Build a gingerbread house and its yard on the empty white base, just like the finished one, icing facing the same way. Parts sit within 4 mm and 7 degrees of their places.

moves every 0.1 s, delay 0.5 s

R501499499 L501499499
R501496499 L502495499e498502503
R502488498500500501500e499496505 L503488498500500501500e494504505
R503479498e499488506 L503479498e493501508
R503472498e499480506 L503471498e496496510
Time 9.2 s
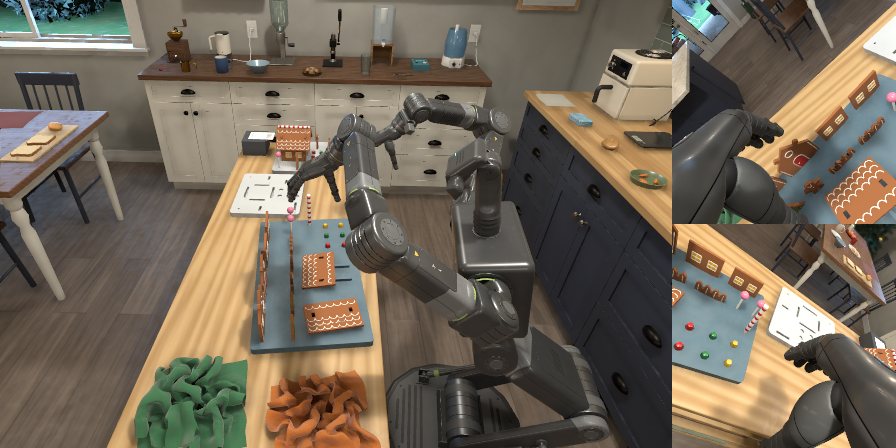C535 R537661567500600500401500516096t515488623i521606624m504606625r487607622l472604602e632635589 L488646494500600500599500484096t515512623i521394624m504394625r487393622l472396602e521623415

R502468499e499473502 L503468499e498493513
R501470499e500473501 L501471499e500491511
R500473499e500473500 L499475499e501490510
R499477498e501475501 L499478499e501490508
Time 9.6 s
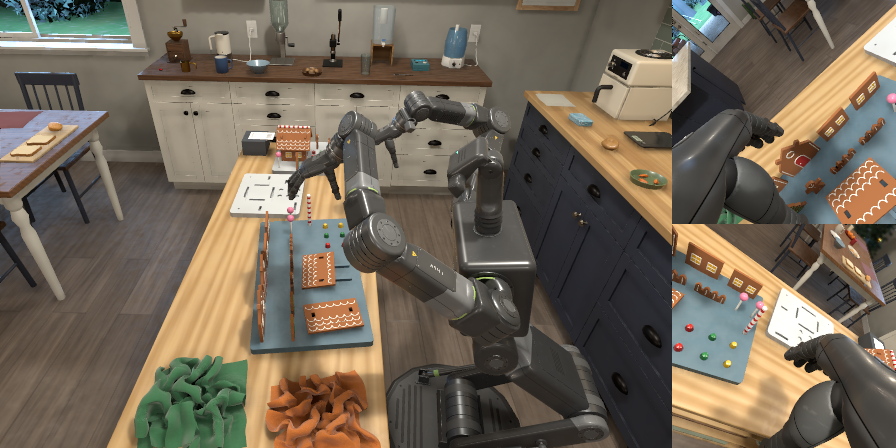C535 R538658567499600500401500516096t515488623i521606624m504606625r487607622l472604602e632634589 L489643494499600500599500484096t515512623i521394624m504394625r487393622l472396602e521624416

R499478499e500475501 L499479499e501491508
R499479499e500476502 L499480499e500493509
R499484499e500478503 L499485499e499496509
R498492499500500499500e498487503 L498493499500500499500e497504509
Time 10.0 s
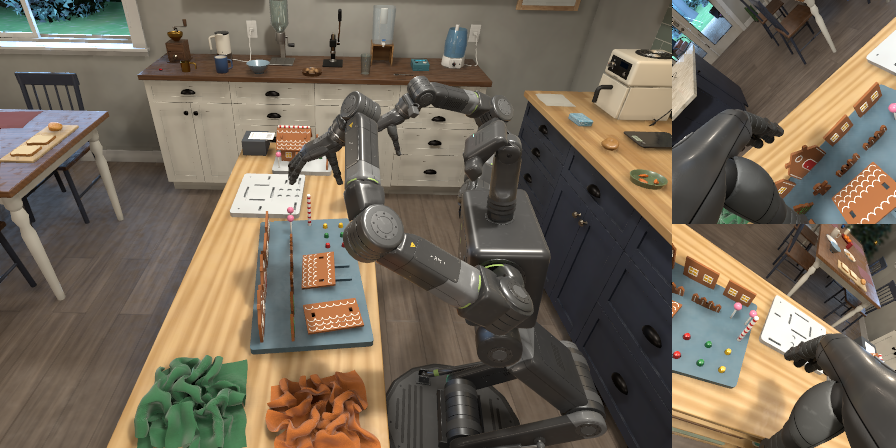C535 R538646567499600500401499516096t515488623i521606624m504606625r487607622l472604602e632624590 L490631494499600500599501484096t515512623i521394624m504394625r487393622l472396602e520622420

Le498506507
hold
hold
hold
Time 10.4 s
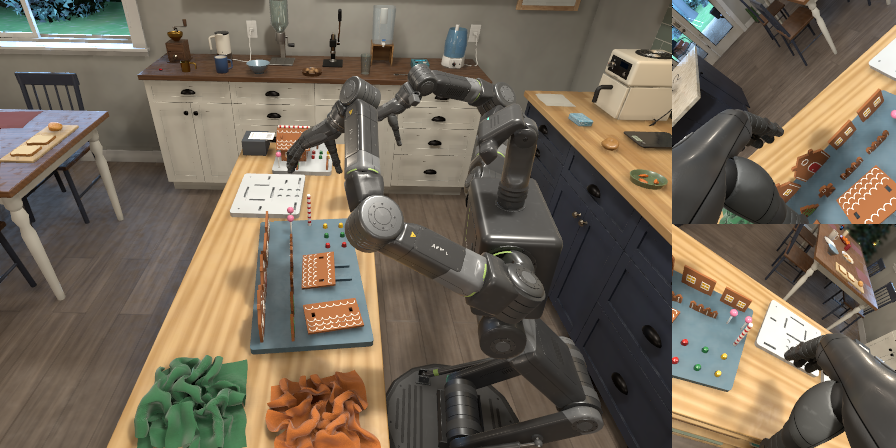C535 R538638567499600500401499516096t515488623i521606624m504606625r487607622l472604602e632614590 L489623494499600500599501484096t515512623i521394624m504394625r487393622l472396602e520618423

hold
B500499502
B498493509
B496485520
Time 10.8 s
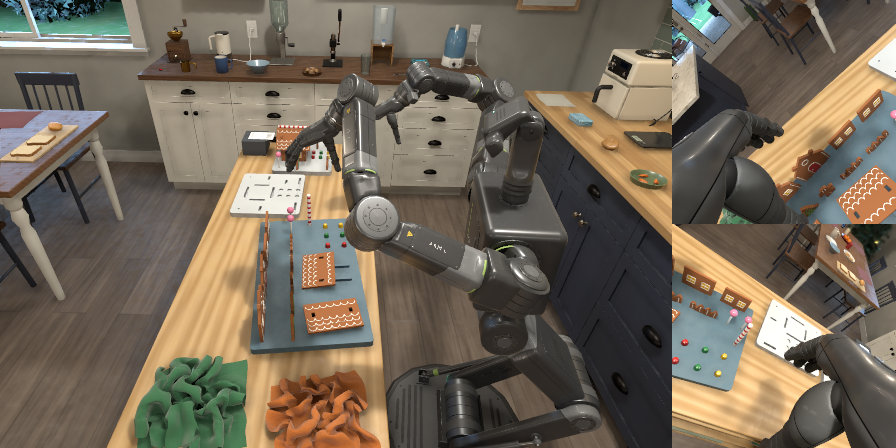C535 R537638567501600500401501516096t515488623i521606624m504606625r487607622l472604602e631611591 L488623494501600500599499484096t515512623i521394624m504394625r487393622l472396602e519620425

B494475533
B493467545
B492459555
B491453563
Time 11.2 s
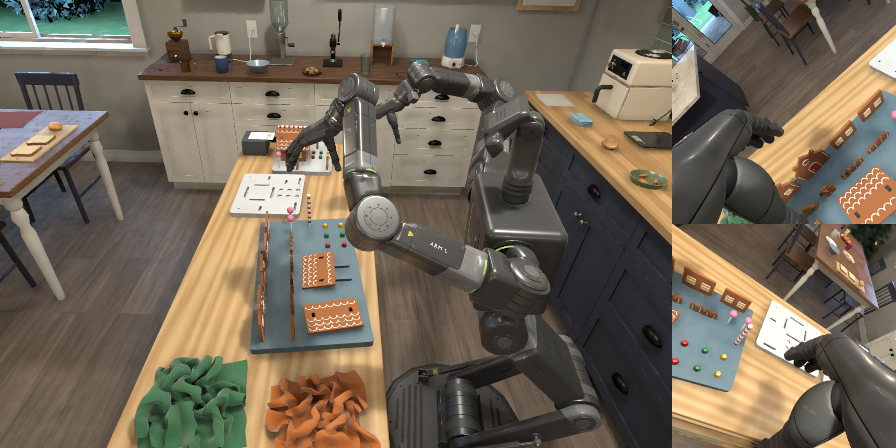C535 R537637567500600500401500516096t515488623i521606624m504606625r487607622l472604602e631611591 L489623494500600500599500484096t515512623i521394624m504394625r487393622l472396602e519619425

B490448570
B490443576
B490442578
B490442578
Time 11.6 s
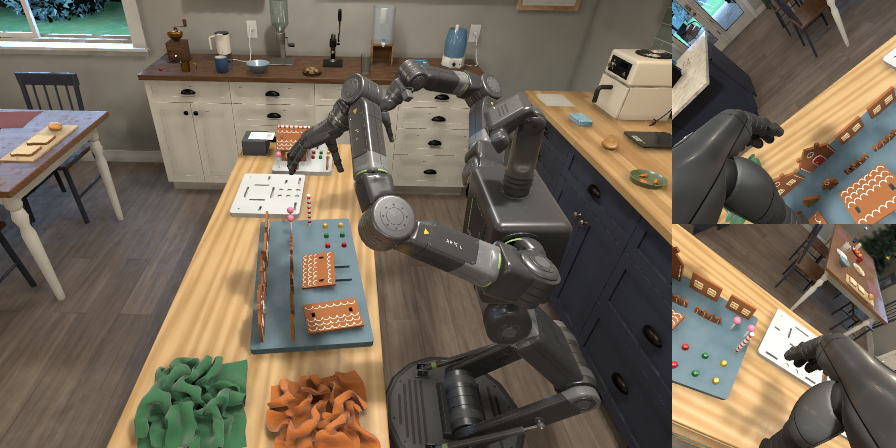C535 R531637569500600500400500505096t515488623i521606624m504606625r487607622l472604602e624611601 L490623491500600500600500495096t515512623i521394624m504394625r487393622l472396602e527619426

B490442578
B490444576
B490448571
B491454562
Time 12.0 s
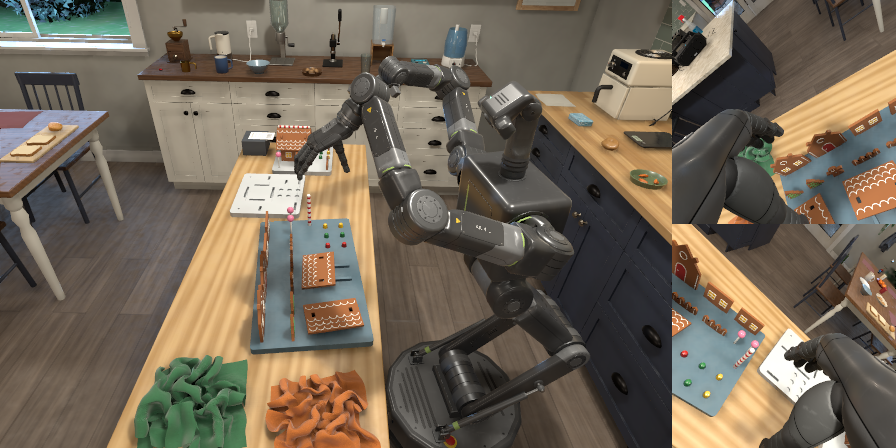C535 R518637572500600500401500484096t515488623i521606624m504606625r487607622l472604602e602611622 L495623487500600500599500516096t515512623i521394624m504394625r487393622l472396602e543619431

B492460553
B493467544
B495476534
B497485521
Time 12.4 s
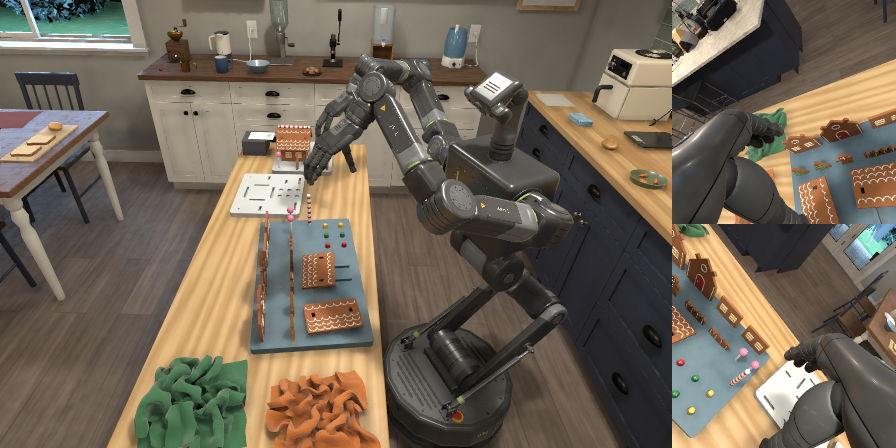C535 R503638572500600500407500462096t515488623i521606624m504606625r487607622l472604602e573611640 L499623484500600500592500538096t515512623i521394624m504394625r487393622l472396602e560619440

hold
hold
hold
hold
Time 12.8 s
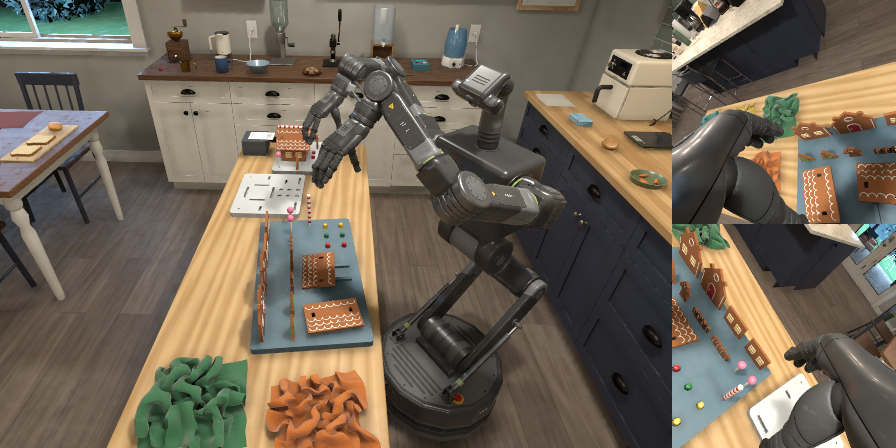C535 R493638570500600500414500449096t515488623i521606624m504606625r487607622l472604602e551610648 L503623483500600500586500552096t515512623i521394624m504394625r487393622l472396602e570619449

hold
hold
hold
hold
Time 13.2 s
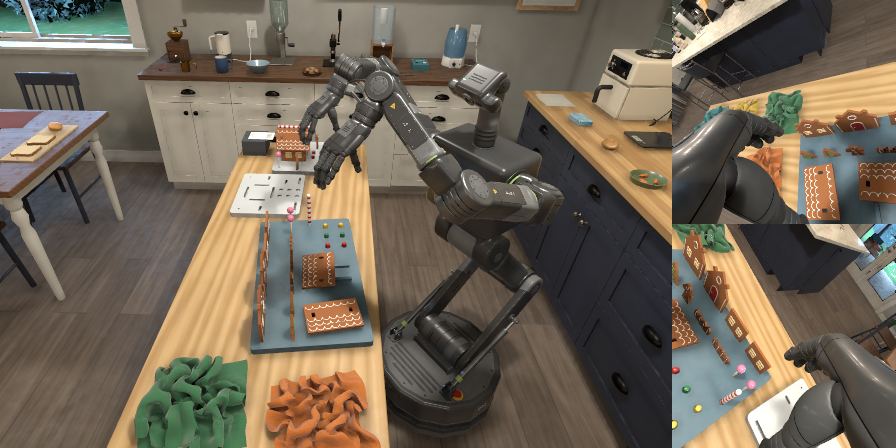C535 R492637568500600500415500447096t515488623i521606624m504606625r487607622l472604602e546610649 L503623482500600500584500554096t515512623i521394624m504394625r487393622l472396602e572619451

hold
Rm500499500 L501499499
R501499500i498500500m500485500r500492501l500499501 L501499500
Ri496500500m500453485r500462496l502480507
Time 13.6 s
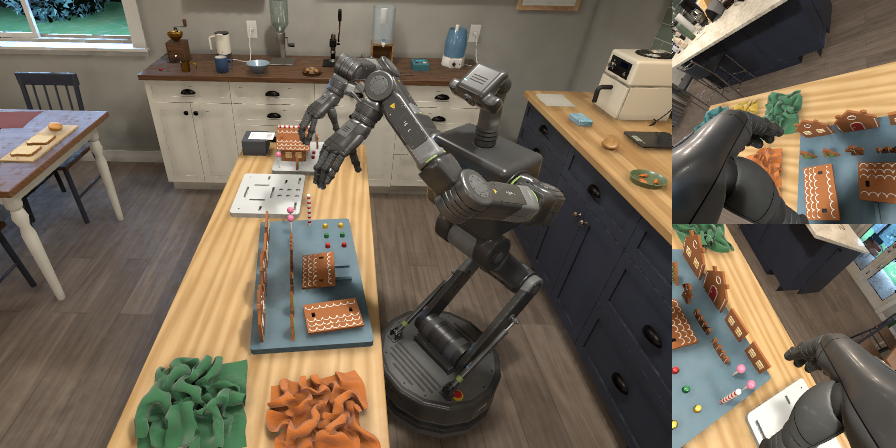C535 R491638569500600500415500447096t515488623i521606624m504606625r487607622l472604602e546611649 L503623482500600500584500554096t515512623i521394624m504394625r487393622l472396602e572619451

Ri495500500m501446465r502438471l505448498
Rm502460454r502448450l507438471
Ri498500500m502484466r503476452l505461452
Rl502488464
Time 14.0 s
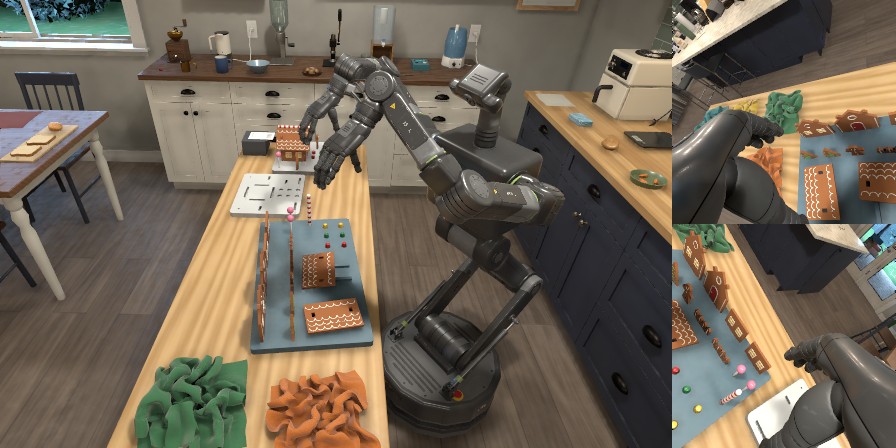C535 R491637569500600500415500447096t515488623i521606624m504605625r487606622l472604602e546611649 L503623482500600500584500554096t515512623i521394624m504394625r487393622l472396602e572619451

Rm501499495l500501484
Rr500500498
R501501498t500505501i500495501l500501497
R501504496t500511502i500489502
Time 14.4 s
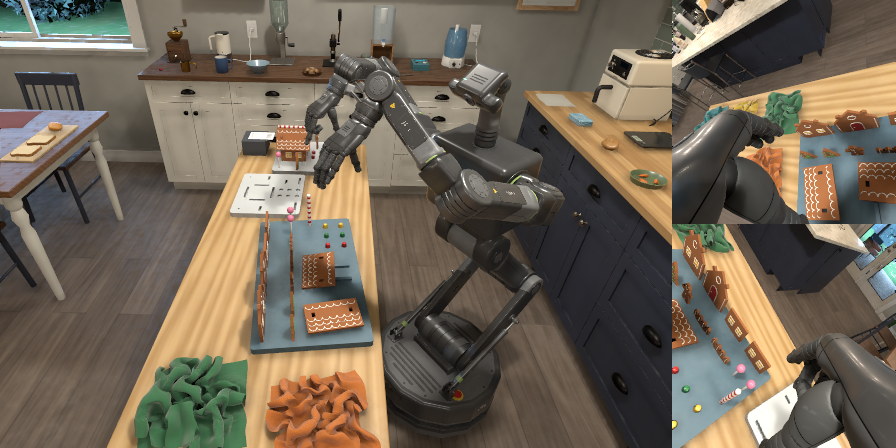C535 R491638569500600500415500447072t515488623i516604624m505546584r490541582l478541588e546611650 L503623482500600500584500554096t515512623i521394624m504394625r487393622l472396602e572619451

R502511493500499500500t500512501i500488501
R503519489500498500500t500511499i500487495
R503527485500497500500t500510494i500489490
R503533481500497500500t500511487i501488483
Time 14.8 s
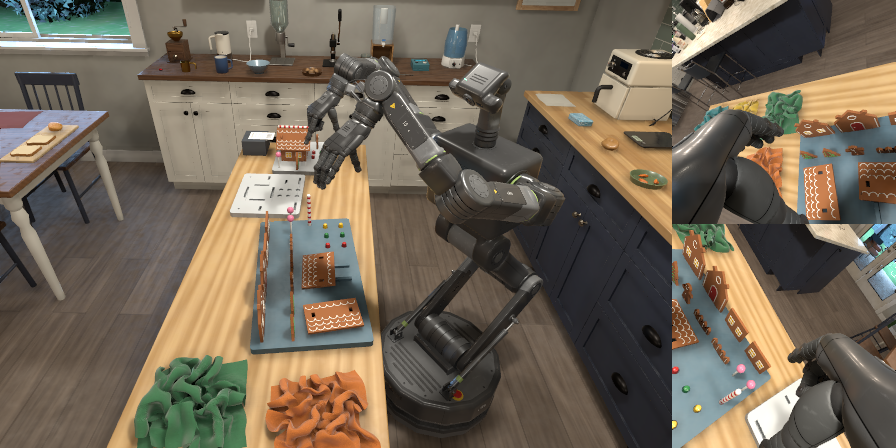C535 R491638569500600500415500447072t515488623i515605624m507544575r490540567l478539561e546611649 L503623482500600500584500554096t515512623i521394624m504394625r487393622l472396602e572619451

R503537479500497500500t501511484i501490487
R504539478500497500500t501509488i501490493
R504539478500496501500t501511494i501491499
R504538478499496501500t500510498i500495500
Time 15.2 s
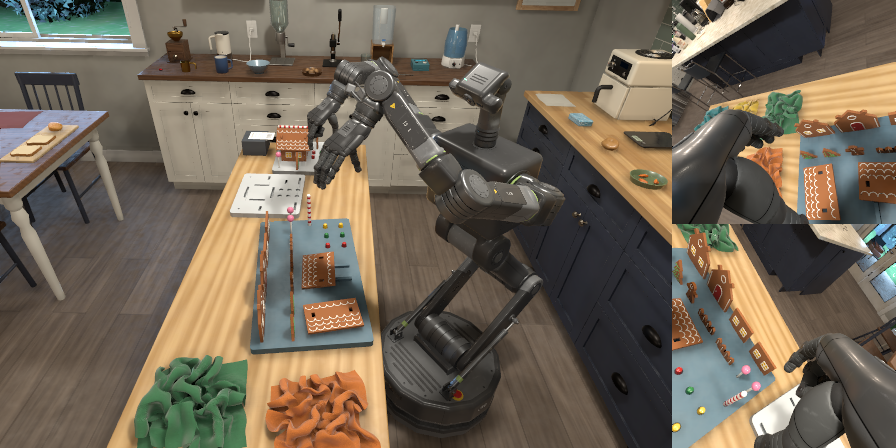C535 R492643566500600500416500445047t515503624i515587623m507544575r490540566l478539560e545612649 L503623482500600500584500554096t515512623i521394624m504394625r487393622l472396602e572619451

R504539478499496500500t500504499i500496500
R503538479500497500500
R503538479500497500500t500499500i500499500
R504538479500497501500t500502500
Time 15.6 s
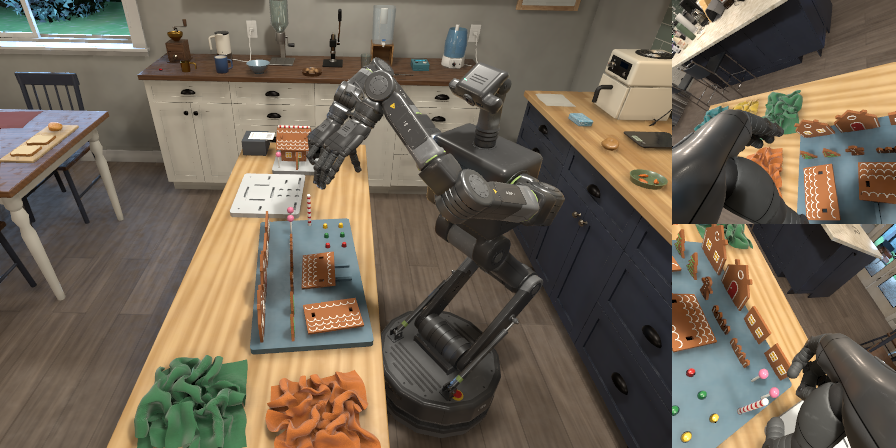C535 R492658558501600500419501442027t517517608i517573608m507544575r490540566l478539560e540611647 L503623482500600500584500554096t515512623i521394624m504394625r487393622l472396602e572619451

R504539478499496501500t500502499i501496498m500500499r500500499
R504539479499496500500t500501500i500500499
R504539479499496500500t501501500i500501500
R504538479500497500500
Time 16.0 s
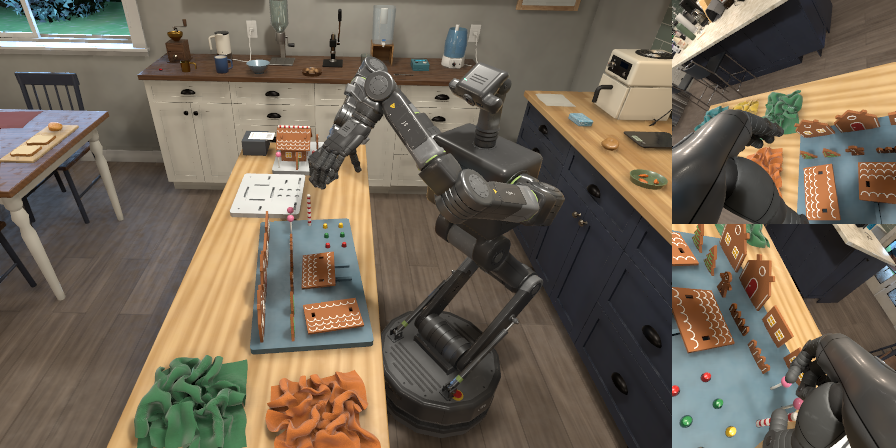C535 R493673550501600501422501438018t517523606i517568608m507544575r490540566l478539560e534609641 L503623482500600500584500554096t515512623i521394624m504394625r487393622l472396602e572619451

R504537479500497501500
R504536480500497501500
R504534482499497500500
R503530485499497500500
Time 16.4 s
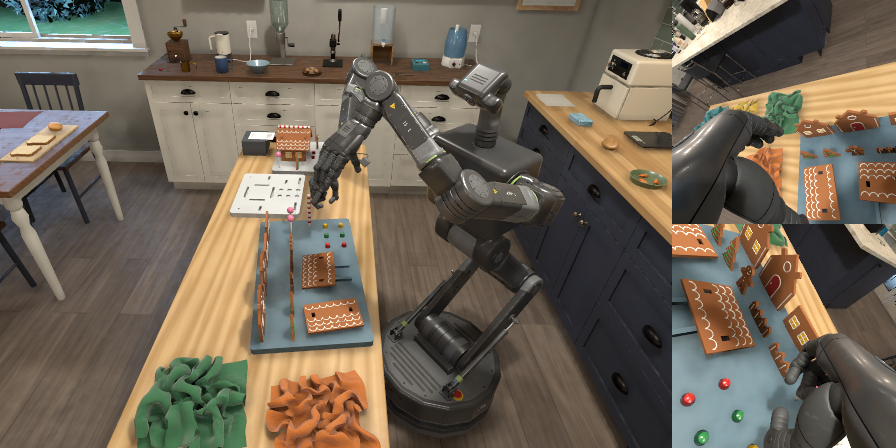C535 R494689542500600500425501434015t517525606i517567607m507544574r490540566l478539560e525607631 L503623482500600500584500554096t515512623i521394624m504394625r487393622l472396602e572619451

R502524489
R502517493
R501509497 L502499500
hold
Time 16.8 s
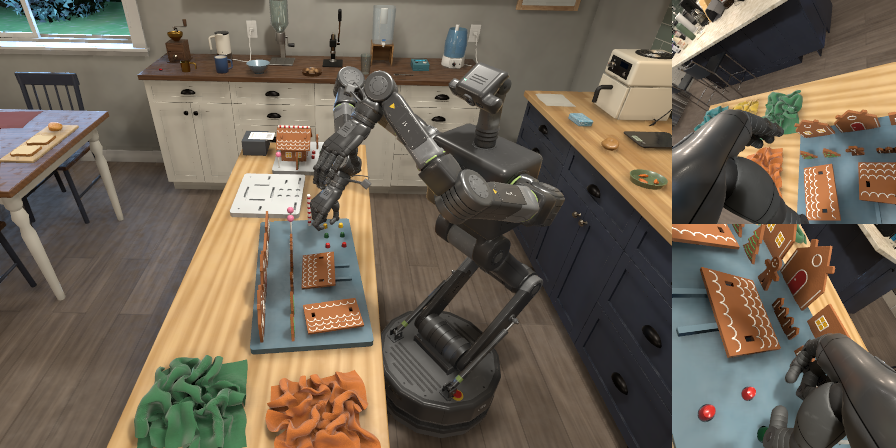C535 R495704534500600501428501431015t518526606i517568607m507544574r490540566l478539560e514612619 L503623482500600500584500554096t515512623i521394624m504394625r487393622l472396602e572619451

hold
hold
hold
hold
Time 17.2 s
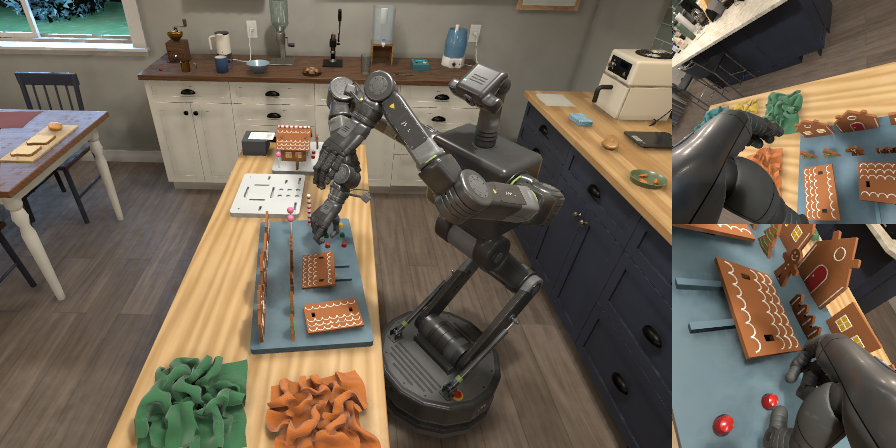C535 R496713530500600500429500429015t518526606i517568607m507544574r490540566l478539560e507618612 L503623482500600500584500554096t515512623i521394624m504394625r487393622l472396602e572619451

R502498500
hold
R502498499
R502498499
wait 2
R501504500i500499500
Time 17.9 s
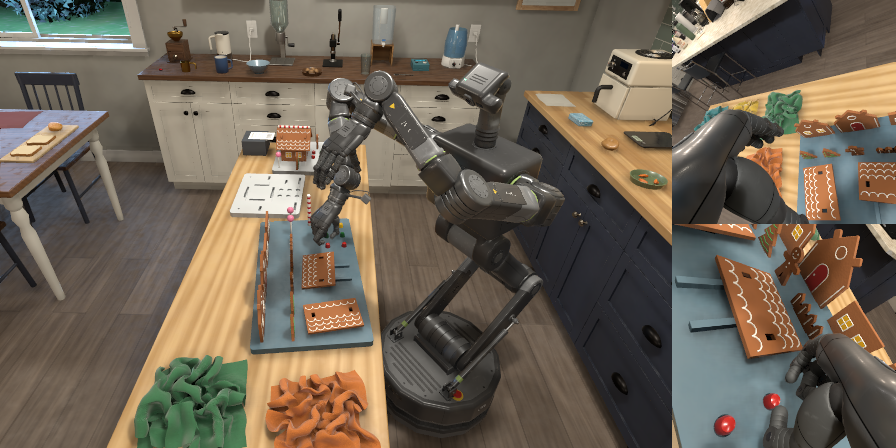C535 R496713530500600500429500429015t518526606i517568607m507544574r490540566l478539560e507619612 L503623482500600500584500554096t515512623i521394624m504394625r487393622l472396602e572619451

R502510500t500501500
R502513500t500502500i500498500
R502513500t500501500i500499500
R501508500t500502500i500498500
Rt499500500i500500501
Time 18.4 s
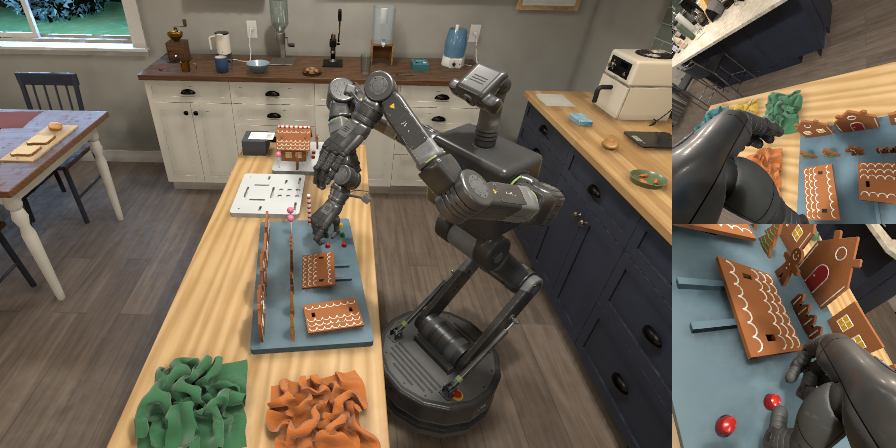C535 R496713530500600500429500429015t518526606i517568607m507544574r490540566l478539559e507619612 L503623482500600500584500554096t515512623i521394624m504394625r487393622l472396602e572619451

R501500500
Rt500499500i500501500
Rt501504500i501495500
hold
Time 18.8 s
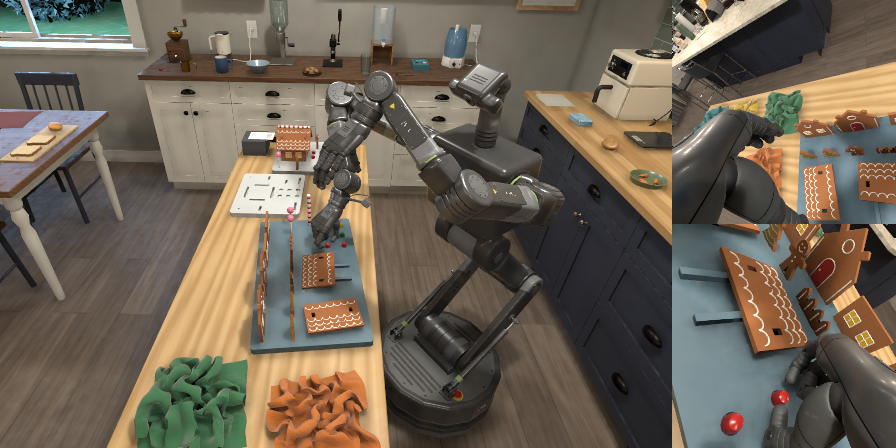C535 R496717530500600500429500429013t518527606i517567607m507544574r490540566l478539560e505623611 L503623482500600500584500554096t515512623i521394624m504394625r487393622l472396602e572619451

Rt500504500i500495500
Rt500503500i500495500
Ri501495500
Rt500501500i500499500
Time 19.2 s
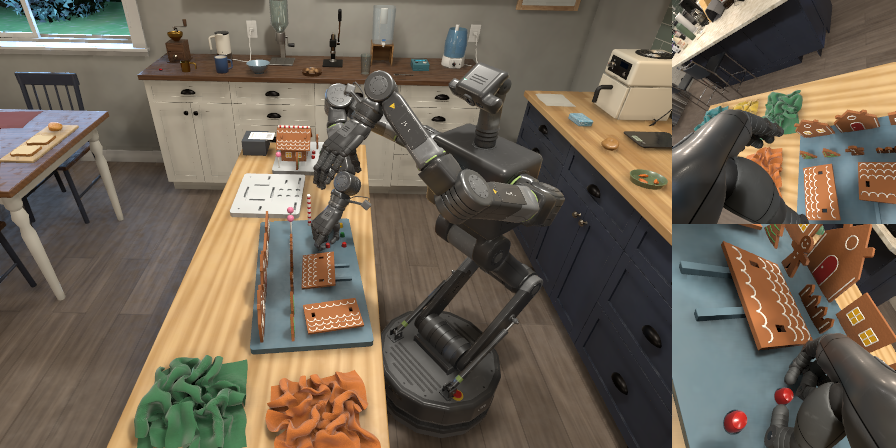C535 R496719530500600500429500429013t517527606i517566608m507544574r490540566l478539559e505624611 L503623482500600500584500554096t515512623i521394624m504394625r487393622l472396602e572619451

Rt500500499i500498498
Rt500502498i500496497m500500497r500501498l501500498
Rt500504497i501494496r500500497
Rt501504498i501495498m500500497r500500497l501500497
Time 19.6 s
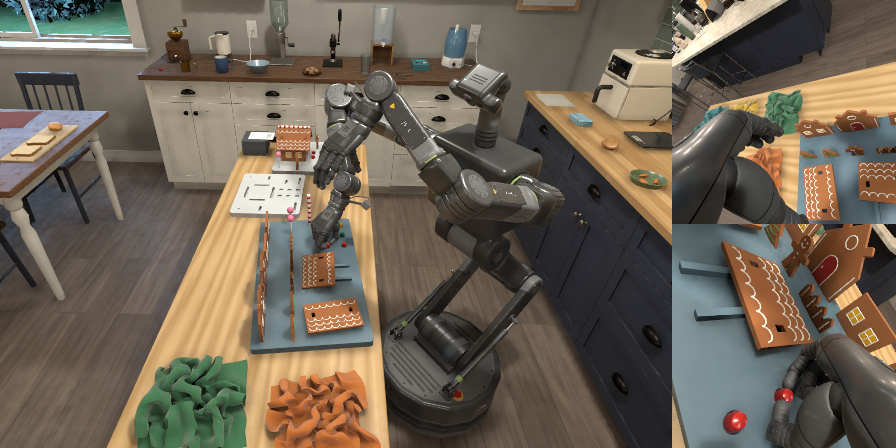C535 R496719530500600500429500429005t518532606i518560608m507544574r490540566l478539559e505624611 L503623482500600500584500554096t515512623i521394624m504394625r487393622l472396602e572619451

Rt500504498i501494498m500500497r500500497
Rt500502499i501495498m500500497r500500497l500500498
Rt500501499i501496498m500500497r500500497l500500498
Rm500500497r500501498l500501498
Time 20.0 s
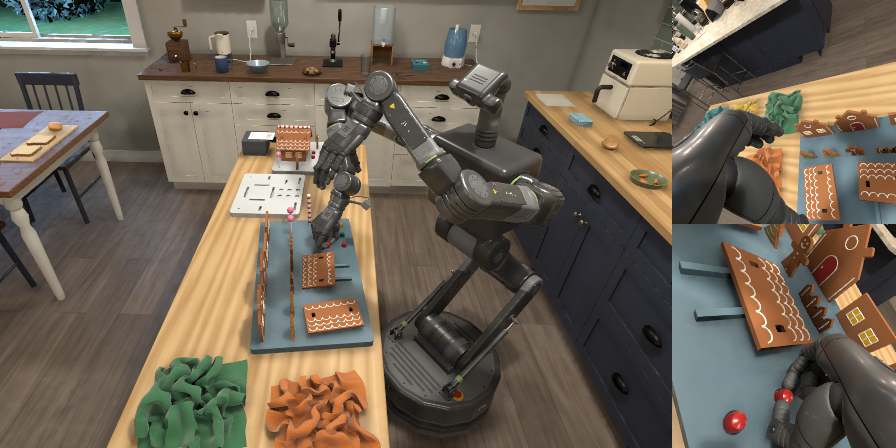C535 R496719530500600500429500429004t518532606i518559608m507544572r490541564l479539558e505624611 L503623482500600500584500554096t515512623i521394624m504394625r487393622l472396602e572619451

R501495500
R501489500
R499478503
R496466509
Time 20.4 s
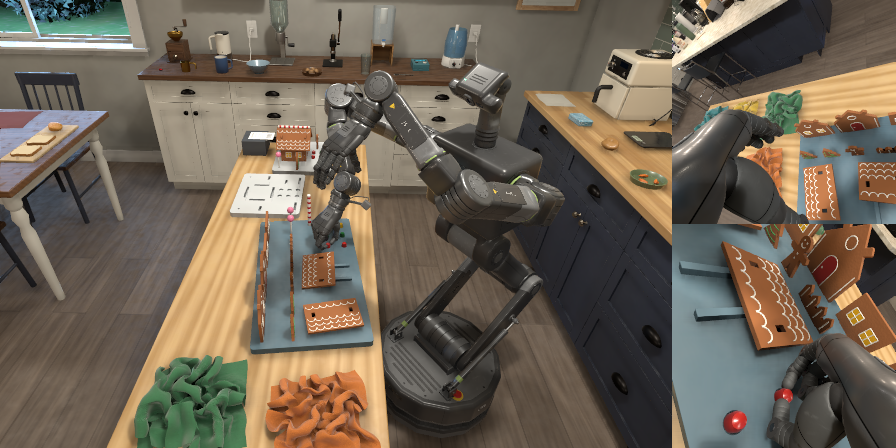C535 R496719530500600500429500429004t518533606i518559608m507544568r490540561l479540555e505624611 L503623482500600500584500554096t515512623i521394624m504394625r487393622l472396602e572619451

R491457518501502500500
R487453528501504500500
R483452534501506500500m500500501
R481453537500506500500t500502499i501495498r499501499
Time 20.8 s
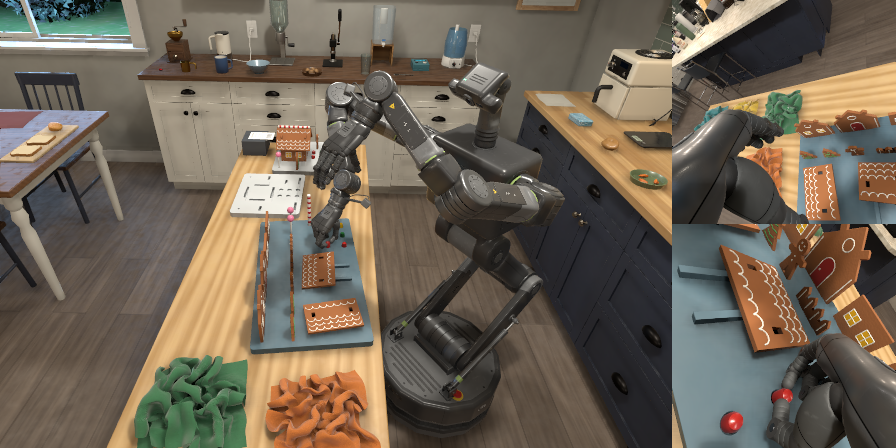C535 R496716530500600500429500429004t518533606i519559608m507544566r490541559l479541554e506623612 L503623482500600500584500554096t515512623i521394624m504394625r487393622l472396602e572619451

R480454538500506500500t500503499m500501499l500500499
R480456539500506500500t500504498i501494497m500501498r500501498l500501498
R479464542501506500500m500500497r500501498
R476478546501507500500t500505497i501493496m500500498r500501498l500501498
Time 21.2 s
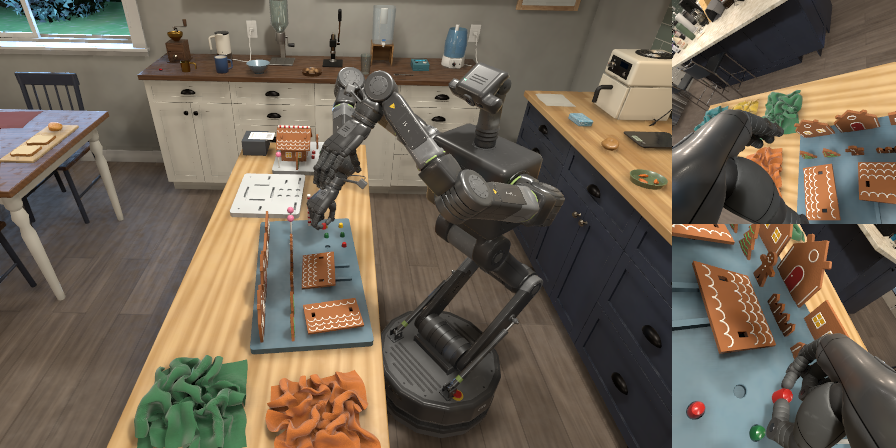C535 R492701538500600500427500432004t518533606i519559608m507544566r490541559l479541554e514613621 L503623482500600500584500554096t515512623i521394624m504394625r487393622l472396602e572619451

R475497549501507500500
R474512550501508500500
R473522551501508500500e514514517
R474525550501508501500e512505510
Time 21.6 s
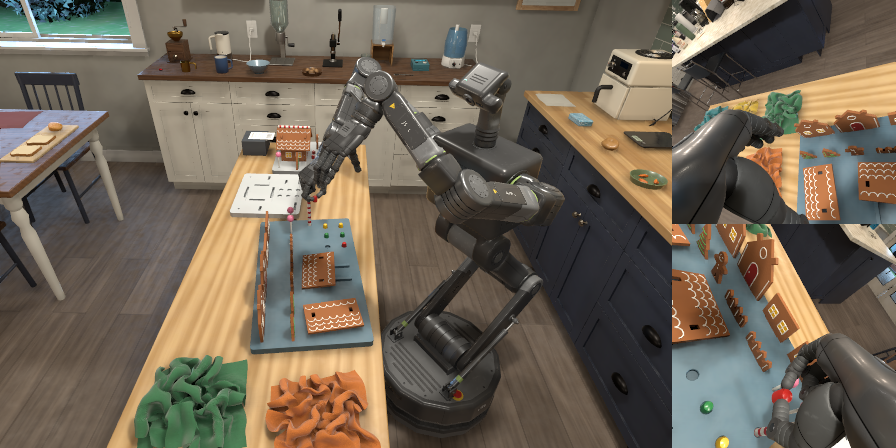C535 R484684553500600499422499438004t518533606i519559608m507545565r490542558l478541553e529608636 L503623482500600500584500554096t515512623i521394624m504394625r487393622l472396602e572619451

R474526550501507501500e509503507
R475525549501507501500e505505505
R474526549501508500500e501507504
R474526549501508500500
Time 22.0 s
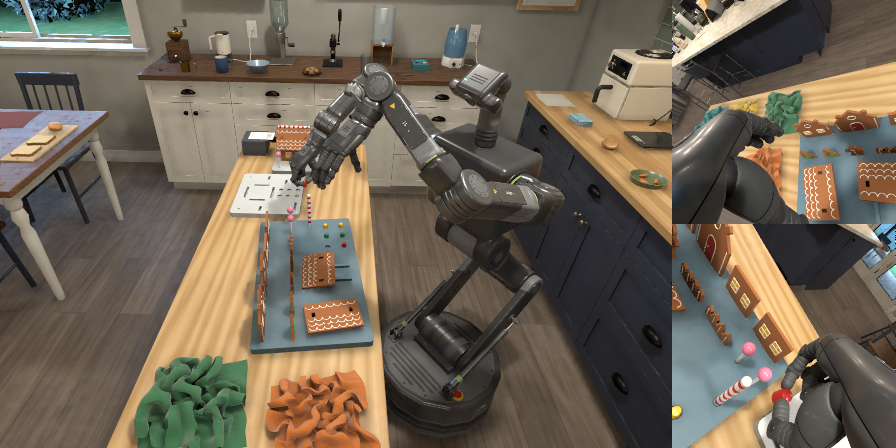C535 R474683572500600499416500446004t518533606i519559608m507545563r490543556l478542551e538616648 L503623482500600500584500554096t515512623i521394624m504394625r487393622l472396602e572619451

R474526549501508500500
R475525549500507501500
R477526545500507501500
R480527540500506501500
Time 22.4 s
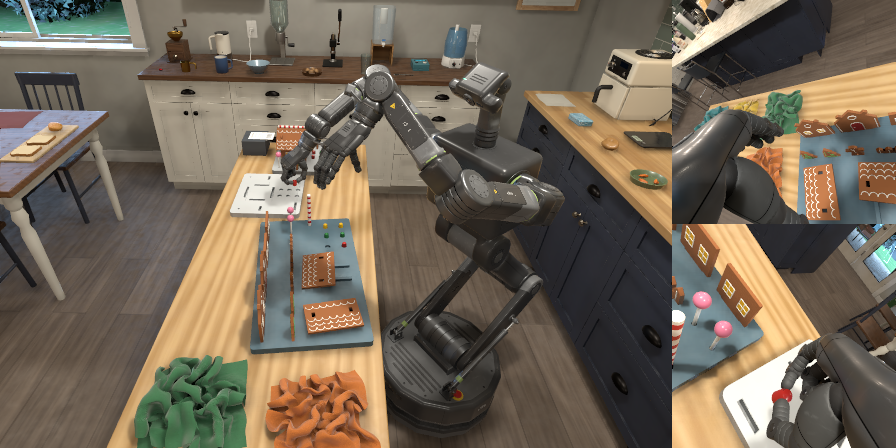C535 R464694591500600500411500454004t518533606i519559608m507545563r490543556l478542551e541619651 L503623482500600500584500554096t515512623i521394624m504394625r487393622l472396602e572619451

R485526529501505500500
R491522517
R497515507
Rt500503498i500495497m500500499
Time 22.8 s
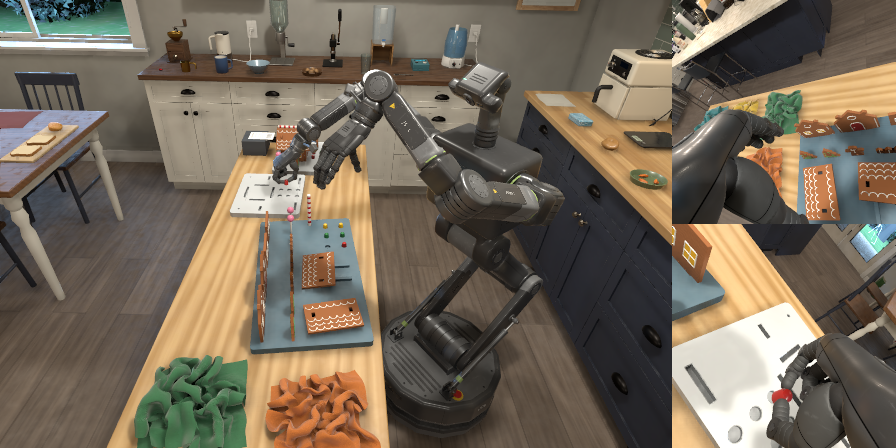C535 R454704610500600500407500463004t518533606i519559608m507545563r490543556l478542551e540624653 L503623482500600500584500554096t515512623i521394624m504394625r487393622l472396602e572619451

R501500500t500501499i500496498m500500501l501500501
Rm500500502r500500501l501499501
Rr500499502l501499502
R501499499m500500502r500499502
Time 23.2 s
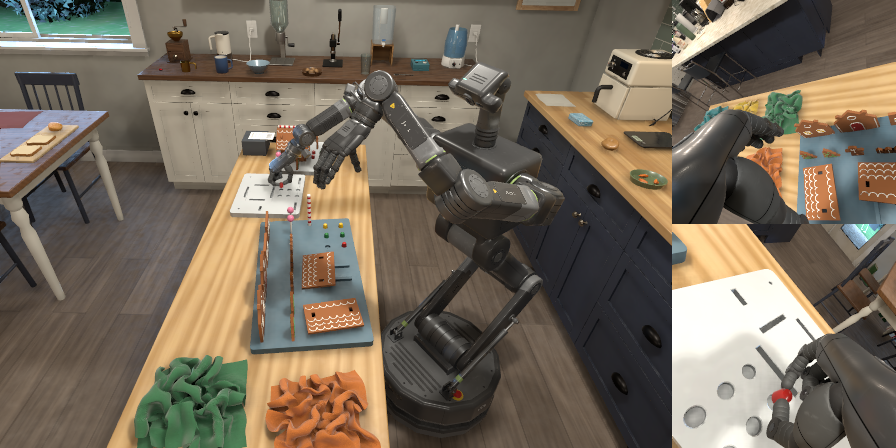C535 R448714621500600500405500468004t518533606i519559608m507545563r490543556l478542551e537631653 L503623482500600500584500554096t515512623i521394624m504394625r487393622l472396602e572619451

R500500499
R500502499
R500503500
R501503500
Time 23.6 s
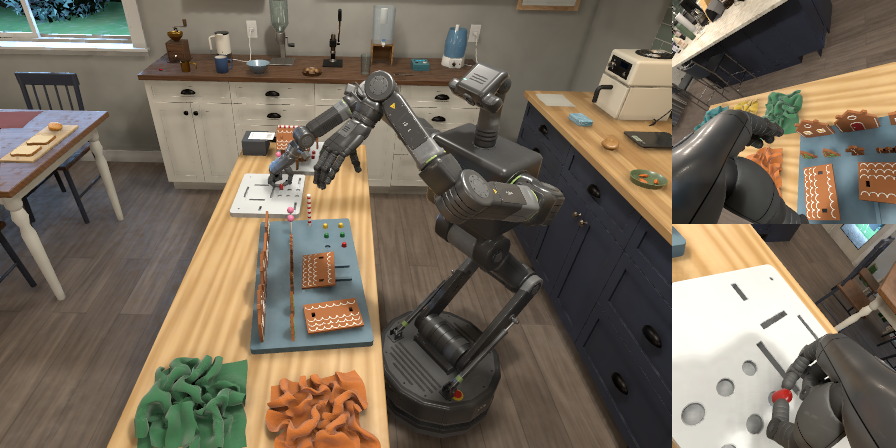C535 R448715621500600500405500468004t518533606i518559608m507545565r490543557l479541552e537632653 L503623482500600500584500554096t515512623i521394624m504394625r487393622l472396602e572619451

R501503499
R502503499
R501504499
R501503499
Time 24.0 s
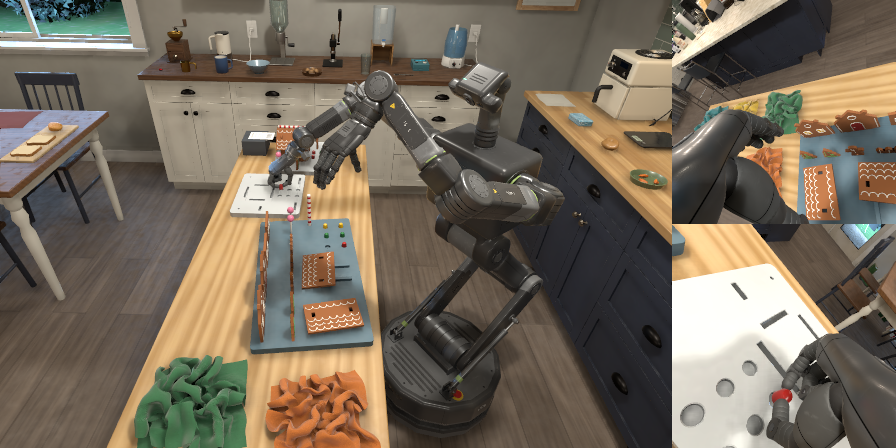C535 R448716621500600500405500468004t518533606i518559608m507545566r490542559l479541553e537633653 L503623482500600500584500554096t515512623i521394624m504394625r487393622l472396602e572619451

R501502499
hold
hold
Ri500498499
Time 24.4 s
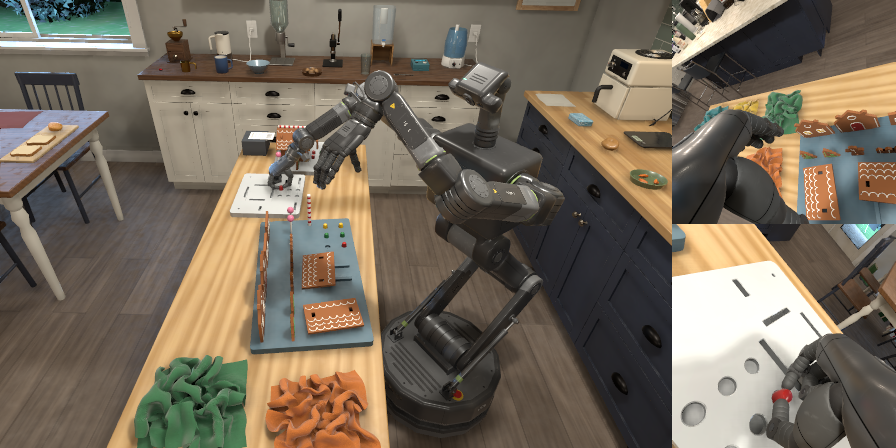C535 R448718621500600500405500468004t518533606i518559608m507545566r490542559l479541553e536634653 L503623482500600500584500554096t515512623i521394624m504394625r487393622l472396602e572619451

Rt500500501i500499500
Rt500499500i500501500
Rt500498500i500502500
Rt500497500i500503500
Rt500496500i500503500
Rt499496500i499506499m500499503r500500502l500499502
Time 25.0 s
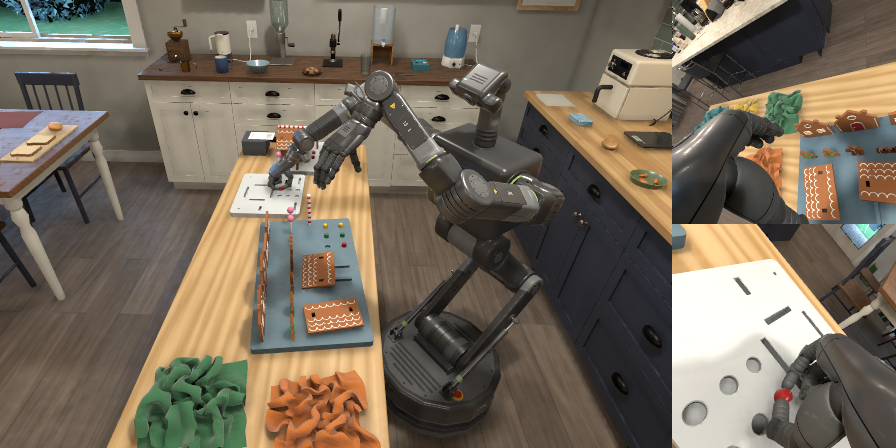C535 R448719621500600500405500468004t518533606i518559608m507545566r490542559l479541553e536635653 L503623482500600500584500554096t515512623i521394624m504394625r487393622l472396602e572619451

Rm500499505r500498503
Ri499503500m500500506r500498504
Rm500500504r500498503l500500502
R501495500m500500503r500500502
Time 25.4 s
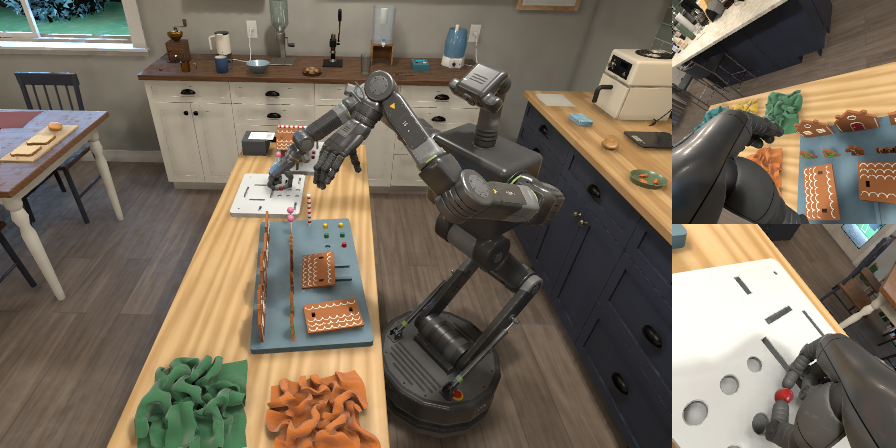C535 R448719621500600500405500468007t518531606i518561608m507545566r490542559l479541553e536635653 L503623482500600500584500554096t515512623i521394624m504394625r487393622l472396602e572619451

R501488499r500500502l500500502
R506478493500499500500l500500502
R514469481500497500500r500500502
R522466470500496500500t500499500i500501499l500500501
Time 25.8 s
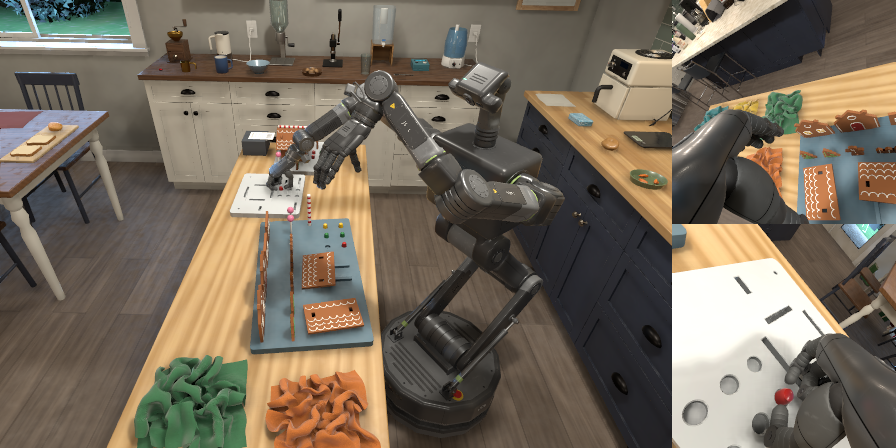C535 R448719621500600500405500468014t517527606i517567608m507544571r490540562l478540555e536635653 L503623482500600500584500554096t515512623i521394624m504394625r487393622l472396602e572619451

R528467460500494500500r500501501l501499502
R532472456500494500500i500501500e510472495
R532474455500493500500
R533475455500493500500
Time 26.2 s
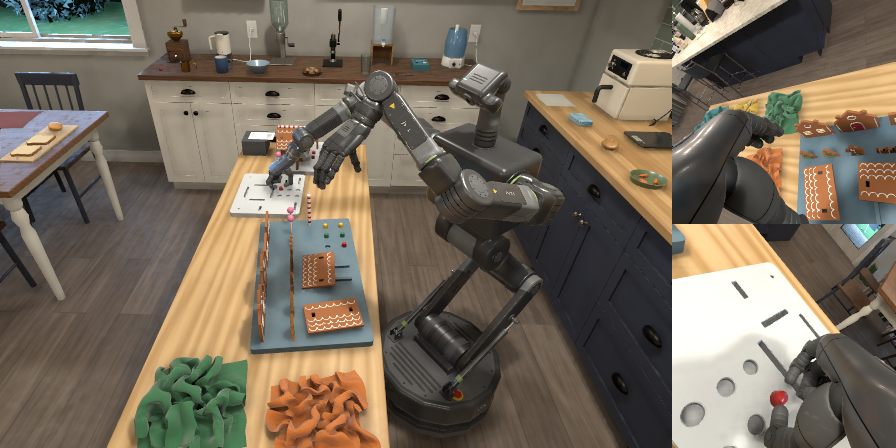C535 R448716621500600500405500468014t517527606i517567608m507544574r490539564l478540558e537632653 L503623482500600500584500554096t515512623i521394624m504394625r487393622l472396602e572619451

R533474454499493500500
R533474454499493500500
R533474454500493500500
R532475455500493499500
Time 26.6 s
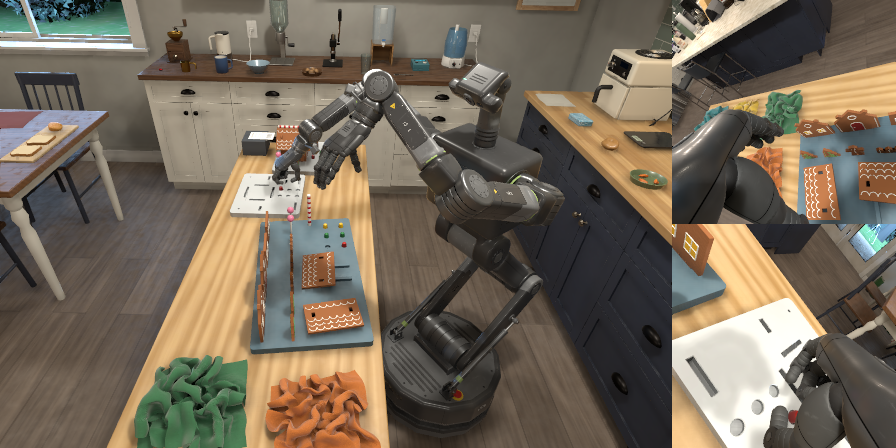C535 R458704607500600500408500461015t517526606i517568607m507544574r490540566l479539560e541622652 L503623482500600500584500554096t515512623i521394624m504394625r487393622l472396602e572619451

R532476455500493499500e496493494
R533479453499493499500
R533485453500493500500
R533498453500493500500
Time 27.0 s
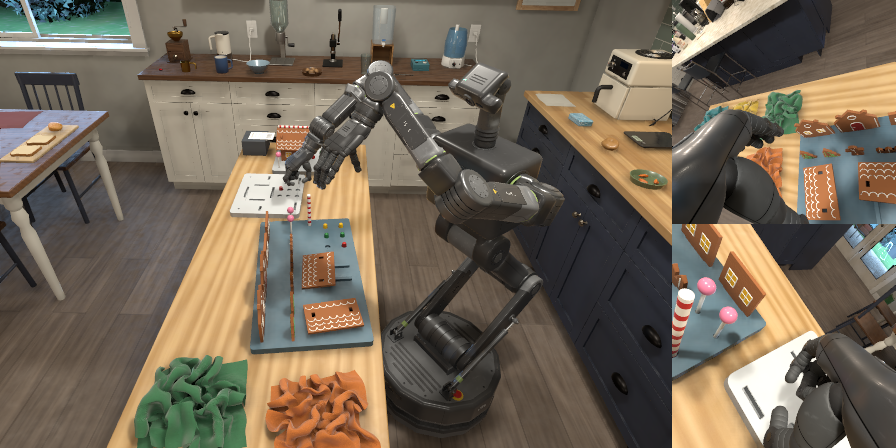C535 R470694590499600500412499453015t517526606i517568608m507544574r490540566l479539560e544615651 L503623482500600500584500554096t515512623i521394624m504394625r487393622l472396602e572619451

R532515456500494500500
R530528459499494500500
R528534460499494500500
R528535460499494500500
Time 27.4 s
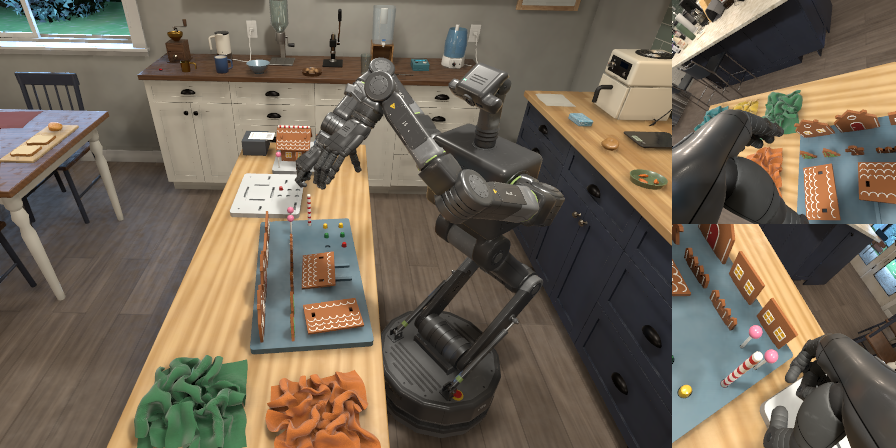C535 R482685572500600500416500445015t517526606i517568608m507544574r490540566l479539560e543612648 L503623482500600500584500554096t515512623i521394624m504394625r487393622l472396602e572619451

R528536460499494500500
R527535462499494500500
R526534464499495500500
R522529471499496500500
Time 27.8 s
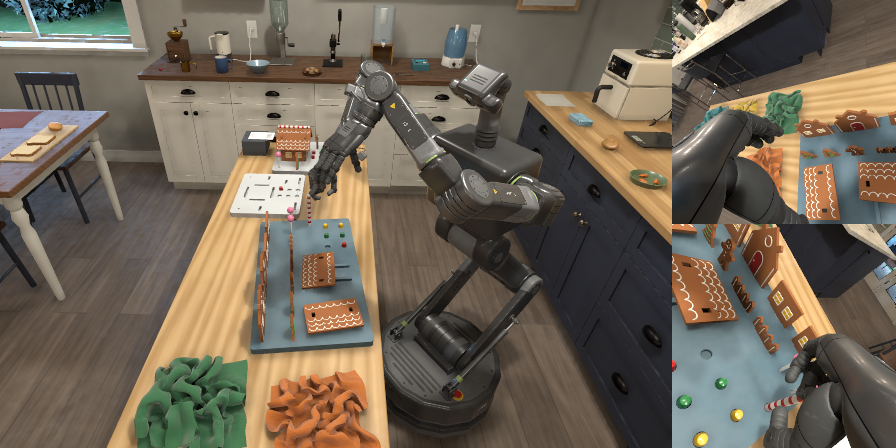C535 R494689555499600501421500438015t517526606i517568608m507544574r490540566l479539560e532613642 L503623482500600500584500554096t515512623i521394624m504394625r487393622l472396602e572619451

R515522480499497500500
R508513490
hold
hold
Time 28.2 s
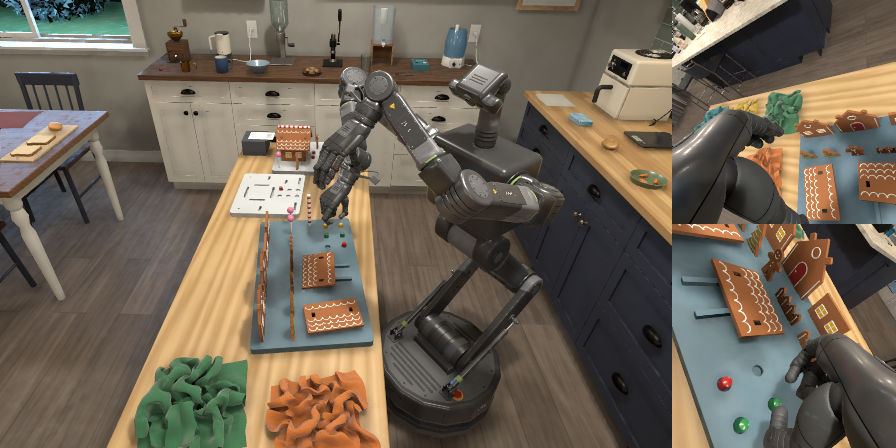C535 R504703540500600501426500432015t517526606i517568608m507544574r490540566l479539560e516615625 L503623482500600500584500554096t515512623i521394624m504394625r487393622l472396602e572619451

hold
hold
R501505500t500501500i500499500
R501510500501499499500
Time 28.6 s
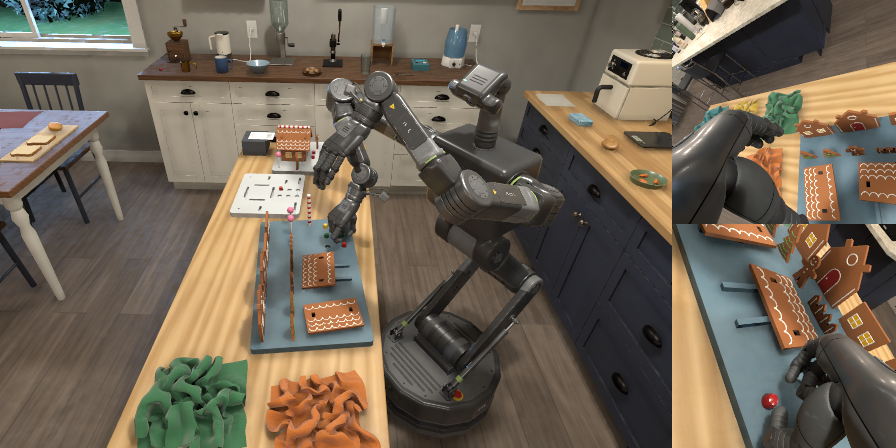C535 R510713531500600500429500429015t517526606i517568608m507544574r490540566l479539560e506620611 L503623482500600500584500554096t515512623i521394624m504394625r487393622l472396602e572619451

R501513500t500503499i500497499r500500499l500500499
R500512500t500501500i500499500r499500500
R501508500t500502499i500498499
R501504500t500499500i500501500r500500501
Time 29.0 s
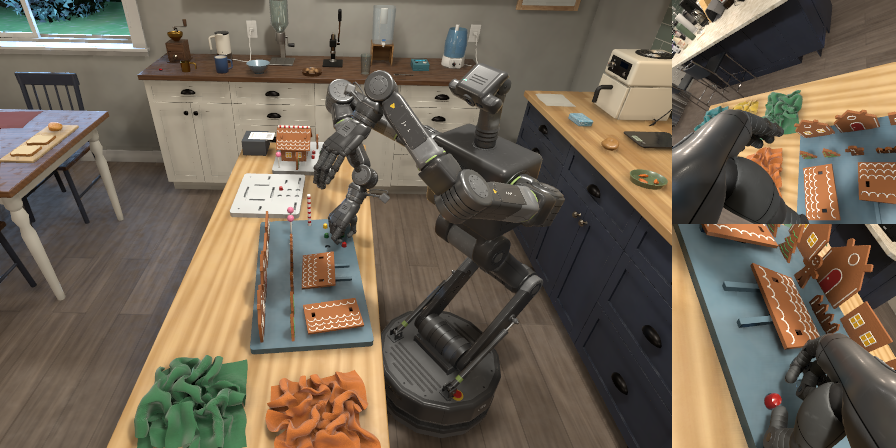C535 R510713531500600500429499429015t517526606i517568608m507544574r490540566l479539560e506620611 L503623482500600500584500554096t515512623i521394624m504394625r487393622l472396602e572619451

hold
Rt500499501i500501501
Rl500500501
Rt500504500i500495500
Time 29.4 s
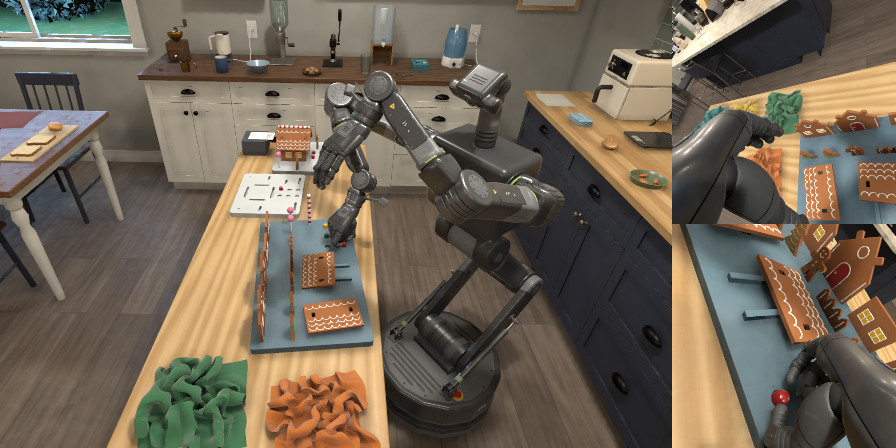C535 R510718531501600501430501429012t517528606i517566607m507544574r490540566l479539559e505623609 L503623482500600500584500554096t515512623i521394624m504394625r487393622l472396602e572619451

Rt500505500
Ri500495500
Ri500495500
Rt500501500i500495500
Rt500502500i500495500
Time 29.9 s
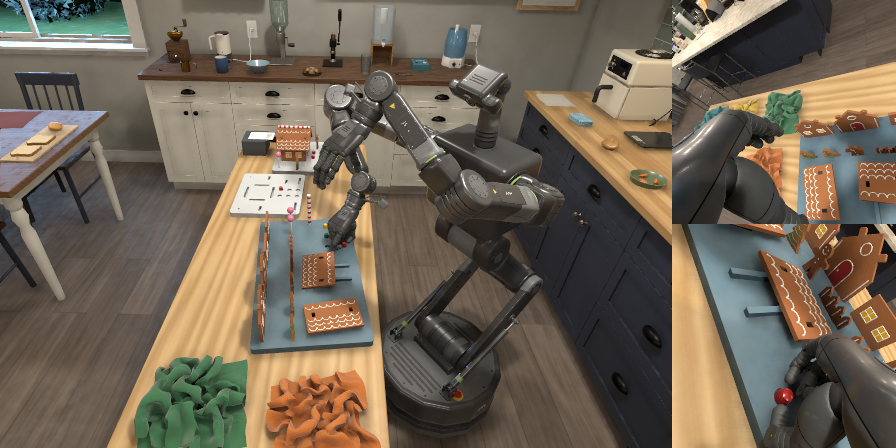C535 R510719531501600500430501429013t517527606i517567608m507544574r490540566l479539559e504624609 L503623482500600500584500554096t515512623i521394624m504394625r487393622l472396602e572619451

Rt500500499i500499499r500500499l500500499
Rt501502498i501497497m500500498r500500497l501500498
Rt501504497i501495496m500500497l501500497
Rm500500497r500500497
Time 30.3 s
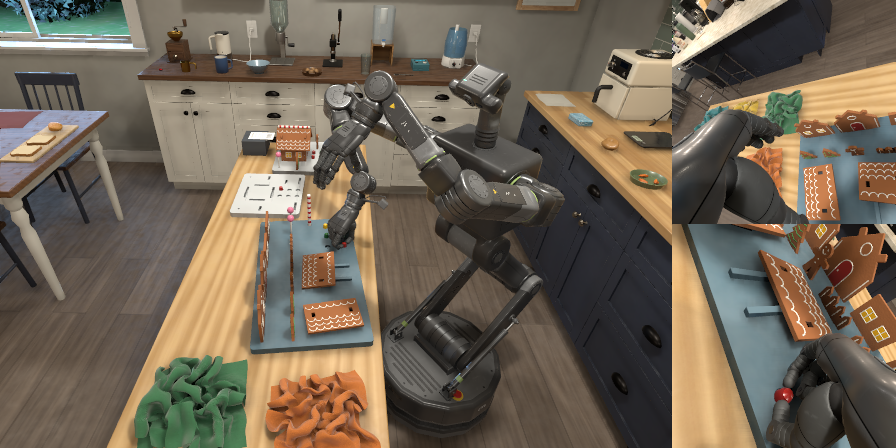C535 R510719532501600500430501429005t517532606i518561608m507544574r490540567l478539560e504624609 L503623482500600500584500554096t515512623i521394624m504394625r487393622l472396602e572619451

Rt500505498i501493498m500500497r500500497l501500497
Rt500503499i501495499m500500497r500500497
Rt500501499i501496499m500500497r500500497l500500498
Rm500500497l500501498
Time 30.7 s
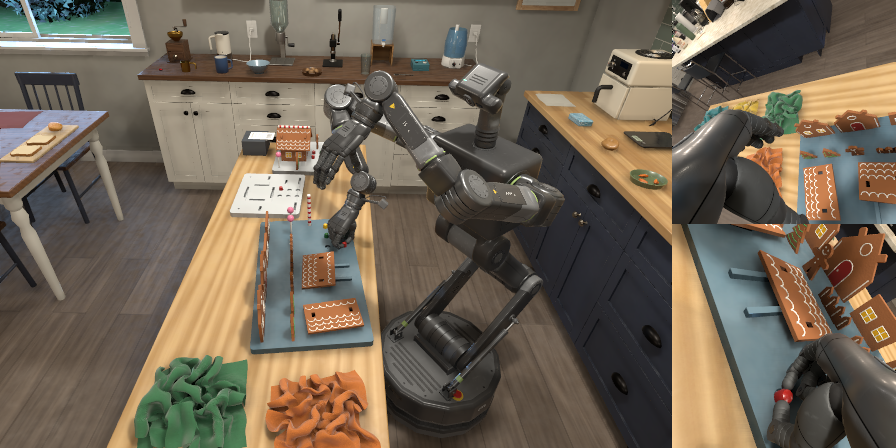C535 R510719531501600500430501429004t517532606i518559608m507544573r490540565l479539559e504624609 L503623482500600500584500554096t515512623i521394624m504394625r487393622l472396602e572619451

R501496500r500501498
R501490500l500501499
R499480503500502501500
R495469508500504501500
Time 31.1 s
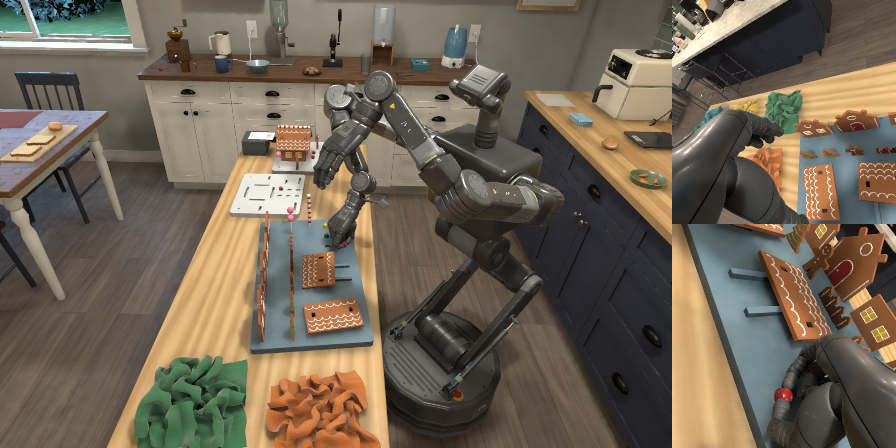C535 R510719531501600500430501429004t518533606i518559608m507544569r490540562l479539555e504624609 L503623482500600500584500554096t515512623i521394624m504394625r487393622l472396602e572619451

R487461517500508500500
R479458527500512500500
R474460534500515500500i500496498r499501500
R472462536500515500500t500502499e534492545
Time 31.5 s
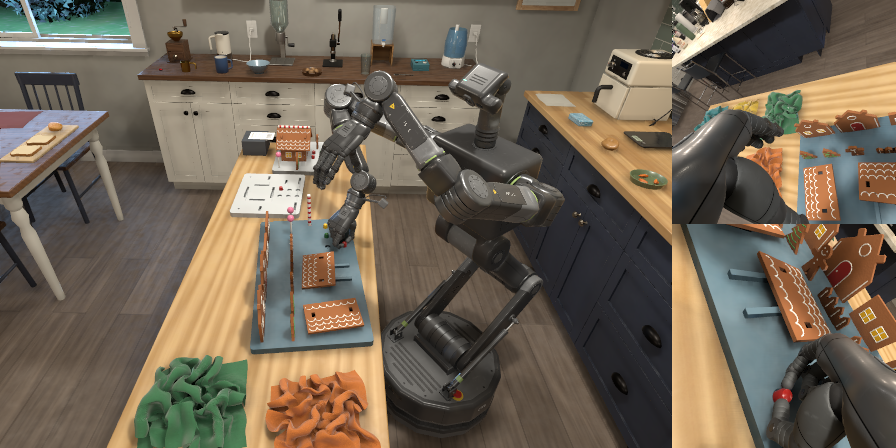C535 R510718532501600500430501429004t518533606i519559609m507544566r490541559l479540553e505623610 L503623482500600500584500554096t515512623i521394624m504394625r487393622l472396602e572619451

R471462537501516500500t500503499i501495497m500501499r500501499l500501499e533498541
R471462537501516500500t500504498i501494497m500501498r500501498e531504538
R472464537501516500500t500505498m500501498l500501498e528510533
R471465538501517501500t500505497i501493496m500500498r500501498
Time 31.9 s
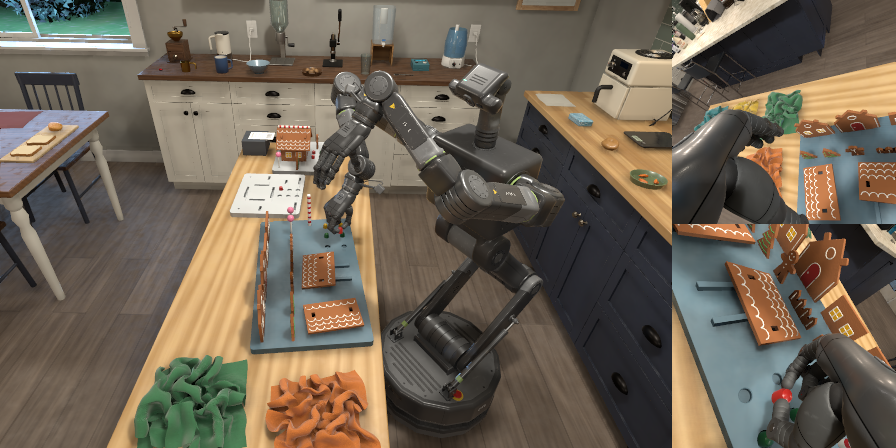C535 R505704538500600500423500436004t518533606i519559609m507544566r490541559l479540553e513615621 L503623482500600500584500554096t515512623i521394624m504394625r487393622l472396602e572619451

R469476541501518501500
R467496542501519500500
R466514543501519500500
R466524543501518500500e505518511
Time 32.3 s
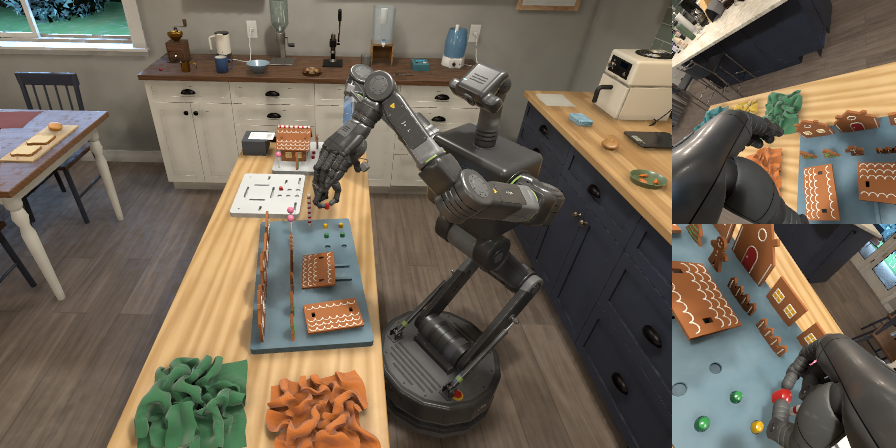C535 R494690552501600500412500453004t518533606i518559608m507545565r490542558l478541553e526615638 L503623482500600500584500554096t515512623i521394624m504394625r487393622l472396602e572619451

R466527543501518501500e504511507
R467527542501518501500e501507503
R468527541501519501500e498510502
R469528541501519500500e496512501
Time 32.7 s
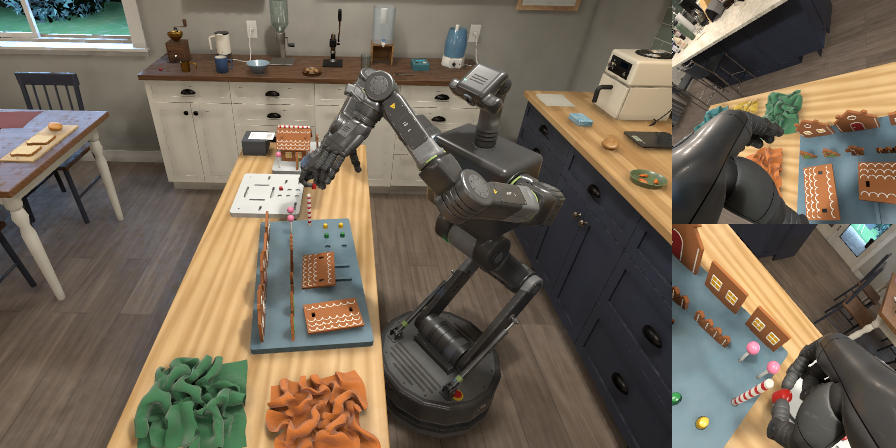C535 R482682567500600499403500474004t518533606i518559608m507545563r490543556l478542551e534621647 L503623482500600500584500554096t515512623i521394624m504394625r487393622l472396602e572619451

R469528541501518500500
R469527540501517501500
R471527538501516501500
R475528532500514501500
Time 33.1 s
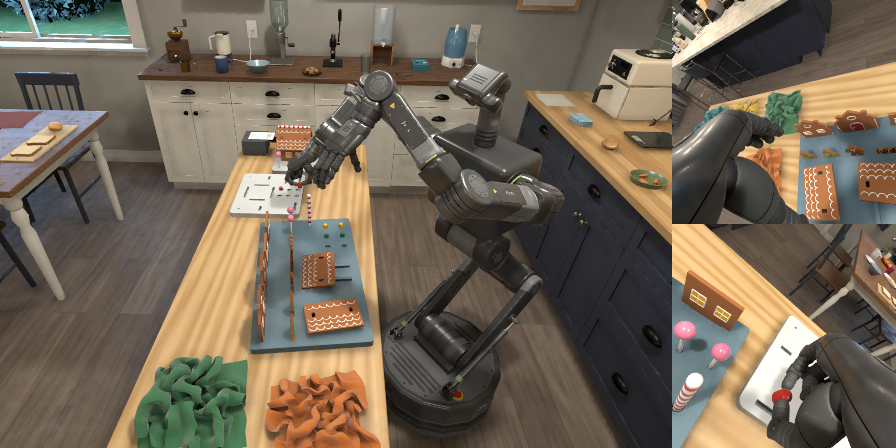C535 R469692584500600499400500498004t518533606i518559608m507545563r490543556l478542551e535627650 L503623482500600500584500554096t515512623i521394624m504394625r487393622l472396602e572619451

R482526523500511501500
R490522514
R496514505501503501500
R500506501t499503499i501495497
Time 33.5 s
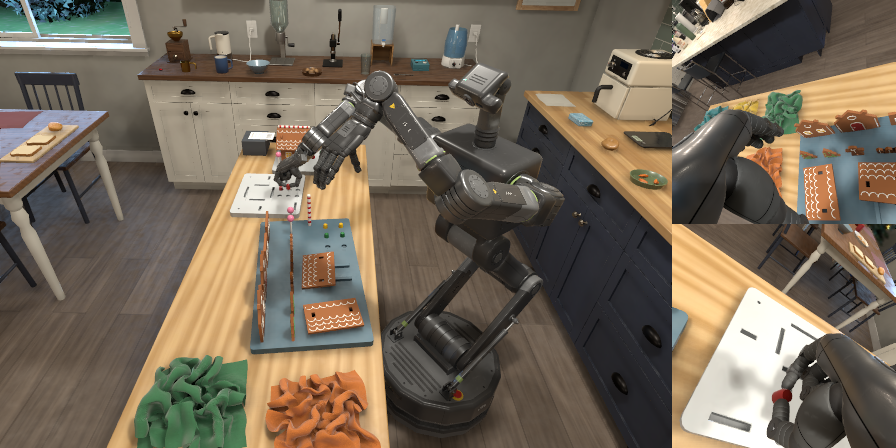C535 R457703599501600500402501521004t518533606i518559608m507545563r490543556l478542551e533633651 L503623482500600500584500554096t515512623i521394624m504394625r487393622l472396602e572619451

Rt499501499i501496498
Rm500500502r500499501l501499501
Rr500499502l501499502
Rm500500502
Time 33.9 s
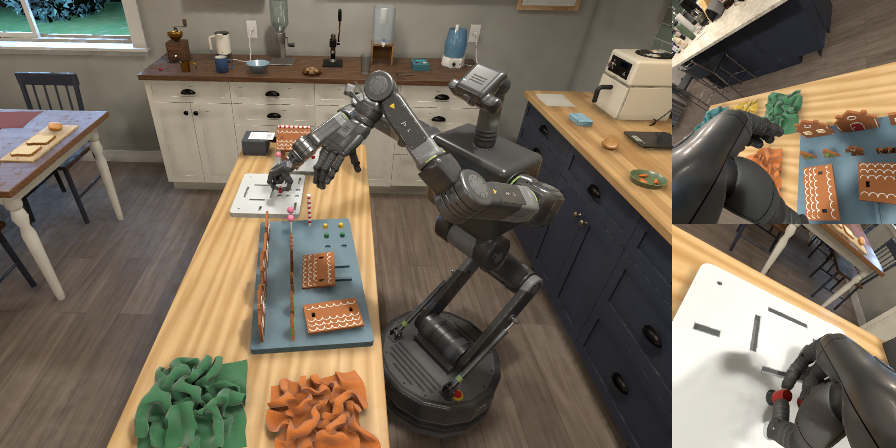C535 R449714610500600500407501536004t518533606i518559608m507545563r490543556l478542551e531645651 L503623482500600500584500554096t515512623i521394624m504394625r487393622l472396602e572619451

R500500500
R499502500
R499503500
R500503499
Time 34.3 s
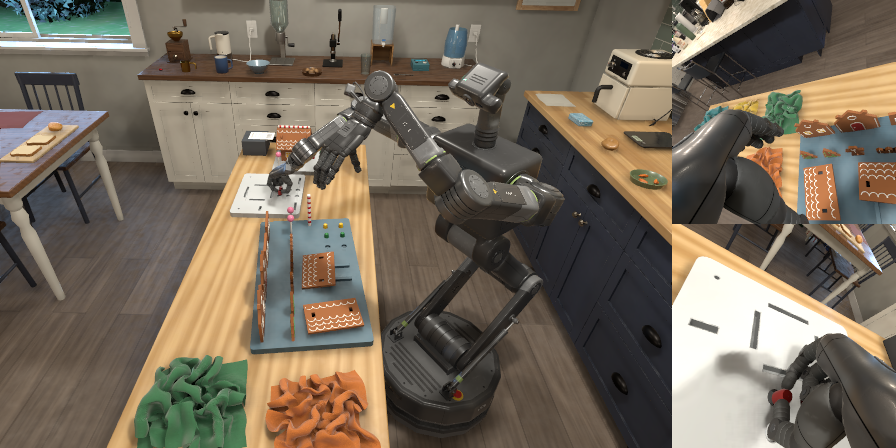C535 R449716610500600500407500537004t517533606i518559608m507545564r490542557l478541551e531648651 L503623482500600500584500554096t515512623i521394624m504394625r487393622l472396602e572619451

R501503499500500500500m500499501r500500501l500500501
R501503499
R501503500
R501503500
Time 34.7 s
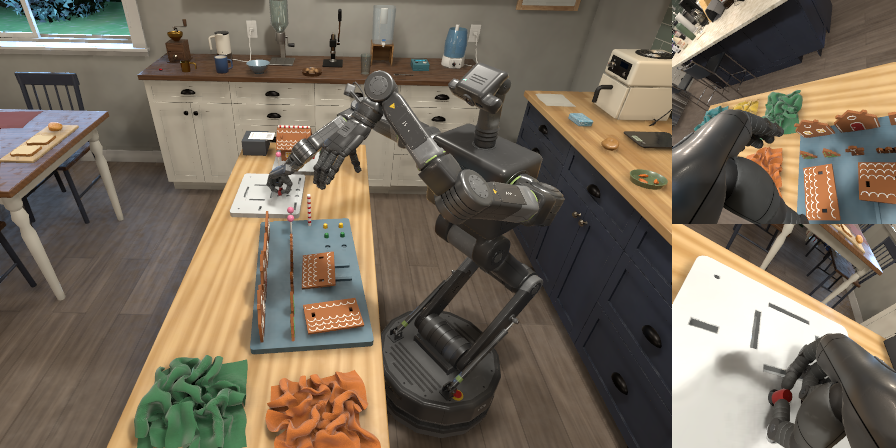C535 R448716610500600500407500537004t517533606i518559608m507545566r490542558l479541553e531649651 L503623482500600500584500554096t515512623i521394624m504394625r487393622l472396602e572619451

hold
hold
Rt500502499
Rt500501500
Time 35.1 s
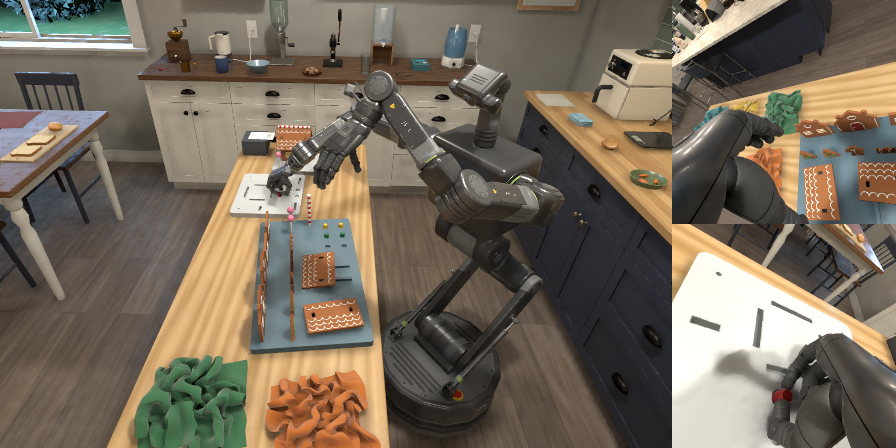C535 R448718610500600500407500537004t517533606i518559608m507544566r490542559l479541554e530651651 L503623482500600500584500554096t515512623i521394624m504394625r487393622l472396602e572619451

Rt500502499
Rt500501500i500498499
Rt500500499i500500501
Rt500499500i500501500
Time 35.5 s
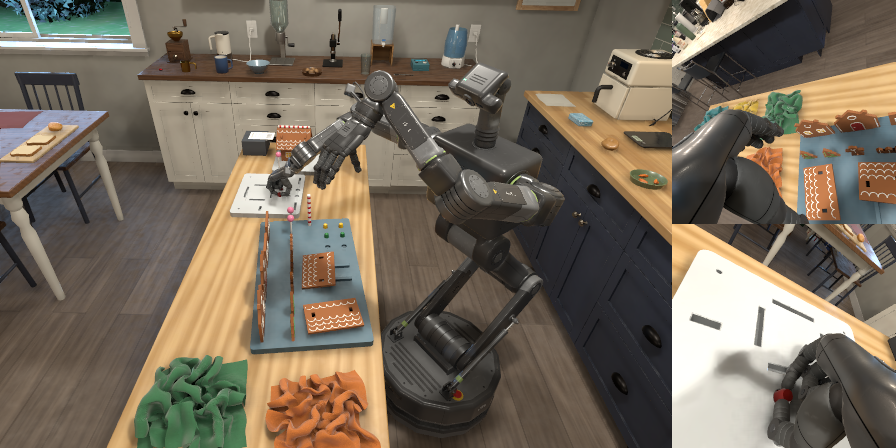C535 R448719610500600500407500537004t517533606i518559608m507544567r490542559l479541554e530652651 L503623482500600500584500554096t515512623i521394624m504394625r487393622l472396602e572619451

Rt500498500i500502500
Rt500497501i500502500
Rt500496501i500503500
Rt500495500i499506499m500500503r500500502l500500502
Rt500498500i499507499m500500505l500499504
Ri499503500m499500506
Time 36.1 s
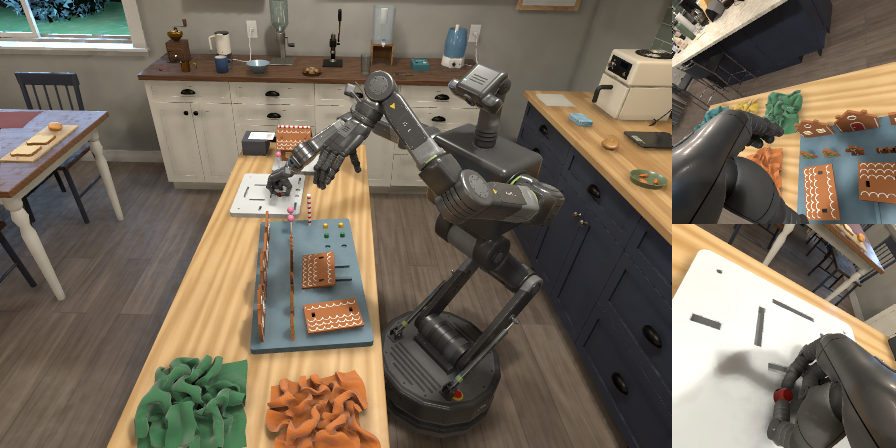C535 R448719610500600500407500537004t517532606i518560609m507544567r490542559l479541554e530652651 L503623482500600500584500554096t515512623i521394624m504394625r487393622l472396602e572619451

Rr500500502l501499503
R501494499i500499500l500500502
R501487499m500500501r500500502
R506477493500497500500m500500501r500500502l500500501
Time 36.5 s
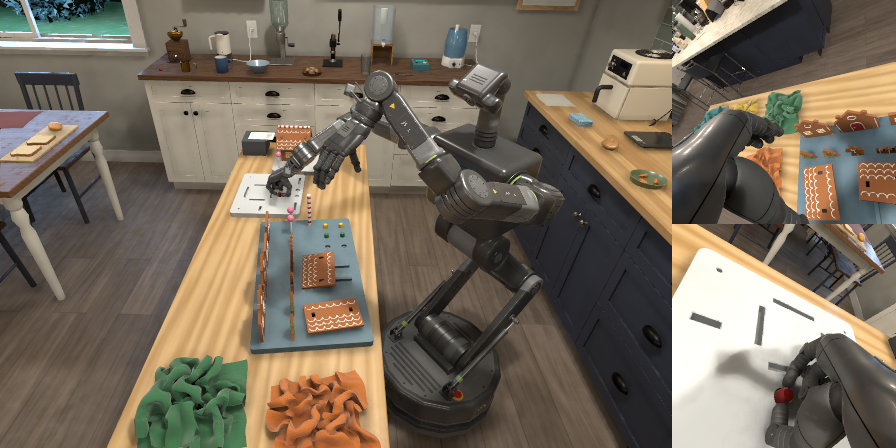C535 R448719610500600500407500537011t517528607i518564608m507544567r490542560l478541554e530652651 L503623482500600500584500554096t515512623i521394624m504394625r487393622l472396602e572619451

R513467483500491500500
R522464472500486500500t500498500i500501500r500499501
R528465464500482500500r500499501
R531470459500480500500
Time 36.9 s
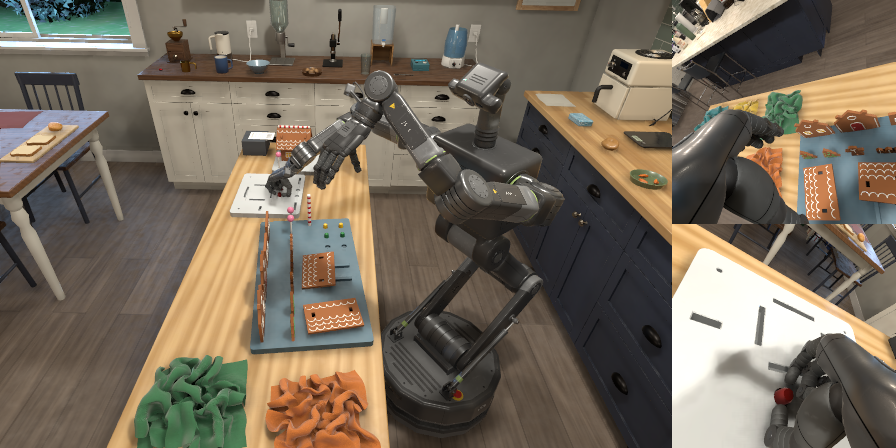C535 R448719610500600500407500537013t517527607i517567608m506543573r490542563l479539558e530652651 L503623482500600500584500554096t515512623i521394624m504394625r487393622l472396602e572619451

R531472458500479499500r500499501
R531473458499478499500e505481498
R531473458499478500500
R531473458500479500500
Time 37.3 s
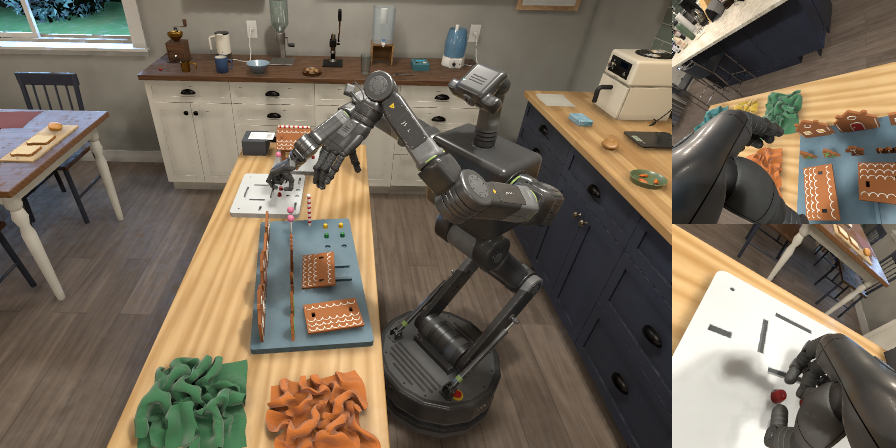C535 R452709605500600500404500528013t517527607i517567608m506543574r490541565l478539559e531639651 L503623482500600500584500554096t515512623i521394624m504394625r487393622l472396602e572619451

R531474458500479500500
R531475458500479500500e497493496
R531477458500479500500e495488492
R531481458500479499500e493483489
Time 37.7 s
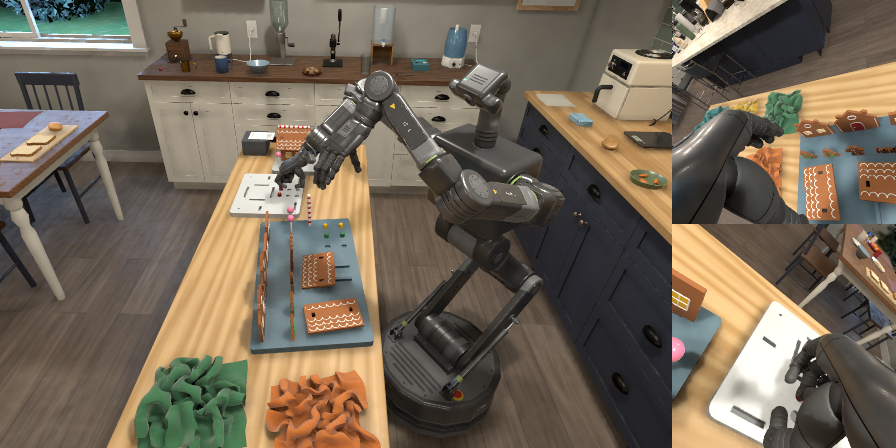C535 R463698589500600500400500500015t517526607i517568608m506543574r490540566l478539559e534630650 L503623482500600500584500554096t515512623i521394624m504394625r487393622l472396602e572619451

R532486457499478499500e492480485
R530497458499479500500
R529511460499480500500
R524527467499484500500
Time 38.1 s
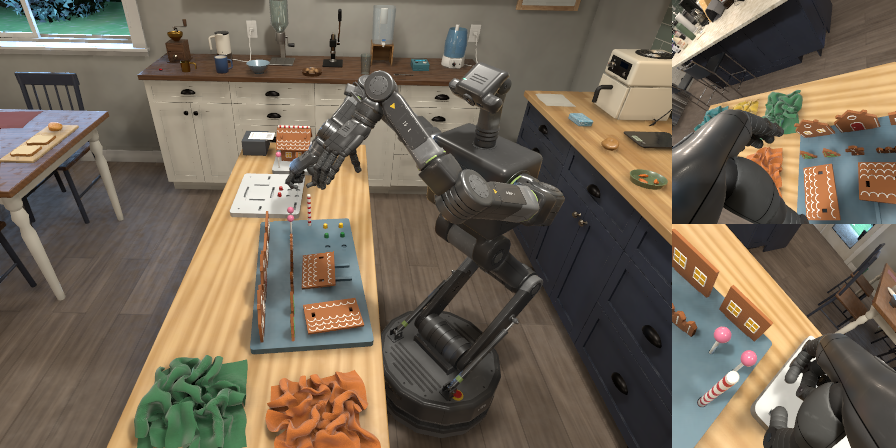C535 R475688573499600500404500472015t517525607i517568608m506543574r490540566l478539559e534626649 L503623482500600500584500554096t515512623i521394624m504394625r487393622l472396602e572619451

R517543477499488499500
R511554486499492500500
R508557490499495500500
R507548492499496500500
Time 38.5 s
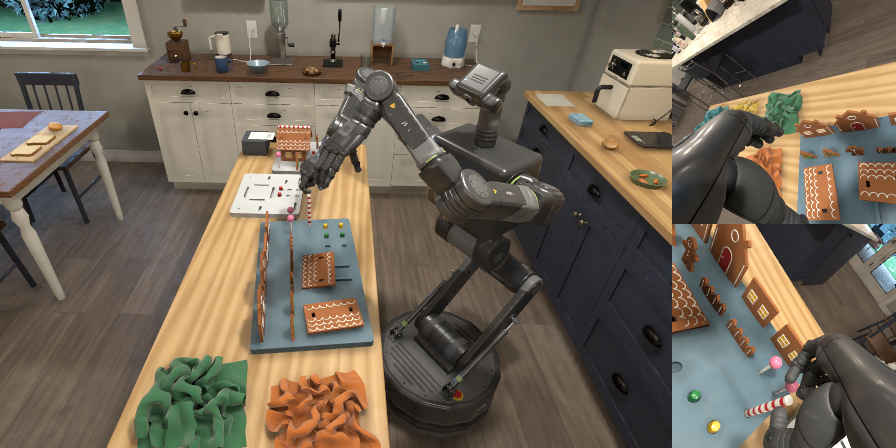C535 R486683556500600501416500446015t517525607i517568608m506543574r490540566l478539559e530618643 L503623482500600500584500554096t515512623i521394624m504394625r487393622l472396602e572619451

R505534494
R503519497
hold
hold
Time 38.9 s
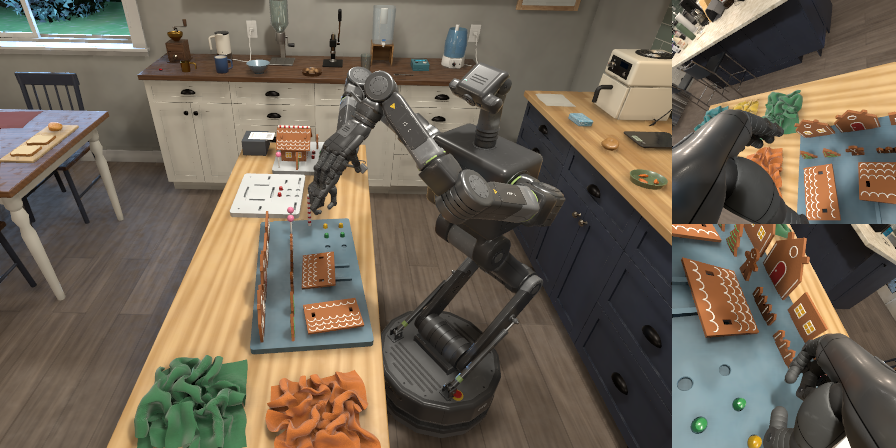C535 R493697546500600501427500432015t517525607i517568608m506543574r490540566l478539559e522617635 L503623482500600500584500554096t515512623i521394624m504394625r487393622l472396602e572619451

hold
hold
R501504500t500501500
R501510500501499500500i500499500
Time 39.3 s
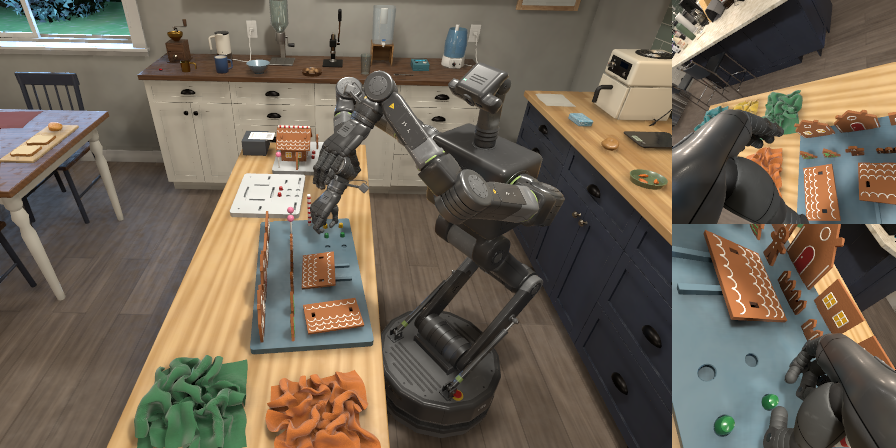C535 R495712544500600500429500429015t517525607i517568608m506543574r490540566l478539559e514624630 L503623482500600500584500554096t515512623i521394624m504394625r487393622l472396602e572619451

R501513500t500503499i500497499r500500499
R501512500t500501500i500499500r499500500
R501508500
R501504500r500500501
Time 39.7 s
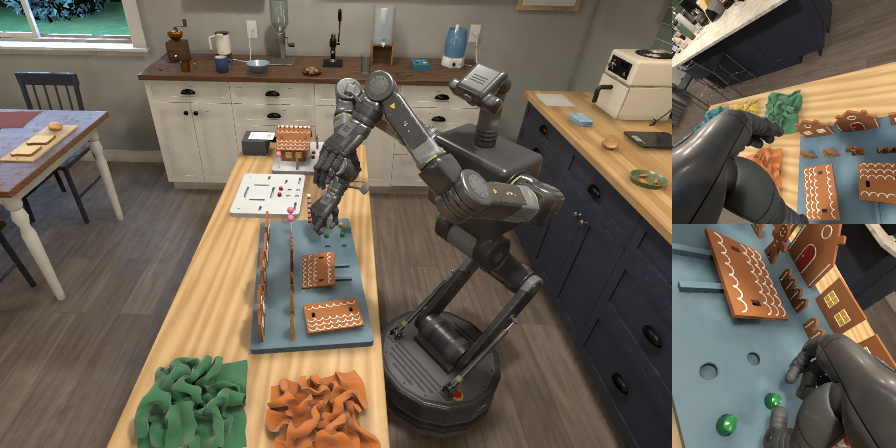C535 R495713544500600500429500429015t517525607i517568608m506543574r490540566l478539559e514625630 L503623482500600500584500554096t515512623i521394624m504394625r487393622l472396602e572619451

hold
hold
hold
Rt500505500i500495500
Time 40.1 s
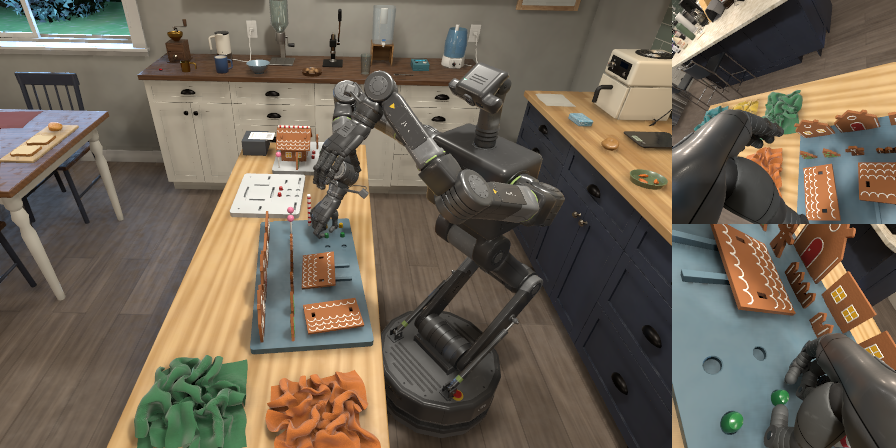C535 R495718544500600501430501429012t517527606i517566608m506543574r490540566l478539559e513627628 L503623482500600500584500554096t515512623i521394624m504394625r487393622l472396602e572619451

hold
Ri501495500
Ri501495500
Rt500501500i501495500
Rt500502500
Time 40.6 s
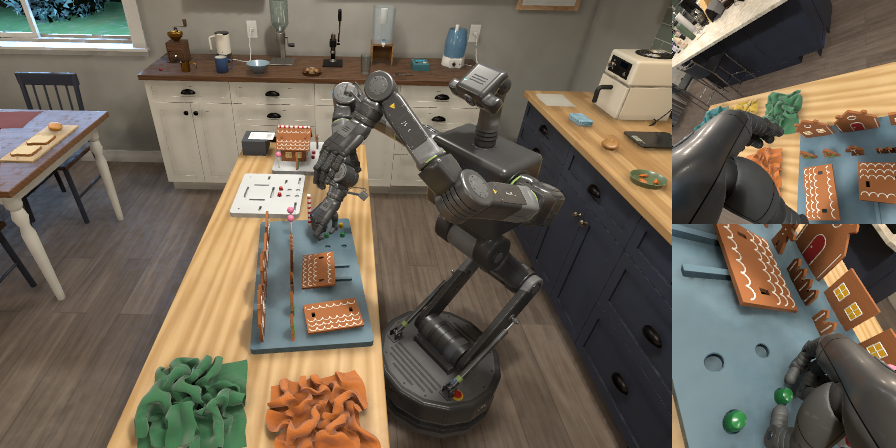C535 R495719544500600501430501429013t517527607i517567608m506543574r490540566l478539559e512628628 L503623482500600500584500554096t515512623i521394624m504394625r487393622l472396602e572619451

Rt500500498i500498498r500500499
Rt501502497i501497497m500500498r500500498l501500498
Rt501505497i501495497m500500497r500500497
Rm500500497r500500497l501500497
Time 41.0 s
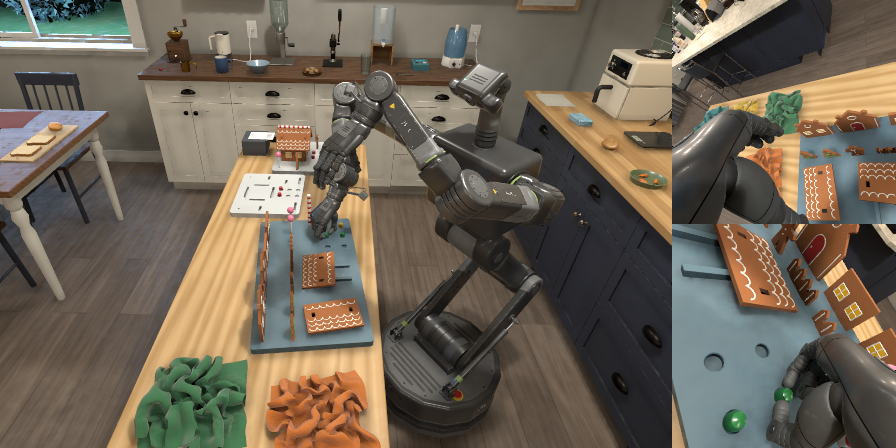C535 R495719544500600501430501429005t517532607i518560608m506543574r490540566l478539559e512628628 L503623482500600500584500554096t515512623i521394624m504394625r487393622l472396602e572619451

Ri500494498m500500497r500500497
Rt500502499i500496498m500500497r500500497l500500498
Rt500501499i500496498m500500497r500500497l500500498
Rm500500497r500501498l500501498
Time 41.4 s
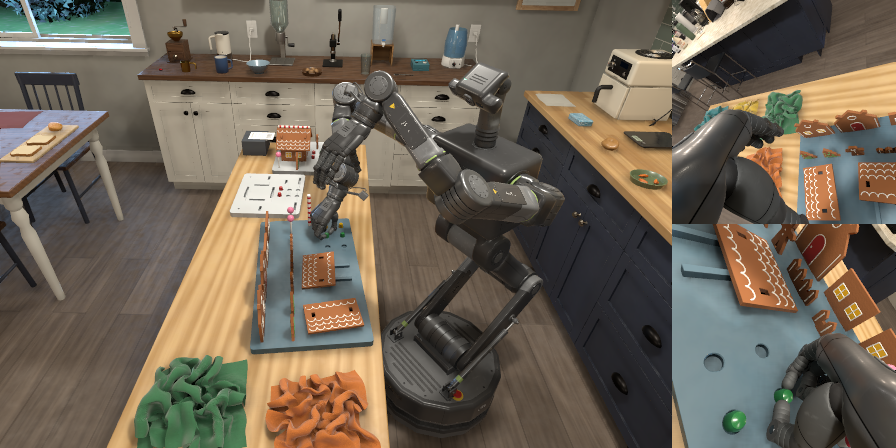C535 R495719544500600501430501429004t518532605i519559607m506543573r490540565l479539558e512628628 L503623482500600500584500554096t515512623i521394624m504394625r487393622l472396602e572619451

R501495500m500501498
R501489500r500502499
R501477501
R499463503
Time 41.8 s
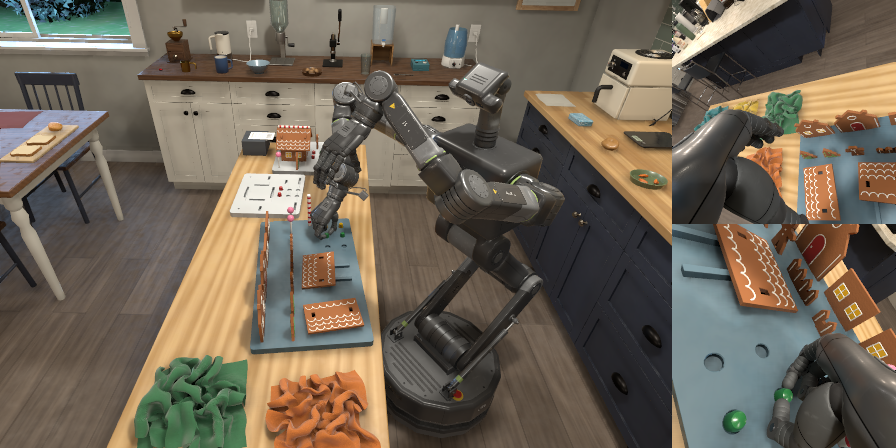C535 R495719544500600501430501429003t518533606i518559608m506543569r490540561l479540556e512628628 L503623482500600500584500554096t515512623i521394624m504394625r487393622l472396602e572619451

R497450507
R495443512500499501500i501496498
R493440517t500502499e535479526
R491440520500498500500i501495497m500500499r499501499l500500499e536486527
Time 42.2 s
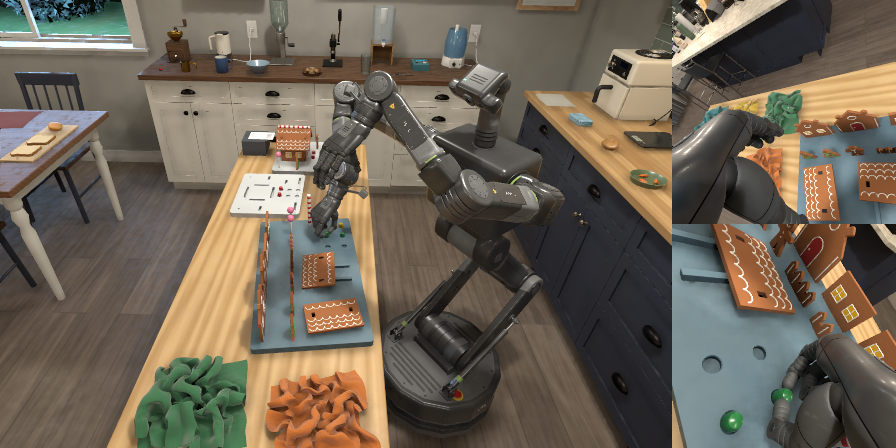C535 R495716544500600500430501429004t518533606i518559608m506544566r490541559l479541554e513627628 L503623482500600500584500554096t515512623i521394624m504394625r487393622l472396602e572619451

R486450528501498500500t500503499i501494497m500500498r499501498l500501498
R481469539501496500500t500504498i501493497e531514532
R476490549500495500500m500501498r500501498l500501498e529521530
R474506553500495500500e526517524
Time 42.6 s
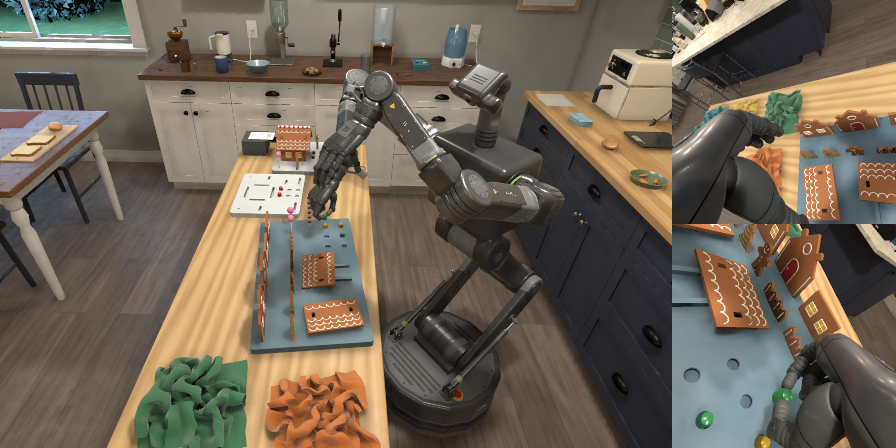C535 R493698548499600500430500428004t518533606i518559608m506544566r490542559l479541554e521618635 L503623482500600500584500554096t515512623i521394624m504394625r487393622l472396602e572619451

R474516552500495500500t500505498i502493496e521511516
R475522552501495500500r500500499
R475525551501495500500
R475526550501496500500
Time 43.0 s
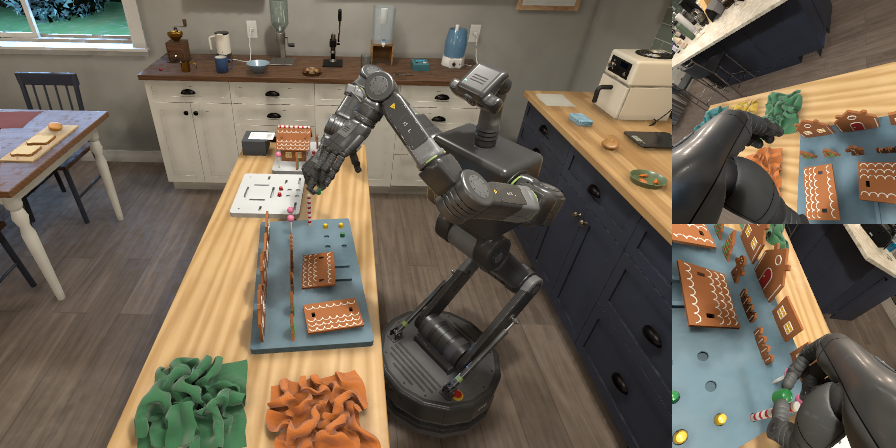C535 R487682560500600500433500426004t518533606i518559608m506544564r490543557l478541552e535617646 L503623482500600500584500554096t515512623i521394624m504394625r487393622l472396602e572619451

R475526550501496500500
R475527551501495501500t500504498i500494497m500500499
R475526551501495501500t500503498i500495497
R476525550501495501500t500504498i500494496
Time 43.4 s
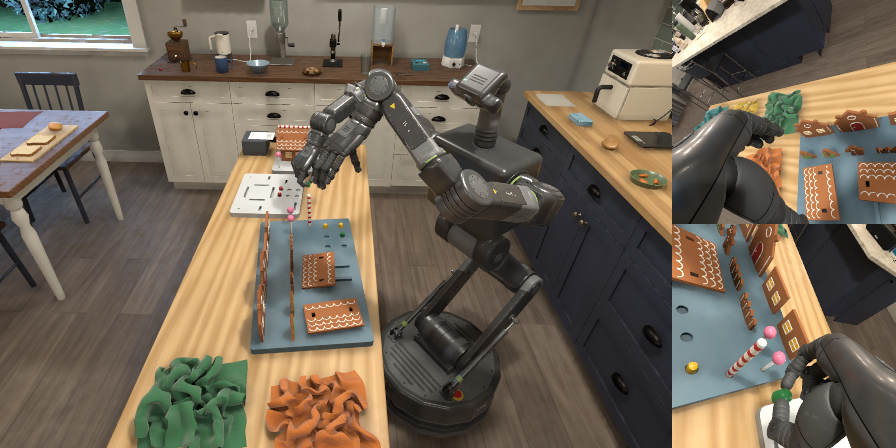C535 R477689580500600499438500422004t518533607i519559608m506545563r490543556l478542551e543623654 L503623482500600500584500554096t515512623i521394624m504394625r487393622l472396602e572619451

R477526547501496500500i501493496
R480527540501496500500
R485527530t500505497
R491523518500498501500t500504498i501494497
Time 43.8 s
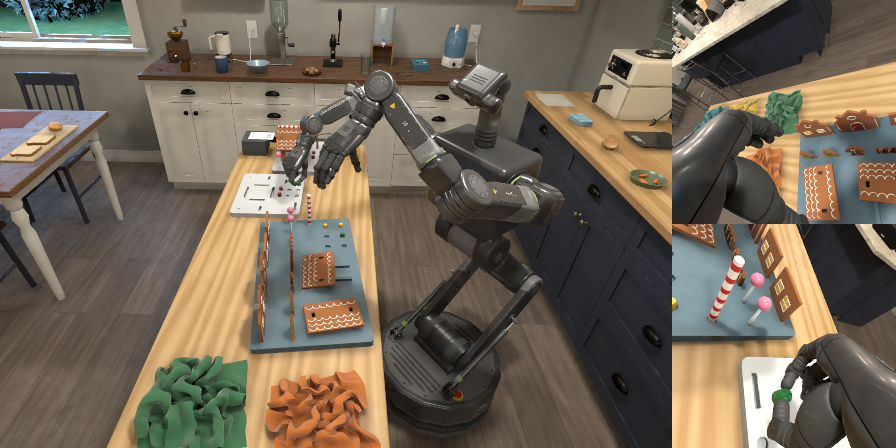C535 R467699600500600499442500418004t518533607i519559608m506545563r490543556l478542551e545629656 L503623482500600500584500554096t515512623i521394624m504394625r487393622l472396602e572619451

R497516508t500502499i501496498m500500501
Rt500501499i501497498m500499502r500500501l501499501
Rm500499503r500499502l501499502
Rm500499503r500499503
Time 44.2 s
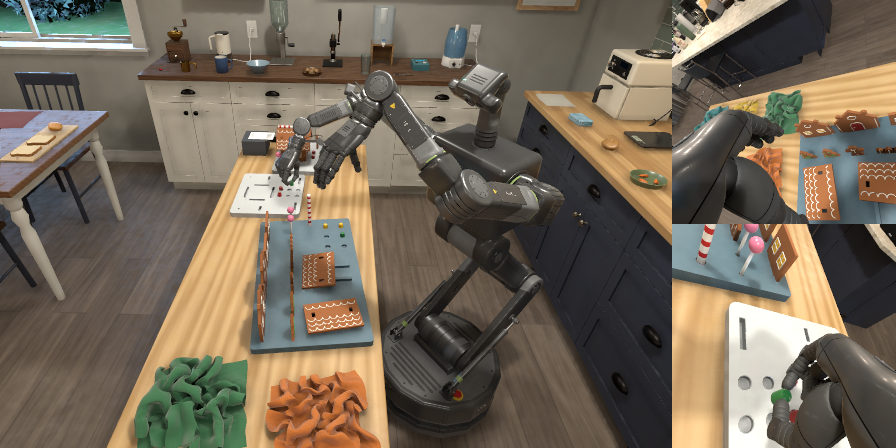C535 R458710618501600500447500415004t518533607i518559608m506545562r490543556l478542551e541637656 L503623482500600500584500554096t515512623i521394624m504394625r487393622l472396602e572619451

Rt499501499l500500502
hold
R500500499501500500500
R500501499
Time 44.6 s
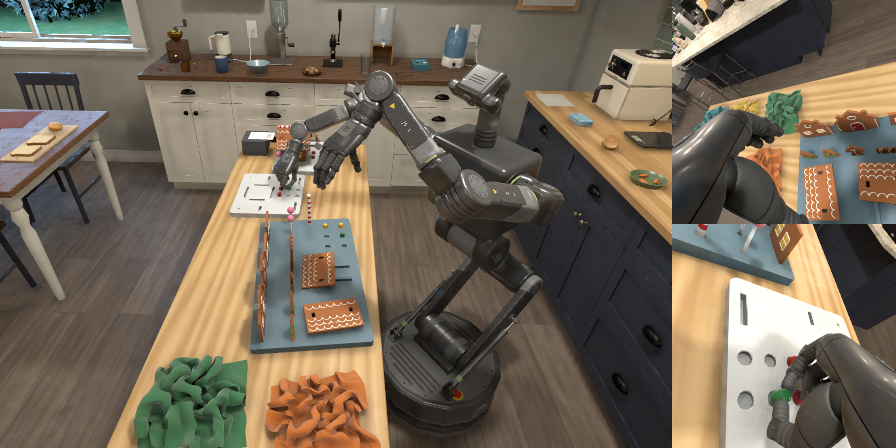C535 R457716621500600499448499415004t518533607i519559608m506545564r490543557l478541551e538641655 L503623482500600500584500554096t515512623i521394624m504394625r487393622l472396602e572619451

R501503499
R501503499
R501503499
R501503499
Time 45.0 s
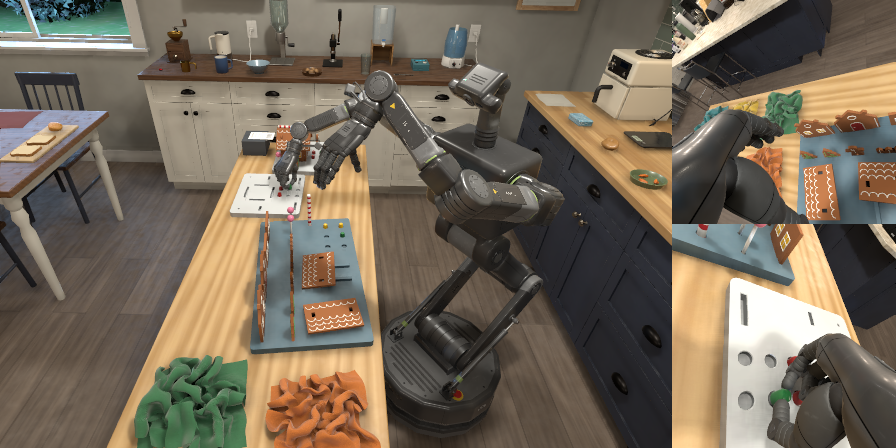C535 R457716621500600500448500415004t517533607i519559608m506544566r490542559l478541554e538641655 L503623482500600500584500554096t515512623i521394624m504394625r487393622l472396602e572619451

R501504499
R502505499t501502499i500496499
Rt501503498i500495498m500500499r500500499l500500499
R501497499m500501498r500501498l500500498
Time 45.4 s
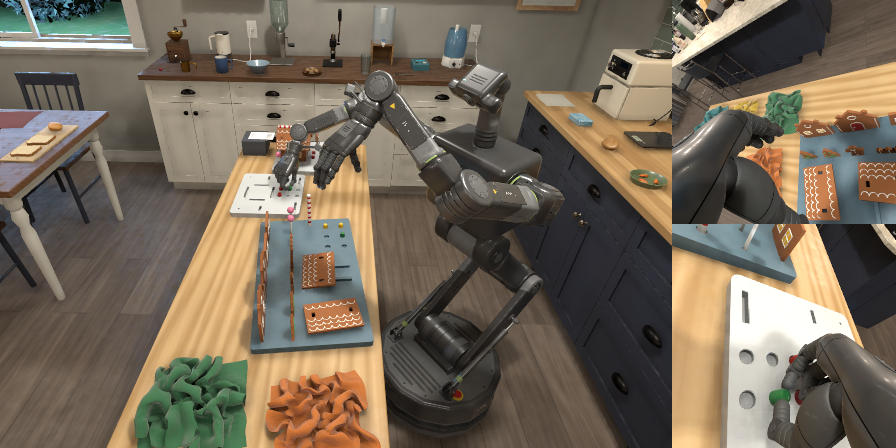C535 R456717621500600500448500415004t517533607i519559608m506544566r490542559l478541554e538641655 L503623482500600500584500554096t515512623i521394624m504394625r487393622l472396602e572619451

hold
hold
hold
Rt500502499
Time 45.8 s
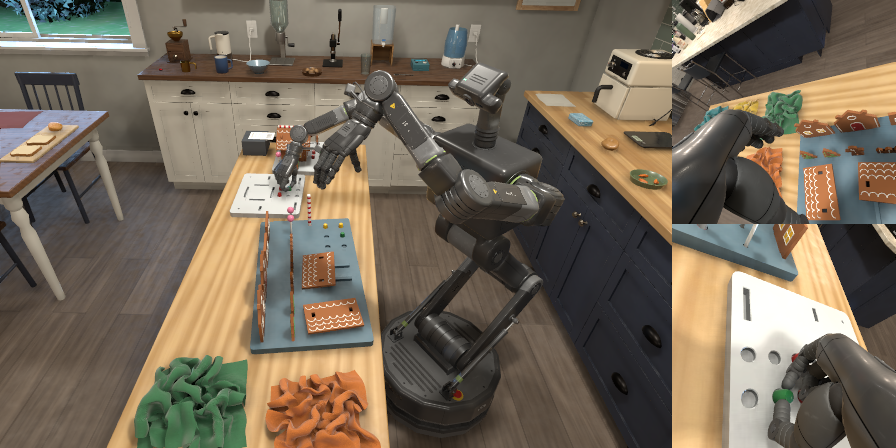C535 R457719621500600500448500415004t517533606i518559608m506544566r490542559l478541554e537642655 L503623482500600500584500554096t515512623i521394624m504394625r487393622l472396602e572619451

hold
R501499500t500501499i501496498
R501500500m500499501r500499501l501500501
R501501500m500499502
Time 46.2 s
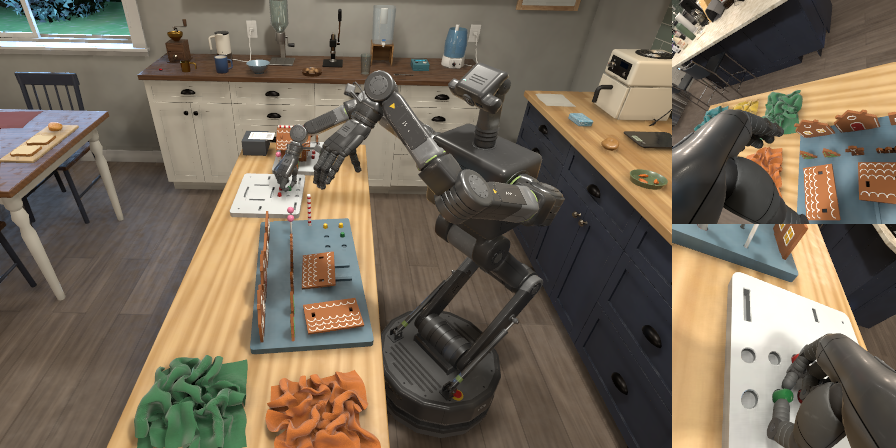C535 R456718621500600500448500415004t518533606i518559608m506545564r490543557l478541552e537642655 L503623482500600500584500554096t515512623i521394624m504394625r487393622l472396602e572619451

R501502499r500499501l501500502
hold
R501501500
Rt499501499r500500501
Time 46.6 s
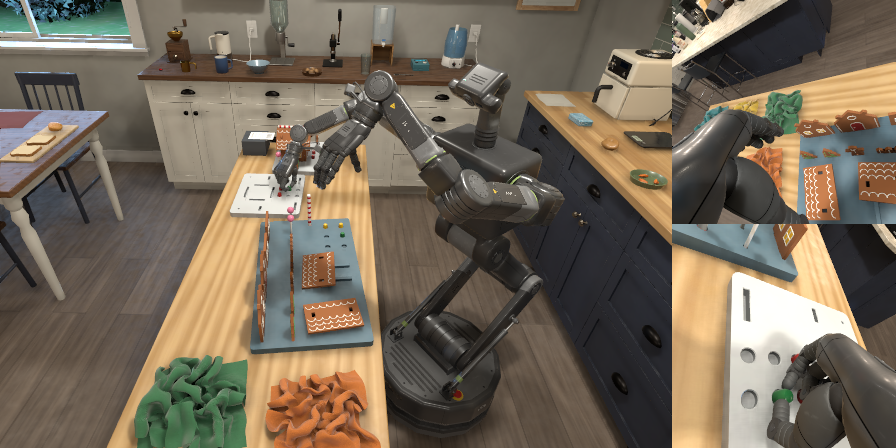C535 R456718621500600500448500415004t518533606i518559608m506545564r490543557l478541552e537642655 L503623482500600500584500554096t515512623i521394624m504394625r487393622l472396602e572619451

Rt499502499
Ri501495498m500500499r500501499l500500499
Rt500503499
Rt500501499i500498499r500500499
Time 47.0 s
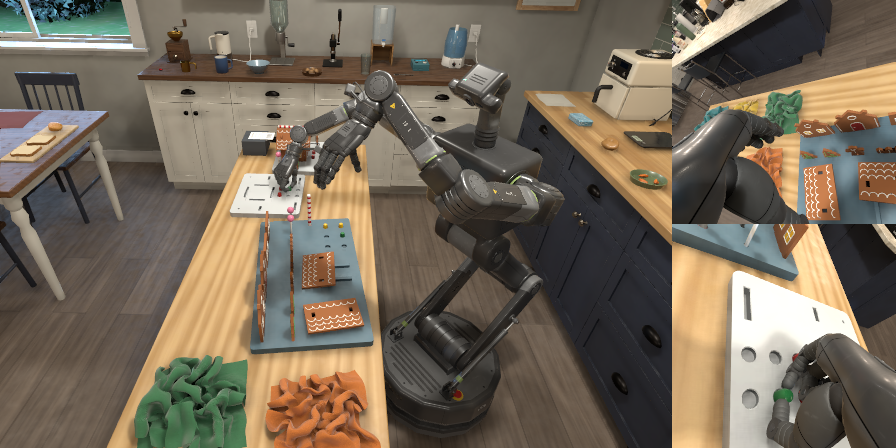C535 R456719621500600500448500415004t518533606i518559608m506544566r490542559l479541554e537642655 L503623482500600500584500554096t515512623i521394624m504394625r487393622l472396602e572619451

Rt500499500i499500500m500500501r500499501l500500501
Ri500501500m500500501
Rt500498500i500502500
Rt500497501i500503500
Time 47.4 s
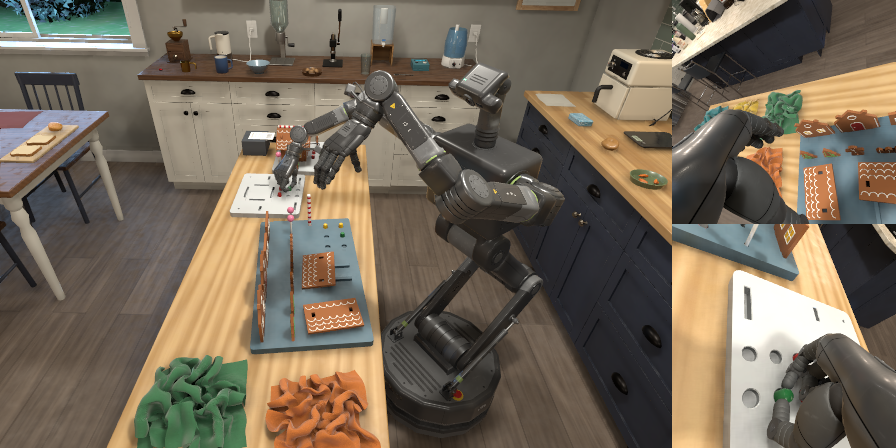C535 R456719621500600500448500415004t518533606i519559608m506544566r490542559l479541553e537642655 L503623482500600500584500554096t515512623i521394624m504394625r487393622l472396602e572619451

Rt500495501i500504500
Rt499496500i499507500m500500504r500500502l500500502
Rt500498500i499506500m500500506
Ri499505500m500500506
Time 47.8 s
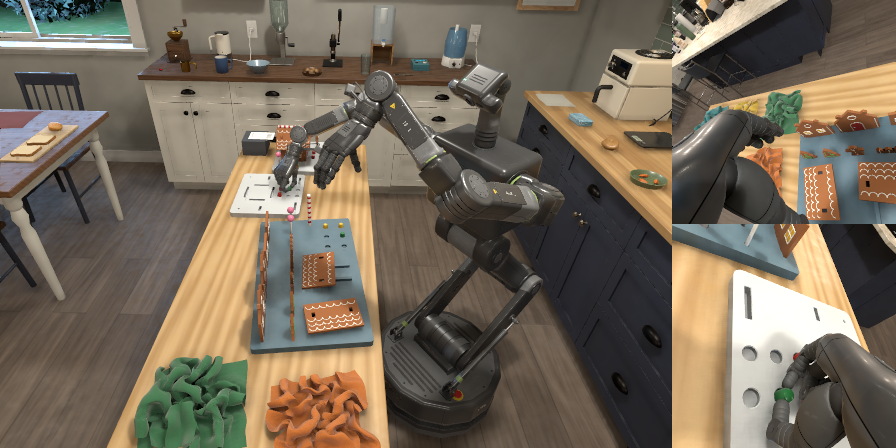C535 R456719621500600500448500415005t518532606i518560608m506544566r490541559l478541554e537642655 L503623482500600500584500554096t515512623i521394624m504394625r487393622l472396602e572619451

R501498499i500501500r500500502l500500502
R501493499i500499500m500500502
R502486499i500498500r500500502
R507476491500498500500m500500501r500500502l500499501
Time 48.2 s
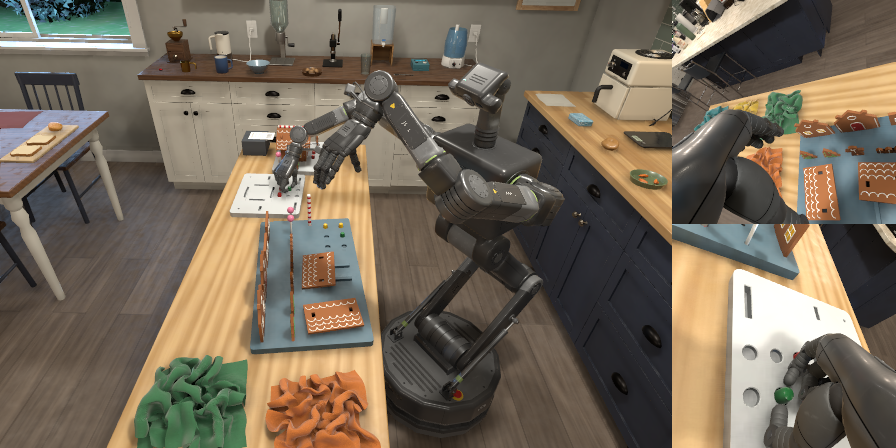C535 R456719621500600500448500415013t517527607i518566608m506544569r490541560l478541555e537642655 L503623482500600500584500554096t515512623i521394624m504394625r487393622l472396602e572619451

R516468478500494500500t499499500i500501500
R525467465500489500500i500501500r500499502l501499502
R531471457500487500500
R533475453500486500500
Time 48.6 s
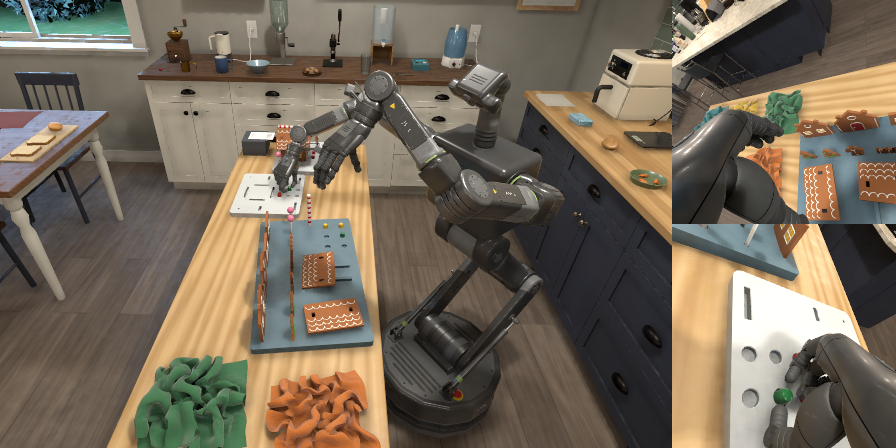C535 R456718621500600500448500415014t518527607i517568608m506544573r490541563l478541557e537642655 L503623482500600500584500554096t515512623i521394624m504394625r487393622l472396602e572619451

R533478453500485500500
R534478452500485500500
R534478452499485499500
R535478451499485499500
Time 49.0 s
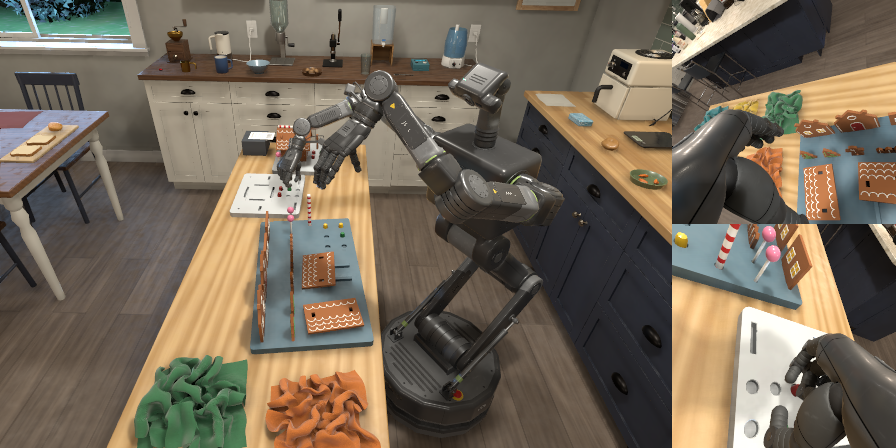C535 R463707612500600501456500410015t517526607i517568608m506544574r490541565l478540559e541637656 L503623482500600500584500554096t515512623i521394624m504394625r487393622l472396602e572619451

R534478451499485499500
R534480451500485500500
R535482451500485500500
R534496453500486500500
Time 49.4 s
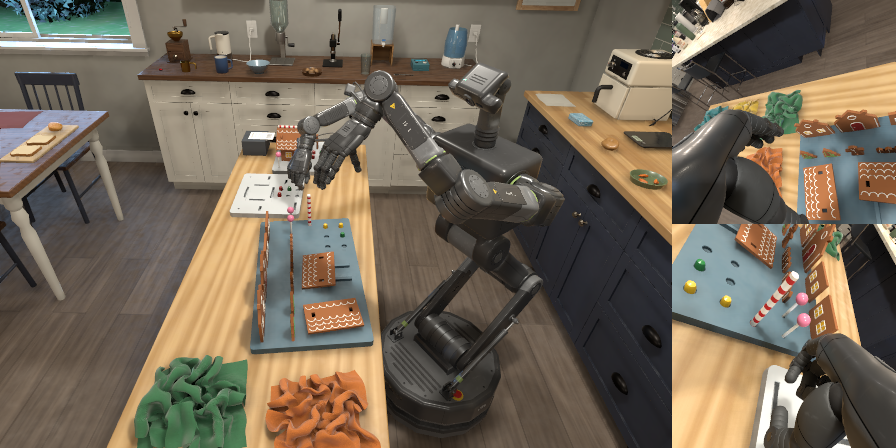C535 R475699594499600501474501403015t517526607i517568608m506544574r490540566l479539560e543635657 L503623482500600500584500554096t515512623i521394624m504394625r487393622l472396602e572619451

R532513455500486500500
R529529458500487499500
R528536460499488499500
R526538463499489500500
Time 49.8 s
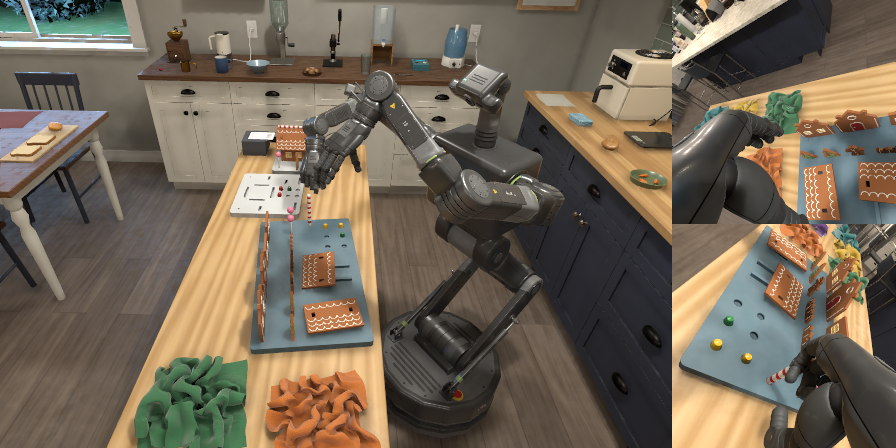C535 R488691575500600501494501400015t517526607i517568608m506544574r490540566l479539560e539638656 L503623482500600500584500554096t515512623i521394624m504394625r487393622l472396602e572619451

R525537466499490500500
R519529474500492500500
R513522483500495500500
R507512492
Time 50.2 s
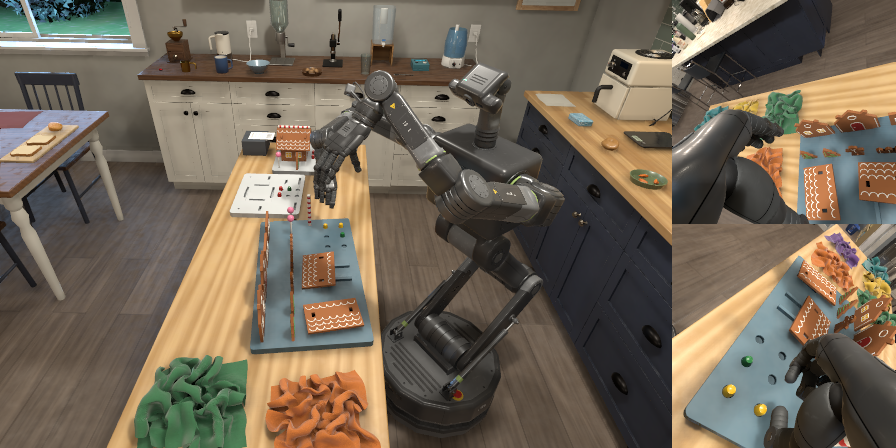C535 R499697558500600501512501401015t517526607i517568608m506544574r490540566l479539560e530649650 L503623482500600500584500554096t515512623i521394624m504394625r487393622l472396602e572619451

R504505497
R502500499
hold
hold
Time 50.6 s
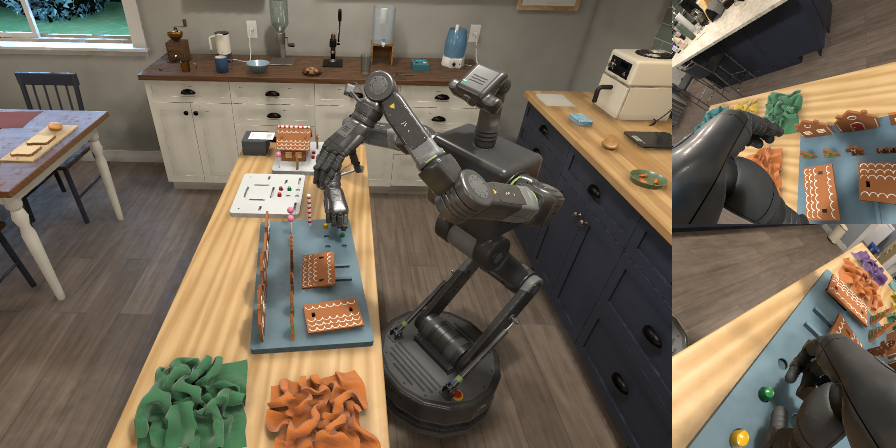C535 R507711546500600500525500403015t517526607i517568608m506544574r490540566l479539560e522663642 L503623482500600500584500554096t515512623i521394624m504394625r487393622l472396602e572619451

R501504500500499501500
R502509500t500501500
R502512500t500503499i500497499m500500499l500500499
R502512500t500501500i500498500m500500501l500499500
R501508500t500502499i500498499m500500499
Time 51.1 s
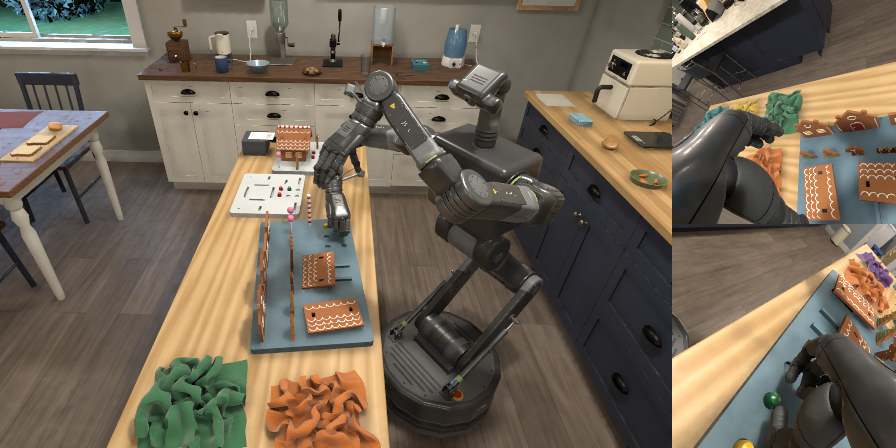C535 R508713545500600500525500403015t517526607i517568608m506544574r490540566l479539560e521666641 L503623482500600500584500554096t515512623i521394624m504394625r487393622l472396602e572619451

R501504500t500499500i500500501m500500501
hold
Rt500499500
Ri500500499
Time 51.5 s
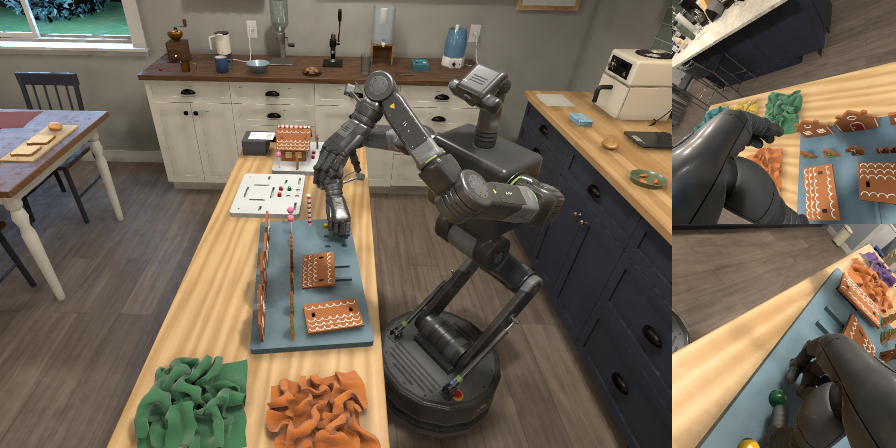C535 R508717545500600500526500404013t517528606i517567607m506544574r490540566l479539559e522666641 L503623482500600500584500554096t515512623i521394624m504394625r487393622l472396602e572619451

Rt501505500i501494499
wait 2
Rt500502500i500495500
hold
Rt500499500i499500500
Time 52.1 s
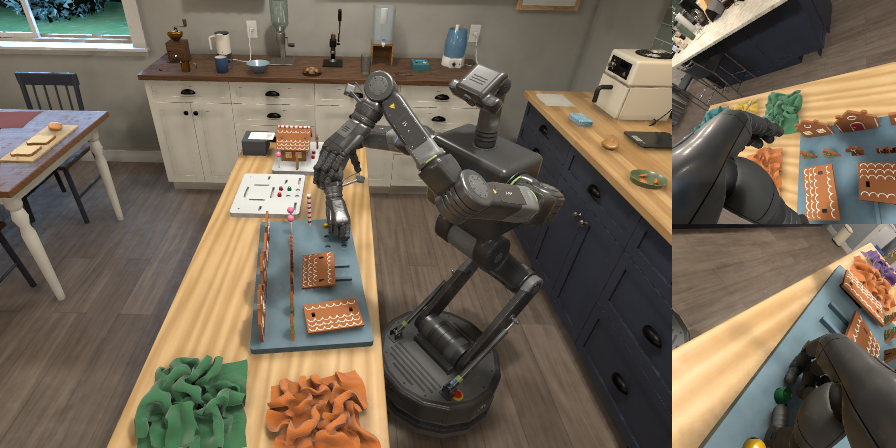C535 R508719545500600500526500404013t517527606i517567608m506544575r490540566l479539560e522667641 L503623482500600500584500554096t515512623i521394624m504394625r487393622l472396602e572619451

Rt500500499i500499499m500500499l500501499
Rt500503498i501496498m500500497r500500497l501501498
Rt500505498i501495497l501500497
Rm500500497r500500497l501500497
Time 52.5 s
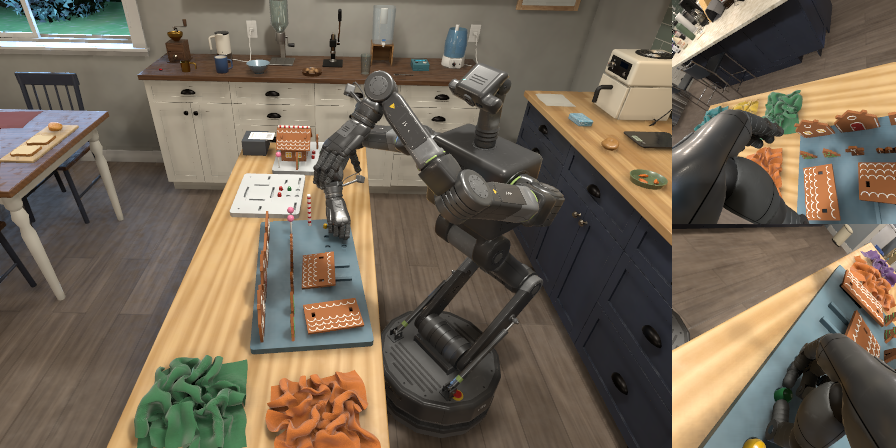C535 R508719545500600500526500404005t518532606i518561608m506544575r490540566l479539560e522667641 L503623482500600500584500554096t515512623i521394624m504394625r487393622l472396602e572619451

Rt500505498i501493497m500500497r500500497
Rm500500497l500500498
Rm500500497r499500497l500500498
Rm500500497l500500498
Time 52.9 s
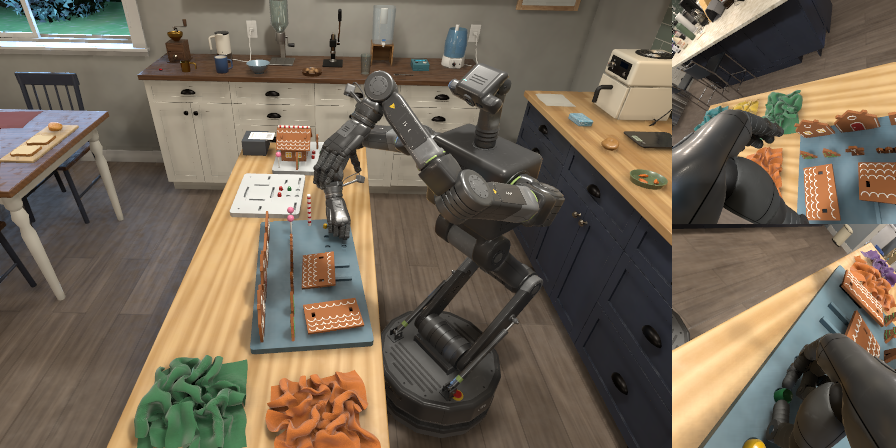C535 R508719545500600500526500404004t518532606i518559607m506544573r490540565l479539559e522667641 L503623482500600500584500554096t515512623i521394624m504394625r487393622l472396602e572619451

R501496500m500500497r500501497l500501498
R501490500
R499479503m500500497r500501498l500501498
R494468508500499500500
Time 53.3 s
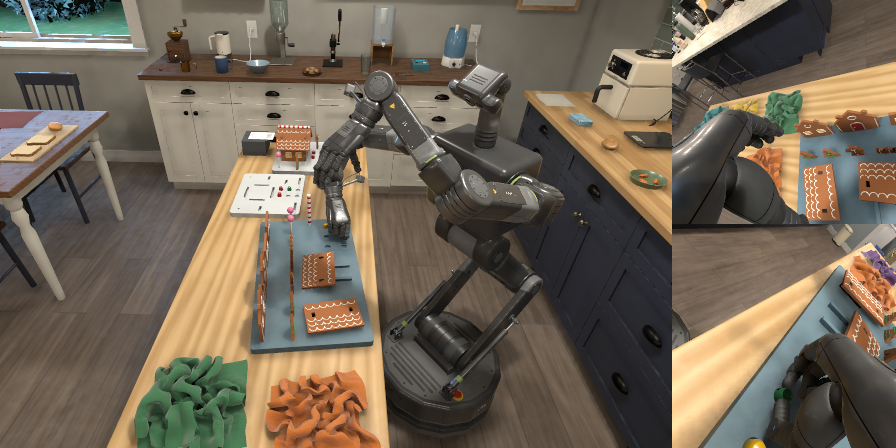C535 R508719545500600500526500404004t518533606i518559608m506544569r491540561l479539555e522667641 L503623482500600500584500554096t515512623i521394624m504394625r487393622l472396602e572619451

R487461517500498500500
R479458526500497500500m500501499r500501499l500501499
R474458532500496500500
R472460535500496499500
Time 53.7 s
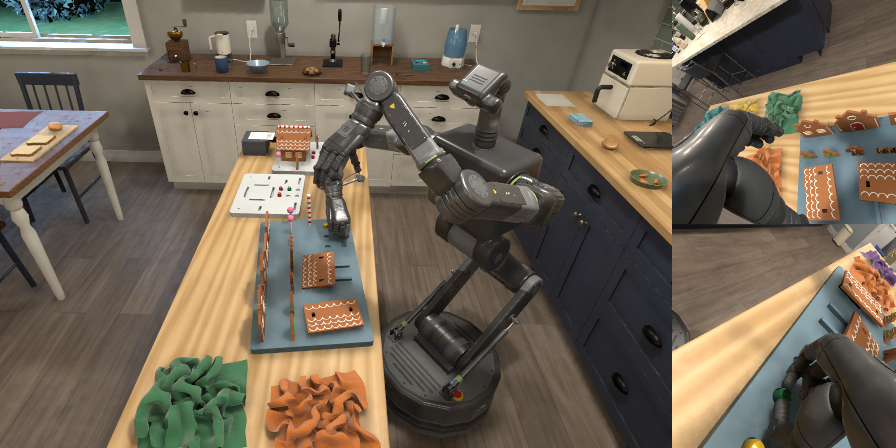C535 R508718545499600500526500404004t518533606i518559608m506544566r490541558l479540553e522667641 L503623482500600500584500554096t515512623i521394624m504394625r487393622l472396602e572619451

R470464537500496499500r499502499
R469470539500496500500
R467482541501496500500
R466498542501496500500
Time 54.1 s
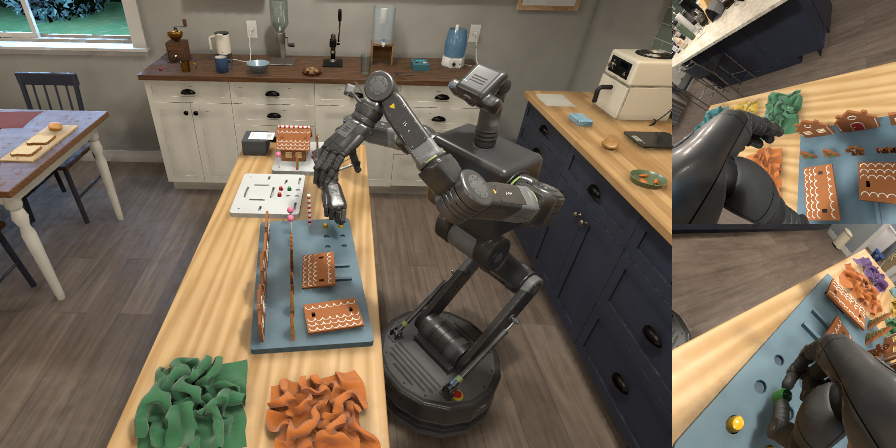C535 R504705551499600500528500404004t518533606i518559608m506544563r490541557l478541551e523660644 L503623482500600500584500554096t515512623i521394624m504394625r487393622l472396602e572619451

R465513543501496500500
R465521543501495500500
R466524542501495500500
R467525541501495501500
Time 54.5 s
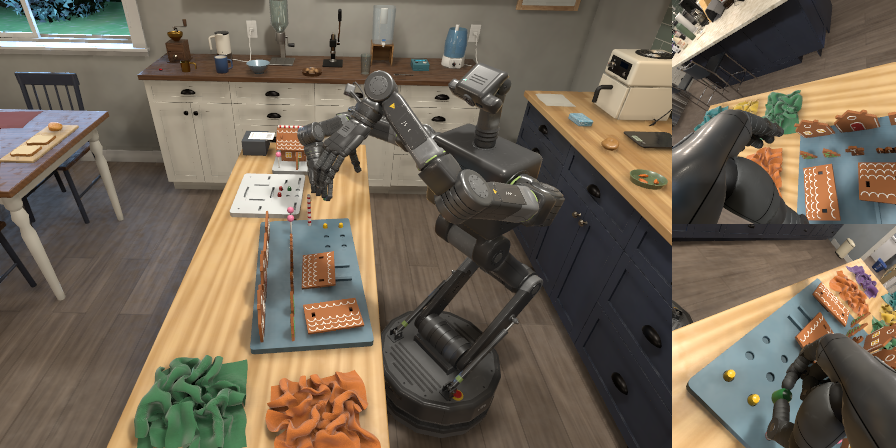C535 R492691565500600499533499406004t518533606i518559608m506545563r490543556l478542551e526653648 L503623482500600500584500554096t515512623i521394624m504394625r487393622l472396602e572619451

R467526540501496501500e490512489
R467526540501496501500e486515484
R469526537501496501500
R474528533501497500500
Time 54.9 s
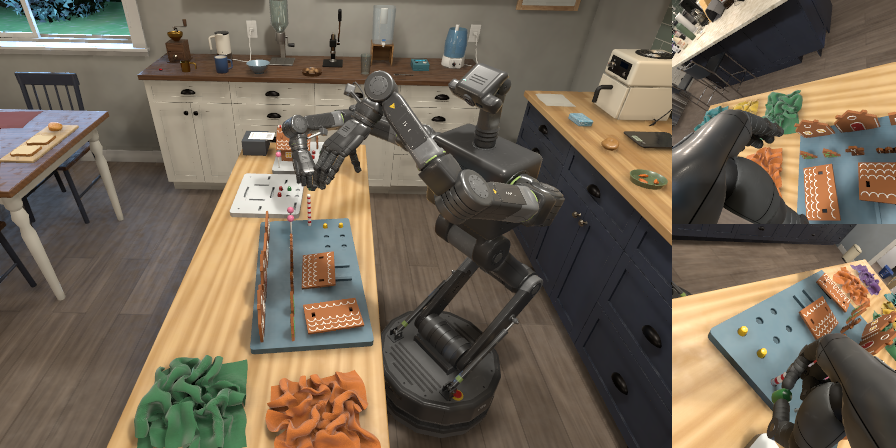C535 R478693582500600500539500408004t518533606i518559608m506545563r490543555l478542551e527654648 L503623482500600500584500554096t515512623i521394624m504394625r487393622l472396602e572619451

R481526524501497500500
R490522513
R496515504
R500507501
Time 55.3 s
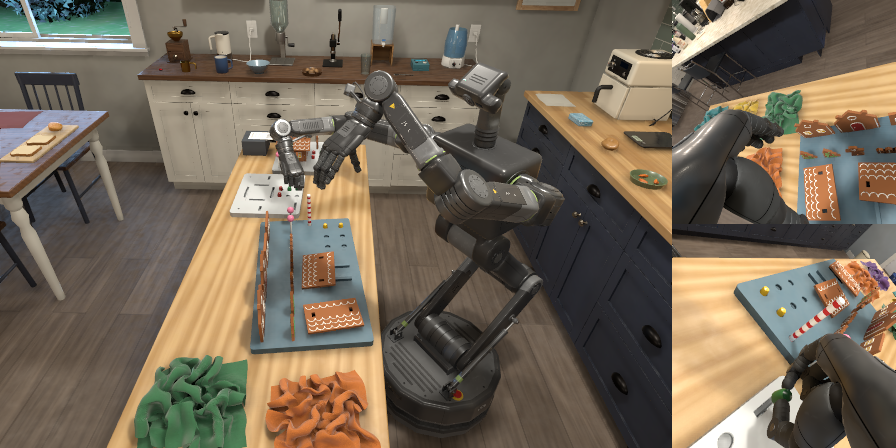C535 R465703598500600500544500410004t518533606i518559608m506545563r490543555l478542551e523658644 L503623482500600500584500554096t515512623i521394624m504394625r487393622l472396602e572619451

hold
hold
hold
hold
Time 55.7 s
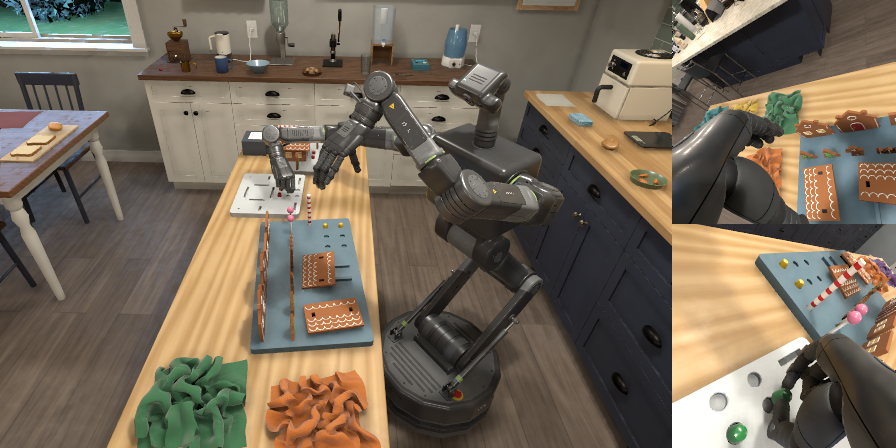C535 R457714609501600499548499412004t518533606i518559608m506545563r490543555l478542551e517665636 L503623482500600500584500554096t515512623i521394624m504394625r487393622l472396602e572619451

R502499499
R502500498
R502502499
R502503499
R501503500
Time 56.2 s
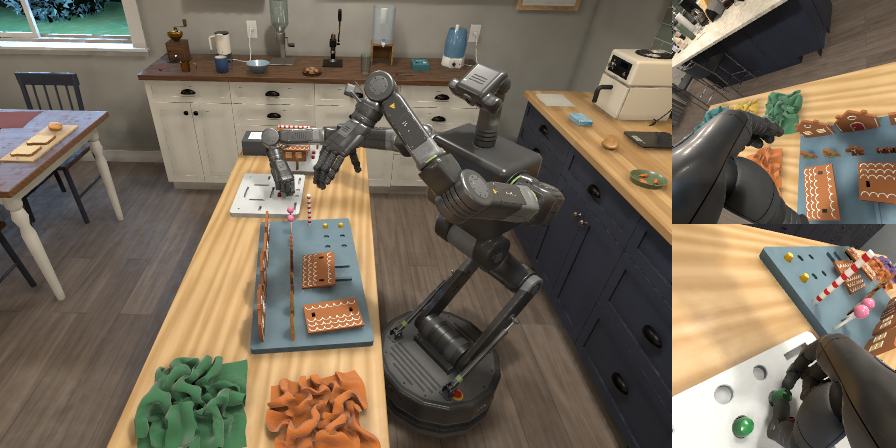C535 R456716609500600500548500412004t518533606i518559608m506545563r490543555l478542551e517665636 L503623482500600500584500554096t515512623i521394624m504394625r487393622l472396602e572619451

R501503499
R501503500
R502503499
hold
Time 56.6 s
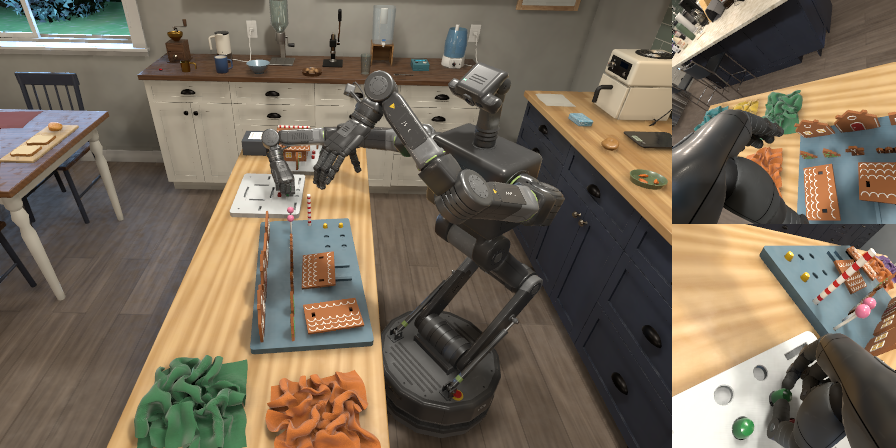C535 R456717609500600500548500412004t518533606i518559608m506545563r490543555l478542551e517665636 L503623482500600500584500554096t515512623i521394624m504394625r487393622l472396602e572619451

R502500499
hold
hold
Rt500503499i500497499 L506501495e505498494
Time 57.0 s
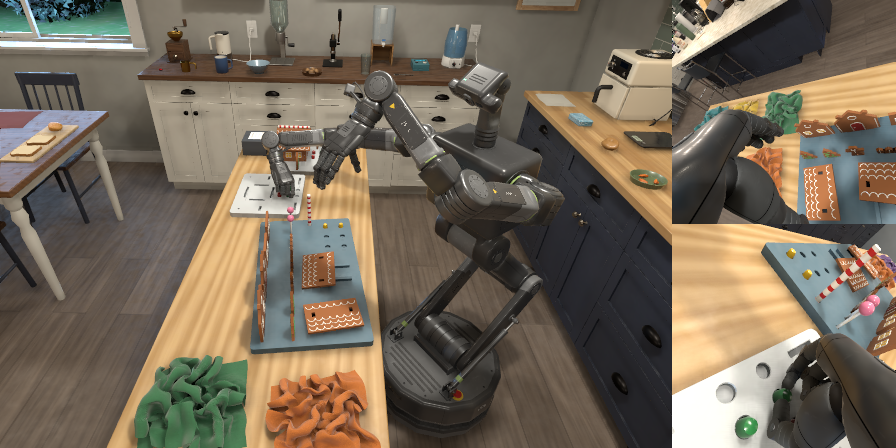C535 R456719609500600500548500412004t518533606i518559608m506545563r490543555l478542551e517666635 L503623482500600500584500554096t515512623i521394624m504394625r487393622l472396602e572619451

R501499500t500500501i500499500 L512504490e511498485
R502491500t500499500i500501500 L521509480500501500500e522498471
R503482498500499500500t500498500i500502500 L529513473e531499462
R508467491500493500500t500497500i500503499 L536517466500502500500e540497457
R514455483500486500500t500498500i500503500m500499504r500498504l500499503 L539518464500502500500e549494457
R518452478500481501500t500494500i499507500m500498507 L540519463500502500500e554494460
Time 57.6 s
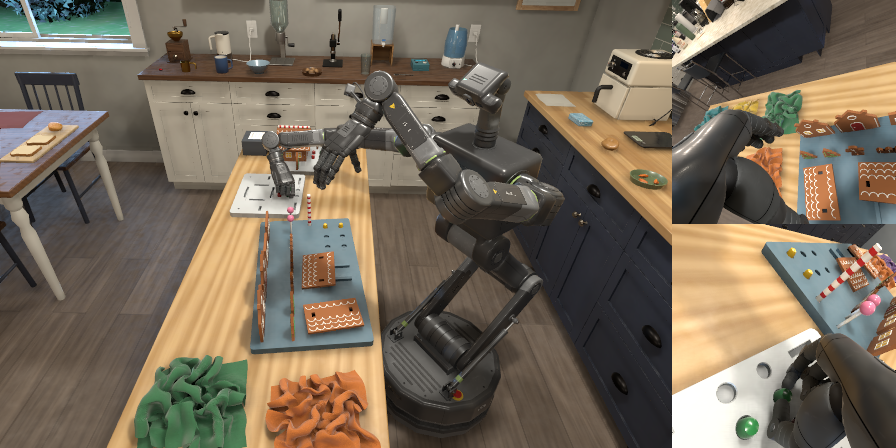C535 R456719609500600500548500412004t518533606i518559608m506545563r490543555l478542551e517666635 L503623482500600500584500554096t515512623i521394624m504394625r487393622l472396602e573619450

R520455476500479500500t500496500m500498507r500498507l501498506 L539520463501502500500e551503464
R519462476500480500500m500500506r500500504l501499503e493487494 L537518466501502500500e543513470
R518465476500480500500m500501504r500500504l500500503e493477496 L534517468e538518474
R518469476500480500500m500501503l500500502e494470498 L534517467500502500500e539519476
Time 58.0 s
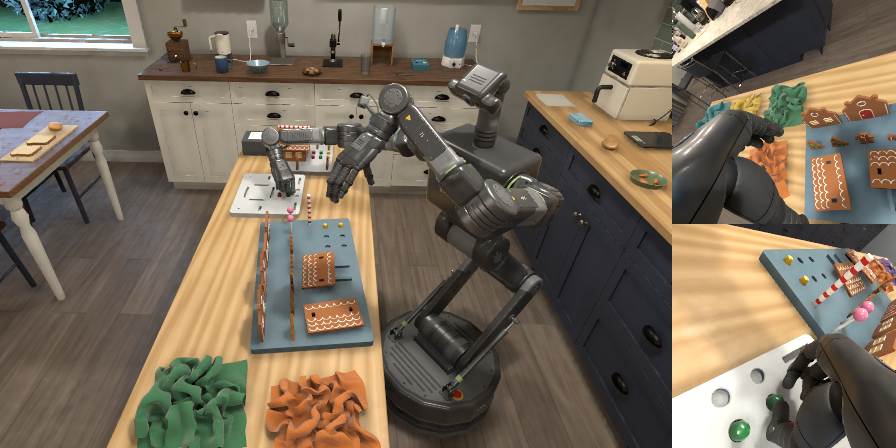C535 R457713608500600500550500414007t518531607i518561608m506545563r490543555l478542551e517665636 L513628473500600500585500552096t515512623i521394624m504394625r487393622l472396602e584618437

R520473476500480499500r500500502e494469496 L536518465500502499500
R521478475500479499500r500500502l501500501e494470494 L539519463500502499500
R522483474500479499500l501500501e494476492 L540519463500502500500
R521488473499478500500r500499501e493480490 L540520463500502500500
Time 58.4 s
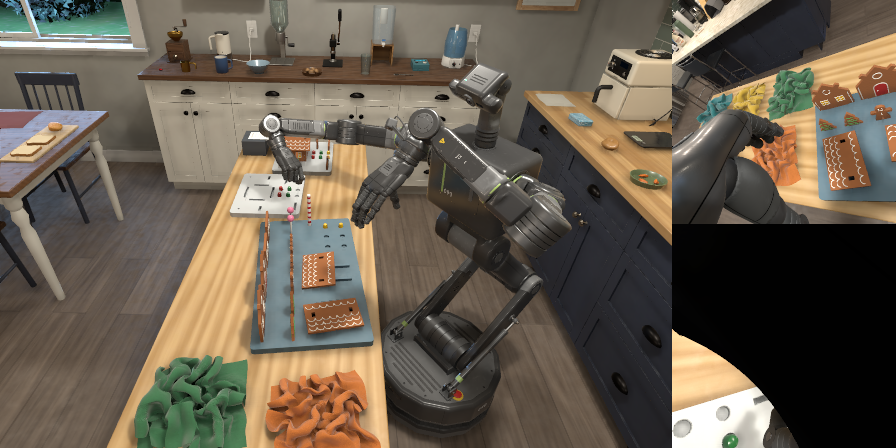C535 R464696599499600500571501430014t518526607i517568608m506543571r490541562l478540556e515661635 L527636458500600500587500550096t515512623i521394624m504394625r487393622l472396602e603619422

R521493474500478500500e492484488 L539520463500502500500
R521496474500477500500l500499501e492487487 L539520463500502500500
R521498474500478500500e491490485 L539519463500502500500
R520498474500478500500e491490484 L539519463500502500500
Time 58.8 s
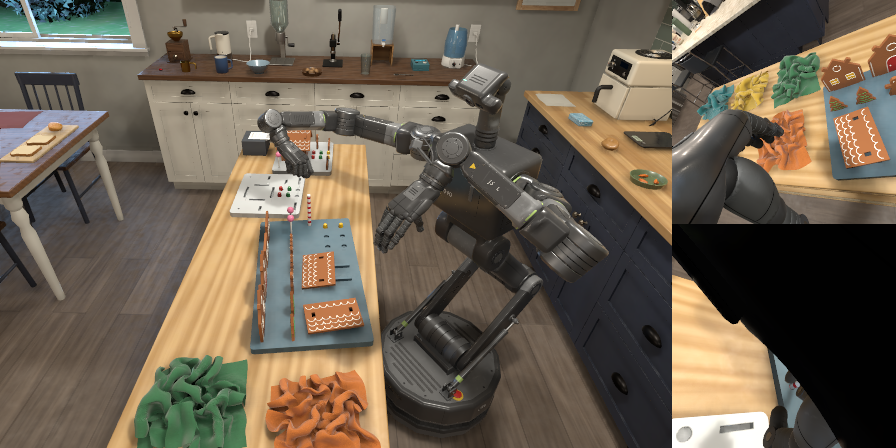C535 R471686589500600501587501451015t518526607i517568608m506543574r490541565l478540558e513649633 L540643445500600500588500548096t515512623i521394624m504394625r487393622l472396602e620627413

R520499474500478500500e491490483 L539519463
R520500474500478500500e491491481 L540520463500502500500
R521500474500478499500e491493480 L539520463
R520503474500478499500e490493477 L538519464500502500500
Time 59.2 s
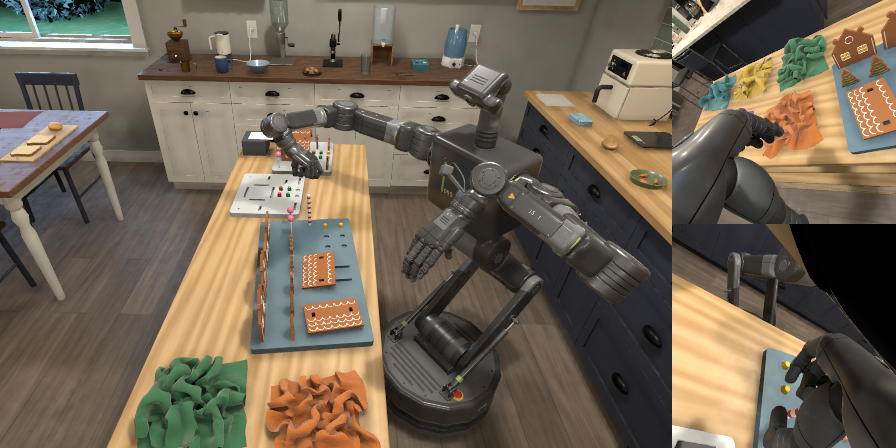C535 R478683579499600500598501479015t518526607i517568608m506543574r490540566l479539559e510643629 L555651431500600500589500545096t515512623i521394624m504394625r487393622l472396602e641637409

R520508474500478500500e491493478 L535518466
R516523478499482500500e492496480 L529515472500502500500
R511542486499488500500e494507487 L520510481
R505556494500494499500e494517490 L511505490
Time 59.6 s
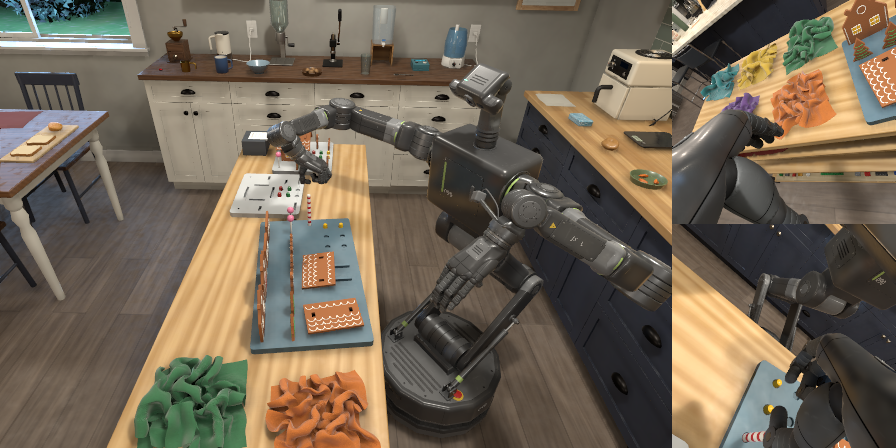C535 R486683569499600500600501509015t518526607i517568608m506543574r490540566l478539560e507639623 L570659416500600500590500543096t515512623i521394624m504394625r487393622l472396602e662643412

R502560498500497500500e495522493
R500550500e496517493
R500537500499499500500
R500520500
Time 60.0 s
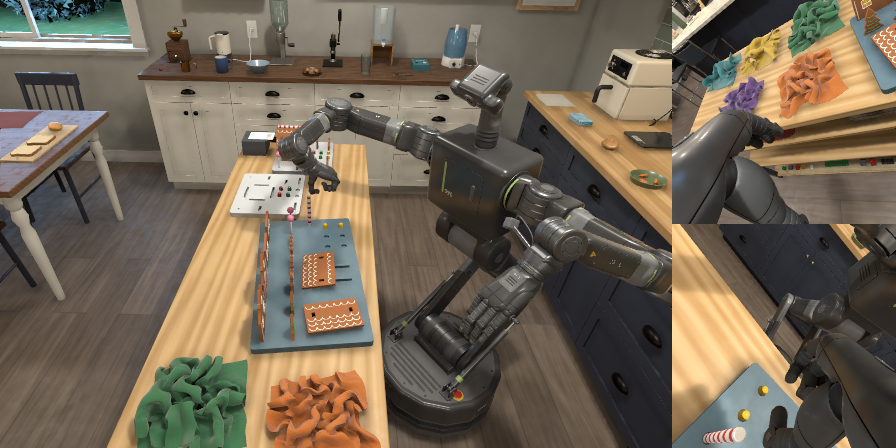C535 R493686559499600500593501536015t518526607i517568608m506543574r490540566l478539560e503636614 L583666403499600501591500541096t515512623i521394624m504394625r487393622l472396602e678647418

hold
hold
hold
R500499501
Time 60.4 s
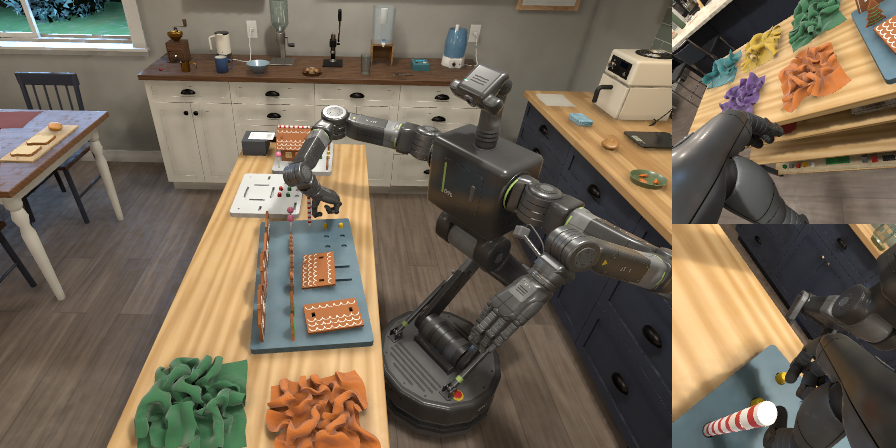C535 R495708557500600501591500542015t518526607i517568608m506543574r490540566l478539560e501643611 L586668400500600501591500540096t515512623i521394624m504394625r487393622l472396602e681647420

hold
R500500502
R499500502 L500498502
hold
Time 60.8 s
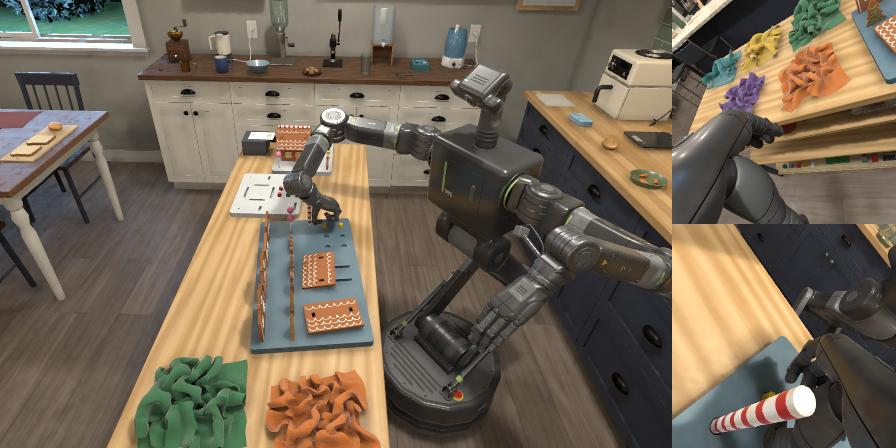C535 R495713557500600500591500543015t518526607i517568608m506543574r490540566l478539560e501645610 L586668400500600501591500540096t515512623i521394624m504394625r487393622l472396602e681647420

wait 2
R500505501i500499500
R500510501
R500513502t500503499i501497499l501500499
R500512501t500502500i500499500l501500500
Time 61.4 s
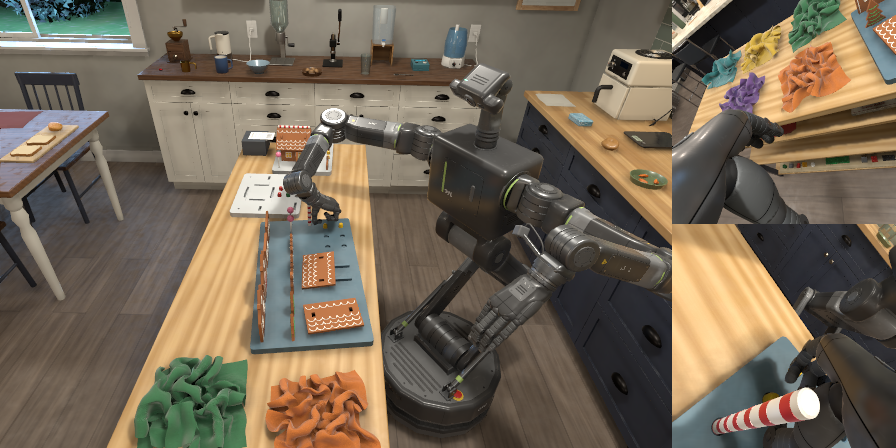C535 R494713557500600500591500542015t518526607i517568608m506543574r490540566l478539560e501645611 L586668401500600501591500540096t515512623i521394624m504394625r487393622l472396602e681647420

R500508501t500501500
R500504500
R500501501 L500499500
hold
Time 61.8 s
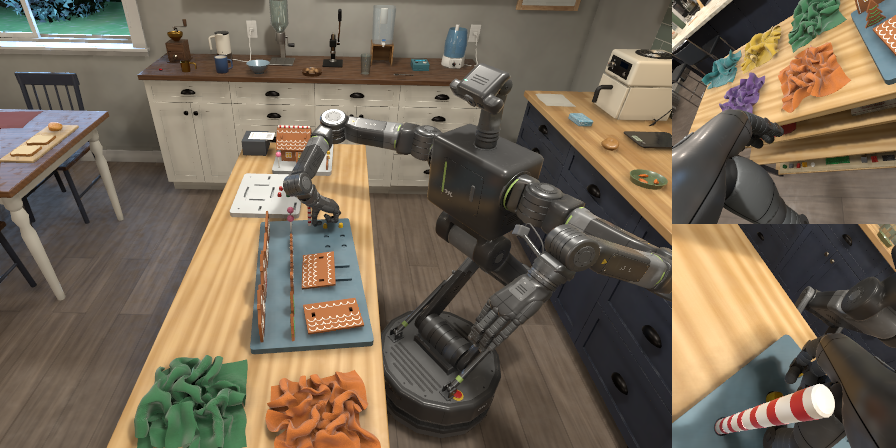C535 R494716557500600500591500542015t518526607i517567608m506543574r490540566l478539560e501646610 L586667401500600501591500540096t515512623i521394624m504394625r487393622l472396602e681647420

Rt500502500i500497500
Rt500504500i501495500
Rt500504500i501495500
Rt500503500i501495500
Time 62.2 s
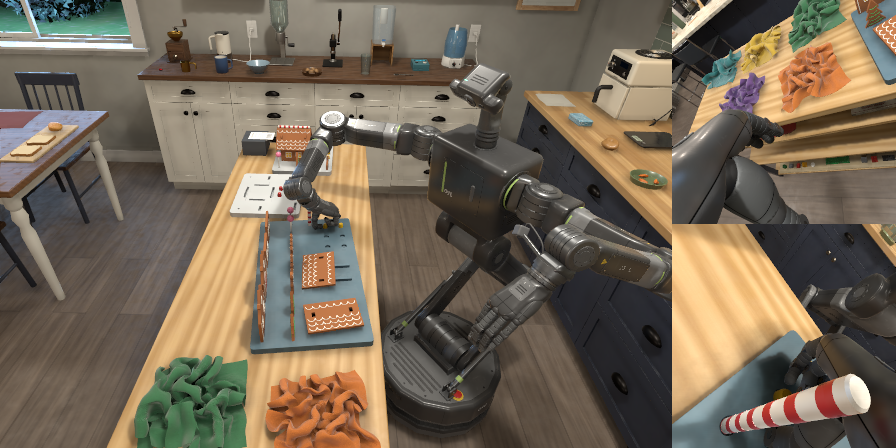C535 R494719557500600500591500543013t518527607i517566608m506543574r490540566l479539560e501648610 L586667401500600501591500540096t515512623i521394624m504394625r487393622l472396602e681647420

Rt500502500i500495500
Rt500497500i500495500
Rt500499499i500499499
Rt500503498i500498498m500500499r500500499l500501499
Rt501506498i501496497m500500497r500500497l500500497
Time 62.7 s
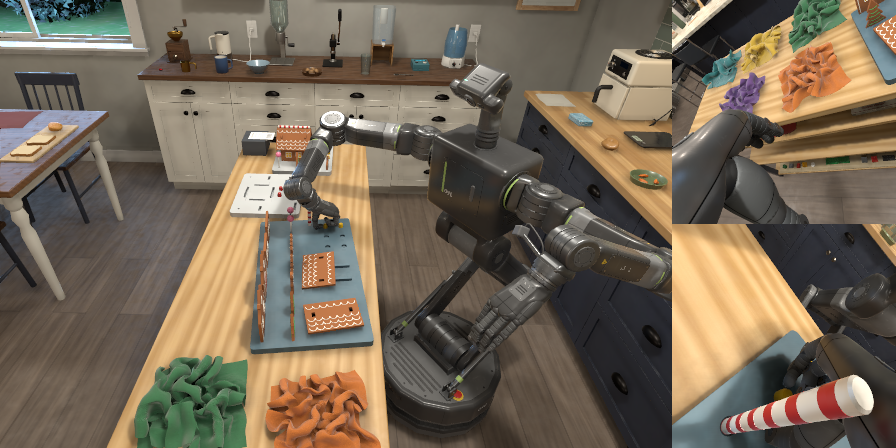C535 R494719558500600500591500543007t518531607i518562608m506543574r490540566l479539560e501648610 L586667400500600501591500541096t515512623i521394624m504394625r487393622l472396602e681647420

Ri501495497l501500497
Rt500505498i501493497m500500497r500500497l501500497 L500499501
Rt500503499i501495498m500500497r500500497l501501497
Rt500501499i501496499m500500497
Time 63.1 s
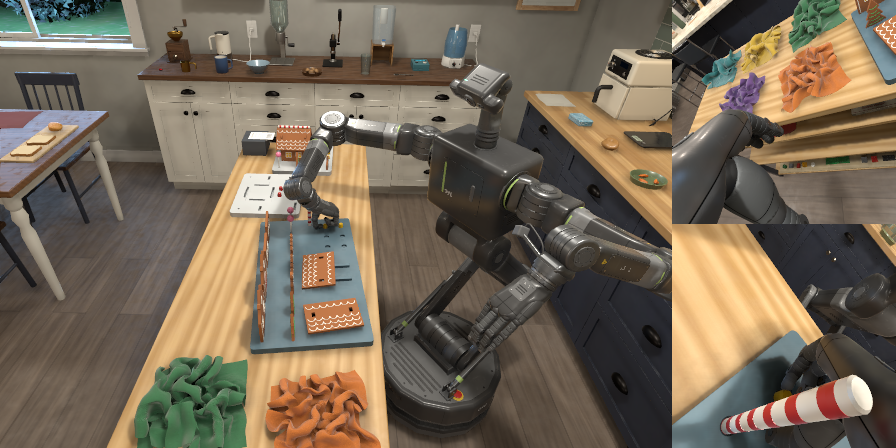C535 R494719558500600500591500543006t517529607i518558608m506543574r490540566l479539560e501648610 L586668400500600501591500540096t515512623i521394624m504394625r487393622l472396602e681647420

Rm500500497r500501498l500501498
R500499500t499501499
R500493500r500501499
R500484500
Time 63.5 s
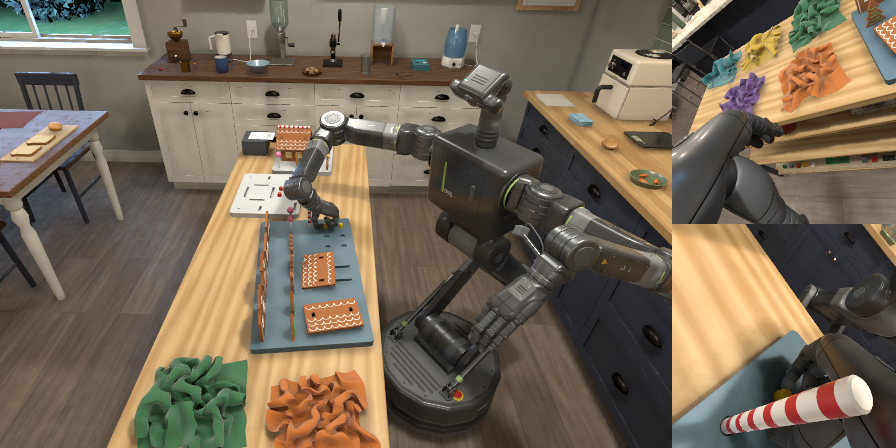C535 R494719558500600500591500542004t518532606i518559608m506544571r490540563l479539556e501648610 L586668400500600501591500540096t515512623i521394624m504394625r487393622l472396602e681647420

R500468501
R500454502e503481506
R499443503500501500500e504478507
R498440505501503500500i500496498e505478508
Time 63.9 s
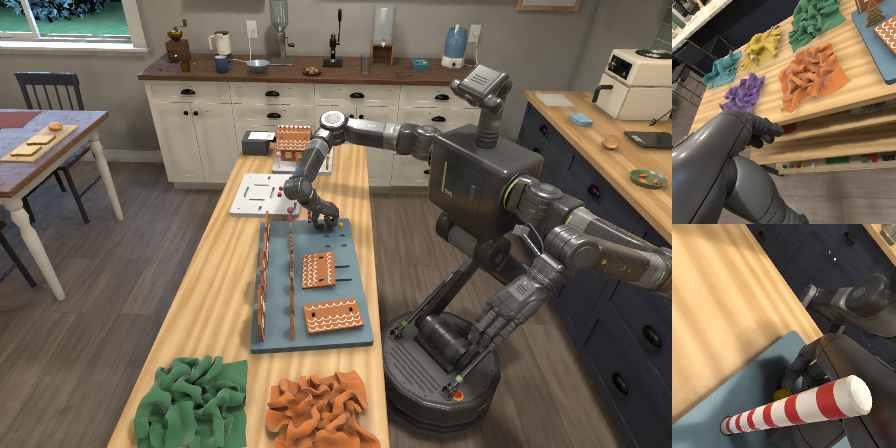C535 R494719558500600500591500542004t518532606i519559608m506544567r490541560l479540554e501648610 L586668401500600501591500540096t515512623i521394624m504394625r487393622l472396602e681647420

R494447513501507500500t500502499i500495497r500501499e507482514
R490460523500512500500t500503499i501494497m500501498l500501499
R485481533500517499500t500504498r500501498
R482500539500520499500t500502499i501496498
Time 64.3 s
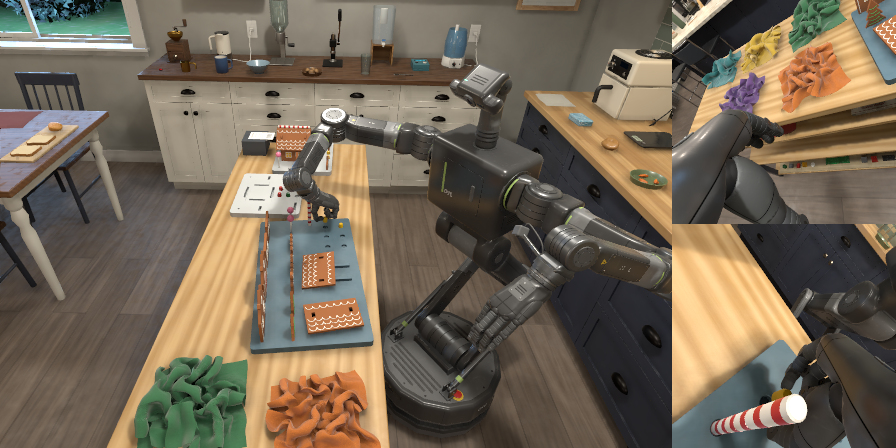C535 R494708557500600500590500543004t518532606i519559608m507544567r490541560l479540553e501644612 L586668401500600501591500540096t515512623i521394624m504394625r487393622l472396602e681647420

R480513542500521500500
R480517542500522500500m500500501r500500501l500499501
R480518541501522500500t500501498
R480518542501523500500t500502498
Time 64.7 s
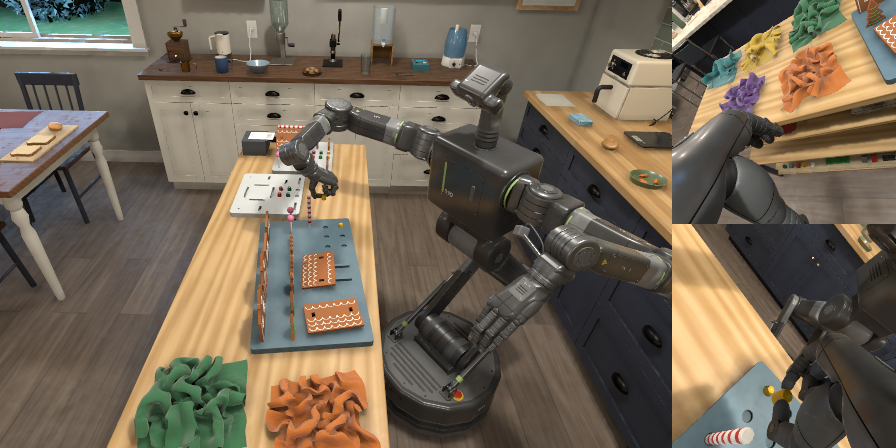C535 R492688562499600500594501534004t518532607i518558608m507544566r490542559l479541553e504637617 L586668400500600501591500540096t515512623i521394624m504394625r487393622l472396602e681647420

R480519542500523501500e513505521
R481519541500522501500e513505517
R481518541500522501500i501495497
R481518541500522500500t500503498m500500499r499500499l500501499
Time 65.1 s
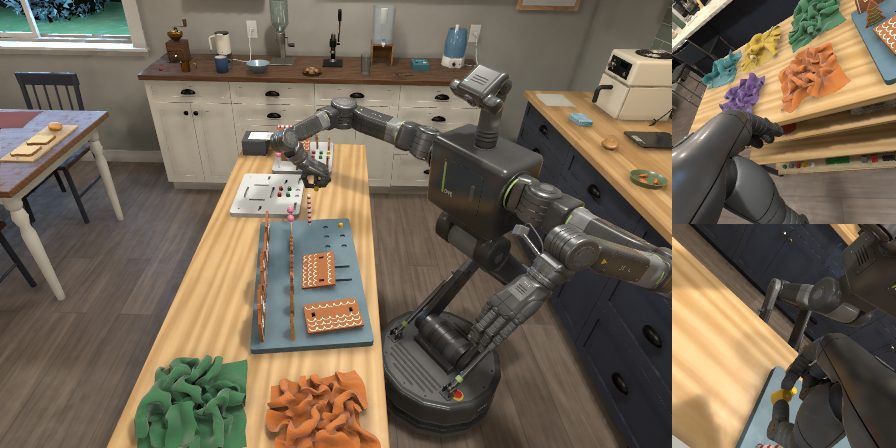C535 R485691577500600499600500508004t518532607i519558608m507545565r490542558l478541553e510641628 L586667401500600501591500540096t515512623i521394624m504394625r487393622l472396602e681647420

R480519541500522500500t500502498
R480519541500521500500t500503498r500501498
R481522539501521501500i501494497m500500498l501500499
R483524536501519501500t500504497
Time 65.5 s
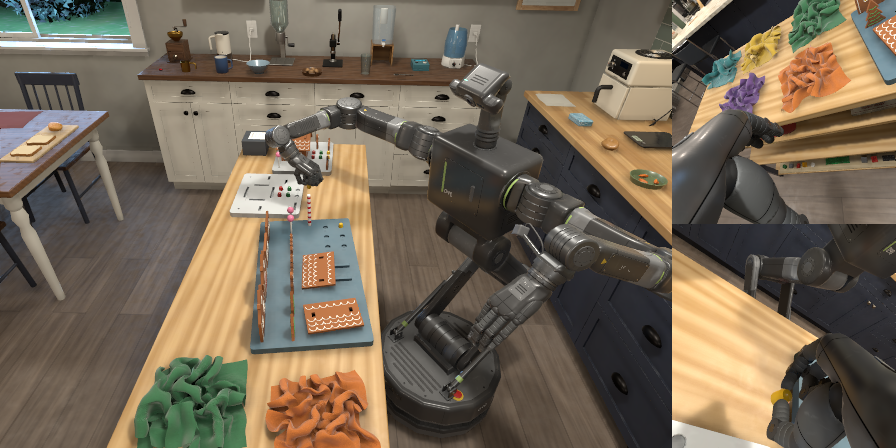C535 R478698593500600500597500477004t518532607i519559608m506545566r490542559l478540553e515644636 L586667401500600501591500540096t515512623i521394624m504394625r487393622l472396602e681647420

R489524525501513501500t500504498r500500499l500500499
R494520514500507500500
R497512504500503500500t500502498i501495497
Rt500501499i500496498m500500501r500500501l501500501
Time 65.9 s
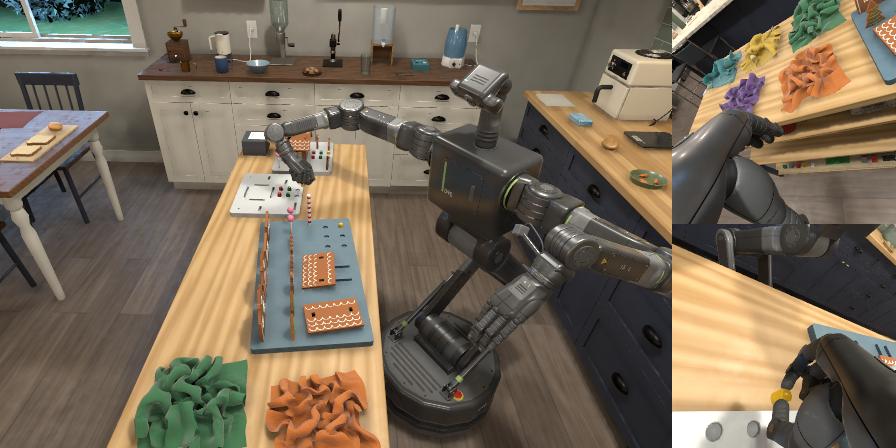C535 R470705609501600499587499450004t518532607i519558608m507545565r490542558l478541553e518647640 L586667401500600500591500540096t515512623i521394624m504394625r487393622l472396602e681647420

R500500499m500500502r500500502
Rm500500503l501499502
Rr500499501
hold
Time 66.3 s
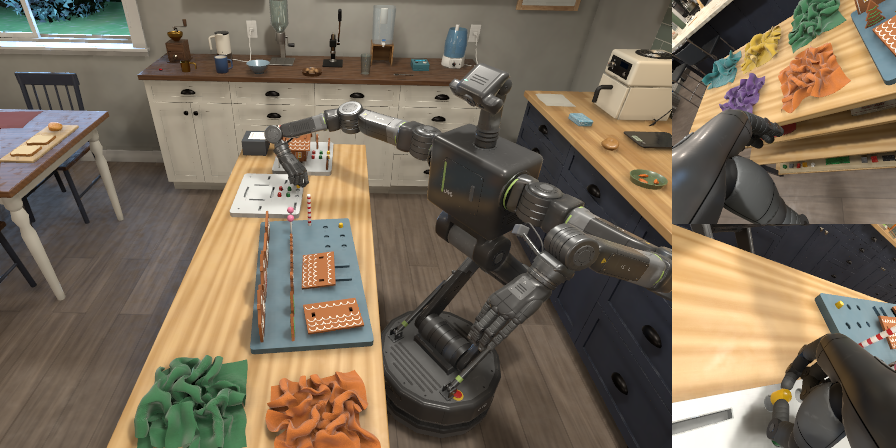C535 R466715620500600500575500434004t518532607i519558608m507545563r490543556l478541551e517649639 L586667401500600500591500540096t515512623i521394624m504394625r487393622l472396602e681647420

hold
R500499498
hold
hold
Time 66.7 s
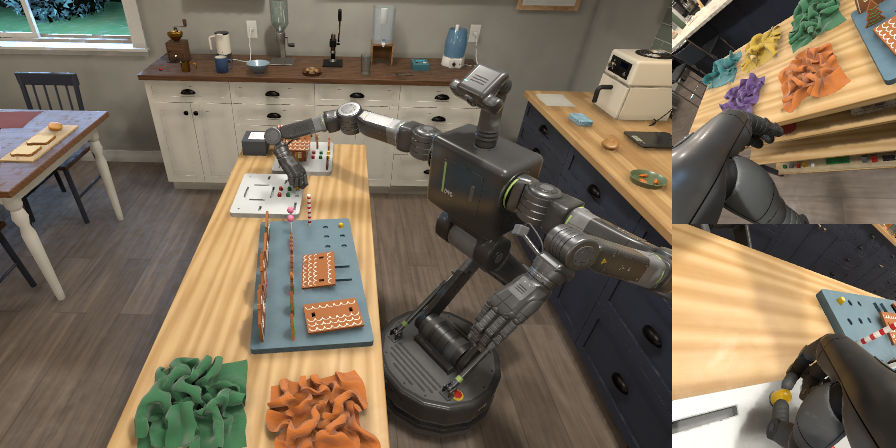C535 R465716620500600500575500434004t518532607i518558608m507544565r490542558l479541553e517650639 L586667401500600500591500541096t515512623i521394624m504394625r487393622l472396602e681647420

hold
hold
hold
R500500499
R500502499
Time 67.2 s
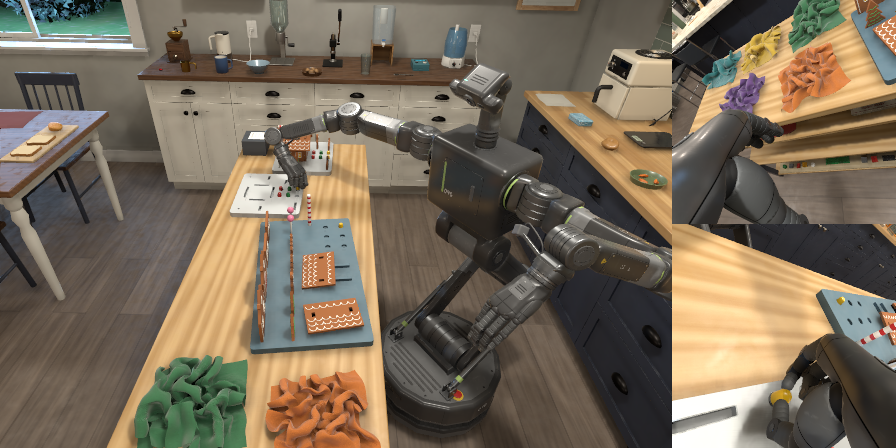C535 R465716620500600500575500434004t518532607i518558608m507545566r490542559l479540553e517650639 L586667401500600500591500540096t515512623i521394624m504394625r487393622l472396602e681647420

R500504499
R500504500
R500504500
R500504500
R500504499
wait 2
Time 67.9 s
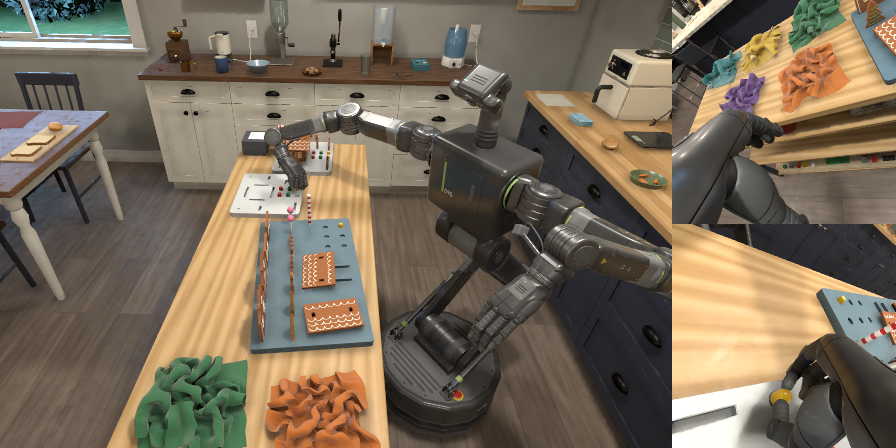C535 R465717620500600500575500434004t518532607i518558608m507545566r490542559l479540553e517650638 L586667401500600500591500540096t515512623i521394624m504394625r487393622l472396602e681647420

Rt499502498
Rt499503498i501495498
Ri501494497m500500498r499501499l500501499
Rt500502499i501497499m500500499r500500499
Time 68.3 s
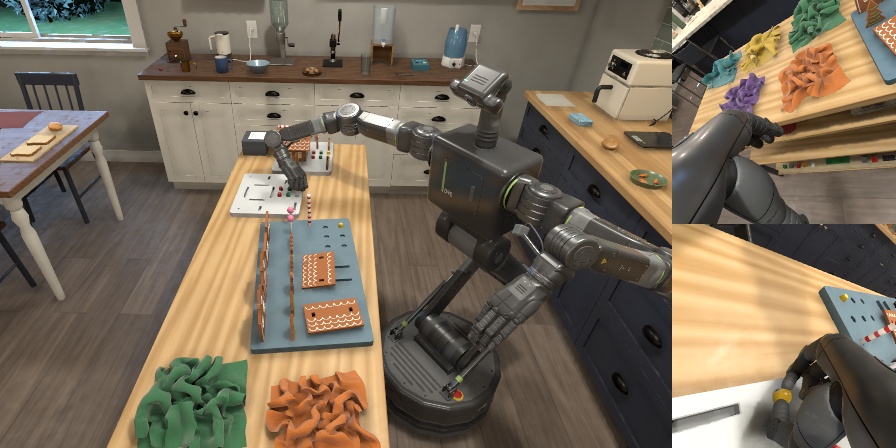C535 R465719620500600500575500434004t518532607i518558608m507545566r490542559l479540553e516650638 L586667401500600500591500540096t515512623i521394624m504394625r487393622l472396602e681647420

Rt501500500i500499500m500500501r500499500l500499500
Rt500499500i500501500m500500501r500500501l500499501
Rt500498500i500502500
Rt500497500i500503500
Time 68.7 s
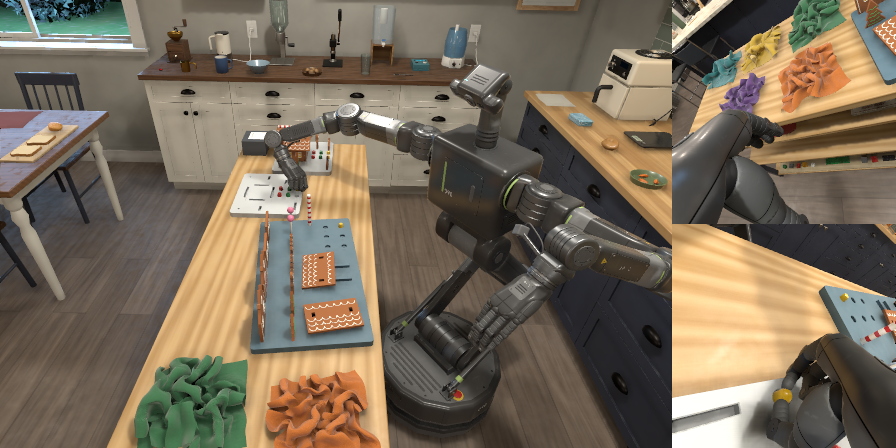C535 R465719620500600500575500434004t518532607i518559608m507545566r490542559l479540553e516650638 L586667401500600500591500540096t515512623i521394624m504394625r487393622l472396602e681647420

R500500500t500496500i500503500
Rt499495500i499506499m500499503r500500502l501500502
Rt499498500m500499505r500498503l500500502
Ri499503500m500500506r500498504
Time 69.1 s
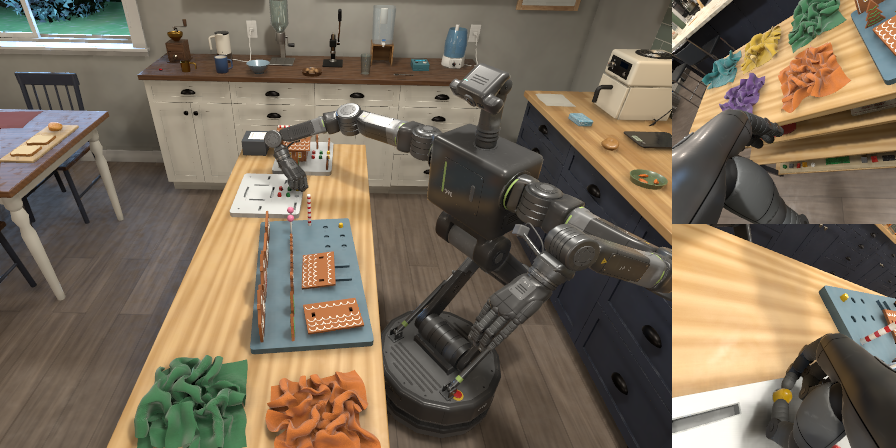C535 R465719620500600500575500434005t518532607i518559608m507545566r490541558l478540553e516650638 L586667401500600500591500540096t515512623i521394624m504394625r487393622l472396602e681647420

Rm500500505r500498503l500500502
R500495500r500500502
R501489500r500500502l500500502
R505480493l500500502
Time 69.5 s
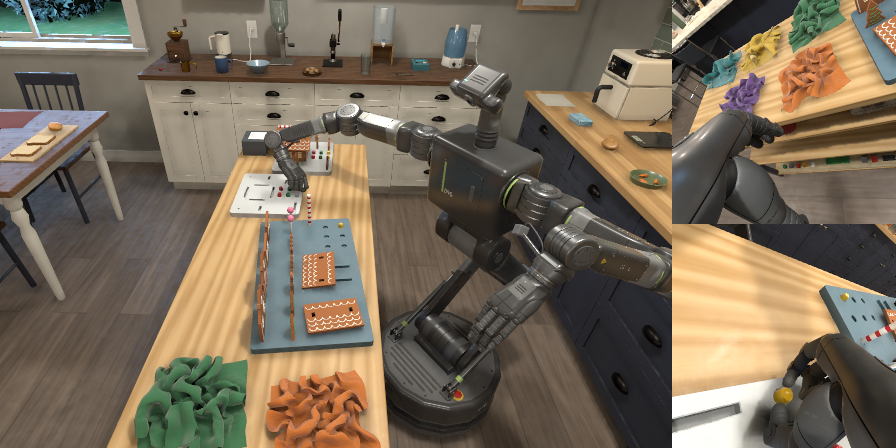C535 R465719620500600500575500434012t518527607i518563608m507544567r490542559l478540554e516651638 L586667401500600500591500541096t515512623i521394624m504394625r487393622l472396602e681647420

R512473482500499500500r500500502
R521472469t500499500i500501500
R528477460500498500500
R532485455500497500500i500501500l501499501
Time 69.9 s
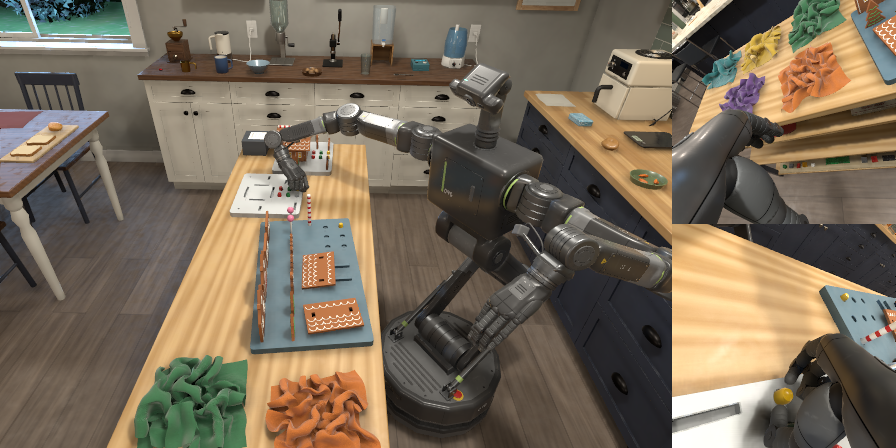C535 R465719620500600500575500434013t517527607i517567608m507544573r490540564l478540557e516650638 L586667401500600500591500540096t515512623i521394624m504394625r487393622l472396602e681647420

R533490452500497500500
R534494451500498500500
R534497451500498500500e501498502
R534499451499497499500e497497499
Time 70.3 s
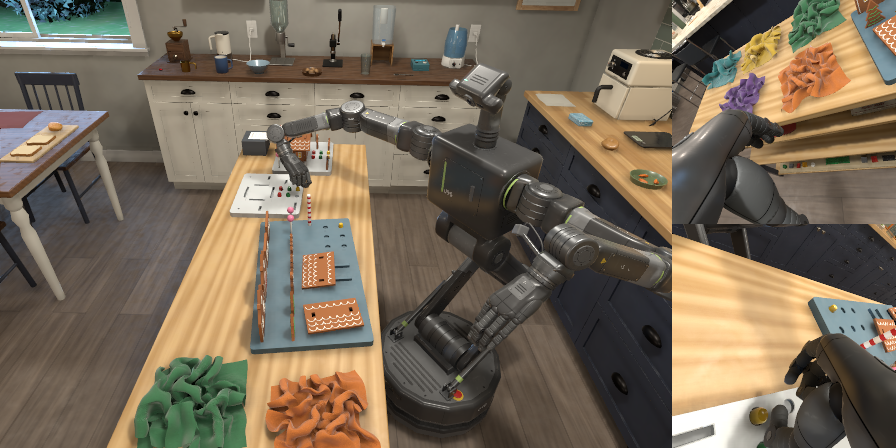C535 R469710614500600500575500434014t517527607i517567608m507543574r490540566l478540559e521649642 L586667401500600500591500540096t515512623i521394624m504394625r487393622l472396602e681647420

R534500450499497499500e494496495
R534501450499497499500e490497492
R534502451e488496489
R532506454499498500500
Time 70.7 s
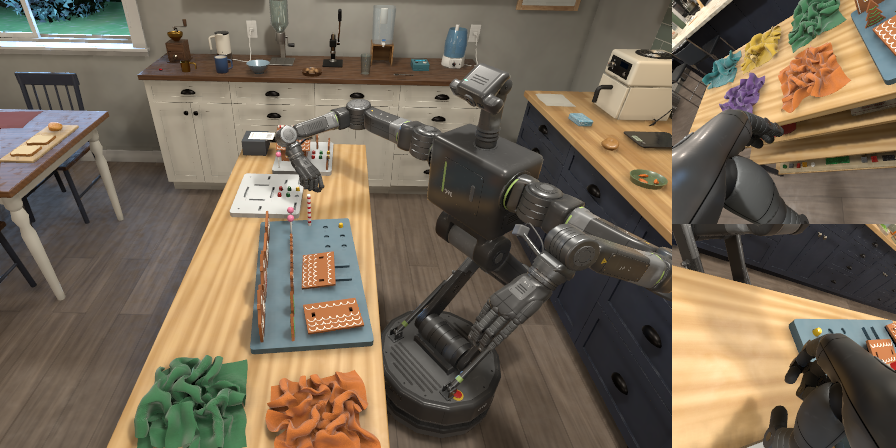C535 R481706596499600501578501437015t517526607i517568608m507544574r490540566l479539560e525649646 L586667401500600500591500541096t515512623i521394624m504394625r487393622l472396602e681647420

R529513458499498500500
R523518467500498499500
R514518478
R507513490
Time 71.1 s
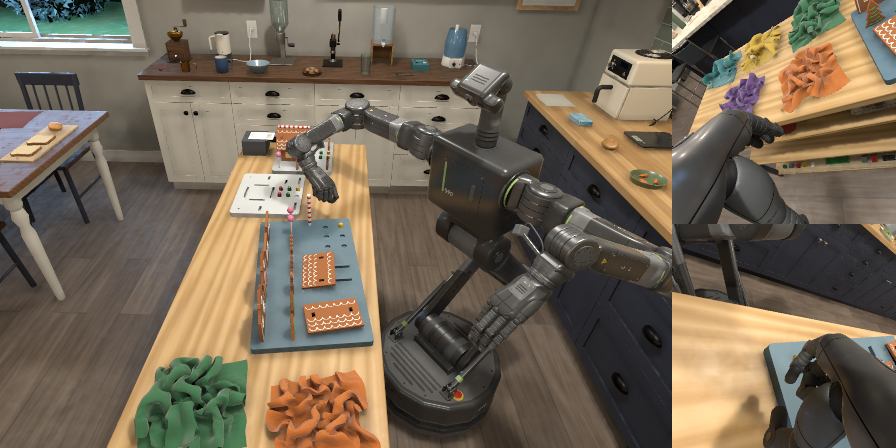C535 R495706577499600501580501440015t517526607i517568608m507544574r490540566l479539560e523647645 L586667401500600500591500540096t515512623i521394624m504394625r487393622l472396602e681647420

R502506497499500500500
hold
hold
R500500500
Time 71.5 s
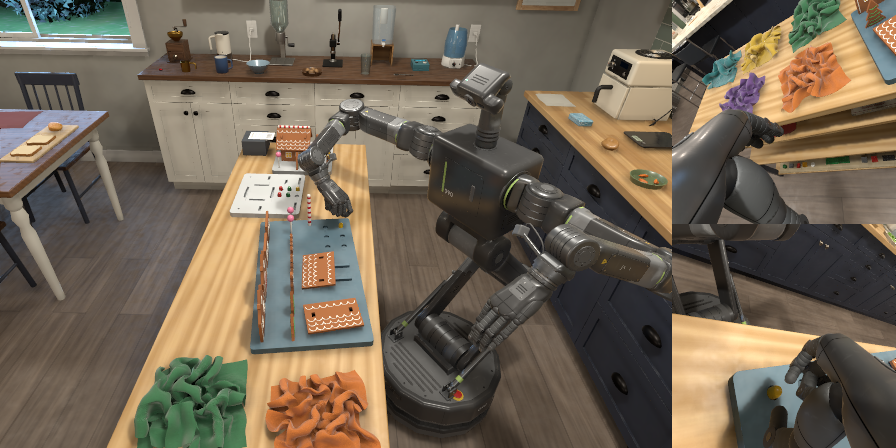C535 R506710561499600501582501442015t517526607i517568608m507544574r490540566l479539560e517647639 L586667401500600501591500541096t515512623i521394624m504394625r487393622l472396602e681647420

R500501500
R500505501
R500509501500499500500t500501500i500499500
R500513501
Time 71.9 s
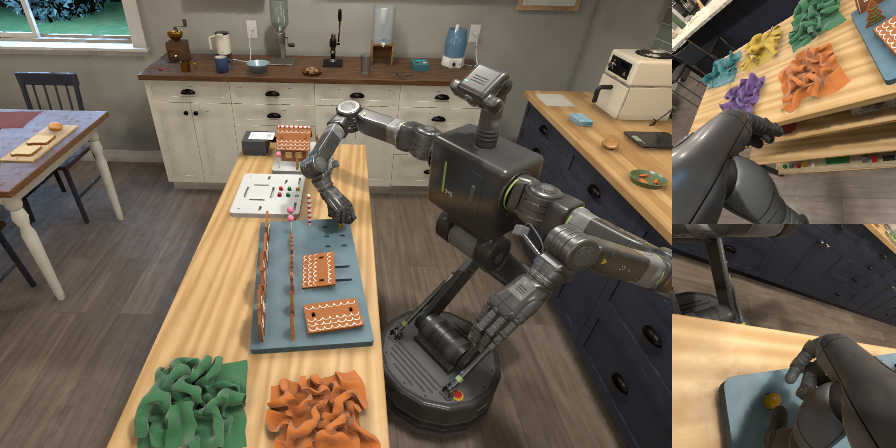C535 R507713558500600500582500442015t517526607i517568608m507544574r490540566l479539560e515647637 L586667401500600501591500540096t515512623i521394624m504394625r487393622l472396602e681647420

R500513500
R500509500
hold
hold
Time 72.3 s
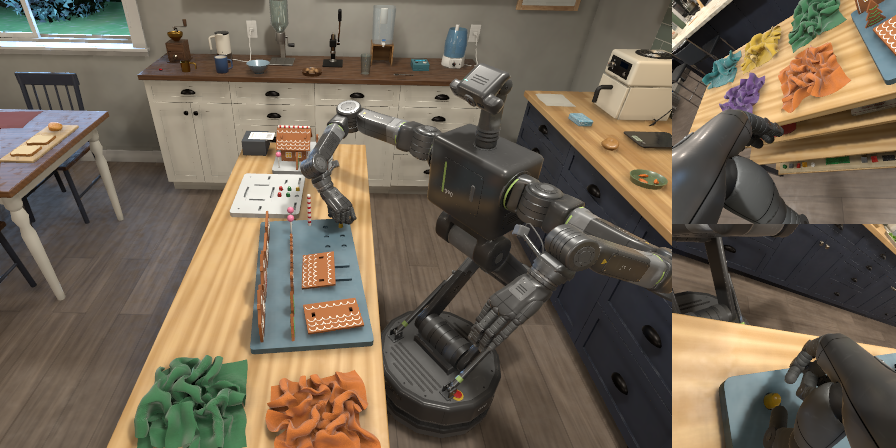C535 R508714558500600500582500442015t517526607i517568608m507544574r490540566l479539560e516647637 L586667401500600501591500540096t515512623i521394624m504394625r487393622l472396602e681647420

hold
R499500500t500504500i501495500
hold
Rt500504500i501495500
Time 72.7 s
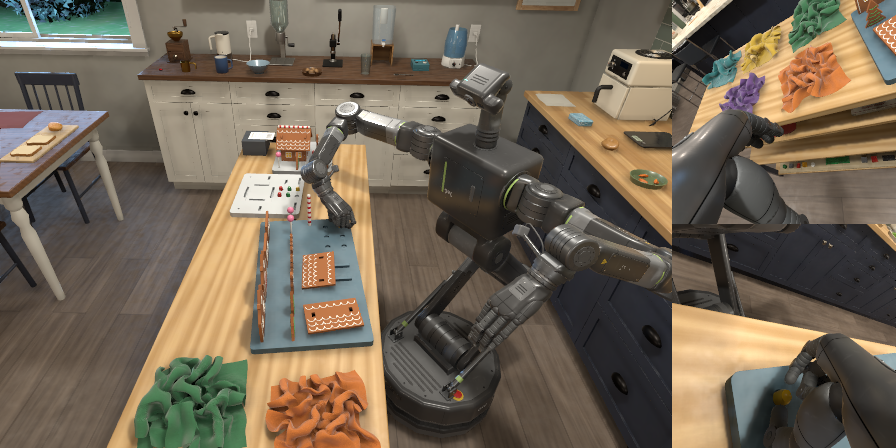C535 R508719558500600500582500443013t518527607i517567608m507544574r490540566l479539560e515648636 L586667401500600501591500540096t515512623i521394624m504394625r487393622l472396602e681647420

Ri500495500
Rt500502500i500495500
Rt500502500i500495500
Rt500500499i500498499
Rt501503497i501497497m500500498r500501498l500500498
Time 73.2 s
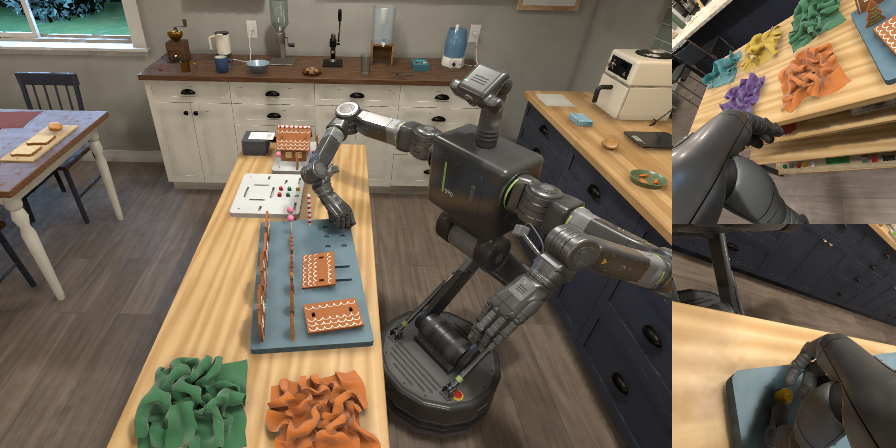C535 R508719558500600500582500443009t518530607i518563608m507544574r490540566l479539560e515648636 L586667401500600501591500540096t515512623i521394624m504394625r487393622l472396602e681647420

Rt501504497i501496497m500500497r500500497
Rm500500497r500500497l501500497
Rt499505498i501493497m500500497r500500497
Rt499504499i501494498m500500497r500500497l501501497
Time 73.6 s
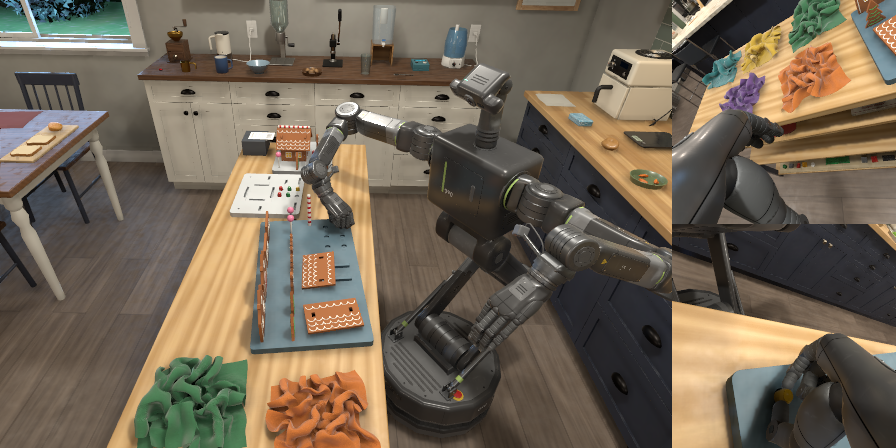C535 R508719558500600500582500443005t517531607i518559609m507544574r490540566l479539560e515648636 L586667401500600501591500540096t515512623i521394624m504394625r487393622l472396602e681647420

Rt499501499i501496498m500500497r500500497
Rm500500497l500500498
R500496501r500501498l500501499
R500489501
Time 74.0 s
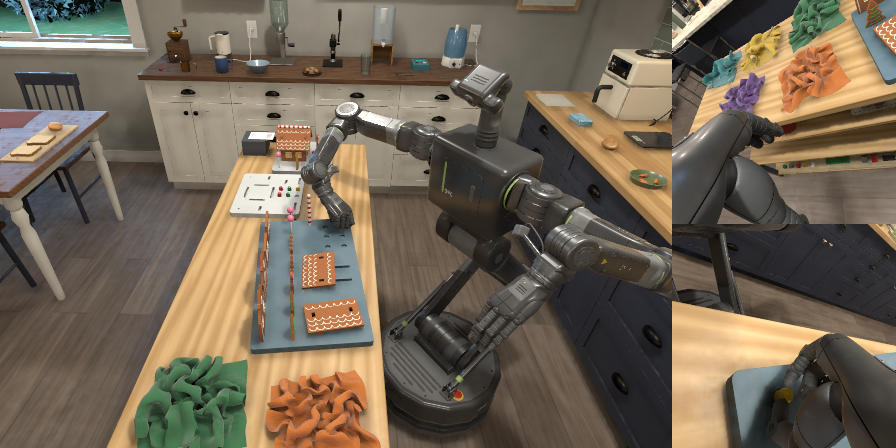C535 R508719558500600500582500443004t518533606i518559608m507544571r490540564l479539557e515648636 L586667401500600501591500540096t515512623i521394624m504394625r487393622l472396602e681647420

R496479505
R488469513500501500500
R478467525500502500500
R468472536500503500500
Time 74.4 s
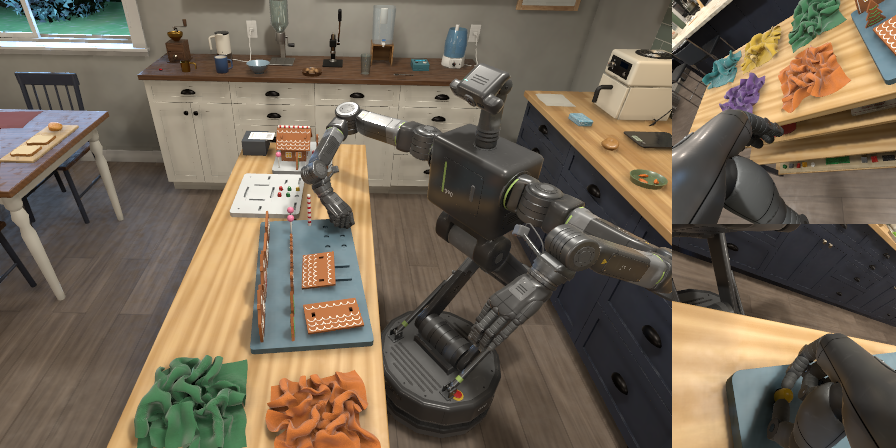C535 R508719558500600500582500443004t518533606i519559608m507544567r490540560l479540554e515648636 L586667401500600501591500540096t515512623i521394624m504394625r487393622l472396602e681647420

R462483544500503500500t500502499i500495498r499501500
R459496547500503500500t500503499r499501499
R458504549501503500500i501494497m500501498l500500499
R458508549501503500500t500504498i501493497r500501498l500500498e500498502
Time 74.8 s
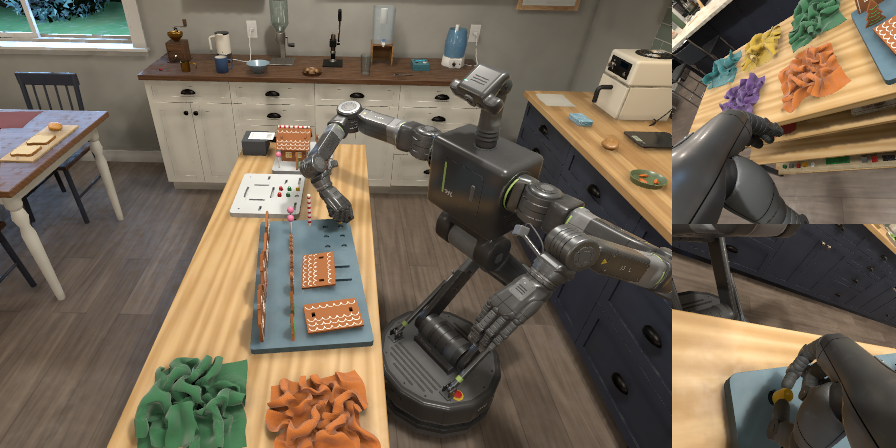C535 R506712560500600500582500443004t518532606i519559608m507544566r491541559l479541554e517647638 L586667401500600501591500540096t515512623i521394624m504394625r487393622l472396602e681647420

R459508547501503500500t500505497i501493496m500501498r500501498
R458509547501503500500r500501498l500501498
R460511545501503500500m500500499
R463514541501503501500m500500499r500501499
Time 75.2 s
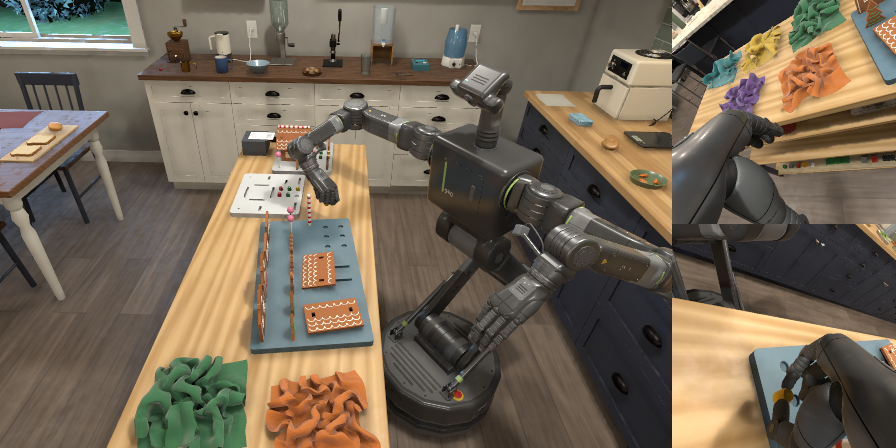C535 R493705576499600499580500439004t518533606i518559608m507544566r490541559l479541554e522648644 L586667401500600501591500540096t515512623i521394624m504394625r487393622l472396602e681647420

R472517532501502501500
R482519520
R492515508
R497508502t500503499i501494497
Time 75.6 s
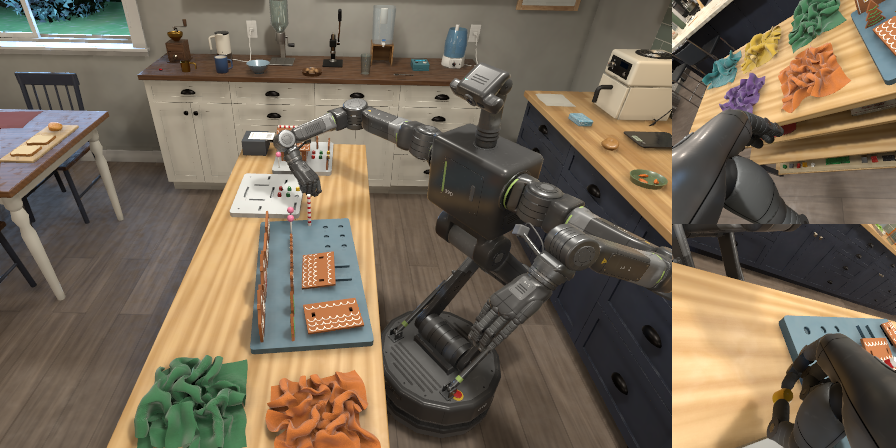C535 R477708595500600500577500436004t518533606i518559608m507545564r490542557l478541551e521647643 L586667401500600500591500541096t515512623i521394624m504394625r487393622l472396602e681647420

Rt500501499i501496497m500500501r500500501l500499501
Rm500500502r500499502l501499502
Ri501496498m500499503r500499502
Rr500499502l501499502
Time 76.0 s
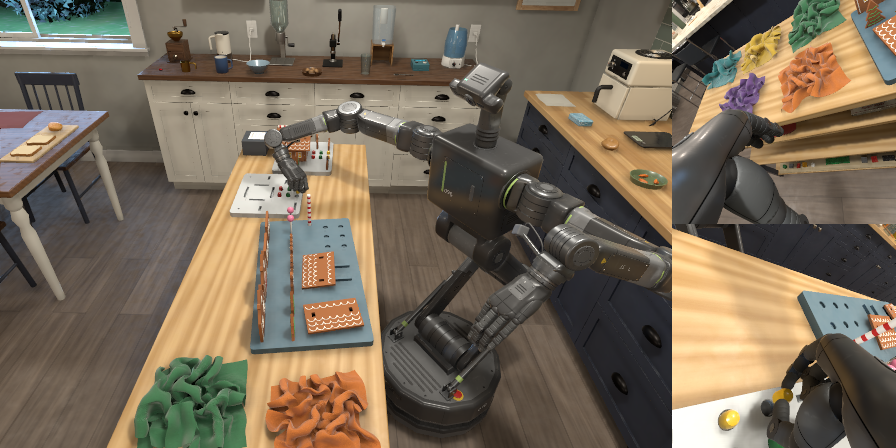C535 R466714608500600500575500434004t518533606i518559608m507545563r490543556l478542551e516649638 L586667401500600500591500540096t515512623i521394624m504394625r487393622l472396602e681647420

R500500499
R500502499
R500503499
R500504499
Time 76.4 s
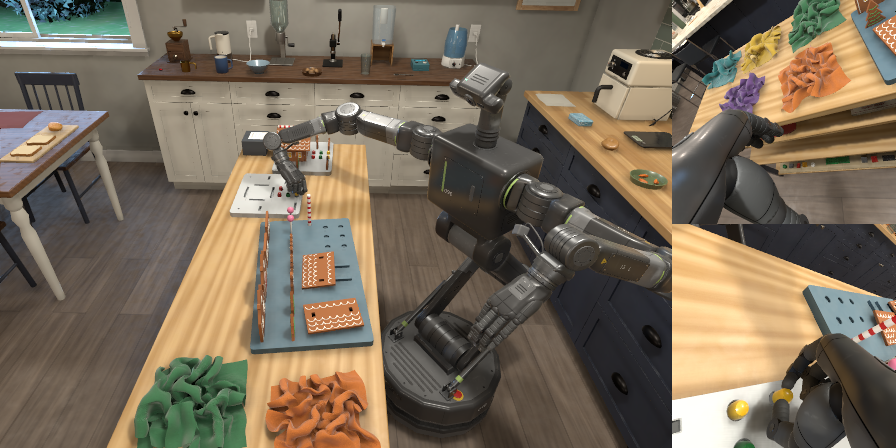C535 R465716609500600500575500434004t518533606i518559608m507545564r490543557l478541552e516649637 L586667401500600500591500541096t515512623i521394624m504394625r487393622l472396602e681647420

R500504499
R500504500i501495497
R500504500
R500504500r500500499
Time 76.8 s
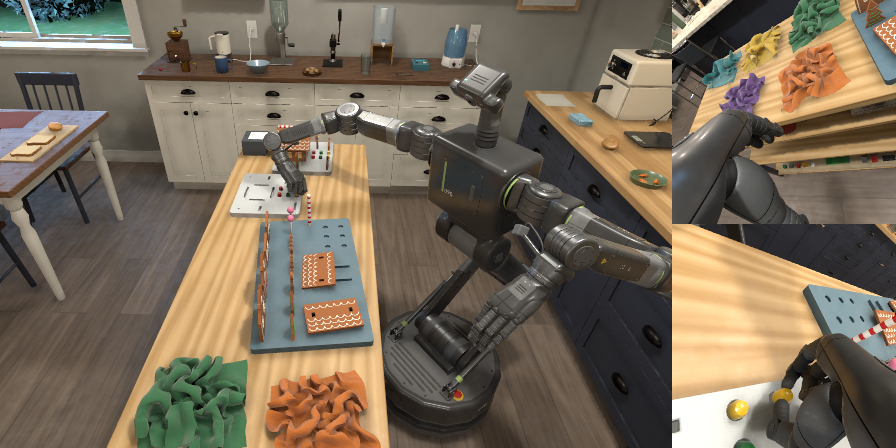C535 R465716609499600500575501434004t518533606i518559608m507544566r490542559l479540554e515649637 L586667401500600500591500540096t515512623i521394624m504394625r487393622l472396602e681647420

Rt499502499l500501499
hold
Rm500501499
Rr500501499
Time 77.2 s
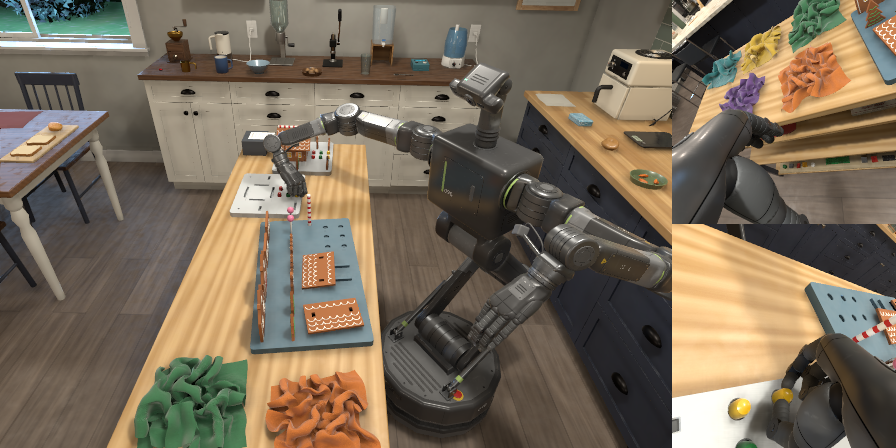C535 R465718608500600500575501434004t518533606i519559608m507544566r490542559l479540554e515650636 L586667401500600500591500540096t515512623i521394624m504394625r487393622l472396602e681647420

Rt500503498i501494497m500501498l500500499
Rt500502499i500497498m500500499
Rt500500501i500499500m500499501r500499501l500500501
Rt500499500i500501500r500499501l500500501
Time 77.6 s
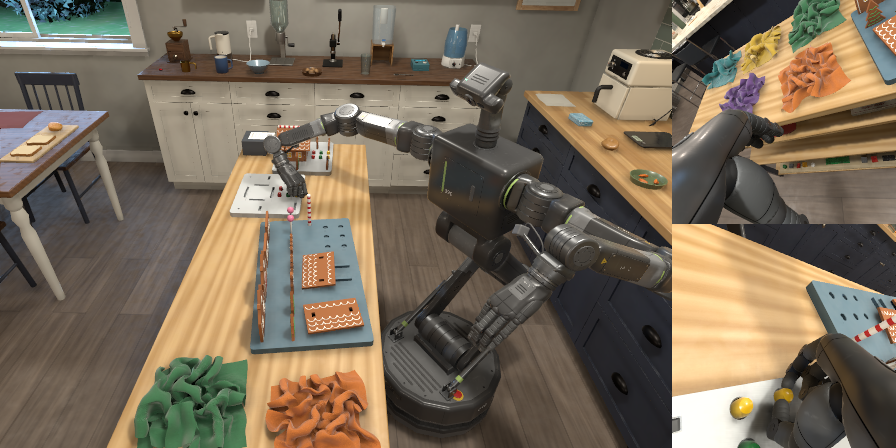C535 R465719608500600500575501434004t518533606i519559608m507544566r490542558l478541553e515650636 L586667401500600500591500540096t515512623i521394624m504394625r487393622l472396602e681647420

Rt500498500i500502500
Rt500497501i500503500
Rt500496501i500503500
Rt499496500i499507500m500500503r500500502l501499502
Rt499496500i499505500m500500506l501499504
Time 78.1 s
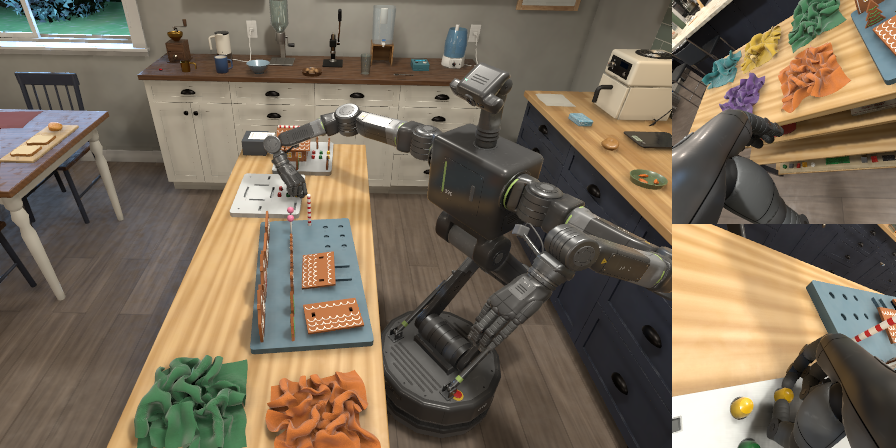C535 R465719609499600500575501434004t518533607i518559608m507545565r490542558l478541552e515650636 L586667401500600501591500540096t515512623i521394624m504394625r487393622l472396602e681647420

Rt499497499m500500506l500500503
Rt500500499m500500505r500500502l500500503
R501495500
R501486500r500500502e500492502
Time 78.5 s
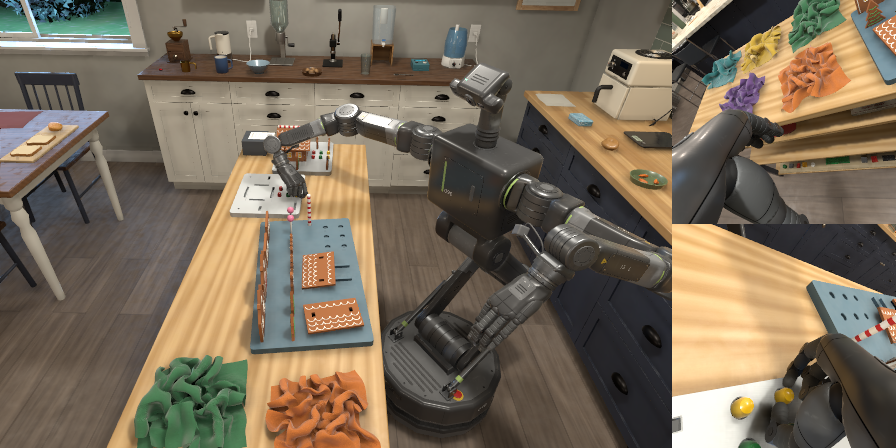C535 R465719609500600500575501434010t518529607i518563608m507544566r490542559l478541553e515650636 L586667401500600500591500540096t515512623i521394624m504394625r487393622l472396602e681647420

R500479500r500500502l500500501e502492503
R500475499e501494503
R501481499r499500502e502497503
R500488499l501499501
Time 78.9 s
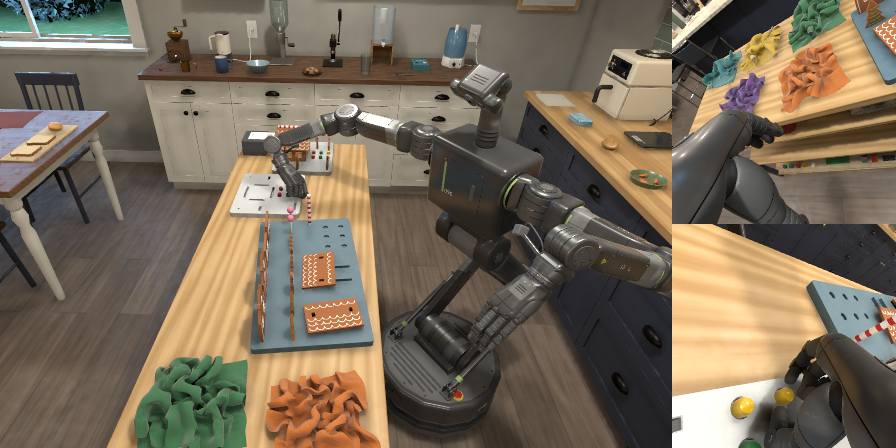C535 R465719609500600500575501434014t517526606i518567608m507544573r490541561l478540557e515650636 L586667401500600500591500540096t515512623i521394624m504394625r487393622l472396602e681647420

hold
Rr500499501
hold
hold
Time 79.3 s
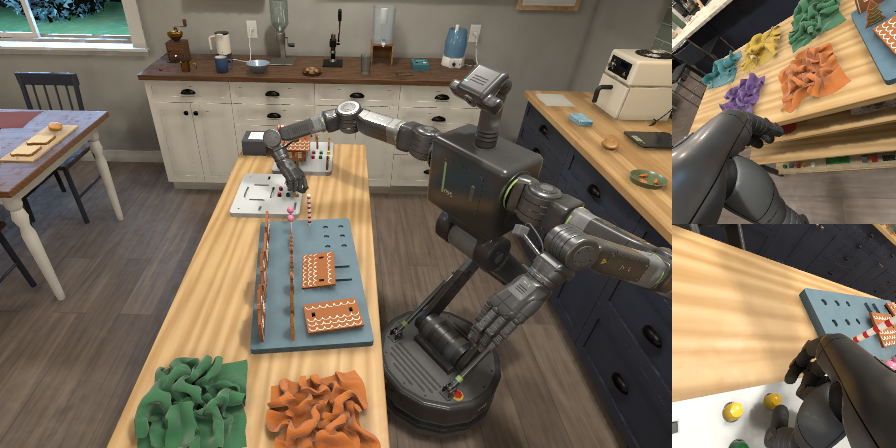C535 R465712609499600500575501434013t517527606i517567608m507544574r490541564l478540558e516648637 L586667401500600500591500541096t515512623i521394624m504394625r487393622l472396602e681647420

Rt501498504i499504506m499500505
Rt501488514i500516515m498505523
Rt500474518i501529516m498528544
Rt500469512i505531508m501551543
Rt499475503i502518501m502552525r500500501
Rt498487499i504507499m501535506
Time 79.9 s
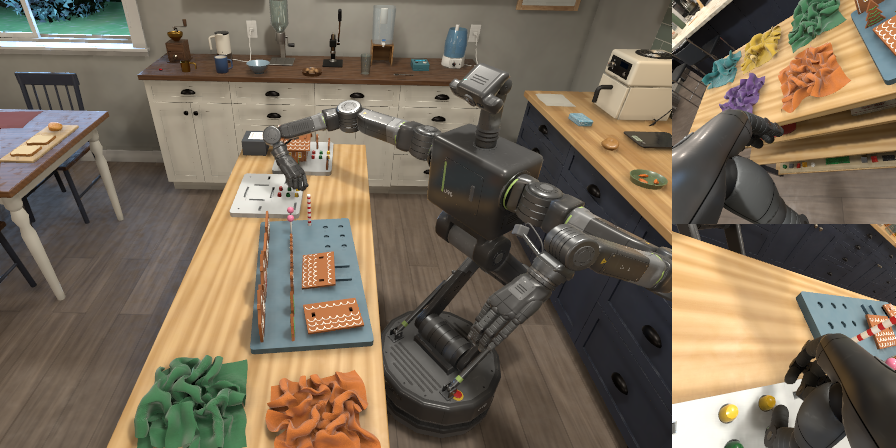C535 R465710609500600500575501434013t517527606i517567608m507544574r490540565l479539559e516647638 L586667401500600500591500540096t515512623i521394624m504394625r487393622l472396602e681647420

Rt498494499i503502500m500517500
hold
Rm500503500
hold
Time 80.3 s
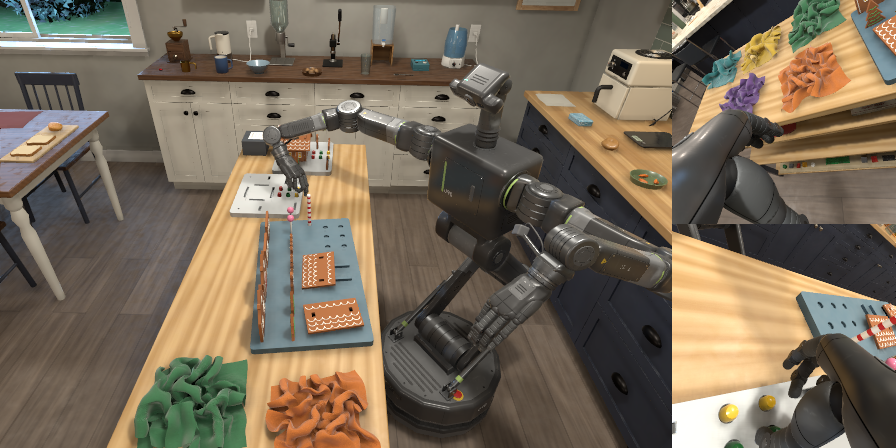C535 R465710609500600500575501434067t518502625i519598625m505569619r490540565l479539559e516647638 L586667401500600500591500540096t515512623i521394624m504394625r487393622l472396602e681647420

hold
hold
hold
R500494498500503499500t499508501i500493501m500496500
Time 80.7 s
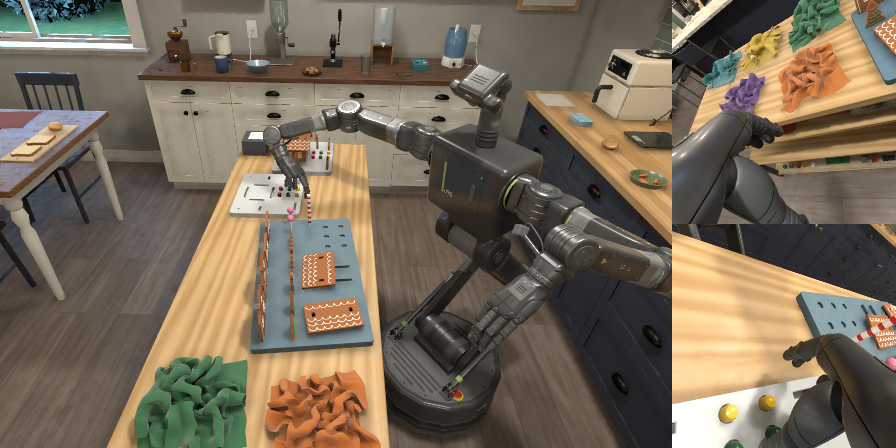C535 R465710609500600500575501434096t516489623i523605624m506606625r490540566l479539559e516647638 L586667401500600500591500541096t515512623i521394624m504394625r487393622l472396602e681647420

R500489494500506499500t499514501i500487501m500491500
R500483488500511500500t500515501i500486501m500488500
R500480483500516500500t500512500i501488500m500488500
R500479480500519500500t500512500i500488500m500488500
R500479479500521500500t500514500i500489500m500488500
R500481478500521500500t500512500i500488500m500488500
R500482478500522500500t500503500i500495500m500488500
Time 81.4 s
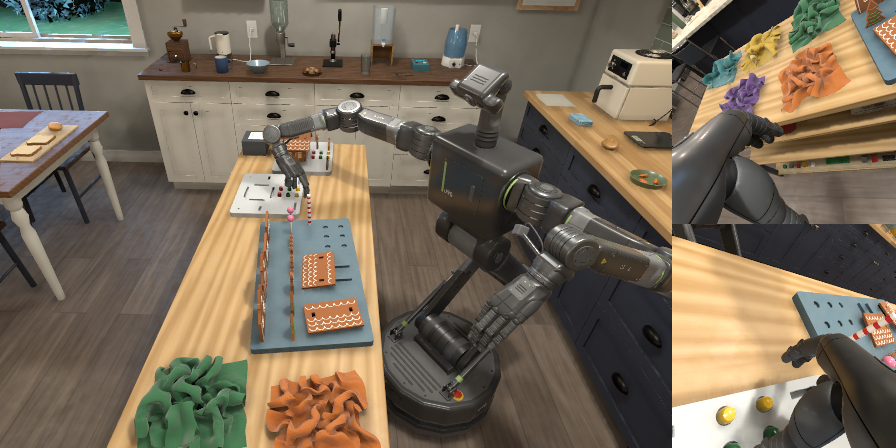C535 R465709608500600500573500431089t515496624i523598625m506602625r490540566l479539559e516647638 L586667401500600500591500540096t515512623i521394624m504394625r487393622l472396602e681647420

R500484478500522500500t500502500i500495500m500495500
R500486478499522500500t500502500m500495500
R500488478499521500500t500499500i500499500m500499500
R500490478500521500500t500504499i500497499m500496499r500500499
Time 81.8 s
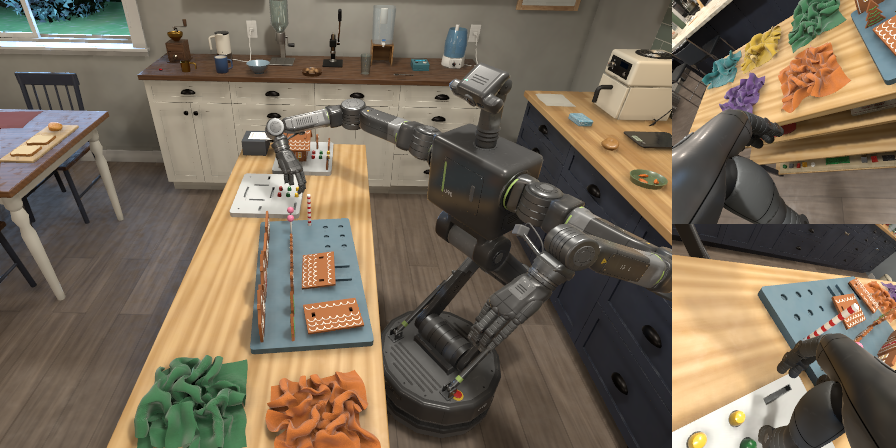C535 R465701601500600501555500416056t515513625i523582626m506586625r490540566l479539559e520646642 L586667401500600500591500541096t515512623i521394624m504394625r487393622l472396602e681647420

R499491478500521500500t500502500i500499500m500499500r501500500
R499492478500521501500t500504500i500498500m500498500r500500499
R499494479500522500500t500500501i500501500m500501500r500500501
R500496479500522500500t500499500
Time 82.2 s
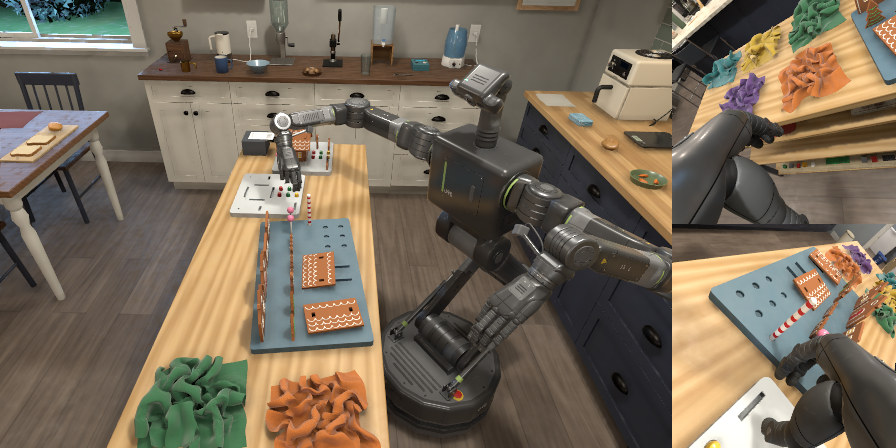C535 R465695592500600501528500404042t515518625i524574626m506576625r490540566l479539559e523646645 L586667401500600500591500540096t515512623i521394624m504394625r487393622l472396602e681647420

R500497478500522500500m500501500
R500498478500521500500
R500499478499521500500
R499500478499521500500r500500499
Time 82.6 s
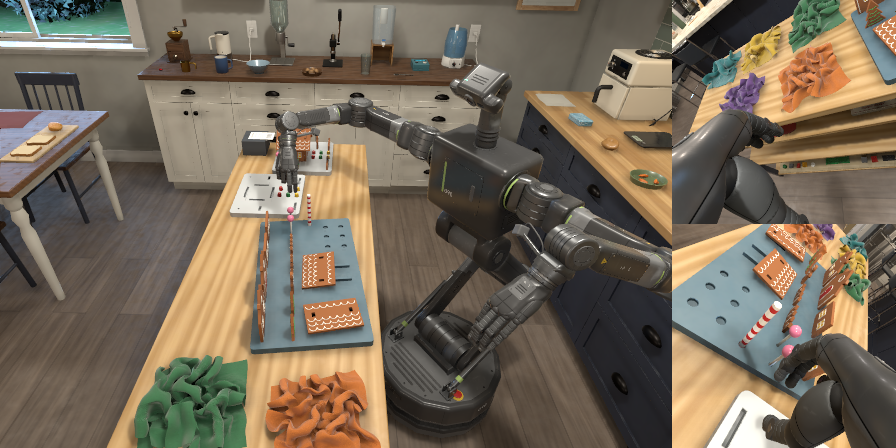C535 R464692584500600501501501400037t515521624i524572625m506573625r490540566l479539559e526647647 L586667401500600500591500540096t515512623i521394624m504394625r487393622l472396602e681647420

R499501478500522500500
R499501478500521500500
R500502479500521500500
R500504481500519500500e492494493
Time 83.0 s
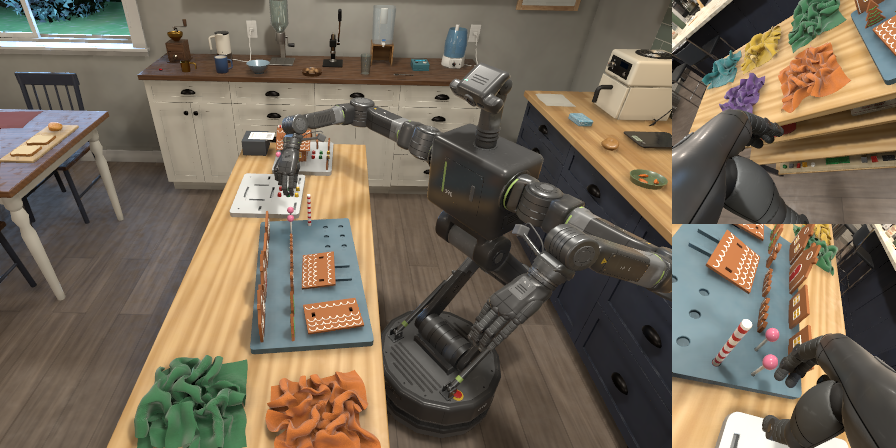C535 R464691576500600501472501404038t515520624i524573625m506574625r490540567l479539559e527647648 L586667401500600500591500540096t515512623i521394624m504394625r487393622l472396602e681647420

R500508485500515500500
R500510491500509500500
R500508496
hold
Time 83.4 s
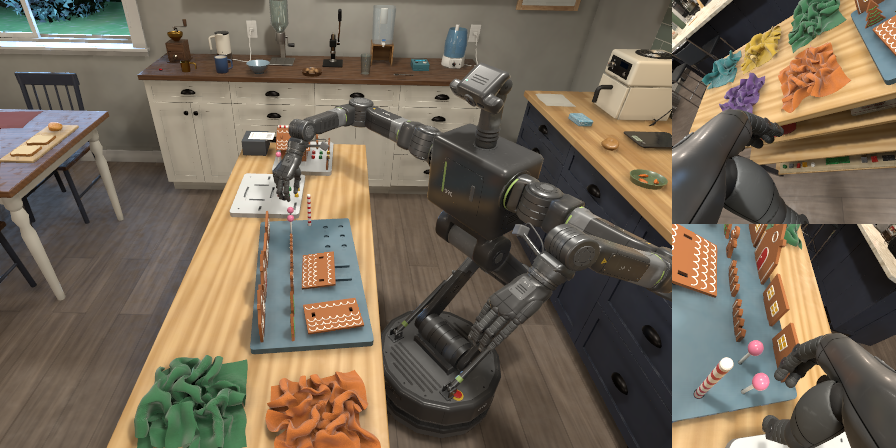C535 R464691567500600501446501416038t515520624i524573625m506574625r490540566l479539559e525647647 L586667401500600500591500540096t515512623i521394624m504394625r487393622l472396602e681647420

hold
hold
R500500500
hold
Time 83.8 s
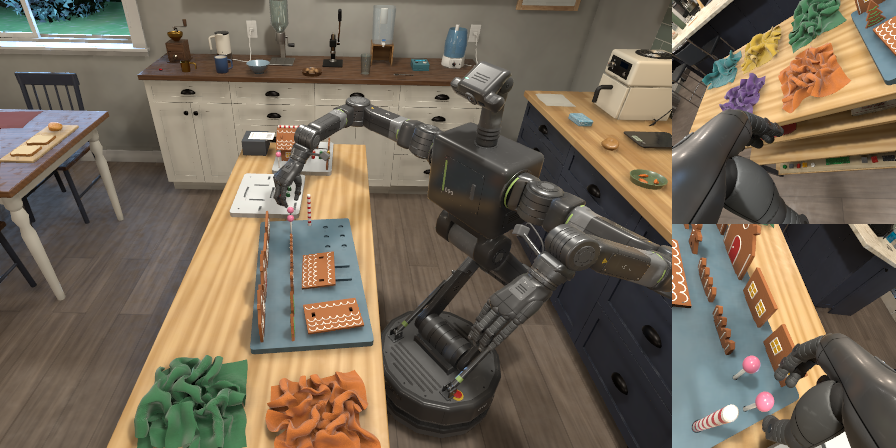C535 R464694562500600501430501428038t515520624i524573625m506574625r490540566l479539559e523645644 L586667401500600501591500540096t515512623i521394624m504394625r487393622l472396602e681646420

R500503501500501500500t500501500
R500509501t500506499i500498500m500498500r500500499l500500499
R500514501t500502500i500499500r500500501l500500501
R500516500t500501500m500499500r500500501l500500501
R499513500499500501500t500505500i500498500m500498500r500500499l500500499
Rt500499500i500501500m500500501r500500499l501500500
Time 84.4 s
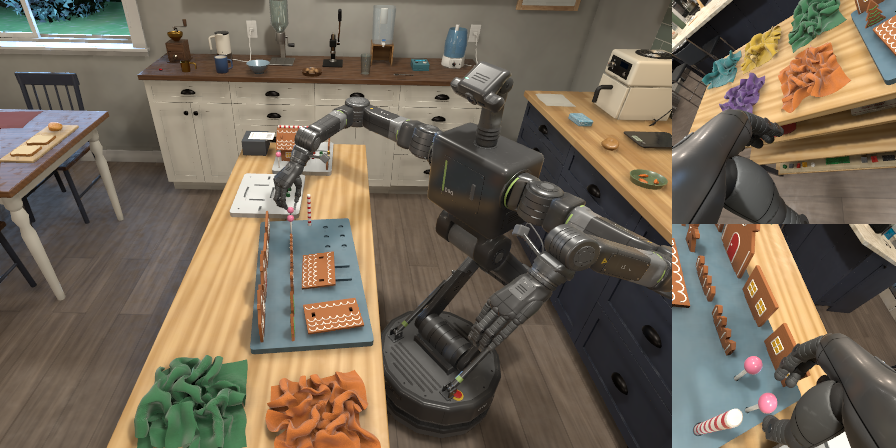C535 R464695561500600501430501429038t515520624i524573625m506574625r490540566l479539559e522645644 L586667401500600501591500540096t515512623i521394624m504394625r487393622l472396602e681646420

R500503500t500504500i500498500m500498500r500500499l500500499
Rt500498500r500500501l500500501
Rt500503500i500499500m500498499r499500500
Rt500498500i500499500m500499500r500500501
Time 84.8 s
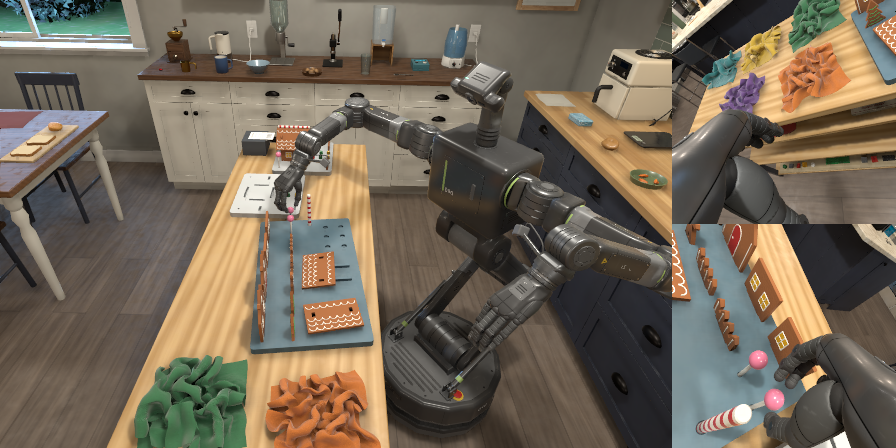C535 R464699561500600500429501429034t515523624i524572625m506572625r490540566l479539560e523646644 L586667401500600501591500540096t515512623i521394624m504394625r487393622l472396602e681646420

Rt500504500i500496500m500495500
Ri500490500m500490500
Ri500490500m500495500
Rt500504500i500495500m500495500
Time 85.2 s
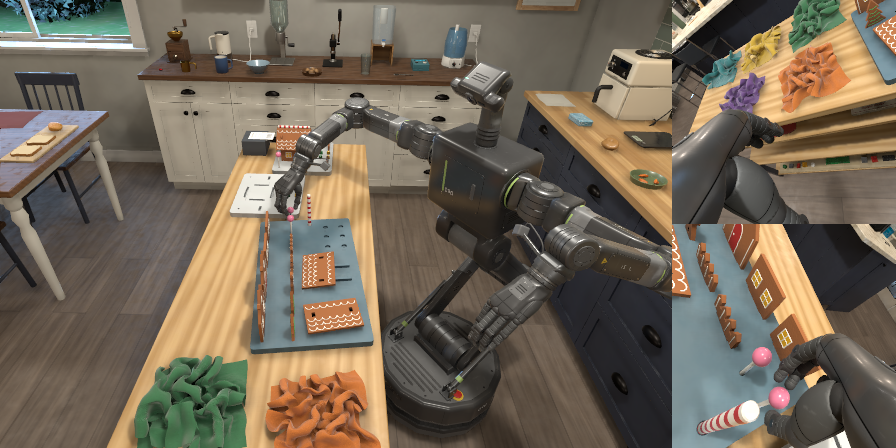C535 R464701561500600500429500429030t515525624i523570625m506570625r490540566l479539559e523646644 L586667401500600501591500540096t515512623i521394624m504394625r487393622l472396602e681646420

Rt500502500i500501500m500499500
Rt501506498i500500499m500498499r500500498l500500498
Rt501509497i499497498m500497498r500500497l501500497
Rt500505499i499497499m500498499r500500497
Ri499496499m500497499r500500497l501501497
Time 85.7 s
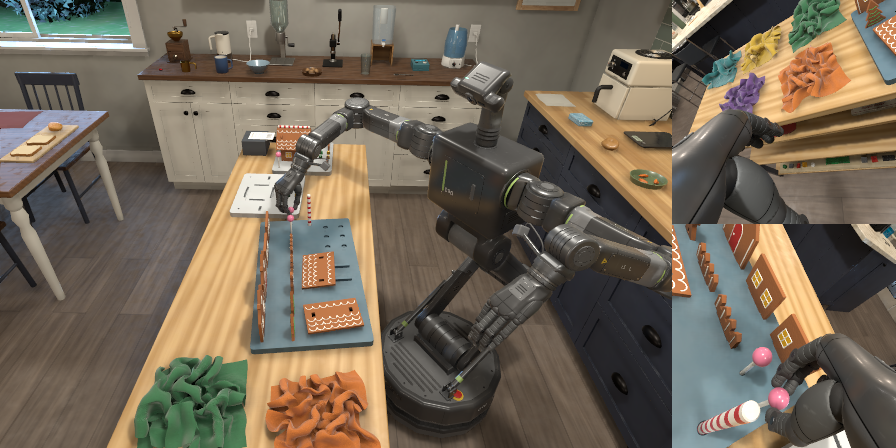C535 R464701561500600500429500429020t515528624i524562625m506563625r490540566l479539560e523646644 L586667401500600501591500540096t515512623i521394624m504394625r487393622l472396602e681646420

Rr500500497
Rt500505499i500497500r500500497l500500498
Rl500501498
hold
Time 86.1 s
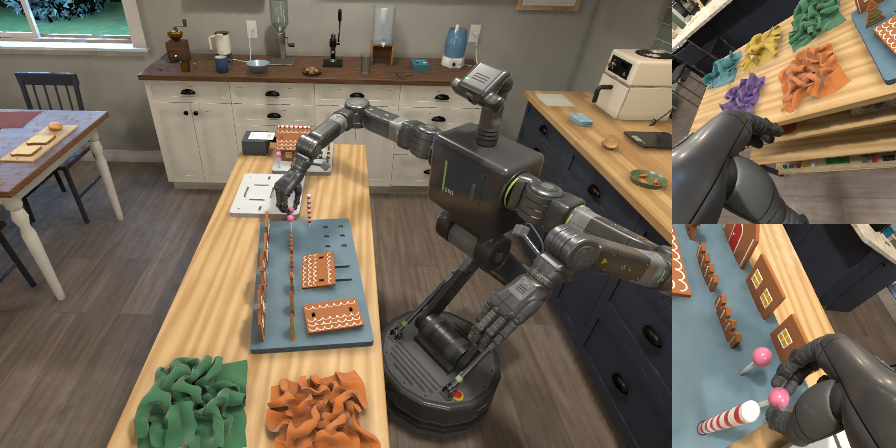C535 R464701561500600500429500429018t516530624i524563625m506562625r490540565l479539558e523646644 L586667401500600501591500540096t515512623i521394624m504394625r487393622l472396602e681646420

Rr500501499
R500496500
R500491500
R500487500r499501499
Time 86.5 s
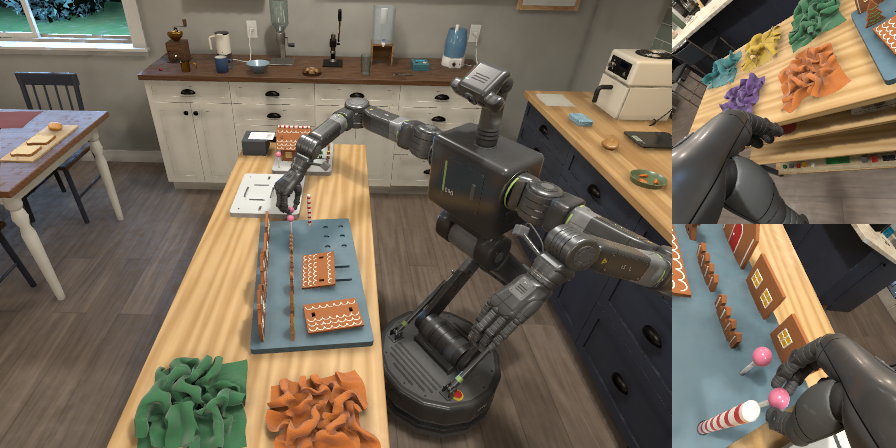C535 R464701561500600500429500429018t515529624i524562625m506562625r490540561l479540555e523646644 L586667401500600501591500540096t515512623i521394624m504394625r487393622l472396602e681646420

R500484500
R498483502500501500500
R495483507500503500500
R489486518500507500500
R480492533500513499500
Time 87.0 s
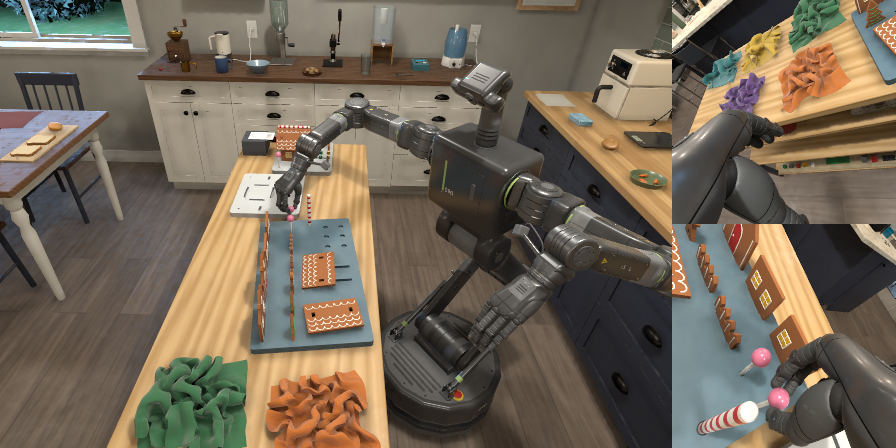C535 R464700561500600500429500429018t515529624i524562626m506562625r490541560l479541554e523646645 L586667401500600501591500540096t515512623i521394624m504394625r487393622l472396602e681646420

R473497545500518499500
R469499551500520500500
R469500552501520500500
R468500552501521500500
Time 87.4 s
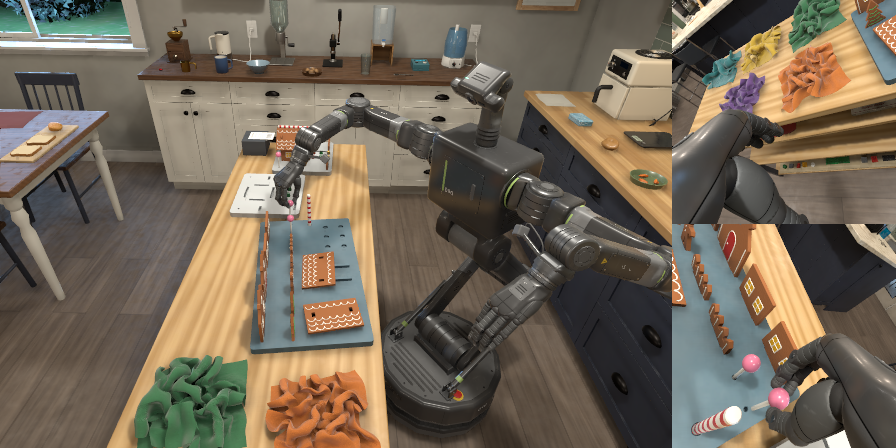C535 R463694562499600500428499430018t515529624i524562626m506562625r490541559l479541553e523646645 L586667401500600501591500540096t515512623i521394624m504394625r487393622l472396602e681646420

R468500552500521500500t501507498
R469500551500521500500
R469500552500521500500t501506499r500501499
R468500552501521500500
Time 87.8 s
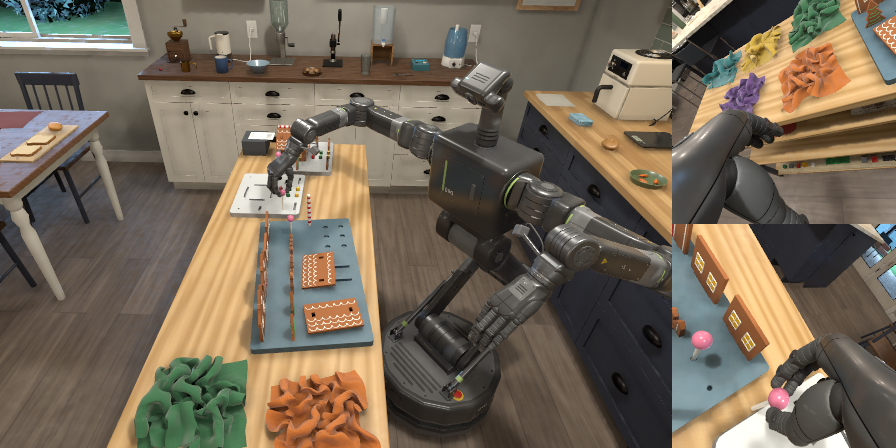C535 R454692577500600499415500447018t515529624i524562626m506562625r490541559l479541553e527647648 L586667401500600501591500540096t515512623i521394624m504394625r487393622l472396602e681646420

R468500553501521500500t501507498i499496498l500500499
R469499551501520500500t501508498m500497499r500500499
R469499551501520501500m500496499r500501498l500501498
R469499551501521501500e485493486 Le500501500
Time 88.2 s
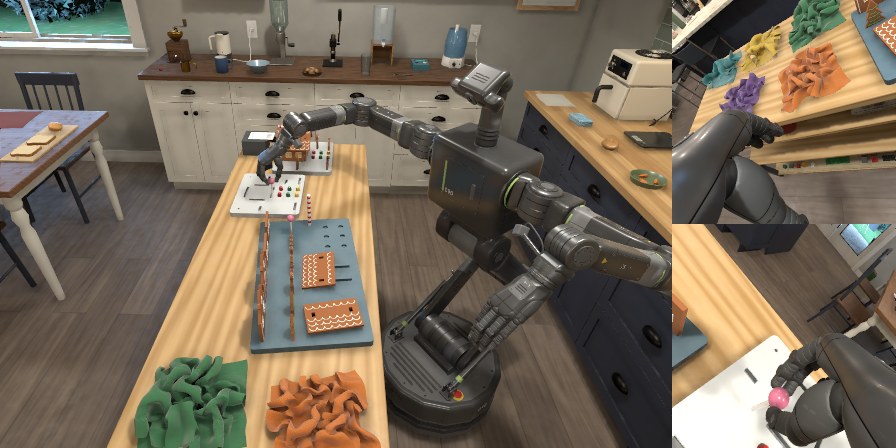C535 R442692598501600499404500472017t515529624i524562626m506562625r490541559l479541553e529647650 L586667401500600501591500540096t515512623i521394624m504394625r487393622l472396602e681646420

R469499549501520501500
R470498548500519501500r500500499
R476500539501516500500
R482501528501512500500
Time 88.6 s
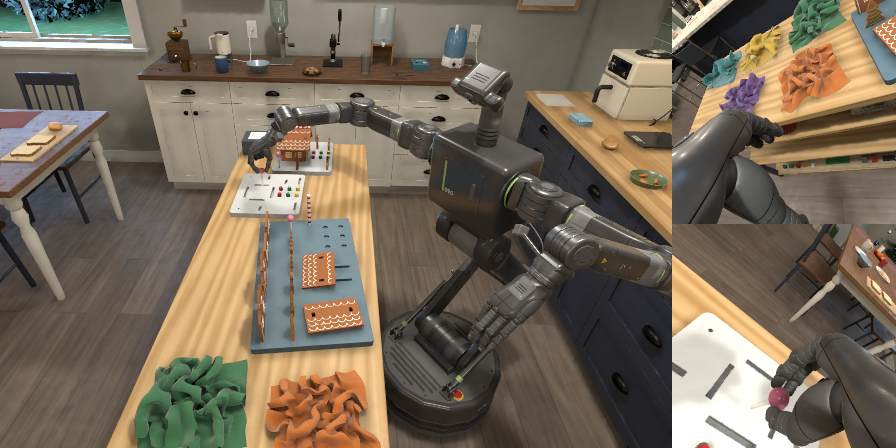C535 R430693618501600499400501499017t516530624i524562625m506562625r490542558l478541553e527647648 L586667401500600500591500540096t515512623i521394624m504394625r487393622l472396602e681646420

R489500515501507500500
R495500506
Rt500505499i500497500m500498500
Rr500500501l501499501
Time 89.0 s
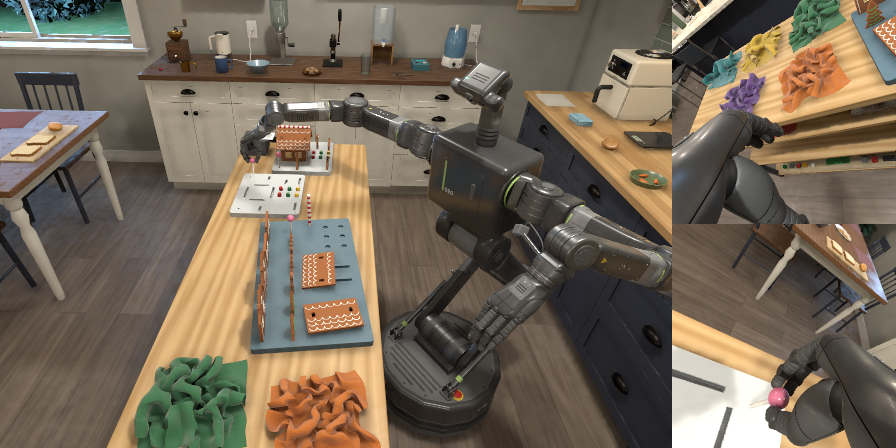C535 R419693638501600499403501526017t516530624i523562625m506562625r490543556l478542551e520645642 L586667401499600500591500541096t515512623i521394624m504394625r487393622l472396602e681646420

Rm500498499
Rr500500502
R500501500501500499500
R500503499501500498500
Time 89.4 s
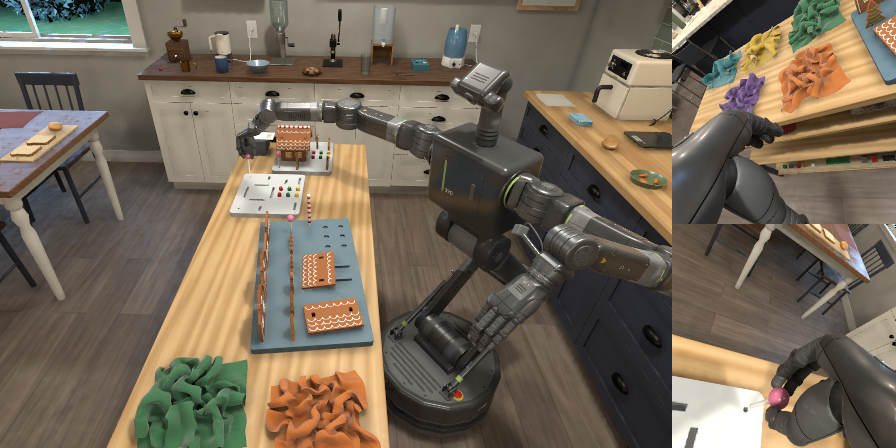C535 R414693646501600500407501537017t516530624i523562625m506561625r490543556l478542551e515644636 L586667401500600500591500540096t515512623i521394624m504394625r487393622l472396602e681646420

R500504499
R500504499
R500504500
R500504499
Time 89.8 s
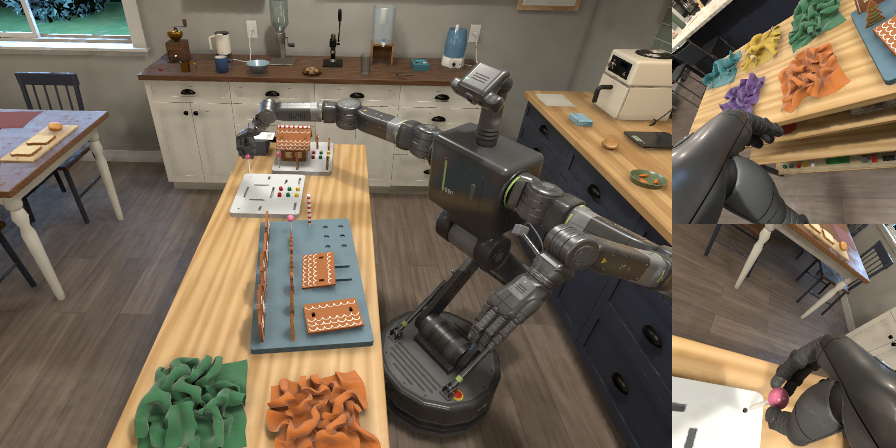C535 R414693646501600500407501537018t516529624i524562626m506562625r490543557l479541552e515644636 L586667401500600500591500540096t515512623i521394624m504394625r487393622l472396602e681646420

R500503499
R500503499
R501504500
R501504500
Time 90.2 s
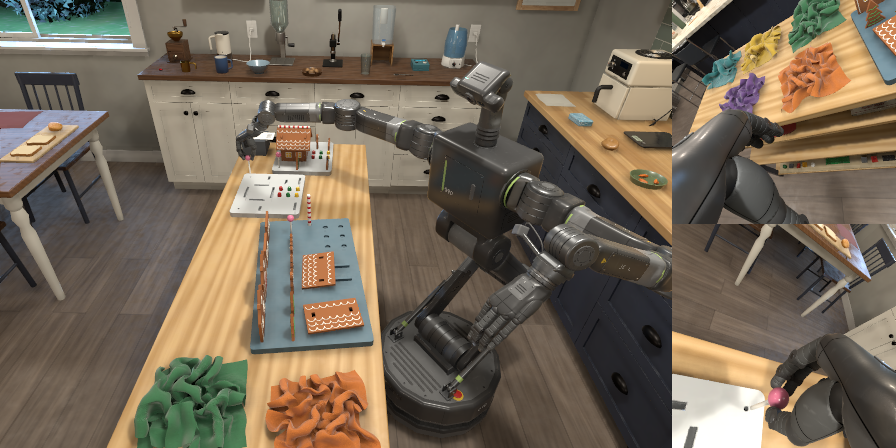C535 R414695646503600501407502537018t516529624i524562626m506562625r490543558l479541552e514644634 L586667401500600500591500540096t515512623i521394624m504394625r487393622l472396602e681646420

R501503500
R500501499
R500501499
R500501499
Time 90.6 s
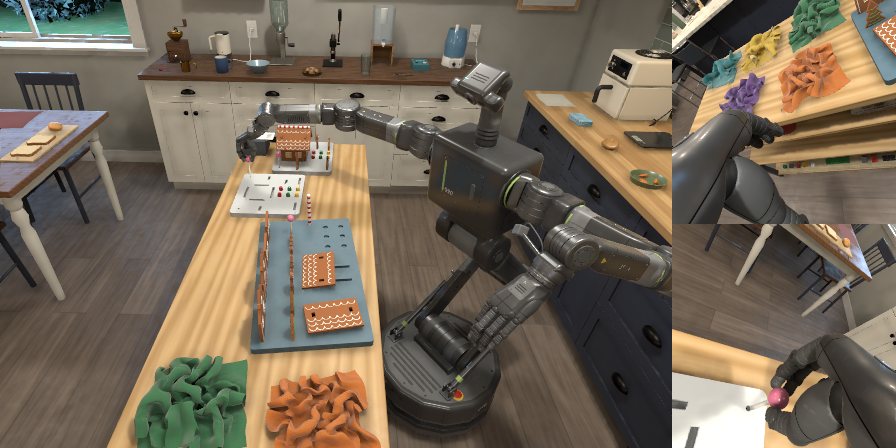C535 R413697646503600501407502537018t516529624i524562626m506562625r490543558l479541552e513645634 L586667401500600500591500540096t515512623i521394624m504394625r487393622l472396602e681646420

R500502500
R500502500
R500503500
R501503499
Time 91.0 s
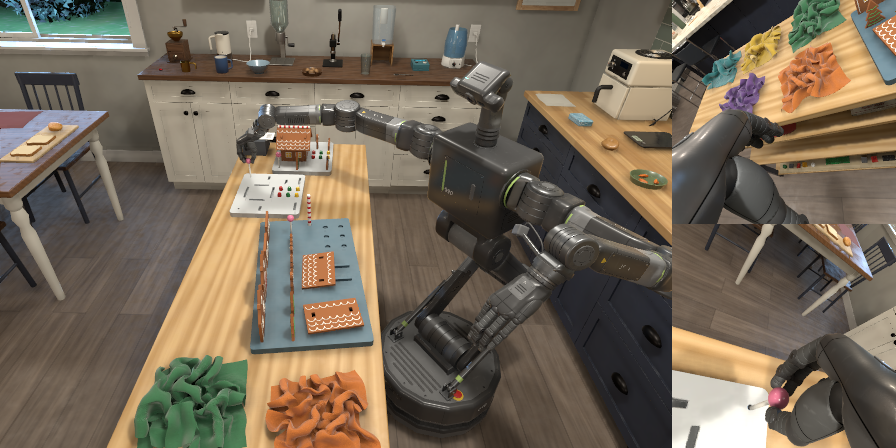C535 R414698646503600501407502537018t516529624i524562626m506562625r490543558l479541552e514646634 L586667401500600500591500540096t515512623i521394624m504394625r487393622l472396602e681646420

R501504499t500505499i499497499m500497499r500499500l500500501
R501503500
R500503500
R500503499m500498500
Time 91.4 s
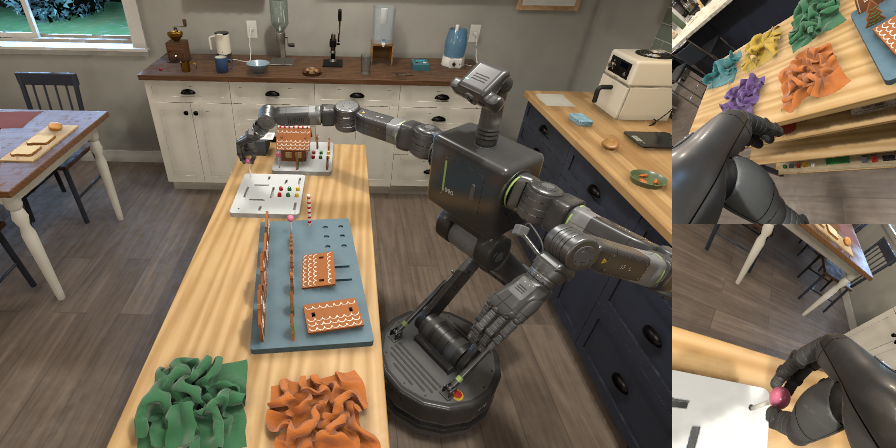C535 R413699646503600501407502537016t515530624i524561625m506561625r490543558l479541552e513646634 L586667401500600500591500540096t515512623i521394624m504394625r487393622l472396602e681646420

Rt500502500i500499500
hold
Rt500502500i500498500m500498500
Rt500502500
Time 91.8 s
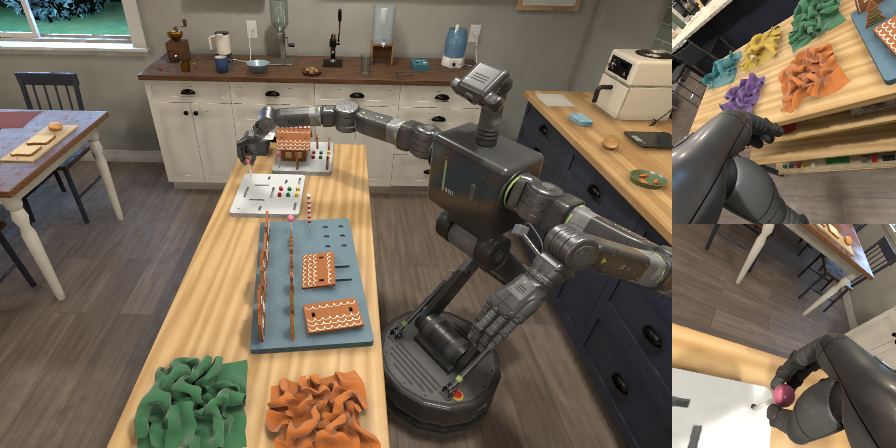C535 R414701646503600501407502537011t515533623i523559625m506559624r490542558l478541553e514646634 L586667401500600500591500540096t515512623i521394624m504394625r487393622l472396602e681646420

Rt500503500i500498500m500498500
Rt500501500i500499500m500499500
Rt500499500i500501500m500501500
Rt500498500i500502500m500502500
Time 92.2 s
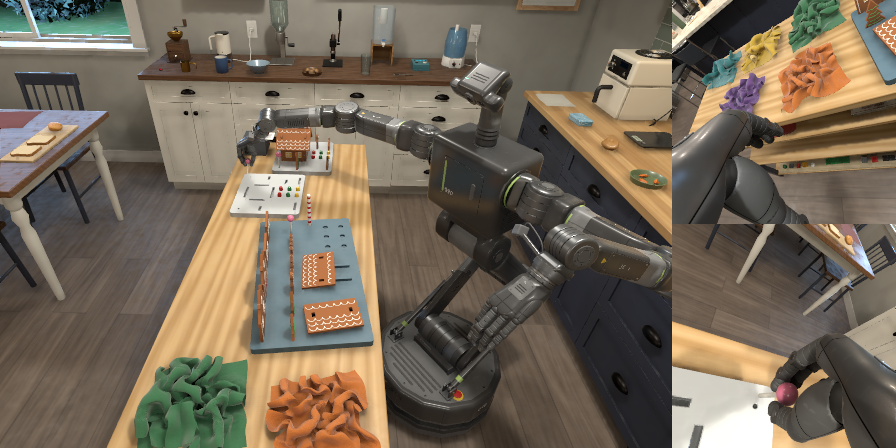C535 R413702646503600501407502537008t516535623i523558625m506558624r490542558l478541553e513647634 L586667401500600500591500540096t515512623i521394624m504394625r487393622l472396602e681646420

Rm500502500
hold
hold
Rt500499500i500502500m500502500
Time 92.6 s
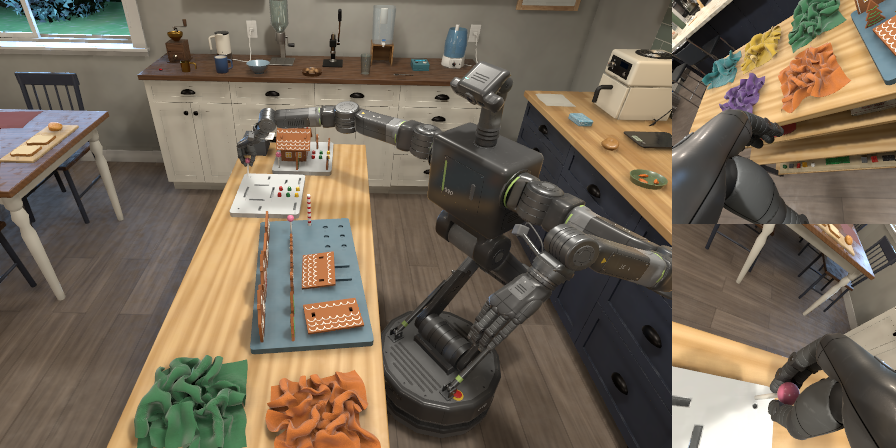C535 R413702646503600501407502537005t516537624i523557625m506556625r490542558l478541553e513647634 L586667401500600500591500540096t515512623i521394624m504394625r487393622l472396602e681646420

hold
hold
Rt500498500i500502500m500503500r500500502l500499502
Rt500494500i500506500m500506500l500499504
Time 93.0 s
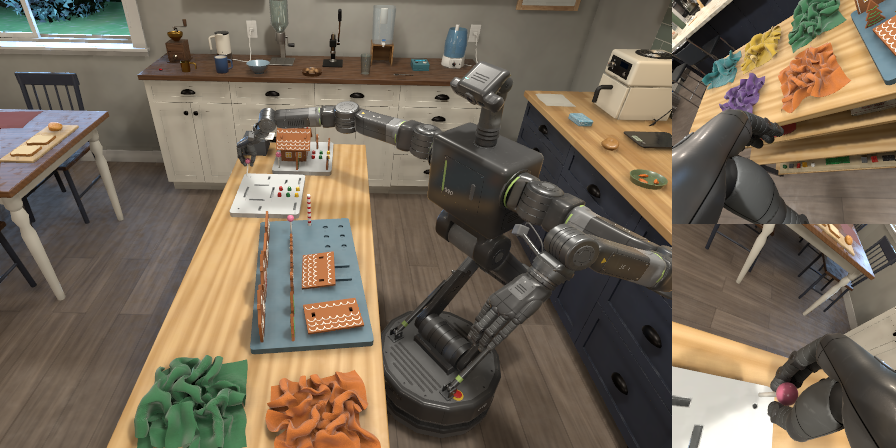C535 R413702646503600501407502537009t515535624i523559625m506558625r490542558l478541553e513647634 L586667401500600500591500540096t515512623i521394624m504394625r487393622l472396602e681646420

Rt500489500i500510500m500510500
Rt500491501r500500502l501499504
hold
Rr500500502l500500502
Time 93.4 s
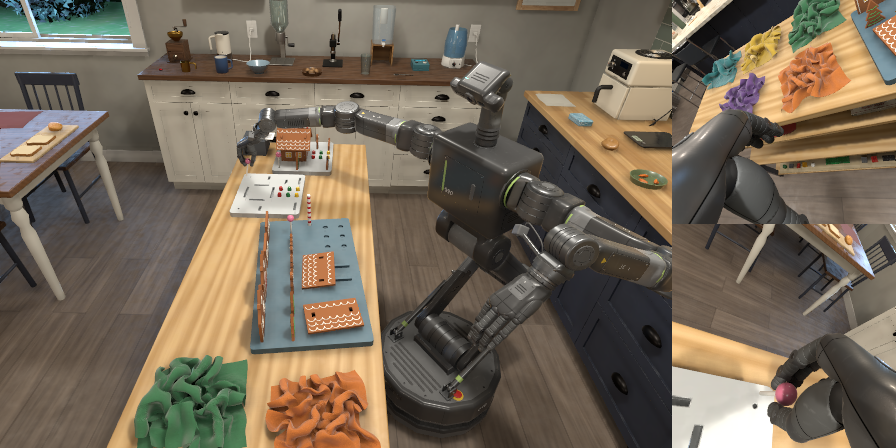C535 R413702646503600501407502537012t515534624i523561625m506560625r490542558l478541553e513647634 L586667401500600500591500540096t515512623i521394624m504394625r487393622l472396602e681646420

Rt500499500r500500502l500500501
R500495500
R500488500r500500502
R503479495t500498500i500502501m500503501
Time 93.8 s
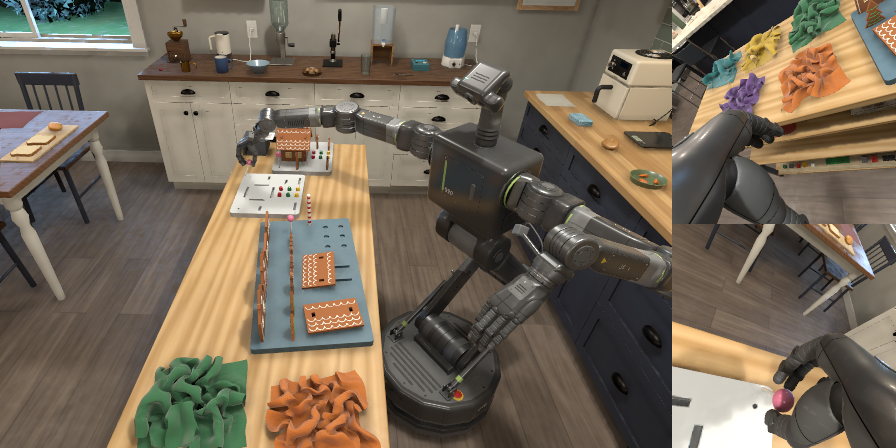C535 R413702646503600501407502537030t515525624i523570625m506569625r490542561l478540557e513647634 L586667401500600500591500540096t515512623i521394624m504394625r487393622l472396602e681646420

R508470487r500499501
R515472474500499500500m500502500r500499501
R522482460
R527493450500498500500
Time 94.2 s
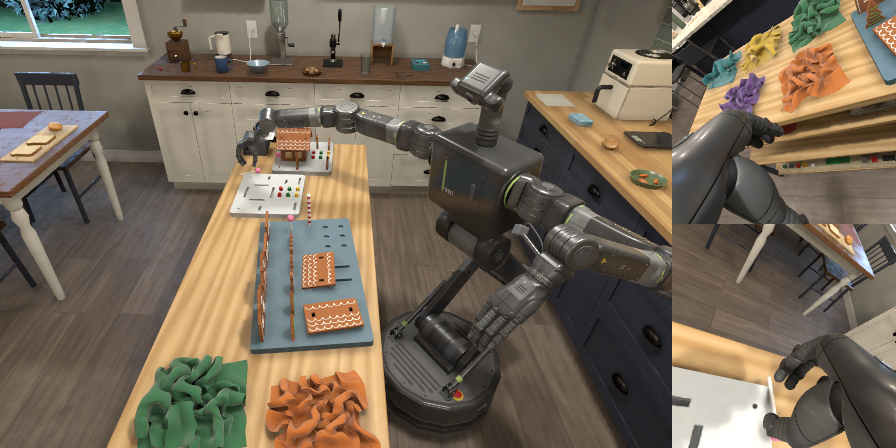C535 R413702646503600501407502537033t515522625i523571625m506571625r490542564l478539559e513647634 L586667401500600500591500540096t515512623i521394624m504394625r487393622l472396602e681646420

R528498446500498500500r500500501
R528499446500498500500
R529500446500498500500
R529500447499498500500
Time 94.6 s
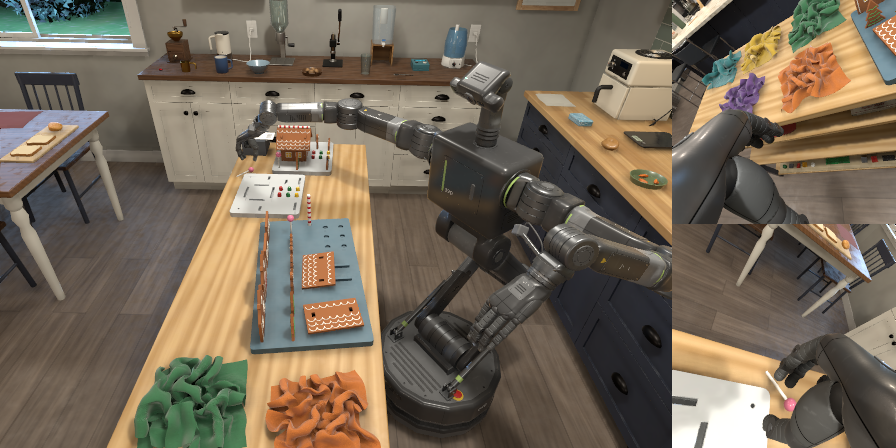C535 R416692642502600501407502537037t515521624i523573626m506573626r490541565l479539559e516644638 L586667401500600500591500540096t515512623i521394624m504394625r487393622l472396602e681646420

R529500447499498499500e498496499
R528499446499498499500e494495495
R528499445500498500500e491495492
R529500446500498500500e489497489
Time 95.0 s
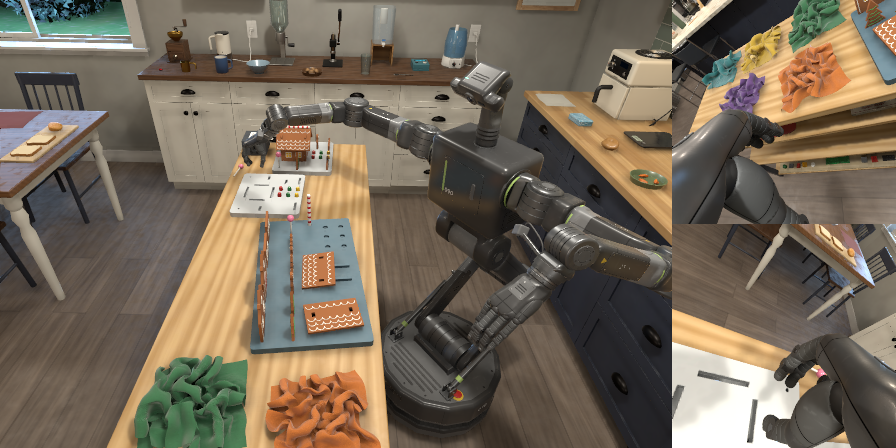C535 R426691622502600501406501534038t515521625i523573626m506573625r490540566l479539559e522645643 L586667401500600500591500540096t515512623i521394624m504394625r487393622l472396602e681646420

R529499447500498500500e487495486
R528499448499498499500e486494484
R528500448499498499500e484493481
R528500447500498500500e482493476
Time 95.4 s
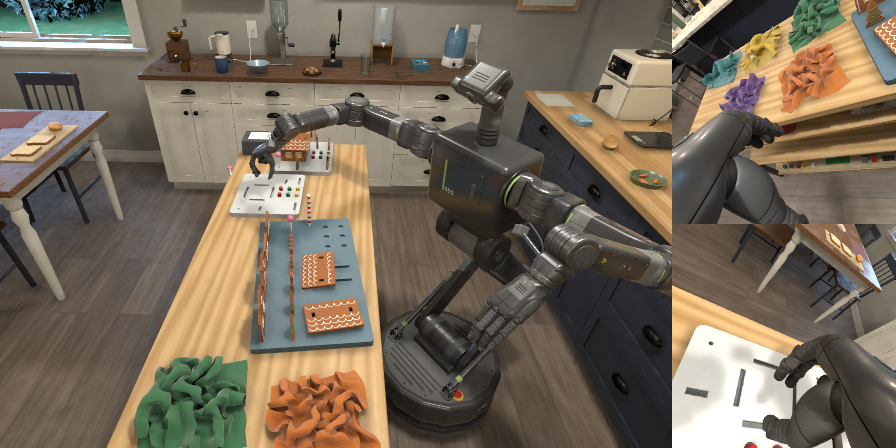C535 R437691602501600501405501532038t515521625i523573626m506573625r490541566l479539559e522644643 L586667401500600500591500540096t515512623i521394624m504394625r487393622l472396602e681646420

R529500446500498500500e480492472
R528501447500498500500e480493469
R526504451499498500500e481494467
R521506460499498500500
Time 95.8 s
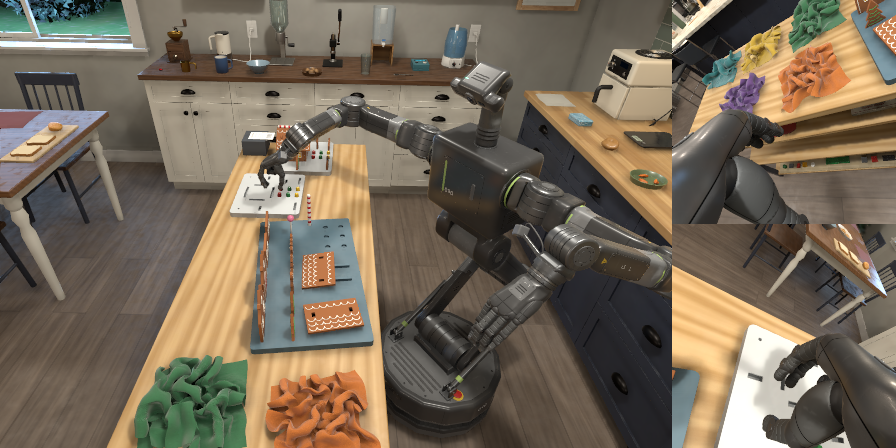C535 R448691581501600501405500530038t515521625i523573626m506573625r490541566l479539559e517643639 L586667401500600500591500541096t515512623i521394624m504394625r487393622l472396602e681646420

R514510474
R507509488
R502505497
hold
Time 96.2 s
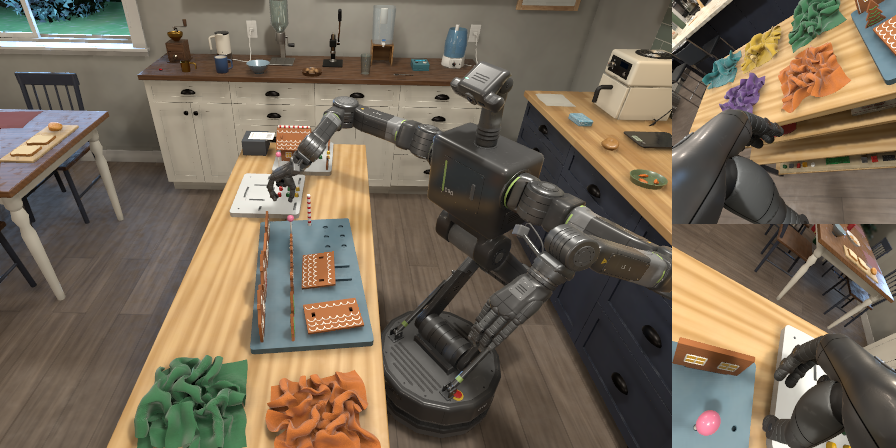C535 R459691560500600501404500528038t515521625i523573626m506573625r490541566l479539559e510640628 L586668401500600501591500541096t515512623i521394624m504394625r487393622l472396602e681646420

hold
hold
hold
hold
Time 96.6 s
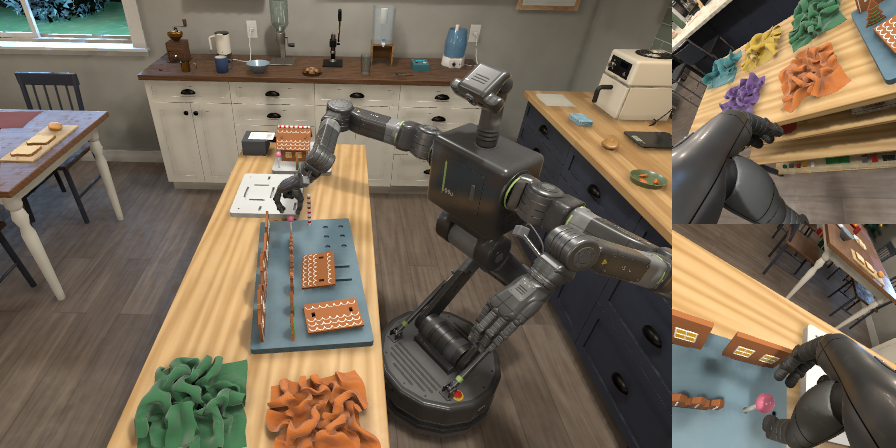C535 R465694549500600500403500526038t515521625i523573626m506573625r490541566l479539559e505639620 L586668400500600501591500541096t515512623i521394624m504394625r487393622l472396602e681647420

hold
R500500502
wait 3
R500505500t500502500i500498499m500498500
R499511500t500504499i500496499r500500499
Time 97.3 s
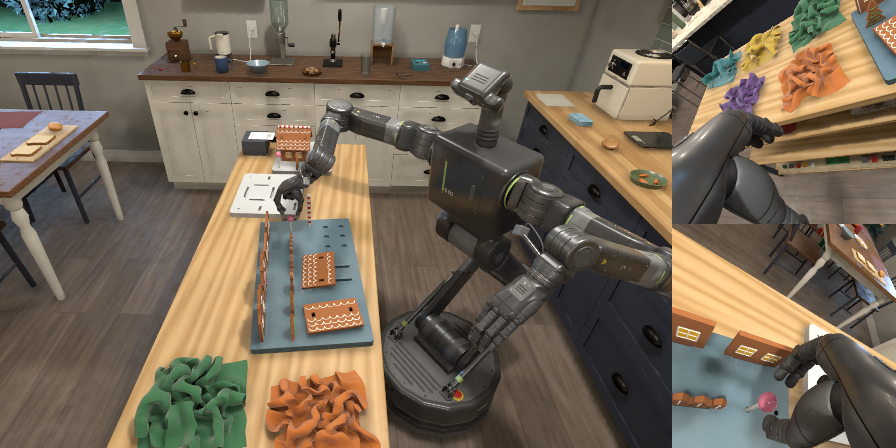C535 R465695548500600500403500526038t515521625i523573626m506573625r490541566l479539559e505640620 L586667401500600501591500540096t515512623i521394624m504394625r487393622l472396602e681647420

R499515500t500502500i500497500r499500500
R499515501t500502500i500499500
R500510501t500506499i500498499m500497499r500500498l500500499
R500505501t500501500i500499500m500499500r501500500l501500500
Rt500499500i500501500m500499500
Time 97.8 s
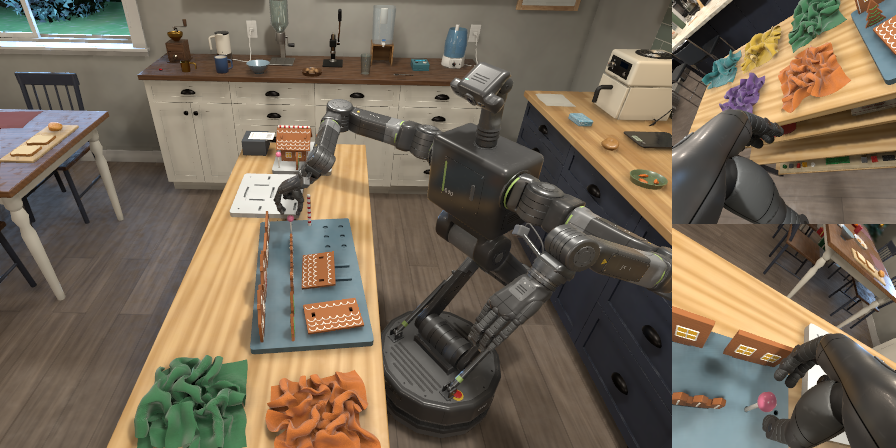C535 R465695549500600500403500526037t515521625i523573626m506573625r490541566l479539559e505640620 L586667401500600501591500540096t515512623i521394624m504394625r487393622l472396602e681647420

Rm500500501r500500501l500500501
Rt500501500i500498500m500498500
Rt500508500i500492500m500493500
Rt500503500i500497500m500498500
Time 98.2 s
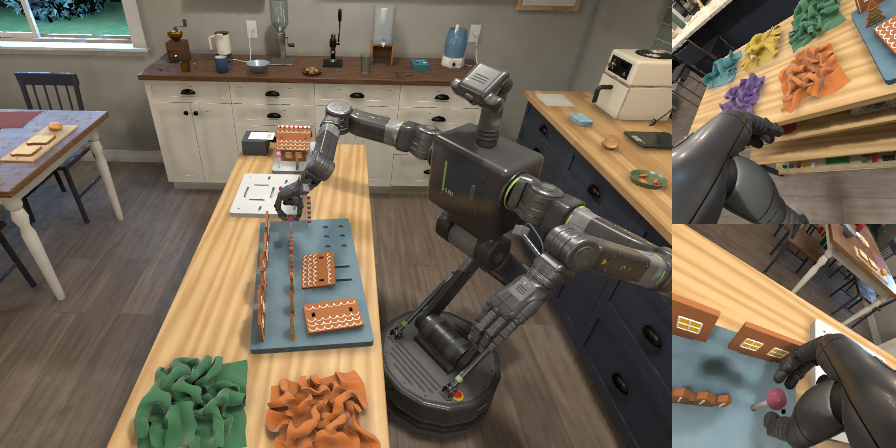C535 R464701549500600500403500526030t515525624i523569625m506571625r490540566l478539559e505642620 L586668401500600501591500540096t515512623i521394624m504394625r487393622l472396602e681647420

Rt500505499m500497499r500500499l501500499
Rt501506498i500499499m500497499r500500497l501500497
Rt500505499
Ri500498500r500500497l500500497
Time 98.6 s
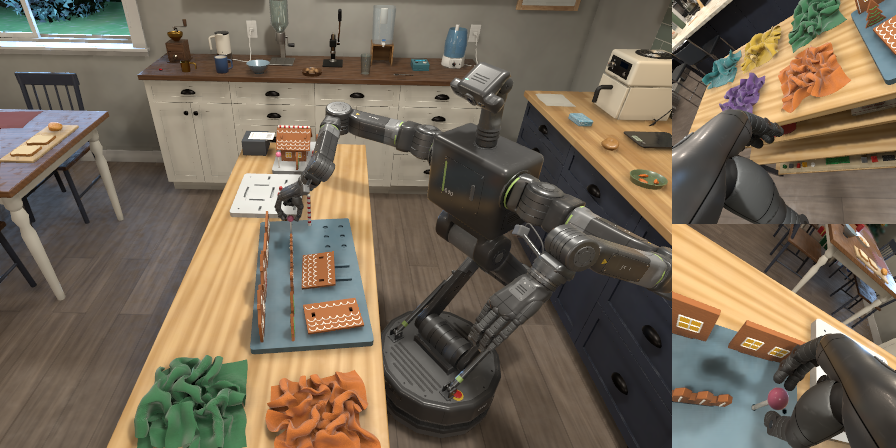C535 R464701549500600500403500526028t515525624i523568625m506569625r490540566l478539560e505642620 L586667401500600501591500540096t515512623i521394624m504394625r487393622l472396602e681647420

Rr500500497
Rr500500497l500500498
Rt500504499m500497499r500500497l501501498
Rt500505499i500498499r500501498
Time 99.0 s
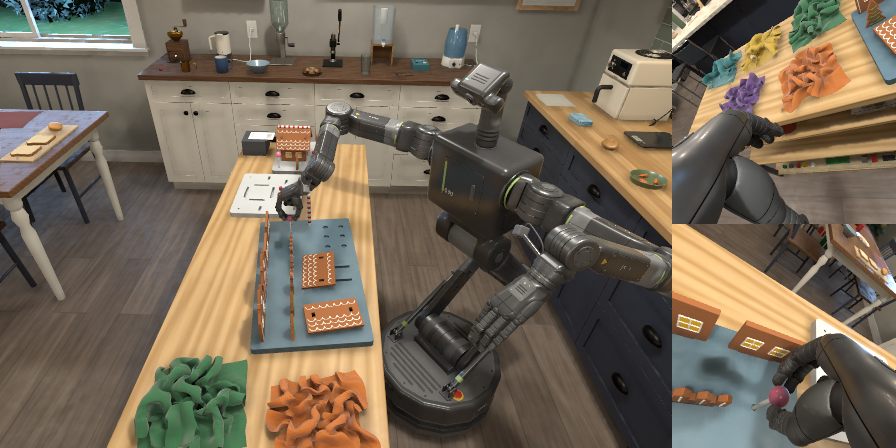C535 R464701549500600500403500526019t515531623i523565625m506565625r490540564l479539558e505642620 L586667401500600501591500540096t515512623i521394624m504394625r487393622l472396602e681647420

Rr500501498l500501498
R500498500
R500494500r499501498l500501499
R500489500m500496499l500501499
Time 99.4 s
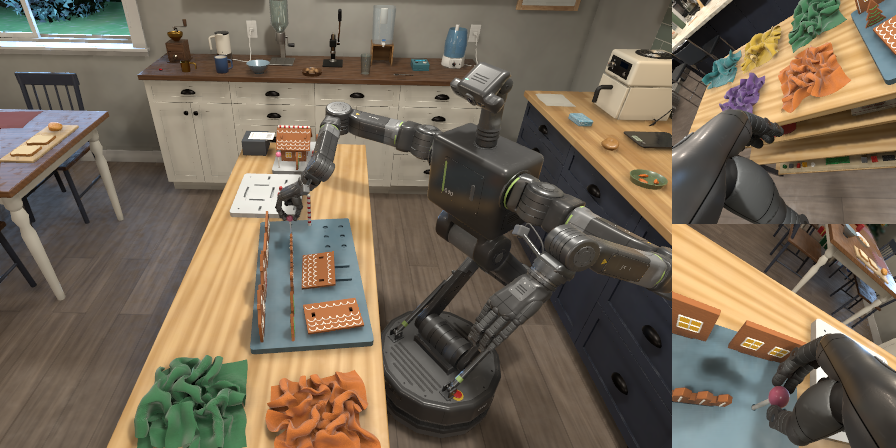C535 R464701549500600500403500526019t515531624i523565625m507565625r490540561l479539555e505642620 L586667401500600501591500540096t515512623i521394624m504394625r487393622l472396602e681647420

R500484501r500501499
R499481502t501506499r500501499
R495479504i499498500
R488477509
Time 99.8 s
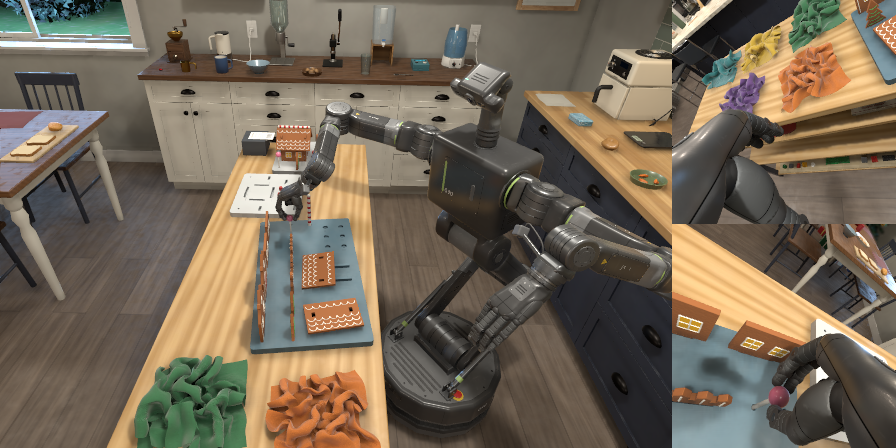C535 R464701549500600500403500526018t515531624i524565625m507565625r490541558l479540553e505642620 L586667401500600501591500540096t515512623i521394624m504394625r487393622l472396602e681647420

R475475518501501500500t500507498i500497500m499496499l500500499e505491509
R463474527501503500500i500496499m499495499e505492510
R454478533500503500500e506495510
R450487536500503500500e505499508
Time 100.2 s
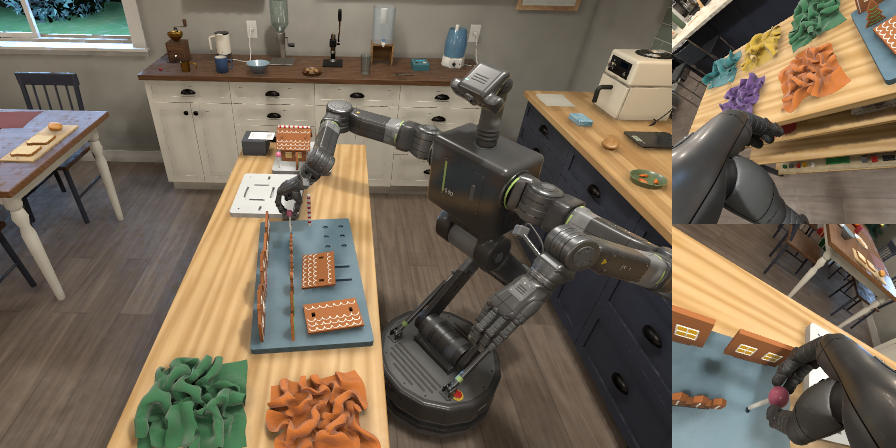C535 R464695549500600500403500526018t515531624i524565625m507564625r490542557l478541552e505641620 L586667401500600501591500540096t515512623i521394624m504394625r487393622l472396602e681647420

R448497537500503501500
R448506537500504501500
R449512536500504500500
R450515535500503500500
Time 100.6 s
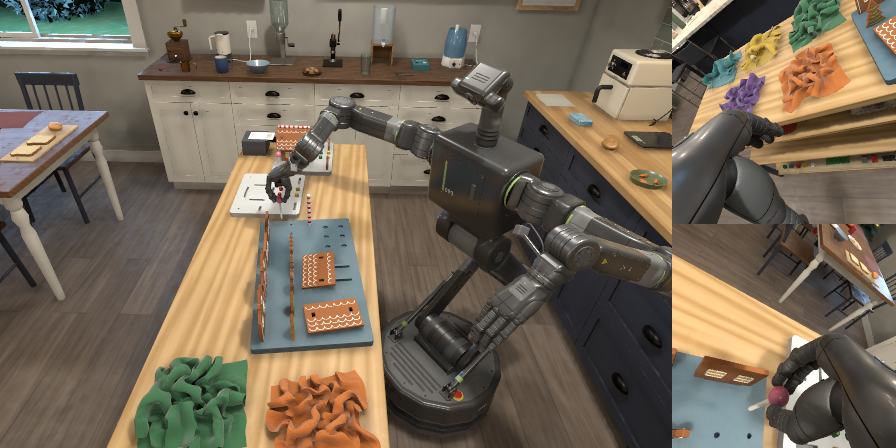C535 R454686556501600501404500528018t516531624i524564625m506564625r490543557l478541551e507638623 L586667401499600501591500540096t515512623i521394624m504394625r487393622l472396602e681646420

R452516534500503501500
R455516532500503501500e491504484
R466512524500503501500
R477509516
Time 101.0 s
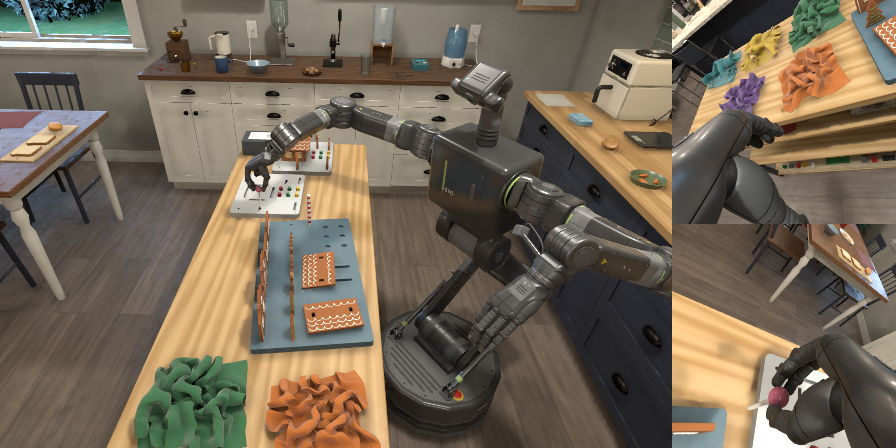C535 R434685571501600500405501532018t516531624i524564625m506564625r490543557l478541551e508638625 L586667401500600501591500540096t515512623i521394624m504394625r487393622l472396602e681646420

R489504507
hold
hold
hold
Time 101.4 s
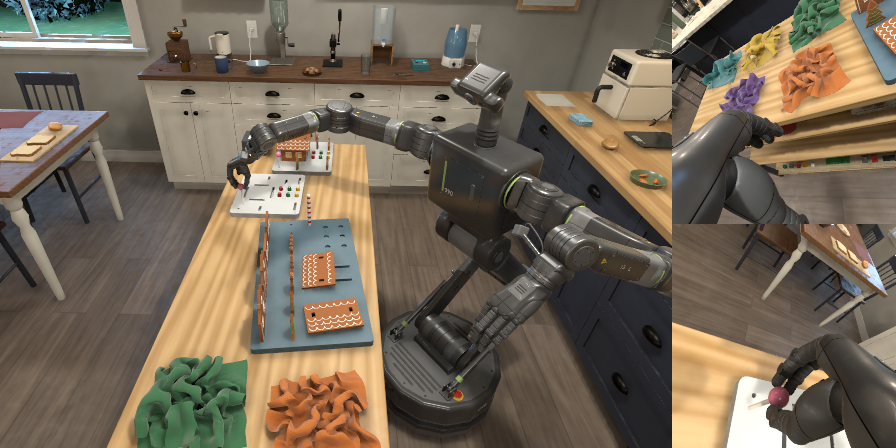C535 R416691584502600500407501536018t516531624i524564625m506564625r490543557l478541551e505641620 L586667401500600500591500541096t515512623i521394624m504394625r487393622l472396602e681646420

hold
hold
hold
hold
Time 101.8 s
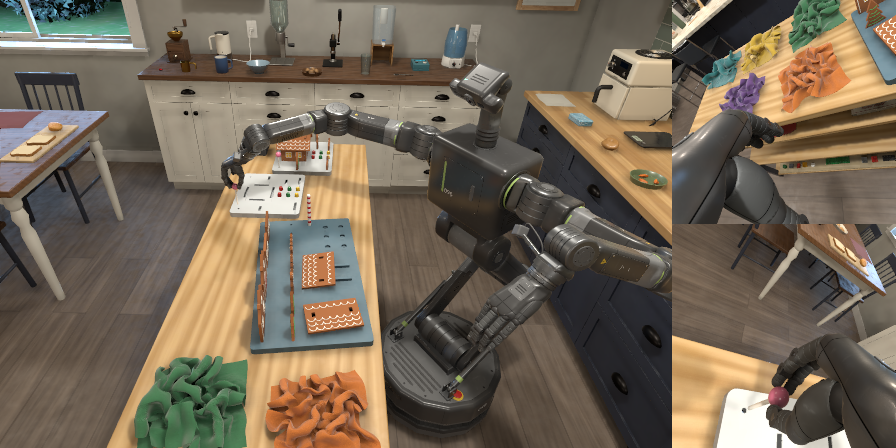C535 R412693587501600500407501537018t516531624i524564625m506564625r490543557l478541551e504642617 L586667401500600501591500541096t515512623i521394624m504394625r487393622l472396602e681647420

R501499500
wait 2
R501500499501500501500
R501502498502500501500
R501504498503500501500t499508498i499498500m500495498r500501499
R501504499
R501504500
R501504501
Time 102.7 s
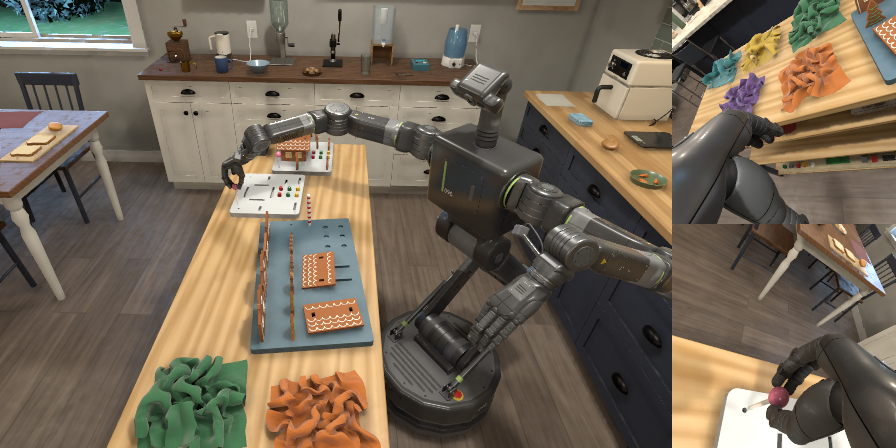C535 R412693586501600500407500537018t516531624i524564625m506564625r490543557l478541551e504642617 L586667401500600501591500540096t515512623i521394624m504394625r487393622l472396602e681647420

R501504501
R500504500
R500504500
R500503500
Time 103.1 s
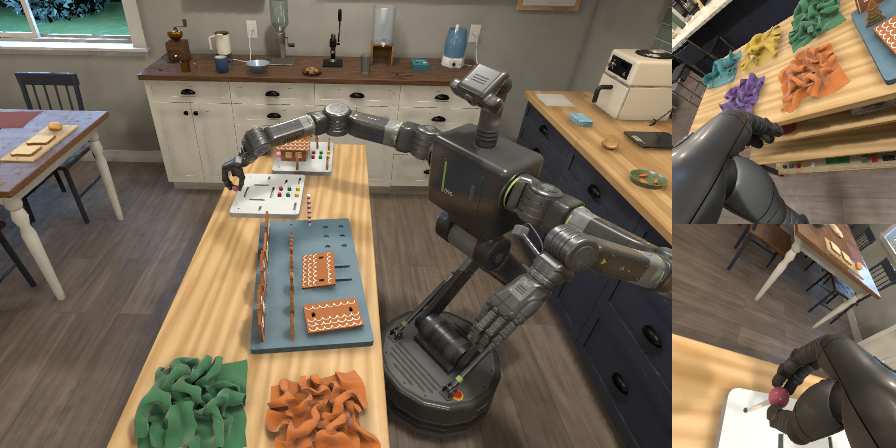C535 R412695586499600503407498537018t515531624i523564625m506564625r490543556l478541551e503642617 L586667401500600501591500540096t515512623i521394624m504394625r487393622l472396602e681647420

R501503500
R501502500
R501502500
hold
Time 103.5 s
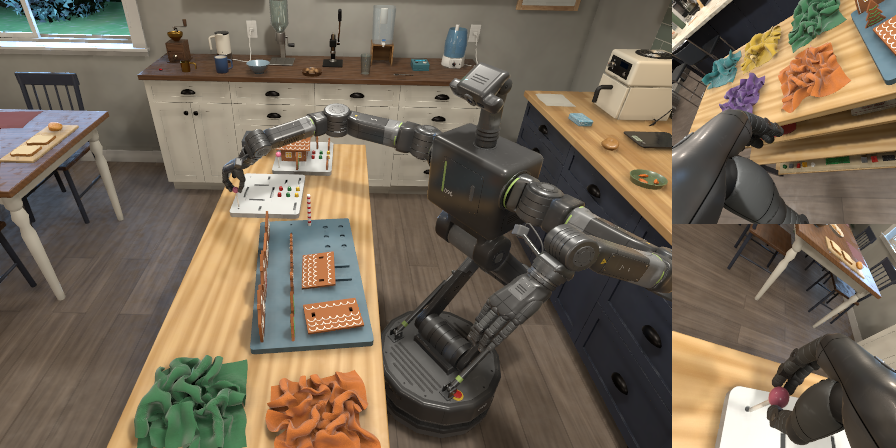C535 R412697586500600503407498537018t515531624i523564625m506564625r490543556l478541551e503643617 L586667401500600501591500540096t515512623i521394624m504394625r487393622l472396602e681647420

R500502501
R500503501
R500499500
hold
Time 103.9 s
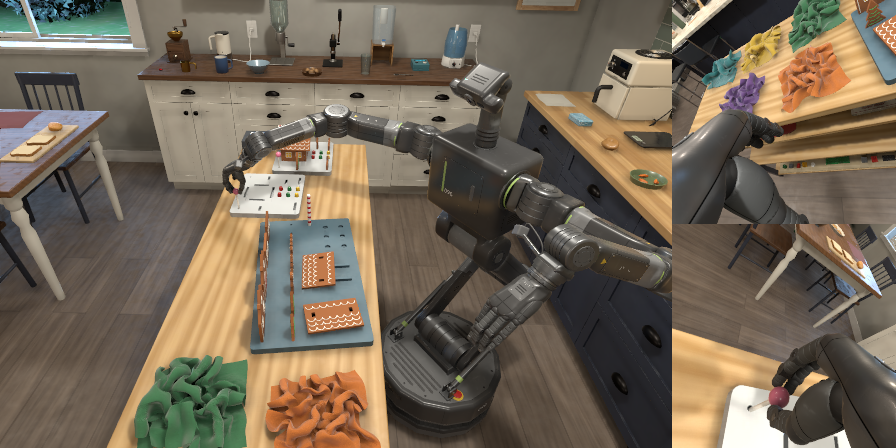C535 R412698586499600503407498537018t515531624i523564625m506564625r490543556l478541551e503643617 L586667401500600501591500540096t515512623i521394624m504394625r487393622l472396602e681647420

hold
hold
hold
hold
R501495501
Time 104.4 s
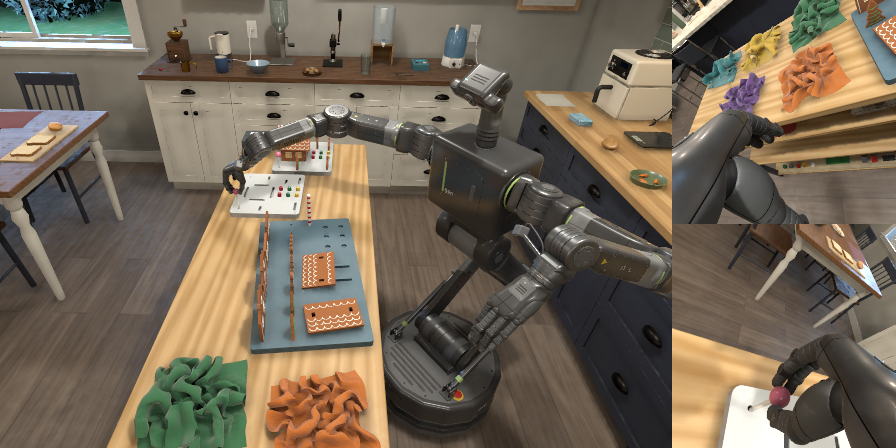C535 R412698586499600503407498537017t515531624i523564625m506563625r490543556l478541551e503644617 L586667401500600501591500540096t515512623i521394624m504394625r487393622l472396602e681647420

R501491501
R501488501
R500488500
R500491500
hold
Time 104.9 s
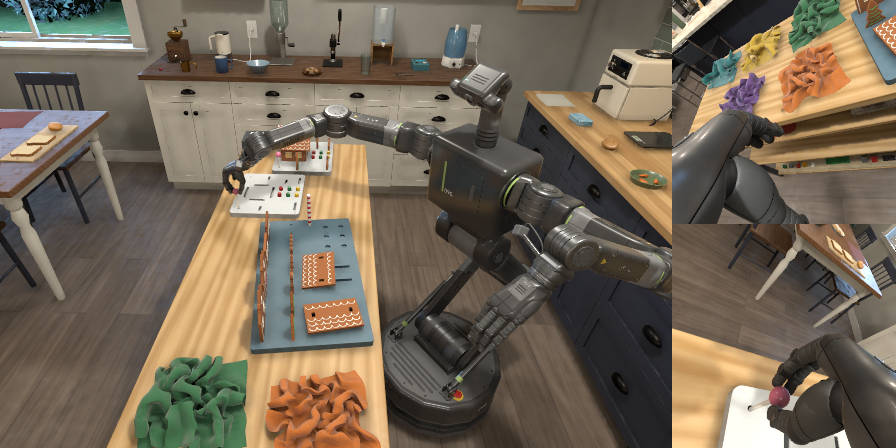C535 R412698586499600503407498537018t515531624i523564625m506563625r490543556l478541551e503643617 L586667401500600501591500540096t515512623i521394624m504394625r487393622l472396602e681647420

hold
hold
R501500500
R501502501499500501500
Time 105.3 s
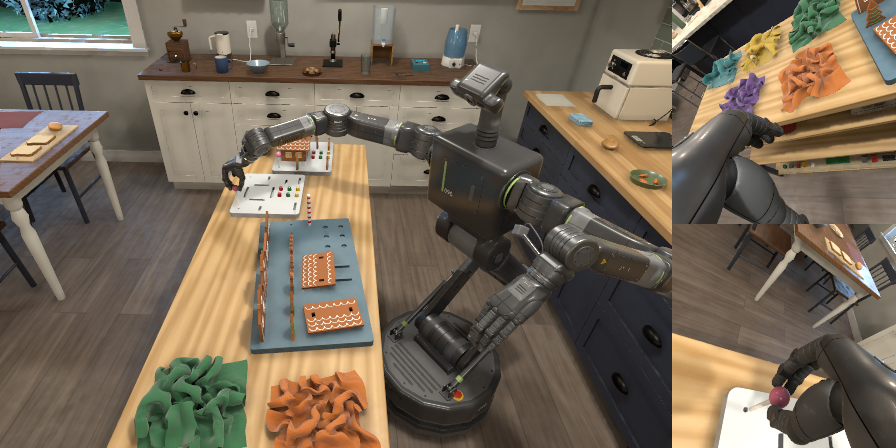C535 R412694586499600503407498537018t515531624i523564625m506563625r490543556l478541551e503642617 L586667401500600501591500540096t515512623i521394624m504394625r487393622l472396602e681647420

R501504501498500502500
R501505501
R501505500
R500504500
R500504500
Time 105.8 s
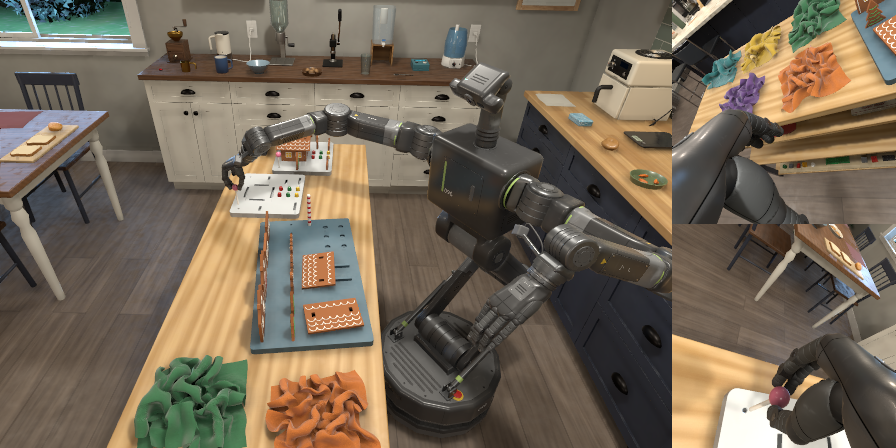C535 R412694586499600503407498537018t515531624i523564625m506563625r490543556l478541551e503642617 L586667401500600501591500540096t515512623i521394624m504394625r487393622l472396602e681647420

R500504501
R501504501
R501503501
R501502500
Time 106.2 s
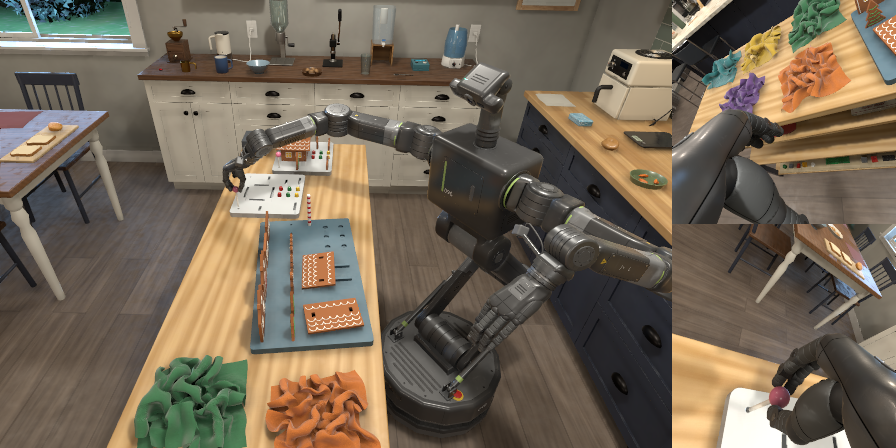C535 R412696586498600501407497537018t515531624i523564625m506563625r490543556l478541551e504643618 L586667401500600501591500540096t515512623i521394624m504394625r487393622l472396602e681647420

R500502500
hold
R500501500
R501502500
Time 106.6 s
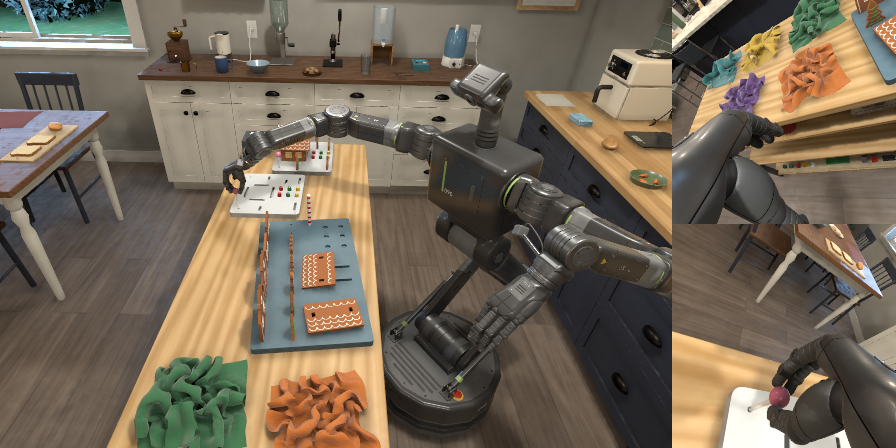C535 R412698586498600501407497537018t515531624i523564625m506563625r490543556l478541551e504644618 L586667401500600501591500540096t515512623i521394624m504394625r487393622l472396602e681647420

R501503500
R501503500
R500503500
R500503500
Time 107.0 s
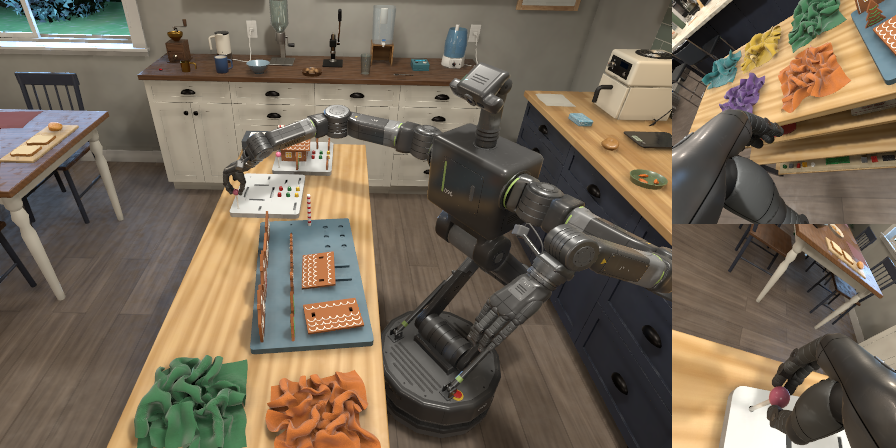C535 R412699586498600501407497537018t515531624i523564625m506563625r490543556l478541551e504644618 L586667401500600501591500540096t515512623i521394624m504394625r487393622l472396602e681647420

R500503500
R501503501
hold
hold
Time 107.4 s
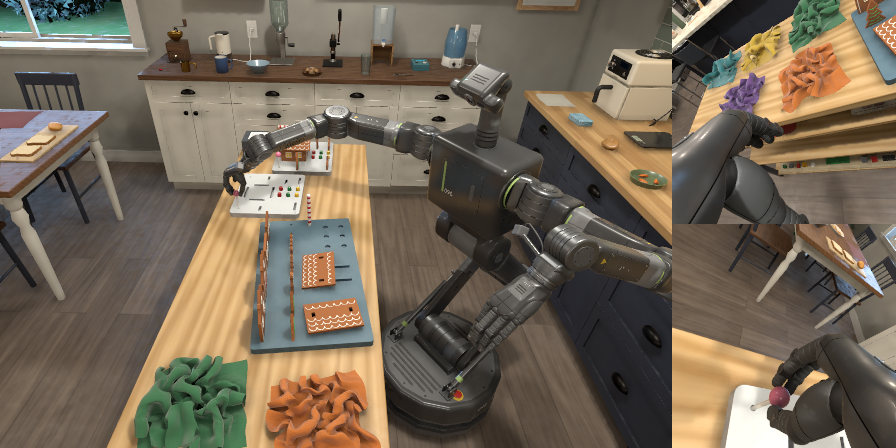C535 R412700586498600501407497537018t515531624i523564625m506563625r490543556l478541551e504645618 L586667401500600501591500540096t515512623i521394624m504394625r487393622l472396602e681647420

hold
R500500500t500505499m500497499
Rt500502500i500499500m500499500
Rt500499500i500501500m500501500
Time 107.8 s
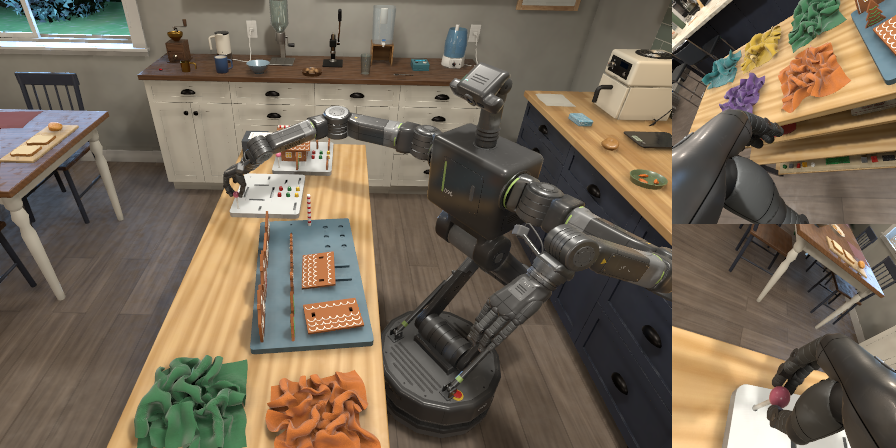C535 R412702586498600501407497537017t515531624i523564625m506563625r490543556l478541551e504645618 L586667401500600501591500540096t515512623i521394624m504394625r487393622l472396602e681647420

Rt500499500i500502500
Rt500498500i500502500m500502500
Ri500502500
Ri500501500r500499501l500500501
Rt500498500m500501500r500498503l500500503
Rt500497500i500502500m500502500r500497504l500499503
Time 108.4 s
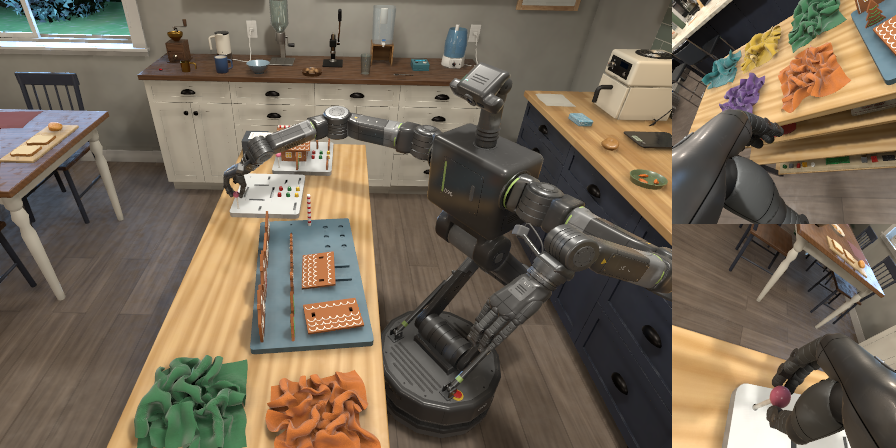C535 R412702586498600501407497537019t515530624i523565625m506564625r490543556l478541551e504645618 L586667401500600501591500540096t515512623i521394624m504394625r487393622l472396602e681647420

Rt500494500i500505500m500505500r500498506l501498505
Rr500499504l501499503
Rl500500503
Rr500500502l500500502
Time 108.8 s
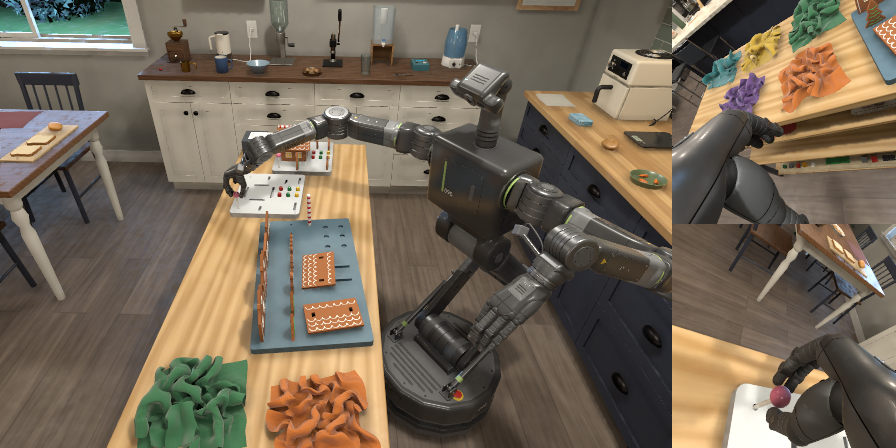C535 R412702586498600501407497537022t515529624i523567625m506566625r490543557l478541551e504645618 L586667401500600501591500540096t515512623i521394624m504394625r487393622l472396602e681647420

Ri501500500r500500502
R501498500r500500502l501500501
R501492500r500500502l501500501
R501483499t501503500i500497500m500497500l500499501
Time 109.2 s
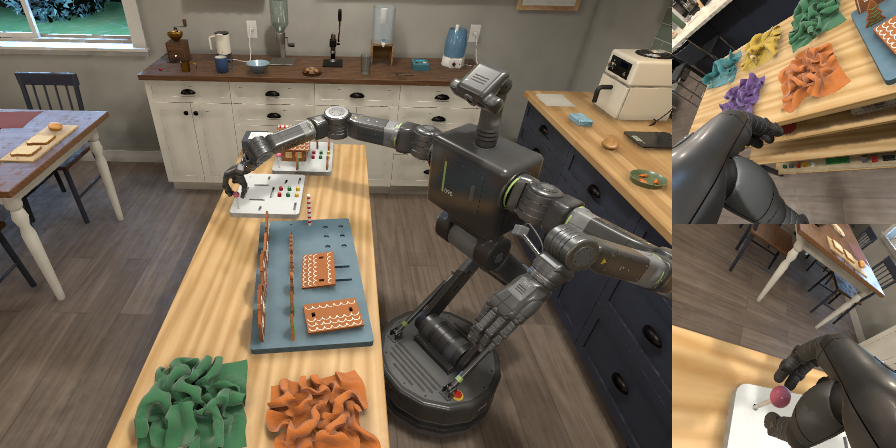C535 R412702586498600501407497537033t514523624i523571625m506571625r490540563l478540556e504645618 L586667401500600501591500540096t515512623i521394624m504394625r487393622l472396602e681647420

R506473493500499500500t501502500i500499500m500499500
R513468483500497500500t501506499i499497499m500497499r500500499l500500499
R523475468500495500500t500503500i500497500m500497500r500501500l501500500e501489502
R530488456500493499500t500502500i500498500m500498500e501489499
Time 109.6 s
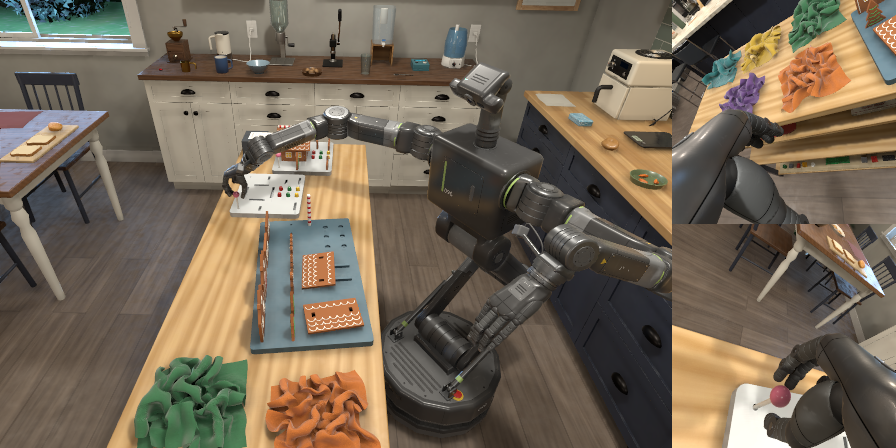C535 R412702586498600501407497537033t514523624i524571625m506571625r490540565l479540558e504645618 L586667401500600501591500540096t515512623i521394624m504394625r487393622l472396602e681647420

R535498450500492499500t500499500r500500501l500500501
R536498449500491499500t500501500m500499500
R537501449500491499500t500505499i500497499m500497499r500500498l500500499
R536499448500491499500t500500501i500499500m500499500r499500500l501500500
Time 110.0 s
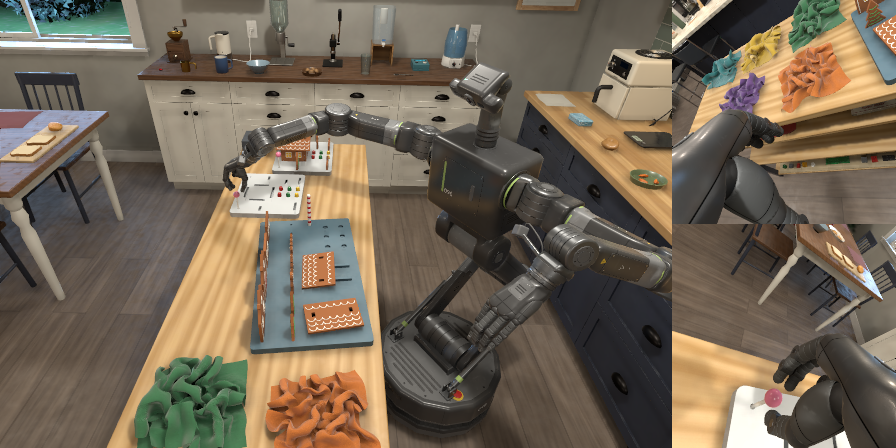C535 R415692582498600501406497535027t515527624i523569625m506568625r490540565l478539559e504643619 L586667401500600501591500541096t515512623i521394624m504394625r487393622l472396602e681647420

R536500448499492499500t500503500i500498500m500498500r500500499l500500499e494496484
R535499449499492499500t500497501i500501501m500501501r500500501l500500501e493493479
R536499449500491499500t500498500
R536499449500491499500
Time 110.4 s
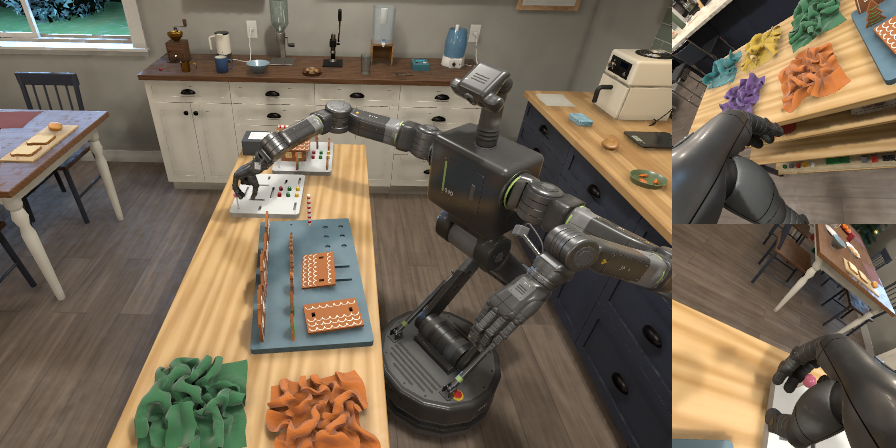C535 R428691563498600501403498524024t515528624i524567625m506566625r490540566l479539559e504640618 L586668401500600501591500540096t515512623i521394624m504394625r487393622l472396602e681646420

R536503450500491499500
R535506451499492499500e493498468
R535511450499492499500e494499467
R533517452499492499500e495502466
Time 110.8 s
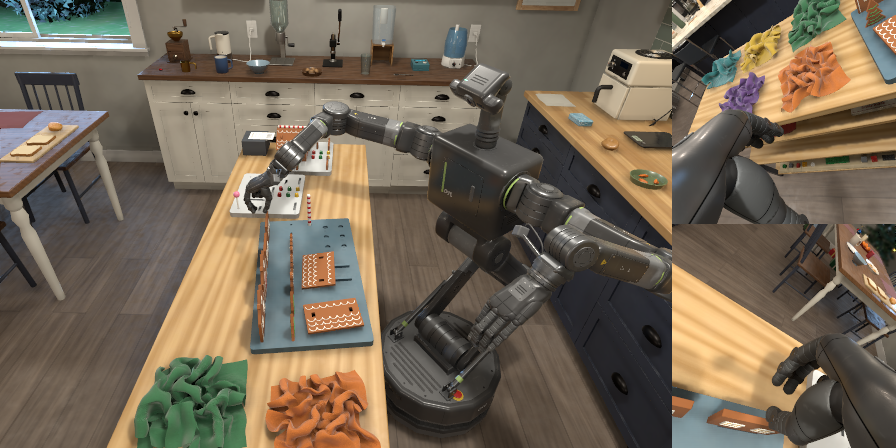C535 R442691542499600501401499514022t515529624i524566625m506565625r490540566l479539559e502639612 L586668401500600501591500541096t515512623i521394624m504394625r487393622l472396602e681647420

R531523456500493500500
R527526462500494500500
R519523474500495500500
R512518484
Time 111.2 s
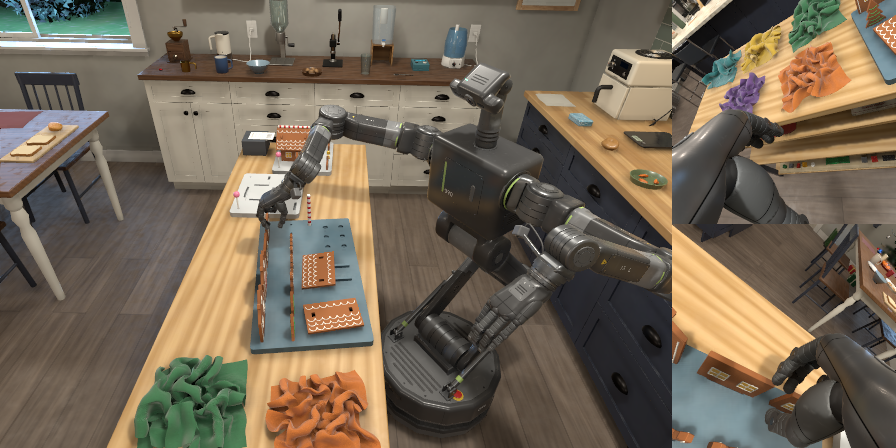C535 R455692523500600500400500502024t515527624i524567626m506566626r490540566l479539560e499638601 L586668400500600501591500541096t515512623i521394624m504394625r487393622l472396602e681647420

R505509494
hold
hold
hold
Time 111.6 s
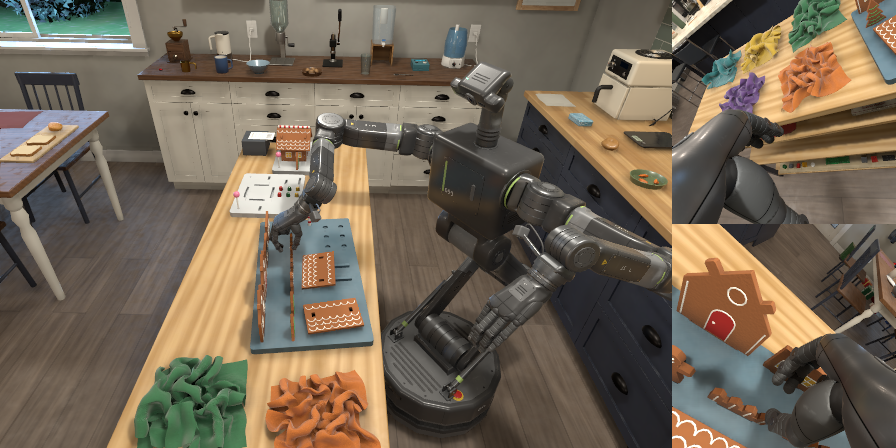C535 R467701506500600501400500493024t515527624i524567626m506566626r490540566l479539560e497640587 L586668400500600501591500540096t515512623i521394624m504394625r487393622l472396602e681646420

hold
hold
R500499502
hold
hold
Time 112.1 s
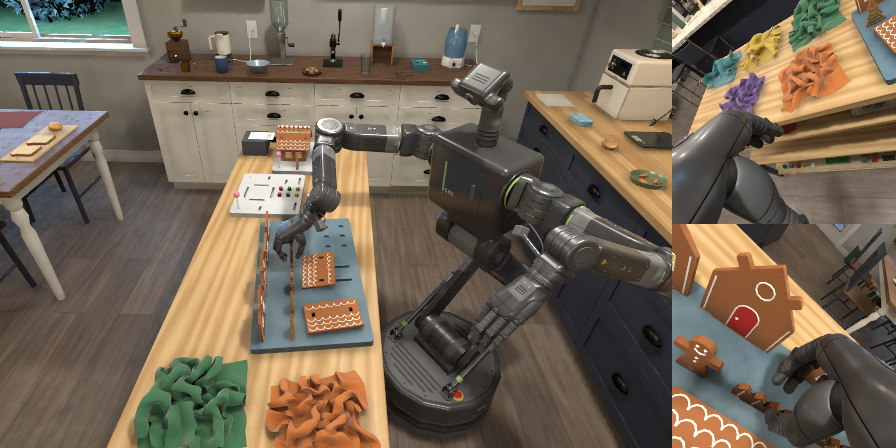C535 R469705503500600500400500491024t515527624i524567626m506566626r490540566l479539560e497643583 L586668400500600501591500540096t515512623i521394624m504394625r487393622l472396602e681646420

R500499502
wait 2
R500508501499499500500t500502500i500498500m500499500
R499516501t500506499i500496499m500497499r500500499l500500499
R499522501t500501500i500499500m500499500r500499500l501500500
R500521501t500504499i500497499m500497499r500500499l500500499e499509497
R501514501t500500501i500499500m500499500r500500501l500500501e500504497
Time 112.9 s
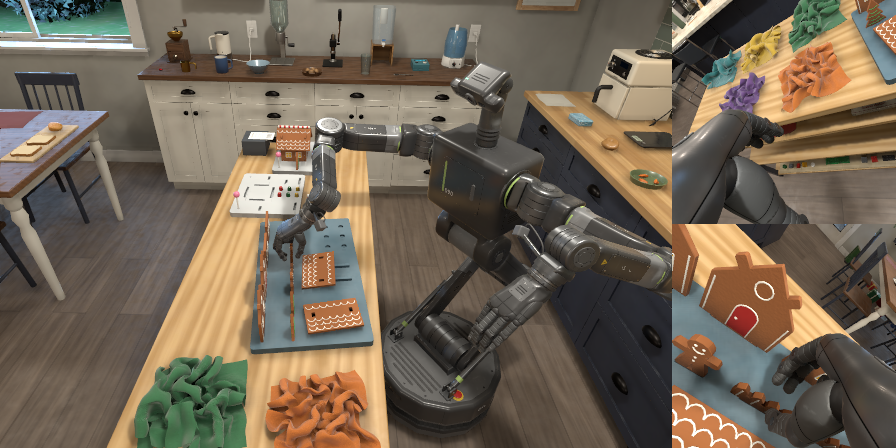C535 R469705503500600500400500491024t515527624i524567626m506566626r490540566l479539560e497643584 L586668400500600501591500540096t515512623i521394624m504394625r487393622l472396602e681646420

R500506501t500501500r500501500l500501500
Rt500505499i499497500m500497499r500500498l500500499
Rt500499500i500500501m501500500r499500500l501500500
Ri500501500m500501500r500500501
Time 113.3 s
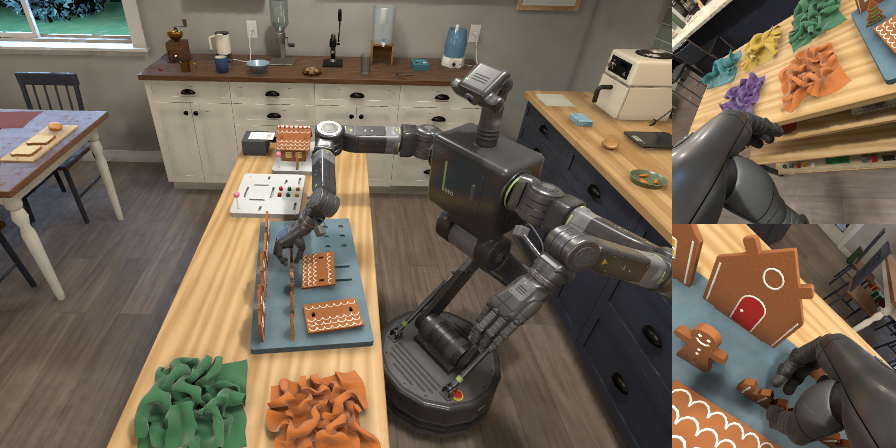C535 R468711503500600500400500490019t515530624i524564625m506564625r490540566l479539559e497646584 L586668400500600501591500541096t515512623i521394624m504394625r487393622l472396602e681646420

Rt500502501i500496500m500497501l500500501
Ri500494500
Rt500505500m500495500
Rt500505500i500494500m500495500
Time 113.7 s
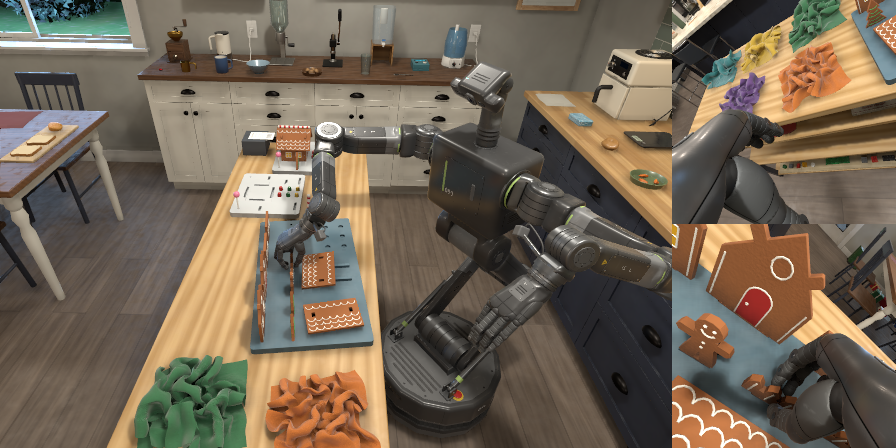C535 R468714503500600500400500490013t515534624i523561625m506561624r490540565l478539559e497647583 L586668400500600501591500540096t515512623i521394624m504394625r487393622l472396602e681646420

Rt500505500i500494500m500495500
Rt500500499i500499500m500495500
Rt500505498i499497499m500499499r500500499
Rt501511496i499495497m500498497r500500497l501500498
Rt501515495i499494497m500496497
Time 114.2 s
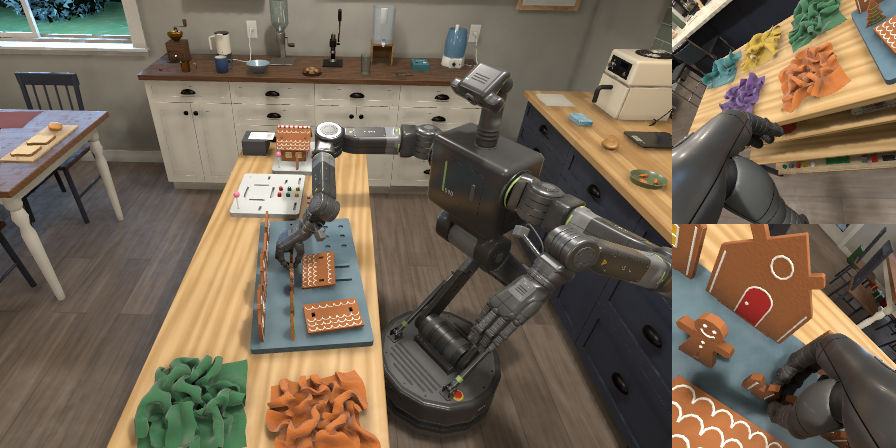C535 R468714503500600500400500490008t515535625i524557626m506558625r490540566l478539560e497647583 L586668400500600501591500540096t515512623i521394624m504394625r487393622l472396602e681646420

Rt501513496r500500497l501500497
Ri498493498r500500497
Rm499495498r500500497l501500497
Rr500500497
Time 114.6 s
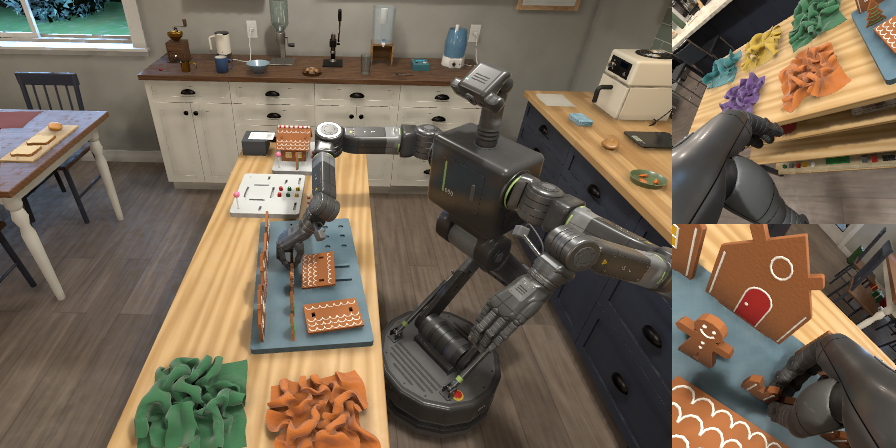C535 R468714503500600500400500490005t515535625i524555626m506555626r490540566l478539560e497647583 L586668400500600501591500541096t515512623i521394624m504394625r487393622l472396602e681646420

hold
R500496501r500501497l500500498
R500490501
R500479505
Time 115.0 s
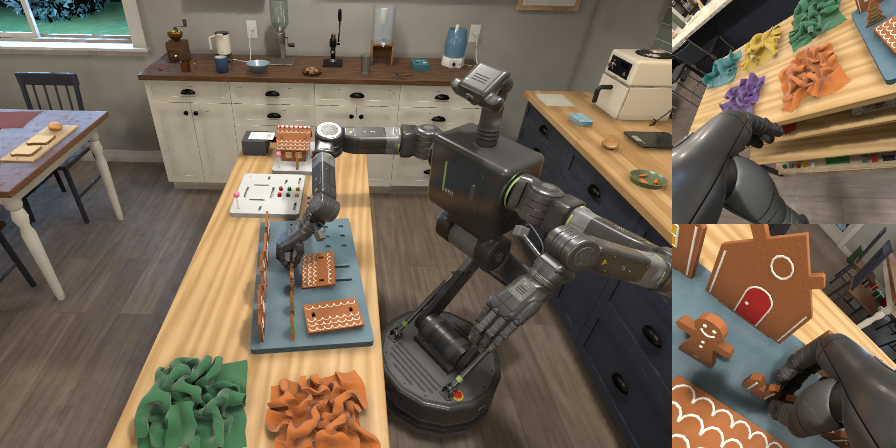C535 R468714503500600500400500490004t515537624i524556626m507556625r490540562l479539557e497647583 L586668400500600501591500540096t515512623i521394624m504394625r487393622l472396602e681646420

R500468511r499501498l500501498
R499460522500501500500
R499458535500502499500e503480533
R498463546e506483545
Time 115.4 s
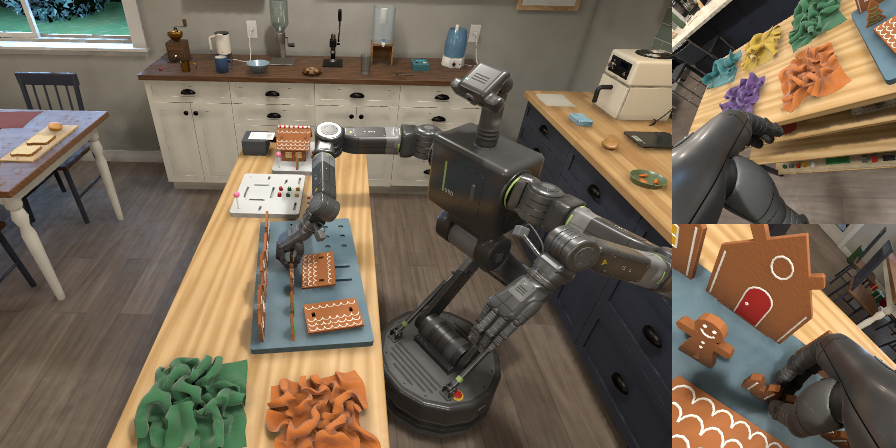C535 R468714503500600500400500490004t515537624i524555626m506556625r490540559l479539554e497647583 L586668400500600501591500540096t515512623i521394624m504394625r487393622l472396602e681646420

R497472553500502500500r500502499l500501499e509489550
R496480557500502500500e513494554
R497490560500502500500e516502553
R497494562500502500500e520504554
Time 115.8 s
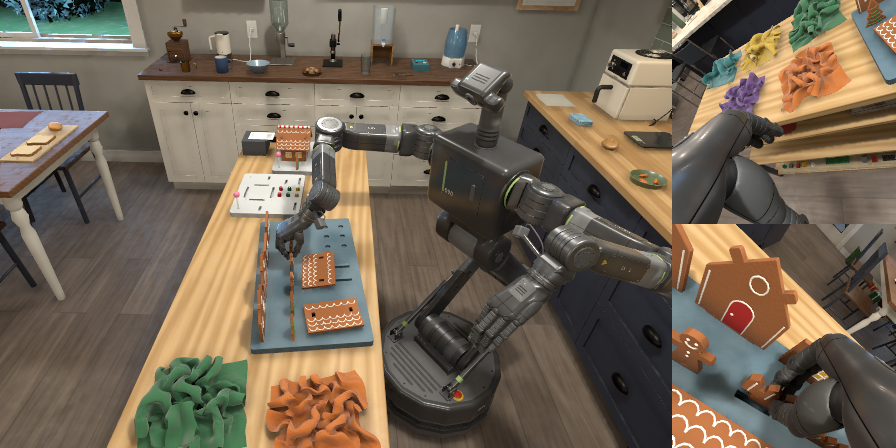C535 R468703506500600500400500491003t515537624i524555626m506556625r490542557l479540552e497642588 L586668400500600501591500541096t515512623i521394624m504394625r487393622l472396602e681646420

R497498561500503500500
R497501561
R496504561501503499500
R496508560
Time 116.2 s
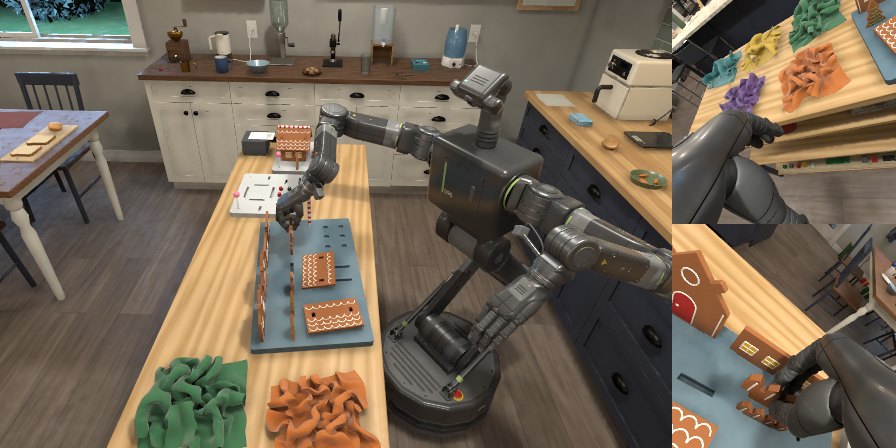C535 R467692525500600499400500494003t515537624i524555626m506556625r490543556l478541551e500637606 L586668400500600501591500540096t515512623i521394624m504394625r487393622l472396602e680647420

R497512558500502500500
R497517558500502500500
R497521555500503500500
R497524551
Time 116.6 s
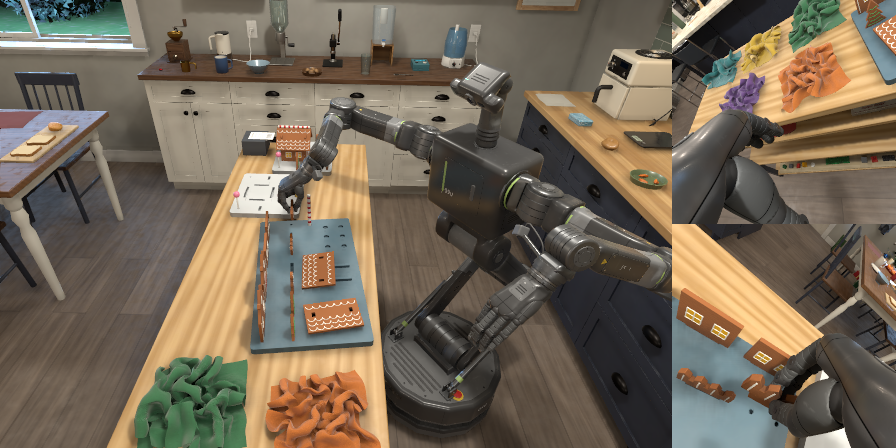C535 R466691549500600499400500497003t515537624i524555626m506556625r490543556l478541551e509640628 L586667401500600501591500540096t515512623i521394624m504394625r487393622l472396602e681647420

R497526545501502500500
R497525535
R498521520
R499515509500501500500
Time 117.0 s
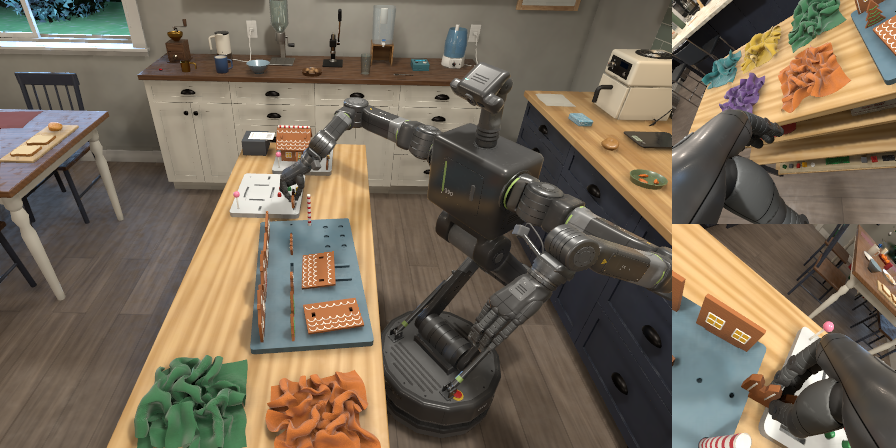C535 R465695572500600499400500500003t515537624i524555626m506556625r490543556l478541551e523646645 L586667401500600501591500540096t515512623i521394624m504394625r487393622l472396602e681647420

hold
hold
hold
hold
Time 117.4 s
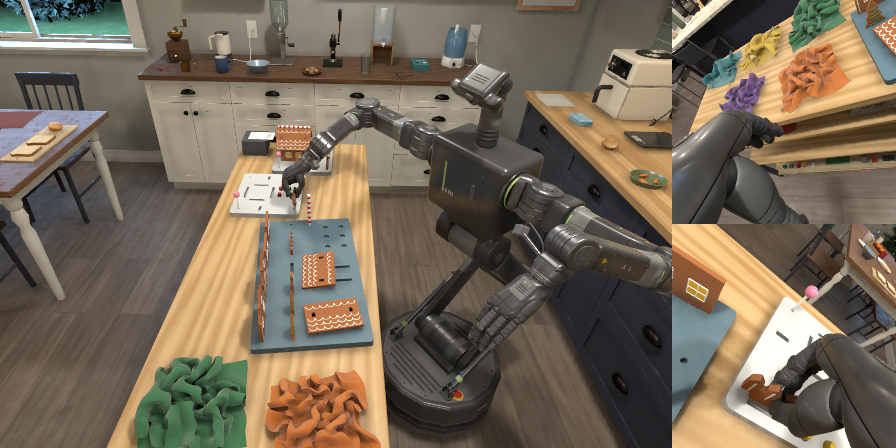C535 R465705589501600500400501502003t515537624i524555626m506556625r490543556l478541551e535649654 L586667401499600501591500540096t515512623i521394624m504394625r487393622l472396602e681647420

hold
R499500499
R499500498
hold
hold
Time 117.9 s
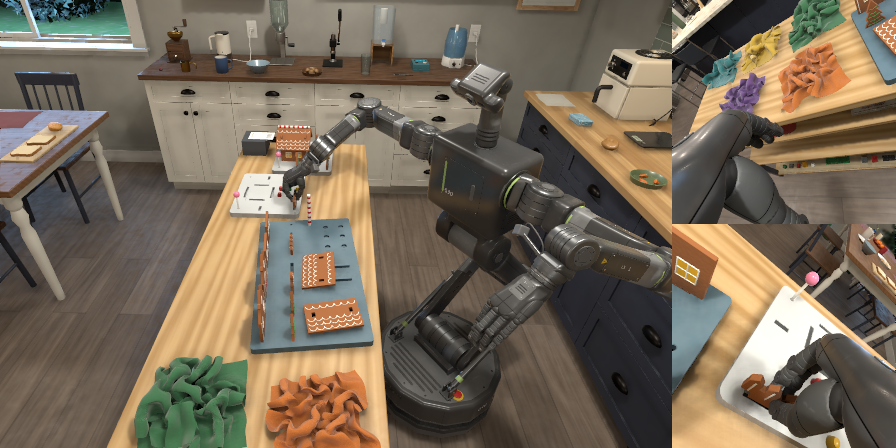C535 R464709592500600500400500503003t515537624i524555626m506556625r490543556l478541551e536650654 L586667401500600500591500540096t515512623i521394624m504394625r487393622l472396602e681647420

hold
R500501499500500502500
R500503499499501504500
R500505500499502505500
R500505500
R500505500
R500505499
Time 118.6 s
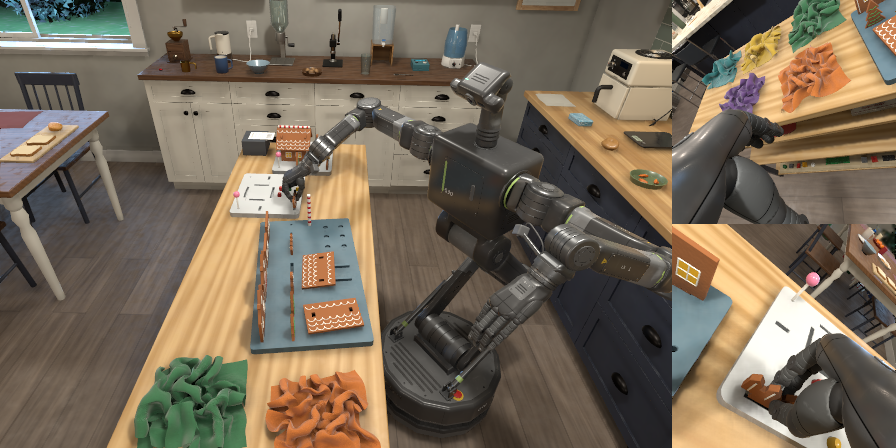C535 R464709591500600500400500503003t515537624i524555626m506556625r490543556l478541551e535650654 L586667401500600500591500540096t515512623i521394624m504394625r487393622l472396602e681647420

R500505499
R500505499
R499505500
R499505500t502511497i499493497
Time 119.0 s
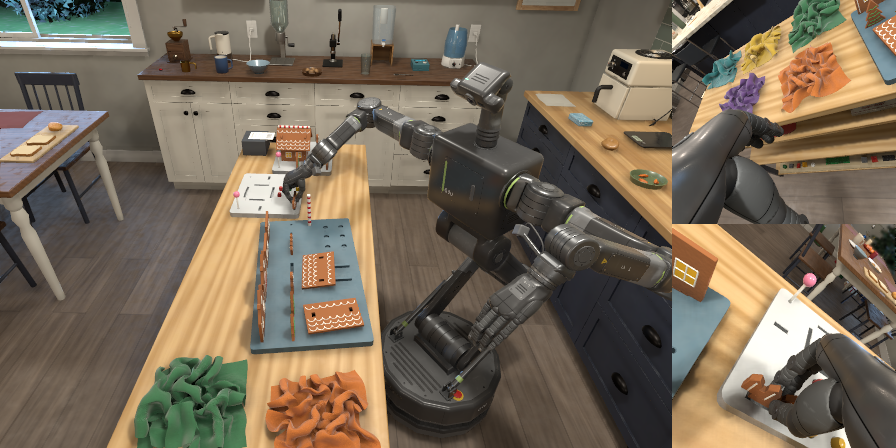C535 R464711591495600499400495505003t515537624i524555626m506556625r490543556l478541551e536650655 L586667401500600500591500540096t515512623i521394624m504394625r487393622l472396602e681647420

R499504500
hold
hold
Rt502509497i499495498m500497498
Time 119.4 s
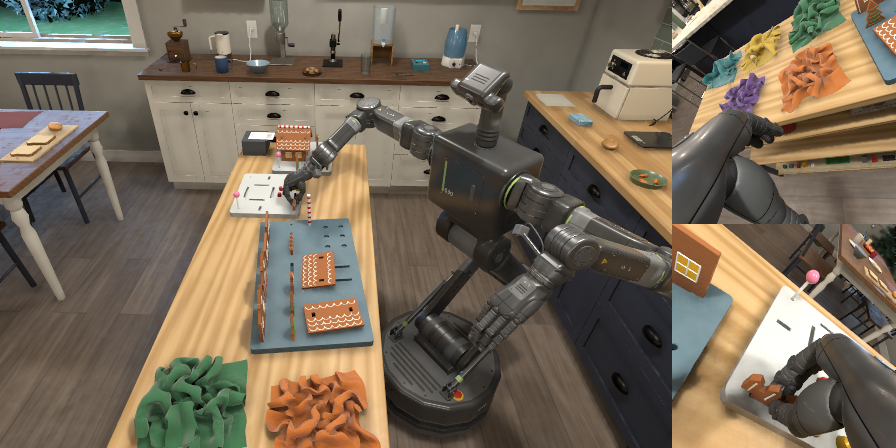C535 R464713591495600499400495505003t515537624i524555626m506556625r490543556l478541551e536650654 L586667401500600500591500540096t515512623i521394624m504394625r487393622l472396602e681647420

Rt500503499i499498499m500499499
Rt500499500i500501500m500501500
Rt500499500i500501500m500501500
Rt500498500i500502500m500502500
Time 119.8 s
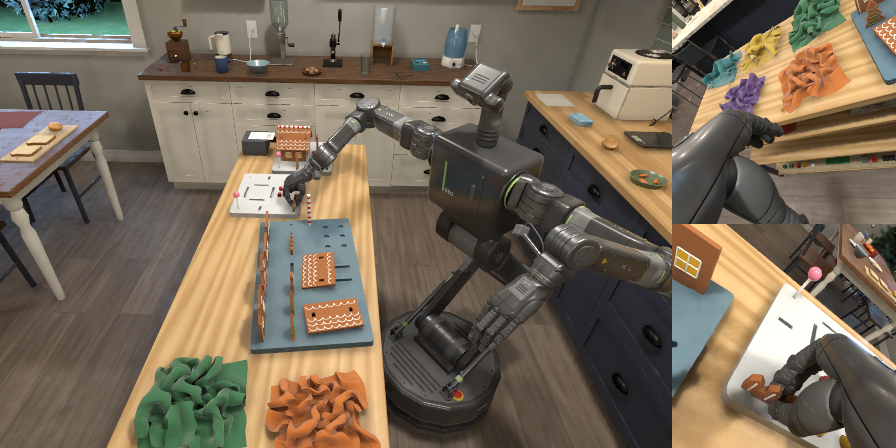C535 R464714591495600499400495505005t515536624i524555626m506556625r490543556l478541551e535650654 L586667401500600500591500540096t515512623i521394624m504394625r487393622l472396602e681647420

Rt500498500i500502500m500502500
Rt500495500i500507500m500505500r500499501l500499501
Rm500505500r500499502l501498503
Rm500504500r500498506l501499505
Rr500499504l500499504
R500498500r500499507
R500491500r500499505l500500503
R500482498r500499503
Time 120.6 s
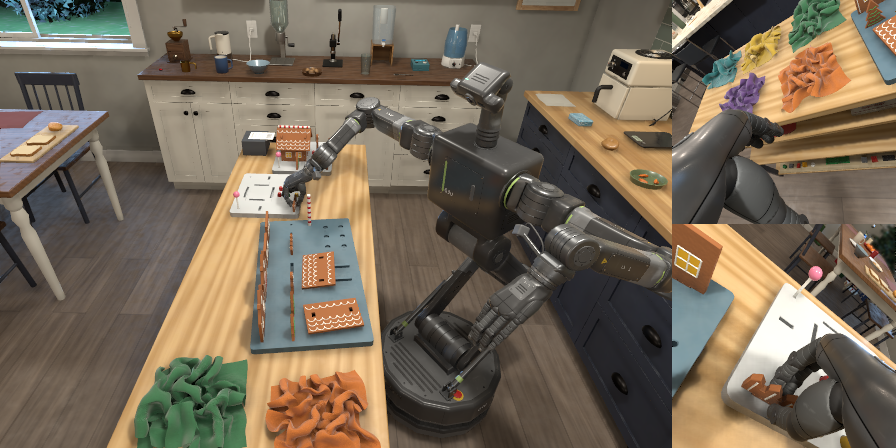C535 R464714591495600499400495505014t515532625i524561626m506561625r490543556l478541551e535650654 L586667401500600500591500541096t515512623i521394624m504394625r487393622l472396602e681647420

R500469490r500500502
R501460480500499499500t500498500i500502500m500503500r500500501l501500502
R501458464500497499500i500503500
R501464451501496498500t500498500
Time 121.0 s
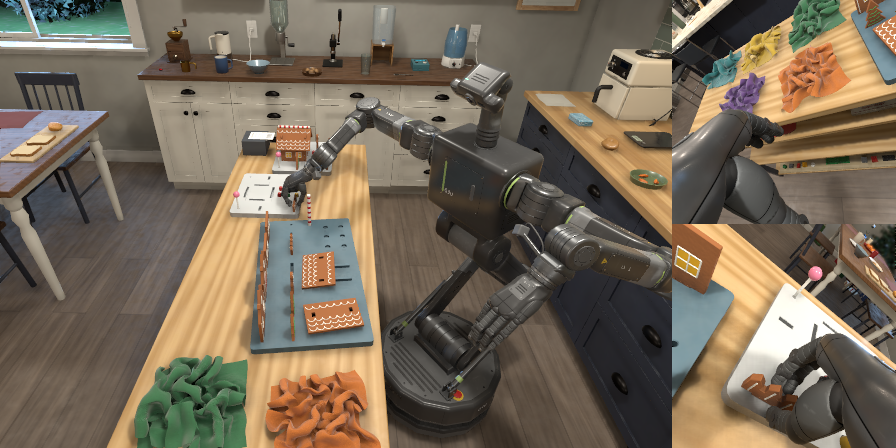C535 R464714591495600499400495505019t515530625i524564626m506563625r490541563l478539556e535650654 L586667401500600500591500540096t515512623i521394624m504394625r487393622l472396602e681647420

R501470443501496499500e460486467 Le500501500
R501476441501496499500e459482462
R501488440500496499500
R502503439500497498500
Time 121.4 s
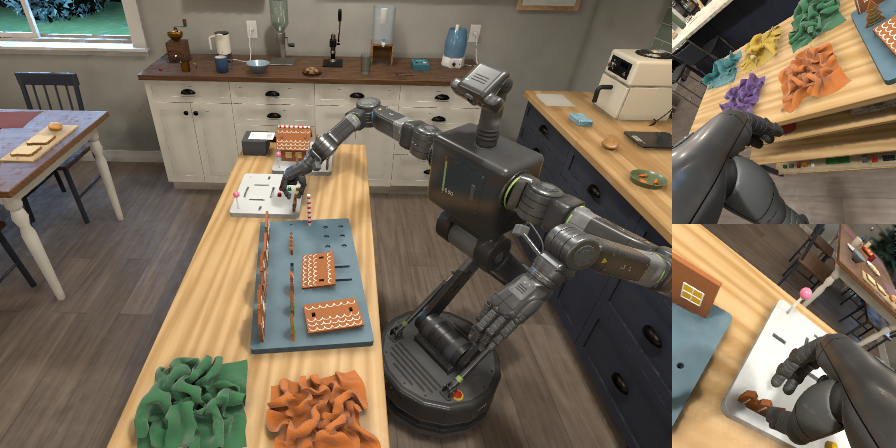C535 R464702587496600499400496504021t515529625i524565626m506565625r490540566l479539559e535649654 L586667401500600500591500541096t515512623i521394624m504394625r487393622l472396602e681647420

R502516440500497498500
R502521441500496499500
R502524446500496499500e475500452
R502523452500497499500e480501456
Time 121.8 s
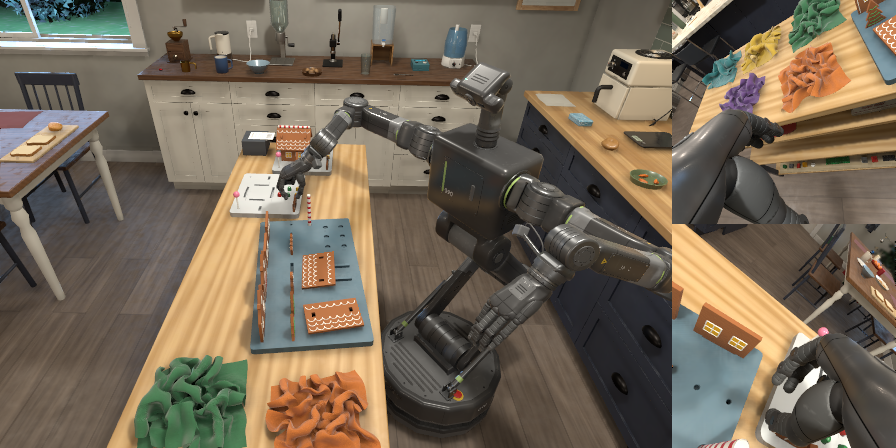C535 R465691565497600500400497499024t515527625i524566626m506566625r490540566l479539559e521645642 L586667401500600500591500540096t515512623i521394624m504394625r487393622l472396602e681647420

R502520465500498499500e486503465
R501516478e492503479
R501509491499499500500e497503491
R500503497
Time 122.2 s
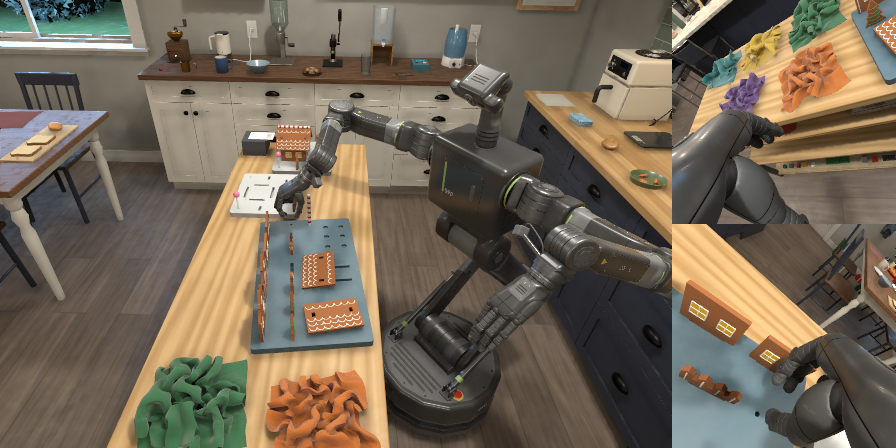C535 R465697542499600500400499494024t515527625i524567626m506566625r490540566l479539559e507641624 L586667401500600501591500540096t515512623i521394624m504394625r487393622l472396602e681647420

R500500501
hold
hold
hold
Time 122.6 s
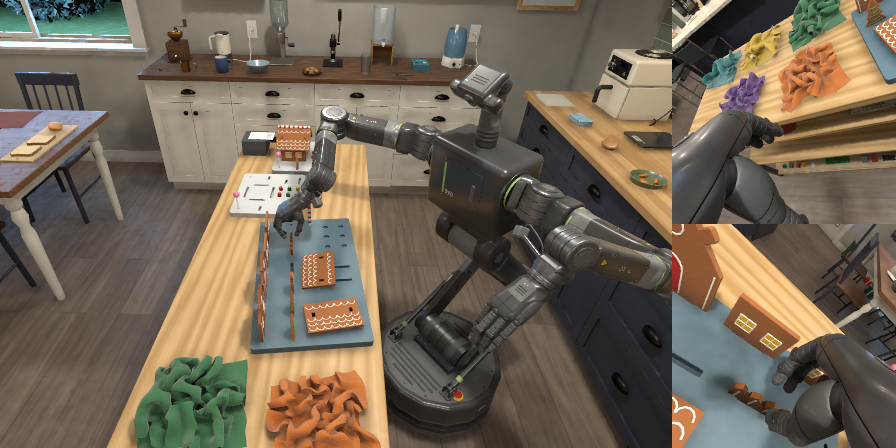C535 R466705529501600501400501492024t515527625i524567626m506566625r490540566l479539559e501642610 L586668400500600501591500540096t515512623i521394624m504394625r487393622l472396602e681647420

hold
R501499502
hold
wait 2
R500508501t500502500i499497500m500498500
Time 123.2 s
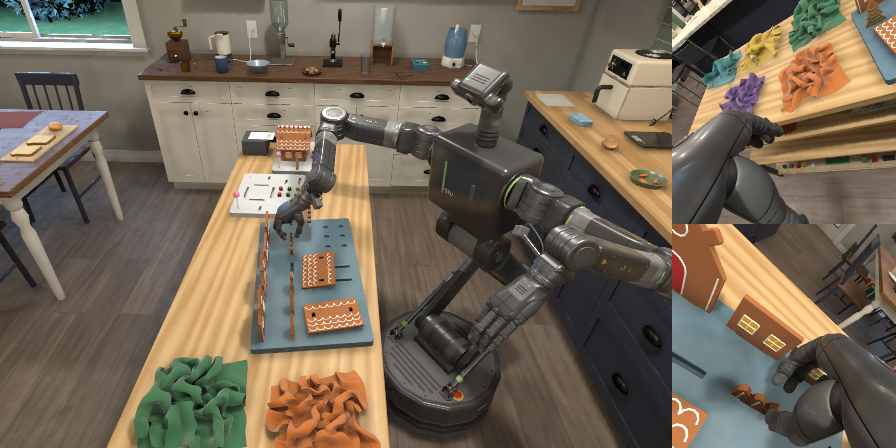C535 R466705529500600500400500491024t515527625i524567626m506566625r490540566l479539559e501643609 L586668400500600501591500540096t515512623i521394624m504394625r487393622l472396602e681647420

R500517501t501505499i499497499m500499500
R500523501501500500500t500503500i500497500m500499500
R499521501t500503500i500499500
R500514501t500505498i500497499m500497499r500500498l500500499
R500507501t500501500i500499500m500499500r499500500l500499500
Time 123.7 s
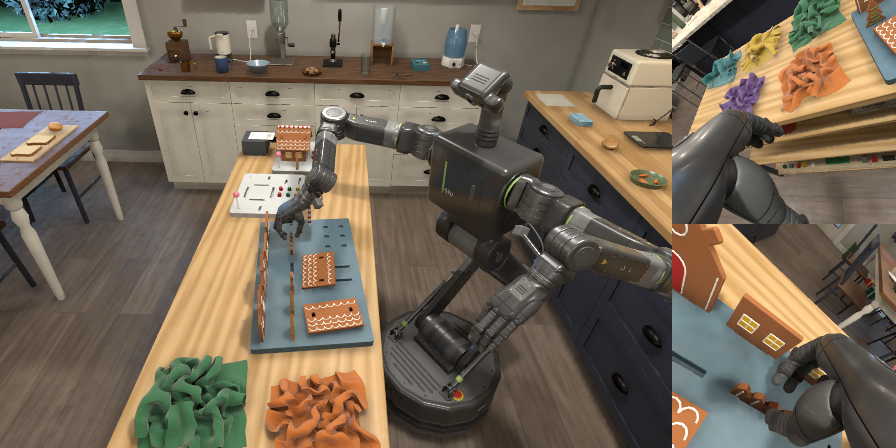C535 R466705529500600500400500491024t515527625i524567626m506566625r490540566l479539559e501643610 L586668400500600501591500541096t515512623i521394624m504394625r487393622l472396602e681647420

Rt500498500m500498500r500500501
Rr500500501l500500501
hold
Rt500503500i500495500m500496500
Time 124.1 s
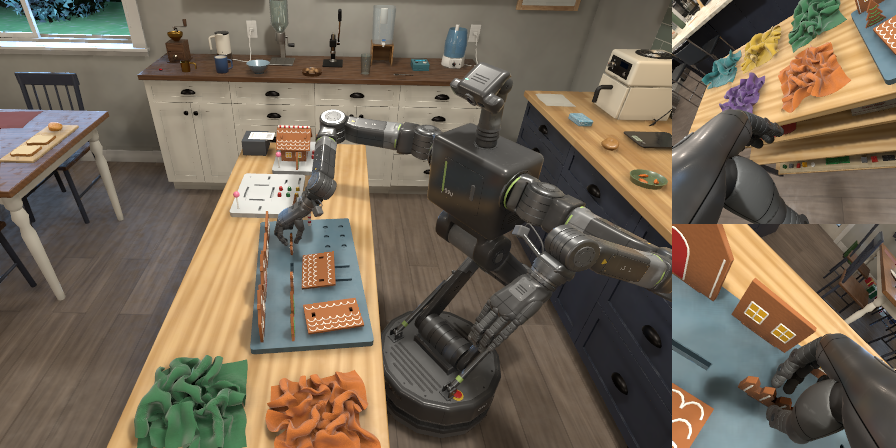C535 R466712529500600501400500491018t515531624i524563625m506565625r490540566l479539559e500646608 L586668400500600501591500540096t515512623i521394624m504394625r487393622l472396602e681647420

hold
Rt500504501i500494500m500496501
Rt500503501i500494500m500496501
Rt500504500i500494500m500495500
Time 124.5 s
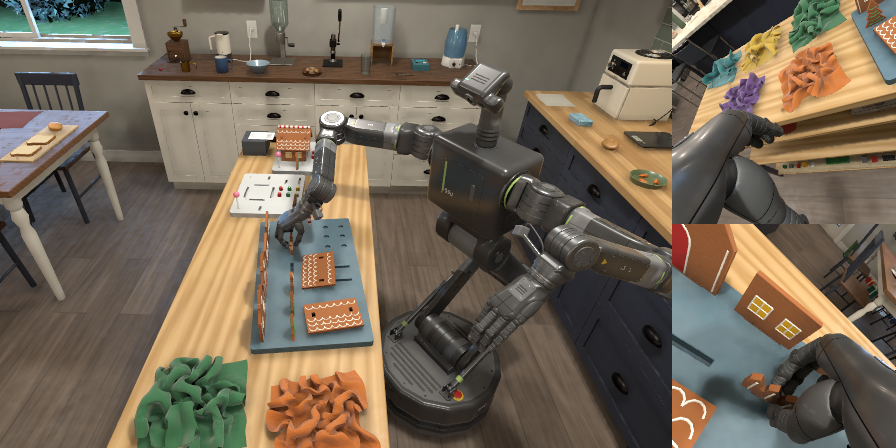C535 R466714529500600501400500491016t515531624i524562625m506563625r490540566l479539560e500647608 L586668400500600501591500540096t515512623i521394624m504394625r487393622l472396602e681647420

Rt500502499i500499499m500494499
Rt500503499i499497499m500498499
Rt500508498i499495499m500498499r500500499l500500499
Rt501513496i499493498m500497498r500500497l501500497
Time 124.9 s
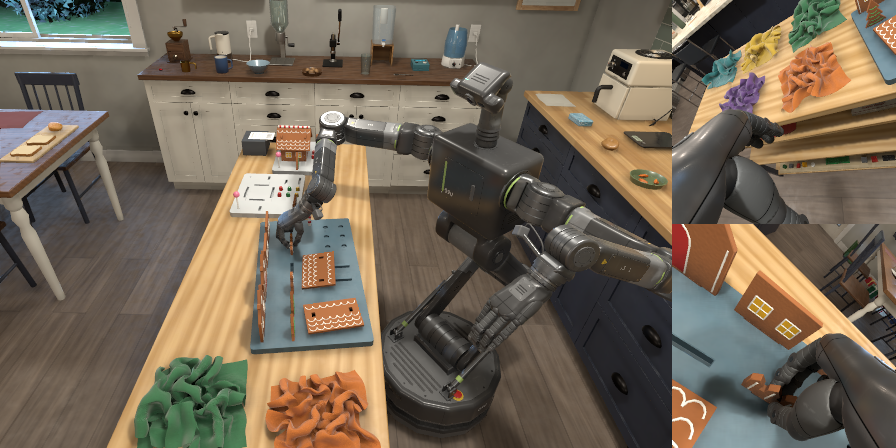C535 R466714529500600501400500491008t515535625i524557626m506558626r490540566l479539560e500647608 L586668400500600501591500540096t515512623i521394624m504394625r487393622l472396602e681647420

Rt501514495i498492497m499495497
Rt501513496r500500497l501501497
Rr500500497l501500497
Rr500500497l500500498
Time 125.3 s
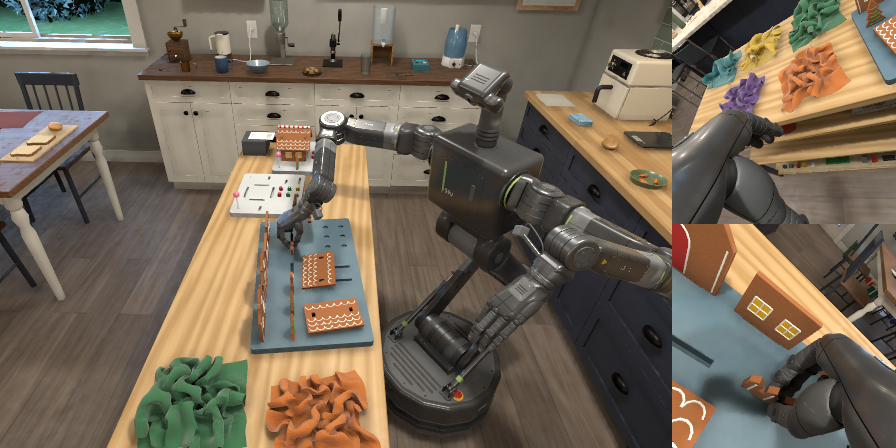C535 R466714529500600501400500491005t515535625i524555626m506555626r490540566l478539560e500647608 L586668400500600501591500540096t515512623i521394624m504394625r487393622l472396602e681647420

Rm500495498r500500497l500500498
R500495501
R500489501r500501497l500501498
R500478506
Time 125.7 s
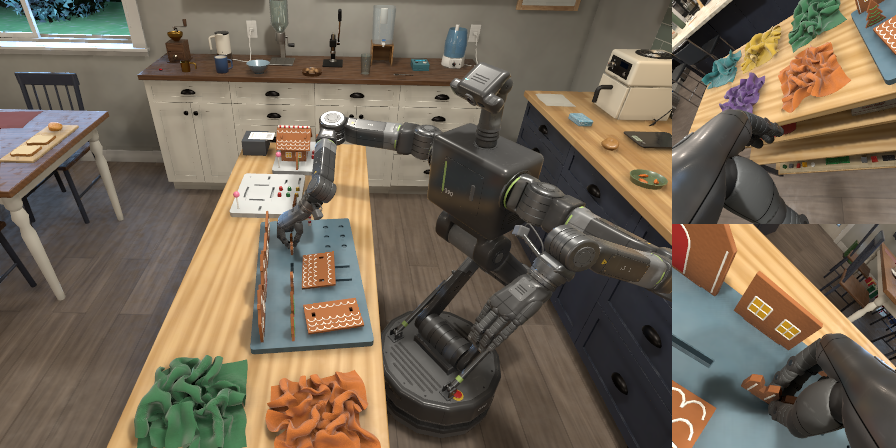C535 R466714529500600501400500491003t515536624i524554626m506555625r490540563l479540556e500647608 L586668400500600501591500540096t515512623i521394624m504394625r487393622l472396602e681647420

R500468515e506485516
R500463530499501500500r500501498l500501498
R500466544
R500471555500502500500
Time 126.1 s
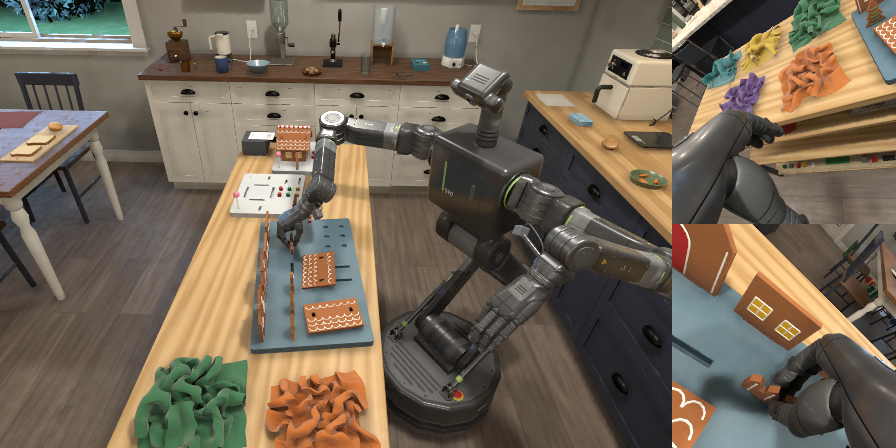C535 R466713529500600501400500491003t515536625i524554626m506555625r490540559l479540554e500647608 L586668400500600501591500540096t515512623i521394624m504394625r487393622l472396602e681647420

R499475560r499502499l500501500
R499479561500502500500
R499484561500502500500
R499490563
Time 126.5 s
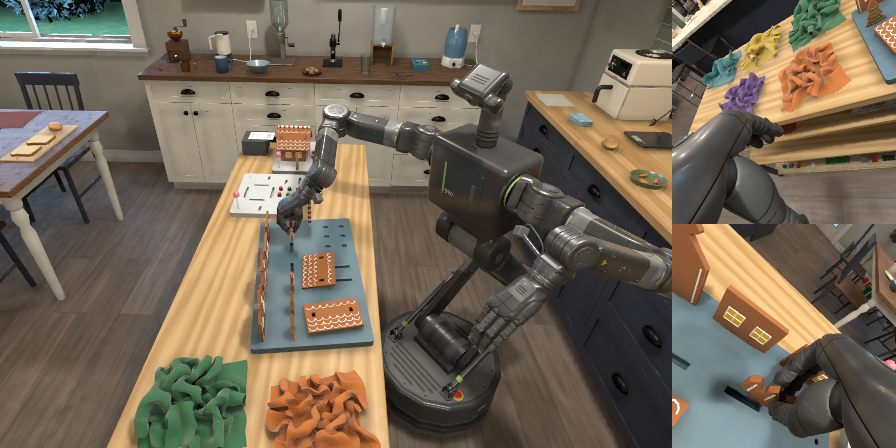C535 R466702536500600500400500492003t515536625i524554626m506555625r490541557l478541551e502642614 L586668400500600501591500541096t515512623i521394624m504394625r487393622l472396602e681647420

R499494563500502499500
R499498563
R499501562500502500500
R499504563501502500500e545516528
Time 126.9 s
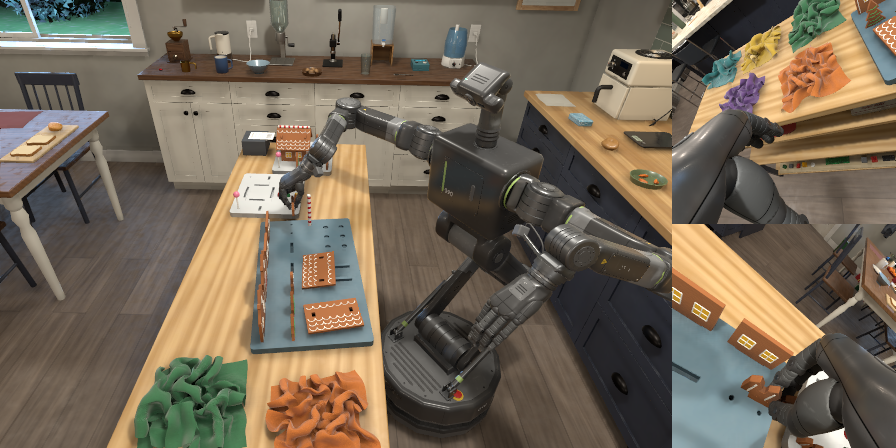C535 R466693559500600500400500494003t515536625i524554626m506555625r490543556l478542551e513643634 L586667401500600501591500540096t515512623i521394624m504394625r487393622l472396602e681647420

R498507563501503500500e544517522
R498511562e541516519
R498514560500502500500e539515515
R499518561500502500500
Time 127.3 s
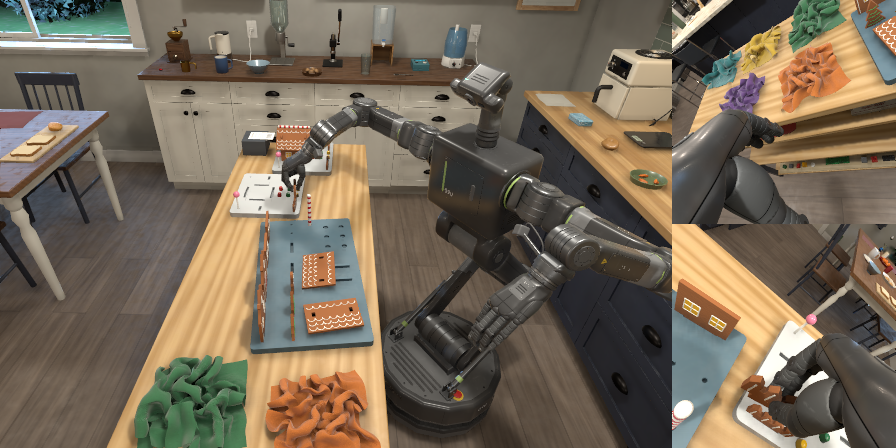C535 R466691583500600499400500496003t515536625i524554626m506555625r490543556l478542551e530648650 L586667401500600501591500540096t515512623i521394624m504394625r487393622l472396602e681647420

R499518559500502500500
R499520557501502500500
R498522551501502500500
R499522539e517506503
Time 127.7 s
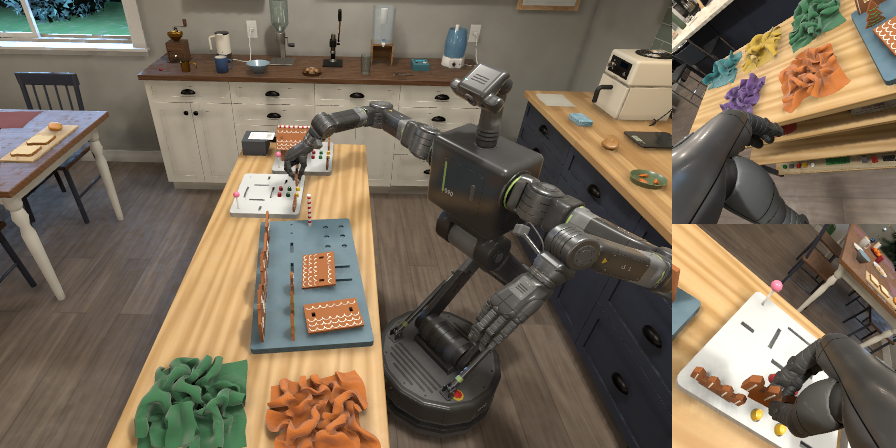C535 R466694607500600500400500499003t515536625i524554626m506555625r490543556l478542551e546654660 L586667401499600500591500540096t515512623i521394624m504394625r487393622l472396602e681647420

R499521524500501500500
R499515511
hold
hold
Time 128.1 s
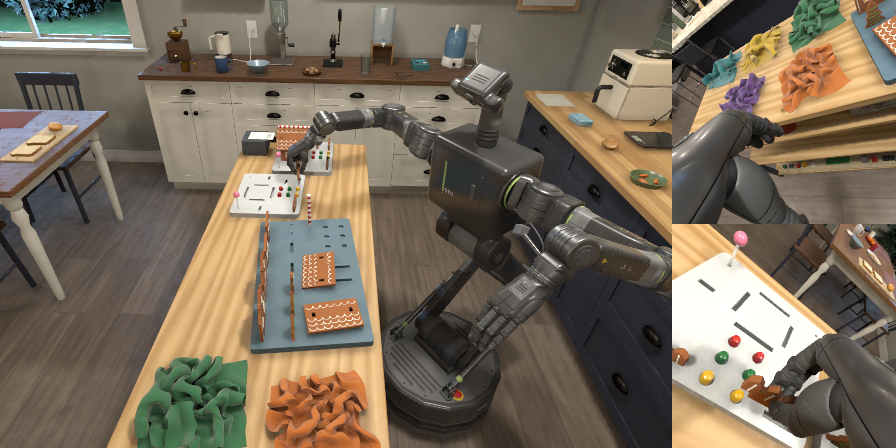C535 R466701630500600500400500502003t515536625i524554626m506555625r490543556l478542551e560658664 L586667401499600500591500540096t515512623i521394624m504394625r487393622l472396602e681647420

hold
hold
hold
R499500498
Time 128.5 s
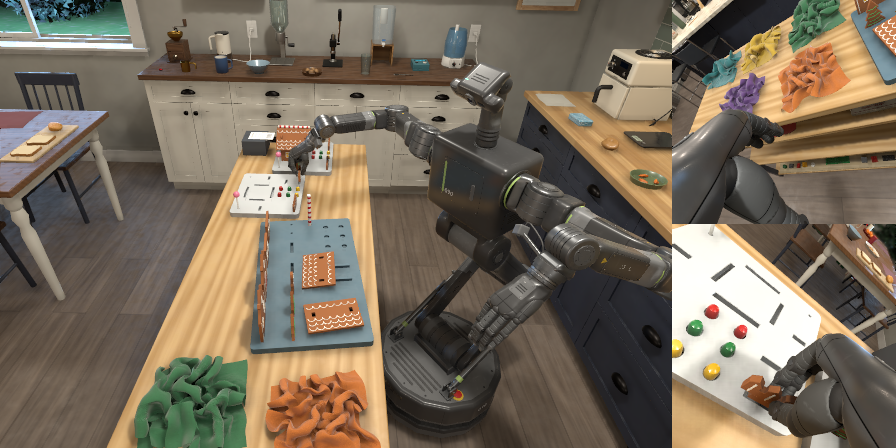C535 R466709639500600500400500503003t515536625i524554626m506555625r490543556l478542551e564659664 L586667401500600500591500541096t515512623i521394624m504394625r487393622l472396602e681647420

R498500497
hold
R499499498
hold
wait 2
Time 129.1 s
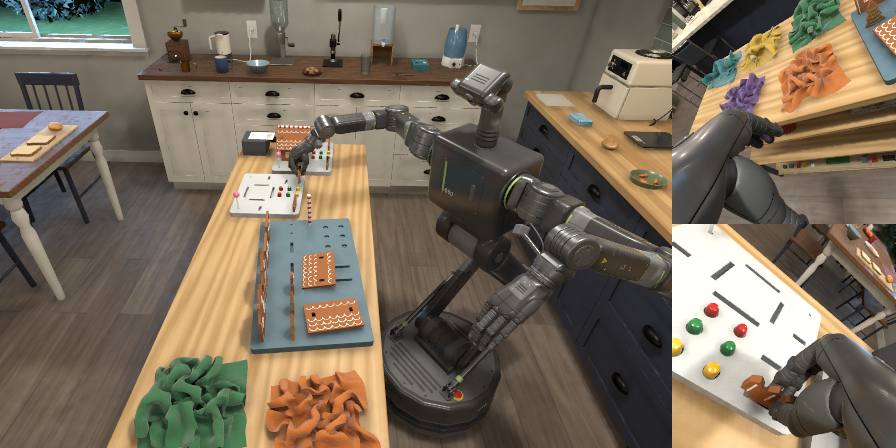C535 R466709639500600500400500503003t515536625i524554626m506555625r490543556l478542551e564659664 L586667401499600500591500540096t515512623i521394624m504394625r487393622l472396602e681647420

R499501499500502501500
R499503499500504501500
R499505499
R499505499
R499505499
R500505500
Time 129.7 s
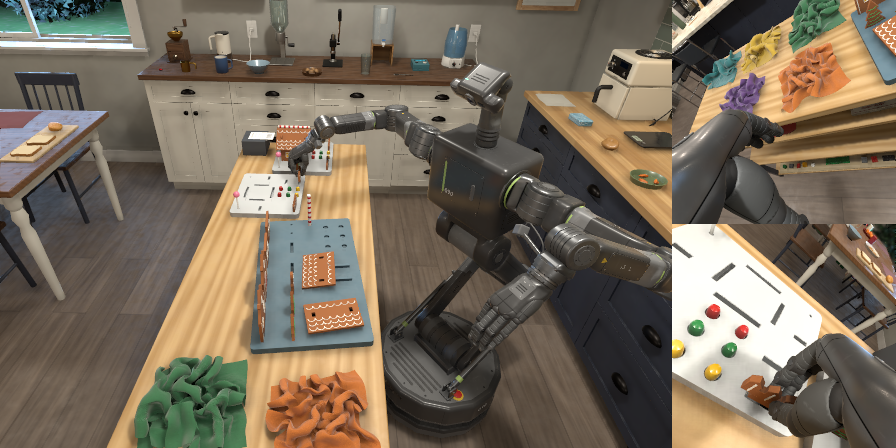C535 R466709639500600500400500503003t515536625i524554626m506555625r490543556l478542551e564659664 L586667401500600500591500540096t515512623i521394624m504394625r487393622l472396602e681647420

R500505500
R500505499t503513496
R499505499
R499505499
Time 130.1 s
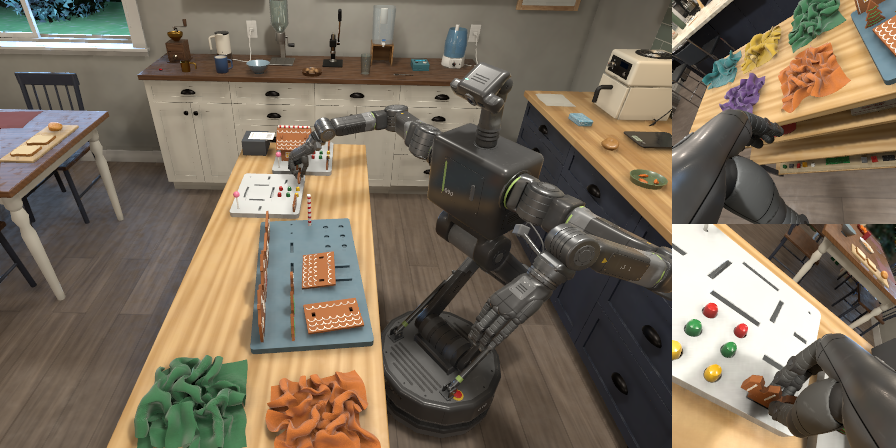C535 R465711639499600500400499506003t515536625i524554626m506555625r490543556l478542551e564659664 L586667401500600500591500540096t515512623i521394624m504394625r487393622l472396602e681647420

hold
hold
hold
Rt501507498i499496499m500497499
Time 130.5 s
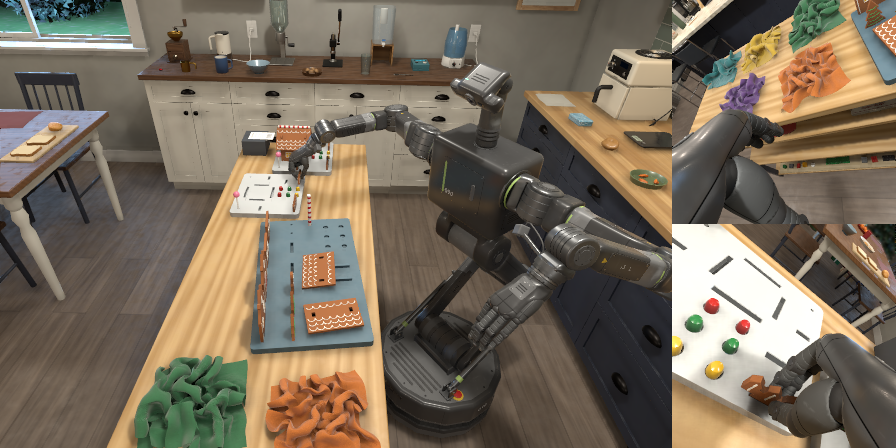C535 R466713639499600500400499506003t515536625i524554626m506555625r490543556l478542551e564659664 L586667401500600500591500541096t515512623i521394624m504394625r487393622l472396602e681647420

Rt500501500i500499500m500499500
Rt500499500i500501500m500501500
Rt500499500i500501500m500502500
Rt500498500i500502500m500502500
Rt500498500i500503500m500503500
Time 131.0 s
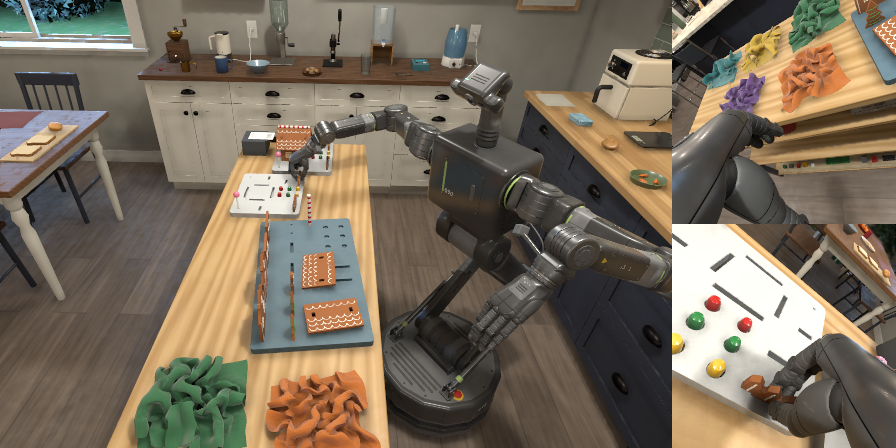C535 R465714639499600500400499506003t515536625i524554626m506555625r490543556l478542551e564659664 L586667401500600500591500540096t515512623i521394624m504394625r487393622l472396602e681647420

Rt500494499i500509499m500507499r500499502l500499501
Rt500496499i500507499r500498506l501498505
Rm500504500r500499504l500499503
Rr501497504l501499505
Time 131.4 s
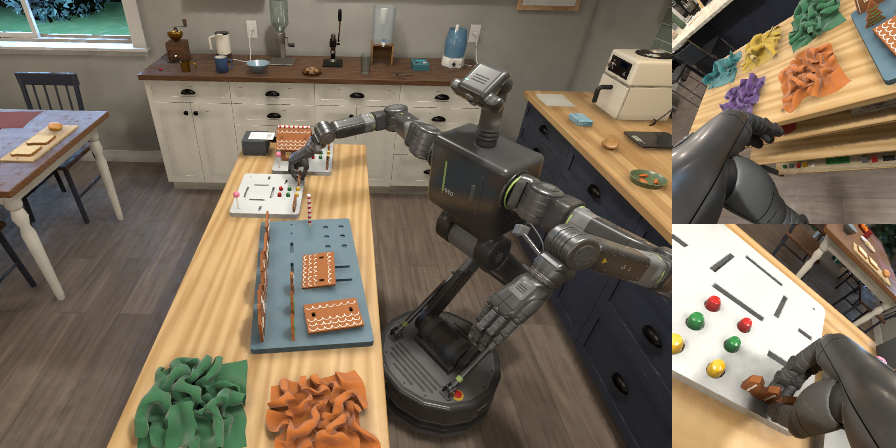C535 R465714639499600500400499506007t515534625i524556626m506557626r490543556l478542551e564659664 L586667401500600500591500541096t515512623i521394624m504394625r487393622l472396602e681647420

R499496499r500498504l500500503
R499489499l500500502
R500478495r500500502l500500502
R501466486r500501502e496500499
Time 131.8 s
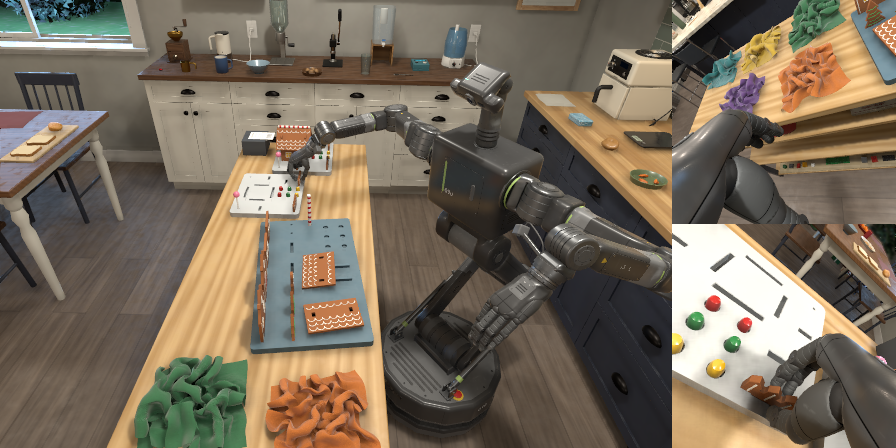C535 R465714639499600500400499506018t514530624i524563625m506563625r490542558l478541553e564659664 L586667401500600500591500540096t515512623i521394624m504394625r487393622l472396602e681647420

R501460472t500498501i500502500m500502500e490499498
R500464457501499500500l501499501e481497496
R501471446e474494494
R501476442500498500500
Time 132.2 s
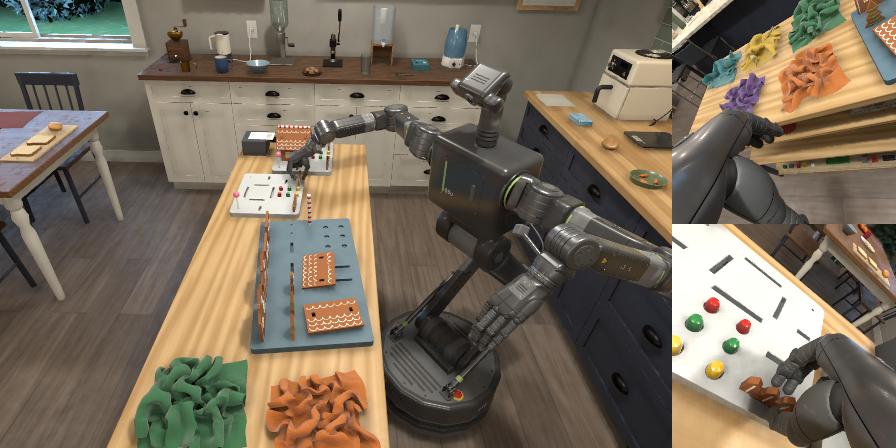C535 R465712639499600500400499506020t515529624i524564625m506564625r490539564l478540557e564659664 L586667401500600500591500540096t515512623i521394624m504394625r487393622l472396602e681647420

R502477441
R502479441500498499500
R502480440500498499500
R502482439
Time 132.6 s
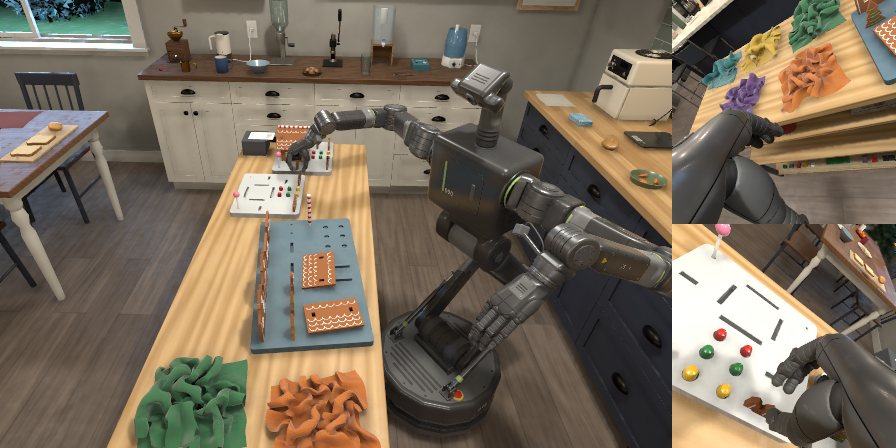C535 R466699630499600500400499506023t514528625i524565625m506566625r490540566l478540559e560658664 L586667401500600500591500541096t515512623i521394624m504394625r487393622l472396602e681647420

R502485438500498500500
R502489438500498500500
R502494438
R502498438499498499500
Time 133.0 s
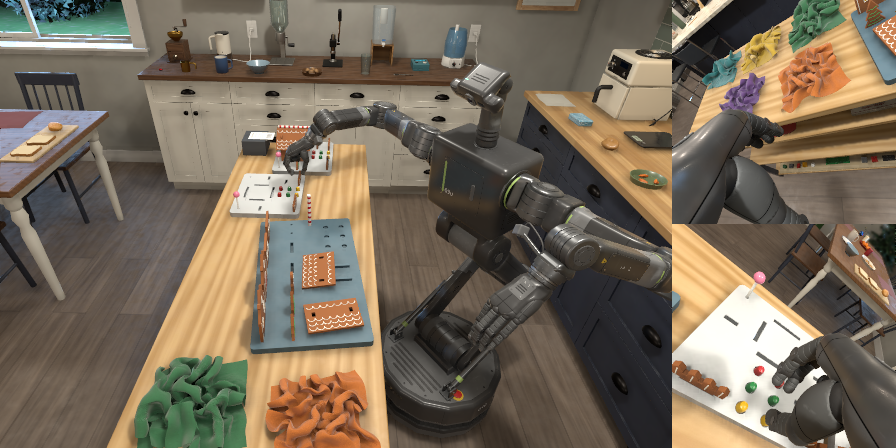C535 R466690607499600500400499504024t514527625i524566625m506566625r490540566l479539560e548654660 L586667401500600500591500540096t515512623i521394624m504394625r487393622l472396602e681647420

R502501438e460482459 Le499500500
R502502437500498500500
R502503437500498500500
R502505437500498500500
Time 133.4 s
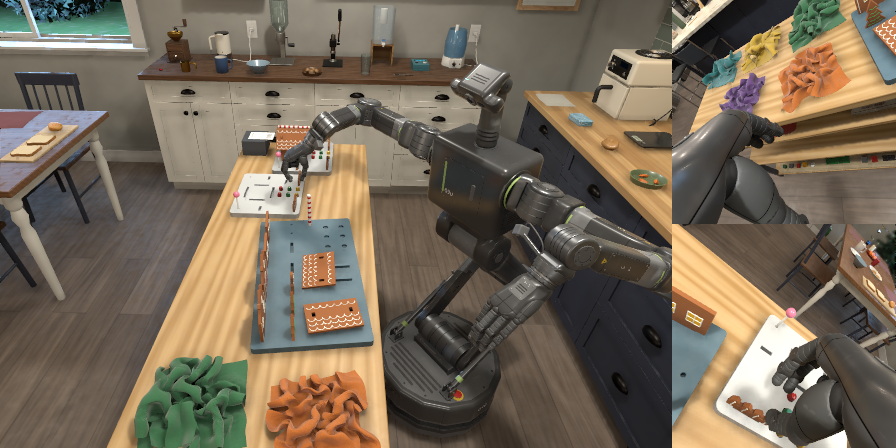C535 R467685584499600501400499501024t514527625i524566625m506566625r490540566l479539560e531648652 L586667401500600500591500540096t515512623i521394624m504394625r487393622l472396602e681647420

R503506438499498500500
R503506439500498500500e475492444
R503506439500498500500e479492442
R502506438500498500500e483494440
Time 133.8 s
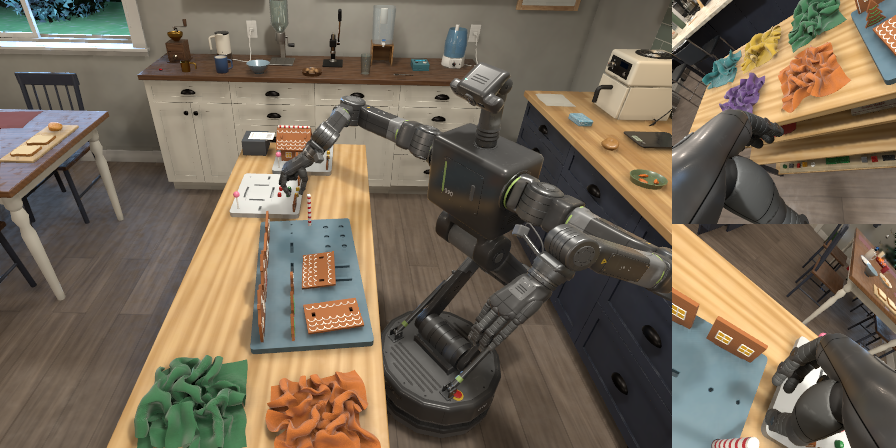C535 R468684560500600500400500499024t514527625i524566625m506566625r490540566l479539560e515641636 L586667401500600500591500541096t515512623i521394624m504394625r487393622l472396602e681647420

R503506438499498500500e488496442
R503505438
R503507439499498500500
R503508440
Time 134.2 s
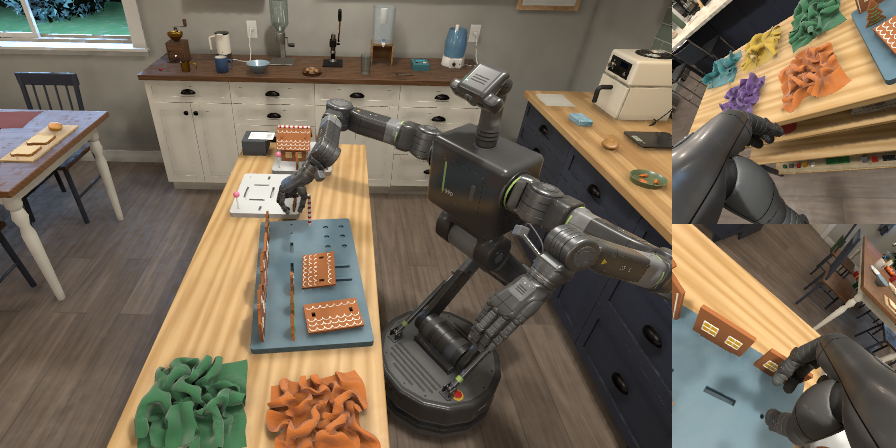C535 R469687536500600500400500497024t514527625i524566625m506566625r490540566l479539560e503638616 L586667401500600500591500540096t515512623i521394624m504394625r487393622l472396602e681647420

R502506442499498500500
R502507445e507503444
R502508454499498501500
R502509469
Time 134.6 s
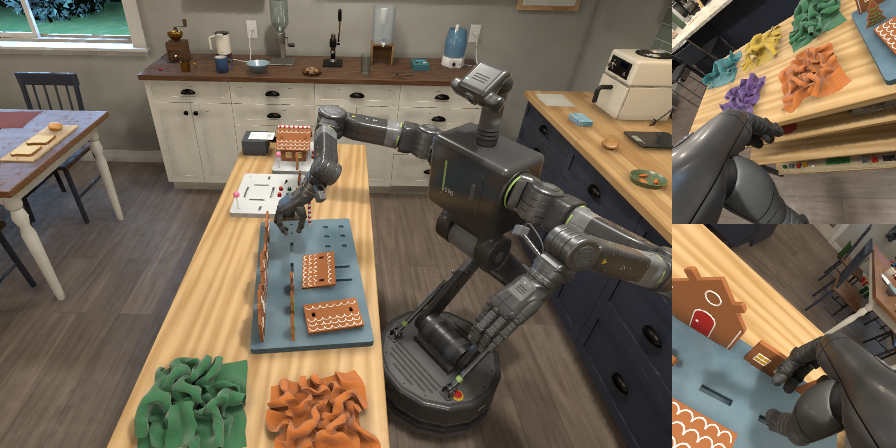C535 R469689511500600500400500494024t514527625i524566625m506566625r490540566l479539560e498636592 L586667400499600501591500540096t515512623i521394624m504394625r487393622l472396602e681646420

R501507484
R500504495
R500501500
R500499501500500500500
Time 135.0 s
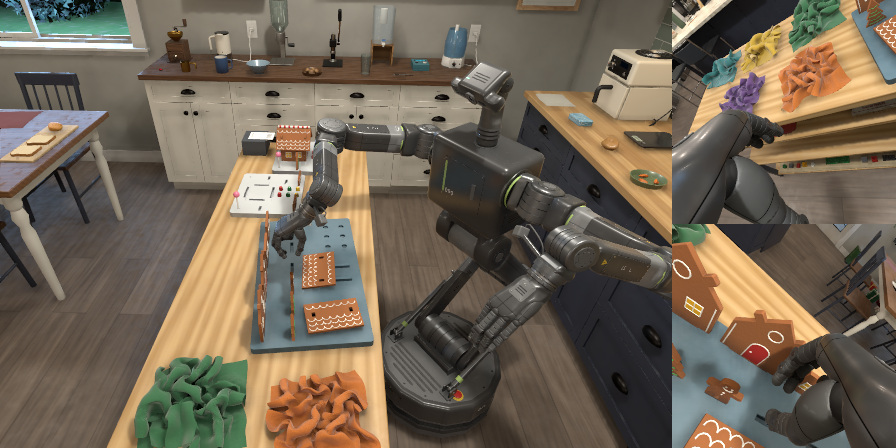C535 R470693488501600500400501492024t514527625i524566625m506566625r490540566l479539560e499638570 L586668400500600501591500541096t515512623i521394624m504394625r487393622l472396602e681646420

hold
hold
R500499502
hold
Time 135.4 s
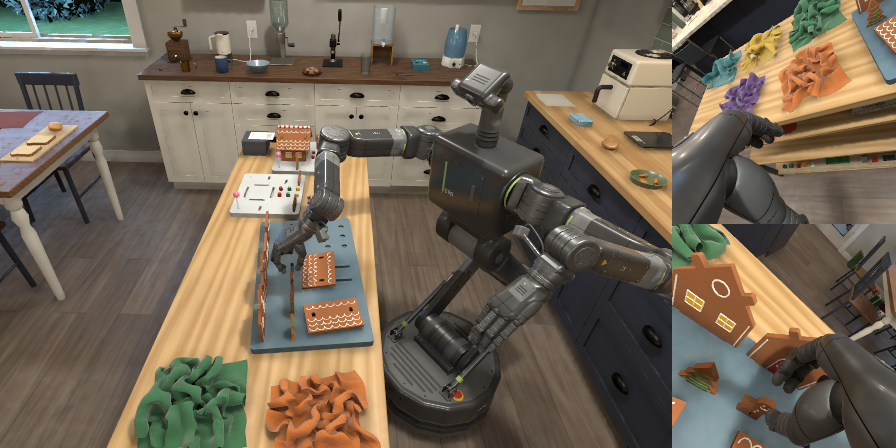C535 R471696479500600500400500491024t514527625i524566625m506566625r490540566l479539560e500640561 L586668400500600501591500541096t515512623i521394624m504394625r487393622l472396602e681647420

R500499503
R501499504
hold
R500498503
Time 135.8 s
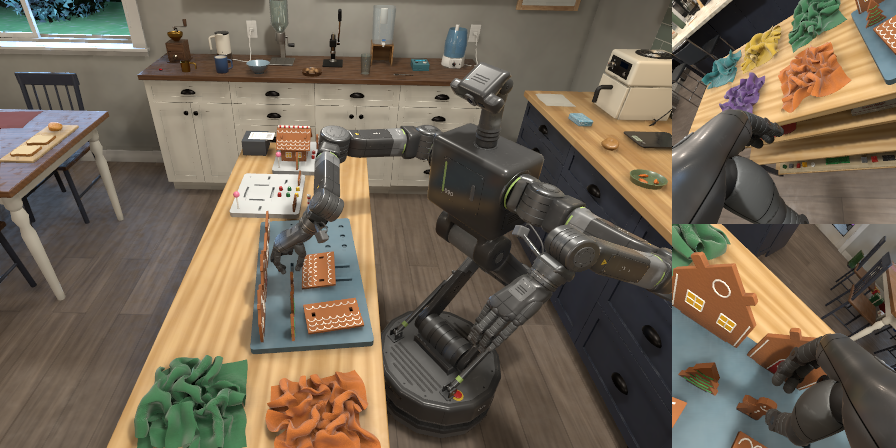C535 R470696478500600500400500491024t514527625i524566625m506566625r490540566l479539560e501640561 L586668400500600501591500540096t515512623i521394624m504394625r487393622l472396602e681647420

R500498502
hold
hold
R501504501t501503499m500499500
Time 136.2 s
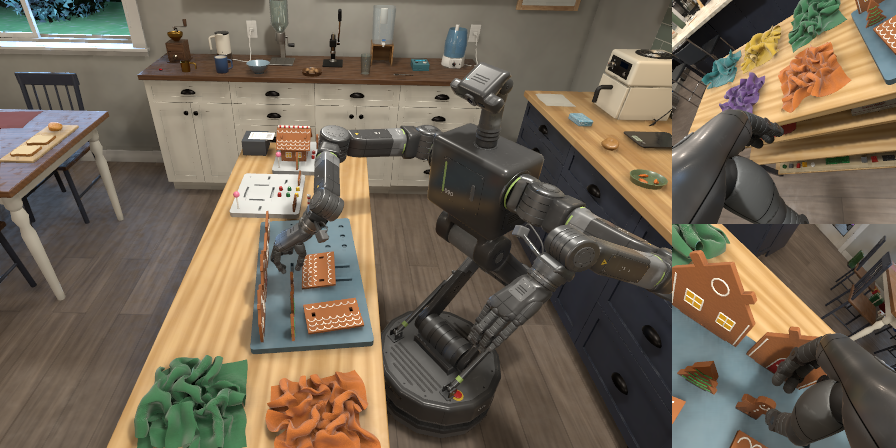C535 R471696479500600500400500491024t514527625i524566625m506566625r490540566l479539560e500640561 L586668400500600501591500540096t515512623i521394624m504394625r487393622l472396602e681647420

R501511501t501508498i499498499m500497499r500500499l500500499
R501519501t500503500i500498500m500498500r500500501l500499500
R501522501t500501500i500499500m500499500r500500501l500499500
R501521501t500504499i500498500m500498499r500501499l500500499
R500515501t500499500i500499500m500499500r500501500l500501500
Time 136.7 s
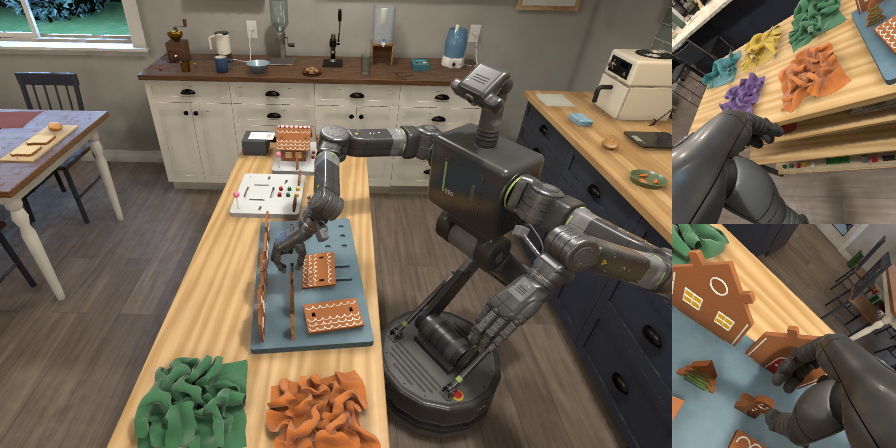C535 R471696479500600500400500491024t514527625i524566625m506566625r490540566l479539560e500640562 L586668400500600501591500540096t515512623i521394624m504394625r487393622l472396602e681647420

R500509501t500501500m500499500
Rt500504499i500498499m500498499r500500499l501500499
Rt500498500i500499500m500500501r500499500l501500500
Rt500497501m500501501
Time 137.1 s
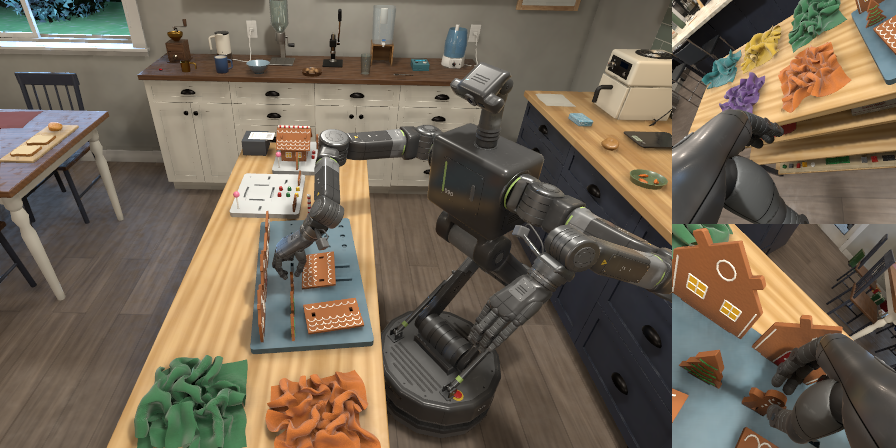C535 R471703479500600500400500491017t515532624i524564625m506564625r490540566l479538559e500643561 L586668400500600501591500541096t515512623i521394624m504394625r487393622l472396602e681647420

Rt500501501i500498501m500496501r500500501l500500501
Rt500503501i500496501
Rt500505500i500495500m500494500
Rt500505500i500494500m500494500
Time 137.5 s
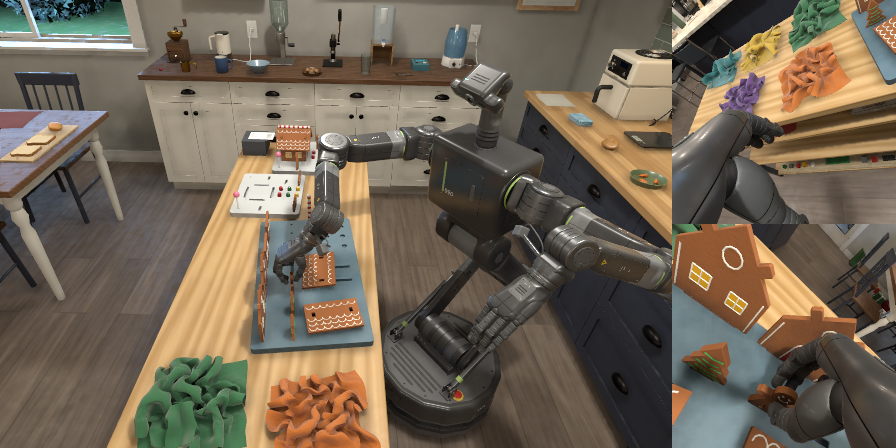C535 R471707479500600500400500491012t515535623i524562625m506562624r490541565l479539559e500646561 L586668400500600501591500540096t515512623i521394624m504394625r487393622l472396602e681647420

Rt500505500i500494500m500494500
Rt500500499m500499500
Rt500506498i499498499m500497498r500500499
Rt501511496i499497498m500496497r500500497l500500498
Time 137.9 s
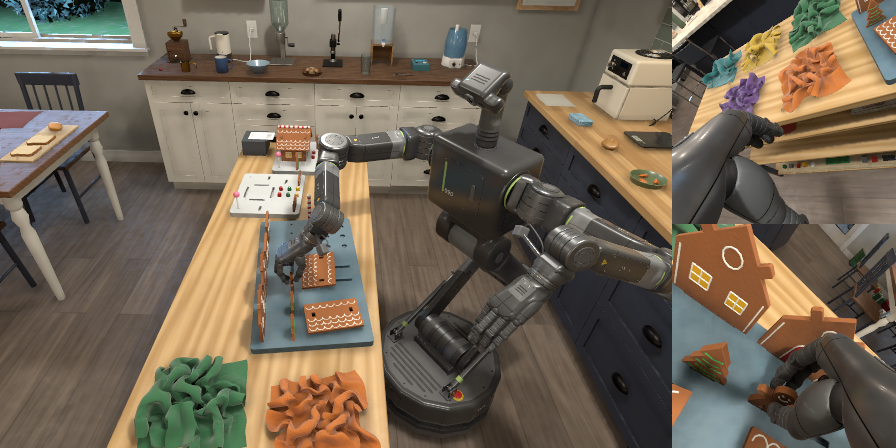C535 R471707479500600500400500491009t515535625i524560626m506559626r490540566l479539559e500646561 L586668400500600501591500540096t515512623i521394624m504394625r487393622l472396602e681647420

Rt501515496i499496498m499494497
Rt501513496i499495498r500500497l501500497
Ri499494498r500500497
Rr500500497l501501498
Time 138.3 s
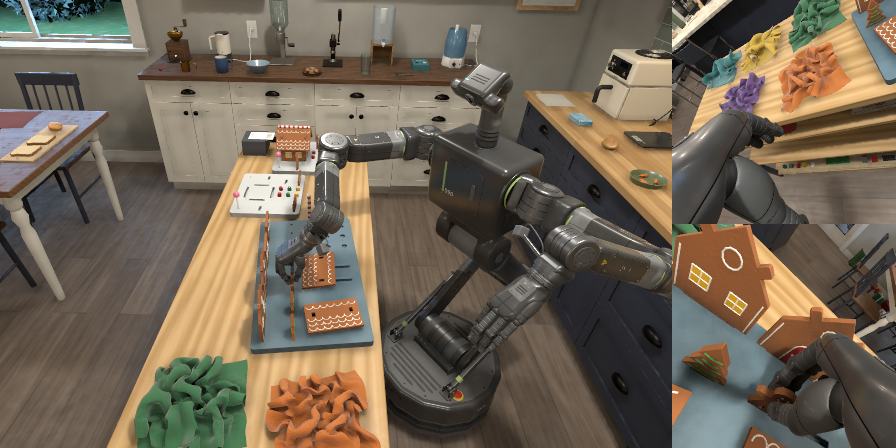C535 R471707479500600500400500491006t515535625i524555626m506556626r490540566l479539559e500646561 L586668400500600501591500541096t515512623i521394624m504394625r487393622l472396602e681647420

Rr500500497l500500498
hold
R500496501r500501497l500500498
R500490501
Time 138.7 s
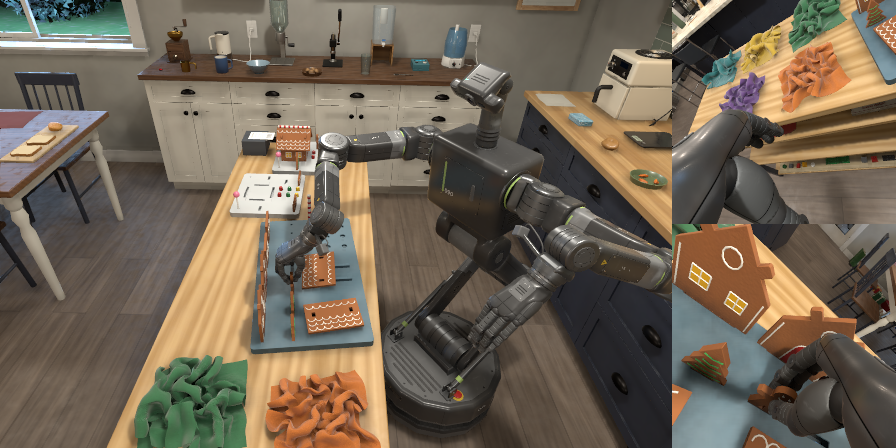C535 R471707479500600500400500491004t515537625i524556626m506556626r490540563l479539557e500646561 L586668400500600501591500540096t515512623i521394624m504394625r487393622l472396602e681647420

R500480507r500501498l500501498e499486504
R499472518500501500500
R496473533r499501498l500501498
R494481548500501500500
R492489559500501500500
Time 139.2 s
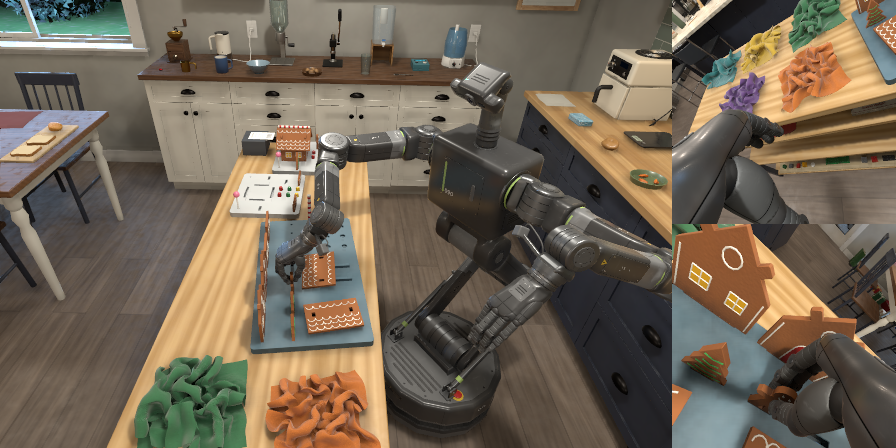C535 R471707479500600500400500491003t515537625i524556626m506556626r490540559l479540554e500646561 L586668400500600501591500540096t515512623i521394624m504394625r487393622l472396602e681647420

R492494563e496495559
R492496562500501500500e500497558
R493496561500502500500e504498557
R493496561e508500557
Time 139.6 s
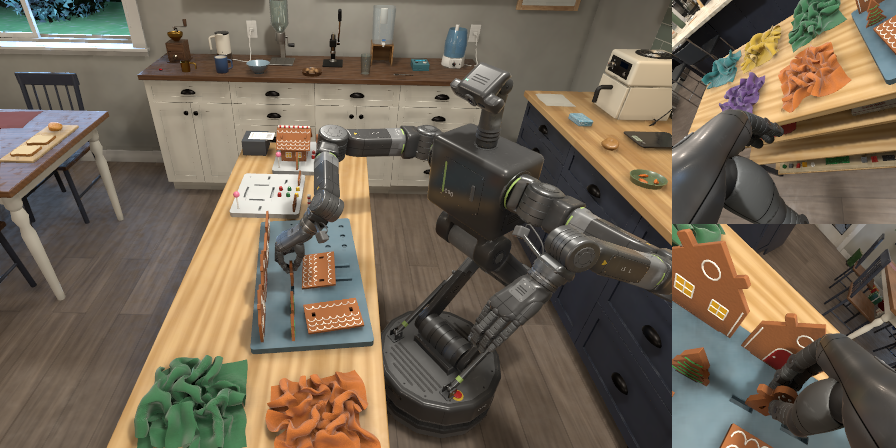C535 R470698485500600500400500492003t515537624i524556626m506556626r490541557l478541552e499640567 L586668400500600501591500540096t515512623i521394624m504394625r487393622l472396602e681647420

R492496562
R492496563500501499500
R492496562
R492496562500502500500
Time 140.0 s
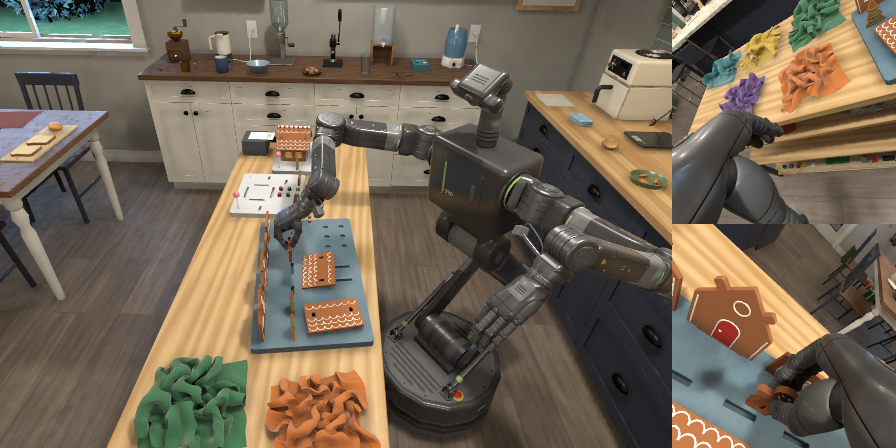C535 R467695508500600500400500493003t515537624i524556626m506556626r490542556l478541551e497639589 L586668401500600501591500540096t515512623i521394624m504394625r487393622l472396602e681647420

R492497562
R492497562501502500500
R492496562
R493496560
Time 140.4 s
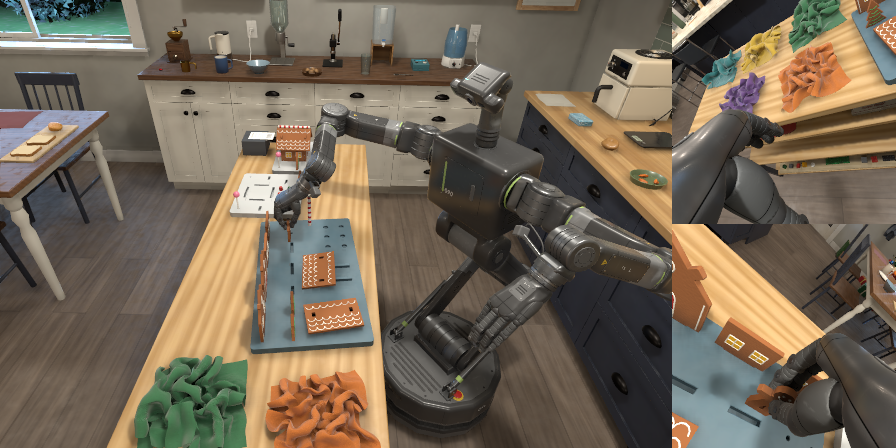C535 R465694531500600500400500495003t515537624i524556626m506556626r490542556l478541551e502639611 L586668400500600501591500540096t515512623i521394624m504394625r487393622l472396602e681647420

R492497562500501500500
R492497561500502500500
R491498562
R492499561
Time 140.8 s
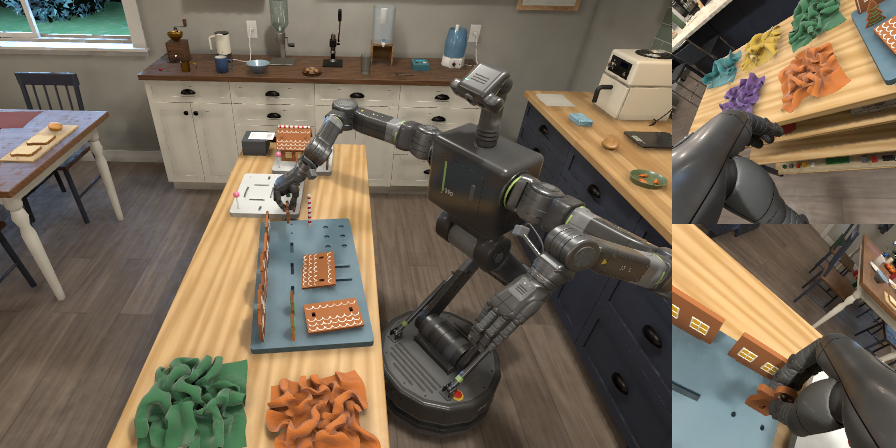C535 R462693555500600500400500497003t515537624i524556626m506556626r490542556l478541551e512643632 L586668401500600501591500540096t515512623i521394624m504394625r487393622l472396602e681647420

R492500561500501500500i498493497r500501500l500501500e533511523
R492500560500502500500e530512518 Le499502499
R491501561e529512514
R491502560500502500500e526509513
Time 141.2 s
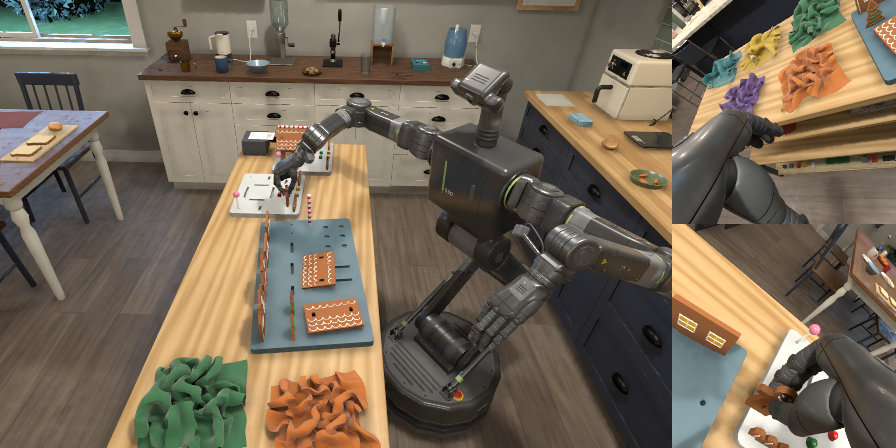C535 R459692579500600500400500498003t515537624i524556626m506556626r490542556l478541551e526647647 L586667401500600501591500540096t515512623i521394624m504394625r487393622l472396602e681647420

R492506560e523508510
R492511557
R492516552501501500500
R494520540
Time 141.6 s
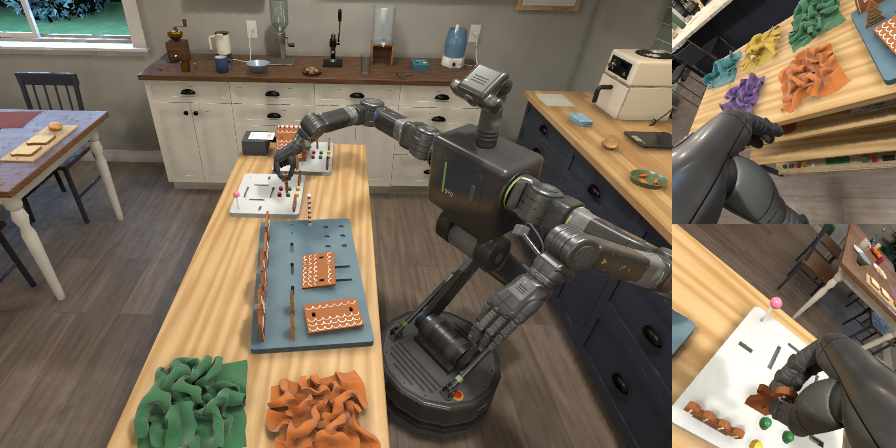C535 R456692602500600500400500500003t515537624i524555625m506556626r490542556l478542551e539651656 L586667401500600501591500541096t515512623i521394624m504394625r487393622l472396602e680648420

R497519523
R498514510
R499507502
hold
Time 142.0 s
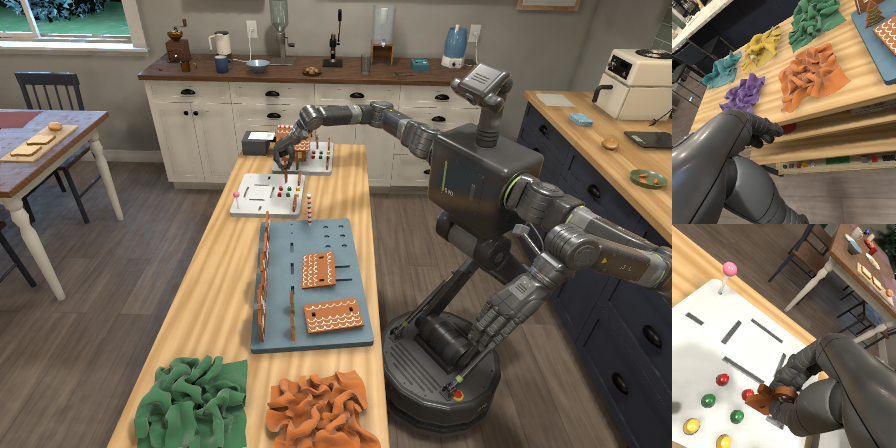C535 R453694626500600499400500502003t515537624i523555625m506556626r490543556l478542551e548654660 L586667401499600500591500540096t515512623i521394624m504394625r487393622l472396602e681647420

hold
hold
hold
hold
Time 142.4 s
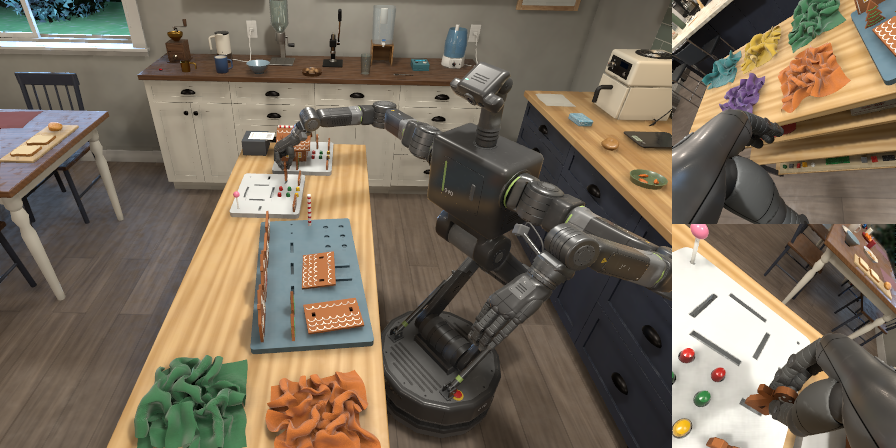C535 R452701637501600500400501503003t515537624i523555625m506556626r490543556l478542551e551654661 L586667401500600500591500540096t515512623i521394624m504394625r487393622l472396602e681647420

hold
R499499496
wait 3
R500500499
R500501499
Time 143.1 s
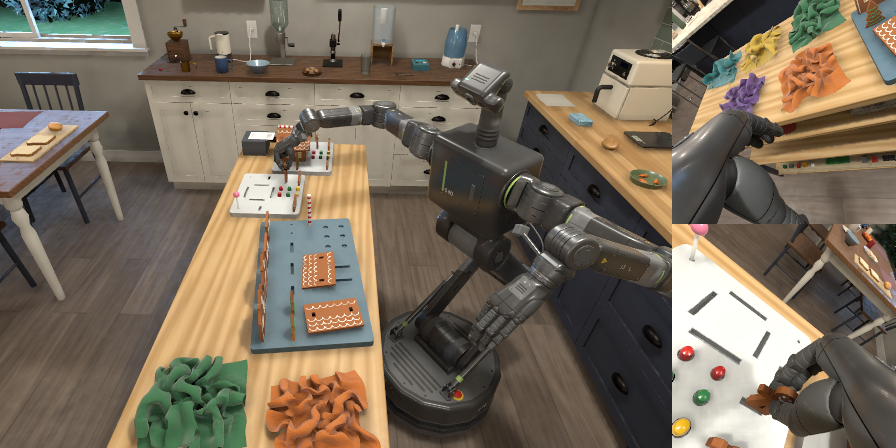C535 R452702637500600500400500503003t515537624i523555625m506556626r490543556l478542551e551654661 L586667401500600500591500540096t515512623i521394624m504394625r487393622l472396602e681647420

R500502498501500501500
R500503498
R500503499501501501500
R500504500
R500504499
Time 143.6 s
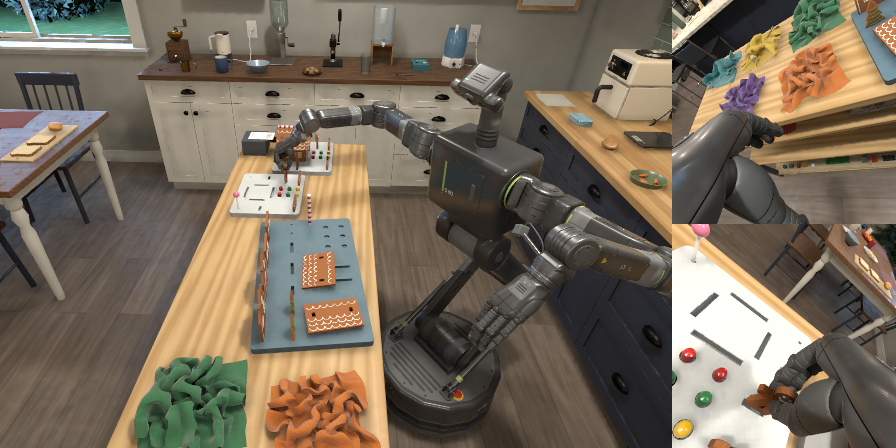C535 R452702637500600500400500503003t515537624i523555625m506556626r490543556l478542551e550654661 L586667401500600500591500540096t515512623i521394624m504394625r487393622l472396602e681647420

R499505499
R499505499
R500506499
R500505499
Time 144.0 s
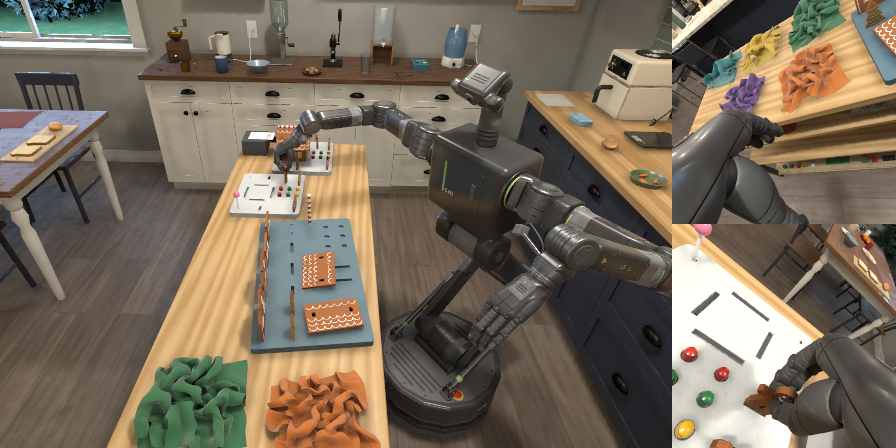C535 R452703636499600501400499503003t515537624i523555625m506556626r490543556l478542551e551654661 L586667401500600500591500540096t515512623i521394624m504394625r487393622l472396602e681647420

R500505499
R499504499
hold
hold
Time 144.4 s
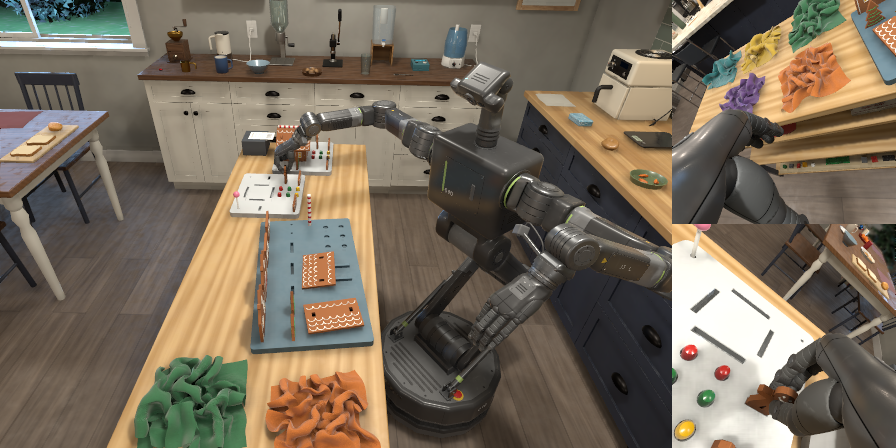C535 R452705636499600501400499503003t515537624i523555625m506556626r490543556l478542551e551654661 L586667401500600500591500540096t515512623i521394624m504394625r487393622l472396602e681647420

Rt502511496i499495498m500494497
Rt501505499i500498499m500497499
Rt500499500i500501500m500501500
hold
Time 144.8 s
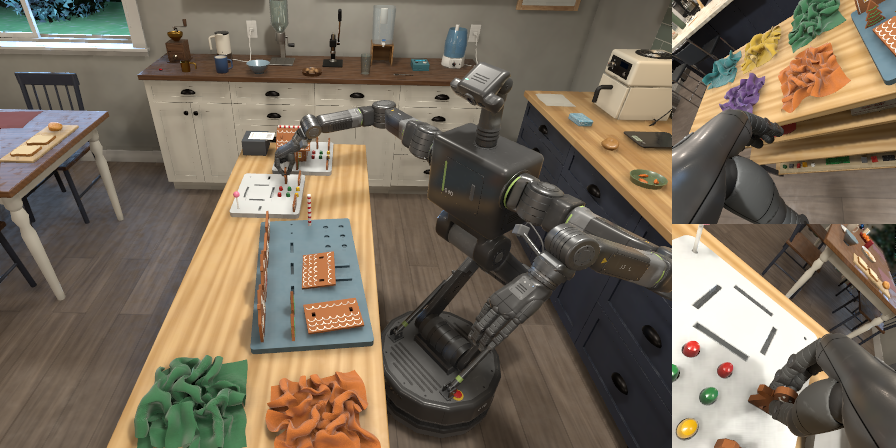C535 R452707636499600501400499503003t514537624i523555625m506556626r490543556l478542551e551654661 L586667401500600500591500540096t515512623i521394624m504394625r487393622l472396602e681647420

Rt500499500i500502500m500502500
Rt500498500i500502500m500502500
Rt500496500i500504500m500504500
Rt501495500i500506500m500506500r500500503l501498502
Rr500499504l500499503
Rr500498507l501498505
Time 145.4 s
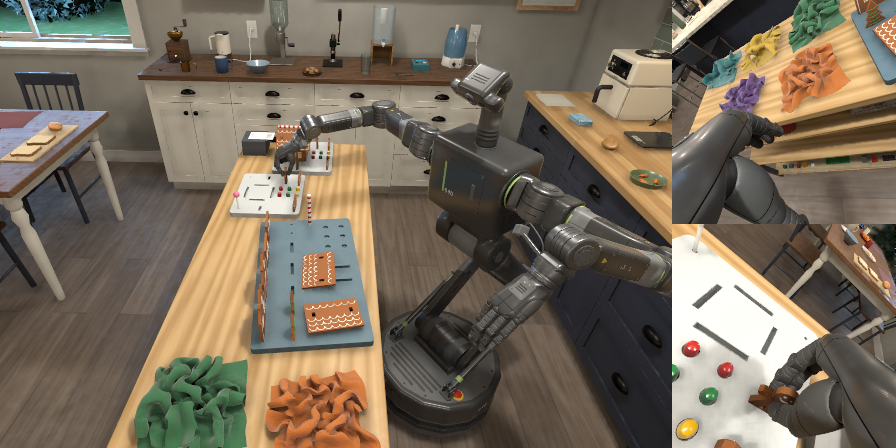C535 R452707636499600501400499503007t514535625i524557625m506557626r490543556l478542551e550654661 L586667401500600500591500540096t515512623i521394624m504394625r487393622l472396602e681647420

Rr500499504l500499503
Rm500500499r500501503l501498503
Rr500500502l501499503
R500494500r500500502
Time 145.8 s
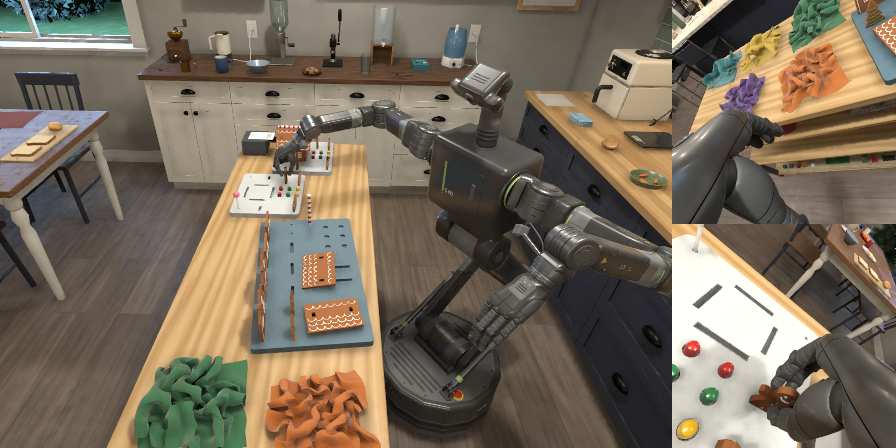C535 R452707636499600501400499503016t515531625i524562625m506562626r490542558l478541552e550654661 L586667401500600500591500541096t515512623i521394624m504394625r487393622l472396602e681647420

R500486500
R500472498r500499501l500501501e501503500
R500458495t500499500i500501500m500501500r500499501e497503499
R502461480500499500500t500497500i500503500m500503500e493501497
R504476459r500500501
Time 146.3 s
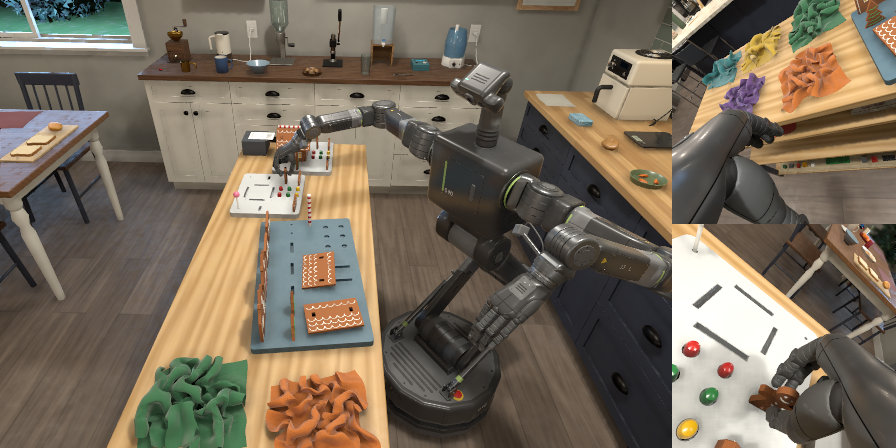C535 R452707636499600501400499503019t515530625i524564625m506563625r490541563l479539557e550654661 L586667401500600500591500540096t515512623i521394624m504394625r487393622l472396602e681647420

R506491443
R507498438500499499500
R507499438500498499500
R507500438
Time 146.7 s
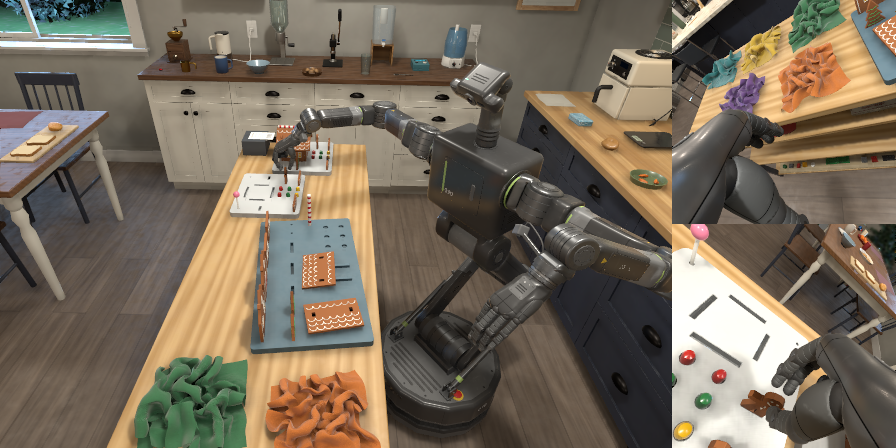C535 R452698636499600501400499504019t515530625i524564625m506564625r490540565l479539559e551655661 L586667401500600500591500541096t515512623i521394624m504394625r487393622l472396602e681647420

R507500439500499500500
R507500439500499500500
R507499439
R507499439499498500500
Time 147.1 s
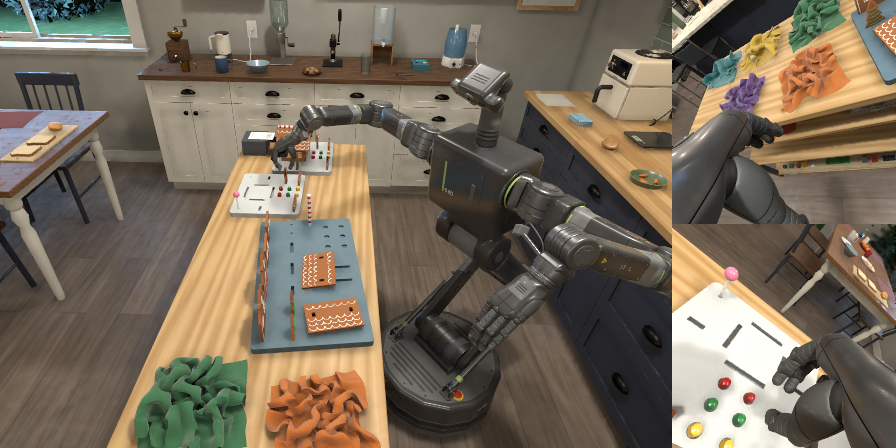C535 R454692618499600501400499502025t515527625i524567625m506566625r490540566l479539559e545652659 L586667401500600500591500540096t515512623i521394624m504394625r487393622l472396602e681647420

R508500439
R508500439e464488466
R507499439500499499500e463485460
R507499439
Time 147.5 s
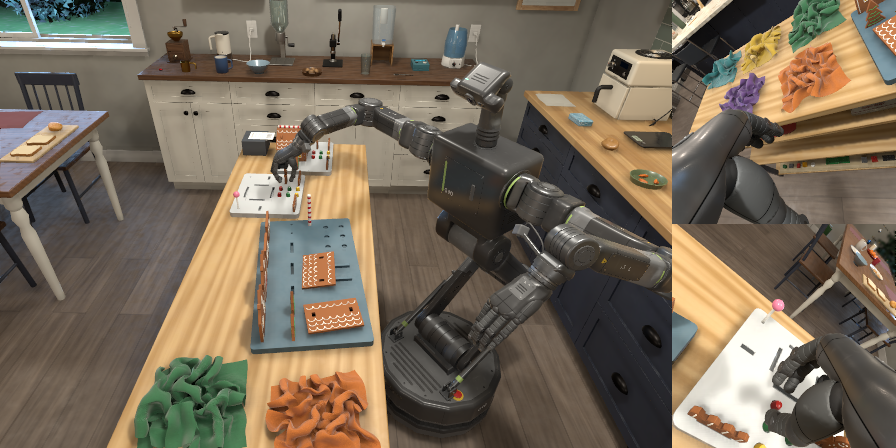C535 R457692594499600502400499501025t515527625i524567625m506566625r490540566l479539559e534649653 L586667401500600500591500540096t515512623i521394624m504394625r487393622l472396602e681647420

R507500439500498499500
R508500439
R508499440
R508499441499499500500e478492448
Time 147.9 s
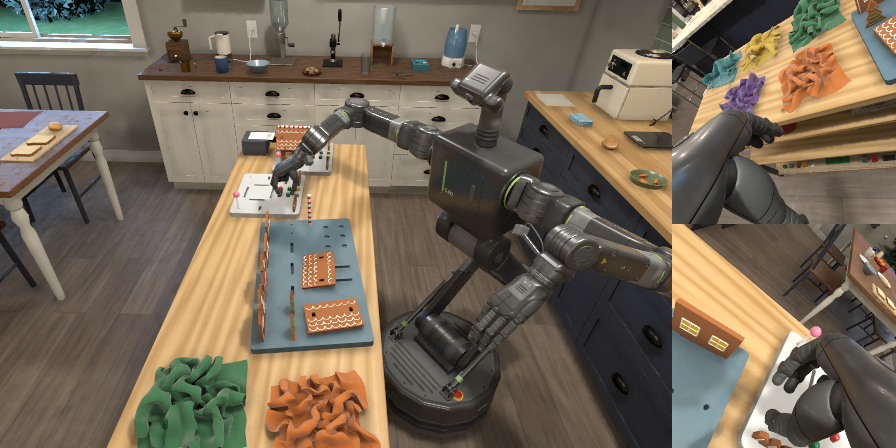C535 R459692571499600501400499499025t515527625i524567625m506566625r490540566l479539559e520645642 L586667401500600500591500540096t515512623i521394624m504394625r487393622l472396602e681647420

R507499440e481492444
R507499440499498500500e485493444
R508499440e489495444
R508499441e492497443 Le500500500
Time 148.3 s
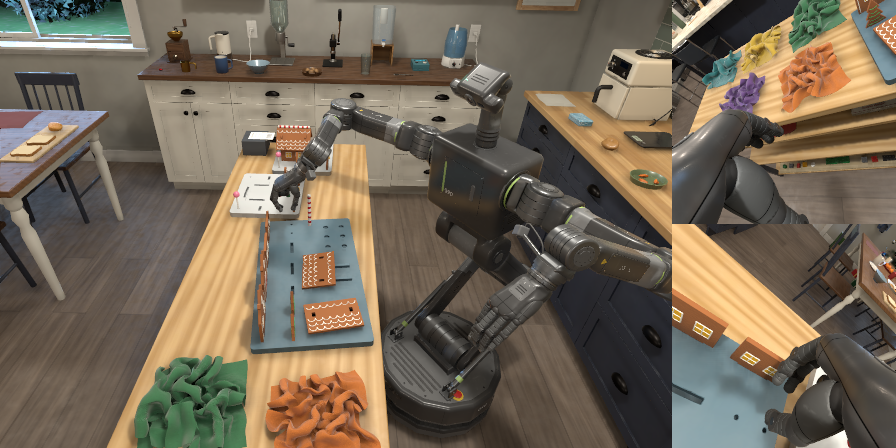C535 R462692547500600501400500497025t515527625i524567625m506566625r490540566l479539559e507641624 L586667401500600500591500541096t515512623i521394624m504394625r487393622l472396602e681647420

R508499441500499501500e496499441
R508501441e500500441
R507498440499498500500
R507498441
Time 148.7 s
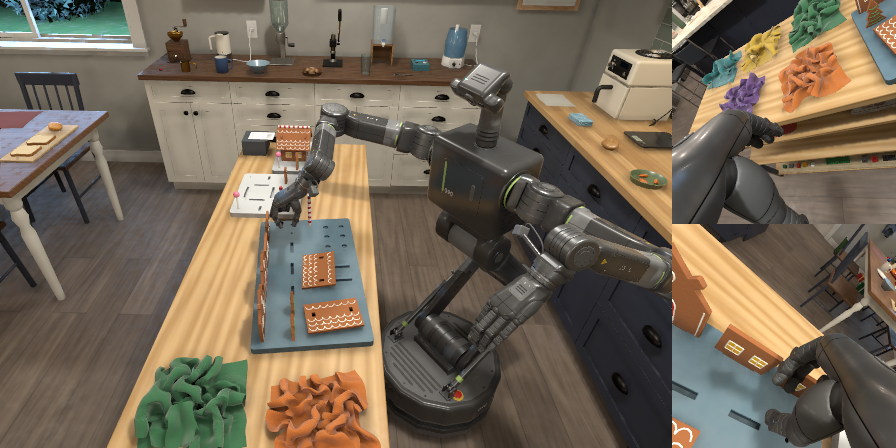C535 R465692524500600501400500496025t515527625i524567625m506566625r490540566l479539559e499638603 L586668401500600501591500540096t515512623i521394624m504394625r487393622l472396602e681647420

R508500441499498500500
R508499441
R508499442e522502441
R508500446499499500500
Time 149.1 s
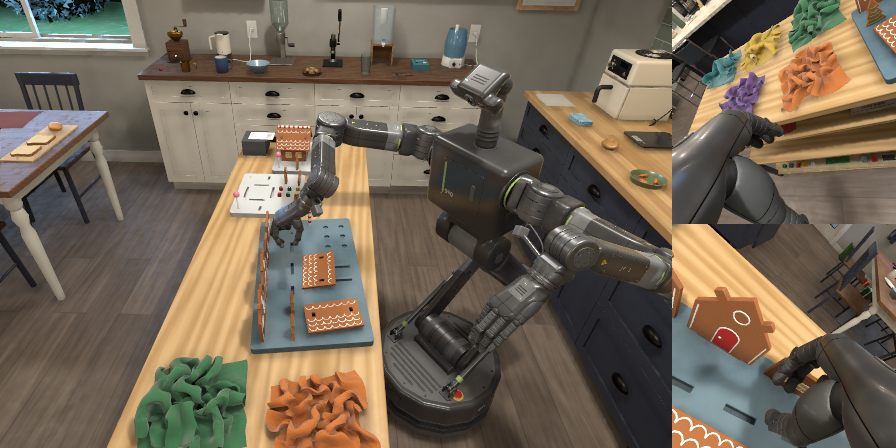C535 R467692500500600501400500494025t515527625i524567625m506566625r490540566l479539559e497637581 L586668400500600501591500541096t515512623i521394624m504394625r487393622l472396602e681647420

R506503460
R503508477
R500508492
hold
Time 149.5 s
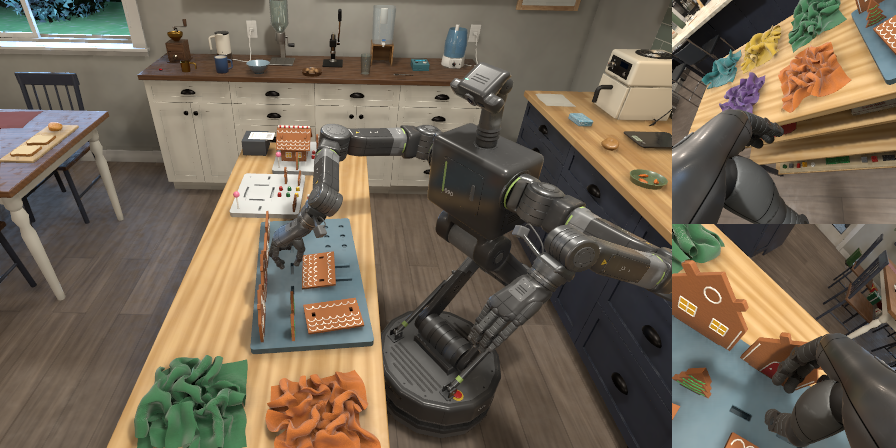C535 R470692476501600500400501492025t515527625i524567625m506566625r490540566l479539559e501639558 L586668400500600501591500540096t515512623i521394624m504394625r487393622l472396602e681647420

hold
hold
hold
hold
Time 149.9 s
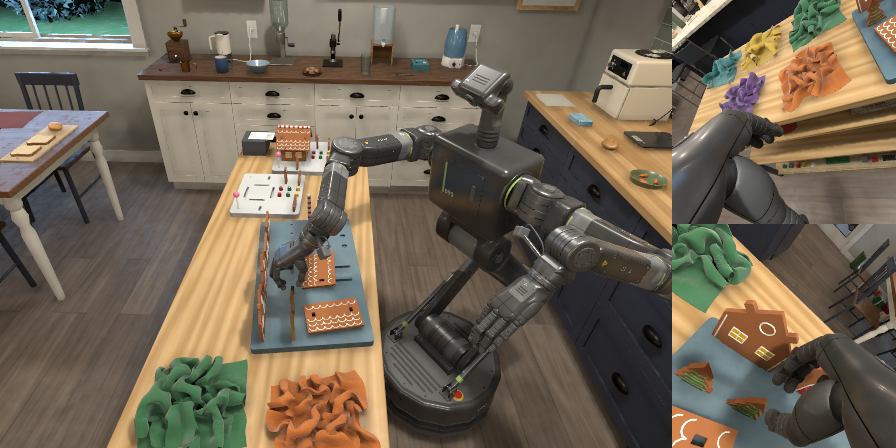C535 R472694459501600500400501491025t515527625i524567625m506566625r490540566l479539559e509641541 L586668400500600501591500541096t515512623i521394624m504394625r487393622l472396602e681647420

hold
R501499504
hold
hold
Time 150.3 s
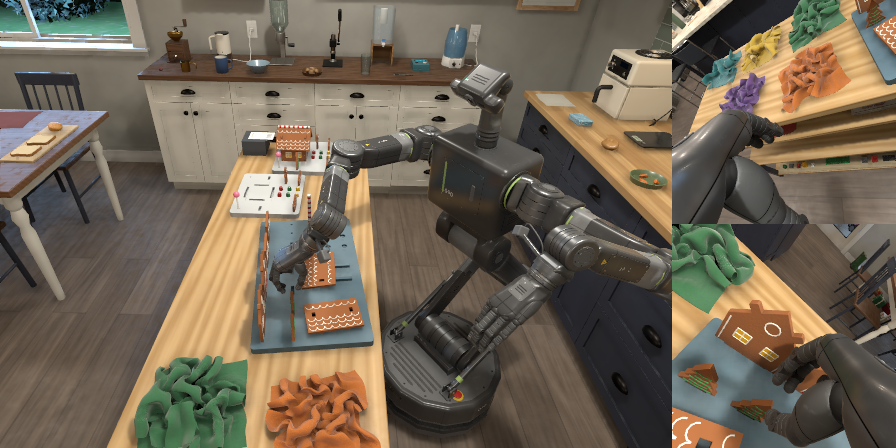C535 R472695459501600500400501491025t515527625i524567625m506566625r490540566l479539559e510642540 L586668400500600501591500540096t515512623i521394624m504394625r487393622l472396602e681647420

hold
R501505501t500503500i500499500m500499500
R501512501500500501500t500504499
R501521502t501509498i500497499m500497499r500500498l500500499
R500524502t500501500i500499500m501500500r500499500l500499500
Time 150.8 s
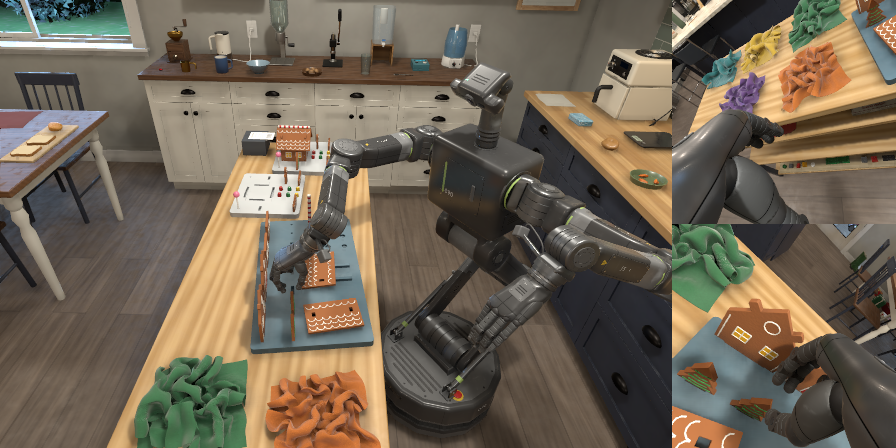C535 R472695459501600500400501491025t515527625i524567625m506566625r490540566l479539559e509642541 L586668400500600501591500541096t515512623i521394624m504394625r487393622l472396602e681647420

R500524502t500503500i500499500m500499500r500500499
R500518501t500505499i499497500m500498500r500501498l500500498
R501511501t500499500i500499500m500499500r500500501l501500500
Rt500499500r500500501
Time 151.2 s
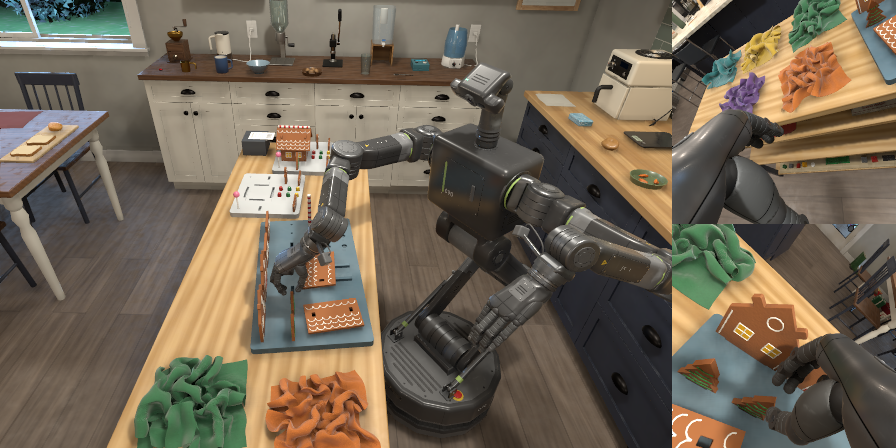C535 R472698459500600500400500491021t515530624i524566625m506566625r490540566l479539559e509643541 L586668400500600501591500540096t515512623i521394624m504394625r487393622l472396602e681647420

Rt500496501i501500501m500500501
Rl500500501
Rt500503500i500495500m500496500
Ri500493500m500495500
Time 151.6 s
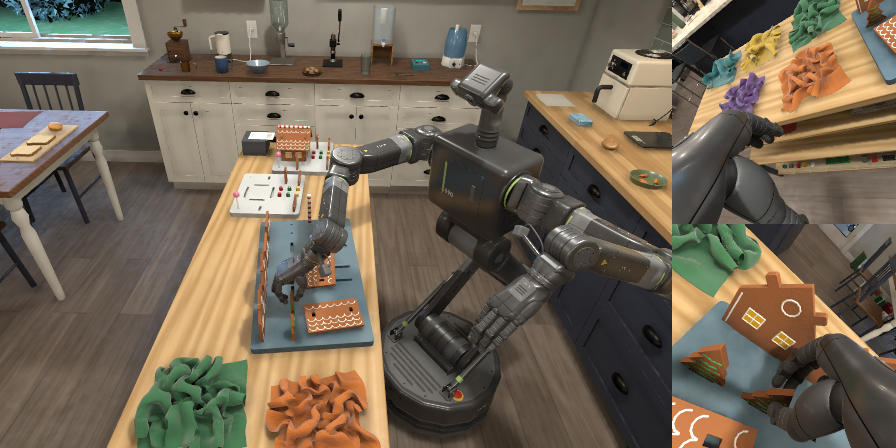C535 R473707459500600500400500491013t515535623i523563625m506563625r490541564l478539558e509648541 L586668400500600501591500540096t515512623i521394624m504394625r487393622l472396602e681647420

Rt500504500i500493500m500495500
Rt500503501i500494500m500495500
Rt500503500i499493499m500495500
Rt500498500i499498499m500495500
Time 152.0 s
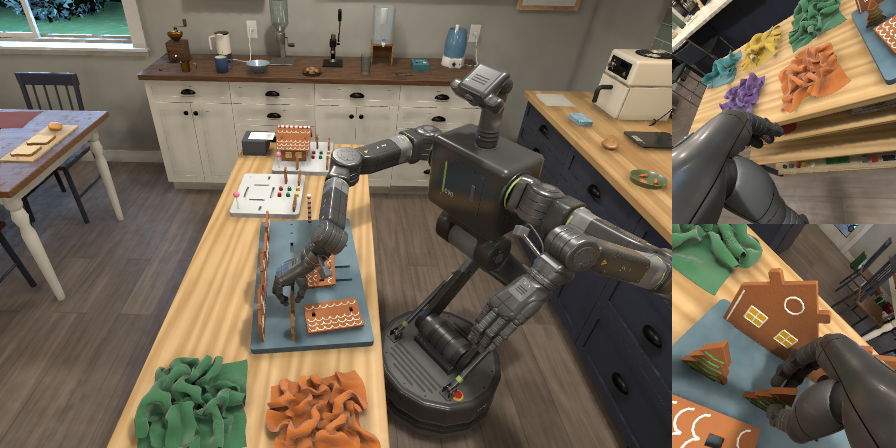C535 R473707459500600500400500491016t515532624i524563626m506563625r490540566l479539560e509649540 L586668400500600501591500540096t515512623i521394624m504394625r487393622l472396602e681647420

Rt500504499i499497499m500499499
Rt500510497i499496498m500499498r500500499l500501499
Rt501515496i499494498m500498498r500500497l501500497
Rt501514496i499493498m500495498l501500497
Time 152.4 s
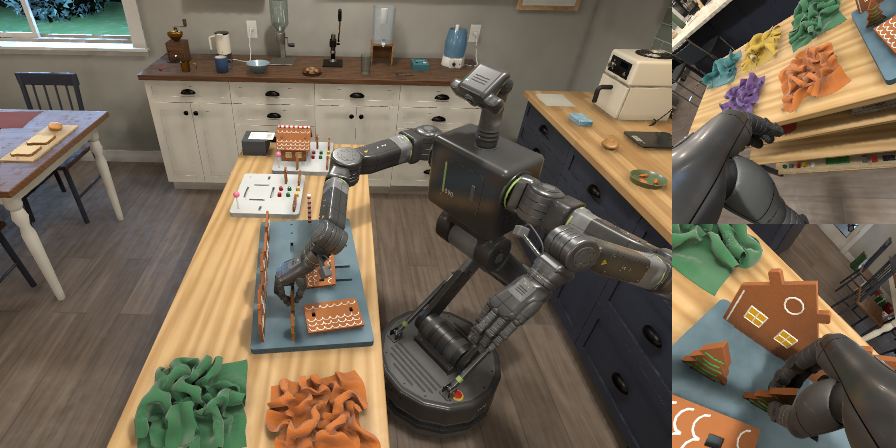C535 R473707459500600500400500491006t515535625i524556626m506557626r490540566l479539560e509649540 L586668400500600501591500540096t515512623i521394624m504394625r487393622l472396602e681647420

Rt501512496r500500497l501500497
Ri498492497r500500497l501500497
Rr500500497
Rr500500497l500500498
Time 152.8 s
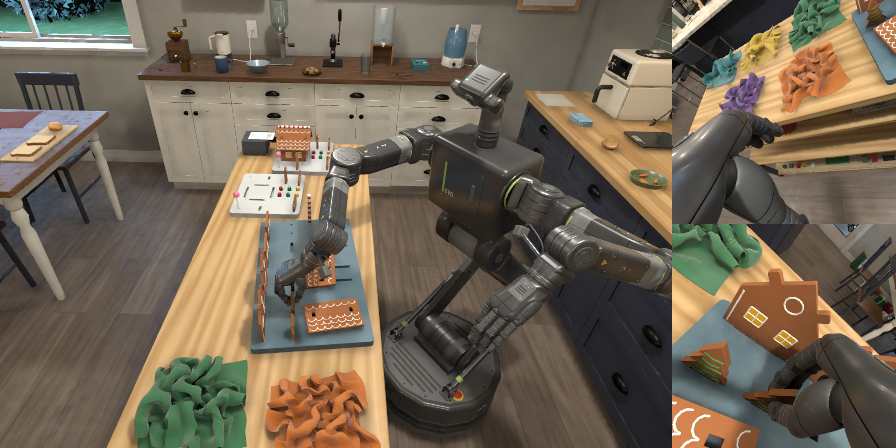C535 R473707459500600500400500491004t515536625i524555626m506556625r490540565l479539559e509648540 L586668400500600501591500540096t515512623i521394624m504394625r487393622l472396602e681647420

R501496501
R501490501r500501497l500501498
R499479505e498486503
R496468513e494478511
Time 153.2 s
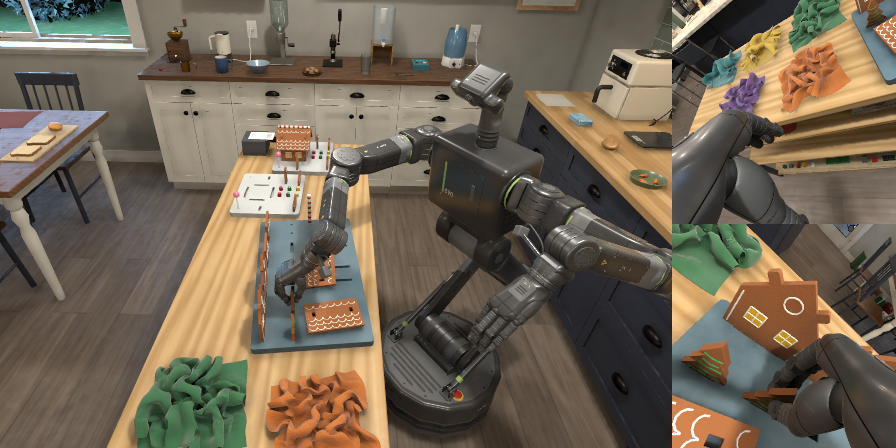C535 R472707459500600500400500491003t515536625i524554626m507555625r490540561l480539555e509648540 L586668400500600501591500540096t515512623i521394624m504394625r487393622l472396602e681647420

R492462526r499501499l500501499
R488463539500501500500
R485468548
R483471552m499495497r500501499l500501499
R482473554500501499500e486484549
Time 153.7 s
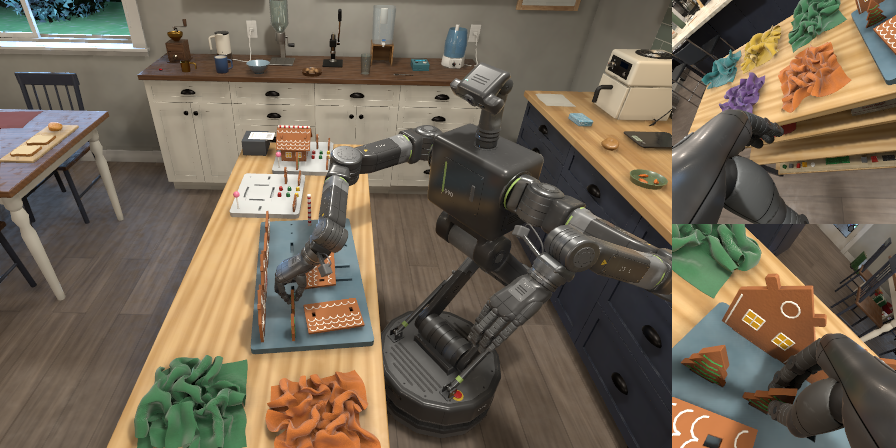C535 R473705459500600500400500491003t515536624i524554626m507555625r491541558l479540552e509647541 L586668400500600501591500540096t515512623i521394624m504394625r487393622l472396602e681647420

R483477554500502499500
R483481556
R482486557501502500500
R481491558e497498550
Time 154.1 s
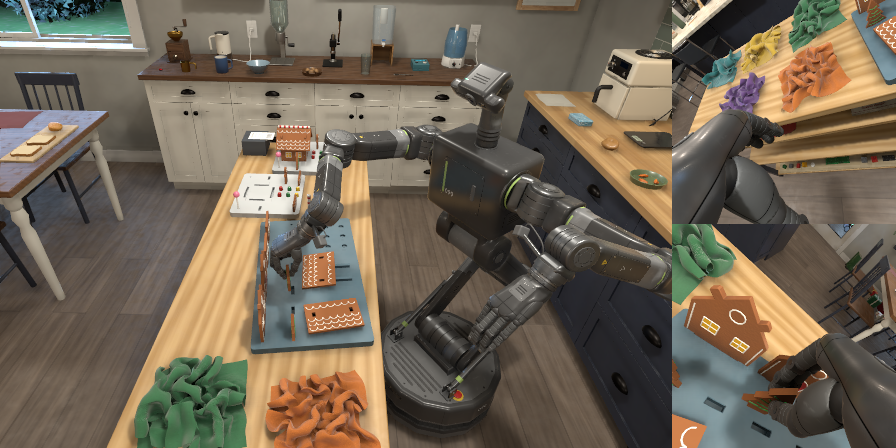C535 R469691472499600500400499492003t515536624i524554626m507556625r490541557l479541552e503638554 L586668400500600501591500540096t515512623i521394624m504394625r487393622l472396602e681647420

R481496559500502500500e500500551
R481499559e503501552
R481498559500501500500
R482500558500502500500
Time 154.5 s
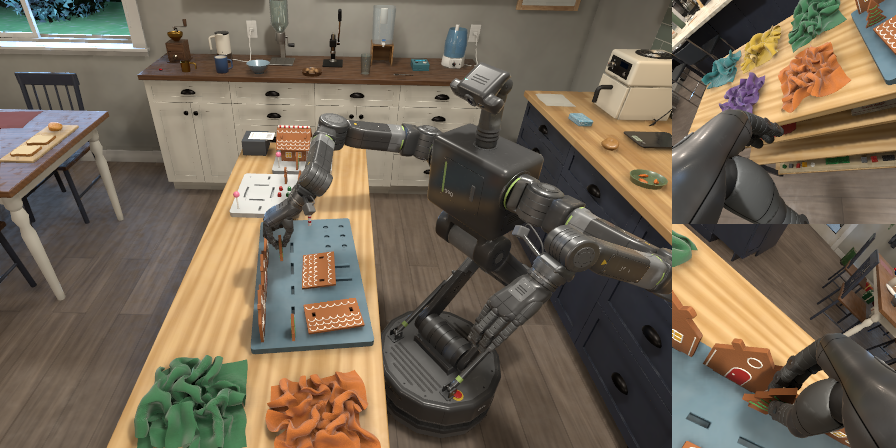C535 R462682493500600500400500494003t515536624i524554626m506556625r490542556l478542551e498634574 L586668400500600501591500540096t515512623i521394624m504394625r487393622l472396602e681647420

R482500558
R481499558500502499500
R481499559e513506541
R481501559500502500500t502513496r500501500e516505539
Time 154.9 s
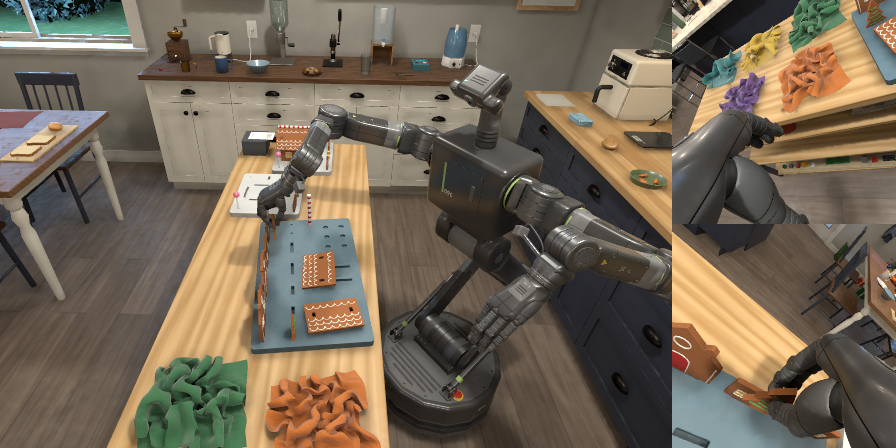C535 R455680515500600500400500496003t515536624i524554626m506556625r490542556l478542551e498633594 L586667400499600501591500540096t515512623i521394624m504394625r487393622l472396602e681647420

R481505559e517507537
R481510556500502500500e517510534
R481517555e516512529
R483523552501502500500e516512526
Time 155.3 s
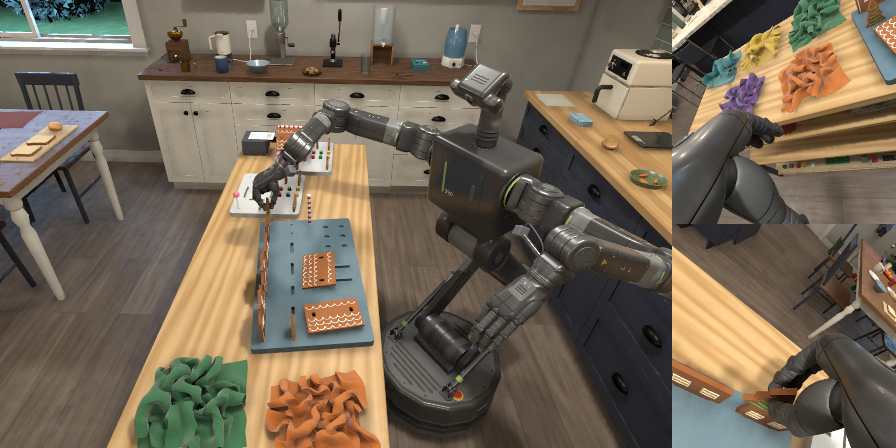C535 R448680537500600500400500498003t515536624i524554626m506556625r490542556l478542551e502636612 L586668400500600501591500540096t515512623i521394624m504394625r487393622l472396602e681647420

R484527550e515511523
R485530546
R487531540500501500500
R490529530
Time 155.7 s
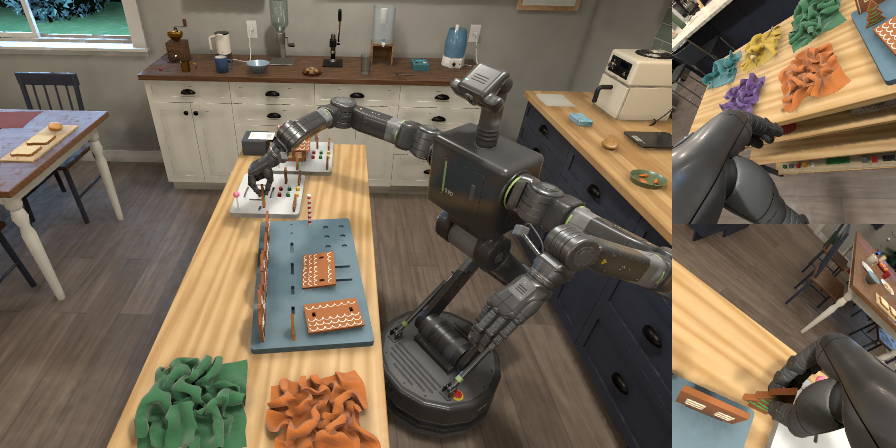C535 R441682560500600499400500500003t515537624i524554626m506556625r490543556l478542551e509639626 L586667401500600501591500540096t515512623i521394624m504394625r487393622l472396602e681647420

R494523517
R498515507
hold
hold
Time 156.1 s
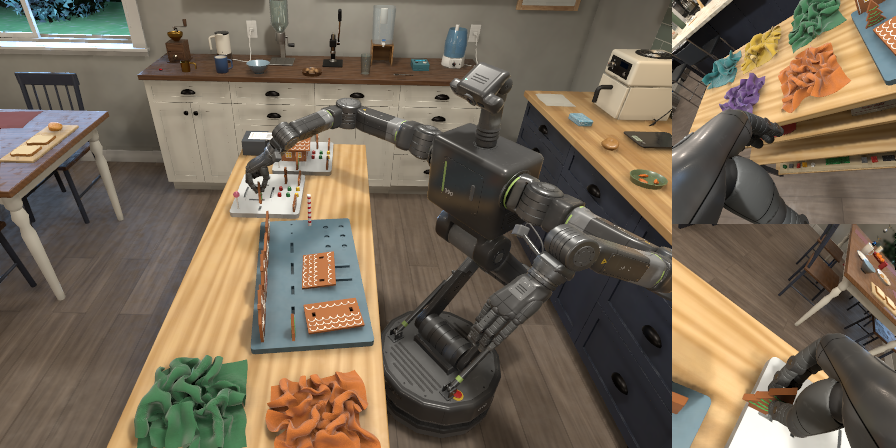C535 R434692579501600500400501502003t515537624i524554626m506556625r490543556l478542551e514644635 L586667401500600501591500540096t515512623i521394624m504394625r487393622l472396602e681647420

R500499499
hold
R500500500499501501500
R500501500499504501500
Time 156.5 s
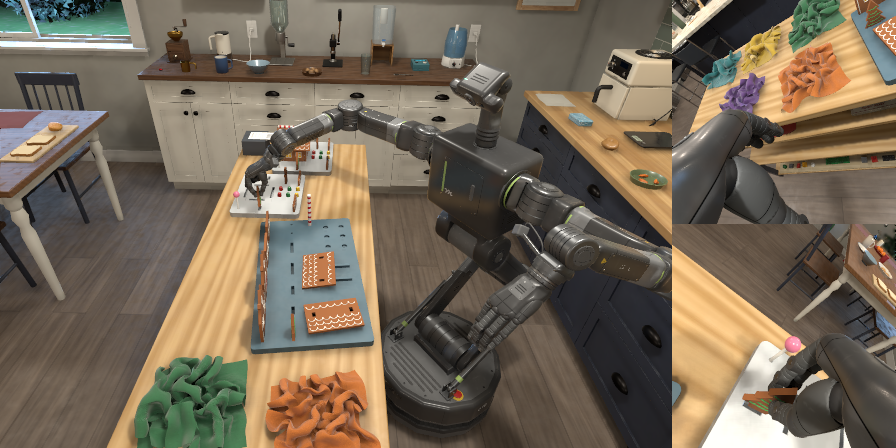C535 R431702588501600500400501503003t515537624i524554626m506556625r490543556l478542551e516646638 L586667401500600500591500541096t515512623i521394624m504394625r487393622l472396602e681647420

R500503500498507502500
R500504499499506501500
R500505499
R500505499500501500500
R500505500
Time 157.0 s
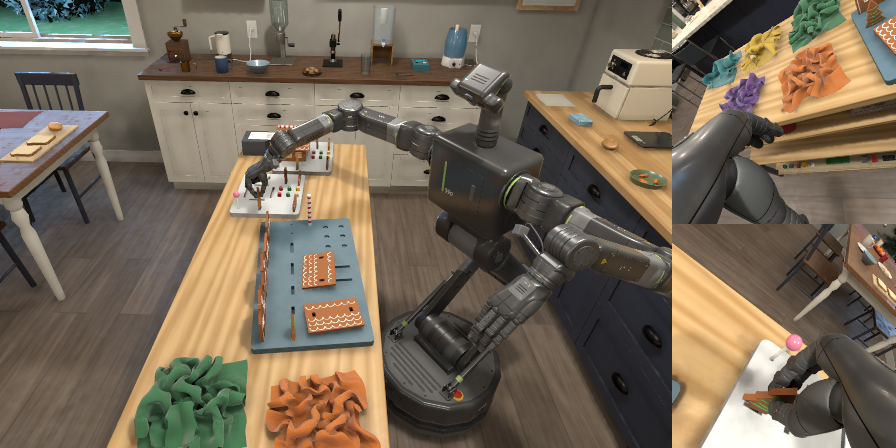C535 R431703588500600500400500503003t515537624i524554626m506556625r490543556l478542551e516646638 L586667401500600501591500540096t515512623i521394624m504394625r487393622l472396602e681647420

R500505500
R500504500
R500504500t503513496m499495498
R500504500
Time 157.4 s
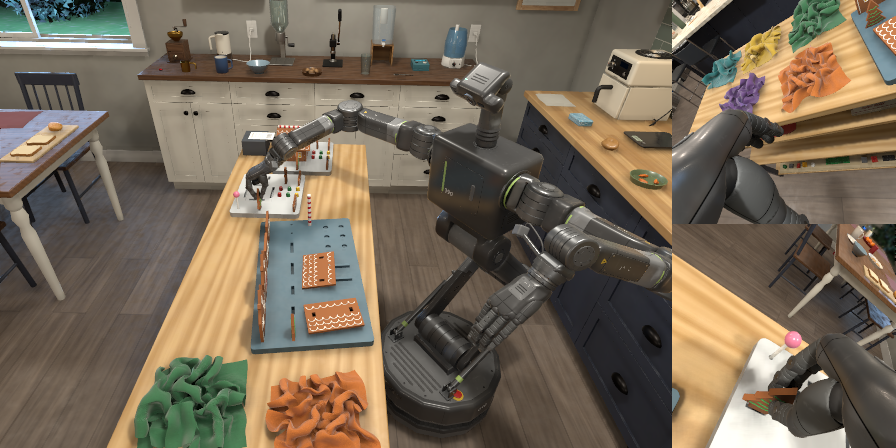C535 R431704587499600498400499510003t515537624i524554626m506556625r490543556l478542551e516647638 L586667401500600501591500540096t515512623i521394624m504394625r487393622l472396602e681647420

hold
hold
hold
hold
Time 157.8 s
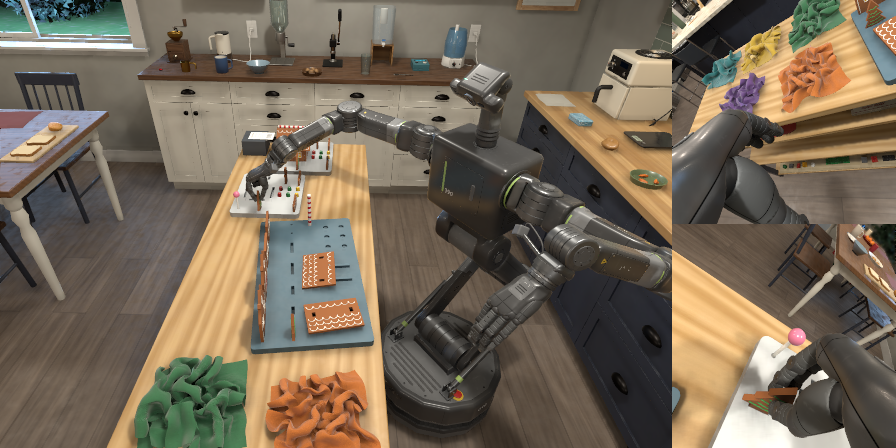C535 R431706587499600498401499510003t515537624i524554626m506556625r490543556l478542551e516647637 L586667401500600501591500540096t515512623i521394624m504394625r487393622l472396602e681647420

R500500500
R500501499
hold
hold
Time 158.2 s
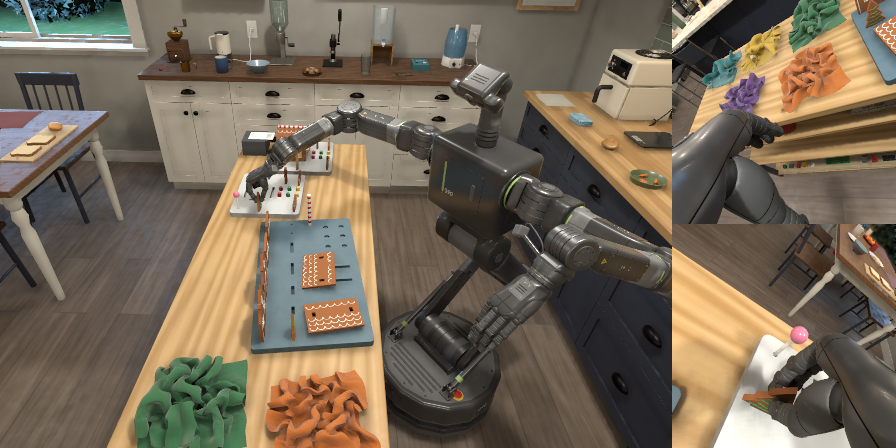C535 R431708587499600498401499510003t515537624i524554626m506556625r490543556l478542551e516648637 L586667401500600501591500540096t515512623i521394624m504394625r487393622l472396602e681647420

Rt502510497i499495498m500496498
Rt501503499i500498499m500499499
Rt500499500i500501500m500501500
Rt500499500i500501500m500501500
Rt500499500i500502500m500502500
Rt500498500i500503500m500503500
Rt500494500i499507500m500506500r500499501l500499501
Rt500495500i499508500r500498504
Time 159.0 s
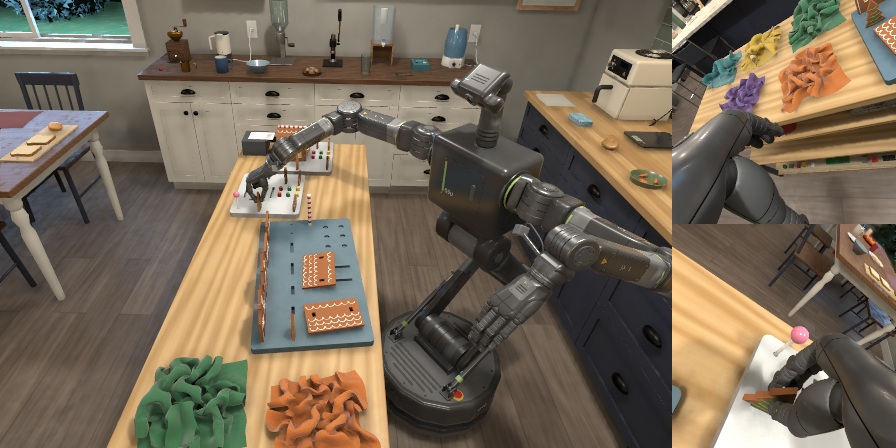C535 R431708587499600498401499510004t515536625i525554626m506556625r490543556l478542551e516648637 L586667401500600501591500540096t515512623i521394624m504394625r487393622l472396602e681647420

Rt500497500i500505500l501498505
Ri500502500r500499507
R500498500l500499503
R500492500r500500504l500500502
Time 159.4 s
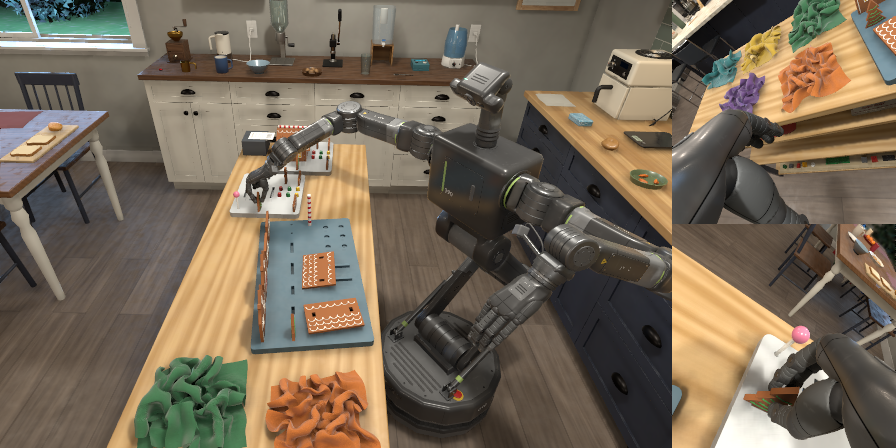C535 R431708587499600498401499510009t515534625i525557626m506558625r490543556l478542551e516648637 L586667401500600501591500541096t515512623i521394624m504394625r487393622l472396602e681647420

R501482499r500500502l500500502
R501467498r500500502
R502456493l500500502
R507459476499499500500e494488493
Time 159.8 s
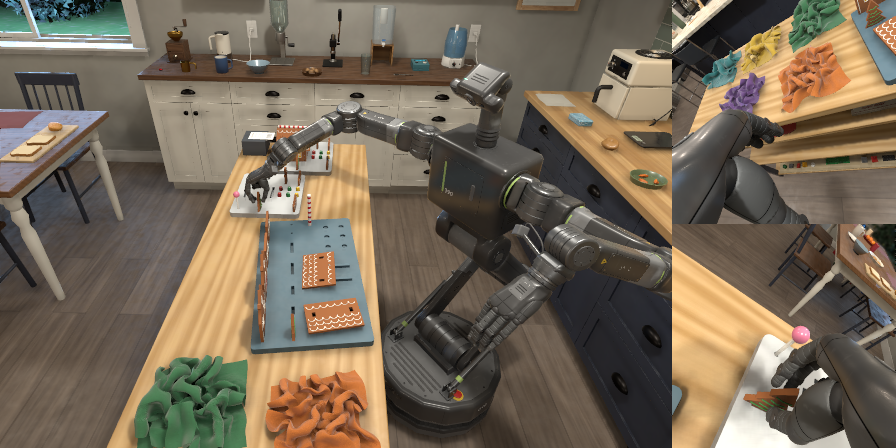C535 R431708587499600498401499510019t515529625i524564626m506563625r490541561l479539555e516648637 L586667401500600501591500541096t515512623i521394624m504394625r487393622l472396602e681647420

R513470457498498500500t500498500i500502500m501503501
R517483445498498500500l501500501
R518490441497498500500m500502500
R518493441497498499500
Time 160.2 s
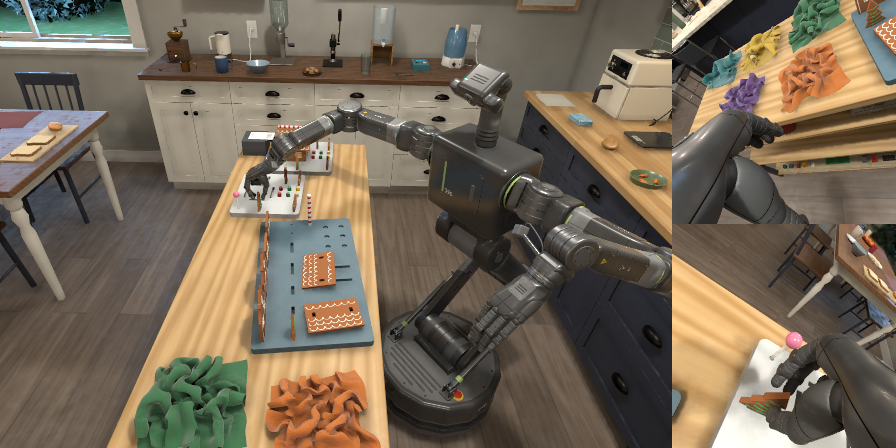C535 R431702587499600498401499510019t515529625i524564626m506563625r490540565l478539557e516647638 L586667401500600501591500540096t515512623i521394624m504394625r487393622l472396602e681647420

R518493442497498499500e483492471
R518493441497497499500e483489467
R517492442497498500500
R518492442497498500500
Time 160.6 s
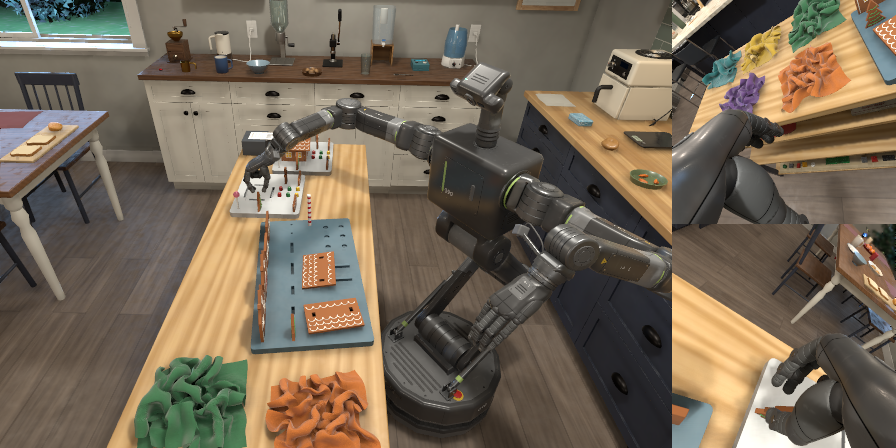C535 R435690573498600496400499509022t515528625i524565626m507565626r490541566l478539559e513643633 L586667401500600500591500541096t515512623i521394624m504394625r487393622l472396602e681647420

R518493442497498500500
R518493442497497500500
R517493442497497500500e489494457
R518493442497498500500e492491457
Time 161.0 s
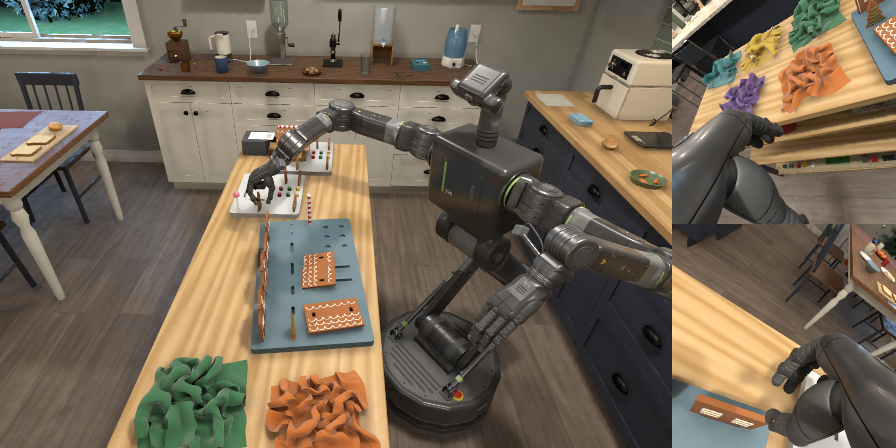C535 R442687550499600492400500506023t515527625i524566626m506566625r490541566l479539559e506640622 L586667401500600501591500540096t515512623i521394624m504394625r487393622l472396602e681647420

R518492442497498500500
R518491443497498500500
R518493442497497499500
R518494443496498500500e501497451
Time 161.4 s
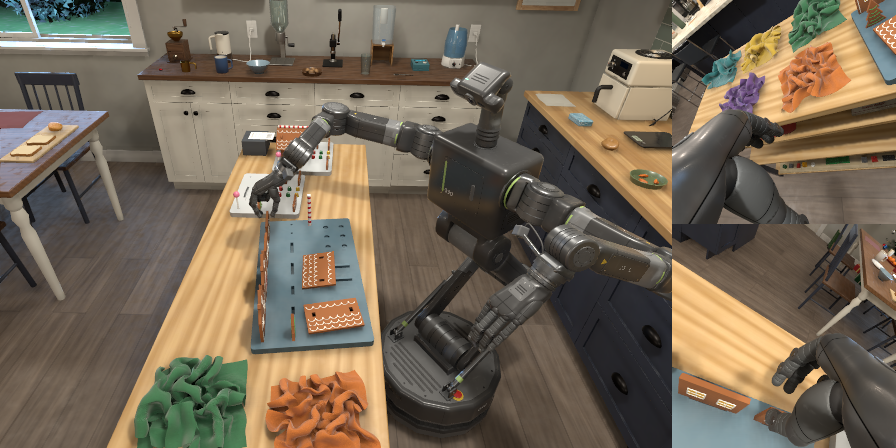C535 R449684527499599489400500503023t515527625i524566626m506566625r490541566l479539559e501638608 L586668401500600501591500540096t515512623i521394624m504394625r487393622l472396602e681647420

R518496443496498500500e504498451
R518500443497498500500e507500450
R518505443497497500500e509505449
R518510444497497500500e512508449
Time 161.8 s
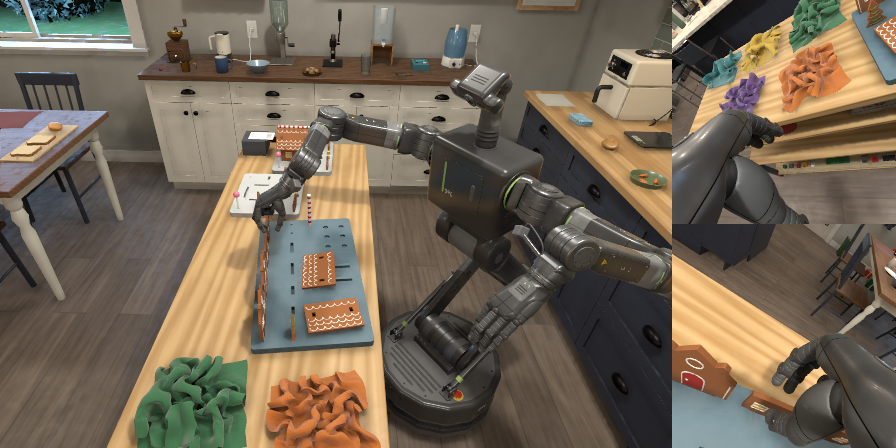C535 R455682505500599485400500500023t515527625i524566626m506566625r490541566l479539559e498636590 L586667400500600501591500541096t515512623i521394624m504394625r487393622l472396602e681647420

R517513444496498500500e515510449
R517514445496498500500e519511449
R517516446497498500500e523514449
R516516449497498500500e526515451
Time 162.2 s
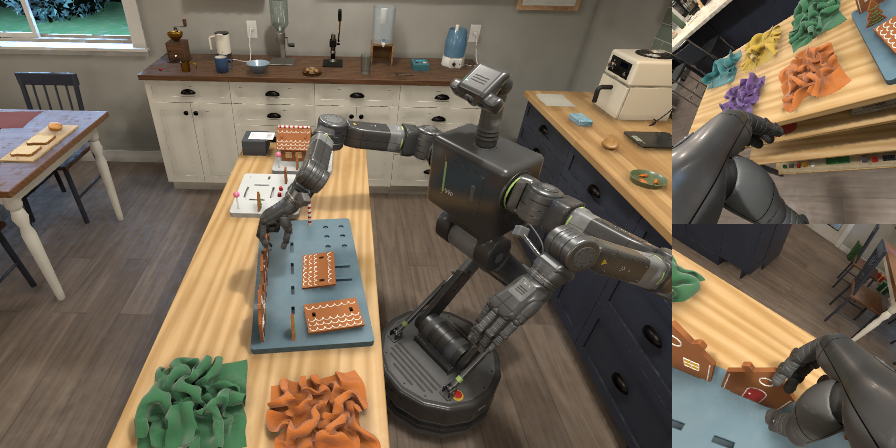C535 R462681481501598481400501497023t515527625i524566626m506566625r490541566l479539559e499635571 L586668400500600501591500540096t515512623i521394624m504394625r487393622l472396602e681647420

R514519456497499500500e527515456
R510517470498499501500
R506514483498499501500
R502509495
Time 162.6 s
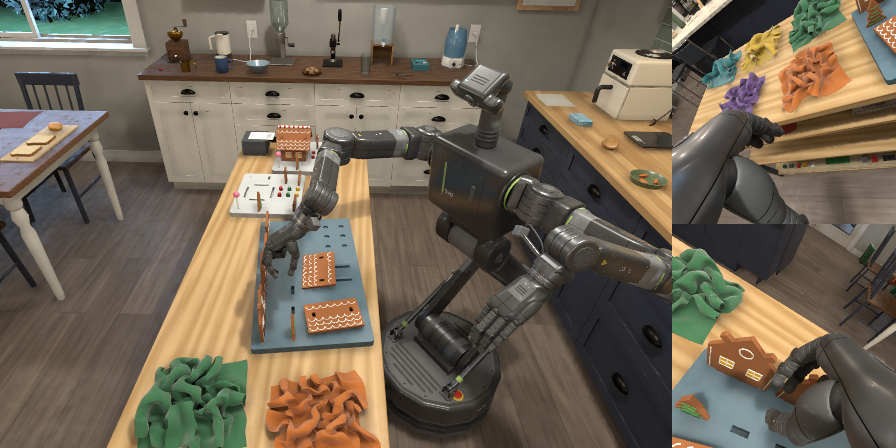C535 R468686459502597478400501494023t515527625i524566626m506566625r490541566l479539559e504639551 L586668400500600501591500540096t515512623i521394624m504394625r487393622l472396602e680647420

hold
R500499501
hold
hold
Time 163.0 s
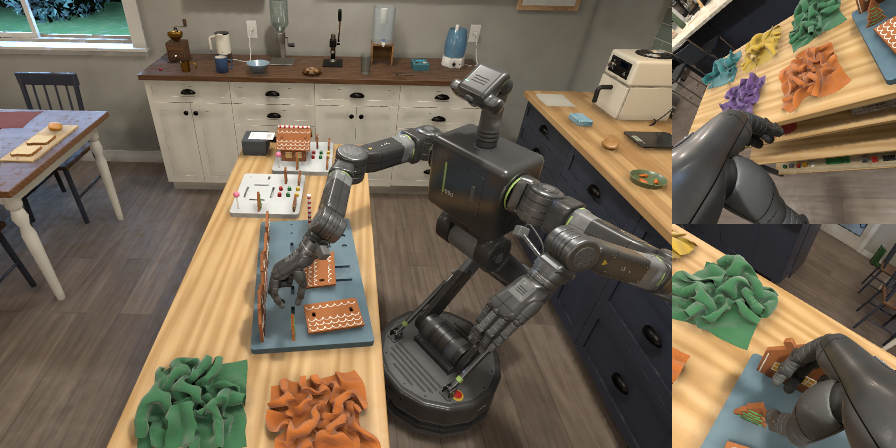C535 R474693441503597475400501491024t515527625i524566626m506566625r490541566l479539559e514644534 L586668400500600501591500541096t515512623i521394624m504394625r487393622l472396602e681647420

R501505502t501504499i500498499m500499499
R501512502t501508498i499496499m500497499r500500498l500500499
R501521502t500501500i500499500m501500500r500499500l500500501
R501524501t500503500i500499500m500499500r500500499l500500499
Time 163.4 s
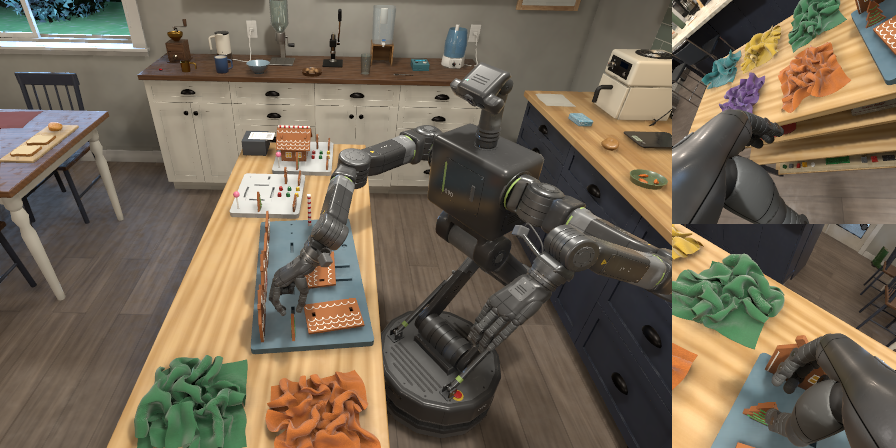C535 R474695439503596474400500491024t515527625i524566626m506566625r490541566l479539559e515646533 L586668400500600501591500540096t515512623i521394624m504394625r487393622l472396602e680647420

R501523501t500506498i500497499m500497499r500500497l500500498
R501518501t501510497i499495498m500495498
R501510501500500501500t500498501i500501501m500501501r500500502l500500501
R501504502t500498501i500501501m500501501r500500502
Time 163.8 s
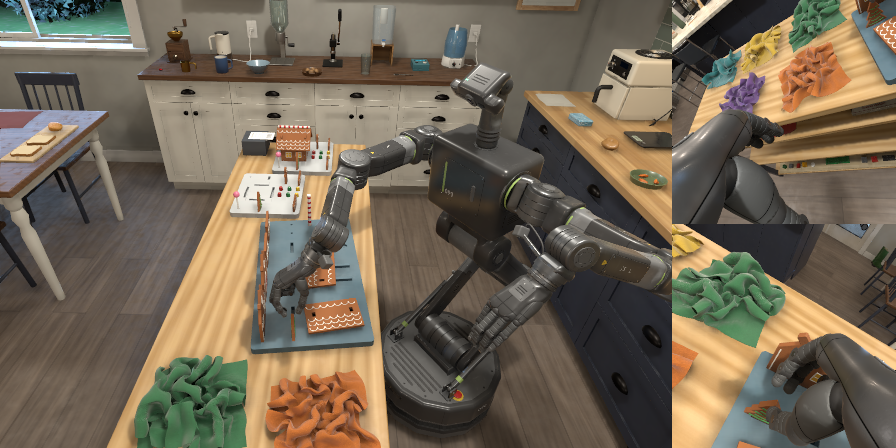C535 R474697439503596474400500491018t515531624i524564625m506565625r490541566l479539559e515647533 L586668400500600501591500540096t515512623i521394624m504394625r487393622l472396602e681647420

R500500502t500503500i500498500m500499500r500501499l500500499
Rt500496501i500501500m500500501r500500501l500500501
hold
Rt499498501i501499501m500499501
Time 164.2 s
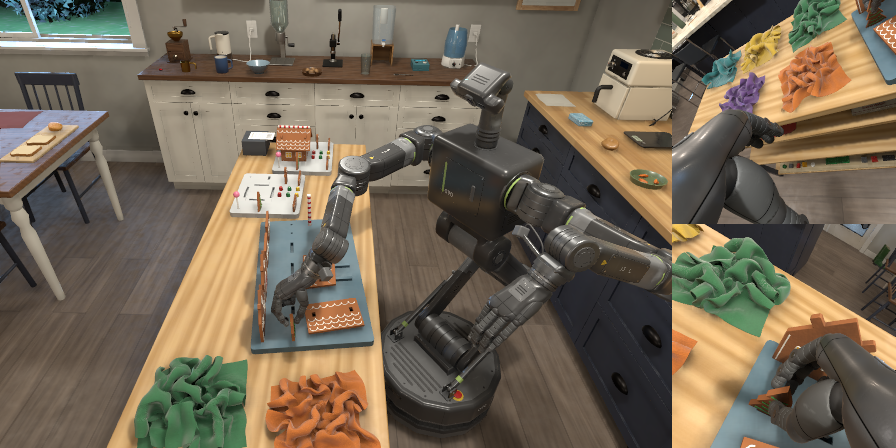C535 R474706439503596474400500491008t516538622i523560624m506562624r490540563l479539557e515652532 L586668400500600501591500540096t515512623i521394624m504394625r487393622l472396602e681647420

Rt500503500i500496500m500495500
Rt500504500i500495500m500494500
Rt500504500i500494500m500494500
Rt500504500i500495500m500494500
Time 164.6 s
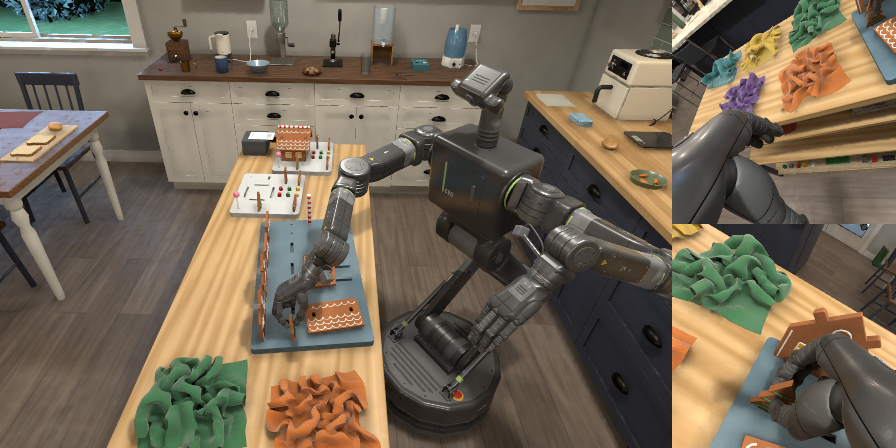C535 R474708439502597474400500491009t516537623i523561625m506562624r490541564l479539558e515653532 L586668400500600501591500540096t515512623i521394624m504394625r487393622l472396602e681647420

Rt500499500m500499500
Rt500505498i499498499m500498498r500500499l500500499
Rt501510496i499497498m500497497r500500497l500500498
Rt501513496i499496498m499495497l501500497
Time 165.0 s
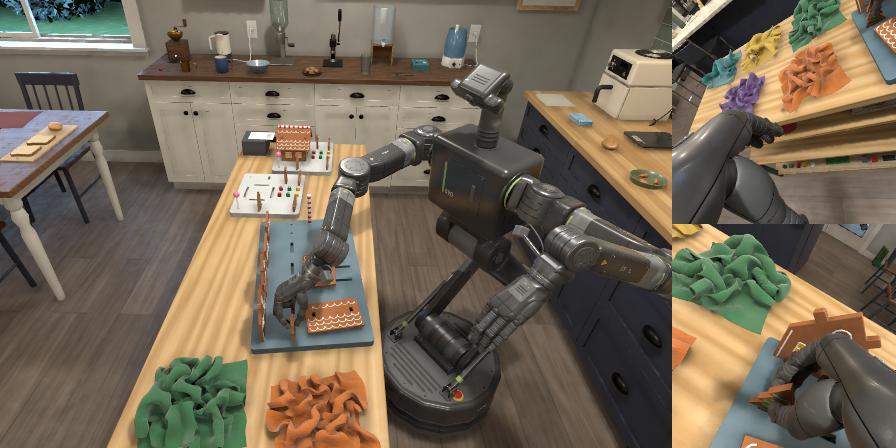C535 R474708439502597474400500491008t515536624i523559625m506558626r490540566l478539560e515653532 L586668400500600501591500540096t515512623i521394624m504394625r487393622l472396602e681647420

Rr500500497
Rt501510497i499495498r500500497l501501497
Rm500494498
R500497501r500500497l500500498
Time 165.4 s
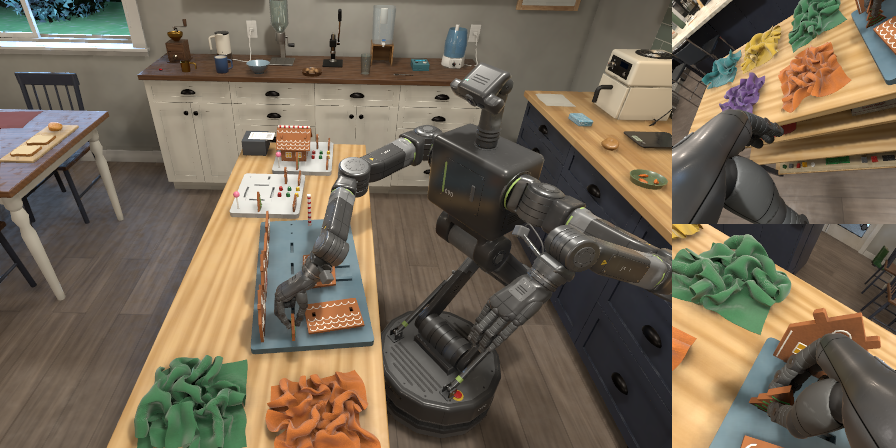C535 R474708439502597474400500491006t515535625i524555626m507556626r490540566l478539560e515653532 L586668400500600501591500540096t515512623i521394624m504394625r487393622l472396602e681647420

R500492501r500500497l500500498
R500484503
R499474512r499501498l500501498
R496468524
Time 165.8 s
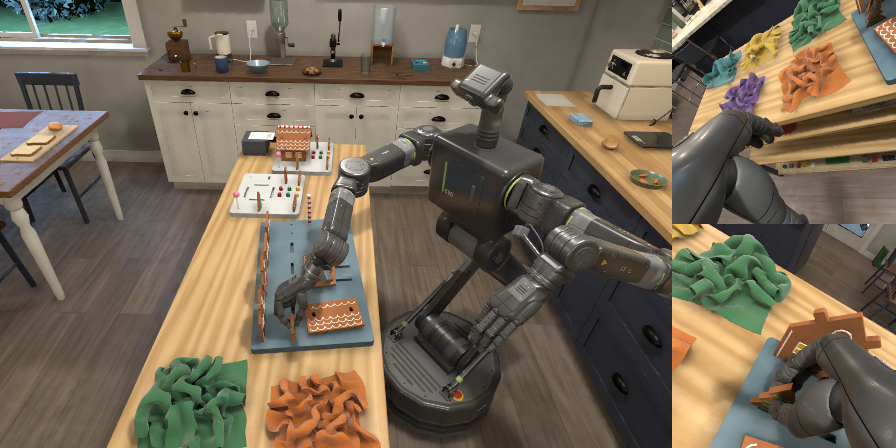C535 R474708439502597474400500491004t515537624i524556625m506556625r491540562l479540556e515653532 L586668400500600501591500540096t515512623i521394624m504394625r487393622l472396602e681647420

R492469540500501500500
R489476553r500501499l500501499
R487481560500501499500
R487484562500501499500e476489558
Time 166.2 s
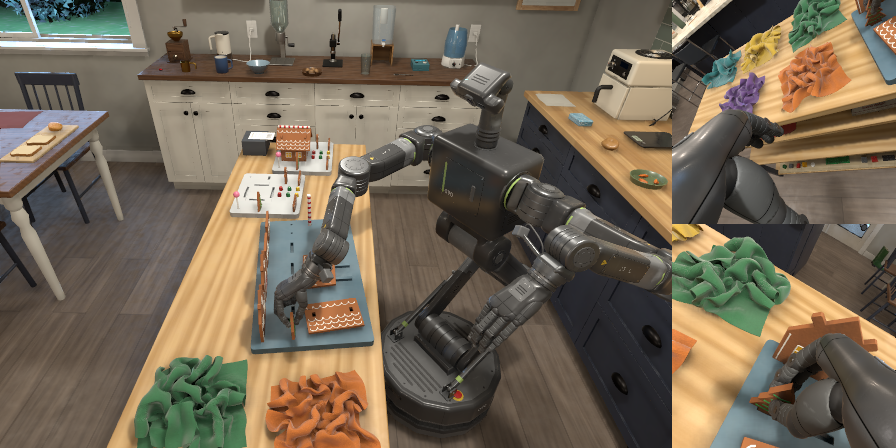C535 R474705439502597474400500491004t515537624i523556625m506556626r491540559l479540553e515651532 L586668400500600501591500540096t515512623i521394624m504394625r487393622l472396602e681647420

R488485562r500501499l500500499e482487558
R488487561
R488489561500501499500
R487495563
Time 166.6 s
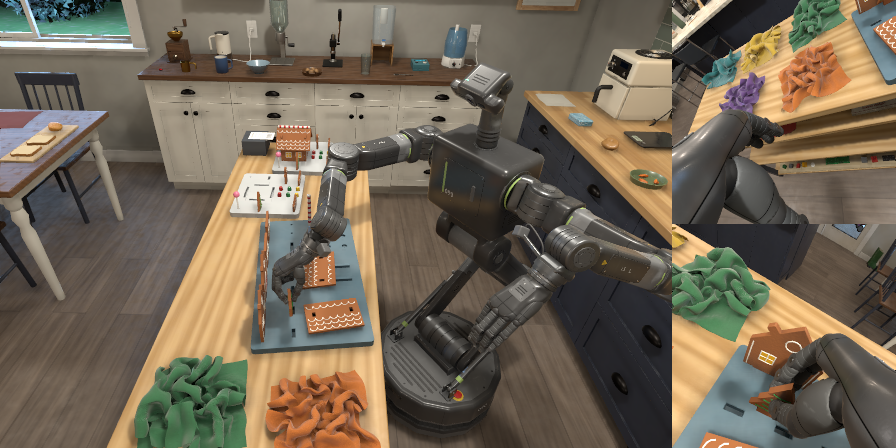C535 R472695452501597474400499492004t515537624i523556625m506556626r490541557l478541552e506645547 L586668400500600501591500540096t515512623i521394624m504394625r487393622l472396602e681647420

R487499563500501500500e498500558
R487501562500501500500e502500557
R488503563e506502557
R488502562500501499500e510503556
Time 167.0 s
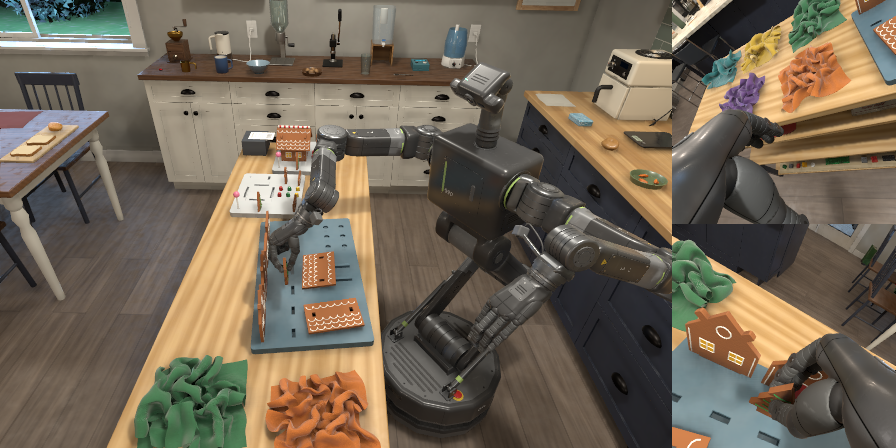C535 R467689475501596474400499493004t515537624i523556625m506556626r490542556l478542551e498641570 L586667400499600501591500540096t515512623i521394624m504394625r487393622l472396602e681646420

R487503562
R487503563501501500500
R487504562
R487503562500501500500
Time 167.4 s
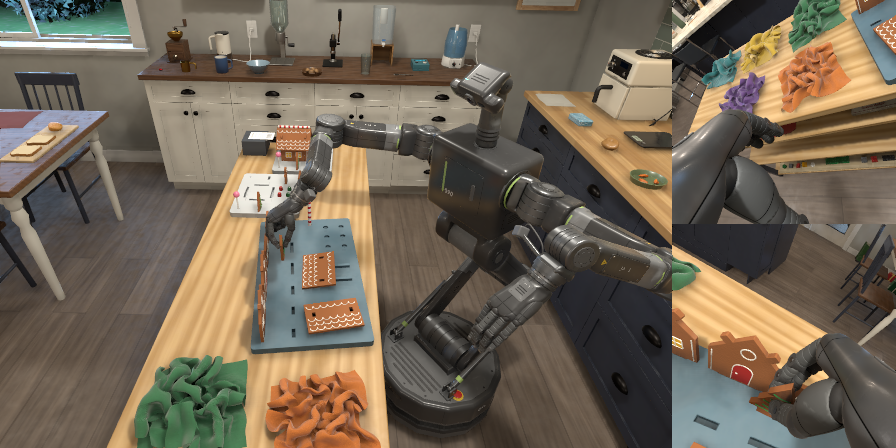C535 R462688499501596474400500494004t515537624i523556625m506556626r490542556l478542551e497641593 L586668400500600501591500541096t515512623i521394624m504394625r487393622l472396602e681647420

R487503561500501500500
R487503562500502500500
R487504561
R487503561
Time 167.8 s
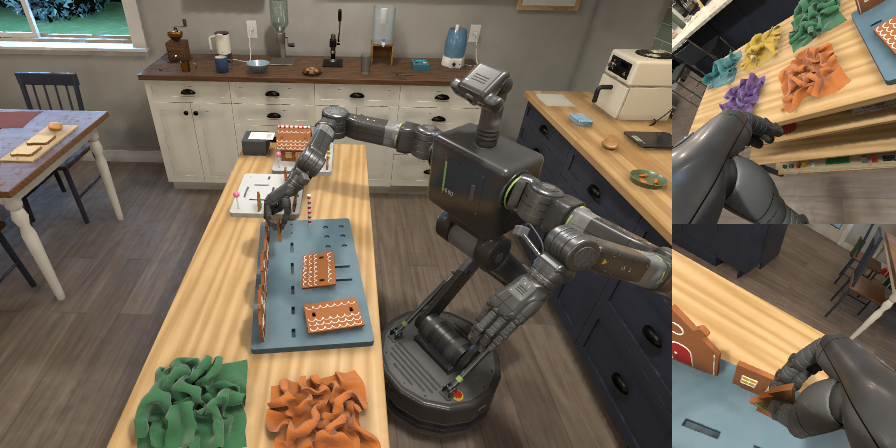C535 R458690523501596474400500495004t515537624i523556625m506556626r490542556l478542551e502643614 L586667401500600501591500540096t515512623i521394624m504394625r487393622l472396602e681647420

R487503561500501500500
R487504561
R487504561
R487503561500501500500
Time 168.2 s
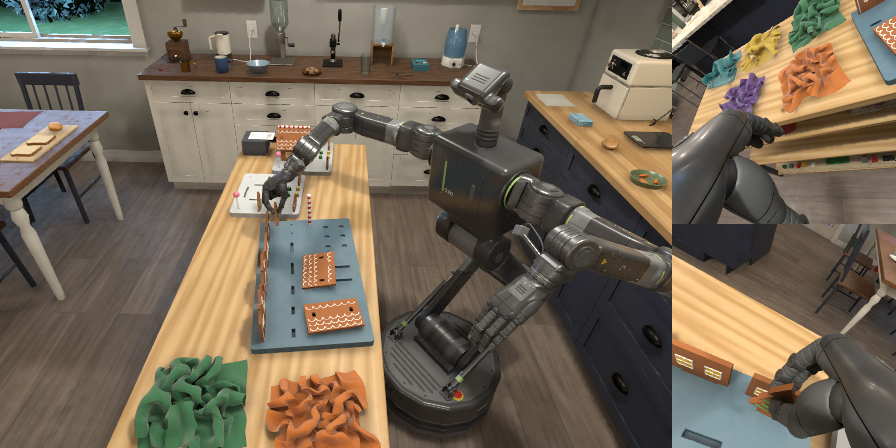C535 R453691547501597474400500497004t515537624i523556625m506556626r490542556l478542551e512646632 L586667401500600501591500540096t515512623i521394624m504394625r487393622l472396602e681647420

R487503561500502500500
R487503561
R487504561
R487504561500501500500e515503510
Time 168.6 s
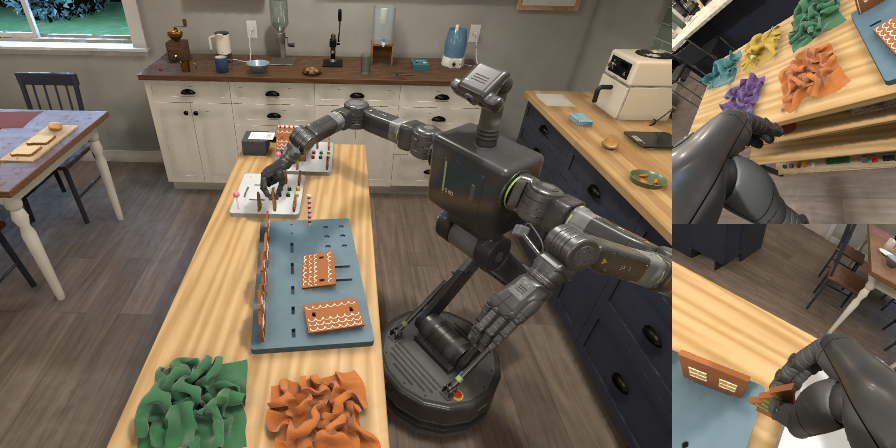C535 R448693570500596474400500498004t515537624i523556625m506556626r490542556l478542551e523648645 L586667401500600501591500540096t515512623i521394624m504394625r487393622l472396602e681647420

R487503561e511504508
R486503560501501500500e507504505
R486502559501501500500e503501503
R487505560e499500500
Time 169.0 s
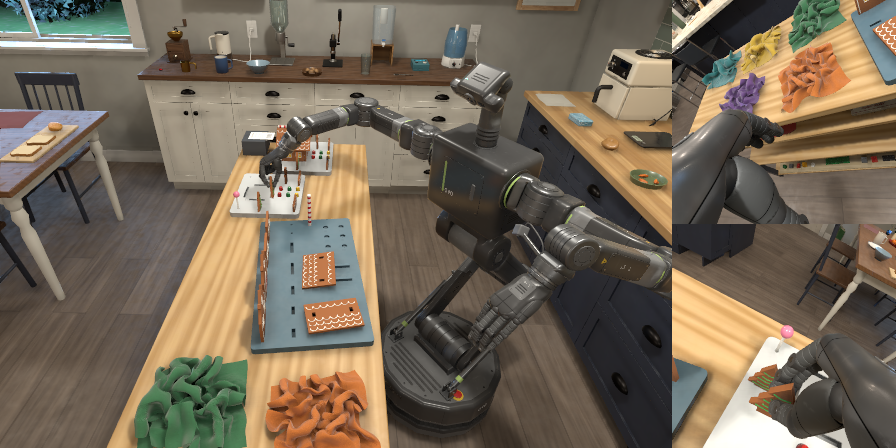C535 R443694594500596474400500500004t515537624i523556625m506556626r490542556l478542551e533648652 L586667401500600501591500540096t515512623i521394624m504394625r487393622l472396602e681647420

R488507556500501500500e496500498
R490511549
R492513534501501500500
R495514518
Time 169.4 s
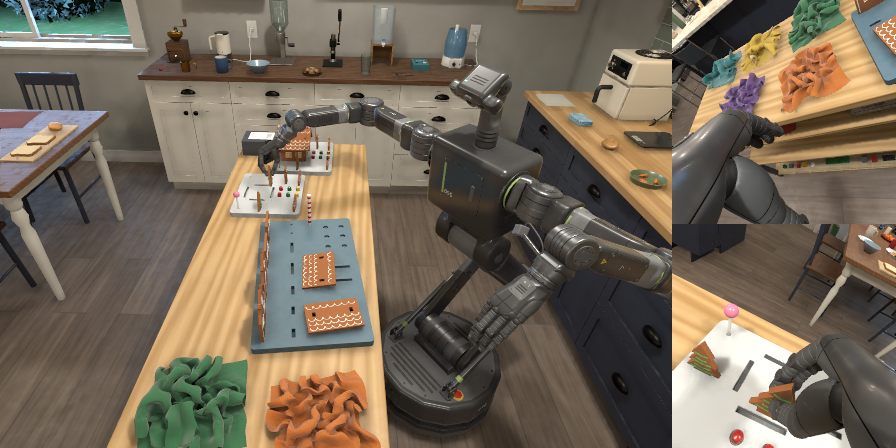C535 R438696618500596473400500501004t515537624i523556625m506556626r490542556l478542551e537649655 L586667401500600500591500540096t515512623i521394624m504394625r487393622l472396602e680648420

R498509506
hold
hold
hold
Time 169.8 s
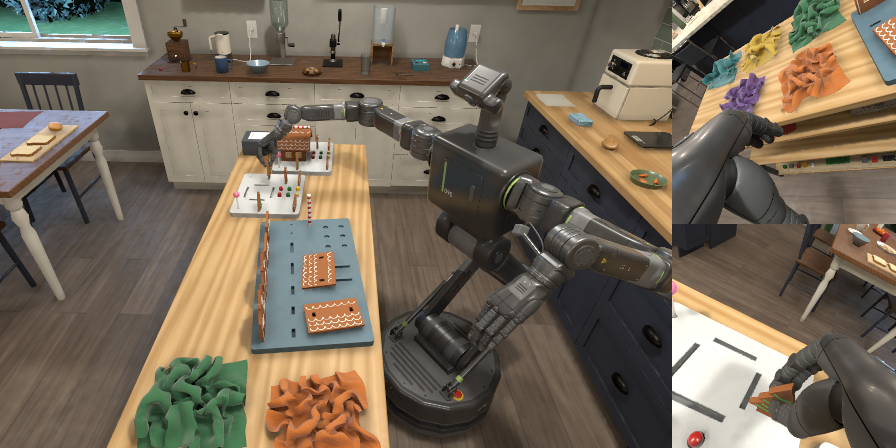C535 R434699640500596473400500502004t515537624i523556625m506556626r490542556l478542551e536649654 L586667401500600500591500540096t515512623i521394624m504394625r487393622l472396602e680647420

hold
hold
R500499498
hold
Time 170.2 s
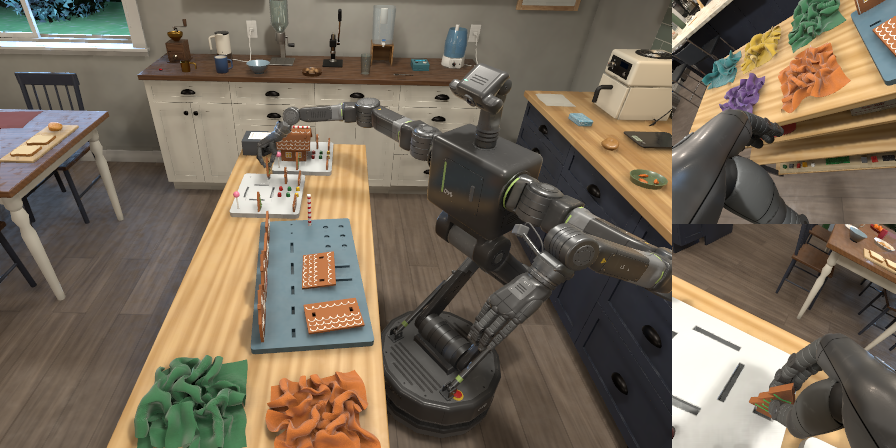C535 R433703645500597474400500503004t515537624i523556625m506556626r490542556l478542551e534649654 L586667401500600500591500540096t515512623i521394624m504394625r487393622l472396602e680647420

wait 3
R500500499500500501500
R501502498501500503500
R501503498502500504500
R502503498502500503500
R501503499
R500504499
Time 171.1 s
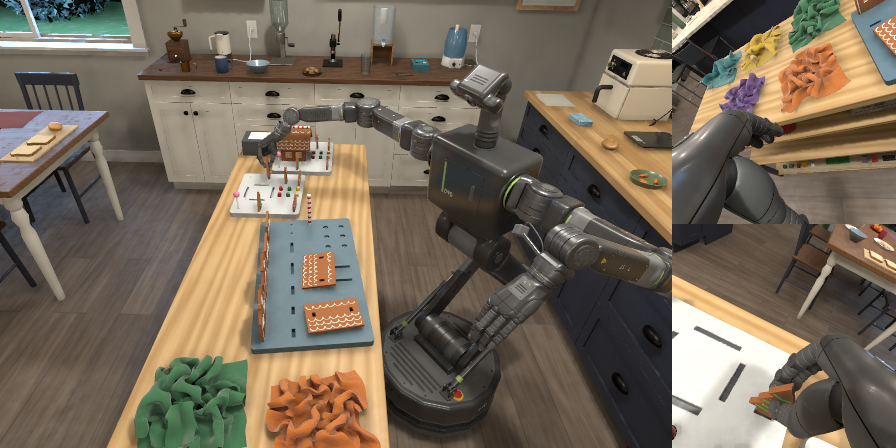C535 R433703645500597474400500503004t515537624i523556625m506556626r490542556l478542551e535649654 L586667401500600500591500540096t515512623i521394624m504394625r487393622l472396602e680647420

R499504499
R500504499
R500505499
R500505499
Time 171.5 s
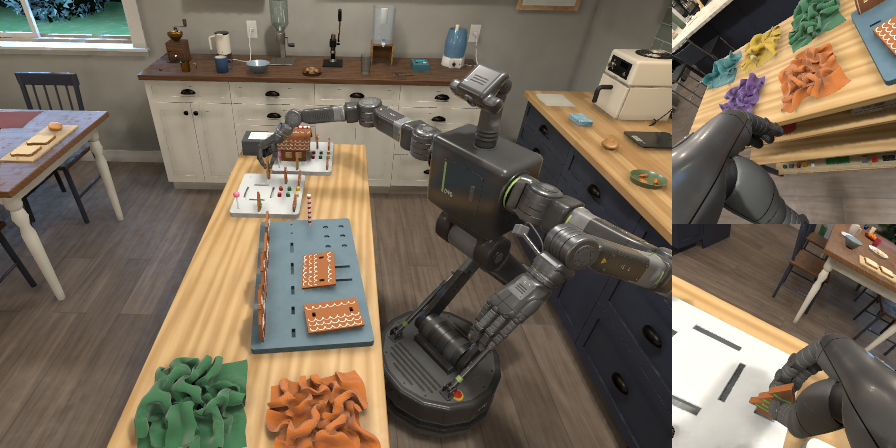C535 R433704645496597476400496503004t515537624i523556625m506556626r490542556l478542551e536649655 L586667401500600500591500540096t515512623i521394624m504394625r487393622l472396602e680647420

R500505499
R500504499
hold
hold
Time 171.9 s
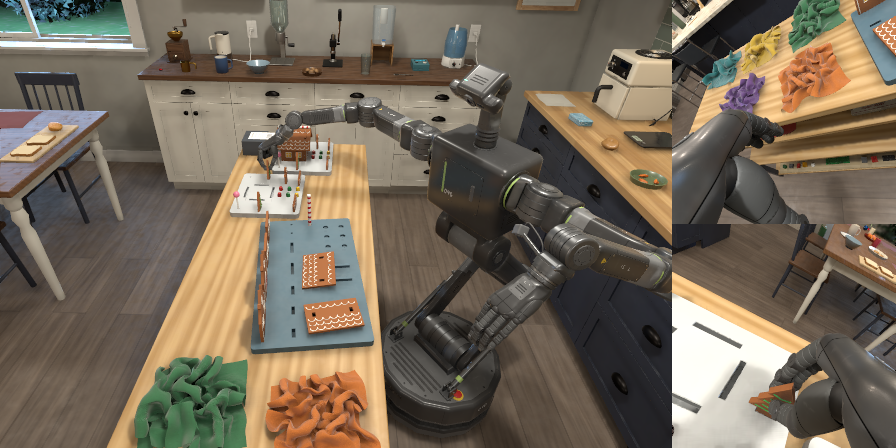C535 R433706645496597476400496503004t515537624i523556625m506556626r490542556l478542551e536649655 L586667401500600500591500540096t515512623i521394624m504394625r487393622l472396602e680647420

Rt500508497i500497499m499495497r500501500
Rt500503499i500499500m500498499r500501500
Rt500499500i500501500m500501500r500499500
Rt500499500i500501500m500502500r500499500
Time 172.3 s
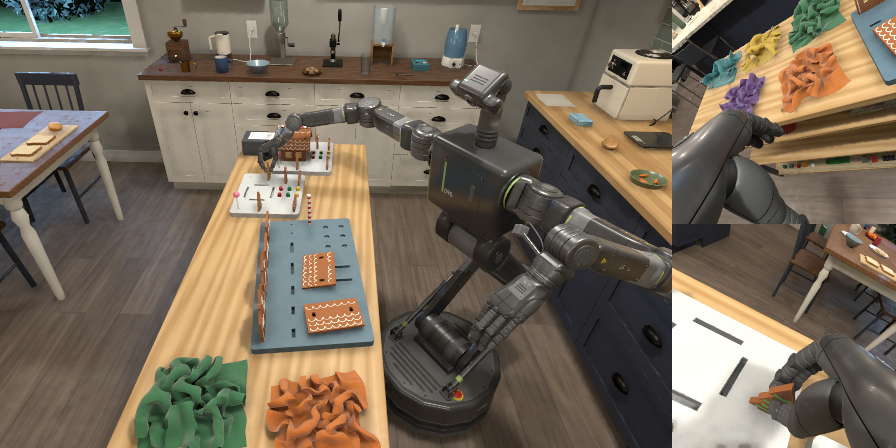C535 R433708645496597476400496503004t515537624i523556625m506556626r490542556l478542551e536649655 L586667401500600500591500540096t515512623i521394624m504394625r487393622l472396602e680647420

Rt500498500i500502500m500502500
Rt500498500i500503500m500502500
Rt500495500i500506500m500507500r500500501l500499501
Rm500506500r500499502
Rr500499506l500499504
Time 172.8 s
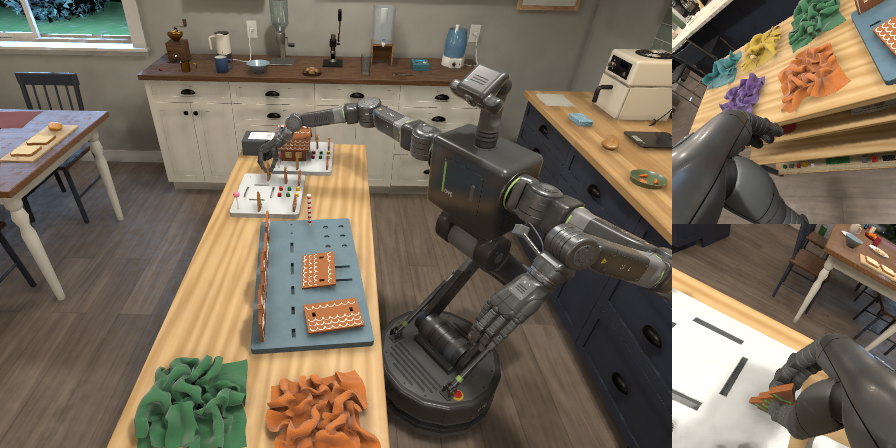C535 R433708645496597476400496503006t515536624i524557625m506557625r490542556l478542551e536649655 L586667401500600500591500540096t515512623i521394624m504394625r487393622l472396602e680647420

Rr500499505l501499503
R500498499l501499506
R500491499r500500502
R500481499r500500502l500500504
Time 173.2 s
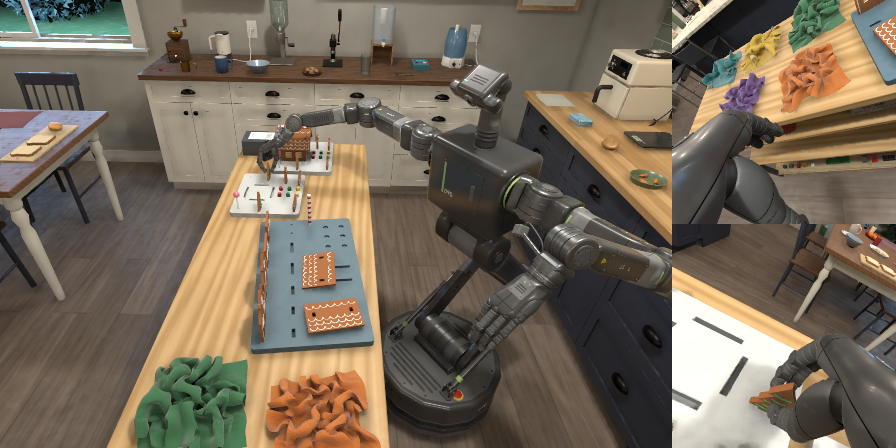C535 R433708645496597476400496503015t515532624i524562625m506562625r490542557l478541551e536650655 L586667401500600500591500540096t515512623i521394624m504394625r487393622l472396602e680647420

R500465497r500500502
R501454492501500500500t500497500i500503500m500503500r500500502
R503460474502500500500t500496500i500504500r500500502
R505474454504499500500
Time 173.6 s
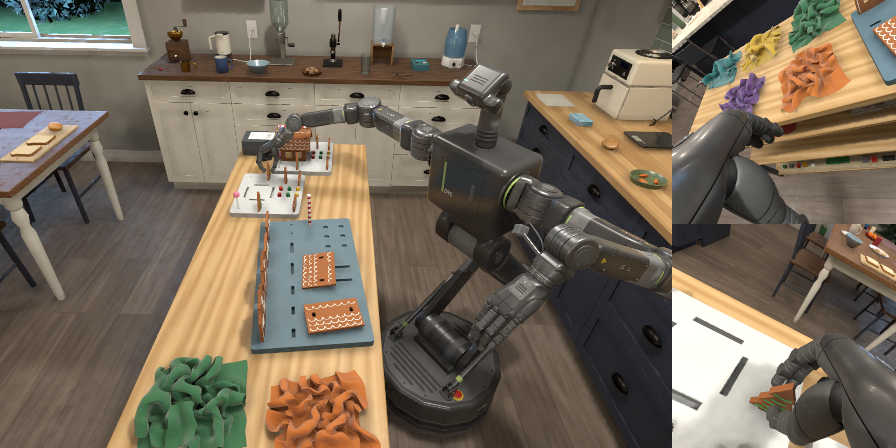C535 R433708645496597476400496503019t515530624i524563625m506564625r490541562l479539557e536650655 L586667401500600500591500540096t515512623i521394624m504394625r487393622l472396602e680647420

R507489439504498499500m500501500
R507496435504497499500
R507499435504498499500
R507500435504498499500
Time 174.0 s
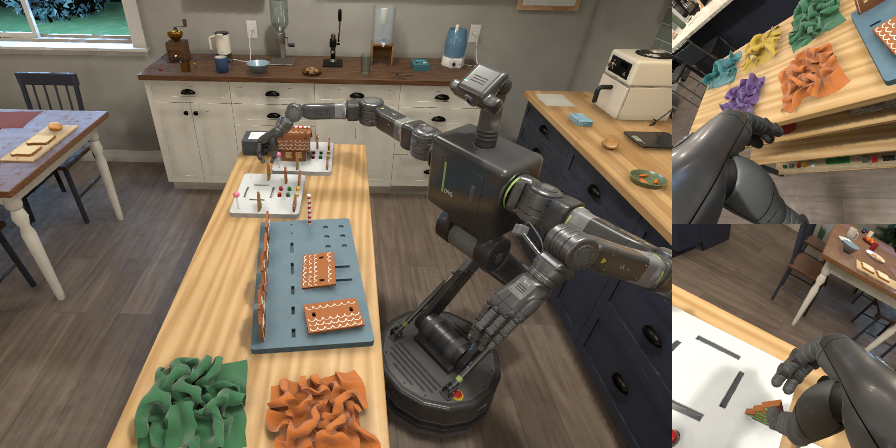C535 R434695643495597477400496503022t515529624i524565625m506566625r490541565l478540559e537649655 L586667401500600500591500540096t515512623i521394624m504394625r487393622l472396602e680647420

R507499435504498499500
R508499435504497499500e477498483
R508499435505497499500e474495480 Le501498501
R508499436505498500500e472494477
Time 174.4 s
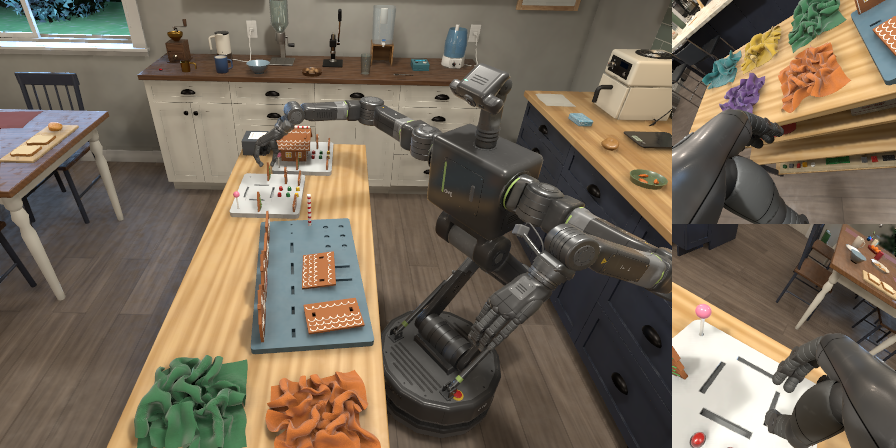C535 R436690621497598482400497500026t515526624i524567625m506567625r490541566l478540559e537648655 L586667401500600500591500541096t515512623i521394624m504394625r487393622l472396602e680647420

R507499436504498500500e470494472
R507500435504498499500
R507499436504498499500
R508501437504498499500
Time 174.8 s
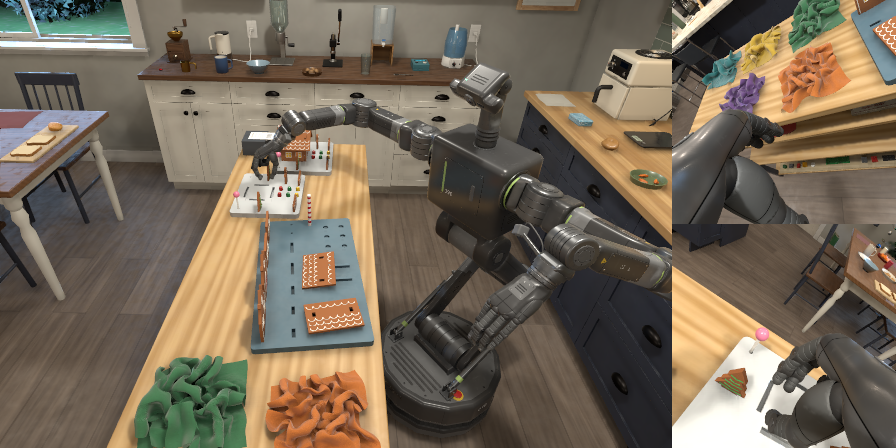C535 R439690596498599487400498497026t515526624i524567625m506567625r490541566l478540559e529648650 L586667401500600500591500540096t515512623i521394624m504394625r487393622l472396602e681647420

R508503439504498499500
R507506444504498499500
R505510460e483498469
R502513478501499500500e491499482
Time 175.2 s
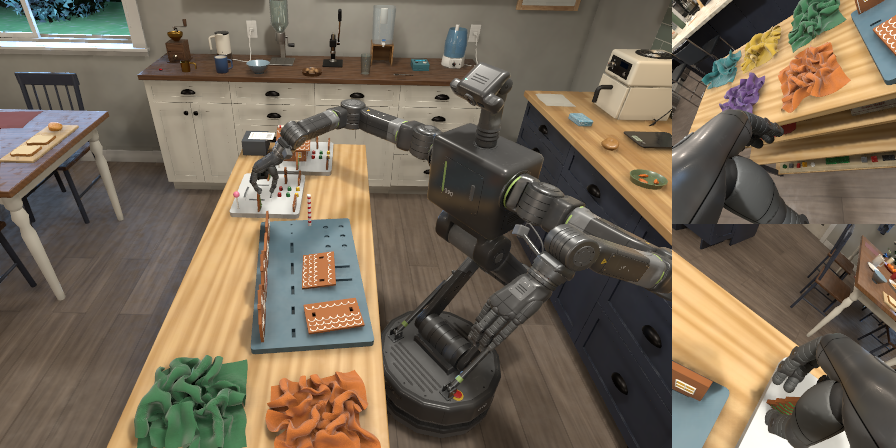C535 R441690572499600493400499494026t515526624i524567625m506567625r490541566l478540559e518646640 L586667401500600501591500541096t515512623i521394624m504394625r487393622l472396602e681647420

R501509493
R501504499
hold
hold
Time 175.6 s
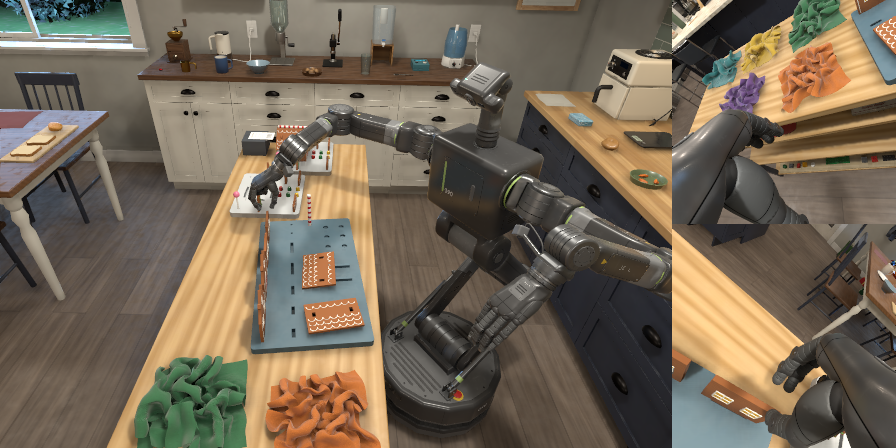C535 R444692549500600499400500492026t515526624i524567625m506567625r490541566l478540559e507645624 L586667401500600501591500541096t515512623i521394624m504394625r487393622l472396602e681647420

hold
hold
hold
R500499502
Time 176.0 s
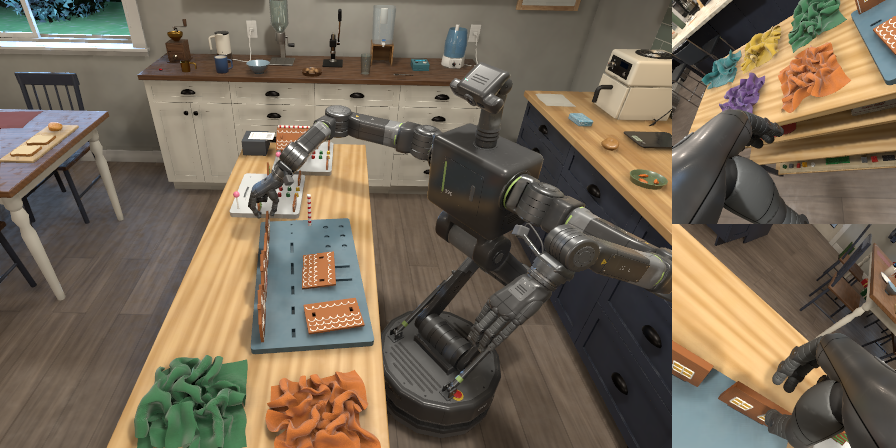C535 R444695545500600500400500491026t515526624i524567625m506567625r490541566l478540559e504645619 L586667401500600501591500540096t515512623i521394624m504394625r487393622l472396602e681647420

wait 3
R501507501t500502500i500497500m500497500
R502515501501500500500i500498500m500498500
R502520501t501507499i499497499m500496499r500500498l501500499
R501518500t500503500i500497500m500498500r500500501l501499500
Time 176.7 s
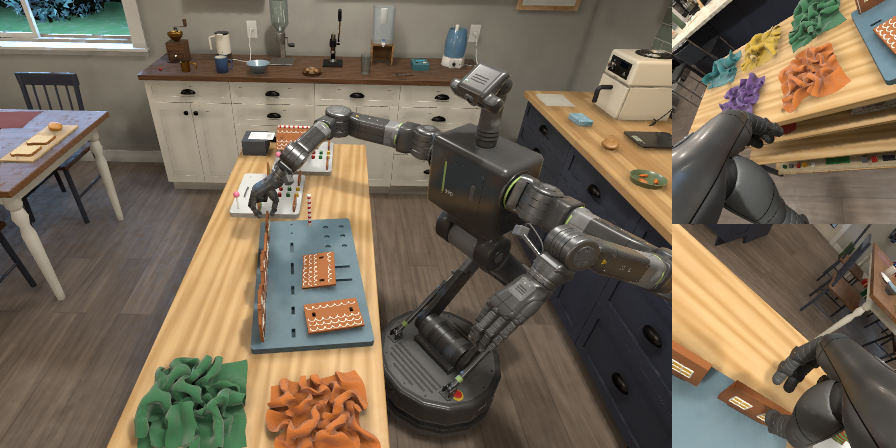C535 R444695546500600499400500491026t515526624i524567625m506567625r490541566l478540559e505645620 L586667401500600501591500540096t515512623i521394624m504394625r487393622l472396602e681647420

R500513500i500498500m500498500r500500501
Rt499498501i500500501l500500501
Rt500501500i500499500m500499500
Rt501506499i500497499m500497499r500500498l500500498
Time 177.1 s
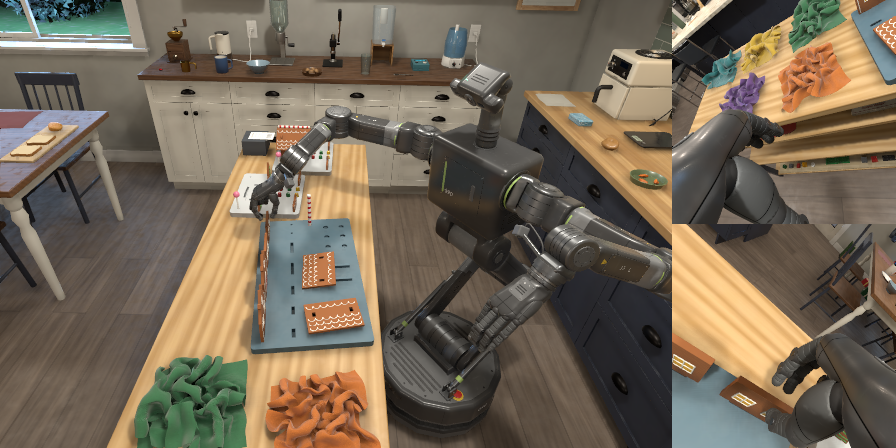C535 R445699546500600500400500491022t515528624i524565625m506565625r490541566l478540559e505646620 L586667401500600501591500540096t515512623i521394624m504394625r487393622l472396602e681647420

Rt500504500i500495500m500495500r499500500l500500499
Rt500503500i500496500l500500501
Rt499502501i500496501m500496501r500500501l500500501
Rt500503500i500495500m500495500
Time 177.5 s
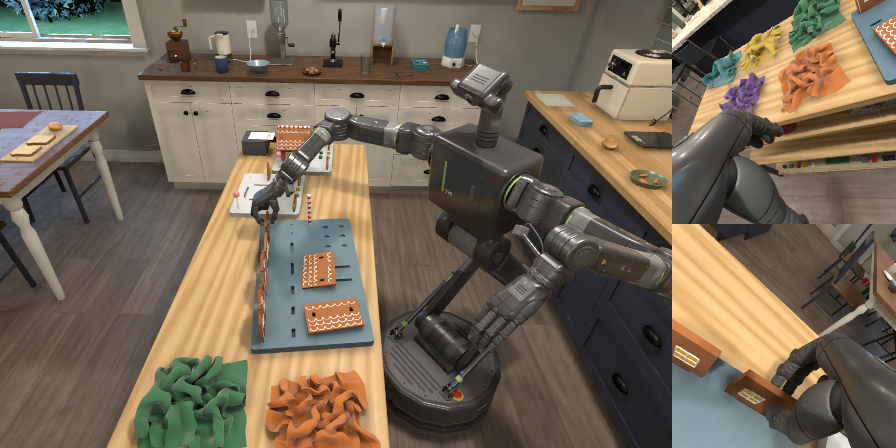C535 R445704546500600500400500491018t515530624i524564626m506563625r490541566l479539560e504648619 L586667401500600501591500540096t515512623i521394624m504394625r487393622l472396602e681647420

Rt500504500i500494500m500495500
Rt500500499i500493500m500499500
Rt500505499i499498499m500498499
Rt501511497i499497498m500497498r500500497l500500498
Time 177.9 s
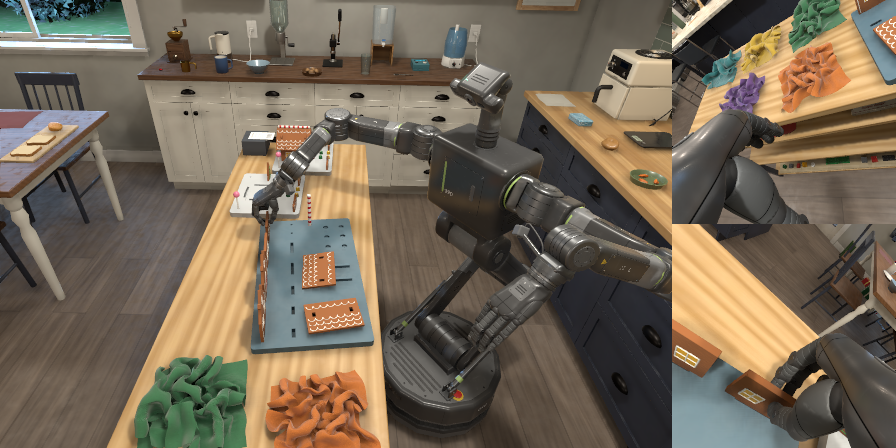C535 R445703546500600500400500491009t515535624i524559625m506558625r490540566l479539560e504648619 L586667401500600501591500540096t515512623i521394624m504394625r487393622l472396602e681647420

Rt501515495i499497497m499495497l501500497
Rt501513496i499495498r500500497
Ri498493498m499493497r500500497l501501497
Rr500500497
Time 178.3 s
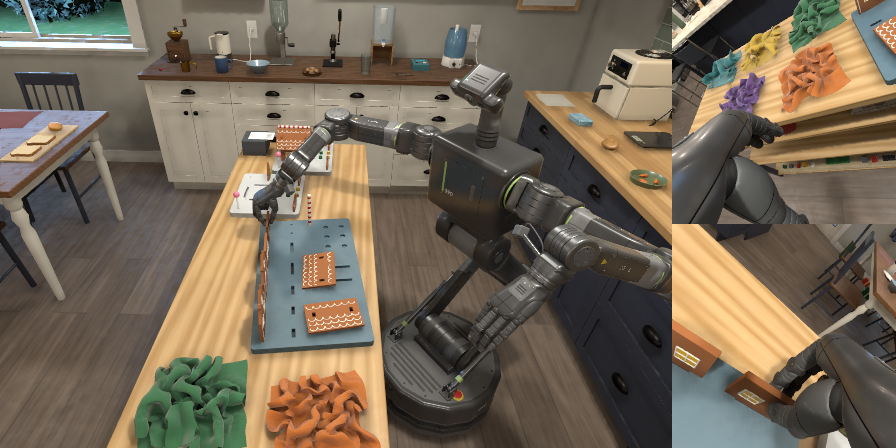C535 R445703546500600500400500491006t515534625i524554627m506555626r490540566l479539560e504648619 L586667401500600501591500540096t515512623i521394624m504394625r487393622l472396602e681647420

Rr500500497l500500498
Rr500500497l500500498
R500496501
R501490501m500494497r500501497l500501498
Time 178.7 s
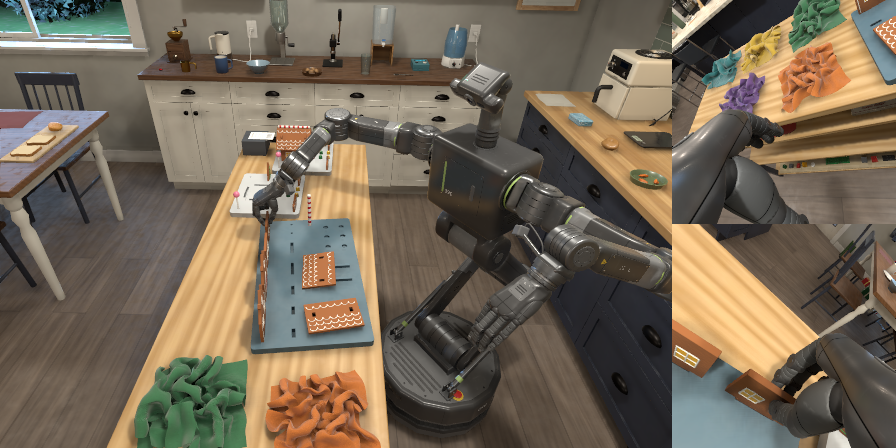C535 R445703546500600500400500491004t515537624i524556626m506555625r490540563l479539557e504648619 L586667401500600501591500540096t515512623i521394624m504394625r487393622l472396602e681647420

R500480504500503501500
R498471509500507501500
R495469515500512500500r499501499l500501499
R493473521500517500500
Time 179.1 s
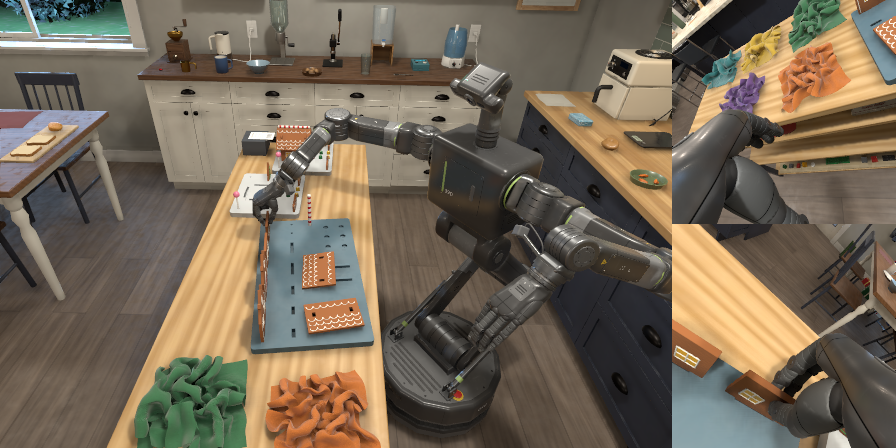C535 R445703546500600500400500491003t515536624i523555626m506555626r490540559l479540554e504648619 L586668401500600501591500540096t515512623i521394624m504394625r487393622l472396602e681647420

R492480524500521500500
R492485526500522500500r500502499e501492501
R492486525500522500500
R492487526500522500500
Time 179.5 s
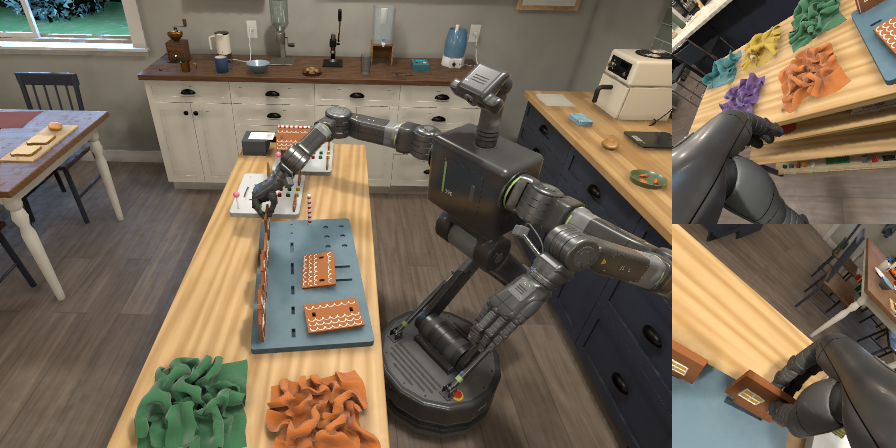C535 R444696548500600500400500497003t515536624i523555626m506555625r490541557l479541552e505646620 L586667401500600501591500540096t515512623i521394624m504394625r487393622l472396602e681647420

R492487525500521500500
R491488526500522500500
R492488525500521500500
R492488525500521500500
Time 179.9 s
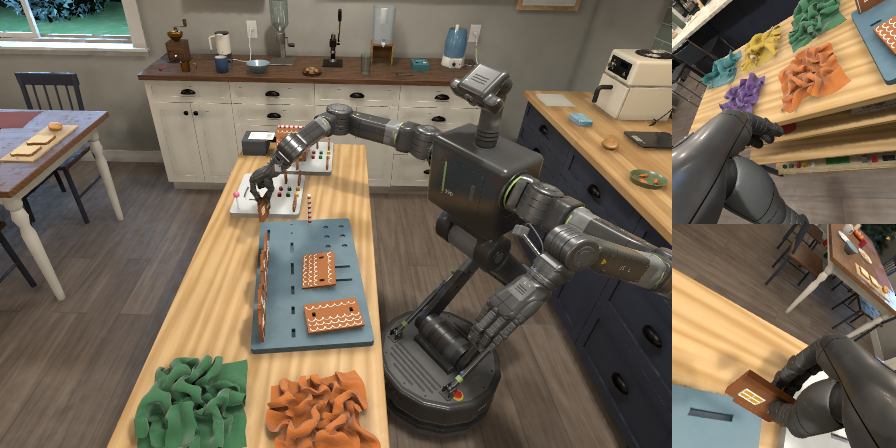C535 R441688557500600500403500524003t515536624i523555626m506555625r490543556l478542551e505643621 L586668401500600501591500540096t515512623i521394624m504394625r487393622l472396602e681647420

R492487525500521500500
R492487526500522500500
R492488526500522500500e497493493
R492488526501522500500e497492492 Le501499500
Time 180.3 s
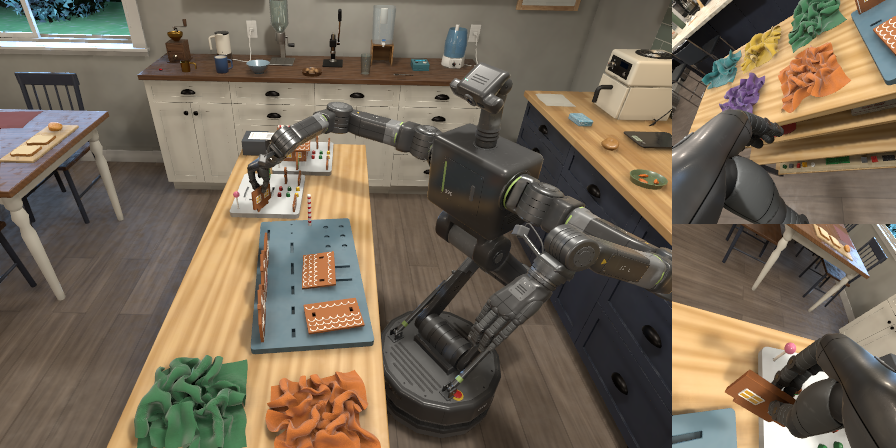C535 R438684567500600500414500550003t515536624i523555626m506555625r490543556l478542551e505641620 L586667401500600501591500540096t515512623i521394624m504394625r487393622l472396602e681647420

R492489525501522500500
R492490525500522500500
R492498526500522500500
R492507525500521500500
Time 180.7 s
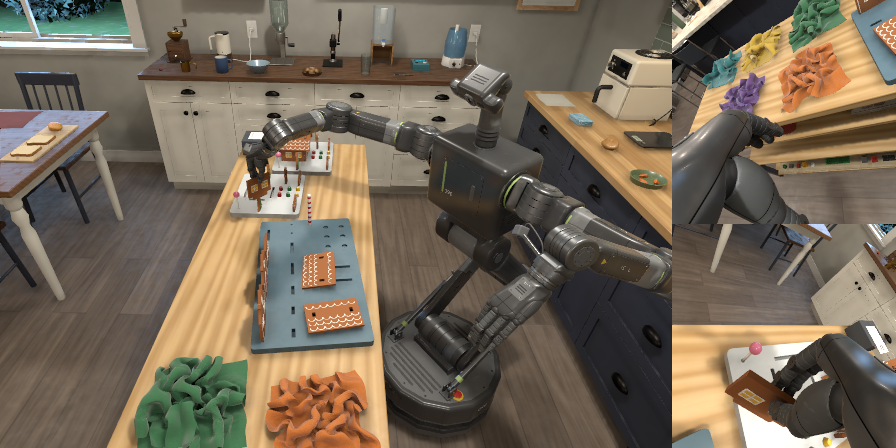C535 R435679577500600499432500573003t515536624i523555626m506555625r490543556l478542551e504640618 L586667401500600501591500540096t515512623i521394624m504394625r487393622l472396602e681647420

R492518525500521500500
R492528526500522500500
R492535525500522500500
R493539524500520500500
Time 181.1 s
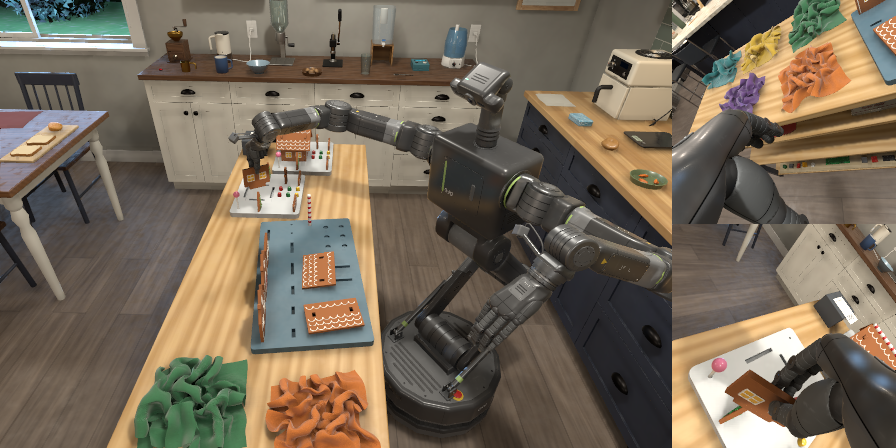C535 R432676586500600499456500590003t515536624i523555626m506555625r490543556l478542551e503638615 L586667401500600501591500540096t515512623i521394624m504394625r487393622l472396602e681647420

R495536519500516500500
R497528512500510500500
R499517506501505500500
R500507502
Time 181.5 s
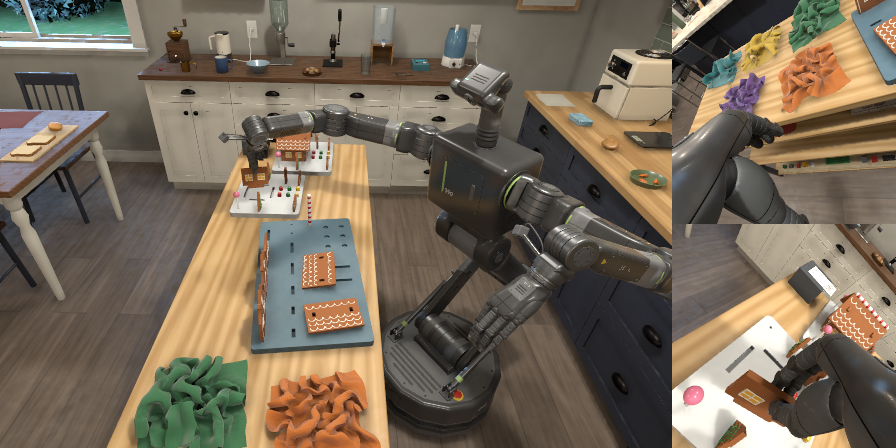C535 R429683596500600499483501599003t515536624i523555626m506555625r490543556l478542551e502640612 L586667401500600501591500540096t515512623i521394624m504394625r487393622l472396602e681647420

R500501501
hold
hold
hold
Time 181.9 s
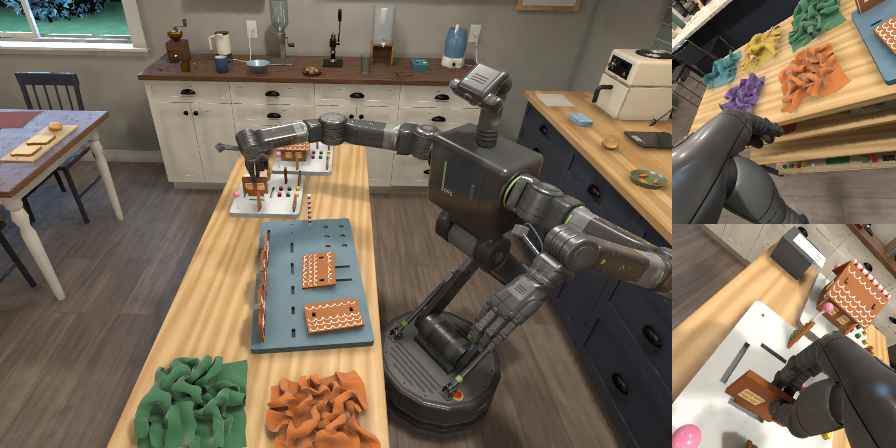C535 R427697602500600499502501600003t515536624i523555626m506555625r490543556l478542551e500647607 L586667401500600501591500540096t515512623i521394624m504394625r487393622l472396602e681647420

R501500500
R501502500
R501503500500499501500
R501504500e500499503
R501504500e499499501
R501504499e500499500
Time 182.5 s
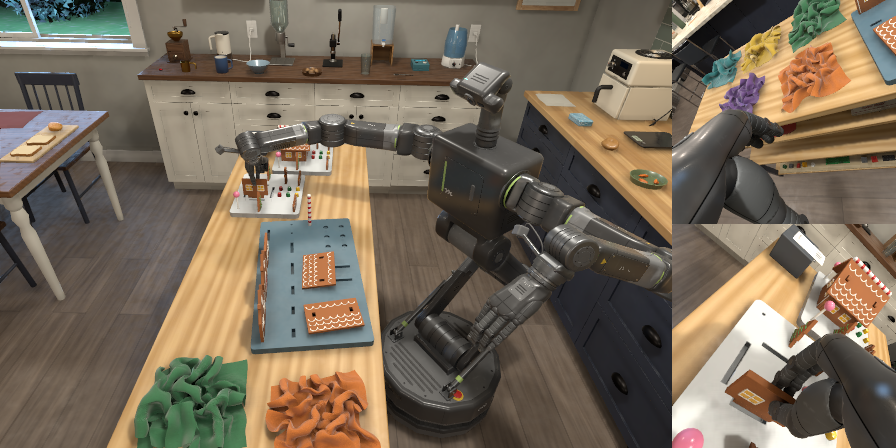C535 R426698603500600500503500600003t515536624i523555626m506555625r490543556l478542551e499648606 L586667401500600501591500541096t515512623i521394624m504394625r487393622l472396602e681647420

R501503499500500500500
R501504500
R501505501
R500506501t502512496i499493497m500495498
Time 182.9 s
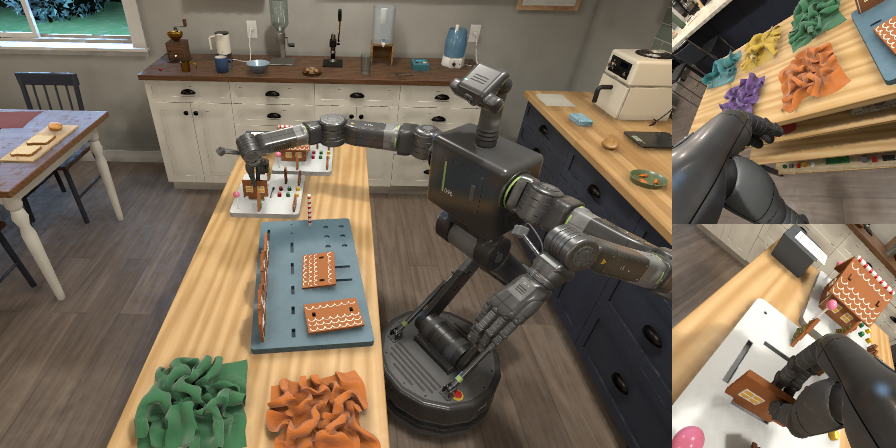C535 R427700603499600500502500600003t515536624i523555626m506555625r490543556l478542551e500648607 L586668401500600501591500540096t515512623i521394624m504394625r487393622l472396602e681647420

R499507501
R499497500
hold
hold
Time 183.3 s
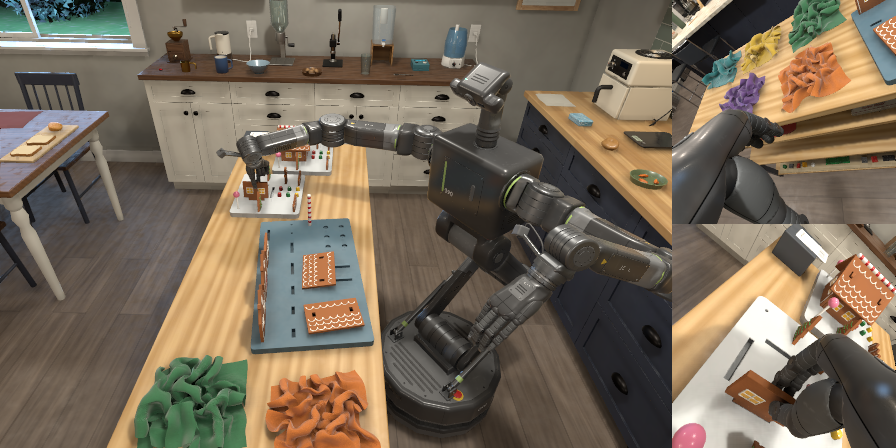C535 R427701602499600501502499600003t514536624i523555626m506555625r490543556l478542551e500648607 L586667401500600501591500540096t515512623i521394624m504394625r487393622l472396602e681647420

hold
hold
hold
R500500501
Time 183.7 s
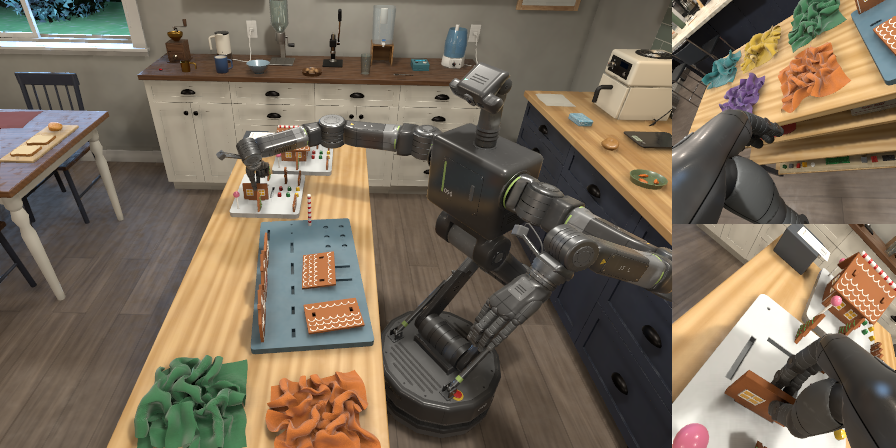C535 R427702602500600500502500600003t515536624i524555626m507555626r490543556l478542551e500649607 L585668401500600501591500540096t515512623i521394624m504394625r487393622l472396602e681647420

R501500501500501500500
R501502501
R501503500499501500500
R500505500
R500505501
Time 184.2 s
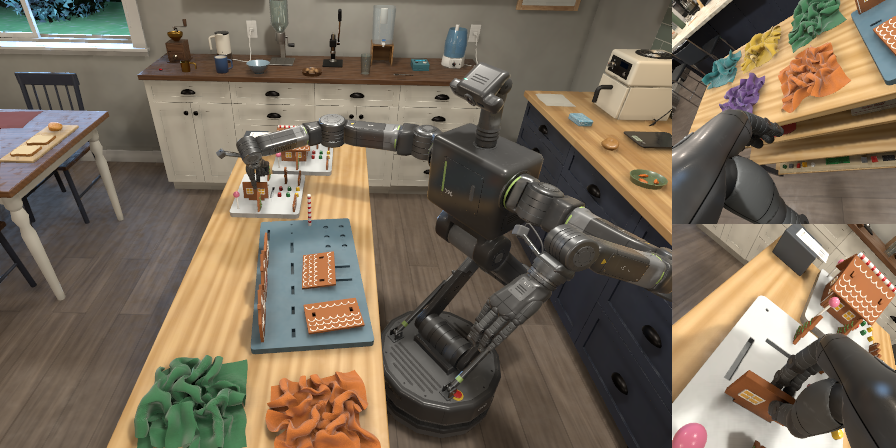C535 R427701602499600501502499600003t515536624i524555626m507555626r490543556l478542551e500648607 L586667401500600501591500540096t515512623i521394624m504394625r487393622l472396602e681647420

R501504501
hold
hold
hold
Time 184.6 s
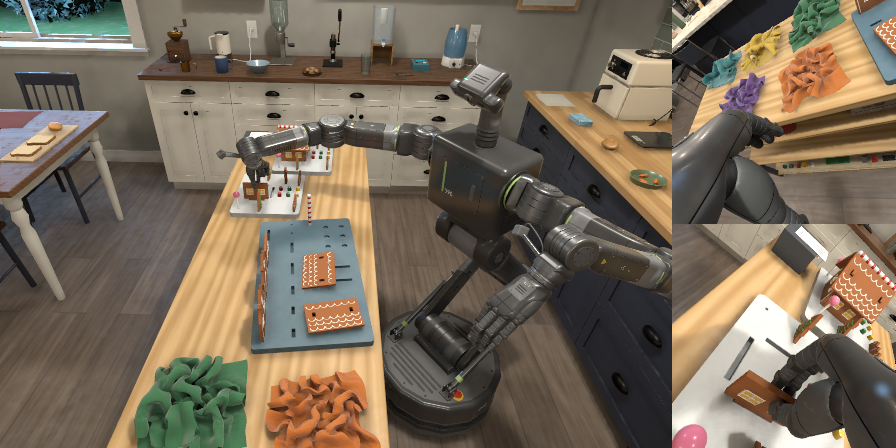C535 R427702602500600500503500600003t515536624i524555626m507555626r490543556l478542551e500649607 L586667401500600501591500540096t515512623i521394624m504394625r487393622l472396602e681647420

R500499501
hold
hold
hold
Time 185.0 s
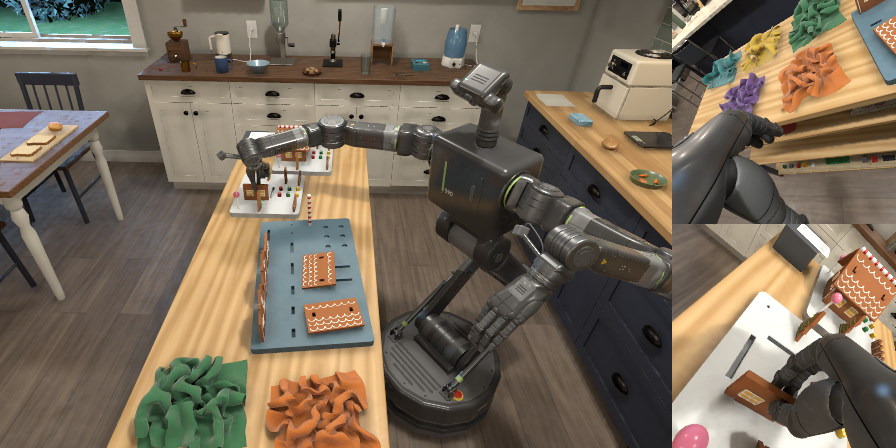C535 R427703602499600500503500600003t515536624i524555626m507555626r490543556l478542551e500649607 L586668401500600501591500541096t515512623i521394624m504394625r487393622l472396602e681647420

Rt502511497i499494498
Rt501505499i499497499m500498499
Rt500499500i500501500m500501500
hold
Rt500499500i500502500m500502500
Rt500498500i500502500m500502500
Rt500496500i500504500m500504500
Rt500494500i500507500m500507500r500498504l500499501
Rt500497500r500499503l501498505
Rr500498506l500499504
Rr500499504l500499503
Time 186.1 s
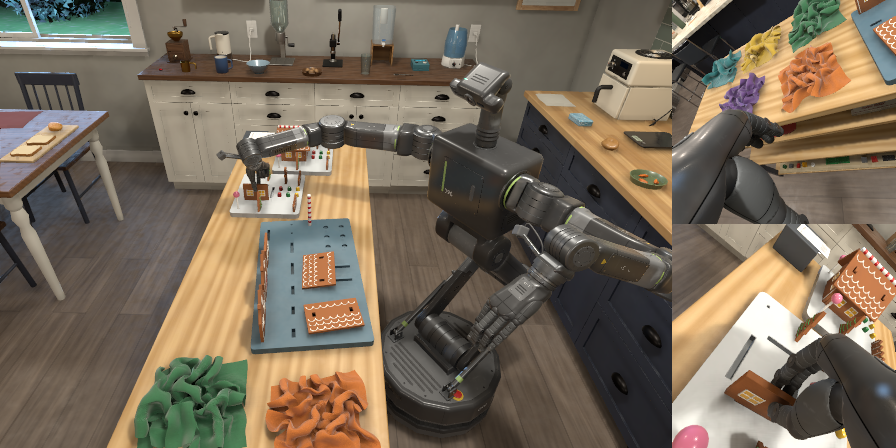C535 R427704603500600500503500600007t515534625i524557626m507557626r490543556l478542551e500649607 L586667401500600501591500540096t515512623i521394624m504394625r487393622l472396602e681647420

R501494500r500500504l500500502
R501486499r500500502
R502474494501497500500t500497500i500503500m499503500r500500502l501500502
R504466487502493499500r500500502
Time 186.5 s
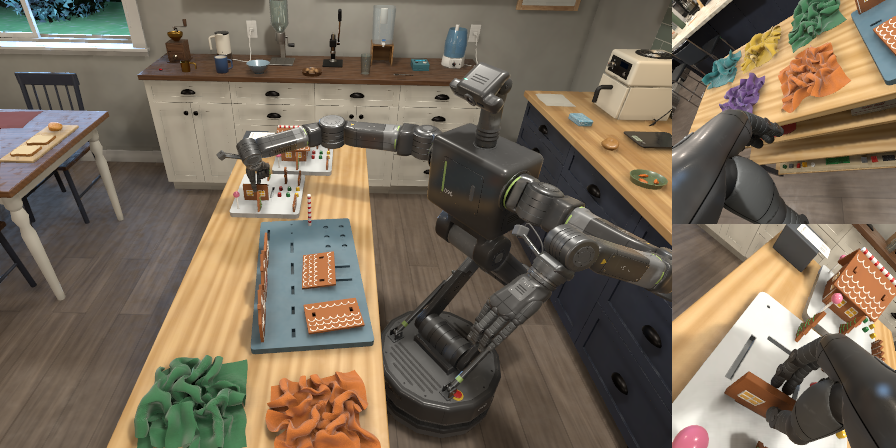C535 R427704603500600500503500600019t515530625i524563626m507564626r490542559l478540554e500649607 L586667401500600501591500540096t515512623i521394624m504394625r487393622l472396602e681647420

R506469476504487497500r500500502l500500502
R508481467505483495500r500499501
R509493462506480495500r500499501l500500501
R509498460505479495500
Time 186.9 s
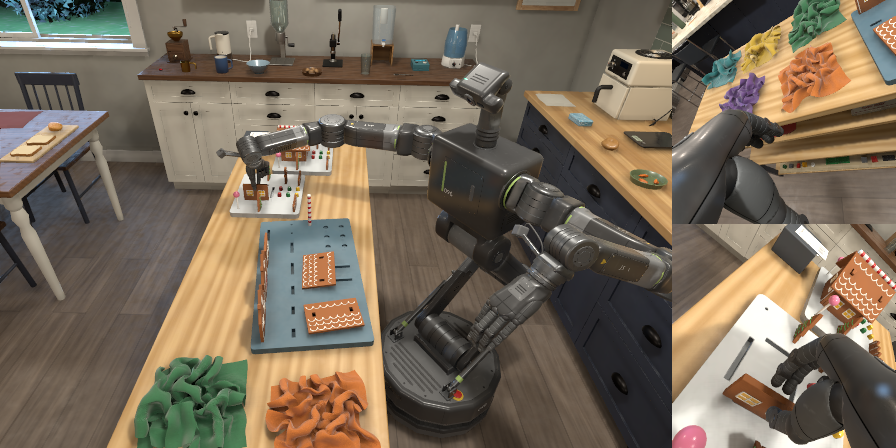C535 R427700602500600500503500600020t515530625i524564626m507564626r490541564l478540557e500648607 L586667401500600501591500540096t515512623i521394624m504394625r487393622l472396602e681647420

R509500461505479495500e498496490
R509501461505479494500e498494487
R510500461506479495500
R510500460506479495500
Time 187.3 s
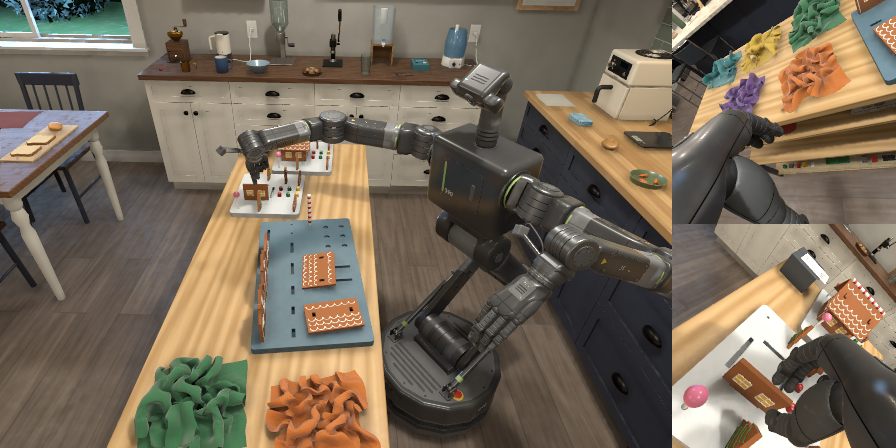C535 R429691593503600505485495599025t515527625i524567626m506567626r490541566l478540559e499644606 L586667401500600501591500541096t515512623i521394624m504394625r487393622l472396602e681647420

R510500460505479495500
R510501461505479495500
R510501462505479495500
R510501462505479495500
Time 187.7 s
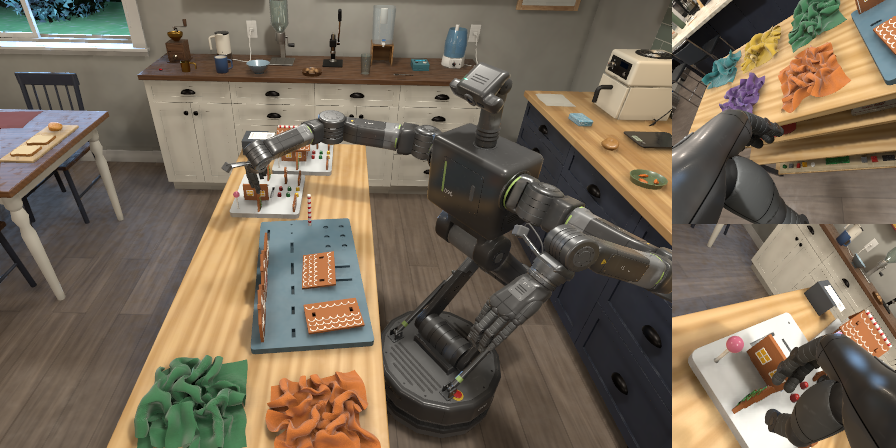C535 R433691578508599514458490590025t515527625i524567626m506567626r490540566l478539559e499643602 L586667401500600501591500540096t515512623i521394624m504394625r487393622l472396602e681647420

R510500461505479494500
R510500461506480495500e499495477
R510500462506480495500
R510500462505479495500
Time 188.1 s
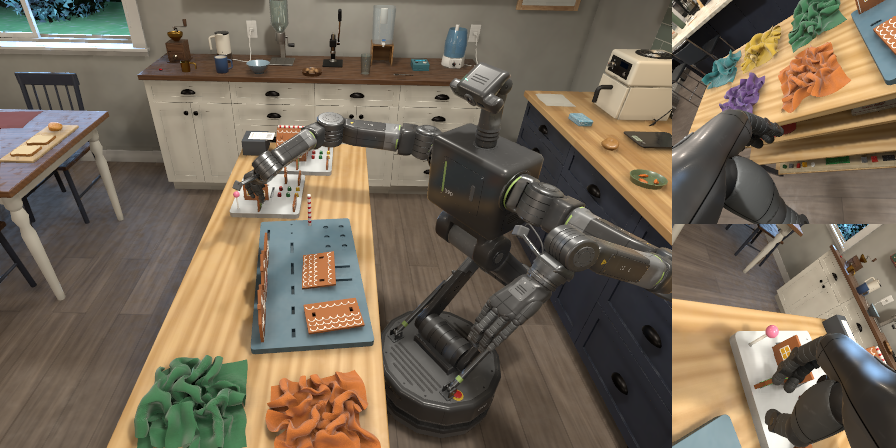C535 R436691562509597524434488574025t515527625i524567626m506567626r490540566l478539559e498643596 L586668400500600501591500540096t515512623i521394624m504394625r487393622l472396602e681647420

R510500462505479495500
R510501461505479495500
R511501462505479495500
R511501462505479495500e503495479
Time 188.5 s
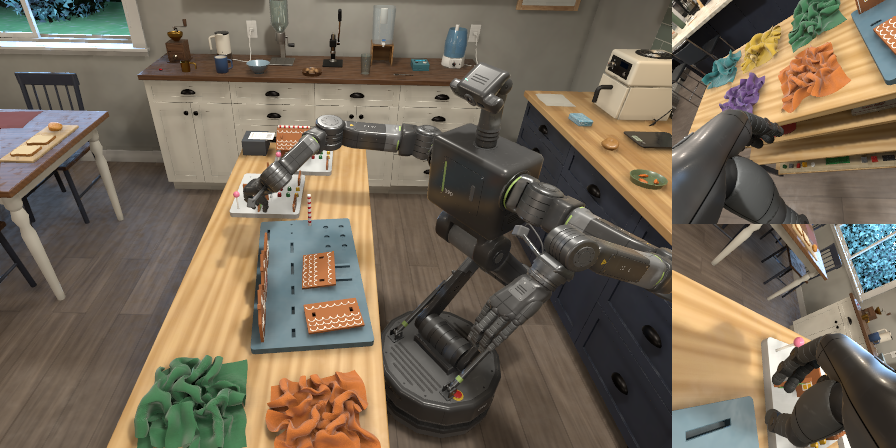C535 R440692547508594534415488552025t515527625i524567626m506567626r490540566l478539559e497642588 L586668400500600501591500540096t515512623i521394624m504394625r487393622l472396602e681647420

R510502463505480495500
R510503465505481495500
R508507473503484496500
R506509481502489497500
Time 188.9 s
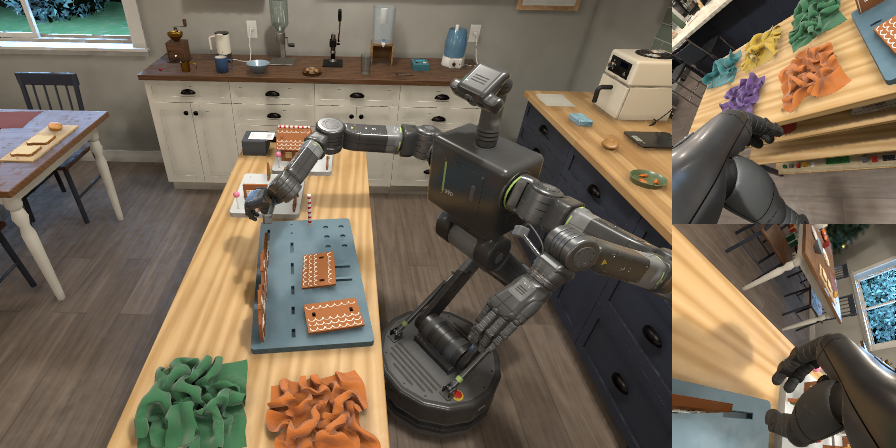C535 R443692532504591542404492525025t515527625i524567626m506567626r490540566l478539559e497641580 L586668400500600501591500540096t515512623i521394624m504394625r487393622l472396602e681647420

R502507492501494499500
R501503497
hold
hold
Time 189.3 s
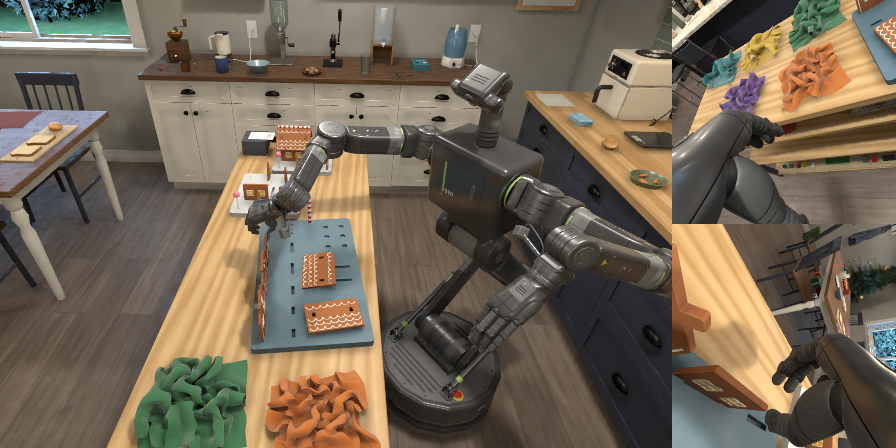C535 R447693518498587549400498498025t515527625i524567626m506567626r490540566l478539559e498640571 L586668400500600501591500540096t515512623i521394624m504394625r487393622l472396602e681647420

hold
hold
hold
R501499503
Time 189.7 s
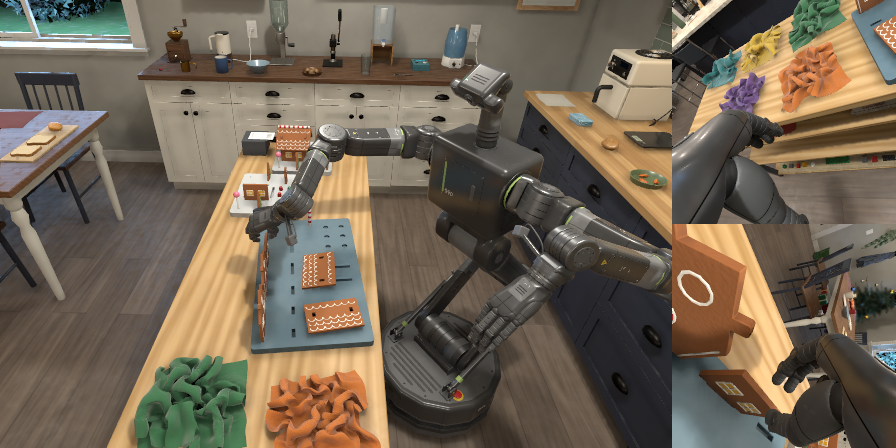C535 R448696514495586550400500490025t515527625i524567626m506567626r490540566l478539559e498642568 L586668400500600501591500540096t515512623i521394624m504394625r487393622l472396602e681647420

hold
R500499502
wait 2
R500506501t500502499i500498499m500498499
R500514501t501507499i499496499m500496499r500500499l501500499
R500519501t500502500i500497500m500497500r499500500l501500500
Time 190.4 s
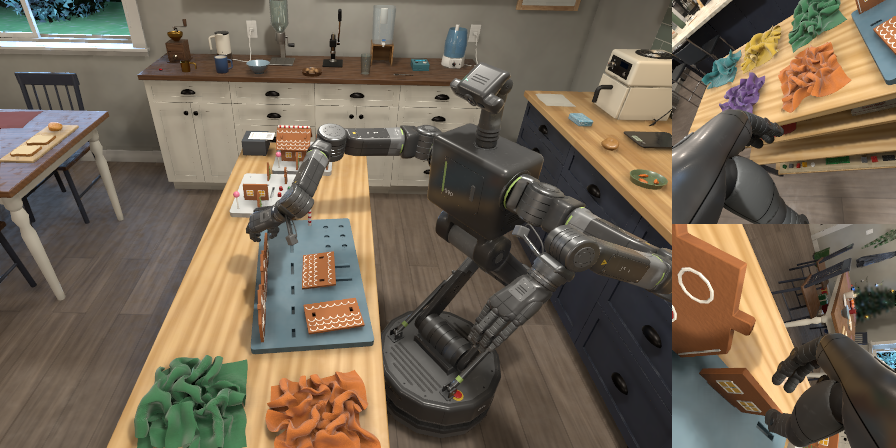C535 R448696515495587550400500491025t515527625i524567626m506567626r490540566l478539559e498642568 L586668400500600501591500540096t515512623i521394624m504394625r487393622l472396602e681647420

R500517501t500501500i500499500m500499500r499500500
R500511501t500505499i500497500m500497499r500500499l500500499
R501506501t500501500i500499500m500499500r501500500l500500501
Rt500503499i500498499m500498499r500500499l500499500
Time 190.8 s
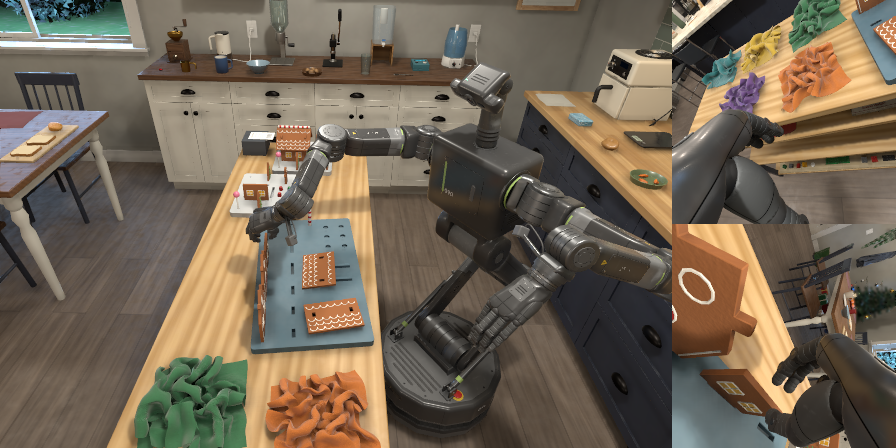C535 R448697514495587550400500491023t515528624i524566625m506566625r490540566l478539559e498642568 L586668400500600501591500540096t515512623i521394624m504394625r487393622l472396602e681647420

Rt500497501i500501500m500500501r500500501l500500501
Rt500498501
Rt500502501i500498501m501496501
Rt500504500i500496500m500495500
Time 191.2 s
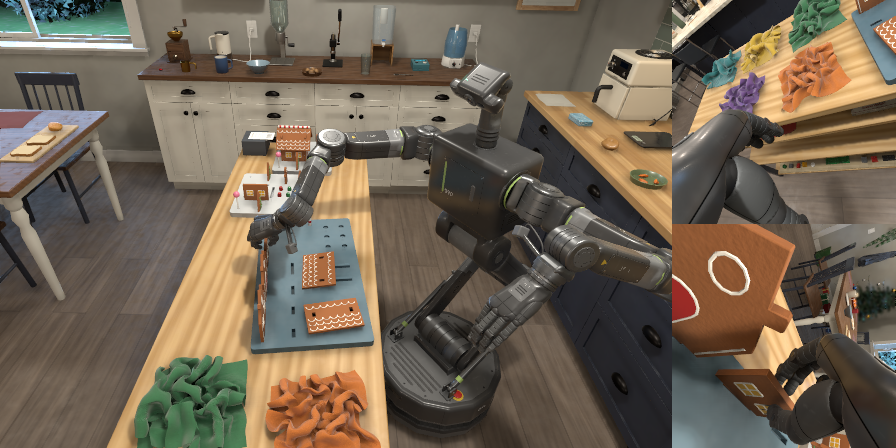C535 R447703514495586550400500491015t515533624i524562625m506563625r490540565l479539559e498646567 L586668400500600501591500540096t515512623i521394624m504394625r487393622l472396602e681647420

Rt500505500i500495500m500494500
Rt500505500i500495500m500494500
Rt500504500i500495500m500494500
Rt500499500i500495500m500499499
R500499502t500504499i500499500m500497499
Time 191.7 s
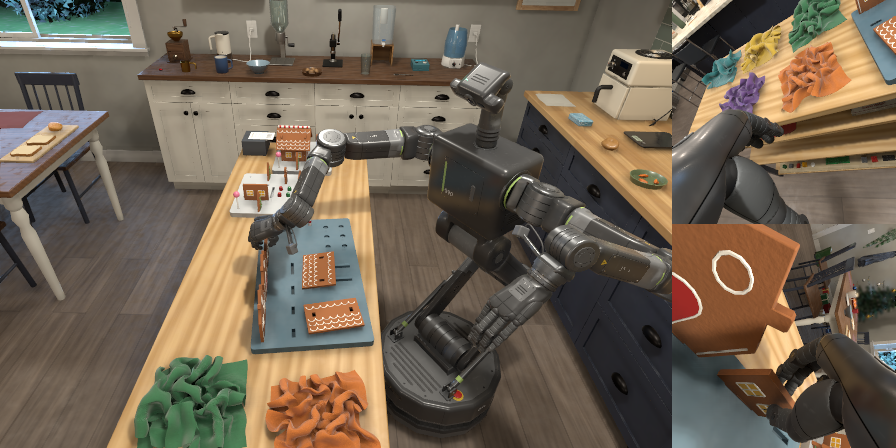C535 R448704514495587550400500491013t515533625i524561625m506560626r490540566l478539560e498646567 L586668400500600501591500540096t515512623i521394624m504394625r487393622l472396602e681647420

Rt500510497i499498499m500496498r500500499l501500499
Rt501514495i499497498m500494497r500500497l501500497
Rt501514496i499495498m499493497
Rt501513496r500500497l501500497
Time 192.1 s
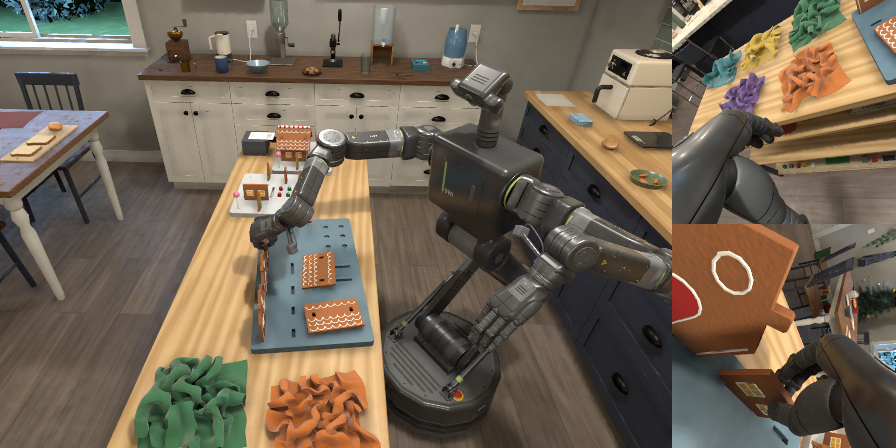C535 R448704514495587550400500491005t515535625i524556626m506555627r490540566l478539560e498646567 L586668400500600501591500541096t515512623i521394624m504394625r487393622l472396602e681647420

Rr500500497
Rr500500497l500500498
hold
R500496501m500493496r500500497l500500498
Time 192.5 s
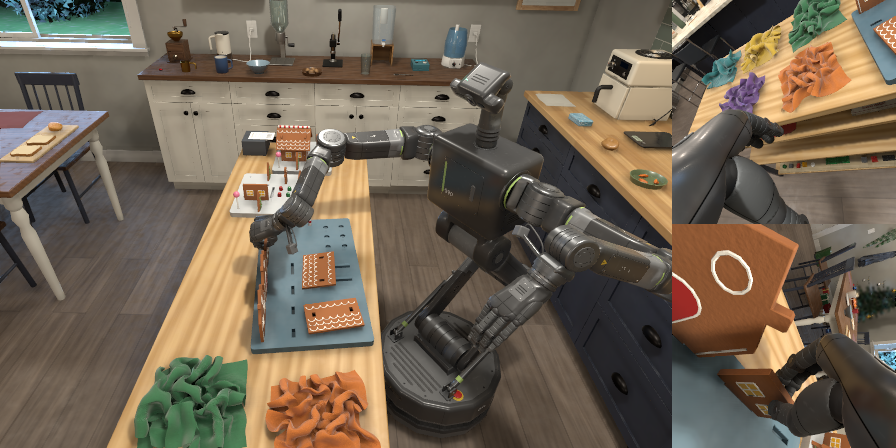C535 R448704514495587550400500491004t515537624i524556625m507555626r490540564l479539558e498646567 L586668400500600501591500540096t515512623i521394624m504394625r487393622l472396602e681647420

R500489501
R499479507500499500500r500501497l500501498
R498469517500495500500e497481523
R495467533500489500500e496478546
R493471548499483500500m499493497r500501499l500501499e497480565
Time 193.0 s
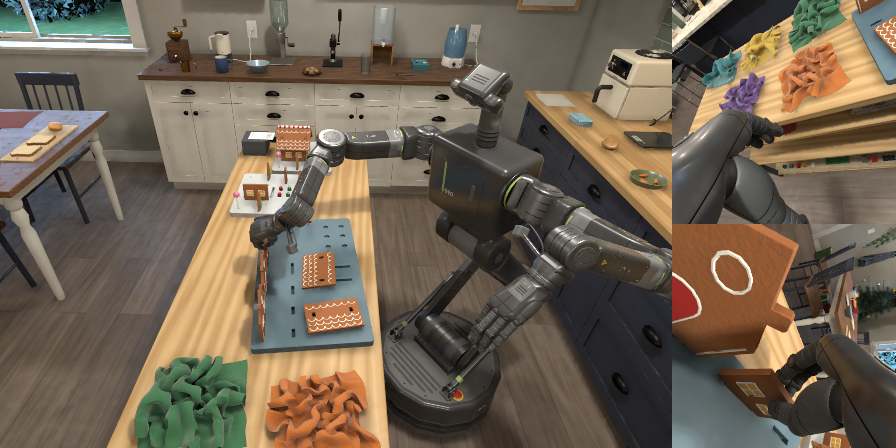C535 R448704514495587550400500491003t515537625i524556625m506555626r490540561l479539555e498646567 L586668400500600501591500540096t515512623i521394624m504394625r487393622l472396602e681647420

R492478558500480499500
R492482561500479499500
R491483561500479500500r499501499l500501499
R491483561500478500500
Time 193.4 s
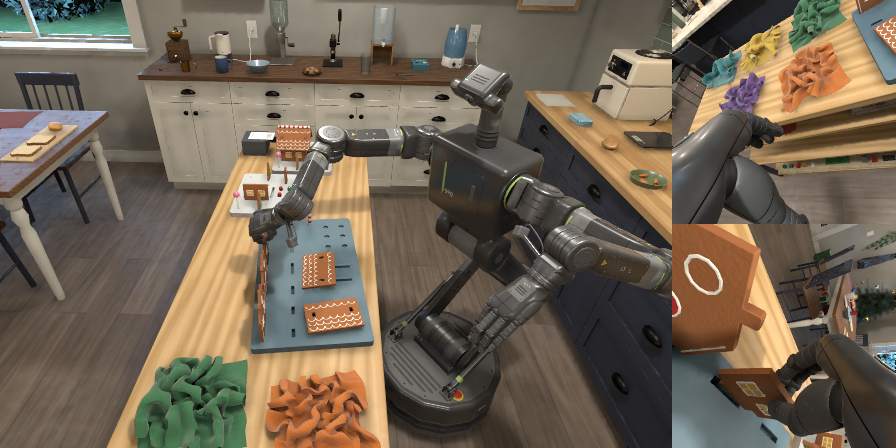C535 R447697517494586550401500488003t515537625i524556626m507555626r490541557l478540552e498642571 L586668400500600501591500540096t515512623i521394624m504394625r487393622l472396602e681647420

R491483562500478500500
R491482561500479500500e531507566
R491483562500479500500e535509560
R491483562500478500500e537510553
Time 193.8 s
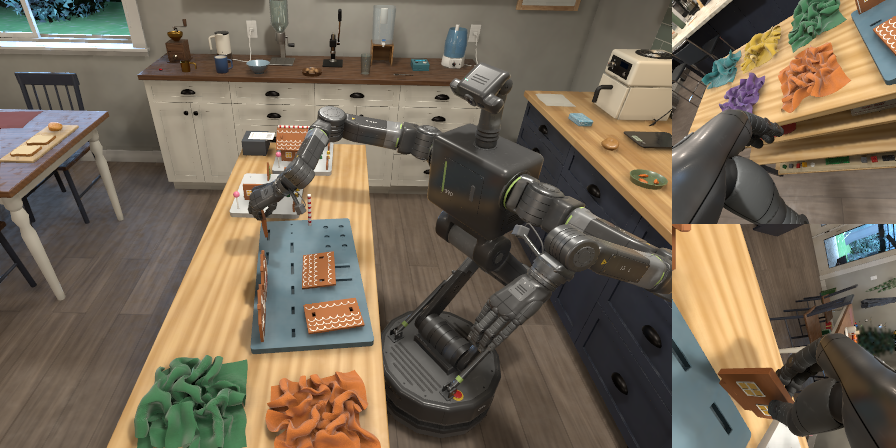C535 R444688536482587547407500464003t515537625i524556626m506555626r490541557l478541552e498637598 L586667401500600501591500540096t515512623i521394624m504394625r487393622l472396602e681647420

R491487562500478500500
R490489562500478500500
R489493562500478500500
R489497561500478500500
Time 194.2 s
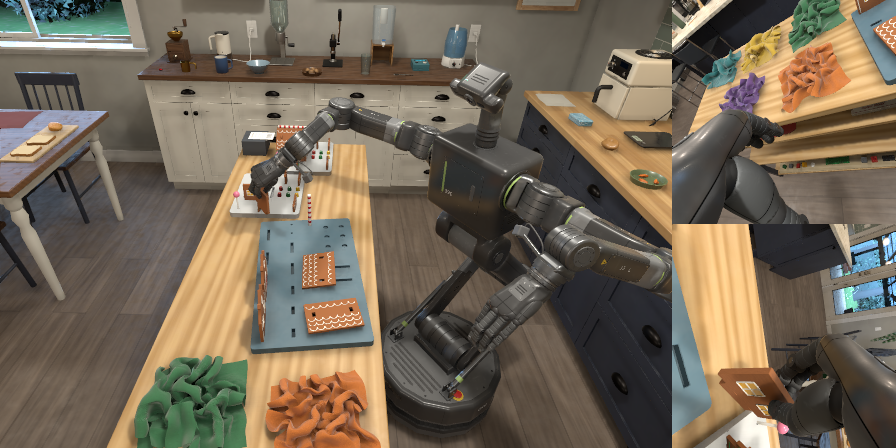C535 R440682559470587540421500439003t515537625i524556626m506555626r490542556l478542551e508639626 L586667401500600501591500540096t515512623i521394624m504394625r487393622l472396602e681647420

R490505561500478500500
R490515559501478500500
R490523557501479500500
R490530554501480500500
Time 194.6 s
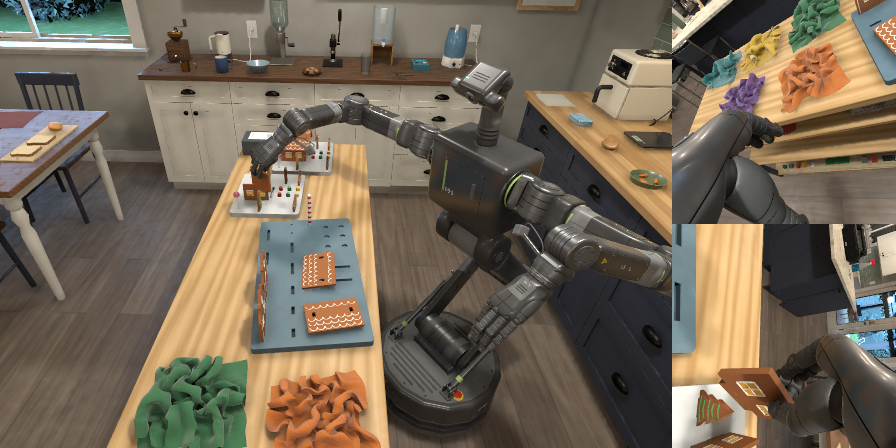C535 R436676583460587529441500419003t515537625i524556626m506555626r490542556l478542551e522643644 L586667401500600501591500540096t515512623i521394624m504394625r487393622l472396602e681646420

R491533548500482500500
R492535542500484501500
R494531532500488501500i498494498r500501500
R496525520501492501500
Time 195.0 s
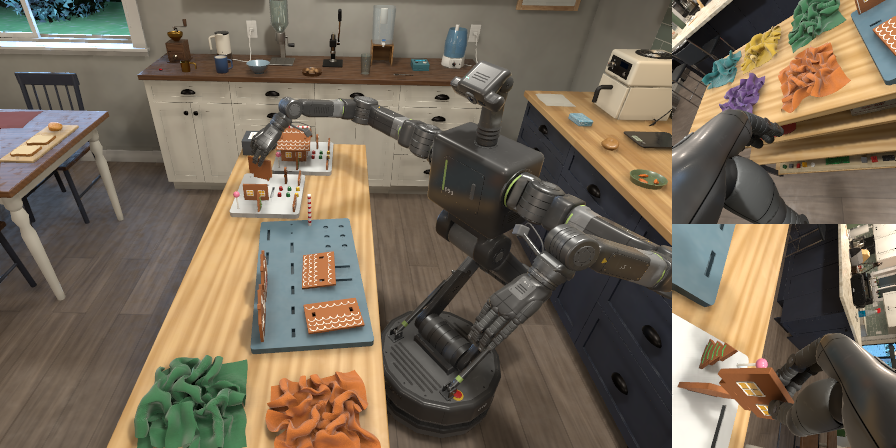C535 R433678606453587516466500406003t515537625i524556626m506555626r490542556l478542551e530646651 L586667401500600501591500540096t515512623i521394624m504394625r487393622l472396602e681646420

R498515509501496500500
hold
R500501500
hold
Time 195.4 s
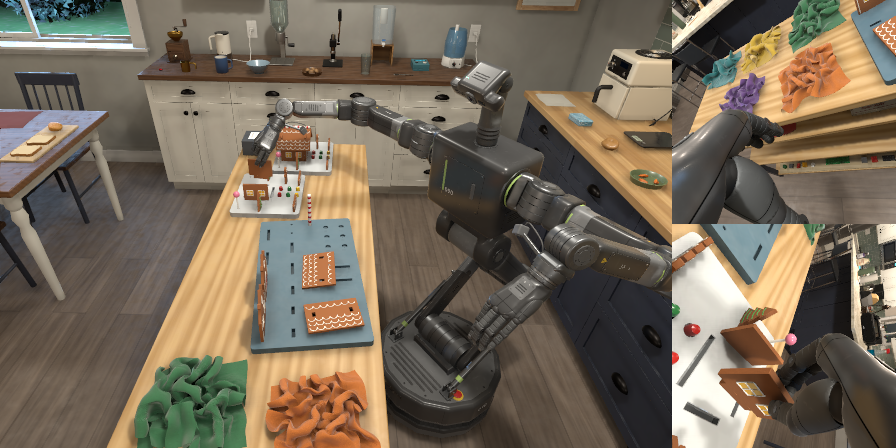C535 R429691625451587505490500401003t515537625i524556626m506555626r490542556l478542551e528647649 L586667401500600500591500540096t515512623i521394624m504394625r487393622l472396602e681646420

hold
hold
hold
R500499498
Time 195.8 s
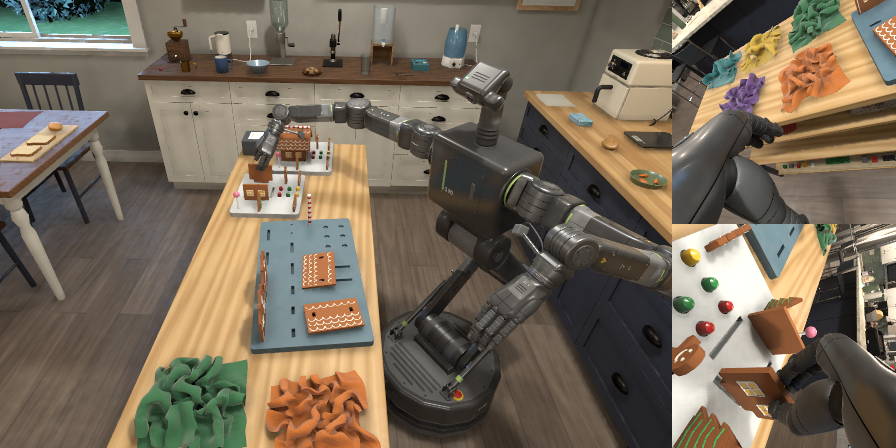C535 R428698631450587501497500400003t515537625i523556626m506555626r490543556l478542551e525648646 L586667401500600500591500541096t515512623i521394624m504394625r487393622l472396602e681646420

R500499497
R500499497
hold
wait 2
R500499499500498500500
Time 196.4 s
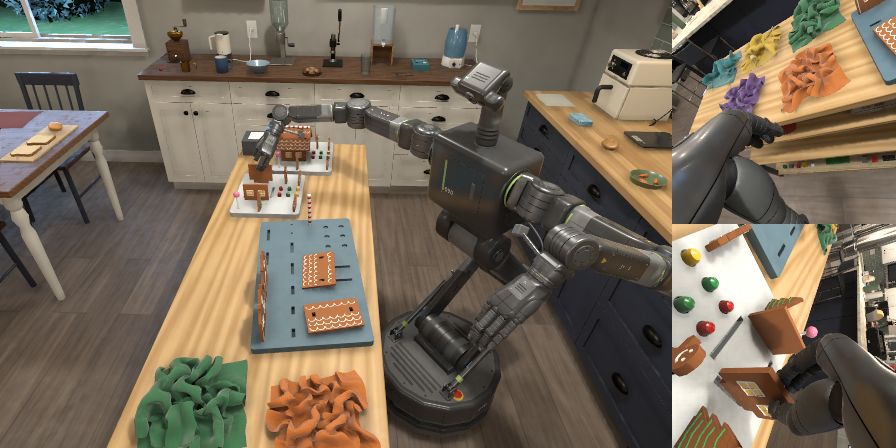C535 R428698630450587502497500400003t515537625i523556626m506555626r490543556l478542551e525648646 L586667401500600500591500540096t515512623i521394624m504394625r487393622l472396602e681646420

R501501499500497500500
R501502499500496500500
R500503499500496499500m500494498
R500503499500497499500
R500504499
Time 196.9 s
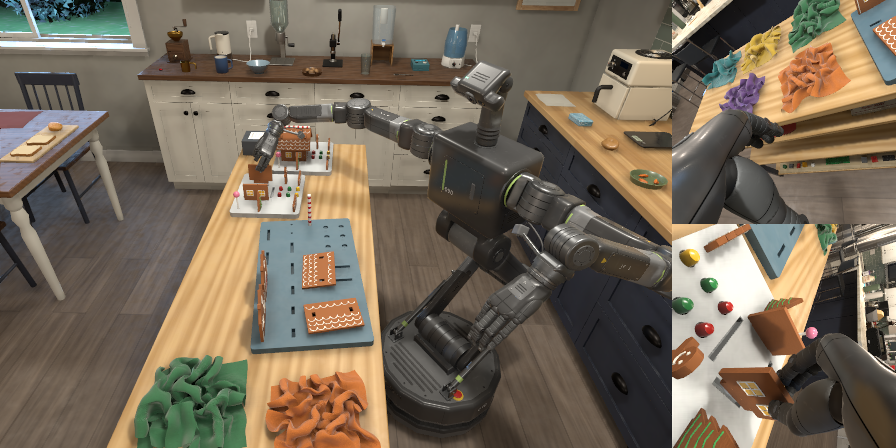C535 R428698630450587502497500400003t515537625i523556626m506555626r490543556l478542551e525648646 L586667401500600500591500540096t515512623i521394624m504394625r487393622l472396602e681646420

R500505499
R500505499
R500505499
R501505500501500500500
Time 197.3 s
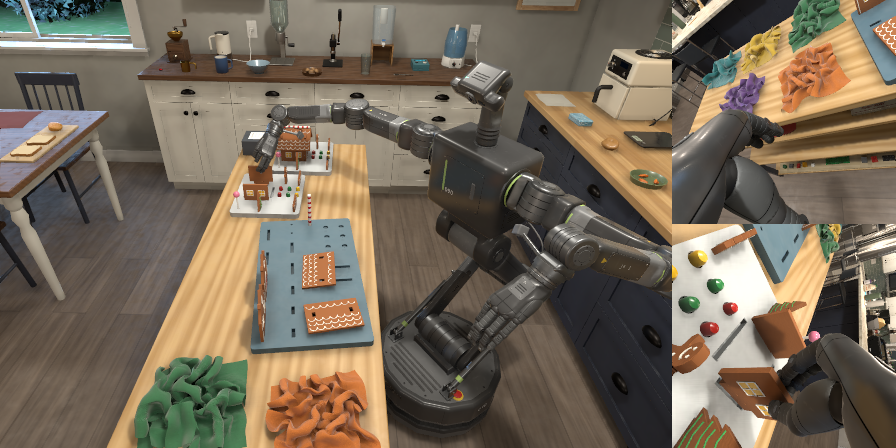C535 R428699630451587499502500400003t515537625i523556626m507555626r490543556l478542551e523648645 L586667401500600500591500540096t515512623i521394624m504394625r487393622l472396602e681646420

R501507500
R501498500
R501497500
hold
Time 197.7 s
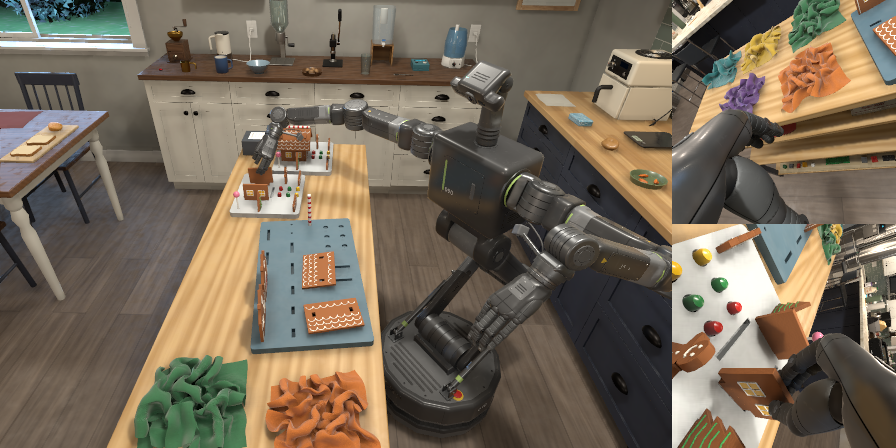C535 R428701629451587498503500400003t514537625i523555626m507555626r490543556l478542551e522648644 L586667401500600500591500540096t515512623i521394624m504394625r487393622l472396602e681646420

Rt504512496m499493496
hold
hold
R501497500
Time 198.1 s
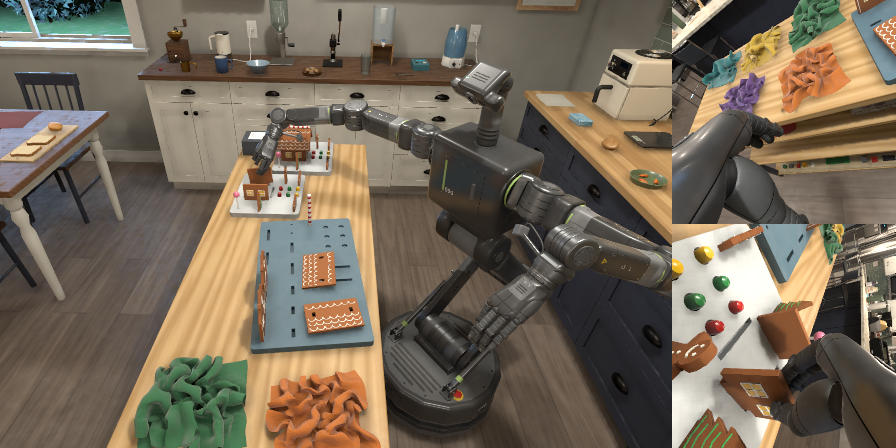C535 R428701629451587499503501400003t513537625i523556626m507555627r490543556l478542551e522648644 L586667401500600500591500541096t515512623i521394624m504394625r487393622l472396602e681646420

R501495500
R500494500
R500494499
R500496499
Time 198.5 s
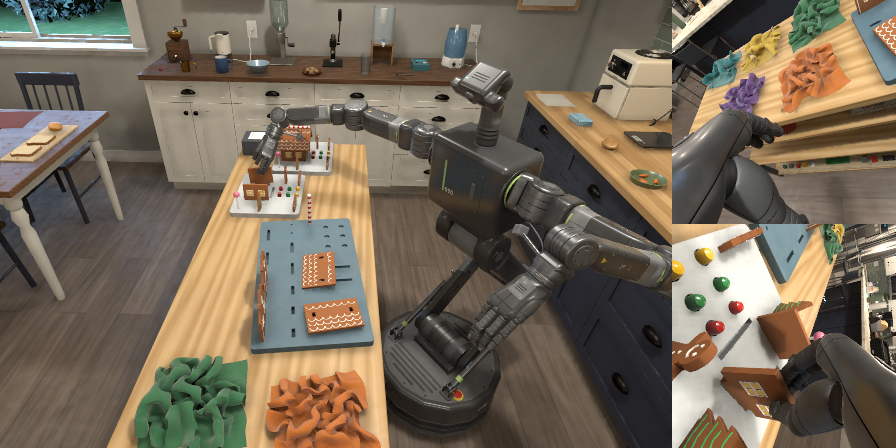C535 R428701629451587499503501400003t514537625i523556626m507555626r490543556l478542551e522648644 L586667401500600500591500540096t515512623i521394624m504394625r487393622l472396602e681646420

hold
hold
hold
R501500500500500504500
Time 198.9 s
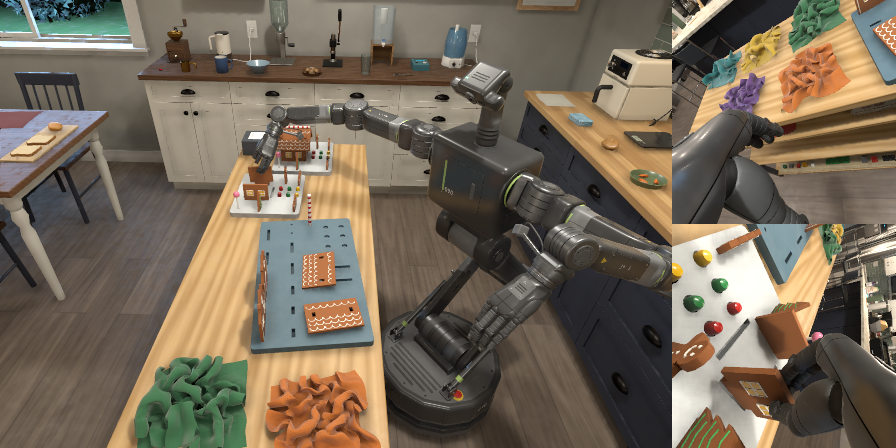C535 R428700630451587499503501400003t514537625i523556626m507555626r490543556l478542551e523648644 L586667401500600500591500540096t515512623i521394624m504394625r487393622l472396602e681646420

R502501500501500507500
R503502500501500506500
hold
R501502499
R500503499
R500504499
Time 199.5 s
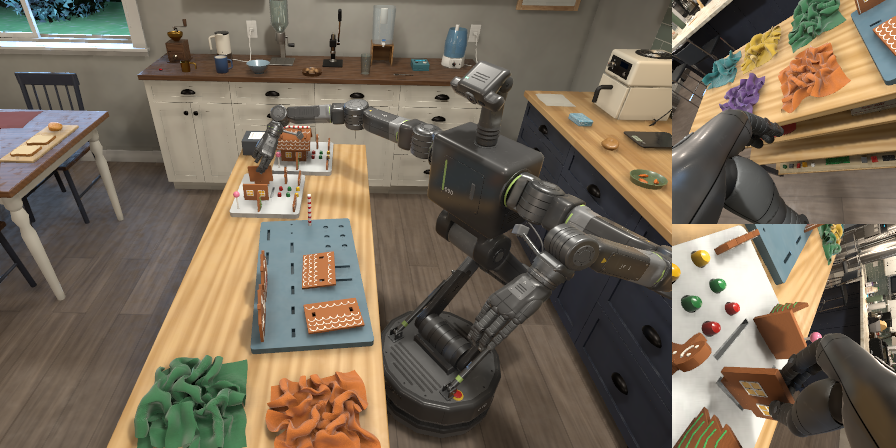C535 R428700630450586499503501400003t514537625i523556626m507555626r490543556l478542551e523648645 L586667401500600500591500540096t515512623i521394624m504394625r487393622l472396602e681646420

R500504499t505513496
R500504500
R500504500
R500504499
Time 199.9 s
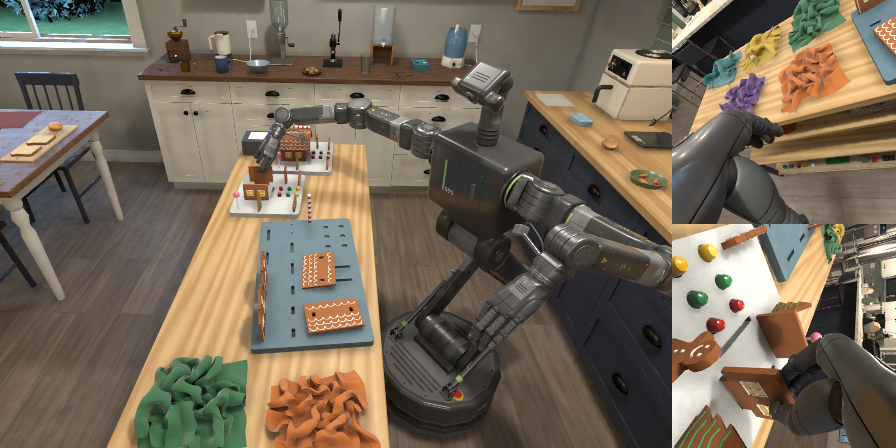C535 R429700630445584500503502400003t514537625i523556626m507555626r490543556l478542551e526648648 L586667401500600500591500540096t515512623i521394624m504394625r487393622l472396602e681646420

R500504499
hold
hold
hold
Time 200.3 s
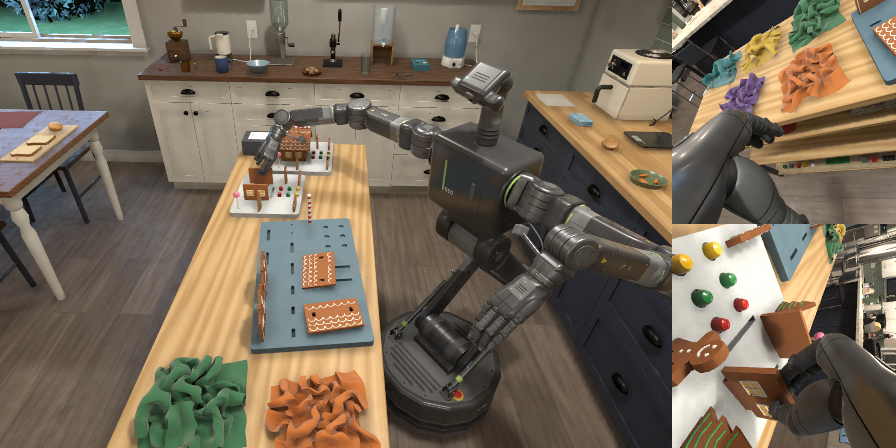C535 R429702630445584500503502400004t515537625i523556626m507555626r490543556l478542551e526649647 L586667401500600500591500540096t515512623i521394624m504394625r487393622l472396602e681646420

Rt502506498i500497499m499497499
Rt501500500i500499500m500499500
Rt500499500i500501500m500501500
Rt500499500i500502500m500502500
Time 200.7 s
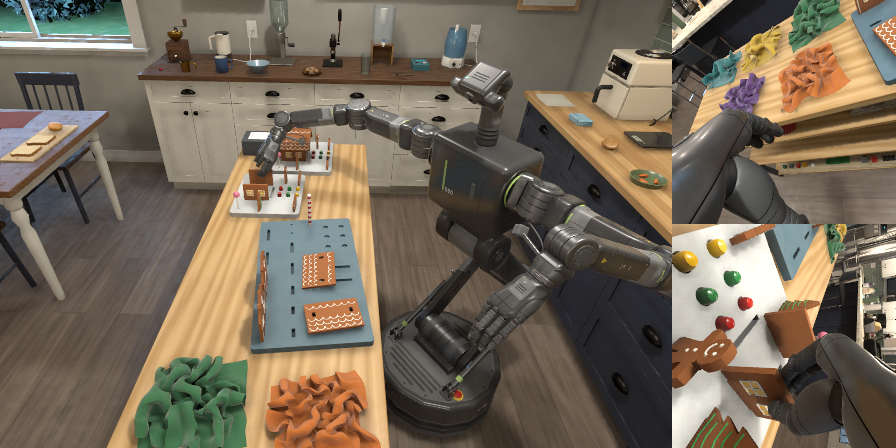C535 R428704630445584500503502400003t515537625i523556626m507555626r490543556l478542551e526649647 L586667401500600500591500540096t515512623i521394624m504394625r487393622l472396602e681646420

Rt500499500i500503500m500503500
Rt500498500i500503500m500503500
Rt500494500i500506500m500508500r500500503l501498502
Rt500496499m500506499r500499504l500499502
Rr500498507l500499504
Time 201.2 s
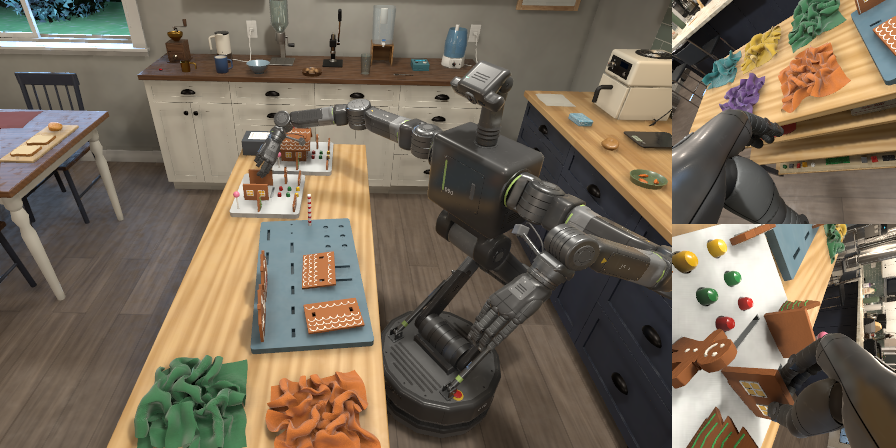C535 R428704630445584500503502400007t515535625i524557626m507556626r490543556l478542551e526649647 L586667401500600500591500540096t515512623i521394624m504394625r487393622l472396602e681646420

Rt500499500l500499503
Rr500501503l501498504
Rr500500502l501499503
R500495499r500500502l501499504
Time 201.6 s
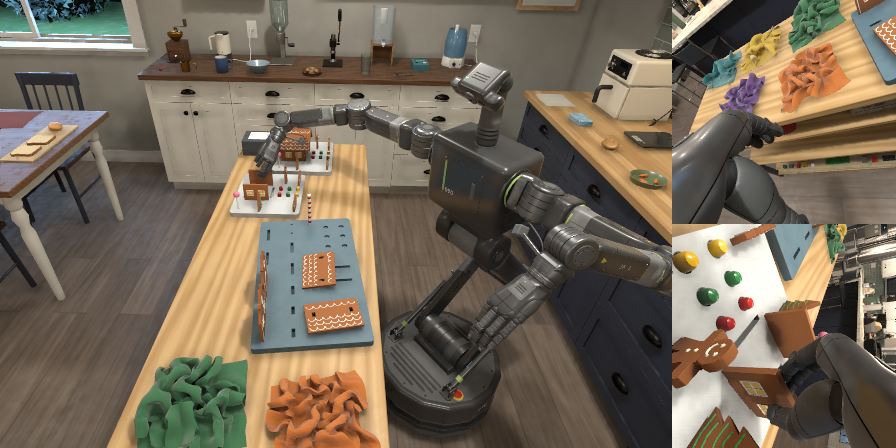C535 R429704630445584500503502400016t515531625i524562626m507562626r490543558l478541552e526649647 L586667401500600500591500540096t515512623i521394624m504394625r487393622l472396602e681646420

R500487499r500499502l500500502
R500471499l500500502
R500454499
R500442499
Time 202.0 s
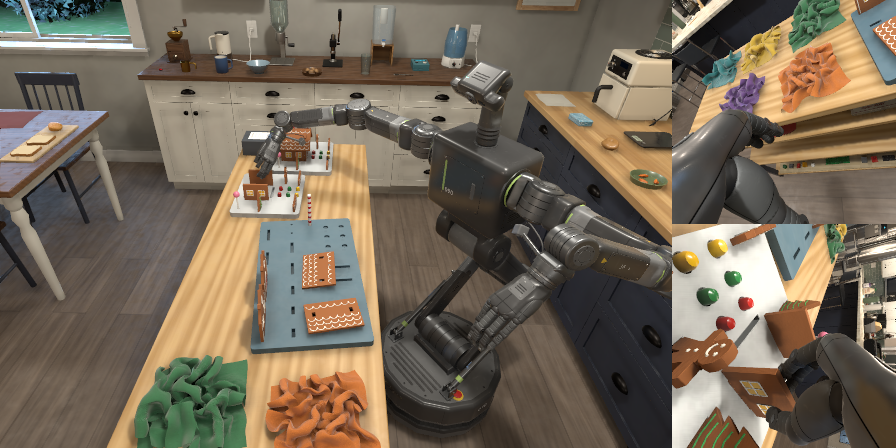C535 R429704630445584500503502400020t515529625i524564626m507564625r490542563l478539556e526649647 L586667401500600500591500540096t515512623i521394624m504394625r487393622l472396602e681646420

R501437499
R500444499
R500460499
R500477499
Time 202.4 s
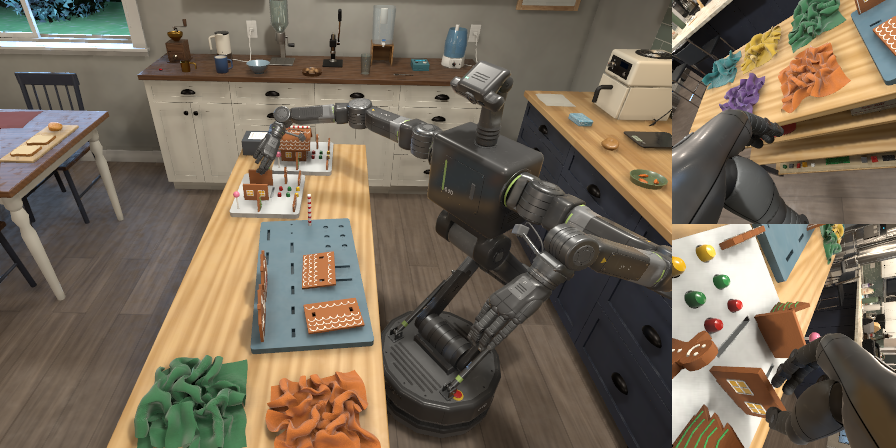C535 R428697630445584500503502400020t515529625i524564626m507564625r490541566l478539560e526648648 L586667401500600500591500540096t515512623i521394624m504394625r487393622l472396602e681646420

R500489500
hold
hold
hold
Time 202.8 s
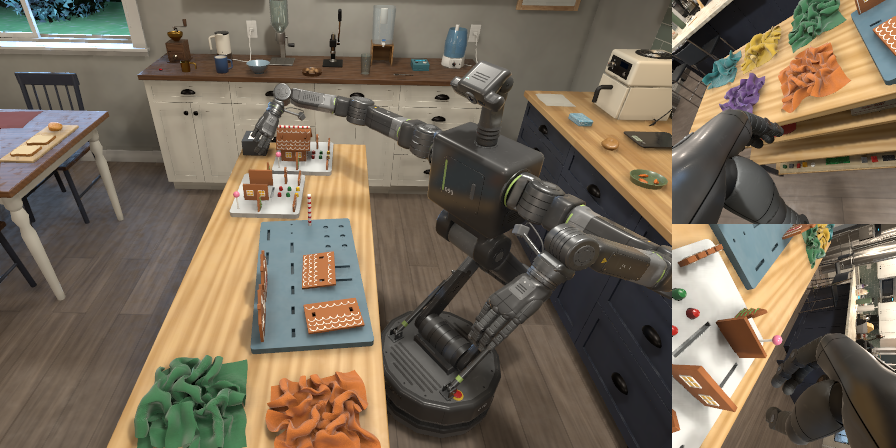C535 R429675630445584500503501400020t515529625i524564626m507564625r490541566l478539560e526645647 L586667401500600500591500540096t515512623i521394624m504394625r487393622l472396602e681646420

B501501501
B505506506
B513515516
B522526528
B530535538
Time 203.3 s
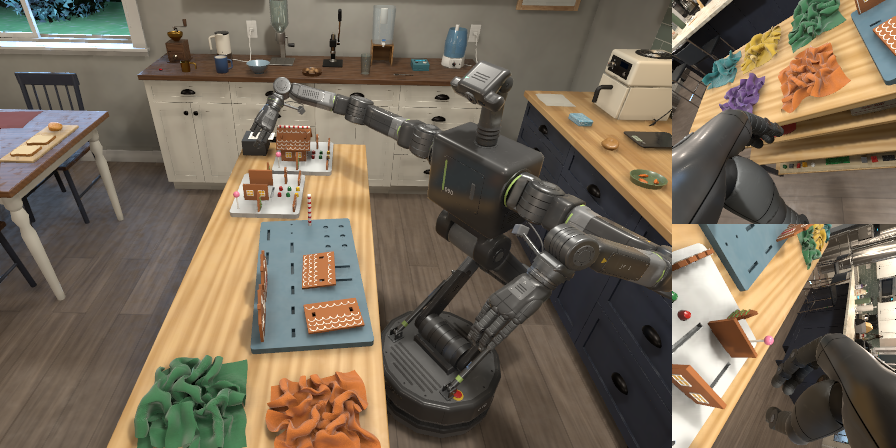C535 R429671630445584500503502400020t515529625i524564626m507564625r490541566l478539560e525644646 L586667401500600500591500540096t515512623i521394624m504394625r487393622l472396602e681646420

B536542544
B540547548
B541549550
R501499501 B538546548
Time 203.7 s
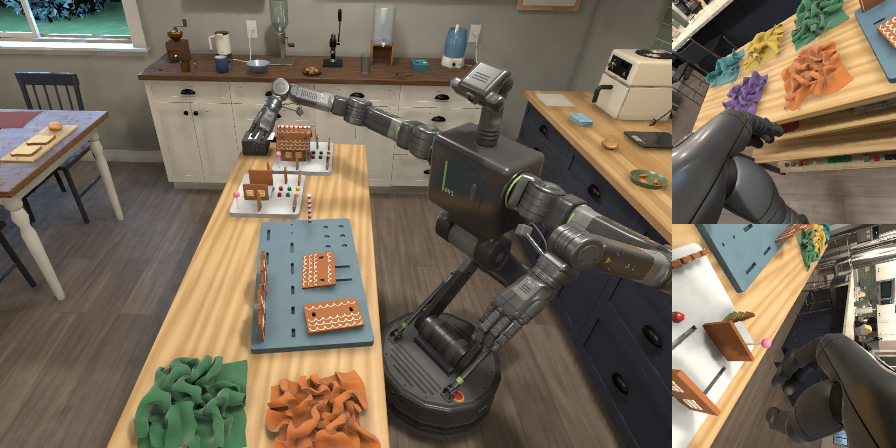C535 R427672624445584498505501400020t515529625i524564626m507564625r490541566l478539560e522644641 L588666399499600500591501542096t515512623i521394624m504394625r487393622l472396602e683646418

B533540543
B528533536
B520523525
B511513514
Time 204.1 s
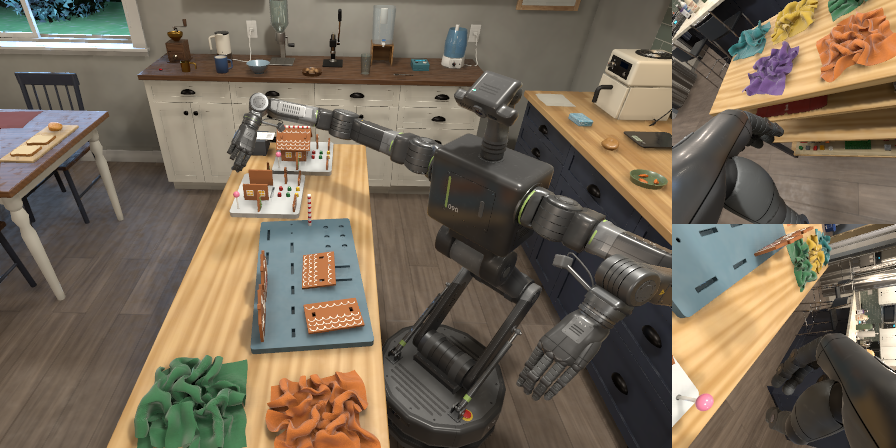C535 R415671576446584492517502402020t515529625i524564626m507564625r490541566l478539560e508644607 L603668372500600501585500553096t515512623i521394624m504394625r487393622l472396602e695646405

hold
hold
hold
hold
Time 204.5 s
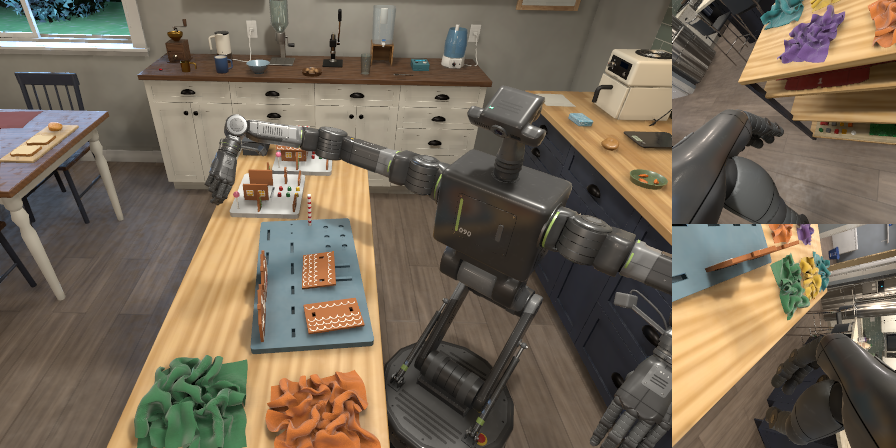C535 R410671527447584486530502405020t515529625i524564626m507564625r490541566l478539560e498644570 L623668349499600501577500564096t515512623i521394624m504394625r487393622l472396602e709646394

hold
hold
hold
hold
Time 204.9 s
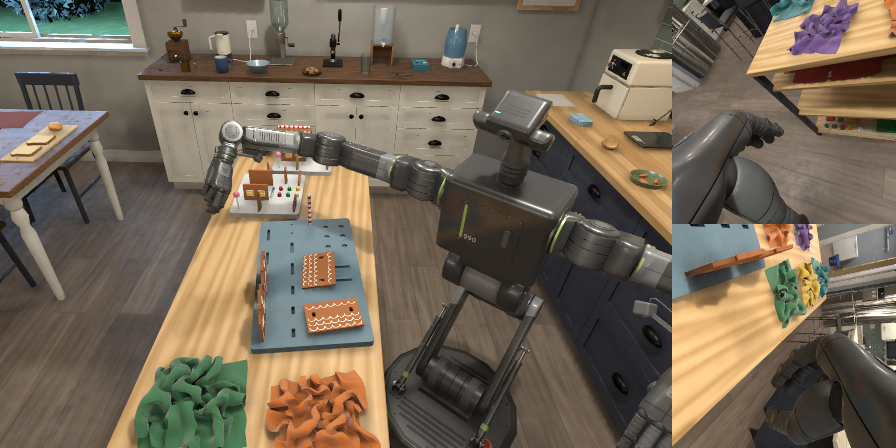C535 R410671519448584484532502405020t515529625i524564626m507564625r490541566l478539560e497644563 L627667346499600500576500565096t515512623i521394624m504394625r487393622l472396602e712646392

hold
R503499495500497500500t500497500i500503500m499503500
R507499488500494500500
R514499477501488500500m500503500
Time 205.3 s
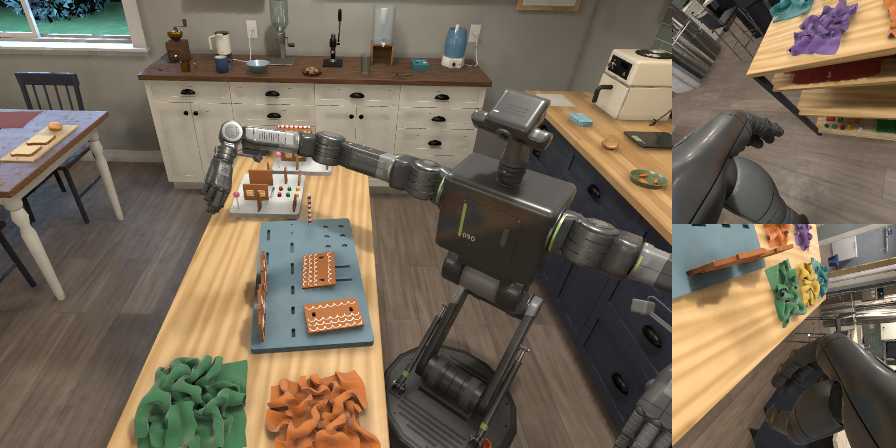C535 R409671519448584484532502405020t515529625i524564626m507564625r490541566l478539560e497644563 L627667346499600500576500566096t515512623i521394624m504394625r487393622l472396602e712646392

R520499470501484499500
R523499463501480499500
R524499462500479499500
R525499460500478499500
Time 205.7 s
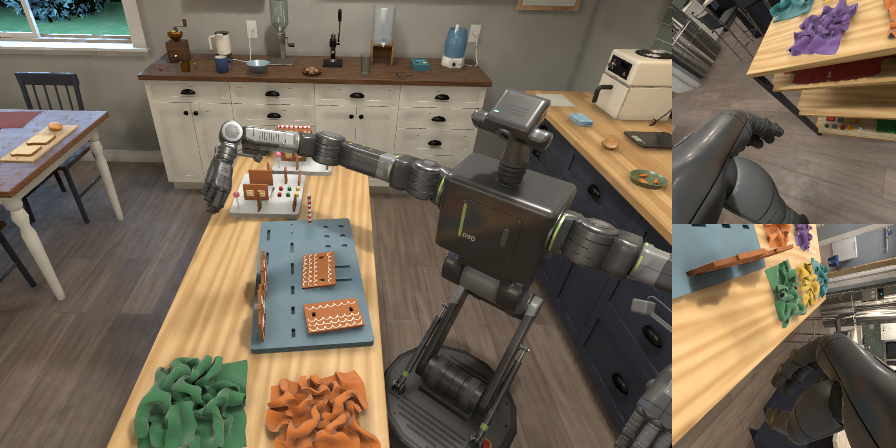C535 R410671519448584483533502406021t515529625i524565626m507565625r490541566l478539560e497644563 L627667346499600500576500565096t515512623i521394624m504394625r487393622l472396602e712646392

R525499460501478499500
R525499459501478499500
R524499460501479499500
R524499461500479499500e490496476
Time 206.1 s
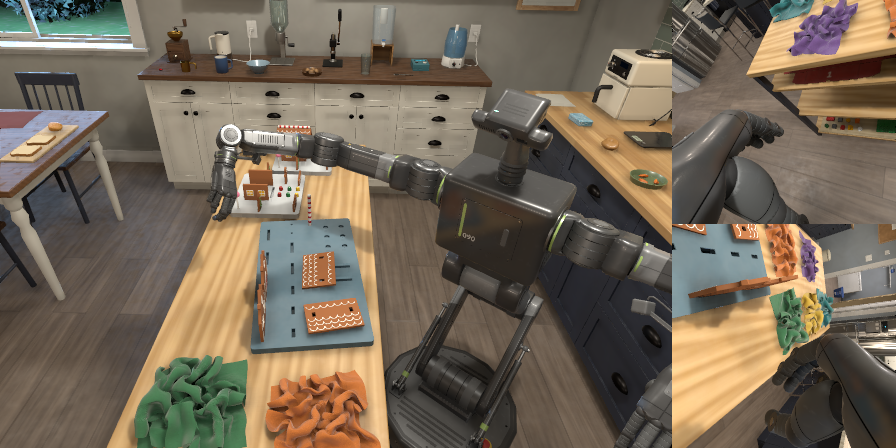C535 R416671508453584474550502414026t515526625i524567626m507568625r490541566l478539560e495644560 L627667346499600500576500565096t515512623i521394624m504394625r487393622l472396602e712646392

R524499460500478499500e491493473
R524499460500478499500e491494470
R524499460501478499500
R525499460501479499500
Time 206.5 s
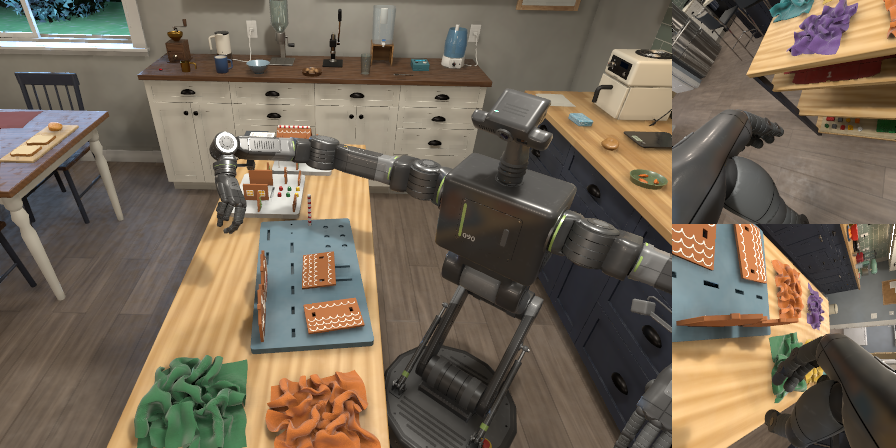C535 R426671492463585463573502432026t515526625i524567626m507568625r490541566l478539560e492644553 L627667346500600500576500566096t515512623i521394624m504394625r487393622l472396602e712646392

R525499460501479499500
R524501460501478499500
R524504460501478499500
R523512462500480499500
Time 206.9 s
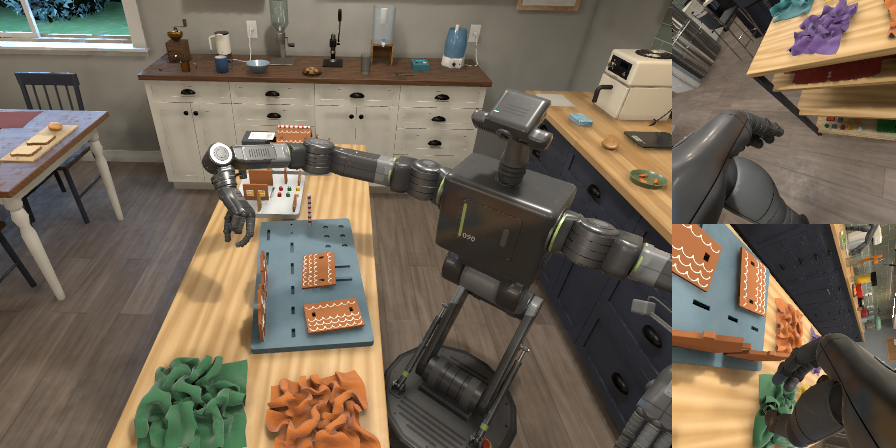C535 R436671476476585454590502456026t515526625i524567626m507568625r490541566l478539560e488642543 L627667346500600500576500566096t515512623i521394624m504394625r487393622l472396602e712646392

R521519466500482500500
R513521478500488500500
R507519489500493500500
R502511497e501502496
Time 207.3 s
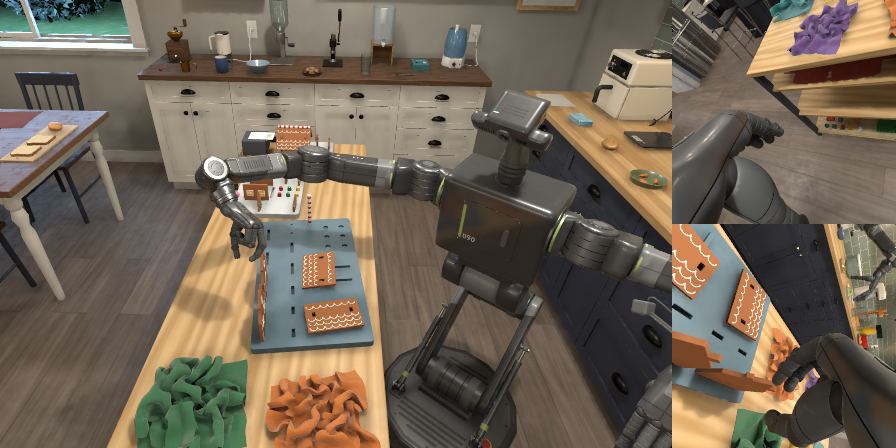C535 R445671461491586450599501483026t515526625i524567626m507568625r490541566l478539560e485641529 L627667346500600500576500566096t515512623i521394624m504394625r487393622l472396602e712646392

R501504500
hold
hold
hold
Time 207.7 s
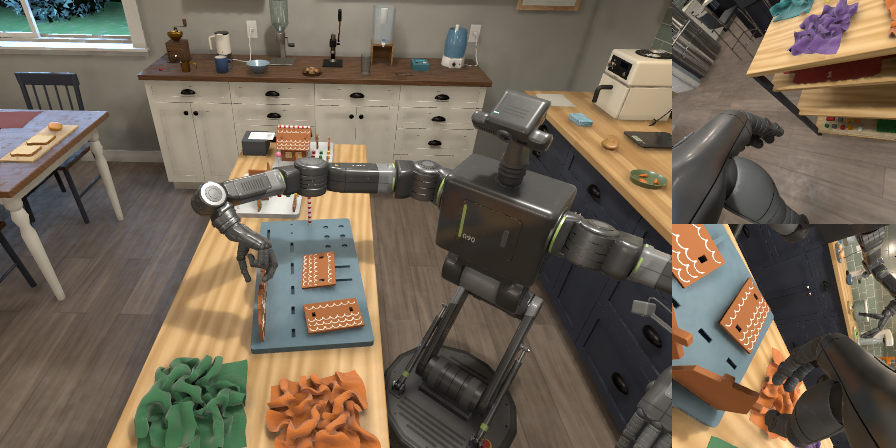C535 R454678447503587450600500507026t515526625i524567626m507568625r490541566l478539560e484644514 L627668346500600500576500566096t515512623i521394624m504394625r487393622l472396602e712647392

hold
hold
R500499502
R500499503
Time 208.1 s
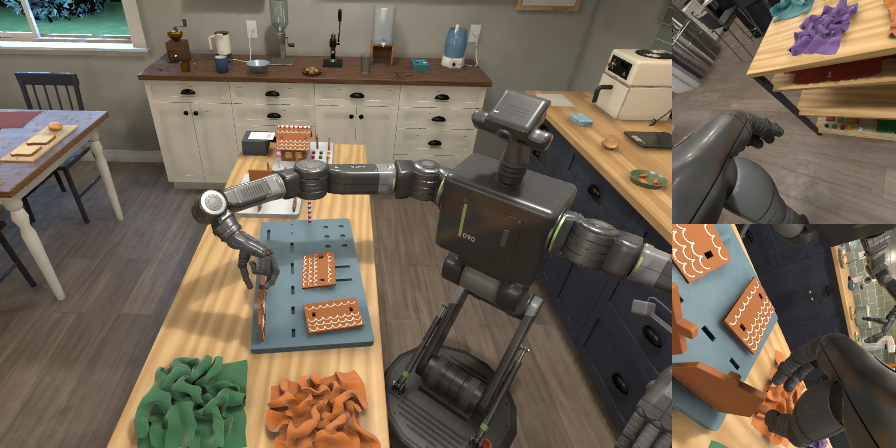C535 R454681446505586450600500509026t515526625i524567626m507568625r490541566l478539560e485644513 L627667346499600500576500565096t515512623i521394624m504394625r487393622l472396602e712646392

hold
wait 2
R501505500t500503500i500497500m500497500
R501510500t501505499i500497499m500498499l501500499
R501518501501500500500t501510498i500495499m500496499r500500498l501500498
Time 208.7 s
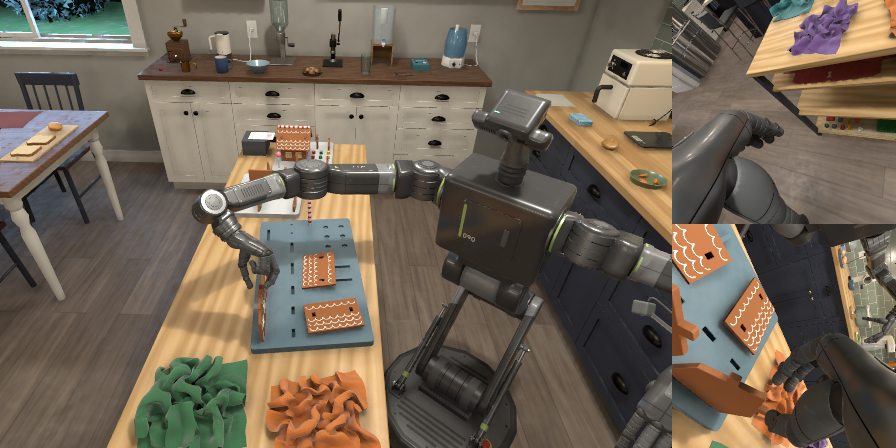C535 R454681447504586450600500509026t515526625i524567626m507568625r490541566l478539560e485644514 L627668346499600500576500566096t515512623i521394624m504394625r487393622l472396602e712646392

R501521501t500501500i500499500m500499500r500500501l501500500
R501521501t500502500i500498500m500499500r500499500
R501515500t499497501i500500501m500499501r500500501l500500501
R500508500t500501500i500498500m500499500
R500503501t500499500i500501500m500499500
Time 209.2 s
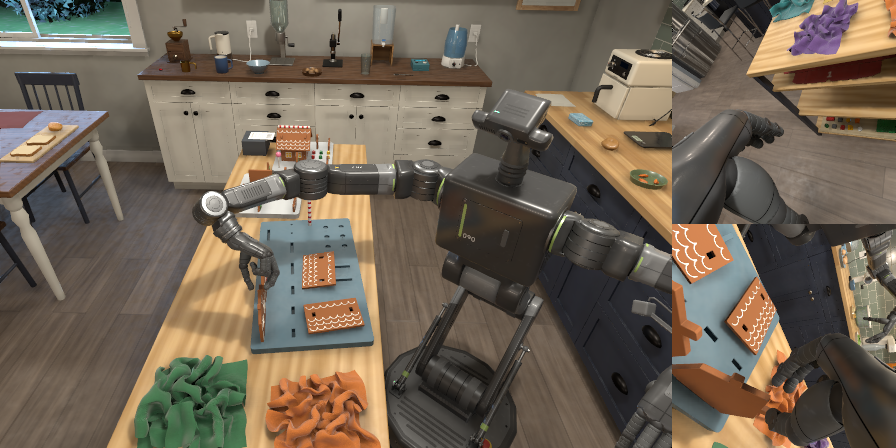C535 R454683447505587450600500509021t515529624i524565626m507566625r490541566l479539560e484645514 L627668346499600500576500566096t515512623i521394624m504394625r487393622l472396602e712646392

R500501501t500499500
Ri500501500
hold
Rt500502500i500497500m500498500
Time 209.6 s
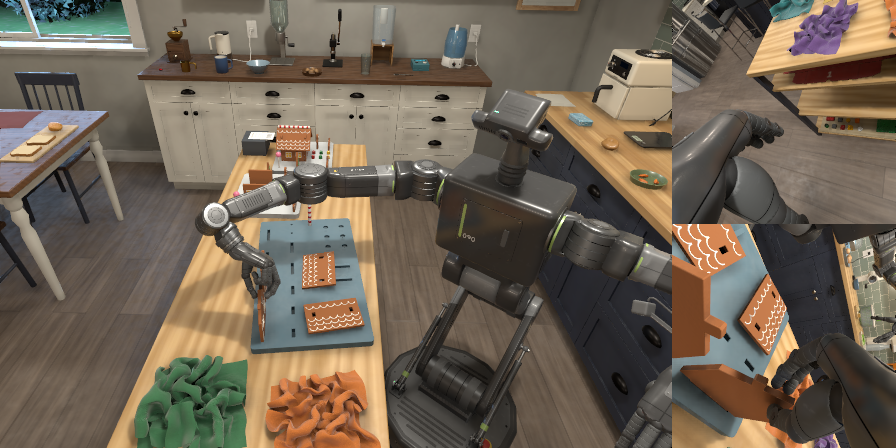C535 R454690447505587451600500509016t515532624i524562626m507564625r490540566l479539560e484649514 L627668346499600500576500566096t515512623i521394624m504394625r487393622l472396602e712646392

Rt500504500i500494500m500496500
Rt500504500m500496500
Rt500504500i500494500m500495500
Rt500504500i500494500m500495500
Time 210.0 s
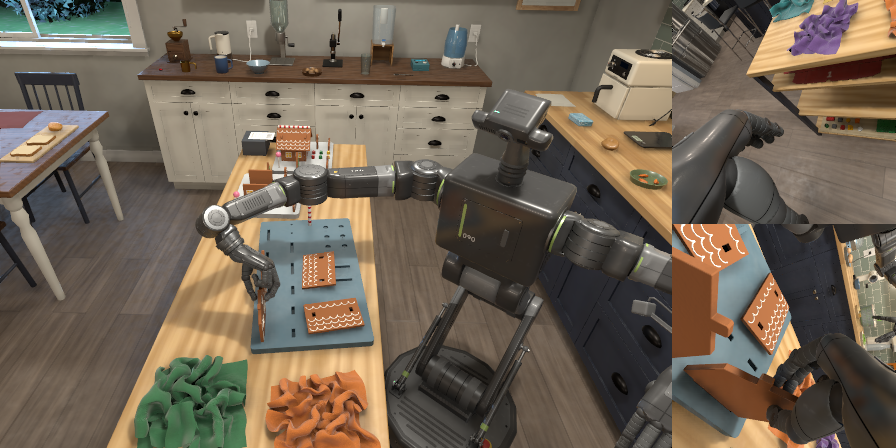C535 R454692447505587451600500509017t515531624i524563626m507563625r490540566l479539560e484649514 L627667346499600500576500566096t515512623i521394624m504394625r487393622l472396602e712646392

Rt500504500i500494499m500495500
Rt500499500i500499499m500495500
Rt500504499i499497499m500499500
Rt501509497i499495498m499499498r500500499l500500499
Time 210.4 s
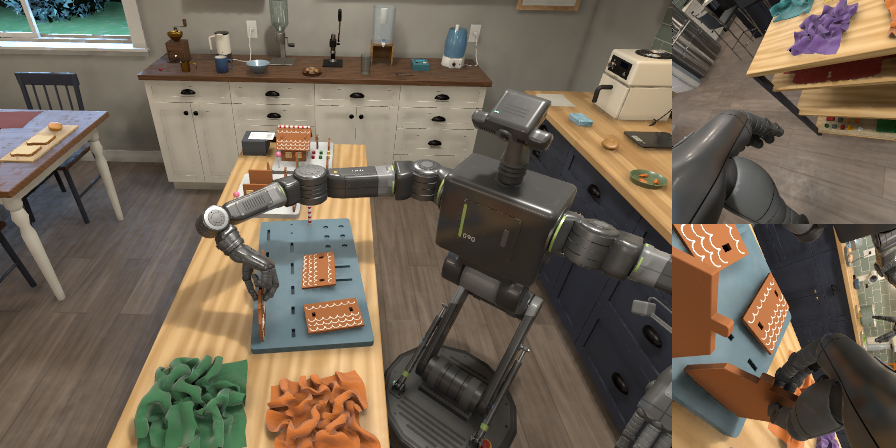C535 R454692447505587451600500509009t515535624i524558626m506559625r490540566l479539560e484649514 L627668346499600500576500565096t515512623i521394624m504394625r487393622l472396602e712646392

Rt501514496i498493498m499497498r500500497l500500497
Rt501514496i498493498m499496498l501500497
Rt501513496m500495498r500500497
Rt501512496i498492497r500500497l501501497
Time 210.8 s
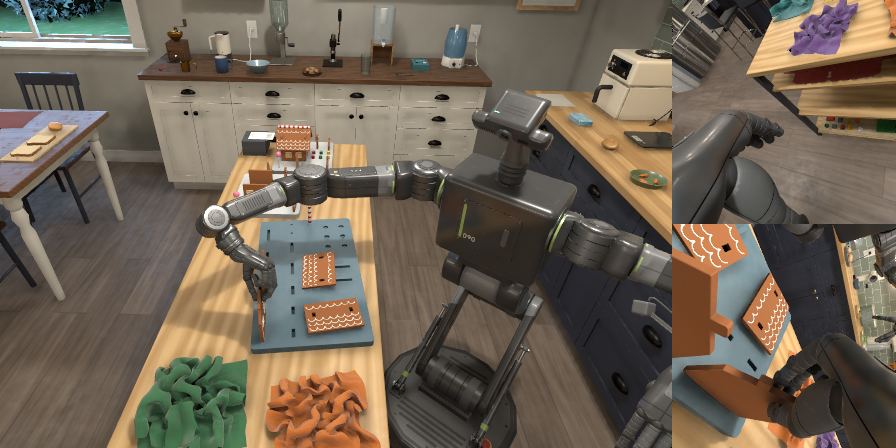C535 R454692447505587451600500509006t515534625i524555626m507554626r490540566l479539560e484649514 L627667346499600500576500565096t515512623i521394624m504394625r487393622l472396602e712646392

hold
R500498501r500500497l500500498
R500492501r500501497l500500498
R500484501
R501469501
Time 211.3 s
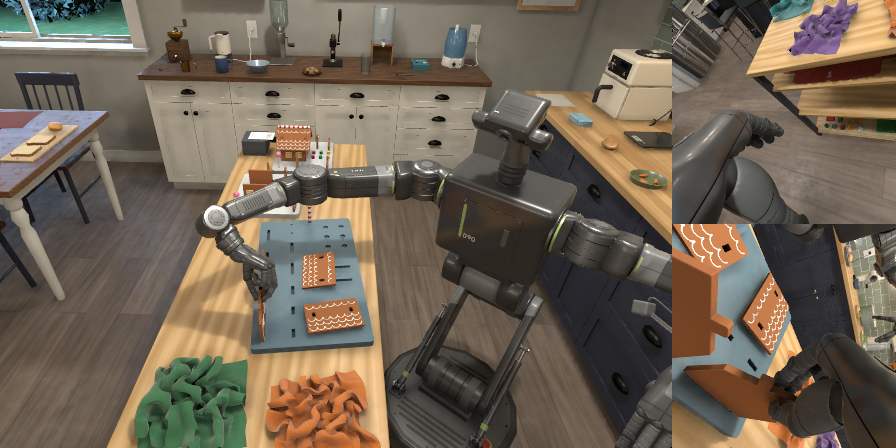C535 R454692447505587451600500509004t515536625i524555626m506555625r490540563l479539557e484649514 L627667346499600500576500565096t515512623i521394624m504394625r487393622l472396602e712646392

R501456502500501500500r500501498l500501498e501480500
R500444503500502500500e501474497
R500440505500502500500e502473495
R500444505500502500500r499501499l500501499e504474495
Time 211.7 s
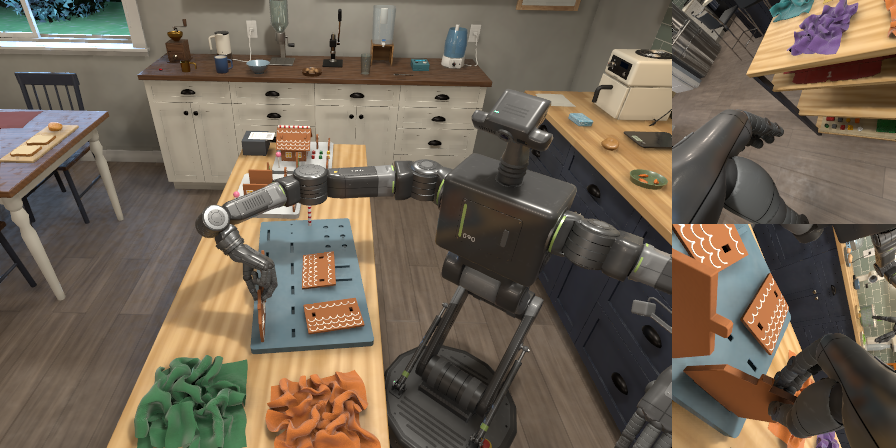C535 R454691447505587451600500509003t515536625i524554626m506555625r490540559l479540554e484649514 L627668346500600500576500566096t515512623i521394624m504394625r487393622l472396602e712646392

R500450505500502500500e503475492
R498456508500504500500e505473500 Le500501500
R496464519500510500500e503478520
R494472530500516500500
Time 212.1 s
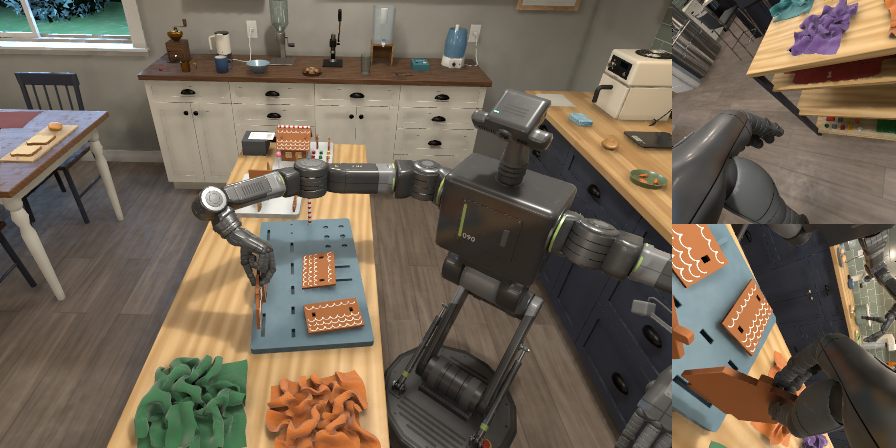C535 R454676448504587451600500508003t515536625i523554626m506555625r490542557l479541552e485642514 L627667346499600500576500565096t515512623i521394624m504394625r487393622l472396602e712646392

R492485539500520500500
R491493541499522500500
R491498541499522500500
R492499539499522500500
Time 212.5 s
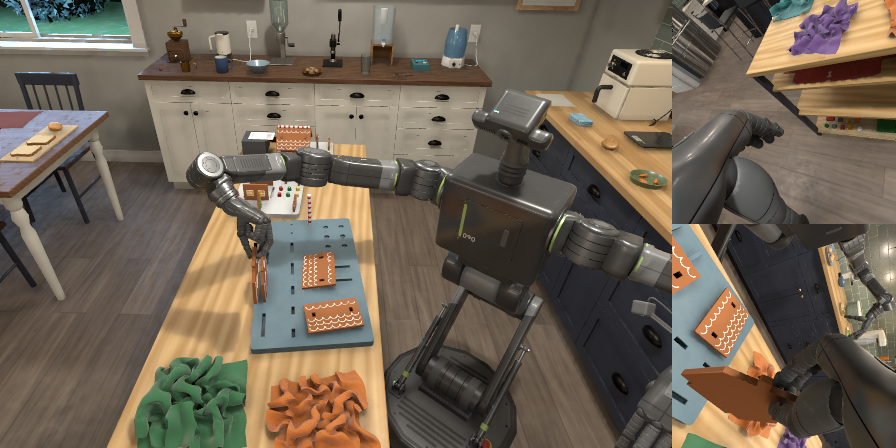C535 R454656449502587451600500505003t515536625i523554626m506555625r490542556l478542551e486632512 L627668346500600500576500566096t515512623i521394624m504394625r487393622l472396602e712646392

R492498538500521500500
R492498538500521500500
R491499538500522500500
R491499538500522500500
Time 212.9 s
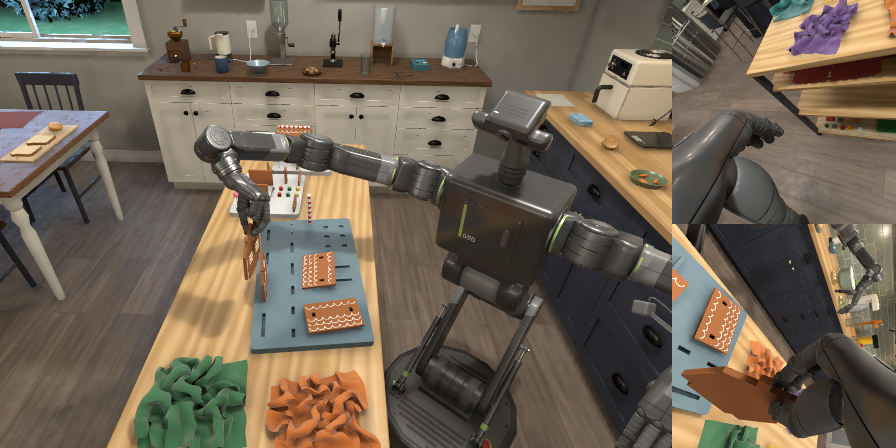C535 R451649462490587452598500480003t515536625i523554626m506555625r490542556l478542551e487630530 L627667346499600500576500566096t515512623i521394624m504394625r487393622l472396602e712647392

R491499538500522500500
R491499538500521500500
R491499538500521500500i499494498r500501500
R491499538500522500500
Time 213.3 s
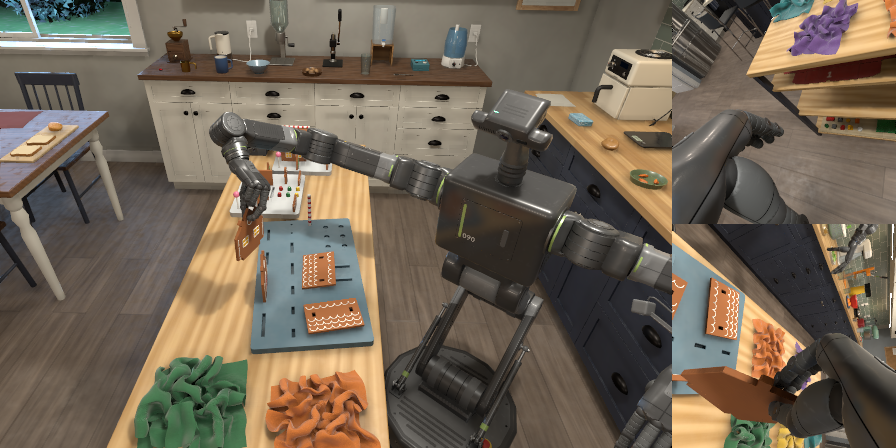C535 R447649477477587456588500453003t515536625i523554626m506555625r490542556l478542551e490635548 L627667346499600500576500566096t515512623i521394624m504394625r487393622l472396602e712647392

R491499538500522500500
R491499537500522500500
R491499537501521500500
R491499536501521500500
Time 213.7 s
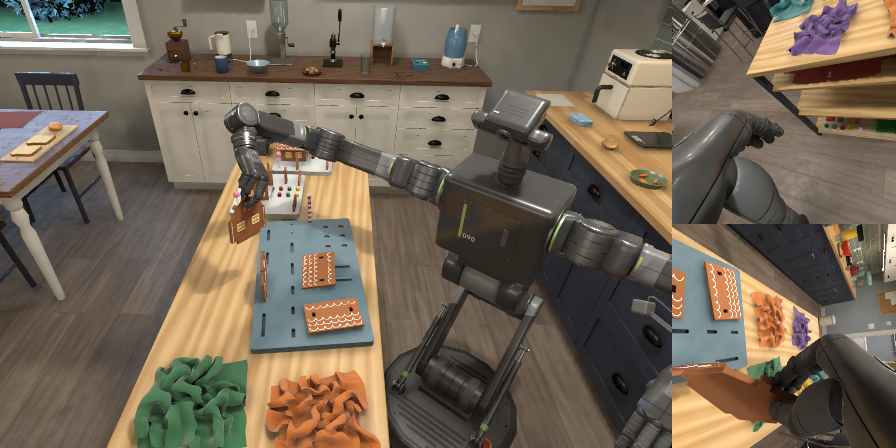C535 R443649493465587465571500430003t515536625i523554626m506555625r490542556l478542551e496640561 L627667346499600500576500565096t515512623i521394624m504394625r487393622l472396602e712647392

R490499536500521500500
R490499536500522500500
R490499537500522500500
R490499536501521500500e509511508 Le500499500
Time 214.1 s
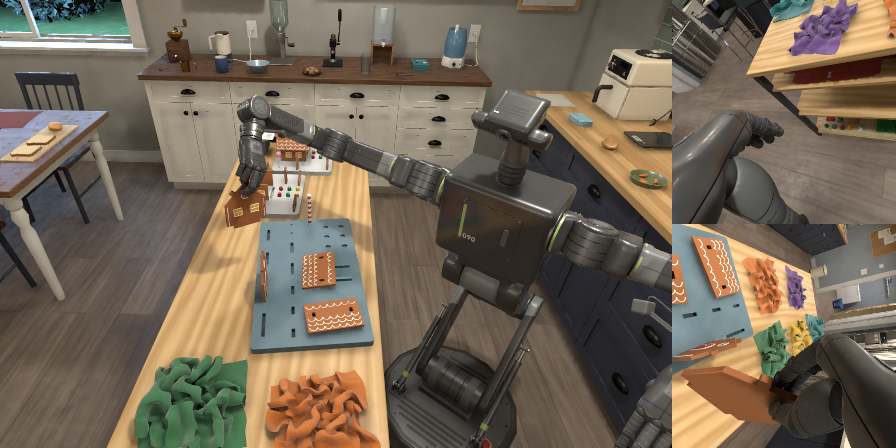C535 R439649508456587476547500412003t515536624i524554626m506555625r490543556l478542551e502645570 L627667346499600500576500565096t515512623i521394624m504394625r487393622l472396602e712647392

R490499536501521500500
R489499535500521500500
R489499536500522500500
R489499536501522501500
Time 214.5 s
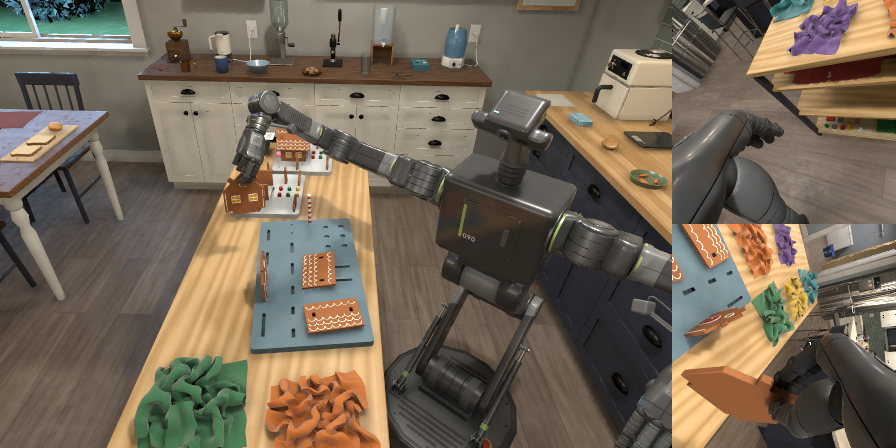C535 R435649523452587489521500402003t515536624i524554626m506555625r490543556l478542551e507649576 L627667346499600500576500565096t515512623i521394624m504394625r487393622l472396602e712647392

R490499536501522501500
R489499536501522500500
R489499536500522500500
R489499536500521500500
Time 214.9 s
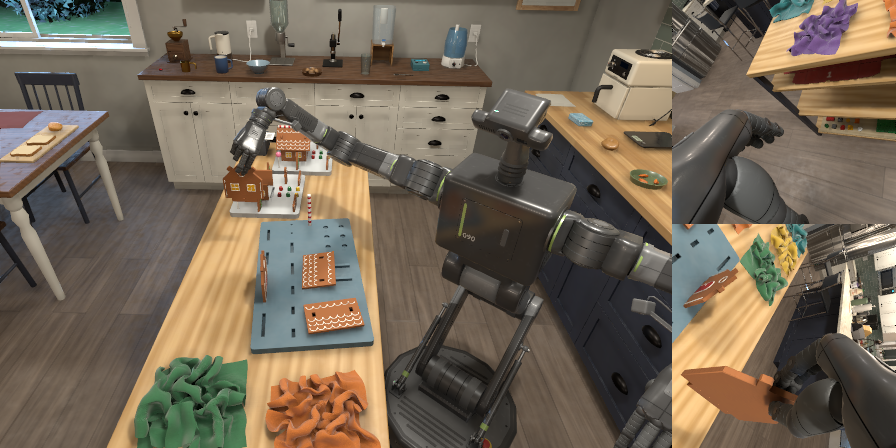C535 R431649538451587504492500400003t515536624i524554626m506555625r490543556l478542551e510653579 L627667346499600500576500565096t515512623i521394624m504394625r487393622l472396602e712646392

R489499536501521500500e500502499
R488498536501522500500
R488498535501522500500
R488499536501522501500
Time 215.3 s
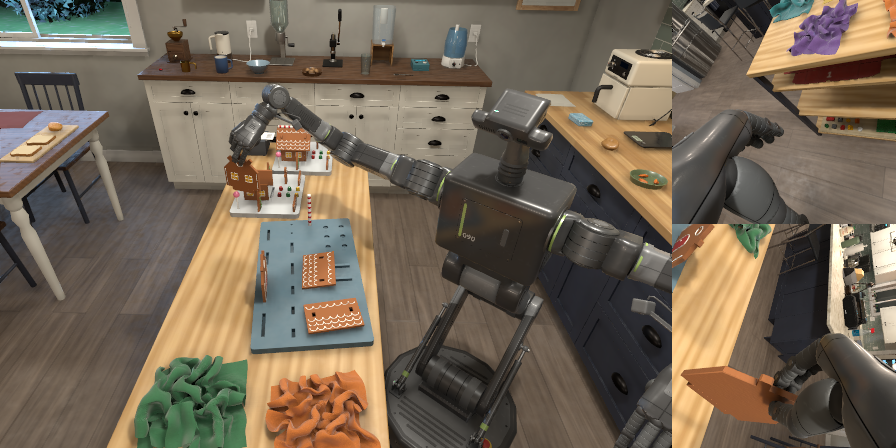C535 R427649553454587518464500407003t515536624i524554626m506555625r490543556l478542551e513654581 L627667346499600500576500565096t515512623i521394624m504394625r487393622l472396602e712646392

R488499536501521501500
R488498536501521501500
R488498536500522500500
R488499536500522500500
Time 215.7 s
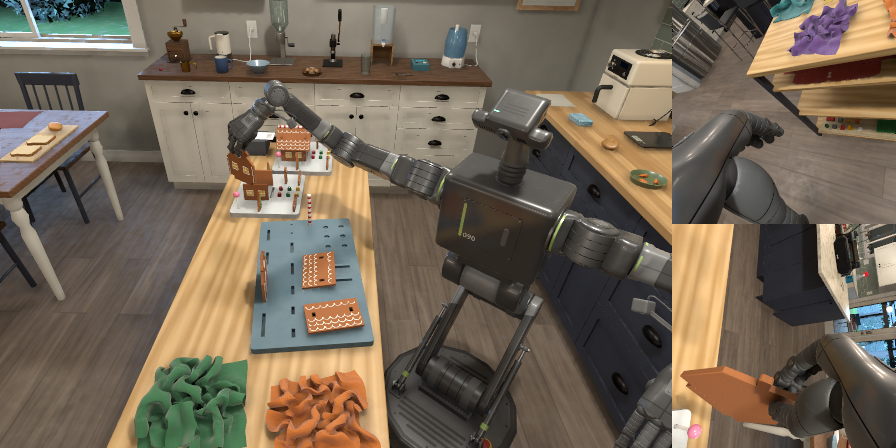C535 R423649568461587530439500421003t515536624i524554626m506555625r490543556l478542551e513654581 L627667346499600500576500566096t515512623i521394624m504394625r487393622l472396602e712646392

R488499536501522500500
R488499537501522500500
R487501537501522500500
R488508535501521500500
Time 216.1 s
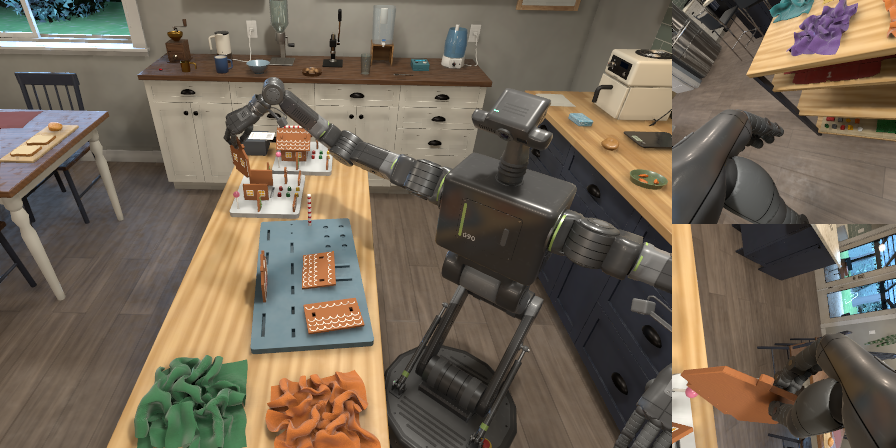C535 R419649584471587540419500442003t515536624i524554626m506555625r490543556l478542551e512653580 L627667346499600500576500565096t515512623i521394624m504394625r487393622l472396602e712646392

R489522531501518500500t502512496m499494497
R491537524501514501500
R494550519501511501500
R496556514501508501500
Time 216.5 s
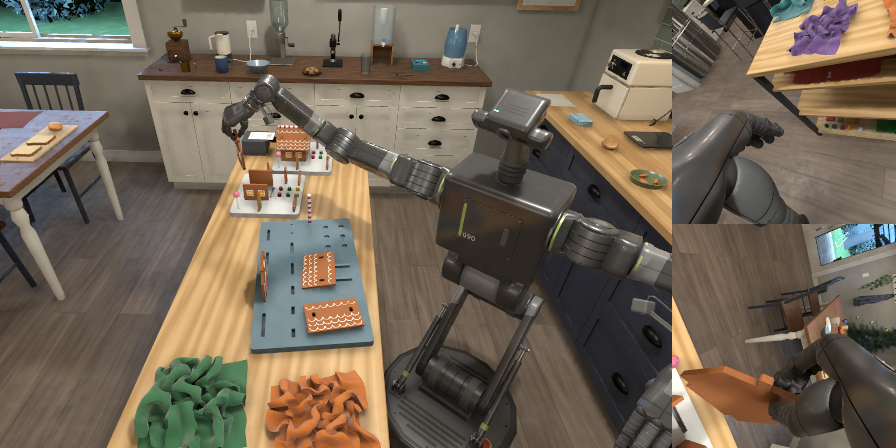C535 R415649599484587547405500468003t515536624i524554626m506555625r490543556l478542551e508649577 L627667346499600500576500565096t515512623i521394624m504394625r487393622l472396602e712646392

R497558511500506500500e509512510
R498552507500505500500e506510505 Le500500500
R499539503
R499523499
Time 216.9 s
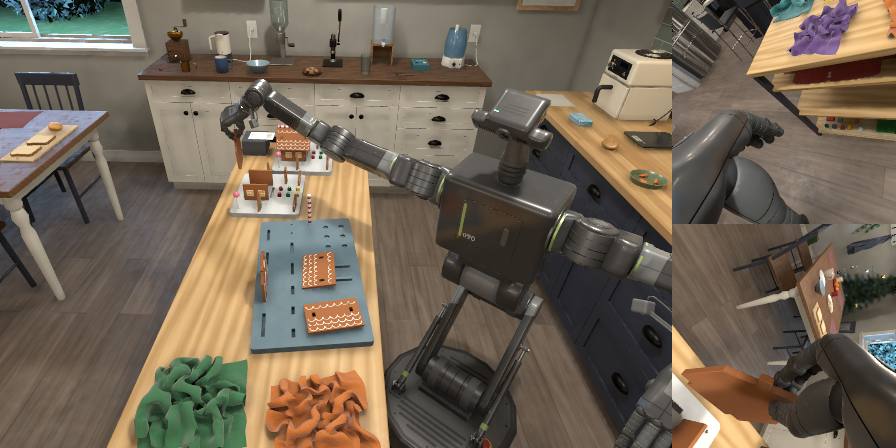C535 R412657612496587549400501492003t515536624i524554626m506555625r490543556l478542551e505646574 L627667346499600500576500566096t515512623i521394624m504394625r487393622l472396602e712646392

R500511499
hold
hold
hold
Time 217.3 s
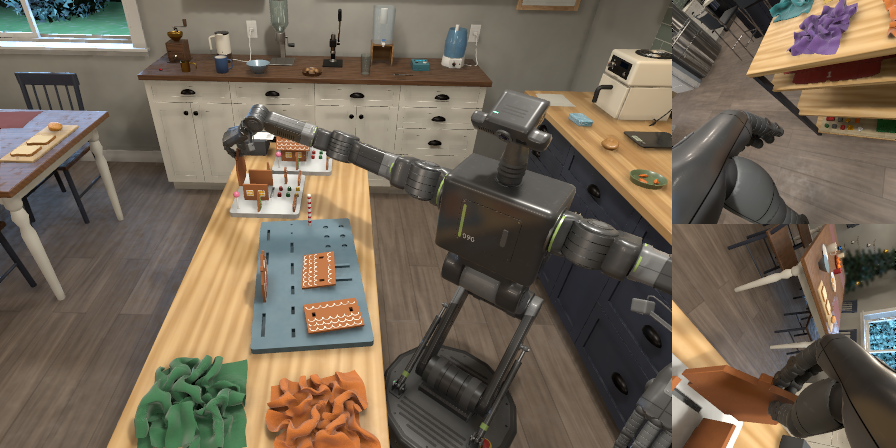C535 R411679617502586550400501502003t515536624i524554626m506555625r490543556l478542551e508650577 L627667346500600500576500566096t515512623i521394624m504394625r487393622l472396602e712647392

hold
R500498498
R500498496
R500498495
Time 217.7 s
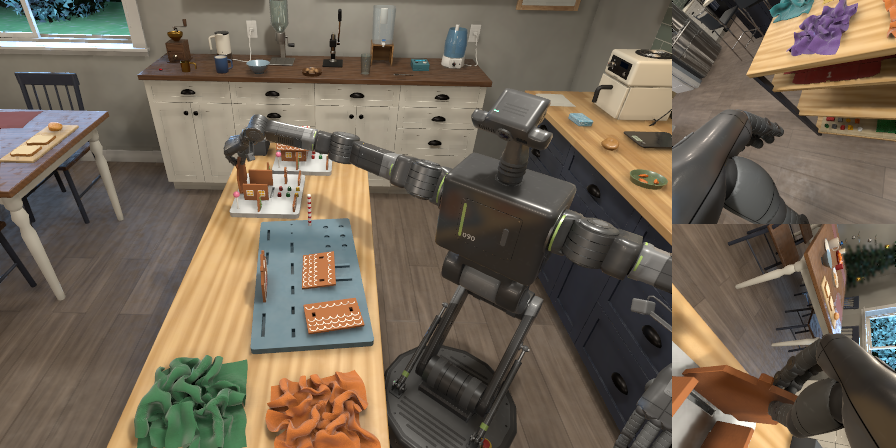C535 R410686618501586550400500503003t515536624i524554626m506555625r490543556l478542551e509651578 L627667346499600500576500565096t515512623i521394624m504394625r487393622l472396602e712646392

hold
hold
hold
R501498499
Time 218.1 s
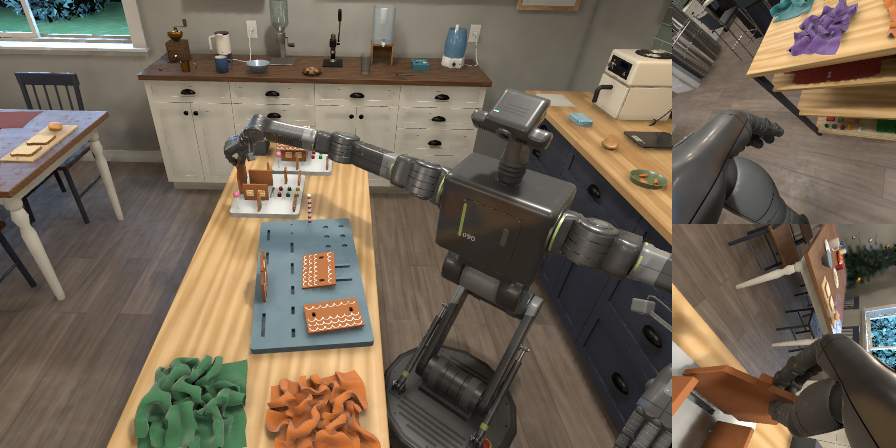C535 R410686618501587550400500503003t515536624i524554626m506555625r490543556l478542551e509651578 L627667346499600500576500566096t515512623i521394624m504394625r487393622l472396602e712646392

R503499498499500501500
R504500497
R505500497499500502500
R505500497
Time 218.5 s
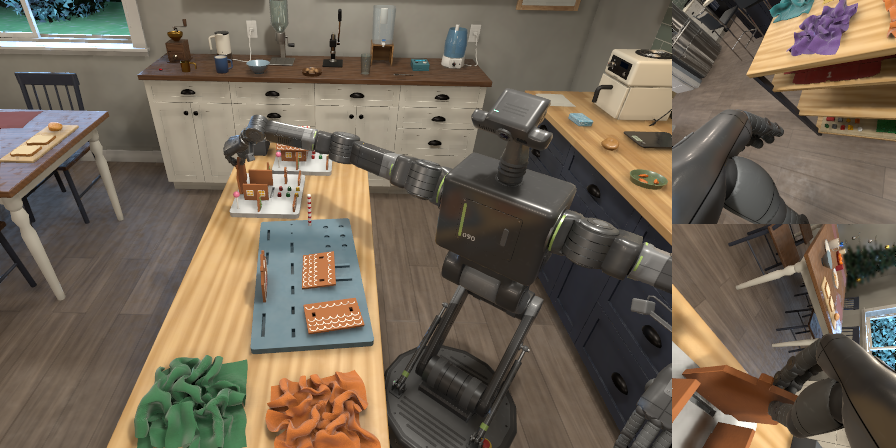C535 R410686617501586550400500503003t515536624i524554626m506555625r490543556l478542551e509651578 L627667346499600500576500566096t515512623i521394624m504394625r487393622l472396602e712646392

R505500497499500502500
R505501497
R505500497499500502500
R504500497
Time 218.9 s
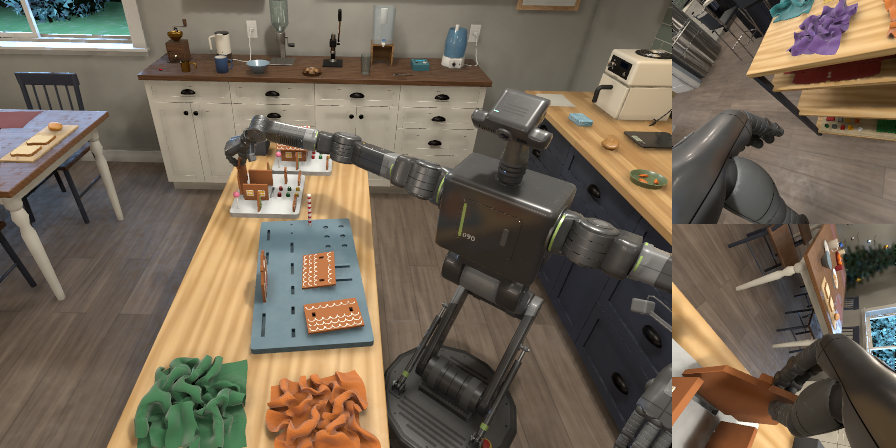C535 R411686616501587549400499503003t515536624i524554626m506555625r490543556l478542551e511652580 L627667346499600500576500565096t515512623i521394624m504394625r487393622l472396602e712646392

R502500498
R501501498
R501502499
R500503498
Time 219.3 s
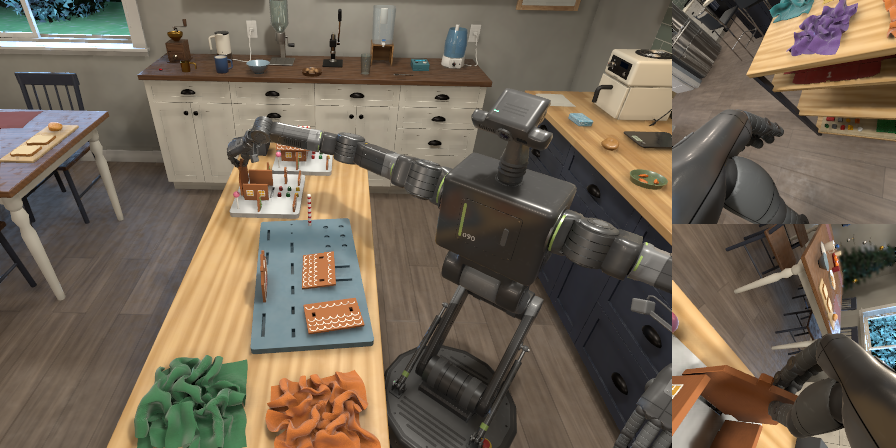C535 R413687616499588548400497503003t515536624i524554626m506555625r490543556l478542551e514653582 L627667346499600500576500565096t515512623i521394624m504394625r487393622l472396602e712646392

R500503499
R500504498
R501505499
R500504499
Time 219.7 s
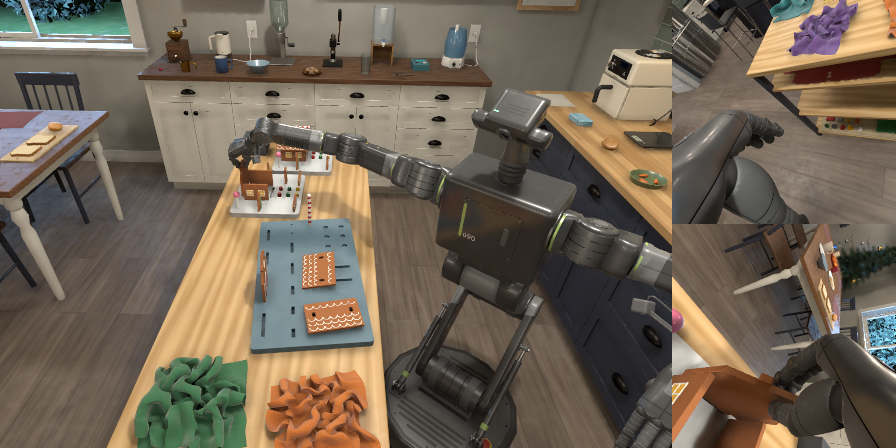C535 R414688615498588548400496503003t515536624i524554626m506555625r490543556l478542551e516654584 L627667346499600500576500566096t515512623i521394624m504394625r487393622l472396602e712646392

R500503499
R500502498
hold
Rt500512496i498492497
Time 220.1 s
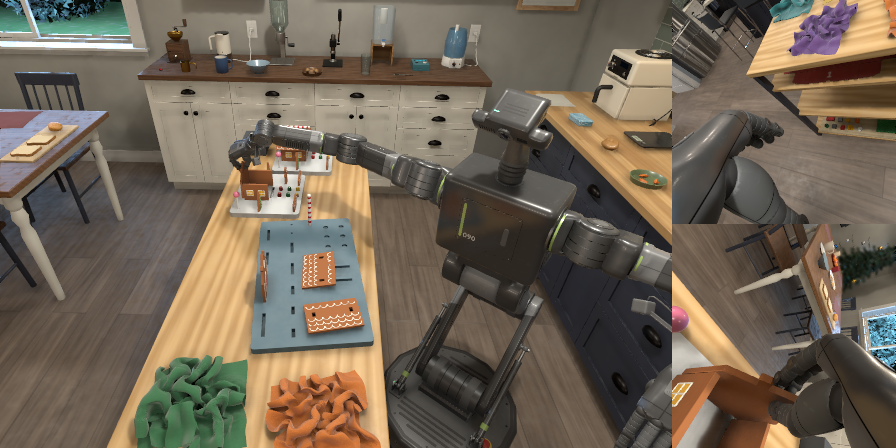C535 R414690615498588548400496503003t515536624i524554626m506555625r490543556l478542551e516655584 L627667346499600500576500566096t515512623i521394624m504394625r487393622l472396602e712646392

hold
hold
Rt501507498i499496498m500497498
Rt500501500i500499500m500499500
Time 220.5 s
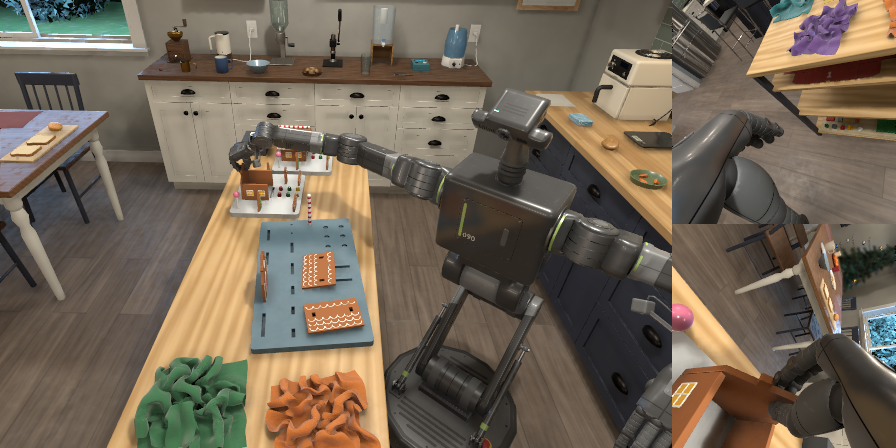C535 R414692615498588548400496503003t515536624i524554626m506555625r490543556l478542551e516655584 L627667346499600500576500565096t515512623i521394624m504394625r487393622l472396602e712646392

Rt500499500i500501500m500501500
Rt500499500i500502500m500502500
Rt500498500i500502500m500502500
Rt500498500i500503500m500503500
R500499499t500494500i500509500m500506500r500498502l500499502
Rt501496500i500507500m500506500r500498504l500499503
Ri500505499r500497504l501498506
Ri500501499r500499506l500500504
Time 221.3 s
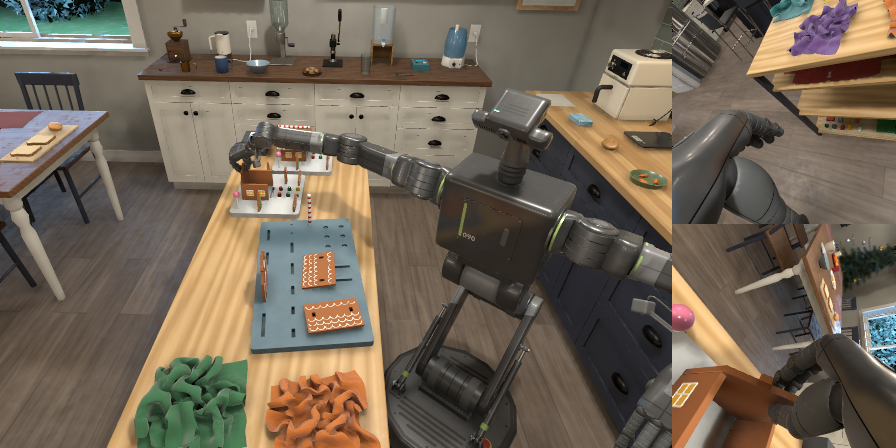C535 R414692615498588548400496503007t514534625i524556626m506557625r490543556l478542551e516655584 L627667346499600500576500565096t515512623i521394624m504394625r487393622l472396602e712646392

Rl500500502
Rr500501503l500500502
R500495499m501500500r500500502
R500487499t500501500r500500502
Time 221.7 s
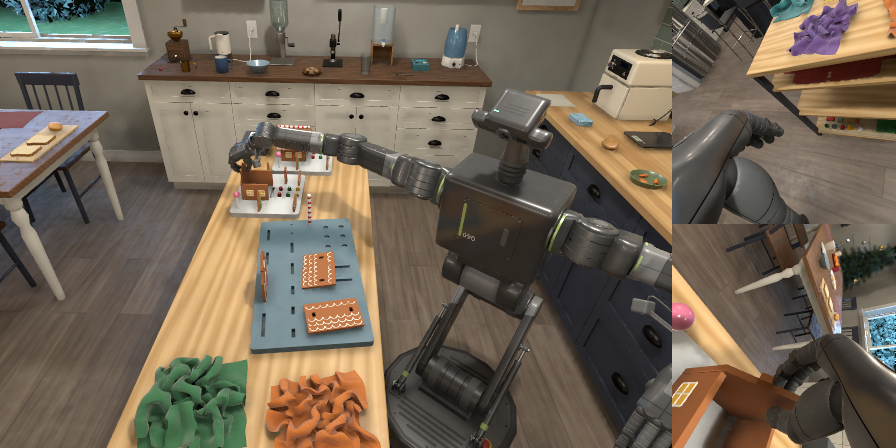C535 R414692616498588548400496503019t515529625i524564626m506563625r490541559l478540553e516655584 L627667346499600500576500565096t515512623i521394624m504394625r487393622l472396602e712646392

R500475499l501500501
R500459498l501500501
R500453498
R500459498l500499501
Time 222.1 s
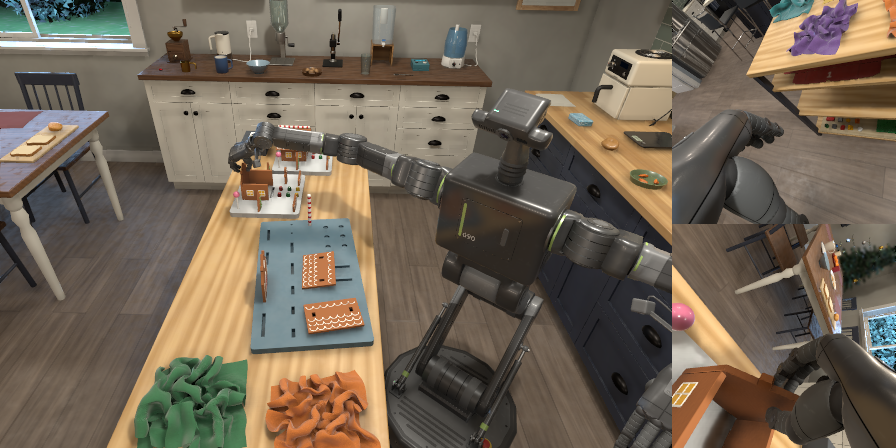C535 R414692616498588548400496503020t515529625i524564625m506564625r490541564l478540557e516655584 L627667346499600500576500566096t515512623i521394624m504394625r487393622l472396602e712646392

R500473499
R500486499
R500495499
hold
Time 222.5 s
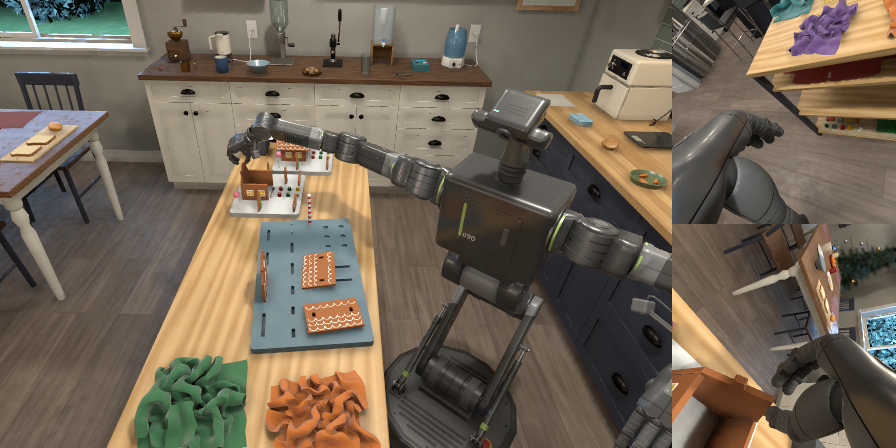C535 R414681616498588548400496503019t515530625i524564625m507564625r490540566l479540559e515653583 L627667346499600500576500565096t515512623i521394624m504394625r487393622l472396602e712646392

hold
hold
B496497500
B488491500
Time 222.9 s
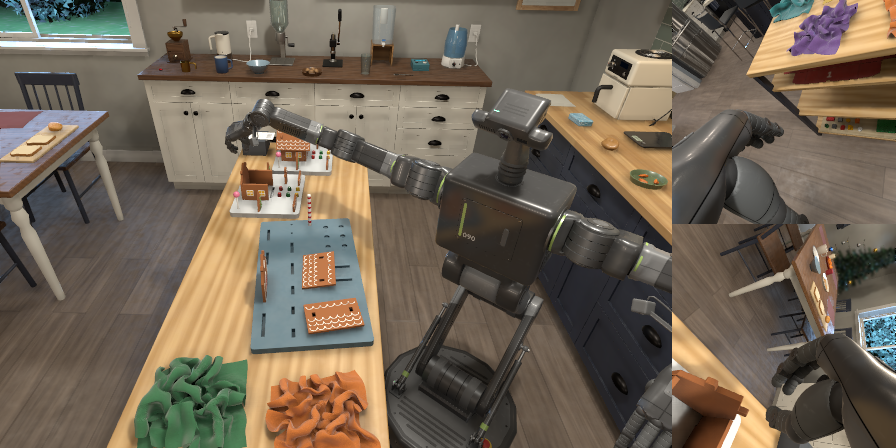C535 R414672615498588548400496503019t515530625i524564625m507564625r490540566l478539559e512651581 L627667346499600500576500565096t515512623i521394624m504394625r487393622l472396602e712646392

B478483500
B469476500
B460469500
B453464501
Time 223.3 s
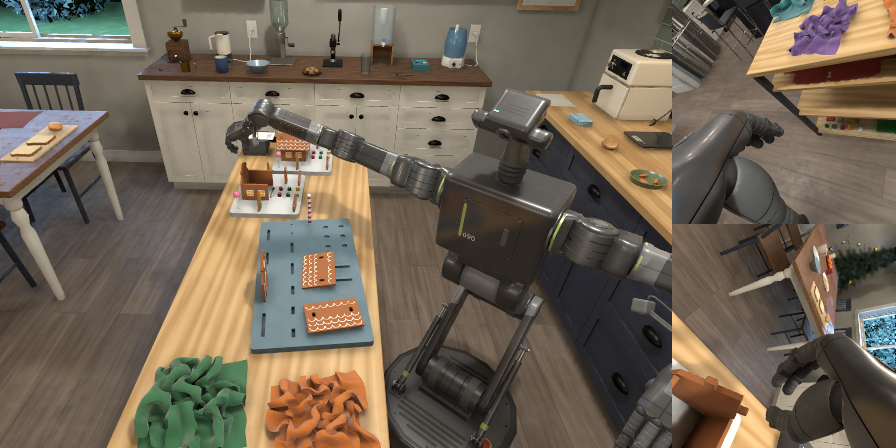C535 R414672616498588548400496503019t515530625i524564625m507564625r490540566l478539559e512651581 L627667346499600500576500566096t515512623i521394624m504394625r487393622l472396602e712646392

B451461501
B448459500
B448460500
B450462500
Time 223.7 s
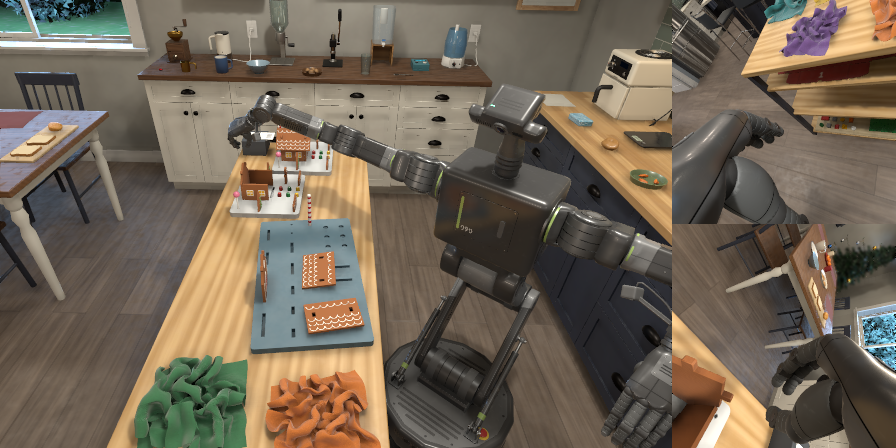C535 R415671627498587548400496503019t515530625i524564625m507564625r490540566l478539559e513651591 L628668358499600501576500565096t515512623i521394624m504394625r487393622l472396602e713646402

B454464501
B461469500
B467475500
B476482500
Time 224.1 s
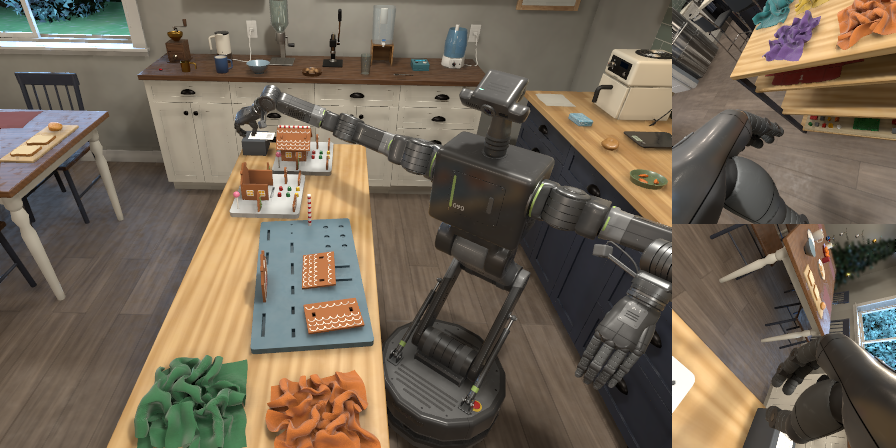C535 R416672656498588548400496503019t515530625i524564625m507564625r490540566l478539559e514651618 L629667386499600500576500566096t515512623i521394624m504394625r487393622l472396602e714646429

B486489501
hold
hold
hold
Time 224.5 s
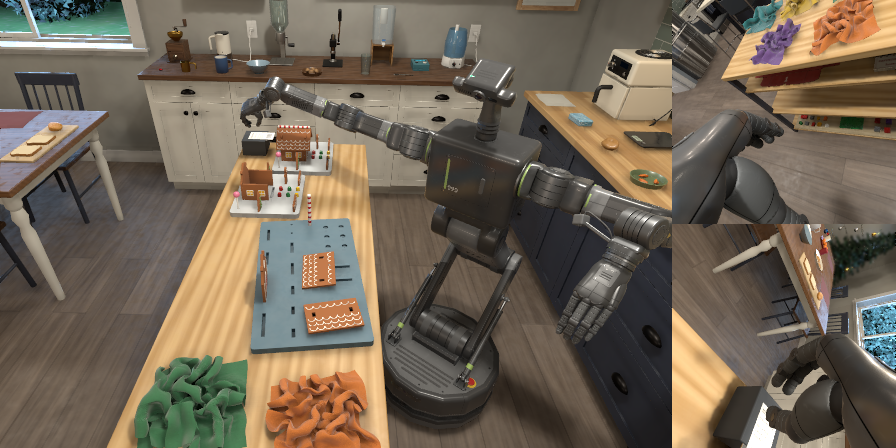C535 R417672679498588548400496503019t515530625i524564625m507564625r490540566l478539559e515651642 L630667410499600500575500566096t515512623i521394624m504394625r487393622l472396602e715646454

hold
hold
hold
hold
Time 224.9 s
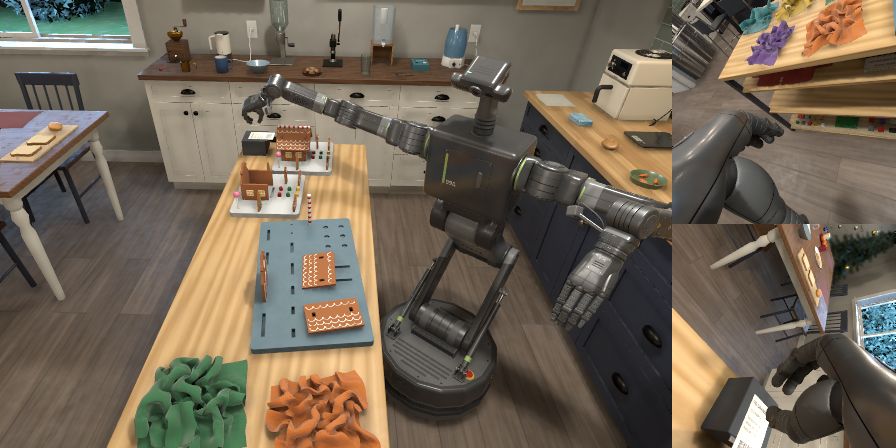C535 R417672685498588548400496502019t515530625i524564625m507564625r490540566l478539559e515651651 L631667417499600500575500566096t515512623i521394624m504394625r487393622l472396602e716646463

hold
hold
R502498490t500496500i500503500m500504500
R504499481
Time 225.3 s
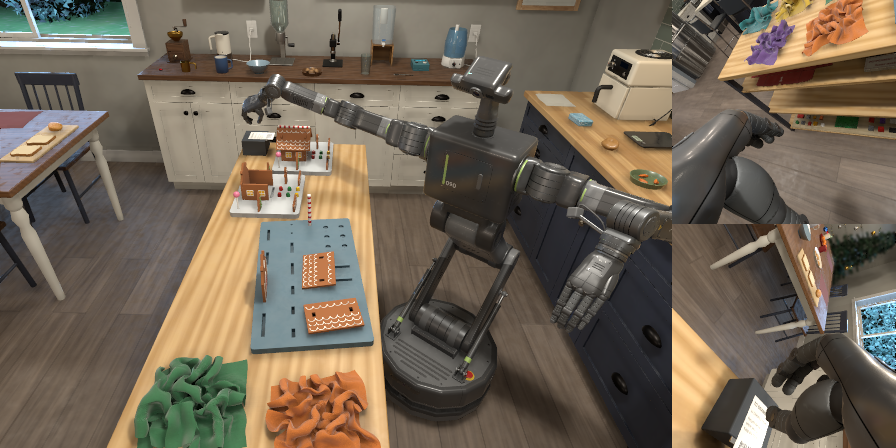C535 R417672685498588548400496502019t515530625i524564625m507564625r490540566l478539559e515651651 L631667416499600500575500566096t515512623i521394624m504394625r487393622l472396602e716646462

R506499466499499500500
R508499454498499500500
R510498444498499499500
R511498438498499499500
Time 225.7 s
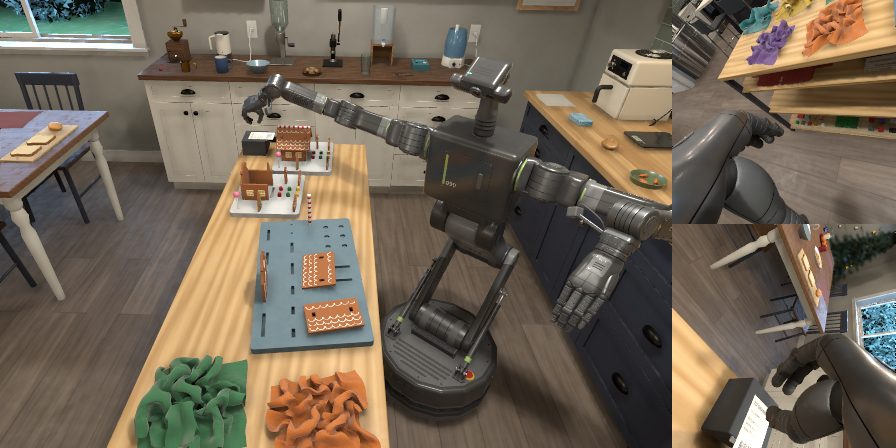C535 R417672685498588548400496502019t515530625i524564625m507564625r490540566l478539559e515651651 L631667416499600500575500566096t515512623i521394624m504394625r487393622l472396602e716646462

R511499437498499499500 L500500499
R510499438497499499500 L500500499
R510499438
R510499438498499499500e489498492
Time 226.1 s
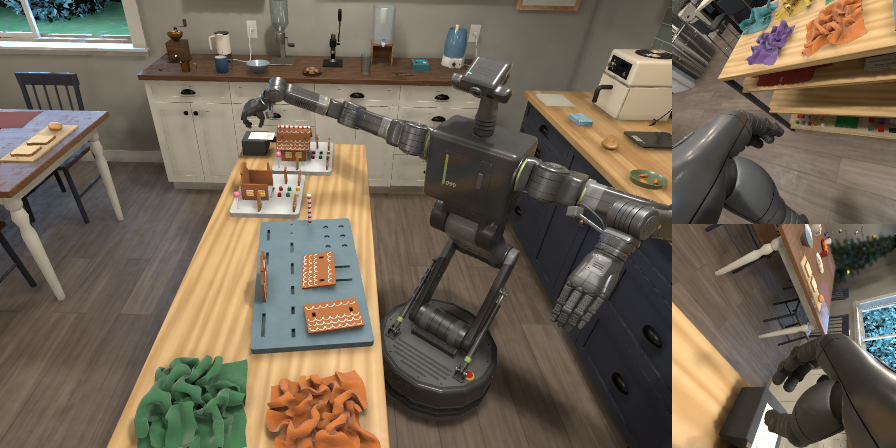C535 R419672671497588547400496501026t515526625i524567625m507568625r490540566l478539559e518652653 L631667416499600500575500566096t515512623i521394624m504394625r487393622l472396602e716646462

R511499437498499499500e486497489
R511499437497499499500e484496487
R510498438
R510499438498499499500
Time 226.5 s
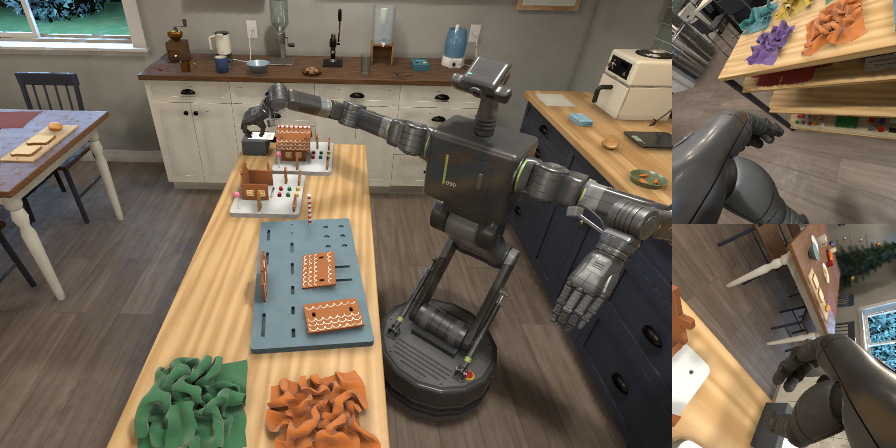C535 R423672648497590544400497500026t515526625i524567625m507568625r490540566l478539559e519652653 L631667416499600500575500566096t515512623i521394624m504394625r487393622l472396602e716646462

R510499438498499499500
R511499438498499499500
R511499438498499499500
R510499438498499499500
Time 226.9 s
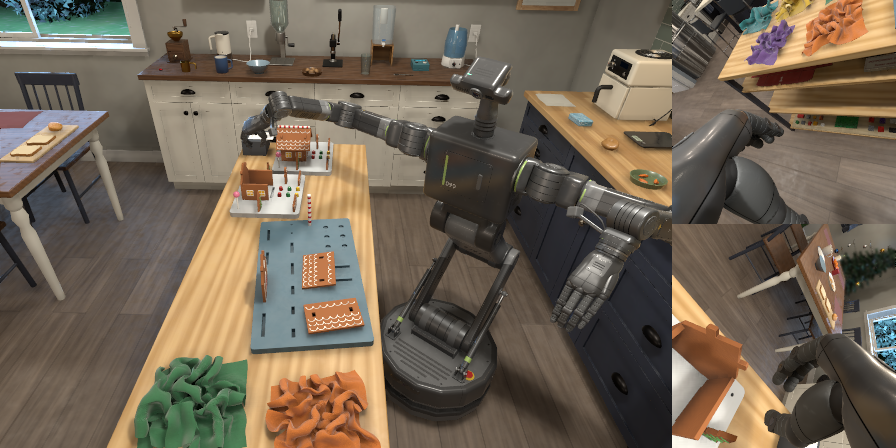C535 R427672624497591542400497499026t515526625i524567625m507568625r490540566l478539559e514650650 L631667416499600500575500566096t515512623i521394624m504394625r487393622l472396602e716647462

R510500438497499499500e478489468
R510499438497499500500e480487466
R511499438498499500500e481486463 Le501497501
R511500439498499500500
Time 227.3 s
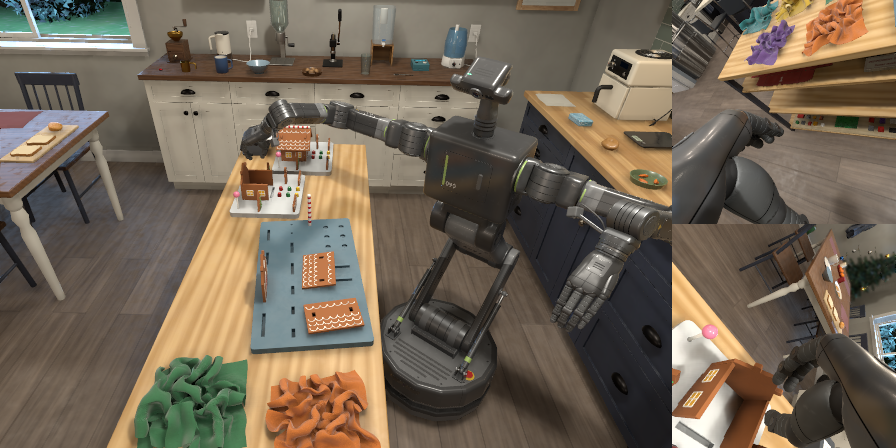C535 R431672600497592540400498498026t515526625i524567625m507568625r490540566l478539559e506647642 L631667416499600500575500566096t515512623i521394624m504394625r487393622l472396602e716647462

R511499440498499499500
R511499439498499499500
R510499439498499499500
R510499439498499500500e490490452
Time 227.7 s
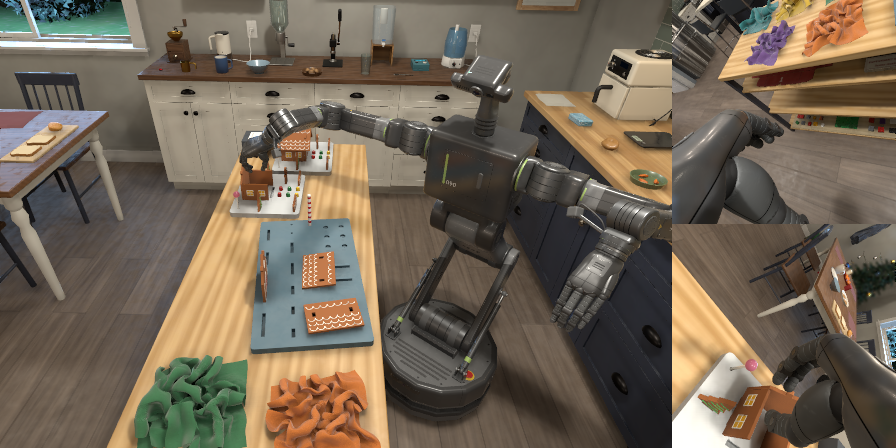C535 R435671576497593536400498497026t515526625i524567625m507568625r490540566l478539559e498643630 L631667416499600500575500566096t515512623i521394624m504394625r487393622l472396602e716646463

R511499439497498500500
R511499440
R511499440498499499500
R511500441498499499500
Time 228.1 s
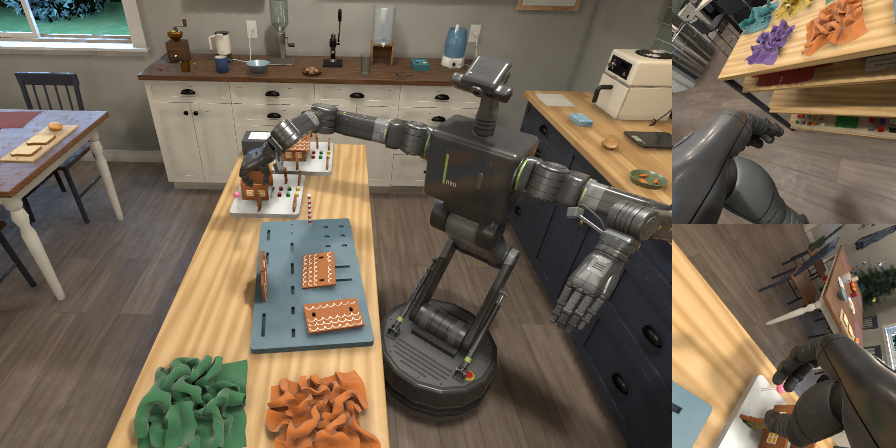C535 R439672553497594534400499496026t515526625i524567625m507568625r490540566l478539559e491640613 L631667416499600500575500566096t515512623i521394624m504394625r487393622l472396602e716646463

R511499441497499500500
R511500440497499500500e510495445
R510503441498499500500
R510506442498499500500
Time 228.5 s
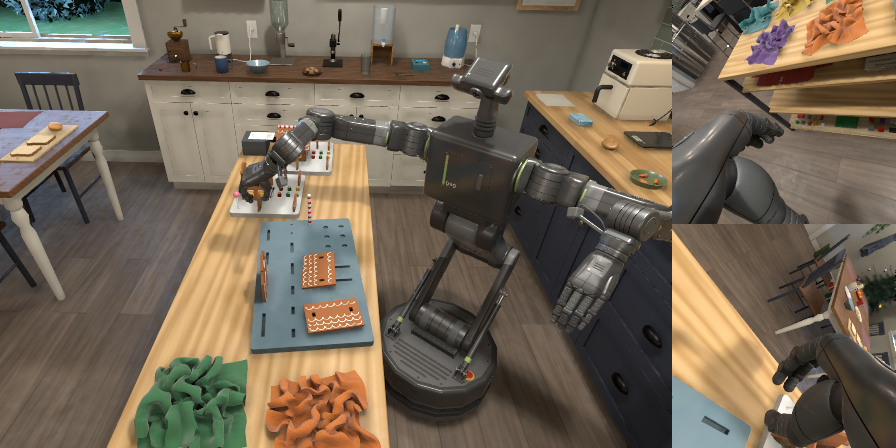C535 R443672529497595532400499494026t515526625i524567625m507568625r490540566l478539559e488637594 L631667416499600500575500566096t515512623i521394624m504394625r487393622l472396602e716646462

R510513444498499500500
R509517450497499500500
R506518466
R504514481
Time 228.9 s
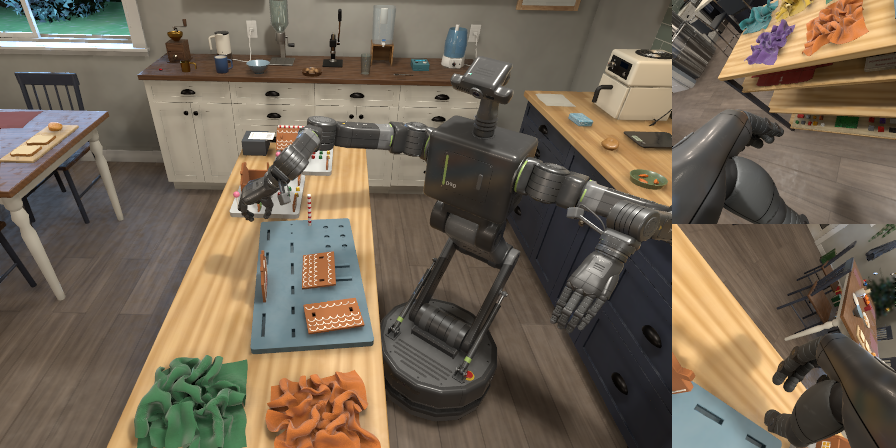C535 R447672505498596529400500493026t515526625i524567625m507568625r490540566l478539559e490636572 L631667416500600500575500566096t515512623i521394624m504394625r487393622l472396602e716646462

R501508494
hold
hold
R500499501
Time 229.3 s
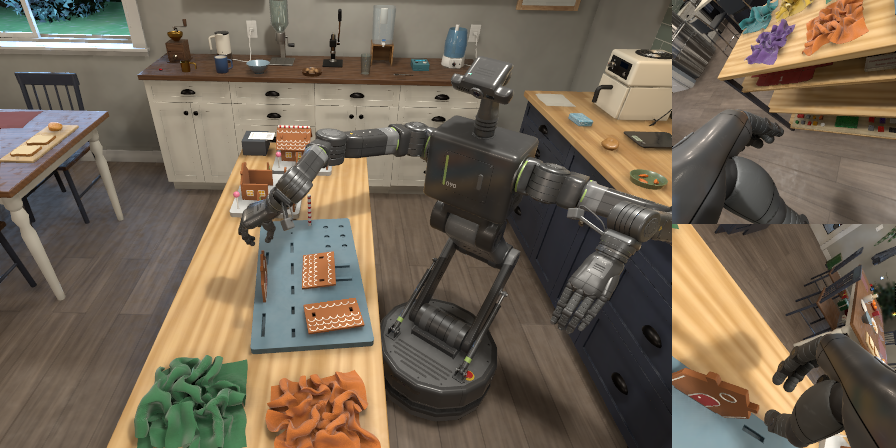C535 R450677484498596527400501492026t515526625i524567625m507568625r490540566l478539559e498637551 L631668415500600501575500566096t515512623i521394624m504394625r487393622l472396602e716646462

hold
R500502501500499500500t500503499i500501500
R500507502t500508499i500499500m499498500r500500499l501500499
R500514503t500504500m500498500r500499500l501500500
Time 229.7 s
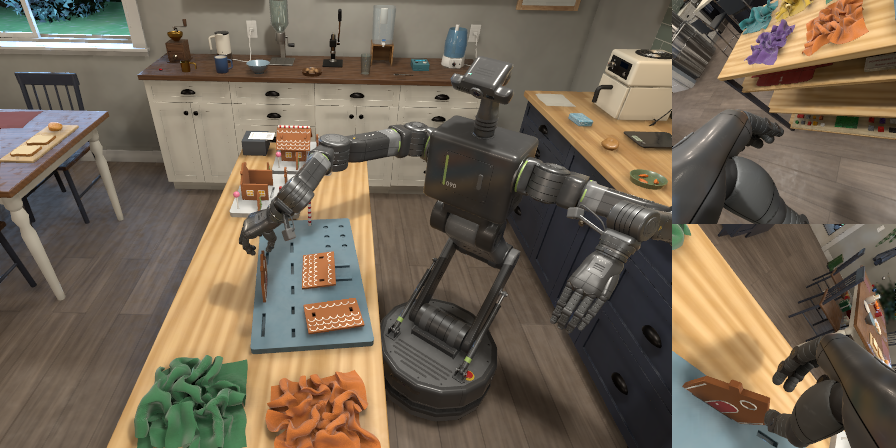C535 R451681480498596526400500492026t515526625i524567625m507568625r490540566l478539559e500639546 L631667416499600500575500566096t515512623i521394624m504394625r487393622l472396602e716646463

R500520503i500496500m500496500r500500501
R500521502i499500500m500499500r500500501
R500518502t500505499i499498500m500497499r500500499l500501499
R500512501t500501500i500501500m500499500r500500499l500501500
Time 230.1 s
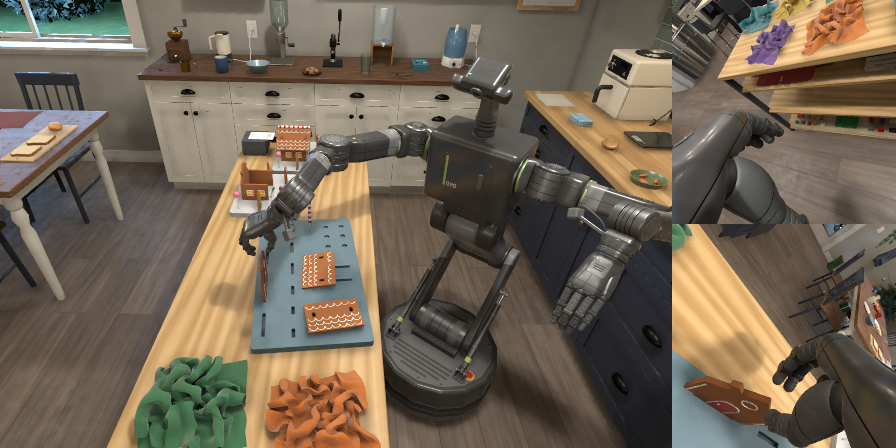C535 R451681480498596526400500491025t515528624i524567625m507568625r490540566l478539559e500639546 L631668415499600501575500566096t515512623i521394624m504394625r487393622l472396602e716646463

R500506502t500504499i500498500m500498500
Rt500497500i501498500r500500501l500500501
hold
R499499501i500499500
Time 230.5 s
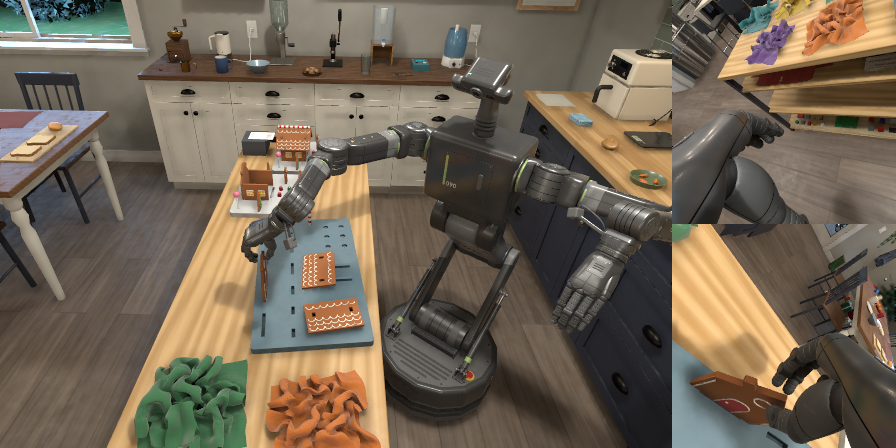C535 R451689481498596526400500491019t515531624i523565625m506564625r490540566l479539559e499643547 L631668416499600501575500566096t515512623i521394624m504394625r487393622l472396602e716646463

Rt500503500i500496500m500496500
R500499501
Ri500496500m500495500
Rt500503500i500496500m500495500
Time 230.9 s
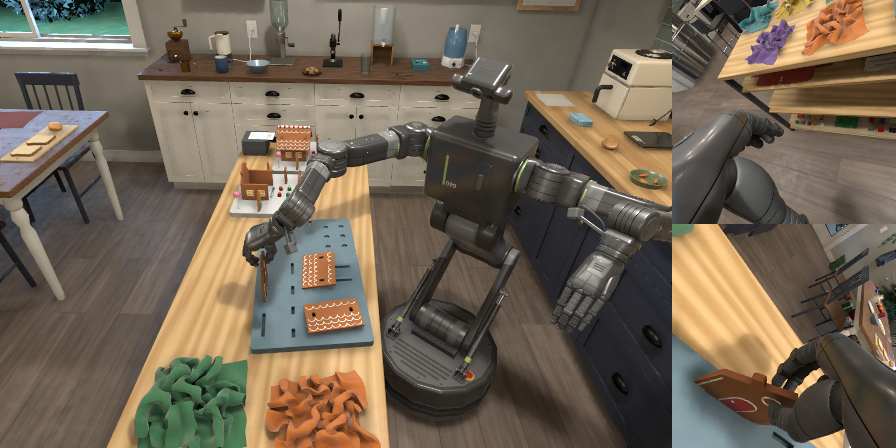C535 R451691481498596526400500491015t515533624i524563625m506562625r490540566l479539559e499645547 L631668416499600501575500566096t515512623i521394624m504394625r487393622l472396602e716646463

Rt500503500i500496500m500495500
Rt500503500i500495500m500498500
Rt500498500i500495500m500501500
Rt500502499i499499499m500498499
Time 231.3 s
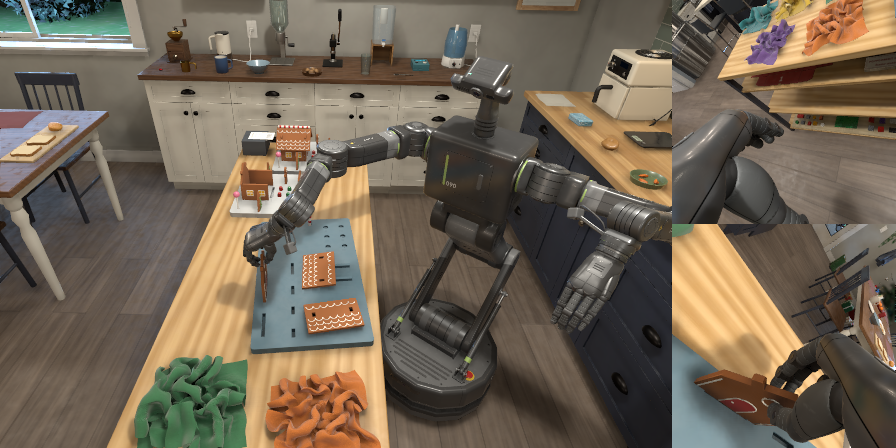C535 R451691481498596526400500491010t515534624i524560625m506559625r490540566l479539560e499645547 L631668415499600501575500566096t515512623i521394624m504394625r487393622l472396602e716646463

Rt500507498i499498499m500496499r500500498l500500499
Rt501513497i499497499m499494498r500500497l500500497
Rt501513496i499496498r500500497l501500497
Ri499495498m499493497r500500497
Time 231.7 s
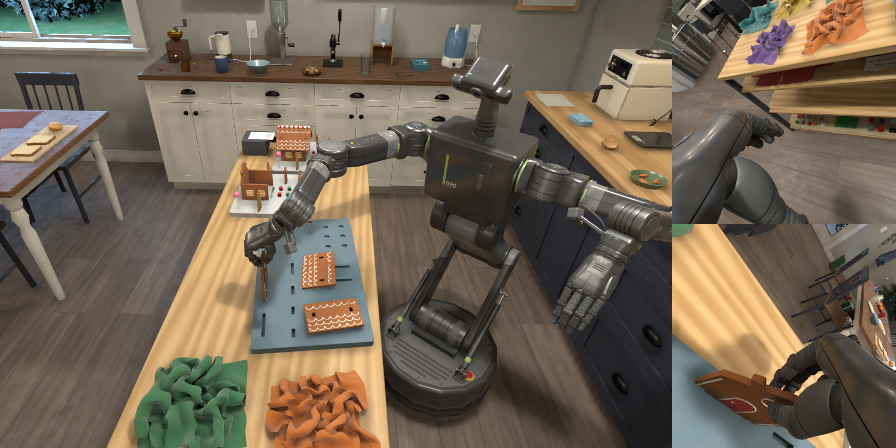C535 R451691481498596526400500491006t515535625i524555626m506556626r490540566l479539560e499645547 L631668416499600501575500566096t515512623i521394624m504394625r487393622l472396602e716646463

Ri499494498r500500497l501501498
Rt501511497r500500497l501500498
R500495502r500500497l500500498e500495501
R500489502r500500497l500500498e500492500
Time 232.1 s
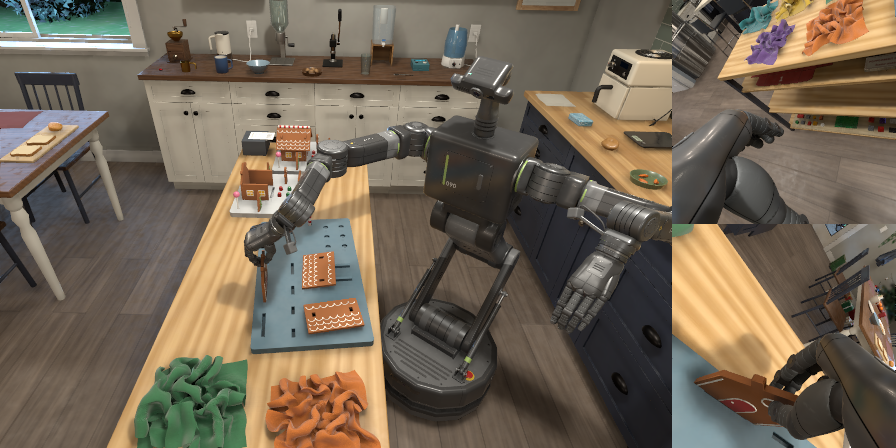C535 R451691481498596526400500491004t515536624i524555626m506555626r490540564l478539558e499645547 L631668416499600501575500566096t515512623i521394624m504394625r487393622l472396602e716646463

R499481507e498487507
R499472518t501512496r500501498l500501498e491487517
R498473534499501500500e483487535
R497482550
R496490560500502500500r500501499l500501499
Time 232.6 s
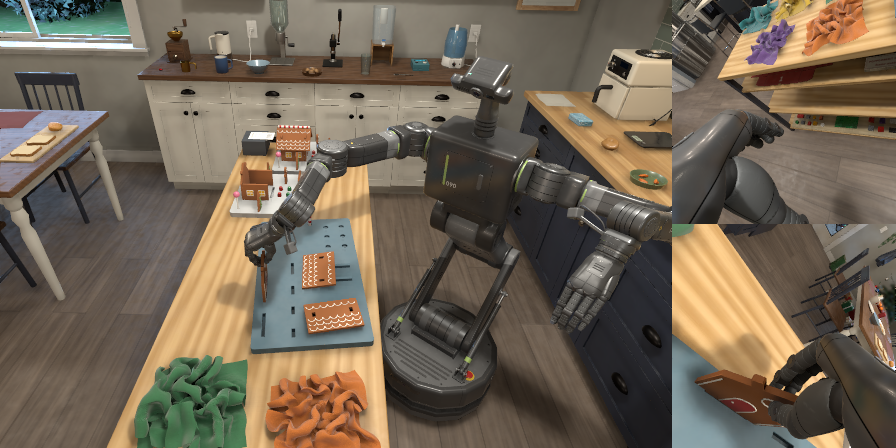C535 R451691481498596526400500491004t515536624i524555625m506554626r490540560l479540555e499644547 L631668416499600501575500566096t515512623i521394624m504394625r487393622l472396602e716646462

R496495563
R496497563500502500500
R496498563r499501499
R496498563500502499500e496501559
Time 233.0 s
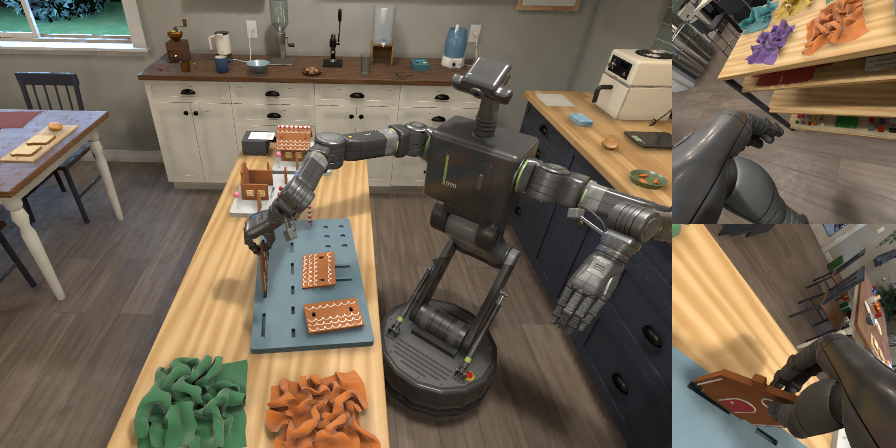C535 R451683486497597526400500491003t515536624i524555626m506554626r490541558l479541552e496640554 L631668415499600501575500566096t515512623i521394624m504394625r487393622l472396602e716646463

R497498563501502499500e500501557
R497497563e504501556
R497498562501502500500
R496496562500502500500
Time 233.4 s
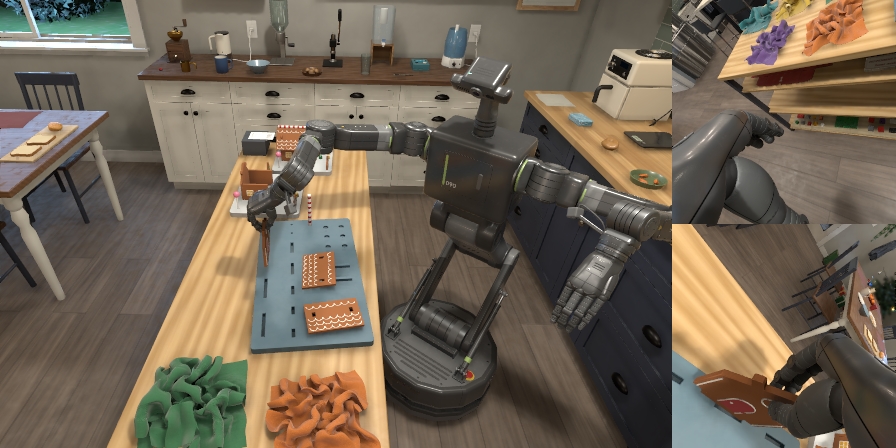C535 R449680509497597526400499493003t515536624i524555626m506554626r490541557l478542551e489640577 L631667416499600501575500566096t515512623i521394624m504394625r487393622l472396602e716646463

R496498563
R496497562500502499500
R496498563
R496497561500502500500
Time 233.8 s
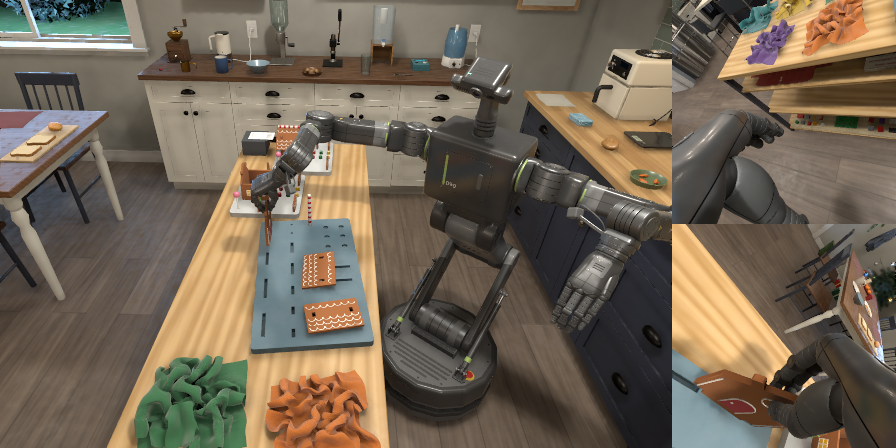C535 R448680534498597526400500495003t515536624i524555626m506554626r490542556l478542551e488641600 L631668416500600501575500566096t515512623i521394624m504394625r487393622l472396602e716646462

R496498562
R496498562501502500500
R496498562
R497497561501502500500
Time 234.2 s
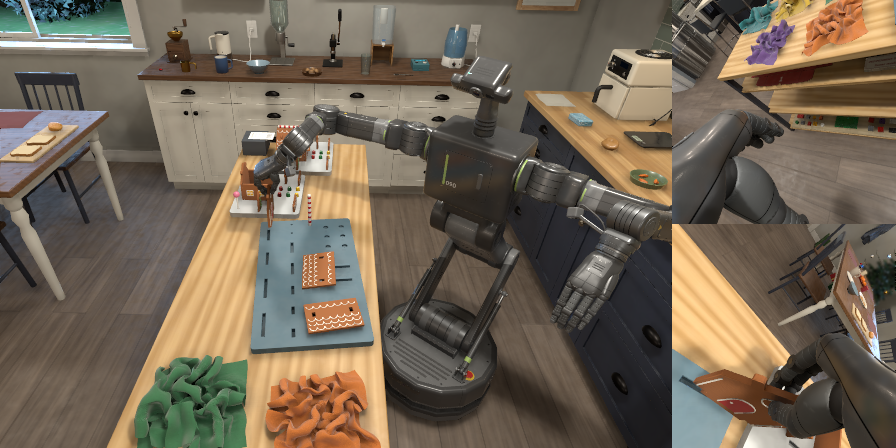C535 R447679558499597526400500498003t515536624i524555626m506554626r490542556l478542551e494643621 L631667416499600500575500566096t515512623i521394624m504394625r487393622l472396602e716646463

R497498562500502500500e532512534
R497502557500502500500e530512528
R496509550e528511523
R497514535
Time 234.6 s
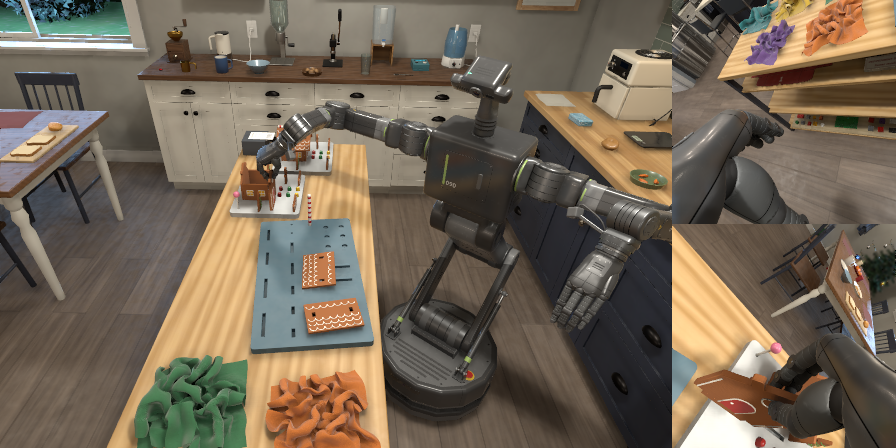C535 R445679582499597526400500500003t515536624i524555626m506554626r490542556l478542551e505646639 L631667416499600500575500566096t515512623i521394624m504394625r487393622l472396602e716646463

R498518518
R499515504
R500508498
hold
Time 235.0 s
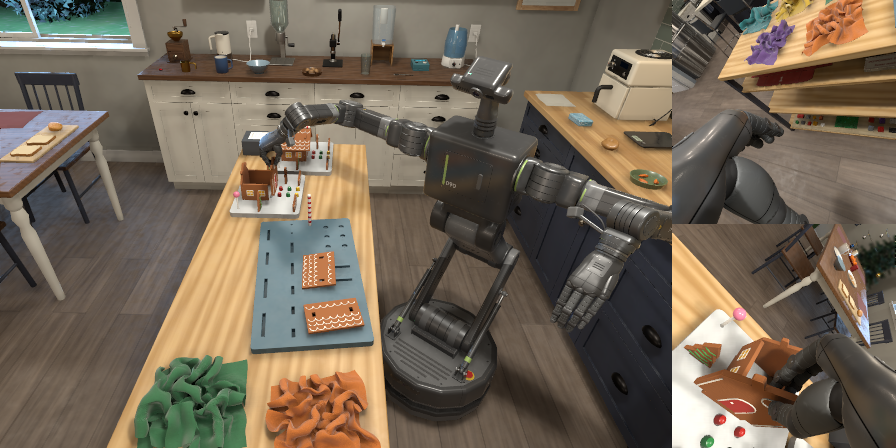C535 R444679606500597526400500502003t515536624i524555626m506554626r490542556l478542551e517650652 L631667416499600500575500566096t515512623i521394624m504394625r487393622l472396602e716646462

R500499499
hold
hold
hold
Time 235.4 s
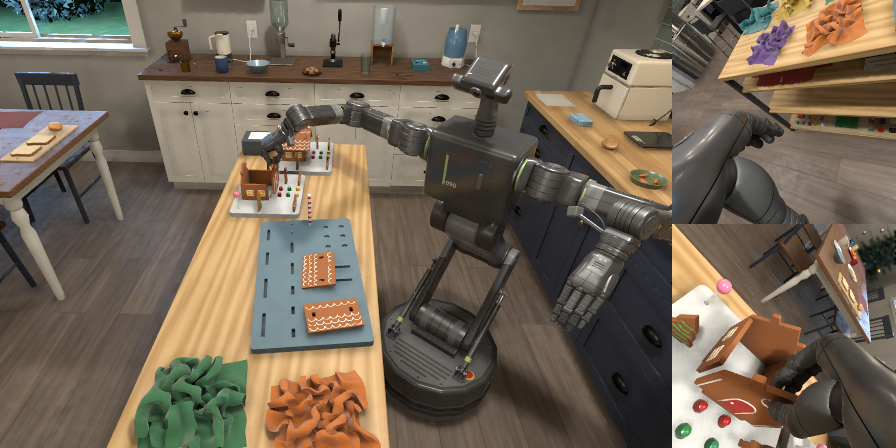C535 R444685615500597526400500502003t515536624i524555626m506554626r490542556l478542551e523652657 L631667416499600500575500566096t515512623i521394624m504394625r487393622l472396602e716646462

R499500499
hold
hold
hold
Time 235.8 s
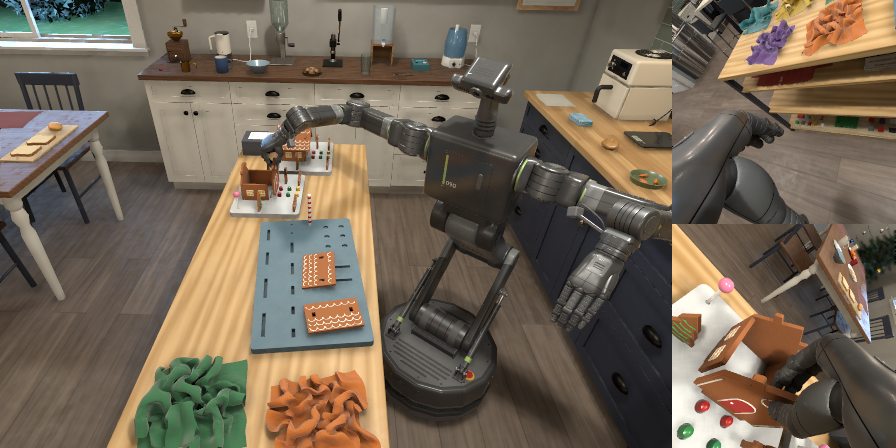C535 R444685615500597526400500503003t515536624i524555626m506554626r490542556l478542551e523652657 L631667416499600500575500566096t515512623i521394624m504394625r487393622l472396602e716646462

hold
R498500499
R496501499
R495502498
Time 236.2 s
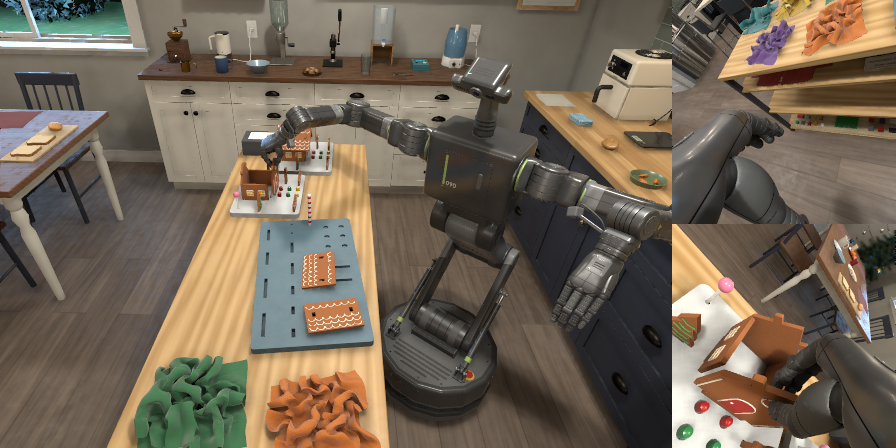C535 R444686615500597526400500503003t515536624i524555626m506554626r490542556l478542551e523652657 L631667416499600500575500566096t515512623i521394624m504394625r487393622l472396602e716646462

R494502498500499500500
R494501498
R495501498
R495501498501499501500
R495501498
R496501499
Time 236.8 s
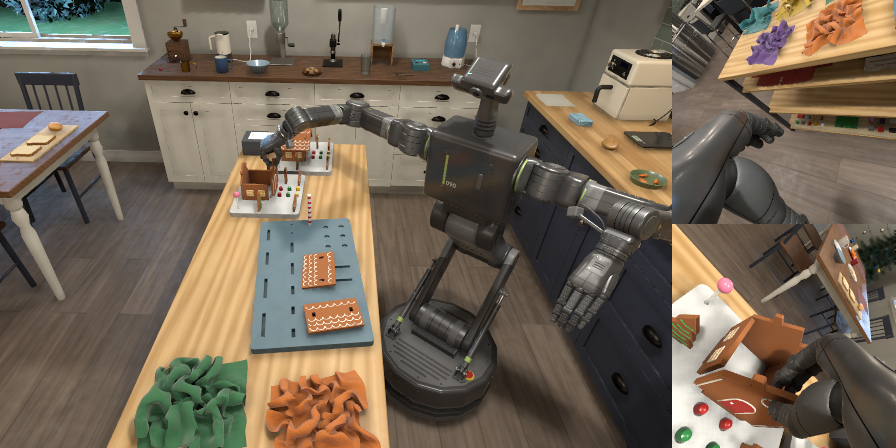C535 R443686615500597526400500503003t515536624i524555626m506554626r490542556l478542551e523652656 L631667416499600500575500566096t515512623i521394624m504394625r487393622l472396602e716646462

R498501499
R500502499
R500503499
R500504499
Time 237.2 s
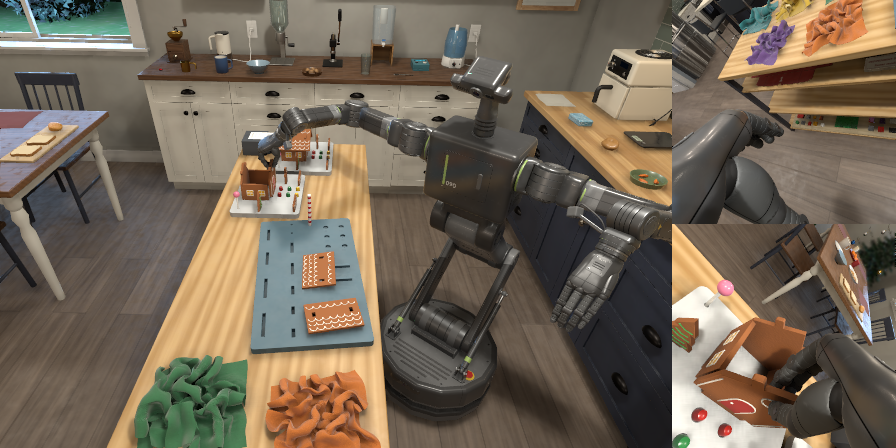C535 R441687615500596526400499501003t515536624i524555626m506554626r490542556l478542551e522651656 L631667416499600500575500566096t515512623i521394624m504394625r487393622l472396602e716646462

R500504499
R500504499
R500504499
R500504499
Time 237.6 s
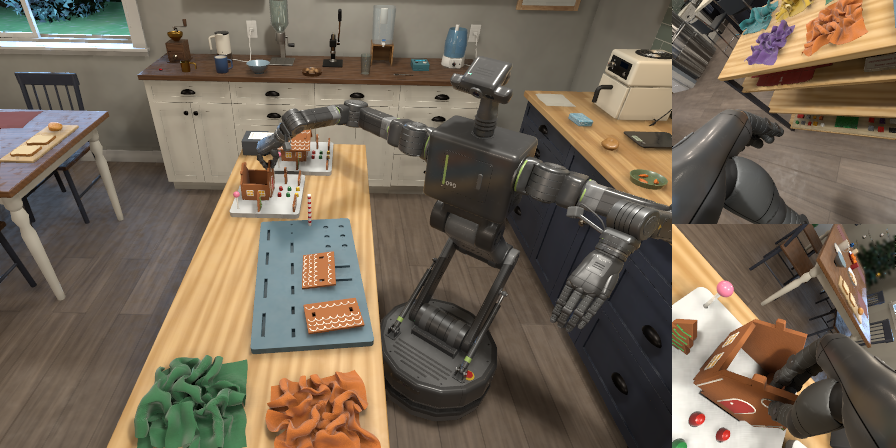C535 R440688615499596527400499501003t515536624i524555626m506554626r490542556l478542551e521651656 L631667416499600500575500566096t515512623i521394624m504394625r487393622l472396602e716646462

R500504499
Rt500511497m500493496r500501499
hold
hold
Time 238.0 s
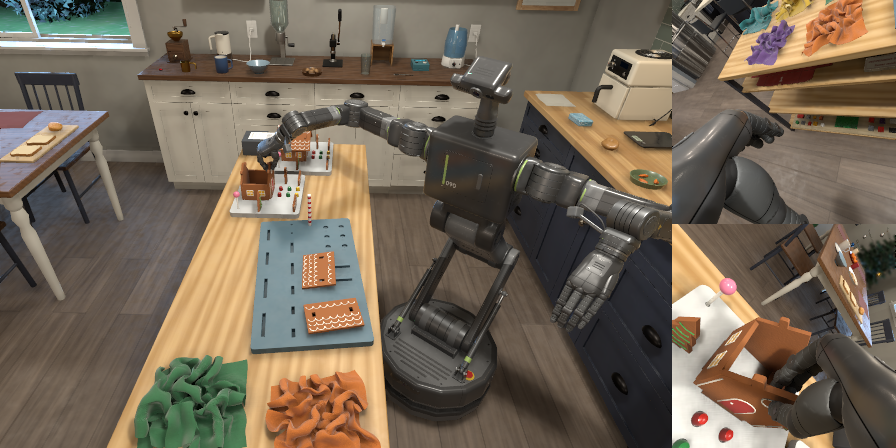C535 R440690615499596527400499501003t515536624i524555626m506554626r490542556l478542551e522651656 L631667416499600500575500566096t515512623i521394624m504394625r487393622l472396602e716646462

Rt500506498i499497499m500496498
Rt500500499i500501500m499500500r500499500
Rt500499500m499501500
Rt500499500i500502500m500502500
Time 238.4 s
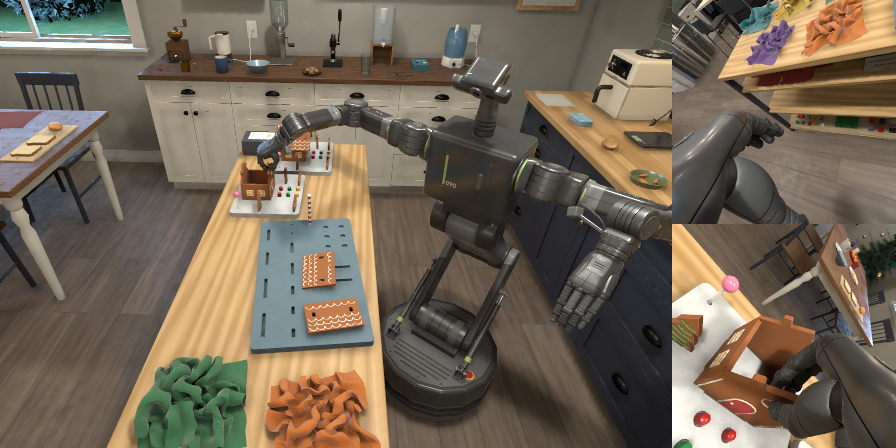C535 R440691615499596527400499501003t515536624i524555626m506554626r490542556l478542551e522651656 L631667416499600500575500566096t515512623i521394624m504394625r487393622l472396602e716646462

Rt500498500i500502500m500502500
Rt500498500i500503500m500503500
Rt500495500i500507500m500508500r500499502l501498502
Rt500497500r500499506l501498503
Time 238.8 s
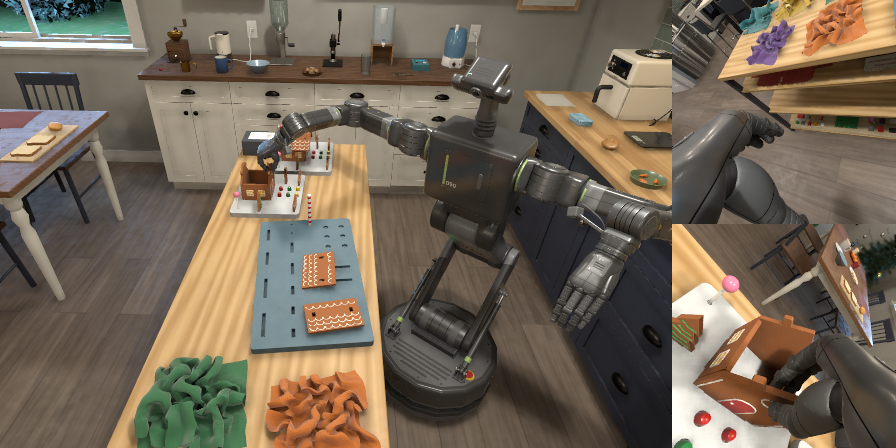C535 R440691615499596527400499501005t515535624i524555626m506555625r490542556l478542551e522651656 L631667416499600500575500566096t515512623i521394624m504394625r487393622l472396602e716646462

Rr500499505l500498505
Rm500501500l500499504
R500495499r500500502
R500486499r500500502l501500502
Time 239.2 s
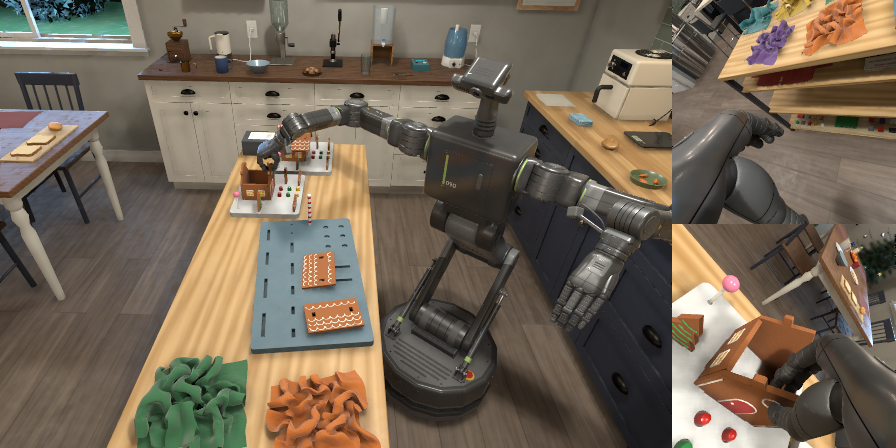C535 R440691615499596527400499501010t514533624i524558626m506557626r490542556l478542551e522651656 L631667416499600500575500566096t515512623i521394624m504394625r487393622l472396602e716646462

R499477499r500500502
R499474499r500500502l500500502
R500479499r500500502l500500502
R500488499r500500502
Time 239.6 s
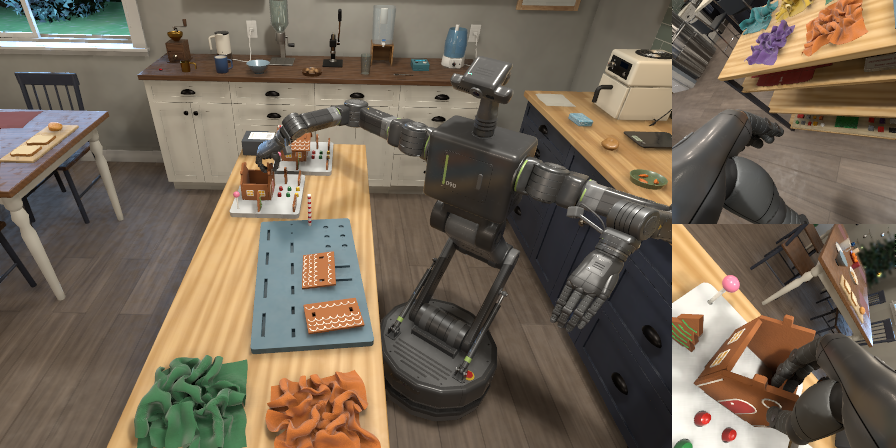C535 R440691615499596527400499501019t514530624i524564626m506564626r490540561l478539556e522651656 L631667416499600500575500566096t515512623i521394624m504394625r487393622l472396602e716646462

hold
hold
hold
Rt500498500i500504500m500501500
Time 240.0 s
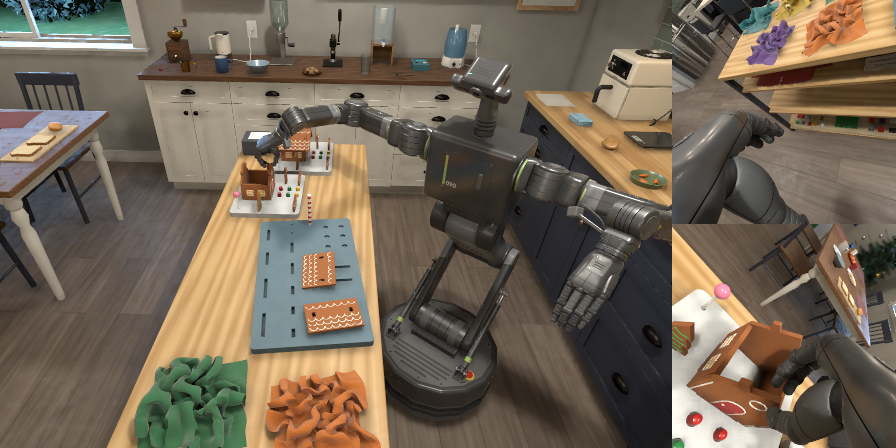C535 R440685615499596527400499501019t514530624i524564626m506564625r490540564l479539558e521651655 L631667416499600500575500566096t515512623i521394624m504394625r487393622l472396602e716646462

Rt500483502i501521500m501512501r500499505l501500501
Rt500460498i500544494m500534498r498509529l501500515
Rt501445487i499550488m499553489r496544547l497521540
Rt501455483i496540485m498546486r496580534l492563538
Rt500473483i497524486m498532484r498574510l489582506
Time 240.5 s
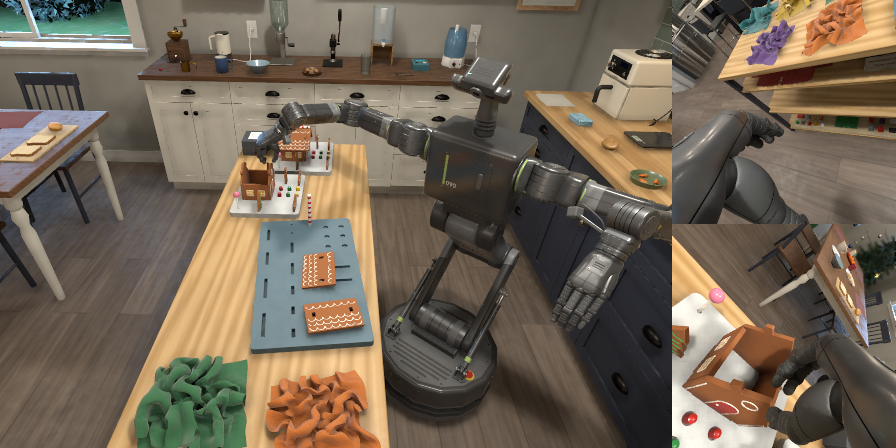C535 R440682615499596527400499501019t514530624i524564626m506564625r490540566l478539560e521651655 L631667416499600500575500566096t515512623i521394624m504394625r487393622l472396602e716646462

Rm499515491r502546490l491561483
Rt500496496r502519491l498527480
Rl501508492
R501499495500499499500t500504505i500494505m500494505r500494506l504496505
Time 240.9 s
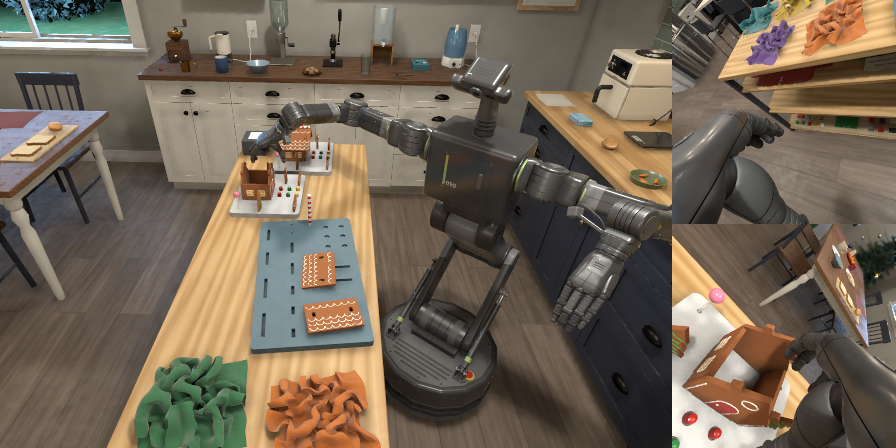C535 R440682615499596527400499501096t515482620i524613618m506608621r486565609l477548592e521651655 L631667416499600500575500566096t515512623i521394624m504394625r487393622l472396602e716646462

R504499489500497499500t500511509i500488510m500488510r500488510l503491510e497503499
R509499476499493499500t500512509i500489509m500487510r500487510l502490510e496503497
R514498462498488499500t500510506i500490507m500494504r500494504l501495505
R519498450498485498500m500495503r500496502l500496503
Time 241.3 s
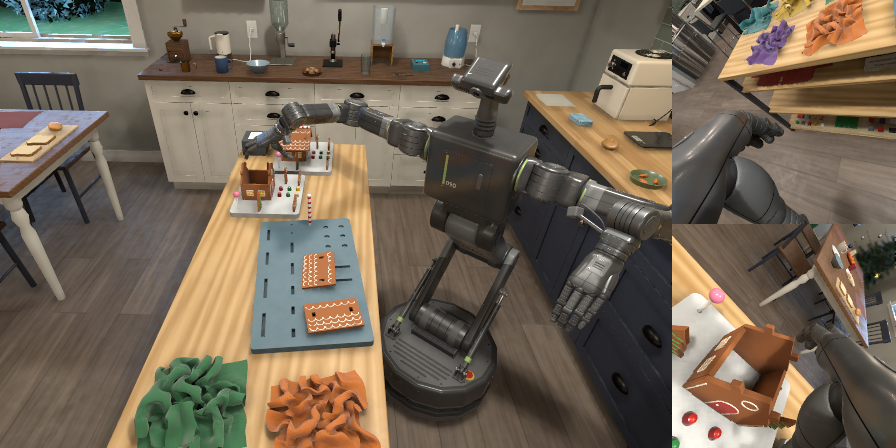C535 R440682615499596527400499501096t515464607i521629607m504630609r487629606l468623585e521651655 L631667416499600500575500566096t515512623i521394624m504394625r487393622l472396602e716646462

R522498445498483498500t500503502r500498501
R523499442498482497500t500496498m500498501l500498501
R522499443498482497500t500494497m500499501
R522498443498482497500t500499499
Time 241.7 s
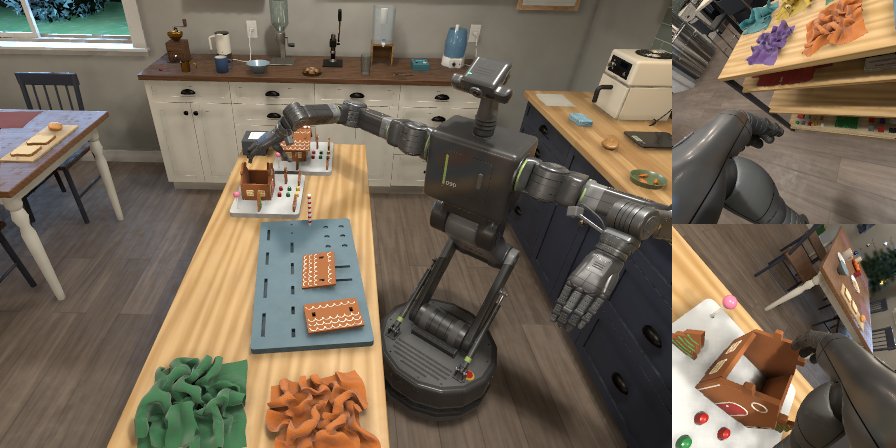C535 R442682609499597526400500495096t515475616i521618617m504618619r488618615l471615594e520651654 L631667416499600500575500566096t515512623i521394624m504394625r487393622l472396602e716646462

R522498443497482498500t500504502m500499500
R523498442497482498500t500506502i500498501m500498500
R523498442497482498500t500502501i500500501m499500500
R523498442498482497500t500501500m499500500
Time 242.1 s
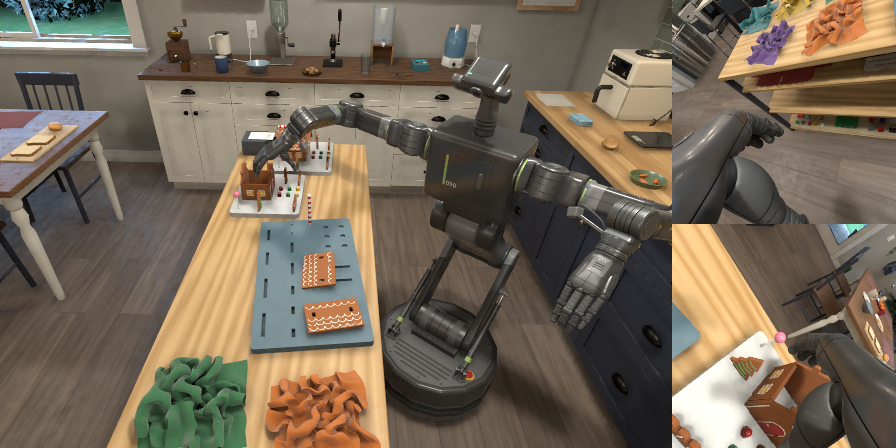C535 R450681588496597523404502472096t515477617i521614619m504615620r488615617l472612597e516650651 L631667416499600500575500566096t515512623i521394624m504394625r487393622l472396602e716646462

R522499443498482497500t500505502i500497501m500498501
R522499442498482497500t500500501i500500499m501500500l501499501
R522499443497482498500t500499500i500501499m500501500e480491467
R522499443497482498500l500500501e481490465
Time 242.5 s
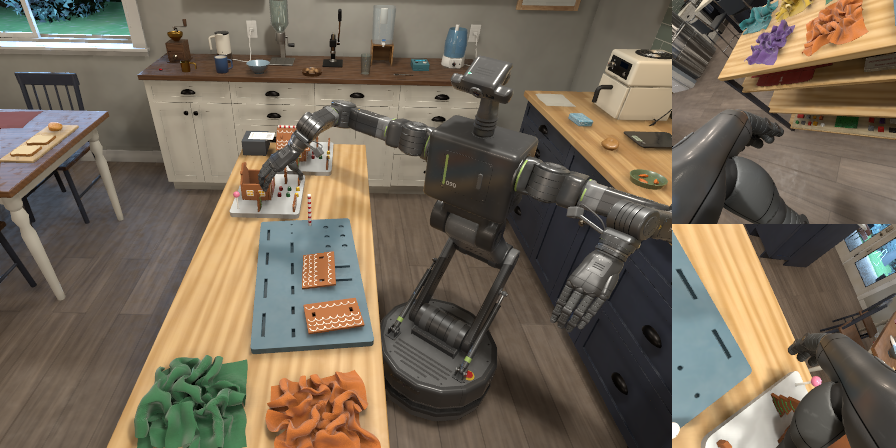C535 R458681566493598518413504450096t515480618i521613620m504614621r488615617l472611597e509647644 L631667416499600500575500566096t515512623i521394624m504394625r487393622l472396602e716646462

R522499444497483498500l500501500e483490463
R522501444497483497500e484493460
R522499444497482498500e486492459
R522499444497482498500e488494457 Le499501499
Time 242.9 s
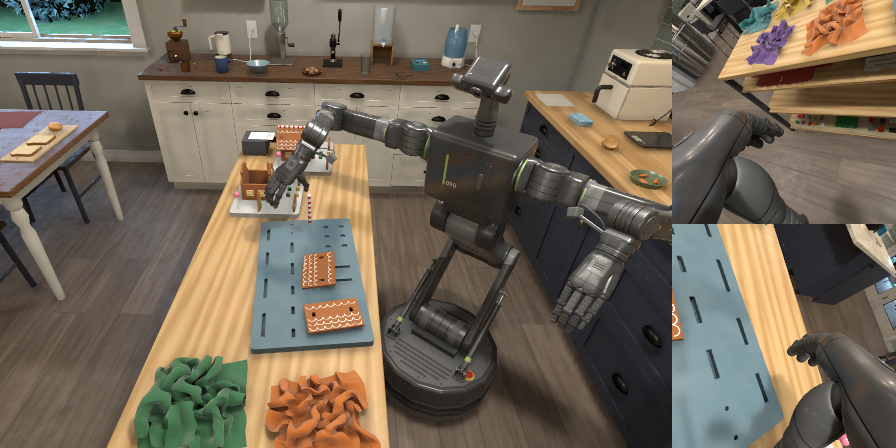C535 R467680544493599515428505431096t515481619i521612620m504613621r488615617l472611597e500645633 L631667416499600500575500566096t515512623i521394624m504394625r487393622l472396602e716646462

R522499444497482498500
R522501444497483497500
R522504444497483498500
R522509446497483498500
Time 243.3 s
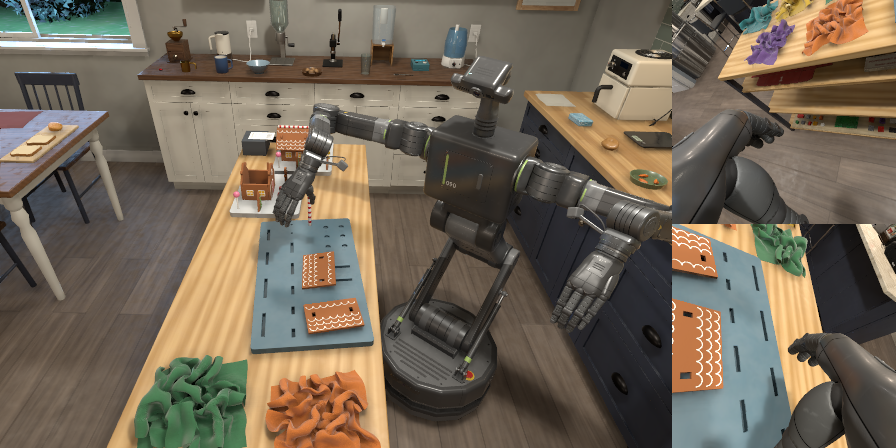C535 R475681522493599509446504416096t515480619i521614619m504614621r488615617l472612597e493642618 L631667416499600500575500566096t515512623i521394624m504394625r487393622l472396602e716646463

R521515447498483498500
R520523449498483498500e502509454
R519529452497484498500
R518533455497485498500
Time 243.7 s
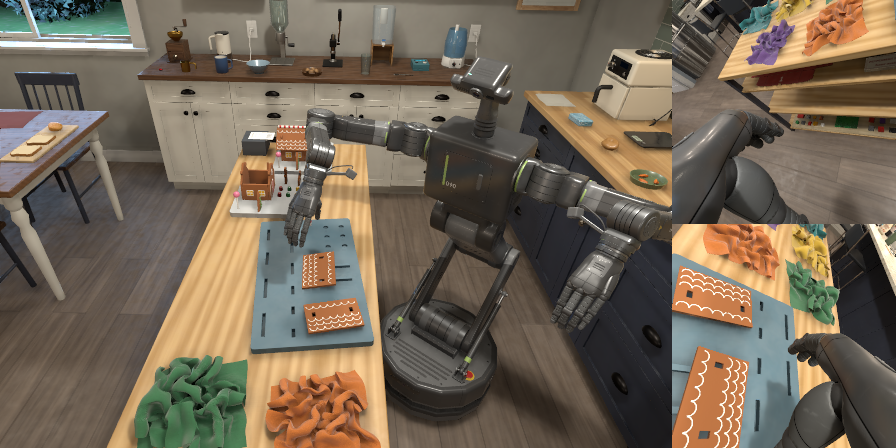C535 R484681499495600505468503405096t515480619i521614619m504614621r488615617l472611597e489640601 L631667416499600500575500566096t515512623i521394624m504394625r487393622l472396602e716646462

R518535455497486498500
R517533457497487498500
R516532459498487499500
R513528467498489499500
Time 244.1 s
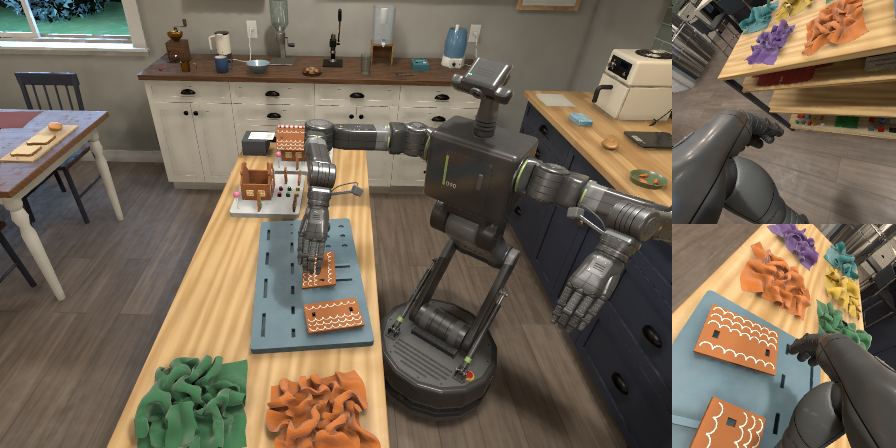C535 R492688478497600502490501400096t515480619i521614619m504614621r488615617l472611597e488642582 L631667416499600500575500566096t515512623i521394624m504394625r487393622l472396602e716646462

R509520476498492499500
R504511488
R502504496499498500500
hold
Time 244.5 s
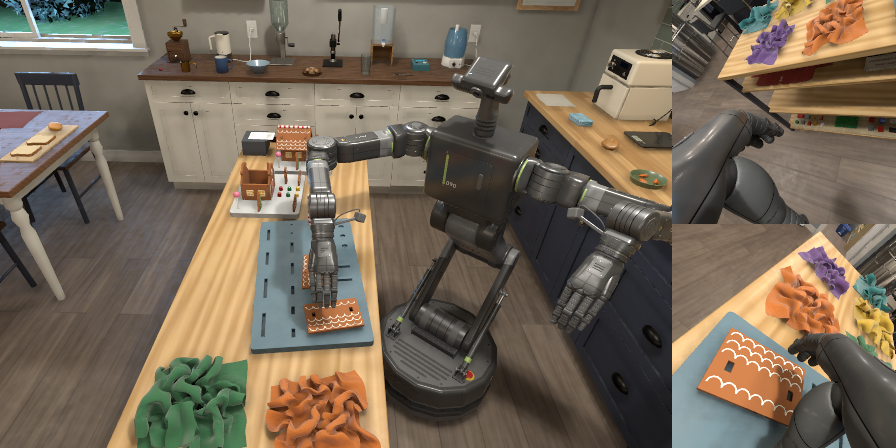C535 R499701460500600498509498400096t515480619i521614619m504614621r488615617l472611597e491650565 L631668416499600501575500566096t515512623i521394624m504394625r487393622l472396602e716646463

R500499501
hold
R500500501t500502502i500498502m500497502r500497502l500498502
R500505502t500502501i500499500m500499500e499497500
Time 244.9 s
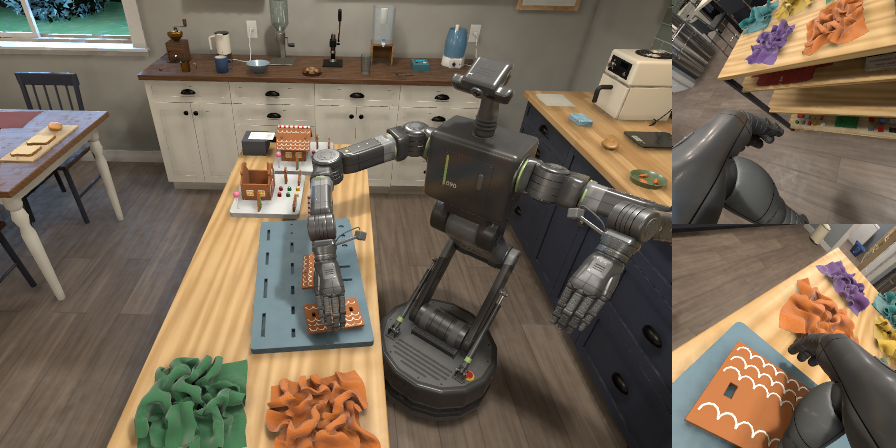C535 R502708451501600497519497402096t515480619i521614619m504614621r488615617l472611597e496657554 L631668415499600501575500566096t515512623i521394624m504394625r487393622l472396602e716646463

R500511503500501501500t500508503i500496502m500497501r500495503l500496503e500502501
R499514503t500502501i500498501m500499500e500505501
R500514502t500504502i500497502m500498501r500498501e501507500
R499510501t500507502i500495502m500498501
R500505501t500499499i500499500m500501500
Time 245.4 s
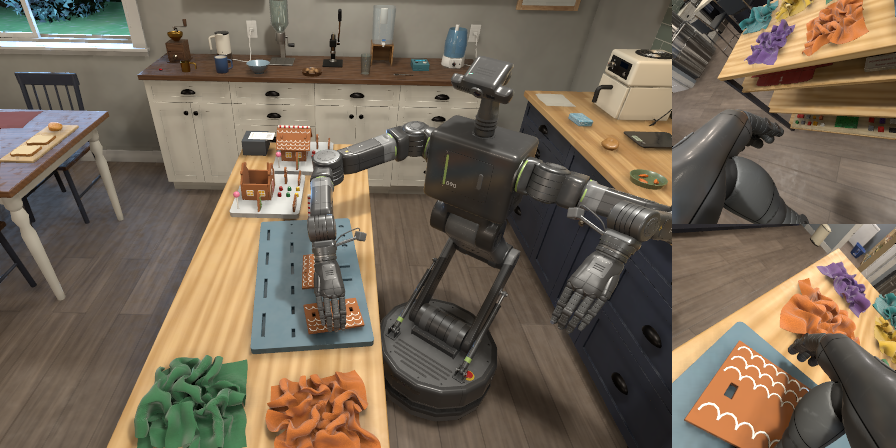C535 R502709451501600497519497402096t515480619i521614620m504614621r488615617l472611598e496657554 L631668416499600501575500566096t515512623i521394624m504394625r487393622l472396602e716646463

Rt500502500i500498500m500499500r500496501l500499501
Rt500506501i500497501m500498500r499500500l500500499
Rt500510503i500495502m500497501r500501500
Rt500494498i500503499m500500501r500500501l500498501
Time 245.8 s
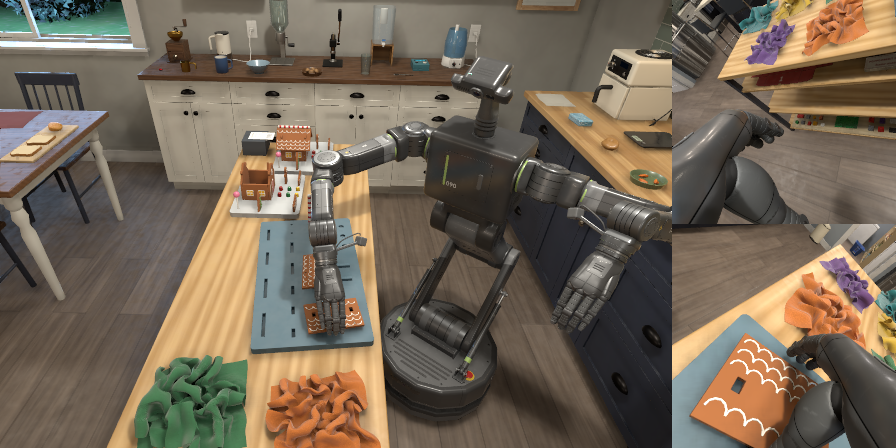C535 R502714452500600497519497402096t515485621i521610622m504611622r488610620l472607600e496658554 L631668416499600501575500566096t515512623i521394624m504394625r487393622l472396602e716646462

Rt500492498i500505498m500498502r500496501l500497503
Rm500497502r500494501
Rm500496501
Rm500496501r500494500l500498501
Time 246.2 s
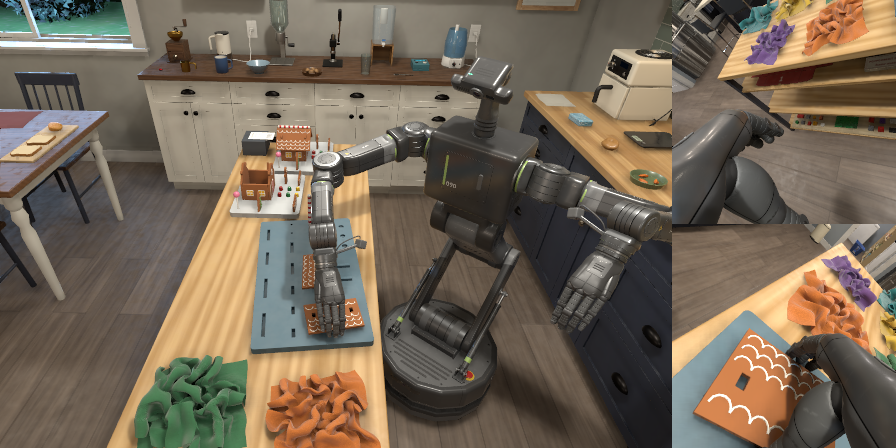C535 R502715452500600497519497402096t515490622i521607623m504610622r488608621l472606601e496659554 L631668416499600501575500566096t515512623i521394624m504394625r487393622l472396602e716646462

Ri500501500m500495501r500494500
Rm500494501r500494500
Rm500495500r500501500l500501500
Rm500496500
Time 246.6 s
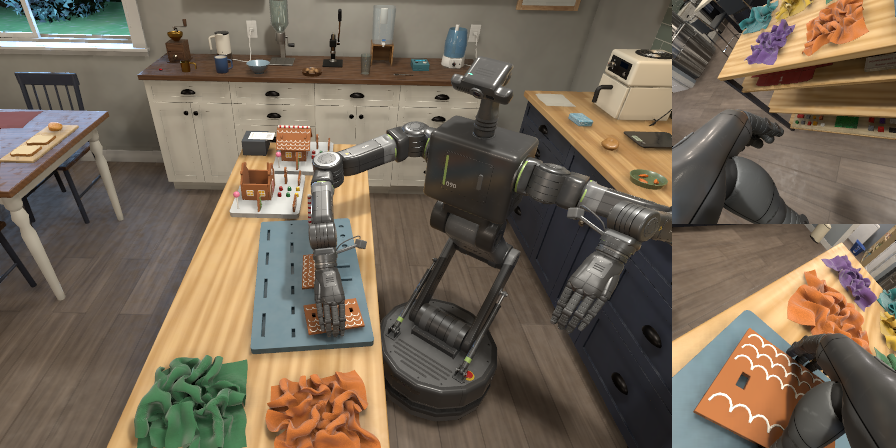C535 R502715452500600497519497402096t515484621i521610621m504607625r487605621l472604602e496659554 L631668415499600501575500566096t515512623i521394624m504394625r487393622l472396602e716646462

Rm500496500
Rm500496500l500499501
Rt500503501i500497501m500500499r500499500l500497502
Rt500508503i500495502m500499500r500498500
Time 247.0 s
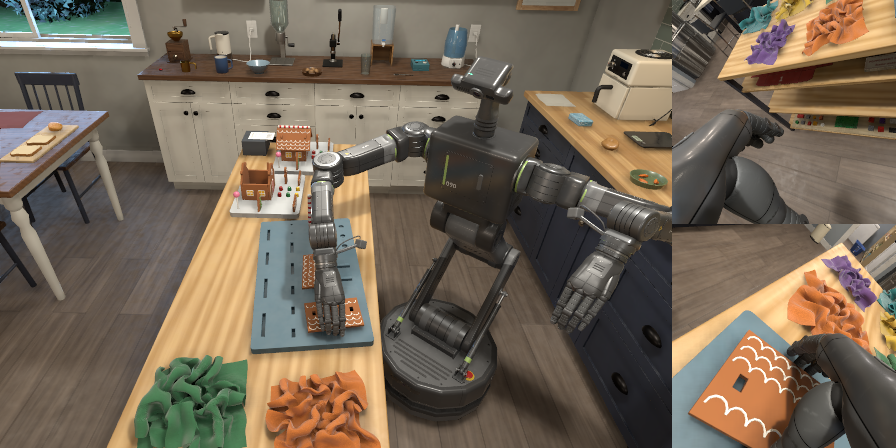C535 R502715452500600497519497402096t515484621i521612621m504602626r487599621l472602604e496659554 L631668416499600501575500566096t515512623i521394624m504394625r487393622l472396602e716646462

Rt500513503i500493502m500498500
Rt500512503i500494502m500496501r500498501
Ri500495501m500493500r500497501l500499500
Rt499513504i500493503m500486500l500496502
Rl500496502
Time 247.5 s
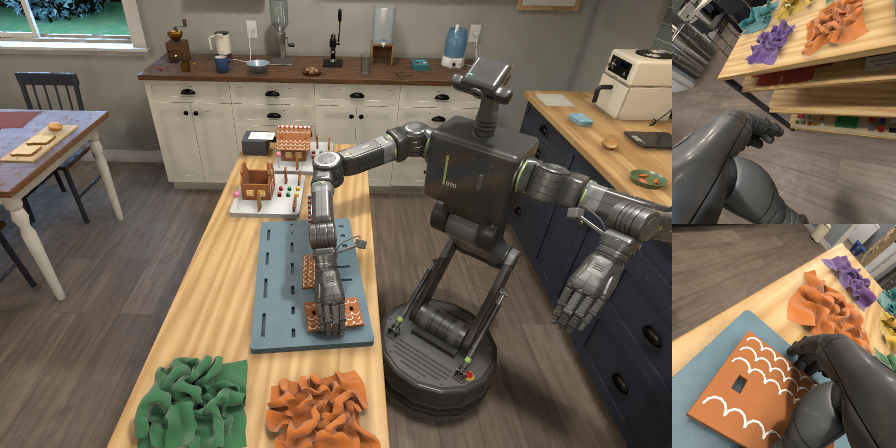C535 R502715452500600497519497402096t515483621i521611621m504598625r487601621l472601604e496659554 L631668416499600501575500566096t515512623i521394624m504394625r487393622l472396602e716646462

Rt498514504m501487500
Ri500496502m501489500
R500500502
R500499502
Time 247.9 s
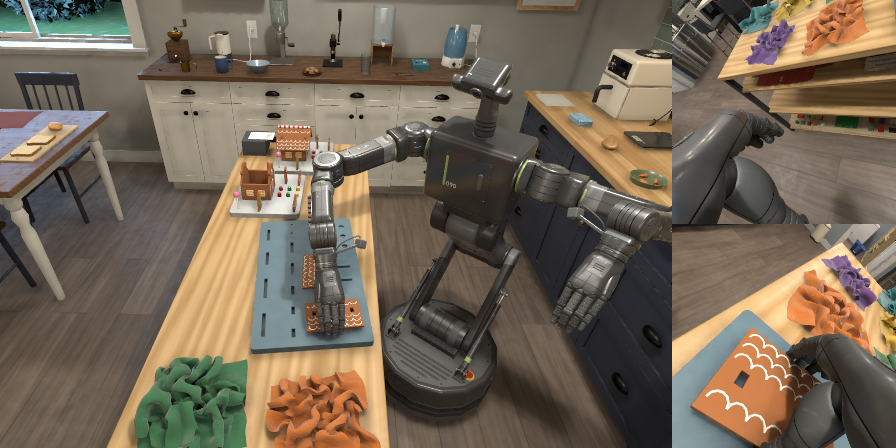C535 R502715452500600497519497402096t516489623i521604624m504601625r487601622l472599605e496659554 L631668416499600500575500566096t515512623i521394624m504394625r487393622l472396602e716646462

R499497502
R499495502
R499490503
R498485506500500500500
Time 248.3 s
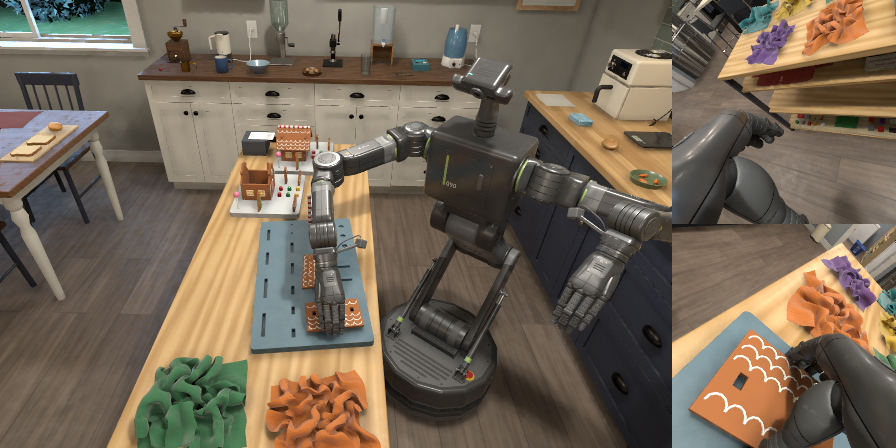C535 R502715452500600497519497402096t515486622i521603625m504599625r487599622l472595607e496659554 L631668416499600501575500566096t515512623i521394624m504394625r487393622l472396602e716646462

R493481513501500500500
R488480522503501500500
R483481533505501500500
R479483542506502500500
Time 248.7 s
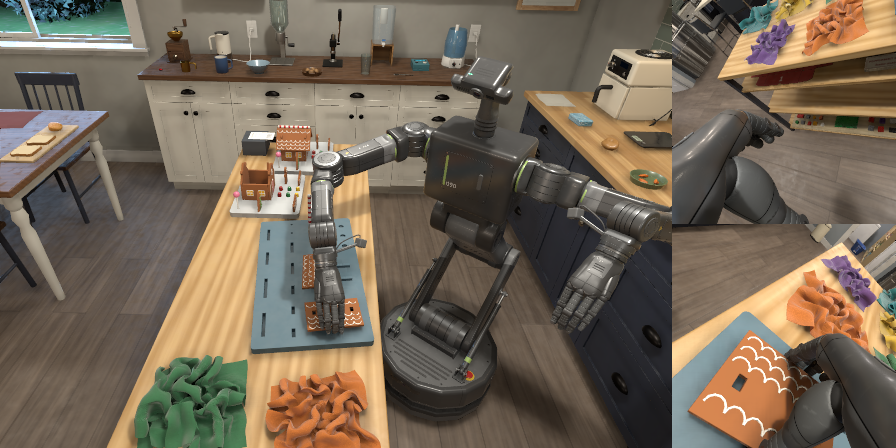C535 R502714452500600497519497402096t515485622i521603625m504599626r487599622l472595607e496659554 L631668415499600501575500566096t515512623i521394624m504394625r487393622l472396602e716646462

R475484549507502501500e488485535
R474485552508502501500e489485537
R473484553509501500500i499497501r501499500e491486535
R473486554509501500500e493490536
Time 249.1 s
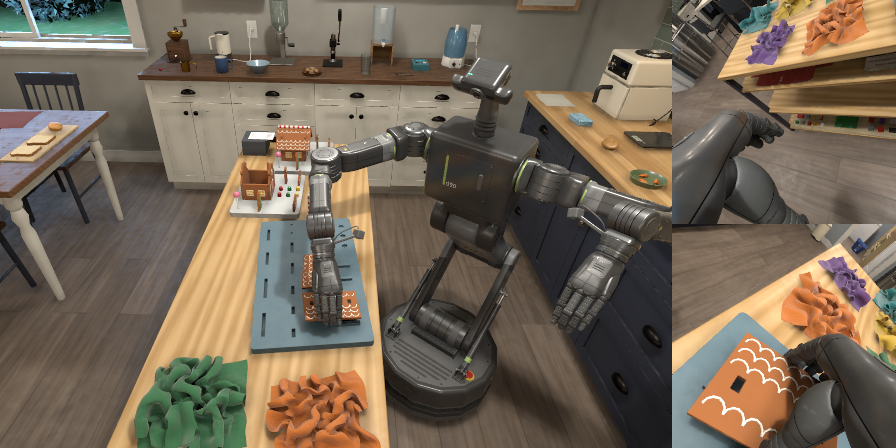C535 R500708456500600499518499402096t515485622i521603625m504598626r487599622l472595607e494656558 L631668415499600501575500566096t515512623i521394624m504394625r487393622l472396602e716646462

R472484553509501500500e496489537
R472484554508502501500
R473485554509502500500
R472486554509502500500
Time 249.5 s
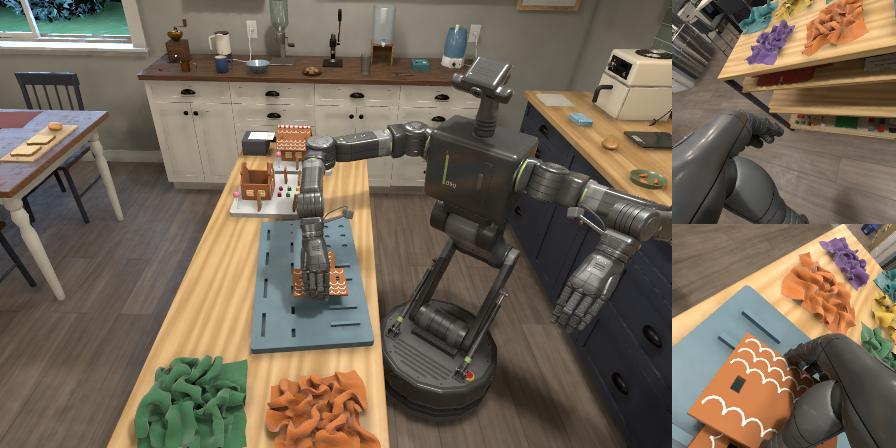C535 R491702474499600507516507402096t515485622i521603625m504598626r487599622l472595607e490650571 L631667416499600500575500566096t515512623i521394624m504394625r487393622l472396602e716646463

R472485553509502500500
R472484553508502501500
R473485553508501501500e503491528
R473485553509501501500
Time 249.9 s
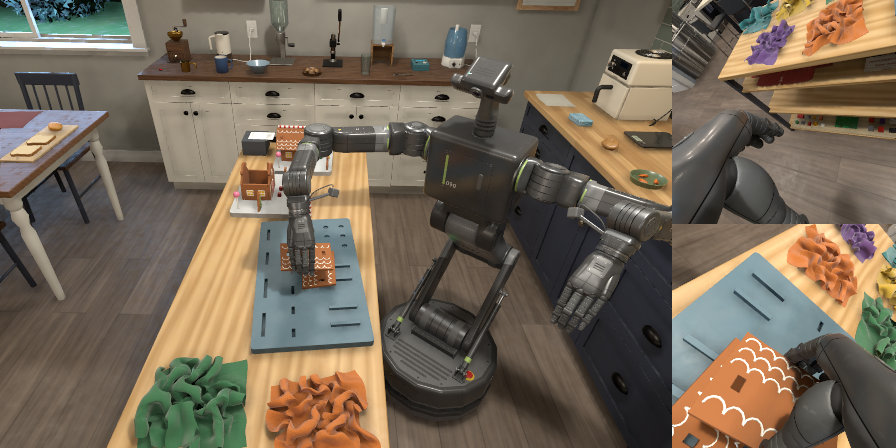C535 R481697494499598518514518403096t515486622i521603625m504598626r488600622l472595607e488646585 L631667416499600500575500566096t515512623i521394624m504394625r487393622l472396602e716646463

R472485554509502500500
R472486553509502500500
R472487553509502501500t499515504m501489500r499497500
R473488553509501501500
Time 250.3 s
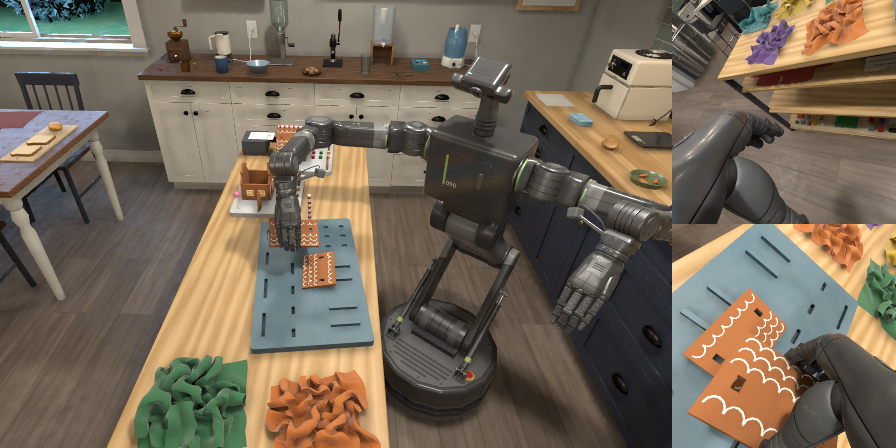C535 R470691516499596529511529405096t515486622i521603625m504598626r488600622l472595607e488644597 L631668416499600501575500566096t515512623i521394624m504394625r487393622l472396602e716646463

R473490553509502501500
R472492553508502501500
R472496554509502501500e503497512
R472498554509502500500e503496510
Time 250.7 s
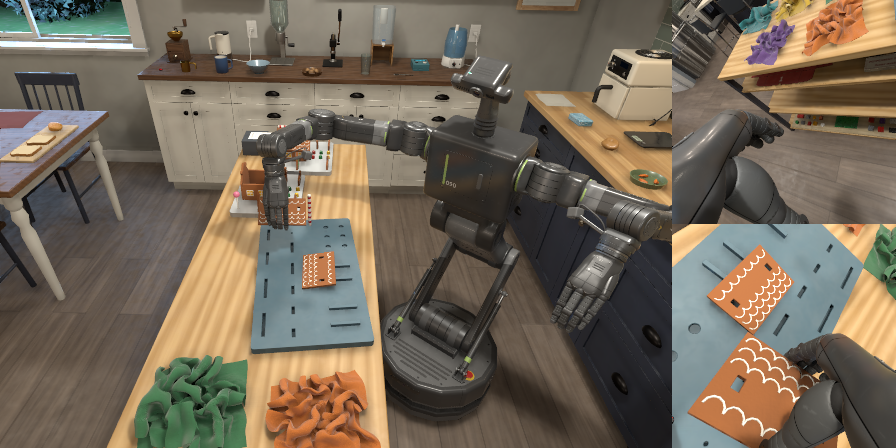C535 R460686537500592540509540409096t515486622i521603625m504598626r488600622l472595607e490642607 L631667416499600500575500566096t515512623i521394624m504394625r487393622l472396602e716646463

R472500553509502500500
R471500554509501501500
R472500553509501501500
R474501552509501501500i499498501r500496501
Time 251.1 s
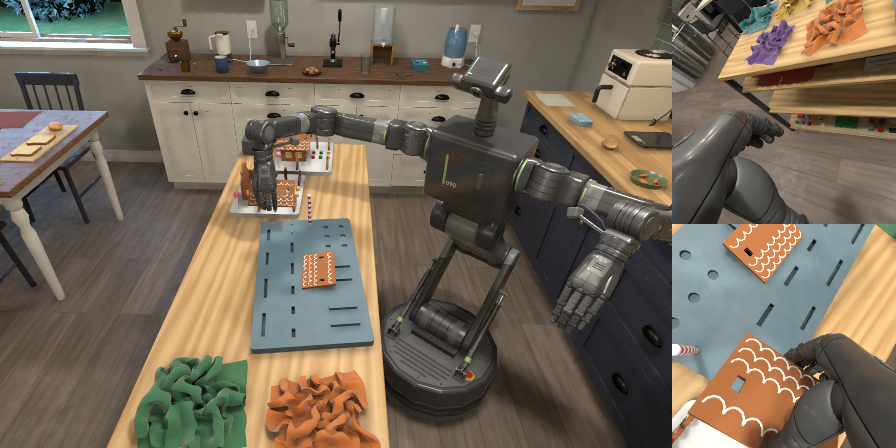C535 R449682558500587550506550414096t515486622i521603625m504598626r487599621l472595607e491642613 L631667416499600500575500566096t515512623i521394624m504394625r487393622l472396602e716646463

R477504546508502501500
R480508538507501501500
R487514524
R494519511502500501500t498515504r501498500
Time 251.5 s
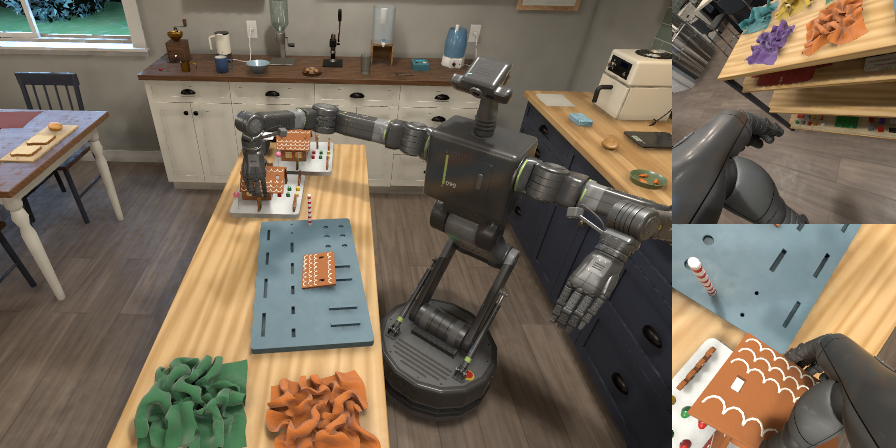C535 R438682579501580559504559420096t515486622i521603625m504598626r487599621l472595607e492641616 L631667416499600500575500566096t515512623i521394624m504394625r487393622l472396602e716646463

R498517503
R500511500
R501505499
hold
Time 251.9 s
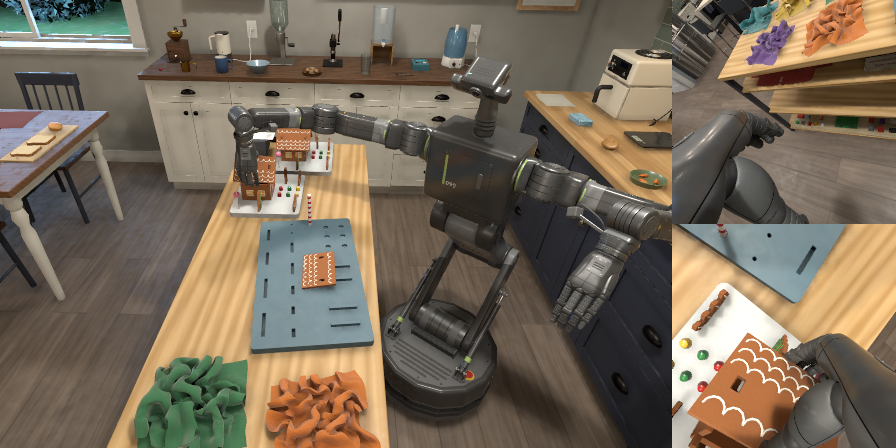C535 R429683598502574567502567426096t515486622i521603625m504598626r487599622l472595607e492641616 L631667416499600500575500566096t515512623i521394624m504394625r487393622l472396602e716646462

Rt499515504r500497501
hold
hold
hold
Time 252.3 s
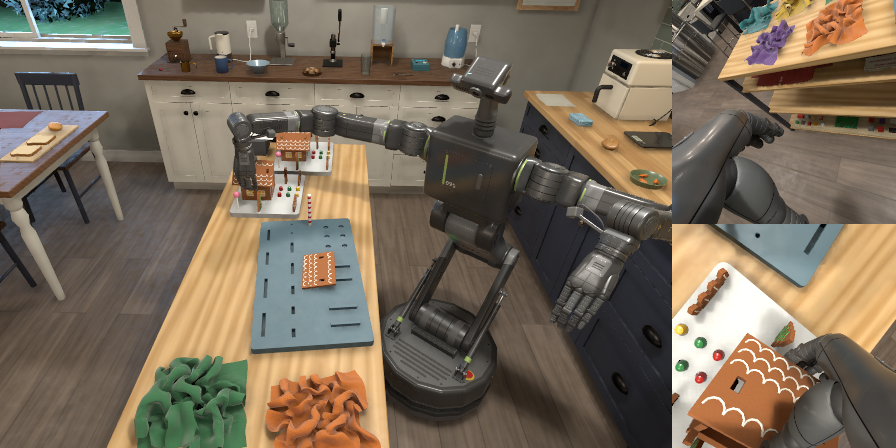C535 R427690601502573569502569427096t514485622i521603625m504598626r488599621l472595607e492643616 L631667416500600500575500566096t515512623i521394624m504394625r487393622l472396602e716646462

hold
R501498501
hold
hold
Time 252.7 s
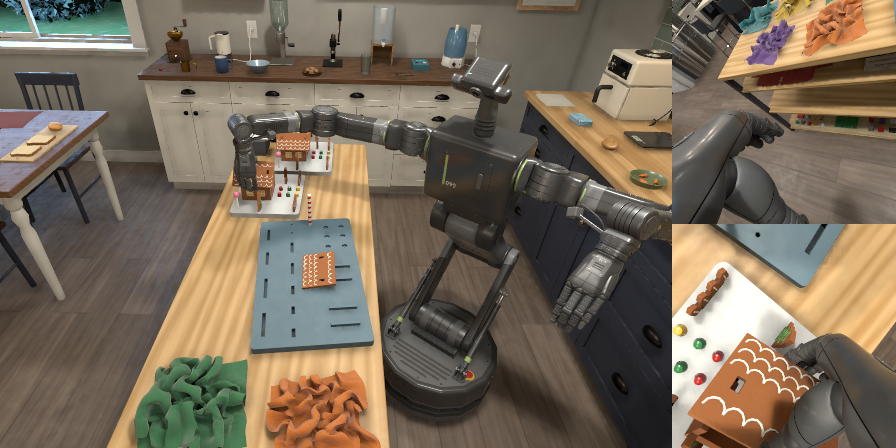C535 R428690601502573569502569427096t515486622i521603625m504598626r488599622l472595607e492644616 L631667416499600500575500566096t515512623i521394624m504394625r487393622l472396602e716646462

hold
hold
R500500500501502498500
R500502501501504496500
R500504502502505495500
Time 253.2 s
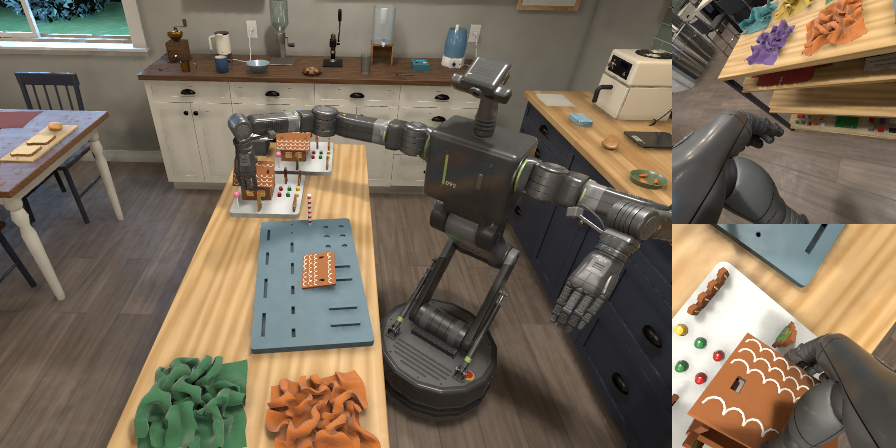C535 R428690602502573568502568427096t515486622i521603625m504598626r488599622l472595607e492644617 L631667416500600500575500566096t515512623i521394624m504394625r487393622l472396602e716646462

R500504502502504495500
R500503502501503497500
R500502503
R501502504t500514504i500498501r499498500
R501503504
R500498499
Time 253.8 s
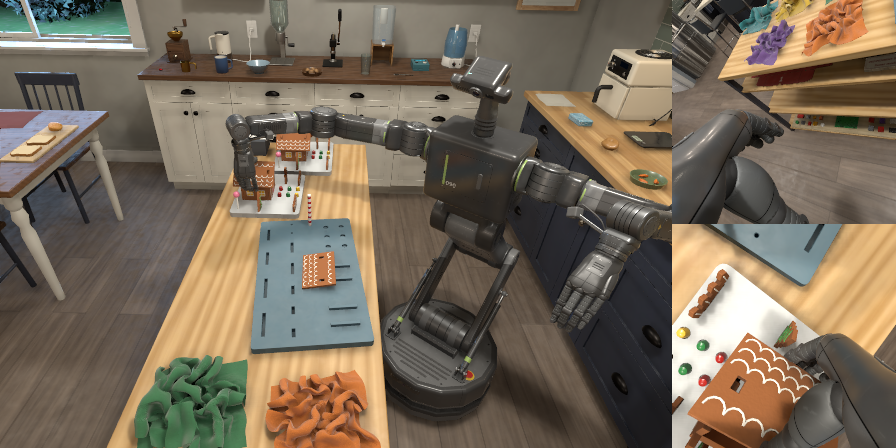C535 R428691602507572569501569428096t515486622i521603625m504598626r488599622l472595607e491644613 L631667416499600500575500566096t515512623i521394624m504394625r487393622l472396602e716646462

R500496497
hold
hold
hold
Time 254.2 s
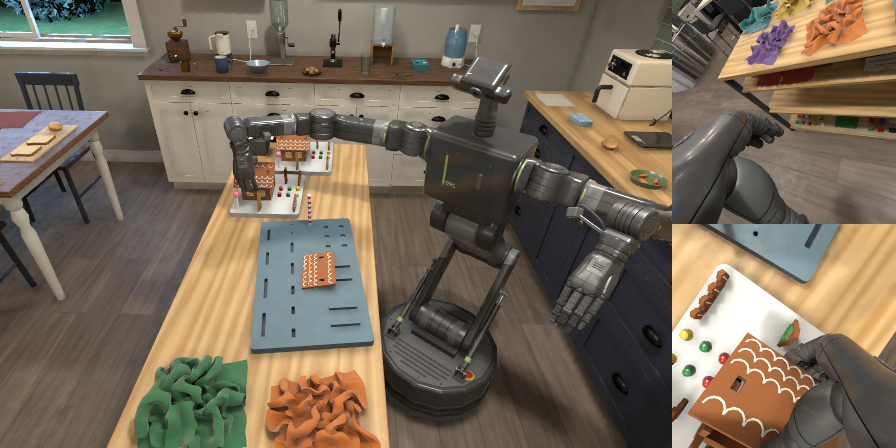C535 R428692603511571569501570428096t515486622i521603625m504598626r487599622l472595607e491644611 L631667416499600500575500566096t515512623i521394624m504394625r487393622l472396602e716646463

hold
R501498498r500497501
R500496497
R500496497
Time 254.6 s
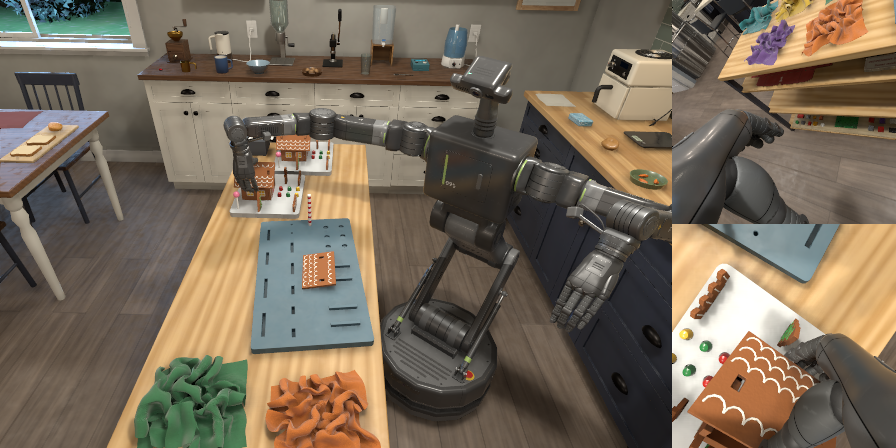C535 R428692603511571570501570428096t515486622i521603625m504598626r487599622l472595607e491644611 L631667416500600500575500566096t515512623i521394624m504394625r487393622l472396602e716646462

hold
hold
hold
R501499500501499500500t498514504r501498500
R502500500501496502500
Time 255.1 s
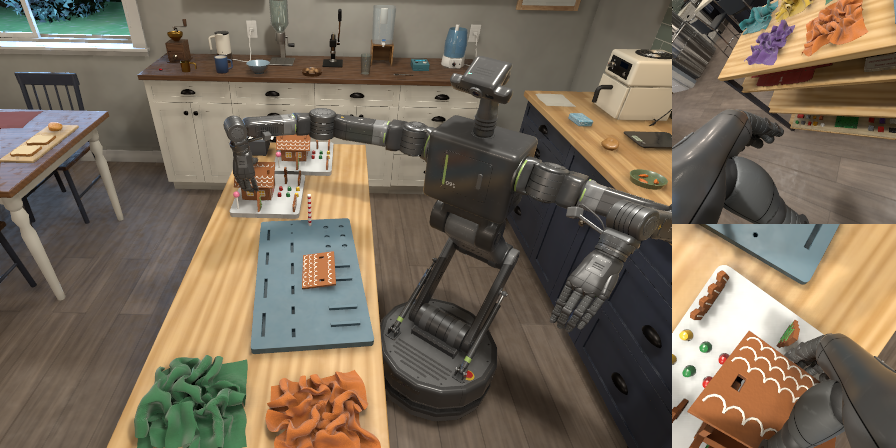C535 R428692602511571569501570428096t515486622i521603625m504598626r487599622l472595607e491644611 L631667416500600500575500566096t515512623i521394624m504394625r487393622l472396602e716646462

R502500501501496502500
R501500501
R500500502
R500502502
R501502503
R501503504
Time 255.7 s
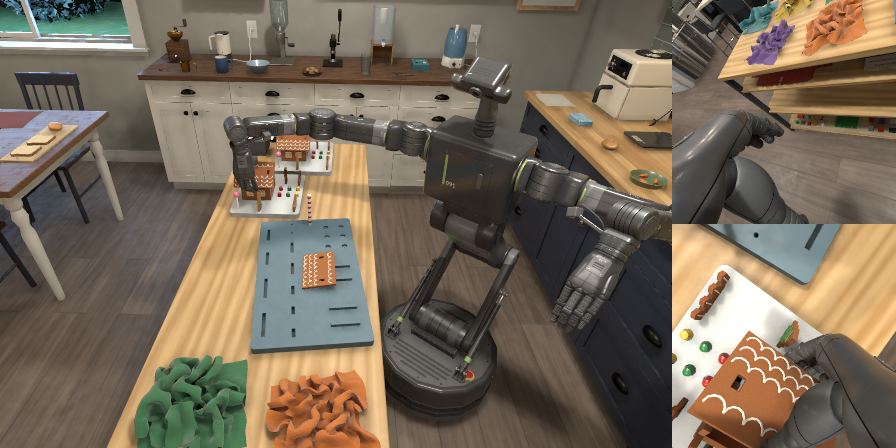C535 R428692602509571570502570429096t515486622i521603625m504598626r487599622l472595607e491644611 L631667416500600500575500566096t515512623i521394624m504394625r487393622l472396602e716646462

R501502504
R501503503
R500503503
R500503503
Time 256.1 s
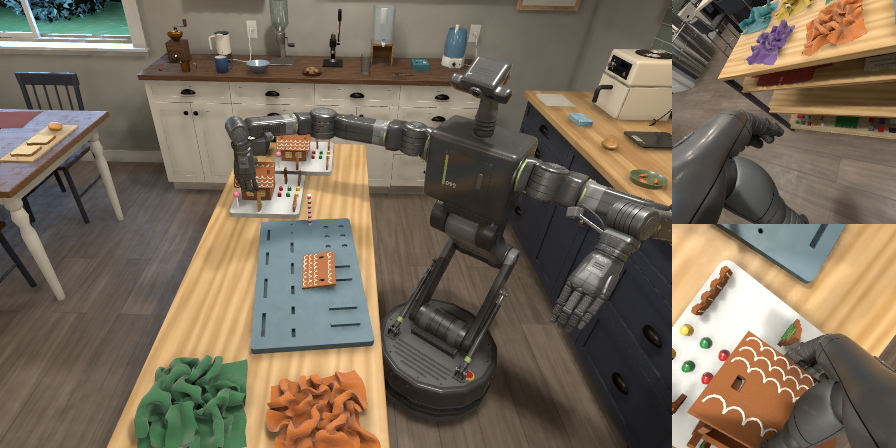C535 R428692603507570571503571429096t515486622i521603625m504598626r487599622l472595607e491644613 L631667416499600500575500566096t515512623i521394624m504394625r487393622l472396602e716646462

R500502503
hold
hold
Rt498511503i500498500m500492500
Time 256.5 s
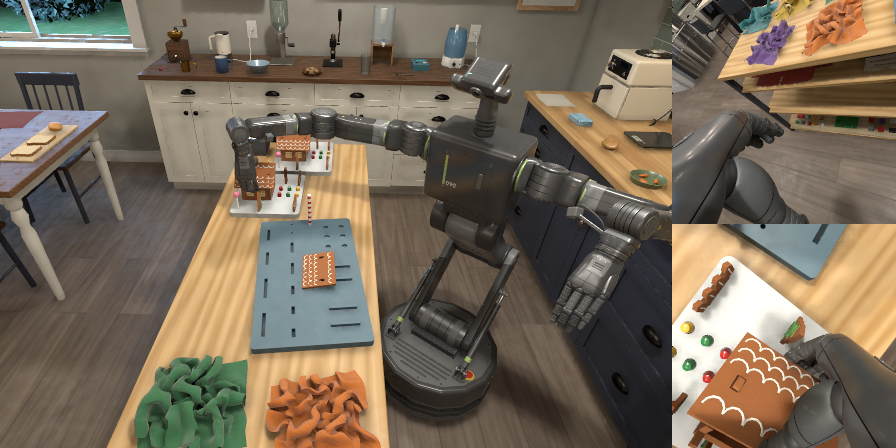C535 R428694604507570571503571429096t515486622i521603625m504598626r487599622l472595607e491645614 L631667416499600500575500566096t515512623i521394624m504394625r487393622l472396602e716646462

Rt499503501i500499500m500497500r500499500
Rt500499500i500501500m500501500r500501500
Rt500499500i500502500r500502500l500501499
Rt500499499i500502499m500502500r500502500l500502499
Rt500498499i500502499m500502500r500503500l500503498
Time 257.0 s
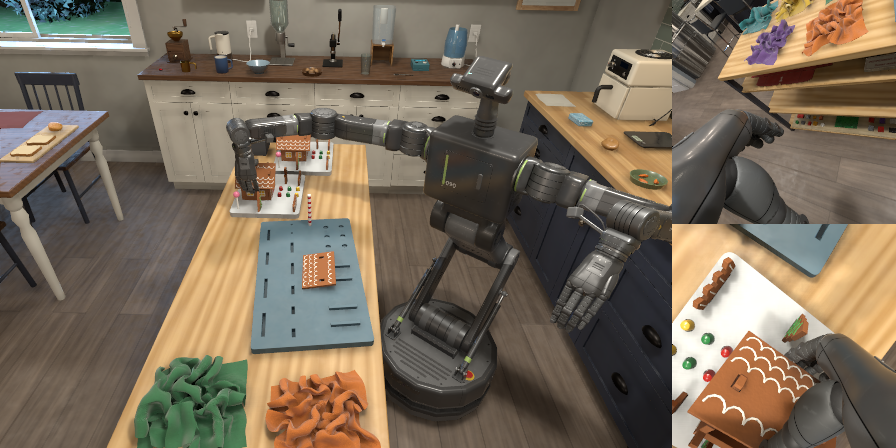C535 R428695605507570571503571429096t515486622i521603625m504598626r487599622l472595607e492645615 L631667416499600500575500566096t515512623i521394624m504394625r487393622l472396602e716646462

Rt500495497i500506497m500507500r500507499l499507497
Rt500497498i500508496m500510498r500509498l499510495
Rt500501500i501509495r500507498l499513493
Ri501506497m500504498l500508495
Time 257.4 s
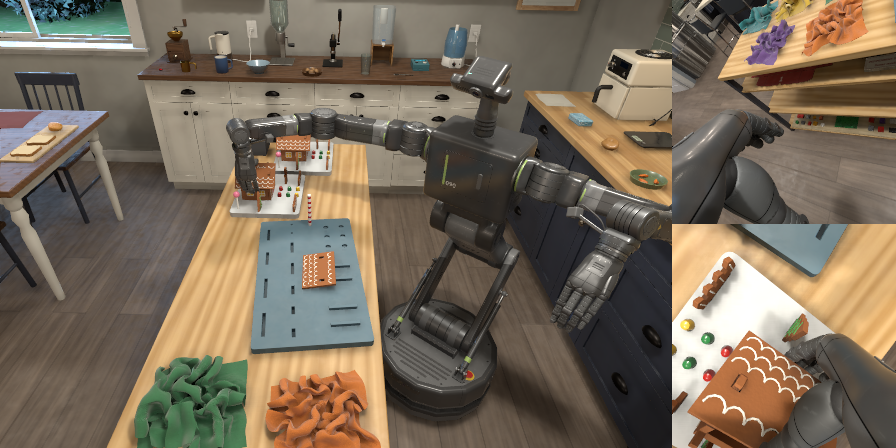C535 R428695606507570571503571429096t515484622i521605625m504599625r487600622l472595607e492645615 L631667416499600500575500566096t515512623i521394624m504394625r487393622l472396602e716646462

R501498499t500502501i501504498
R501494497i500502498l500503498
R500487494t501500500m500501499r500501499
R500474491t500497498i500507496m500504498r500504497l500504497
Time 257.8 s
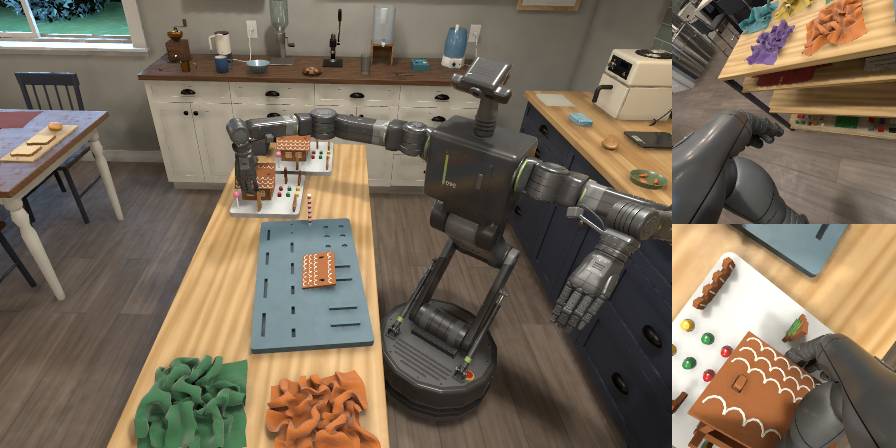C535 R428695605507570571503571429096t515480619i520606624m504606625r487608621l472600605e492645615 L631667416499600500575500566096t515512623i521394624m504394625r487393622l472396602e716646462

R502465487500498500500i500508496
R510466478498493498500i500507496
R519476469495488495500i500505497
R525487462493484493500
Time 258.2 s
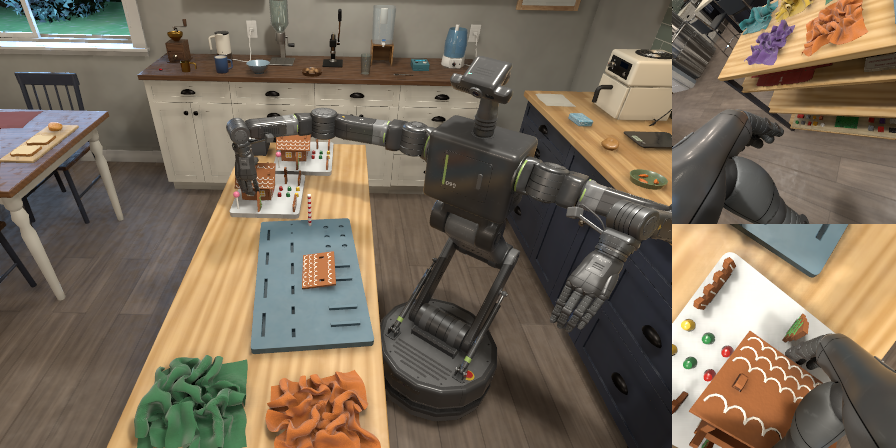C535 R428694605507570571503571429096t515483621i521608623m504610623r487611620l472607600e492645615 L631667416500600500575500566096t515512623i521394624m504394625r487393622l472396602e716646462

R527494459491483492500
R528498458491482492500e499499500
R529498457491482491500
R528498458491482491500
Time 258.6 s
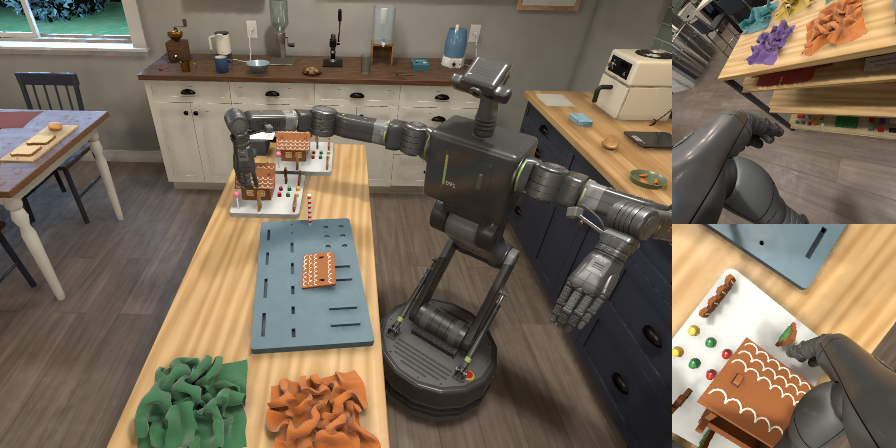C535 R429684600505571570506570429096t516480619i521611622m504614621r487615617l473610598e491642612 L631667416500600500575500566096t515512623i521394624m504394625r487393622l472396602e716646462

R528499458491482491500
R528499458491482492500
R528499457491482492500
R527499458490482492500
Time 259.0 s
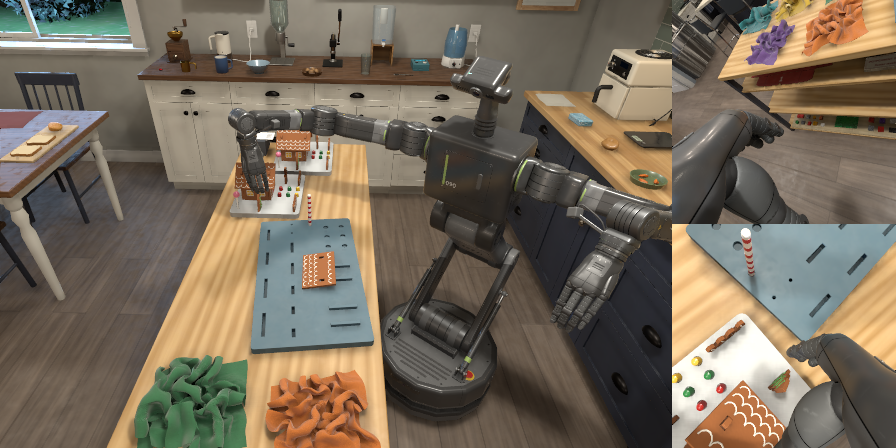C535 R438680585497578562528560425096t515480619i521611622m504614621r487615617l473610598e491642613 L631667416500600500575500566096t515512623i521394624m504394625r487393622l472396602e716646462

R527499458490482491500e497500483
R527500458491482491500e497501480
R527502458491482492500e496502477
R527508458491482492500e497506477
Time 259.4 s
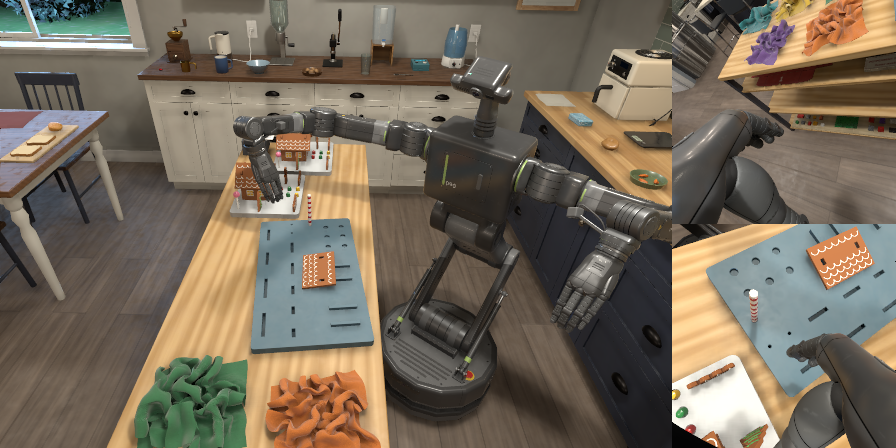C535 R449680568492585551552547429096t515480619i521611622m504614621r487615617l473610598e490642610 L631667416499600500575500566096t515512623i521394624m504394625r487393622l472396602e716646462

R526512458491482492500e497507474
R526518459491482492500e497509472
R526522459491482492500e499512472
R526526459490482491500e500514470
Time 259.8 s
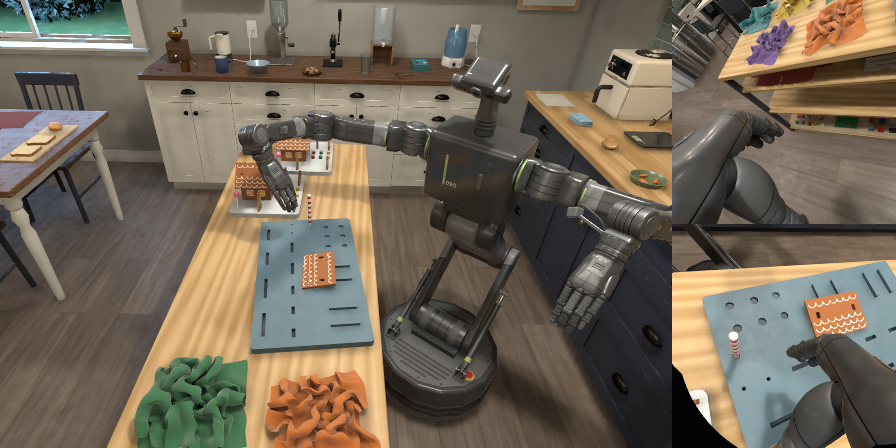C535 R459680551491592538573532440096t515480619i521611622m504614621r487615617l473610598e489642603 L631667416499600500575500566096t515512623i521394624m504394625r487393622l472396602e716646463

R526527458490481491500
R526528459491482492500
R526528458491482492500
R525528460491483493500
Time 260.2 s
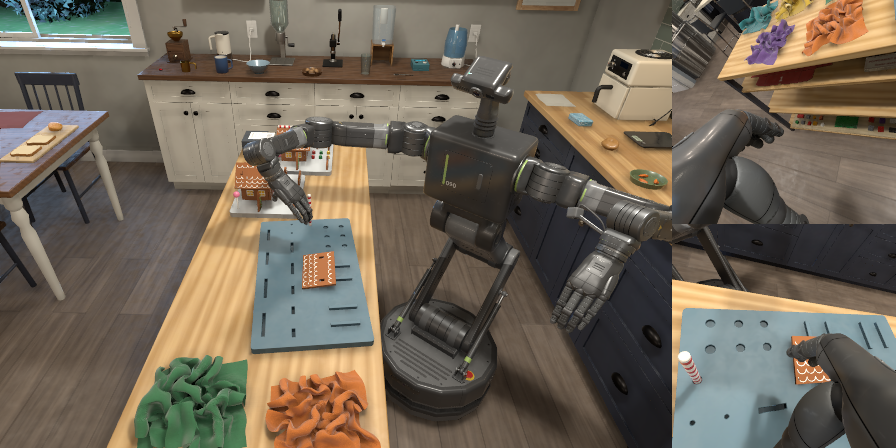C535 R469685534493597525588518457096t515480619i521611622m504614621r487615617l473610598e488645593 L631668416500600500575500566096t515512623i521394624m504394625r487393622l472396602e716646463

R523526463491483493500
R518520472493487495500
R512514481495491496500
R506507492
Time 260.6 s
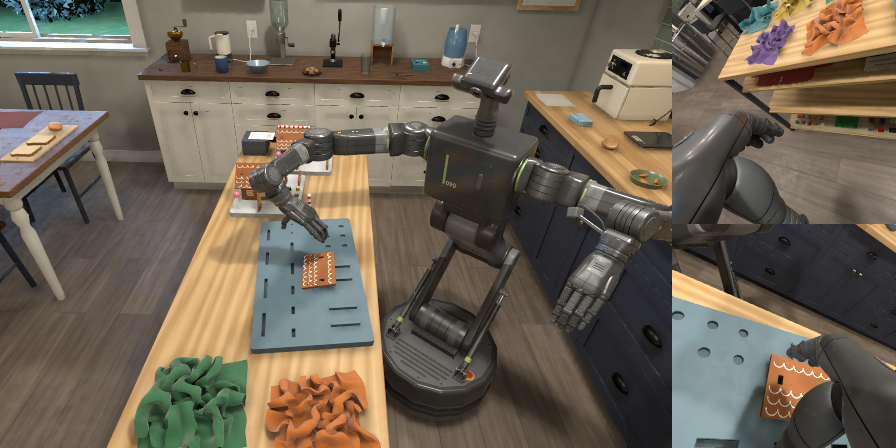C535 R479696517500599512598503479096t515480619i521611622m504614621r487615617l473610598e488651581 L631667416499600500575500566096t515512623i521394624m504394625r487393622l472396602e716646463

R502502498
hold
hold
hold
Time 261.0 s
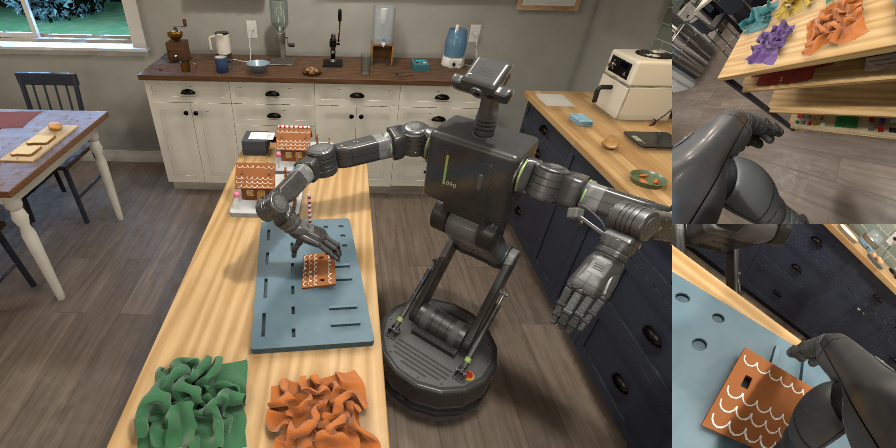C535 R488706502508600502600492500096t515480619i521611622m504614621r487615617l473610598e492658566 L631668415499600500575500566096t515512623i521394624m504394625r487393622l472396602e716646463

hold
hold
R499499503
hold
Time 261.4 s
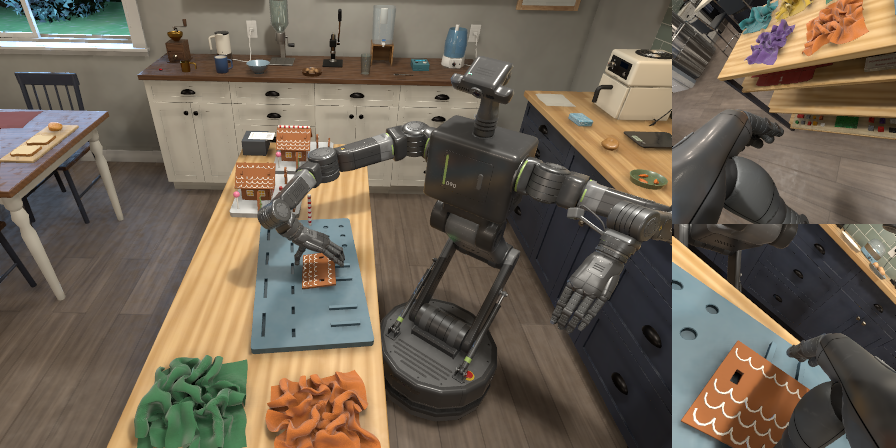C535 R490708499509600500600491504096t515480619i521611622m504614621r487615617l473610598e493659563 L631668416499600500575500566096t515512623i521394624m504394625r487393622l472396602e716646463

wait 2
R500505501t500503501i500500499m500497501r500498501l499499501e500499500
R501511502t500503502i500498501m500496502l499497502
R501515502t500502500i500498500m500499500r500495503
R500515502t500506502i500497501m500499500
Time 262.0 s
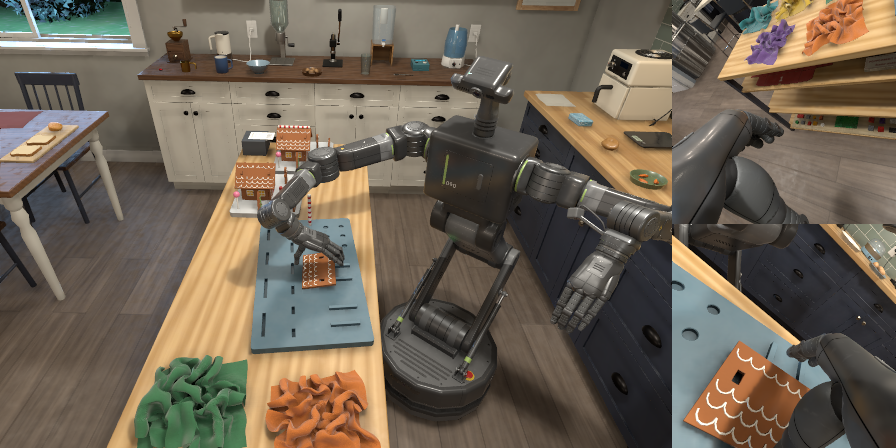C535 R490708500509600500600491504096t515480619i521611622m504614621r487615617l473610598e493659564 L631668416499600501575500566096t515512623i521394624m504394625r487393622l472396602e716646463

R500510501t500501500i501501499
R500505501500500501500t500503501i500499500m500498501
Rt500506502i500497501m500497501
Rt500510503i500495502m500497501
Ri500496501
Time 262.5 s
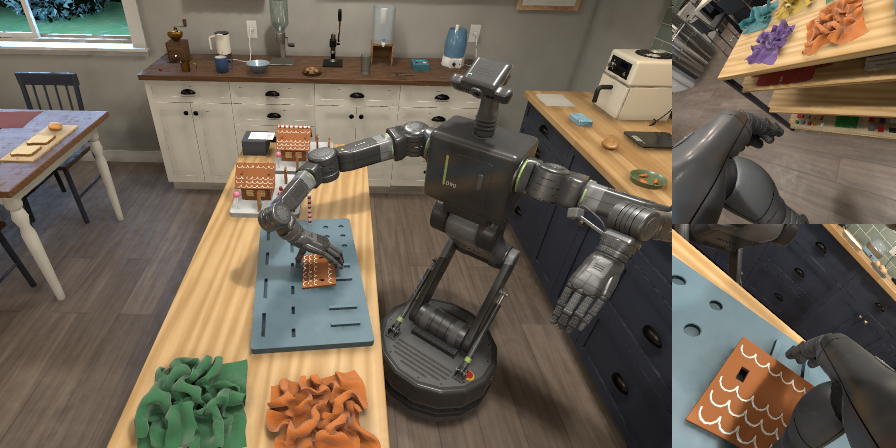C535 R490711500509600500600491504096t515483620i520608623m504611623r487612618l472607600e493660564 L631668416499600501575500566096t515512623i521394624m504394625r487393622l472396602e716646463

Ri500494502m500498500r500494502l500495503
Rt500508502i500492503m500496502r500491502l500493504
hold
hold
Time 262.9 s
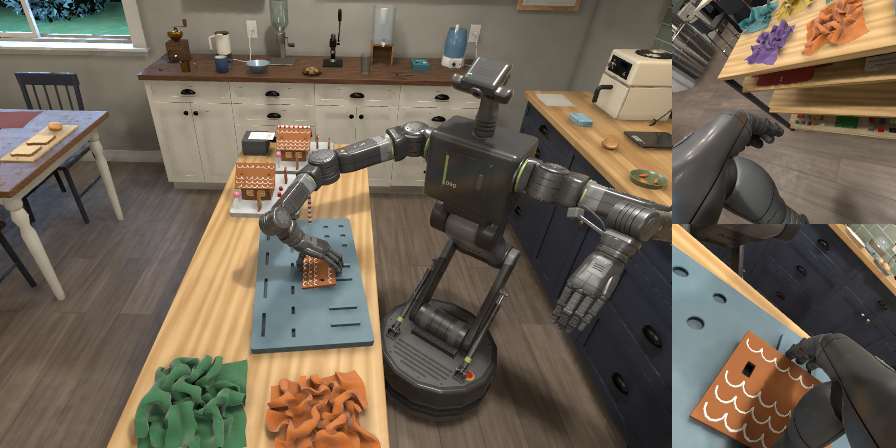C535 R490714500508600501600492504096t515488621i521606623m504610623r487610620l472607600e493661564 L631668416499600501575500566096t515512623i521394624m504394625r487393622l472396602e716646463

Rt500510503i500490503m500498501r500498500l500498501
Ri500491502
hold
Rt501511503m500499500
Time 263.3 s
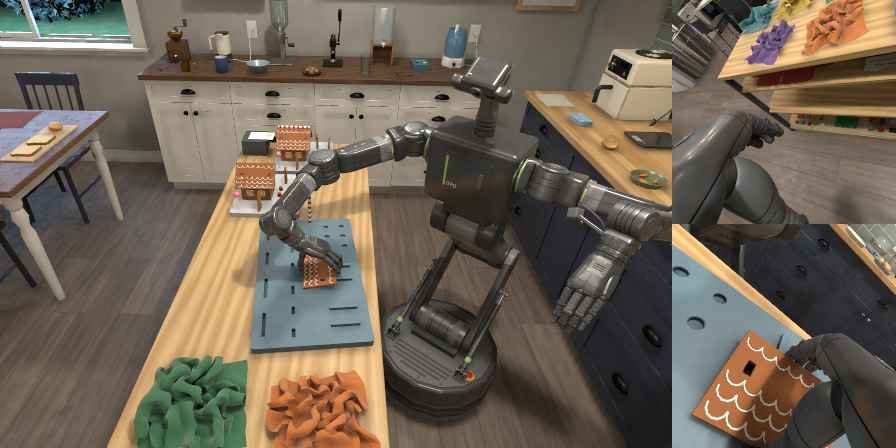C535 R490714500508600501600492504096t515491623i521604625m504606624r487604621l472603603e493661564 L631668416499600500575500566096t515512623i521394624m504394625r487393622l472396602e716646463

R499497501t501516504i499489501m500495500r500498501l500498502
R499489501l500496502
R499474501
R499458501
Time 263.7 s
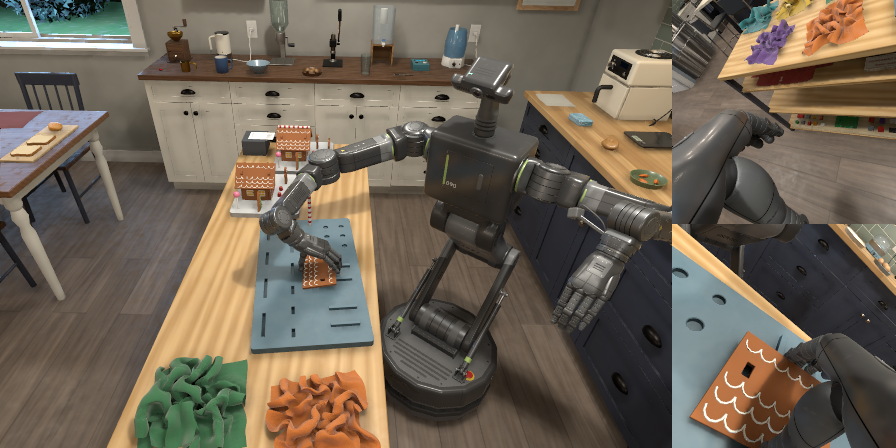C535 R490714500508600501600492504096t515490623i521602625m504603626r487602621l472599605e493661564 L631668416499600500575500566096t515512623i521394624m504394625r487393622l472396602e716646463

R500444501t499505500i500495500m500498500l500501500e497475502
R500438501m500498500e498470499
R500446502t499490497i501500499m500496500r500497499l500495501e499474498
R500470502t500491497i501499499m500496499l500496501
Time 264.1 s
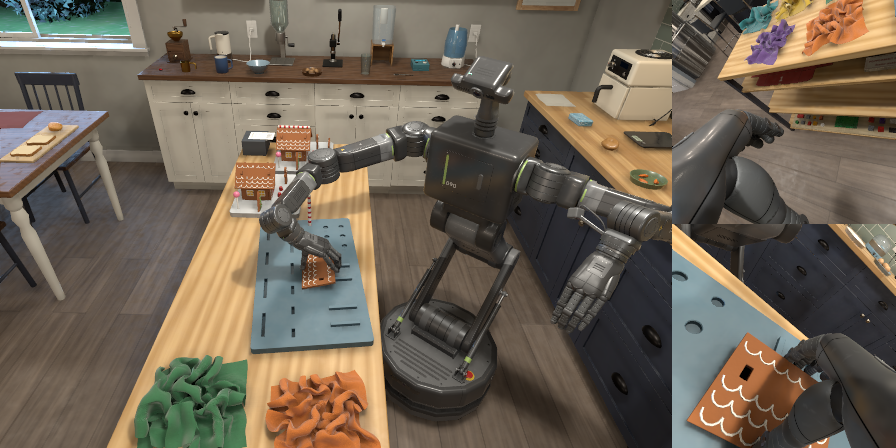C535 R490711500508600501600492504084t516499626i521596626m504599626r487601622l472595607e493660564 L631668416499600501575500566096t515512623i521394624m504394625r487393622l472396602e716646463

R500491502t500494498i500497500m500496500r500496500l500496501
Rt500501499i500495500m500495500r500495500l500494500
Rt500505500i500495500m500495500r500495500
Rt500505500i500496500m500495500r500495500l499495500
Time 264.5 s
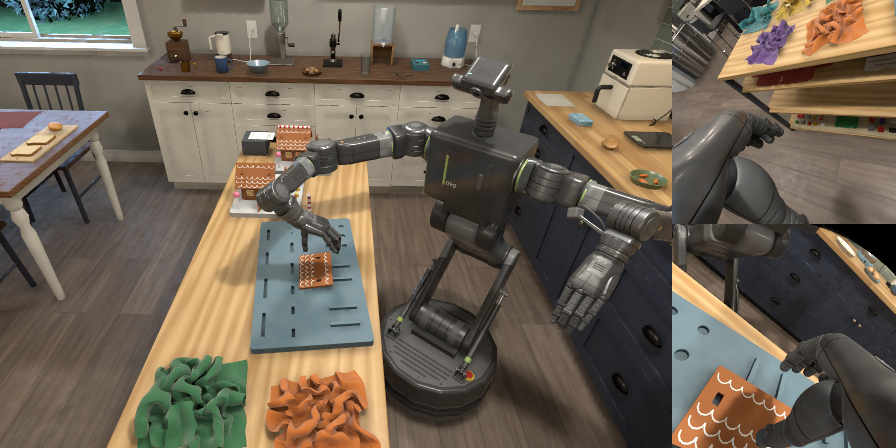C535 R490691500508600500600492504071t515507627i520589626m504597626r487600622l473593608e492652564 L631667416499600500575500566096t515512623i521394624m504394625r487393622l472396602e716646463

Rt500505500i500495500m500495500r500495500l499495500
Rt500505500i500495500m500495500r500495500l500494500
Rt500505500i500495500m500495500r500495500l500494500
Rt500505500i500495500m500495500r500495500l500494500
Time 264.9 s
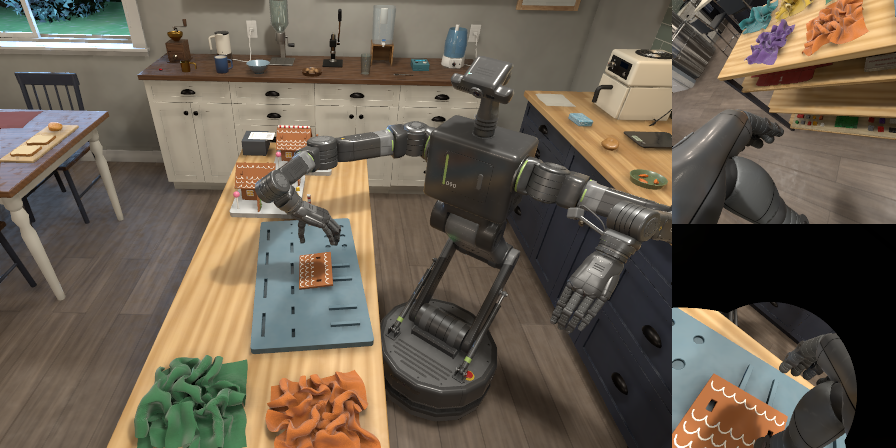C535 R490686500508600501600492504073t515500624i521585625m504591625r487594622l473585609e491649564 L631668416499600501575500566096t515512623i521394624m504394625r487393622l472396602e716646463

Rt500505500i500495500m500495500r500495500l500495500
Rt500505500i500495500m500495500r500495500l500495500
Rt500505500i500495500m500495500r500495500l500495500
Rt500505500i500495500m500495500r500495500l500495500
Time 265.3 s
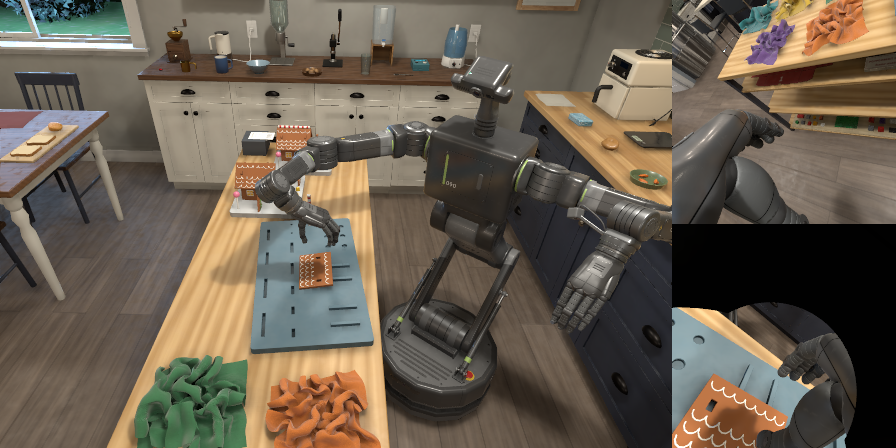C535 R490686500508600501600492504060t515507624i521579625m504585625r488588622l473578609e492649564 L631668416499600501575500566096t515512623i521394624m504394625r487393622l472396602e716646463

Rt500505500i500495500m500495500r500495500l500495500
Rt500505500i500495500m500495500r500495500l500495500
Rt500505500i500495500m500495500r500495500l500495500
Rt500505500i500495500m500495500r500495500l500495500
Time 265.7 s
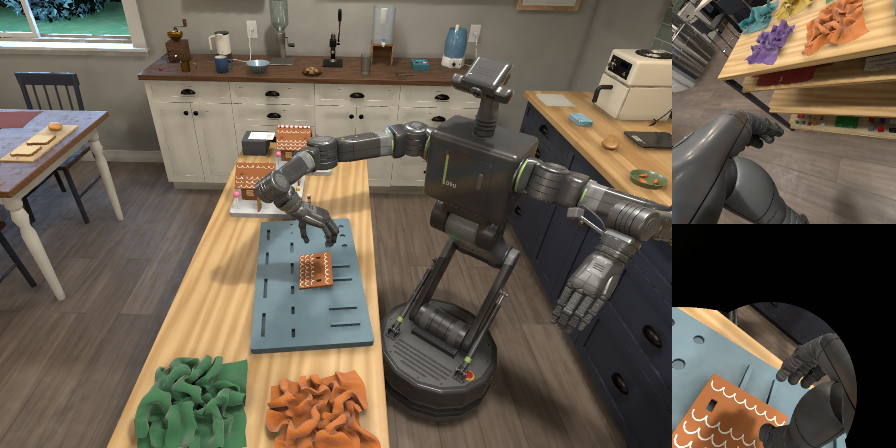C535 R490686500508600501600492504048t515513624i521573625m504578625r488581622l473571609e492649564 L631668416499600501575500566096t515512623i521394624m504394625r487393622l472396602e716646463

Rt500505500i500494500m500495500r500495500l500495500
Rt500505500i500494500m500495500r500495500l500495500
Rt500505500i500494500m500495500r500495500l500495500
Rt500505500i500494500m500495500r500495500l500495500
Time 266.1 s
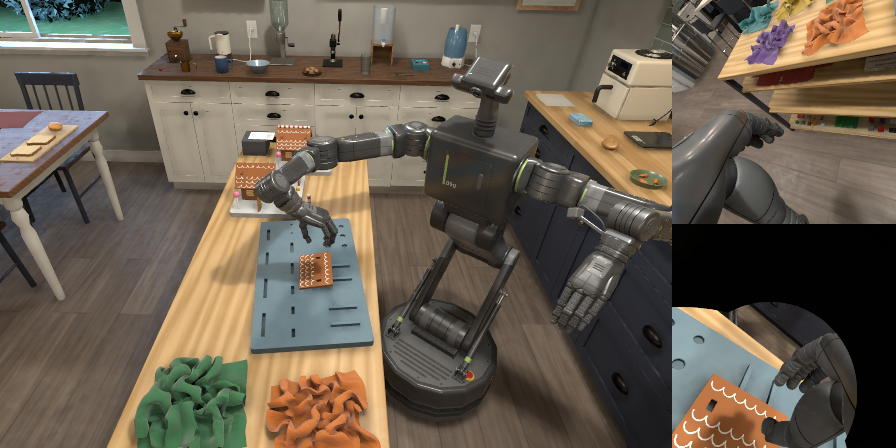C535 R490686500508600501600492504035t515519624i521566626m504572625r488575622l473564609e492649564 L631668416499600501575500566096t515512623i521394624m504394625r487393622l472396602e716646463

Rt500505500i500494500m500495500r500495500l500496500
Rt500506500i500494500m500495500r500495500l500497500
Rt499500500i500506500m500504500r500501500l499509500
Rt500493500i500517500m500511500r500508500l500519500
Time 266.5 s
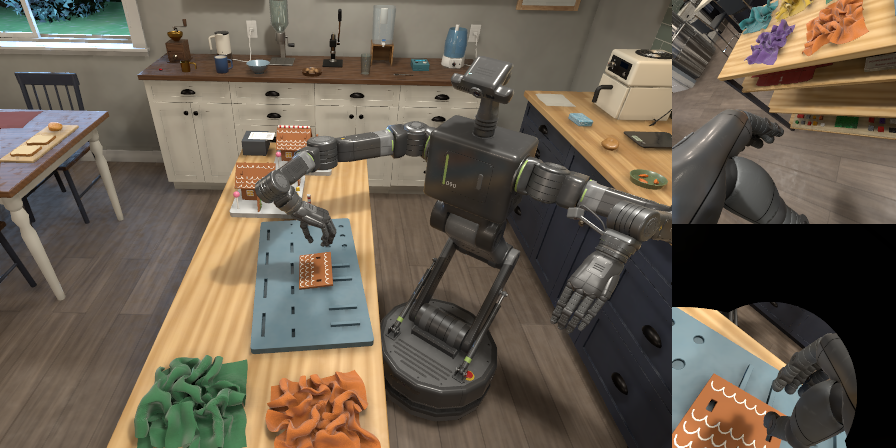C535 R490686500508600501600492504023t515525624i521559626m504565625r488568622l473558609e492649564 L631668416499600501575500566096t515512623i521394624m504394625r487393622l472396602e716646463

Rt500486500i500522500m500515500r500514500l500521500
Rt500483500i500522499m500517500r500515500l499518500
Rt500482500i500519499m500517500r500517500l500519500
Rt500482500i500518500m500518500r500517500l501515499
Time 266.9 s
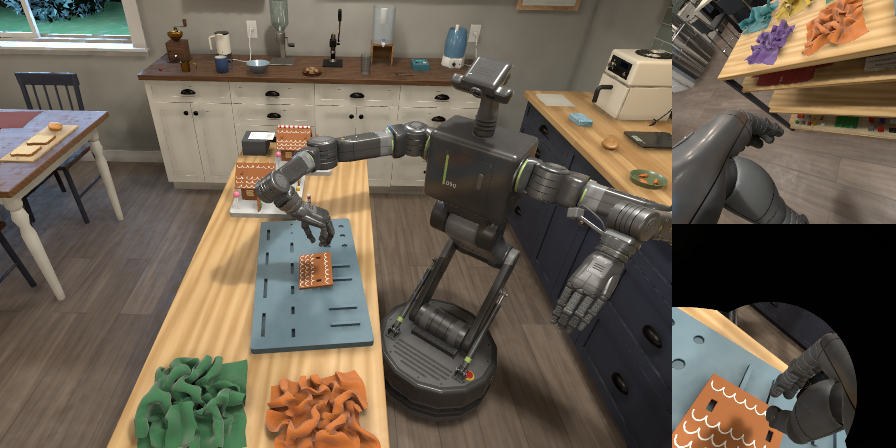C535 R490686500508600501600492504010t515531625i521553626m504559625r488562622l473554609e492649564 L631668416499600501575500566096t515512623i521394624m504394625r487393622l472396602e716646463

Rt500482500i500518500m500517500r500517500l502513496
Rt500483499i500517499m500517500r500518500l501510496
Rt500484496i500516496m500517498r500515498l499515492
Rt500485494i500514494m500516495r500516495l498518490
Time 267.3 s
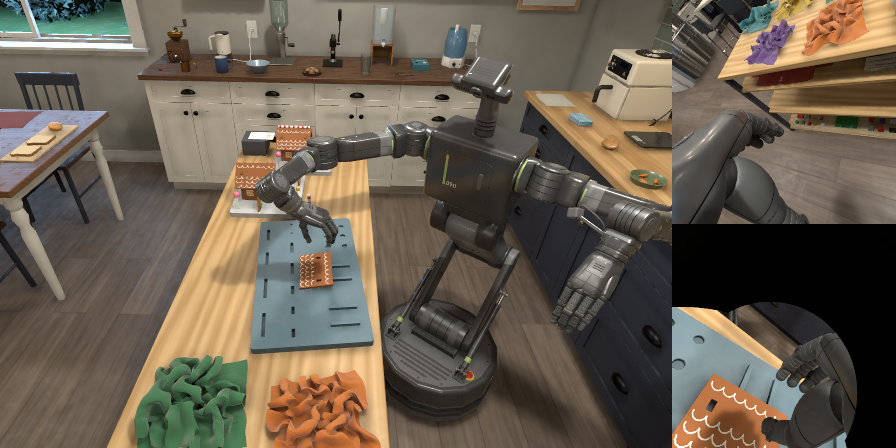C535 R490686500508600501600492504048t515515625i521578626m504578626r488578622l472579610e492649564 L631668416499600501575500566096t515512623i521394624m504394625r487393622l472396602e716646463

hold
hold
hold
hold
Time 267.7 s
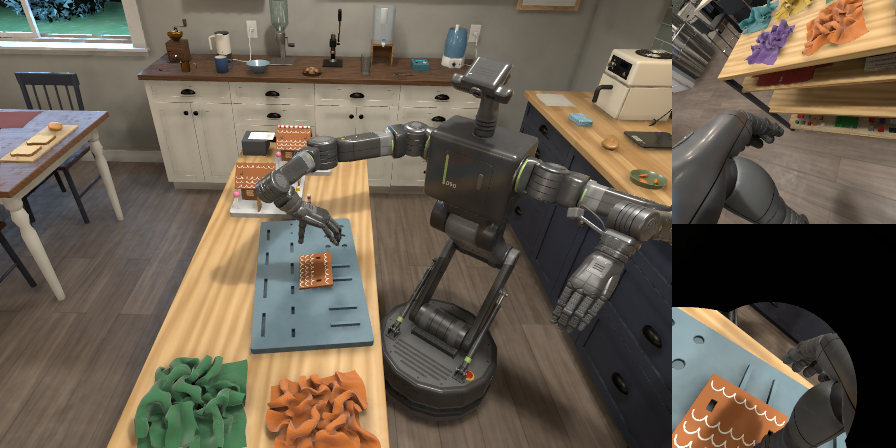C535 R490686500508600501600492504095t515492624i521602625m504601626r487602622l473596606e492649564 L631668416499600501575500566096t515512623i521394624m504394625r487393622l472396602e716646463

hold
Rl500501499
hold
R499500501
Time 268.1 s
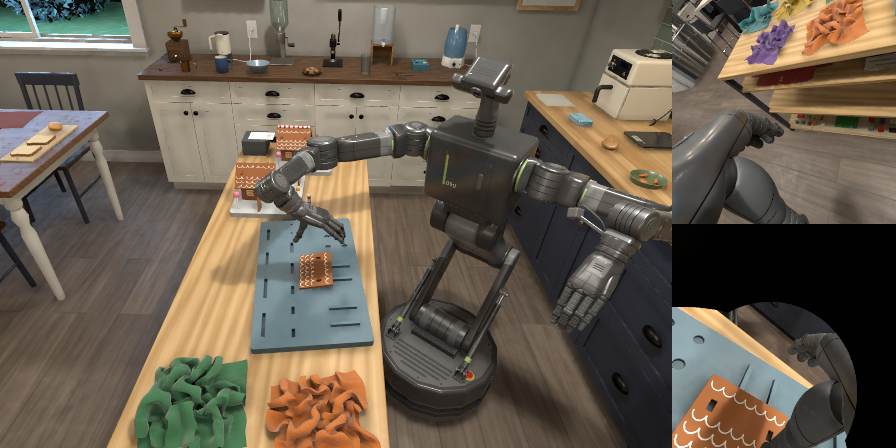C535 R490686500508600501600492504096t515480619i521614620m504614621r487614617l472611598e492649564 L631668416499600501575500566096t515512623i521394624m504394625r487393622l472396602e716646463

hold
R500501501l499503498
R500502501
R500503501
R499503501
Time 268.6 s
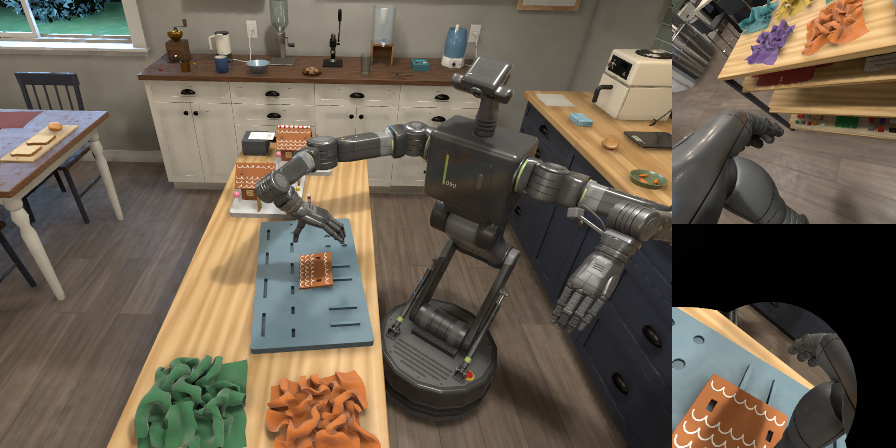C535 R490686500508600501600492504096t515480619i521614620m504614621r487615617l472610598e492649564 L631668416499600501575500566096t515512623i521394624m504394625r487393622l472396602e716646463

R499504501
R499504501
R499505501
R499505501
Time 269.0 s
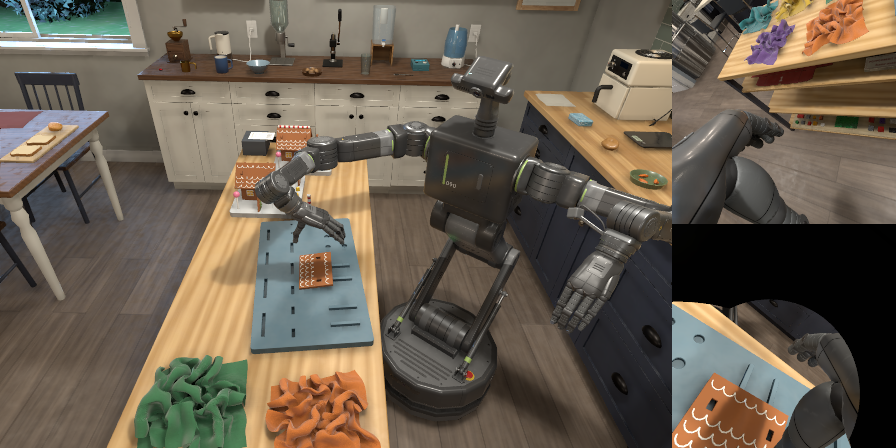C535 R490687500508600501600492504096t515480619i521614620m504614621r487615617l472612597e492649564 L631668416499600501575500566096t515512623i521394624m504394625r487393622l472396602e716646463

R499506501
R499506501
R499507501
R499507501500499501500
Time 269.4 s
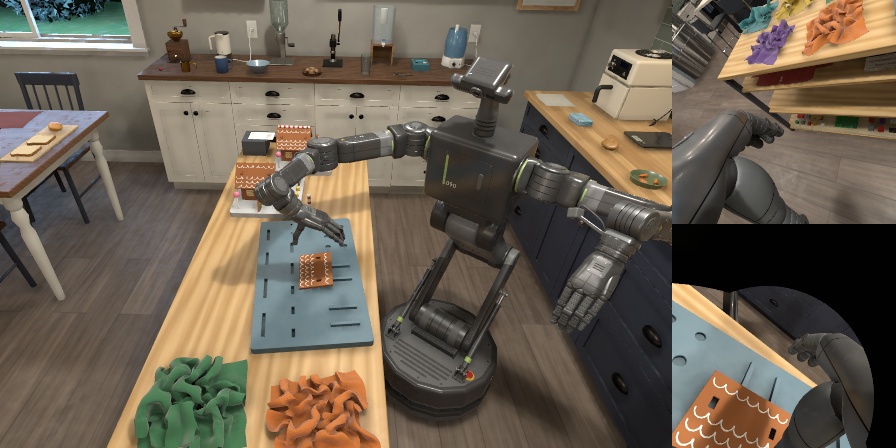C535 R489689500508600501600492504096t515480619i521614620m504614621r487615617l471612597e492650564 L631668416499600501575500566096t515512623i521394624m504394625r487393622l472396602e716646463

R499508501
R499508500
R499509500
R499510500
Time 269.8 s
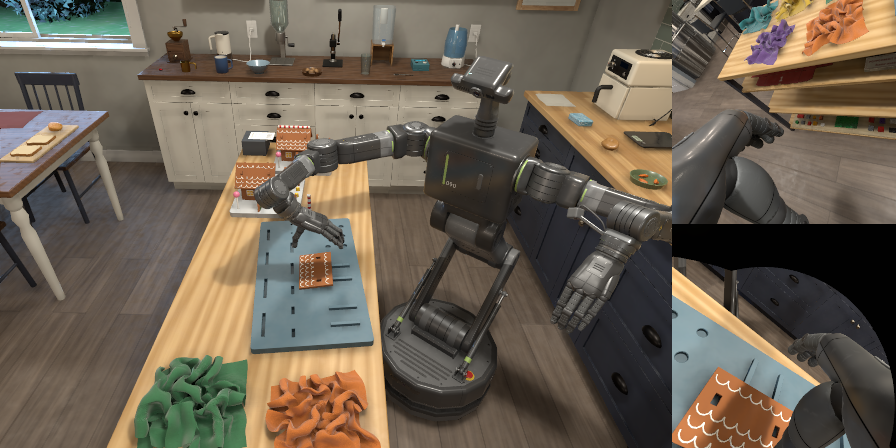C535 R489691500508600501600492504096t515480619i521614620m504614621r487615617l471612597e492651563 L631668416499600501575500566096t515512623i521394624m504394625r487393622l472396602e716646463

R499510501
R499509501
R499509501
R499509501
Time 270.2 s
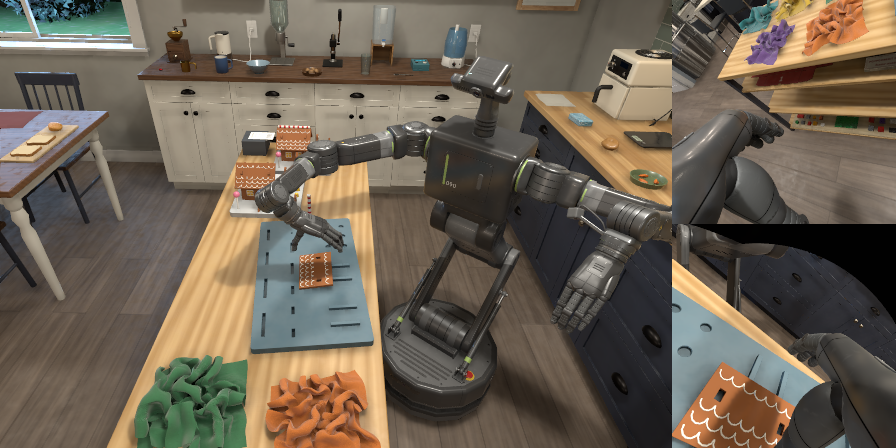C535 R489695500507600501600493505096t515480619i521614620m504614621r487615617l471612597e492652563 L631668416499600501575500566096t515512623i521394624m504394625r487393622l472396602e716646463

R498509501
R498508501
R499507500
R499506500499499501500
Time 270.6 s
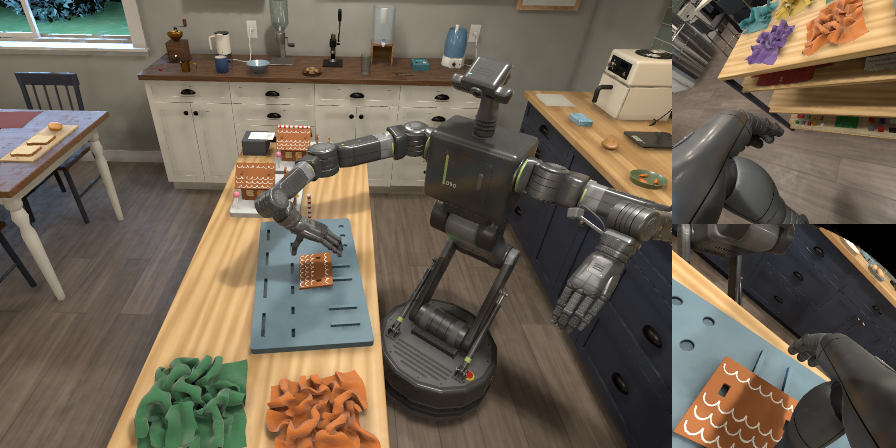C535 R488699499507600501600493505096t515480619i521614620m504614621r487615617l471612597e492654562 L631668416499600501575500566096t515512623i521394624m504394625r487393622l472396602e716646463

R499505501
R500505501
R500505501
R500505501
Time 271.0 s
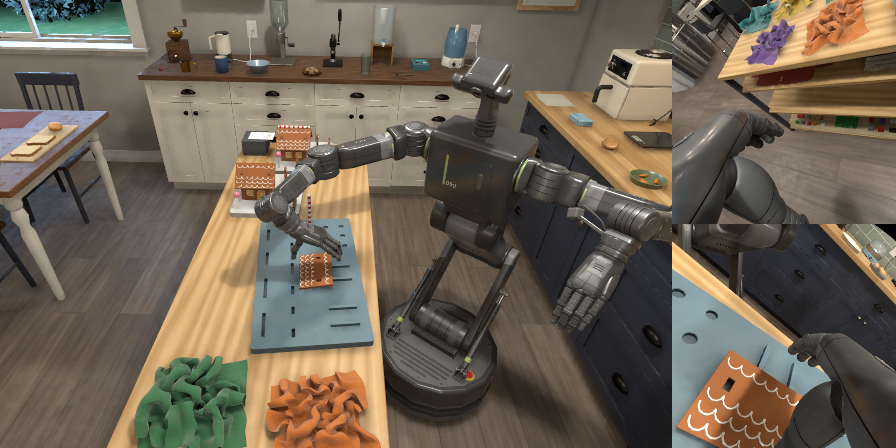C535 R488702499507600501600493505096t515480619i521614620m504614621r487615617l471612597e493656562 L631668416499600501575500566096t515512623i521394624m504394625r487393622l472396602e716646463

R499504501
R500503501
R500503501
hold
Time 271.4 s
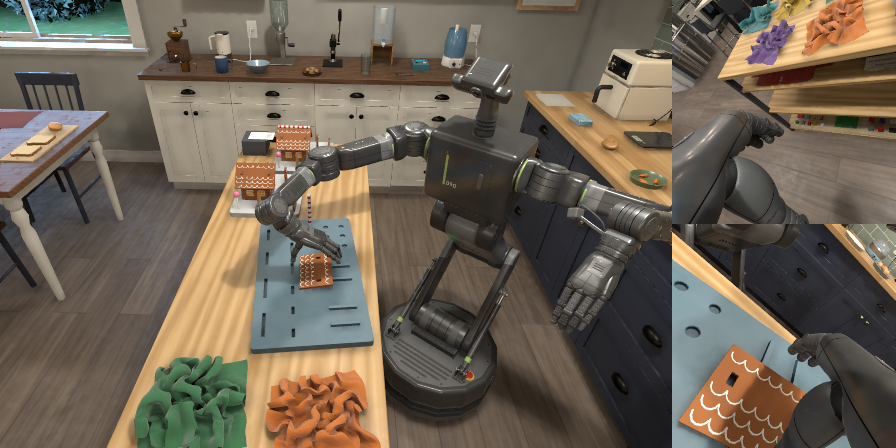C535 R487705499507600500600493506096t515480619i521614620m504614621r487615617l471612597e493657562 L631668416499600501575500566096t515512623i521394624m504394625r487393622l472396602e716646463

R499501501
R500501501
hold
hold
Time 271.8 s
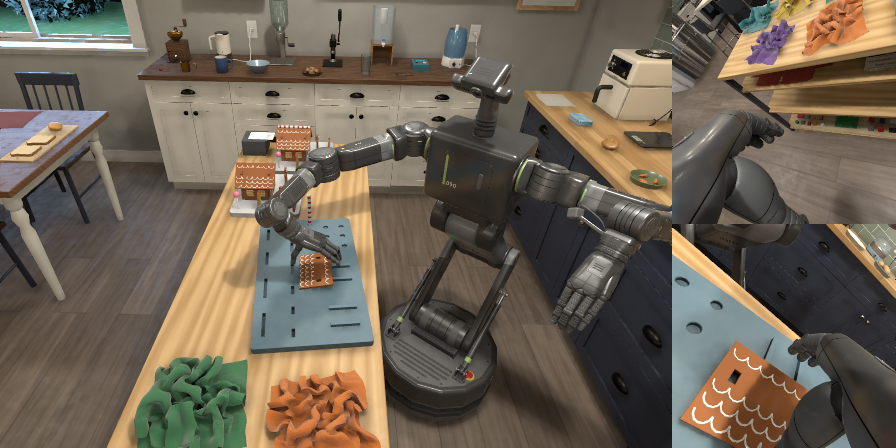C535 R487707499507600500600493506096t515480619i521614620m504614621r487615617l471612597e493658561 L631668416499600501575500566096t515512623i521394624m504394625r487393622l472396602e716646463

hold
R500505502t500503502i500497502m500497502r500497502l500497502e500499500
R500511502500501499500t500506502i500497501m500498500r500495503l500495504e500502499
R499515502t500504501i500497501m500498501r500498501l500499500
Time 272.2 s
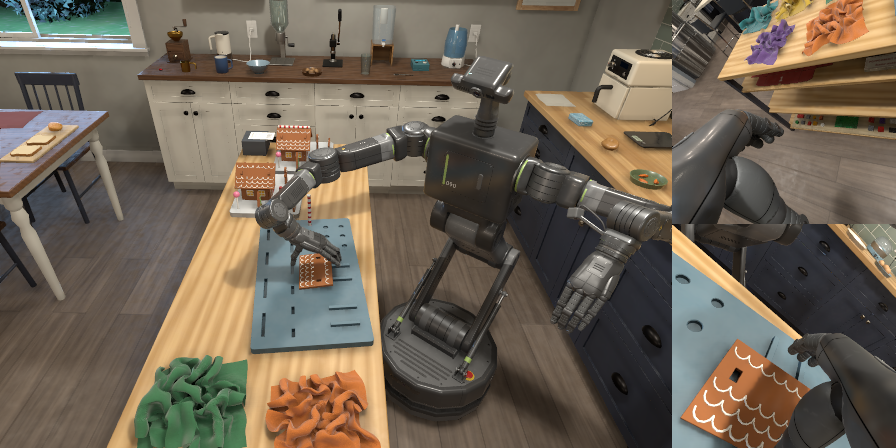C535 R487708499507600500600493506096t515480619i521614620m504614621r487615617l471612597e493658561 L631668416499600501575500566096t515512623i521394624m504394625r487393622l472396602e716646463

R500515501t500503501r500498501l500498501
R500510501t500505502i500497502m500498501
R500505501t500510503i500495502m500497501
Rt501499500i500501500m500498501
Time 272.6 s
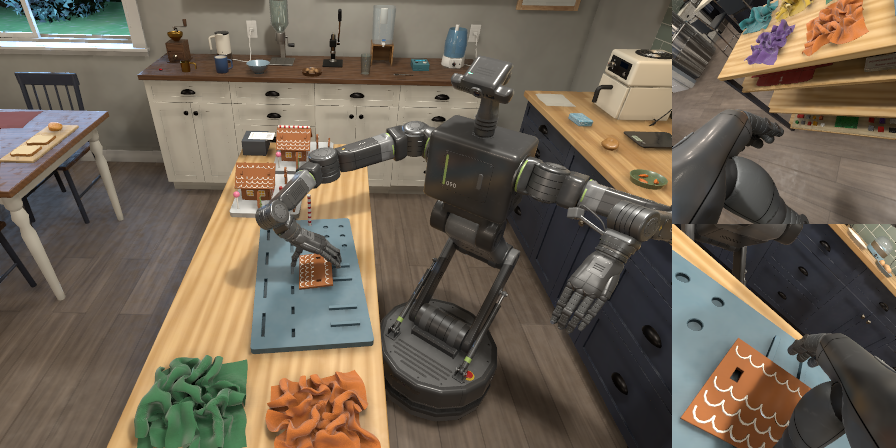C535 R487709499506600500600494506096t515481620i521612621m504613622r487613618l472610598e493658561 L631667416499600501575500566096t515512623i521394624m504394625r487393622l472396602e716646463

Rt500497499i500501500m500501500
Rt500502500i500499500m500499500r500495502l500499501
Rt500509502i500494502m500497500
R500499501t500510503i500494502m500497501r500496501
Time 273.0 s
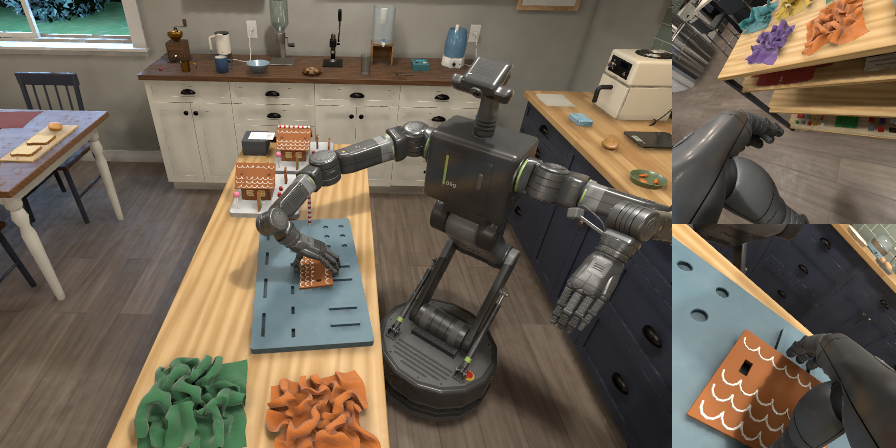C535 R487715499507600500600493505096t515487622i521609622m504611622r488610620l472605602e494661561 L631668416499600501575500566096t515512623i521394624m504394625r487393622l472396602e716646463

Rm500498501
Rt500507502
Ri500496501m500499500r500499500l499499500
Rt500507501r500498500
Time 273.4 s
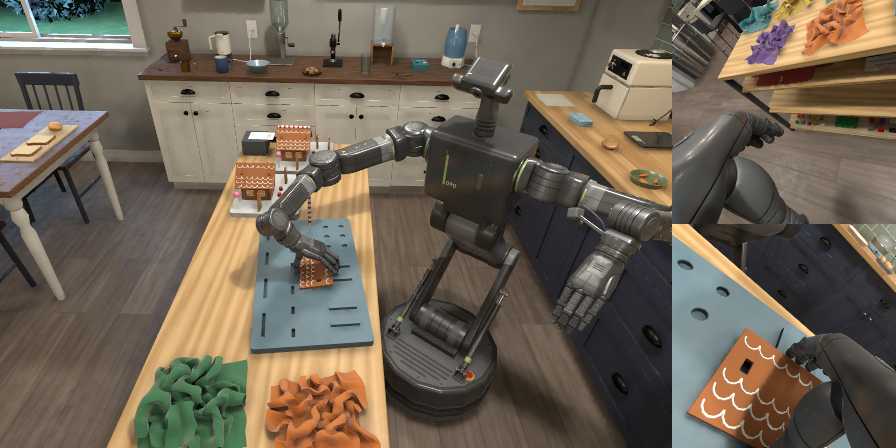C535 R487715499507600500600493505096t515488622i521607623m504610623r488607621l472604603e494661561 L631668416499600501575500566096t515512623i521394624m504394625r487393622l472396602e716646463

Rt500512503i500491503m500494502r500497501l500496502
Rr500497501
Rt500513503i500490503m500493501l500496503
Rt500515503i500489503l500496502
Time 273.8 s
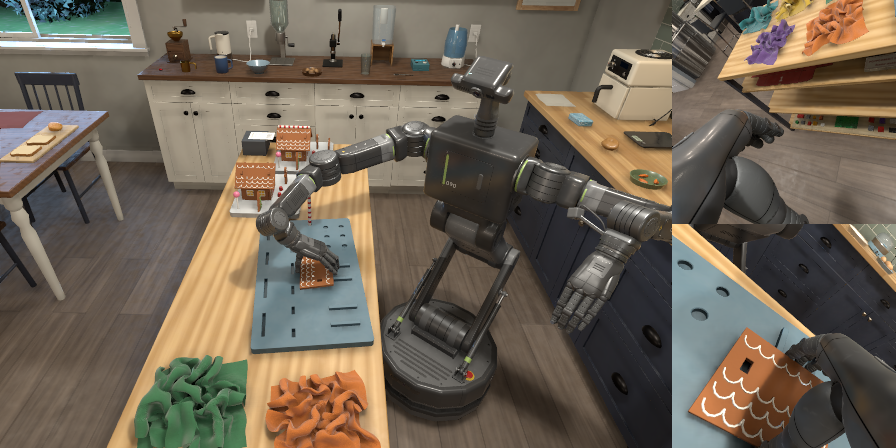C535 R487714499507600500600493505096t515492624i521605624m504607624r488605621l472603603e494661561 L631668416499600501575500566096t515512623i521394624m504394625r487393622l472396602e716646463

hold
R499497501r500499500
R499489502
R499474502
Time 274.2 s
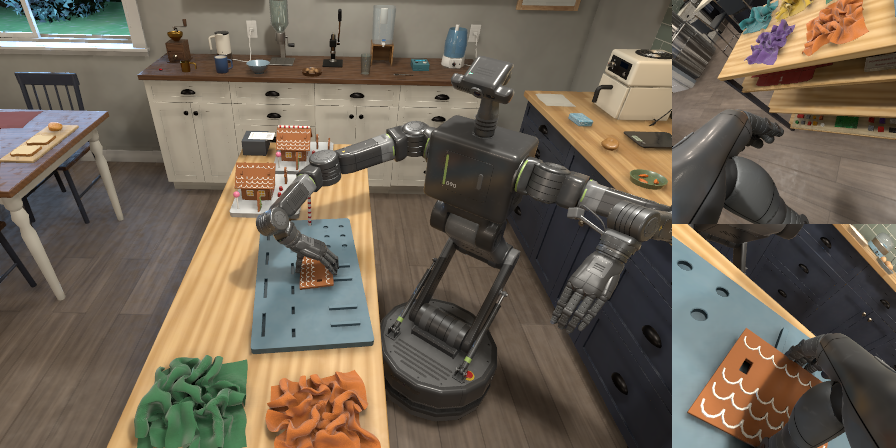C535 R488714499507600500600493505096t515492624i521604624m504604625r488604622l472599605e494661561 L631668416499600500575500566096t515512623i521394624m504394625r487393622l472396602e716646463

R500458502m500495501r500499500
R500445501t500505500
R500438501i500499500r500499500e498470499
R500447501t500491497i500503498m500496499r500496500l499494501
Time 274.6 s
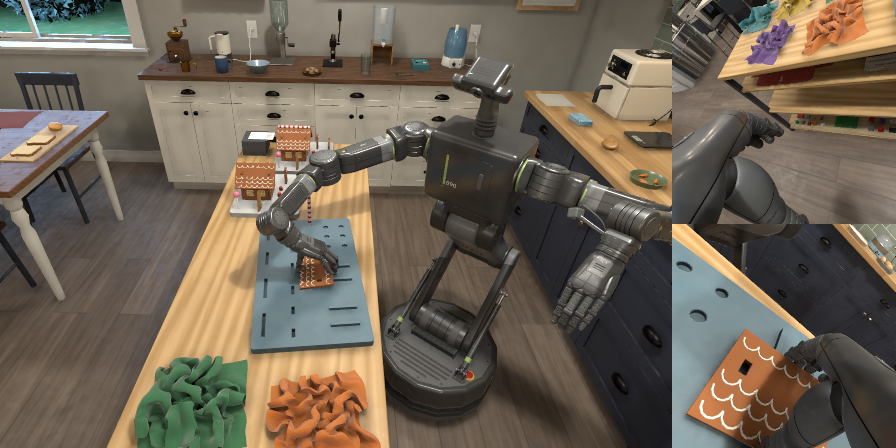C535 R487714499507600500600493505096t515492624i521603625m504603625r488603622l473593608e494660561 L631668416499600501575500566096t515512623i521394624m504394625r487393622l472396602e716646463

R500469501t500491498i500503498
Rt500495498i500502498m500496499r500496500l500495501
Rt500502499i500497499m500495500r500496500l499500499
Ri500495500m500494501r500496500l499502499
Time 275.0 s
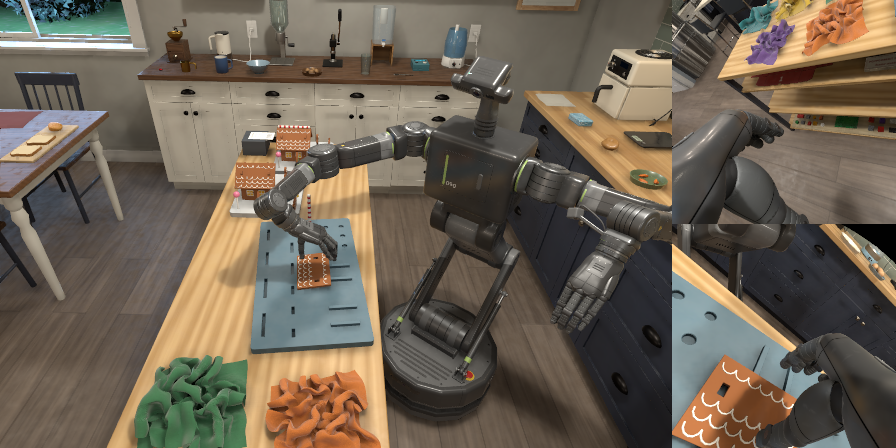C535 R487697499507600500600493505073t515508627i521593627m504597626r488602622l473593608e493655562 L631668416499600501575500566096t515512623i521394624m504394625r487393622l472396602e716646463

R500499501t500505500i500494500m500495500r500496500l499503498
Rt500506500i500494500m500495500r500496500l499503498
Rt500506500i500494500m500495500r500496500l499504498
R500499502t500505500i500494500m500495500r500496500l499508498
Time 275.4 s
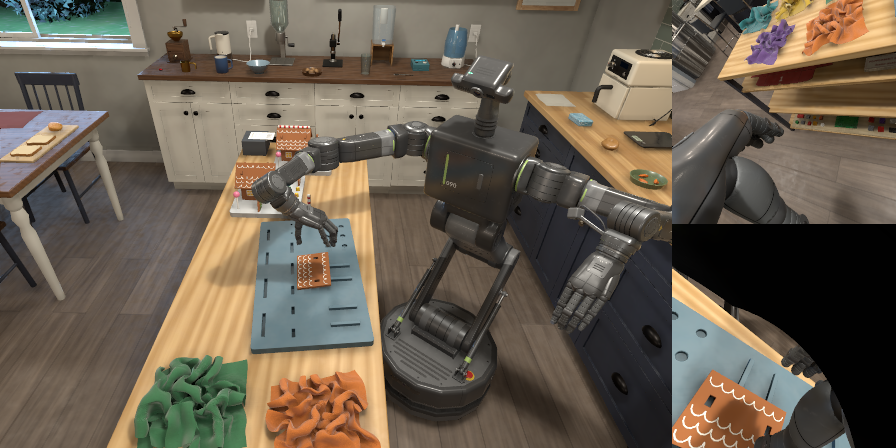C535 R487687499507600500600493505078t515501625i521595625m504593625r488598622l474583611e492648561 L631668416499600501575500566096t515512623i521394624m504394625r487393622l472396602e716646463

Rt500505500i500494500m500495500r500495500
Rt500505500i500495500m500495500r500495500
Rt500504500i500495500m500495500r500495500
Rt500504500i500495500m500495500r500495500
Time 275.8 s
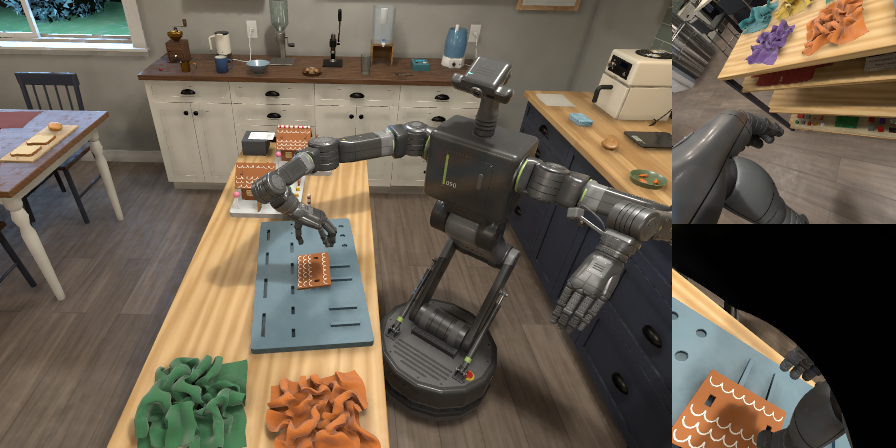C535 R487687499507600500600493505065t515507624i521587625m504586625r488592622l473582611e493648561 L631668416499600501575500566096t515512623i521394624m504394625r487393622l472396602e716646463

Rt500504500i500495500m500495500r500495500
Rt500504500i500495500m500495500r500495500
Rt500503500i500495500m500495500r500495500
Rt500503500i500496500m500495500r500495500
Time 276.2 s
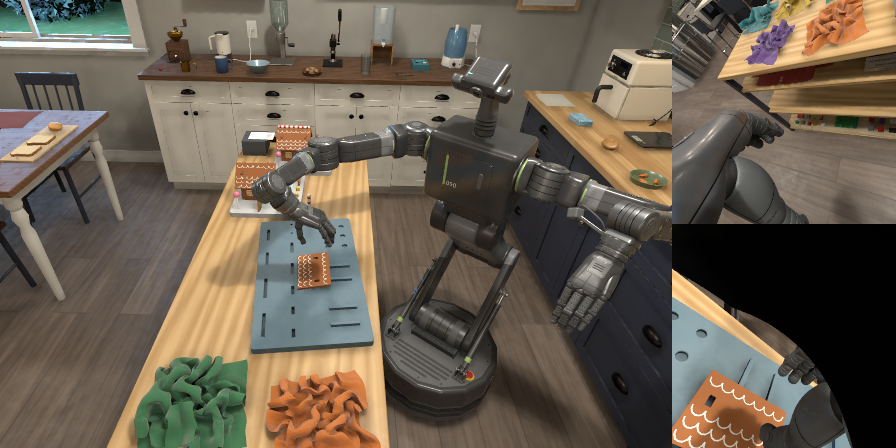C535 R487686499507600500600493505052t515513624i521580625m504579625r488586622l473590609e492648561 L631668416499600501575500566096t515512623i521394624m504394625r487393622l472396602e716646463

Rt500503500i500496500m500495500r500495500
Rt500503500i500496500m500495500r500495500
Rt500503500i500496500m500495500r500495500
Rt500504500i500496500m500495500r500495500
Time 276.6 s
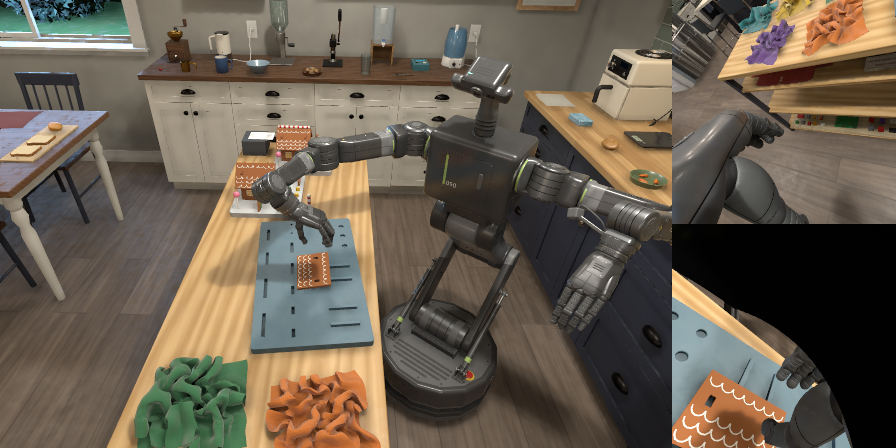C535 R487687499507600500600493505041t515518624i521574625m504573625r488580622l472590609e492648561 L631668416499600501575500566096t515512623i521394624m504394625r487393622l472396602e716646463

Ri500496500m500495500r500495500
Rt500504500i500496500m500495500r500495500
Rt500504500i500496500m500495500r500495500
Rt500498500i500507500m500510500r500503500l500488501
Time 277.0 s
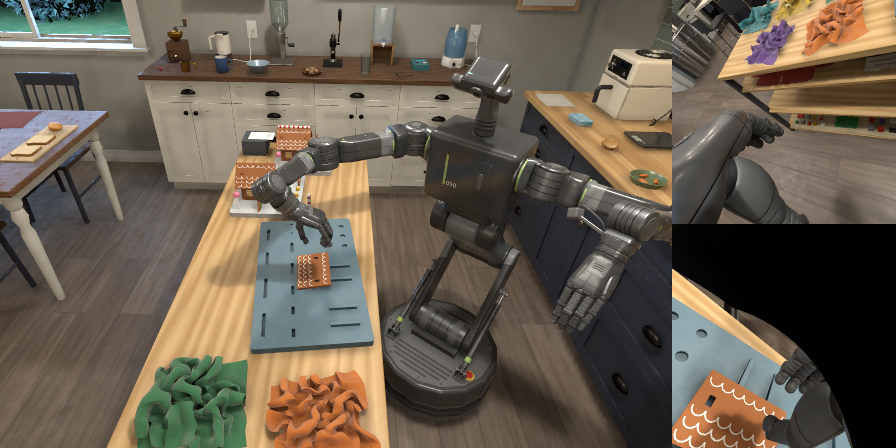C535 R487687499507600500600493505032t515521624i521568625m504567625r488574622l472590609e492648561 L631668416499600501575500566096t515512623i521394624m504394625r487393622l472396602e716646463

Rt500492500i500513500m500515500r500510500l500489500
R500500501t500486500i500518500m500517500r500515500l499501499
Rt500483500i500518500m500518500r500517500l500510499
Rt500482500i500517500m500519500r500516500l501510499
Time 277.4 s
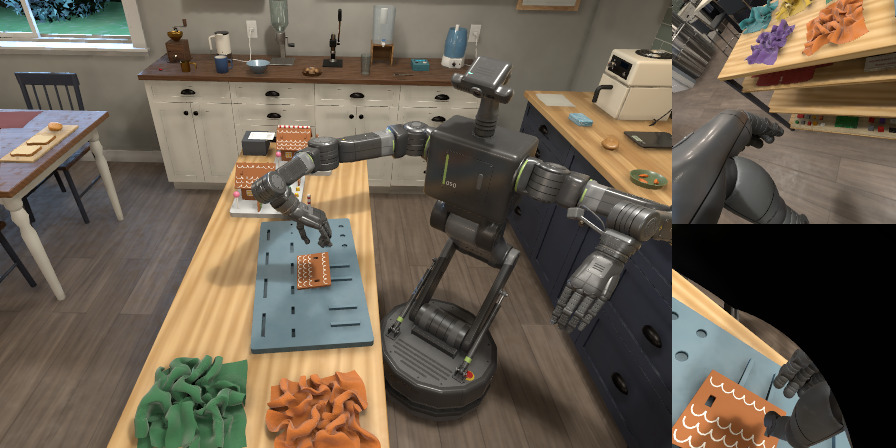C535 R487687499507600500600493505022t515525624i521563625m504560625r488567622l472590609e492648561 L631668416499600501575500566096t515512623i521394624m504394625r487393622l472396602e716646463

Rt500482500i500517500m500520500r500517499l501509497
Rt500483499i500517499m500518500r500518499l500512495
Rt500483497i500516497m500517498r500515498l499513494
Rt500484494i500514494m500516495r500516495l499514492
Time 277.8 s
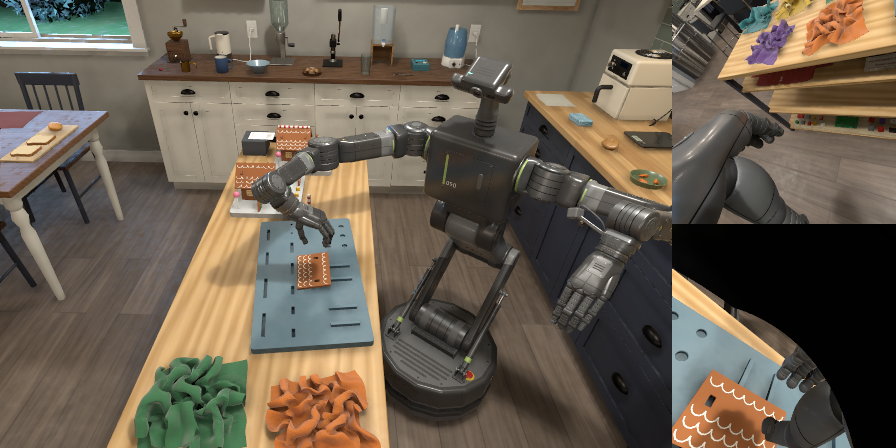C535 R487687499507600500600493505047t515516624i521579625m504576625r488579622l472584609e492648561 L631668416499600501575500566096t515512623i521394624m504394625r487393622l472396602e716646463

Rt500490495
Rl500507495
hold
Rt501499500
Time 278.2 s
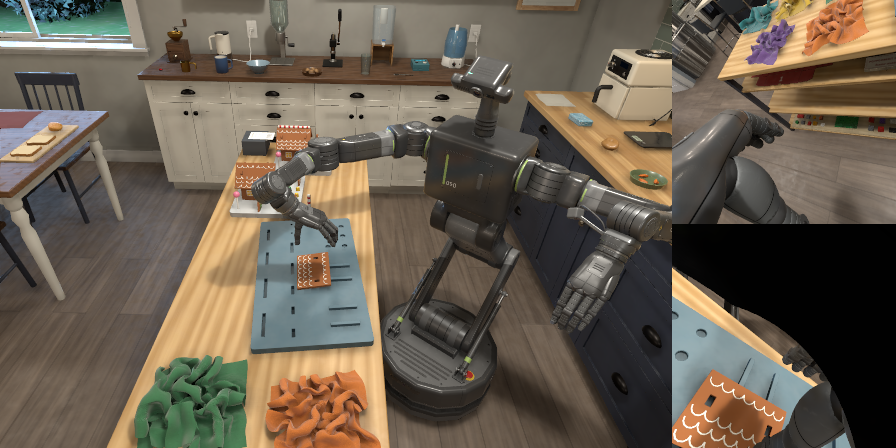C535 R487687499507600500600493505094t515492624i521602625m504601626r488602621l473599605e493648561 L631668416499600501575500566096t515512623i521394624m504394625r487393622l472396602e716646463

Rt500499500
R499500502
R499501502
R499502502t500501500
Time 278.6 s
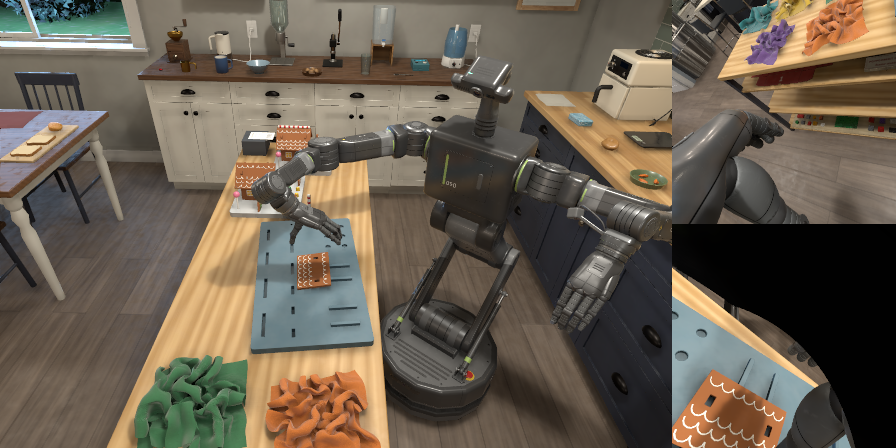C535 R487687499507600500600493505096t515480619i521613620m504614621r488614617l472611597e493648561 L631668416499600501575500566096t515512623i521394624m504394625r487393622l472396602e716646463

R500503501
R500503501
R500504501
R500504501
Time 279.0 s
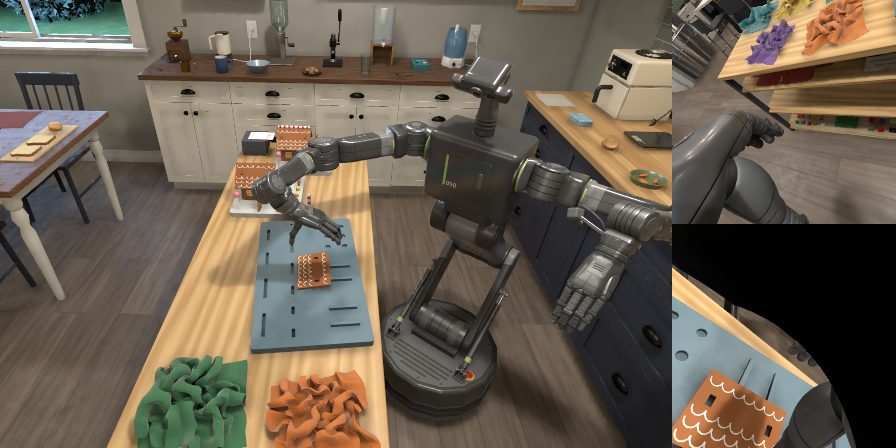C535 R487687499507600500600493505096t515479619i521613619m504615621r488615617l472612597e493648561 L631668416499600501575500566096t515512623i521394624m504394625r487393622l472396602e716646463

R499504501
R499505501
R499506501500499501500
R500507501
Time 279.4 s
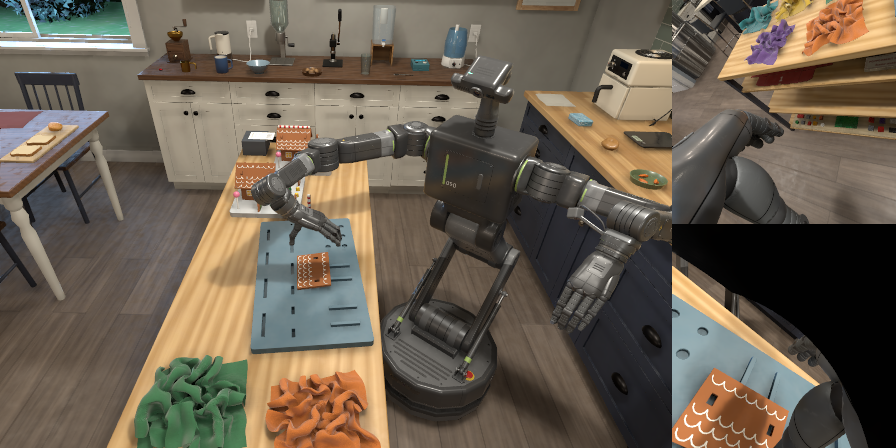C535 R487688499507600500600493505096t515480619i521613619m504615621r488615617l472612597e493649561 L631668416499600501575500566096t515512623i521394624m504394625r487393622l472396602e716646463

R500507502
R500507502
R499508502
R499508501
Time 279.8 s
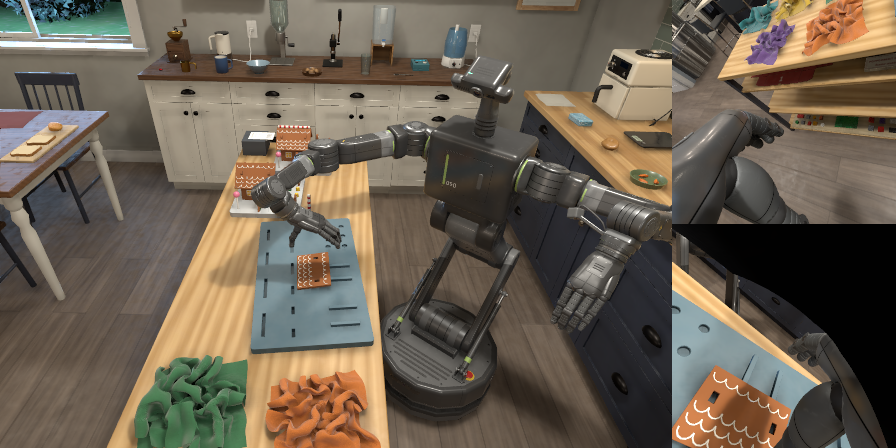C535 R487690499507600500600493505096t515480619i521613619m504615621r488615617l472612597e493650561 L631668416499600501575500566096t515512623i521394624m504394625r487393622l472396602e716646463

R499509501
R499509501
R499510501
R499510501
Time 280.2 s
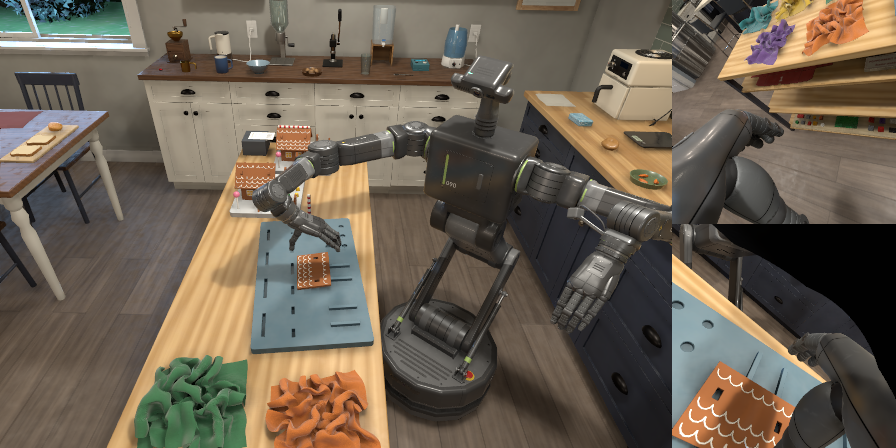C535 R487694499507600500600493506096t515480619i521613619m504615621r488615617l472612597e493651561 L631668416499600501575500566096t515512623i521394624m504394625r487393622l472396602e716646463

R499509501500499501500
R499508501
R500508501
R500508501
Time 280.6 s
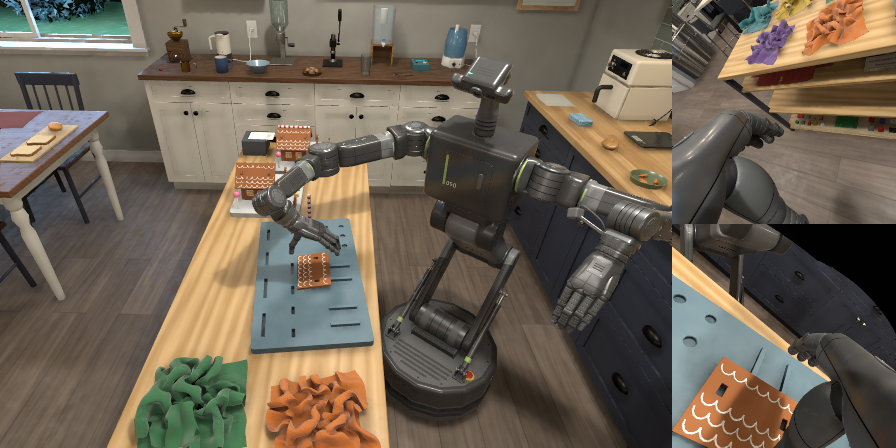C535 R486697499507600500600493506096t515480619i521613619m504615621r488615617l472612597e493653561 L631668416499600501575500566096t515512623i521394624m504394625r487393622l472396602e716646463

R500507501
R499507501
R499506502
R499505502
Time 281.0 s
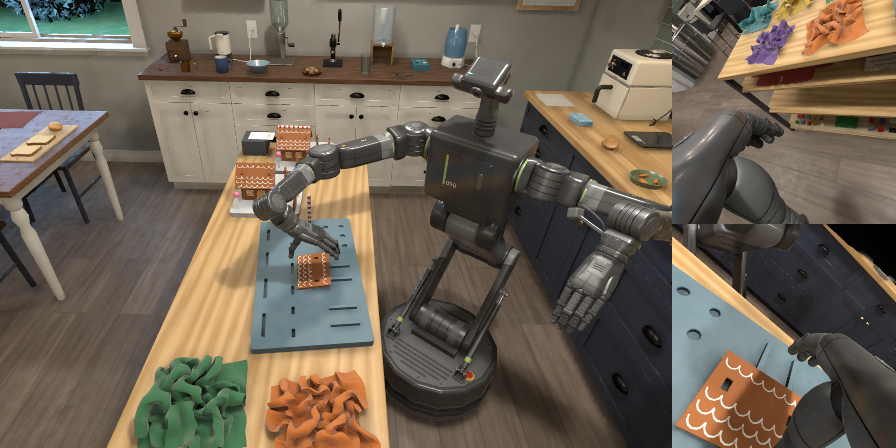C535 R486701499506600501600494506096t515480619i521613619m504615621r488615617l472612597e493655560 L631668416499600501575500566096t515512623i521394624m504394625r487393622l472396602e716646463

R500505501
R500505501
R500504501
R500503502
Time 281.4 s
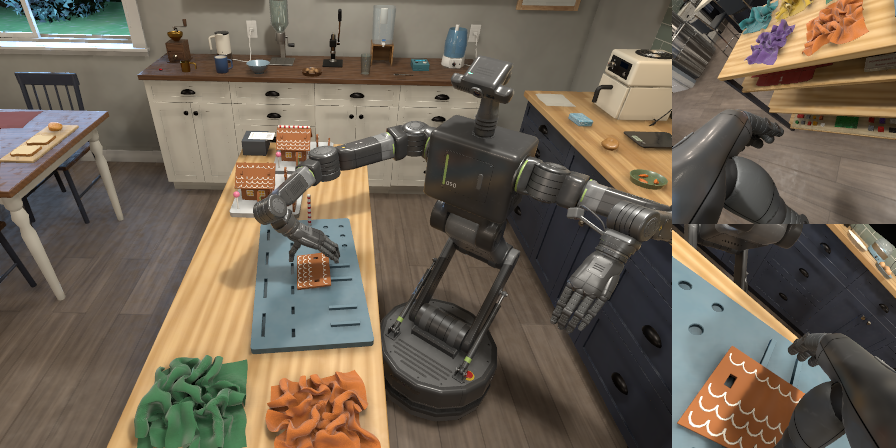C535 R486704499506600501600494506096t515480619i521613619m504615621r488615617l472612597e493656560 L631668416499600501575500566096t515512623i521394624m504394625r487393622l472396602e716646463

R500502501
R500502501
R500501501
R500501502
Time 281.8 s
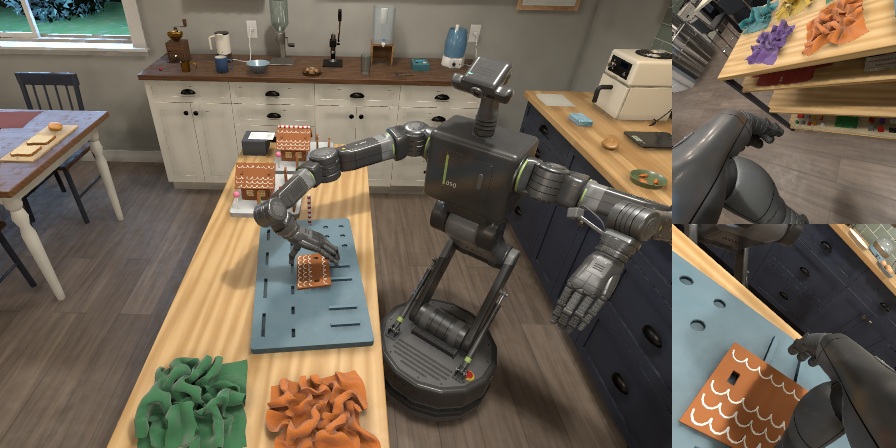C535 R486707499506600501600494506096t515480619i521613619m504615621r488615617l472612597e494657560 L631668416499600501575500566096t515512623i521394624m504394625r487393622l472396602e716646463

hold
hold
hold
R500506501t500503502i500498502m500497502r500498502l500497502e500499499
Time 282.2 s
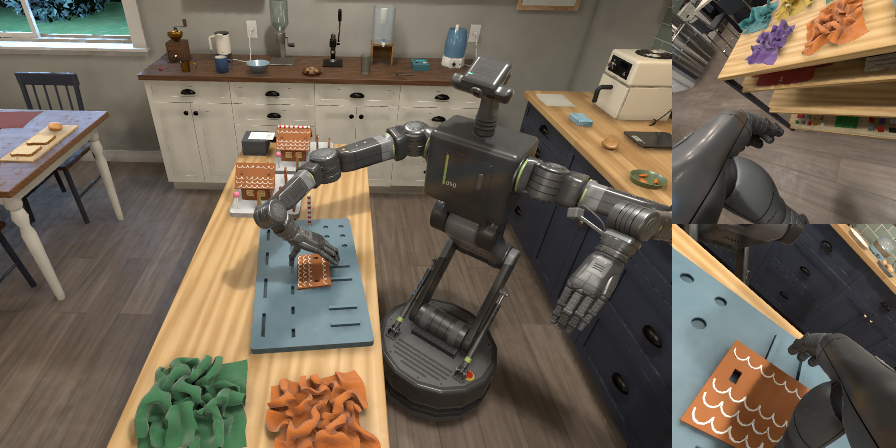C535 R486708499506600501600494506096t515480619i521613619m504615621r488615617l472612597e494658560 L631668416499600501575500566096t515512623i521394624m504394625r487393622l472396602e716646463

R500512501499499500500t500503501i500499500m500499500r500495503l500495503
R500516500t500508503i500497501m500497501
R500514501t500502501i500498501m500499501
R500510501t500503501i500498502m500499501
Rt500506502i500496502m500498501
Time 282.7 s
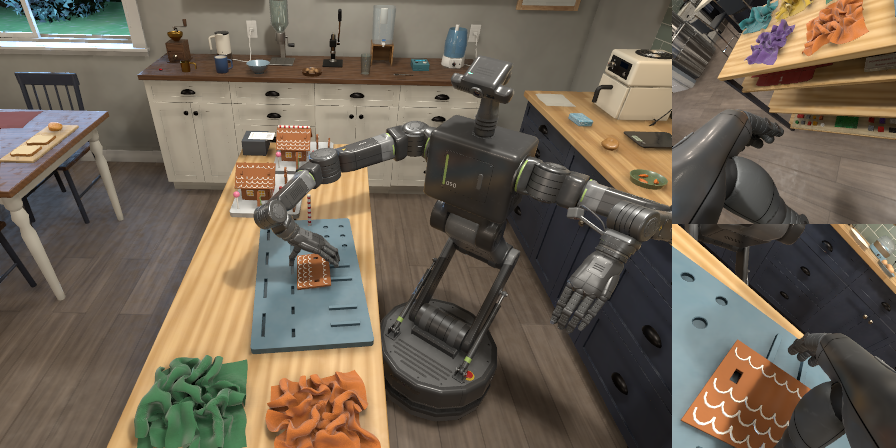C535 R486708499506600501600494506096t515480619i521613620m504614621r488615617l472612597e494658560 L631668416499600501575500566096t515512623i521394624m504394625r487393622l472396602e716646463

Rt500499500i500499501m500498501
R500499501t500499500i500499501
Rt500504501i500497501m500498501r500495502l500496503
Rt500511503i500493502m500496501r500494502l500495504
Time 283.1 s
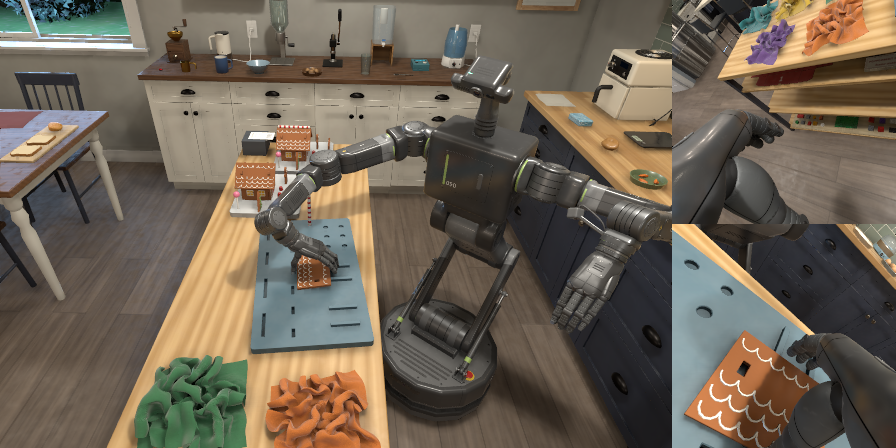C535 R486714499506600500600494507096t515485621i521611621m504612622r488610620l472607600e494660559 L631668416499600501575500566096t515512623i521394624m504394625r487393622l472396602e716646463

Rt500511503i500493502m500496501
hold
hold
Rt500511502i500489503m500493501r500497501l500498501
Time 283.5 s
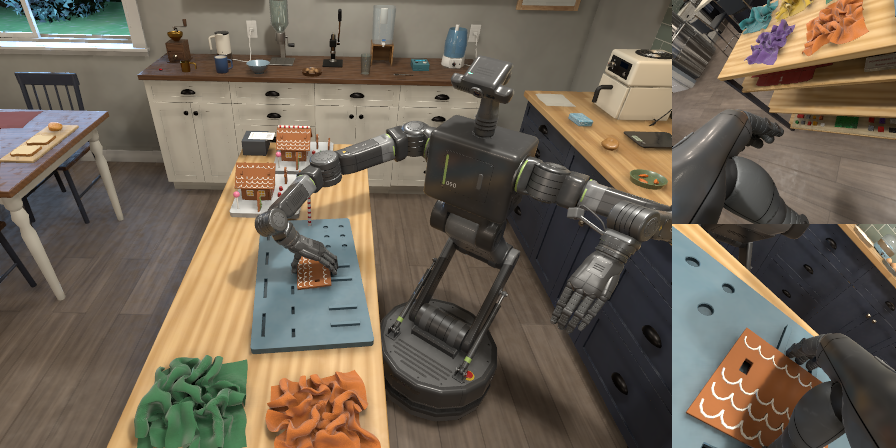C535 R486715499506600500600494507096t515487622i521609623m504610623r488610620l472607600e494660559 L631668416499600501575500566096t515512623i521394624m504394625r487393622l472396602e716646463

Rt500513503l500495502
Rt500515503m500492501
Rt501517503i500490502m500495500r500499500l500496502
R500499501t501517503
R500493501
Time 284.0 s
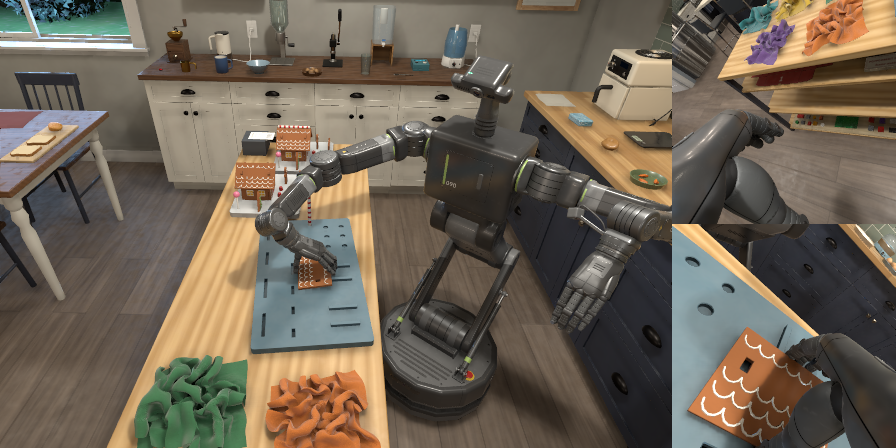C535 R486715499505600500600495507096t515492624i521605624m504606624r488605621l472602603e494660559 L631668416499600501575500566096t515512623i521394624m504394625r487393622l472396602e716646463

R500482501
R500465502
R500451502t500509501i500493501m500495501r500499500l500499500
R499439501t500504500l500499501e497470500
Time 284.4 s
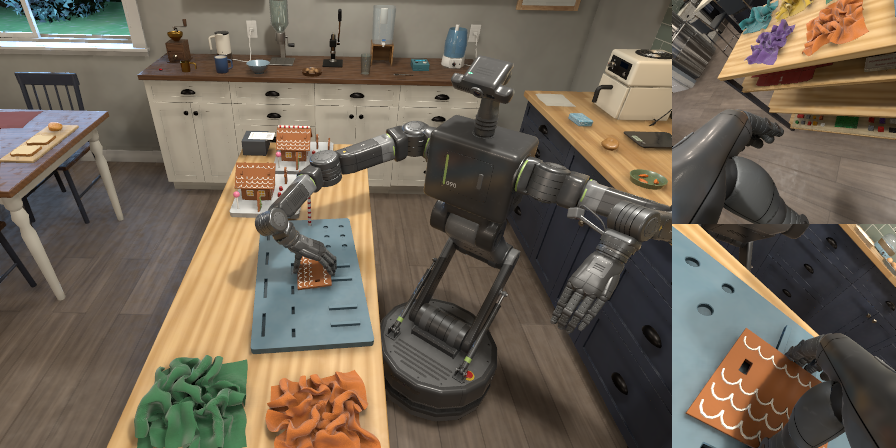C535 R486715499505600500600495507096t515491624i521602625m504603625r488603622l472597606e494660559 L631668416499600501575500566096t515512623i521394624m504394625r487393622l472396602e716646463

R500439501t499489498i500503499m500498500r500499500l500492502
R500458502t499491498i500501499m500496500r500496500l500488502
R501482502t500494498i500500499m500495500
Rt500500499i500497500m500495500r500496500l500493500
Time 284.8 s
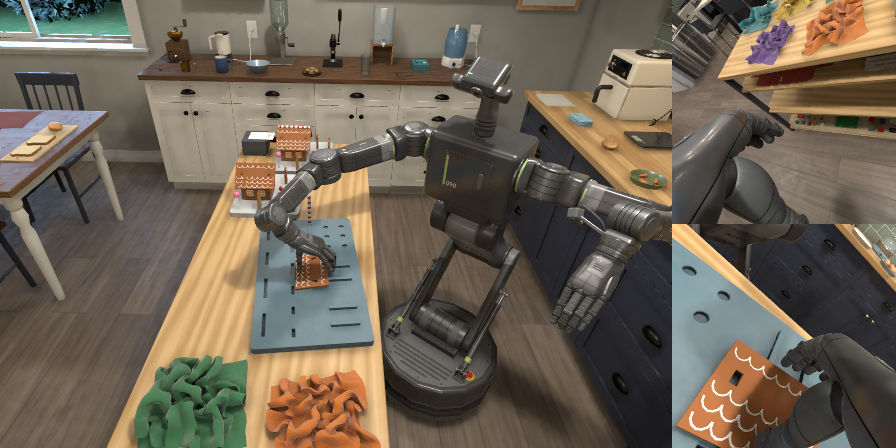C535 R486709499505600500600495507076t516505627i521594626m504599625r488603622l473596607e494658560 L631668416499600501575500566096t515512623i521394624m504394625r487393622l472396602e716646463

Rt500502500i500496500m500495500r500496500l500494500
Rt500504500i500496500m500495500r499496500l500494500
Rt500504500m500495500r499496500l500494500
Rt500503500i500496500m500495500r500495500l500494500
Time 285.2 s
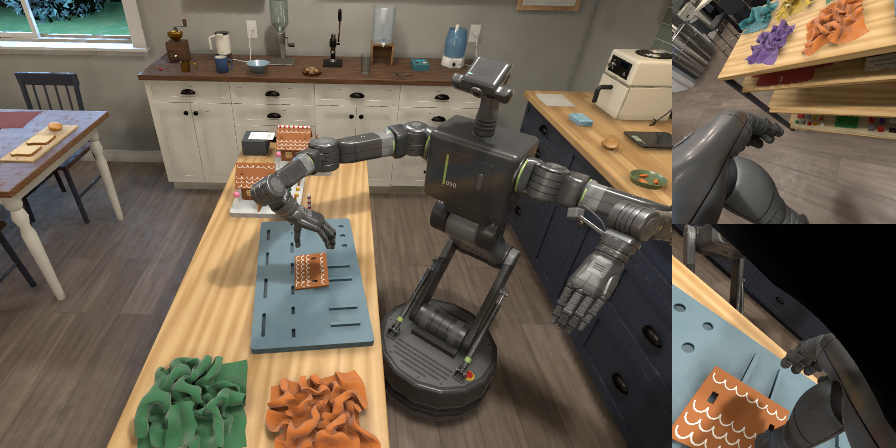C535 R486687499505600500600495507079t515501625i521594626m504595625r488601622l473587609e493648560 L631668416499600501575500566096t515512623i521394624m504394625r487393622l472396602e716646463

Rt500504500i500496500m500495500r500495500l500494500
Ri500496500m500495500r500495500l500495500
Rt500504500i500496500m500495500r500495500l500495500
Rt500504500i500496500m500495500r500495500l500495500
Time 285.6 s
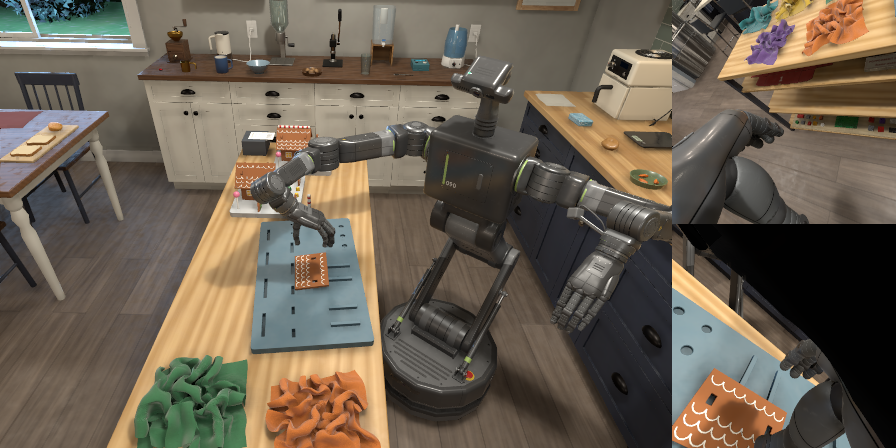C535 R486687499506600500600494507072t515502625i521589626m504588626r488595622l473578609e493648560 L631668416499600501575500566096t515512623i521394624m504394625r487393622l472396602e716646463

Rt500504500i500495500m500495500r500495500l500495500
Rt500504500i500495500m500495500r500495500l500496500
Rt500505500i500495500m500495500r500495500l500496500
Rt500505500i500495500m500495500r500495500l500496500
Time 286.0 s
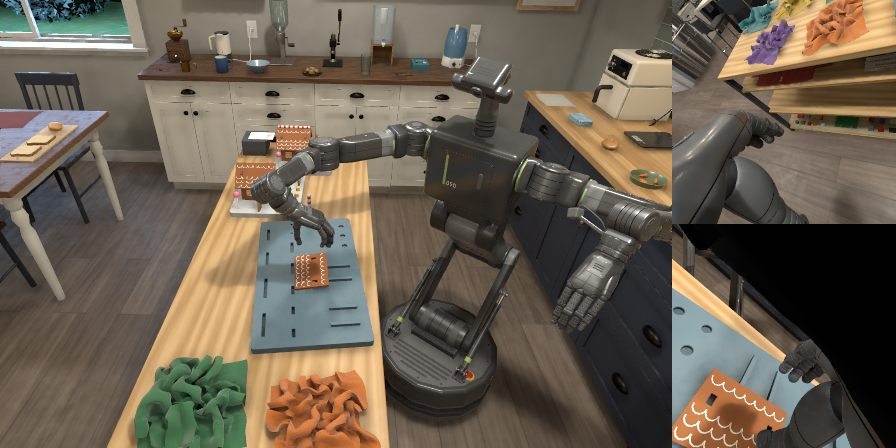C535 R486687499506600500600494507061t515507625i521585626m504582626r487589622l473570609e493648560 L631668416499600501575500566096t515512623i521394624m504394625r487393622l472396602e716646463

Rt500505500i500494500m500495500r500495500l500496500
Rt500505500i500494500m499495500r500495500l500496500
Rt500506500i500494500m499494500r500495500l500496500
Rt500506500i500494500m500494500r500495500l500496500
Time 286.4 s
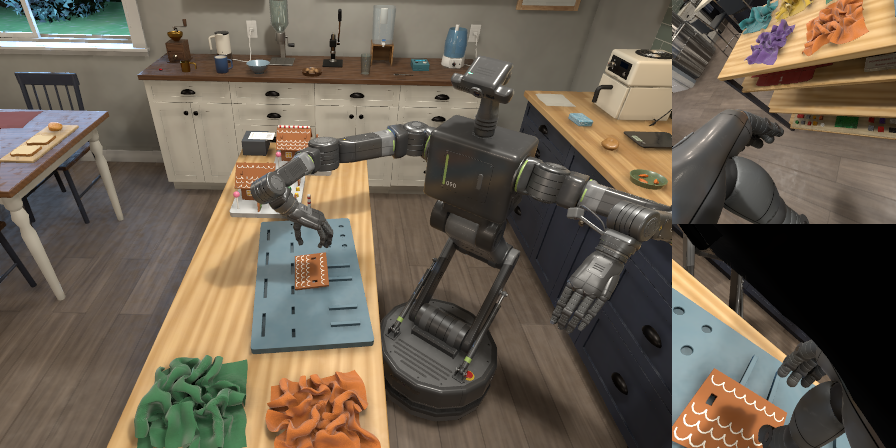C535 R486687499506600500600494507051t515511625i521579626m504575626r487583622l473564609e493648560 L631668416499600501575500566096t515512623i521394624m504394625r487393622l472396602e716646463

Rt500506500i500494500m500494500r500495500l500496500
Rt500506500i500494500m500494500r500495500l500496500
Rt500506500i500494500m500494500r500495500
Rt500506500i500494500m500494500r500495500
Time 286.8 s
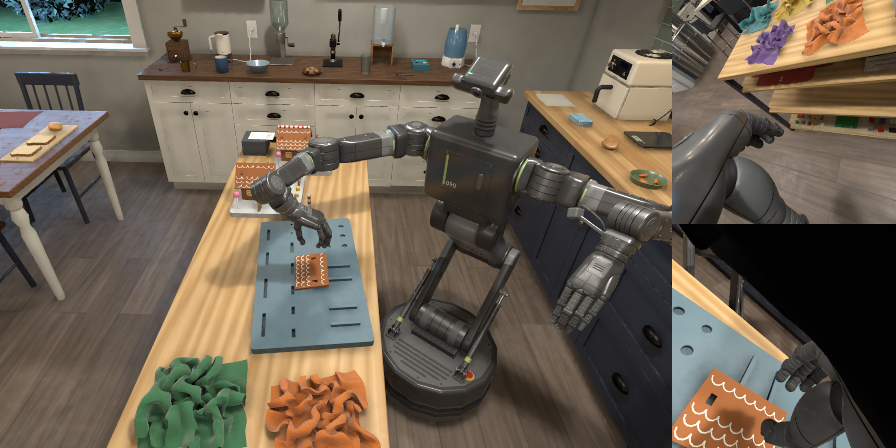C535 R486687499506600500600494507038t515517625i521572626m504569626r487576622l473559609e493648560 L631668416499600501575500566096t515512623i521394624m504394625r487393622l472396602e716646463

Rt500506500i500493500m500494500r500495500
Rt500506500i500493500m500494500r500495500
Rt500501499i500504499m500507499r500498500l499508500
Rt500494499i500512499m500513499r500505500l498515500
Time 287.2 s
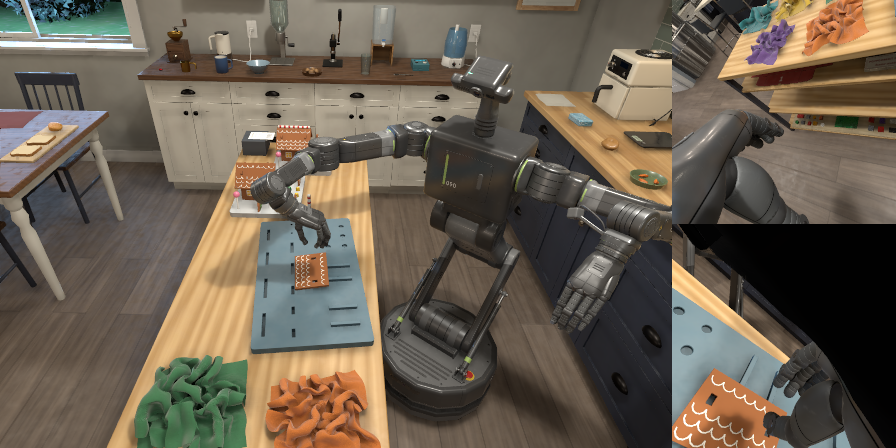C535 R486687499506600500600494507023t515525625i521564626m504561626r487570622l473554609e493648560 L631668416499600501575500566096t515512623i521394624m504394625r487393622l472396602e716646463

Rt500487500i500518500m500514499r500511500l500520500
Rt500484500i500518500m500519500r500514500l500517501
Rt500482500i500517500m500518501r500516500l500519500
Rt500482500i500517500m500520501r500518500l500518499
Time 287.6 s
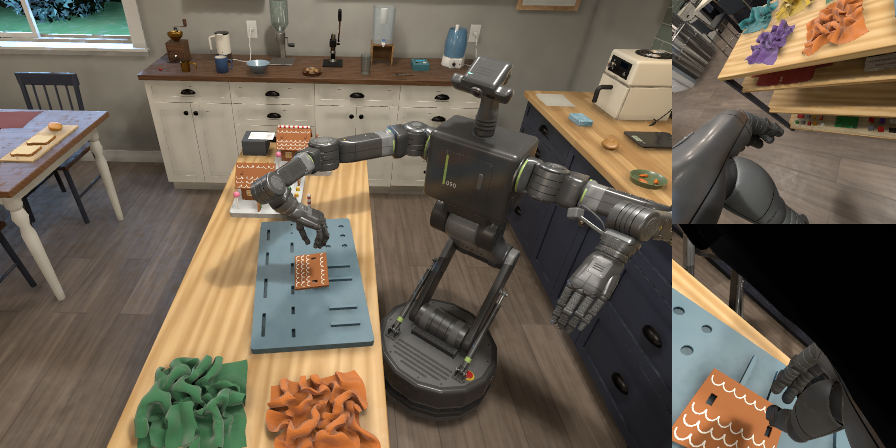C535 R486687499506600500600494507008t515532625i521556626m504553626r487564622l473553609e493648560 L631668416499600501575500566096t515512623i521394624m504394625r487393622l472396602e716646463

Rt500482500i500517500m500518500r500518500l501517496
Rt500482500i500516500m500518500r500516499l501514495
Rt500483498i500516498m500518499r500514499l500513494
Rt500484495i500516495m500517496r500517496l499513493
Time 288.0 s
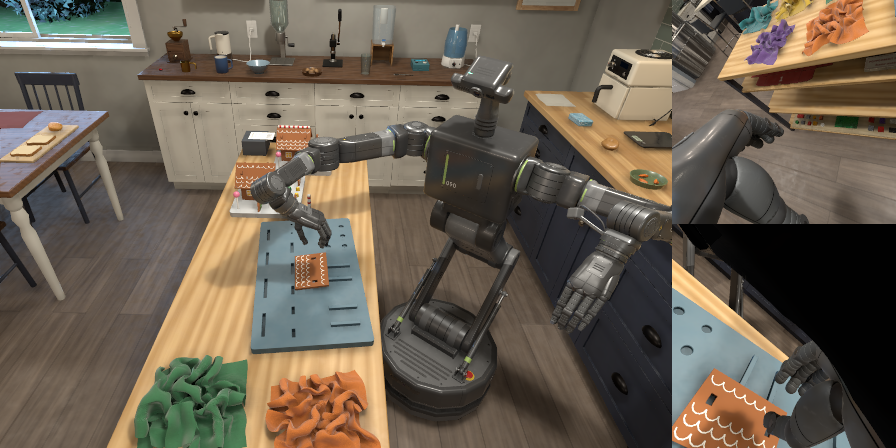C535 R486687499506600500600494507036t515521624i521573626m504570625r487573622l472574610e493648560 L631668416499600501575500566096t515512623i521394624m504394625r487393622l472396602e716646463

Rt500488494i500513494m500513495r500514496l500509495
hold
Ri500503498l500504497
hold
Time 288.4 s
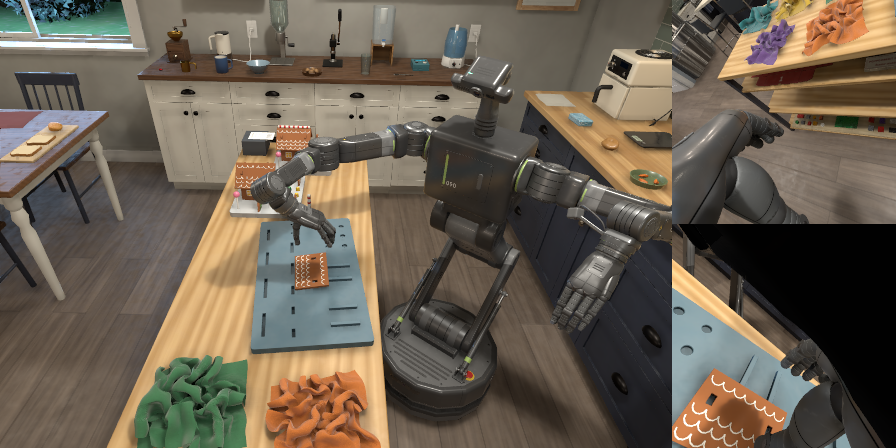C535 R486687499506600500600494507083t515498625i521596626m504595626r487596622l473595607e493648560 L631668416499600501575500566096t515512623i521394624m504394625r487393622l472396602e716646463

Rl499504497
R500500501
Rl499504497
R499501502
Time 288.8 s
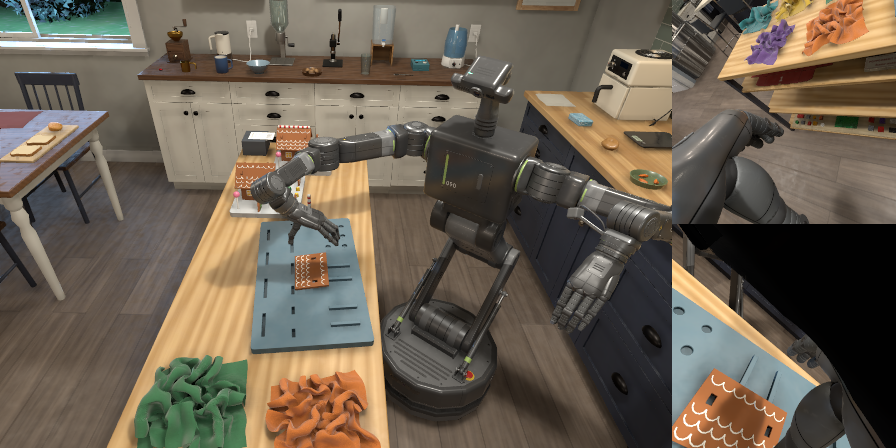C535 R486687499506600500600494507096t515481619i521613620m504614621r487614618l473607601e493648560 L631668416499600501575500566096t515512623i521394624m504394625r487393622l472396602e716646463

R499502502
R499503502
R500503501
R500503501
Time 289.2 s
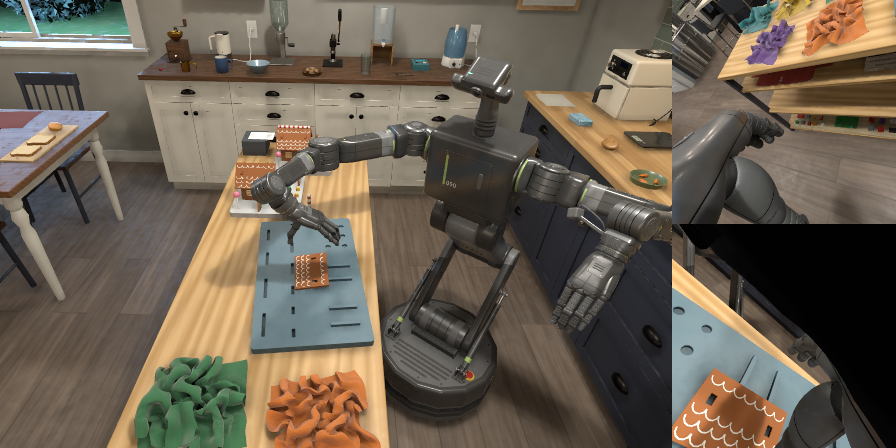C535 R486687499506600500600494507096t515480618i521614619m504614621r487614618l473609599e493648560 L631668416499600501575500566096t515512623i521394624m504394625r487393622l472396602e716646463

R500504501
R499505501
R499505501
R499505501
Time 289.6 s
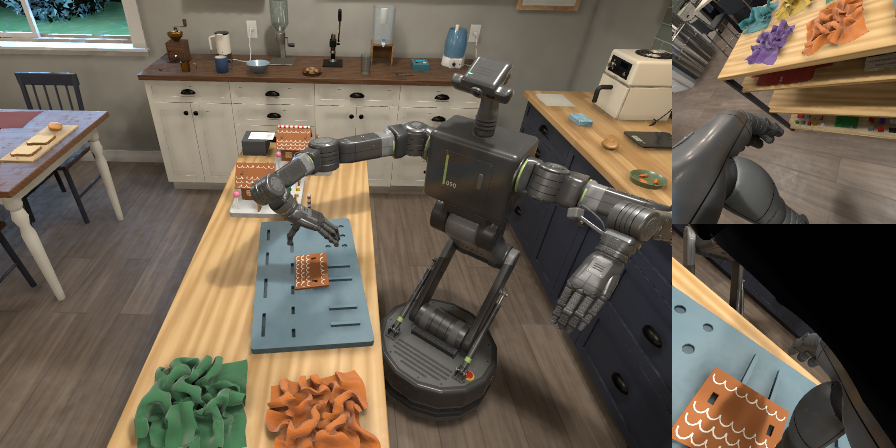C535 R486688499506600500600494507096t515480618i521614619m504614621r487614618l472611598e493648560 L631668416499600501575500566096t515512623i521394624m504394625r487393622l472396602e716646463

R499506501
R499507501
R499507501
R499508502
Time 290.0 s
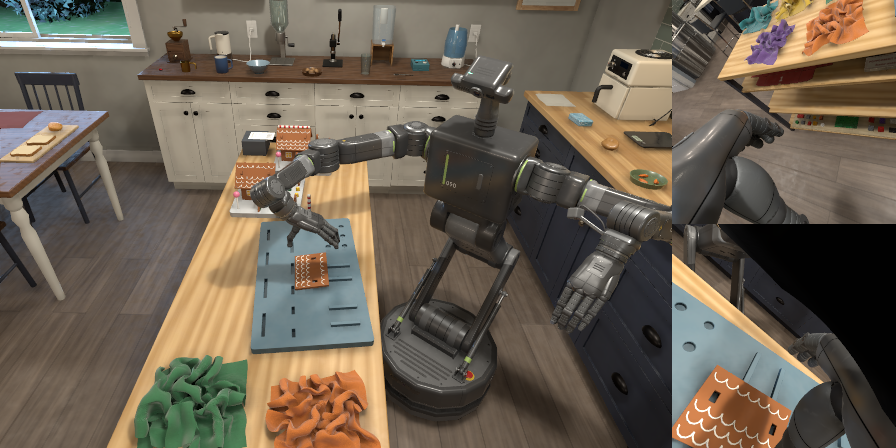C535 R486690499506600500600494507096t515480618i521614619m504614621r487614618l472611598e493649560 L631668416499600501575500566096t515512623i521394624m504394625r487393622l472396602e716646463

R499508502500500501500
R499509502
R499509501
R499509501
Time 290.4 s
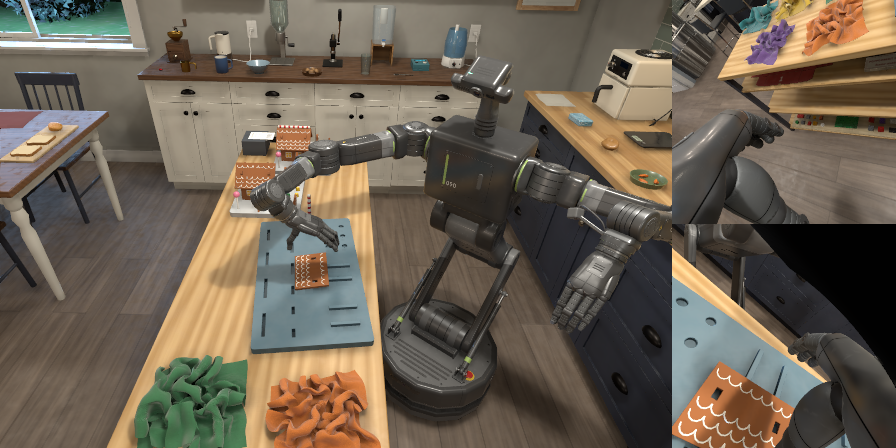C535 R485693499506600500600494507096t515480618i521614619m504614621r487614618l472611598e493650560 L631668416499600501575500566096t515512623i521394624m504394625r487393622l472396602e716646463

R499509501
R499509501
R499509501
R499508501
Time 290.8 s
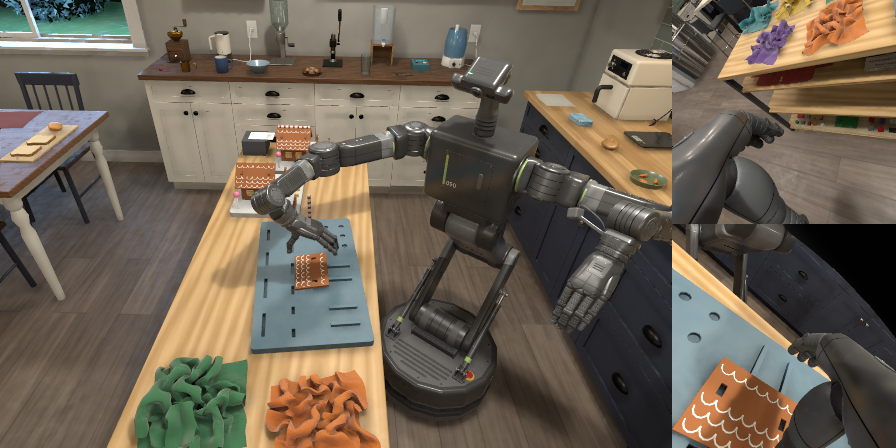C535 R485697499505600500600495507096t515480618i521614619m504614621r487614618l472611598e493652560 L631668416499600501575500566096t515512623i521394624m504394625r487393622l472396602e716646463

R499507501
R500507501
R500507501
R500506502
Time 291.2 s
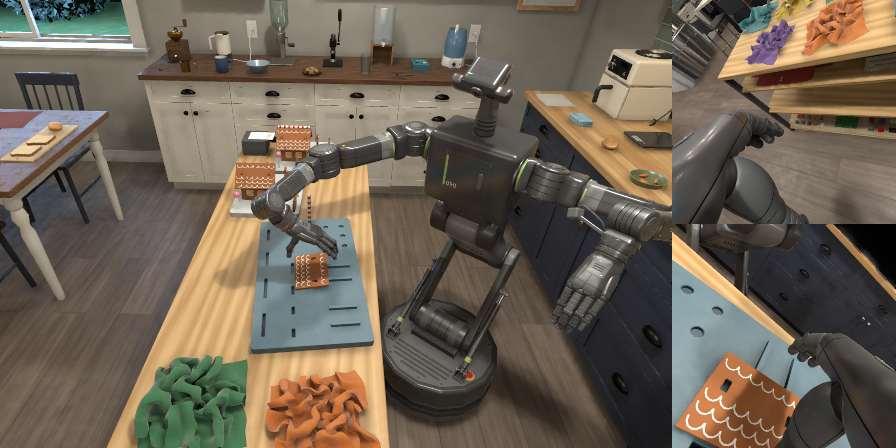C535 R485700499505600500600495507096t515480618i521614619m504614621r487614618l472611598e493654559 L631668416499600501575500566096t515512623i521394624m504394625r487393622l472396602e716646463

R499505501
R499505501
R500505501
R500504501
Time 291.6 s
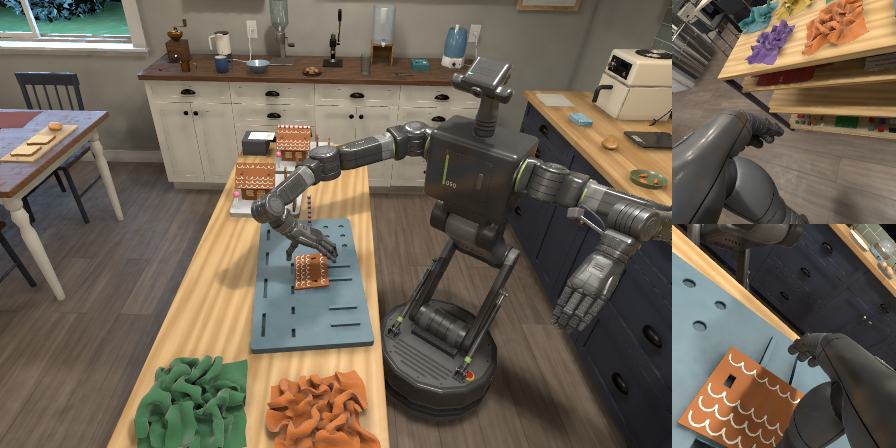C535 R484704499505600500600495507096t515480618i521614619m504614621r487614618l472611598e494655559 L631668416499600501575500566096t515512623i521394624m504394625r487393622l472396602e716646463

R500503501
R500502501
R500502502
R500502502
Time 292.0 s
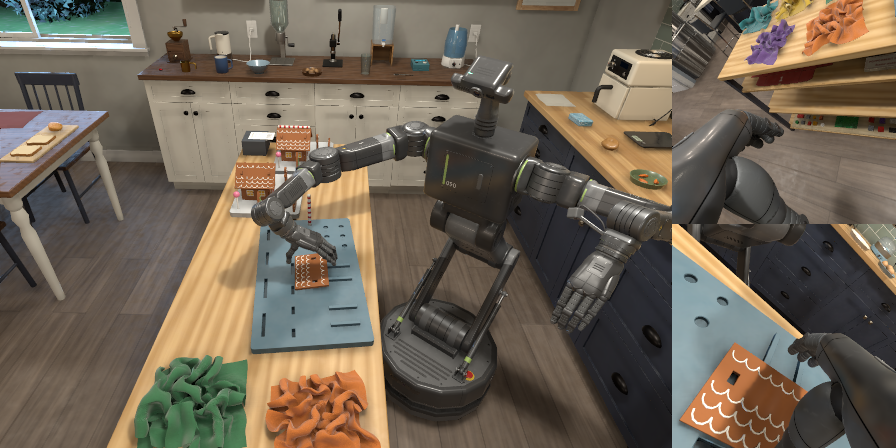C535 R484706499505600500600495507096t515480618i521614619m504614621r487614618l472611598e494657559 L631668416499600501575500566096t515512623i521394624m504394625r487393622l472396602e716646463

hold
R500500501
hold
hold
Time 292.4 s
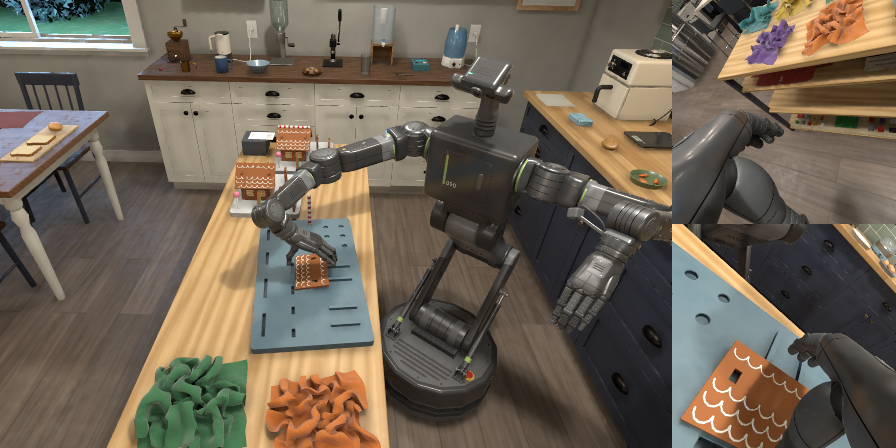C535 R484708498505600500600495507096t515480618i521614619m504614621r487614618l472611598e494657559 L631668416499600501575500566096t515512623i521394624m504394625r487393622l472396602e716646463

R500506501t500501501r500498501l500498501
R501512501t500503501i500499500m500498500r500496502l500496503
R501516501t500501501i500499501m500498502r500498501e501504498
R501514501500500501500t500503502i500497502m500496503r500498501
R500510501t500503502i500497502
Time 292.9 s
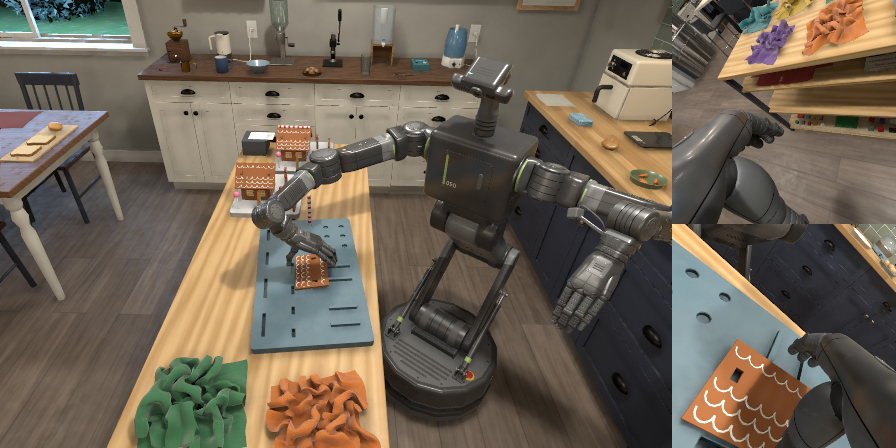C535 R484708499505600500600495507096t515480618i521614619m504614621r487614618l472611598e494658559 L631668416499600501575500566096t515512623i521394624m504394625r487393622l472396602e716646463

R500505501500500500500t500502500i500499500m500499500r500499501
Rt500506502i500497501m500498500
Rt500499500i500501500m500499500
Rt500503501i500498501m500498501
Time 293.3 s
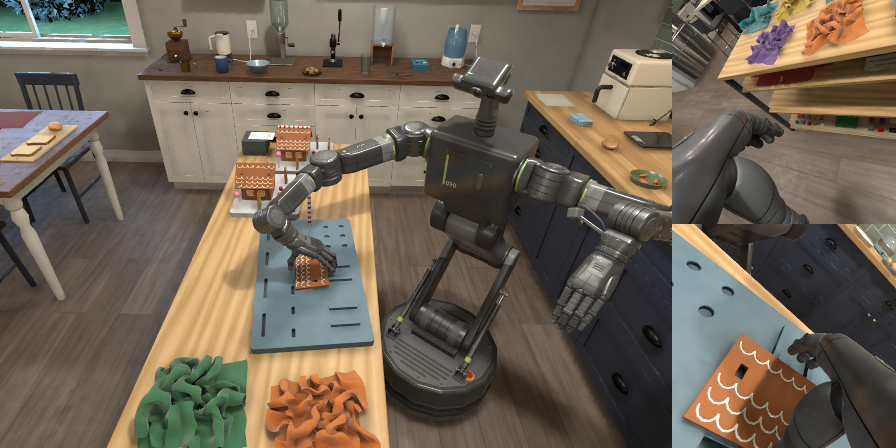C535 R484713498505600500600495507096t515482619i521613620m504613622r487611619l472607601e495659558 L631668416499600501575500566096t515512623i521394624m504394625r487393622l472396602e716646463

Rt500498500i500501500r500497501l500496502
Rt500502502i500496503m500496502r500494502l500495503
Rm500496501
Rt500505502i500495503m500496501r500496501l500499501
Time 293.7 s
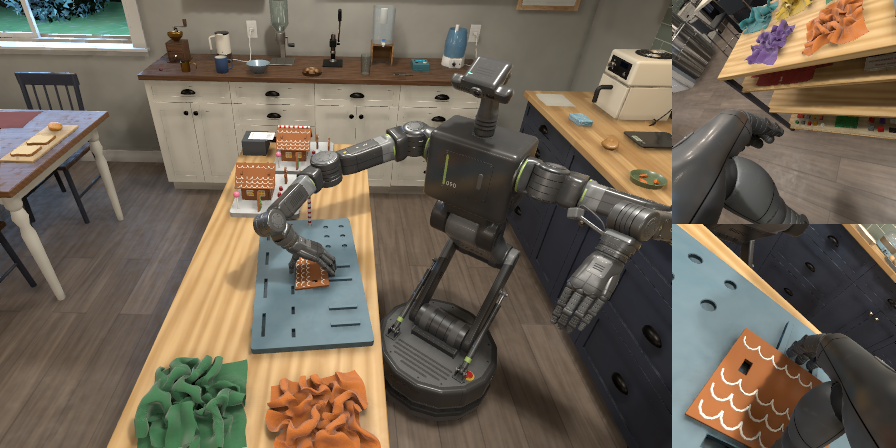C535 R484715498504600501600496507096t515486621i521609621m504610623r487610620l472607601e495660558 L631668416499600501575500566096t515512623i521394624m504394625r487393622l472396602e716646463

Rt500505502i500496502m500494501r500495500
Rt499500500i500496501m500494500l500499500
Rt500499500i500501500r500499500l500497502
Rt500504501i500500501m500501500
Rt500511503i500497501r500499500
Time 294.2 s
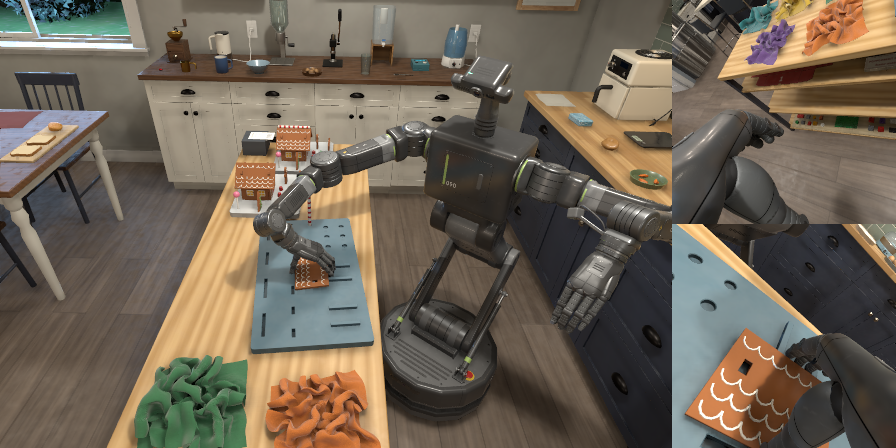C535 R484715498504600500600496507096t515487623i521607623m504606625r487605622l472602603e495660558 L631668416499600501575500566096t515512623i521394624m504394625r487393622l472396602e716646463

Rt500515504i500493502m500499501
Rm500497500
Rt500517504i500492502m500494500r500498500l500498501
Rt501517504l500497501
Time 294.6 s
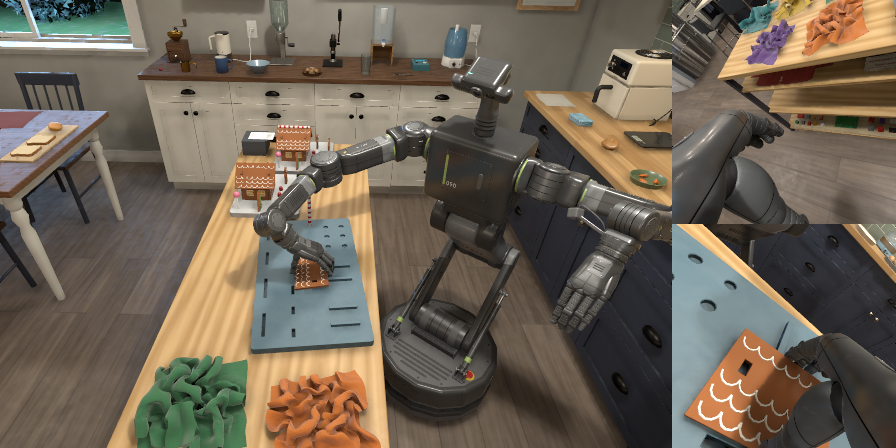C535 R484715498504600500600496507096t515486623i521604625m504600625r487601622l472601604e495660558 L631668416499600501575500566096t515512623i521394624m504394625r487393622l472396602e716646463

Rt501516504i500494502m500496500
hold
R499499502
R500492502
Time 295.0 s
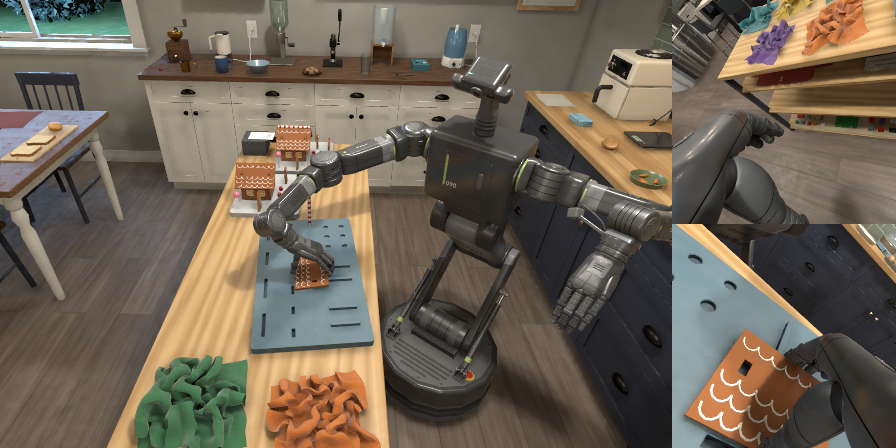C535 R484715498504600500600496507096t515488623i521603625m504601626r487601622l472599605e495660558 L631668416499600501575500566096t515512623i521394624m504394625r487393622l472396602e716646463

R500481501t500517504r500497501
R500464501
R500450501i499495501m500497500
R500440501t500503500i500497500m500498500l500500501
R500438501t500489497i500505498r500500499l500492503e499470498
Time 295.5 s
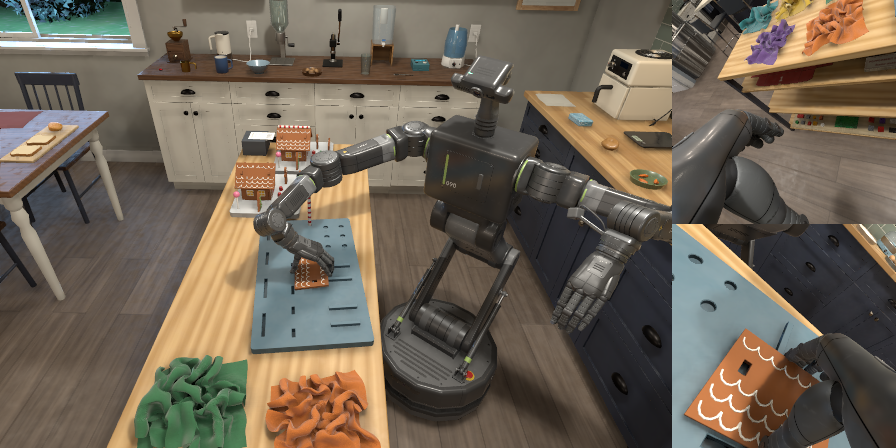C535 R484715498504600501600496507096t515489623i521603625m504601625r487601621l472596606e495660558 L631668416499600501575500566096t515512623i521394624m504394625r487393622l472396602e716646463

R500456501t500491497i500502498m500495500r500497499l500486503
Rt500494498i500499499r500496500l500489502
R500498502t500502499i500496500m500495500r500495500l500494500
Rt500504500i500495500m500495500r500495500l500495500
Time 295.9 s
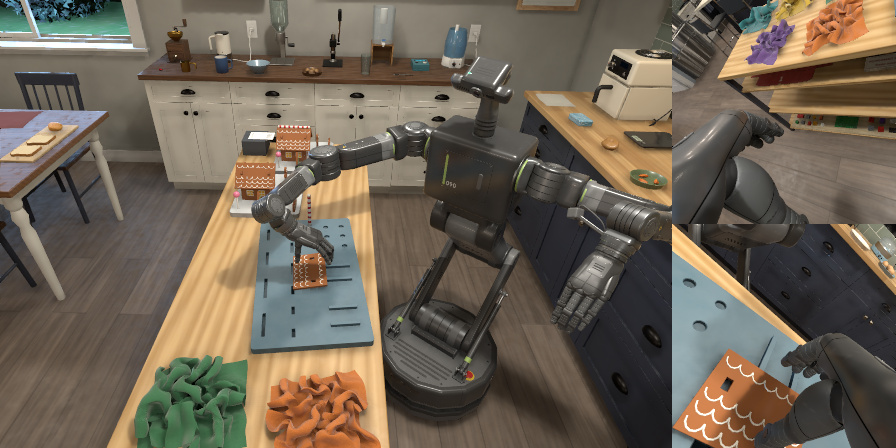C535 R484701498504600500600496507076t515505627i521595627m504596625r488598622l472596606e494655559 L631668416499600501575500566096t515512623i521394624m504394625r487393622l472396602e716646463

Rt500505500i500495500m500495500r500495500l500494500
Rt500505500i500496500m500495500r500495500l500494500
Rt500505500i500495500m500495500r500495500l500494500
Rt500505500i500495500m500495500r500495500l500494500
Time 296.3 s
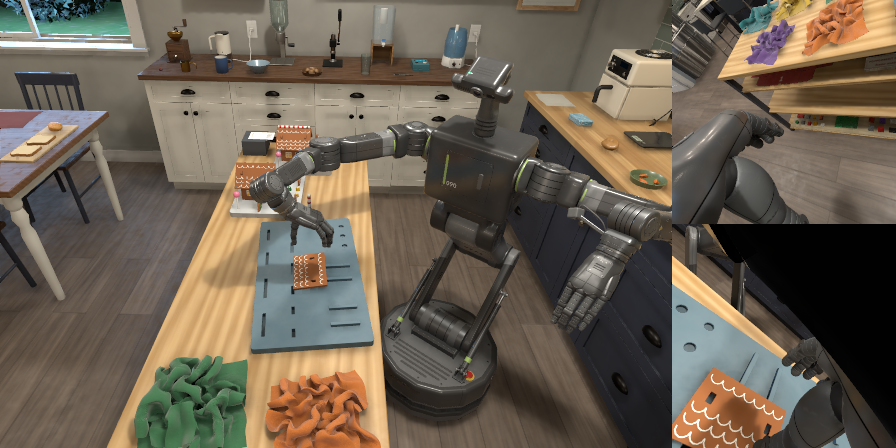C535 R484687498504600500600496507081t515498625i521596625m504592625r488595622l472583609e493647559 L631668416499600501575500566096t515512623i521394624m504394625r487393622l472396602e716646463

R500499501t500505500i500495500m500495500r500495500l500494500
Rt500505500i500495500m500495500r500495500l500495500
Rt500505500i500495500m500495500r500495500l500495500
Rt500505500i500495500m500495500r500495500l500495500
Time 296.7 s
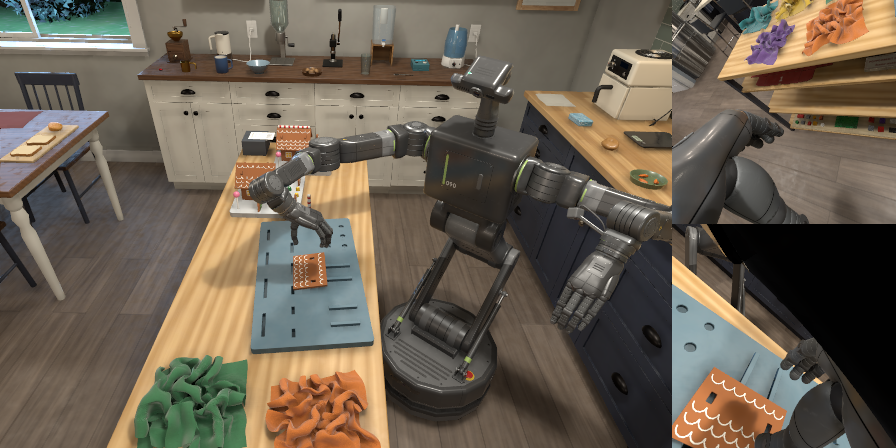C535 R484687498504600500600496507069t515504624i521590625m504585625r488588622l473576609e493647559 L631668416499600501575500566096t515512623i521394624m504394625r487393622l472396602e716646463

Rt500505500i500495500m500495500r500495500l500495500
Rt500505500i500495500m500495500r500495500l500495500
Rt500505500i500495500m500495500r500495500l500495500
Rt500505500i500495500m500495500r500495500l500495500
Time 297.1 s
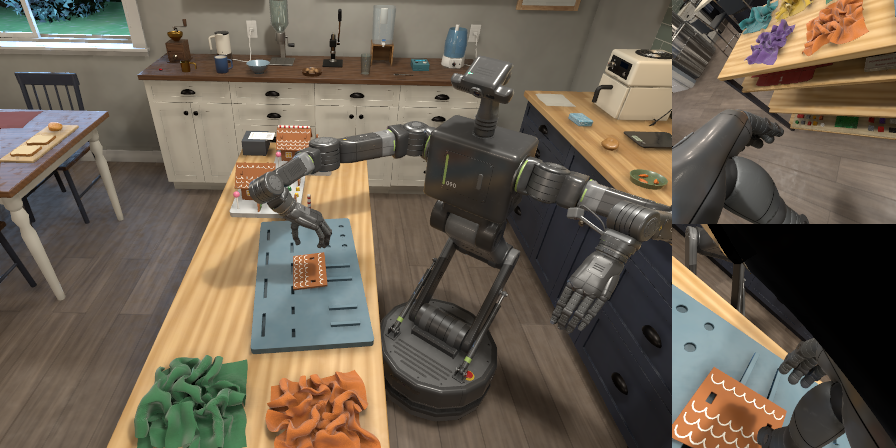C535 R484687498504600500600496507057t515510624i521584625m504579625r488582622l473569609e493647559 L631668416499600501575500566096t515512623i521394624m504394625r487393622l472396602e716646463

Rt500505500i500495500m500495500r500495500l500495500
Rt500505500i500495500m500495500r500495500l500495500
Rt500505500i500495500m500495500r500495500l500495500
Rt499505500i500495500m500495500r500495500l500496500
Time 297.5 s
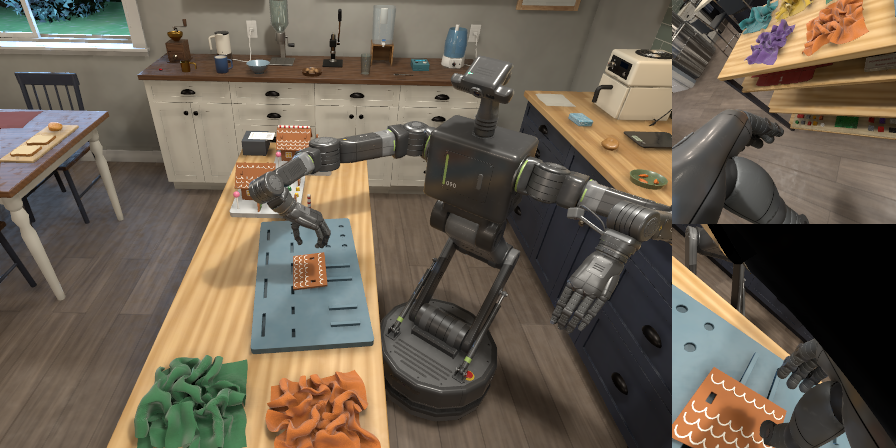C535 R484687498504600500600496507044t515516624i521577625m504573625r488575622l473563609e493647559 L631668416499600501575500566096t515512623i521394624m504394625r487393622l472396602e716646463

Rt499506500i500495500m500494500r500495500
Rt500506500i500494500m500494500r500495500
Rt500506500i500494500m500494500r500495500
Rt500506500i500494500m500494500r500495500
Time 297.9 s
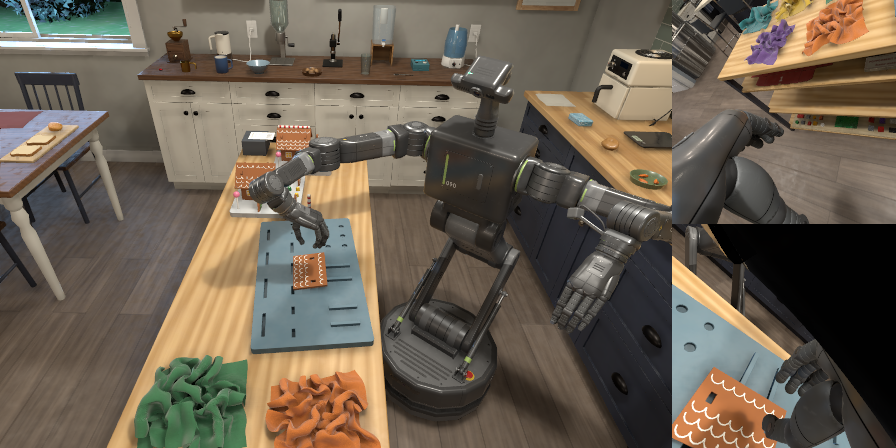C535 R484687498504600500600496507032t516522625i521571625m504566626r488569622l473556609e493647559 L631668416499600501575500566096t515512623i521394624m504394625r487393622l472396602e716646463

Rt500506500i500494500m500494500r500495500
Rt500499500i500502500m500507500r500504500l500508500
Rt500492500i500509500m500513500r500510500l500516500
Rt500486500i500515500m500514499r500515500l498519500
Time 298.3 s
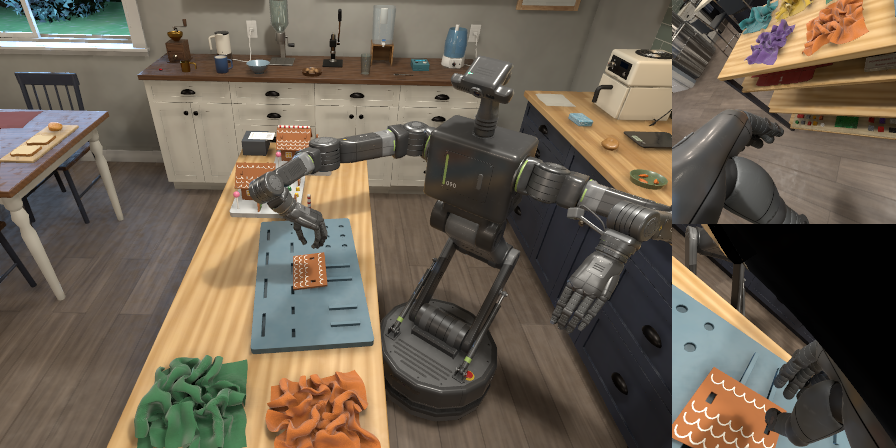C535 R484687498504600500600496507018t515529625i521564626m504559626r488563622l473553609e493647559 L631668416499600501575500566096t515512623i521394624m504394625r487393622l472396602e716646463

R500500502t500483500i500517500m500518500r500516500l499520500
Rt500482500i500518500m500520500r500513500l499520500
Rt500482499i500518499m500519500r500516500l500517499
Rt500482500i500517500m500518500r500518500l502514497
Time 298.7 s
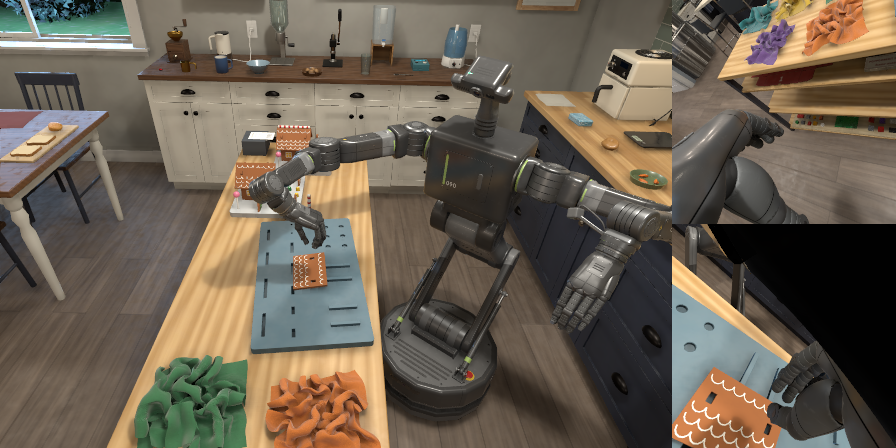C535 R484687498504600500600496507012t515532625i521561626m504558626r488561622l473558609e493647559 L631668416499600501575500566096t515512623i521394624m504394625r487393622l472396602e716646463

Rt500482500i500517500m500518500r500519500l502512495
Rt500483498i500516498m500518499r500516499l501513494
Rt500484494i500515494m500517495r500518495l500513493
Rt500489494i500511494m500512495r500514495
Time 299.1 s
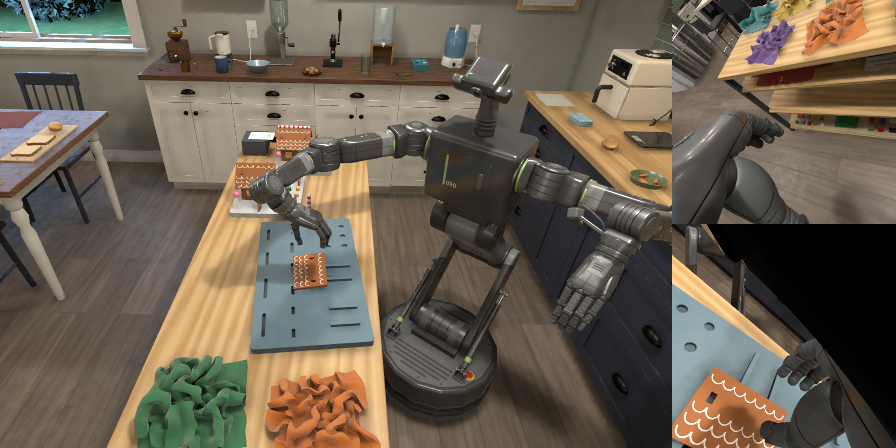C535 R484687498504600500600496507055t515512625i521583626m504582626r488580622l471585610e493647559 L631668416499600501575500566096t515512623i521394624m504394625r487393622l472396602e716646463

Rt500493496i500510495l500506496
Rt501497498r500503499l499505497
Rt500499500
R500499501
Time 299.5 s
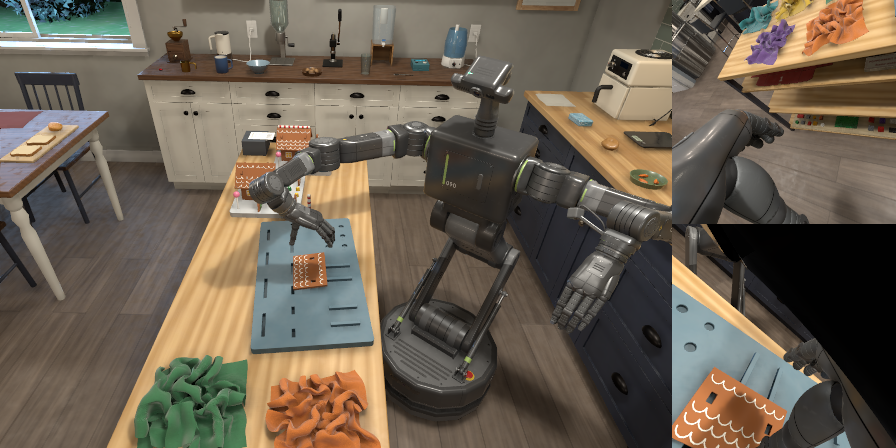C535 R484687498504600500600496507096t515489623i521605624m504605625r488604621l473602603e493647559 L631668416499600501575500566096t515512623i521394624m504394625r487393622l472396602e716646463

hold
R500500501
R500501501
R499502501
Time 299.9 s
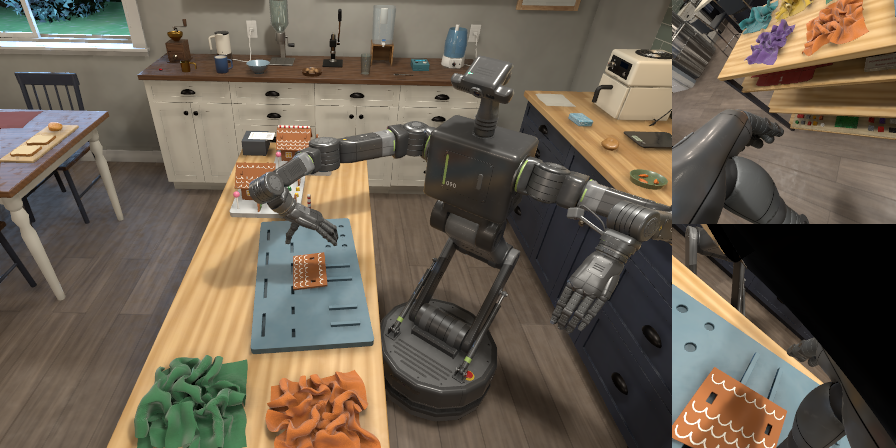C535 R484687499504600500600496507096t516480619i521612621m504614621r488615617l472610598e493647559 L631668416499600501575500566096t515512623i521394624m504394625r487393622l472396602e716646463

R499502502
R500503502
R500504502
R500504501
R499505501
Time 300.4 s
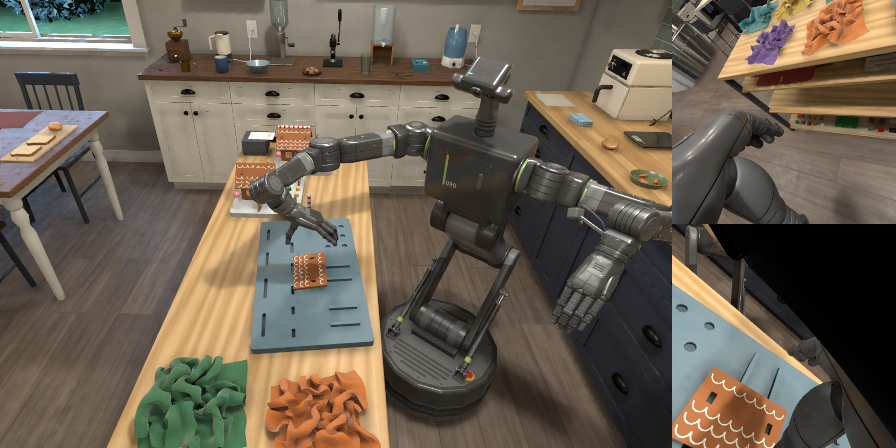C535 R484687498504600500600496507096t515480619i521612621m504614621r488615617l472610598e493647559 L631668416499600501575500566096t515512623i521394624m504394625r487393622l472396602e716646463

R499505501
R499506502
R500506502
R500507502
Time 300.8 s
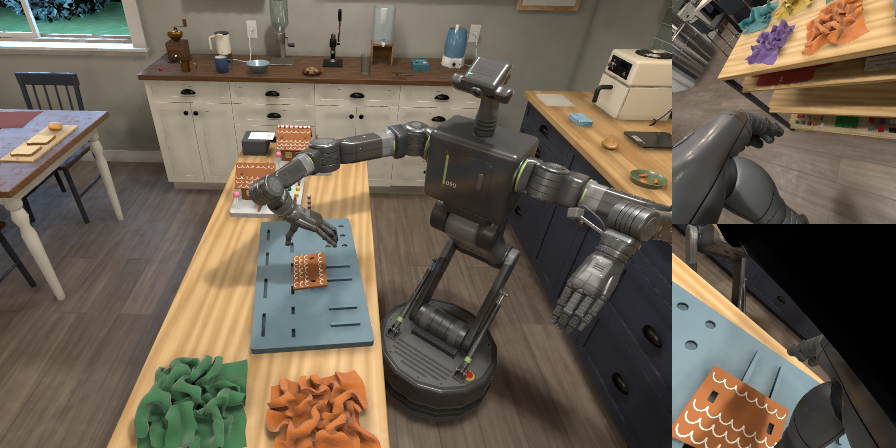C535 R484689498504600500600496507096t515480619i521612621m504614621r488615617l472610598e493648559 L631668416499600501575500566096t515512623i521394624m504394625r487393622l472396602e716646463

R499507501
R499508501
R499508501
R500509502
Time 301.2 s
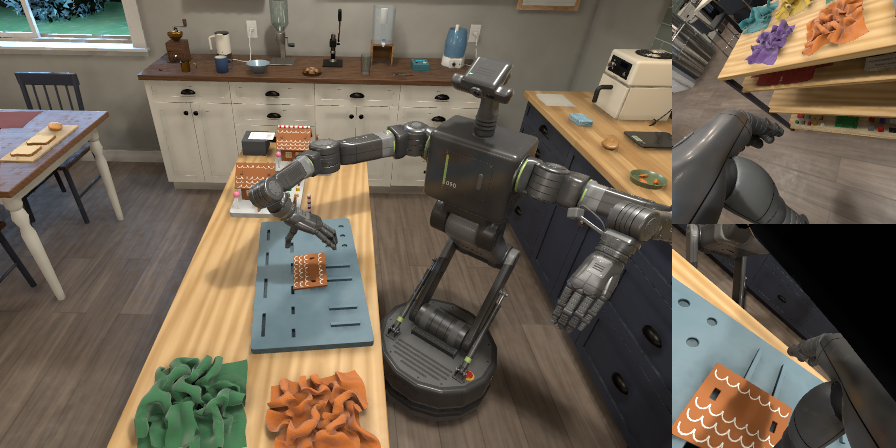C535 R484691498504600501600496507096t515480619i521612621m504614621r488615617l472610598e494649559 L631668416499600501575500566096t515512623i521394624m504394625r487393622l472396602e716646463

R499509502
R499510502
R499509501
R500509501
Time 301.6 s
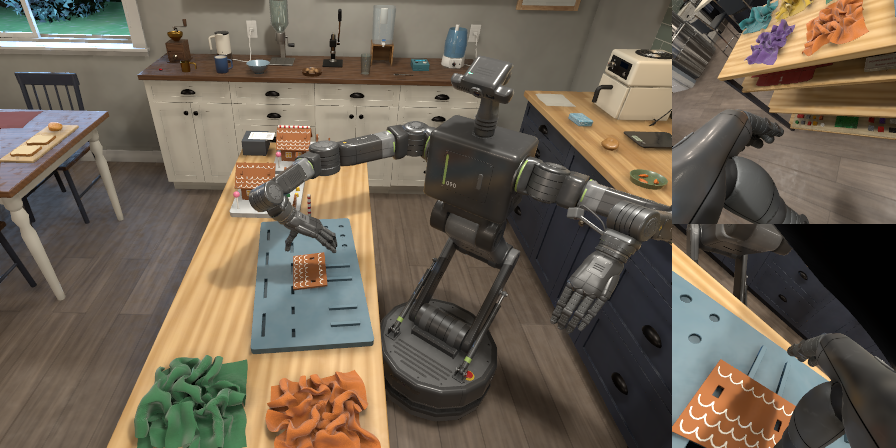C535 R484694498504600500600496507096t515480619i521612621m504614621r488615617l472610598e494651559 L631668416499600501575500566096t515512623i521394624m504394625r487393622l472396602e716646463

R500509501
R499509501
R499508501
R499507502
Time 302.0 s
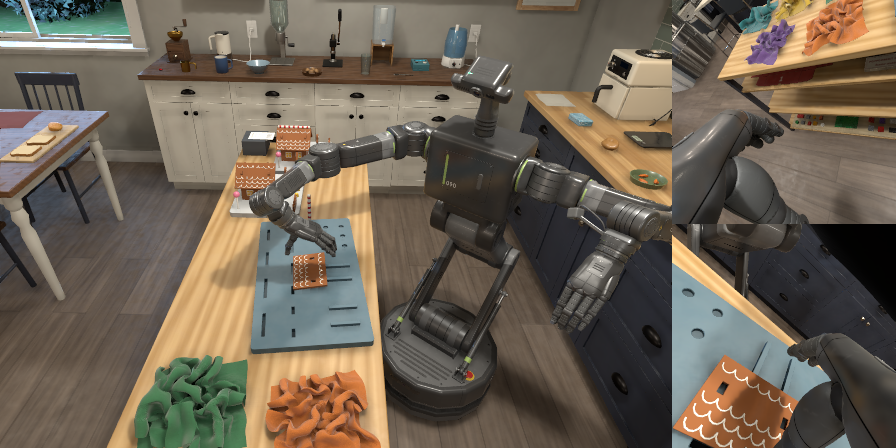C535 R483698499504600500600496507096t515480619i521612621m504614621r488615617l472610598e494653559 L631668416499600501575500566096t515512623i521394624m504394625r487393622l472396602e716646463

R500506502
R499506502
R499505501
R499505501
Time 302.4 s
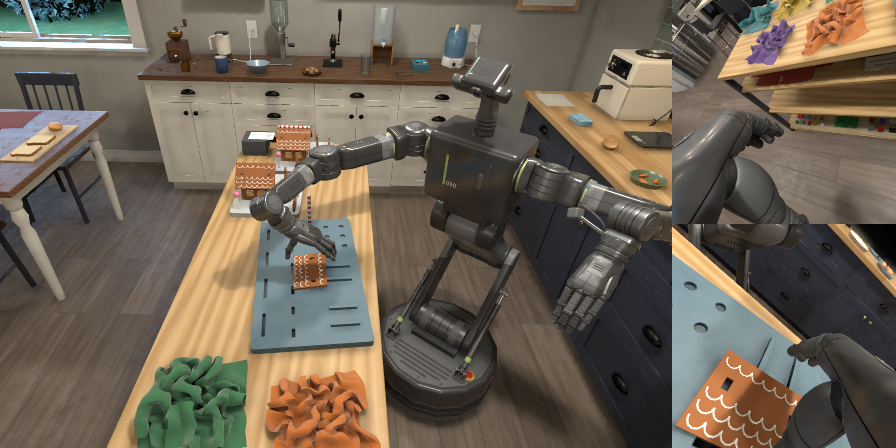C535 R483702499504600501600495507096t515480619i521612621m504614621r488615617l472610598e494655558 L631668416499600501575500566096t515512623i521394624m504394625r487393622l472396602e716646463

R500504501
R500504501
R500503501
R500503501
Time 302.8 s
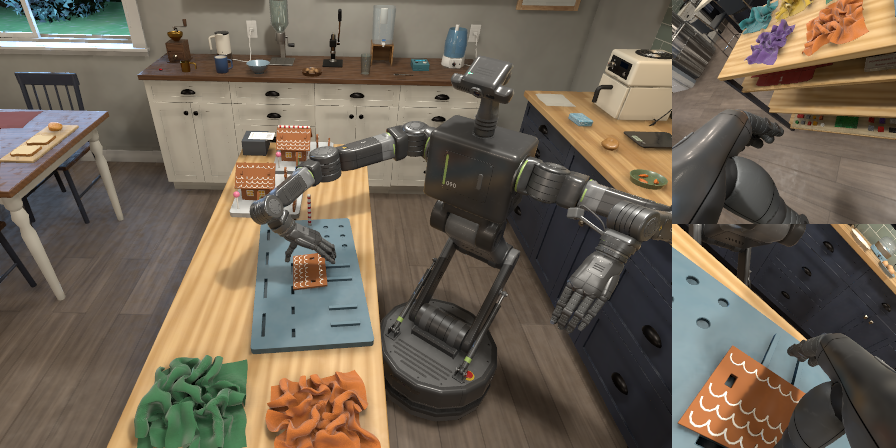C535 R483705499504600500600496507096t515480619i521612621m504614621r488615617l472610598e494656558 L631668416499600501575500566096t515512623i521394624m504394625r487393622l472396602e716646463

R500502502
R500502502
hold
R500501501
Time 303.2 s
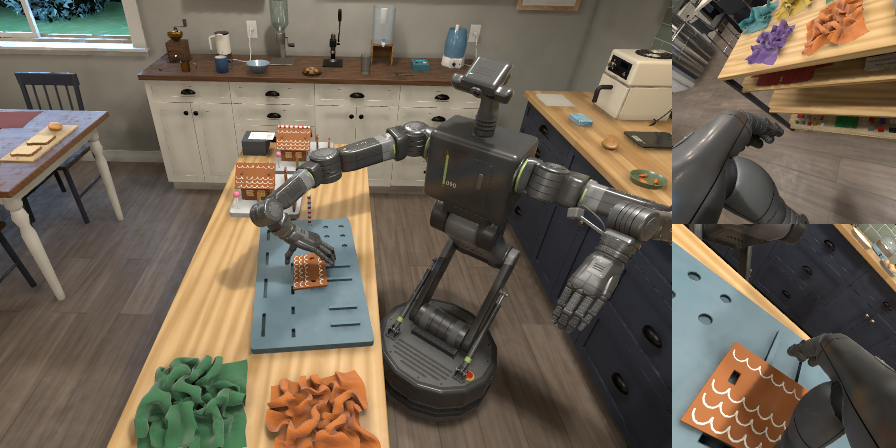C535 R483707499504600501600496507096t515480619i521612621m504614621r488615617l472610598e494657558 L631668416499600501575500566096t515512623i521394624m504394625r487393622l472396602e716646463

hold
hold
hold
R500505501500499501500t500503501i501498500m500497502r500497502l499500500
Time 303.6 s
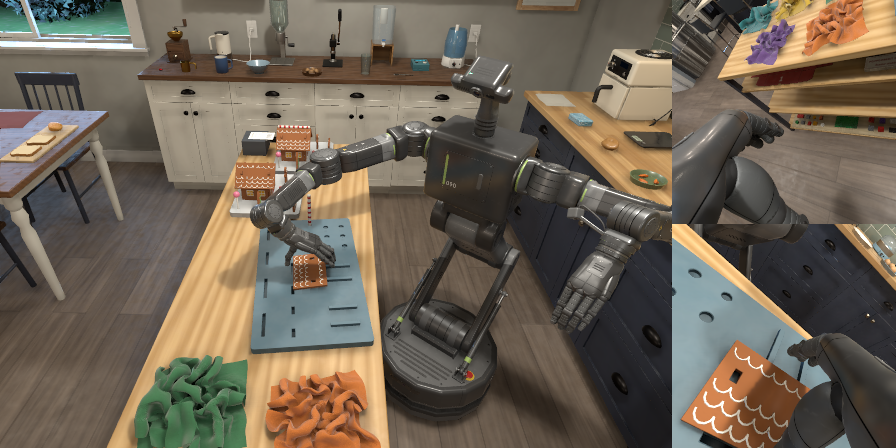C535 R483708499504600501600496507096t515480619i521612621m504614621r488615617l472610598e495657558 L631668416499600501575500566096t515512623i521394624m504394625r487393622l472396602e716646463

R501511501t500504502i501496501r500496502l500497502
R501515502t500503501i500497501m501500500r500495502e501504500
R500514502t500506502i500498500m500500499e501503501
R499509502t500501500i500503498m500499500
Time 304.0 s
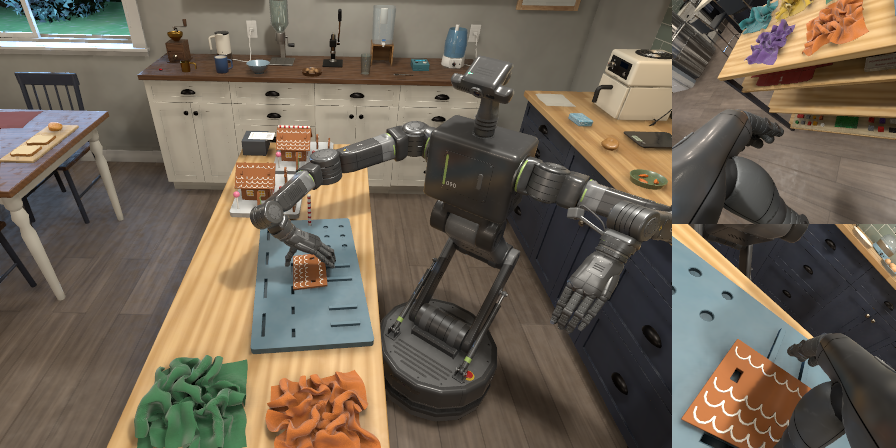C535 R483709499504600500600496507096t515480619i521612621m504614621r488615617l472610598e495658558 L631668416499600501575500566096t515512623i521394624m504394625r487393622l472396602e716646463

R500505501t500502501i500501499m500498501r500494502l499501500
Rt500506502i500495502m500497502r500493502l499496502
Rt500510503i500494502m500497501
Rt500509502
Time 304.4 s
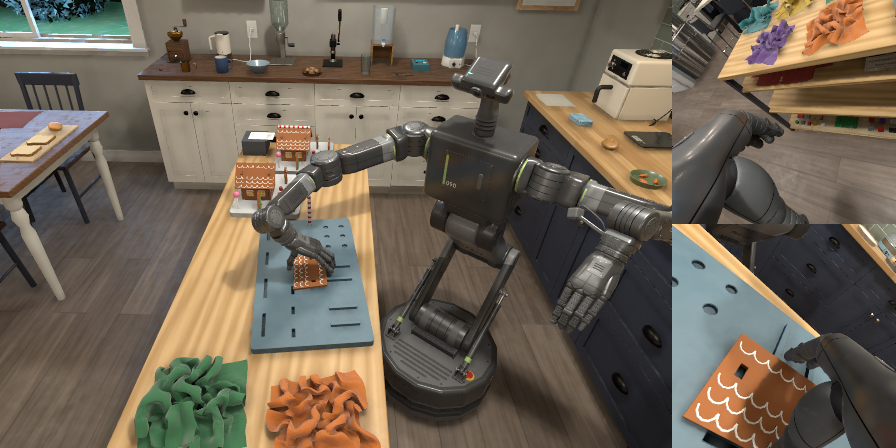C535 R483713499504600501600496508096t515484620i521604625m504613622r488611619l473606601e495659557 L631668416499600501575500566096t515512623i521394624m504394625r487393622l472396602e716646463

Rt500509502i500493502m500497501r500498500l500499501
Rr500498500l500499501
Ri500492502
Rt501508502r500499500
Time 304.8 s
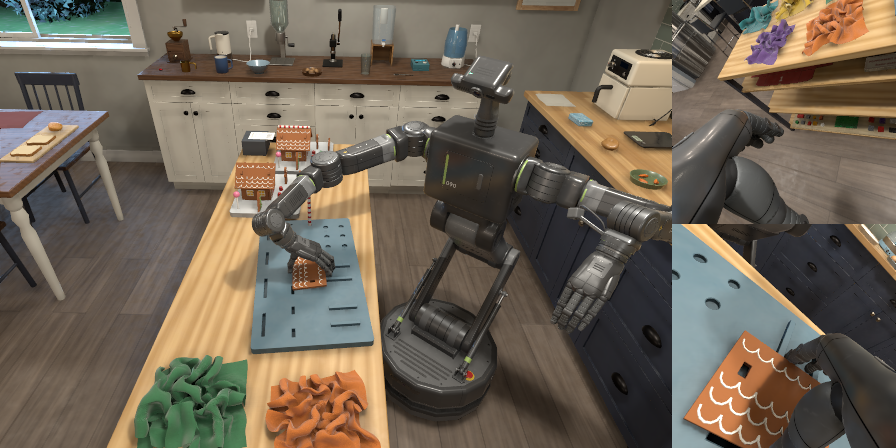C535 R483715499503600501600496508096t515487622i520602626m504610623r488604621l472603603e495660557 L631668416499600501575500566096t515512623i521394624m504394625r487393622l472396602e716646463

Ri500492502m500499500
hold
hold
R500492501
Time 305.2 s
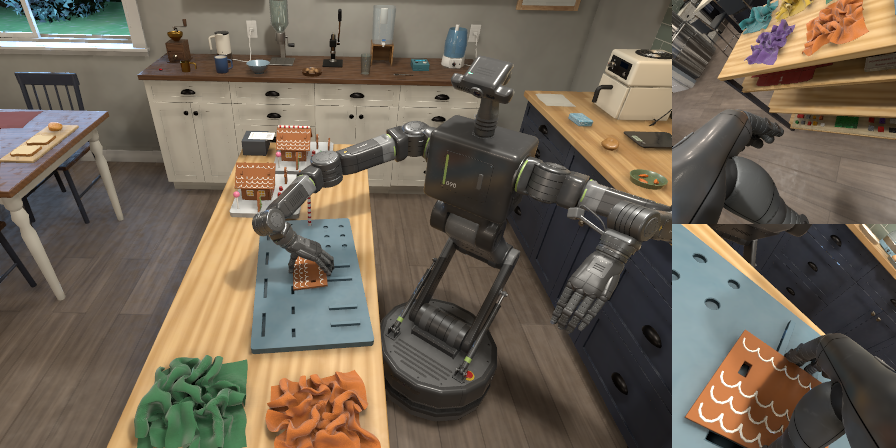C535 R483715499503600501600497508096t515489622i521602625m504607624r488602621l472601604e495660557 L631668416499600501575500566096t515512623i521394624m504394625r487393622l472396602e716646463

R500481501
R499464501t501509502m500499501r500499500
R499450502t500511503i500491499m500493502r500494500l500496502
R500439502t500511503i500491499m500491502r500491500l500493503
R501447501t499503499i500505498m500494500r500496500l500497501e499474499
R501469501t499496498i500504499m500496500r500495500l500497501
Rt499495498i500500499m500496500r500495500l500496502
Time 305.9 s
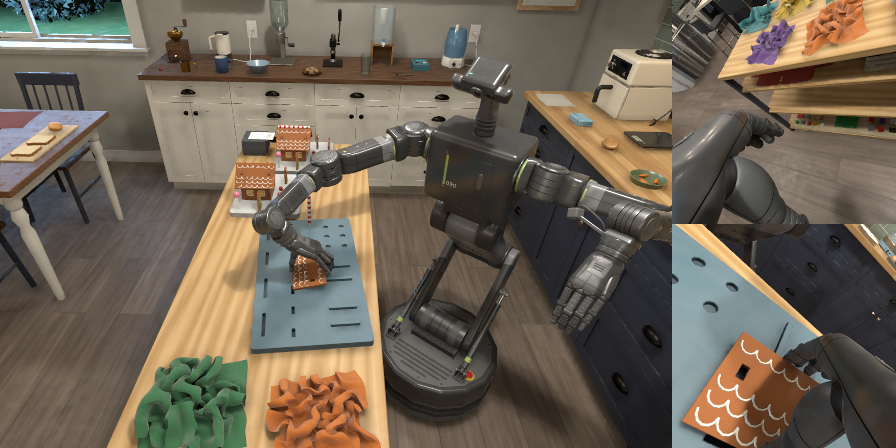C535 R483712499503600501600497508093t515494624i521597627m504606624r488601621l472600605e495659558 L631668416499600501575500566096t515512623i521394624m504394625r487393622l472396602e716646463

Rt500501500i500497500m500495500r500495500l500490502
R499499501t500504500i500496500m500496500r500495500l500490502
Ri500496500m500496500r500495500
Rt500503500m500495500r500495500l500495500
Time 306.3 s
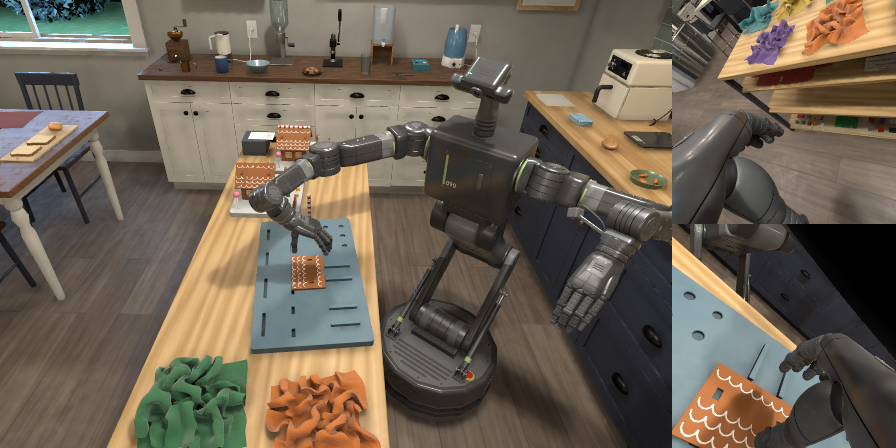C535 R483692499503600500600497508074t516505626i521589626m504598626r488594621l472595607e494650558 L631667416499600500575500566096t515512623i521394624m504394625r487393622l472396602e716646463

Rt500503500i500496500m500495500r500495500l500496500
Rt500504500i500496500m500495500r500495500l500496500
Ri500496500m500495500r500495500l500496500
Rt500504500i500496500m500495500r500495500l500496500
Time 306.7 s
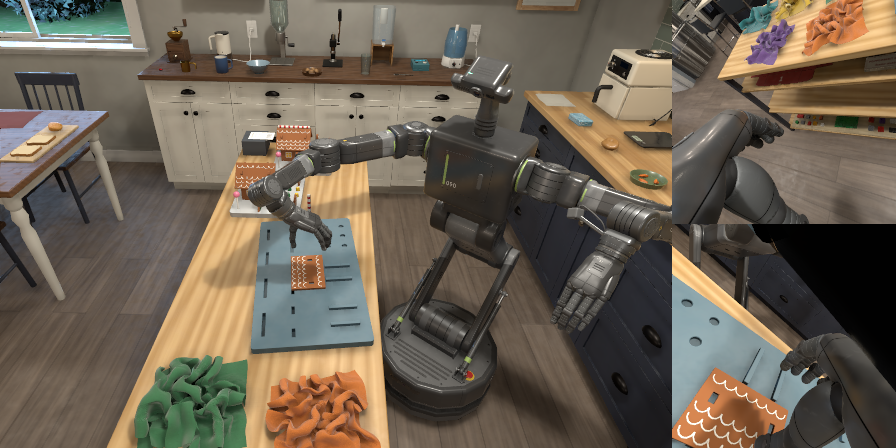C535 R483690499504600501600496508074t515502625i521589626m504593626r488588621l472585609e494648558 L631668416499600501575500566096t515512623i521394624m504394625r487393622l472396602e716646463

Rt500504500i500495500m500495500r500495500l500496500
Rt500504500i500495500m500495500r500495500l500495500
Rt500504500i500495500m500495500r500495500l500495500
Rt500505500i500495500m500494500r500495500l500495500
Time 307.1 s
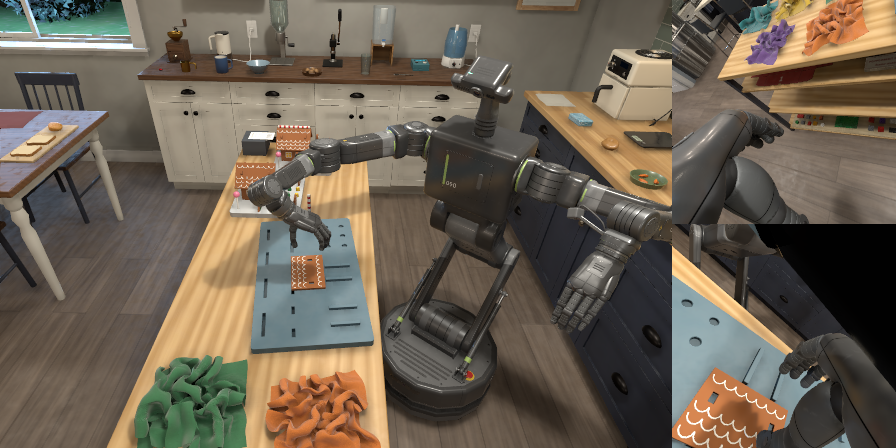C535 R483689499504600501600496508064t515506625i521584626m504587626r488581621l472580609e494648558 L631668416499600501575500566096t515512623i521394624m504394625r487393622l472396602e716646463

Rt500505500i500494500m500494500r500495500l500495500
Rt500505500i501494500m500494500r500495500l500495500
Rt500505500i501494500m500494500r500495500l500495500
Rt500506500i500494500m500494500r500495500l500495500
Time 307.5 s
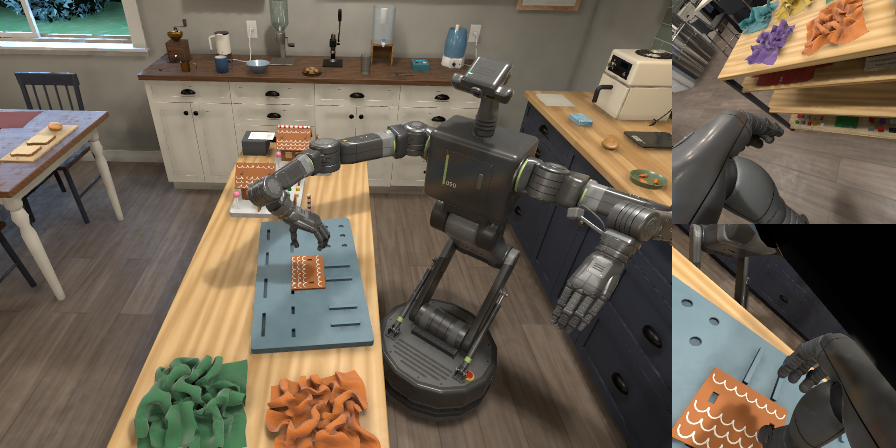C535 R483689499504600501600496508053t515511625i521578626m504580626r488575621l472574609e494648558 L631668416499600501575500566096t515512623i521394624m504394625r487393622l472396602e716646463

Rt500506500i500494500m500494500r500495500l500494500
Rt500506500i500494500m500494500r500495500l500494500
Rt500506500i500494500m500494500r500495500l500494500
Rt500506500i500494500m500494500r500495500l500494500
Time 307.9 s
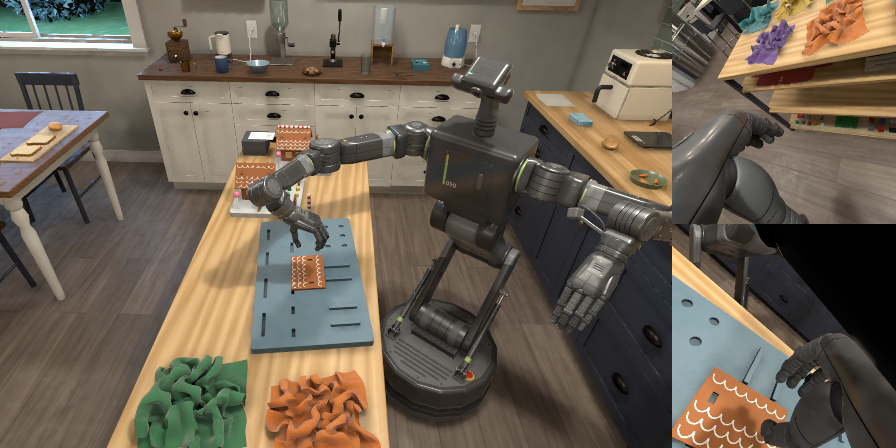C535 R483690499504600501600496508040t515517625i521571626m504573626r488569621l472568609e494648558 L631668416499600501575500566096t515512623i521394624m504394625r487393622l472396602e716646463

Rt500506500i500494500m500494500r500495500l500494500
Rt500506500i500493500m500494500r500495500
Rt500506500i500493500m500494500r500495500
Rt500506499i500494499m500494499r500495500
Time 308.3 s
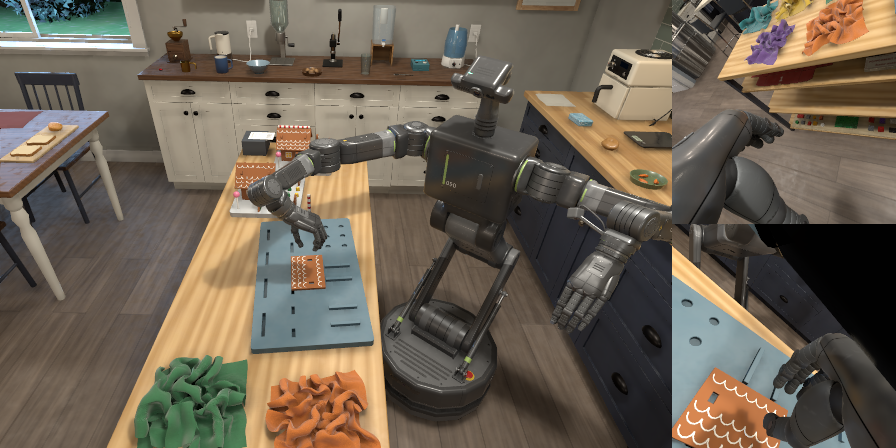C535 R483690499504600501600496508026t515524625i521563626m504565626r488562621l472561609e494648558 L631668416499600501575500566096t515512623i521394624m504394625r487393622l472396602e716646463

Rt500507499m500495499
R500501502t500498500i500511500m500508500r500509500l500510500
R500504502t500490500i500517500m500514500r500516500l499515500
R499510501t500484500i500520500m500514499r500519500l500518500
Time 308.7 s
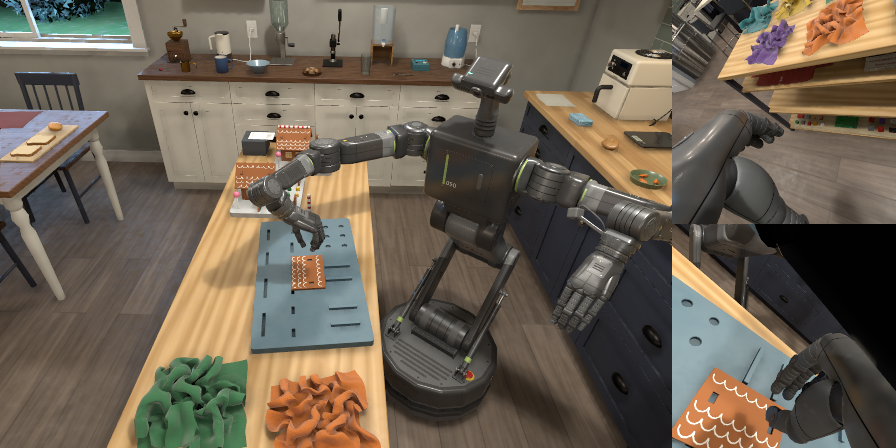C535 R483690499504600501600496508011t515531625i521556626m504558626r488556622l472554610e494648558 L631668416499600501575500566096t515512623i521394624m504394625r487393622l472396602e716646463

R499516501t500482500i500518500m500518500r500517500l500516500
R498523500500499501500t500482500i500518500m500517501r500518500l500517500
R497529500t500482500i500517500m500519501r500518500l500519499
R497530500t500482500i500517500m500519500r500517500l500518497
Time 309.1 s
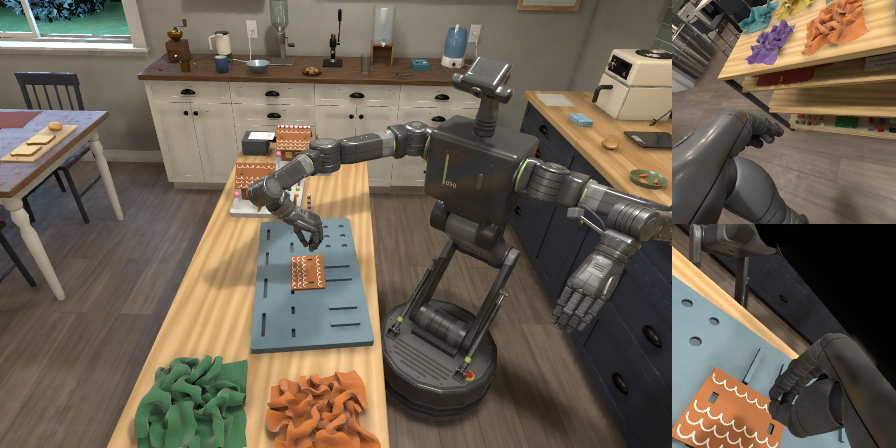C535 R483690499504600501600496508001t515537624i521553625m504554625r488554622l472555610e494648558 L631668416499600501575500566096t515512623i521394624m504394625r487393622l472396602e716646463

R497527501499500501500t500482500i500517500m500519500r500517500l500515495
R498521501t500483498i500516498m500518499r500517500l501510495
R498514501t500484495i500516495m500517496r500517497l500512493
R499507501t500486494i500513494m500514495r500514495l500510494
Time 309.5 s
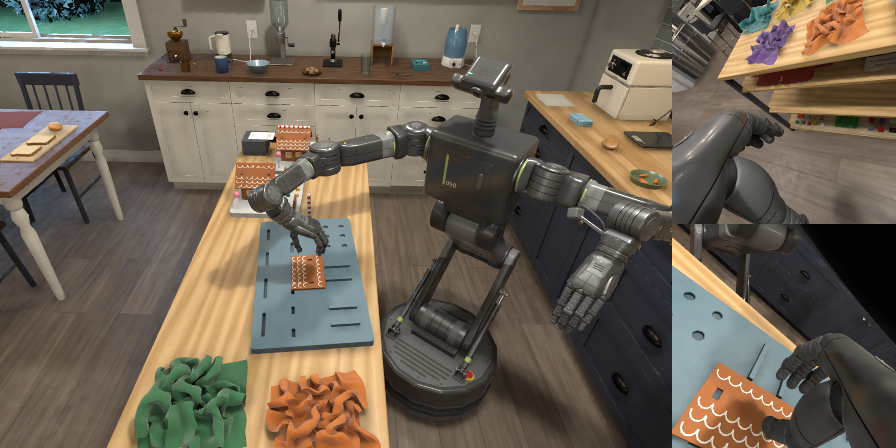C535 R483696499503600501600497509046t515516624i521578626m504576625r488578622l472578610e494651558 L631668416499600501575500566096t515512623i521394624m504394625r487393622l472396602e716646463

R500502501t500491496
Rt500496498l500504497
Rr500501499l500504497
hold
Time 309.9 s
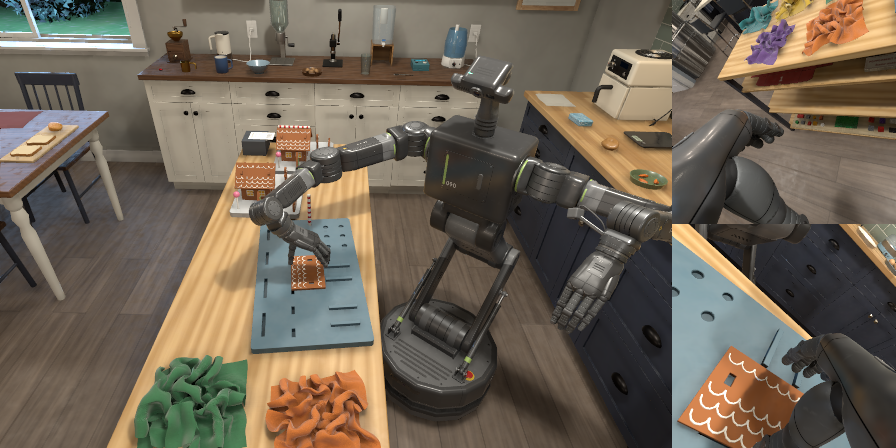C535 R481706498502600500600498509092t515493624i521601625m504601626r488601622l472598605e495656557 L631668415499600501575500566096t515512623i521394624m504394625r487393622l472396602e716646463

R500500501t500503501i500499501m500497502r500497502l499503498
R500505501i499500500m500499500r500497502
R500511501500499500500t500505502i500499500m500499500r500496502l499499500
R500515501t500503502i500496503m500497502
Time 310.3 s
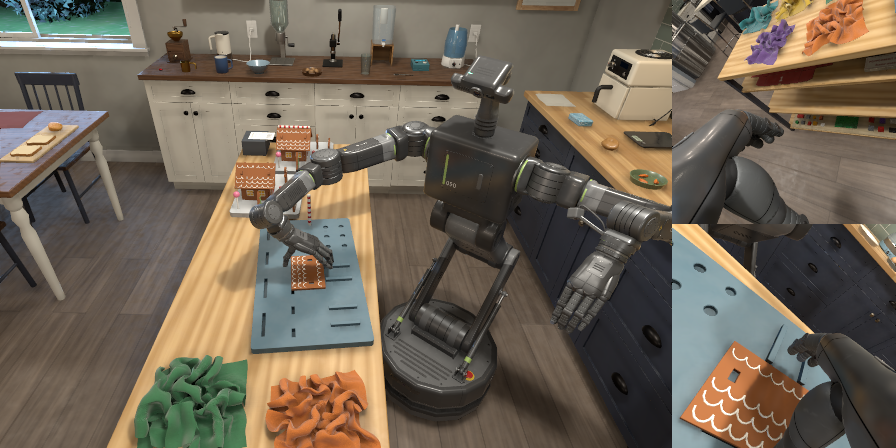C535 R481709498502600500600498509096t515480619i521613619m504614621r488615617l473606601e495657556 L631668416499600501575500566096t515512623i521394624m504394625r487393622l472396602e716646463

R500514501t500501500i500499500m500499500r500498501
R499509501t500502501i500498501m500498501
R499504501t500499499i500498501
Rt500502501i500496502
hold
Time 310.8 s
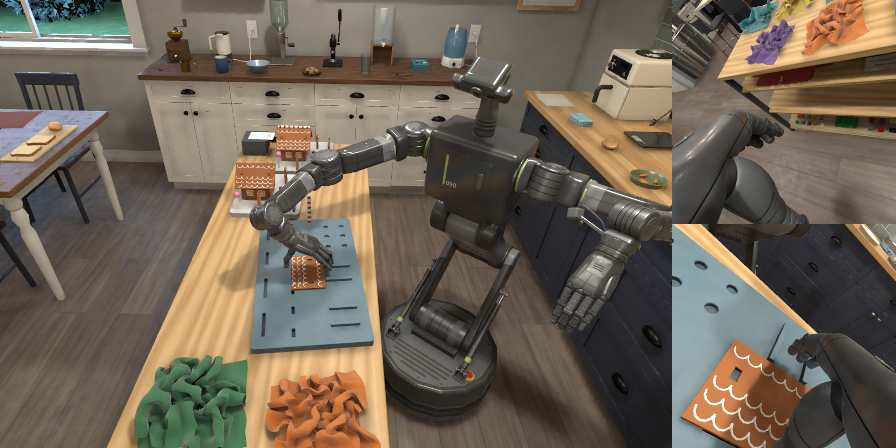C535 R481711498502600500600498509096t515483620i521613620m504613621r488612619l473607600e495658556 L631668416499600501575500566096t515512623i521394624m504394625r487393622l472396602e716646463

hold
Rt500501501i500498501m500496502r500495502l499498502
R500499502t500502501
Rt500502502i500498502m500496502r500495501
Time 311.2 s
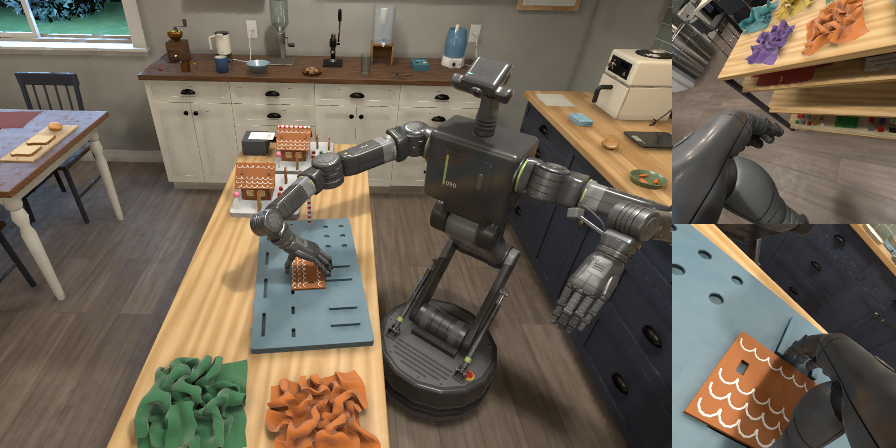C535 R481715498502600500599498510096t515485621i521611621m504611623r488610620l473604602e496660555 L631668416499600501575500566096t515512623i521394624m504394625r487393622l472396602e716646463

Rt500502501m500496501r500497500
Rt500502501i500498501m500496500
Rt500503501i500497501m500497500
Rt500502501
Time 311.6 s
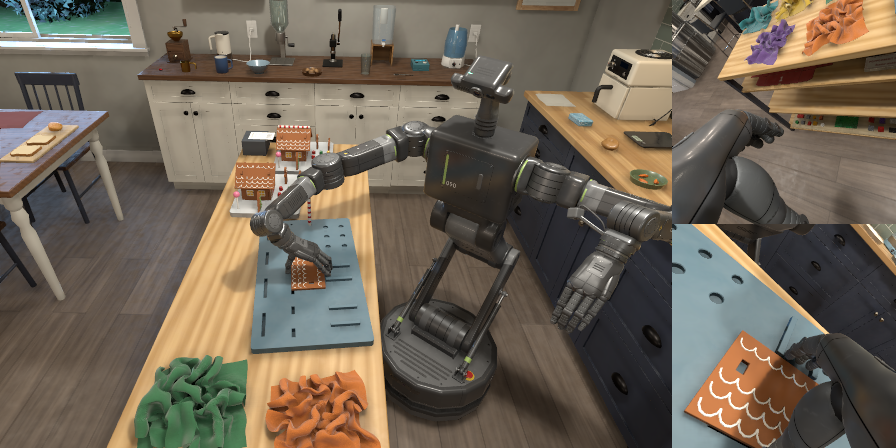C535 R481715498502600500599498510096t515487622i521607623m504609623r488609621l473604603e496660555 L631668416499600501575500566096t515512623i521394624m504394625r487393622l472396602e716646463

Rt500503501
R498499501
R493499501
R487500502t500503501m499498501
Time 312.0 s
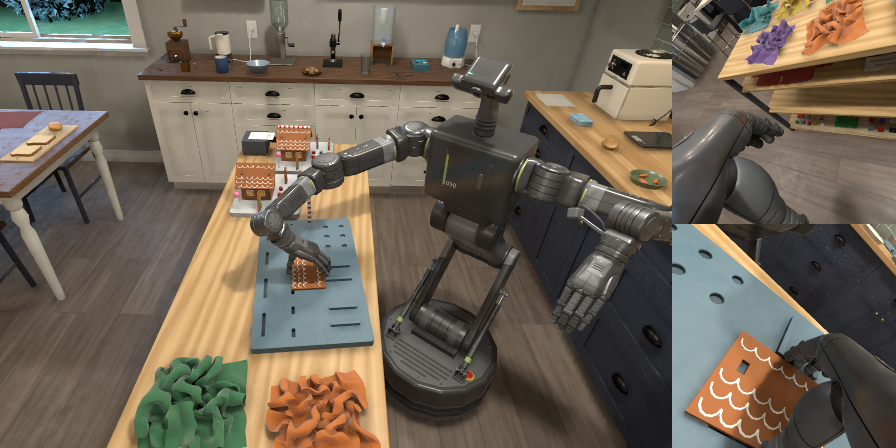C535 R481715498502600500599498510096t515489623i521604625m504604625r488603622l472602604e496660555 L631668416499600501575500566096t515512623i521394624m504394625r487393622l472396602e716646463

R480500504t500503501i500498501
R480499511500501500500
R486499522t500503501i500497501m500497500e490497519
R493500532500502501500i500498501m501499500r500498500l500502499e478500545
R498500538t500506502i500498501r500495500l500498501e477502553
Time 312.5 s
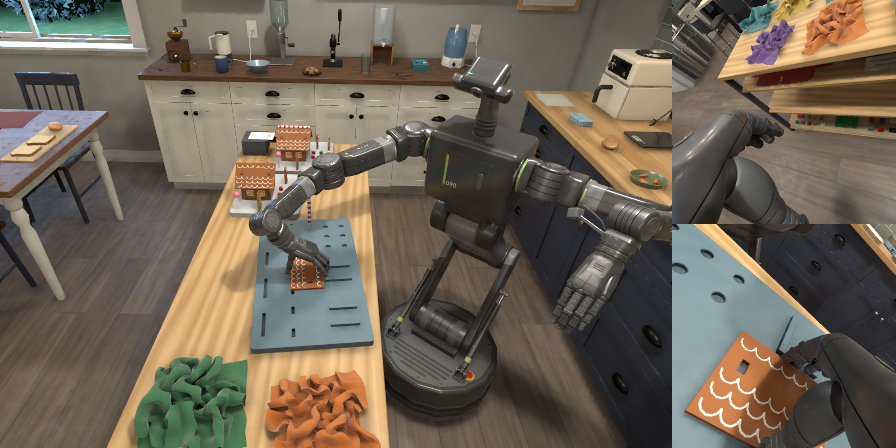C535 R480715498502600500599498510096t515490624i521603625m504604625r488603622l472602604e497660554 L631668416499600501575500566096t515512623i521394624m504394625r487393622l472396602e716646463

R500499539500502500500l500496502e483502551
R500499537t501506502r500498500e488501545
R501499536500502500500m500499500e490500543
R504499535500503500500
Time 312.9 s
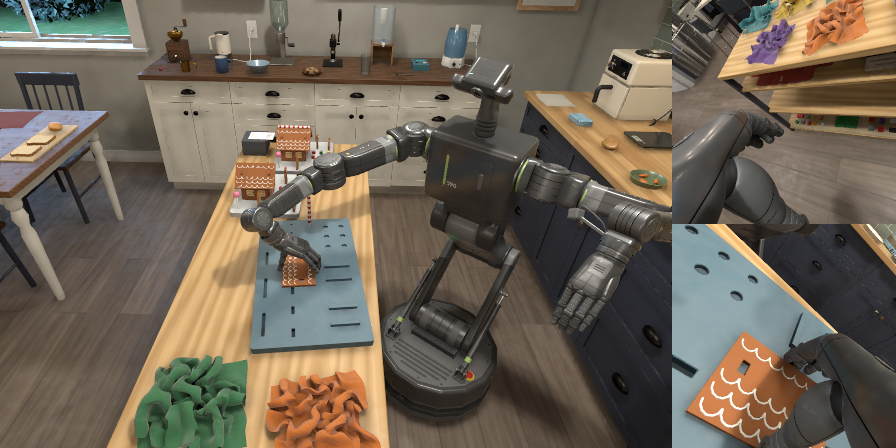C535 R473715503502600500600498509096t515490624i521603625m503603625r488603622l472602604e497659552 L631668415499600501575500566096t515512623i521394624m504394625r487393622l472396602e716646463

R510499533500504499500
R518500528500506499500
R526500522500507500500
R532499516500508500500
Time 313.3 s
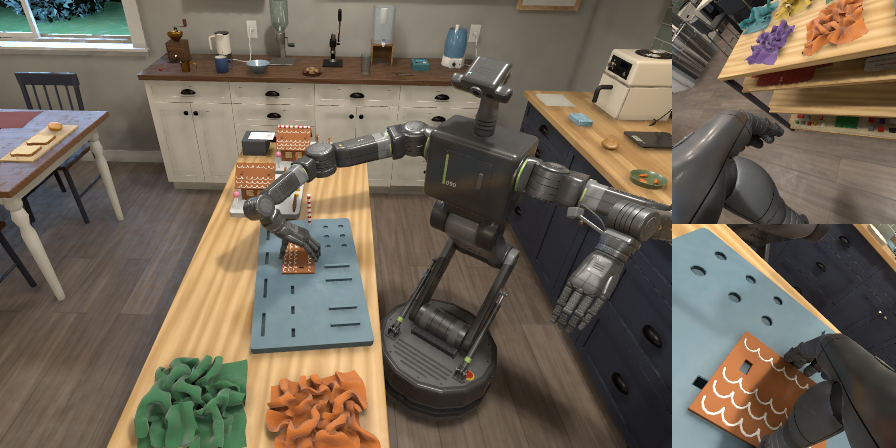C535 R473715517501600500600499507096t515491624i521604625m504604625r488600621l472599605e490659571 L631667416499600500575500566096t515512623i521394624m504394625r487393622l472396602e716646463

R534499511500508500500
R535500509500509499500
R534500508500509499500e503495526
R534499509500509499500
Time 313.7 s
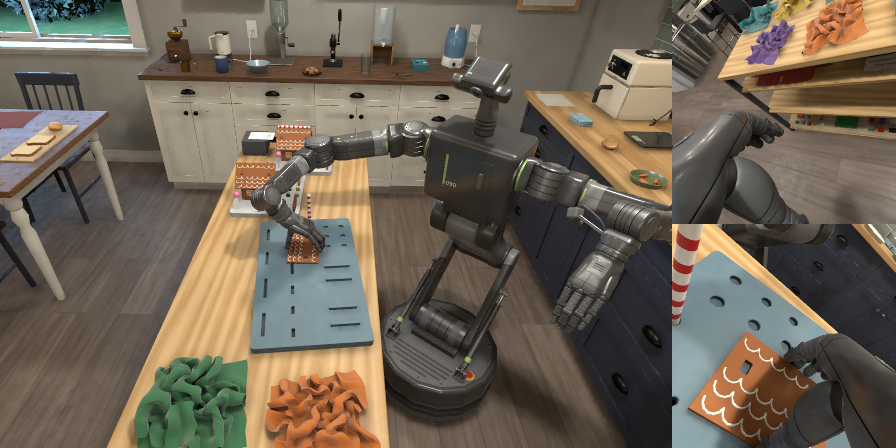C535 R478715529501600500600499500096t515491624i521604625m504604625r488600621l472599605e488659588 L631667416499600501575500566096t515512623i521394624m504394625r487393622l472396602e716646463

R533499512500509500500
R531500516500509500500
R527500522500510500500
R521500527500510500500
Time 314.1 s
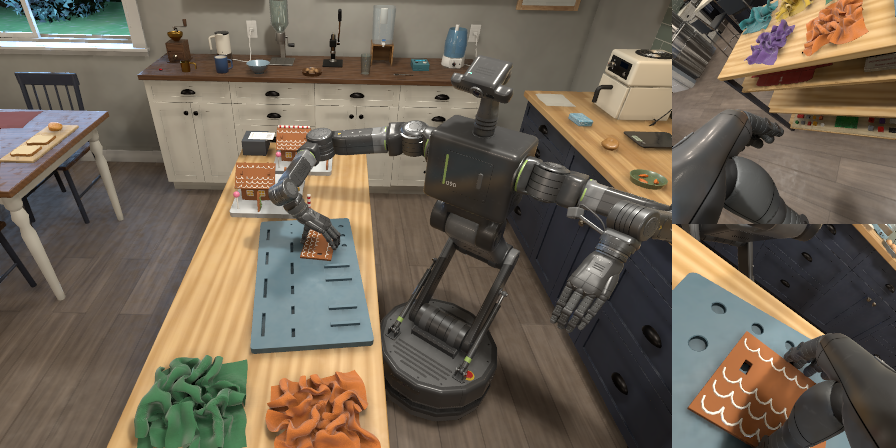C535 R491715533501600500599499489096t515491624i521604625m504604625r488600621l472599605e489659602 L631667416499600500575500566096t515512623i521394624m504394625r487393622l472396602e716646463

R515499531500510500500
R509500534500509499500
R505500535500509499500
R504500535500508500500
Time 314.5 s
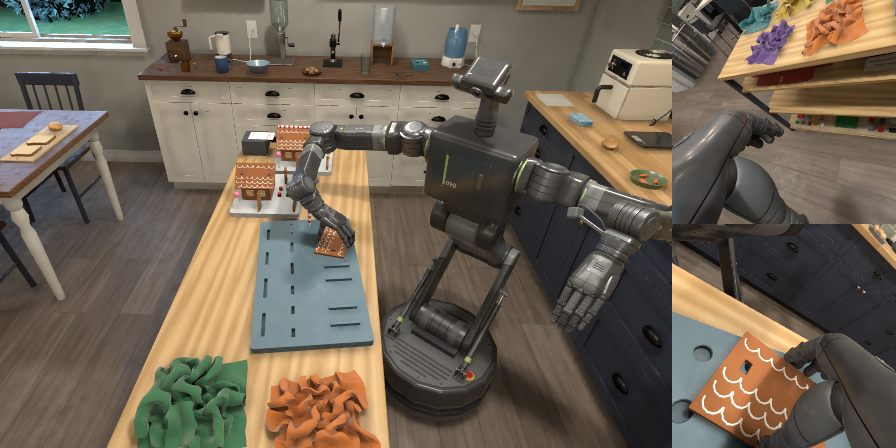C535 R503715538501600500597499477096t515491624i521604625m504604625r488600621l472599605e491657612 L631667416499600500575500566096t515512623i521394624m504394625r487393622l472396602e716646463

R503499535500508500500
R503500534500508500500
R502500529500507500500
R502500521500505500500t501503501i501497501m499499500r500499500
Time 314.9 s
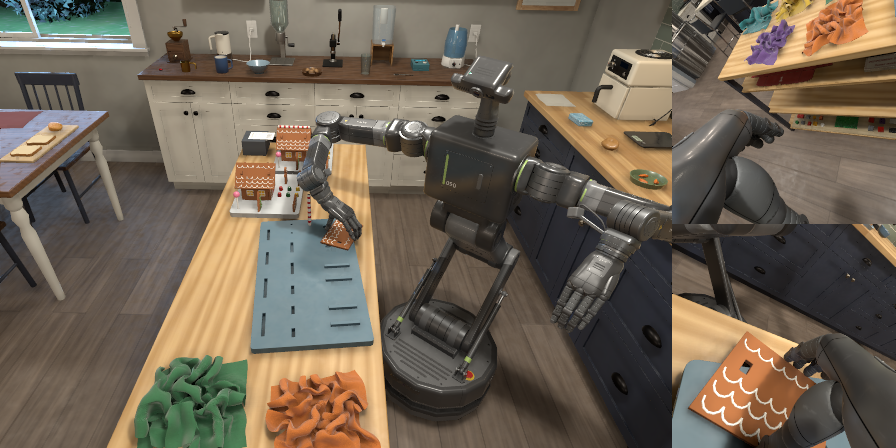C535 R509715549501600500593499464096t515491624i521604625m504604625r488600621l472599605e497654627 L631667416499600500575500566096t515512623i521394624m504394625r487393622l472396602e716646463

R501500512
hold
hold
hold
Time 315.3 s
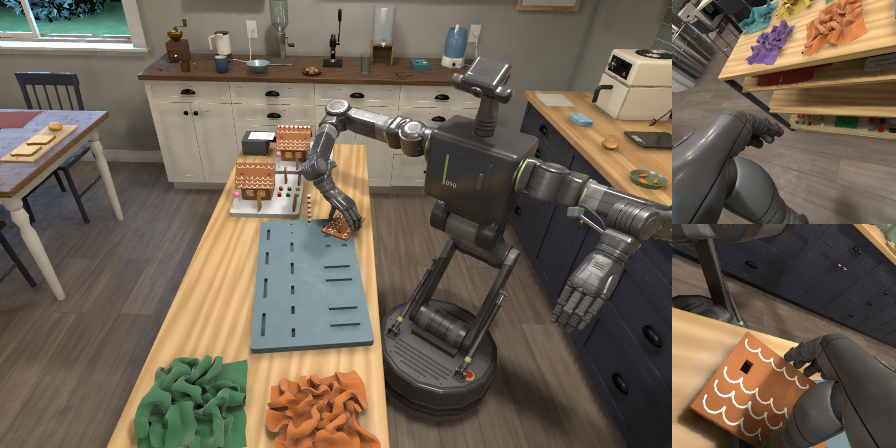C535 R511715563501600499589499454096t515492624i521604625m504604625r488599621l472599605e505648640 L631667416499600500575500566096t515512623i521394624m504394625r487393622l472396602e716646463

hold
R499500499500501500500
Rt500502500i500498500
Rt499500500i499500500m500500501
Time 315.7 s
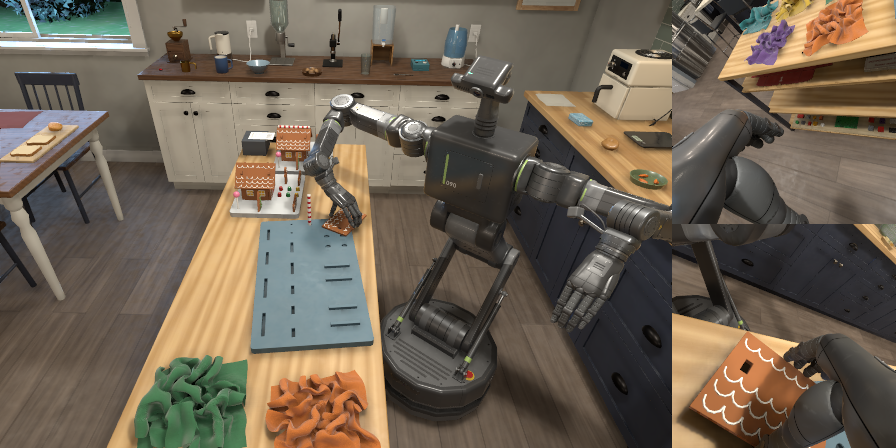C535 R511715567501600499587498451096t515492624i521604625m503604625r488599621l472599605e510644645 L631667416499600500575500566096t515512623i521394624m504394625r487393622l472396602e716646463

R500500500t500499500i500501500m500501500r500501500l500501499
Rt500499500i500502500m500502500r500502500l500502499
Rt500498499i500502499m500503499r500503500l500503498
Rt500497499i500503499m500503499r500504500l500504498
Rt500495498i500504498m500504498r500509499l500506496
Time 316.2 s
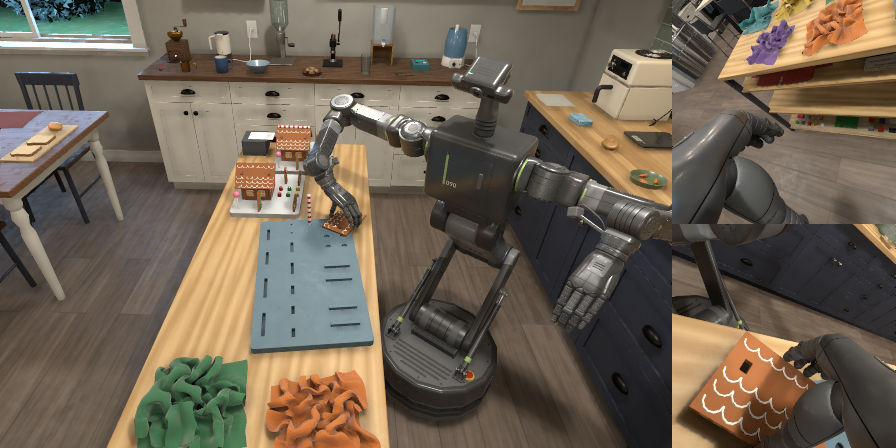C535 R511715567501600499587498451096t515491624i521604625m503604625r488599621l472599605e510645645 L631667416499600500575500566096t515512623i521394624m504394625r487393622l472396602e716646463

Ri500502499m501502499l500506497
hold
Rr500502499l500501500
hold
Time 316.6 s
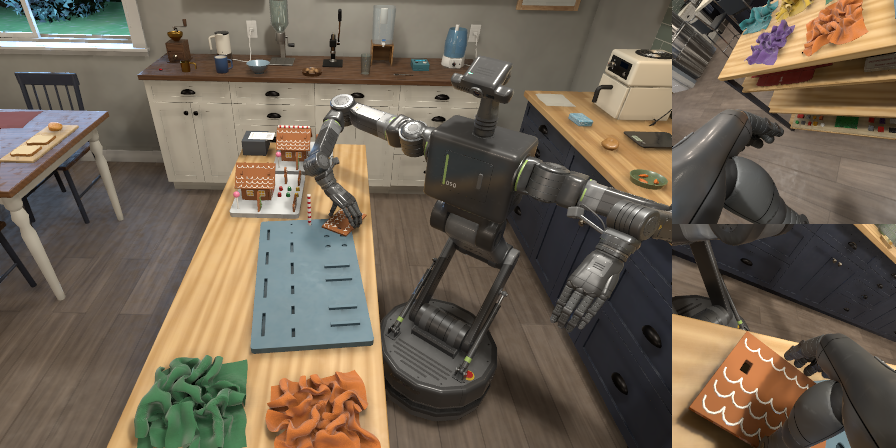C535 R511715567501600499587498450096t515489623i521606624m503607625r488601621l472601604e510644646 L631667416499600500575500566096t515512623i521394624m504394625r487393622l472396602e716646463

hold
hold
hold
R499501500
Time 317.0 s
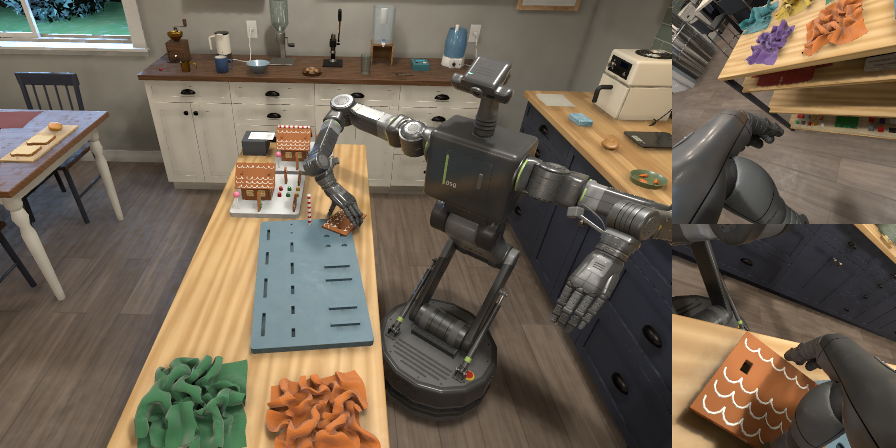C535 R511715567501600499587498451096t515485622i521605624m504609624r488609620l472608600e510644646 L631667416499600500575500566096t515512623i521394624m504394625r487393622l472396602e716646463

R500504500500502499500
R501506501500503499500
R501506502500503499500i500504498
R501505501499502499500i500504498
Ri500505497
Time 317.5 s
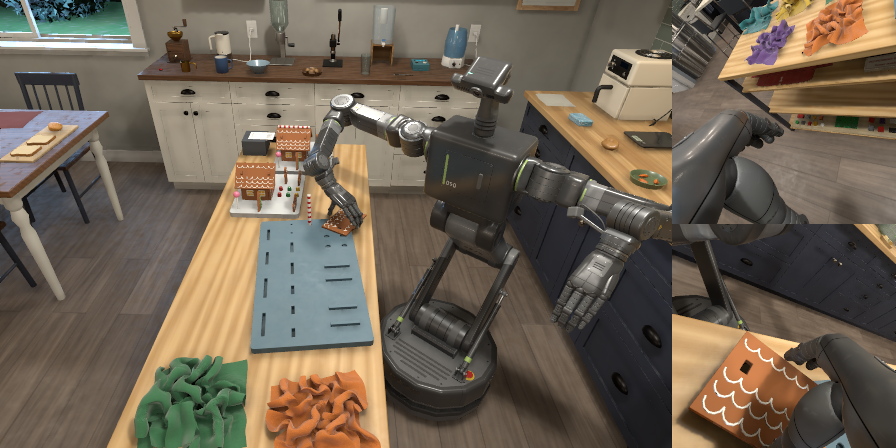C535 R511715567501600499587498451096t515485622i521605624m504609624r488610620l472607600e510644646 L631667416499600500575500566096t515512623i521394624m504394625r487393622l472396602e716646463

R500501500500501500500i500505497
Ri500504498
hold
hold
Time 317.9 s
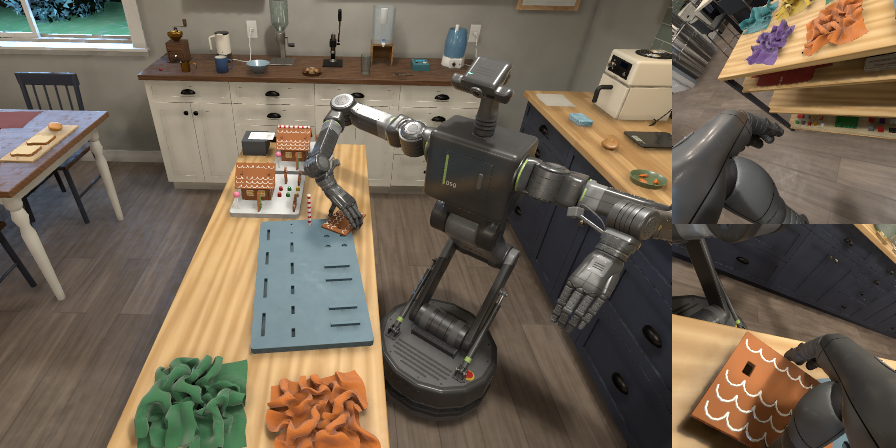C535 R512717568502600499585497448096t515485622i521605624m504609624r488610620l472607600e510644646 L631667416499600500575500566096t515512623i521394624m504394625r487393622l472396602e716646463

Rt500506502i500494501m500495501r500495502l500495503
hold
Rt500501500i501500500m500496501
Rm500496501r500495500
Rm500493501r500495500
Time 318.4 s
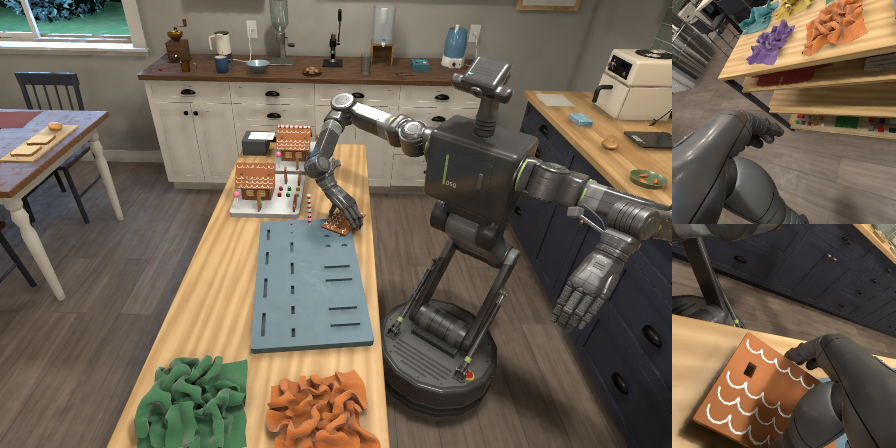C535 R512717568502600498585497447096t515484622i521605624m504609624r488610620l472607600e511644646 L631667416499600500575500566096t515512623i521394624m504394625r487393622l472396602e716646463

Rt500501500r500495500l500502499
Rm500495500r500495500l500503498
Rt500503501m500501500
Rt500509503i499498501m499500500r500499500l500499501
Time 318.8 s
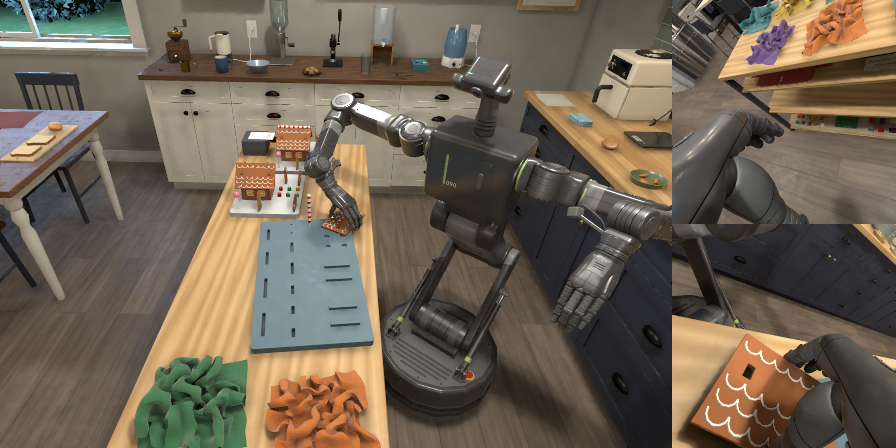C535 R512717568503600498585497447096t515484621i521602625m504604625r488605622l472602603e511644646 L631667416499600500575500566096t515512623i521394624m504394625r487393622l472396602e716646463

Rt500514504i499496501m500499500r500499500l499498501
Rt499514503i500495501m500497500
Rt499513503i500494501m500495500r500497501l500502499
Ri500494502r500496501l500505497
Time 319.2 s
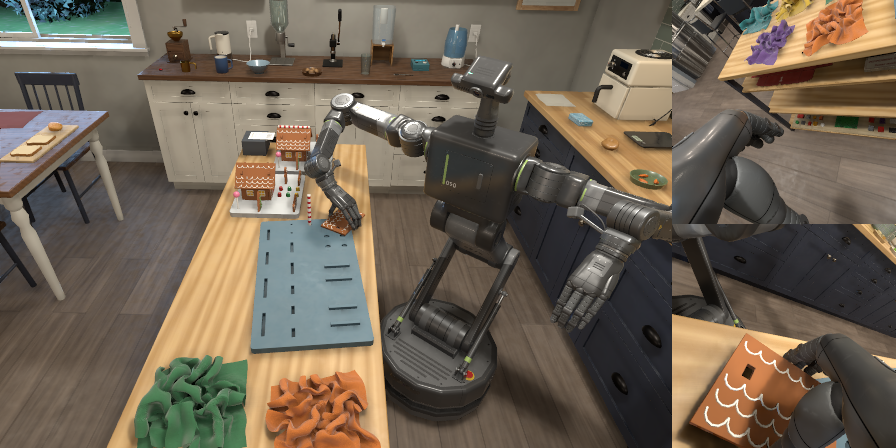C535 R512717568503600498585497447096t515484621i521602625m504599625r488599621l472604603e511644646 L631667416499600500575500566096t515512623i521394624m504394625r487393622l472396602e716646463

Rt498510502i500493502m500493500r500495501l500503498
Rr500496501l500499501
Rm501494501l500498501
hold
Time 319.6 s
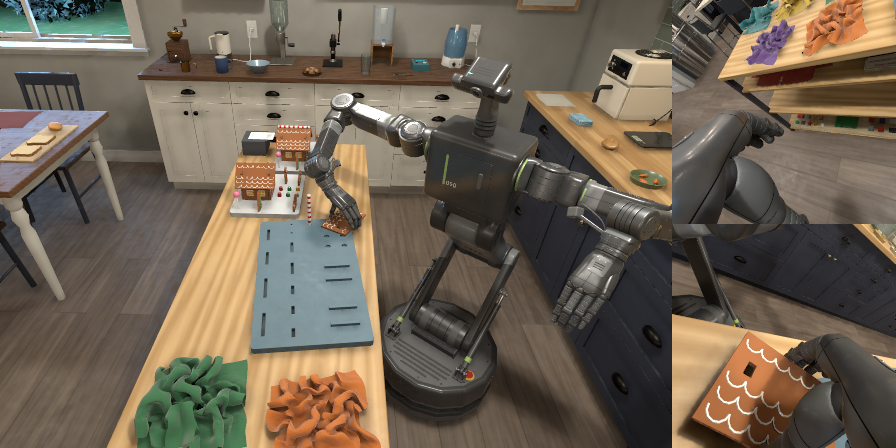C535 R512717568502600498585497447096t516488623i521602625m504601625r488601621l472601604e511644646 L631667416499600500575500566096t515512623i521394624m504394625r487393622l472396602e716646463

Rl500502499
Rm500494500l500504498
hold
Rl499500500
R499501499
R499501498
hold
Rt497511502r501497501l501501499
hold
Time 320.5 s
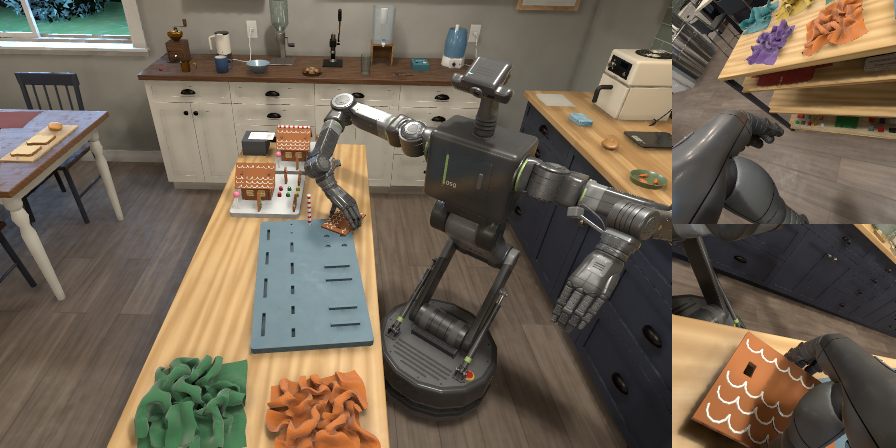C535 R512717568502600498585497447096t515487622i521602625m504600625r487601622l472605602e511644646 L631667416499600500575500566096t515512623i521394624m504394625r487393622l472396602e716646463

hold
R499500499t496510502l500502499
R499498499
R499497499
R500495499t498510503i501493502r500497500l500498501
R500490499
R500483499t501512503i500495501m500495500
R500474500m500496500l500501499
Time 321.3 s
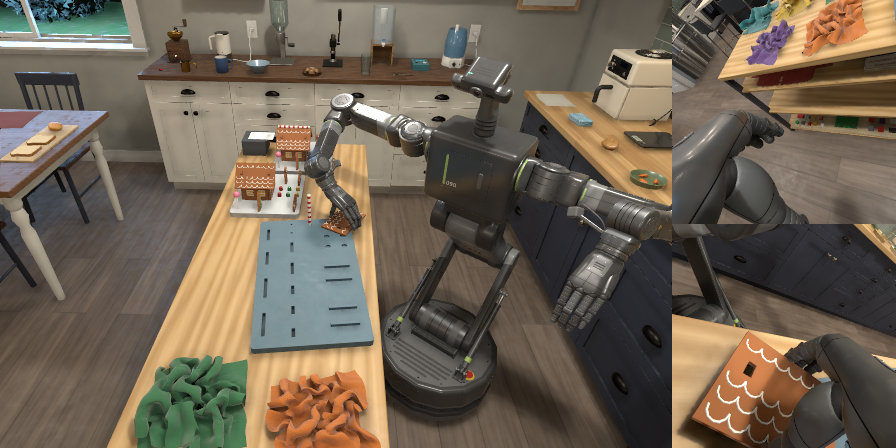C535 R512717568502600499585497447096t515487622i521602625m504600625r488601622l472607601e510644646 L631667416499600500575500566096t515512623i521394624m504394625r487393622l472396602e716646463

R499467500
R499460500
R500457499
R500455499
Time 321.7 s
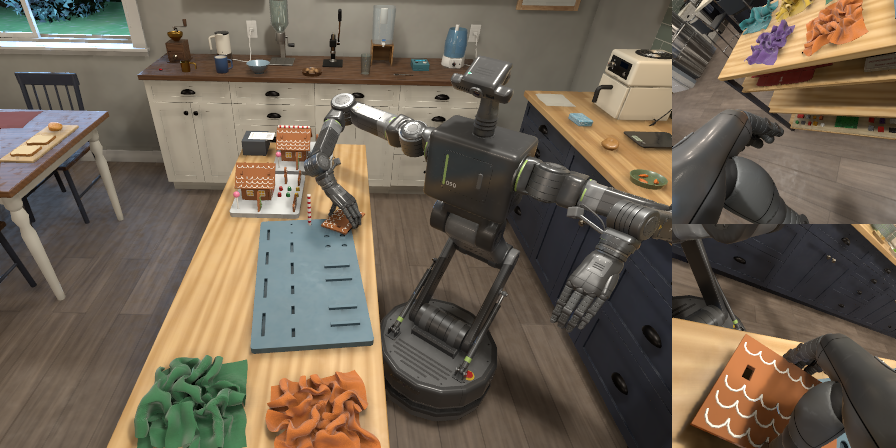C535 R512715567502600498585497447096t513485622i522601626m504599625r488600622l472605602e511644646 L631667416499600500575500566096t515512623i521394624m504394625r487393622l472396602e716646463

R500453499
R499455500
R499457499e496505497
R499463499
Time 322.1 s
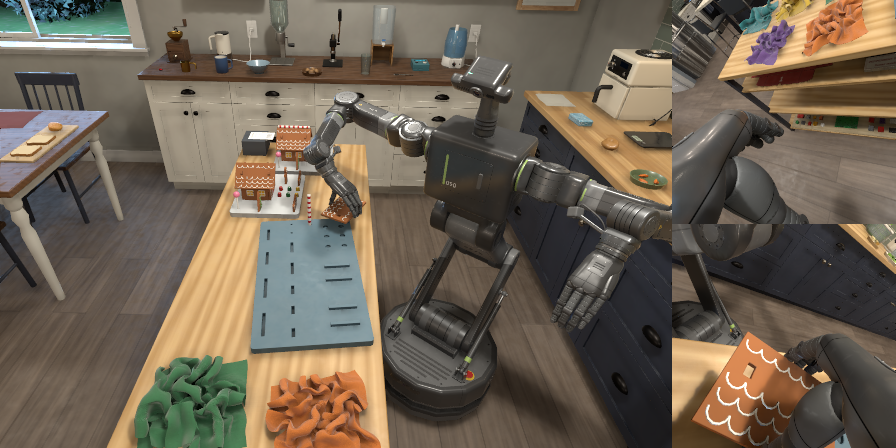C535 R512702567502600498585497447096t514486622i521601626m504600625r488600621l472606601e513642648 L631667416499600500575500566096t515512623i521394624m504394625r487393622l472396602e716646463

R499470499
R499479500
R499487499
R500493499
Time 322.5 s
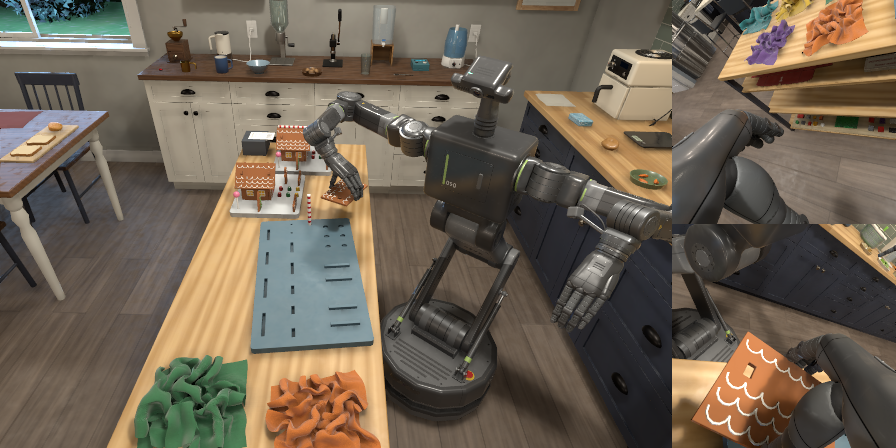C535 R512684568502600498585497447096t514486622i521601626m504600625r488600621l472606601e514642649 L631667416499600500575500566096t515512623i521394624m504394625r487393622l472396602e716646463

Rt501511503m500495501r500497501l500501500
hold
hold
Rr500498500l500498502 B497498503
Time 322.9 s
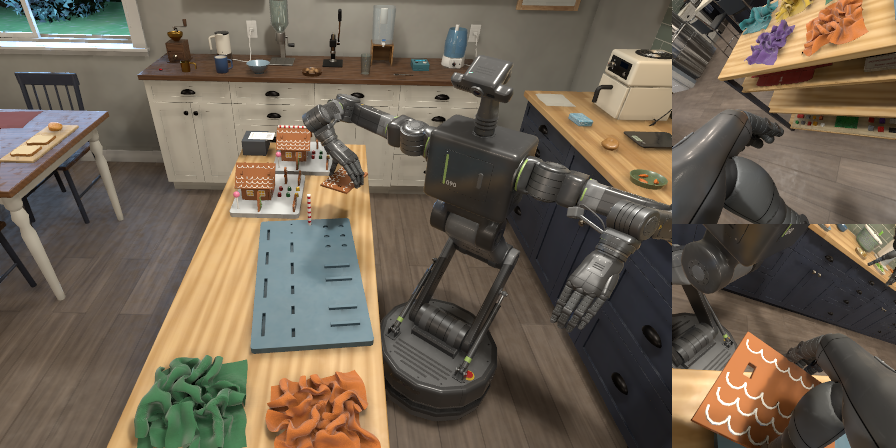C535 R512674567502600498585497447096t514486622i521601626m504600625r488600621l472606601e512643648 L631667416499600500575500566096t515512623i521394624m504394625r487393622l472396602e716646463

B489493511
B478485522
Rt498511503r500497501l500501500 B466476533
B458470541
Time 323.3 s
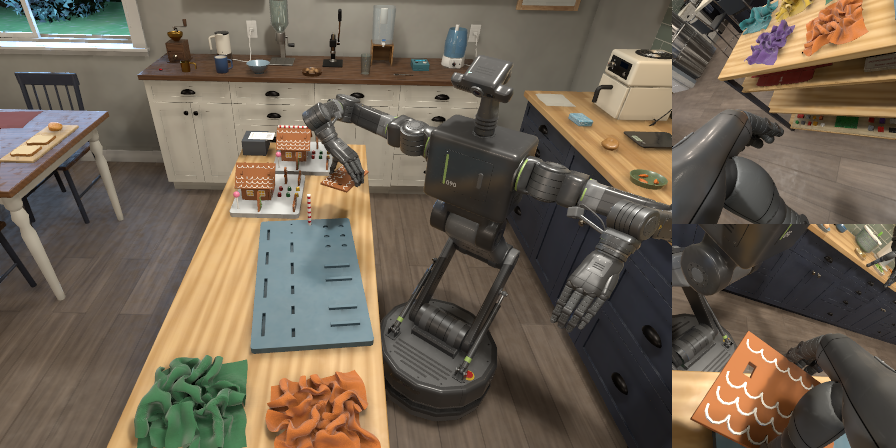C535 R512673567503600498585497447096t516486622i521601626m504600626r488600622l472607600e512643648 L631667416499600500575500566096t515512623i521394624m504394625r487393622l472396602e716646463

B451465547
Rr500498500l500499501 B449464550
B450464550
B454467547
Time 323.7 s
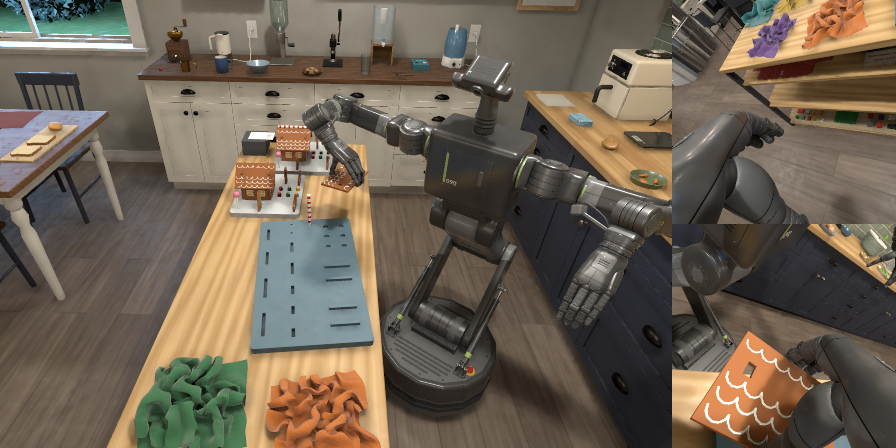C535 R512673568503600499587497451096t516486622i521601626m504600626r488600622l472605602e510643649 L638668422500600501572499569096t515512623i521394624m504394625r487393622l472396602e720646471

B461471540
B469478530
B479486520
hold
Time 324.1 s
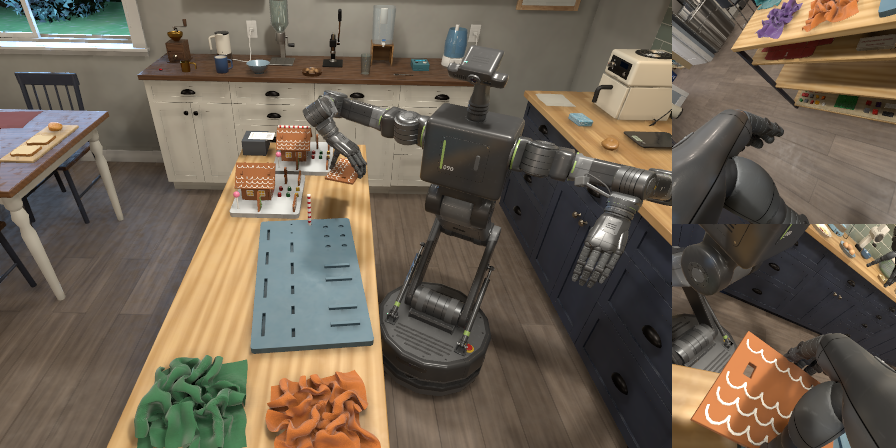C535 R513673581503600499593497463096t515486622i521601626m504600626r488600622l472604602e500643659 L658667454499600500562500578096t515512623i521394624m504394625r487393622l472396602e732646509

hold
hold
hold
hold
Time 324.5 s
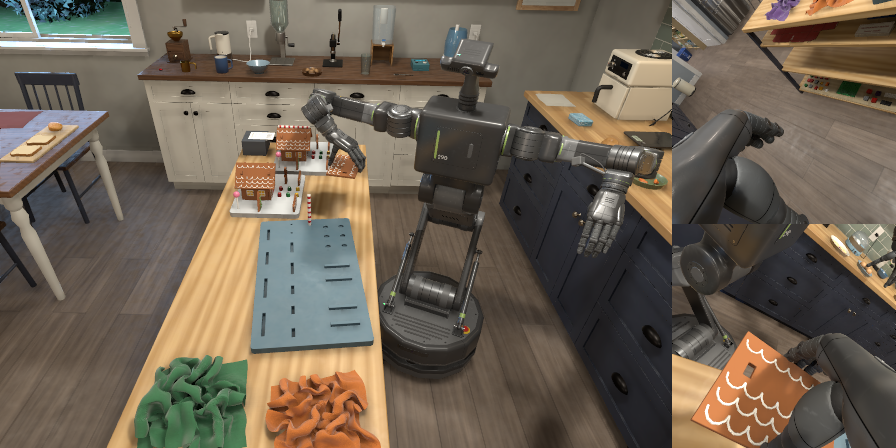C535 R512673589503600499596497473096t515486622i521601626m504600626r488600622l472604602e490643665 L670667479499600500553500585096t515512623i521394624m504394625r487393622l472396602e738646545

hold
hold
Rt500510503
hold
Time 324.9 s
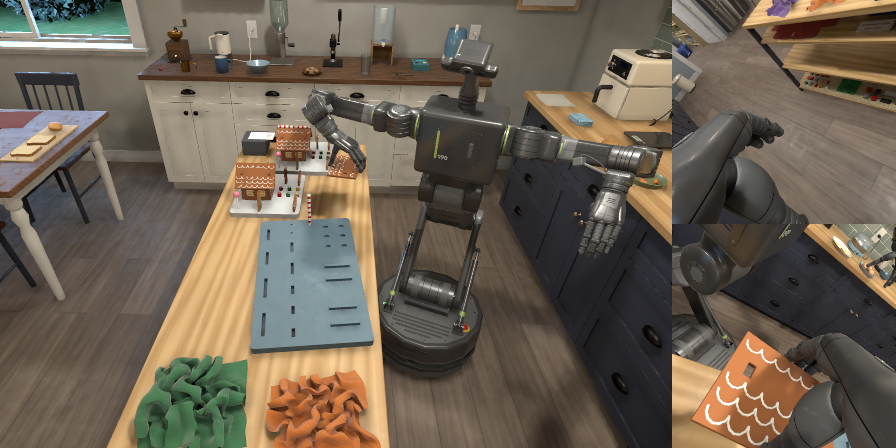C535 R513673588503600500597497474096t515486622i521601626m504600626r488600622l472604602e489644665 L671668478499600501553500585096t515512623i521394624m504394625r487393622l472396602e738646548

hold
hold
R497499501499501500500
R494499503499503499500
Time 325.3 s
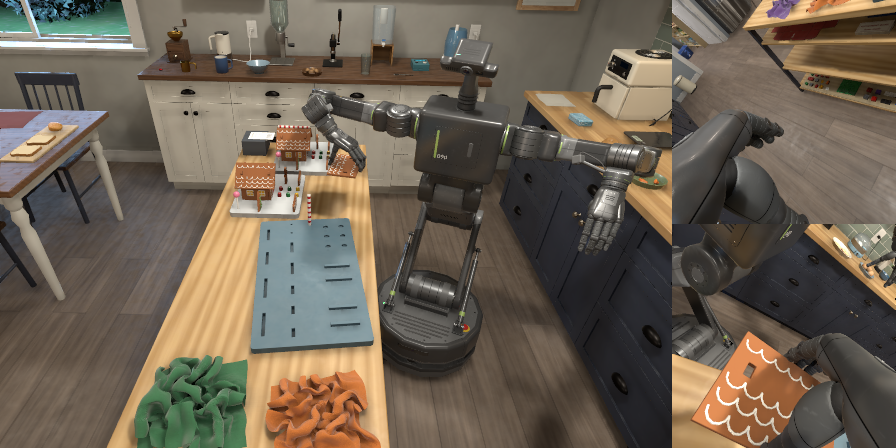C535 R513673589503600499597497474096t515486622i521601626m504600626r488600622l472604602e489643666 L671667480499600500553500585096t515512623i521394624m504394625r487393622l472396602e739646549

R488499505498505498500
R484500507497507497500
R477500510495510496500
R471500513493512495500
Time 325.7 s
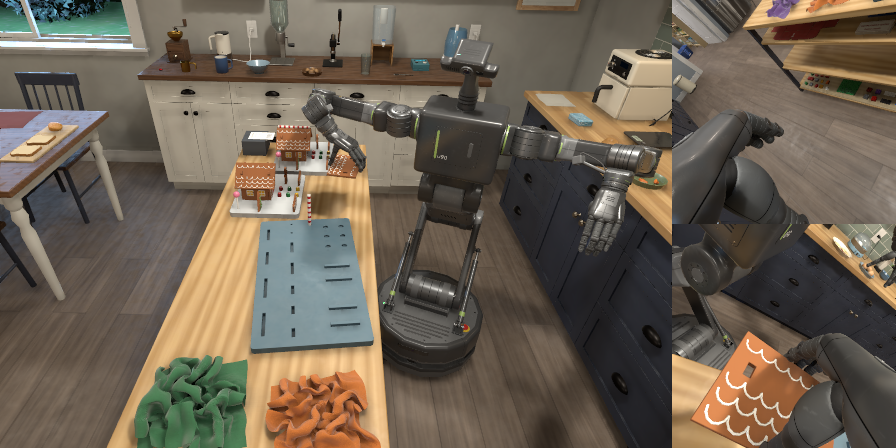C535 R513673589503600499597497474096t515485622i521601626m504600626r488600622l472604602e489643666 L671667479499600500553500585096t515512623i521394624m504394625r487393622l472396602e739646549

R465499517492515495500
R461499519492517494500
R458500520491518494500
R457500520491518493500
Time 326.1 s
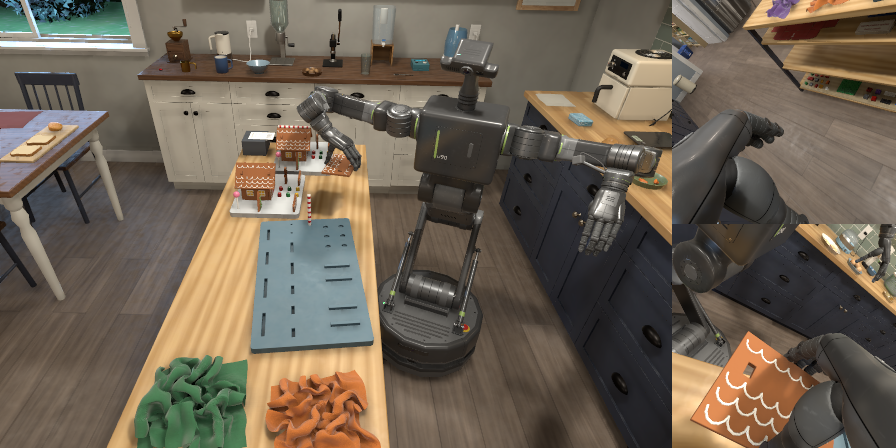C535 R508673591506600495594493467096t515485622i521601626m504600626r488600622l472604602e492643670 L671667479499600500553500585096t515512623i521394624m504394625r487393622l472396602e739646549

R457500521490518493500
R458500521491518493500
R457500521491519493500
R458500520491519493500e505514506
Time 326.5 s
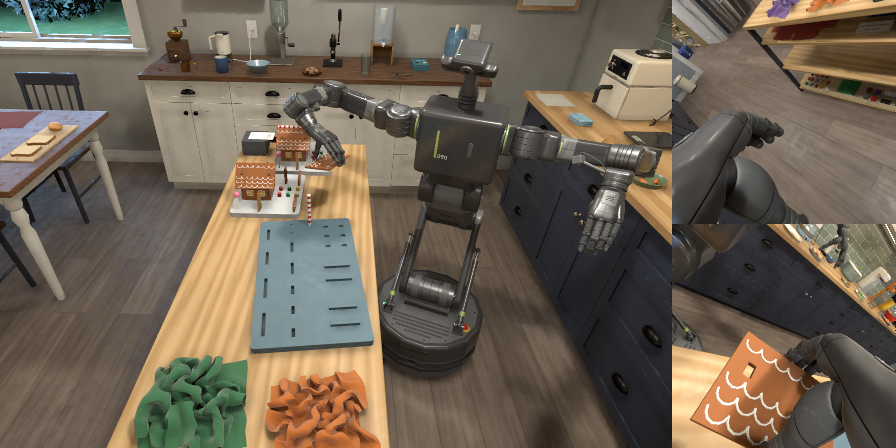C535 R495673598511598483585482450096t515485622i521601626m504600626r488600622l472604602e500641681 L671667479499600500553500585096t515512623i521394624m504394625r487393622l472396602e739646549

R458500520491518494500e503523504
R458500520491518494500e502528502
R458501520491518493500e500527499
R459501520491519493500e499529498
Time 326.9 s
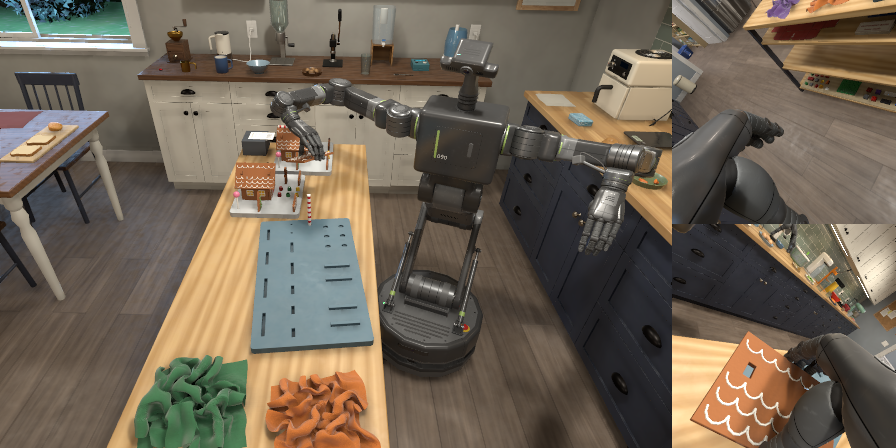C535 R479673606514593467568467435096t515485622i521601626m504600626r488600622l472604602e506641687 L671667479499600500553500585096t515512623i521394624m504394625r487393622l472396602e739646549

R459502520491519493500e498529494
R459503520491519493500e497530492
R459509520491518493500e496529489
R461515519491518494500e495531487
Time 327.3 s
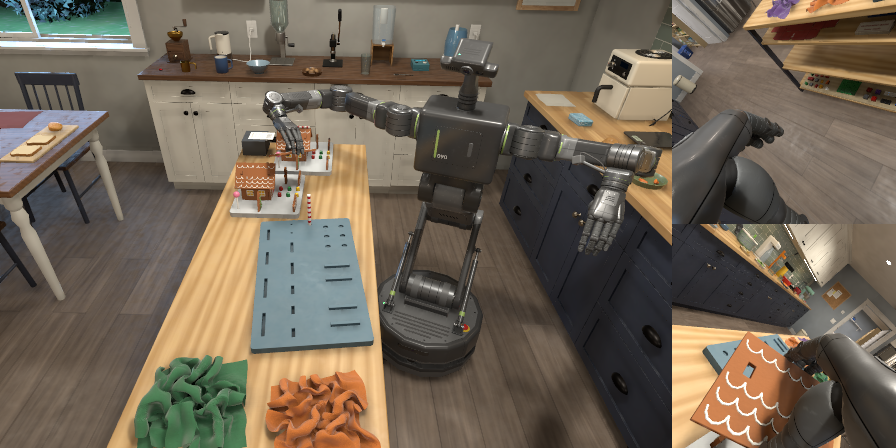C535 R462673614513587452547452425096t515485622i521601626m504600626r488600622l472604602e508648689 L671667480499600500553500585096t515512623i521394624m504394625r487393622l472396602e739646549

R465523517492516495500e495531485
R470528514493514495500e496526485
R477529510495511496500e496520487
R483524507497508497500e497516488
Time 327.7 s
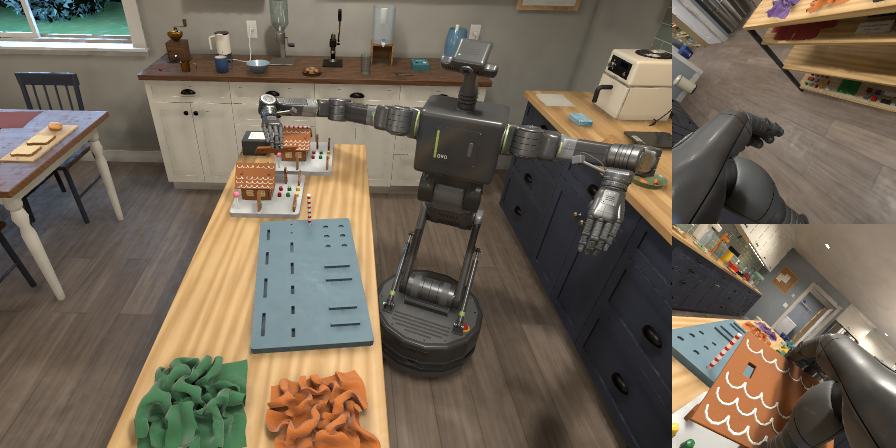C535 R446674622507579439522439424096t515485622i521601626m504600626r488600622l472604602e507659687 L671667480499600500553500585096t515512623i521394624m504394625r487393622l472396602e739646549

R491517503499505499500
R496510501
R499505500500501500500
hold
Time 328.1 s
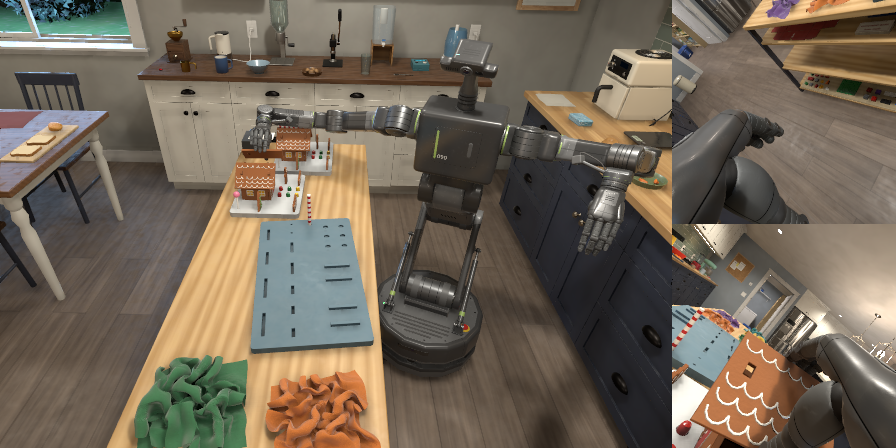C535 R433683628500571430502430429096t515485622i521601626m504599626r488600622l472604602e504670681 L671667480499600500553500585096t515512623i521394624m504394625r487393622l472396602e739646549

hold
hold
hold
R500498498
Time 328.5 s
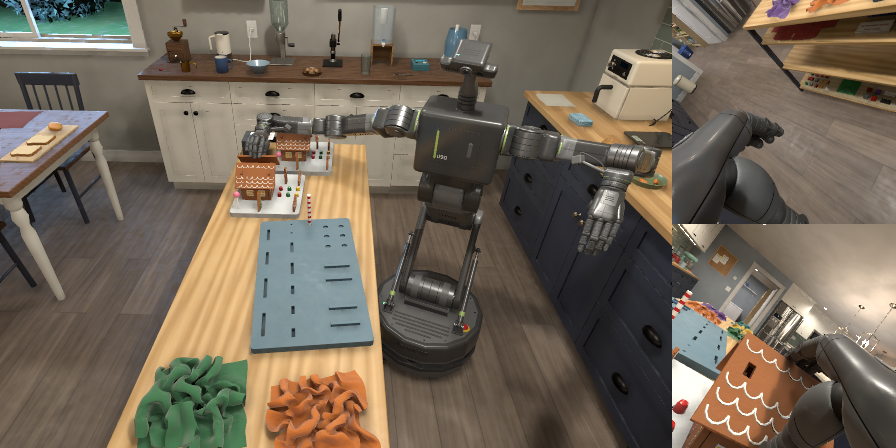C535 R429690630497570429496429430096t515485622i521601626m504599626r488600622l472604602e503675678 L671667479499600500553500585096t515512623i521394624m504394625r487393622l472396602e739646549

R501497498
Rt498511503m499496500r500497501
hold
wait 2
R500500497
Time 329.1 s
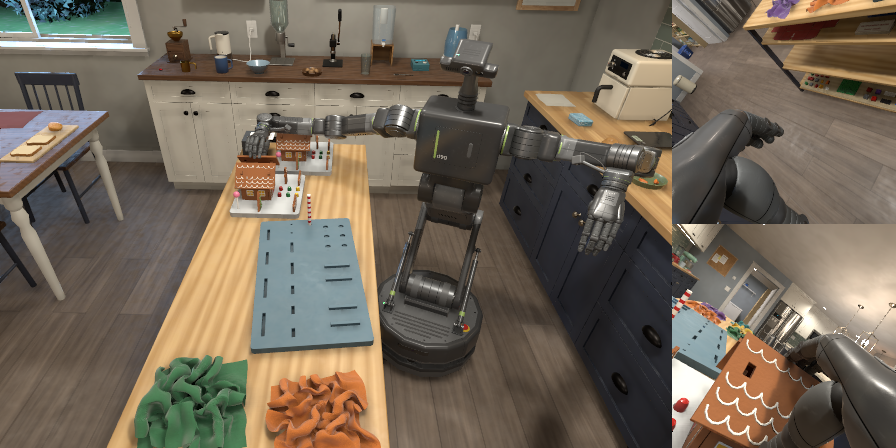C535 R429690630497570429496428430096t515485622i521601626m504599626r488600622l472604602e503675677 L671667480499600500553500585096t515512623i521394624m504394625r487393622l472396602e739646549

R500501496500500501500
R500502494
R501503494500501501500t500511502r501498500
R501503494
R501503495
R500502495
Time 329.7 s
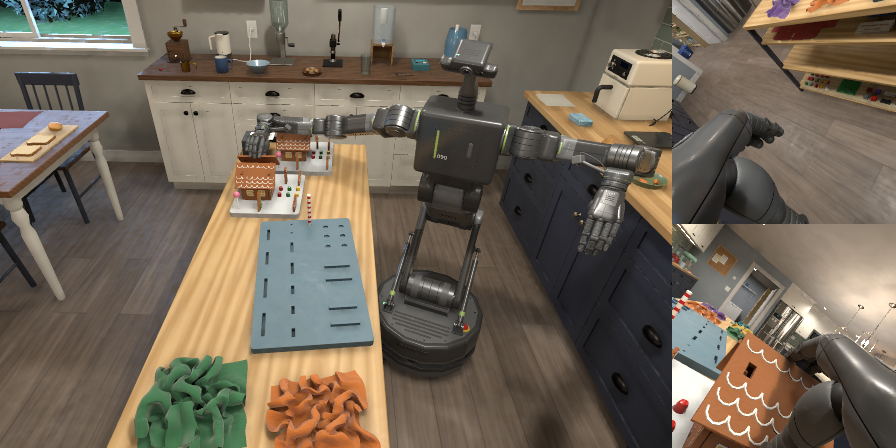C535 R429690629497570429496429430096t514485622i521601626m503600626r487600622l472604602e504675678 L671667480499600500553500585096t515512623i521394624m504394625r487393622l472396602e739646549

R500502495t498508502i501493502m500493500r500496501
R500502495
R500503495
R500503495i500495501m500495500r500498500
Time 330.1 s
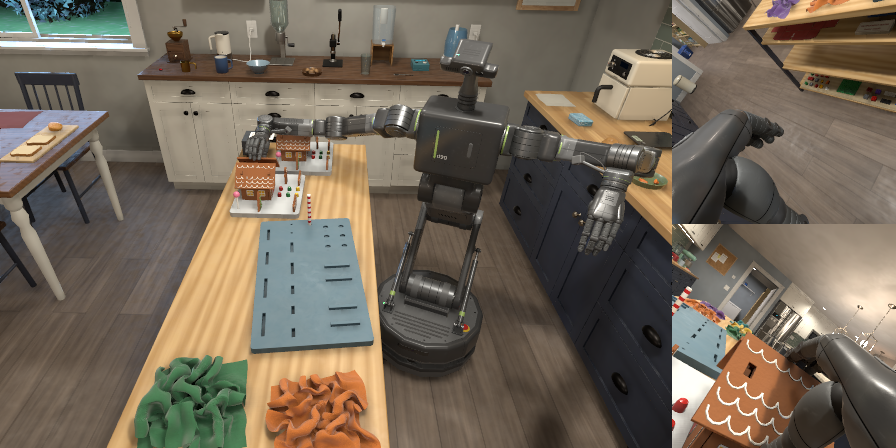C535 R429691628496570429496428430096t515487622i521601626m503600626r488600622l472604602e504677678 L671667479499600500553500585096t515512623i521394624m504394625r487393622l472396602e739646549

R500499499
hold
R500499500
hold
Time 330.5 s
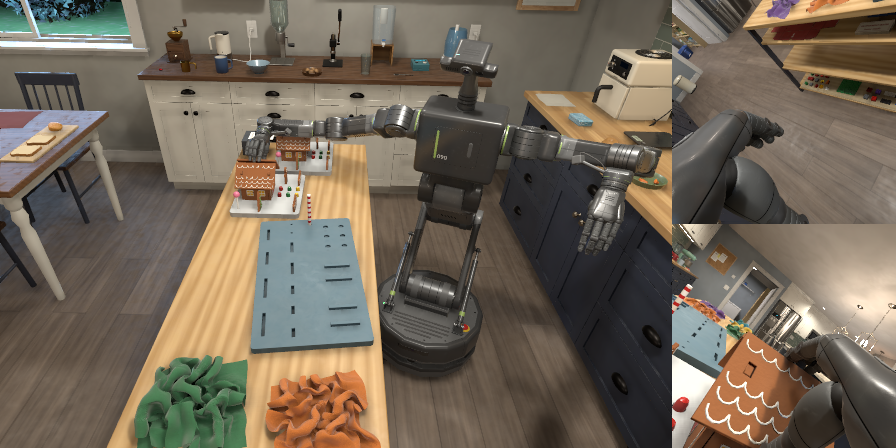C535 R429692626496570428496428430096t515486622i522601626m503599625r488600622l472604602e504677677 L671667480499600500553500585096t515512623i521394624m504394625r487393622l472396602e739646549

hold
hold
Rt500508502i500497501m500497501
Rt500503501i500499500m500499500r500499500
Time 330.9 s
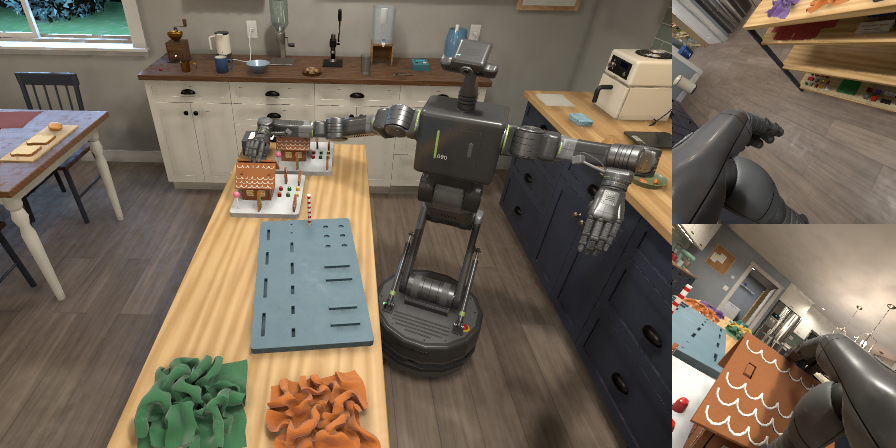C535 R429692626495569428496428431096t515486622i522600626m503599625r488600622l472604602e504678677 L671667480499600500553500585096t515512623i521394624m504394625r487393622l472396602e739646549

Rt500499500i500501500m500501500r500501500
Rt500498500m500501500l500502499
Rt500499500i500501500m500502500r500502500l500503498
Rt500498499i500502499m500503500r500503500l500503498
Rt500497499i500507497m500508499r500508499l500507495
Rt500498498i500508496m500509497r500509497
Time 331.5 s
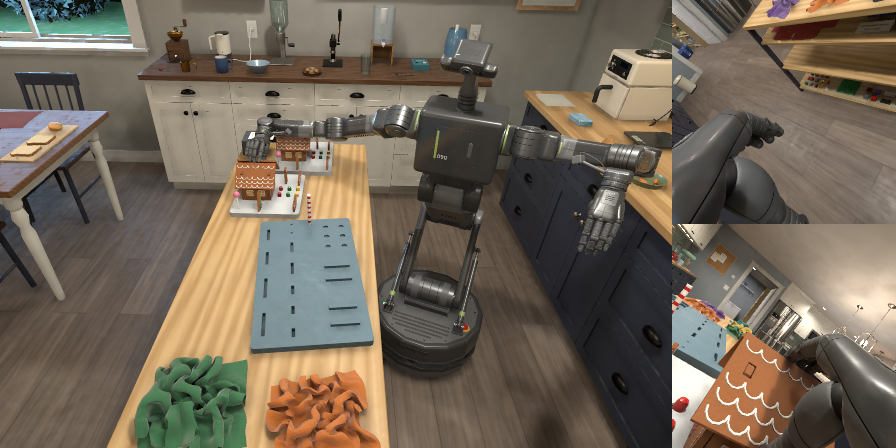C535 R429692626496570428496428430096t515485622i522601626m503600625r488600622l472604602e504678677 L671667480499600500553500585096t515512623i521394624m504394625r487393622l472396602e739646549

Rt500499499m501507498l500504497
Rt500501500i500507497l499500500
Rl500498501
Rl500497502
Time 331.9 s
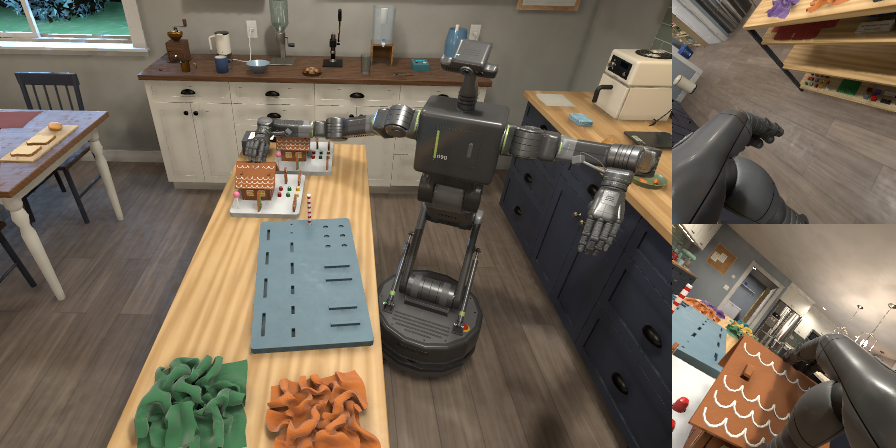C535 R429692626496570428496428430096t515482621i522602626m503603625r488603622l473606601e504677677 L671667479499600500553500585096t515512623i521394624m504394625r487393622l472396602e739646549

hold
Rt500501500
hold
hold
R500499500
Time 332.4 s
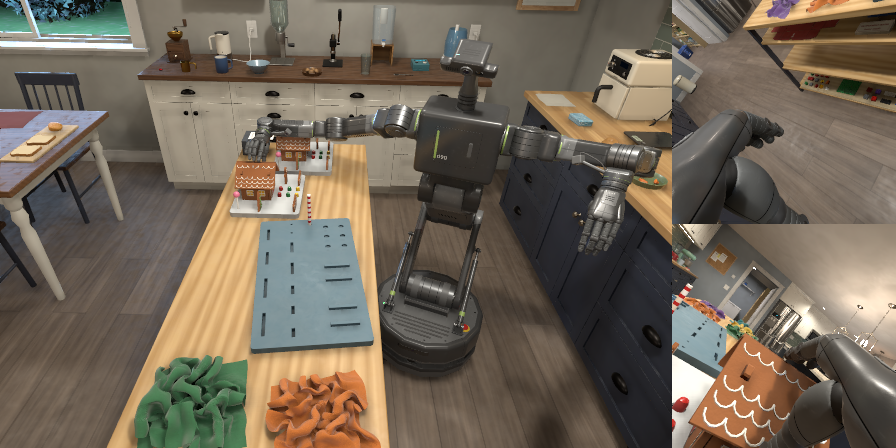C535 R429692626496570428496428430096t515481620i521606624m504611623r488611619l472611598e504677677 L671667480499600500553500585096t515512623i521394624m504394625r487393622l472396602e739646549

R500499503
R501497506
R501490510
R501484512
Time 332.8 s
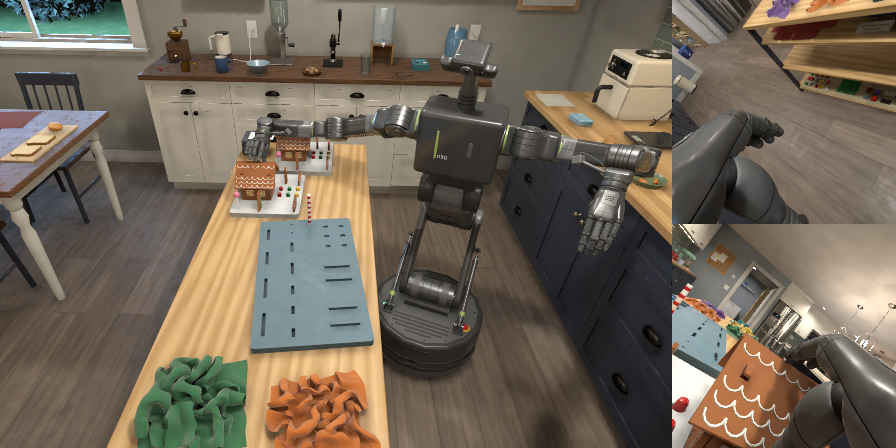C535 R429692626496570428496428430096t515483621i521607624m504611623r488611619l472609599e504677677 L671667480499600500553500585096t515512623i521394624m504394625r487393622l472396602e739646549

R500482508
R500484503
hold
R501496499
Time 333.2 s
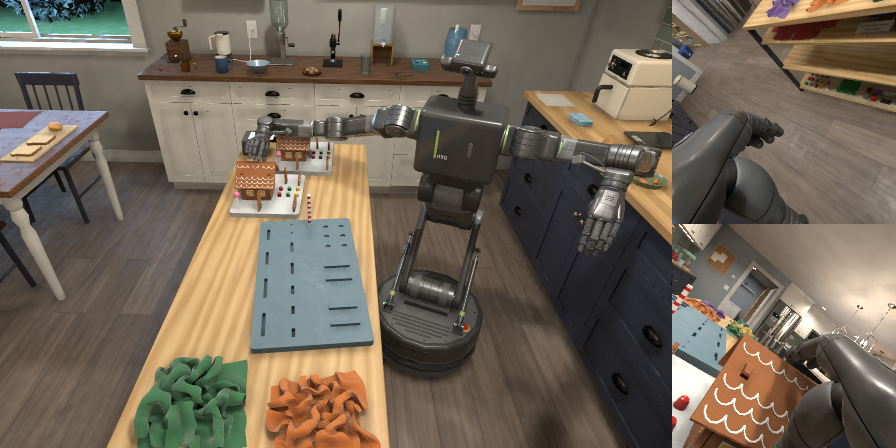C535 R429692628496570428496428430096t515483621i521607624m504611623r488611619l472609599e504677677 L671667479499600500553500585096t515512623i521394624m504394625r487393622l472396602e739646549

hold
hold
R500499499
Rm500499500
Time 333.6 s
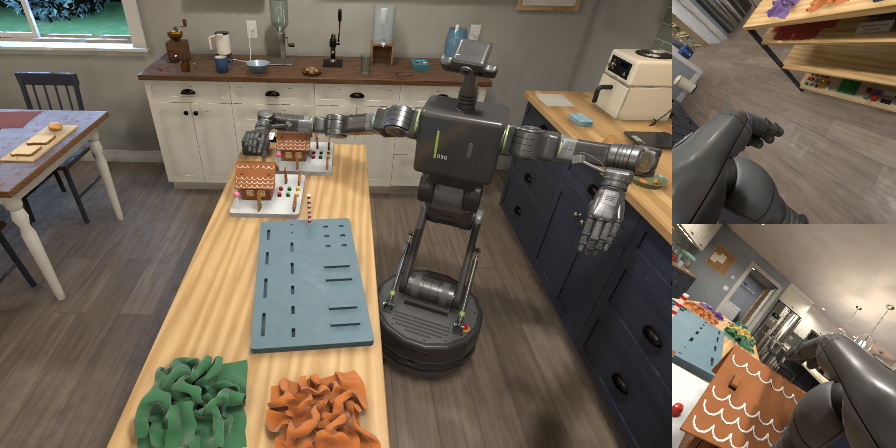C535 R429686631496570428496428430096t515483621i521607624m504611623r488611619l472609599e504675679 L671667480499600500553500585096t515512623i521394624m504394625r487393622l472396602e739646549

Rt500501501i498503499m500483500r500491502l500498501
Rt500503501i496501499m500453489r500460499l500482507
Rt500504502i495499500m501440466r501434473l505445500
Rt500504502m502457457r502444454l507435473
Rm502481470r501474453l505456455
Ri499499500m501495488l502486465
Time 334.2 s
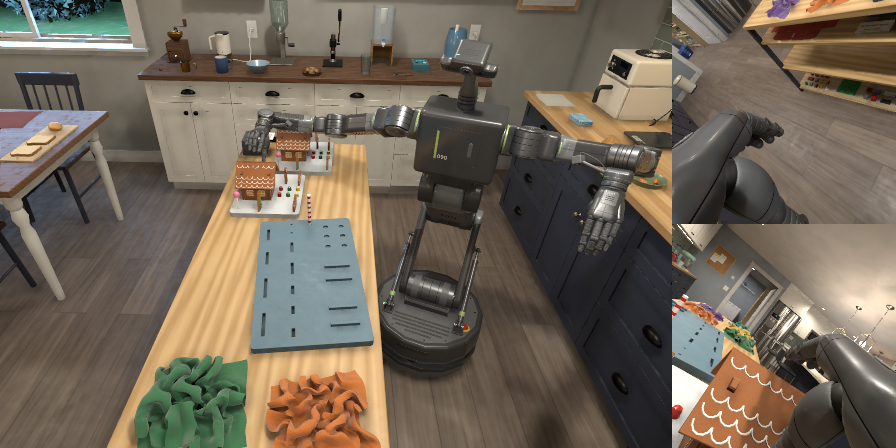C535 R429685631496570428496428430096t515483621i521607624m504610623r488611619l472609599e504674679 L671667480499600500553500585096t515512623i521394624m504394625r487393622l472396602e739646549

Rm500498493l500500484
Rr501500498
R501496497501499500500t500505502i499490502m500500496r501500498l500500497
R504491493502499499500t500511501i500484502
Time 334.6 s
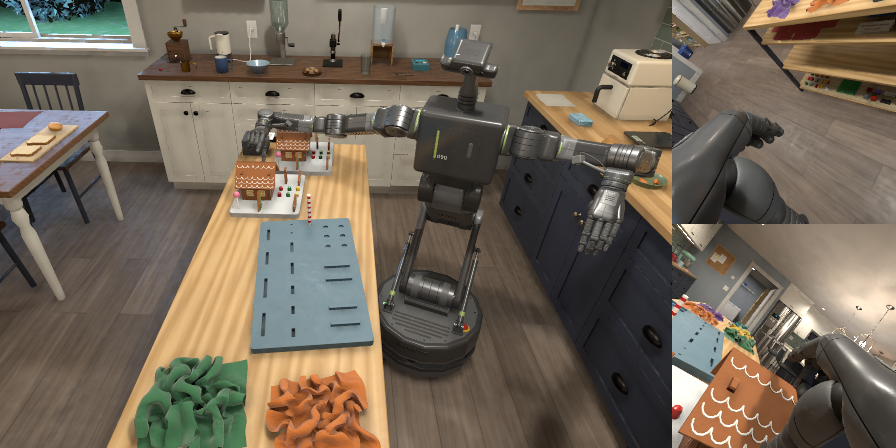C535 R429685631496570428496428430075t515487623i516607623m506546585r489541584l478543587e504674679 L671667480499600500553500585096t515512623i521394624m504394625r487393622l472396602e739646549

R509482484505498497500t500511501i500484501r500500499
R515473475508496495500t500512500i500488500
R521468465511495493500t500511500i500488500
R525469458513494491500t500512500i500488500
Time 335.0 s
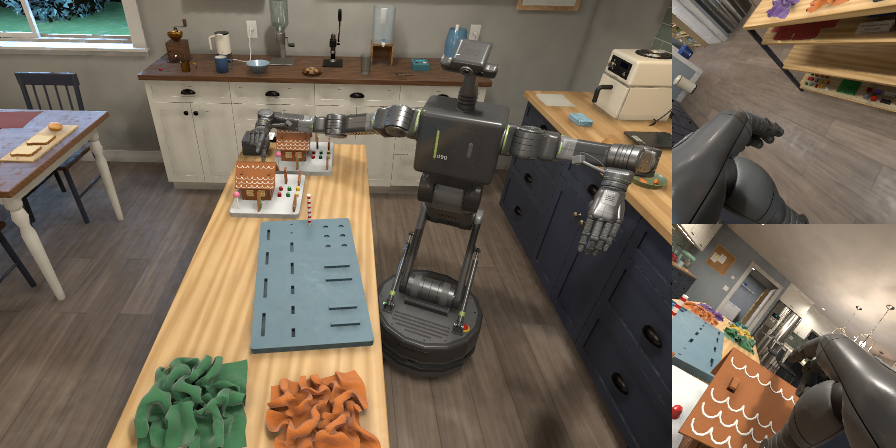C535 R429685631496570428496428430071t515488623i515605624m506543575r490540568l478539561e504674679 L671667480499600500553500585096t515512623i521394624m504394625r487393622l472396602e739646549

R528477453514493489500t500512500i500488500
R530486450515492489500t500510500i500495500
R530494449516492489500t500509500i500495500
R530497449516493489500t500498500i500498500
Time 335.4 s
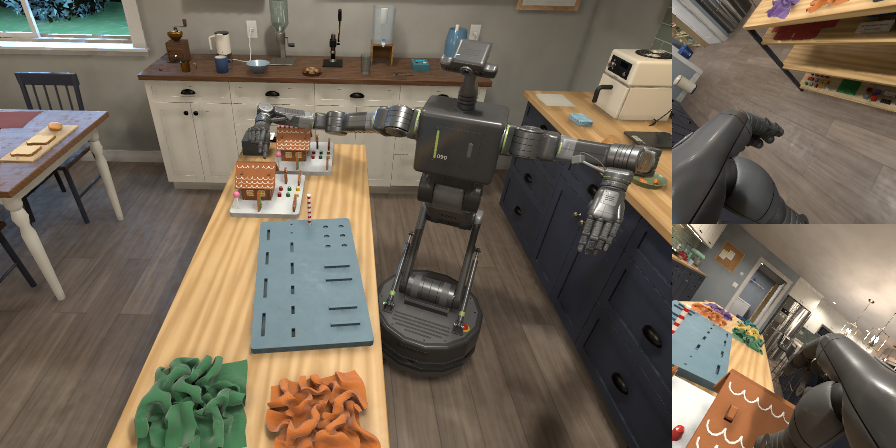C535 R433678625502575434496434425047t515503624i515585625m506544574r490540566l478539560e505672680 L671667480499600500553500585096t515512623i521394624m504394625r487393622l472396602e739646549

R530498449515493489500t500502499i500492499m500500499r500500499l501500499
R530499449515493489500t500502500i500498500m500501500r499500500l501500500
R530499449515492489500t500505500m500500501
R530499450515493489500t500504500m500500501
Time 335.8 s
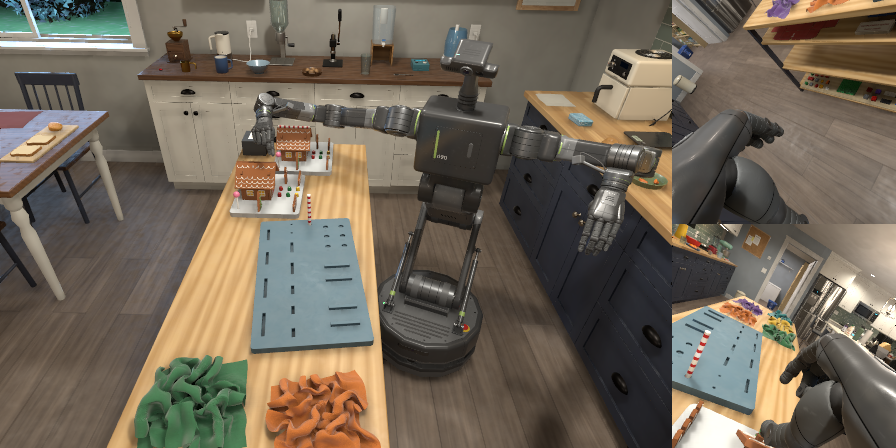C535 R445671608518585450495450413027t515517625i515574625m506544574r490540566l478539560e502664681 L671667479499600500553500585096t515512623i521394624m504394625r487393622l472396602e739646549

R530500450515493489500t500504499i500496499m500500499
R530502449516493489500t500502500i500501500m500500499r501500500
R527510453515493490500i500501500
R523524461512494491500m500500501
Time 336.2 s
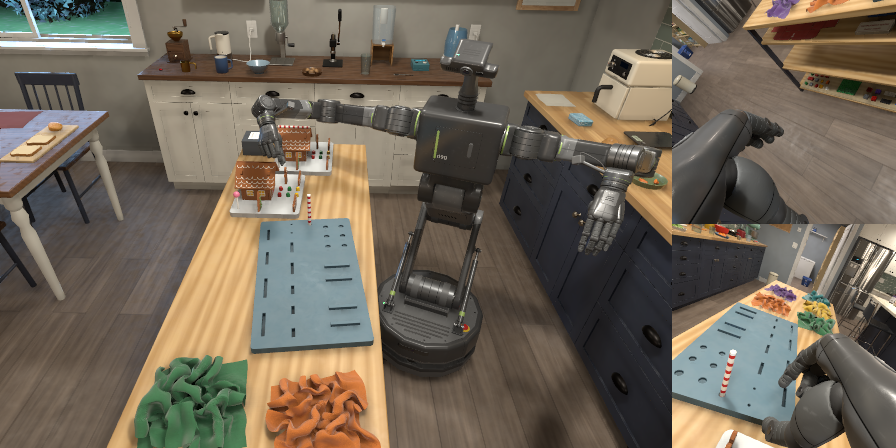C535 R456671589535589471498470405022t515519624i515569625m506544574r490540566l479539559e495656674 L671667479499600500553500585096t515512623i521394624m504394625r487393622l472396602e739646549

R517537472508496493500
R509546485
R504543493502500499500
R501533498501500500500
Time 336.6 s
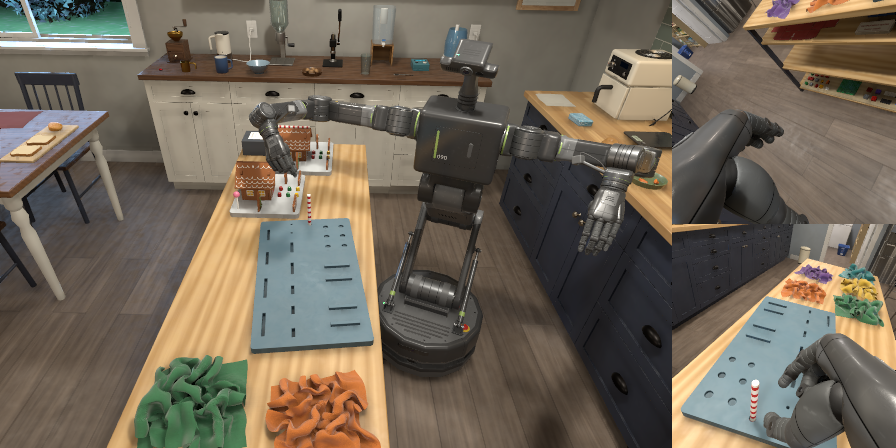C535 R468671571550586494505490401018t515523624i515569625m506544574r490540566l479539560e486648660 L671667479499600500553500585096t515512623i521394624m504394625r487393622l472396602e739646549

R501519499
hold
hold
hold
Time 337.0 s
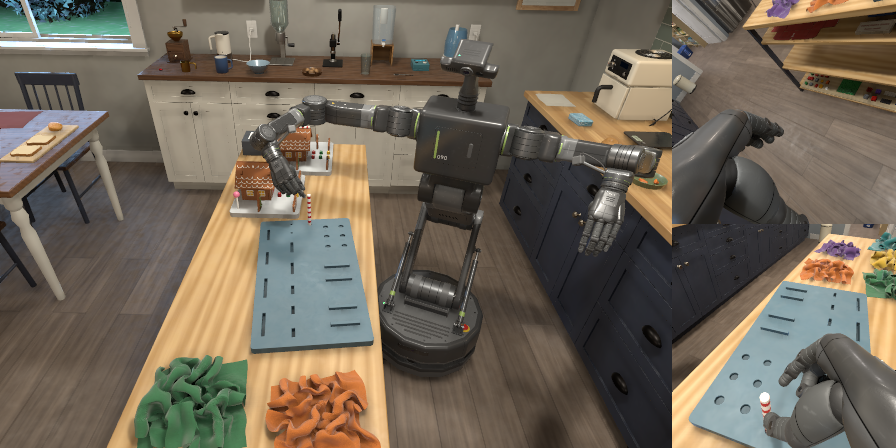C535 R474686561557582505510500400019t515523624i515570625m506544574r490540566l479539560e482646648 L671667479499600500553500585096t515512623i521394624m504394625r487393622l472396602e739646549

hold
hold
hold
R500500500
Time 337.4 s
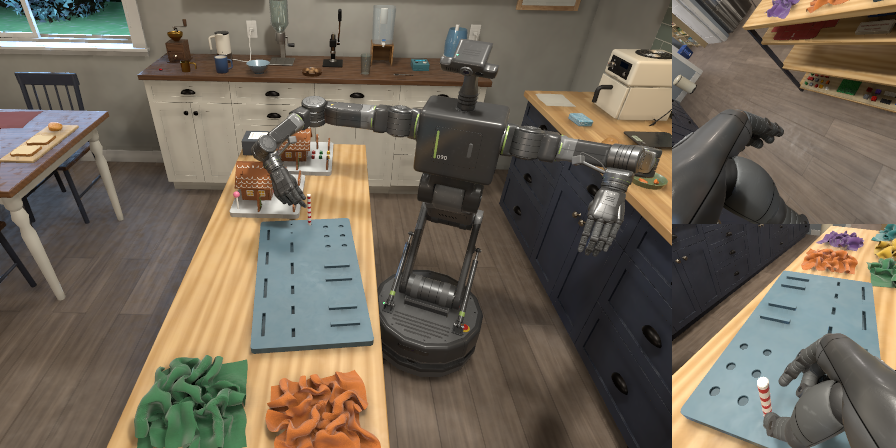C535 R475693561557582506510500400019t515523624i515570625m506544574r490540566l479539560e482646647 L671667479499600500553500585096t515512623i521394624m504394625r487393622l472396602e739646549

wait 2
R504505501t500501500
R508512501t500505499i500496499m500500499r500500499l500500499
R510516501500500499500t500502500i500499500m499500500r499500500l500501500
R510515501t500504500i500497500m499500500
R507510501i500497501m500500501l500500501
Rt500500501i500499500
R501501500t500504499i500496499m501500499r500500499l500500499
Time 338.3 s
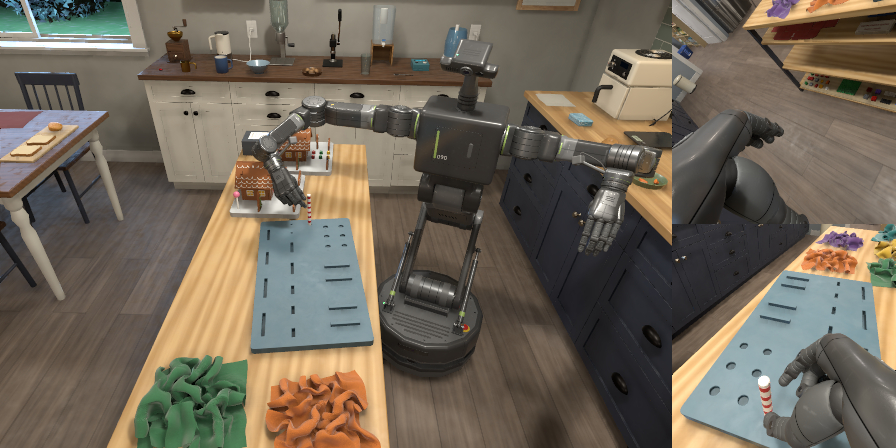C535 R476694561557582506510500400018t515524624i515570625m506544574r490540566l479539560e482647648 L671667479499600500553500585096t515512623i521394624m504394625r487393622l472396602e739646549

Rt500501500i500498500m500500499r501500500l501500500
Rt500504499i500496499r500500499
Rt499500500i499500500m500500501r500500501
Rt500503500i500497500
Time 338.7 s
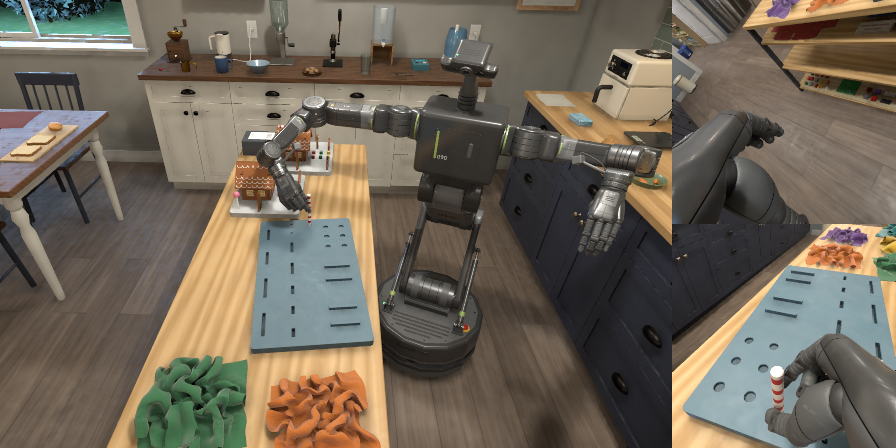C535 R479699562558582506510500400012t515528624i516567626m506543574r490540566l479539560e482647649 L671667479499600500553500585096t515512623i521394624m504394625r487393622l472396602e739646549

Ri500498501
Rt500503500i500497500
Rt500503500i500496500
Rt500503500i501495500
Rt500503500
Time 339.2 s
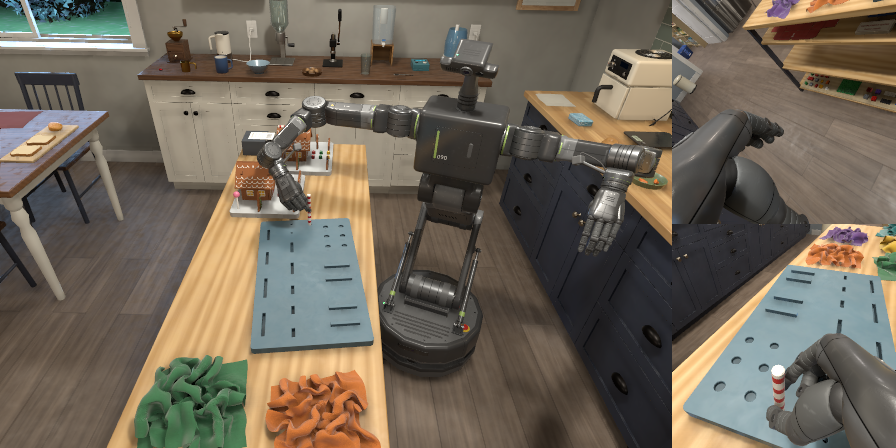C535 R479700562558582506510500400008t515530624i515564625m506543574r490540566l479539560e483647649 L671667479499600500553500585096t515512623i521394624m504394625r487393622l472396602e739646549

Rt499500500i500499500
Rt500504499i500495498m500500499r500500499l500500499
Rt501509497i501491496m500500497r500500497l500500497
Rt502511496i502490496
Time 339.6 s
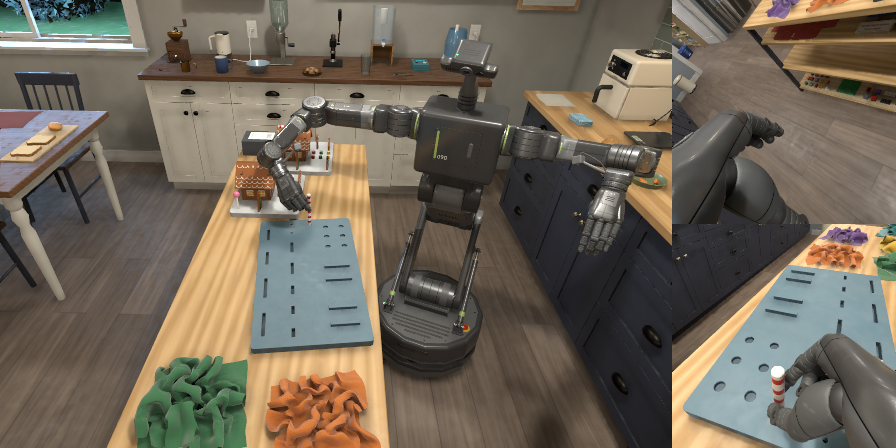C535 R479700562558582506510500400003t515534624i516560625m506543574r490540567l479539560e483647649 L671667479499600500553500585096t515512623i521394624m504394625r487393622l472396602e739646549

Rm500500497r500500497l501500497
Rt501510497m500500497r500500497l501501497
Ri501490497m500500497r500500497
Rm500500497r500500497l500500498
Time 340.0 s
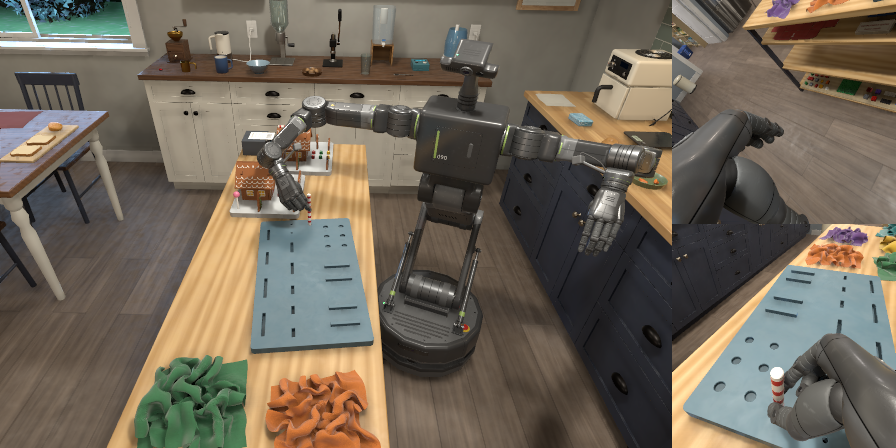C535 R479700562558582506510500400001t515534624i516558625m506543574r490540566l479539559e483647649 L671667479499600500553500585096t515512623i521394624m504394625r487393622l472396602e739646549

R500496500m500500497r500500497l500500498
R500490500
R500483500m500500497r500501498l500501498
R501479500
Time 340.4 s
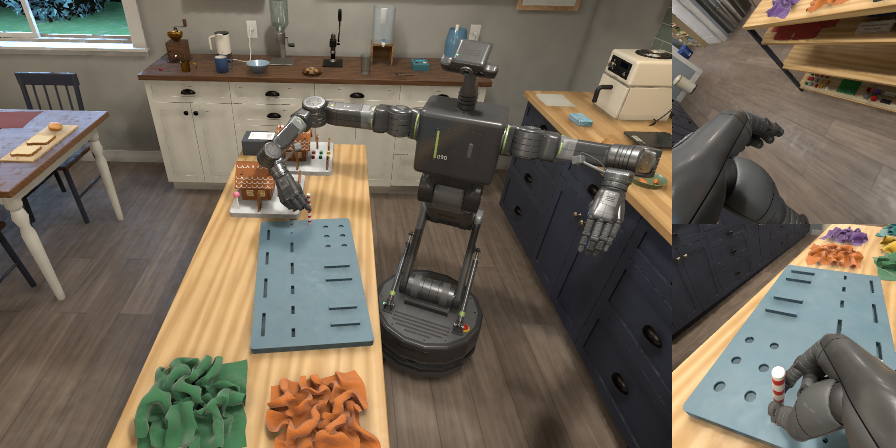C535 R479700562558582506510500400000t515535624i517557625m507544570r490540562l479540555e483647649 L671667479499600500553500585096t515512623i521394624m504394625r487393622l472396602e739646549

R497478503500500504500m500500497r500501498
R492479510500501509500
R486481517499501515500m500501498r500501499l500501499
R483484523499501519500
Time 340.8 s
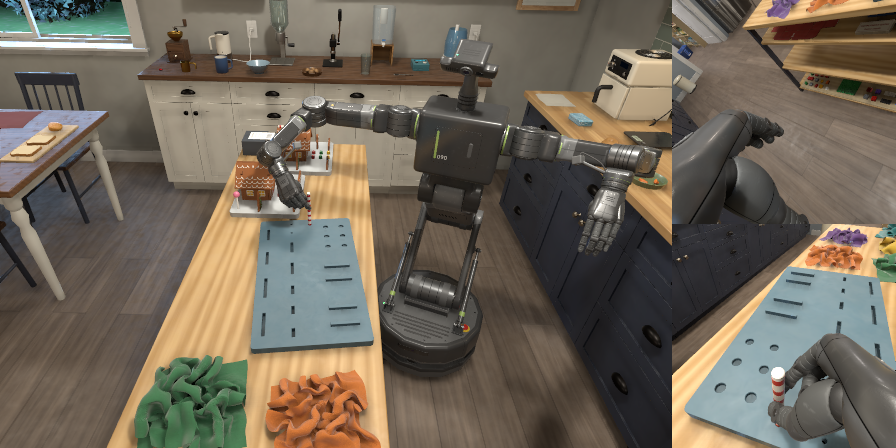C535 R479697562558581506510500400000t515535624i516557625m507544567r490540559l479540553e483647649 L671667479499600500553500585096t515512623i521394624m504394625r487393622l472396602e739646549

R482488525499501521500
R481490526500501521500r499501499e511510525 Le500499500
R480490525500501522500
R481490524499501521500
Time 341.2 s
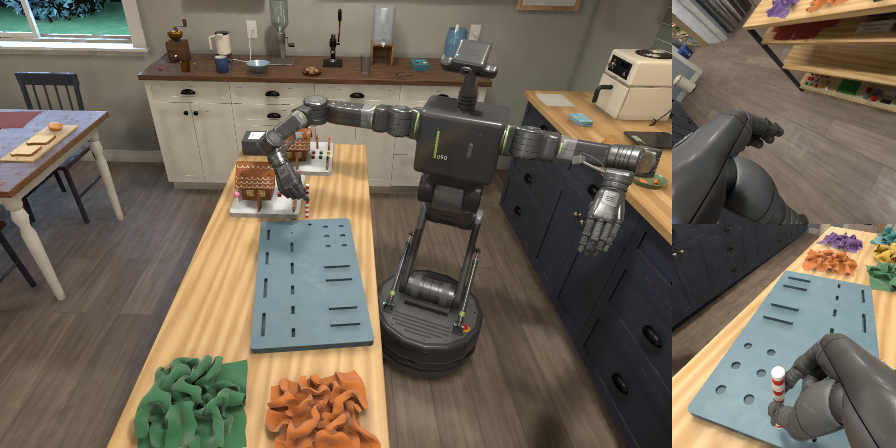C535 R477690564551586505509501400000t515535624i516557625m507544563r490541557l479541552e483647652 L671667479499600500553500585096t515512623i521394624m504394625r487393622l472396602e739646549

R481491525499501521500
R481491525499501522500
R481491525500501522500
R481491525500501522500
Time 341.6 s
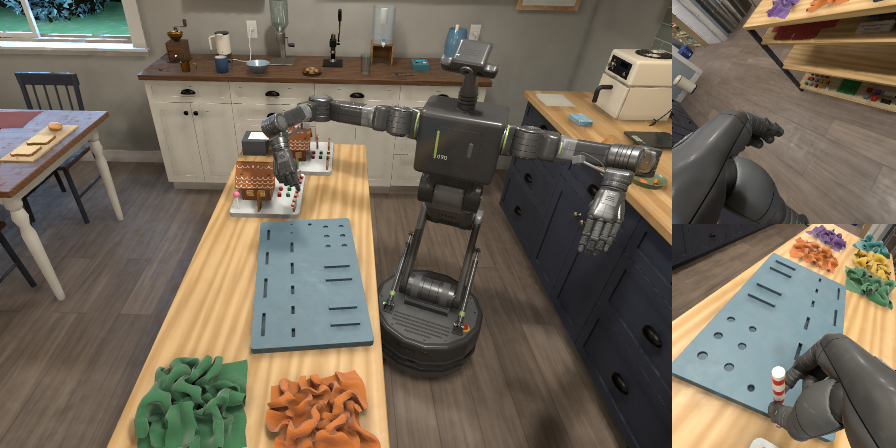C535 R469686574526597504507502400001t515535624i516557625m507545563r490542556l478542551e487649662 L671667479499600500553500585096t515512623i521394624m504394625r487393622l472396602e739646549

R481492525500502521500
R480492525499502522500
R481493524499501522500
R481493524499501521500e519512519
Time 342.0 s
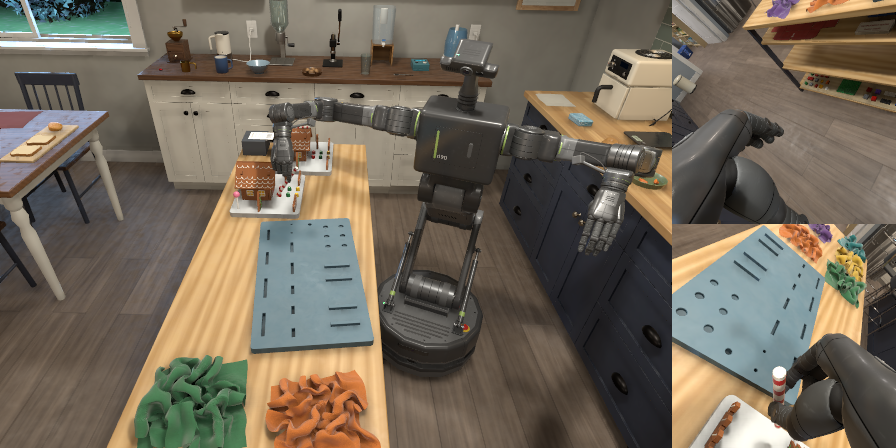C535 R460682584497600502505502400001t515535624i516557625m507545563r490542556l478542551e492653671 L671667479499600500553500585096t515512623i521394624m504394625r487393622l472396602e739646549

R480493525500501521500e519514517
R480493524500501521500
R480494524500501522500
R480495524499502522500
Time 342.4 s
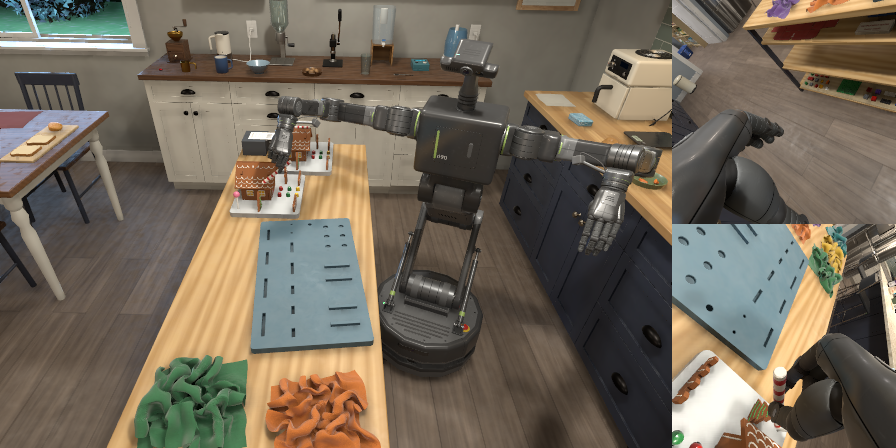C535 R451679594469595502502503400001t515535624i516557625m507545563r490542556l478542551e499657679 L671667479499600500553500585096t515512623i521394624m504394625r487393622l472396602e739646549

R480498524499501522500
R480504524499501521500e526519514
R484511519500501517500
R490515511500501511500
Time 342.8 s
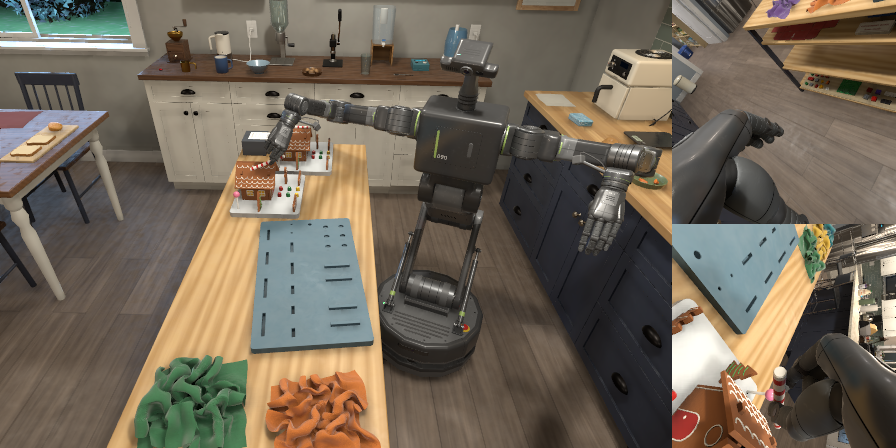C535 R443676604443582502500502400001t515535624i516557625m507545563r490542556l478542551e506661686 L671667480499600500553500585096t515512623i521394624m504394625r487393622l472396602e739646549

R495514504
R498508501500500502500
Rt502511497r500501500
hold
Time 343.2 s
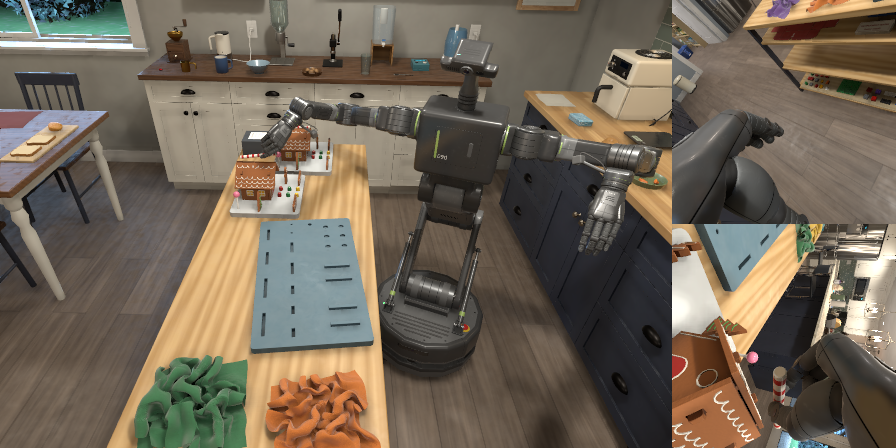C535 R435676614423563503498501400001t515535624i516557625m507545563r490542556l478542551e516667692 L671667479499600500553500585096t515512623i521394624m504394625r487393622l472396602e739646549

hold
R500500498
R500502498500501501500
R499504497500501502500
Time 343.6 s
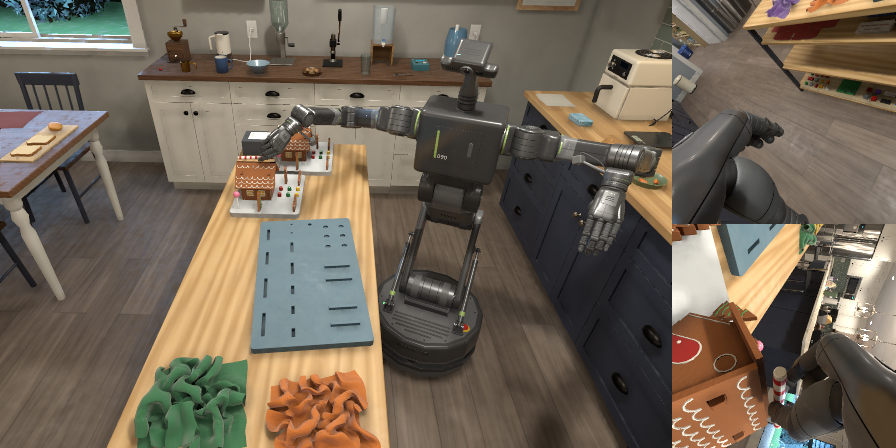C535 R433680616418557503497501400001t515535624i516557625m507545563r490542556l478542551e520670694 L671667479499600500553500585096t515512623i521394624m504394625r487393622l472396602e739646549

R499505498500501503500
R499504498500500503500
R500505499
R500506499
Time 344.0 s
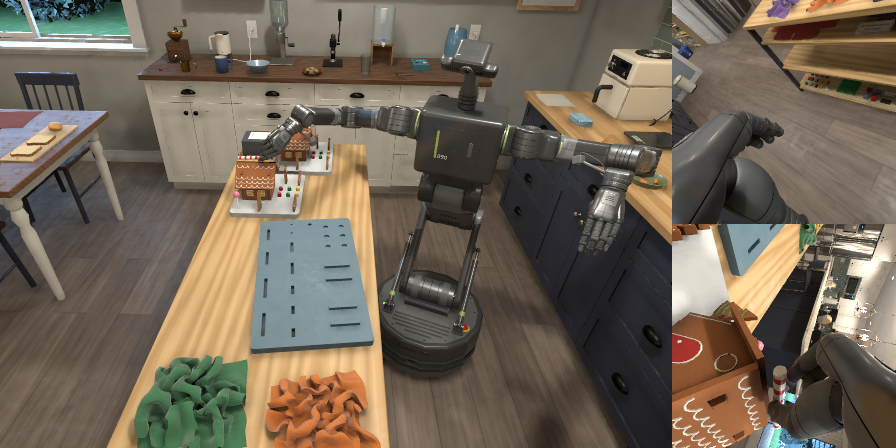C535 R433680616418557503497501400001t516535624i516557625m507545563r490543556l478542551e520670694 L671667479499600500553500585096t515512623i521394624m504394625r487393622l472396602e739646549

R500506499
R500505499
R500499499
hold
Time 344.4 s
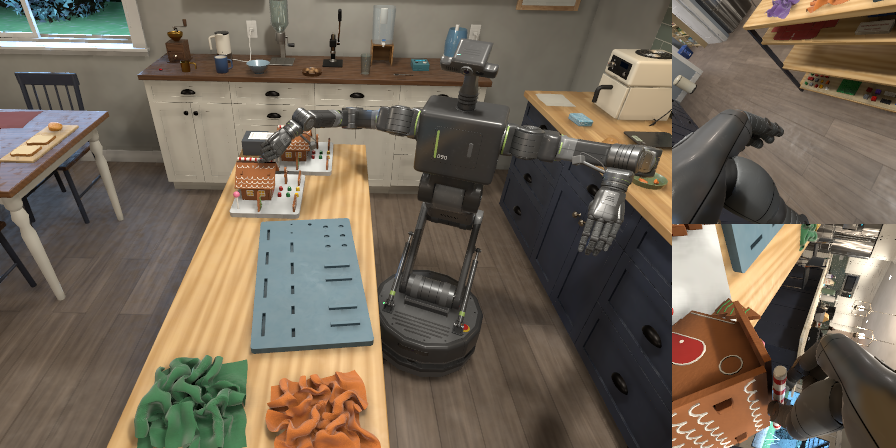C535 R432682616416554504496501400001t516535624i516557625m507545563r490543556l478542551e521671694 L671667479499600500553500585096t515512623i521394624m504394625r487393622l472396602e739646549

hold
hold
hold
hold
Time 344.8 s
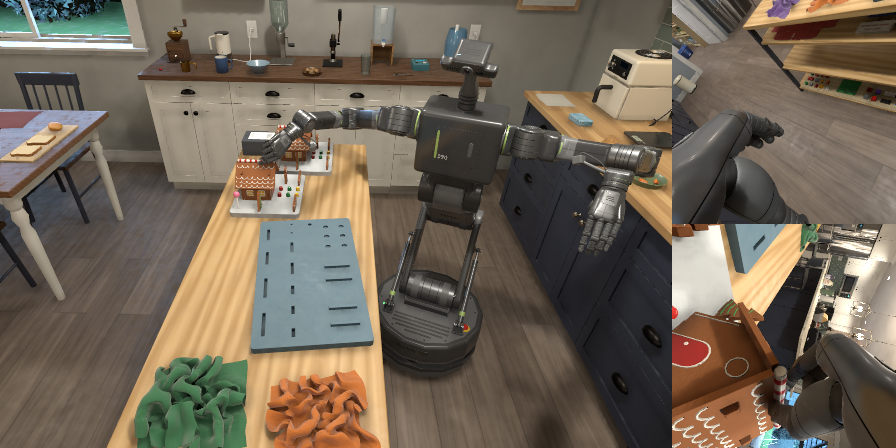C535 R432683616416554503496500400001t516536624i516558625m507545563r490543556l478542551e522672694 L671667479499600500553500585096t515512623i521394624m504394625r487393622l472396602e739646549

Rt501509497i502491497
R499500499t501504499i501496499
Rt500499500i499500500
Ri499501500
Rt500498500i500502500
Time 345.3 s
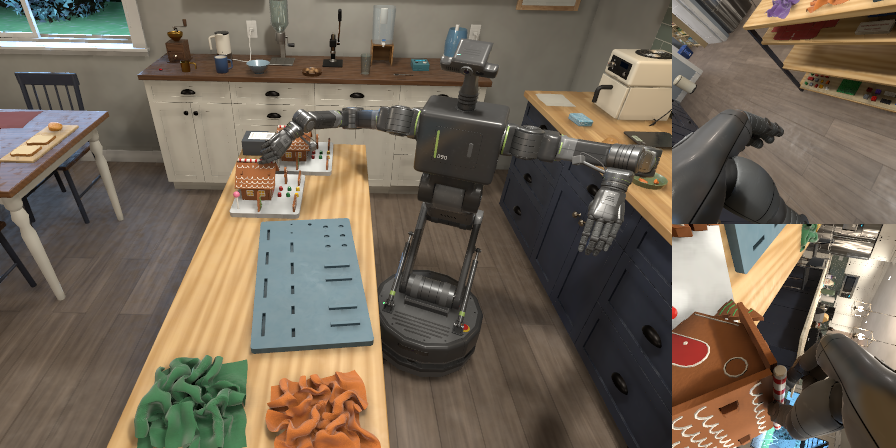C535 R432683616416554504496501400001t516536624i516558625m507545563r490543556l478542551e521672694 L671667479499600500553500585096t515512623i521394624m504394625r487393622l472396602e739646549

Rt500498500i500502500
Rt500496500i500504500
Rt500495500i499506500m500499505r500498503l500498504
Rm500499504r500498506l500499503
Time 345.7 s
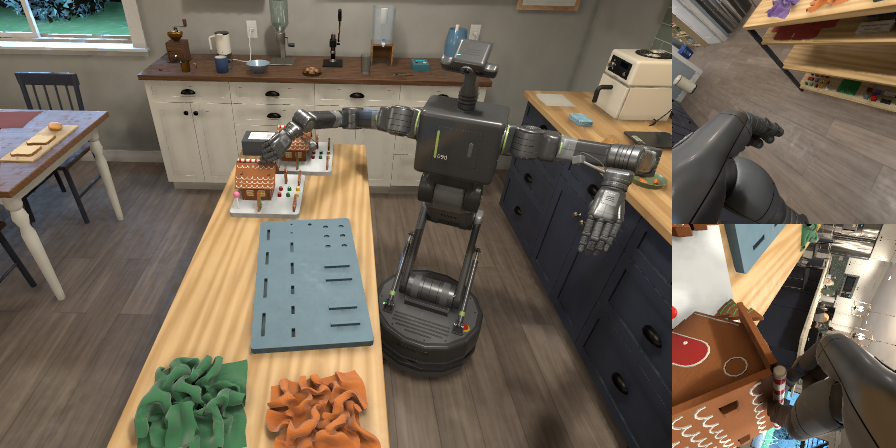C535 R432683616416554504496501400003t516534624i516559626m507545563r490543556l478542551e521672694 L671667479499600500553500585096t515512623i521394624m504394625r487393622l472396602e739646549

Rm500499507r500499504l501498505
Rr500500502l501500503
R500494499t499499500m499501504r500500502l500500503
R500486499m499501503l500500502
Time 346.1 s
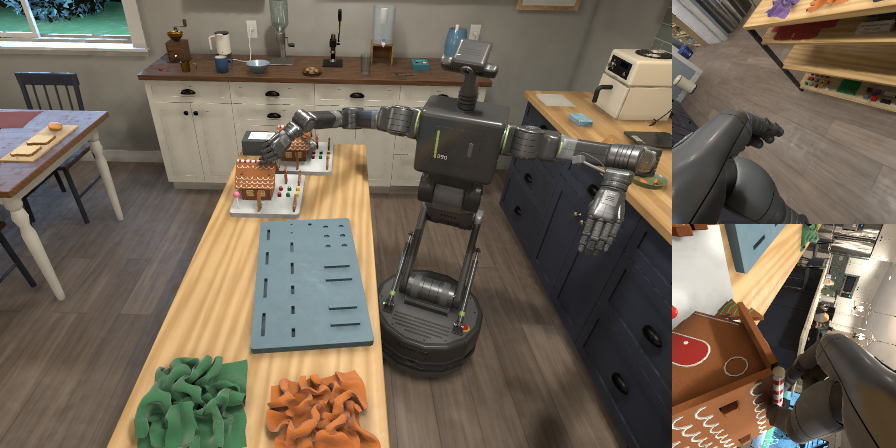C535 R432683616416554504496501400008t516531624i516562626m507545563r490543556l478542551e521672694 L671667479499600500553500585096t515512623i521394624m504394625r487393622l472396602e739646549

R501470498m500500502r500500502e493493498
R502455497500501499500m500500502r500500502l500500501e487490495
R510447488499502497500m500500502r500500502l500500501
R520450477498503494500r500500502
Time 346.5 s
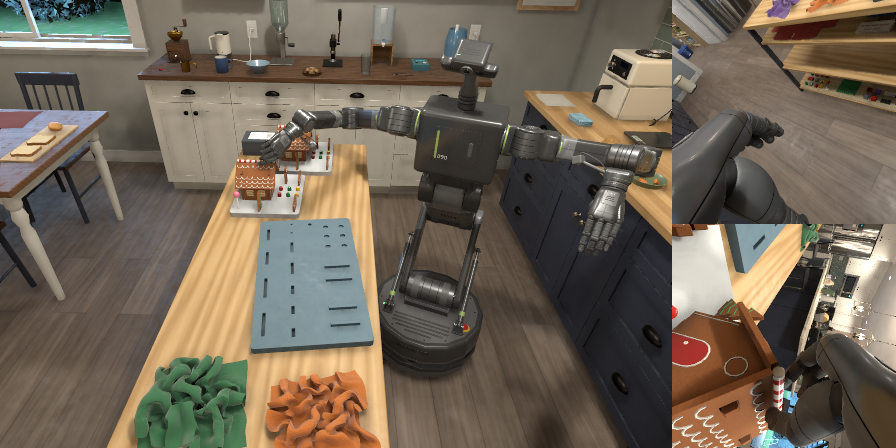C535 R432683616416554504496501400012t516528624i515567626m507543570r490541561l479540556e521672694 L671667479499600500553500585096t515512623i521394624m504394625r487393622l472396602e739646549

R529457466498503491500
R535466460497504489500r500499501l501500501e467482477
R538472456497505489500e464481470
R539475455496506489500l501499501e464481467
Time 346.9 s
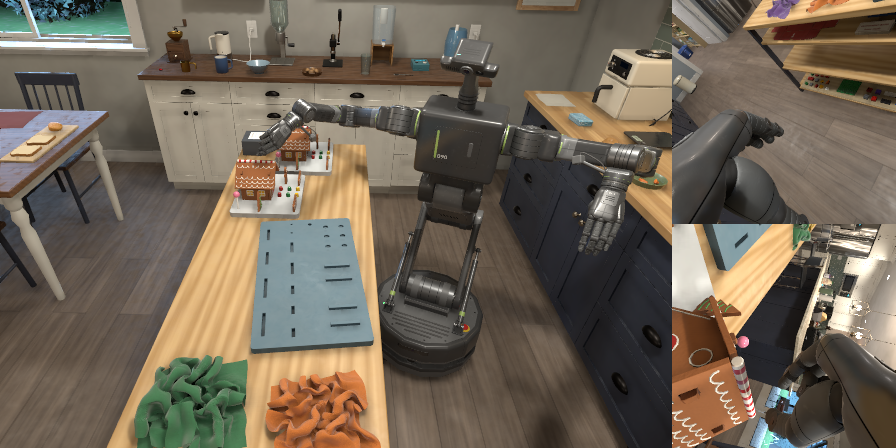C535 R433671615416555504495501400013t515528624i515567626m506544573r490541564l478540558e519669693 L671667480499600500553500585096t515512623i521394624m504394625r487393622l472396602e739645549

R539476455496505488500
R539477456496505487500
R539476455496505487500
R540476455496505488500
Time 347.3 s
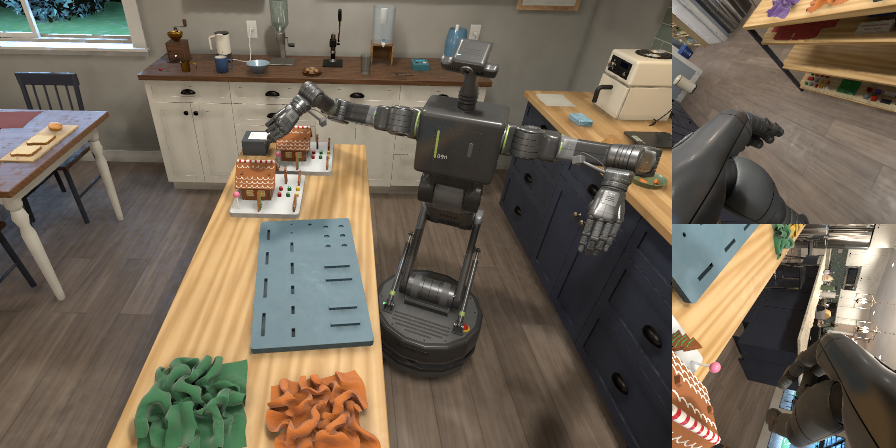C535 R445655602424565505491498400013t515528624i515567626m506544574r490540566l479540559e508661687 L671667479499600500553500585096t515512623i521394624m504394625r487393622l472396602e739646549

R539477455496505488500
R539477455496505488500
R539477455496505488500e486469443
R539477455496505488500e491468443
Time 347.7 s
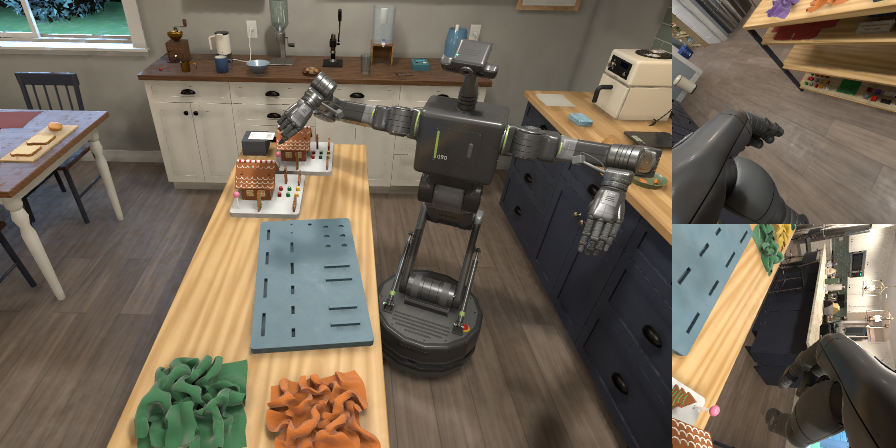C535 R460647585436576507483494402013t515528624i515567626m506544574r490540566l479539560e494653673 L671667479499600500553500585096t515512623i521394624m504394625r487393622l472396602e739646549

R539476456496505488500e497466445
R539477456496505488500
R539477456496505488500
R539477457496505488500
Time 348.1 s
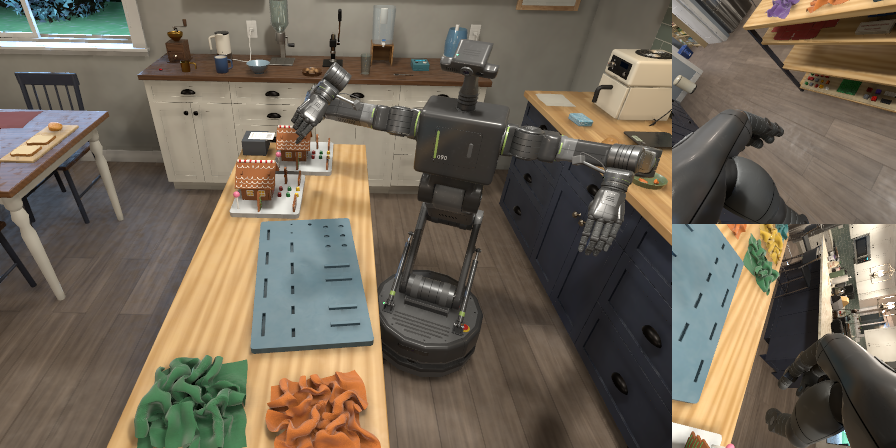C535 R476638568449586506476492403013t515528624i515567626m506544574r490540566l479539560e484642652 L671667479499600500553500585096t515512623i521394624m504394625r487393622l472396602e739646549

R539477457496505488500
R539477457496505488500e518470456
R539478457496505488500e521469462
R538477458495505488500e523472463
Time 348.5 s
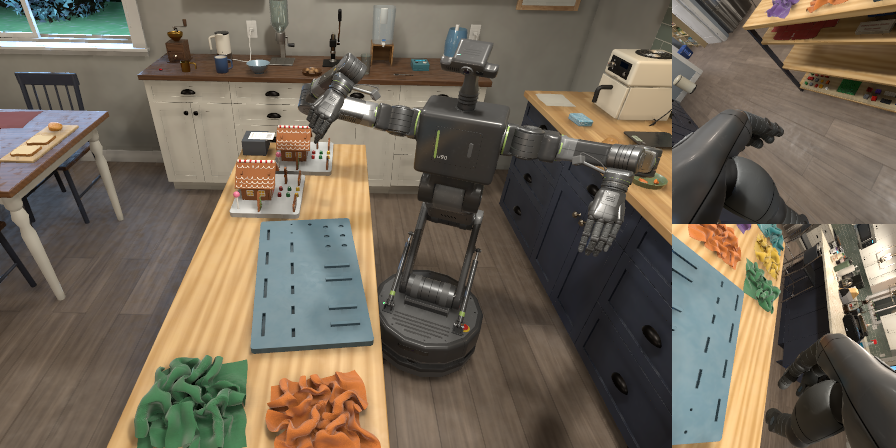C535 R491630551463593504468492406013t515528624i515567626m506544574r490540566l479539560e481629631 L671667479499600500553500585096t515512623i521394624m504394625r487393622l472396602e739646549

R538477458495505488500e525478460
R538478457496505488500e528480460
R538478457496505488500
R538478458495505488500
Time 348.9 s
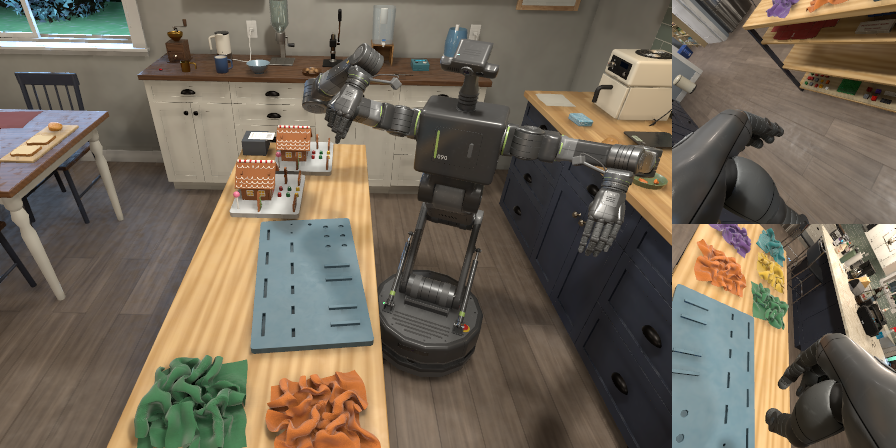C535 R507621534479598502460493409013t515528624i515567626m506544574r490540566l479539560e486619611 L671668479499600500553500585096t515512623i521394624m504394625r487393622l472396602e739646549

R537478459495505488500
R536479461496505489500
R529483469497504491500
R520488478497503494500
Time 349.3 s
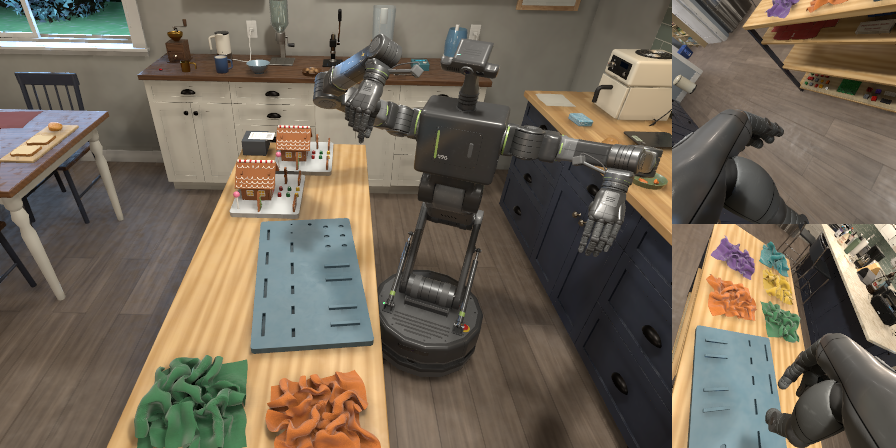C535 R523613517495600498453495412013t515528624i515567626m506544574r490540566l479539560e496609595 L671667479499600500553500585096t515512623i521394624m504394625r487393622l472396602e739646549

R510493489497501496500
R503496497
hold
R499499501500500500500
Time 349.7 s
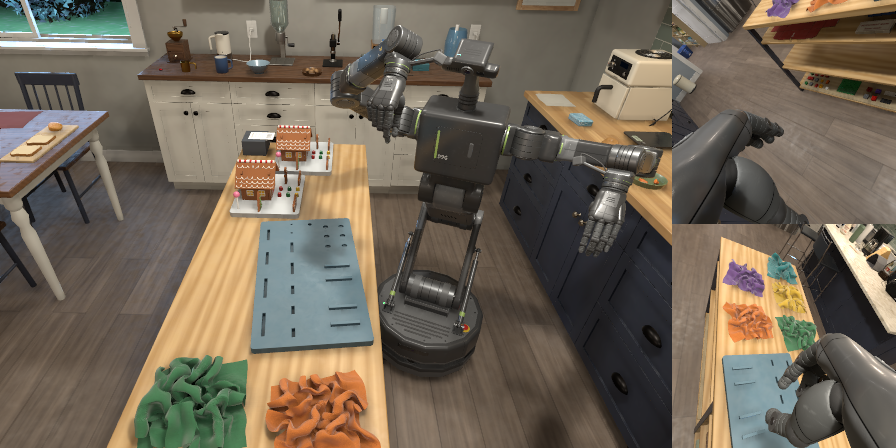C535 R538605500510599492447499415013t515528624i515567626m506544574r490540566l479539560e509603581 L671668479499600500553500585096t515512623i521394624m504394625r487393622l472396602e739645549

hold
hold
B500500499
B498499495
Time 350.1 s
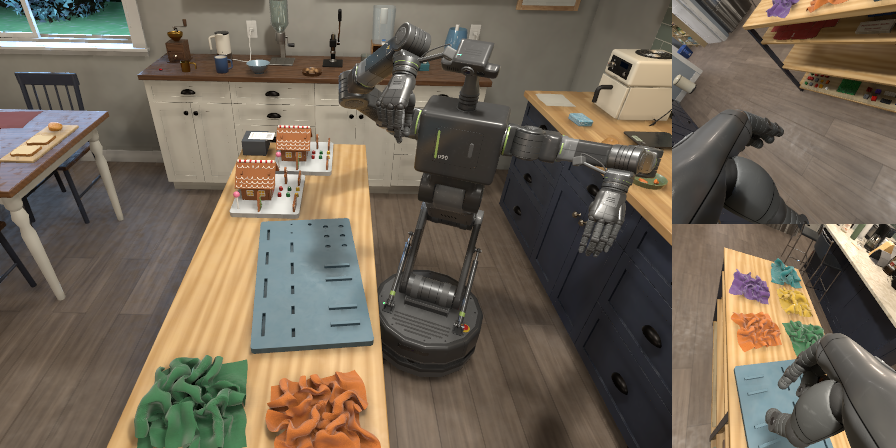C535 R542602496514598490445499416013t515528624i515567626m506544574r490540566l479539560e515602577 L671668479499600500553500585096t515512623i521394624m504394625r487393622l472396602e739645549

B496498487
R498499503 B493497477
B490497468
B487496460
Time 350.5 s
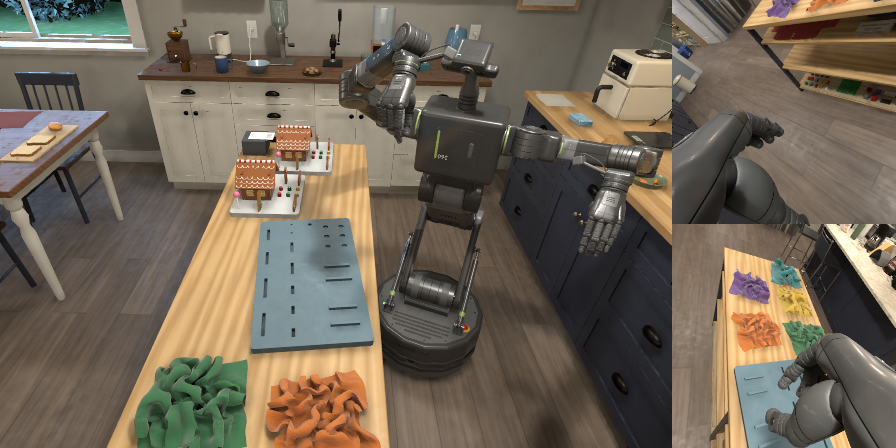C535 R542602495514598490445499416013t515528624i515567626m506544574r490540566l479539560e515602576 L671668479499600500553500585096t515512623i521394624m504394625r487393622l472396602e739645549

B485494453
B483493445
B481493439
B479493433
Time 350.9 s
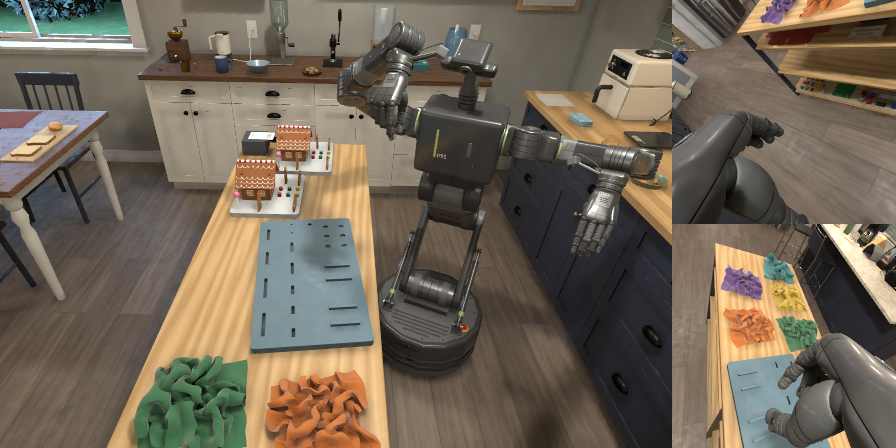C535 R537603501514598489441499419013t515528624i515567626m506544574r490540566l479539560e514602582 L665668478499600500557500582096t515512623i521394624m504394625r487393622l472396602e736645546

B478493429
B476492423
B475492421
B474491419
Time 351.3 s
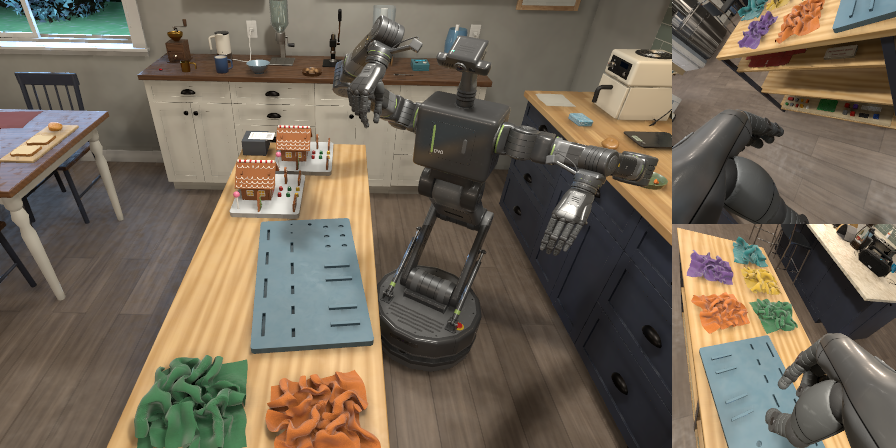C535 R522602521512598487430499428013t515528624i515567626m506544574r490540566l479539560e511602602 L645668480499600500568500573096t515512623i521394624m504394625r487393622l472396602e727645537

B474491415
B474491416
B474491416
B473491417
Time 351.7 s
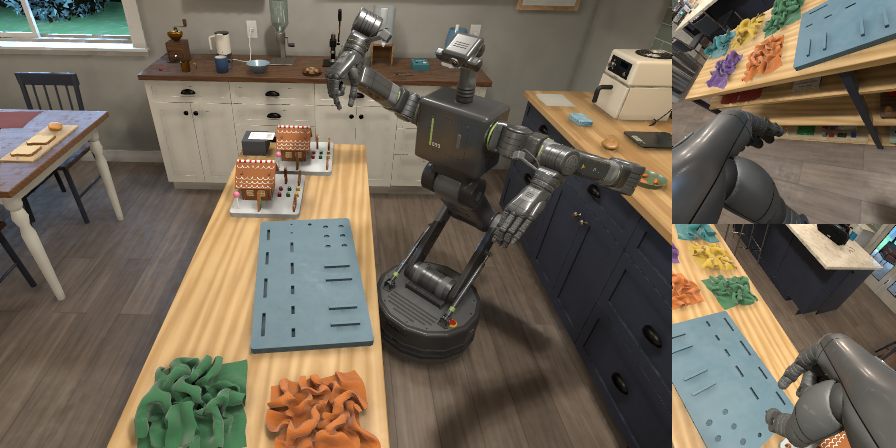C535 R506603553509598485417499445013t515528624i515567626m506544574r490540566l479539560e513602634 L618668486500600501582500557096t515512623i521394624m504394625r487393622l472396602e710645525

B475492420
B475492422
B477492425
B478493430
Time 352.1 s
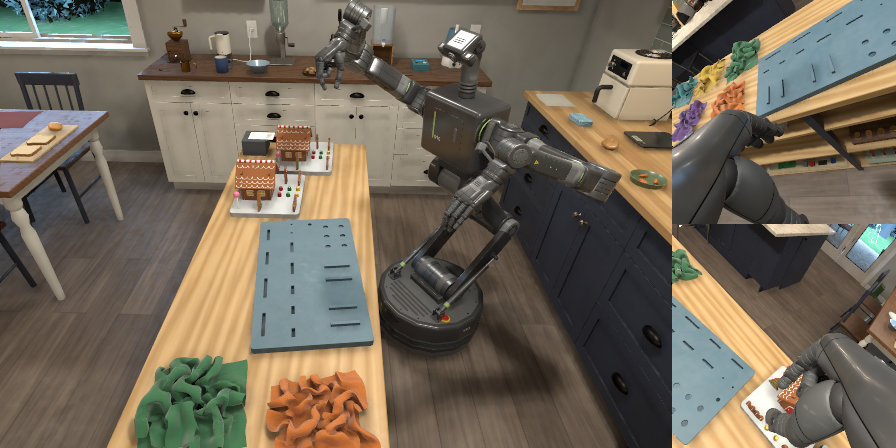C535 R497603594505598483406499467013t515528624i515567626m506544574r490540566l479539560e523602669 L588668502500600501594500535096t515512623i521394624m504394625r487393622l472396602e688645516

B480493436
B482494443
B484494448
B486495456
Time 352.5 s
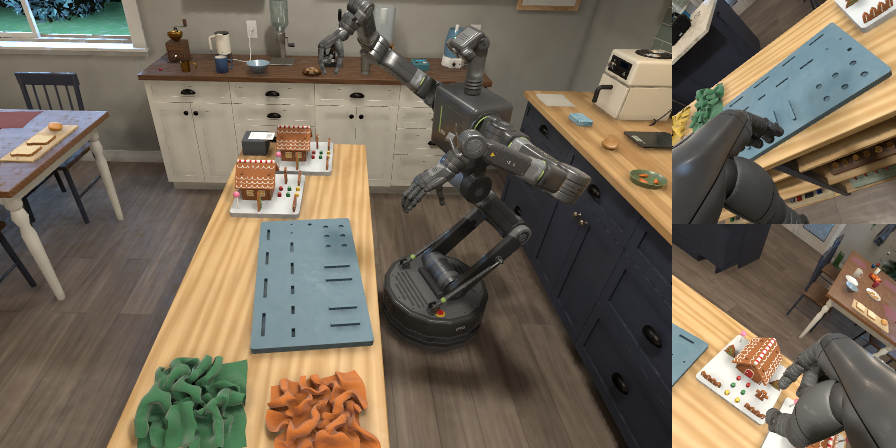C535 R498602633501598482400499490013t515528624i515567626m506544574r490540566l479539560e541602701 L565668522500600501599500512096t515512623i521394624m504394625r487393622l472396602e665645513

B489495464
B492497473
B494498481
B497499490
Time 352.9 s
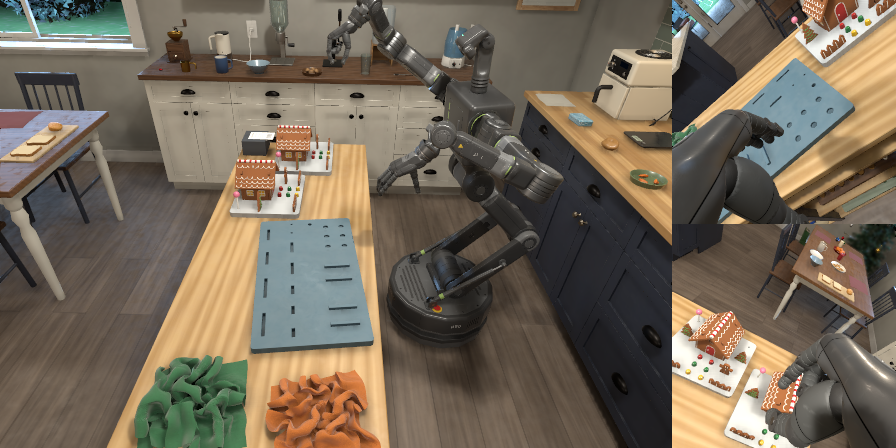C535 R505602663498598482400499509013t515528624i515567626m506544574r490540566l479539560e561602723 L551667541500600501600500494096t515512623i521394624m504394625r487393622l472396602e646645514

B499498497
B501494500
B502488500
B503481500
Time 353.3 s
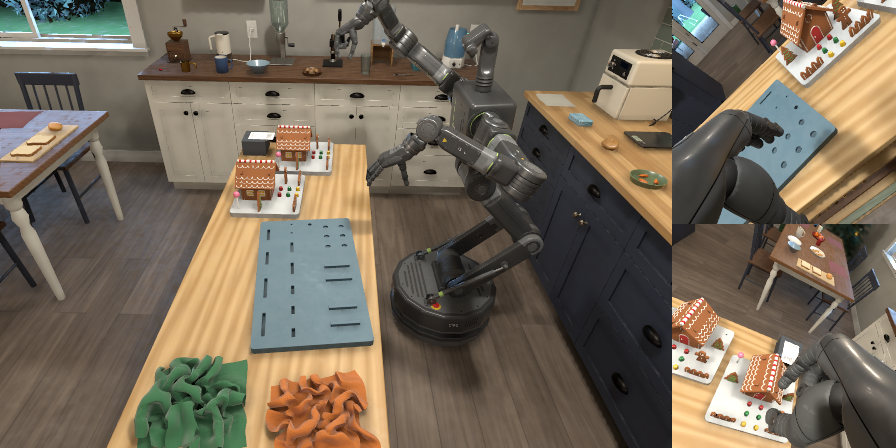C535 R511602678496598483402499519013t515528624i515567626m506544574r490540566l479539560e574602733 L544667553500600501599500484096t515512623i521394624m504394625r487393622l472396602e635645517

B503474500
B504468500
B504462500
B505457500
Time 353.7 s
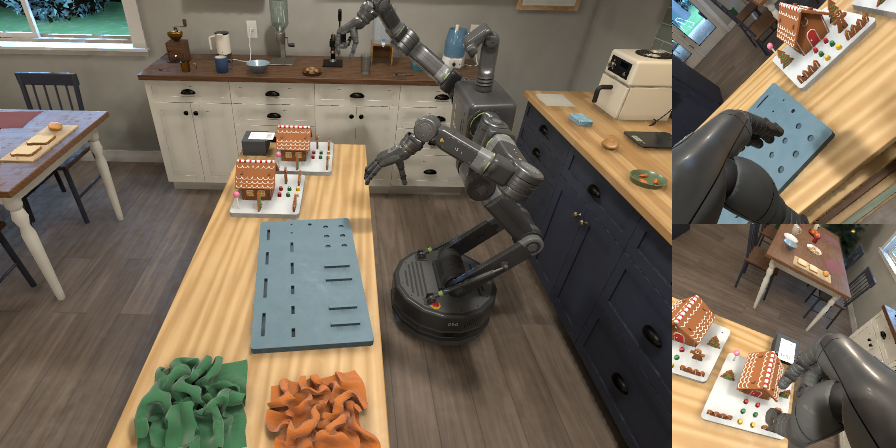C535 R511602680496599483402499520013t515528624i515567626m506544574r490540566l479539560e576602736 L544668555500600501599500483096t515512623i521394624m504394625r487393622l472396602e634645518

B506452501
B507447501
B507443500
B508439499
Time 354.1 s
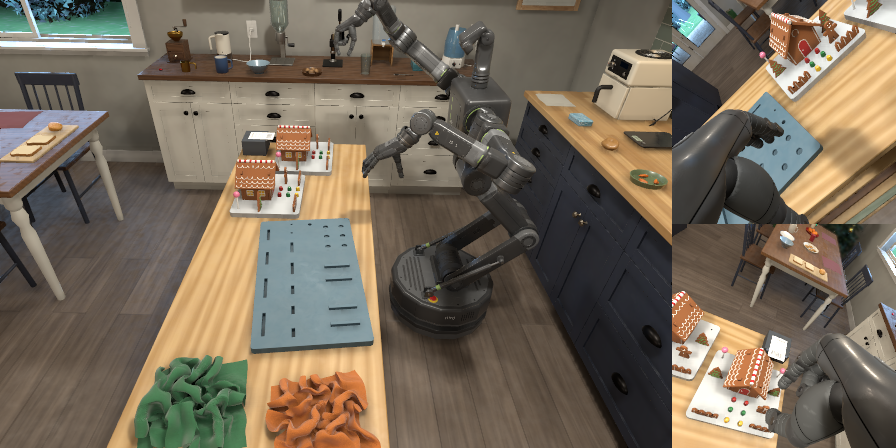C535 R510602693496598483402499520013t515528624i515567626m506544574r490540566l479539560e575602747 L542667567500600501598500483096t515512623i521394624m504394625r487393622l472396602e632645529

B508436500
B509432501
B509430500
B509427500
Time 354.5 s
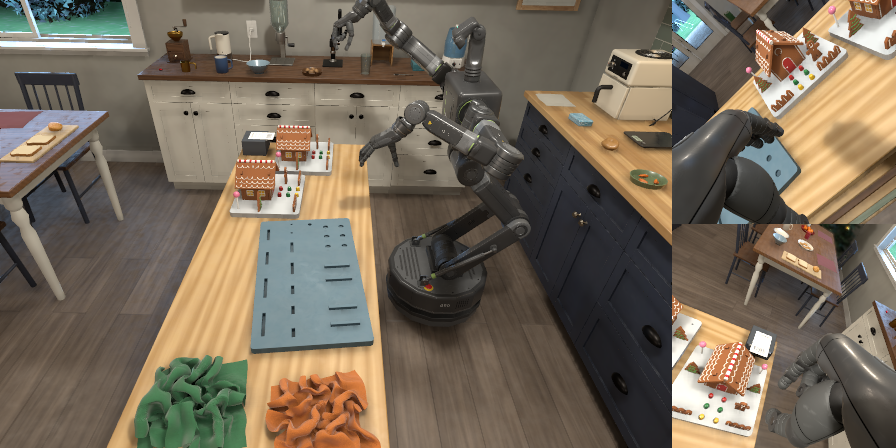C535 R508602714496598483402499519013t515528624i515567626m506544574r490540566l479539560e573602766 L540668588500600501599500483096t515512623i521394624m504394625r487393622l472396602e631645549

B509427500
B509425500
B509426500
B509426500
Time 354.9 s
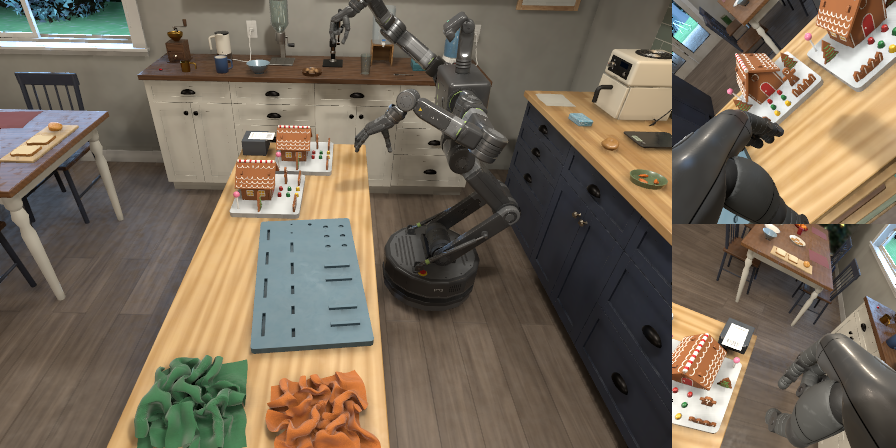C535 R505602742496598483402499520013t515528624i515567626m506544574r490540566l479539560e570602793 L538668616500600501599500483096t515512623i521394624m504394625r487393622l472396602e628645576

B510428500
B509429500
B509430501
B508434501
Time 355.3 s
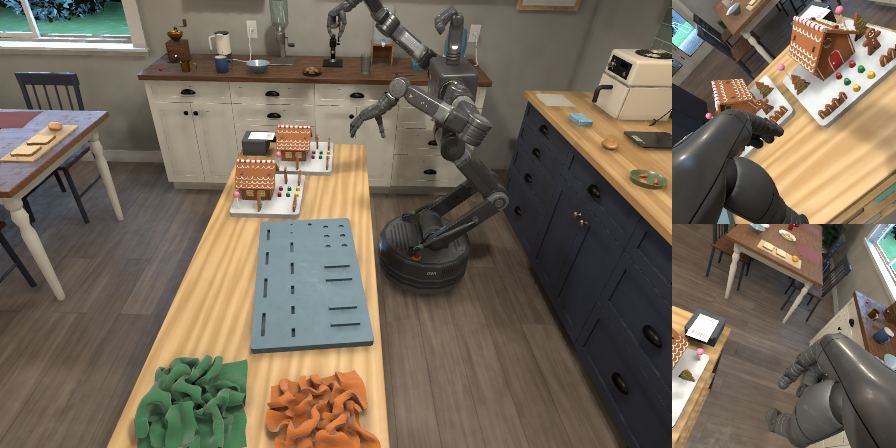C535 R502602774496598483402499520013t515528624i515567626m506544574r490540566l479539560e567602825 L534667648500600501599500483096t515512623i521394624m504394625r487393622l472396602e625645607

B508437500
B507441500
B507444500
B506450500
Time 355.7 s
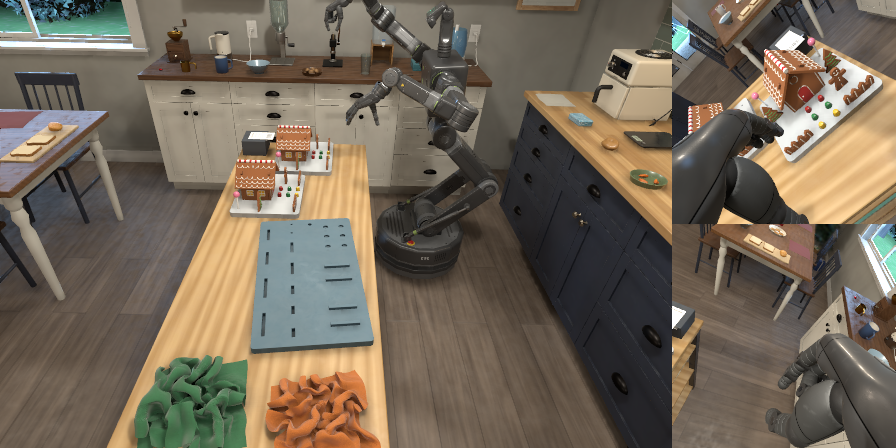C535 R498603804496598483402499519013t515528624i515567626m506544574r490540566l479539560e564602856 L531668678500600501599500483096t515512623i521394624m504394625r487393622l472396602e622645638

B506454500
B505460500
B505466500
B504472500
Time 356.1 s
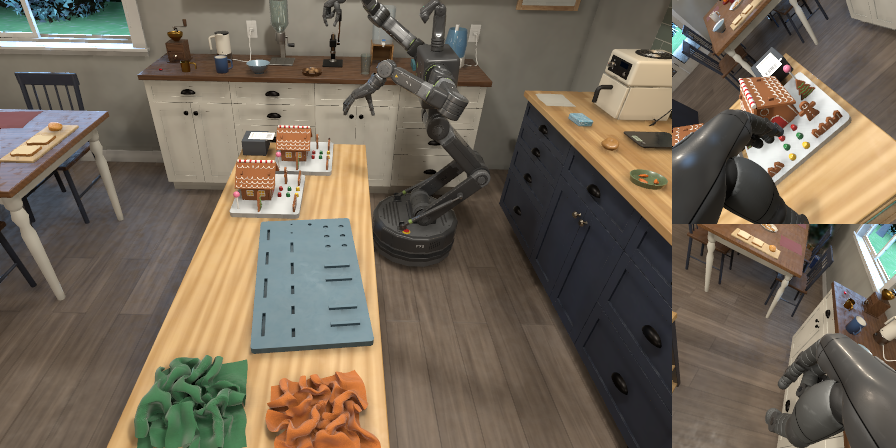C535 R496602831496598483402499519013t515528624i515567626m506544574r490540566l479539560e561602883 L529667705500600501599500483096t515512623i521394624m504394625r487393622l472396602e619645666

B503479500
B501485500
B501491500
hold
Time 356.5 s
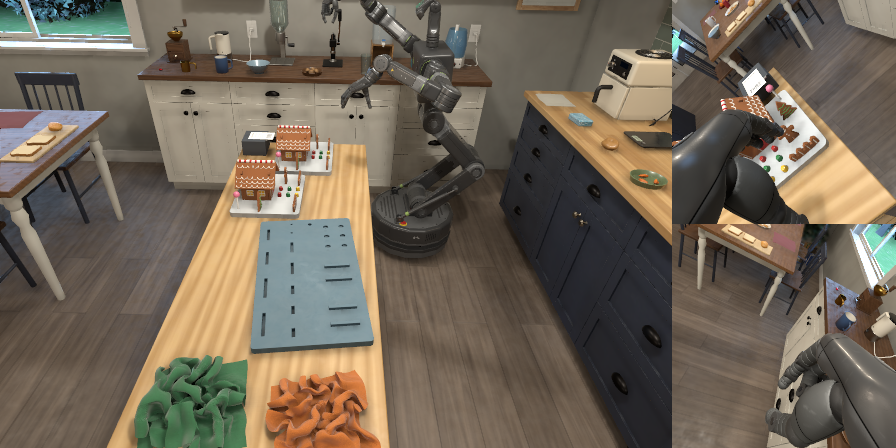C535 R494603850496598483402499519013t515528624i515567626m506544574r490540566l479539560e559602902 L527667724500600501599500483096t515512623i521394624m504394625r487393622l472396602e617645685

hold
hold
hold
hold
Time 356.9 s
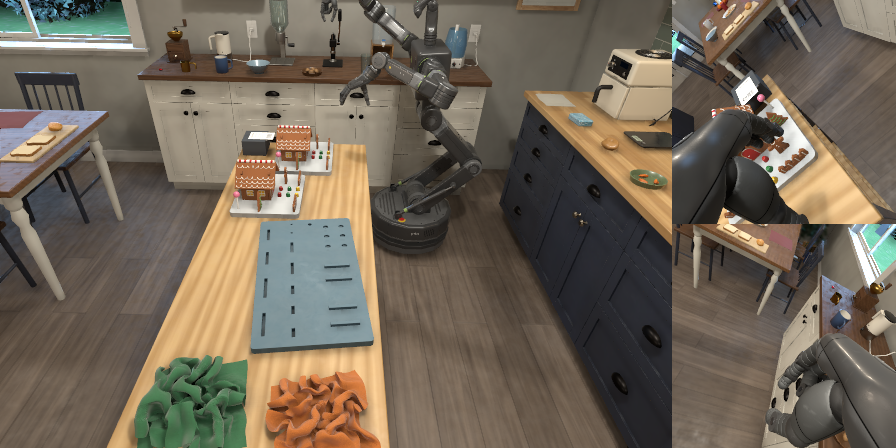C535 R493603858496598483402499519013t515528624i515567626m506544574r490540566l479539560e558602912 L526667732500600501599500483096t515512623i521394624m504394625r487393622l472396602e616645695

hold
R501499502
B503500500
B506500500
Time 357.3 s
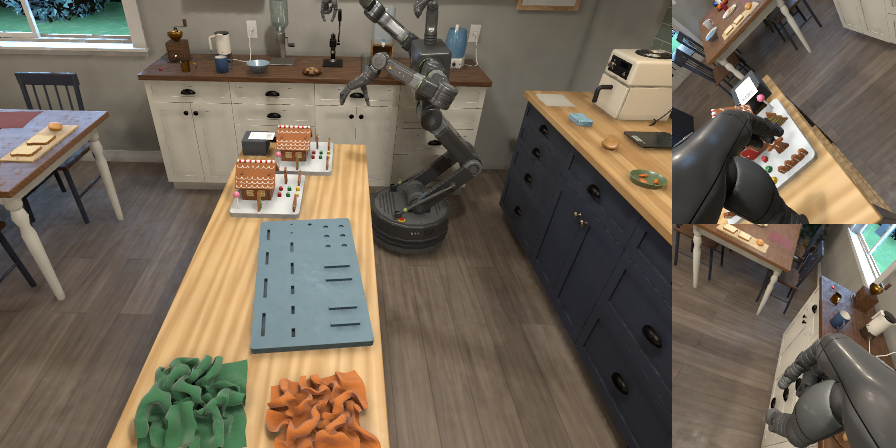C535 R493602857496598483402499519013t515528624i515567626m506544574r490540566l479539560e558602913 L526668732500600501599500483096t515512623i521394624m504394625r487393622l472396602e616645696

B510500500
B514500500
B518500500
B522500500
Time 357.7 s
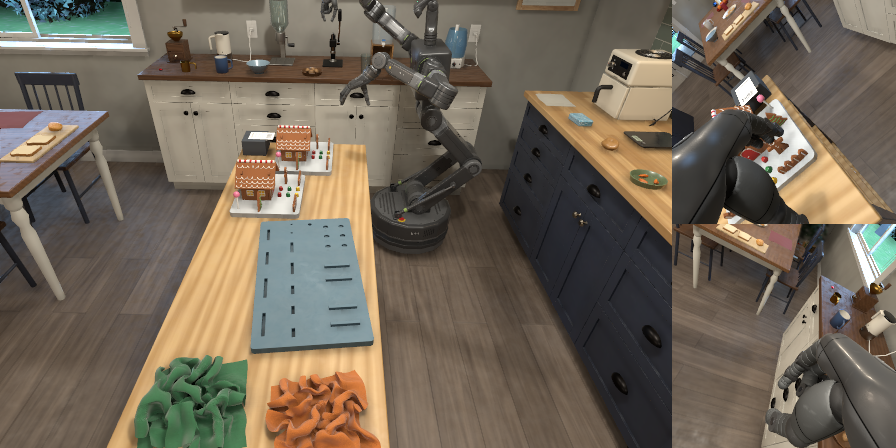C535 R493602858496598483402499519013t515528624i515567626m506544574r490540566l479539560e558602913 L526667732500600501599500483096t515512623i521394624m504394625r487393622l472396602e616645696

B525500500
R499500501 B529500500
B532500500
B536500500
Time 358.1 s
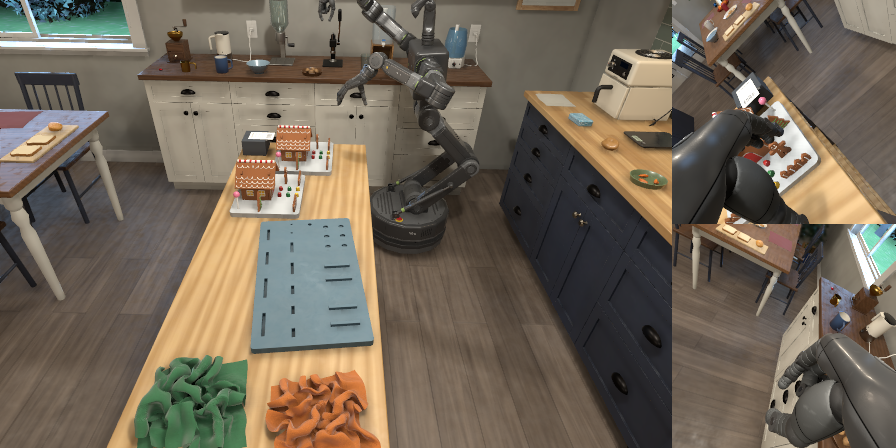C535 R489602858496598483402499519013t515528624i515567626m506544574r490540566l479539560e554602913 L522667732500600501599500483096t515512623i521394624m504394625r487393622l472396602e612645696

B539500500
B542500499
B545500499
B547501500
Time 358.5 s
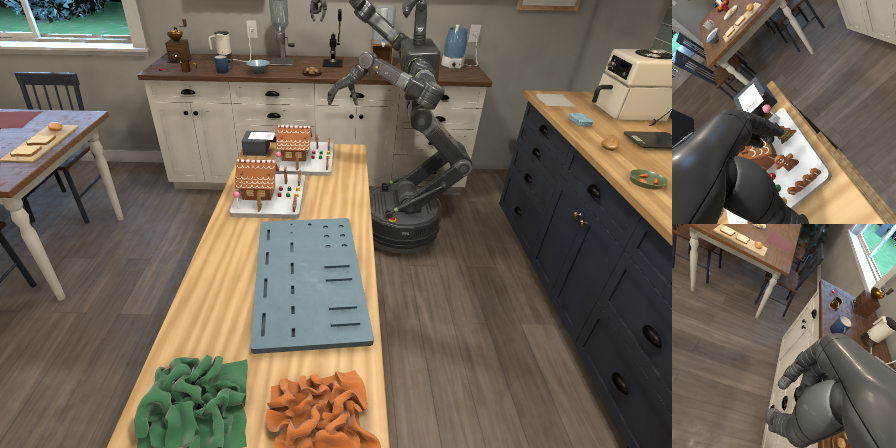C535 R477602858496598483402499519013t515528624i515567626m506544574r490540566l479539560e544602913 L510667732500600501599500483096t515512623i521394624m504394625r487393622l472396602e602645696

B550501500
B553500500
B556500500
B558500500
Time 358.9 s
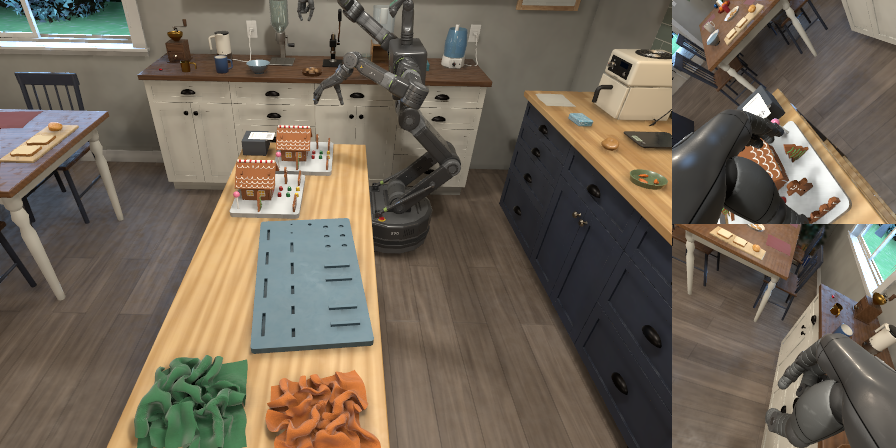C535 R460602859496598483402499520013t515528624i515567626m506544574r490540566l479539560e527602914 L493667733500600501599500483096t515512623i521394624m504394625r487393622l472396602e585645696

L500499501 B561500499
B563500499
B564500500
B566500500
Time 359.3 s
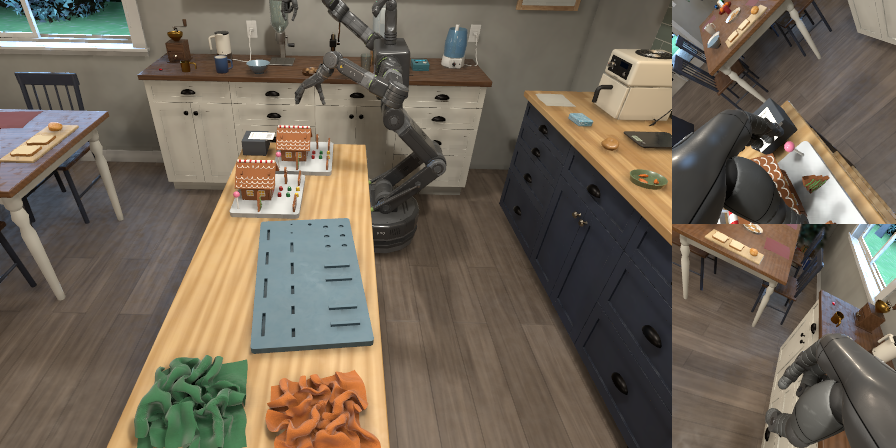C535 R439602859496598483402499519013t515528624i515567626m506544574r490540566l479539560e506602914 L472667733500600501599500483096t515512623i521394624m504394625r487393622l472396602e564645697

B568500500
B569501499
B569501500
B570500500
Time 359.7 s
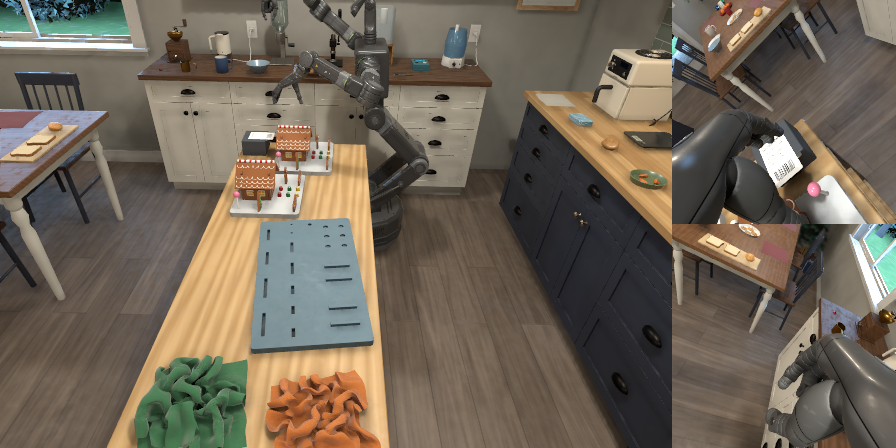C535 R413602860496598483402499520013t515528624i515567626m506544574r490540566l479539560e481602915 L445668734500600501598500483096t515512623i521394624m504394625r487393622l472396602e539645697

B571500500
B571500499
B572500499
B573500500
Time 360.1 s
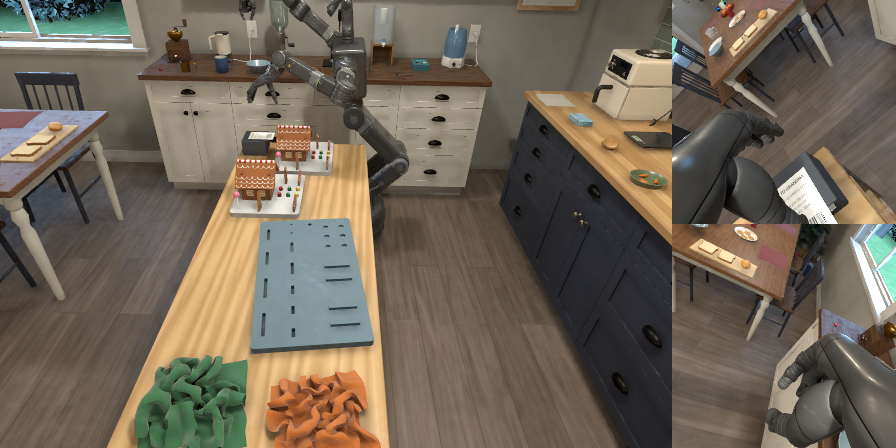C535 R384602861496598483402499520013t515528624i515567626m506544574r490540566l479539560e452602915 L416668735500600501598500483096t515512623i521394624m504394625r487393622l472396602e510645698

B573500500
B571500500
B571500500
B569501500
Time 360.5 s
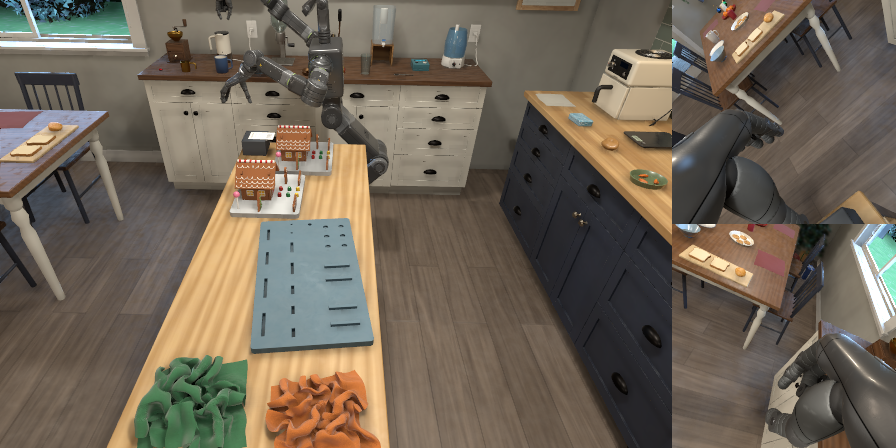C535 R354602861496598483402499520013t515528624i515567626m506544574r490540566l479539560e423602916 L386668736500600501598500483096t515512623i521394624m504394625r487393622l472396602e480645699

B569501499
B569500499
B568500500
B566500500
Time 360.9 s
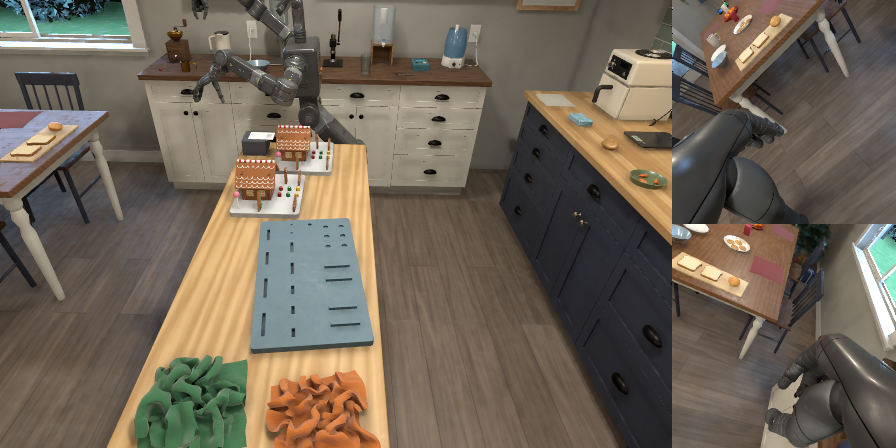C535 R322603862496598483402499520013t515528624i515567626m506544574r490540566l479539560e391602917 L355668736500600501598500483096t515512623i521394624m504394625r487393622l472396602e449645700

B564500499
B562500499
B560500500
B558500500
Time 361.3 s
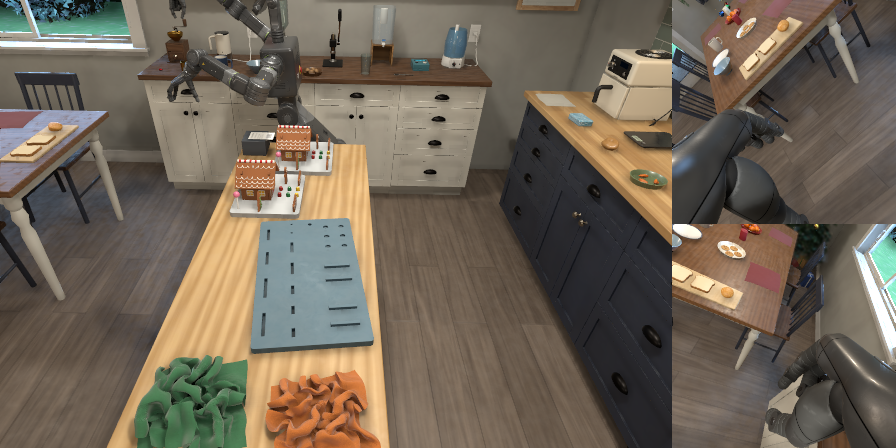C535 R294602863496598483402499520013t515528624i515567626m506544574r490540566l479539560e362601918 L326668737500600501598500482096t515512623i521394624m504394625r487393622l472396602e419645700

B555500500
B554501500
B551501500
B548500500
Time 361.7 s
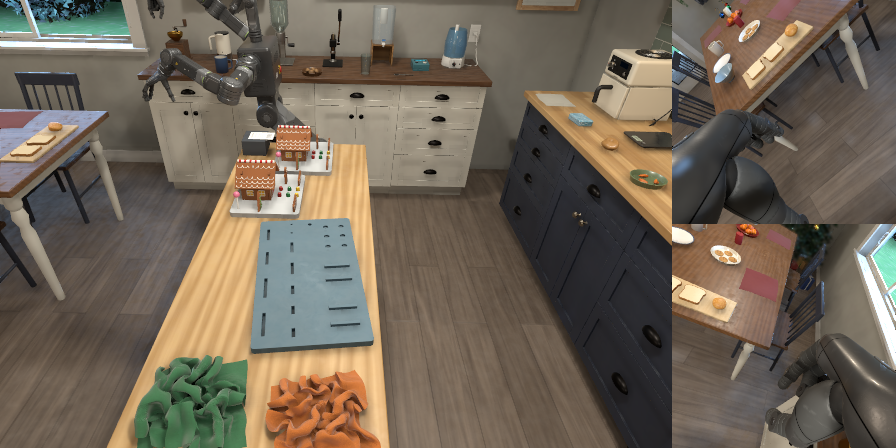C535 R266603864496598483402499520013t515528624i515567626m506544574r490540566l479539560e335602919 L298668738500600501598500482096t515512623i521394624m504394625r487393622l472396602e392645701

B545500500
B541500500
B538500499
B536500500
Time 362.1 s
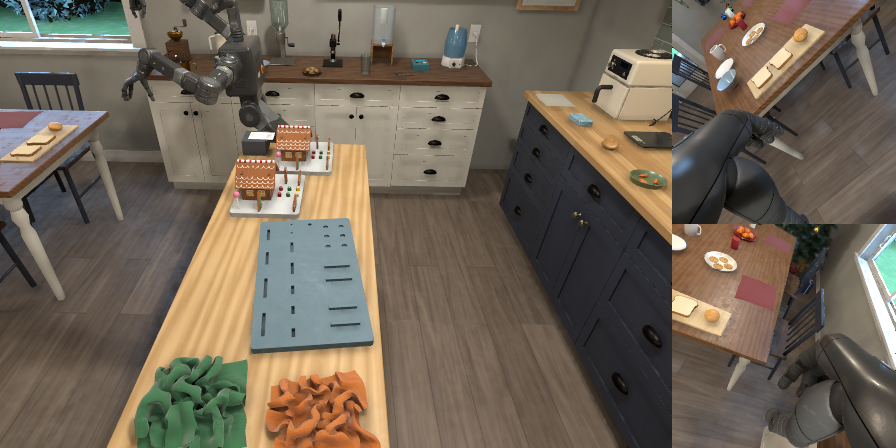C535 R243603865496598483402499520013t515528624i515567626m506544574r490540566l479539560e311602919 L275668739500600501598500482096t515512623i521394624m504394625r487393622l472396602e368645702

B532500500
B529500500
B525500500
B522500500
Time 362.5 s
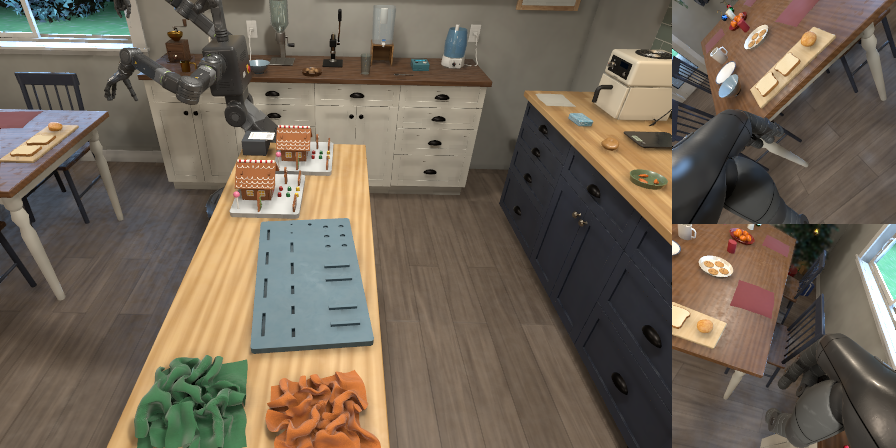C535 R224603865496598483402499520013t515528624i515567626m506544574r490540566l479539560e292602920 L256668739500600501598500482096t515512623i521394624m504394625r487393622l472396602e348645702

B518500500
B514500500
B510500500
B507500500
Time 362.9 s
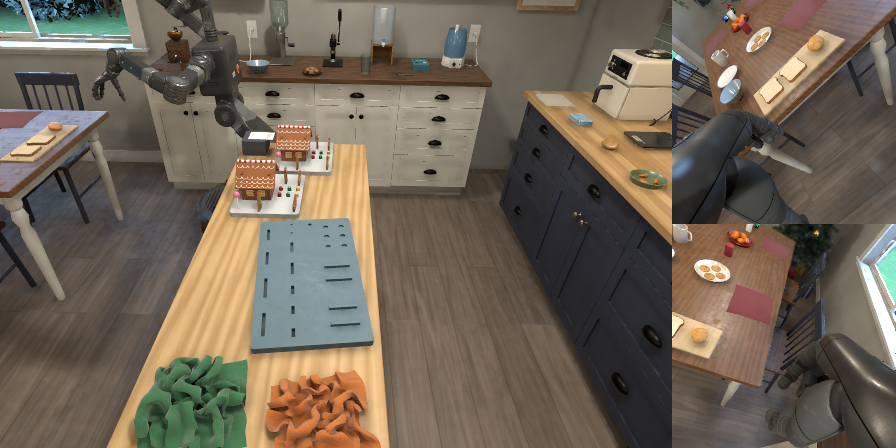C535 R211603866496598483402499520013t515528624i515567626m506544574r490540566l479539560e278601920 L243668740500600501598500482096t515512623i521394624m504394625r487393622l472396602e334645703

hold
B502500503
B503500508
B506499516
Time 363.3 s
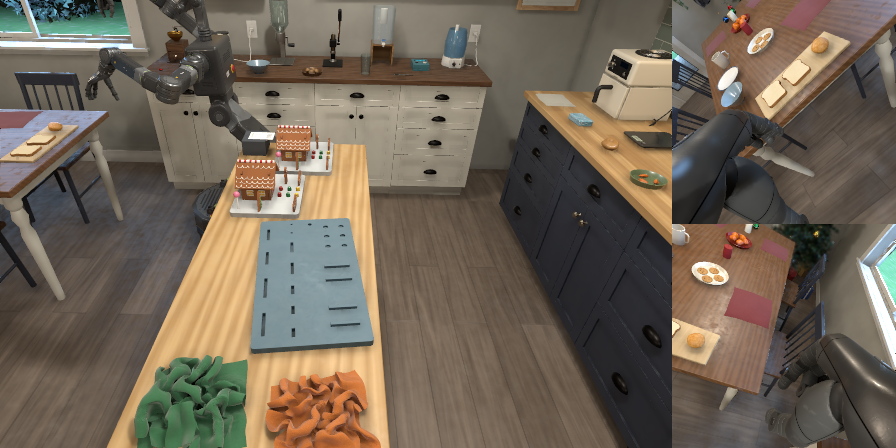C535 R204603866496598483402499520013t515528624i515567626m506544574r490540566l479539560e270601921 L235668740500600501598500482096t515512623i521394624m504394625r487393622l472396602e326645703

B509499523
B512498530
B514498536
B516498543
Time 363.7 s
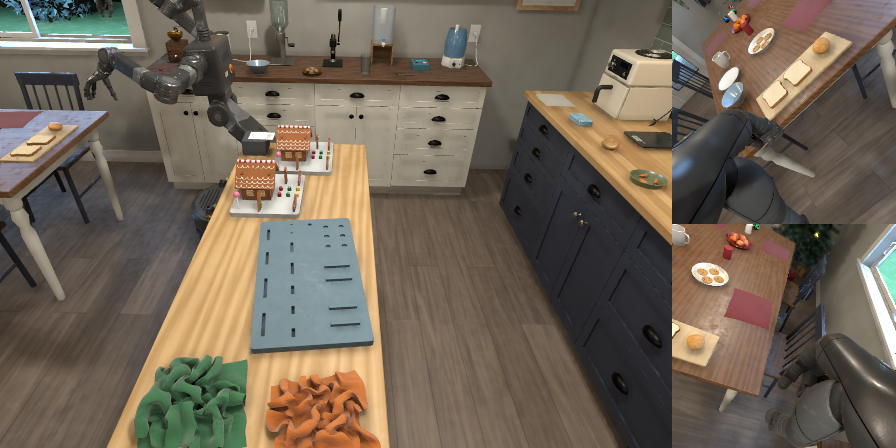C535 R202602865496598483402499520013t515528624i515567626m506544574r490540566l479539560e268602921 L235667739500600501598500483096t515512623i521394624m504394625r487393622l472396602e325645703

B518498548
B521498555
B523498561
B525498564
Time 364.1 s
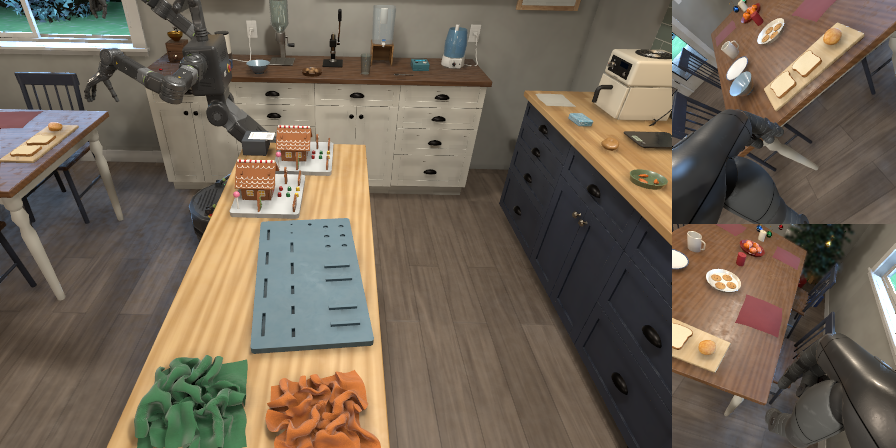C535 R197602856497598483401499512013t515528624i515567626m506544574r490540566l479539560e259602916 L238668733500600501599500490096t515512623i521394624m504394625r487393622l472396602e330645703

B527498569
B529498574
B530498578
B530497580
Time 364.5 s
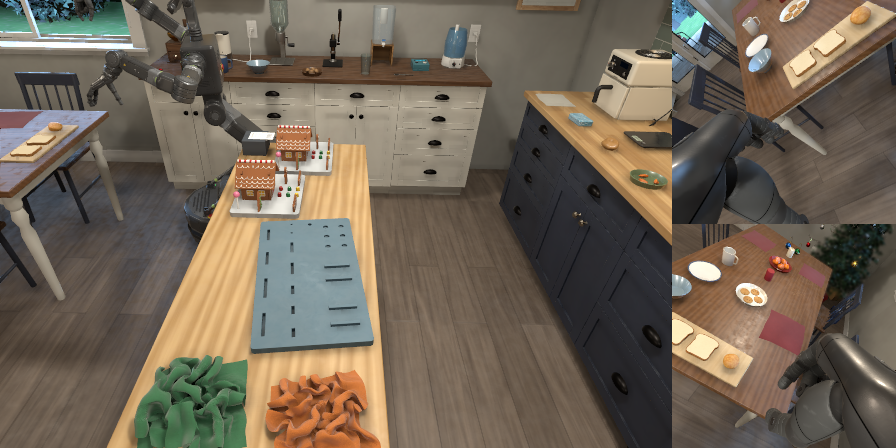C535 R188602836500598482400499497013t515528624i515567626m506544574r490540566l479539560e241602906 L248667720500600501600500505096t515512623i521394624m504394625r487393622l472396602e342645704

B531497581
B532498585
B533498585
B534498587
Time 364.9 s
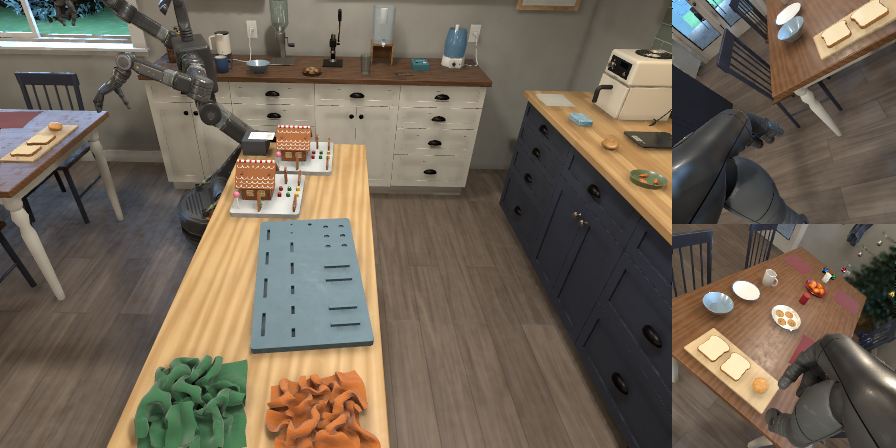C535 R181602806503598483403499477013t515528624i515567626m506544574r490540566l479539560e219602886 L263667705500600501597500526096t515512623i521394624m504394625r487393622l472396602e358645709

B534498588
B533498586
B532498585
B531498583
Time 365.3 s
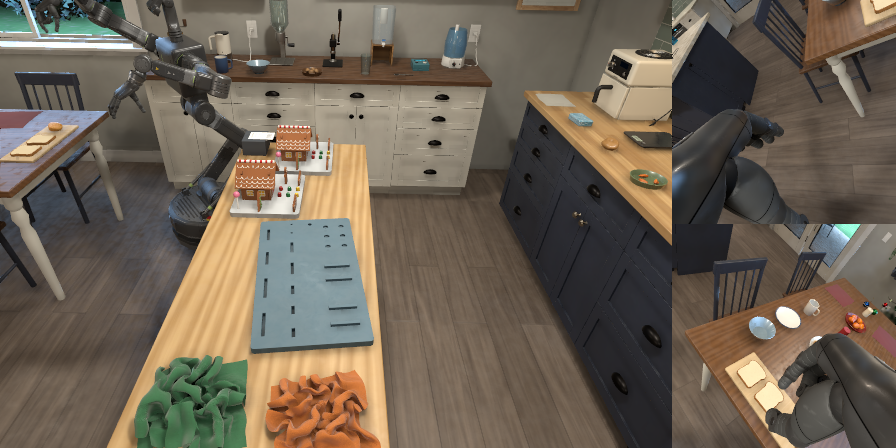C535 R180602770507598484411499454013t515528624i515567626m506544574r490540566l479539560e199601857 L284667692500600501588500548096t515512623i521394624m504394625r487393622l472396602e375645718

B531498582
B531497580
B529497575
B528497572
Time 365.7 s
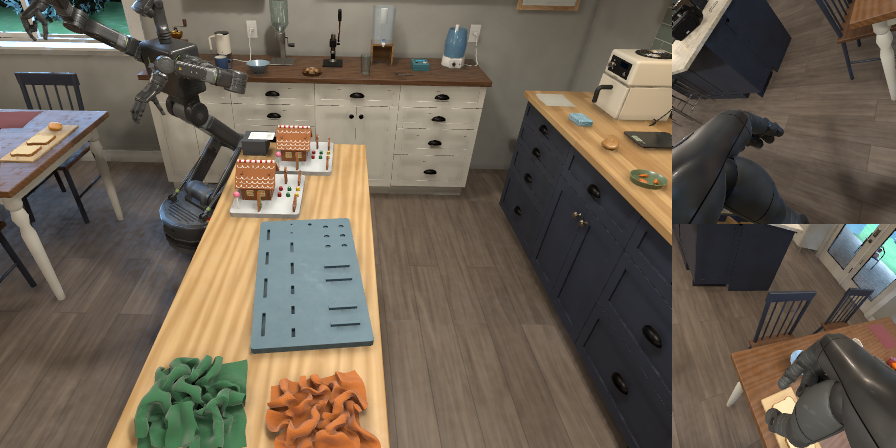C535 R189603732511598487426499433013t515528624i515567626m506544574r490540566l479539560e185601822 L310668684499600501572500569096t515512623i521394624m504394625r487393622l472396602e391645733

B526498568
B524498563
B522498559
B520498554
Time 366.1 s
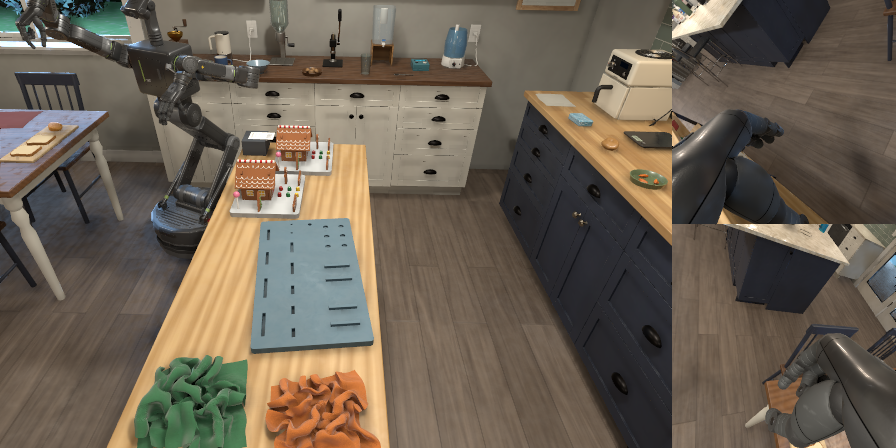C535 R206602701514598490444499417013t515528624i515567626m506544574r490540566l479539560e180601787 L335668683499600500554500584096t515512623i521394624m504394625r487393622l472396602e402645750

B519498548
B516498541
B513499534
B511499528
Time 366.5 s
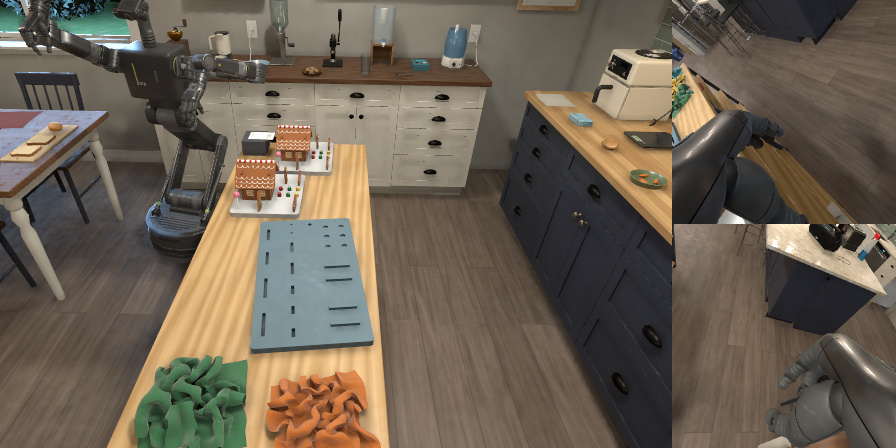C535 R225603679516598493461499408013t515528624i515567626m506544574r490540566l479539560e183601757 L355668686499600500536500593096t515512623i521394624m504394625r487393622l472396602e408645766

B508499521
B505499514
B503500508
hold
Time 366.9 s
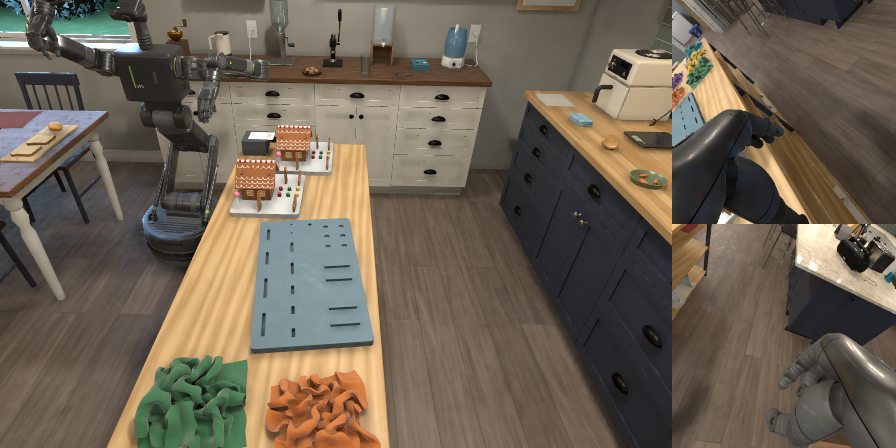C535 R240603666517598495474499403013t515528624i515567626m506544574r490540566l479539560e189601736 L368668691499600500523500597096t515512623i521394624m504394625r487393622l472396602e410645778

hold
R499499501 L498499500
L493502499501499497500
L486506496502499494500
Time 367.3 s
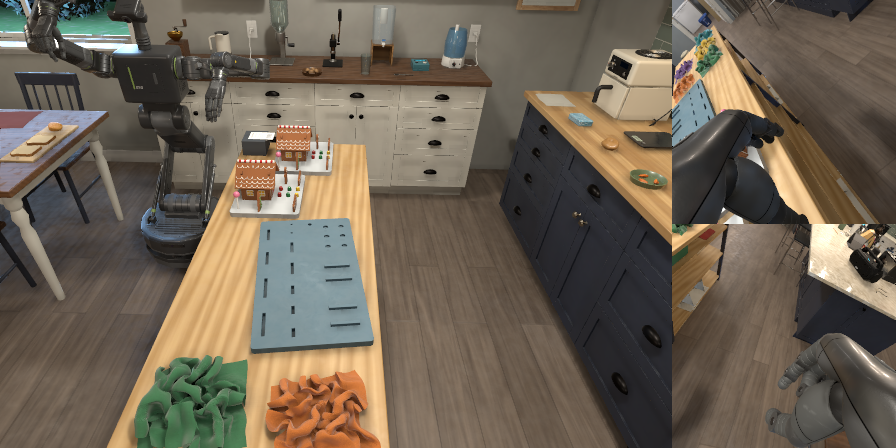C535 R247602661517598496480499402013t515528624i515567626m506544574r490540566l479539560e192601727 L373668693499600500518500598096t515512623i521394624m504394625r487393622l472396602e410645783

L474512492503498489500
L464518487505497485500
L457522484506496481500
L455524483506495480500
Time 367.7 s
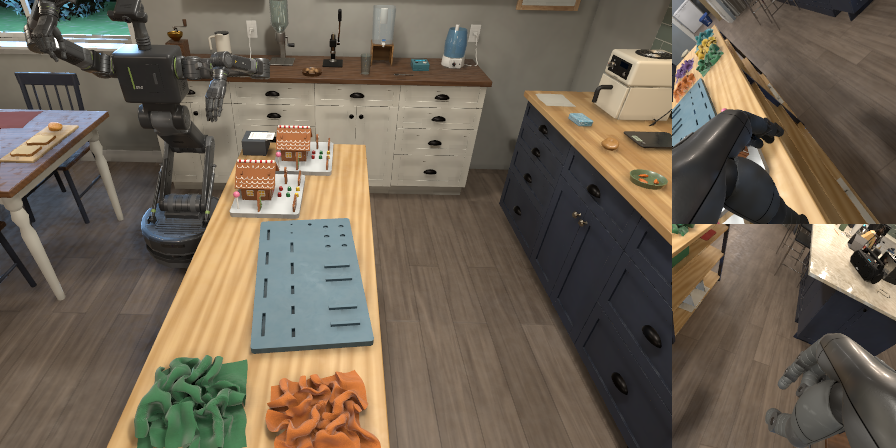C535 R248602661517598496480499402013t515528624i515567626m506544574r490540566l479539560e193602727 L373668693499600500518500598096t515512623i521394624m504394625r487393622l472396602e410645783

L453525484506495479500
L453526484506496479500e460494424
L453528484506496479500e454495428
L453531485506496480500e445498432
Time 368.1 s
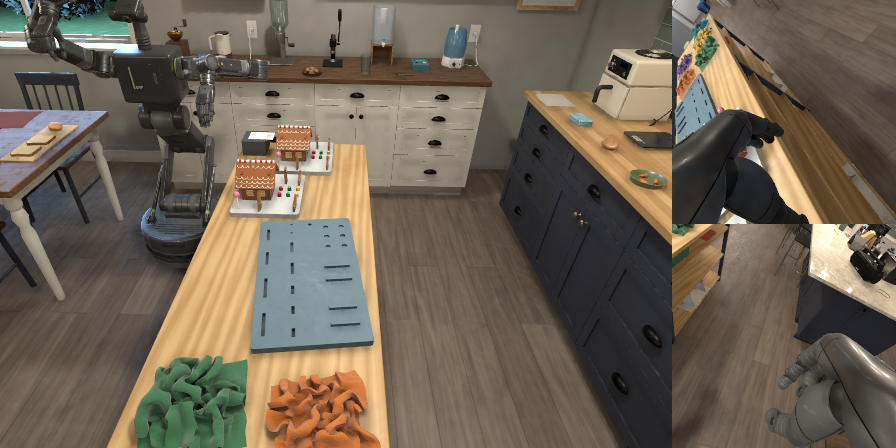C535 R248602662517598496480499402013t515528624i515567626m506544574r490540566l479539560e193602727 L364673690515599506514492599096t515512623i521394624m504394625r487393622l472396602e409644773

L451536487506496480500e436496436
L452541489506496480500e430497443
L455546492505496481500e429508452
L458549495505497484500e433522463
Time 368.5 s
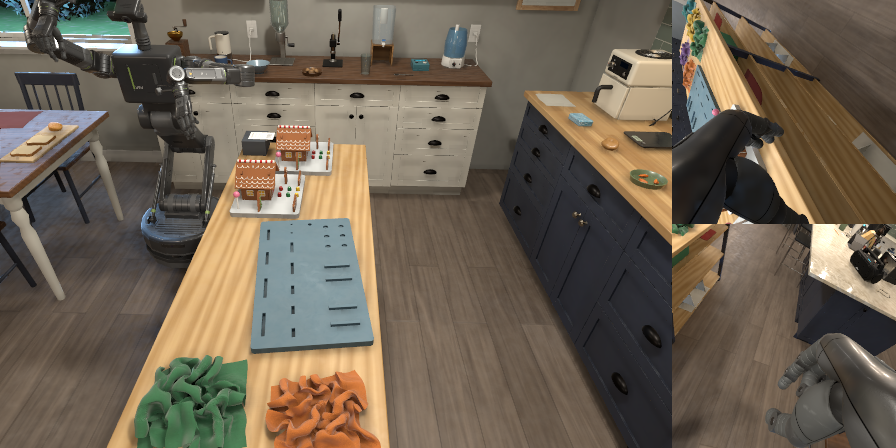C535 R248602661517598496480499402013t515528624i515567626m506544574r490540566l479539560e193601727 L347683684541590515504482598096t515512623i521394624m504394625r487393622l472396602e398642744

L462553499504497487500e440532473
L467554502503498490500e447535482
L472557506502499493500e454536489
L477557508501499495500
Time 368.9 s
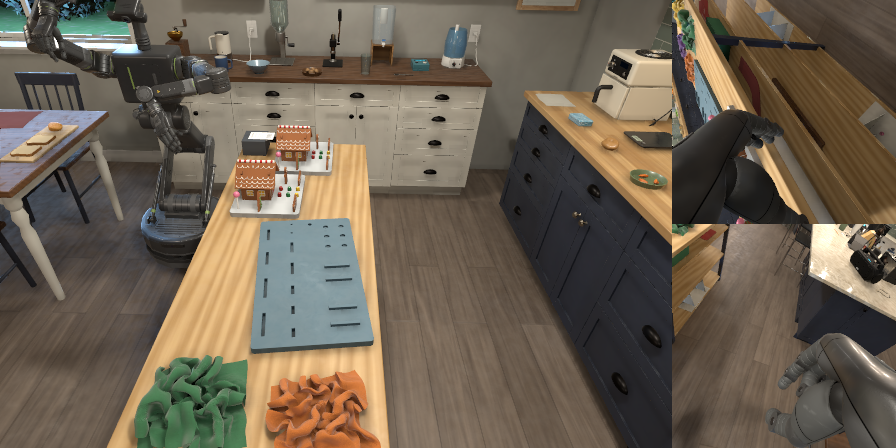C535 R248602661517598496480499402013t515528624i515567626m506544574r490540566l479539560e193601727 L330697679562574525492474596096t515512623i521394624m504394625r487393622l472396602e375640720

L481559512
L484559514500500499500
L486560515
L487560515
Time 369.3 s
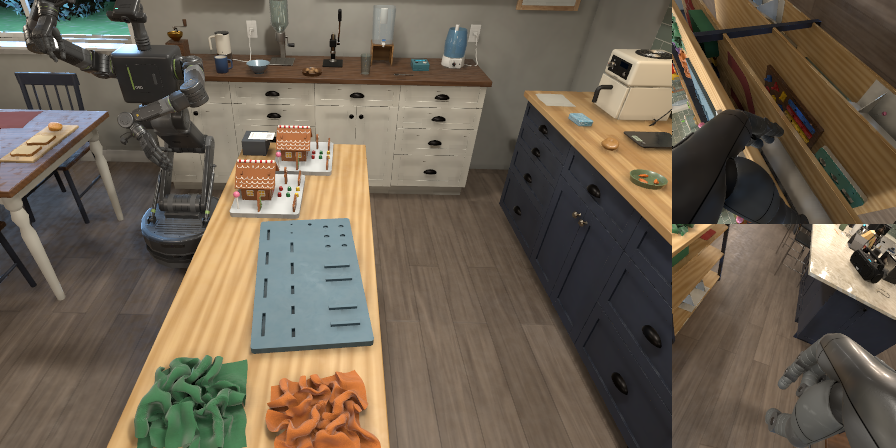C535 R247603661517598496480499402013t515528624i515567626m506544574r490540566l479539560e193601727 L317718678572561532483471594096t515512623i521394624m504394625r487393622l472396602e351651708

L487560515e474537512
L487559515e472536514
L487559515e470536518
L487558515e471542524
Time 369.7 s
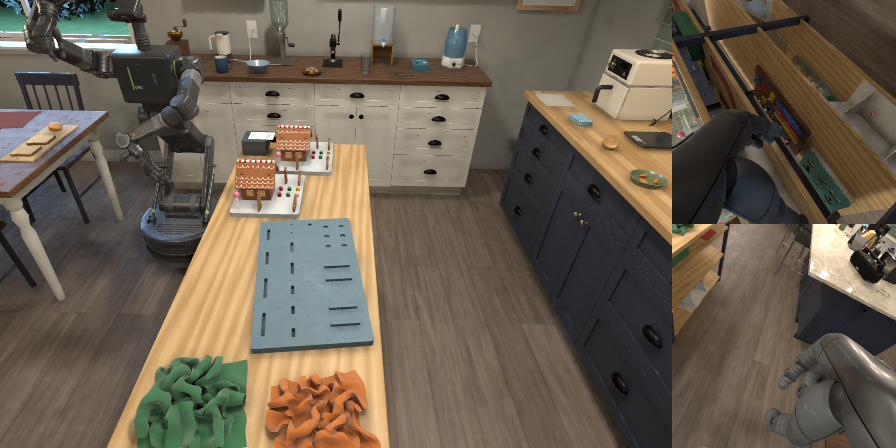C535 R247602661517598496480499402013t515528624i515567626m506544574r490540566l479539560e193601727 L309740683575558533481471594096t515512623i521394624m504394625r487393622l472396602e338666708

L487557514e472547532
L488553514e473546537
L492541511e477536533
L495527508e482523525
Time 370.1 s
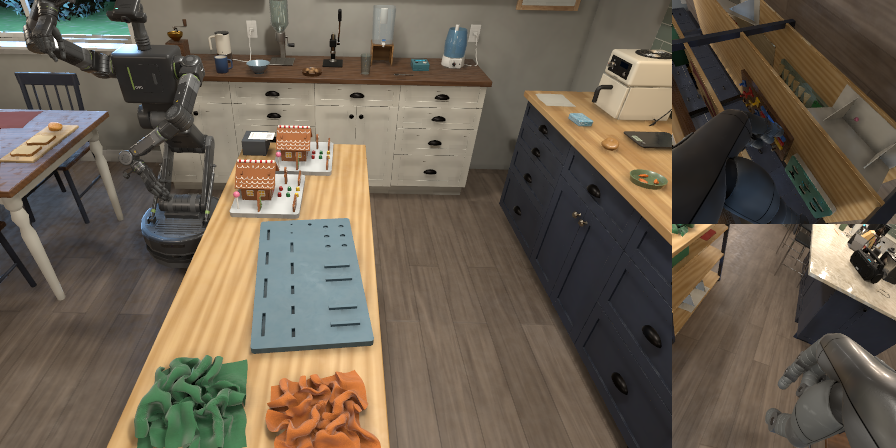C535 R247602661517598496480499402013t515528624i515567626m506544574r490540566l479539560e193601727 L304764688575558533481471594096t515512623i521394624m504394625r487393622l472396602e327681713

L498513504e491512514
Le497504505
L500500500
hold
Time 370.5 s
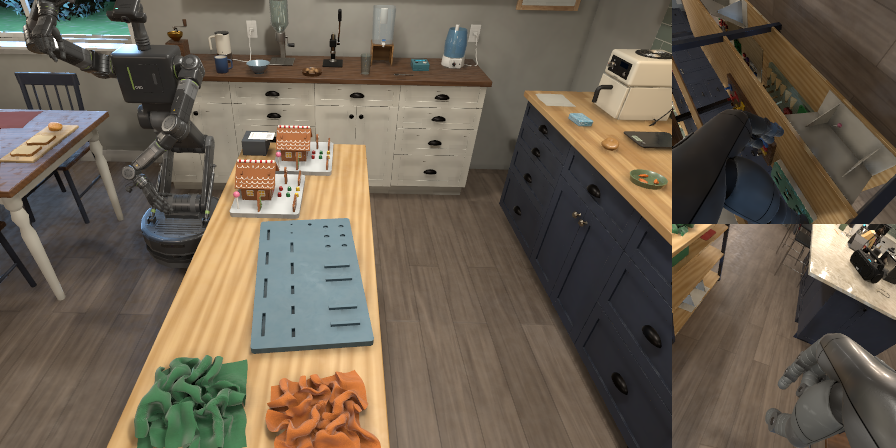C535 R247602661517598496480499402013t515528624i515567626m506544574r490540566l479539560e193601727 L299786694575558533481470594096t515512623i521394624m504394625r487393622l472396602e316698724

hold
hold
hold
hold
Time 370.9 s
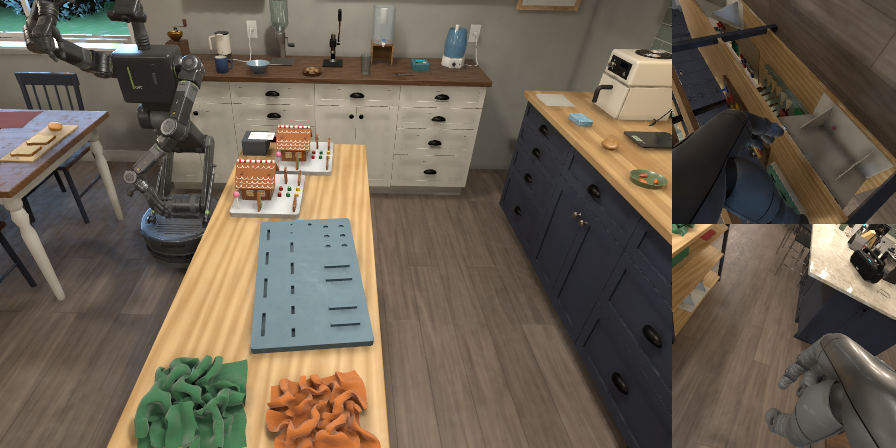C535 R247602661517598496480499402013t515528624i515567626m506544574r490540566l479539560e193601727 L298791695575558533482471594096t515512623i521394624m504394625r487393622l472396602e311704731

L503499500
hold
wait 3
R501502501e501506497 L500502501e501505501
R501507500e502514493 L500507501e503513502
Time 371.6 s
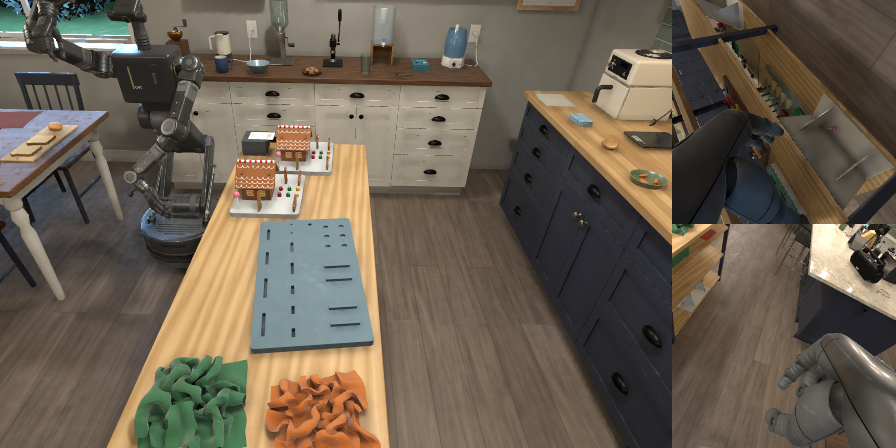C535 R247602661517598496480499402013t515528624i515567626m506544574r490540566l479539560e193601727 L299791695575558532482471594096t515512623i521394624m504394625r487393622l472396602e311704731

R501513500e503523489 L501513502e505521503
R501518499e503528488 L501517502e507526501
R501522499e502531487 L501522501500500500500e506530501
R501527500501500500500e501535486 L501527501501500500500e504534502
R501529500e500536486 L500529501e502535503
R501527501e501534487 L500527502e504533500
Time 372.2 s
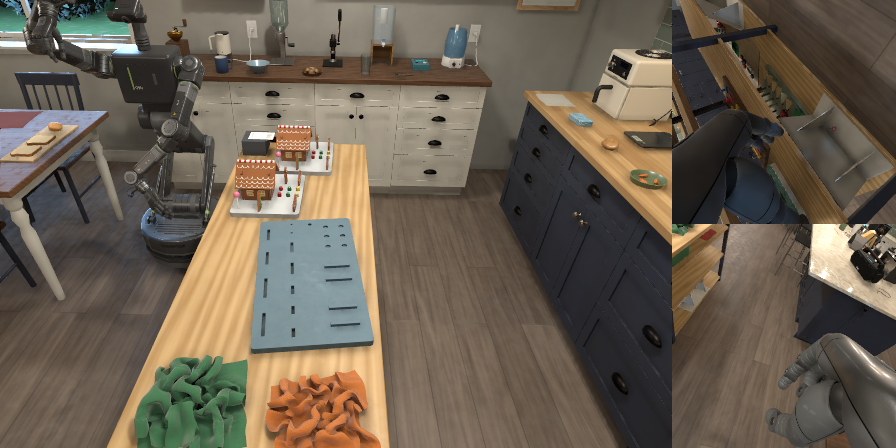C535 R247604661517598496480499402013t515528624i515567626m506544574r490540566l479539560e193604726 L299792695575558532482471594096t515512623i521394624m504394625r487393622l472396602e312706731

R501523501e501531488 L500524502e507532498
R501521501e502529489 L500522501e508531496
R502523500e502530488 L501523501e508532497
R501525500e501531488 L501524500e507533497
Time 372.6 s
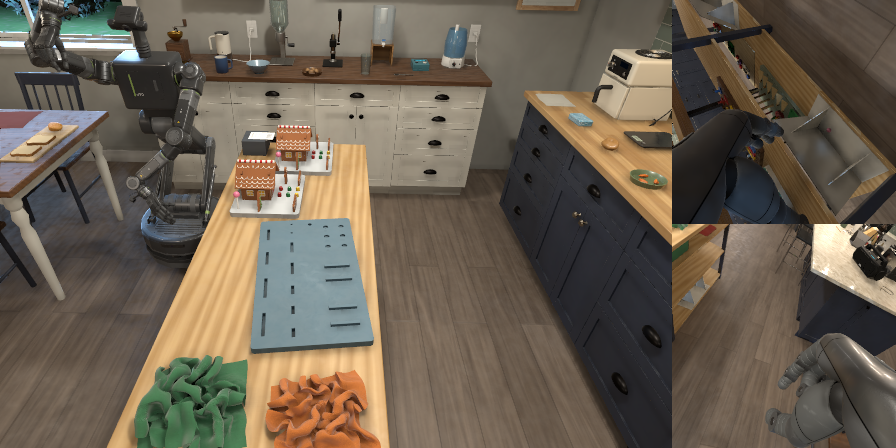C535 R247613660517598496480500402013t515528624i515567626m506544574r490540566l479539560e193615721 L299801695575558533482470594096t515512623i521394624m504394625r487393622l472396602e314717732

R501525500e501531488 L500524501e506533497
R501523501e501529488 L500523501e507533497
R501521501e501525490 L501521501e508533496
R501522501e499524491 L501522501e507533497
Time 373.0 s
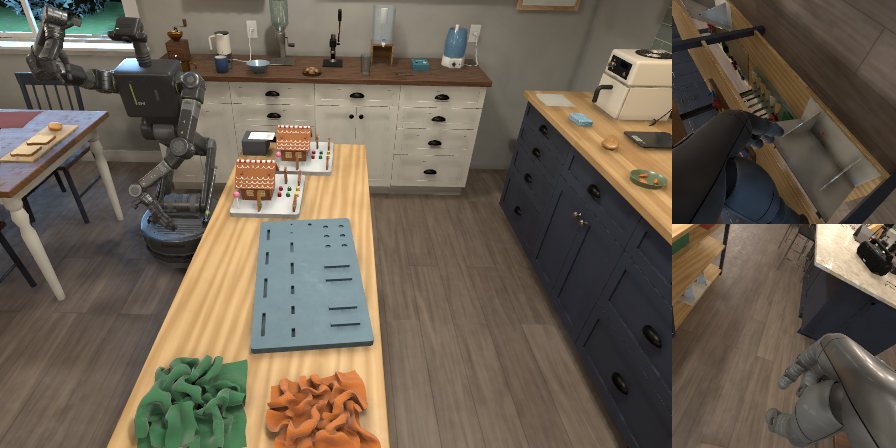C535 R247623660517598497480500402013t515528624i515567626m506544574r490540566l479539560e193628716 L299811696574558533482470594096t515512623i521394624m504394625r487393622l472396602e316729732

R501522501e497523492 L500522501501500500500e506534497
R500523501501500500500e496521493 L500523501e506534497
R500521501e496520494 L500522501e507534497
R500522501e495520494 L501523501e507535498
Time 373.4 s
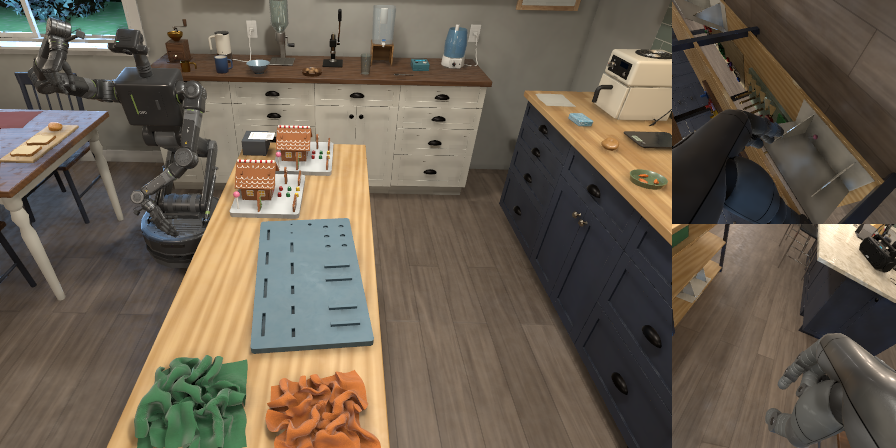C535 R247633659517598497480500402013t515528624i515567626m506544574r490540566l479539560e193640711 L299821696574558533482470594096t515512623i521394624m504394625r487393622l472396602e319742731

R501522501e495520494 L501522500e507535498
R501522501e495520495 L501522501e506535498
R501521502e496520495 L500521500e506536498
R501521502e496520495 L500521500e506537498
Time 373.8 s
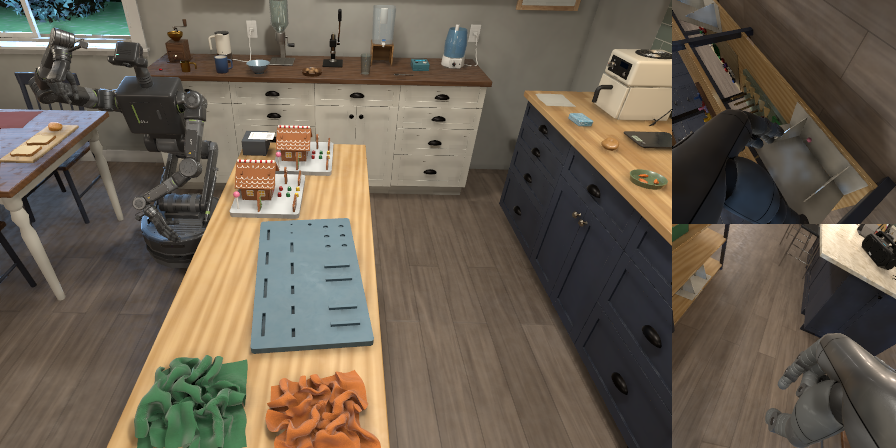C535 R247642659517598497480500402013t515528624i515567626m506544574r490540566l479539560e192649708 L299830696574558534482469593096t515512623i521394624m504394625r487393622l472396602e322755729

R501521502e496521495 L500521500e506538499
R500520502e497520495 L498521500499501500500e503542508
R500519503e497520496 L499520499e498547523
R501518505499500500500e497519497 L501519500e496548527
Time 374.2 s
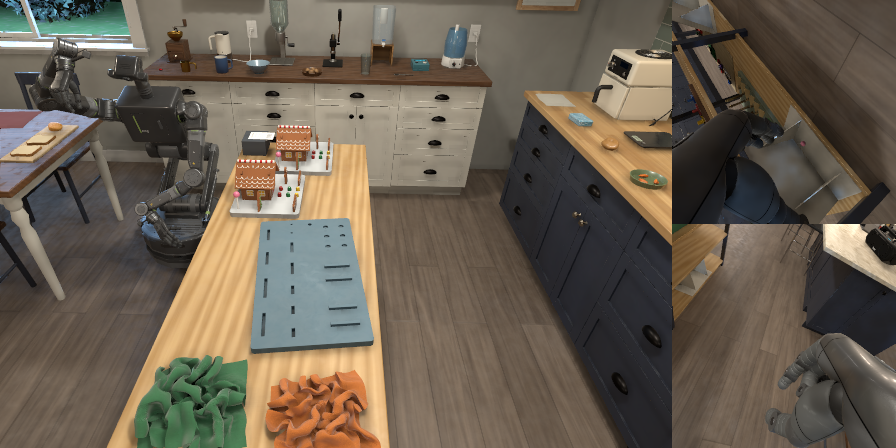C535 R247651659517598497480501402013t515528624i515567626m506544574r490540566l479539560e190657706 L299839696574558534482469593096t515512623i521394624m504394625r487393622l472396602e325769729

R501514504e500517498 L503515500e498544520
R501508505e502514499 L501510499499500499500e499536512
R501503505499500500500e502508500 L500505498e497523508
R501498505 L500499498499500500500e496509506
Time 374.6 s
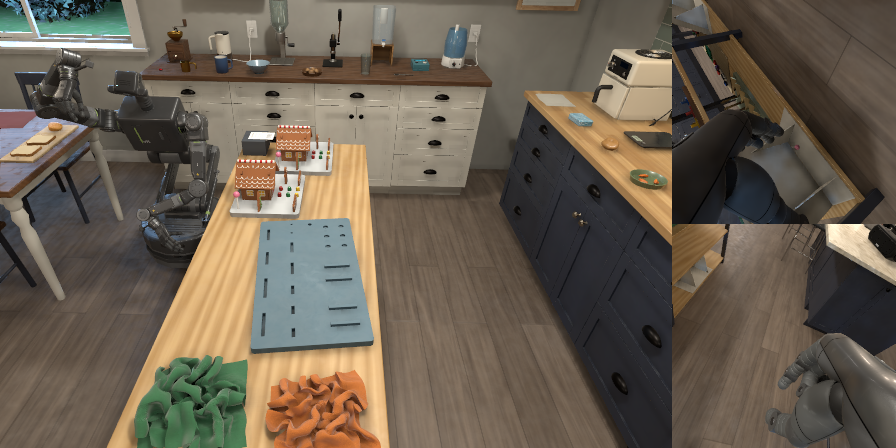C535 R247660659517598497480501402013t515528624i515567626m506544574r490540566l479539560e189664704 L299847696574558533482469593096t515512623i521394624m504394625r487393622l472396602e327783729

R501497504 L500498499499500500500
hold
hold
hold
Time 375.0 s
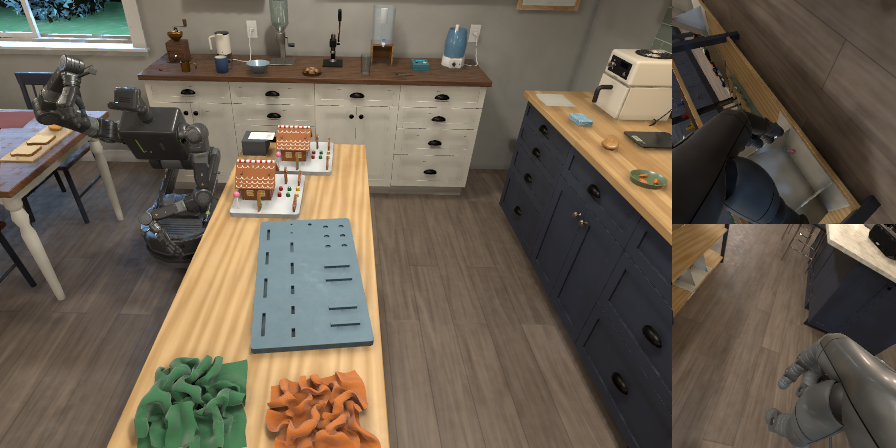C535 R247666660517598497480500402013t515528624i515567626m506544574r490540566l479539560e188671704 L299854695575558533482470594096t515512623i521394624m504394625r487393622l472396602e327801737

hold
hold
Li501500500m501500500r500516501l500505502
Li502500500r500544493l502529507
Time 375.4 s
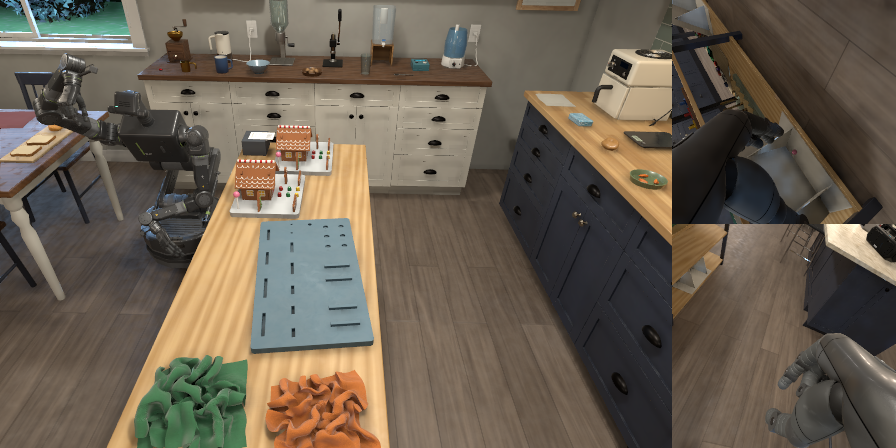C535 R247665662517598495480499402013t515528624i515567626m506544574r490540566l479539560e188671704 L299853695575558532482471594096t515512623i521394624m504394625r487393622l472396602e326803739

L501500501i502500500m502500500r502561465l506557491
Lr503546448l507557463
Lr502518459l504531455
Lr501503483l500507469
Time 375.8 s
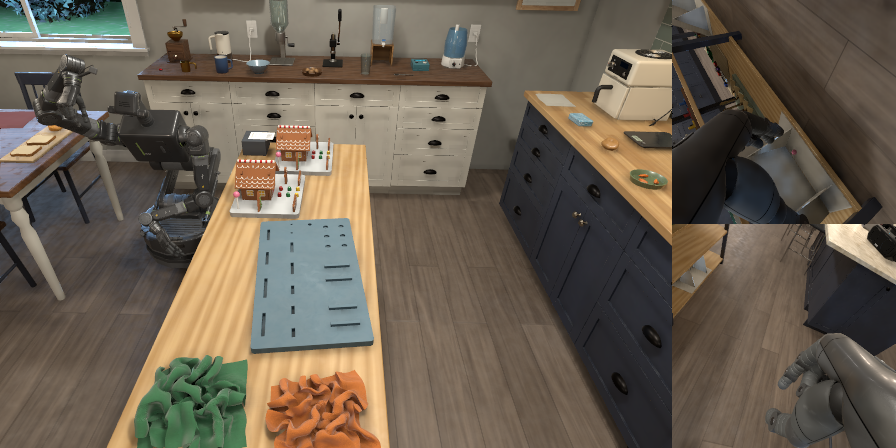C535 R247665661517598496480499402013t515528624i515567626m506544574r490540566l479539560e188671704 L299854695575558532482471594096t515512623i521394624m504394625r487394622l472396602e326803739

Ll500500490
Lr500500495l501499495
L500500500
L500501497499501502500r500500498l501500498
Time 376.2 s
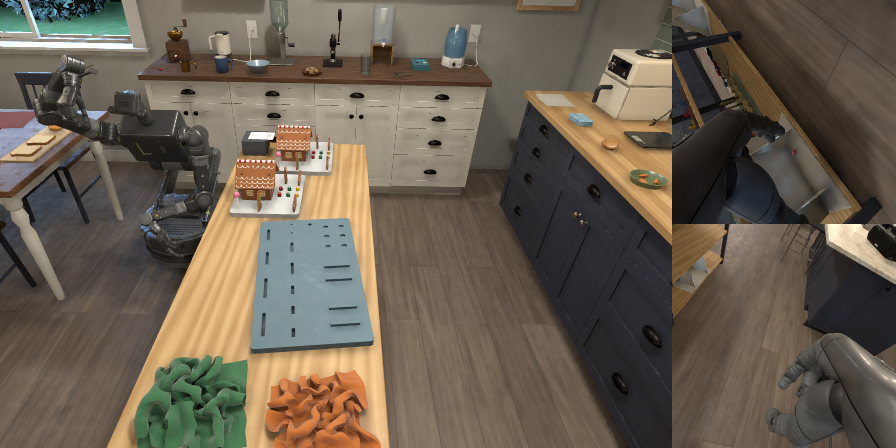C535 R247665661517598496480499402013t515528624i515567626m506544574r490540566l479539560e188671704 L299854695575558532482471594096t515512623i523394624m506394625r490460579l479461581e326803739

L499502492499503503500r500500499
L498504487498506505500
L497505482498508507500
L495506478497510509500l500499500
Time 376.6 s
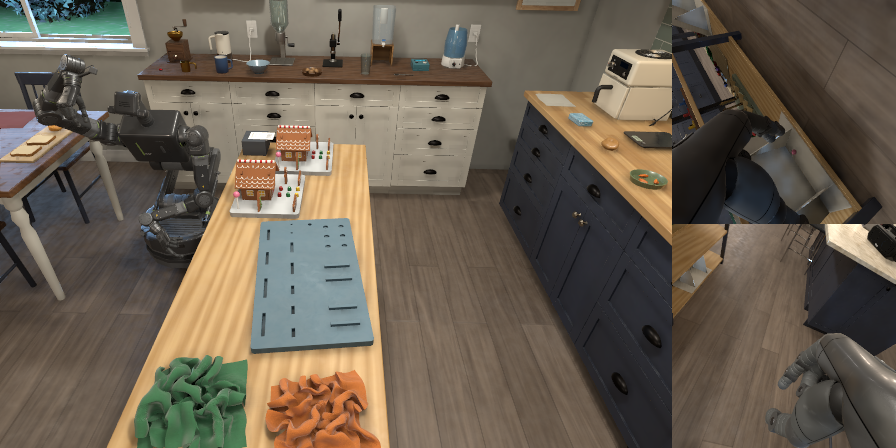C535 R247665661517598496480499402013t515528624i515567626m506544574r490540566l479539560e188671704 L299854695575558532482471594096t515512623i523394624m506394625r490460568l479461560e326803739

L493506473496513511500
L491506470495515512500
L489505467494517513500e514498496
L486502464493518515500e515498496
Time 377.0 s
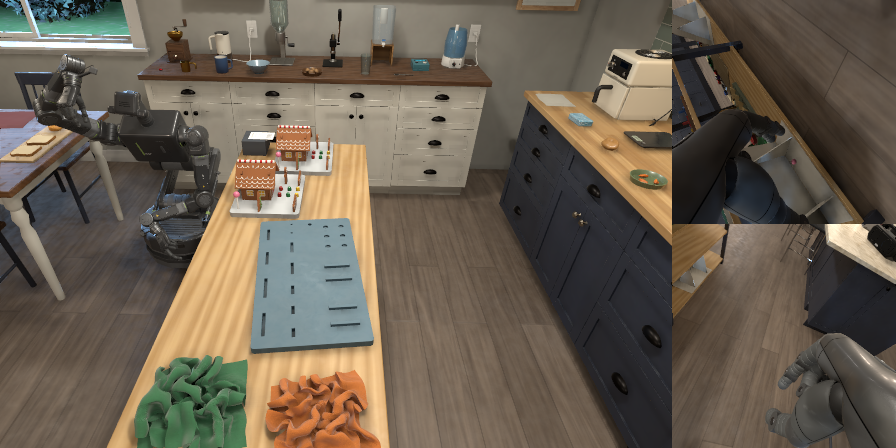C535 R247665661517598496480499402013t515528624i515567626m506544574r490540566l479539560e188671704 L298856691574562528488472595096t515512623i523394624m506394625r490460566l479462559e327803738

L483498463492520516500e517497495
L481493462490522516500e519496493
L478488463489523517500e520495493
L477483465488524517500e522494493
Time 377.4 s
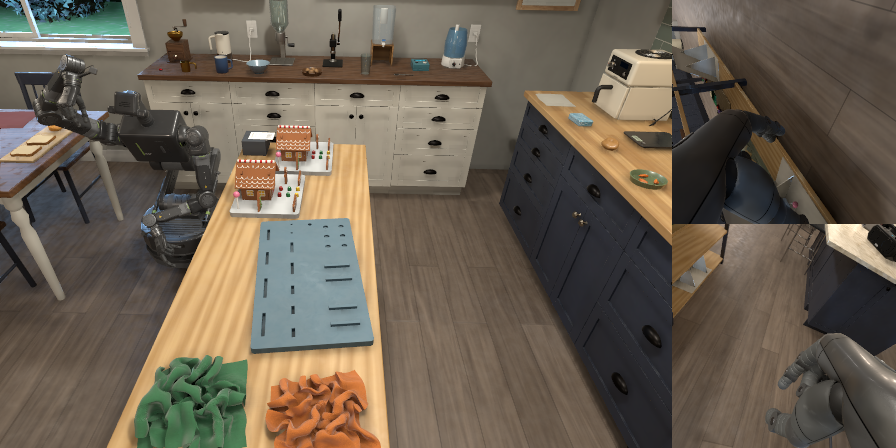C535 R247665661517598496480499402013t515528624i515567626m506544574r490540566l479539560e188671704 L295859680567573512509476597096t515512623i523394624m506394625r490460566l479461559e332802736

L475477467487525517500e522493492
L474471470485526517500e522492493
L473465475484526518500e522492493
L475459480483526517500e522491493
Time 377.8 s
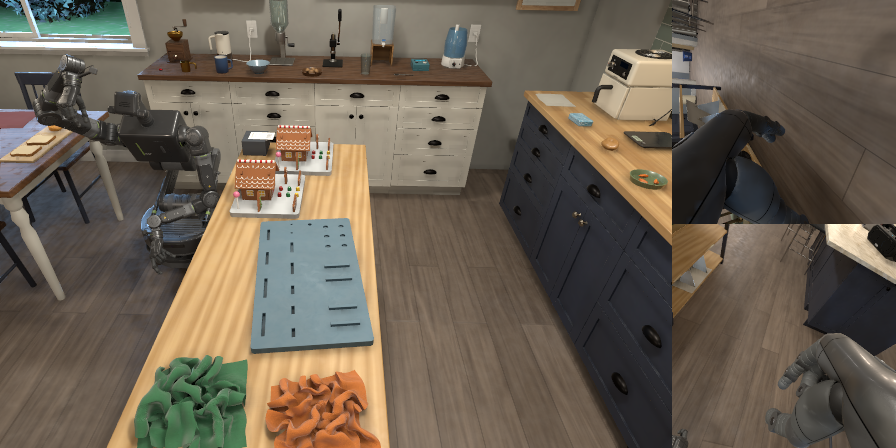C535 R247665661517598496480499402013t515528624i515567626m506544574r490540566l479539560e188671704 L287858664551585487538491592096t515512623i523394624m506394625r490460566l479461559e338801734

L477454485483526517500e522491493
L480451490482525516500
L482449496482524516500
L485448501482523515500
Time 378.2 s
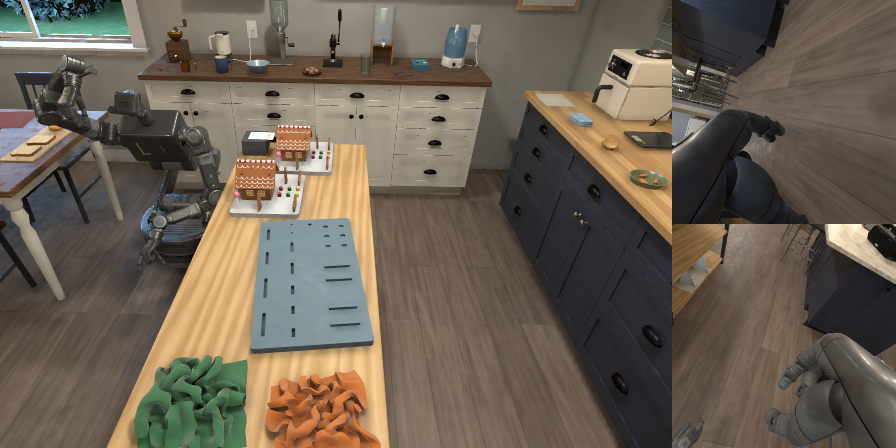C535 R247665661517598496480499402013t515528624i515567626m506544574r490540566l479539560e188671704 L276850651522589459565517574096t515512623i523394624m506394625r490460566l479461559e346798731

L488449506483522514500
L492450510483520514500
L495453513484518513500
L498456514485516512500e512493498
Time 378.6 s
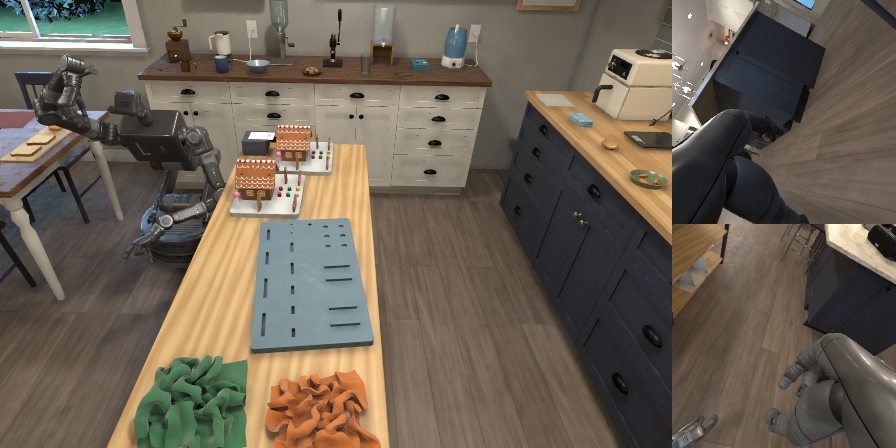C535 R247666661517598496480499402013t515528624i515567626m506544574r490540566l479539560e188671704 L266832644486578439578547542096t515512623i523394624m506394625r490460566l479461559e354795729

L499460515486515510500
L502464514487513509500
L502470514489511508500
L503475512491509507500
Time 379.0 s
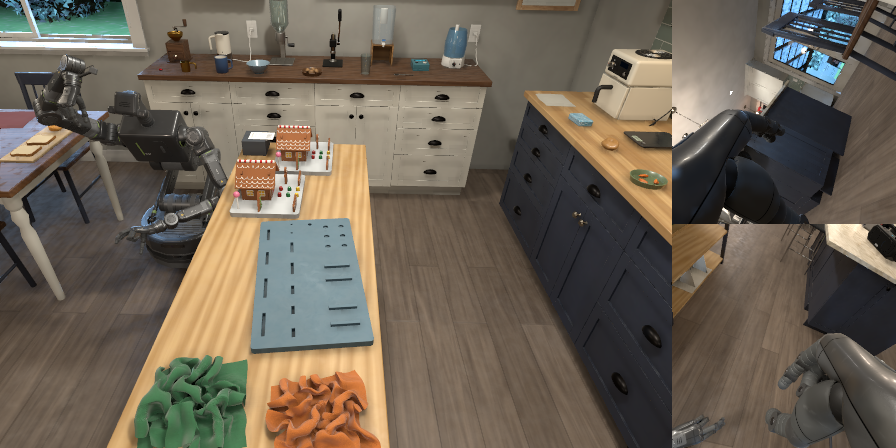C535 R247665661517598496480499402013t515528624i515567626m506544574r490540566l479539560e188671704 L261812647455557431574567507096t515512623i523394624m506394625r490460566l479461559e362791726

L502481510494507505500
L502487507496505503500
L501493504498503502500
L500497502499501501500
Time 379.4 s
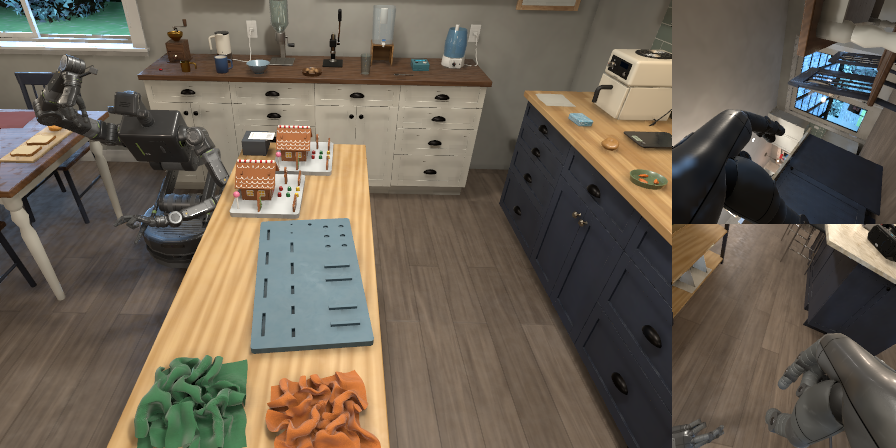C535 R247665661517598496480499402013t515528624i515567626m506544574r490540566l479539560e188671704 L260796652436538433564575481096t515512623i523394624m506394625r490460566l479461559e367788726

hold
hold
hold
hold
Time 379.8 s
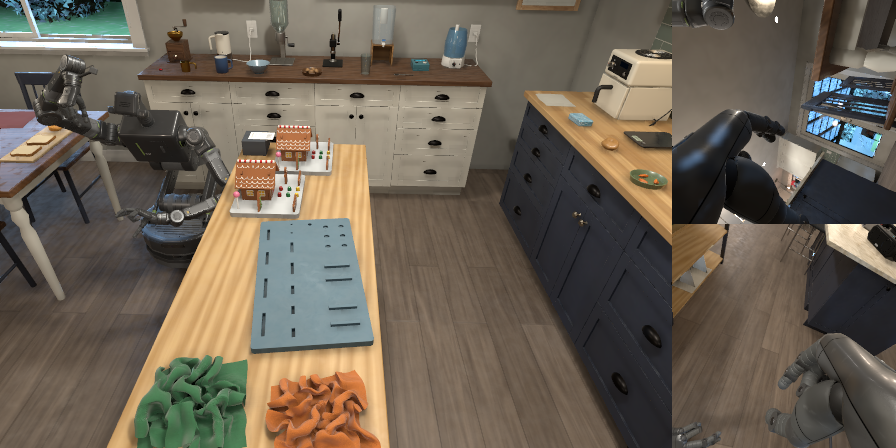C535 R247665661517598496480499402013t515528624i515567626m506544574r490540566l479539560e188671704 L261790655428528437557577470096t515512623i523394624m506394625r490460566l479461559e369786726

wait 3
L504502505501498502500t500496501i500508501m500504500
L509505510503496504500t500490501i500513501m500510500
L516509518506493507500t500489501i501514500m500512500
L521511522508491510500t500487500i501512500m500512500
L526516527510489512500t500488500i500512500m500512500
L528517529511488513500t500488500i500513500m500512500
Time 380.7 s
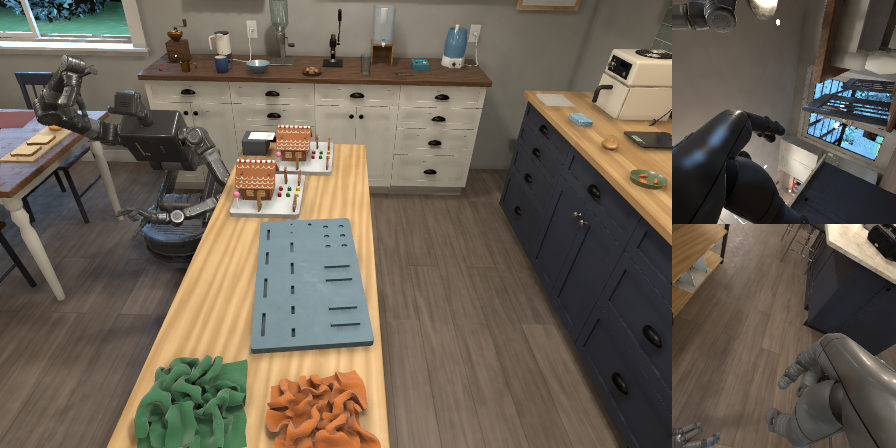C535 R247665661517598496480499402013t515528624i515567626m506544574r490540566l479539560e188671704 L261789656428528437556577469096t515512623i523394624m506394625r490460566l479461559e369786726

L529517530511488513500t500487500i500510500m500512500
L529517529511488514500t500490500i500505500m500510500
L529517529511487514500t500497500i500502500m500505500
L529517530512487513500t500498500m500503500e490495555
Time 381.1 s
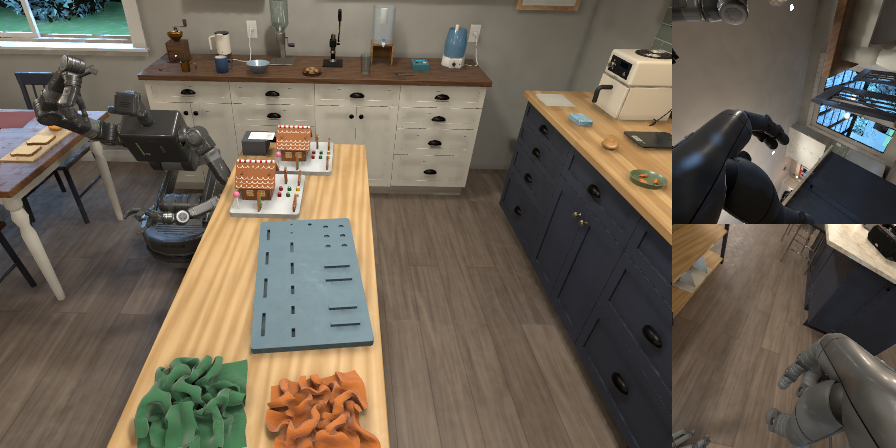C535 R247665661517598496480499402013t515528624i515567626m506544574r490540566l479539560e188671704 L266793661431527433552583479076t515499624i524411625m506407625r490460566l479461559e370791738

L529517530512487513500t500498500i500503500m500502500
L529517529511488514500t501486498i499508499m500507498r500500498l500500498
L529518530511487514500t500498500i500501500m500501500r500500499l500501500
L528516529511487513500i500497500r500500501l500500501
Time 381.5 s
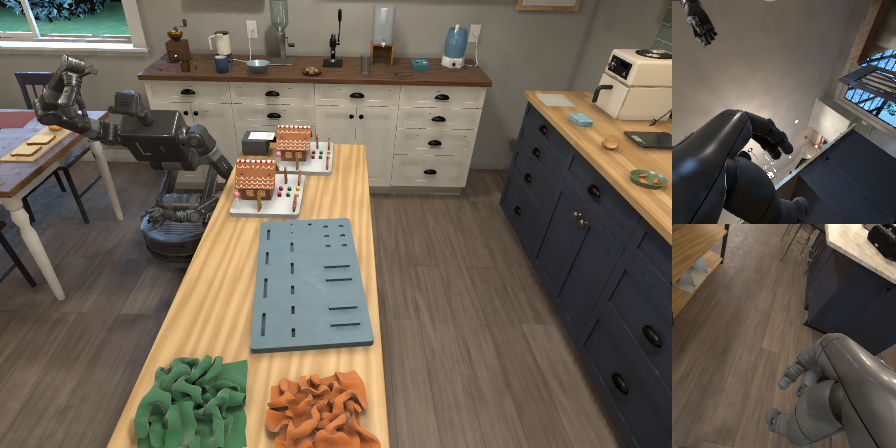C535 R247665661517598496480499402013t515528624i515567626m506544574r490540566l479539560e188671704 L278799672437526427538593500046t515484624i524424625m506422625r490460566l479461559e368794763

L528516529512487513500t499506501m500497501r500500501l500500501
L529516529511488514500
L530517530511488514500
L529517529511487513500
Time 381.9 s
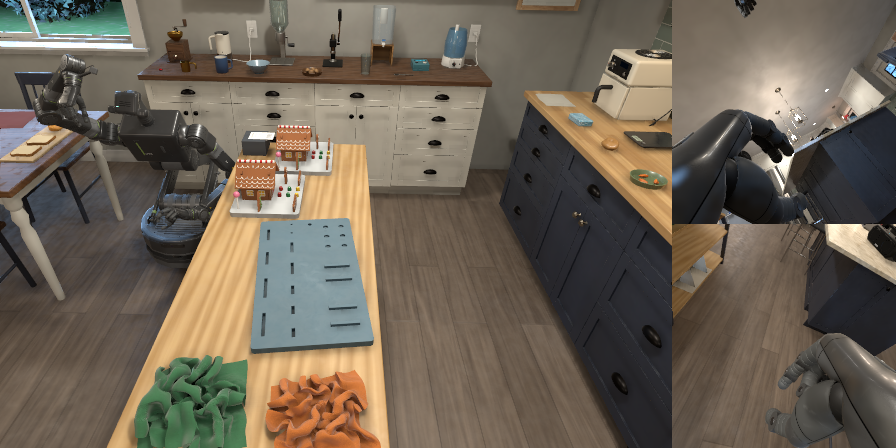C535 R247665661517598496480499402013t515528624i515567626m506544574r490540566l479539560e188671704 L290807683445527421519596520037t515479624i524428625m506427625r490460566l479461559e364792784

L529517529512487513500
L529517529512487513500
L529517529512488514500
L529516529511488513500
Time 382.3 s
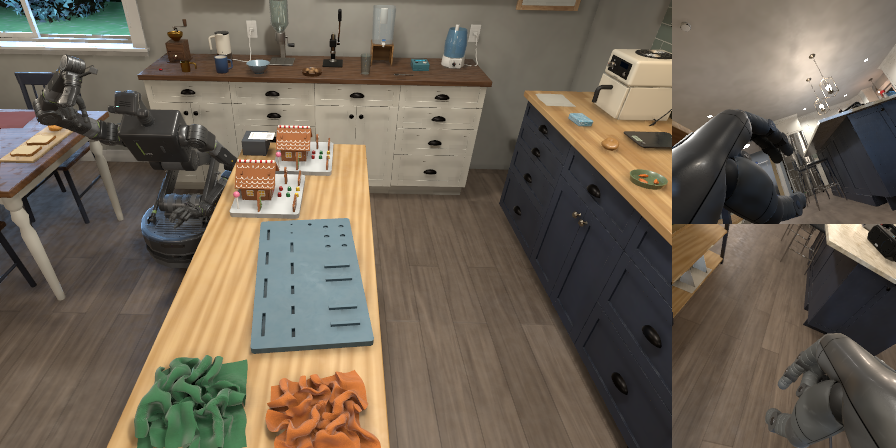C535 R247665661517598496480499402013t515528624i515567626m506544574r490540566l479539560e188671704 L301813694454531417497593536040t515481625i524425625m506426625r490460566l479461560e360786800

L529516529511487513500
L529516529511487513500
L529516528512487514500
L530517529512488514500
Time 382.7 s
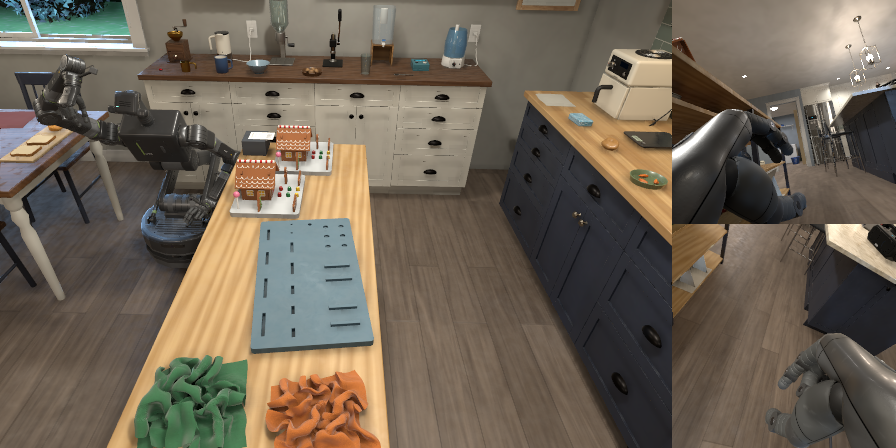C535 R247665661517598496480499402013t515528624i515567626m506544574r490540566l479539560e188671704 L313820705462537415474584548041t515481625i524425625m506425625r490460566l479461559e356779811

L530517528512488513500
L530517529511487513500
L530516529512487513500
L530516529512487513500
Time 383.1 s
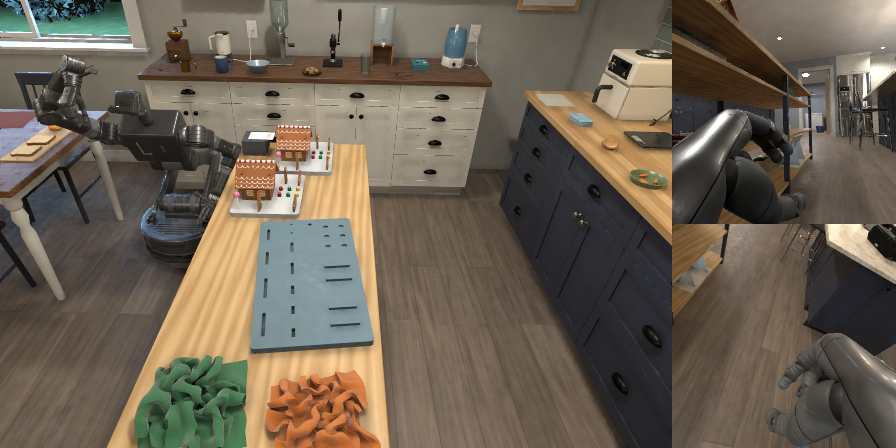C535 R247665661517598496480499402013t515528624i515567626m506544574r490540566l479539560e188671704 L325827716469544416452569554041t515481625i524425625m506425625r490460566l479461559e353772819

L530516528512487513500
L530516528511487513500
L530516528511488513500
L530516528512488513500
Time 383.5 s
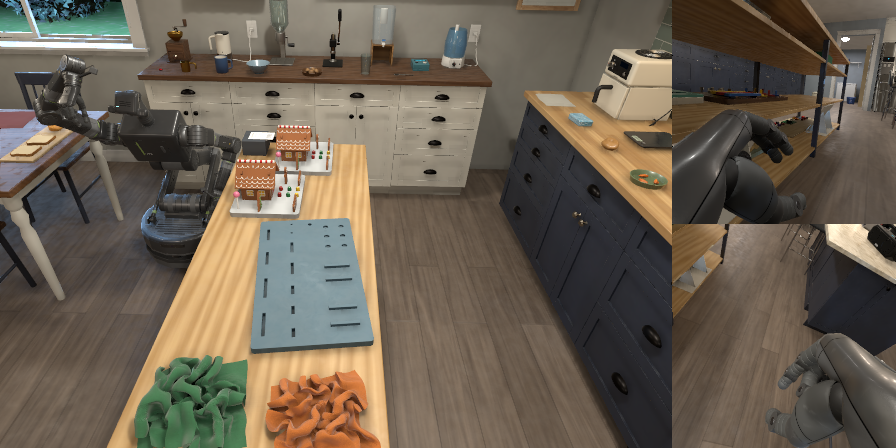C535 R247665661517598496480499402013t515528624i515567626m506544574r490540566l479539560e188671704 L337834727474551418432550554041t515481625i524425625m506425625r490460566l479461559e352765824

L528515527511488512500
L526514524510489511500e505489503
L520511520508492509500
L515508513506494507500
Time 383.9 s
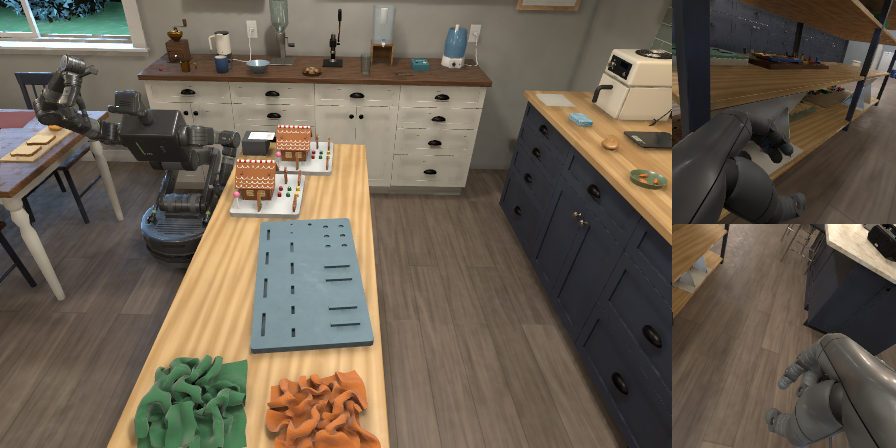C535 R247665661517598496480499402013t515528624i515567626m506544574r490540566l479539560e188671704 L349841738477560423416529547041t515481625i524425625m506425625r490460566l479461559e351758828

L507503508
L503500503
hold
hold
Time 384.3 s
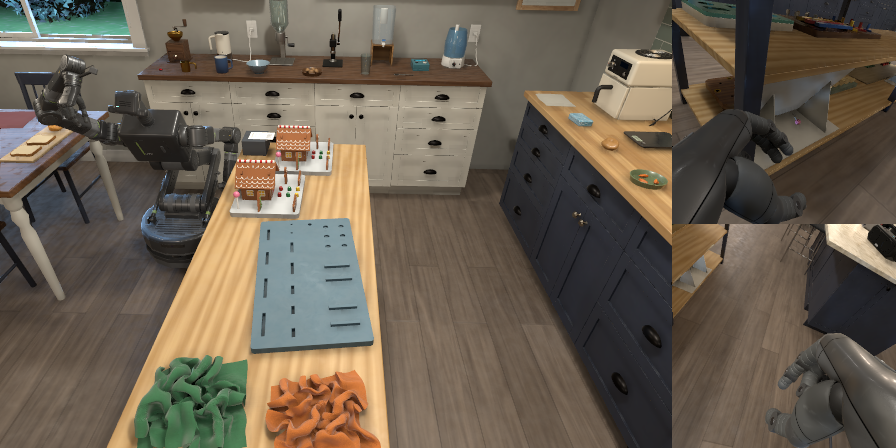C535 R247665661517598496480499402013t515528624i515567626m506544574r490540566l479539560e188671704 L360848748478567429407508536041t515481625i524425625m506425625r490460566l479461559e352753830

hold
hold
hold
B505499502
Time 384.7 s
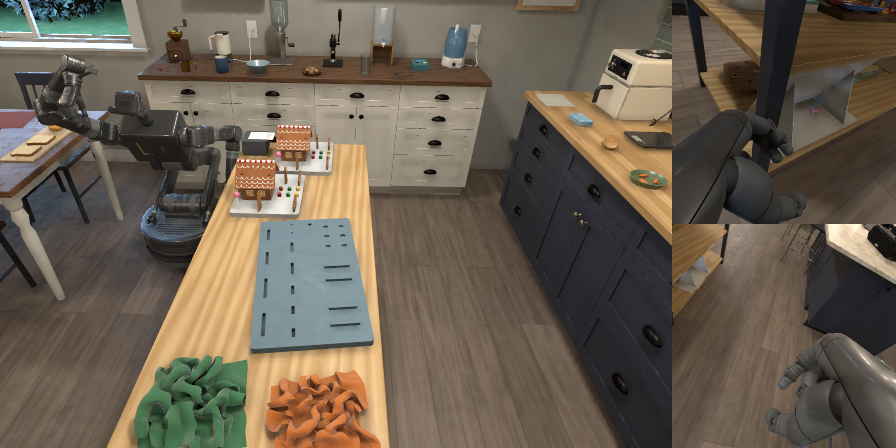C535 R247665661517598496480499402013t515528624i515567626m506544574r490540566l479539560e188671704 L364850752478569431405500531041t515481625i524425625m506425625r490460566l479461559e354751830

B514498504
B524496506
L500500499501500500500 B533495508
B542494511
B550493513
B556492514
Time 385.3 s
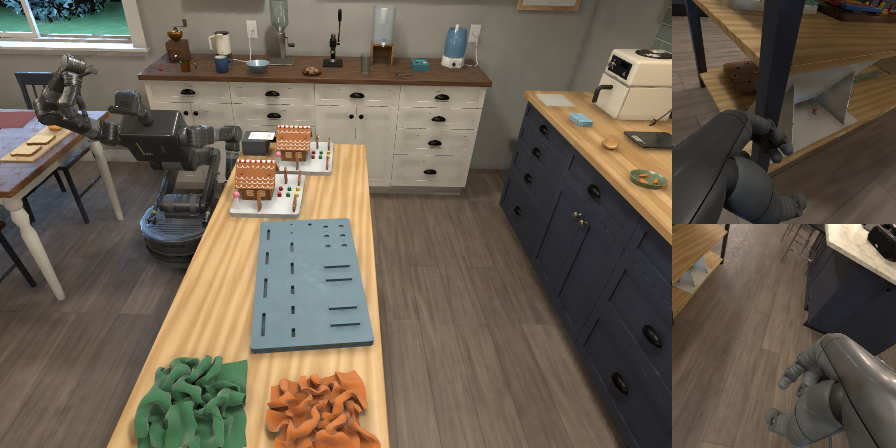C535 R248665661517598495480499402013t515528624i515567626m506544574r490540566l479539560e188671703 L364850751478569431405500531041t515481625i524425625m506425625r490460566l479461559e354751830

B561491516
B565491517
B569490518
B570490518
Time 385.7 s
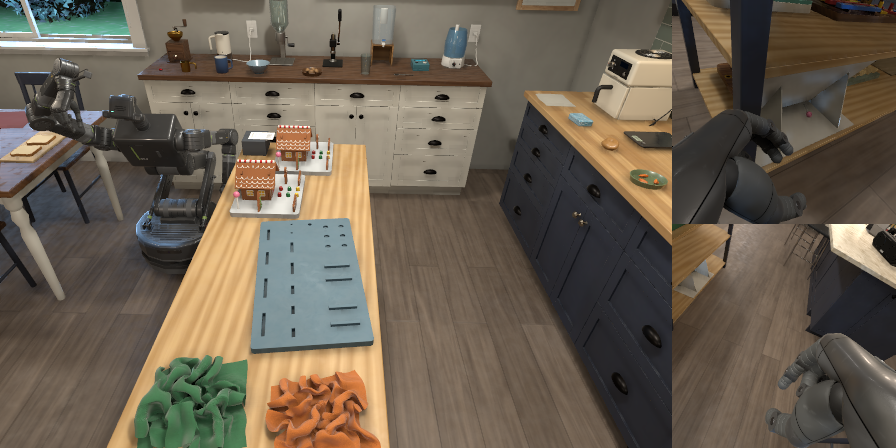C535 R249665645518598496483499402013t515528624i515567626m506544574r490540566l479539560e188671688 L363850738480569431404500528041t515481625i524425625m506425625r490460566l479461559e350751819

B570490518
B569490518
B564491516
B560492515
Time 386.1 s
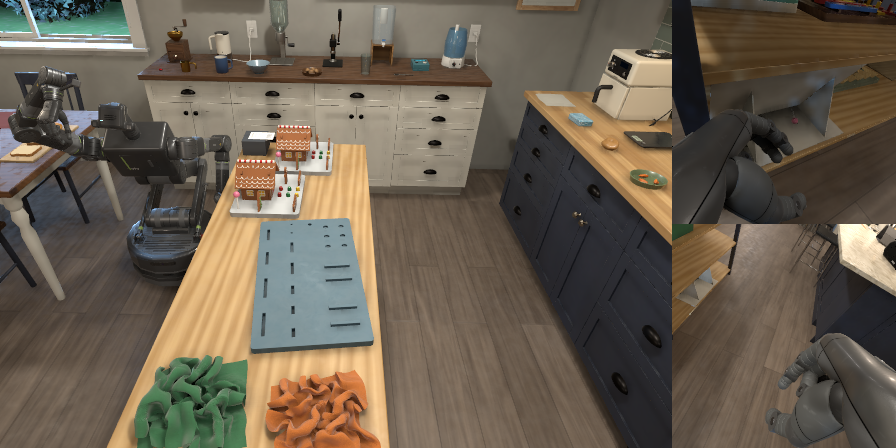C535 R252665617518598497487499401013t515528624i515567626m506544574r490540566l479539560e189671659 L361850716483569430403500523041t515481625i524425625m506425625r490460566l479461559e345751797

B554492514
B548493513
B541494511
B532495508
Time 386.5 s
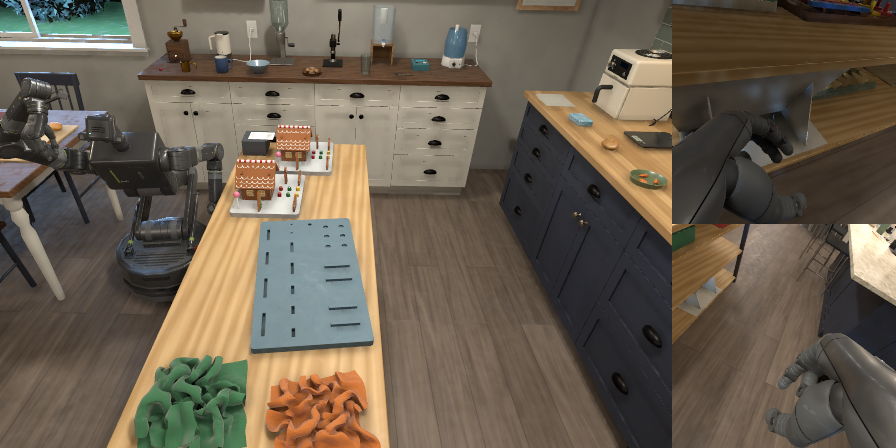C535 R256666586518598498493500400013t515528624i515567626m506544574r490540566l479539560e192671625 L360850691487570429402500518041t515481625i524425625m506425625r490460566l479461559e340751771

B522496506
B512498503
B505500502
B505499508
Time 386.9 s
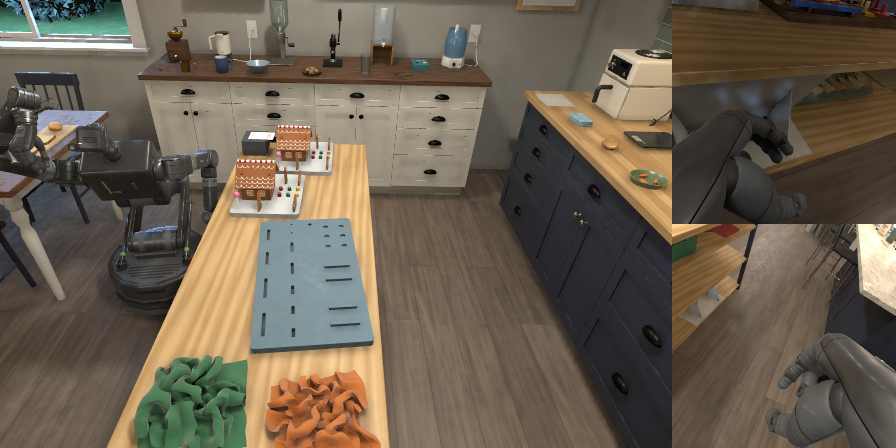C535 R261665564518598499497499400013t515528624i515567626m506544574r490540566l479539560e195671598 L361850673490570429401500514041t515481625i524425625m506425625r490460566l479461559e337751750

B510498517
B517497528
B523496537
B529494547
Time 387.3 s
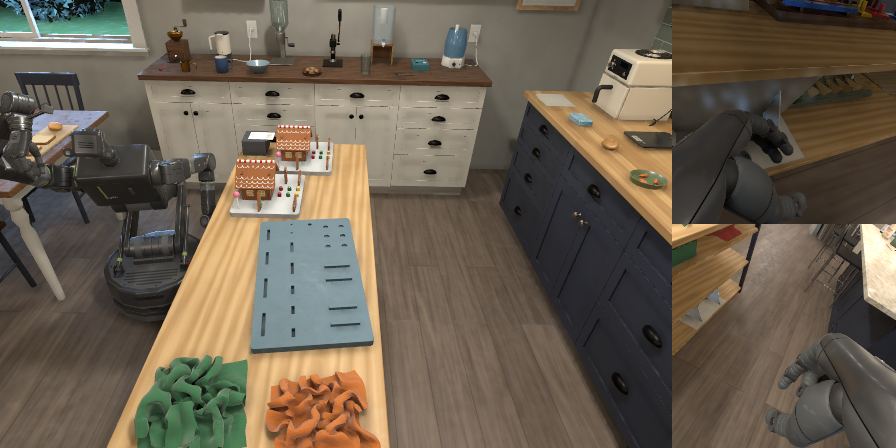C535 R263665555518598499498499400013t515528624i515567626m506544574r490540566l479539560e197671587 L361850666491570429401500513041t515481625i524425625m506425625r490460566l479461559e336751741

B533494554
B537494562
B541494567
B545493573
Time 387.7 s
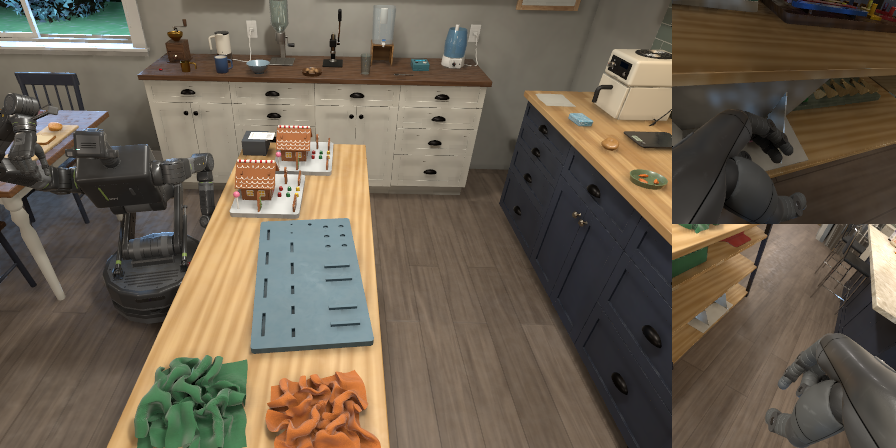C535 R271665551518598500504499400013t515528624i515567626m506544574r490540566l479539560e202671580 L362850667495569428400500507041t515481625i524425625m506425625r490460566l479461559e334751741

B548493578
B549493581
B550493582
B550493582
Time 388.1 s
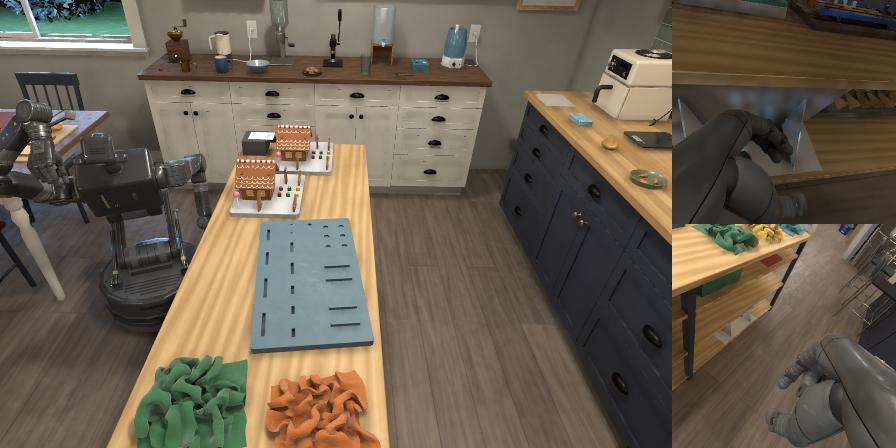C535 R294665539518598503521499402013t515528624i515567626m506544574r490540566l479539560e220671558 L365850669507570428400500490041t515481625i524425625m506425625r490460566l479461559e326751737

B550493581
B549493580
B547493578
B545493574
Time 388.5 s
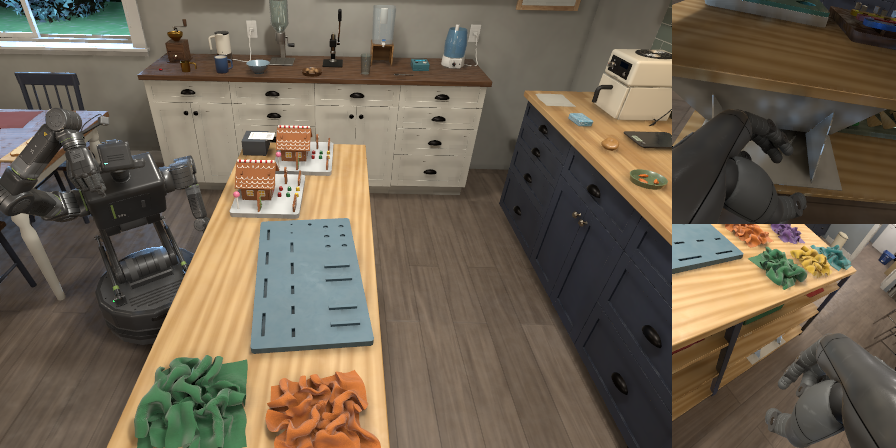C535 R330666530516598507543499410013t515528624i515567626m506544574r490540566l479539560e253671531 L369850672523570432405500468041t515481625i524425625m506425625r490460566l479461559e315751730

B541493567
B537494560
B532495554
B527495546
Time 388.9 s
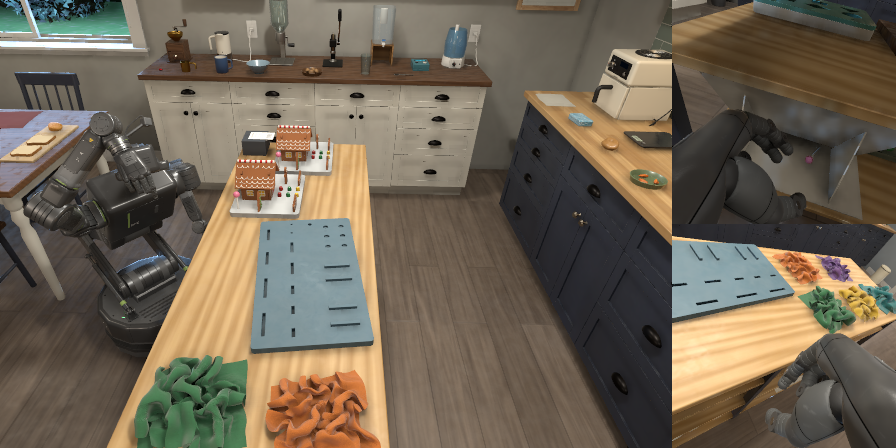C535 R368666529514598511563499422013t515528624i515567626m506544574r490540566l479539560e293671512 L372850677539570440416500446041t515481625i524425625m506425625r490460566l479461559e306751720

B522496537
B517497527
B511498518
hold
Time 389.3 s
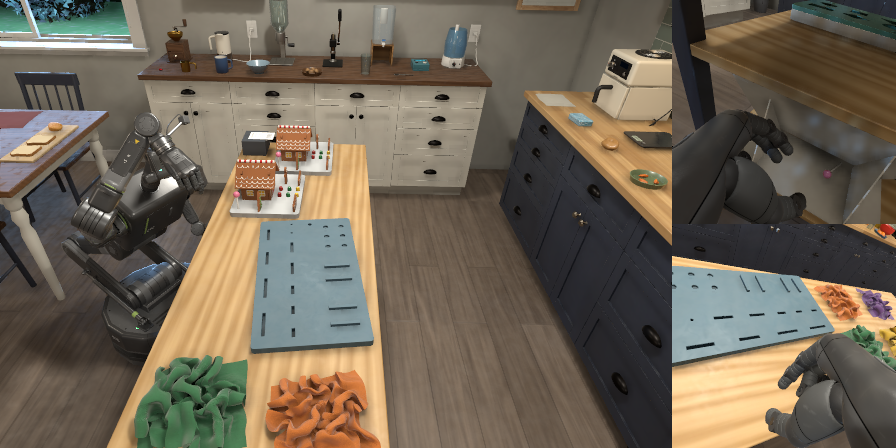C535 R398666535512598513577499436013t515528624i515567626m506544574r490540566l479539560e329671504 L374850681550570448428500431041t515481625i524425625m506425625r490460566l479461559e300751710

hold
hold
hold
hold
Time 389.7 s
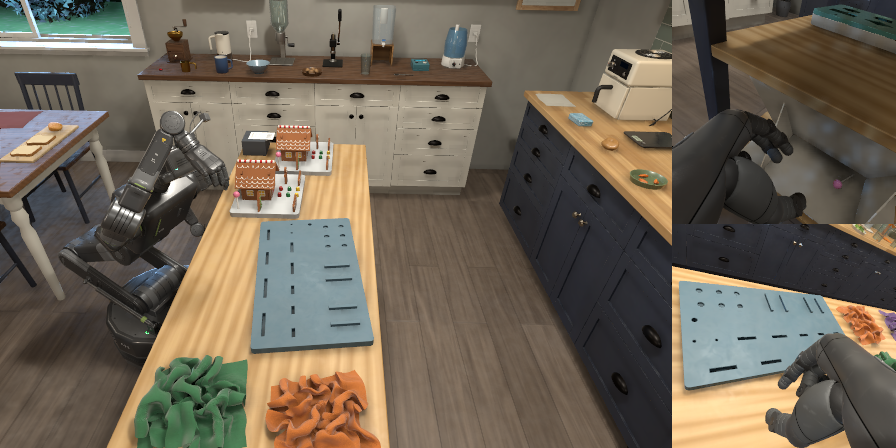C535 R414665541510598514583499444013t515528624i515567626m506544574r490540566l479539560e350671503 L374850683555570453435500424041t515481625i524425625m506425625r490460566l479461559e298751704

hold
hold
hold
R499499500 L503506501
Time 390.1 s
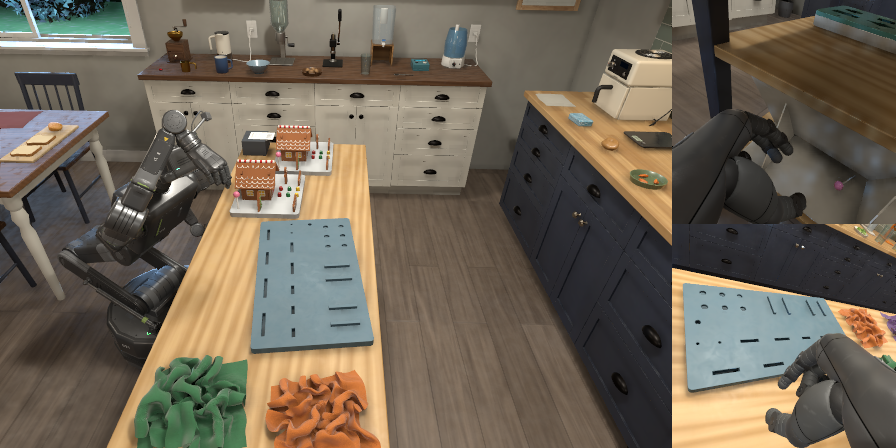C535 R414665542511598514583499444013t515528624i515567626m506544574r490540566l479539560e353671503 L374850684555569454436500423041t515481625i524425625m506425625r490460566l479461559e298751703

L508514503
L516526505
L521534506
L525540507
L526541507500499500500
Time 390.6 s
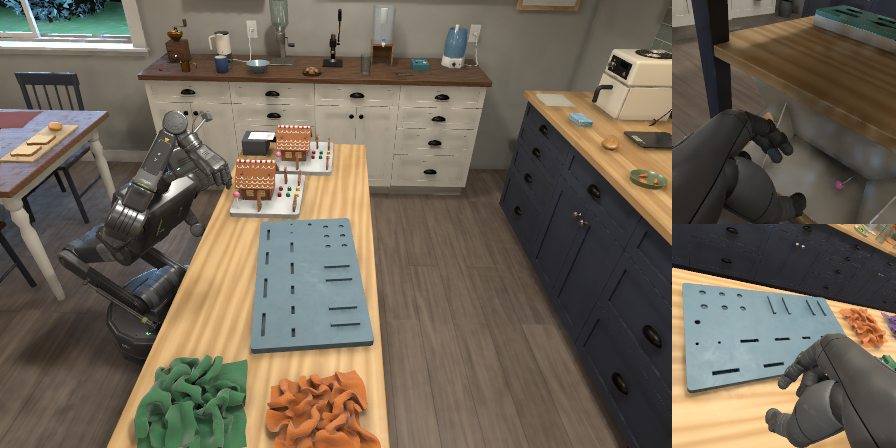C535 R414665542511598514583499444013t515528624i515567626m506544574r490540566l479539560e353671503 L374850684555570454436500423041t515481625i524425625m506425625r490460566l479461559e298751703

L526541506
L525539503
L524536499
L524533495
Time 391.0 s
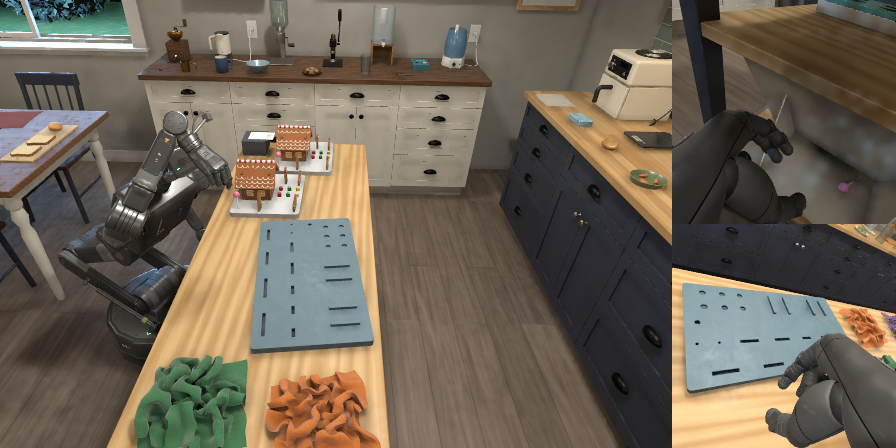C535 R414666542511598514583499444013t515528624i515567626m506544574r490540566l479539560e353671503 L381861685555569454436500423041t515481625i524425625m506425625r490460566l479461559e303760703

L523529490
L521525486
L519522484
L519520482
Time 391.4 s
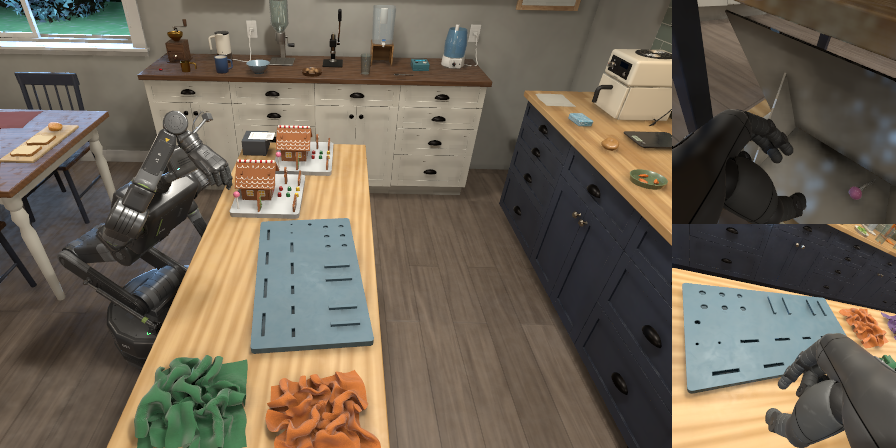C535 R415666542511598514583499444013t515528624i515567626m506544574r490540566l479539560e353671503 L391877687556569454436500423041t515481625i524425625m506425625r490460566l479461559e314775701

L518518481
L517516482
L516514482
L515512483
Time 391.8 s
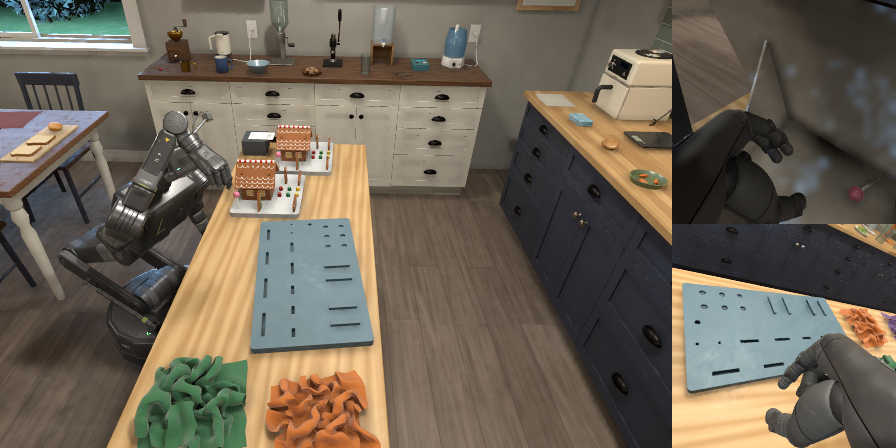C535 R415666542511598514583499444013t515528624i515567626m506544574r490540566l479539560e353671503 L400888683556569454436500423041t515481625i524425625m506425625r490460566l479461559e325786695

L514510484
L514509484
L514508485
L514508484
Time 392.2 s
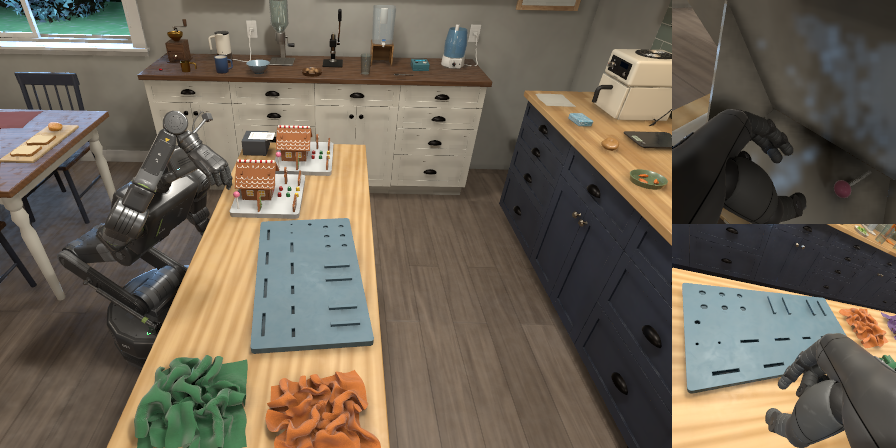C535 R414666542511598514583499444013t515528624i515567626m506544574r490540566l479539560e353671503 L407896676556569454436500423041t515481625i524425625m506425625r490460566l479461559e332793688

L512508486
L510506488
L506503493
hold
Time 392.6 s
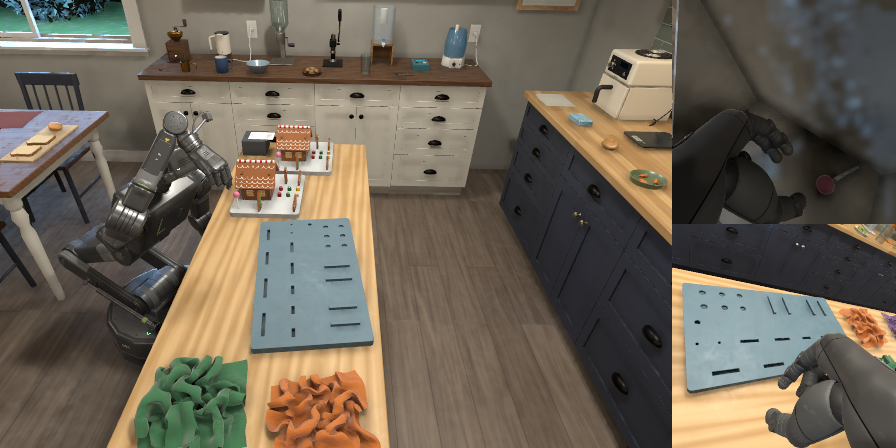C535 R414666542511598514583499444013t515528624i515567626m506544574r490540566l479539560e353671503 L412900670556569454436500423041t515481625i524425625m506425625r490460566l479461559e338798682

hold
hold
L502502498t500497500m500501500
L505505496t500492499i500502500m500503499r500500499l500500499
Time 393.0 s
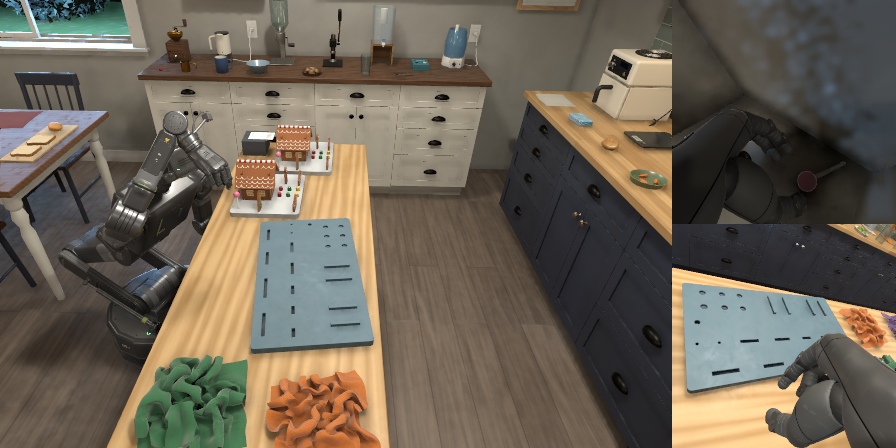C535 R414666542511598514583499444013t515528624i515567626m506544574r490540566l479539560e353671503 L417903664556569454436500423041t515481625i524425625m506425625r490460566l479461559e344801676

L508507494t500498500m500502500r499500500l501500500
L508507494t500497500i500501500r499500500
L508507494t500503500i500501500r500500501l500500501
L507506495t500501500i500502500m500502500
L505504496t500497500i500501500r501500500l500500499
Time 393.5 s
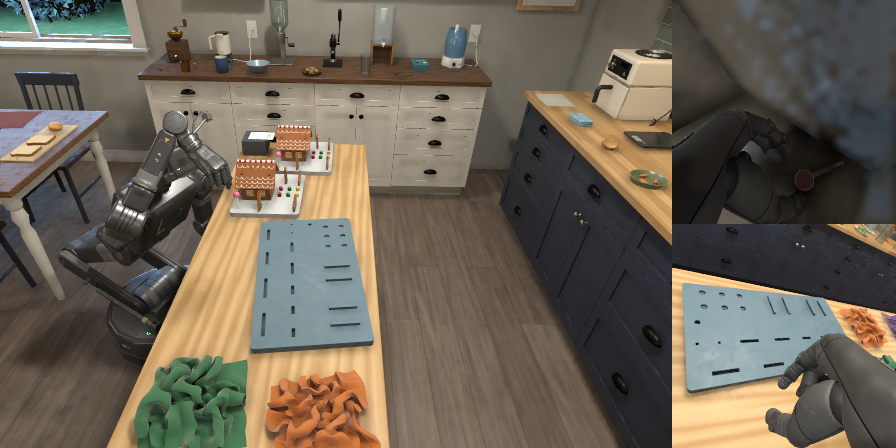C535 R414666542511598514583499444013t515528624i515567626m506544574r490540566l479539560e353671503 L417904664556569454436500423039t515480625i524425625m506426625r490460566l479461559e345801675

L503503497t501491499i500502500m500503499r500500497l501500498
Lt500501500i500501500m500500501r500500499l501500500
L501501498t500503500m500499501r500500501l500500501
hold
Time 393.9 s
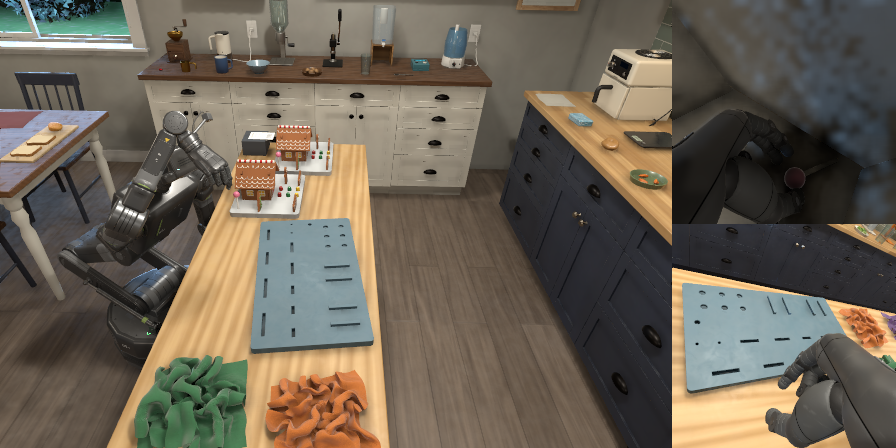C535 R414666542511598514583499444013t515528624i515567626m506544574r490540566l479539560e353671503 L420907661556569454436500423035t515477624i524427625m506428625r490460566l479461560e352803671

Lt500498500i500502500m500501501
Lt500496500i500504500m500503501
Lt500496500i500504500
Lt500496500i500504500m499504501
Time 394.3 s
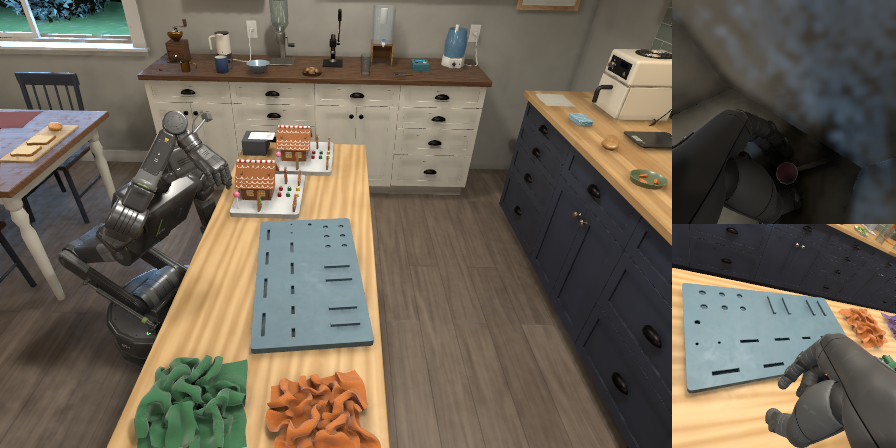C535 R414665542511598514583499444013t515528624i515567626m506544574r490540566l479539560e353671503 L422908661556569454436500423029t515474624i524429625m506431624r490460565l479461559e356804667

Lt500496500i500504500m499504500
Lt500496500i500504500m499504500
Lt500496500i500504500m500505500
Lt500501500i500504500m499500500
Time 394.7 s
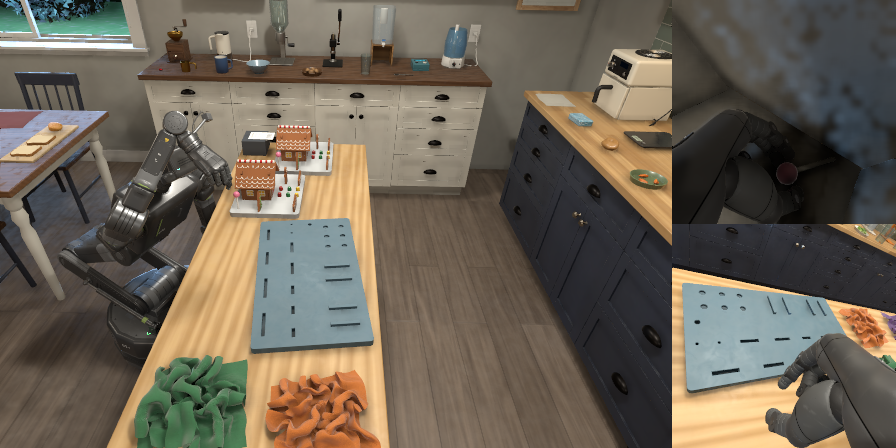C535 R414666542511598515583499444013t515528624i515567626m506544574r490540566l479539560e353671503 L422908661556569455437501423027t515474624i524432625m507432625r490460566l478461560e356804667

Li500505500
Lt500496499i500501500m499502500r500500499
Lt501490497i500501499m500504499r500500497l501500498
Lt501487497i499502499m500506499
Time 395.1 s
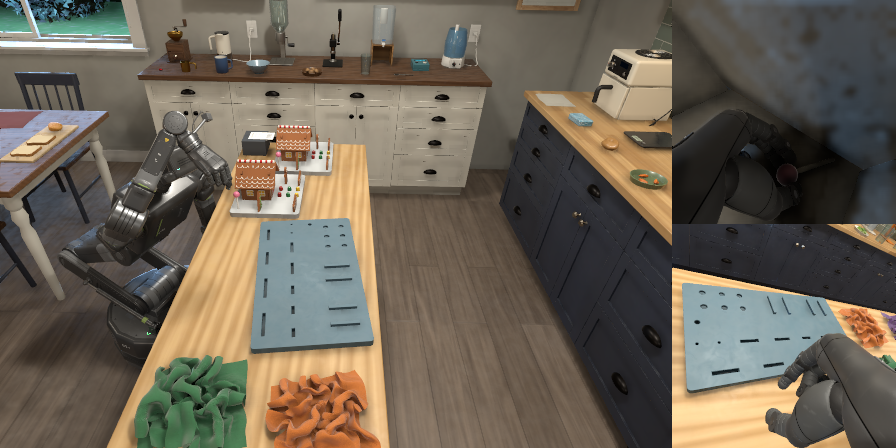C535 R414666541511598515583499444013t515528624i515567626m506544574r490540566l479539560e353671503 L422908661556569455437501423019t515470624i524437625m507434625r490460566l478461560e357804667

Lt500490498r500500497l501500497
Lt500492498i499505498r500500497
Lr500500497l501500497
Lr500500497
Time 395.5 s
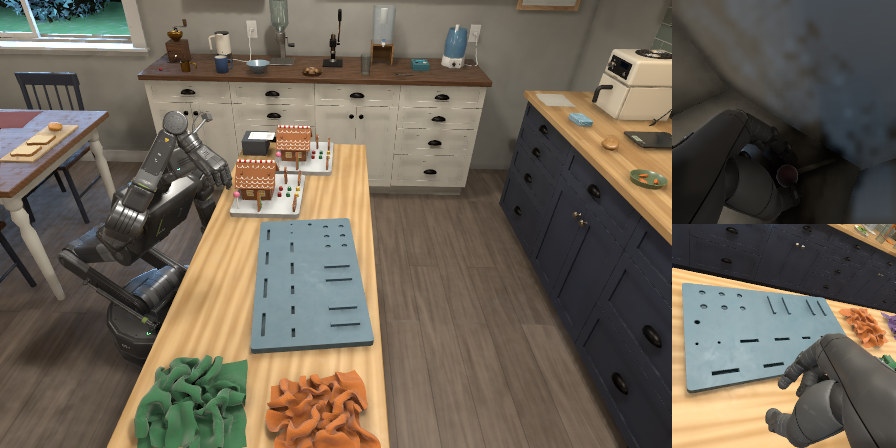C535 R414666541511598515583499444013t515528624i515567626m506544574r490540566l479539560e353671503 L422908661556569454437501423019t515470624i524439626m506434625r490460566l478461560e357804667

Li499504499r500500497l500500498
Lr500500497l500500498
hold
Lr499499498l500499498
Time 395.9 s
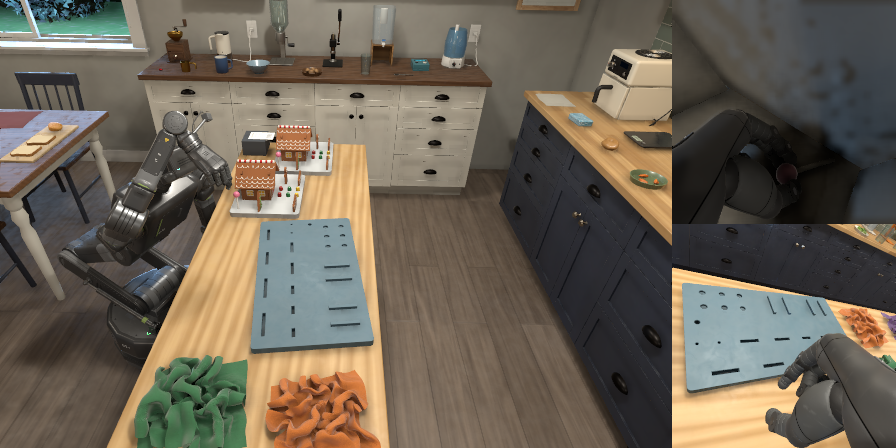C535 R414666541511598515583499444013t515528624i515567626m506544574r490540566l479539560e353671503 L422908661556569454437501423016t516468624i524438625m507434625r490460562l479461556e356804667

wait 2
L498499499r500498499l500499499
L498498499
L497497499
L497495500
L495493504t500495499i500502499m499504498r500499500l500499500
L492491507
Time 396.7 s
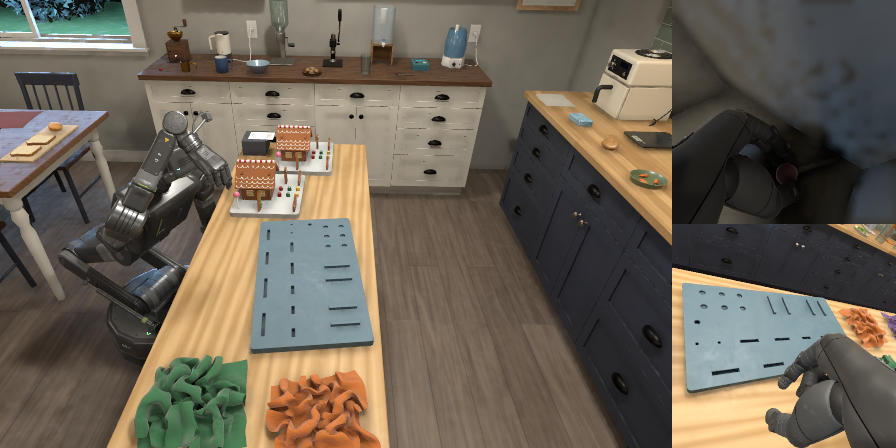C535 R414666542511598515583499444013t515528624i515567626m506544574r490540566l479539560e353671503 L422908661556569454437501423016t516468624i524438625m507434625r490459557l479460552e356804667

L490490508l500500501
L489489508r500500501
L490491508
L492492506500500499500
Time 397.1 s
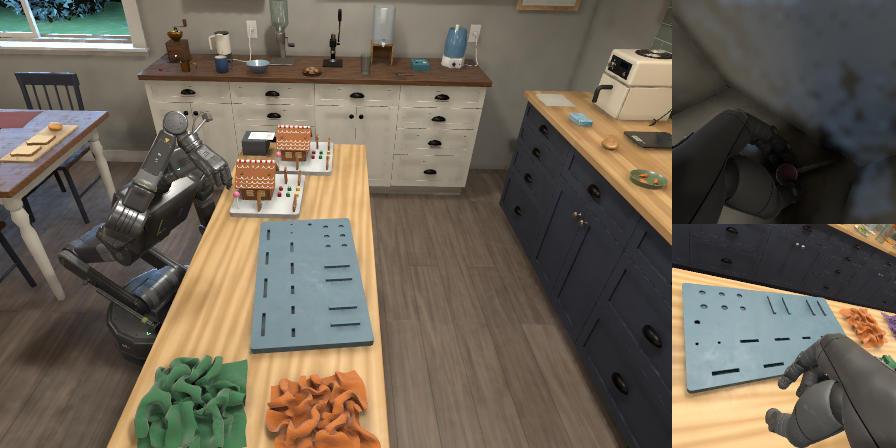C535 R414666542511598514583499444013t515528624i515567626m506544574r490540566l479539560e353671503 L421907660556569454436500423016t515468624i524439625m507434625r490458556l478459551e354804669

L495495503
hold
hold
hold
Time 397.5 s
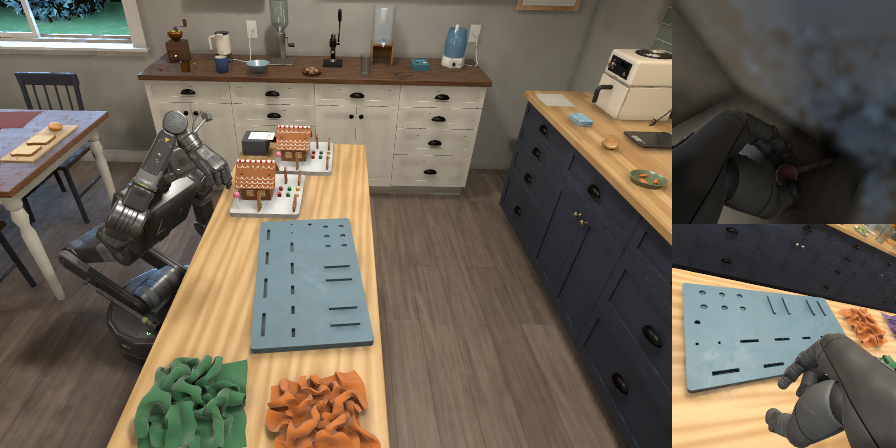C535 R414665542511598514583499444013t515528624i515567626m506544574r490540566l479539560e353671503 L418904663555569454436500423017t515468624i524439625m506435625r490457557l478458552e346802674

L498497502
L494495506
L489492511
L485489515e485491518
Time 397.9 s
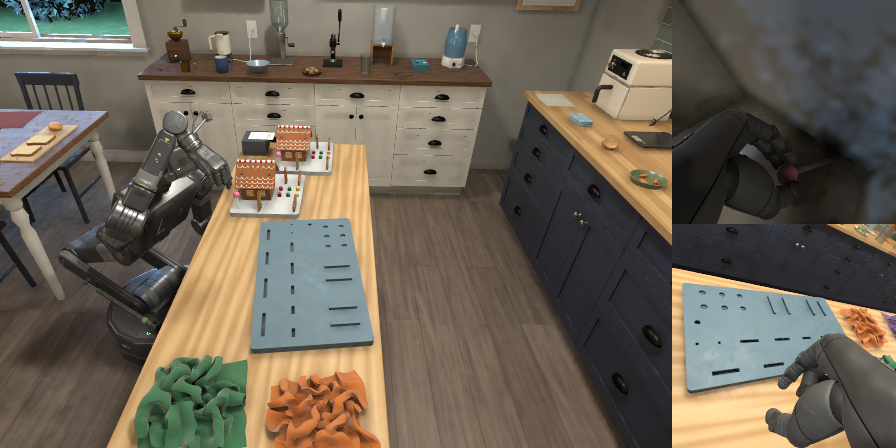C535 R414665542511598514583499444013t515528624i515567626m506544574r490540566l479539560e353671503 L416902665556569454436500423017t515468624i524439625m506435625r490457557l478459552e343801676

L482486517
L480484519
L478481520
L476478523
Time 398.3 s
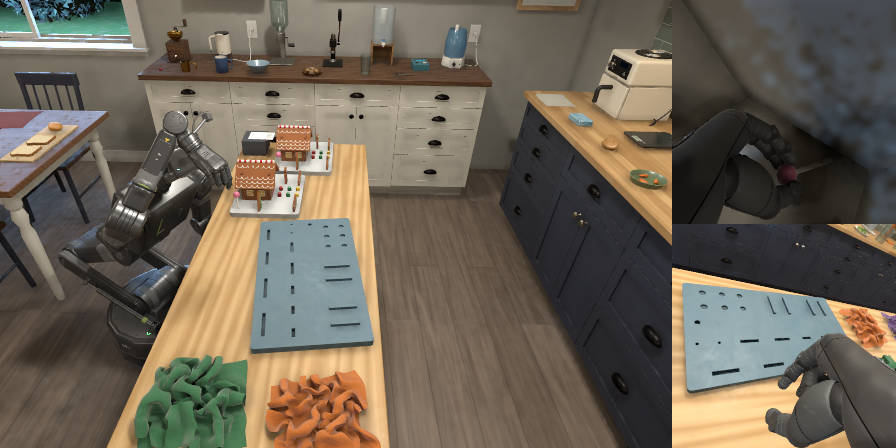C535 R414666542511598514583499444013t515528624i515567626m506544574r490540566l479539560e353671503 L414901666556569454436500423017t515468624i524439625m506435625r490457557l478459552e342800677

L473473524
L472470526
L472467528502502498500
L473466530505504497500t499493498i499502500m501504499
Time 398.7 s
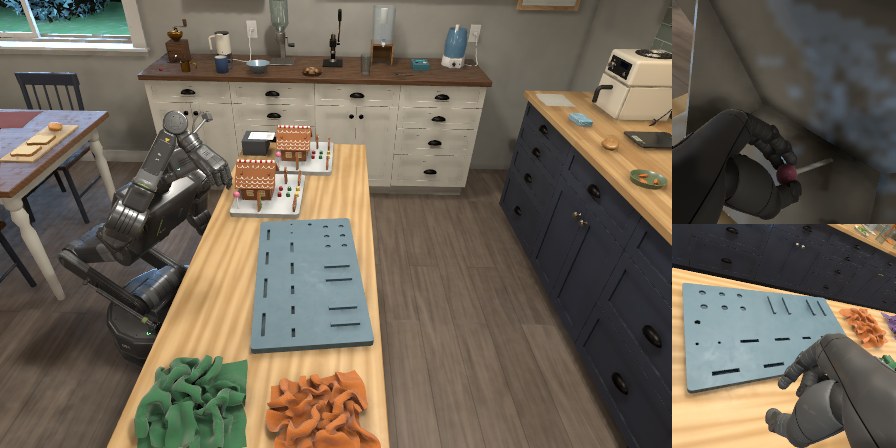C535 R414666542511598514583499444013t515528624i515567626m506544574r490540566l479539560e353671503 L408896673556569454436500423017t515468624i524439625m506435625r490457557l478459552e335796684

L474463534509507496500t499492498i499503500r500500499
L476463536511509495500t500491497i499503499m500505498l501500499
L478462538513510494500
L478461539514511493500
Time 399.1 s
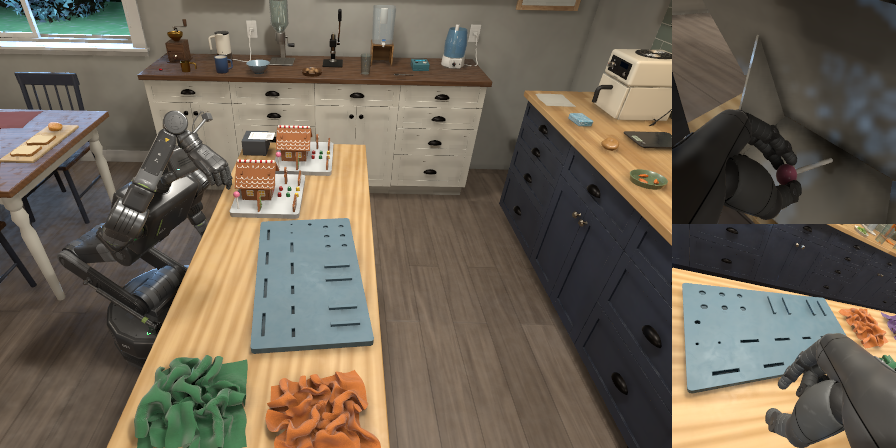C535 R414665542511598514583499444013t515528624i515567626m506544574r490540566l479539560e353671503 L397886682556569454436500423017t515468624i524439625m506435625r490457557l478459552e324787694

L478460539515512493500
L478460540516513493500
L478461540516513493500e502465521
L478461541516512492500e502468517
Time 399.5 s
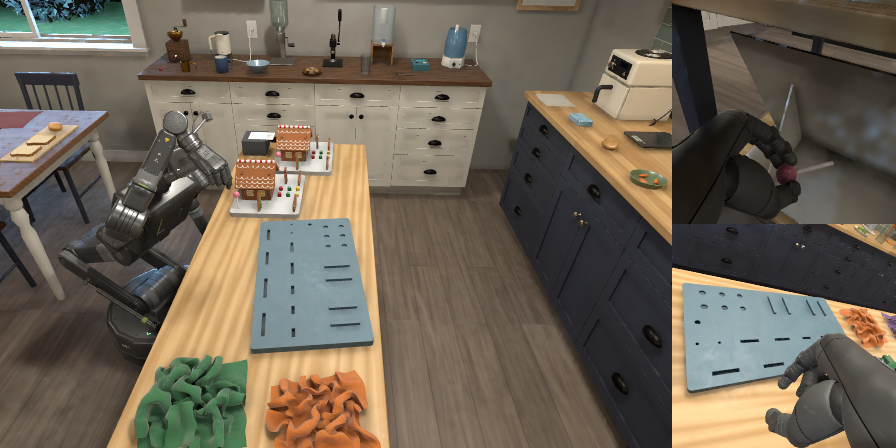C535 R414666542511598514583499444013t515528624i515567626m506544574r490540566l479539560e353671503 L388873696555572458430513430016t515468624i523439625m506434625r490457557l478459551e317774704

L478461540515512492500e502471514
L478462539515512493500e501474511
L479463538515511493500e503477510
L480466535514510494500
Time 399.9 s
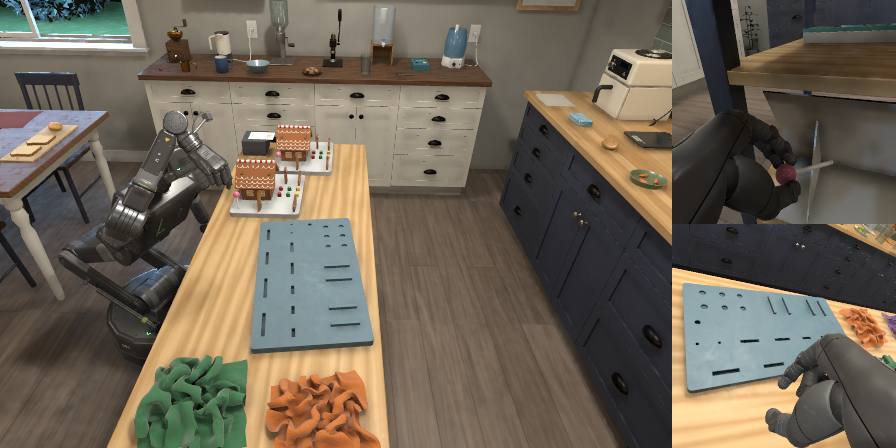C535 R414666542511598514583499444013t515528624i515567626m506544574r490540566l479539560e353671503 L380858711555575464421532447016t515468624i523439625m506435625r490457556l479459551e315759714

L484471529512509494500
L487476523509508495500
L491483516506505497500t500493498r499499499
L494489510504503498500t500495499i500502500m500504499r499500500
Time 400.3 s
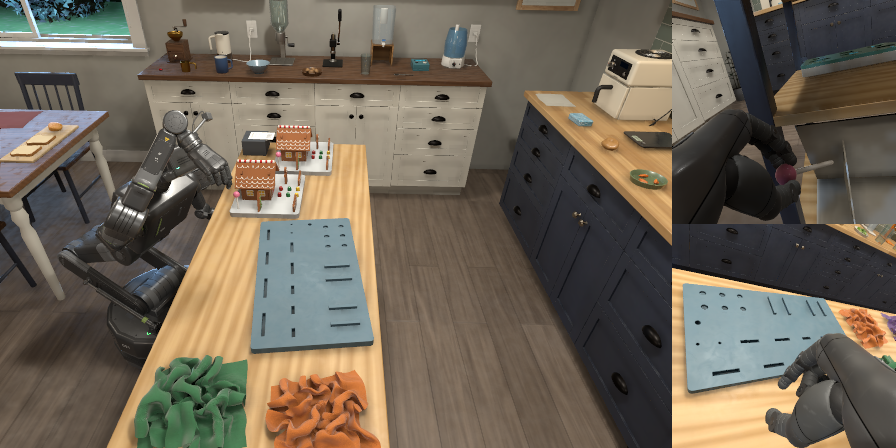C535 R414665542511598514583499444013t515528624i515567626m506544574r490540566l479539560e353671503 L372843727557577470418548469016t515468624i523439625m506435625r490457556l479459551e315747720

L497495505
L498498502r500500501l500500501
hold
hold
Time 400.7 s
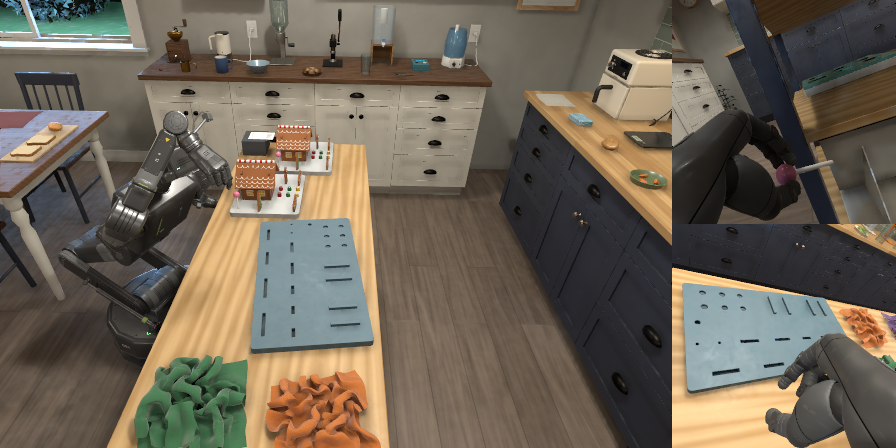C535 R415666542510598514583499444013t515528624i515567626m506544574r490540566l479539560e353671503 L366833738559577475419557486016t515468624i523439625m506435625r490457556l479459551e317741722

hold
R498497500 L500498500
R496492500e498494502 L500494499e496496500
R495486501500500499500e496488502 L501489499500500499500e492491500
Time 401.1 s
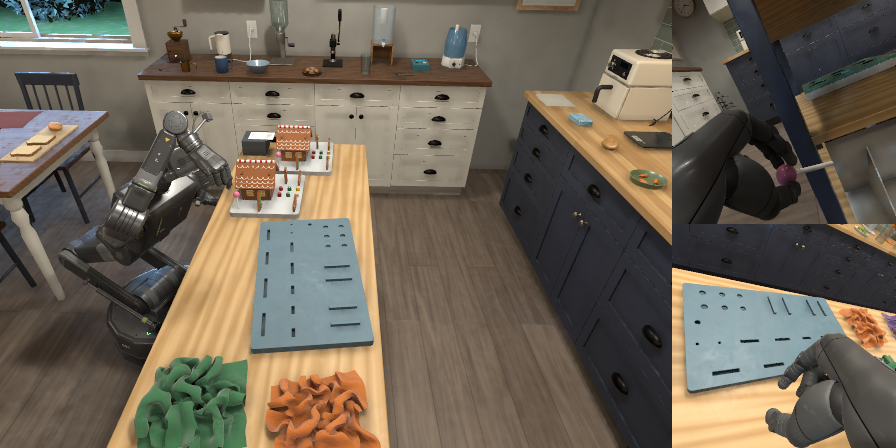C535 R415666542510598514583499444013t515528624i515567626m506544574r490540566l479539560e353671503 L365831740559577476420559489017t515469624i524439625m506435625r490457557l478459552e317740723

R494479501e495482503 L500483499e489486500
R495476501500500499500e496479504 L500479500e488481501
R497473500e498478506 L500475500e487476503
R498470500e499476508 L501470499500500499500e486472504
R499471499e497475507 L500471499e486473504
R499472499499500499500e495475506 L499472499e487474504
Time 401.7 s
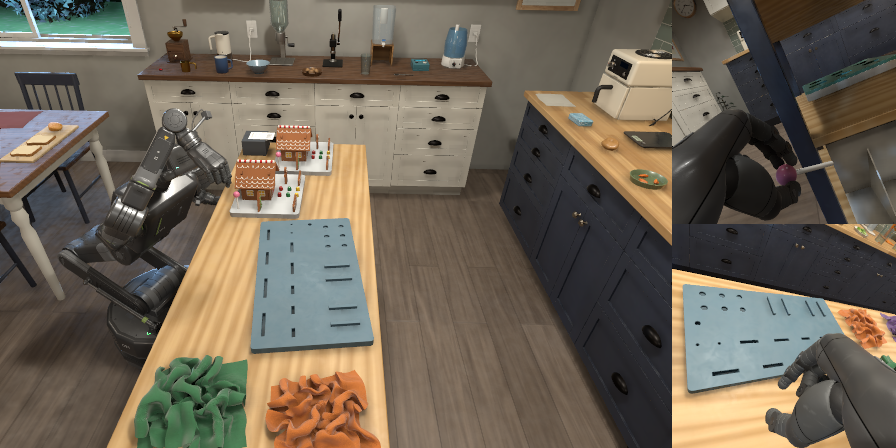C535 R414663542511598514583499444013t515528624i515567626m506544574r490540566l479539560e352669503 L365829740560576476420559489017t515469624i524439625m506435625r490457557l478459552e315739723

R499477499e495478504 L499476500e489478503
R500478499e496479505 L500477500e490478503
R500479499e496479505 L500478500t501494499e490479503
R500478499e495479505 L500478499e490479503
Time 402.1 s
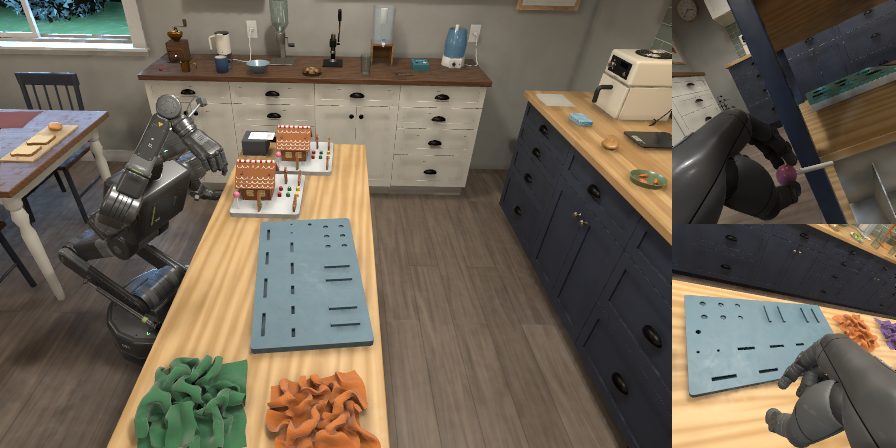C535 R412652543512598514583498445013t515528624i515567626m506544574r490540566l479539560e351660506 L366820740560576475421560489017t515469624i524439625m506435625r490457557l478459552e310730724

R499479499e496480505 L499478499e491480503
R500480499e496481504 L500479500e492481503
R500477499e496478505 L500476500e491478503
R500476498e495476506 L500474500e490476503
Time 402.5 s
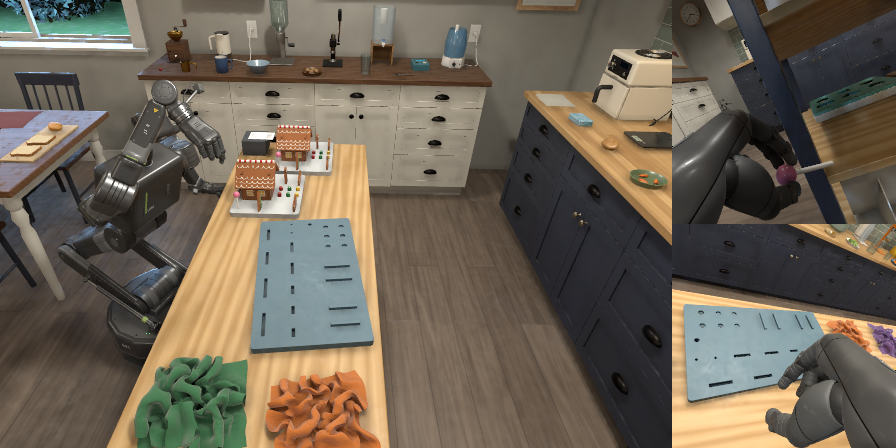C535 R412643543512598513583497445013t515528624i515567626m506544574r490540566l479539560e349651508 L366811740561575476421560489017t515469624i524439625m506435625r490457557l478459552e306720725

R500476498e495477506 L499474499e490476503
R501480498e496480505 L499477499e492479503
R502479499501500500500e497479506 L500477499e492479503
R502478498e497478507 L500476500500500501500e492478503
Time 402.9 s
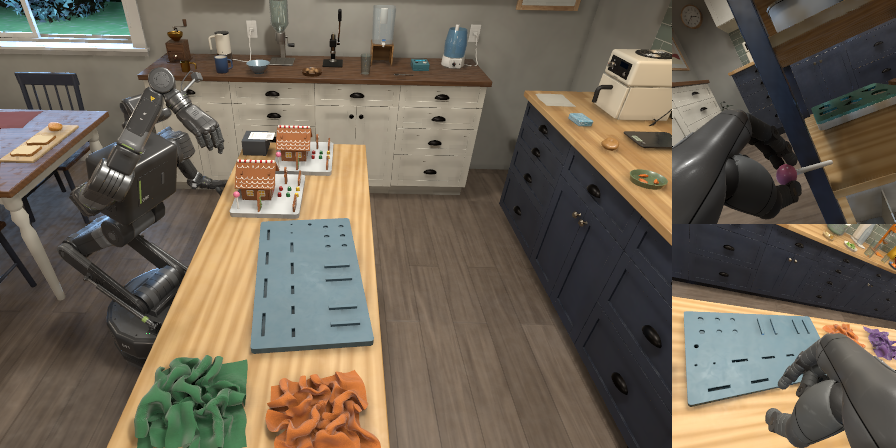C535 R412635543512598513583497445013t515528624i515567626m506544574r490540566l479539560e347643510 L365803740561576476421560489017t515468624i524439625m506435625r490457557l478459552e302712726

R501478498e497479507 L500477500e492479502
R501482498e498482506 L499479500e493481502
R501483498e498483505 L500480499e494482501
R502482498500500501500e498482506 L500479499e494482502
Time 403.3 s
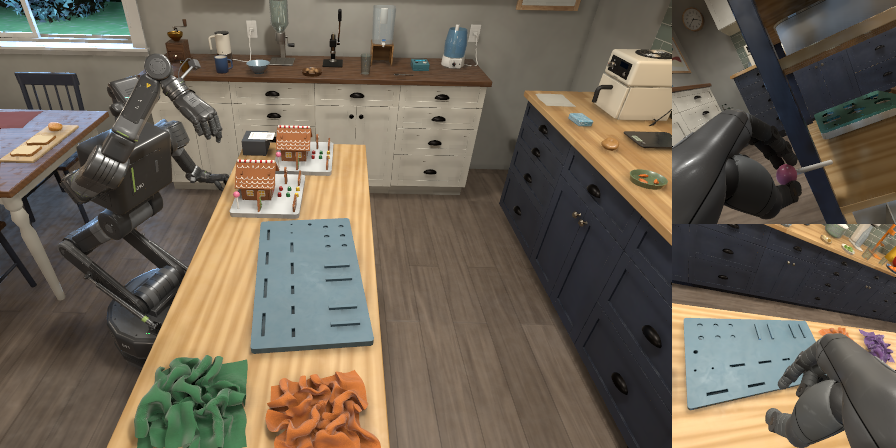C535 R412626543512598513583497445013t515528624i515567626m506544574r490540566l479539560e345635512 L365793740561575475421560489017t515468624i524439625m506435625r490457557l478459552e298703727

R502480498e499481507 L500478499e493481502
R502480498e499481507 L499478500e493480501
R502480497e499482506 L500477500e493479501
R502481497e500483506 L500478500e493480501
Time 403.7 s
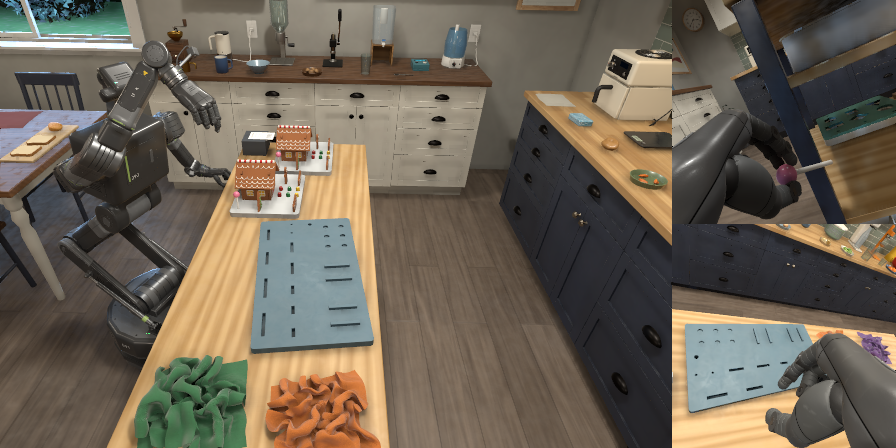C535 R413618543512598514583498445013t515528624i515567626m506544574r490540566l479539560e344627514 L365785740560576475420559489017t515468624i524439625m506435625r490457557l478459552e295695728

R503483497e501485506 L500479499501500501500e494481501
R502486498e502487504 L500483499e495485499
R502491498e503492503 L500488499e497490498
R502496498e504498503 L500494499e498496498
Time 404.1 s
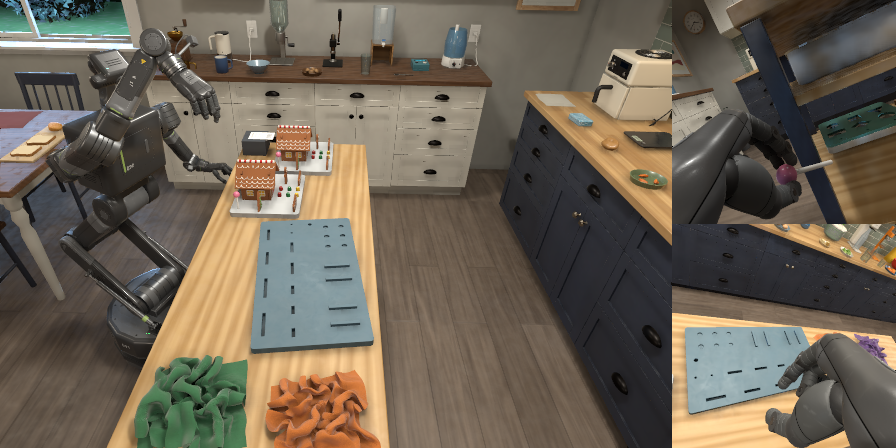C535 R413610543511598514583499445013t515528624i515567626m506544574r490540566l479539560e343620516 L365777740560576475420559489017t515468624i524439625m506435625r490457557l478459552e293688729

hold
R501500498
hold
hold
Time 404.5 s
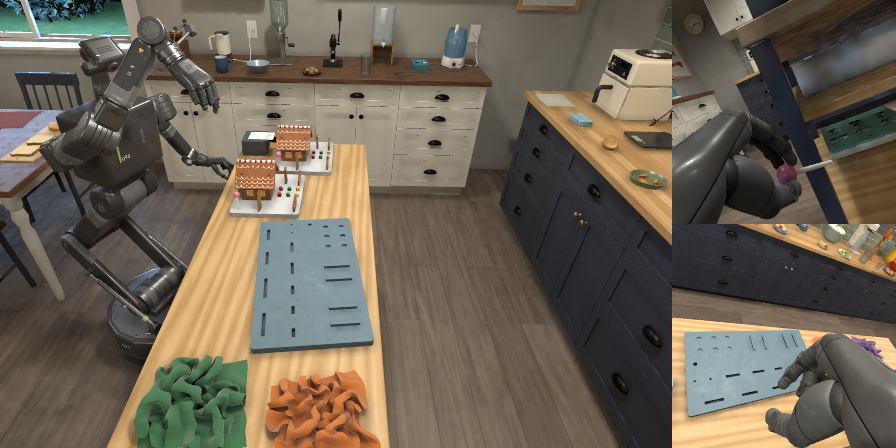C535 R414603542511598514583499445013t515528624i515567626m506544574r490540566l479539560e344614518 L365770740560577476420559489017t515468624i524439625m506435625r490457557l478459552e290681729

R500500501500499500500 L499496498500501499500
R500503503499497500500e499500498 L499494496501503498500
R500506506498495499500e497500495 L498490494502505497500
R500507508496494498500e495500493 L498487491503508496500
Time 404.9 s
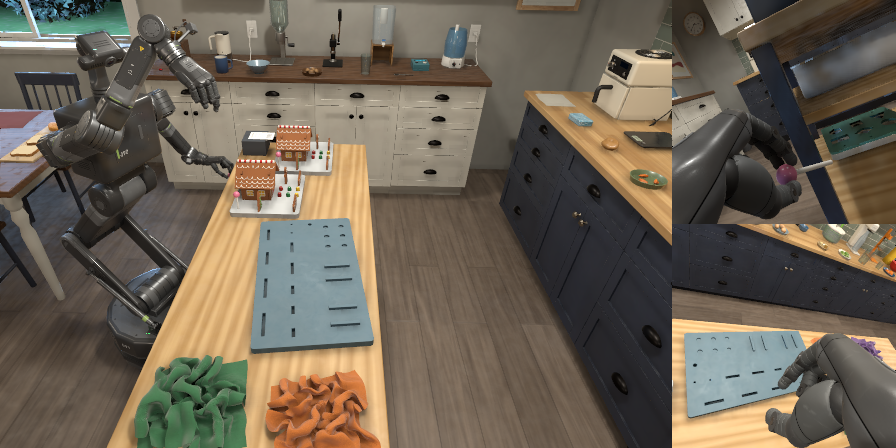C535 R414603542511598514583499445013t515528624i515567626m506544574r490540566l479539560e345614519 L365769740560577476420559489017t515468624i524439625m506435625r490457557l478459552e290680729

R499510512495492497500e495501492 L496481487504511493500
R499512517494489497500e494502491 L496477485505513491500
R498516521493487496500e494503490 L495474483506515490500e494492500
R498518523492485496500e494504490 L495471481507517489500e487497493
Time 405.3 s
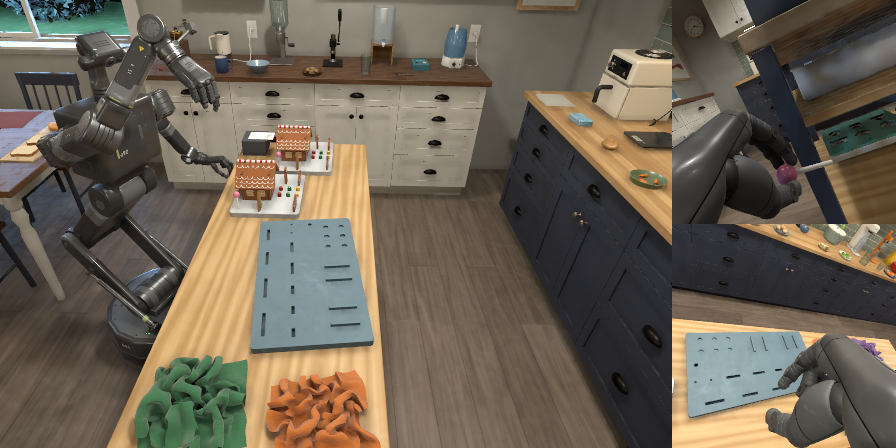C535 R414603543511598514584498446013t515528624i515567626m506544574r490540566l479539560e344614519 L364768740560576475420560490017t515468624i524439625m506435625r490457557l478459552e290680729

R498519523492485496500e497507492 L494471480507518489500e483501488
R498518523492485496500 L493470480507518489500e483504487
R498518523492485496500 L494471481506518489500t500493498i499502499e486503488
R499518524492484495500 L494471481506518489500t500494498e488504489
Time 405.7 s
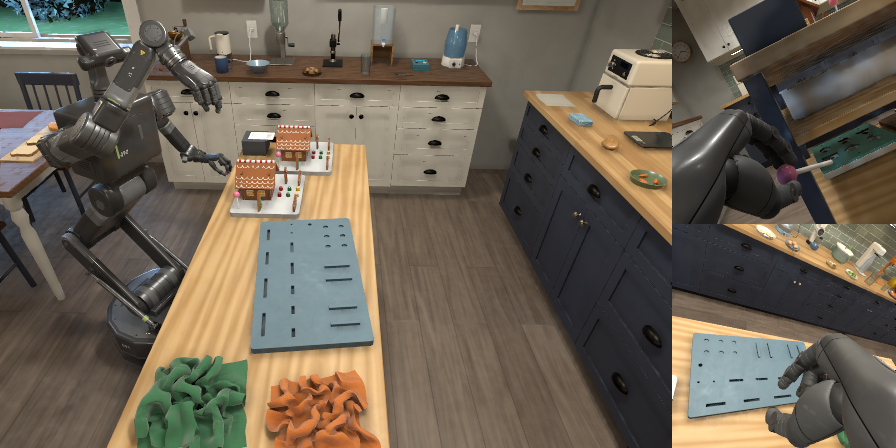C535 R414607548513599508589492455013t515528624i515567626m506544574r490540566l479539560e342615515 L363762736563572471425566503017t515468624i524439625m506435625r490457557l478459552e289676730

R499519523492484495500 L495471480506518489500t500493498e490502491
R498519523492485495500 L495471480507518488500t501492497m500505498r500500499l500500499e491501492
R498519523492485496500 L495470480507518488500t500494499m500504499e493500494
R498518524492485496500 L495470480507518488500t500494498e494502494
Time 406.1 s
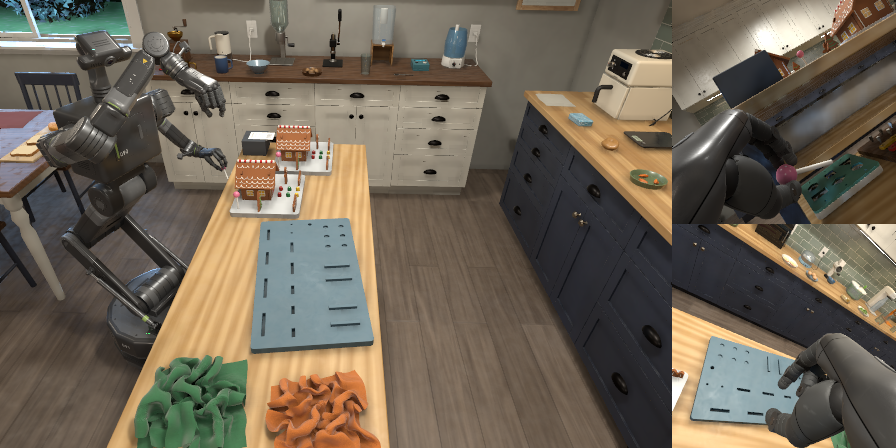C535 R413614557518598500595483475013t515528624i515567626m506544574r490540566l479539560e341617512 L361751728565566463439575526017t515468624i524439625m506435625r490457557l478459552e283676727

R498518523492485496500 L495470480506518489500t500492498i500503499m500505498e495501495
R498519523492485495500 L495471480506518489500t500493498i500502499e496501496
R498518523492485495500 L495470481506518489500t500494499m500504499e497500497
R498519523492484495500 L495470480507518489500r500500501l501500501e497500497
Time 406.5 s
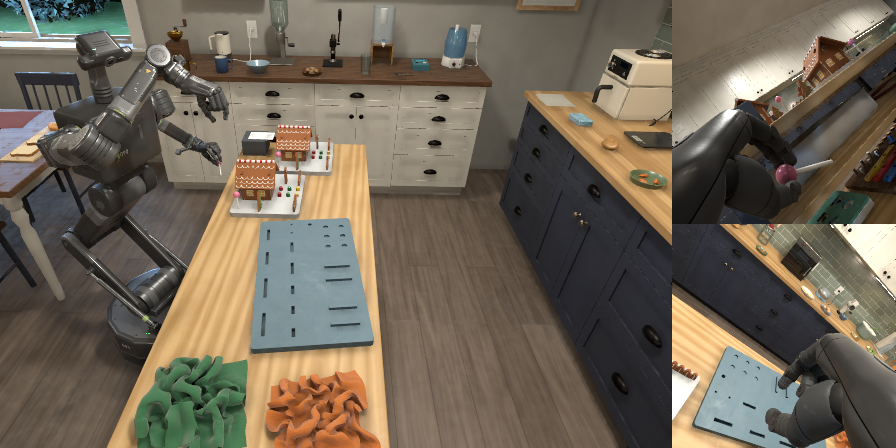C535 R412621566524597493597475497013t515528624i515567626m506544574r490540566l479539560e343622511 L358740721565560453459579545016t515468624i523439625m506435625r490457557l478459552e279676723

R498518523492484496500 L496470480507518489500e497506494
R498520523491485496500 L498471479507518489500e499513492
R498519523491485496500 L500472478507518489500e501519490
R498519523492485495500 L503472477508518489500e505519493
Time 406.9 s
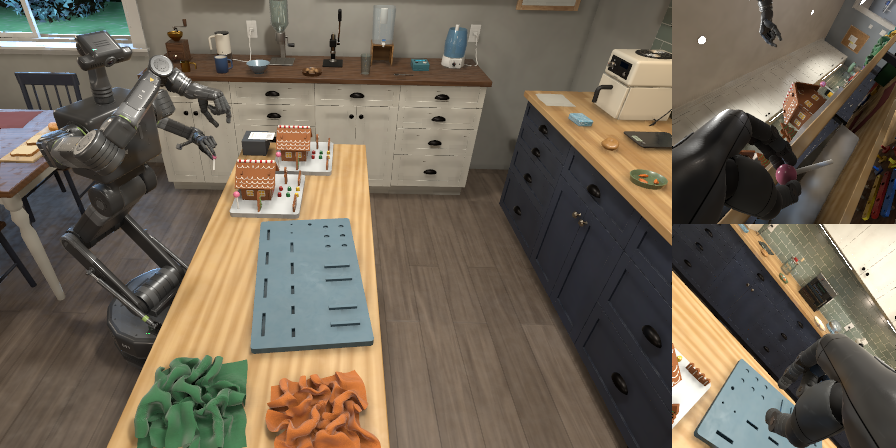C535 R412628576532594488594471519013t515528624i515567626m506544574r490540566l479539560e344626512 L356728713561555443484579559016t515468624i523439625m506435625r490457556l478459551e276676721

R497519522492485495500 L507474476508517489500e509517498
R497519522492485495500 L510474475509517489500e513517501
R498519522492485496500 L515476474510516490500e519513508
R498518523492485496500 L520477473511516490500e525507516
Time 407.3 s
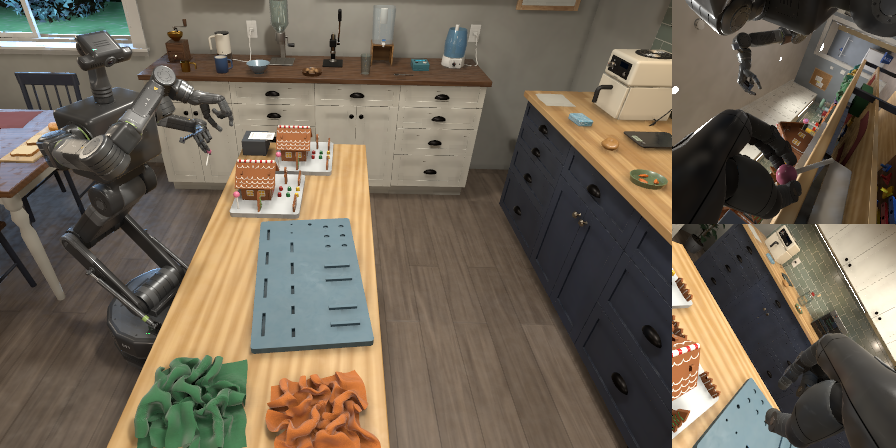C535 R411636585540590485585469542013t515528624i515567626m506544574r490540566l479539560e347630513 L354717706554553434510573567017t515468624i523439624m506435625r490457557l478459552e275678719

R498519523492485496500 L527479471512515491500e531502523
R498519522492484495500 L532481469513514491500
R498519522492484495500 L537483467514513492500
R498518521492485495500 L540486467514512492500
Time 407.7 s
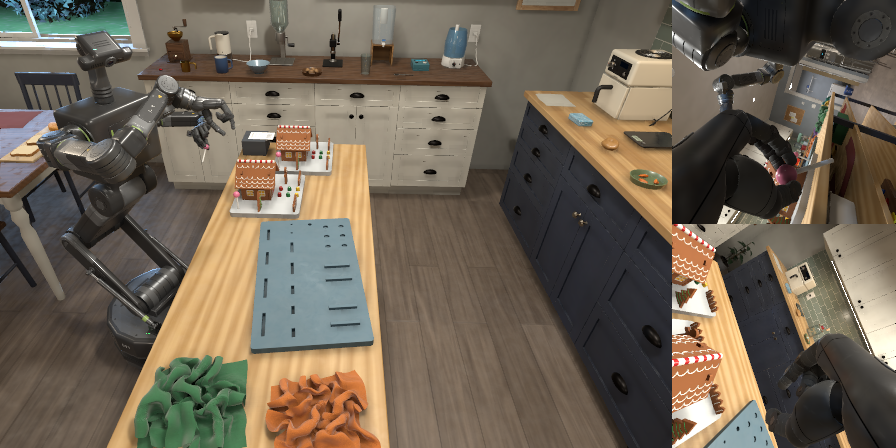C535 R410643594549585483573470562013t515528624i515567626m506544574r490540566l479539560e349633515 L355707696546553429536562569017t515468624i523439624m506435625r490457557l478459552e278685717

R498517521492486496500 L542487468514512492500t500493498m500505498
R498516518493487497500 L542487468514511492500t500492498m500506498r500500499l500500499
R499512514495490497500 L541487468514511492500t500491498i499503500
R499509510496493498500 L541488467514511492500
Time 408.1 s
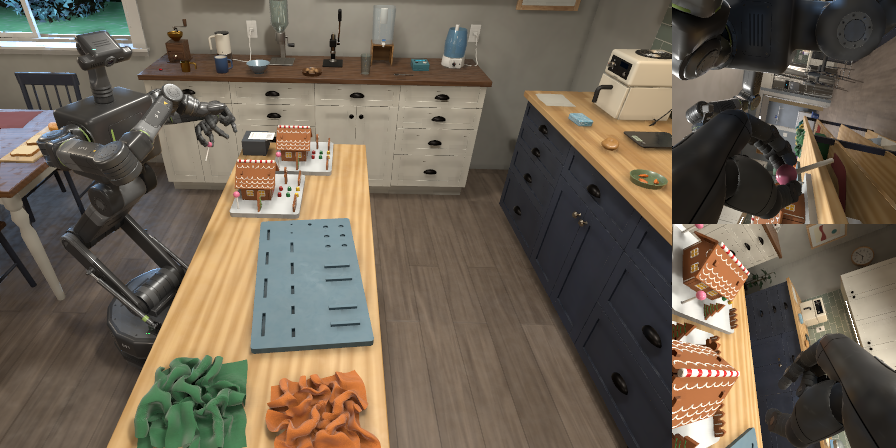C535 R410650604557581485557474578013t515528624i515567626m506544574r490540566l479539560e351636517 L364700686538559429558545568017t515468624i523439624m506435625r490457557l478459552e289687725

R499506507497495498500 L542488467514511492500t500491497
R499505505498495499500 L542488468514511492500
L542488468514511492500
R500501500 L541489468514511493500
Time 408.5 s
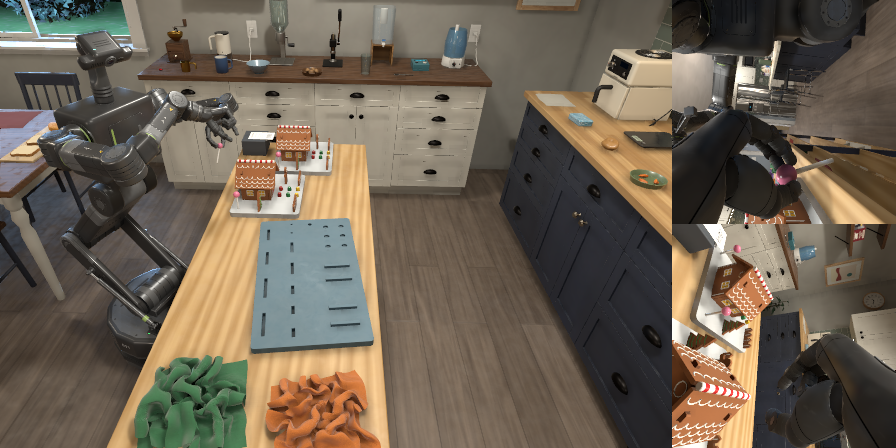C535 R409657613564576488539481590013t515528624i515567626m506544574r490540566l479539560e354639521 L380695674533569435573525564016t515468624i523439624m506435625r490457557l478459552e313683736

L539492470513510493500
L534498473512509493500
L524509482508506495500
L513518489505504497500
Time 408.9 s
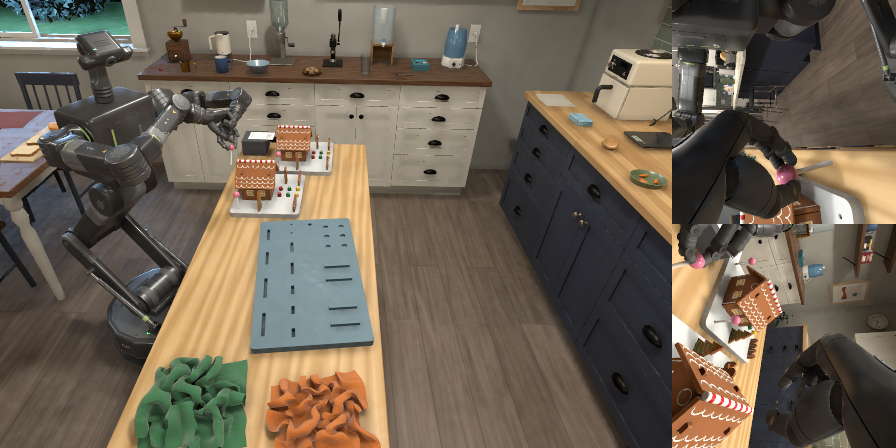C535 R409660617567573490531484594013t515528624i515567626m506544574r490540566l479539560e355640522 L395691662532577444584505555016t515468624i523439625m506435625r490457556l478459551e342669742

L505519496e508498496
L501513499t499495499i500501499m500504498
L499506500
Ll501500501
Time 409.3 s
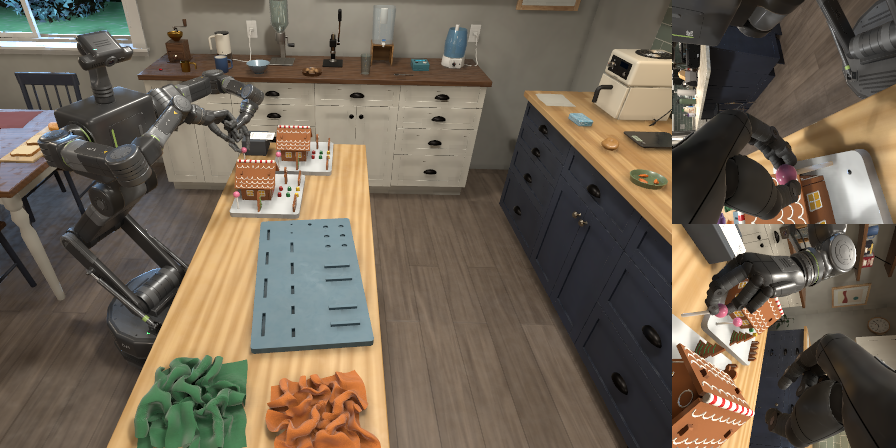C535 R409660617567573491530485594013t515528624i515567626m506544574r490540566l479539560e355640522 L410689651532583454590489542016t515468624i523439625m506435625r490457556l478459551e367645736

Li500501500r500500501
hold
hold
hold
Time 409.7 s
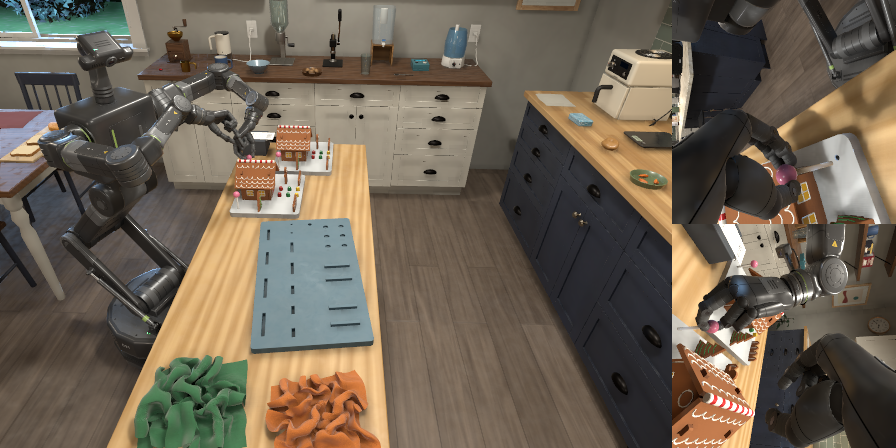C535 R409661617567574491530485594013t515528624i515567626m506544574r490540566l479539560e355640522 L414695648532584457591485538016t515468624i523439625m506435625r490457556l478459551e373640732

hold
R498499499 L499498499
R497499499
hold
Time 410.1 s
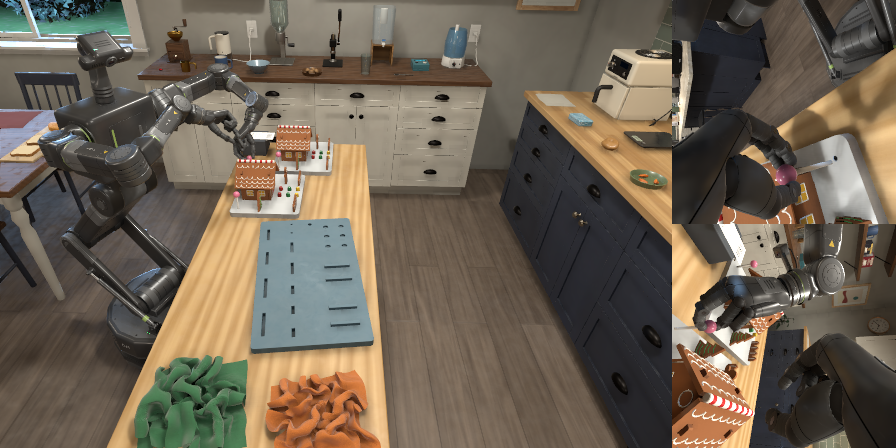C535 R409660617567574491530484594013t515528624i515567626m506544574r490540566l479539560e355640522 L414696648533584456591485538017t515468624i523439625m506435625r490457557l479459552e373640732

hold
hold
L498500499
L497501499t501494499
R499499499 L497502499
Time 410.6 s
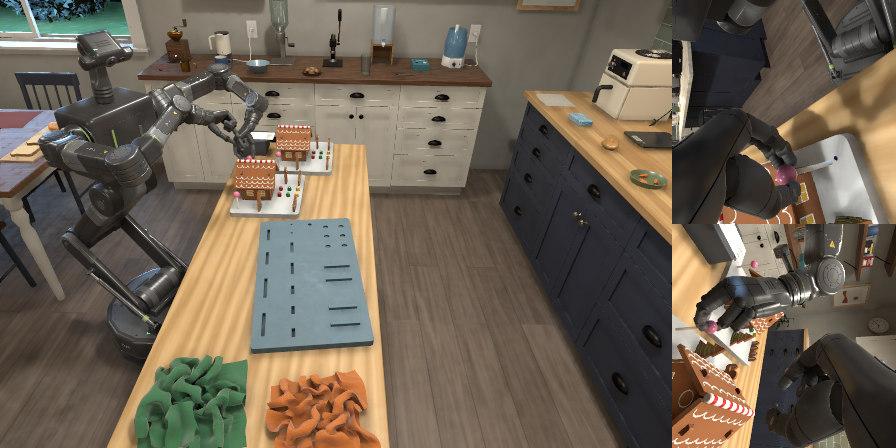C535 R409660617567574491530484594013t515528624i515567626m506544574r490540566l479539560e355640522 L414696648532584456591485538017t515468624i523439625m506435625r490457557l479459552e373640732

L497503499
L497503499
L498503499
L499502499
L499503499
L499503500
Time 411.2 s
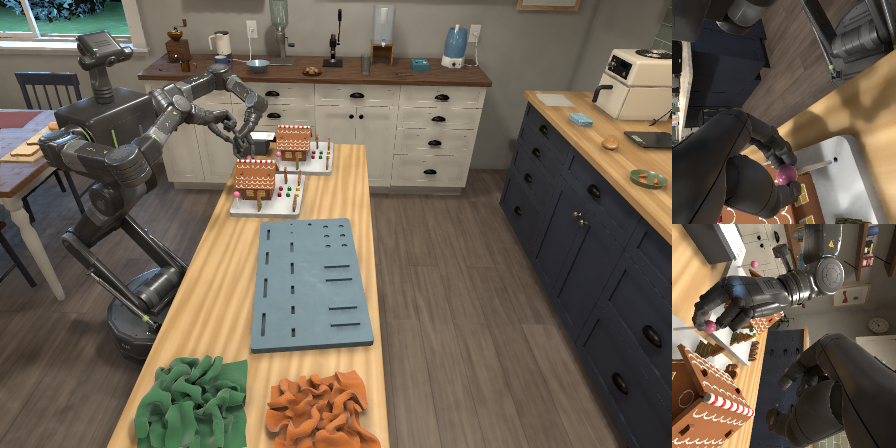C535 R409660617567574491530484594013t515528624i515567626m506544574r490540566l479539560e355640522 L413696648532584456591485538017t515468625i523439625m506435625r490457557l479459552e373640732

L499503500
L499503500
L499499499t500492497i500502499
L499497499i500502499r500500499l500500499
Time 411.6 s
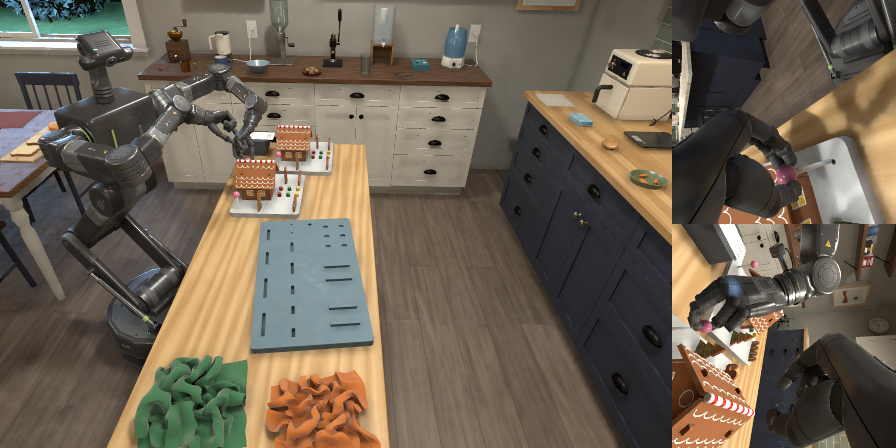C535 R409660617567574491530484594013t515528624i515567626m506544574r490540566l479539560e355640522 L413698648533584456591485538017t515468625i523439625m506435625r490457557l479459552e373641732

Li500503500m500505499
Lt500496499m500503500
Li500501500
Li500501500m500501500r500499499
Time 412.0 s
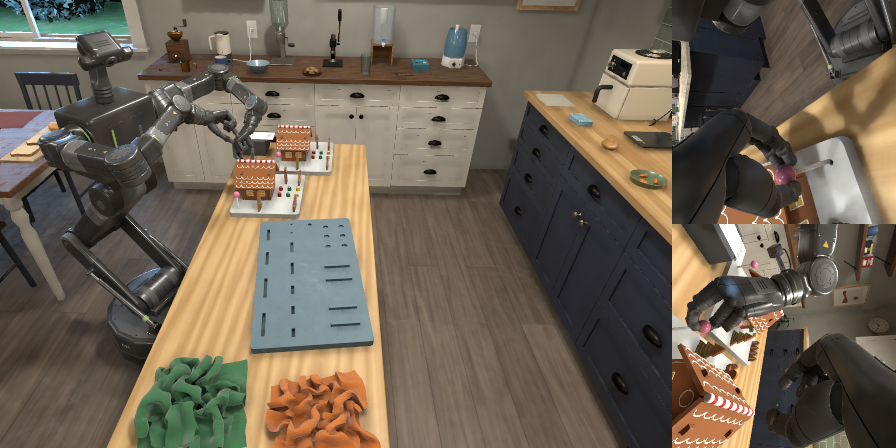C535 R409660617567574491530484594013t515528624i515567626m506544574r490540566l479539560e355640522 L413699648533584456591484538016t515468625i523439625m506435625r490457557l479459552e373641732

Lt500501501i500499500
Lt500503501m500500501r500500501l500500501
L499500500499500499500r500501503l501501502
L499501500497500498500
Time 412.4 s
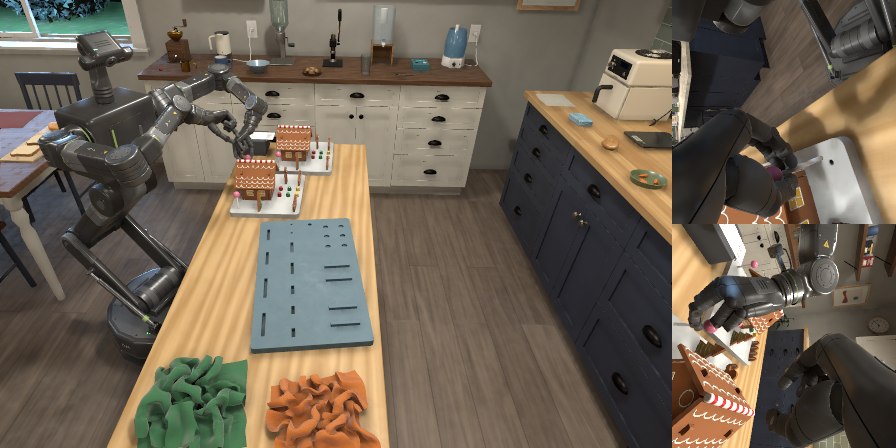C535 R409660617567574491530484594013t515528624i515567626m506544574r490540566l479539560e355640522 L413699648532584456591485538005t515461622i523442625m506439624r490458557l478459551e373641732

L499502500496500498500t500503502i501499501r500502509l501502508
L500503500495500497500t500500501i500502501m500505500
L500504500494500497500t500498501i500503501
L500505501494500497500t500496500i500505500m500505500l500500501
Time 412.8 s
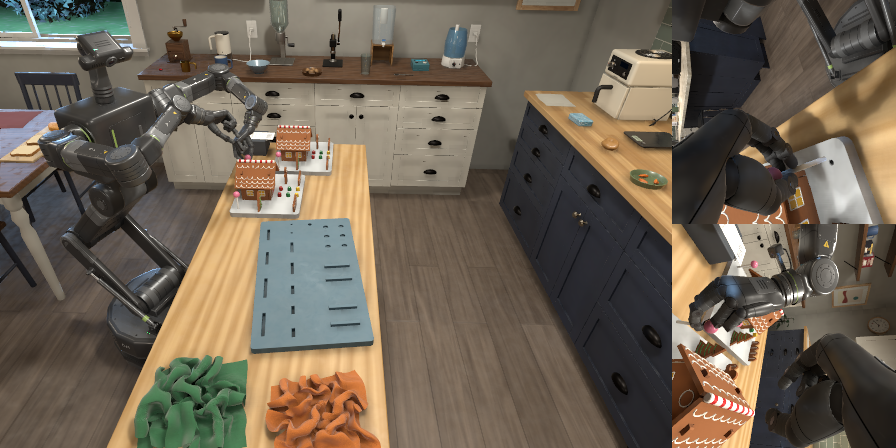C535 R409660617567574491530484594013t515528624i515567626m506544574r490540566l479539560e355640522 L413699648532584456591485538005t516461623i523442624m506440624r490457556l478459551e373641732

L500504500495500497500t500496500i500506500m500505500
L500502500497500497500t500496500i500505500m500505500
L499500499498500498500t500499499i500502499m500501499
Lt500494498i499504498m500503498r500500499l500500499
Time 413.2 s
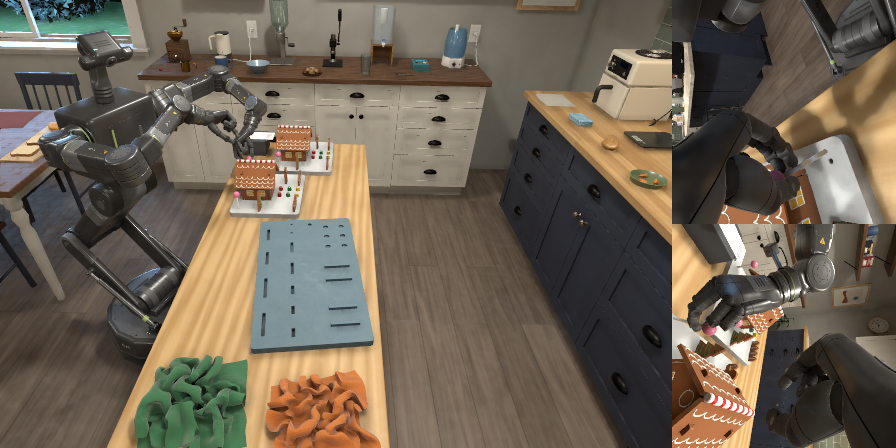C535 R409660617567574491530484594013t515528624i515567626m506544574r490540566l479539560e355640522 L413700648535581453591484539008t515464624i524441625m506440625r490460565l479461559e371643734

L499499499t501489497i499506498m500505498r500500497l500500497
Lt501490497l501500497
Lr500500497 B500499501
Lt500496499i499503499m499502500r500500497l501499497 B500493509
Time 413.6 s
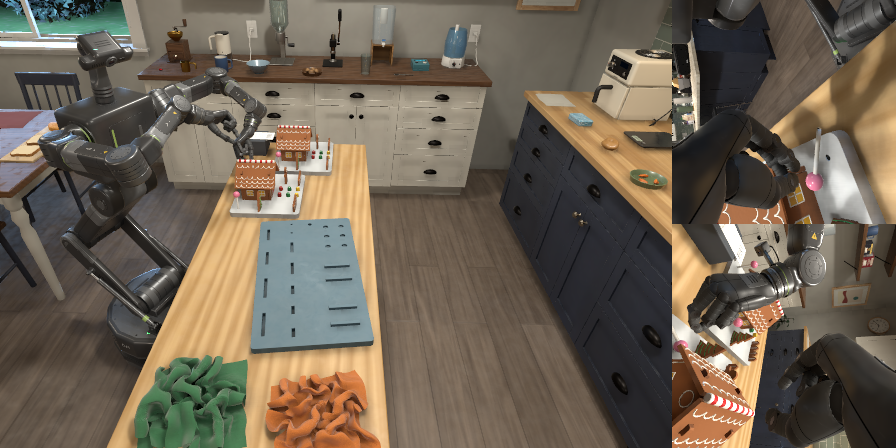C535 R409660617567574491530484594013t515528624i515567626m506544574r490540566l479539560e355640522 L414701648538576447590483540000t516459624i524448626m506447625r490460566l479461560e368646736

Lt500497499m499501499 B499481523
Lr500500497l500499498 B499468538
Lr499499498 B499456551
Lr499499499 B500447563
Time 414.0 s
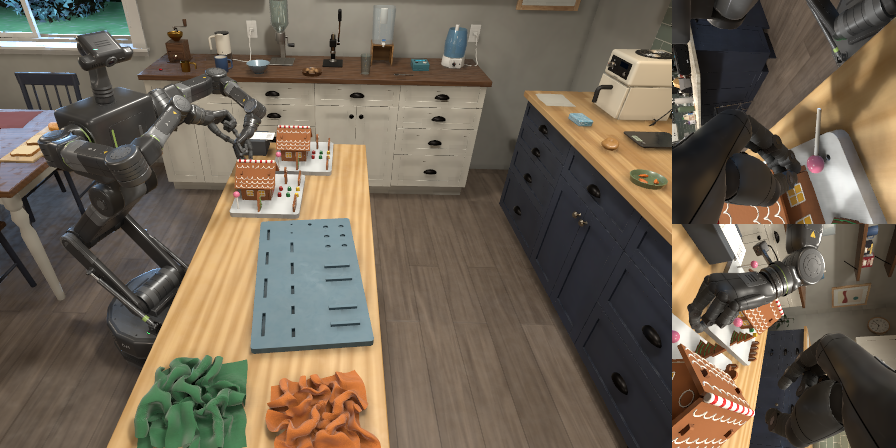C535 R409660617567574491530484594013t515528624i515567626m506544574r490540566l479539560e355640522 L414702648538575446590483540000t515457624i524449626m507449625r490460564l479461557e368646736

Lr500499500l500500501 B500442569
Lr500500501 B501438574
B501438574
B501442570
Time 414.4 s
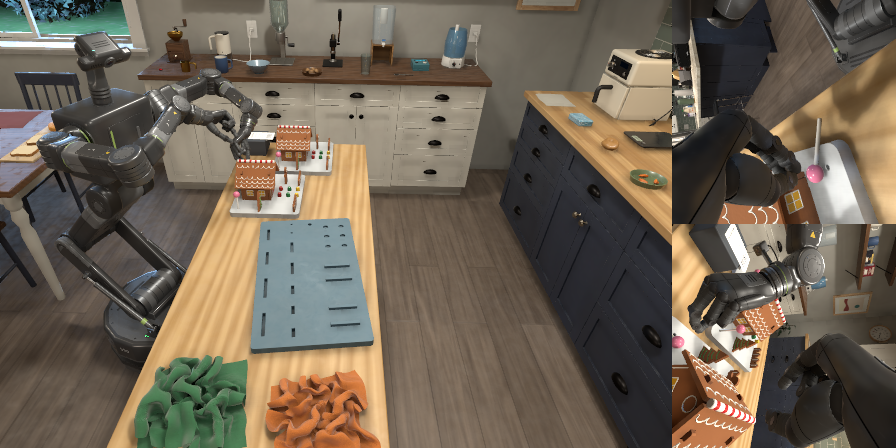C535 R406661618567574494525485596013t515528624i515567626m506544574r490540566l479539560e357640519 L409702649541575449587483546000t515458624i524449626m506449625r491460561l479460554e358646733

B500447564
B499456553
B499466540
B500478526
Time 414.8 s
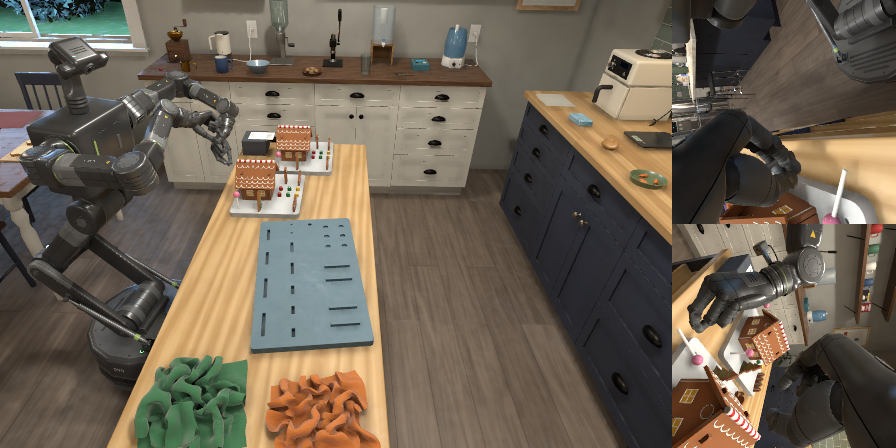C535 R394660615567573508505484599013t515528624i515567626m506544574r490540566l479539560e366640510 L391701646551575458577483562000t515458624i524449626m506449625r490459560l479460555e325646720

B500491511
hold
hold
hold
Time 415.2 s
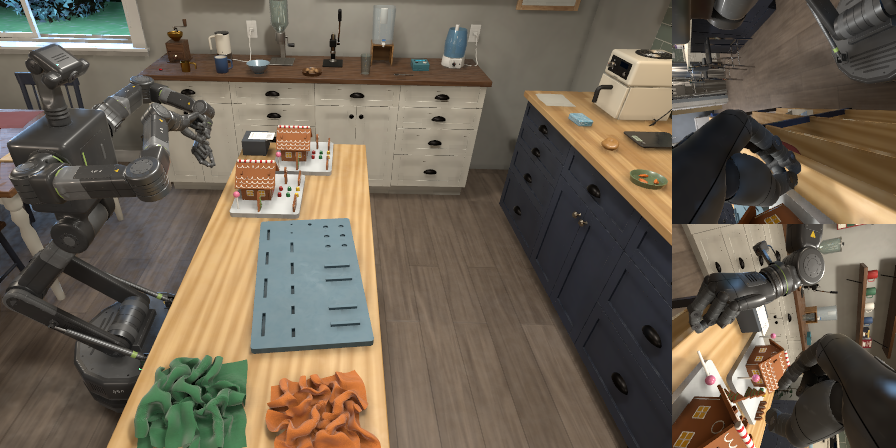C535 R384660612565573521486484598013t515528624i515567626m506544574r490540566l479539560e377640504 L375701642558575469564483575000t515458624i524449626m506449625r490459561l479460555e296646702

hold
hold
hold
hold
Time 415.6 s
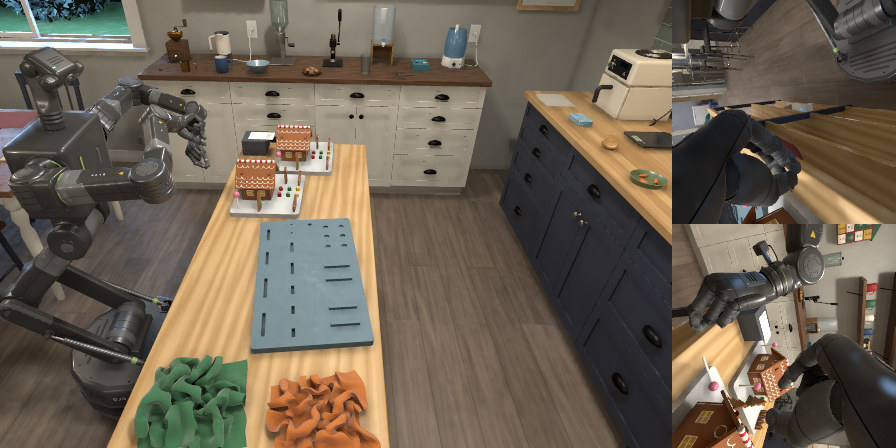C535 R382660611564573524482484597013t515528624i515567626m506544574r490540566l479539560e379640503 L371702640559575471560483578000t515458624i524449626m506449625r490459561l479460555e289646696

hold
hold
hold
R504499497 L501498499499499500500i499502499m500501500
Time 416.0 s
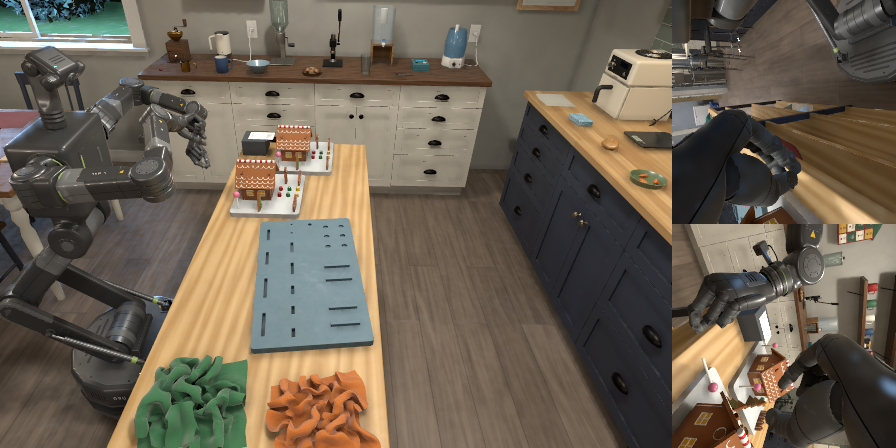C535 R382660611564573524482484597013t515528624i515567626m506544574r490540566l479539560e379640502 L371702641559575471560483578000t515458624i524449626m506449625r490459561l479460555e289646697

R509499496501502500500 L502498501497497500500t500502500i500496500m501496501r500500501l500500501
R519500494501503501500 L505497504493493499500t500514501i501487501m501486501r500501503l500500502
R527501492502505501500 L507497506490490499500t500521500i500480500m500481500r500501505
R537501489503506501500 L509496507488488499500t500518500i500483500m500483500l500500502
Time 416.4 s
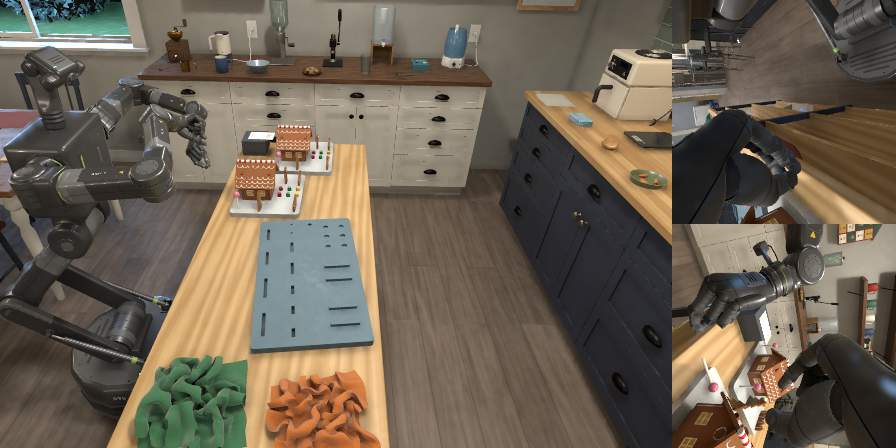C535 R382661611564574524482485597013t515528624i515567626m506544574r490540566l479539560e379640502 L371702641559575471560483578000t515458624i524449626m506449625r490459561l479460555e289646697

R543501487503508501500 L510495508486486499500i499489499l500500502
R546500486503508501500 L511495508485485499500t500504500
R546501487503508501500 L511495508485485499500
R546501487504508501500 L511495509485485499500
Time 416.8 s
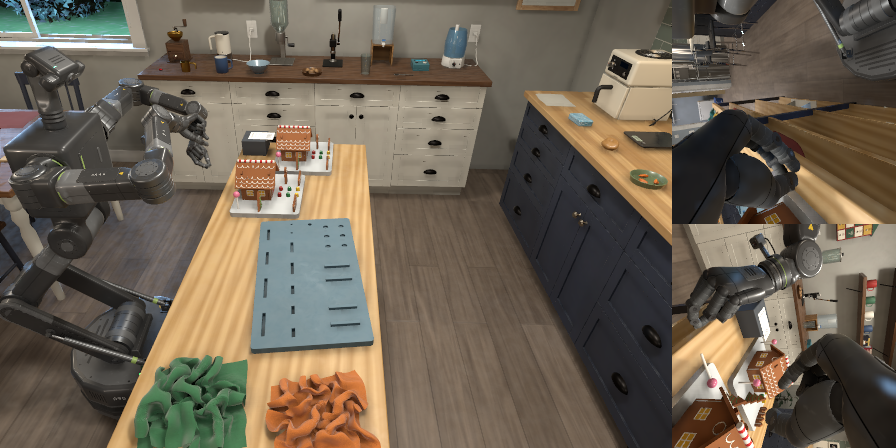C535 R386661610564574523484484597013t515528624i515567626m506544574r490540566l479539560e379641501 L373701642560574470557486581002t515461624i524445626m507444625r490459562l478460556e288647697

R545501487503508501500e499503493 L511495509485485498500l501501501
R541500488503507501500 L511495509484484498500e489514497
R534500490503506501500 L511495508485484498500e490512498
R525501492502504501500 L511495507485484499500e491512498
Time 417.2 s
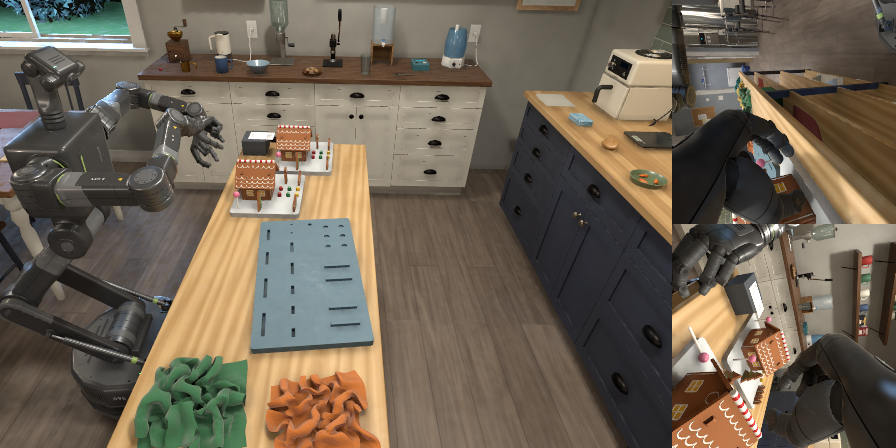C535 R401661606564574519493480598013t515528624i515567626m506544574r490540566l479539560e379644496 L377699645566568469541501591037t515479624i524427625m507427625r490460566l478460558e284650696

R516499494501503500500 L512495507485485499500e493510498
R507498496 L512495507485485500500
L511494506485484501500
R499499499 L510496505486484502500
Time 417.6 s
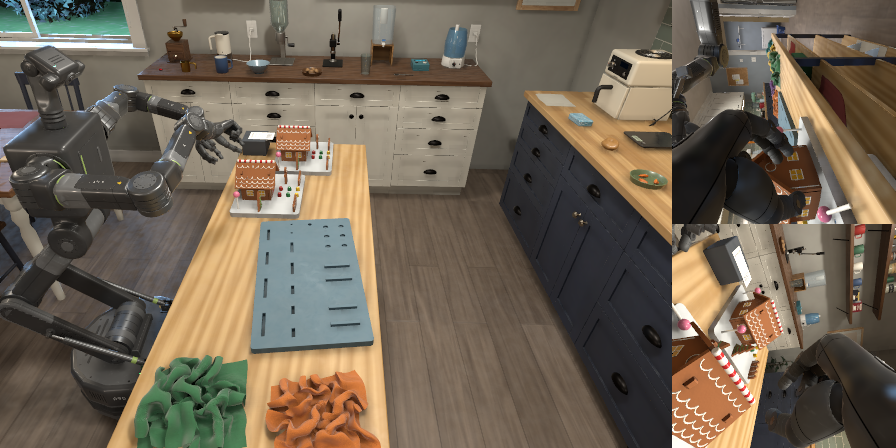C535 R419662601565574516504476597013t515528624i515567626m506544574r490540566l479539560e379646494 L382698649574561470522520595038t515480624i524426625m507427625r490460566l479461559e280653696

L511496503486484502500
L512496502487484503500
L512496501487483505500
L511497500488483506500
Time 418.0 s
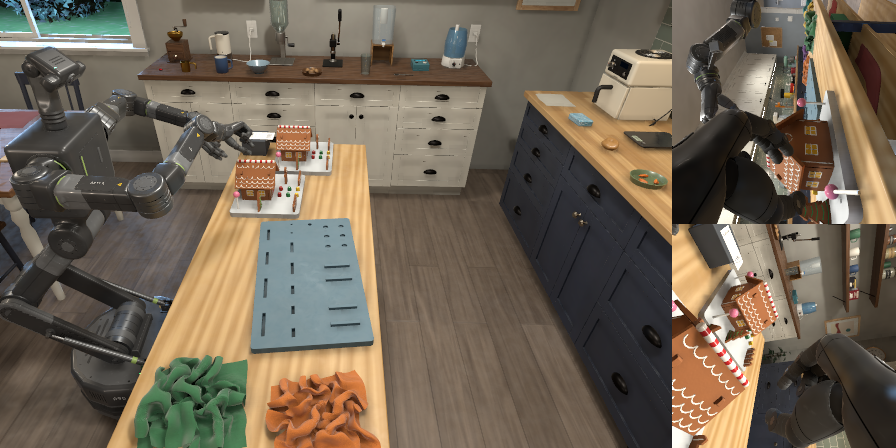C535 R426662599565575514508475596013t515528624i515567626m506544574r490540566l479539560e379647493 L387696652580554474503539592038t515480624i524426625m507427625r490460566l479461559e278658695

L511498499488483507500
L511498497489484508500
L511498497489484509500
L511498496490484510500
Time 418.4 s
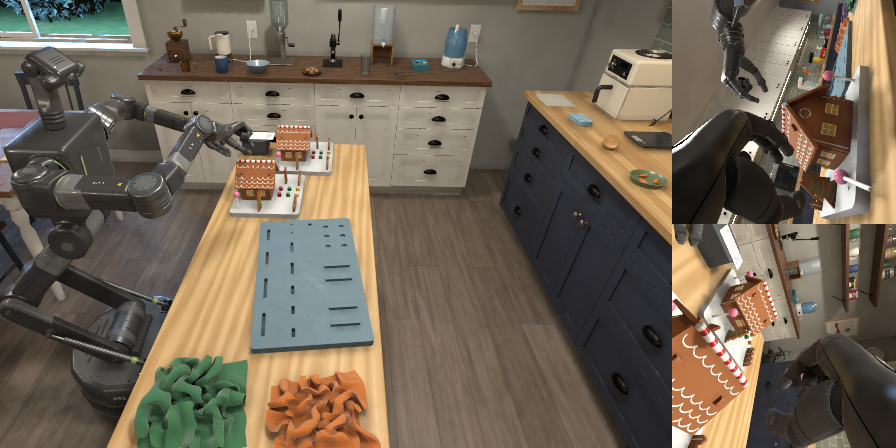C535 R426662599565575514508475596013t515528624i515567626m506544574r490540566l479539560e379647493 L391695654583553482482556581038t515480624i524426625m507427625r490460566l479461559e276662694

L511499495490484511500
L511499494491484512500
L511500494491485512500
L511500493492485513500
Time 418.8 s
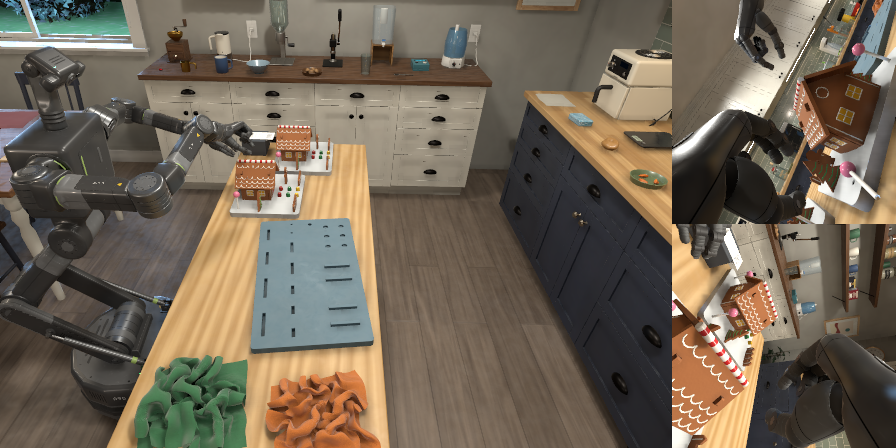C535 R426662599565575514508475596013t515528624i515567626m506544574r490540566l479539560e379647493 L396695655580559491460565565038t515480624i524426625m507427625r490460566l479461559e275666693

L511500493492486514500e524504500
L511500492492486514500e525511498
L510501491492487515500e528519494
L510501491492487515500e530523492
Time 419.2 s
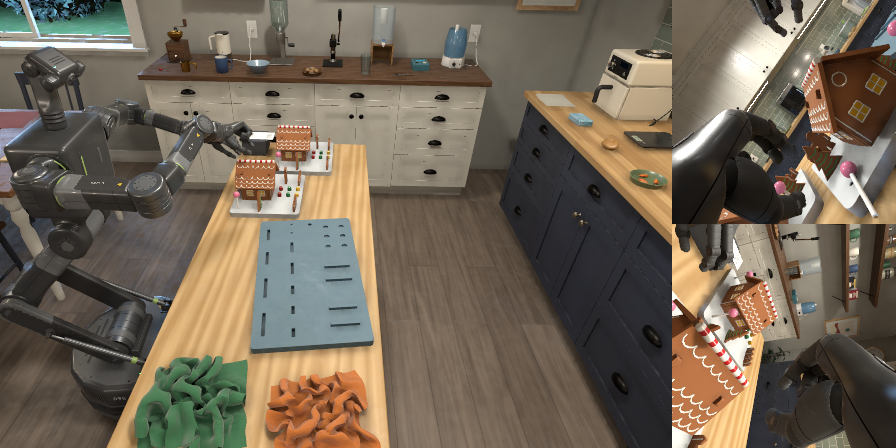C535 R426662599565575514508475596013t515528624i515567626m506544574r490540566l479539560e379647493 L400695653572570498438565545038t515480624i524426625m507427625r490460566l479461559e279667694

L510501491492487515500e532524489
L510502491492487515500
L510502492492487515500
L510502492492487516500
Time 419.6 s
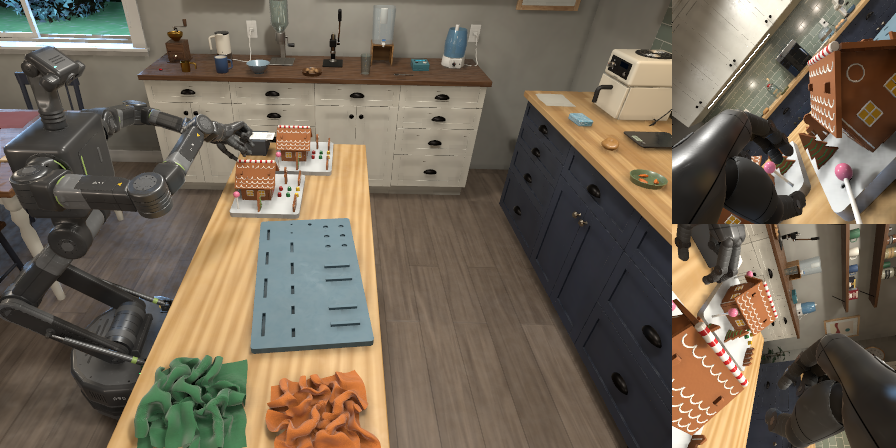C535 R426662599565574514508475596013t515528624i515567626m506544574r490540566l479539560e379646493 L404696651558582502420555525038t515480624i524426625m507427625r490460566l479461559e288669694

L510502492492487516500
L510502491492487515500
L510503492493487515500
L509504493493488514500
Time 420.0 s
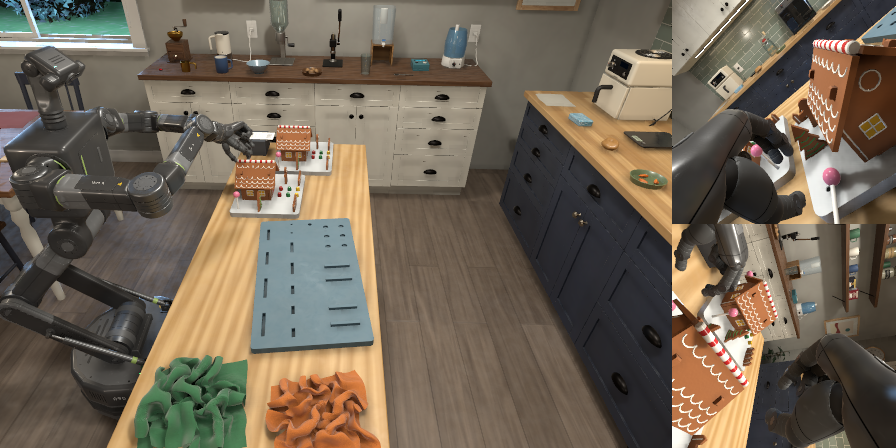C535 R426662599565574514508475596013t515528624i515567626m506544574r490540566l479539560e379646493 L408698648540592501408539505038t515480624i524426625m507427625r490460566l479461559e300678690

L507507494494490512500
L505510495496494508500
L502511497498497504500
L500507499
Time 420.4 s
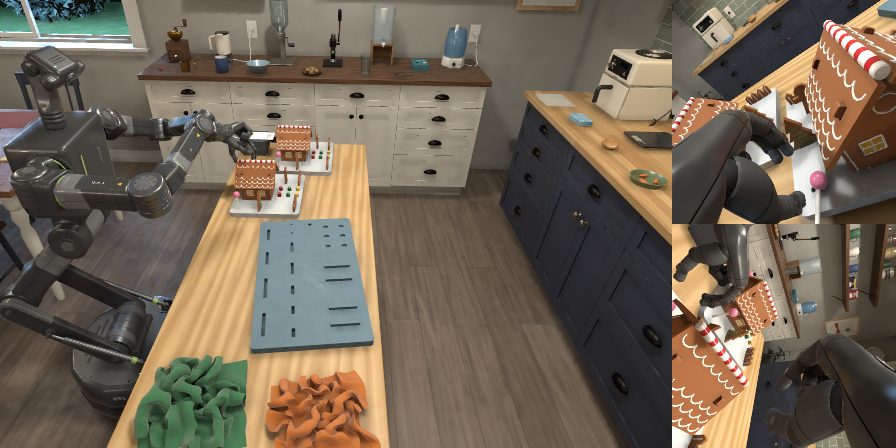C535 R426663599565575514508475596013t515528624i515567626m506544574r490540566l479539560e379646493 L411700645520598496403519485038t515480624i524426625m507427625r490460566l479461559e315683683

L499502500500499500500
hold
hold
L500502499
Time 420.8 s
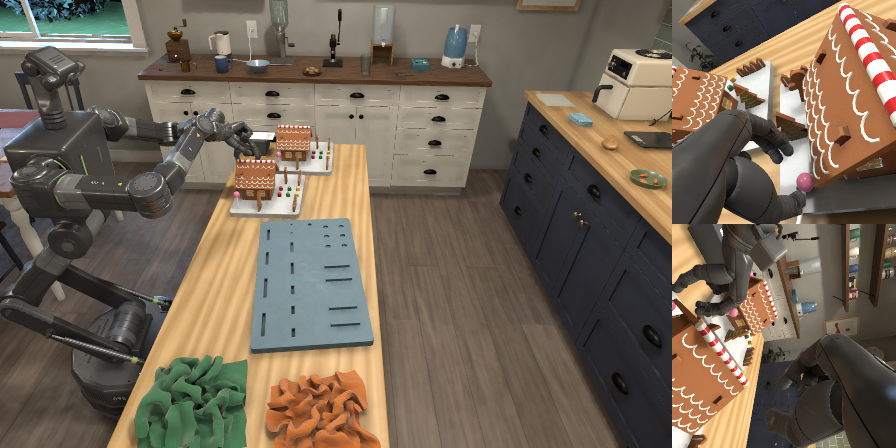C535 R426663599565575514508475596013t515528624i515567626m506544574r490540566l479539560e379646493 L414703642504599489404501471038t515480624i524426625m507427625r490460566l479461559e325685677

L500507499
L499512499
L499514499t500498500i500502500m500502500
L499513499t500496499i500501500m500502499
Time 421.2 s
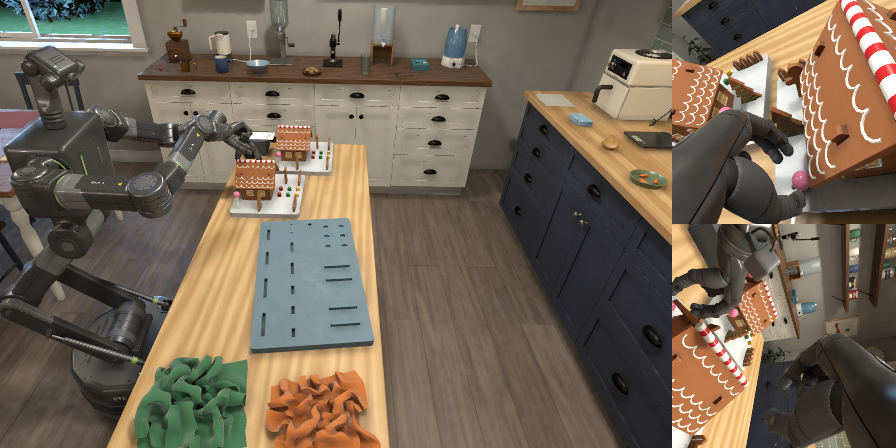C535 R426662599565575514508475596013t515528624i515567626m506544574r490540566l479539560e379646493 L414705642503599489405500470038t515480624i524426625m507427625r490460566l479461559e325686677

L499510499t500499500i500501500m500502500
L499508500t500497500i500501500
L500506500t500494499i500503499m500503499r500499498l500500498
Lt500501500i500501500m499500500r500499500l500500501
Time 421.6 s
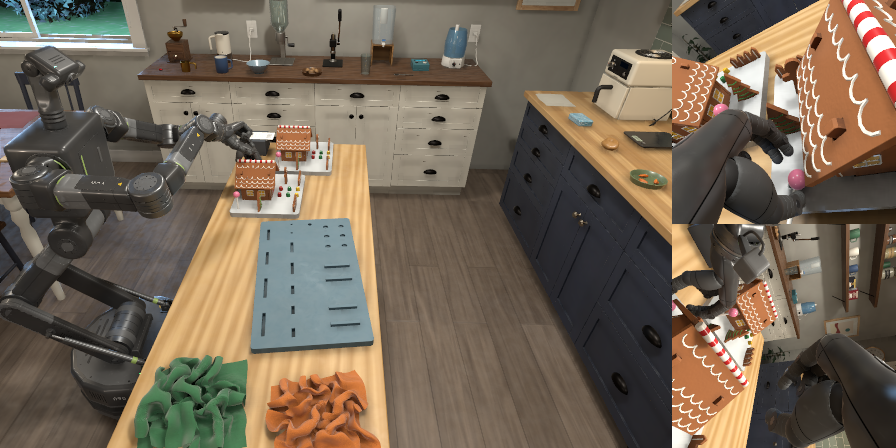C535 R426662599565575514508475596013t515528624i515567626m506544574r490540566l479539560e379646493 L414709642503599489405500470038t515480624i524426625m507427625r490460566l479461559e324687677

L499501499m500499500r500500501l500500501
hold
Lt500495500i500504500m500505500
Lt500489500i500510500m500511500
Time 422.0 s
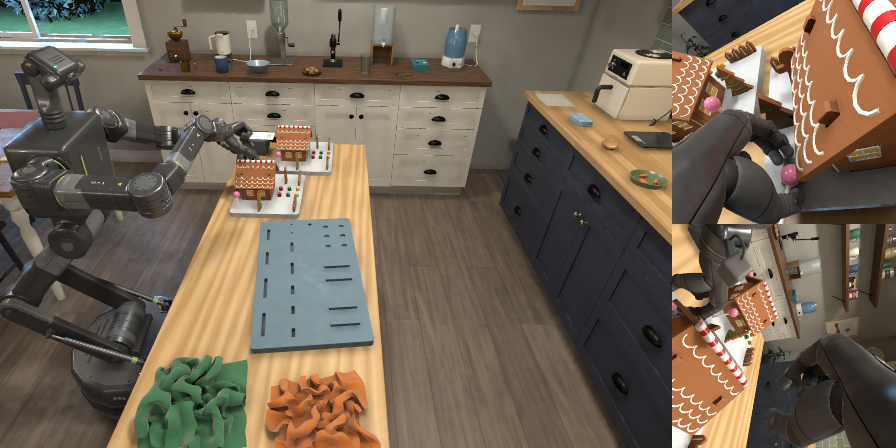C535 R426662599565575514508475596013t515528624i515567626m506544574r490540566l479539560e379646493 L414713642503599489405500470033t515476624i524428625m507429625r490460566l479461559e322689676

Lt500489500i500511500m500511500
Lt500497500i500501500m500501500r500500499l500500499
Lt501493498i499501499m500501498r500500497l500500497
Lt501491497i499502499m500502498l501500497
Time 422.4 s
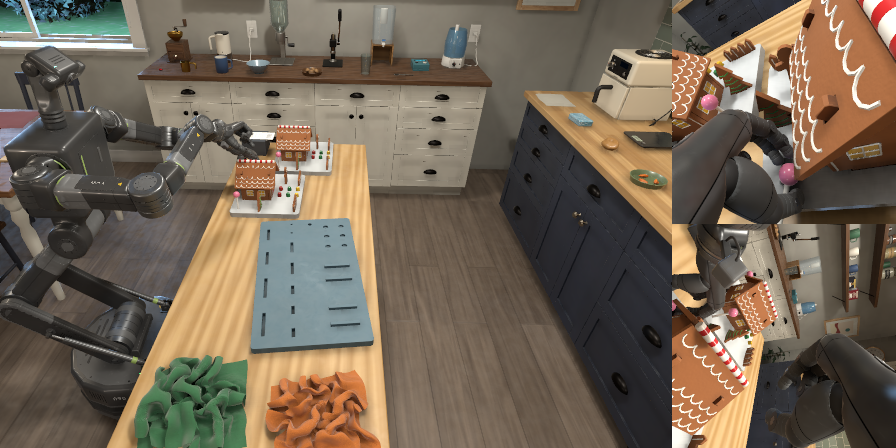C535 R426662599565575514508475596013t515528624i515567626m506544574r490540566l479539560e379646493 L414714643503599489405500470033t515477624i524429625m506429625r490460566l479461560e322689676

Lt501491497i499505498m500505498r500500497
Lt500492498i500506499r500500497l501499498
Lr500500497l500500498
Lr500500497l500500498
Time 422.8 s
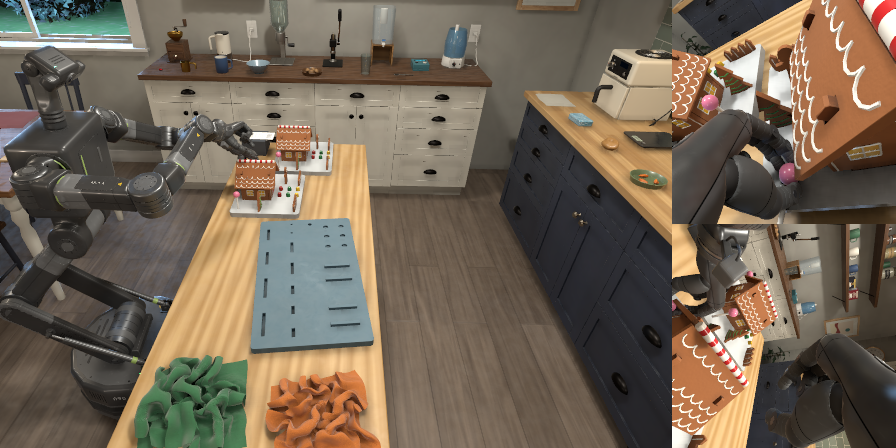C535 R426662599565575514508475596013t515528624i515567626m506544574r490540566l479539560e379646493 L414714643503599489405500470019t515470625i524436625m506436625r490460566l479461559e322689676

Li499504499r500500497l500500498
hold
Lr500499497l500499498
hold
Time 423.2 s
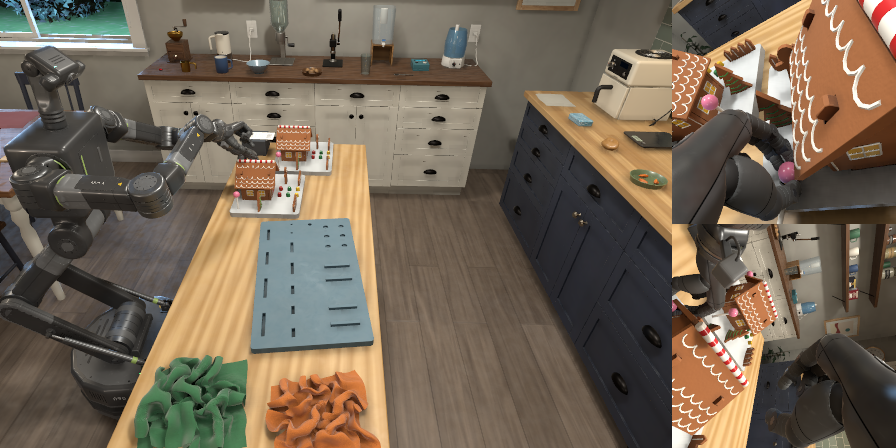C535 R426662599565575514508475596013t515528624i515567626m506544574r490540566l479539560e379646493 L414714643503599489405500470017t515468624i524436625m507437625r490460562l479460556e322689676

hold
L499495499r499499499l500499499
L499491500
L498486502
L498483503t501491498r500498499
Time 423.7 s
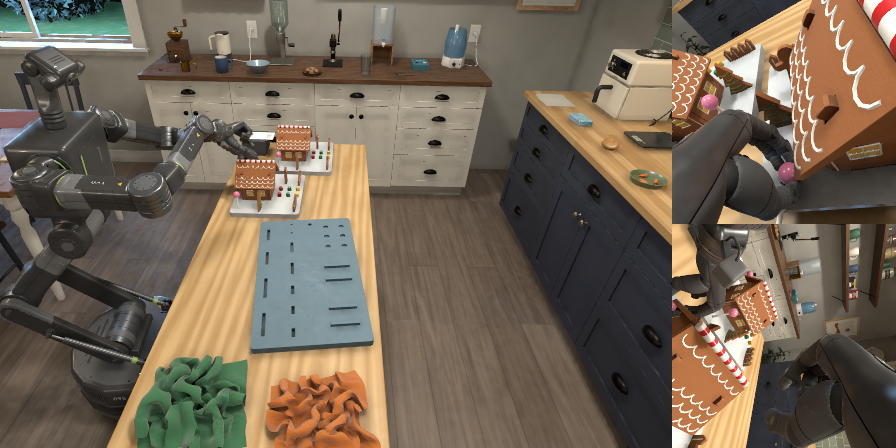C535 R426662599565575514508475596013t515528624i515567626m506544574r490540566l479539560e379646493 L414714643503599489405500470017t515469624i524437625m507437625r490460558l479460553e322689676

L498482504498502498500
L498483503495505495500
L497486503492507493500
L497487503491509491500
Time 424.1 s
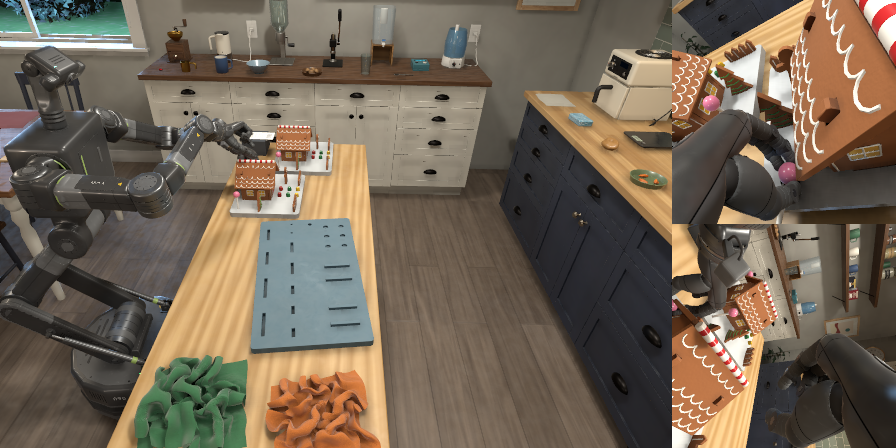C535 R426662599565575514508475596013t515528624i515567626m506544574r490540566l479539560e379646493 L414713643503599489405500470017t515469624i524437625m507437625r490459557l478459552e322689676

L497489502489511489500
L497490502488512488500
L497491503487512488500
L497491503487512487500
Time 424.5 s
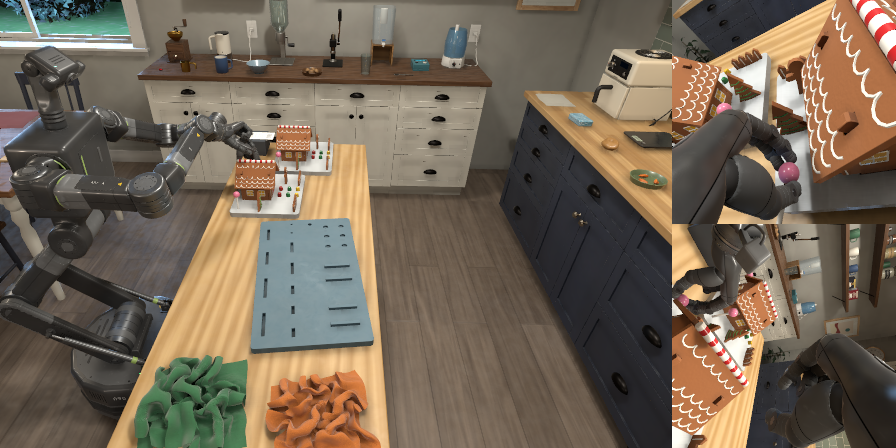C535 R426662599565575514508475596013t515528624i515567626m506544574r490540566l479539560e379646493 L414707644505599486404501473017t515469624i524437625m507437625r490457556l478459551e321687678

L498491503486511486500
R499499499 L498492503486510486500
R498499501500499499500 L498492502486509486500
R497499505499499498500 L497492502486508485500
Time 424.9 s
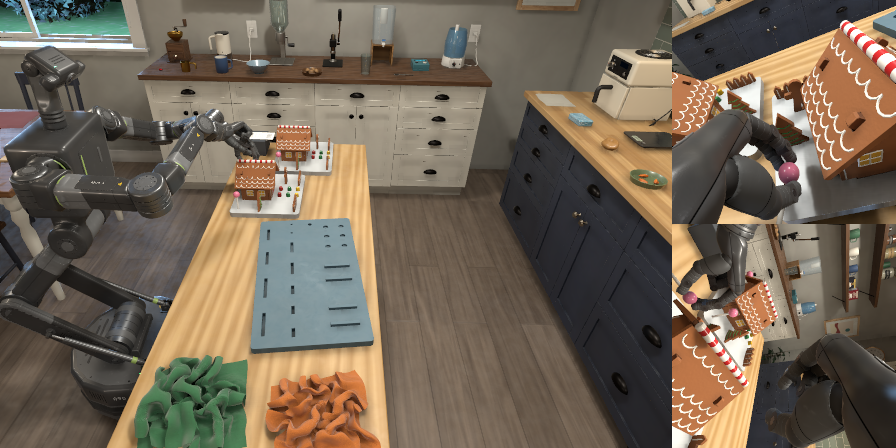C535 R426662599565575514508475596013t515528624i515567626m506544574r490540566l479539560e379646493 L413703645515594471402511485017t515469624i524437625m507437625r490457556l478459551e312686683

R494500511497498495500 L497493501486505483500
R491500517495498492500 L497493501487502482500
R488501524493497489500 L497495501487499482500
R487501529491496487500 L496495501488497482500
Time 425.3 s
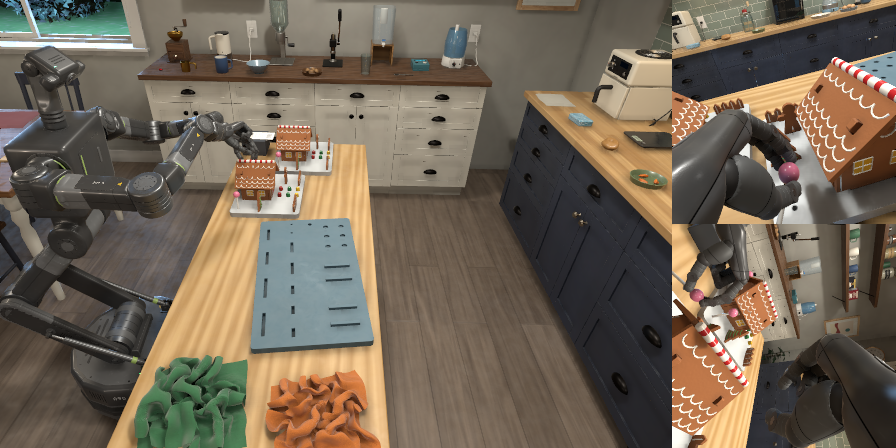C535 R426662599565575514508475596013t515528624i515567626m506544574r490540566l479539560e379646493 L413699646525584451404527496017t515469624i524437625m507437625r490457556l478459551e304687685

R486502532490495485500 L496496500488494483500
R485502533491495485500 L496496499488492483500
R485502532491495485500 L497497498489491484500
R486502530491495486500 L497498499489490485500t502491497m499503499
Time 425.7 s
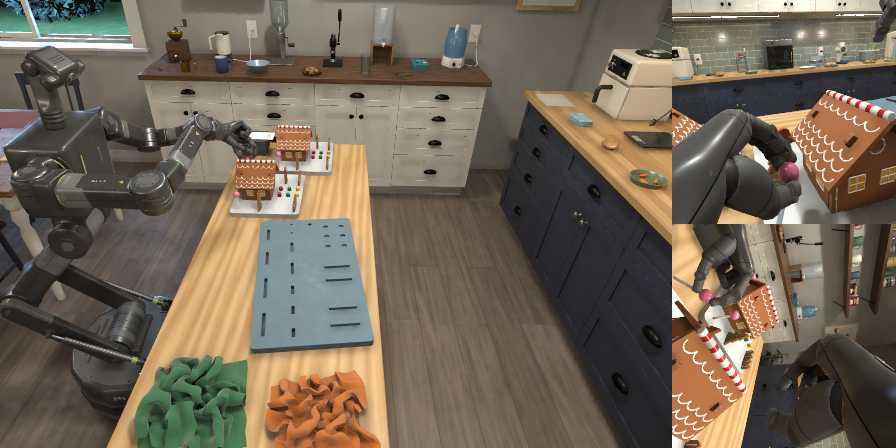C535 R425663603569571513504478597013t515528624i515567626m506544574r490540566l479539560e379646497 L413696646537566435411546497017t515469624i524437625m507437625r490457556l478459551e298695680

R488501526492496487500e495492528 L497498498490490486500
R490501521494497490500e495492524 L498498498491491487500
R492500515496497493500 L498499498493493489500
R495500509497498496500 L498501498494494491500
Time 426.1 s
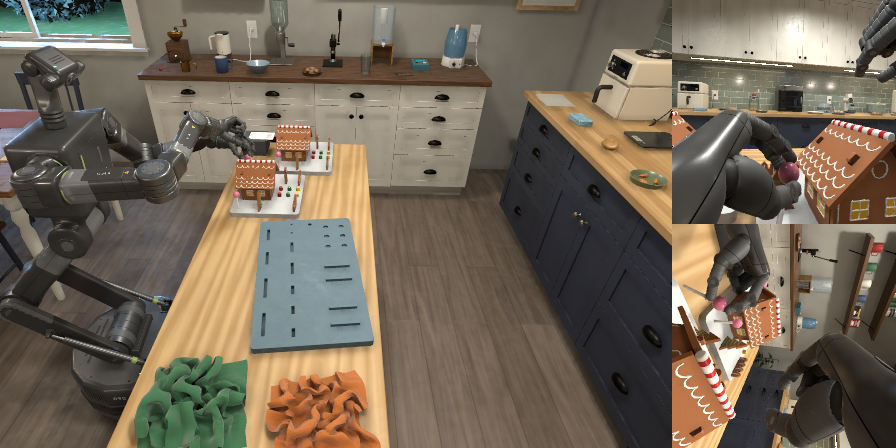C535 R420663615580559509496490599013t515528624i515567626m506544574r490540566l479539560e379644509 L412694647555545429425564482017t515469624i524437625m507437625r490457556l478459551e294709667

L499506498496496494500
R498499500500500499500 L499510498497498497500
L499510499
R499499499 L499508500
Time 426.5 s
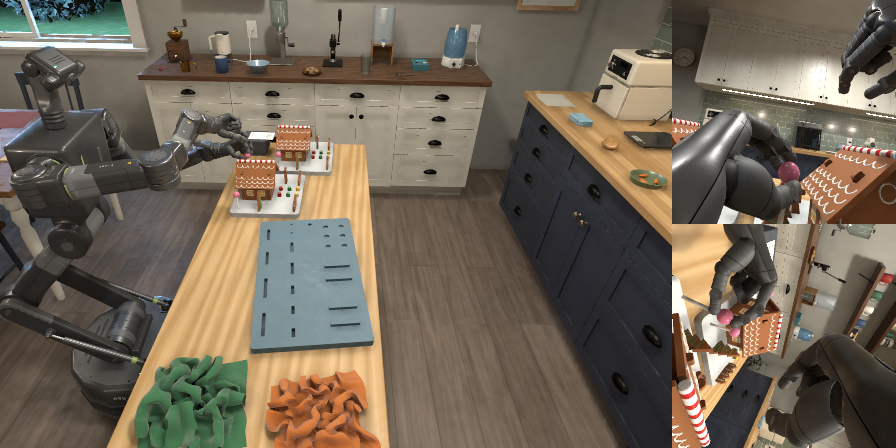C535 R416664626589546508490502599013t515528624i515567626m506544574r490540566l479539560e378641520 L412693647570523433442573464017t516468624i524436625m506437625r490457556l478459551e294721650

hold
L500501499t500492498i499505498m500503500
hold
hold
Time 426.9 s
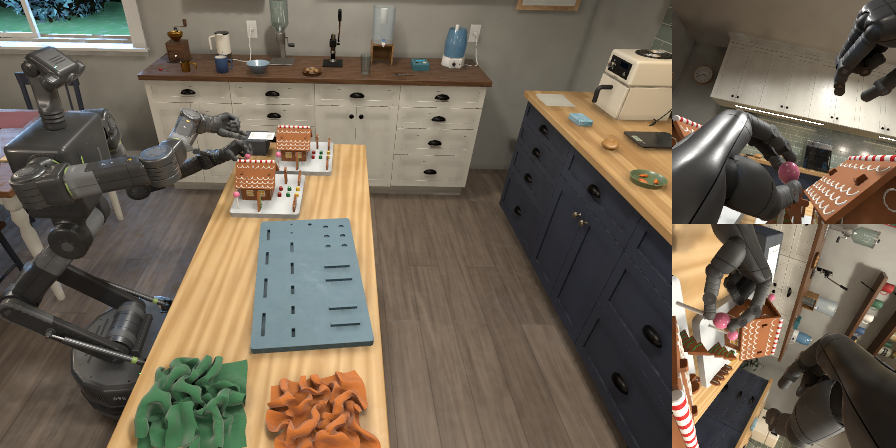C535 R415664629590542509488506599013t515528624i515567626m506544574r490540566l479539560e377640523 L412695646576512436450575456017t516468624i524436625m506437625r490457556l478459551e296726638

hold
L499499499501500500500
hold
L499500499502500501500
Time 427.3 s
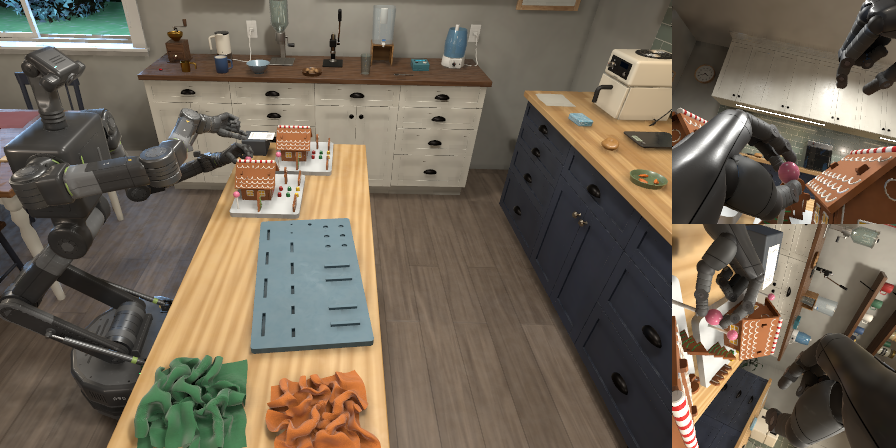C535 R415664629590542509488505599013t515528624i515567626m506544574r490540566l479539560e377641523 L412697647576512436451574455017t516468624i524436625m506437625r490457556l478459551e296726636

L499500499503500501500
L499501499503500501500
L499501499503500501500
L499501499
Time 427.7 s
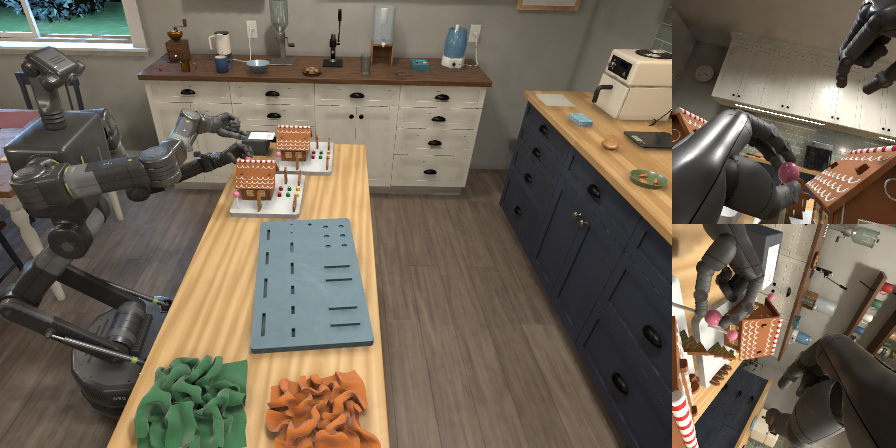C535 R415664629590542509488505599013t515528624i515567626m506544574r490540566l479539560e377641523 L412698647576512436451575455017t515468624i523437625m506437626r490457556l478459551e296726636

L499500499
L499500499
hold
hold
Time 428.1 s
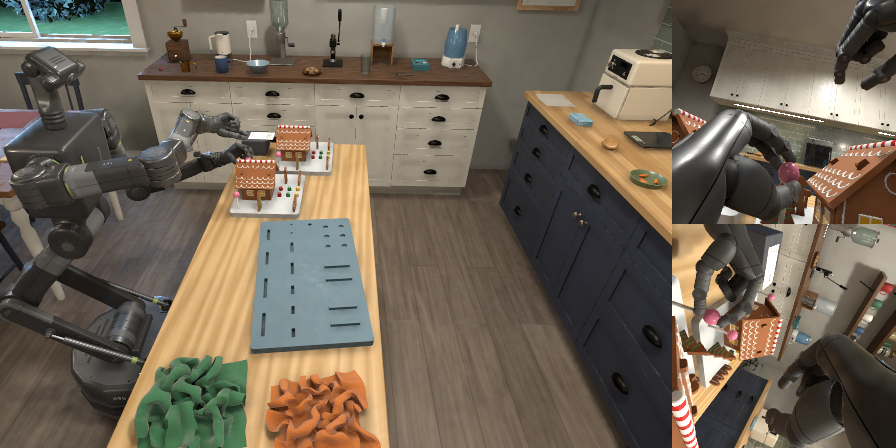C535 R415664629590542509488505599013t515528624i515567626m506544574r490540566l479539560e377641523 L412698647576515437450575458017t515468624i523437625m506437626r490457556l478459551e296726638

hold
hold
L498499500m500504498
hold
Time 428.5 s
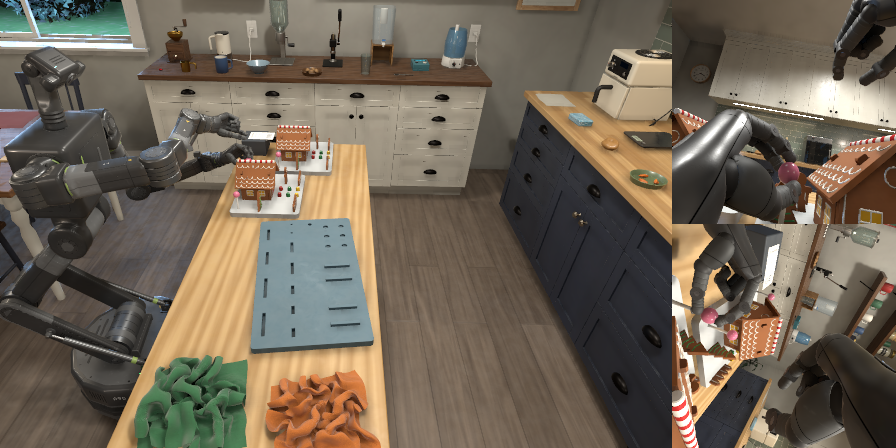C535 R415664629590542509488505599013t515528624i515567626m506544574r490540566l479539560e377641523 L412699647576517437449576459017t515468624i523437625m506437626r490457556l478459551e295726638

L498500500
L499500499
hold
L499500499
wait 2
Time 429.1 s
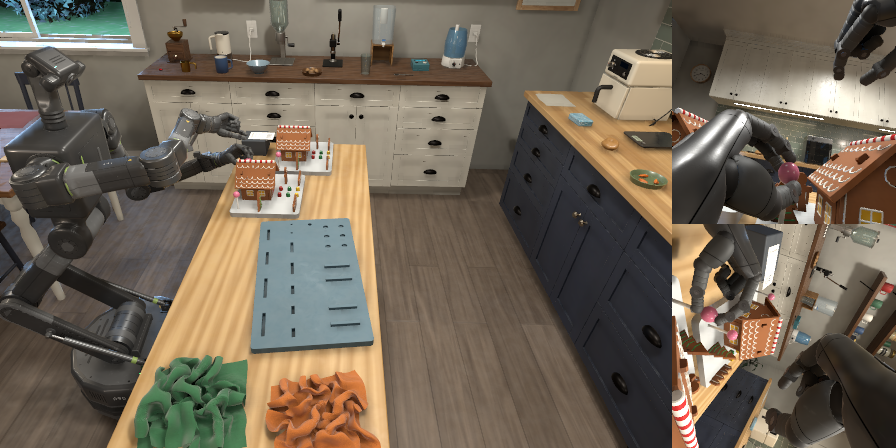C535 R415664629590542509488505599013t515528624i515567626m506544574r490540566l479539560e377641523 L412699647576517437449576459017t515469624i523437625m506437625r490457556l478459551e295726638

hold
L500499498
hold
hold
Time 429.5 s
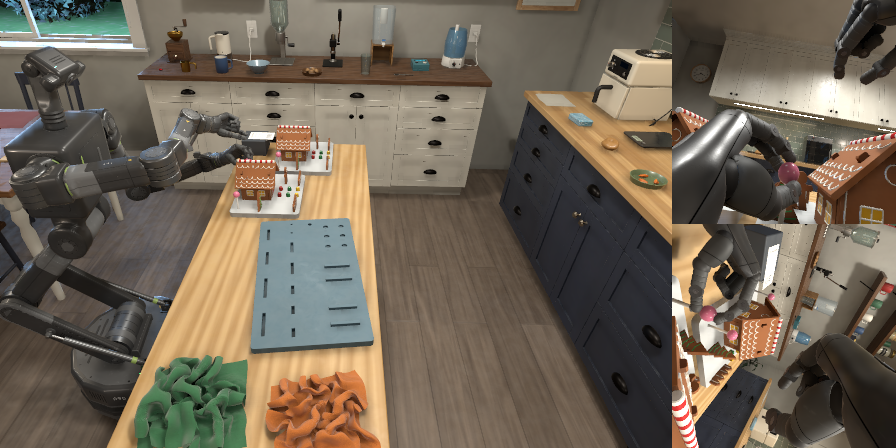C535 R415664629590542509488505599013t515528624i515567626m506544574r490540566l479539560e377641523 L412700647576517437449576459017t515469624i523437625m506437625r490457556l478459551e295726638

L499500499
hold
L499500499
hold
L499500499
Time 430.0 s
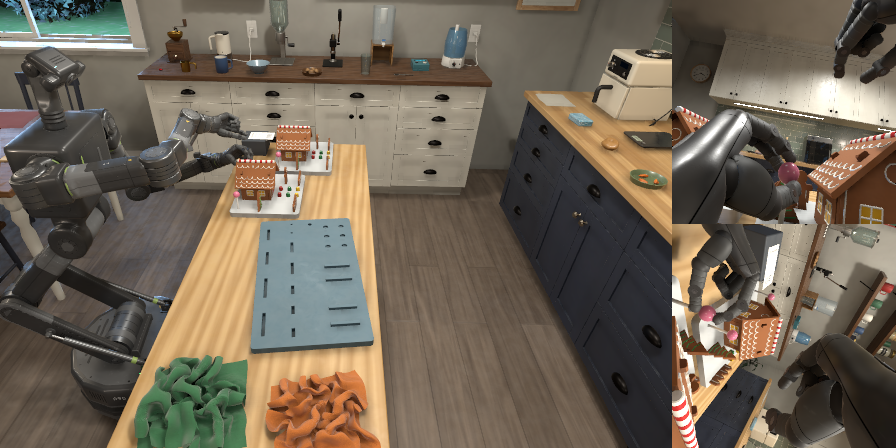C535 R415664629590542509488505599013t515528624i515567626m506544574r490540566l479539560e377641523 L412700647576517437449576459017t515469624i523437625m506437625r490457556l478459551e295726638

L499500499
L500501499
L500501499
L500502499
L499502499t499491497
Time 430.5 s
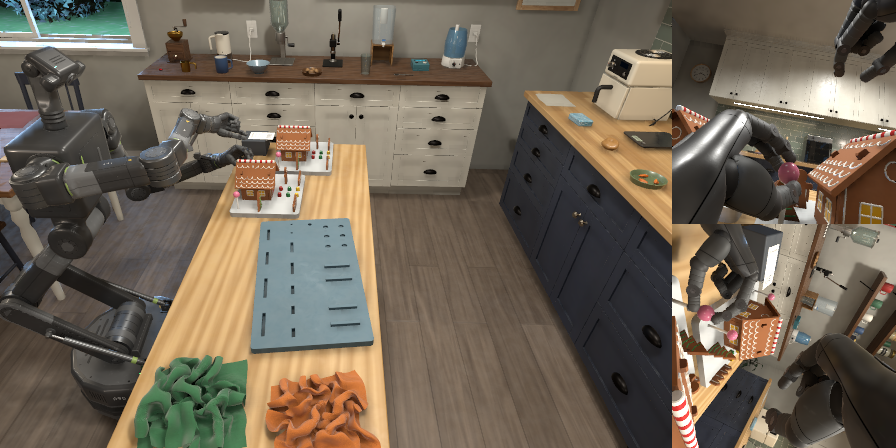C535 R415664629590542509488505599013t515528624i515567626m506544574r490540566l479539560e377641523 L412701647576517437449576459017t515469624i523437625m506437625r490457556l478459551e295726637

L499502499
L500501499
L500501499
L500500499
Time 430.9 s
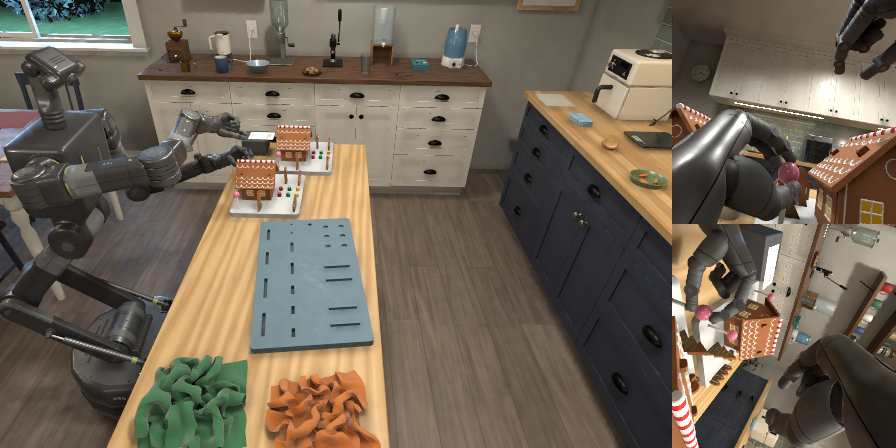C535 R415664629590542509488505599013t515528624i515567626m506544574r490540566l479539560e377641523 L412702647576517437449576459017t515469624i523437625m506437625r490457556l478459551e295726637

L499500499
hold
hold
Lt500496499i500502499m500502499
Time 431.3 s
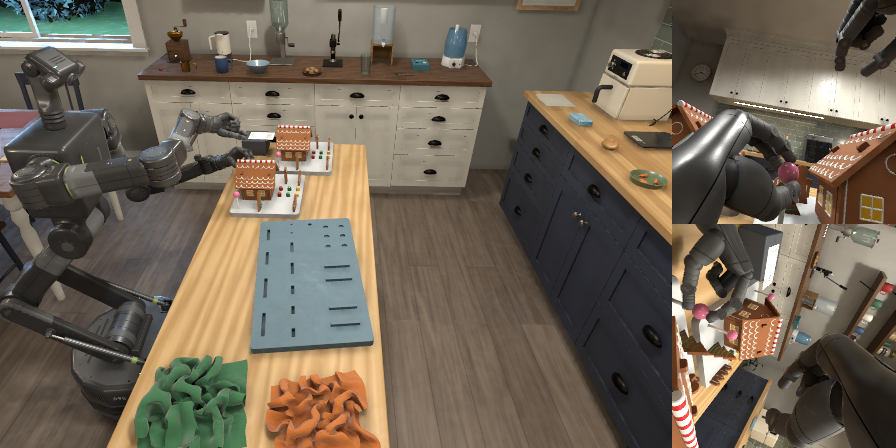C535 R415664629590542509488505599013t515528624i515567626m506544574r490540566l479539560e377641523 L412703647576516437449576459017t514469624i523437625m506437625r490457556l478459551e296726636

Lt500501500i500501500m500501500
R498498497 Li500499500m500499500
R495497494 Lt500502500i500499500m500499500
R490494487 Lt500501500
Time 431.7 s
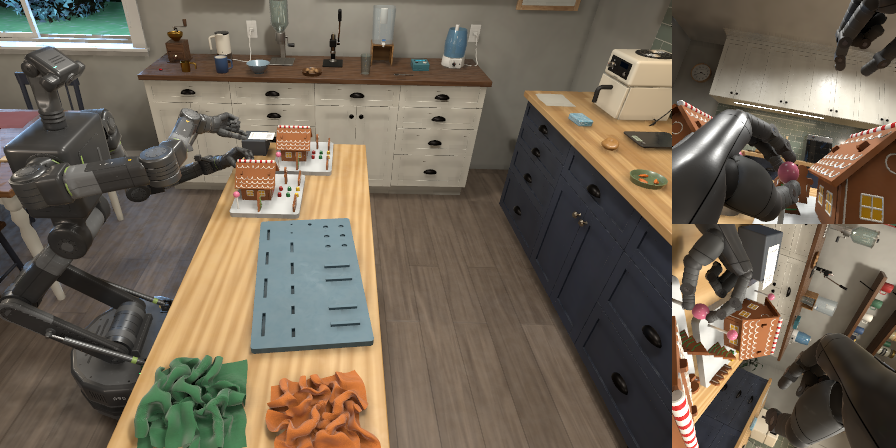C535 R415664629590542509488505599013t515528624i515567626m506544574r490540566l479539560e377641523 L412703647576516437449576459017t515468623i523436625m506437625r490457556l478459551e296726636

R484491480 Lt500501500m500499500
R478488472 L497498500t500507500i500493500m500493500r500501502l500500501
R474487466 L493497503t500511501i499487500m500489500r500502504
R471487463 L488495509t500510501i500490500r500503505l501502505
R470486462 L482494514t500506500i500496500r500501506l500501503e485497512
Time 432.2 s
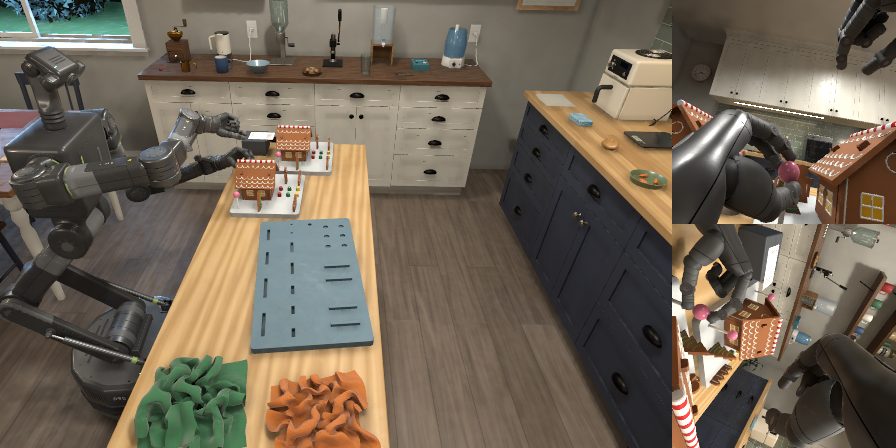C535 R415664628590542509488505599013t515528624i515567626m506544574r490540566l479539560e377640522 L412703647576517437449576459020t515470624i524434625m506435625r490457556l478459551e296726636

R470486463 L476489517t500503500e479496515
R471486463 L470482518r500500504l501502503e475495516
R471487463 L466474519r500500502l501502503e472493516
R471486462 L464470519r500500502l501501503
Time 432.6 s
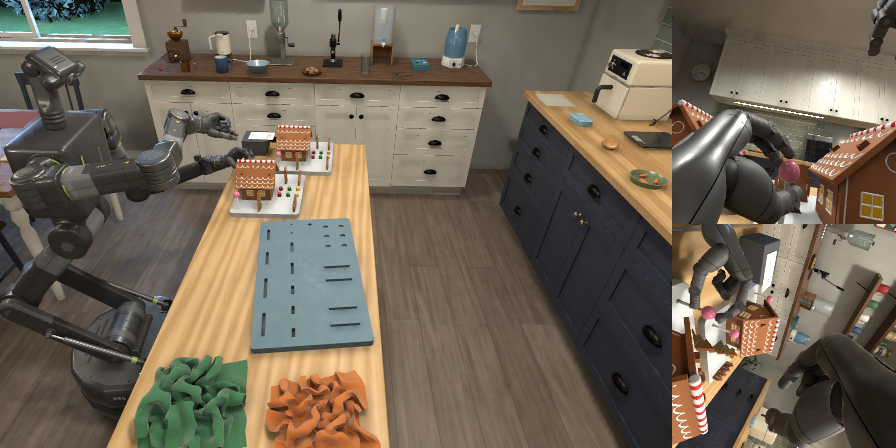C535 R407660619590542509488505599013t515528624i515567626m506544574r490540566l479539560e379639514 L411703647576517437449576459033t515476624i524427625m506429625r490458558l478459552e295726636

R472486464 L465469518r500500501
R475488467 L467471517
R481491474e495487484 L474476513l500499501
R487493482e496490490 L482484509
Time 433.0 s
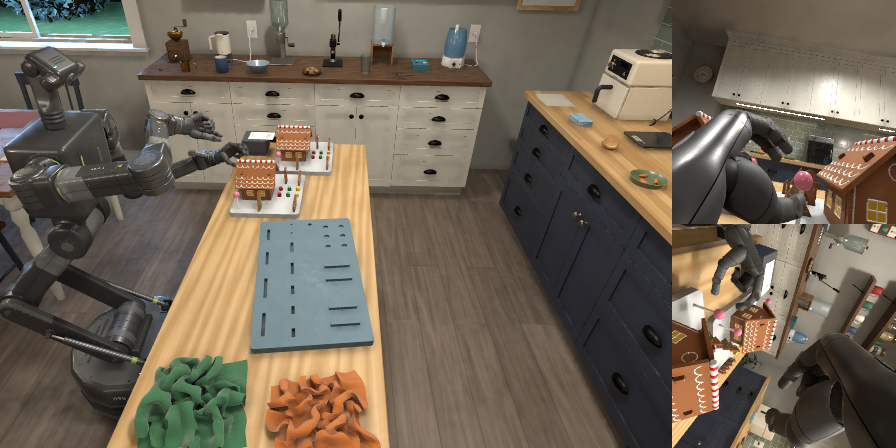C535 R396655605590542509488505599013t515528624i515567626m506544574r490540566l479539560e379635502 L403700654576517437449576459044t515482624i524423625m506424625r490459564l478460556e288725641

R492496489 L490490505
hold
hold
hold
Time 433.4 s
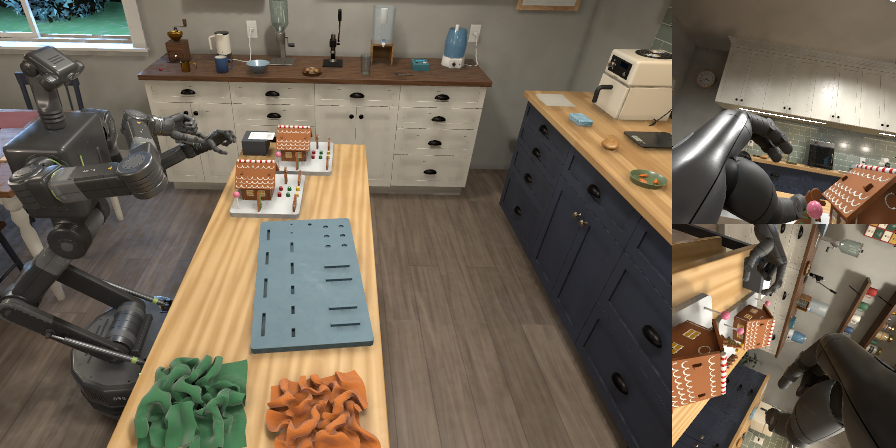C535 R385650592590542509488505599013t515528624i515567626m506544574r490540566l479539560e377631493 L389688661576517437449576459044t515483624i524423625m506424625r490460566l479461559e277721647

hold
hold
hold
hold
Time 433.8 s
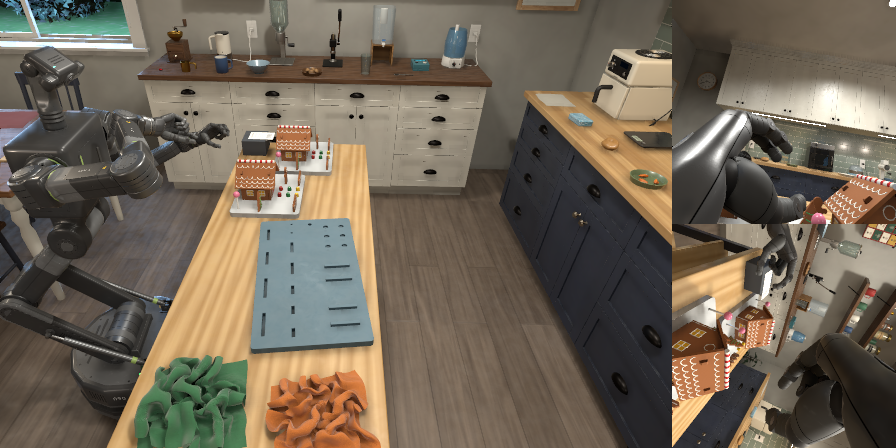C535 R381649587590542509488505599013t515528624i515567626m506544574r490540566l479539560e376629489 L384684664576517437449576459044t515483624i524423625m506424625r490460566l479461560e273720650

hold
hold
hold
hold
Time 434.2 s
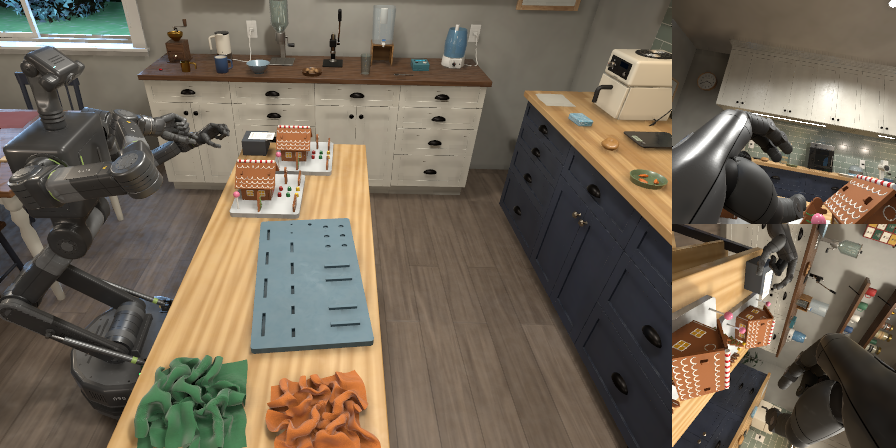C535 R382649587590542509488505599013t515528624i515567626m506544574r490540566l479539560e376629489 L385684664576517437449576459044t515483624i524423625m506424625r490460566l479461560e273720650

hold
hold
hold
hold
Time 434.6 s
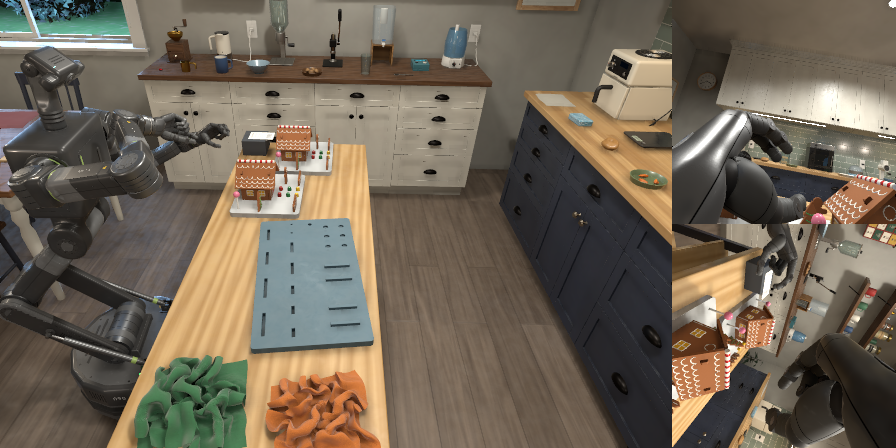C535 R382649587590542509488505599013t515528624i515567626m506544574r490540566l479539560e376629489 L385684664576516437449576459044t515483624i524423625m506424625r490460566l479461560e273720650

done
